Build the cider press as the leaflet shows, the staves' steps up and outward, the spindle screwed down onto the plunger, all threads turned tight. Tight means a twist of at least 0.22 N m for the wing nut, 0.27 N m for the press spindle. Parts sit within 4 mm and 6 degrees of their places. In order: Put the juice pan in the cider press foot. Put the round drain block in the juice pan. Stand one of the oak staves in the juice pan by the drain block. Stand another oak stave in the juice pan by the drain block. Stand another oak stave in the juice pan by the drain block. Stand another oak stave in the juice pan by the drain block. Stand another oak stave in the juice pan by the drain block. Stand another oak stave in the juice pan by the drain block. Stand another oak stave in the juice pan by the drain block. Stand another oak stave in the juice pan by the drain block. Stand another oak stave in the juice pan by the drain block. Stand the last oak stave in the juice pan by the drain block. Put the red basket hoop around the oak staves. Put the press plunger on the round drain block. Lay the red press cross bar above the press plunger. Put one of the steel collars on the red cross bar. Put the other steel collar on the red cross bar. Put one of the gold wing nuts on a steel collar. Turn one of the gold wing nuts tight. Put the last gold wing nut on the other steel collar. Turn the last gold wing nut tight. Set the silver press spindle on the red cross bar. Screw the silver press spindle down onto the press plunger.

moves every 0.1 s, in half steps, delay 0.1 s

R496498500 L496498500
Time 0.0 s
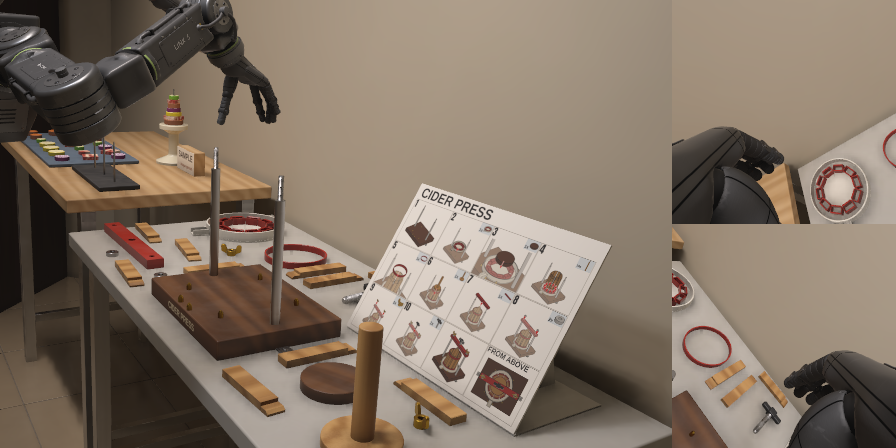C515 R457542588500600500570500572080t513490603i518589604m503590605r489590602l476588586e407530513 L411515671500600500430500429081t513510603i518411604m503410605r489410602l476412586e324460683

R498498500
R500500500
hold
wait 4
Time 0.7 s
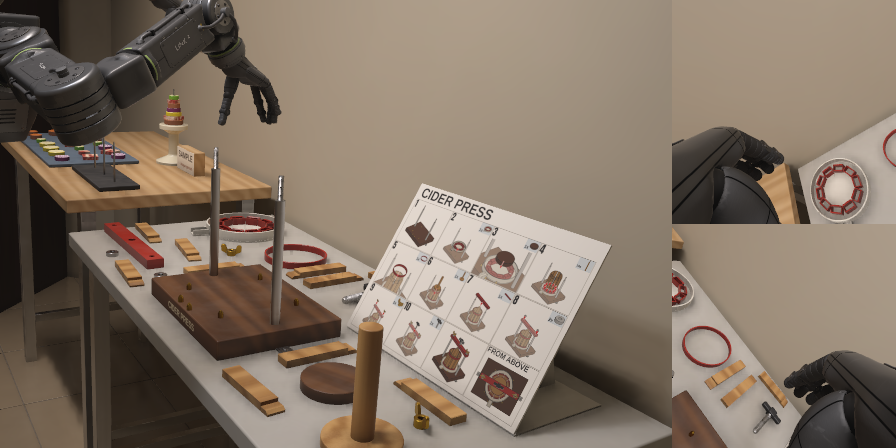C515 R457542588500600500570500572080t513490603i518589604m503590605r489590602l476588586e407530513 L411515671500600500430500429081t513510603i518411604m503410605r489410602l476412586e324460683

R494496500
hold
R494496500
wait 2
B501498497
B503492488
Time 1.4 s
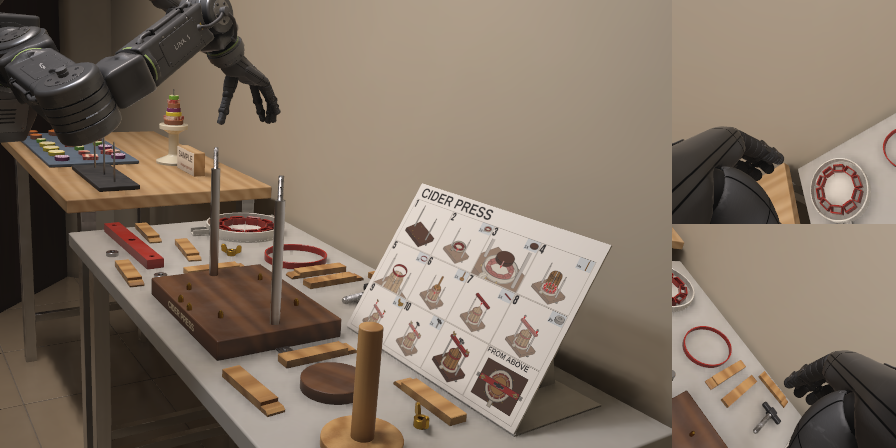C515 R457542588500600500570500572080t513490603i518589604m503590605r489590602l476588586e407530513 L411515671500600500430500429081t513510603i518411604m503410605r489410602l476412586e324460683

B506483474
B509474460
B512467448
B514461439
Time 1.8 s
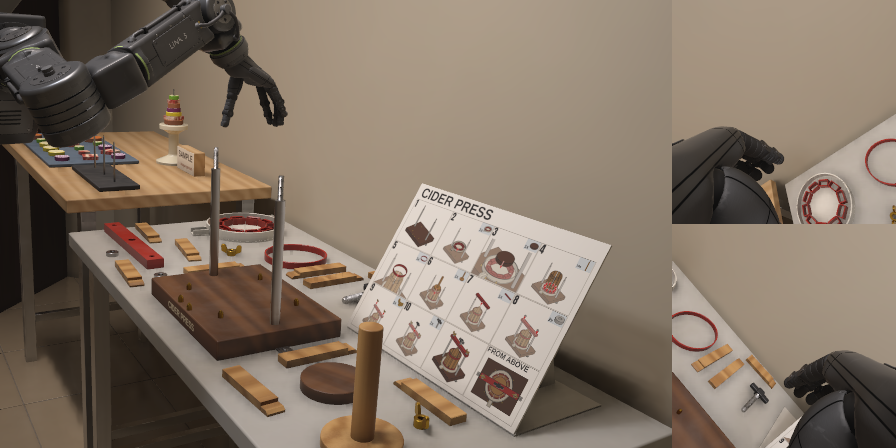C515 R462541572500600500576500565080t513490603i518589604m503590605r489590602l476588586e407530504 L424515660500600500424500435081t513510603i518411604m503410605r489410602l476412586e336460679

B515456431
B516452427
B516451425
B516451425
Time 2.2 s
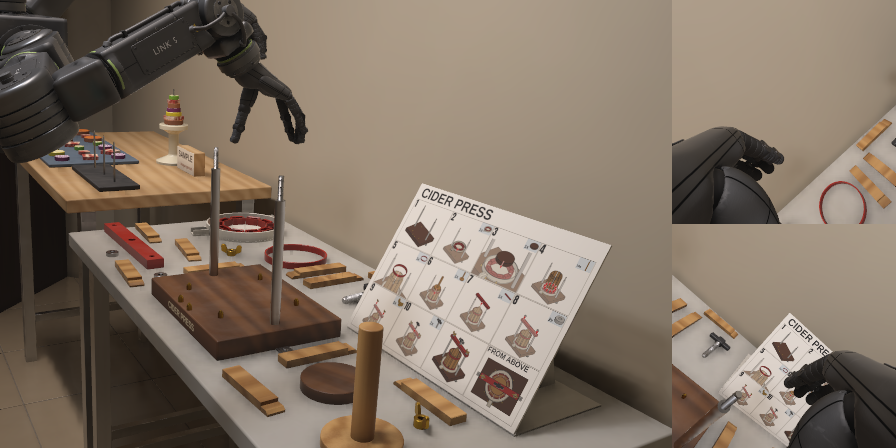C515 R472542533500600500588500548080t513490603i518589604m503590605r489590602l476588586e403530479 L453515626500600500412500452081t513510603i518411604m503410605r489410602l476412586e368460665

B515454428
B514458434
B513463443
B511470454
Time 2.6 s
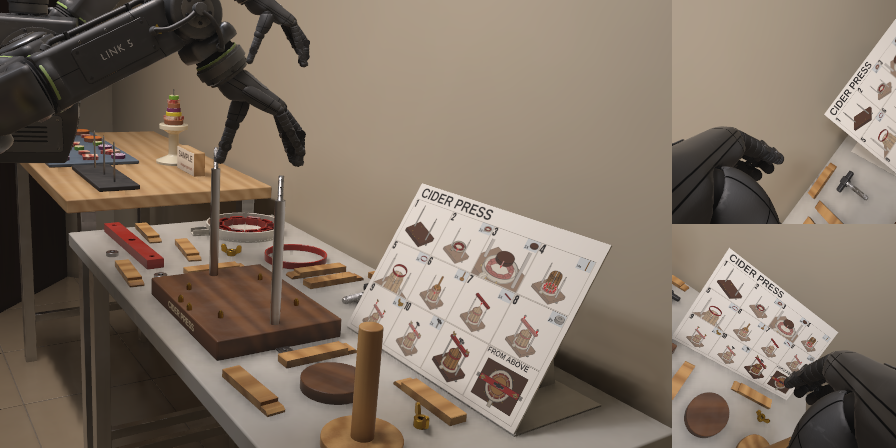C515 R472542491500600500596500529080t513490603i518589604m503590605r489590602l476588586e393530453 L473515587499600501404500471081t513510603i518411604m503410605r489410602l476412586e398460642

B508478466
B505487479
hold
hold
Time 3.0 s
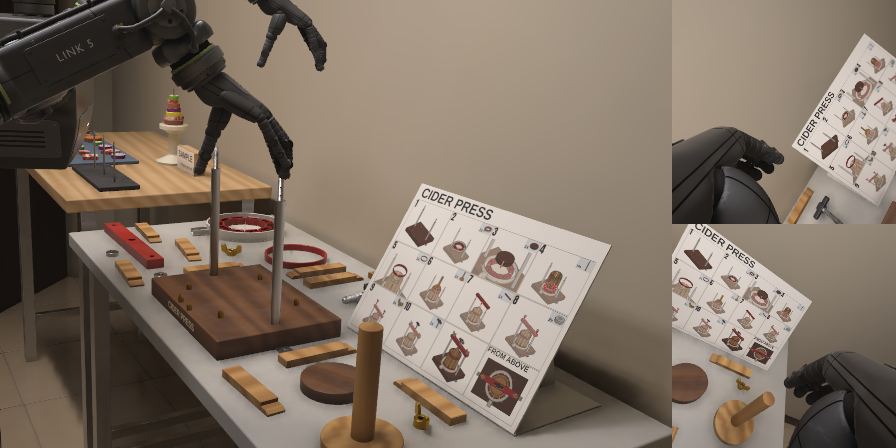C515 R470542474500600500598500520080t513490603i518589604m503590605r489590602l476588586e387530441 L479515569500600501402500480081t513510603i518411604m503410605r489410602l476412586e412460629

hold
hold
hold
hold
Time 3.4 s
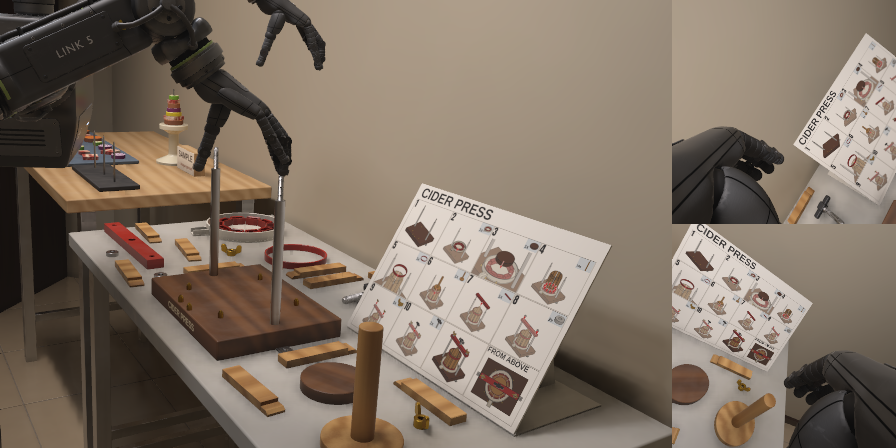C515 R470541476500600500598500520080t513490603i518589604m503590605r489590602l476588586e387530441 L478515571500600500402500480081t513510603i518411604m503410605r489410602l476412586e412460629

R498506500e500506500 L498506500e500508500
R496518504e502520500 L496520506e500522500
R496536506e500538500 L494538506e502540500
R496550504e500552500 L496552504e502552498
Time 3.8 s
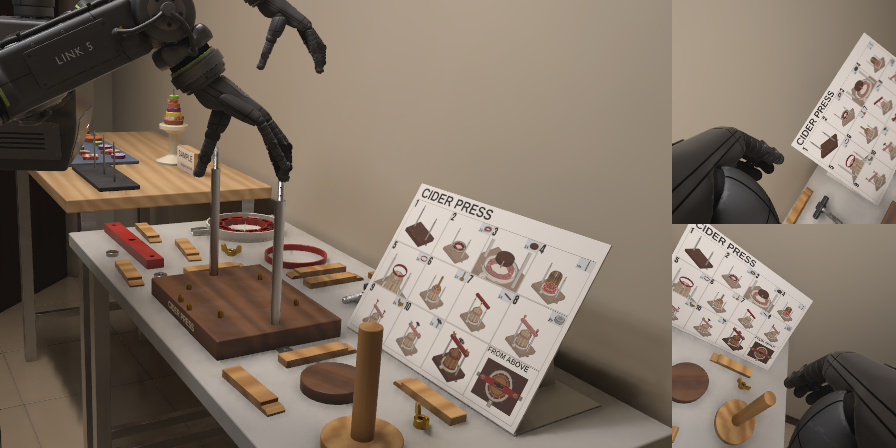C515 R470543475500600500598500520080t513490603i518589604m503590605r489590602l476588586e387531441 L478517570500600500402500480081t513510603i518411604m503410605r489410602l476412586e412461628

R498556500e500558500 L498556500e502558498
R498548500e502552500 L498548500e500552498
R498530500e502536500 L496530502e500536498
hold
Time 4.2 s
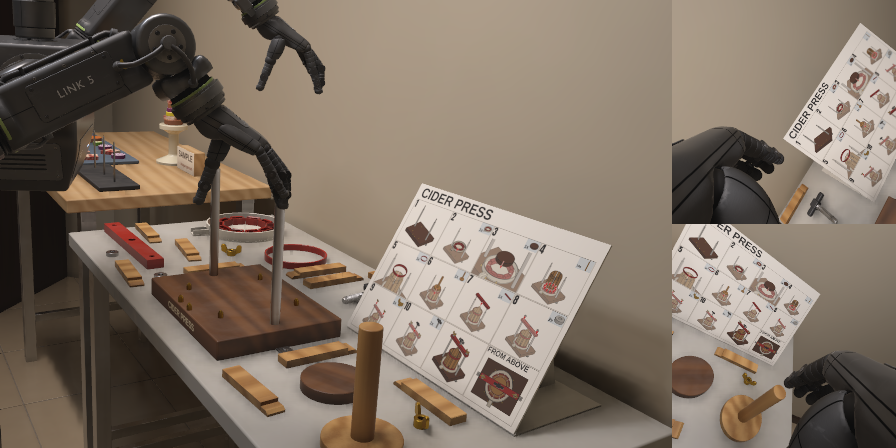C515 R470553475500600500598500520080t513490603i518589604m503590605r489590602l476588586e387541441 L478526570500600501402500480081t513510603i518411604m503410605r489410602l476412586e412471628

hold
L496500502
R496500502
hold
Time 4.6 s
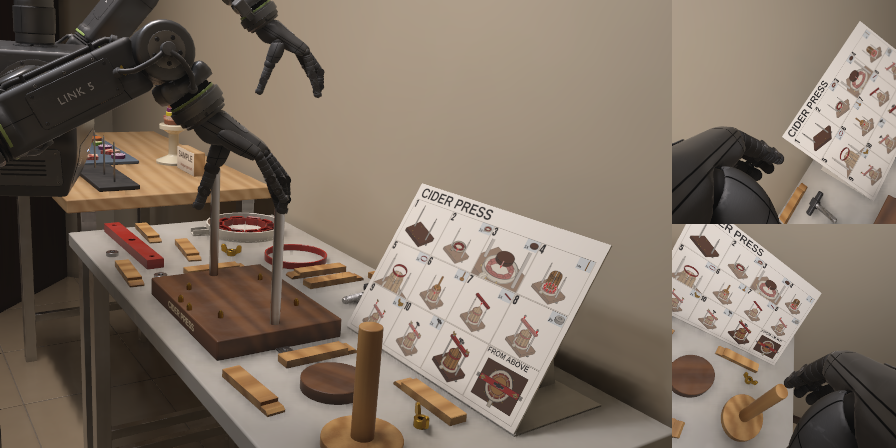C515 R470553475500600500598500520080t513490603i518589604m503590605r489590602l476588586e387542441 L478526570500600500402500480081t513510603i518411604m503410605r489410602l476412586e412472628

hold
L495518533t500498500i500501500m500501500r500502500l500501501
L491538569t500493502i500503501m500502500
L488562609500502500500t500497501i500502501r500501500
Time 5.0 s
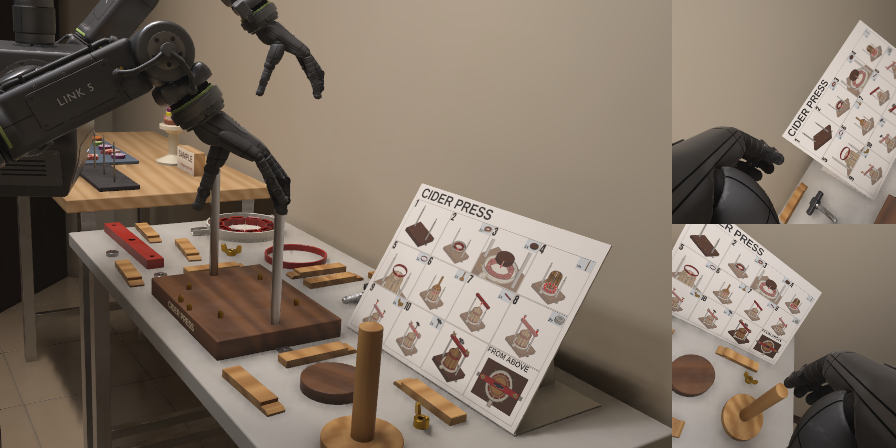C515 R470553475500600500598500520080t513490603i518589604m503590605r489590602l476588586e387542441 L478528572500600501402500480081t513509604i518412605m503411605r490411602l476413586e412472629

L486578635t500501500i500499500m500501500e482518606
L486588650t500503499i500499500e477524612
L484592652500502500500e471532613
L484592652500504500500e476556626
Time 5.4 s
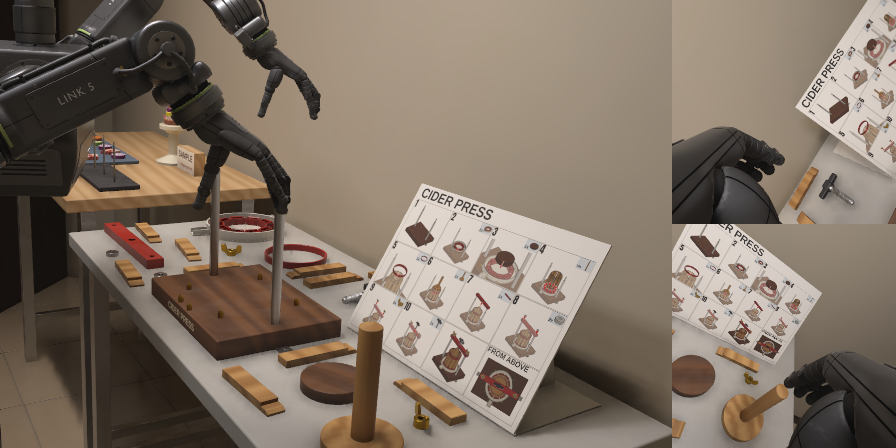C515 R470553475500600500598500520080t513490603i518589604m503590605r489590602l476588586e387542441 L477540593500600500402500481081t513508604i518412605m503412605r490411602l476413586e409474645

L484592652e477586640
L484592654e476618652
L484594656500502500500e463636647
L484594656500502500500e446644635
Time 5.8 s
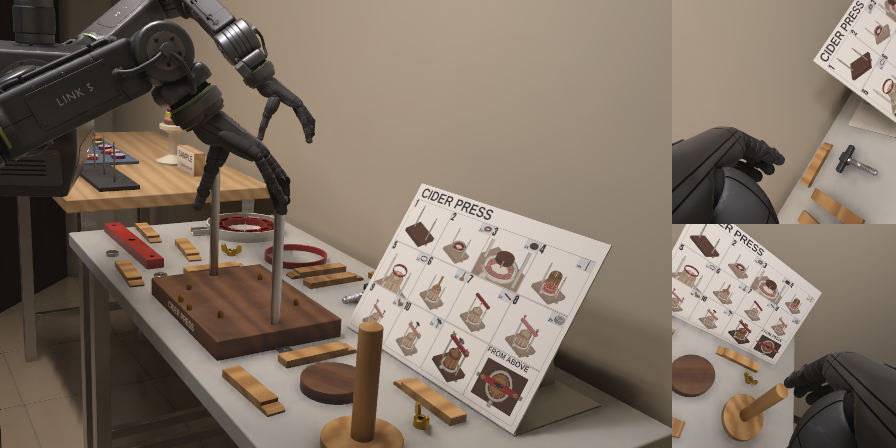C515 R470553475500600500598500520080t513490603i518589604m503590605r489590602l476588586e387542441 L474555618500600500402500483081t513509604i518412605m503412605r490411602l476413586e405486667

L484594656e430636612
L484592654502502500500e419632593
L484592656502502500500e411616573
L486592656e410604557
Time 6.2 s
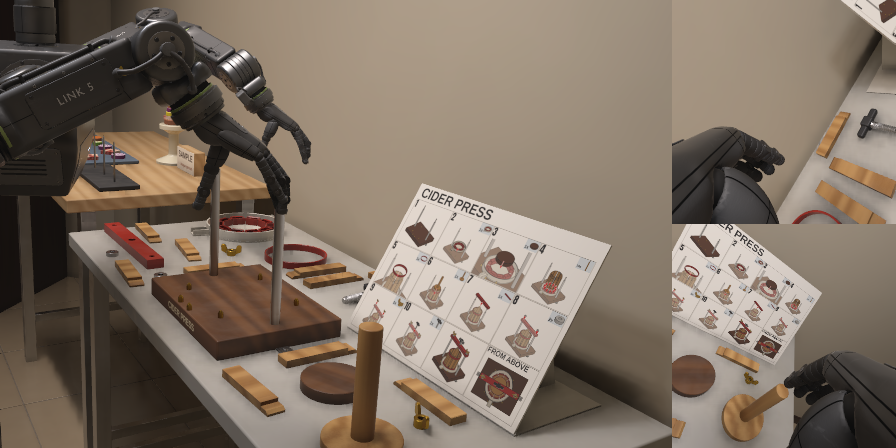C515 R470553475500600500598500520080t513490603i518589604m503590605r489590602l476588586e386542441 L472570642500600500401500484081t513509604i518412605m503412605r490411602l476413586e395509687

L484592658500502500500e415588541
L484592656
L484592656502502500500
L486592656
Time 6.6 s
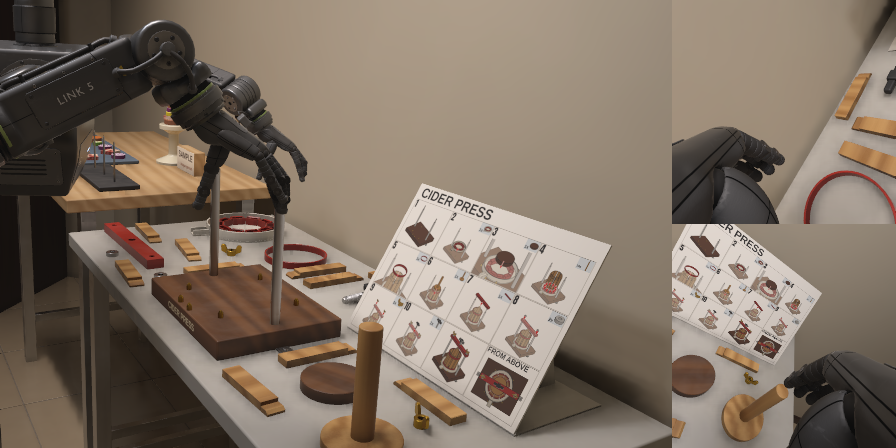C515 R470553475500600500598500520080t513490603i518589604m503590605r489590602l476588586e387542441 L470585668499600499401499486081t513509604i518412605m503412605r490411602l476413586e381524695

L486592656502502498500
L486592656
L486592656502502498500
Re500498500 L486592656e518534499
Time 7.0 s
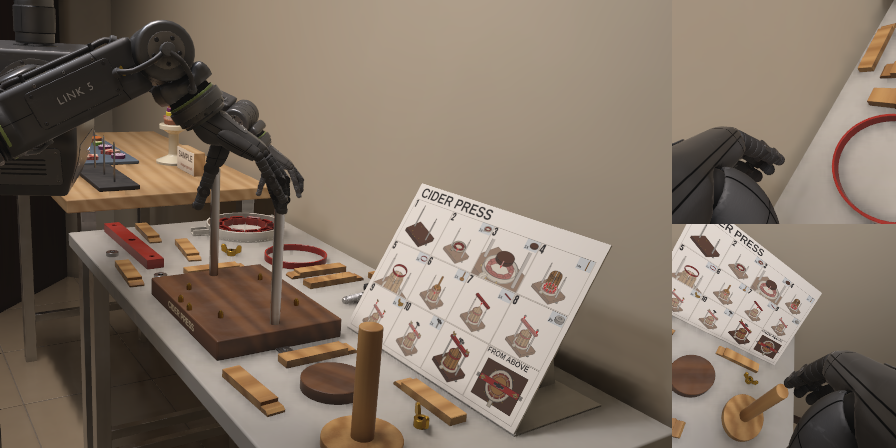C515 R470553475500600500598500520080t513490603i518589604m503590605r489590602l476588586e387542441 L468601693499600499401499487081t513509604i518412605m503412605r490411602l476413586e374531697

L488588653502502498500
L490578635
L493562611
L495540571
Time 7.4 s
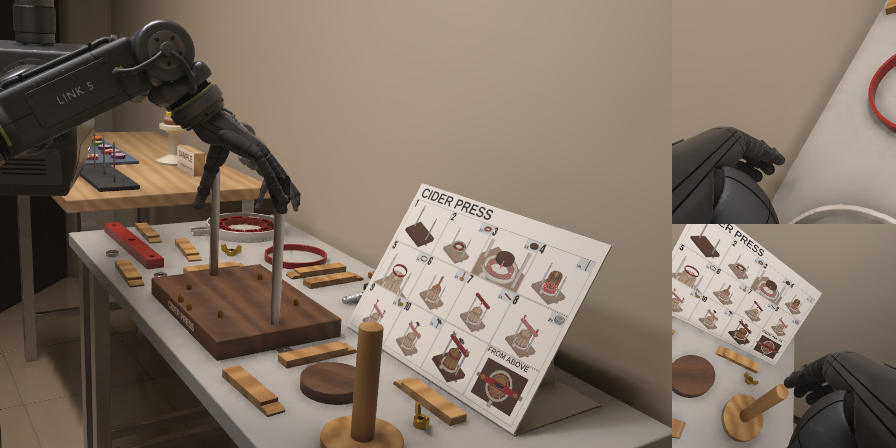C515 R470553475500600500598500520080t513490603i518589604m503590605r489590602l476588586e386542441 L465615716499600499401499489081t513509604i518412605m503412605r490411602l476413586e378536696

L499520536
hold
hold
hold
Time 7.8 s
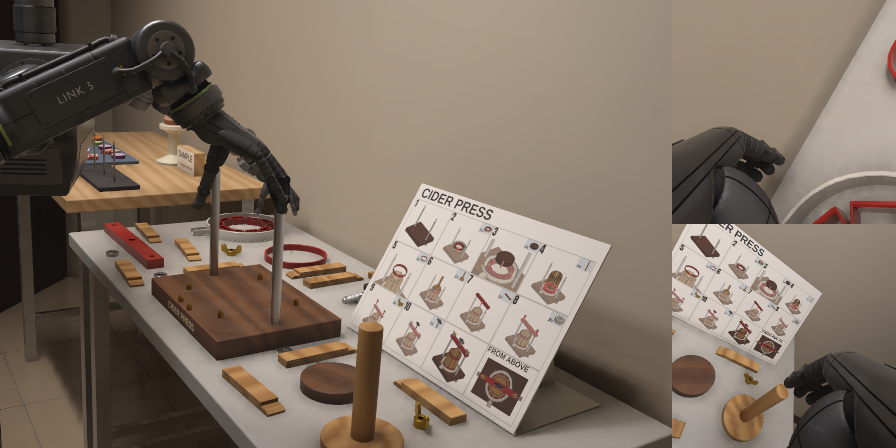C515 R470553475500600500598500520080t513490603i518589604m503590605r489590602l476588586e386542441 L465619723500600500401500489081t513509604i518412605m503412605r490411602l476413586e381541695

hold
L498520496500502500500t500492501i500506501m500505500r500505500l500502501
L495542492500504500500
L493558492t500493500i500506500m500505500r500505500l500502501
L496558494t500495500i500504500m500505500r500505500
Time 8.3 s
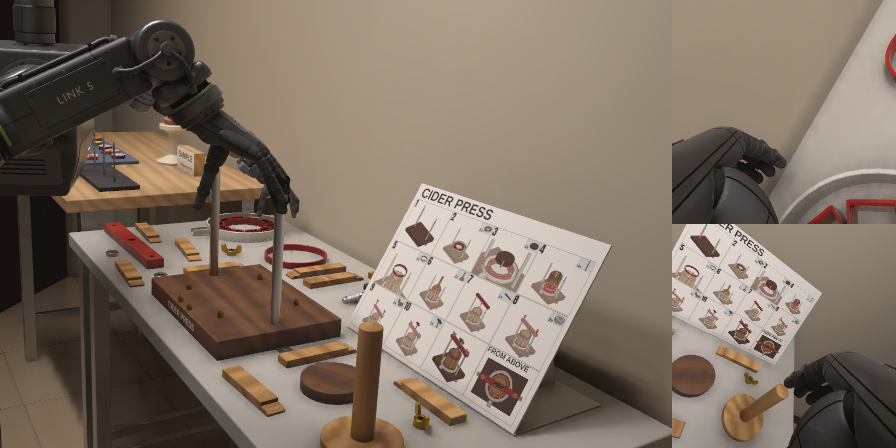C515 R470553475500600500598500520080t513490603i518589604m503590605r489590602l476588586e386542441 L465622723500600500401500489074t513503605i518417606m503416605r490415602l476415587e382542695

L496542498500502500500t500495500i500504500m500505500r500505500
Lt500494500i500505500m500505500r500505500l500498499
L498508498t500495500m500505500r500505500l500497498
Lt500495500i500504500m500505500r500505500
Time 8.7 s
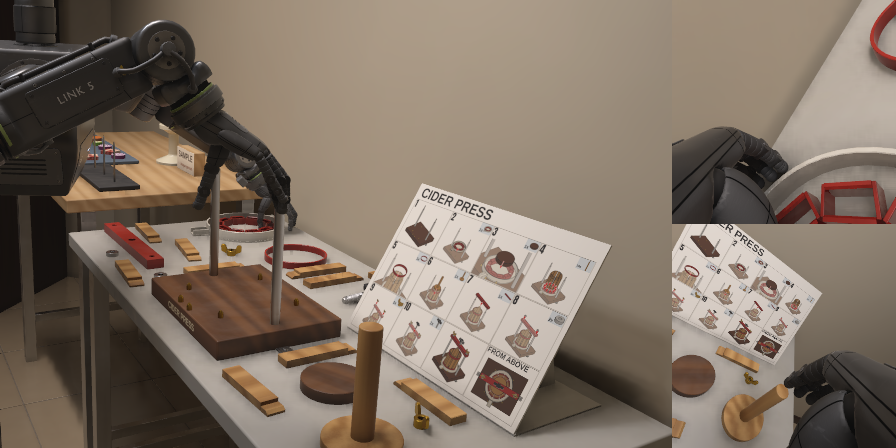C515 R470553475500600500598500520080t513490603i518589604m503590605r489590602l476588586e386542441 L464629722500600500400500491062t513497604i518423606m503422605r490421602l476415587e384547694

Lt500495500i500504500m500505500r500505500
Lt500495500i500504500m500505500r500505500
Lt500496500i500504500m500505500r500505500
Lt500501500i500504500m500505500r500505500
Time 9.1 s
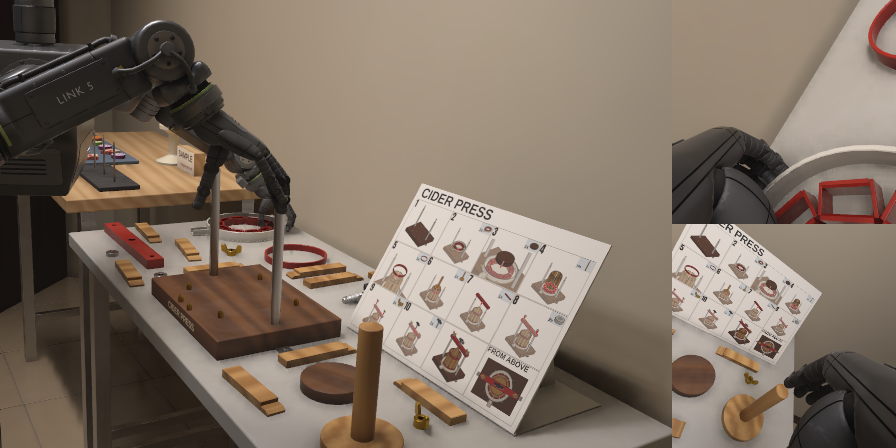C515 R470553475500600500598500520080t513490603i518589604m503590605r489590602l476588586e386542441 L464630722500600500400500491051t513491604i518428605m504428605r490427602l476413586e385547694

Li500504500m500505500r500505500
Li500505500m500505500r500505500
Li500505500m500505500r500505500
Li500505500m500505500r500505500
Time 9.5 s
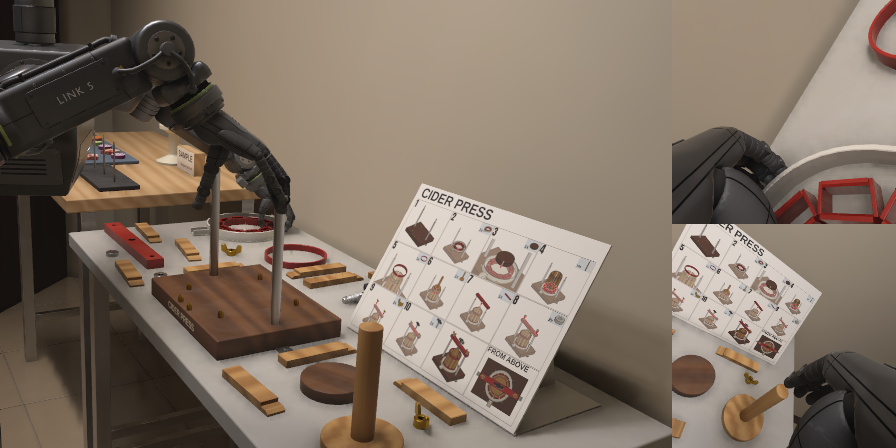C515 R470553475500600500598500520080t513490603i518589604m503590605r489590602l476588586e386542441 L464630722500600500400500491046t513492604i517433605m504434605r490433602l476413586e385547694

Li500505500m499500500r500505500
Lt500499500i500501500m500501500r500505500
Lt500489499i500505499m500503499
L498498500t501476496i500511497m500506498r500503499l500500501
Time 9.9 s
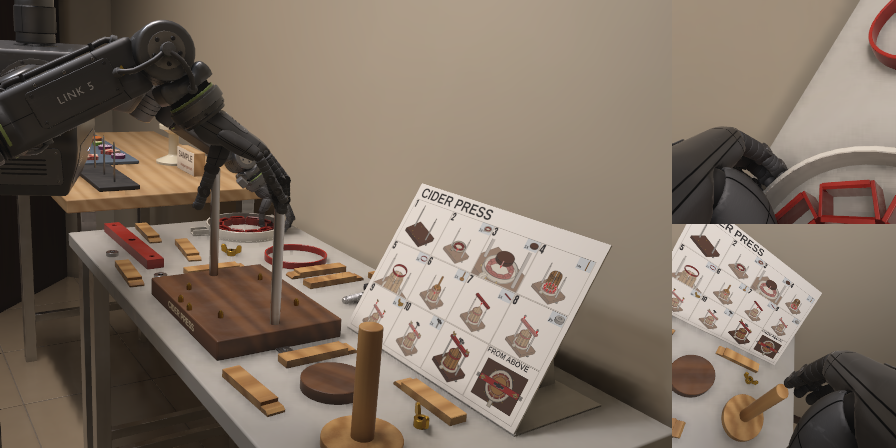C515 R470553475500600500598500520080t513490603i518589604m503590605r489590602l476588586e386542441 L464630722500600500400500491044t513493604i517437606m503436605r490439602l476413586e385547694

Lt502466491i500517495m500509497r500505499l500501501
Lt502467492
Lt502467491i499518495m501510497
hold
Lm501510498r500506499
L498494500
L498472500
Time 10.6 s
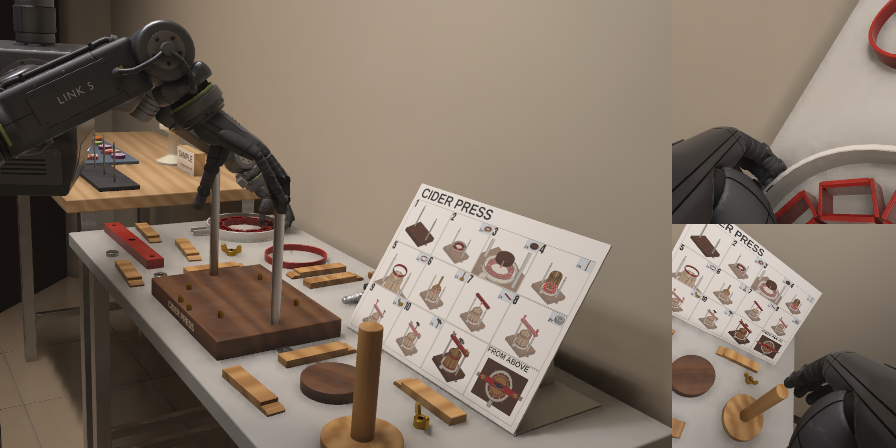C515 R470553475500600500598500520080t513490603i518589604m503590605r489590602l476588586e386542441 L464630722500600500400500491039t513489604i517438605m503437605r489440602l476413587e385547694

L498446498
L499420492500502500500
L502408480500504500500e473448512
L510410453500512500500
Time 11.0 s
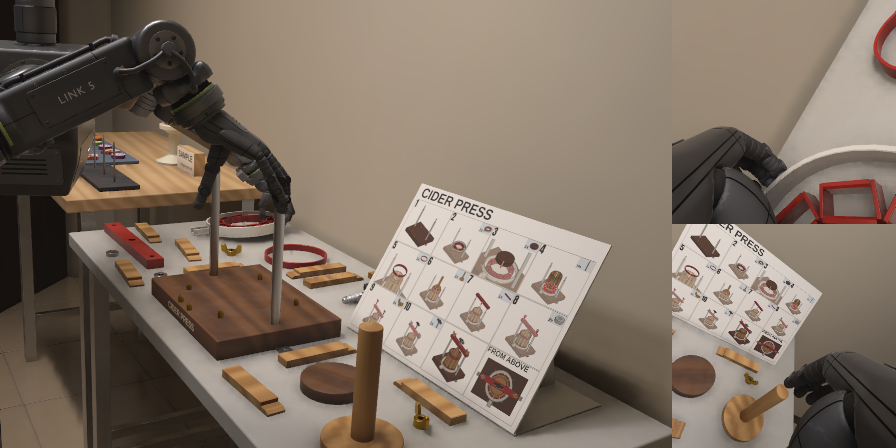C515 R470553476500600500598500520080t513490603i518589604m503590605r489590602l476588586e386542441 L464624722500600500400500491040t513490605i517438605m504438605r489441602l476414587e382543695

L518424422498520502500
L526444398498528502500
L531458383498534502500
L533466377498536500500
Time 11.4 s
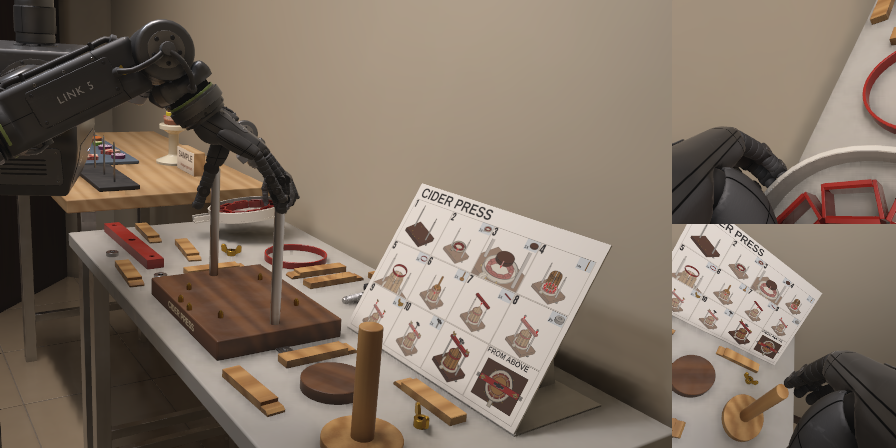C515 R470553476500600500598500520080t513490603i518589604m503590605r489590602l476588586e386542441 L467612712501600500400501500040t514490605i517438605m504438605r489441602l476414587e378537696

L532468373496536502500
L532468373496536502500e536486495
L532468373498536502500t500465490i500517496r501505499
L530468375498536500500
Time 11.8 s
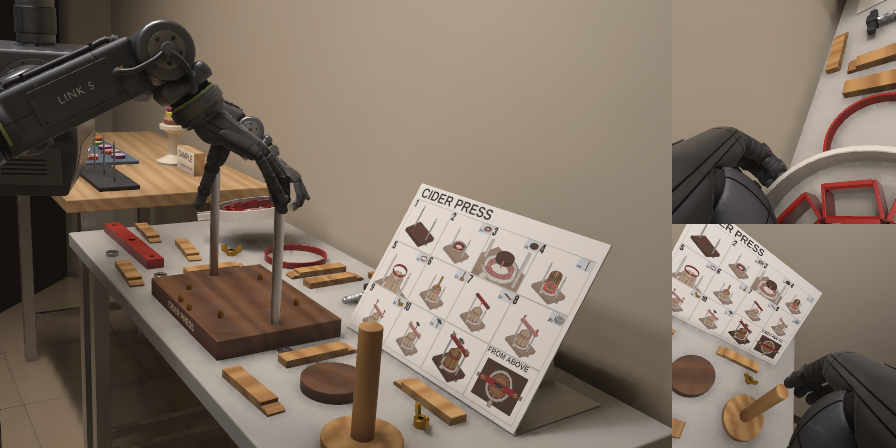C515 R470553476500600500598500520080t513490603i518589604m503590605r489590602l476588586e386542441 L473607693502600498402502520040t514490605i517438605m504438605r489441602l476414587e381536696

L530470375498536500500
L530470375498536502500
L530470373498536502500e563490479
L532470375498534502500e568488475
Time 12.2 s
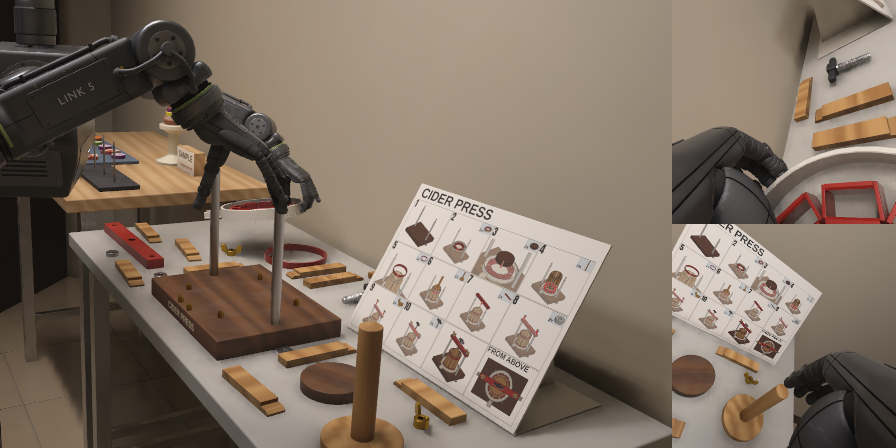C515 R470553475500600500598500520080t513490603i518589604m503590605r489590602l476588586e387542441 L479603672502600497408503539040t513490605i518438605m504438605r490441602l476414587e388534694

L532468375498534500500e568488473
L532468375498534500500e572494468
L531470377498534500500e571496464
L525472388498532502500e569496463
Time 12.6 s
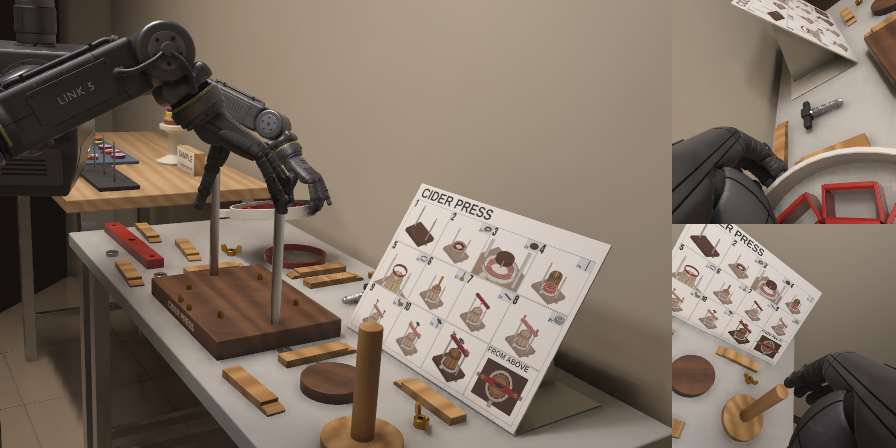C515 R470553475500600500598500520080t513490603i518589604m503590605r489590602l476588586e386542441 L485599652502600495417504556040t513490605i518438605m504438605r490441602l476414587e398533690

L523476406500528502500e563496463
L513482437500518502500e544494473
hold
hold
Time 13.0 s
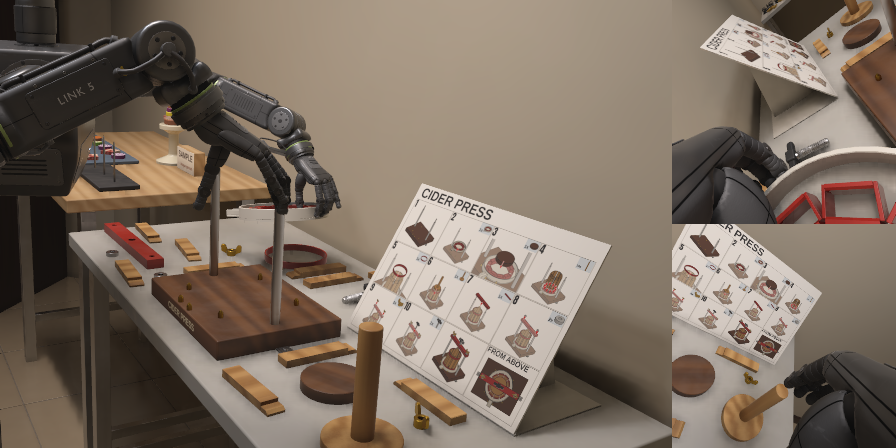C515 R470553475500600500598500520080t513490603i518589604m503590605r489590602l476588586e386542441 L489595635501600494428505569040t513490605i518438605m504438605r490441602l476414587e408532685

hold
hold
hold
hold
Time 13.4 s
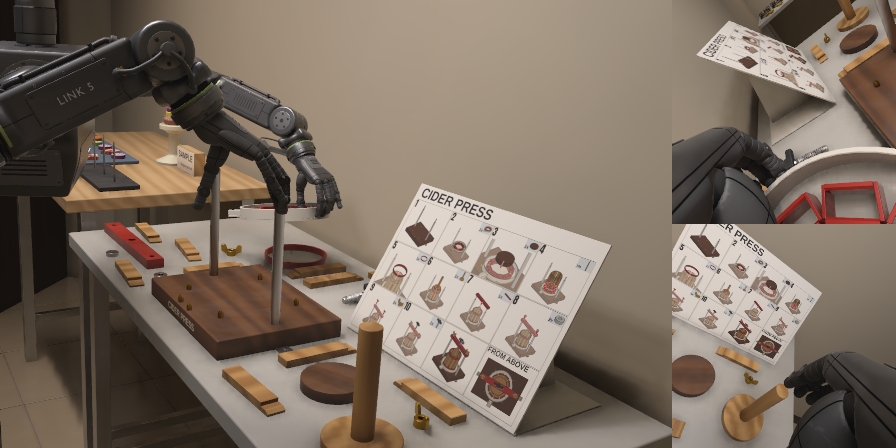C515 R470553475500600500598500520080t513490603i518589604m503590605r489590602l476588586e386542441 L489595635501600494428505570040t513490605i518438605m504438605r490441602l476414587e408532685

L498494500502500504500
L494494502
hold
hold
L496494500504500502500
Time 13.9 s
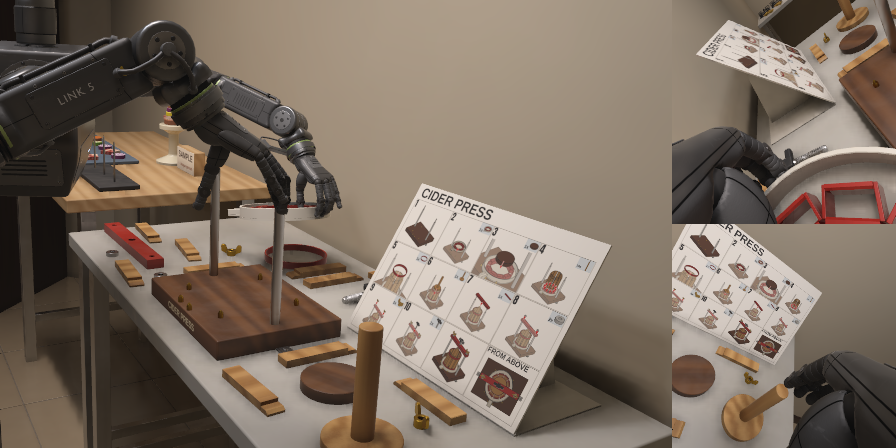C515 R470553475500600500598500520080t513490603i518589604m503590605r489590602l476588586e386542441 L489595635500600494428505570040t513490605i518438605m504438605r490441602l476414587e408532685

hold
hold
hold
B497498504
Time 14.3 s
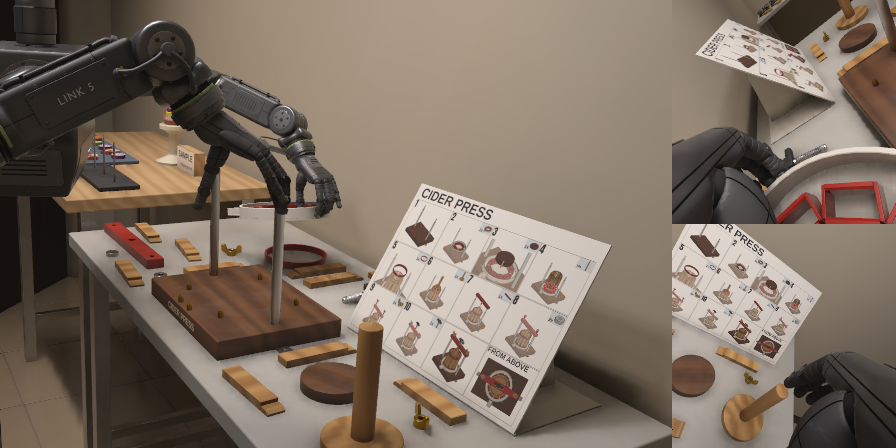C515 R470553475500600500598500520080t513490603i518589604m503590605r489590602l476588586e386542441 L489595635501600495428504570040t513490605i518438605m504438605r490441602l476414587e408532685

B489491517
Lt500466490m500509498r501506498 B478481534
B468472549
B462465560
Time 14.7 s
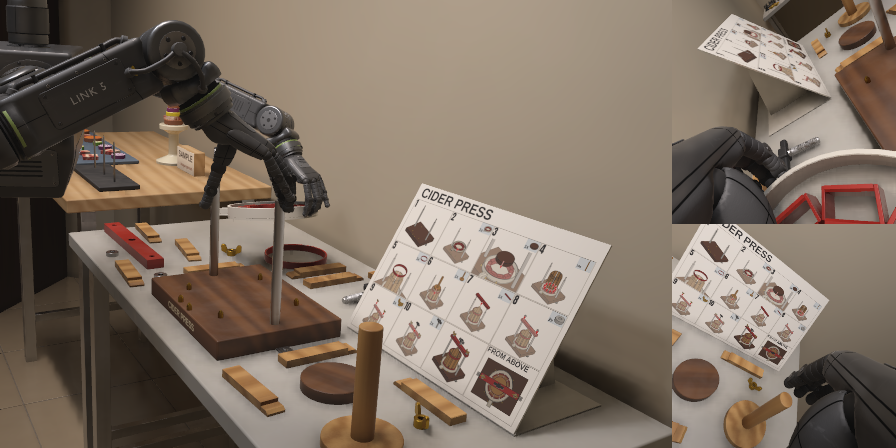C515 R471553478499600499596501527080t513490603i518589604m503590605r489590602l476588586e389542437 L480595638501600494424504565040t512490605i518439605m503438605r490441602l476414587e398531682

B458461566
B458461566
B462465560
B469471550
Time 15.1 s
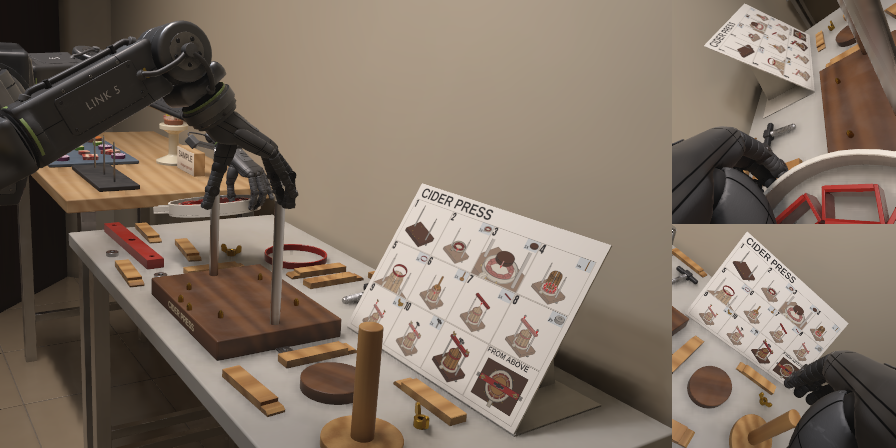C515 R472553479500600500589500545080t513490603i518589604m503590605r489590602l476588586e399542426 L449594638502600495413504549040t512490605i518439605m503438605r490441602l476414587e363532668

B477480536
B488490518
hold
hold
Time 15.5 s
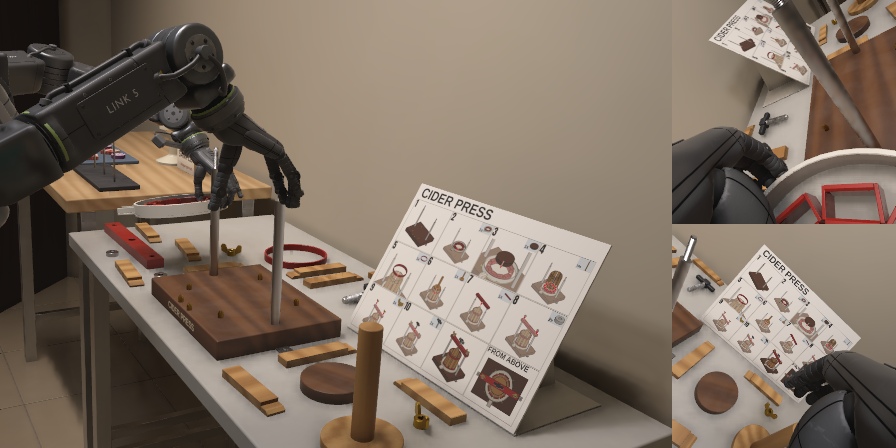C515 R473553480500600500585500553080t513490603i518589604m503590605r489590602l476588586e407542420 L436594636503600495409504541040t513490605i518439605m503438605r490441602l476414587e344532656

hold
hold
hold
hold
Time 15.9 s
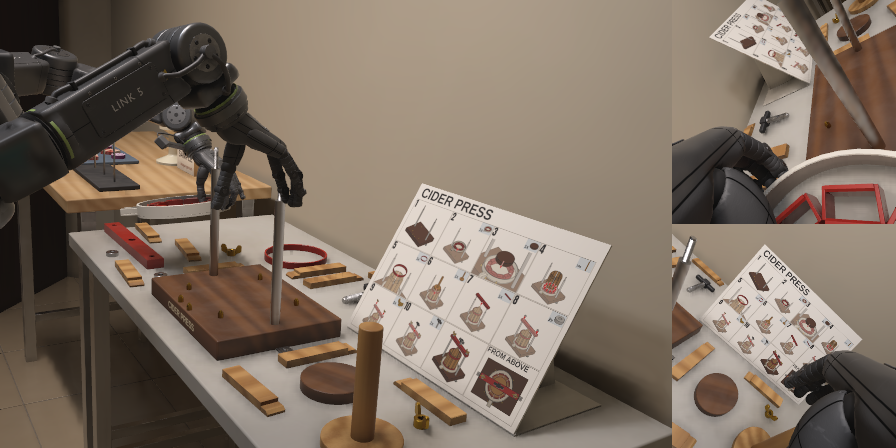C515 R473553481500600500585500552080t513490603i518589604m503590605r489590602l476588586e407542420 L437595638502600495409504541040t513490605i518439605m503438605r490441602l476414587e344532657

Lt502465490i499516496r500505498
hold
hold
hold
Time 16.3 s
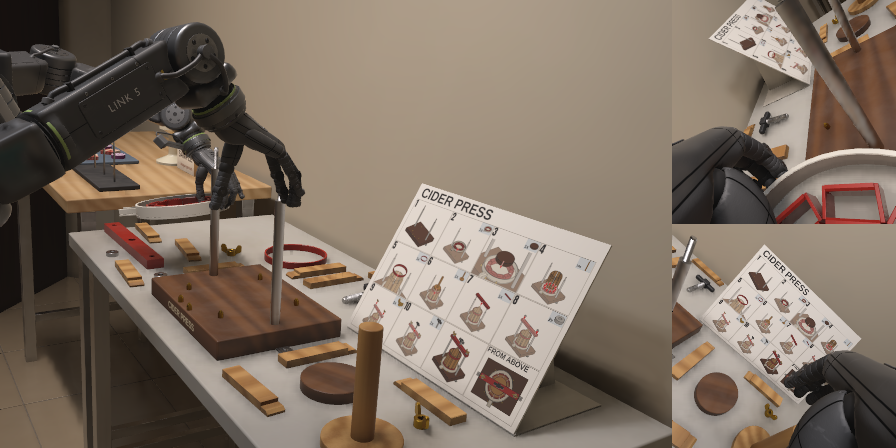C515 R473553481500600500585500552080t513490603i518589604m503590605r489590602l476588586e406542420 L437595637502600495409504541040t513490605i517438605m503438605r490441601l476414587e344532657

hold
Ri500501500
Rt500496499i500505498m500502499r500501500
Rt499489494i500512493m500509495r500506497l500502498
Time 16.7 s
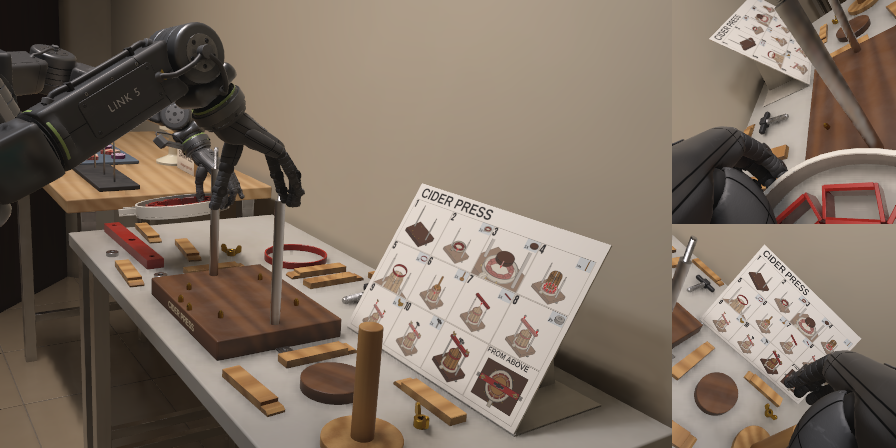C515 R473553481500600500585500552080t513490603i518589604m503590605r489590602l476588586e406542420 L437595637502600495409504541040t513490605i517438605m503438605r490441601l476414587e344532657

Rt499484490i500516490m500512492r500513492l500506496
Rt499484489i500515489m500518488r500514490l499513490
Rt499489491i500512491m500513491r500514489l498514487
Ri500508492m500509493r500509493
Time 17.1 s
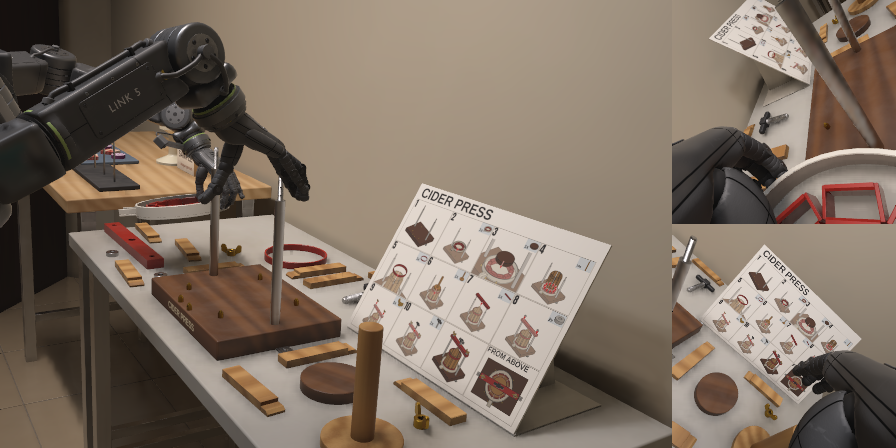C515 R473553481500600500585500552080t511473593i518605595m503605595r489603594l476596580e406542420 L437595637502600495409504541040t513490605i517438605m503438605r490441601l476414587e344532657

Ri500503496m500503497r500506495
Ri500501498
R498508502502498500500t502501501i500498501r500499501l499503497 L498486498
R503538508506490502500t502504502i500496503m500498501e494514500 L498456498
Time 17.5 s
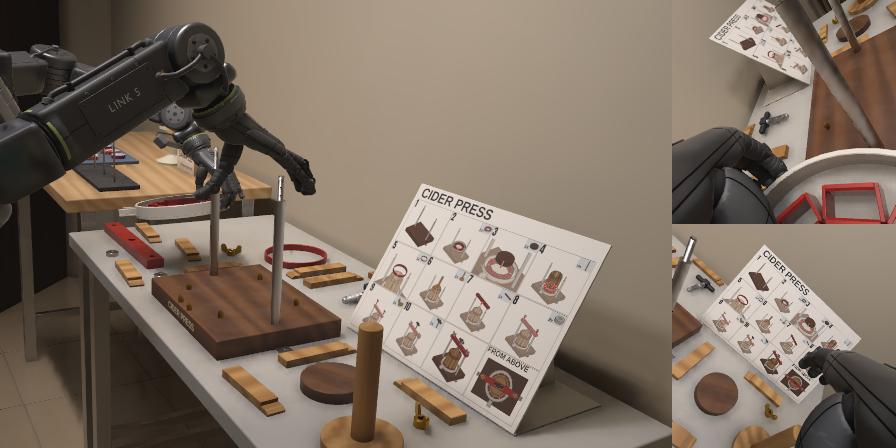C515 R473553481500600500585500552080t511469589i518610590m503611591r489611588l475601575e406542420 L437595637502600495409504541040t513490605i517438605m503438605r490441601l476414587e344532657

R507576517510482505500t501502502i500498502m500498502e494534502 L498420498502496504500
R512616527517474507500t500505503i500497501m500498501e492554507 L498388500
R517644533521468508500t500499500i500501500m500499501l500501499e499562512 L496370498502494504500
R517658537523464510500e505564518 L496360498500494504500
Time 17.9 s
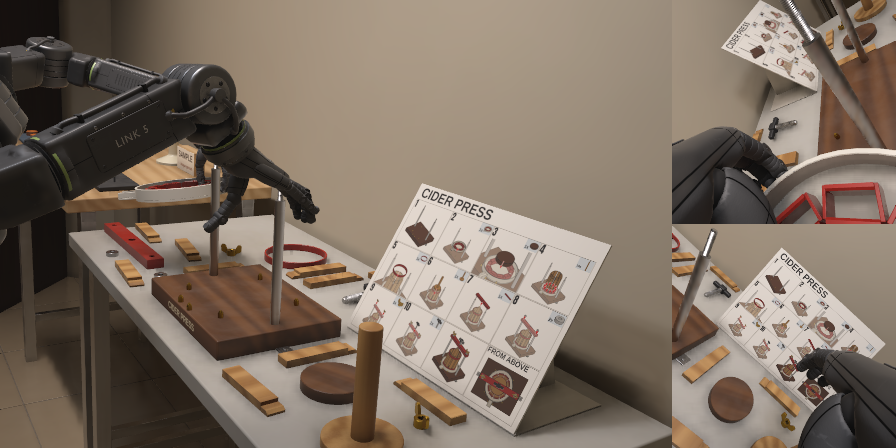C515 R475566484496600506579499561080t512473592i518606592m503609592r489609590l474604572e405546420 L437583637502600496408504540040t513490605i517438605m503438605r490441601l476414587e343527657

R519664543525462510500e518548519 L496356498500494504500i500516497r500504499
R524664546523460508500e538524521 L498354498500492504500
R528656548518464505500e558498524 L500362496502492504500
R533628544512472501500e572474524 L503384492
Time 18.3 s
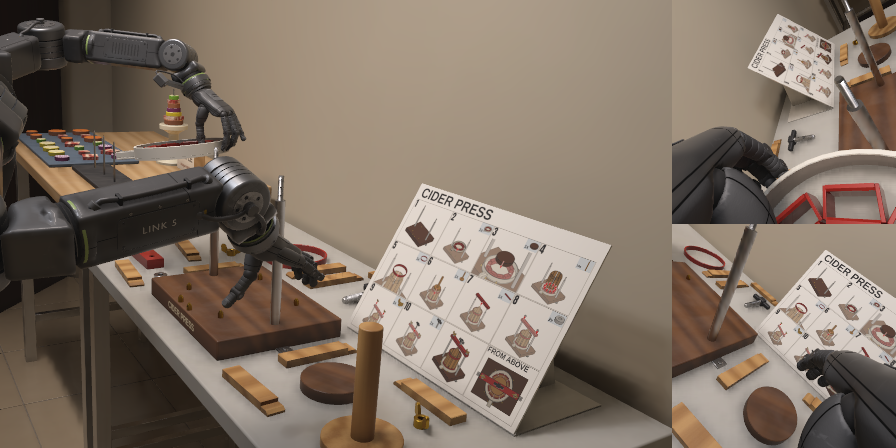C515 R478592492487598517564495577080t513471591i518608592m503608593r489609590l474604571e408554423 L437560637502600495407503536040t513490605i518438605m503438605r490441601l476414587e341518656

R537598537506480496500 L507406487502494504500
R539574531500486494500e575470532 L509422483500494504500
R544564529495488490500e555522540 L510428479500492504500
R563562541489490485500e551580562 L521424464502488506500
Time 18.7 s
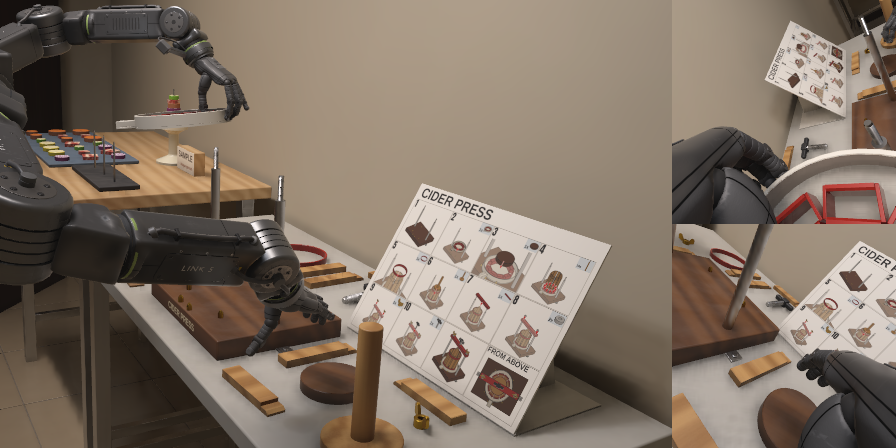C515 R484609499486597518554492584080t513471591i518608592m503608593r489609590l474604571e420550427 L439546635501600496405502533040t513490605i518438605m503438605r490441601l476414587e342511654

R583562560482488479500 L534420449502484506500
R592552573478490478500 L552426426502480506500
R588536571476492476500 L567440411502476506500e576440442
R564518553482498481500 L574460400503474508500e585444431
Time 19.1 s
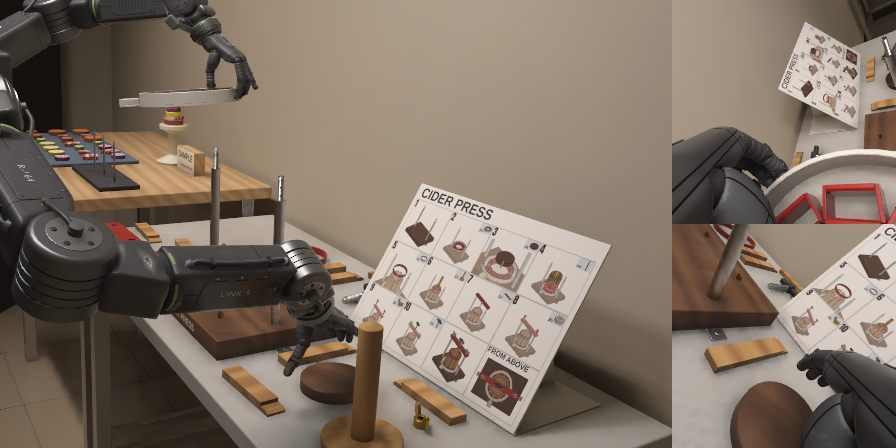C515 R497619507494599509548495587080t513471591i518608592m503608593r489609590l474604571e428564439 L445534627499600497403500524040t513490605i518438605m503438605r490441601l476414587e349504649

R536504529489502487500 L578476392503472508500e592450421
L578486388505472508500e595460412
R500496500498500496500 L579494386505472508500e597468402
R498498498500498498500 L580504387502472506500e594476396
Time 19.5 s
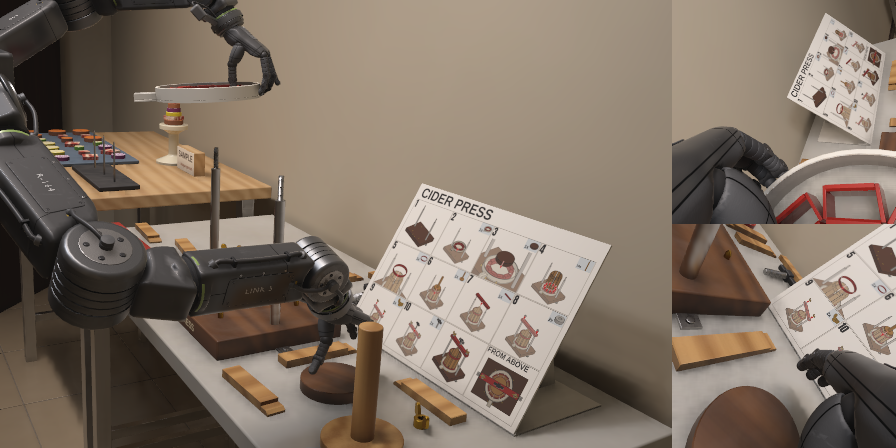C515 R504621512501600503548497588080t513471591i518608592m503608593r489609590l474604571e433569448 L458530610496600498400497509040t513490605i518438606m503438605r490441601l476414587e363495638

L580518391502472506500e594492392
L574542400502474506500e588508397
L567564409502476506500e583524403
L554588426502478506500e570536420
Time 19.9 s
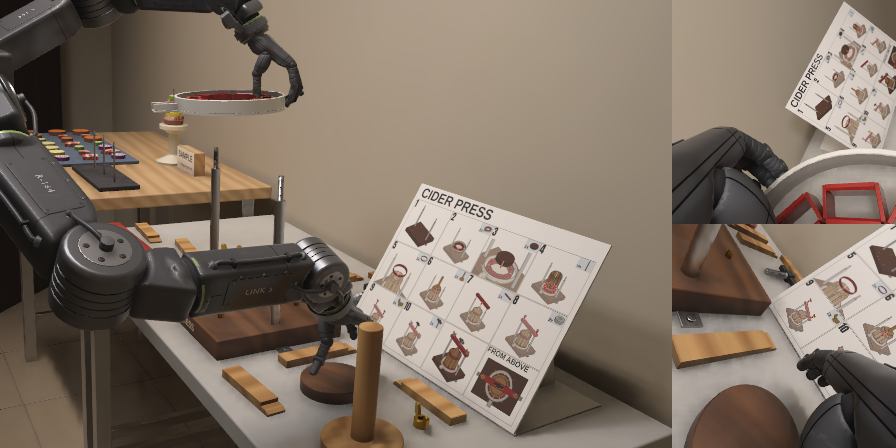C515 R504621512501600503547497588080t513471591i518608592m503608593r489609590l474604571e433569448 L472534593494600498400494493040t513490605i518438606m503438605r490441601l476414587e378493622

L540608443500482506500e557544439
L523624466500486504500e546554468
L511632483500490504500e537566491
L502636494500492502500
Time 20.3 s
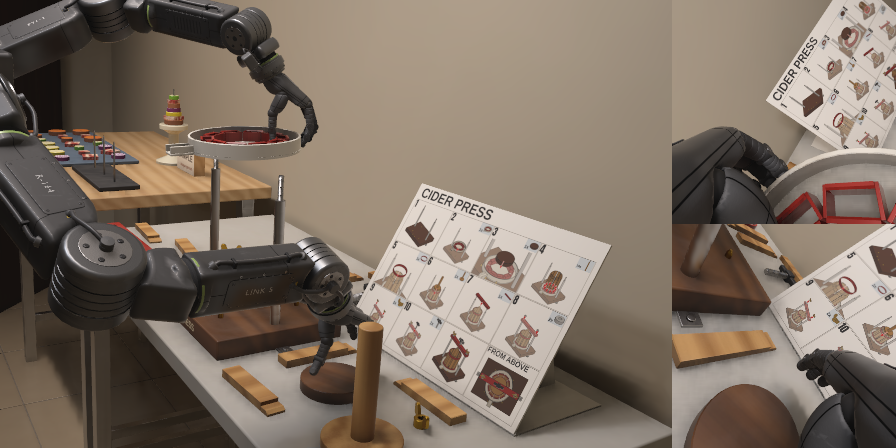C515 R504621512501600503547497588080t513471591i518608592m503608593r489609590l474604571e433569448 L479552584492600499402492483040t513490605i518438606m503438605r490441601l476414587e388498611

L496638498500494504500e527580510
L494638500500494504500e523590514
L494638500500494504500e525602512
L496636500e521610510
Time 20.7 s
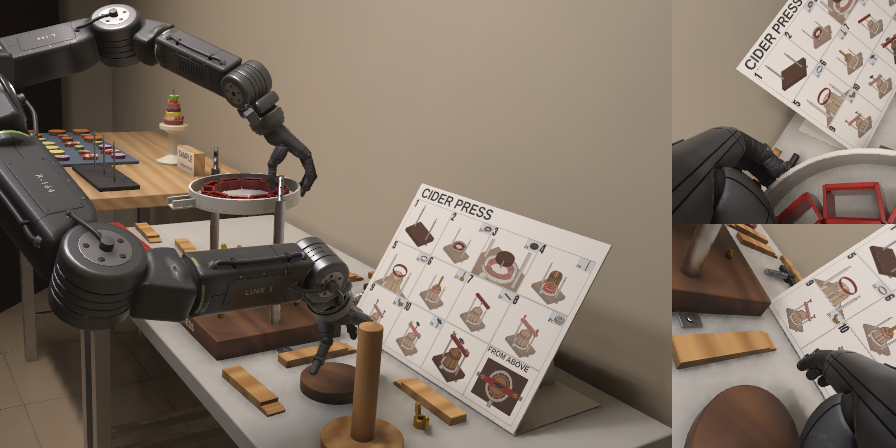C515 R504621512501600503547497588080t513471591i518608592m503608593r489609590l474604571e433569448 L479575583492600499402492480040t513490605i518438606m503438605r490441601l476414587e393510613

L496634500500494502500e516612505
L494630500e510616503
L494622498e506624498
L494608500498498504500t500466490i499517496r501503500e500622494
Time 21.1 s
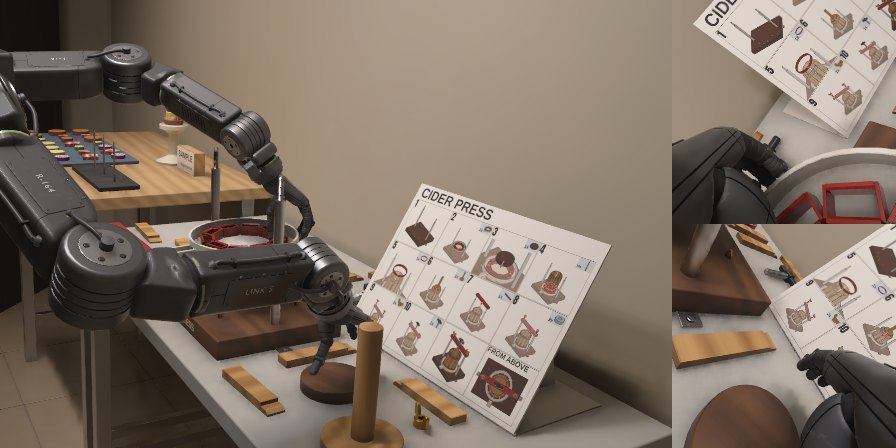C515 R504621512501600503547497588080t513471591i518608592m503608593r489609590l474604571e433569448 L480597583492600499403492477040t513490605i518438606m503438605r490441601l476414587e396527614

L494594500e495608488
L494564502e495576488
L494534502e497542490
L496510500500500502500e498518494
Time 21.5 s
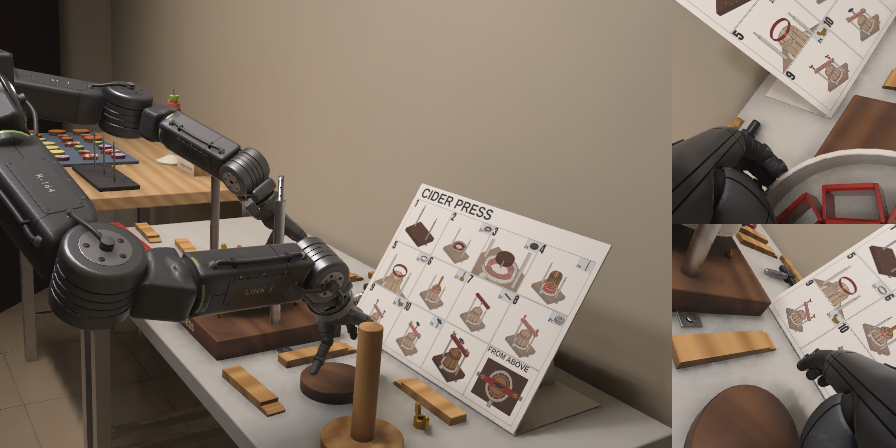C515 R504621512501600503547497588080t513471591i518608592m503608593r489609590l474604571e433569448 L479612583491600498403491476040t513490605i518438606m503437605r490440602l476414587e396544614

L496498500e500506494
Le502502494
hold
R496500502 L496498502498500504500
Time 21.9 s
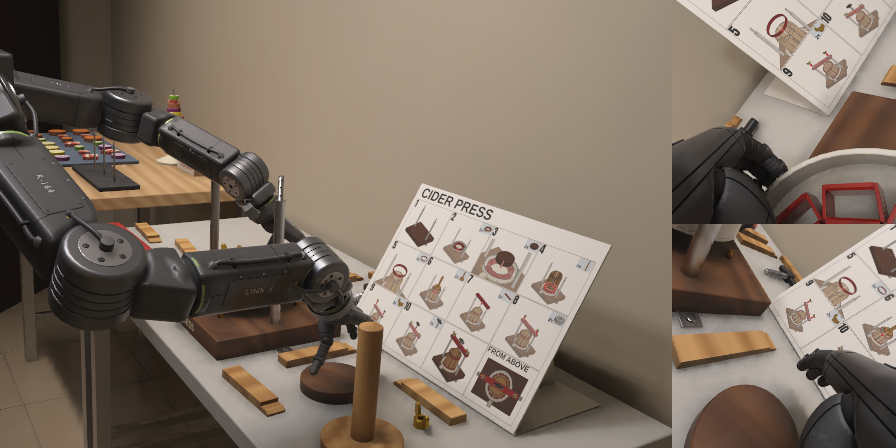C515 R504621512501600503547497588080t513471591i518608592m503608593r489609590l474604571e433569448 L479613583491600499403491476040t513490605i518438606m503437605r490440602l476414587e395547614

R494504502 L496506502497500508500
R494512502 L496514504495500510500
R494520502 L496518502e499526484
R494524502 L496518502e497530486
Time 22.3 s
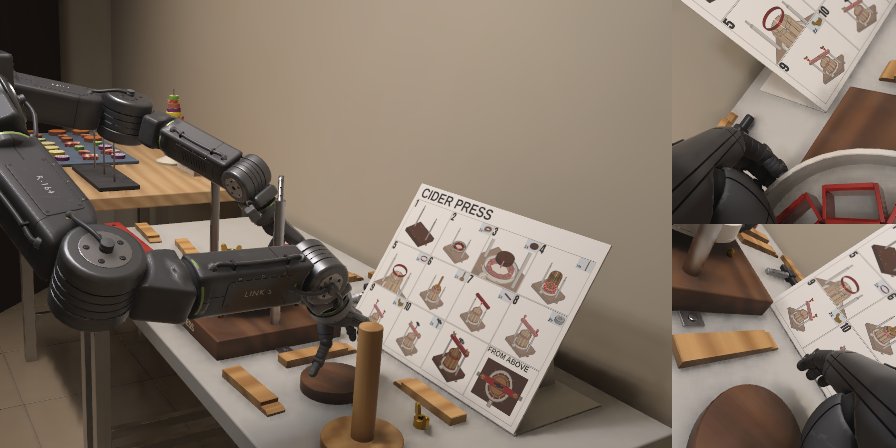C515 R504622512501600503547497588080t513471591i518608592m503608593r489609590l474604571e433570448 L479615584489599497403488477040t513490605i518438606m503437605r490440602l476414587e395548613

R494524502 L496518502e497530486
R494524502 L496514502e495526488
R496522502 L496512500
R496522500 L496508500
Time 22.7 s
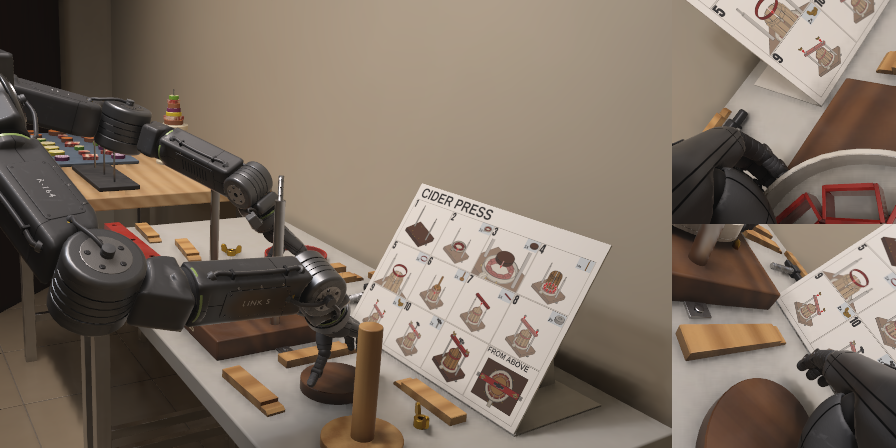C515 R503626512501600503547497588080t513471591i518608592m503608593r489609590l474604571e432572449 L479618584488599497404487477040t513490605i518438606m503437605r490440602l476414587e395552611

R498518500 L496506500e495518490
R496514500 L496502500
hold
R496502500498500500500
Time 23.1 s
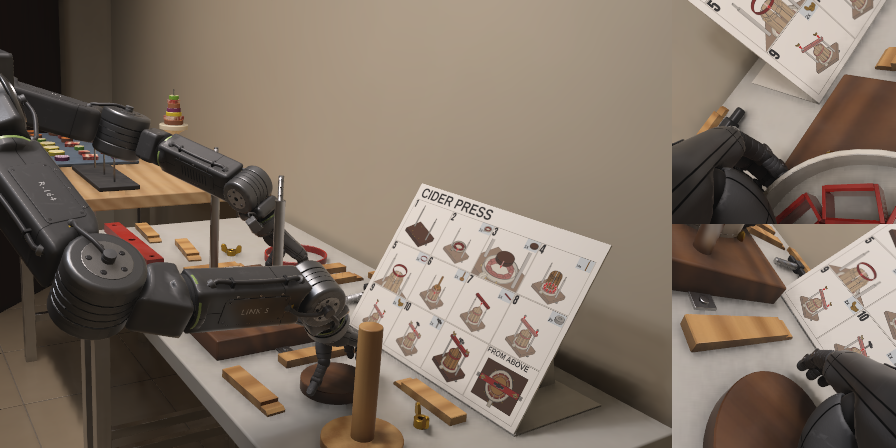C515 R503630512501600503547497588080t513471591i518608592m503608593r489609590l474604571e432573450 L479620584488599497404487477040t513490605i518438606m503437605r490440602l476414587e394555611

hold
hold
hold
R498498500500502500500t500504503i500493505m500496503r500496504l501496505 L496498500500502500500t501479496i500510498m500506499r500503499
Rt500505504i500492506m500495504r500495504 Lt500496500i500502500m500501500r500501500
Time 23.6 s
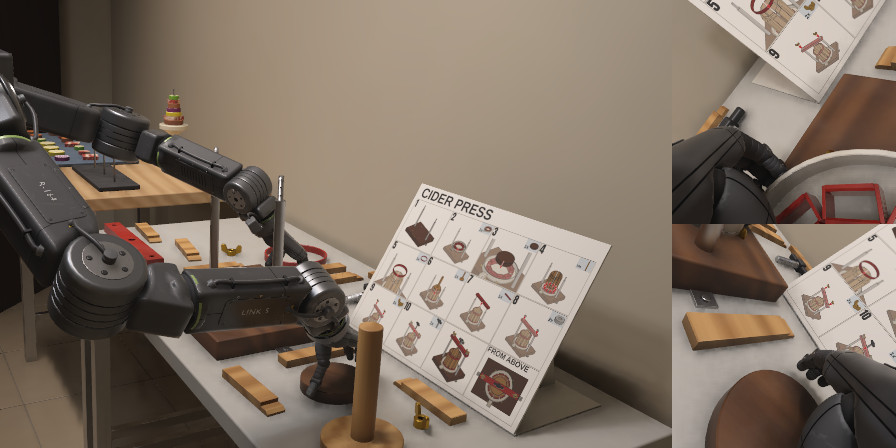C515 R503630512501600502547498588080t513471591i518608592m503608593r489609590l474604571e432573450 L479620584488599497404487477040t513490605i518438606m503437605r490440602l476414587e394556611

Rt500504503i500492505m500495504r500495504l502496505 Lt500501500i500499500m500499500r500499500
Rt500502502i500492505m500495504r500494504l501495504 Lt500501500i500498500m500498500r500498500
R496498500500498500500t500501501i500493504m500495504r500494504l501495504 L496498500498498502500t500501500i500498500m500498500r500497500
Rt500502501m500495503r500494504l500496504 Lt500502500i500497500m500497500r500497500
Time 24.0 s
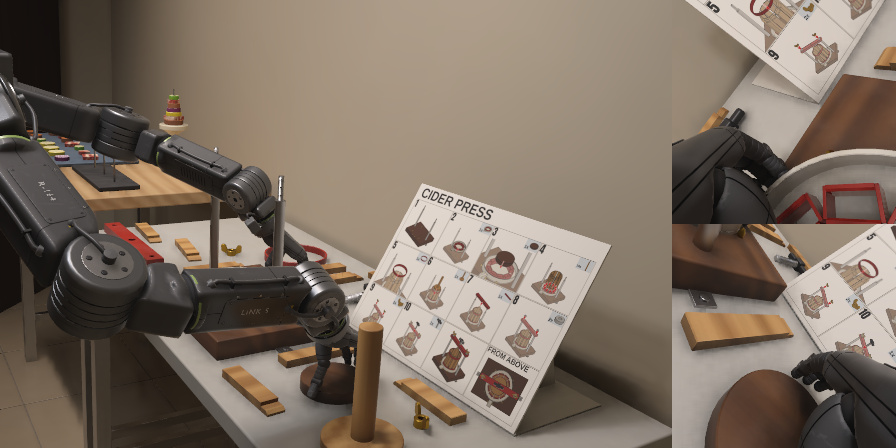C515 R503630512501600502548498588080t513475595i518599599m503603597r489603594l476598577e432574450 L479620584488599497403488478044t513493605i518436606m503436605r490439602l476414587e394556611

Rt500503502i500494503m500495503r500495503l500496504 L496498500500498500500t500504500i500493500m500493500r500491500l500499500
Rt500504503i500495503m500495503r500495503l500495504 Lt500507500i500488500m500489500r500487500
Rt500505503i500499501m500495503r500495503 Lt500505500i500491500r500488500l500499499
Rt500500499i500501499m500495503r500495503l500494504 L496494500t500502500
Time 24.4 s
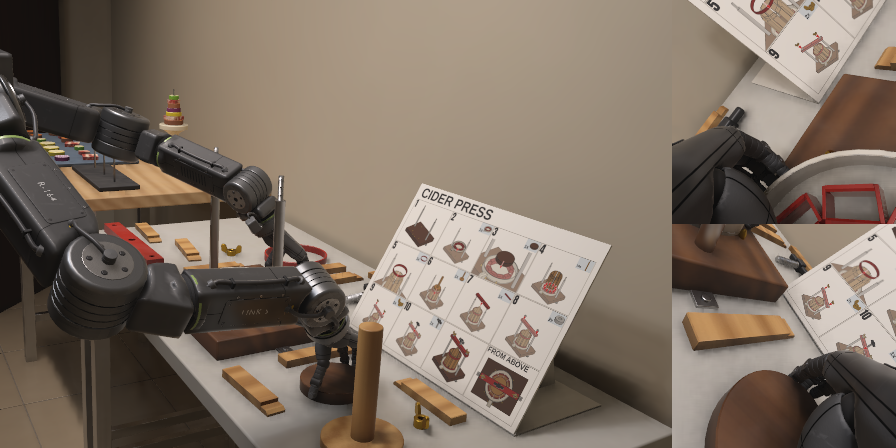C515 R503630512501600502547498588080t513478597i518593602m503596602r490596599l476593582e432574450 L479620584488599497404487477055t513496605i518429606m503429606r490430602l476414587e394556611

Rm500495503r500495502 L498466500t500499500
Ri500499500m500495502r500495501 L504432500
R498500500t500509504i500491503m500499499r500495501l500497502 L526396496498502496500
Rt500518507i500488504m500498499 L548374494498504494500
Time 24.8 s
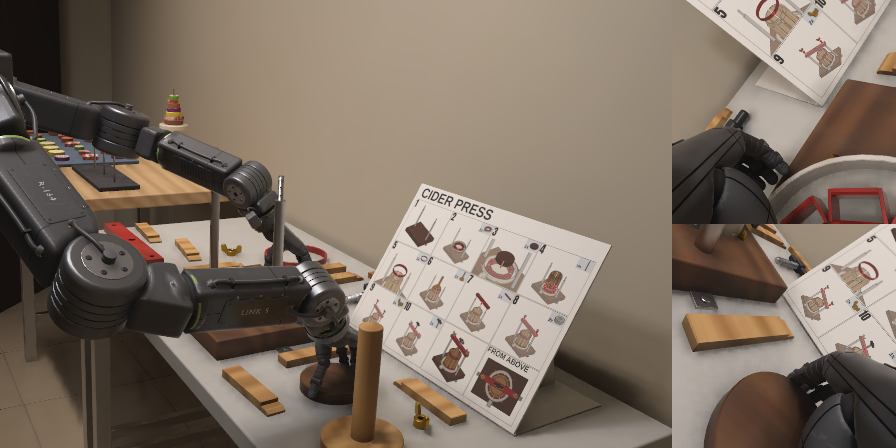C515 R503630513501600502547498588080t513478596i518594602m503592605r490590602l476587586e432574450 L480616584488599497404488476062t513498605i518424606m503424605r490423602l477415587e394554612

Rt500524508i500485505m500496500r500496501 L566356495497506490500
Rm500495501 L569352505497506488500
Rt499521506m500494501 L537362539497506486500e505434510
R498498502t498521505r500495501 L496382579495506486500e474444574
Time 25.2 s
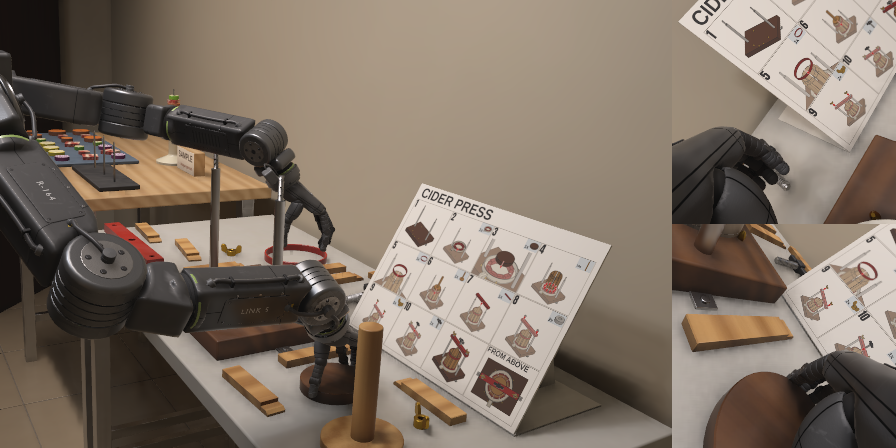C515 R503629512501600502547498588080t514481600i518593603m503592604r489589602l476585587e432573450 L489595583492600496403491479061t513498605i518424606m503424605r490423602l477415587e398544607

R496474502 L447416612497504486500l500498499
R494444504 L412448629497504490500l500499499
R493410509t497519504m501493501r501494501 L386480631497504492500l499500500
R489388513502502498500 L369502625498504494500l500502501
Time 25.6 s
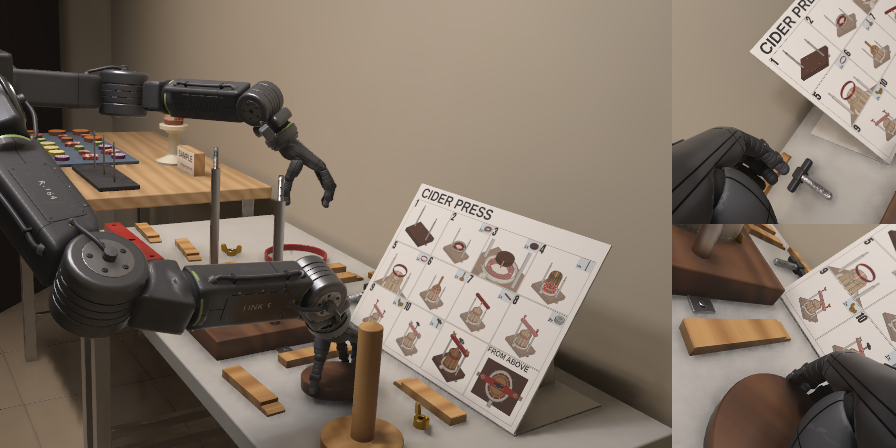C515 R503627513500600502547498588080t514483600i518592603m503593603r489590602l476585587e433572450 L486579598499600494402498482061t513498605i518424606m503424605r490423602l477414587e391537623

R483374519502504498500t496517504m502491502r502492502 L361522615498504494500l500503502e361524627
R478366528 L356538607498502496500l501503502e354522610
R475362534500506500500 L354548604498502496500l500503502
R473362536 L355552598498502496500l500503502
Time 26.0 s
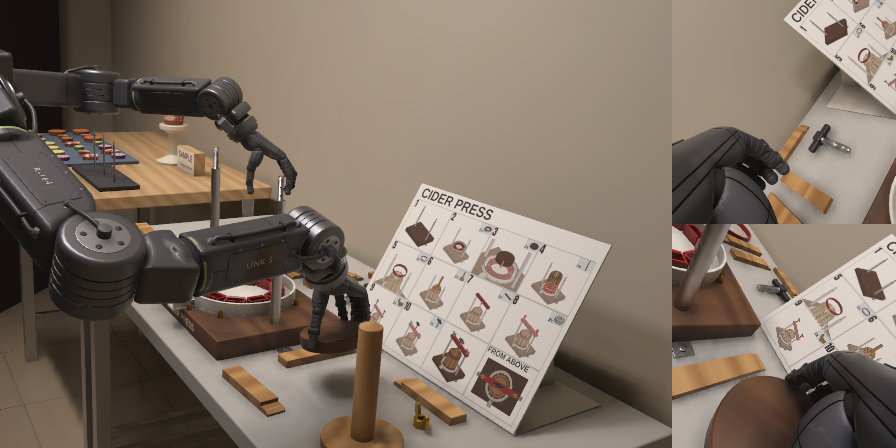C515 R501608515502600502548497587080t514483600i519592603m503593604r490590602l476585587e434565445 L465581617504600493401502484061t513498605i518424606m503424605r490423602l477417588e370540645

R473360536500506500500 L370548586l500504502
R473360536500506500500e529460512 L393540569498504498500
R475360536e533448513 L429526544l500502501
R475362536500506500500t497517504i497487504m501492501e537434517 L462514523498504500500
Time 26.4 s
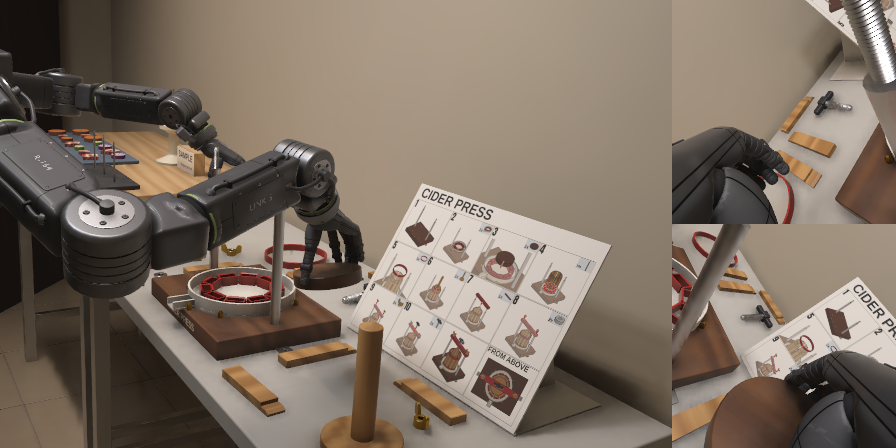C515 R497586521502600502551497586080t513482600i519591603m503593604r490590602l476585587e437558446 L444588631506600492401505485061t513498605i518424606m503424605r490423602l477421590e347544655

R471364540e538430521
R467368545500506502500e538434529 L494502502500500502500
R458376557502506502500e539436537 L496500500500498500500
R449386570502506500500e540438545 L498498498500498500500
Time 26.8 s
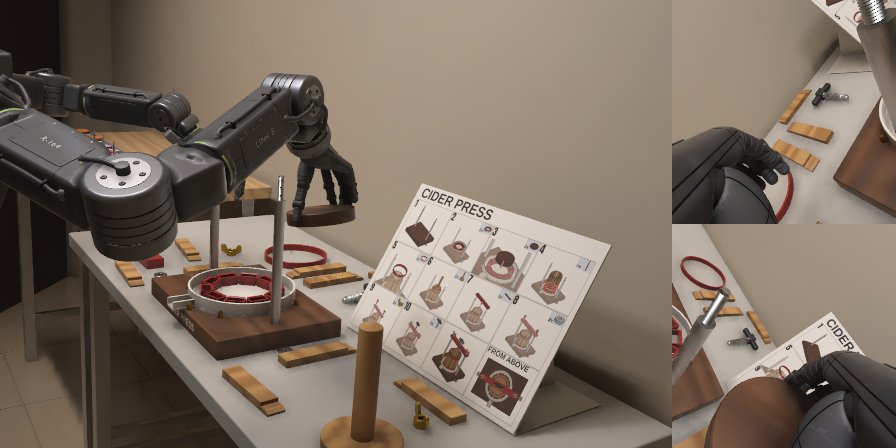C515 R493564528502600502554498584080t513482600i518591603m503593604r490590602l476585587e443548449 L440590634506599491401505486061t513498605i518424606m503424605r490423602l477422591e342544656

R440402585502508500500e540432553
R433420597500508500500e541432563
R428442608500508500500e537432569 L498500500e502500500
R425460614500508498500e534436576 Le502496500
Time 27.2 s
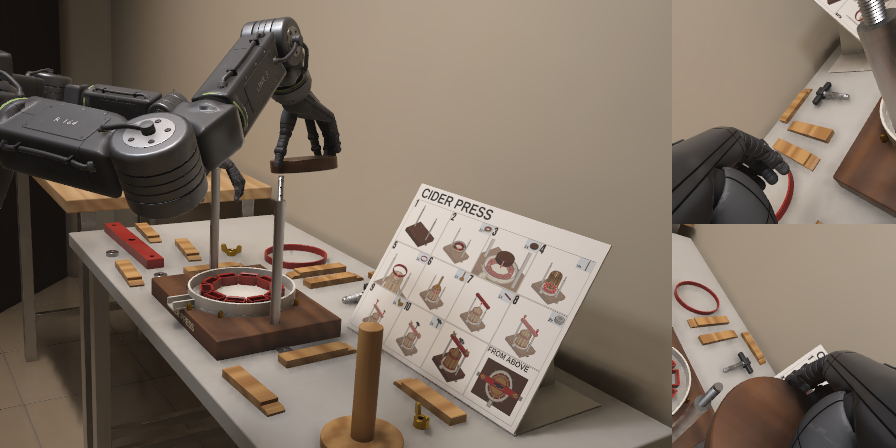C515 R484548541501600502557498582080t513482600i518591603m503593604r490590602l476585587e449537456 L440590634506599492401504486061t513498605i518424606m503424605r490423602l477422591e342544656

R421480616502508498500e528434580
R419498619502508498500t497516504r501491502e524436582
R421520614502506500500e518438583
R426544608502506500500e512438583
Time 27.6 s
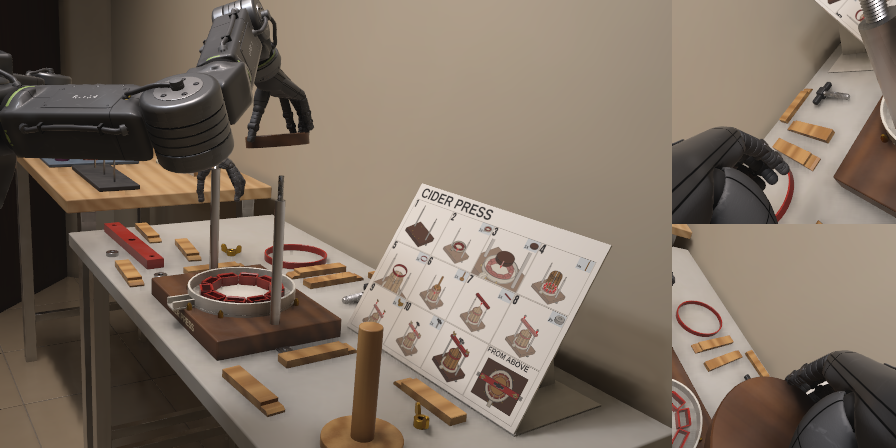C515 R472544559502600502561498579080t513482600i518591603m503593604r490590602l476585587e454527469 L440590634506599492401504486061t513498605i518424606m503424605r490423602l477422591e342544657

R437572593e508452574
R448596574500504500500e509484563
R462618551e510518553 L498498498
R476632532502502500500t496515503m502492501e511546539
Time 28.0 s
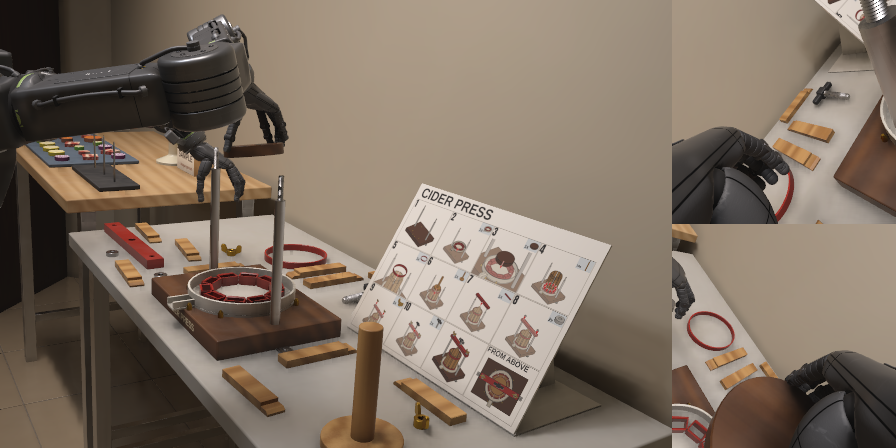C515 R462553576502600502563497577080t513482600i518591603m503593604r489589602l476585587e456518481 L440590634506599491401504486061t513498605i518424606m503424605r490423602l477422591e342544657

R487640515e510560523
R492642505
R496642498
R496642496
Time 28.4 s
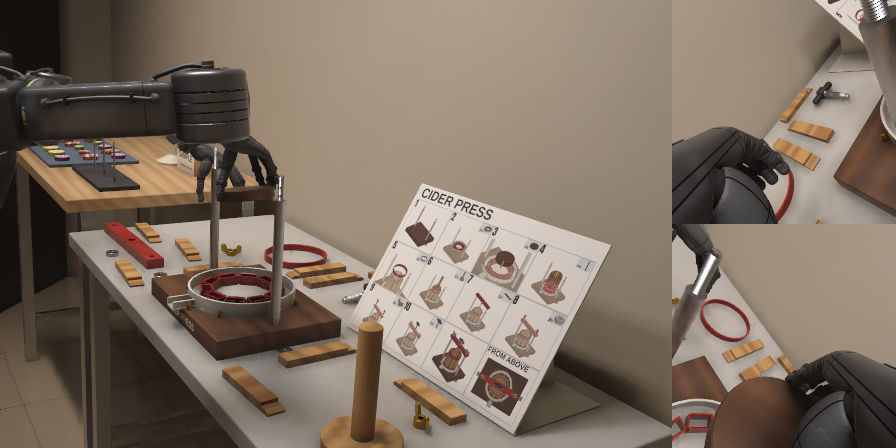C515 R459578580502600502564497577080t513483600i518592603m503593604r489590602l476585587e458529487 L440590634506599491401504486061t513498605i518424606m503424605r490423602l477422591e342544657

R498636496
R498626496
R498610496
R498592498t497513503i497487503m502491501r502490502
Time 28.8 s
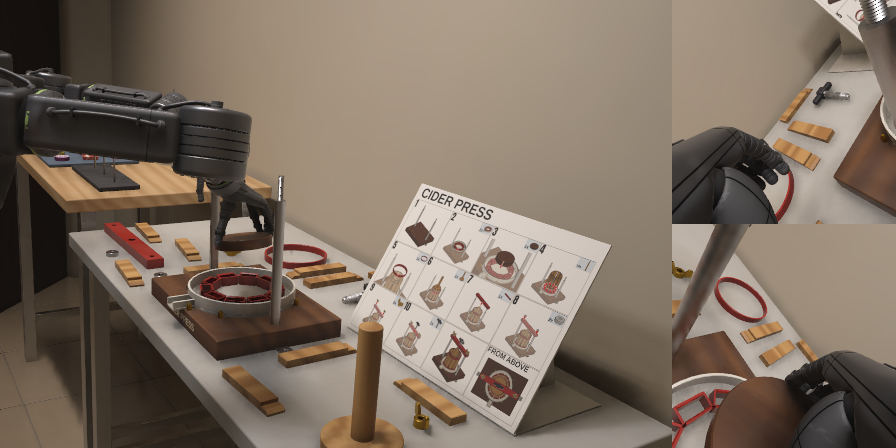C515 R459597580502600502564497577080t513483600i518591603m503593604r489590602l476585587e458539488 L440590634506599491401504486061t513498605i518424606m503424605r490423602l477422591e342544657

R498560498500500500500
R498532498
Ri501491502
Rt500523504i502493500m498492502r500497501l500497502
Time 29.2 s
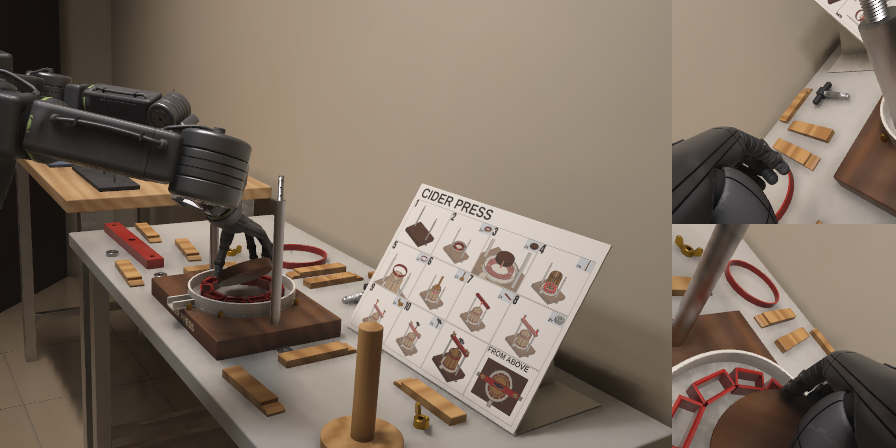C515 R459609580502600502564497577080t513486601i515578607m505588604r490591601l476585587e457546489 L440590634506599491401504486061t513498605i518424606m503424605r490423602l477422591e342544657

Ri501495500l500496502
Ri500498499r500495501
Rt497519503i500502499m500489501r502493502l501500500
Rt495519503i500503499m500488501r502492502l502499500
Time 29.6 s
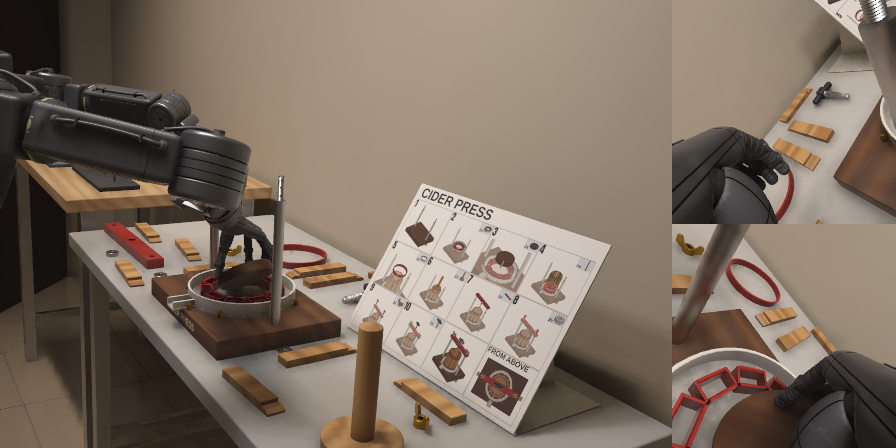C515 R459610580502600502564497577077t516489602i517567609m504591605r488594601l475584588e457546489 L440590634506599491401504486061t513498605i518424606m503424605r490423602l477422591e342544657

R500498496t494519503i500503499 L500498496
R502498496i500503499l501499500
Ri500504499m501489501r502493502l501503498
Rt495519503l500504498
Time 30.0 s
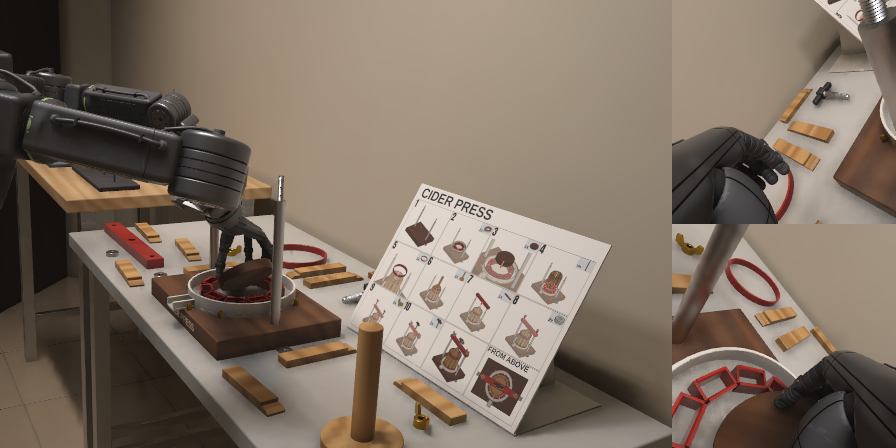C515 R459610580502600502564497577077t514488602i517567609m504590605r489594601l476585587e457546488 L440590634506599491401504486061t513498605i518424606m503424605r490423602l477422591e342544657

hold
Rt502517502i501497497m499491499r500496501
Rt503514502i501496497m499493499l500499501
Rt503495499i501516497m499497500r499497500l500496502
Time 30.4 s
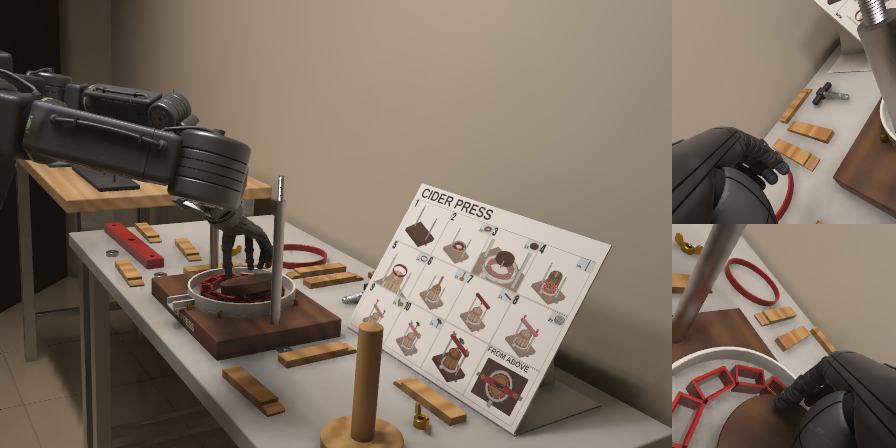C515 R459610580502600502564497577051t510508606i517567609m504578606r490586603l476589585e457546488 L440590634506599491401504486061t513498605i518424606m503424605r490423602l477422591e342544657

Rt501487498i500514498m499495500r499497499
Ri500504499m500495500
Rt500496499i500499499m500495500r500496500l500501500
Rt500501499i500496500m500495500r500495500
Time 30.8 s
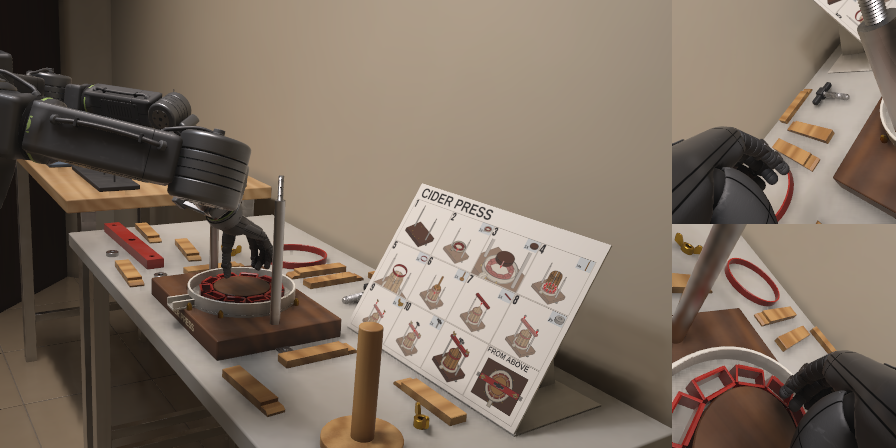C515 R459610580502600502564497577057t512503605i517576606m503571605r489583602l476585587e457546488 L440590634506599491401504486061t513498605i518424606m503424605r490423602l477422591e342544657

Rt500503500i500496500m500495500r500495500
Rt500503500m500495500r500495500l501499501
Rt500504500i500496500m500495500r500495500l501497502
Ri500495500m500495500r500495500
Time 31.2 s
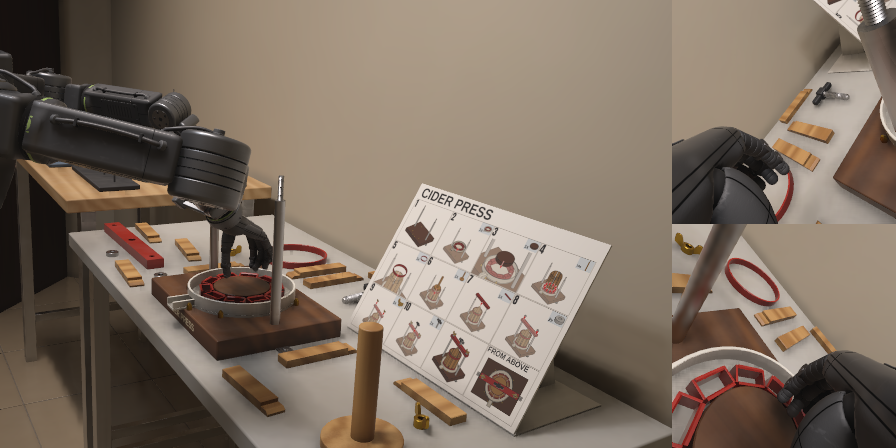C515 R459610580502600502564497577050t513505605i517570605m503565605r489577602l476586587e457546488 L440590634506599491401504486061t513498605i518424606m503424605r490423602l477422591e342544656

Rt500503500i500495500m500495500r500495500l500497502
Rt500504500i500495500m500495500r500495500l500496502
Rt500504500i500495500m500495500r500495500l500496502
Rt500504500i500495500m500495500r500495500
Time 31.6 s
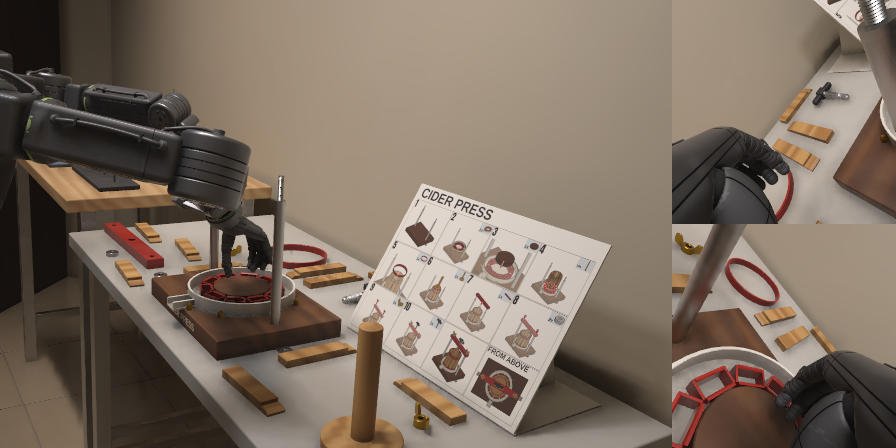C515 R459610580502600502564497577040t513509605i517565605m503559605r489571602l477582589e457546488 L440590634506599491401504486061t513498605i518424606m503424605r490423602l477422591e342544656

Rt500504500i500494500m500495500r500495500l500496502
Rt500504500i500494500m500495500r500495500l500496501
Rt500504500i500494500m500495500r500495500l500496501
Rt500504500i500494500m500495500r500495500l500494500
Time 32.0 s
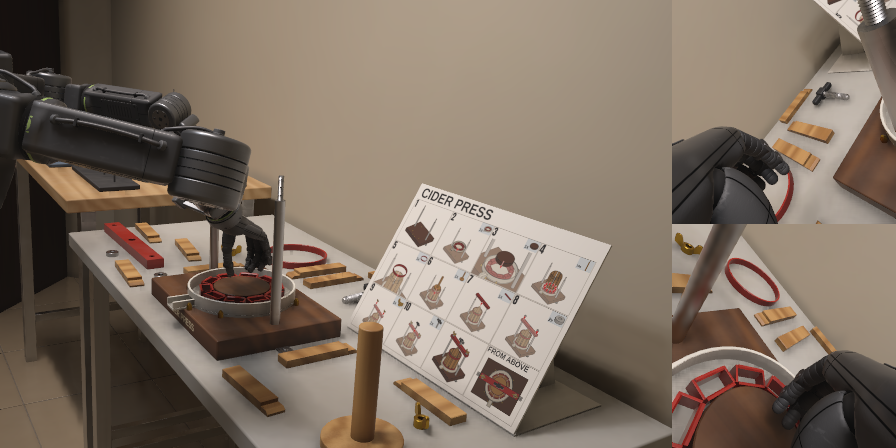C515 R459610580502600502564497577029t513514605i517558606m503553605r490564602l477576591e457546488 L440590634506599491401504486061t513498605i518424606m503424605r490423602l477422591e342544656

Rt500505500i500494500m500495500r500495500l500494500
Rt500505500i500494500m500495500r500495500l500495500
Rt500505500i500494500m500495500r500495500l500495500
Rt500505500i500494500m500495500r500495500l500494500
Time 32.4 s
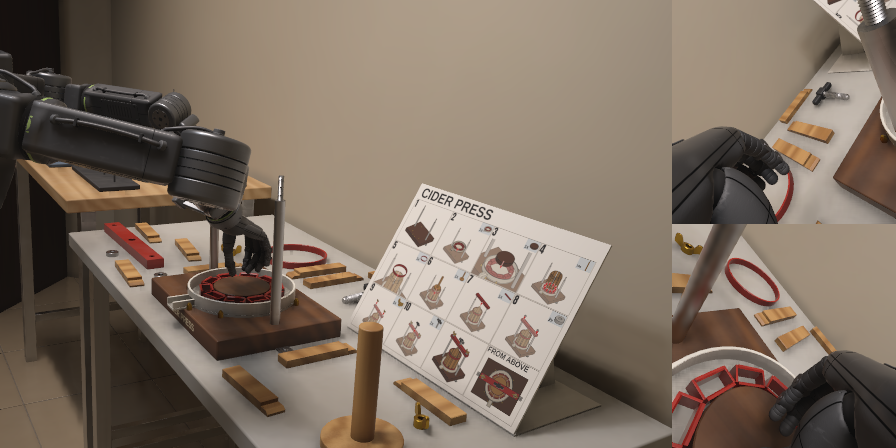C515 R459610580502600502564497577017t513519605i517551606m503547606r490558602l477569592e457546488 L440590634506599491401504486061t513498605i518424606m503424605r490423602l477422591e342544656

Rt500505500i500494500r500495500l500495500
Rt500505500i500494500r500495500l500495500
Rt500506500r500495500l500495500
Rt500506500i500498500m500501500l500493500
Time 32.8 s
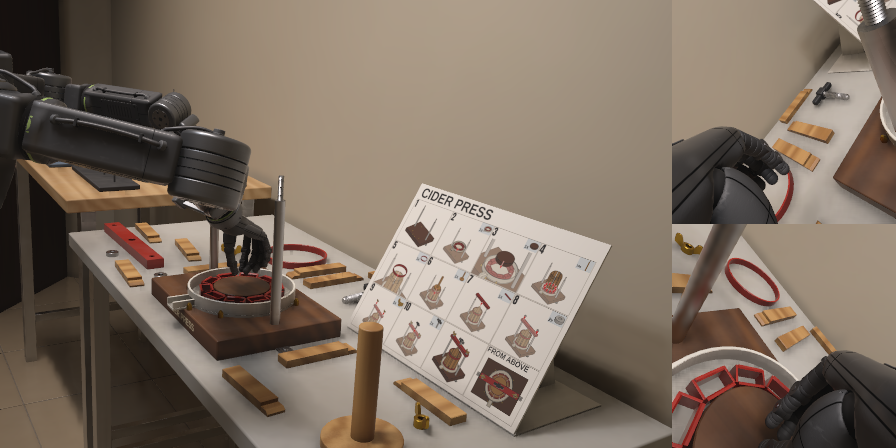C515 R459610580502600502564497577006t513525605i517544606m503542606r490552602l477563592e457546488 L440590634506599491401504486061t513498605i518424606m503424605r490423602l477422591e342544656

R498480498t500499500i500508500m500511500r500504500
R498452498t500491500i500518501m500515500r500510500l500503500
R498414498t500485500i500522500m500517500r500515500l500510500
R498382498t500482500i500521500m500516500r500517500l500515500e505436492
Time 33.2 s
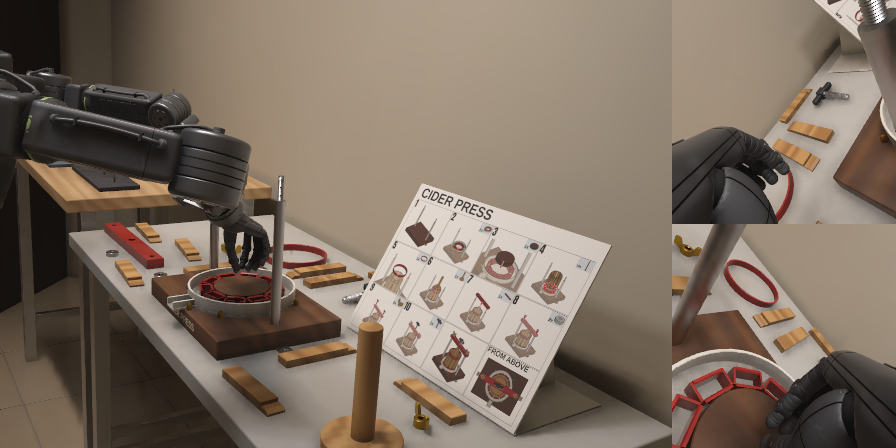C515 R459607579502600502564497577011t513526605i517548606m503551605r490554602l477557592e457545488 L440590634506599491401504486061t513498605i518424606m503424605r490423602l477422591e342544657

R498356498t500482499i500520499m500517500r500513501l500516499e505422490
R498342498t500481500i500519500m500519500r500517500l500516497e501414490
R501336492500498500500t500482499i500518499m500520500r500516499l500514495
R508334479500494500500t500485498m500518499r500515499l500511495
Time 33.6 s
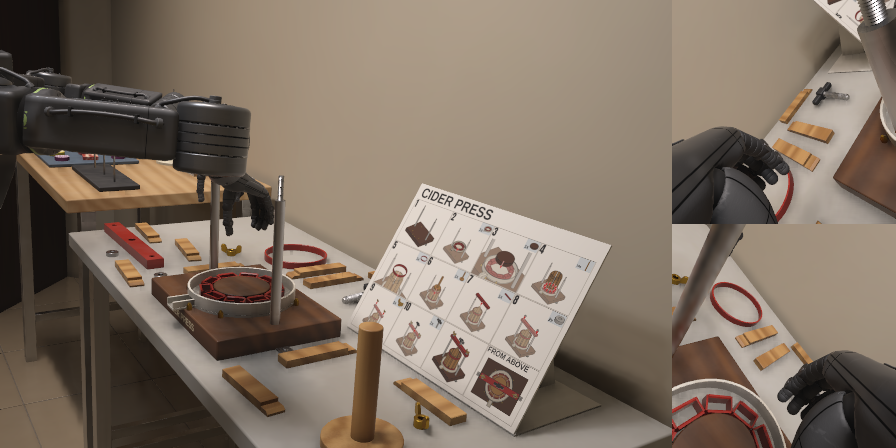C515 R459587579502600502564497577057t513504605i517575606m503572606r489573603l476577591e458534486 L440590634506599491401504486061t513498605i518424606m503424605r490423602l477422591e342544657

R525350454500488500500i500507499m500511499
R544374420500478500500t500496499i500504499r500506500
R562410391500470498500
R576446370500464498500e462504375
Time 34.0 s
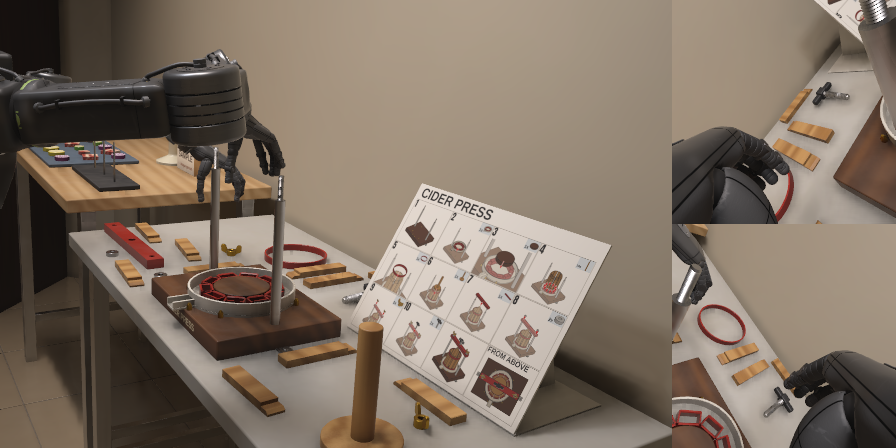C515 R463562574502600502560497580080t513490603i518589604m503589605r489588602l476588586e456523478 L440590634506599491401505486061t513498605i518424606m503424605r490423602l477422591e342544657

R581482361500460496500e454516375
R583510357500456496500
R579540361500454496500
R576566370500452496500
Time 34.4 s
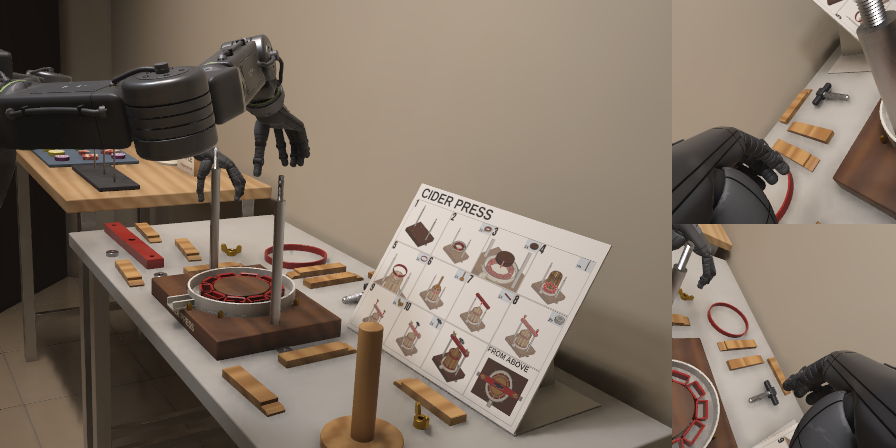C515 R476557553503600503541496591080t513489603i517586605m503589605r489590602l476588586e450525457 L440590634506599491401505486061t513498605i518424606m503424605r490423602l477422591e342544656

R569592384500450496500
R560614399500452494500
R551630414500452494500
R544642422500454494500
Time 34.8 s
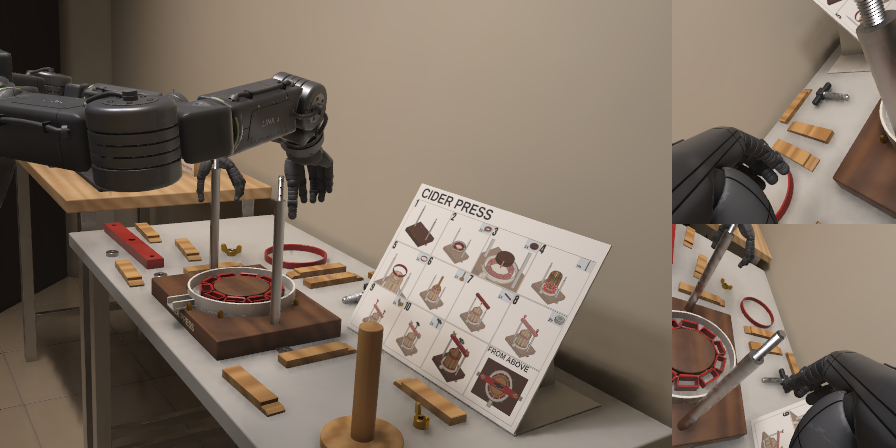C515 R488570533503600504515495599080t513489603i517586605m503589605r489590602l476588586e444532447 L440590634506599492401505486061t513498605i518424606m503424605r490423602l477422591e342544656

R535634435500460496500
R528616448500466496500
R519582462500476496500e511520517
hold
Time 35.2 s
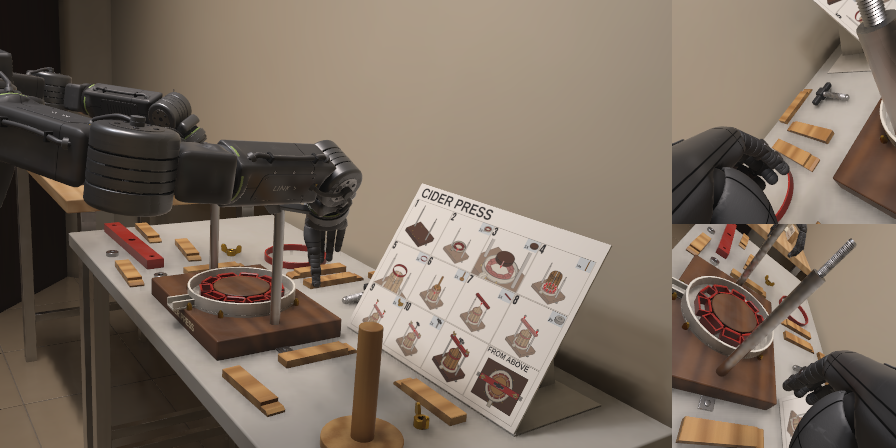C515 R495591522504600505492495600080t513489603i517586605m503589605r489590602l476588586e443539447 L440590634506599492401504486061t513498605i518424606m503424605r490423602l477422591e342544656

R501518492
R498504498498498498500
hold
hold
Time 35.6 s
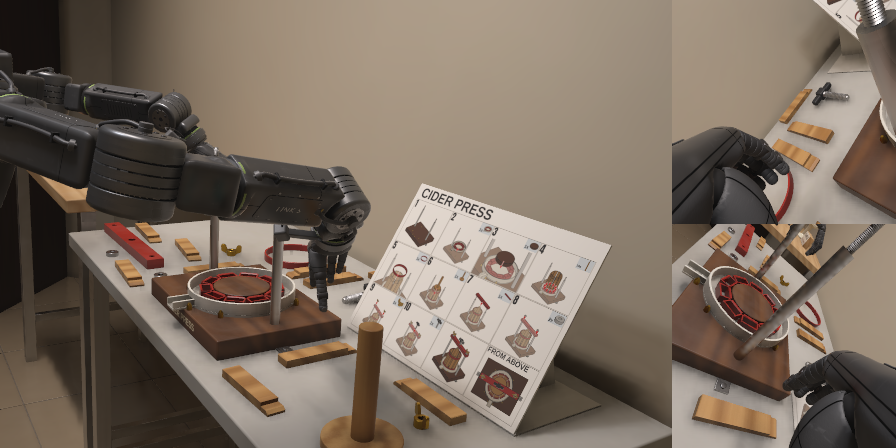C515 R496597520505600506486495599080t513489603i517586605m503589605r489590602l476588586e444540448 L440590634506599492401504486061t513498605i518424606m503424605r490423602l477422591e342544656

hold
Ri499503499m500493501r500498500
Ri498503499m500475496r500479500l501492504
Ri496503499m501455478r501454487l503466504
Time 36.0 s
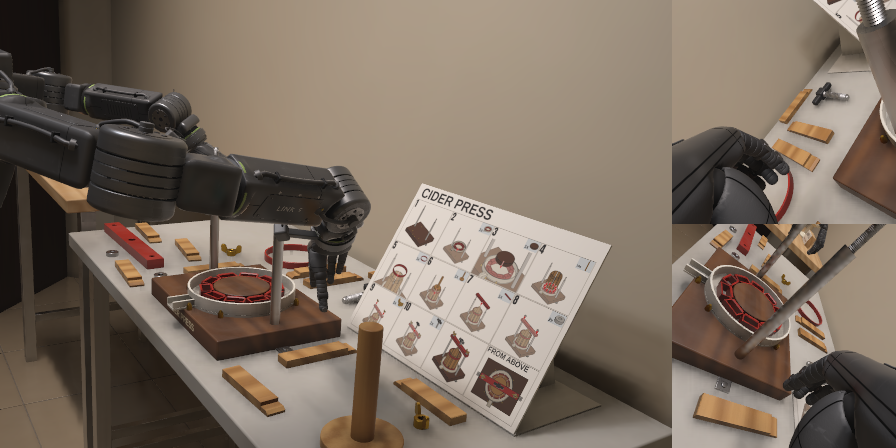C515 R496597520505600505486496599080t513489603i517587605m503585605r489588602l476588586e444539448 L440590634506599492401504486061t513498605i518424606m503424605r490423602l477422591e342544656

Rm502457460r502450465l506448486
Rm501474463r502467455l505456465
Rm500492480r501490469l503479463
Rm501498493r501499486
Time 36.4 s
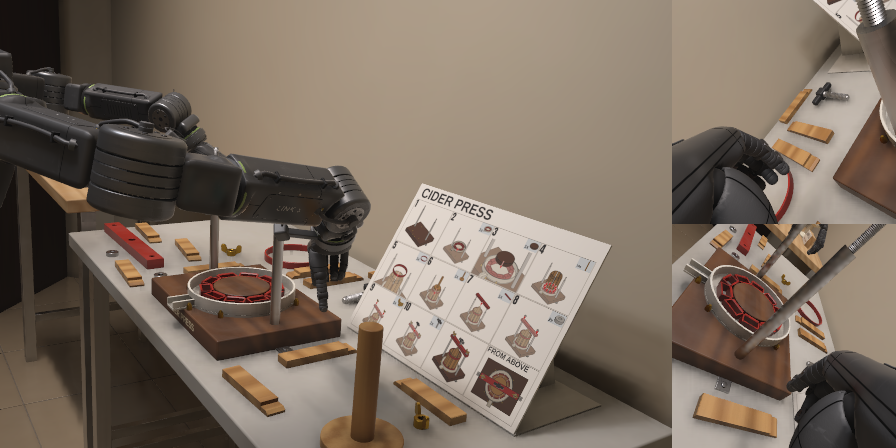C515 R496597520505600505486496599061t513489603i513588604m505537566r491534564l482533565e444539448 L440590634506599492401504486061t513498605i518424606m503424605r490423602l477422591e342544656

Rr500500496l500501491
hold
Rr500500499
Rr500500499
Li500499500
Lt500504500i501495500m501497500r500509499l501503501
Lt500508500i501492500m501492500r500528490l503521502
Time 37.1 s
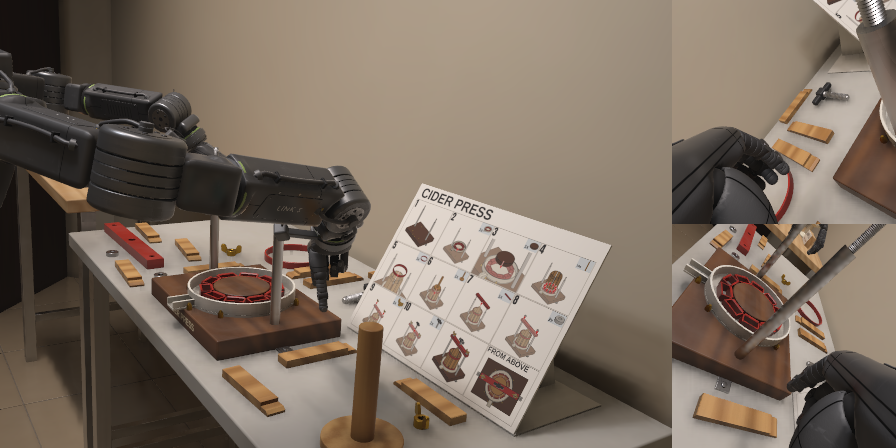C515 R496597520505600505486496599060t513489603i513588604m506536563r492534556l482533551e444539448 L440590634506599492401504486061t513498605i518424606m503424605r490423602l477422591e342544656

Lt500511499i502492500m502489500r501540470l506541489
Lt500509498i501492498m502490499r502532459l505541468
Lm501494500l501522461
Lr501503484l501505473
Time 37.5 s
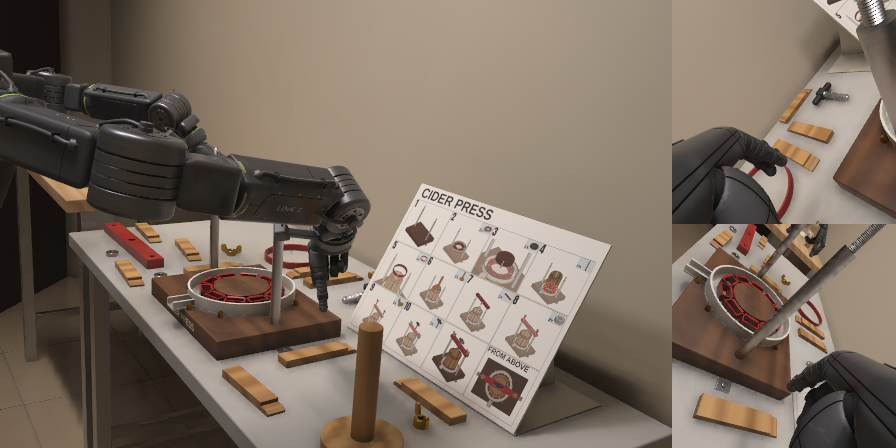C515 R496597520505600505486496599060t513489603i513588604m506536563r492534556l482533550e444539448 L440590634506599492401504486081t513508604i520414605m505413605r491464574l482463580e342544656

Lm500499500l500498489
Lr500500496l501499495
hold
hold
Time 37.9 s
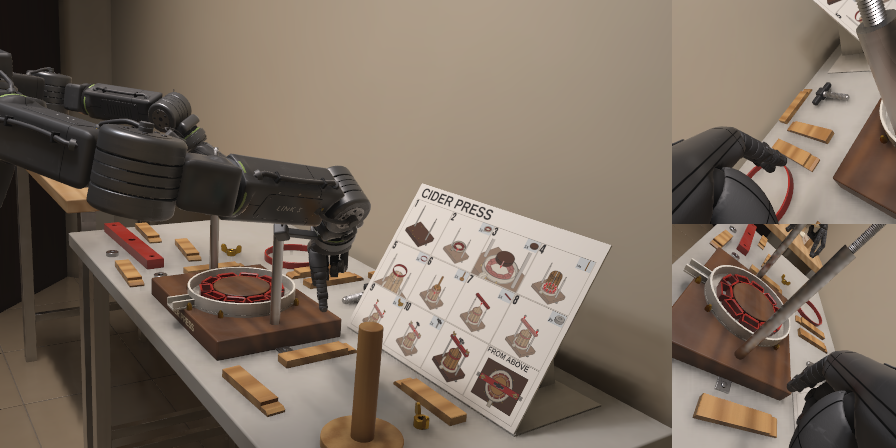C515 R496597520505600505486496599060t513489603i513588604m506536563r492534556l482533550e444539448 L440590634506599492401504486081t513511603i519415605m505411605r492467558l482467552e342544656

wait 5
R496502502500498498500t500502501i500499501
R491524515503486490500t500511501i499494501
R486552531504472480500t500516501i499489501
R480586550507456465500t500511500i500487500
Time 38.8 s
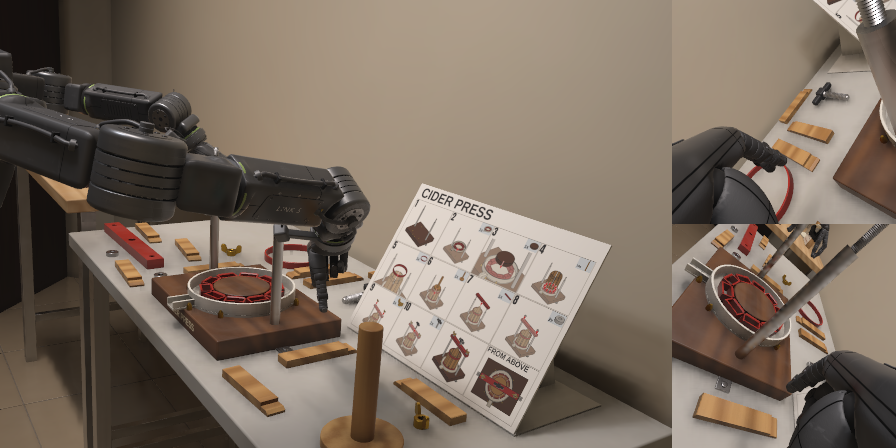C515 R496598520506600505484496599056t513492604i513586605m506536563r492534555l482533550e444540448 L440590634506599492401504486081t513511603i519414605m505411605r492467556l482467550e342544656

R477608562511446457500t500510500i500488500
R475606562511446457500i500495500
R478590552509454463500t500506500i500495500
R485558533506470475500t500502500
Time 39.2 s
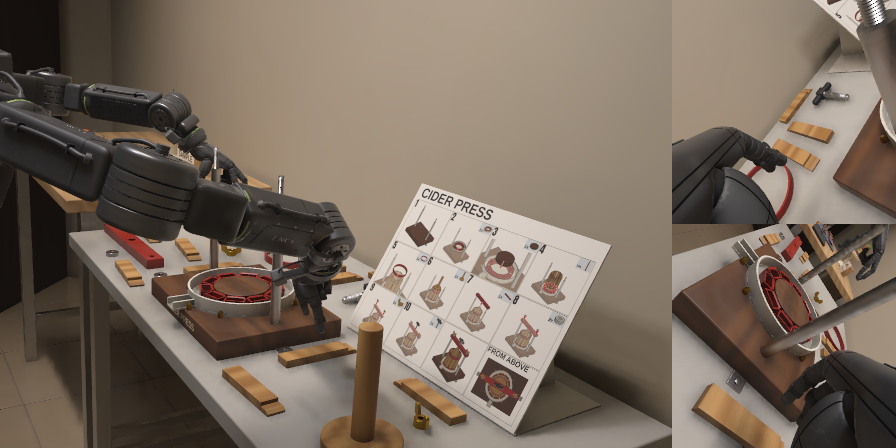C515 R494613529523596514458497591034t513507605i513571605m506536563r492534555l482533550e446547453 L440590634506599492401504486081t513511603i519414605m505411605r492467556l482467550e342544656

R491530517503484486500t500507500i500491500m500500498r500500498l500500498
R494510504t500501500i500499500m499500500r500499500l500500499
Rt500506499i500494499m500500499r500500499
Rt500498500i500503500m500500501r500500501l500500501
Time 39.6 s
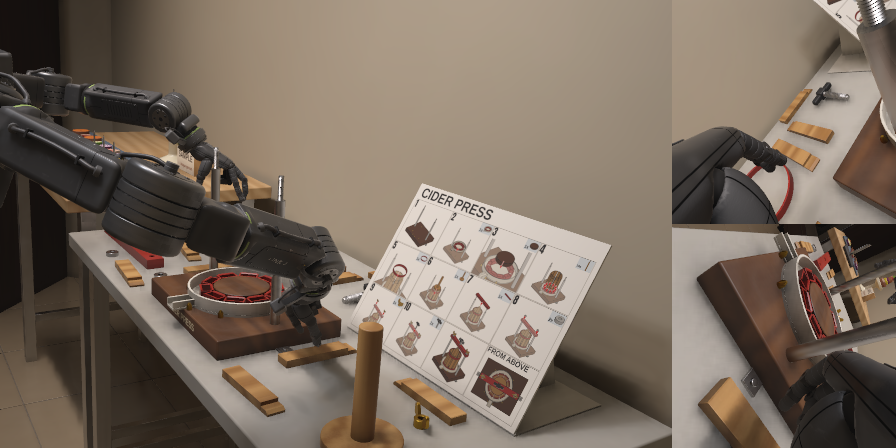C515 R492621533531593520446500584025t513513605i513565605m505536562r492534554l482533549e447551456 L440590634506599492401504486081t513511603i519414605m505411605r492467556l482467550e342544656

hold
hold
Ri500501500
hold
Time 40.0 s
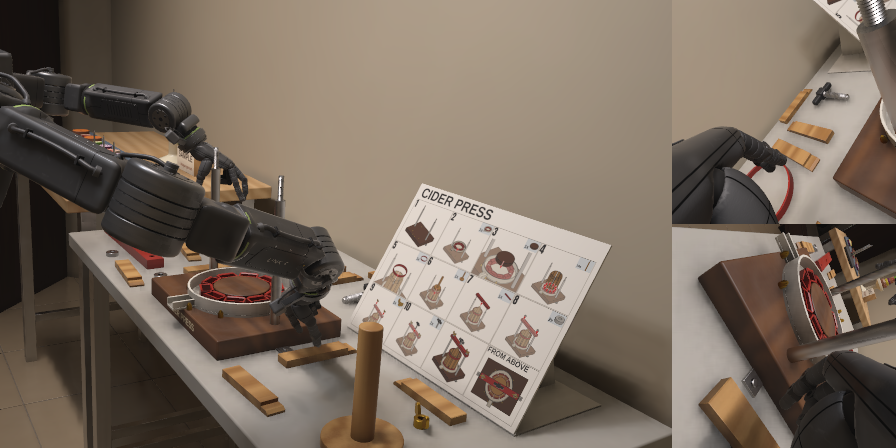C515 R492621533532593520446500584028t513511605i513567605m505536562r492534555l482533550e447551456 L440590634506599492401504486081t513511603i519413605m505411605r492467556l482467550e342544656

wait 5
R500518504
R505538508
R509550511e511526535
R511550511e511526537
R509534507
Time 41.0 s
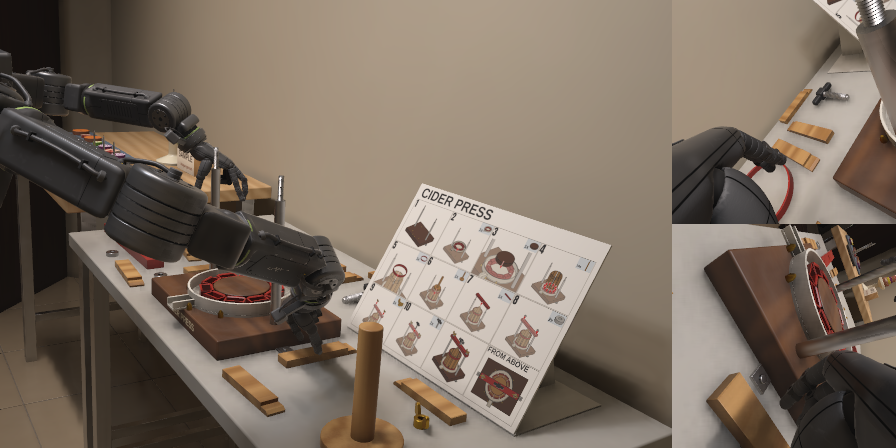C515 R493626534531593520446500584028t513511605i513567605m505536562r492534555l482533550e448554458 L440590634506599492401504486081t513511603i519413605m505411605r492467556l482467550e342544656

R504518504
hold
R498500500
hold
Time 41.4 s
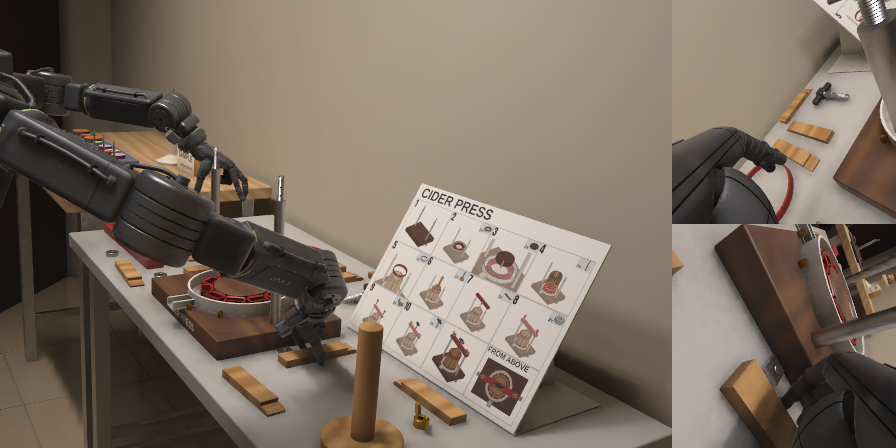C515 R494630535532593520446500584028t513511605i513567605m505536562r492534555l482533550e448556461 L440590634506599492401504486081t513511603i519413605m505411605r492467556l482467550e342544656

hold
hold
hold
R498498500
R498498502
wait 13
R498498498500502500500t500505500i500496500 L513476485492498499500t500490501i500504500m500505500
Ri500495500 L532452469484494497500t500485501i500510500m500510500
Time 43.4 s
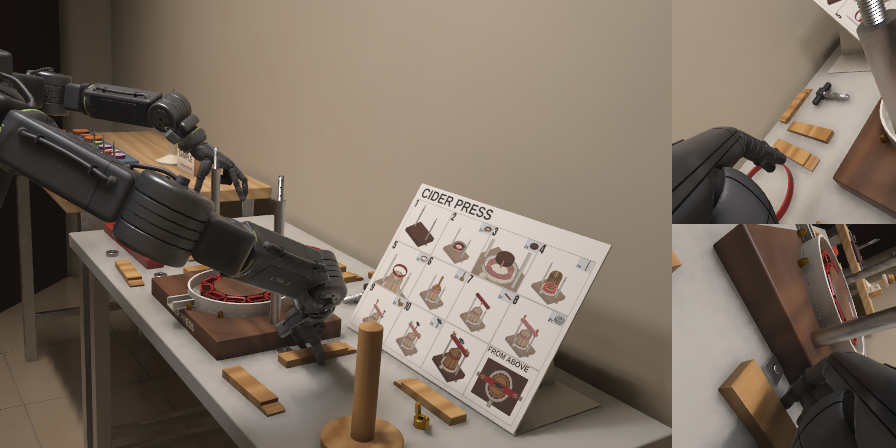C515 R494630536532593520446500584027t513511605i513567605m505536562r492534555l482533550e448556462 L441590633506599491401504485081t513509603i519414605m505412605r492467556l482467550e342544656

Rt500505500i500495500 L554422452476492496500t500484501i500511500m500512500
Rt500505500i500495500 L569402438469490494500t500488500m500512500
R498498500500498500500t500504500i500495500 L577390432465490495500t500494500i501508499m500512500
Rt500505500i500495500 L578384426463488495500t500496500i500501500m500501500
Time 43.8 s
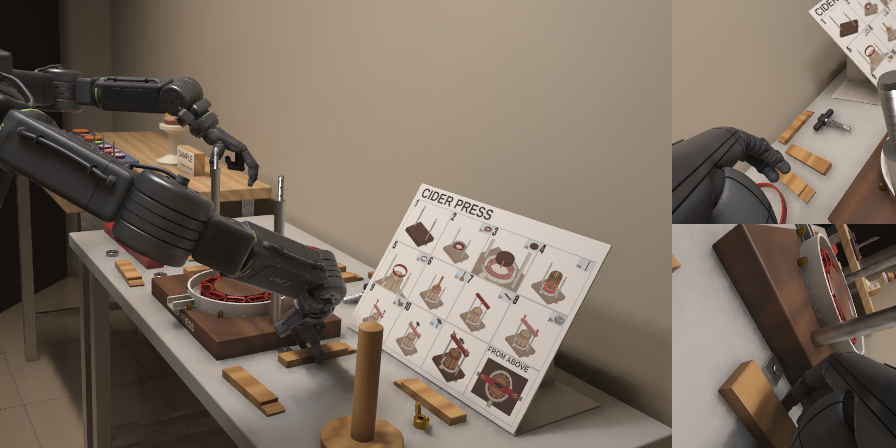C515 R494630536532593520447500585019t513517605i513561605m505536562r492534555l482533550e448556461 L449578626508597478402504480055t513493604i519425605m505425605r492467556l482467550e349542655

Rt500505500i500495500 L576380424463488495500t500490500i500505500m500503500r500499498l500500499
Rt500501500i500499500 L572378422465488493500t500499500m500503500r500499500l500501500e581462462
Rt501507498i501493498m500500499r500500499l501500499 L566378421465490493500t500495500i500504500r500500499l500500499e575460460
Rt501514496i502486496m500500497r500500497l501500498 L558376417465490493500t500504500r500500501l500500501e571458456
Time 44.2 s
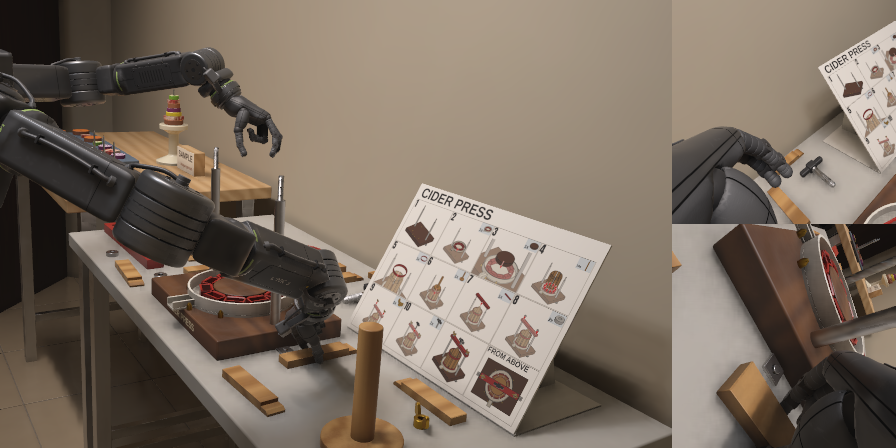C515 R494630536531593520446500584016t513519605i513559606m505536562r492534555l482533550e448556462 L462559613513591460404502473045t513487604i520430605m505430605r492466555l482467550e362537650

Rt501518495i502482495 L552374416465490495500e569456453
Rt501515496i502486496m500500497l501500498 L547372414467490495500t500503500e566450449
Rt500509498i501490498m500500497r500500498l501500498 L541372413469492494500
R496494498t500508498i501492498r500500498 L537372411469492494500l500500499
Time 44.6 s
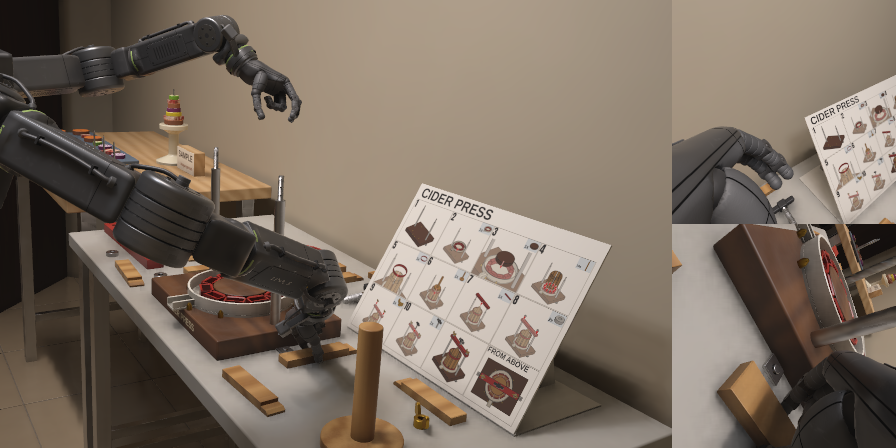C515 R494630536531593520446500584014t513520604i513557605m506536558r492534552l483533547e448556462 L473536597519580443405499467046t513490604i520431605m505431605r492466556l482467551e376527641

R488470495m500500497r500500498l500500498 L535374411469492494500
R481438489500500498500r500500498l500500498 L533374413470492496500
R477400488501498492500m500500497r500500498 L526390424474494496500
R477372488501494486500 L519410436480494496500
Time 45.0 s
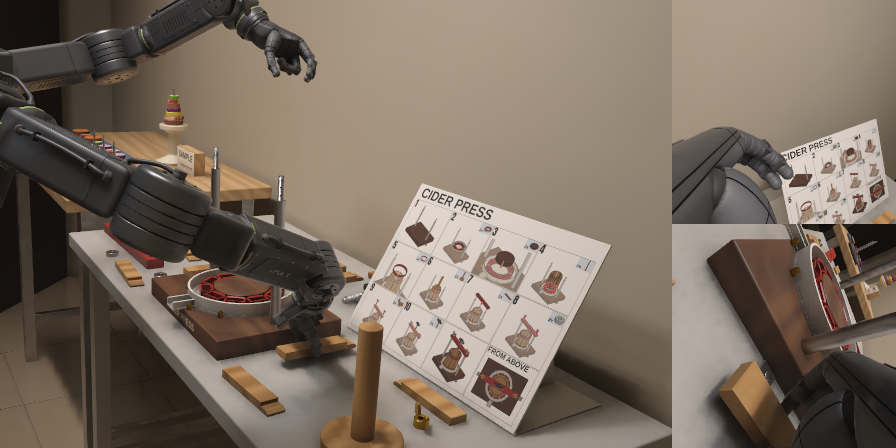C515 R493625535532593520446500584015t512519604i513558605m506536556r492533550l482533545e448553459 L479518585522571433407496464046t513490604i520431605m505431605r492466556l482467550e382521633

R481350491500492478500t501510498i501490498m500501498r500501498l500501499 L509442461488498495500
R486338497502490470500t501512497i501489497l500501499e480432449 L503470482
R490332499501488466500t501514497i502487497m500501499l500501499e478440456 Le500492494
R492330501501488464500t502516496i503485496r500501499l500501499e479448464 L498496500498498500500
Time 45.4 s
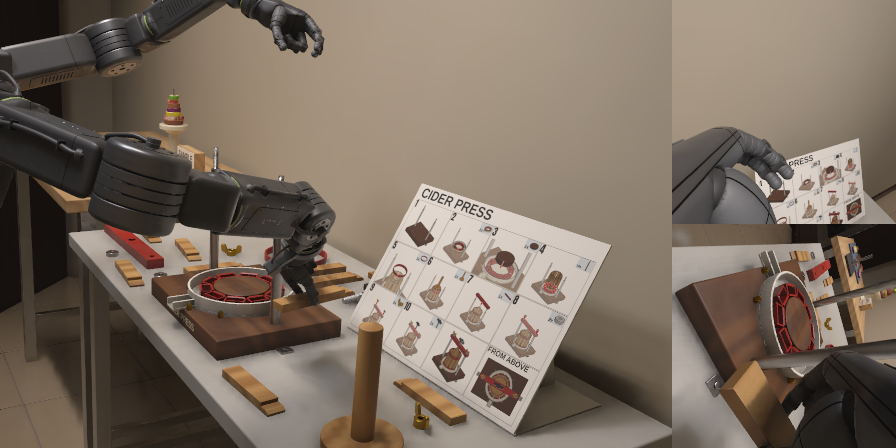C515 R491601533543587522443507582015t513520604i512557605m506537553r492534548l482534544e445543450 L481509578524566429407495464046t513490604i520431605m505431605r492466556l482467550e387516627

R492330503501486462500t502517496i503483495e482458471
R490330507503484456500t502518495l500501499e484462479
R489334517502480446500r499501499
R488338529503476436500i502482494
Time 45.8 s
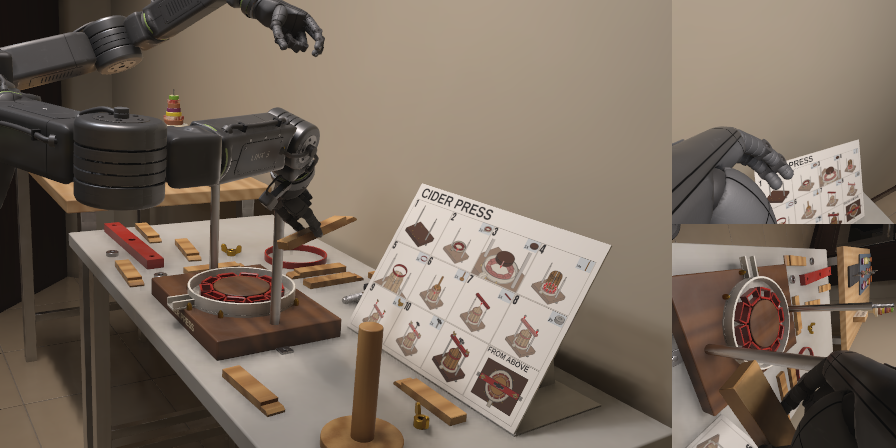C515 R490573534559576528439519577014t513520604i513557605m506538553r492535548l482535543e441535443 L481508578525565428407494463046t513490604i520431605m505431605r492466556l482467550e386515626

R487350543502474426500
R486364553504472417500
R485384559503470411500
R485398563505468409500
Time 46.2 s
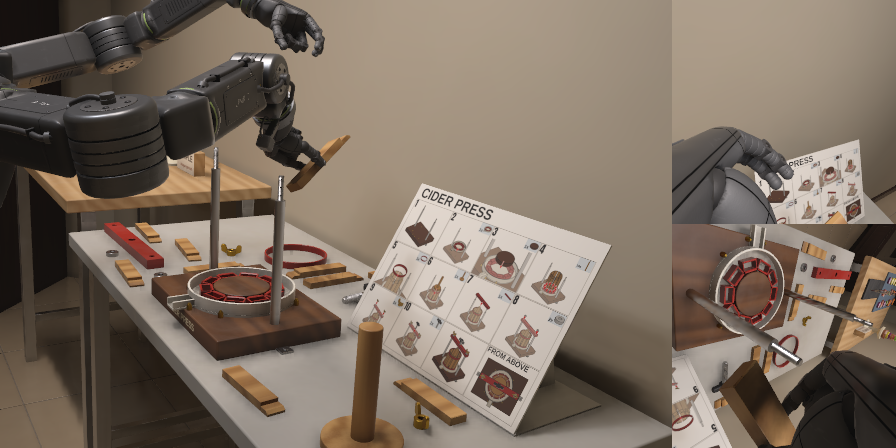C515 R490549541580546539442544569014t513520604i512557605m506538553r491536547l482535543e441531443 L481508578525565428407494463046t513490604i520431605m505431605r492466556l482467550e386515626

R485412565505468409500
R487418567505468411500
R489430561504472419500e516494523
R490442553503476432500
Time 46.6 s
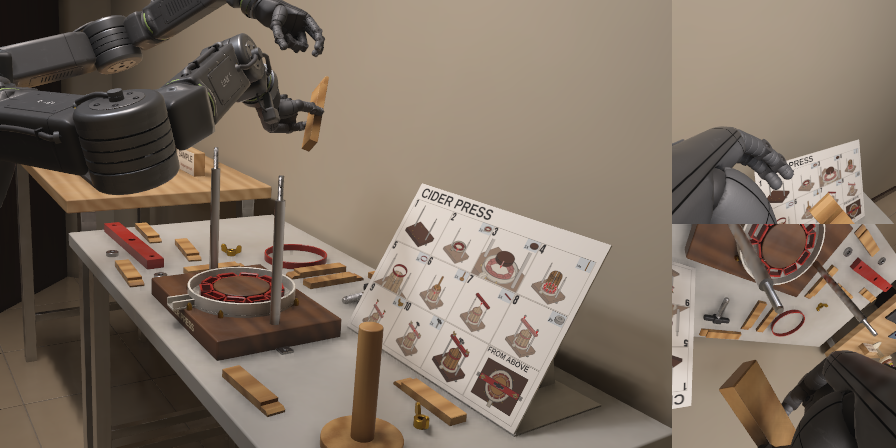C515 R488533552584503554458567561014t513520604i512557605m506538553r491536547l482535543e442530445 L481508578525565428407494463046t513490604i520431605m505431605r492466556l482467550e386515626

R491460535502484454500
Rt500515497i503485496r500501500
Rt500509498i502490498
Rt499507498i501492498
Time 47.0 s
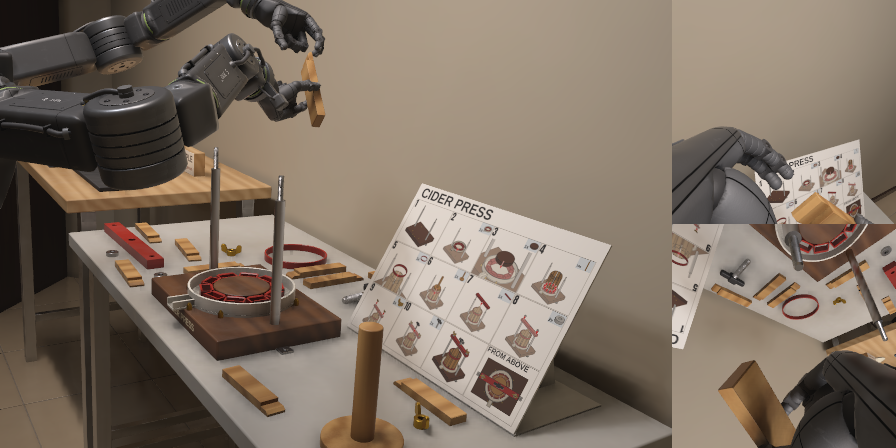C515 R487526558577481561471575559015t513520604i513557605m506538553r491536547l482535543e444530448 L481508578525565428407494463046t513490604i520431605m505431605r492466556l482467550e386515626

hold
hold
hold
Rt501509499 L496498502
R496498502 L494498504
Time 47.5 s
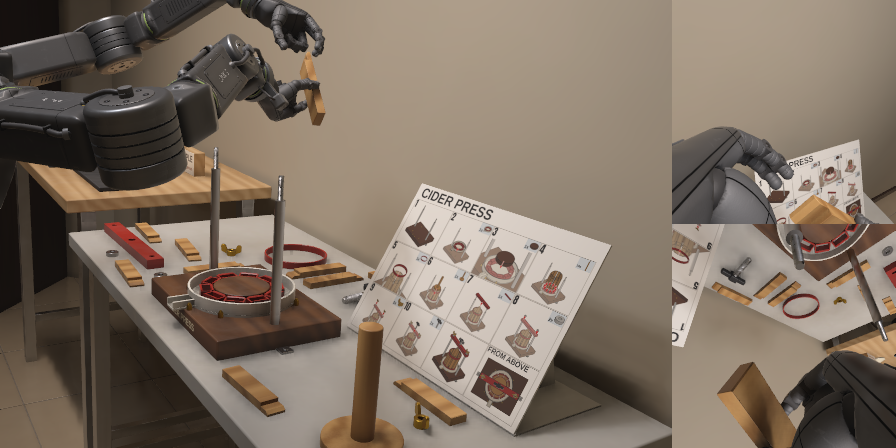C515 R487526558577481561472575559016t512519604i512557605m506538553r491536547l482535543e444530448 L481508578525565428407494463046t513490604i520431605m505431605r492466556l482467550e386515626

hold
hold
hold
hold
L502512494496504502500t500497500i500503500m500503500
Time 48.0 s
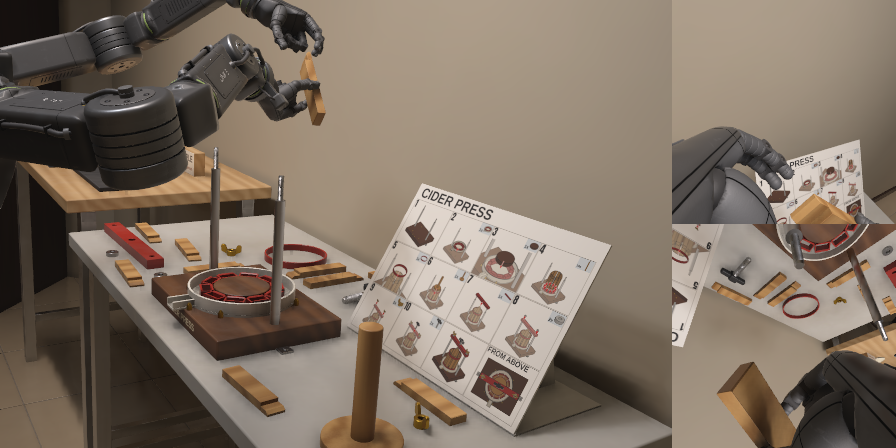C515 R487526558577481561471575559015t512519605i512557605m506538553r491536547l482535543e444530448 L481508578525565428407494463046t513490604i520431605m505431605r492466556l482467550e386515627

L509524485492506503500t500495500i500505500m500505500
L512532475492506503500t500495500m500505500
L511534465494504502500t500496500i500505500m500505500
L509532463t500496500i500505500m500505500
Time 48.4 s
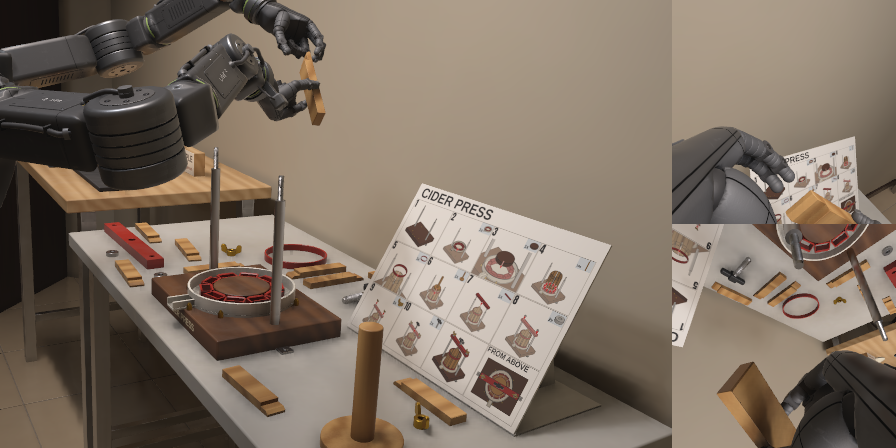C515 R487526558577481561471575559015t512519605i512557605m506538553r491536547l482535543e444530448 L483511576522564426407492465038t513486604i520436605m505436605r492466556l482467550e388517626

L505528465t500496500i500505500m500505500
L502520476t500496500i500505500m500505500
Lt500496500i500505500m500505500
Lt500496500i500505500m500505500
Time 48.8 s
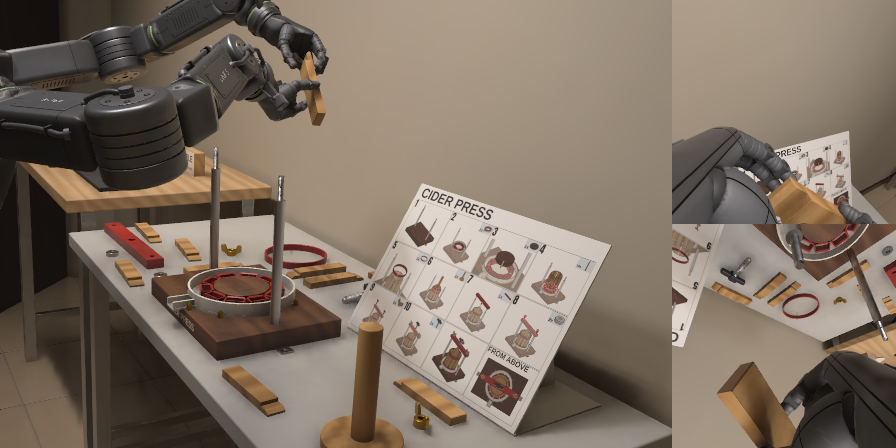C515 R487526558577481561471575559015t512519605i512557605m506538553r491536547l482535543e444530448 L484516571521563425406491466028t513482604i520441605m505442605r492466556l482467550e390519623

Lt500496500i500505500m500505500
Lt500496500i500505500m500505500
Lt500496500i500506500m500505500
Lt500496500i500506500m500505500
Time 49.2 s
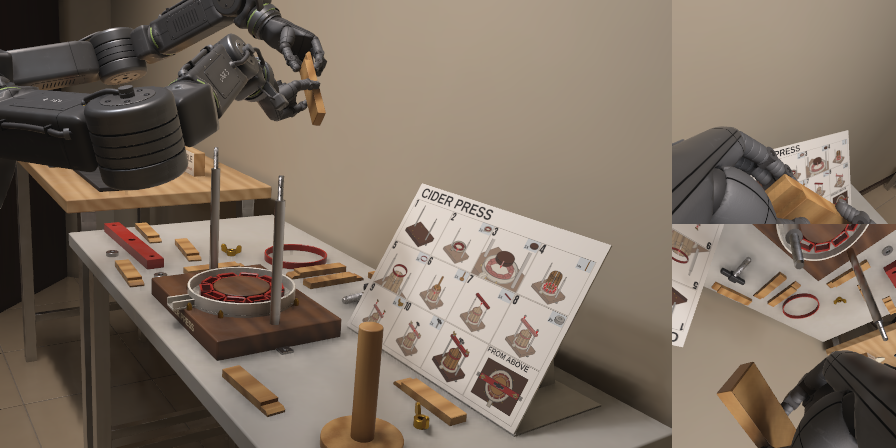C515 R487526558577481561471575559015t512519605i512557605m506538553r491536547l482535543e444530448 L485517570521563425406491466017t513477605i520448606m505448605r492466556l482467550e390520623

Lt500495500i500506500m500505500
Lt500499499i500502499m500501499
Lt500491497i499504498m500503498r500500499
Lt501484495i499506497m500506497r500500497l500500498
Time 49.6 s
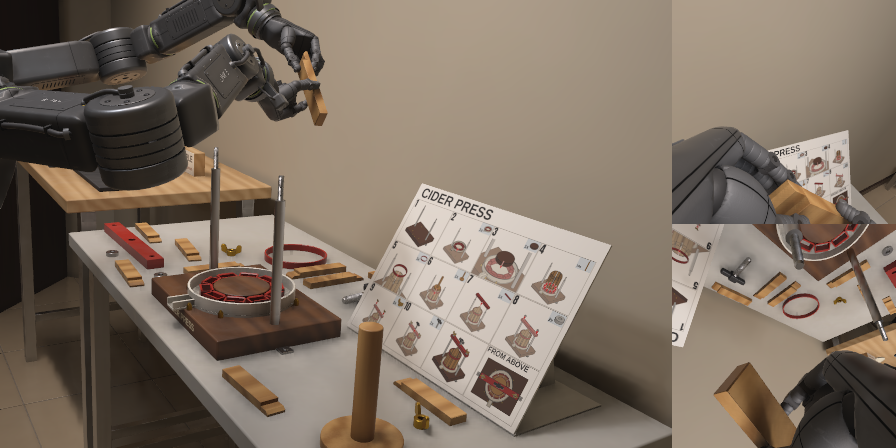C515 R487526558577481561471575559015t512519605i512557605m506538553r491536547l482535543e444530448 L485517570521563425406491466012t513476605i520452606m505452606r492466556l482467550e390520623

Lt502481493i498509496m500508496l501500498
Lt502482494
Lm499509496r500500498l501500498
Rt501504499i501496499 Lr500500498
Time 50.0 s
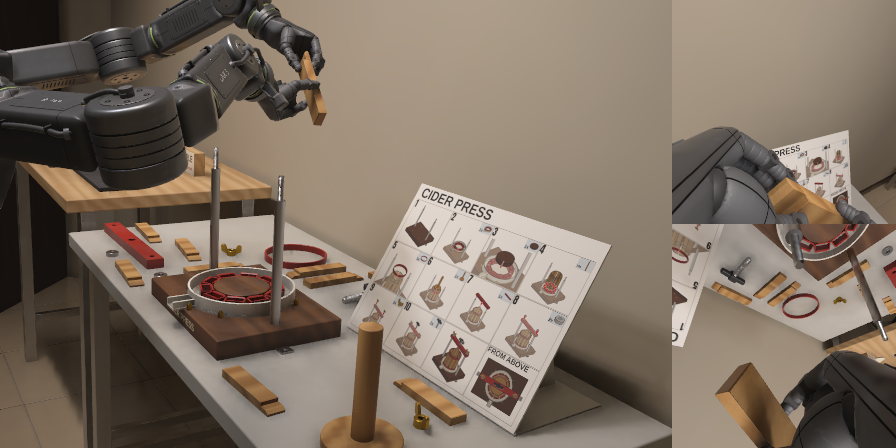C515 R487526558577481561471575559015t512519605i512558605m506538553r491536547l482535543e444530448 L485517570521563425406491466009t513473604i520452605m506452605r492466553l483467548e390520623

R496500500502500500500t501500500i500499500 L496498502500502498500r500500498l500500498
Rt500499500i500501500
R496498500500500500500t500498500i500502500 L496498502500500500500m499508496r500500498l500500498
Rt500498500i500502500
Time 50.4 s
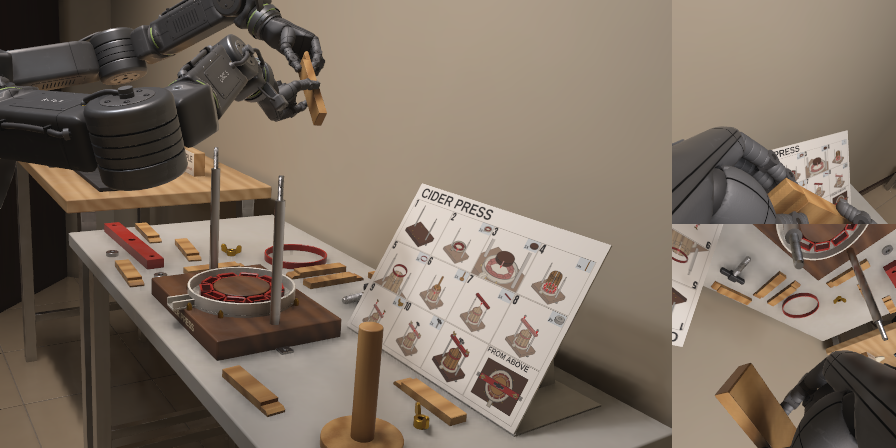C515 R487527558577481561471575560017t512518605i512559605m506538553r491536547l482535543e444530448 L485517570521563425406492467009t513474604i519452605m505452605r492466551l482467546e390520623

Rt500497500i500503500
R483502491t500493500i500508500m500499503r500498502l500498502 Li499509497r500499498l500499499
R462508473t500488500i500513500m500499506r500499503l500499502
R452516448501510512500t500488500i500513500m500499506r500498506l501498505
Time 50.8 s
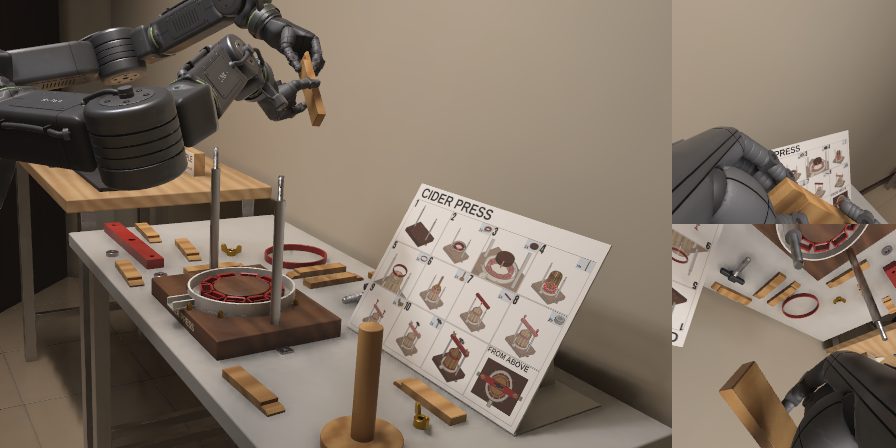C515 R487526558577481561471575559023t512515605i512563605m506537554r491536547l482535543e444530447 L485517570521563425406491466009t513474604i520452605m505452605r492466549l482467544e390520623

R462524423505524534500t501491500m500500505r500500504l500499503
R485528411510538553500t501496500m500500504r500500502 Lr499499499l500499499
R509532409513548567500r500500502l500500501 L496498500
R524538416514554575500l501500501 L488514503508506501500
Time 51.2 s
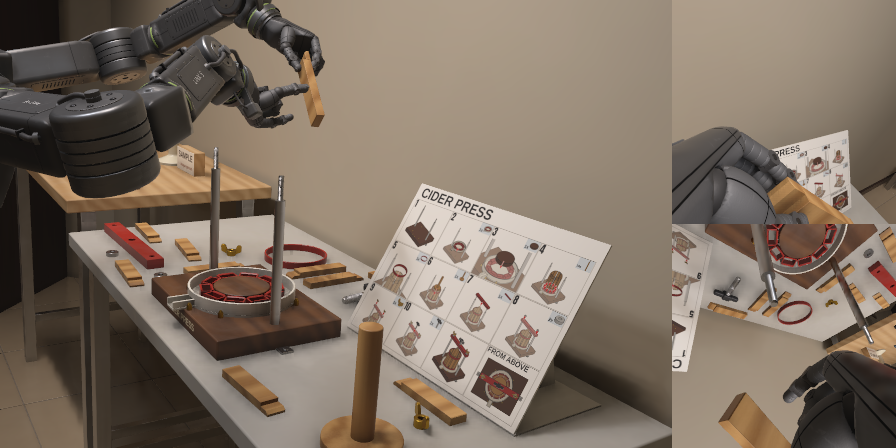C515 R482531545586494550466567566041t513503605i512576605m506536561r491535552l481533547e436531438 L484517570521563425406491466009t513474604i520452605m505452605r492465548l482465543e390520623

R528552426516558577500l501500501 L474542506522516504500
R523572438516562573500r500500502l500500501 L455576512541530507500
R516596453515566569500l500500501 L437606513557544512500
R509620465517570565500l500500501 L425624514569552513500e486510523
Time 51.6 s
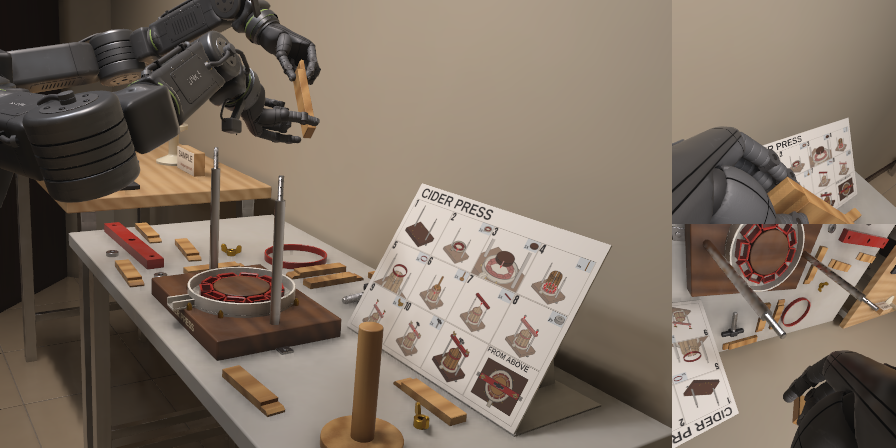C515 R486540533593526526465549580041t513503605i512576605m506536562r492534554l482533548e434531436 L482523571515570431404492472009t513474604i520452605m505452605r491465547l482465543e389521625

R504638474519572561500 L421634514575556514500e484498521
R494650476520576557500l500500501 L419640514577558516500e481480518
R486654477520580551500 L417642514577558516500e489476509
R476654474524584544500 L415642515577558516500e494480502
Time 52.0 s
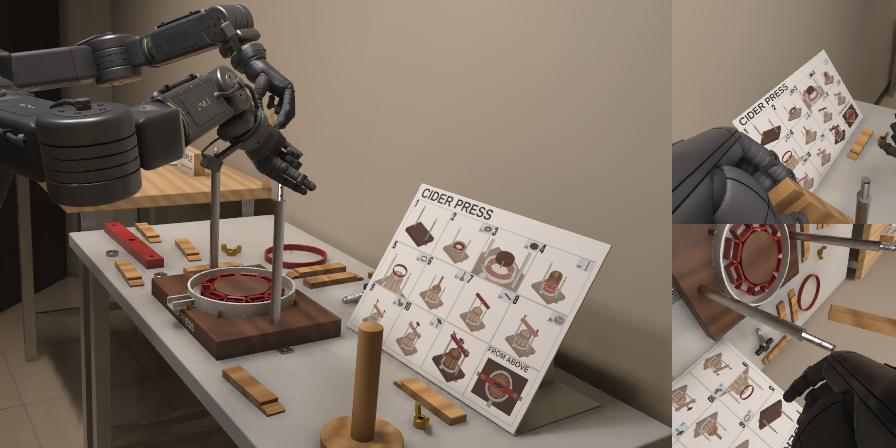C515 R488562527582556494486531594041t513503605i512576605m506536562r492534555l482533550e436533438 L469544574493592462400491498009t513474604i520452605m505452605r491465547l482465543e386522629

R470652472525586538500 L415644515575558516500e500476494
R461650469529586534500l501500500 L423640512567552515500e507488487
R455646463532588528500 L437632511555542512500e513504485
R449642460536588523500 L456618507537528509500e515524487
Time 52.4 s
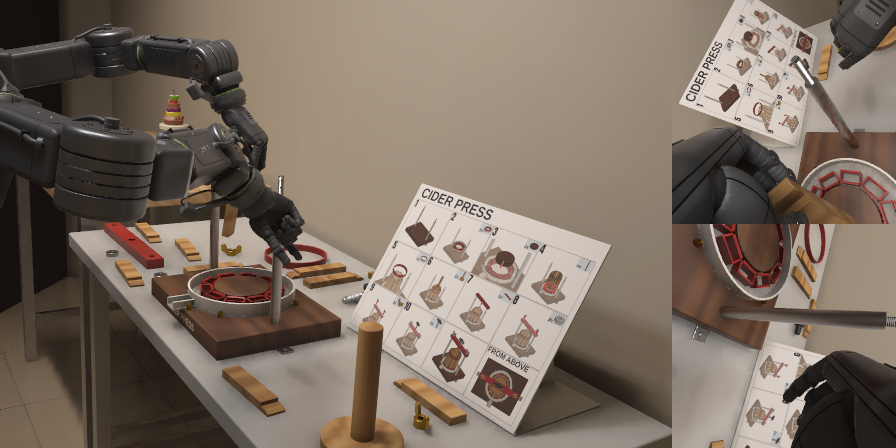C515 R483588521558576469525519595041t513503605i512576605m506536562r492534556l482533550e438538440 L456568577479598508405478523009t513474604i520452605m505452605r491465547l482465543e385518629

R444636456537588517500 L474600504520516504500
R443622458539582511500 L486574503508508503500
R447606462537572507500e494532500 L492542501502506502500
R458576471528554504500e496522500 L496518500
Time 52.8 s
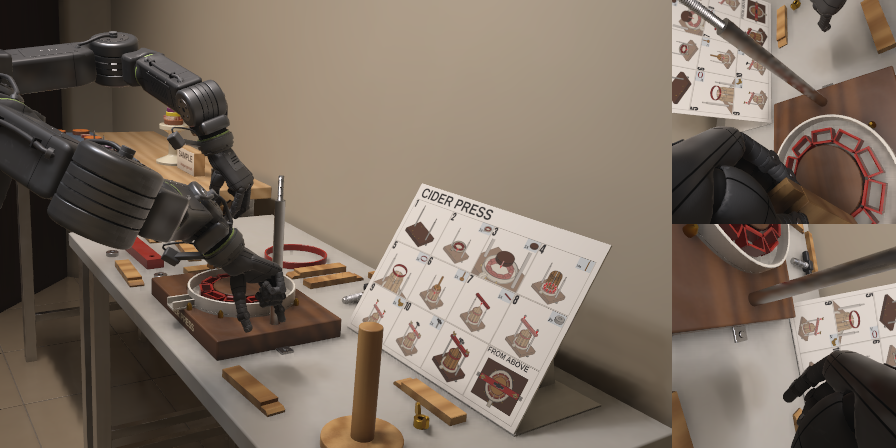C515 R475611514531588464566507575041t513503605i512576605m506536562r492534556l482533550e438545441 L451585579478594527410470531009t513474604i520452605m505452605r491465547l482465543e387522628

R473544482e498512500
R485518491508514501500e498508502
Re500502502
hold
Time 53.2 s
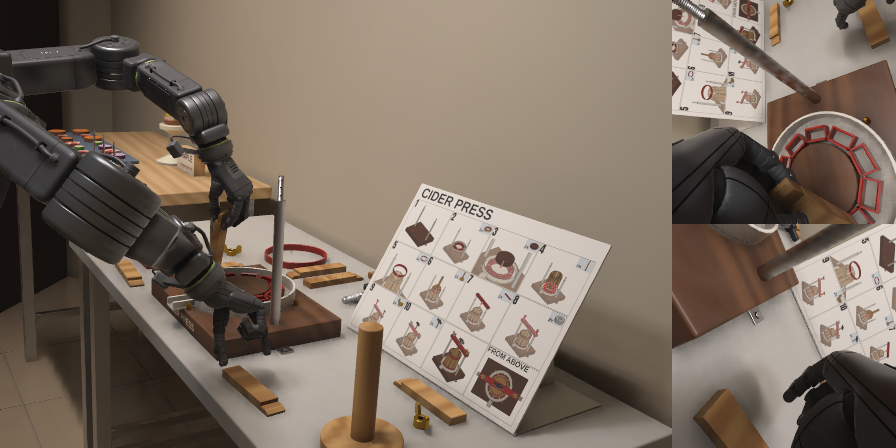C515 R469621510522593469581500558041t513503605i512576605m506536562r492534556l482533550e437548441 L450588579478594527410469532009t513474604i520452605m505452605r491465547l482465543e388524628

hold
hold
Lt502482494i498510496m500507497r500499499
hold
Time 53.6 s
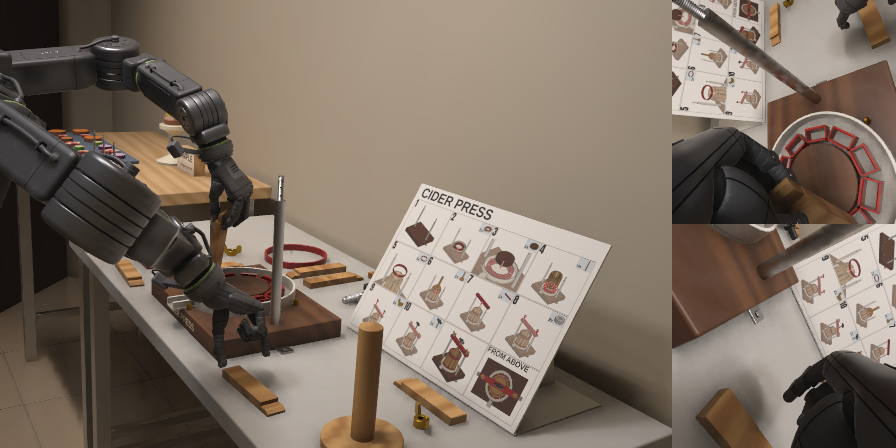C515 R469621510521593470582500558041t513503605i512576605m506536562r492534556l482533550e437548441 L450588579478594527410469532009t513474604i520452605m505452605r491465547l482465543e388524628

R500510496t500503500i501495500 L500502500500498504500
R505528488 L506506500501496512500
R509546481t500503500i500495500 L508510497501496514500
R510552479500500498500t500503500i500495500 L506512500
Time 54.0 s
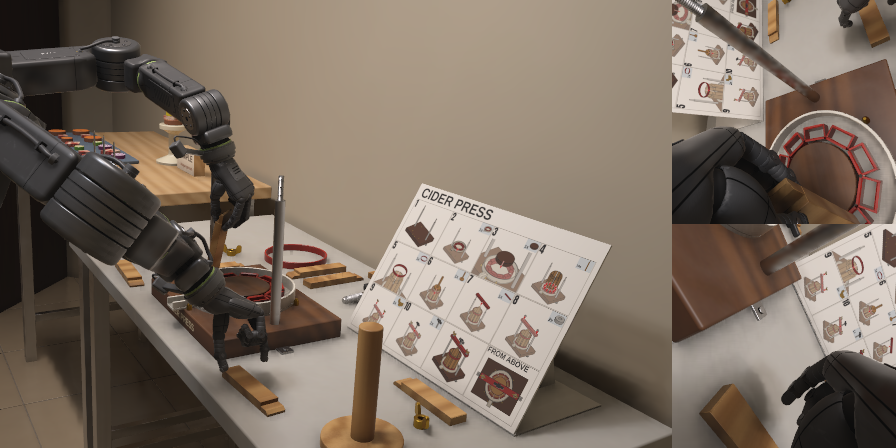C515 R469623509521593470581500558036t513505605i513572605m506536562r492534556l482533550e437548441 L451589579474593527411466531009t513474604i520452605m505452605r491464547l482465543e388524627

R509544483t500503500i500495500 L502512498
R503526492t500503500i500495500 L498510498
Rt500503500i500495500 L498508496
Rt500503500i500495500 L500508494
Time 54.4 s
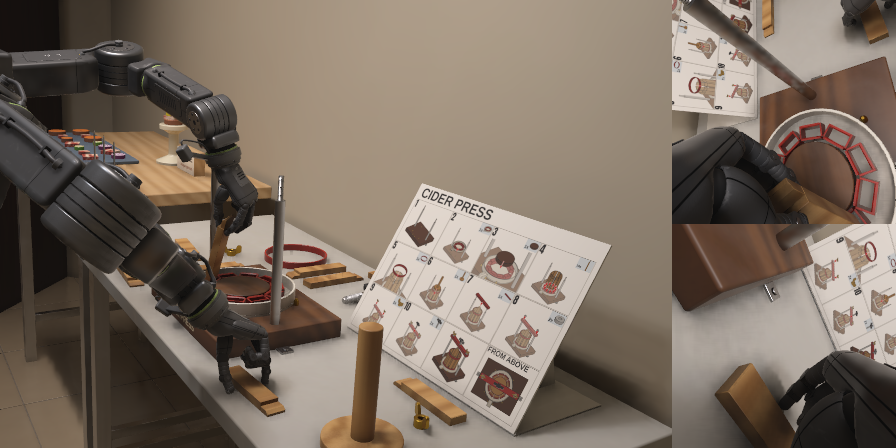C515 R471630507522593470582500558030t513508605i513566605m506536562r492534556l482533550e437550441 L452591578471592527412463530009t513474604i520452605m505452605r491464547l482465543e390526625

Rt500504500i500495500 L501508492
Rt500504500i500495500 L501508490
Rt500505500i500495500 L501508492
Rt500505500i500495500 L500510496
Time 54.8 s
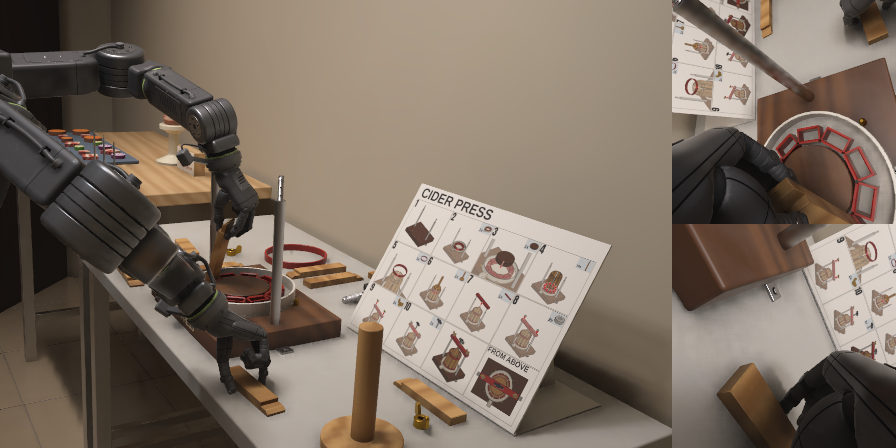C515 R471630507522593470582500558025t512511605i513561605m506536562r492534556l482533550e437550441 L452592577471592527412463530009t513474604i520452605m505452605r491464547l482465543e391527623

Rt500505500i500494500 L492508505496502496500
Rt500505500i500494500 L483506515485502487500
R498500500500502500500t501505500i501494500 L474502528474504480500
Rt501502500i501497500 L467502537468504476500
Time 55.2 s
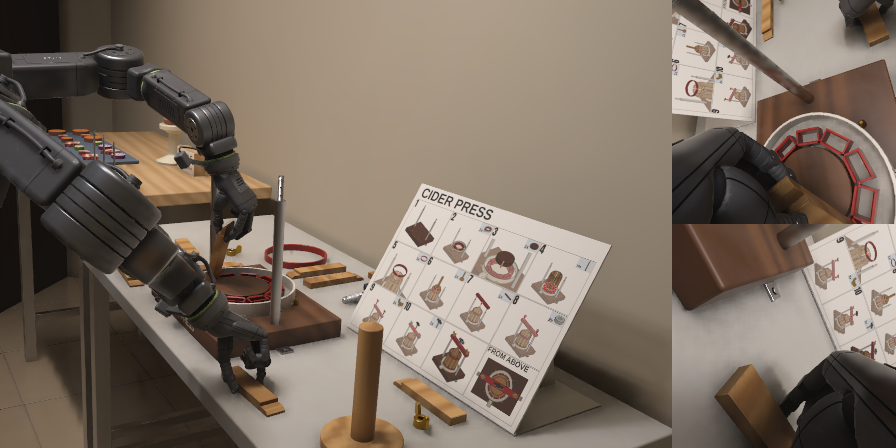C515 R471630507522593470582499558018t512516605i512556606m506536562r492534556l482533550e437550441 L452593577474594524411468532009t513474604i520452605m505452605r491464547l482465543e390528625

Rt501508498i501491497m500500499r500500499l500500499 L463504543466504475500e424524586
Rt501515497i502484495m500500497r500500497l500500498 L463508545466502475500
Rt501519495i503481493 L469508537472502478500
Rt502517496i503484495m500500497l501500498 L480504524481500485500
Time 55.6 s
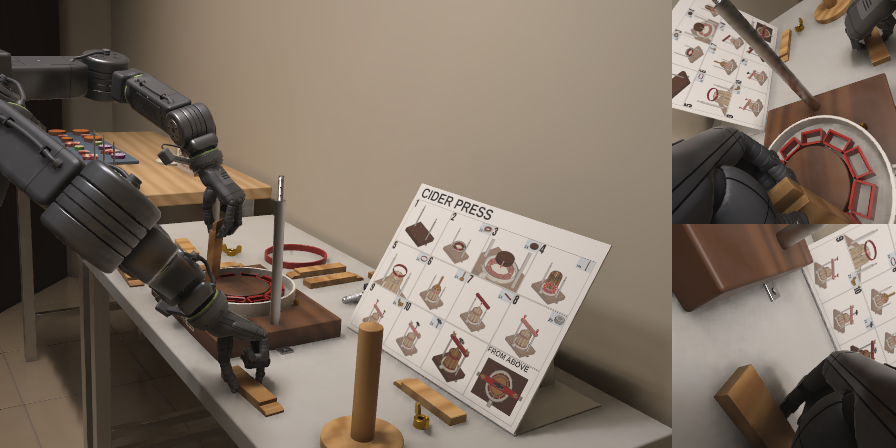C515 R471630507522593470582500557016t512517604i513554605m506536560r492534554l482533549e437551442 L447594583488599507408487538009t513474604i520452605m505452605r491464547l482465543e378531639

Rt502519496i503483494m500500497r500500498l501500498
Rr500500498
Rm500500497r500500498l500500498
Rr500500498l500500498
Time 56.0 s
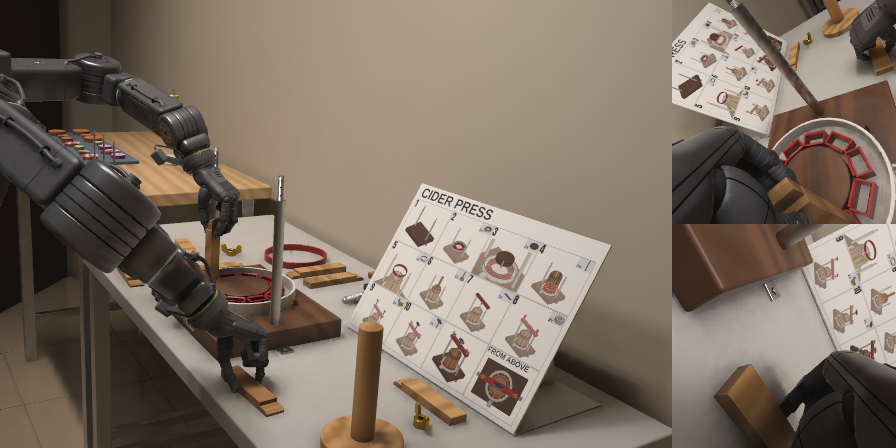C515 R471630507522593470582499557015t512517605i513554605m506537557r492534551l483533546e437550442 L446594585493600501408493539009t513474604i520452605m505452605r491464547l482465543e372534644

Lt502486495i498508497m500506497
Rt502518495m500500498r500500498l500501498 L496500500500502500500t501495499i499503499m500502499
R498494500500502500500 L498500500500504500500t500501500i500499500m500499500
R493470511500500500500 L498500500500502500500t500501500i500498500
R492440523498494498500t501515497i502485495m500501499r500501499l500501499 Lt500501500i500498500m500498500
R503408544498482494500t501510498i502490497r500501499 L496500500500498500500t500502500i500498500m500497500
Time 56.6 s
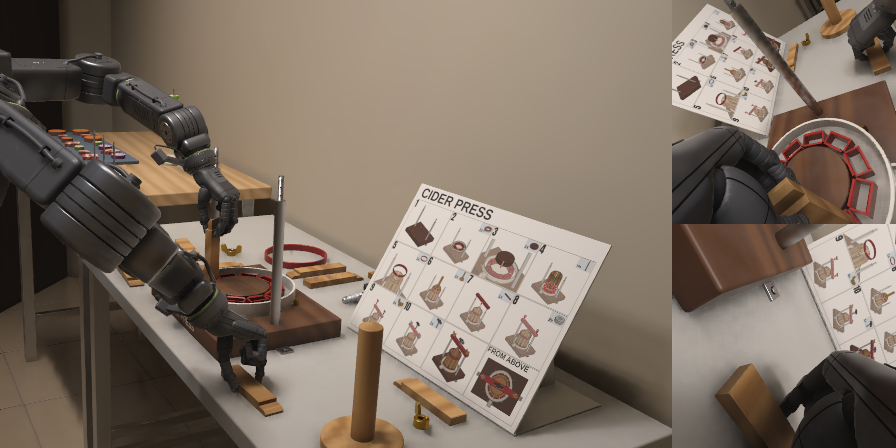C515 R471628507522593469582500557015t512517604i513554605m506537554r492534549l482534544e437549441 L446595585493600501409493540013t513476604i520451605m505451605r491464547l482465543e372534644

R521386561497470488500t500508499i501492498 L496494500t500505500i500493500m500493500r500501501l500500501
R542376575497456482500t501509498i502491497r500501499 L496468500t500510500i500488500m500488500
R558372580496446478500t501511498i501489497 L494436496500498500500t500514500i500484500m500484500r500502505l500502504
R568368575496442474500t501513497i502487496 L477406482498490500500t500510500i500487500r500501504l501503504
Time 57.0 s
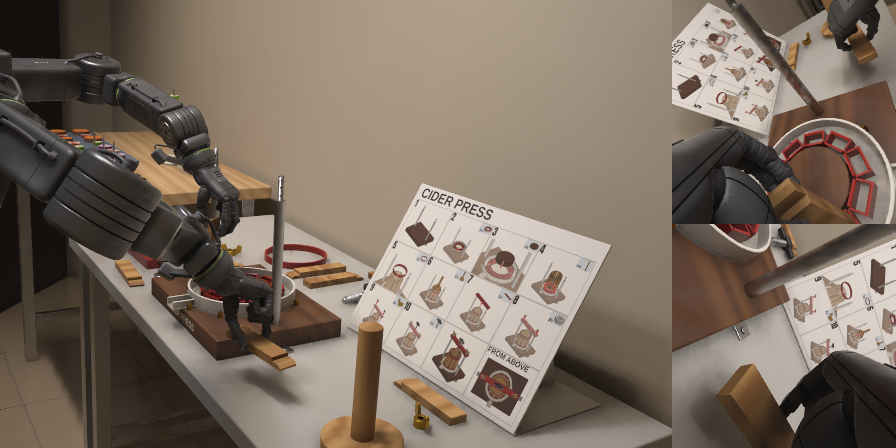C515 R474613516530591472574497568017t512517604i513555605m506538553r492535548l482535543e438546441 L445594585493600501408493539024t513481605i520444605m505444605r491465547l482465543e372533644

R571360567496444468500t501515497i502486496 L455390461496480500500t500505500l501501504e490434501
R568352551497448462500t501517496i502484495e504462498 L429384439494470500500r500500502l501500503
R565348537497452456500t502519496i503482494 L412386423492460501500
R564344523498456454500 L407382417490454503500r500500502
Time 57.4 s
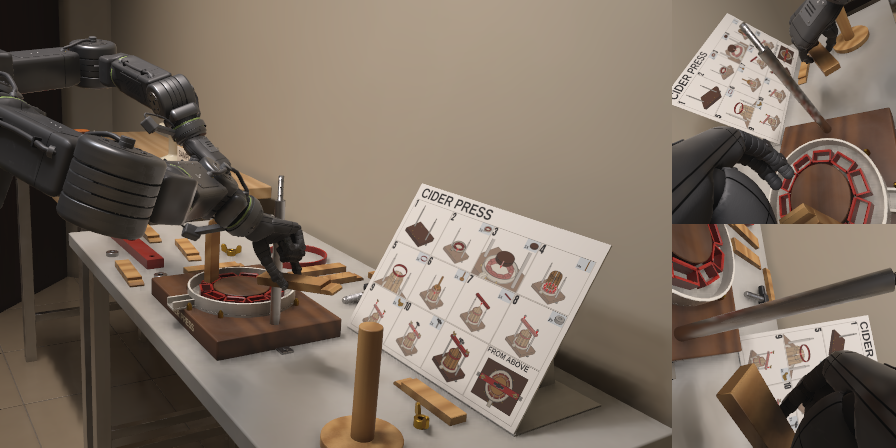C515 R486591527551584482548489587016t512517604i513554605m506538553r492536547l482535543e439542442 L440578580493600498405494531046t513490605i520431605m505432605r492466552l482467548e371524644

R561344515498458450500r499501499 L415374418490452503500l500500501e505396463
R561348511497466438500 L437360433490450503500r500500502l500500501e494366448
R557360512496472426500 L462348447490450505500e473334432
R545382513497482414500 L489338467490452505500e456338425
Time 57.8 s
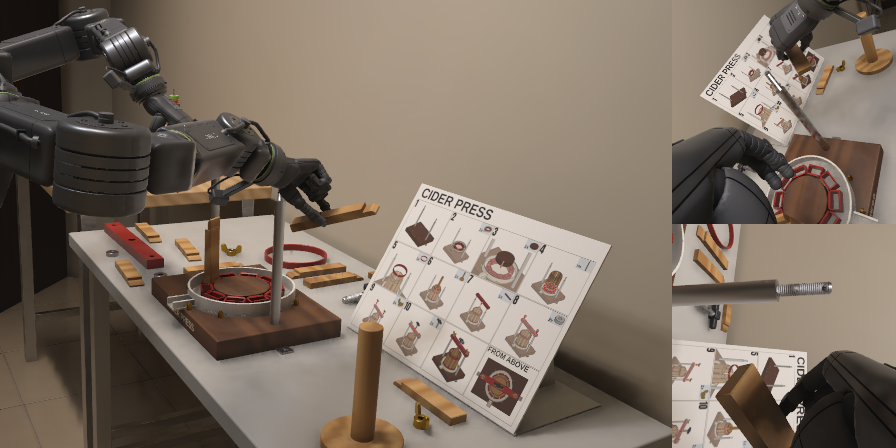C515 R498566531575566496522481596016t513517605i514554606m506538553r491536547l482535543e437536439 L428557567494599491400494506046t513490605i520431605m505432605r492466554l482467549e371508639

R529402518497488408500 L517332485490454503500r500500501e448356422
R504422530495484404500 L542336501490456503500e454384423
R479436542493478404500 L566348517490460501500e468406420
R456454552485470407500 L595380537492464501500e499446432
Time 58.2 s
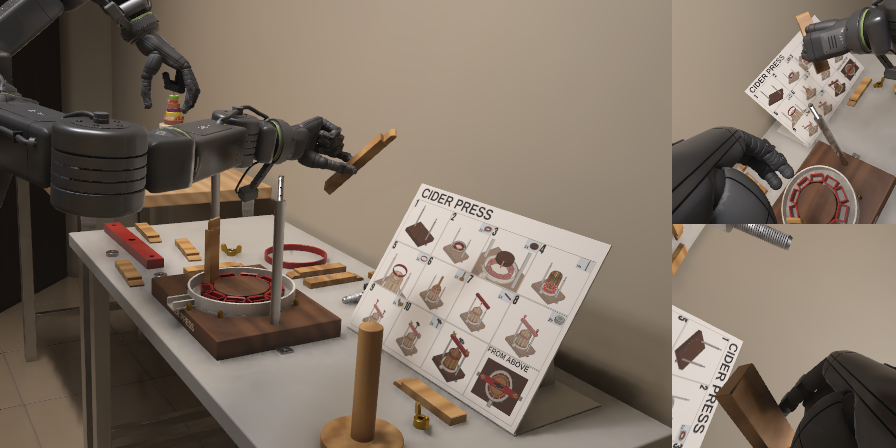C515 R505547534597524503502477597016t513517605i514554606m506538553r491536547l482535543e437537439 L429531563495599485402492480046t513490605i520431605m505432605r492466555l482467550e364484627

R437470561479464411500 L619420557494470498500e532484447
R418492577474460420500 L632474572496480498500e560522469
R409510593473460434500 L639520583498488498500e573548484
R411532617481468459500 L637552588e581564490
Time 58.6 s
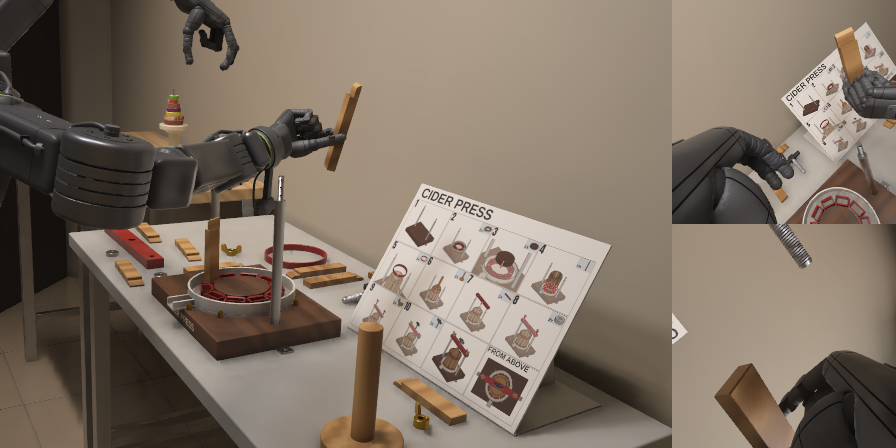C515 R497539543595476521476492597016t513517605i514554606m506538553r491536547l482535543e438540441 L446516570497598480408489463046t513490605i520431605m505432605r492466555l482467550e366478618

R418546635489476485500 L633568588e583574488
R425558644488484503500 L616568577e575572484
R431568642483490509500 L593558563
R437566623476496506500 L557540540502502498500
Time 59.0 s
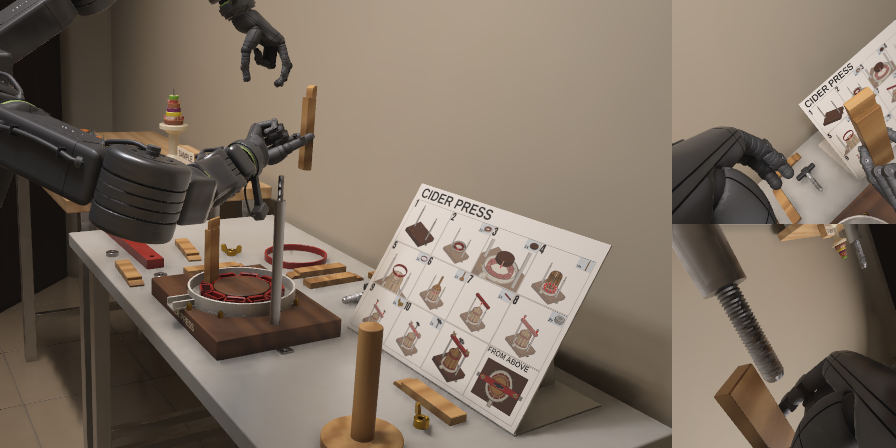C515 R484545564586465537462505592016t513517605i514554606m506538553r491536547l482535543e446547452 L468524583497598479408489461046t513490605i520431605m505432605r492466555l482467550e379488616

R445556599474498502500e540508595 L528522520
R463538561478500500500e525498564
L498504502500502498500
hold
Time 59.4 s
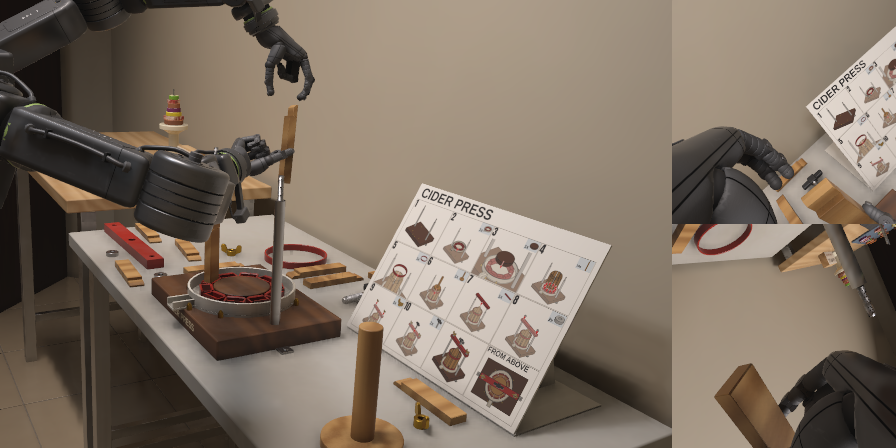C515 R475555581586471543460516590016t513517605i514554606m506538553r491536547l482535543e453550468 L476529589497598479408489462046t513490605i520431605m505432605r492466555l482467550e384493614

R496500502t502513497i500488496m500500499
Rt502508499i500492498
hold
Rm500500501 L500506500498502502500t500495500i499505500m500505500
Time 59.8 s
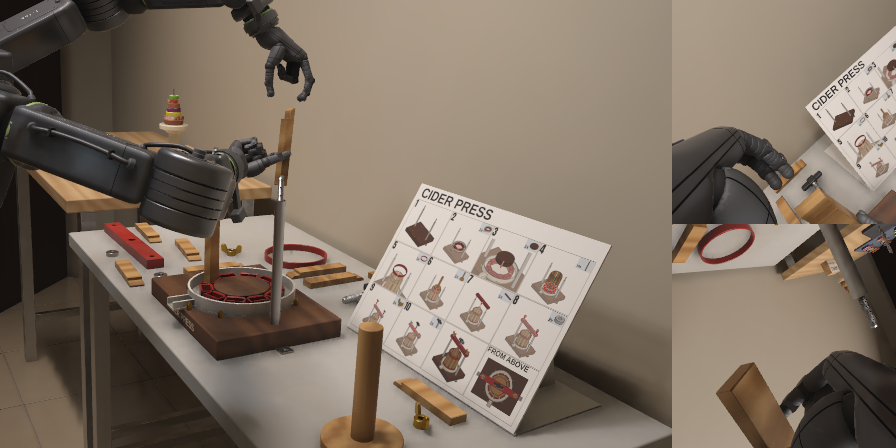C515 R475556582586473543460518590016t514517605i512555605m506538552r491536547l482535543e453549470 L476529588498598479408490463046t513490605i520431605m505432605r492466555l482467550e384494615

Rr500500501 L506522500492506505500
L508538497490508507500t500495500i500505500m500505500
L506550494490506505500t500496500i500505500m500505500
L499552490t500496500i500505500m500505500
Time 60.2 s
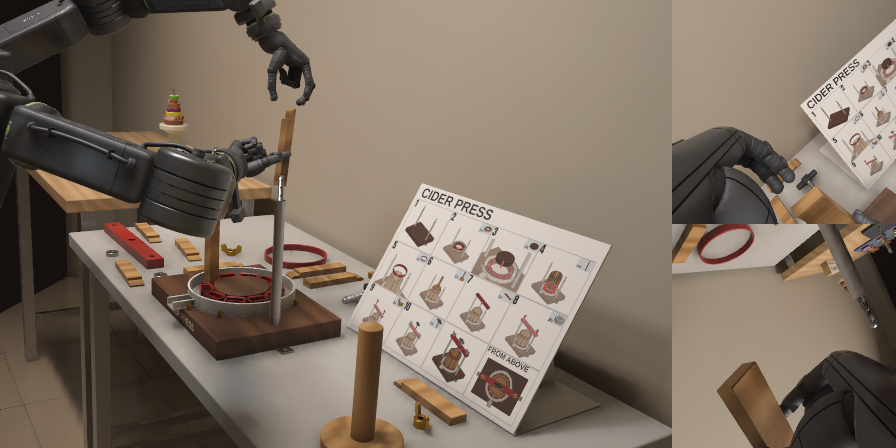C515 R474556582586473543460518590017t514517605i513555606m506538553r491536547l482535543e453549470 L477532588495597477407487465037t513486605i520436605m505436605r492466555l482467550e385496615

Rt499508498 L493548489t500496500i500505500m500505500
L491536491t500496500i500505500m500505500
L493522492t500495500i500505500m500505500
Lt499495500i500506500m500505500
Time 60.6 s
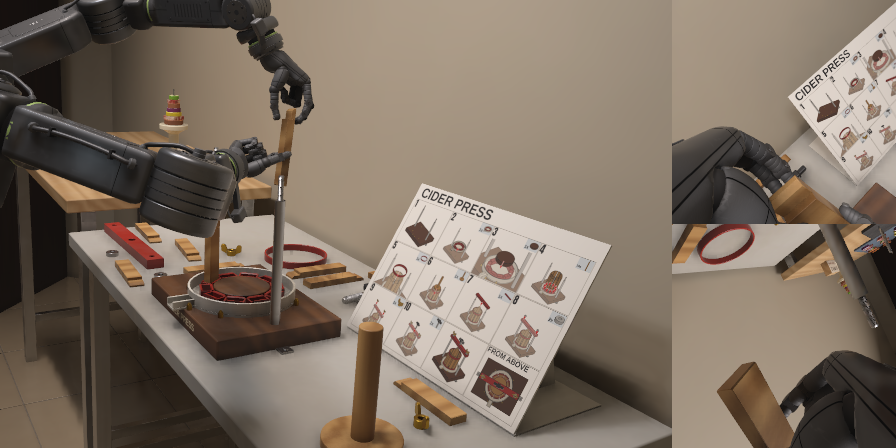C515 R475556582586473543460518590017t513517604i513555606m506538553r491536548l482535543e453549470 L477540586494596474407485467027t513481605i520442605m505442605r492466555l482467550e386500617

Lt499495500i500506500m500505500
Lt500495500i500506500m500505500
Lt500495500i500506500m500505500
Lt500495500i500506500m500505500
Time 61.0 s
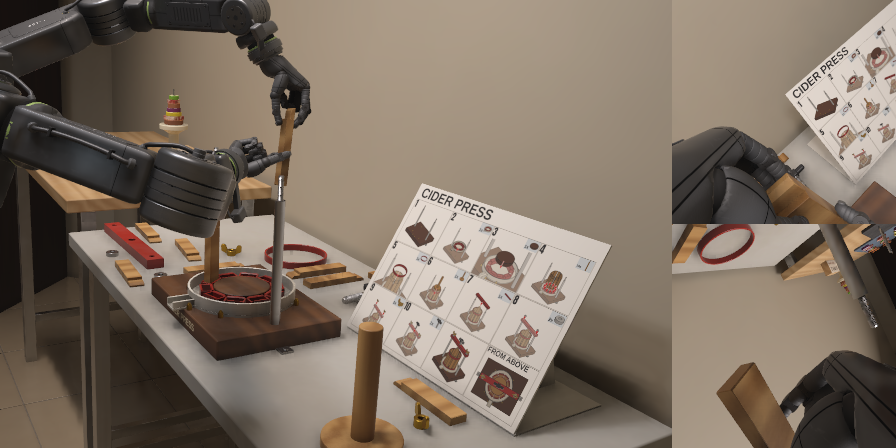C515 R475556582586473543460518590017t513517604i513555606m506538553r491536548l482535543e453549470 L477542586494596474407485467014t512475605i520449606m505449605r492466555l482467550e387500617

Lt500499500i500501500m500505500
Lt501493498i499504499m500502499
Lt501486495i499506497m500504497r500500498l500500498
Lt502479492i498509496m500507495
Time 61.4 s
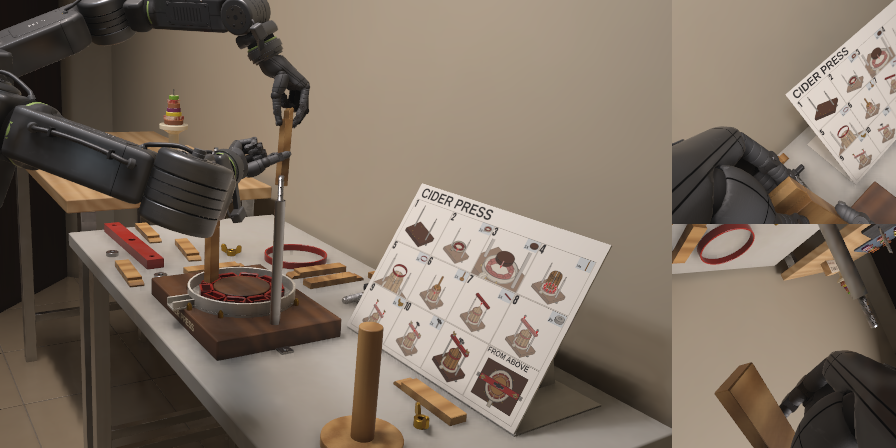C515 R475556582586473543460518590017t513517604i513555606m506538553r491536548l482535543e453549470 L477541586494596474407485467011t513475605i520451606m505452606r492466555l482467550e386500617

Li498510496r500500498l501500498
Lm499508496r500500498l501500498
Lt502482494r500500498
Rt500506499i501493498 Lr500500498l500500498
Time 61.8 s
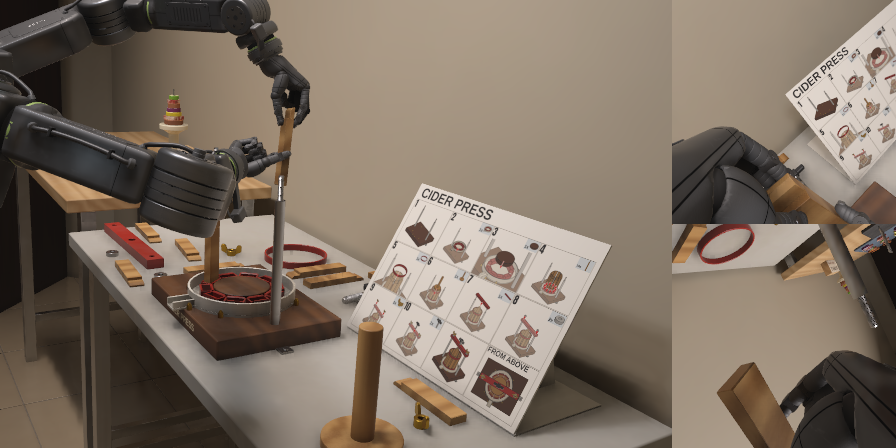C515 R475556582586473543460518590017t513517604i513555606m506538553r491536548l482535543e453549470 L477541586494596474407485467009t513473604i520451606m506451605r492466553l483467547e387500617

R496498500502498502500t500502500i500498500
Rt500499500i500501500 Lr500500498l500500498
Rt500499500i500501500
R498498500500500498500t500498500i500502500
Rt500497500i500502500 Lr500499498l500499498
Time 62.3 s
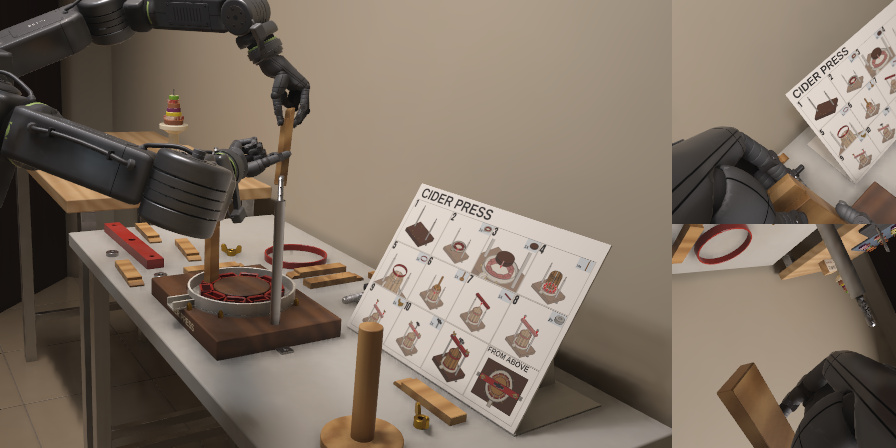C515 R474556582586473544459517590020t513515604i513557606m506538553r491536548l482535543e453549469 L477541586494596474407485467009t513473605i520451606m505451605r492466550l482467545e386500617

R494500500t500495500i500507500m500500501r500499501l500500501
R477504492t500490500i500513499m500499504r500498503l501498502
R458510481t500486500i500517499m500499506r500499502l500498504
R446514474t500490500m499499506r500499505l500499503 Lr500499499l500499500
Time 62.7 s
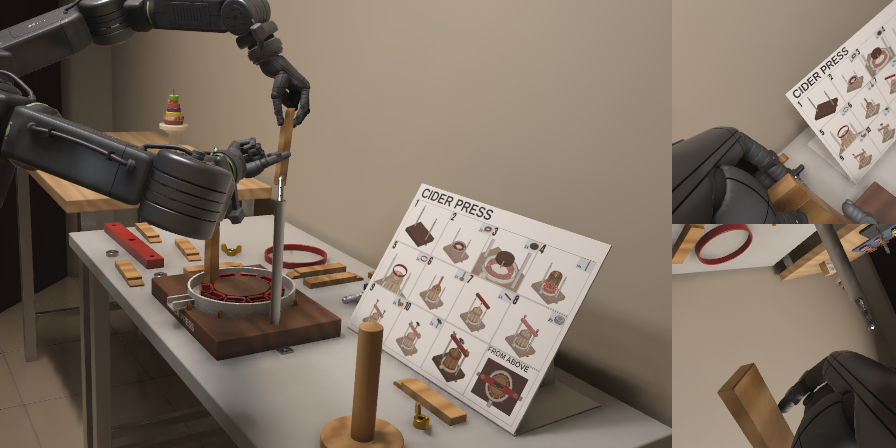C515 R472557581586472544460518590035t513506605i513570605m506537557r491535550l482533545e453550468 L477542586494596474407485467009t513473605i520451606m505451605r492465548l482466543e386500617

R442516474t500496500m499500505l500500502
R456512481t500501500i500502500r500499504l501500501
Rr500500502l501500501 L496500502
Rr500500502l500500501 L496500502
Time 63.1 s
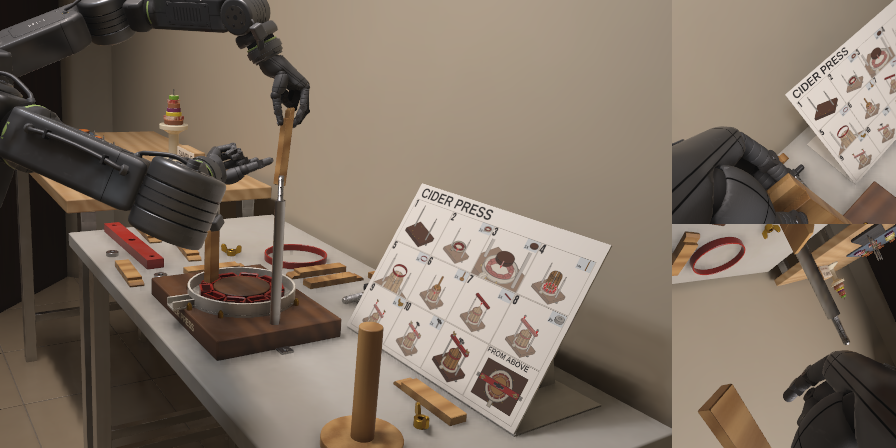C515 R465559578586472544460518590042t513502604i513576605m505536562r491534554l482533547e451552466 L477541586494596474407485467009t513473605i520451606m505451605r492464547l482465543e386500617

Rl500500501
Rl500500501
Rl500500501
R499506486500504504500l500500501 L496498500500502500500
R501520458505510512500
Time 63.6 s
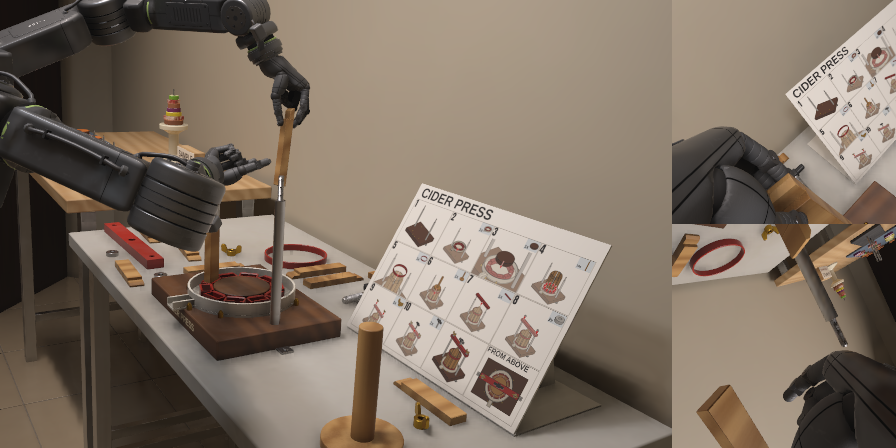C515 R465560577586473543460518590041t513502605i513576605m505537562r491534556l482533549e451552466 L477542586494596474407485467009t513473605i520451606m505451605r492464547l482465543e386500617

R506538423508520521500l501500501e476506448
R510554393512526531500e462506429
R512564373515532537500e453500417 L496498500500498500500
R515568362517534539500e445496412
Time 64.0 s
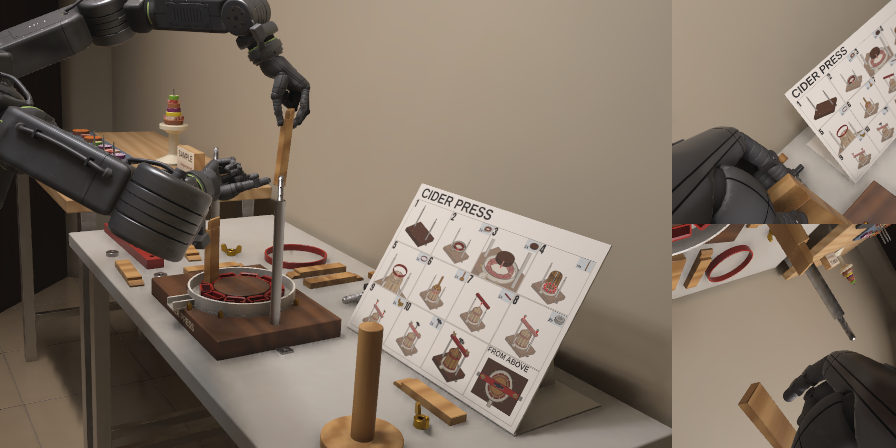C515 R467566565592482534468509594041t513502605i513576605m505537562r491534556l482533550e448553459 L477542586493596474407485468009t513473605i520451606m505451605r492464547l482465543e387501617

R515570358517536539500e445484414
R517572356517536539500 Le502496494
R517572356519536541500 L481506493506502506500
R519572356519536541500 L454520475517506513500
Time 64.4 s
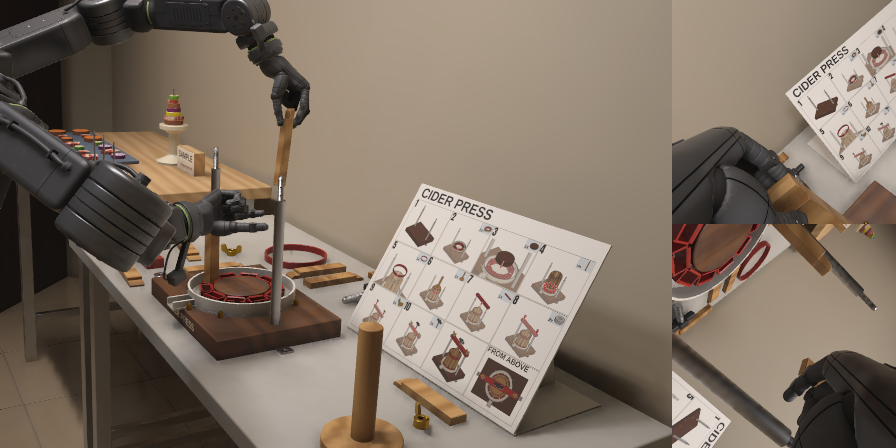C515 R470578541599501514486495599041t513502605i513576605m505537562r491534556l482533550e439551444 L477542586493596474407485467009t513473605i520451606m505451605r492464547l482465543e386500617

R519570356517538541500 L420540454530512524500
R519570354517538541500 L393556438543516533500
R519570354517538541500 L387574435545518537500e503470458
R519572354517536539500 L399590444541516533500e513484455
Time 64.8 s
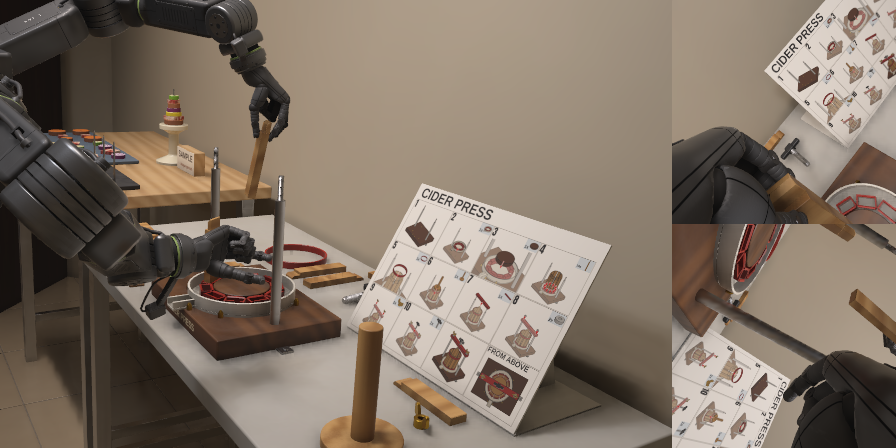C515 R474591517597523496508484598041t513502605i513576605m505537562r491534556l482533550e430544433 L465548579480598491407478470009t513473605i520451606m505451605r492464547l482465543e385496615

R521572356517536541500 L427606462530512524500e522512470
R525572358517536541500 L456614479e529544492
R540570365518540545500 L479620492e535570507
R559572377520544549500 L492620497e535586515
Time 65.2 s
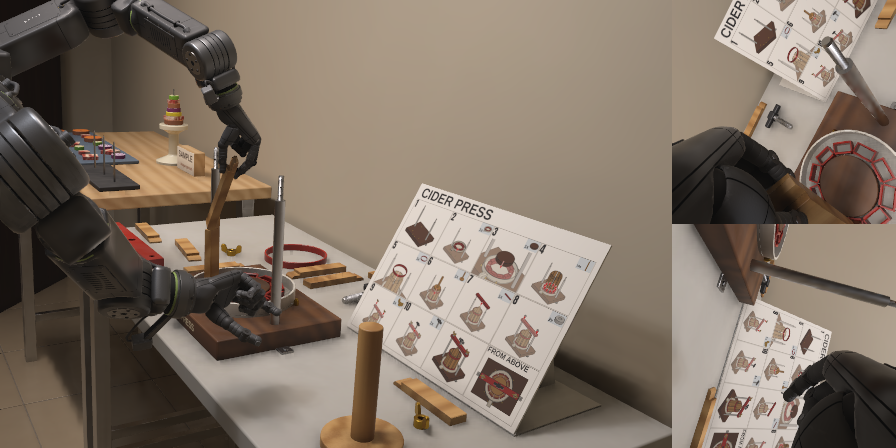C515 R478604494587546481531479593041t513502605i513576605m505537562r491534556l482533550e423536427 L454565573468594508409471471009t513473605i520451606m505451605r492464547l482465543e388496610

R589568409522546550500 L496616498e531588516
R619558455522546550500 L498606498e527588514
R641540505522544548500 L498582498e521572508
R648524549519538543500 L498550500498502500500e511546507
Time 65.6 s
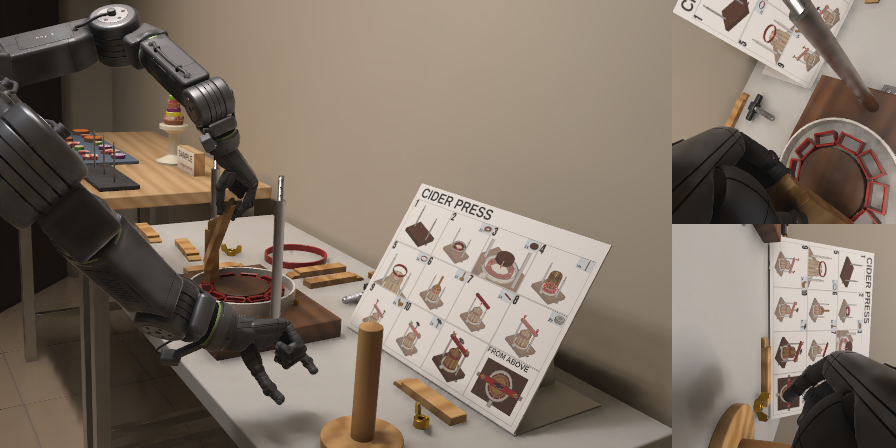C515 R492616479564570468559482579041t513502605i513576605m505537562r491534556l482533550e422535427 L453584573467594509409471471009t513473605i520451606m505451605r492464547l482465543e393510613

R649512579517532537500 L496522500e506522502
R646504593515528533500 L496506500500500500500e502506498
R644502597514526531500
R644502599514524529500e600544647 L496498500
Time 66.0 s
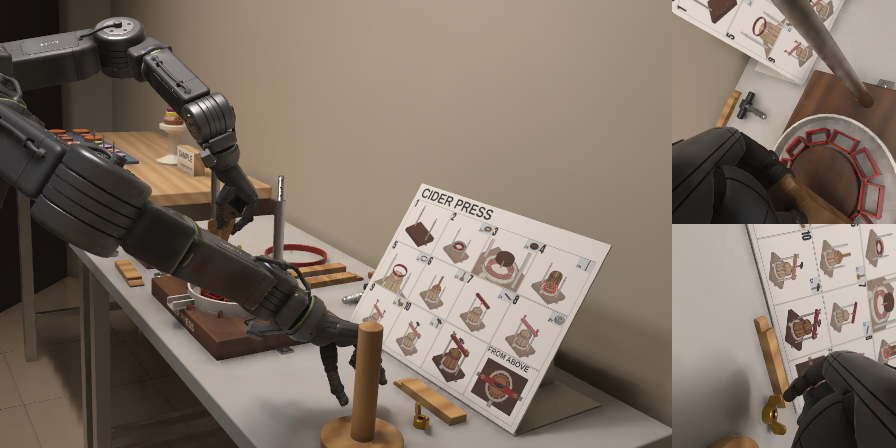C515 R516620489541584465576490565041t513502605i513576605m505537562r491534556l482533550e435545438 L453588573467594509409470472009t513473605i520451606m505451605r492464547l482465543e394515614

R634500592514522527500e592530657
R615498581512518521500
R583494562507514515500
R547492538
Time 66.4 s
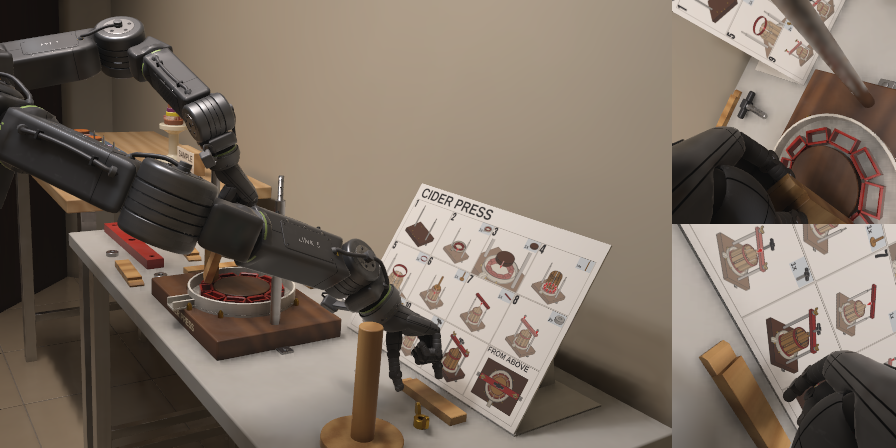C515 R537622503522592467584499554041t513502605i513576605m505537562r491534556l482533550e449551461 L453588573467594509409470472009t513473605i520451606m505451605r492464547l482465543e394515613

R518494521502502502500
hold
hold
hold
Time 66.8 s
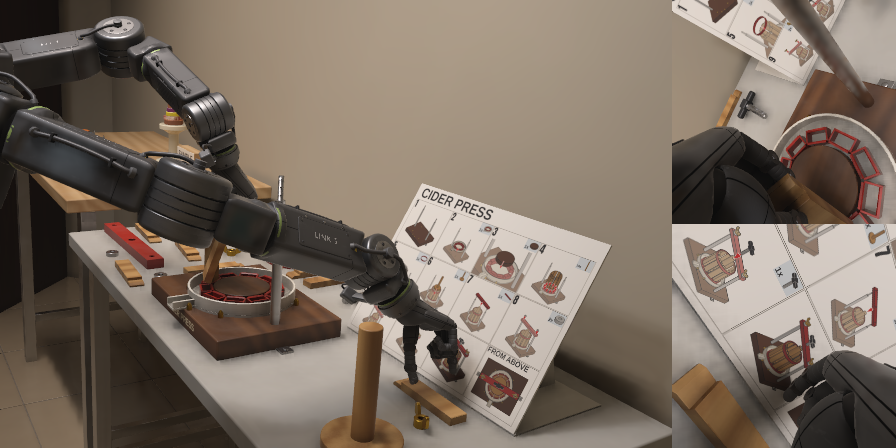C515 R541621506520593468585500552041t513502605i513576605m505537562r491534556l482533550e453553471 L453588573467594509409470472009t513473605i520451606m505451605r492464547l482465543e394515613

hold
hold
R496496502
Lt501482494i498511496r499499499
hold
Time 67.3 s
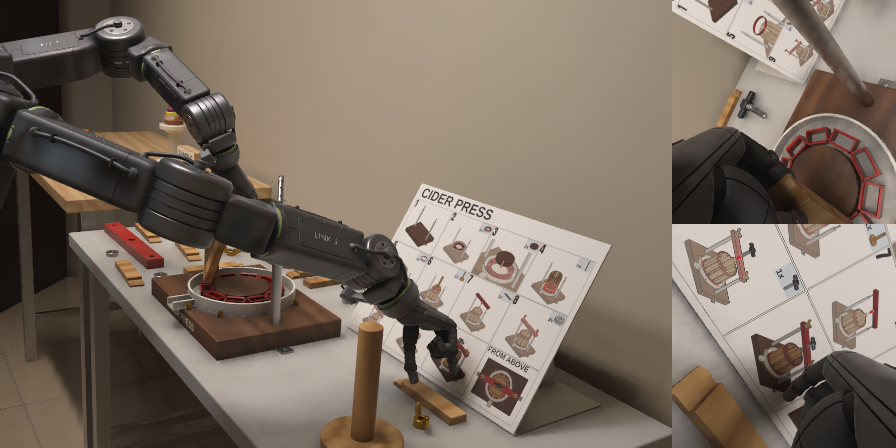C515 R541621506520593468585500552041t513502605i513576605m505537562r491534556l482533550e453553471 L453588573467594509409470472009t513473605i520451606m505451605r492464547l482465543e394515613

R496496500
hold
R496496500
hold
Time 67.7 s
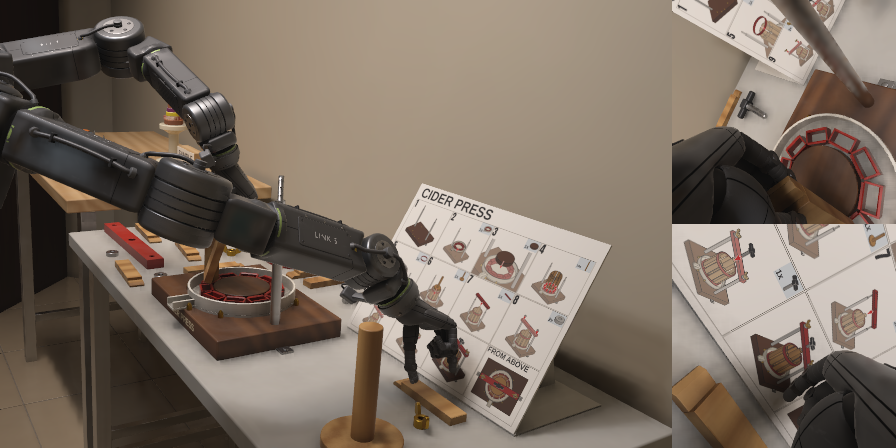C515 R541621506520593468585500552041t513502605i513576605m505537562r491534556l482533550e453553471 L453588573467594509409470472009t511473605i520452606m505451605r491464547l482465543e394515613

R496500500t500502500i500496500 L496498502500498500500
R495516490t500504500i500494500 L498500504496494502500
R497536482498502500500t500504500i500494500 L498504506494490502500
R500548478t500504500i500494500 L499506508492488505500
R502548478t500504500i500494500 L499506510492488505500t503481493
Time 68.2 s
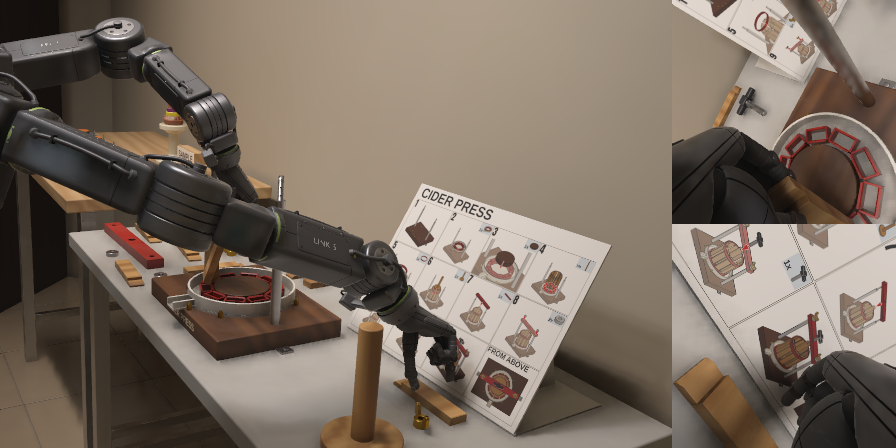C515 R541625505519593468585500552035t513506605i513570605m505537562r491534556l482533550e453554471 L453589573465594506410469469009t511473605i520452606m505451605r491464547l482465543e394515614

R501534486i500495500 L499508508
Rt500504500i500495500 L496508504496494502500
Rt500504500i500495500 L498508500
Rt500504500i500495500 L500508498
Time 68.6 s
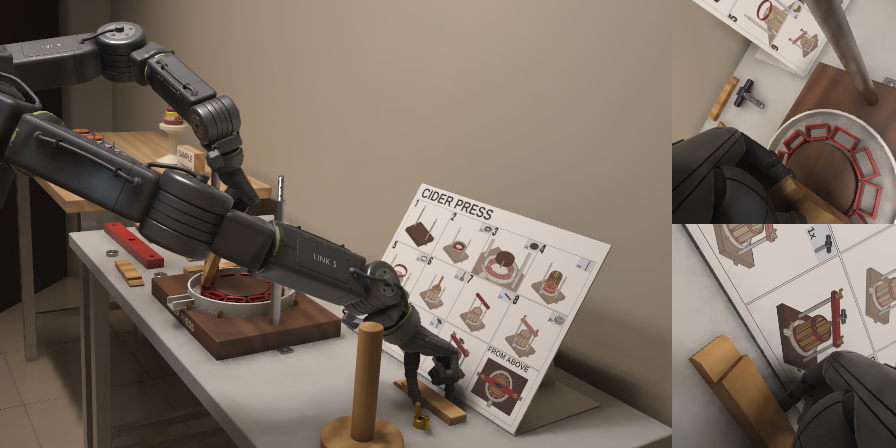C515 R541630502519593467586500552027t513510604i513564605m505537562r491534556l482533550e452557474 L453590574463593501412466466009t512473605i520452606m505451605r491464547l482465543e394517615

R496498500t500504500i500495500 L504508496
Rt500504500i500495500 L506508496e508520493
Rt500505500i500495500 L506508496e508526495
Rt500505500i500495500 L504510496e506532500
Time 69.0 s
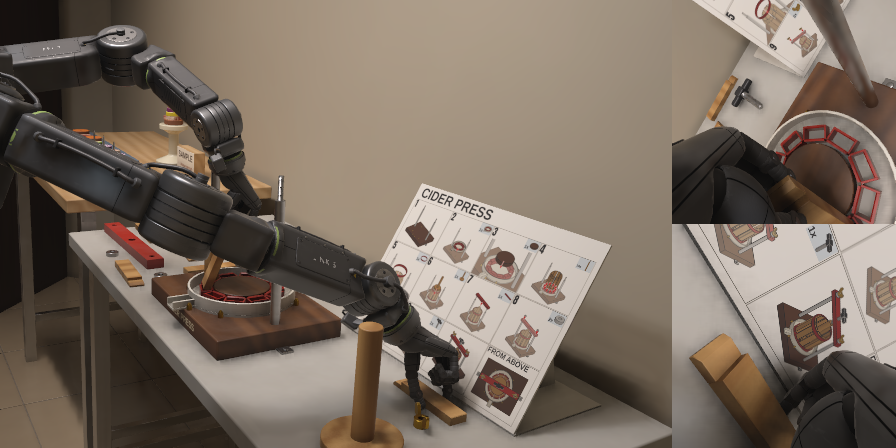C515 R541630502519593467586500552020t513515605i513559605m505536562r491534556l482533550e452557474 L454592573463593501413466466009t512473605i520452606m505451605r491464547l482465543e395519614

Rt500505500i500495500 L502510496e506528498
Rt500501500i500498500 L498510498500502498500t504482494e502526504
R496498500502502500500t500507499i501492498r500500499 L486506503497502486500
Rt501514497i502485496m500500497r500500497l500500498 L471502508494504474500
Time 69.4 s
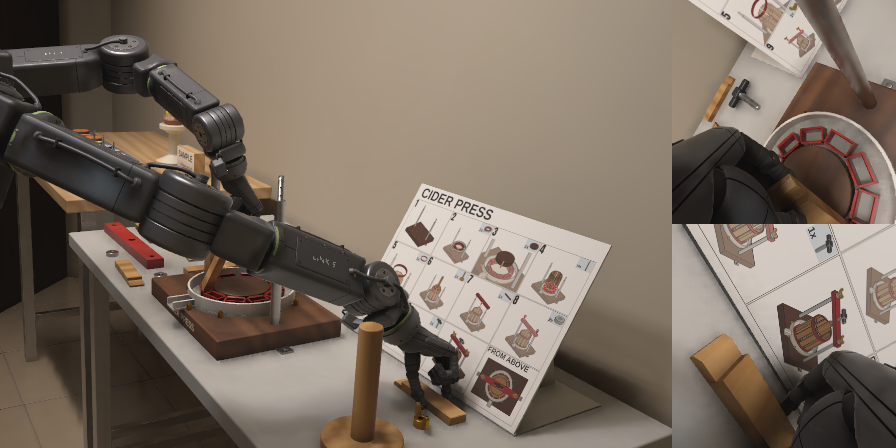C515 R541630502519593467586500552017t513517605i512557606m505536562r491534556l482533550e452557474 L455593573464593501412466466009t512473605i520452606m505451605r491464547l482465543e396523614

Rt502518495i503482494 L457502513491504465500
R496498500500498500500t502518495 L447506514489504461500
Rt501514497i502487496m500500497r500500498l501500498 L443508514487504459500
Rt501509499i501491498r500500498 L445510514487502461500
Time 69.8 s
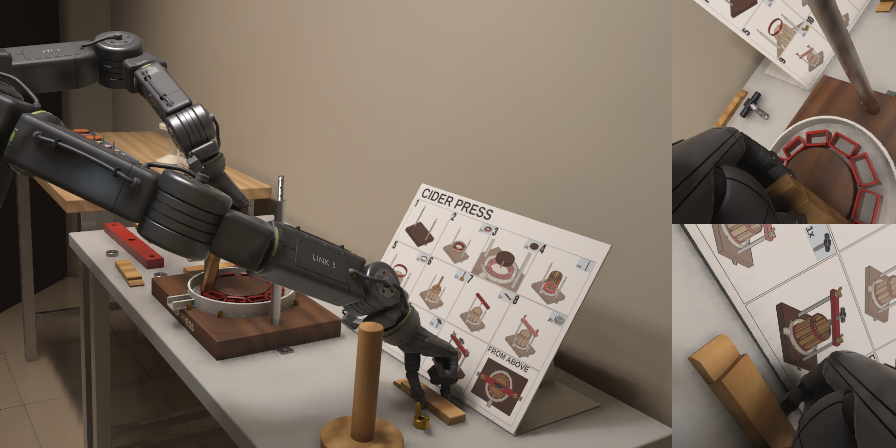C515 R541630502519593468586500551015t513519604i513556605m505537559r491534553l482533548e452557474 L450593574482598498407482469009t512473605i520452606m505451605r491464547l482465543e390522623

Rm500500497r500500498l501500498 L461508509490502473500
Rt501510498i501490498m500500497r500500498l500500498 L476502504
Ri501491498r500500498
Rm500501498r500500498l500501498
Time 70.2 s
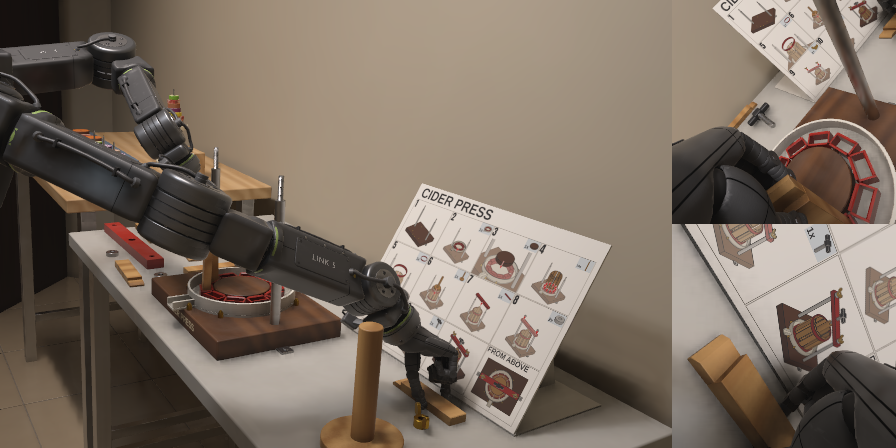C515 R541630502519593468586500552016t513518605i513556606m505537555r492534551l482533545e452557474 L445595576497600493405495471009t512473605i520452606m505451605r491464547l482465543e384523632

Rr500501498
Rt501511498i502489497
R492484507t501509498i502491497l500501499 Lt502490497i499505498m500504498
R487460517r500501499 L498502500500502500500t500499500i500501500m500501500
R475434534508498505500 Lt500501500i500499500m500499500
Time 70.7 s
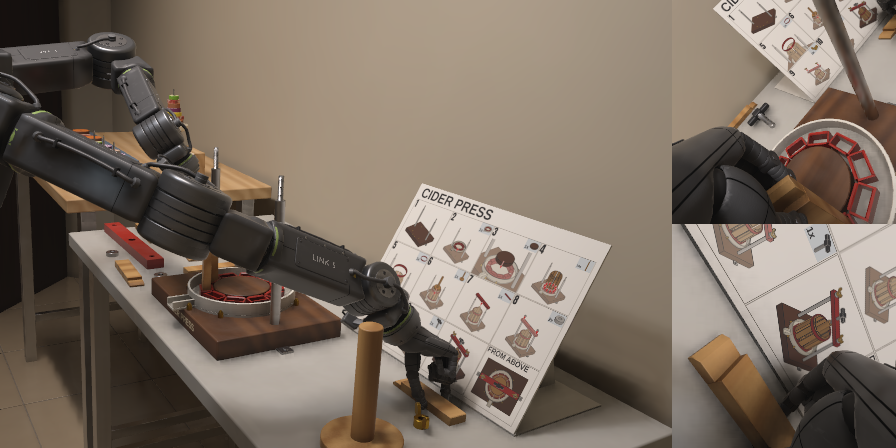C515 R541630502519593468586500552016t513518605i513556606m505538554r492534548l482534544e452557474 L444595576497600493405495471009t512473605i520452606m505451605r491464547l482465543e384523632

R460416553521496512500r500501499 L496500500500500500500t500501500i500498500m500498500
R444412577538494521500t501511498i501490498 Lt500501500i500497500m500497500
R429416594552490528500t501513498i501489497e495466460 Lt500502500i500497500m500497500
R420424605563488533500t501514497i501487496m500500499e493474466 L496484500t501507500i500490500m500492500r500501503l500501502
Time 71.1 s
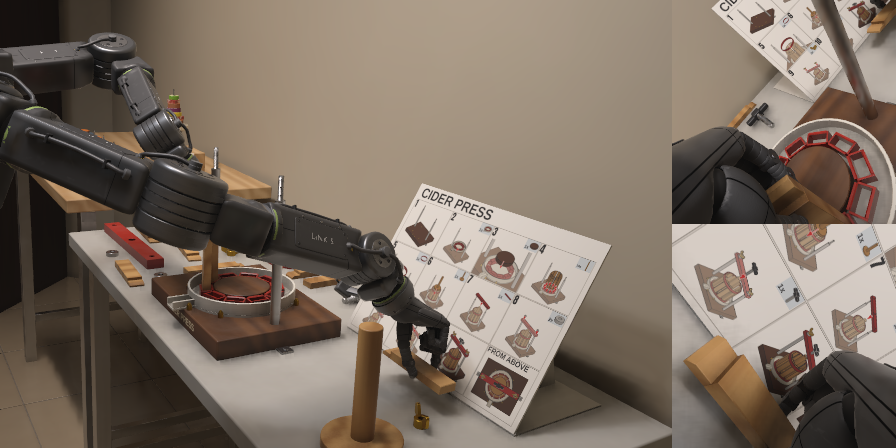C515 R536619510515596477585500553016t513518604i513556605m505538554r492535547l482535543e452552467 L445595576497600493404495471014t512476605i520450606m505449605r491464547l482465543e384523632

R414428611569486537500t501516496i501484495 L498458502t501512499i500486499m500487500
R414430613571484539500t501517496i502483495 L506428500500506498500t501513499i500485499m500485500r500502506l501502505e490454499
R414430613573484538500t502519495i503481494 L518402497502516494500t500509500i500490500r500500503l500500503
R415432615573486538500 L539386491505534490500t500504500r500499503l500500503
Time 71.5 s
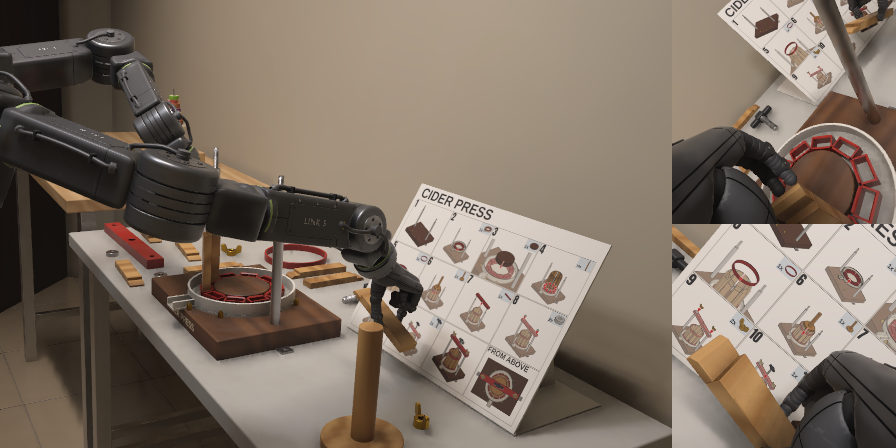C515 R523608528496599512581496558015t513518604i512556605m505538553r492536547l482535543e450548461 L445590576497600493404495471037t513486604i520436605m505437605r491465550l482466546e383520632

R415434615573486538500 L563378485507552485500r500500502
R415436615573486540500 L583380482511568481500r500500502
R415438615573486540500 L593390479510578477500l501500501e507480483
R422442606567486537500 L599412478510582475500r500501501e518500479
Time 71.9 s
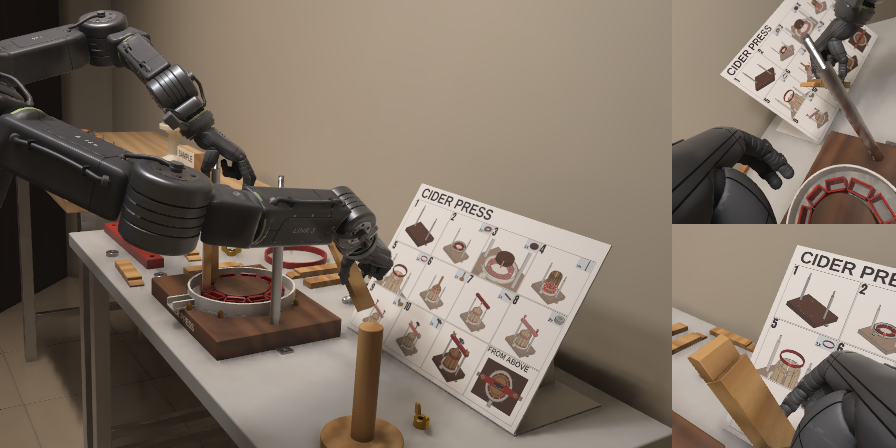C515 R509597547474584547578489562015t513518604i512555605m505538553r492536547l482535543e449552461 L454571574501600497400501495046t513490604i520431606m505431605r491465554l481466548e381511631

R433450591559488532500 L601436480510584475500e530524474
R451464566542492523500 L603462480512584473500l500501501
R471478538525498516500 L605488480512586473500r500500501
L599506482510580475500r500500501
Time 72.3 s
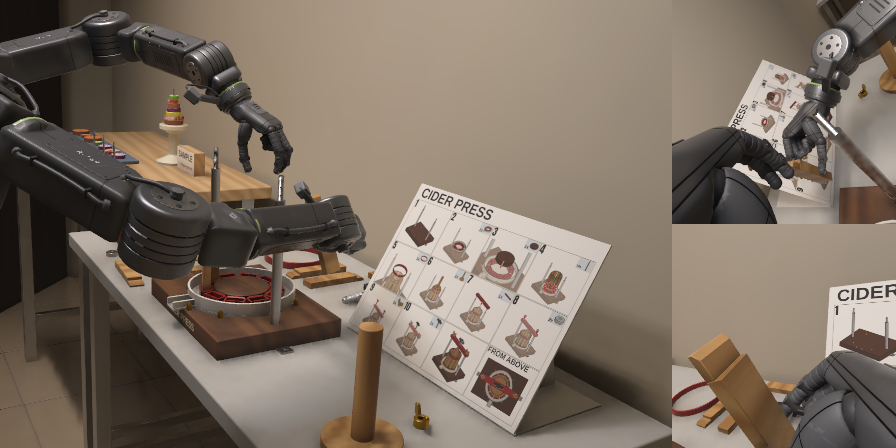C515 R497588563456559568576483563015t513518604i512555605m505538553r492536547l482535543e448560464 L470560570512599500410511541046t513490604i520431606m505431605r491466555l482467549e385513627

R494496506504500502500t500514497i502487496r500501499 L587516485508570477500
R496498502t500509499i502491498 L563518489505552482500
R496498500502498498500 L536514493503532488500
Rr499500500
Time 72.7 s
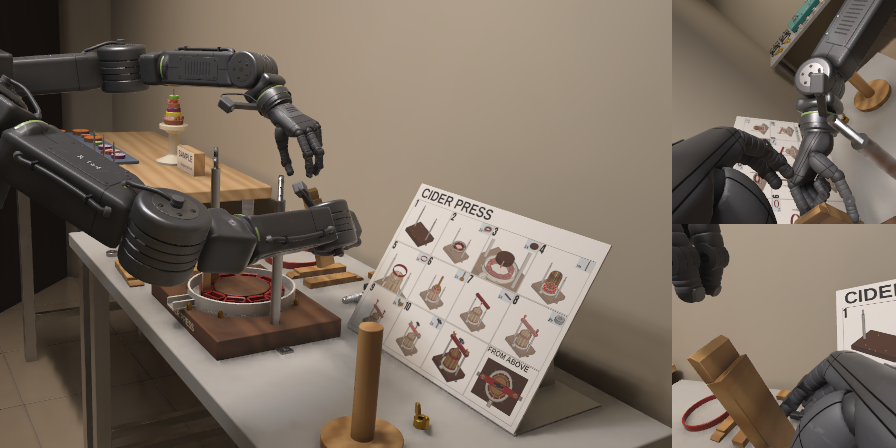C515 R496587565455554571577483562016t512518605i513556605m505538553r492536547l482535543e448562465 L486560568524597498435518574046t513490604i520431606m505431605r491466556l482467550e394526618

Rt501510498m500500501
hold
hold
hold
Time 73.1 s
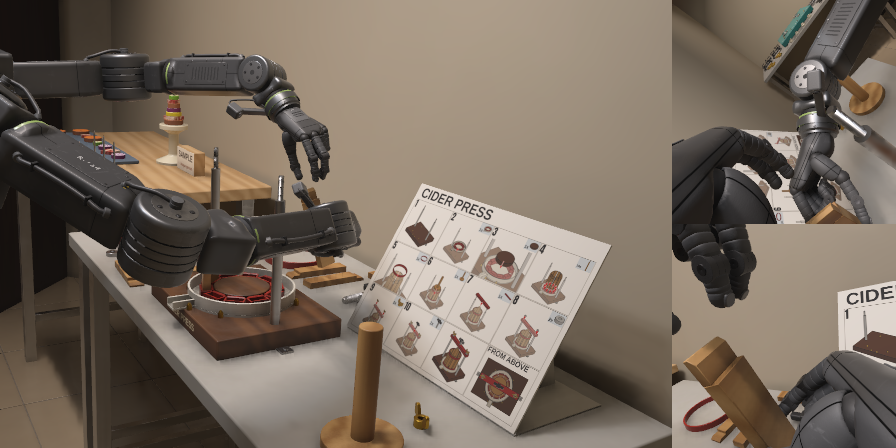C515 R496587565454553571576482562016t512518605i513556606m505537553r491536547l482535543e447562465 L488562567526597497441519578046t513490604i520431606m505431605r491466556l482467550e395529616

hold
hold
R498498500
hold
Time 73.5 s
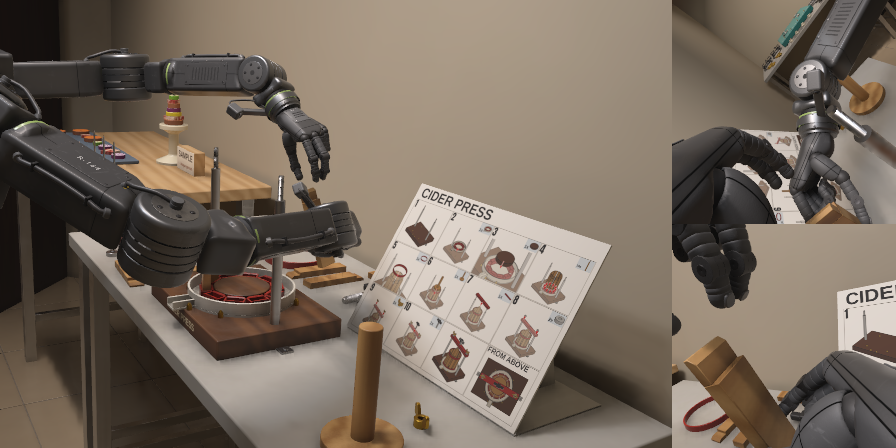C515 R496587565454553571576482562016t512518605i513556606m505537553r491536547l482535543e447562465 L488562567526597497441519578046t513490604i520431606m505431605r491466556l482467550e395529616

hold
hold
hold
L494514498498500498500t500495500i500505500m500505500
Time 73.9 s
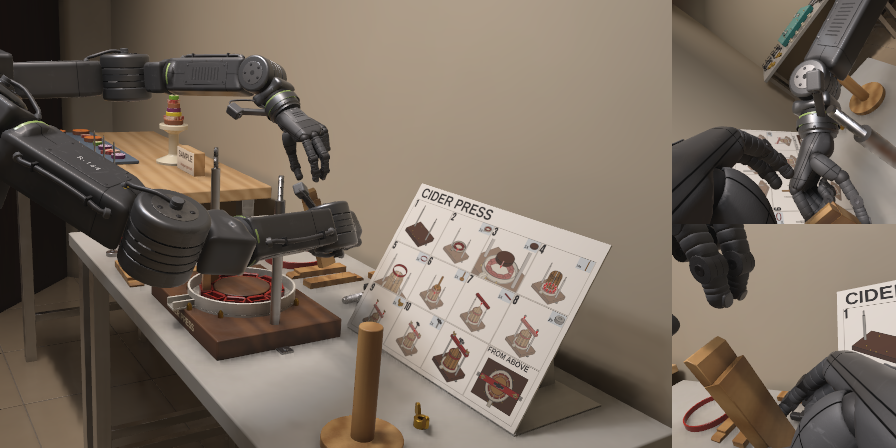C515 R496587565454553571576482562016t512518605i513556606m505537553r491536547l482535543e447562465 L488562567526597497441519578046t513490604i520431606m505431605r491466556l482467550e395529616

L496530498498500494500
R496498500 L500544498t500495500i500505500m500505500
L506550498t500496500i500506500m500505500
L508548497t500496500i500506500m500505500
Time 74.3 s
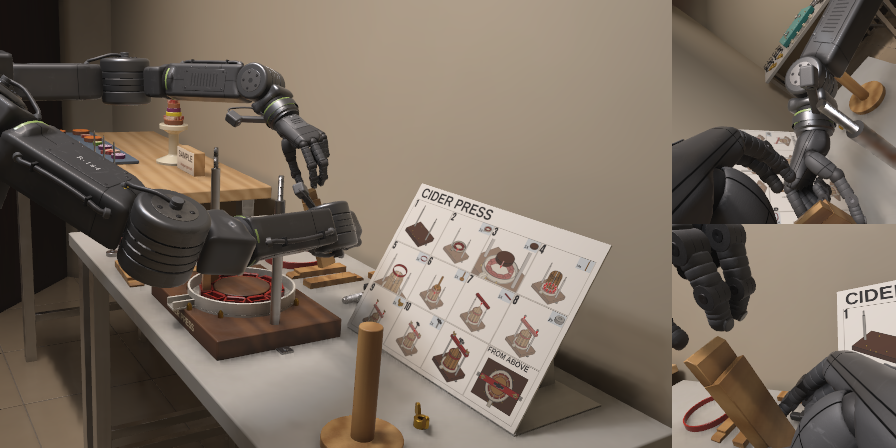C515 R496587565454553571576482562016t512518605i513556606m505537553r491536547l482535543e447562465 L488565567528596496441520578037t513486604i520436606m505436605r491466556l482467550e395532616

Rt502509498i500491497r500500501 L508544497t500496500i500506500m500505500
L504528500t500496500i500506500m500505500e503516488
Lt500496500i500506500m500505500e503504492
L498504502t500496500i499506500m500505500
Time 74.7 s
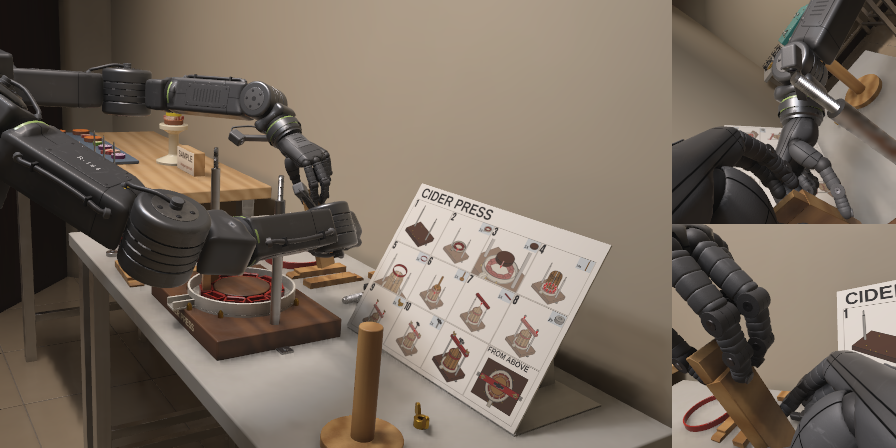C515 R496587565454553571576482562016t513518605i512556605m505537553r491536548l482535543e447562465 L490573566528596496441521578026t513481605i520443606m505442605r491466556l482467550e396536615

Lt500495500i499506500m500505500
Lt500495500i500506500m500505500
Lt500495500i500506500m500505500
Lt500495500i500507500m500505500
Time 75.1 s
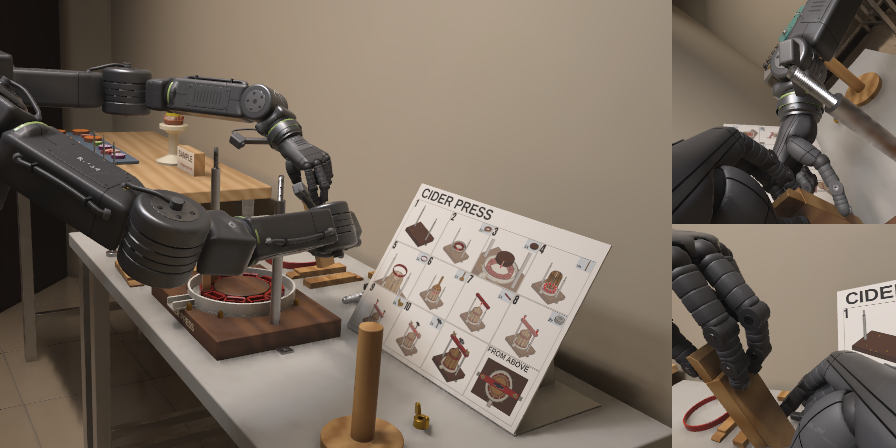C515 R496587565454553571576482562016t513518605i512556605m505537553r491536548l482535543e447563465 L490574567528596496441521578014t513476605i520450606m505448605r491466556l482467550e396536614

Lt499500500i500501499m500505500
Lt500497500i499502499m500501500
Lt500489497i499507497m500502498r500500499
Lt501482494i498510497m500504497r500500497l501500498
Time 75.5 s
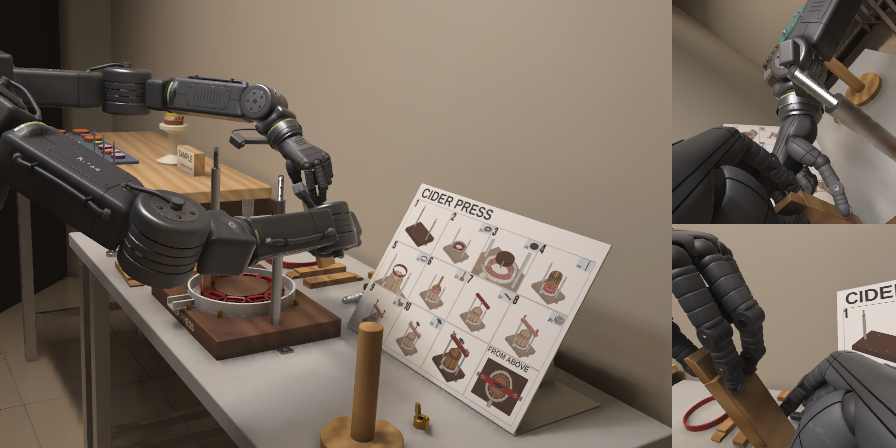C515 R496587565454553571576482562016t513518605i512556605m505537553r491536548l482535543e447563465 L490574567528596496441521578012t513477605i520453606m505452606r491466556l482467550e396536614

Lt502479492i497513496m499508496
Lt502480493
Li497513495r500500498l501500498
Rt500505499i501496499 Lr500500498
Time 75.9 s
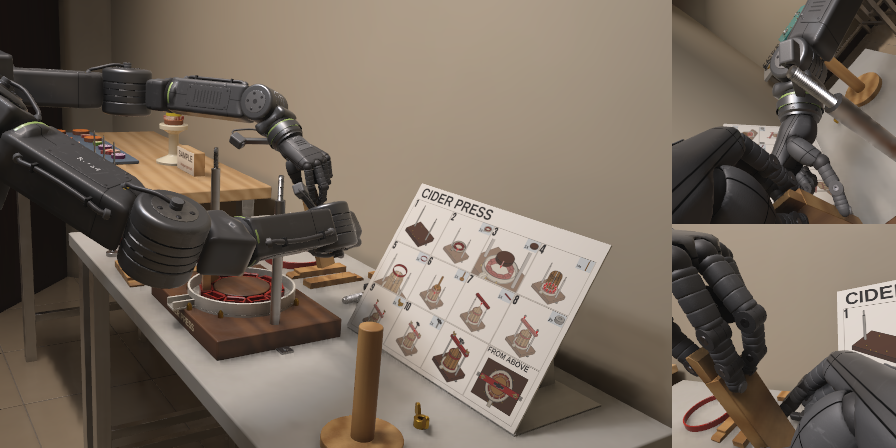C515 R496587565454553571576482562016t513518605i512556605m505537553r491536548l482535543e447563465 L490574567528596496441521578009t513474605i520453607m505452605r491466553l482467548e396536614

R496498500498502502500t500499500i500499500 L496498500500502500500r500500498l501500498
Ri500501500
R498498500500500500500t500498500i500502500 L496498500500500500500r500500498l500500498
Rt500498500i500502500
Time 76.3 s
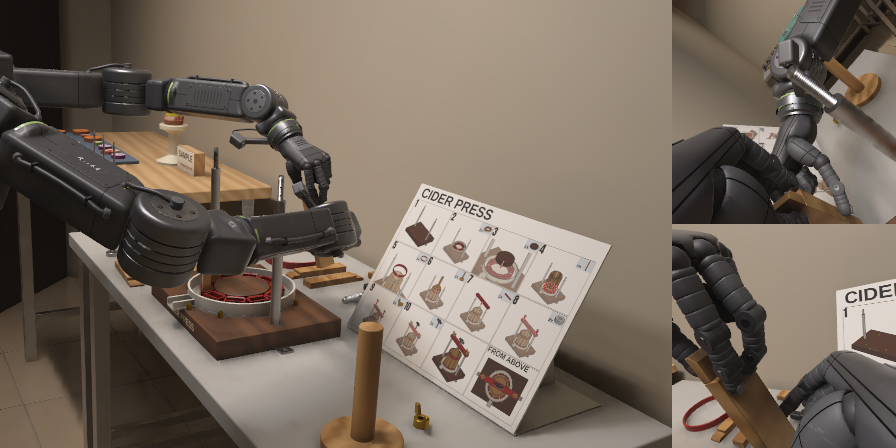C515 R496587565454553571577483562018t513516605i512557605m505538553r491536548l482535543e448562465 L490574567528596495442521578009t512474605i521454606m505452605r492466551l483467546e396536614

Rt500497500i500503500 L496498500500498498500
R503488490500500498500t500493500i500509500m500499503r500500501l500499501 Lr500499498l500499499
R514474471t500495500i500510500m500499506r501497503l500498505e503482492
R523446458495494488500i500507500m500499506r500498504e507462485 L480498506500490498500
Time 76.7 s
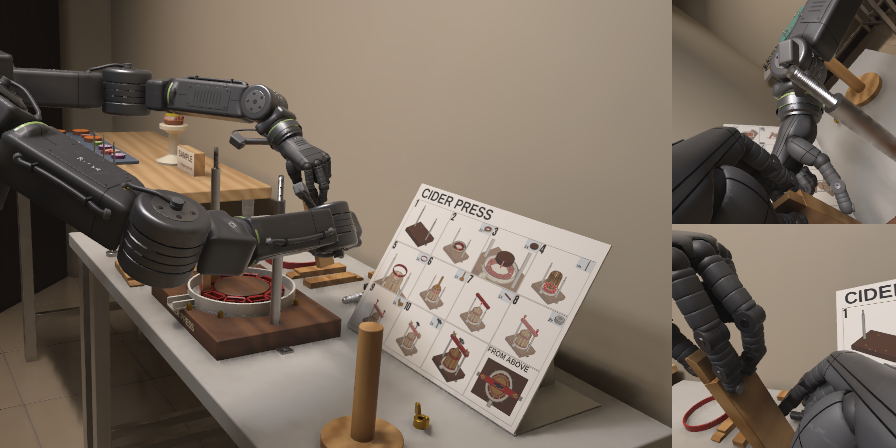C515 R496587565454553571576482562024t513513605i512561605m505537554r491536548l482535543e448563465 L491574567529596496441521578009t512474605i521454606m505452605r492466549l482467544e396536614

R525412456490486475500m500500505r500499502l500500502 L455502510498476496500
R507390467483476459500m500500503r500500502l501500501 L423508518494458496500t504480493r500499499l500499499e449454586
R481382487478470450500r500500502l501500501 L396514524490448495500e435462597
R456382501478468444500m500500501 L383520523488442495500e435492589
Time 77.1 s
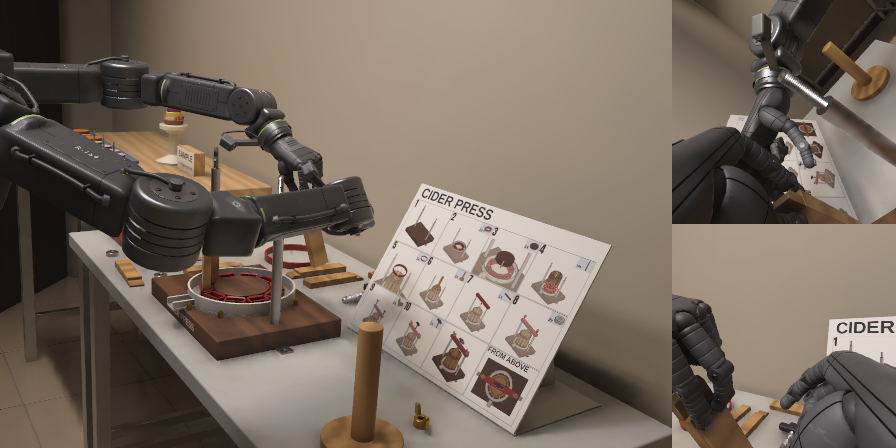C515 R500576558457561566570477567030t513509605i512568605m505536561r492534551l482533547e449555462 L486574568530595499433522571009t512474605i521454606m505452605r492465548l482466544e392532622

R429380512475466442500r500500502l500500501 L393534518487448493500e445532572
R409378513475466438500t499501500r500500502l500500502 L415550515489456493500e460560547
R395374516475464438500 L447560510492470495500
R391378517475464438500 L472560506
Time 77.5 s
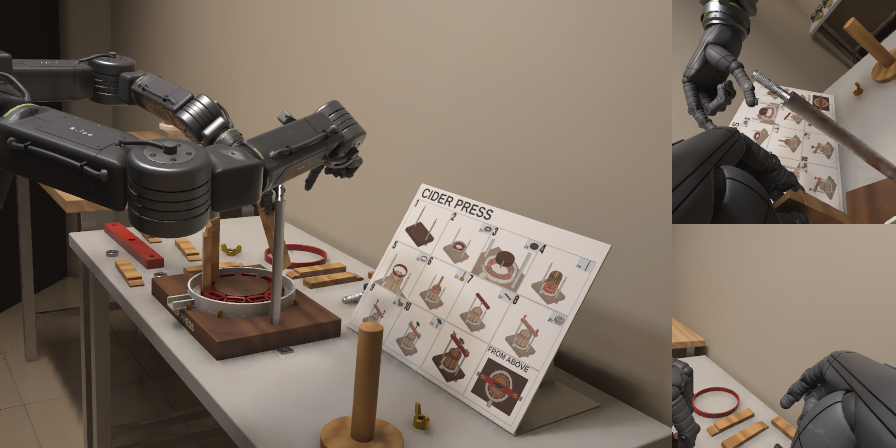C515 R491558559469581550547468582030t513509605i512568605m505536562r492534554l482533549e450545460 L469580572534594503416528547009t513474605i521454606m505452605r492465547l482465543e382534635

R401392516478468446500r500500501 L488544503
R419414512480474455500 L496524502502500500500
R444444508488484471500 L498508500502502500500
hold
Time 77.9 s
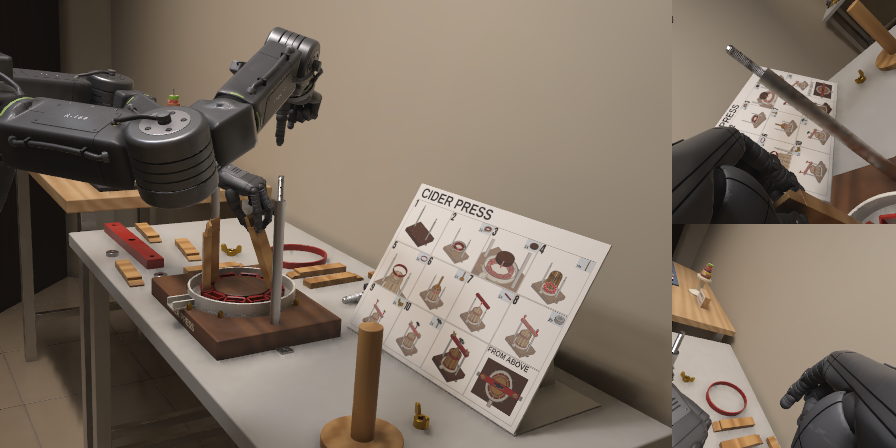C515 R476541560490593535521468592029t512510605i512568605m505536562r492534555l482533550e451536460 L466588572534594503414530541009t513474605i521454606m505452605r492465547l482465543e381541636

hold
hold
hold
hold
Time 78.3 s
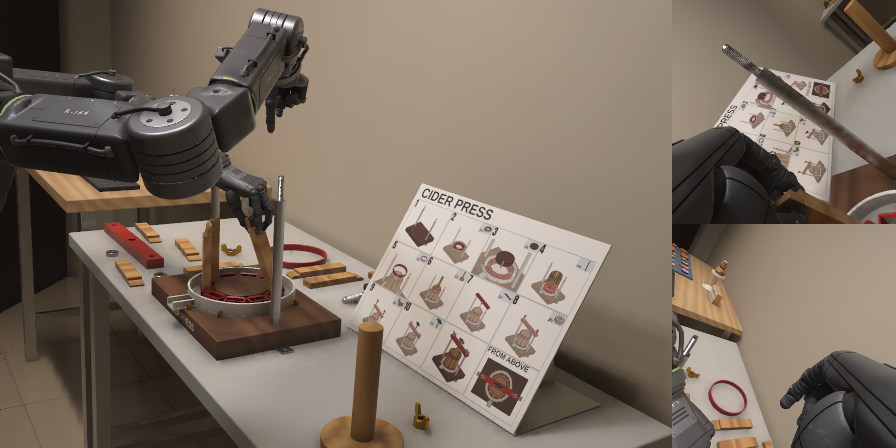C515 R473537561495595532515469594029t512510605i512568605m505536562r492534556l482533550e452534461 L466588572534594504414530542009t513474605i521454606m505452605r492465547l482465543e381541636

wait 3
R496498502
hold
hold
Lt504480493i496513494r500499499
hold
hold
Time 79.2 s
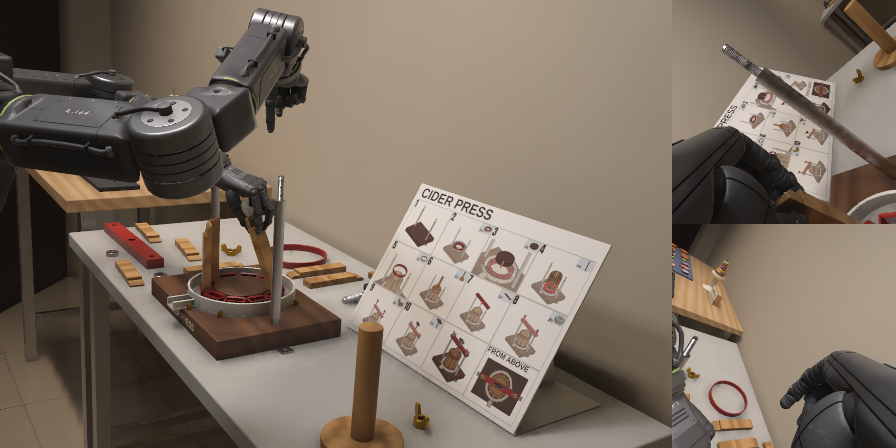C515 R473537561495595532515469594029t512510605i512568605m505536562r492534556l482533550e452534461 L466588572534594504414530542009t513474605i520454606m505452605r492464547l482465543e381541636

L498502498500492498500
L500504496502486496500
L500508496
L498510496
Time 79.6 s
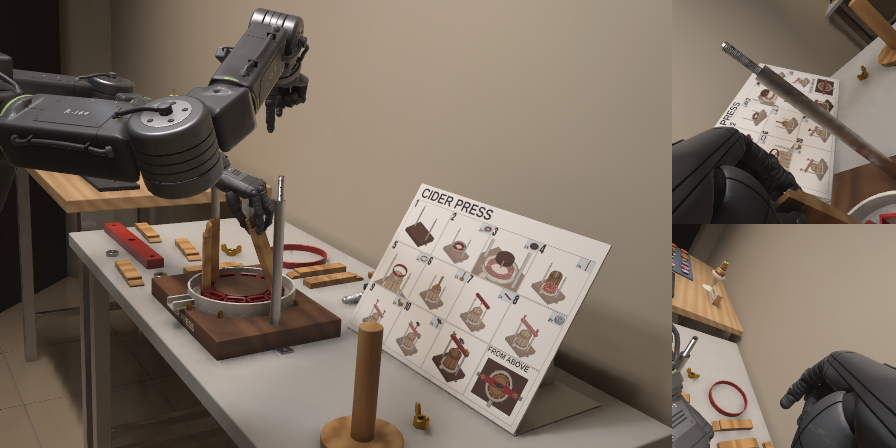C515 R473537561495595532515469594029t512510605i512568605m505536562r492534555l482533550e452534461 L467588572535593506413531538009t513474605i519453606m505453605r492464547l482465543e381542635

L496510498
L494508498500498500500
L490508499
L488508497
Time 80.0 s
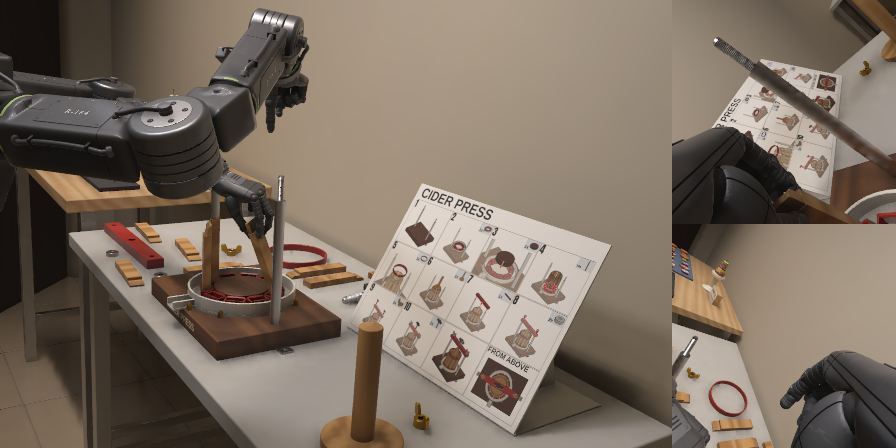C515 R473537561495595532515469594029t512510605i512568605m505536562r492534555l482533550e452534461 L466590572536593507412531536009t513474605i519453606m505453605r492464547l482465543e382545635

L486508497
L488508497
L492508497
L496510498500500502500
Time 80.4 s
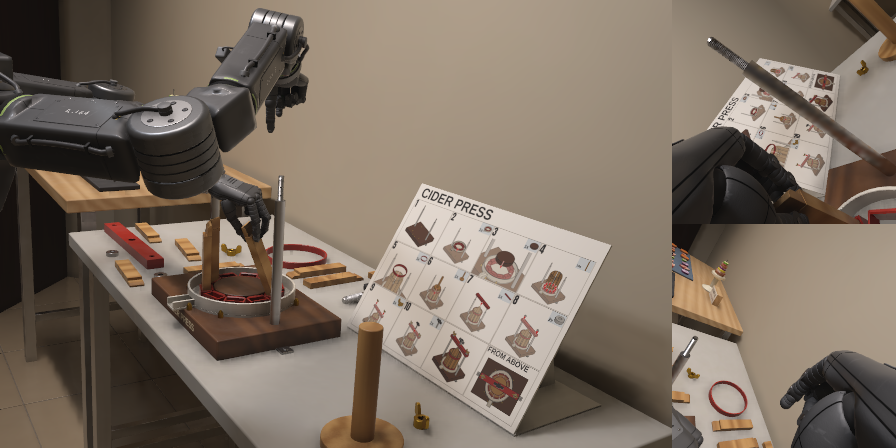C515 R473537561495595532515469594029t512510605i512568605m505536562r492534556l482533550e452534461 L465592571535593507412531536009t513474605i519453606m505453605r492464547l482465543e381546635

L510508501499498512500
L524506504496498526500t502480493i498513495
L539502507495496537500
R498500500 L549504506495496540500
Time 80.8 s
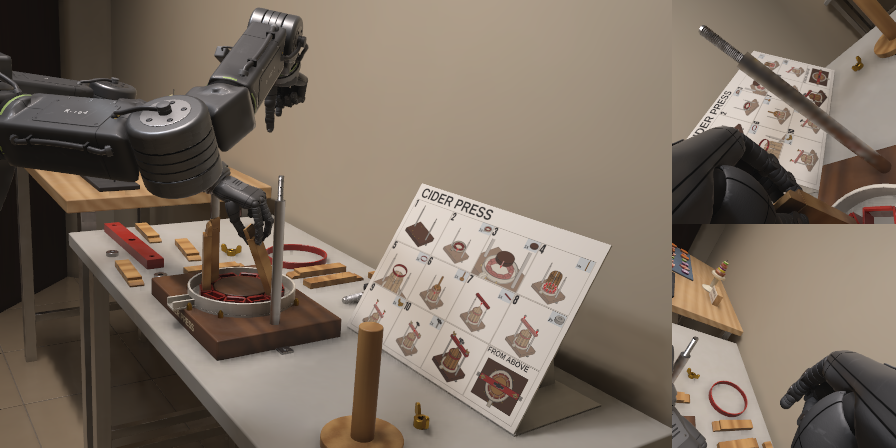C515 R473537561495595532515469594029t512510605i512568605m505536562r492534556l482533550e452534461 L467593571528596506409524535009t513474605i520453606m504453605r492464547l482465543e383545633

L553508508495496542500
L551510508495498540500e543476438
L535506505496500528500e532486451
L516500503497500514500
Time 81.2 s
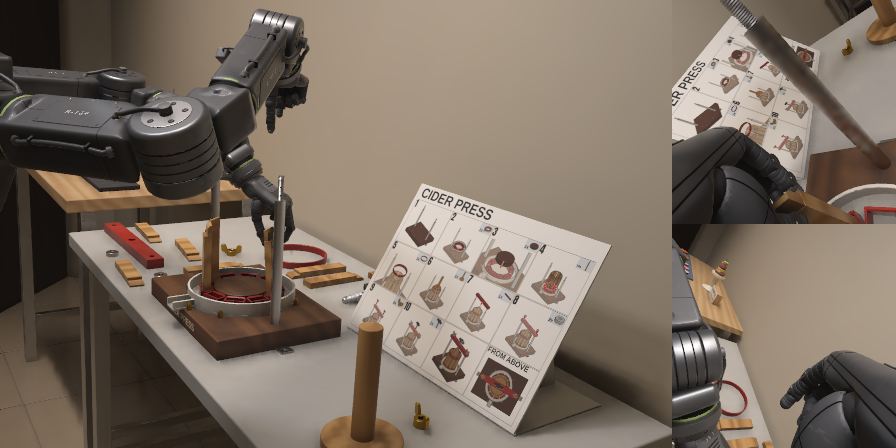C515 R473537561495595532515469594029t512510605i512568605m505536562r492534556l482533550e452534461 L474594572505600504406503533009t512474605i520454606m505452605r492464547l482465543e390539625

hold
hold
hold
hold
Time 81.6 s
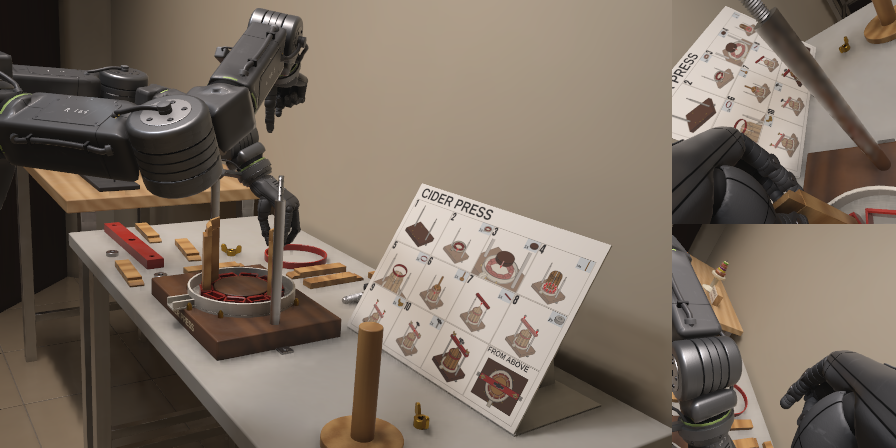C515 R473537561495595532515469594029t512510605i512568605m505536562r492534556l482533550e452534461 L476594572501600503406500533009t512474605i520454606m505452605r492464547l482465543e392537622

L498500500500502500500t501490497i499506498m500504498
Lt499500500i500501500m500501500
Lt500501500i500499500m500499500
L496500500500498500500t500501500i500498500m500498500
Lt500501500i500497500m500497500
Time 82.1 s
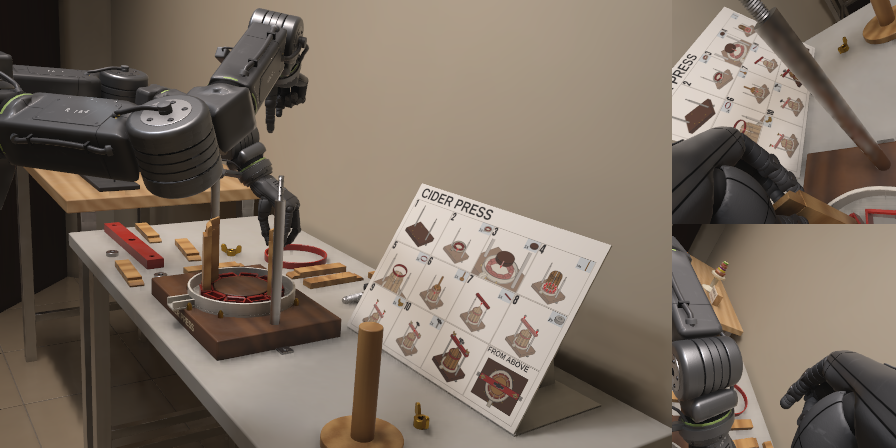C515 R473537561495595532515469594029t512510605i512568605m505536562r492534556l482533550e452534461 L476594572500600503406499534012t512476605i520453607m505452605r492464547l482465543e392537622

L496494500t500502500i500497500m500497500
L496466500t501507499i499488499m500492500r500501503l500500502
L496432504t501511499i499486499m500487500l500501503
L487396513500502498500i500486499m500487500r500502506l500502505
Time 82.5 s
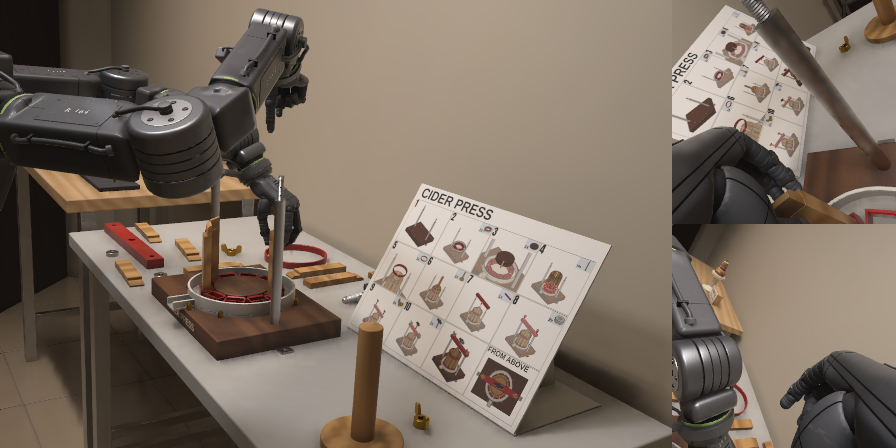C515 R473537561495595532515469594029t512510605i512568605m505536562r492534556l482533550e452534461 L476593572500600503406499533019t512479605i520448606m505447605r492464547l482465543e392537622

L478370526500506498500t500505500e478438530
L465354541500508496500m501496500r500500503l500500502e465428543
L456346554500510496500i500499500r500500502l501500501e454428550
L447344566500512494500l501500501e446434554
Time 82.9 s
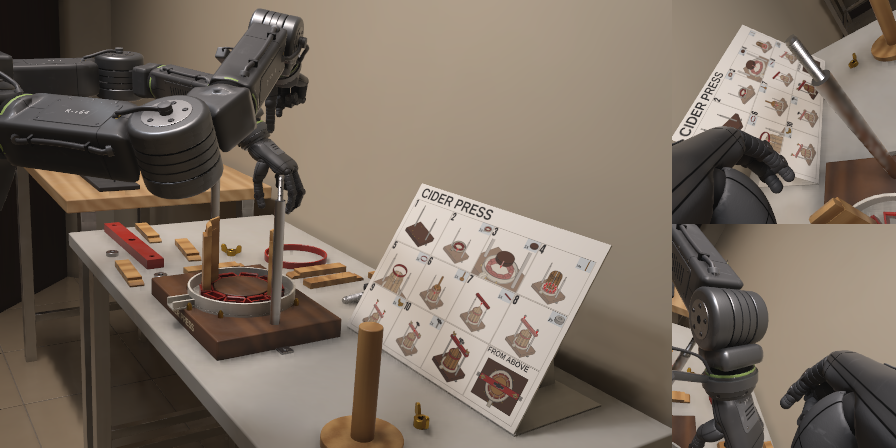C515 R473537561495595532515469594029t512510605i512568605m505536562r492534556l482533550e452534461 L474575576502600503406501535041t513488604i520434605m505435605r492466553l482467548e389528626

L440352579500514494500r500500502e436446559
L425372596500516494500l500500501e419460570
L414398613500518494500r500500501l500500501e408480577
L402434630500520494500e392502585
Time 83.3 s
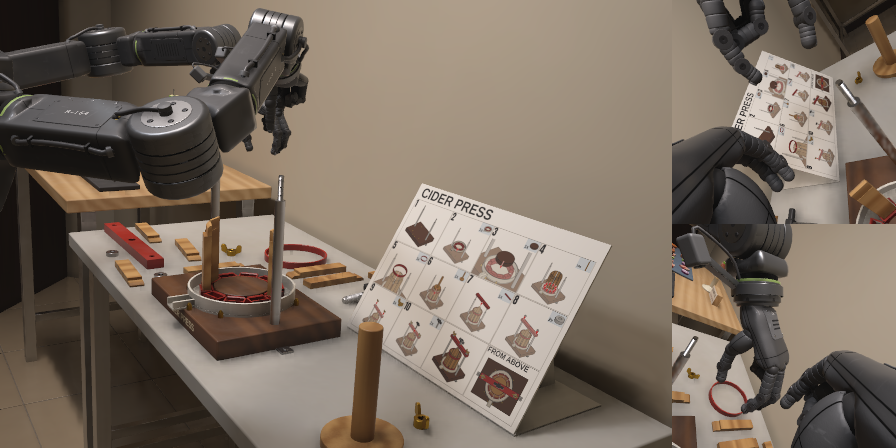C515 R473537561495595532515469594029t512510605i512568605m505536562r492534556l482533550e452534461 L465551587505600502409504541041t513488604i520434605m506434605r492466555l482467549e378518636

L396470638500520494500e382524583
L396514638502518494500e376544578
L402554632502518494500e383560565
L416594613500516496500e390572553
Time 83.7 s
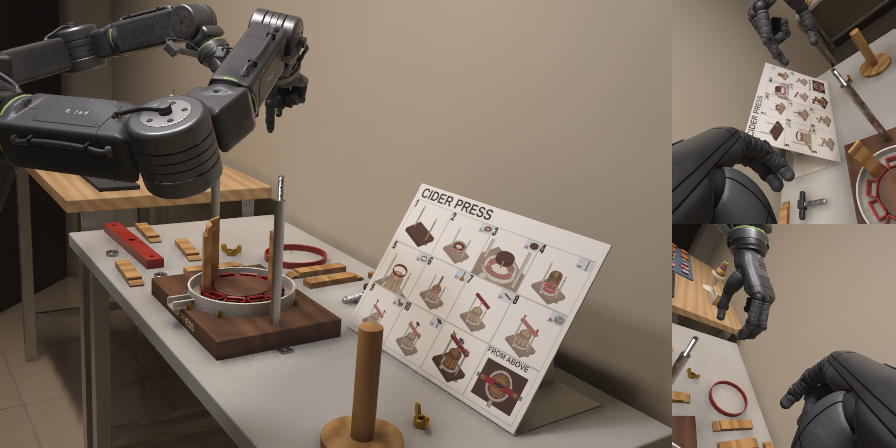C515 R473537561495595532515469594029t512510605i512568605m505536562r492534556l482533550e452534461 L450544608510600501414508551041t513488604i520434605m506434605r492466555l482467550e360520650

L431626594500514496500e407576537
L445650572500512498500e424576526
L454662560500510498500e437574515
L460666551500510498500
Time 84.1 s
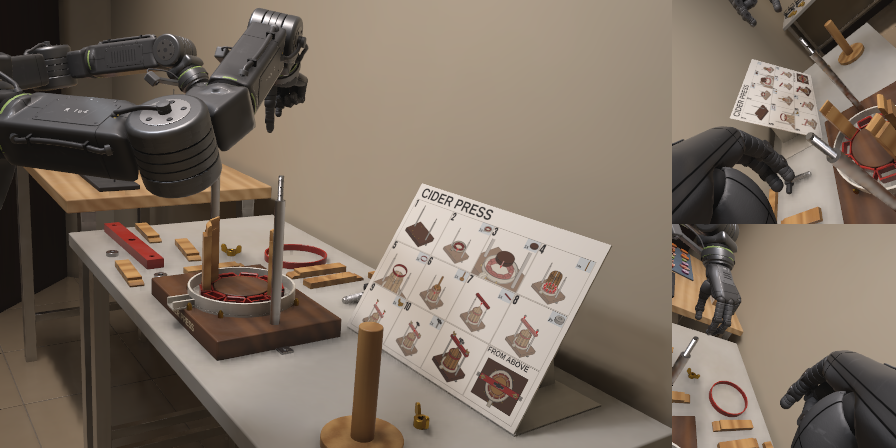C515 R473537561495595532515469594029t512510605i512568605m505536562r492534556l482533550e452534461 L438562625513599500419510558041t513488604i520434605m506434605r492466555l482467550e343532657

L462664547502510496500
L467646541502508496500
L472618532502506498500
L482576521
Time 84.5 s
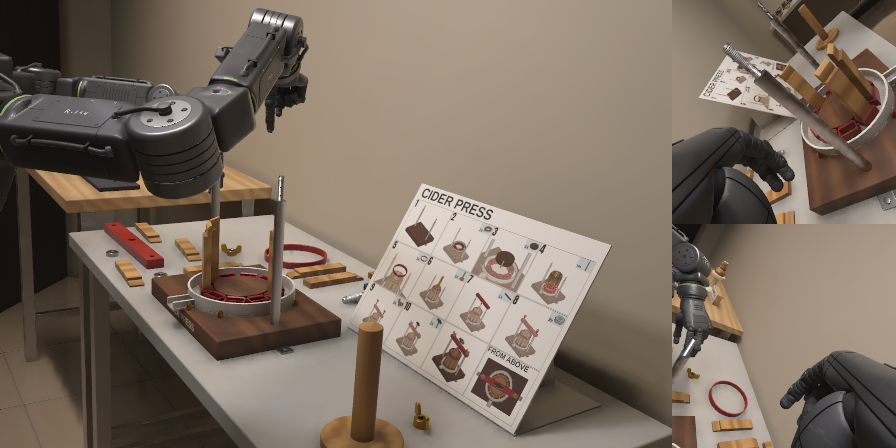C515 R473537561495595532515469594029t512510605i512568605m505536562r492534556l482533550e452534461 L432588633515599500423512562041t513488604i520434605m506434605r492466555l482467550e335543658

L489540511
hold
hold
hold
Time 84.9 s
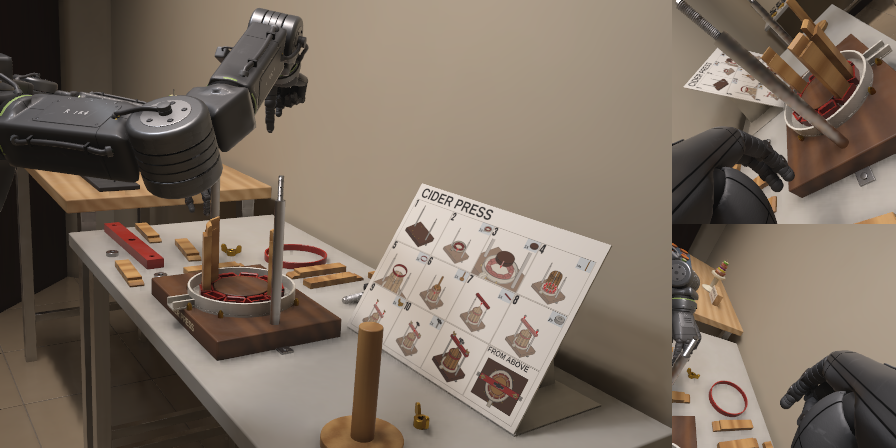C515 R473537561495595532515469594029t512510605i512568605m505536562r492534556l482533550e452534461 L430598635515599500423512563041t513488604i520434605m506434605r492466555l482467550e333547657

hold
hold
hold
L502496496
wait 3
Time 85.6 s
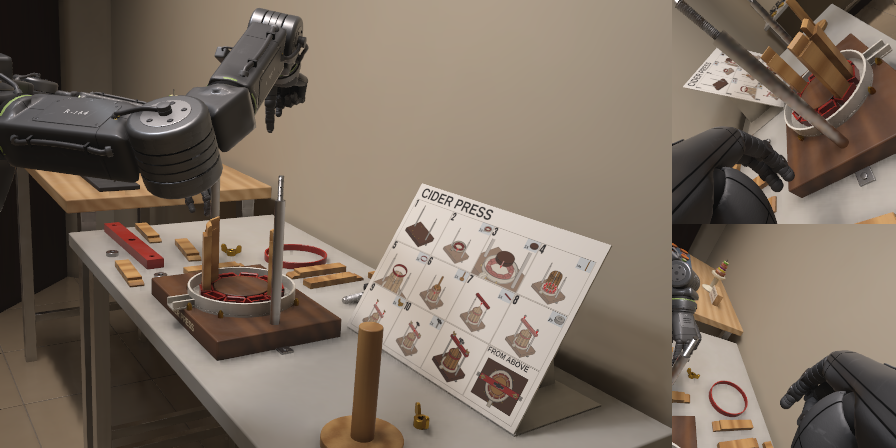C515 R473537561495595532515469594029t512510605i512568605m505536562r492534556l482533550e452534461 L430598635515599500423512563041t513488604i520434605m506434605r492466555l482467550e334547657

hold
Li500499500m500501500
Lt500505501i499493501m499508497
Lt500513501i496485501m499522483
Lt500519499i495483499m499527467
Lt500518498i495485497m500519464
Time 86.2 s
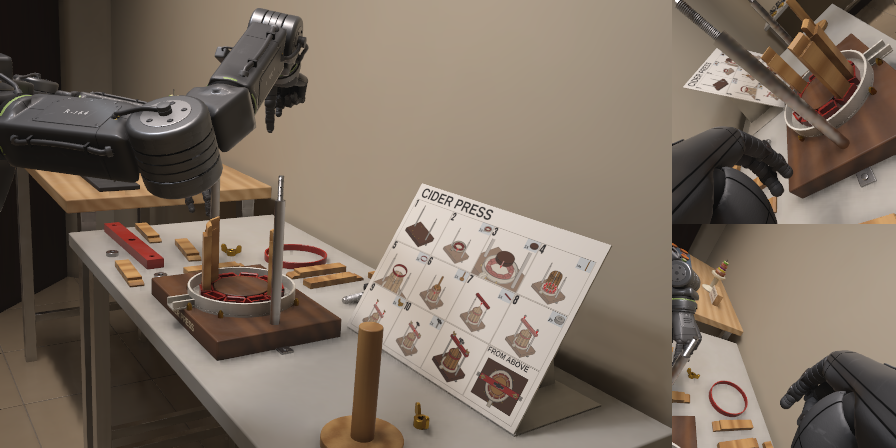C515 R473537561495595532515469594029t512510605i512568605m505536562r492534556l482533550e452534461 L430598635515599500423512563045t512493605i519426607m505445600r492466555l482467550e334547657

Lm500507476
Li498495499m501501490
Lm501500496
hold
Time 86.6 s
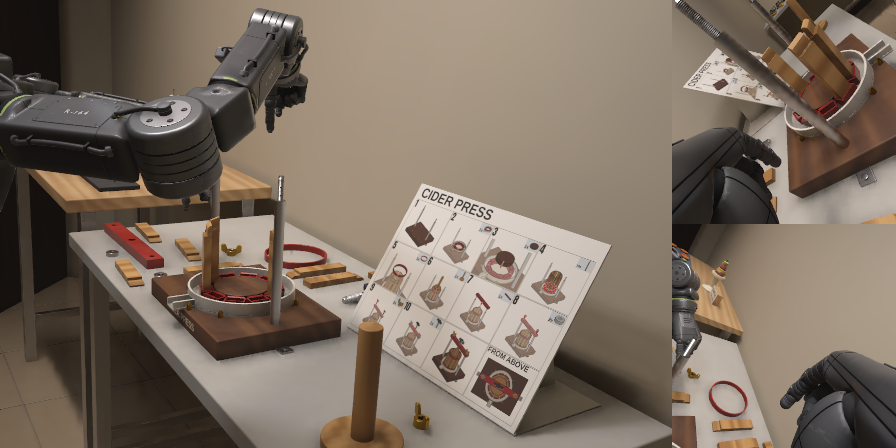C515 R473537561495595532515469594029t512510605i512568605m505536562r492534556l482533550e452534461 L430598635515599500423512563061t512510603i514411604m505463565r492466555l482467550e334547657

hold
Rt500499500i500502500m500500501
Rt500495501i502507501m500501510
Rt500488501i504513501m499511529
Rt500483499i506517499m499537540
Rt501485498m500549532
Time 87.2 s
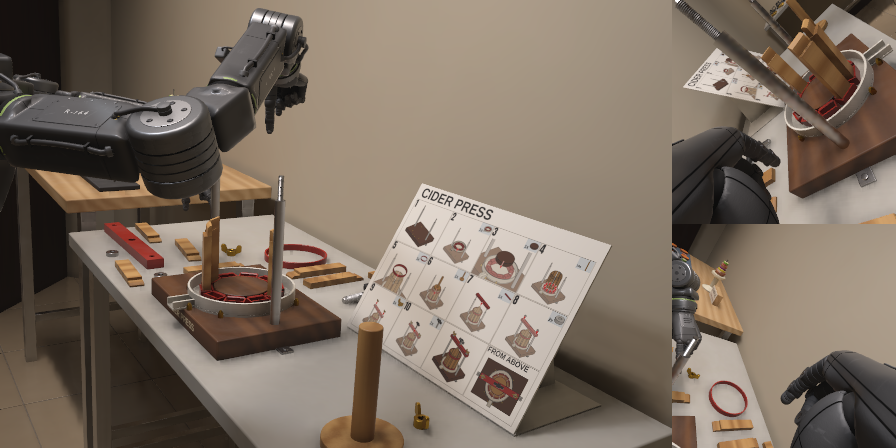C515 R473537561495595532515469594039t512505606i514576606m505537574r492534556l482533550e452534461 L430598635515599500423512563061t512511603i513411604m506463563r492466555l482467550e334547657

Ri504508498m501537514
Rm501522501
Rm501509499
hold
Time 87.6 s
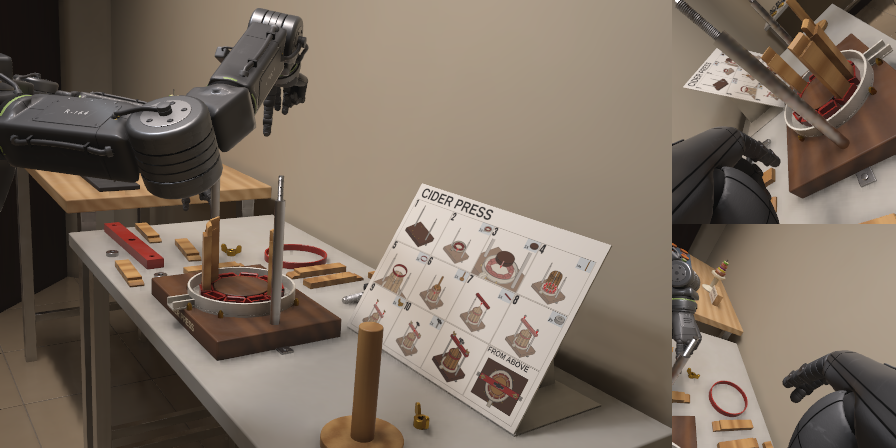C515 R473537561495595532515469594080t513490604i520589604m505584606r492534556l482533550e452534461 L430598635515599500423512563061t512511603i513411604m506463563r492466555l482467550e334547657

hold
Rm500501500 L504522500500512504500t500495501i499509501
L512548501503522508500t500489501
L522582504503538516500t500492501i500508501e579534478
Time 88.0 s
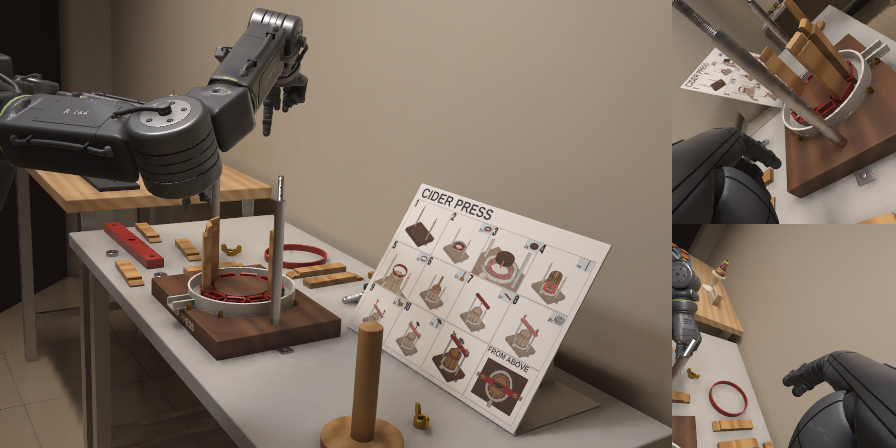C515 R473537561495595532515469594080t513490603i520589604m505589605r492534556l482533550e452534461 L430599635514599500425511565056t513508604i513416605m506463563r492466555l482467550e334547657

L528602504506546520500t500494500i500506500e600544466
L526600504506546520500t500499500i500503500e601544460
L520582500503538516500t500493501i500508501m500500499r500500499e587536461
L510550499503526510500t500497500i500501500m499500500r499500500
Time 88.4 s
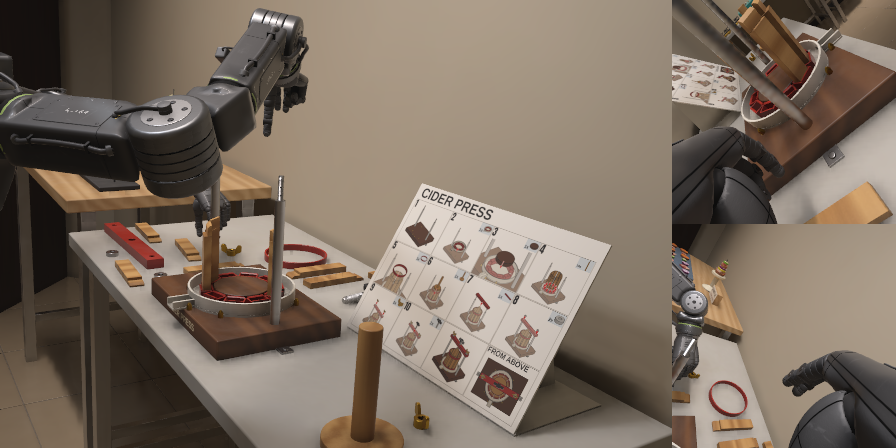C515 R473537561495595532515469594080t513490603i520589604m505589605r492534556l482533550e452534461 L435615636503600499442502581045t513500604i513423605m506463563r492466555l482467550e348554653

L504524498
Lr500500501
L498502500
hold
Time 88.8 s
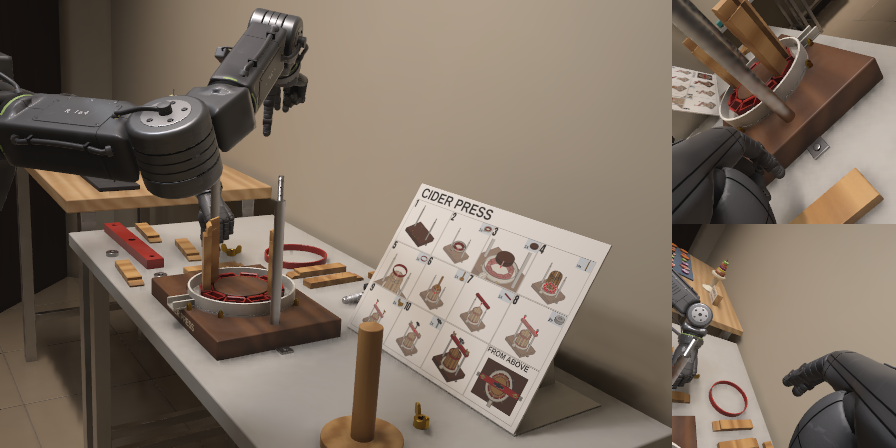C515 R473537561495595532515469594080t513490603i520589604m505589605r492534556l482533550e452534461 L436620636500600500449500586041t513497604i513425605m505463562r492466555l482467550e355556650

Lm501500500
L498510500t500495500i500506500
L498532500
L498552500i500506500
L498560500t500496500i500506500
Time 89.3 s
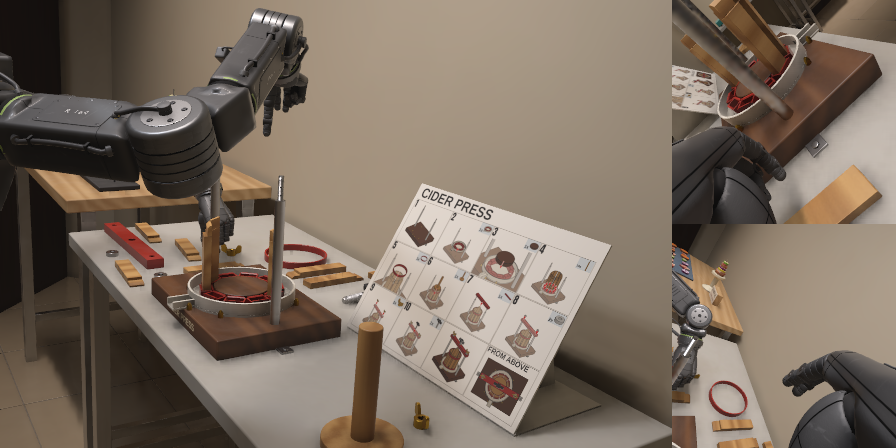C515 R473537561495595532515469594080t513490603i520589604m505589605r492534556l482533550e452534461 L436621636500600500449500586036t513494604i513429605m506463562r492466556l482467550e355557649

L498550500i500505500
Lt500496500i500505500
L496514500t500496500i500505500
L498504498t500496500i500505500
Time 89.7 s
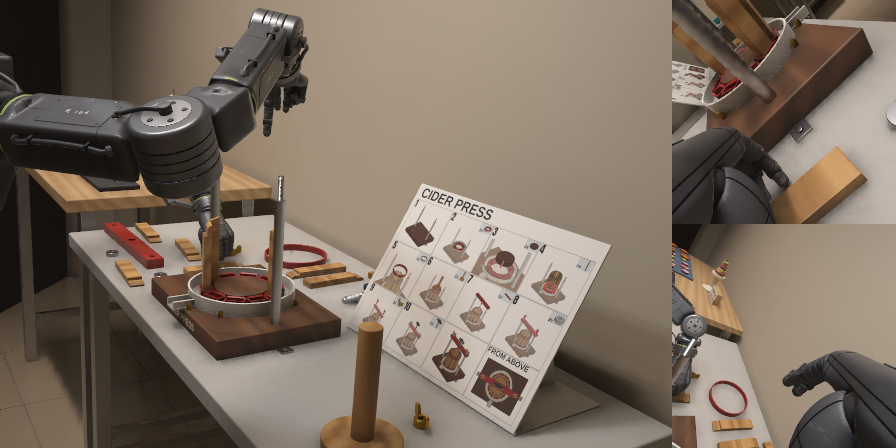C515 R473537561495595532515469594080t513490603i520589604m505589605r492534556l482533550e452534461 L436630636500600500449500586029t513490604i513435605m506463563r492466556l482467550e357562647

L498500498t500496500i500505500
Lt500496500i500504500
Lt500496500i500504500
Lt500496500i500505500
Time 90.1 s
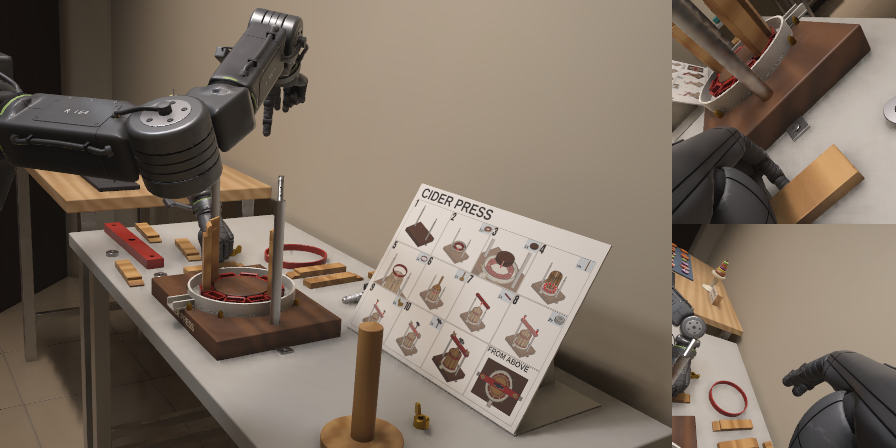C515 R473537561495595532515469594080t513490603i520589604m505589605r492534556l482533550e452534461 L436631636500600500449500586021t513485604i513441605m506463562r492466556l482467550e357562647

Lt500496500
Lt500499500i500501500
Lt500493499i501507498m500500499r500500499
Lt501486497i502513496m500500497r500500497l500500498
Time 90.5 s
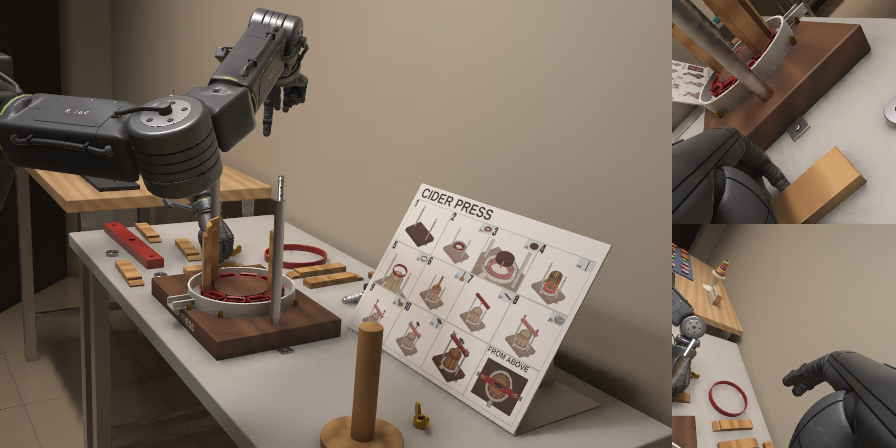C515 R473537561495595532515469594080t513490603i520589604m505589605r492534556l482533550e452534461 L436631636500600500449500586018t513483605i513443606m506463562r492466556l482467550e357562647

Lt502481495i503517494
Lm500500497l501500498
Lt501482495i502517494m500500497r500500498l501499498
Lr500500498
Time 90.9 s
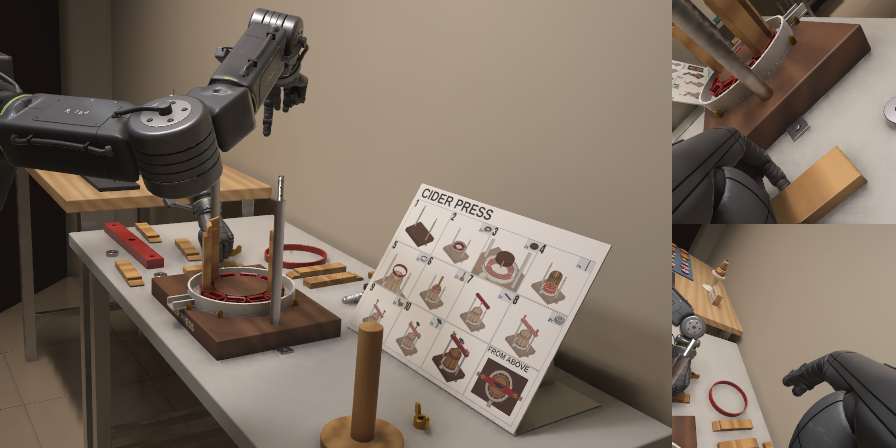C515 R473537561495595532515469594080t513490603i520589604m505589605r492534556l482533550e452534461 L436631636500600500449500586015t513481604i514444605m506463559r492466553l482467548e357562647

R496496504500502502500t499507501i500497501m500497500 L498492500m500500497r500500498l500500498
R493490533499512512500t499512501i500492501m500492500 L498464498
R489480567496526526500t500515501i500489501m500488500 L500430498504502498500m500500497r500500498l500500498
R484470610495542542500t500512500i500488500m500488500 L506390494517508487500e478438532
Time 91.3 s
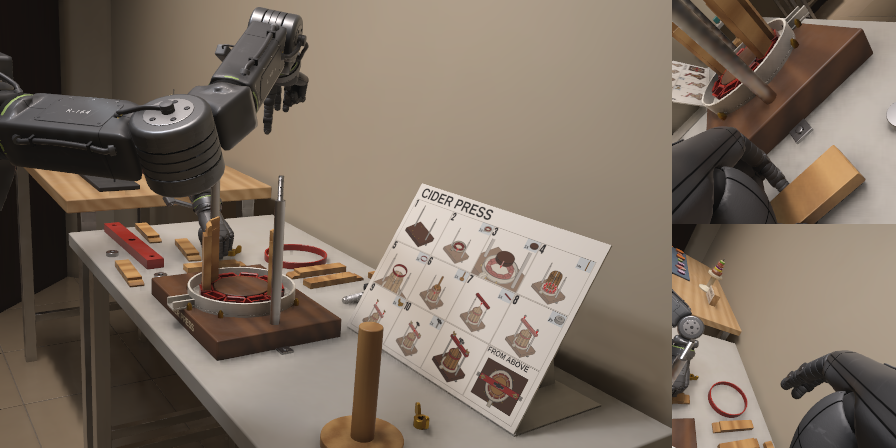C515 R472536565491594532522471593068t513501605i520581606m505582605r492534556l482533550e453533465 L436626636501600501449500586015t513481604i512444605m506463555r492466550l482467545e356560648

R481462640492554553500t500505500i500489500m500488500 L511362487532516471500
R476458656493562559500t500505500i500495500m500495500 L515342481549524458500m500499498r500499498l500499499
R475456662493566561500i500495500m500495500e510436660 L518330475560530447500
R473454665493568561500t500505500i500499500m500499500e495436669 L522326472568534443500
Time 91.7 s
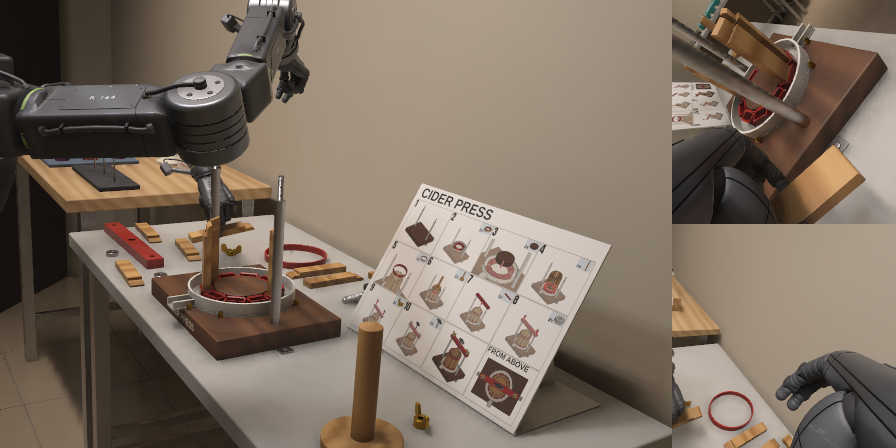C515 R470531585474591532552485584052t513508605i520572606m505572605r492534556l482533550e457528481 L439606635516597519456490589016t513481604i512444605m506462553r492465549l482466544e351551653

R474456660493566559500t500509499i500497500m500496499r500500499l500500499e479438668 L524326472570534440500
R477462642494560553500t500501500i500499500m500499500r500499500l501500500e468446655 L526328472569534438500r499499499l500499499
R481470616495550542500t500506500i500495500m500495500r500500499l500500499e462450625 L526330474569534438500
R486480573496534528500t500496500i500499500m500499500r500500501l500500501e468462581 L528330474571536438500
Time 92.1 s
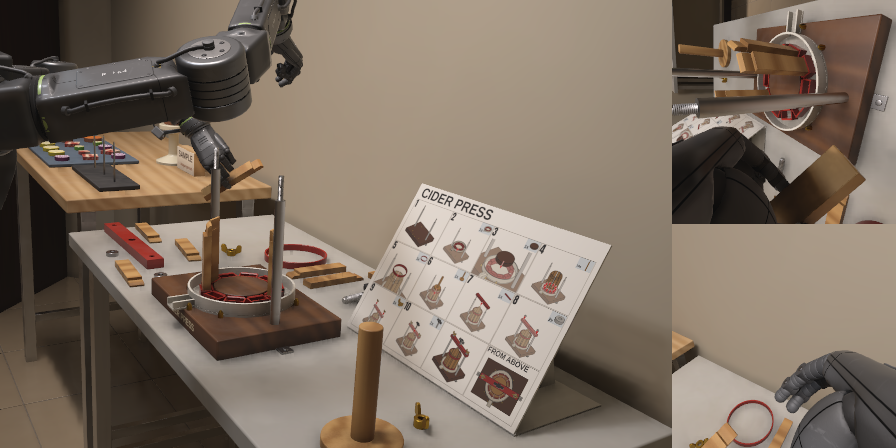C515 R465524610458582539578511561043t513513604i520569605m505569605r492533555l482533550e455518507 L444578632551572546466467588016t513481604i512444605m506462552r492465548l482465543e346538656

R491488537499520516500e479472542 L528334476570534440500
R497494510500508506500 L524352478562530447500
R500496500502502500500m500501500 L521380480551526456500
L513420487534516471500
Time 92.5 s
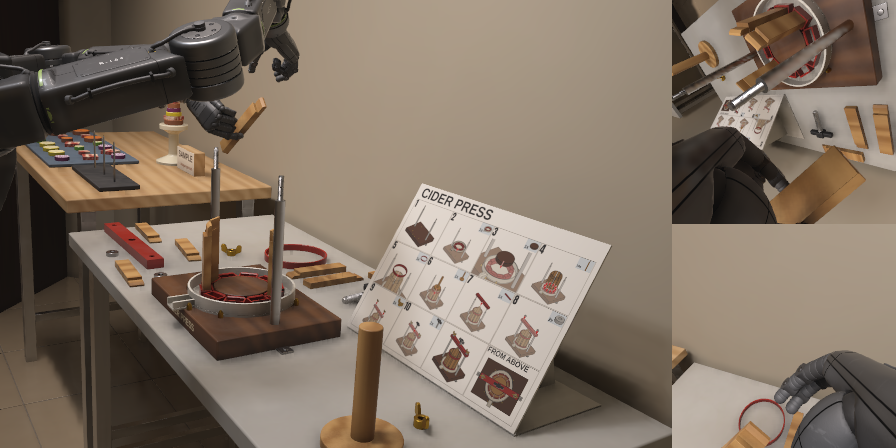C515 R464522618455578543583519552045t513510604i520568605m505568605r492534556l482533551e451513517 L450551629578532554468446578016t513481604i512444605m506462552r491464547l482465543e344530657

L508458493519508484500
hold
hold
hold
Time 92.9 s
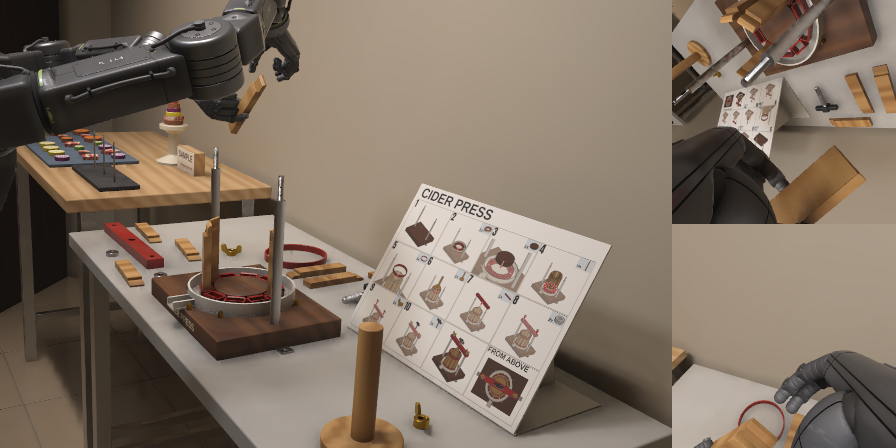C515 R464522618456578543583518552046t513510604i520568605m505568605r492534556l482533551e451512517 L451543629583518553467441573016t513481604i512444605m506462552r491464547l482465543e344528656

hold
hold
R498500496
R499500492 L498500498
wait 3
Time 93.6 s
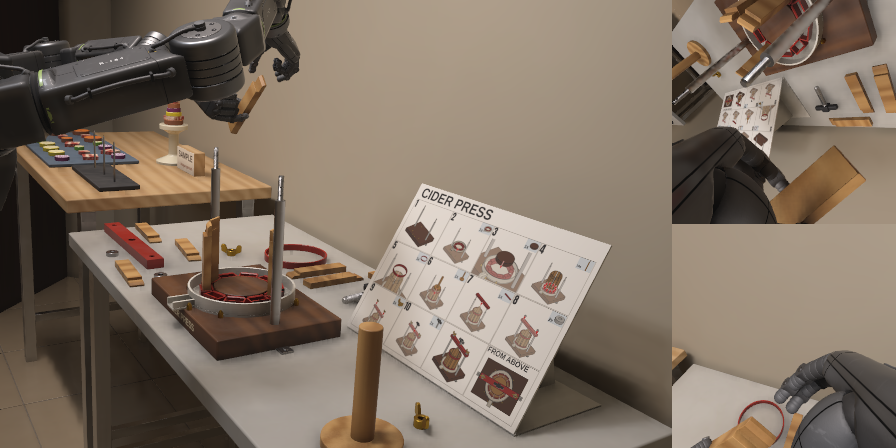C515 R464522617456578543583518552046t513510604i520568605m505568605r492534556l482533551e451513516 L451543629583518553467441573016t513481604i512444605m506462552r491464547l482465543e344528657

hold
R494510506500500502500t500502500i500499500m500499500
R489520515t500505500i500495500m500495500
R482532521498500502500t500505500
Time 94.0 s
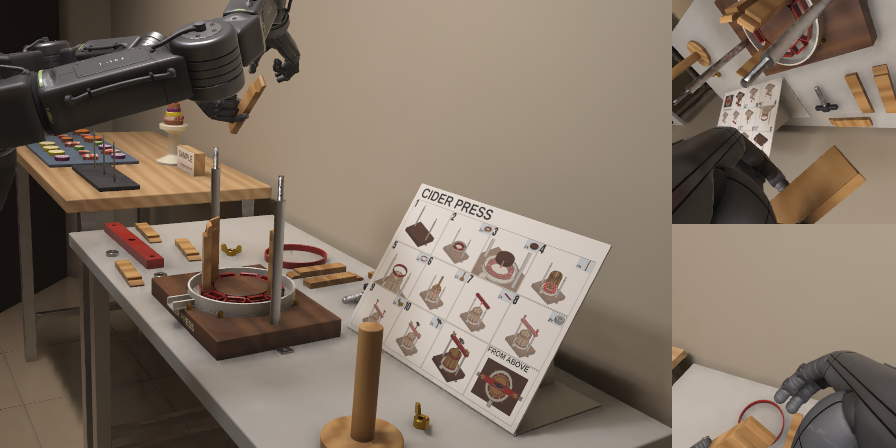C515 R464523618455578543583519552044t513511604i520568605m505568605r492534556l482533551e451513516 L451543629583518553467441573016t513481604i512444605m506462552r491464547l482465543e344528657

R478538522t500505500i500495500m500496500
R475538520t500504500i500495500m500496500
R477534516t500504500i500494500m500496500
R485522509t500504500i500494500m500496500
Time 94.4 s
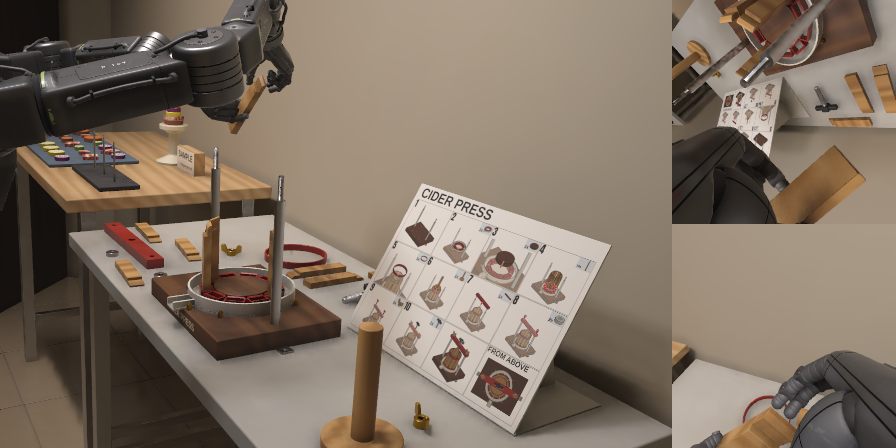C515 R461529622455578543583520552032t513517604i520561606m505562605r492534556l482533551e451515519 L451543629583518553467441573016t513481604i512444605m506462552r491464547l482465543e344528657

Ri500494500m500496500
Rt500504500i500494500m500496500
Rt500504500i500494500m500496500
Rt500504500i500494500m500496500
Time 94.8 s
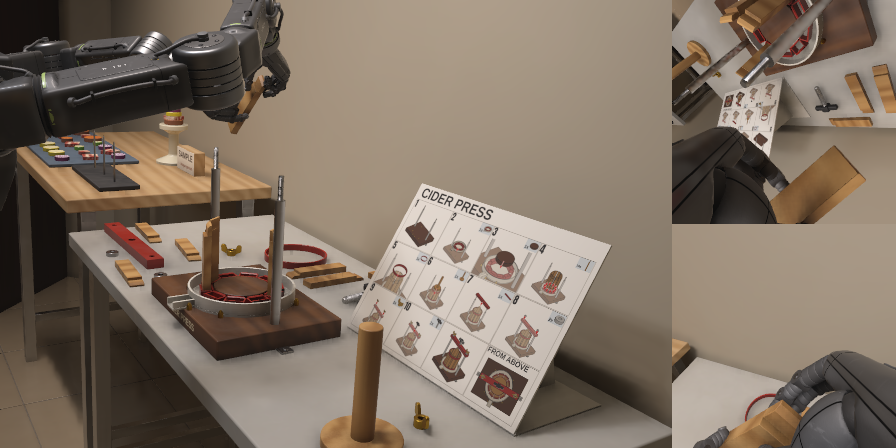C515 R460531623455578543583520552021t513521604i520553606m505556605r492534556l482533551e451516519 L451543629583518553467441573016t513481604i512444605m506462552r491464547l482465543e344528657

Rt500504500i500494499m500496500
Rt500504500i500494499m500496500
Rt500504500i500494500m500496500
Rt500499500i499500500m500496500
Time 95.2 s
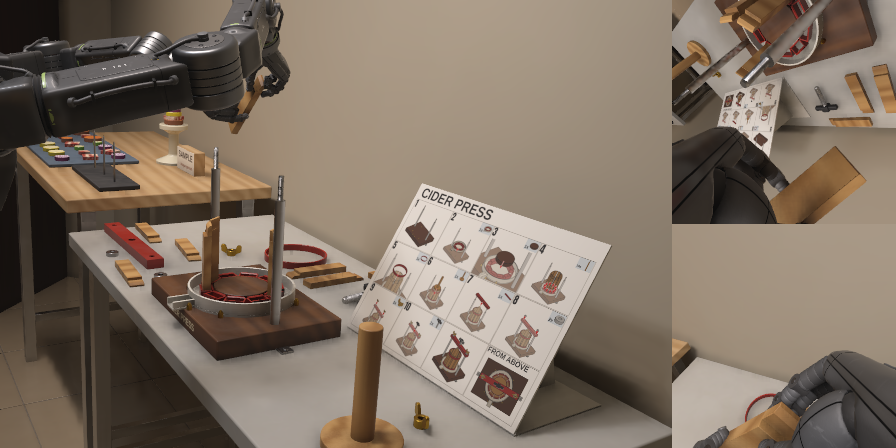C515 R460531623455578543583520552013t513524605i520548606m505552605r492534556l482533551e451516519 L451543629583518553467441573016t513481604i512444605m506462552r491464547l482465543e344528657

Ri499501500m500496501
Rm500496500
Rm500495500
Rt500502500i500498500m500498500
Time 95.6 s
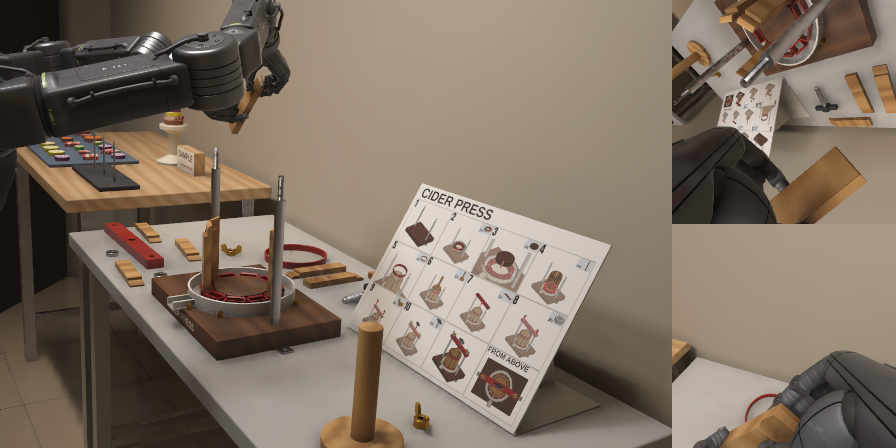C515 R460531623455578543583520552013t513522605i519549606m505548606r492534556l482533551e451516519 L451543629583518553467441573016t513481604i512444605m506462552r491464547l482465543e344528657

Rt500509498i500495498m500497498r500500499l500500499
Rt501517495i499492497m500495496r500500497l501500498 Lt500491498i501509498
R498498496500502502500t502520493i498491496m499492495 L500500496502502502500t501500500i500501500
Ri498492497l501500498 Lt500501500i500499500
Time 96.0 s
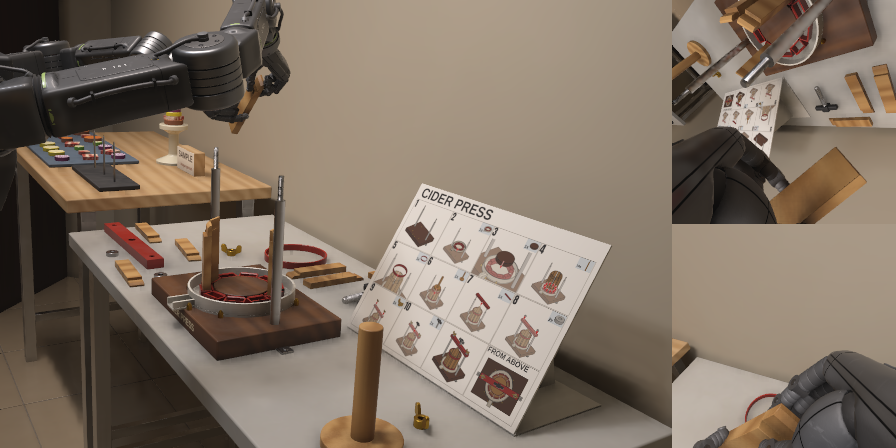C515 R460531623455578543583520552009t513525604i520547605m506547605r492534554l482533549e451516519 L451543629583518553467441573016t513482604i512444605m506462552r491464547l482465543e344528657

R498498496500500500500t502518494i498491496m499491496r500500498l501500498 L498500498500500500500t500501500i500499500
Rr500500498 L498498498t500502500i500498500
Rr500500498l500500498 Lt500502500i500498500
L485494489t500508500i500489500m500501504r500500501l500502502
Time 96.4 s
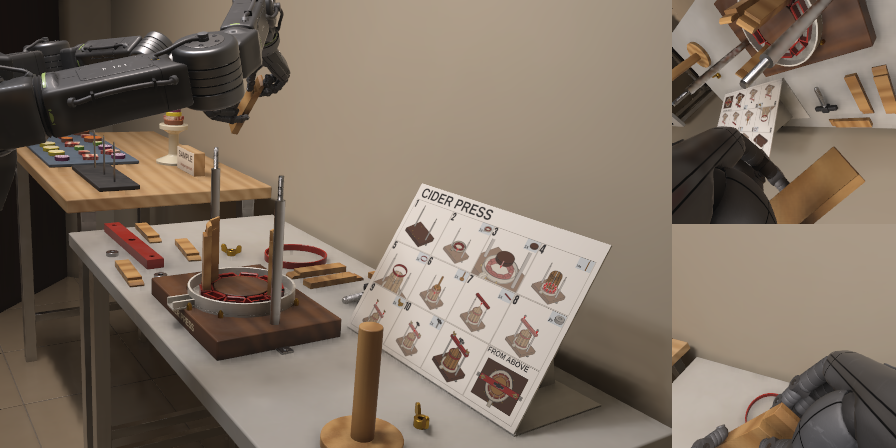C515 R459531623455578543583520552009t513525604i519547605m505547605r492533552l483533547e451516519 L451543629583519552467440573020t513484604i512442605m506462552r491464547l482465543e344528657

Ri499491497r500500498l500500498 L460490473498498500500t500512500i500485500m500502506r500502505l500501502
L445486462486488499500t500512500i500485500m500501507l501502505
L447484462464472501500t500507500m499500505r500501503l500501503
Rr500501498l500501498 L464486471444454502500m499500504r500500502
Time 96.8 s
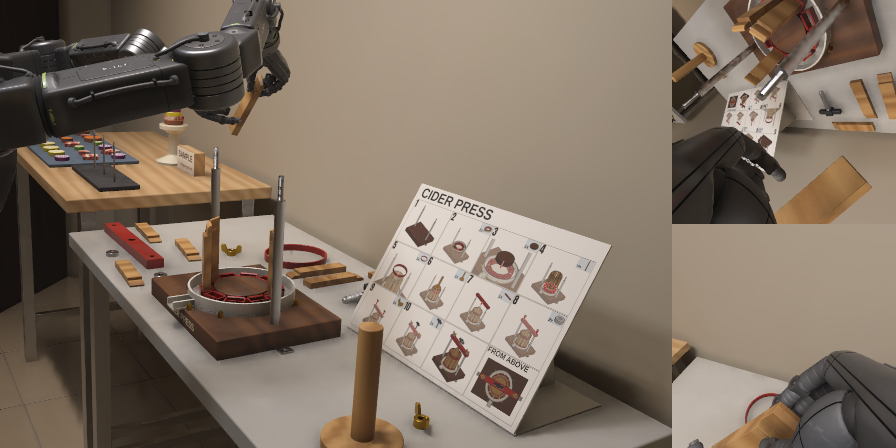C515 R459531623455578543583520552009t513525604i520547605m505547605r492533550l482533545e451516519 L446542625581520554464443574039t513496604i512426605m506464559r491466552l482467546e342528657

L482492481432444505500r500500502l500500501
L489504491426440506500l501500501e526502494
L486518497424438504500r500500502l501500501e516510497
R497510486497492492500m500492496r499501499l500501499 L472540500424438504500l500500501e498522502
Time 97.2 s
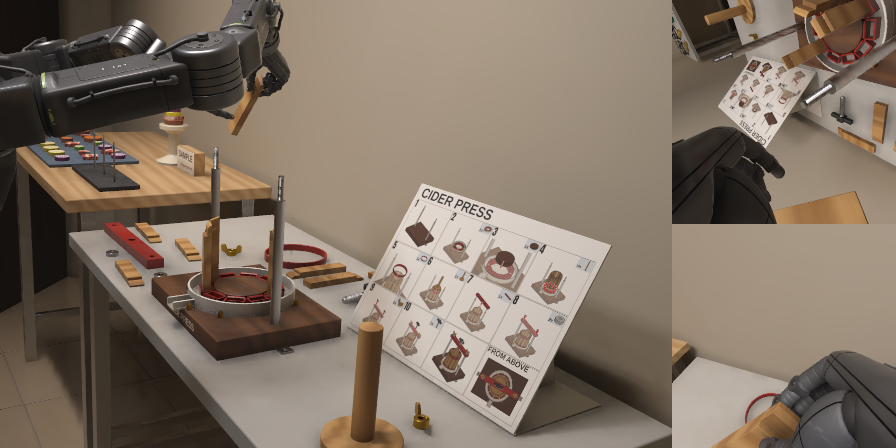C515 R460531623455578543583520552009t513525604i520547605m505547605r492534548l482534543e451516519 L442542623562545564442471576041t513497604i512424605m505464562r491466554l482467548e344528656

R491530467488478477500 L456564503424438504500r500500502l500500501
R490556445477462462500 L438592507424438504500l500500501
R488576423468448448500e517508455 L427614510424438504500
R489592407462440445500e518508444 L417630512424438504500l501500501
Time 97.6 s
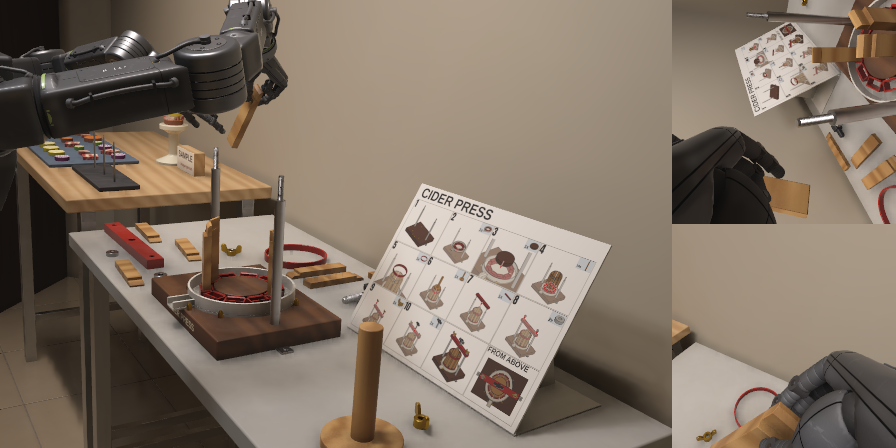C515 R459537617461587531578513561009t513525604i520547605m505547605r491535547l482535543e452517516 L434554624540572557419499558041t513497604i512424605m505464562r491466556l482467549e341533657

R488602393458434445500 L413638513424438506500
R487608385456430449500e517514432 L409640513424438506500
R486612377454428455500e513504429 L409642513424438506500
R484610369453428462500e510506425 L407642515424438506500
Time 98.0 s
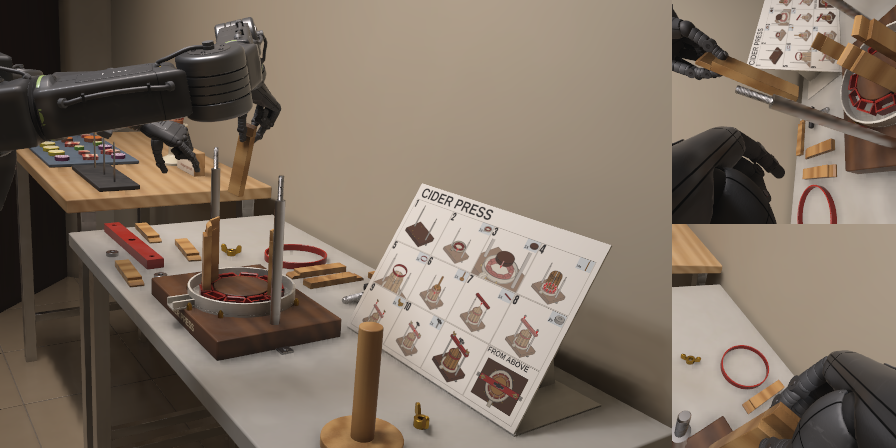C515 R458554600485599500555508583009t513525604i520547605m505547605r491535547l482535543e456519506 L419577625522592532404515523041t513497604i512424605m505464562r491466556l482467550e327543658

R481608363453430470500e508514425 L407642515424438506500
R480608373458436477500e507526433 L405644517424436506500
R482608395465448483500e506532445 L405644517424436504500
R486604425475464490500e504532470 L411636517428442504500
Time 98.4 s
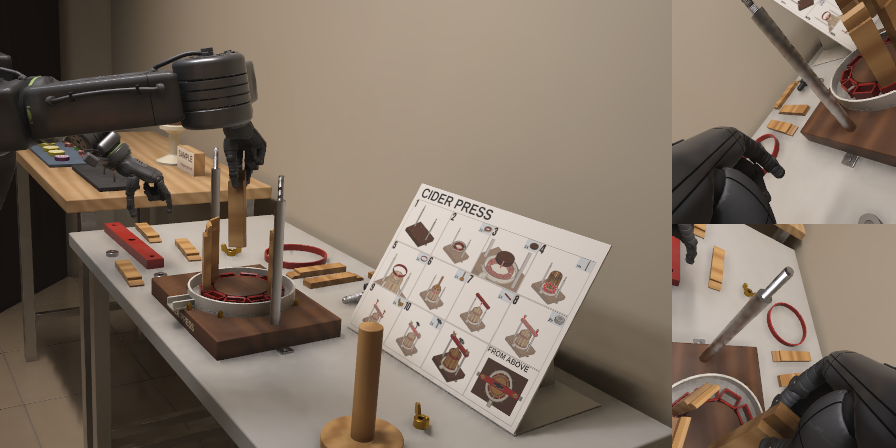C515 R456572578507597475523523595009t513525604i520547605m505547605r491535547l482535543e457521494 L404601627515599497403514482041t513497604i512424605m505464562r491466556l482467550e309547656

R493594456486480495500 L421618514438450505500
R494572480 L440586509454464504500
R497542492 L464550505474478502500
R500520496
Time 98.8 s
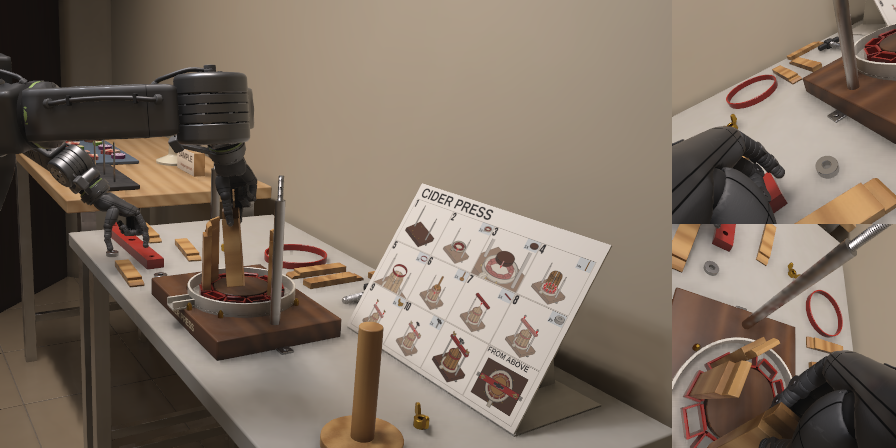C515 R455586571514594468513530594009t513525604i520547605m505547605r491535547l482535543e458526489 L392619628518594469411502454041t513497604i512424605m505464562r491466556l482467550e299547653

L494506498
hold
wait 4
L500496498
hold
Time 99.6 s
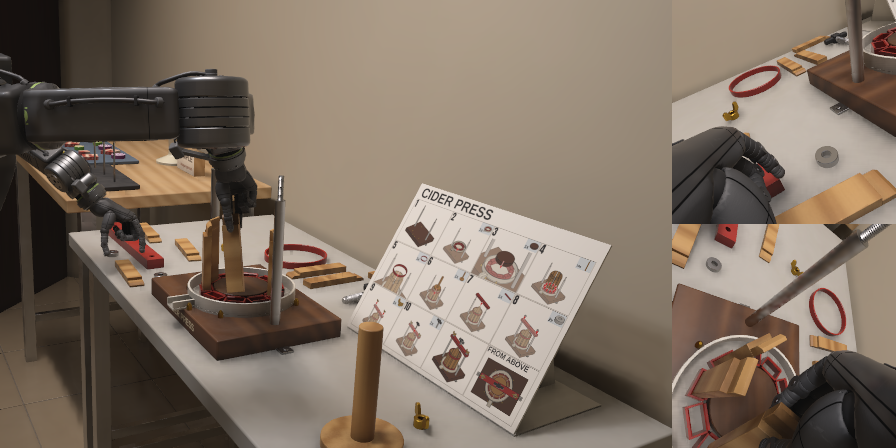C515 R455588571514594468513530594009t513525604i520547605m505547605r491535547l482535543e458528489 L391621628518593467412500452041t513497604i512424605m505464562r491466556l482467550e298547652

hold
L500498498
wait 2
R502504504496500498500 L504522498t500495500i501505500
R503510508494500498500 L506542498500502502500
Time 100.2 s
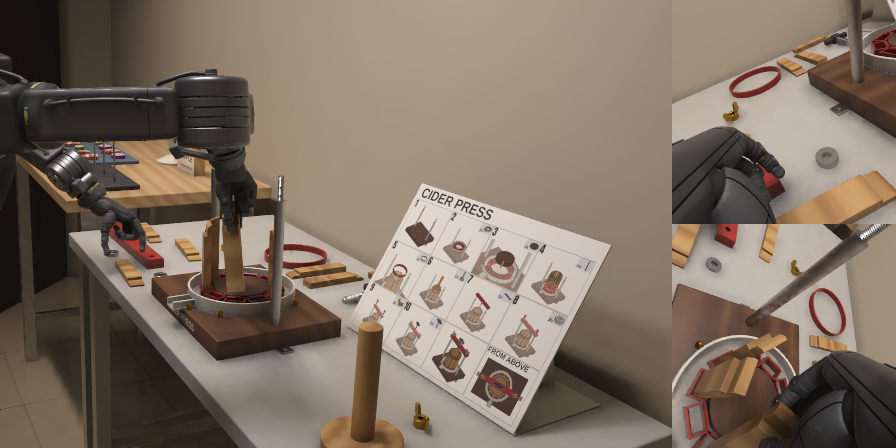C515 R455588571514594468513530594009t513525604i520547605m505547605r491535547l482535543e458528489 L391621628518593467412500452041t513497604i512424605m505464562r491466556l482467550e298547652

R503514508 L508556493i500505500
R500514506 L509554489t500496500i500505500
R500510502 L505538488500500500500i500505500
R496508500 Lt500496500i500505500
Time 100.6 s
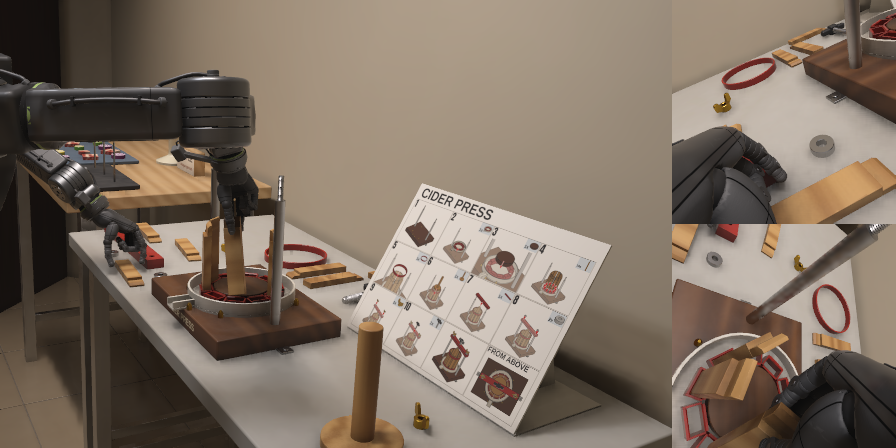C515 R456590572514593465513533594009t513525604i520547605m505547605r491535547l482535543e458528492 L393628628517593467412500453033t513492604i513430605m505464562r491466556l482467550e301552652

R494508502 L500506494t500496500i500505500
R492508505 Lt500496500i500505500
R492508507 Lt500496500i500505500
R490508507 Lt500496500i500505500
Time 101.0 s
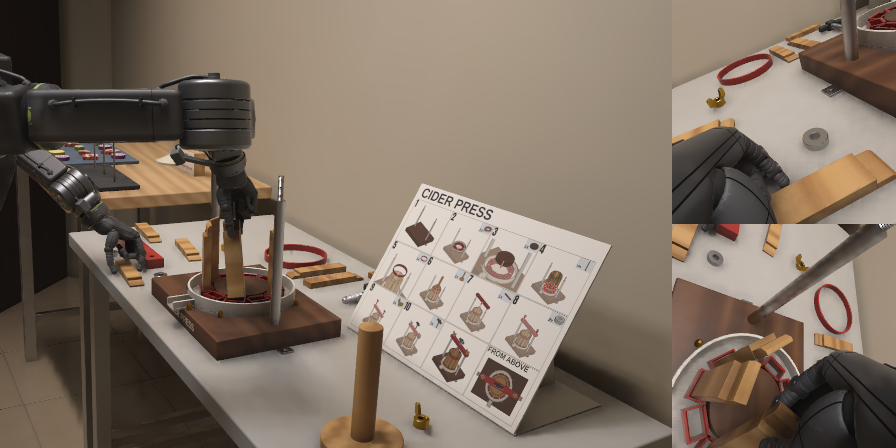C515 R455591573515593465513533594009t513525604i520547605m505547605r491535547l482535543e458529493 L393631627518593467412500452025t513488604i513436605m505464562r491466556l482467550e302554652

R492510503 Lt500496500i500505500
R496510498502500502500 Lt500496500i500505500
R503506484512498505500 Lt500496500i500505500
R512502471523496510500 Lt500496500i500505500
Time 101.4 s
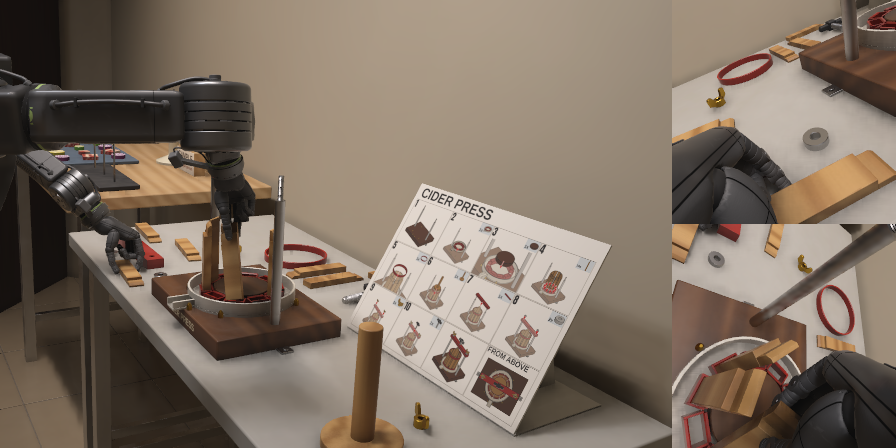C515 R454593574514593466513533594009t513525604i520547605m505547605r491535547l482535543e458530494 L393631627517593467412500452018t513483604i513442605m505464562r491466556l482467550e302554652

R517502459533496515500 L500498498500502500500i500504499
R522504450538496519500 Lt500490498i501510497m500500499r500500498l500500499
R524508448540498519500 Lt501483496i502516495m500500497l500500498
R522512450537498517500 L500500498500498500500t501484496i502514495r500500497
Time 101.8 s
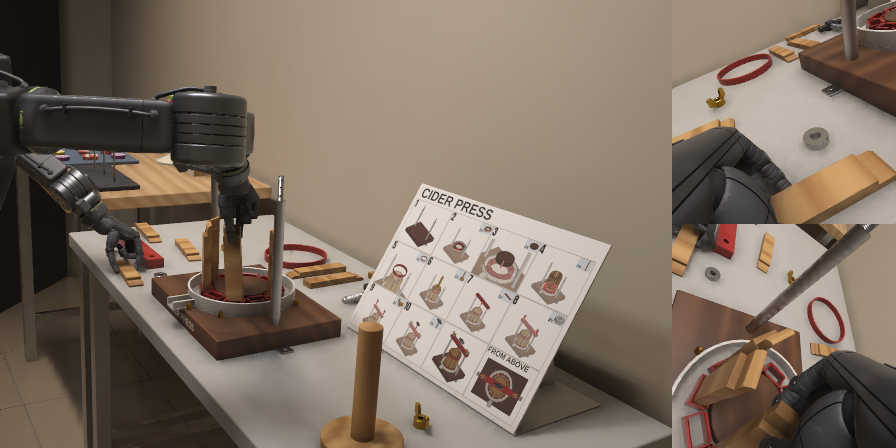C515 R456593570508598480509519598009t513525604i520546605m505547605r491535547l482535543e458533482 L393631627517593467412500453016t513482605i513444605m505464562r491466556l482467550e302554652

R517508463527500512500 Lt501491498i501509498m500500497l501500498
Lt501493498i501507498m500500497r500500498l501500498
R501502490506500504500 Lr500500498
Lt500493499m500500497r500500498l500500498
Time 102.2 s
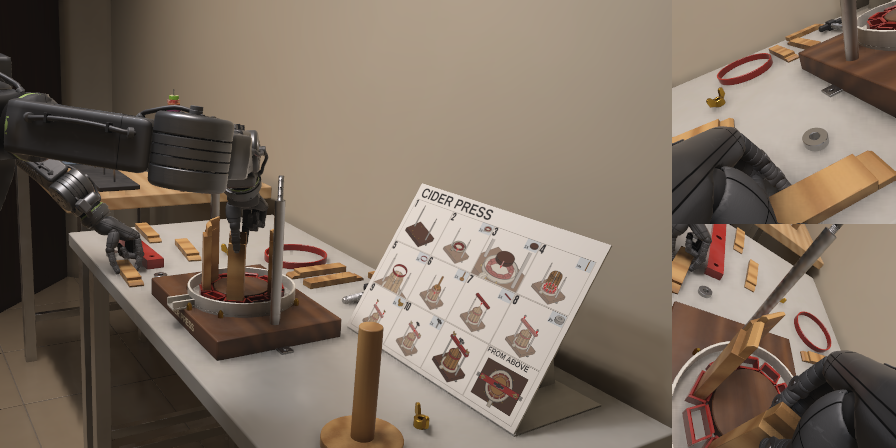C515 R459594564501600496507504600009t513525604i520547605m505547605r491535547l482535543e455537469 L393631627517593467412500452016t513482604i513444605m505464558r492466553l483467547e302554652

L500498498r500500498l500500498
L500498498
Rt501509497i499495498m500496498 L498484502m500499498r500499498l500499499
R500502498500502500500t499500500i500499500m500499500 L493456511498500500500
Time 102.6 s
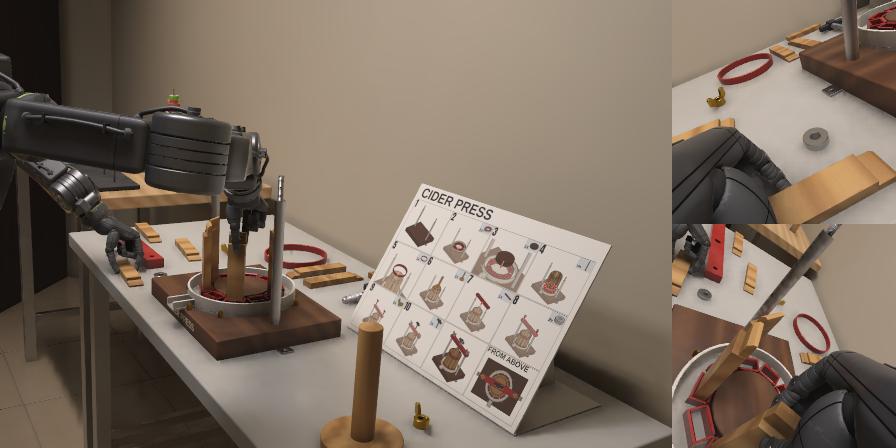C515 R459594564500600497507503600009t513525604i520547605m505547605r491535547l482535543e455537468 L393631627518593467412500452016t512482604i513444605m505464555r492467550l482467545e302554652

Rt500499500i500501500m500501500 L499424508488500497500
R500502498t500499500i500502500m500502500 L513398491470502496500
Rt500499500i500503500m500503500 L534384467449502494500t501491498r500499499l500499499
R500500498500498500500t500498500i500503500m500503500 L552378444431504491500t501489498i501509498
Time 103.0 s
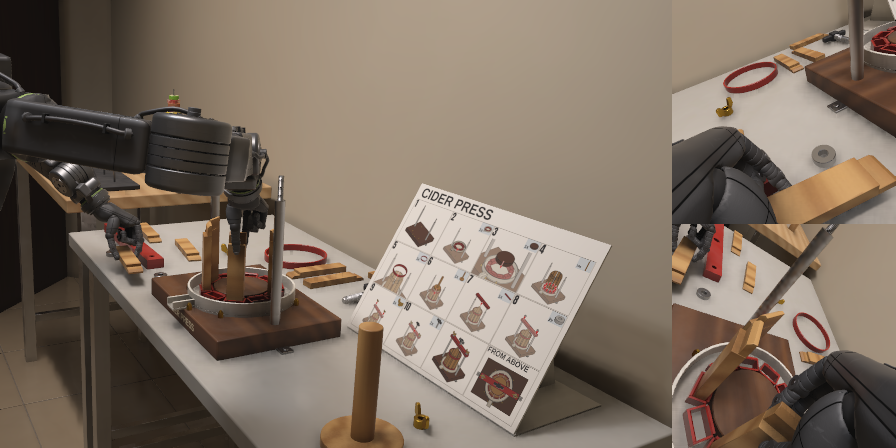C515 R459594564500600497508503600012t513523604i520548606m506548605r491535547l482535543e455538468 L393621628518590461412497452017t512482604i513444605m505463553r492466549l482466544e299548653

R500484498t500493500i500511500m500511500r500499503l500499503 L563380427421504490500t502487497i502511497r500499498
R498458498t500488500i500516500m500515500 L568380418415504489500t502486497i502513496l500500499
R492426503504498500500t500487500i500517500m500516500r501498504l501499505e498466496 L572382416413504489500t502485496i502515495m500499499r500499499
R483402509508496503500t500492500r500500505l500500503 L572384414413504489500t502483496i502517495
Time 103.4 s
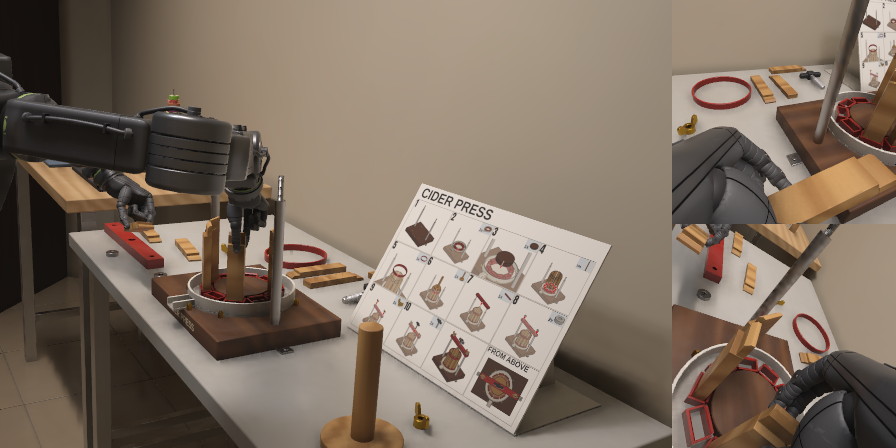C515 R460592564500600497507503600029t513517604i520558606m506558605r491534549l482534545e455537468 L402602617521568429411483458016t513481604i513444605m505463553r492465547l482465543e302546654

R467386521515494509500t500498500r500500504 L566392419419502488500e557534508
R448378532523488516500l500500501 L557408429429502491500
R433378543534484521500r500500502l500500501 L540432449447502492500
R420386552540482527500 L524462470
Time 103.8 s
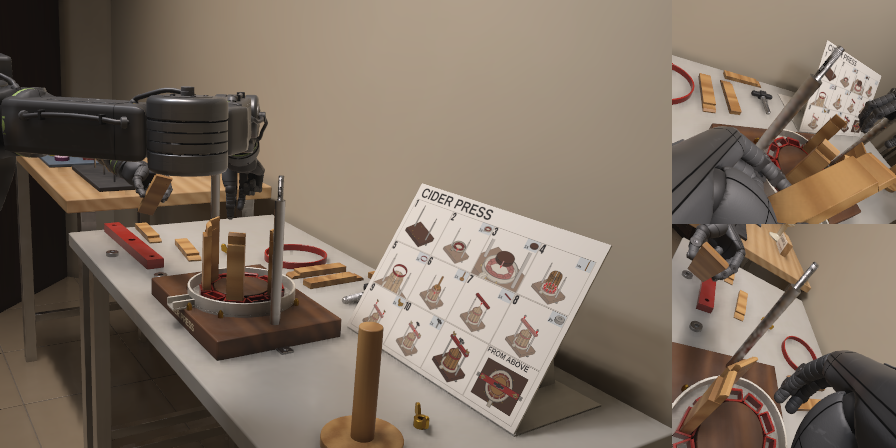C515 R455576567496600504504496600046t513510604i520569606m506568605r492534554l481534548e454531467 L414583603522529407409473470016t513481604i513444605m505462552r492464547l482465543e311551655

R406404561547478530500l500500501 L509482485
R395426570553476534500 Lt501489498i502511497
R397452570553476534500e511542535 L498498498498498500500t500493499i501507498
R409476563549478532500l501499501e511546533
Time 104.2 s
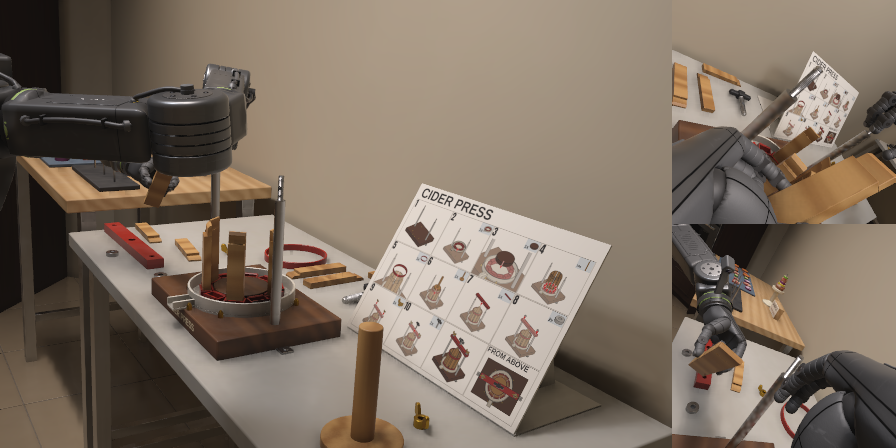C515 R441559577479594525495473596046t513510604i520569606m506568605r492534555l481534549e455532470 L417578600522516404408471474016t513481604i513444605m505462552r492464547l482465543e314554655

R431490545536484523500e506546532
R460498527521492514500e504534522 Lm500501501
Re501520512
hold
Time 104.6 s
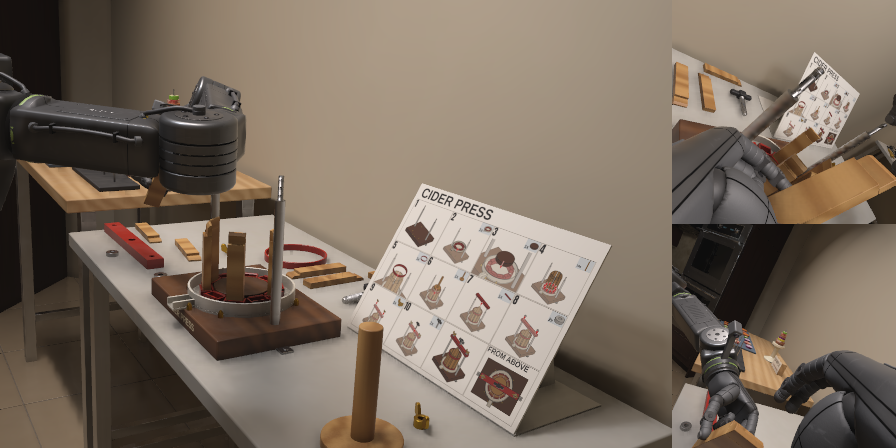C515 R428556586463583542491452587046t513510604i520569606m506568605r492534556l482533550e456538474 L417578600523515404408471474017t512482604i513444605m505462553r492464547l482465543e314554655

R496500498502500502500
hold
hold
hold
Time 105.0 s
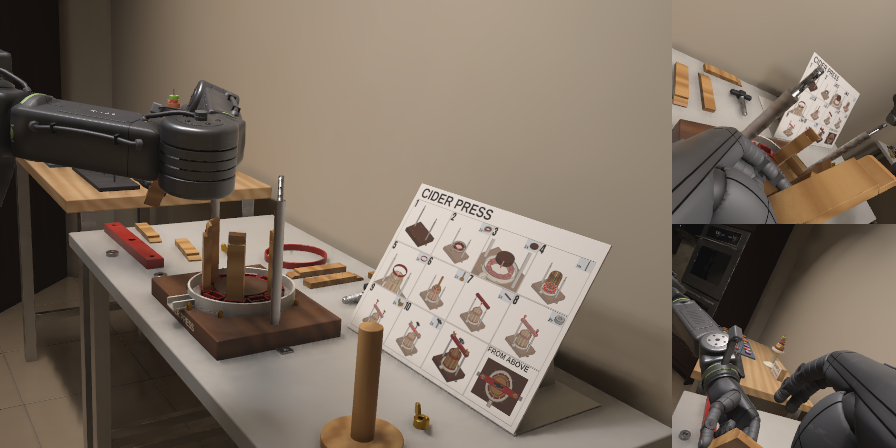C515 R427556587462582543492451587046t513510604i520569606m506568605r492534556l482533550e456539475 L417578600523515404408471474016t512482604i513444605m505463553r492464547l482465543e314553655

hold
hold
R490512501504500500500t500501500i500499500m500499500
R482526505508502499500t500505500i500495500m500495500
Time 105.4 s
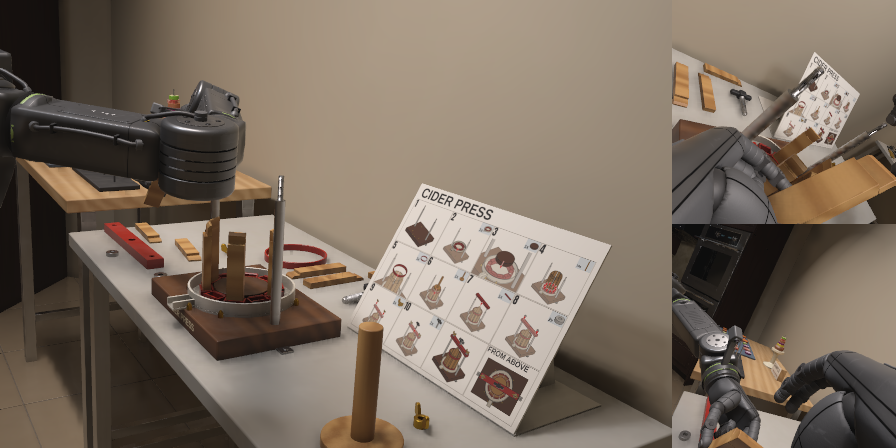C515 R427556587461582543492450586046t513510604i520569606m506568605r492534556l482533550e456539475 L417578600523515404408471474016t512482604i513444605m505463553r492464547l482465543e314553655

R477540514
R475544518506500502500t500505500i500495500m500495500
R476542522t500504500i500494500m500495500
R479538520502500500500t500504500i500494500m500495500
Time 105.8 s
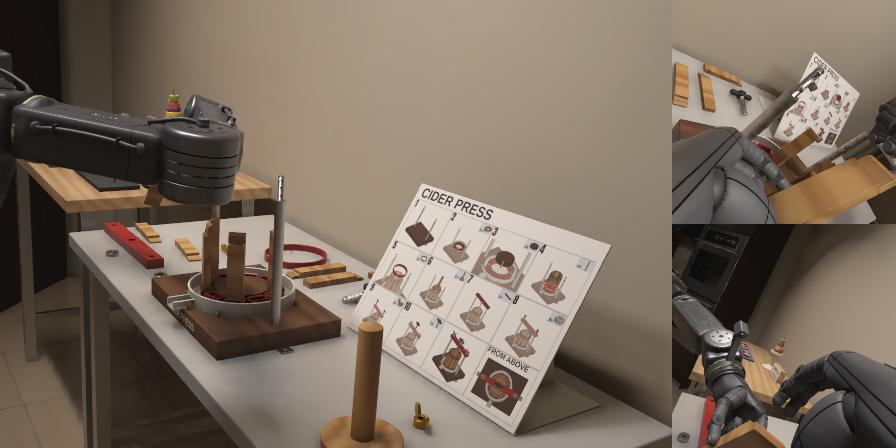C515 R425561589462580546492448585036t513515604i520564606m506563605r492534556l482533550e456542476 L417578600523515404408471474016t512482604i513444605m505463553r492464547l482465543e314553655

R485524513t500504500i500494500m500495500
Rt500504500i500494500m500495500
Rt500504500i500494500m500495500
Rt500504500i500494500m500495500
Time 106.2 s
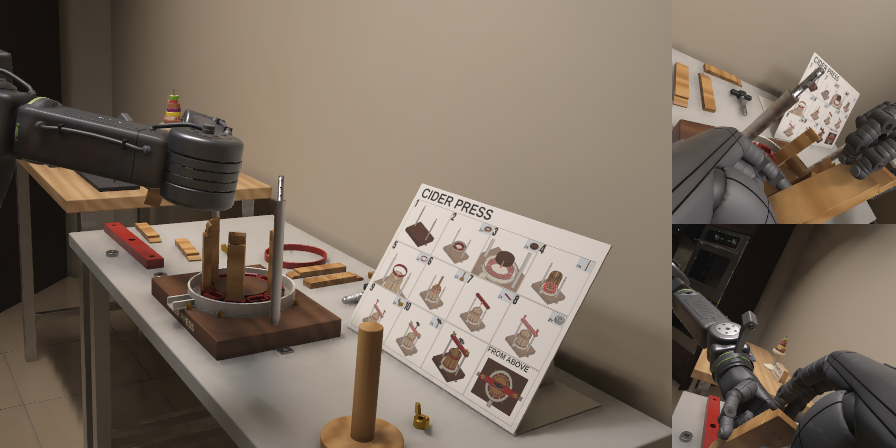C515 R422566592462580547492447584025t513519605i520557606m506557605r492534556l482533550e457544479 L417578600523515404408471474016t512482604i513444605m505463553r492464547l482465543e314553655

R498500498t500505500i500494500m500495500
Rt500505500i500494500m500495500
Rt500505500i500493500m500495500
Rt500503500m500495500
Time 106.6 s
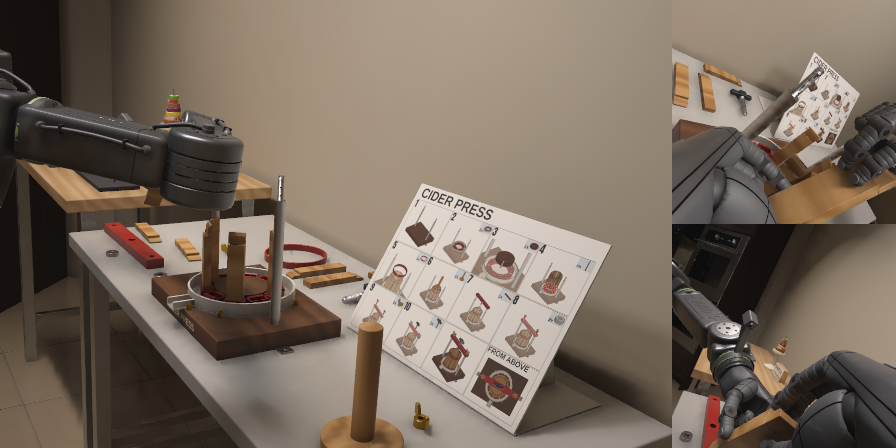C515 R422566592462580547492447584013t513524605i520550606m506551605r492534556l482533550e457544479 L417578600523515404408471474016t512482604i513444605m505463553r492464547l482465543e314553655

Rt500500499i499499499m500494500
Rt500506498i499495498m499498499 Lt503492499i501506499l500500501
Rt501514496i498493497m499497497r500500498l500500499
Rt502521493i498490496m499495496l500500498
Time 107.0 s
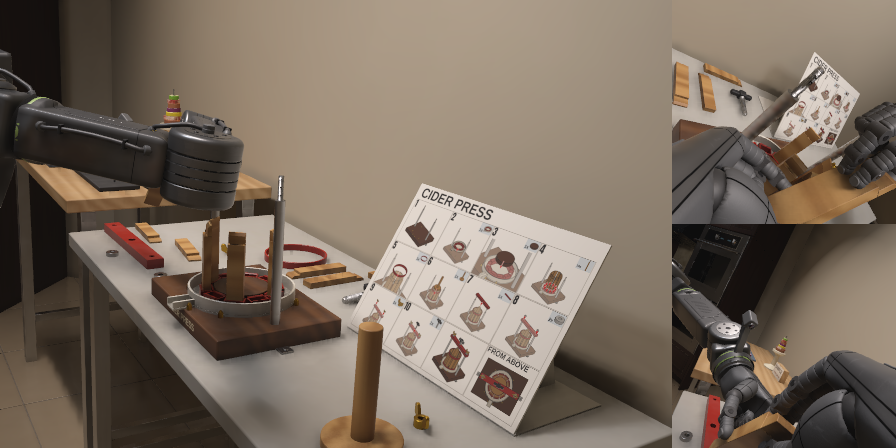C515 R422566592462580547492447584011t513523605i520547606m506547606r492534556l482533550e457544479 L417578600523515404408471474016t513482605i513444605m505463553r492464547l482465543e314553655

Rt502521493i498489496m500493496r500500497l501500498
Rl501500498
Ri497489496r500500498l501500498
Rm499493497r500500498l500500498
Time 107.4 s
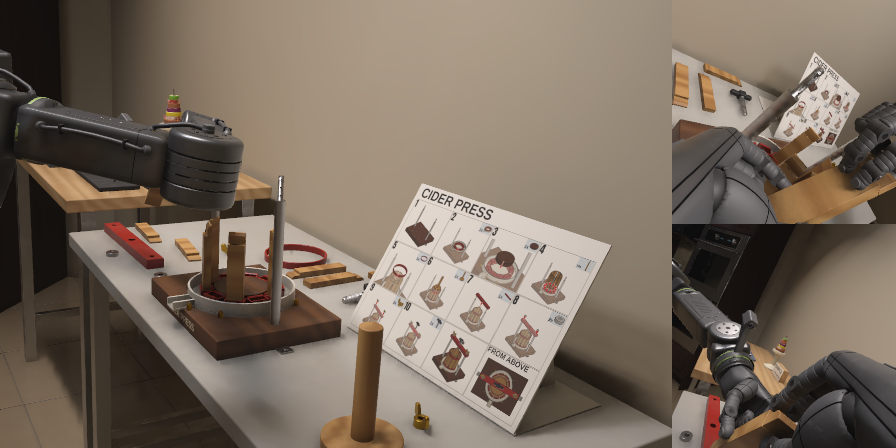C515 R422566592462580547492447584009t513525604i522546606m506547605r492533553l483533548e457544479 L417578600523515404408471474016t513482605i513443605m505463553r492464547l481465544e314553655

R496500498r500500498l500500498 Lt501493498i500507498
hold
Rr500500498l500500498
hold
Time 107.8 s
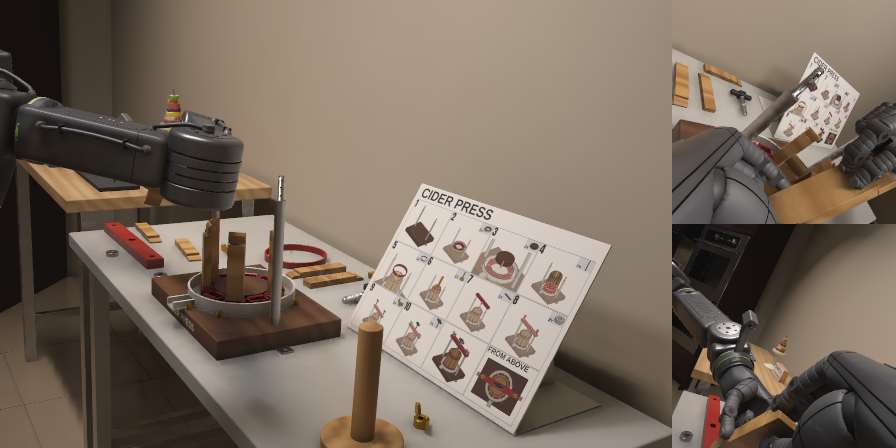C515 R422566592462580547492447584009t513526604i520547606m506548605r492533551l482533545e457544479 L417578600523515404408471473016t513482604i512444605m505463553r492464547l481465544e314553655

hold
R498498498500502500500r500501498l500501499 Lt501496499i501503499
R498498498498502502500 L500498498500502498500t501500500i500500501
Lt500501500i500499500
R498498498500498500500 L500498498500500500500t500502500i500499500
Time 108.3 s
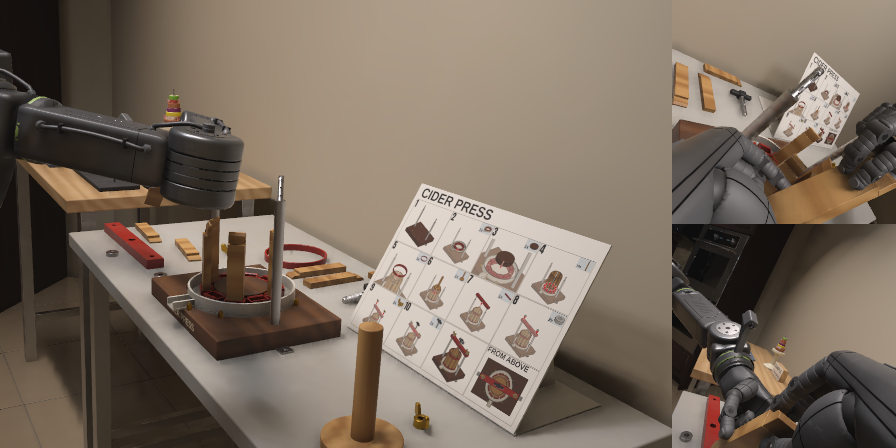C515 R422566592462580547493447585009t513526604i520547606m506548605r492534548l482534544e457543479 L417578600523515404408471474017t512483604i513443605m505463553r492464547l481465544e314553655

L498500498500500502500t500502500i500498499
L496498502t500503500i500497500
R498500498 L492494529t500508500i500490500m500501503r500500501l500500501
R504498500498498498500m499492496r500501499l500501499 L487494561506500502500t500513500i500485500m500500505r500503503l501502504
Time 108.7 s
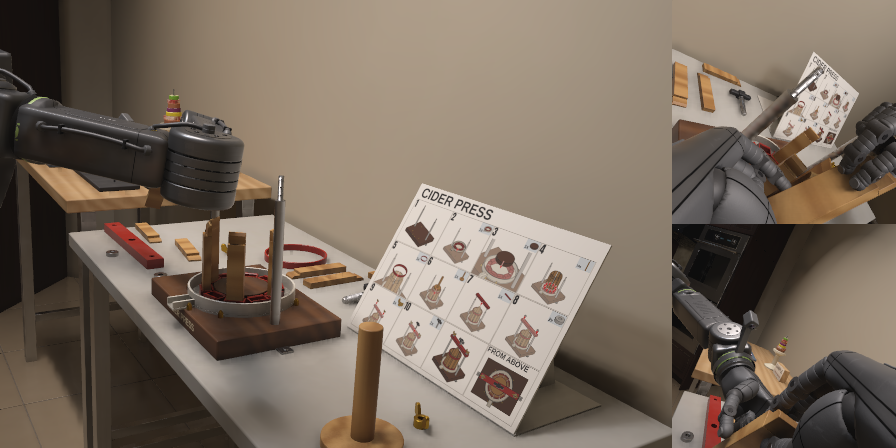C515 R422566592461580546493447585009t512526604i520547606m506548605r492534548l482534543e457544479 L417578600522515404408471474021t512485604i512440605m505463553r492464547l481465544e314553655

R527488506487490489500 L485512595522500504500i500486500m500500505r500502505
R555474514474480480500 L489532619545502507500m500500505r500501503l500501502
R586460519459468469500e512456579 L494556633565504511500m500500504r500500502l500500501
R606450524451458464500r499501500e510432608 L501574638581504514500m500500503r500500502l500500501e506484506
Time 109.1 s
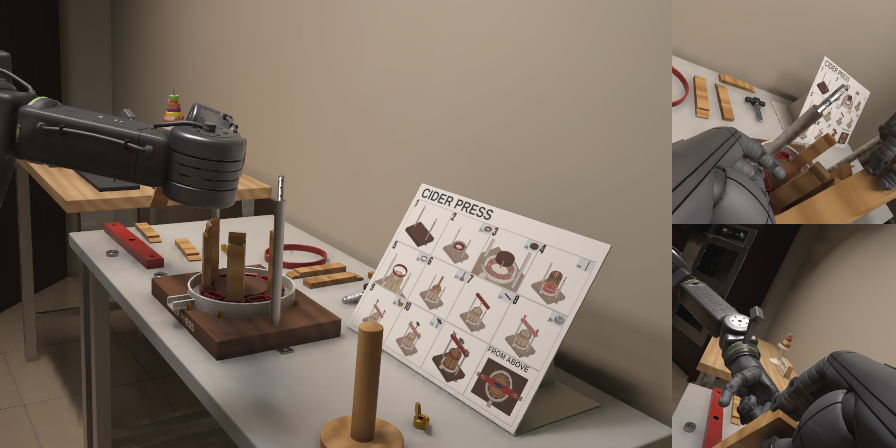C515 R426565592463584540487453587009t512526604i520547606m505548605r492535547l482535542e457543482 L415580613522525406408472471040t512497604i512425605m505463559r492466551l482467547e310551655

R616444525445452460500 L503586638590504517500l501501502e525484508
R614448523445452460500e490406649 L505590638594504517500r500500502
R590484517453460466500e482420626 L505590636596504517500r500500502l500500501
R563532507466472475500e481444586 L504592634596504517500l500500501
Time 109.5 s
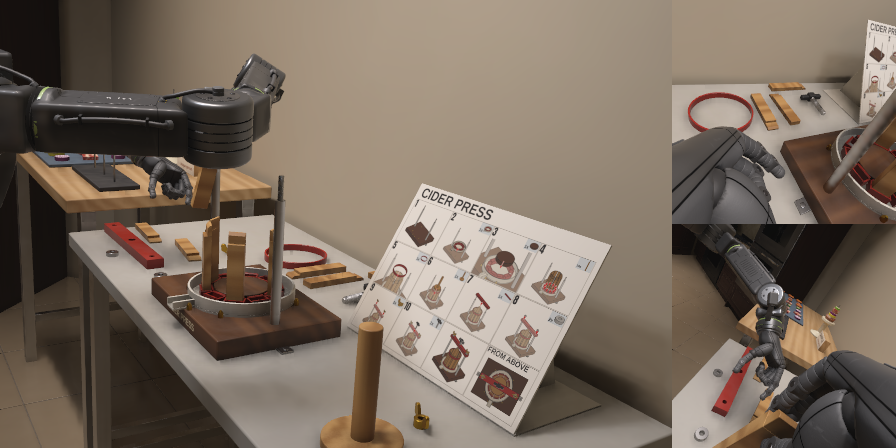C515 R444559596477597506458484589009t512526604i520547606m505548605r491536547l482535542e458532501 L415594636515566426410479463042t512498604i512424605m505463562r492466554l482468549e312548656

R536574499481486483500e490486547 L506594632596504517500
R521596492e497518516 L508592628596506517500r500500501l500500501
R511604491 L509582614585504513500
R505608492 L505568592571504511500
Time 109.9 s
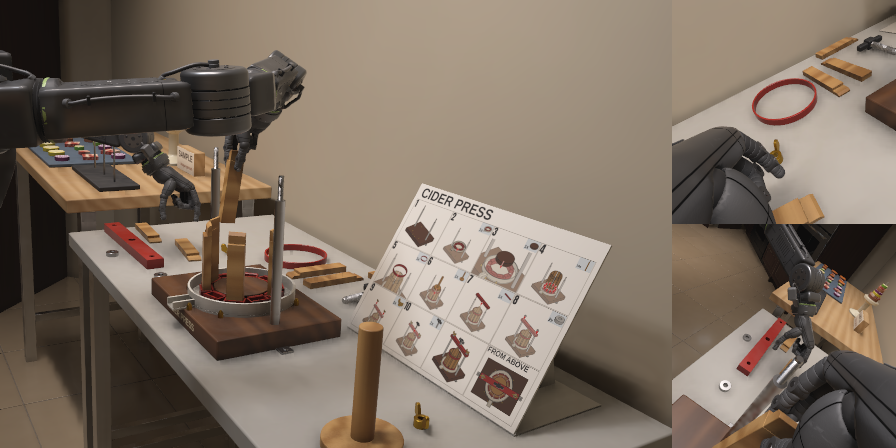C515 R453567597488599489446502584009t512526604i520547606m505548605r491536547l482535542e456526511 L415610659506595468410491458042t512498604i512424605m505463562r492466555l482468550e318549657

R501600492 L503544558547504506500
R498586494 L500522528526504504500
R498558494
L500502500504502500500
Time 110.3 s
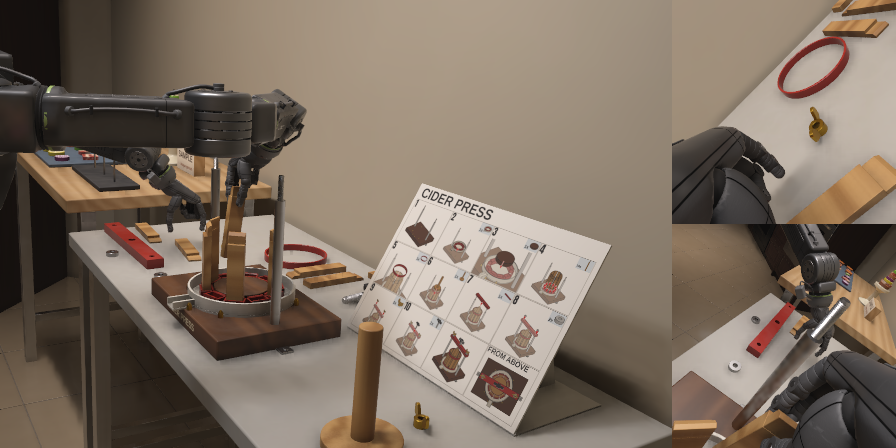C515 R454583596488599489447503584009t512526604i520547606m505548605r491536547l482535542e456534510 L416619673500600498409500458042t512498604i512424605m505463562r492466556l482468550e322552656

hold
hold
L500498496
Rt504519494
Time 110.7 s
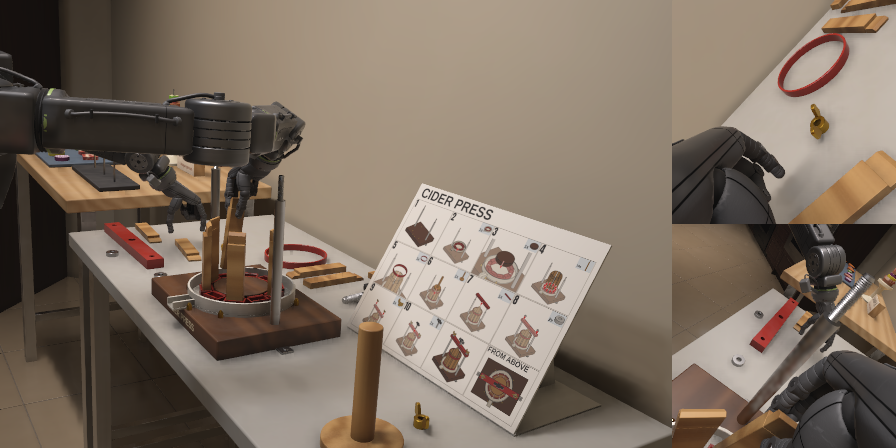C515 R454587596488599489447503584009t512526604i520547606m505548605r491536547l482535542e456537510 L416620673500600500409500459042t512498604i512424605m505463562r492466556l482468550e322553656

hold
hold
R500498496 L498496496
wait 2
L500498496
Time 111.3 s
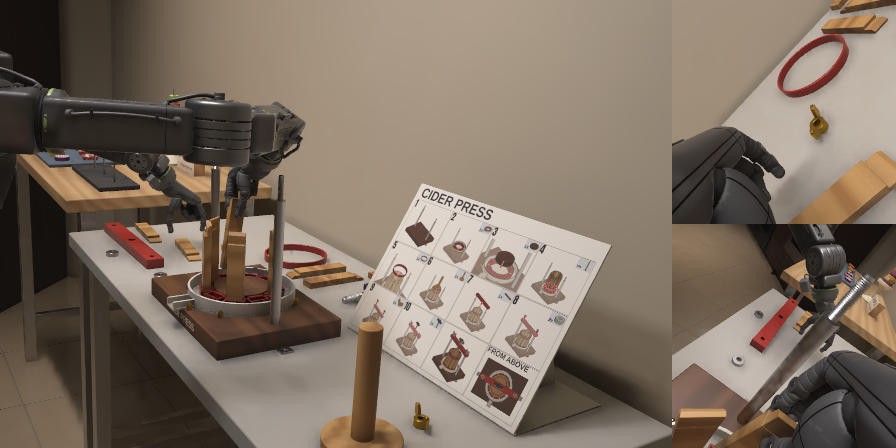C515 R454587596488599489447503584009t513526605i520547606m505548605r491536547l482535542e456537510 L416620673500600500409500459042t512498604i512424605m505463562r492466556l482468550e322553656

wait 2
R496506500494500502500 L498520496t500494500i500505500
R494512504492502503500 L498544498500498502500
R494516504492502503500 L498560498i500505500
R496514502 L500560498t500496500i500505500
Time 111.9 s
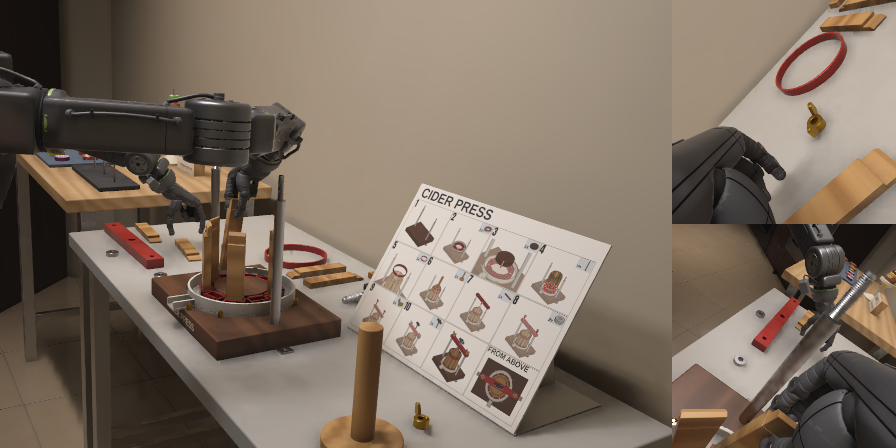C515 R453588596488598487447504584009t513526605i520547606m505548605r491536547l482535542e456537512 L415622673500600500409500459036t512494604i512428605m505463562r492466556l482468550e323554656

R500510500 L500540498t500496500i500505500
R502508498 Lt500496500i500505500
R502508500 Lt500495500i500505500
R502508500 L498500496i500505500
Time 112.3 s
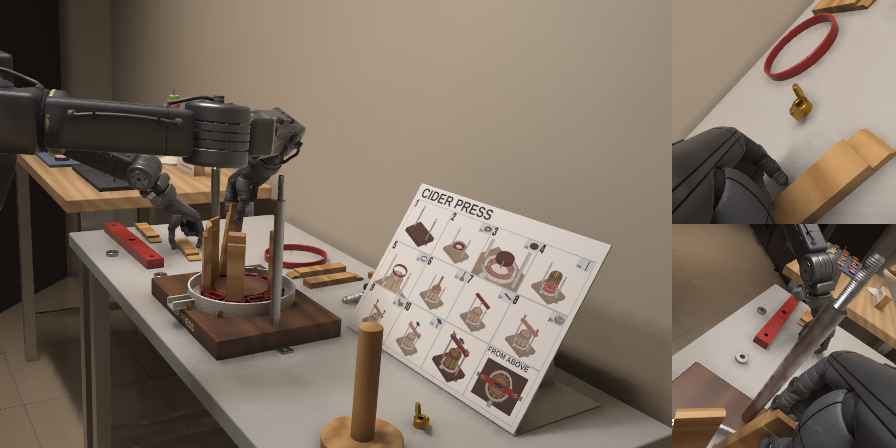C515 R453590597487598485447506585009t513526605i520547606m505548605r491536547l482535542e455538513 L416630673499600500409499458029t512489604i512433605m505463562r492466556l482468550e325557655

R504508502 Lt500496500i500505500
R504508502 Lt500496500i500505500
Lt500496500i500505500
R500504498 Lt500496500i500505500
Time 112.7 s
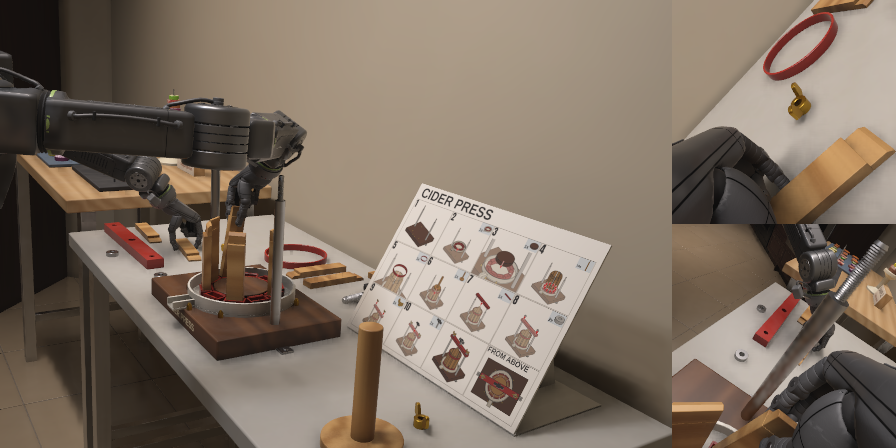C515 R454592597487598485447506585009t513526605i520547606m505548605r491536547l482535542e455539514 L415631673499600500409499458020t512484604i513440605m505463562r492466556l482468550e325557655

R495504492504500496500e501496492 Lt500497500i500505500
R491506489507500491500e504494478 Lt500499500i500501500
R487508483511500487500e510494469 Lt501495499i501507498r500500499l501500499
R482510481513500485500e509500461 L500498498500502500500t501487497i502513496m500500497r500500497l501500498
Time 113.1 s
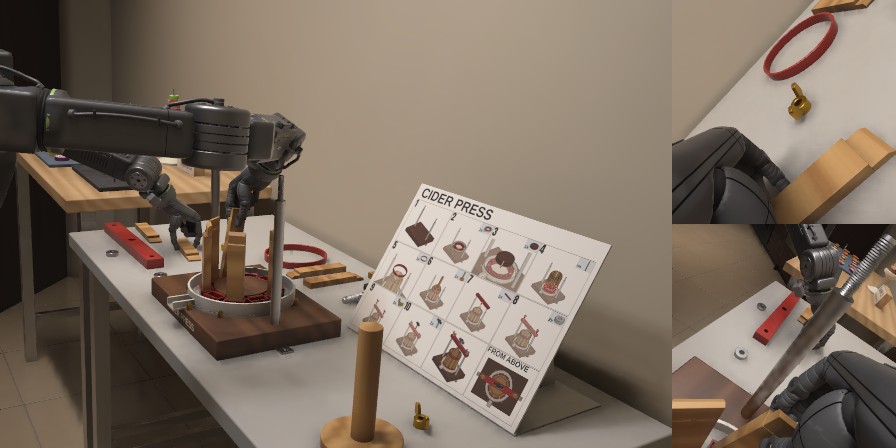C515 R454593597489598487447505585009t513526605i520547606m505548605r491536547l482535542e455539513 L415631673499600500409499458017t512483604i513442606m505463562r492466556l482468550e325557655

R482510479515500487500e509500457 Lt502482495i503518494
R482508481515500487500 L500496498500498500500t501483496i502516495l501500498
R487508485 Lt501483496i502517495m500500497r500500498l501500498
Lr500500498
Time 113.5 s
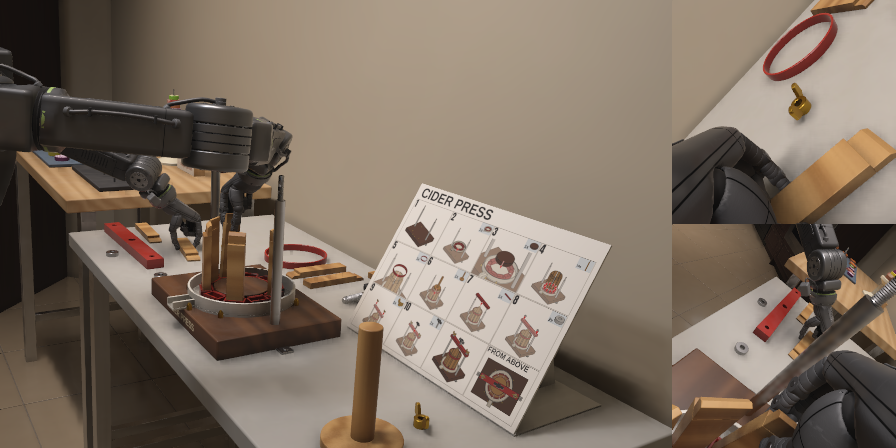C515 R451595595496600494448503585009t513526605i520547606m505548605r491536547l482535542e457538506 L415631673499600500409499459015t513481604i513444605m505463559r492466553l483468548e325556655

Lm500500497r500500498l500500498
hold
Lm500500498r500500498l500500498
hold
Rt501510497i499494498m500496498 L500498498502502500500m500500498r500500498l500499498
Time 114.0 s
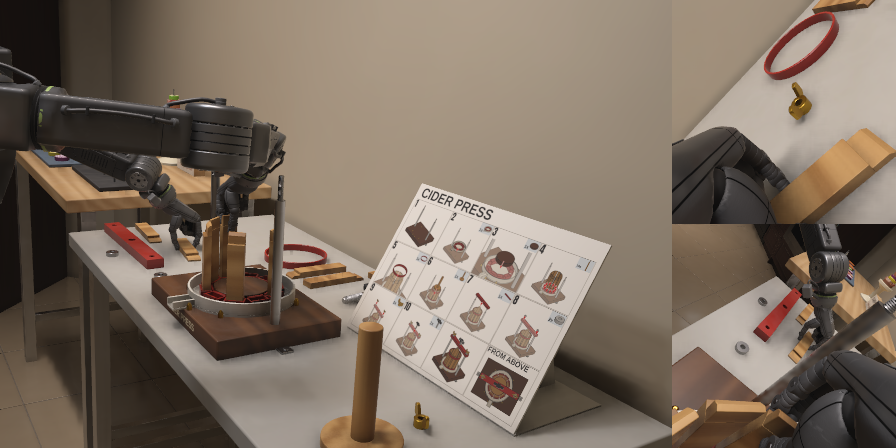C515 R451595594498600496448502585009t513526605i520547606m505548605r491536547l482535542e457538504 L415631673499600500409499458015t512481604i513444605m505463555r492466550l483467545e326556655

R500500496500502500500t499500500i500499500m500499500
Rt500499500i500501500m500501500
Rt500499500i499502500m500502500 Lm500499499r499499499l500499499
R498500498500498500500t500499500i500503500m500503500
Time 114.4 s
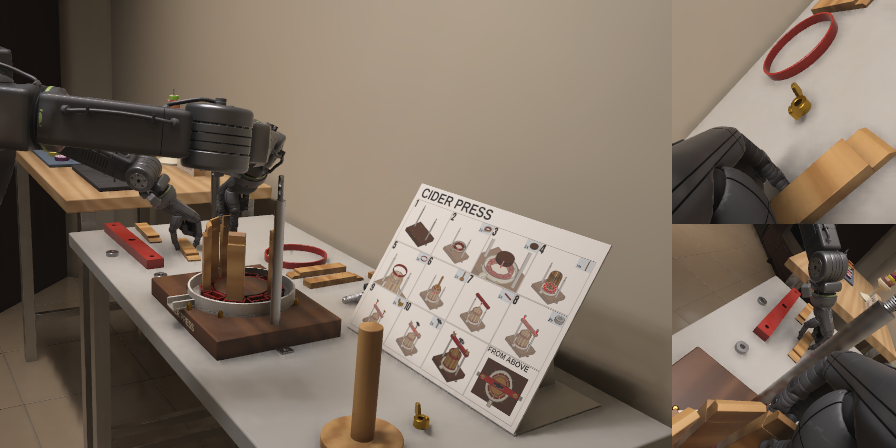C515 R451595594498600496448502586012t512523605i521548606m505549605r491536547l482535542e457538504 L416631673499600500409500459015t512481604i513444605m505463554r492466548l482467544e326557655

Rt500498500i500503500m500503500 L498498498500498500500
R498482498t500493499i500511499m500509500r500500502l500499503
R498450496t500488500i499514499m500513500r500499503 Lt502483496r500499499l500499500
R479428484t500487500i499517499m500516500r500499506l501498505
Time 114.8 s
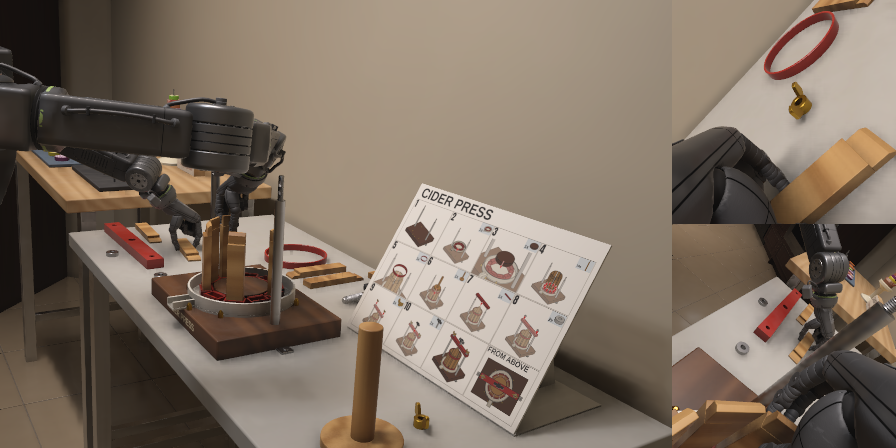C515 R451594594498600496448502585023t512519604i520555606m505555605r491536548l481534544e457538504 L415631673499600500409499458016t512481604i513444605m505462553r491466548l482466543e325557655

R443422462t500492500i500511500l501499502
R405432441t500497500l500500501e505450439 L500482496
R376452421r500500502l500500501e503450432 L500456494500500498500
R357466411l501499502e499452434 L509424485492502497500
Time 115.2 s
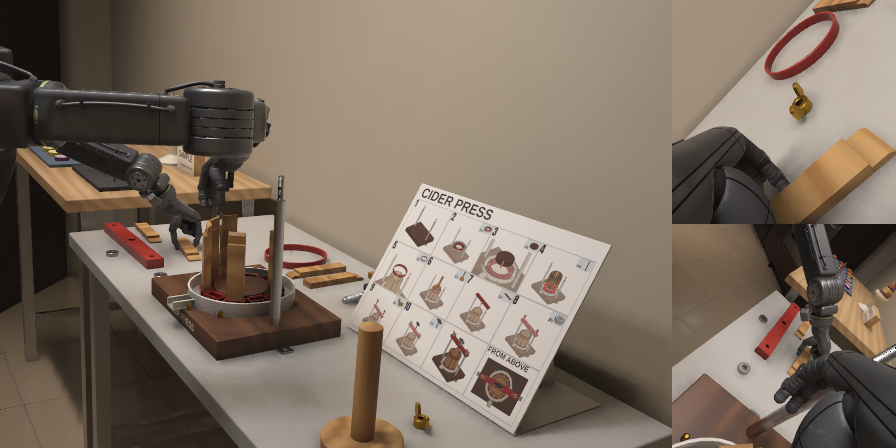C515 R439582587499600497448502585046t512510605i520568606m505569605r491535553l482533547e458529496 L416628673500600500409500458015t513481604i513444605m505462553r492465547l482465543e325555655

R346474406500502502500l501499502 L520402472479506494500
R358456423506508504500r500500501 L539390455465510491500
R386420457519518507500l500500501 L553388438451512486500
R434390501529528510500r500499501 L566390423442514482500
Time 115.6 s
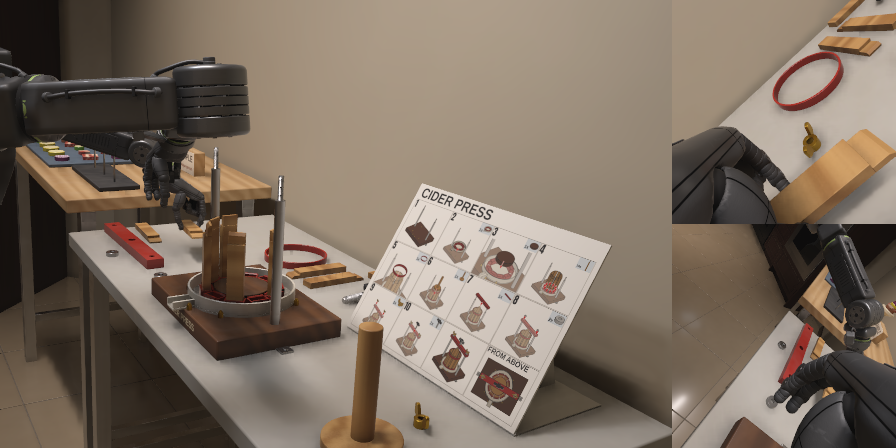C515 R419577575499600499450501587046t512510605i520569606m505569605r491534555l482532549e458524488 L419615668503599488408498461015t513481604i513444605m505462553r492465547l482465543e324552656

R487376545535534511500e491454489 L572392416436516481500
R540384575535534509500e494466504 L574392414434516479500
R584406596529530508500e500482522 L574394414432516479500
R610426604525524506500e503500536 L574394414432516479500
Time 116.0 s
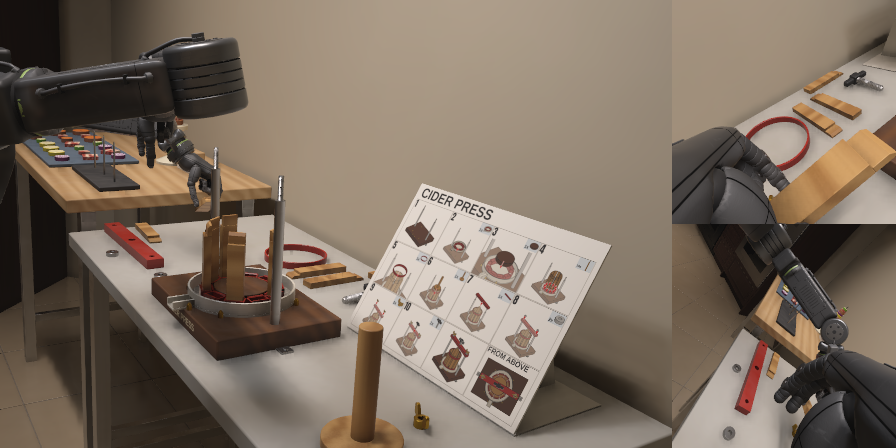C515 R417558583496598517467483593046t512510605i520569606m505569605r491534556l482532550e456516485 L431597654511589455405496470015t513481604i513444605m505462553r492465547l482465543e329550657

R624440605523520506500e504510550 L575394412434516479500
R631446606522520504500 L575396412434516479500
R633448606520520502500 L573396410434516479500
R624452599518518503500 L566406417438516481500
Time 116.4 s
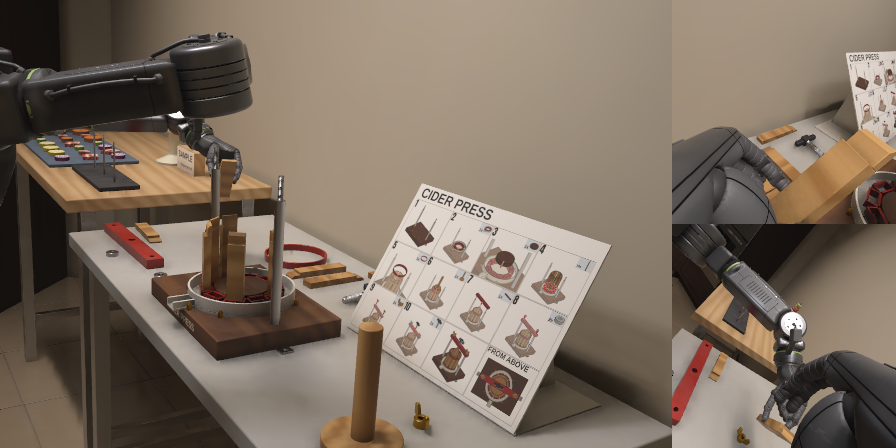C515 R439547603495595530480469593046t512510605i520569606m505569605r491534556l482532550e457518495 L446578637514561422402498481015t513481604i513444605m505462553r492465547l482465543e343554654

R609460584516516503500 L557420429447512484500
R579472560512512501500 L540442449461508489500
R547484534508508499500
hold
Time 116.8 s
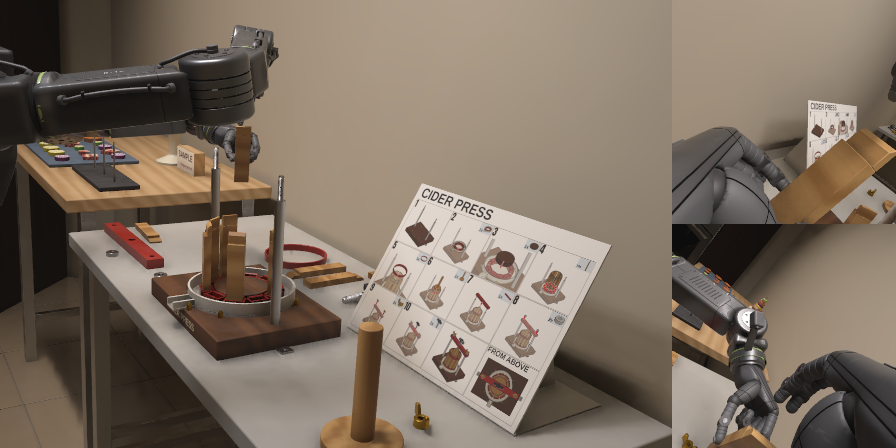C515 R453542615495593536486463592046t512510605i520569606m505569605r491534556l482532550e457520503 L453567628513540409401501486015t513481604i513444605m505462553r492465547l482465543e350557651

hold
hold
hold
hold
hold
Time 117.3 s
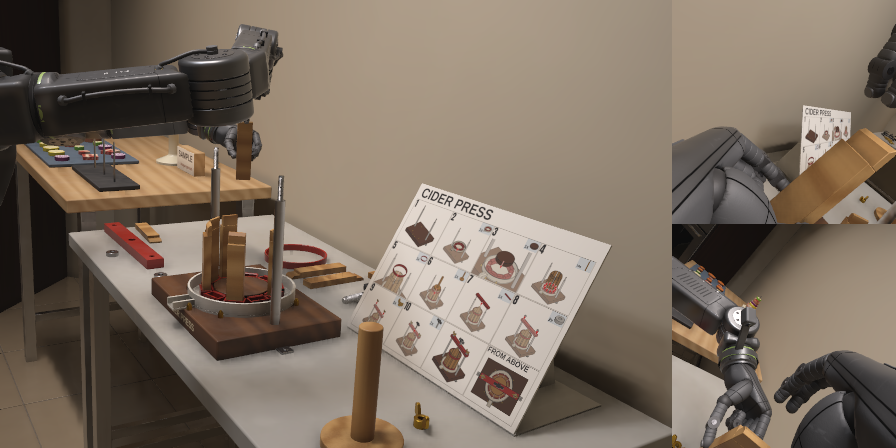C515 R455541616496593538487462592046t512510605i520569606m505569605r491534556l482532550e456521505 L454566628513538408401501486015t513481604i513444605m505462553r492465547l482465543e352558650

hold
R498500498
hold
R498500498
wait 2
R496512504502500502500t500505500i500495500m500495500e498500506
R495526510e499508512
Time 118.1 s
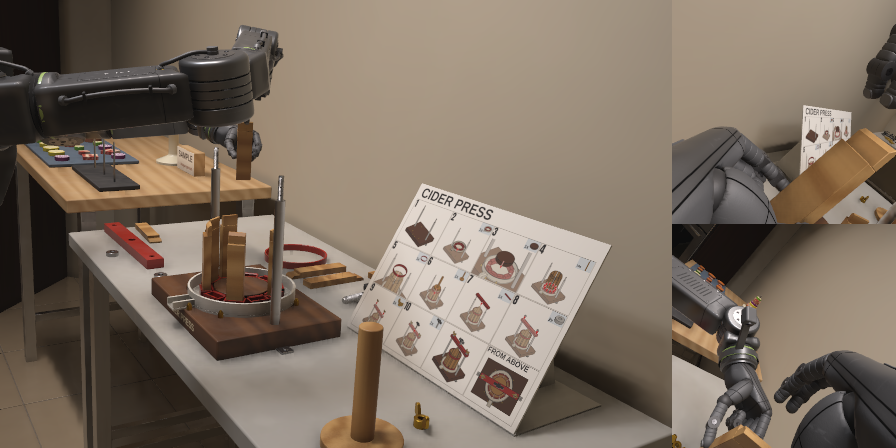C515 R455541616496593538487462592046t512510605i520568606m505569605r491534556l482532550e456521505 L454566628513538408401501486015t513481604i513444605m505462553r492465547l482465543e352558650

R495540516i500495500m500495500e499516518
R495546518500500502500t500504500i500494500m500495500e500524520
R495546516t500504500i500494500m500495500e500526522
R495540514t500504500i500494500m500495500
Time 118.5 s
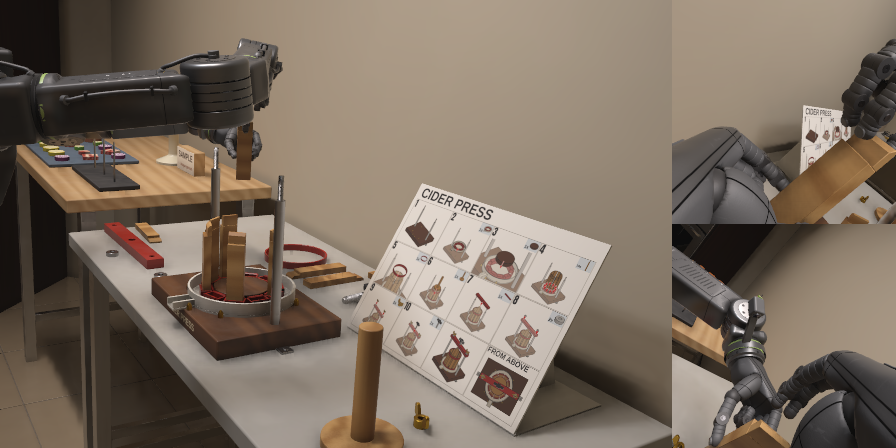C515 R454548619495592538488462591033t512515605i520561606m505562605r491534556l482532550e456522507 L454566628513538408401501486015t513481604i513444605m505462553r492465547l482465543e352558650

R495528508t500505500i500494500m500495500
Rt500505500i500494500m500495500
Rt500505500i500494500m500495500
Rt500505500i500494500m500495500
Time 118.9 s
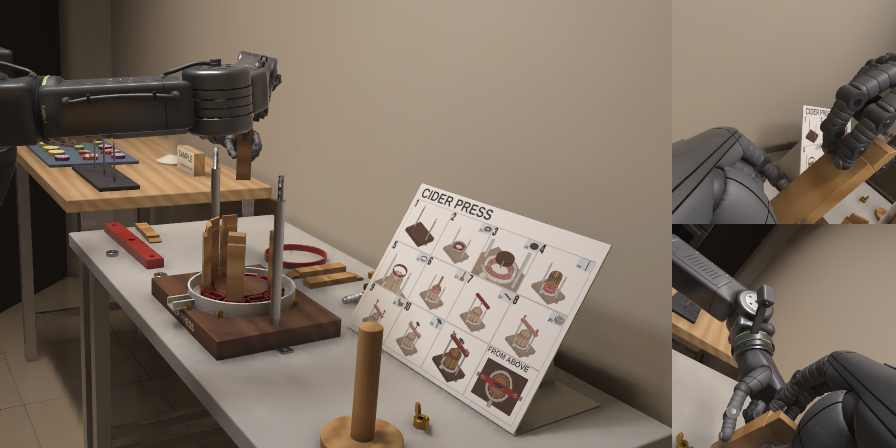C515 R454552621495592538488462591021t513521605i520554606m505556605r491534556l482532550e456525509 L454566628513538408401501486015t513481604i513444605m505462553r492465547l482465543e352558650

Rt500505500i500493500m500495500
Rt500506500i500493500m500495500
Rt500504500i500496500m500495500
Rt500501499i499499499m500495500
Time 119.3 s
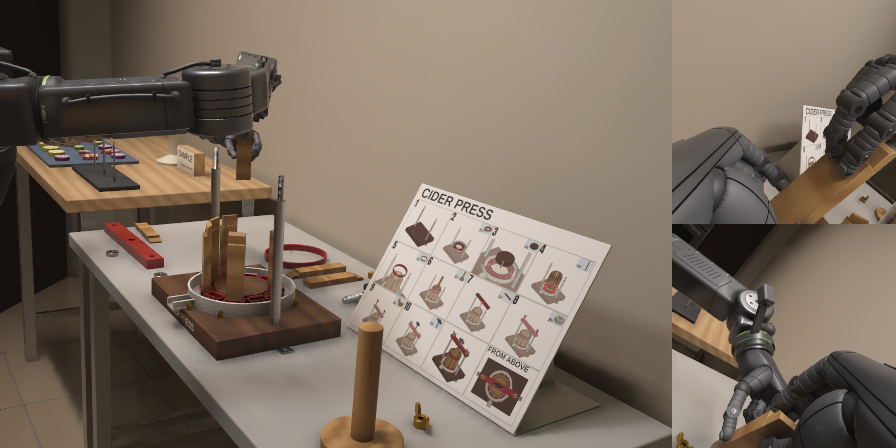C515 R454552621495592538488462591012t513525605i521548607m505550605r491534556l482532550e456525509 L454566628513538408401501486016t513481604i513444605m505462553r492465547l482465543e352558650

Rt500503499i499498499m500499500
Rt501512497i498492498m500498498r500500499l500501500
Rt502519495i498489497m500495497r500500497l501501498
Rt502522492i497487495m499492495
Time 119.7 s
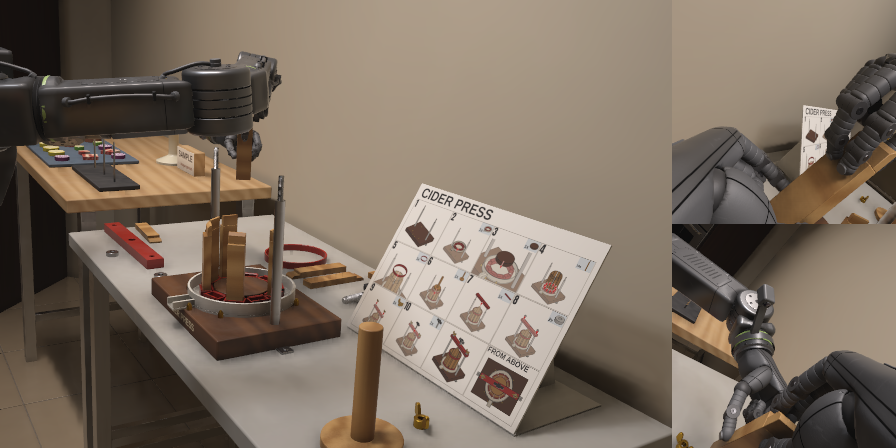C515 R454552621495592538488462591010t513525605i520548607m505549605r491534555l482533549e456525509 L454566628513538408401501486015t513481604i513444605m505462553r492465547l482465543e352558650

hold
Rt502521493i497487495m499492496r500500498l500500498
R498498498500502500500r500500498 L498500498500502498500t500491498i501509498
Rr500500498l500500498 Lt500501500i500501500
Li500499500
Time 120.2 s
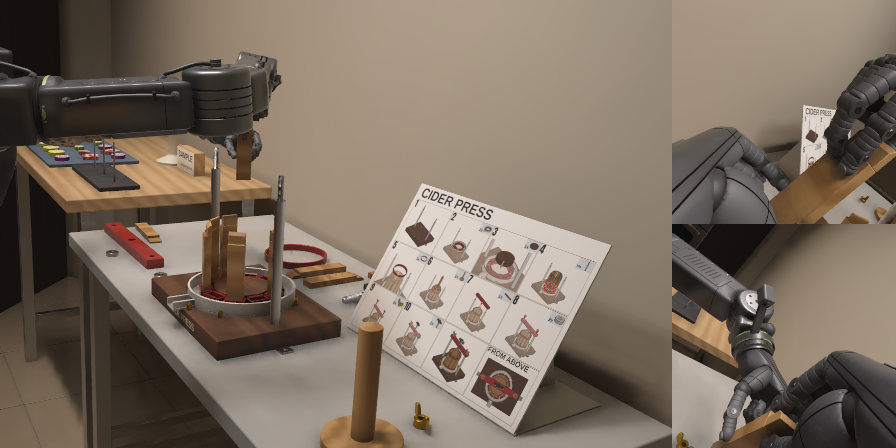C515 R454552621495592538488462592009t512526605i520547607m505548605r492534552l482533546e456525509 L454566628513538408401502487016t513481604i513444605m505462553r492465547l482465543e352558650

Rr500500498l500501498 Lt500501500i500499500
L500498496500500502500t500502500i500498500
Lt500503500i500498500
Rr500501498l500501499 L497492510t500508500i500490500m500501503r500500502l500501502
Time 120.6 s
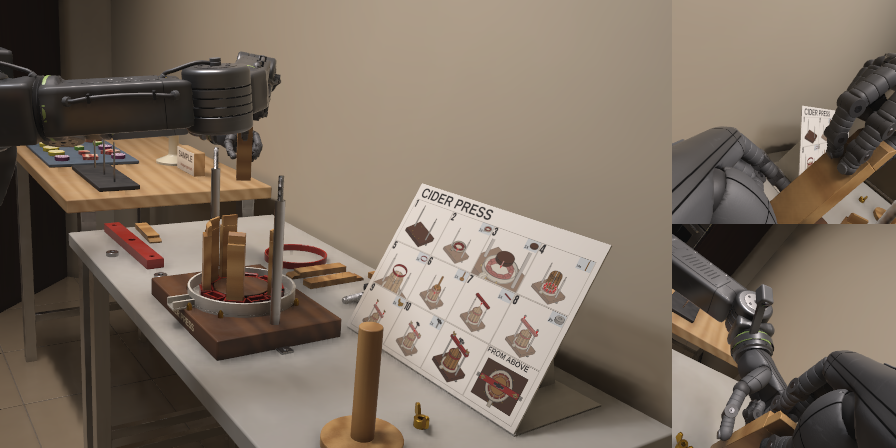C515 R454552621495592538489462592009t512526605i521547607m505548605r492533550l482534544e456525509 L454566628513538408401502487019t513483604i512441606m505462553r492465547l482465543e352558650

L491482537t500512500i500486500m500501506r500501503l501502503
R507506487494506504500 L477486566506498502500t500512500i500486500m500501506r500501506l501502505e495476508
R524522472485520511500 L457502588516494505500t500507500m500500505r500501505l500501502e475472518
R541540455471534520500 L433526597529490508500t500503500m500500504l500500501e452474526
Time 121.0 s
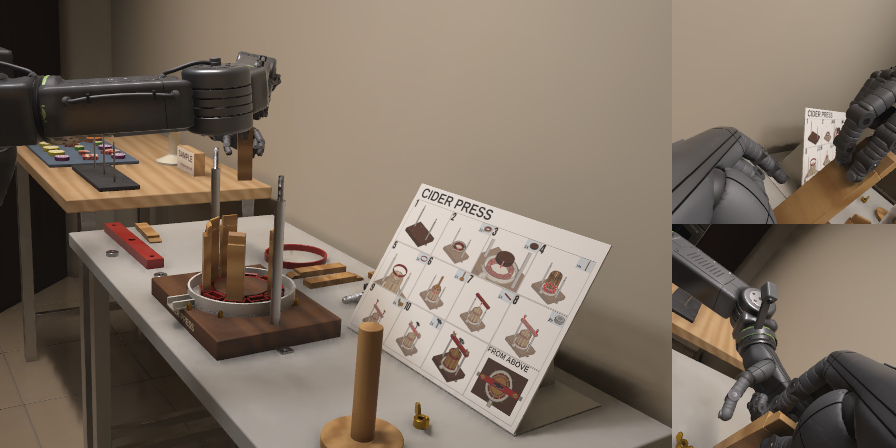C515 R454553621495593538489462592009t512526605i520547607m505548605r492534548l482535543e456525509 L453565632512538409401501487036t512494604i512428606m505464558r492466550l482467546e352556650

R555552438460548527500 L415550597539488513500r500500502l500500501e428480526
R565562429452556530500 L405566594545488515500i500499500r500500502l501501502e418480524
R572566422448560532500r500501499l500500499 L401576592547486516500
R574570422448562532500 L399578592549486516500
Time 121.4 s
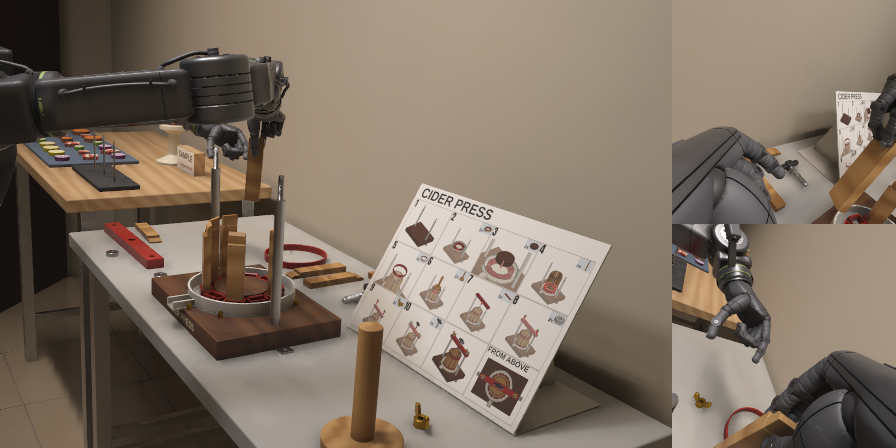C515 R462561612489597521515481597009t512526605i520547606m505548605r492534548l482535543e456521505 L441572649515555418402498481041t512497604i512424606m505464562r492466554l482467548e341552655

R576572420448562534500 L399580590549486516500l500500501
R569576428454556530500 L399580590549486516500
R554584442462546523500 L401580588549486516500
R535586459473530516500 L401582588550486518500l500499501
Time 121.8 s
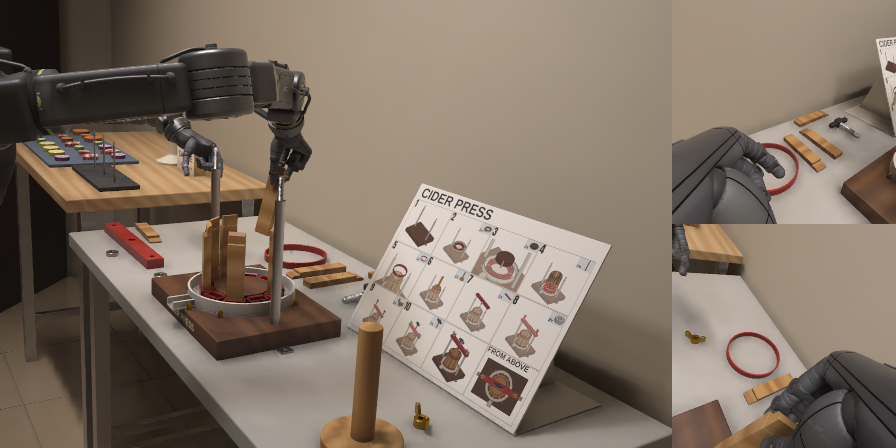C515 R474572599474597500547513587009t512526605i520547606m505548605r492535547l481535543e456520506 L425586664515576437404496472041t512497604i512424606m505464562r492466555l482468549e326550657

R518580477e500530522 L401582588550486518500
R507562487492508503500 L401580588547486516500
R502536494496506500500 L399582588547486516500
L399582588549486516500
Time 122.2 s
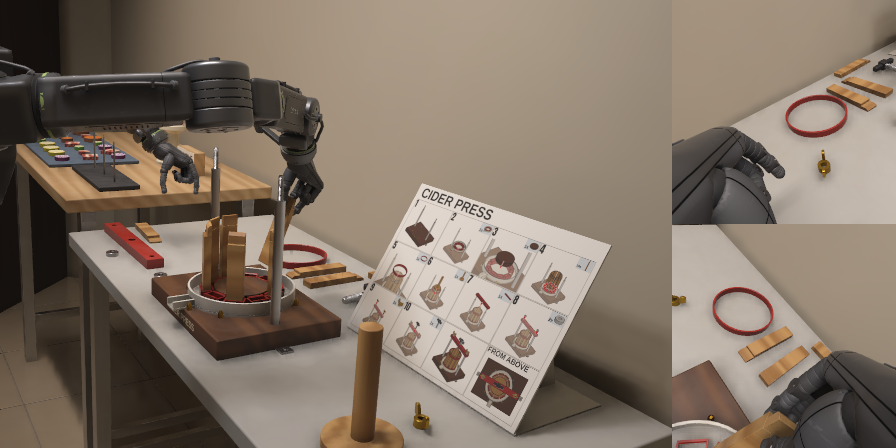C515 R478586594467594492557527578009t512526605i520547606m505548605r492535547l481535543e456525509 L406602682511593464408496462041t512497604i512424606m505464562r492466555l482467550e313548656

R498504496500500500500 L401582588549486516500
L410576579545486517500
R500500496502498500500 L423564568539488513500
L444546549529492510500
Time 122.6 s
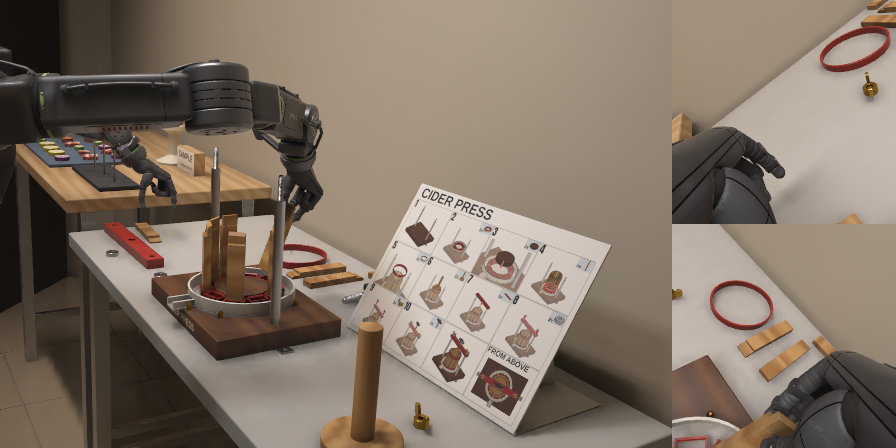C515 R478588594467594492558527577009t512526605i520547606m505548605r492535547l481535543e456526509 L392614695505599487411498455041t512497604i512424606m505464562r492466555l482467550e308547655

R500498498
L487510509
L496502500504500502500
hold
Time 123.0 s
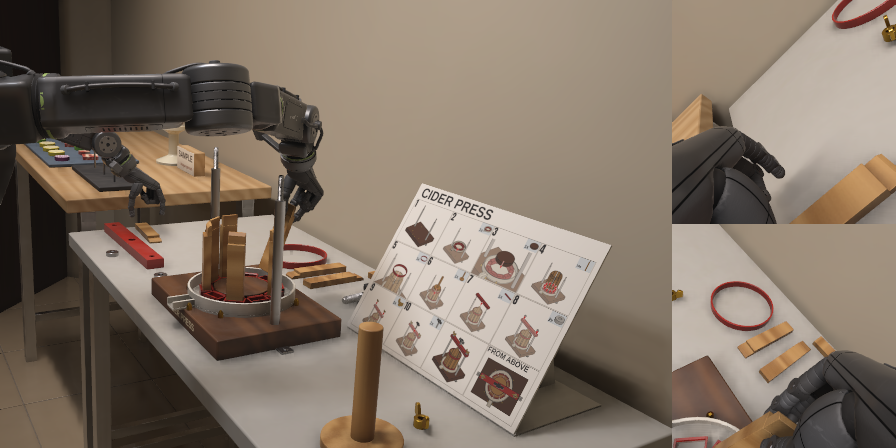C515 R478588594467594492557527578009t512526605i520547606m505548605r492535547l481535543e456526509 L385620702501600499412500452041t512497604i512424606m505464562r492466555l482467550e306547654

hold
hold
R502506498496506502500 L498520496t500498500i500501500e512504503
R504514498494512504500 L498542496500498500500t500495500i500503500
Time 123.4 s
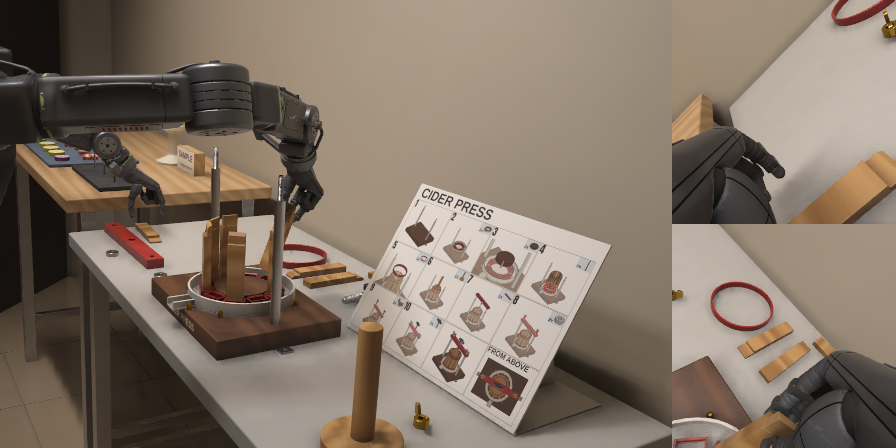C515 R478588594467594492557527578009t512526605i520547606m505548605r492535547l481535543e456526509 L385620702500600500412500452041t512497604i512424606m505464562r492466555l482467550e306547654

R504518500 L498556496
R502516500496506504500 L498556498t500496500i500503500
R502510498498502502500 L498540496t500496500i500503500
R504508496 Li500503500
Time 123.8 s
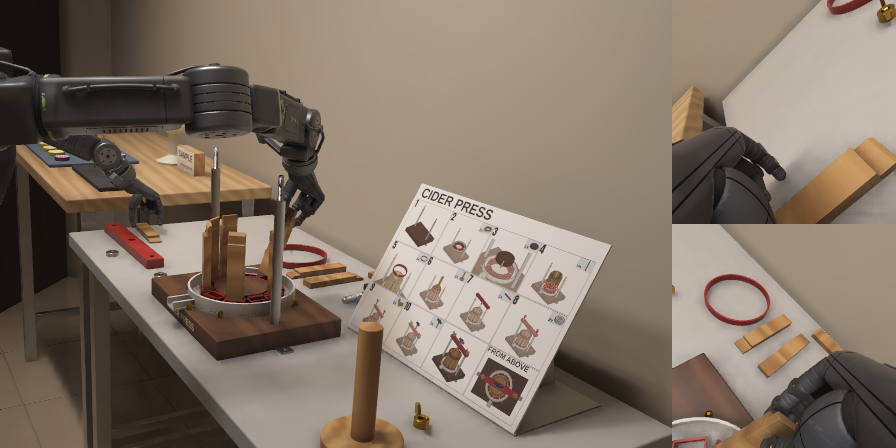C515 R479590595464593491560530574009t512526605i520547606m505548605r492535547l481535543e456527511 L385628702500600500413500451035t513493604i512427606m505464562r492466555l482467550e308550655

R506508498 Lt500497500i500503500
R510510497 Lt500496500i500504500
R510510497 L500498498t500496500i500504500
R510510495 Lt500496500i500504500
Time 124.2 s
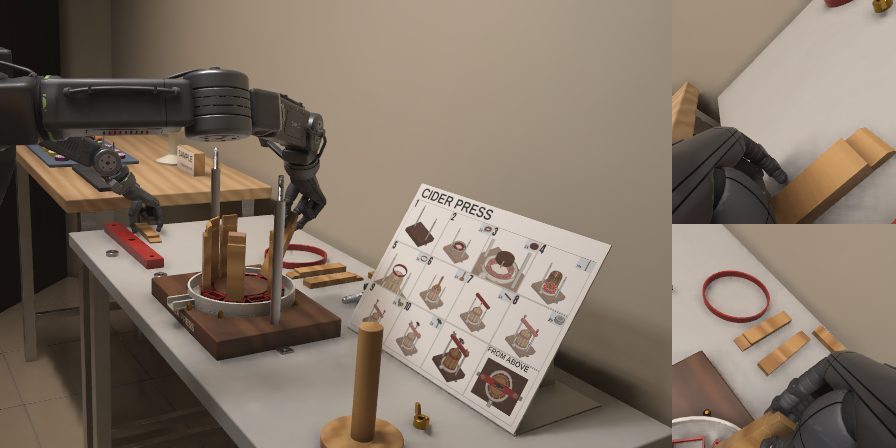C515 R480592595464593491560531574009t512526605i520547606m505548605r492535547l481535543e456528512 L384630702500600500413500451029t512489604i512431606m505464562r492466555l482467550e309551654

R506508496 Lt500496500i500505500
R500508496502500498500 Lt500496500i500505500
R487504493503502486500 Lt500496500i500506500
R473502490506504473500t504521493r500501500 Lt500496500i500506500
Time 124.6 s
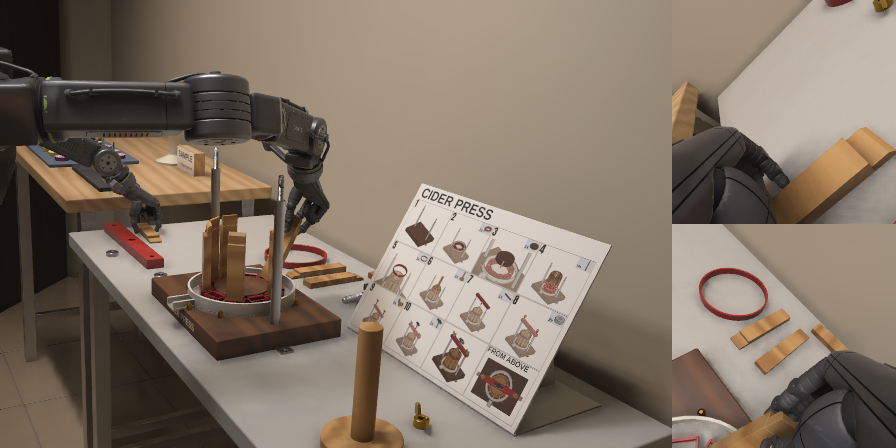C515 R481593595464593491560531574009t512526605i520547606m505548605r492535547l481535543e456530512 L385630702500600500413500451022t513484604i512436606m505464562r492466555l482467550e309551655

R459502487507504465500 L500498496500502500500t500496500i500507500
R451506486509504461500 Lt500496500i500507500
R447510486509502461500e497452486 L500498498t500497500i500505499
R449510488509502463500 L500498498500500500500t501490498i502511497m500500499r500500499l500500498
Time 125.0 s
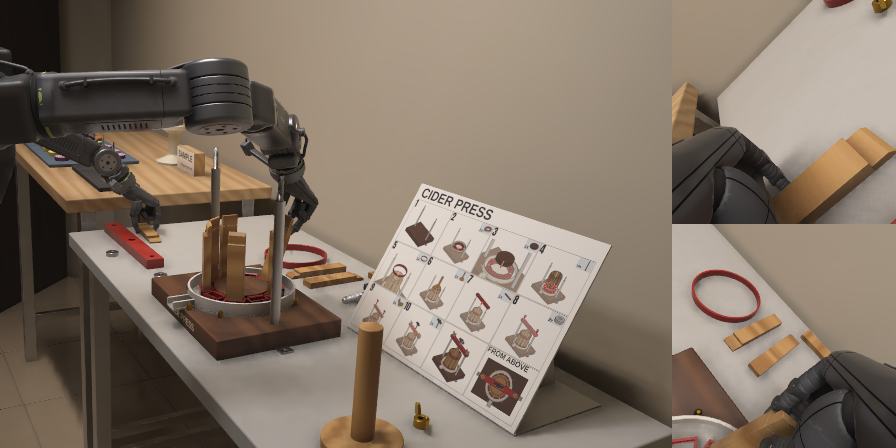C515 R477594593480598495566518573009t512526605i521547606m505548605r492536547l481535543e456524507 L384630702500600500412500452016t513481605i512442606m505464562r492466555l482467550e309551655

R461506491508500473500 L500498498500498500500t501483495i503517494m500500497r500500497
Lt502481494i503518494l501500498
Lt501480494i502519494m500500497l501500498
Lm500500497r500500498
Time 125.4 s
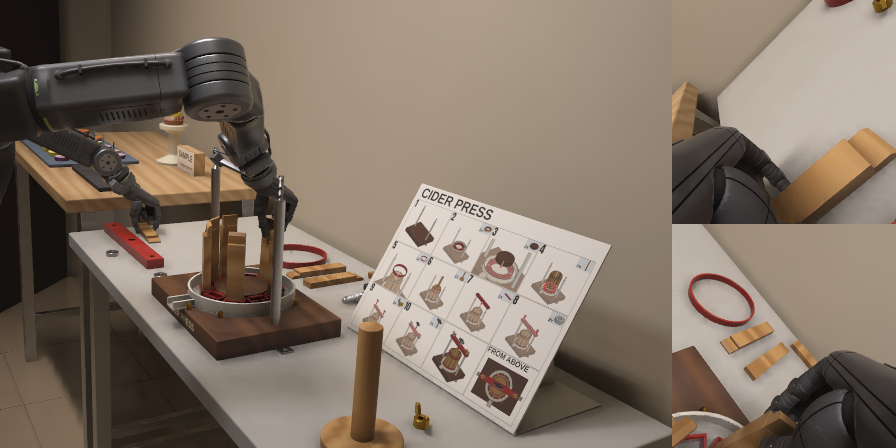C515 R471595592496600499568503573009t512526605i521547607m505548605r492536547l481535543e456519506 L384630702500600500413500451015t513481604i513444605m505463560r492466553l482467548e309551655

Lt501481495r500500498l500500498
Li503519494m500500497r500500498l500500498
hold
Lm500500498r500500498l500499498
hold
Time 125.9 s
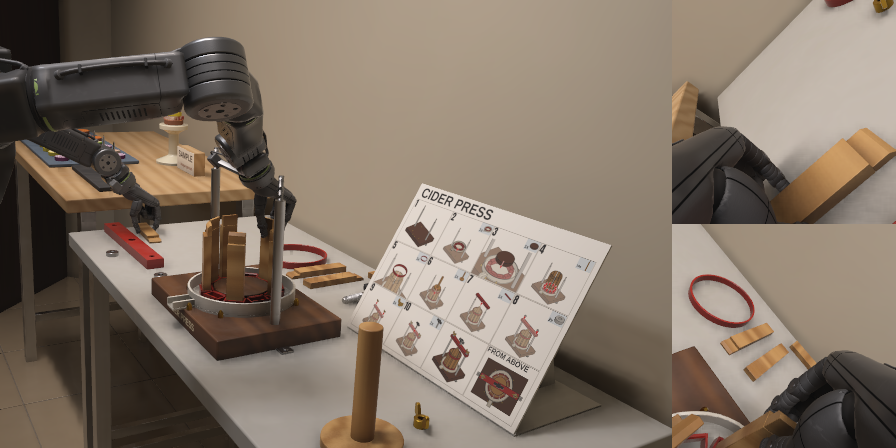C515 R471595592497600500568502573009t512526605i521547607m505548605r492536547l481535543e456519506 L385630702500600500413500451015t512480604i512444605m505463555r492466550l482467546e309551655

L500496498m500499498r500499498l500499498
hold
hold
R500502498500502500500t502511497i498493498m500496499 L502468496
Rt501500500i500499500m500499500 L505440490496500498500r500499499l500499499
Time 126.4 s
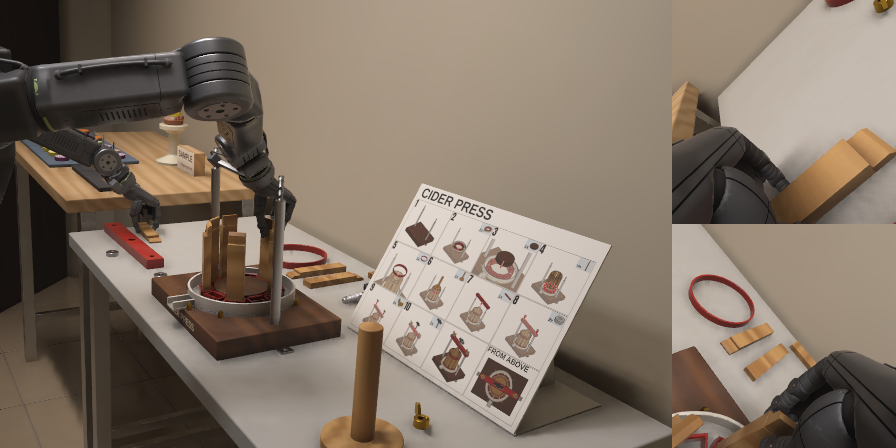C515 R471595592497600500568502573009t512526605i521547607m505548605r492536547l481535543e456519506 L385630702500600500413500451015t512480604i512444605m505462553r492465548l482466543e309551655

Rt500499500i500501500m500501500 L520412470484500495500
R500502496t500499500i500502500m500502500 L536404447467500491500
R500500496500498500500t500499500i500503500m500503500 L558408421451500486500
R500494496t500498500i500503500m500503500 L573416404438500483500
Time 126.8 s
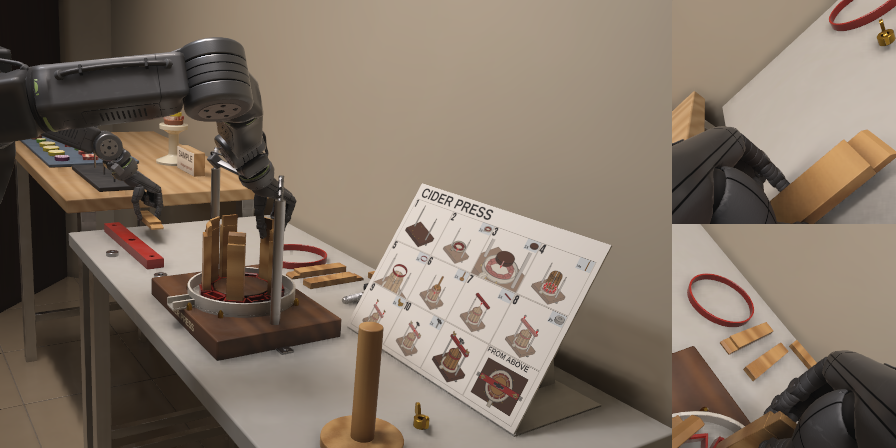C515 R471595592497600500569502572012t512524605i521548607m505550605r492536547l481535543e456519506 L387619698502600493413498451015t512480604i512444605m505462553r492465547l482465543e307547655

R500470498t500493500i499513500m500508500r500498502l500499503 L580422393432502481500
R498442500t500489499i499516499m500513500r500497503 L584424387428502480500
R489412511502492502500t500486499i499516498m500516500r500499505l501499505e491456493 L583426385428502480500
R476394526506480504500t500492499m500511500r500500503e490454495 L585428383426500480500
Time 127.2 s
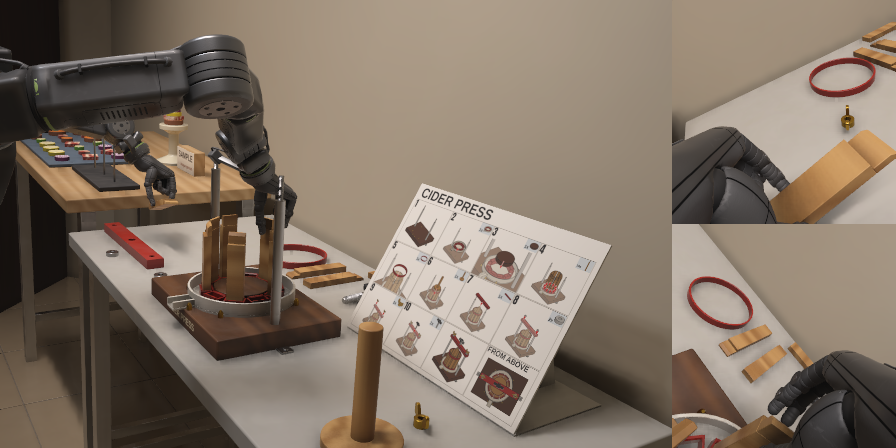C515 R471592592497600500568502573028t512518605i520559607m505558605r492534549l481534545e456517505 L400606682512591459412490453015t512480604i512444605m505462553r492465547l482465543e309547656

R460386547512464505500r500500502e488458501 L585430385426500480500
R447386566517452507500r500500502l500500501 L585430385426500480500
R436390581521440508500l500500501 L585432383426502480500e552532498
R431398592523434508500r500500502l500500501 L583434385428500480500
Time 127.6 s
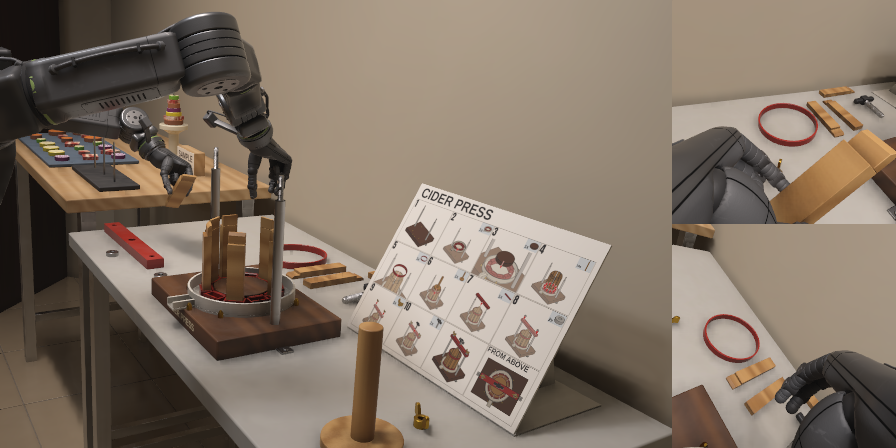C515 R465575599494600504556500583046t512510604i519569605m505569605r492534552l482534548e454510505 L414595663521566428411483458015t512480604i512444605m505462553r492465547l482465543e316551656

R424412602525428510500r500500502l500500501 L572442398436500483500
R418430609527424512500 L558454417449500486500
R413454615529420512500 L536470447467500489500
R413474615529420512500r500500501l501499501 L518484473
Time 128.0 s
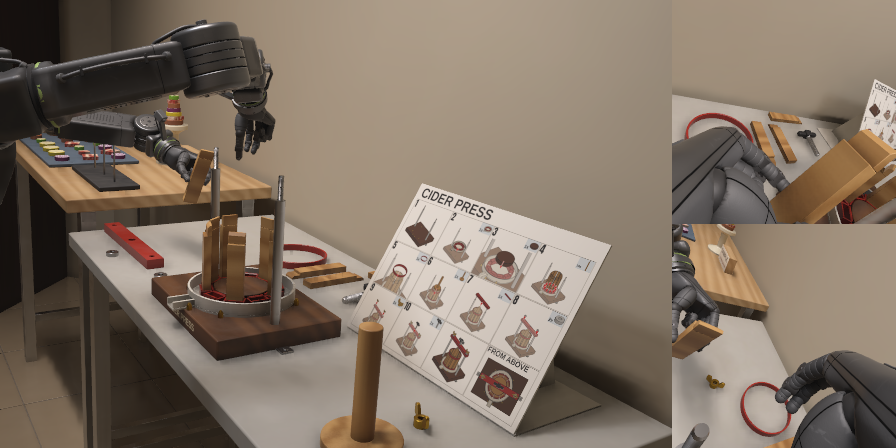C515 R453560616486598512521491597046t512510604i519569605m505569605r492534555l482534549e453514513 L427584646526534409409478466015t512480604i512443605m505462553r492465547l482465543e323556655

R422492602527428512500e459588616
R436502583523442510500e452566606 L502496496498500500500
R458504551517462507500e462544573
R478504524510480503500
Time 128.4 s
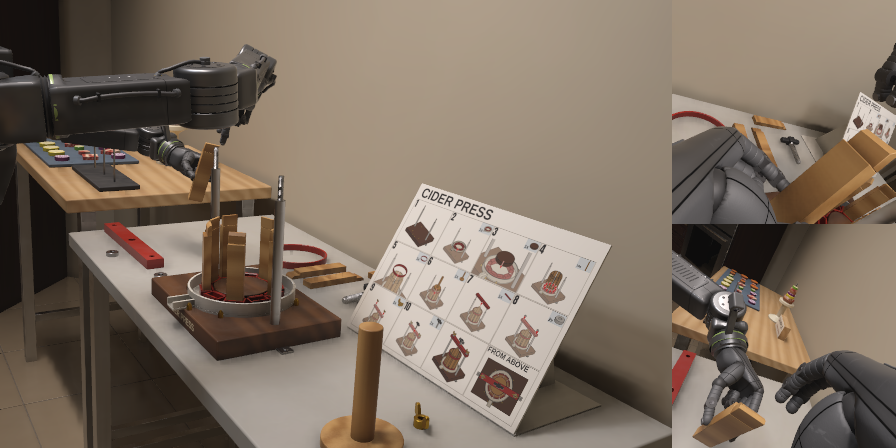C515 R440556633474595517481478596046t512510604i519569605m505569605r492534556l482533550e448527530 L429582643527526407408478467015t512480604i512443605m505462553r492465547l482465543e324558654

hold
hold
R498498496
hold
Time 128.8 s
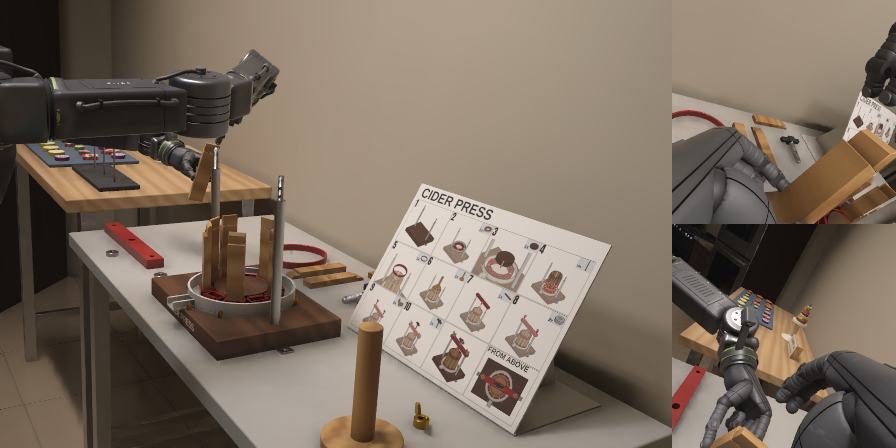C515 R438557637471594518473474593046t512510604i519569605m505569605r492534556l483533550e445530535 L429582643526526407408478467015t512480604i512443605m505462553r492465547l482465543e325557655

R498498496
R498500496t501503500i500497500m500497500
R494512496500502500500t501505500i500495500m500495500
R488526499500504500500t500505500m500495500
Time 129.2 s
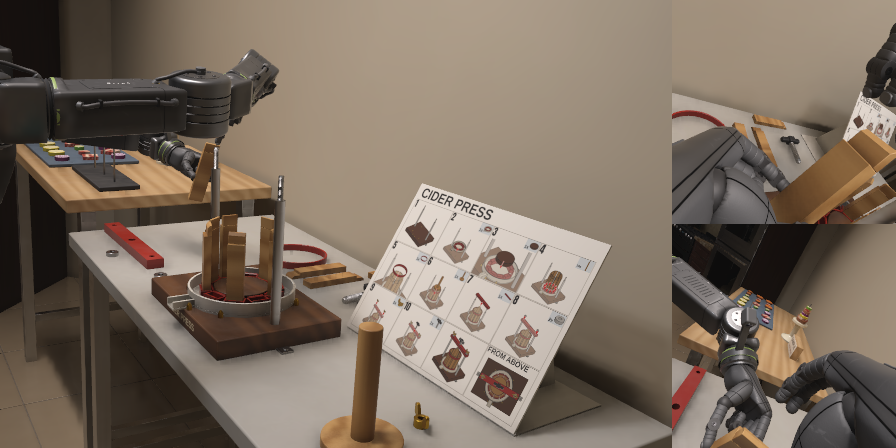C515 R437557637471594518473474593045t512510604i519568605m505568605r492534556l483533550e445530535 L429582643527526407408478467015t512480604i512443605m505462553r492465547l482465543e325557654

R484540503t500504500i500496500m500495500
R482546505t500504500i500496500m500495500
R482546505i500496500m500495500
R484540505t500504500i500496500m500495500
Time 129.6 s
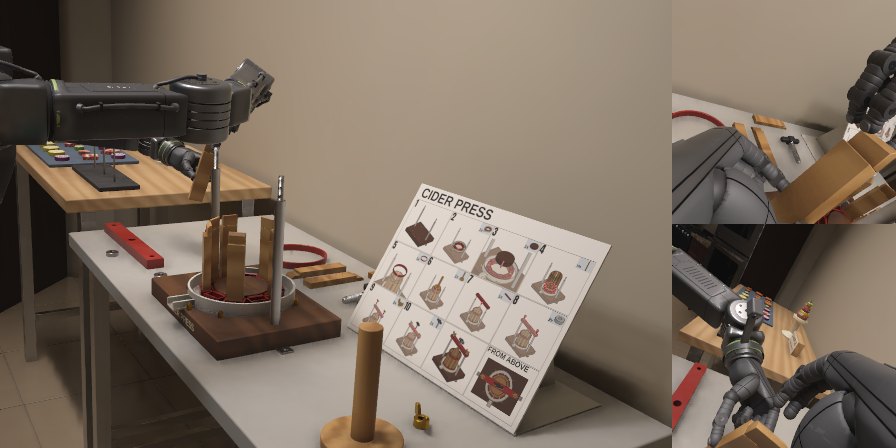C515 R435563638471594519475474593032t513516604i519562605m505561605r492534556l483533550e445534535 L429582643527526407408478467015t512480604i512443605m505462553r492465547l482465543e325557654

R490528501t500504500i500496500m500495500
Rt500504500i500496500m500495500
R498504496t500504500i500496500m500495500 Lt503480495r499499500
Rt500504500i500496500m500495500
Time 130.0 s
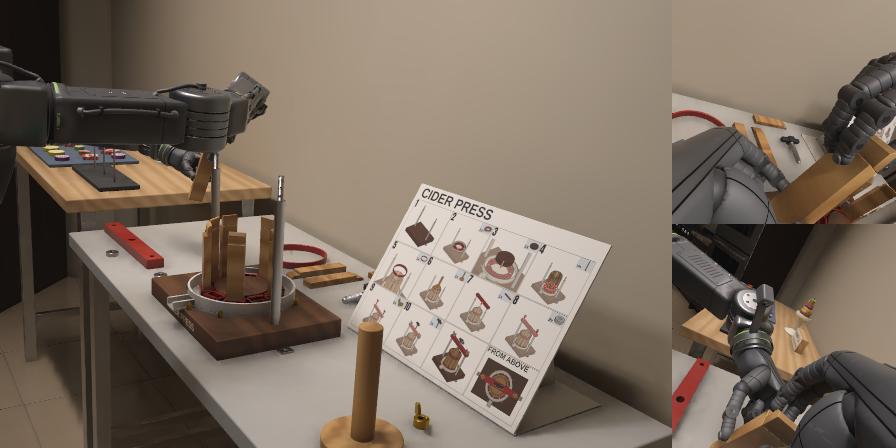C515 R434568639471594519475474593024t513520604i519558605m505555605r492534556l483533550e445536536 L429582643527526407408478467015t512480604i512443605m505462553r492465547l482465543e325557654

Rt500504500i500496500m500495500
Rt500504500i500496500m500495500
Rt500504500i500496500m500494500
Rt499500500i500496500m500499499
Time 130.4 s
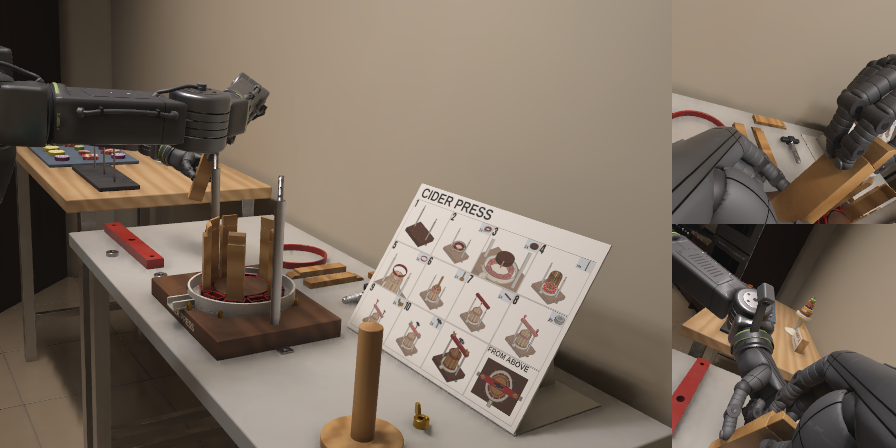C515 R434568639471594519475474593014t513524604i519553605m505550606r492534556l483533550e445536536 L429582643527526407408478467015t513480605i512443606m505462553r491464547l482465543e325557654

Rt500499500i500496500m500500499 Lt501481495
Ri500496500
Ri500496500
Rt500503500i500499500
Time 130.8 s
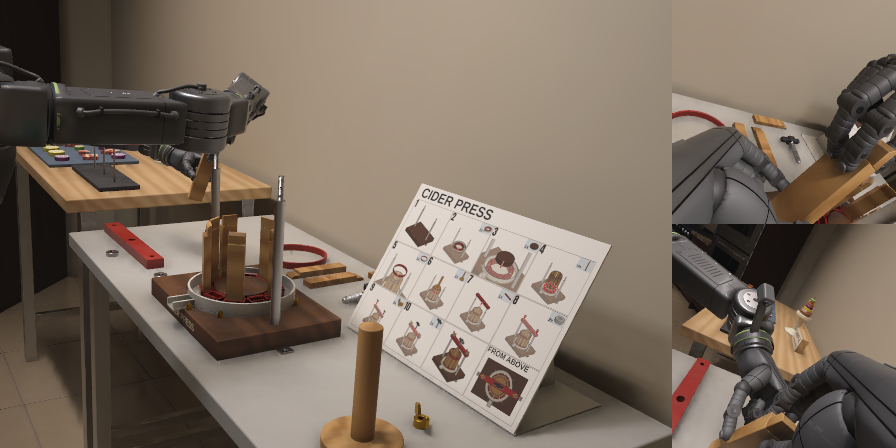C515 R434568639471594519475474593013t513523605i520548605m505549605r492534556l483533550e445536536 L429582643526526407408478467015t513480605i512443606m505462553r491464547l482465543e325557655

Rt500510498i500498499m500497499r500500499l500500499
Rt501517495i499495497m500494497r500500497l500500498
Rt502519493i498492496m500492496
Ri498491496m499491496l501500498
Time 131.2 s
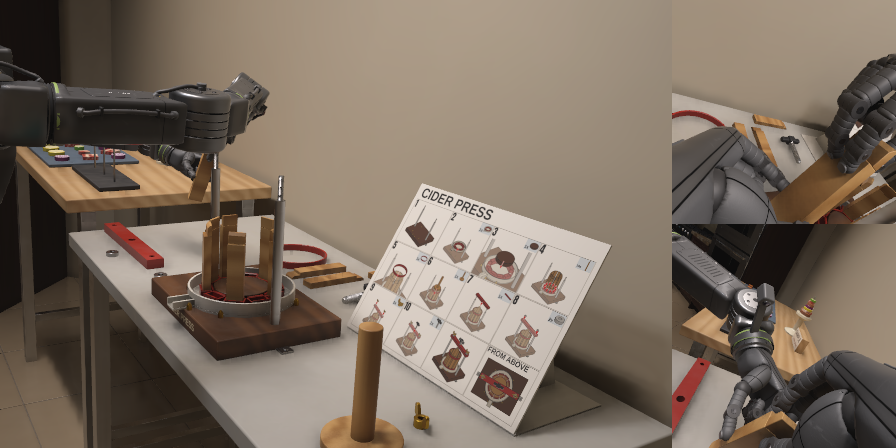C515 R434568639471594519475474593010t513526605i520548605m505549605r492534555l482533549e445536536 L429582643527526407408478467015t513480605i512443606m505462553r491464547l482465543e325557655

Rt501517494i498490496r500500498l501500498
Rr500500498
Ri499490497m500491496r500500498l500500498
hold
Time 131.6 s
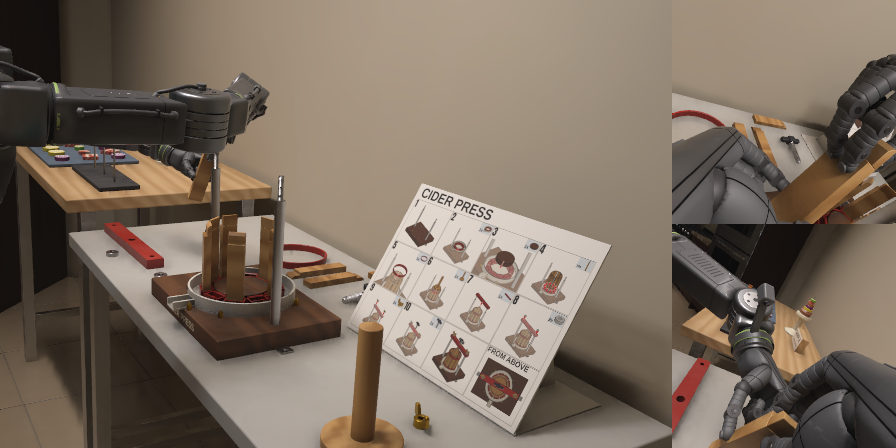C515 R434568639471594519475474593009t512527604i519548605m504548605r492534552l483533547e445536536 L429582643526526407408478467015t513480605i512443606m505462553r491464547l482465543e325557655

Rt502517494r500500498l500500498
hold
hold
R500498494500502500500r499501498l500501499 L498498496502500498500t500490498i501510498
Lt500501500i500501500
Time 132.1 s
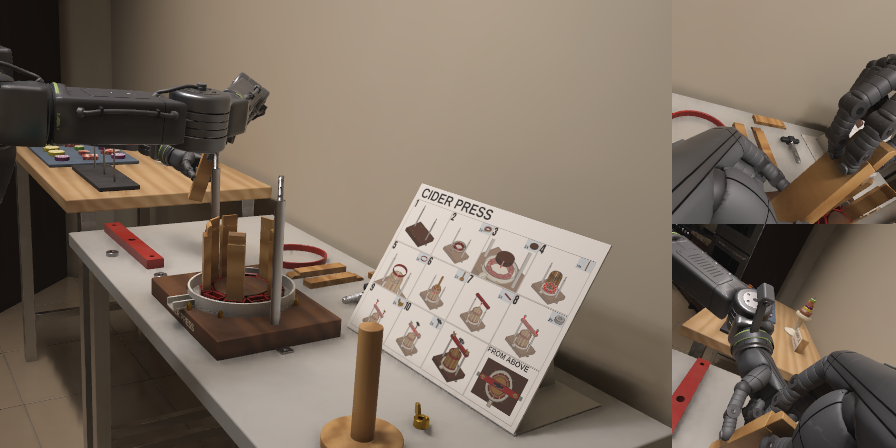C515 R434568639471594519475474593009t513526604i521548605m505548605r492534549l483533545e445536536 L429582643527526407408478467015t513480605i512443606m505462553r491464547l482465543e325557654

Li500499500
R498496496 L500498498500500500500t500502500i500499500
R498496496500498500500r500501499l500501499 L500498498t500502500i500498500
L498496502500500502500t500502500i500498500
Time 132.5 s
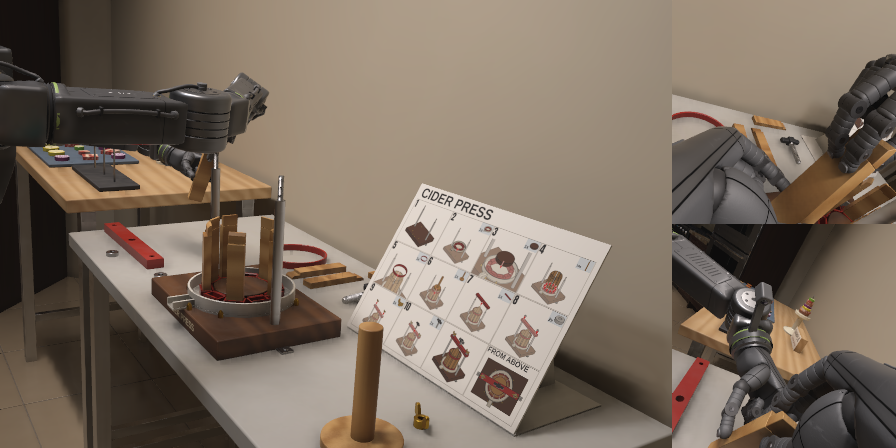C515 R434568638471594519476474593009t513526604i521548605m505548605r491534548l482534544e445536535 L429582643527526407408478467018t513483605i512441606m505462553r491464547l482465543e324557654

L490488525t500507500i501492500m500501503r500502502l500501503
R501498492 L484478547508502501500t500507500i501491500m500501506r500501503
R520488472494504496500 L483464535532508504500m500501506r500502506l501502505
R544478446486508495500e522466468 L486456503559514505500i500497499m500500505l500500503e503472510
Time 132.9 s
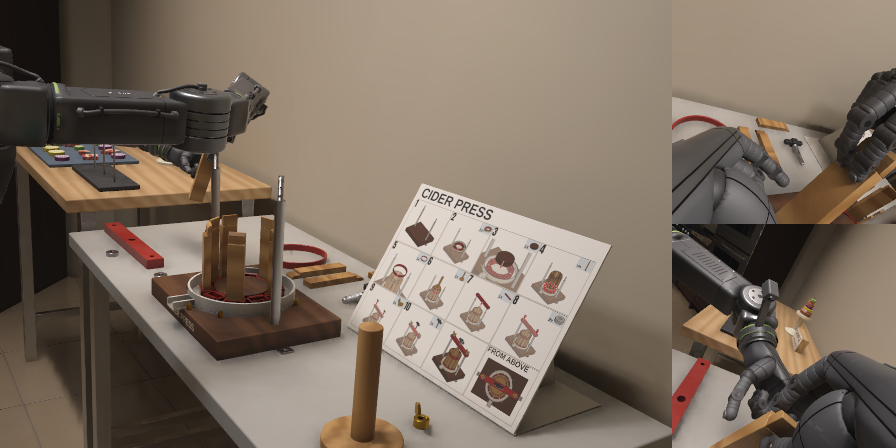C515 R435568638471594518475475594009t513526604i521548605m505548605r492535547l482535543e446536535 L427580648525531408408479467029t513489605i513432606m505464558r491465551l482466546e324555655

R572464416475512494500e530448450 L493450464581518508500m500500504r500500503l500500502e495432518
R592454393469514492500e531442439 L499450438591520509500r500500502l500500501
R605450379465516491500e527438436 L500452426595522509500
R607448377463516491500e519438440 L500454422595522509500r500500502l500500501
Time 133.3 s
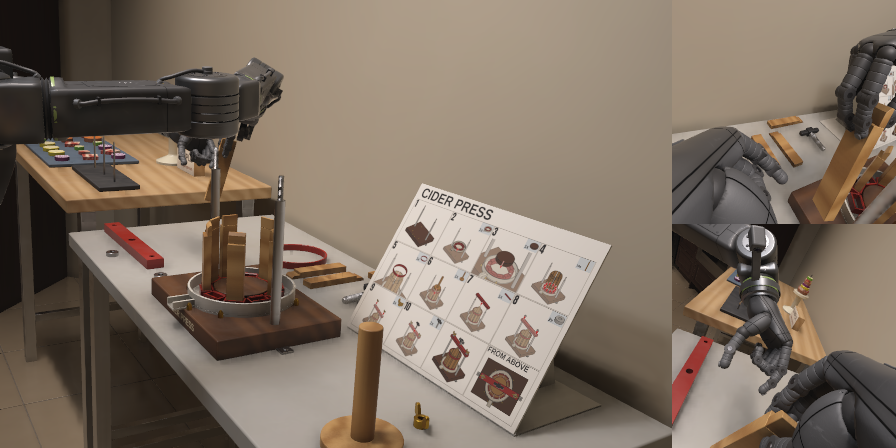C515 R446563625475597508480487597009t513526604i521548605m505548605r492535547l482535543e450529528 L427574643515566426406487470030t513490605i513431605m505464562r491466554l481466548e323548657

R605450379459518489500 L502458422595522509500
R598456388457522489500 L502458424595522509500l501500501
R570492418457526491500 L503462430587520507500
R538534451463528493500t502517494i497490496r500501499 L503468442575516506500
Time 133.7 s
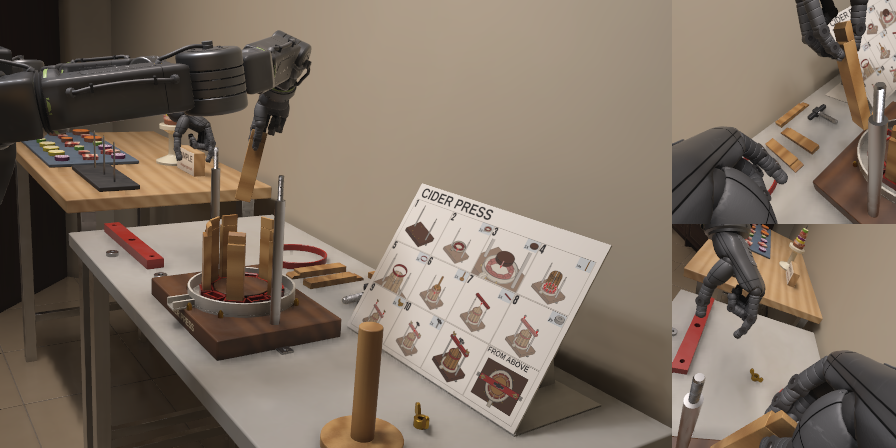C515 R463556607481598489491509599009t513526604i521548605m505548605r492535547l482535543e453520518 L427569632503595468403496478031t513491605i513431605m505464562r491466555l482466549e328539659

R514574477474522496500 L501478460550512504500l500501501
R501600490e502530504 L500488478526508502500
R498612494
R495616492 L498498496502500500500
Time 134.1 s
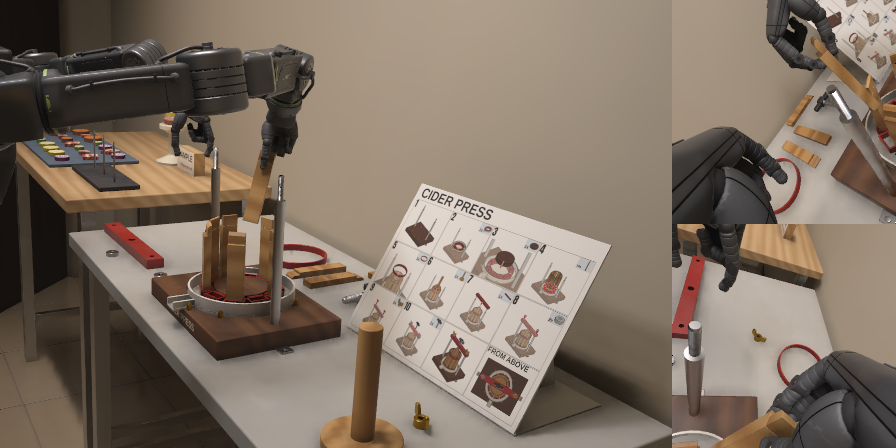C515 R466567602481596478502523597009t513526604i519548605m505548605r492536547l482535543e453520518 L427566627500600495401499483031t513491605i513431605m505464562r491466556l482467550e337535658

R495610492
R495596492
R498564494
R498534496
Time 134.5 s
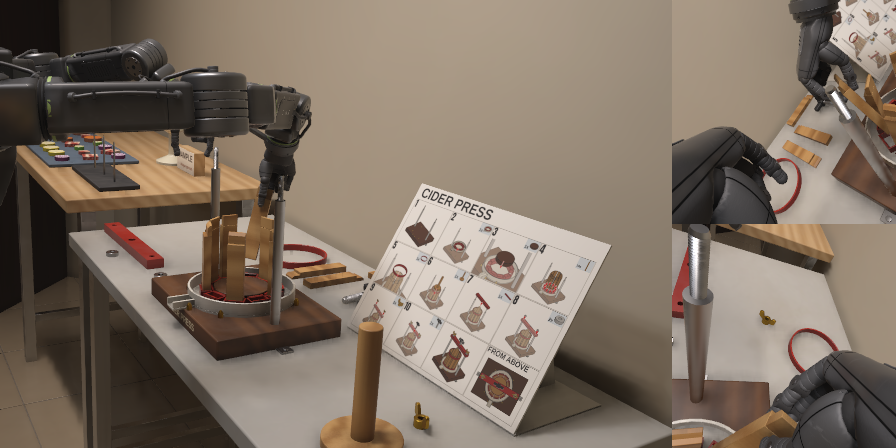C515 R466586601481595477503524597009t513526604i519548605m505548605r492536547l482535543e454530518 L427565627500600495401499483031t513491605i513431605m505464562r491466556l482467550e337535658

hold
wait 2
R498498496
hold
hold
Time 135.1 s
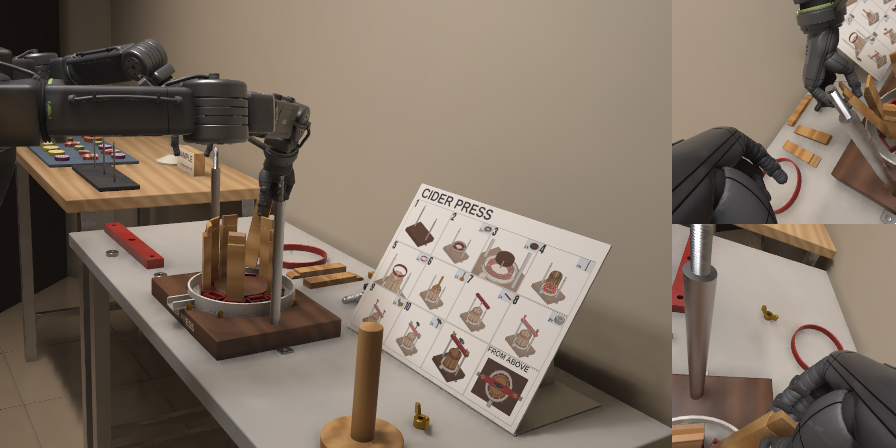C515 R466587601481595477503524597009t513526604i519548605m505548605r492536547l482535543e454531517 L427565627500600495401499483031t513491605i513431605m505464562r491466556l482467550e337535658

R494504500500500498500
R492512503
R492516503
R496514502
R500512500
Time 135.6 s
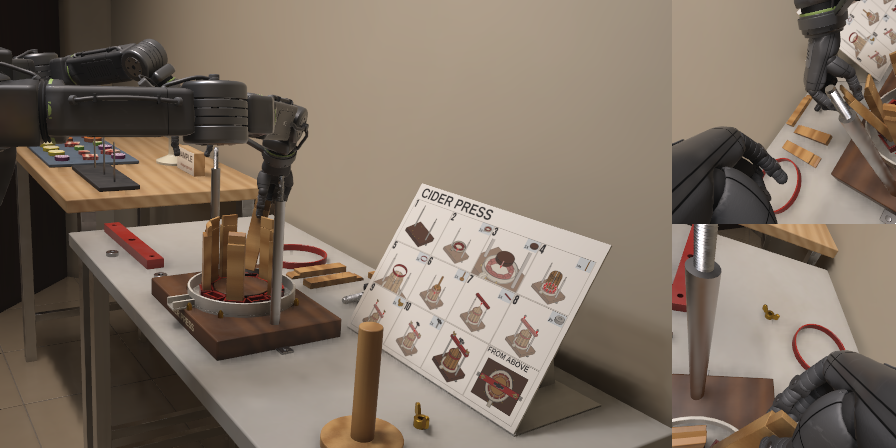C515 R465589602482596477503524597009t513526604i519548605m505548605r492536547l482535543e454531518 L427565627500600495401499483031t513491605i513431605m505464562r491466556l482467550e337535658

R502508502
R504508502
R506508504
R506508504
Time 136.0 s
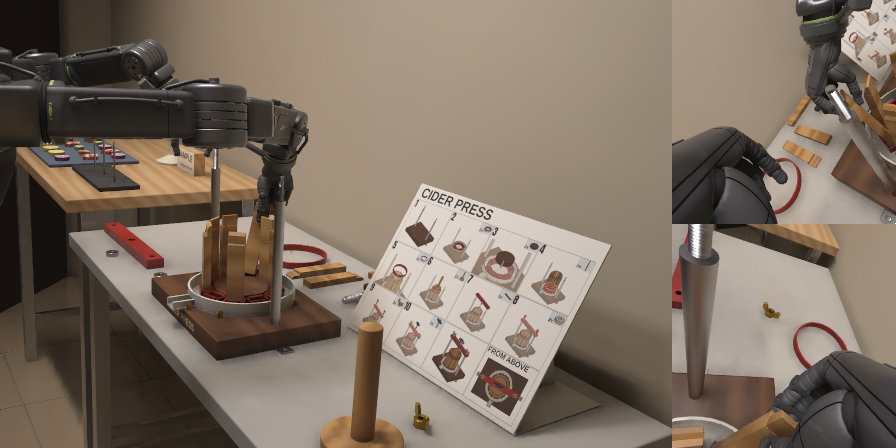C515 R465591602482596477503524597009t513526604i519548605m505548605r492536547l482535543e454533519 L427565627500600495401499483031t513491605i513431605m505464562r491466556l482467550e337535658

R506508502
R504508500
R502508496500500498500
R493508489507500491500e509492481
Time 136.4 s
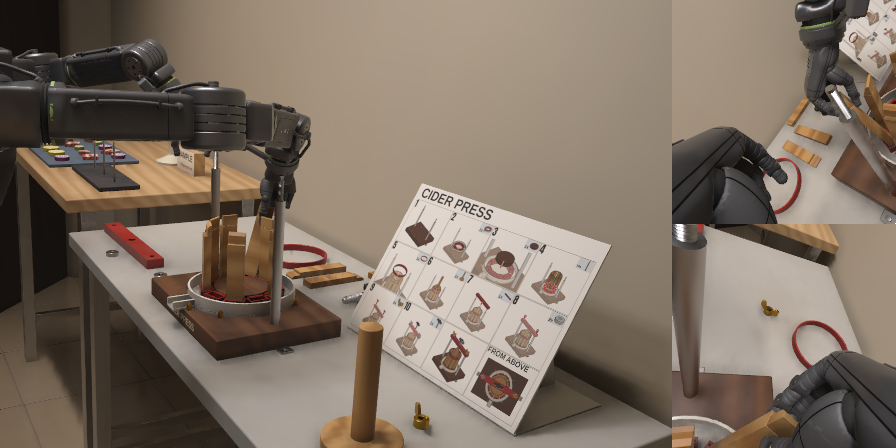C515 R467593603482596477503524597009t513526604i519548605m505548605r492536547l482535543e453534520 L427566627500600495401499483031t513491605i513431605m505464562r491466556l482467550e337535658

R484506479517502485500
R476504470523504480500
R471506464526504478500 L500498496
R469508462526502478500
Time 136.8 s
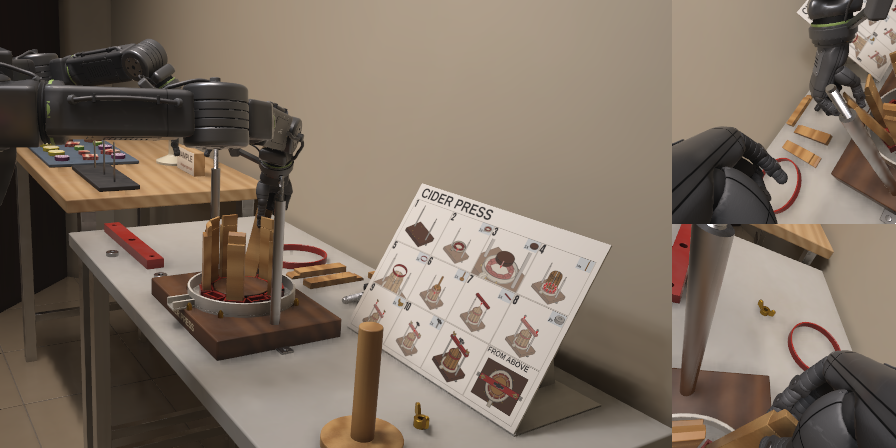C515 R465593601488598483505517598009t513526604i519548605m505548605r492536547l482535543e455532514 L427566627500600495401499483031t513491605i513431605m505464562r491466556l482467550e337535658

R469508466527500480500
R474504476519500486500
R483502485511500493500
hold
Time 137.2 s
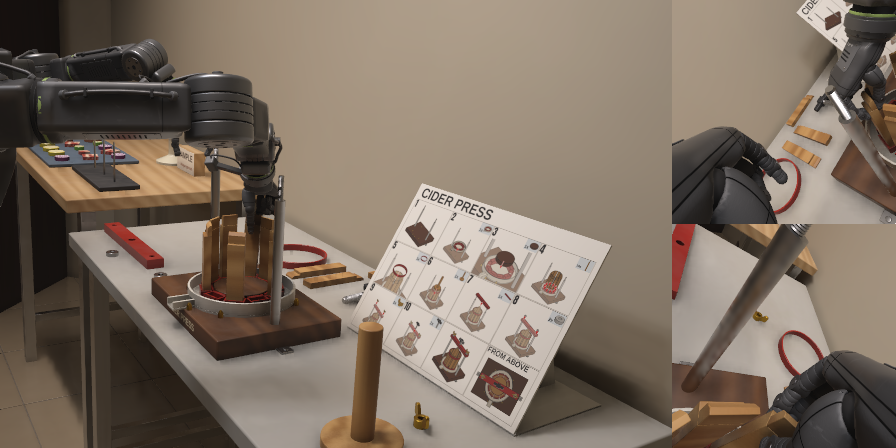C515 R461595597500600498507503600009t513526604i519548605m505548605r492536547l482535543e458529503 L427565627500600495401499483031t513491605i513431605m505464562r491466556l482467550e337535658

hold
hold
Rt501517494
Rt500509498i499495498m500496498
R500500498500502500500t501500500i500499500m500499500
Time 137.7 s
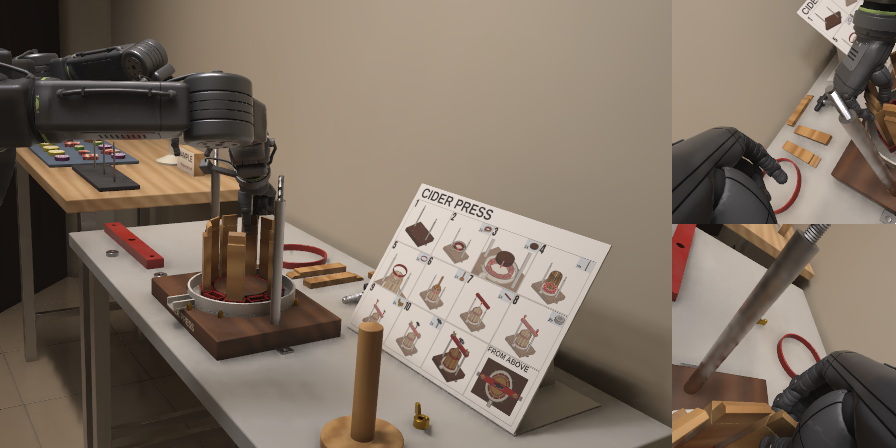C515 R460595596500600500508500600009t513526604i519548605m505548605r492536547l482535543e458529502 L427566627500600495401499483031t513491605i513431605m505464562r491466556l482467550e337535658

Rt500499500i500501500m500501500
R500500498500500500500t500499500i500502500m500502500
R498500498500498500500t500499500i500503500m500503500
Rt500498500i500503500m500503500
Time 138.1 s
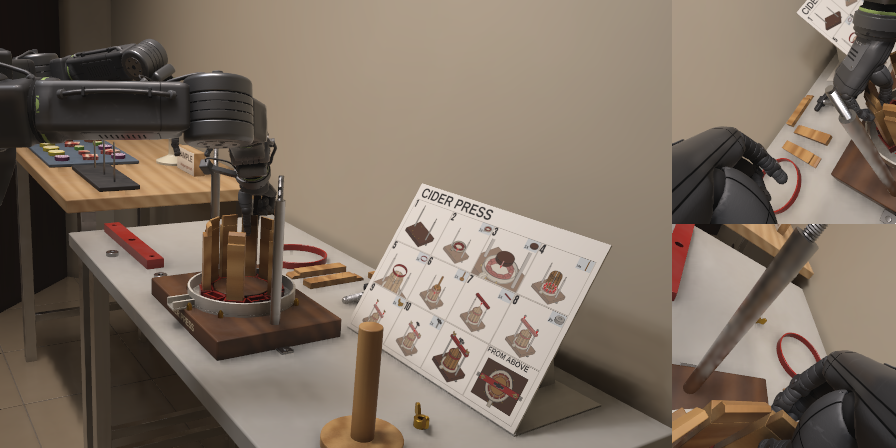C515 R461595596500600499508501600013t513524605i519549605m505549605r492536547l482535543e458529502 L427566627500600495401499483031t513491605i513431605m505464562r491466556l482467550e337535658

R498484498t500492500i500510500m500510500r500499503l500500502
R498456496t500488500i500515500m500514500l500499503
R503424492502498500500t500491500m500512500r500498506l500498505e499462484
R508398479504498500500m500507500r500499503
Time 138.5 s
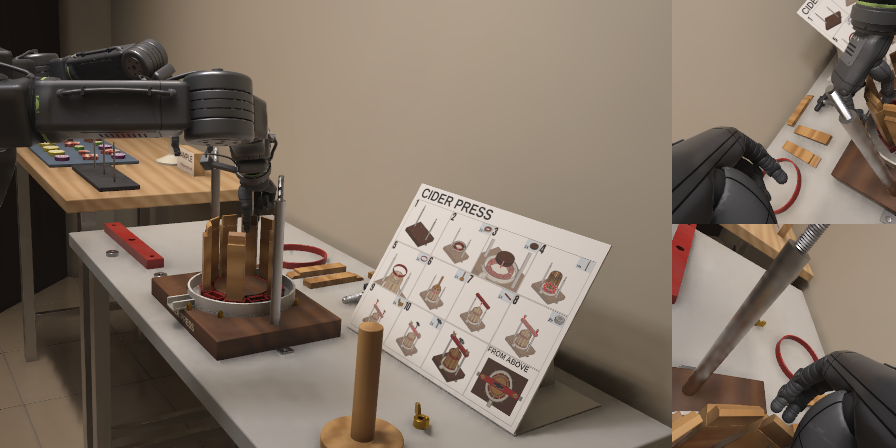C515 R461592596500600499507500600033t513515605i519562606m505561605r492535549l482534545e458528501 L427566627500600495401499483031t513491605i513431605m505464562r491466556l482467550e337535658

R521380464506494500500i501502500l500500503
R532370443508492499500r500500502l501500501
R544370424512488501500r500499502l501500501
R555380409514488501500t500501500r500500502l501500501
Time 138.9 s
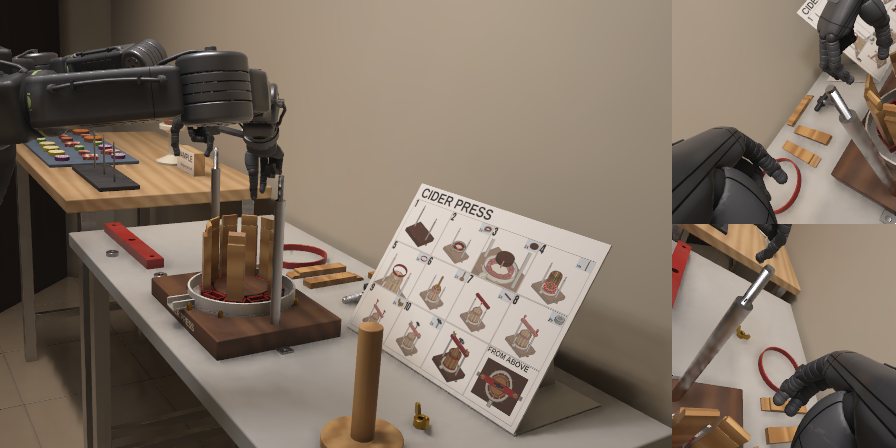C515 R464573590501600503504497600040t513512605i520566606m505565605r492534553l482533548e458521494 L427566627500600495401499483031t513491605i513431605m505464562r491466556l482467550e337534658

R566400395514488501500r500500502l500500501e488500403
R575426380512488501500l500500501e484510403
R582452369512488501500e480520403
R586478365512488501500
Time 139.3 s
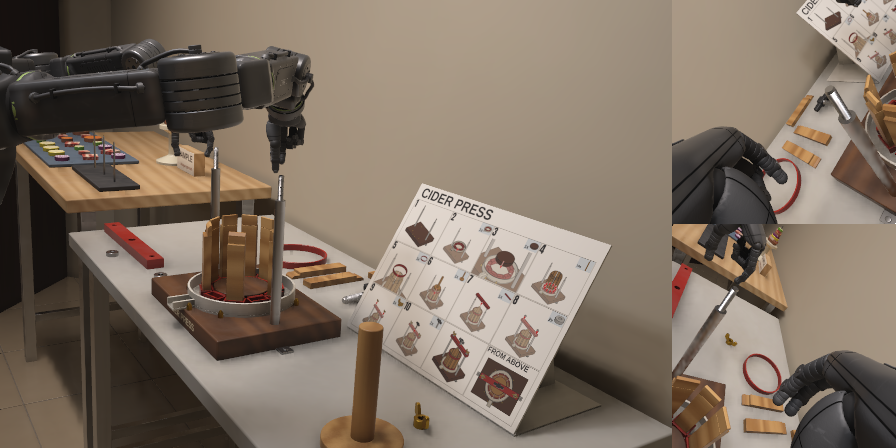C515 R475557574500599511498489599040t513513605i520566606m505565605r492534555l482533550e456520478 L427566627500600495401499483031t513491605i513431605m505464562r491466556l482467550e337535658

R586508365510490501500
R580542371508490501500
R568578390506492502500
R550612418506494500500e492552469
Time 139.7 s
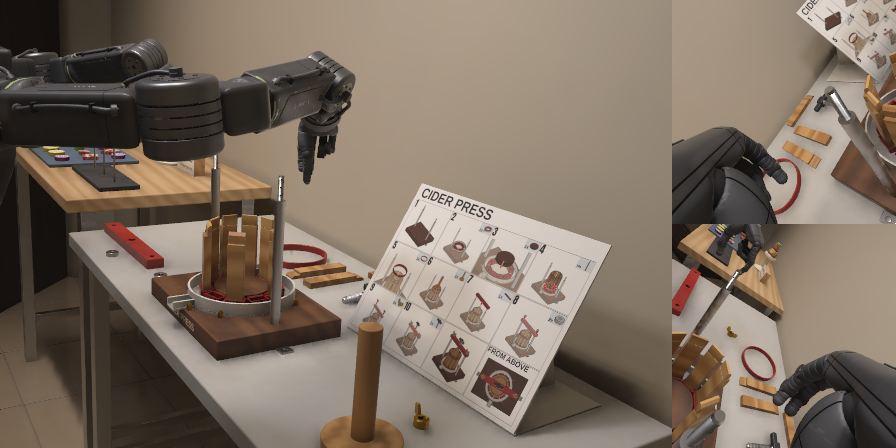C515 R489559553498599517492483598040t513513605i520566606m505565605r492534555l482533550e453526464 L427565627500600495401499483031t513491605i513431605m505464562r491466556l482467550e337534658

R530624450e495548486
R514616473e500540498
R503588488
R500552496
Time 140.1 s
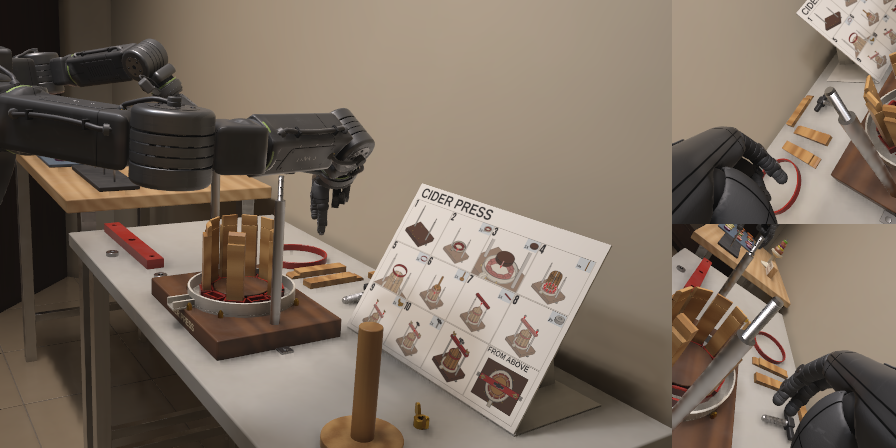C515 R495578545498598519490481598040t513513605i520566606m505565605r492534555l482533550e451534460 L427565627500600495401499483031t513491605i513431605m505464562r491466556l482467550e337534658

hold
hold
hold
hold
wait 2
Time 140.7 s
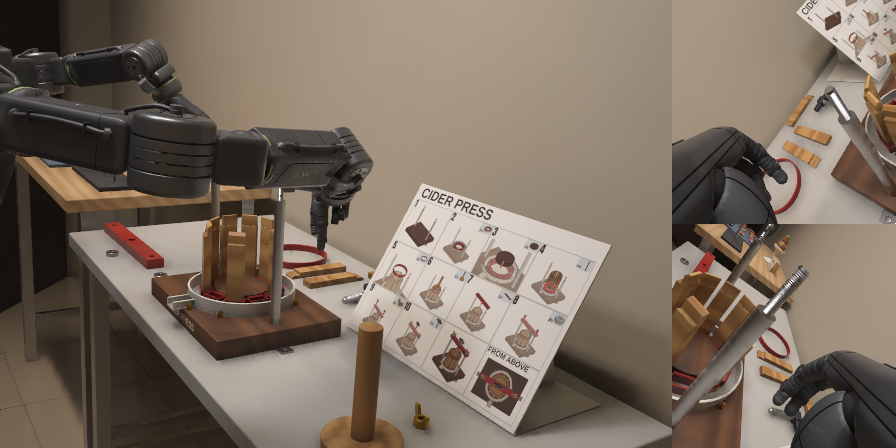C515 R495583545498598519490481598040t513513605i520566606m505565605r492534555l482533550e451536460 L427565627500600495401499483031t513491605i513431605m505464562r491466556l482467550e337534658

R496498500
R496498502
hold
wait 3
B500497505
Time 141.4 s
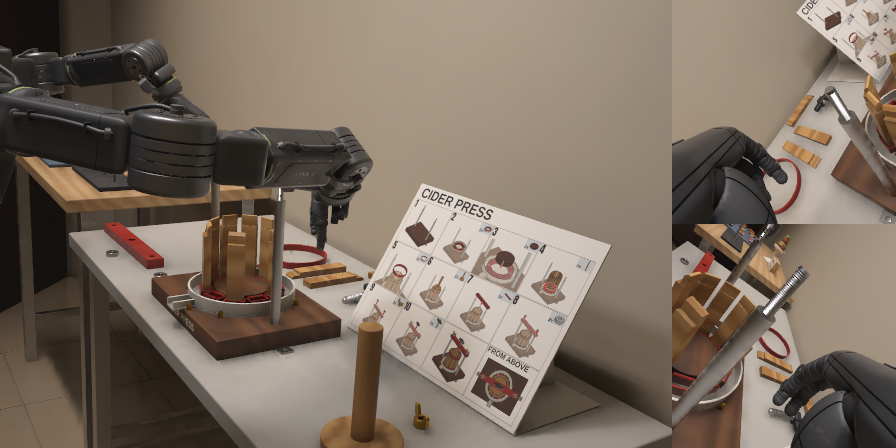C515 R495582545498598519490481598040t513513605i520566606m505565605r492534555l482533550e451536460 L427565627500600495401499483031t513491605i513431605m505464562r491466556l482467550e337534658

B500492513
B501485523
B502479532
B502473541
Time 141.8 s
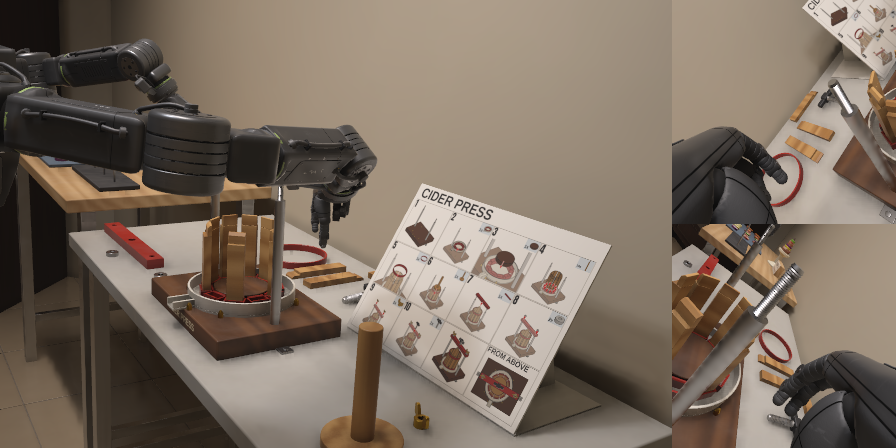C515 R496582550497598519485481597040t513513605i520566606m505565605r492534555l482533550e455536461 L424565628500600495402499478031t513491605i513431605m505464562r491466556l482467550e334534655

B502468550
R498498498 B503463557
B504459564
B504455569
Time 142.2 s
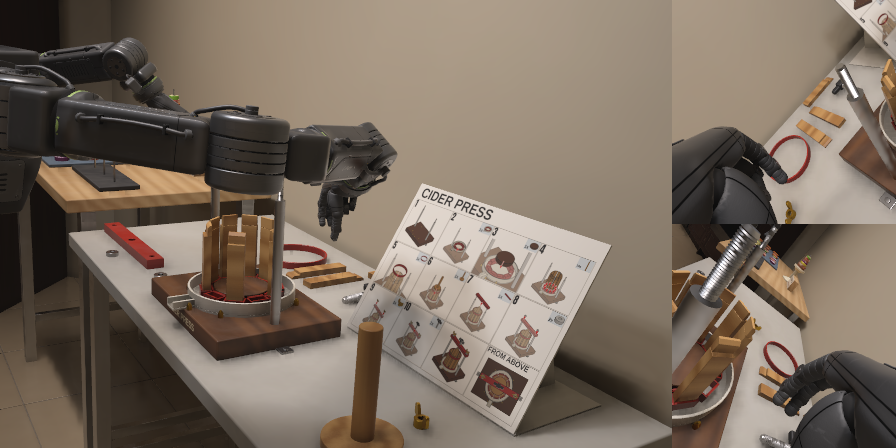C515 R500582562494598518470481594040t513513605i520566606m505565605r492534555l482533550e472536468 L417565628501600495407499464031t513491605i513431605m505464562r491466556l482467550e324534643

B505452574
B505450578
B506449581
B506447582
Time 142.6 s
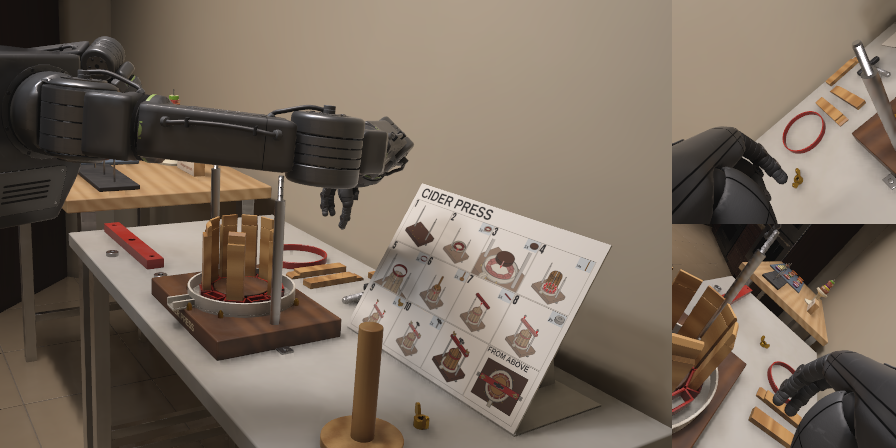C515 R501582581490598516450481585040t513513605i520566606m505565605r492534555l482533550e495536483 L406565627502600496417499444031t513491605i513431605m505464562r491466556l482467550e313534621

B506447582
B505448581
B505449580
B505451577
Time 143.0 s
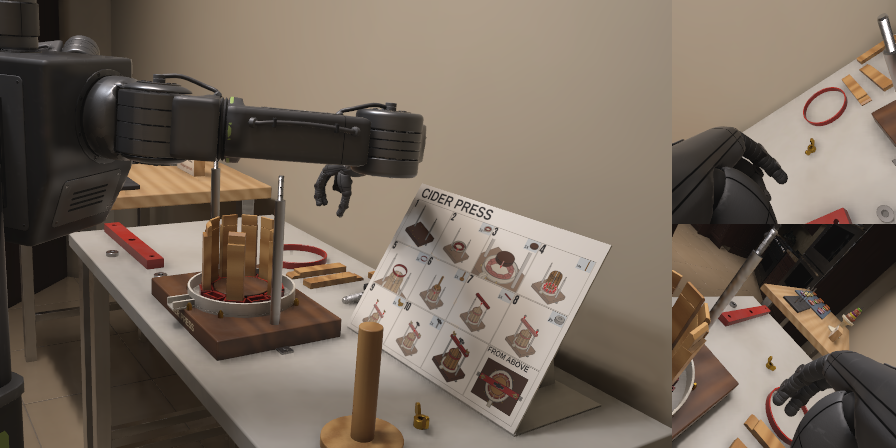C515 R499582601487598513431481570040t513513605i520566606m505565605r492534555l482533550e515536505 L395565623503600496433499425031t513491605i513431605m505464562r491466556l482467550e305534595

B505454572
B504457566
B504461561
B503465554
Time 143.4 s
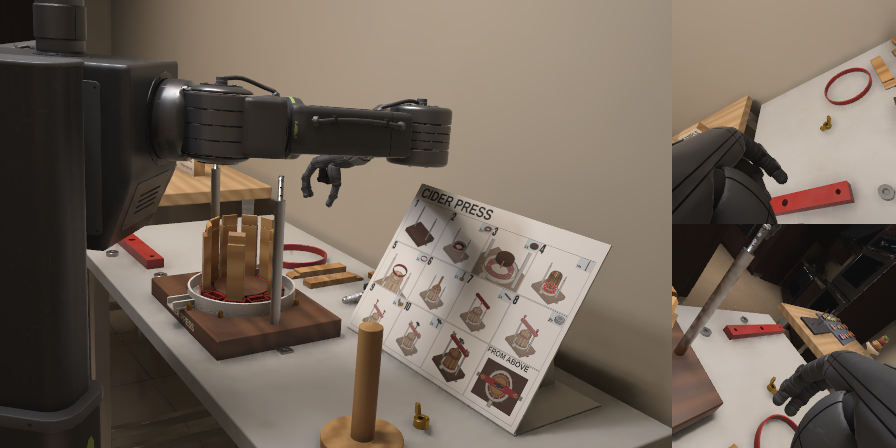C515 R492583618484598510418481554040t513513605i520566606m505565605r492534555l482533550e529536528 L387566618503600497451499413031t513491605i513431605m505464562r491466556l482467550e305534570

B502470546
B501476537
B501482528
B501488518
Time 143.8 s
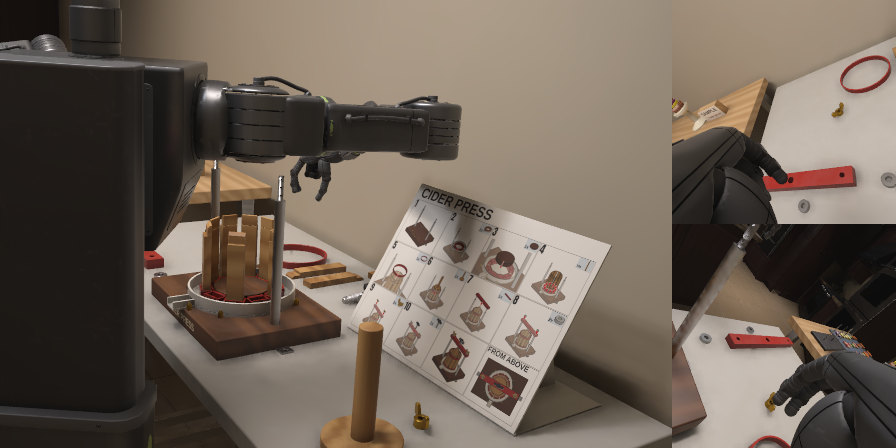C515 R486582628483598508412481543040t513513605i520566606m505565605r492534555l482533550e535536544 L382565613504600497462499407031t513491605i513431605m505464562r491466556l482467550e307534554

B501494509
R498498498
hold
hold
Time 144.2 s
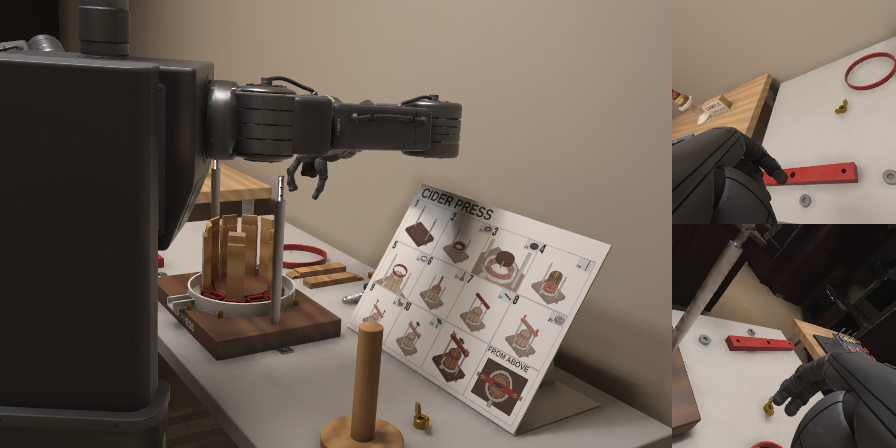C515 R485582630483598508411481541040t513513605i520566606m505565605r492534555l482533550e537536549 L381566613504600497465499406031t513491605i513431605m505464562r491466556l482467550e308534551

hold
hold
hold
hold
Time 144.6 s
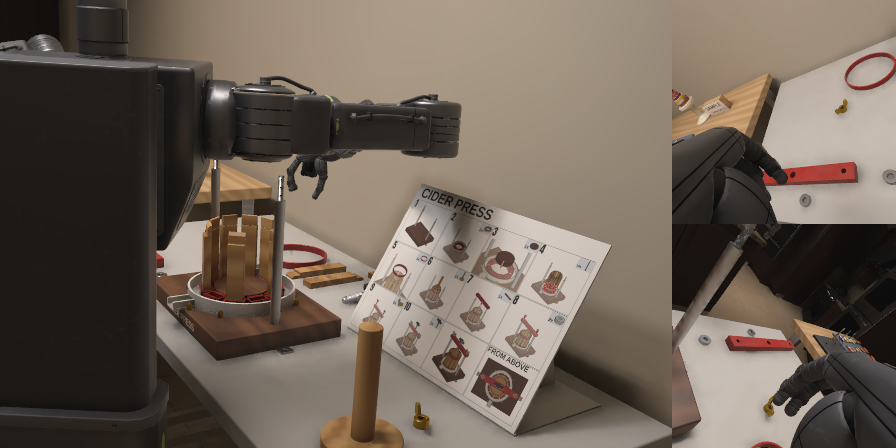C515 R485582630483598508411481541040t513513605i520566606m505565605r492534555l482533550e537536549 L381565613504600497465499407031t513491605i513431605m505464562r491466556l482467550e308534551

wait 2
Rt500496501i499505501m500494498
Rt499489501i496513501m499482488
Rt500481499i496519499m499473471
Rt500481498i495518497m500478466
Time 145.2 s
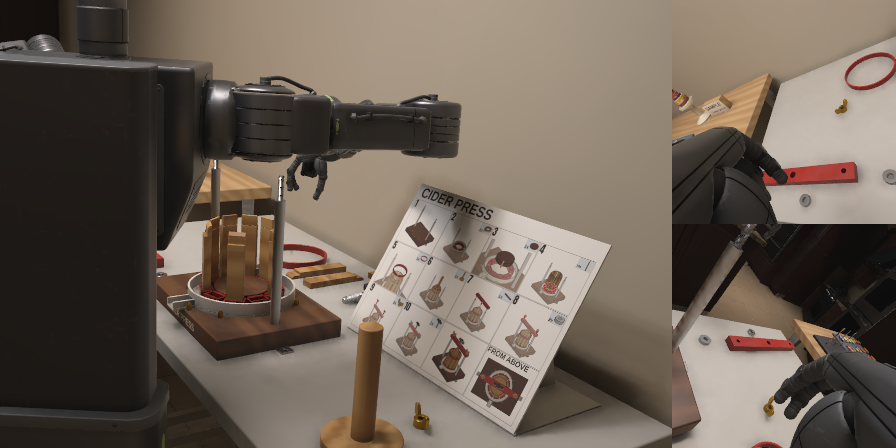C515 R485582630483598508411481541045t513506606i518575607m505552598r492534555l482533550e537536549 L381565613504600497465499407031t513491605i513431605m505464562r491466556l482467550e308534551

Ri495511497m501489474
Rm501499487
Rm500500493
Rt500499500m500500496
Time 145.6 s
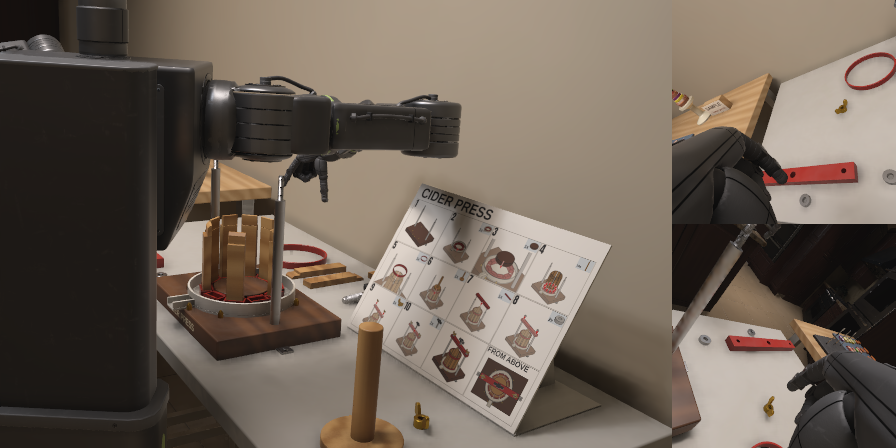C515 R485582630483598508411481541060t513490603i513589604m505536567r492534555l482533550e537536549 L381565613504600497465499407031t513491605i513431605m505464562r491466556l482467550e308534551

hold
hold
Lt500503500i501496501m499500506
Lt500509500i503491501m499496521
Lt500516500i504484500m499475538
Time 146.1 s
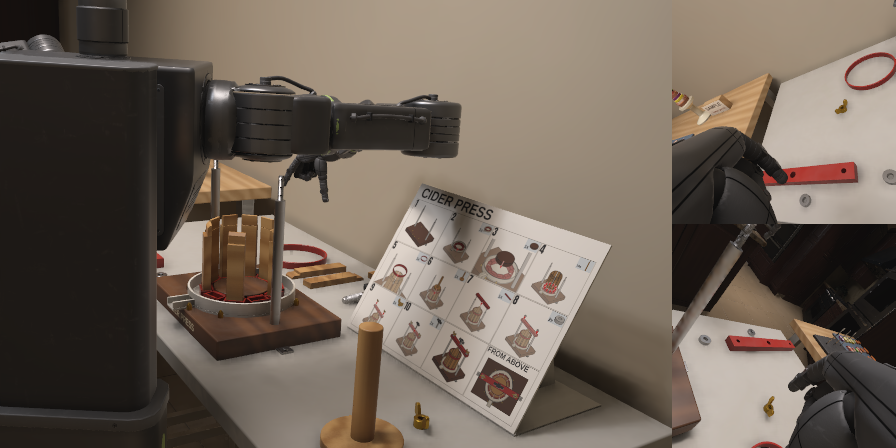C515 R485582630483598508411481541061t513489603i512589604m505536563r492534555l482533550e537536549 L381565613504600497465499407031t513491605i513430605m505464563r491466556l482467550e308534551

Lt500517498i505484498m500456535
Li505489498m499456521
Lm502469505
Lm501485500
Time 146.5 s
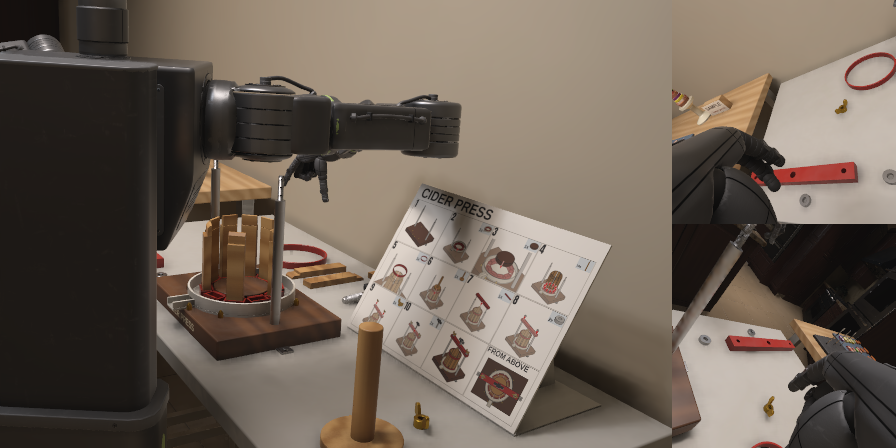C515 R485582630483598508411481541061t513489603i512589604m505536563r492534555l482533550e537536549 L381565613504600497465499407077t513509604i518412605m504426605r491466556l482467550e308534551

hold
hold
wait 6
R513528513498514496500t500503501i500496501
R529560532493528492500t500508502i500488502
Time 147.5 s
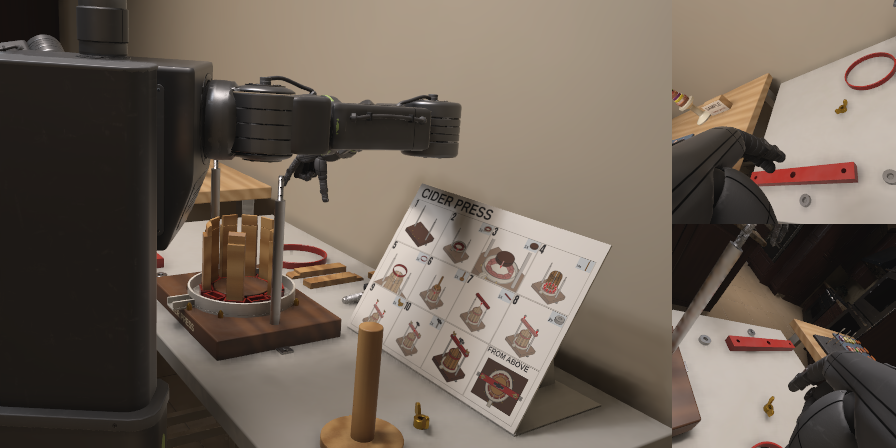C515 R485582630483598508411481541061t513489603i512589604m505536563r492534555l482533550e537536549 L381565613504600497465499407081t513510603i520411604m505411605r491466556l482467550e308534551

R544598551491544489500t500513501i500483501
R555620566489554487500t500512500i500486500
R564636571487560485500t500510499i501489500e454536550
R566638573489562483500t500510499
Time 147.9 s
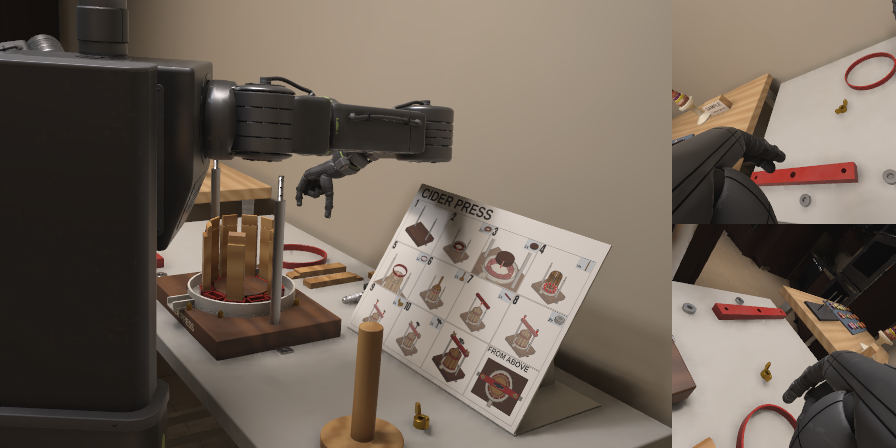C515 R491595637489599506420487558040t513502605i512573605m505536563r492534555l482533550e534539552 L381565613504600497465499407081t513510603i520411604m505411605r491466556l482467550e308534551

R559622566491556485500t500506500i500495500
R548600554493548487500t500505500
R531564536495532490500t500501500
Rt500506500i500494500m500500499
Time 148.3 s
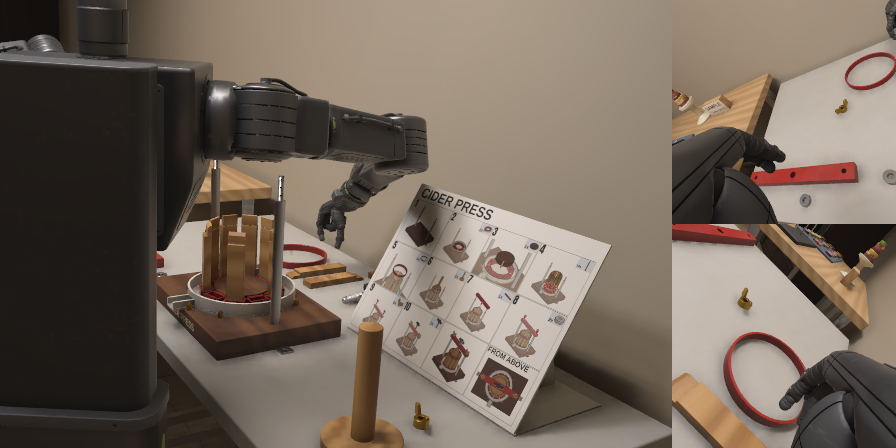C515 R501616648497600501441498581028t513510604i513566605m505536563r492534555l482533550e525546560 L381566613504600497465499407081t513510603i520411604m505411605r491466556l482467550e308534551

Rt500501500i500499500
Rt500504500i500496500
Rt499500500i500503500
R500498498m500500501
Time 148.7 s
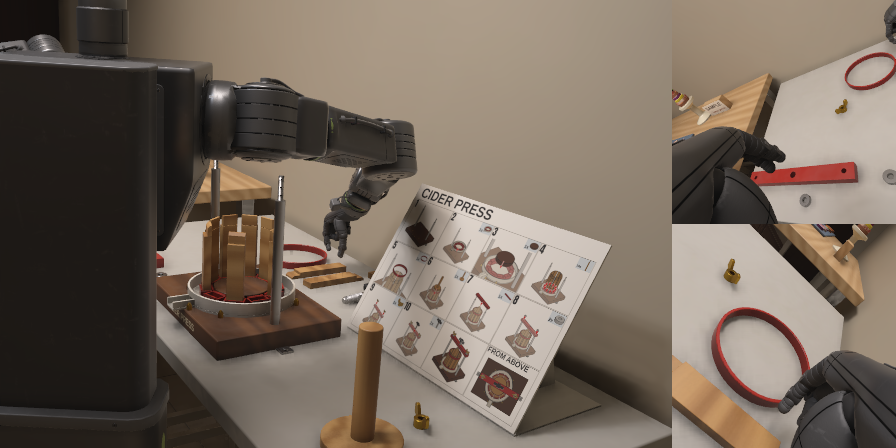C515 R503620650500600500447500585023t513513604i513563605m505536562r492534555l482533550e522548563 L381565613504600497465499407081t513510603i520411604m505411605r491466556l482467550e308534551

Rt500499500
Ri500501500
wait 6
R498520498
R498542498
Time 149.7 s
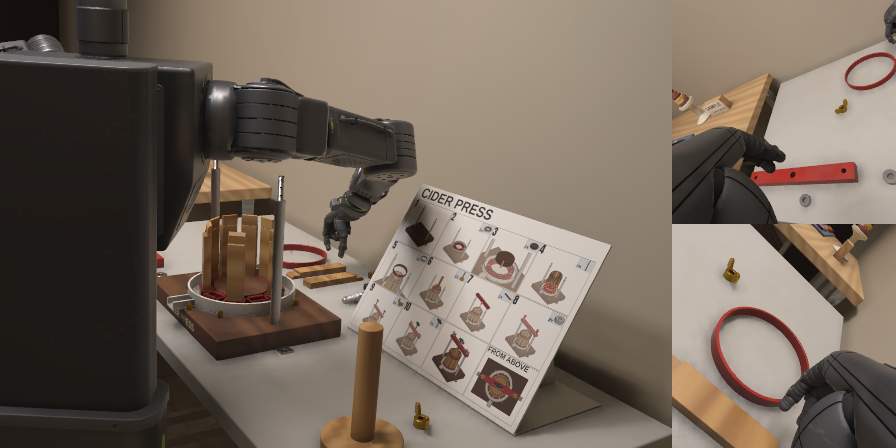C515 R503620650500600500447500585025t513513604i513565605m505536563r492534555l482533550e522548563 L381565613504600497465499407081t513510603i520411604m505411605r491466556l482467550e308534551

R498556498
R500556498502502500500
R500540498
hold
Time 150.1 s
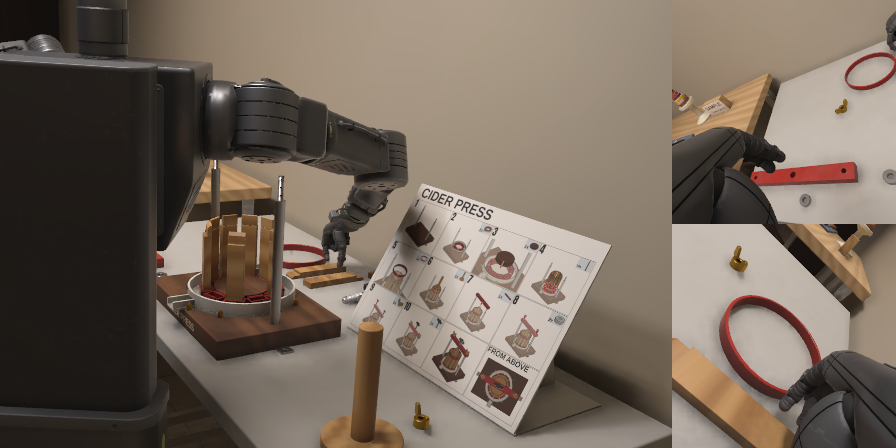C515 R503628650500600500447500585025t513513604i513565605m505536563r492534555l482533550e518554564 L381566613504600497465499407081t513510603i520411604m505411605r491466556l482467550e308534551

hold
hold
hold
hold
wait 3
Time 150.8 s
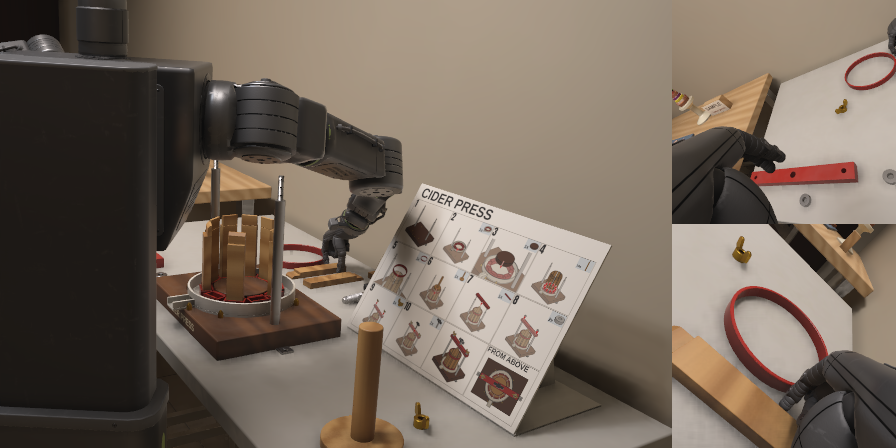C515 R503630651500600501448499585025t513513604i513565605m505536563r492534555l482533550e517556564 L381565613504600497465499407081t513510603i520411604m505411605r491466556l482467550e308534551

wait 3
R500498496500502500500t500502500i500498500 L536488495504510494500t500493502i500505501m500502500
Rt500505500i500495500 L574478492507520487500t500487502i500511501m500508500
R500498498 L617466489508532479500t500484501i500514501m500512500
R500498498500498500500t500504500i500495500 L645458487512540473500t500488500i500512500m500512500
Rt500504500i500496500 L662454487512544471500t500491500i500510500m500512500e569506565
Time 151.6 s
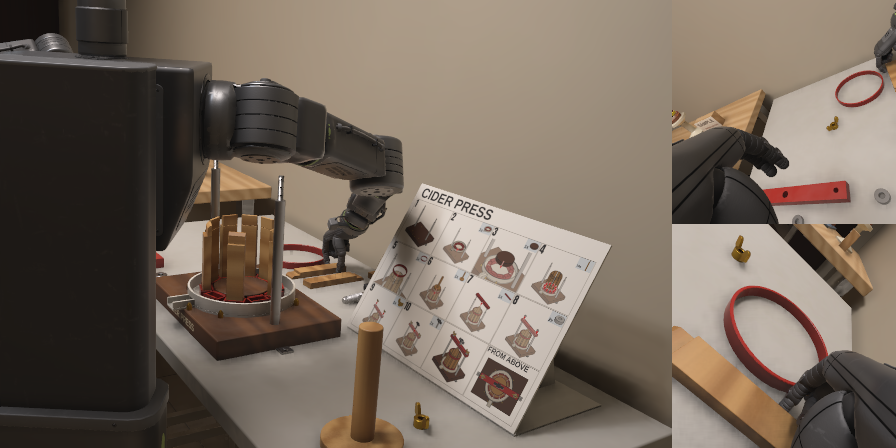C515 R503630650500600501449500586019t513517604i513562605m505536563r492534555l482533550e517555564 L390563612509600500457503410067t513499605i520421605m505418605r491466556l482467550e311535555

Ri500496500 L667452487514546469500i500505500m500505500e579506566
Rt500504500i500495500 L669452487514546469500i500503500m500505500
Ri500496499m500500499 L671452485513546467500t500495500m500501500
Rt501510498i502489497m500500498r500501498l500500498 L671452485513546467500t500490499i500503500m500503500r500500498l501500499
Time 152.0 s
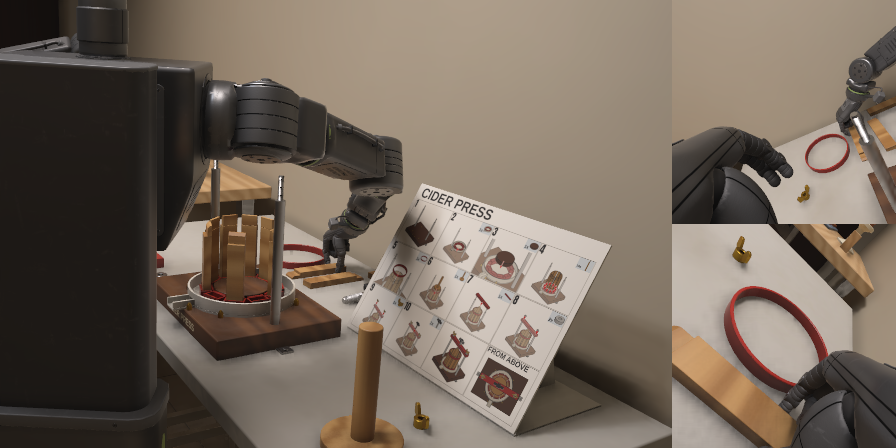C515 R503630651500600500448500585016t513519605i513559606m505536563r492534555l482533550e517555564 L417556611525597502437517424049t513490605i520430605m505428605r491466556l482467550e323536565

Rt501516495i502483495m500500497r500500497 L671452487515548467500t500499500i500501500m500501500r501500500l501500500
Rt501517495m500500497l501500498 L671450487515548467500t500503500m500502500e624516549
R498494498t501518495i502483495m500500497r500500498l501501498 L668452489515546467500t500506500r500500501e628514540
R498470496m500500497r500500498 L650458488514540471500
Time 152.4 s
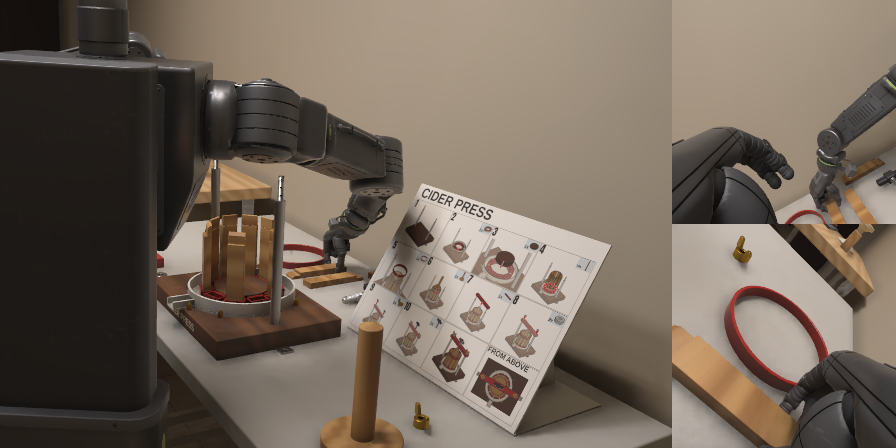C515 R503630650500600500448500585014t513520604i512557605m505536560r492534553l482533548e517555564 L445548609541591500424534445043t513487605i520432605m505430605r492466555l483467550e341538575

R497440492498502502500r500500498l500500498e526458496 L622466491510532475500
R492408477491506513500m500500497r500500498l500500498e545438482 L578476492509522483500
R487388457484510523500e556430472 L540486495
R479380431473516538500m500500497r500500498l500500498e565436455
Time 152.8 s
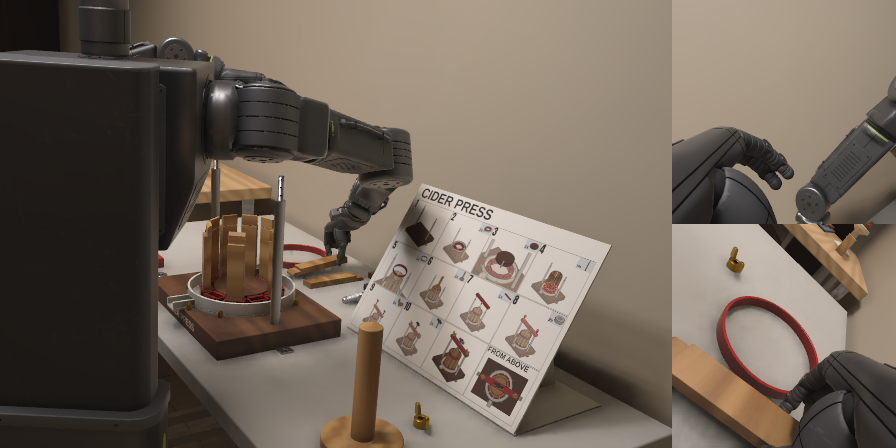C515 R503623650498600499449500586014t512520604i512557605m505536557r492534550l482534546e521550563 L467542608552585496420547463046t513490604i520432605m505431605r492466556l483467550e358540579

R473378414466520549500e566442445 L502496496500500498500
R470380402460522557500
R470382398457522562500m500501499r500501499l500501499
R470382396457522564500
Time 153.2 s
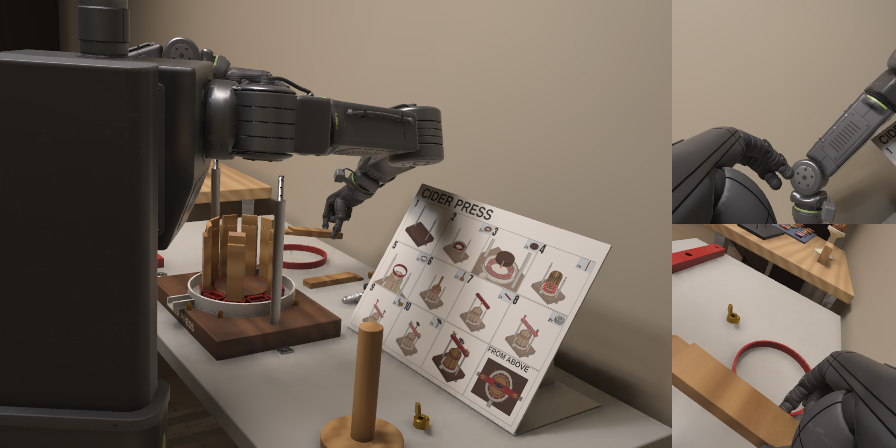C515 R499605638475596485457503590014t512520604i512557605m505536554r492534549l482534544e532540554 L469541608554584495420549465046t513490604i520432605m505431605r492466556l483467550e360540579

R470382396457522564500
R468382396457524562500
R470386396457522562500r499501499
R473400408462520553500
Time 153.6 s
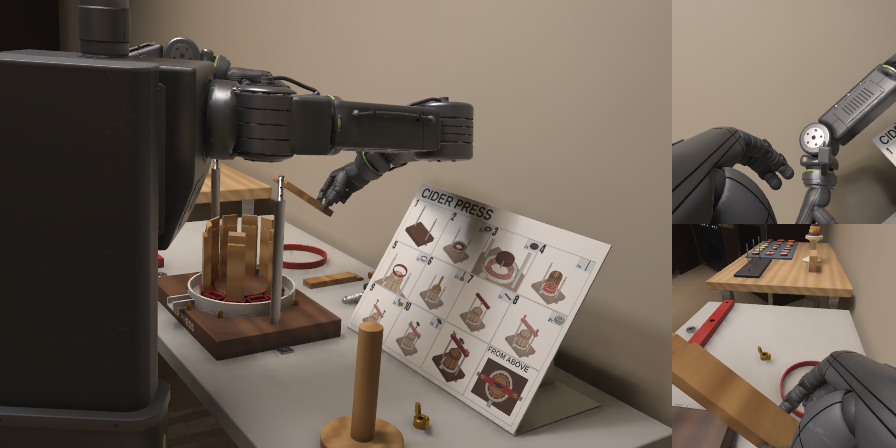C515 R494586621442576470467512594014t512520604i512557605m505537553r492535548l482535543e541536541 L469541608554584495420549464046t513490604i520432605m505431605r492466556l483467550e360540579

R478420425469516545500
R484448453480510530500
R490472475
hold
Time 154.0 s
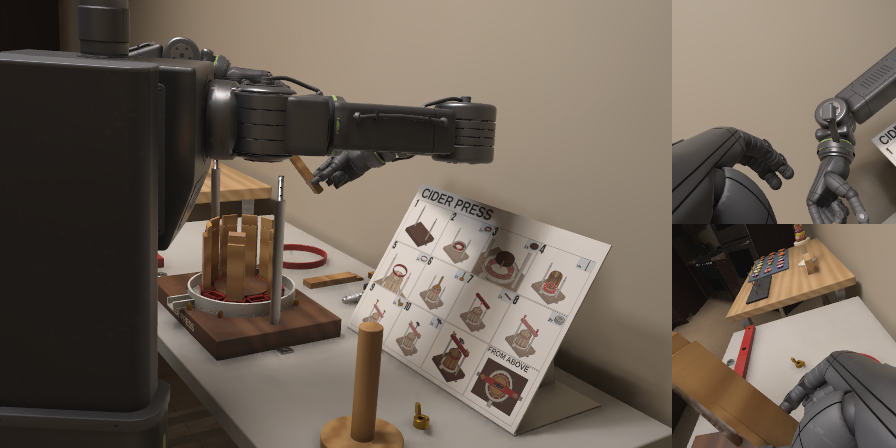C515 R489572608422553465473521594014t512520604i512557605m505537553r491535547l482535543e546534529 L469541608554584495420549465046t513490604i520432605m505431605r492466556l483467550e360540579

hold
hold
hold
hold
hold
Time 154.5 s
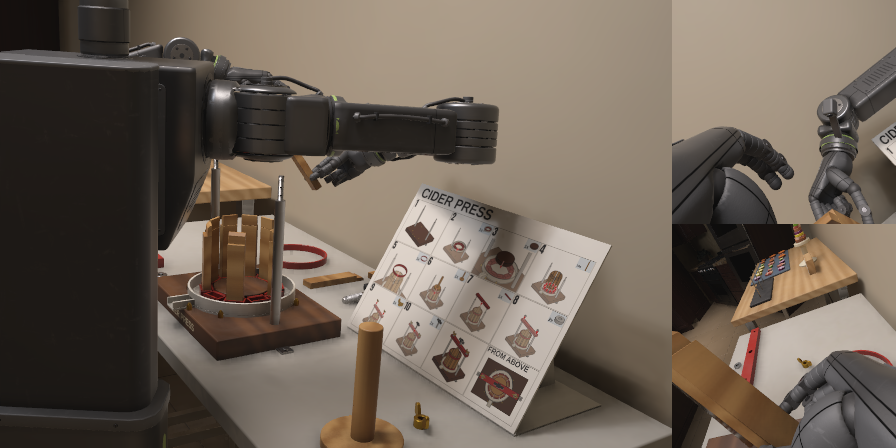C515 R489570607421550465473522594014t512520604i512557605m505537553r491535547l482535543e547534528 L469541608554584495420549464046t513490604i520432605m505431605r492466556l483467550e360540579

L494500496
L492500497
hold
hold
hold
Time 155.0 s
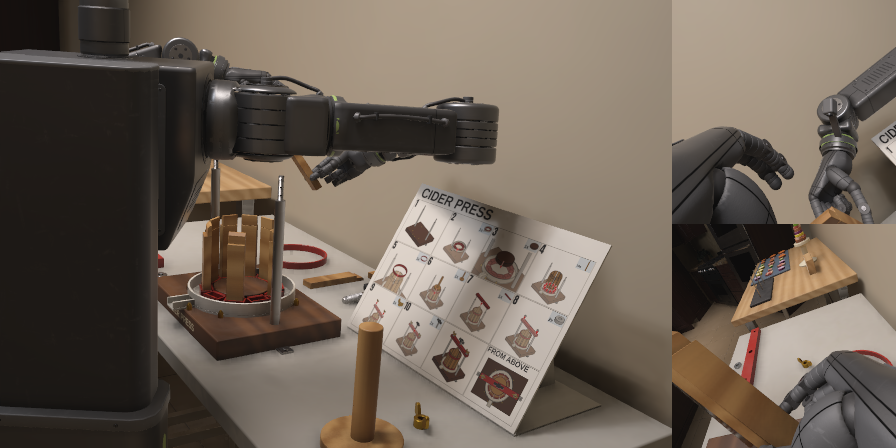C515 R489570607421550465473522594014t512520604i512557605m505537553r491535547l482535543e547534528 L469542608554584495421549464046t513490604i520432605m505431605r492466556l483467550e359540579

hold
L504514494504498494500t500495500i500504500m500505500
L507530491505498488500i500505500
L515544493505498488500t500495500i500505500m501505500
L524546494t500496500i500505500m501505500
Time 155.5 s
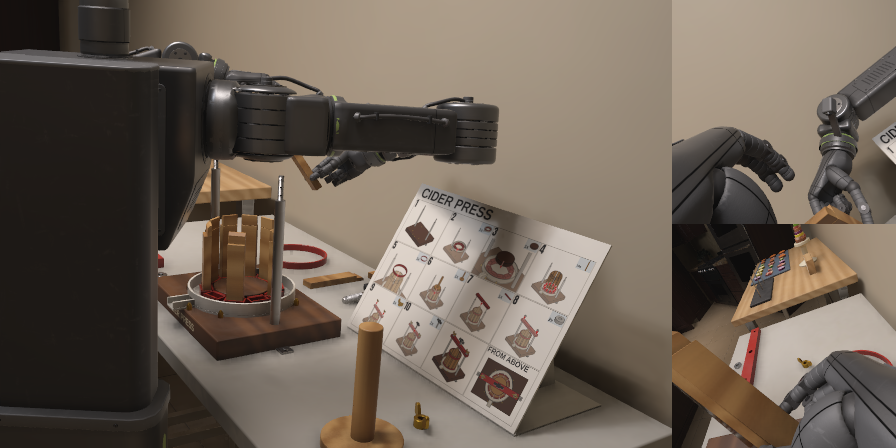C515 R489570607421550465473522594014t512520604i512557605m505537553r491535547l482535543e547534528 L469543608556583497422551465040t513487604i520435605m505435605r492466556l483467550e359542579

L528544494t500496500i500505500m500505500
L526538494t500496500i500505500m500505500
L518526497t500496500i500505500m500505500
Lt500496500i500505500m500505500
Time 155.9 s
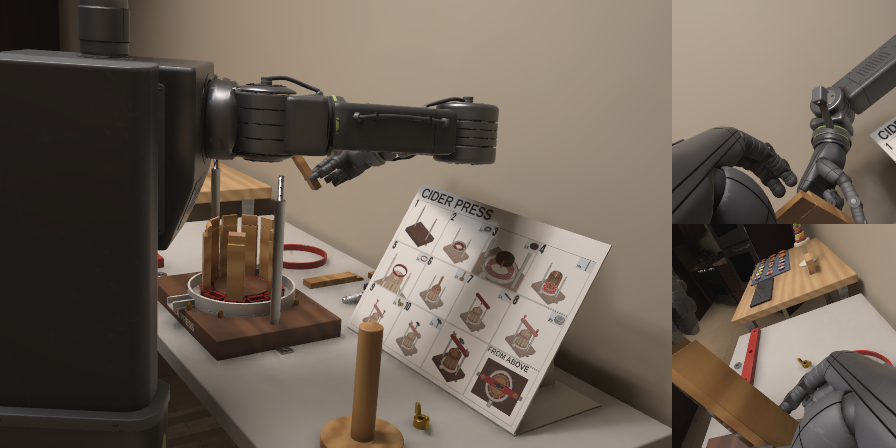C515 R489570607421550465472522594014t512520604i512557605m505537553r491535547l482535543e547534528 L474551607559581498424555465028t513482605i520441605m505441605r492466556l483467550e362548578

Lt500496500i500506500m500505500
Lt500495500i500506500m500505500
Lt500495500i500506500m500505500
Lt499495500i500506500m500506500
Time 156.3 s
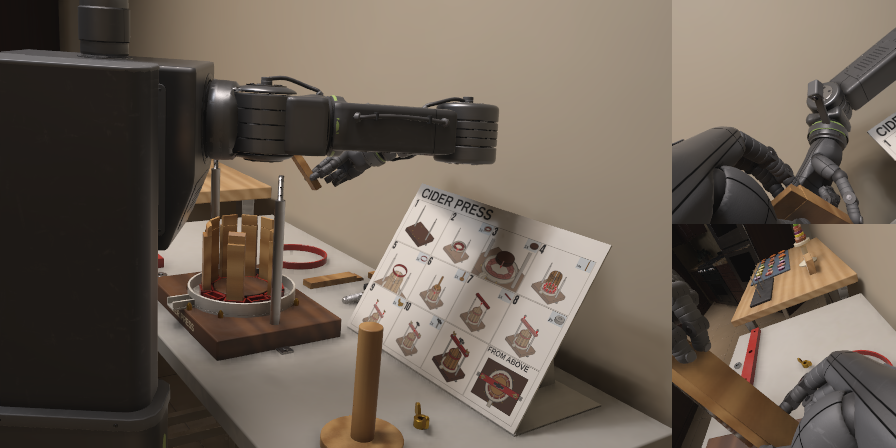C515 R489570607421550465473522594014t512520604i512557605m505537553r491535547l482535543e547534528 L475553607559581498424555465018t513478605i520447606m505447605r492466556l483467550e362549578

Lt499495500i500506500m500506500
Lt499500500i500501500m500506500
Lt500494499i499503499m500502499
Lt501487496i498506498m499504497r500500498l500500498
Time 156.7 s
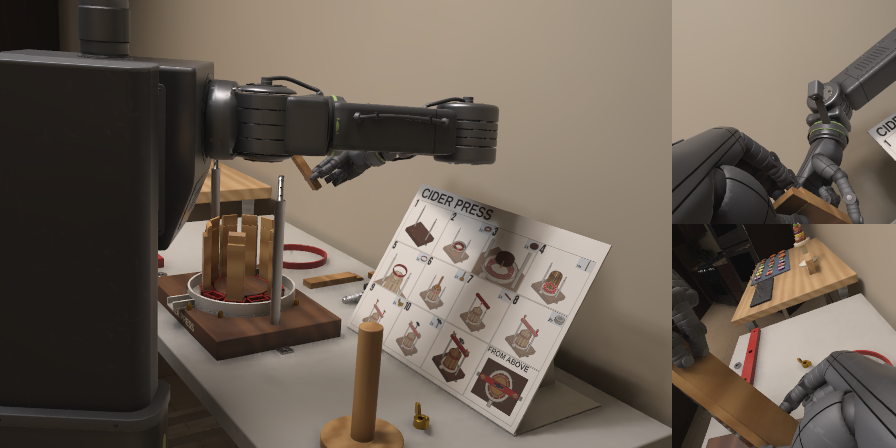C515 R489570607421550465473522594014t512520604i512557605m505537553r491535547l482535543e547534528 L475553607559581498424555465011t512476605i521452606m506452606r492466556l483467550e362549578

Lt502479493i498509497m499506496
Li498509496m499508495r500500497
Lt502480493i498511495m500510495l501500498
Li498511496r500500498
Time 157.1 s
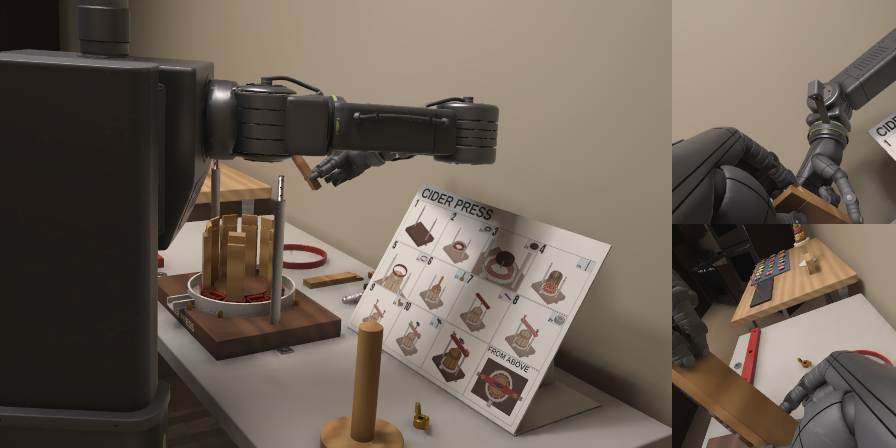C515 R489570607421550465473522594014t512520604i512557605m505537553r491535547l482535543e547534528 L475553607559581498424555465009t513474605i520452606m505452605r492466554l482467548e362549578

R498498498498500500500t501509498i501491498 Lr500500498l501500498
R498498498498502498500t500501500i500500501 L496498496502502498500r500500498l500500498
Rt500499500i500501500
R498498496500500500500t500498500i500501500 L498498498500500500500m498509496r500500498l500500498
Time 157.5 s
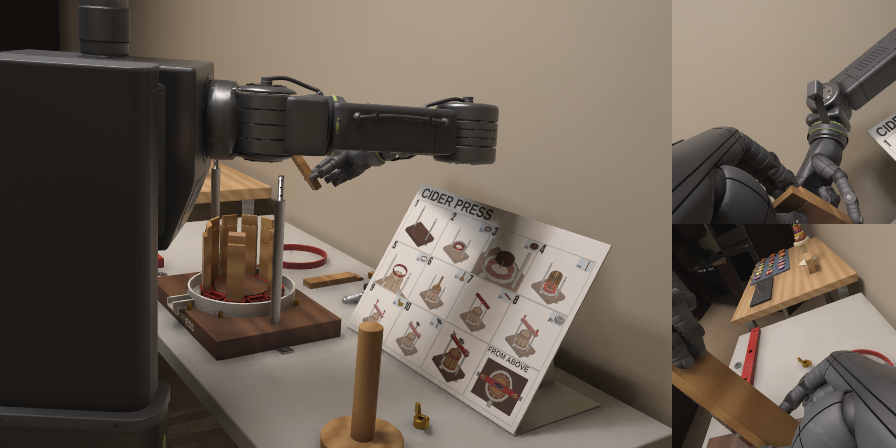C515 R489570607421549465473523593015t512520604i512558605m505537553r491535547l482535543e547534528 L475553607559581498424555465009t513474605i520453606m506453605r492466551l483467546e362549578

Rt500498500i500501499
Rt500497500i500502500
R512490503502498500500t500492500i500508500m500499503r500500502l500500501 L498498496i498510496r500499498l500499499
R535476515i500508500m500500505r500499503l500499504
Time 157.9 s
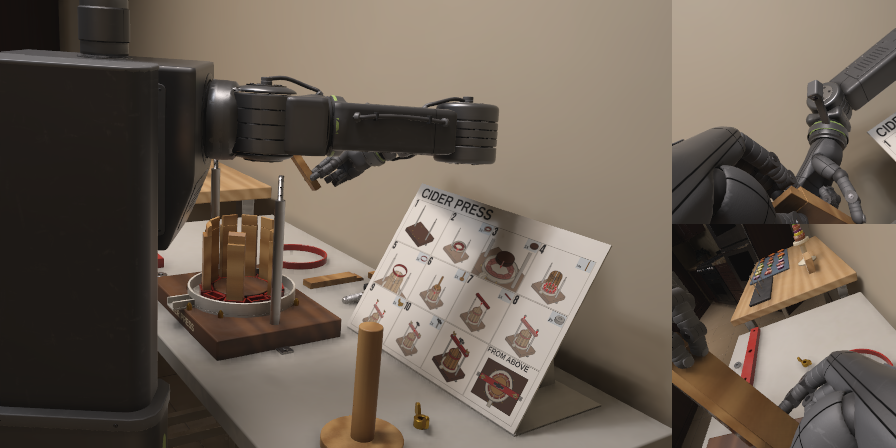C515 R489570607421549465473523593019t512517604i512560605m505537553r491535547l482535543e547534528 L475553607559581498424555465009t512474605i520453606m505452605r492466549l483467544e362549578

R556478528511494487500m500500505r501498504 L499498488499502510500
R563498539526484468500m500500505r500499505l500499502e489488535 L508498473496506528500
R560526544538476449500t501499500m500500504l500500501e487488541 L517498455492512551500
R549550542547468436500m500500503r500501503l500500501e487492539 L523500438491516569500r499499499l500499499
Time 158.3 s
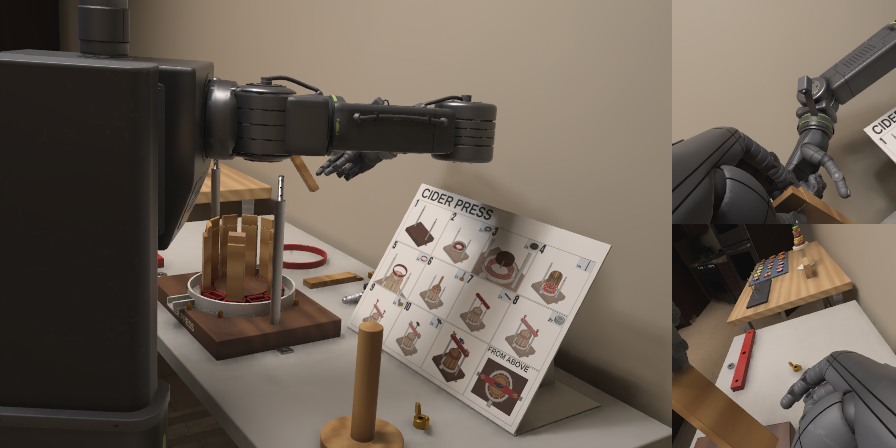C515 R496568611425556465471520594030t512510604i512568605m505537559r492534552l482534547e546533530 L475553606555584497421550465009t512474605i520453606m505452605r492465548l482466543e363547578

R541562539553466430500m500500502r500500502e488496531 L524502426488520579500e600384502
R535568537554464426500l501500501 L526504422489522585500e619368487
R531568534553466430500l501500501 L522520428490520579500e614378473
R526562528547470436500l500500501 L516550443493514563500e596426472
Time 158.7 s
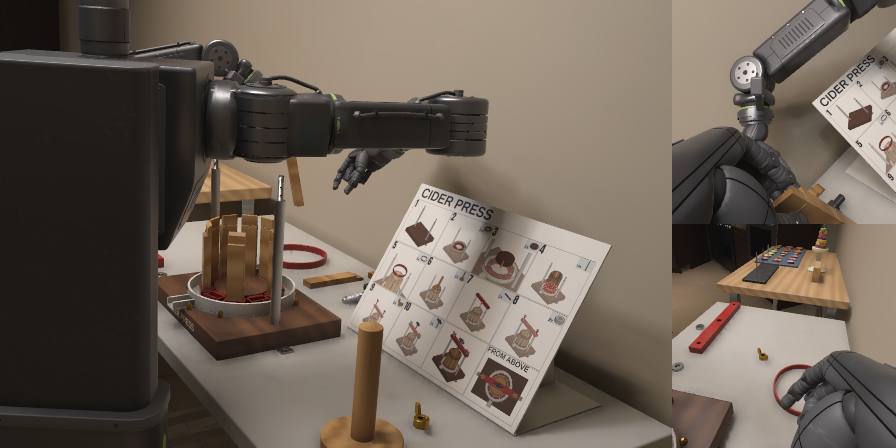C515 R505578618456586474459507591030t513510604i512568605m505537562r492534555l482533548e544532535 L479554596517598487405513472009t512474605i520453606m505452605r491465547l482465543e377529580

R518546521536478453500l500500501 L507580461495508540500e563480481
R509526511522488470500l500500501 L498598478498504520500
L493608489
R498502500 L492610495
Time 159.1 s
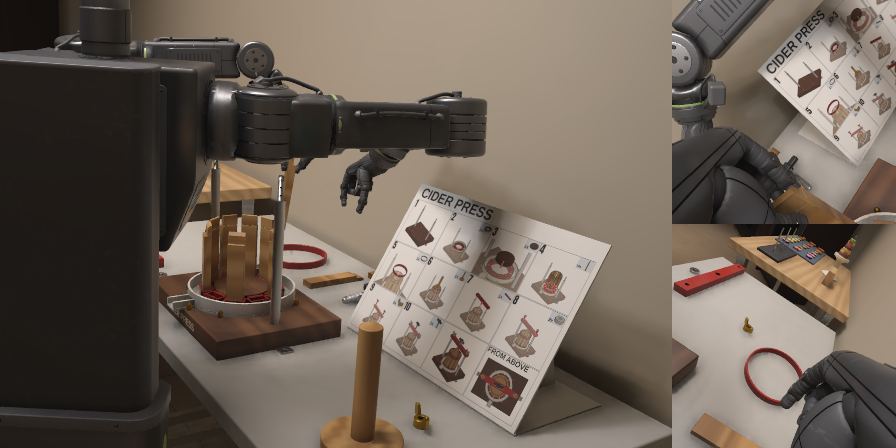C515 R510587623486599491447501585030t513510604i512568605m505537562r492534555l482533549e544533536 L480565588488598483404484479009t512474605i520453606m505452605r491465547l482465543e389522577

L494606494
R498498498500498500500e496500502 L496596494e502570502
Re498498504 L496574494e502560500
L496544496
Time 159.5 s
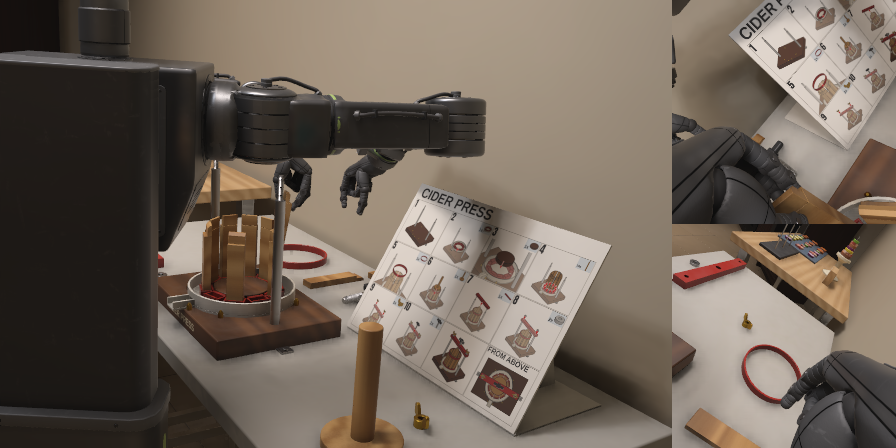C515 R510588623488599492447501585030t513510604i512568605m505537562r492534555l482533549e544533536 L479582588487598483404483479009t512474605i520453606m505452605r491465547l482465543e389531577

R498498498500500500500 L496520496500500500500
hold
hold
hold
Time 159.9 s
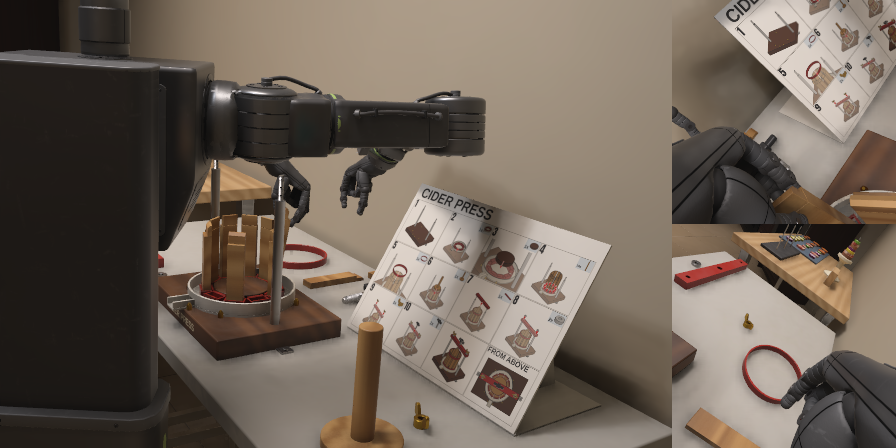C515 R510588624488599492447501584030t513510604i512568605m505537562r492534555l482533549e544533536 L479588587487598483404483479009t512474605i520453606m505452605r491465547l482465543e388536577

L504500500498496500500
L508504501496492500500
L506508502496492500500
L502510500
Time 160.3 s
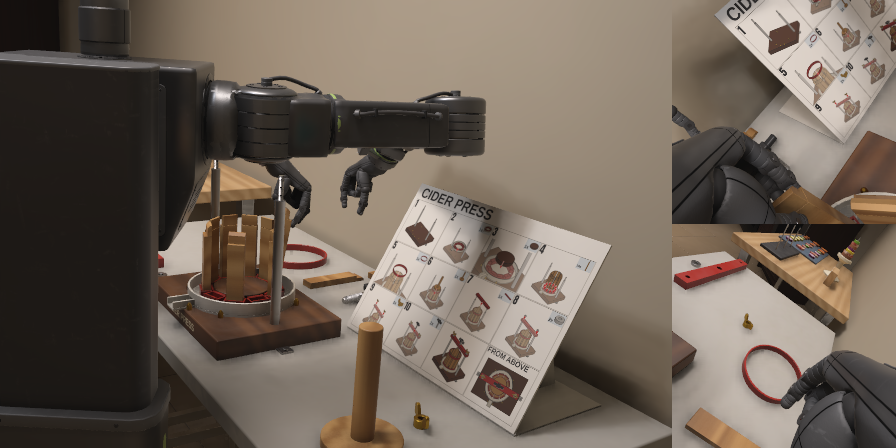C515 R510588624488599492447501585030t513510604i512568605m505537562r492534555l482533549e544533536 L480588587487597482404483478009t512474605i520453606m505452605r491465547l482465543e389536577

L500508500
L500508502
L500506504
L500506506
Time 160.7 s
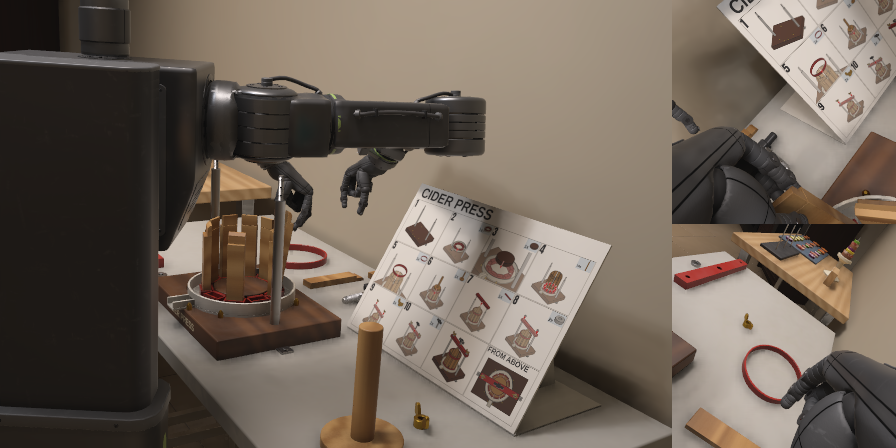C515 R510588624488599492447501585030t513510604i512568605m505537562r492534555l482533549e544533536 L480590588487597480405482476009t512474605i520453606m505452605r491465547l482465543e390538577

R498498496 L500506504
L500506504
L498508502
L498508500
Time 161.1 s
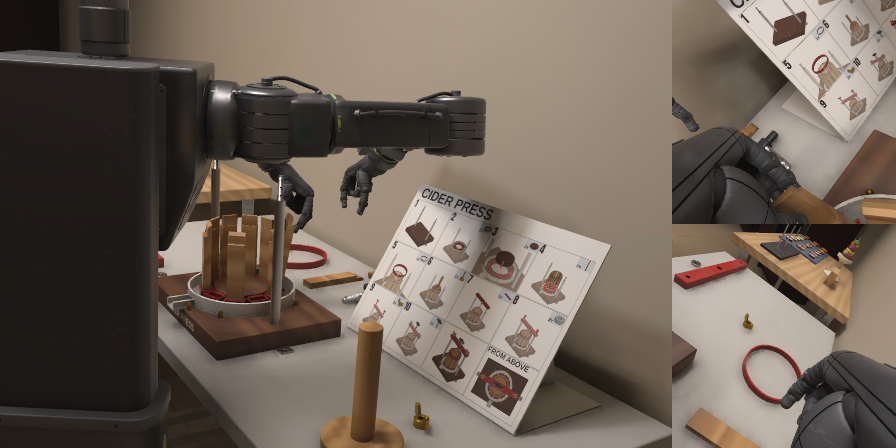C515 R510588623488599492447501585030t513510604i512568605m505537562r492534555l482533549e544533536 L481591589487597480405482476009t512474605i520453606m505452605r491465547l482465543e391538576

L491508491508498495500e484512503
L487506483513498491500e468520506
L480506475519498486500e457528509
L478506472521498484500e450534508
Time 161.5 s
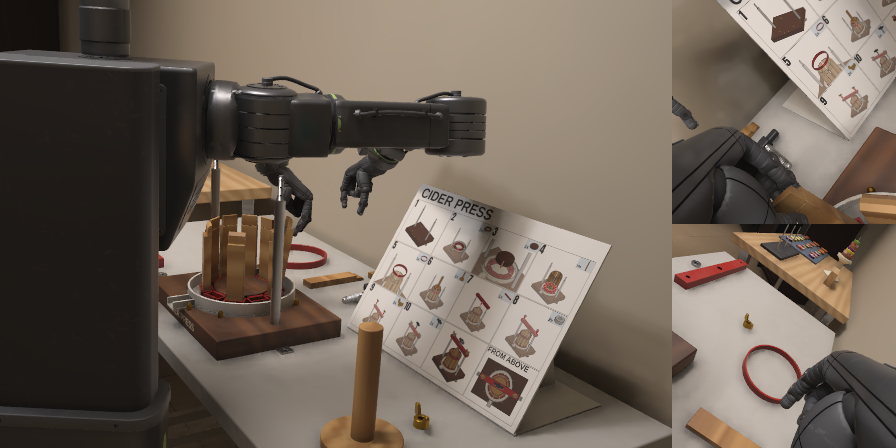C515 R510588623488599492447501585030t513510604i512568605m505537562r492534555l482533549e544533536 L480593588489598483404485475009t512474605i520453606m505452606r491465547l482465543e389540577

L478506470521498482500e450534506
L480506471519500484500e458520505
L486504477513500489500e470514502
R498498498 Le486506501
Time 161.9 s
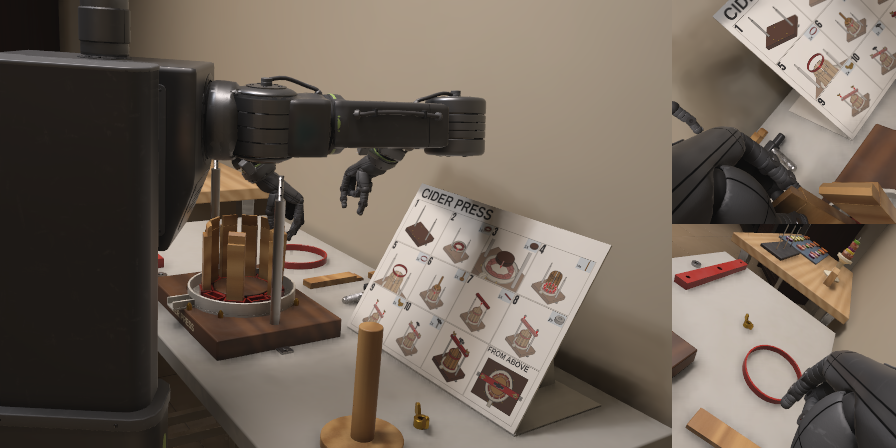C515 R510588623488599492447501585030t513510604i512568605m505537562r492534555l482533549e544533536 L477594585497600494404496473009t512474605i520453606m505452606r491465547l482465543e381545578

hold
hold
hold
R498498498500502500500t500498500i501503500 L498502498500502500500t502485495i499508497m500506497r500499500
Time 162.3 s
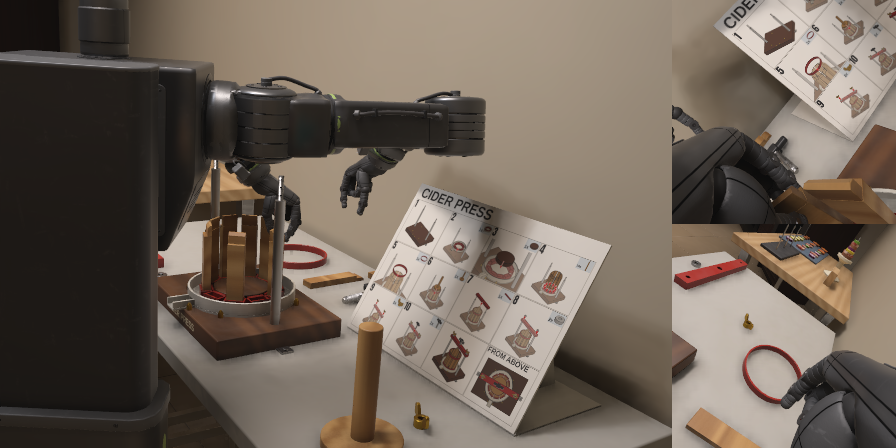C515 R510588623488599492447501585030t513510604i512568605m505537562r492534555l482533549e544533536 L477594583500600498404499473009t512474605i520453606m505452605r491465547l482465543e379545578

Rt500493500i501508500 L498502498500504500500t501495499i500503499m500502499r500499500
Ri500507500 L498502498500502500500t500501500i500499500m500499500r500501500
R496502498502500498500 L498502498500498500500t500501500i499498500r500501500
R488522499507498491500 Lt500501500i500498500m500498500
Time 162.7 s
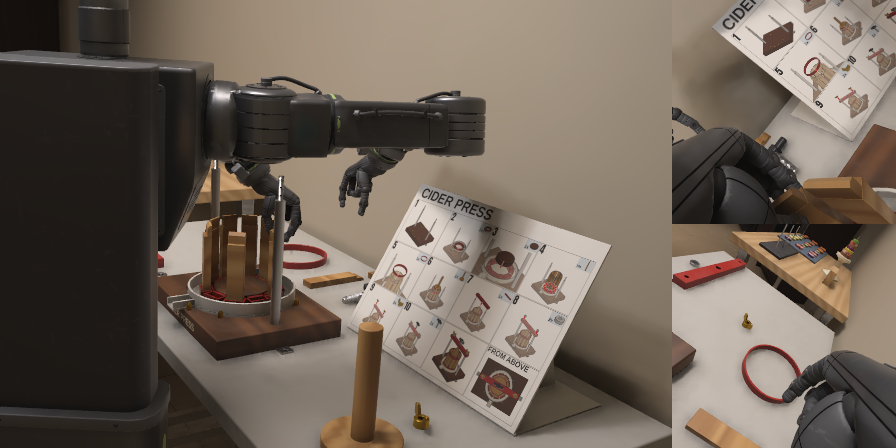C515 R510588623488599492447501585039t513504604i513575605m505537562r492534555l482533549e544533536 L477595583500600498403500474012t512476605i521452606m505451606r491465547l482465543e379545578

R476548502513498481500t500499500 L498494498t500502500i500497500m500498500
R462580505519498466500 L498468498t500505500i500493500m500493500r500500501l500500501
R450606508527498458500 L494438498t501509500i499488500m500488500r500502502l500501503
R442622508532496451500 L472408506500494500500t501511500i500486500m500486500r500501505l500502505
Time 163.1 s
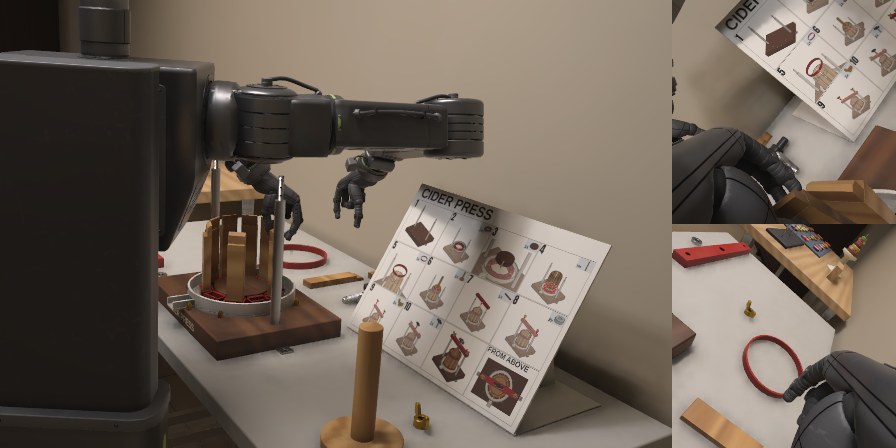C515 R507597625500600499447501585041t513503604i512576605m505537562r492534555l482533549e543534537 L477592583500600498404499473020t512479605i520447606m505446606r491465548l482465543e379545578

R438624507534494451500 L447392512500486500500t500507500l500501503
R442608506531494459500e478536532 L415386523500476500500t500503499r500500503e425434510
R452584506526496468500e471548538 L392388530500470500500r500500502l501500501e404432505
R468552502517500481500 L376390536498466500500
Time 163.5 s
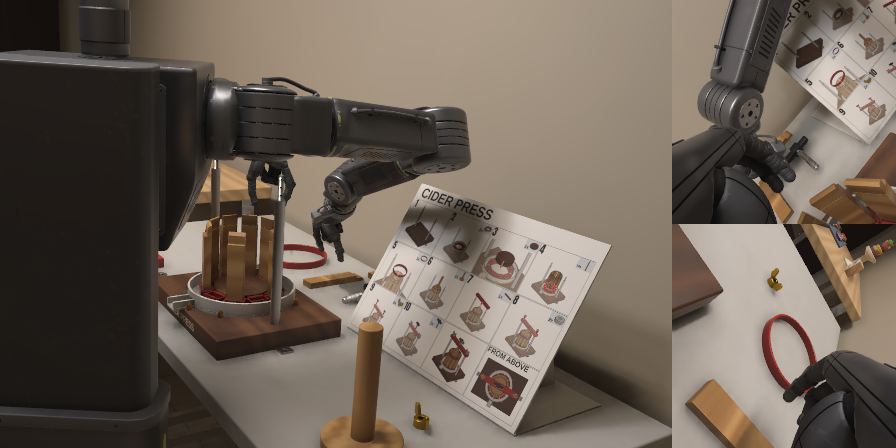C515 R500616627525596516445501584041t513503604i512576605m505537562r492534555l482533549e539539544 L468576586500600498406500465040t513487605i520435606m505435606r492466552l481467547e372537580

L368392536498464500500r500500502l500500501
L365398539498464500500l500500501
R498500498502498498500 L359406539498462500500r500500502l500500501e383436469
L351426544498460500500l500500501e378438457
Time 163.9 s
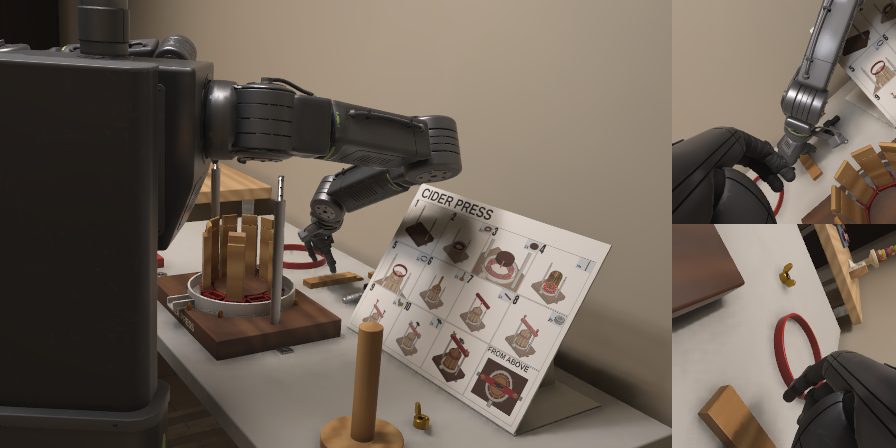C515 R497621627531593520445500584041t513503604i512576605m505537562r492534555l482533549e537544547 L448559592502600498415500447040t513487604i520435606m505434606r492466554l482467548e354527579

L343446544498456500500l500500501e376450447
L337474547498454502500
L335500547498454502500l501500501
L337530549498454502500
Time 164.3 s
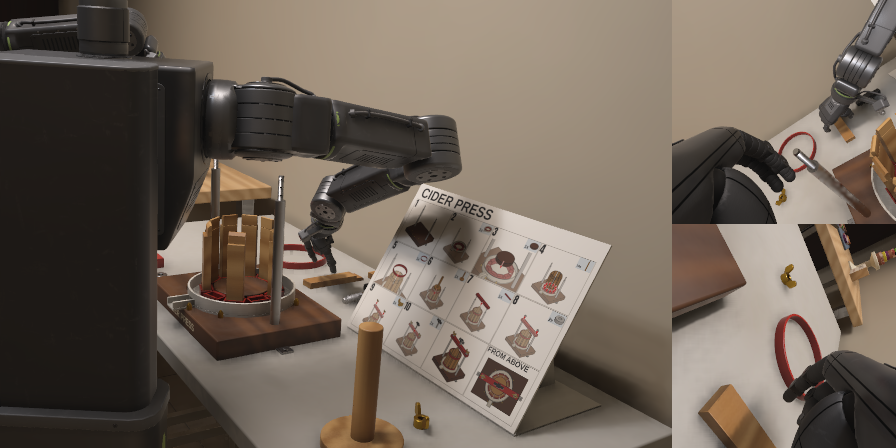C515 R497621627531593521444500583041t513503604i512576605m505537562r492534555l482533549e537544547 L420551601503600497432500426040t513487604i520435606m505434606r492466555l482467549e329519568

L341550546498456500500
L345566546498456500500
L349570544498458500500e418538428
L368564536500464502500e437526437
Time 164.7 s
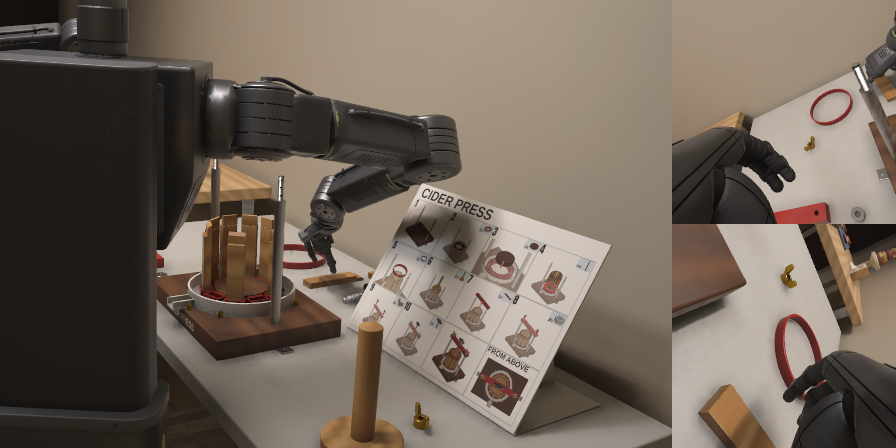C515 R497621627531593521444500583041t513503604i512576605m505537562r492534555l482533549e537544547 L398559608504600497450499414040t513487604i520435606m505434606r492466556l482467550e317524560

L392552528500470502500
L431534517
hold
hold
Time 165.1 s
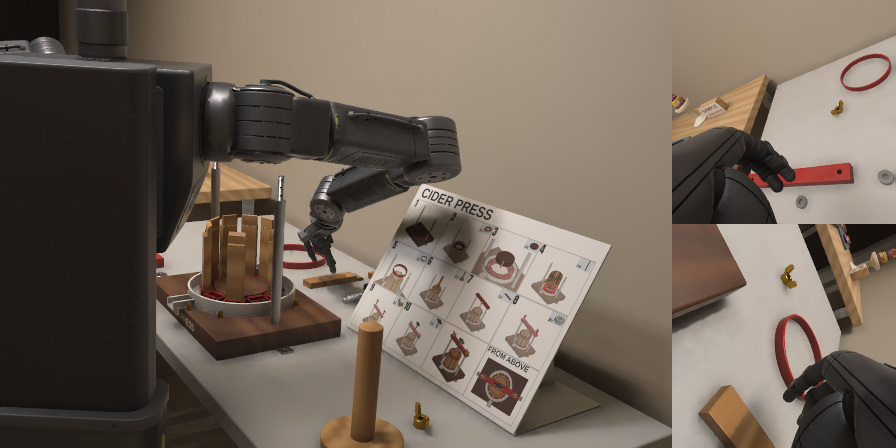C515 R497621627531593521445500583041t513503604i512576605m505537562r492534555l482533549e537544547 L381567612504600497464499407040t513487604i520435606m505434606r492466556l482467550e308528551

hold
hold
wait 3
L502498500
hold
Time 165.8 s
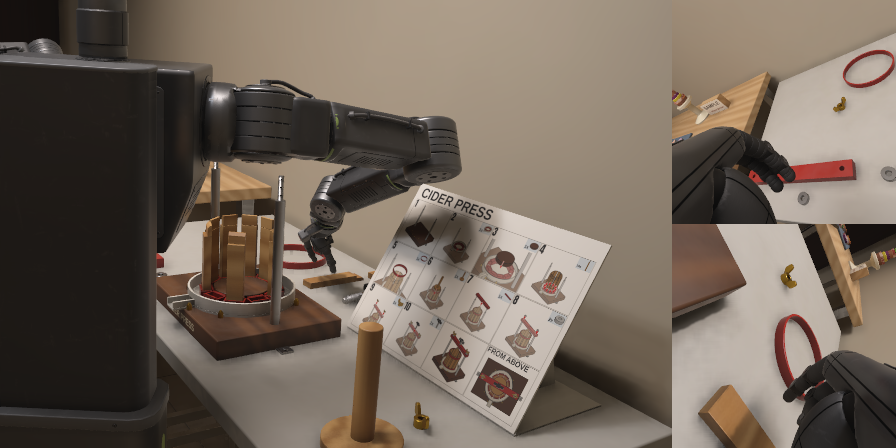C515 R497621627531593521445500583041t513503604i512576605m505537562r492534555l482533549e537544547 L381567612503600497464499407040t513487604i520435606m505434606r492466556l482467550e307529550

hold
hold
hold
R506518506t500505500i500494500l500499501
R513538511
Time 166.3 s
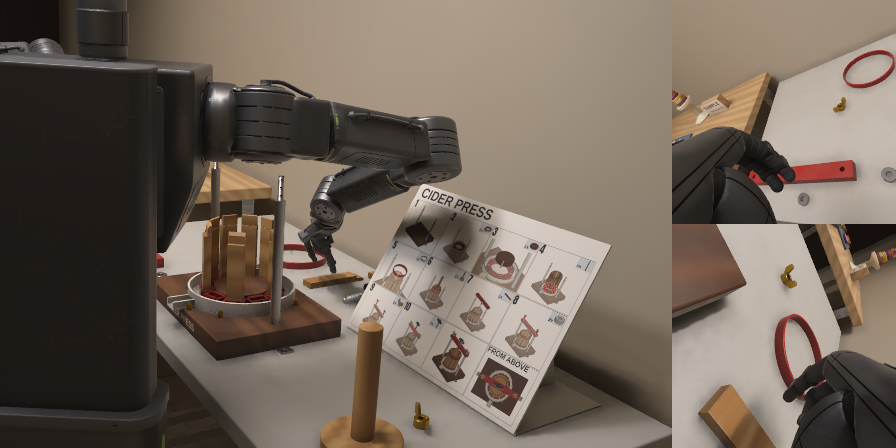C515 R497621627531593521445500583041t513503604i512576605m505537562r492534555l482533549e537544547 L381567613503600497464499407040t513487604i520435606m505434606r492466556l482467550e307529550

R517552515i500494500
R517552513t500504500i500494500
R513536507i500495500
R506520502t500504500i500495500
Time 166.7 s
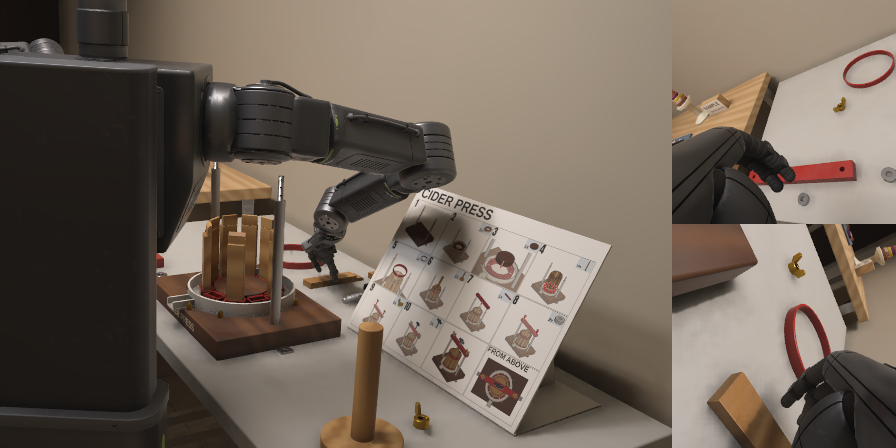C515 R499628630531593521445500583032t513508604i512569605m505537562r492534555l482532550e535548549 L381567613503600497464499407040t513487604i520435606m505434606r492466556l482467550e307529550

Rt500504500i500495500
Rt500504500i500495500
Rt500504500i500495500
Rt500505500i500495500
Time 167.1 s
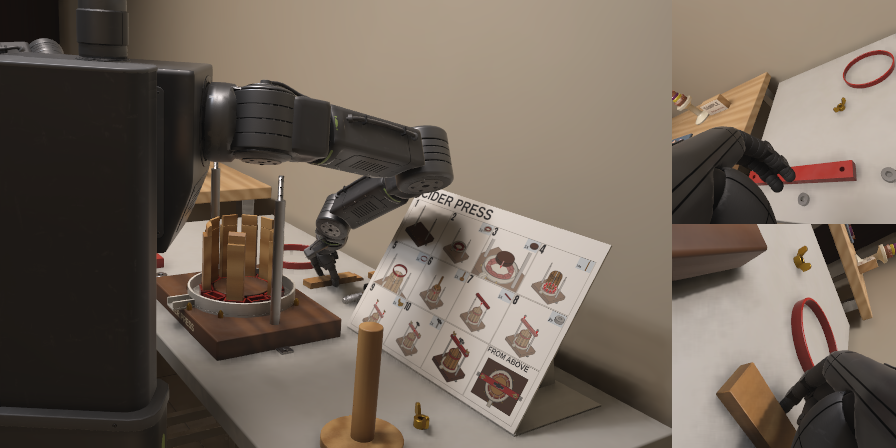C515 R500630630531593521445500583025t512511604i512563605m505537562r492534555l482532550e534549549 L381567613503600497464499407040t513487604i520435606m505434606r492466556l482467550e307529550

Ri500495500 L500500498
Rt501505500i501495500
Rt501505500i501495500
Rt501505500i501494500
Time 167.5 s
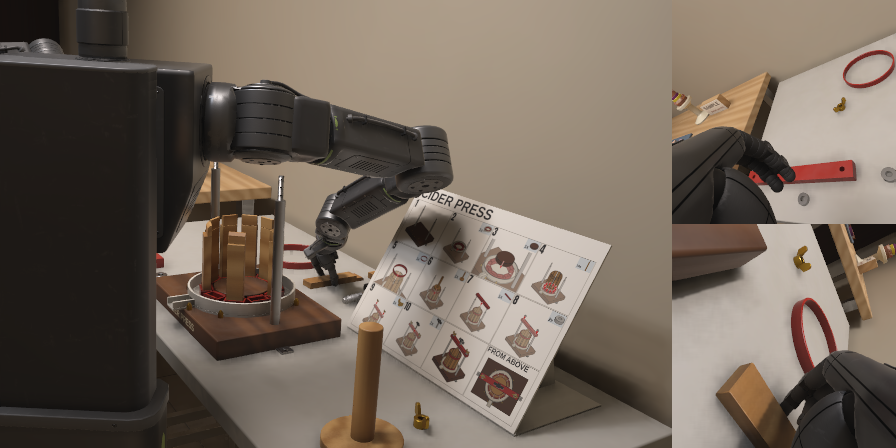C515 R500630630531593521444500583019t512516604i512558605m505537562r492534555l482532550e534549549 L381567613503600497464499407040t513487604i520435606m505434606r492466556l482467550e307529550

Rt500501500i500498500
Rt501507499i501492498m500500499l501500499
Rt501514497i502485495m500500497r500500498l501500498
Rt502518495i503481493
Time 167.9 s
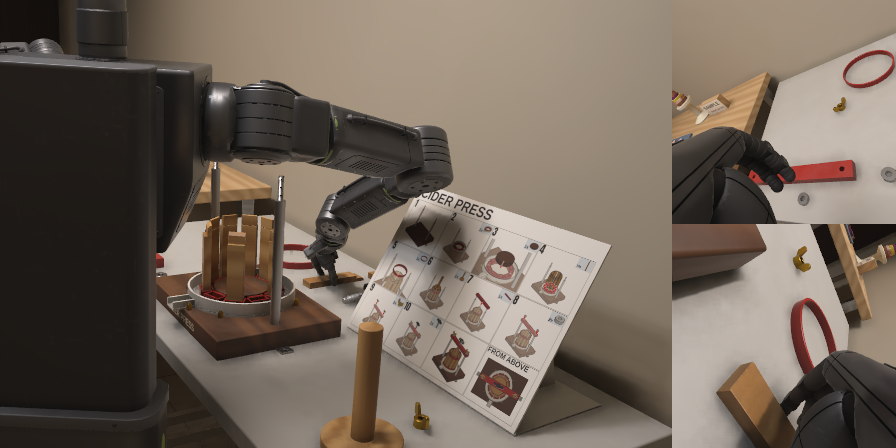C515 R500630630531593521444500583017t512518605i512557606m505537562r492534555l482532550e534549549 L381567613503600497464499407040t513487604i520435606m505434606r492466556l482467550e307529550

Rt502518495i503483494m500500497r500500497l501500498
Rt502519495i503482494m500500497l501500498
R496484496r500500498 Lt500503501i500497500m500497500
R485456489m500500497r500500498l500500498 L500498498500502500500
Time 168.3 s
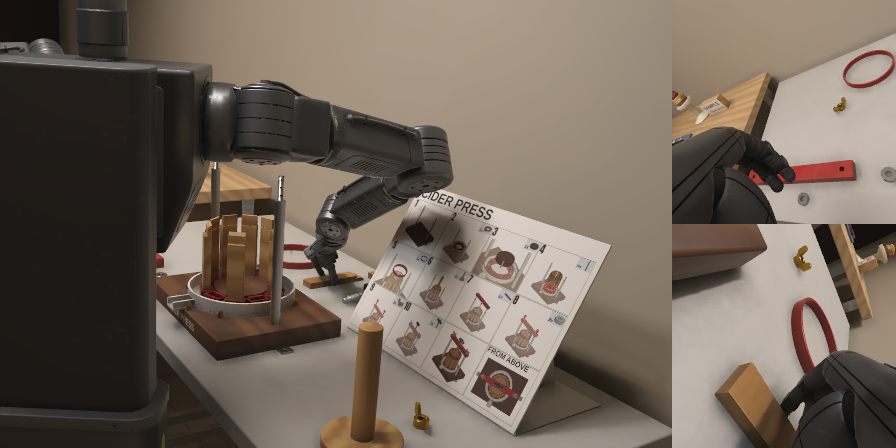C515 R500630630531593521445500583015t512518604i513555605m506537557r492534552l483533547e534549549 L381567613503600497464499407041t513488604i520434606m505434606r492466556l482467550e307529550

R475418486502496498500t501517496i502485496r500500498l500500498e515460489 Lt500502500
R463384483506492494500t501511498i501491498m500500498r500500498e521448482 L498498496500500500500
R457358483511486489500t501510498m500500498r500500498l500501498e521440482 L498498496500498500500
R453344486515482485500t501511498i502489497r500501498
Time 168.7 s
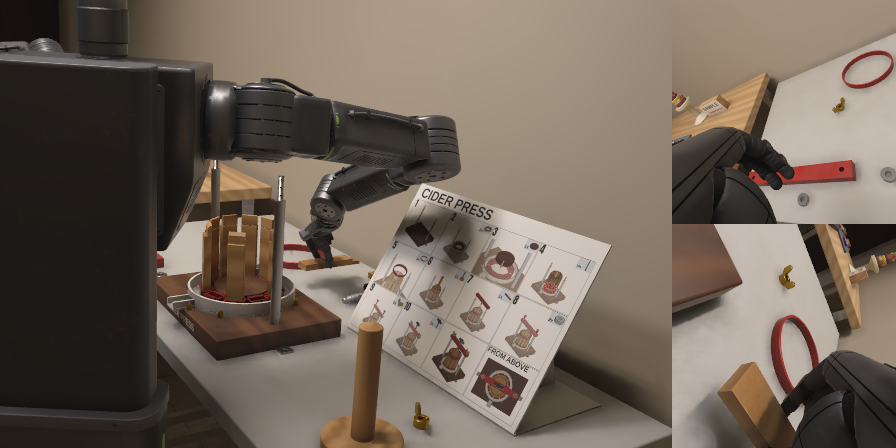C515 R496617628532592523442500582015t512518604i512556605m506537555r492533550l482533545e537544547 L381567613503600497464498407046t512490604i520432606m505432606r492466556l482467550e307528550

R453334488517478483500t501513497i502487496m500501498 L500500498
R453330490519478482500t501515496i502485495l500501499
R451330490519476481500t501517496i502484495r500501499
R451330492519476481500t502519495i503482494e500442498
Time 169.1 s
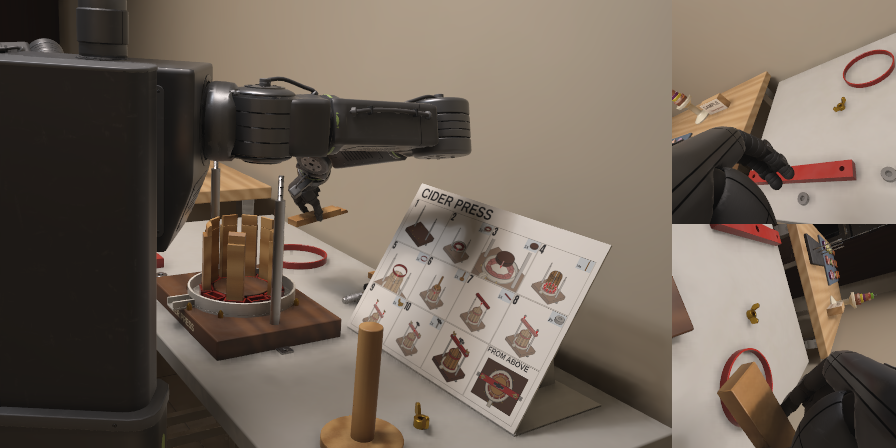C515 R489591627537586536433498575016t512518604i512555605m506538553r492534548l482534543e540535544 L381567613503600497464498407046t512490604i520432606m505432606r492466556l482467550e307528550

R449330490519476481500l500501499
R447330490521474480500r499501499
R433340487524470476500
R413356485530464470500
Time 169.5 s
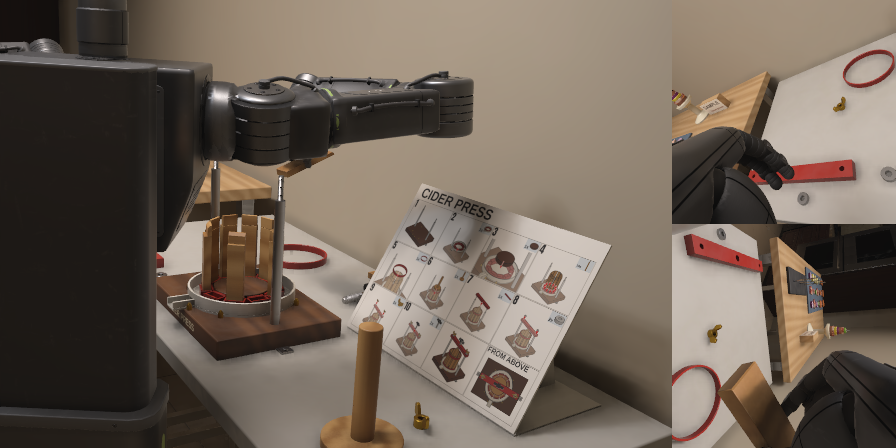C515 R481564626540577550423498564015t513518604i512555605m506538553r492535547l482535543e540526543 L381567613503600497464498407046t512490604i520432606m505432606r492466556l482467550e307528550

R386386483535456463500
R360422481541448457500e451458562
R342460480545444454500e438468575
R334494479548440452500
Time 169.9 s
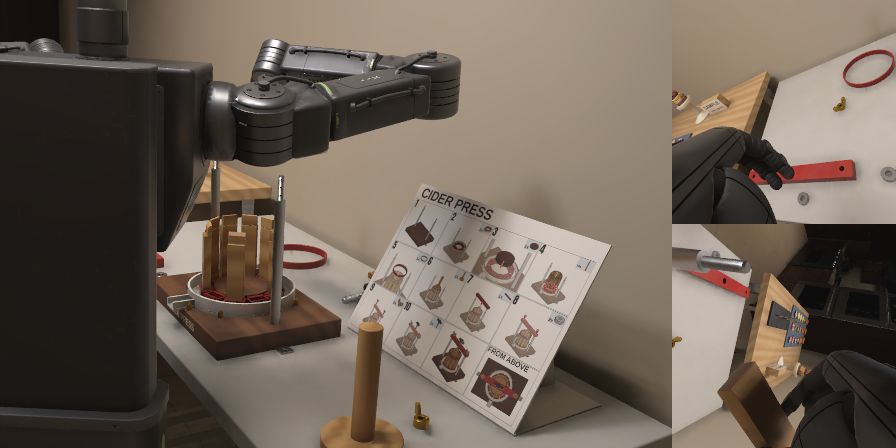C515 R462545625538556573410505544015t513518604i512555605m506538553r491536547l482535542e535519549 L381567613503600497464498407046t512490604i520432606m505432606r492466556l482467550e307528550

R336528479550438450500 L504486504498496496500
R342556480550436450500 L515460511491492489500
R354584481550436450500 L528426524482484481500
R368608482548436452500e421560566 L541398537474478472500
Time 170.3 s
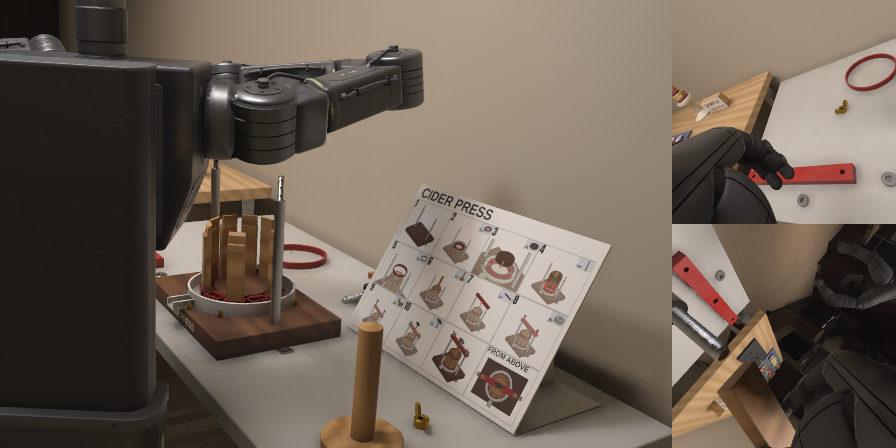C515 R435549623521524595404523515015t513518604i512555605m506538553r491536547l482535542e522518563 L382564614506600495467497406046t512490604i520432606m505432606r492466556l482467550e308528551

R388616485545442456500 L554394548465470463500e556454552
R411610487537450463500 L567410557460462455500e564460555
R439584489528464474500 L571440559462458453500e564478553
R467552493 L564472555467458456500e556494544
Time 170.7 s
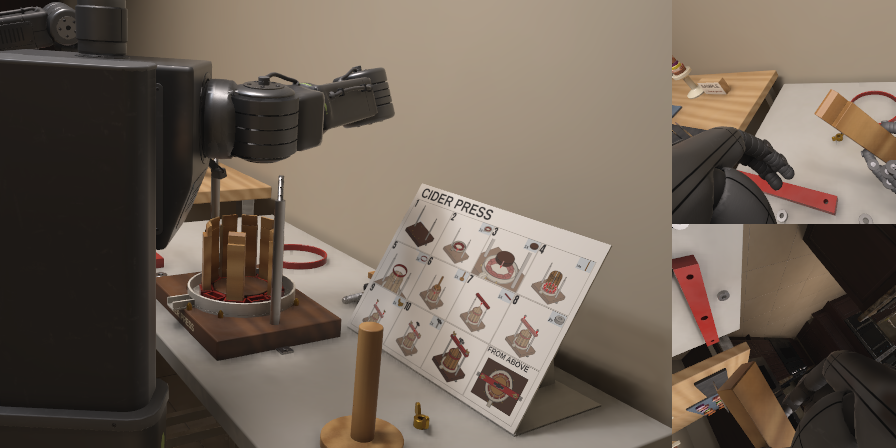C515 R416565621493498600410544495015t513518604i512555605m506538553r491536547l482535542e510528572 L391549622529593479481484403046t512490604i520432606m505432606r492466556l482467550e316521559

R488524495508490495500 L549494540475466466500
Rt500513497i502487496r500501500 L530502522
Rt499509498i501492498
R500500498 L504500502
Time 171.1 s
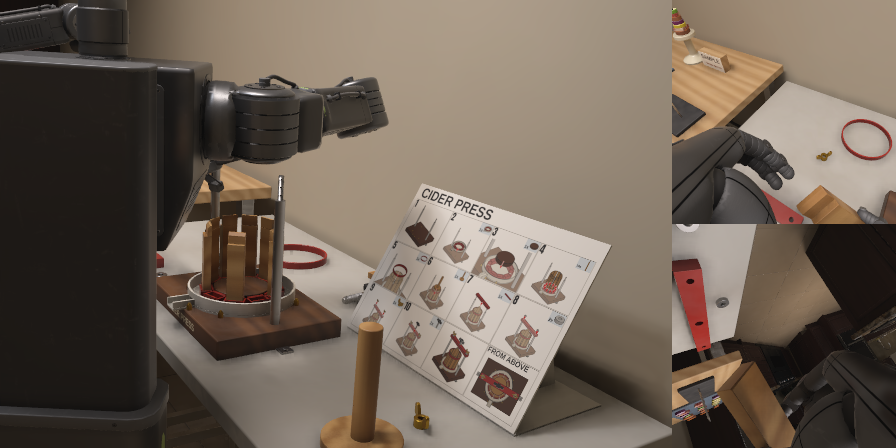C515 R413569620486493599413548491016t513518604i512556605m506538553r491536547l482535542e508532574 L399547628549583474494473404046t512490604i520432606m505432606r492466556l482467550e323521564

Rl500500501
Rm500500501
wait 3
R504500498
hold
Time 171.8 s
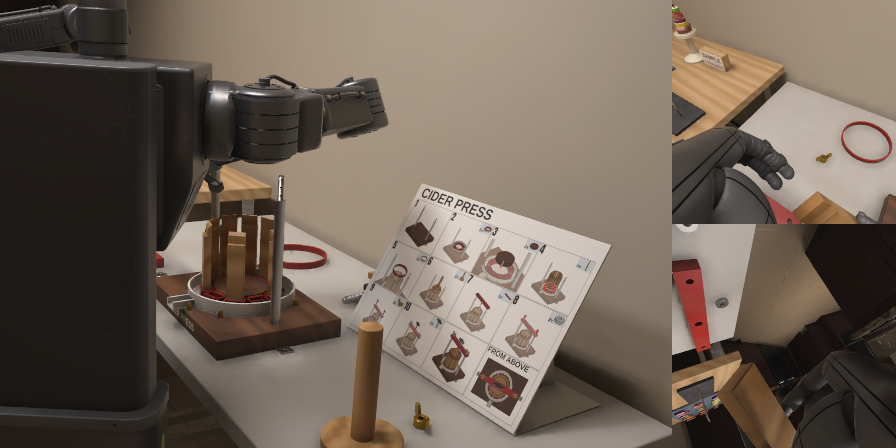C515 R413570620486493599413548491016t511518604i512556605m506538553r491536547l481535543e508532574 L399547629549583474495473404046t512490604i520432606m505432606r492466556l482467550e323521565

hold
Rt501509499
R500498498
hold
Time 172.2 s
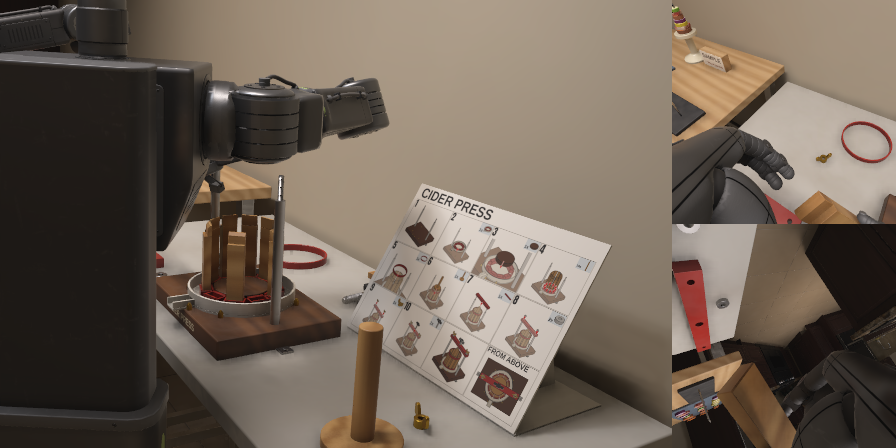C515 R414570620486494599413548491016t511518604i512556605m506538553r491536547l481535543e508533574 L399547628549583474495473404046t512490604i520432606m505432606r492466556l482467550e323521565

hold
B498496503
B495491507
B494490508
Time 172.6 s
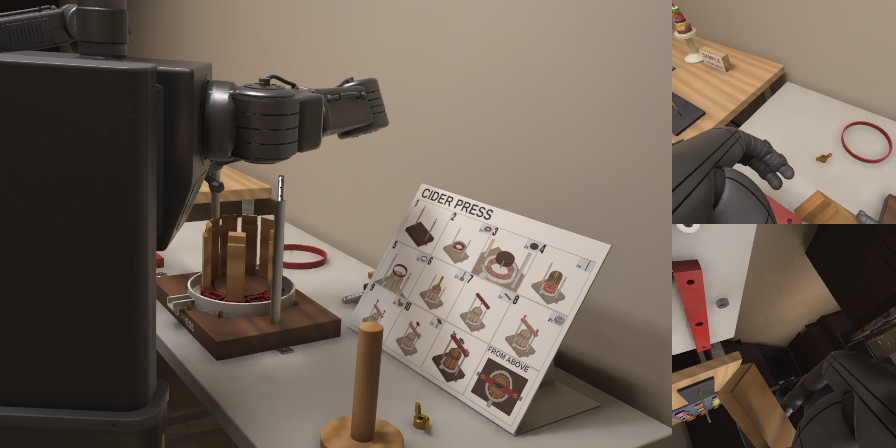C515 R413570620486494599413548491016t512518605i512556605m506538553r491536547l481535543e508532574 L399547628550583474495473404046t512490604i520432606m505432606r492466556l482467550e324521564

hold
hold
hold
hold
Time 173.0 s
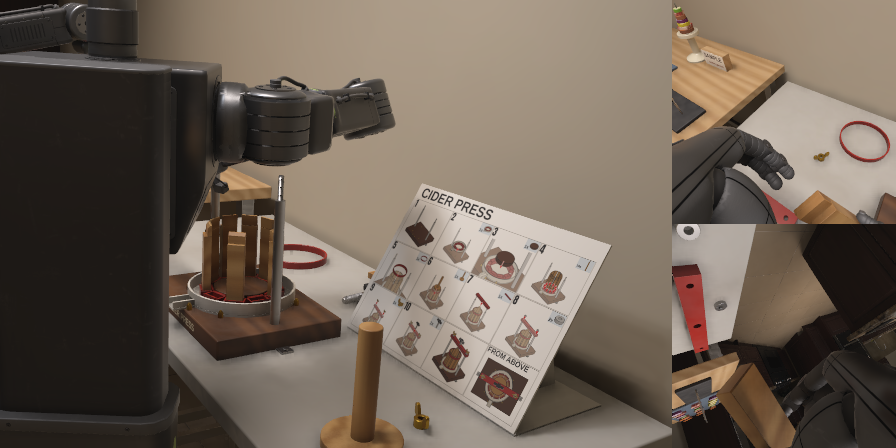C515 R415569618485493599413547490016t512518605i512556605m506538553r491536547l481535543e510532573 L401546626550583475497473404046t512490604i520432606m505432606r492466556l482467550e325521561

hold
R504496494
L504496494
hold
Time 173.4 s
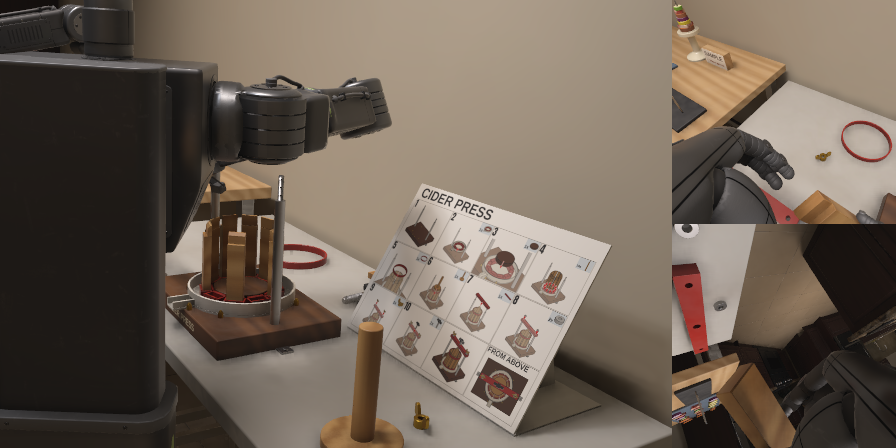C515 R414570619485494599413548490016t512518605i512556605m506538553r491536547l481535543e509532574 L400547626550583475496473404046t512490604i520432606m505432606r492466556l482467550e325521561

hold
hold
hold
hold
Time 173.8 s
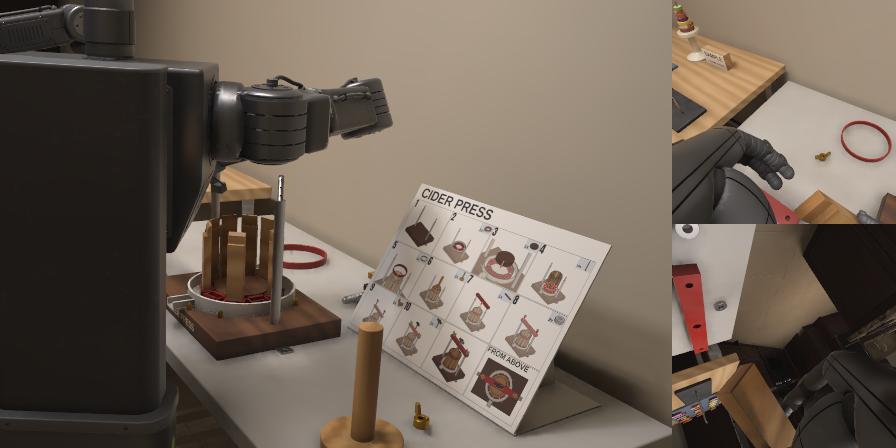C515 R414570619485494599413548490016t512518605i512556605m506538553r491536547l481535543e509532573 L400547626550583475496473404046t512490604i520432606m505432606r492466556l482467550e325521561

L512510497500502500500t500497500i500502499m500503499
L520522496500504502500t500494500i500505499m500506499
L528536494i500505500m500505500
L529542490t500495500i500505500m500505500
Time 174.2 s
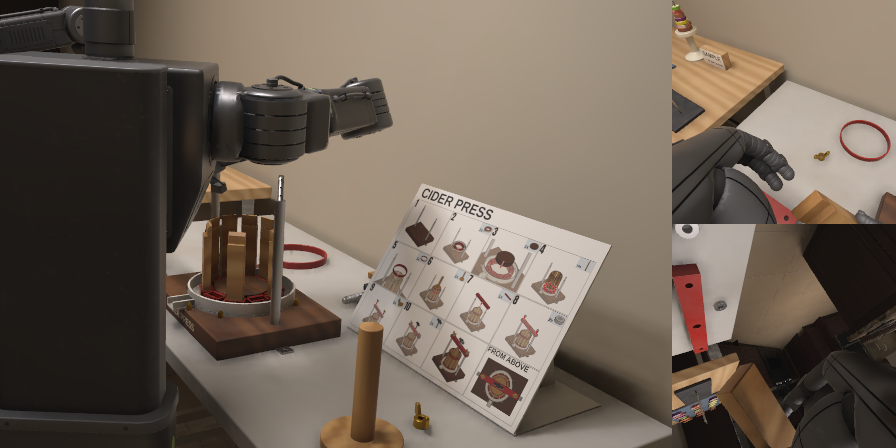C515 R414570618485493599413548490016t512518605i512556605m506538553r491536547l481535543e509532573 L401548626549583474496473404041t513487604i520434605m505434605r492466556l482467550e326521562

L527542486t500496500i500505500m500504500
L523536484i500505500m500505500
L517524487t500497500i500505500m500505500
Lt500496500i500505500m500505500
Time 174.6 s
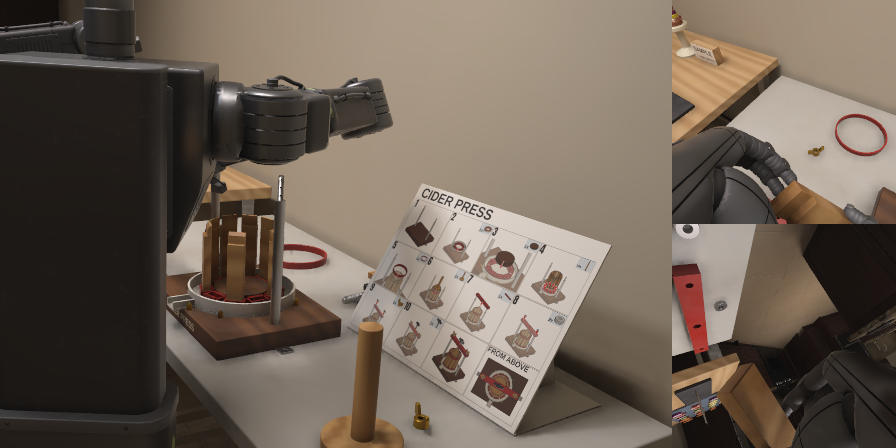C515 R414570619485494599413548490016t512518605i512556605m506538553r491536547l481535543e509532573 L406555625549583474495473404030t513482604i520440605m505440605r492466556l482467550e327524563

L504504496t500496500i500505500m500505500
Rt502509498 Lt500496500i500505500m500505500
Lt500496500i500505500m500505500
Lt500496500i500505500m500505500
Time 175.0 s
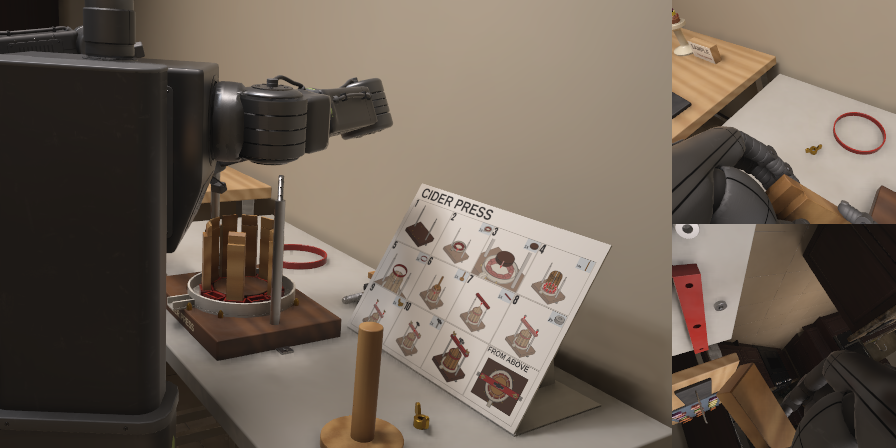C515 R414570619485494599413548490016t512518605i512556605m506538553r491536547l481535543e509532573 L407557624549583474495473404019t513478604i520446605m505446605r492466556l482467550e327525563

Lt500496500i500505500m500505500
Lt500496500i500505500m500505500
Lt500499500i499501500m500501500
Lt500492497i499503498m500502498r500500499
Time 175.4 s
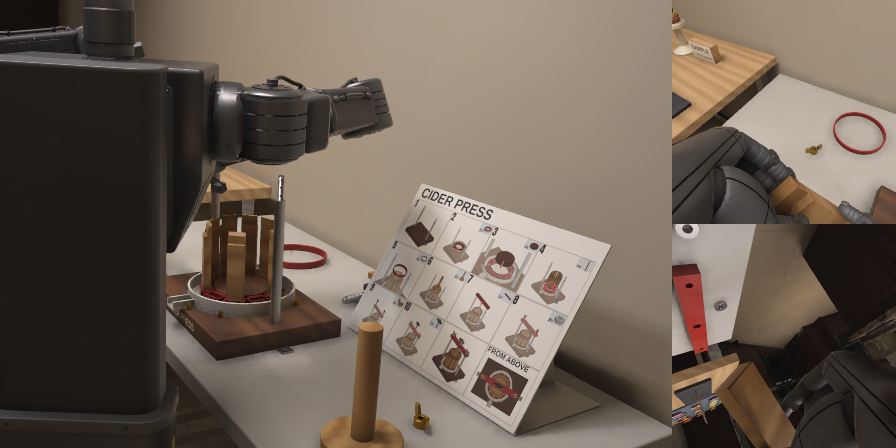C515 R414570619485494599413548490016t513518604i512556605m506538553r491536547l481535543e509532573 L407557624549583474495473404012t513475605i521451606m505451606r492466556l482467550e327525563

Lt501485495i498506497m500505497r500500497l500500498
Lt502481494i498508497m499508496
Lt502483494i498509497
Lm499509496r500500498l501500498
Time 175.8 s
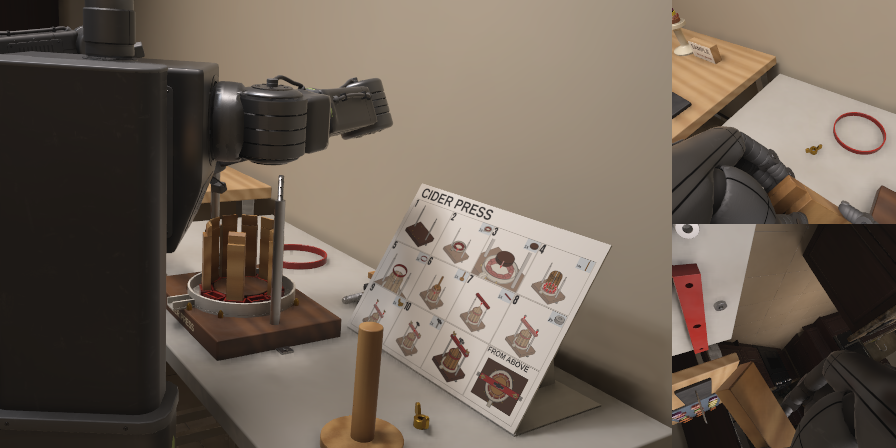C515 R414570619485493599413548490016t513518604i512556605m506538553r491536547l481535543e509532573 L407557624549583474495473404010t513473604i520451605m505451605r492466553l482467548e327525563

Rt500504499i501496499 Lr500500498
R500498498500500502500t499500500i500499500 Lr500500498l501500498
Rt500499500i500501500
Rt500498500i500502500 Lm500508496r500500498l500500498
R502498498500500498500t500498500i500502500
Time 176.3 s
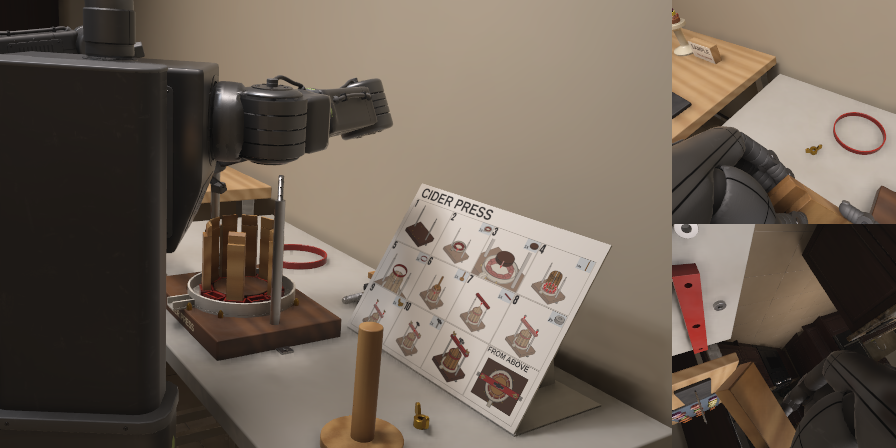C515 R414570619485494599412547490018t513517604i512557606m506538554r491536547l481535543e510533573 L407557624549583474495473404009t513473604i520451605m505452605r492467551l483467546e327525563

Rt500497500i500503500
R503500486t500492500i500509500m500499503r500498502l501499502 Lt501484494r500499498l500499499
R505502463t500494500i500509500m500500505r500499503l500499503
R508502445t500497500m500500505r500498505l501498504
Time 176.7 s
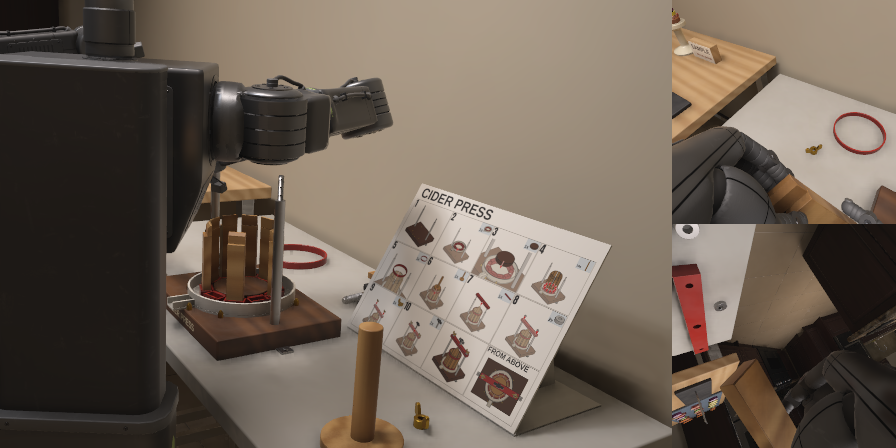C515 R415570618485494599413548489024t513513604i512562606m506538554r491536547l481535544e510532573 L407557624549583474495473404009t513473604i520451605m505452605r492467549l482467544e327525563

R509502435m500500505r500500504l500500503
R510502443m500499504r500500502l500500501
Rr500500502l500500501
R503500482l500500501
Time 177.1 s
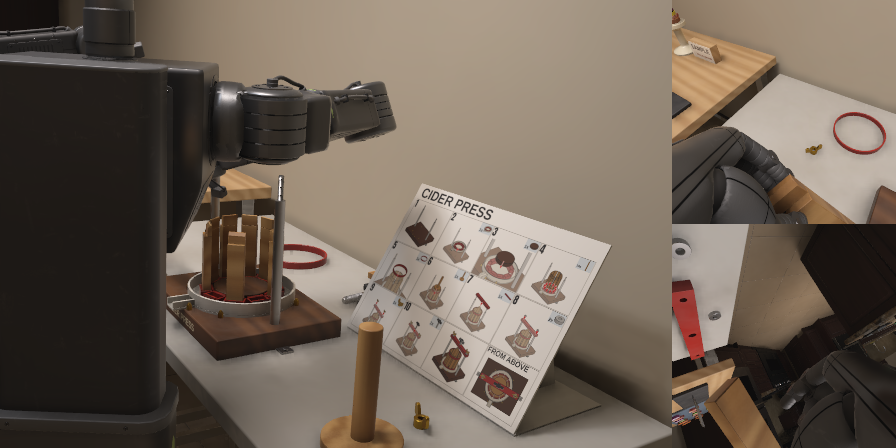C515 R416570609485494599413548489030t512510604i512568606m506537561r491535552l481534547e511534572 L407557624549583474495473404009t513473604i519451605m505452605r492466548l482466544e327525563

Rr500500502
Rl501500501
Rr500500501
R504494498498502502500
R520470500491514511500r500499501l500500501
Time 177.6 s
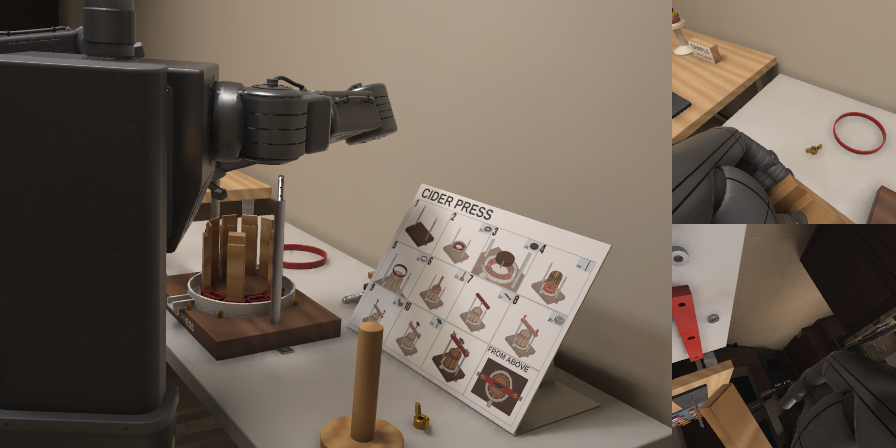C515 R416570608485494599413548490030t512510604i512568605m506536562r491535554l482534549e511535572 L407557624549583474495473404009t513473604i519451605m505452605r492466548l482466544e327525563

R541436507479530520500e517462491 Le502504502
R563400515466548531500l500499501e527438482
R582376520459562537500e532420475 Le502498502
R594368521455570544500e538416467
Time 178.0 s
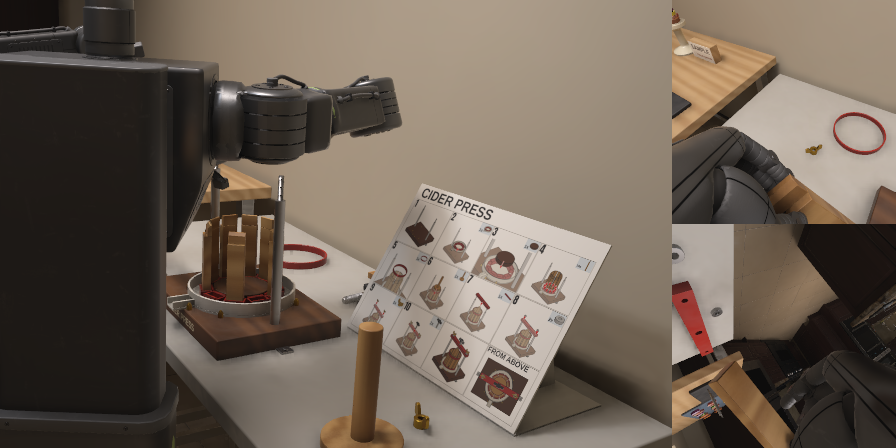C515 R422563609498503600408539497030t513510604i512568606m506536562r491534555l482533550e514530571 L407557624549583474495473404009t513473604i519451605m505452605r492466548l482466544e327525563

R602368522455572546500e537420461
R610382524458574549500e536418453
R616398527460576551500e538410443
R625416530466578553500e537412437
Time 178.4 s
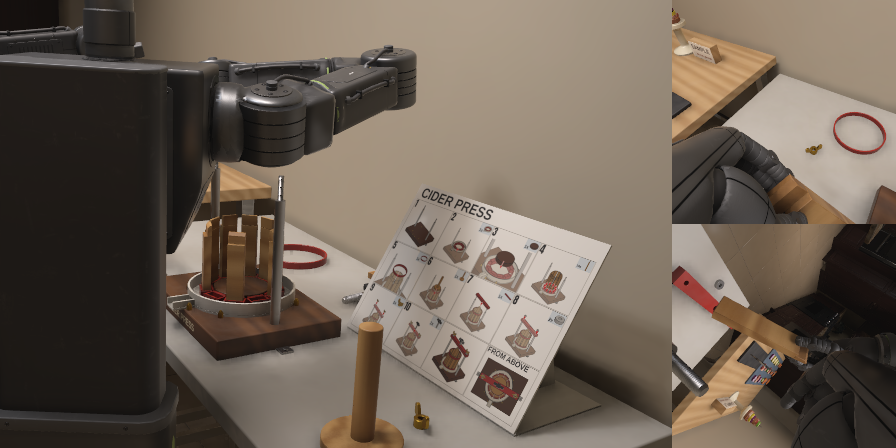C515 R439543613531531590405519526030t513510604i512568606m506536562r491534556l482533550e520517565 L407557624549583474495473404009t513473604i519451605m505452605r492466548l482466544e327525563

R631432532470580554500e537420431
R637450533476582554500e535436433
R643466535480584556500e531448435
R647480537482584554500e525458440
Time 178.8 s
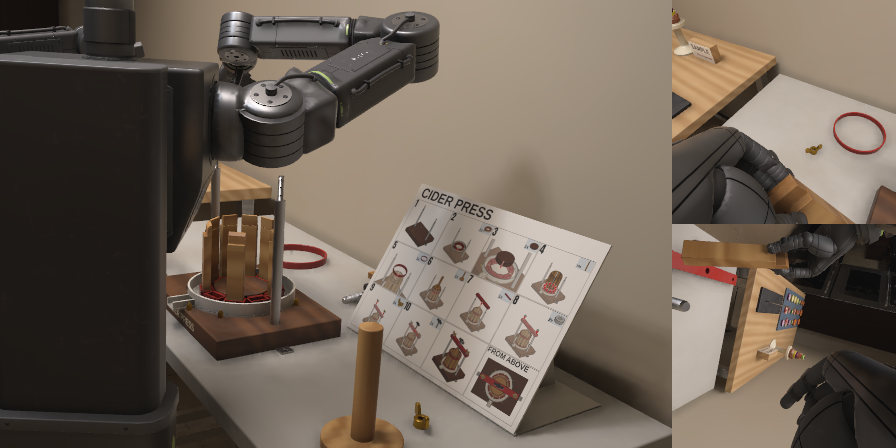C515 R460533618552558563422502562030t513510604i512568606m506536562r491534556l482533550e527504554 L407557624549583474495473404009t513473604i519451605m505452605r492466548l482466544e327524563

R649492539484586553500e522464446
R649508539488586553500e515474459
R647528537490586551500e518496473
R643556535494586551500e519520488
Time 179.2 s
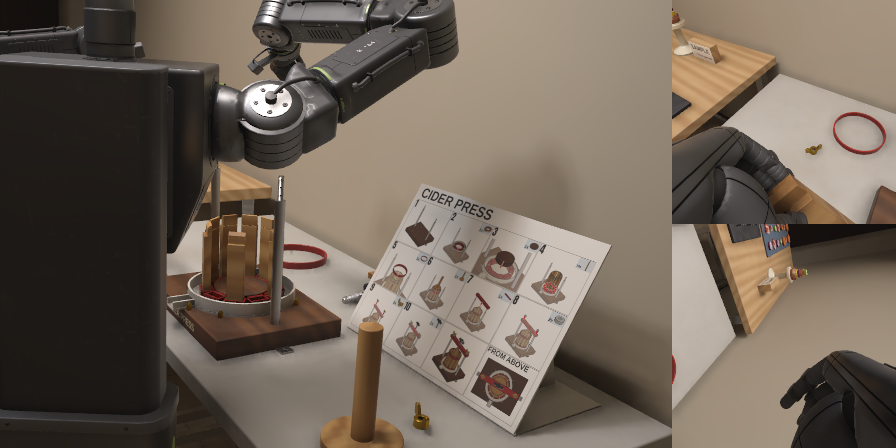C515 R486533624552581527466491593030t513510604i512568606m506536562r491534556l482533550e532497544 L407557624549583474495473404009t513473604i519451605m505452605r492466548l482466544e327525563

R637584533496584548500e522540500
R621616529499580542500e519552513
R602638522503572534500
R583656516506564528500
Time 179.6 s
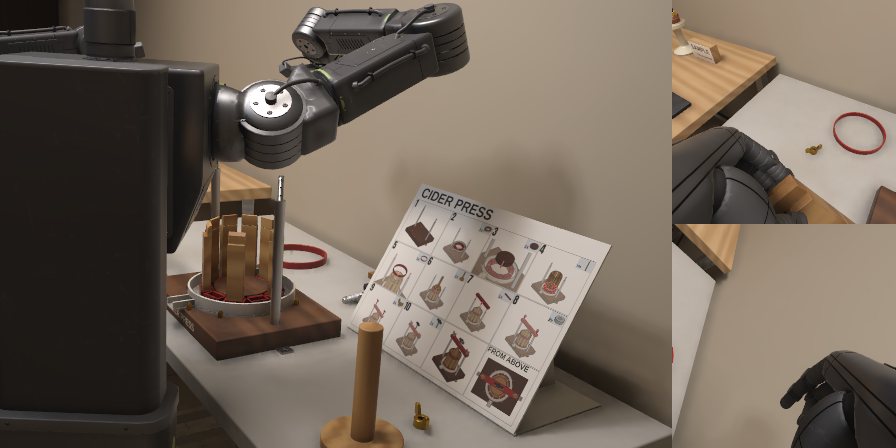C515 R504544628537593506508490599030t513510604i512568606m506536562r491534556l482533550e535502544 L407557624549583474495473404009t513473604i519451605m505452605r492466548l482466544e327525563

R571666513508558523500
R563670511510556521500
R561670509510554521500
R559670509510554521500
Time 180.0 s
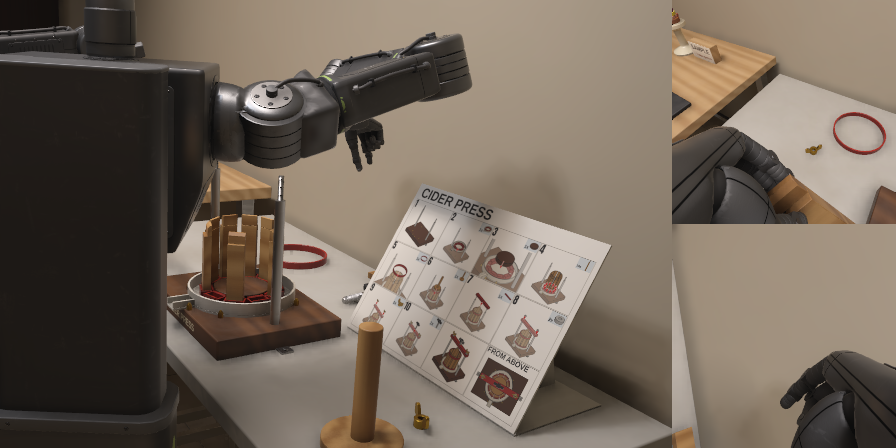C515 R516570631523597498542492590030t513510604i512568606m506536562r491534556l482533550e537513547 L407557624549583474495473404009t513473604i519451605m505452605r492466548l482466544e327524563

R559672509508552521500
R559672509508552521500
R557668508508552519500
R551650506507546517500
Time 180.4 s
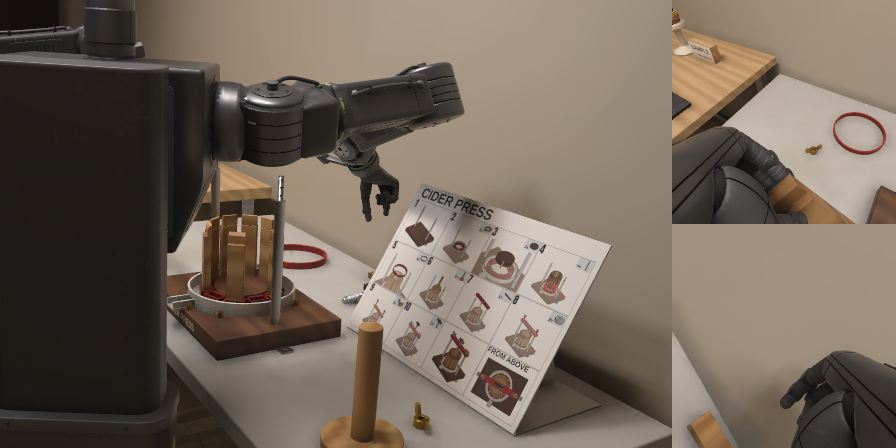C515 R525597634510599497568495573030t513510604i512568606m506536562r491534556l482533550e535525553 L407557624549583474495473404009t513473604i519451605m505452605r492466548l482466544e327524563

R540622503507538513500
R528580500507524508500
hold
R504514498
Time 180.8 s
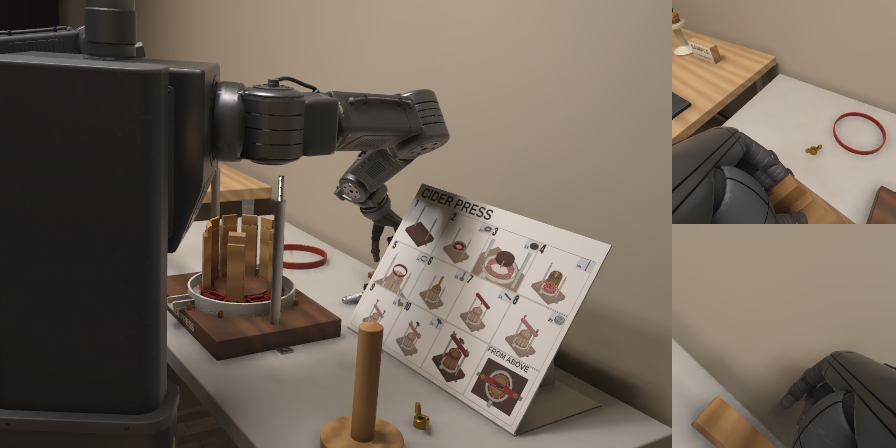C515 R532618635500600499583500556030t513510604i512568606m506536562r491534556l482533550e531536558 L407557624549583474495473404009t513473604i519451605m505452605r492466548l482466544e327524563

hold
R498500498500500500500
hold
hold
hold
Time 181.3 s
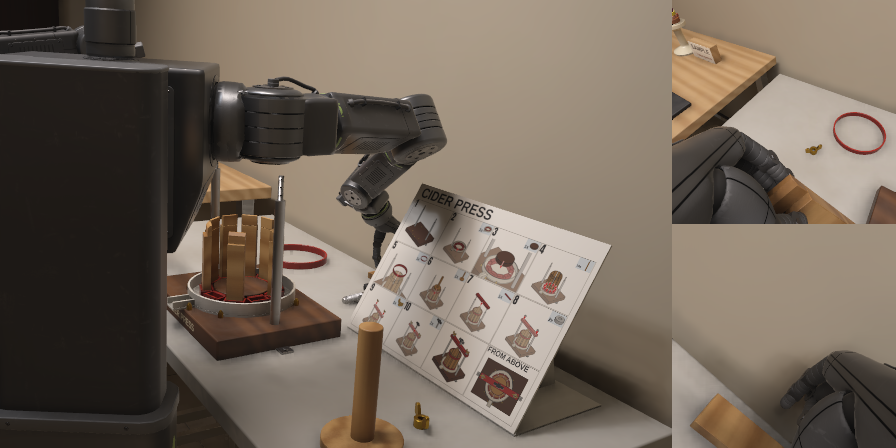C515 R533620635500600500584500554030t513510604i512568606m506536562r491534556l482533550e531537558 L407557624549583474495473404009t513473604i519451605m505452605r492466548l482466544e327524563

hold
hold
R498496498
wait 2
L522498474500510504500
L546496446503522510500
L578494416505538518500
L598492394508548523500
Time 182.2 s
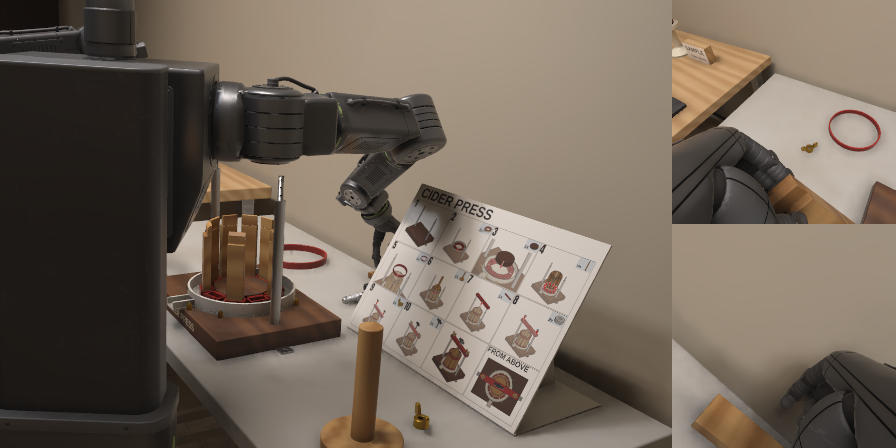C515 R533620635500600500584500554030t513510604i512568606m506536562r491534556l482533550e531537558 L409557621546584472491473404009t513473604i519451605m505452605r492466548l482466544e328524564

L611492381508554525500e567462531
L615492375508556525500e579456532
L614492373508556525500e595438529
L614492373508556525500e606432524
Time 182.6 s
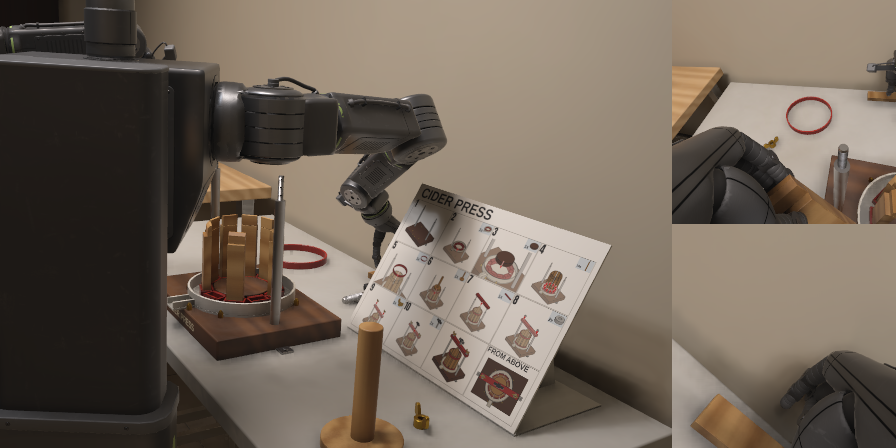C515 R533620635500600500584500554030t513510604i512568606m506536562r491534556l482533550e531537558 L426556604525591466469474409009t513473604i519452605m505452605r492466548l482466544e337519568

L614494371508556525500e620420515
L611500375508554525500e627434510
L590528397506544522500e611464509
L564560425505532516500
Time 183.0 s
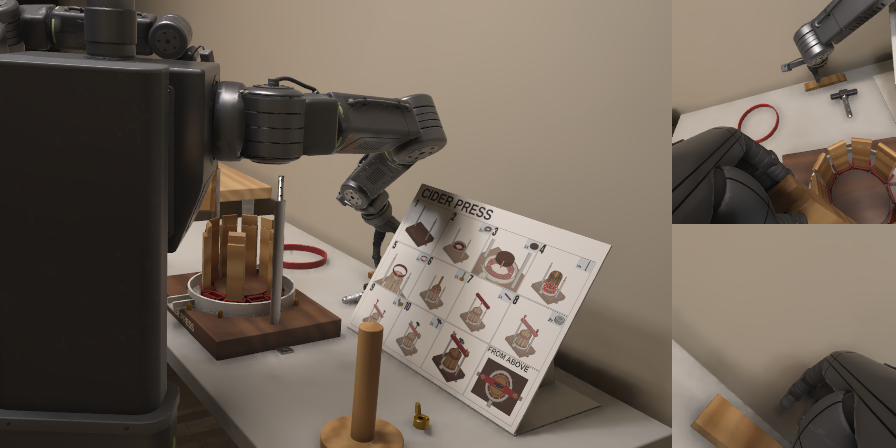C515 R533620635500600500584500554030t513510604i512568605m506536562r491534556l482533550e530537558 L444555584501594466446472421009t513473604i519452605m505452605r492466548l482466544e355507572

L533588457503518508500
R496498498 L512602479
L501610492500504500500e514566519
L498612496
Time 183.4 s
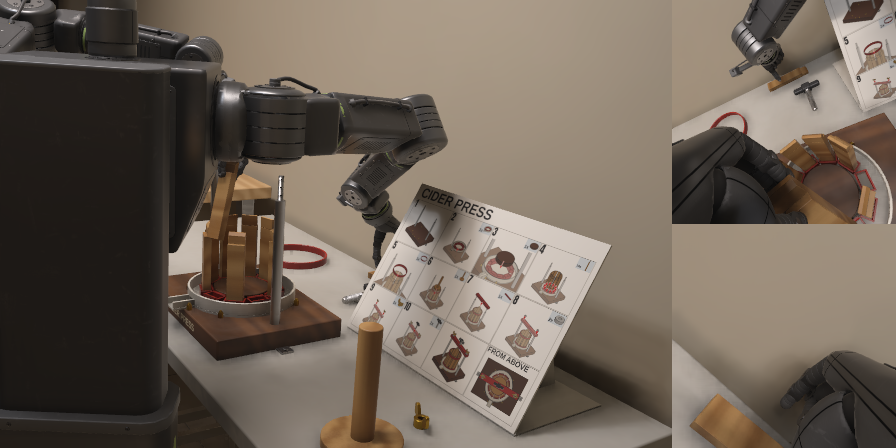C515 R533620635500600500584500554030t513510604i512568606m506536562r491534556l482533550e530537558 L453567575489594469437469428009t513473604i519452605m506452605r492466548l482466544e366509574

L498604496
L498590498
L496560498
L496532498
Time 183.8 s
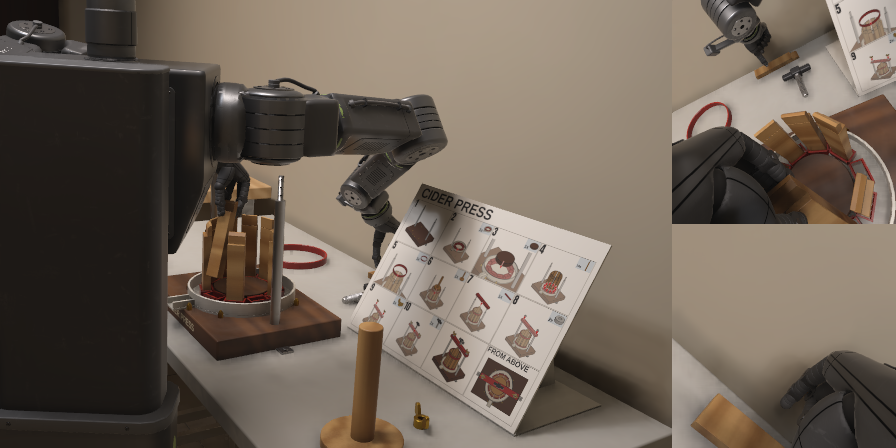C515 R533620635500600500584500554030t513510604i512568606m506536562r491534556l482533550e531538558 L453584575489594469437469429009t513473604i519452605m506452605r492466548l482466544e368519576

hold
hold
hold
hold
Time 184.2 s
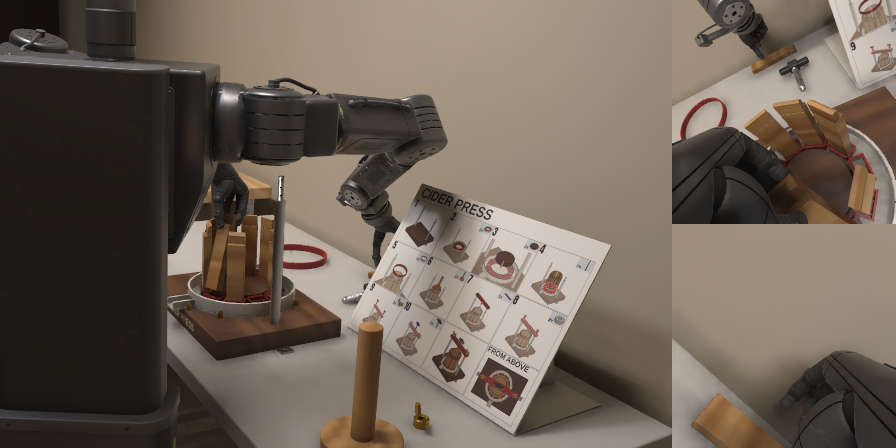C515 R533620635500600500584500554030t513510604i512568606m506536562r491534556l482533550e531538558 L452588575489594469437469429009t513473604i519452605m506452605r492466548l482466544e368521577

R502518494 L498506500496498496500
R503540490e489518509 L496512504493498492500
R503554490 L496514506
R502554494 L496510506
R500538496 L496508506498500498500
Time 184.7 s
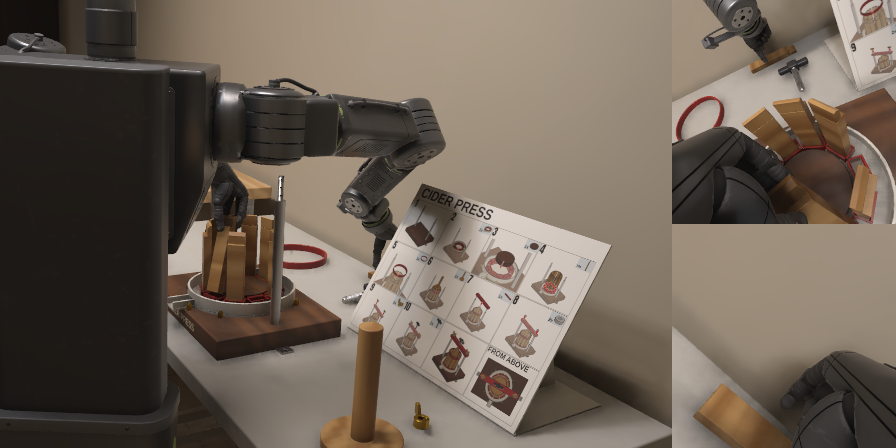C515 R534625634500600500584500554030t513510604i512568606m506536562r491534556l482533550e530540559 L452590575492594467436469429009t513473604i519452605m506452605r492466548l482466544e367523577

R500520498500502500500 L498508506t501485495i499508497m499509496r500499499l500499499
R498506496 L498508506
R498500498500498500500 L498506506
L498508504
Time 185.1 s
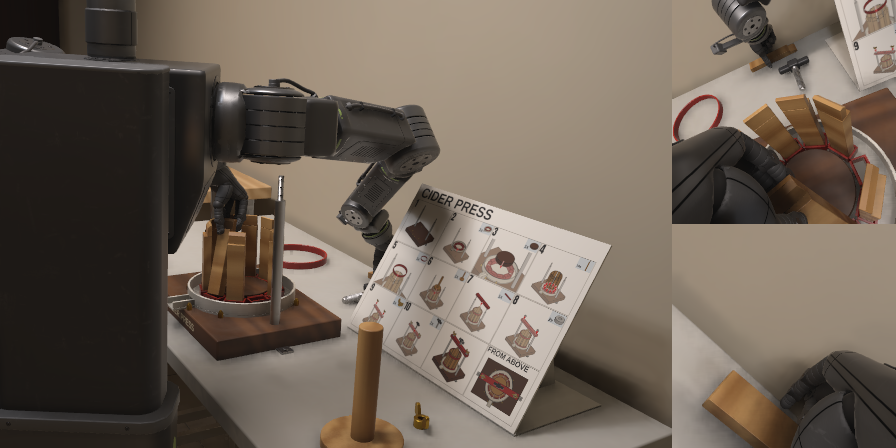C515 R534630634500600500584500554030t513510604i512568605m506536562r491534556l482533550e528542560 L452592577492594466436469430009t513473604i520452605m505452605r492465547l482465543e366525577

L498508500502500500500t501484495r499499500
Ri501500500 L493508487512498497500
L488504473523496492500
L485504461533496489500
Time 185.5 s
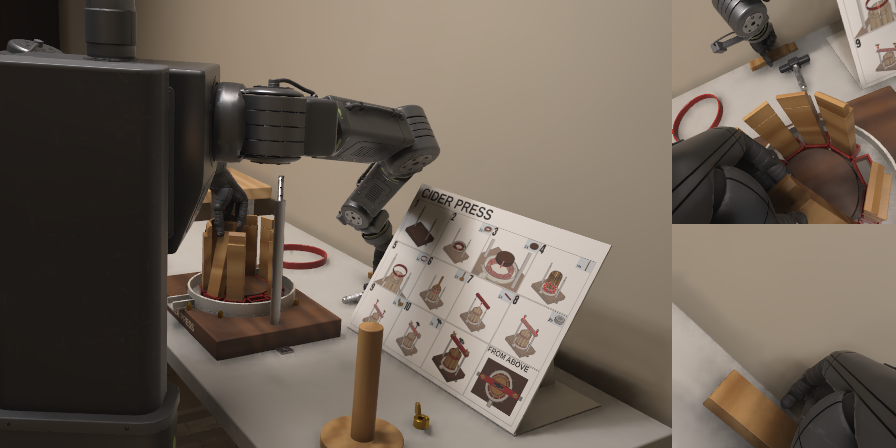C515 R534630634500600500584500555030t513510604i512569605m506536562r491534556l482533550e528542560 L452593577493594467436470429009t512473604i520452605m505452605r491465547l482465543e366526577

L482506453537498487500
R498498498 L482510449537500487500e498502500
L484510451535500487500e502506502
L489506463525500490500
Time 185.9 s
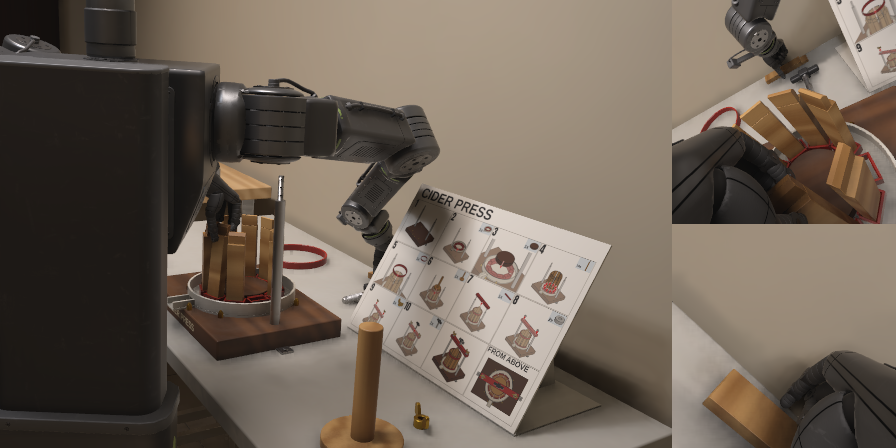C515 R534630634500600500584500555030t513510604i513569605m506536562r491534556l482533550e528543560 L450593571499599486436488424009t512474604i520452605m505452605r491464547l482465543e364524577

hold
hold
hold
Ri500499500
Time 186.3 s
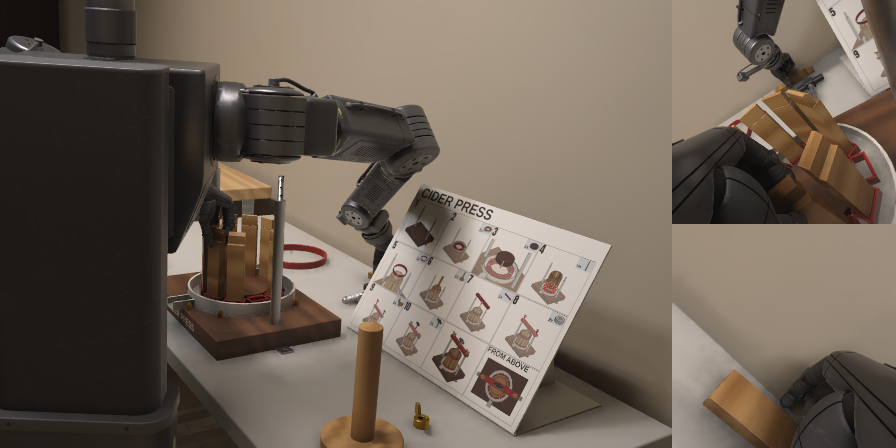C515 R534630634500600500584500555030t513510604i513569605m506536562r491534556l482533550e528542560 L449594567503600497436499423009t512474604i520452605m505452605r491464547l482465543e365525577

hold
R498498498500502500500t500505500i500495500 Lt501492498i500504499m500504498
L498504498500502500500t500499500i500501500m500501500
Rt500505500i500495500 Lt500501500i500499500m500499500
Rt500504500i500495500 L498502498500500500500t500501500i499498500m500498500
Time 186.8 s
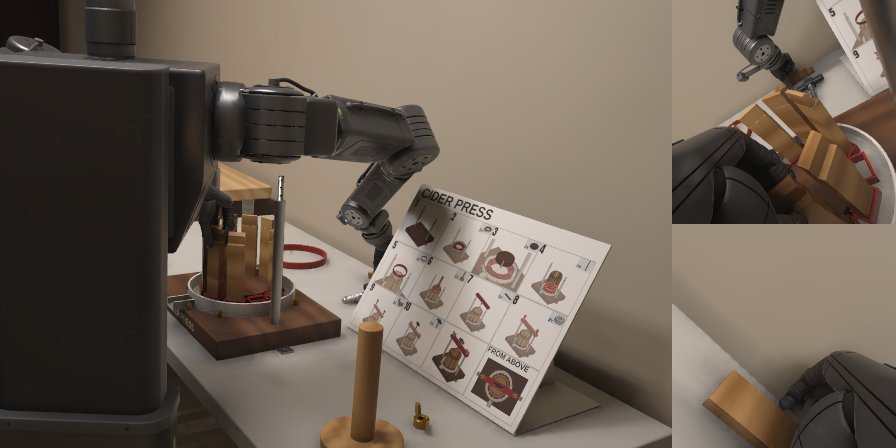C515 R534630634500600500584500554025t513513605i513566605m506536562r491534556l482533550e528542560 L449594567503600497436499423010t512475604i520452605m505452605r491464547l482465543e365525577

Rt500504500i500495500 Lt500501500i500497500m500497500
R498500496500498500500t500504500i500495500 Lt500502500i500497500m500497500
Rt500504500i500494500 Lt500508500i500490500m500490500r500500501l500501503
Rt500504500i500494500 Lt500513500i500485500m500485500r500502505
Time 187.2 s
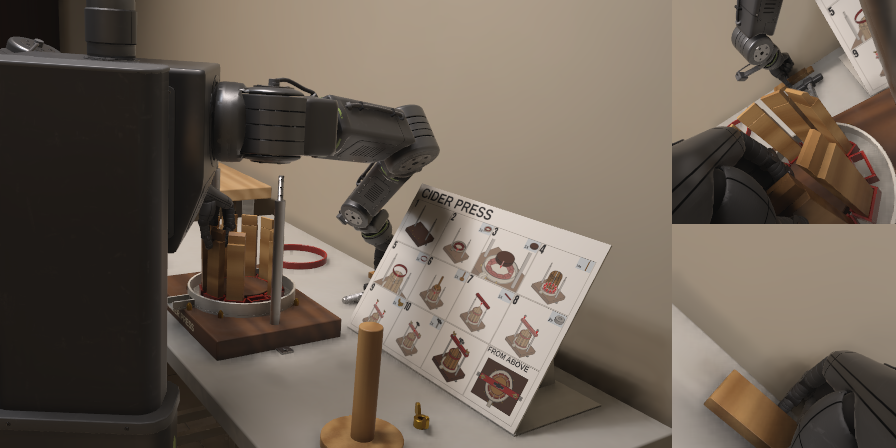C515 R534630634500600500584500554019t513518605i513562606m506536562r491534556l482533550e528542560 L449594567503600497436499423015t512477605i520449605m505449605r491464547l482465543e365525577

Rt500504500i500494500 Lt500512500i500485500m500485500l501502505
R500500498t500503499i501495499 Lm500490500r500501503l500500503
Rt501509498i502488497m500500499r500500498l501500499 Lr500500502l500500502
Rt501516495i502482494m500500497l501500498 L498500498500502500500r500500503l500500501
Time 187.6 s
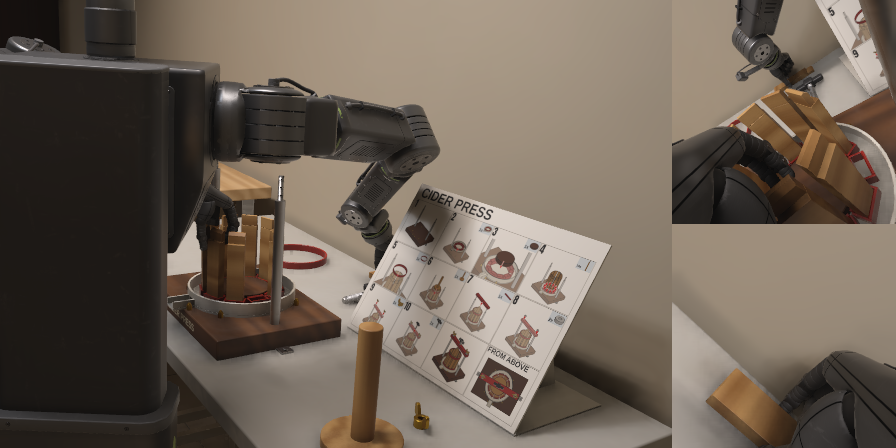C515 R534630634500600500584500555015t513520605i512560606m506536562r491534556l482533550e528542560 L449594567503600497436499423044t512489605i520433605m505433605r491466552l482467547e365525577

Rt501518495i502482494r500500497 Ll500500501
Rt501519495i502482495m500500497l501500498 L498502498500500500500r500500504
Rm500500497r500500498l501500498 L498502498500498500500r500500504l501500501
Rr500500498 Lr500500504
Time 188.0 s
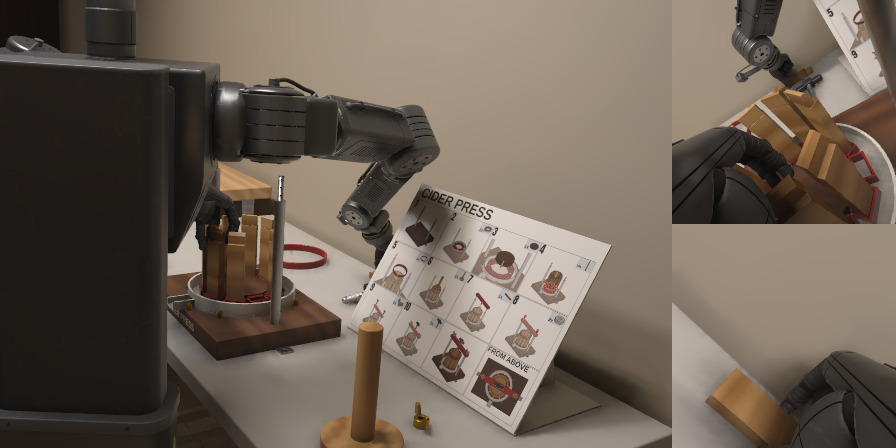C515 R534630634500600500584500555014t513520604i512557605m506536559r492534553l483533548e528542560 L449594567503600497435499424046t512491605i520432605m505431605r491466554l481466549e365525577

R498482498m500500497r500500498l500500498 L498488498
R496452498500502502500 L498460500r501499503l500501501
R488416501499508514500i503482494m500500498r500500498l500500498 L501426510506508500500
R474388500498518532500 L508400523514522501500r500500499e481424485
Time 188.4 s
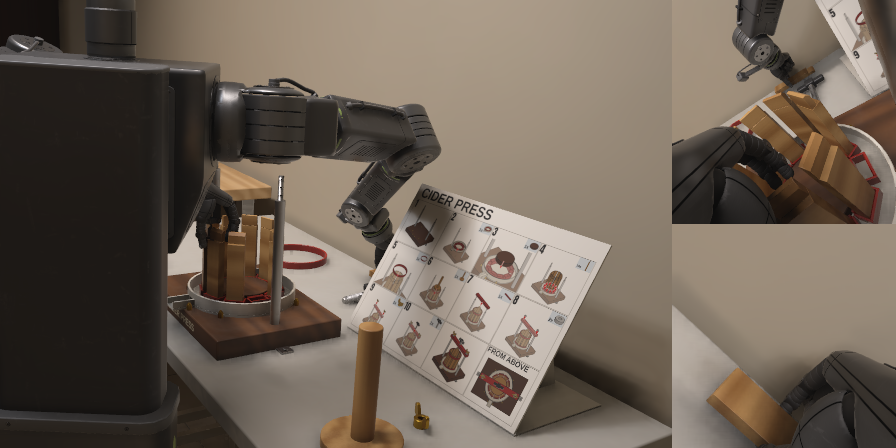C515 R534628634500600500584500555014t513521604i512558605m506537555r492533551l482533546e529541559 L449592568503600497436499423047t512491605i520432605m505431605r492466558l482467550e365524577

R458374501494528553500m500501498r500501498l500501498 L515390543526540502500r499500498e476414480
R444372504493536569500 L525392564538558503500
R436376507490540579500 L528398580546570504500
R434380507491542585500 L529402590551576506500r500500499
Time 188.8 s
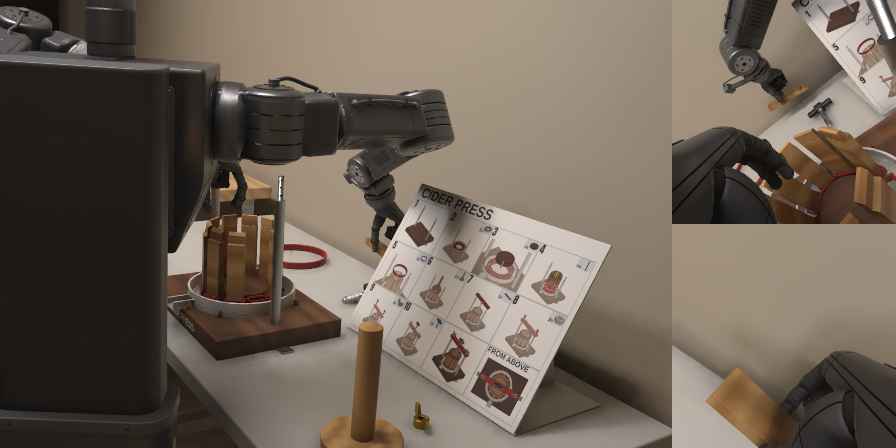C515 R528610634477597499588521543014t513521605i512558605m506537553r492534549l482534544e534534555 L451576574502600508423507437047t512491605i520432605m505431605r491466556l482467550e362511574

R430380507491544587500r500501499l500501499 L529404592551578506500
R430382503491544587500 L529404592553578506500e492438473
R430384501491544587500 L529404590552578504500
R428384502491544587500 L527404590554576504500
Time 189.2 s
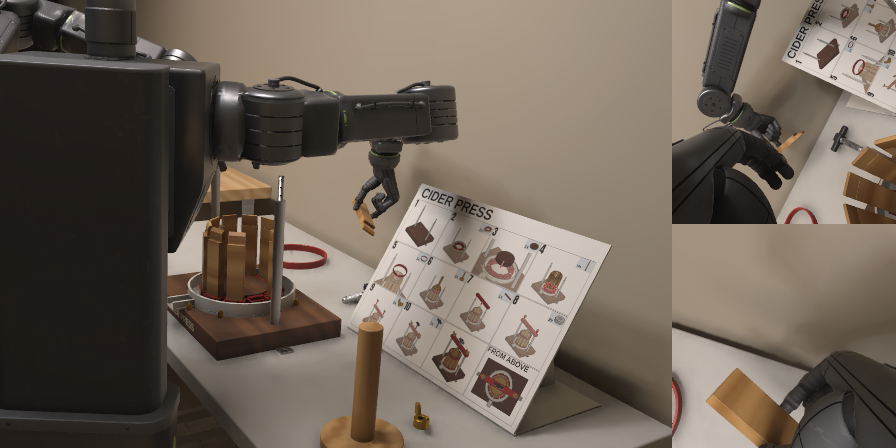C515 R516591636436577506576562520014t513521605i512558605m506538553r492535548l482534543e536531553 L457561590506594533404514478047t512491605i520432605m505431605r491466556l482467550e359501570

R428386502489546589500r499501499 L527406588558574503500
R426386504489546589500 L525412584562572501500
R424388502489544589500e516502479 L520424577568568501500e494552523
R424386502491544587500 L515436565572562498500e495582533
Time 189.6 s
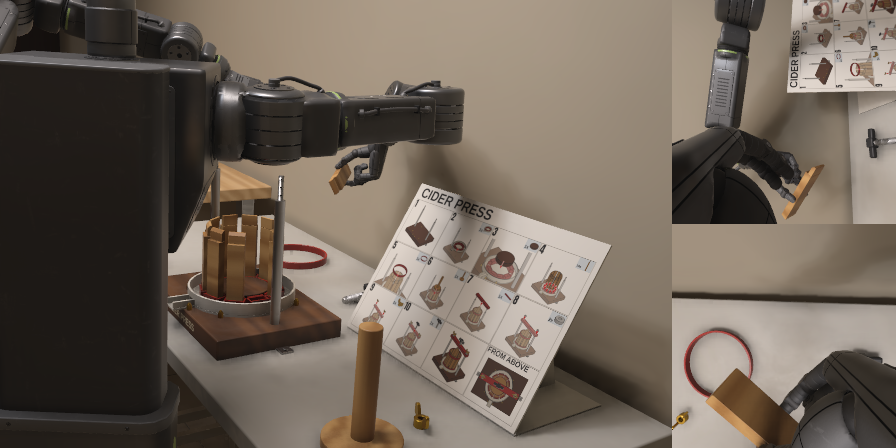C515 R504572637411540522541591501014t513521605i512558605m506538553r491536547l482535543e538530550 L462546605522581554403511523047t512491605i520432605m505431605r491466556l482467550e359498569

R422386500491544587500 L512450551578556496500e490580527
R422384500491546587500 L507462540582548492500e488580525
R426392500490544583500 L502474530585540487500e479568516
R432404499490538575500 L500486520587534483500e473562510
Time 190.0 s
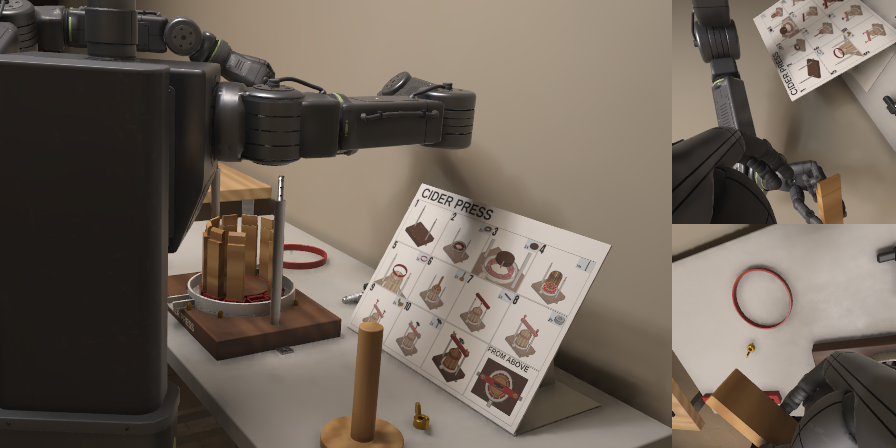C515 R491552638410498544493599491014t513521605i512558605m506538553r491536547l482535542e541531545 L465536615544555571417496555047t512491605i520432605m505431605r491466556l482467550e357510573

R448428498493528559500 L499496510583528482500
R468456498493516539500e504518494 L496500504575522480500e482542505
L498502498557516484500e484540503
L498502496
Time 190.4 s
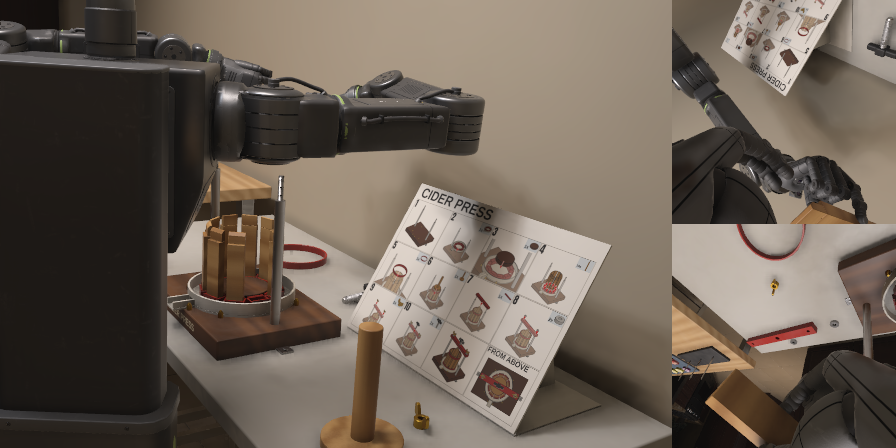C515 R483539639425471559458590491014t513521605i512558605m506538553r491536547l482535542e543532541 L466533619560515578426475562047t512491605i520432605m505431605r491466556l482467550e353519574

hold
L498500494506500498500
hold
hold
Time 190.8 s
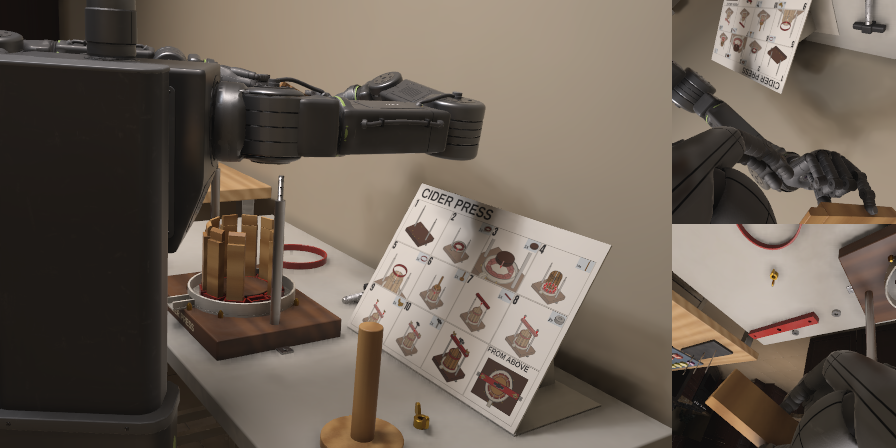C515 R482538639426469561455589490014t513521605i512558605m506538553r491536547l482535542e543534541 L466533619564501577427469561047t512491605i520432605m505431605r491466556l482467550e351521574

hold
hold
L508496505496498500500t501497500i500503500m500502500
L519494515494496500500t501495500i500505500m500505500
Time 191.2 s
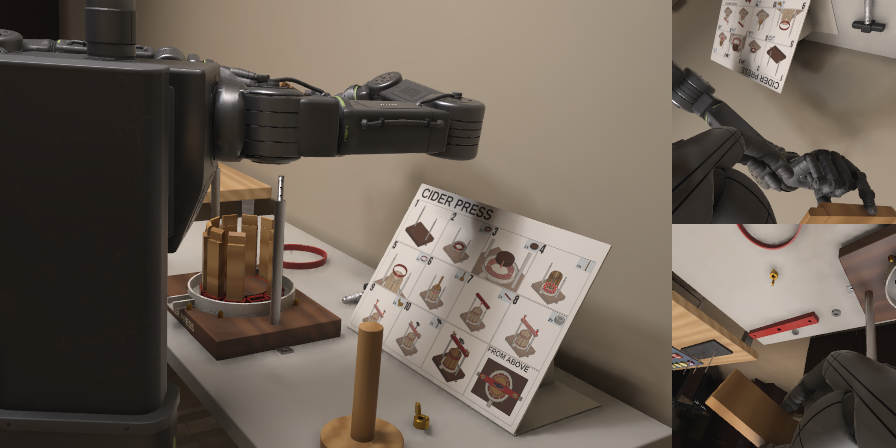C515 R482538639426469560455589490014t513521604i512558605m506538553r491536547l482535542e543534541 L466533619563500577426469560047t512491605i520432605m505431605r491466556l482467550e351521574

L530496526i500505500
L533498532t500495500i500505500m500505500
L531500532t500496500i500505500m500505500
L524500530t500496500i500505500m500505500
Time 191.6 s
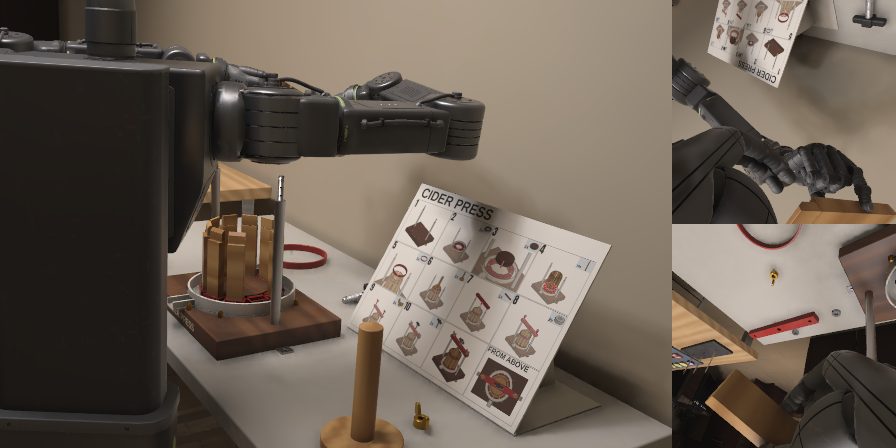C515 R482538639426469560455589490014t513521605i512558605m506538553r491536547l482535542e543534541 L470533623562503578426471560036t513486605i520437605m505436605r491466556l482467550e356523576

L514498519t500496500i500505500m500505500
L507498510500500498500t500495500i500505500m500505500
Lt500495500i500505500m500504500
Lt500495500i500505500m500505500
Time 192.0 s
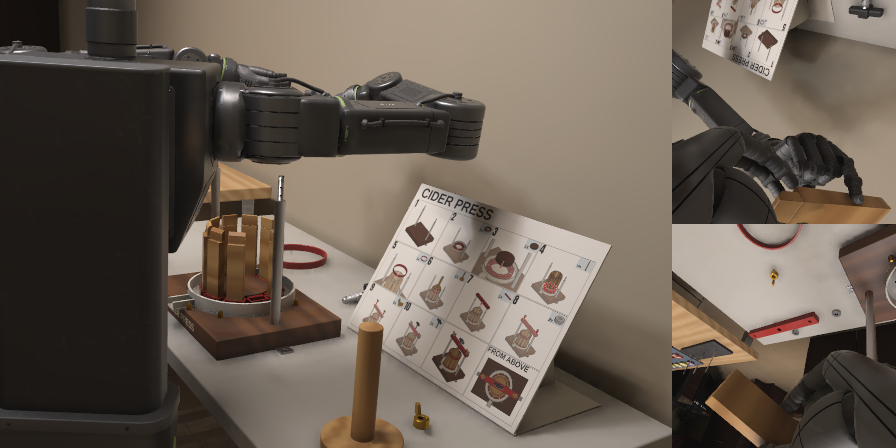C515 R482538639426469560455589490014t513521605i512558605m506538553r491536547l482535542e543534541 L473533627562503578426471560025t513481605i520444605m505443605r491466556l482467550e361527577

L498498496t500495500i500505500m500505500
Lt500495500i500505500m500505500
Lt500495500i500505500m500505500
Lt499495500i500506500m500505500
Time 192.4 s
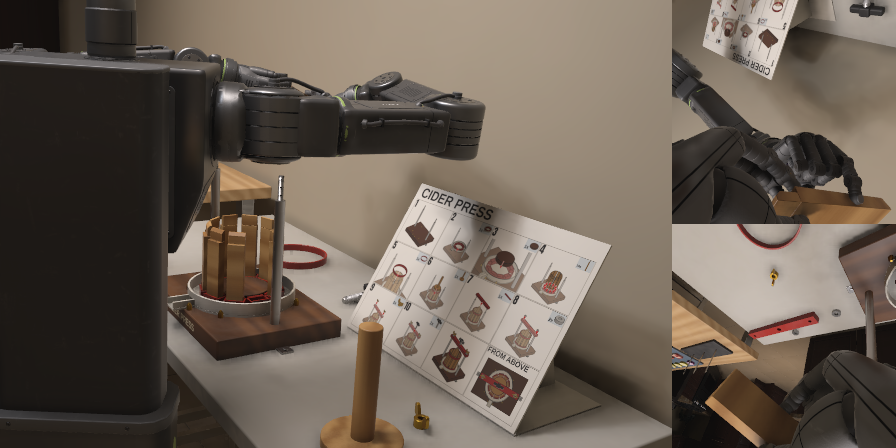C515 R482538639426469560455589490014t513521605i512558605m506538553r491536547l482535542e543534541 L474533627562503578426471560014t513475605i520449606m505449605r491466556l482467550e362528577

Lt500498500i500502500m500501500
Lt500491497i499504498m500502498r500500499l500500499
Lt501484494i498506497m500505497r500500497l501500498
Lt502480492i498509496m500508496
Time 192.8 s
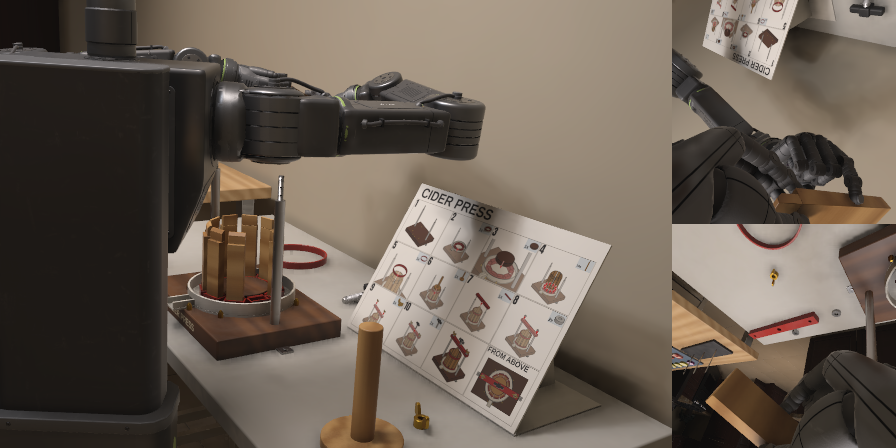C515 R482538639426469560455589490014t513521605i512558605m506538553r491536547l482535542e543534541 L474533627562503578426471560011t513474605i521451606m505451605r491466555l482467550e361528577

Lt502482493i498510496l501499498
Lt502482494i498511496m499509496r500500498l501500498
Lr500500498
Lr500500498l500500498
L496498494
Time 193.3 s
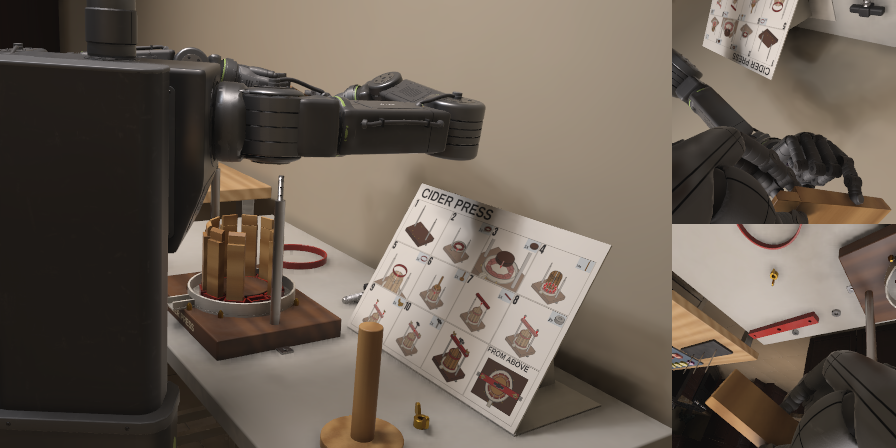C515 R482538639426469560455589490014t512521604i512558605m506538553r491536547l482535542e543534541 L474533627562503578426471560009t513473605i521452605m505451605r492466552l483467547e362528577

Lt502481493r500500498l500500498
L496496494
hold
Lr500499498l500499499
hold
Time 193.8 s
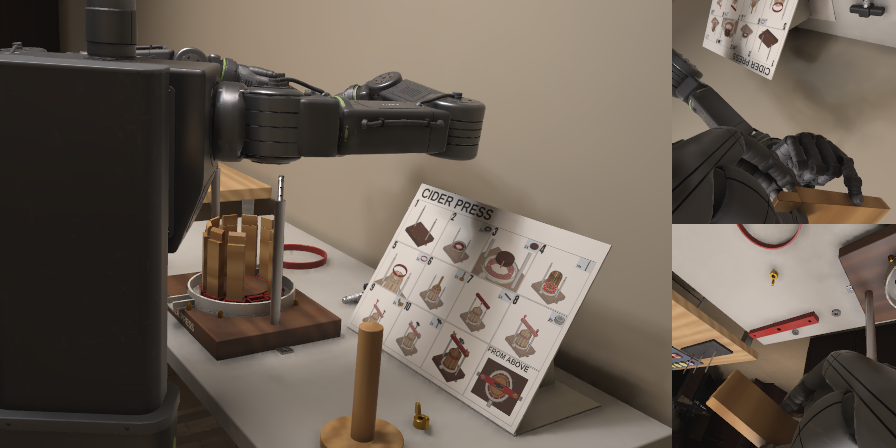C515 R482538639426469560455589490014t512521604i512558605m506538553r491536547l482535542e543534541 L473533627562503578426471560009t513473605i521452606m505451605r492466550l482467544e361528577

L496498496
Rt501509498i502491498
R498498498498500500500t501500500i500499500
Rt500499500i500501500
R498498496500500500500t500499500i500501500
Rt500498500i500502500
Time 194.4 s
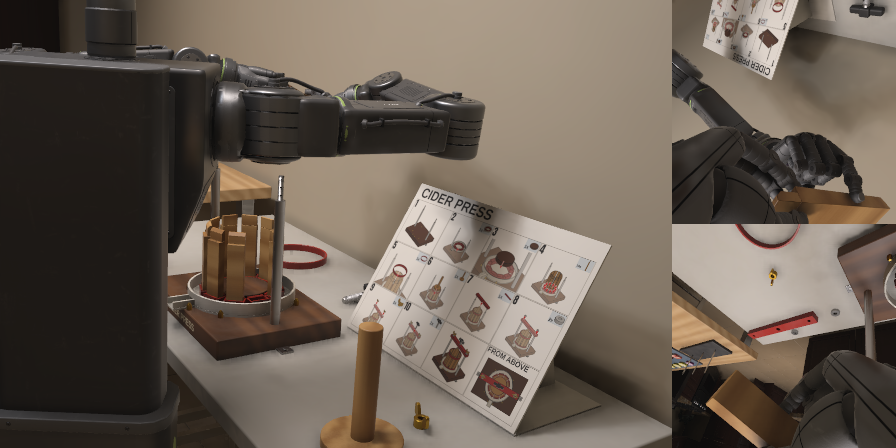C515 R482538639426470561455589489017t512519605i512560605m506538553r491536547l482535542e543533541 L473533627562503578426471560009t513473605i521452606m505451605r492466548l482466544e361528577

Rt500497500i500502500
R507502489t500492500i500508500m500499503r500500502l500500502
R522508476t501492500i501508500m500499506r500499503l500499503
R537514465i501506500m500499507r500498506l501498505
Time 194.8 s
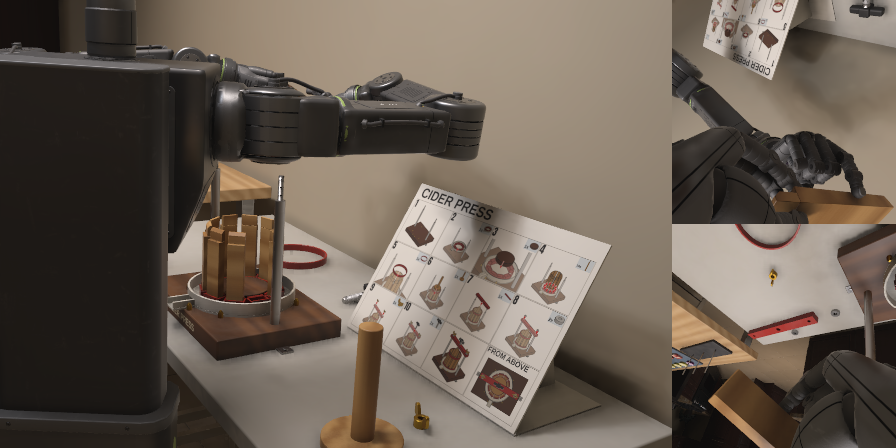C515 R483538639426470561455589490024t512514605i512565606m506537555r491536548l482535543e544534541 L473533627562503578426471560009t513473605i521452606m505451605r492466548l482466544e361528577

R545516458i500502500l500499503
R537514463m499500504r500500503l500500503
R522508474r500500502l500500502
hold
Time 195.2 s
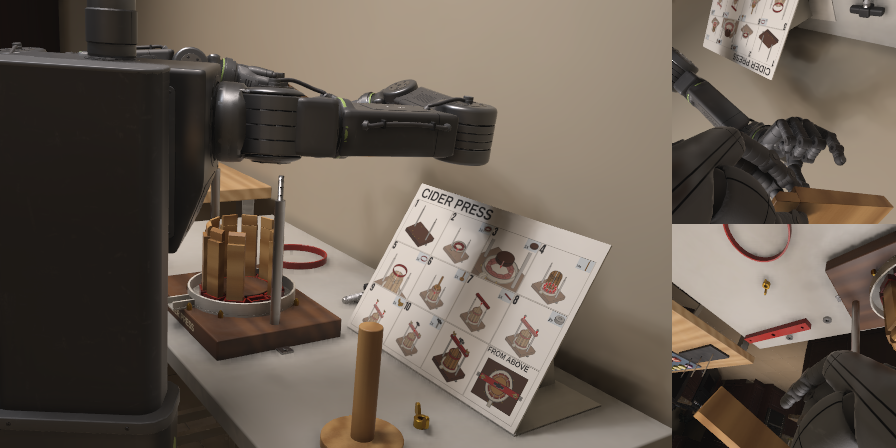C515 R490541633427469561455589490030t513510605i512569606m505536561r491534553l481533548e547534535 L473533627562503578426471560009t513473605i521452606m505451605r492466548l482466544e361528577

Rr500500502l501500501
Rl501500501
hold
L500492496498500502500
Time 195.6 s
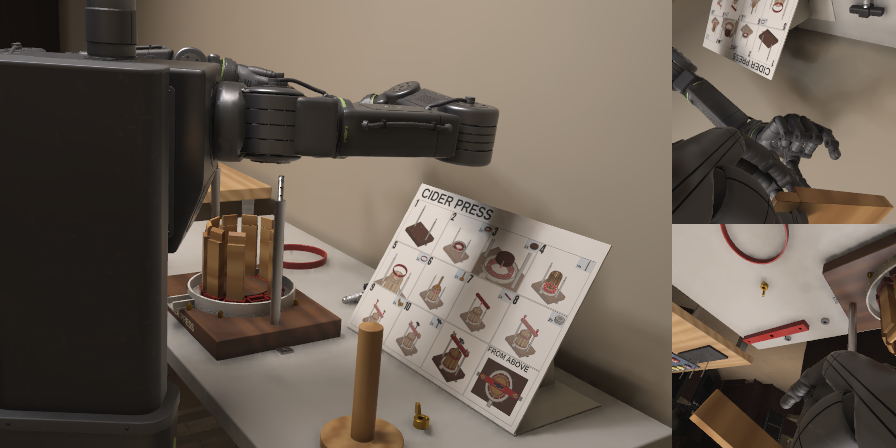C515 R490541632426469561455589490030t513510605i512569606m505536562r491534555l482533549e547534533 L473533627562503578425471560009t513473605i521452606m505451605r492466548l482466544e361528577

L500462494489500509500
R498498498 L499428492475502520500
L498400476458502533500
L498392452443504547500e561388479
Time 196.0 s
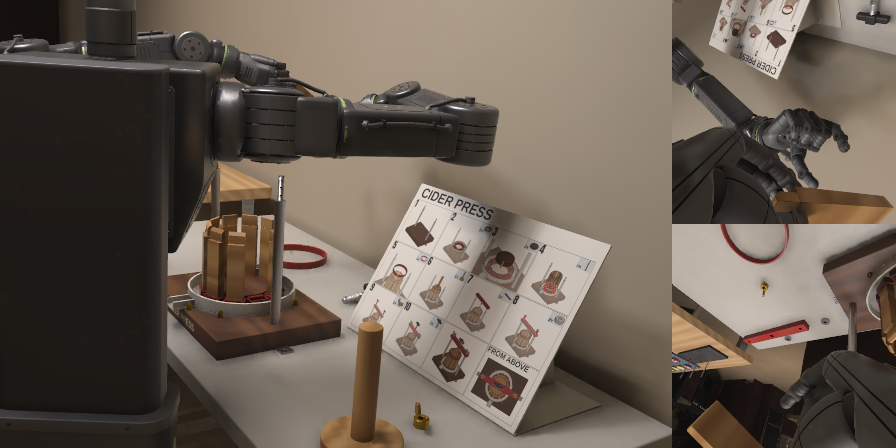C515 R491541632426469561455589490030t513510605i512569606m505536562r491534555l482533550e547534533 L473527627562513577427472563009t513473605i521452606m505451605r492466548l482466544e363524577

L497426416436504551500e560392475
L497474388434506553500e552414476
L496528372440504549500e533450483
L494564368447504544500e517476491
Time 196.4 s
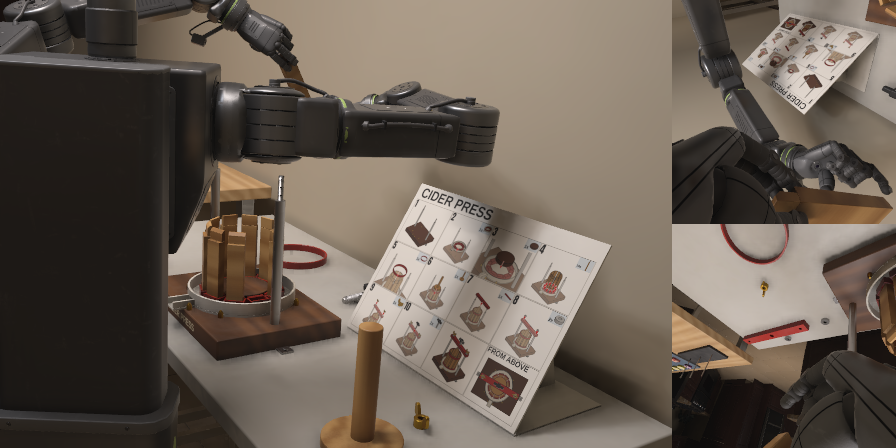C515 R491541632426469560455589490030t513510605i512569606m505536562r491534555l482533550e547534533 L474518614555554564437477574009t513473605i521452606m505451605r492466548l482466544e371508574

L494586368453504540500e512496497
L496596368455504538500e514506501
L496600368455502536500e518512505
L498602366455502536500e525518506
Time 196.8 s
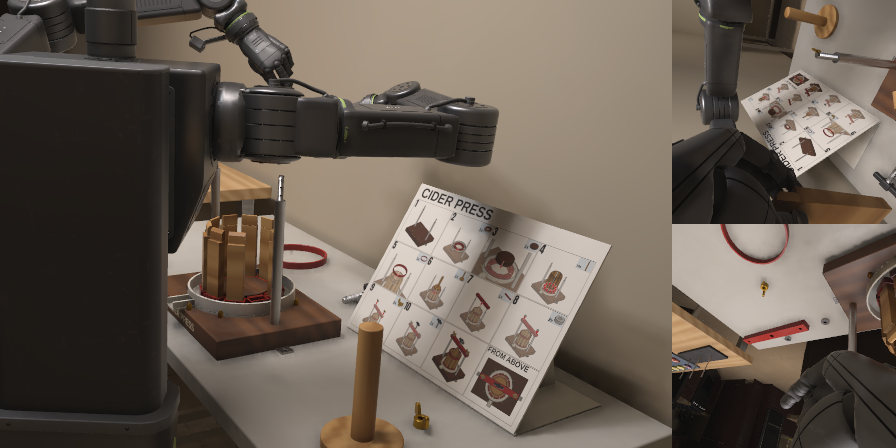C515 R490541632426470560455589490030t513510605i512569606m505536562r491534555l482533550e547534533 L473532592541579545442484580009t513473605i521452606m505451605r492466548l482466544e373505572

L496602368455502536500e531522506
L496604376456504533500e535532507
L496608402466504527500
L495614432475502518500
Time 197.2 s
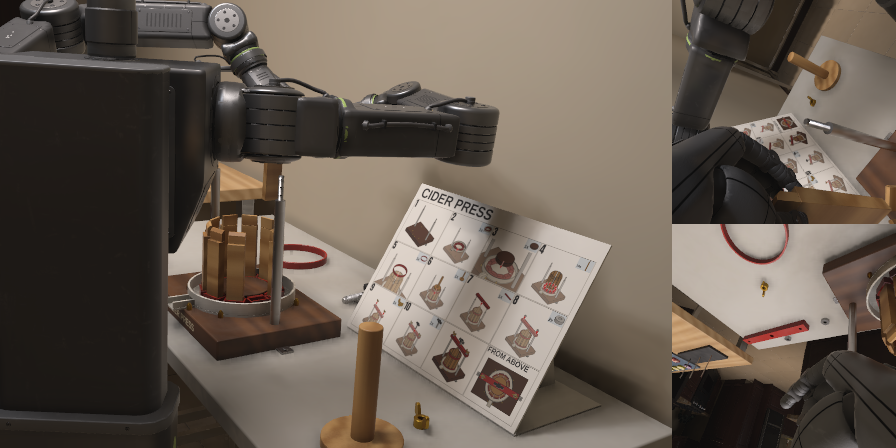C515 R491541632426469561455589490030t513510605i512569606m505536562r491534555l482533550e547534533 L473548571525594523445494584009t513473605i521452606m505451605r492466548l482466544e377507573

L493616462
L491618483e505584518
L492616495498500502500e501598516
L494612498t503481493m500507497r500499499l500499499e499610512
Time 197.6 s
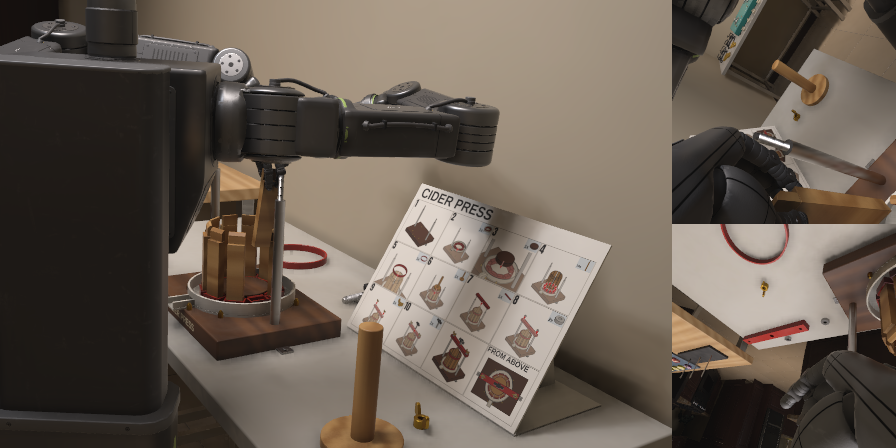C515 R491541632426469561455589490030t513510605i512569606m505536562r491534555l482533550e547534533 L472568565519597516446497584009t513473605i521452606m505451605r492466548l482466544e379517576

Re498504502 L494604500e500606506
L496590500e496596500
L496562498
hold
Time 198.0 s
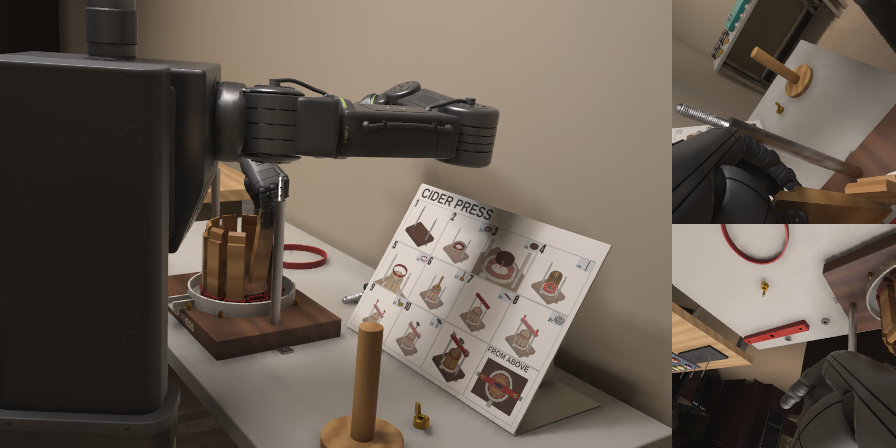C515 R491541632426469561455589490030t513510605i512569606m505536562r491534555l482533550e547535533 L471584565519597515446497584009t513473605i521452606m506451605r492465547l482465543e379534577

hold
hold
hold
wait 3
L498498500
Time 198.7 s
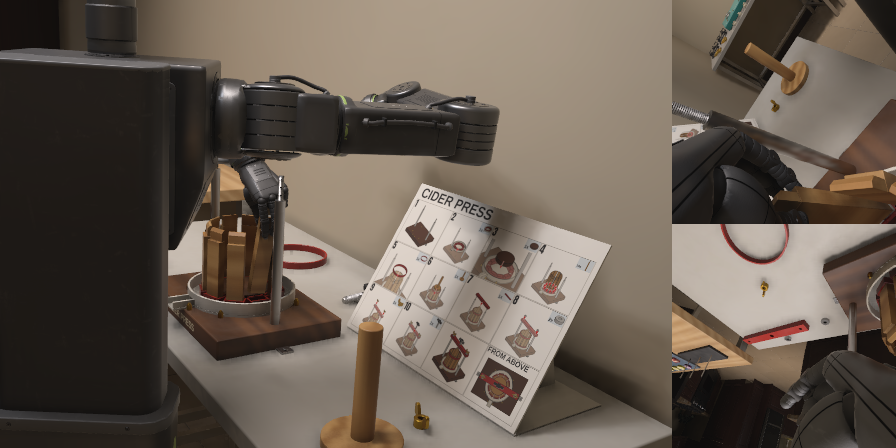C515 R491541632426469561455589490030t513510605i512569606m505536562r491534555l482533550e547534533 L471587565519597516446497584009t513473605i521452606m506451605r492465547l482465543e379538577

hold
hold
hold
R490500499517490491500
R482500499535476481500
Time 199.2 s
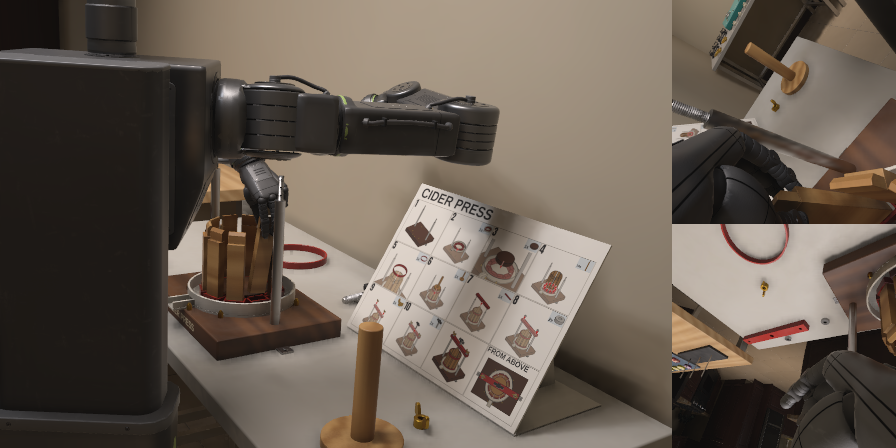C515 R491541632426469560455589490030t513510605i512569606m505536562r491534555l482533550e547534533 L471587566519597516446497584009t513473605i521452606m506451605r492465547l482465543e379538577

R472502500552464472500
R466500503564454467500
R464500503569450465500
R462498503571448464500
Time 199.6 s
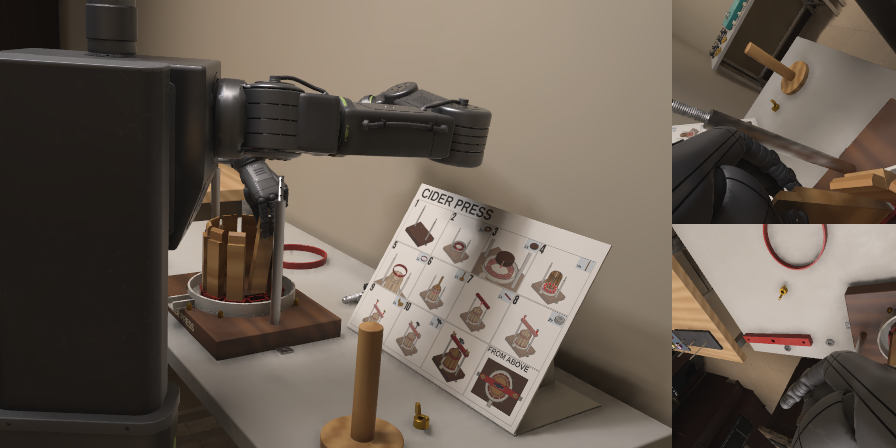C515 R486542632412468535469595509030t513510605i512569606m505536562r491534555l482533550e545536538 L471587566519597516446497584009t513473605i521452606m506451605r492465547l482465543e379538577

R462498501573450464500
R460498501573450464500
R460496501573450464500e462496557
R458494501573448462500e460488555
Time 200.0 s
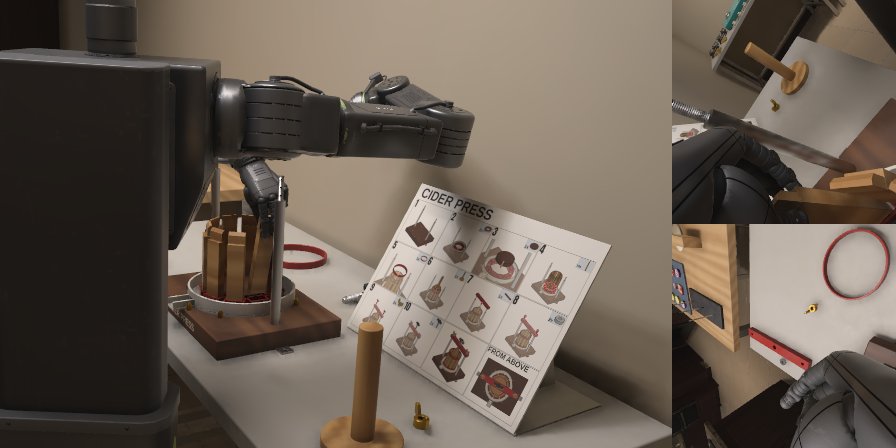C515 R480542631402480497480590540030t513510605i512569606m505536562r491534555l482533550e540537547 L471587566519597516446497584009t513473605i521452606m506451605r492465547l482465543e379538577

R458492501571448462500
R456492499571448462500 Lt504482493m499508496r500499499
R456492497571450462500
R456492497573450462500
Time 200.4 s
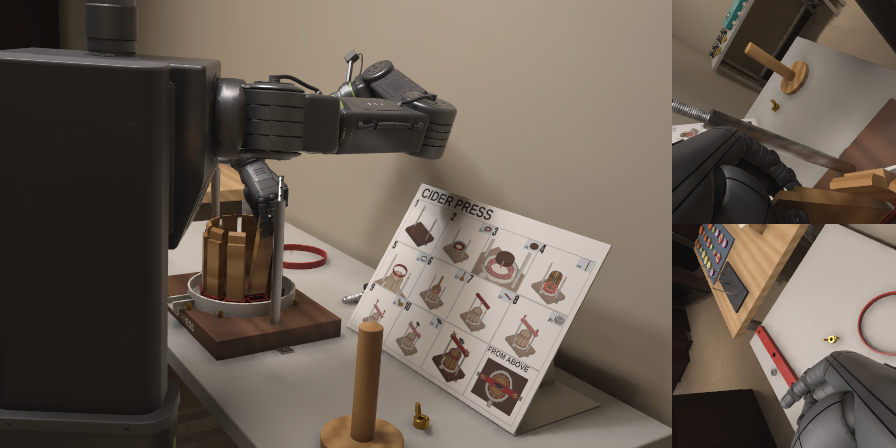C515 R474542631407508465481571567030t513510605i512569606m505536562r491534555l482533550e534535555 L471587566519597516446497584009t514473604i521451606m506451605r492464547l482465543e379538577

R456492495573448462500
R456492495573448464500e470468528 Le504502500
R455494493571448464500e474464526
R455498493571446464500e477456520
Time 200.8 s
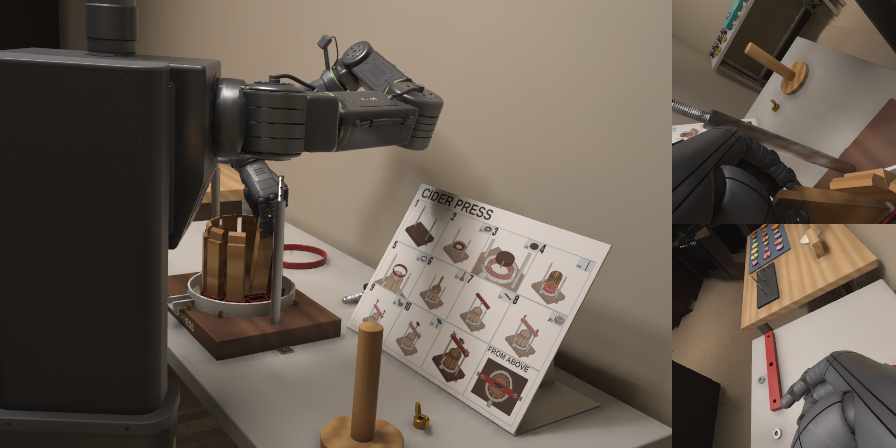C515 R467543630424543451471544585030t513510605i512569606m505536562r491534555l482533550e529532560 L471587566519597516446497584009t514473604i521451606m506451605r492464547l482465543e379538577

R459502493569446463500e479466516
R463506493569442463500e479470516
R467512493565440463500
R471516492563438463500 Lt502482494m499507497
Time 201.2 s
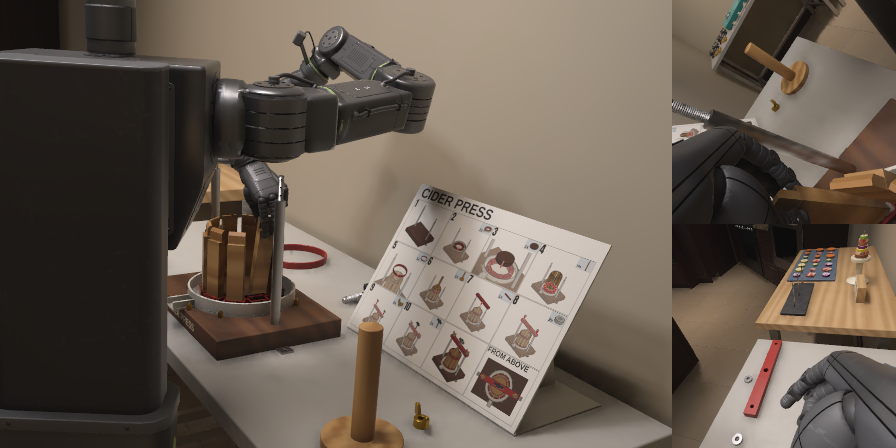C515 R462544630451575455450518585030t513510605i512569606m505536562r491534555l482533550e525526563 L471587566519597516446497584009t514473604i521451606m506451605r492464547l482465543e379538577

R473524490561436463500
R477528490559436461500
R481534489557434461500e490486505
R485538491555432460500e492482503
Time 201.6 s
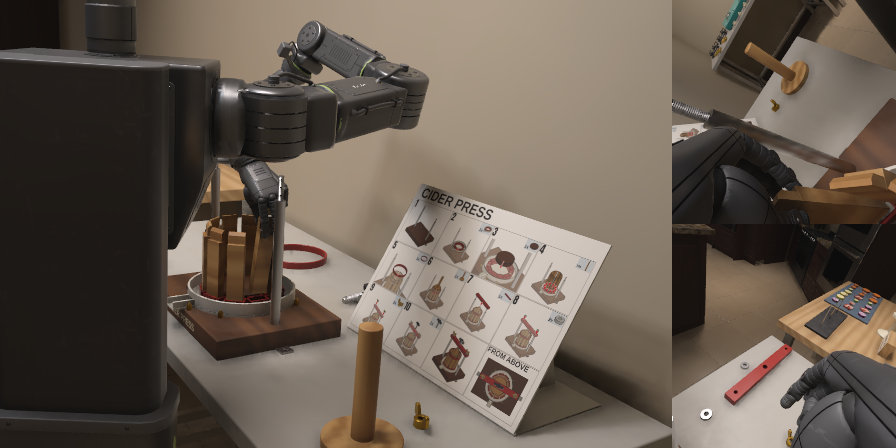C515 R459549629482595473425505566030t513510605i512569606m505536562r491534555l482533550e523525565 L471587566519597515446497584009t514473605i521451606m505451605r492464547l482465543e379538577

R489542491555430460500
R491544491553432460500
R493542490547438464500
R495536490540448469500
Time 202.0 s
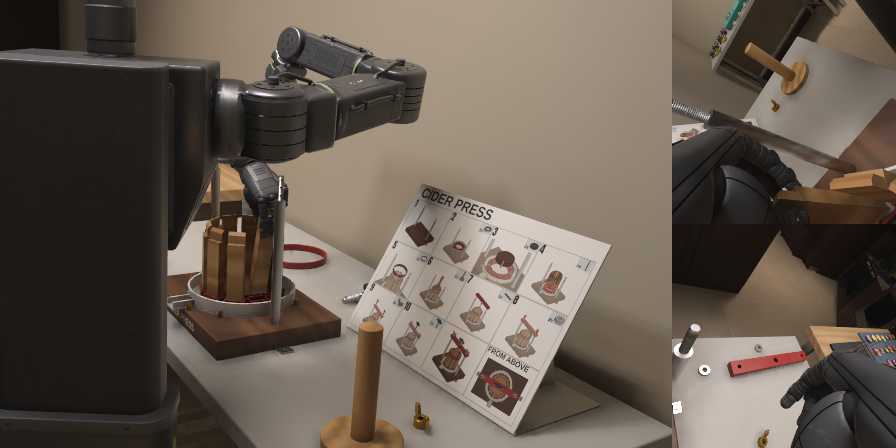C515 R459556629509600502407508535030t513510605i512569606m505536562r491534555l482533550e522523565 L471587566519597516446497584009t514473605i521451606m505451605r492464547l482465543e379538577

R497524492526464478500
Lt501482493i497511495
hold
hold
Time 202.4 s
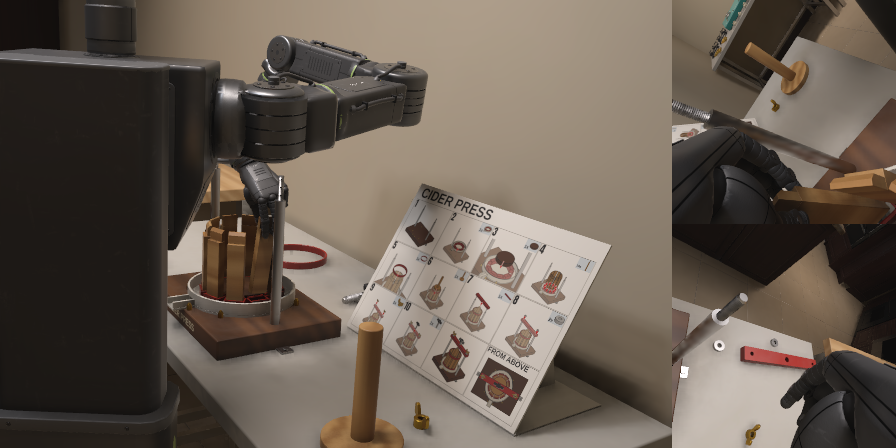C515 R459560629519596519403515518030t513510605i512569606m505536562r491534555l482533550e523524565 L471587566519597516446497584009t513473605i520452605m505451605r492464547l482465543e379538577

hold
L498506494500502500500
L499512492500504500500
L499514492
L502512496e508520497
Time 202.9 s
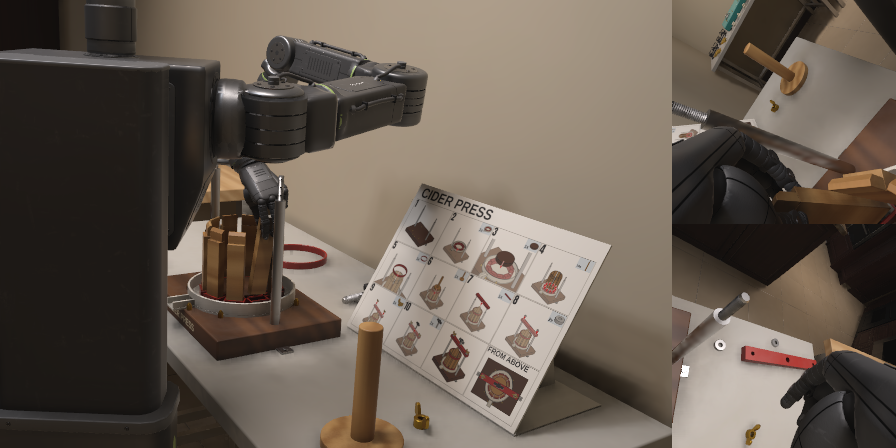C515 R459560629519596519403516517030t513510605i512569606m505536562r491534555l482533550e523524565 L471588565519597515447497585009t513473604i520452605m505451605r492464547l482465543e379538577

L502508498e504528496
L504506500e506526496
L504506500e504522496
hold
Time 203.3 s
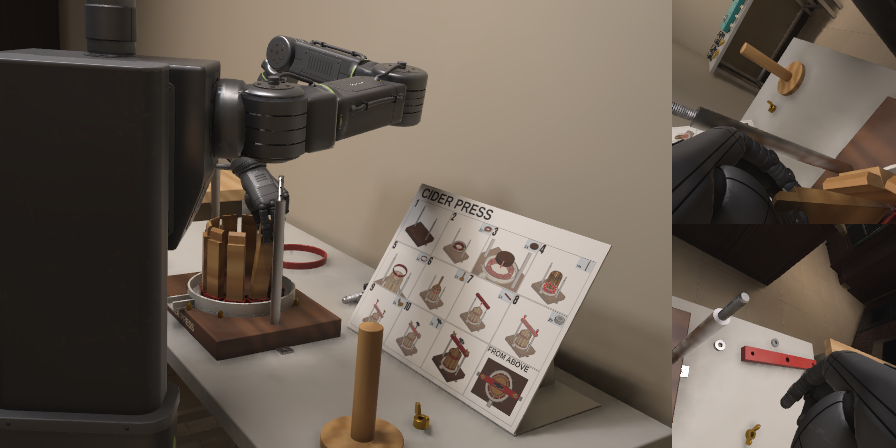C515 R459560629519596519403515517030t513510605i512569606m505536562r491534555l482533550e523524565 L472590565519597515448497585009t513473604i520452605m505451605r492464547l482465543e380542576

R498498498 L502504498
L498504498
L494506496502500496500
L490508495503500492500
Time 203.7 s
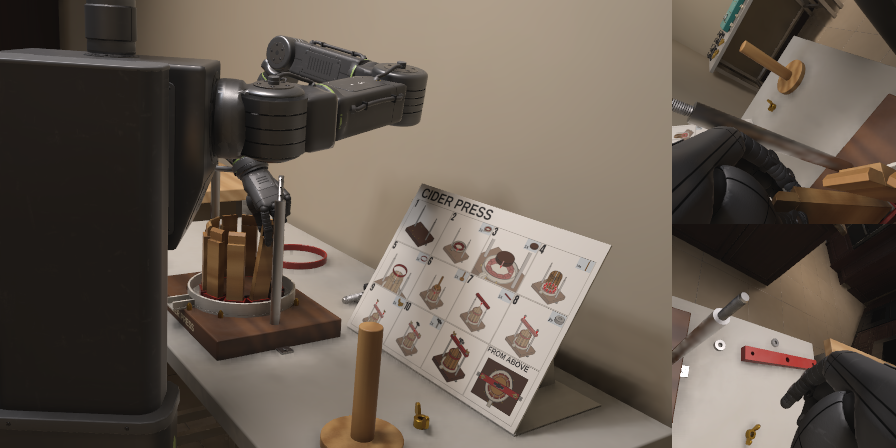C515 R459560629519596519403515518030t513510605i512569606m505536562r491534555l482533550e523524565 L472591565519597515448497585009t513473604i520452605m505451605r492464547l482465543e380544576

L485510493503500488500
L481512493503500488500
L479514494503500488500
L479514494503500488500
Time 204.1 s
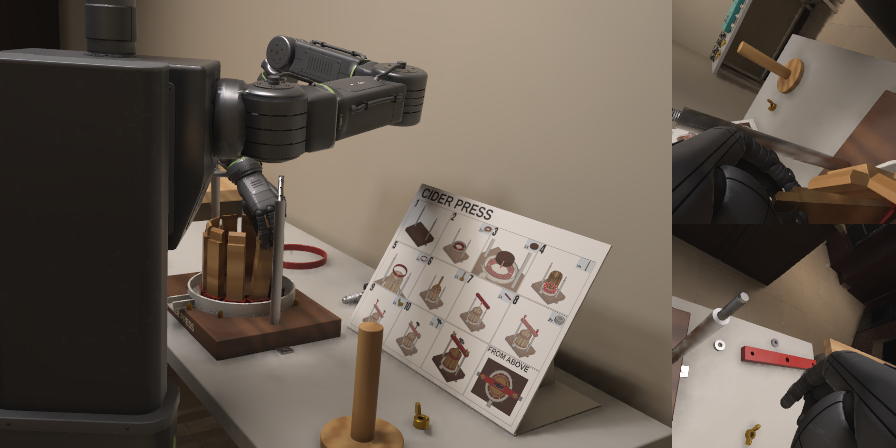C515 R459560629519596519403515517030t513510605i512569606m505536562r491534555l482533550e523524565 L471592565524596516448498585009t513473604i520452605m505451605r492464547l482465543e377545576

hold
hold
hold
hold
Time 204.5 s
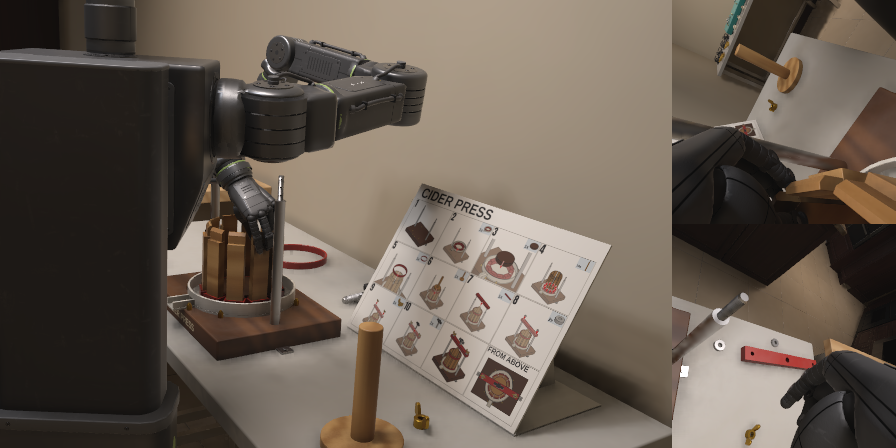C515 R459560629519596519403515517030t513510605i512569606m505536562r491534555l482533550e523524565 L469594564529594518448500585009t513473604i520452605m505451605r492464547l482465543e372548576

L498500498502502500500t501486496i499508498m500505498
Lt500495499i500503499m500502499
Lt500501500i500499500m500499500
L498500498500500500500t500501500
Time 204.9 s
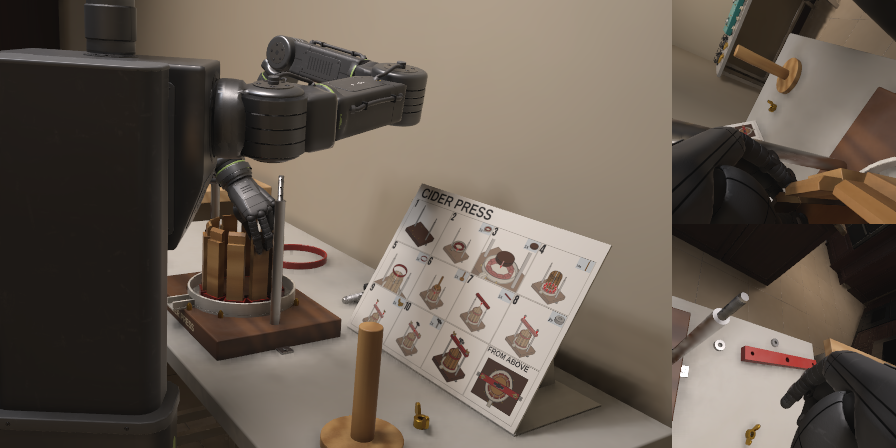C515 R459560629519596519403515518030t513510605i512569606m505536562r491534555l482533550e523524565 L469594564529594518448499586011t512474605i520451605m505451605r492464547l482465543e372548576

Lt500501500i499498500m500498500
L500496498t500502500i500497500m500497500
L498468498t501505500i500493500m500494500r500501501l500500501
L492438501500496500500t500510500i500488500m500489500
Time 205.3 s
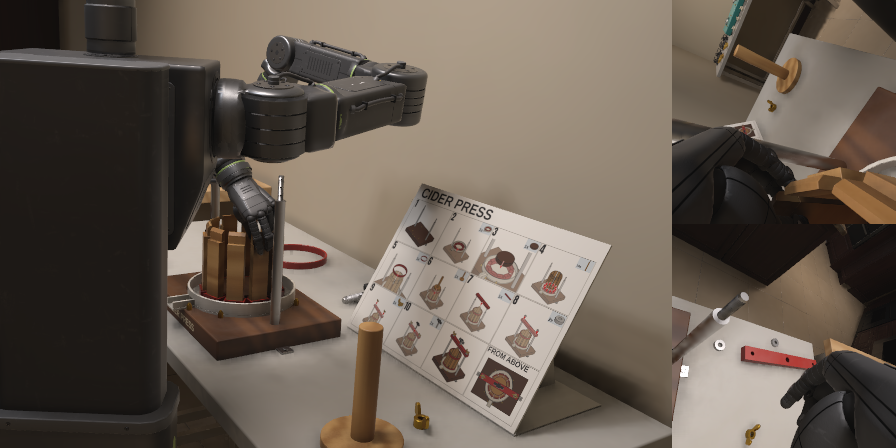C515 R459560629519596519403515517030t513510605i512569606m505536562r491534555l482533550e523524565 L469594564529594518448500585015t512476605i520448605m505448605r492464547l482465543e372548576

L465418515496486502500t500510500i500487500m500488500r500501504l500502504e465448509
L430414532494472506500m500491500l500501503
L393426548491460511500r500501506l501501505
L368438560489450515500
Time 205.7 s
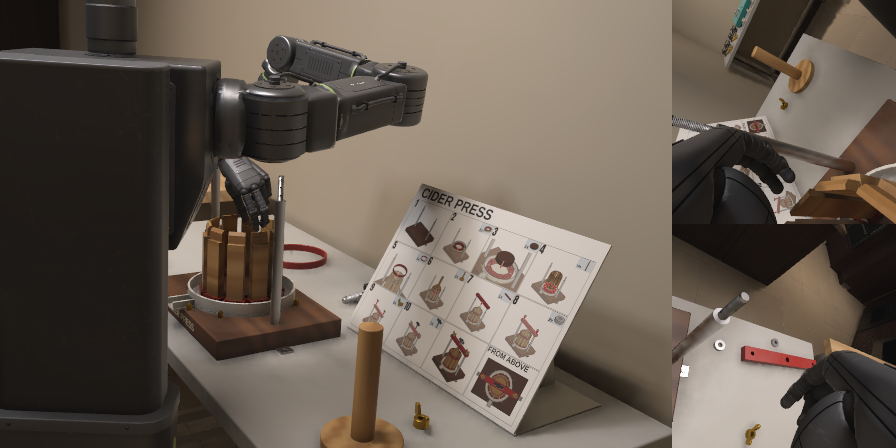C515 R459560629519596519403515517030t513510605i512569606m505536562r491534555l482533550e523524565 L462582568525595519440500580038t512486605i520435605m505436605r492465550l481467546e368541577

L353450568487444515500r500501504l501501503
L347458570485440517500l500500501e367458464
L345468572485440517500l500500501e368466454
L345480572485438517500e382472447
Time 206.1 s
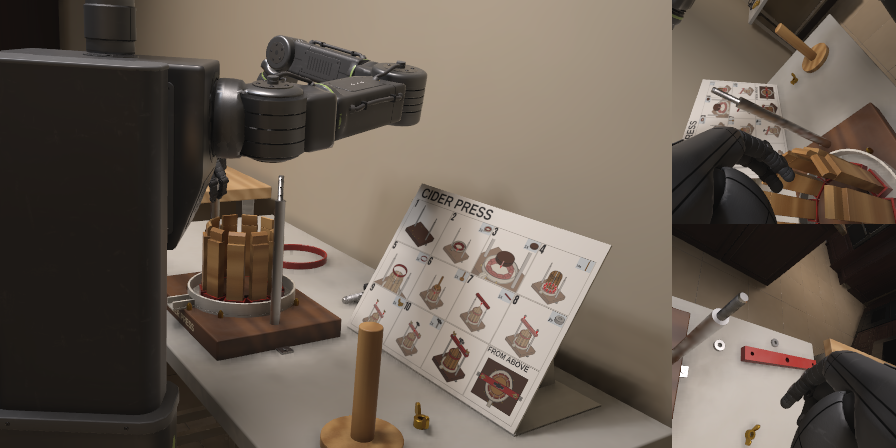C515 R459560629519596519403515517030t513510605i512569606m505536562r491534555l482533550e523524565 L439574578512598518419499559040t512487605i520434605m505435605r492466555l482467549e346534574

L343496574485438517500e391484442
L343512574485438519500e405488441
L345530574485440519500e413500441
L347544574487440517500e427508443
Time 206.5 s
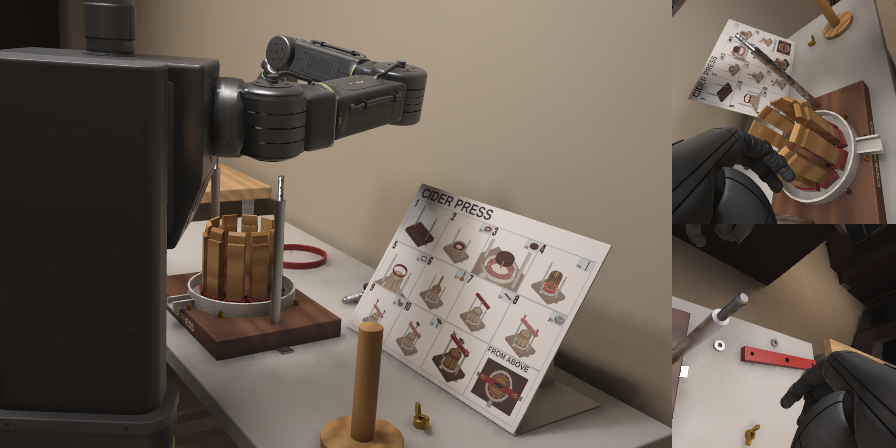C515 R459560629519596519403515517030t513510605i512569606m505536562r491534555l482533550e523524565 L414573590498599511404495528040t512487605i520434605m505435605r492466555l482467550e328530564

L349558574487442517500e440510451
L351568572487444517500
L353574570487444517500
L359574567487444517500
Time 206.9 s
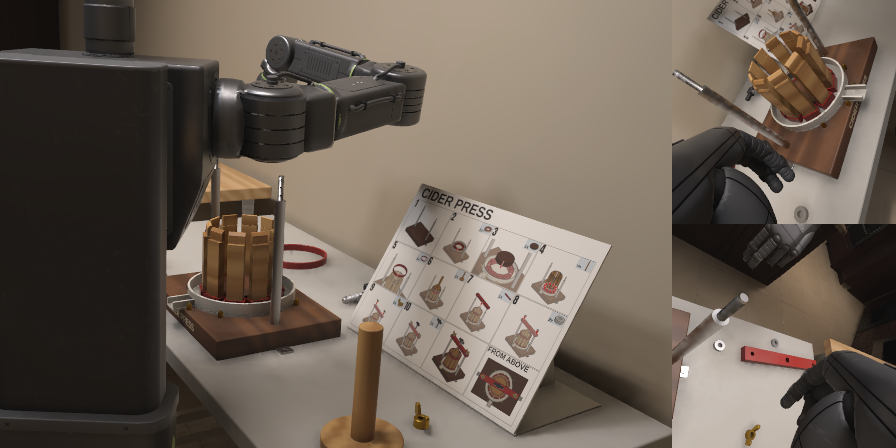C515 R459560629519596519403516517030t513510605i512569606m505536562r491534555l482533550e523524565 L389582602487599501401487497040t512487605i520434605m505435605r492466555l482467550e317531555

L374566560489450515500
L395556548491460513500
L430538532495474510500
hold
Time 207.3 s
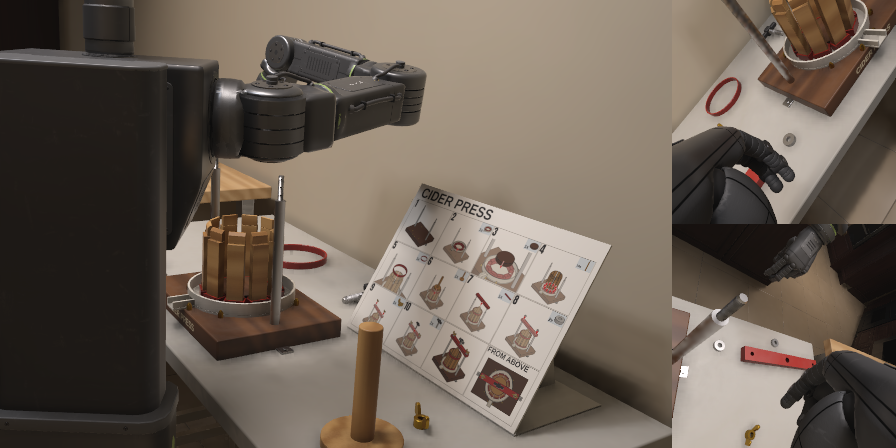C515 R458560629519596519403516518030t513510605i512569606m505536562r491534555l482533550e523524565 L368593611481598489407479471040t512487605i520434605m505435605r492466555l482467550e313535551

hold
hold
hold
hold
hold
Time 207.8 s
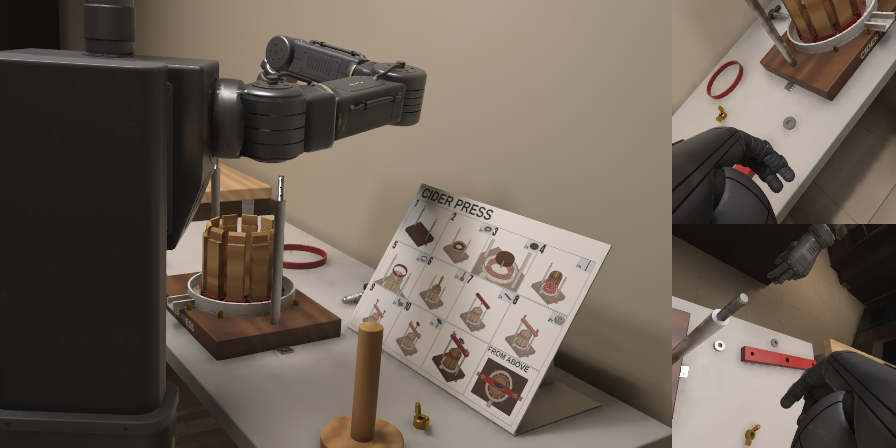C515 R459560629519596519403516518030t513510605i512569606m505536562r491534555l482533550e523524565 L367594612479597489408477469040t512487605i520434605m505435605r492466555l482467550e313535551

L502498498
L504500498
hold
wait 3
B500502496
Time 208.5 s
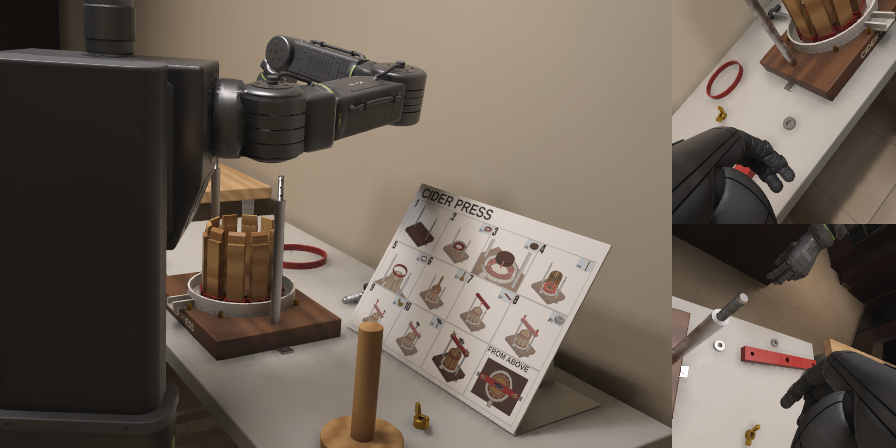C515 R459560629519596519403516517030t513510605i512569606m505536562r491534555l482533550e523524565 L367595612479597489408477469040t512487605i520434605m505435605r492466555l482467550e313535551

B500505490
L500498498 B501508482
B501511474
B501515467
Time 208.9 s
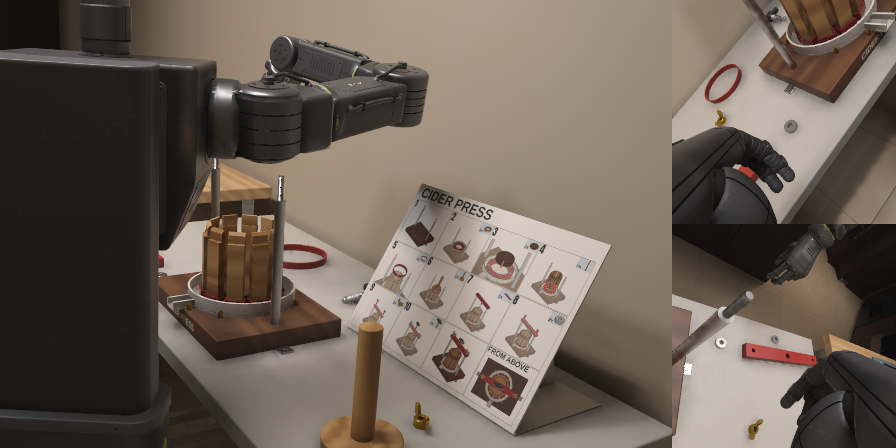C515 R462560628520596519404516521030t513510605i512569606m505536562r491534555l482533550e523524562 L370594614479597490407477473040t512487605i520434605m505435605r492466555l482467550e313535554

B501519460
B502522453
B502524447
B502526441
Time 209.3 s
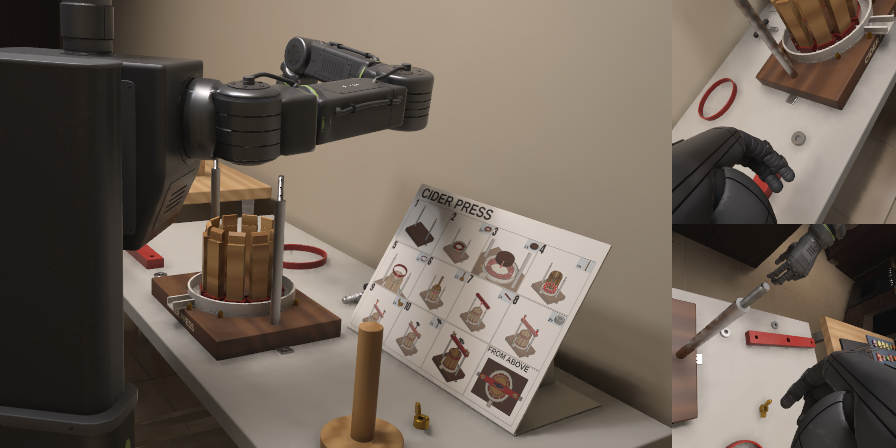C515 R471560622522596516407516533030t513510605i512569606m505536562r491534555l482533550e524524550 L378594621478597493404477485040t512487605i520434605m505435605r492466555l482467550e314535567

B503529436
B504531431
B504533427
B504534423
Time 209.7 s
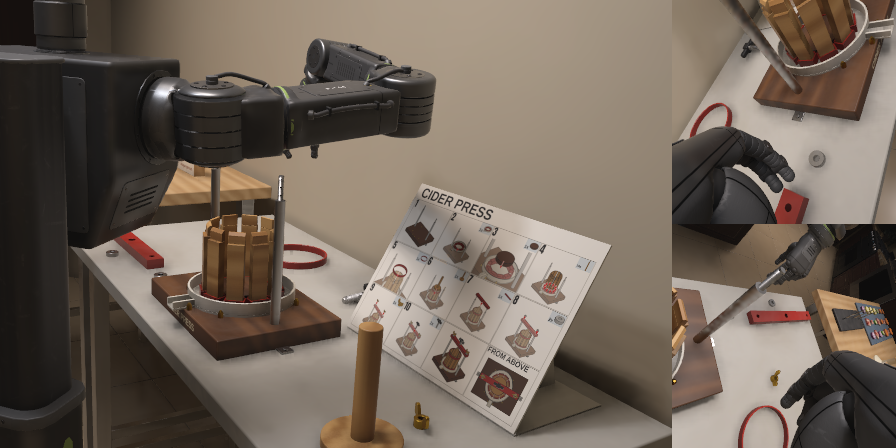C515 R484560612524596511415515551030t513510605i512569606m505536562r491534555l482533550e522524532 L393594629477597497403477504040t512487605i520434605m505435605r492466555l482467550e319535588

B504536420
B504537418
B504538416
B504538415
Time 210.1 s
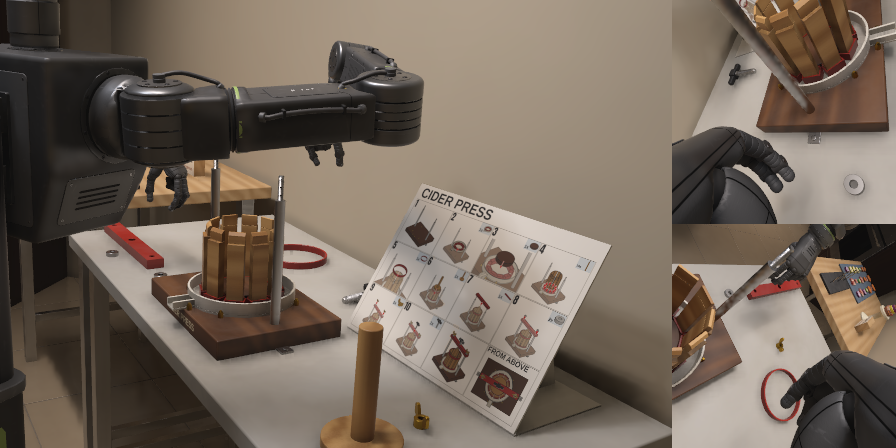C515 R497560596526596505430515569030t513510605i512569606m505536562r491534555l482533550e515524509 L413594634477597503407477527040t512487605i520434605m505435605r492466555l482467550e331535611

B505538415
B505538416
B504538417
B504537418
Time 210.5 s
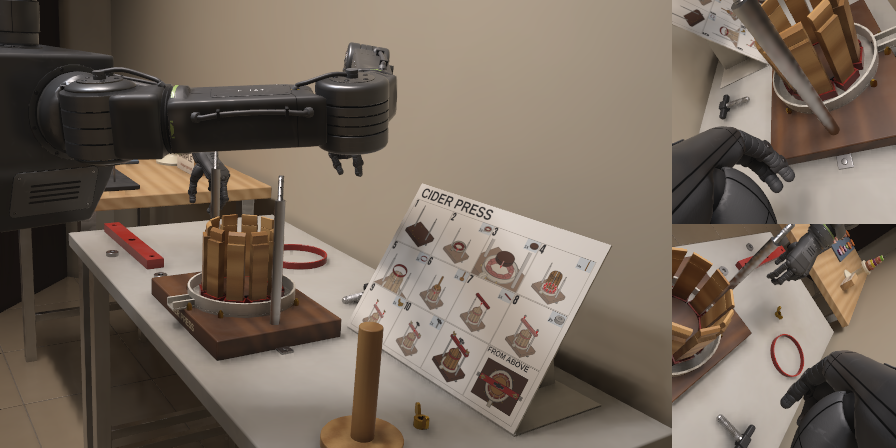C515 R507560576527596498449516585030t513510605i512569606m505536562r491534555l482533550e502524488 L434594634478597508416477550040t512487605i520434605m505435605r492466555l482467550e350535633

B504536420
B504534424
B504532428
B503530432
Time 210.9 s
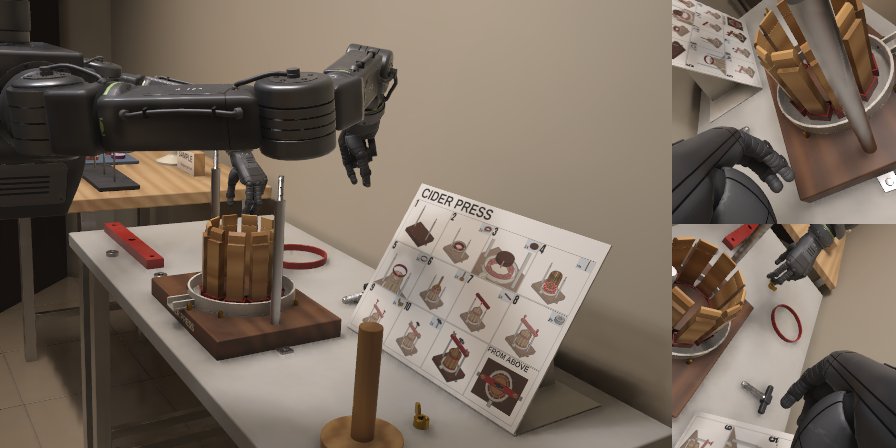C515 R510560556526596492471516594030t513510605i512569606m505536562r491534555l482533550e485524471 L453594630481597513430477568040t512487605i520434605m505435605r492466555l482467550e371535648

B503529437
B502526443
B502523449
B502520455
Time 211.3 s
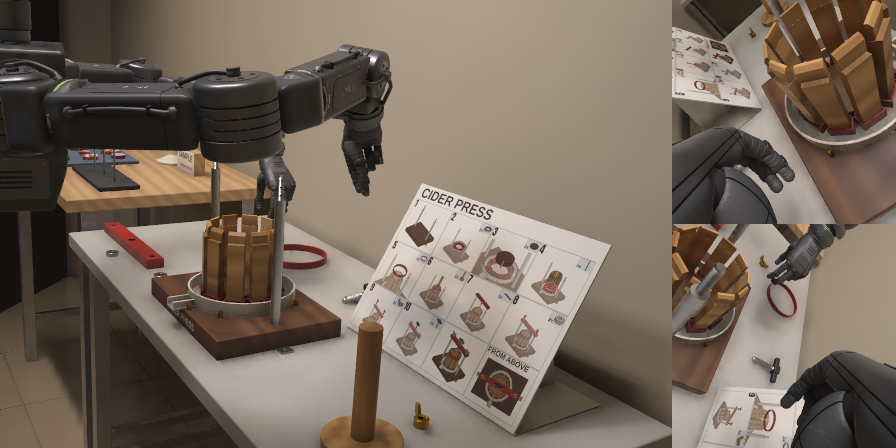C515 R510560541524596488488516598030t513510605i512569606m505536562r491534555l482533550e469524461 L467595623483597516444477579040t512487605i520434605m505435605r492466555l482467550e391535656

B501518462
B501514469
B501511476
B501507483
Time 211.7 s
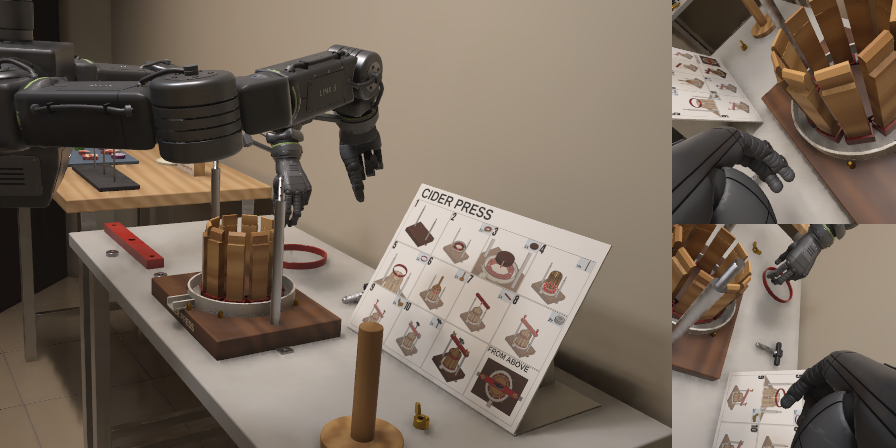C515 R509560532523596485499516599030t513510605i512569606m505536562r491534555l482533550e458524456 L475595618485597518453477585040t512487605i520434605m505435605r492466555l482467550e404535659

B500504491
hold
hold
hold
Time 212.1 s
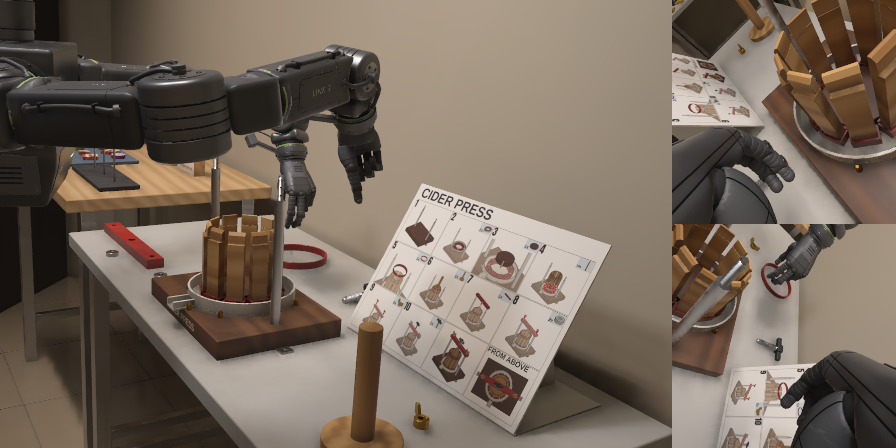C515 R508560529522596485501516599030t513510605i512569606m505536562r491534555l482533550e455524455 L477594617486597519455477586040t512487605i520434605m505435605r492466555l482467550e407535660

hold
L504520522502506500500t500501500i500499500m500498500
L510542547506512500500
L516570577510520499500i500499500
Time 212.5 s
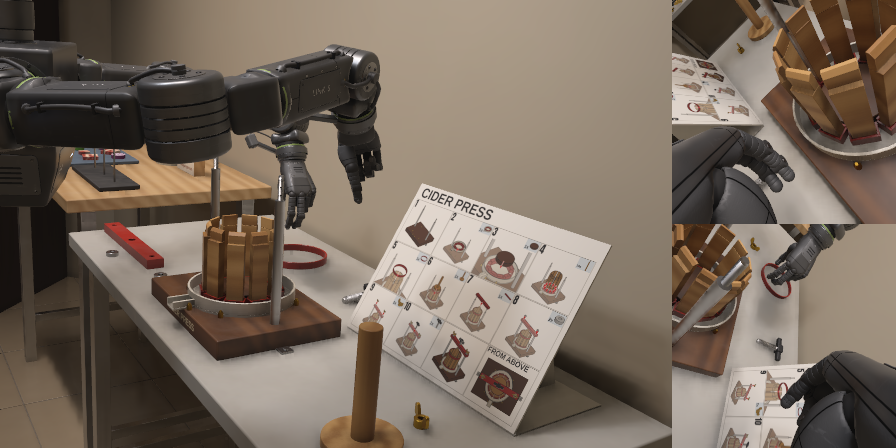C515 R508560529522596485501516599030t513510605i512569606m505536562r491534555l482533550e456524455 L477596618486597519456476587041t512487605i520434605m505434605r492466555l482467550e407536660

L520588599512526499500i500499500
L523600611514530501500
L523602615514532501500
L520592601514528499500
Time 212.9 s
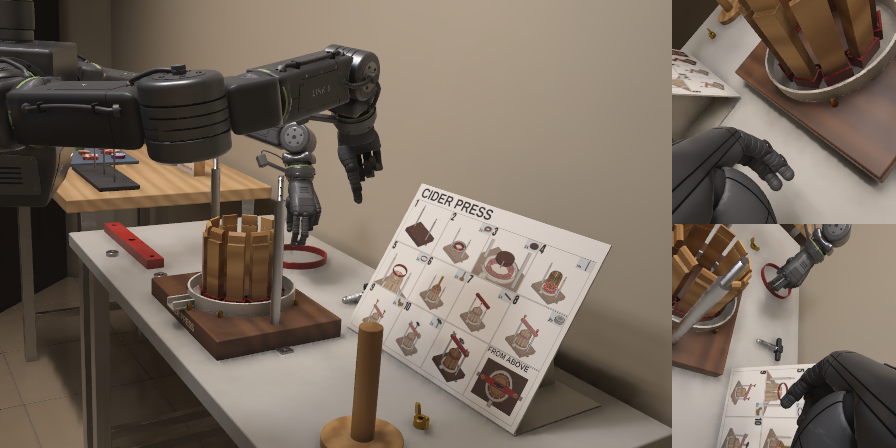C515 R508560529522596485501516599030t513510605i512569606m505536562r491534555l482533550e456524455 L481610634489596527468471590043t512488605i520433605m505433605r492466555l482467550e409541658

L514574581512522499500
L508546552508514497500
hold
hold
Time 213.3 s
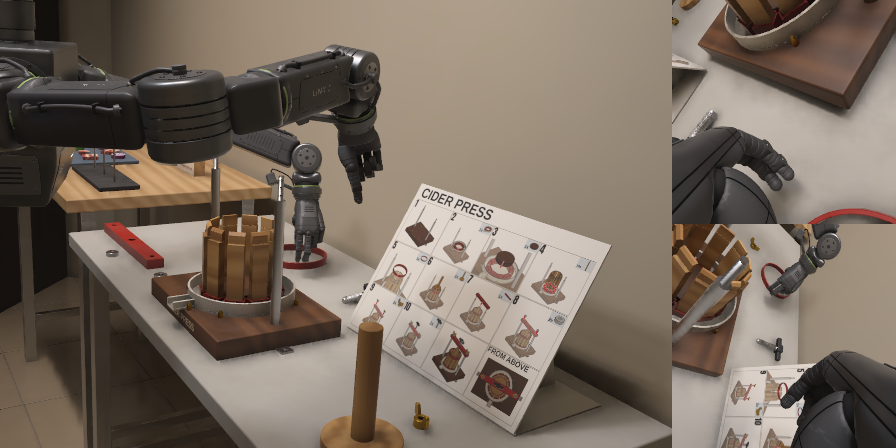C515 R508560529522596485501516599030t513510605i512569606m505536562r491534555l482533550e455524455 L483621647492594532479467592043t512488605i520433605m505433605r492466555l482467550e414548653

hold
L498500500
hold
hold
Ri501501500m500500501
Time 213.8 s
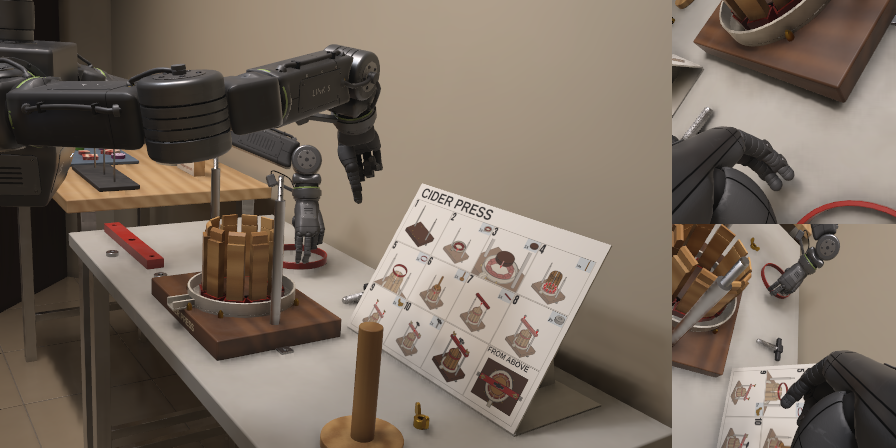C515 R508560529522596485501516599030t513510605i512569606m505536562r491534555l482533550e455524455 L483622648493594533480466592043t512488605i520433605m505433605r492466555l482467550e414549653

Rt500495501i502506501m500501510
Rt500488500i504511500m499512529
Rt500483499i505516499m499531539
Rt500485498i505512499m501549531
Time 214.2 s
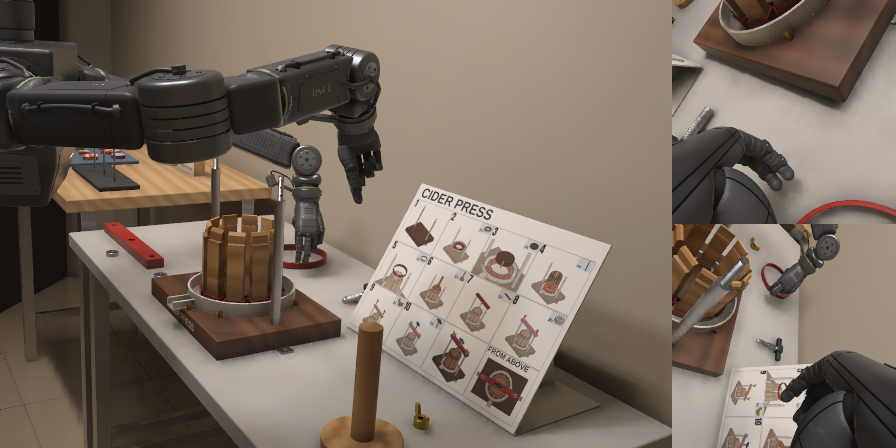C515 R508560529522596485501516599044t513502605i515577606m504541583r491534555l482533550e455524455 L483622648493594533480466592043t512488605i520433605m505433605r492466555l482467550e414549653

Ri504508499m501538514
Rt500496499i502504499m501523502
Rm501510499 L498498498
hold
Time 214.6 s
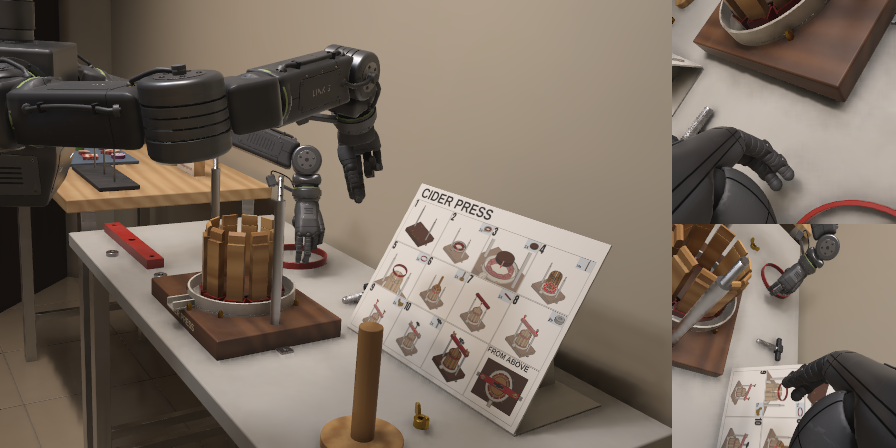C515 R508560529522596485501516599080t513490603i520588605m505585605r491534555l482533550e455524455 L483622648493594533480466592043t512488605i520433605m505433605r492466555l482467550e414549653

hold
R501512464504514502500t500505501i500494501m500493500 L504514502t500495500i500505500m500505500
R506526427508530505500t500511501i500489501m500487500 L511530507502502502500
R511542383515548509500t500513501i500488500m500487500 L509542511t500495500i500505500
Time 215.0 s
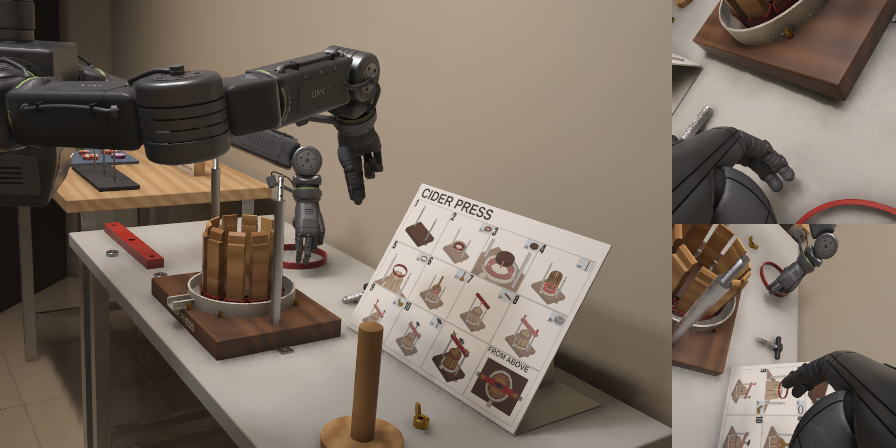C515 R508561527521597485504515599080t513492604i520585605m506585605r491534555l482533550e455525454 L484623648493594533480466592038t512486605i520435605m505435605r492466555l482467550e415549652

R515554354517558511500t500512500i500489500m500490500 L503542512t500495500i500505500m500505500
R515560336519566511500t500505500i500499500m500498500e423528408 L499530510t500495500i500505500
R515562332519568511500i500498500m500498500e421524416 L496516504t500495500i500505500m500504500
R515562330519570513500t500504500i500499500m500499500e422520428 Lt500495500i500505500m500504500e508500493
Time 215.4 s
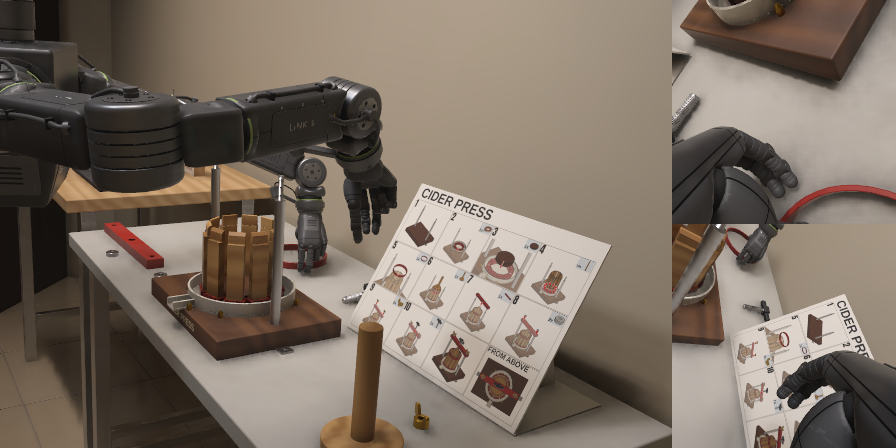C515 R511570505511599489535506593057t513505604i520575606m506574605r491534555l482533550e446530440 L485629650492594534481465592026t513480605i520442605m505441605r492466555l482467550e418553648

R515560334519568513500t500511500i500494500m500495500r500500499l500500499 Lt500495499i500504500m500504500
R515554352517562511500t500501500i501500500m500499500r500499500l500500501 Lt500495499i500504500m500504500
R513544379513550507500t500506500i500496500m500496500l501500500 Lt500495500i500504500m500504500
R506528421508534503500t500496500i500501500m500501500r500500501l500500501 Li500504500m500504500
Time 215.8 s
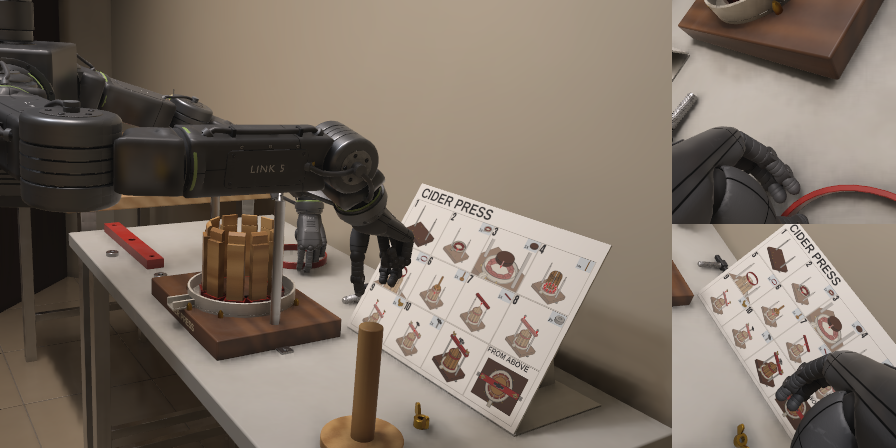C515 R514580479502600498566501575049t513510605i520572605m505571605r491534555l482533550e433533429 L485630650492594534481465592015t513474604i520448605m505446605r492466555l482467550e419553648

R501514460504520502500i500499500 Lt500497500i500504500m500504500
Ri500501500 Lt500495500i500504500m500504500
R498500498500500500500 Lt500495500i500504500m500504500
Li500504500m500504500
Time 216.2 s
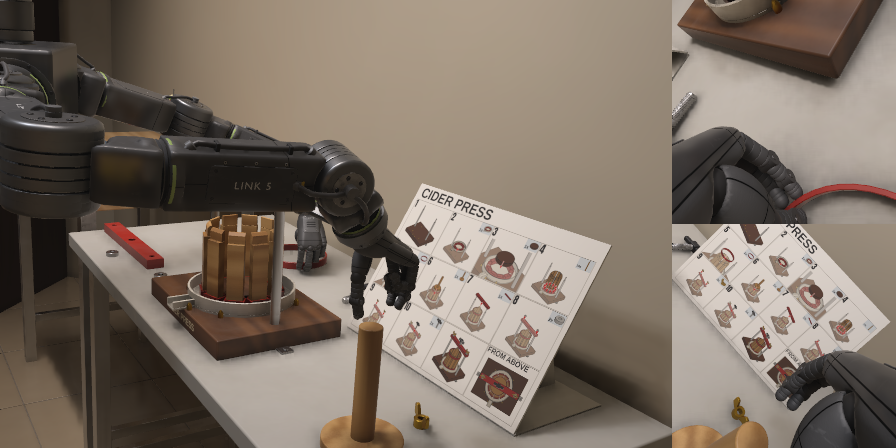C515 R514583472500600500575500566051t513508605i520571605m505572605r491534556l482533550e429534427 L485630650492594534481465592005t513470605i520453605m505451605r492466555l482467550e419553648

Lt500495500i500504500m500504500
Lt500500499i500499500m500504500
Lt500500499m500504500
Lt500493498i499503499m500501499
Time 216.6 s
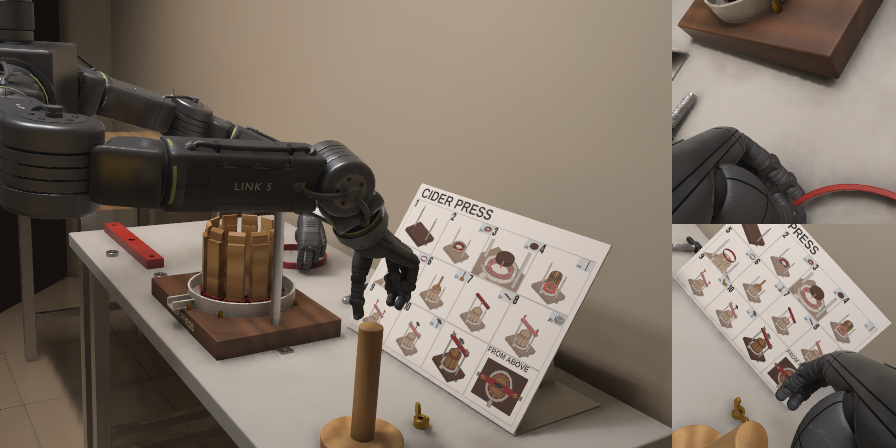C515 R515583472500600500574500567052t513507605i520571605m506572605r491534556l482533550e430534427 L485630650492594534481465592002t513469605i520454606m505455605r492466555l482467550e419553648

Lt501485496i499507498m500503498r500500498l500500498
Lt501484495i499508498m500504497
Lr500500497l501500498
Li498507497m500506497l501500498
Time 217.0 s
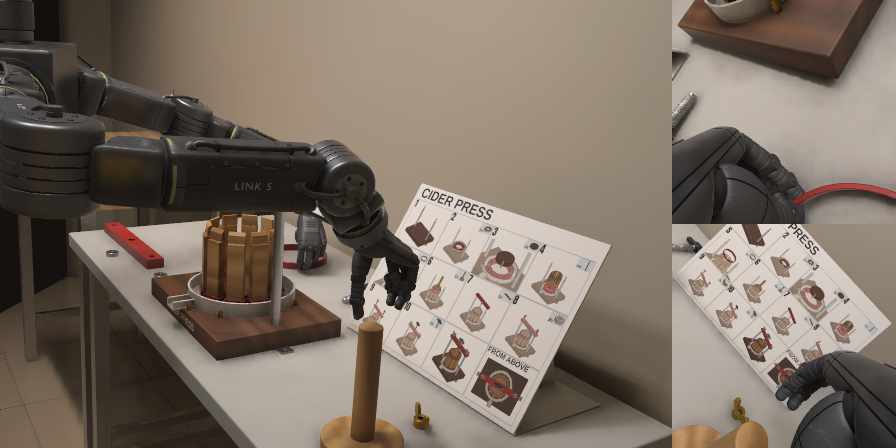C515 R515583472500600500574500567052t513507605i520571605m506572605r491534556l482533550e430534427 L485630650492594534481465592000t513467605i521456606m505455605r492466554l482467548e419553648

L498494500r500500498
L498470500r500500498l500500498
L498440500
L494408494t502486495m499506497r500500498l500500498
L489386485500502500500
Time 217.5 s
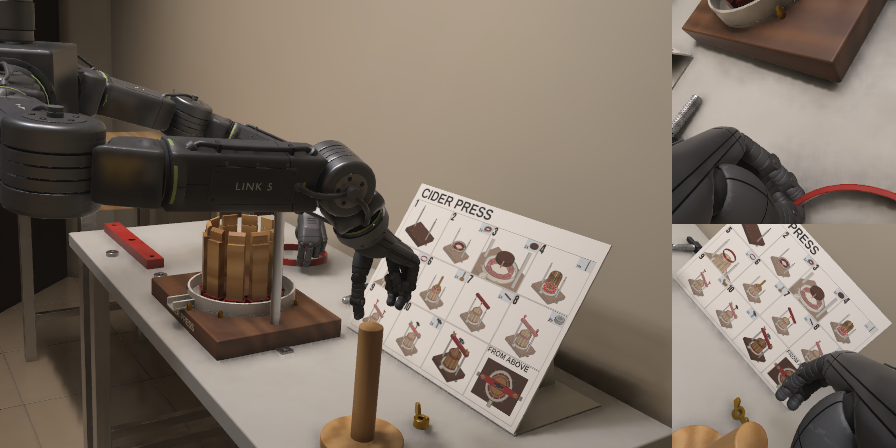C515 R515583472500600500574500567052t513507605i520571605m506572605r491534556l482533550e430534427 L485626650493594534481465592000t513467605i520456605m506454605r492467551l482467546e418551649

L483366465500506500500t502482493m499507496r500500498l500499498e471432538
L476352446500510500500t503479492i498507497m499508496r499499498e477418534
R498498500 L470346430500514500500t503478491i498508497m499508496e480400528
L466342420500516500500l500499499e483382515
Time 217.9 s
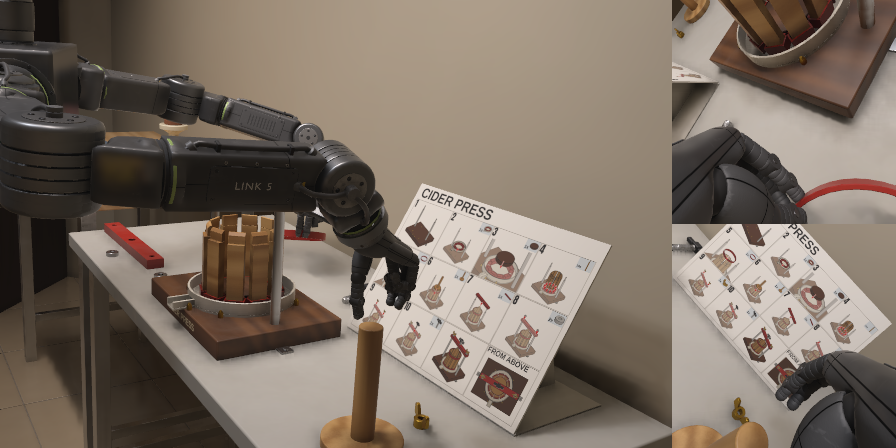C515 R515583472500600500574500567052t513507605i520571605m506572605r491534556l482533550e430534427 L484607646494594534483466592002t513469606i520456605m506454605r492466549l482466544e413541656

L463342417500516502500r500499499e488376503
L463340417500516502500e493368489
L464340419500516502500e492370479
L464340419500516502500e490380473
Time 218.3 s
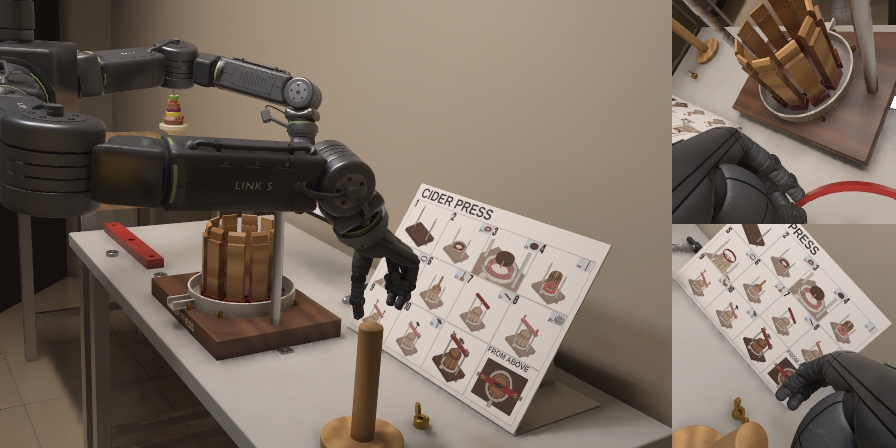C515 R515583472500600500574500567052t513507605i520571605m506572605r491534556l482533550e430534427 L479582632498594534491466593001t513469605i520456605m505454605r492465547l482465543e410521658

L464342419500516502500e493386462
L461344415500516502500e493396458
L458358399500518502500e496404452
L453380383502522502500e500410446
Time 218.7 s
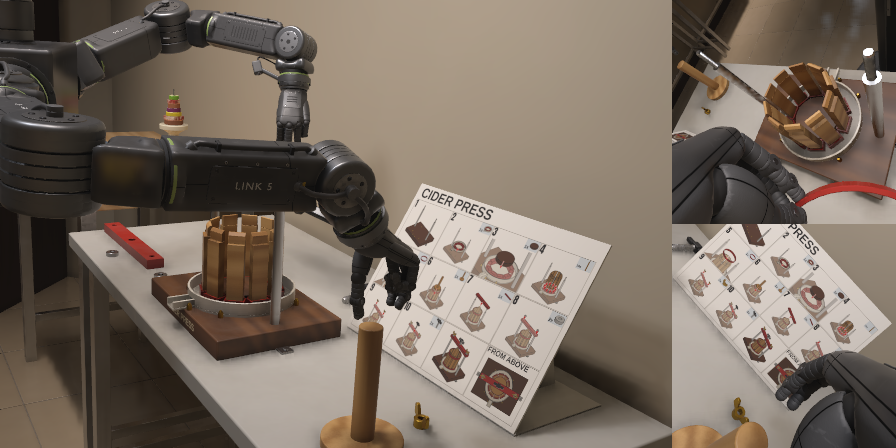C515 R515583472500600500574500567052t513507605i520571605m506572605r491534556l482533550e430534427 L474557619501594534500466594001t513469605i520456605m505454605r492465547l482465543e407503654

L445426364502526502500e510428443
L440476350502530502500e522450444
L440530348500530502500e536474447
L440566352500528500500e550496450
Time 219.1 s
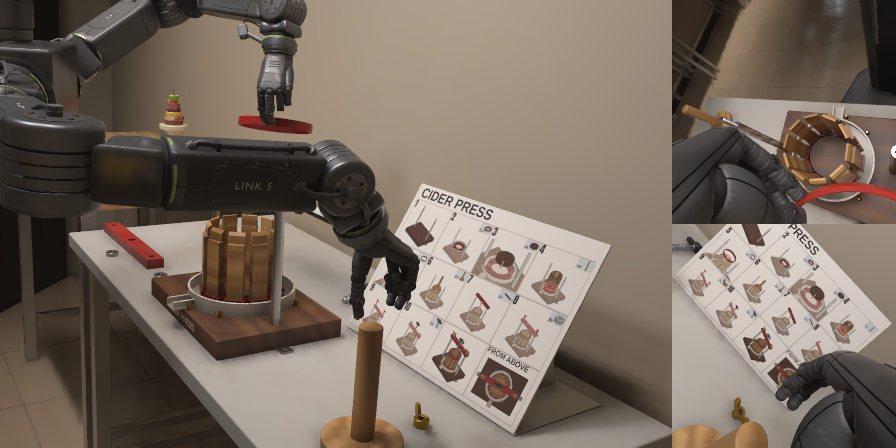C515 R515583472500600500574500567052t513507605i520571605m506572605r491534556l482533550e430534427 L467542599505594535512465593001t513468605i520456605m505454605r492465547l482465543e408490645

L443590360498528500500e562510445
L445602366498526500500e569518436
L451608381498524500500e569522432
L458610401498520500500e565528435
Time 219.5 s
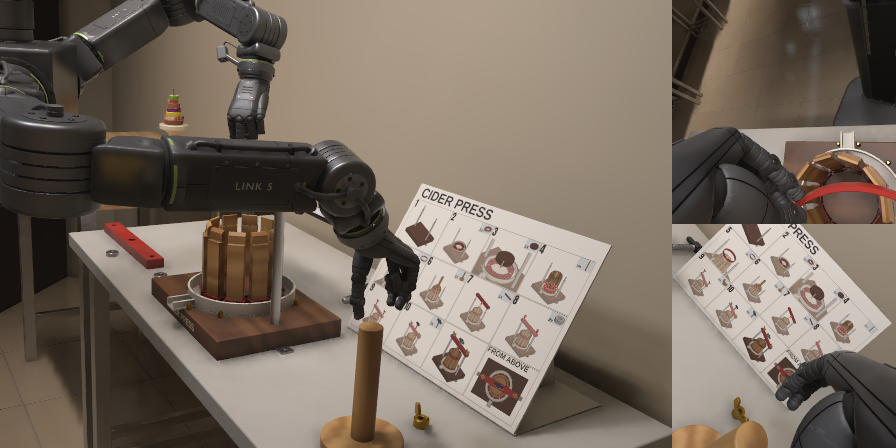C515 R515583472500600500574500567052t513507605i520571605m506572605r491534556l482533550e430534427 L458557573511593534528464589001t513468605i520456605m505454605r492465547l482465543e419491634

L471604436e554532450
L481592465e542532467
L491562489
L494534498
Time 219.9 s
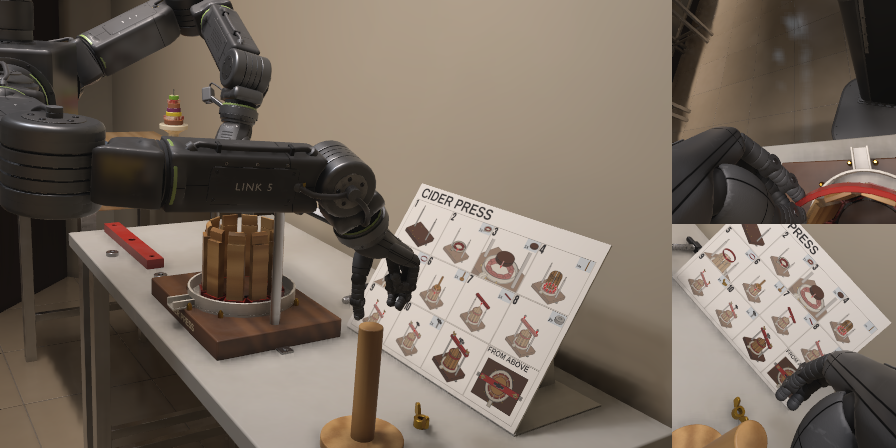C515 R515583471500600500574500567052t513507605i520571605m506572605r491534556l482533550e430534427 L454573562512594533534465587001t513468605i520456605m505454605r492465547l482465543e427495628

hold
hold
hold
hold
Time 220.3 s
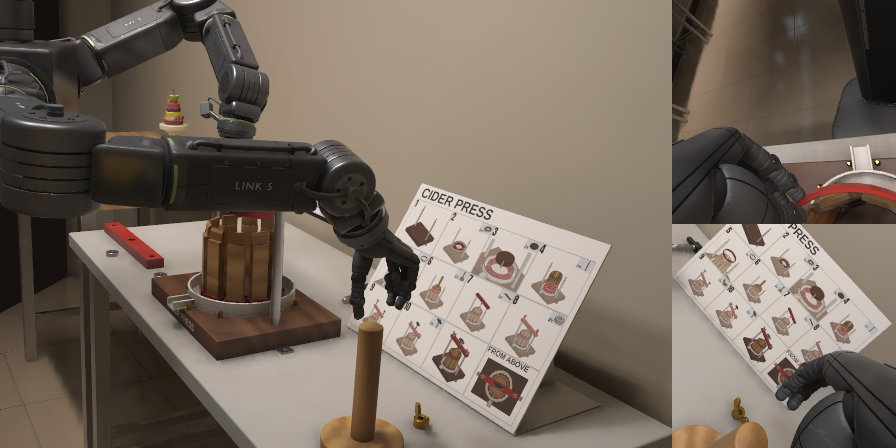C515 R515583472500600500574500568052t513507605i520571605m506572605r491534556l482533550e430534427 L453576562513594532534465587001t513468605i520456605m505454605r492465547l482465543e427496628

L498498500
L498498500504500498500
R496504502 L496500500510502493500
R494512502 L494502498515502487500
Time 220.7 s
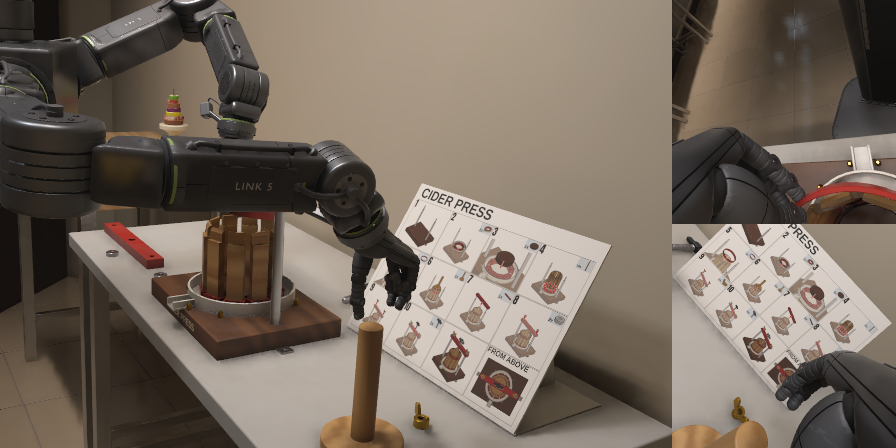C515 R515583472500600500574500567052t513507605i520571605m506572605r491534556l482533550e430534427 L453576562513594533534465587001t513468605i520456605m505454605r492465547l482465543e427495627

R492522503 L494504498519504482500
R490526501 L494506498521502480500
R492530501498502500500 L494512498515502485500
R494530502 L496516500
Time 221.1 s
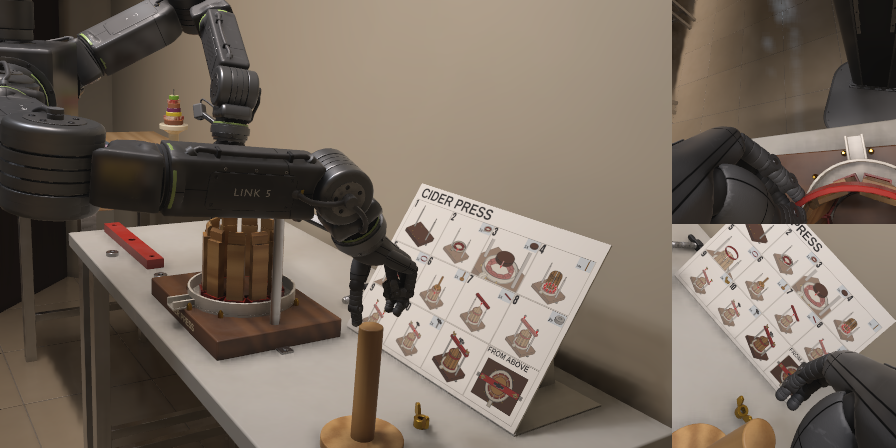C515 R514586472500600500574500567052t513507605i520571605m506572605r491534556l482533550e429534427 L453577562520589540533455583001t513468605i520456605m505454605r492465547l482465543e427492622

R496528502 L496520502
R496526504 L498522502
R496524502 L498522502502500500500
R496518502 L496520500
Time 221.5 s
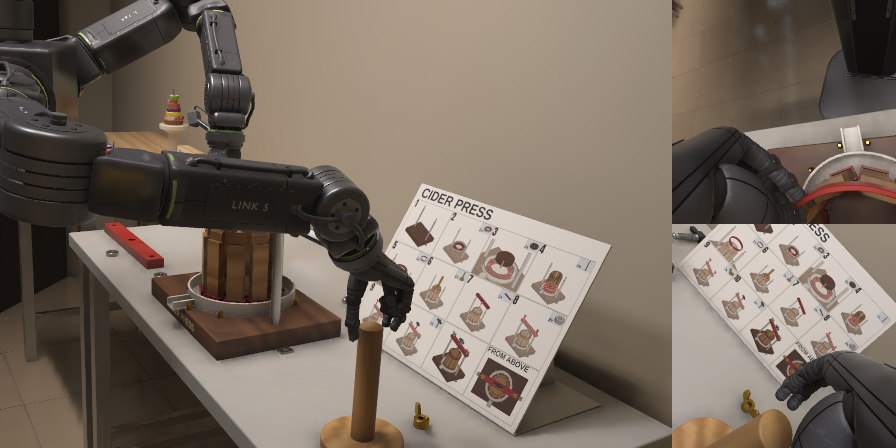C515 R514591472500600499574500567052t513507605i520571605m506572605r491534556l482533550e430536427 L453580562524587543531451581001t513468605i520456605m505454605r492465547l482465543e428491619

R496512500 L496520498e514522499
R498504500500502500500 L496518498e514526503
R498500502 L496518498502500498500e514528503
R498498502500500500500 L496518500504500498500e514524499
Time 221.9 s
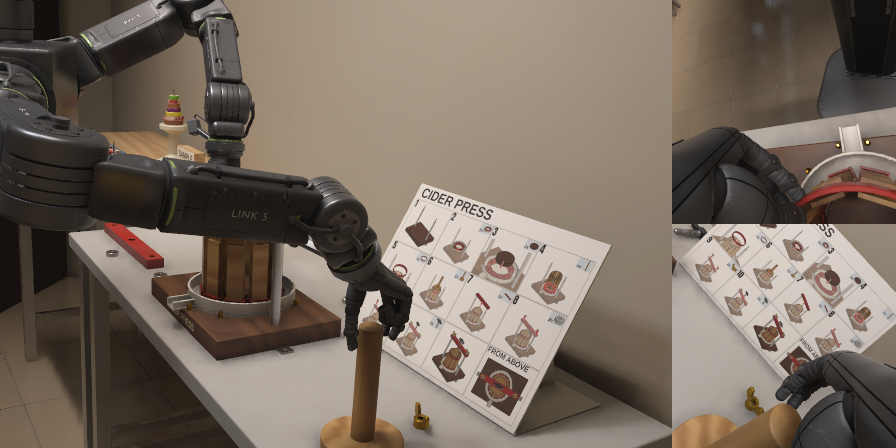C515 R514593472500600500574500567052t513507605i520571605m506572605r491534556l482533550e430536427 L453583562524587544531451581001t513468605i520456605m505454605r492465547l482465543e430494619

R496498502500498500500 L496516500506500498500e514520495
L496514498506500498500e512518495
hold
hold
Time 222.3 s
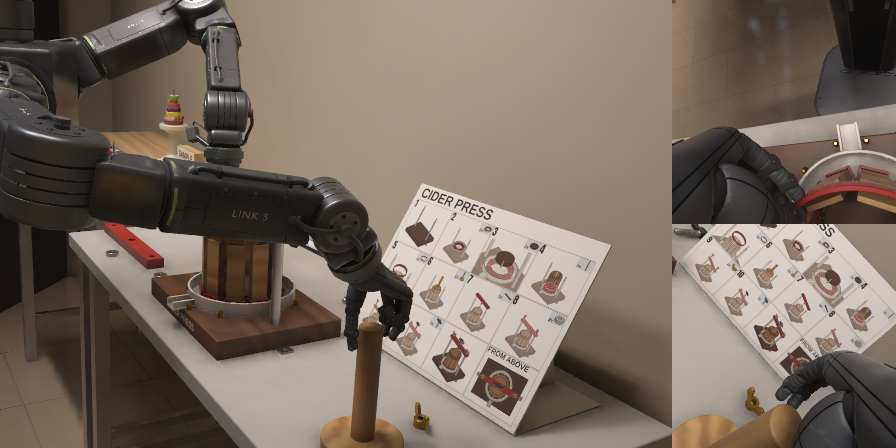C515 R514593472500600500574500567052t513507605i520571605m506572605r491534556l482533550e430536427 L453586562524586546531449580001t513469605i520456605m505454605r492465547l482465543e432497619

hold
hold
R498498502 Lt503478491i497509496m499507497r500499500
hold
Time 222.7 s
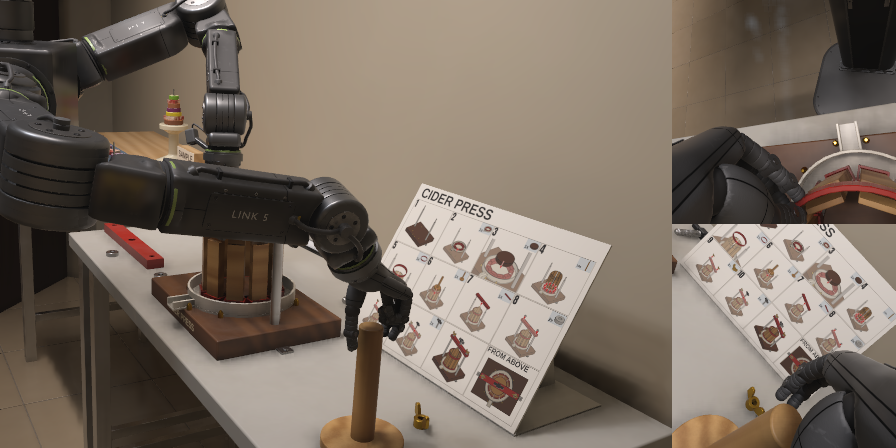C515 R513593472500600500574500567052t513507605i520571605m506572605r491534556l482533550e430536427 L453587561525585546531448580001t513468605i520456605m505454605r492465547l482465543e432498619

L496500504
hold
hold
hold
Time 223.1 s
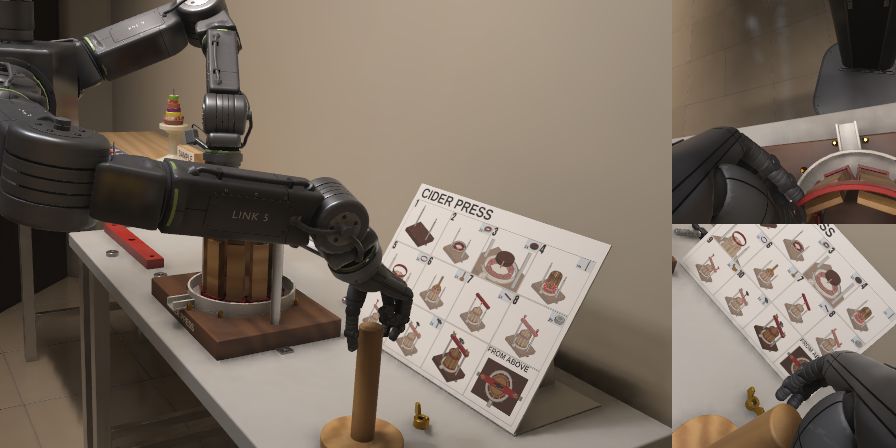C515 R514593472500600500574500567052t513507605i520571605m506572605r491534556l482533550e430537427 L453587562525585546531448580001t513468605i519456605m504454605r492464547l482465543e432498619

hold
L498498502500502500500t502484494i499507497m500505498
Lt501494498i500502499m500502499
Lt500501500i500499500m500499500
L496498500t500501500m500498500
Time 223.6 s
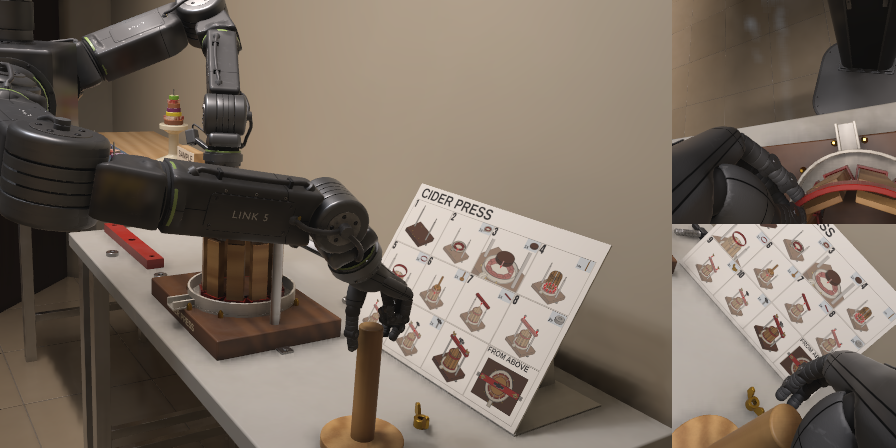C515 R514593472500600500574500567052t513507605i520571605m506572605r491534556l482533550e430537427 L453587562525585546531448580001t513469605i520456605m504454605r492464547l482465543e432498619

L496498500500498498500t500502500i500498500m500497500
Lt500504500i499496500m500496500r500500501l500500501
Lt500508499i500491500m500491500l500500502
L498496502500500500500i500491500r500502505l500501502
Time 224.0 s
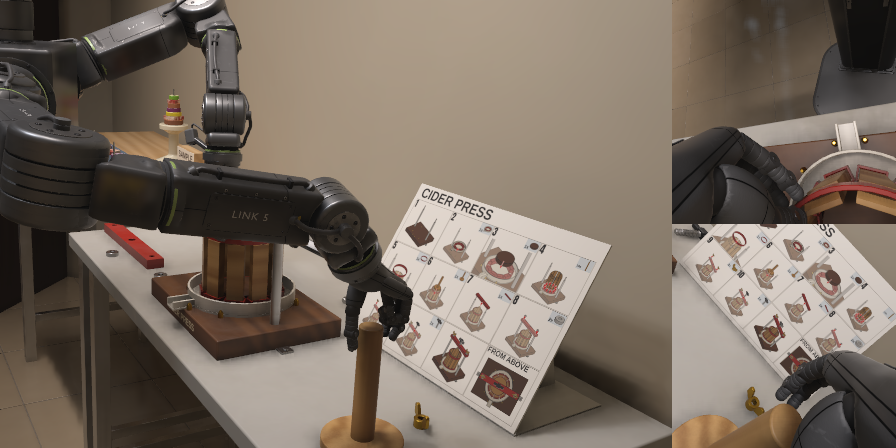C515 R514593472500600500574500567052t513507605i520571605m506572605r491534556l482533550e430537427 L453587562525585546531448580006t513471605i520453605m504451605r492464547l482465543e432498619

L498480502m501495501r500501503l500502505
L498460502t500502500l500501503
L496446502r500500502l500500503
L496444502
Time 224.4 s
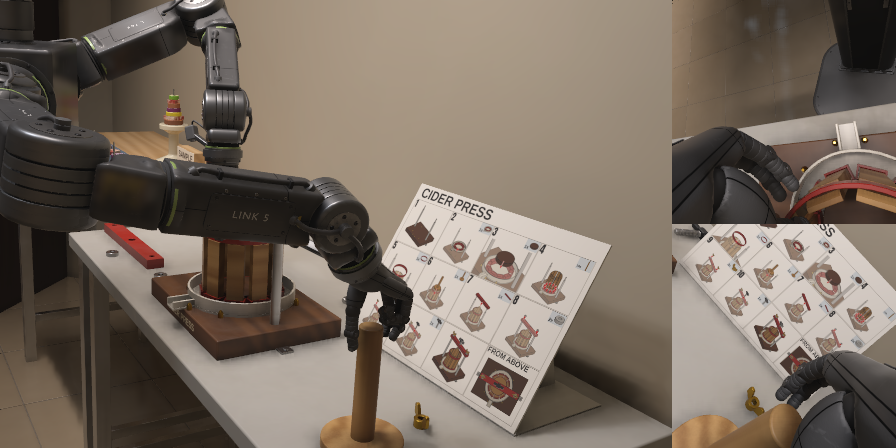C515 R514593472500600500574500567052t513507605i520571605m506572605r491534556l482533550e430537427 L453585562525585546531448580021t513477604i520445605m505444605r492466551l482467547e431497620

L496458502
Lt500499500r500500502l500500501
hold
Lr500500502
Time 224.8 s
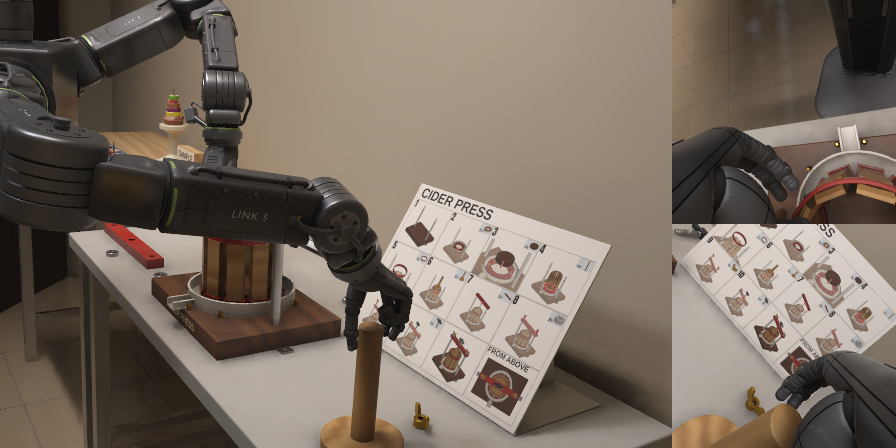C515 R513593472500600500574500567052t513507605i520571605m506572605r491534556l482533550e430537427 L453578562525585546531448580021t513478605i520444605m505444606r492466553l482466549e429495622

Ll501501501
hold
Rt500505500i500495500m500495500 L495484512492492501500e487492519
R498498502500502500500 L493460533480476504500
Ri500495500m500495500 L495436561464456505500
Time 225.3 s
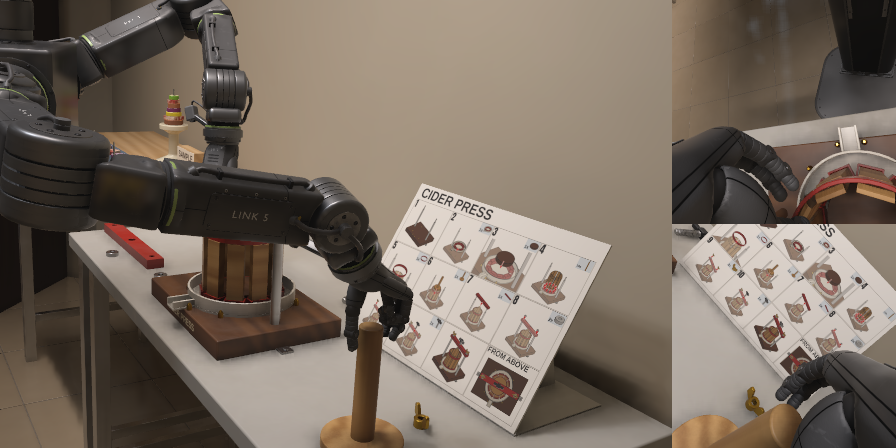C515 R514593472500600500574500567050t513508605i520571605m505571605r491534556l482533550e430536427 L453577562524586546530449580020t513477605i520444605m505444606r492466555l482467550e429494622

R496496502500500500500t500504500i500495500m500495500 L501422584450442508500
Rt500504500i500495500m500495500 L522428605442434508500
R496496502t500504500i500495500m500495500 L551448618442434508500e400566636
Rt500504500i500494500m500495500 L582482620448440508500e428576600
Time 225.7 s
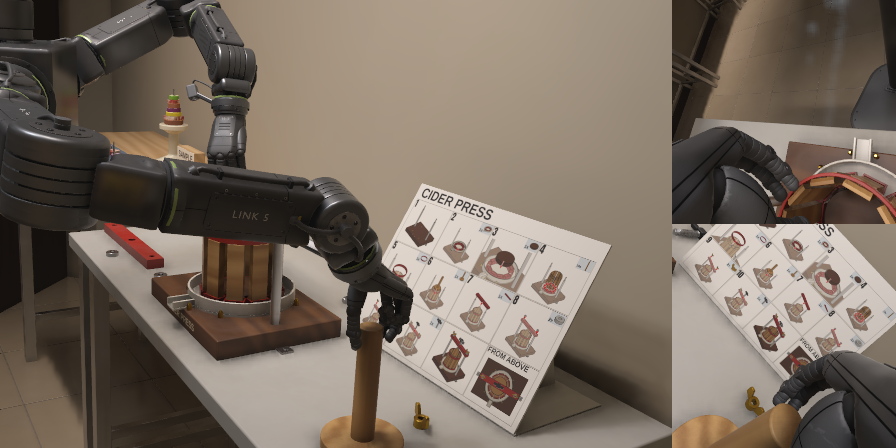C515 R514593472500600500574500567038t513514605i520564606m505564605r491534556l482533550e430536427 L453566573511595529507470595020t513477605i520444605m505444606r492466555l482467550e415496643

Rt500504500i500495500m500495500 L607518614460452507500e468576559
Rt500505500i500494500m500495500 L622546603472466504500e508576525
Rt500499500i500494500m500495500 L630564594480474504500e536574501
Rt500502500i500499500m500499500 L623568583484480501500e545568488
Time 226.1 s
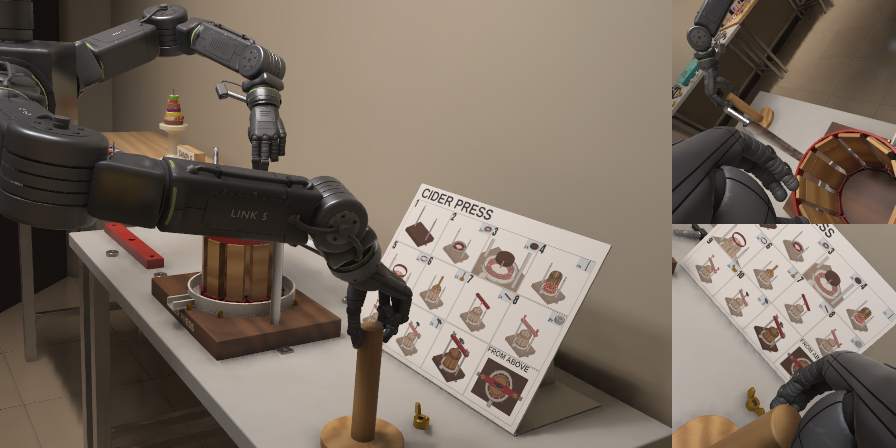C515 R513593472500600500574500567028t513517605i520558606m505558605r491534556l482533550e430536427 L468566590501600505479495598020t513477605i520444605m505444606r492466555l482467550e407508656

Rt500510498i499496499m500497499r500500499l501500499 L606562570488484501500
Rt501520495i499494498m500495498r500500497l501500498 L576544550492488499500
Rt502524493i499490497m499492497 L542526529496496498500
Rl501500498
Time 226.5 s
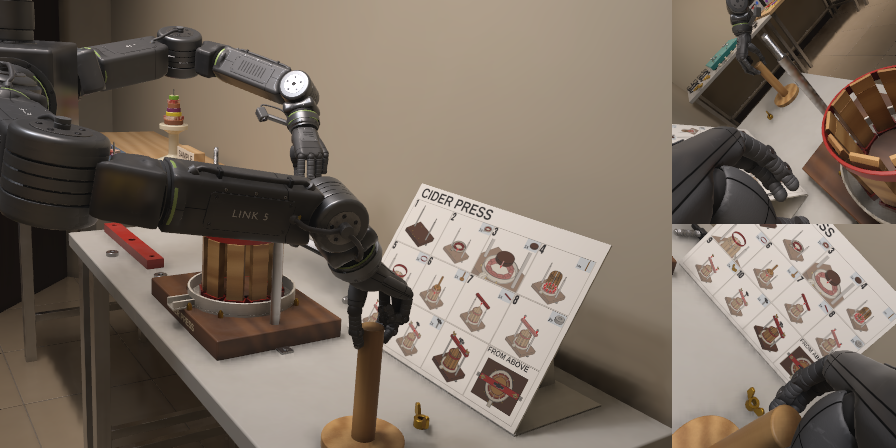C515 R514593472500600500574501567026t513518605i520556606m506557605r491534555l482533549e430536427 L486576603500600497469503595020t513477605i520444605m505444606r492466555l482467550e414518655

Ri498488496m499489496r500500498l501500498 L504504502500500498500
Rr500500498
Rr500500498l500500498 L500500500500498500500
R498484502
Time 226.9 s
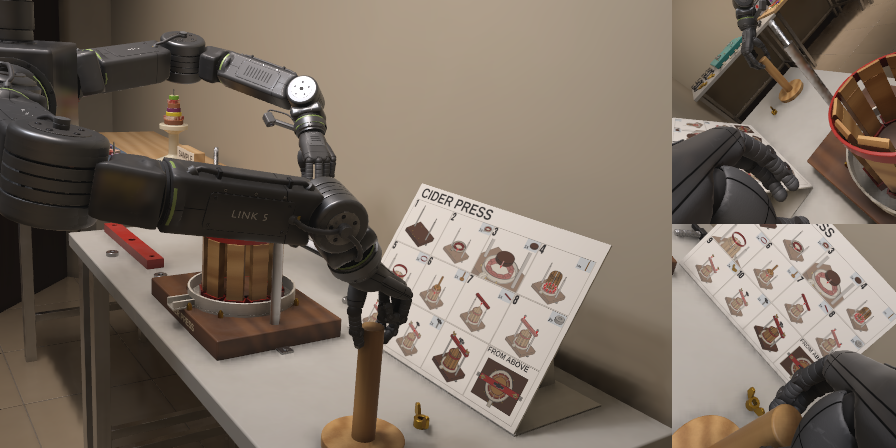C515 R513593472500600500574500567025t513519604i519556605m504557605r492534552l483533547e430536427 L488578604500600496469504595020t513477605i520444605m505444606r492466555l482467550e415520654

R498456502r500500498l500500498
R494424506500498498500 L496498500
R491398513502496498500
R484378523504494498500t502522493r500501498l500501498
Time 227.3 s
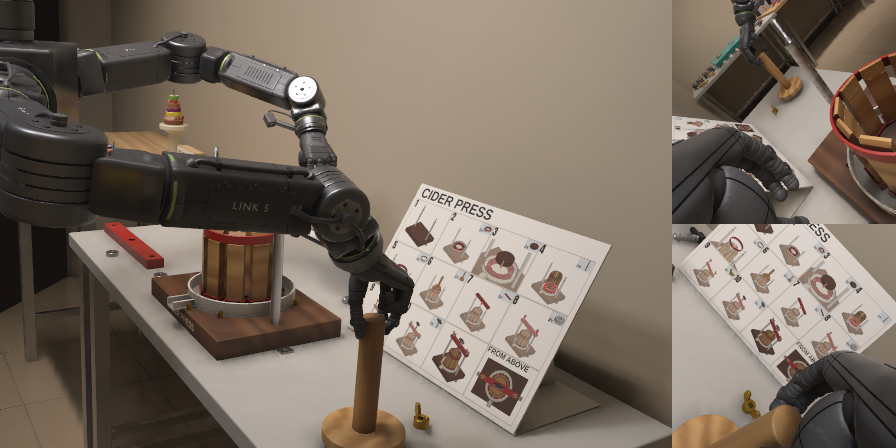C515 R514588472500600500574500567025t513519604i519556605m504556605r492533550l482533545e429535427 L488578604500600496468504595020t513477605i520444605m505444606r492466555l482467550e415520654

R478366532506492500500e500468498 Le504504498
R475360540508490497500e502466502
R475358544510490497500
R474360546510490497500r500501499l500501500
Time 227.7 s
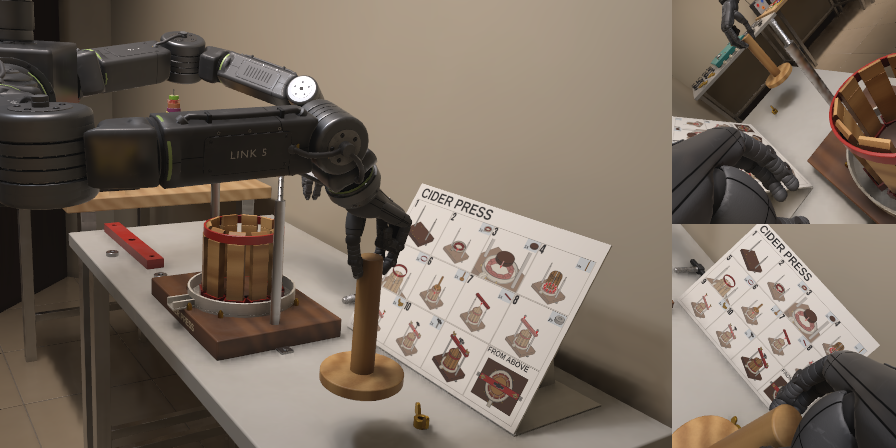C515 R511568476501600503572497570025t513519604i519556605m504557605r492534548l482534543e428531426 L488578604500600496468504595020t513477605i520444605m505444606r492466555l482467550e415520654

R472360546510490497500
R472358546510488497500
R472358546510488497500
R472360550510488497500
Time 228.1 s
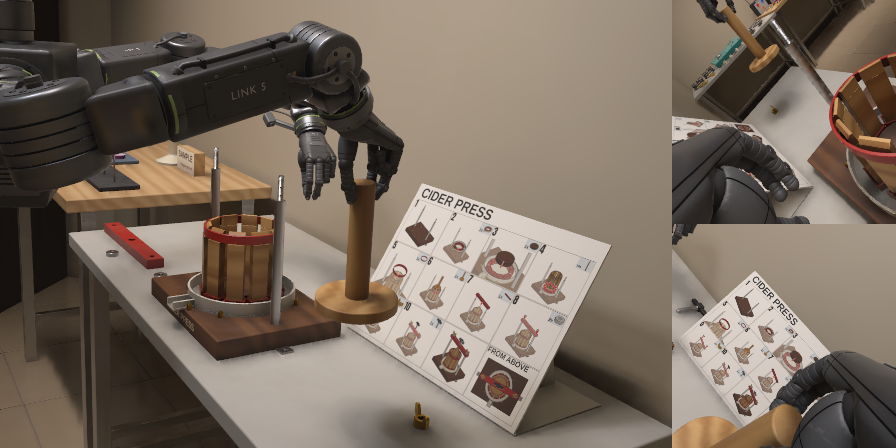C515 R507546484502600508567492573025t513519604i519556605m504557605r492535547l482535543e430526427 L488578604500600496468504595020t513477605i520444605m505444606r492466555l482467550e415520654

R468362555508488497500e528450528
R463370563508486497500e526442530
R456378576508484497500e518430531
R449394588510482497500e514430531
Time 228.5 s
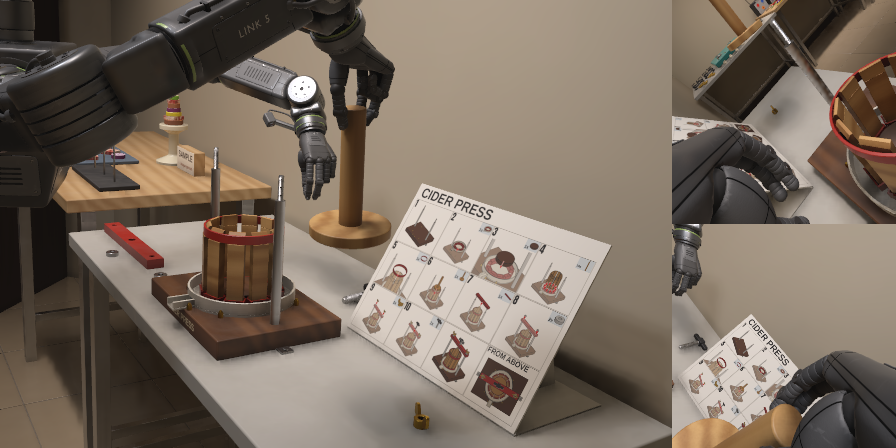C515 R503524492503599513562488578025t513519604i519556605m504557605r492535547l482535543e434519431 L488578604500600496468504595020t513477605i520444605m505444606r492466555l482467550e415520654

R444410603508482495500t501522494r500501499e515436533
R439432613508480495500e519450535
R433452622508478497500e523462536
R430472626506478498500e527472538
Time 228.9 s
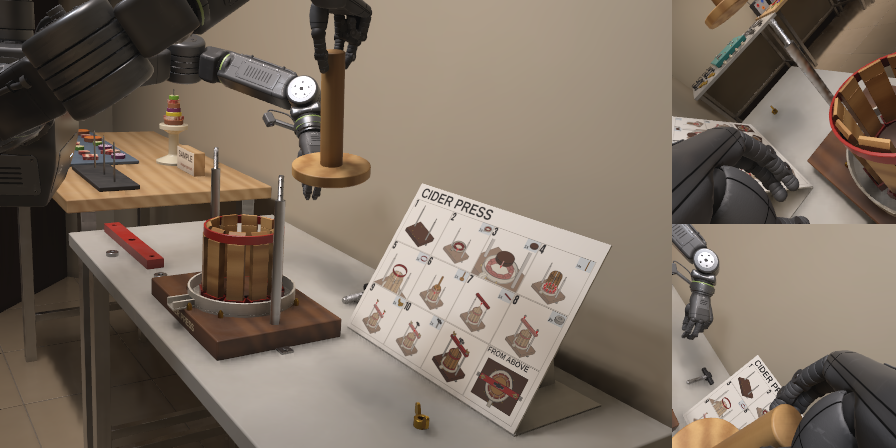C515 R495509508504598517554483583025t512519604i519556605m504557605r492536547l482535543e436509436 L488578604500600496468504595020t513477605i520444605m505444606r492466555l482467550e415520654

R430486630506478498500e529474542
R428496630506478498500e532476546
R428506630504478498500
R430520628502478498500
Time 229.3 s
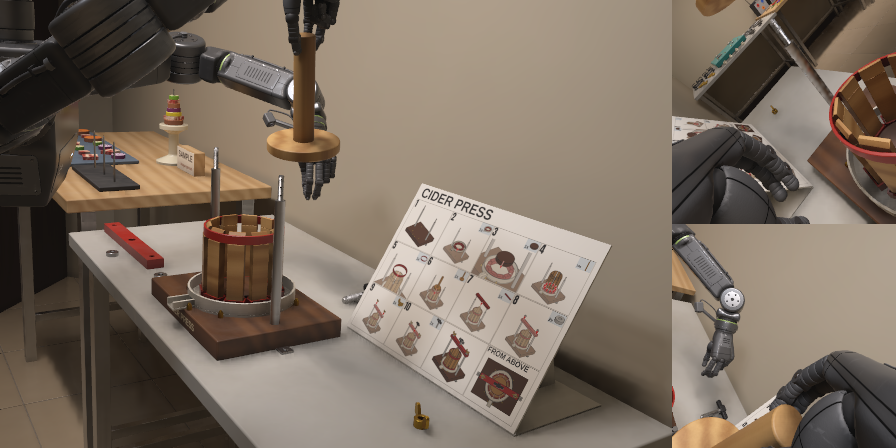C515 R484505528503598520543480588025t512519604i519556605m504557605r492536547l482535543e441504443 L488578604500600496468504595020t513477605i520444605m505444606r492466555l482467550e415520654

R432534628500478496500
R433552622500478496500
R437566615498478496500
R440582609494478496500
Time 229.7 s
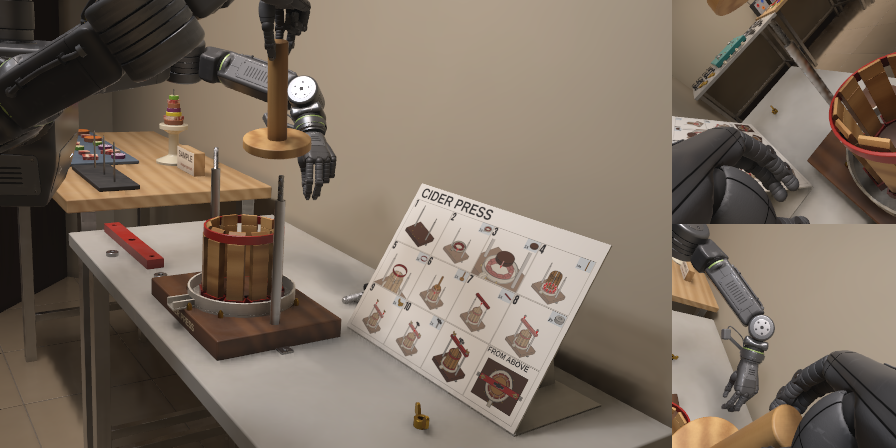C515 R473510549502598520531480593025t512519604i519556605m504557605r492536547l482535543e447501452 L488578604500600496468504595020t513477605i520444605m505444606r492466555l482467550e415520654

R444590603492478497500
R449600592494480496500e535508569
R454604578498482496500
R462602551502488496500
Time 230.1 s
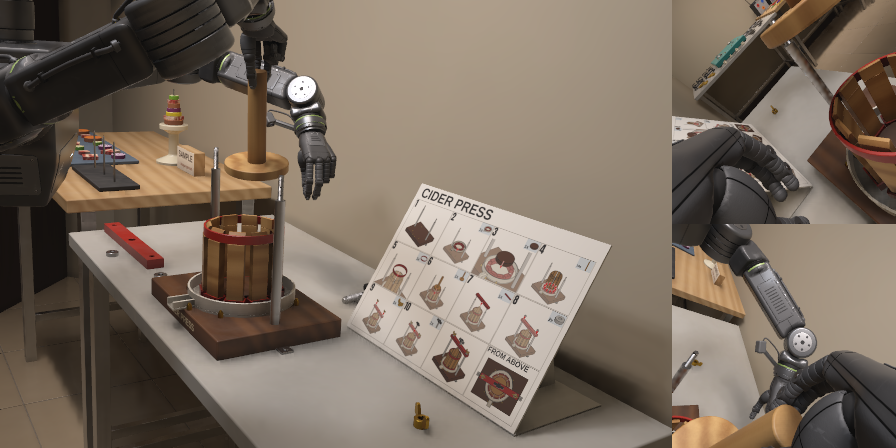C515 R464524566502599516520484597025t512519604i519556605m504557605r492536547l482535543e453501464 L488578604500600496468504595020t513477605i520444605m505444606r492466555l482467550e415520654

R474594522508492495500
R484574499510496497500
R491544493
hold
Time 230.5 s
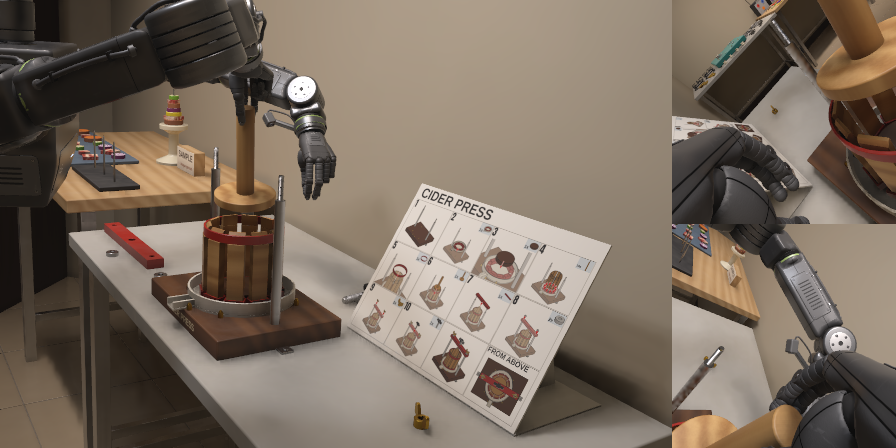C515 R459540573503598518514482597025t512519604i519556605m504557605r492536547l482535543e456505467 L488578604500600496468504595020t513477605i520444605m505444606r492466555l482467550e415520654

hold
R498500498502500500500
hold
hold
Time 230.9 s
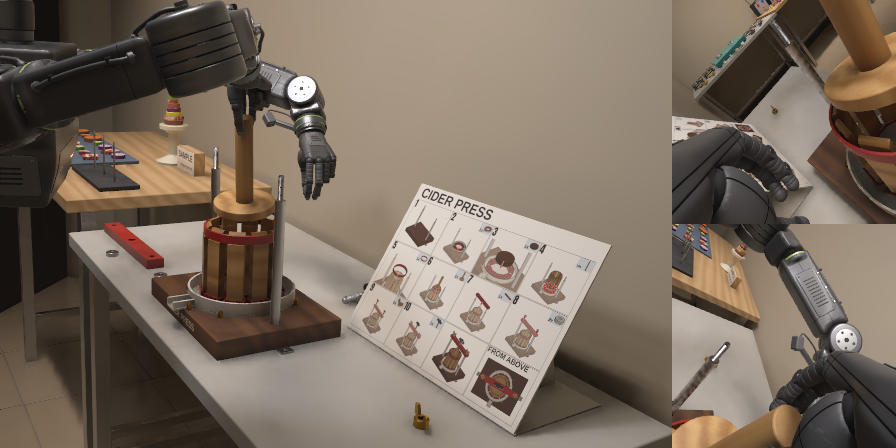C515 R459542572503598520514480597025t512519604i519556605m504557605r492536547l482535543e456507466 L488578604500600496468504595020t513477605i520444605m505444606r492466555l482467550e415520654

hold
hold
R498498498 L498498496
R498498496
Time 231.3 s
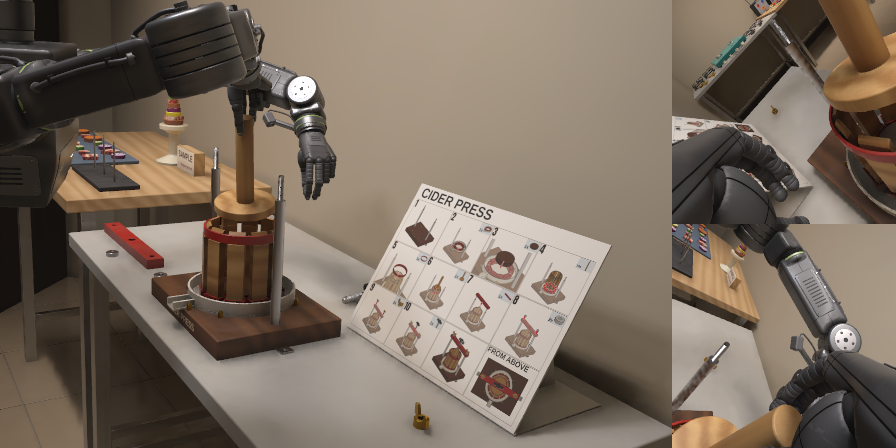C515 R459542572503598521514479597025t512519604i519556605m504557605r492536547l482535543e456507466 L488578604500600496468504595020t513477605i520444605m505444606r492466555l482467550e415520654

hold
L498498496
R498498498
hold
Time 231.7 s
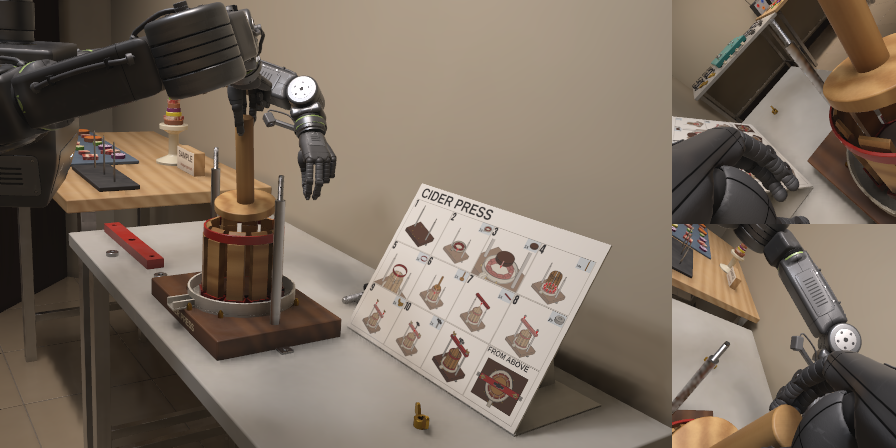C515 R459542572503598520514479597025t512519604i519556605m504557605r492536547l482535543e456507465 L488578604500600496468504595020t513477605i520444605m505444606r492466555l482467550e415520654

hold
R496496502
R492496507502502498500
R492504507
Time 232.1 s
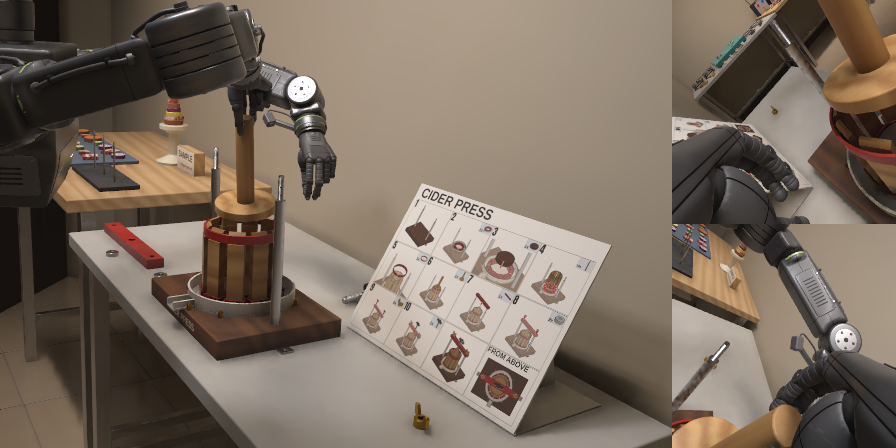C515 R459542572503598520514479597025t512519604i519556605m504557605r492536547l482535543e456507465 L488578604500600496468504595020t513477605i520444605m505444606r492466555l482467550e415520654

R494514502
R496522498
R498524496e502506500
R498524494
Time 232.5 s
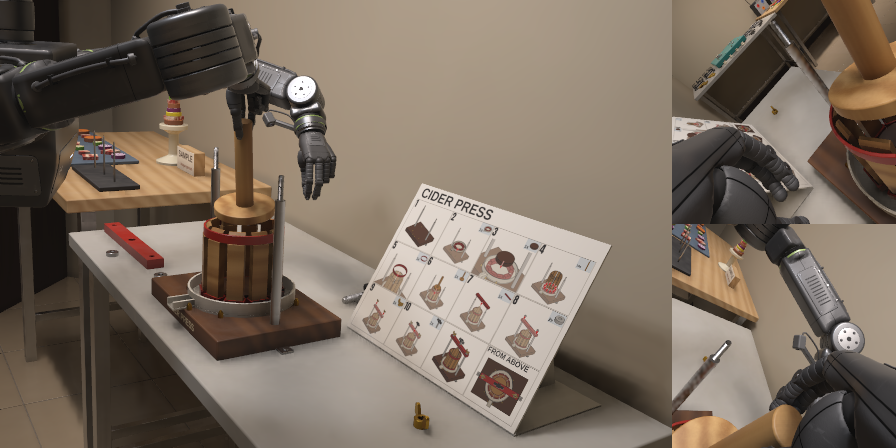C515 R458545573504598521514479597025t512519604i519556605m504557605r492536547l482535543e457508466 L488578604500600496468504595020t513477605i520444605m505444606r492466555l482467550e415520654

R495522492
R495522492500500500500
R495520490
R497520492
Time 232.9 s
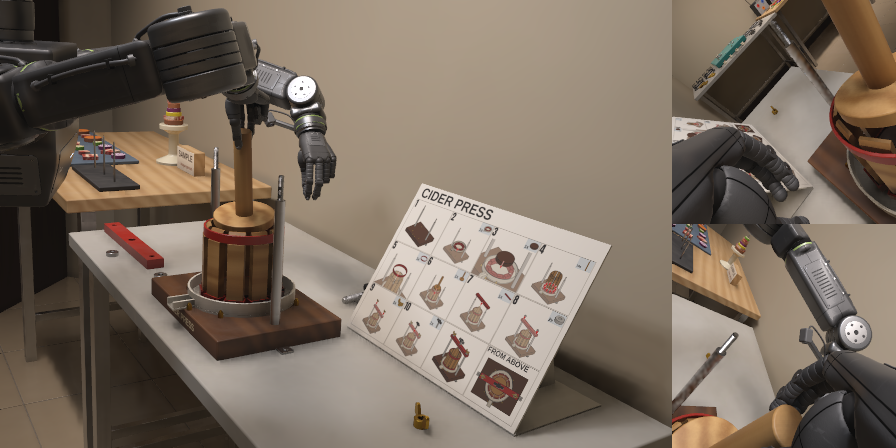C515 R458549572504598521514479597025t512519604i519556605m504557605r492536547l482535543e457509465 L488578604500600496468504595020t513477605i520444605m505444606r492466555l482467550e415520654

R497520492
R498522494
R498520496
hold
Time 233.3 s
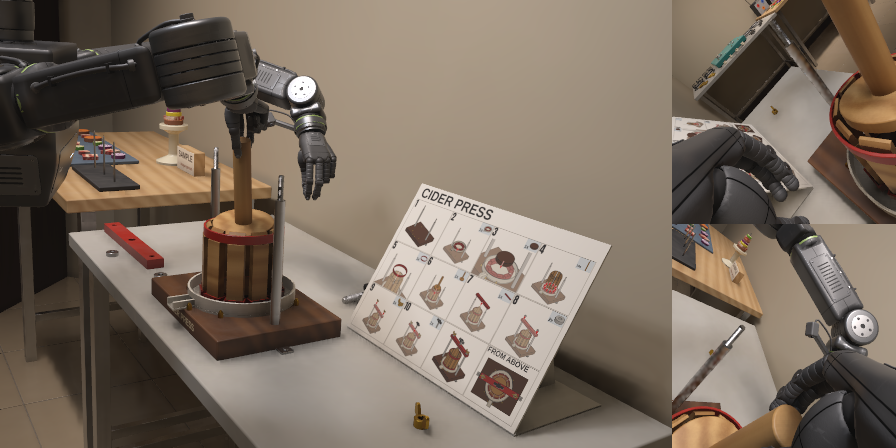C515 R458552571504598521514479597025t512519604i519556605m504557605r492536547l482535543e457511464 L488578604500600496468504595020t513477605i520444605m505444606r492466555l482467550e415520654

R498506498
hold
hold
R496498498
hold
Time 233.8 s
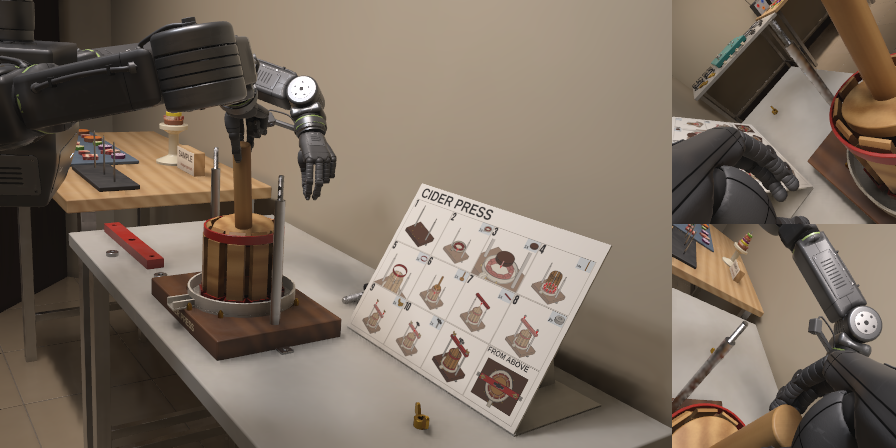C515 R458554571504598521514479597025t512519604i519556605m504557605r492536547l482535543e457512464 L488578604500600496468504595020t513477605i520444605m505444606r492466555l482467550e415520654

R497504508494500500500
R498518526482500501500
R501538544472500504500
R502556554466500505500
R504572546470500504500e521504593
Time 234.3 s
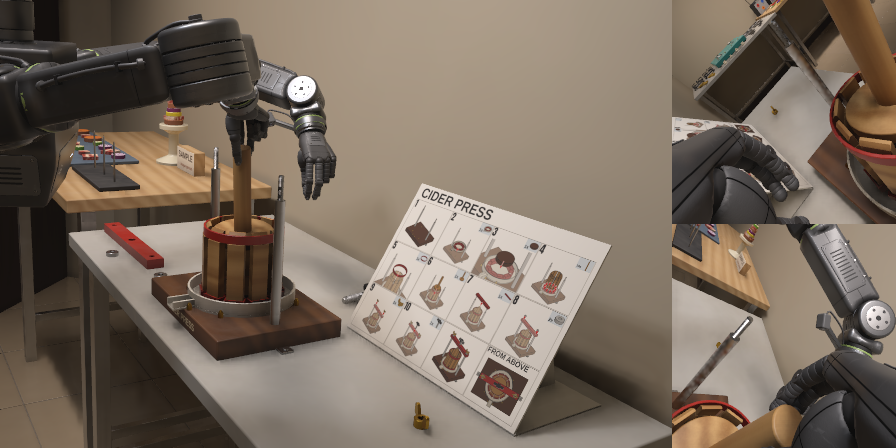C515 R458557574503599514515486598025t512519604i519556605m504557605r492536547l482535543e459511471 L488578603500600496468504595020t513477605i520444605m505444606r492466555l482467550e415520654

R500582528e517520561
R499582510e513530533
R498572500e510532519
R498556496
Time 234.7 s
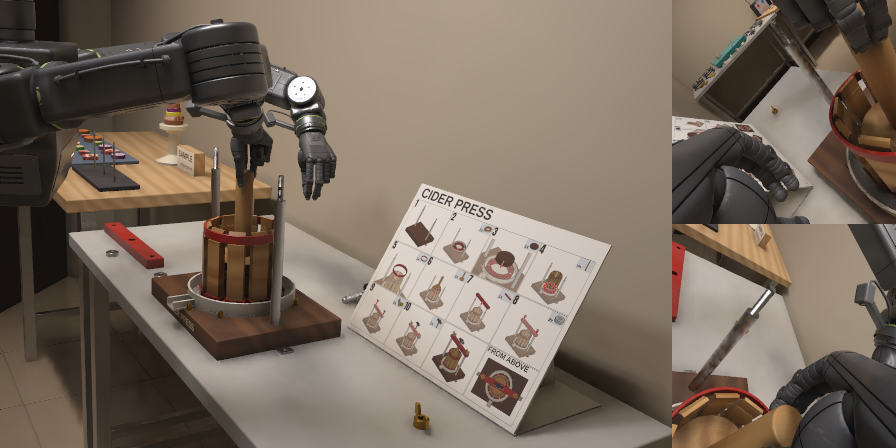C515 R459569580501600500515500599025t512519604i519556605m504557605r492536547l482535543e462513482 L488578604500600496468504595020t513477605i520444605m505444606r492466555l482467550e415520654

R498540498
R498524498
R498512498
hold
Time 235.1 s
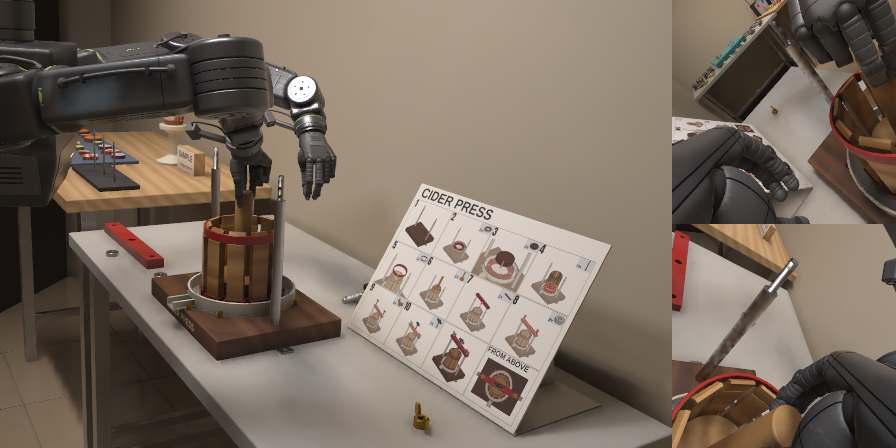C515 R459577580501600500515500599025t512519604i519556605m504557605r492536547l482535543e463516484 L488578604500600496468504595020t513477605i520444605m505444606r492466555l482467550e415520654

hold
hold
R498500498500502500500t501517496i499491498m500492497
R498500498500504500500t500506499i500497499m500497499
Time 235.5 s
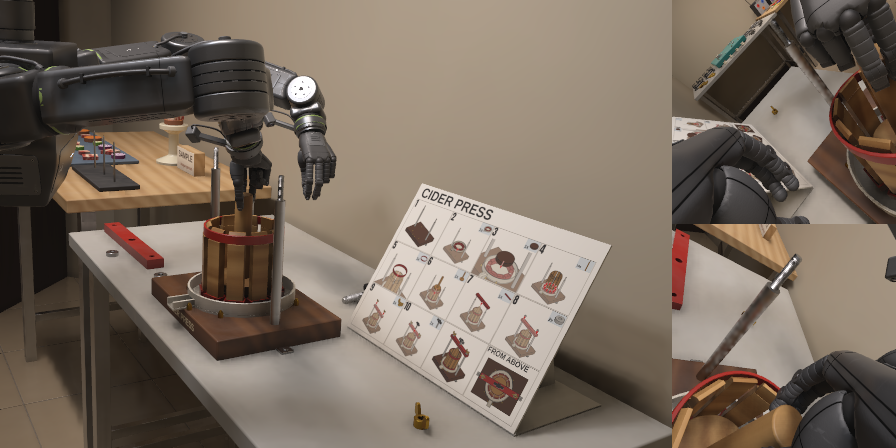C515 R459578579501600500515499599025t512519604i519556605m504557605r492536547l482535543e463517484 L488578604500600496468504595020t513477605i520444605m505444606r492466555l482467550e415520654

R498498498500502500500t500499500i500501500m500501500
R496498498500500500500t500499500
R496498498500498500500t500499500i500502500m500502500
R498498498t500498500i500502500m500502500
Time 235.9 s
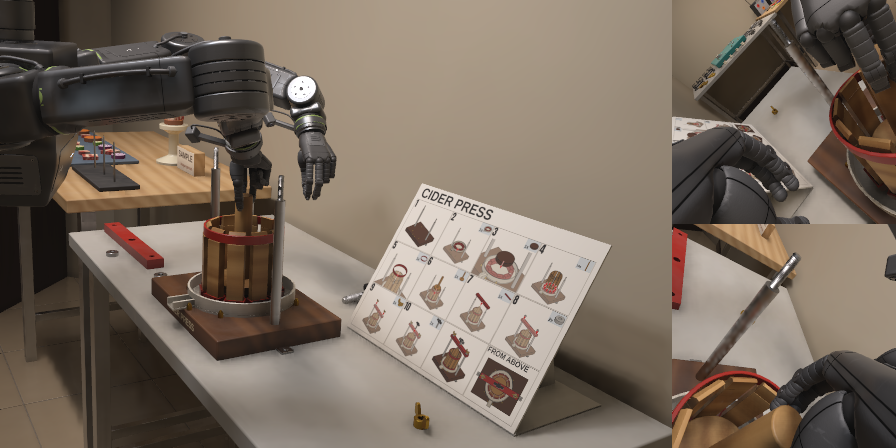C515 R459578579501600500516500599029t512516605i520557606m504558605r492536547l482535543e463517484 L488578604500600496468504595020t513477605i520444605m505444606r492466555l482467550e415520654

Rt500495500i500506500m500506500r500499501l500500501
R498494498t500491500i500511500m500511500l500500502
R498472496t501494500m501509500r500500504l501498504
R499444492r500499503l500499503
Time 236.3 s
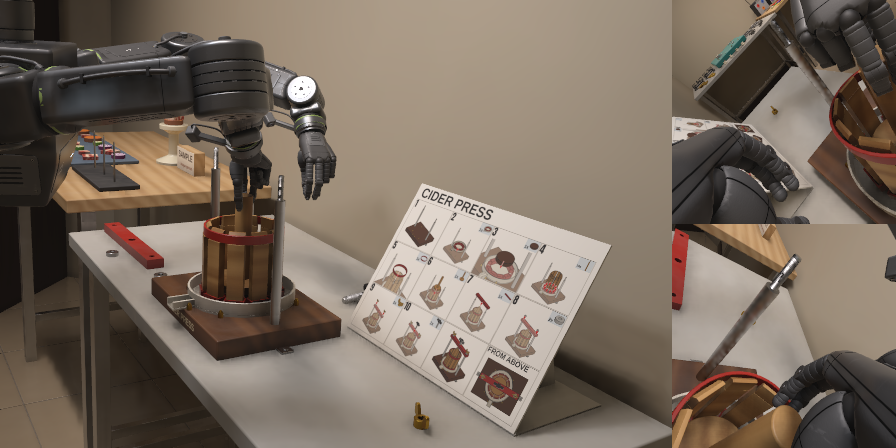C515 R459578580501600500515500599043t512510605i520566606m504567606r492535548l481535544e463517484 L488578604500600496468504595020t513477605i520444605m505444606r492466555l482467550e415520654

R507424465500496498500r500499506l501499504
R515414433498492498500l500499503
R524422398498486498500r500499504
R530430373498484498500r500500502e461490381
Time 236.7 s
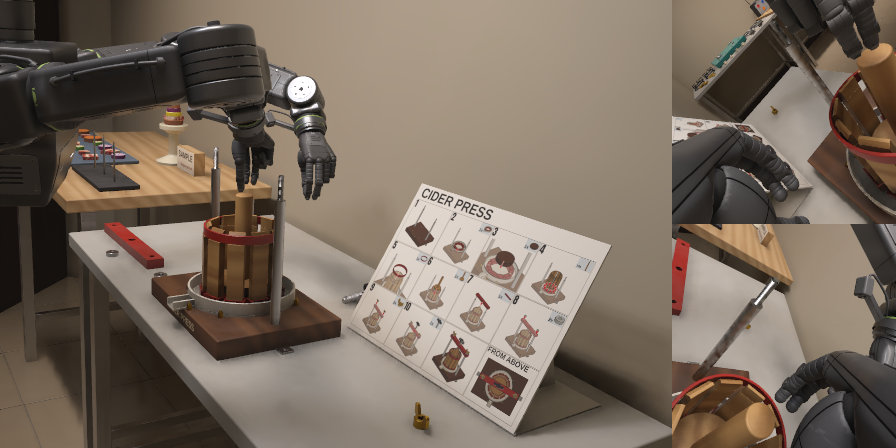C515 R461566574502600500513500599048t513509605i520569605m505570605r492534554l482533549e461512478 L488578604500600496468504595020t513477605i520444605m505444606r492466555l482467550e415520654

R537440359496482496500l500500501
R537442353496480496500
R537444353496480496500
R535444355496480498500
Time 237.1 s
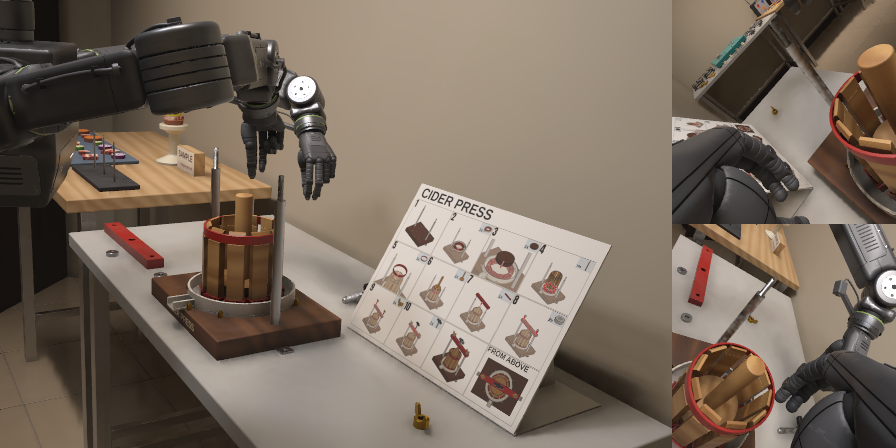C515 R467556552504600499503501600048t513509605i520569605m505570605r492534555l482533550e455512458 L488578603500600496468504595020t513477605i520444605m505444606r492466555l482467550e415520654

R532452373496484498500
R526462396496486498500e457508443
R515476435
hold
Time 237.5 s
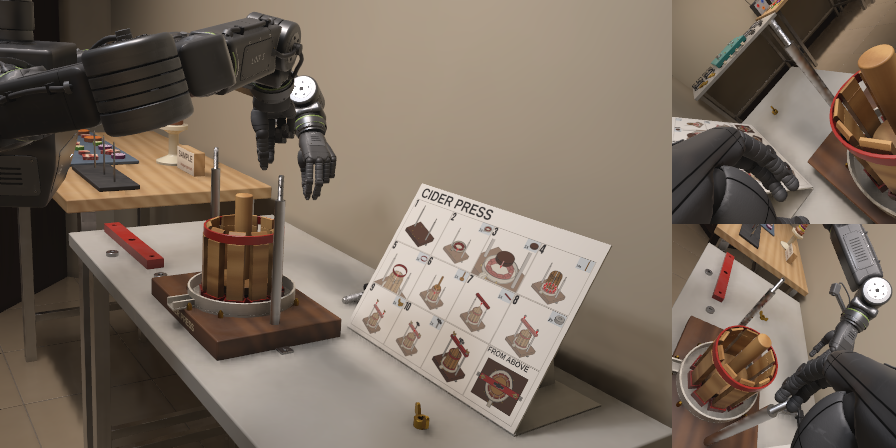C515 R472549532505600498494502600048t513509605i520569605m505570605r492534555l482533550e446515443 L488578603500600496468504595020t513477605i520444605m505444606r492466555l482467550e415520654

R501494488
hold
hold
hold
B498500504
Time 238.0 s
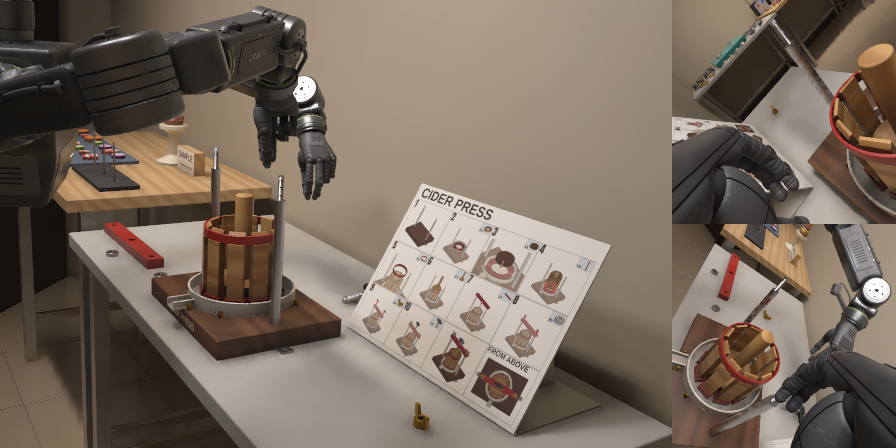C515 R473548529505600497493503600048t513509605i520569605m505570605r492534555l482533550e444515441 L488578604500600496468504595020t513477605i520444605m505444606r492466555l482467550e415520654

B492499516
B483498534
B475497550
B470496561
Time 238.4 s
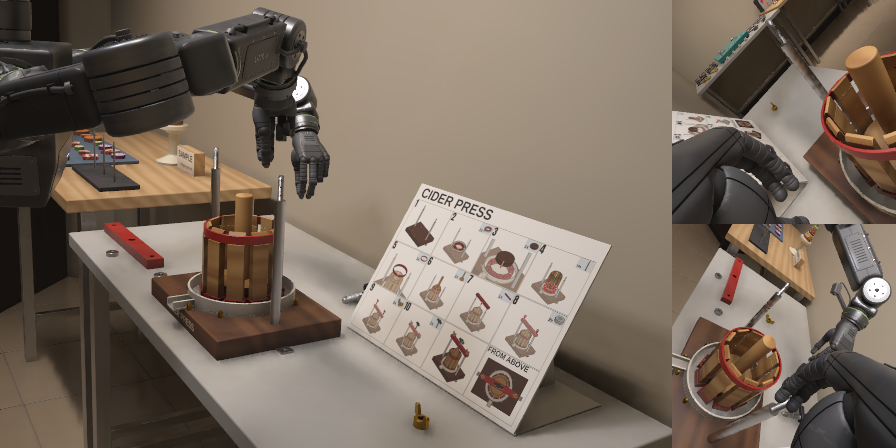C515 R471549534505600497488503599048t513509605i520569605m505570605r492534555l482533550e445515444 L483578608500600496464503593020t513477605i520444605m505444606r492466555l482467550e406520655

B467495566
R498500500 B466495567
B469496562
B475497551
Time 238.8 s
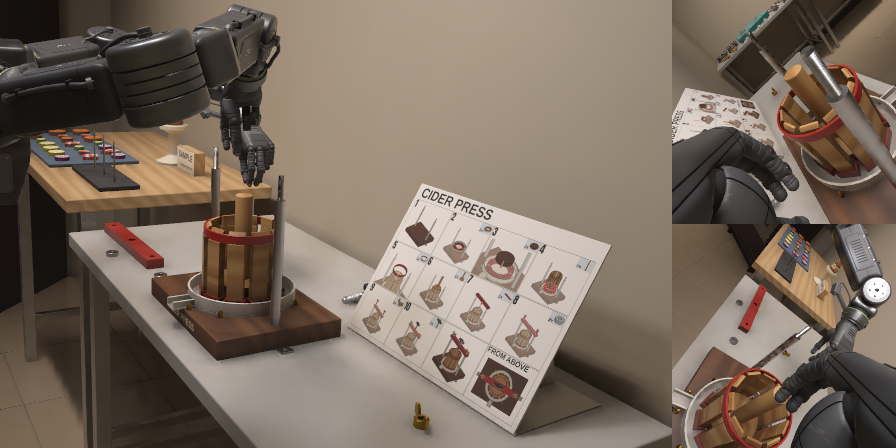C515 R456548550506600498469504595048t513509605i520569605m505570605r492534555l482533550e449515457 L453578625501600496447504585020t513477605i520444605m505444606r492466555l482467550e370520657

B482498537
B490499520
hold
hold
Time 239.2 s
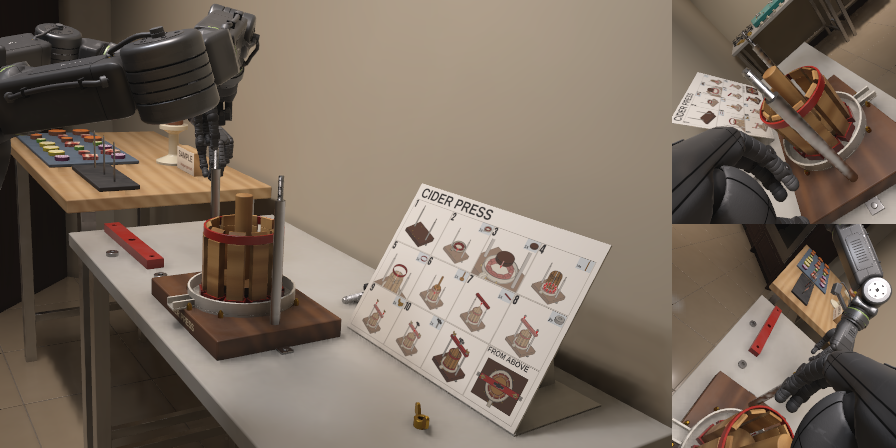C515 R446548558506600499459504591048t513509605i520569605m505570605r492534555l482533550e450515466 L434578633502600496437504578020t513477605i520444605m505444606r492466555l482467550e349520654

hold
hold
hold
L469518516498480500500t500503500i500497500m500497500
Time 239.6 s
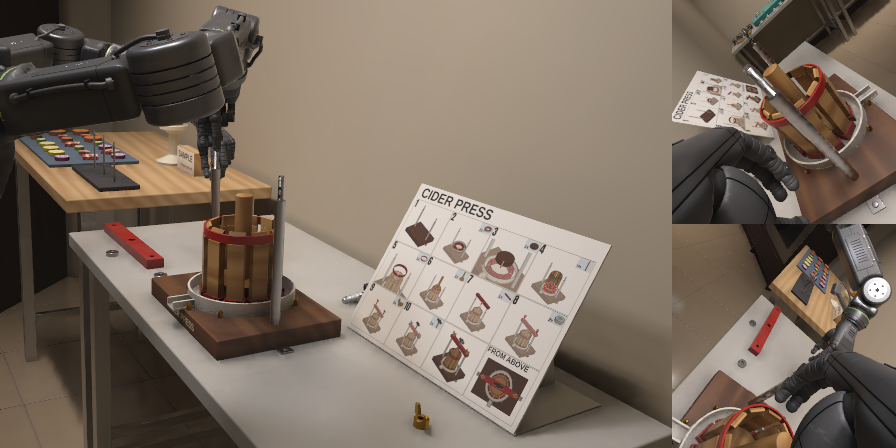C515 R447548558506600499459503591048t513509605i520569605m505570605r492534555l482533550e450515465 L436578633501600496437504578020t513477605i520444605m505444606r492466555l482467550e349520655

L445542538496458502500t500509500i500492500m500492500
L415568563494432502500t500514500i500486500m500487500
L392582577492416503500t500517500i500483500m500484500
L378590584490406503500t500518500i500482500m500482500e357534517
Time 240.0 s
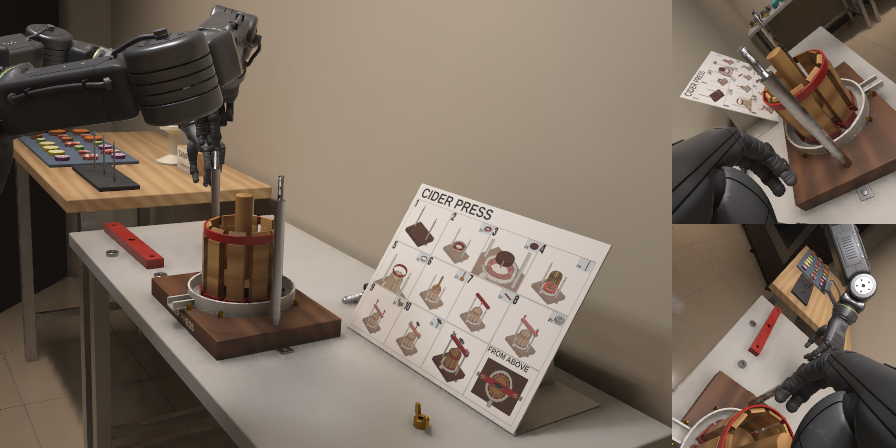C515 R447548558506600499459503591048t513509605i520569605m505570605r492534555l482533550e450515465 L429583638501600495424504565035t513484605i520437606m505437606r492466555l482467550e340522657

L374592584490402503500t500516500i500485500m500484500e352546505
Re502504504 L374594584490400503500e361556495
L376596586490400503500e372556484
Re500498502 L376594586490400503500
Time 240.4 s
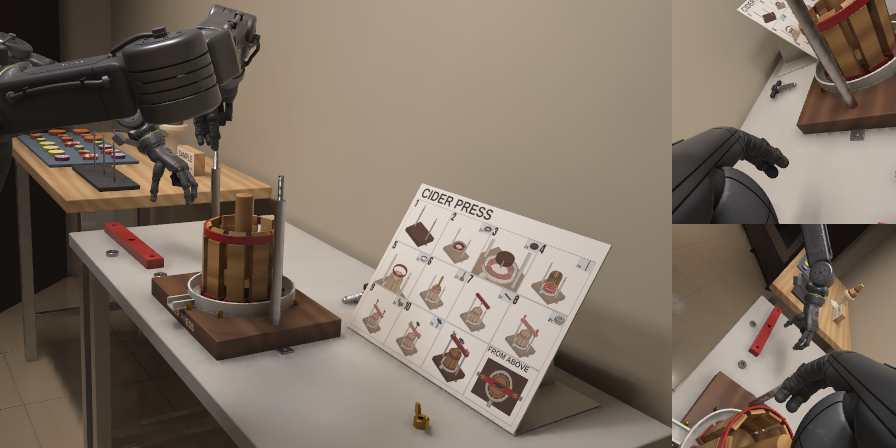C515 R447548558506600499459503591048t513509605i520569605m505570605r492534555l482533550e450515465 L409599652503600492401504516075t513505605i520416606m506417606r492466555l482467550e316528659

L378592586490402503500
L392582577492414503500
L409568563494428504500
L441544541496452502500
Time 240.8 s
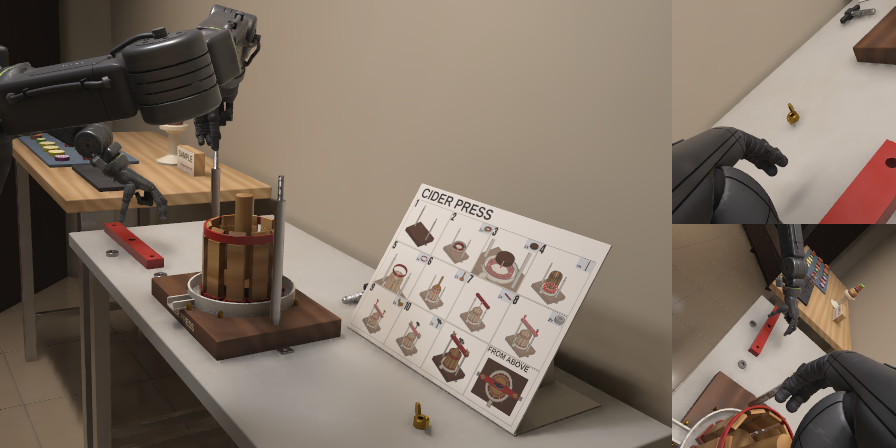C515 R447548558506600499459503591048t513509605i520569605m505570605r492534555l482533550e450515465 L388615666507599488409502458077t513506605i520416606m506416606r492466555l482467550e298535654

L470522522
hold
hold
hold
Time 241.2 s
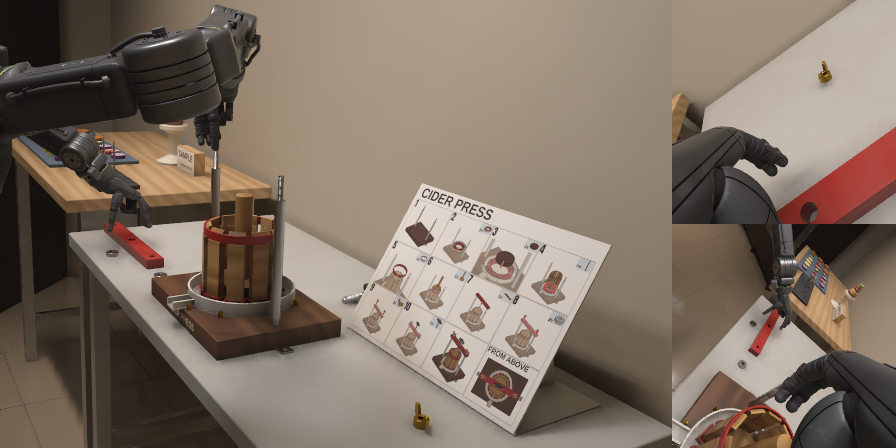C515 R447548558506600499459503591048t513509605i520569605m505570605r492534555l482533550e450515465 L382619670509599488417500445077t513505605i520416606m506416606r492466555l482467550e296536654

hold
L504520500502502502500t500496500i500504500m500504500
L510542503
L510558501i500504500
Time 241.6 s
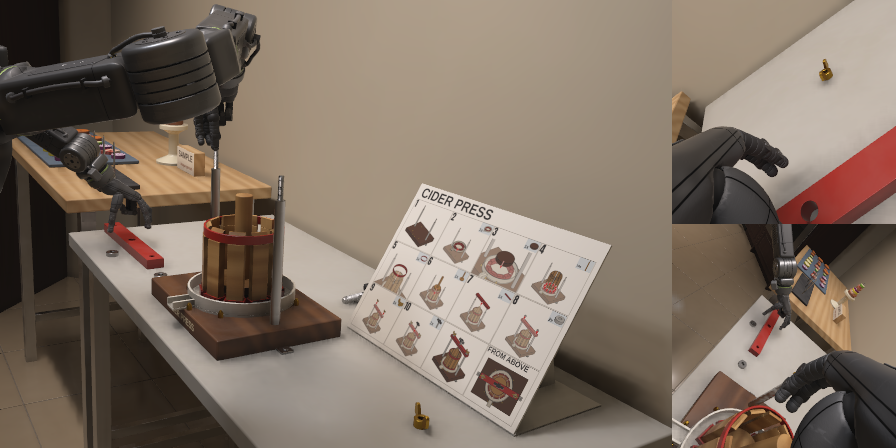C515 R447548558506600499459503591048t513509605i520569605m505570605r492534555l482533550e450515465 L382621671508599489417500445073t513503605i520418606m505417606r492466555l482467550e297536654

L508560497500500502500t500497500i500503500m500504500
L504542494t500497500i500503500m500504500
Lt500497500i500503500m500504500
Lt500497500i500503500m500504500
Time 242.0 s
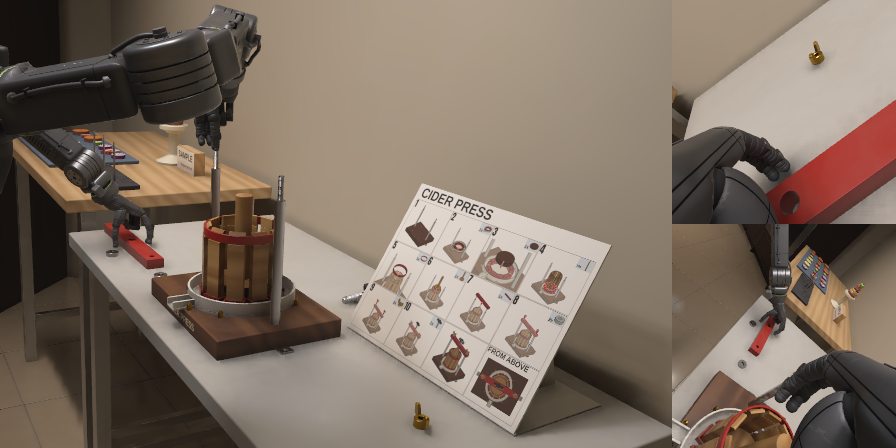C515 R447548558506600499459503591048t513509605i520569605m505570605r492534555l482533550e450515465 L384630671507599489417500445065t513499605i520422606m505422606r492466555l482467550e303538656

Lt500497500i500503500m500504500
Li500503500m500505500
Lt500497500i500503500m500505500
Li500503500m500505500
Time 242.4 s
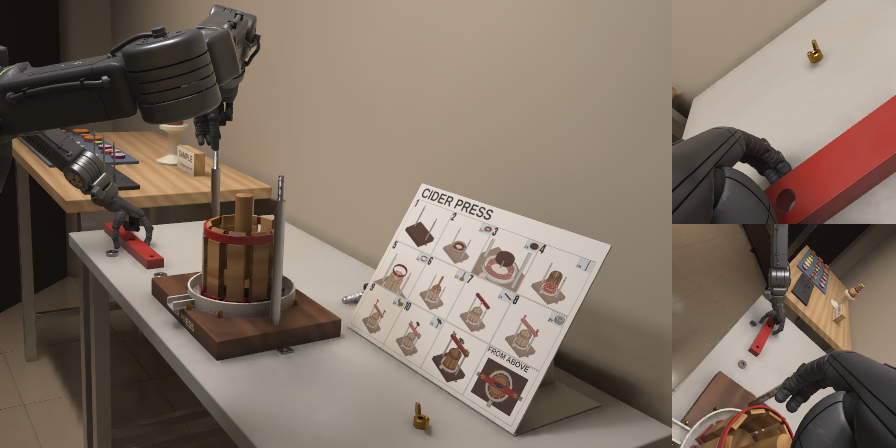C515 R447548558506600499459503591048t513509605i520569605m505570605r492534555l482533550e450515465 L384630671507599489417500445057t513496605i520426606m505427606r492466555l482467550e304539656

Lt500497500i500503500m500505500
Li500503500m500505500
Lt500497500i500504500m500506500
Lt500497500i500504500m500506500
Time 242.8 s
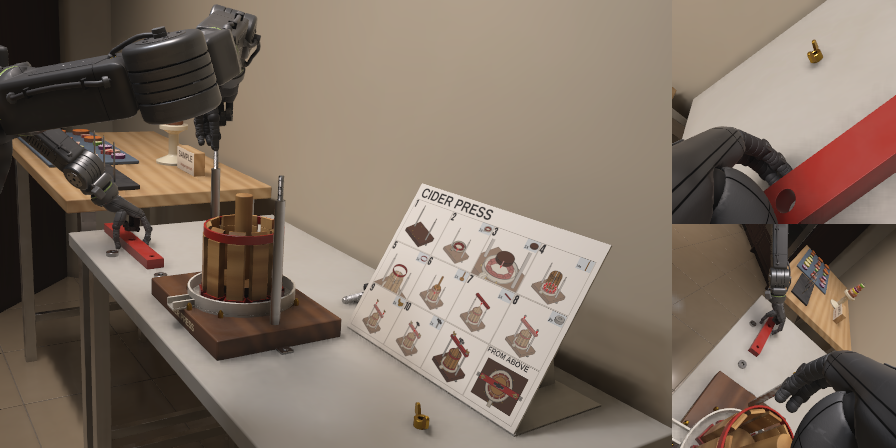C515 R447548558506600499459503591048t513509605i520569605m505570605r492534555l482533550e450515465 L384630671507599489417500445050t513493605i520430606m505433606r492466555l482467550e303539656

Li500504500m500506500
Lt500497500i500505500m500506500
Lt500496500i500505500m500501500
Li500506499m500500499
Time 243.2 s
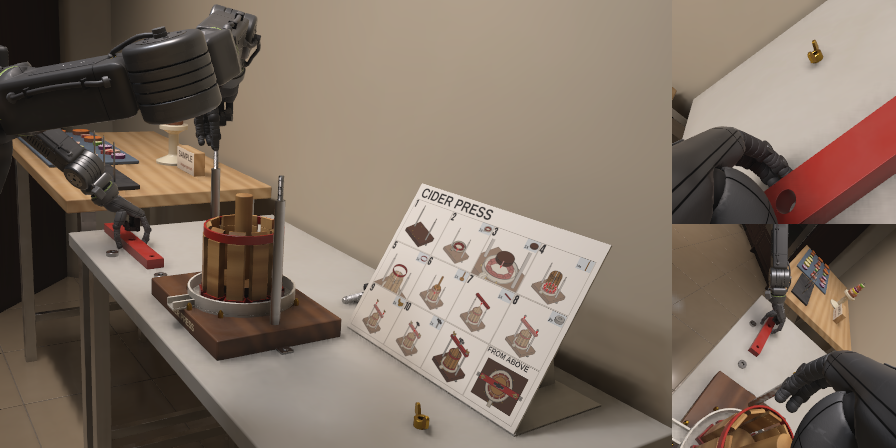C515 R447548558506600499459503591048t513509605i520569605m505570605r492534555l482533550e450515465 L384630671507599489417500445041t513490605i520435606m505438606r492466555l482467550e304539656

L498500498t500496500i500506500
Lt500495500i500501500
Lt500495500
Lt500498500i500503500m500501500
Lt500490498i499508499m500506499r500500499l500500499
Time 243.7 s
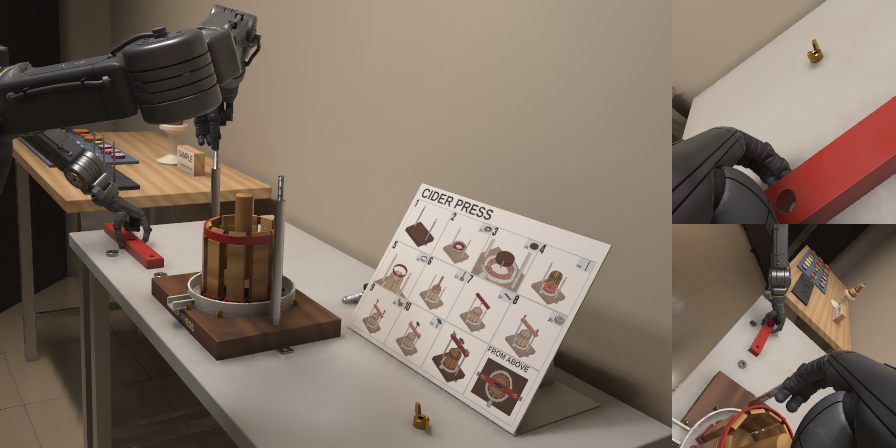C515 R447548558506600499459503591048t513509605i520569605m505570605r492534555l482533550e450515465 L384630671507599489417500445036t513486605i520437606m505437605r492466555l482467550e304539656

Lt501480495i499513497m499511497r500500497l500500498
L500494498t502474493i498516496m499513496
L500470498t502475493l501500498
L508440495t502474492i498516496m500513496r500500498l501499498
L537414485500500496500r500500498
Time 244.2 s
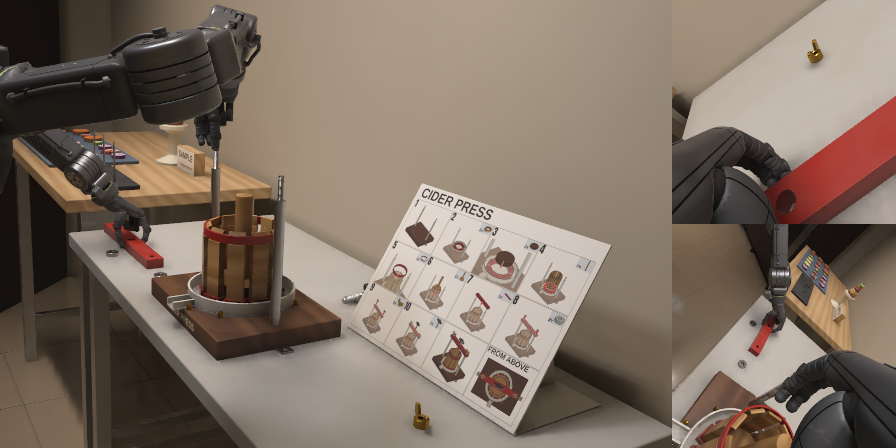C515 R447548558506600499459503591048t513509605i520569605m505570605r492534555l482533550e450515465 L384630671507599489417499445033t512484605i520439606m505439605r492466552l482467548e303539656

L570400472498500494500r500500498l500500498
L605406460495500492500
L631416452493498490500i499515496r500500498l500500498
L644424445493498490500
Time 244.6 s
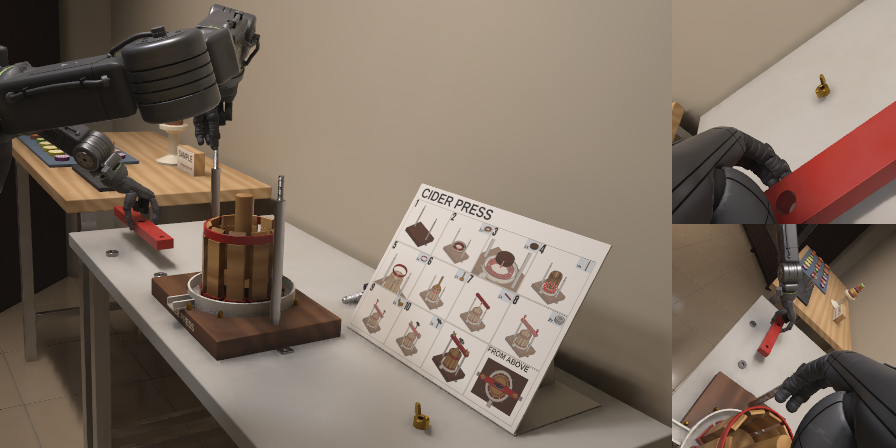C515 R446548558506600499459504591048t513509605i520569605m505570605r492534555l482533550e450515465 L393616668509599488417501445033t512484605i519440606m505439605r492466550l482467546e304536656

L648426442493498490500
L643422435493498490500t504473492r499499498l500499499
L637416427495500490500e619478503
L628410418495500492500
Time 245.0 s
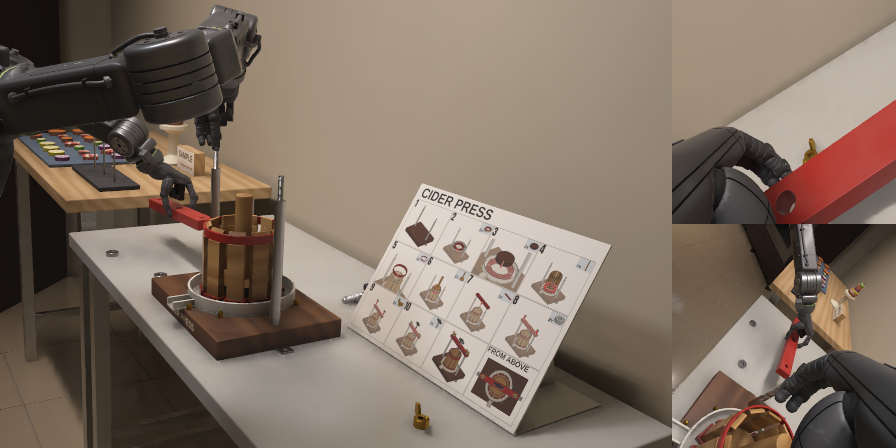C515 R447548558506600499459504591048t513509605i520569605m505570605r492534555l482533550e450515465 L417605660514598484417502444032t512484605i520440606m506439605r492466549l482466544e321534659

L620402412496500494500
L607396403r500499499l500499499
L596390398498502496500
L586388391e596452470
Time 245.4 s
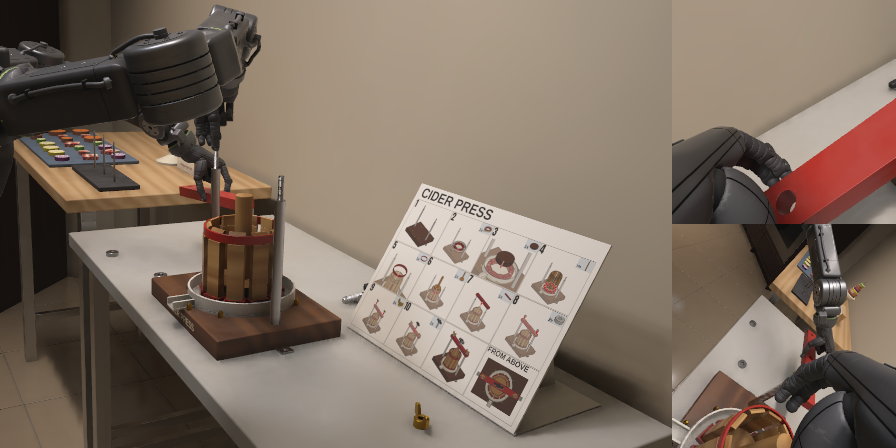C515 R447548558506600499459504591048t513509605i520569605m505570605r492534555l482533550e450515465 L440589644517597481418503443033t512484605i520440606m506439605r491465547l482465543e342528657

L577386386498504498500e597444462
L567386378500504500500e593442457
L558388373500504502500e590440449
L546392364502502504500e588438441
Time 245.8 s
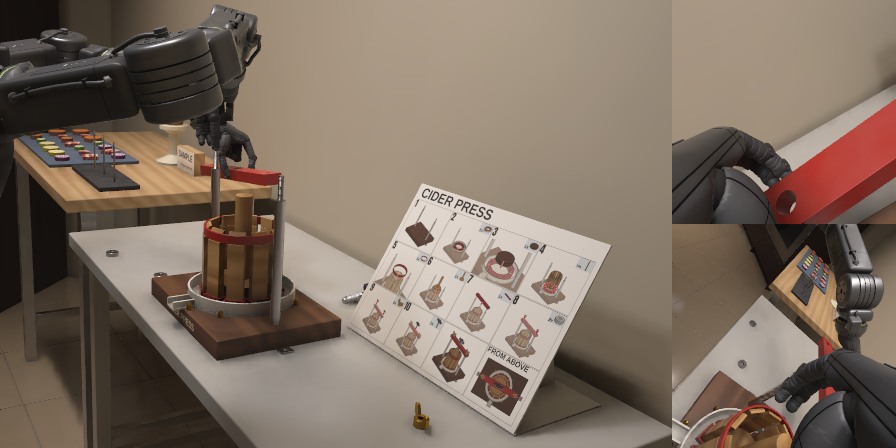C515 R447548558506600499459503591048t513509605i520569605m505570605r492534555l482533550e450515465 L452574629517596480417504445032t512484605i520440606m506439605r491464547l482465543e354521653

L533396357504502506500e587436431
L518402350507502508500e582434423
L508406347509502509500e575420410
L500414346511504511500e566404395
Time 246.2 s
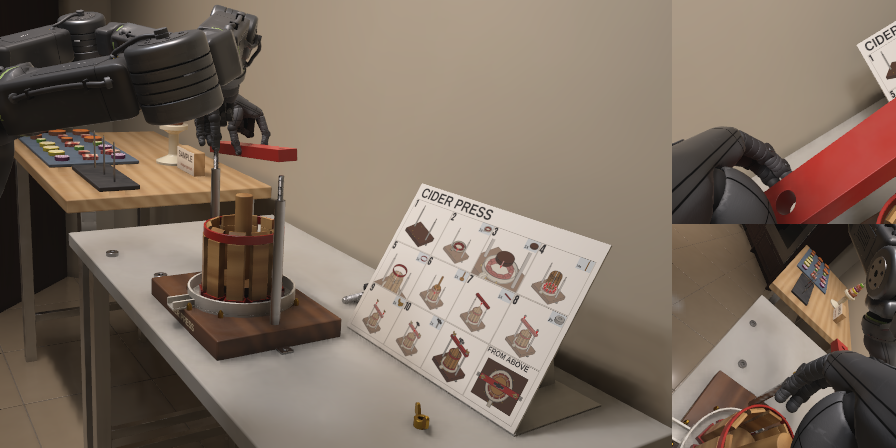C515 R447548558506600499459503591048t513509605i520569605m505570605r492534555l482533550e450515465 L459557606514597482416502446032t512484605i520440606m506439605r491464547l482465543e368511643

L494428350511504509500e555400385
L495470384509502507500e543434408
L494512426e534474441
L495528466t505473492m499513495r500499500e522500472
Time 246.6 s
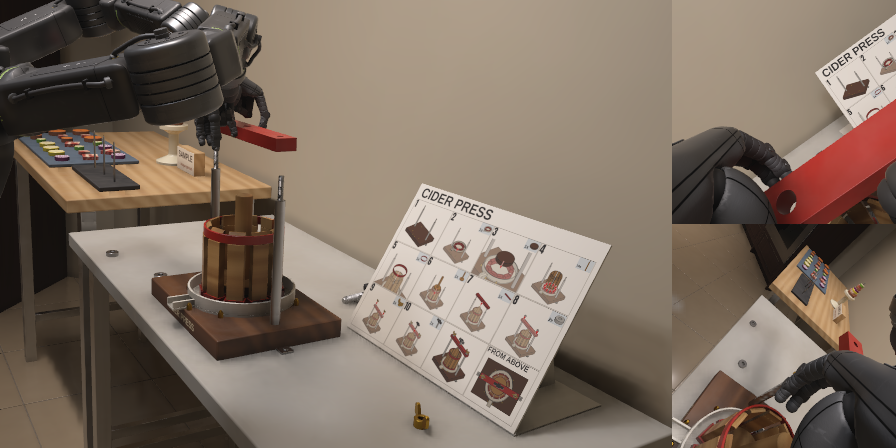C515 R447548558506600499459503591048t513509605i520569605m505570605r492534555l482533550e450515465 L459546582509599488415501447033t512484605i520440606m506439605r491464547l482465543e378496626

hold
hold
hold
hold
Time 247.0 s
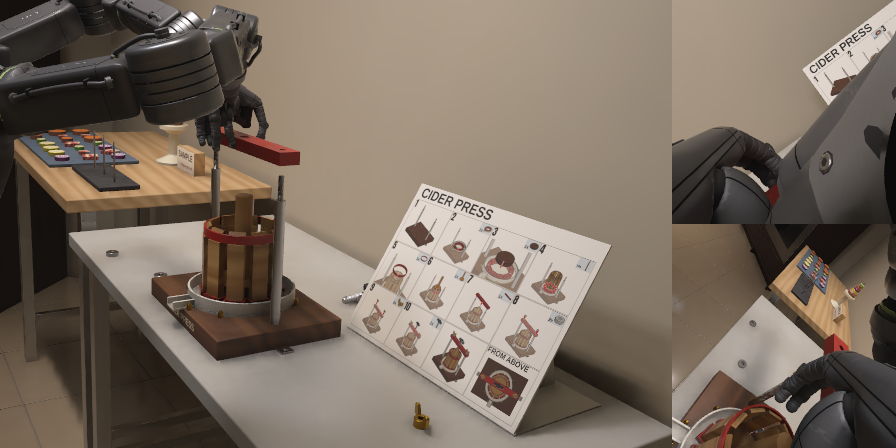C515 R447548558506600499459503591048t513509605i520569605m505570605r492534555l482533550e450515465 L459551578508599488415500447032t515485605i520440606m505440605r492464547l482465543e380496623

L496494498t501473492m500511496
hold
L496496504
L494494504
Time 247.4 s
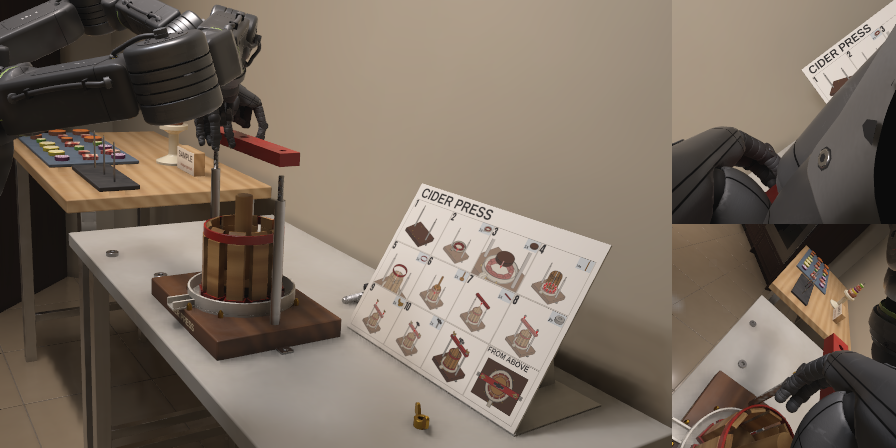C515 R447548558506600499459503591048t513509605i520569605m505570605r492534555l482533550e450515465 L459551578508599488415500447032t514485605i520440606m505440605r492464547l482465543e380496623

hold
L494494502500500500500
hold
hold
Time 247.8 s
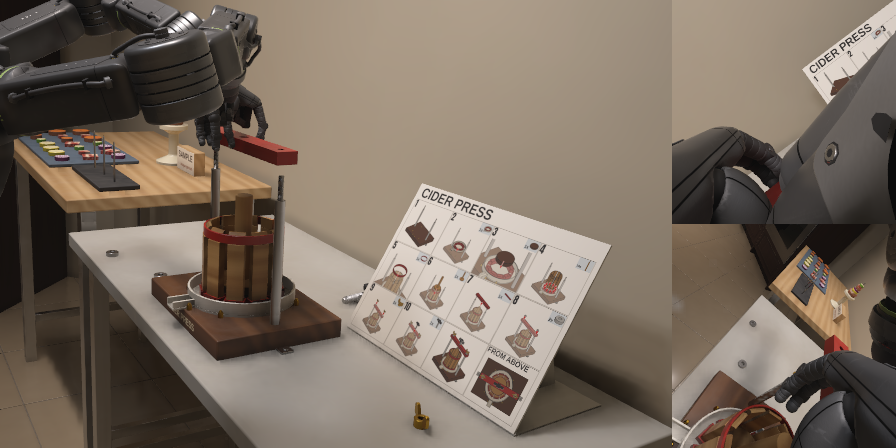C515 R447548558506600499459503591048t513509605i520569605m505570605r492534555l482533550e450515465 L459551578508599488415500447032t514485605i520440606m506440605r492464547l482465543e380496623

R523486490503522508500t500497500i500503500m500503500 L496494500
R550470478507544517500t500492500i500509500m500509500
R579454464510568527500t500487500i500513500m500513500
R595446455513580533500i500511500
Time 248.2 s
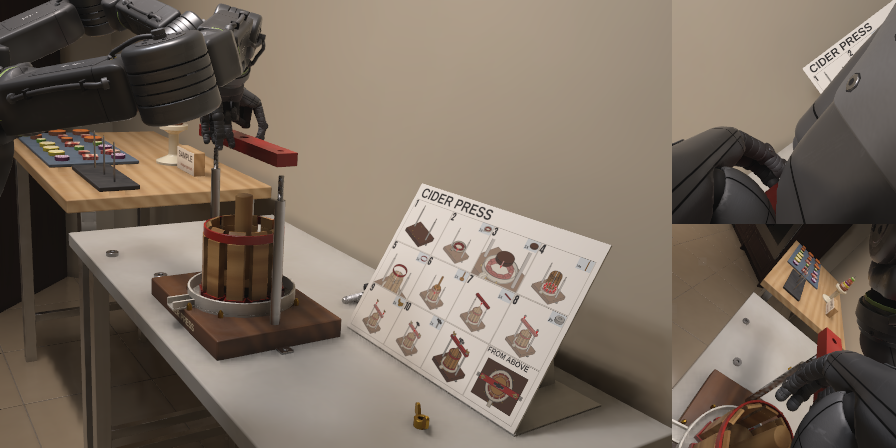C515 R450547557502600500467501594054t513506605i520573606m505573606r492534555l482533550e449515463 L459551579508599488415500447032t514485605i520440606m506440605r492464547l482465543e380496623

R603444452515588537500
R603446452515590537500
R593456457515592537500m500501500
R581472462515592537500e479500467 Lt501473492
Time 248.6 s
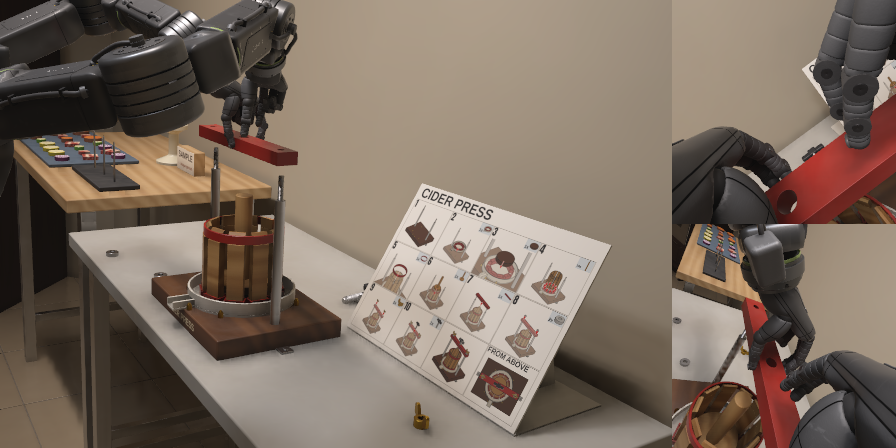C515 R466538550485598511514492599075t513495605i520584606m505583605r492534555l482533550e446517455 L459551578508599488415500447032t514485605i520440606m506440605r492464547l482465543e380496623

R566494467515594537500
R548512472515592537500
R529530482513584533500
R513536489512570529500
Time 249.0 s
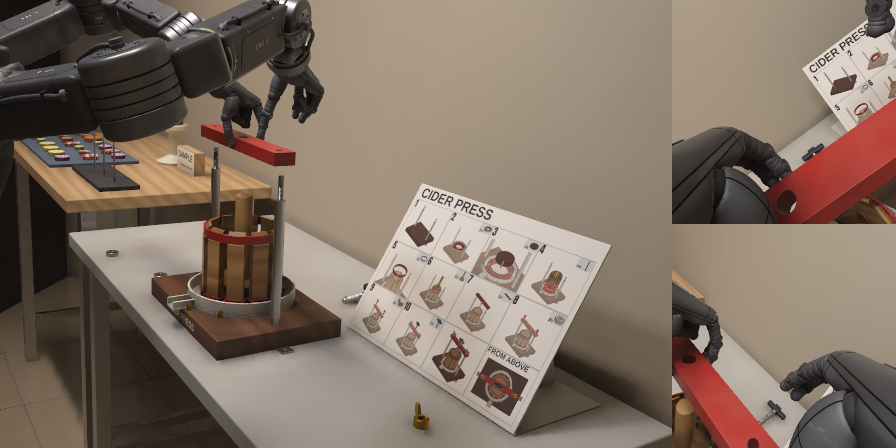C515 R478536545474592529563493578076t513495605i520584606m505584606r492534555l482533550e442518449 L459551578508599488415500447032t512485605i520440606m506439605r492464547l482465543e380496623

R504530496508548519500
hold
hold
hold
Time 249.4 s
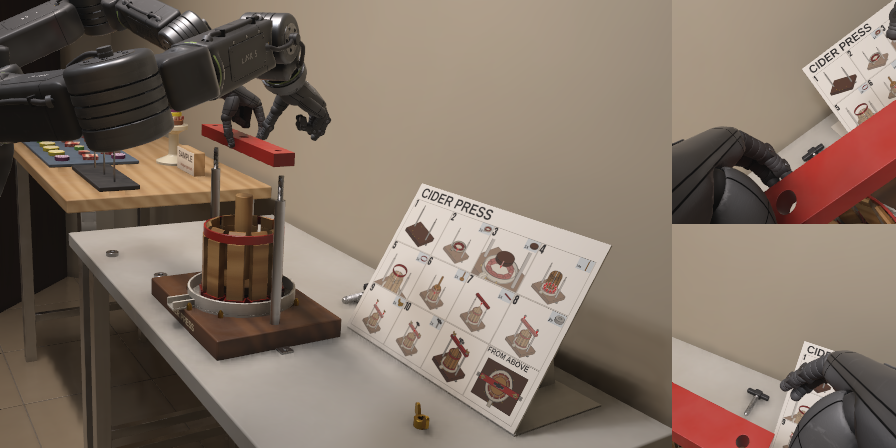C515 R480541544473587542584500554076t513495605i520584606m505584606r492534555l482533550e440520446 L459551578508599488415500447032t512484605i520440606m506439605r492464547l482465543e380496623

hold
hold
hold
hold
R494498502
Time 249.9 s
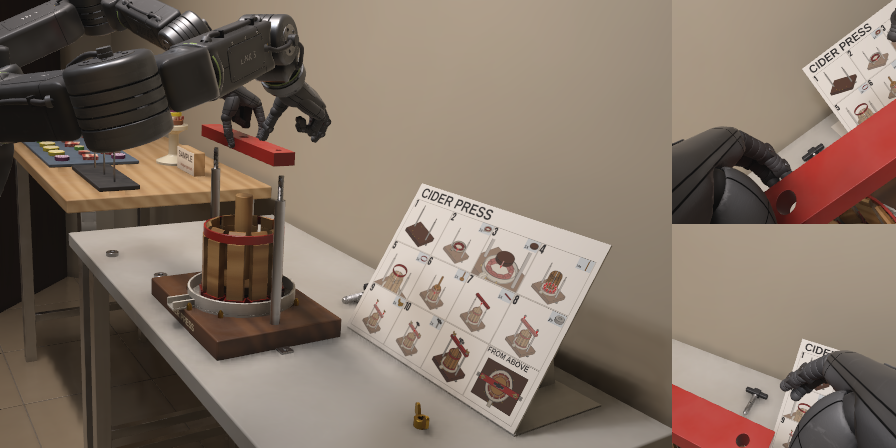C515 R480541544474587542585500553076t513495605i520584606m505584606r492534555l482533550e440520446 L459551578508599488415500447032t512484605i520440606m506439605r492464547l482465543e380496623

hold
hold
hold
R487518509500502500500t500502500i500499500m500498500
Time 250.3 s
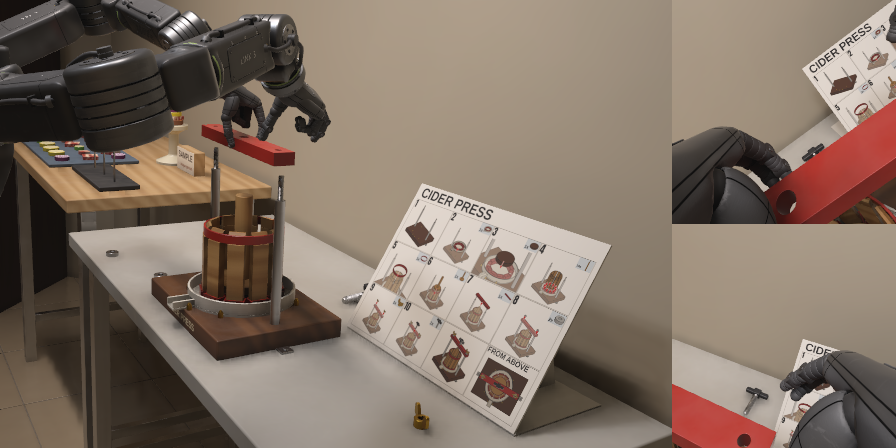C515 R480541544474587542585500553076t513495605i520584606m505584606r492534555l482533550e440520446 L459551578508599488415500447032t512484605i520440606m506439605r492464547l482465543e380496623

R479538518502504498500t500504500i500496500m500496500
R476554524t500504500m500496500
R476554526t500504500i500497500m500495500 Lt504473492m499513495
R481538519t500504500i500497500m500495500
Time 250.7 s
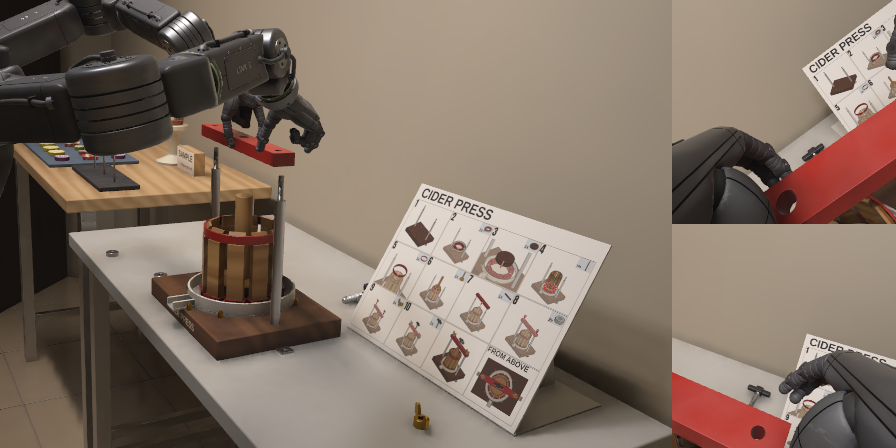C515 R478547547475587543586499552068t513499605i520580606m505580605r492534555l482533550e440521446 L459551578508599488415500447032t512485605i520440606m506439605r492464547l482465543e380496623

Ri500496500m500495500
Rt500504500m500495500
Ri500497500m500495500
R496498500t500503500i500497500m500495500
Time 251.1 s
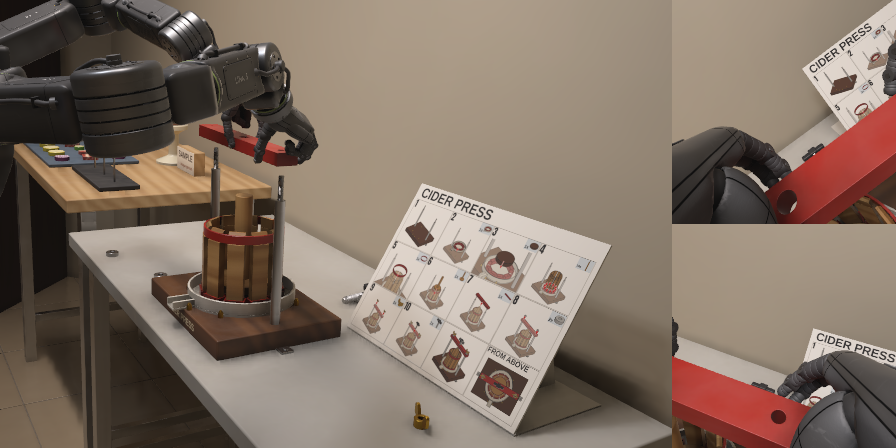C515 R477551548475587543586499552059t513504605i520576606m505574605r492534555l482533550e441522446 L459551578508599488415500447032t514485605i520440606m505440605r492464547l482465543e380496623

Rt500503500i500497500m500495500
Rt500503500i500497500m500495500
Rt500503500i500496500m500495500
Rt500503500m500495500
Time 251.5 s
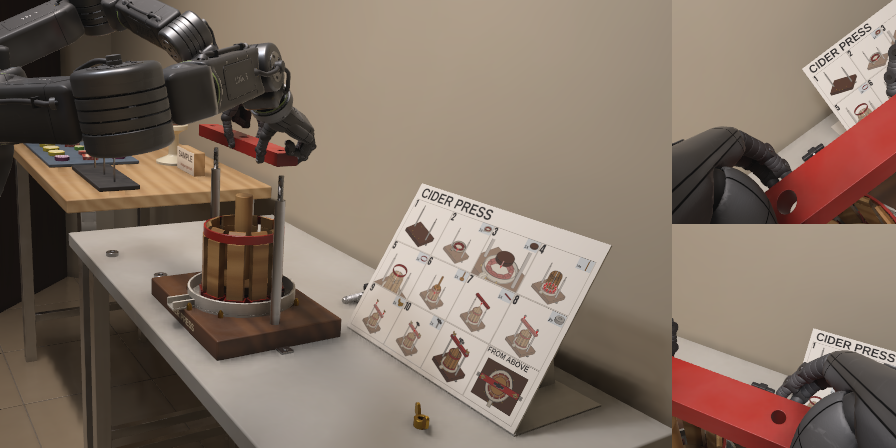C515 R477551548475586544586499552050t513507605i520572606m505567606r492534555l482533550e441522446 L459551578508599488415500447032t514485605i520440606m505440605r492464547l482465543e380496623

Rt500504500i500496500m500495500
Ri500496500m500494500
Rt500504500i500496500m500494500
Rt500504500i500495500m500500499
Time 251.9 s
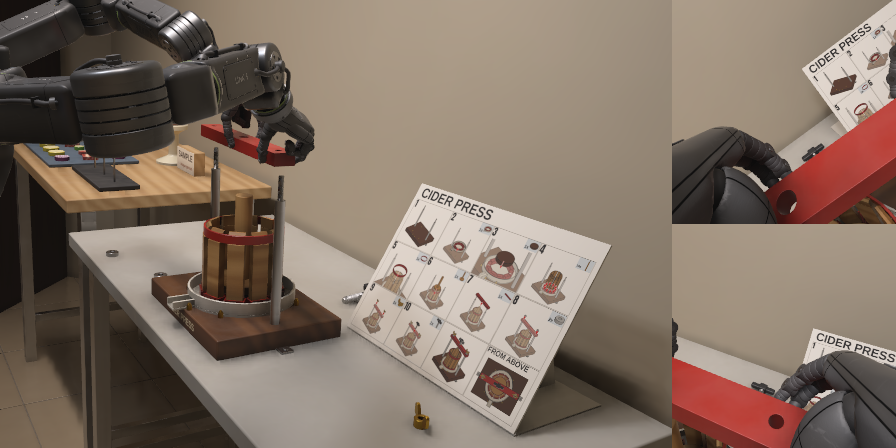C515 R477551548475586544586499552041t513511605i520568606m505562606r492534555l482533550e441522447 L459551578508599488415500447032t513485605i520440606m505440605r492464547l482465543e380496623

Rt500504500i500495500
Rt500499500i500494500
Ri500494500
R496502500504500494500t500501499i500499499 L494498500504498494500
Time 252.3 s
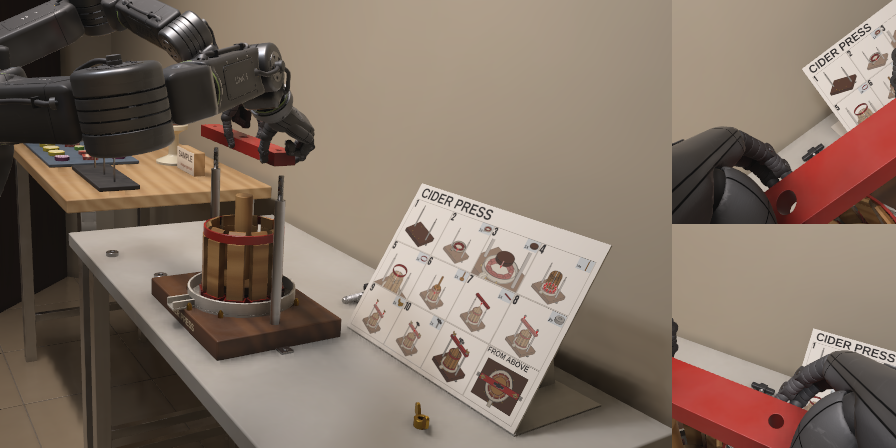C515 R477551548475586544586499552037t513512605i520562606m505563605r492534555l482533550e441522447 L459551578508599488415500447032t513485605i520440606m505440605r492464547l482465543e380496623

R494506500510500479500t500512498i500495498m500496499r500500499l501500499 L492504501511498481500
R492512501516500469500t501522496i499491498m500492498r500500497l501500498 L490510501518498471500
R490514501521500460500t502526494i499486497m500489497 L486514499523498462500
R490516499519498466500m499489497l501500498 L486514499519498466500
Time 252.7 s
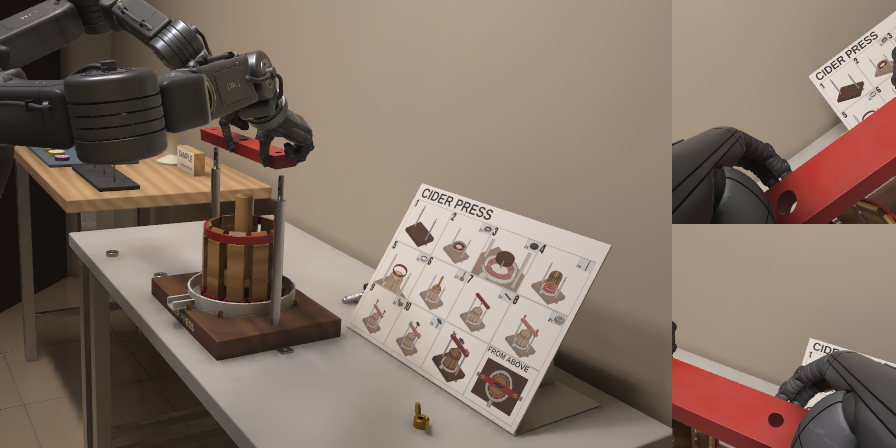C515 R477552549485586548585487551033t513516604i520561605m506562605r492534554l482533549e440524445 L459552579518598495416512447032t513485605i520440606m505440605r492464547l482465543e379496623

R490518499t502524493i498484496m499487496r500500498l500500498 L490516499e505500492
R494518500i498485496r500500498 L494514500505500490500e508504493
R500514504502500496500t502525493m500488496r500500498l500500498 L500510504e506504496
R502508506 L502504506e506504496
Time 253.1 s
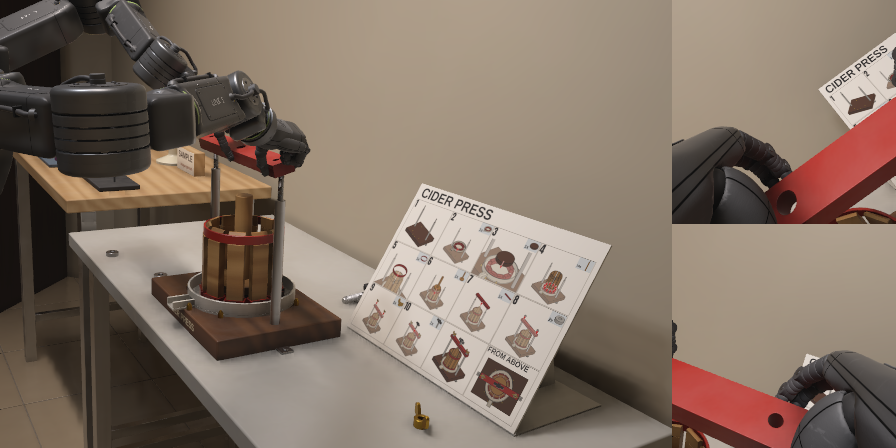C515 R477555549494584554582473550032t513516604i520561605m505561605r492534551l482533547e437527441 L458555579530595502419526448033t513485605i520440606m505440605r492464547l482465543e380495622

R504504506r499500498l500501498 L504500506
R504500506 L504498506
R504500506 L504498506
R504500506496500506500r500501498l500501498e509486511 L502496506496500506500
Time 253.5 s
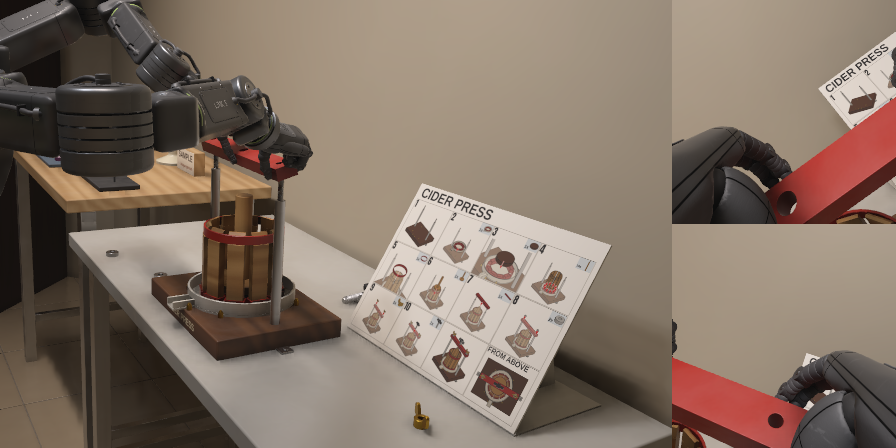C515 R478556550495584554582473550032t513515605i520560605m506560605r491534549l482534545e438527442 L460556579530595502419526448033t513486605i520441606m505440605r492464547l482465543e381496622

R504500504487500519500 L502498506487500519500t502472492m500510496
R504502504480500532500 L502500506480500532500
R502506504477500540500 L502502506475500538500
R500510504479500536500 L502508504479500534500
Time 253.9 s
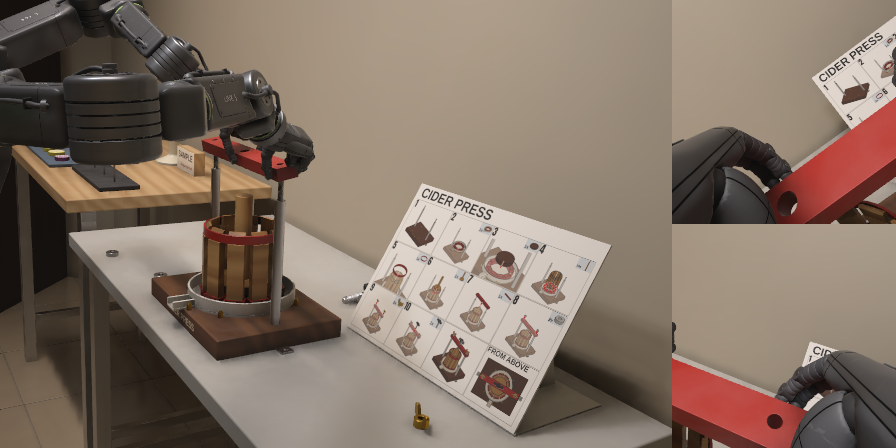C515 R478557550485586549584485551032t513515605i520560605m506560605r492535547l482535543e440524444 L460557580519598496417514447033t513486605i520441606m506440605r492464547l482465543e381497623

R498518502i498487497m499490497r500501500 L498514502486500523500
R496524500 L496522500493500511500
R494532500 L496528500e508512497
R494532500 L496530500
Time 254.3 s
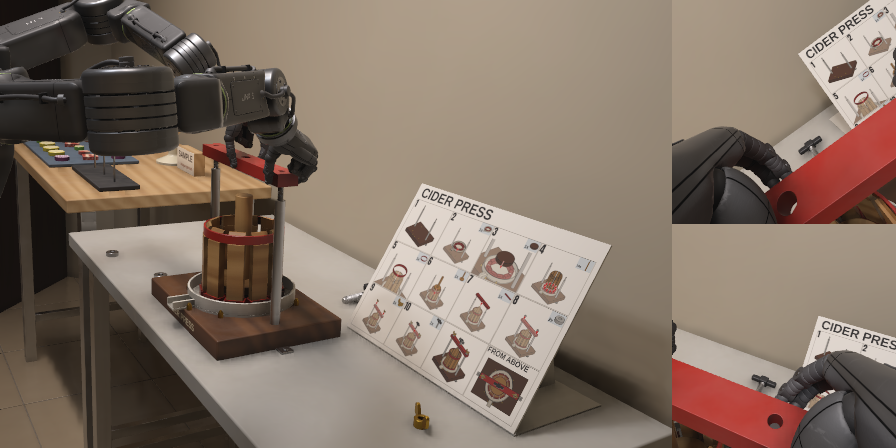C515 R478560550474587542585500552032t513515605i519560605m505560605r492535547l482535543e442523448 L460561580507599488416499446033t513485605i520441606m506440605r492464547l482465543e382500624

R496530500 L496526500
R496522500 L494520500
R496514500 L494510500
R496506500
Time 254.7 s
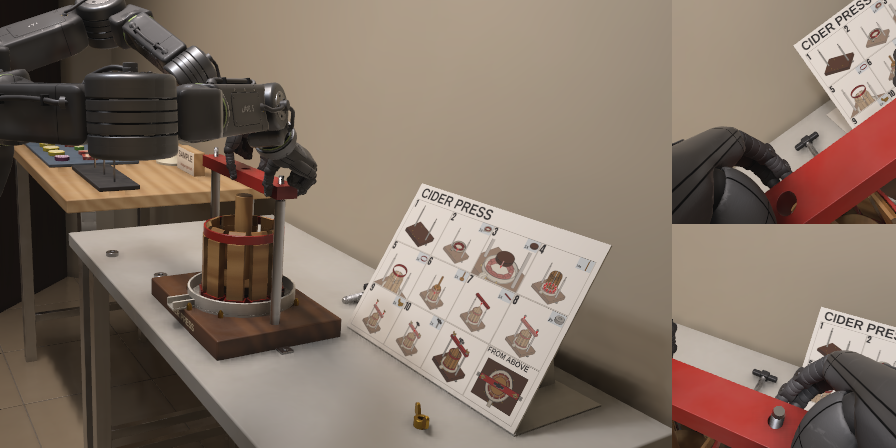C515 R478565550474587542585500552032t513515605i519560605m505560605r492535547l482535543e443524448 L460566580507599487416499446033t512485605i520441606m506440605r492464547l482465543e383502624

R496502500 L496498500
hold
hold
hold
R496498500500502500500t502520495i499490497m500492497
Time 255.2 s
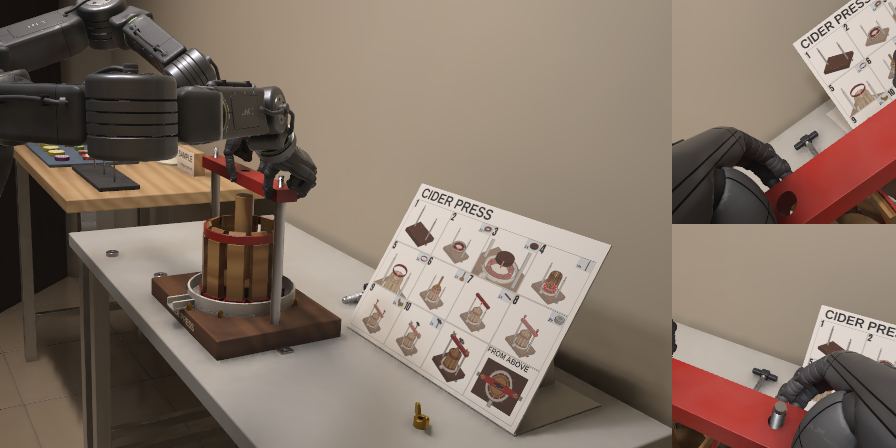C515 R478566550474587542585500552032t513515605i519560605m505560605r492535547l482535543e443525448 L460566580507599488416499446033t512485605i520441606m506440605r492464547l482465543e383503624

Rt501507499i500496499m500497499 Lt504472492m499511496
Rt500499500i500501500m500501500
R496496500500500500500t500499500i500501500m500501500
Rt500499500i500502500m500502500
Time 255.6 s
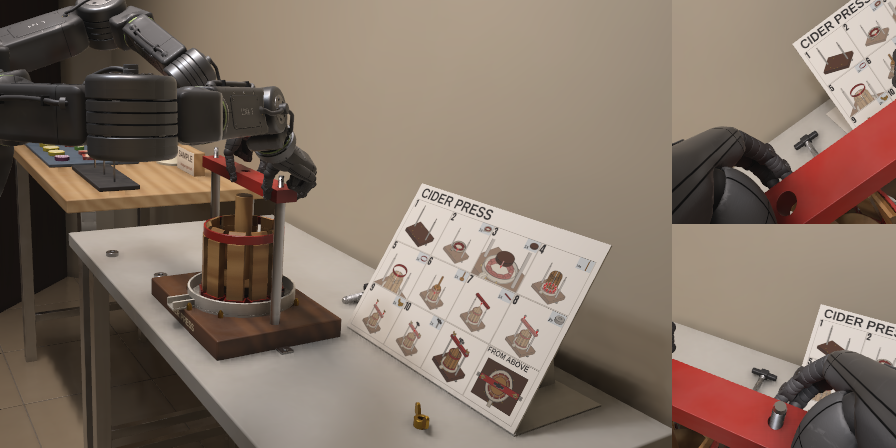C515 R478566550474587542586500551036t513513605i520562605m505562605r492535547l482535543e443525448 L460566580507599488416499446033t513485605i520441606m505440605r492464547l482465543e383503624

Rt500498500i500502500m500502500
Rt500495500i500506500m500505500r500500501l500500501
R496494498t500491500i500511500m500510500r500499504l501498502
R501478490t500488500i500515500m500515500r500499503l500499504
R507460481t500490500i500512500r500499506l500499503
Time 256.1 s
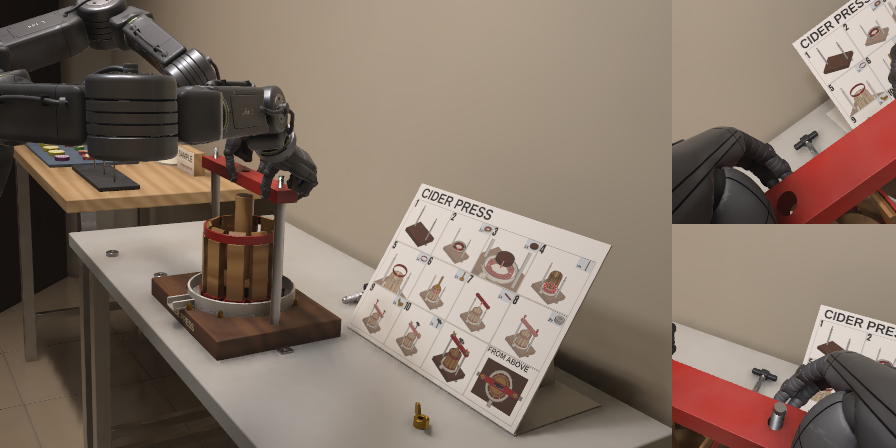C515 R478566550474587542586500552047t512508605i520568605m505567605r492535549l482534544e443524448 L460566580507599488416499446033t513485605i520441606m505440605r492464547l482465543e383503624

R512446475m500507500
R512444475t500498500l500500503
R507458481500498500500r500500502
R501474490
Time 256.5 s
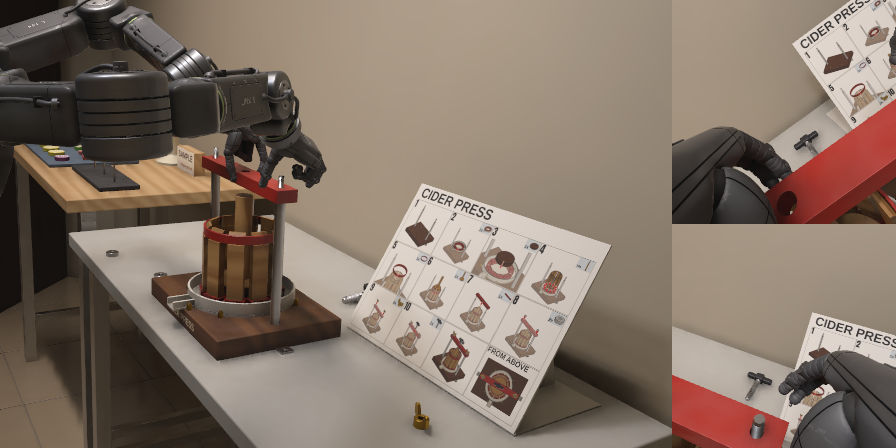C515 R480559547474587542586500552068t512498605i520580606m505579605r492534554l482533547e441524446 L460566580507599488416499446033t513485605i520441606m505440605r492464547l482465543e383503624

hold
Rl501500501
hold
hold
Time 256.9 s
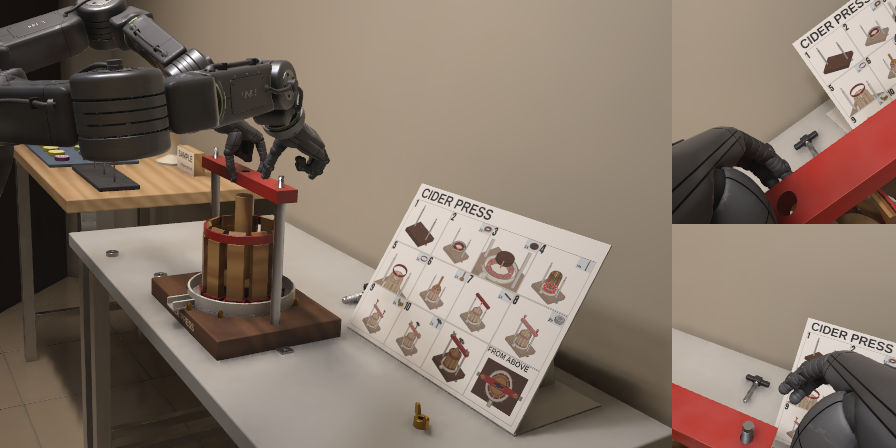C515 R481556545474587542585500552068t512499605i520580605m505579605r492534556l482533550e441523446 L460566580507599488416499446033t513485605i520441606m505440605r492464547l482465543e383503624

L496498500500502500500t501485497i499507498m500506498
Lt501500500i500501500m500501500
Lt500501500i500499500m500499500
L496498500500500500500t500501500i500499500m500498500
L496498500500498500500t500501500i500498500m500498500
Lt500502500i500497500m500497500
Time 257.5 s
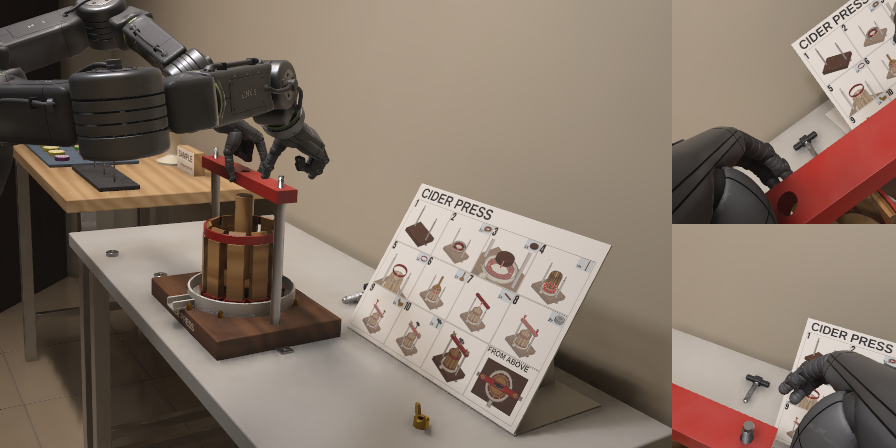C515 R481556545474587542585500552068t512499605i520580605m505579605r492534556l482533550e441523446 L460566580507599487415499447037t513488605i520439606m505438605r492464547l482465543e383503624

Lt500506500i500491500m500492500r500502502l500502502
L496496502t500508500i500489500m500489500r500501503l500501502
L494476504t500506500r500502506l501502505
L492454507r500500504l500500503
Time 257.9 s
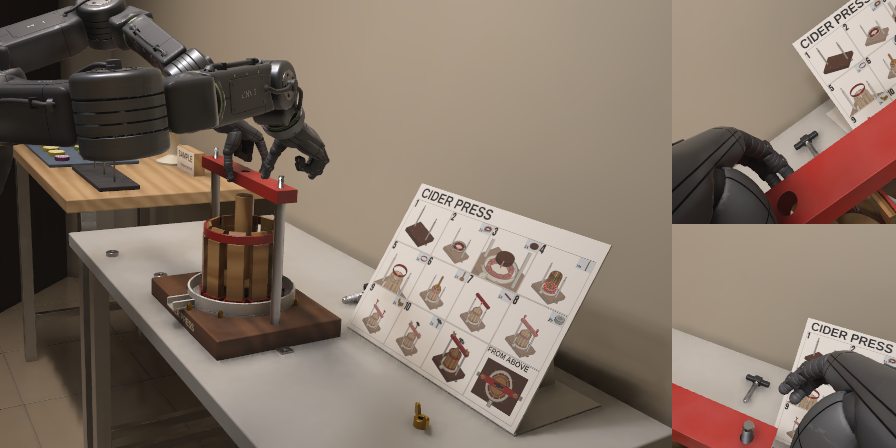C515 R481556545474587542585500552068t512499605i520580605m505579605r492534556l482533550e441523446 L460566580507599488416499446050t513493605i520431606m505431605r492465549l481466544e383503624

L493438509r500500502l500500502
L492436507t500500499r500500502l500500501
L494454506t500499500l500500501
Ll500500501
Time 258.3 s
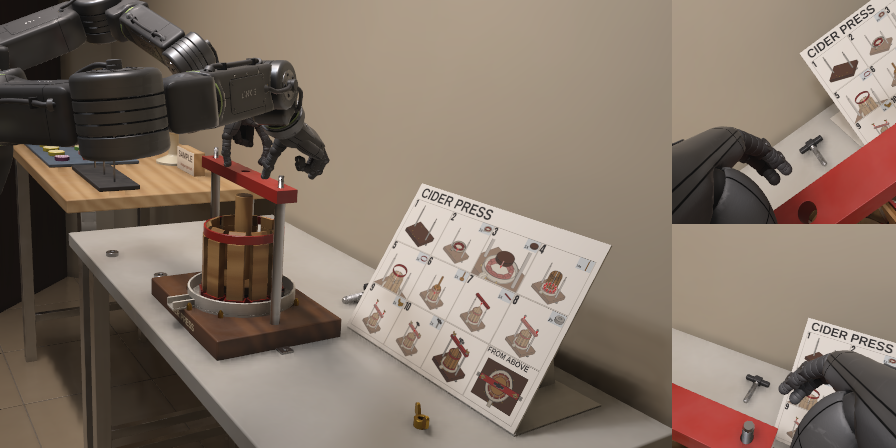C515 R481556545474587542585500552068t512499605i520580605m505579605r492534556l482533550e441523446 L459558581507599488416499446057t513496605i520427606m505426605r492465553l482466547e381500625

L496490502r500500502l500500501
hold
Ll501500501
hold
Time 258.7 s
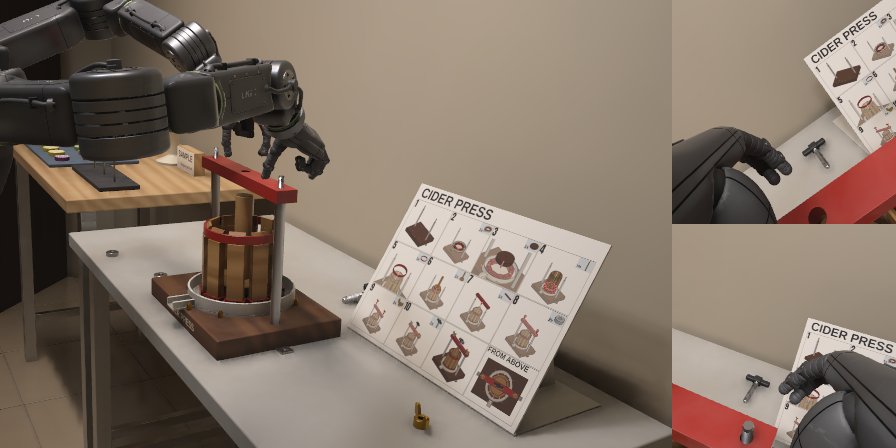C515 R481556545474587542585500552068t512499605i520580605m505579605r492534556l482533550e441523446 L459555581507599488416499446056t513495605i520427606m505426605r492466555l482467549e380499625

L487490517500504500500e487492511
L472476546502510500500e463488537
L451468586504520502500l500501501e431488568
L431466620506528502500e399498594
L419482643508532503500e382514603
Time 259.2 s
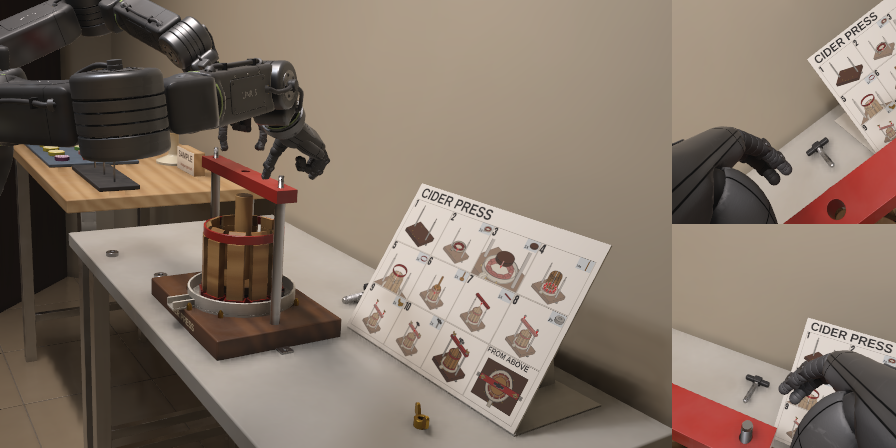C515 R481556545474587542585500552068t512499605i520580605m505579605r492534556l482533550e441523446 L456553587506599488413499450056t513495605i520427606m505426605r492466555l482467549e375497630

L411504651508534503500e374534602
L413534649508534503500e375550592
L417564643508532503500e382564579
L426580626508530503500e397566562
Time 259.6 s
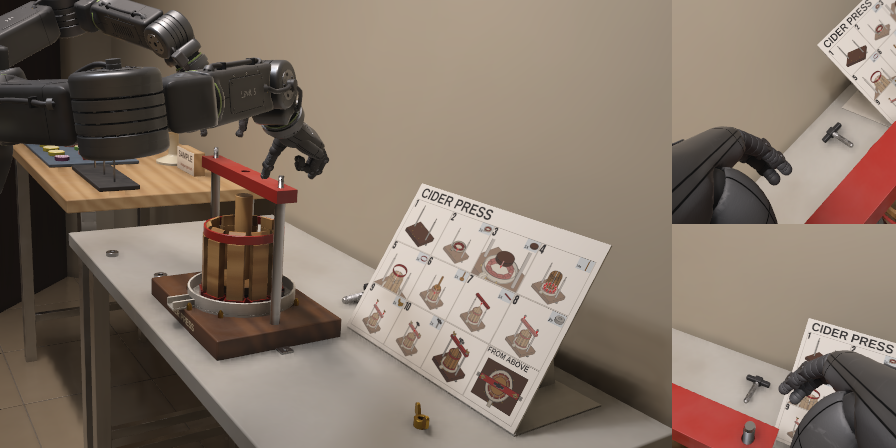C515 R481556545474587542585500552068t512499605i520580605m505579605r492534556l482533550e441523446 L443552610503600492406500467056t513495605i520427606m505426605r492466555l482468550e355501646

L438582605506524504500
L456564576504518504500
L473540542
hold
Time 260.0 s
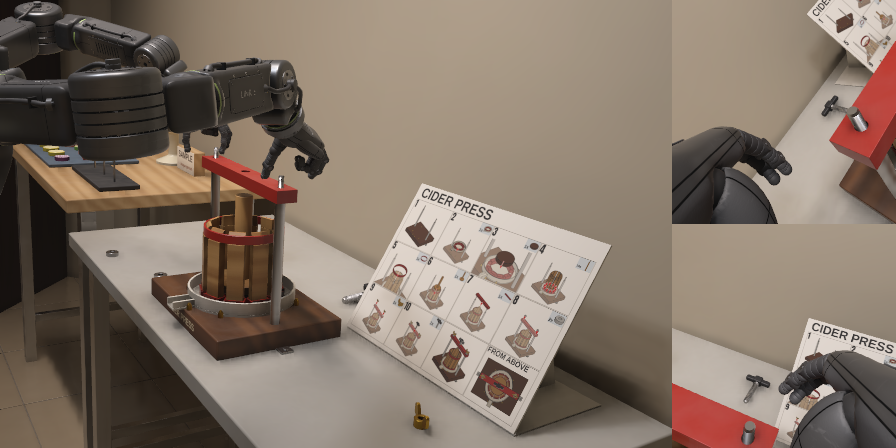C515 R481556545474587542585500552068t512499605i520580605m505579605r492534556l482533550e441524446 L432564629500600495402499481056t513495605i520427606m505426605r492466555l482468550e339511655

hold
hold
hold
R478482524496494494500e509484513
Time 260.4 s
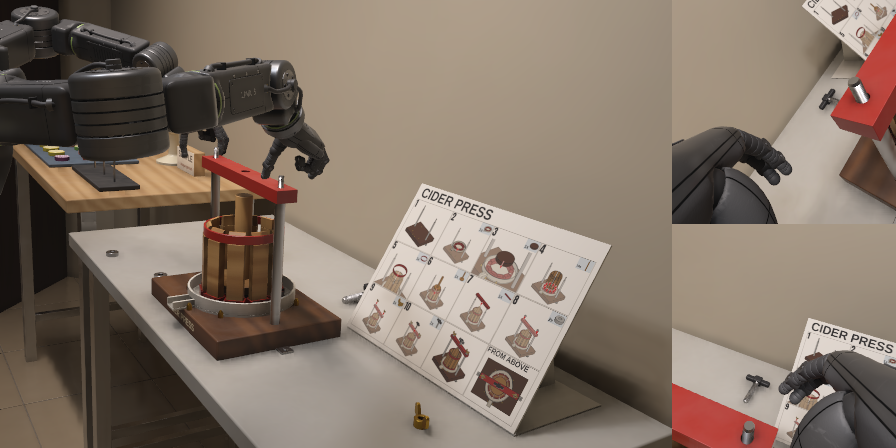C515 R481556545474587542585500552068t512499605i520580605m505579605r492534556l482533550e441524446 L431567631499600495401498483056t513495605i520427606m505426605r492466555l482468550e338512656

R454466550493486490500e518468531
R426450582489478485500
R406442604487472483500
R393444617484468481500
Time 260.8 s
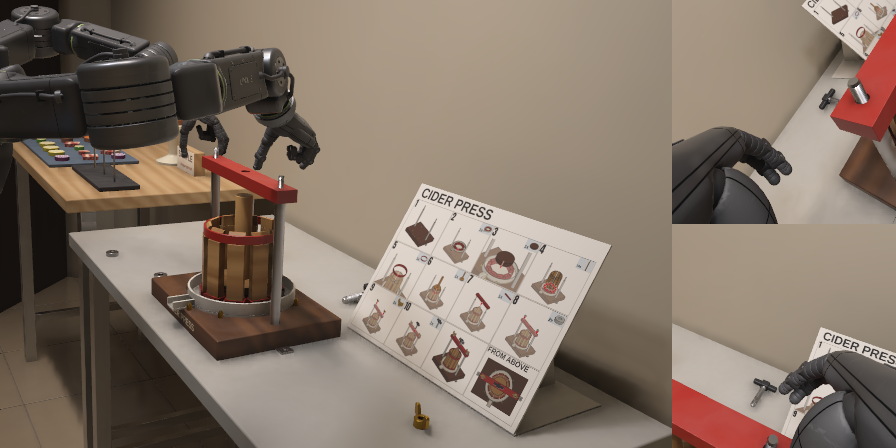C515 R476552551475589538582498557068t512499605i520580605m505579605r492534556l482533550e443520450 L431567631499600496402498483056t513495605i520427606m505426605r492466555l482468550e338512656

R387450623484468481500e539432611
R383462625487468483500e532430624
R382472628487470483500e523430637
R382488628487472483500e515440645
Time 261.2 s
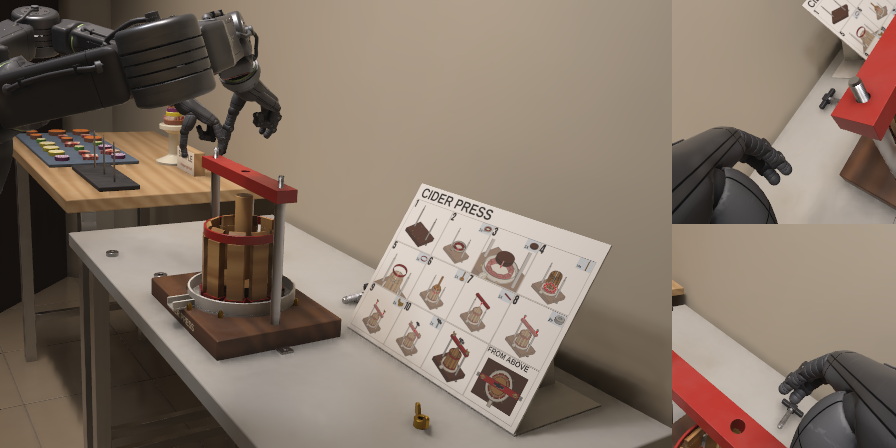C515 R459544570479594526570496571068t512499605i520580605m505579605r492534556l482533550e449509466 L431567631499600496402498483056t513495605i520427606m505426605r492466555l482468550e338512656

R382502628489472483500e506450654
R383526623489472485500e498464657
R389552619491474485500e490482657
R400584604491476487500e488504649
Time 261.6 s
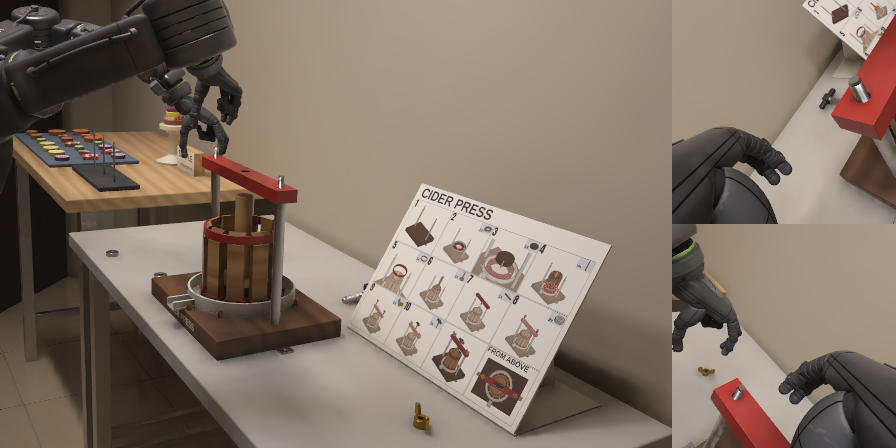C515 R440544591485598515558496582068t512499605i520580605m505579605r492534556l482533550e450500491 L431567631499600496402498483056t513495605i520427606m505426605r492466555l482468550e338512656

R415610591491478489500
R431632572493482490500
R444648556495484490500
R455658546495486492500e493582595
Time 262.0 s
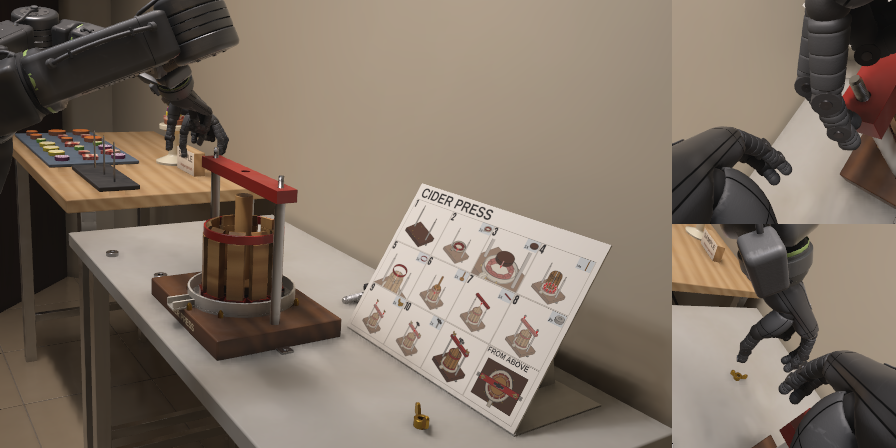C515 R425560607491599508547497588068t512499605i520580605m505579605r492534556l482533550e448502513 L431567631499600495402498483056t513495605i520427606m505426605r492466555l482468550e338512656

R459662539495486492500e491590585
R461664537495486492500e484598581
R463666537495488492500e478608578
R463666537495488492500e470612575
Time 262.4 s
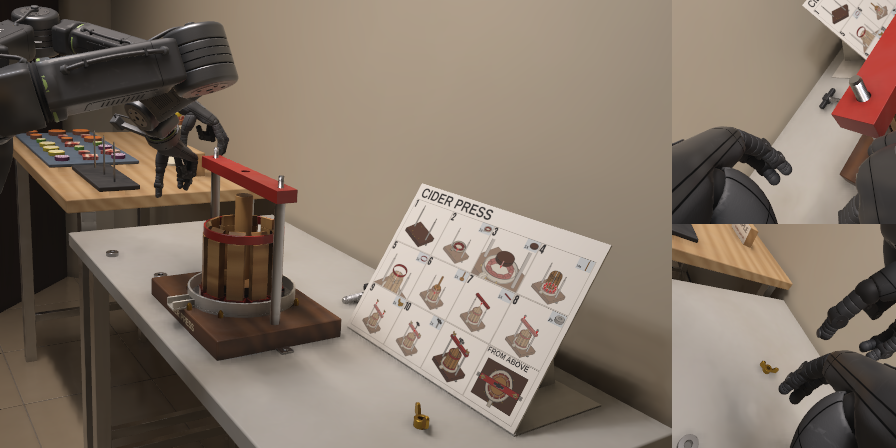C515 R418585614495600504539498592068t512499605i520580605m505579605r492534556l482533550e447515529 L431567631499600495402498483056t513495605i520427606m505426605r492466555l482468550e338512656

R465662535495488492500e467632561
R468644531497490492500e467632543
R476618524498492494500e472626522
R485578513e481590508
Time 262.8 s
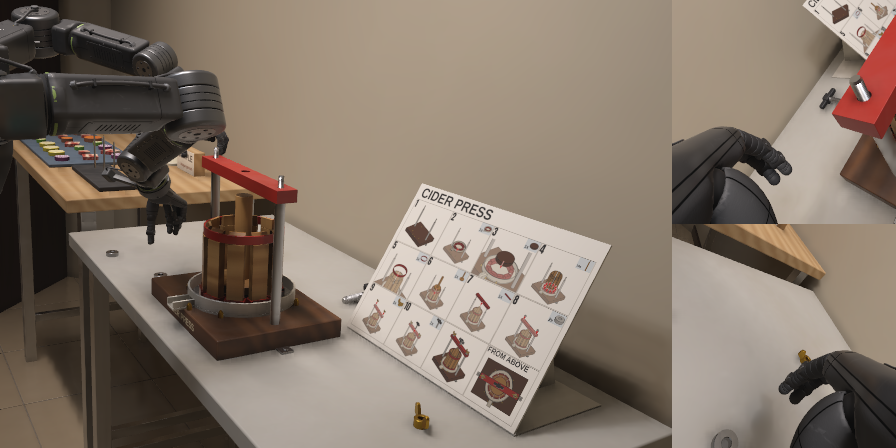C515 R413611621499600500533500594068t512499605i520580605m505579605r492534556l482533550e441534539 L431567632499600495402498483056t513495605i520427606m505426605r492466555l482468550e338512656

Re490550501
hold
hold
hold
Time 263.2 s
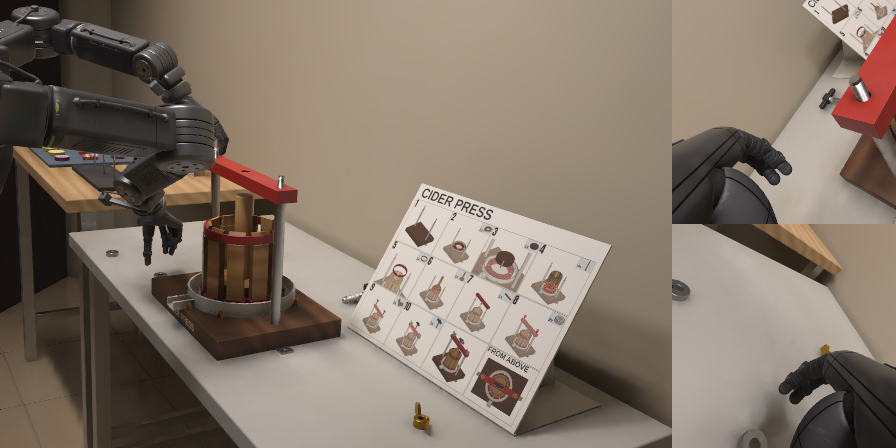C515 R411621623500600500531500595068t512499605i520580605m505579605r492534556l482533550e439545541 L431567631499600495402498483056t513495605i520427606m505426605r492466555l482468550e338512656

R500500496
R502510496t500504500i500496500m500495500 L488510503502496500500t500497500i500503500m500505500
R508528495e497538490 L467530511502488500500
R510546495i500496500m500495500e493554489 L440556523502478500500t500497500i500503500
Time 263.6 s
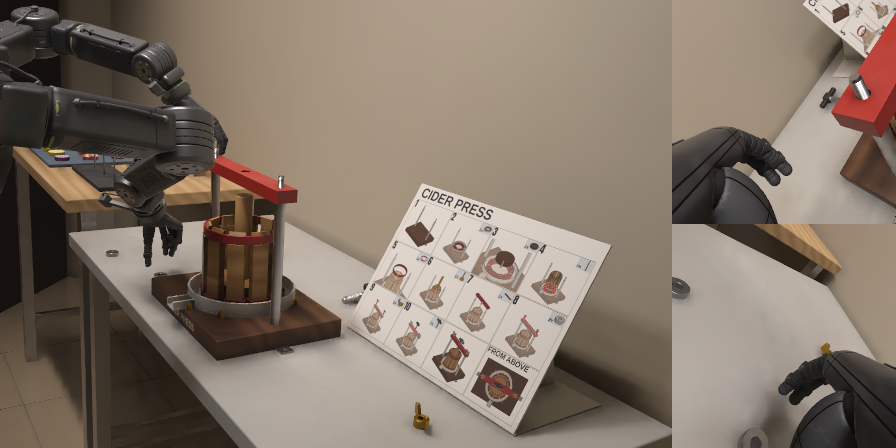C515 R411622622500600500531500595064t513501605i520578605m505577605r492534556l482533550e439546541 L430568632499600496402498482053t513494605i520428606m505429605r492466555l482468550e338512656

R508554495t500503500i500496500m500495500e491562485 L416578533502468500500t500501500i500499500m500501500
R502546496t500503500i500496500m500495500e489552489 L399594540502462500500t500496500i500501500m500502500r500500499l500500499
R500528496t500503500i500496500m500495500 L393602542502460500500t500499500m500501500r500501500l500499500
R500512498t500503500i500496500m500495500 L389606543502458500500i500500499m500502500
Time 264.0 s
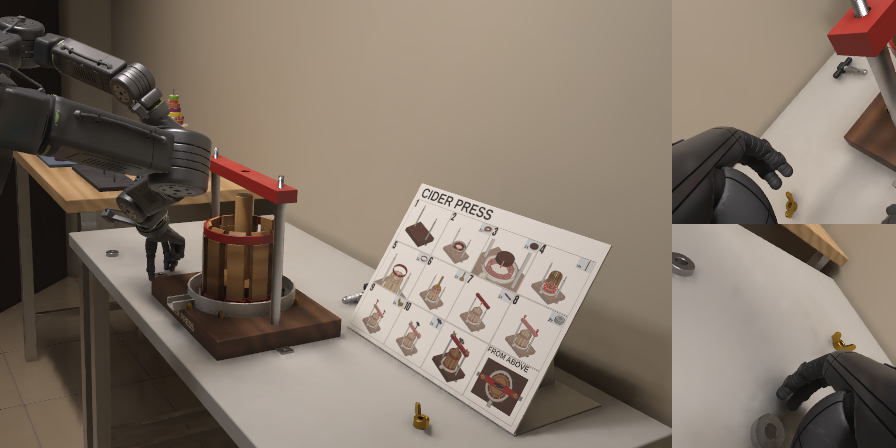C515 R412629622500600500531500595055t513504605i520573605m505571605r492534556l482533550e438554539 L417580638500600497406499465048t513491605i520429606m505432605r492466555l482467550e328518658

Rt500503500i500496500m500495500 L389608543502458502500t500493499i500504499m500503499r500500499l501500499
Rt500503500i500495500m500495500 L389606543502458502500t500499500i500500499m501500500r500499500l501500500
Rt500503500i500495500m500495500 L389606545502458502500i500501500m500498500r500500501
Rt500504500i500495500m500495500 L389606545504458502500r500500501l500500501
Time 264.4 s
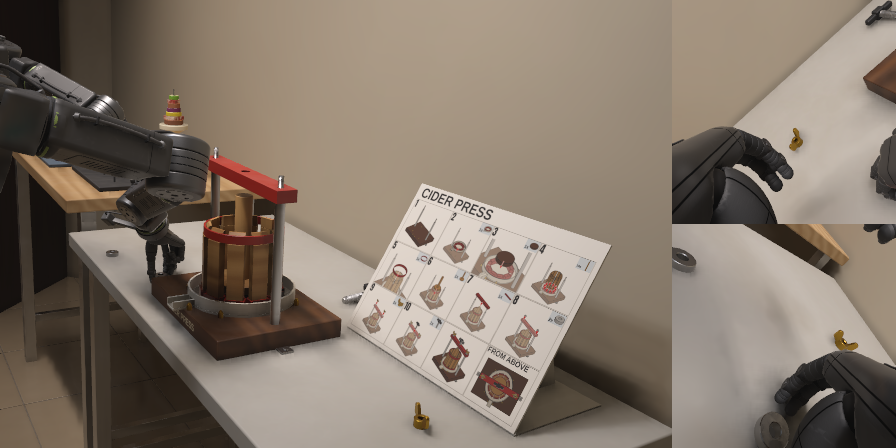C515 R412630622500600500531500595046t513508605i520568605m505565605r492534556l482533550e437556538 L399598645501600498417499444043t513488605i520431605m505433605r492466555l482467550e313528658

R500500496500498500500i500495500m500495500 L389606545504458502500
Rt500504500i500495500m500495500 L397598540504460502500
Rt500505500i500495500m500495500 L410582535502466500500
Ri500494500m500495500 L436560523502476500500
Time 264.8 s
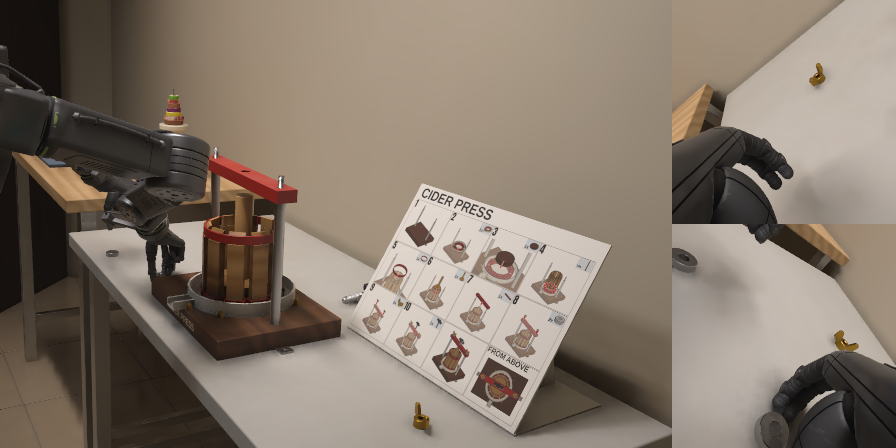C515 R412630622500600500530500595037t513511605i520563606m505559605r492534556l482533550e437556538 L382615652500600499432500427046t513489605i520431605m505431605r492466556l482467550e302535656

Rt500505500i500494500m500495500 L463534513
Rt500506500i500494500m500495500 L484514505502496502500
Rt500506500i500494500m500495500 L496502500500498502500
Rt500506500i500494500m500495500
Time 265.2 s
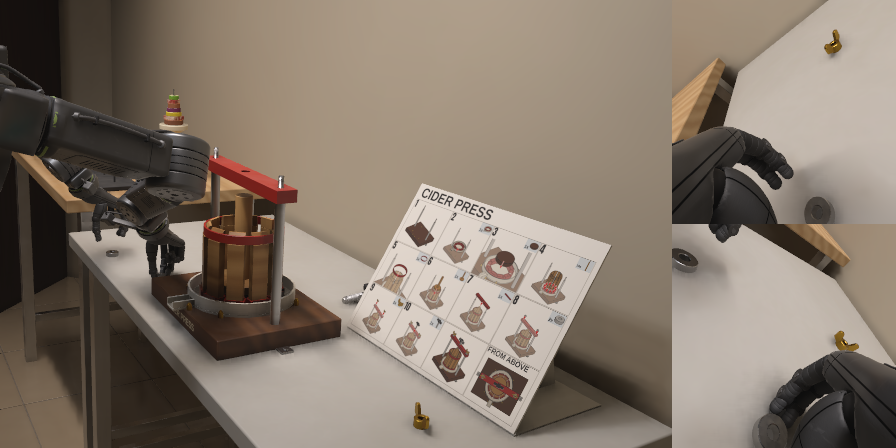C515 R412630622500600500530500595026t513516605i520557606m505553605r492534556l482533550e437556538 L375621655500600500438500422046t513489605i520431605m505431605r492466556l482467550e299537655

Rt500502500i500493500m500499500 L500498498500498500500
Ri500493499
Rt500506499i500497499m500497499
Rt501513497i499496498m500495498r500500498l500500499
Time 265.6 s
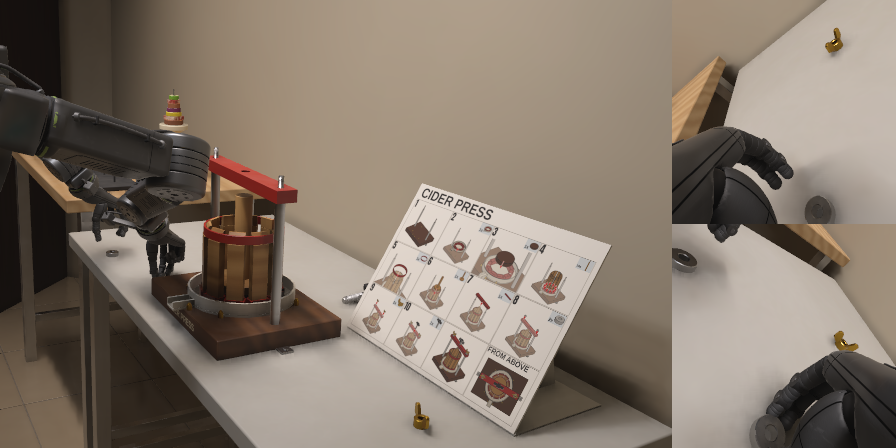C515 R412630622500600500530500595022t512517605i520551606m505551606r492534556l482533550e437556538 L375621655500600500439500421046t513489605i520431605m505431605r492466556l482467550e299537655

Rt502518495i499494497m500493497l500500498
R498484498r500500497
R500456498t501516496i499492497m499493497l500500498e510486495
R500418498t501515497r500500498l501500498e519464492
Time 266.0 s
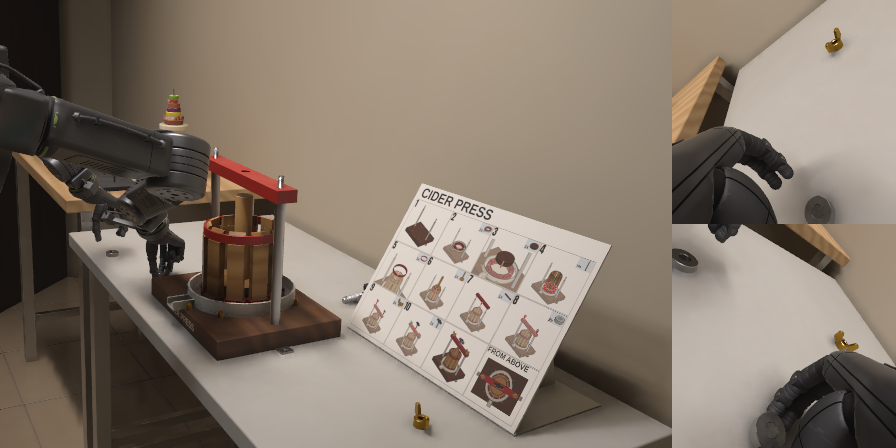C515 R412628622500600500530500595019t513520604i521553605m506550605r492534553l482533548e438555538 L375621655500600500439500421046t513489605i520431605m505431605r492466556l482467550e299537655

R500384498502500500500r500500498e525442492
R498358496i498492498r500500498l500500498e528420494
R498338496504500500500e526408494
R498326496r500500498l500500498e523400490
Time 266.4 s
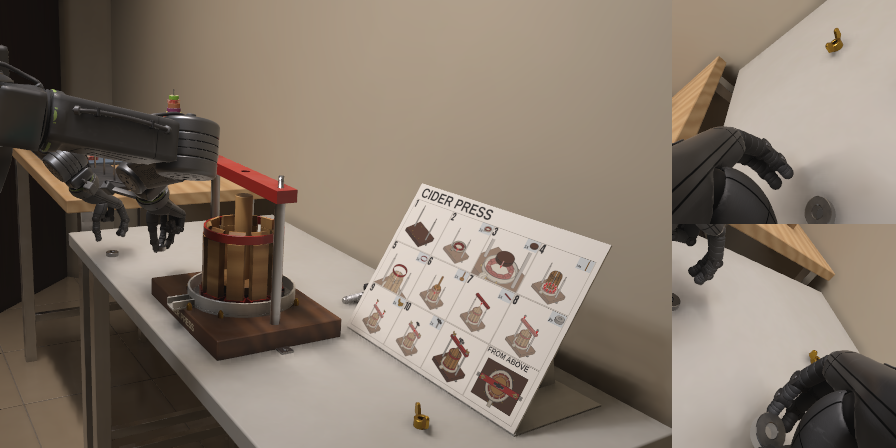C515 R412611622500600501531499595019t513520605i520552605m505550605r492534551l482533546e441548536 L375621655500600500439500421046t513489605i520431605m505431605r492466556l482467550e299537655

R498320496504500500500e517398491
R501318492504500498500r500500498l500501498e513398485 Le498504498
R507320485504500498500e512390475
R523328466504500498500e517392455
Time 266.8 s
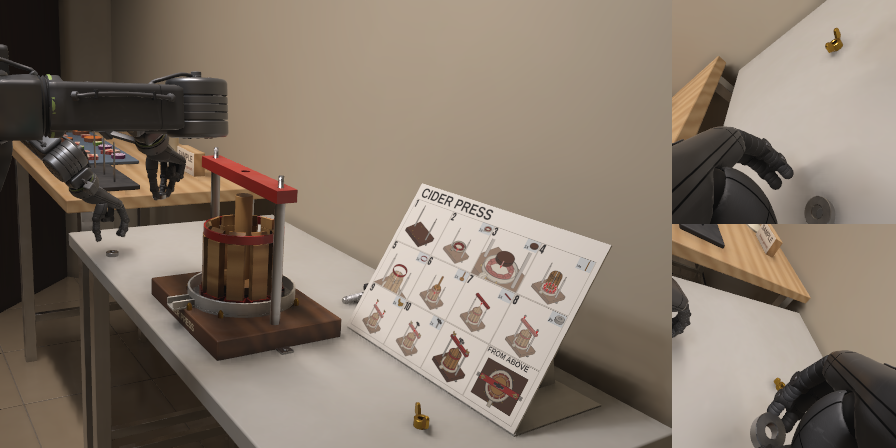C515 R412583622501600503531497595019t513520605i520552606m505550605r492534549l482534544e445532534 L375621655500600500439500421046t513489605i520431605m505431605r492466556l482467550e299536655

R542340445506500500500r499501499l500501499e524404428
R566366417506500500500e534428397
R588396395506500498500e540454371 L500498496
R603426378506500498500e540480348
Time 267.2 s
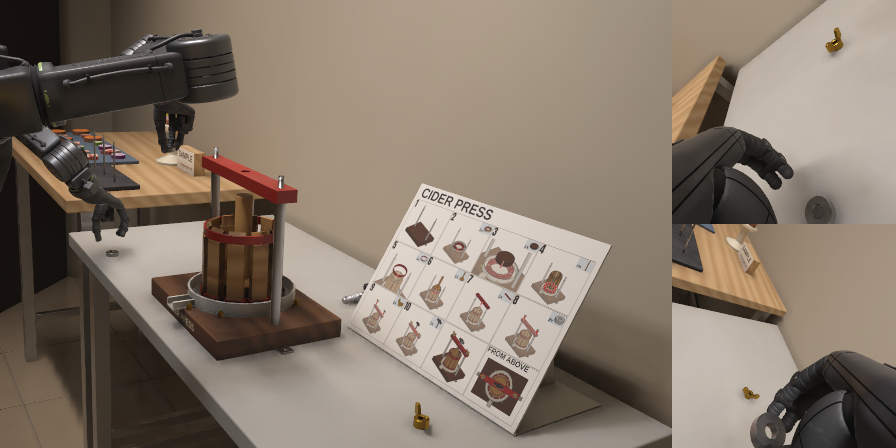C515 R420559613502600506531493595019t513520605i520552606m505550605r491535548l482535543e449516524 L375621655500600500439500421046t513489605i520431605m505431605r492466556l482467550e298537654

R610450369506500498500r500501499
R614466363506500498500
R616474361506500498500
R616478361
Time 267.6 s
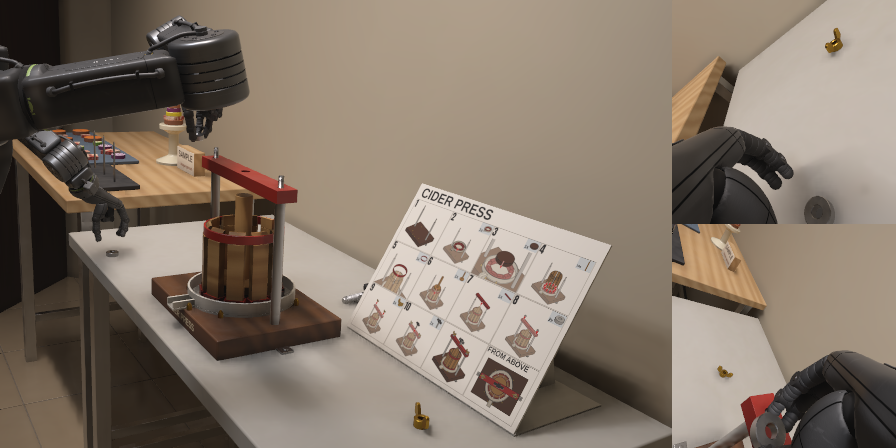C515 R440550591504599511530489595019t513520605i520552606m505550605r491535547l482535542e456516492 L375621655500600500439500421046t513489605i520431605m505431605r492466556l482467550e298537654

R618478360504500498500
R618480360504500498500
R618480360506500498500
R616484363508500497500
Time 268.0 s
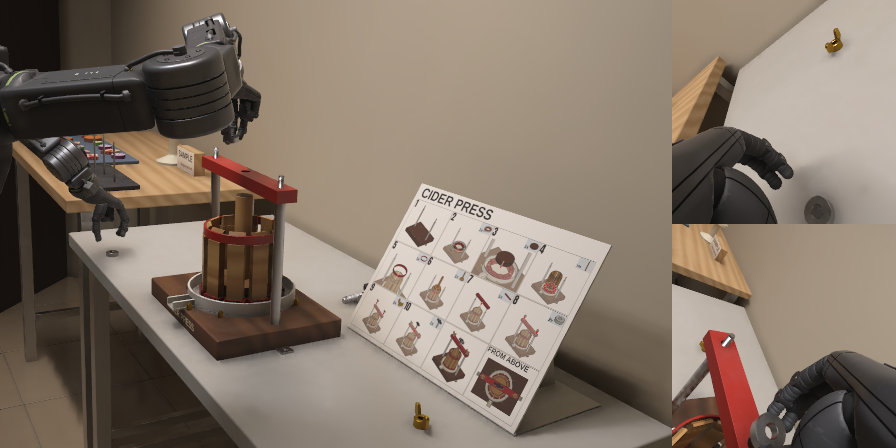C515 R457547572504599513530486594019t513520605i520552606m505550605r491535547l482535542e454520473 L375621655500600500439500421046t513489605i520431605m505431605r492466556l482467550e298537654

R612492367510502497500
R590514389514502495500
R558542423517502493500
R529552458517500493500
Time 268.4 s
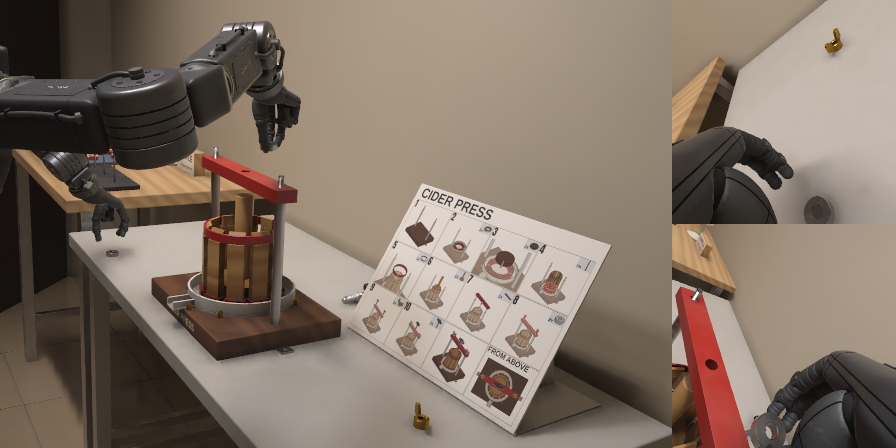C515 R474547552506598520530479593019t513520605i520552606m505550605r491535547l482535542e446525454 L375621655500600500439500421046t513489605i520431605m505431605r492466556l482467550e298537654

hold
R502518494506500498500
hold
hold
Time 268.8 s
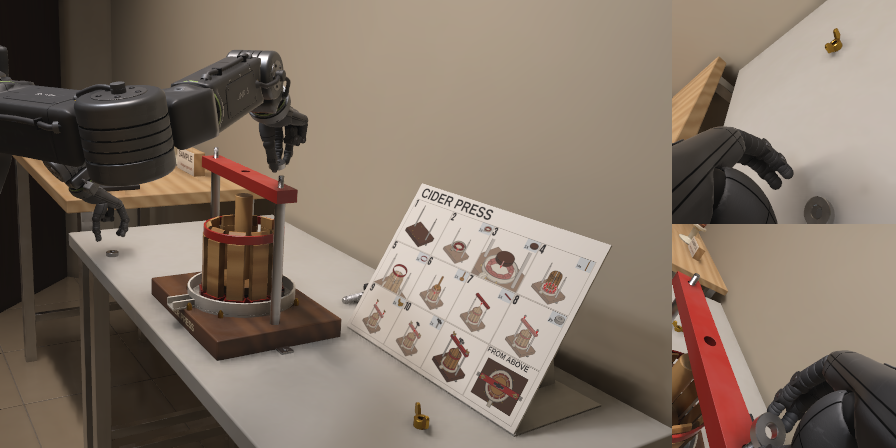C515 R476552549509596526529473592019t513520605i520552606m505550605r491535547l482535542e442529447 L376621655500600500439500421046t513489605i520431605m505431605r492466556l482467550e298537654

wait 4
R500500498 L500500498
hold
hold
hold
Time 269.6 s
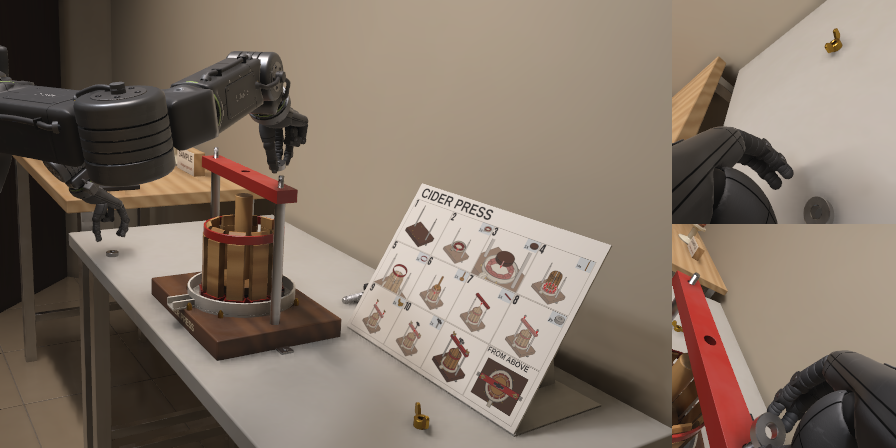C515 R477553549509596526530473592019t513520605i520552606m505550605r491535547l482535542e442529447 L376621655500600500439500421046t513489605i520431605m505431605r492466556l482467550e299537654

hold
R504502500508500499500 L500504500
R508506499514500499500 L502512502
R508510497514500499500 L502520502
R504512498 L502524502
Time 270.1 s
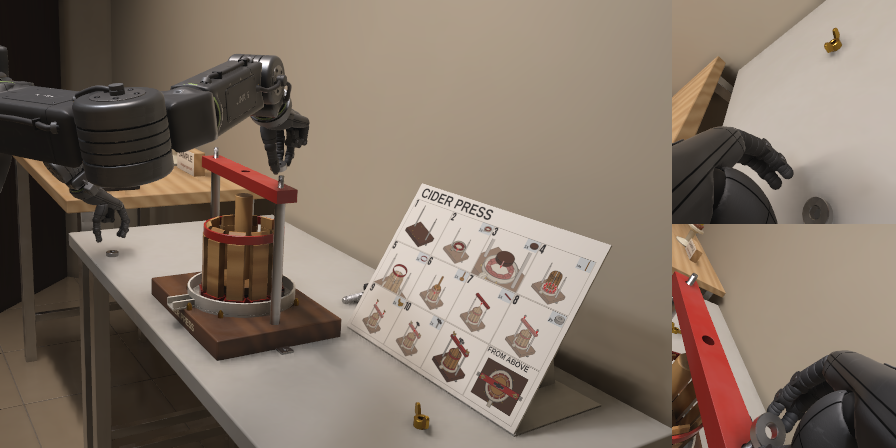C515 R477553549509595529529470591019t513520605i520552606m505550605r491535547l482535542e442530446 L376622655500600500439500421046t513489605i520431605m505431605r492466556l482467550e299538655

R500514498 L502526502
R498514498e498498498 L502526502
R498512502e502498504 L500526502
R500508506e504496506 L500524500
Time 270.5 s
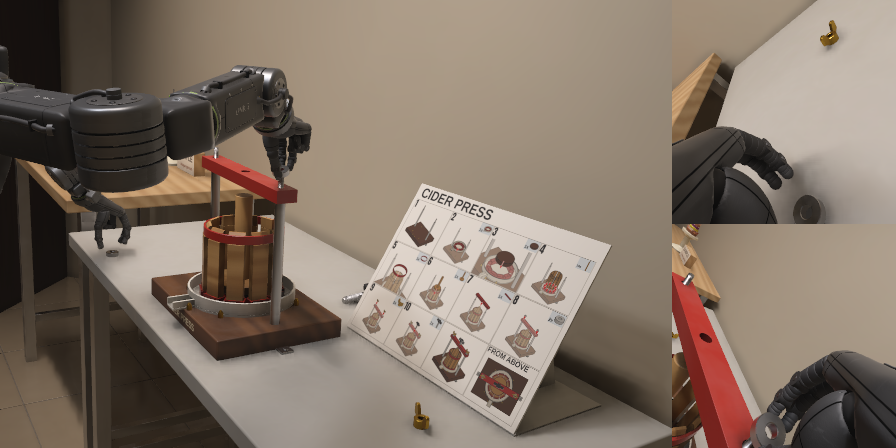C515 R478556549509594532529466589019t513520605i520552606m505550605r491535547l482535542e441531445 L376626655500600500439500421046t513489605i520431605m505431605r492466556l482467550e302539656

R503504510 L498522498e510514501
R503502510498500500500t500515496i498491497r500501500 L498518498e504514500
R501502508486500505500 L498510498500502500500
R500502506471500510500 L498504500500504500500
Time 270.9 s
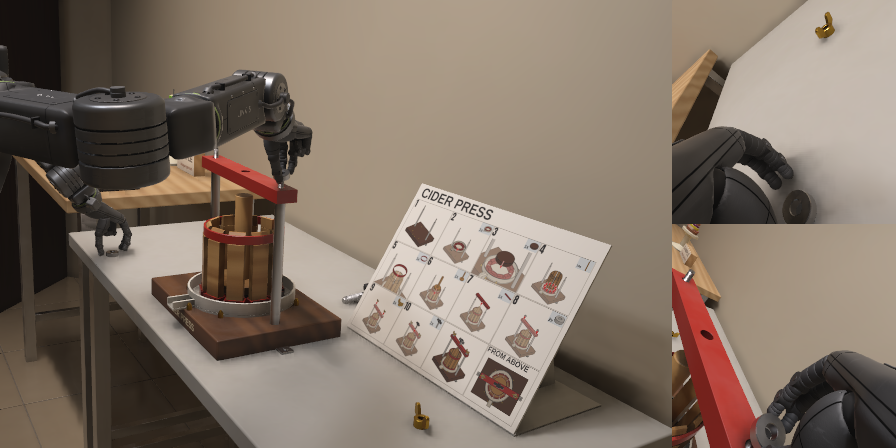C515 R478557550509594532529467590019t513519605i520552605m505549605r491536547l482535542e441530446 L377630655500600500439500421046t513489605i520431605m505431605r492466556l482467550e304540656

R500506506459502513500 L500502502500502500500
R500510506457502513500
R500512504469500510500 L500500500500498500500
R500514500482500505500
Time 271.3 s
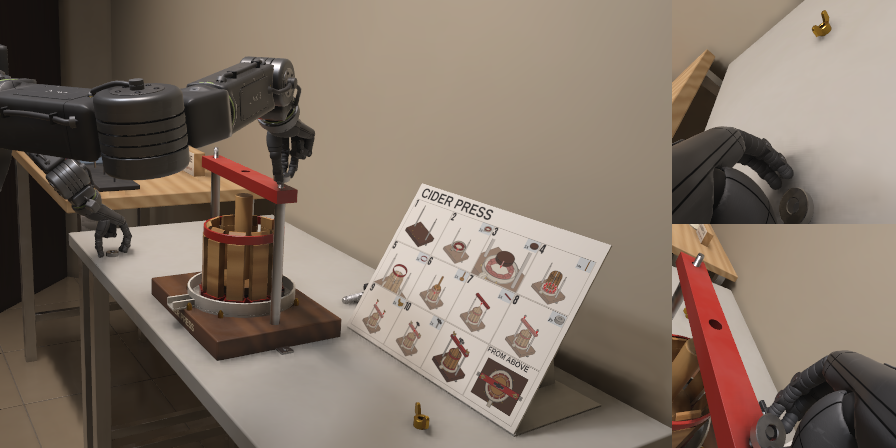C515 R479558551503599515531485594019t512519605i519551605m505549605r491536547l482535542e446528453 L377631656500600500438500422046t513489605i520431605m505431605r492466556l482467550e304541656

R498514498 L498498498
R498512498
R498508498
hold
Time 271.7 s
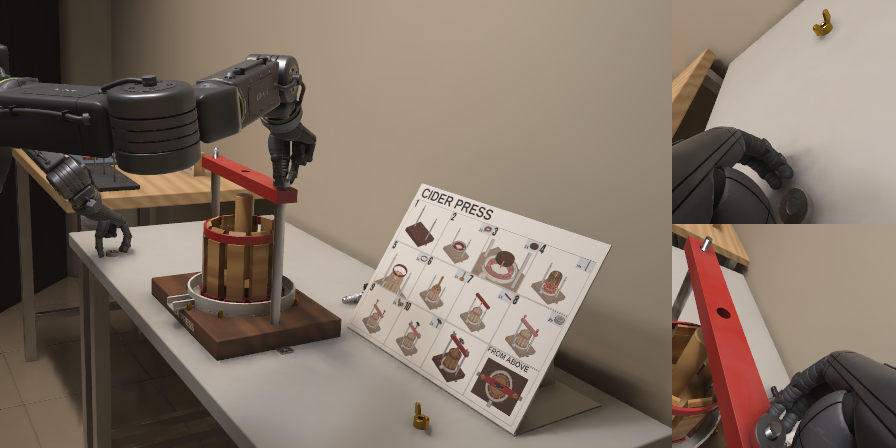C515 R479561551500600507531493595019t512519605i519552605m505549605r491536547l482535542e448528456 L377631656500600500438500421046t513489605i520431605m505431605r492466556l482467550e304541656

hold
R498502498500502500500t501512497i500494498m500496498 L500498498500502500500t500497499i500503500m500503500
Rt500504499i500498499m500499499 Lt500495499i500505500m500505500
Rt500499500i500501500m500501500 Lt500495500i500505500
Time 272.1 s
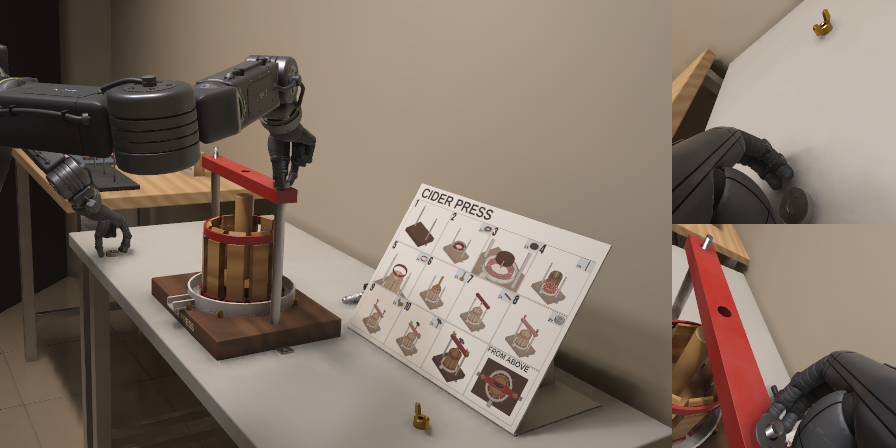C515 R479561551501600507532494595019t512519604i520552605m505549605r491536547l482535542e448528456 L376630655500600500438500422043t513488604i520433605m505433605r492466556l482467550e304541656

R500502498500500500500t500498500i499501500 L498500498500500500500t500496500i500505500m500505500
R498502498500498500500t500498500i499501500m500501500 L498500500500498500500t500497500i500504500m500505500
R498498498t500497500i499502500m500502500 Lt500496500i500504500m500505500
R500478496t500494500i500507500m500507500r500499501l500500501 Li500504500m500505500
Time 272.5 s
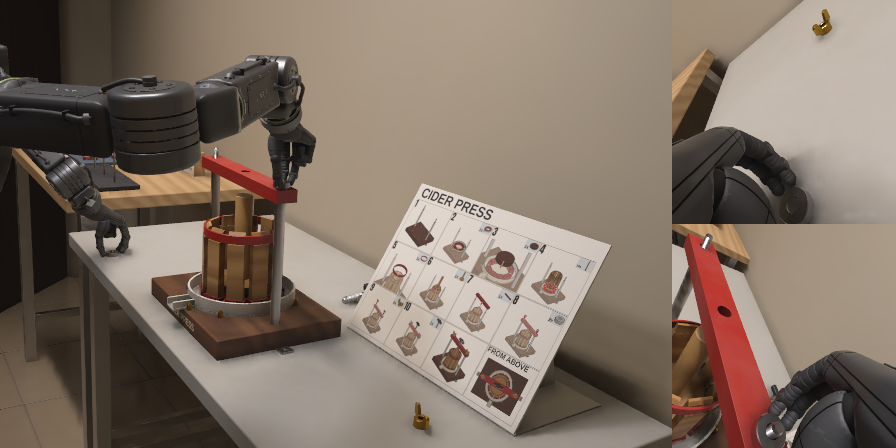C515 R479561551501600506532494595022t512518604i519554606m505552605r491536547l482535542e448528456 L376631656500600500438500421032t513483604i520439605m505439605r492466556l482467550e304541656

R504456496502498498500t501488500i500513500m500515500l501498502 L500498498t500497500i500504500m500505500
R523436486507488487500t501491500i501512500m500514500r500498505l500499503 Lt500496500i500504500m500505500
R544432478512478475500t501497500r500499503l500499505 Li500504500m500505500
R560446471514472469500t500502500i501502500r500499506l500499505 Lt500501500i500504500m500505500
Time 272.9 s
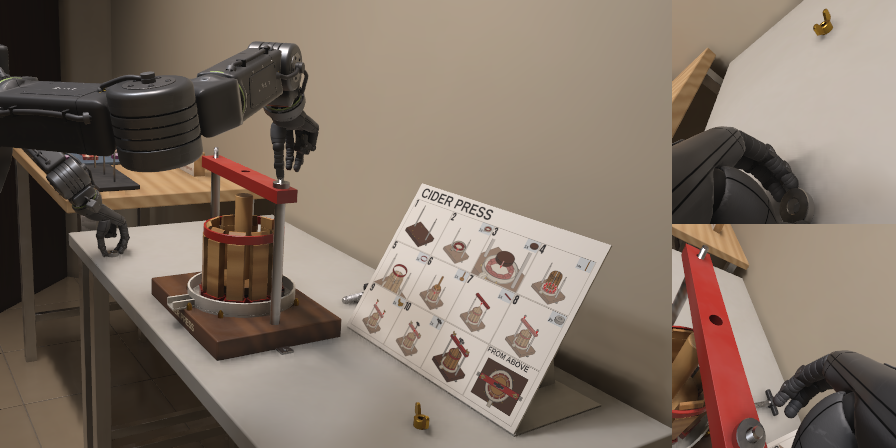C515 R481554550504600508528491596046t512508604i519567606m505566605r492534550l482534545e448527456 L377631656500600500438500421023t513480604i520443605m505445605r492466556l482467550e304541656

R560464471514474469500t500503500 Lt500497499i500501500m500501499
R542482479510482477500 Lt500491498i499502499m500502498r500500498l500500499
R521492488507492487500r500500502l501500501 Lt501485497i499503499m500503498l500500498
Lt501486497i499505499m500505498r500500497l501500498
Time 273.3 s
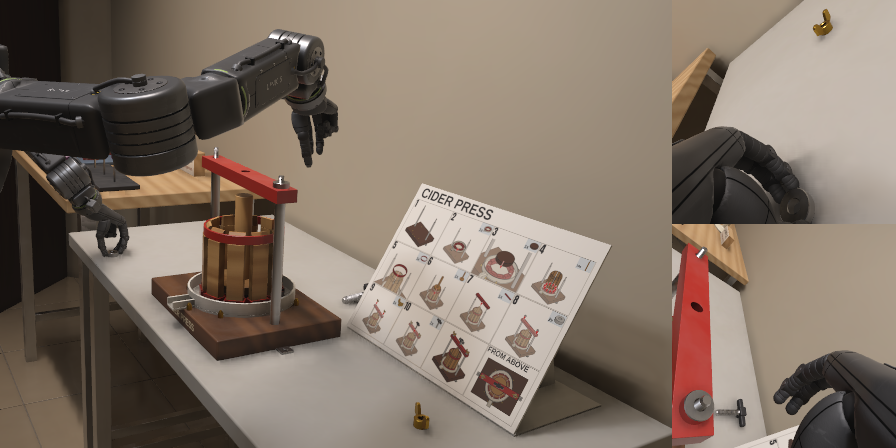C515 R490549546517597516513481597044t513511604i520567606m505568605r492534555l482533549e446527454 L377630655500600500438500421022t513479604i520444605m505446605r492466555l482467550e304541656

R500498498502498498500 L498494498i499507498m500507498l501500498
R498498498 L498470498i499508498r500500498l501500498
L504440496500502498500r500500498l500500498
L519410482502508498500r500500498l500500498
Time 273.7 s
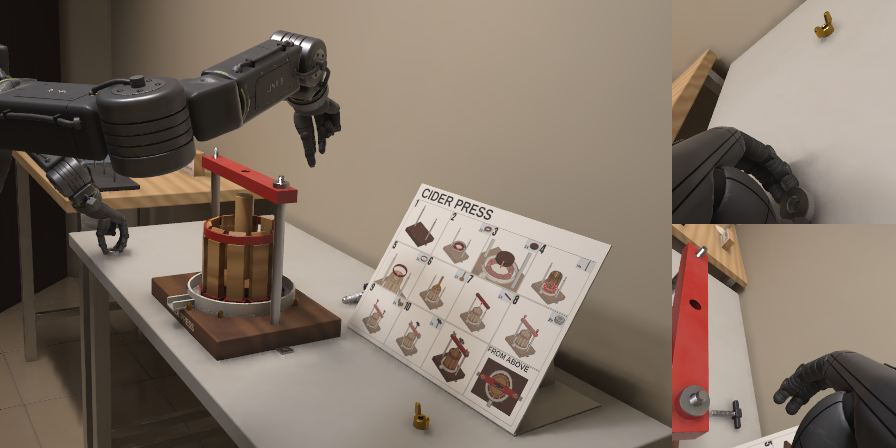C515 R491548546518597518512480597044t513511604i520567606m505568605r492534556l483533550e446528453 L377628655500600500438500421020t513478604i520444605m505446605r492466552l483467547e303541656

L540390467502514496500
L562382449504520496500r500500498l500500498
L581378434504526494500
L591380427504530494500e564478517
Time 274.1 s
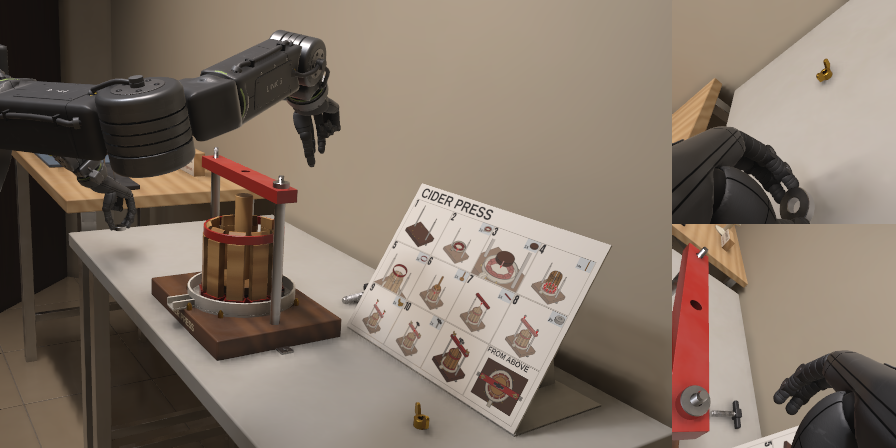C515 R490548546518597518512480597044t513511604i520567606m505568605r492534556l483533550e446528453 L384611650502600501433502426020t513478604i520444605m505446605r492466550l482467545e300537655

Re500492502 L594378422504532494500r500499498l500499499e574468520
L596378422506534494500
L596378422506532494500
R496498498500500500500 L596378422505532492500
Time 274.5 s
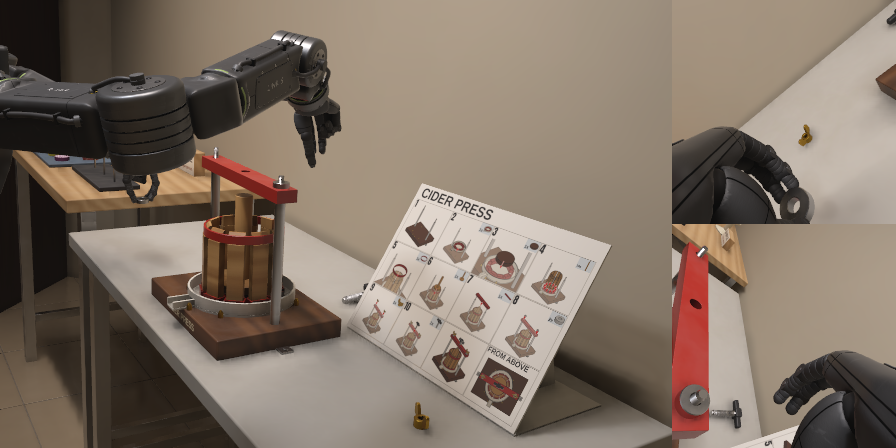C515 R491548546518597518512480597044t513511604i520567606m505568605r492534556l483533550e446527453 L400592638506600503421506439020t513478604i520444605m505446605r492466548l482466544e311533658

L596380420503532492500r499499499l500499499
L596380420503534492500
L596378422503532492500e603440486
L596378422503532492500e601432478
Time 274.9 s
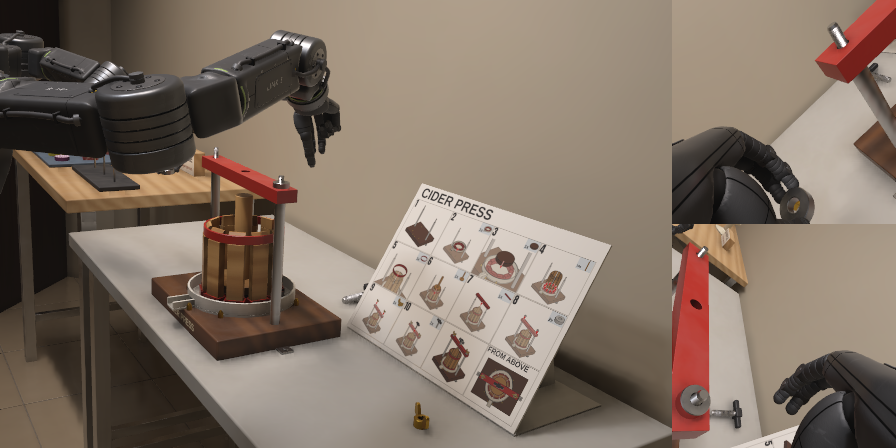C515 R490548546518597518512480597044t513511604i520567606m505568605r492534556l483533550e446527453 L416572626510599504412511455020t513478604i520444605m505446605r491465547l482465543e327526659

L596378422503532492500
L596384420505534490500
L590398425505532488500
R498498500 L566452443507524481500
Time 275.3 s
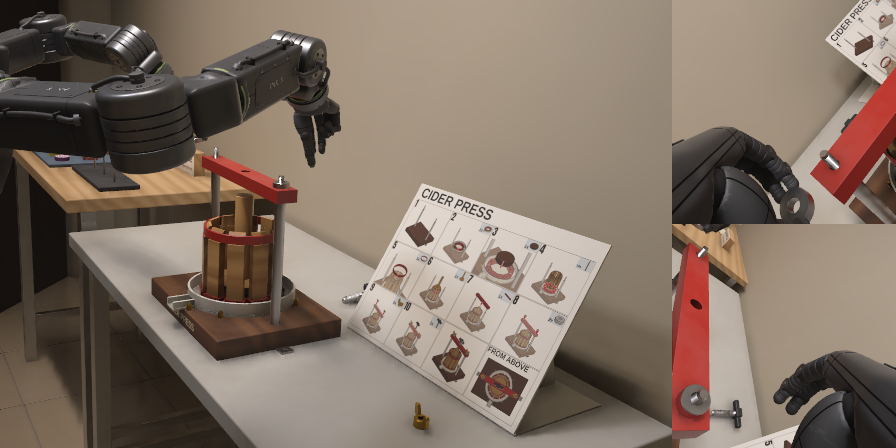C515 R490548546518597518512480597044t513511604i520567606m505568605r492534556l483533550e446527453 L433553614515599504405516472020t513478604i520444605m505446605r491465547l482465543e343515655

L537506465506514475500
L513530483
hold
L496510500
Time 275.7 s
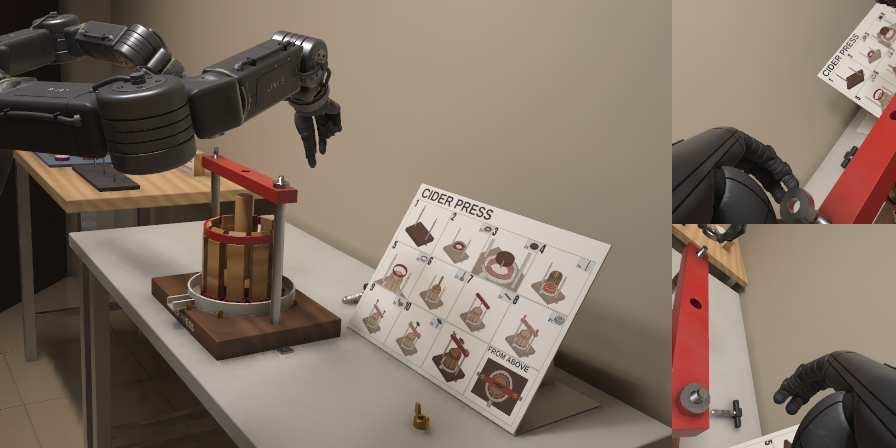C515 R491548546518597518512480597044t513511604i520567606m505568605r492534556l483533550e446527453 L440552608525597506405526480020t513478604i520444605m505446605r491465547l482465543e351515653

L496502500500500496500
L498502500
L498500500
hold
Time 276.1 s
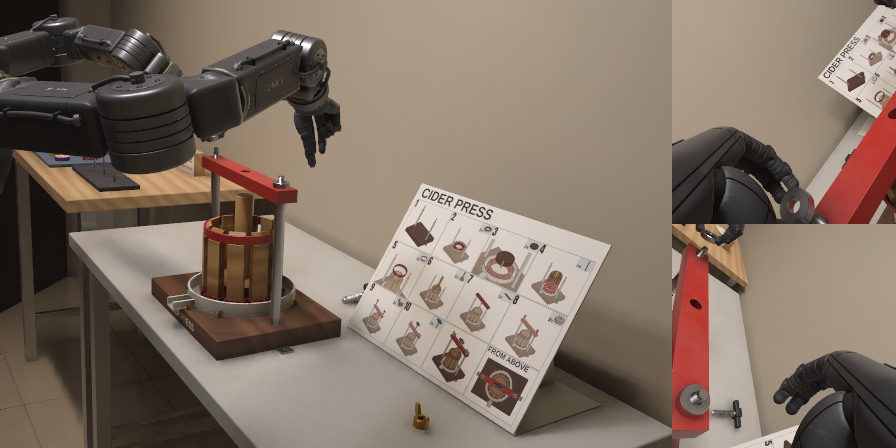C515 R491548546518597518512480597044t513511604i520567606m505568605r492534556l483533550e446527453 L440553608527596506406528480020t513478604i520444605m505446605r491465547l482465543e350516653

hold
hold
R496498500 L496498500
hold
L496498502
R496498500
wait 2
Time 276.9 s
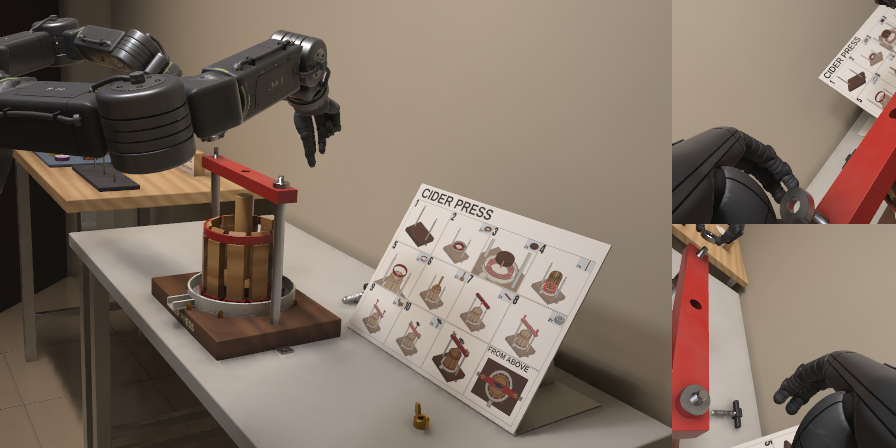C515 R491548546518597518512480597044t513511604i520567606m505568605r492534556l483533550e446527453 L440553608527596506406528480020t513478604i520444605m505446605r491465547l482465543e350516654

L496510500500500496500e496504502
L496520500497500490500e490514507
L496524500
R496498502 L496520500
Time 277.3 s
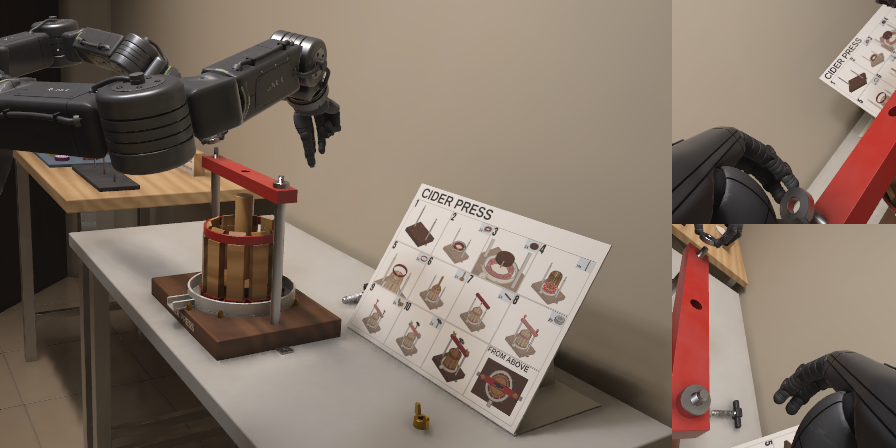C515 R490548546518597518512480597044t513511604i520567606m505568605r492534556l483533550e446527453 L440555608530595505407530480020t513478604i520444605m505446605r491465547l482465543e349517654

L500512502
L504508502
L508506501
L508504501498500502500
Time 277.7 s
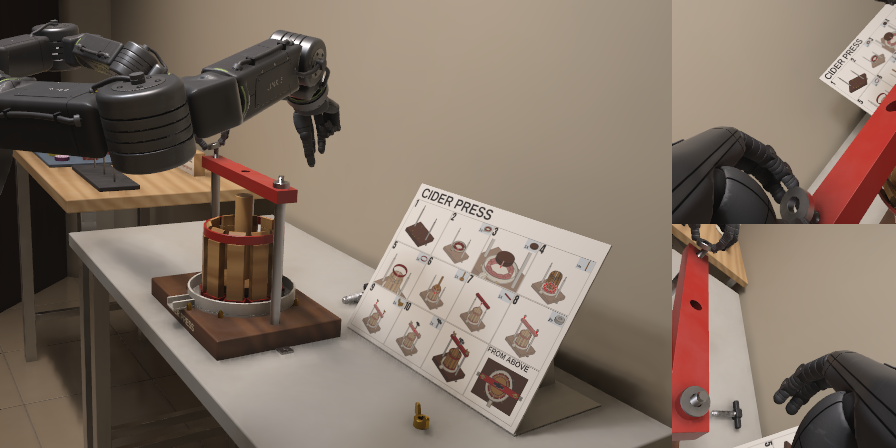C515 R490548546518597518512480597044t513511604i520567606m505568605r492534556l483533550e446527453 L441557608532595504407532480020t513478604i520444605m505446605r491465547l482465543e349519654

L506504502497500514500
L504502502494500529500
L504504502491500541500t502487496r500499500
L504508502489500543500
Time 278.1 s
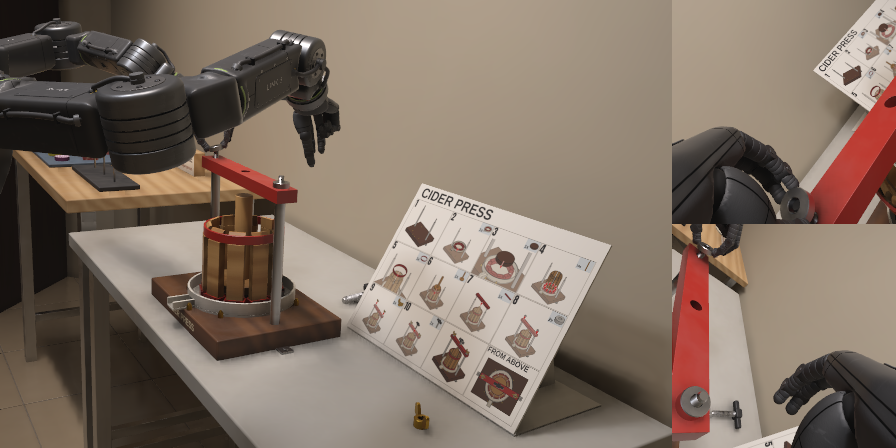C515 R490548546518597518512480597044t513511604i520567606m505568605r492534556l483533550e446527453 L442558608523597502405523479020t513478604i520445605m505446605r491465547l482465543e351518653

L500512500493500533500
L498516500
L496514498
L496512500
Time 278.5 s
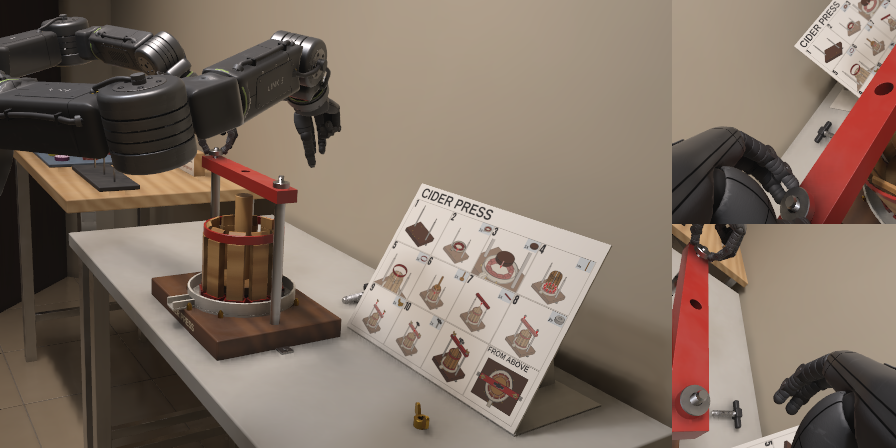C515 R491548546518597518512480597044t513511604i520567606m505568605r492534556l483533550e446527453 L442560608505600498402505479020t513478604i520444605m505446605r491464547l482465543e356515651

hold
hold
hold
L496502500500502500500t500494499i500504499m500503499
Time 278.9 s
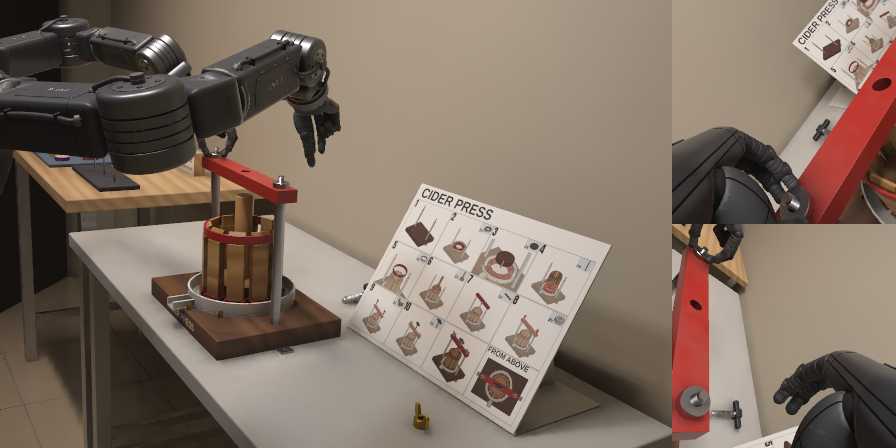C515 R490548546518597518512480597044t513511604i520567606m505568605r492534556l483533550e446527453 L442561608505600498402505479020t514478604i520444605m505446605r491464547l482465543e356516651

L496502500500504500500t500501500i500501500m500501500
L496502500500502500500i500499500m500499500
L496502500500500500500t500502500i499499500m500499500
L496502500500498500500t500503500i500498500m500498500
L498496500t500504500i500498499m500498499
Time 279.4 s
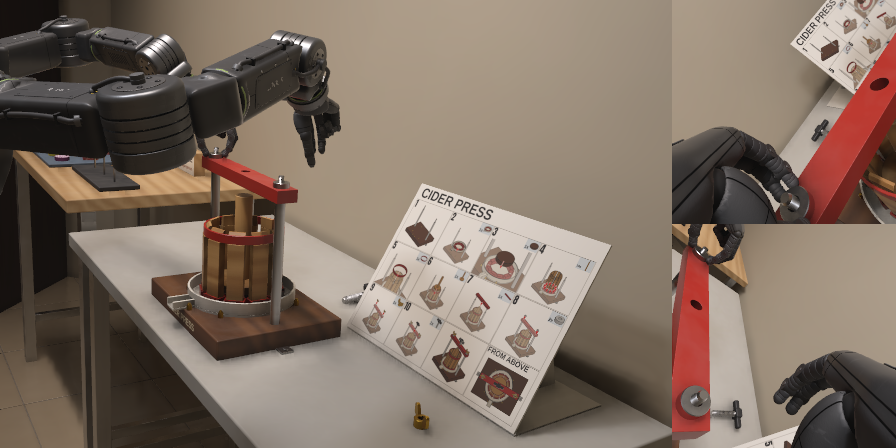C515 R490548546518597518512480597044t513511604i520567606m505568605r492534556l483533550e446527453 L442561608505600498402504480023t514478604i520442606m505444606r491464547l482465543e356516651

L496470506500496500500t500511501i500492500m500489500r500502502l500501502e498480496
L497448518500490500500t499518501i500487500m500483500r500503503l501502503
L497466558500468500500t499518500i500484500m500482500r500501505l500502504
L498506600500444502500t499510500r500500504e486496505
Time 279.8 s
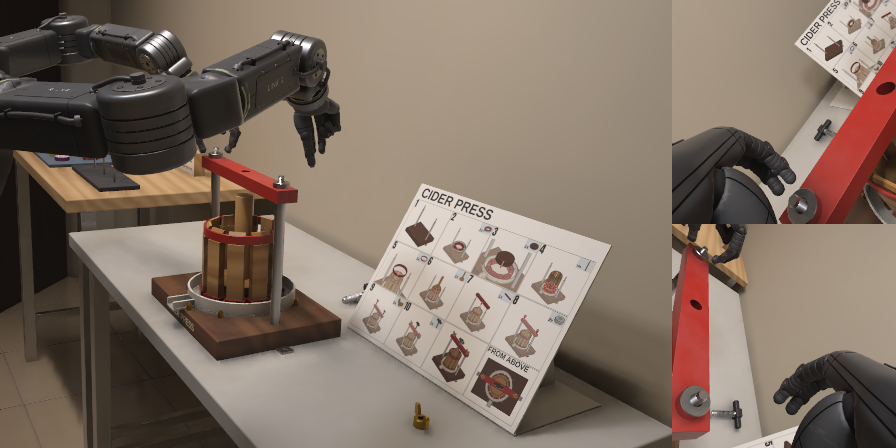C515 R490548546518597518512480597044t513511604i520567606m505568605r492534556l483533550e446527453 L442558609505600498403504477041t513488605i520435606m505434606r491466549l482466544e355514651

L498548633498426502500r500500503e488500505
L499576644498420504500r500501502l501500501e496494500
L497596641500422502500r500500502l501500501e508504497
L496612633500426502500r500500502l501500501e518526499
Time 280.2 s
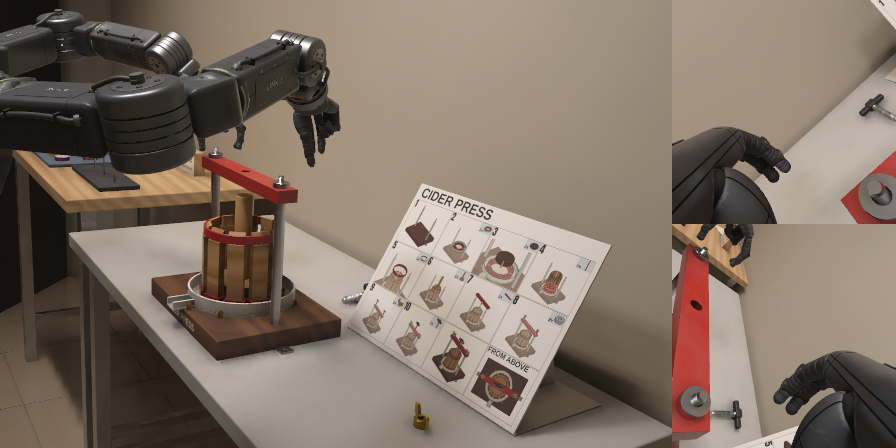C515 R490548546518597518512480597044t513511604i520567606m505568605r492534556l483533550e446527453 L442564630503600498419501441063t512498605i520424605m505423605r492467553l482467547e353513652

L497626619502434502500l500500501e528546498
L496638607502440502500r500500501l500500502e538562495
L498646598502446502500
L497650592502448502500
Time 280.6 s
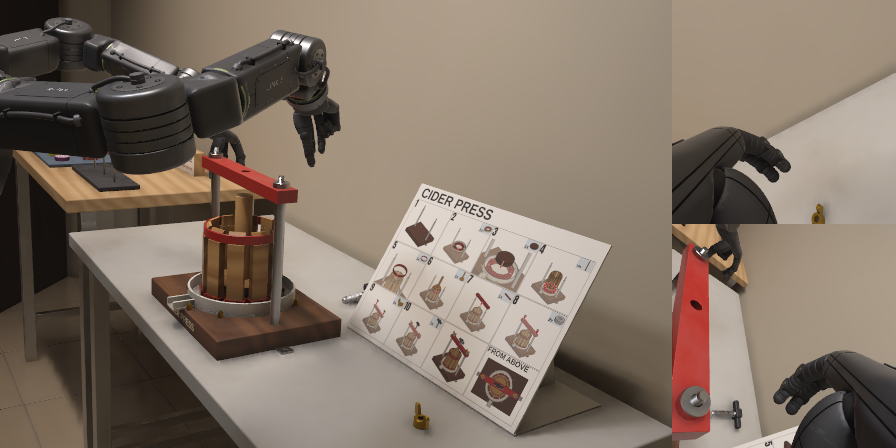C515 R490548546518597518512480597044t513511604i520567606m505568605r492534556l483533550e446527453 L442581647502600499442501418063t512498605i520424605m505423605r492466555l482467549e356518651

L497652591500448502500
L497648587500450502500
L496632577502456502500
L495608563502466500500
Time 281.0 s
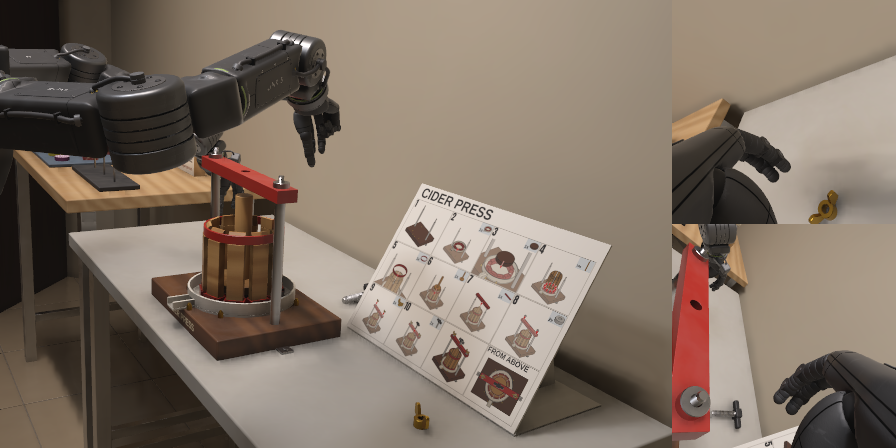C515 R490548546518597518512480597044t513511604i520567606m505568605r492534556l483533550e446527453 L442605662501600499468499405063t512498605i520424605m505423605r492466555l482467550e363532649

L495570540502478500500
hold
L496514506
hold
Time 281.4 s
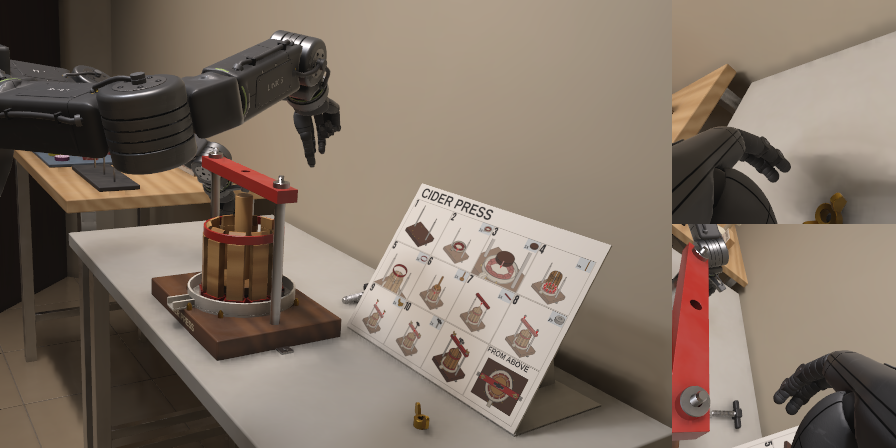C515 R490548546518597518512480597044t513511604i520567606m505568605r492534556l483533550e446527453 L441619670500600500483500401063t512498605i520424605m505423605r492466555l482467550e367542646

hold
hold
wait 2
L500500498
hold
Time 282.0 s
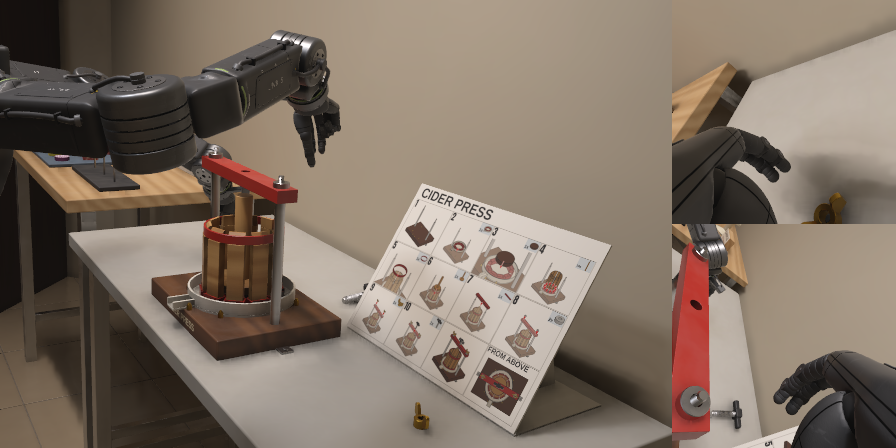C515 R490548546518597518512480597044t513511604i520567606m505568605r492534556l483533550e446527453 L441620670500600500484500401063t512498605i520424605m505423605r492466555l482467550e368542645

hold
L498498500
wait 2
L500520498500496500500t500496500i500506500m500505500
L504542496500492500500
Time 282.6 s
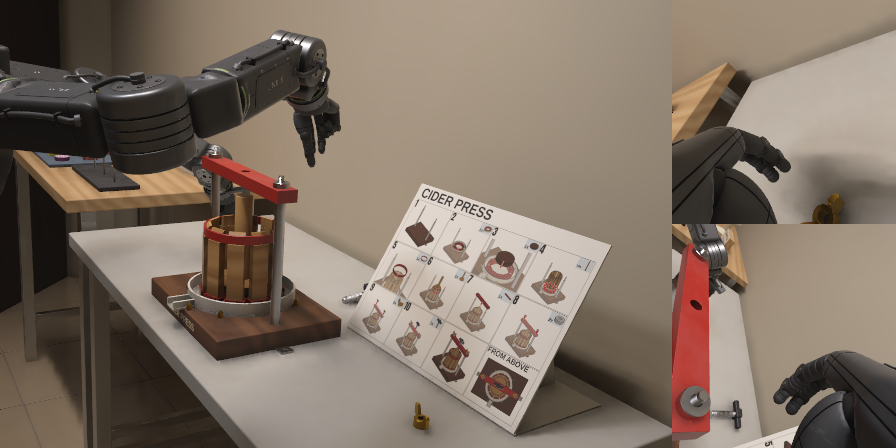C515 R490548546518597518512480597044t513511604i520567606m505568605r492534556l483533550e446527453 L441620670500600500484500401063t512498605i520424605m505423605r492466555l482467550e368542645

L504558496t500496500i500506500m500505500
L504558496t500496500i500506500m500505500
L500542498500498500500t500496500i500505500m500505500
Lt500496500i500505500m500505500
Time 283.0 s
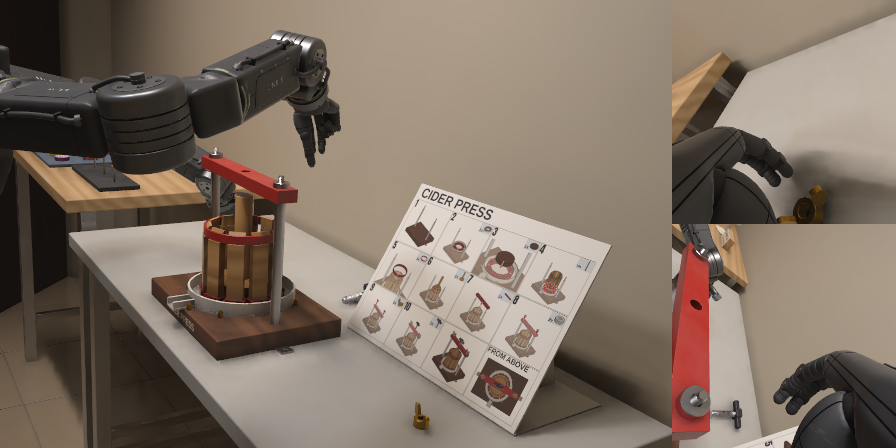C515 R490548546518597518512480597044t513511604i520567606m505568605r492534556l483533550e446527453 L442629669500600500487500401050t512493605i520432605m505430605r492466555l482467550e372549641

Lt500496500i500505500m500505500
Lt500496500i500505500m500505500
Lt500496500i500505500m500505500
Lt500496500i500505500m500505500
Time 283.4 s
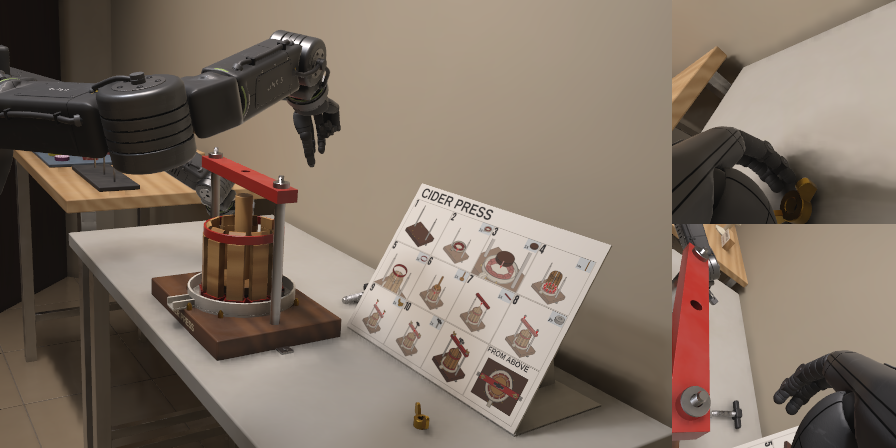C515 R490548546518597518512480597044t513511604i520567606m505568605r492534556l483533550e446527453 L442630669500600500487500401040t512489605i520437605m505435605r492466555l482467550e372550640

Lt500495500i500505500m500505500
Lt500495500i500505500m500505500
Lt500495500i500505500m500505500
Lt500495500i500505500m500505500
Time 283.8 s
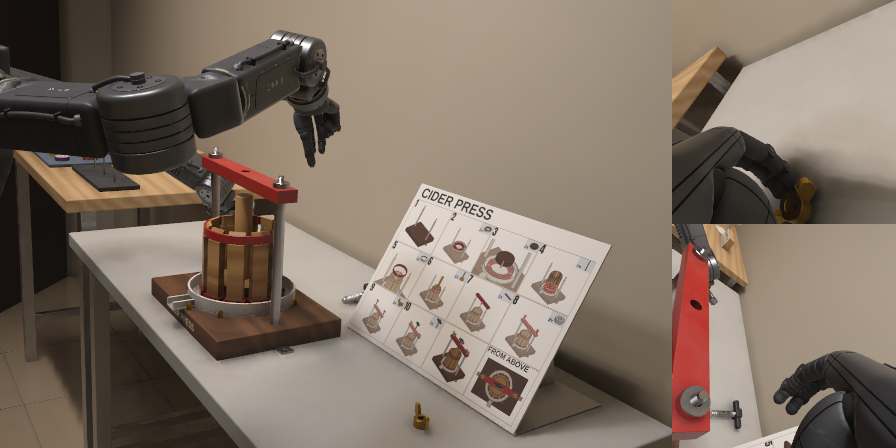C515 R490548546518597518512480597044t513511604i520567606m505568605r492534556l483533550e446527453 L442631669500600500487500401029t512484605i520443605m505442605r492466555l482467550e372550640

Lt500495500i500505500m500505500
Lt500495500i500505500m500505500
Lt500495500i500505500m500505500
Lt500499500i499500500m500505500
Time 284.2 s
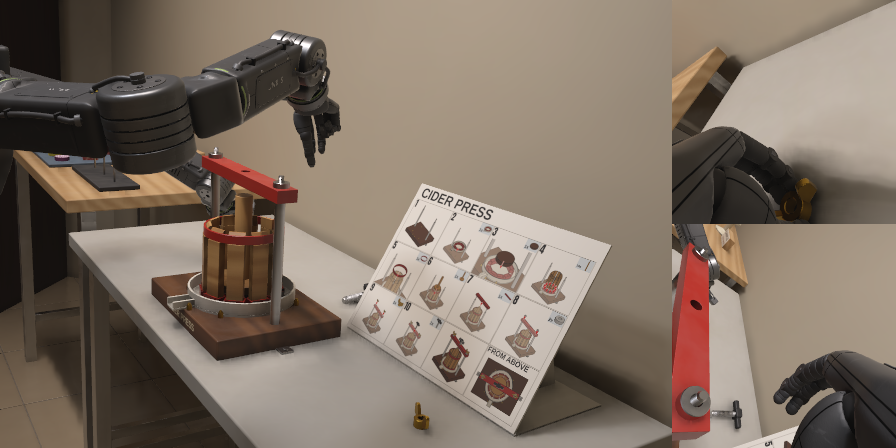C515 R490548546518597518512480597044t513511604i520567606m505568605r492534556l483533550e446527453 L442630669500600500487500401018t512479605i520449606m505448605r492466555l482467550e372550640

Lm500503500
Lt501491498i499505499m500502499
Lt501483495i499509497m500504497r500500498l501500498
Lm500505497
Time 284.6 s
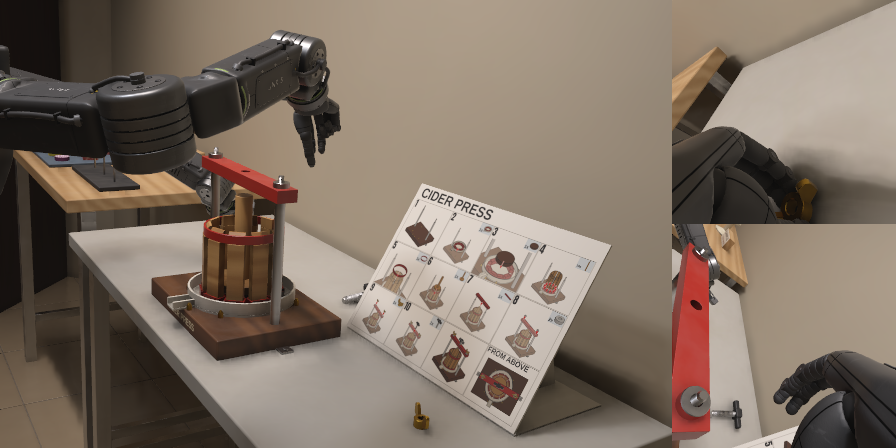C515 R490548546518597518512480597044t513511604i520567606m505568605r492534556l483533550e446527453 L442630669500600500487500401017t512479605i520449606m505450606r492466555l482467550e372550640

Lm500506497r500500497
L496494500t502486496l501500498
L496468498i498509497r500500498
L498436496500502500500r500500498l500500498e489456519
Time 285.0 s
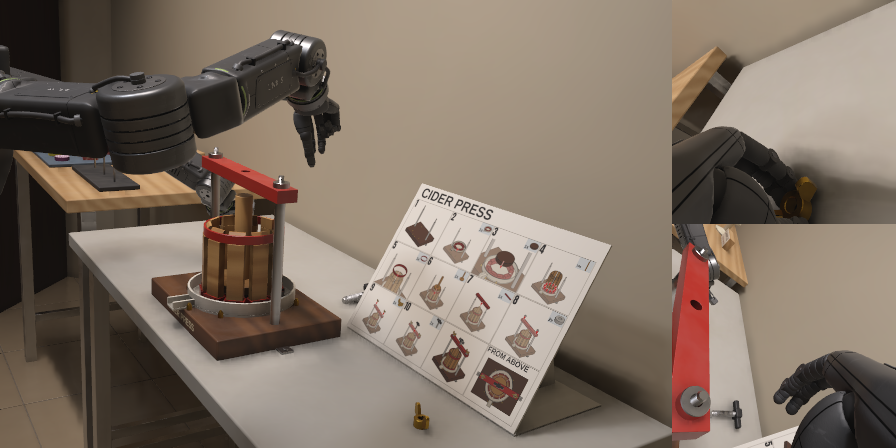C515 R490548546518597518512480597044t513511604i520567606m505568605r492534556l483533550e446527453 L442630669500600500487500401014t512477604i520450606m506450605r492466553l483467548e372550640

L496402480502510498500e480432532
L495376462502522498500t502485496r500500498l500500498e467416539
L493358438504534496500t503483495i498510497m499507497r500500498e455408542
L492348422506544496500t503481494i498511496r500500498l500499498e449406536
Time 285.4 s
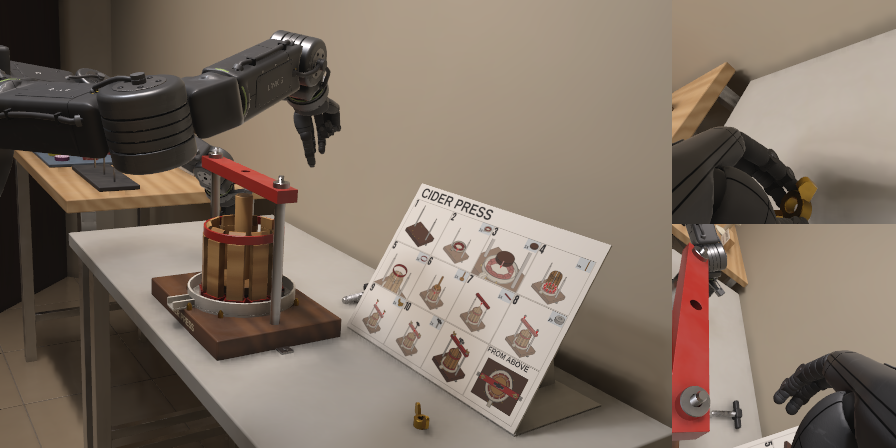C515 R490548546518597518512480597044t513511604i520567606m505568605r492534556l483533550e446527453 L442618667501600501483501401014t512477604i520450606m506450605r492467551l482467546e368541645

L491344410506550496500i498512496m499508497r500499498e450412530
L491342406506552496500t502481494e448416524
L490344402506556496500l500499499e457404511
L490346400506558494500e460402503
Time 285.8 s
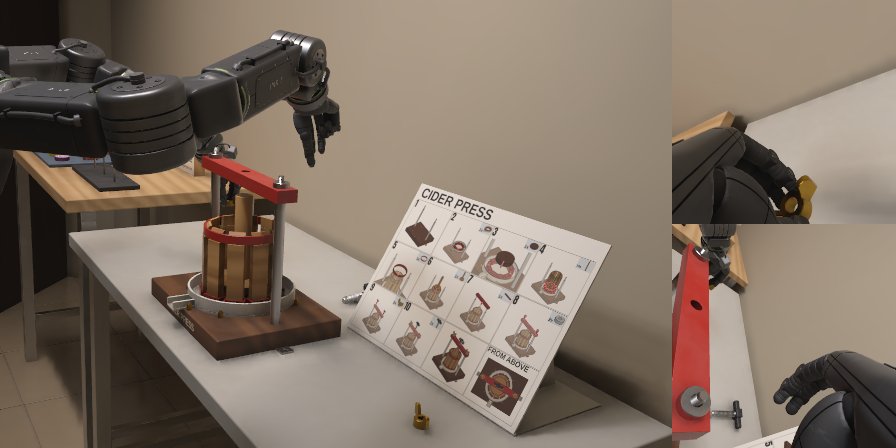C515 R490548546518597518512480597044t513511604i520567606m505568605r492534556l483533550e446527453 L442590652504600504455505411013t513477604i520450606m504451605r492466548l482466544e358522651

L490352392506562494500e464408497
L489358385506566494500r500499499e465424495
L488366375508570493500e471436492
L488374369510576493500e473444492
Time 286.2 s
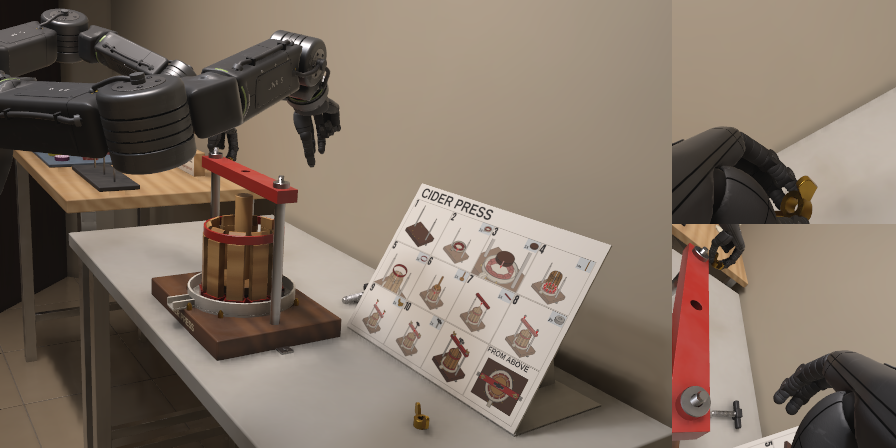C515 R490548546518597518512480597044t513511604i520567606m505568605r492534556l483533550e446527453 L441570637509599505431510428013t513477605i520450606m504451605r492466548l482465543e353511651

L487386363509580491500e483458491
L487404365511578489500r499499500e491474493
L488456397511560481500e494502502
L489510435508538477500e497526510
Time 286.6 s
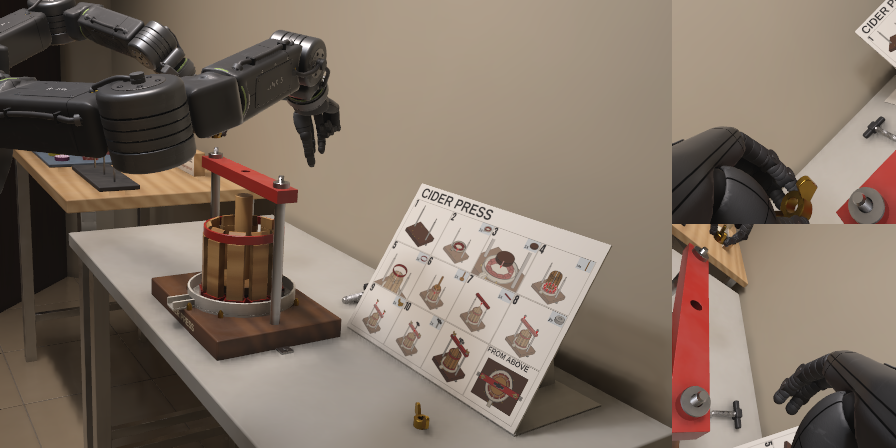C515 R490548546518597518512480597044t513511604i520567606m505568605r492534556l483533550e446527453 L440551616515599505409516463013t513477605i520450606m504451605r492465547l482465543e350503650

L492530469504520480500
hold
hold
Lt501486496i498509496m501504498
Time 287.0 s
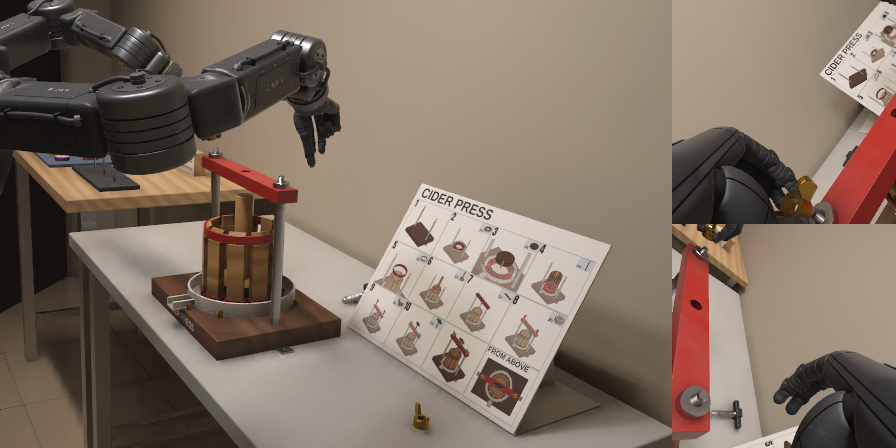C515 R490548546518597518512480597044t513511604i520567606m505568605r492534556l483533550e446527453 L440553608527596506406527479013t513477605i520450606m504452605r491464547l482465543e349507651

L498500498
Li498509497
hold
L500502500500504500500
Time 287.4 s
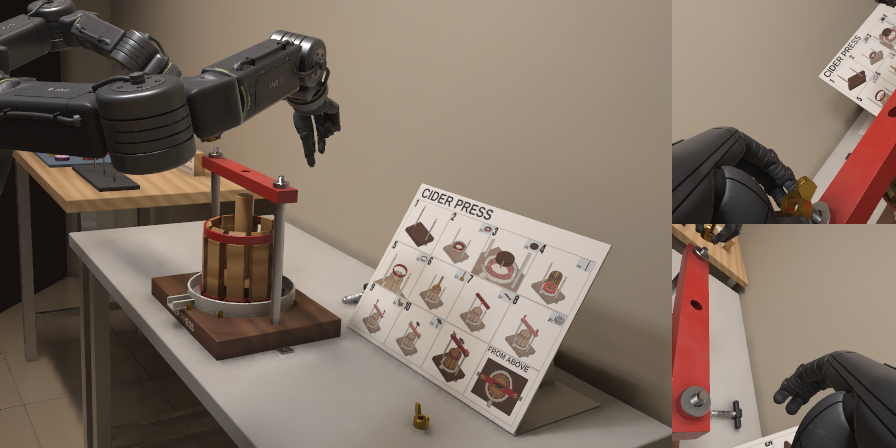C515 R490548546518597518512480597044t513511604i520567606m505568605r492534556l483533550e446527453 L440553608527596506406528480014t512477605i520450606m506451605r491464547l482465543e349507651

L502504502498514498500
L504510504498518496500
L502514504498514496500
L500516504
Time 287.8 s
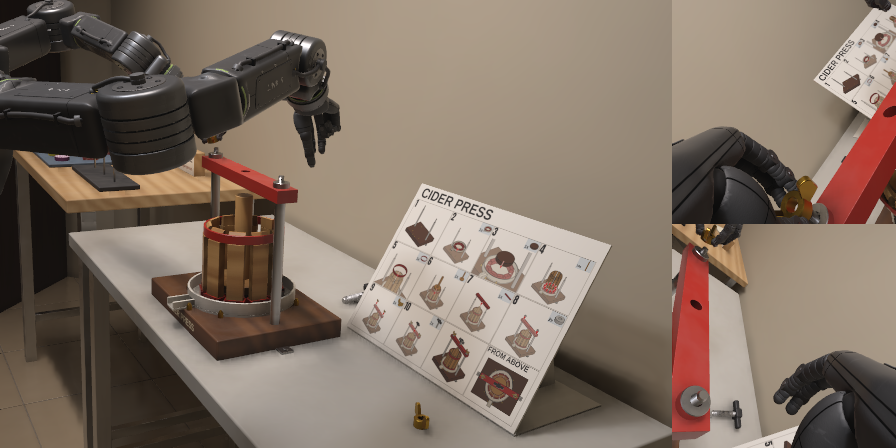C515 R490548546518597518512480597044t513511604i520567606m505568605r492534556l483533550e446527453 L441554608528596504405528485014t513477605i520450606m506451605r491464547l482465543e348509652

L498514500
L500512500
L502508500
L506506502
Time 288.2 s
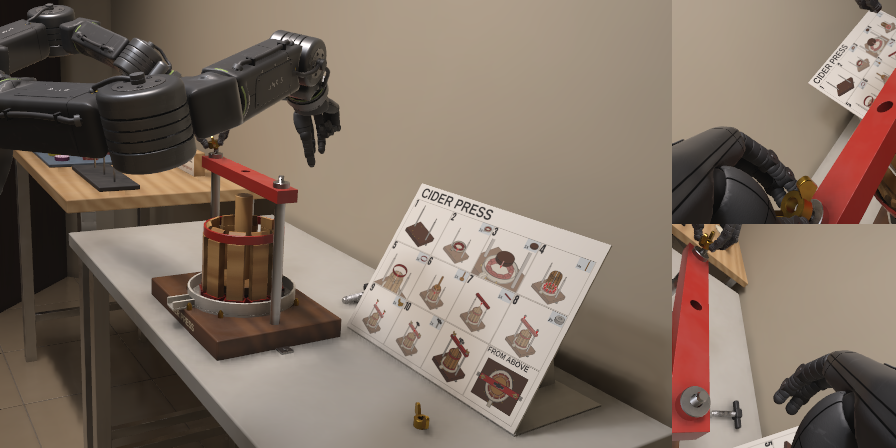C515 R490548546518597518512480597044t513511604i520567606m505568605r492534556l483533550e446527453 L441556608529596502405529487014t513477605i520450606m506451605r491464547l482465543e348511653

L508506501i498511496m499506497
L508506503499500508500t502484496i498512496m499507497
L506504504496500522500t502483495i498513495m499508496
L504504504493500537500t503482494
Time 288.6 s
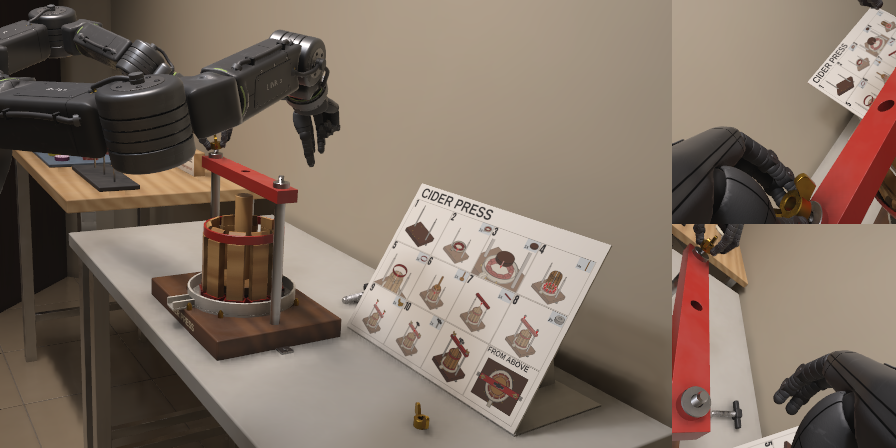C515 R490548546518597518512480597044t513511604i520567606m505568605r492534556l483533550e446527453 L442557608528596502405528487014t512476604i520450606m505451605r491464547l482465543e349511652

L504504502491500545500t503481494e532464475
L504502500491500539500
L502502500494500525500
L500502498497522512500
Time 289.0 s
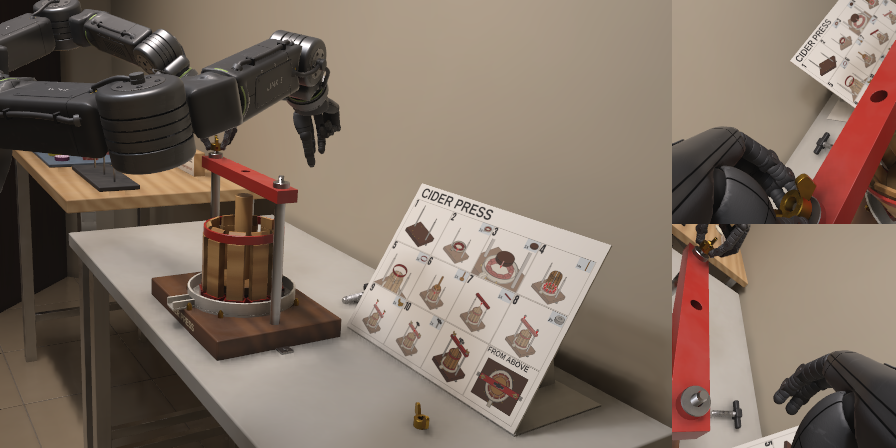C515 R490548546518597518512480597044t513511604i520567606m505568605r492534556l483533550e446527453 L442558608507600498401507487013t512477604i520450606m505452605r491464547l482465543e353506649

L498502498500558504500
L498502496500592502500m500505498
L496502496500614500500
L496500496500622498500
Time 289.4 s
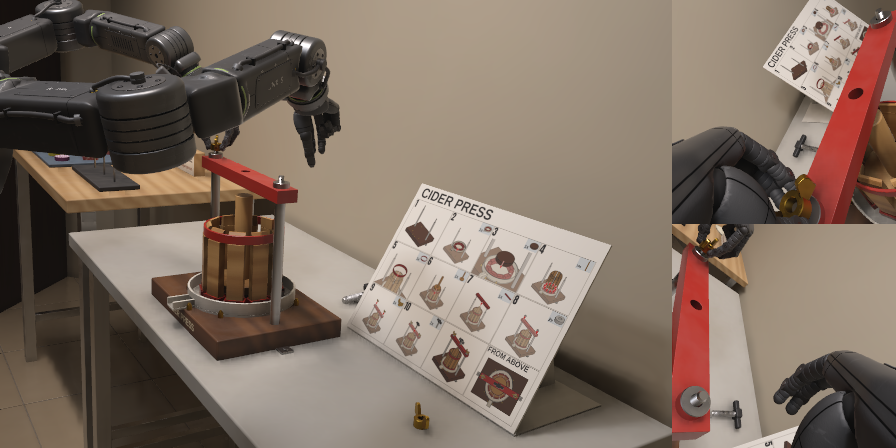C515 R490548546518597518512480597044t513511604i520567606m505568605r492534556l483533550e446527453 L443558608500600496401501510013t513477604i520450606m505452604r491464547l482465543e354508650

L496502494500626496500
L494500494498606496500e541552491
L494500494498570498500
L494500496498536498500
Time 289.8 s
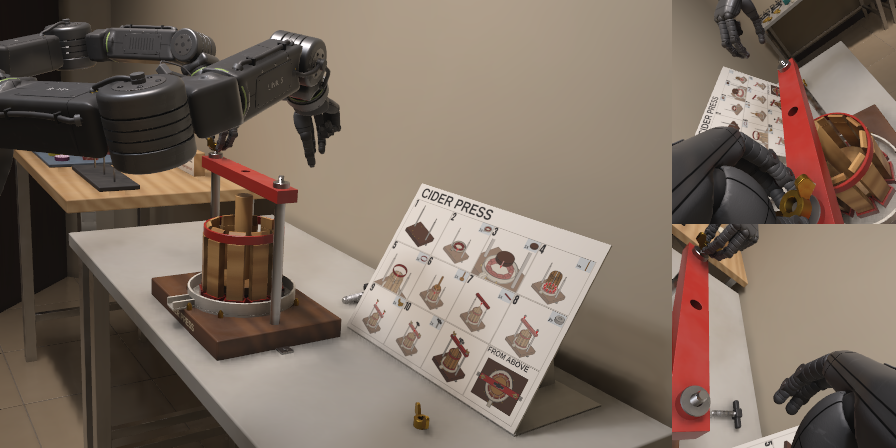C515 R490548546518597518512480597044t513511604i520567606m505568605r492534556l483533550e446527453 L443558608498600497428501569013t513476604i520450606m505451605r491464547l482465543e358519651

hold
hold
hold
hold
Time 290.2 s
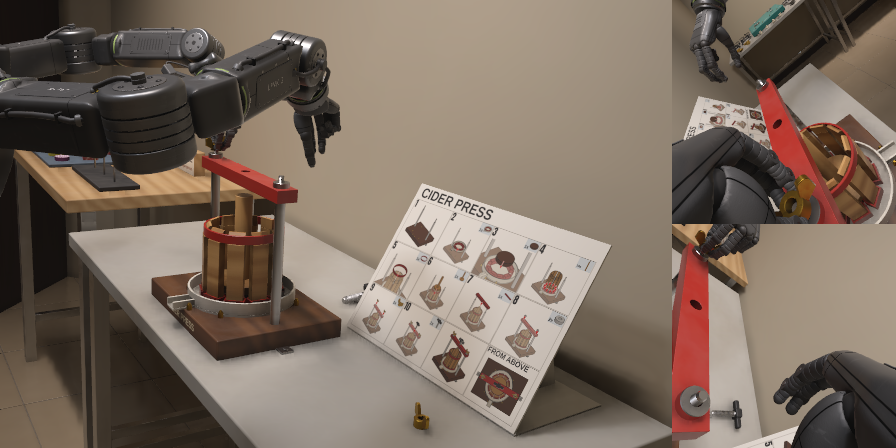C515 R490548546518597518512480597044t513511604i520567606m505568605r492534556l483533550e446527453 L443558608499600496439502579013t512477604i520450606m505451605r491464547l482465543e360520650

Lt502486496i498510496m500504498
L494502498500502502500t501495499i500503499m500501500
Lt500501500i500499500m500499500
L494502498500500500500t500501500i500499500m500499500
L496502498500498500500t500502500i500498500m500498500
L496500498t500502500i500498500m500498500
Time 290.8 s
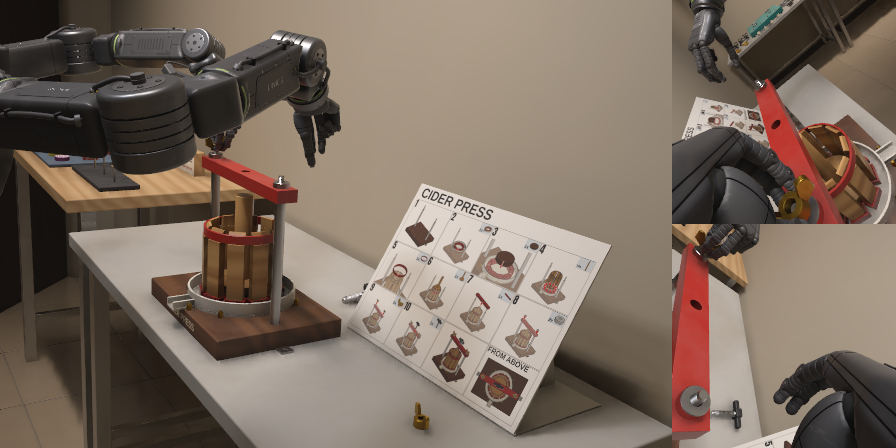C515 R490548546518597518512480597044t513511604i520567606m505568605r492534556l483533550e446527453 L442558607498600496440502580017t512479605i520449606m505450605r491464547l482465543e360520650

L498494496502500500500t501505500i500493500m500492500r500501501l500500501
L497488492504500498500t501509500i500488500m500486500r500501504l501502502
L499484490506500496500t501513500i500484500m500483501r500501503l500501504
L501482490506500496500t500511500i500486500m500486501r500501506l500501503
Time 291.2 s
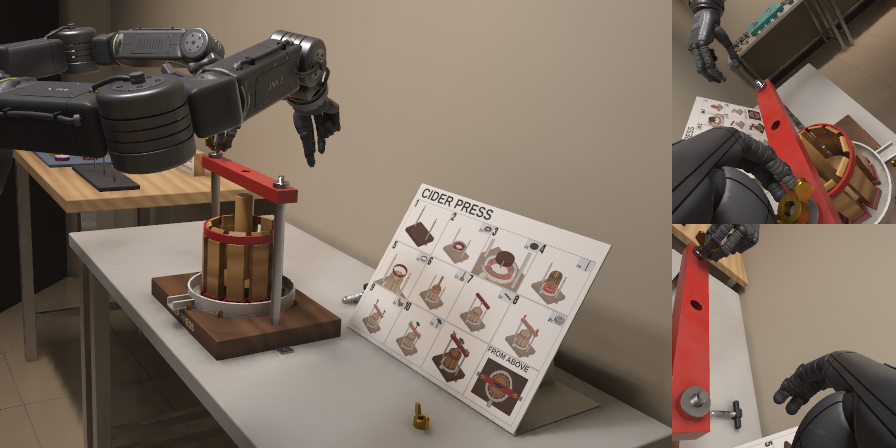C515 R490548546518597518512480597044t513511604i520567606m505568605r492534556l483533550e446527453 L442558607498600497439501579029t512484605i520442606m505442605r491465549l482466544e360520650

L514486497t500506500m500492500
L526492504504500498500l500500501
L538496503r500500502l501500501
L541500491l501500501
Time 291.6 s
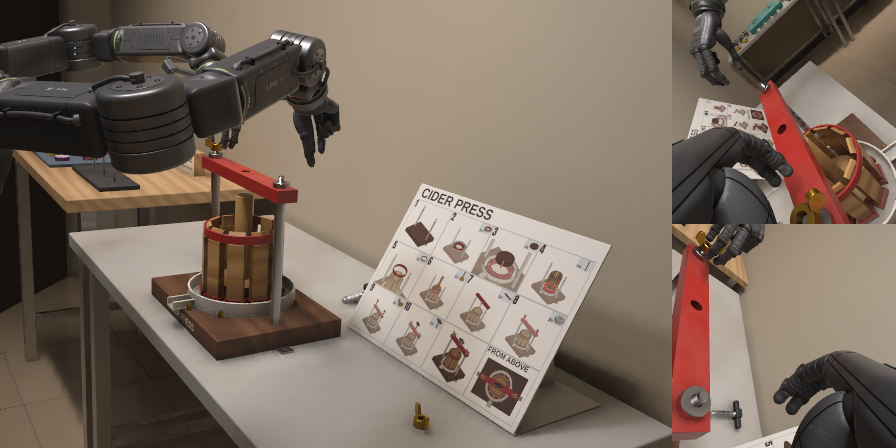C515 R490548546518597518512480597044t513511604i520567606m505568605r492534556l483533550e446527453 L445555606500600500439500579053t512494605i520428606m505429605r491466554l481467547e362518649

L534500475t500499500l500500501
L523498462l500500501
L507498455l500500501
L490498455t500496500l500500501e506492494
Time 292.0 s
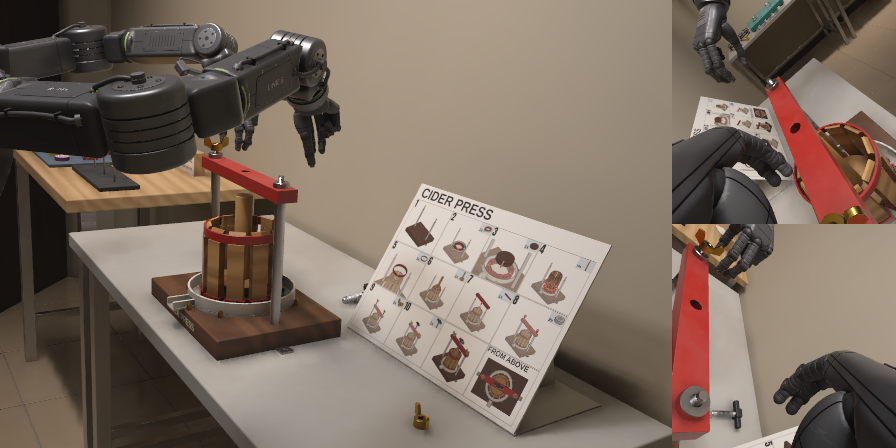C515 R490548547518597518512480597044t513511604i520567606m505568605r492534556l483533550e446527453 L451556604500600500439500579056t512496605i520428606m505428605r491466555l482467548e368518645

L473498462t501495500l500500501e492488503
L458498471t503494500e479488512
L449500488t506495500l501500501
L448500506t507496500
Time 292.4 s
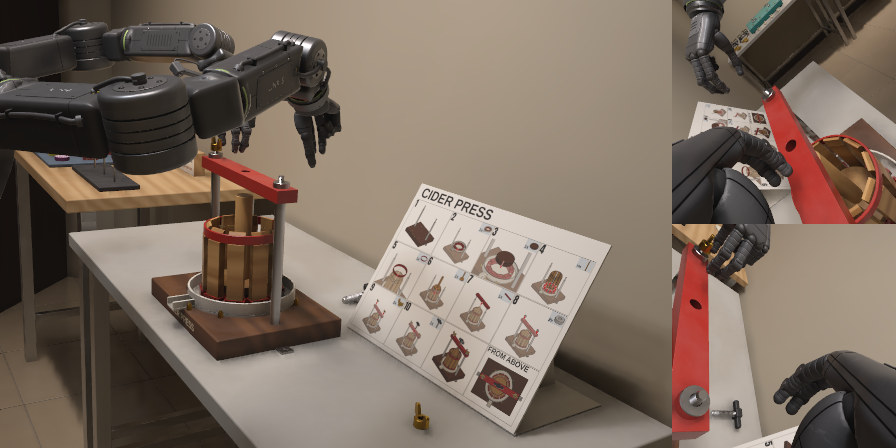C515 R491548546518597518512480597044t513511604i520567606m505568605r492534556l483533550e446527453 L448556597501600501439500580052t508493604i520428606m505428605r491466555l482467549e366516646

L456500525t509498501
L469500539
L488500547t505504501
L506502548t502505500
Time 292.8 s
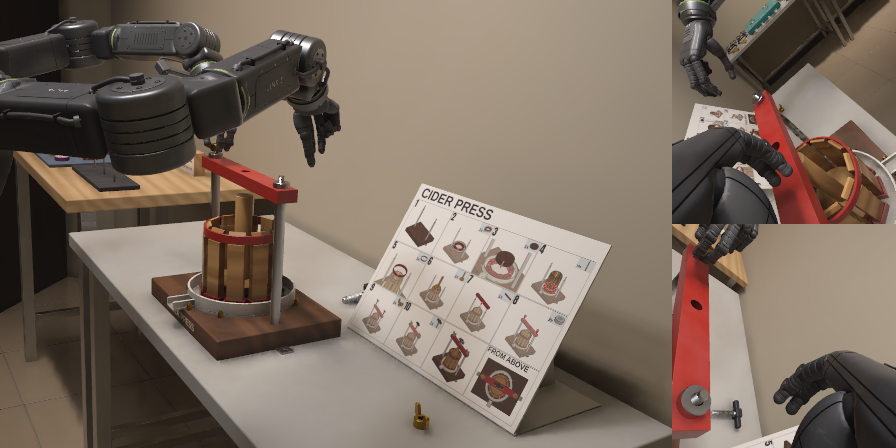C515 R490548546518597518512480597044t513511604i520567606m505568605r492534556l483533550e446527453 L442555599501600501439500579047t515487604i520428606m505428605r491466556l482467550e361517649

L523502540t500506500
L536500527t497506500
L543500509t496505500
L541500491500500500500t494504499e544496473
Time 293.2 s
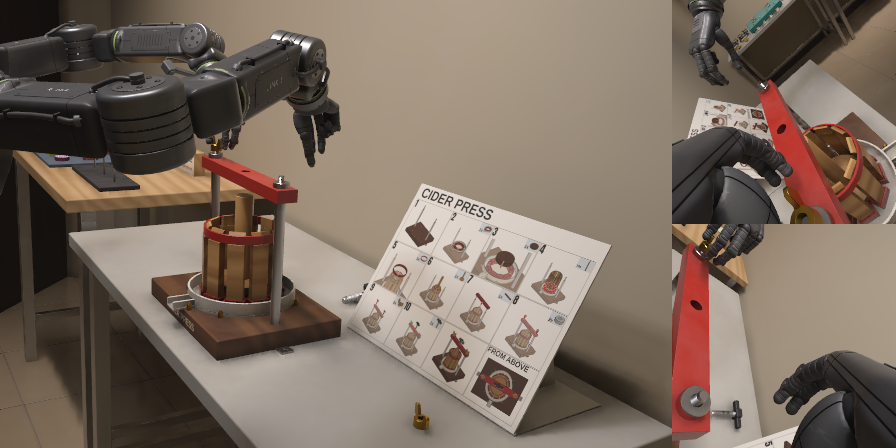C515 R490548546518597518512480597044t513511604i520567606m505568605r492534556l483533550e446527453 L445556606500600500439500579051t519491605i520428606m505428605r491466556l482467550e362519649

L534500473t493502499
L523498462t493500499
L505498456t494497500
L486498455t495496500
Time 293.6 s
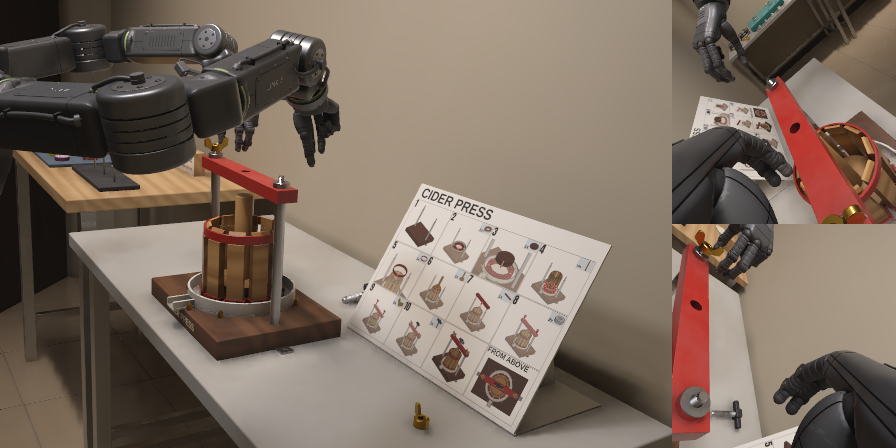C515 R490548547518597518512480597044t513511604i520567606m505568605r492534556l483533550e446527453 L451556604500600500439500579057t514498604i520428606m505428605r491466556l482467550e368518645

L469500462t498495500
L458500473t501493501
L449498490t507493501
L448498506t511495502
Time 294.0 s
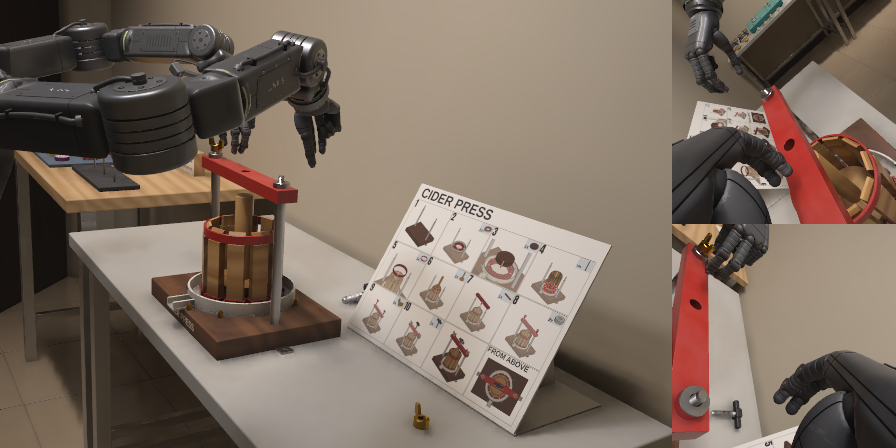C515 R491549547518597518512480597044t513511604i520567606m505568605r492534556l483533550e446527453 L449556598500600501439500579054t501494603i520428606m505428605r491466556l482467550e367517645

L456500527t512499501e462500523
L469500541t513503501
L490502547t511506501
L508500548t506507500
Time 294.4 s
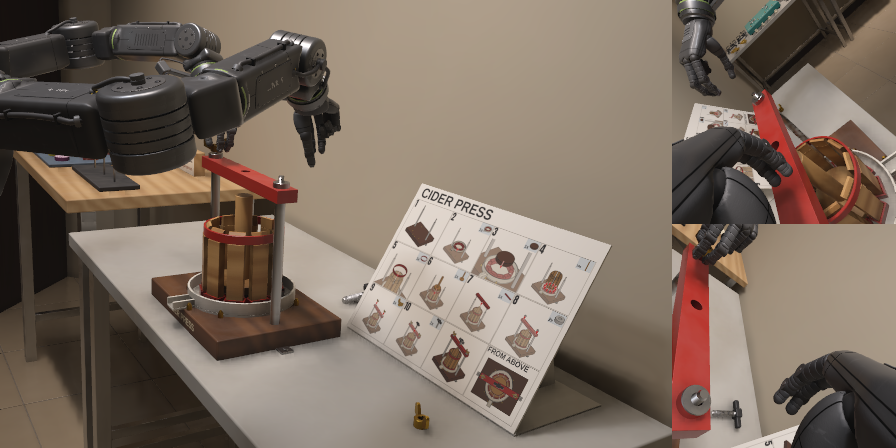C515 R490548546518597518512480597044t513511604i520567606m505568605r492534556l483533550e446527453 L442556600500600501439500579046t513486604i520428606m505428605r491466556l482467550e361517649

L525500538t502507500
L538500525t498506500
L542500505t496506500
L541500487t495504500
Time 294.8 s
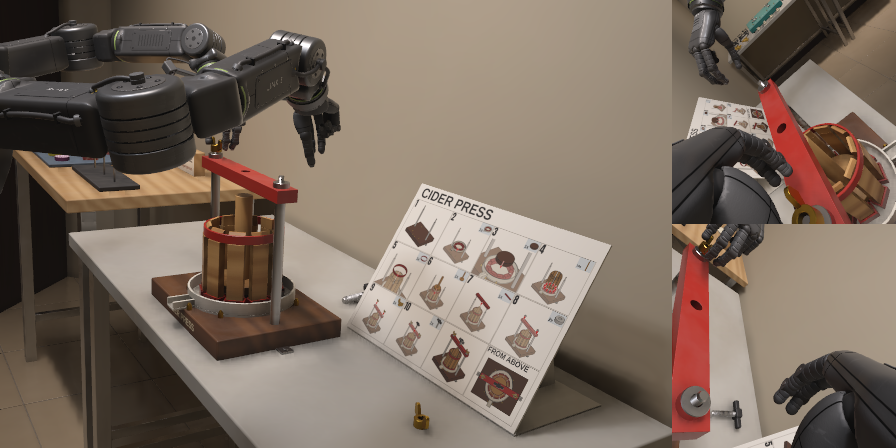C515 R490548546518597518512480597044t513511604i520567606m505568605r492534556l483533550e446527453 L445556606500600500439500579052t521492605i520428606m505428605r491466556l482467550e362518648

L532500471t494502500
L519500460t493499500
L501500456t492495500e513492489
L484500455t494492500e502486496
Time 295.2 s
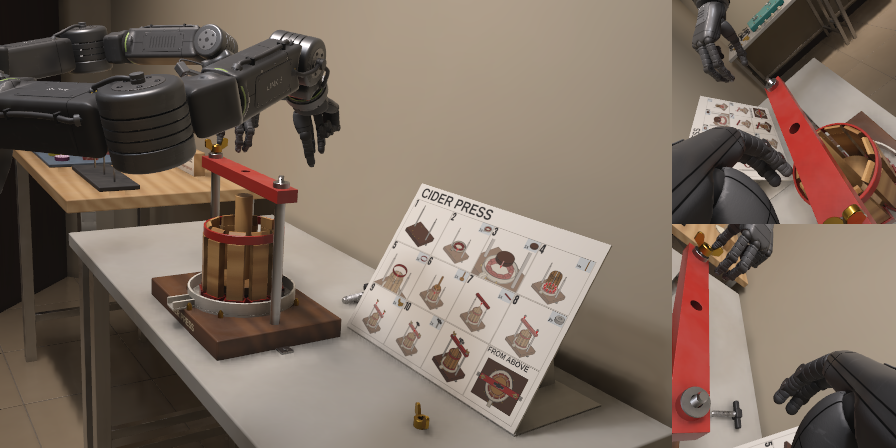C515 R490548547518597518512480597044t513511604i520567606m505568605r492534556l483533550e446527453 L451556603500600500439500579061t516501604i520428606m505428605r491466556l482467550e368519645

L467500462t497490500
L456500473t502489500
L449498492t508490501
L448498508t512493501
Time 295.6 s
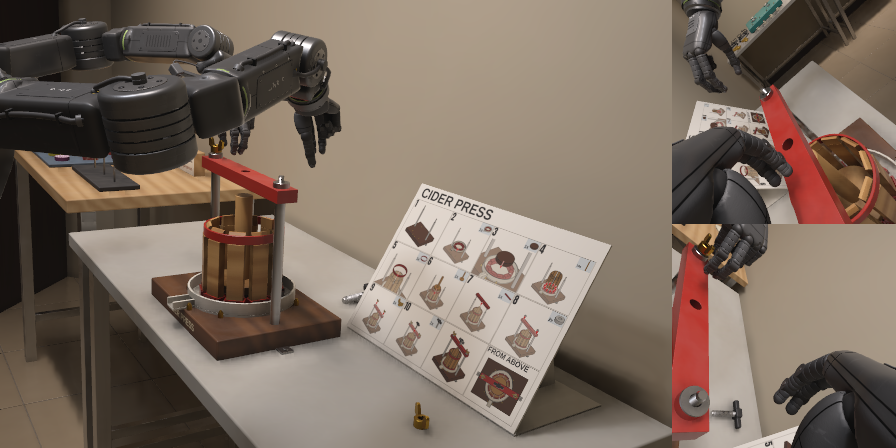C515 R491549547518597518512480597044t513511604i520567606m505568605r492534556l483533550e446527453 L448556598500600501439500579054t500495603i520428606m505428605r491466556l482467550e367516645

L458500529t513497501
L471502542t513501501
L490502547t513505502
L508504546t509509501
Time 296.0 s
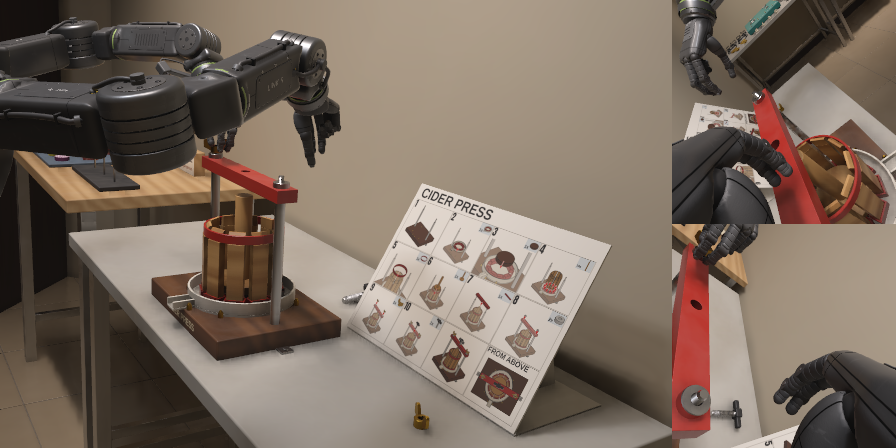C515 R490548546518597518512480597044t513511604i520567606m505568605r492534556l483533550e446527453 L442556600500600501439500580042t511483603i520428606m505428605r491466556l482467550e361517649

L527500536t504509501
L540500521t499508500
L542500503t498507500
L539500485t496506500e542494473
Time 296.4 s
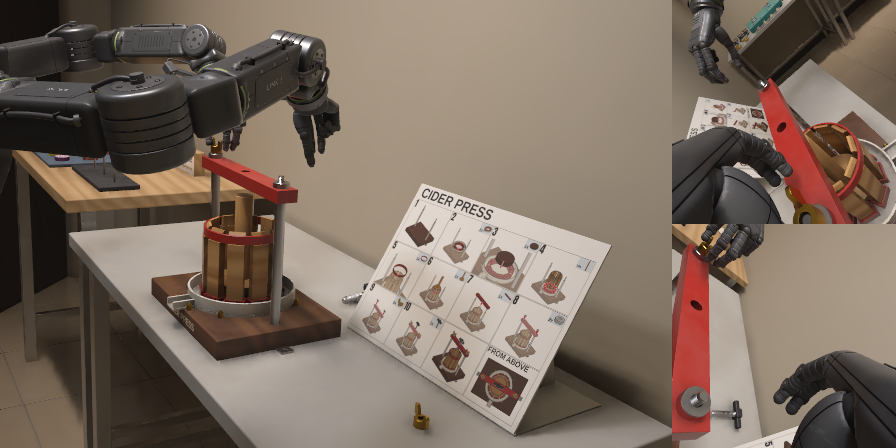C515 R490548546518597518512480597044t513511604i520567606m505568605r492534556l483533550e446527453 L445556606500600500439500579051t522491605i520428606m505428605r491466556l482467550e362519648

L530500470t495503500
L517500459t491499500
L498500454t493495501
L482500453t493492500
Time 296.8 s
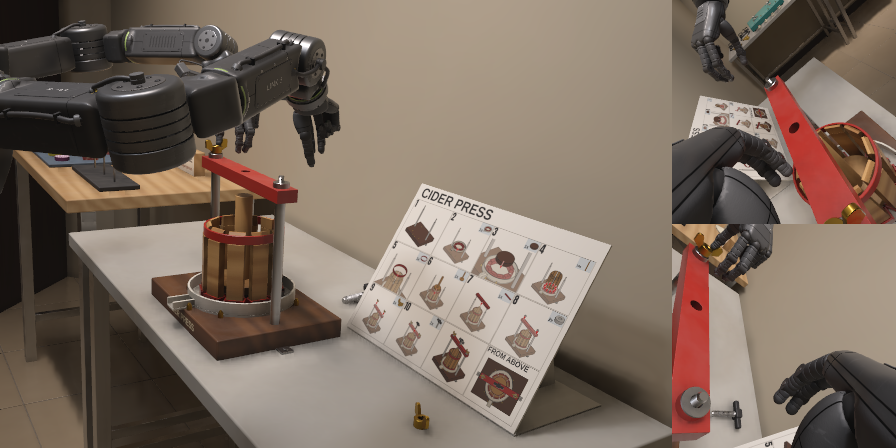C515 R490548547518597518512480597044t513511604i520567606m505568605r492534556l483533550e446527453 L451557603500600500439500579061t517502604i520428606m505428605r491466556l482467550e368518645

L465500463t497490500
L454500475t503487501
L447500494t510488501
L449498510t514491502
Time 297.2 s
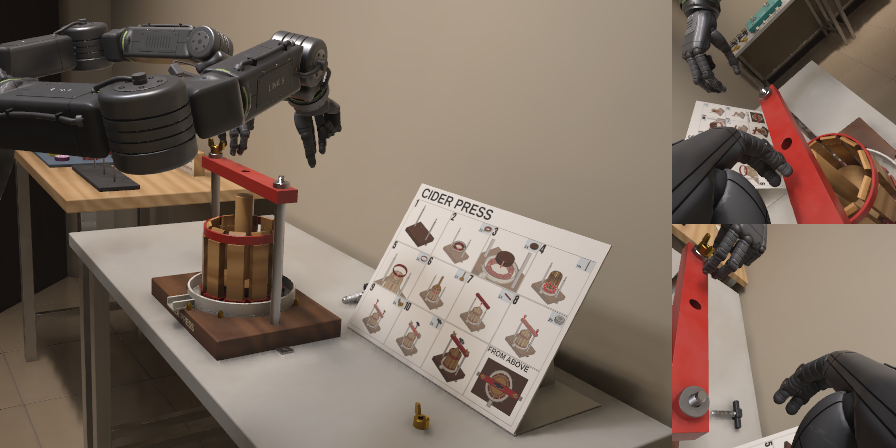C515 R491549547518597518512480597044t513511604i520567606m505568605r492534556l483533550e446527453 L448557598500600501439499580055t498496602i520428606m505428605r491466556l482467550e367517645

L458500529t517498502
L473500540t515502501
L485502535t513506501
L492502523t507508500
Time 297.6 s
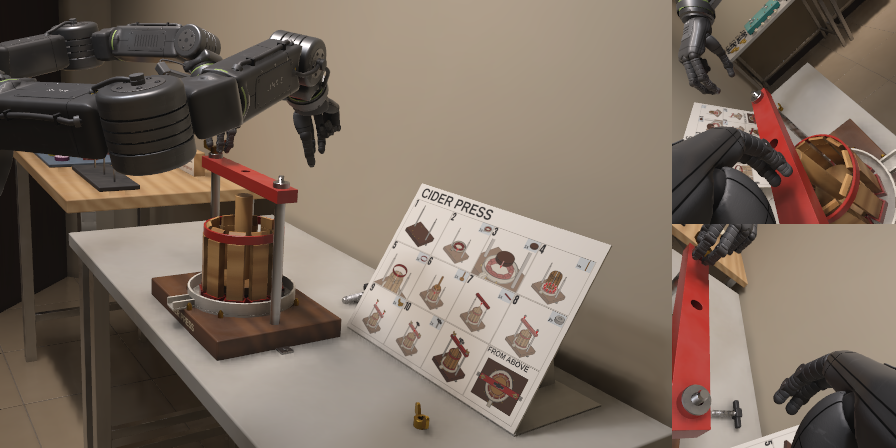C515 R490548546518597518512480597044t513511604i520567606m505568605r492534556l483533550e446527453 L442556600500600501439500580043t513484604i520428606m505428605r491466556l482467550e361518649

Lt502508500
Lt499508500
Lt498507500
Lt496505500
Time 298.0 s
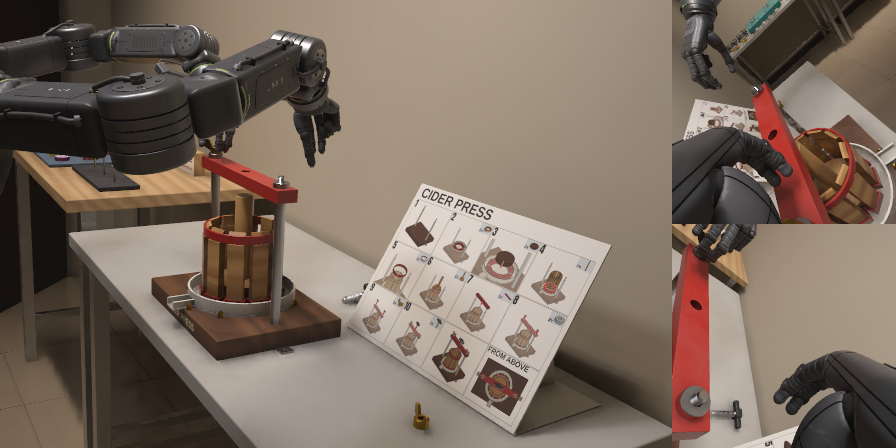C515 R490548546518597518512480597044t513511604i520567606m505568605r492534556l483533550e446527453 L441557603500600500439500579050t521491604i520428606m505428605r491466556l482467550e360518650

L498498504t495504500
L505500510t494502501e504500498
L509500513t493500501e508498495
L513500517t494498500
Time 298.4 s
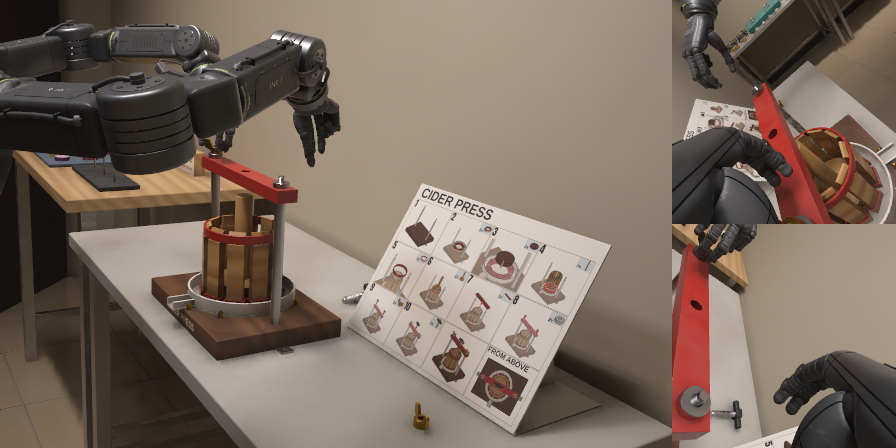C515 R490548546518597518512480597044t513511604i520567606m505568605r492534556l483533550e446527453 L441557604500600500439500579057t517497604i520428606m505428605r491466556l482467550e360518650

L517500515t495496500
L519500513t499496500
L521498506t501498500
L522498502
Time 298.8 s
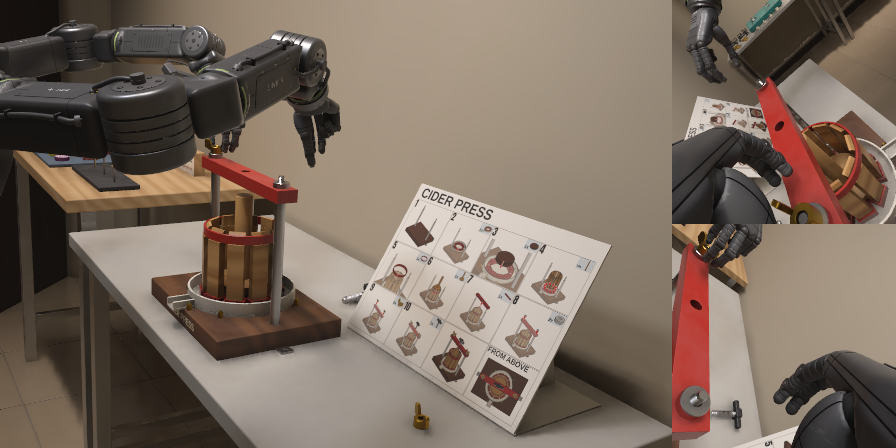C515 R490548546518597518512480597044t513511604i520567606m505568605r492534556l483533550e446527453 L444557606500600500439500579054t511495605i520428606m505428605r491466556l482467550e361518649

L522498496t501499500
L521500492
L519498488
L515498485
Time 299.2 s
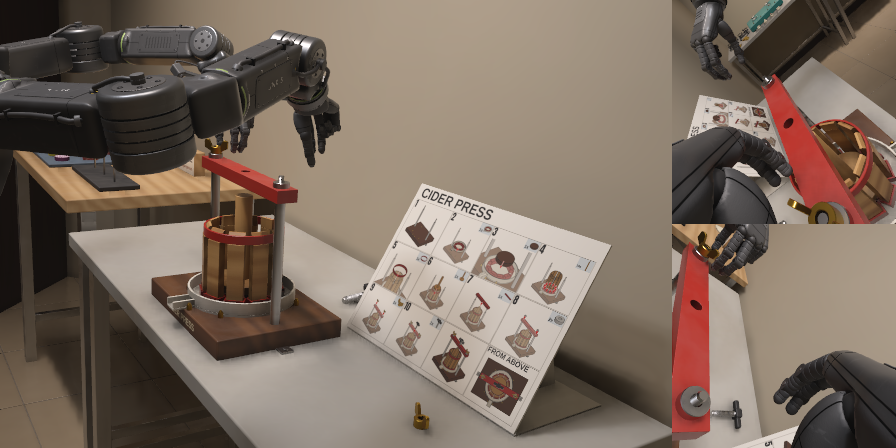C515 R490548546518597518512480597044t513511604i520567606m505568605r492534556l483533550e446527453 L448557606500600500439500579053t512493605i520428606m505428605r491466556l482467550e365519647

L513498481
L508500479
L505500482
hold
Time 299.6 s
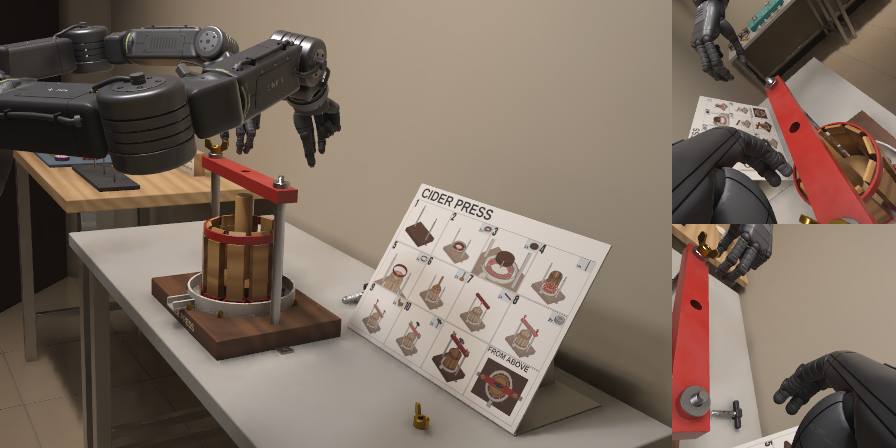C515 R490548546518597518512480597044t513511604i520567606m505568605r492534556l483533550e446527453 L451557603500600500439500579052t512493605i520428606m505428605r491466556l482467550e368519645

hold
hold
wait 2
L497498492
L495498484
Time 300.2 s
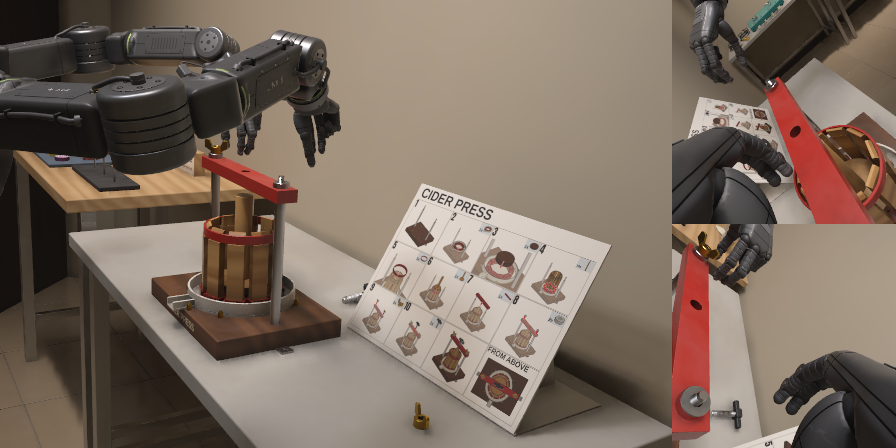C515 R490548546518597518512480597044t513511604i520567606m505568605r492534556l483533550e446527453 L452557602500600500439500579053t512493605i520428606m505428605r491466556l482467550e369519644

L492498477
L486498475t502498500e502492498
L482498475e498492500
L478498480t504497500e494490502
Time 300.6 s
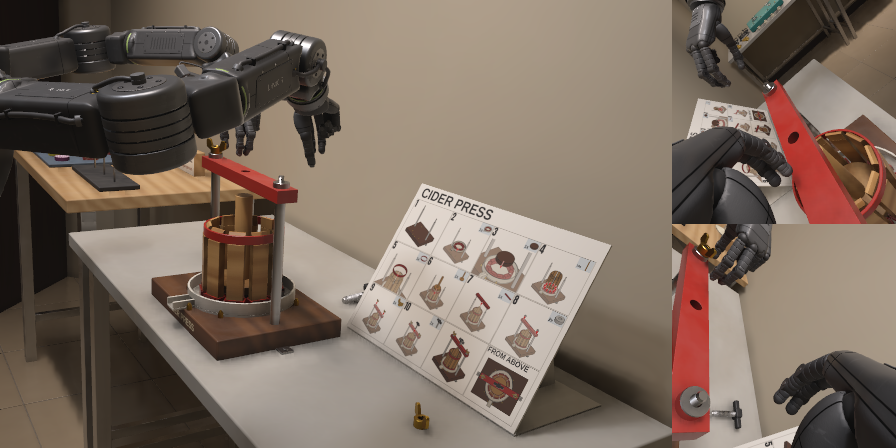C515 R490548547518597518512480597044t513511604i520567606m505568605r492534556l483533550e446527453 L451557599500600500439500579055t510495604i520428606m505428605r491466556l482467550e369518644

L475498484t504496500
L473498488t505497500
L469498494
L468500496t508498500
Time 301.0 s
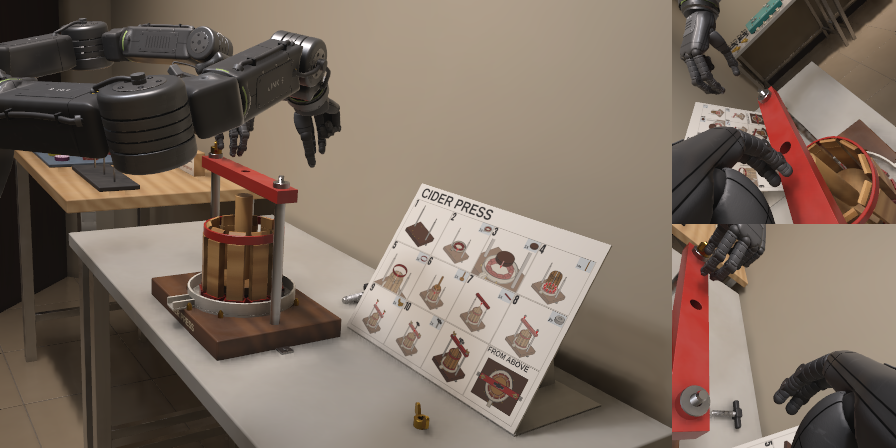C515 R491548546518597518512480597044t513511604i520567606m505568605r492534556l483533550e446527453 L449557597500600500439500579052t508493604i520428606m505428605r491466556l482467550e367517645

L476500500500500500500t508500500
L484500501
Lt508505501
Lt507507501
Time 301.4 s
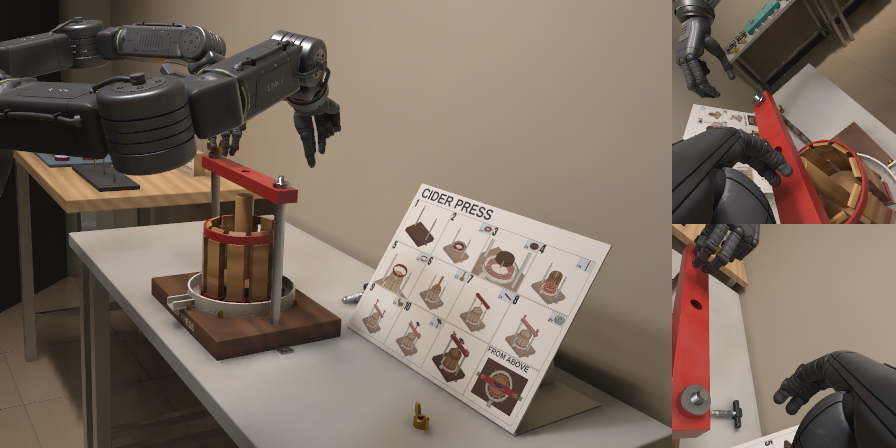C515 R490548546518597518512480597044t513511604i520567606m505568605r492534556l483533550e446527453 L445557596500600501440500580046t512487604i520428606m505428605r491466556l482467550e365516646

Lt506508500
Lt505509500
Lt504510500
Lt504510500
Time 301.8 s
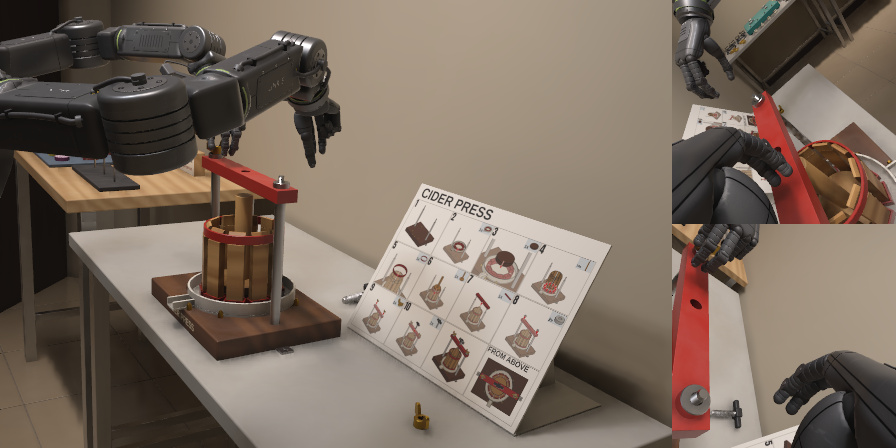C515 R491548546518597518512480597044t513511604i520567606m505568605r492534556l483533550e446527453 L445557596500600501440500580047t514488604i520428606m505428605r491466556l482467550e365516646

L488500505t504510500
L483500509t503510499
L477500516t503511499
L476500522
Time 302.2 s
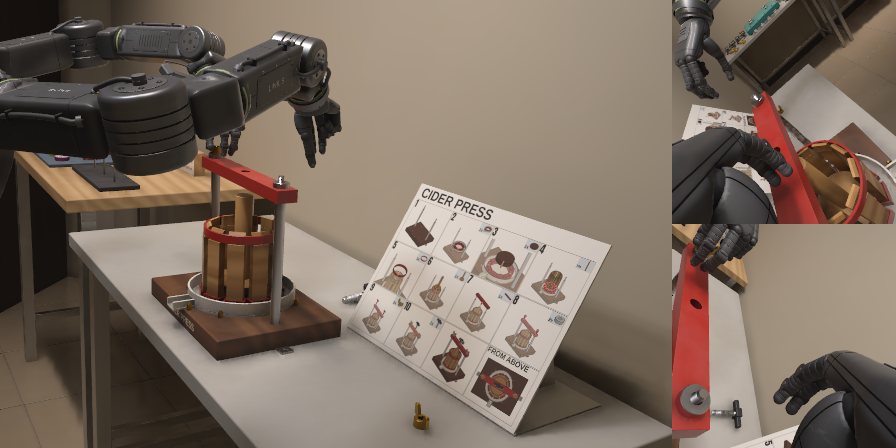C515 R491548546518597518512480597044t513511604i520567606m505568605r492534556l483533550e446527453 L445557596500600501440500580049t514490605i520428606m505428605r491466556l482467550e364516647

L476502528t503513499
L478502532t503516499
L482504531t503519499
L486504525t502524499
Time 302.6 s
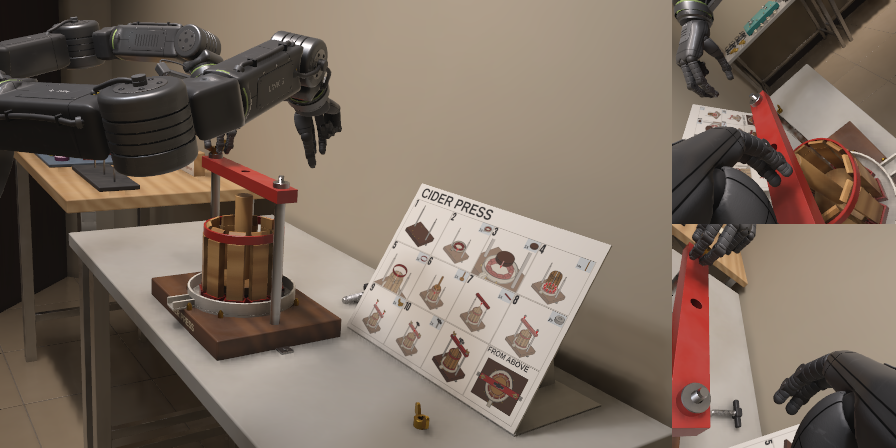C515 R491548546518597518512480597044t513511604i520567606m505568605r492534556l483533550e446527453 L443556598500600501440500580042t514483604i520428606m505428605r491466556l482467550e362517648

Lt501528499
Lt500532498
Lt499534497
Lt499535496
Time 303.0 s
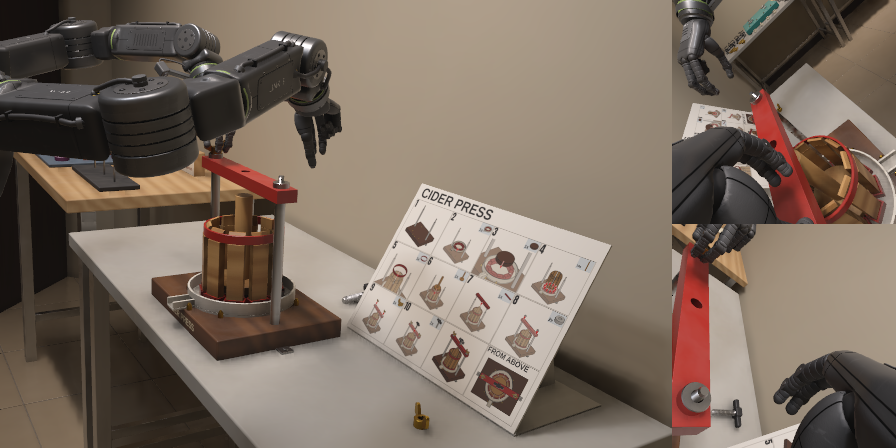C515 R491549546518597518512480597044t513511604i520567606m505568605r492534556l483533550e446527453 L442556599500600501440499580040t516480604i520428606m505428605r491466556l482467550e361517649

Lt500534496
Lt500532496
Lt500529496
Lt500527496
Lt501525496
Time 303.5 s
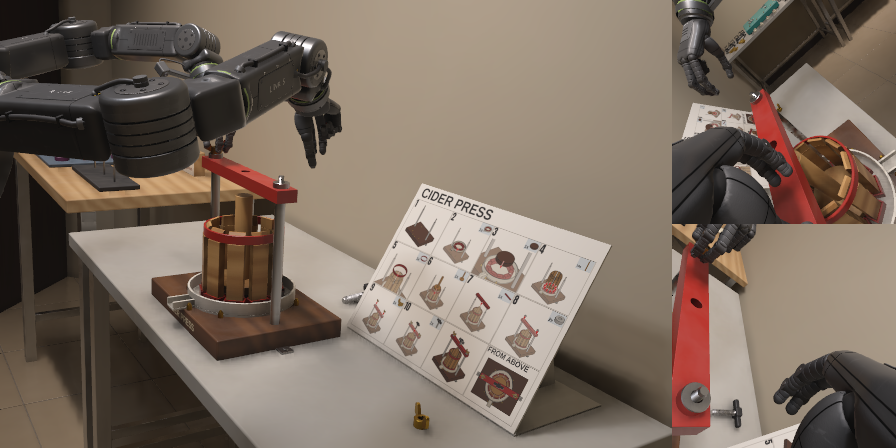C515 R491549546518597518512480597044t513511604i520567606m505568605r492534556l483533550e446527453 L442556599500600501440499580041t515482605i520428606m505428605r491466556l482467550e361517649

Lt501524497
L493506509t501524498
L494506498t500525499
L499508492t498524499
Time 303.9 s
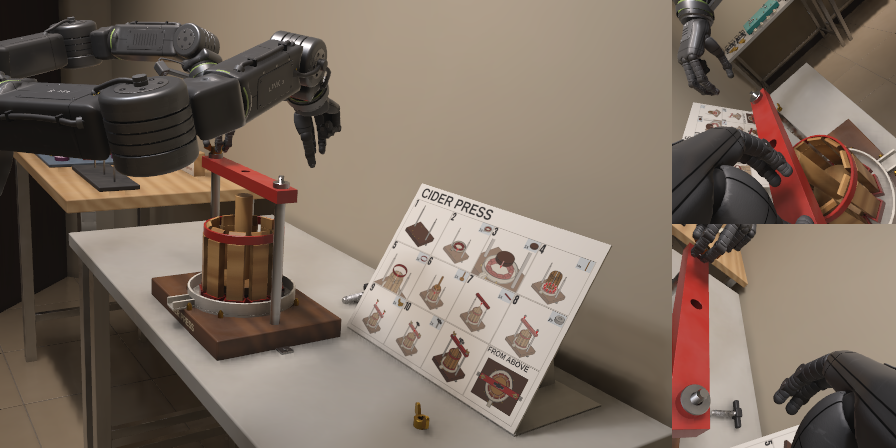C515 R490548546518597518512480597044t513511604i520567606m505568605r492534556l483533550e446527453 L442556599500600501439499580040t518481602i520428606m505428605r491466556l482467550e360517649

L507500487t496513498
L509472485t496496502
L499446492500500498500t497491503e500474494
L473430518499496492500t497491503e463472513
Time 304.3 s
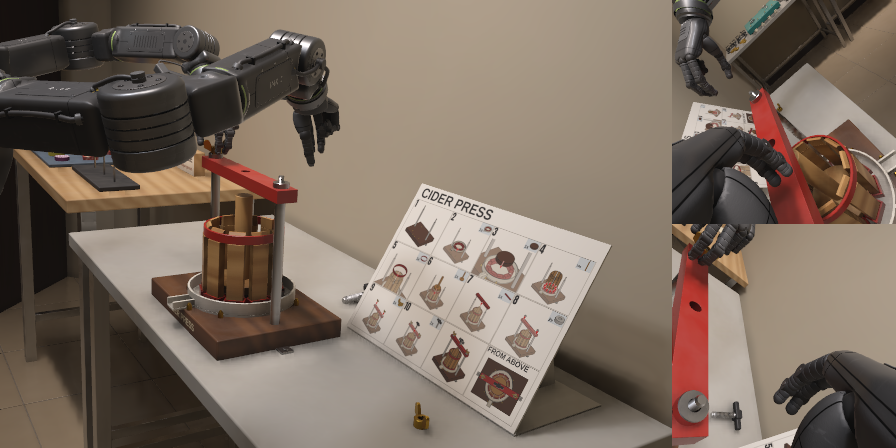C515 R490548547518597517511480597044t513511604i520567606m505568605r492534556l483533550e446527453 L442556599500600500439500579063t515503602i520428606m505428605r491466556l482467550e362517648

L446430548499492486500t498488501e424478532
L418446581500486478500t499495500e381496549
L403464598500484474500t500499500e358508551
L407478593500484476500e363522543
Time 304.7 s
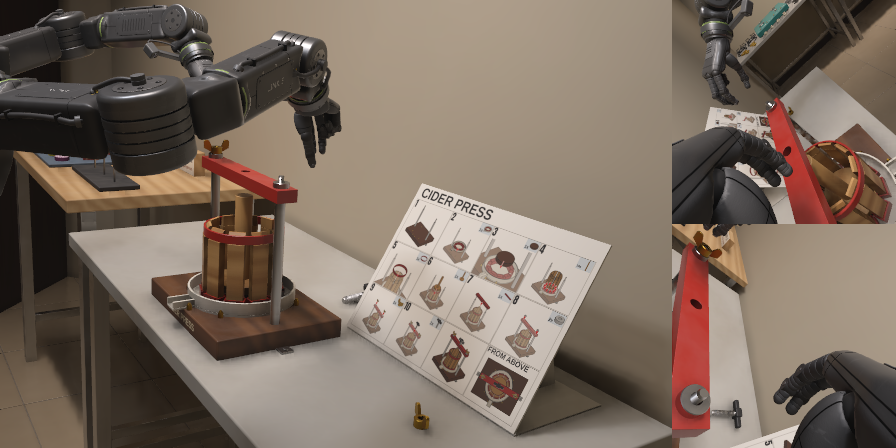C515 R491548546518597518512480597044t513511604i520567606m505568605r492534556l483533550e446527453 L437546604506600500437504577051t513492604i520428606m505428605r491466556l482467550e352513652

L422486574501488482500e386524529
L449492546501492488500
L474498524
R500500498
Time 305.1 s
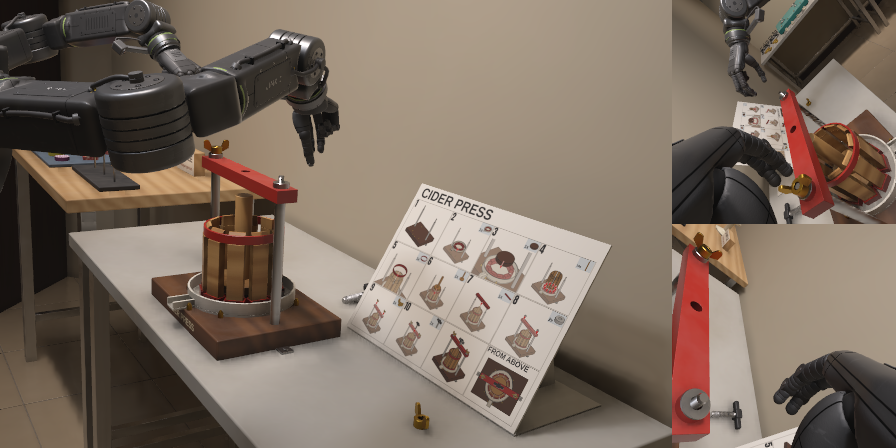C515 R490548547518597518512480597044t513511604i520567606m505568605r492534556l483533550e446527453 L424543617519598502432512572052t513493605i520428606m505428605r491466556l482467550e332516657

L496500502
hold
hold
hold
B501500499
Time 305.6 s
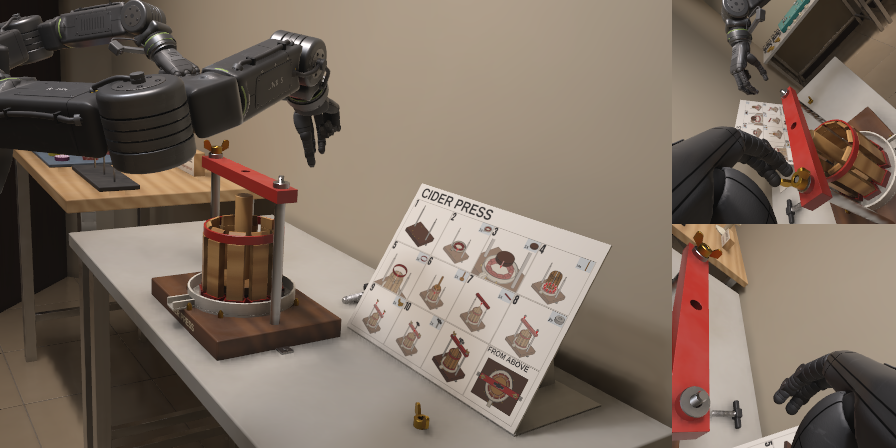C515 R490548546518597518512480597044t513511604i520567606m505568605r492534556l483533550e446527453 L423543618519598502431512572052t513493605i520428606m505428605r491466556l482467550e331517658

B507501491
B517502477
B530503462
B540503449
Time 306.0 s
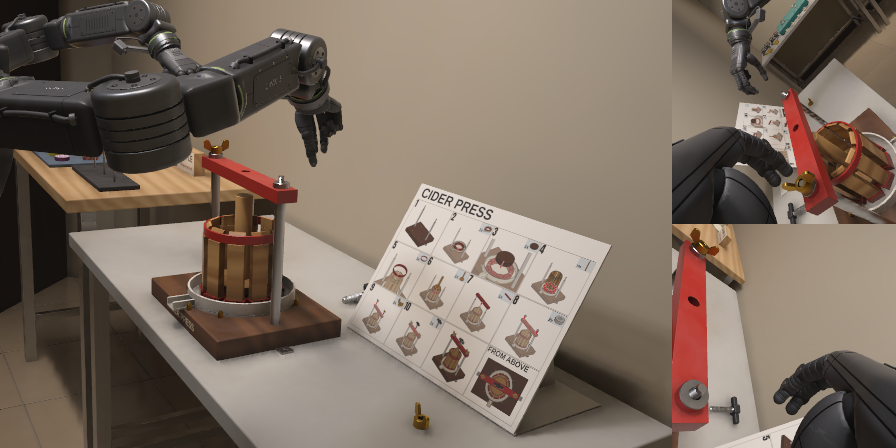C515 R492548543519597517514480597044t513511604i520567606m505568605r492534556l483533550e446527452 L427542617520598502434512574052t513493605i520428606m505428605r491466556l482467550e337517660

B547503440
B549503436
B548503438
B542503445
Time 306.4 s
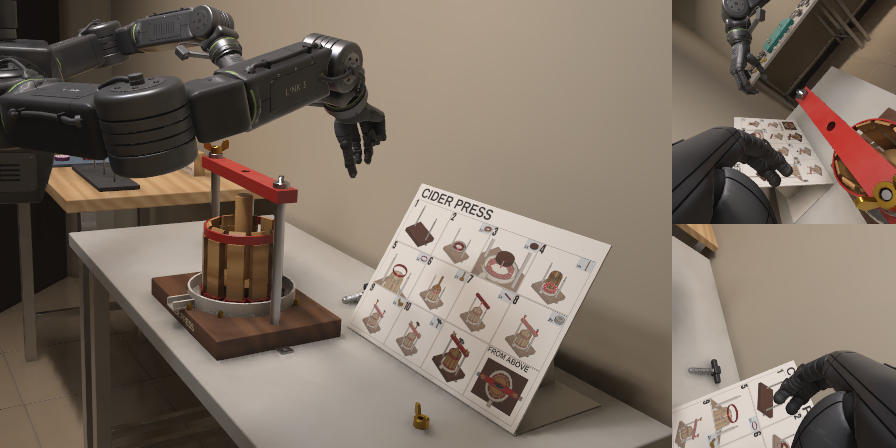C515 R510549529521597514531480593044t513511604i520567606m505568605r492534556l483533550e448527445 L458543612519598498447512584052t513493605i520428606m505428605r491466556l482467550e375517669

B534503455
B523502469
B511501485
hold
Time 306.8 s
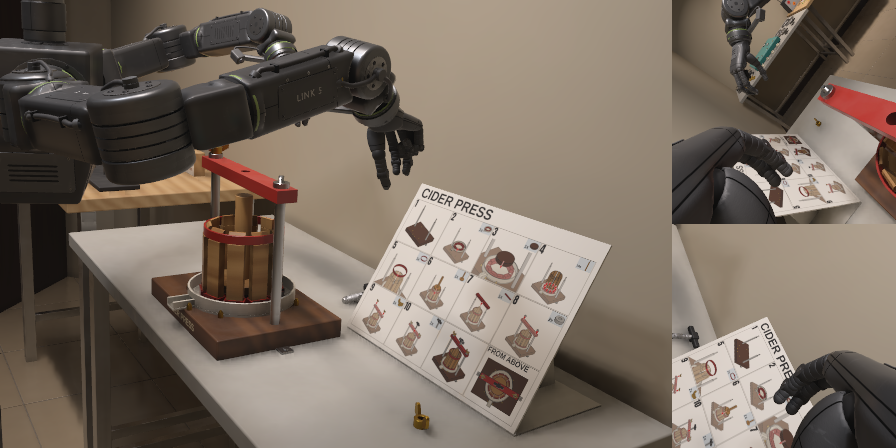C515 R521549513523597511543480588044t513511604i520567606m505568605r492534556l483533550e447527439 L481543603519598496459512590052t513493605i520428606m505428605r491466556l482467550e406517671

hold
hold
hold
hold
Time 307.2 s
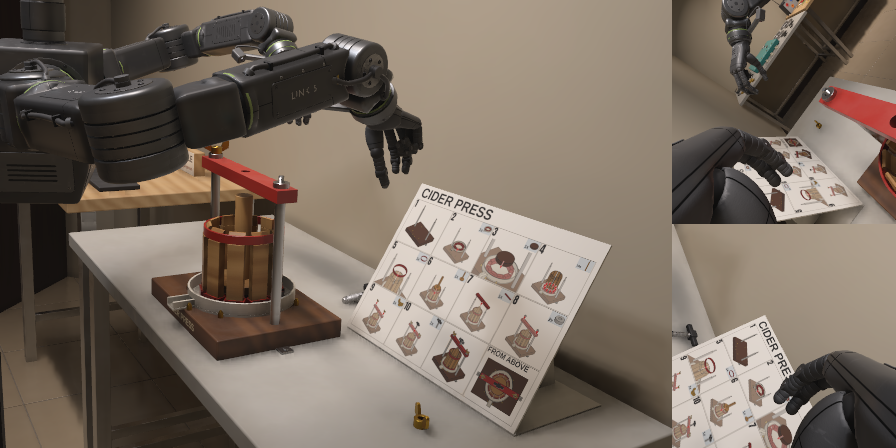C515 R519548512523597511544480588044t513511604i520567606m505568605r492534556l483533550e447527439 L480542602519598495459512591052t513493605i520428606m505428605r491466556l482467550e407517671

hold
hold
hold
R503532488500512504500t500496500i500504500m500504500
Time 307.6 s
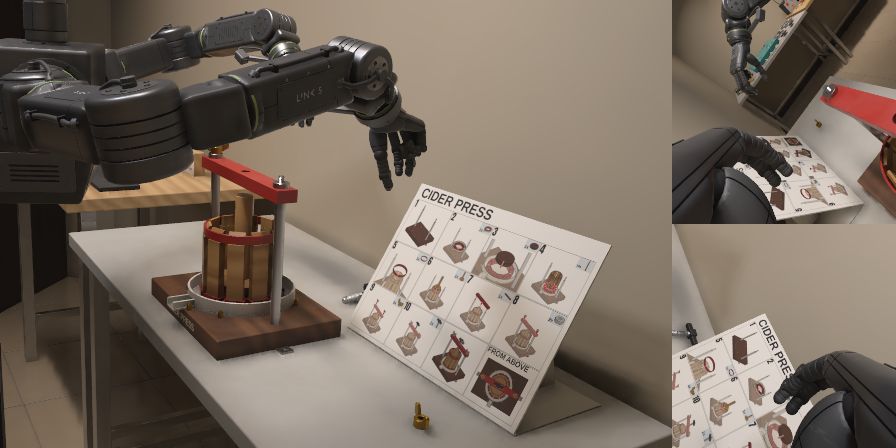C515 R521548512523597511544480588044t513511604i520567606m505568605r492534556l483533550e447527439 L481543602519598495459512591052t513493605i520428606m505428605r491466556l482467550e407517671

R514572477501524508500t500491500i500509500m500509500
R527616462499538512500
R532642451499546514500
R534656443499552516500t500498500
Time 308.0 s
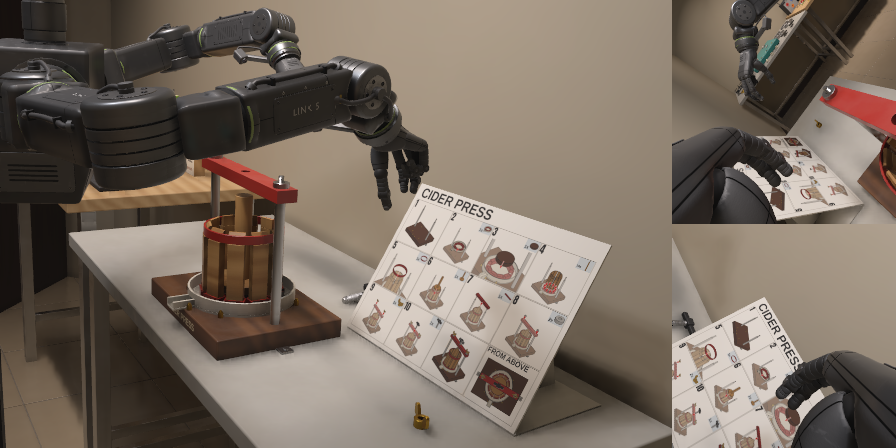C515 R522557510520598508553482583058t512504604i520575606m505575605r492534556l483533550e446529438 L481543603519598495459512591052t513493605i520428606m505428605r491466556l482467550e407517671

R534664441499554516500e506534506
R534666441499554516500e517534515
R536666441499554516500
R536668441499556516500
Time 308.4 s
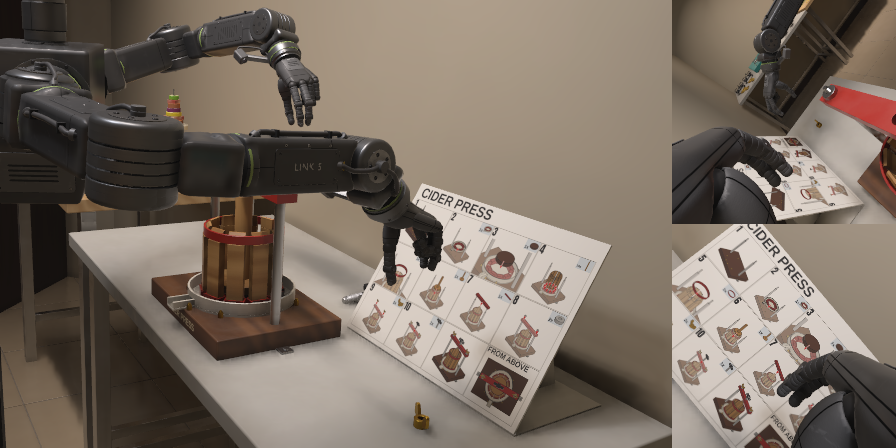C515 R528583500512599504576488564062t512502604i520576606m505576605r492534556l483533550e447535439 L481543602519598495459512591052t513493605i520428606m505428605r491466556l482467550e407517671

R534664443499554516500
R530648448497550514500
R525620458497540510500
R516578473498528506500
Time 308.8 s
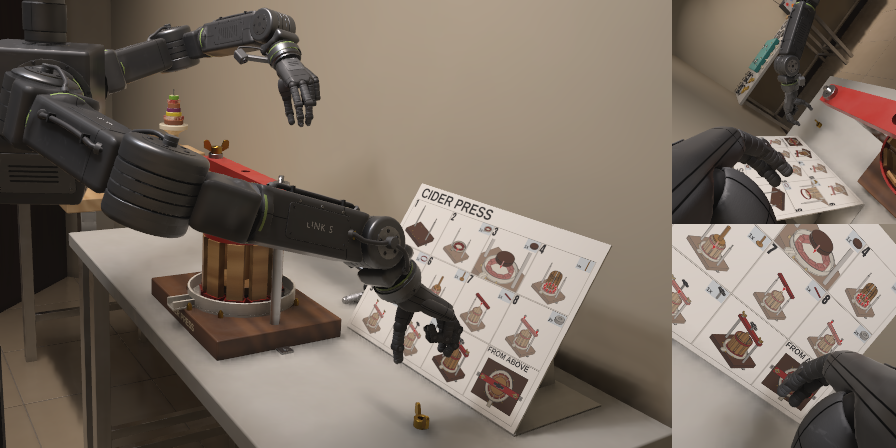C515 R534610491503600501592497539062t512502604i520576606m505576605r492534556l483533550e451542444 L481543602519598495459512591052t513493605i520428606m505428605r491466556l482467550e407517671

hold
hold
hold
R498498500
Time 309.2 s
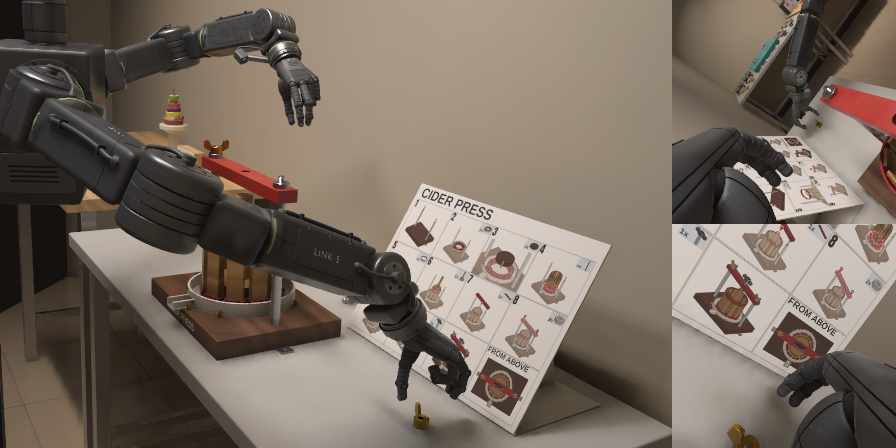C515 R536620488500600500596500527062t512502604i520576606m505576605r492534556l483533550e453547447 L481543602519598495459512591052t513493605i520428606m505428605r491466556l482467550e407517671

L498500500
hold
R498502500t500504500i500499500m500497500 L500504500t500498500i500501500m500503500
R494520498500506500500t500506500i500497500m500495500 L512528501500498502500t500496500i500503500m500505500
R492542497500514500500 L528560504502496504500t500496500m500505500
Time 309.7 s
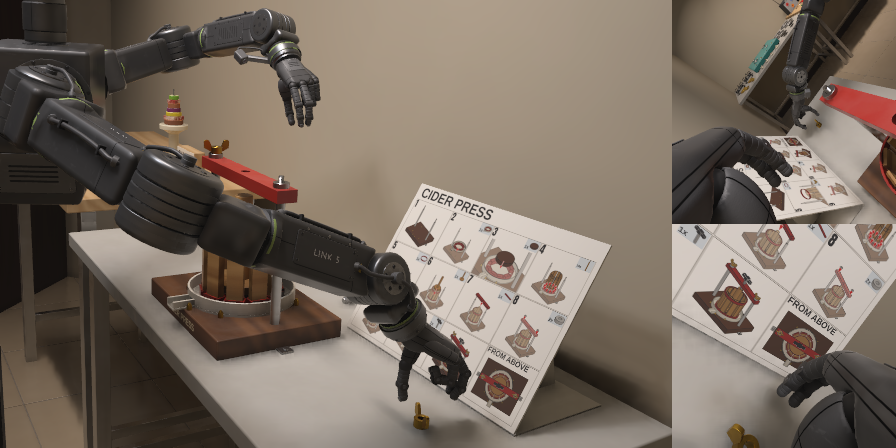C515 R536620487500600500596500527059t512503604i520576606m505575605r492534556l483533550e453547447 L481543602519598495459512591051t513492605i520429606m505430605r491466556l482467550e407517671

R492556497t500505500i500497500m500495500 L549598506502494504500t500496500i500503500m500505500
R496558496498510500500t500505500i500497500m500495500 L563626507502494506500t500496500i500504500m500503500e545536482
R496542498t500505500i500496500m500495500 L571642509504492506500
Rt500505500m500495500 L573648508504492506500t500497500m500502500
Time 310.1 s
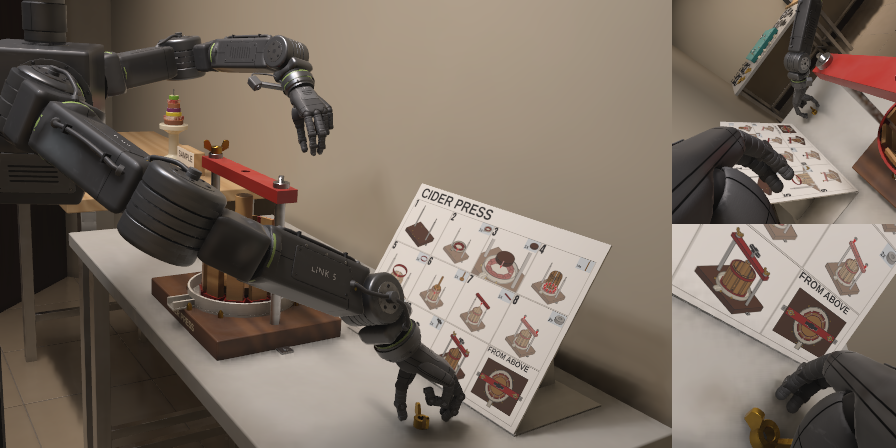C515 R536630487500600500598500521046t513511604i520571606m505568605r492534556l483533550e454551449 L491562604515599497456509589040t513487605i520434606m505435605r491466556l482467550e414523668

Rt500504500i500496500m500495500 L573650508504492506500t500491499i500504499m500505499r500500498l500500499
Rt500504500i500496500m500495500 L573652508504492506500t499500500i500501500m500499500r501500500l500501500
R498500500t500504500i500496500m501495500 L575652510504492506500t500502500m500498500r500500501e564570449
Rt500504500i500495500m501495500 L575652510504492506500i500499500r500500501l500500501e564570441
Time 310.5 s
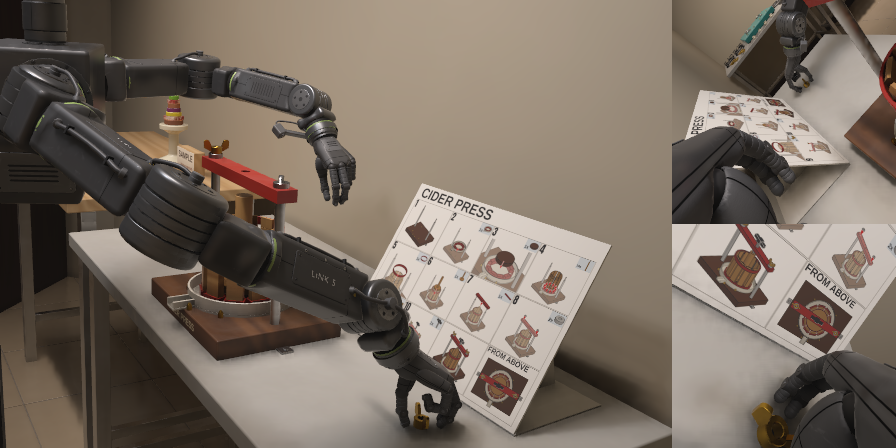C515 R535630487500600500598500520038t513515604i520568606m505563605r492534556l483533550e454552450 L501583605511599500452506588034t513483604i520436605m505437605r492466555l482467550e422530664

Rt500504500i500495500m500495500 L575652508504492506500e567576429
Rt500504500i500494500m500495500 L573648508504492504500e566584419
Rt500504500i500494500m500495500 L565630507504492504500
Rt500504500i500493500m500495500 L553606506504492502500
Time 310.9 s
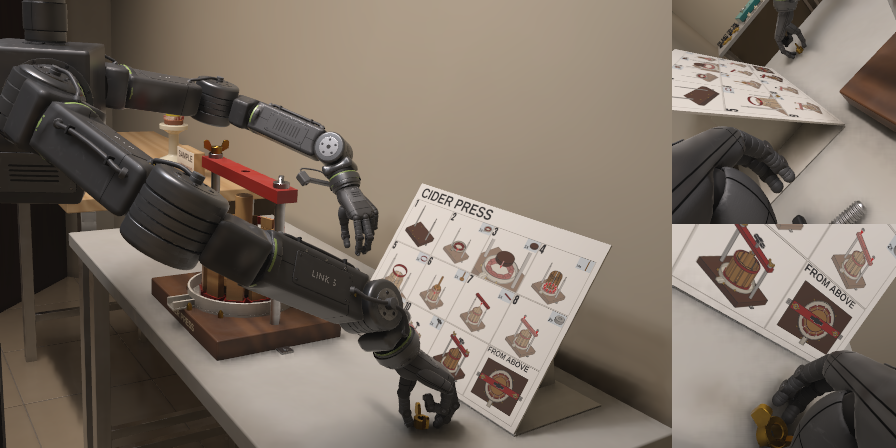C515 R536630487500600500598500520029t513519604i520564606m505557605r492534556l483533550e454552450 L513607607507600502449502586038t513486605i520435605m505435605r492466556l482467550e432542654

Rt500504500i499493500m500495500 L532568504504496502500
Rt500504500i499493499m500495500 L516534501502500500500
Rt500504500i499492499m500495500 L504512502502500498500
Rt500499500i500493500m500499500 L500502500
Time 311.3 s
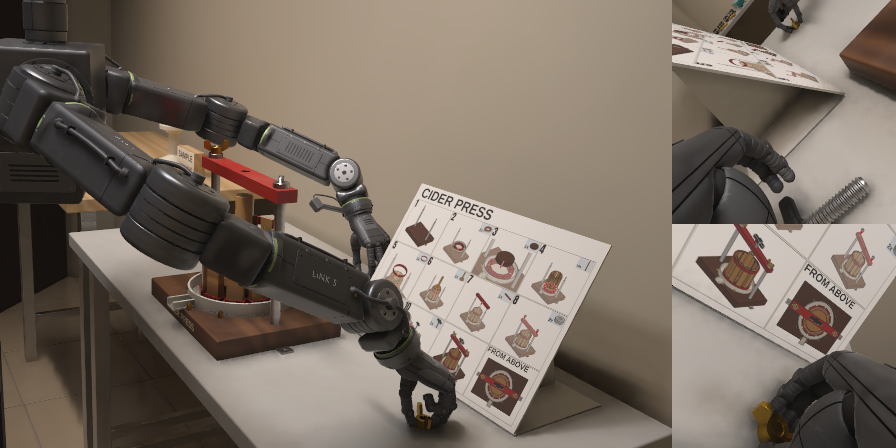C515 R536630487500600500598500520019t513522605i520557605m506552606r492534556l483533550e454552450 L519619607506600503447500585038t513486605i520435605m505435605r492466556l482467550e438551644

Ri500495500
Ri500495500m500500499 L498498500500498500500
Ri500494500
Rt500506499i500497499m500497499
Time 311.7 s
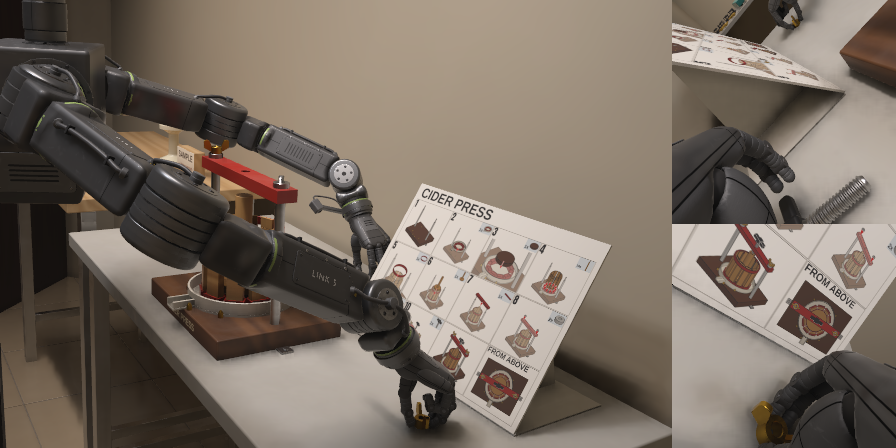C515 R536630487500600500598500520018t513521605i520551606m505551605r492534556l483533550e454552450 L519619607506600504447500585038t513486605i520435605m505435605r492466556l482467550e438551644

Rt501514497i499495498m499494498r500500498l500500498
R496496500t502521494i498493497m499491497
R496470502500498500500i498492497r500500497
R492440505502496500500t502519494i498490497m500492497l501500498e495468482
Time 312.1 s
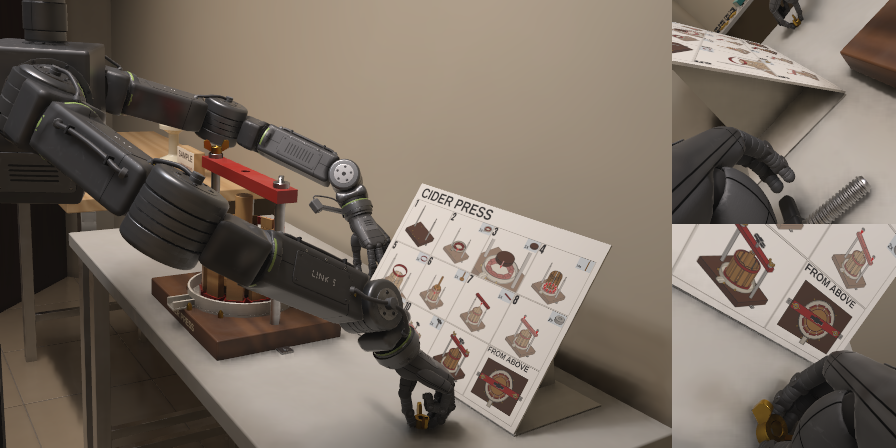C515 R535630487500600499598500520013t513524604i520551606m505549605r492534554l482533548e454552450 L519619607506600504447500585038t513486605i520435605m505435605r492466556l482467550e438551644

R478406522502482498500t501513496i499492497m500494497r500500498
R457386543504466498500r500500498l501500498
R435378567506446498500t501515496i499491497m500493497r500500498l500500498
R420376584508432497500t501517495r500500498l500500498
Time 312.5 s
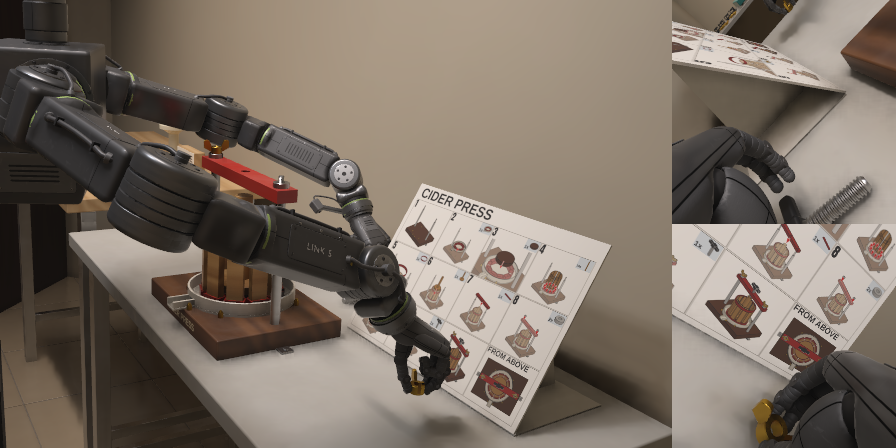C515 R532616491501600501595499531014t513523604i520551605m505549605r492533551l483533546e452545445 L519619607506600504447500585038t513486605i520435605m505435605r492466556l482467550e438551644

R411378593508424497500t502519494i498490497m500492497r500500498l500500498
R407378597508420497500r500500498
R407376599508418497500m499492496r500501498l500501499
R406376602510418497500t501518494i499490496
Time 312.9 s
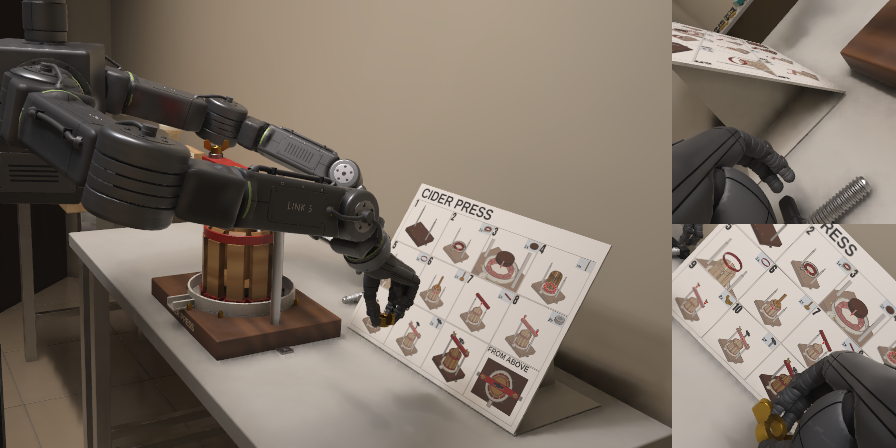C515 R518597505502600505575496566013t513524604i520551606m506549605r492533549l483533544e446539439 L519619607506600504447500585038t513486605i520435605m505435605r492466556l482467550e438551644

R406376602510418497500e508472503
R406376602510418495500e521470514
R406376602510418495500
R405378600510418497500
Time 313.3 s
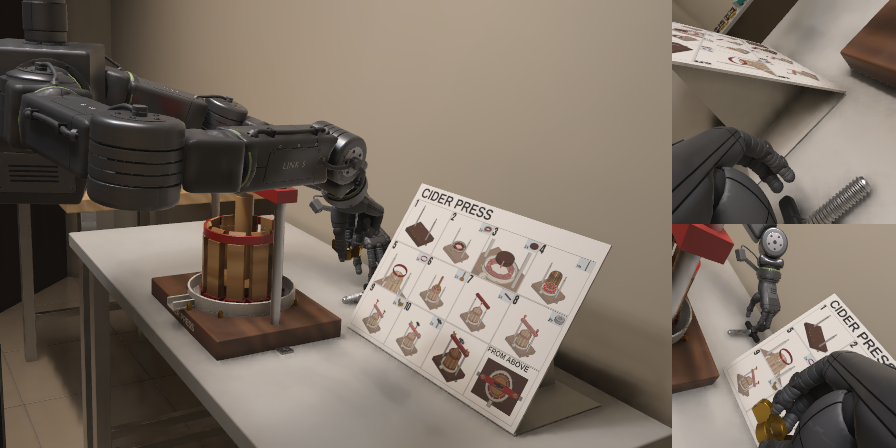C515 R504577521501600510539491591013t513524604i520550605m505548605r492534548l482534544e446534439 L519619607506600504447500585038t513486605i520435605m505435605r492466556l482467550e438551644

R405378600510418497500r499501499l500501499
R405378600510416497500
R405382600510416497500
R409396595512420497500
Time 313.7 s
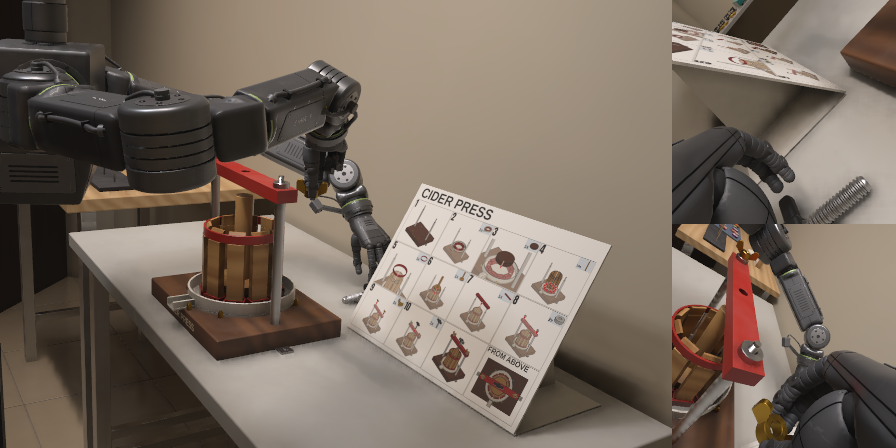C515 R487556539497599515489485598013t513524604i521550605m505548605r491535547l482535543e456529447 L519619607506600504447500585038t513486605i520435605m505435605r492466556l482467550e438551644

R431450572520440500500
R457504543524462504500e520526525
R477528518521482506500
R490522505512492505500
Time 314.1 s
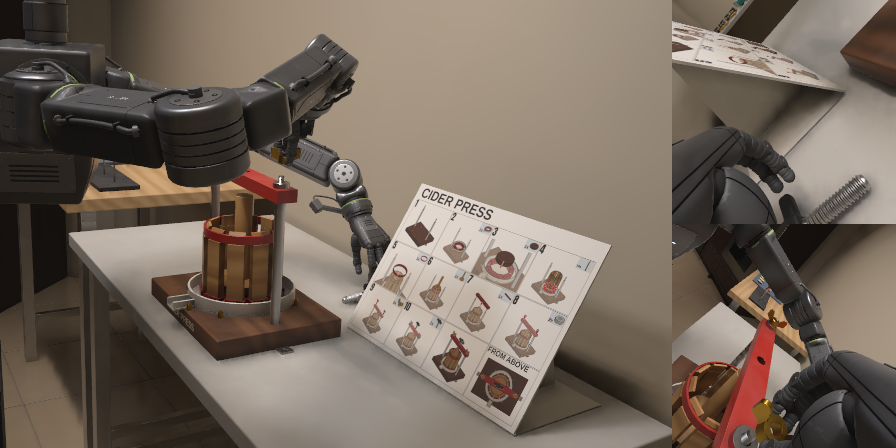C515 R479551548492597522465476591013t513524604i521550605m505548605r491535547l482535543e461529453 L519619607506600504447500585038t513486605i520435605m505435605r492466556l482467550e438551644

hold
R496502502
Rt502516495i498491497m500493497r500501499
Rt501513497i498493498m500495498
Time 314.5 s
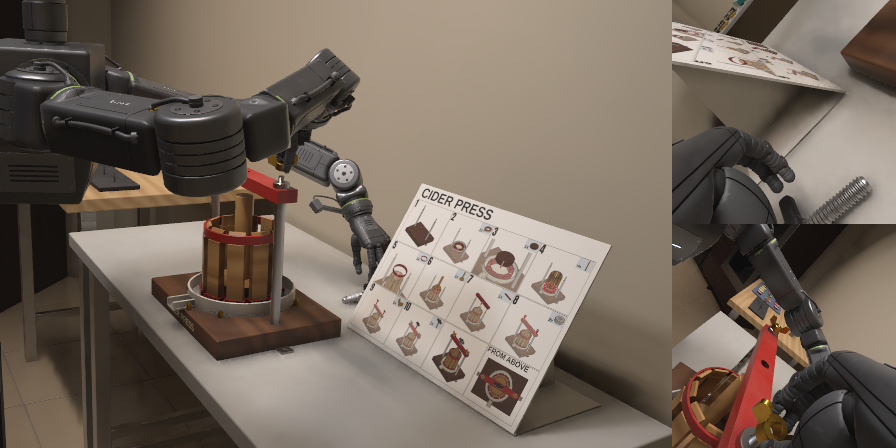C515 R478553548490596526463472589013t513524604i521550605m505548605r491535547l482535543e460532453 L519619607506600504447500585038t513486605i520435605m505435605r492466556l482467550e438551644

hold
hold
R498500498 L496498498
hold
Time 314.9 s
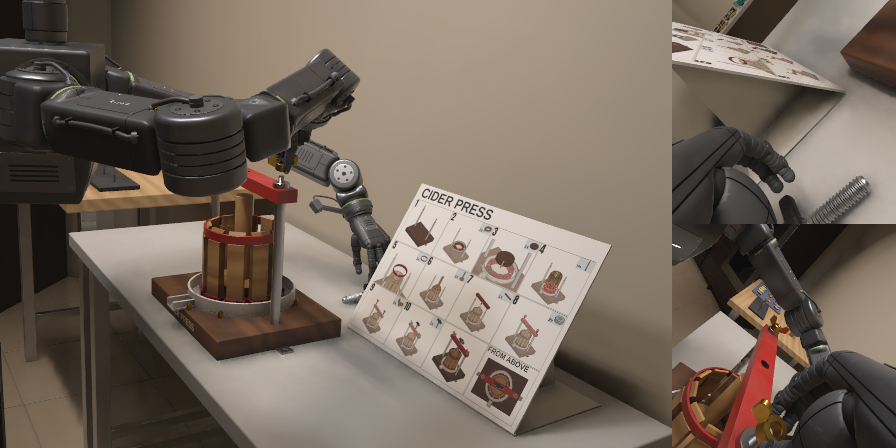C515 R478553548490596526463472589014t513523605i520551606m505549605r491536547l482535543e460532453 L519619607506600504447500585038t513486605i520435605m505435605r492466556l482467550e438551644

hold
hold
R498500506504490498500
R499504510506482498500
R499508510
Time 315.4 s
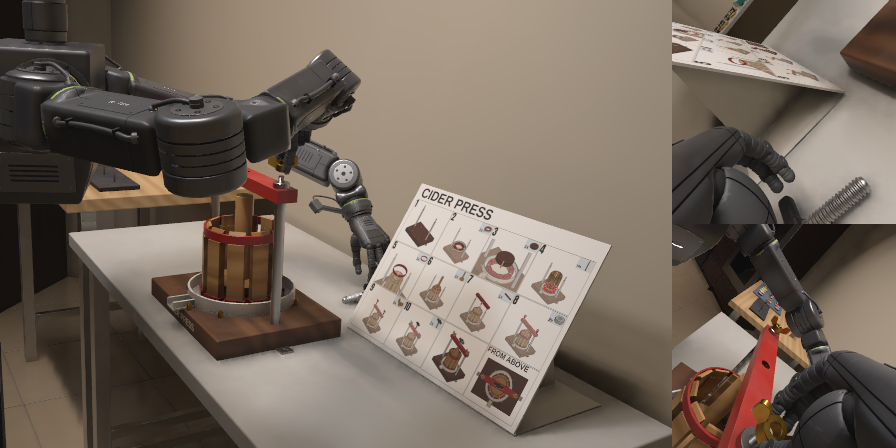C515 R478553548490596526461472588014t513523605i520551606m505549605r491536547l482535543e461532453 L519619607506600504447500584038t513486605i520435605m505435605r492466556l482467550e438551644

R498512506502490498500
R498514502
R498514500
R496510504
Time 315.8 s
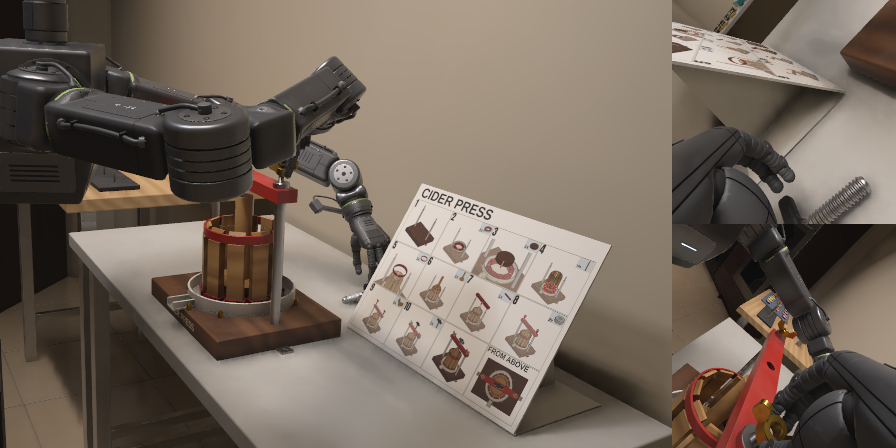C515 R478555550489596527456471585014t513523605i520551606m505549605r491536547l482535543e462534455 L519619607506600504447500585038t513486605i520435605m505435605r492466556l482467550e438551644

R495506508
R493504511
R493504511498500498500t501514496i499491497m500494497
R495502508488500495500
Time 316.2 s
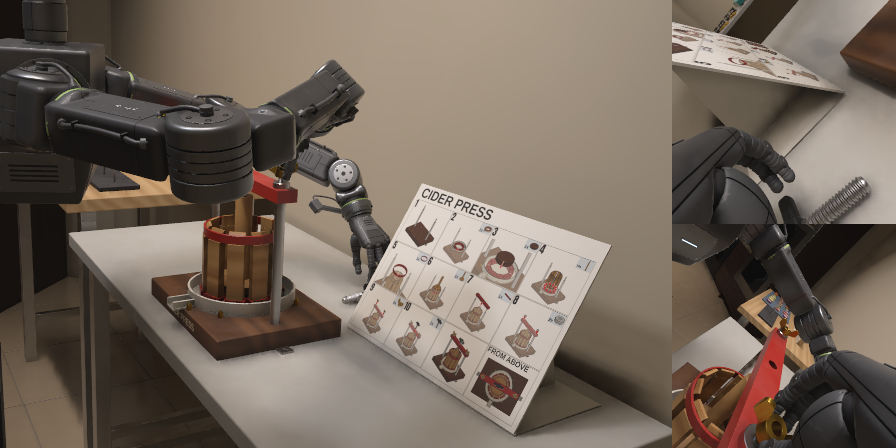C515 R478556551489596527456471585014t513524605i520551606m505549605r491536547l482535543e462535456 L519619607506600504447500585038t513486605i520435605m505435605r492466556l482467550e438551644

R495502508473500490500t501516495m500493497
R495502508461500485500t501518494i498490496m500492496 L496498502
R495502508457500483500t502519494e523450540
R494500506469500486500m499492496
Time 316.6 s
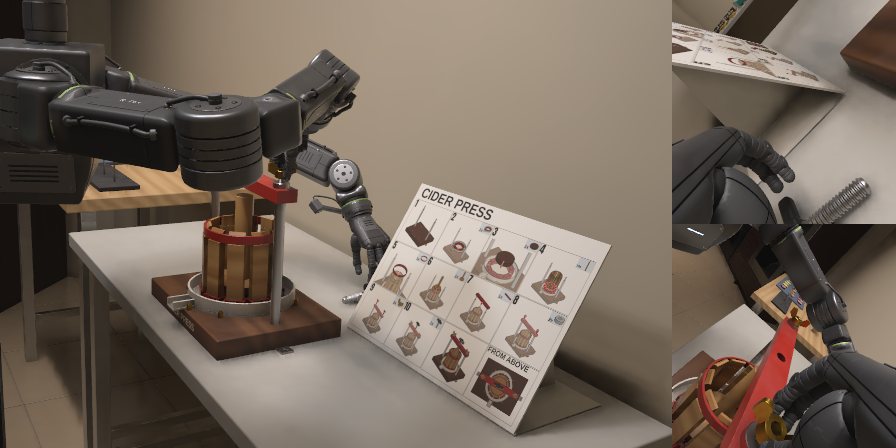C515 R478557551494599512454486588013t512524605i520550605m506549605r491536547l482535543e464531459 L519619607506600504447500585038t513486605i520435605m505435605r492466556l482467550e438551644

R496500504481508491500
R498500500494540496500
R500500498498576498500
R500498498500606500500t502516495i498492497m500494497
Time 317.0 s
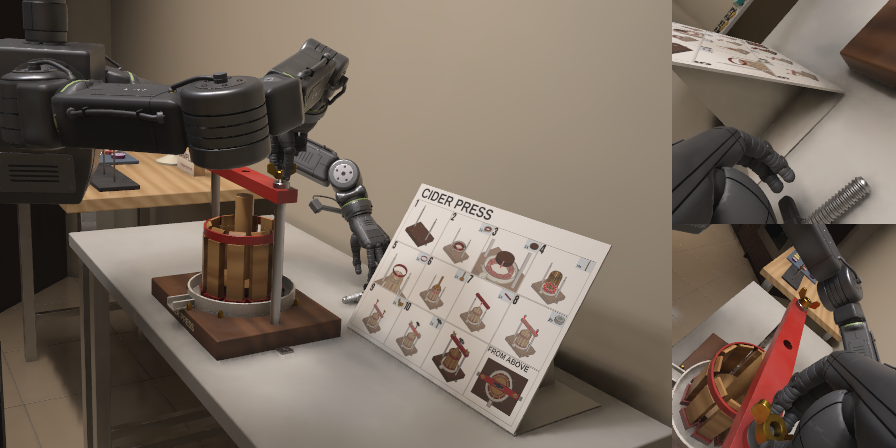C515 R478557551499600501464499593013t512524605i520550605m505548605r491536547l482535543e466526462 L519619607506600504447500585038t513486605i520435605m505435605r492466556l482467550e438551644

R498498496502618500500t502514496i498493498m500495498e467464458
R498498496502622500500t503516495i498492497m500494497
R498498496504618500500t503518494i498491496m499492496
R498498498504586500500i498490496
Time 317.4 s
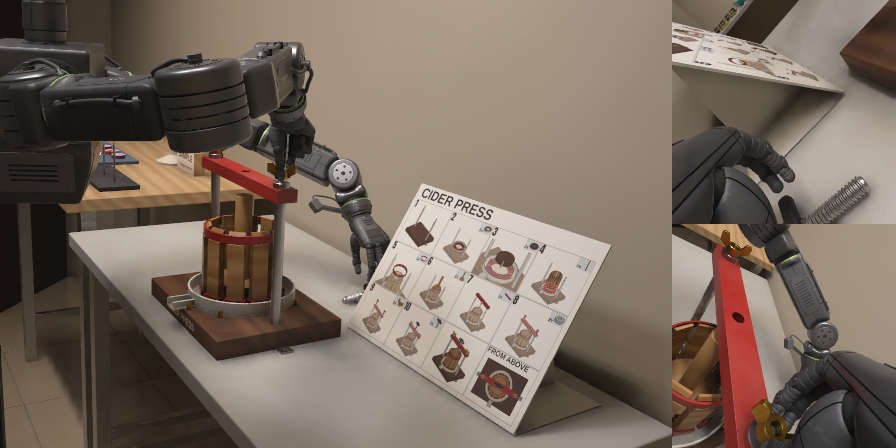C515 R478557551501600500527500596013t512524605i520551605m506549605r491536547l482535543e461521455 L519619607506600504447500585038t513486605i520435605m505435605r492466556l482467550e438551644

R498498498504550500500
Rt504518494
R498498500t503513497i499492498m500494498
hold
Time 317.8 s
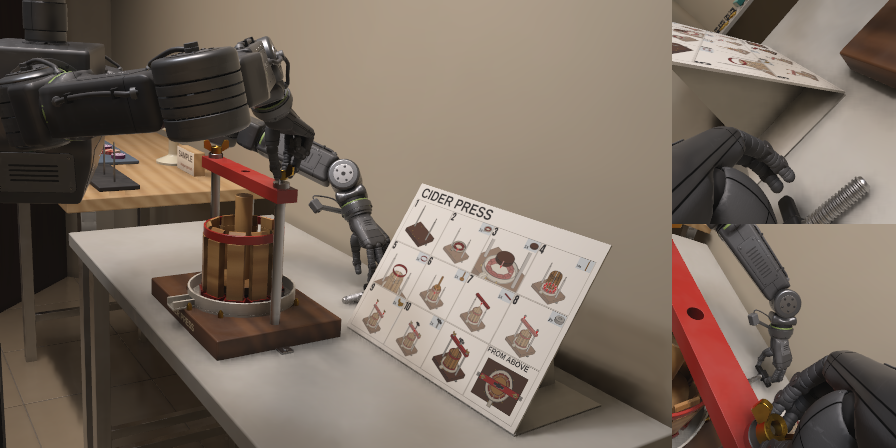C515 R478557550501600502554498584013t512524604i520551605m505549605r491536547l482535543e460518454 L519619607506600504447500585038t513486605i520435605m505435605r492466556l482467550e438551644

hold
Rt503513496
Rt501507499i499496499m500497499
R496500500500502500500t500501500i500501500m499500500
Rt500499500m500501500
Rt500499500i500502500m500502500
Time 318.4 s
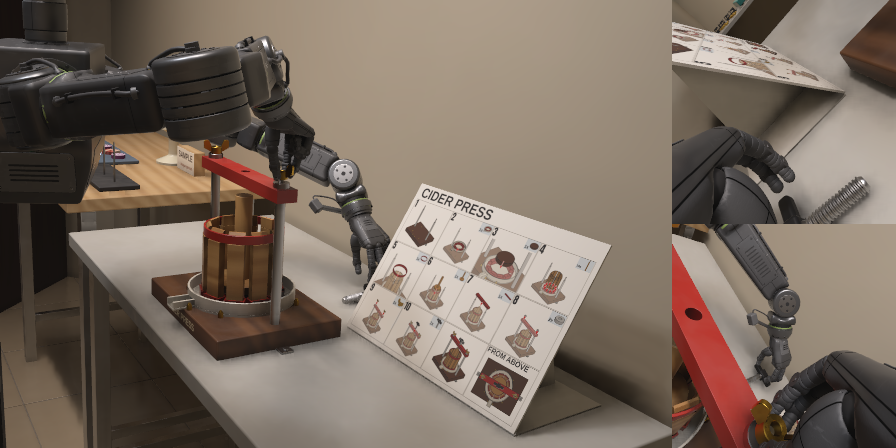C515 R478557550501600502555498584016t512522605i520552606m505550605r491536547l482535543e460518455 L519619607506600504447500585038t513486605i520435605m505435605r492466556l482467550e438551644

R496500500500498500500t500498500i500502500m500502500
Rt500497500i500503500m500503500
R498496502t501493500i500509500m500510500r500499503l500500502
R499492508498500500500t501489500i500513500m500515500l500499503
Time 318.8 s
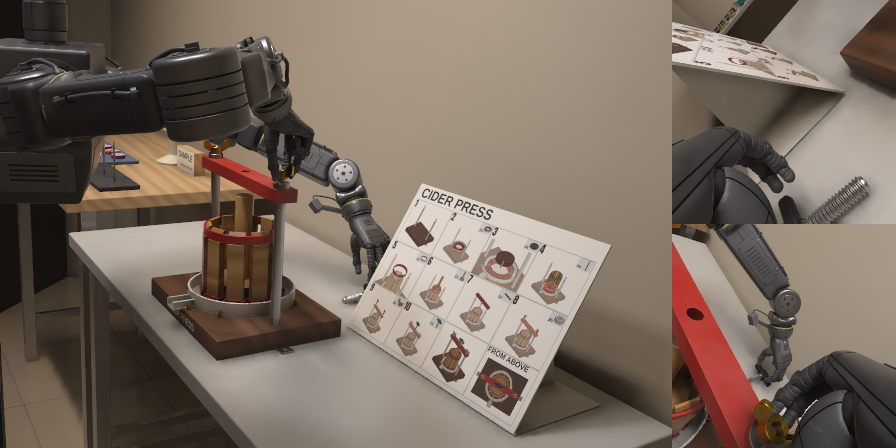C515 R478558550501600502554498584021t512520605i520555606m505553605r491536547l482535543e460518455 L519619607506600504447500585038t513486605i520435605m505435605r492466556l482467550e438551644

R499488512t500486500i500516500m500517500r500499506l501498505
R499486516496500500500t500491499r500499503l500499503
R494488523t500496499l500500503
R486490531r500500502l500500502e517482533
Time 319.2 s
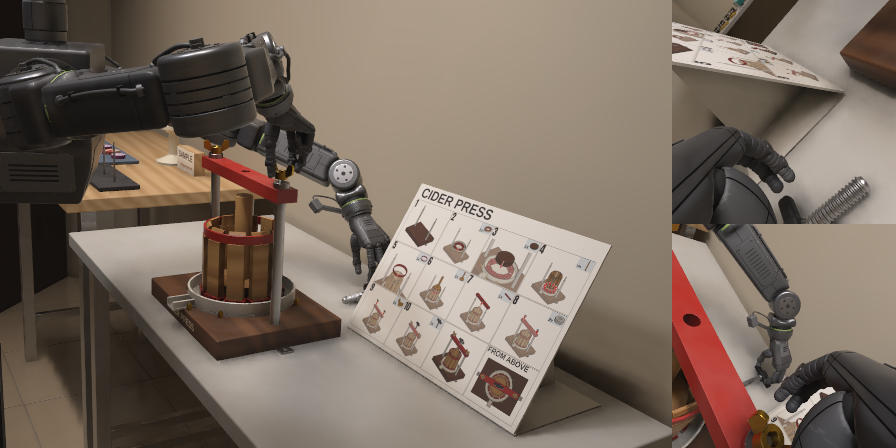C515 R478556552500600501554499584051t512507605i520571606m505570605r491534552l482533547e461517456 L519619607506600504447500585038t513486605i520435605m505435605r492466556l482467550e438551644

R485494539
R493498545
R507500544r500500502l500500501
R523500536
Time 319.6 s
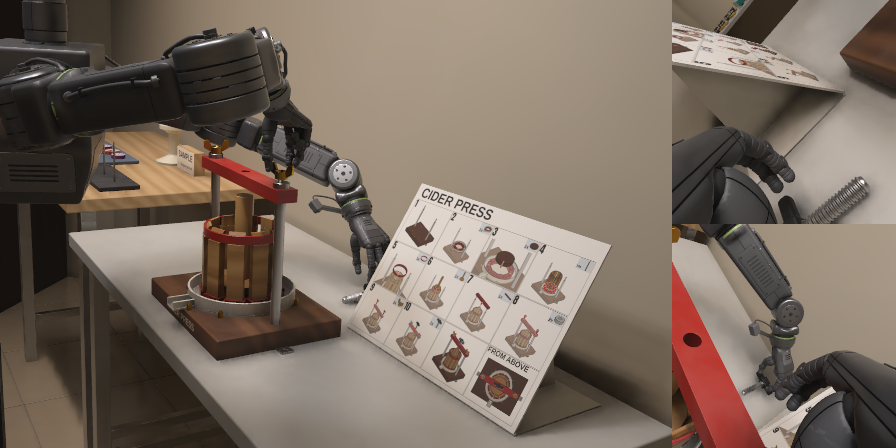C515 R477555558500600500554500584052t513507604i520572606m505571605r492534554l482533549e464514462 L519619607506600504447500585038t513486605i520435605m505435605r492466556l482467550e438551644

R536500523
R543500509t501504501
R541500491
R536500475t499506501
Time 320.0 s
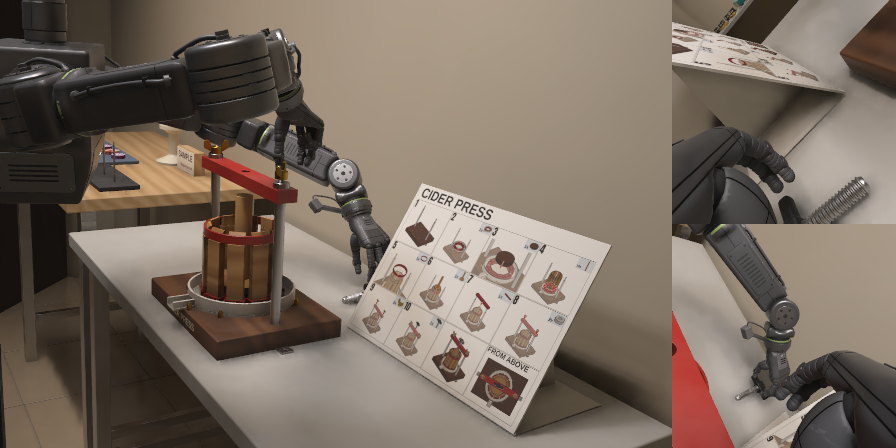C515 R482555562500600500554500584056t515503604i520572606m505571605r492534555l482533550e467515467 L519619607506600504447500585038t513486605i520435605m505435605r492466556l482467550e438551644

R523500462t497506500
R508500453500500500500t495505500
R488500453t494502499
R471500458t493499499e477500462
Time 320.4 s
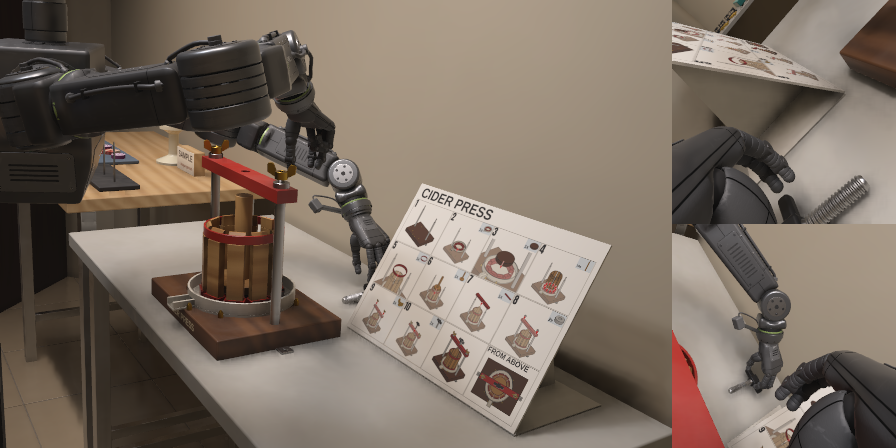C515 R486555557500600500554500584047t516512605i520572606m505571605r492534555l482533550e465516463 L519619607506600504447500584038t513486605i520435605m505435605r492466556l482467550e438551644

R458500473t493496499
R451500490t495493500
R453500510t498491500
R460500525t501492500
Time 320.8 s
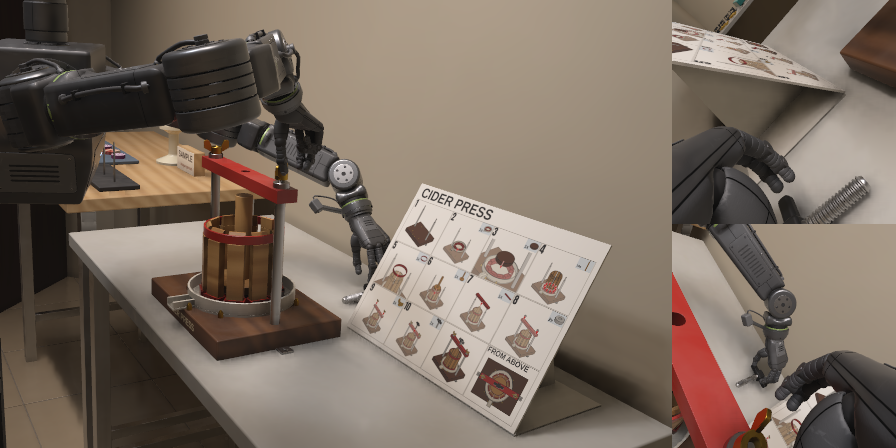C515 R480555553500600500554500584048t507510604i520572606m505571605r492534555l482533550e462516458 L519619607506600504447500585038t513486605i520435605m505435605r492466556l482467550e438551644

R473500538t504493500
R490500547t506495500
R508500546t507498501
R525500538t507501501
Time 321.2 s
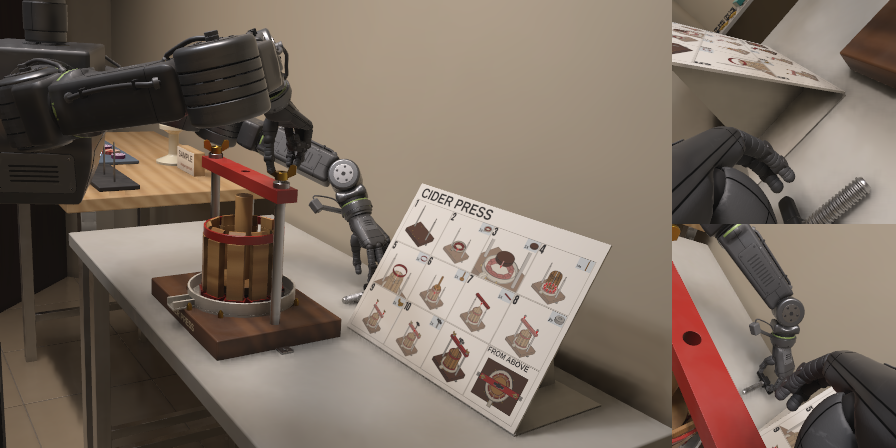C515 R477556558500600500554500584057t508502604i520572606m505571605r492534555l482533550e464515462 L519619607506600504447500585038t513486605i520435605m505435605r492466556l482467550e438551644

R536498523t506504501
R543498507t505507501
R541498487t502509501
R534500471t500510500e490506477
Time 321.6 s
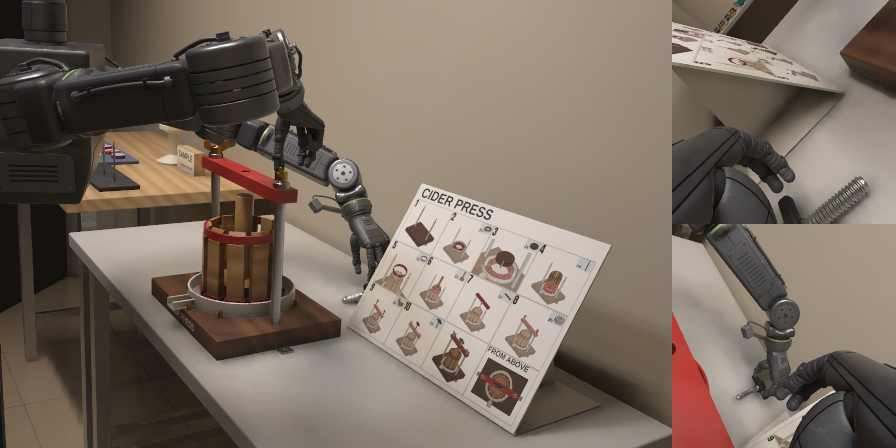C515 R483556562500600500554500584058t517501604i520572606m505571605r492534555l482533550e467515467 L519619607506600504447500585038t513486605i520435605m505435605r492466556l482467550e438551644

R521500460t497509500e483504465
R504500454t495507500
R486502453t493504500
R471502460t491499500
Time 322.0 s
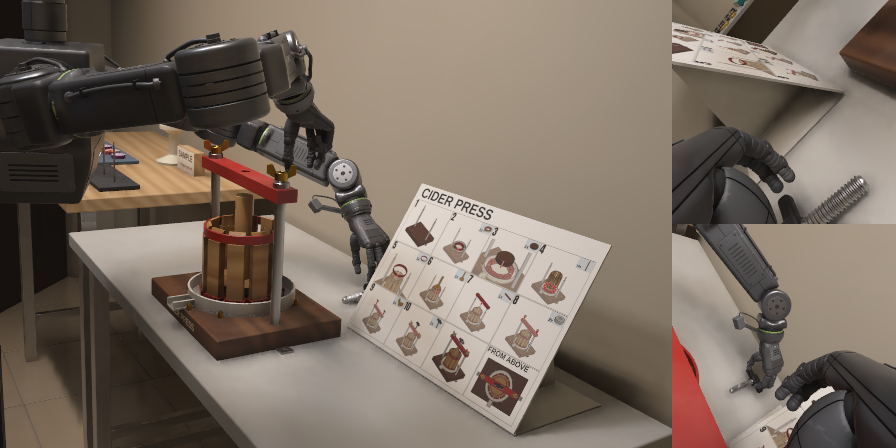C515 R486555557500600500554500584045t520514604i520572606m505571605r492534555l482533550e465516463 L519619607506600504447500584038t513486605i520435605m505435605r492466556l482467550e438551644

R460502473t490493500
R451502490t491486501
R450502508t495482501
R458502527t500483500
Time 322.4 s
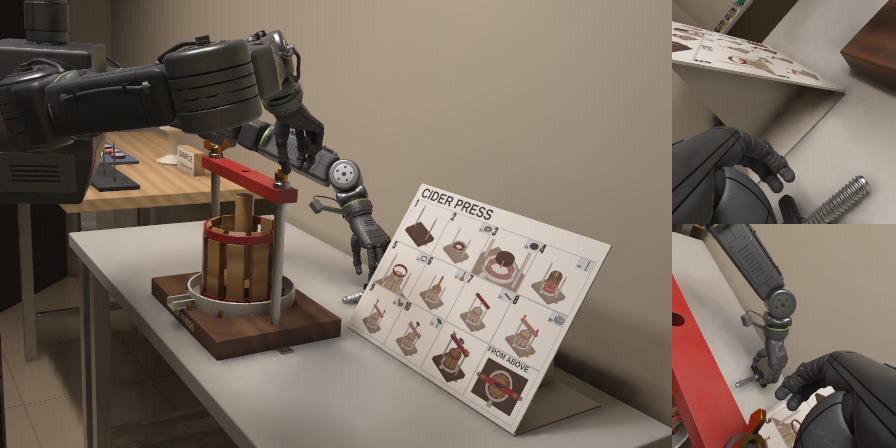C515 R481555553500600500554500584042t507517604i520572606m505571605r492534555l482533550e462516458 L519619607506600504447500585038t513486605i520435605m505435605r492466556l482467550e438551644

R473502540t503485500
R492500547t506491500
R511500543t508496500
R527500534t509500501
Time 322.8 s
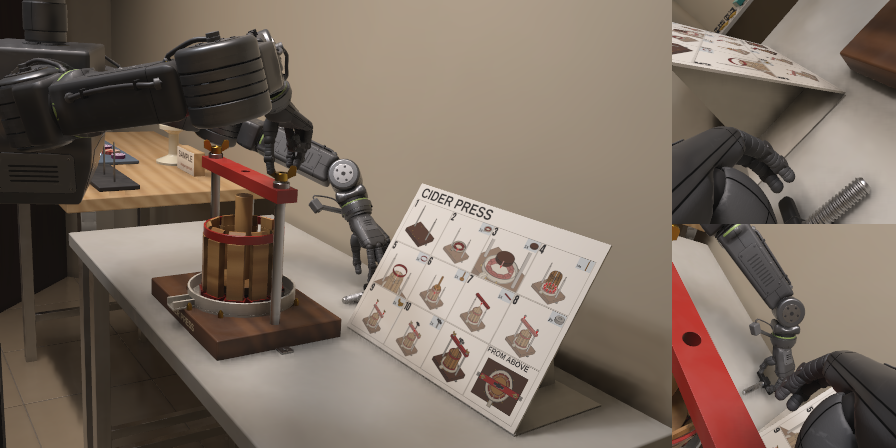C515 R477556559500600500554500584060t506499603i520572606m505571605r492534555l482533550e465515463 L519619607506600504447500585038t513486605i520435605m505435605r492466556l482467550e438551644

R538500519t508503501e509498517
R542500503t506506501
R539500485t503509500
R532500469t498511500
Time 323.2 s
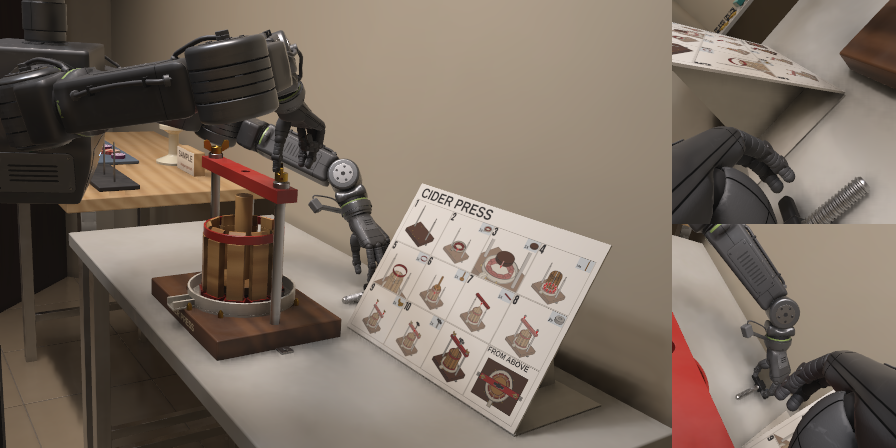C515 R483556562500600500554500584061t520498604i520572606m505571605r492534555l482533550e467515467 L519619607506600504447500585038t513486605i520435605m505435605r492466556l482467550e438551644

R521500458t495510500
R504500452t494507500
R484502453t492504500
R467502460t488499501
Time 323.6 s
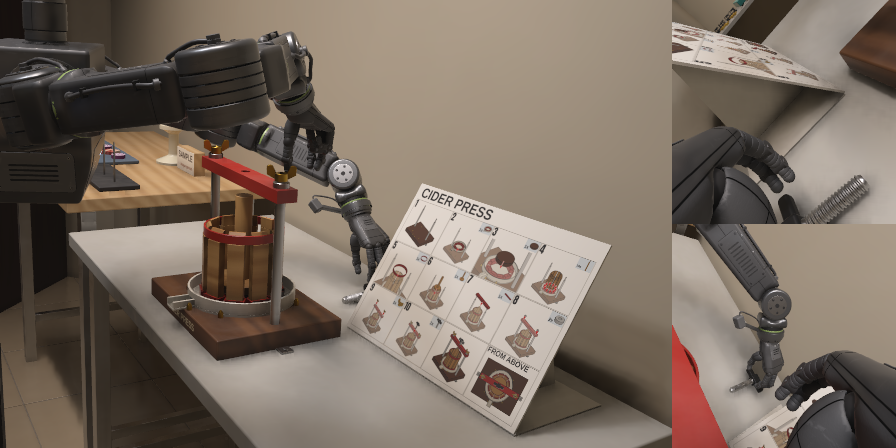C515 R486556557500600500554500584045t523514603i520572606m505571605r492534555l482533550e465516462 L519619607506600504447500584038t513486605i520435605m505435605r492466556l482467550e438551644

R458502475t489492501
R451502490t487485502
R452504508t490477502
R460504525t494475501
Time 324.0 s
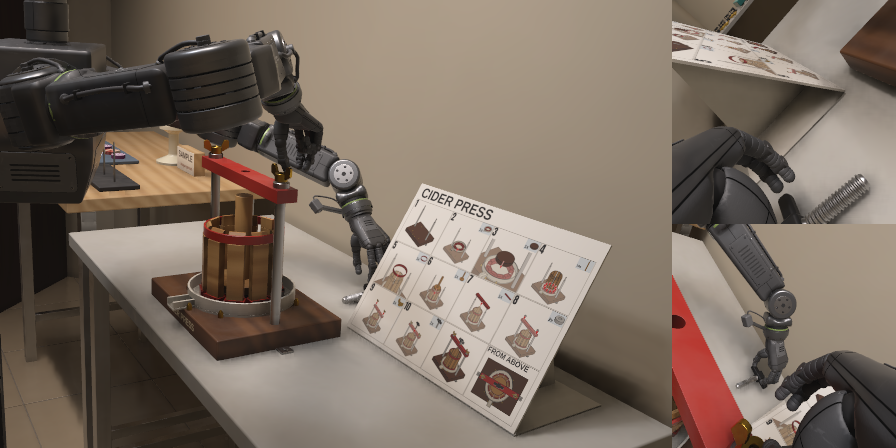C515 R480556554500600500554500584037t509522603i520572606m505571605r492534555l482533550e462516458 L519619607506600504447500584038t513486605i520435605m505435605r492466556l482467550e438551644

R477506538t498476500
R493506543t503475500
R507504540t508478500e519492539
R522502528t512482500
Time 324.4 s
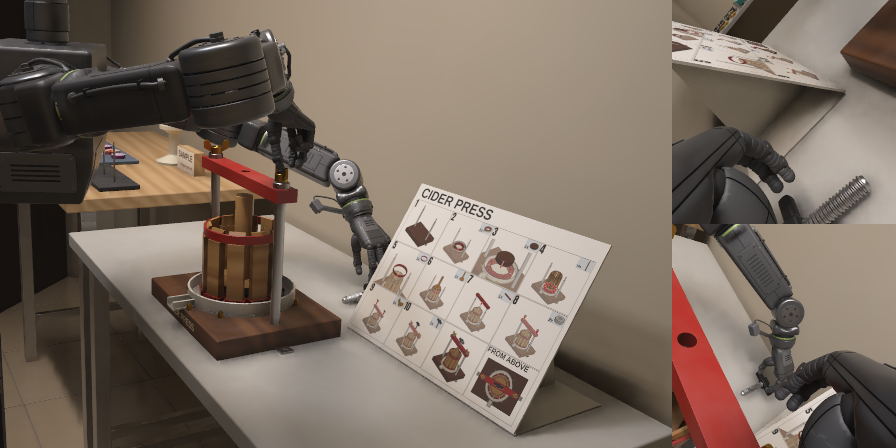C515 R478556560500600499554500584052t497507603i520572606m505571605r492534555l482533550e465515463 L519619607506600504447500585038t513486605i520435605m505435605r492466556l482467550e438551644

R533500513t516488500
R538500497t519495501
R535500483t519501501
R528502468t514506501
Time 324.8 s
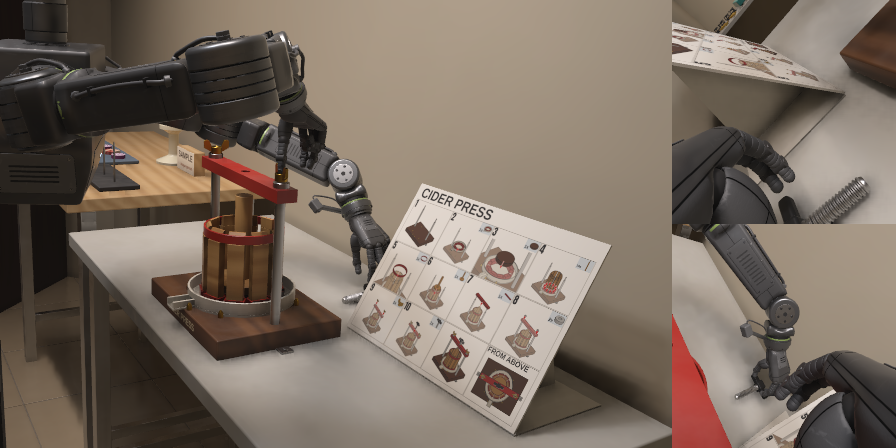C515 R484556562500600500554500584066t511492603i520572606m505571605r492534555l482533550e467515467 L519619607506600504447500585038t513486605i520435605m505435605r492466556l482467550e438551644

R513500459t508509501
R496502454t503510500
R481502457t501508500
R465502467t496504500
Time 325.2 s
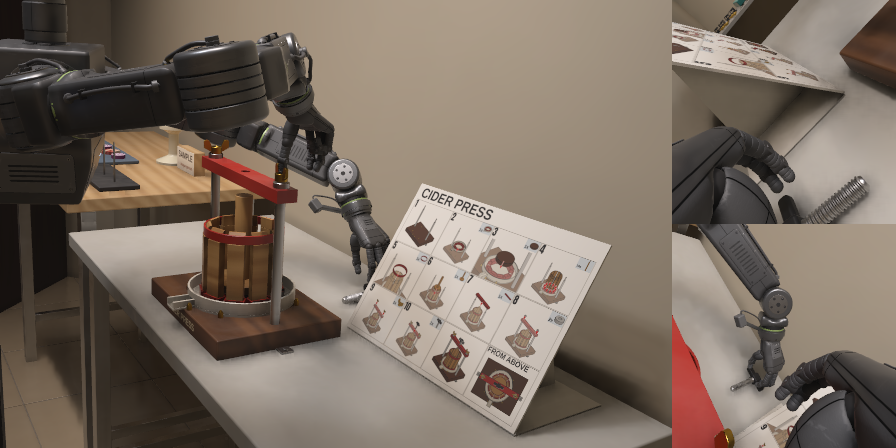C515 R486556556500600500554500584054t526505603i520572606m505571605r492534555l482533550e464516462 L519619607506600504447500584038t513486605i520435605m505435605r492466556l482467550e438551644

R464502477t494499501
Rt493493501
R481502491t493487501
Rt491483501
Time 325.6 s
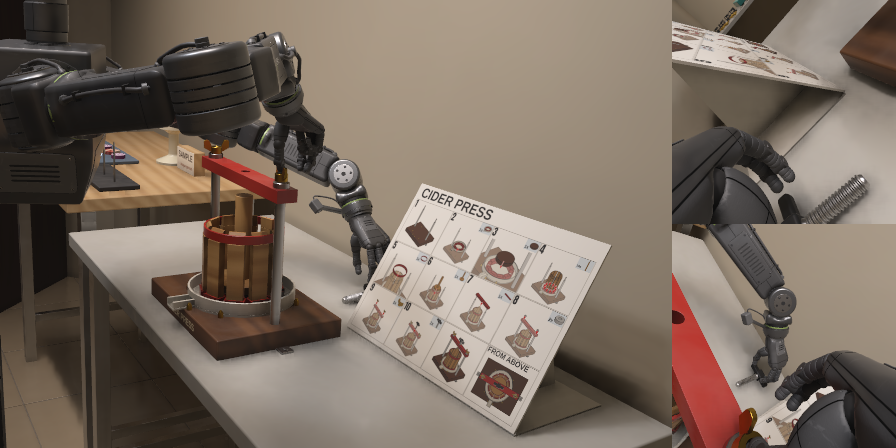C515 R482556553500600500554500584039t520520602i520572606m505571605r492534555l482533550e462517458 L519619608506600504447500584038t513486605i520435605m505435605r492466556l482467550e438551644

R491502493t490480501
Rt490478501
R497500490t490476501
R497486490t490475500
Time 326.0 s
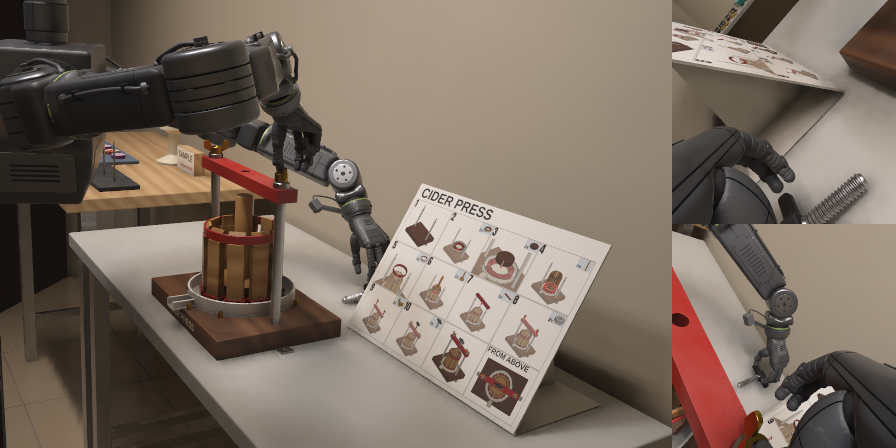C515 R481556554500600500554500584039t516520603i520572606m505571605r492534555l482533550e462517458 L519619608506600503446500584038t513486605i520435605m505435605r492466556l482467550e438551644

R497470488t490473499
R497456488t489473498
R498452494t496491499
R498464502t504507502
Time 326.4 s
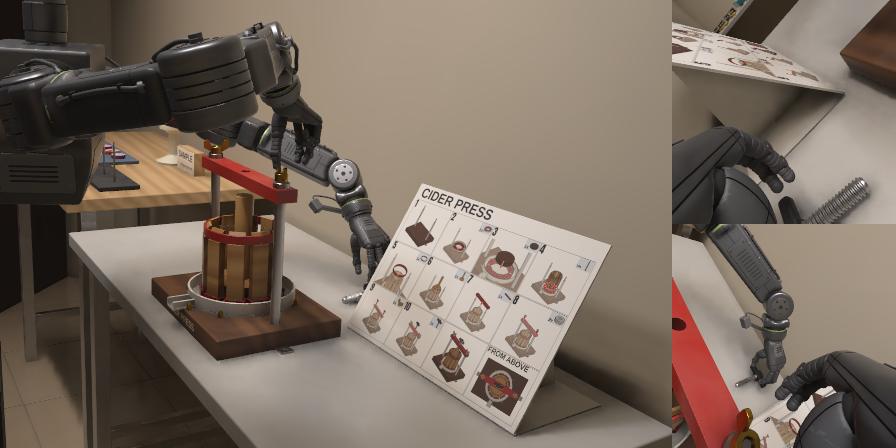C515 R481552551500600500554500584064t507495602i520572606m505571605r492534555l482533550e461515457 L519619607506600504447500585038t513486605i520435605m505435605r492466556l482467550e438551644

R498478504t506512503
hold
Rt502506500
R496498498
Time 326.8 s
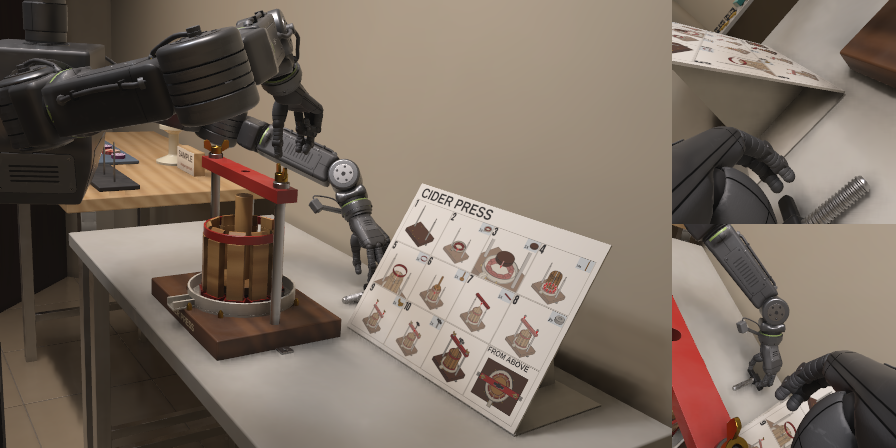C515 R481548552500600500554500584054t512505605i520572606m505571605r492534555l482533550e461514458 L519619607506600504447500585038t513486605i520435605m505435605r492466556l482467550e438551644

hold
R487504509500496500500e504498506
R472514522500488500500e509498513
R466530529500484500500e513504517
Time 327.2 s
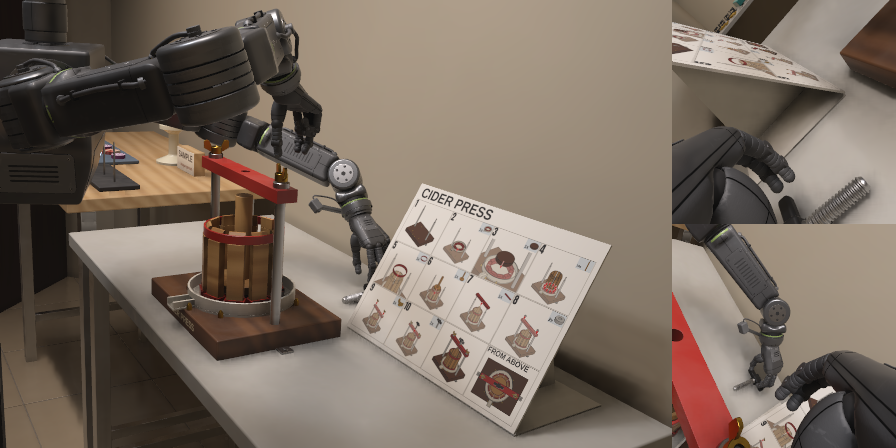C515 R480548553500600500553500585052t512507604i520572606m505571605r492534555l482533550e461513458 L519619607506600504447500585038t513486605i520435605m505435605r492466556l482467550e438551644

R472548522
R483548511
R492534503
hold
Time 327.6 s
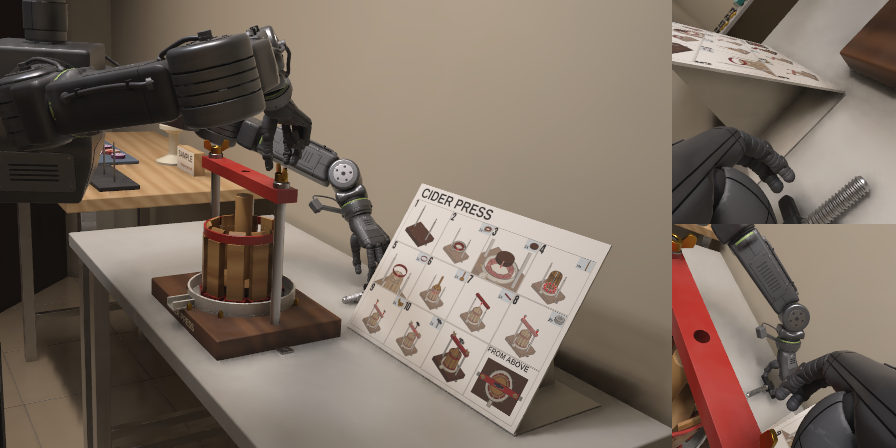C515 R476555556500600500548500588052t512507604i520572606m505571605r492534555l482533550e463515460 L519619607506600504447500585038t513486605i520435605m505435605r492466556l482467550e438551644

hold
hold
hold
R499498516
R502498530
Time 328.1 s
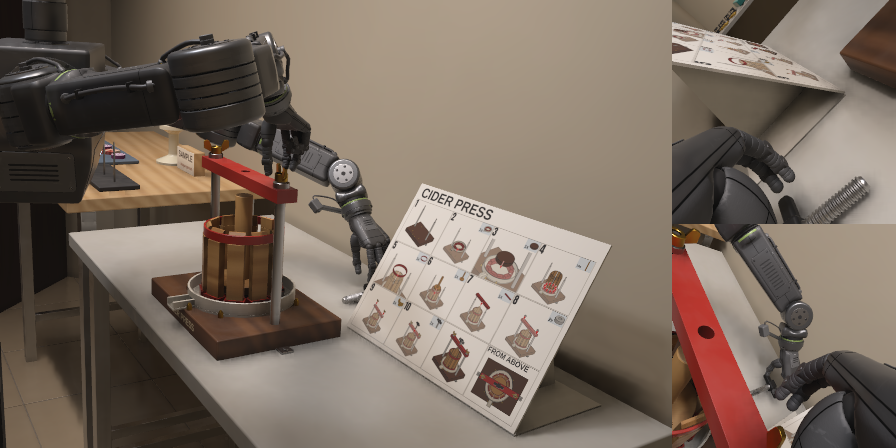C515 R476556556500600500548500588052t512507604i520572606m505571605r492534555l482533550e463516460 L519619607506600504447500585038t513486605i520435605m505435605r492466556l482467550e438551644

R511498539
R523500538
R534500525
R541500509
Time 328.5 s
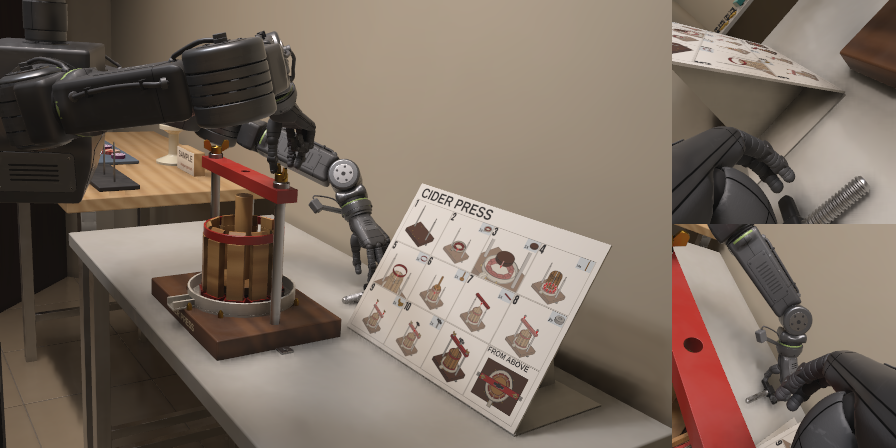C515 R479556562500600500548500588054t513505604i520572606m505571605r492534555l482533550e467516466 L519619607506600504447500585038t513486605i520435605m505435605r492466556l482467550e438551644

R541500491
R538500475
R525500462t497504500
R511500455t495504500e479502460
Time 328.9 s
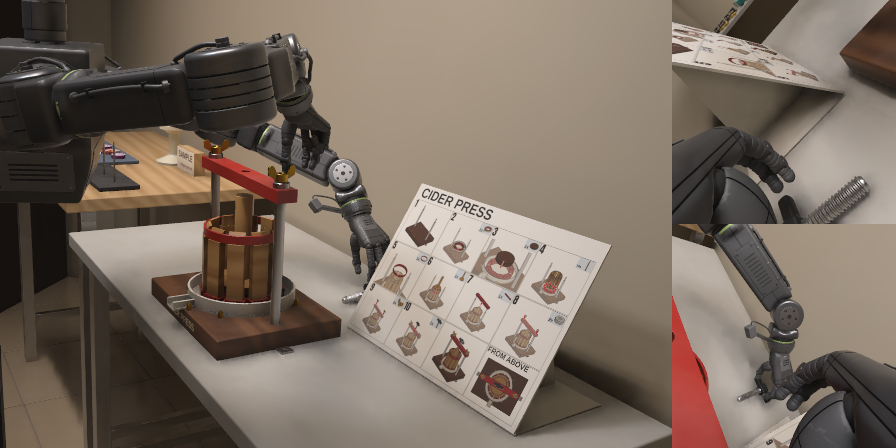C515 R485556561500600500548500588053t517506604i520572606m505571605r492534555l482533550e467517466 L519619607506600504447500585038t513486605i520435605m505435605r492466556l482467550e438551644

R490500453t494502500e477502460
R475500458t494499500e477502462
R462500471t495497500e482500469
R455500483t497495500
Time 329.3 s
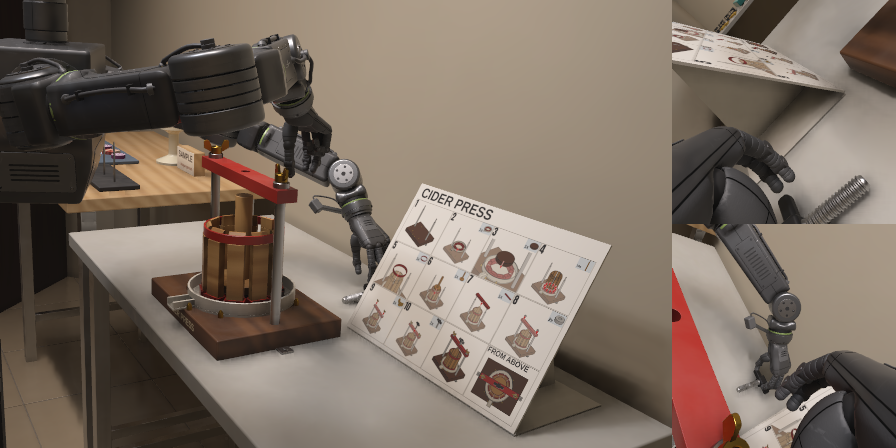C515 R484556554500600500548500588047t511512604i520572606m505571605r492534555l482533550e463517460 L519619607506600504447500584038t513486605i520435605m505435605r492466556l482467550e438551644

R463500495t499494500
R476500500t501494500
Rt503494500
Rt504496500
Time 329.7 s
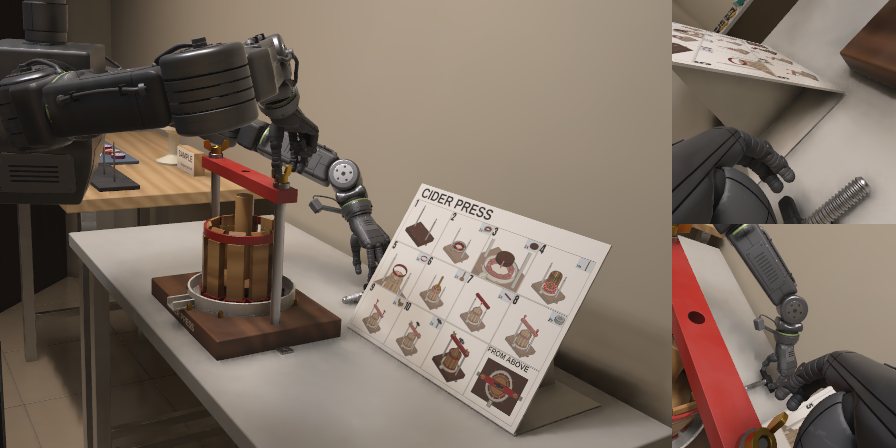C515 R479557553500600500548500588051t508508604i520572606m505571605r492534555l482533550e462517457 L519619607506600504447500585038t513486605i520435605m505435605r492466556l482467550e438551644

R496498500t505497500
Rt505498500
Rt505499500
hold
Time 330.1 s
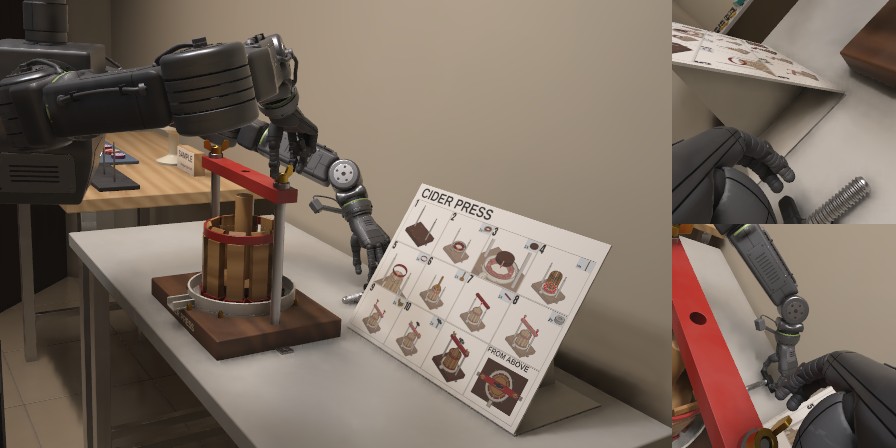C515 R479557553500600500548500588054t511505604i520572606m505571605r492534555l482533550e462517457 L519619607506600504447500585038t513486605i520435605m505435605r492466556l482467550e438551644

Rt504500500
hold
Rt503501500
hold
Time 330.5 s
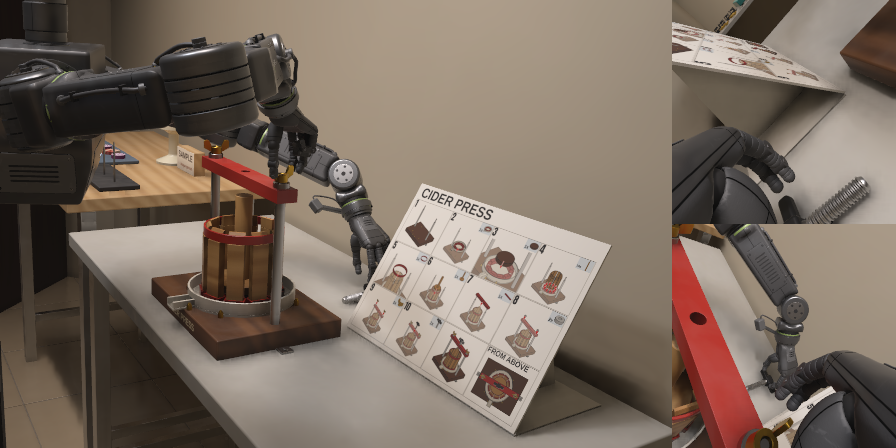C515 R479557553500600500548500588054t513505604i520572606m505571605r492534555l482533550e462517457 L519619607506600504447500585038t513486605i520435605m505435605r492466556l482467550e438551644

hold
R492498505t503501501
R487500509
R483500515t503502501
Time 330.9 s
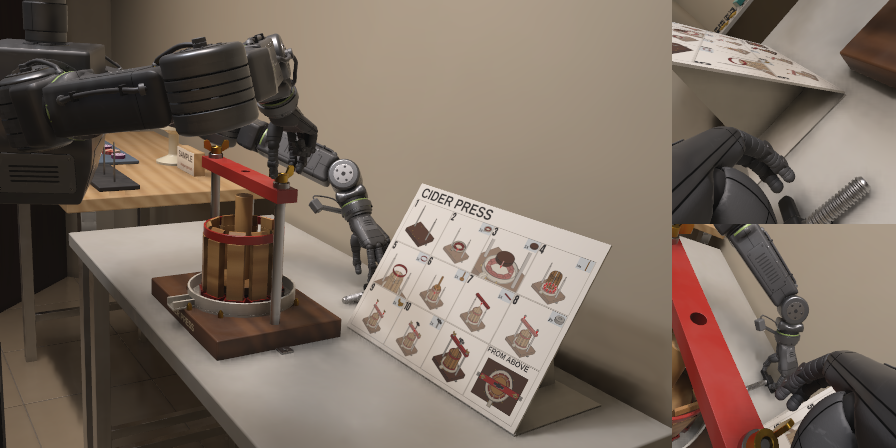C515 R479557553500600500548500588053t513505605i520572606m505571605r492534555l482533550e462517457 L519619607506600504447500585038t513486605i520435605m505435605r492466556l482467550e438551644

R481500519t502502500
R484500523
R488500527
R494498529t502502500
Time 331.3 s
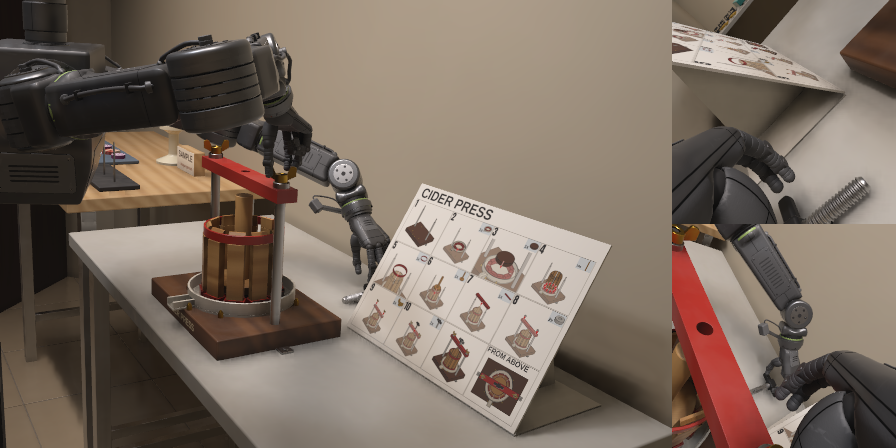C515 R476557556500600500547500588053t513506605i520572606m505571605r492534555l482533550e463516460 L519619607506600504447500585038t513486605i520435605m505435605r492466556l482467550e438551644

R498498528
R504498526t502504500
R510498523
R516498521
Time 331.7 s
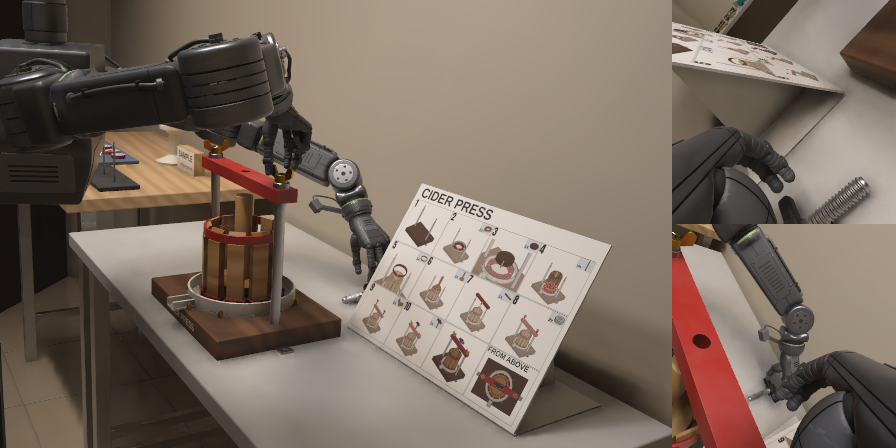C515 R477557560500600500548500588054t513505605i520572606m505571605r492534555l482533550e465515464 L519619607506600504447500585038t513486605i520435605m505435605r492466556l482467550e438551644

R519500517
R517500513t500505500
Rt499505499
hold
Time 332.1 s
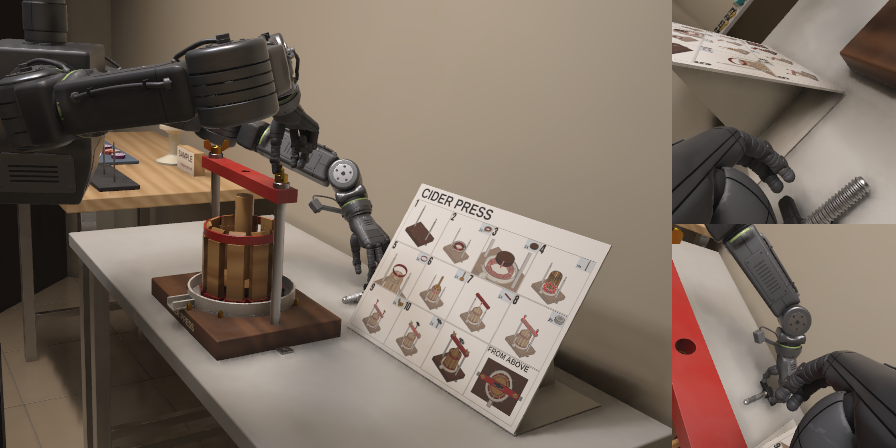C515 R480557563500600500548500588052t515506605i520572606m505571605r492534555l482533550e467516467 L519619607506600504447500585038t513486605i520435605m505435605r492466556l482467550e438551644

hold
Rt498503500
Rt497502500
hold
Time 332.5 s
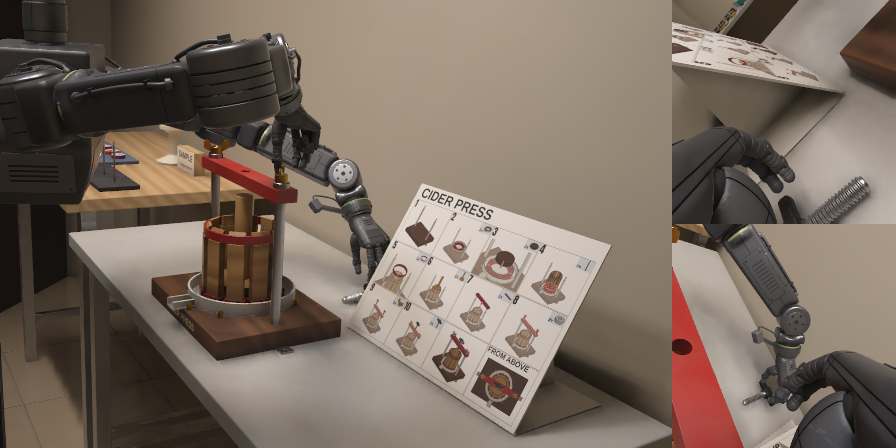C515 R480557563500600500548500588050t515508604i520572606m505571605r492534555l482533550e467516467 L519619607506600504447500585038t513486605i520435605m505435605r492466556l482467550e438551644

Rt497501500
Rt497501500
hold
R500498500
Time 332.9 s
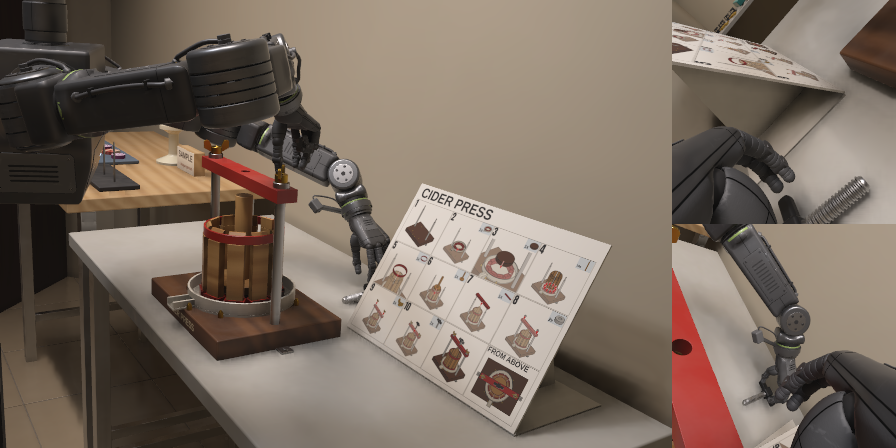C515 R480557563500600500548500588051t513508604i520572606m505571605r492534555l482533550e467516467 L519619607506600504447500585038t513486605i520435605m505435605r492466556l482467550e438551644

R508498499t497500501
R516498499
R522500496t497500500
R523500492
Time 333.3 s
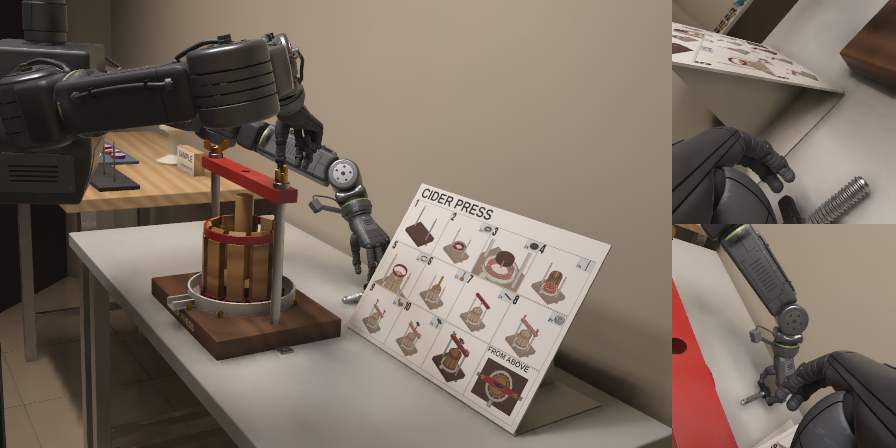C515 R482557563500600500548500588051t513508605i520572606m505571605r492534555l482533550e467516467 L519619607506600504447500585038t513486605i520435605m505435605r492466556l482467550e438551644

R521500486
R521498482
R516498479
R512498477
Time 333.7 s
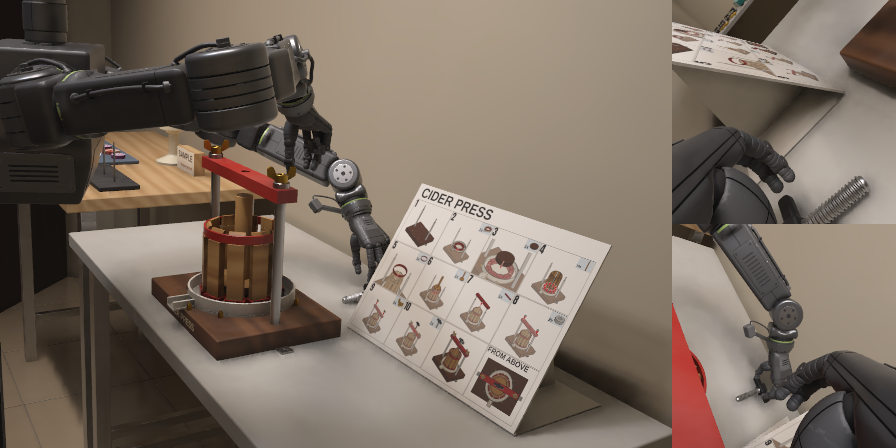C515 R485557561500600500548500588051t513508605i520572606m505571605r492534555l482533550e467517466 L519619607506600504447500585038t513486605i520435605m505435605r492466556l482467550e438551644

Rt496499500
R501500488
Rt496497500
Rt496496499
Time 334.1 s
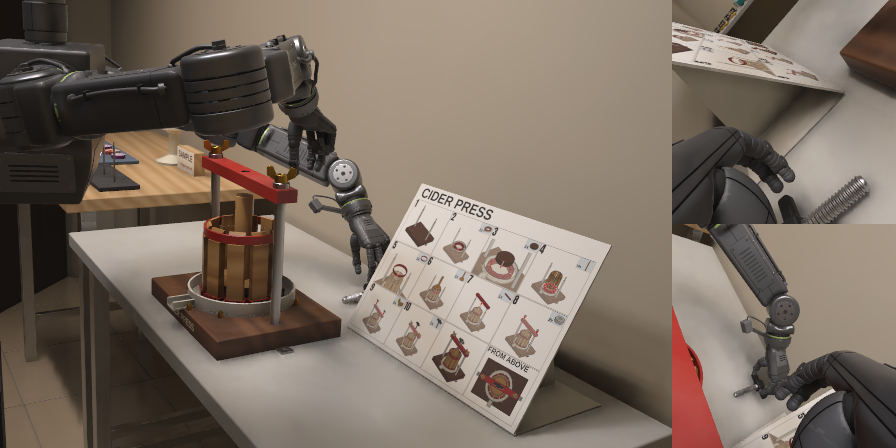C515 R487557559500600500548500588049t513510605i520572606m505571605r492534555l482533550e466517464 L519619607506600504447500585038t513486605i520435605m505435605r492466556l482467550e438551644

Rt496495499
hold
Rt497494500
Rt497494500
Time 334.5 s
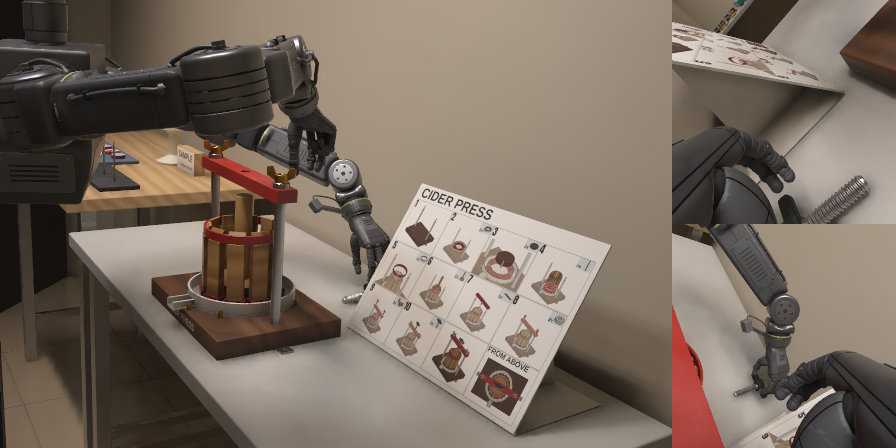C515 R487557559500600500548500588050t512509604i520572606m505571605r492534555l482533550e466517464 L519619607506600504447500585038t513486605i520435605m505435605r492466556l482467550e438551644

Rt497494499
hold
hold
hold
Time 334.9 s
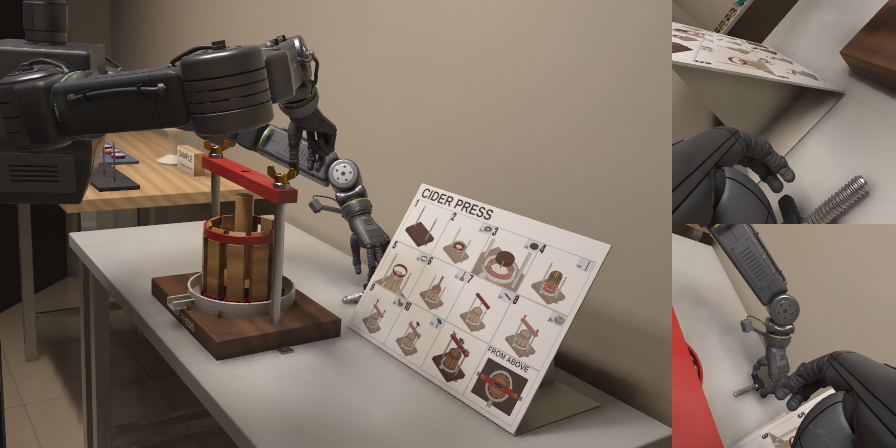C515 R487557559500600500548500588051t512508604i520572606m505571605r492534555l482533550e466517464 L519619607506600504447500585038t513486605i520435605m505435605r492466556l482467550e438551644

Rt497494500
R497500488
R496500480
R492498475t498494499
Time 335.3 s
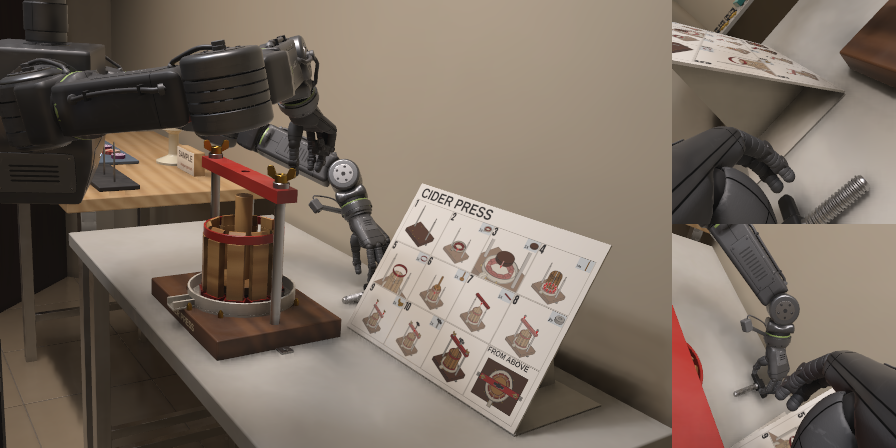C515 R487557558500600500548500588051t512508605i520572606m505571605r492534555l482533550e466518463 L519619607506600504447500585038t513486605i520435605m505435605r492466556l482467550e438551644

R488500471
R484500471t497491499
R482500471e486498479
R482502477t496484499
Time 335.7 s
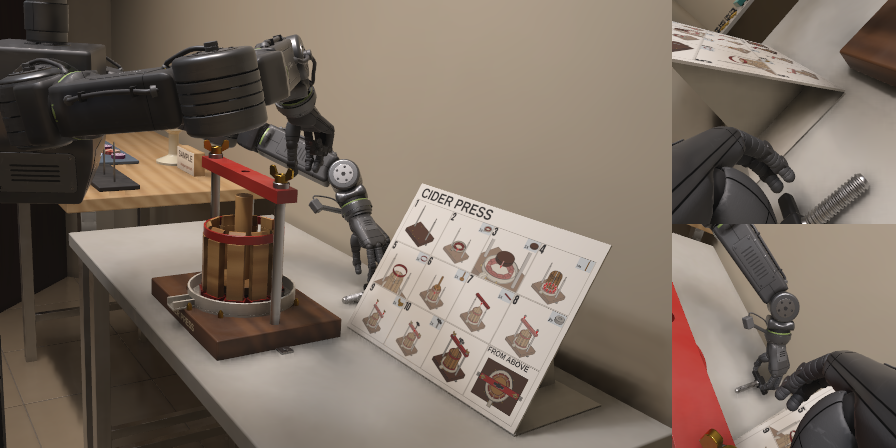C515 R486556556500600500548500588043t513516604i520572606m505571605r492534555l482533550e464518460 L519619608506600503446500584038t513486605i520435605m505435605r492466556l482467550e438551644

Rt497480499
Rt497476499
Rt498473499
Rt499470498
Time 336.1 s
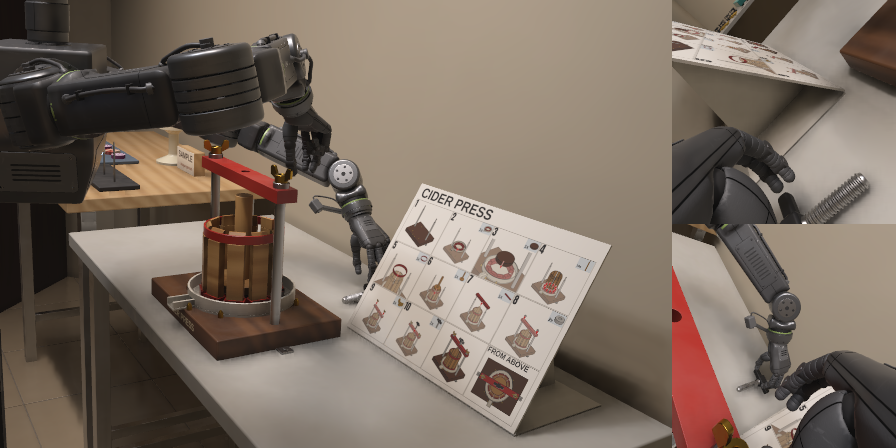C515 R485556555500600500548500588039t511519604i520572606m505571605r492534555l482533550e463517459 L519619608506600503447500584038t513486605i520435605m505435605r492466556l482467550e438551645

Rt499468497
Rt499467496
Rt500469496
Rt501472496
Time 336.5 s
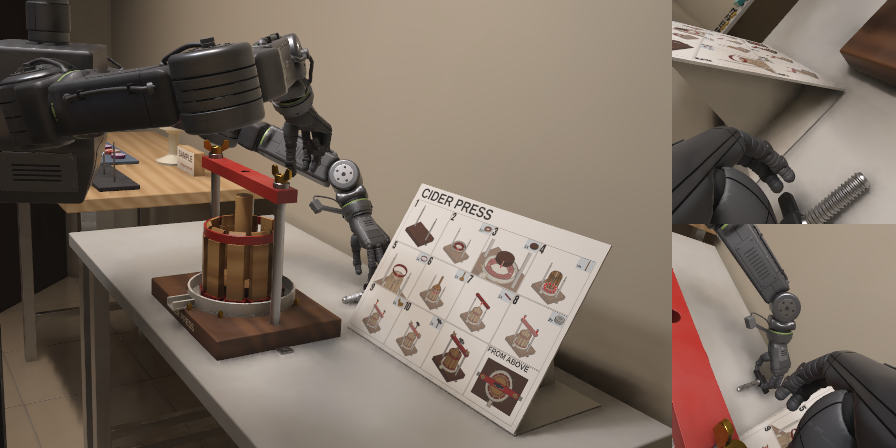C515 R485556555500600499548500588043t512516605i520572606m505571605r492534555l482533550e463517459 L519619608506600503447500585038t513486605i520435605m505435605r492466556l482467550e438551645

Rt501474496
Rt502476496
R491504485t502478497
Rt503479498 L496502494
Rt503478498 L497522490502506500500
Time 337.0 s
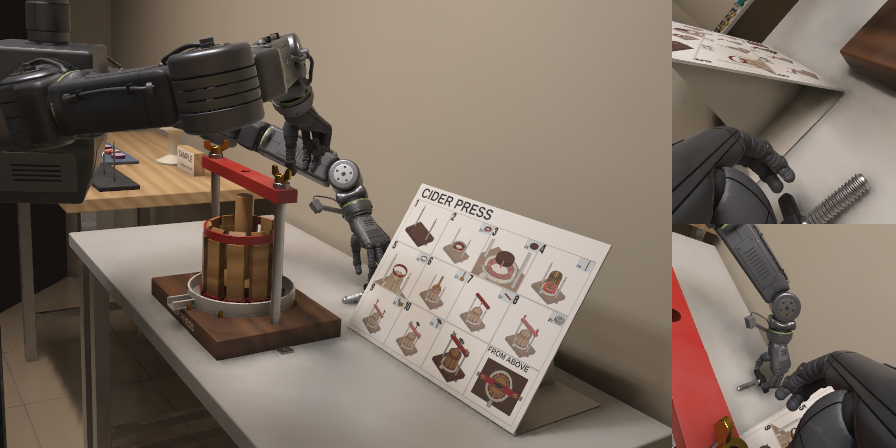C515 R485556554500600499548501588040t513519603i520572606m505571605r492534555l482533550e463517459 L519619608506600503447500585038t513486605i520435605m505435605r492466556l482467550e438551645

L499542488502508500500
L499554490502508500500
L500550494
Rt503476500 L498540496
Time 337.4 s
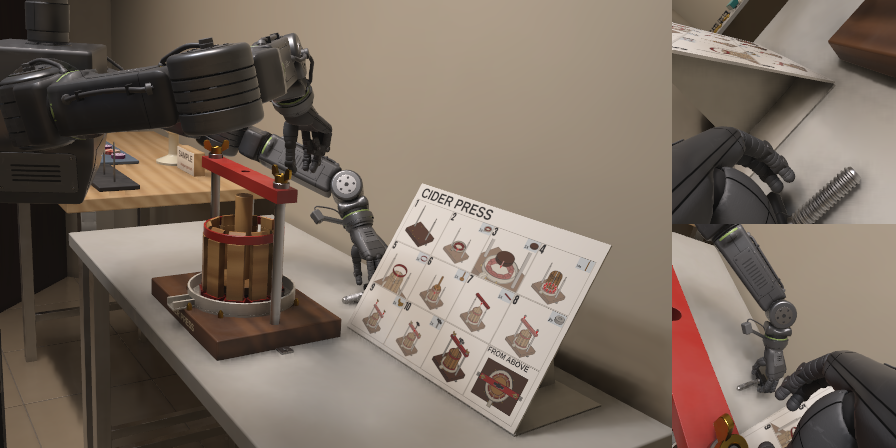C515 R485556554500600499548501588038t514521602i520572606m505571605r492534555l482533550e463517458 L519626607506600504450500586038t513486605i520435605m505435605r492466556l482467550e439555641

L496526496
L496512496
hold
hold
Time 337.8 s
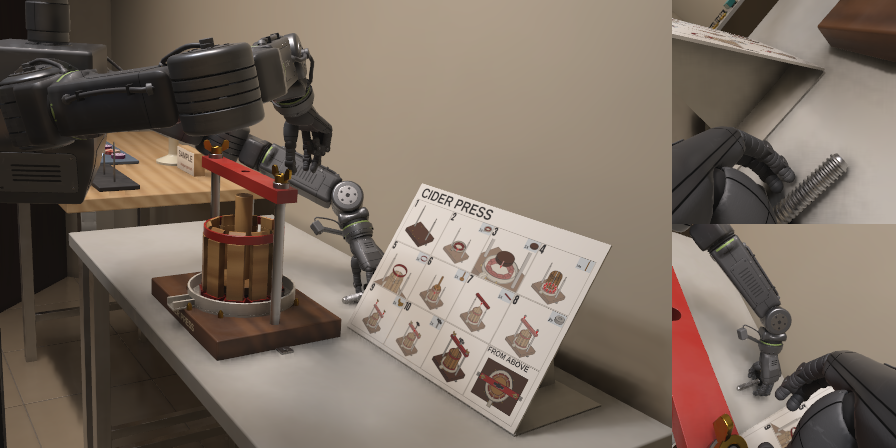C515 R485556554500600499548501588039t514520602i520572606m505571605r492534555l482533550e463517459 L520631607506600504450500587038t513486605i520435605m505435605r492466556l482467550e439559637

hold
R496504494t504476499 L496494496t500495500i500504500m500504500
R502504500 L496490496t500494500i500505500m500505500
R506504506 Lm500505500
R505500510 Lt500495500i500505500m500505500
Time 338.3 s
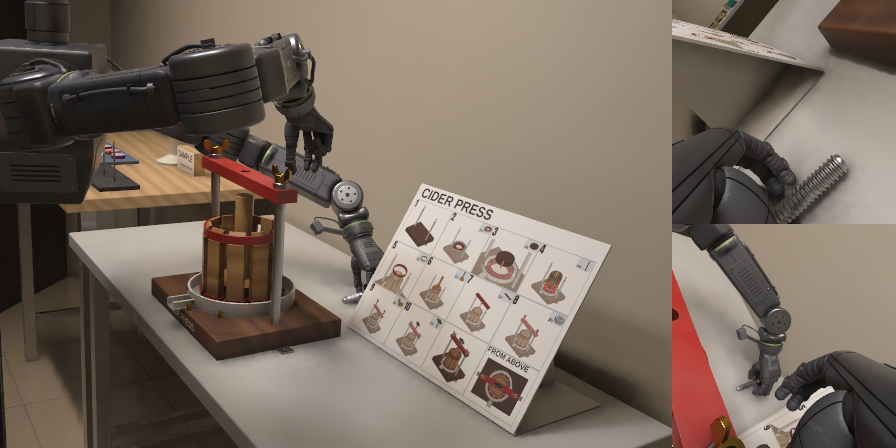C515 R486556555500600499548501588042t516516602i520572606m505571605r492534555l482533550e463517459 L520630607506600504450500587030t513482605i520439605m505439605r492466556l482467550e439559638

R502474506 L496494496t500496500i500504500m500505500
R504444496502500496500t501485499 Lt500496500i500505500m500505500
R524424472505502486500t500489499 Lt500496500i500505500m500505500
R552418448508506475500t497498501 Lt500496500i500505500m500505500
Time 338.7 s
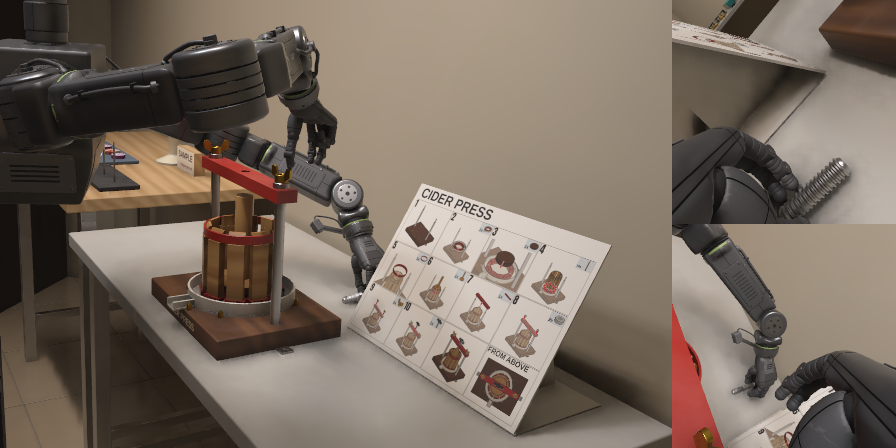C515 R487551555501600500548500588059t517500602i520572606m505571605r492534555l482533550e464516461 L520630606506600504450499587020t513477605i520444605m505445605r492466556l482467550e439558638

R580428424511508463500t496507503e459498441 L498498498t500495500i500505500m500505500
R597442408513510457500t496509503e453510433 Lt499500500i500505500m500505500
R591456411511510457500 Lt500501500i500505500m500505500
R576468424509508463500 Lt500493498i500502499m500502499
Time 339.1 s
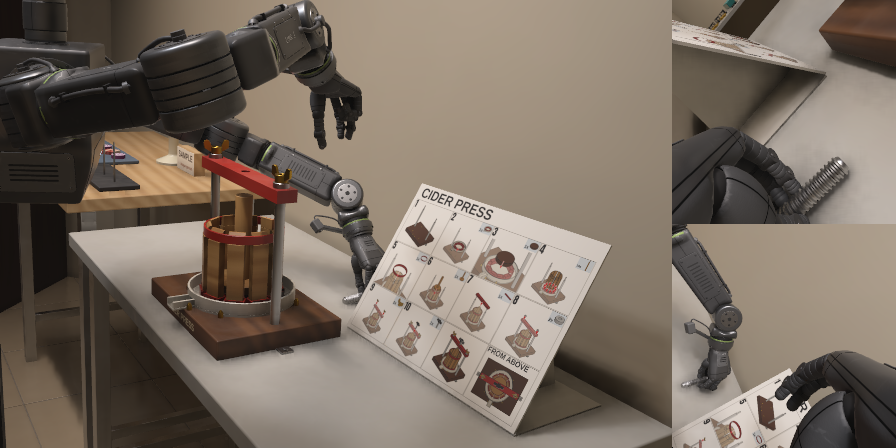C515 R501540544520598506550485585054t513505604i520572606m505571605r492534555l482533550e458515453 L519629606506600504450499587014t513476605i520450606m505450606r492466556l482467550e439558637

R548478452506506475500 Lt501483495i499504498m500503497r500500498l500500498
R524488476503506486500 Lt502476491i498506497m500506496l501500498
R508494493502502494500 Li498509497m499508496r500500497
R500498500500500498500 Li498511496m499510496l501499498
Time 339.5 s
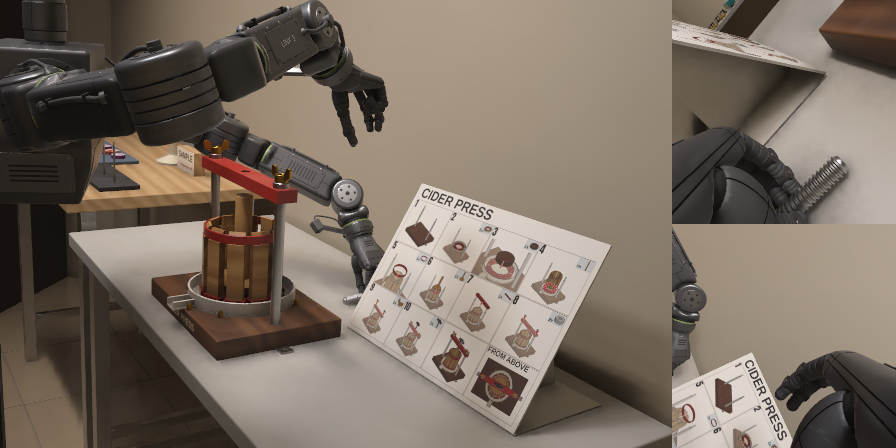C515 R509537536533594508550475583052t513507605i520572606m505571605r492534555l482533550e453517447 L520630606506600504450499587011t513472604i520449605m506450605r492466554l482467549e439558637

Lt502481493r500500498l501500498
L496494500r500500498l500500498
L496472500r500500498l500500498
L494446500e498464526
L484416505r500500498l500500498e488442549
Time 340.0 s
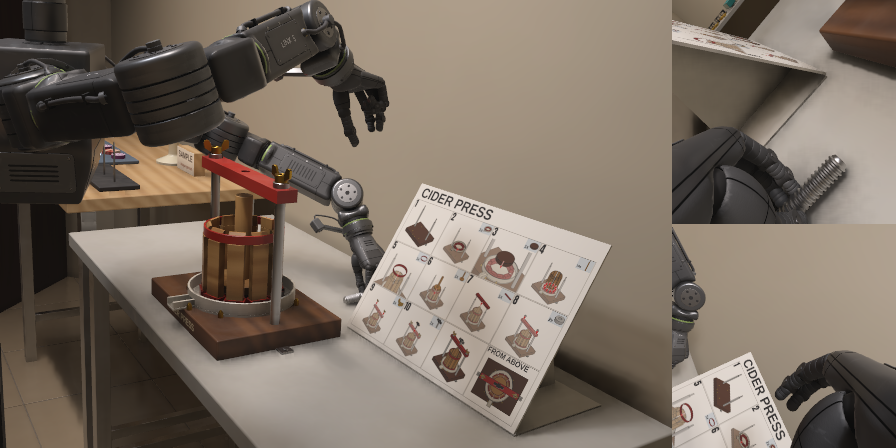C515 R510537536533594508550475583052t513507605i520572606m505571605r492534555l482533550e453518446 L519629606506600504450499587010t513473604i519449605m505450605r492466551l482467546e439558638

L469392510
L443380520500502500500
L422378528r500499498l500499499
R496498500 L418392530498502500500
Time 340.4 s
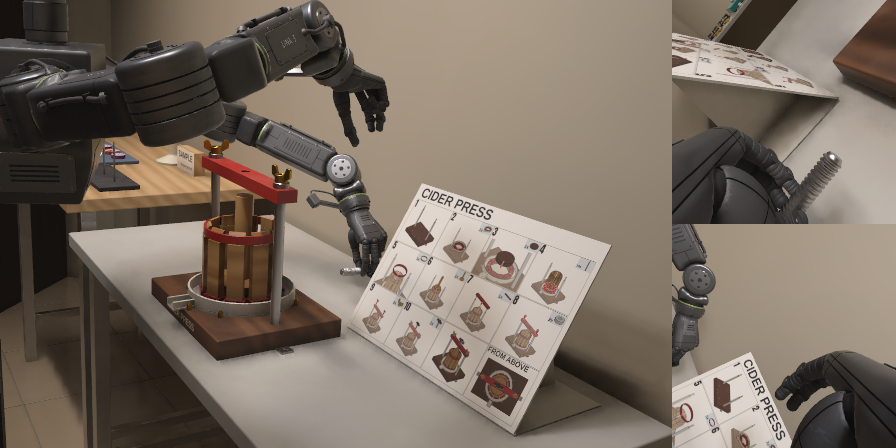C515 R510537536533594508550475583052t513507605i520572606m505571605r492534555l482533550e453518446 L515612608506600505450499587010t513473604i519449605m505451605r492466549l482467544e433544652

L426412526e441448567
L451442516e463466539
L473468508e483482517
Lt501480493r499499499l500499499e496494504
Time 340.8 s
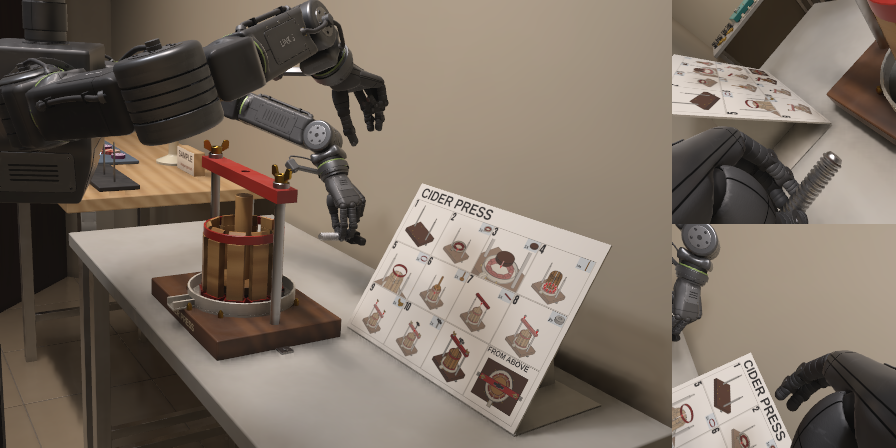C515 R509537536533594508550475583052t513507605i520572606m505571605r492534555l482533550e453517446 L504599612507600504451500587010t513473604i519449605m505451605r492466548l482466544e426538660

hold
hold
hold
hold
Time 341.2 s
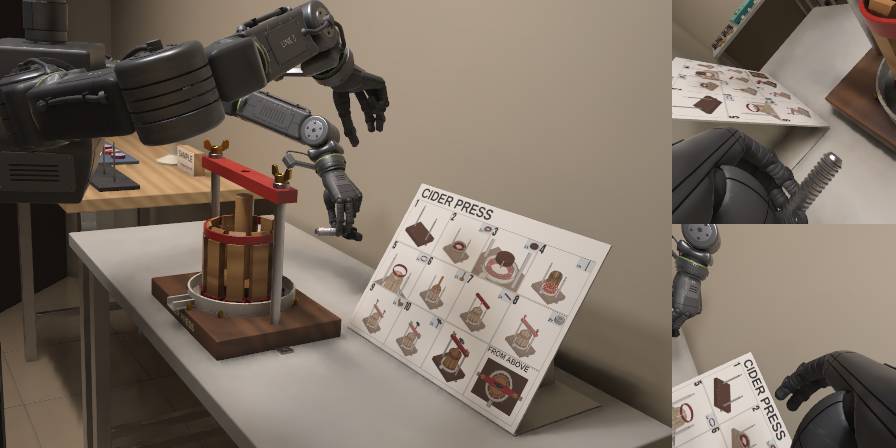C515 R510537536533594508550475583052t513507605i520572606m505571605r492534555l482533550e453517446 L503598612506600504451500587010t513472604i519449605m505451605r491465547l482465543e425537661

B499500501
B493499509
B481497525
B468494542
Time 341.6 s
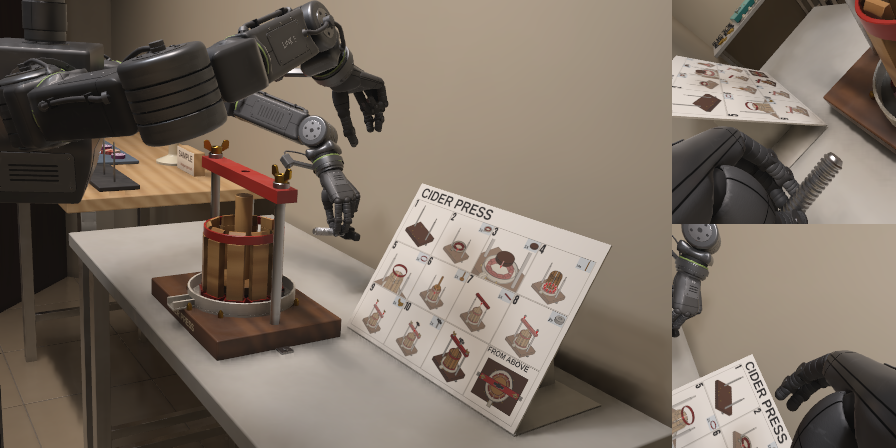C515 R509537538533594509548475584052t513507605i520572606m505571605r492534555l482533550e453517447 L501598614506600504449500586010t513472604i519450605m505451605r491465547l482465543e423537661

B458492556
B451491564
L496496498 B449491566
B452491562
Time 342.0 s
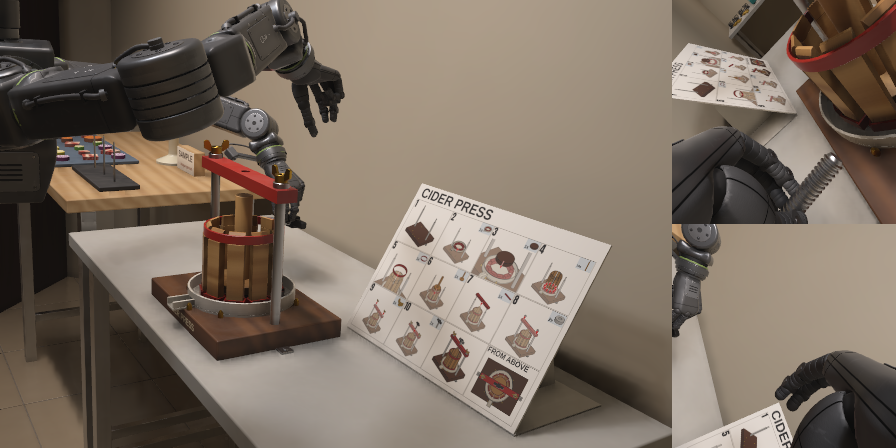C515 R489536554532594514533475591052t513507605i520572606m505571605r492534555l482533550e452517453 L469598627506600505436500576010t513472604i519450605m505451605r491465547l482465543e389537662

B460492554
B470494541
B483497524
hold
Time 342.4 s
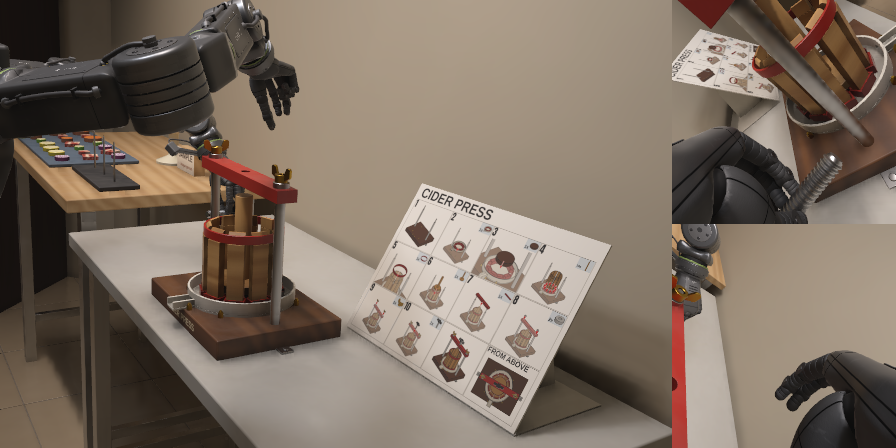C515 R473537564529594519520475595052t513507605i520572606m505571605r492534555l482533550e450517461 L442598634505600505425500566010t513472604i519450605m505451605r491465547l482465543e355537655

hold
hold
hold
hold
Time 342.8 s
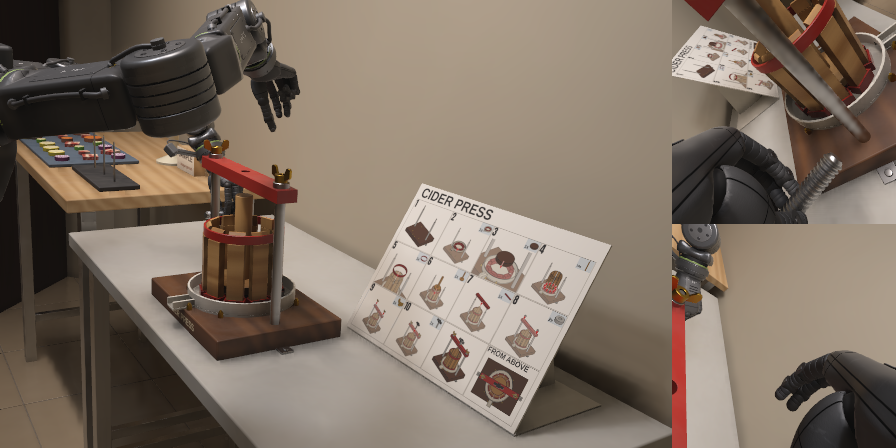C515 R474537565528594519519475595052t513507605i520572606m505571605r492534555l482533550e450518462 L443599635504600505425500566010t513472604i519450605m505451605r491465547l482465543e352537655

hold
hold
hold
R511516509517498511500t500497500i499503500m500504500 L498464500504502494500
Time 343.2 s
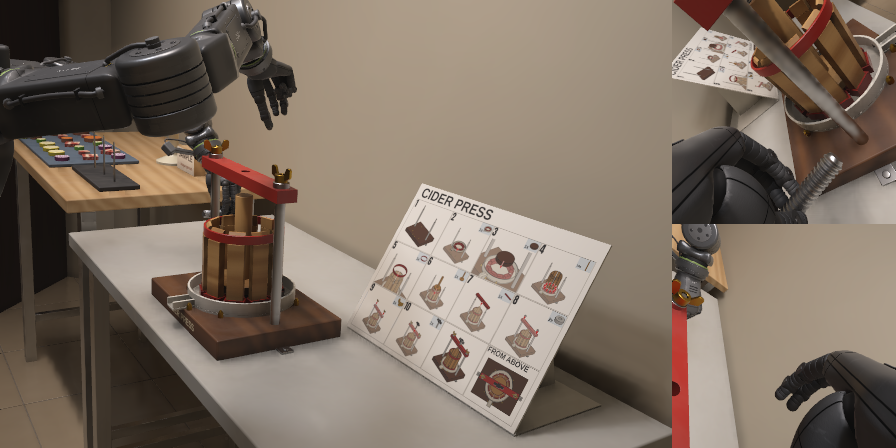C515 R473537565529594519519475595052t513507605i520572606m505571605r492534555l482533550e450517461 L442598634505600505425500566010t513472604i519450605m505451605r491465547l482465543e352537655

R519530519536494521500t500491500i499509500m500509500 L496426498507504487500
R528548528557490534500 L494380496512508479500
R535558531567490539500 L494352494514510475500e469440510
R539560531567492539500 L494336494516512473500
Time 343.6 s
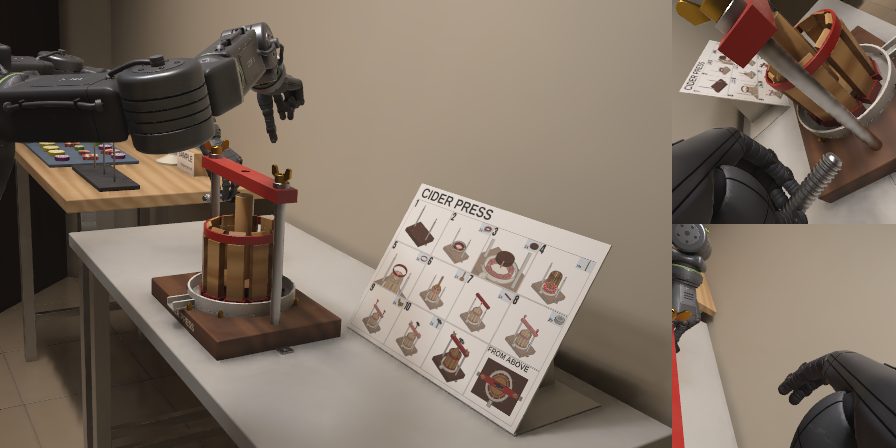C515 R475542569516591538520460589068t512499605i520580606m505579605r492534555l482533550e450522460 L442586635512599509427503568010t513472604i519450605m505451605r491465547l482465543e349534656

R538552527561494535500m500501500 L494330494516512473500
R527536518542500525500 L495328492518512469500
L495330484519514464500e476444500
L501340460526518454500
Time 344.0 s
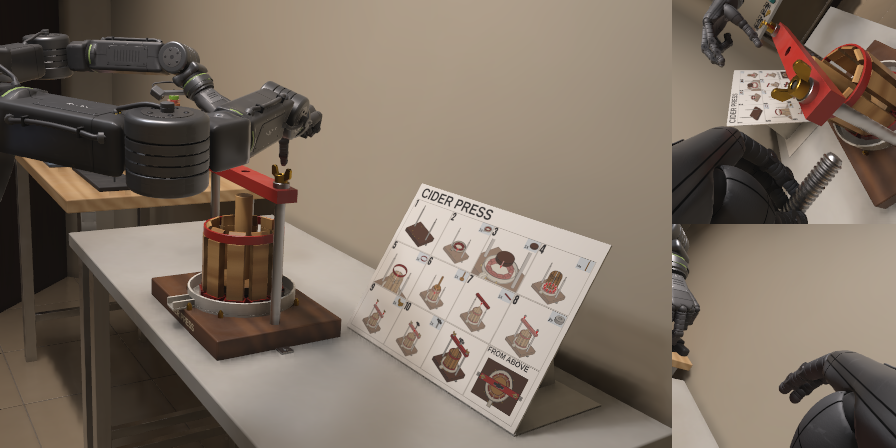C515 R480549574498577564527439575070t513498605i519581606m505580605r492534555l482533550e450535459 L442559634529594517432507573010t513472604i519450605m505451605r491465547l482465543e343524657

R498500500502500500500 L507358431532522443500
L518396400539526435500
L528432375543528428500
L535472357544530424500
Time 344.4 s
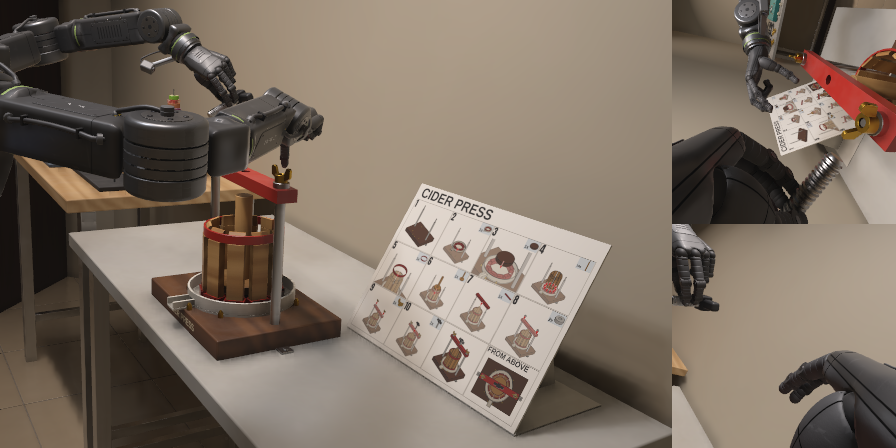C515 R481550574498576565527438573070t513498605i519581606m505581605r492534555l482533550e450536459 L445537624558576529444512582010t513472604i519450605m505451605r491465547l482465543e339517657

L538500343544534422500
L537518335544536422500
L537526335542534423500
L534538349536530427500
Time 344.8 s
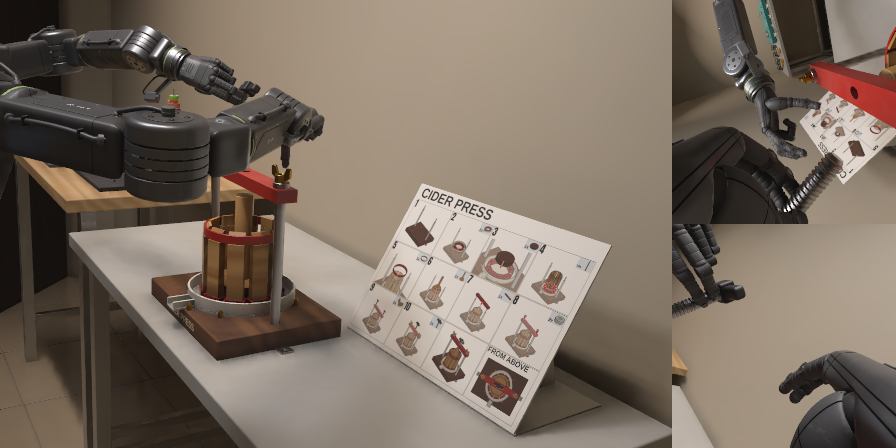C515 R481550574498576565527438573070t513498605i519581606m505581605r492534555l482533550e450536459 L454536600587538531464507593010t513472604i519450605m505451605r491465547l482465543e348522656

L530552371531526435500
L519566412521518456500
L508570453512510475500
L501556482
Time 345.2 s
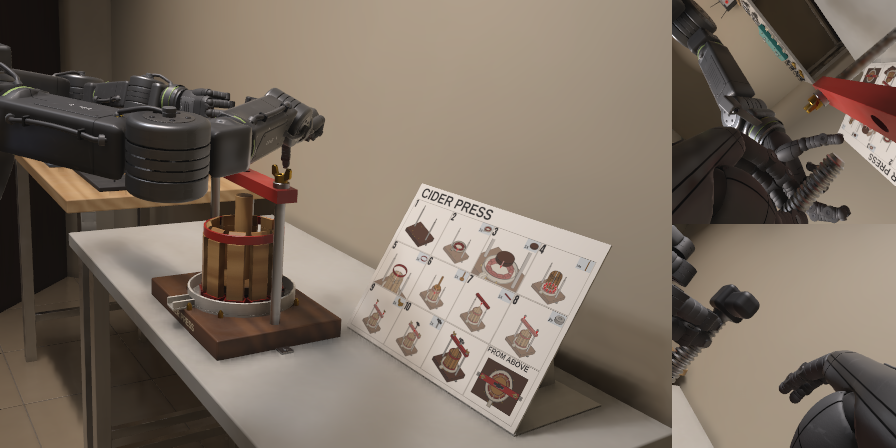C515 R481550574498576565527438573070t513498605i519581606m505581605r492534555l482533550e450536459 L459543580598503521479501598010t513472604i519450605m505451605r491465547l482465543e362544649

hold
hold
hold
hold
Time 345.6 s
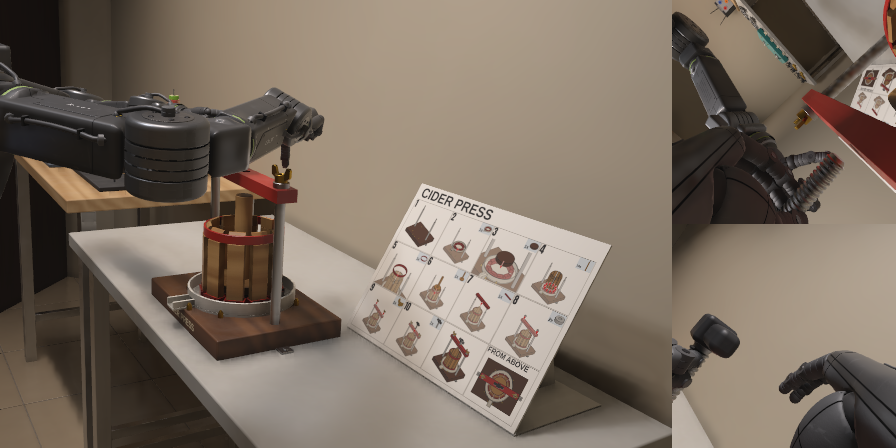C515 R481550574498576565527438573070t513498605i519581606m505581605r492534555l482533550e450536459 L459548578598500520480500598010t513472604i519450605m505451605r491465547l482465543e362553647

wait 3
L496498504
R494496502
hold
hold
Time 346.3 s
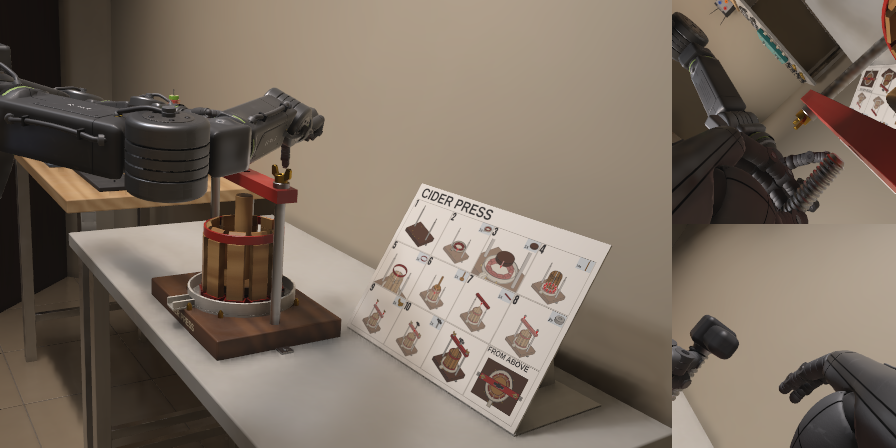C515 R481550574498576565527438573070t513498605i519581606m505581605r492534555l482533550e450536459 L459549579598500520480500598010t513472604i519450605m505451605r491465547l482465543e361552647

R496498500
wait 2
L496500498502498494500t500481493m500510495r500499500
L492502497503496488500
L490506495505496482500
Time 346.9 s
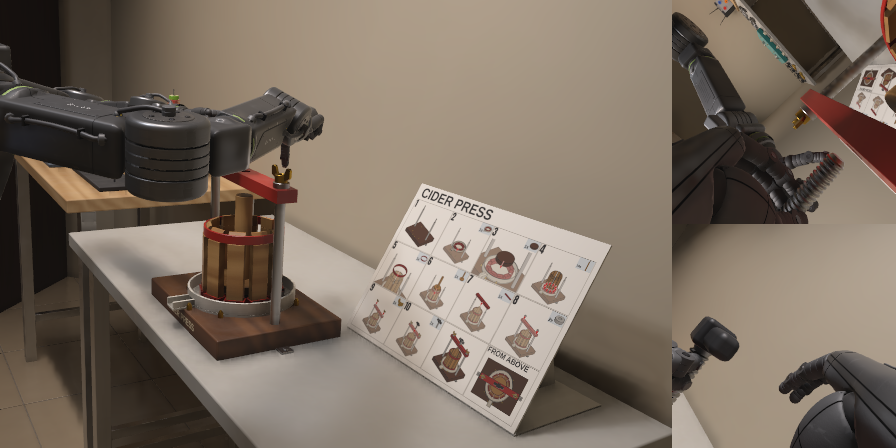C515 R481550574498576565527438573070t513498605i519581606m505581605r492534555l482533550e450536459 L460549579598500521479500598010t513473605i519450605m505451605r491465547l482465543e361553647

L490506497505496482500
L492508497503498486500
L494508498
L496508498
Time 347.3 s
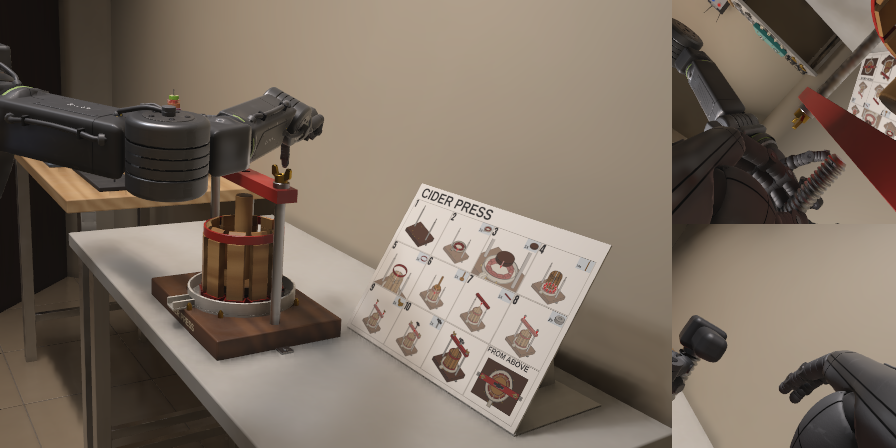C515 R481550574498576565527438573070t513498605i519581606m505581605r492534555l482533550e450536459 L458550578597490522477499597010t513473605i519450605m506451605r491464547l482465543e360560645

L496508500
L496508500
L496506500
L496506500
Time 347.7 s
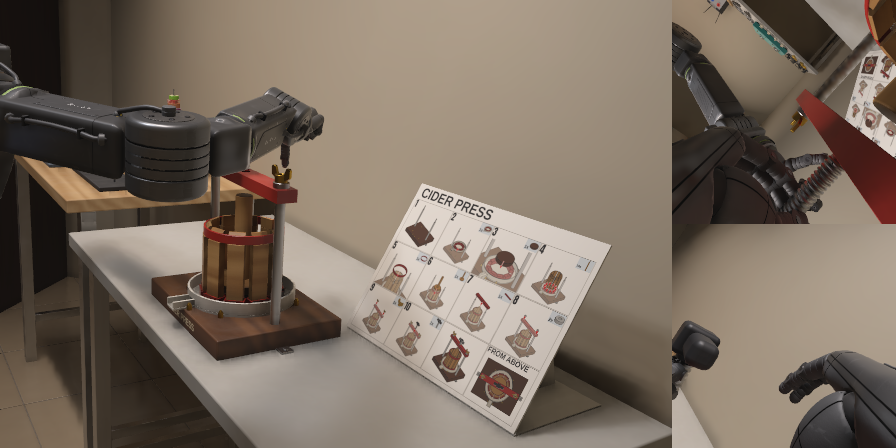C515 R481550574498576565527438573070t513498605i519581606m505581605r492534555l482533550e450536459 L458551578597489522477500597010t513473605i519450605m506451605r491464547l482465543e359563644

L498506500
hold
L498504500
Lt502480493i499509497
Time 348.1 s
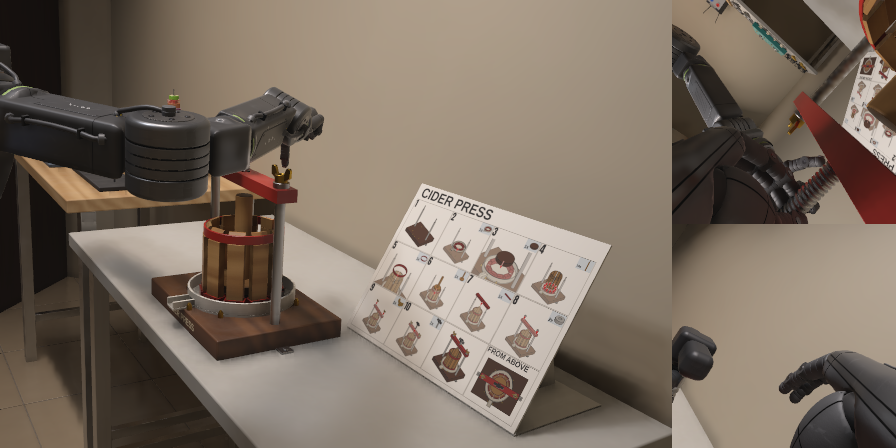C515 R481550574498576565527438573070t513498605i519581606m505581605r492534555l482533550e450536459 L458552578597489523477500597010t512473605i519451605m506451605r491464547l482465543e359564644

hold
hold
R496462502488508503500 Lt501490497i499504499m499505498
R490428507474518506500 L496502500502500502500t500499500i499500500m500500501
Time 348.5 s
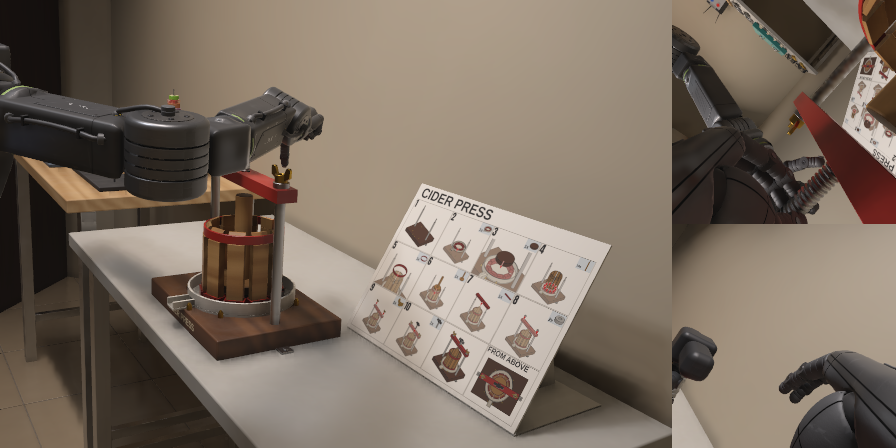C515 R481550574498576565527438573070t513498605i519581606m505581605r492534555l482533550e450536459 L458553578597489522477500597010t512473605i520451605m506451605r491464547l482465543e358564644

R473400516457532511500e511382537 Lt500501500i500499500m500499500
R456400525441546515500e511366565 L496500500500500500500t500501500i500498500m501498500
R435424539431556517500 L498500500t501501499i500498499m500498499
R420458548427562516500 L492500501t501502500i500497500m500497500
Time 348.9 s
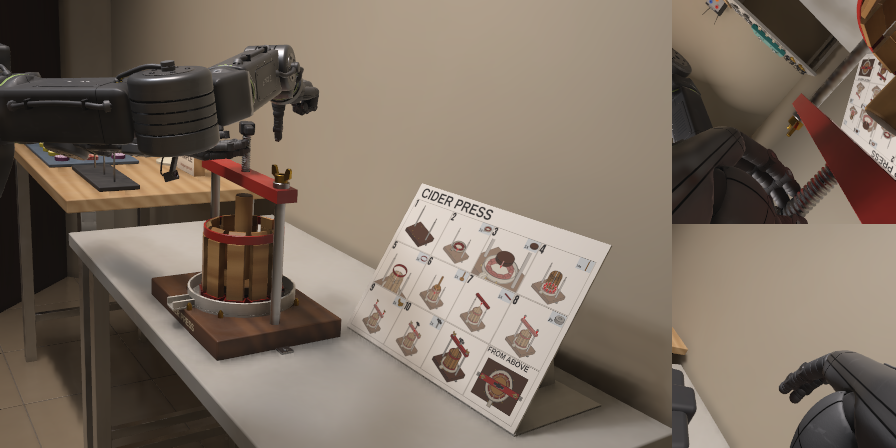C515 R477538576500587549540455580070t513498605i519581606m505581605r492534555l482533550e451521464 L458553578597489522477499597014t511476605i519449605m506450605r491464547l482465543e358564644

R408494553429560516500 L467502495t501507499i500491500m500491500r500502502l500501503
R410524549437554513500e483394648 L441504487498498502500t501510499i501489500m500488500r500502503
R431546535455538510500e477418612 L420504482497494516500t500507500r500501505l501502505
R459558517e479446566 L416502480495490535500r500500503l500500503
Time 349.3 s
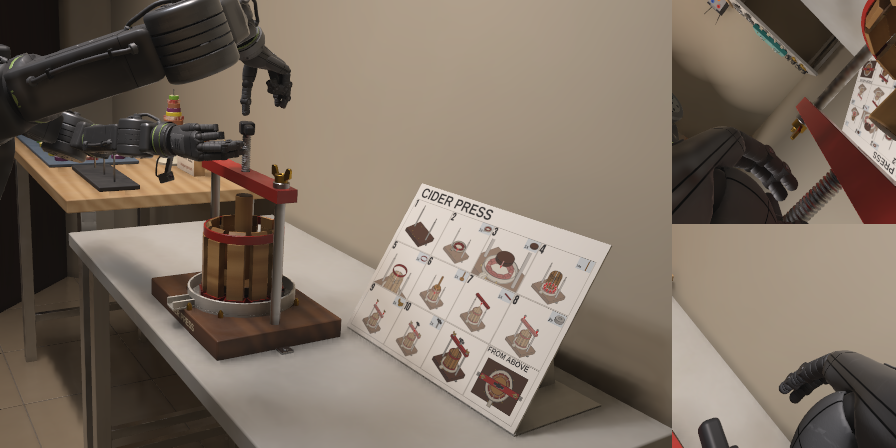C515 R465535583501599511568491573070t513498605i519581606m505581605r492534555l482533550e452502485 L455553578597489523477500597028t512482604i519441605m506441605r491466549l481466545e357565644

R482546503488510503500 L435502489492484557500r500500502l500500502
R496528496496506500500 L458506505488478575500r500500502l500500501
R500510496500502500500 L461520539482474582500l500500501
R500502498500498500500 L450538574476472582500r500500502
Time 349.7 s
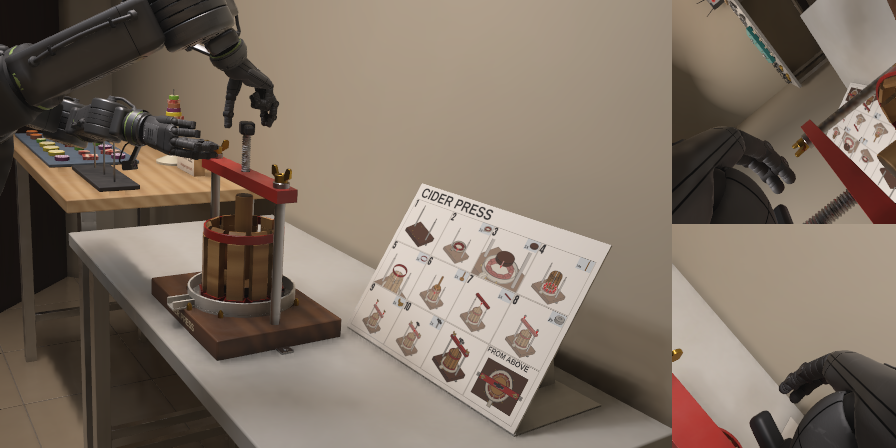C515 R459543585500600500575500566070t513498605i519581606m505581605r492534555l482533550e449495493 L444555576594515530470498595036t512485605i520437605m506436605r491466552l481466548e358556648

L434550605470472579500r500500502l501500501e422430550
R494498502 L425558622466472575500
L424562630463470571500
L424566632463470569500l500501501
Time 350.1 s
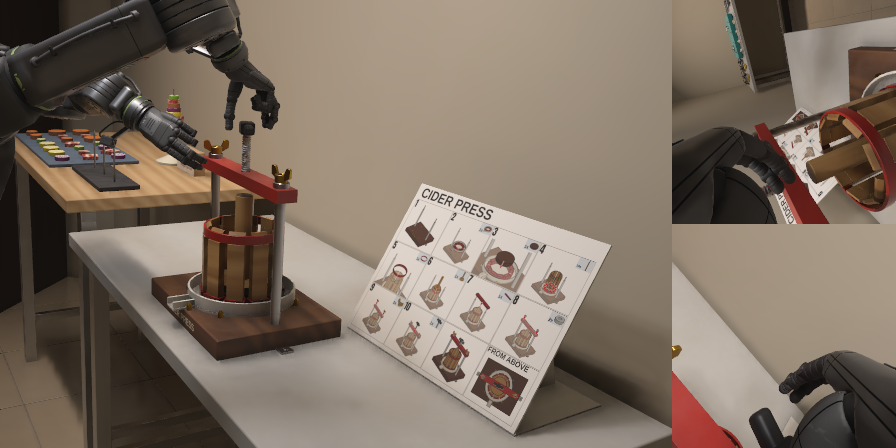C515 R460543585500600500574500567070t513498605i519581606m505581605r492534555l482533550e449495493 L434564591573558537457495590036t512485605i520437605m506436605r491466555l482466549e349544655

L428566634463468569500
L430566632465470567500
L437558617469472561500
L447548596474478548500
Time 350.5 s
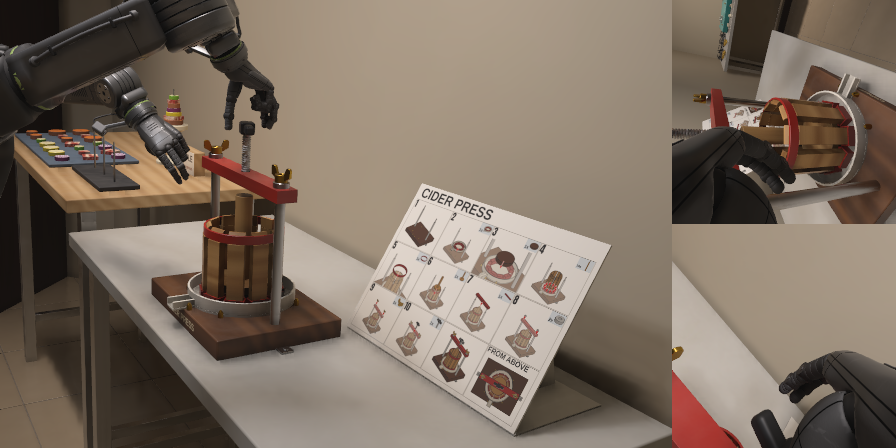C515 R460543585500600500574500567070t513498605i519581606m505581605r492534555l482533550e449496493 L421575612539586532445494583036t512485605i520437605m506436605r491466555l482467550e331539659

L467530561482486531500
L482516529
hold
hold
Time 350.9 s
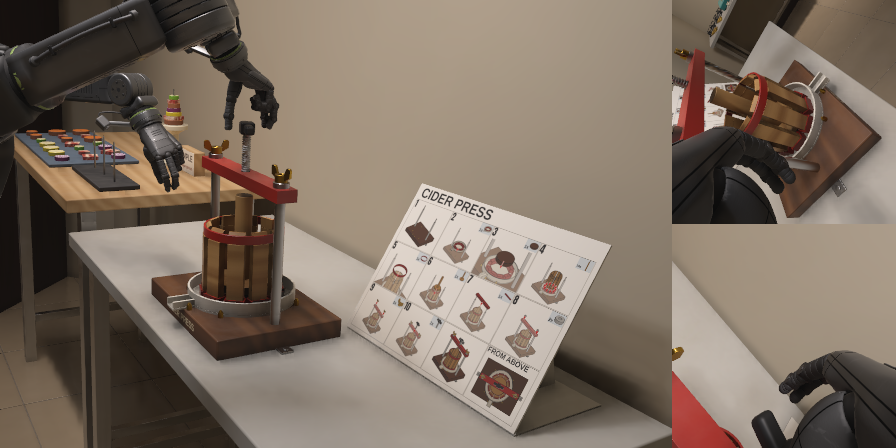C515 R460543585500600500574500567070t513498605i519581606m505581605r492534555l482533550e449496493 L414582624517596523439491579036t512485605i520437605m506436605r491466555l482467550e325539659

hold
hold
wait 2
R502500494 L502500496
hold
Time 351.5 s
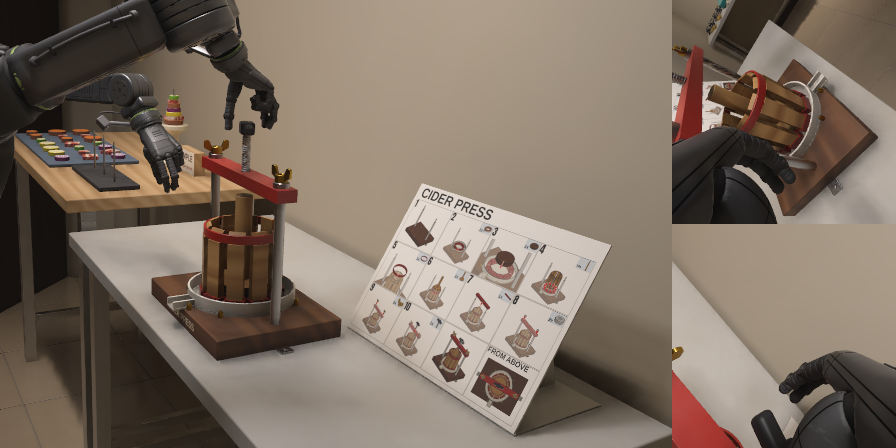C515 R460543585500600500574500567070t513498605i519581606m505581605r492534555l482533550e449495493 L413582624516596523438491578036t512485605i520437605m506436605r491466555l482467550e324539659

hold
hold
hold
R502498522
R507498544
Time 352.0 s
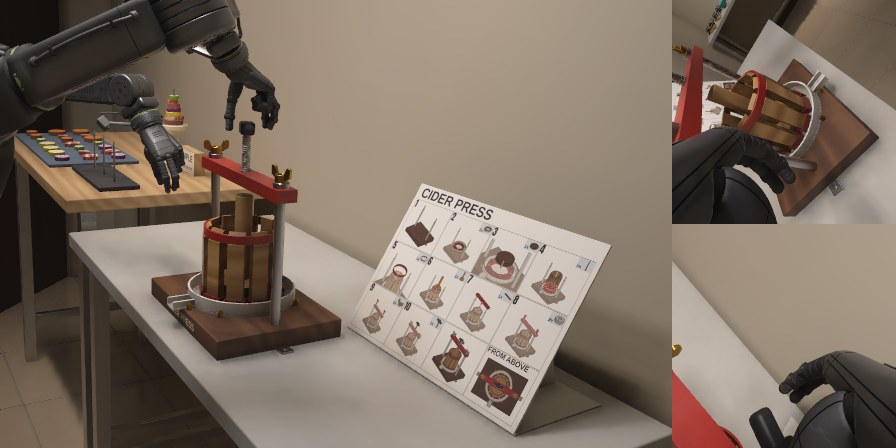C515 R460543585500600500574500567070t513498605i519581606m505581605r492534555l482533550e449496493 L414583624516596523438491578036t512485605i520437605m506436605r491466555l482467550e325539659

R524500556
R542500551
R558500530
R567500505t500502500
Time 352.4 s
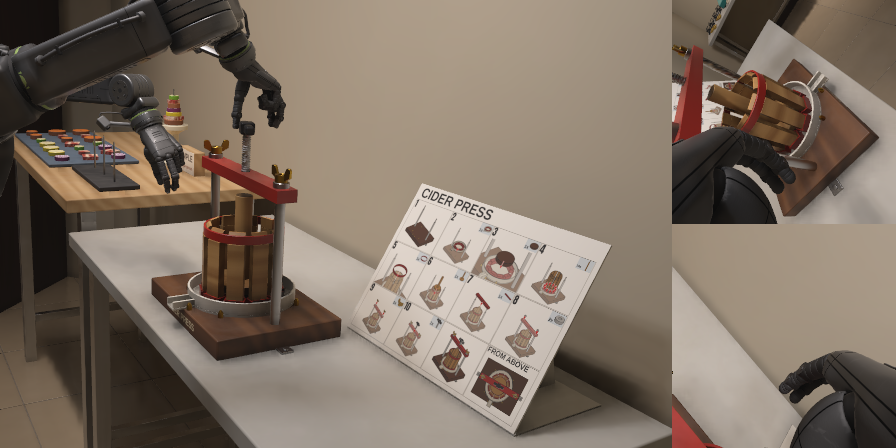C515 R463543592500600499574501567072t513496604i519581606m505581605r492534555l482533550e449497500 L414583624516596523438491578036t512485605i520437605m506436605r491466555l482467550e325539659

R564502475t499504501e509514483
R554502452t498505501e507508461
R533502435t497505501
R506502427t496504500
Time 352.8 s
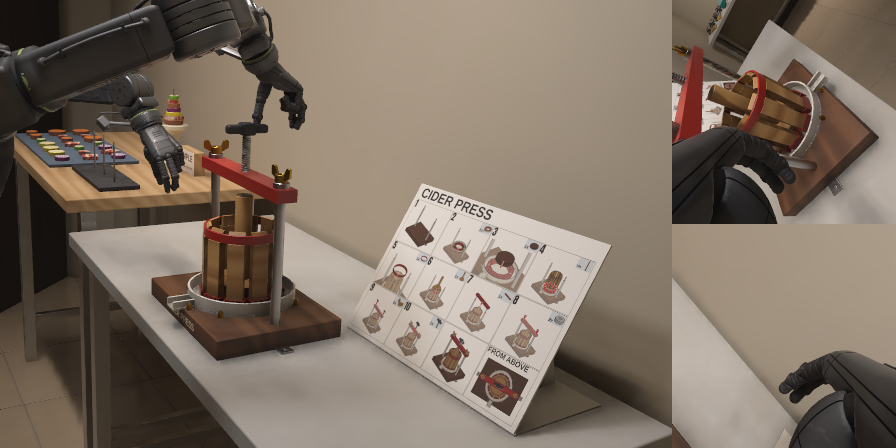C515 R473544591500600500575501567071t516496605i519581606m505581605r492534555l482533550e450499499 L414583624516596523438491578036t512485605i520437605m506436605r491466555l482467550e325539659

R479502431t495502500
R453502441t495499499
R437502465t495497499
R429502491t497494499
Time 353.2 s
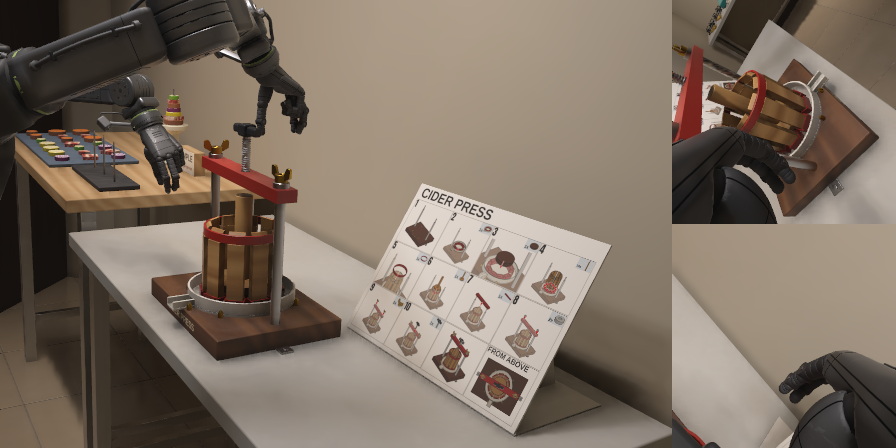C515 R472544581500600500575500567064t513504605i519581606m505581605r492534555l482533550e451499489 L414583624516596523439491578036t512485605i520437605m506436605r491466555l482467550e325539659

R433502521t499492499
R443502545t501492499e494482551
R467502561t503492499
R491500569t506495499
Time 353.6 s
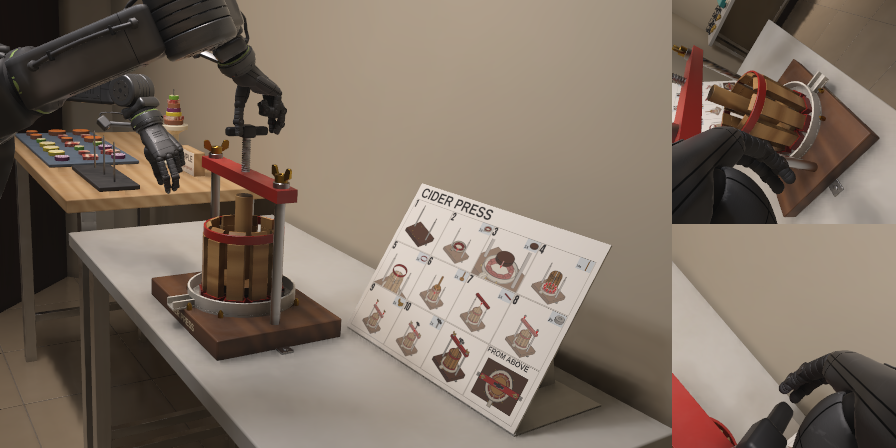C515 R462545582500600500574500567068t507499604i519581606m505581605r492534555l482533550e450498490 L414583624516596523439491578036t512485605i520437605m506436605r491466555l482467550e325539659

R521502565t507498500
R544502553t508501501
R562504527t506503501
R568502501t504505501
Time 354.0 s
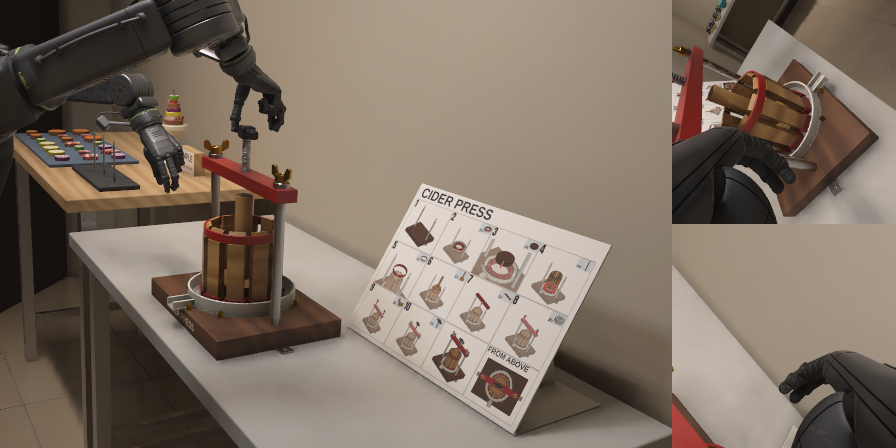C515 R463545592500600499574501567076t512492603i519581606m505581605r492534555l482533550e450497500 L414583624516596523438491578036t512485605i520437605m506436605r491466555l482467550e325539659

R564502471t501506501
R550502448t498506501e509512457
R527502432t496506501e505504439
R502502426t494505501e501500434
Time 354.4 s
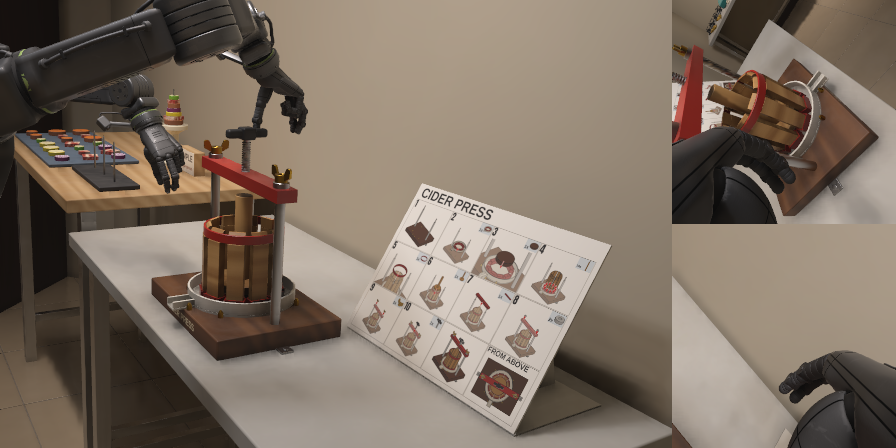C515 R473546591500600500574501567072t519496604i519581606m505581605r492534555l482533550e451500499 L414583624516596523438491578036t512485605i520437605m506436605r491466555l482467550e325539659

R473502432t493502500e497496438
R452502446t492499500
R436502471t493496499
R428502498t496494499
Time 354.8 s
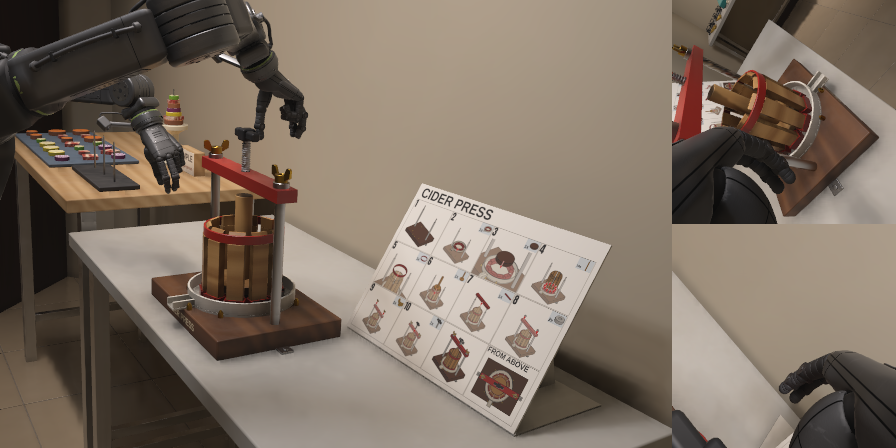C515 R472546581500600500575500567064t513504605i519581606m505581605r492534555l482533550e451500488 L414583624516596523439491578036t512485605i520437605m506436605r491466555l482467550e325539659

R434502525t499493499
R448502548t502492499
R473502562t504493499
R497502568t506495500
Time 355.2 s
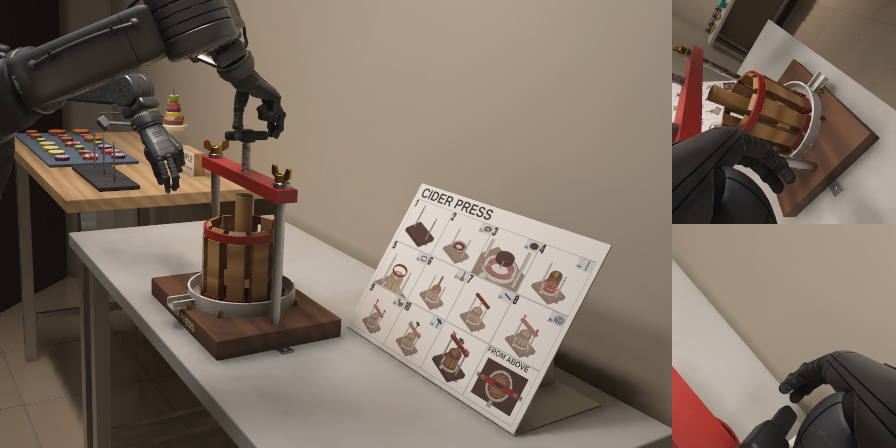C515 R462547582500600500574500567068t506500604i519581606m505581605r492534555l482533550e450498491 L414583624516596523439491578036t512485605i520437605m506436605r491466555l482467550e325539659

R525502562t507498501e499504562
R546502549t508501501e500508548
R562502523t506505502
R568502497t504508502
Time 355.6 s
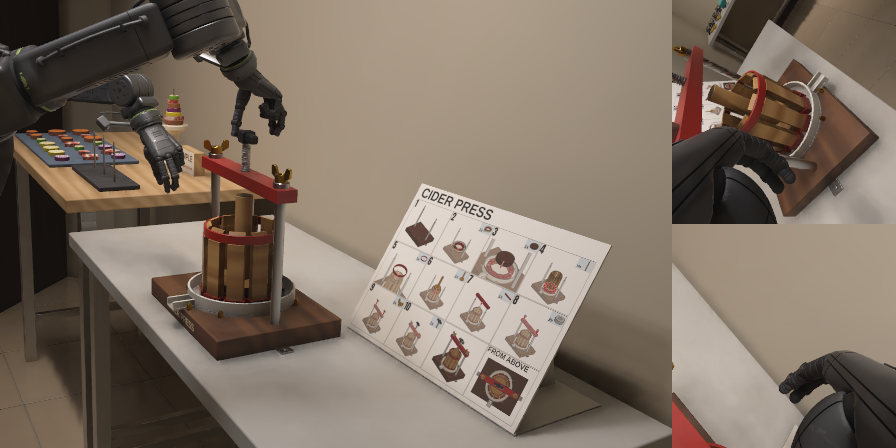C515 R464547592500600499574501567078t512490603i519581606m505581605r492534555l482533550e450498501 L414583624516596523438491578036t512485605i520437605m506436605r491466555l482467550e325539659

R562502467t501509502
R548502444t499509501
R523502430t497508500
R498502426t494505500
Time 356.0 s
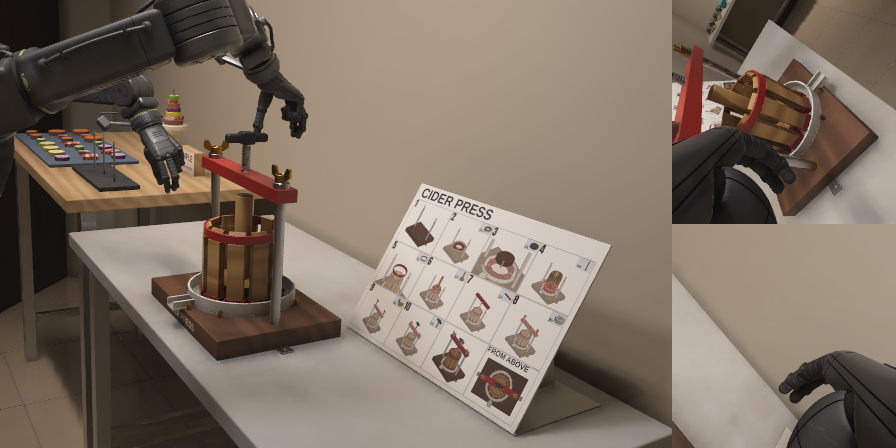C515 R474548591500600499574501567071t519497605i519581606m505581605r492534555l482533550e451501498 L414583624516596523438491578036t512485605i520437605m506436605r491466555l482467550e325539659

R469502434t493501500e497496440
R448502450t492498500e494492454
R434502475t494495499e492486481
R428502502t496493499
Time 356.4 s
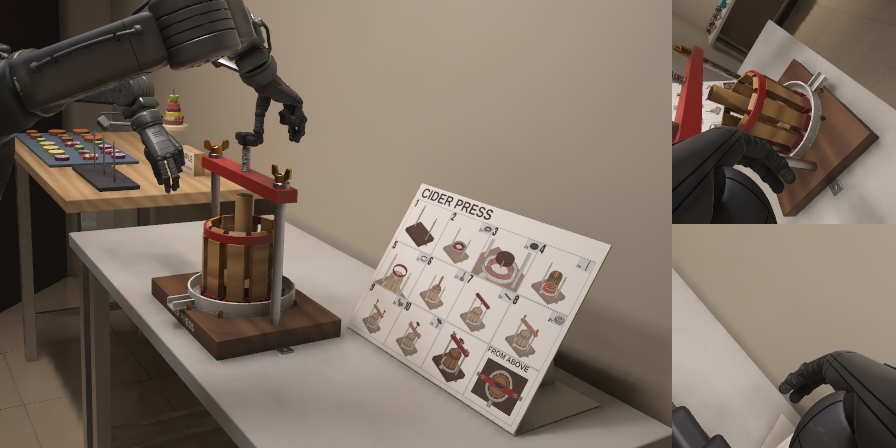C515 R471548580500600500575500567062t514506605i519581606m505581605r492534555l482533550e451501488 L414583624516596523439491578036t512485605i520437605m506436605r491466555l482467550e325539659

R436502529t499491499
R452502552t501492499 L498498500
R477502566t504493499
R501502570t506495500
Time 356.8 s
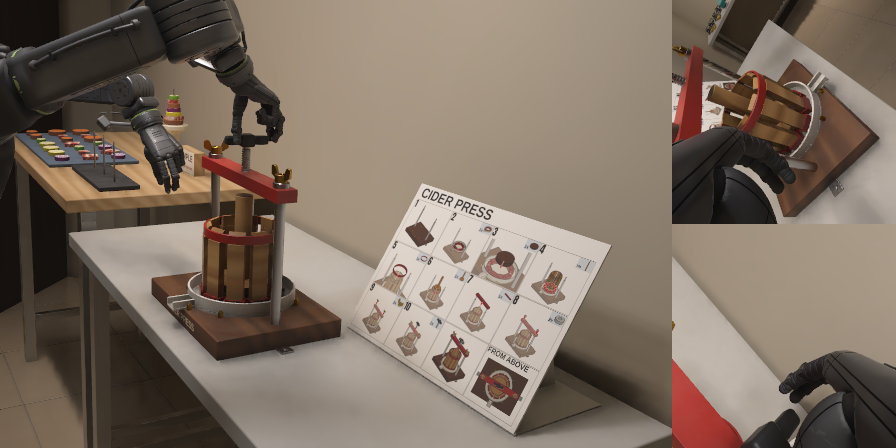C515 R462549583500600500574500567069t506499604i519581606m505581605r492534555l482533550e451499491 L414583624516596523439491578036t512485605i520437605m506436605r491466555l482467550e325539659

R529502560t507498501
R550502544t507501501e501512544
R566502517t506505501e503512518
R569502491t504508502
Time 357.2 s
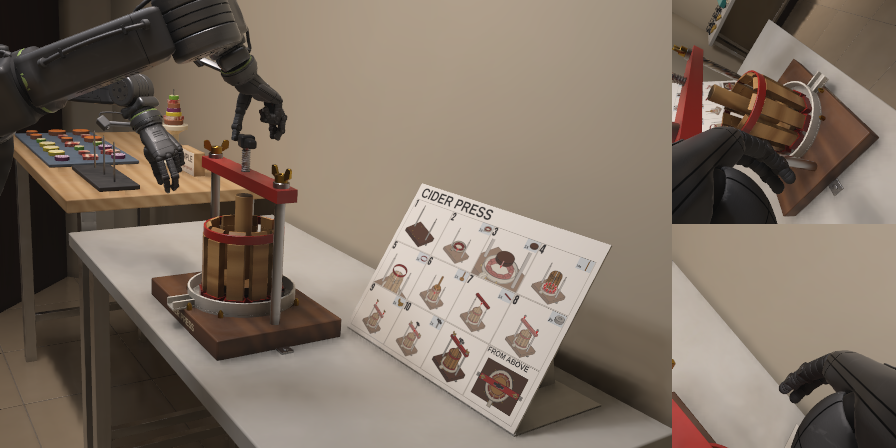C515 R464549593500600499574501567078t512490603i519581606m505581605r492534555l482533550e450500501 L414583624516596523438491578036t512485605i520437605m506436605r491466555l482467550e325539659

R559502463t501508501
R544502442t498508501
R519502428t496507501
R492502426t494504501
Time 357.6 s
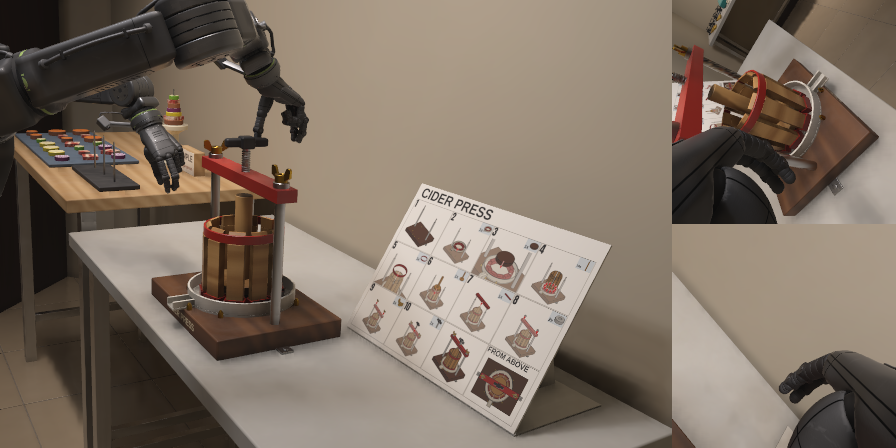C515 R474550590500600500574501567071t519497604i519581606m505581605r492534555l482533550e452502498 L414583624516596523438491578036t512485605i520437605m506436605r491466555l482467550e325539659

R465502437t492501500
R444504452t492498500
R432502479t494495499e493486487
R428502506t496493499
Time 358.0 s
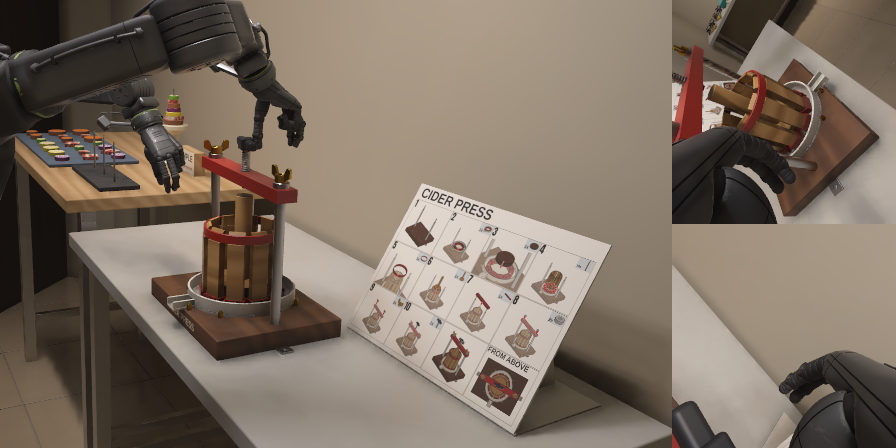C515 R471550580500600500575500567063t513505605i519581606m505581605r492534555l482533550e452502488 L414583624516596523439491578036t512485605i520437605m506436605r491466555l482467550e325539659

R439502535t499492499
R454502556t502492499
R481502568t505493499
R507502570t507496500
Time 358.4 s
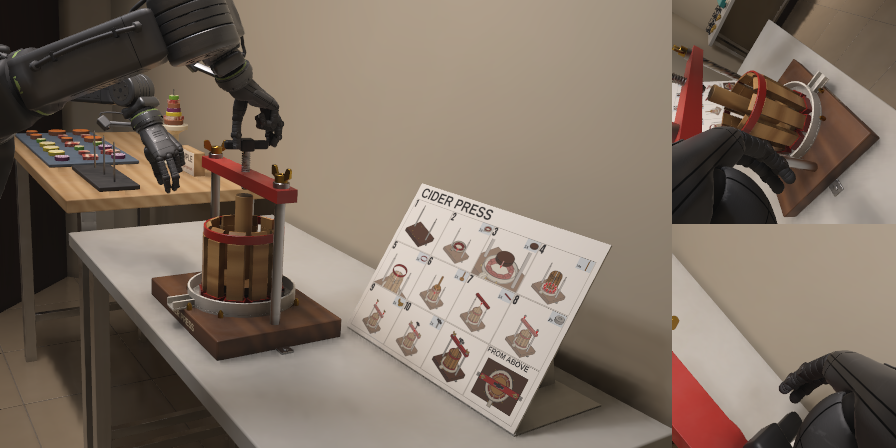C515 R462551583500600500574500567069t506499604i519581606m505581605r492534555l482533550e451500492 L414582624516596523439491578036t512485605i520437605m506436605r491466555l482467550e325539659

R535502557t508499500
R553502540t508502501e501512540
R565502513t505505501
R567502485t503506501
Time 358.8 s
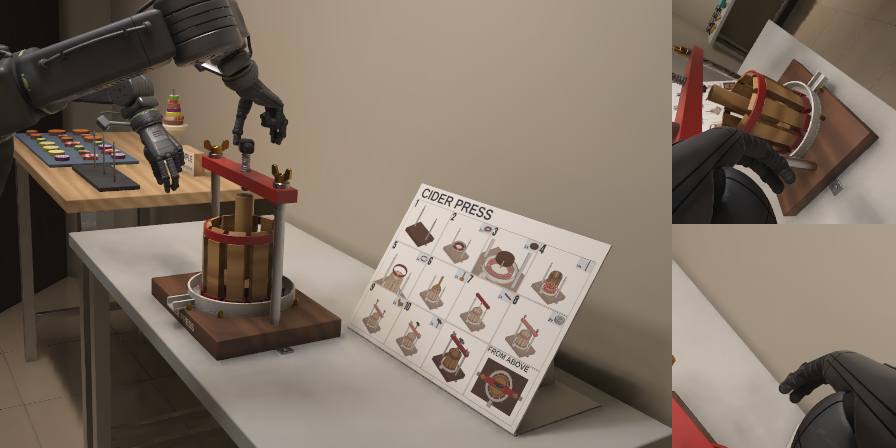C515 R465551593500600499574501567076t513492603i519581606m505581605r492534555l482533550e451501501 L414583624516596523438491578036t512485605i520437605m506436605r491466555l482467550e325539659

R557502459t500507501
R542502443t497506501
R524502450t495505501
Rt493503501
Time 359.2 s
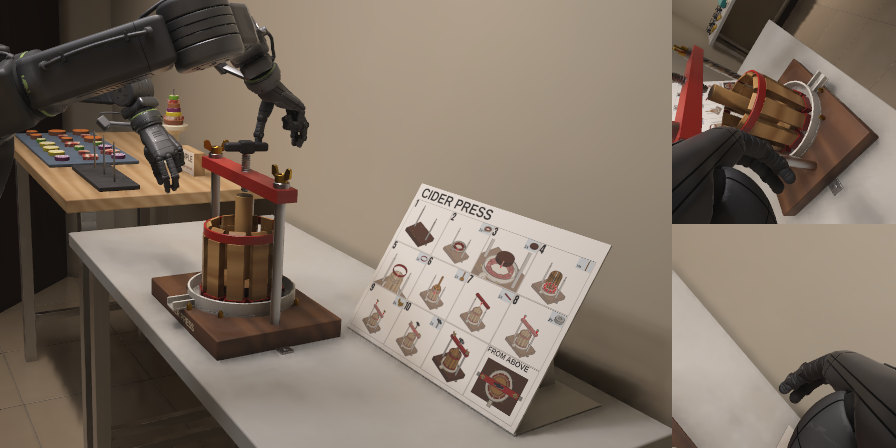C515 R475552589500600500575500567069t519499604i519581606m505581605r492534555l482533550e452503496 L414583624516596523438491578036t512485605i520437605m506436605r491466555l482467550e325539659

Rt493501500
Rt493499500
Rt494497499
Rt495496499
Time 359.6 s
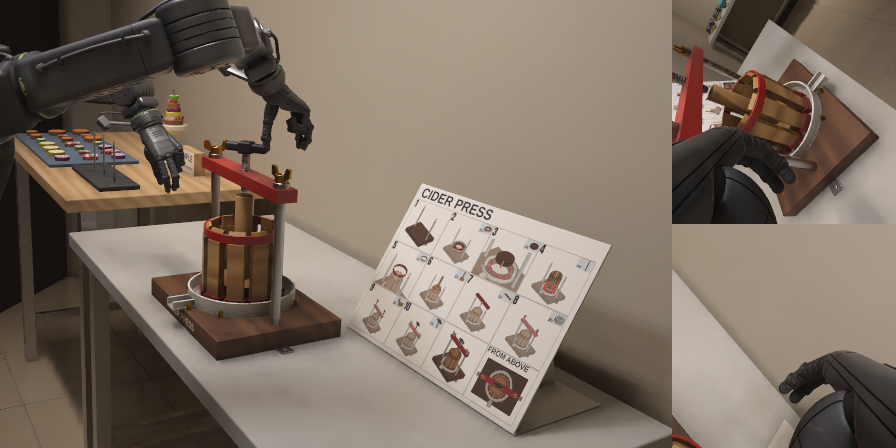C515 R476552586500600500575500567065t514502605i519581606m505581605r492534555l482533550e452504494 L414583624516596523438491578036t512485605i520437605m506436605r491466555l482467550e325539659

Rt496496499
Rt497495499
hold
Rt498495499
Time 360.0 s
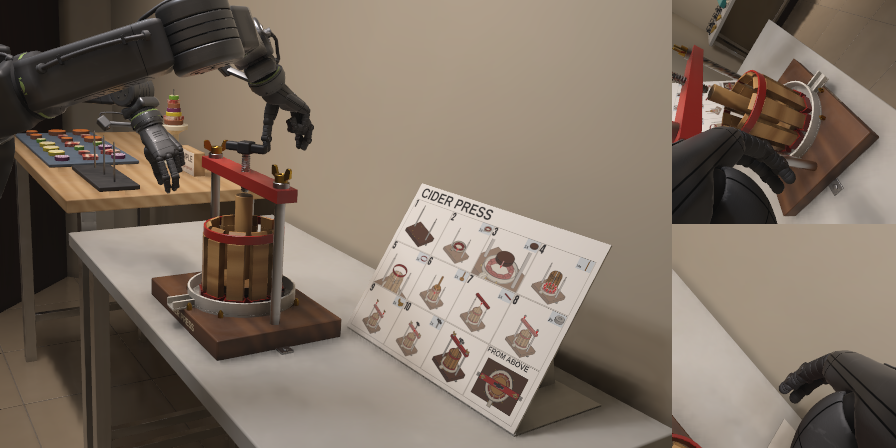C515 R476552586500600500575500567067t511501605i519581606m505581605r492534555l482533550e452504494 L414583624516596523438491578036t512485605i520437605m506436605r491466555l482467550e325539659

Rt498495499
R498498494t499495499
R490498479t499495499
R481498459t500495499
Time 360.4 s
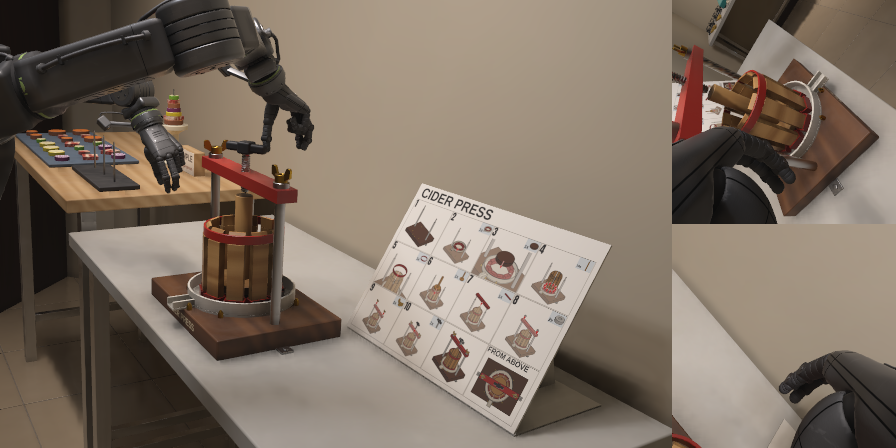C515 R476552586500600500574500567069t511499605i519581606m505581605r492534555l482533550e453504494 L414583624516596523438491578036t512485605i520437605m506436605r491466555l482467550e325539659

R466498452e497492458
R454500455t501494499e495490462
R444500472e494488480
R437502491e494486498
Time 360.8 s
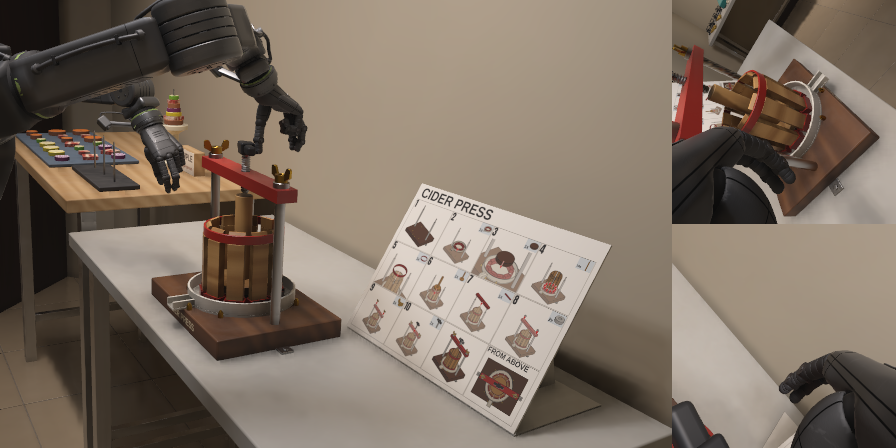C515 R472552580500600500574500567069t511499605i519581606m505581605r492534555l482533550e452503488 L414583624516596523439491578036t512485605i520437605m506436605r491466555l482467550e325539659

R439500515t502495499e496488520
R446502532
R460500547
R476502556t504498500
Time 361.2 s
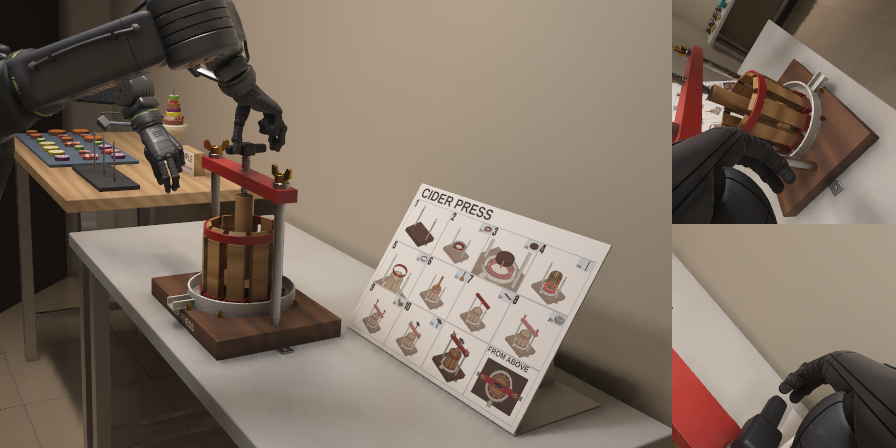C515 R463553581500600500574500567072t510495604i519581606m505581605r492534555l482533550e451501489 L414583624516596523439491578036t512485605i520437605m506436605r491466555l482467550e325539659

R490500551t505500500
R501502542t505502501
R511500533t505504501
R516500527t504505501
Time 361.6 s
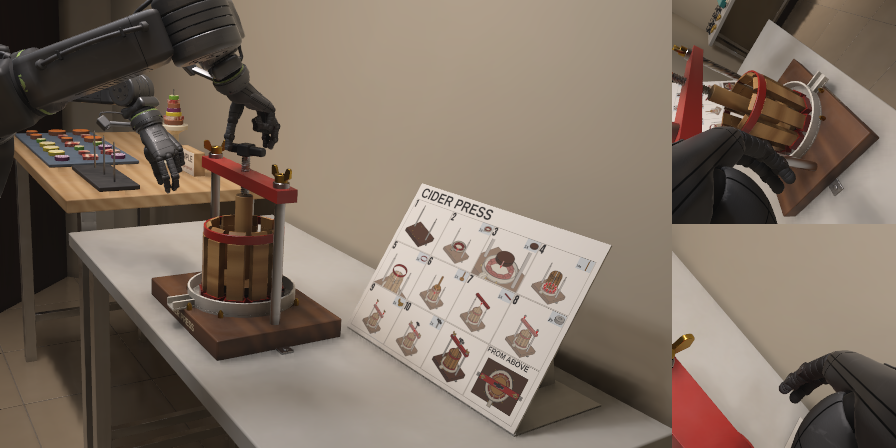C515 R460553589500600499574501567075t512493603i519581606m505581605r492534555l482533550e451500498 L414583624516596523438491578036t512485605i520437605m506436605r491466555l482467550e325539659

R522500520t503507501
R523500518t503508501
R523500514t502509502
Rt501511502
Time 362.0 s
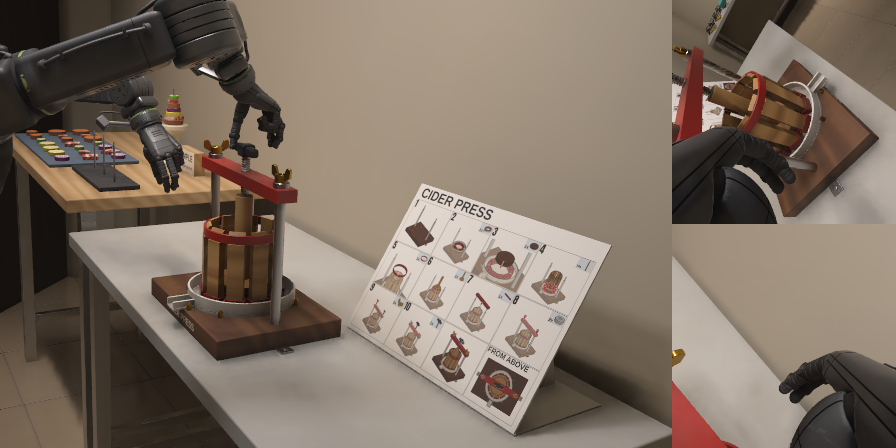C515 R463553592500600499574501567076t514492603i519581606m505581605r492534555l482533550e451502501 L413582624516596524438491578036t512485605i520437605m506436605r491466555l482467550e325539659

Rt500513502
Rt500517502
Rt499519502
Rt499521502
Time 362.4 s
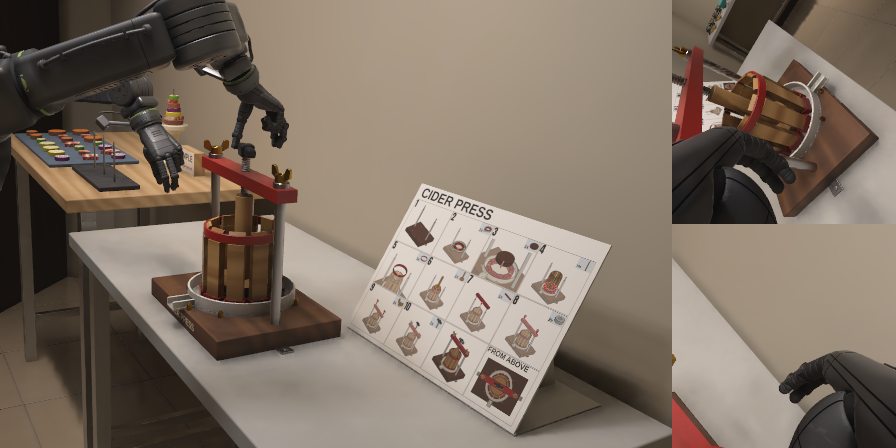C515 R464553593500600500574501567079t515489603i519581606m505581605r492534555l482533550e451502502 L413582624516596524438491578036t512485605i520437605m506436605r491466555l482467550e325539659

Rt498521502
Rt498520501
Rt498521501
R502500500t498522501
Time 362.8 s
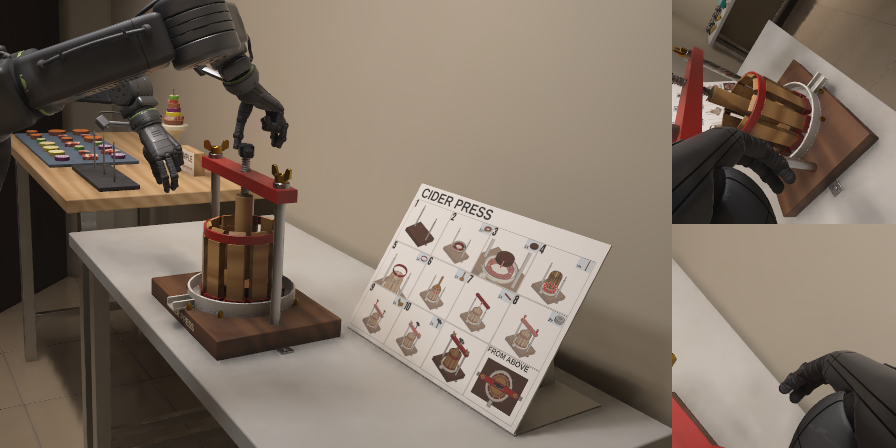C515 R464553593500600500574500567075t514493604i519581606m505581605r492534555l482533550e451502502 L413582624516596524438491578036t512485605i520437605m506436605r491466555l482467550e325539659

R494500494e498490494
R487500487t498522500
R482498481t498521500
R484486479
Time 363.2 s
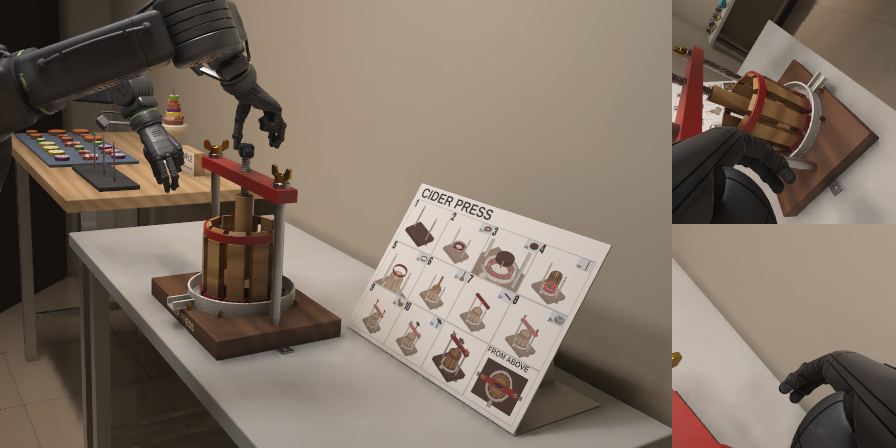C515 R462553592500600500574500567070t513498604i519581606m505581605r492534555l482533550e451501501 L414582624516596523438491578036t512485605i520437605m506436605r491466555l482467550e325539659

R489460483
R500438474502494496500t499510500
R518426446503480488500t498505501
R533436413506464479500t500493501e497502386
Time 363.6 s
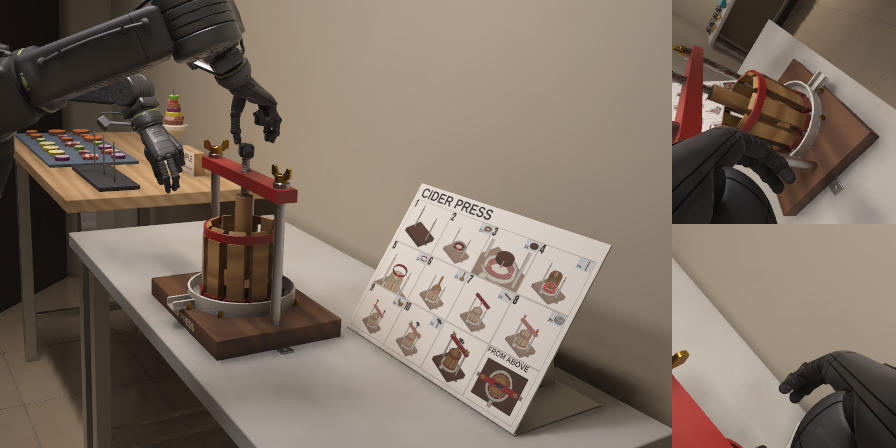C515 R461549590500600500574500567056t512512604i519581606m505581605r492534555l482533550e450499498 L414583624516596523438491578036t512485605i520437605m506436605r491466555l482467550e325539659

R549454382508448469500t501486500e494526348
R556472363509440465500t501487499e487550327
R561482355511436463500e474570323
R558486363509440465500
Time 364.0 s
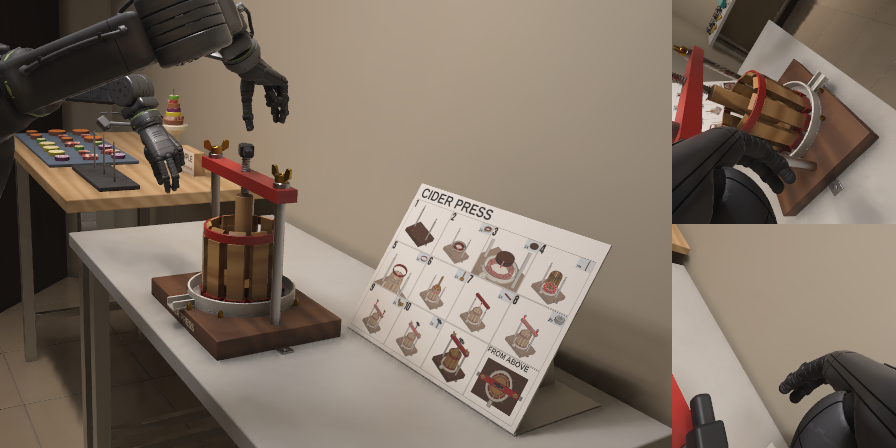C515 R468540575514599506555487583066t512502605i519581606m505581605r492534555l482533550e450501476 L414583624516596523439491578036t512485605i520437605m506436605r491466555l482467550e325539659

R549490384508448469500t500498500
R536492415506462475500
R520494450503476486500
hold
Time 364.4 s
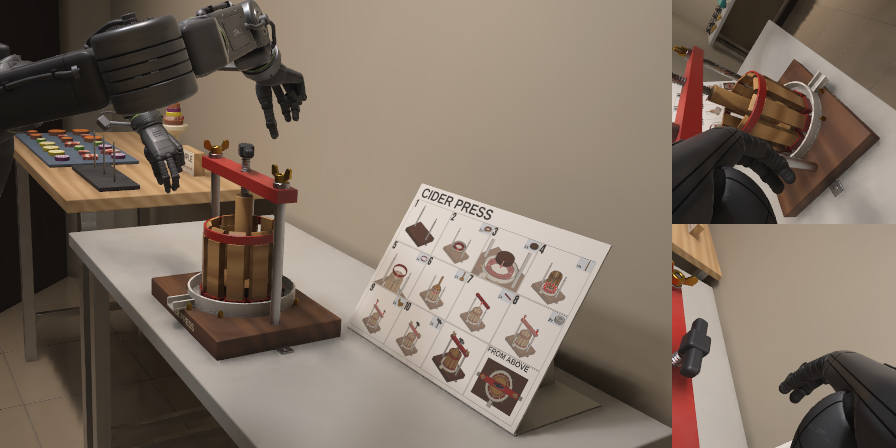C515 R478538554528594518522475594070t512498605i519581606m505581605r492534555l482533550e443514452 L414582624516596523438491578036t512485605i520437605m506436605r491466555l482467550e325539659

R502498494500496498500
hold
hold
hold
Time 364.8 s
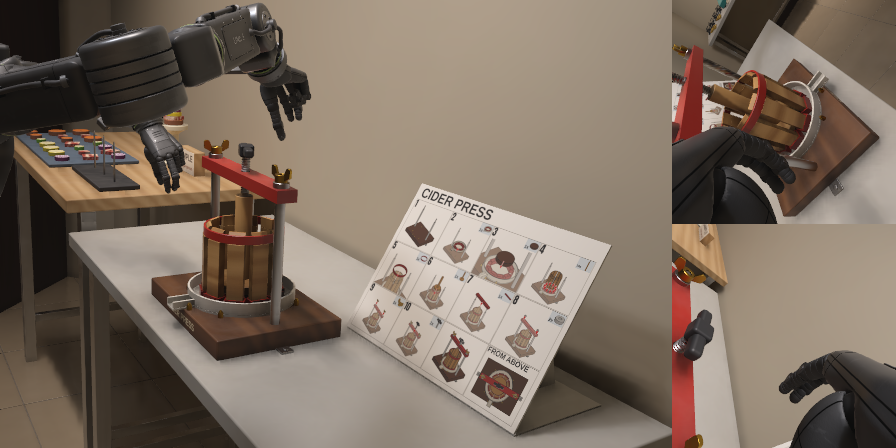C515 R479538553529594520519474595070t512498605i519581606m505581605r492534555l482533550e443514451 L414583624516596523438491578036t512485605i520437605m506436605r491466555l482467550e325539659

hold
hold
hold
hold
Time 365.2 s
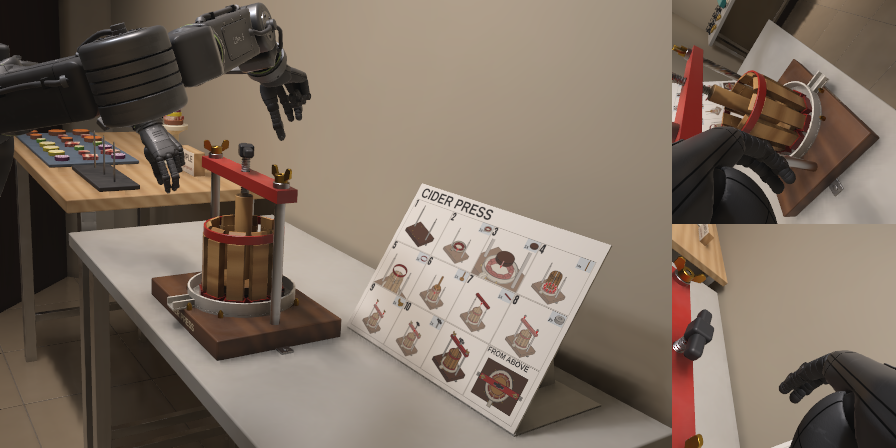C515 R479538553529594519519474595070t512498605i519581606m505581605r492534555l482533550e443514451 L414583624516596523439491578036t512485605i520437605m506436605r491466555l482467550e325539659

hold
hold
hold
hold
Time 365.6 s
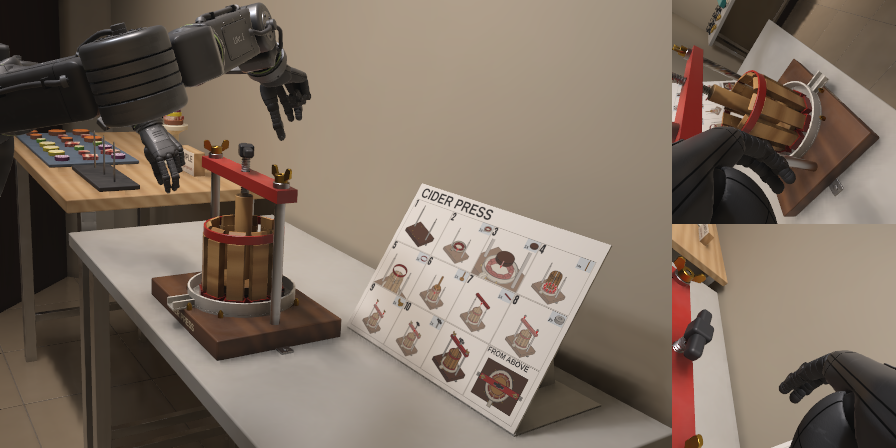C515 R479538553529594519519474595070t512498605i519581606m505581605r492534555l482533550e443514451 L414583624516596523438491578036t512485605i520437605m506436605r491466555l482467550e325539659

done
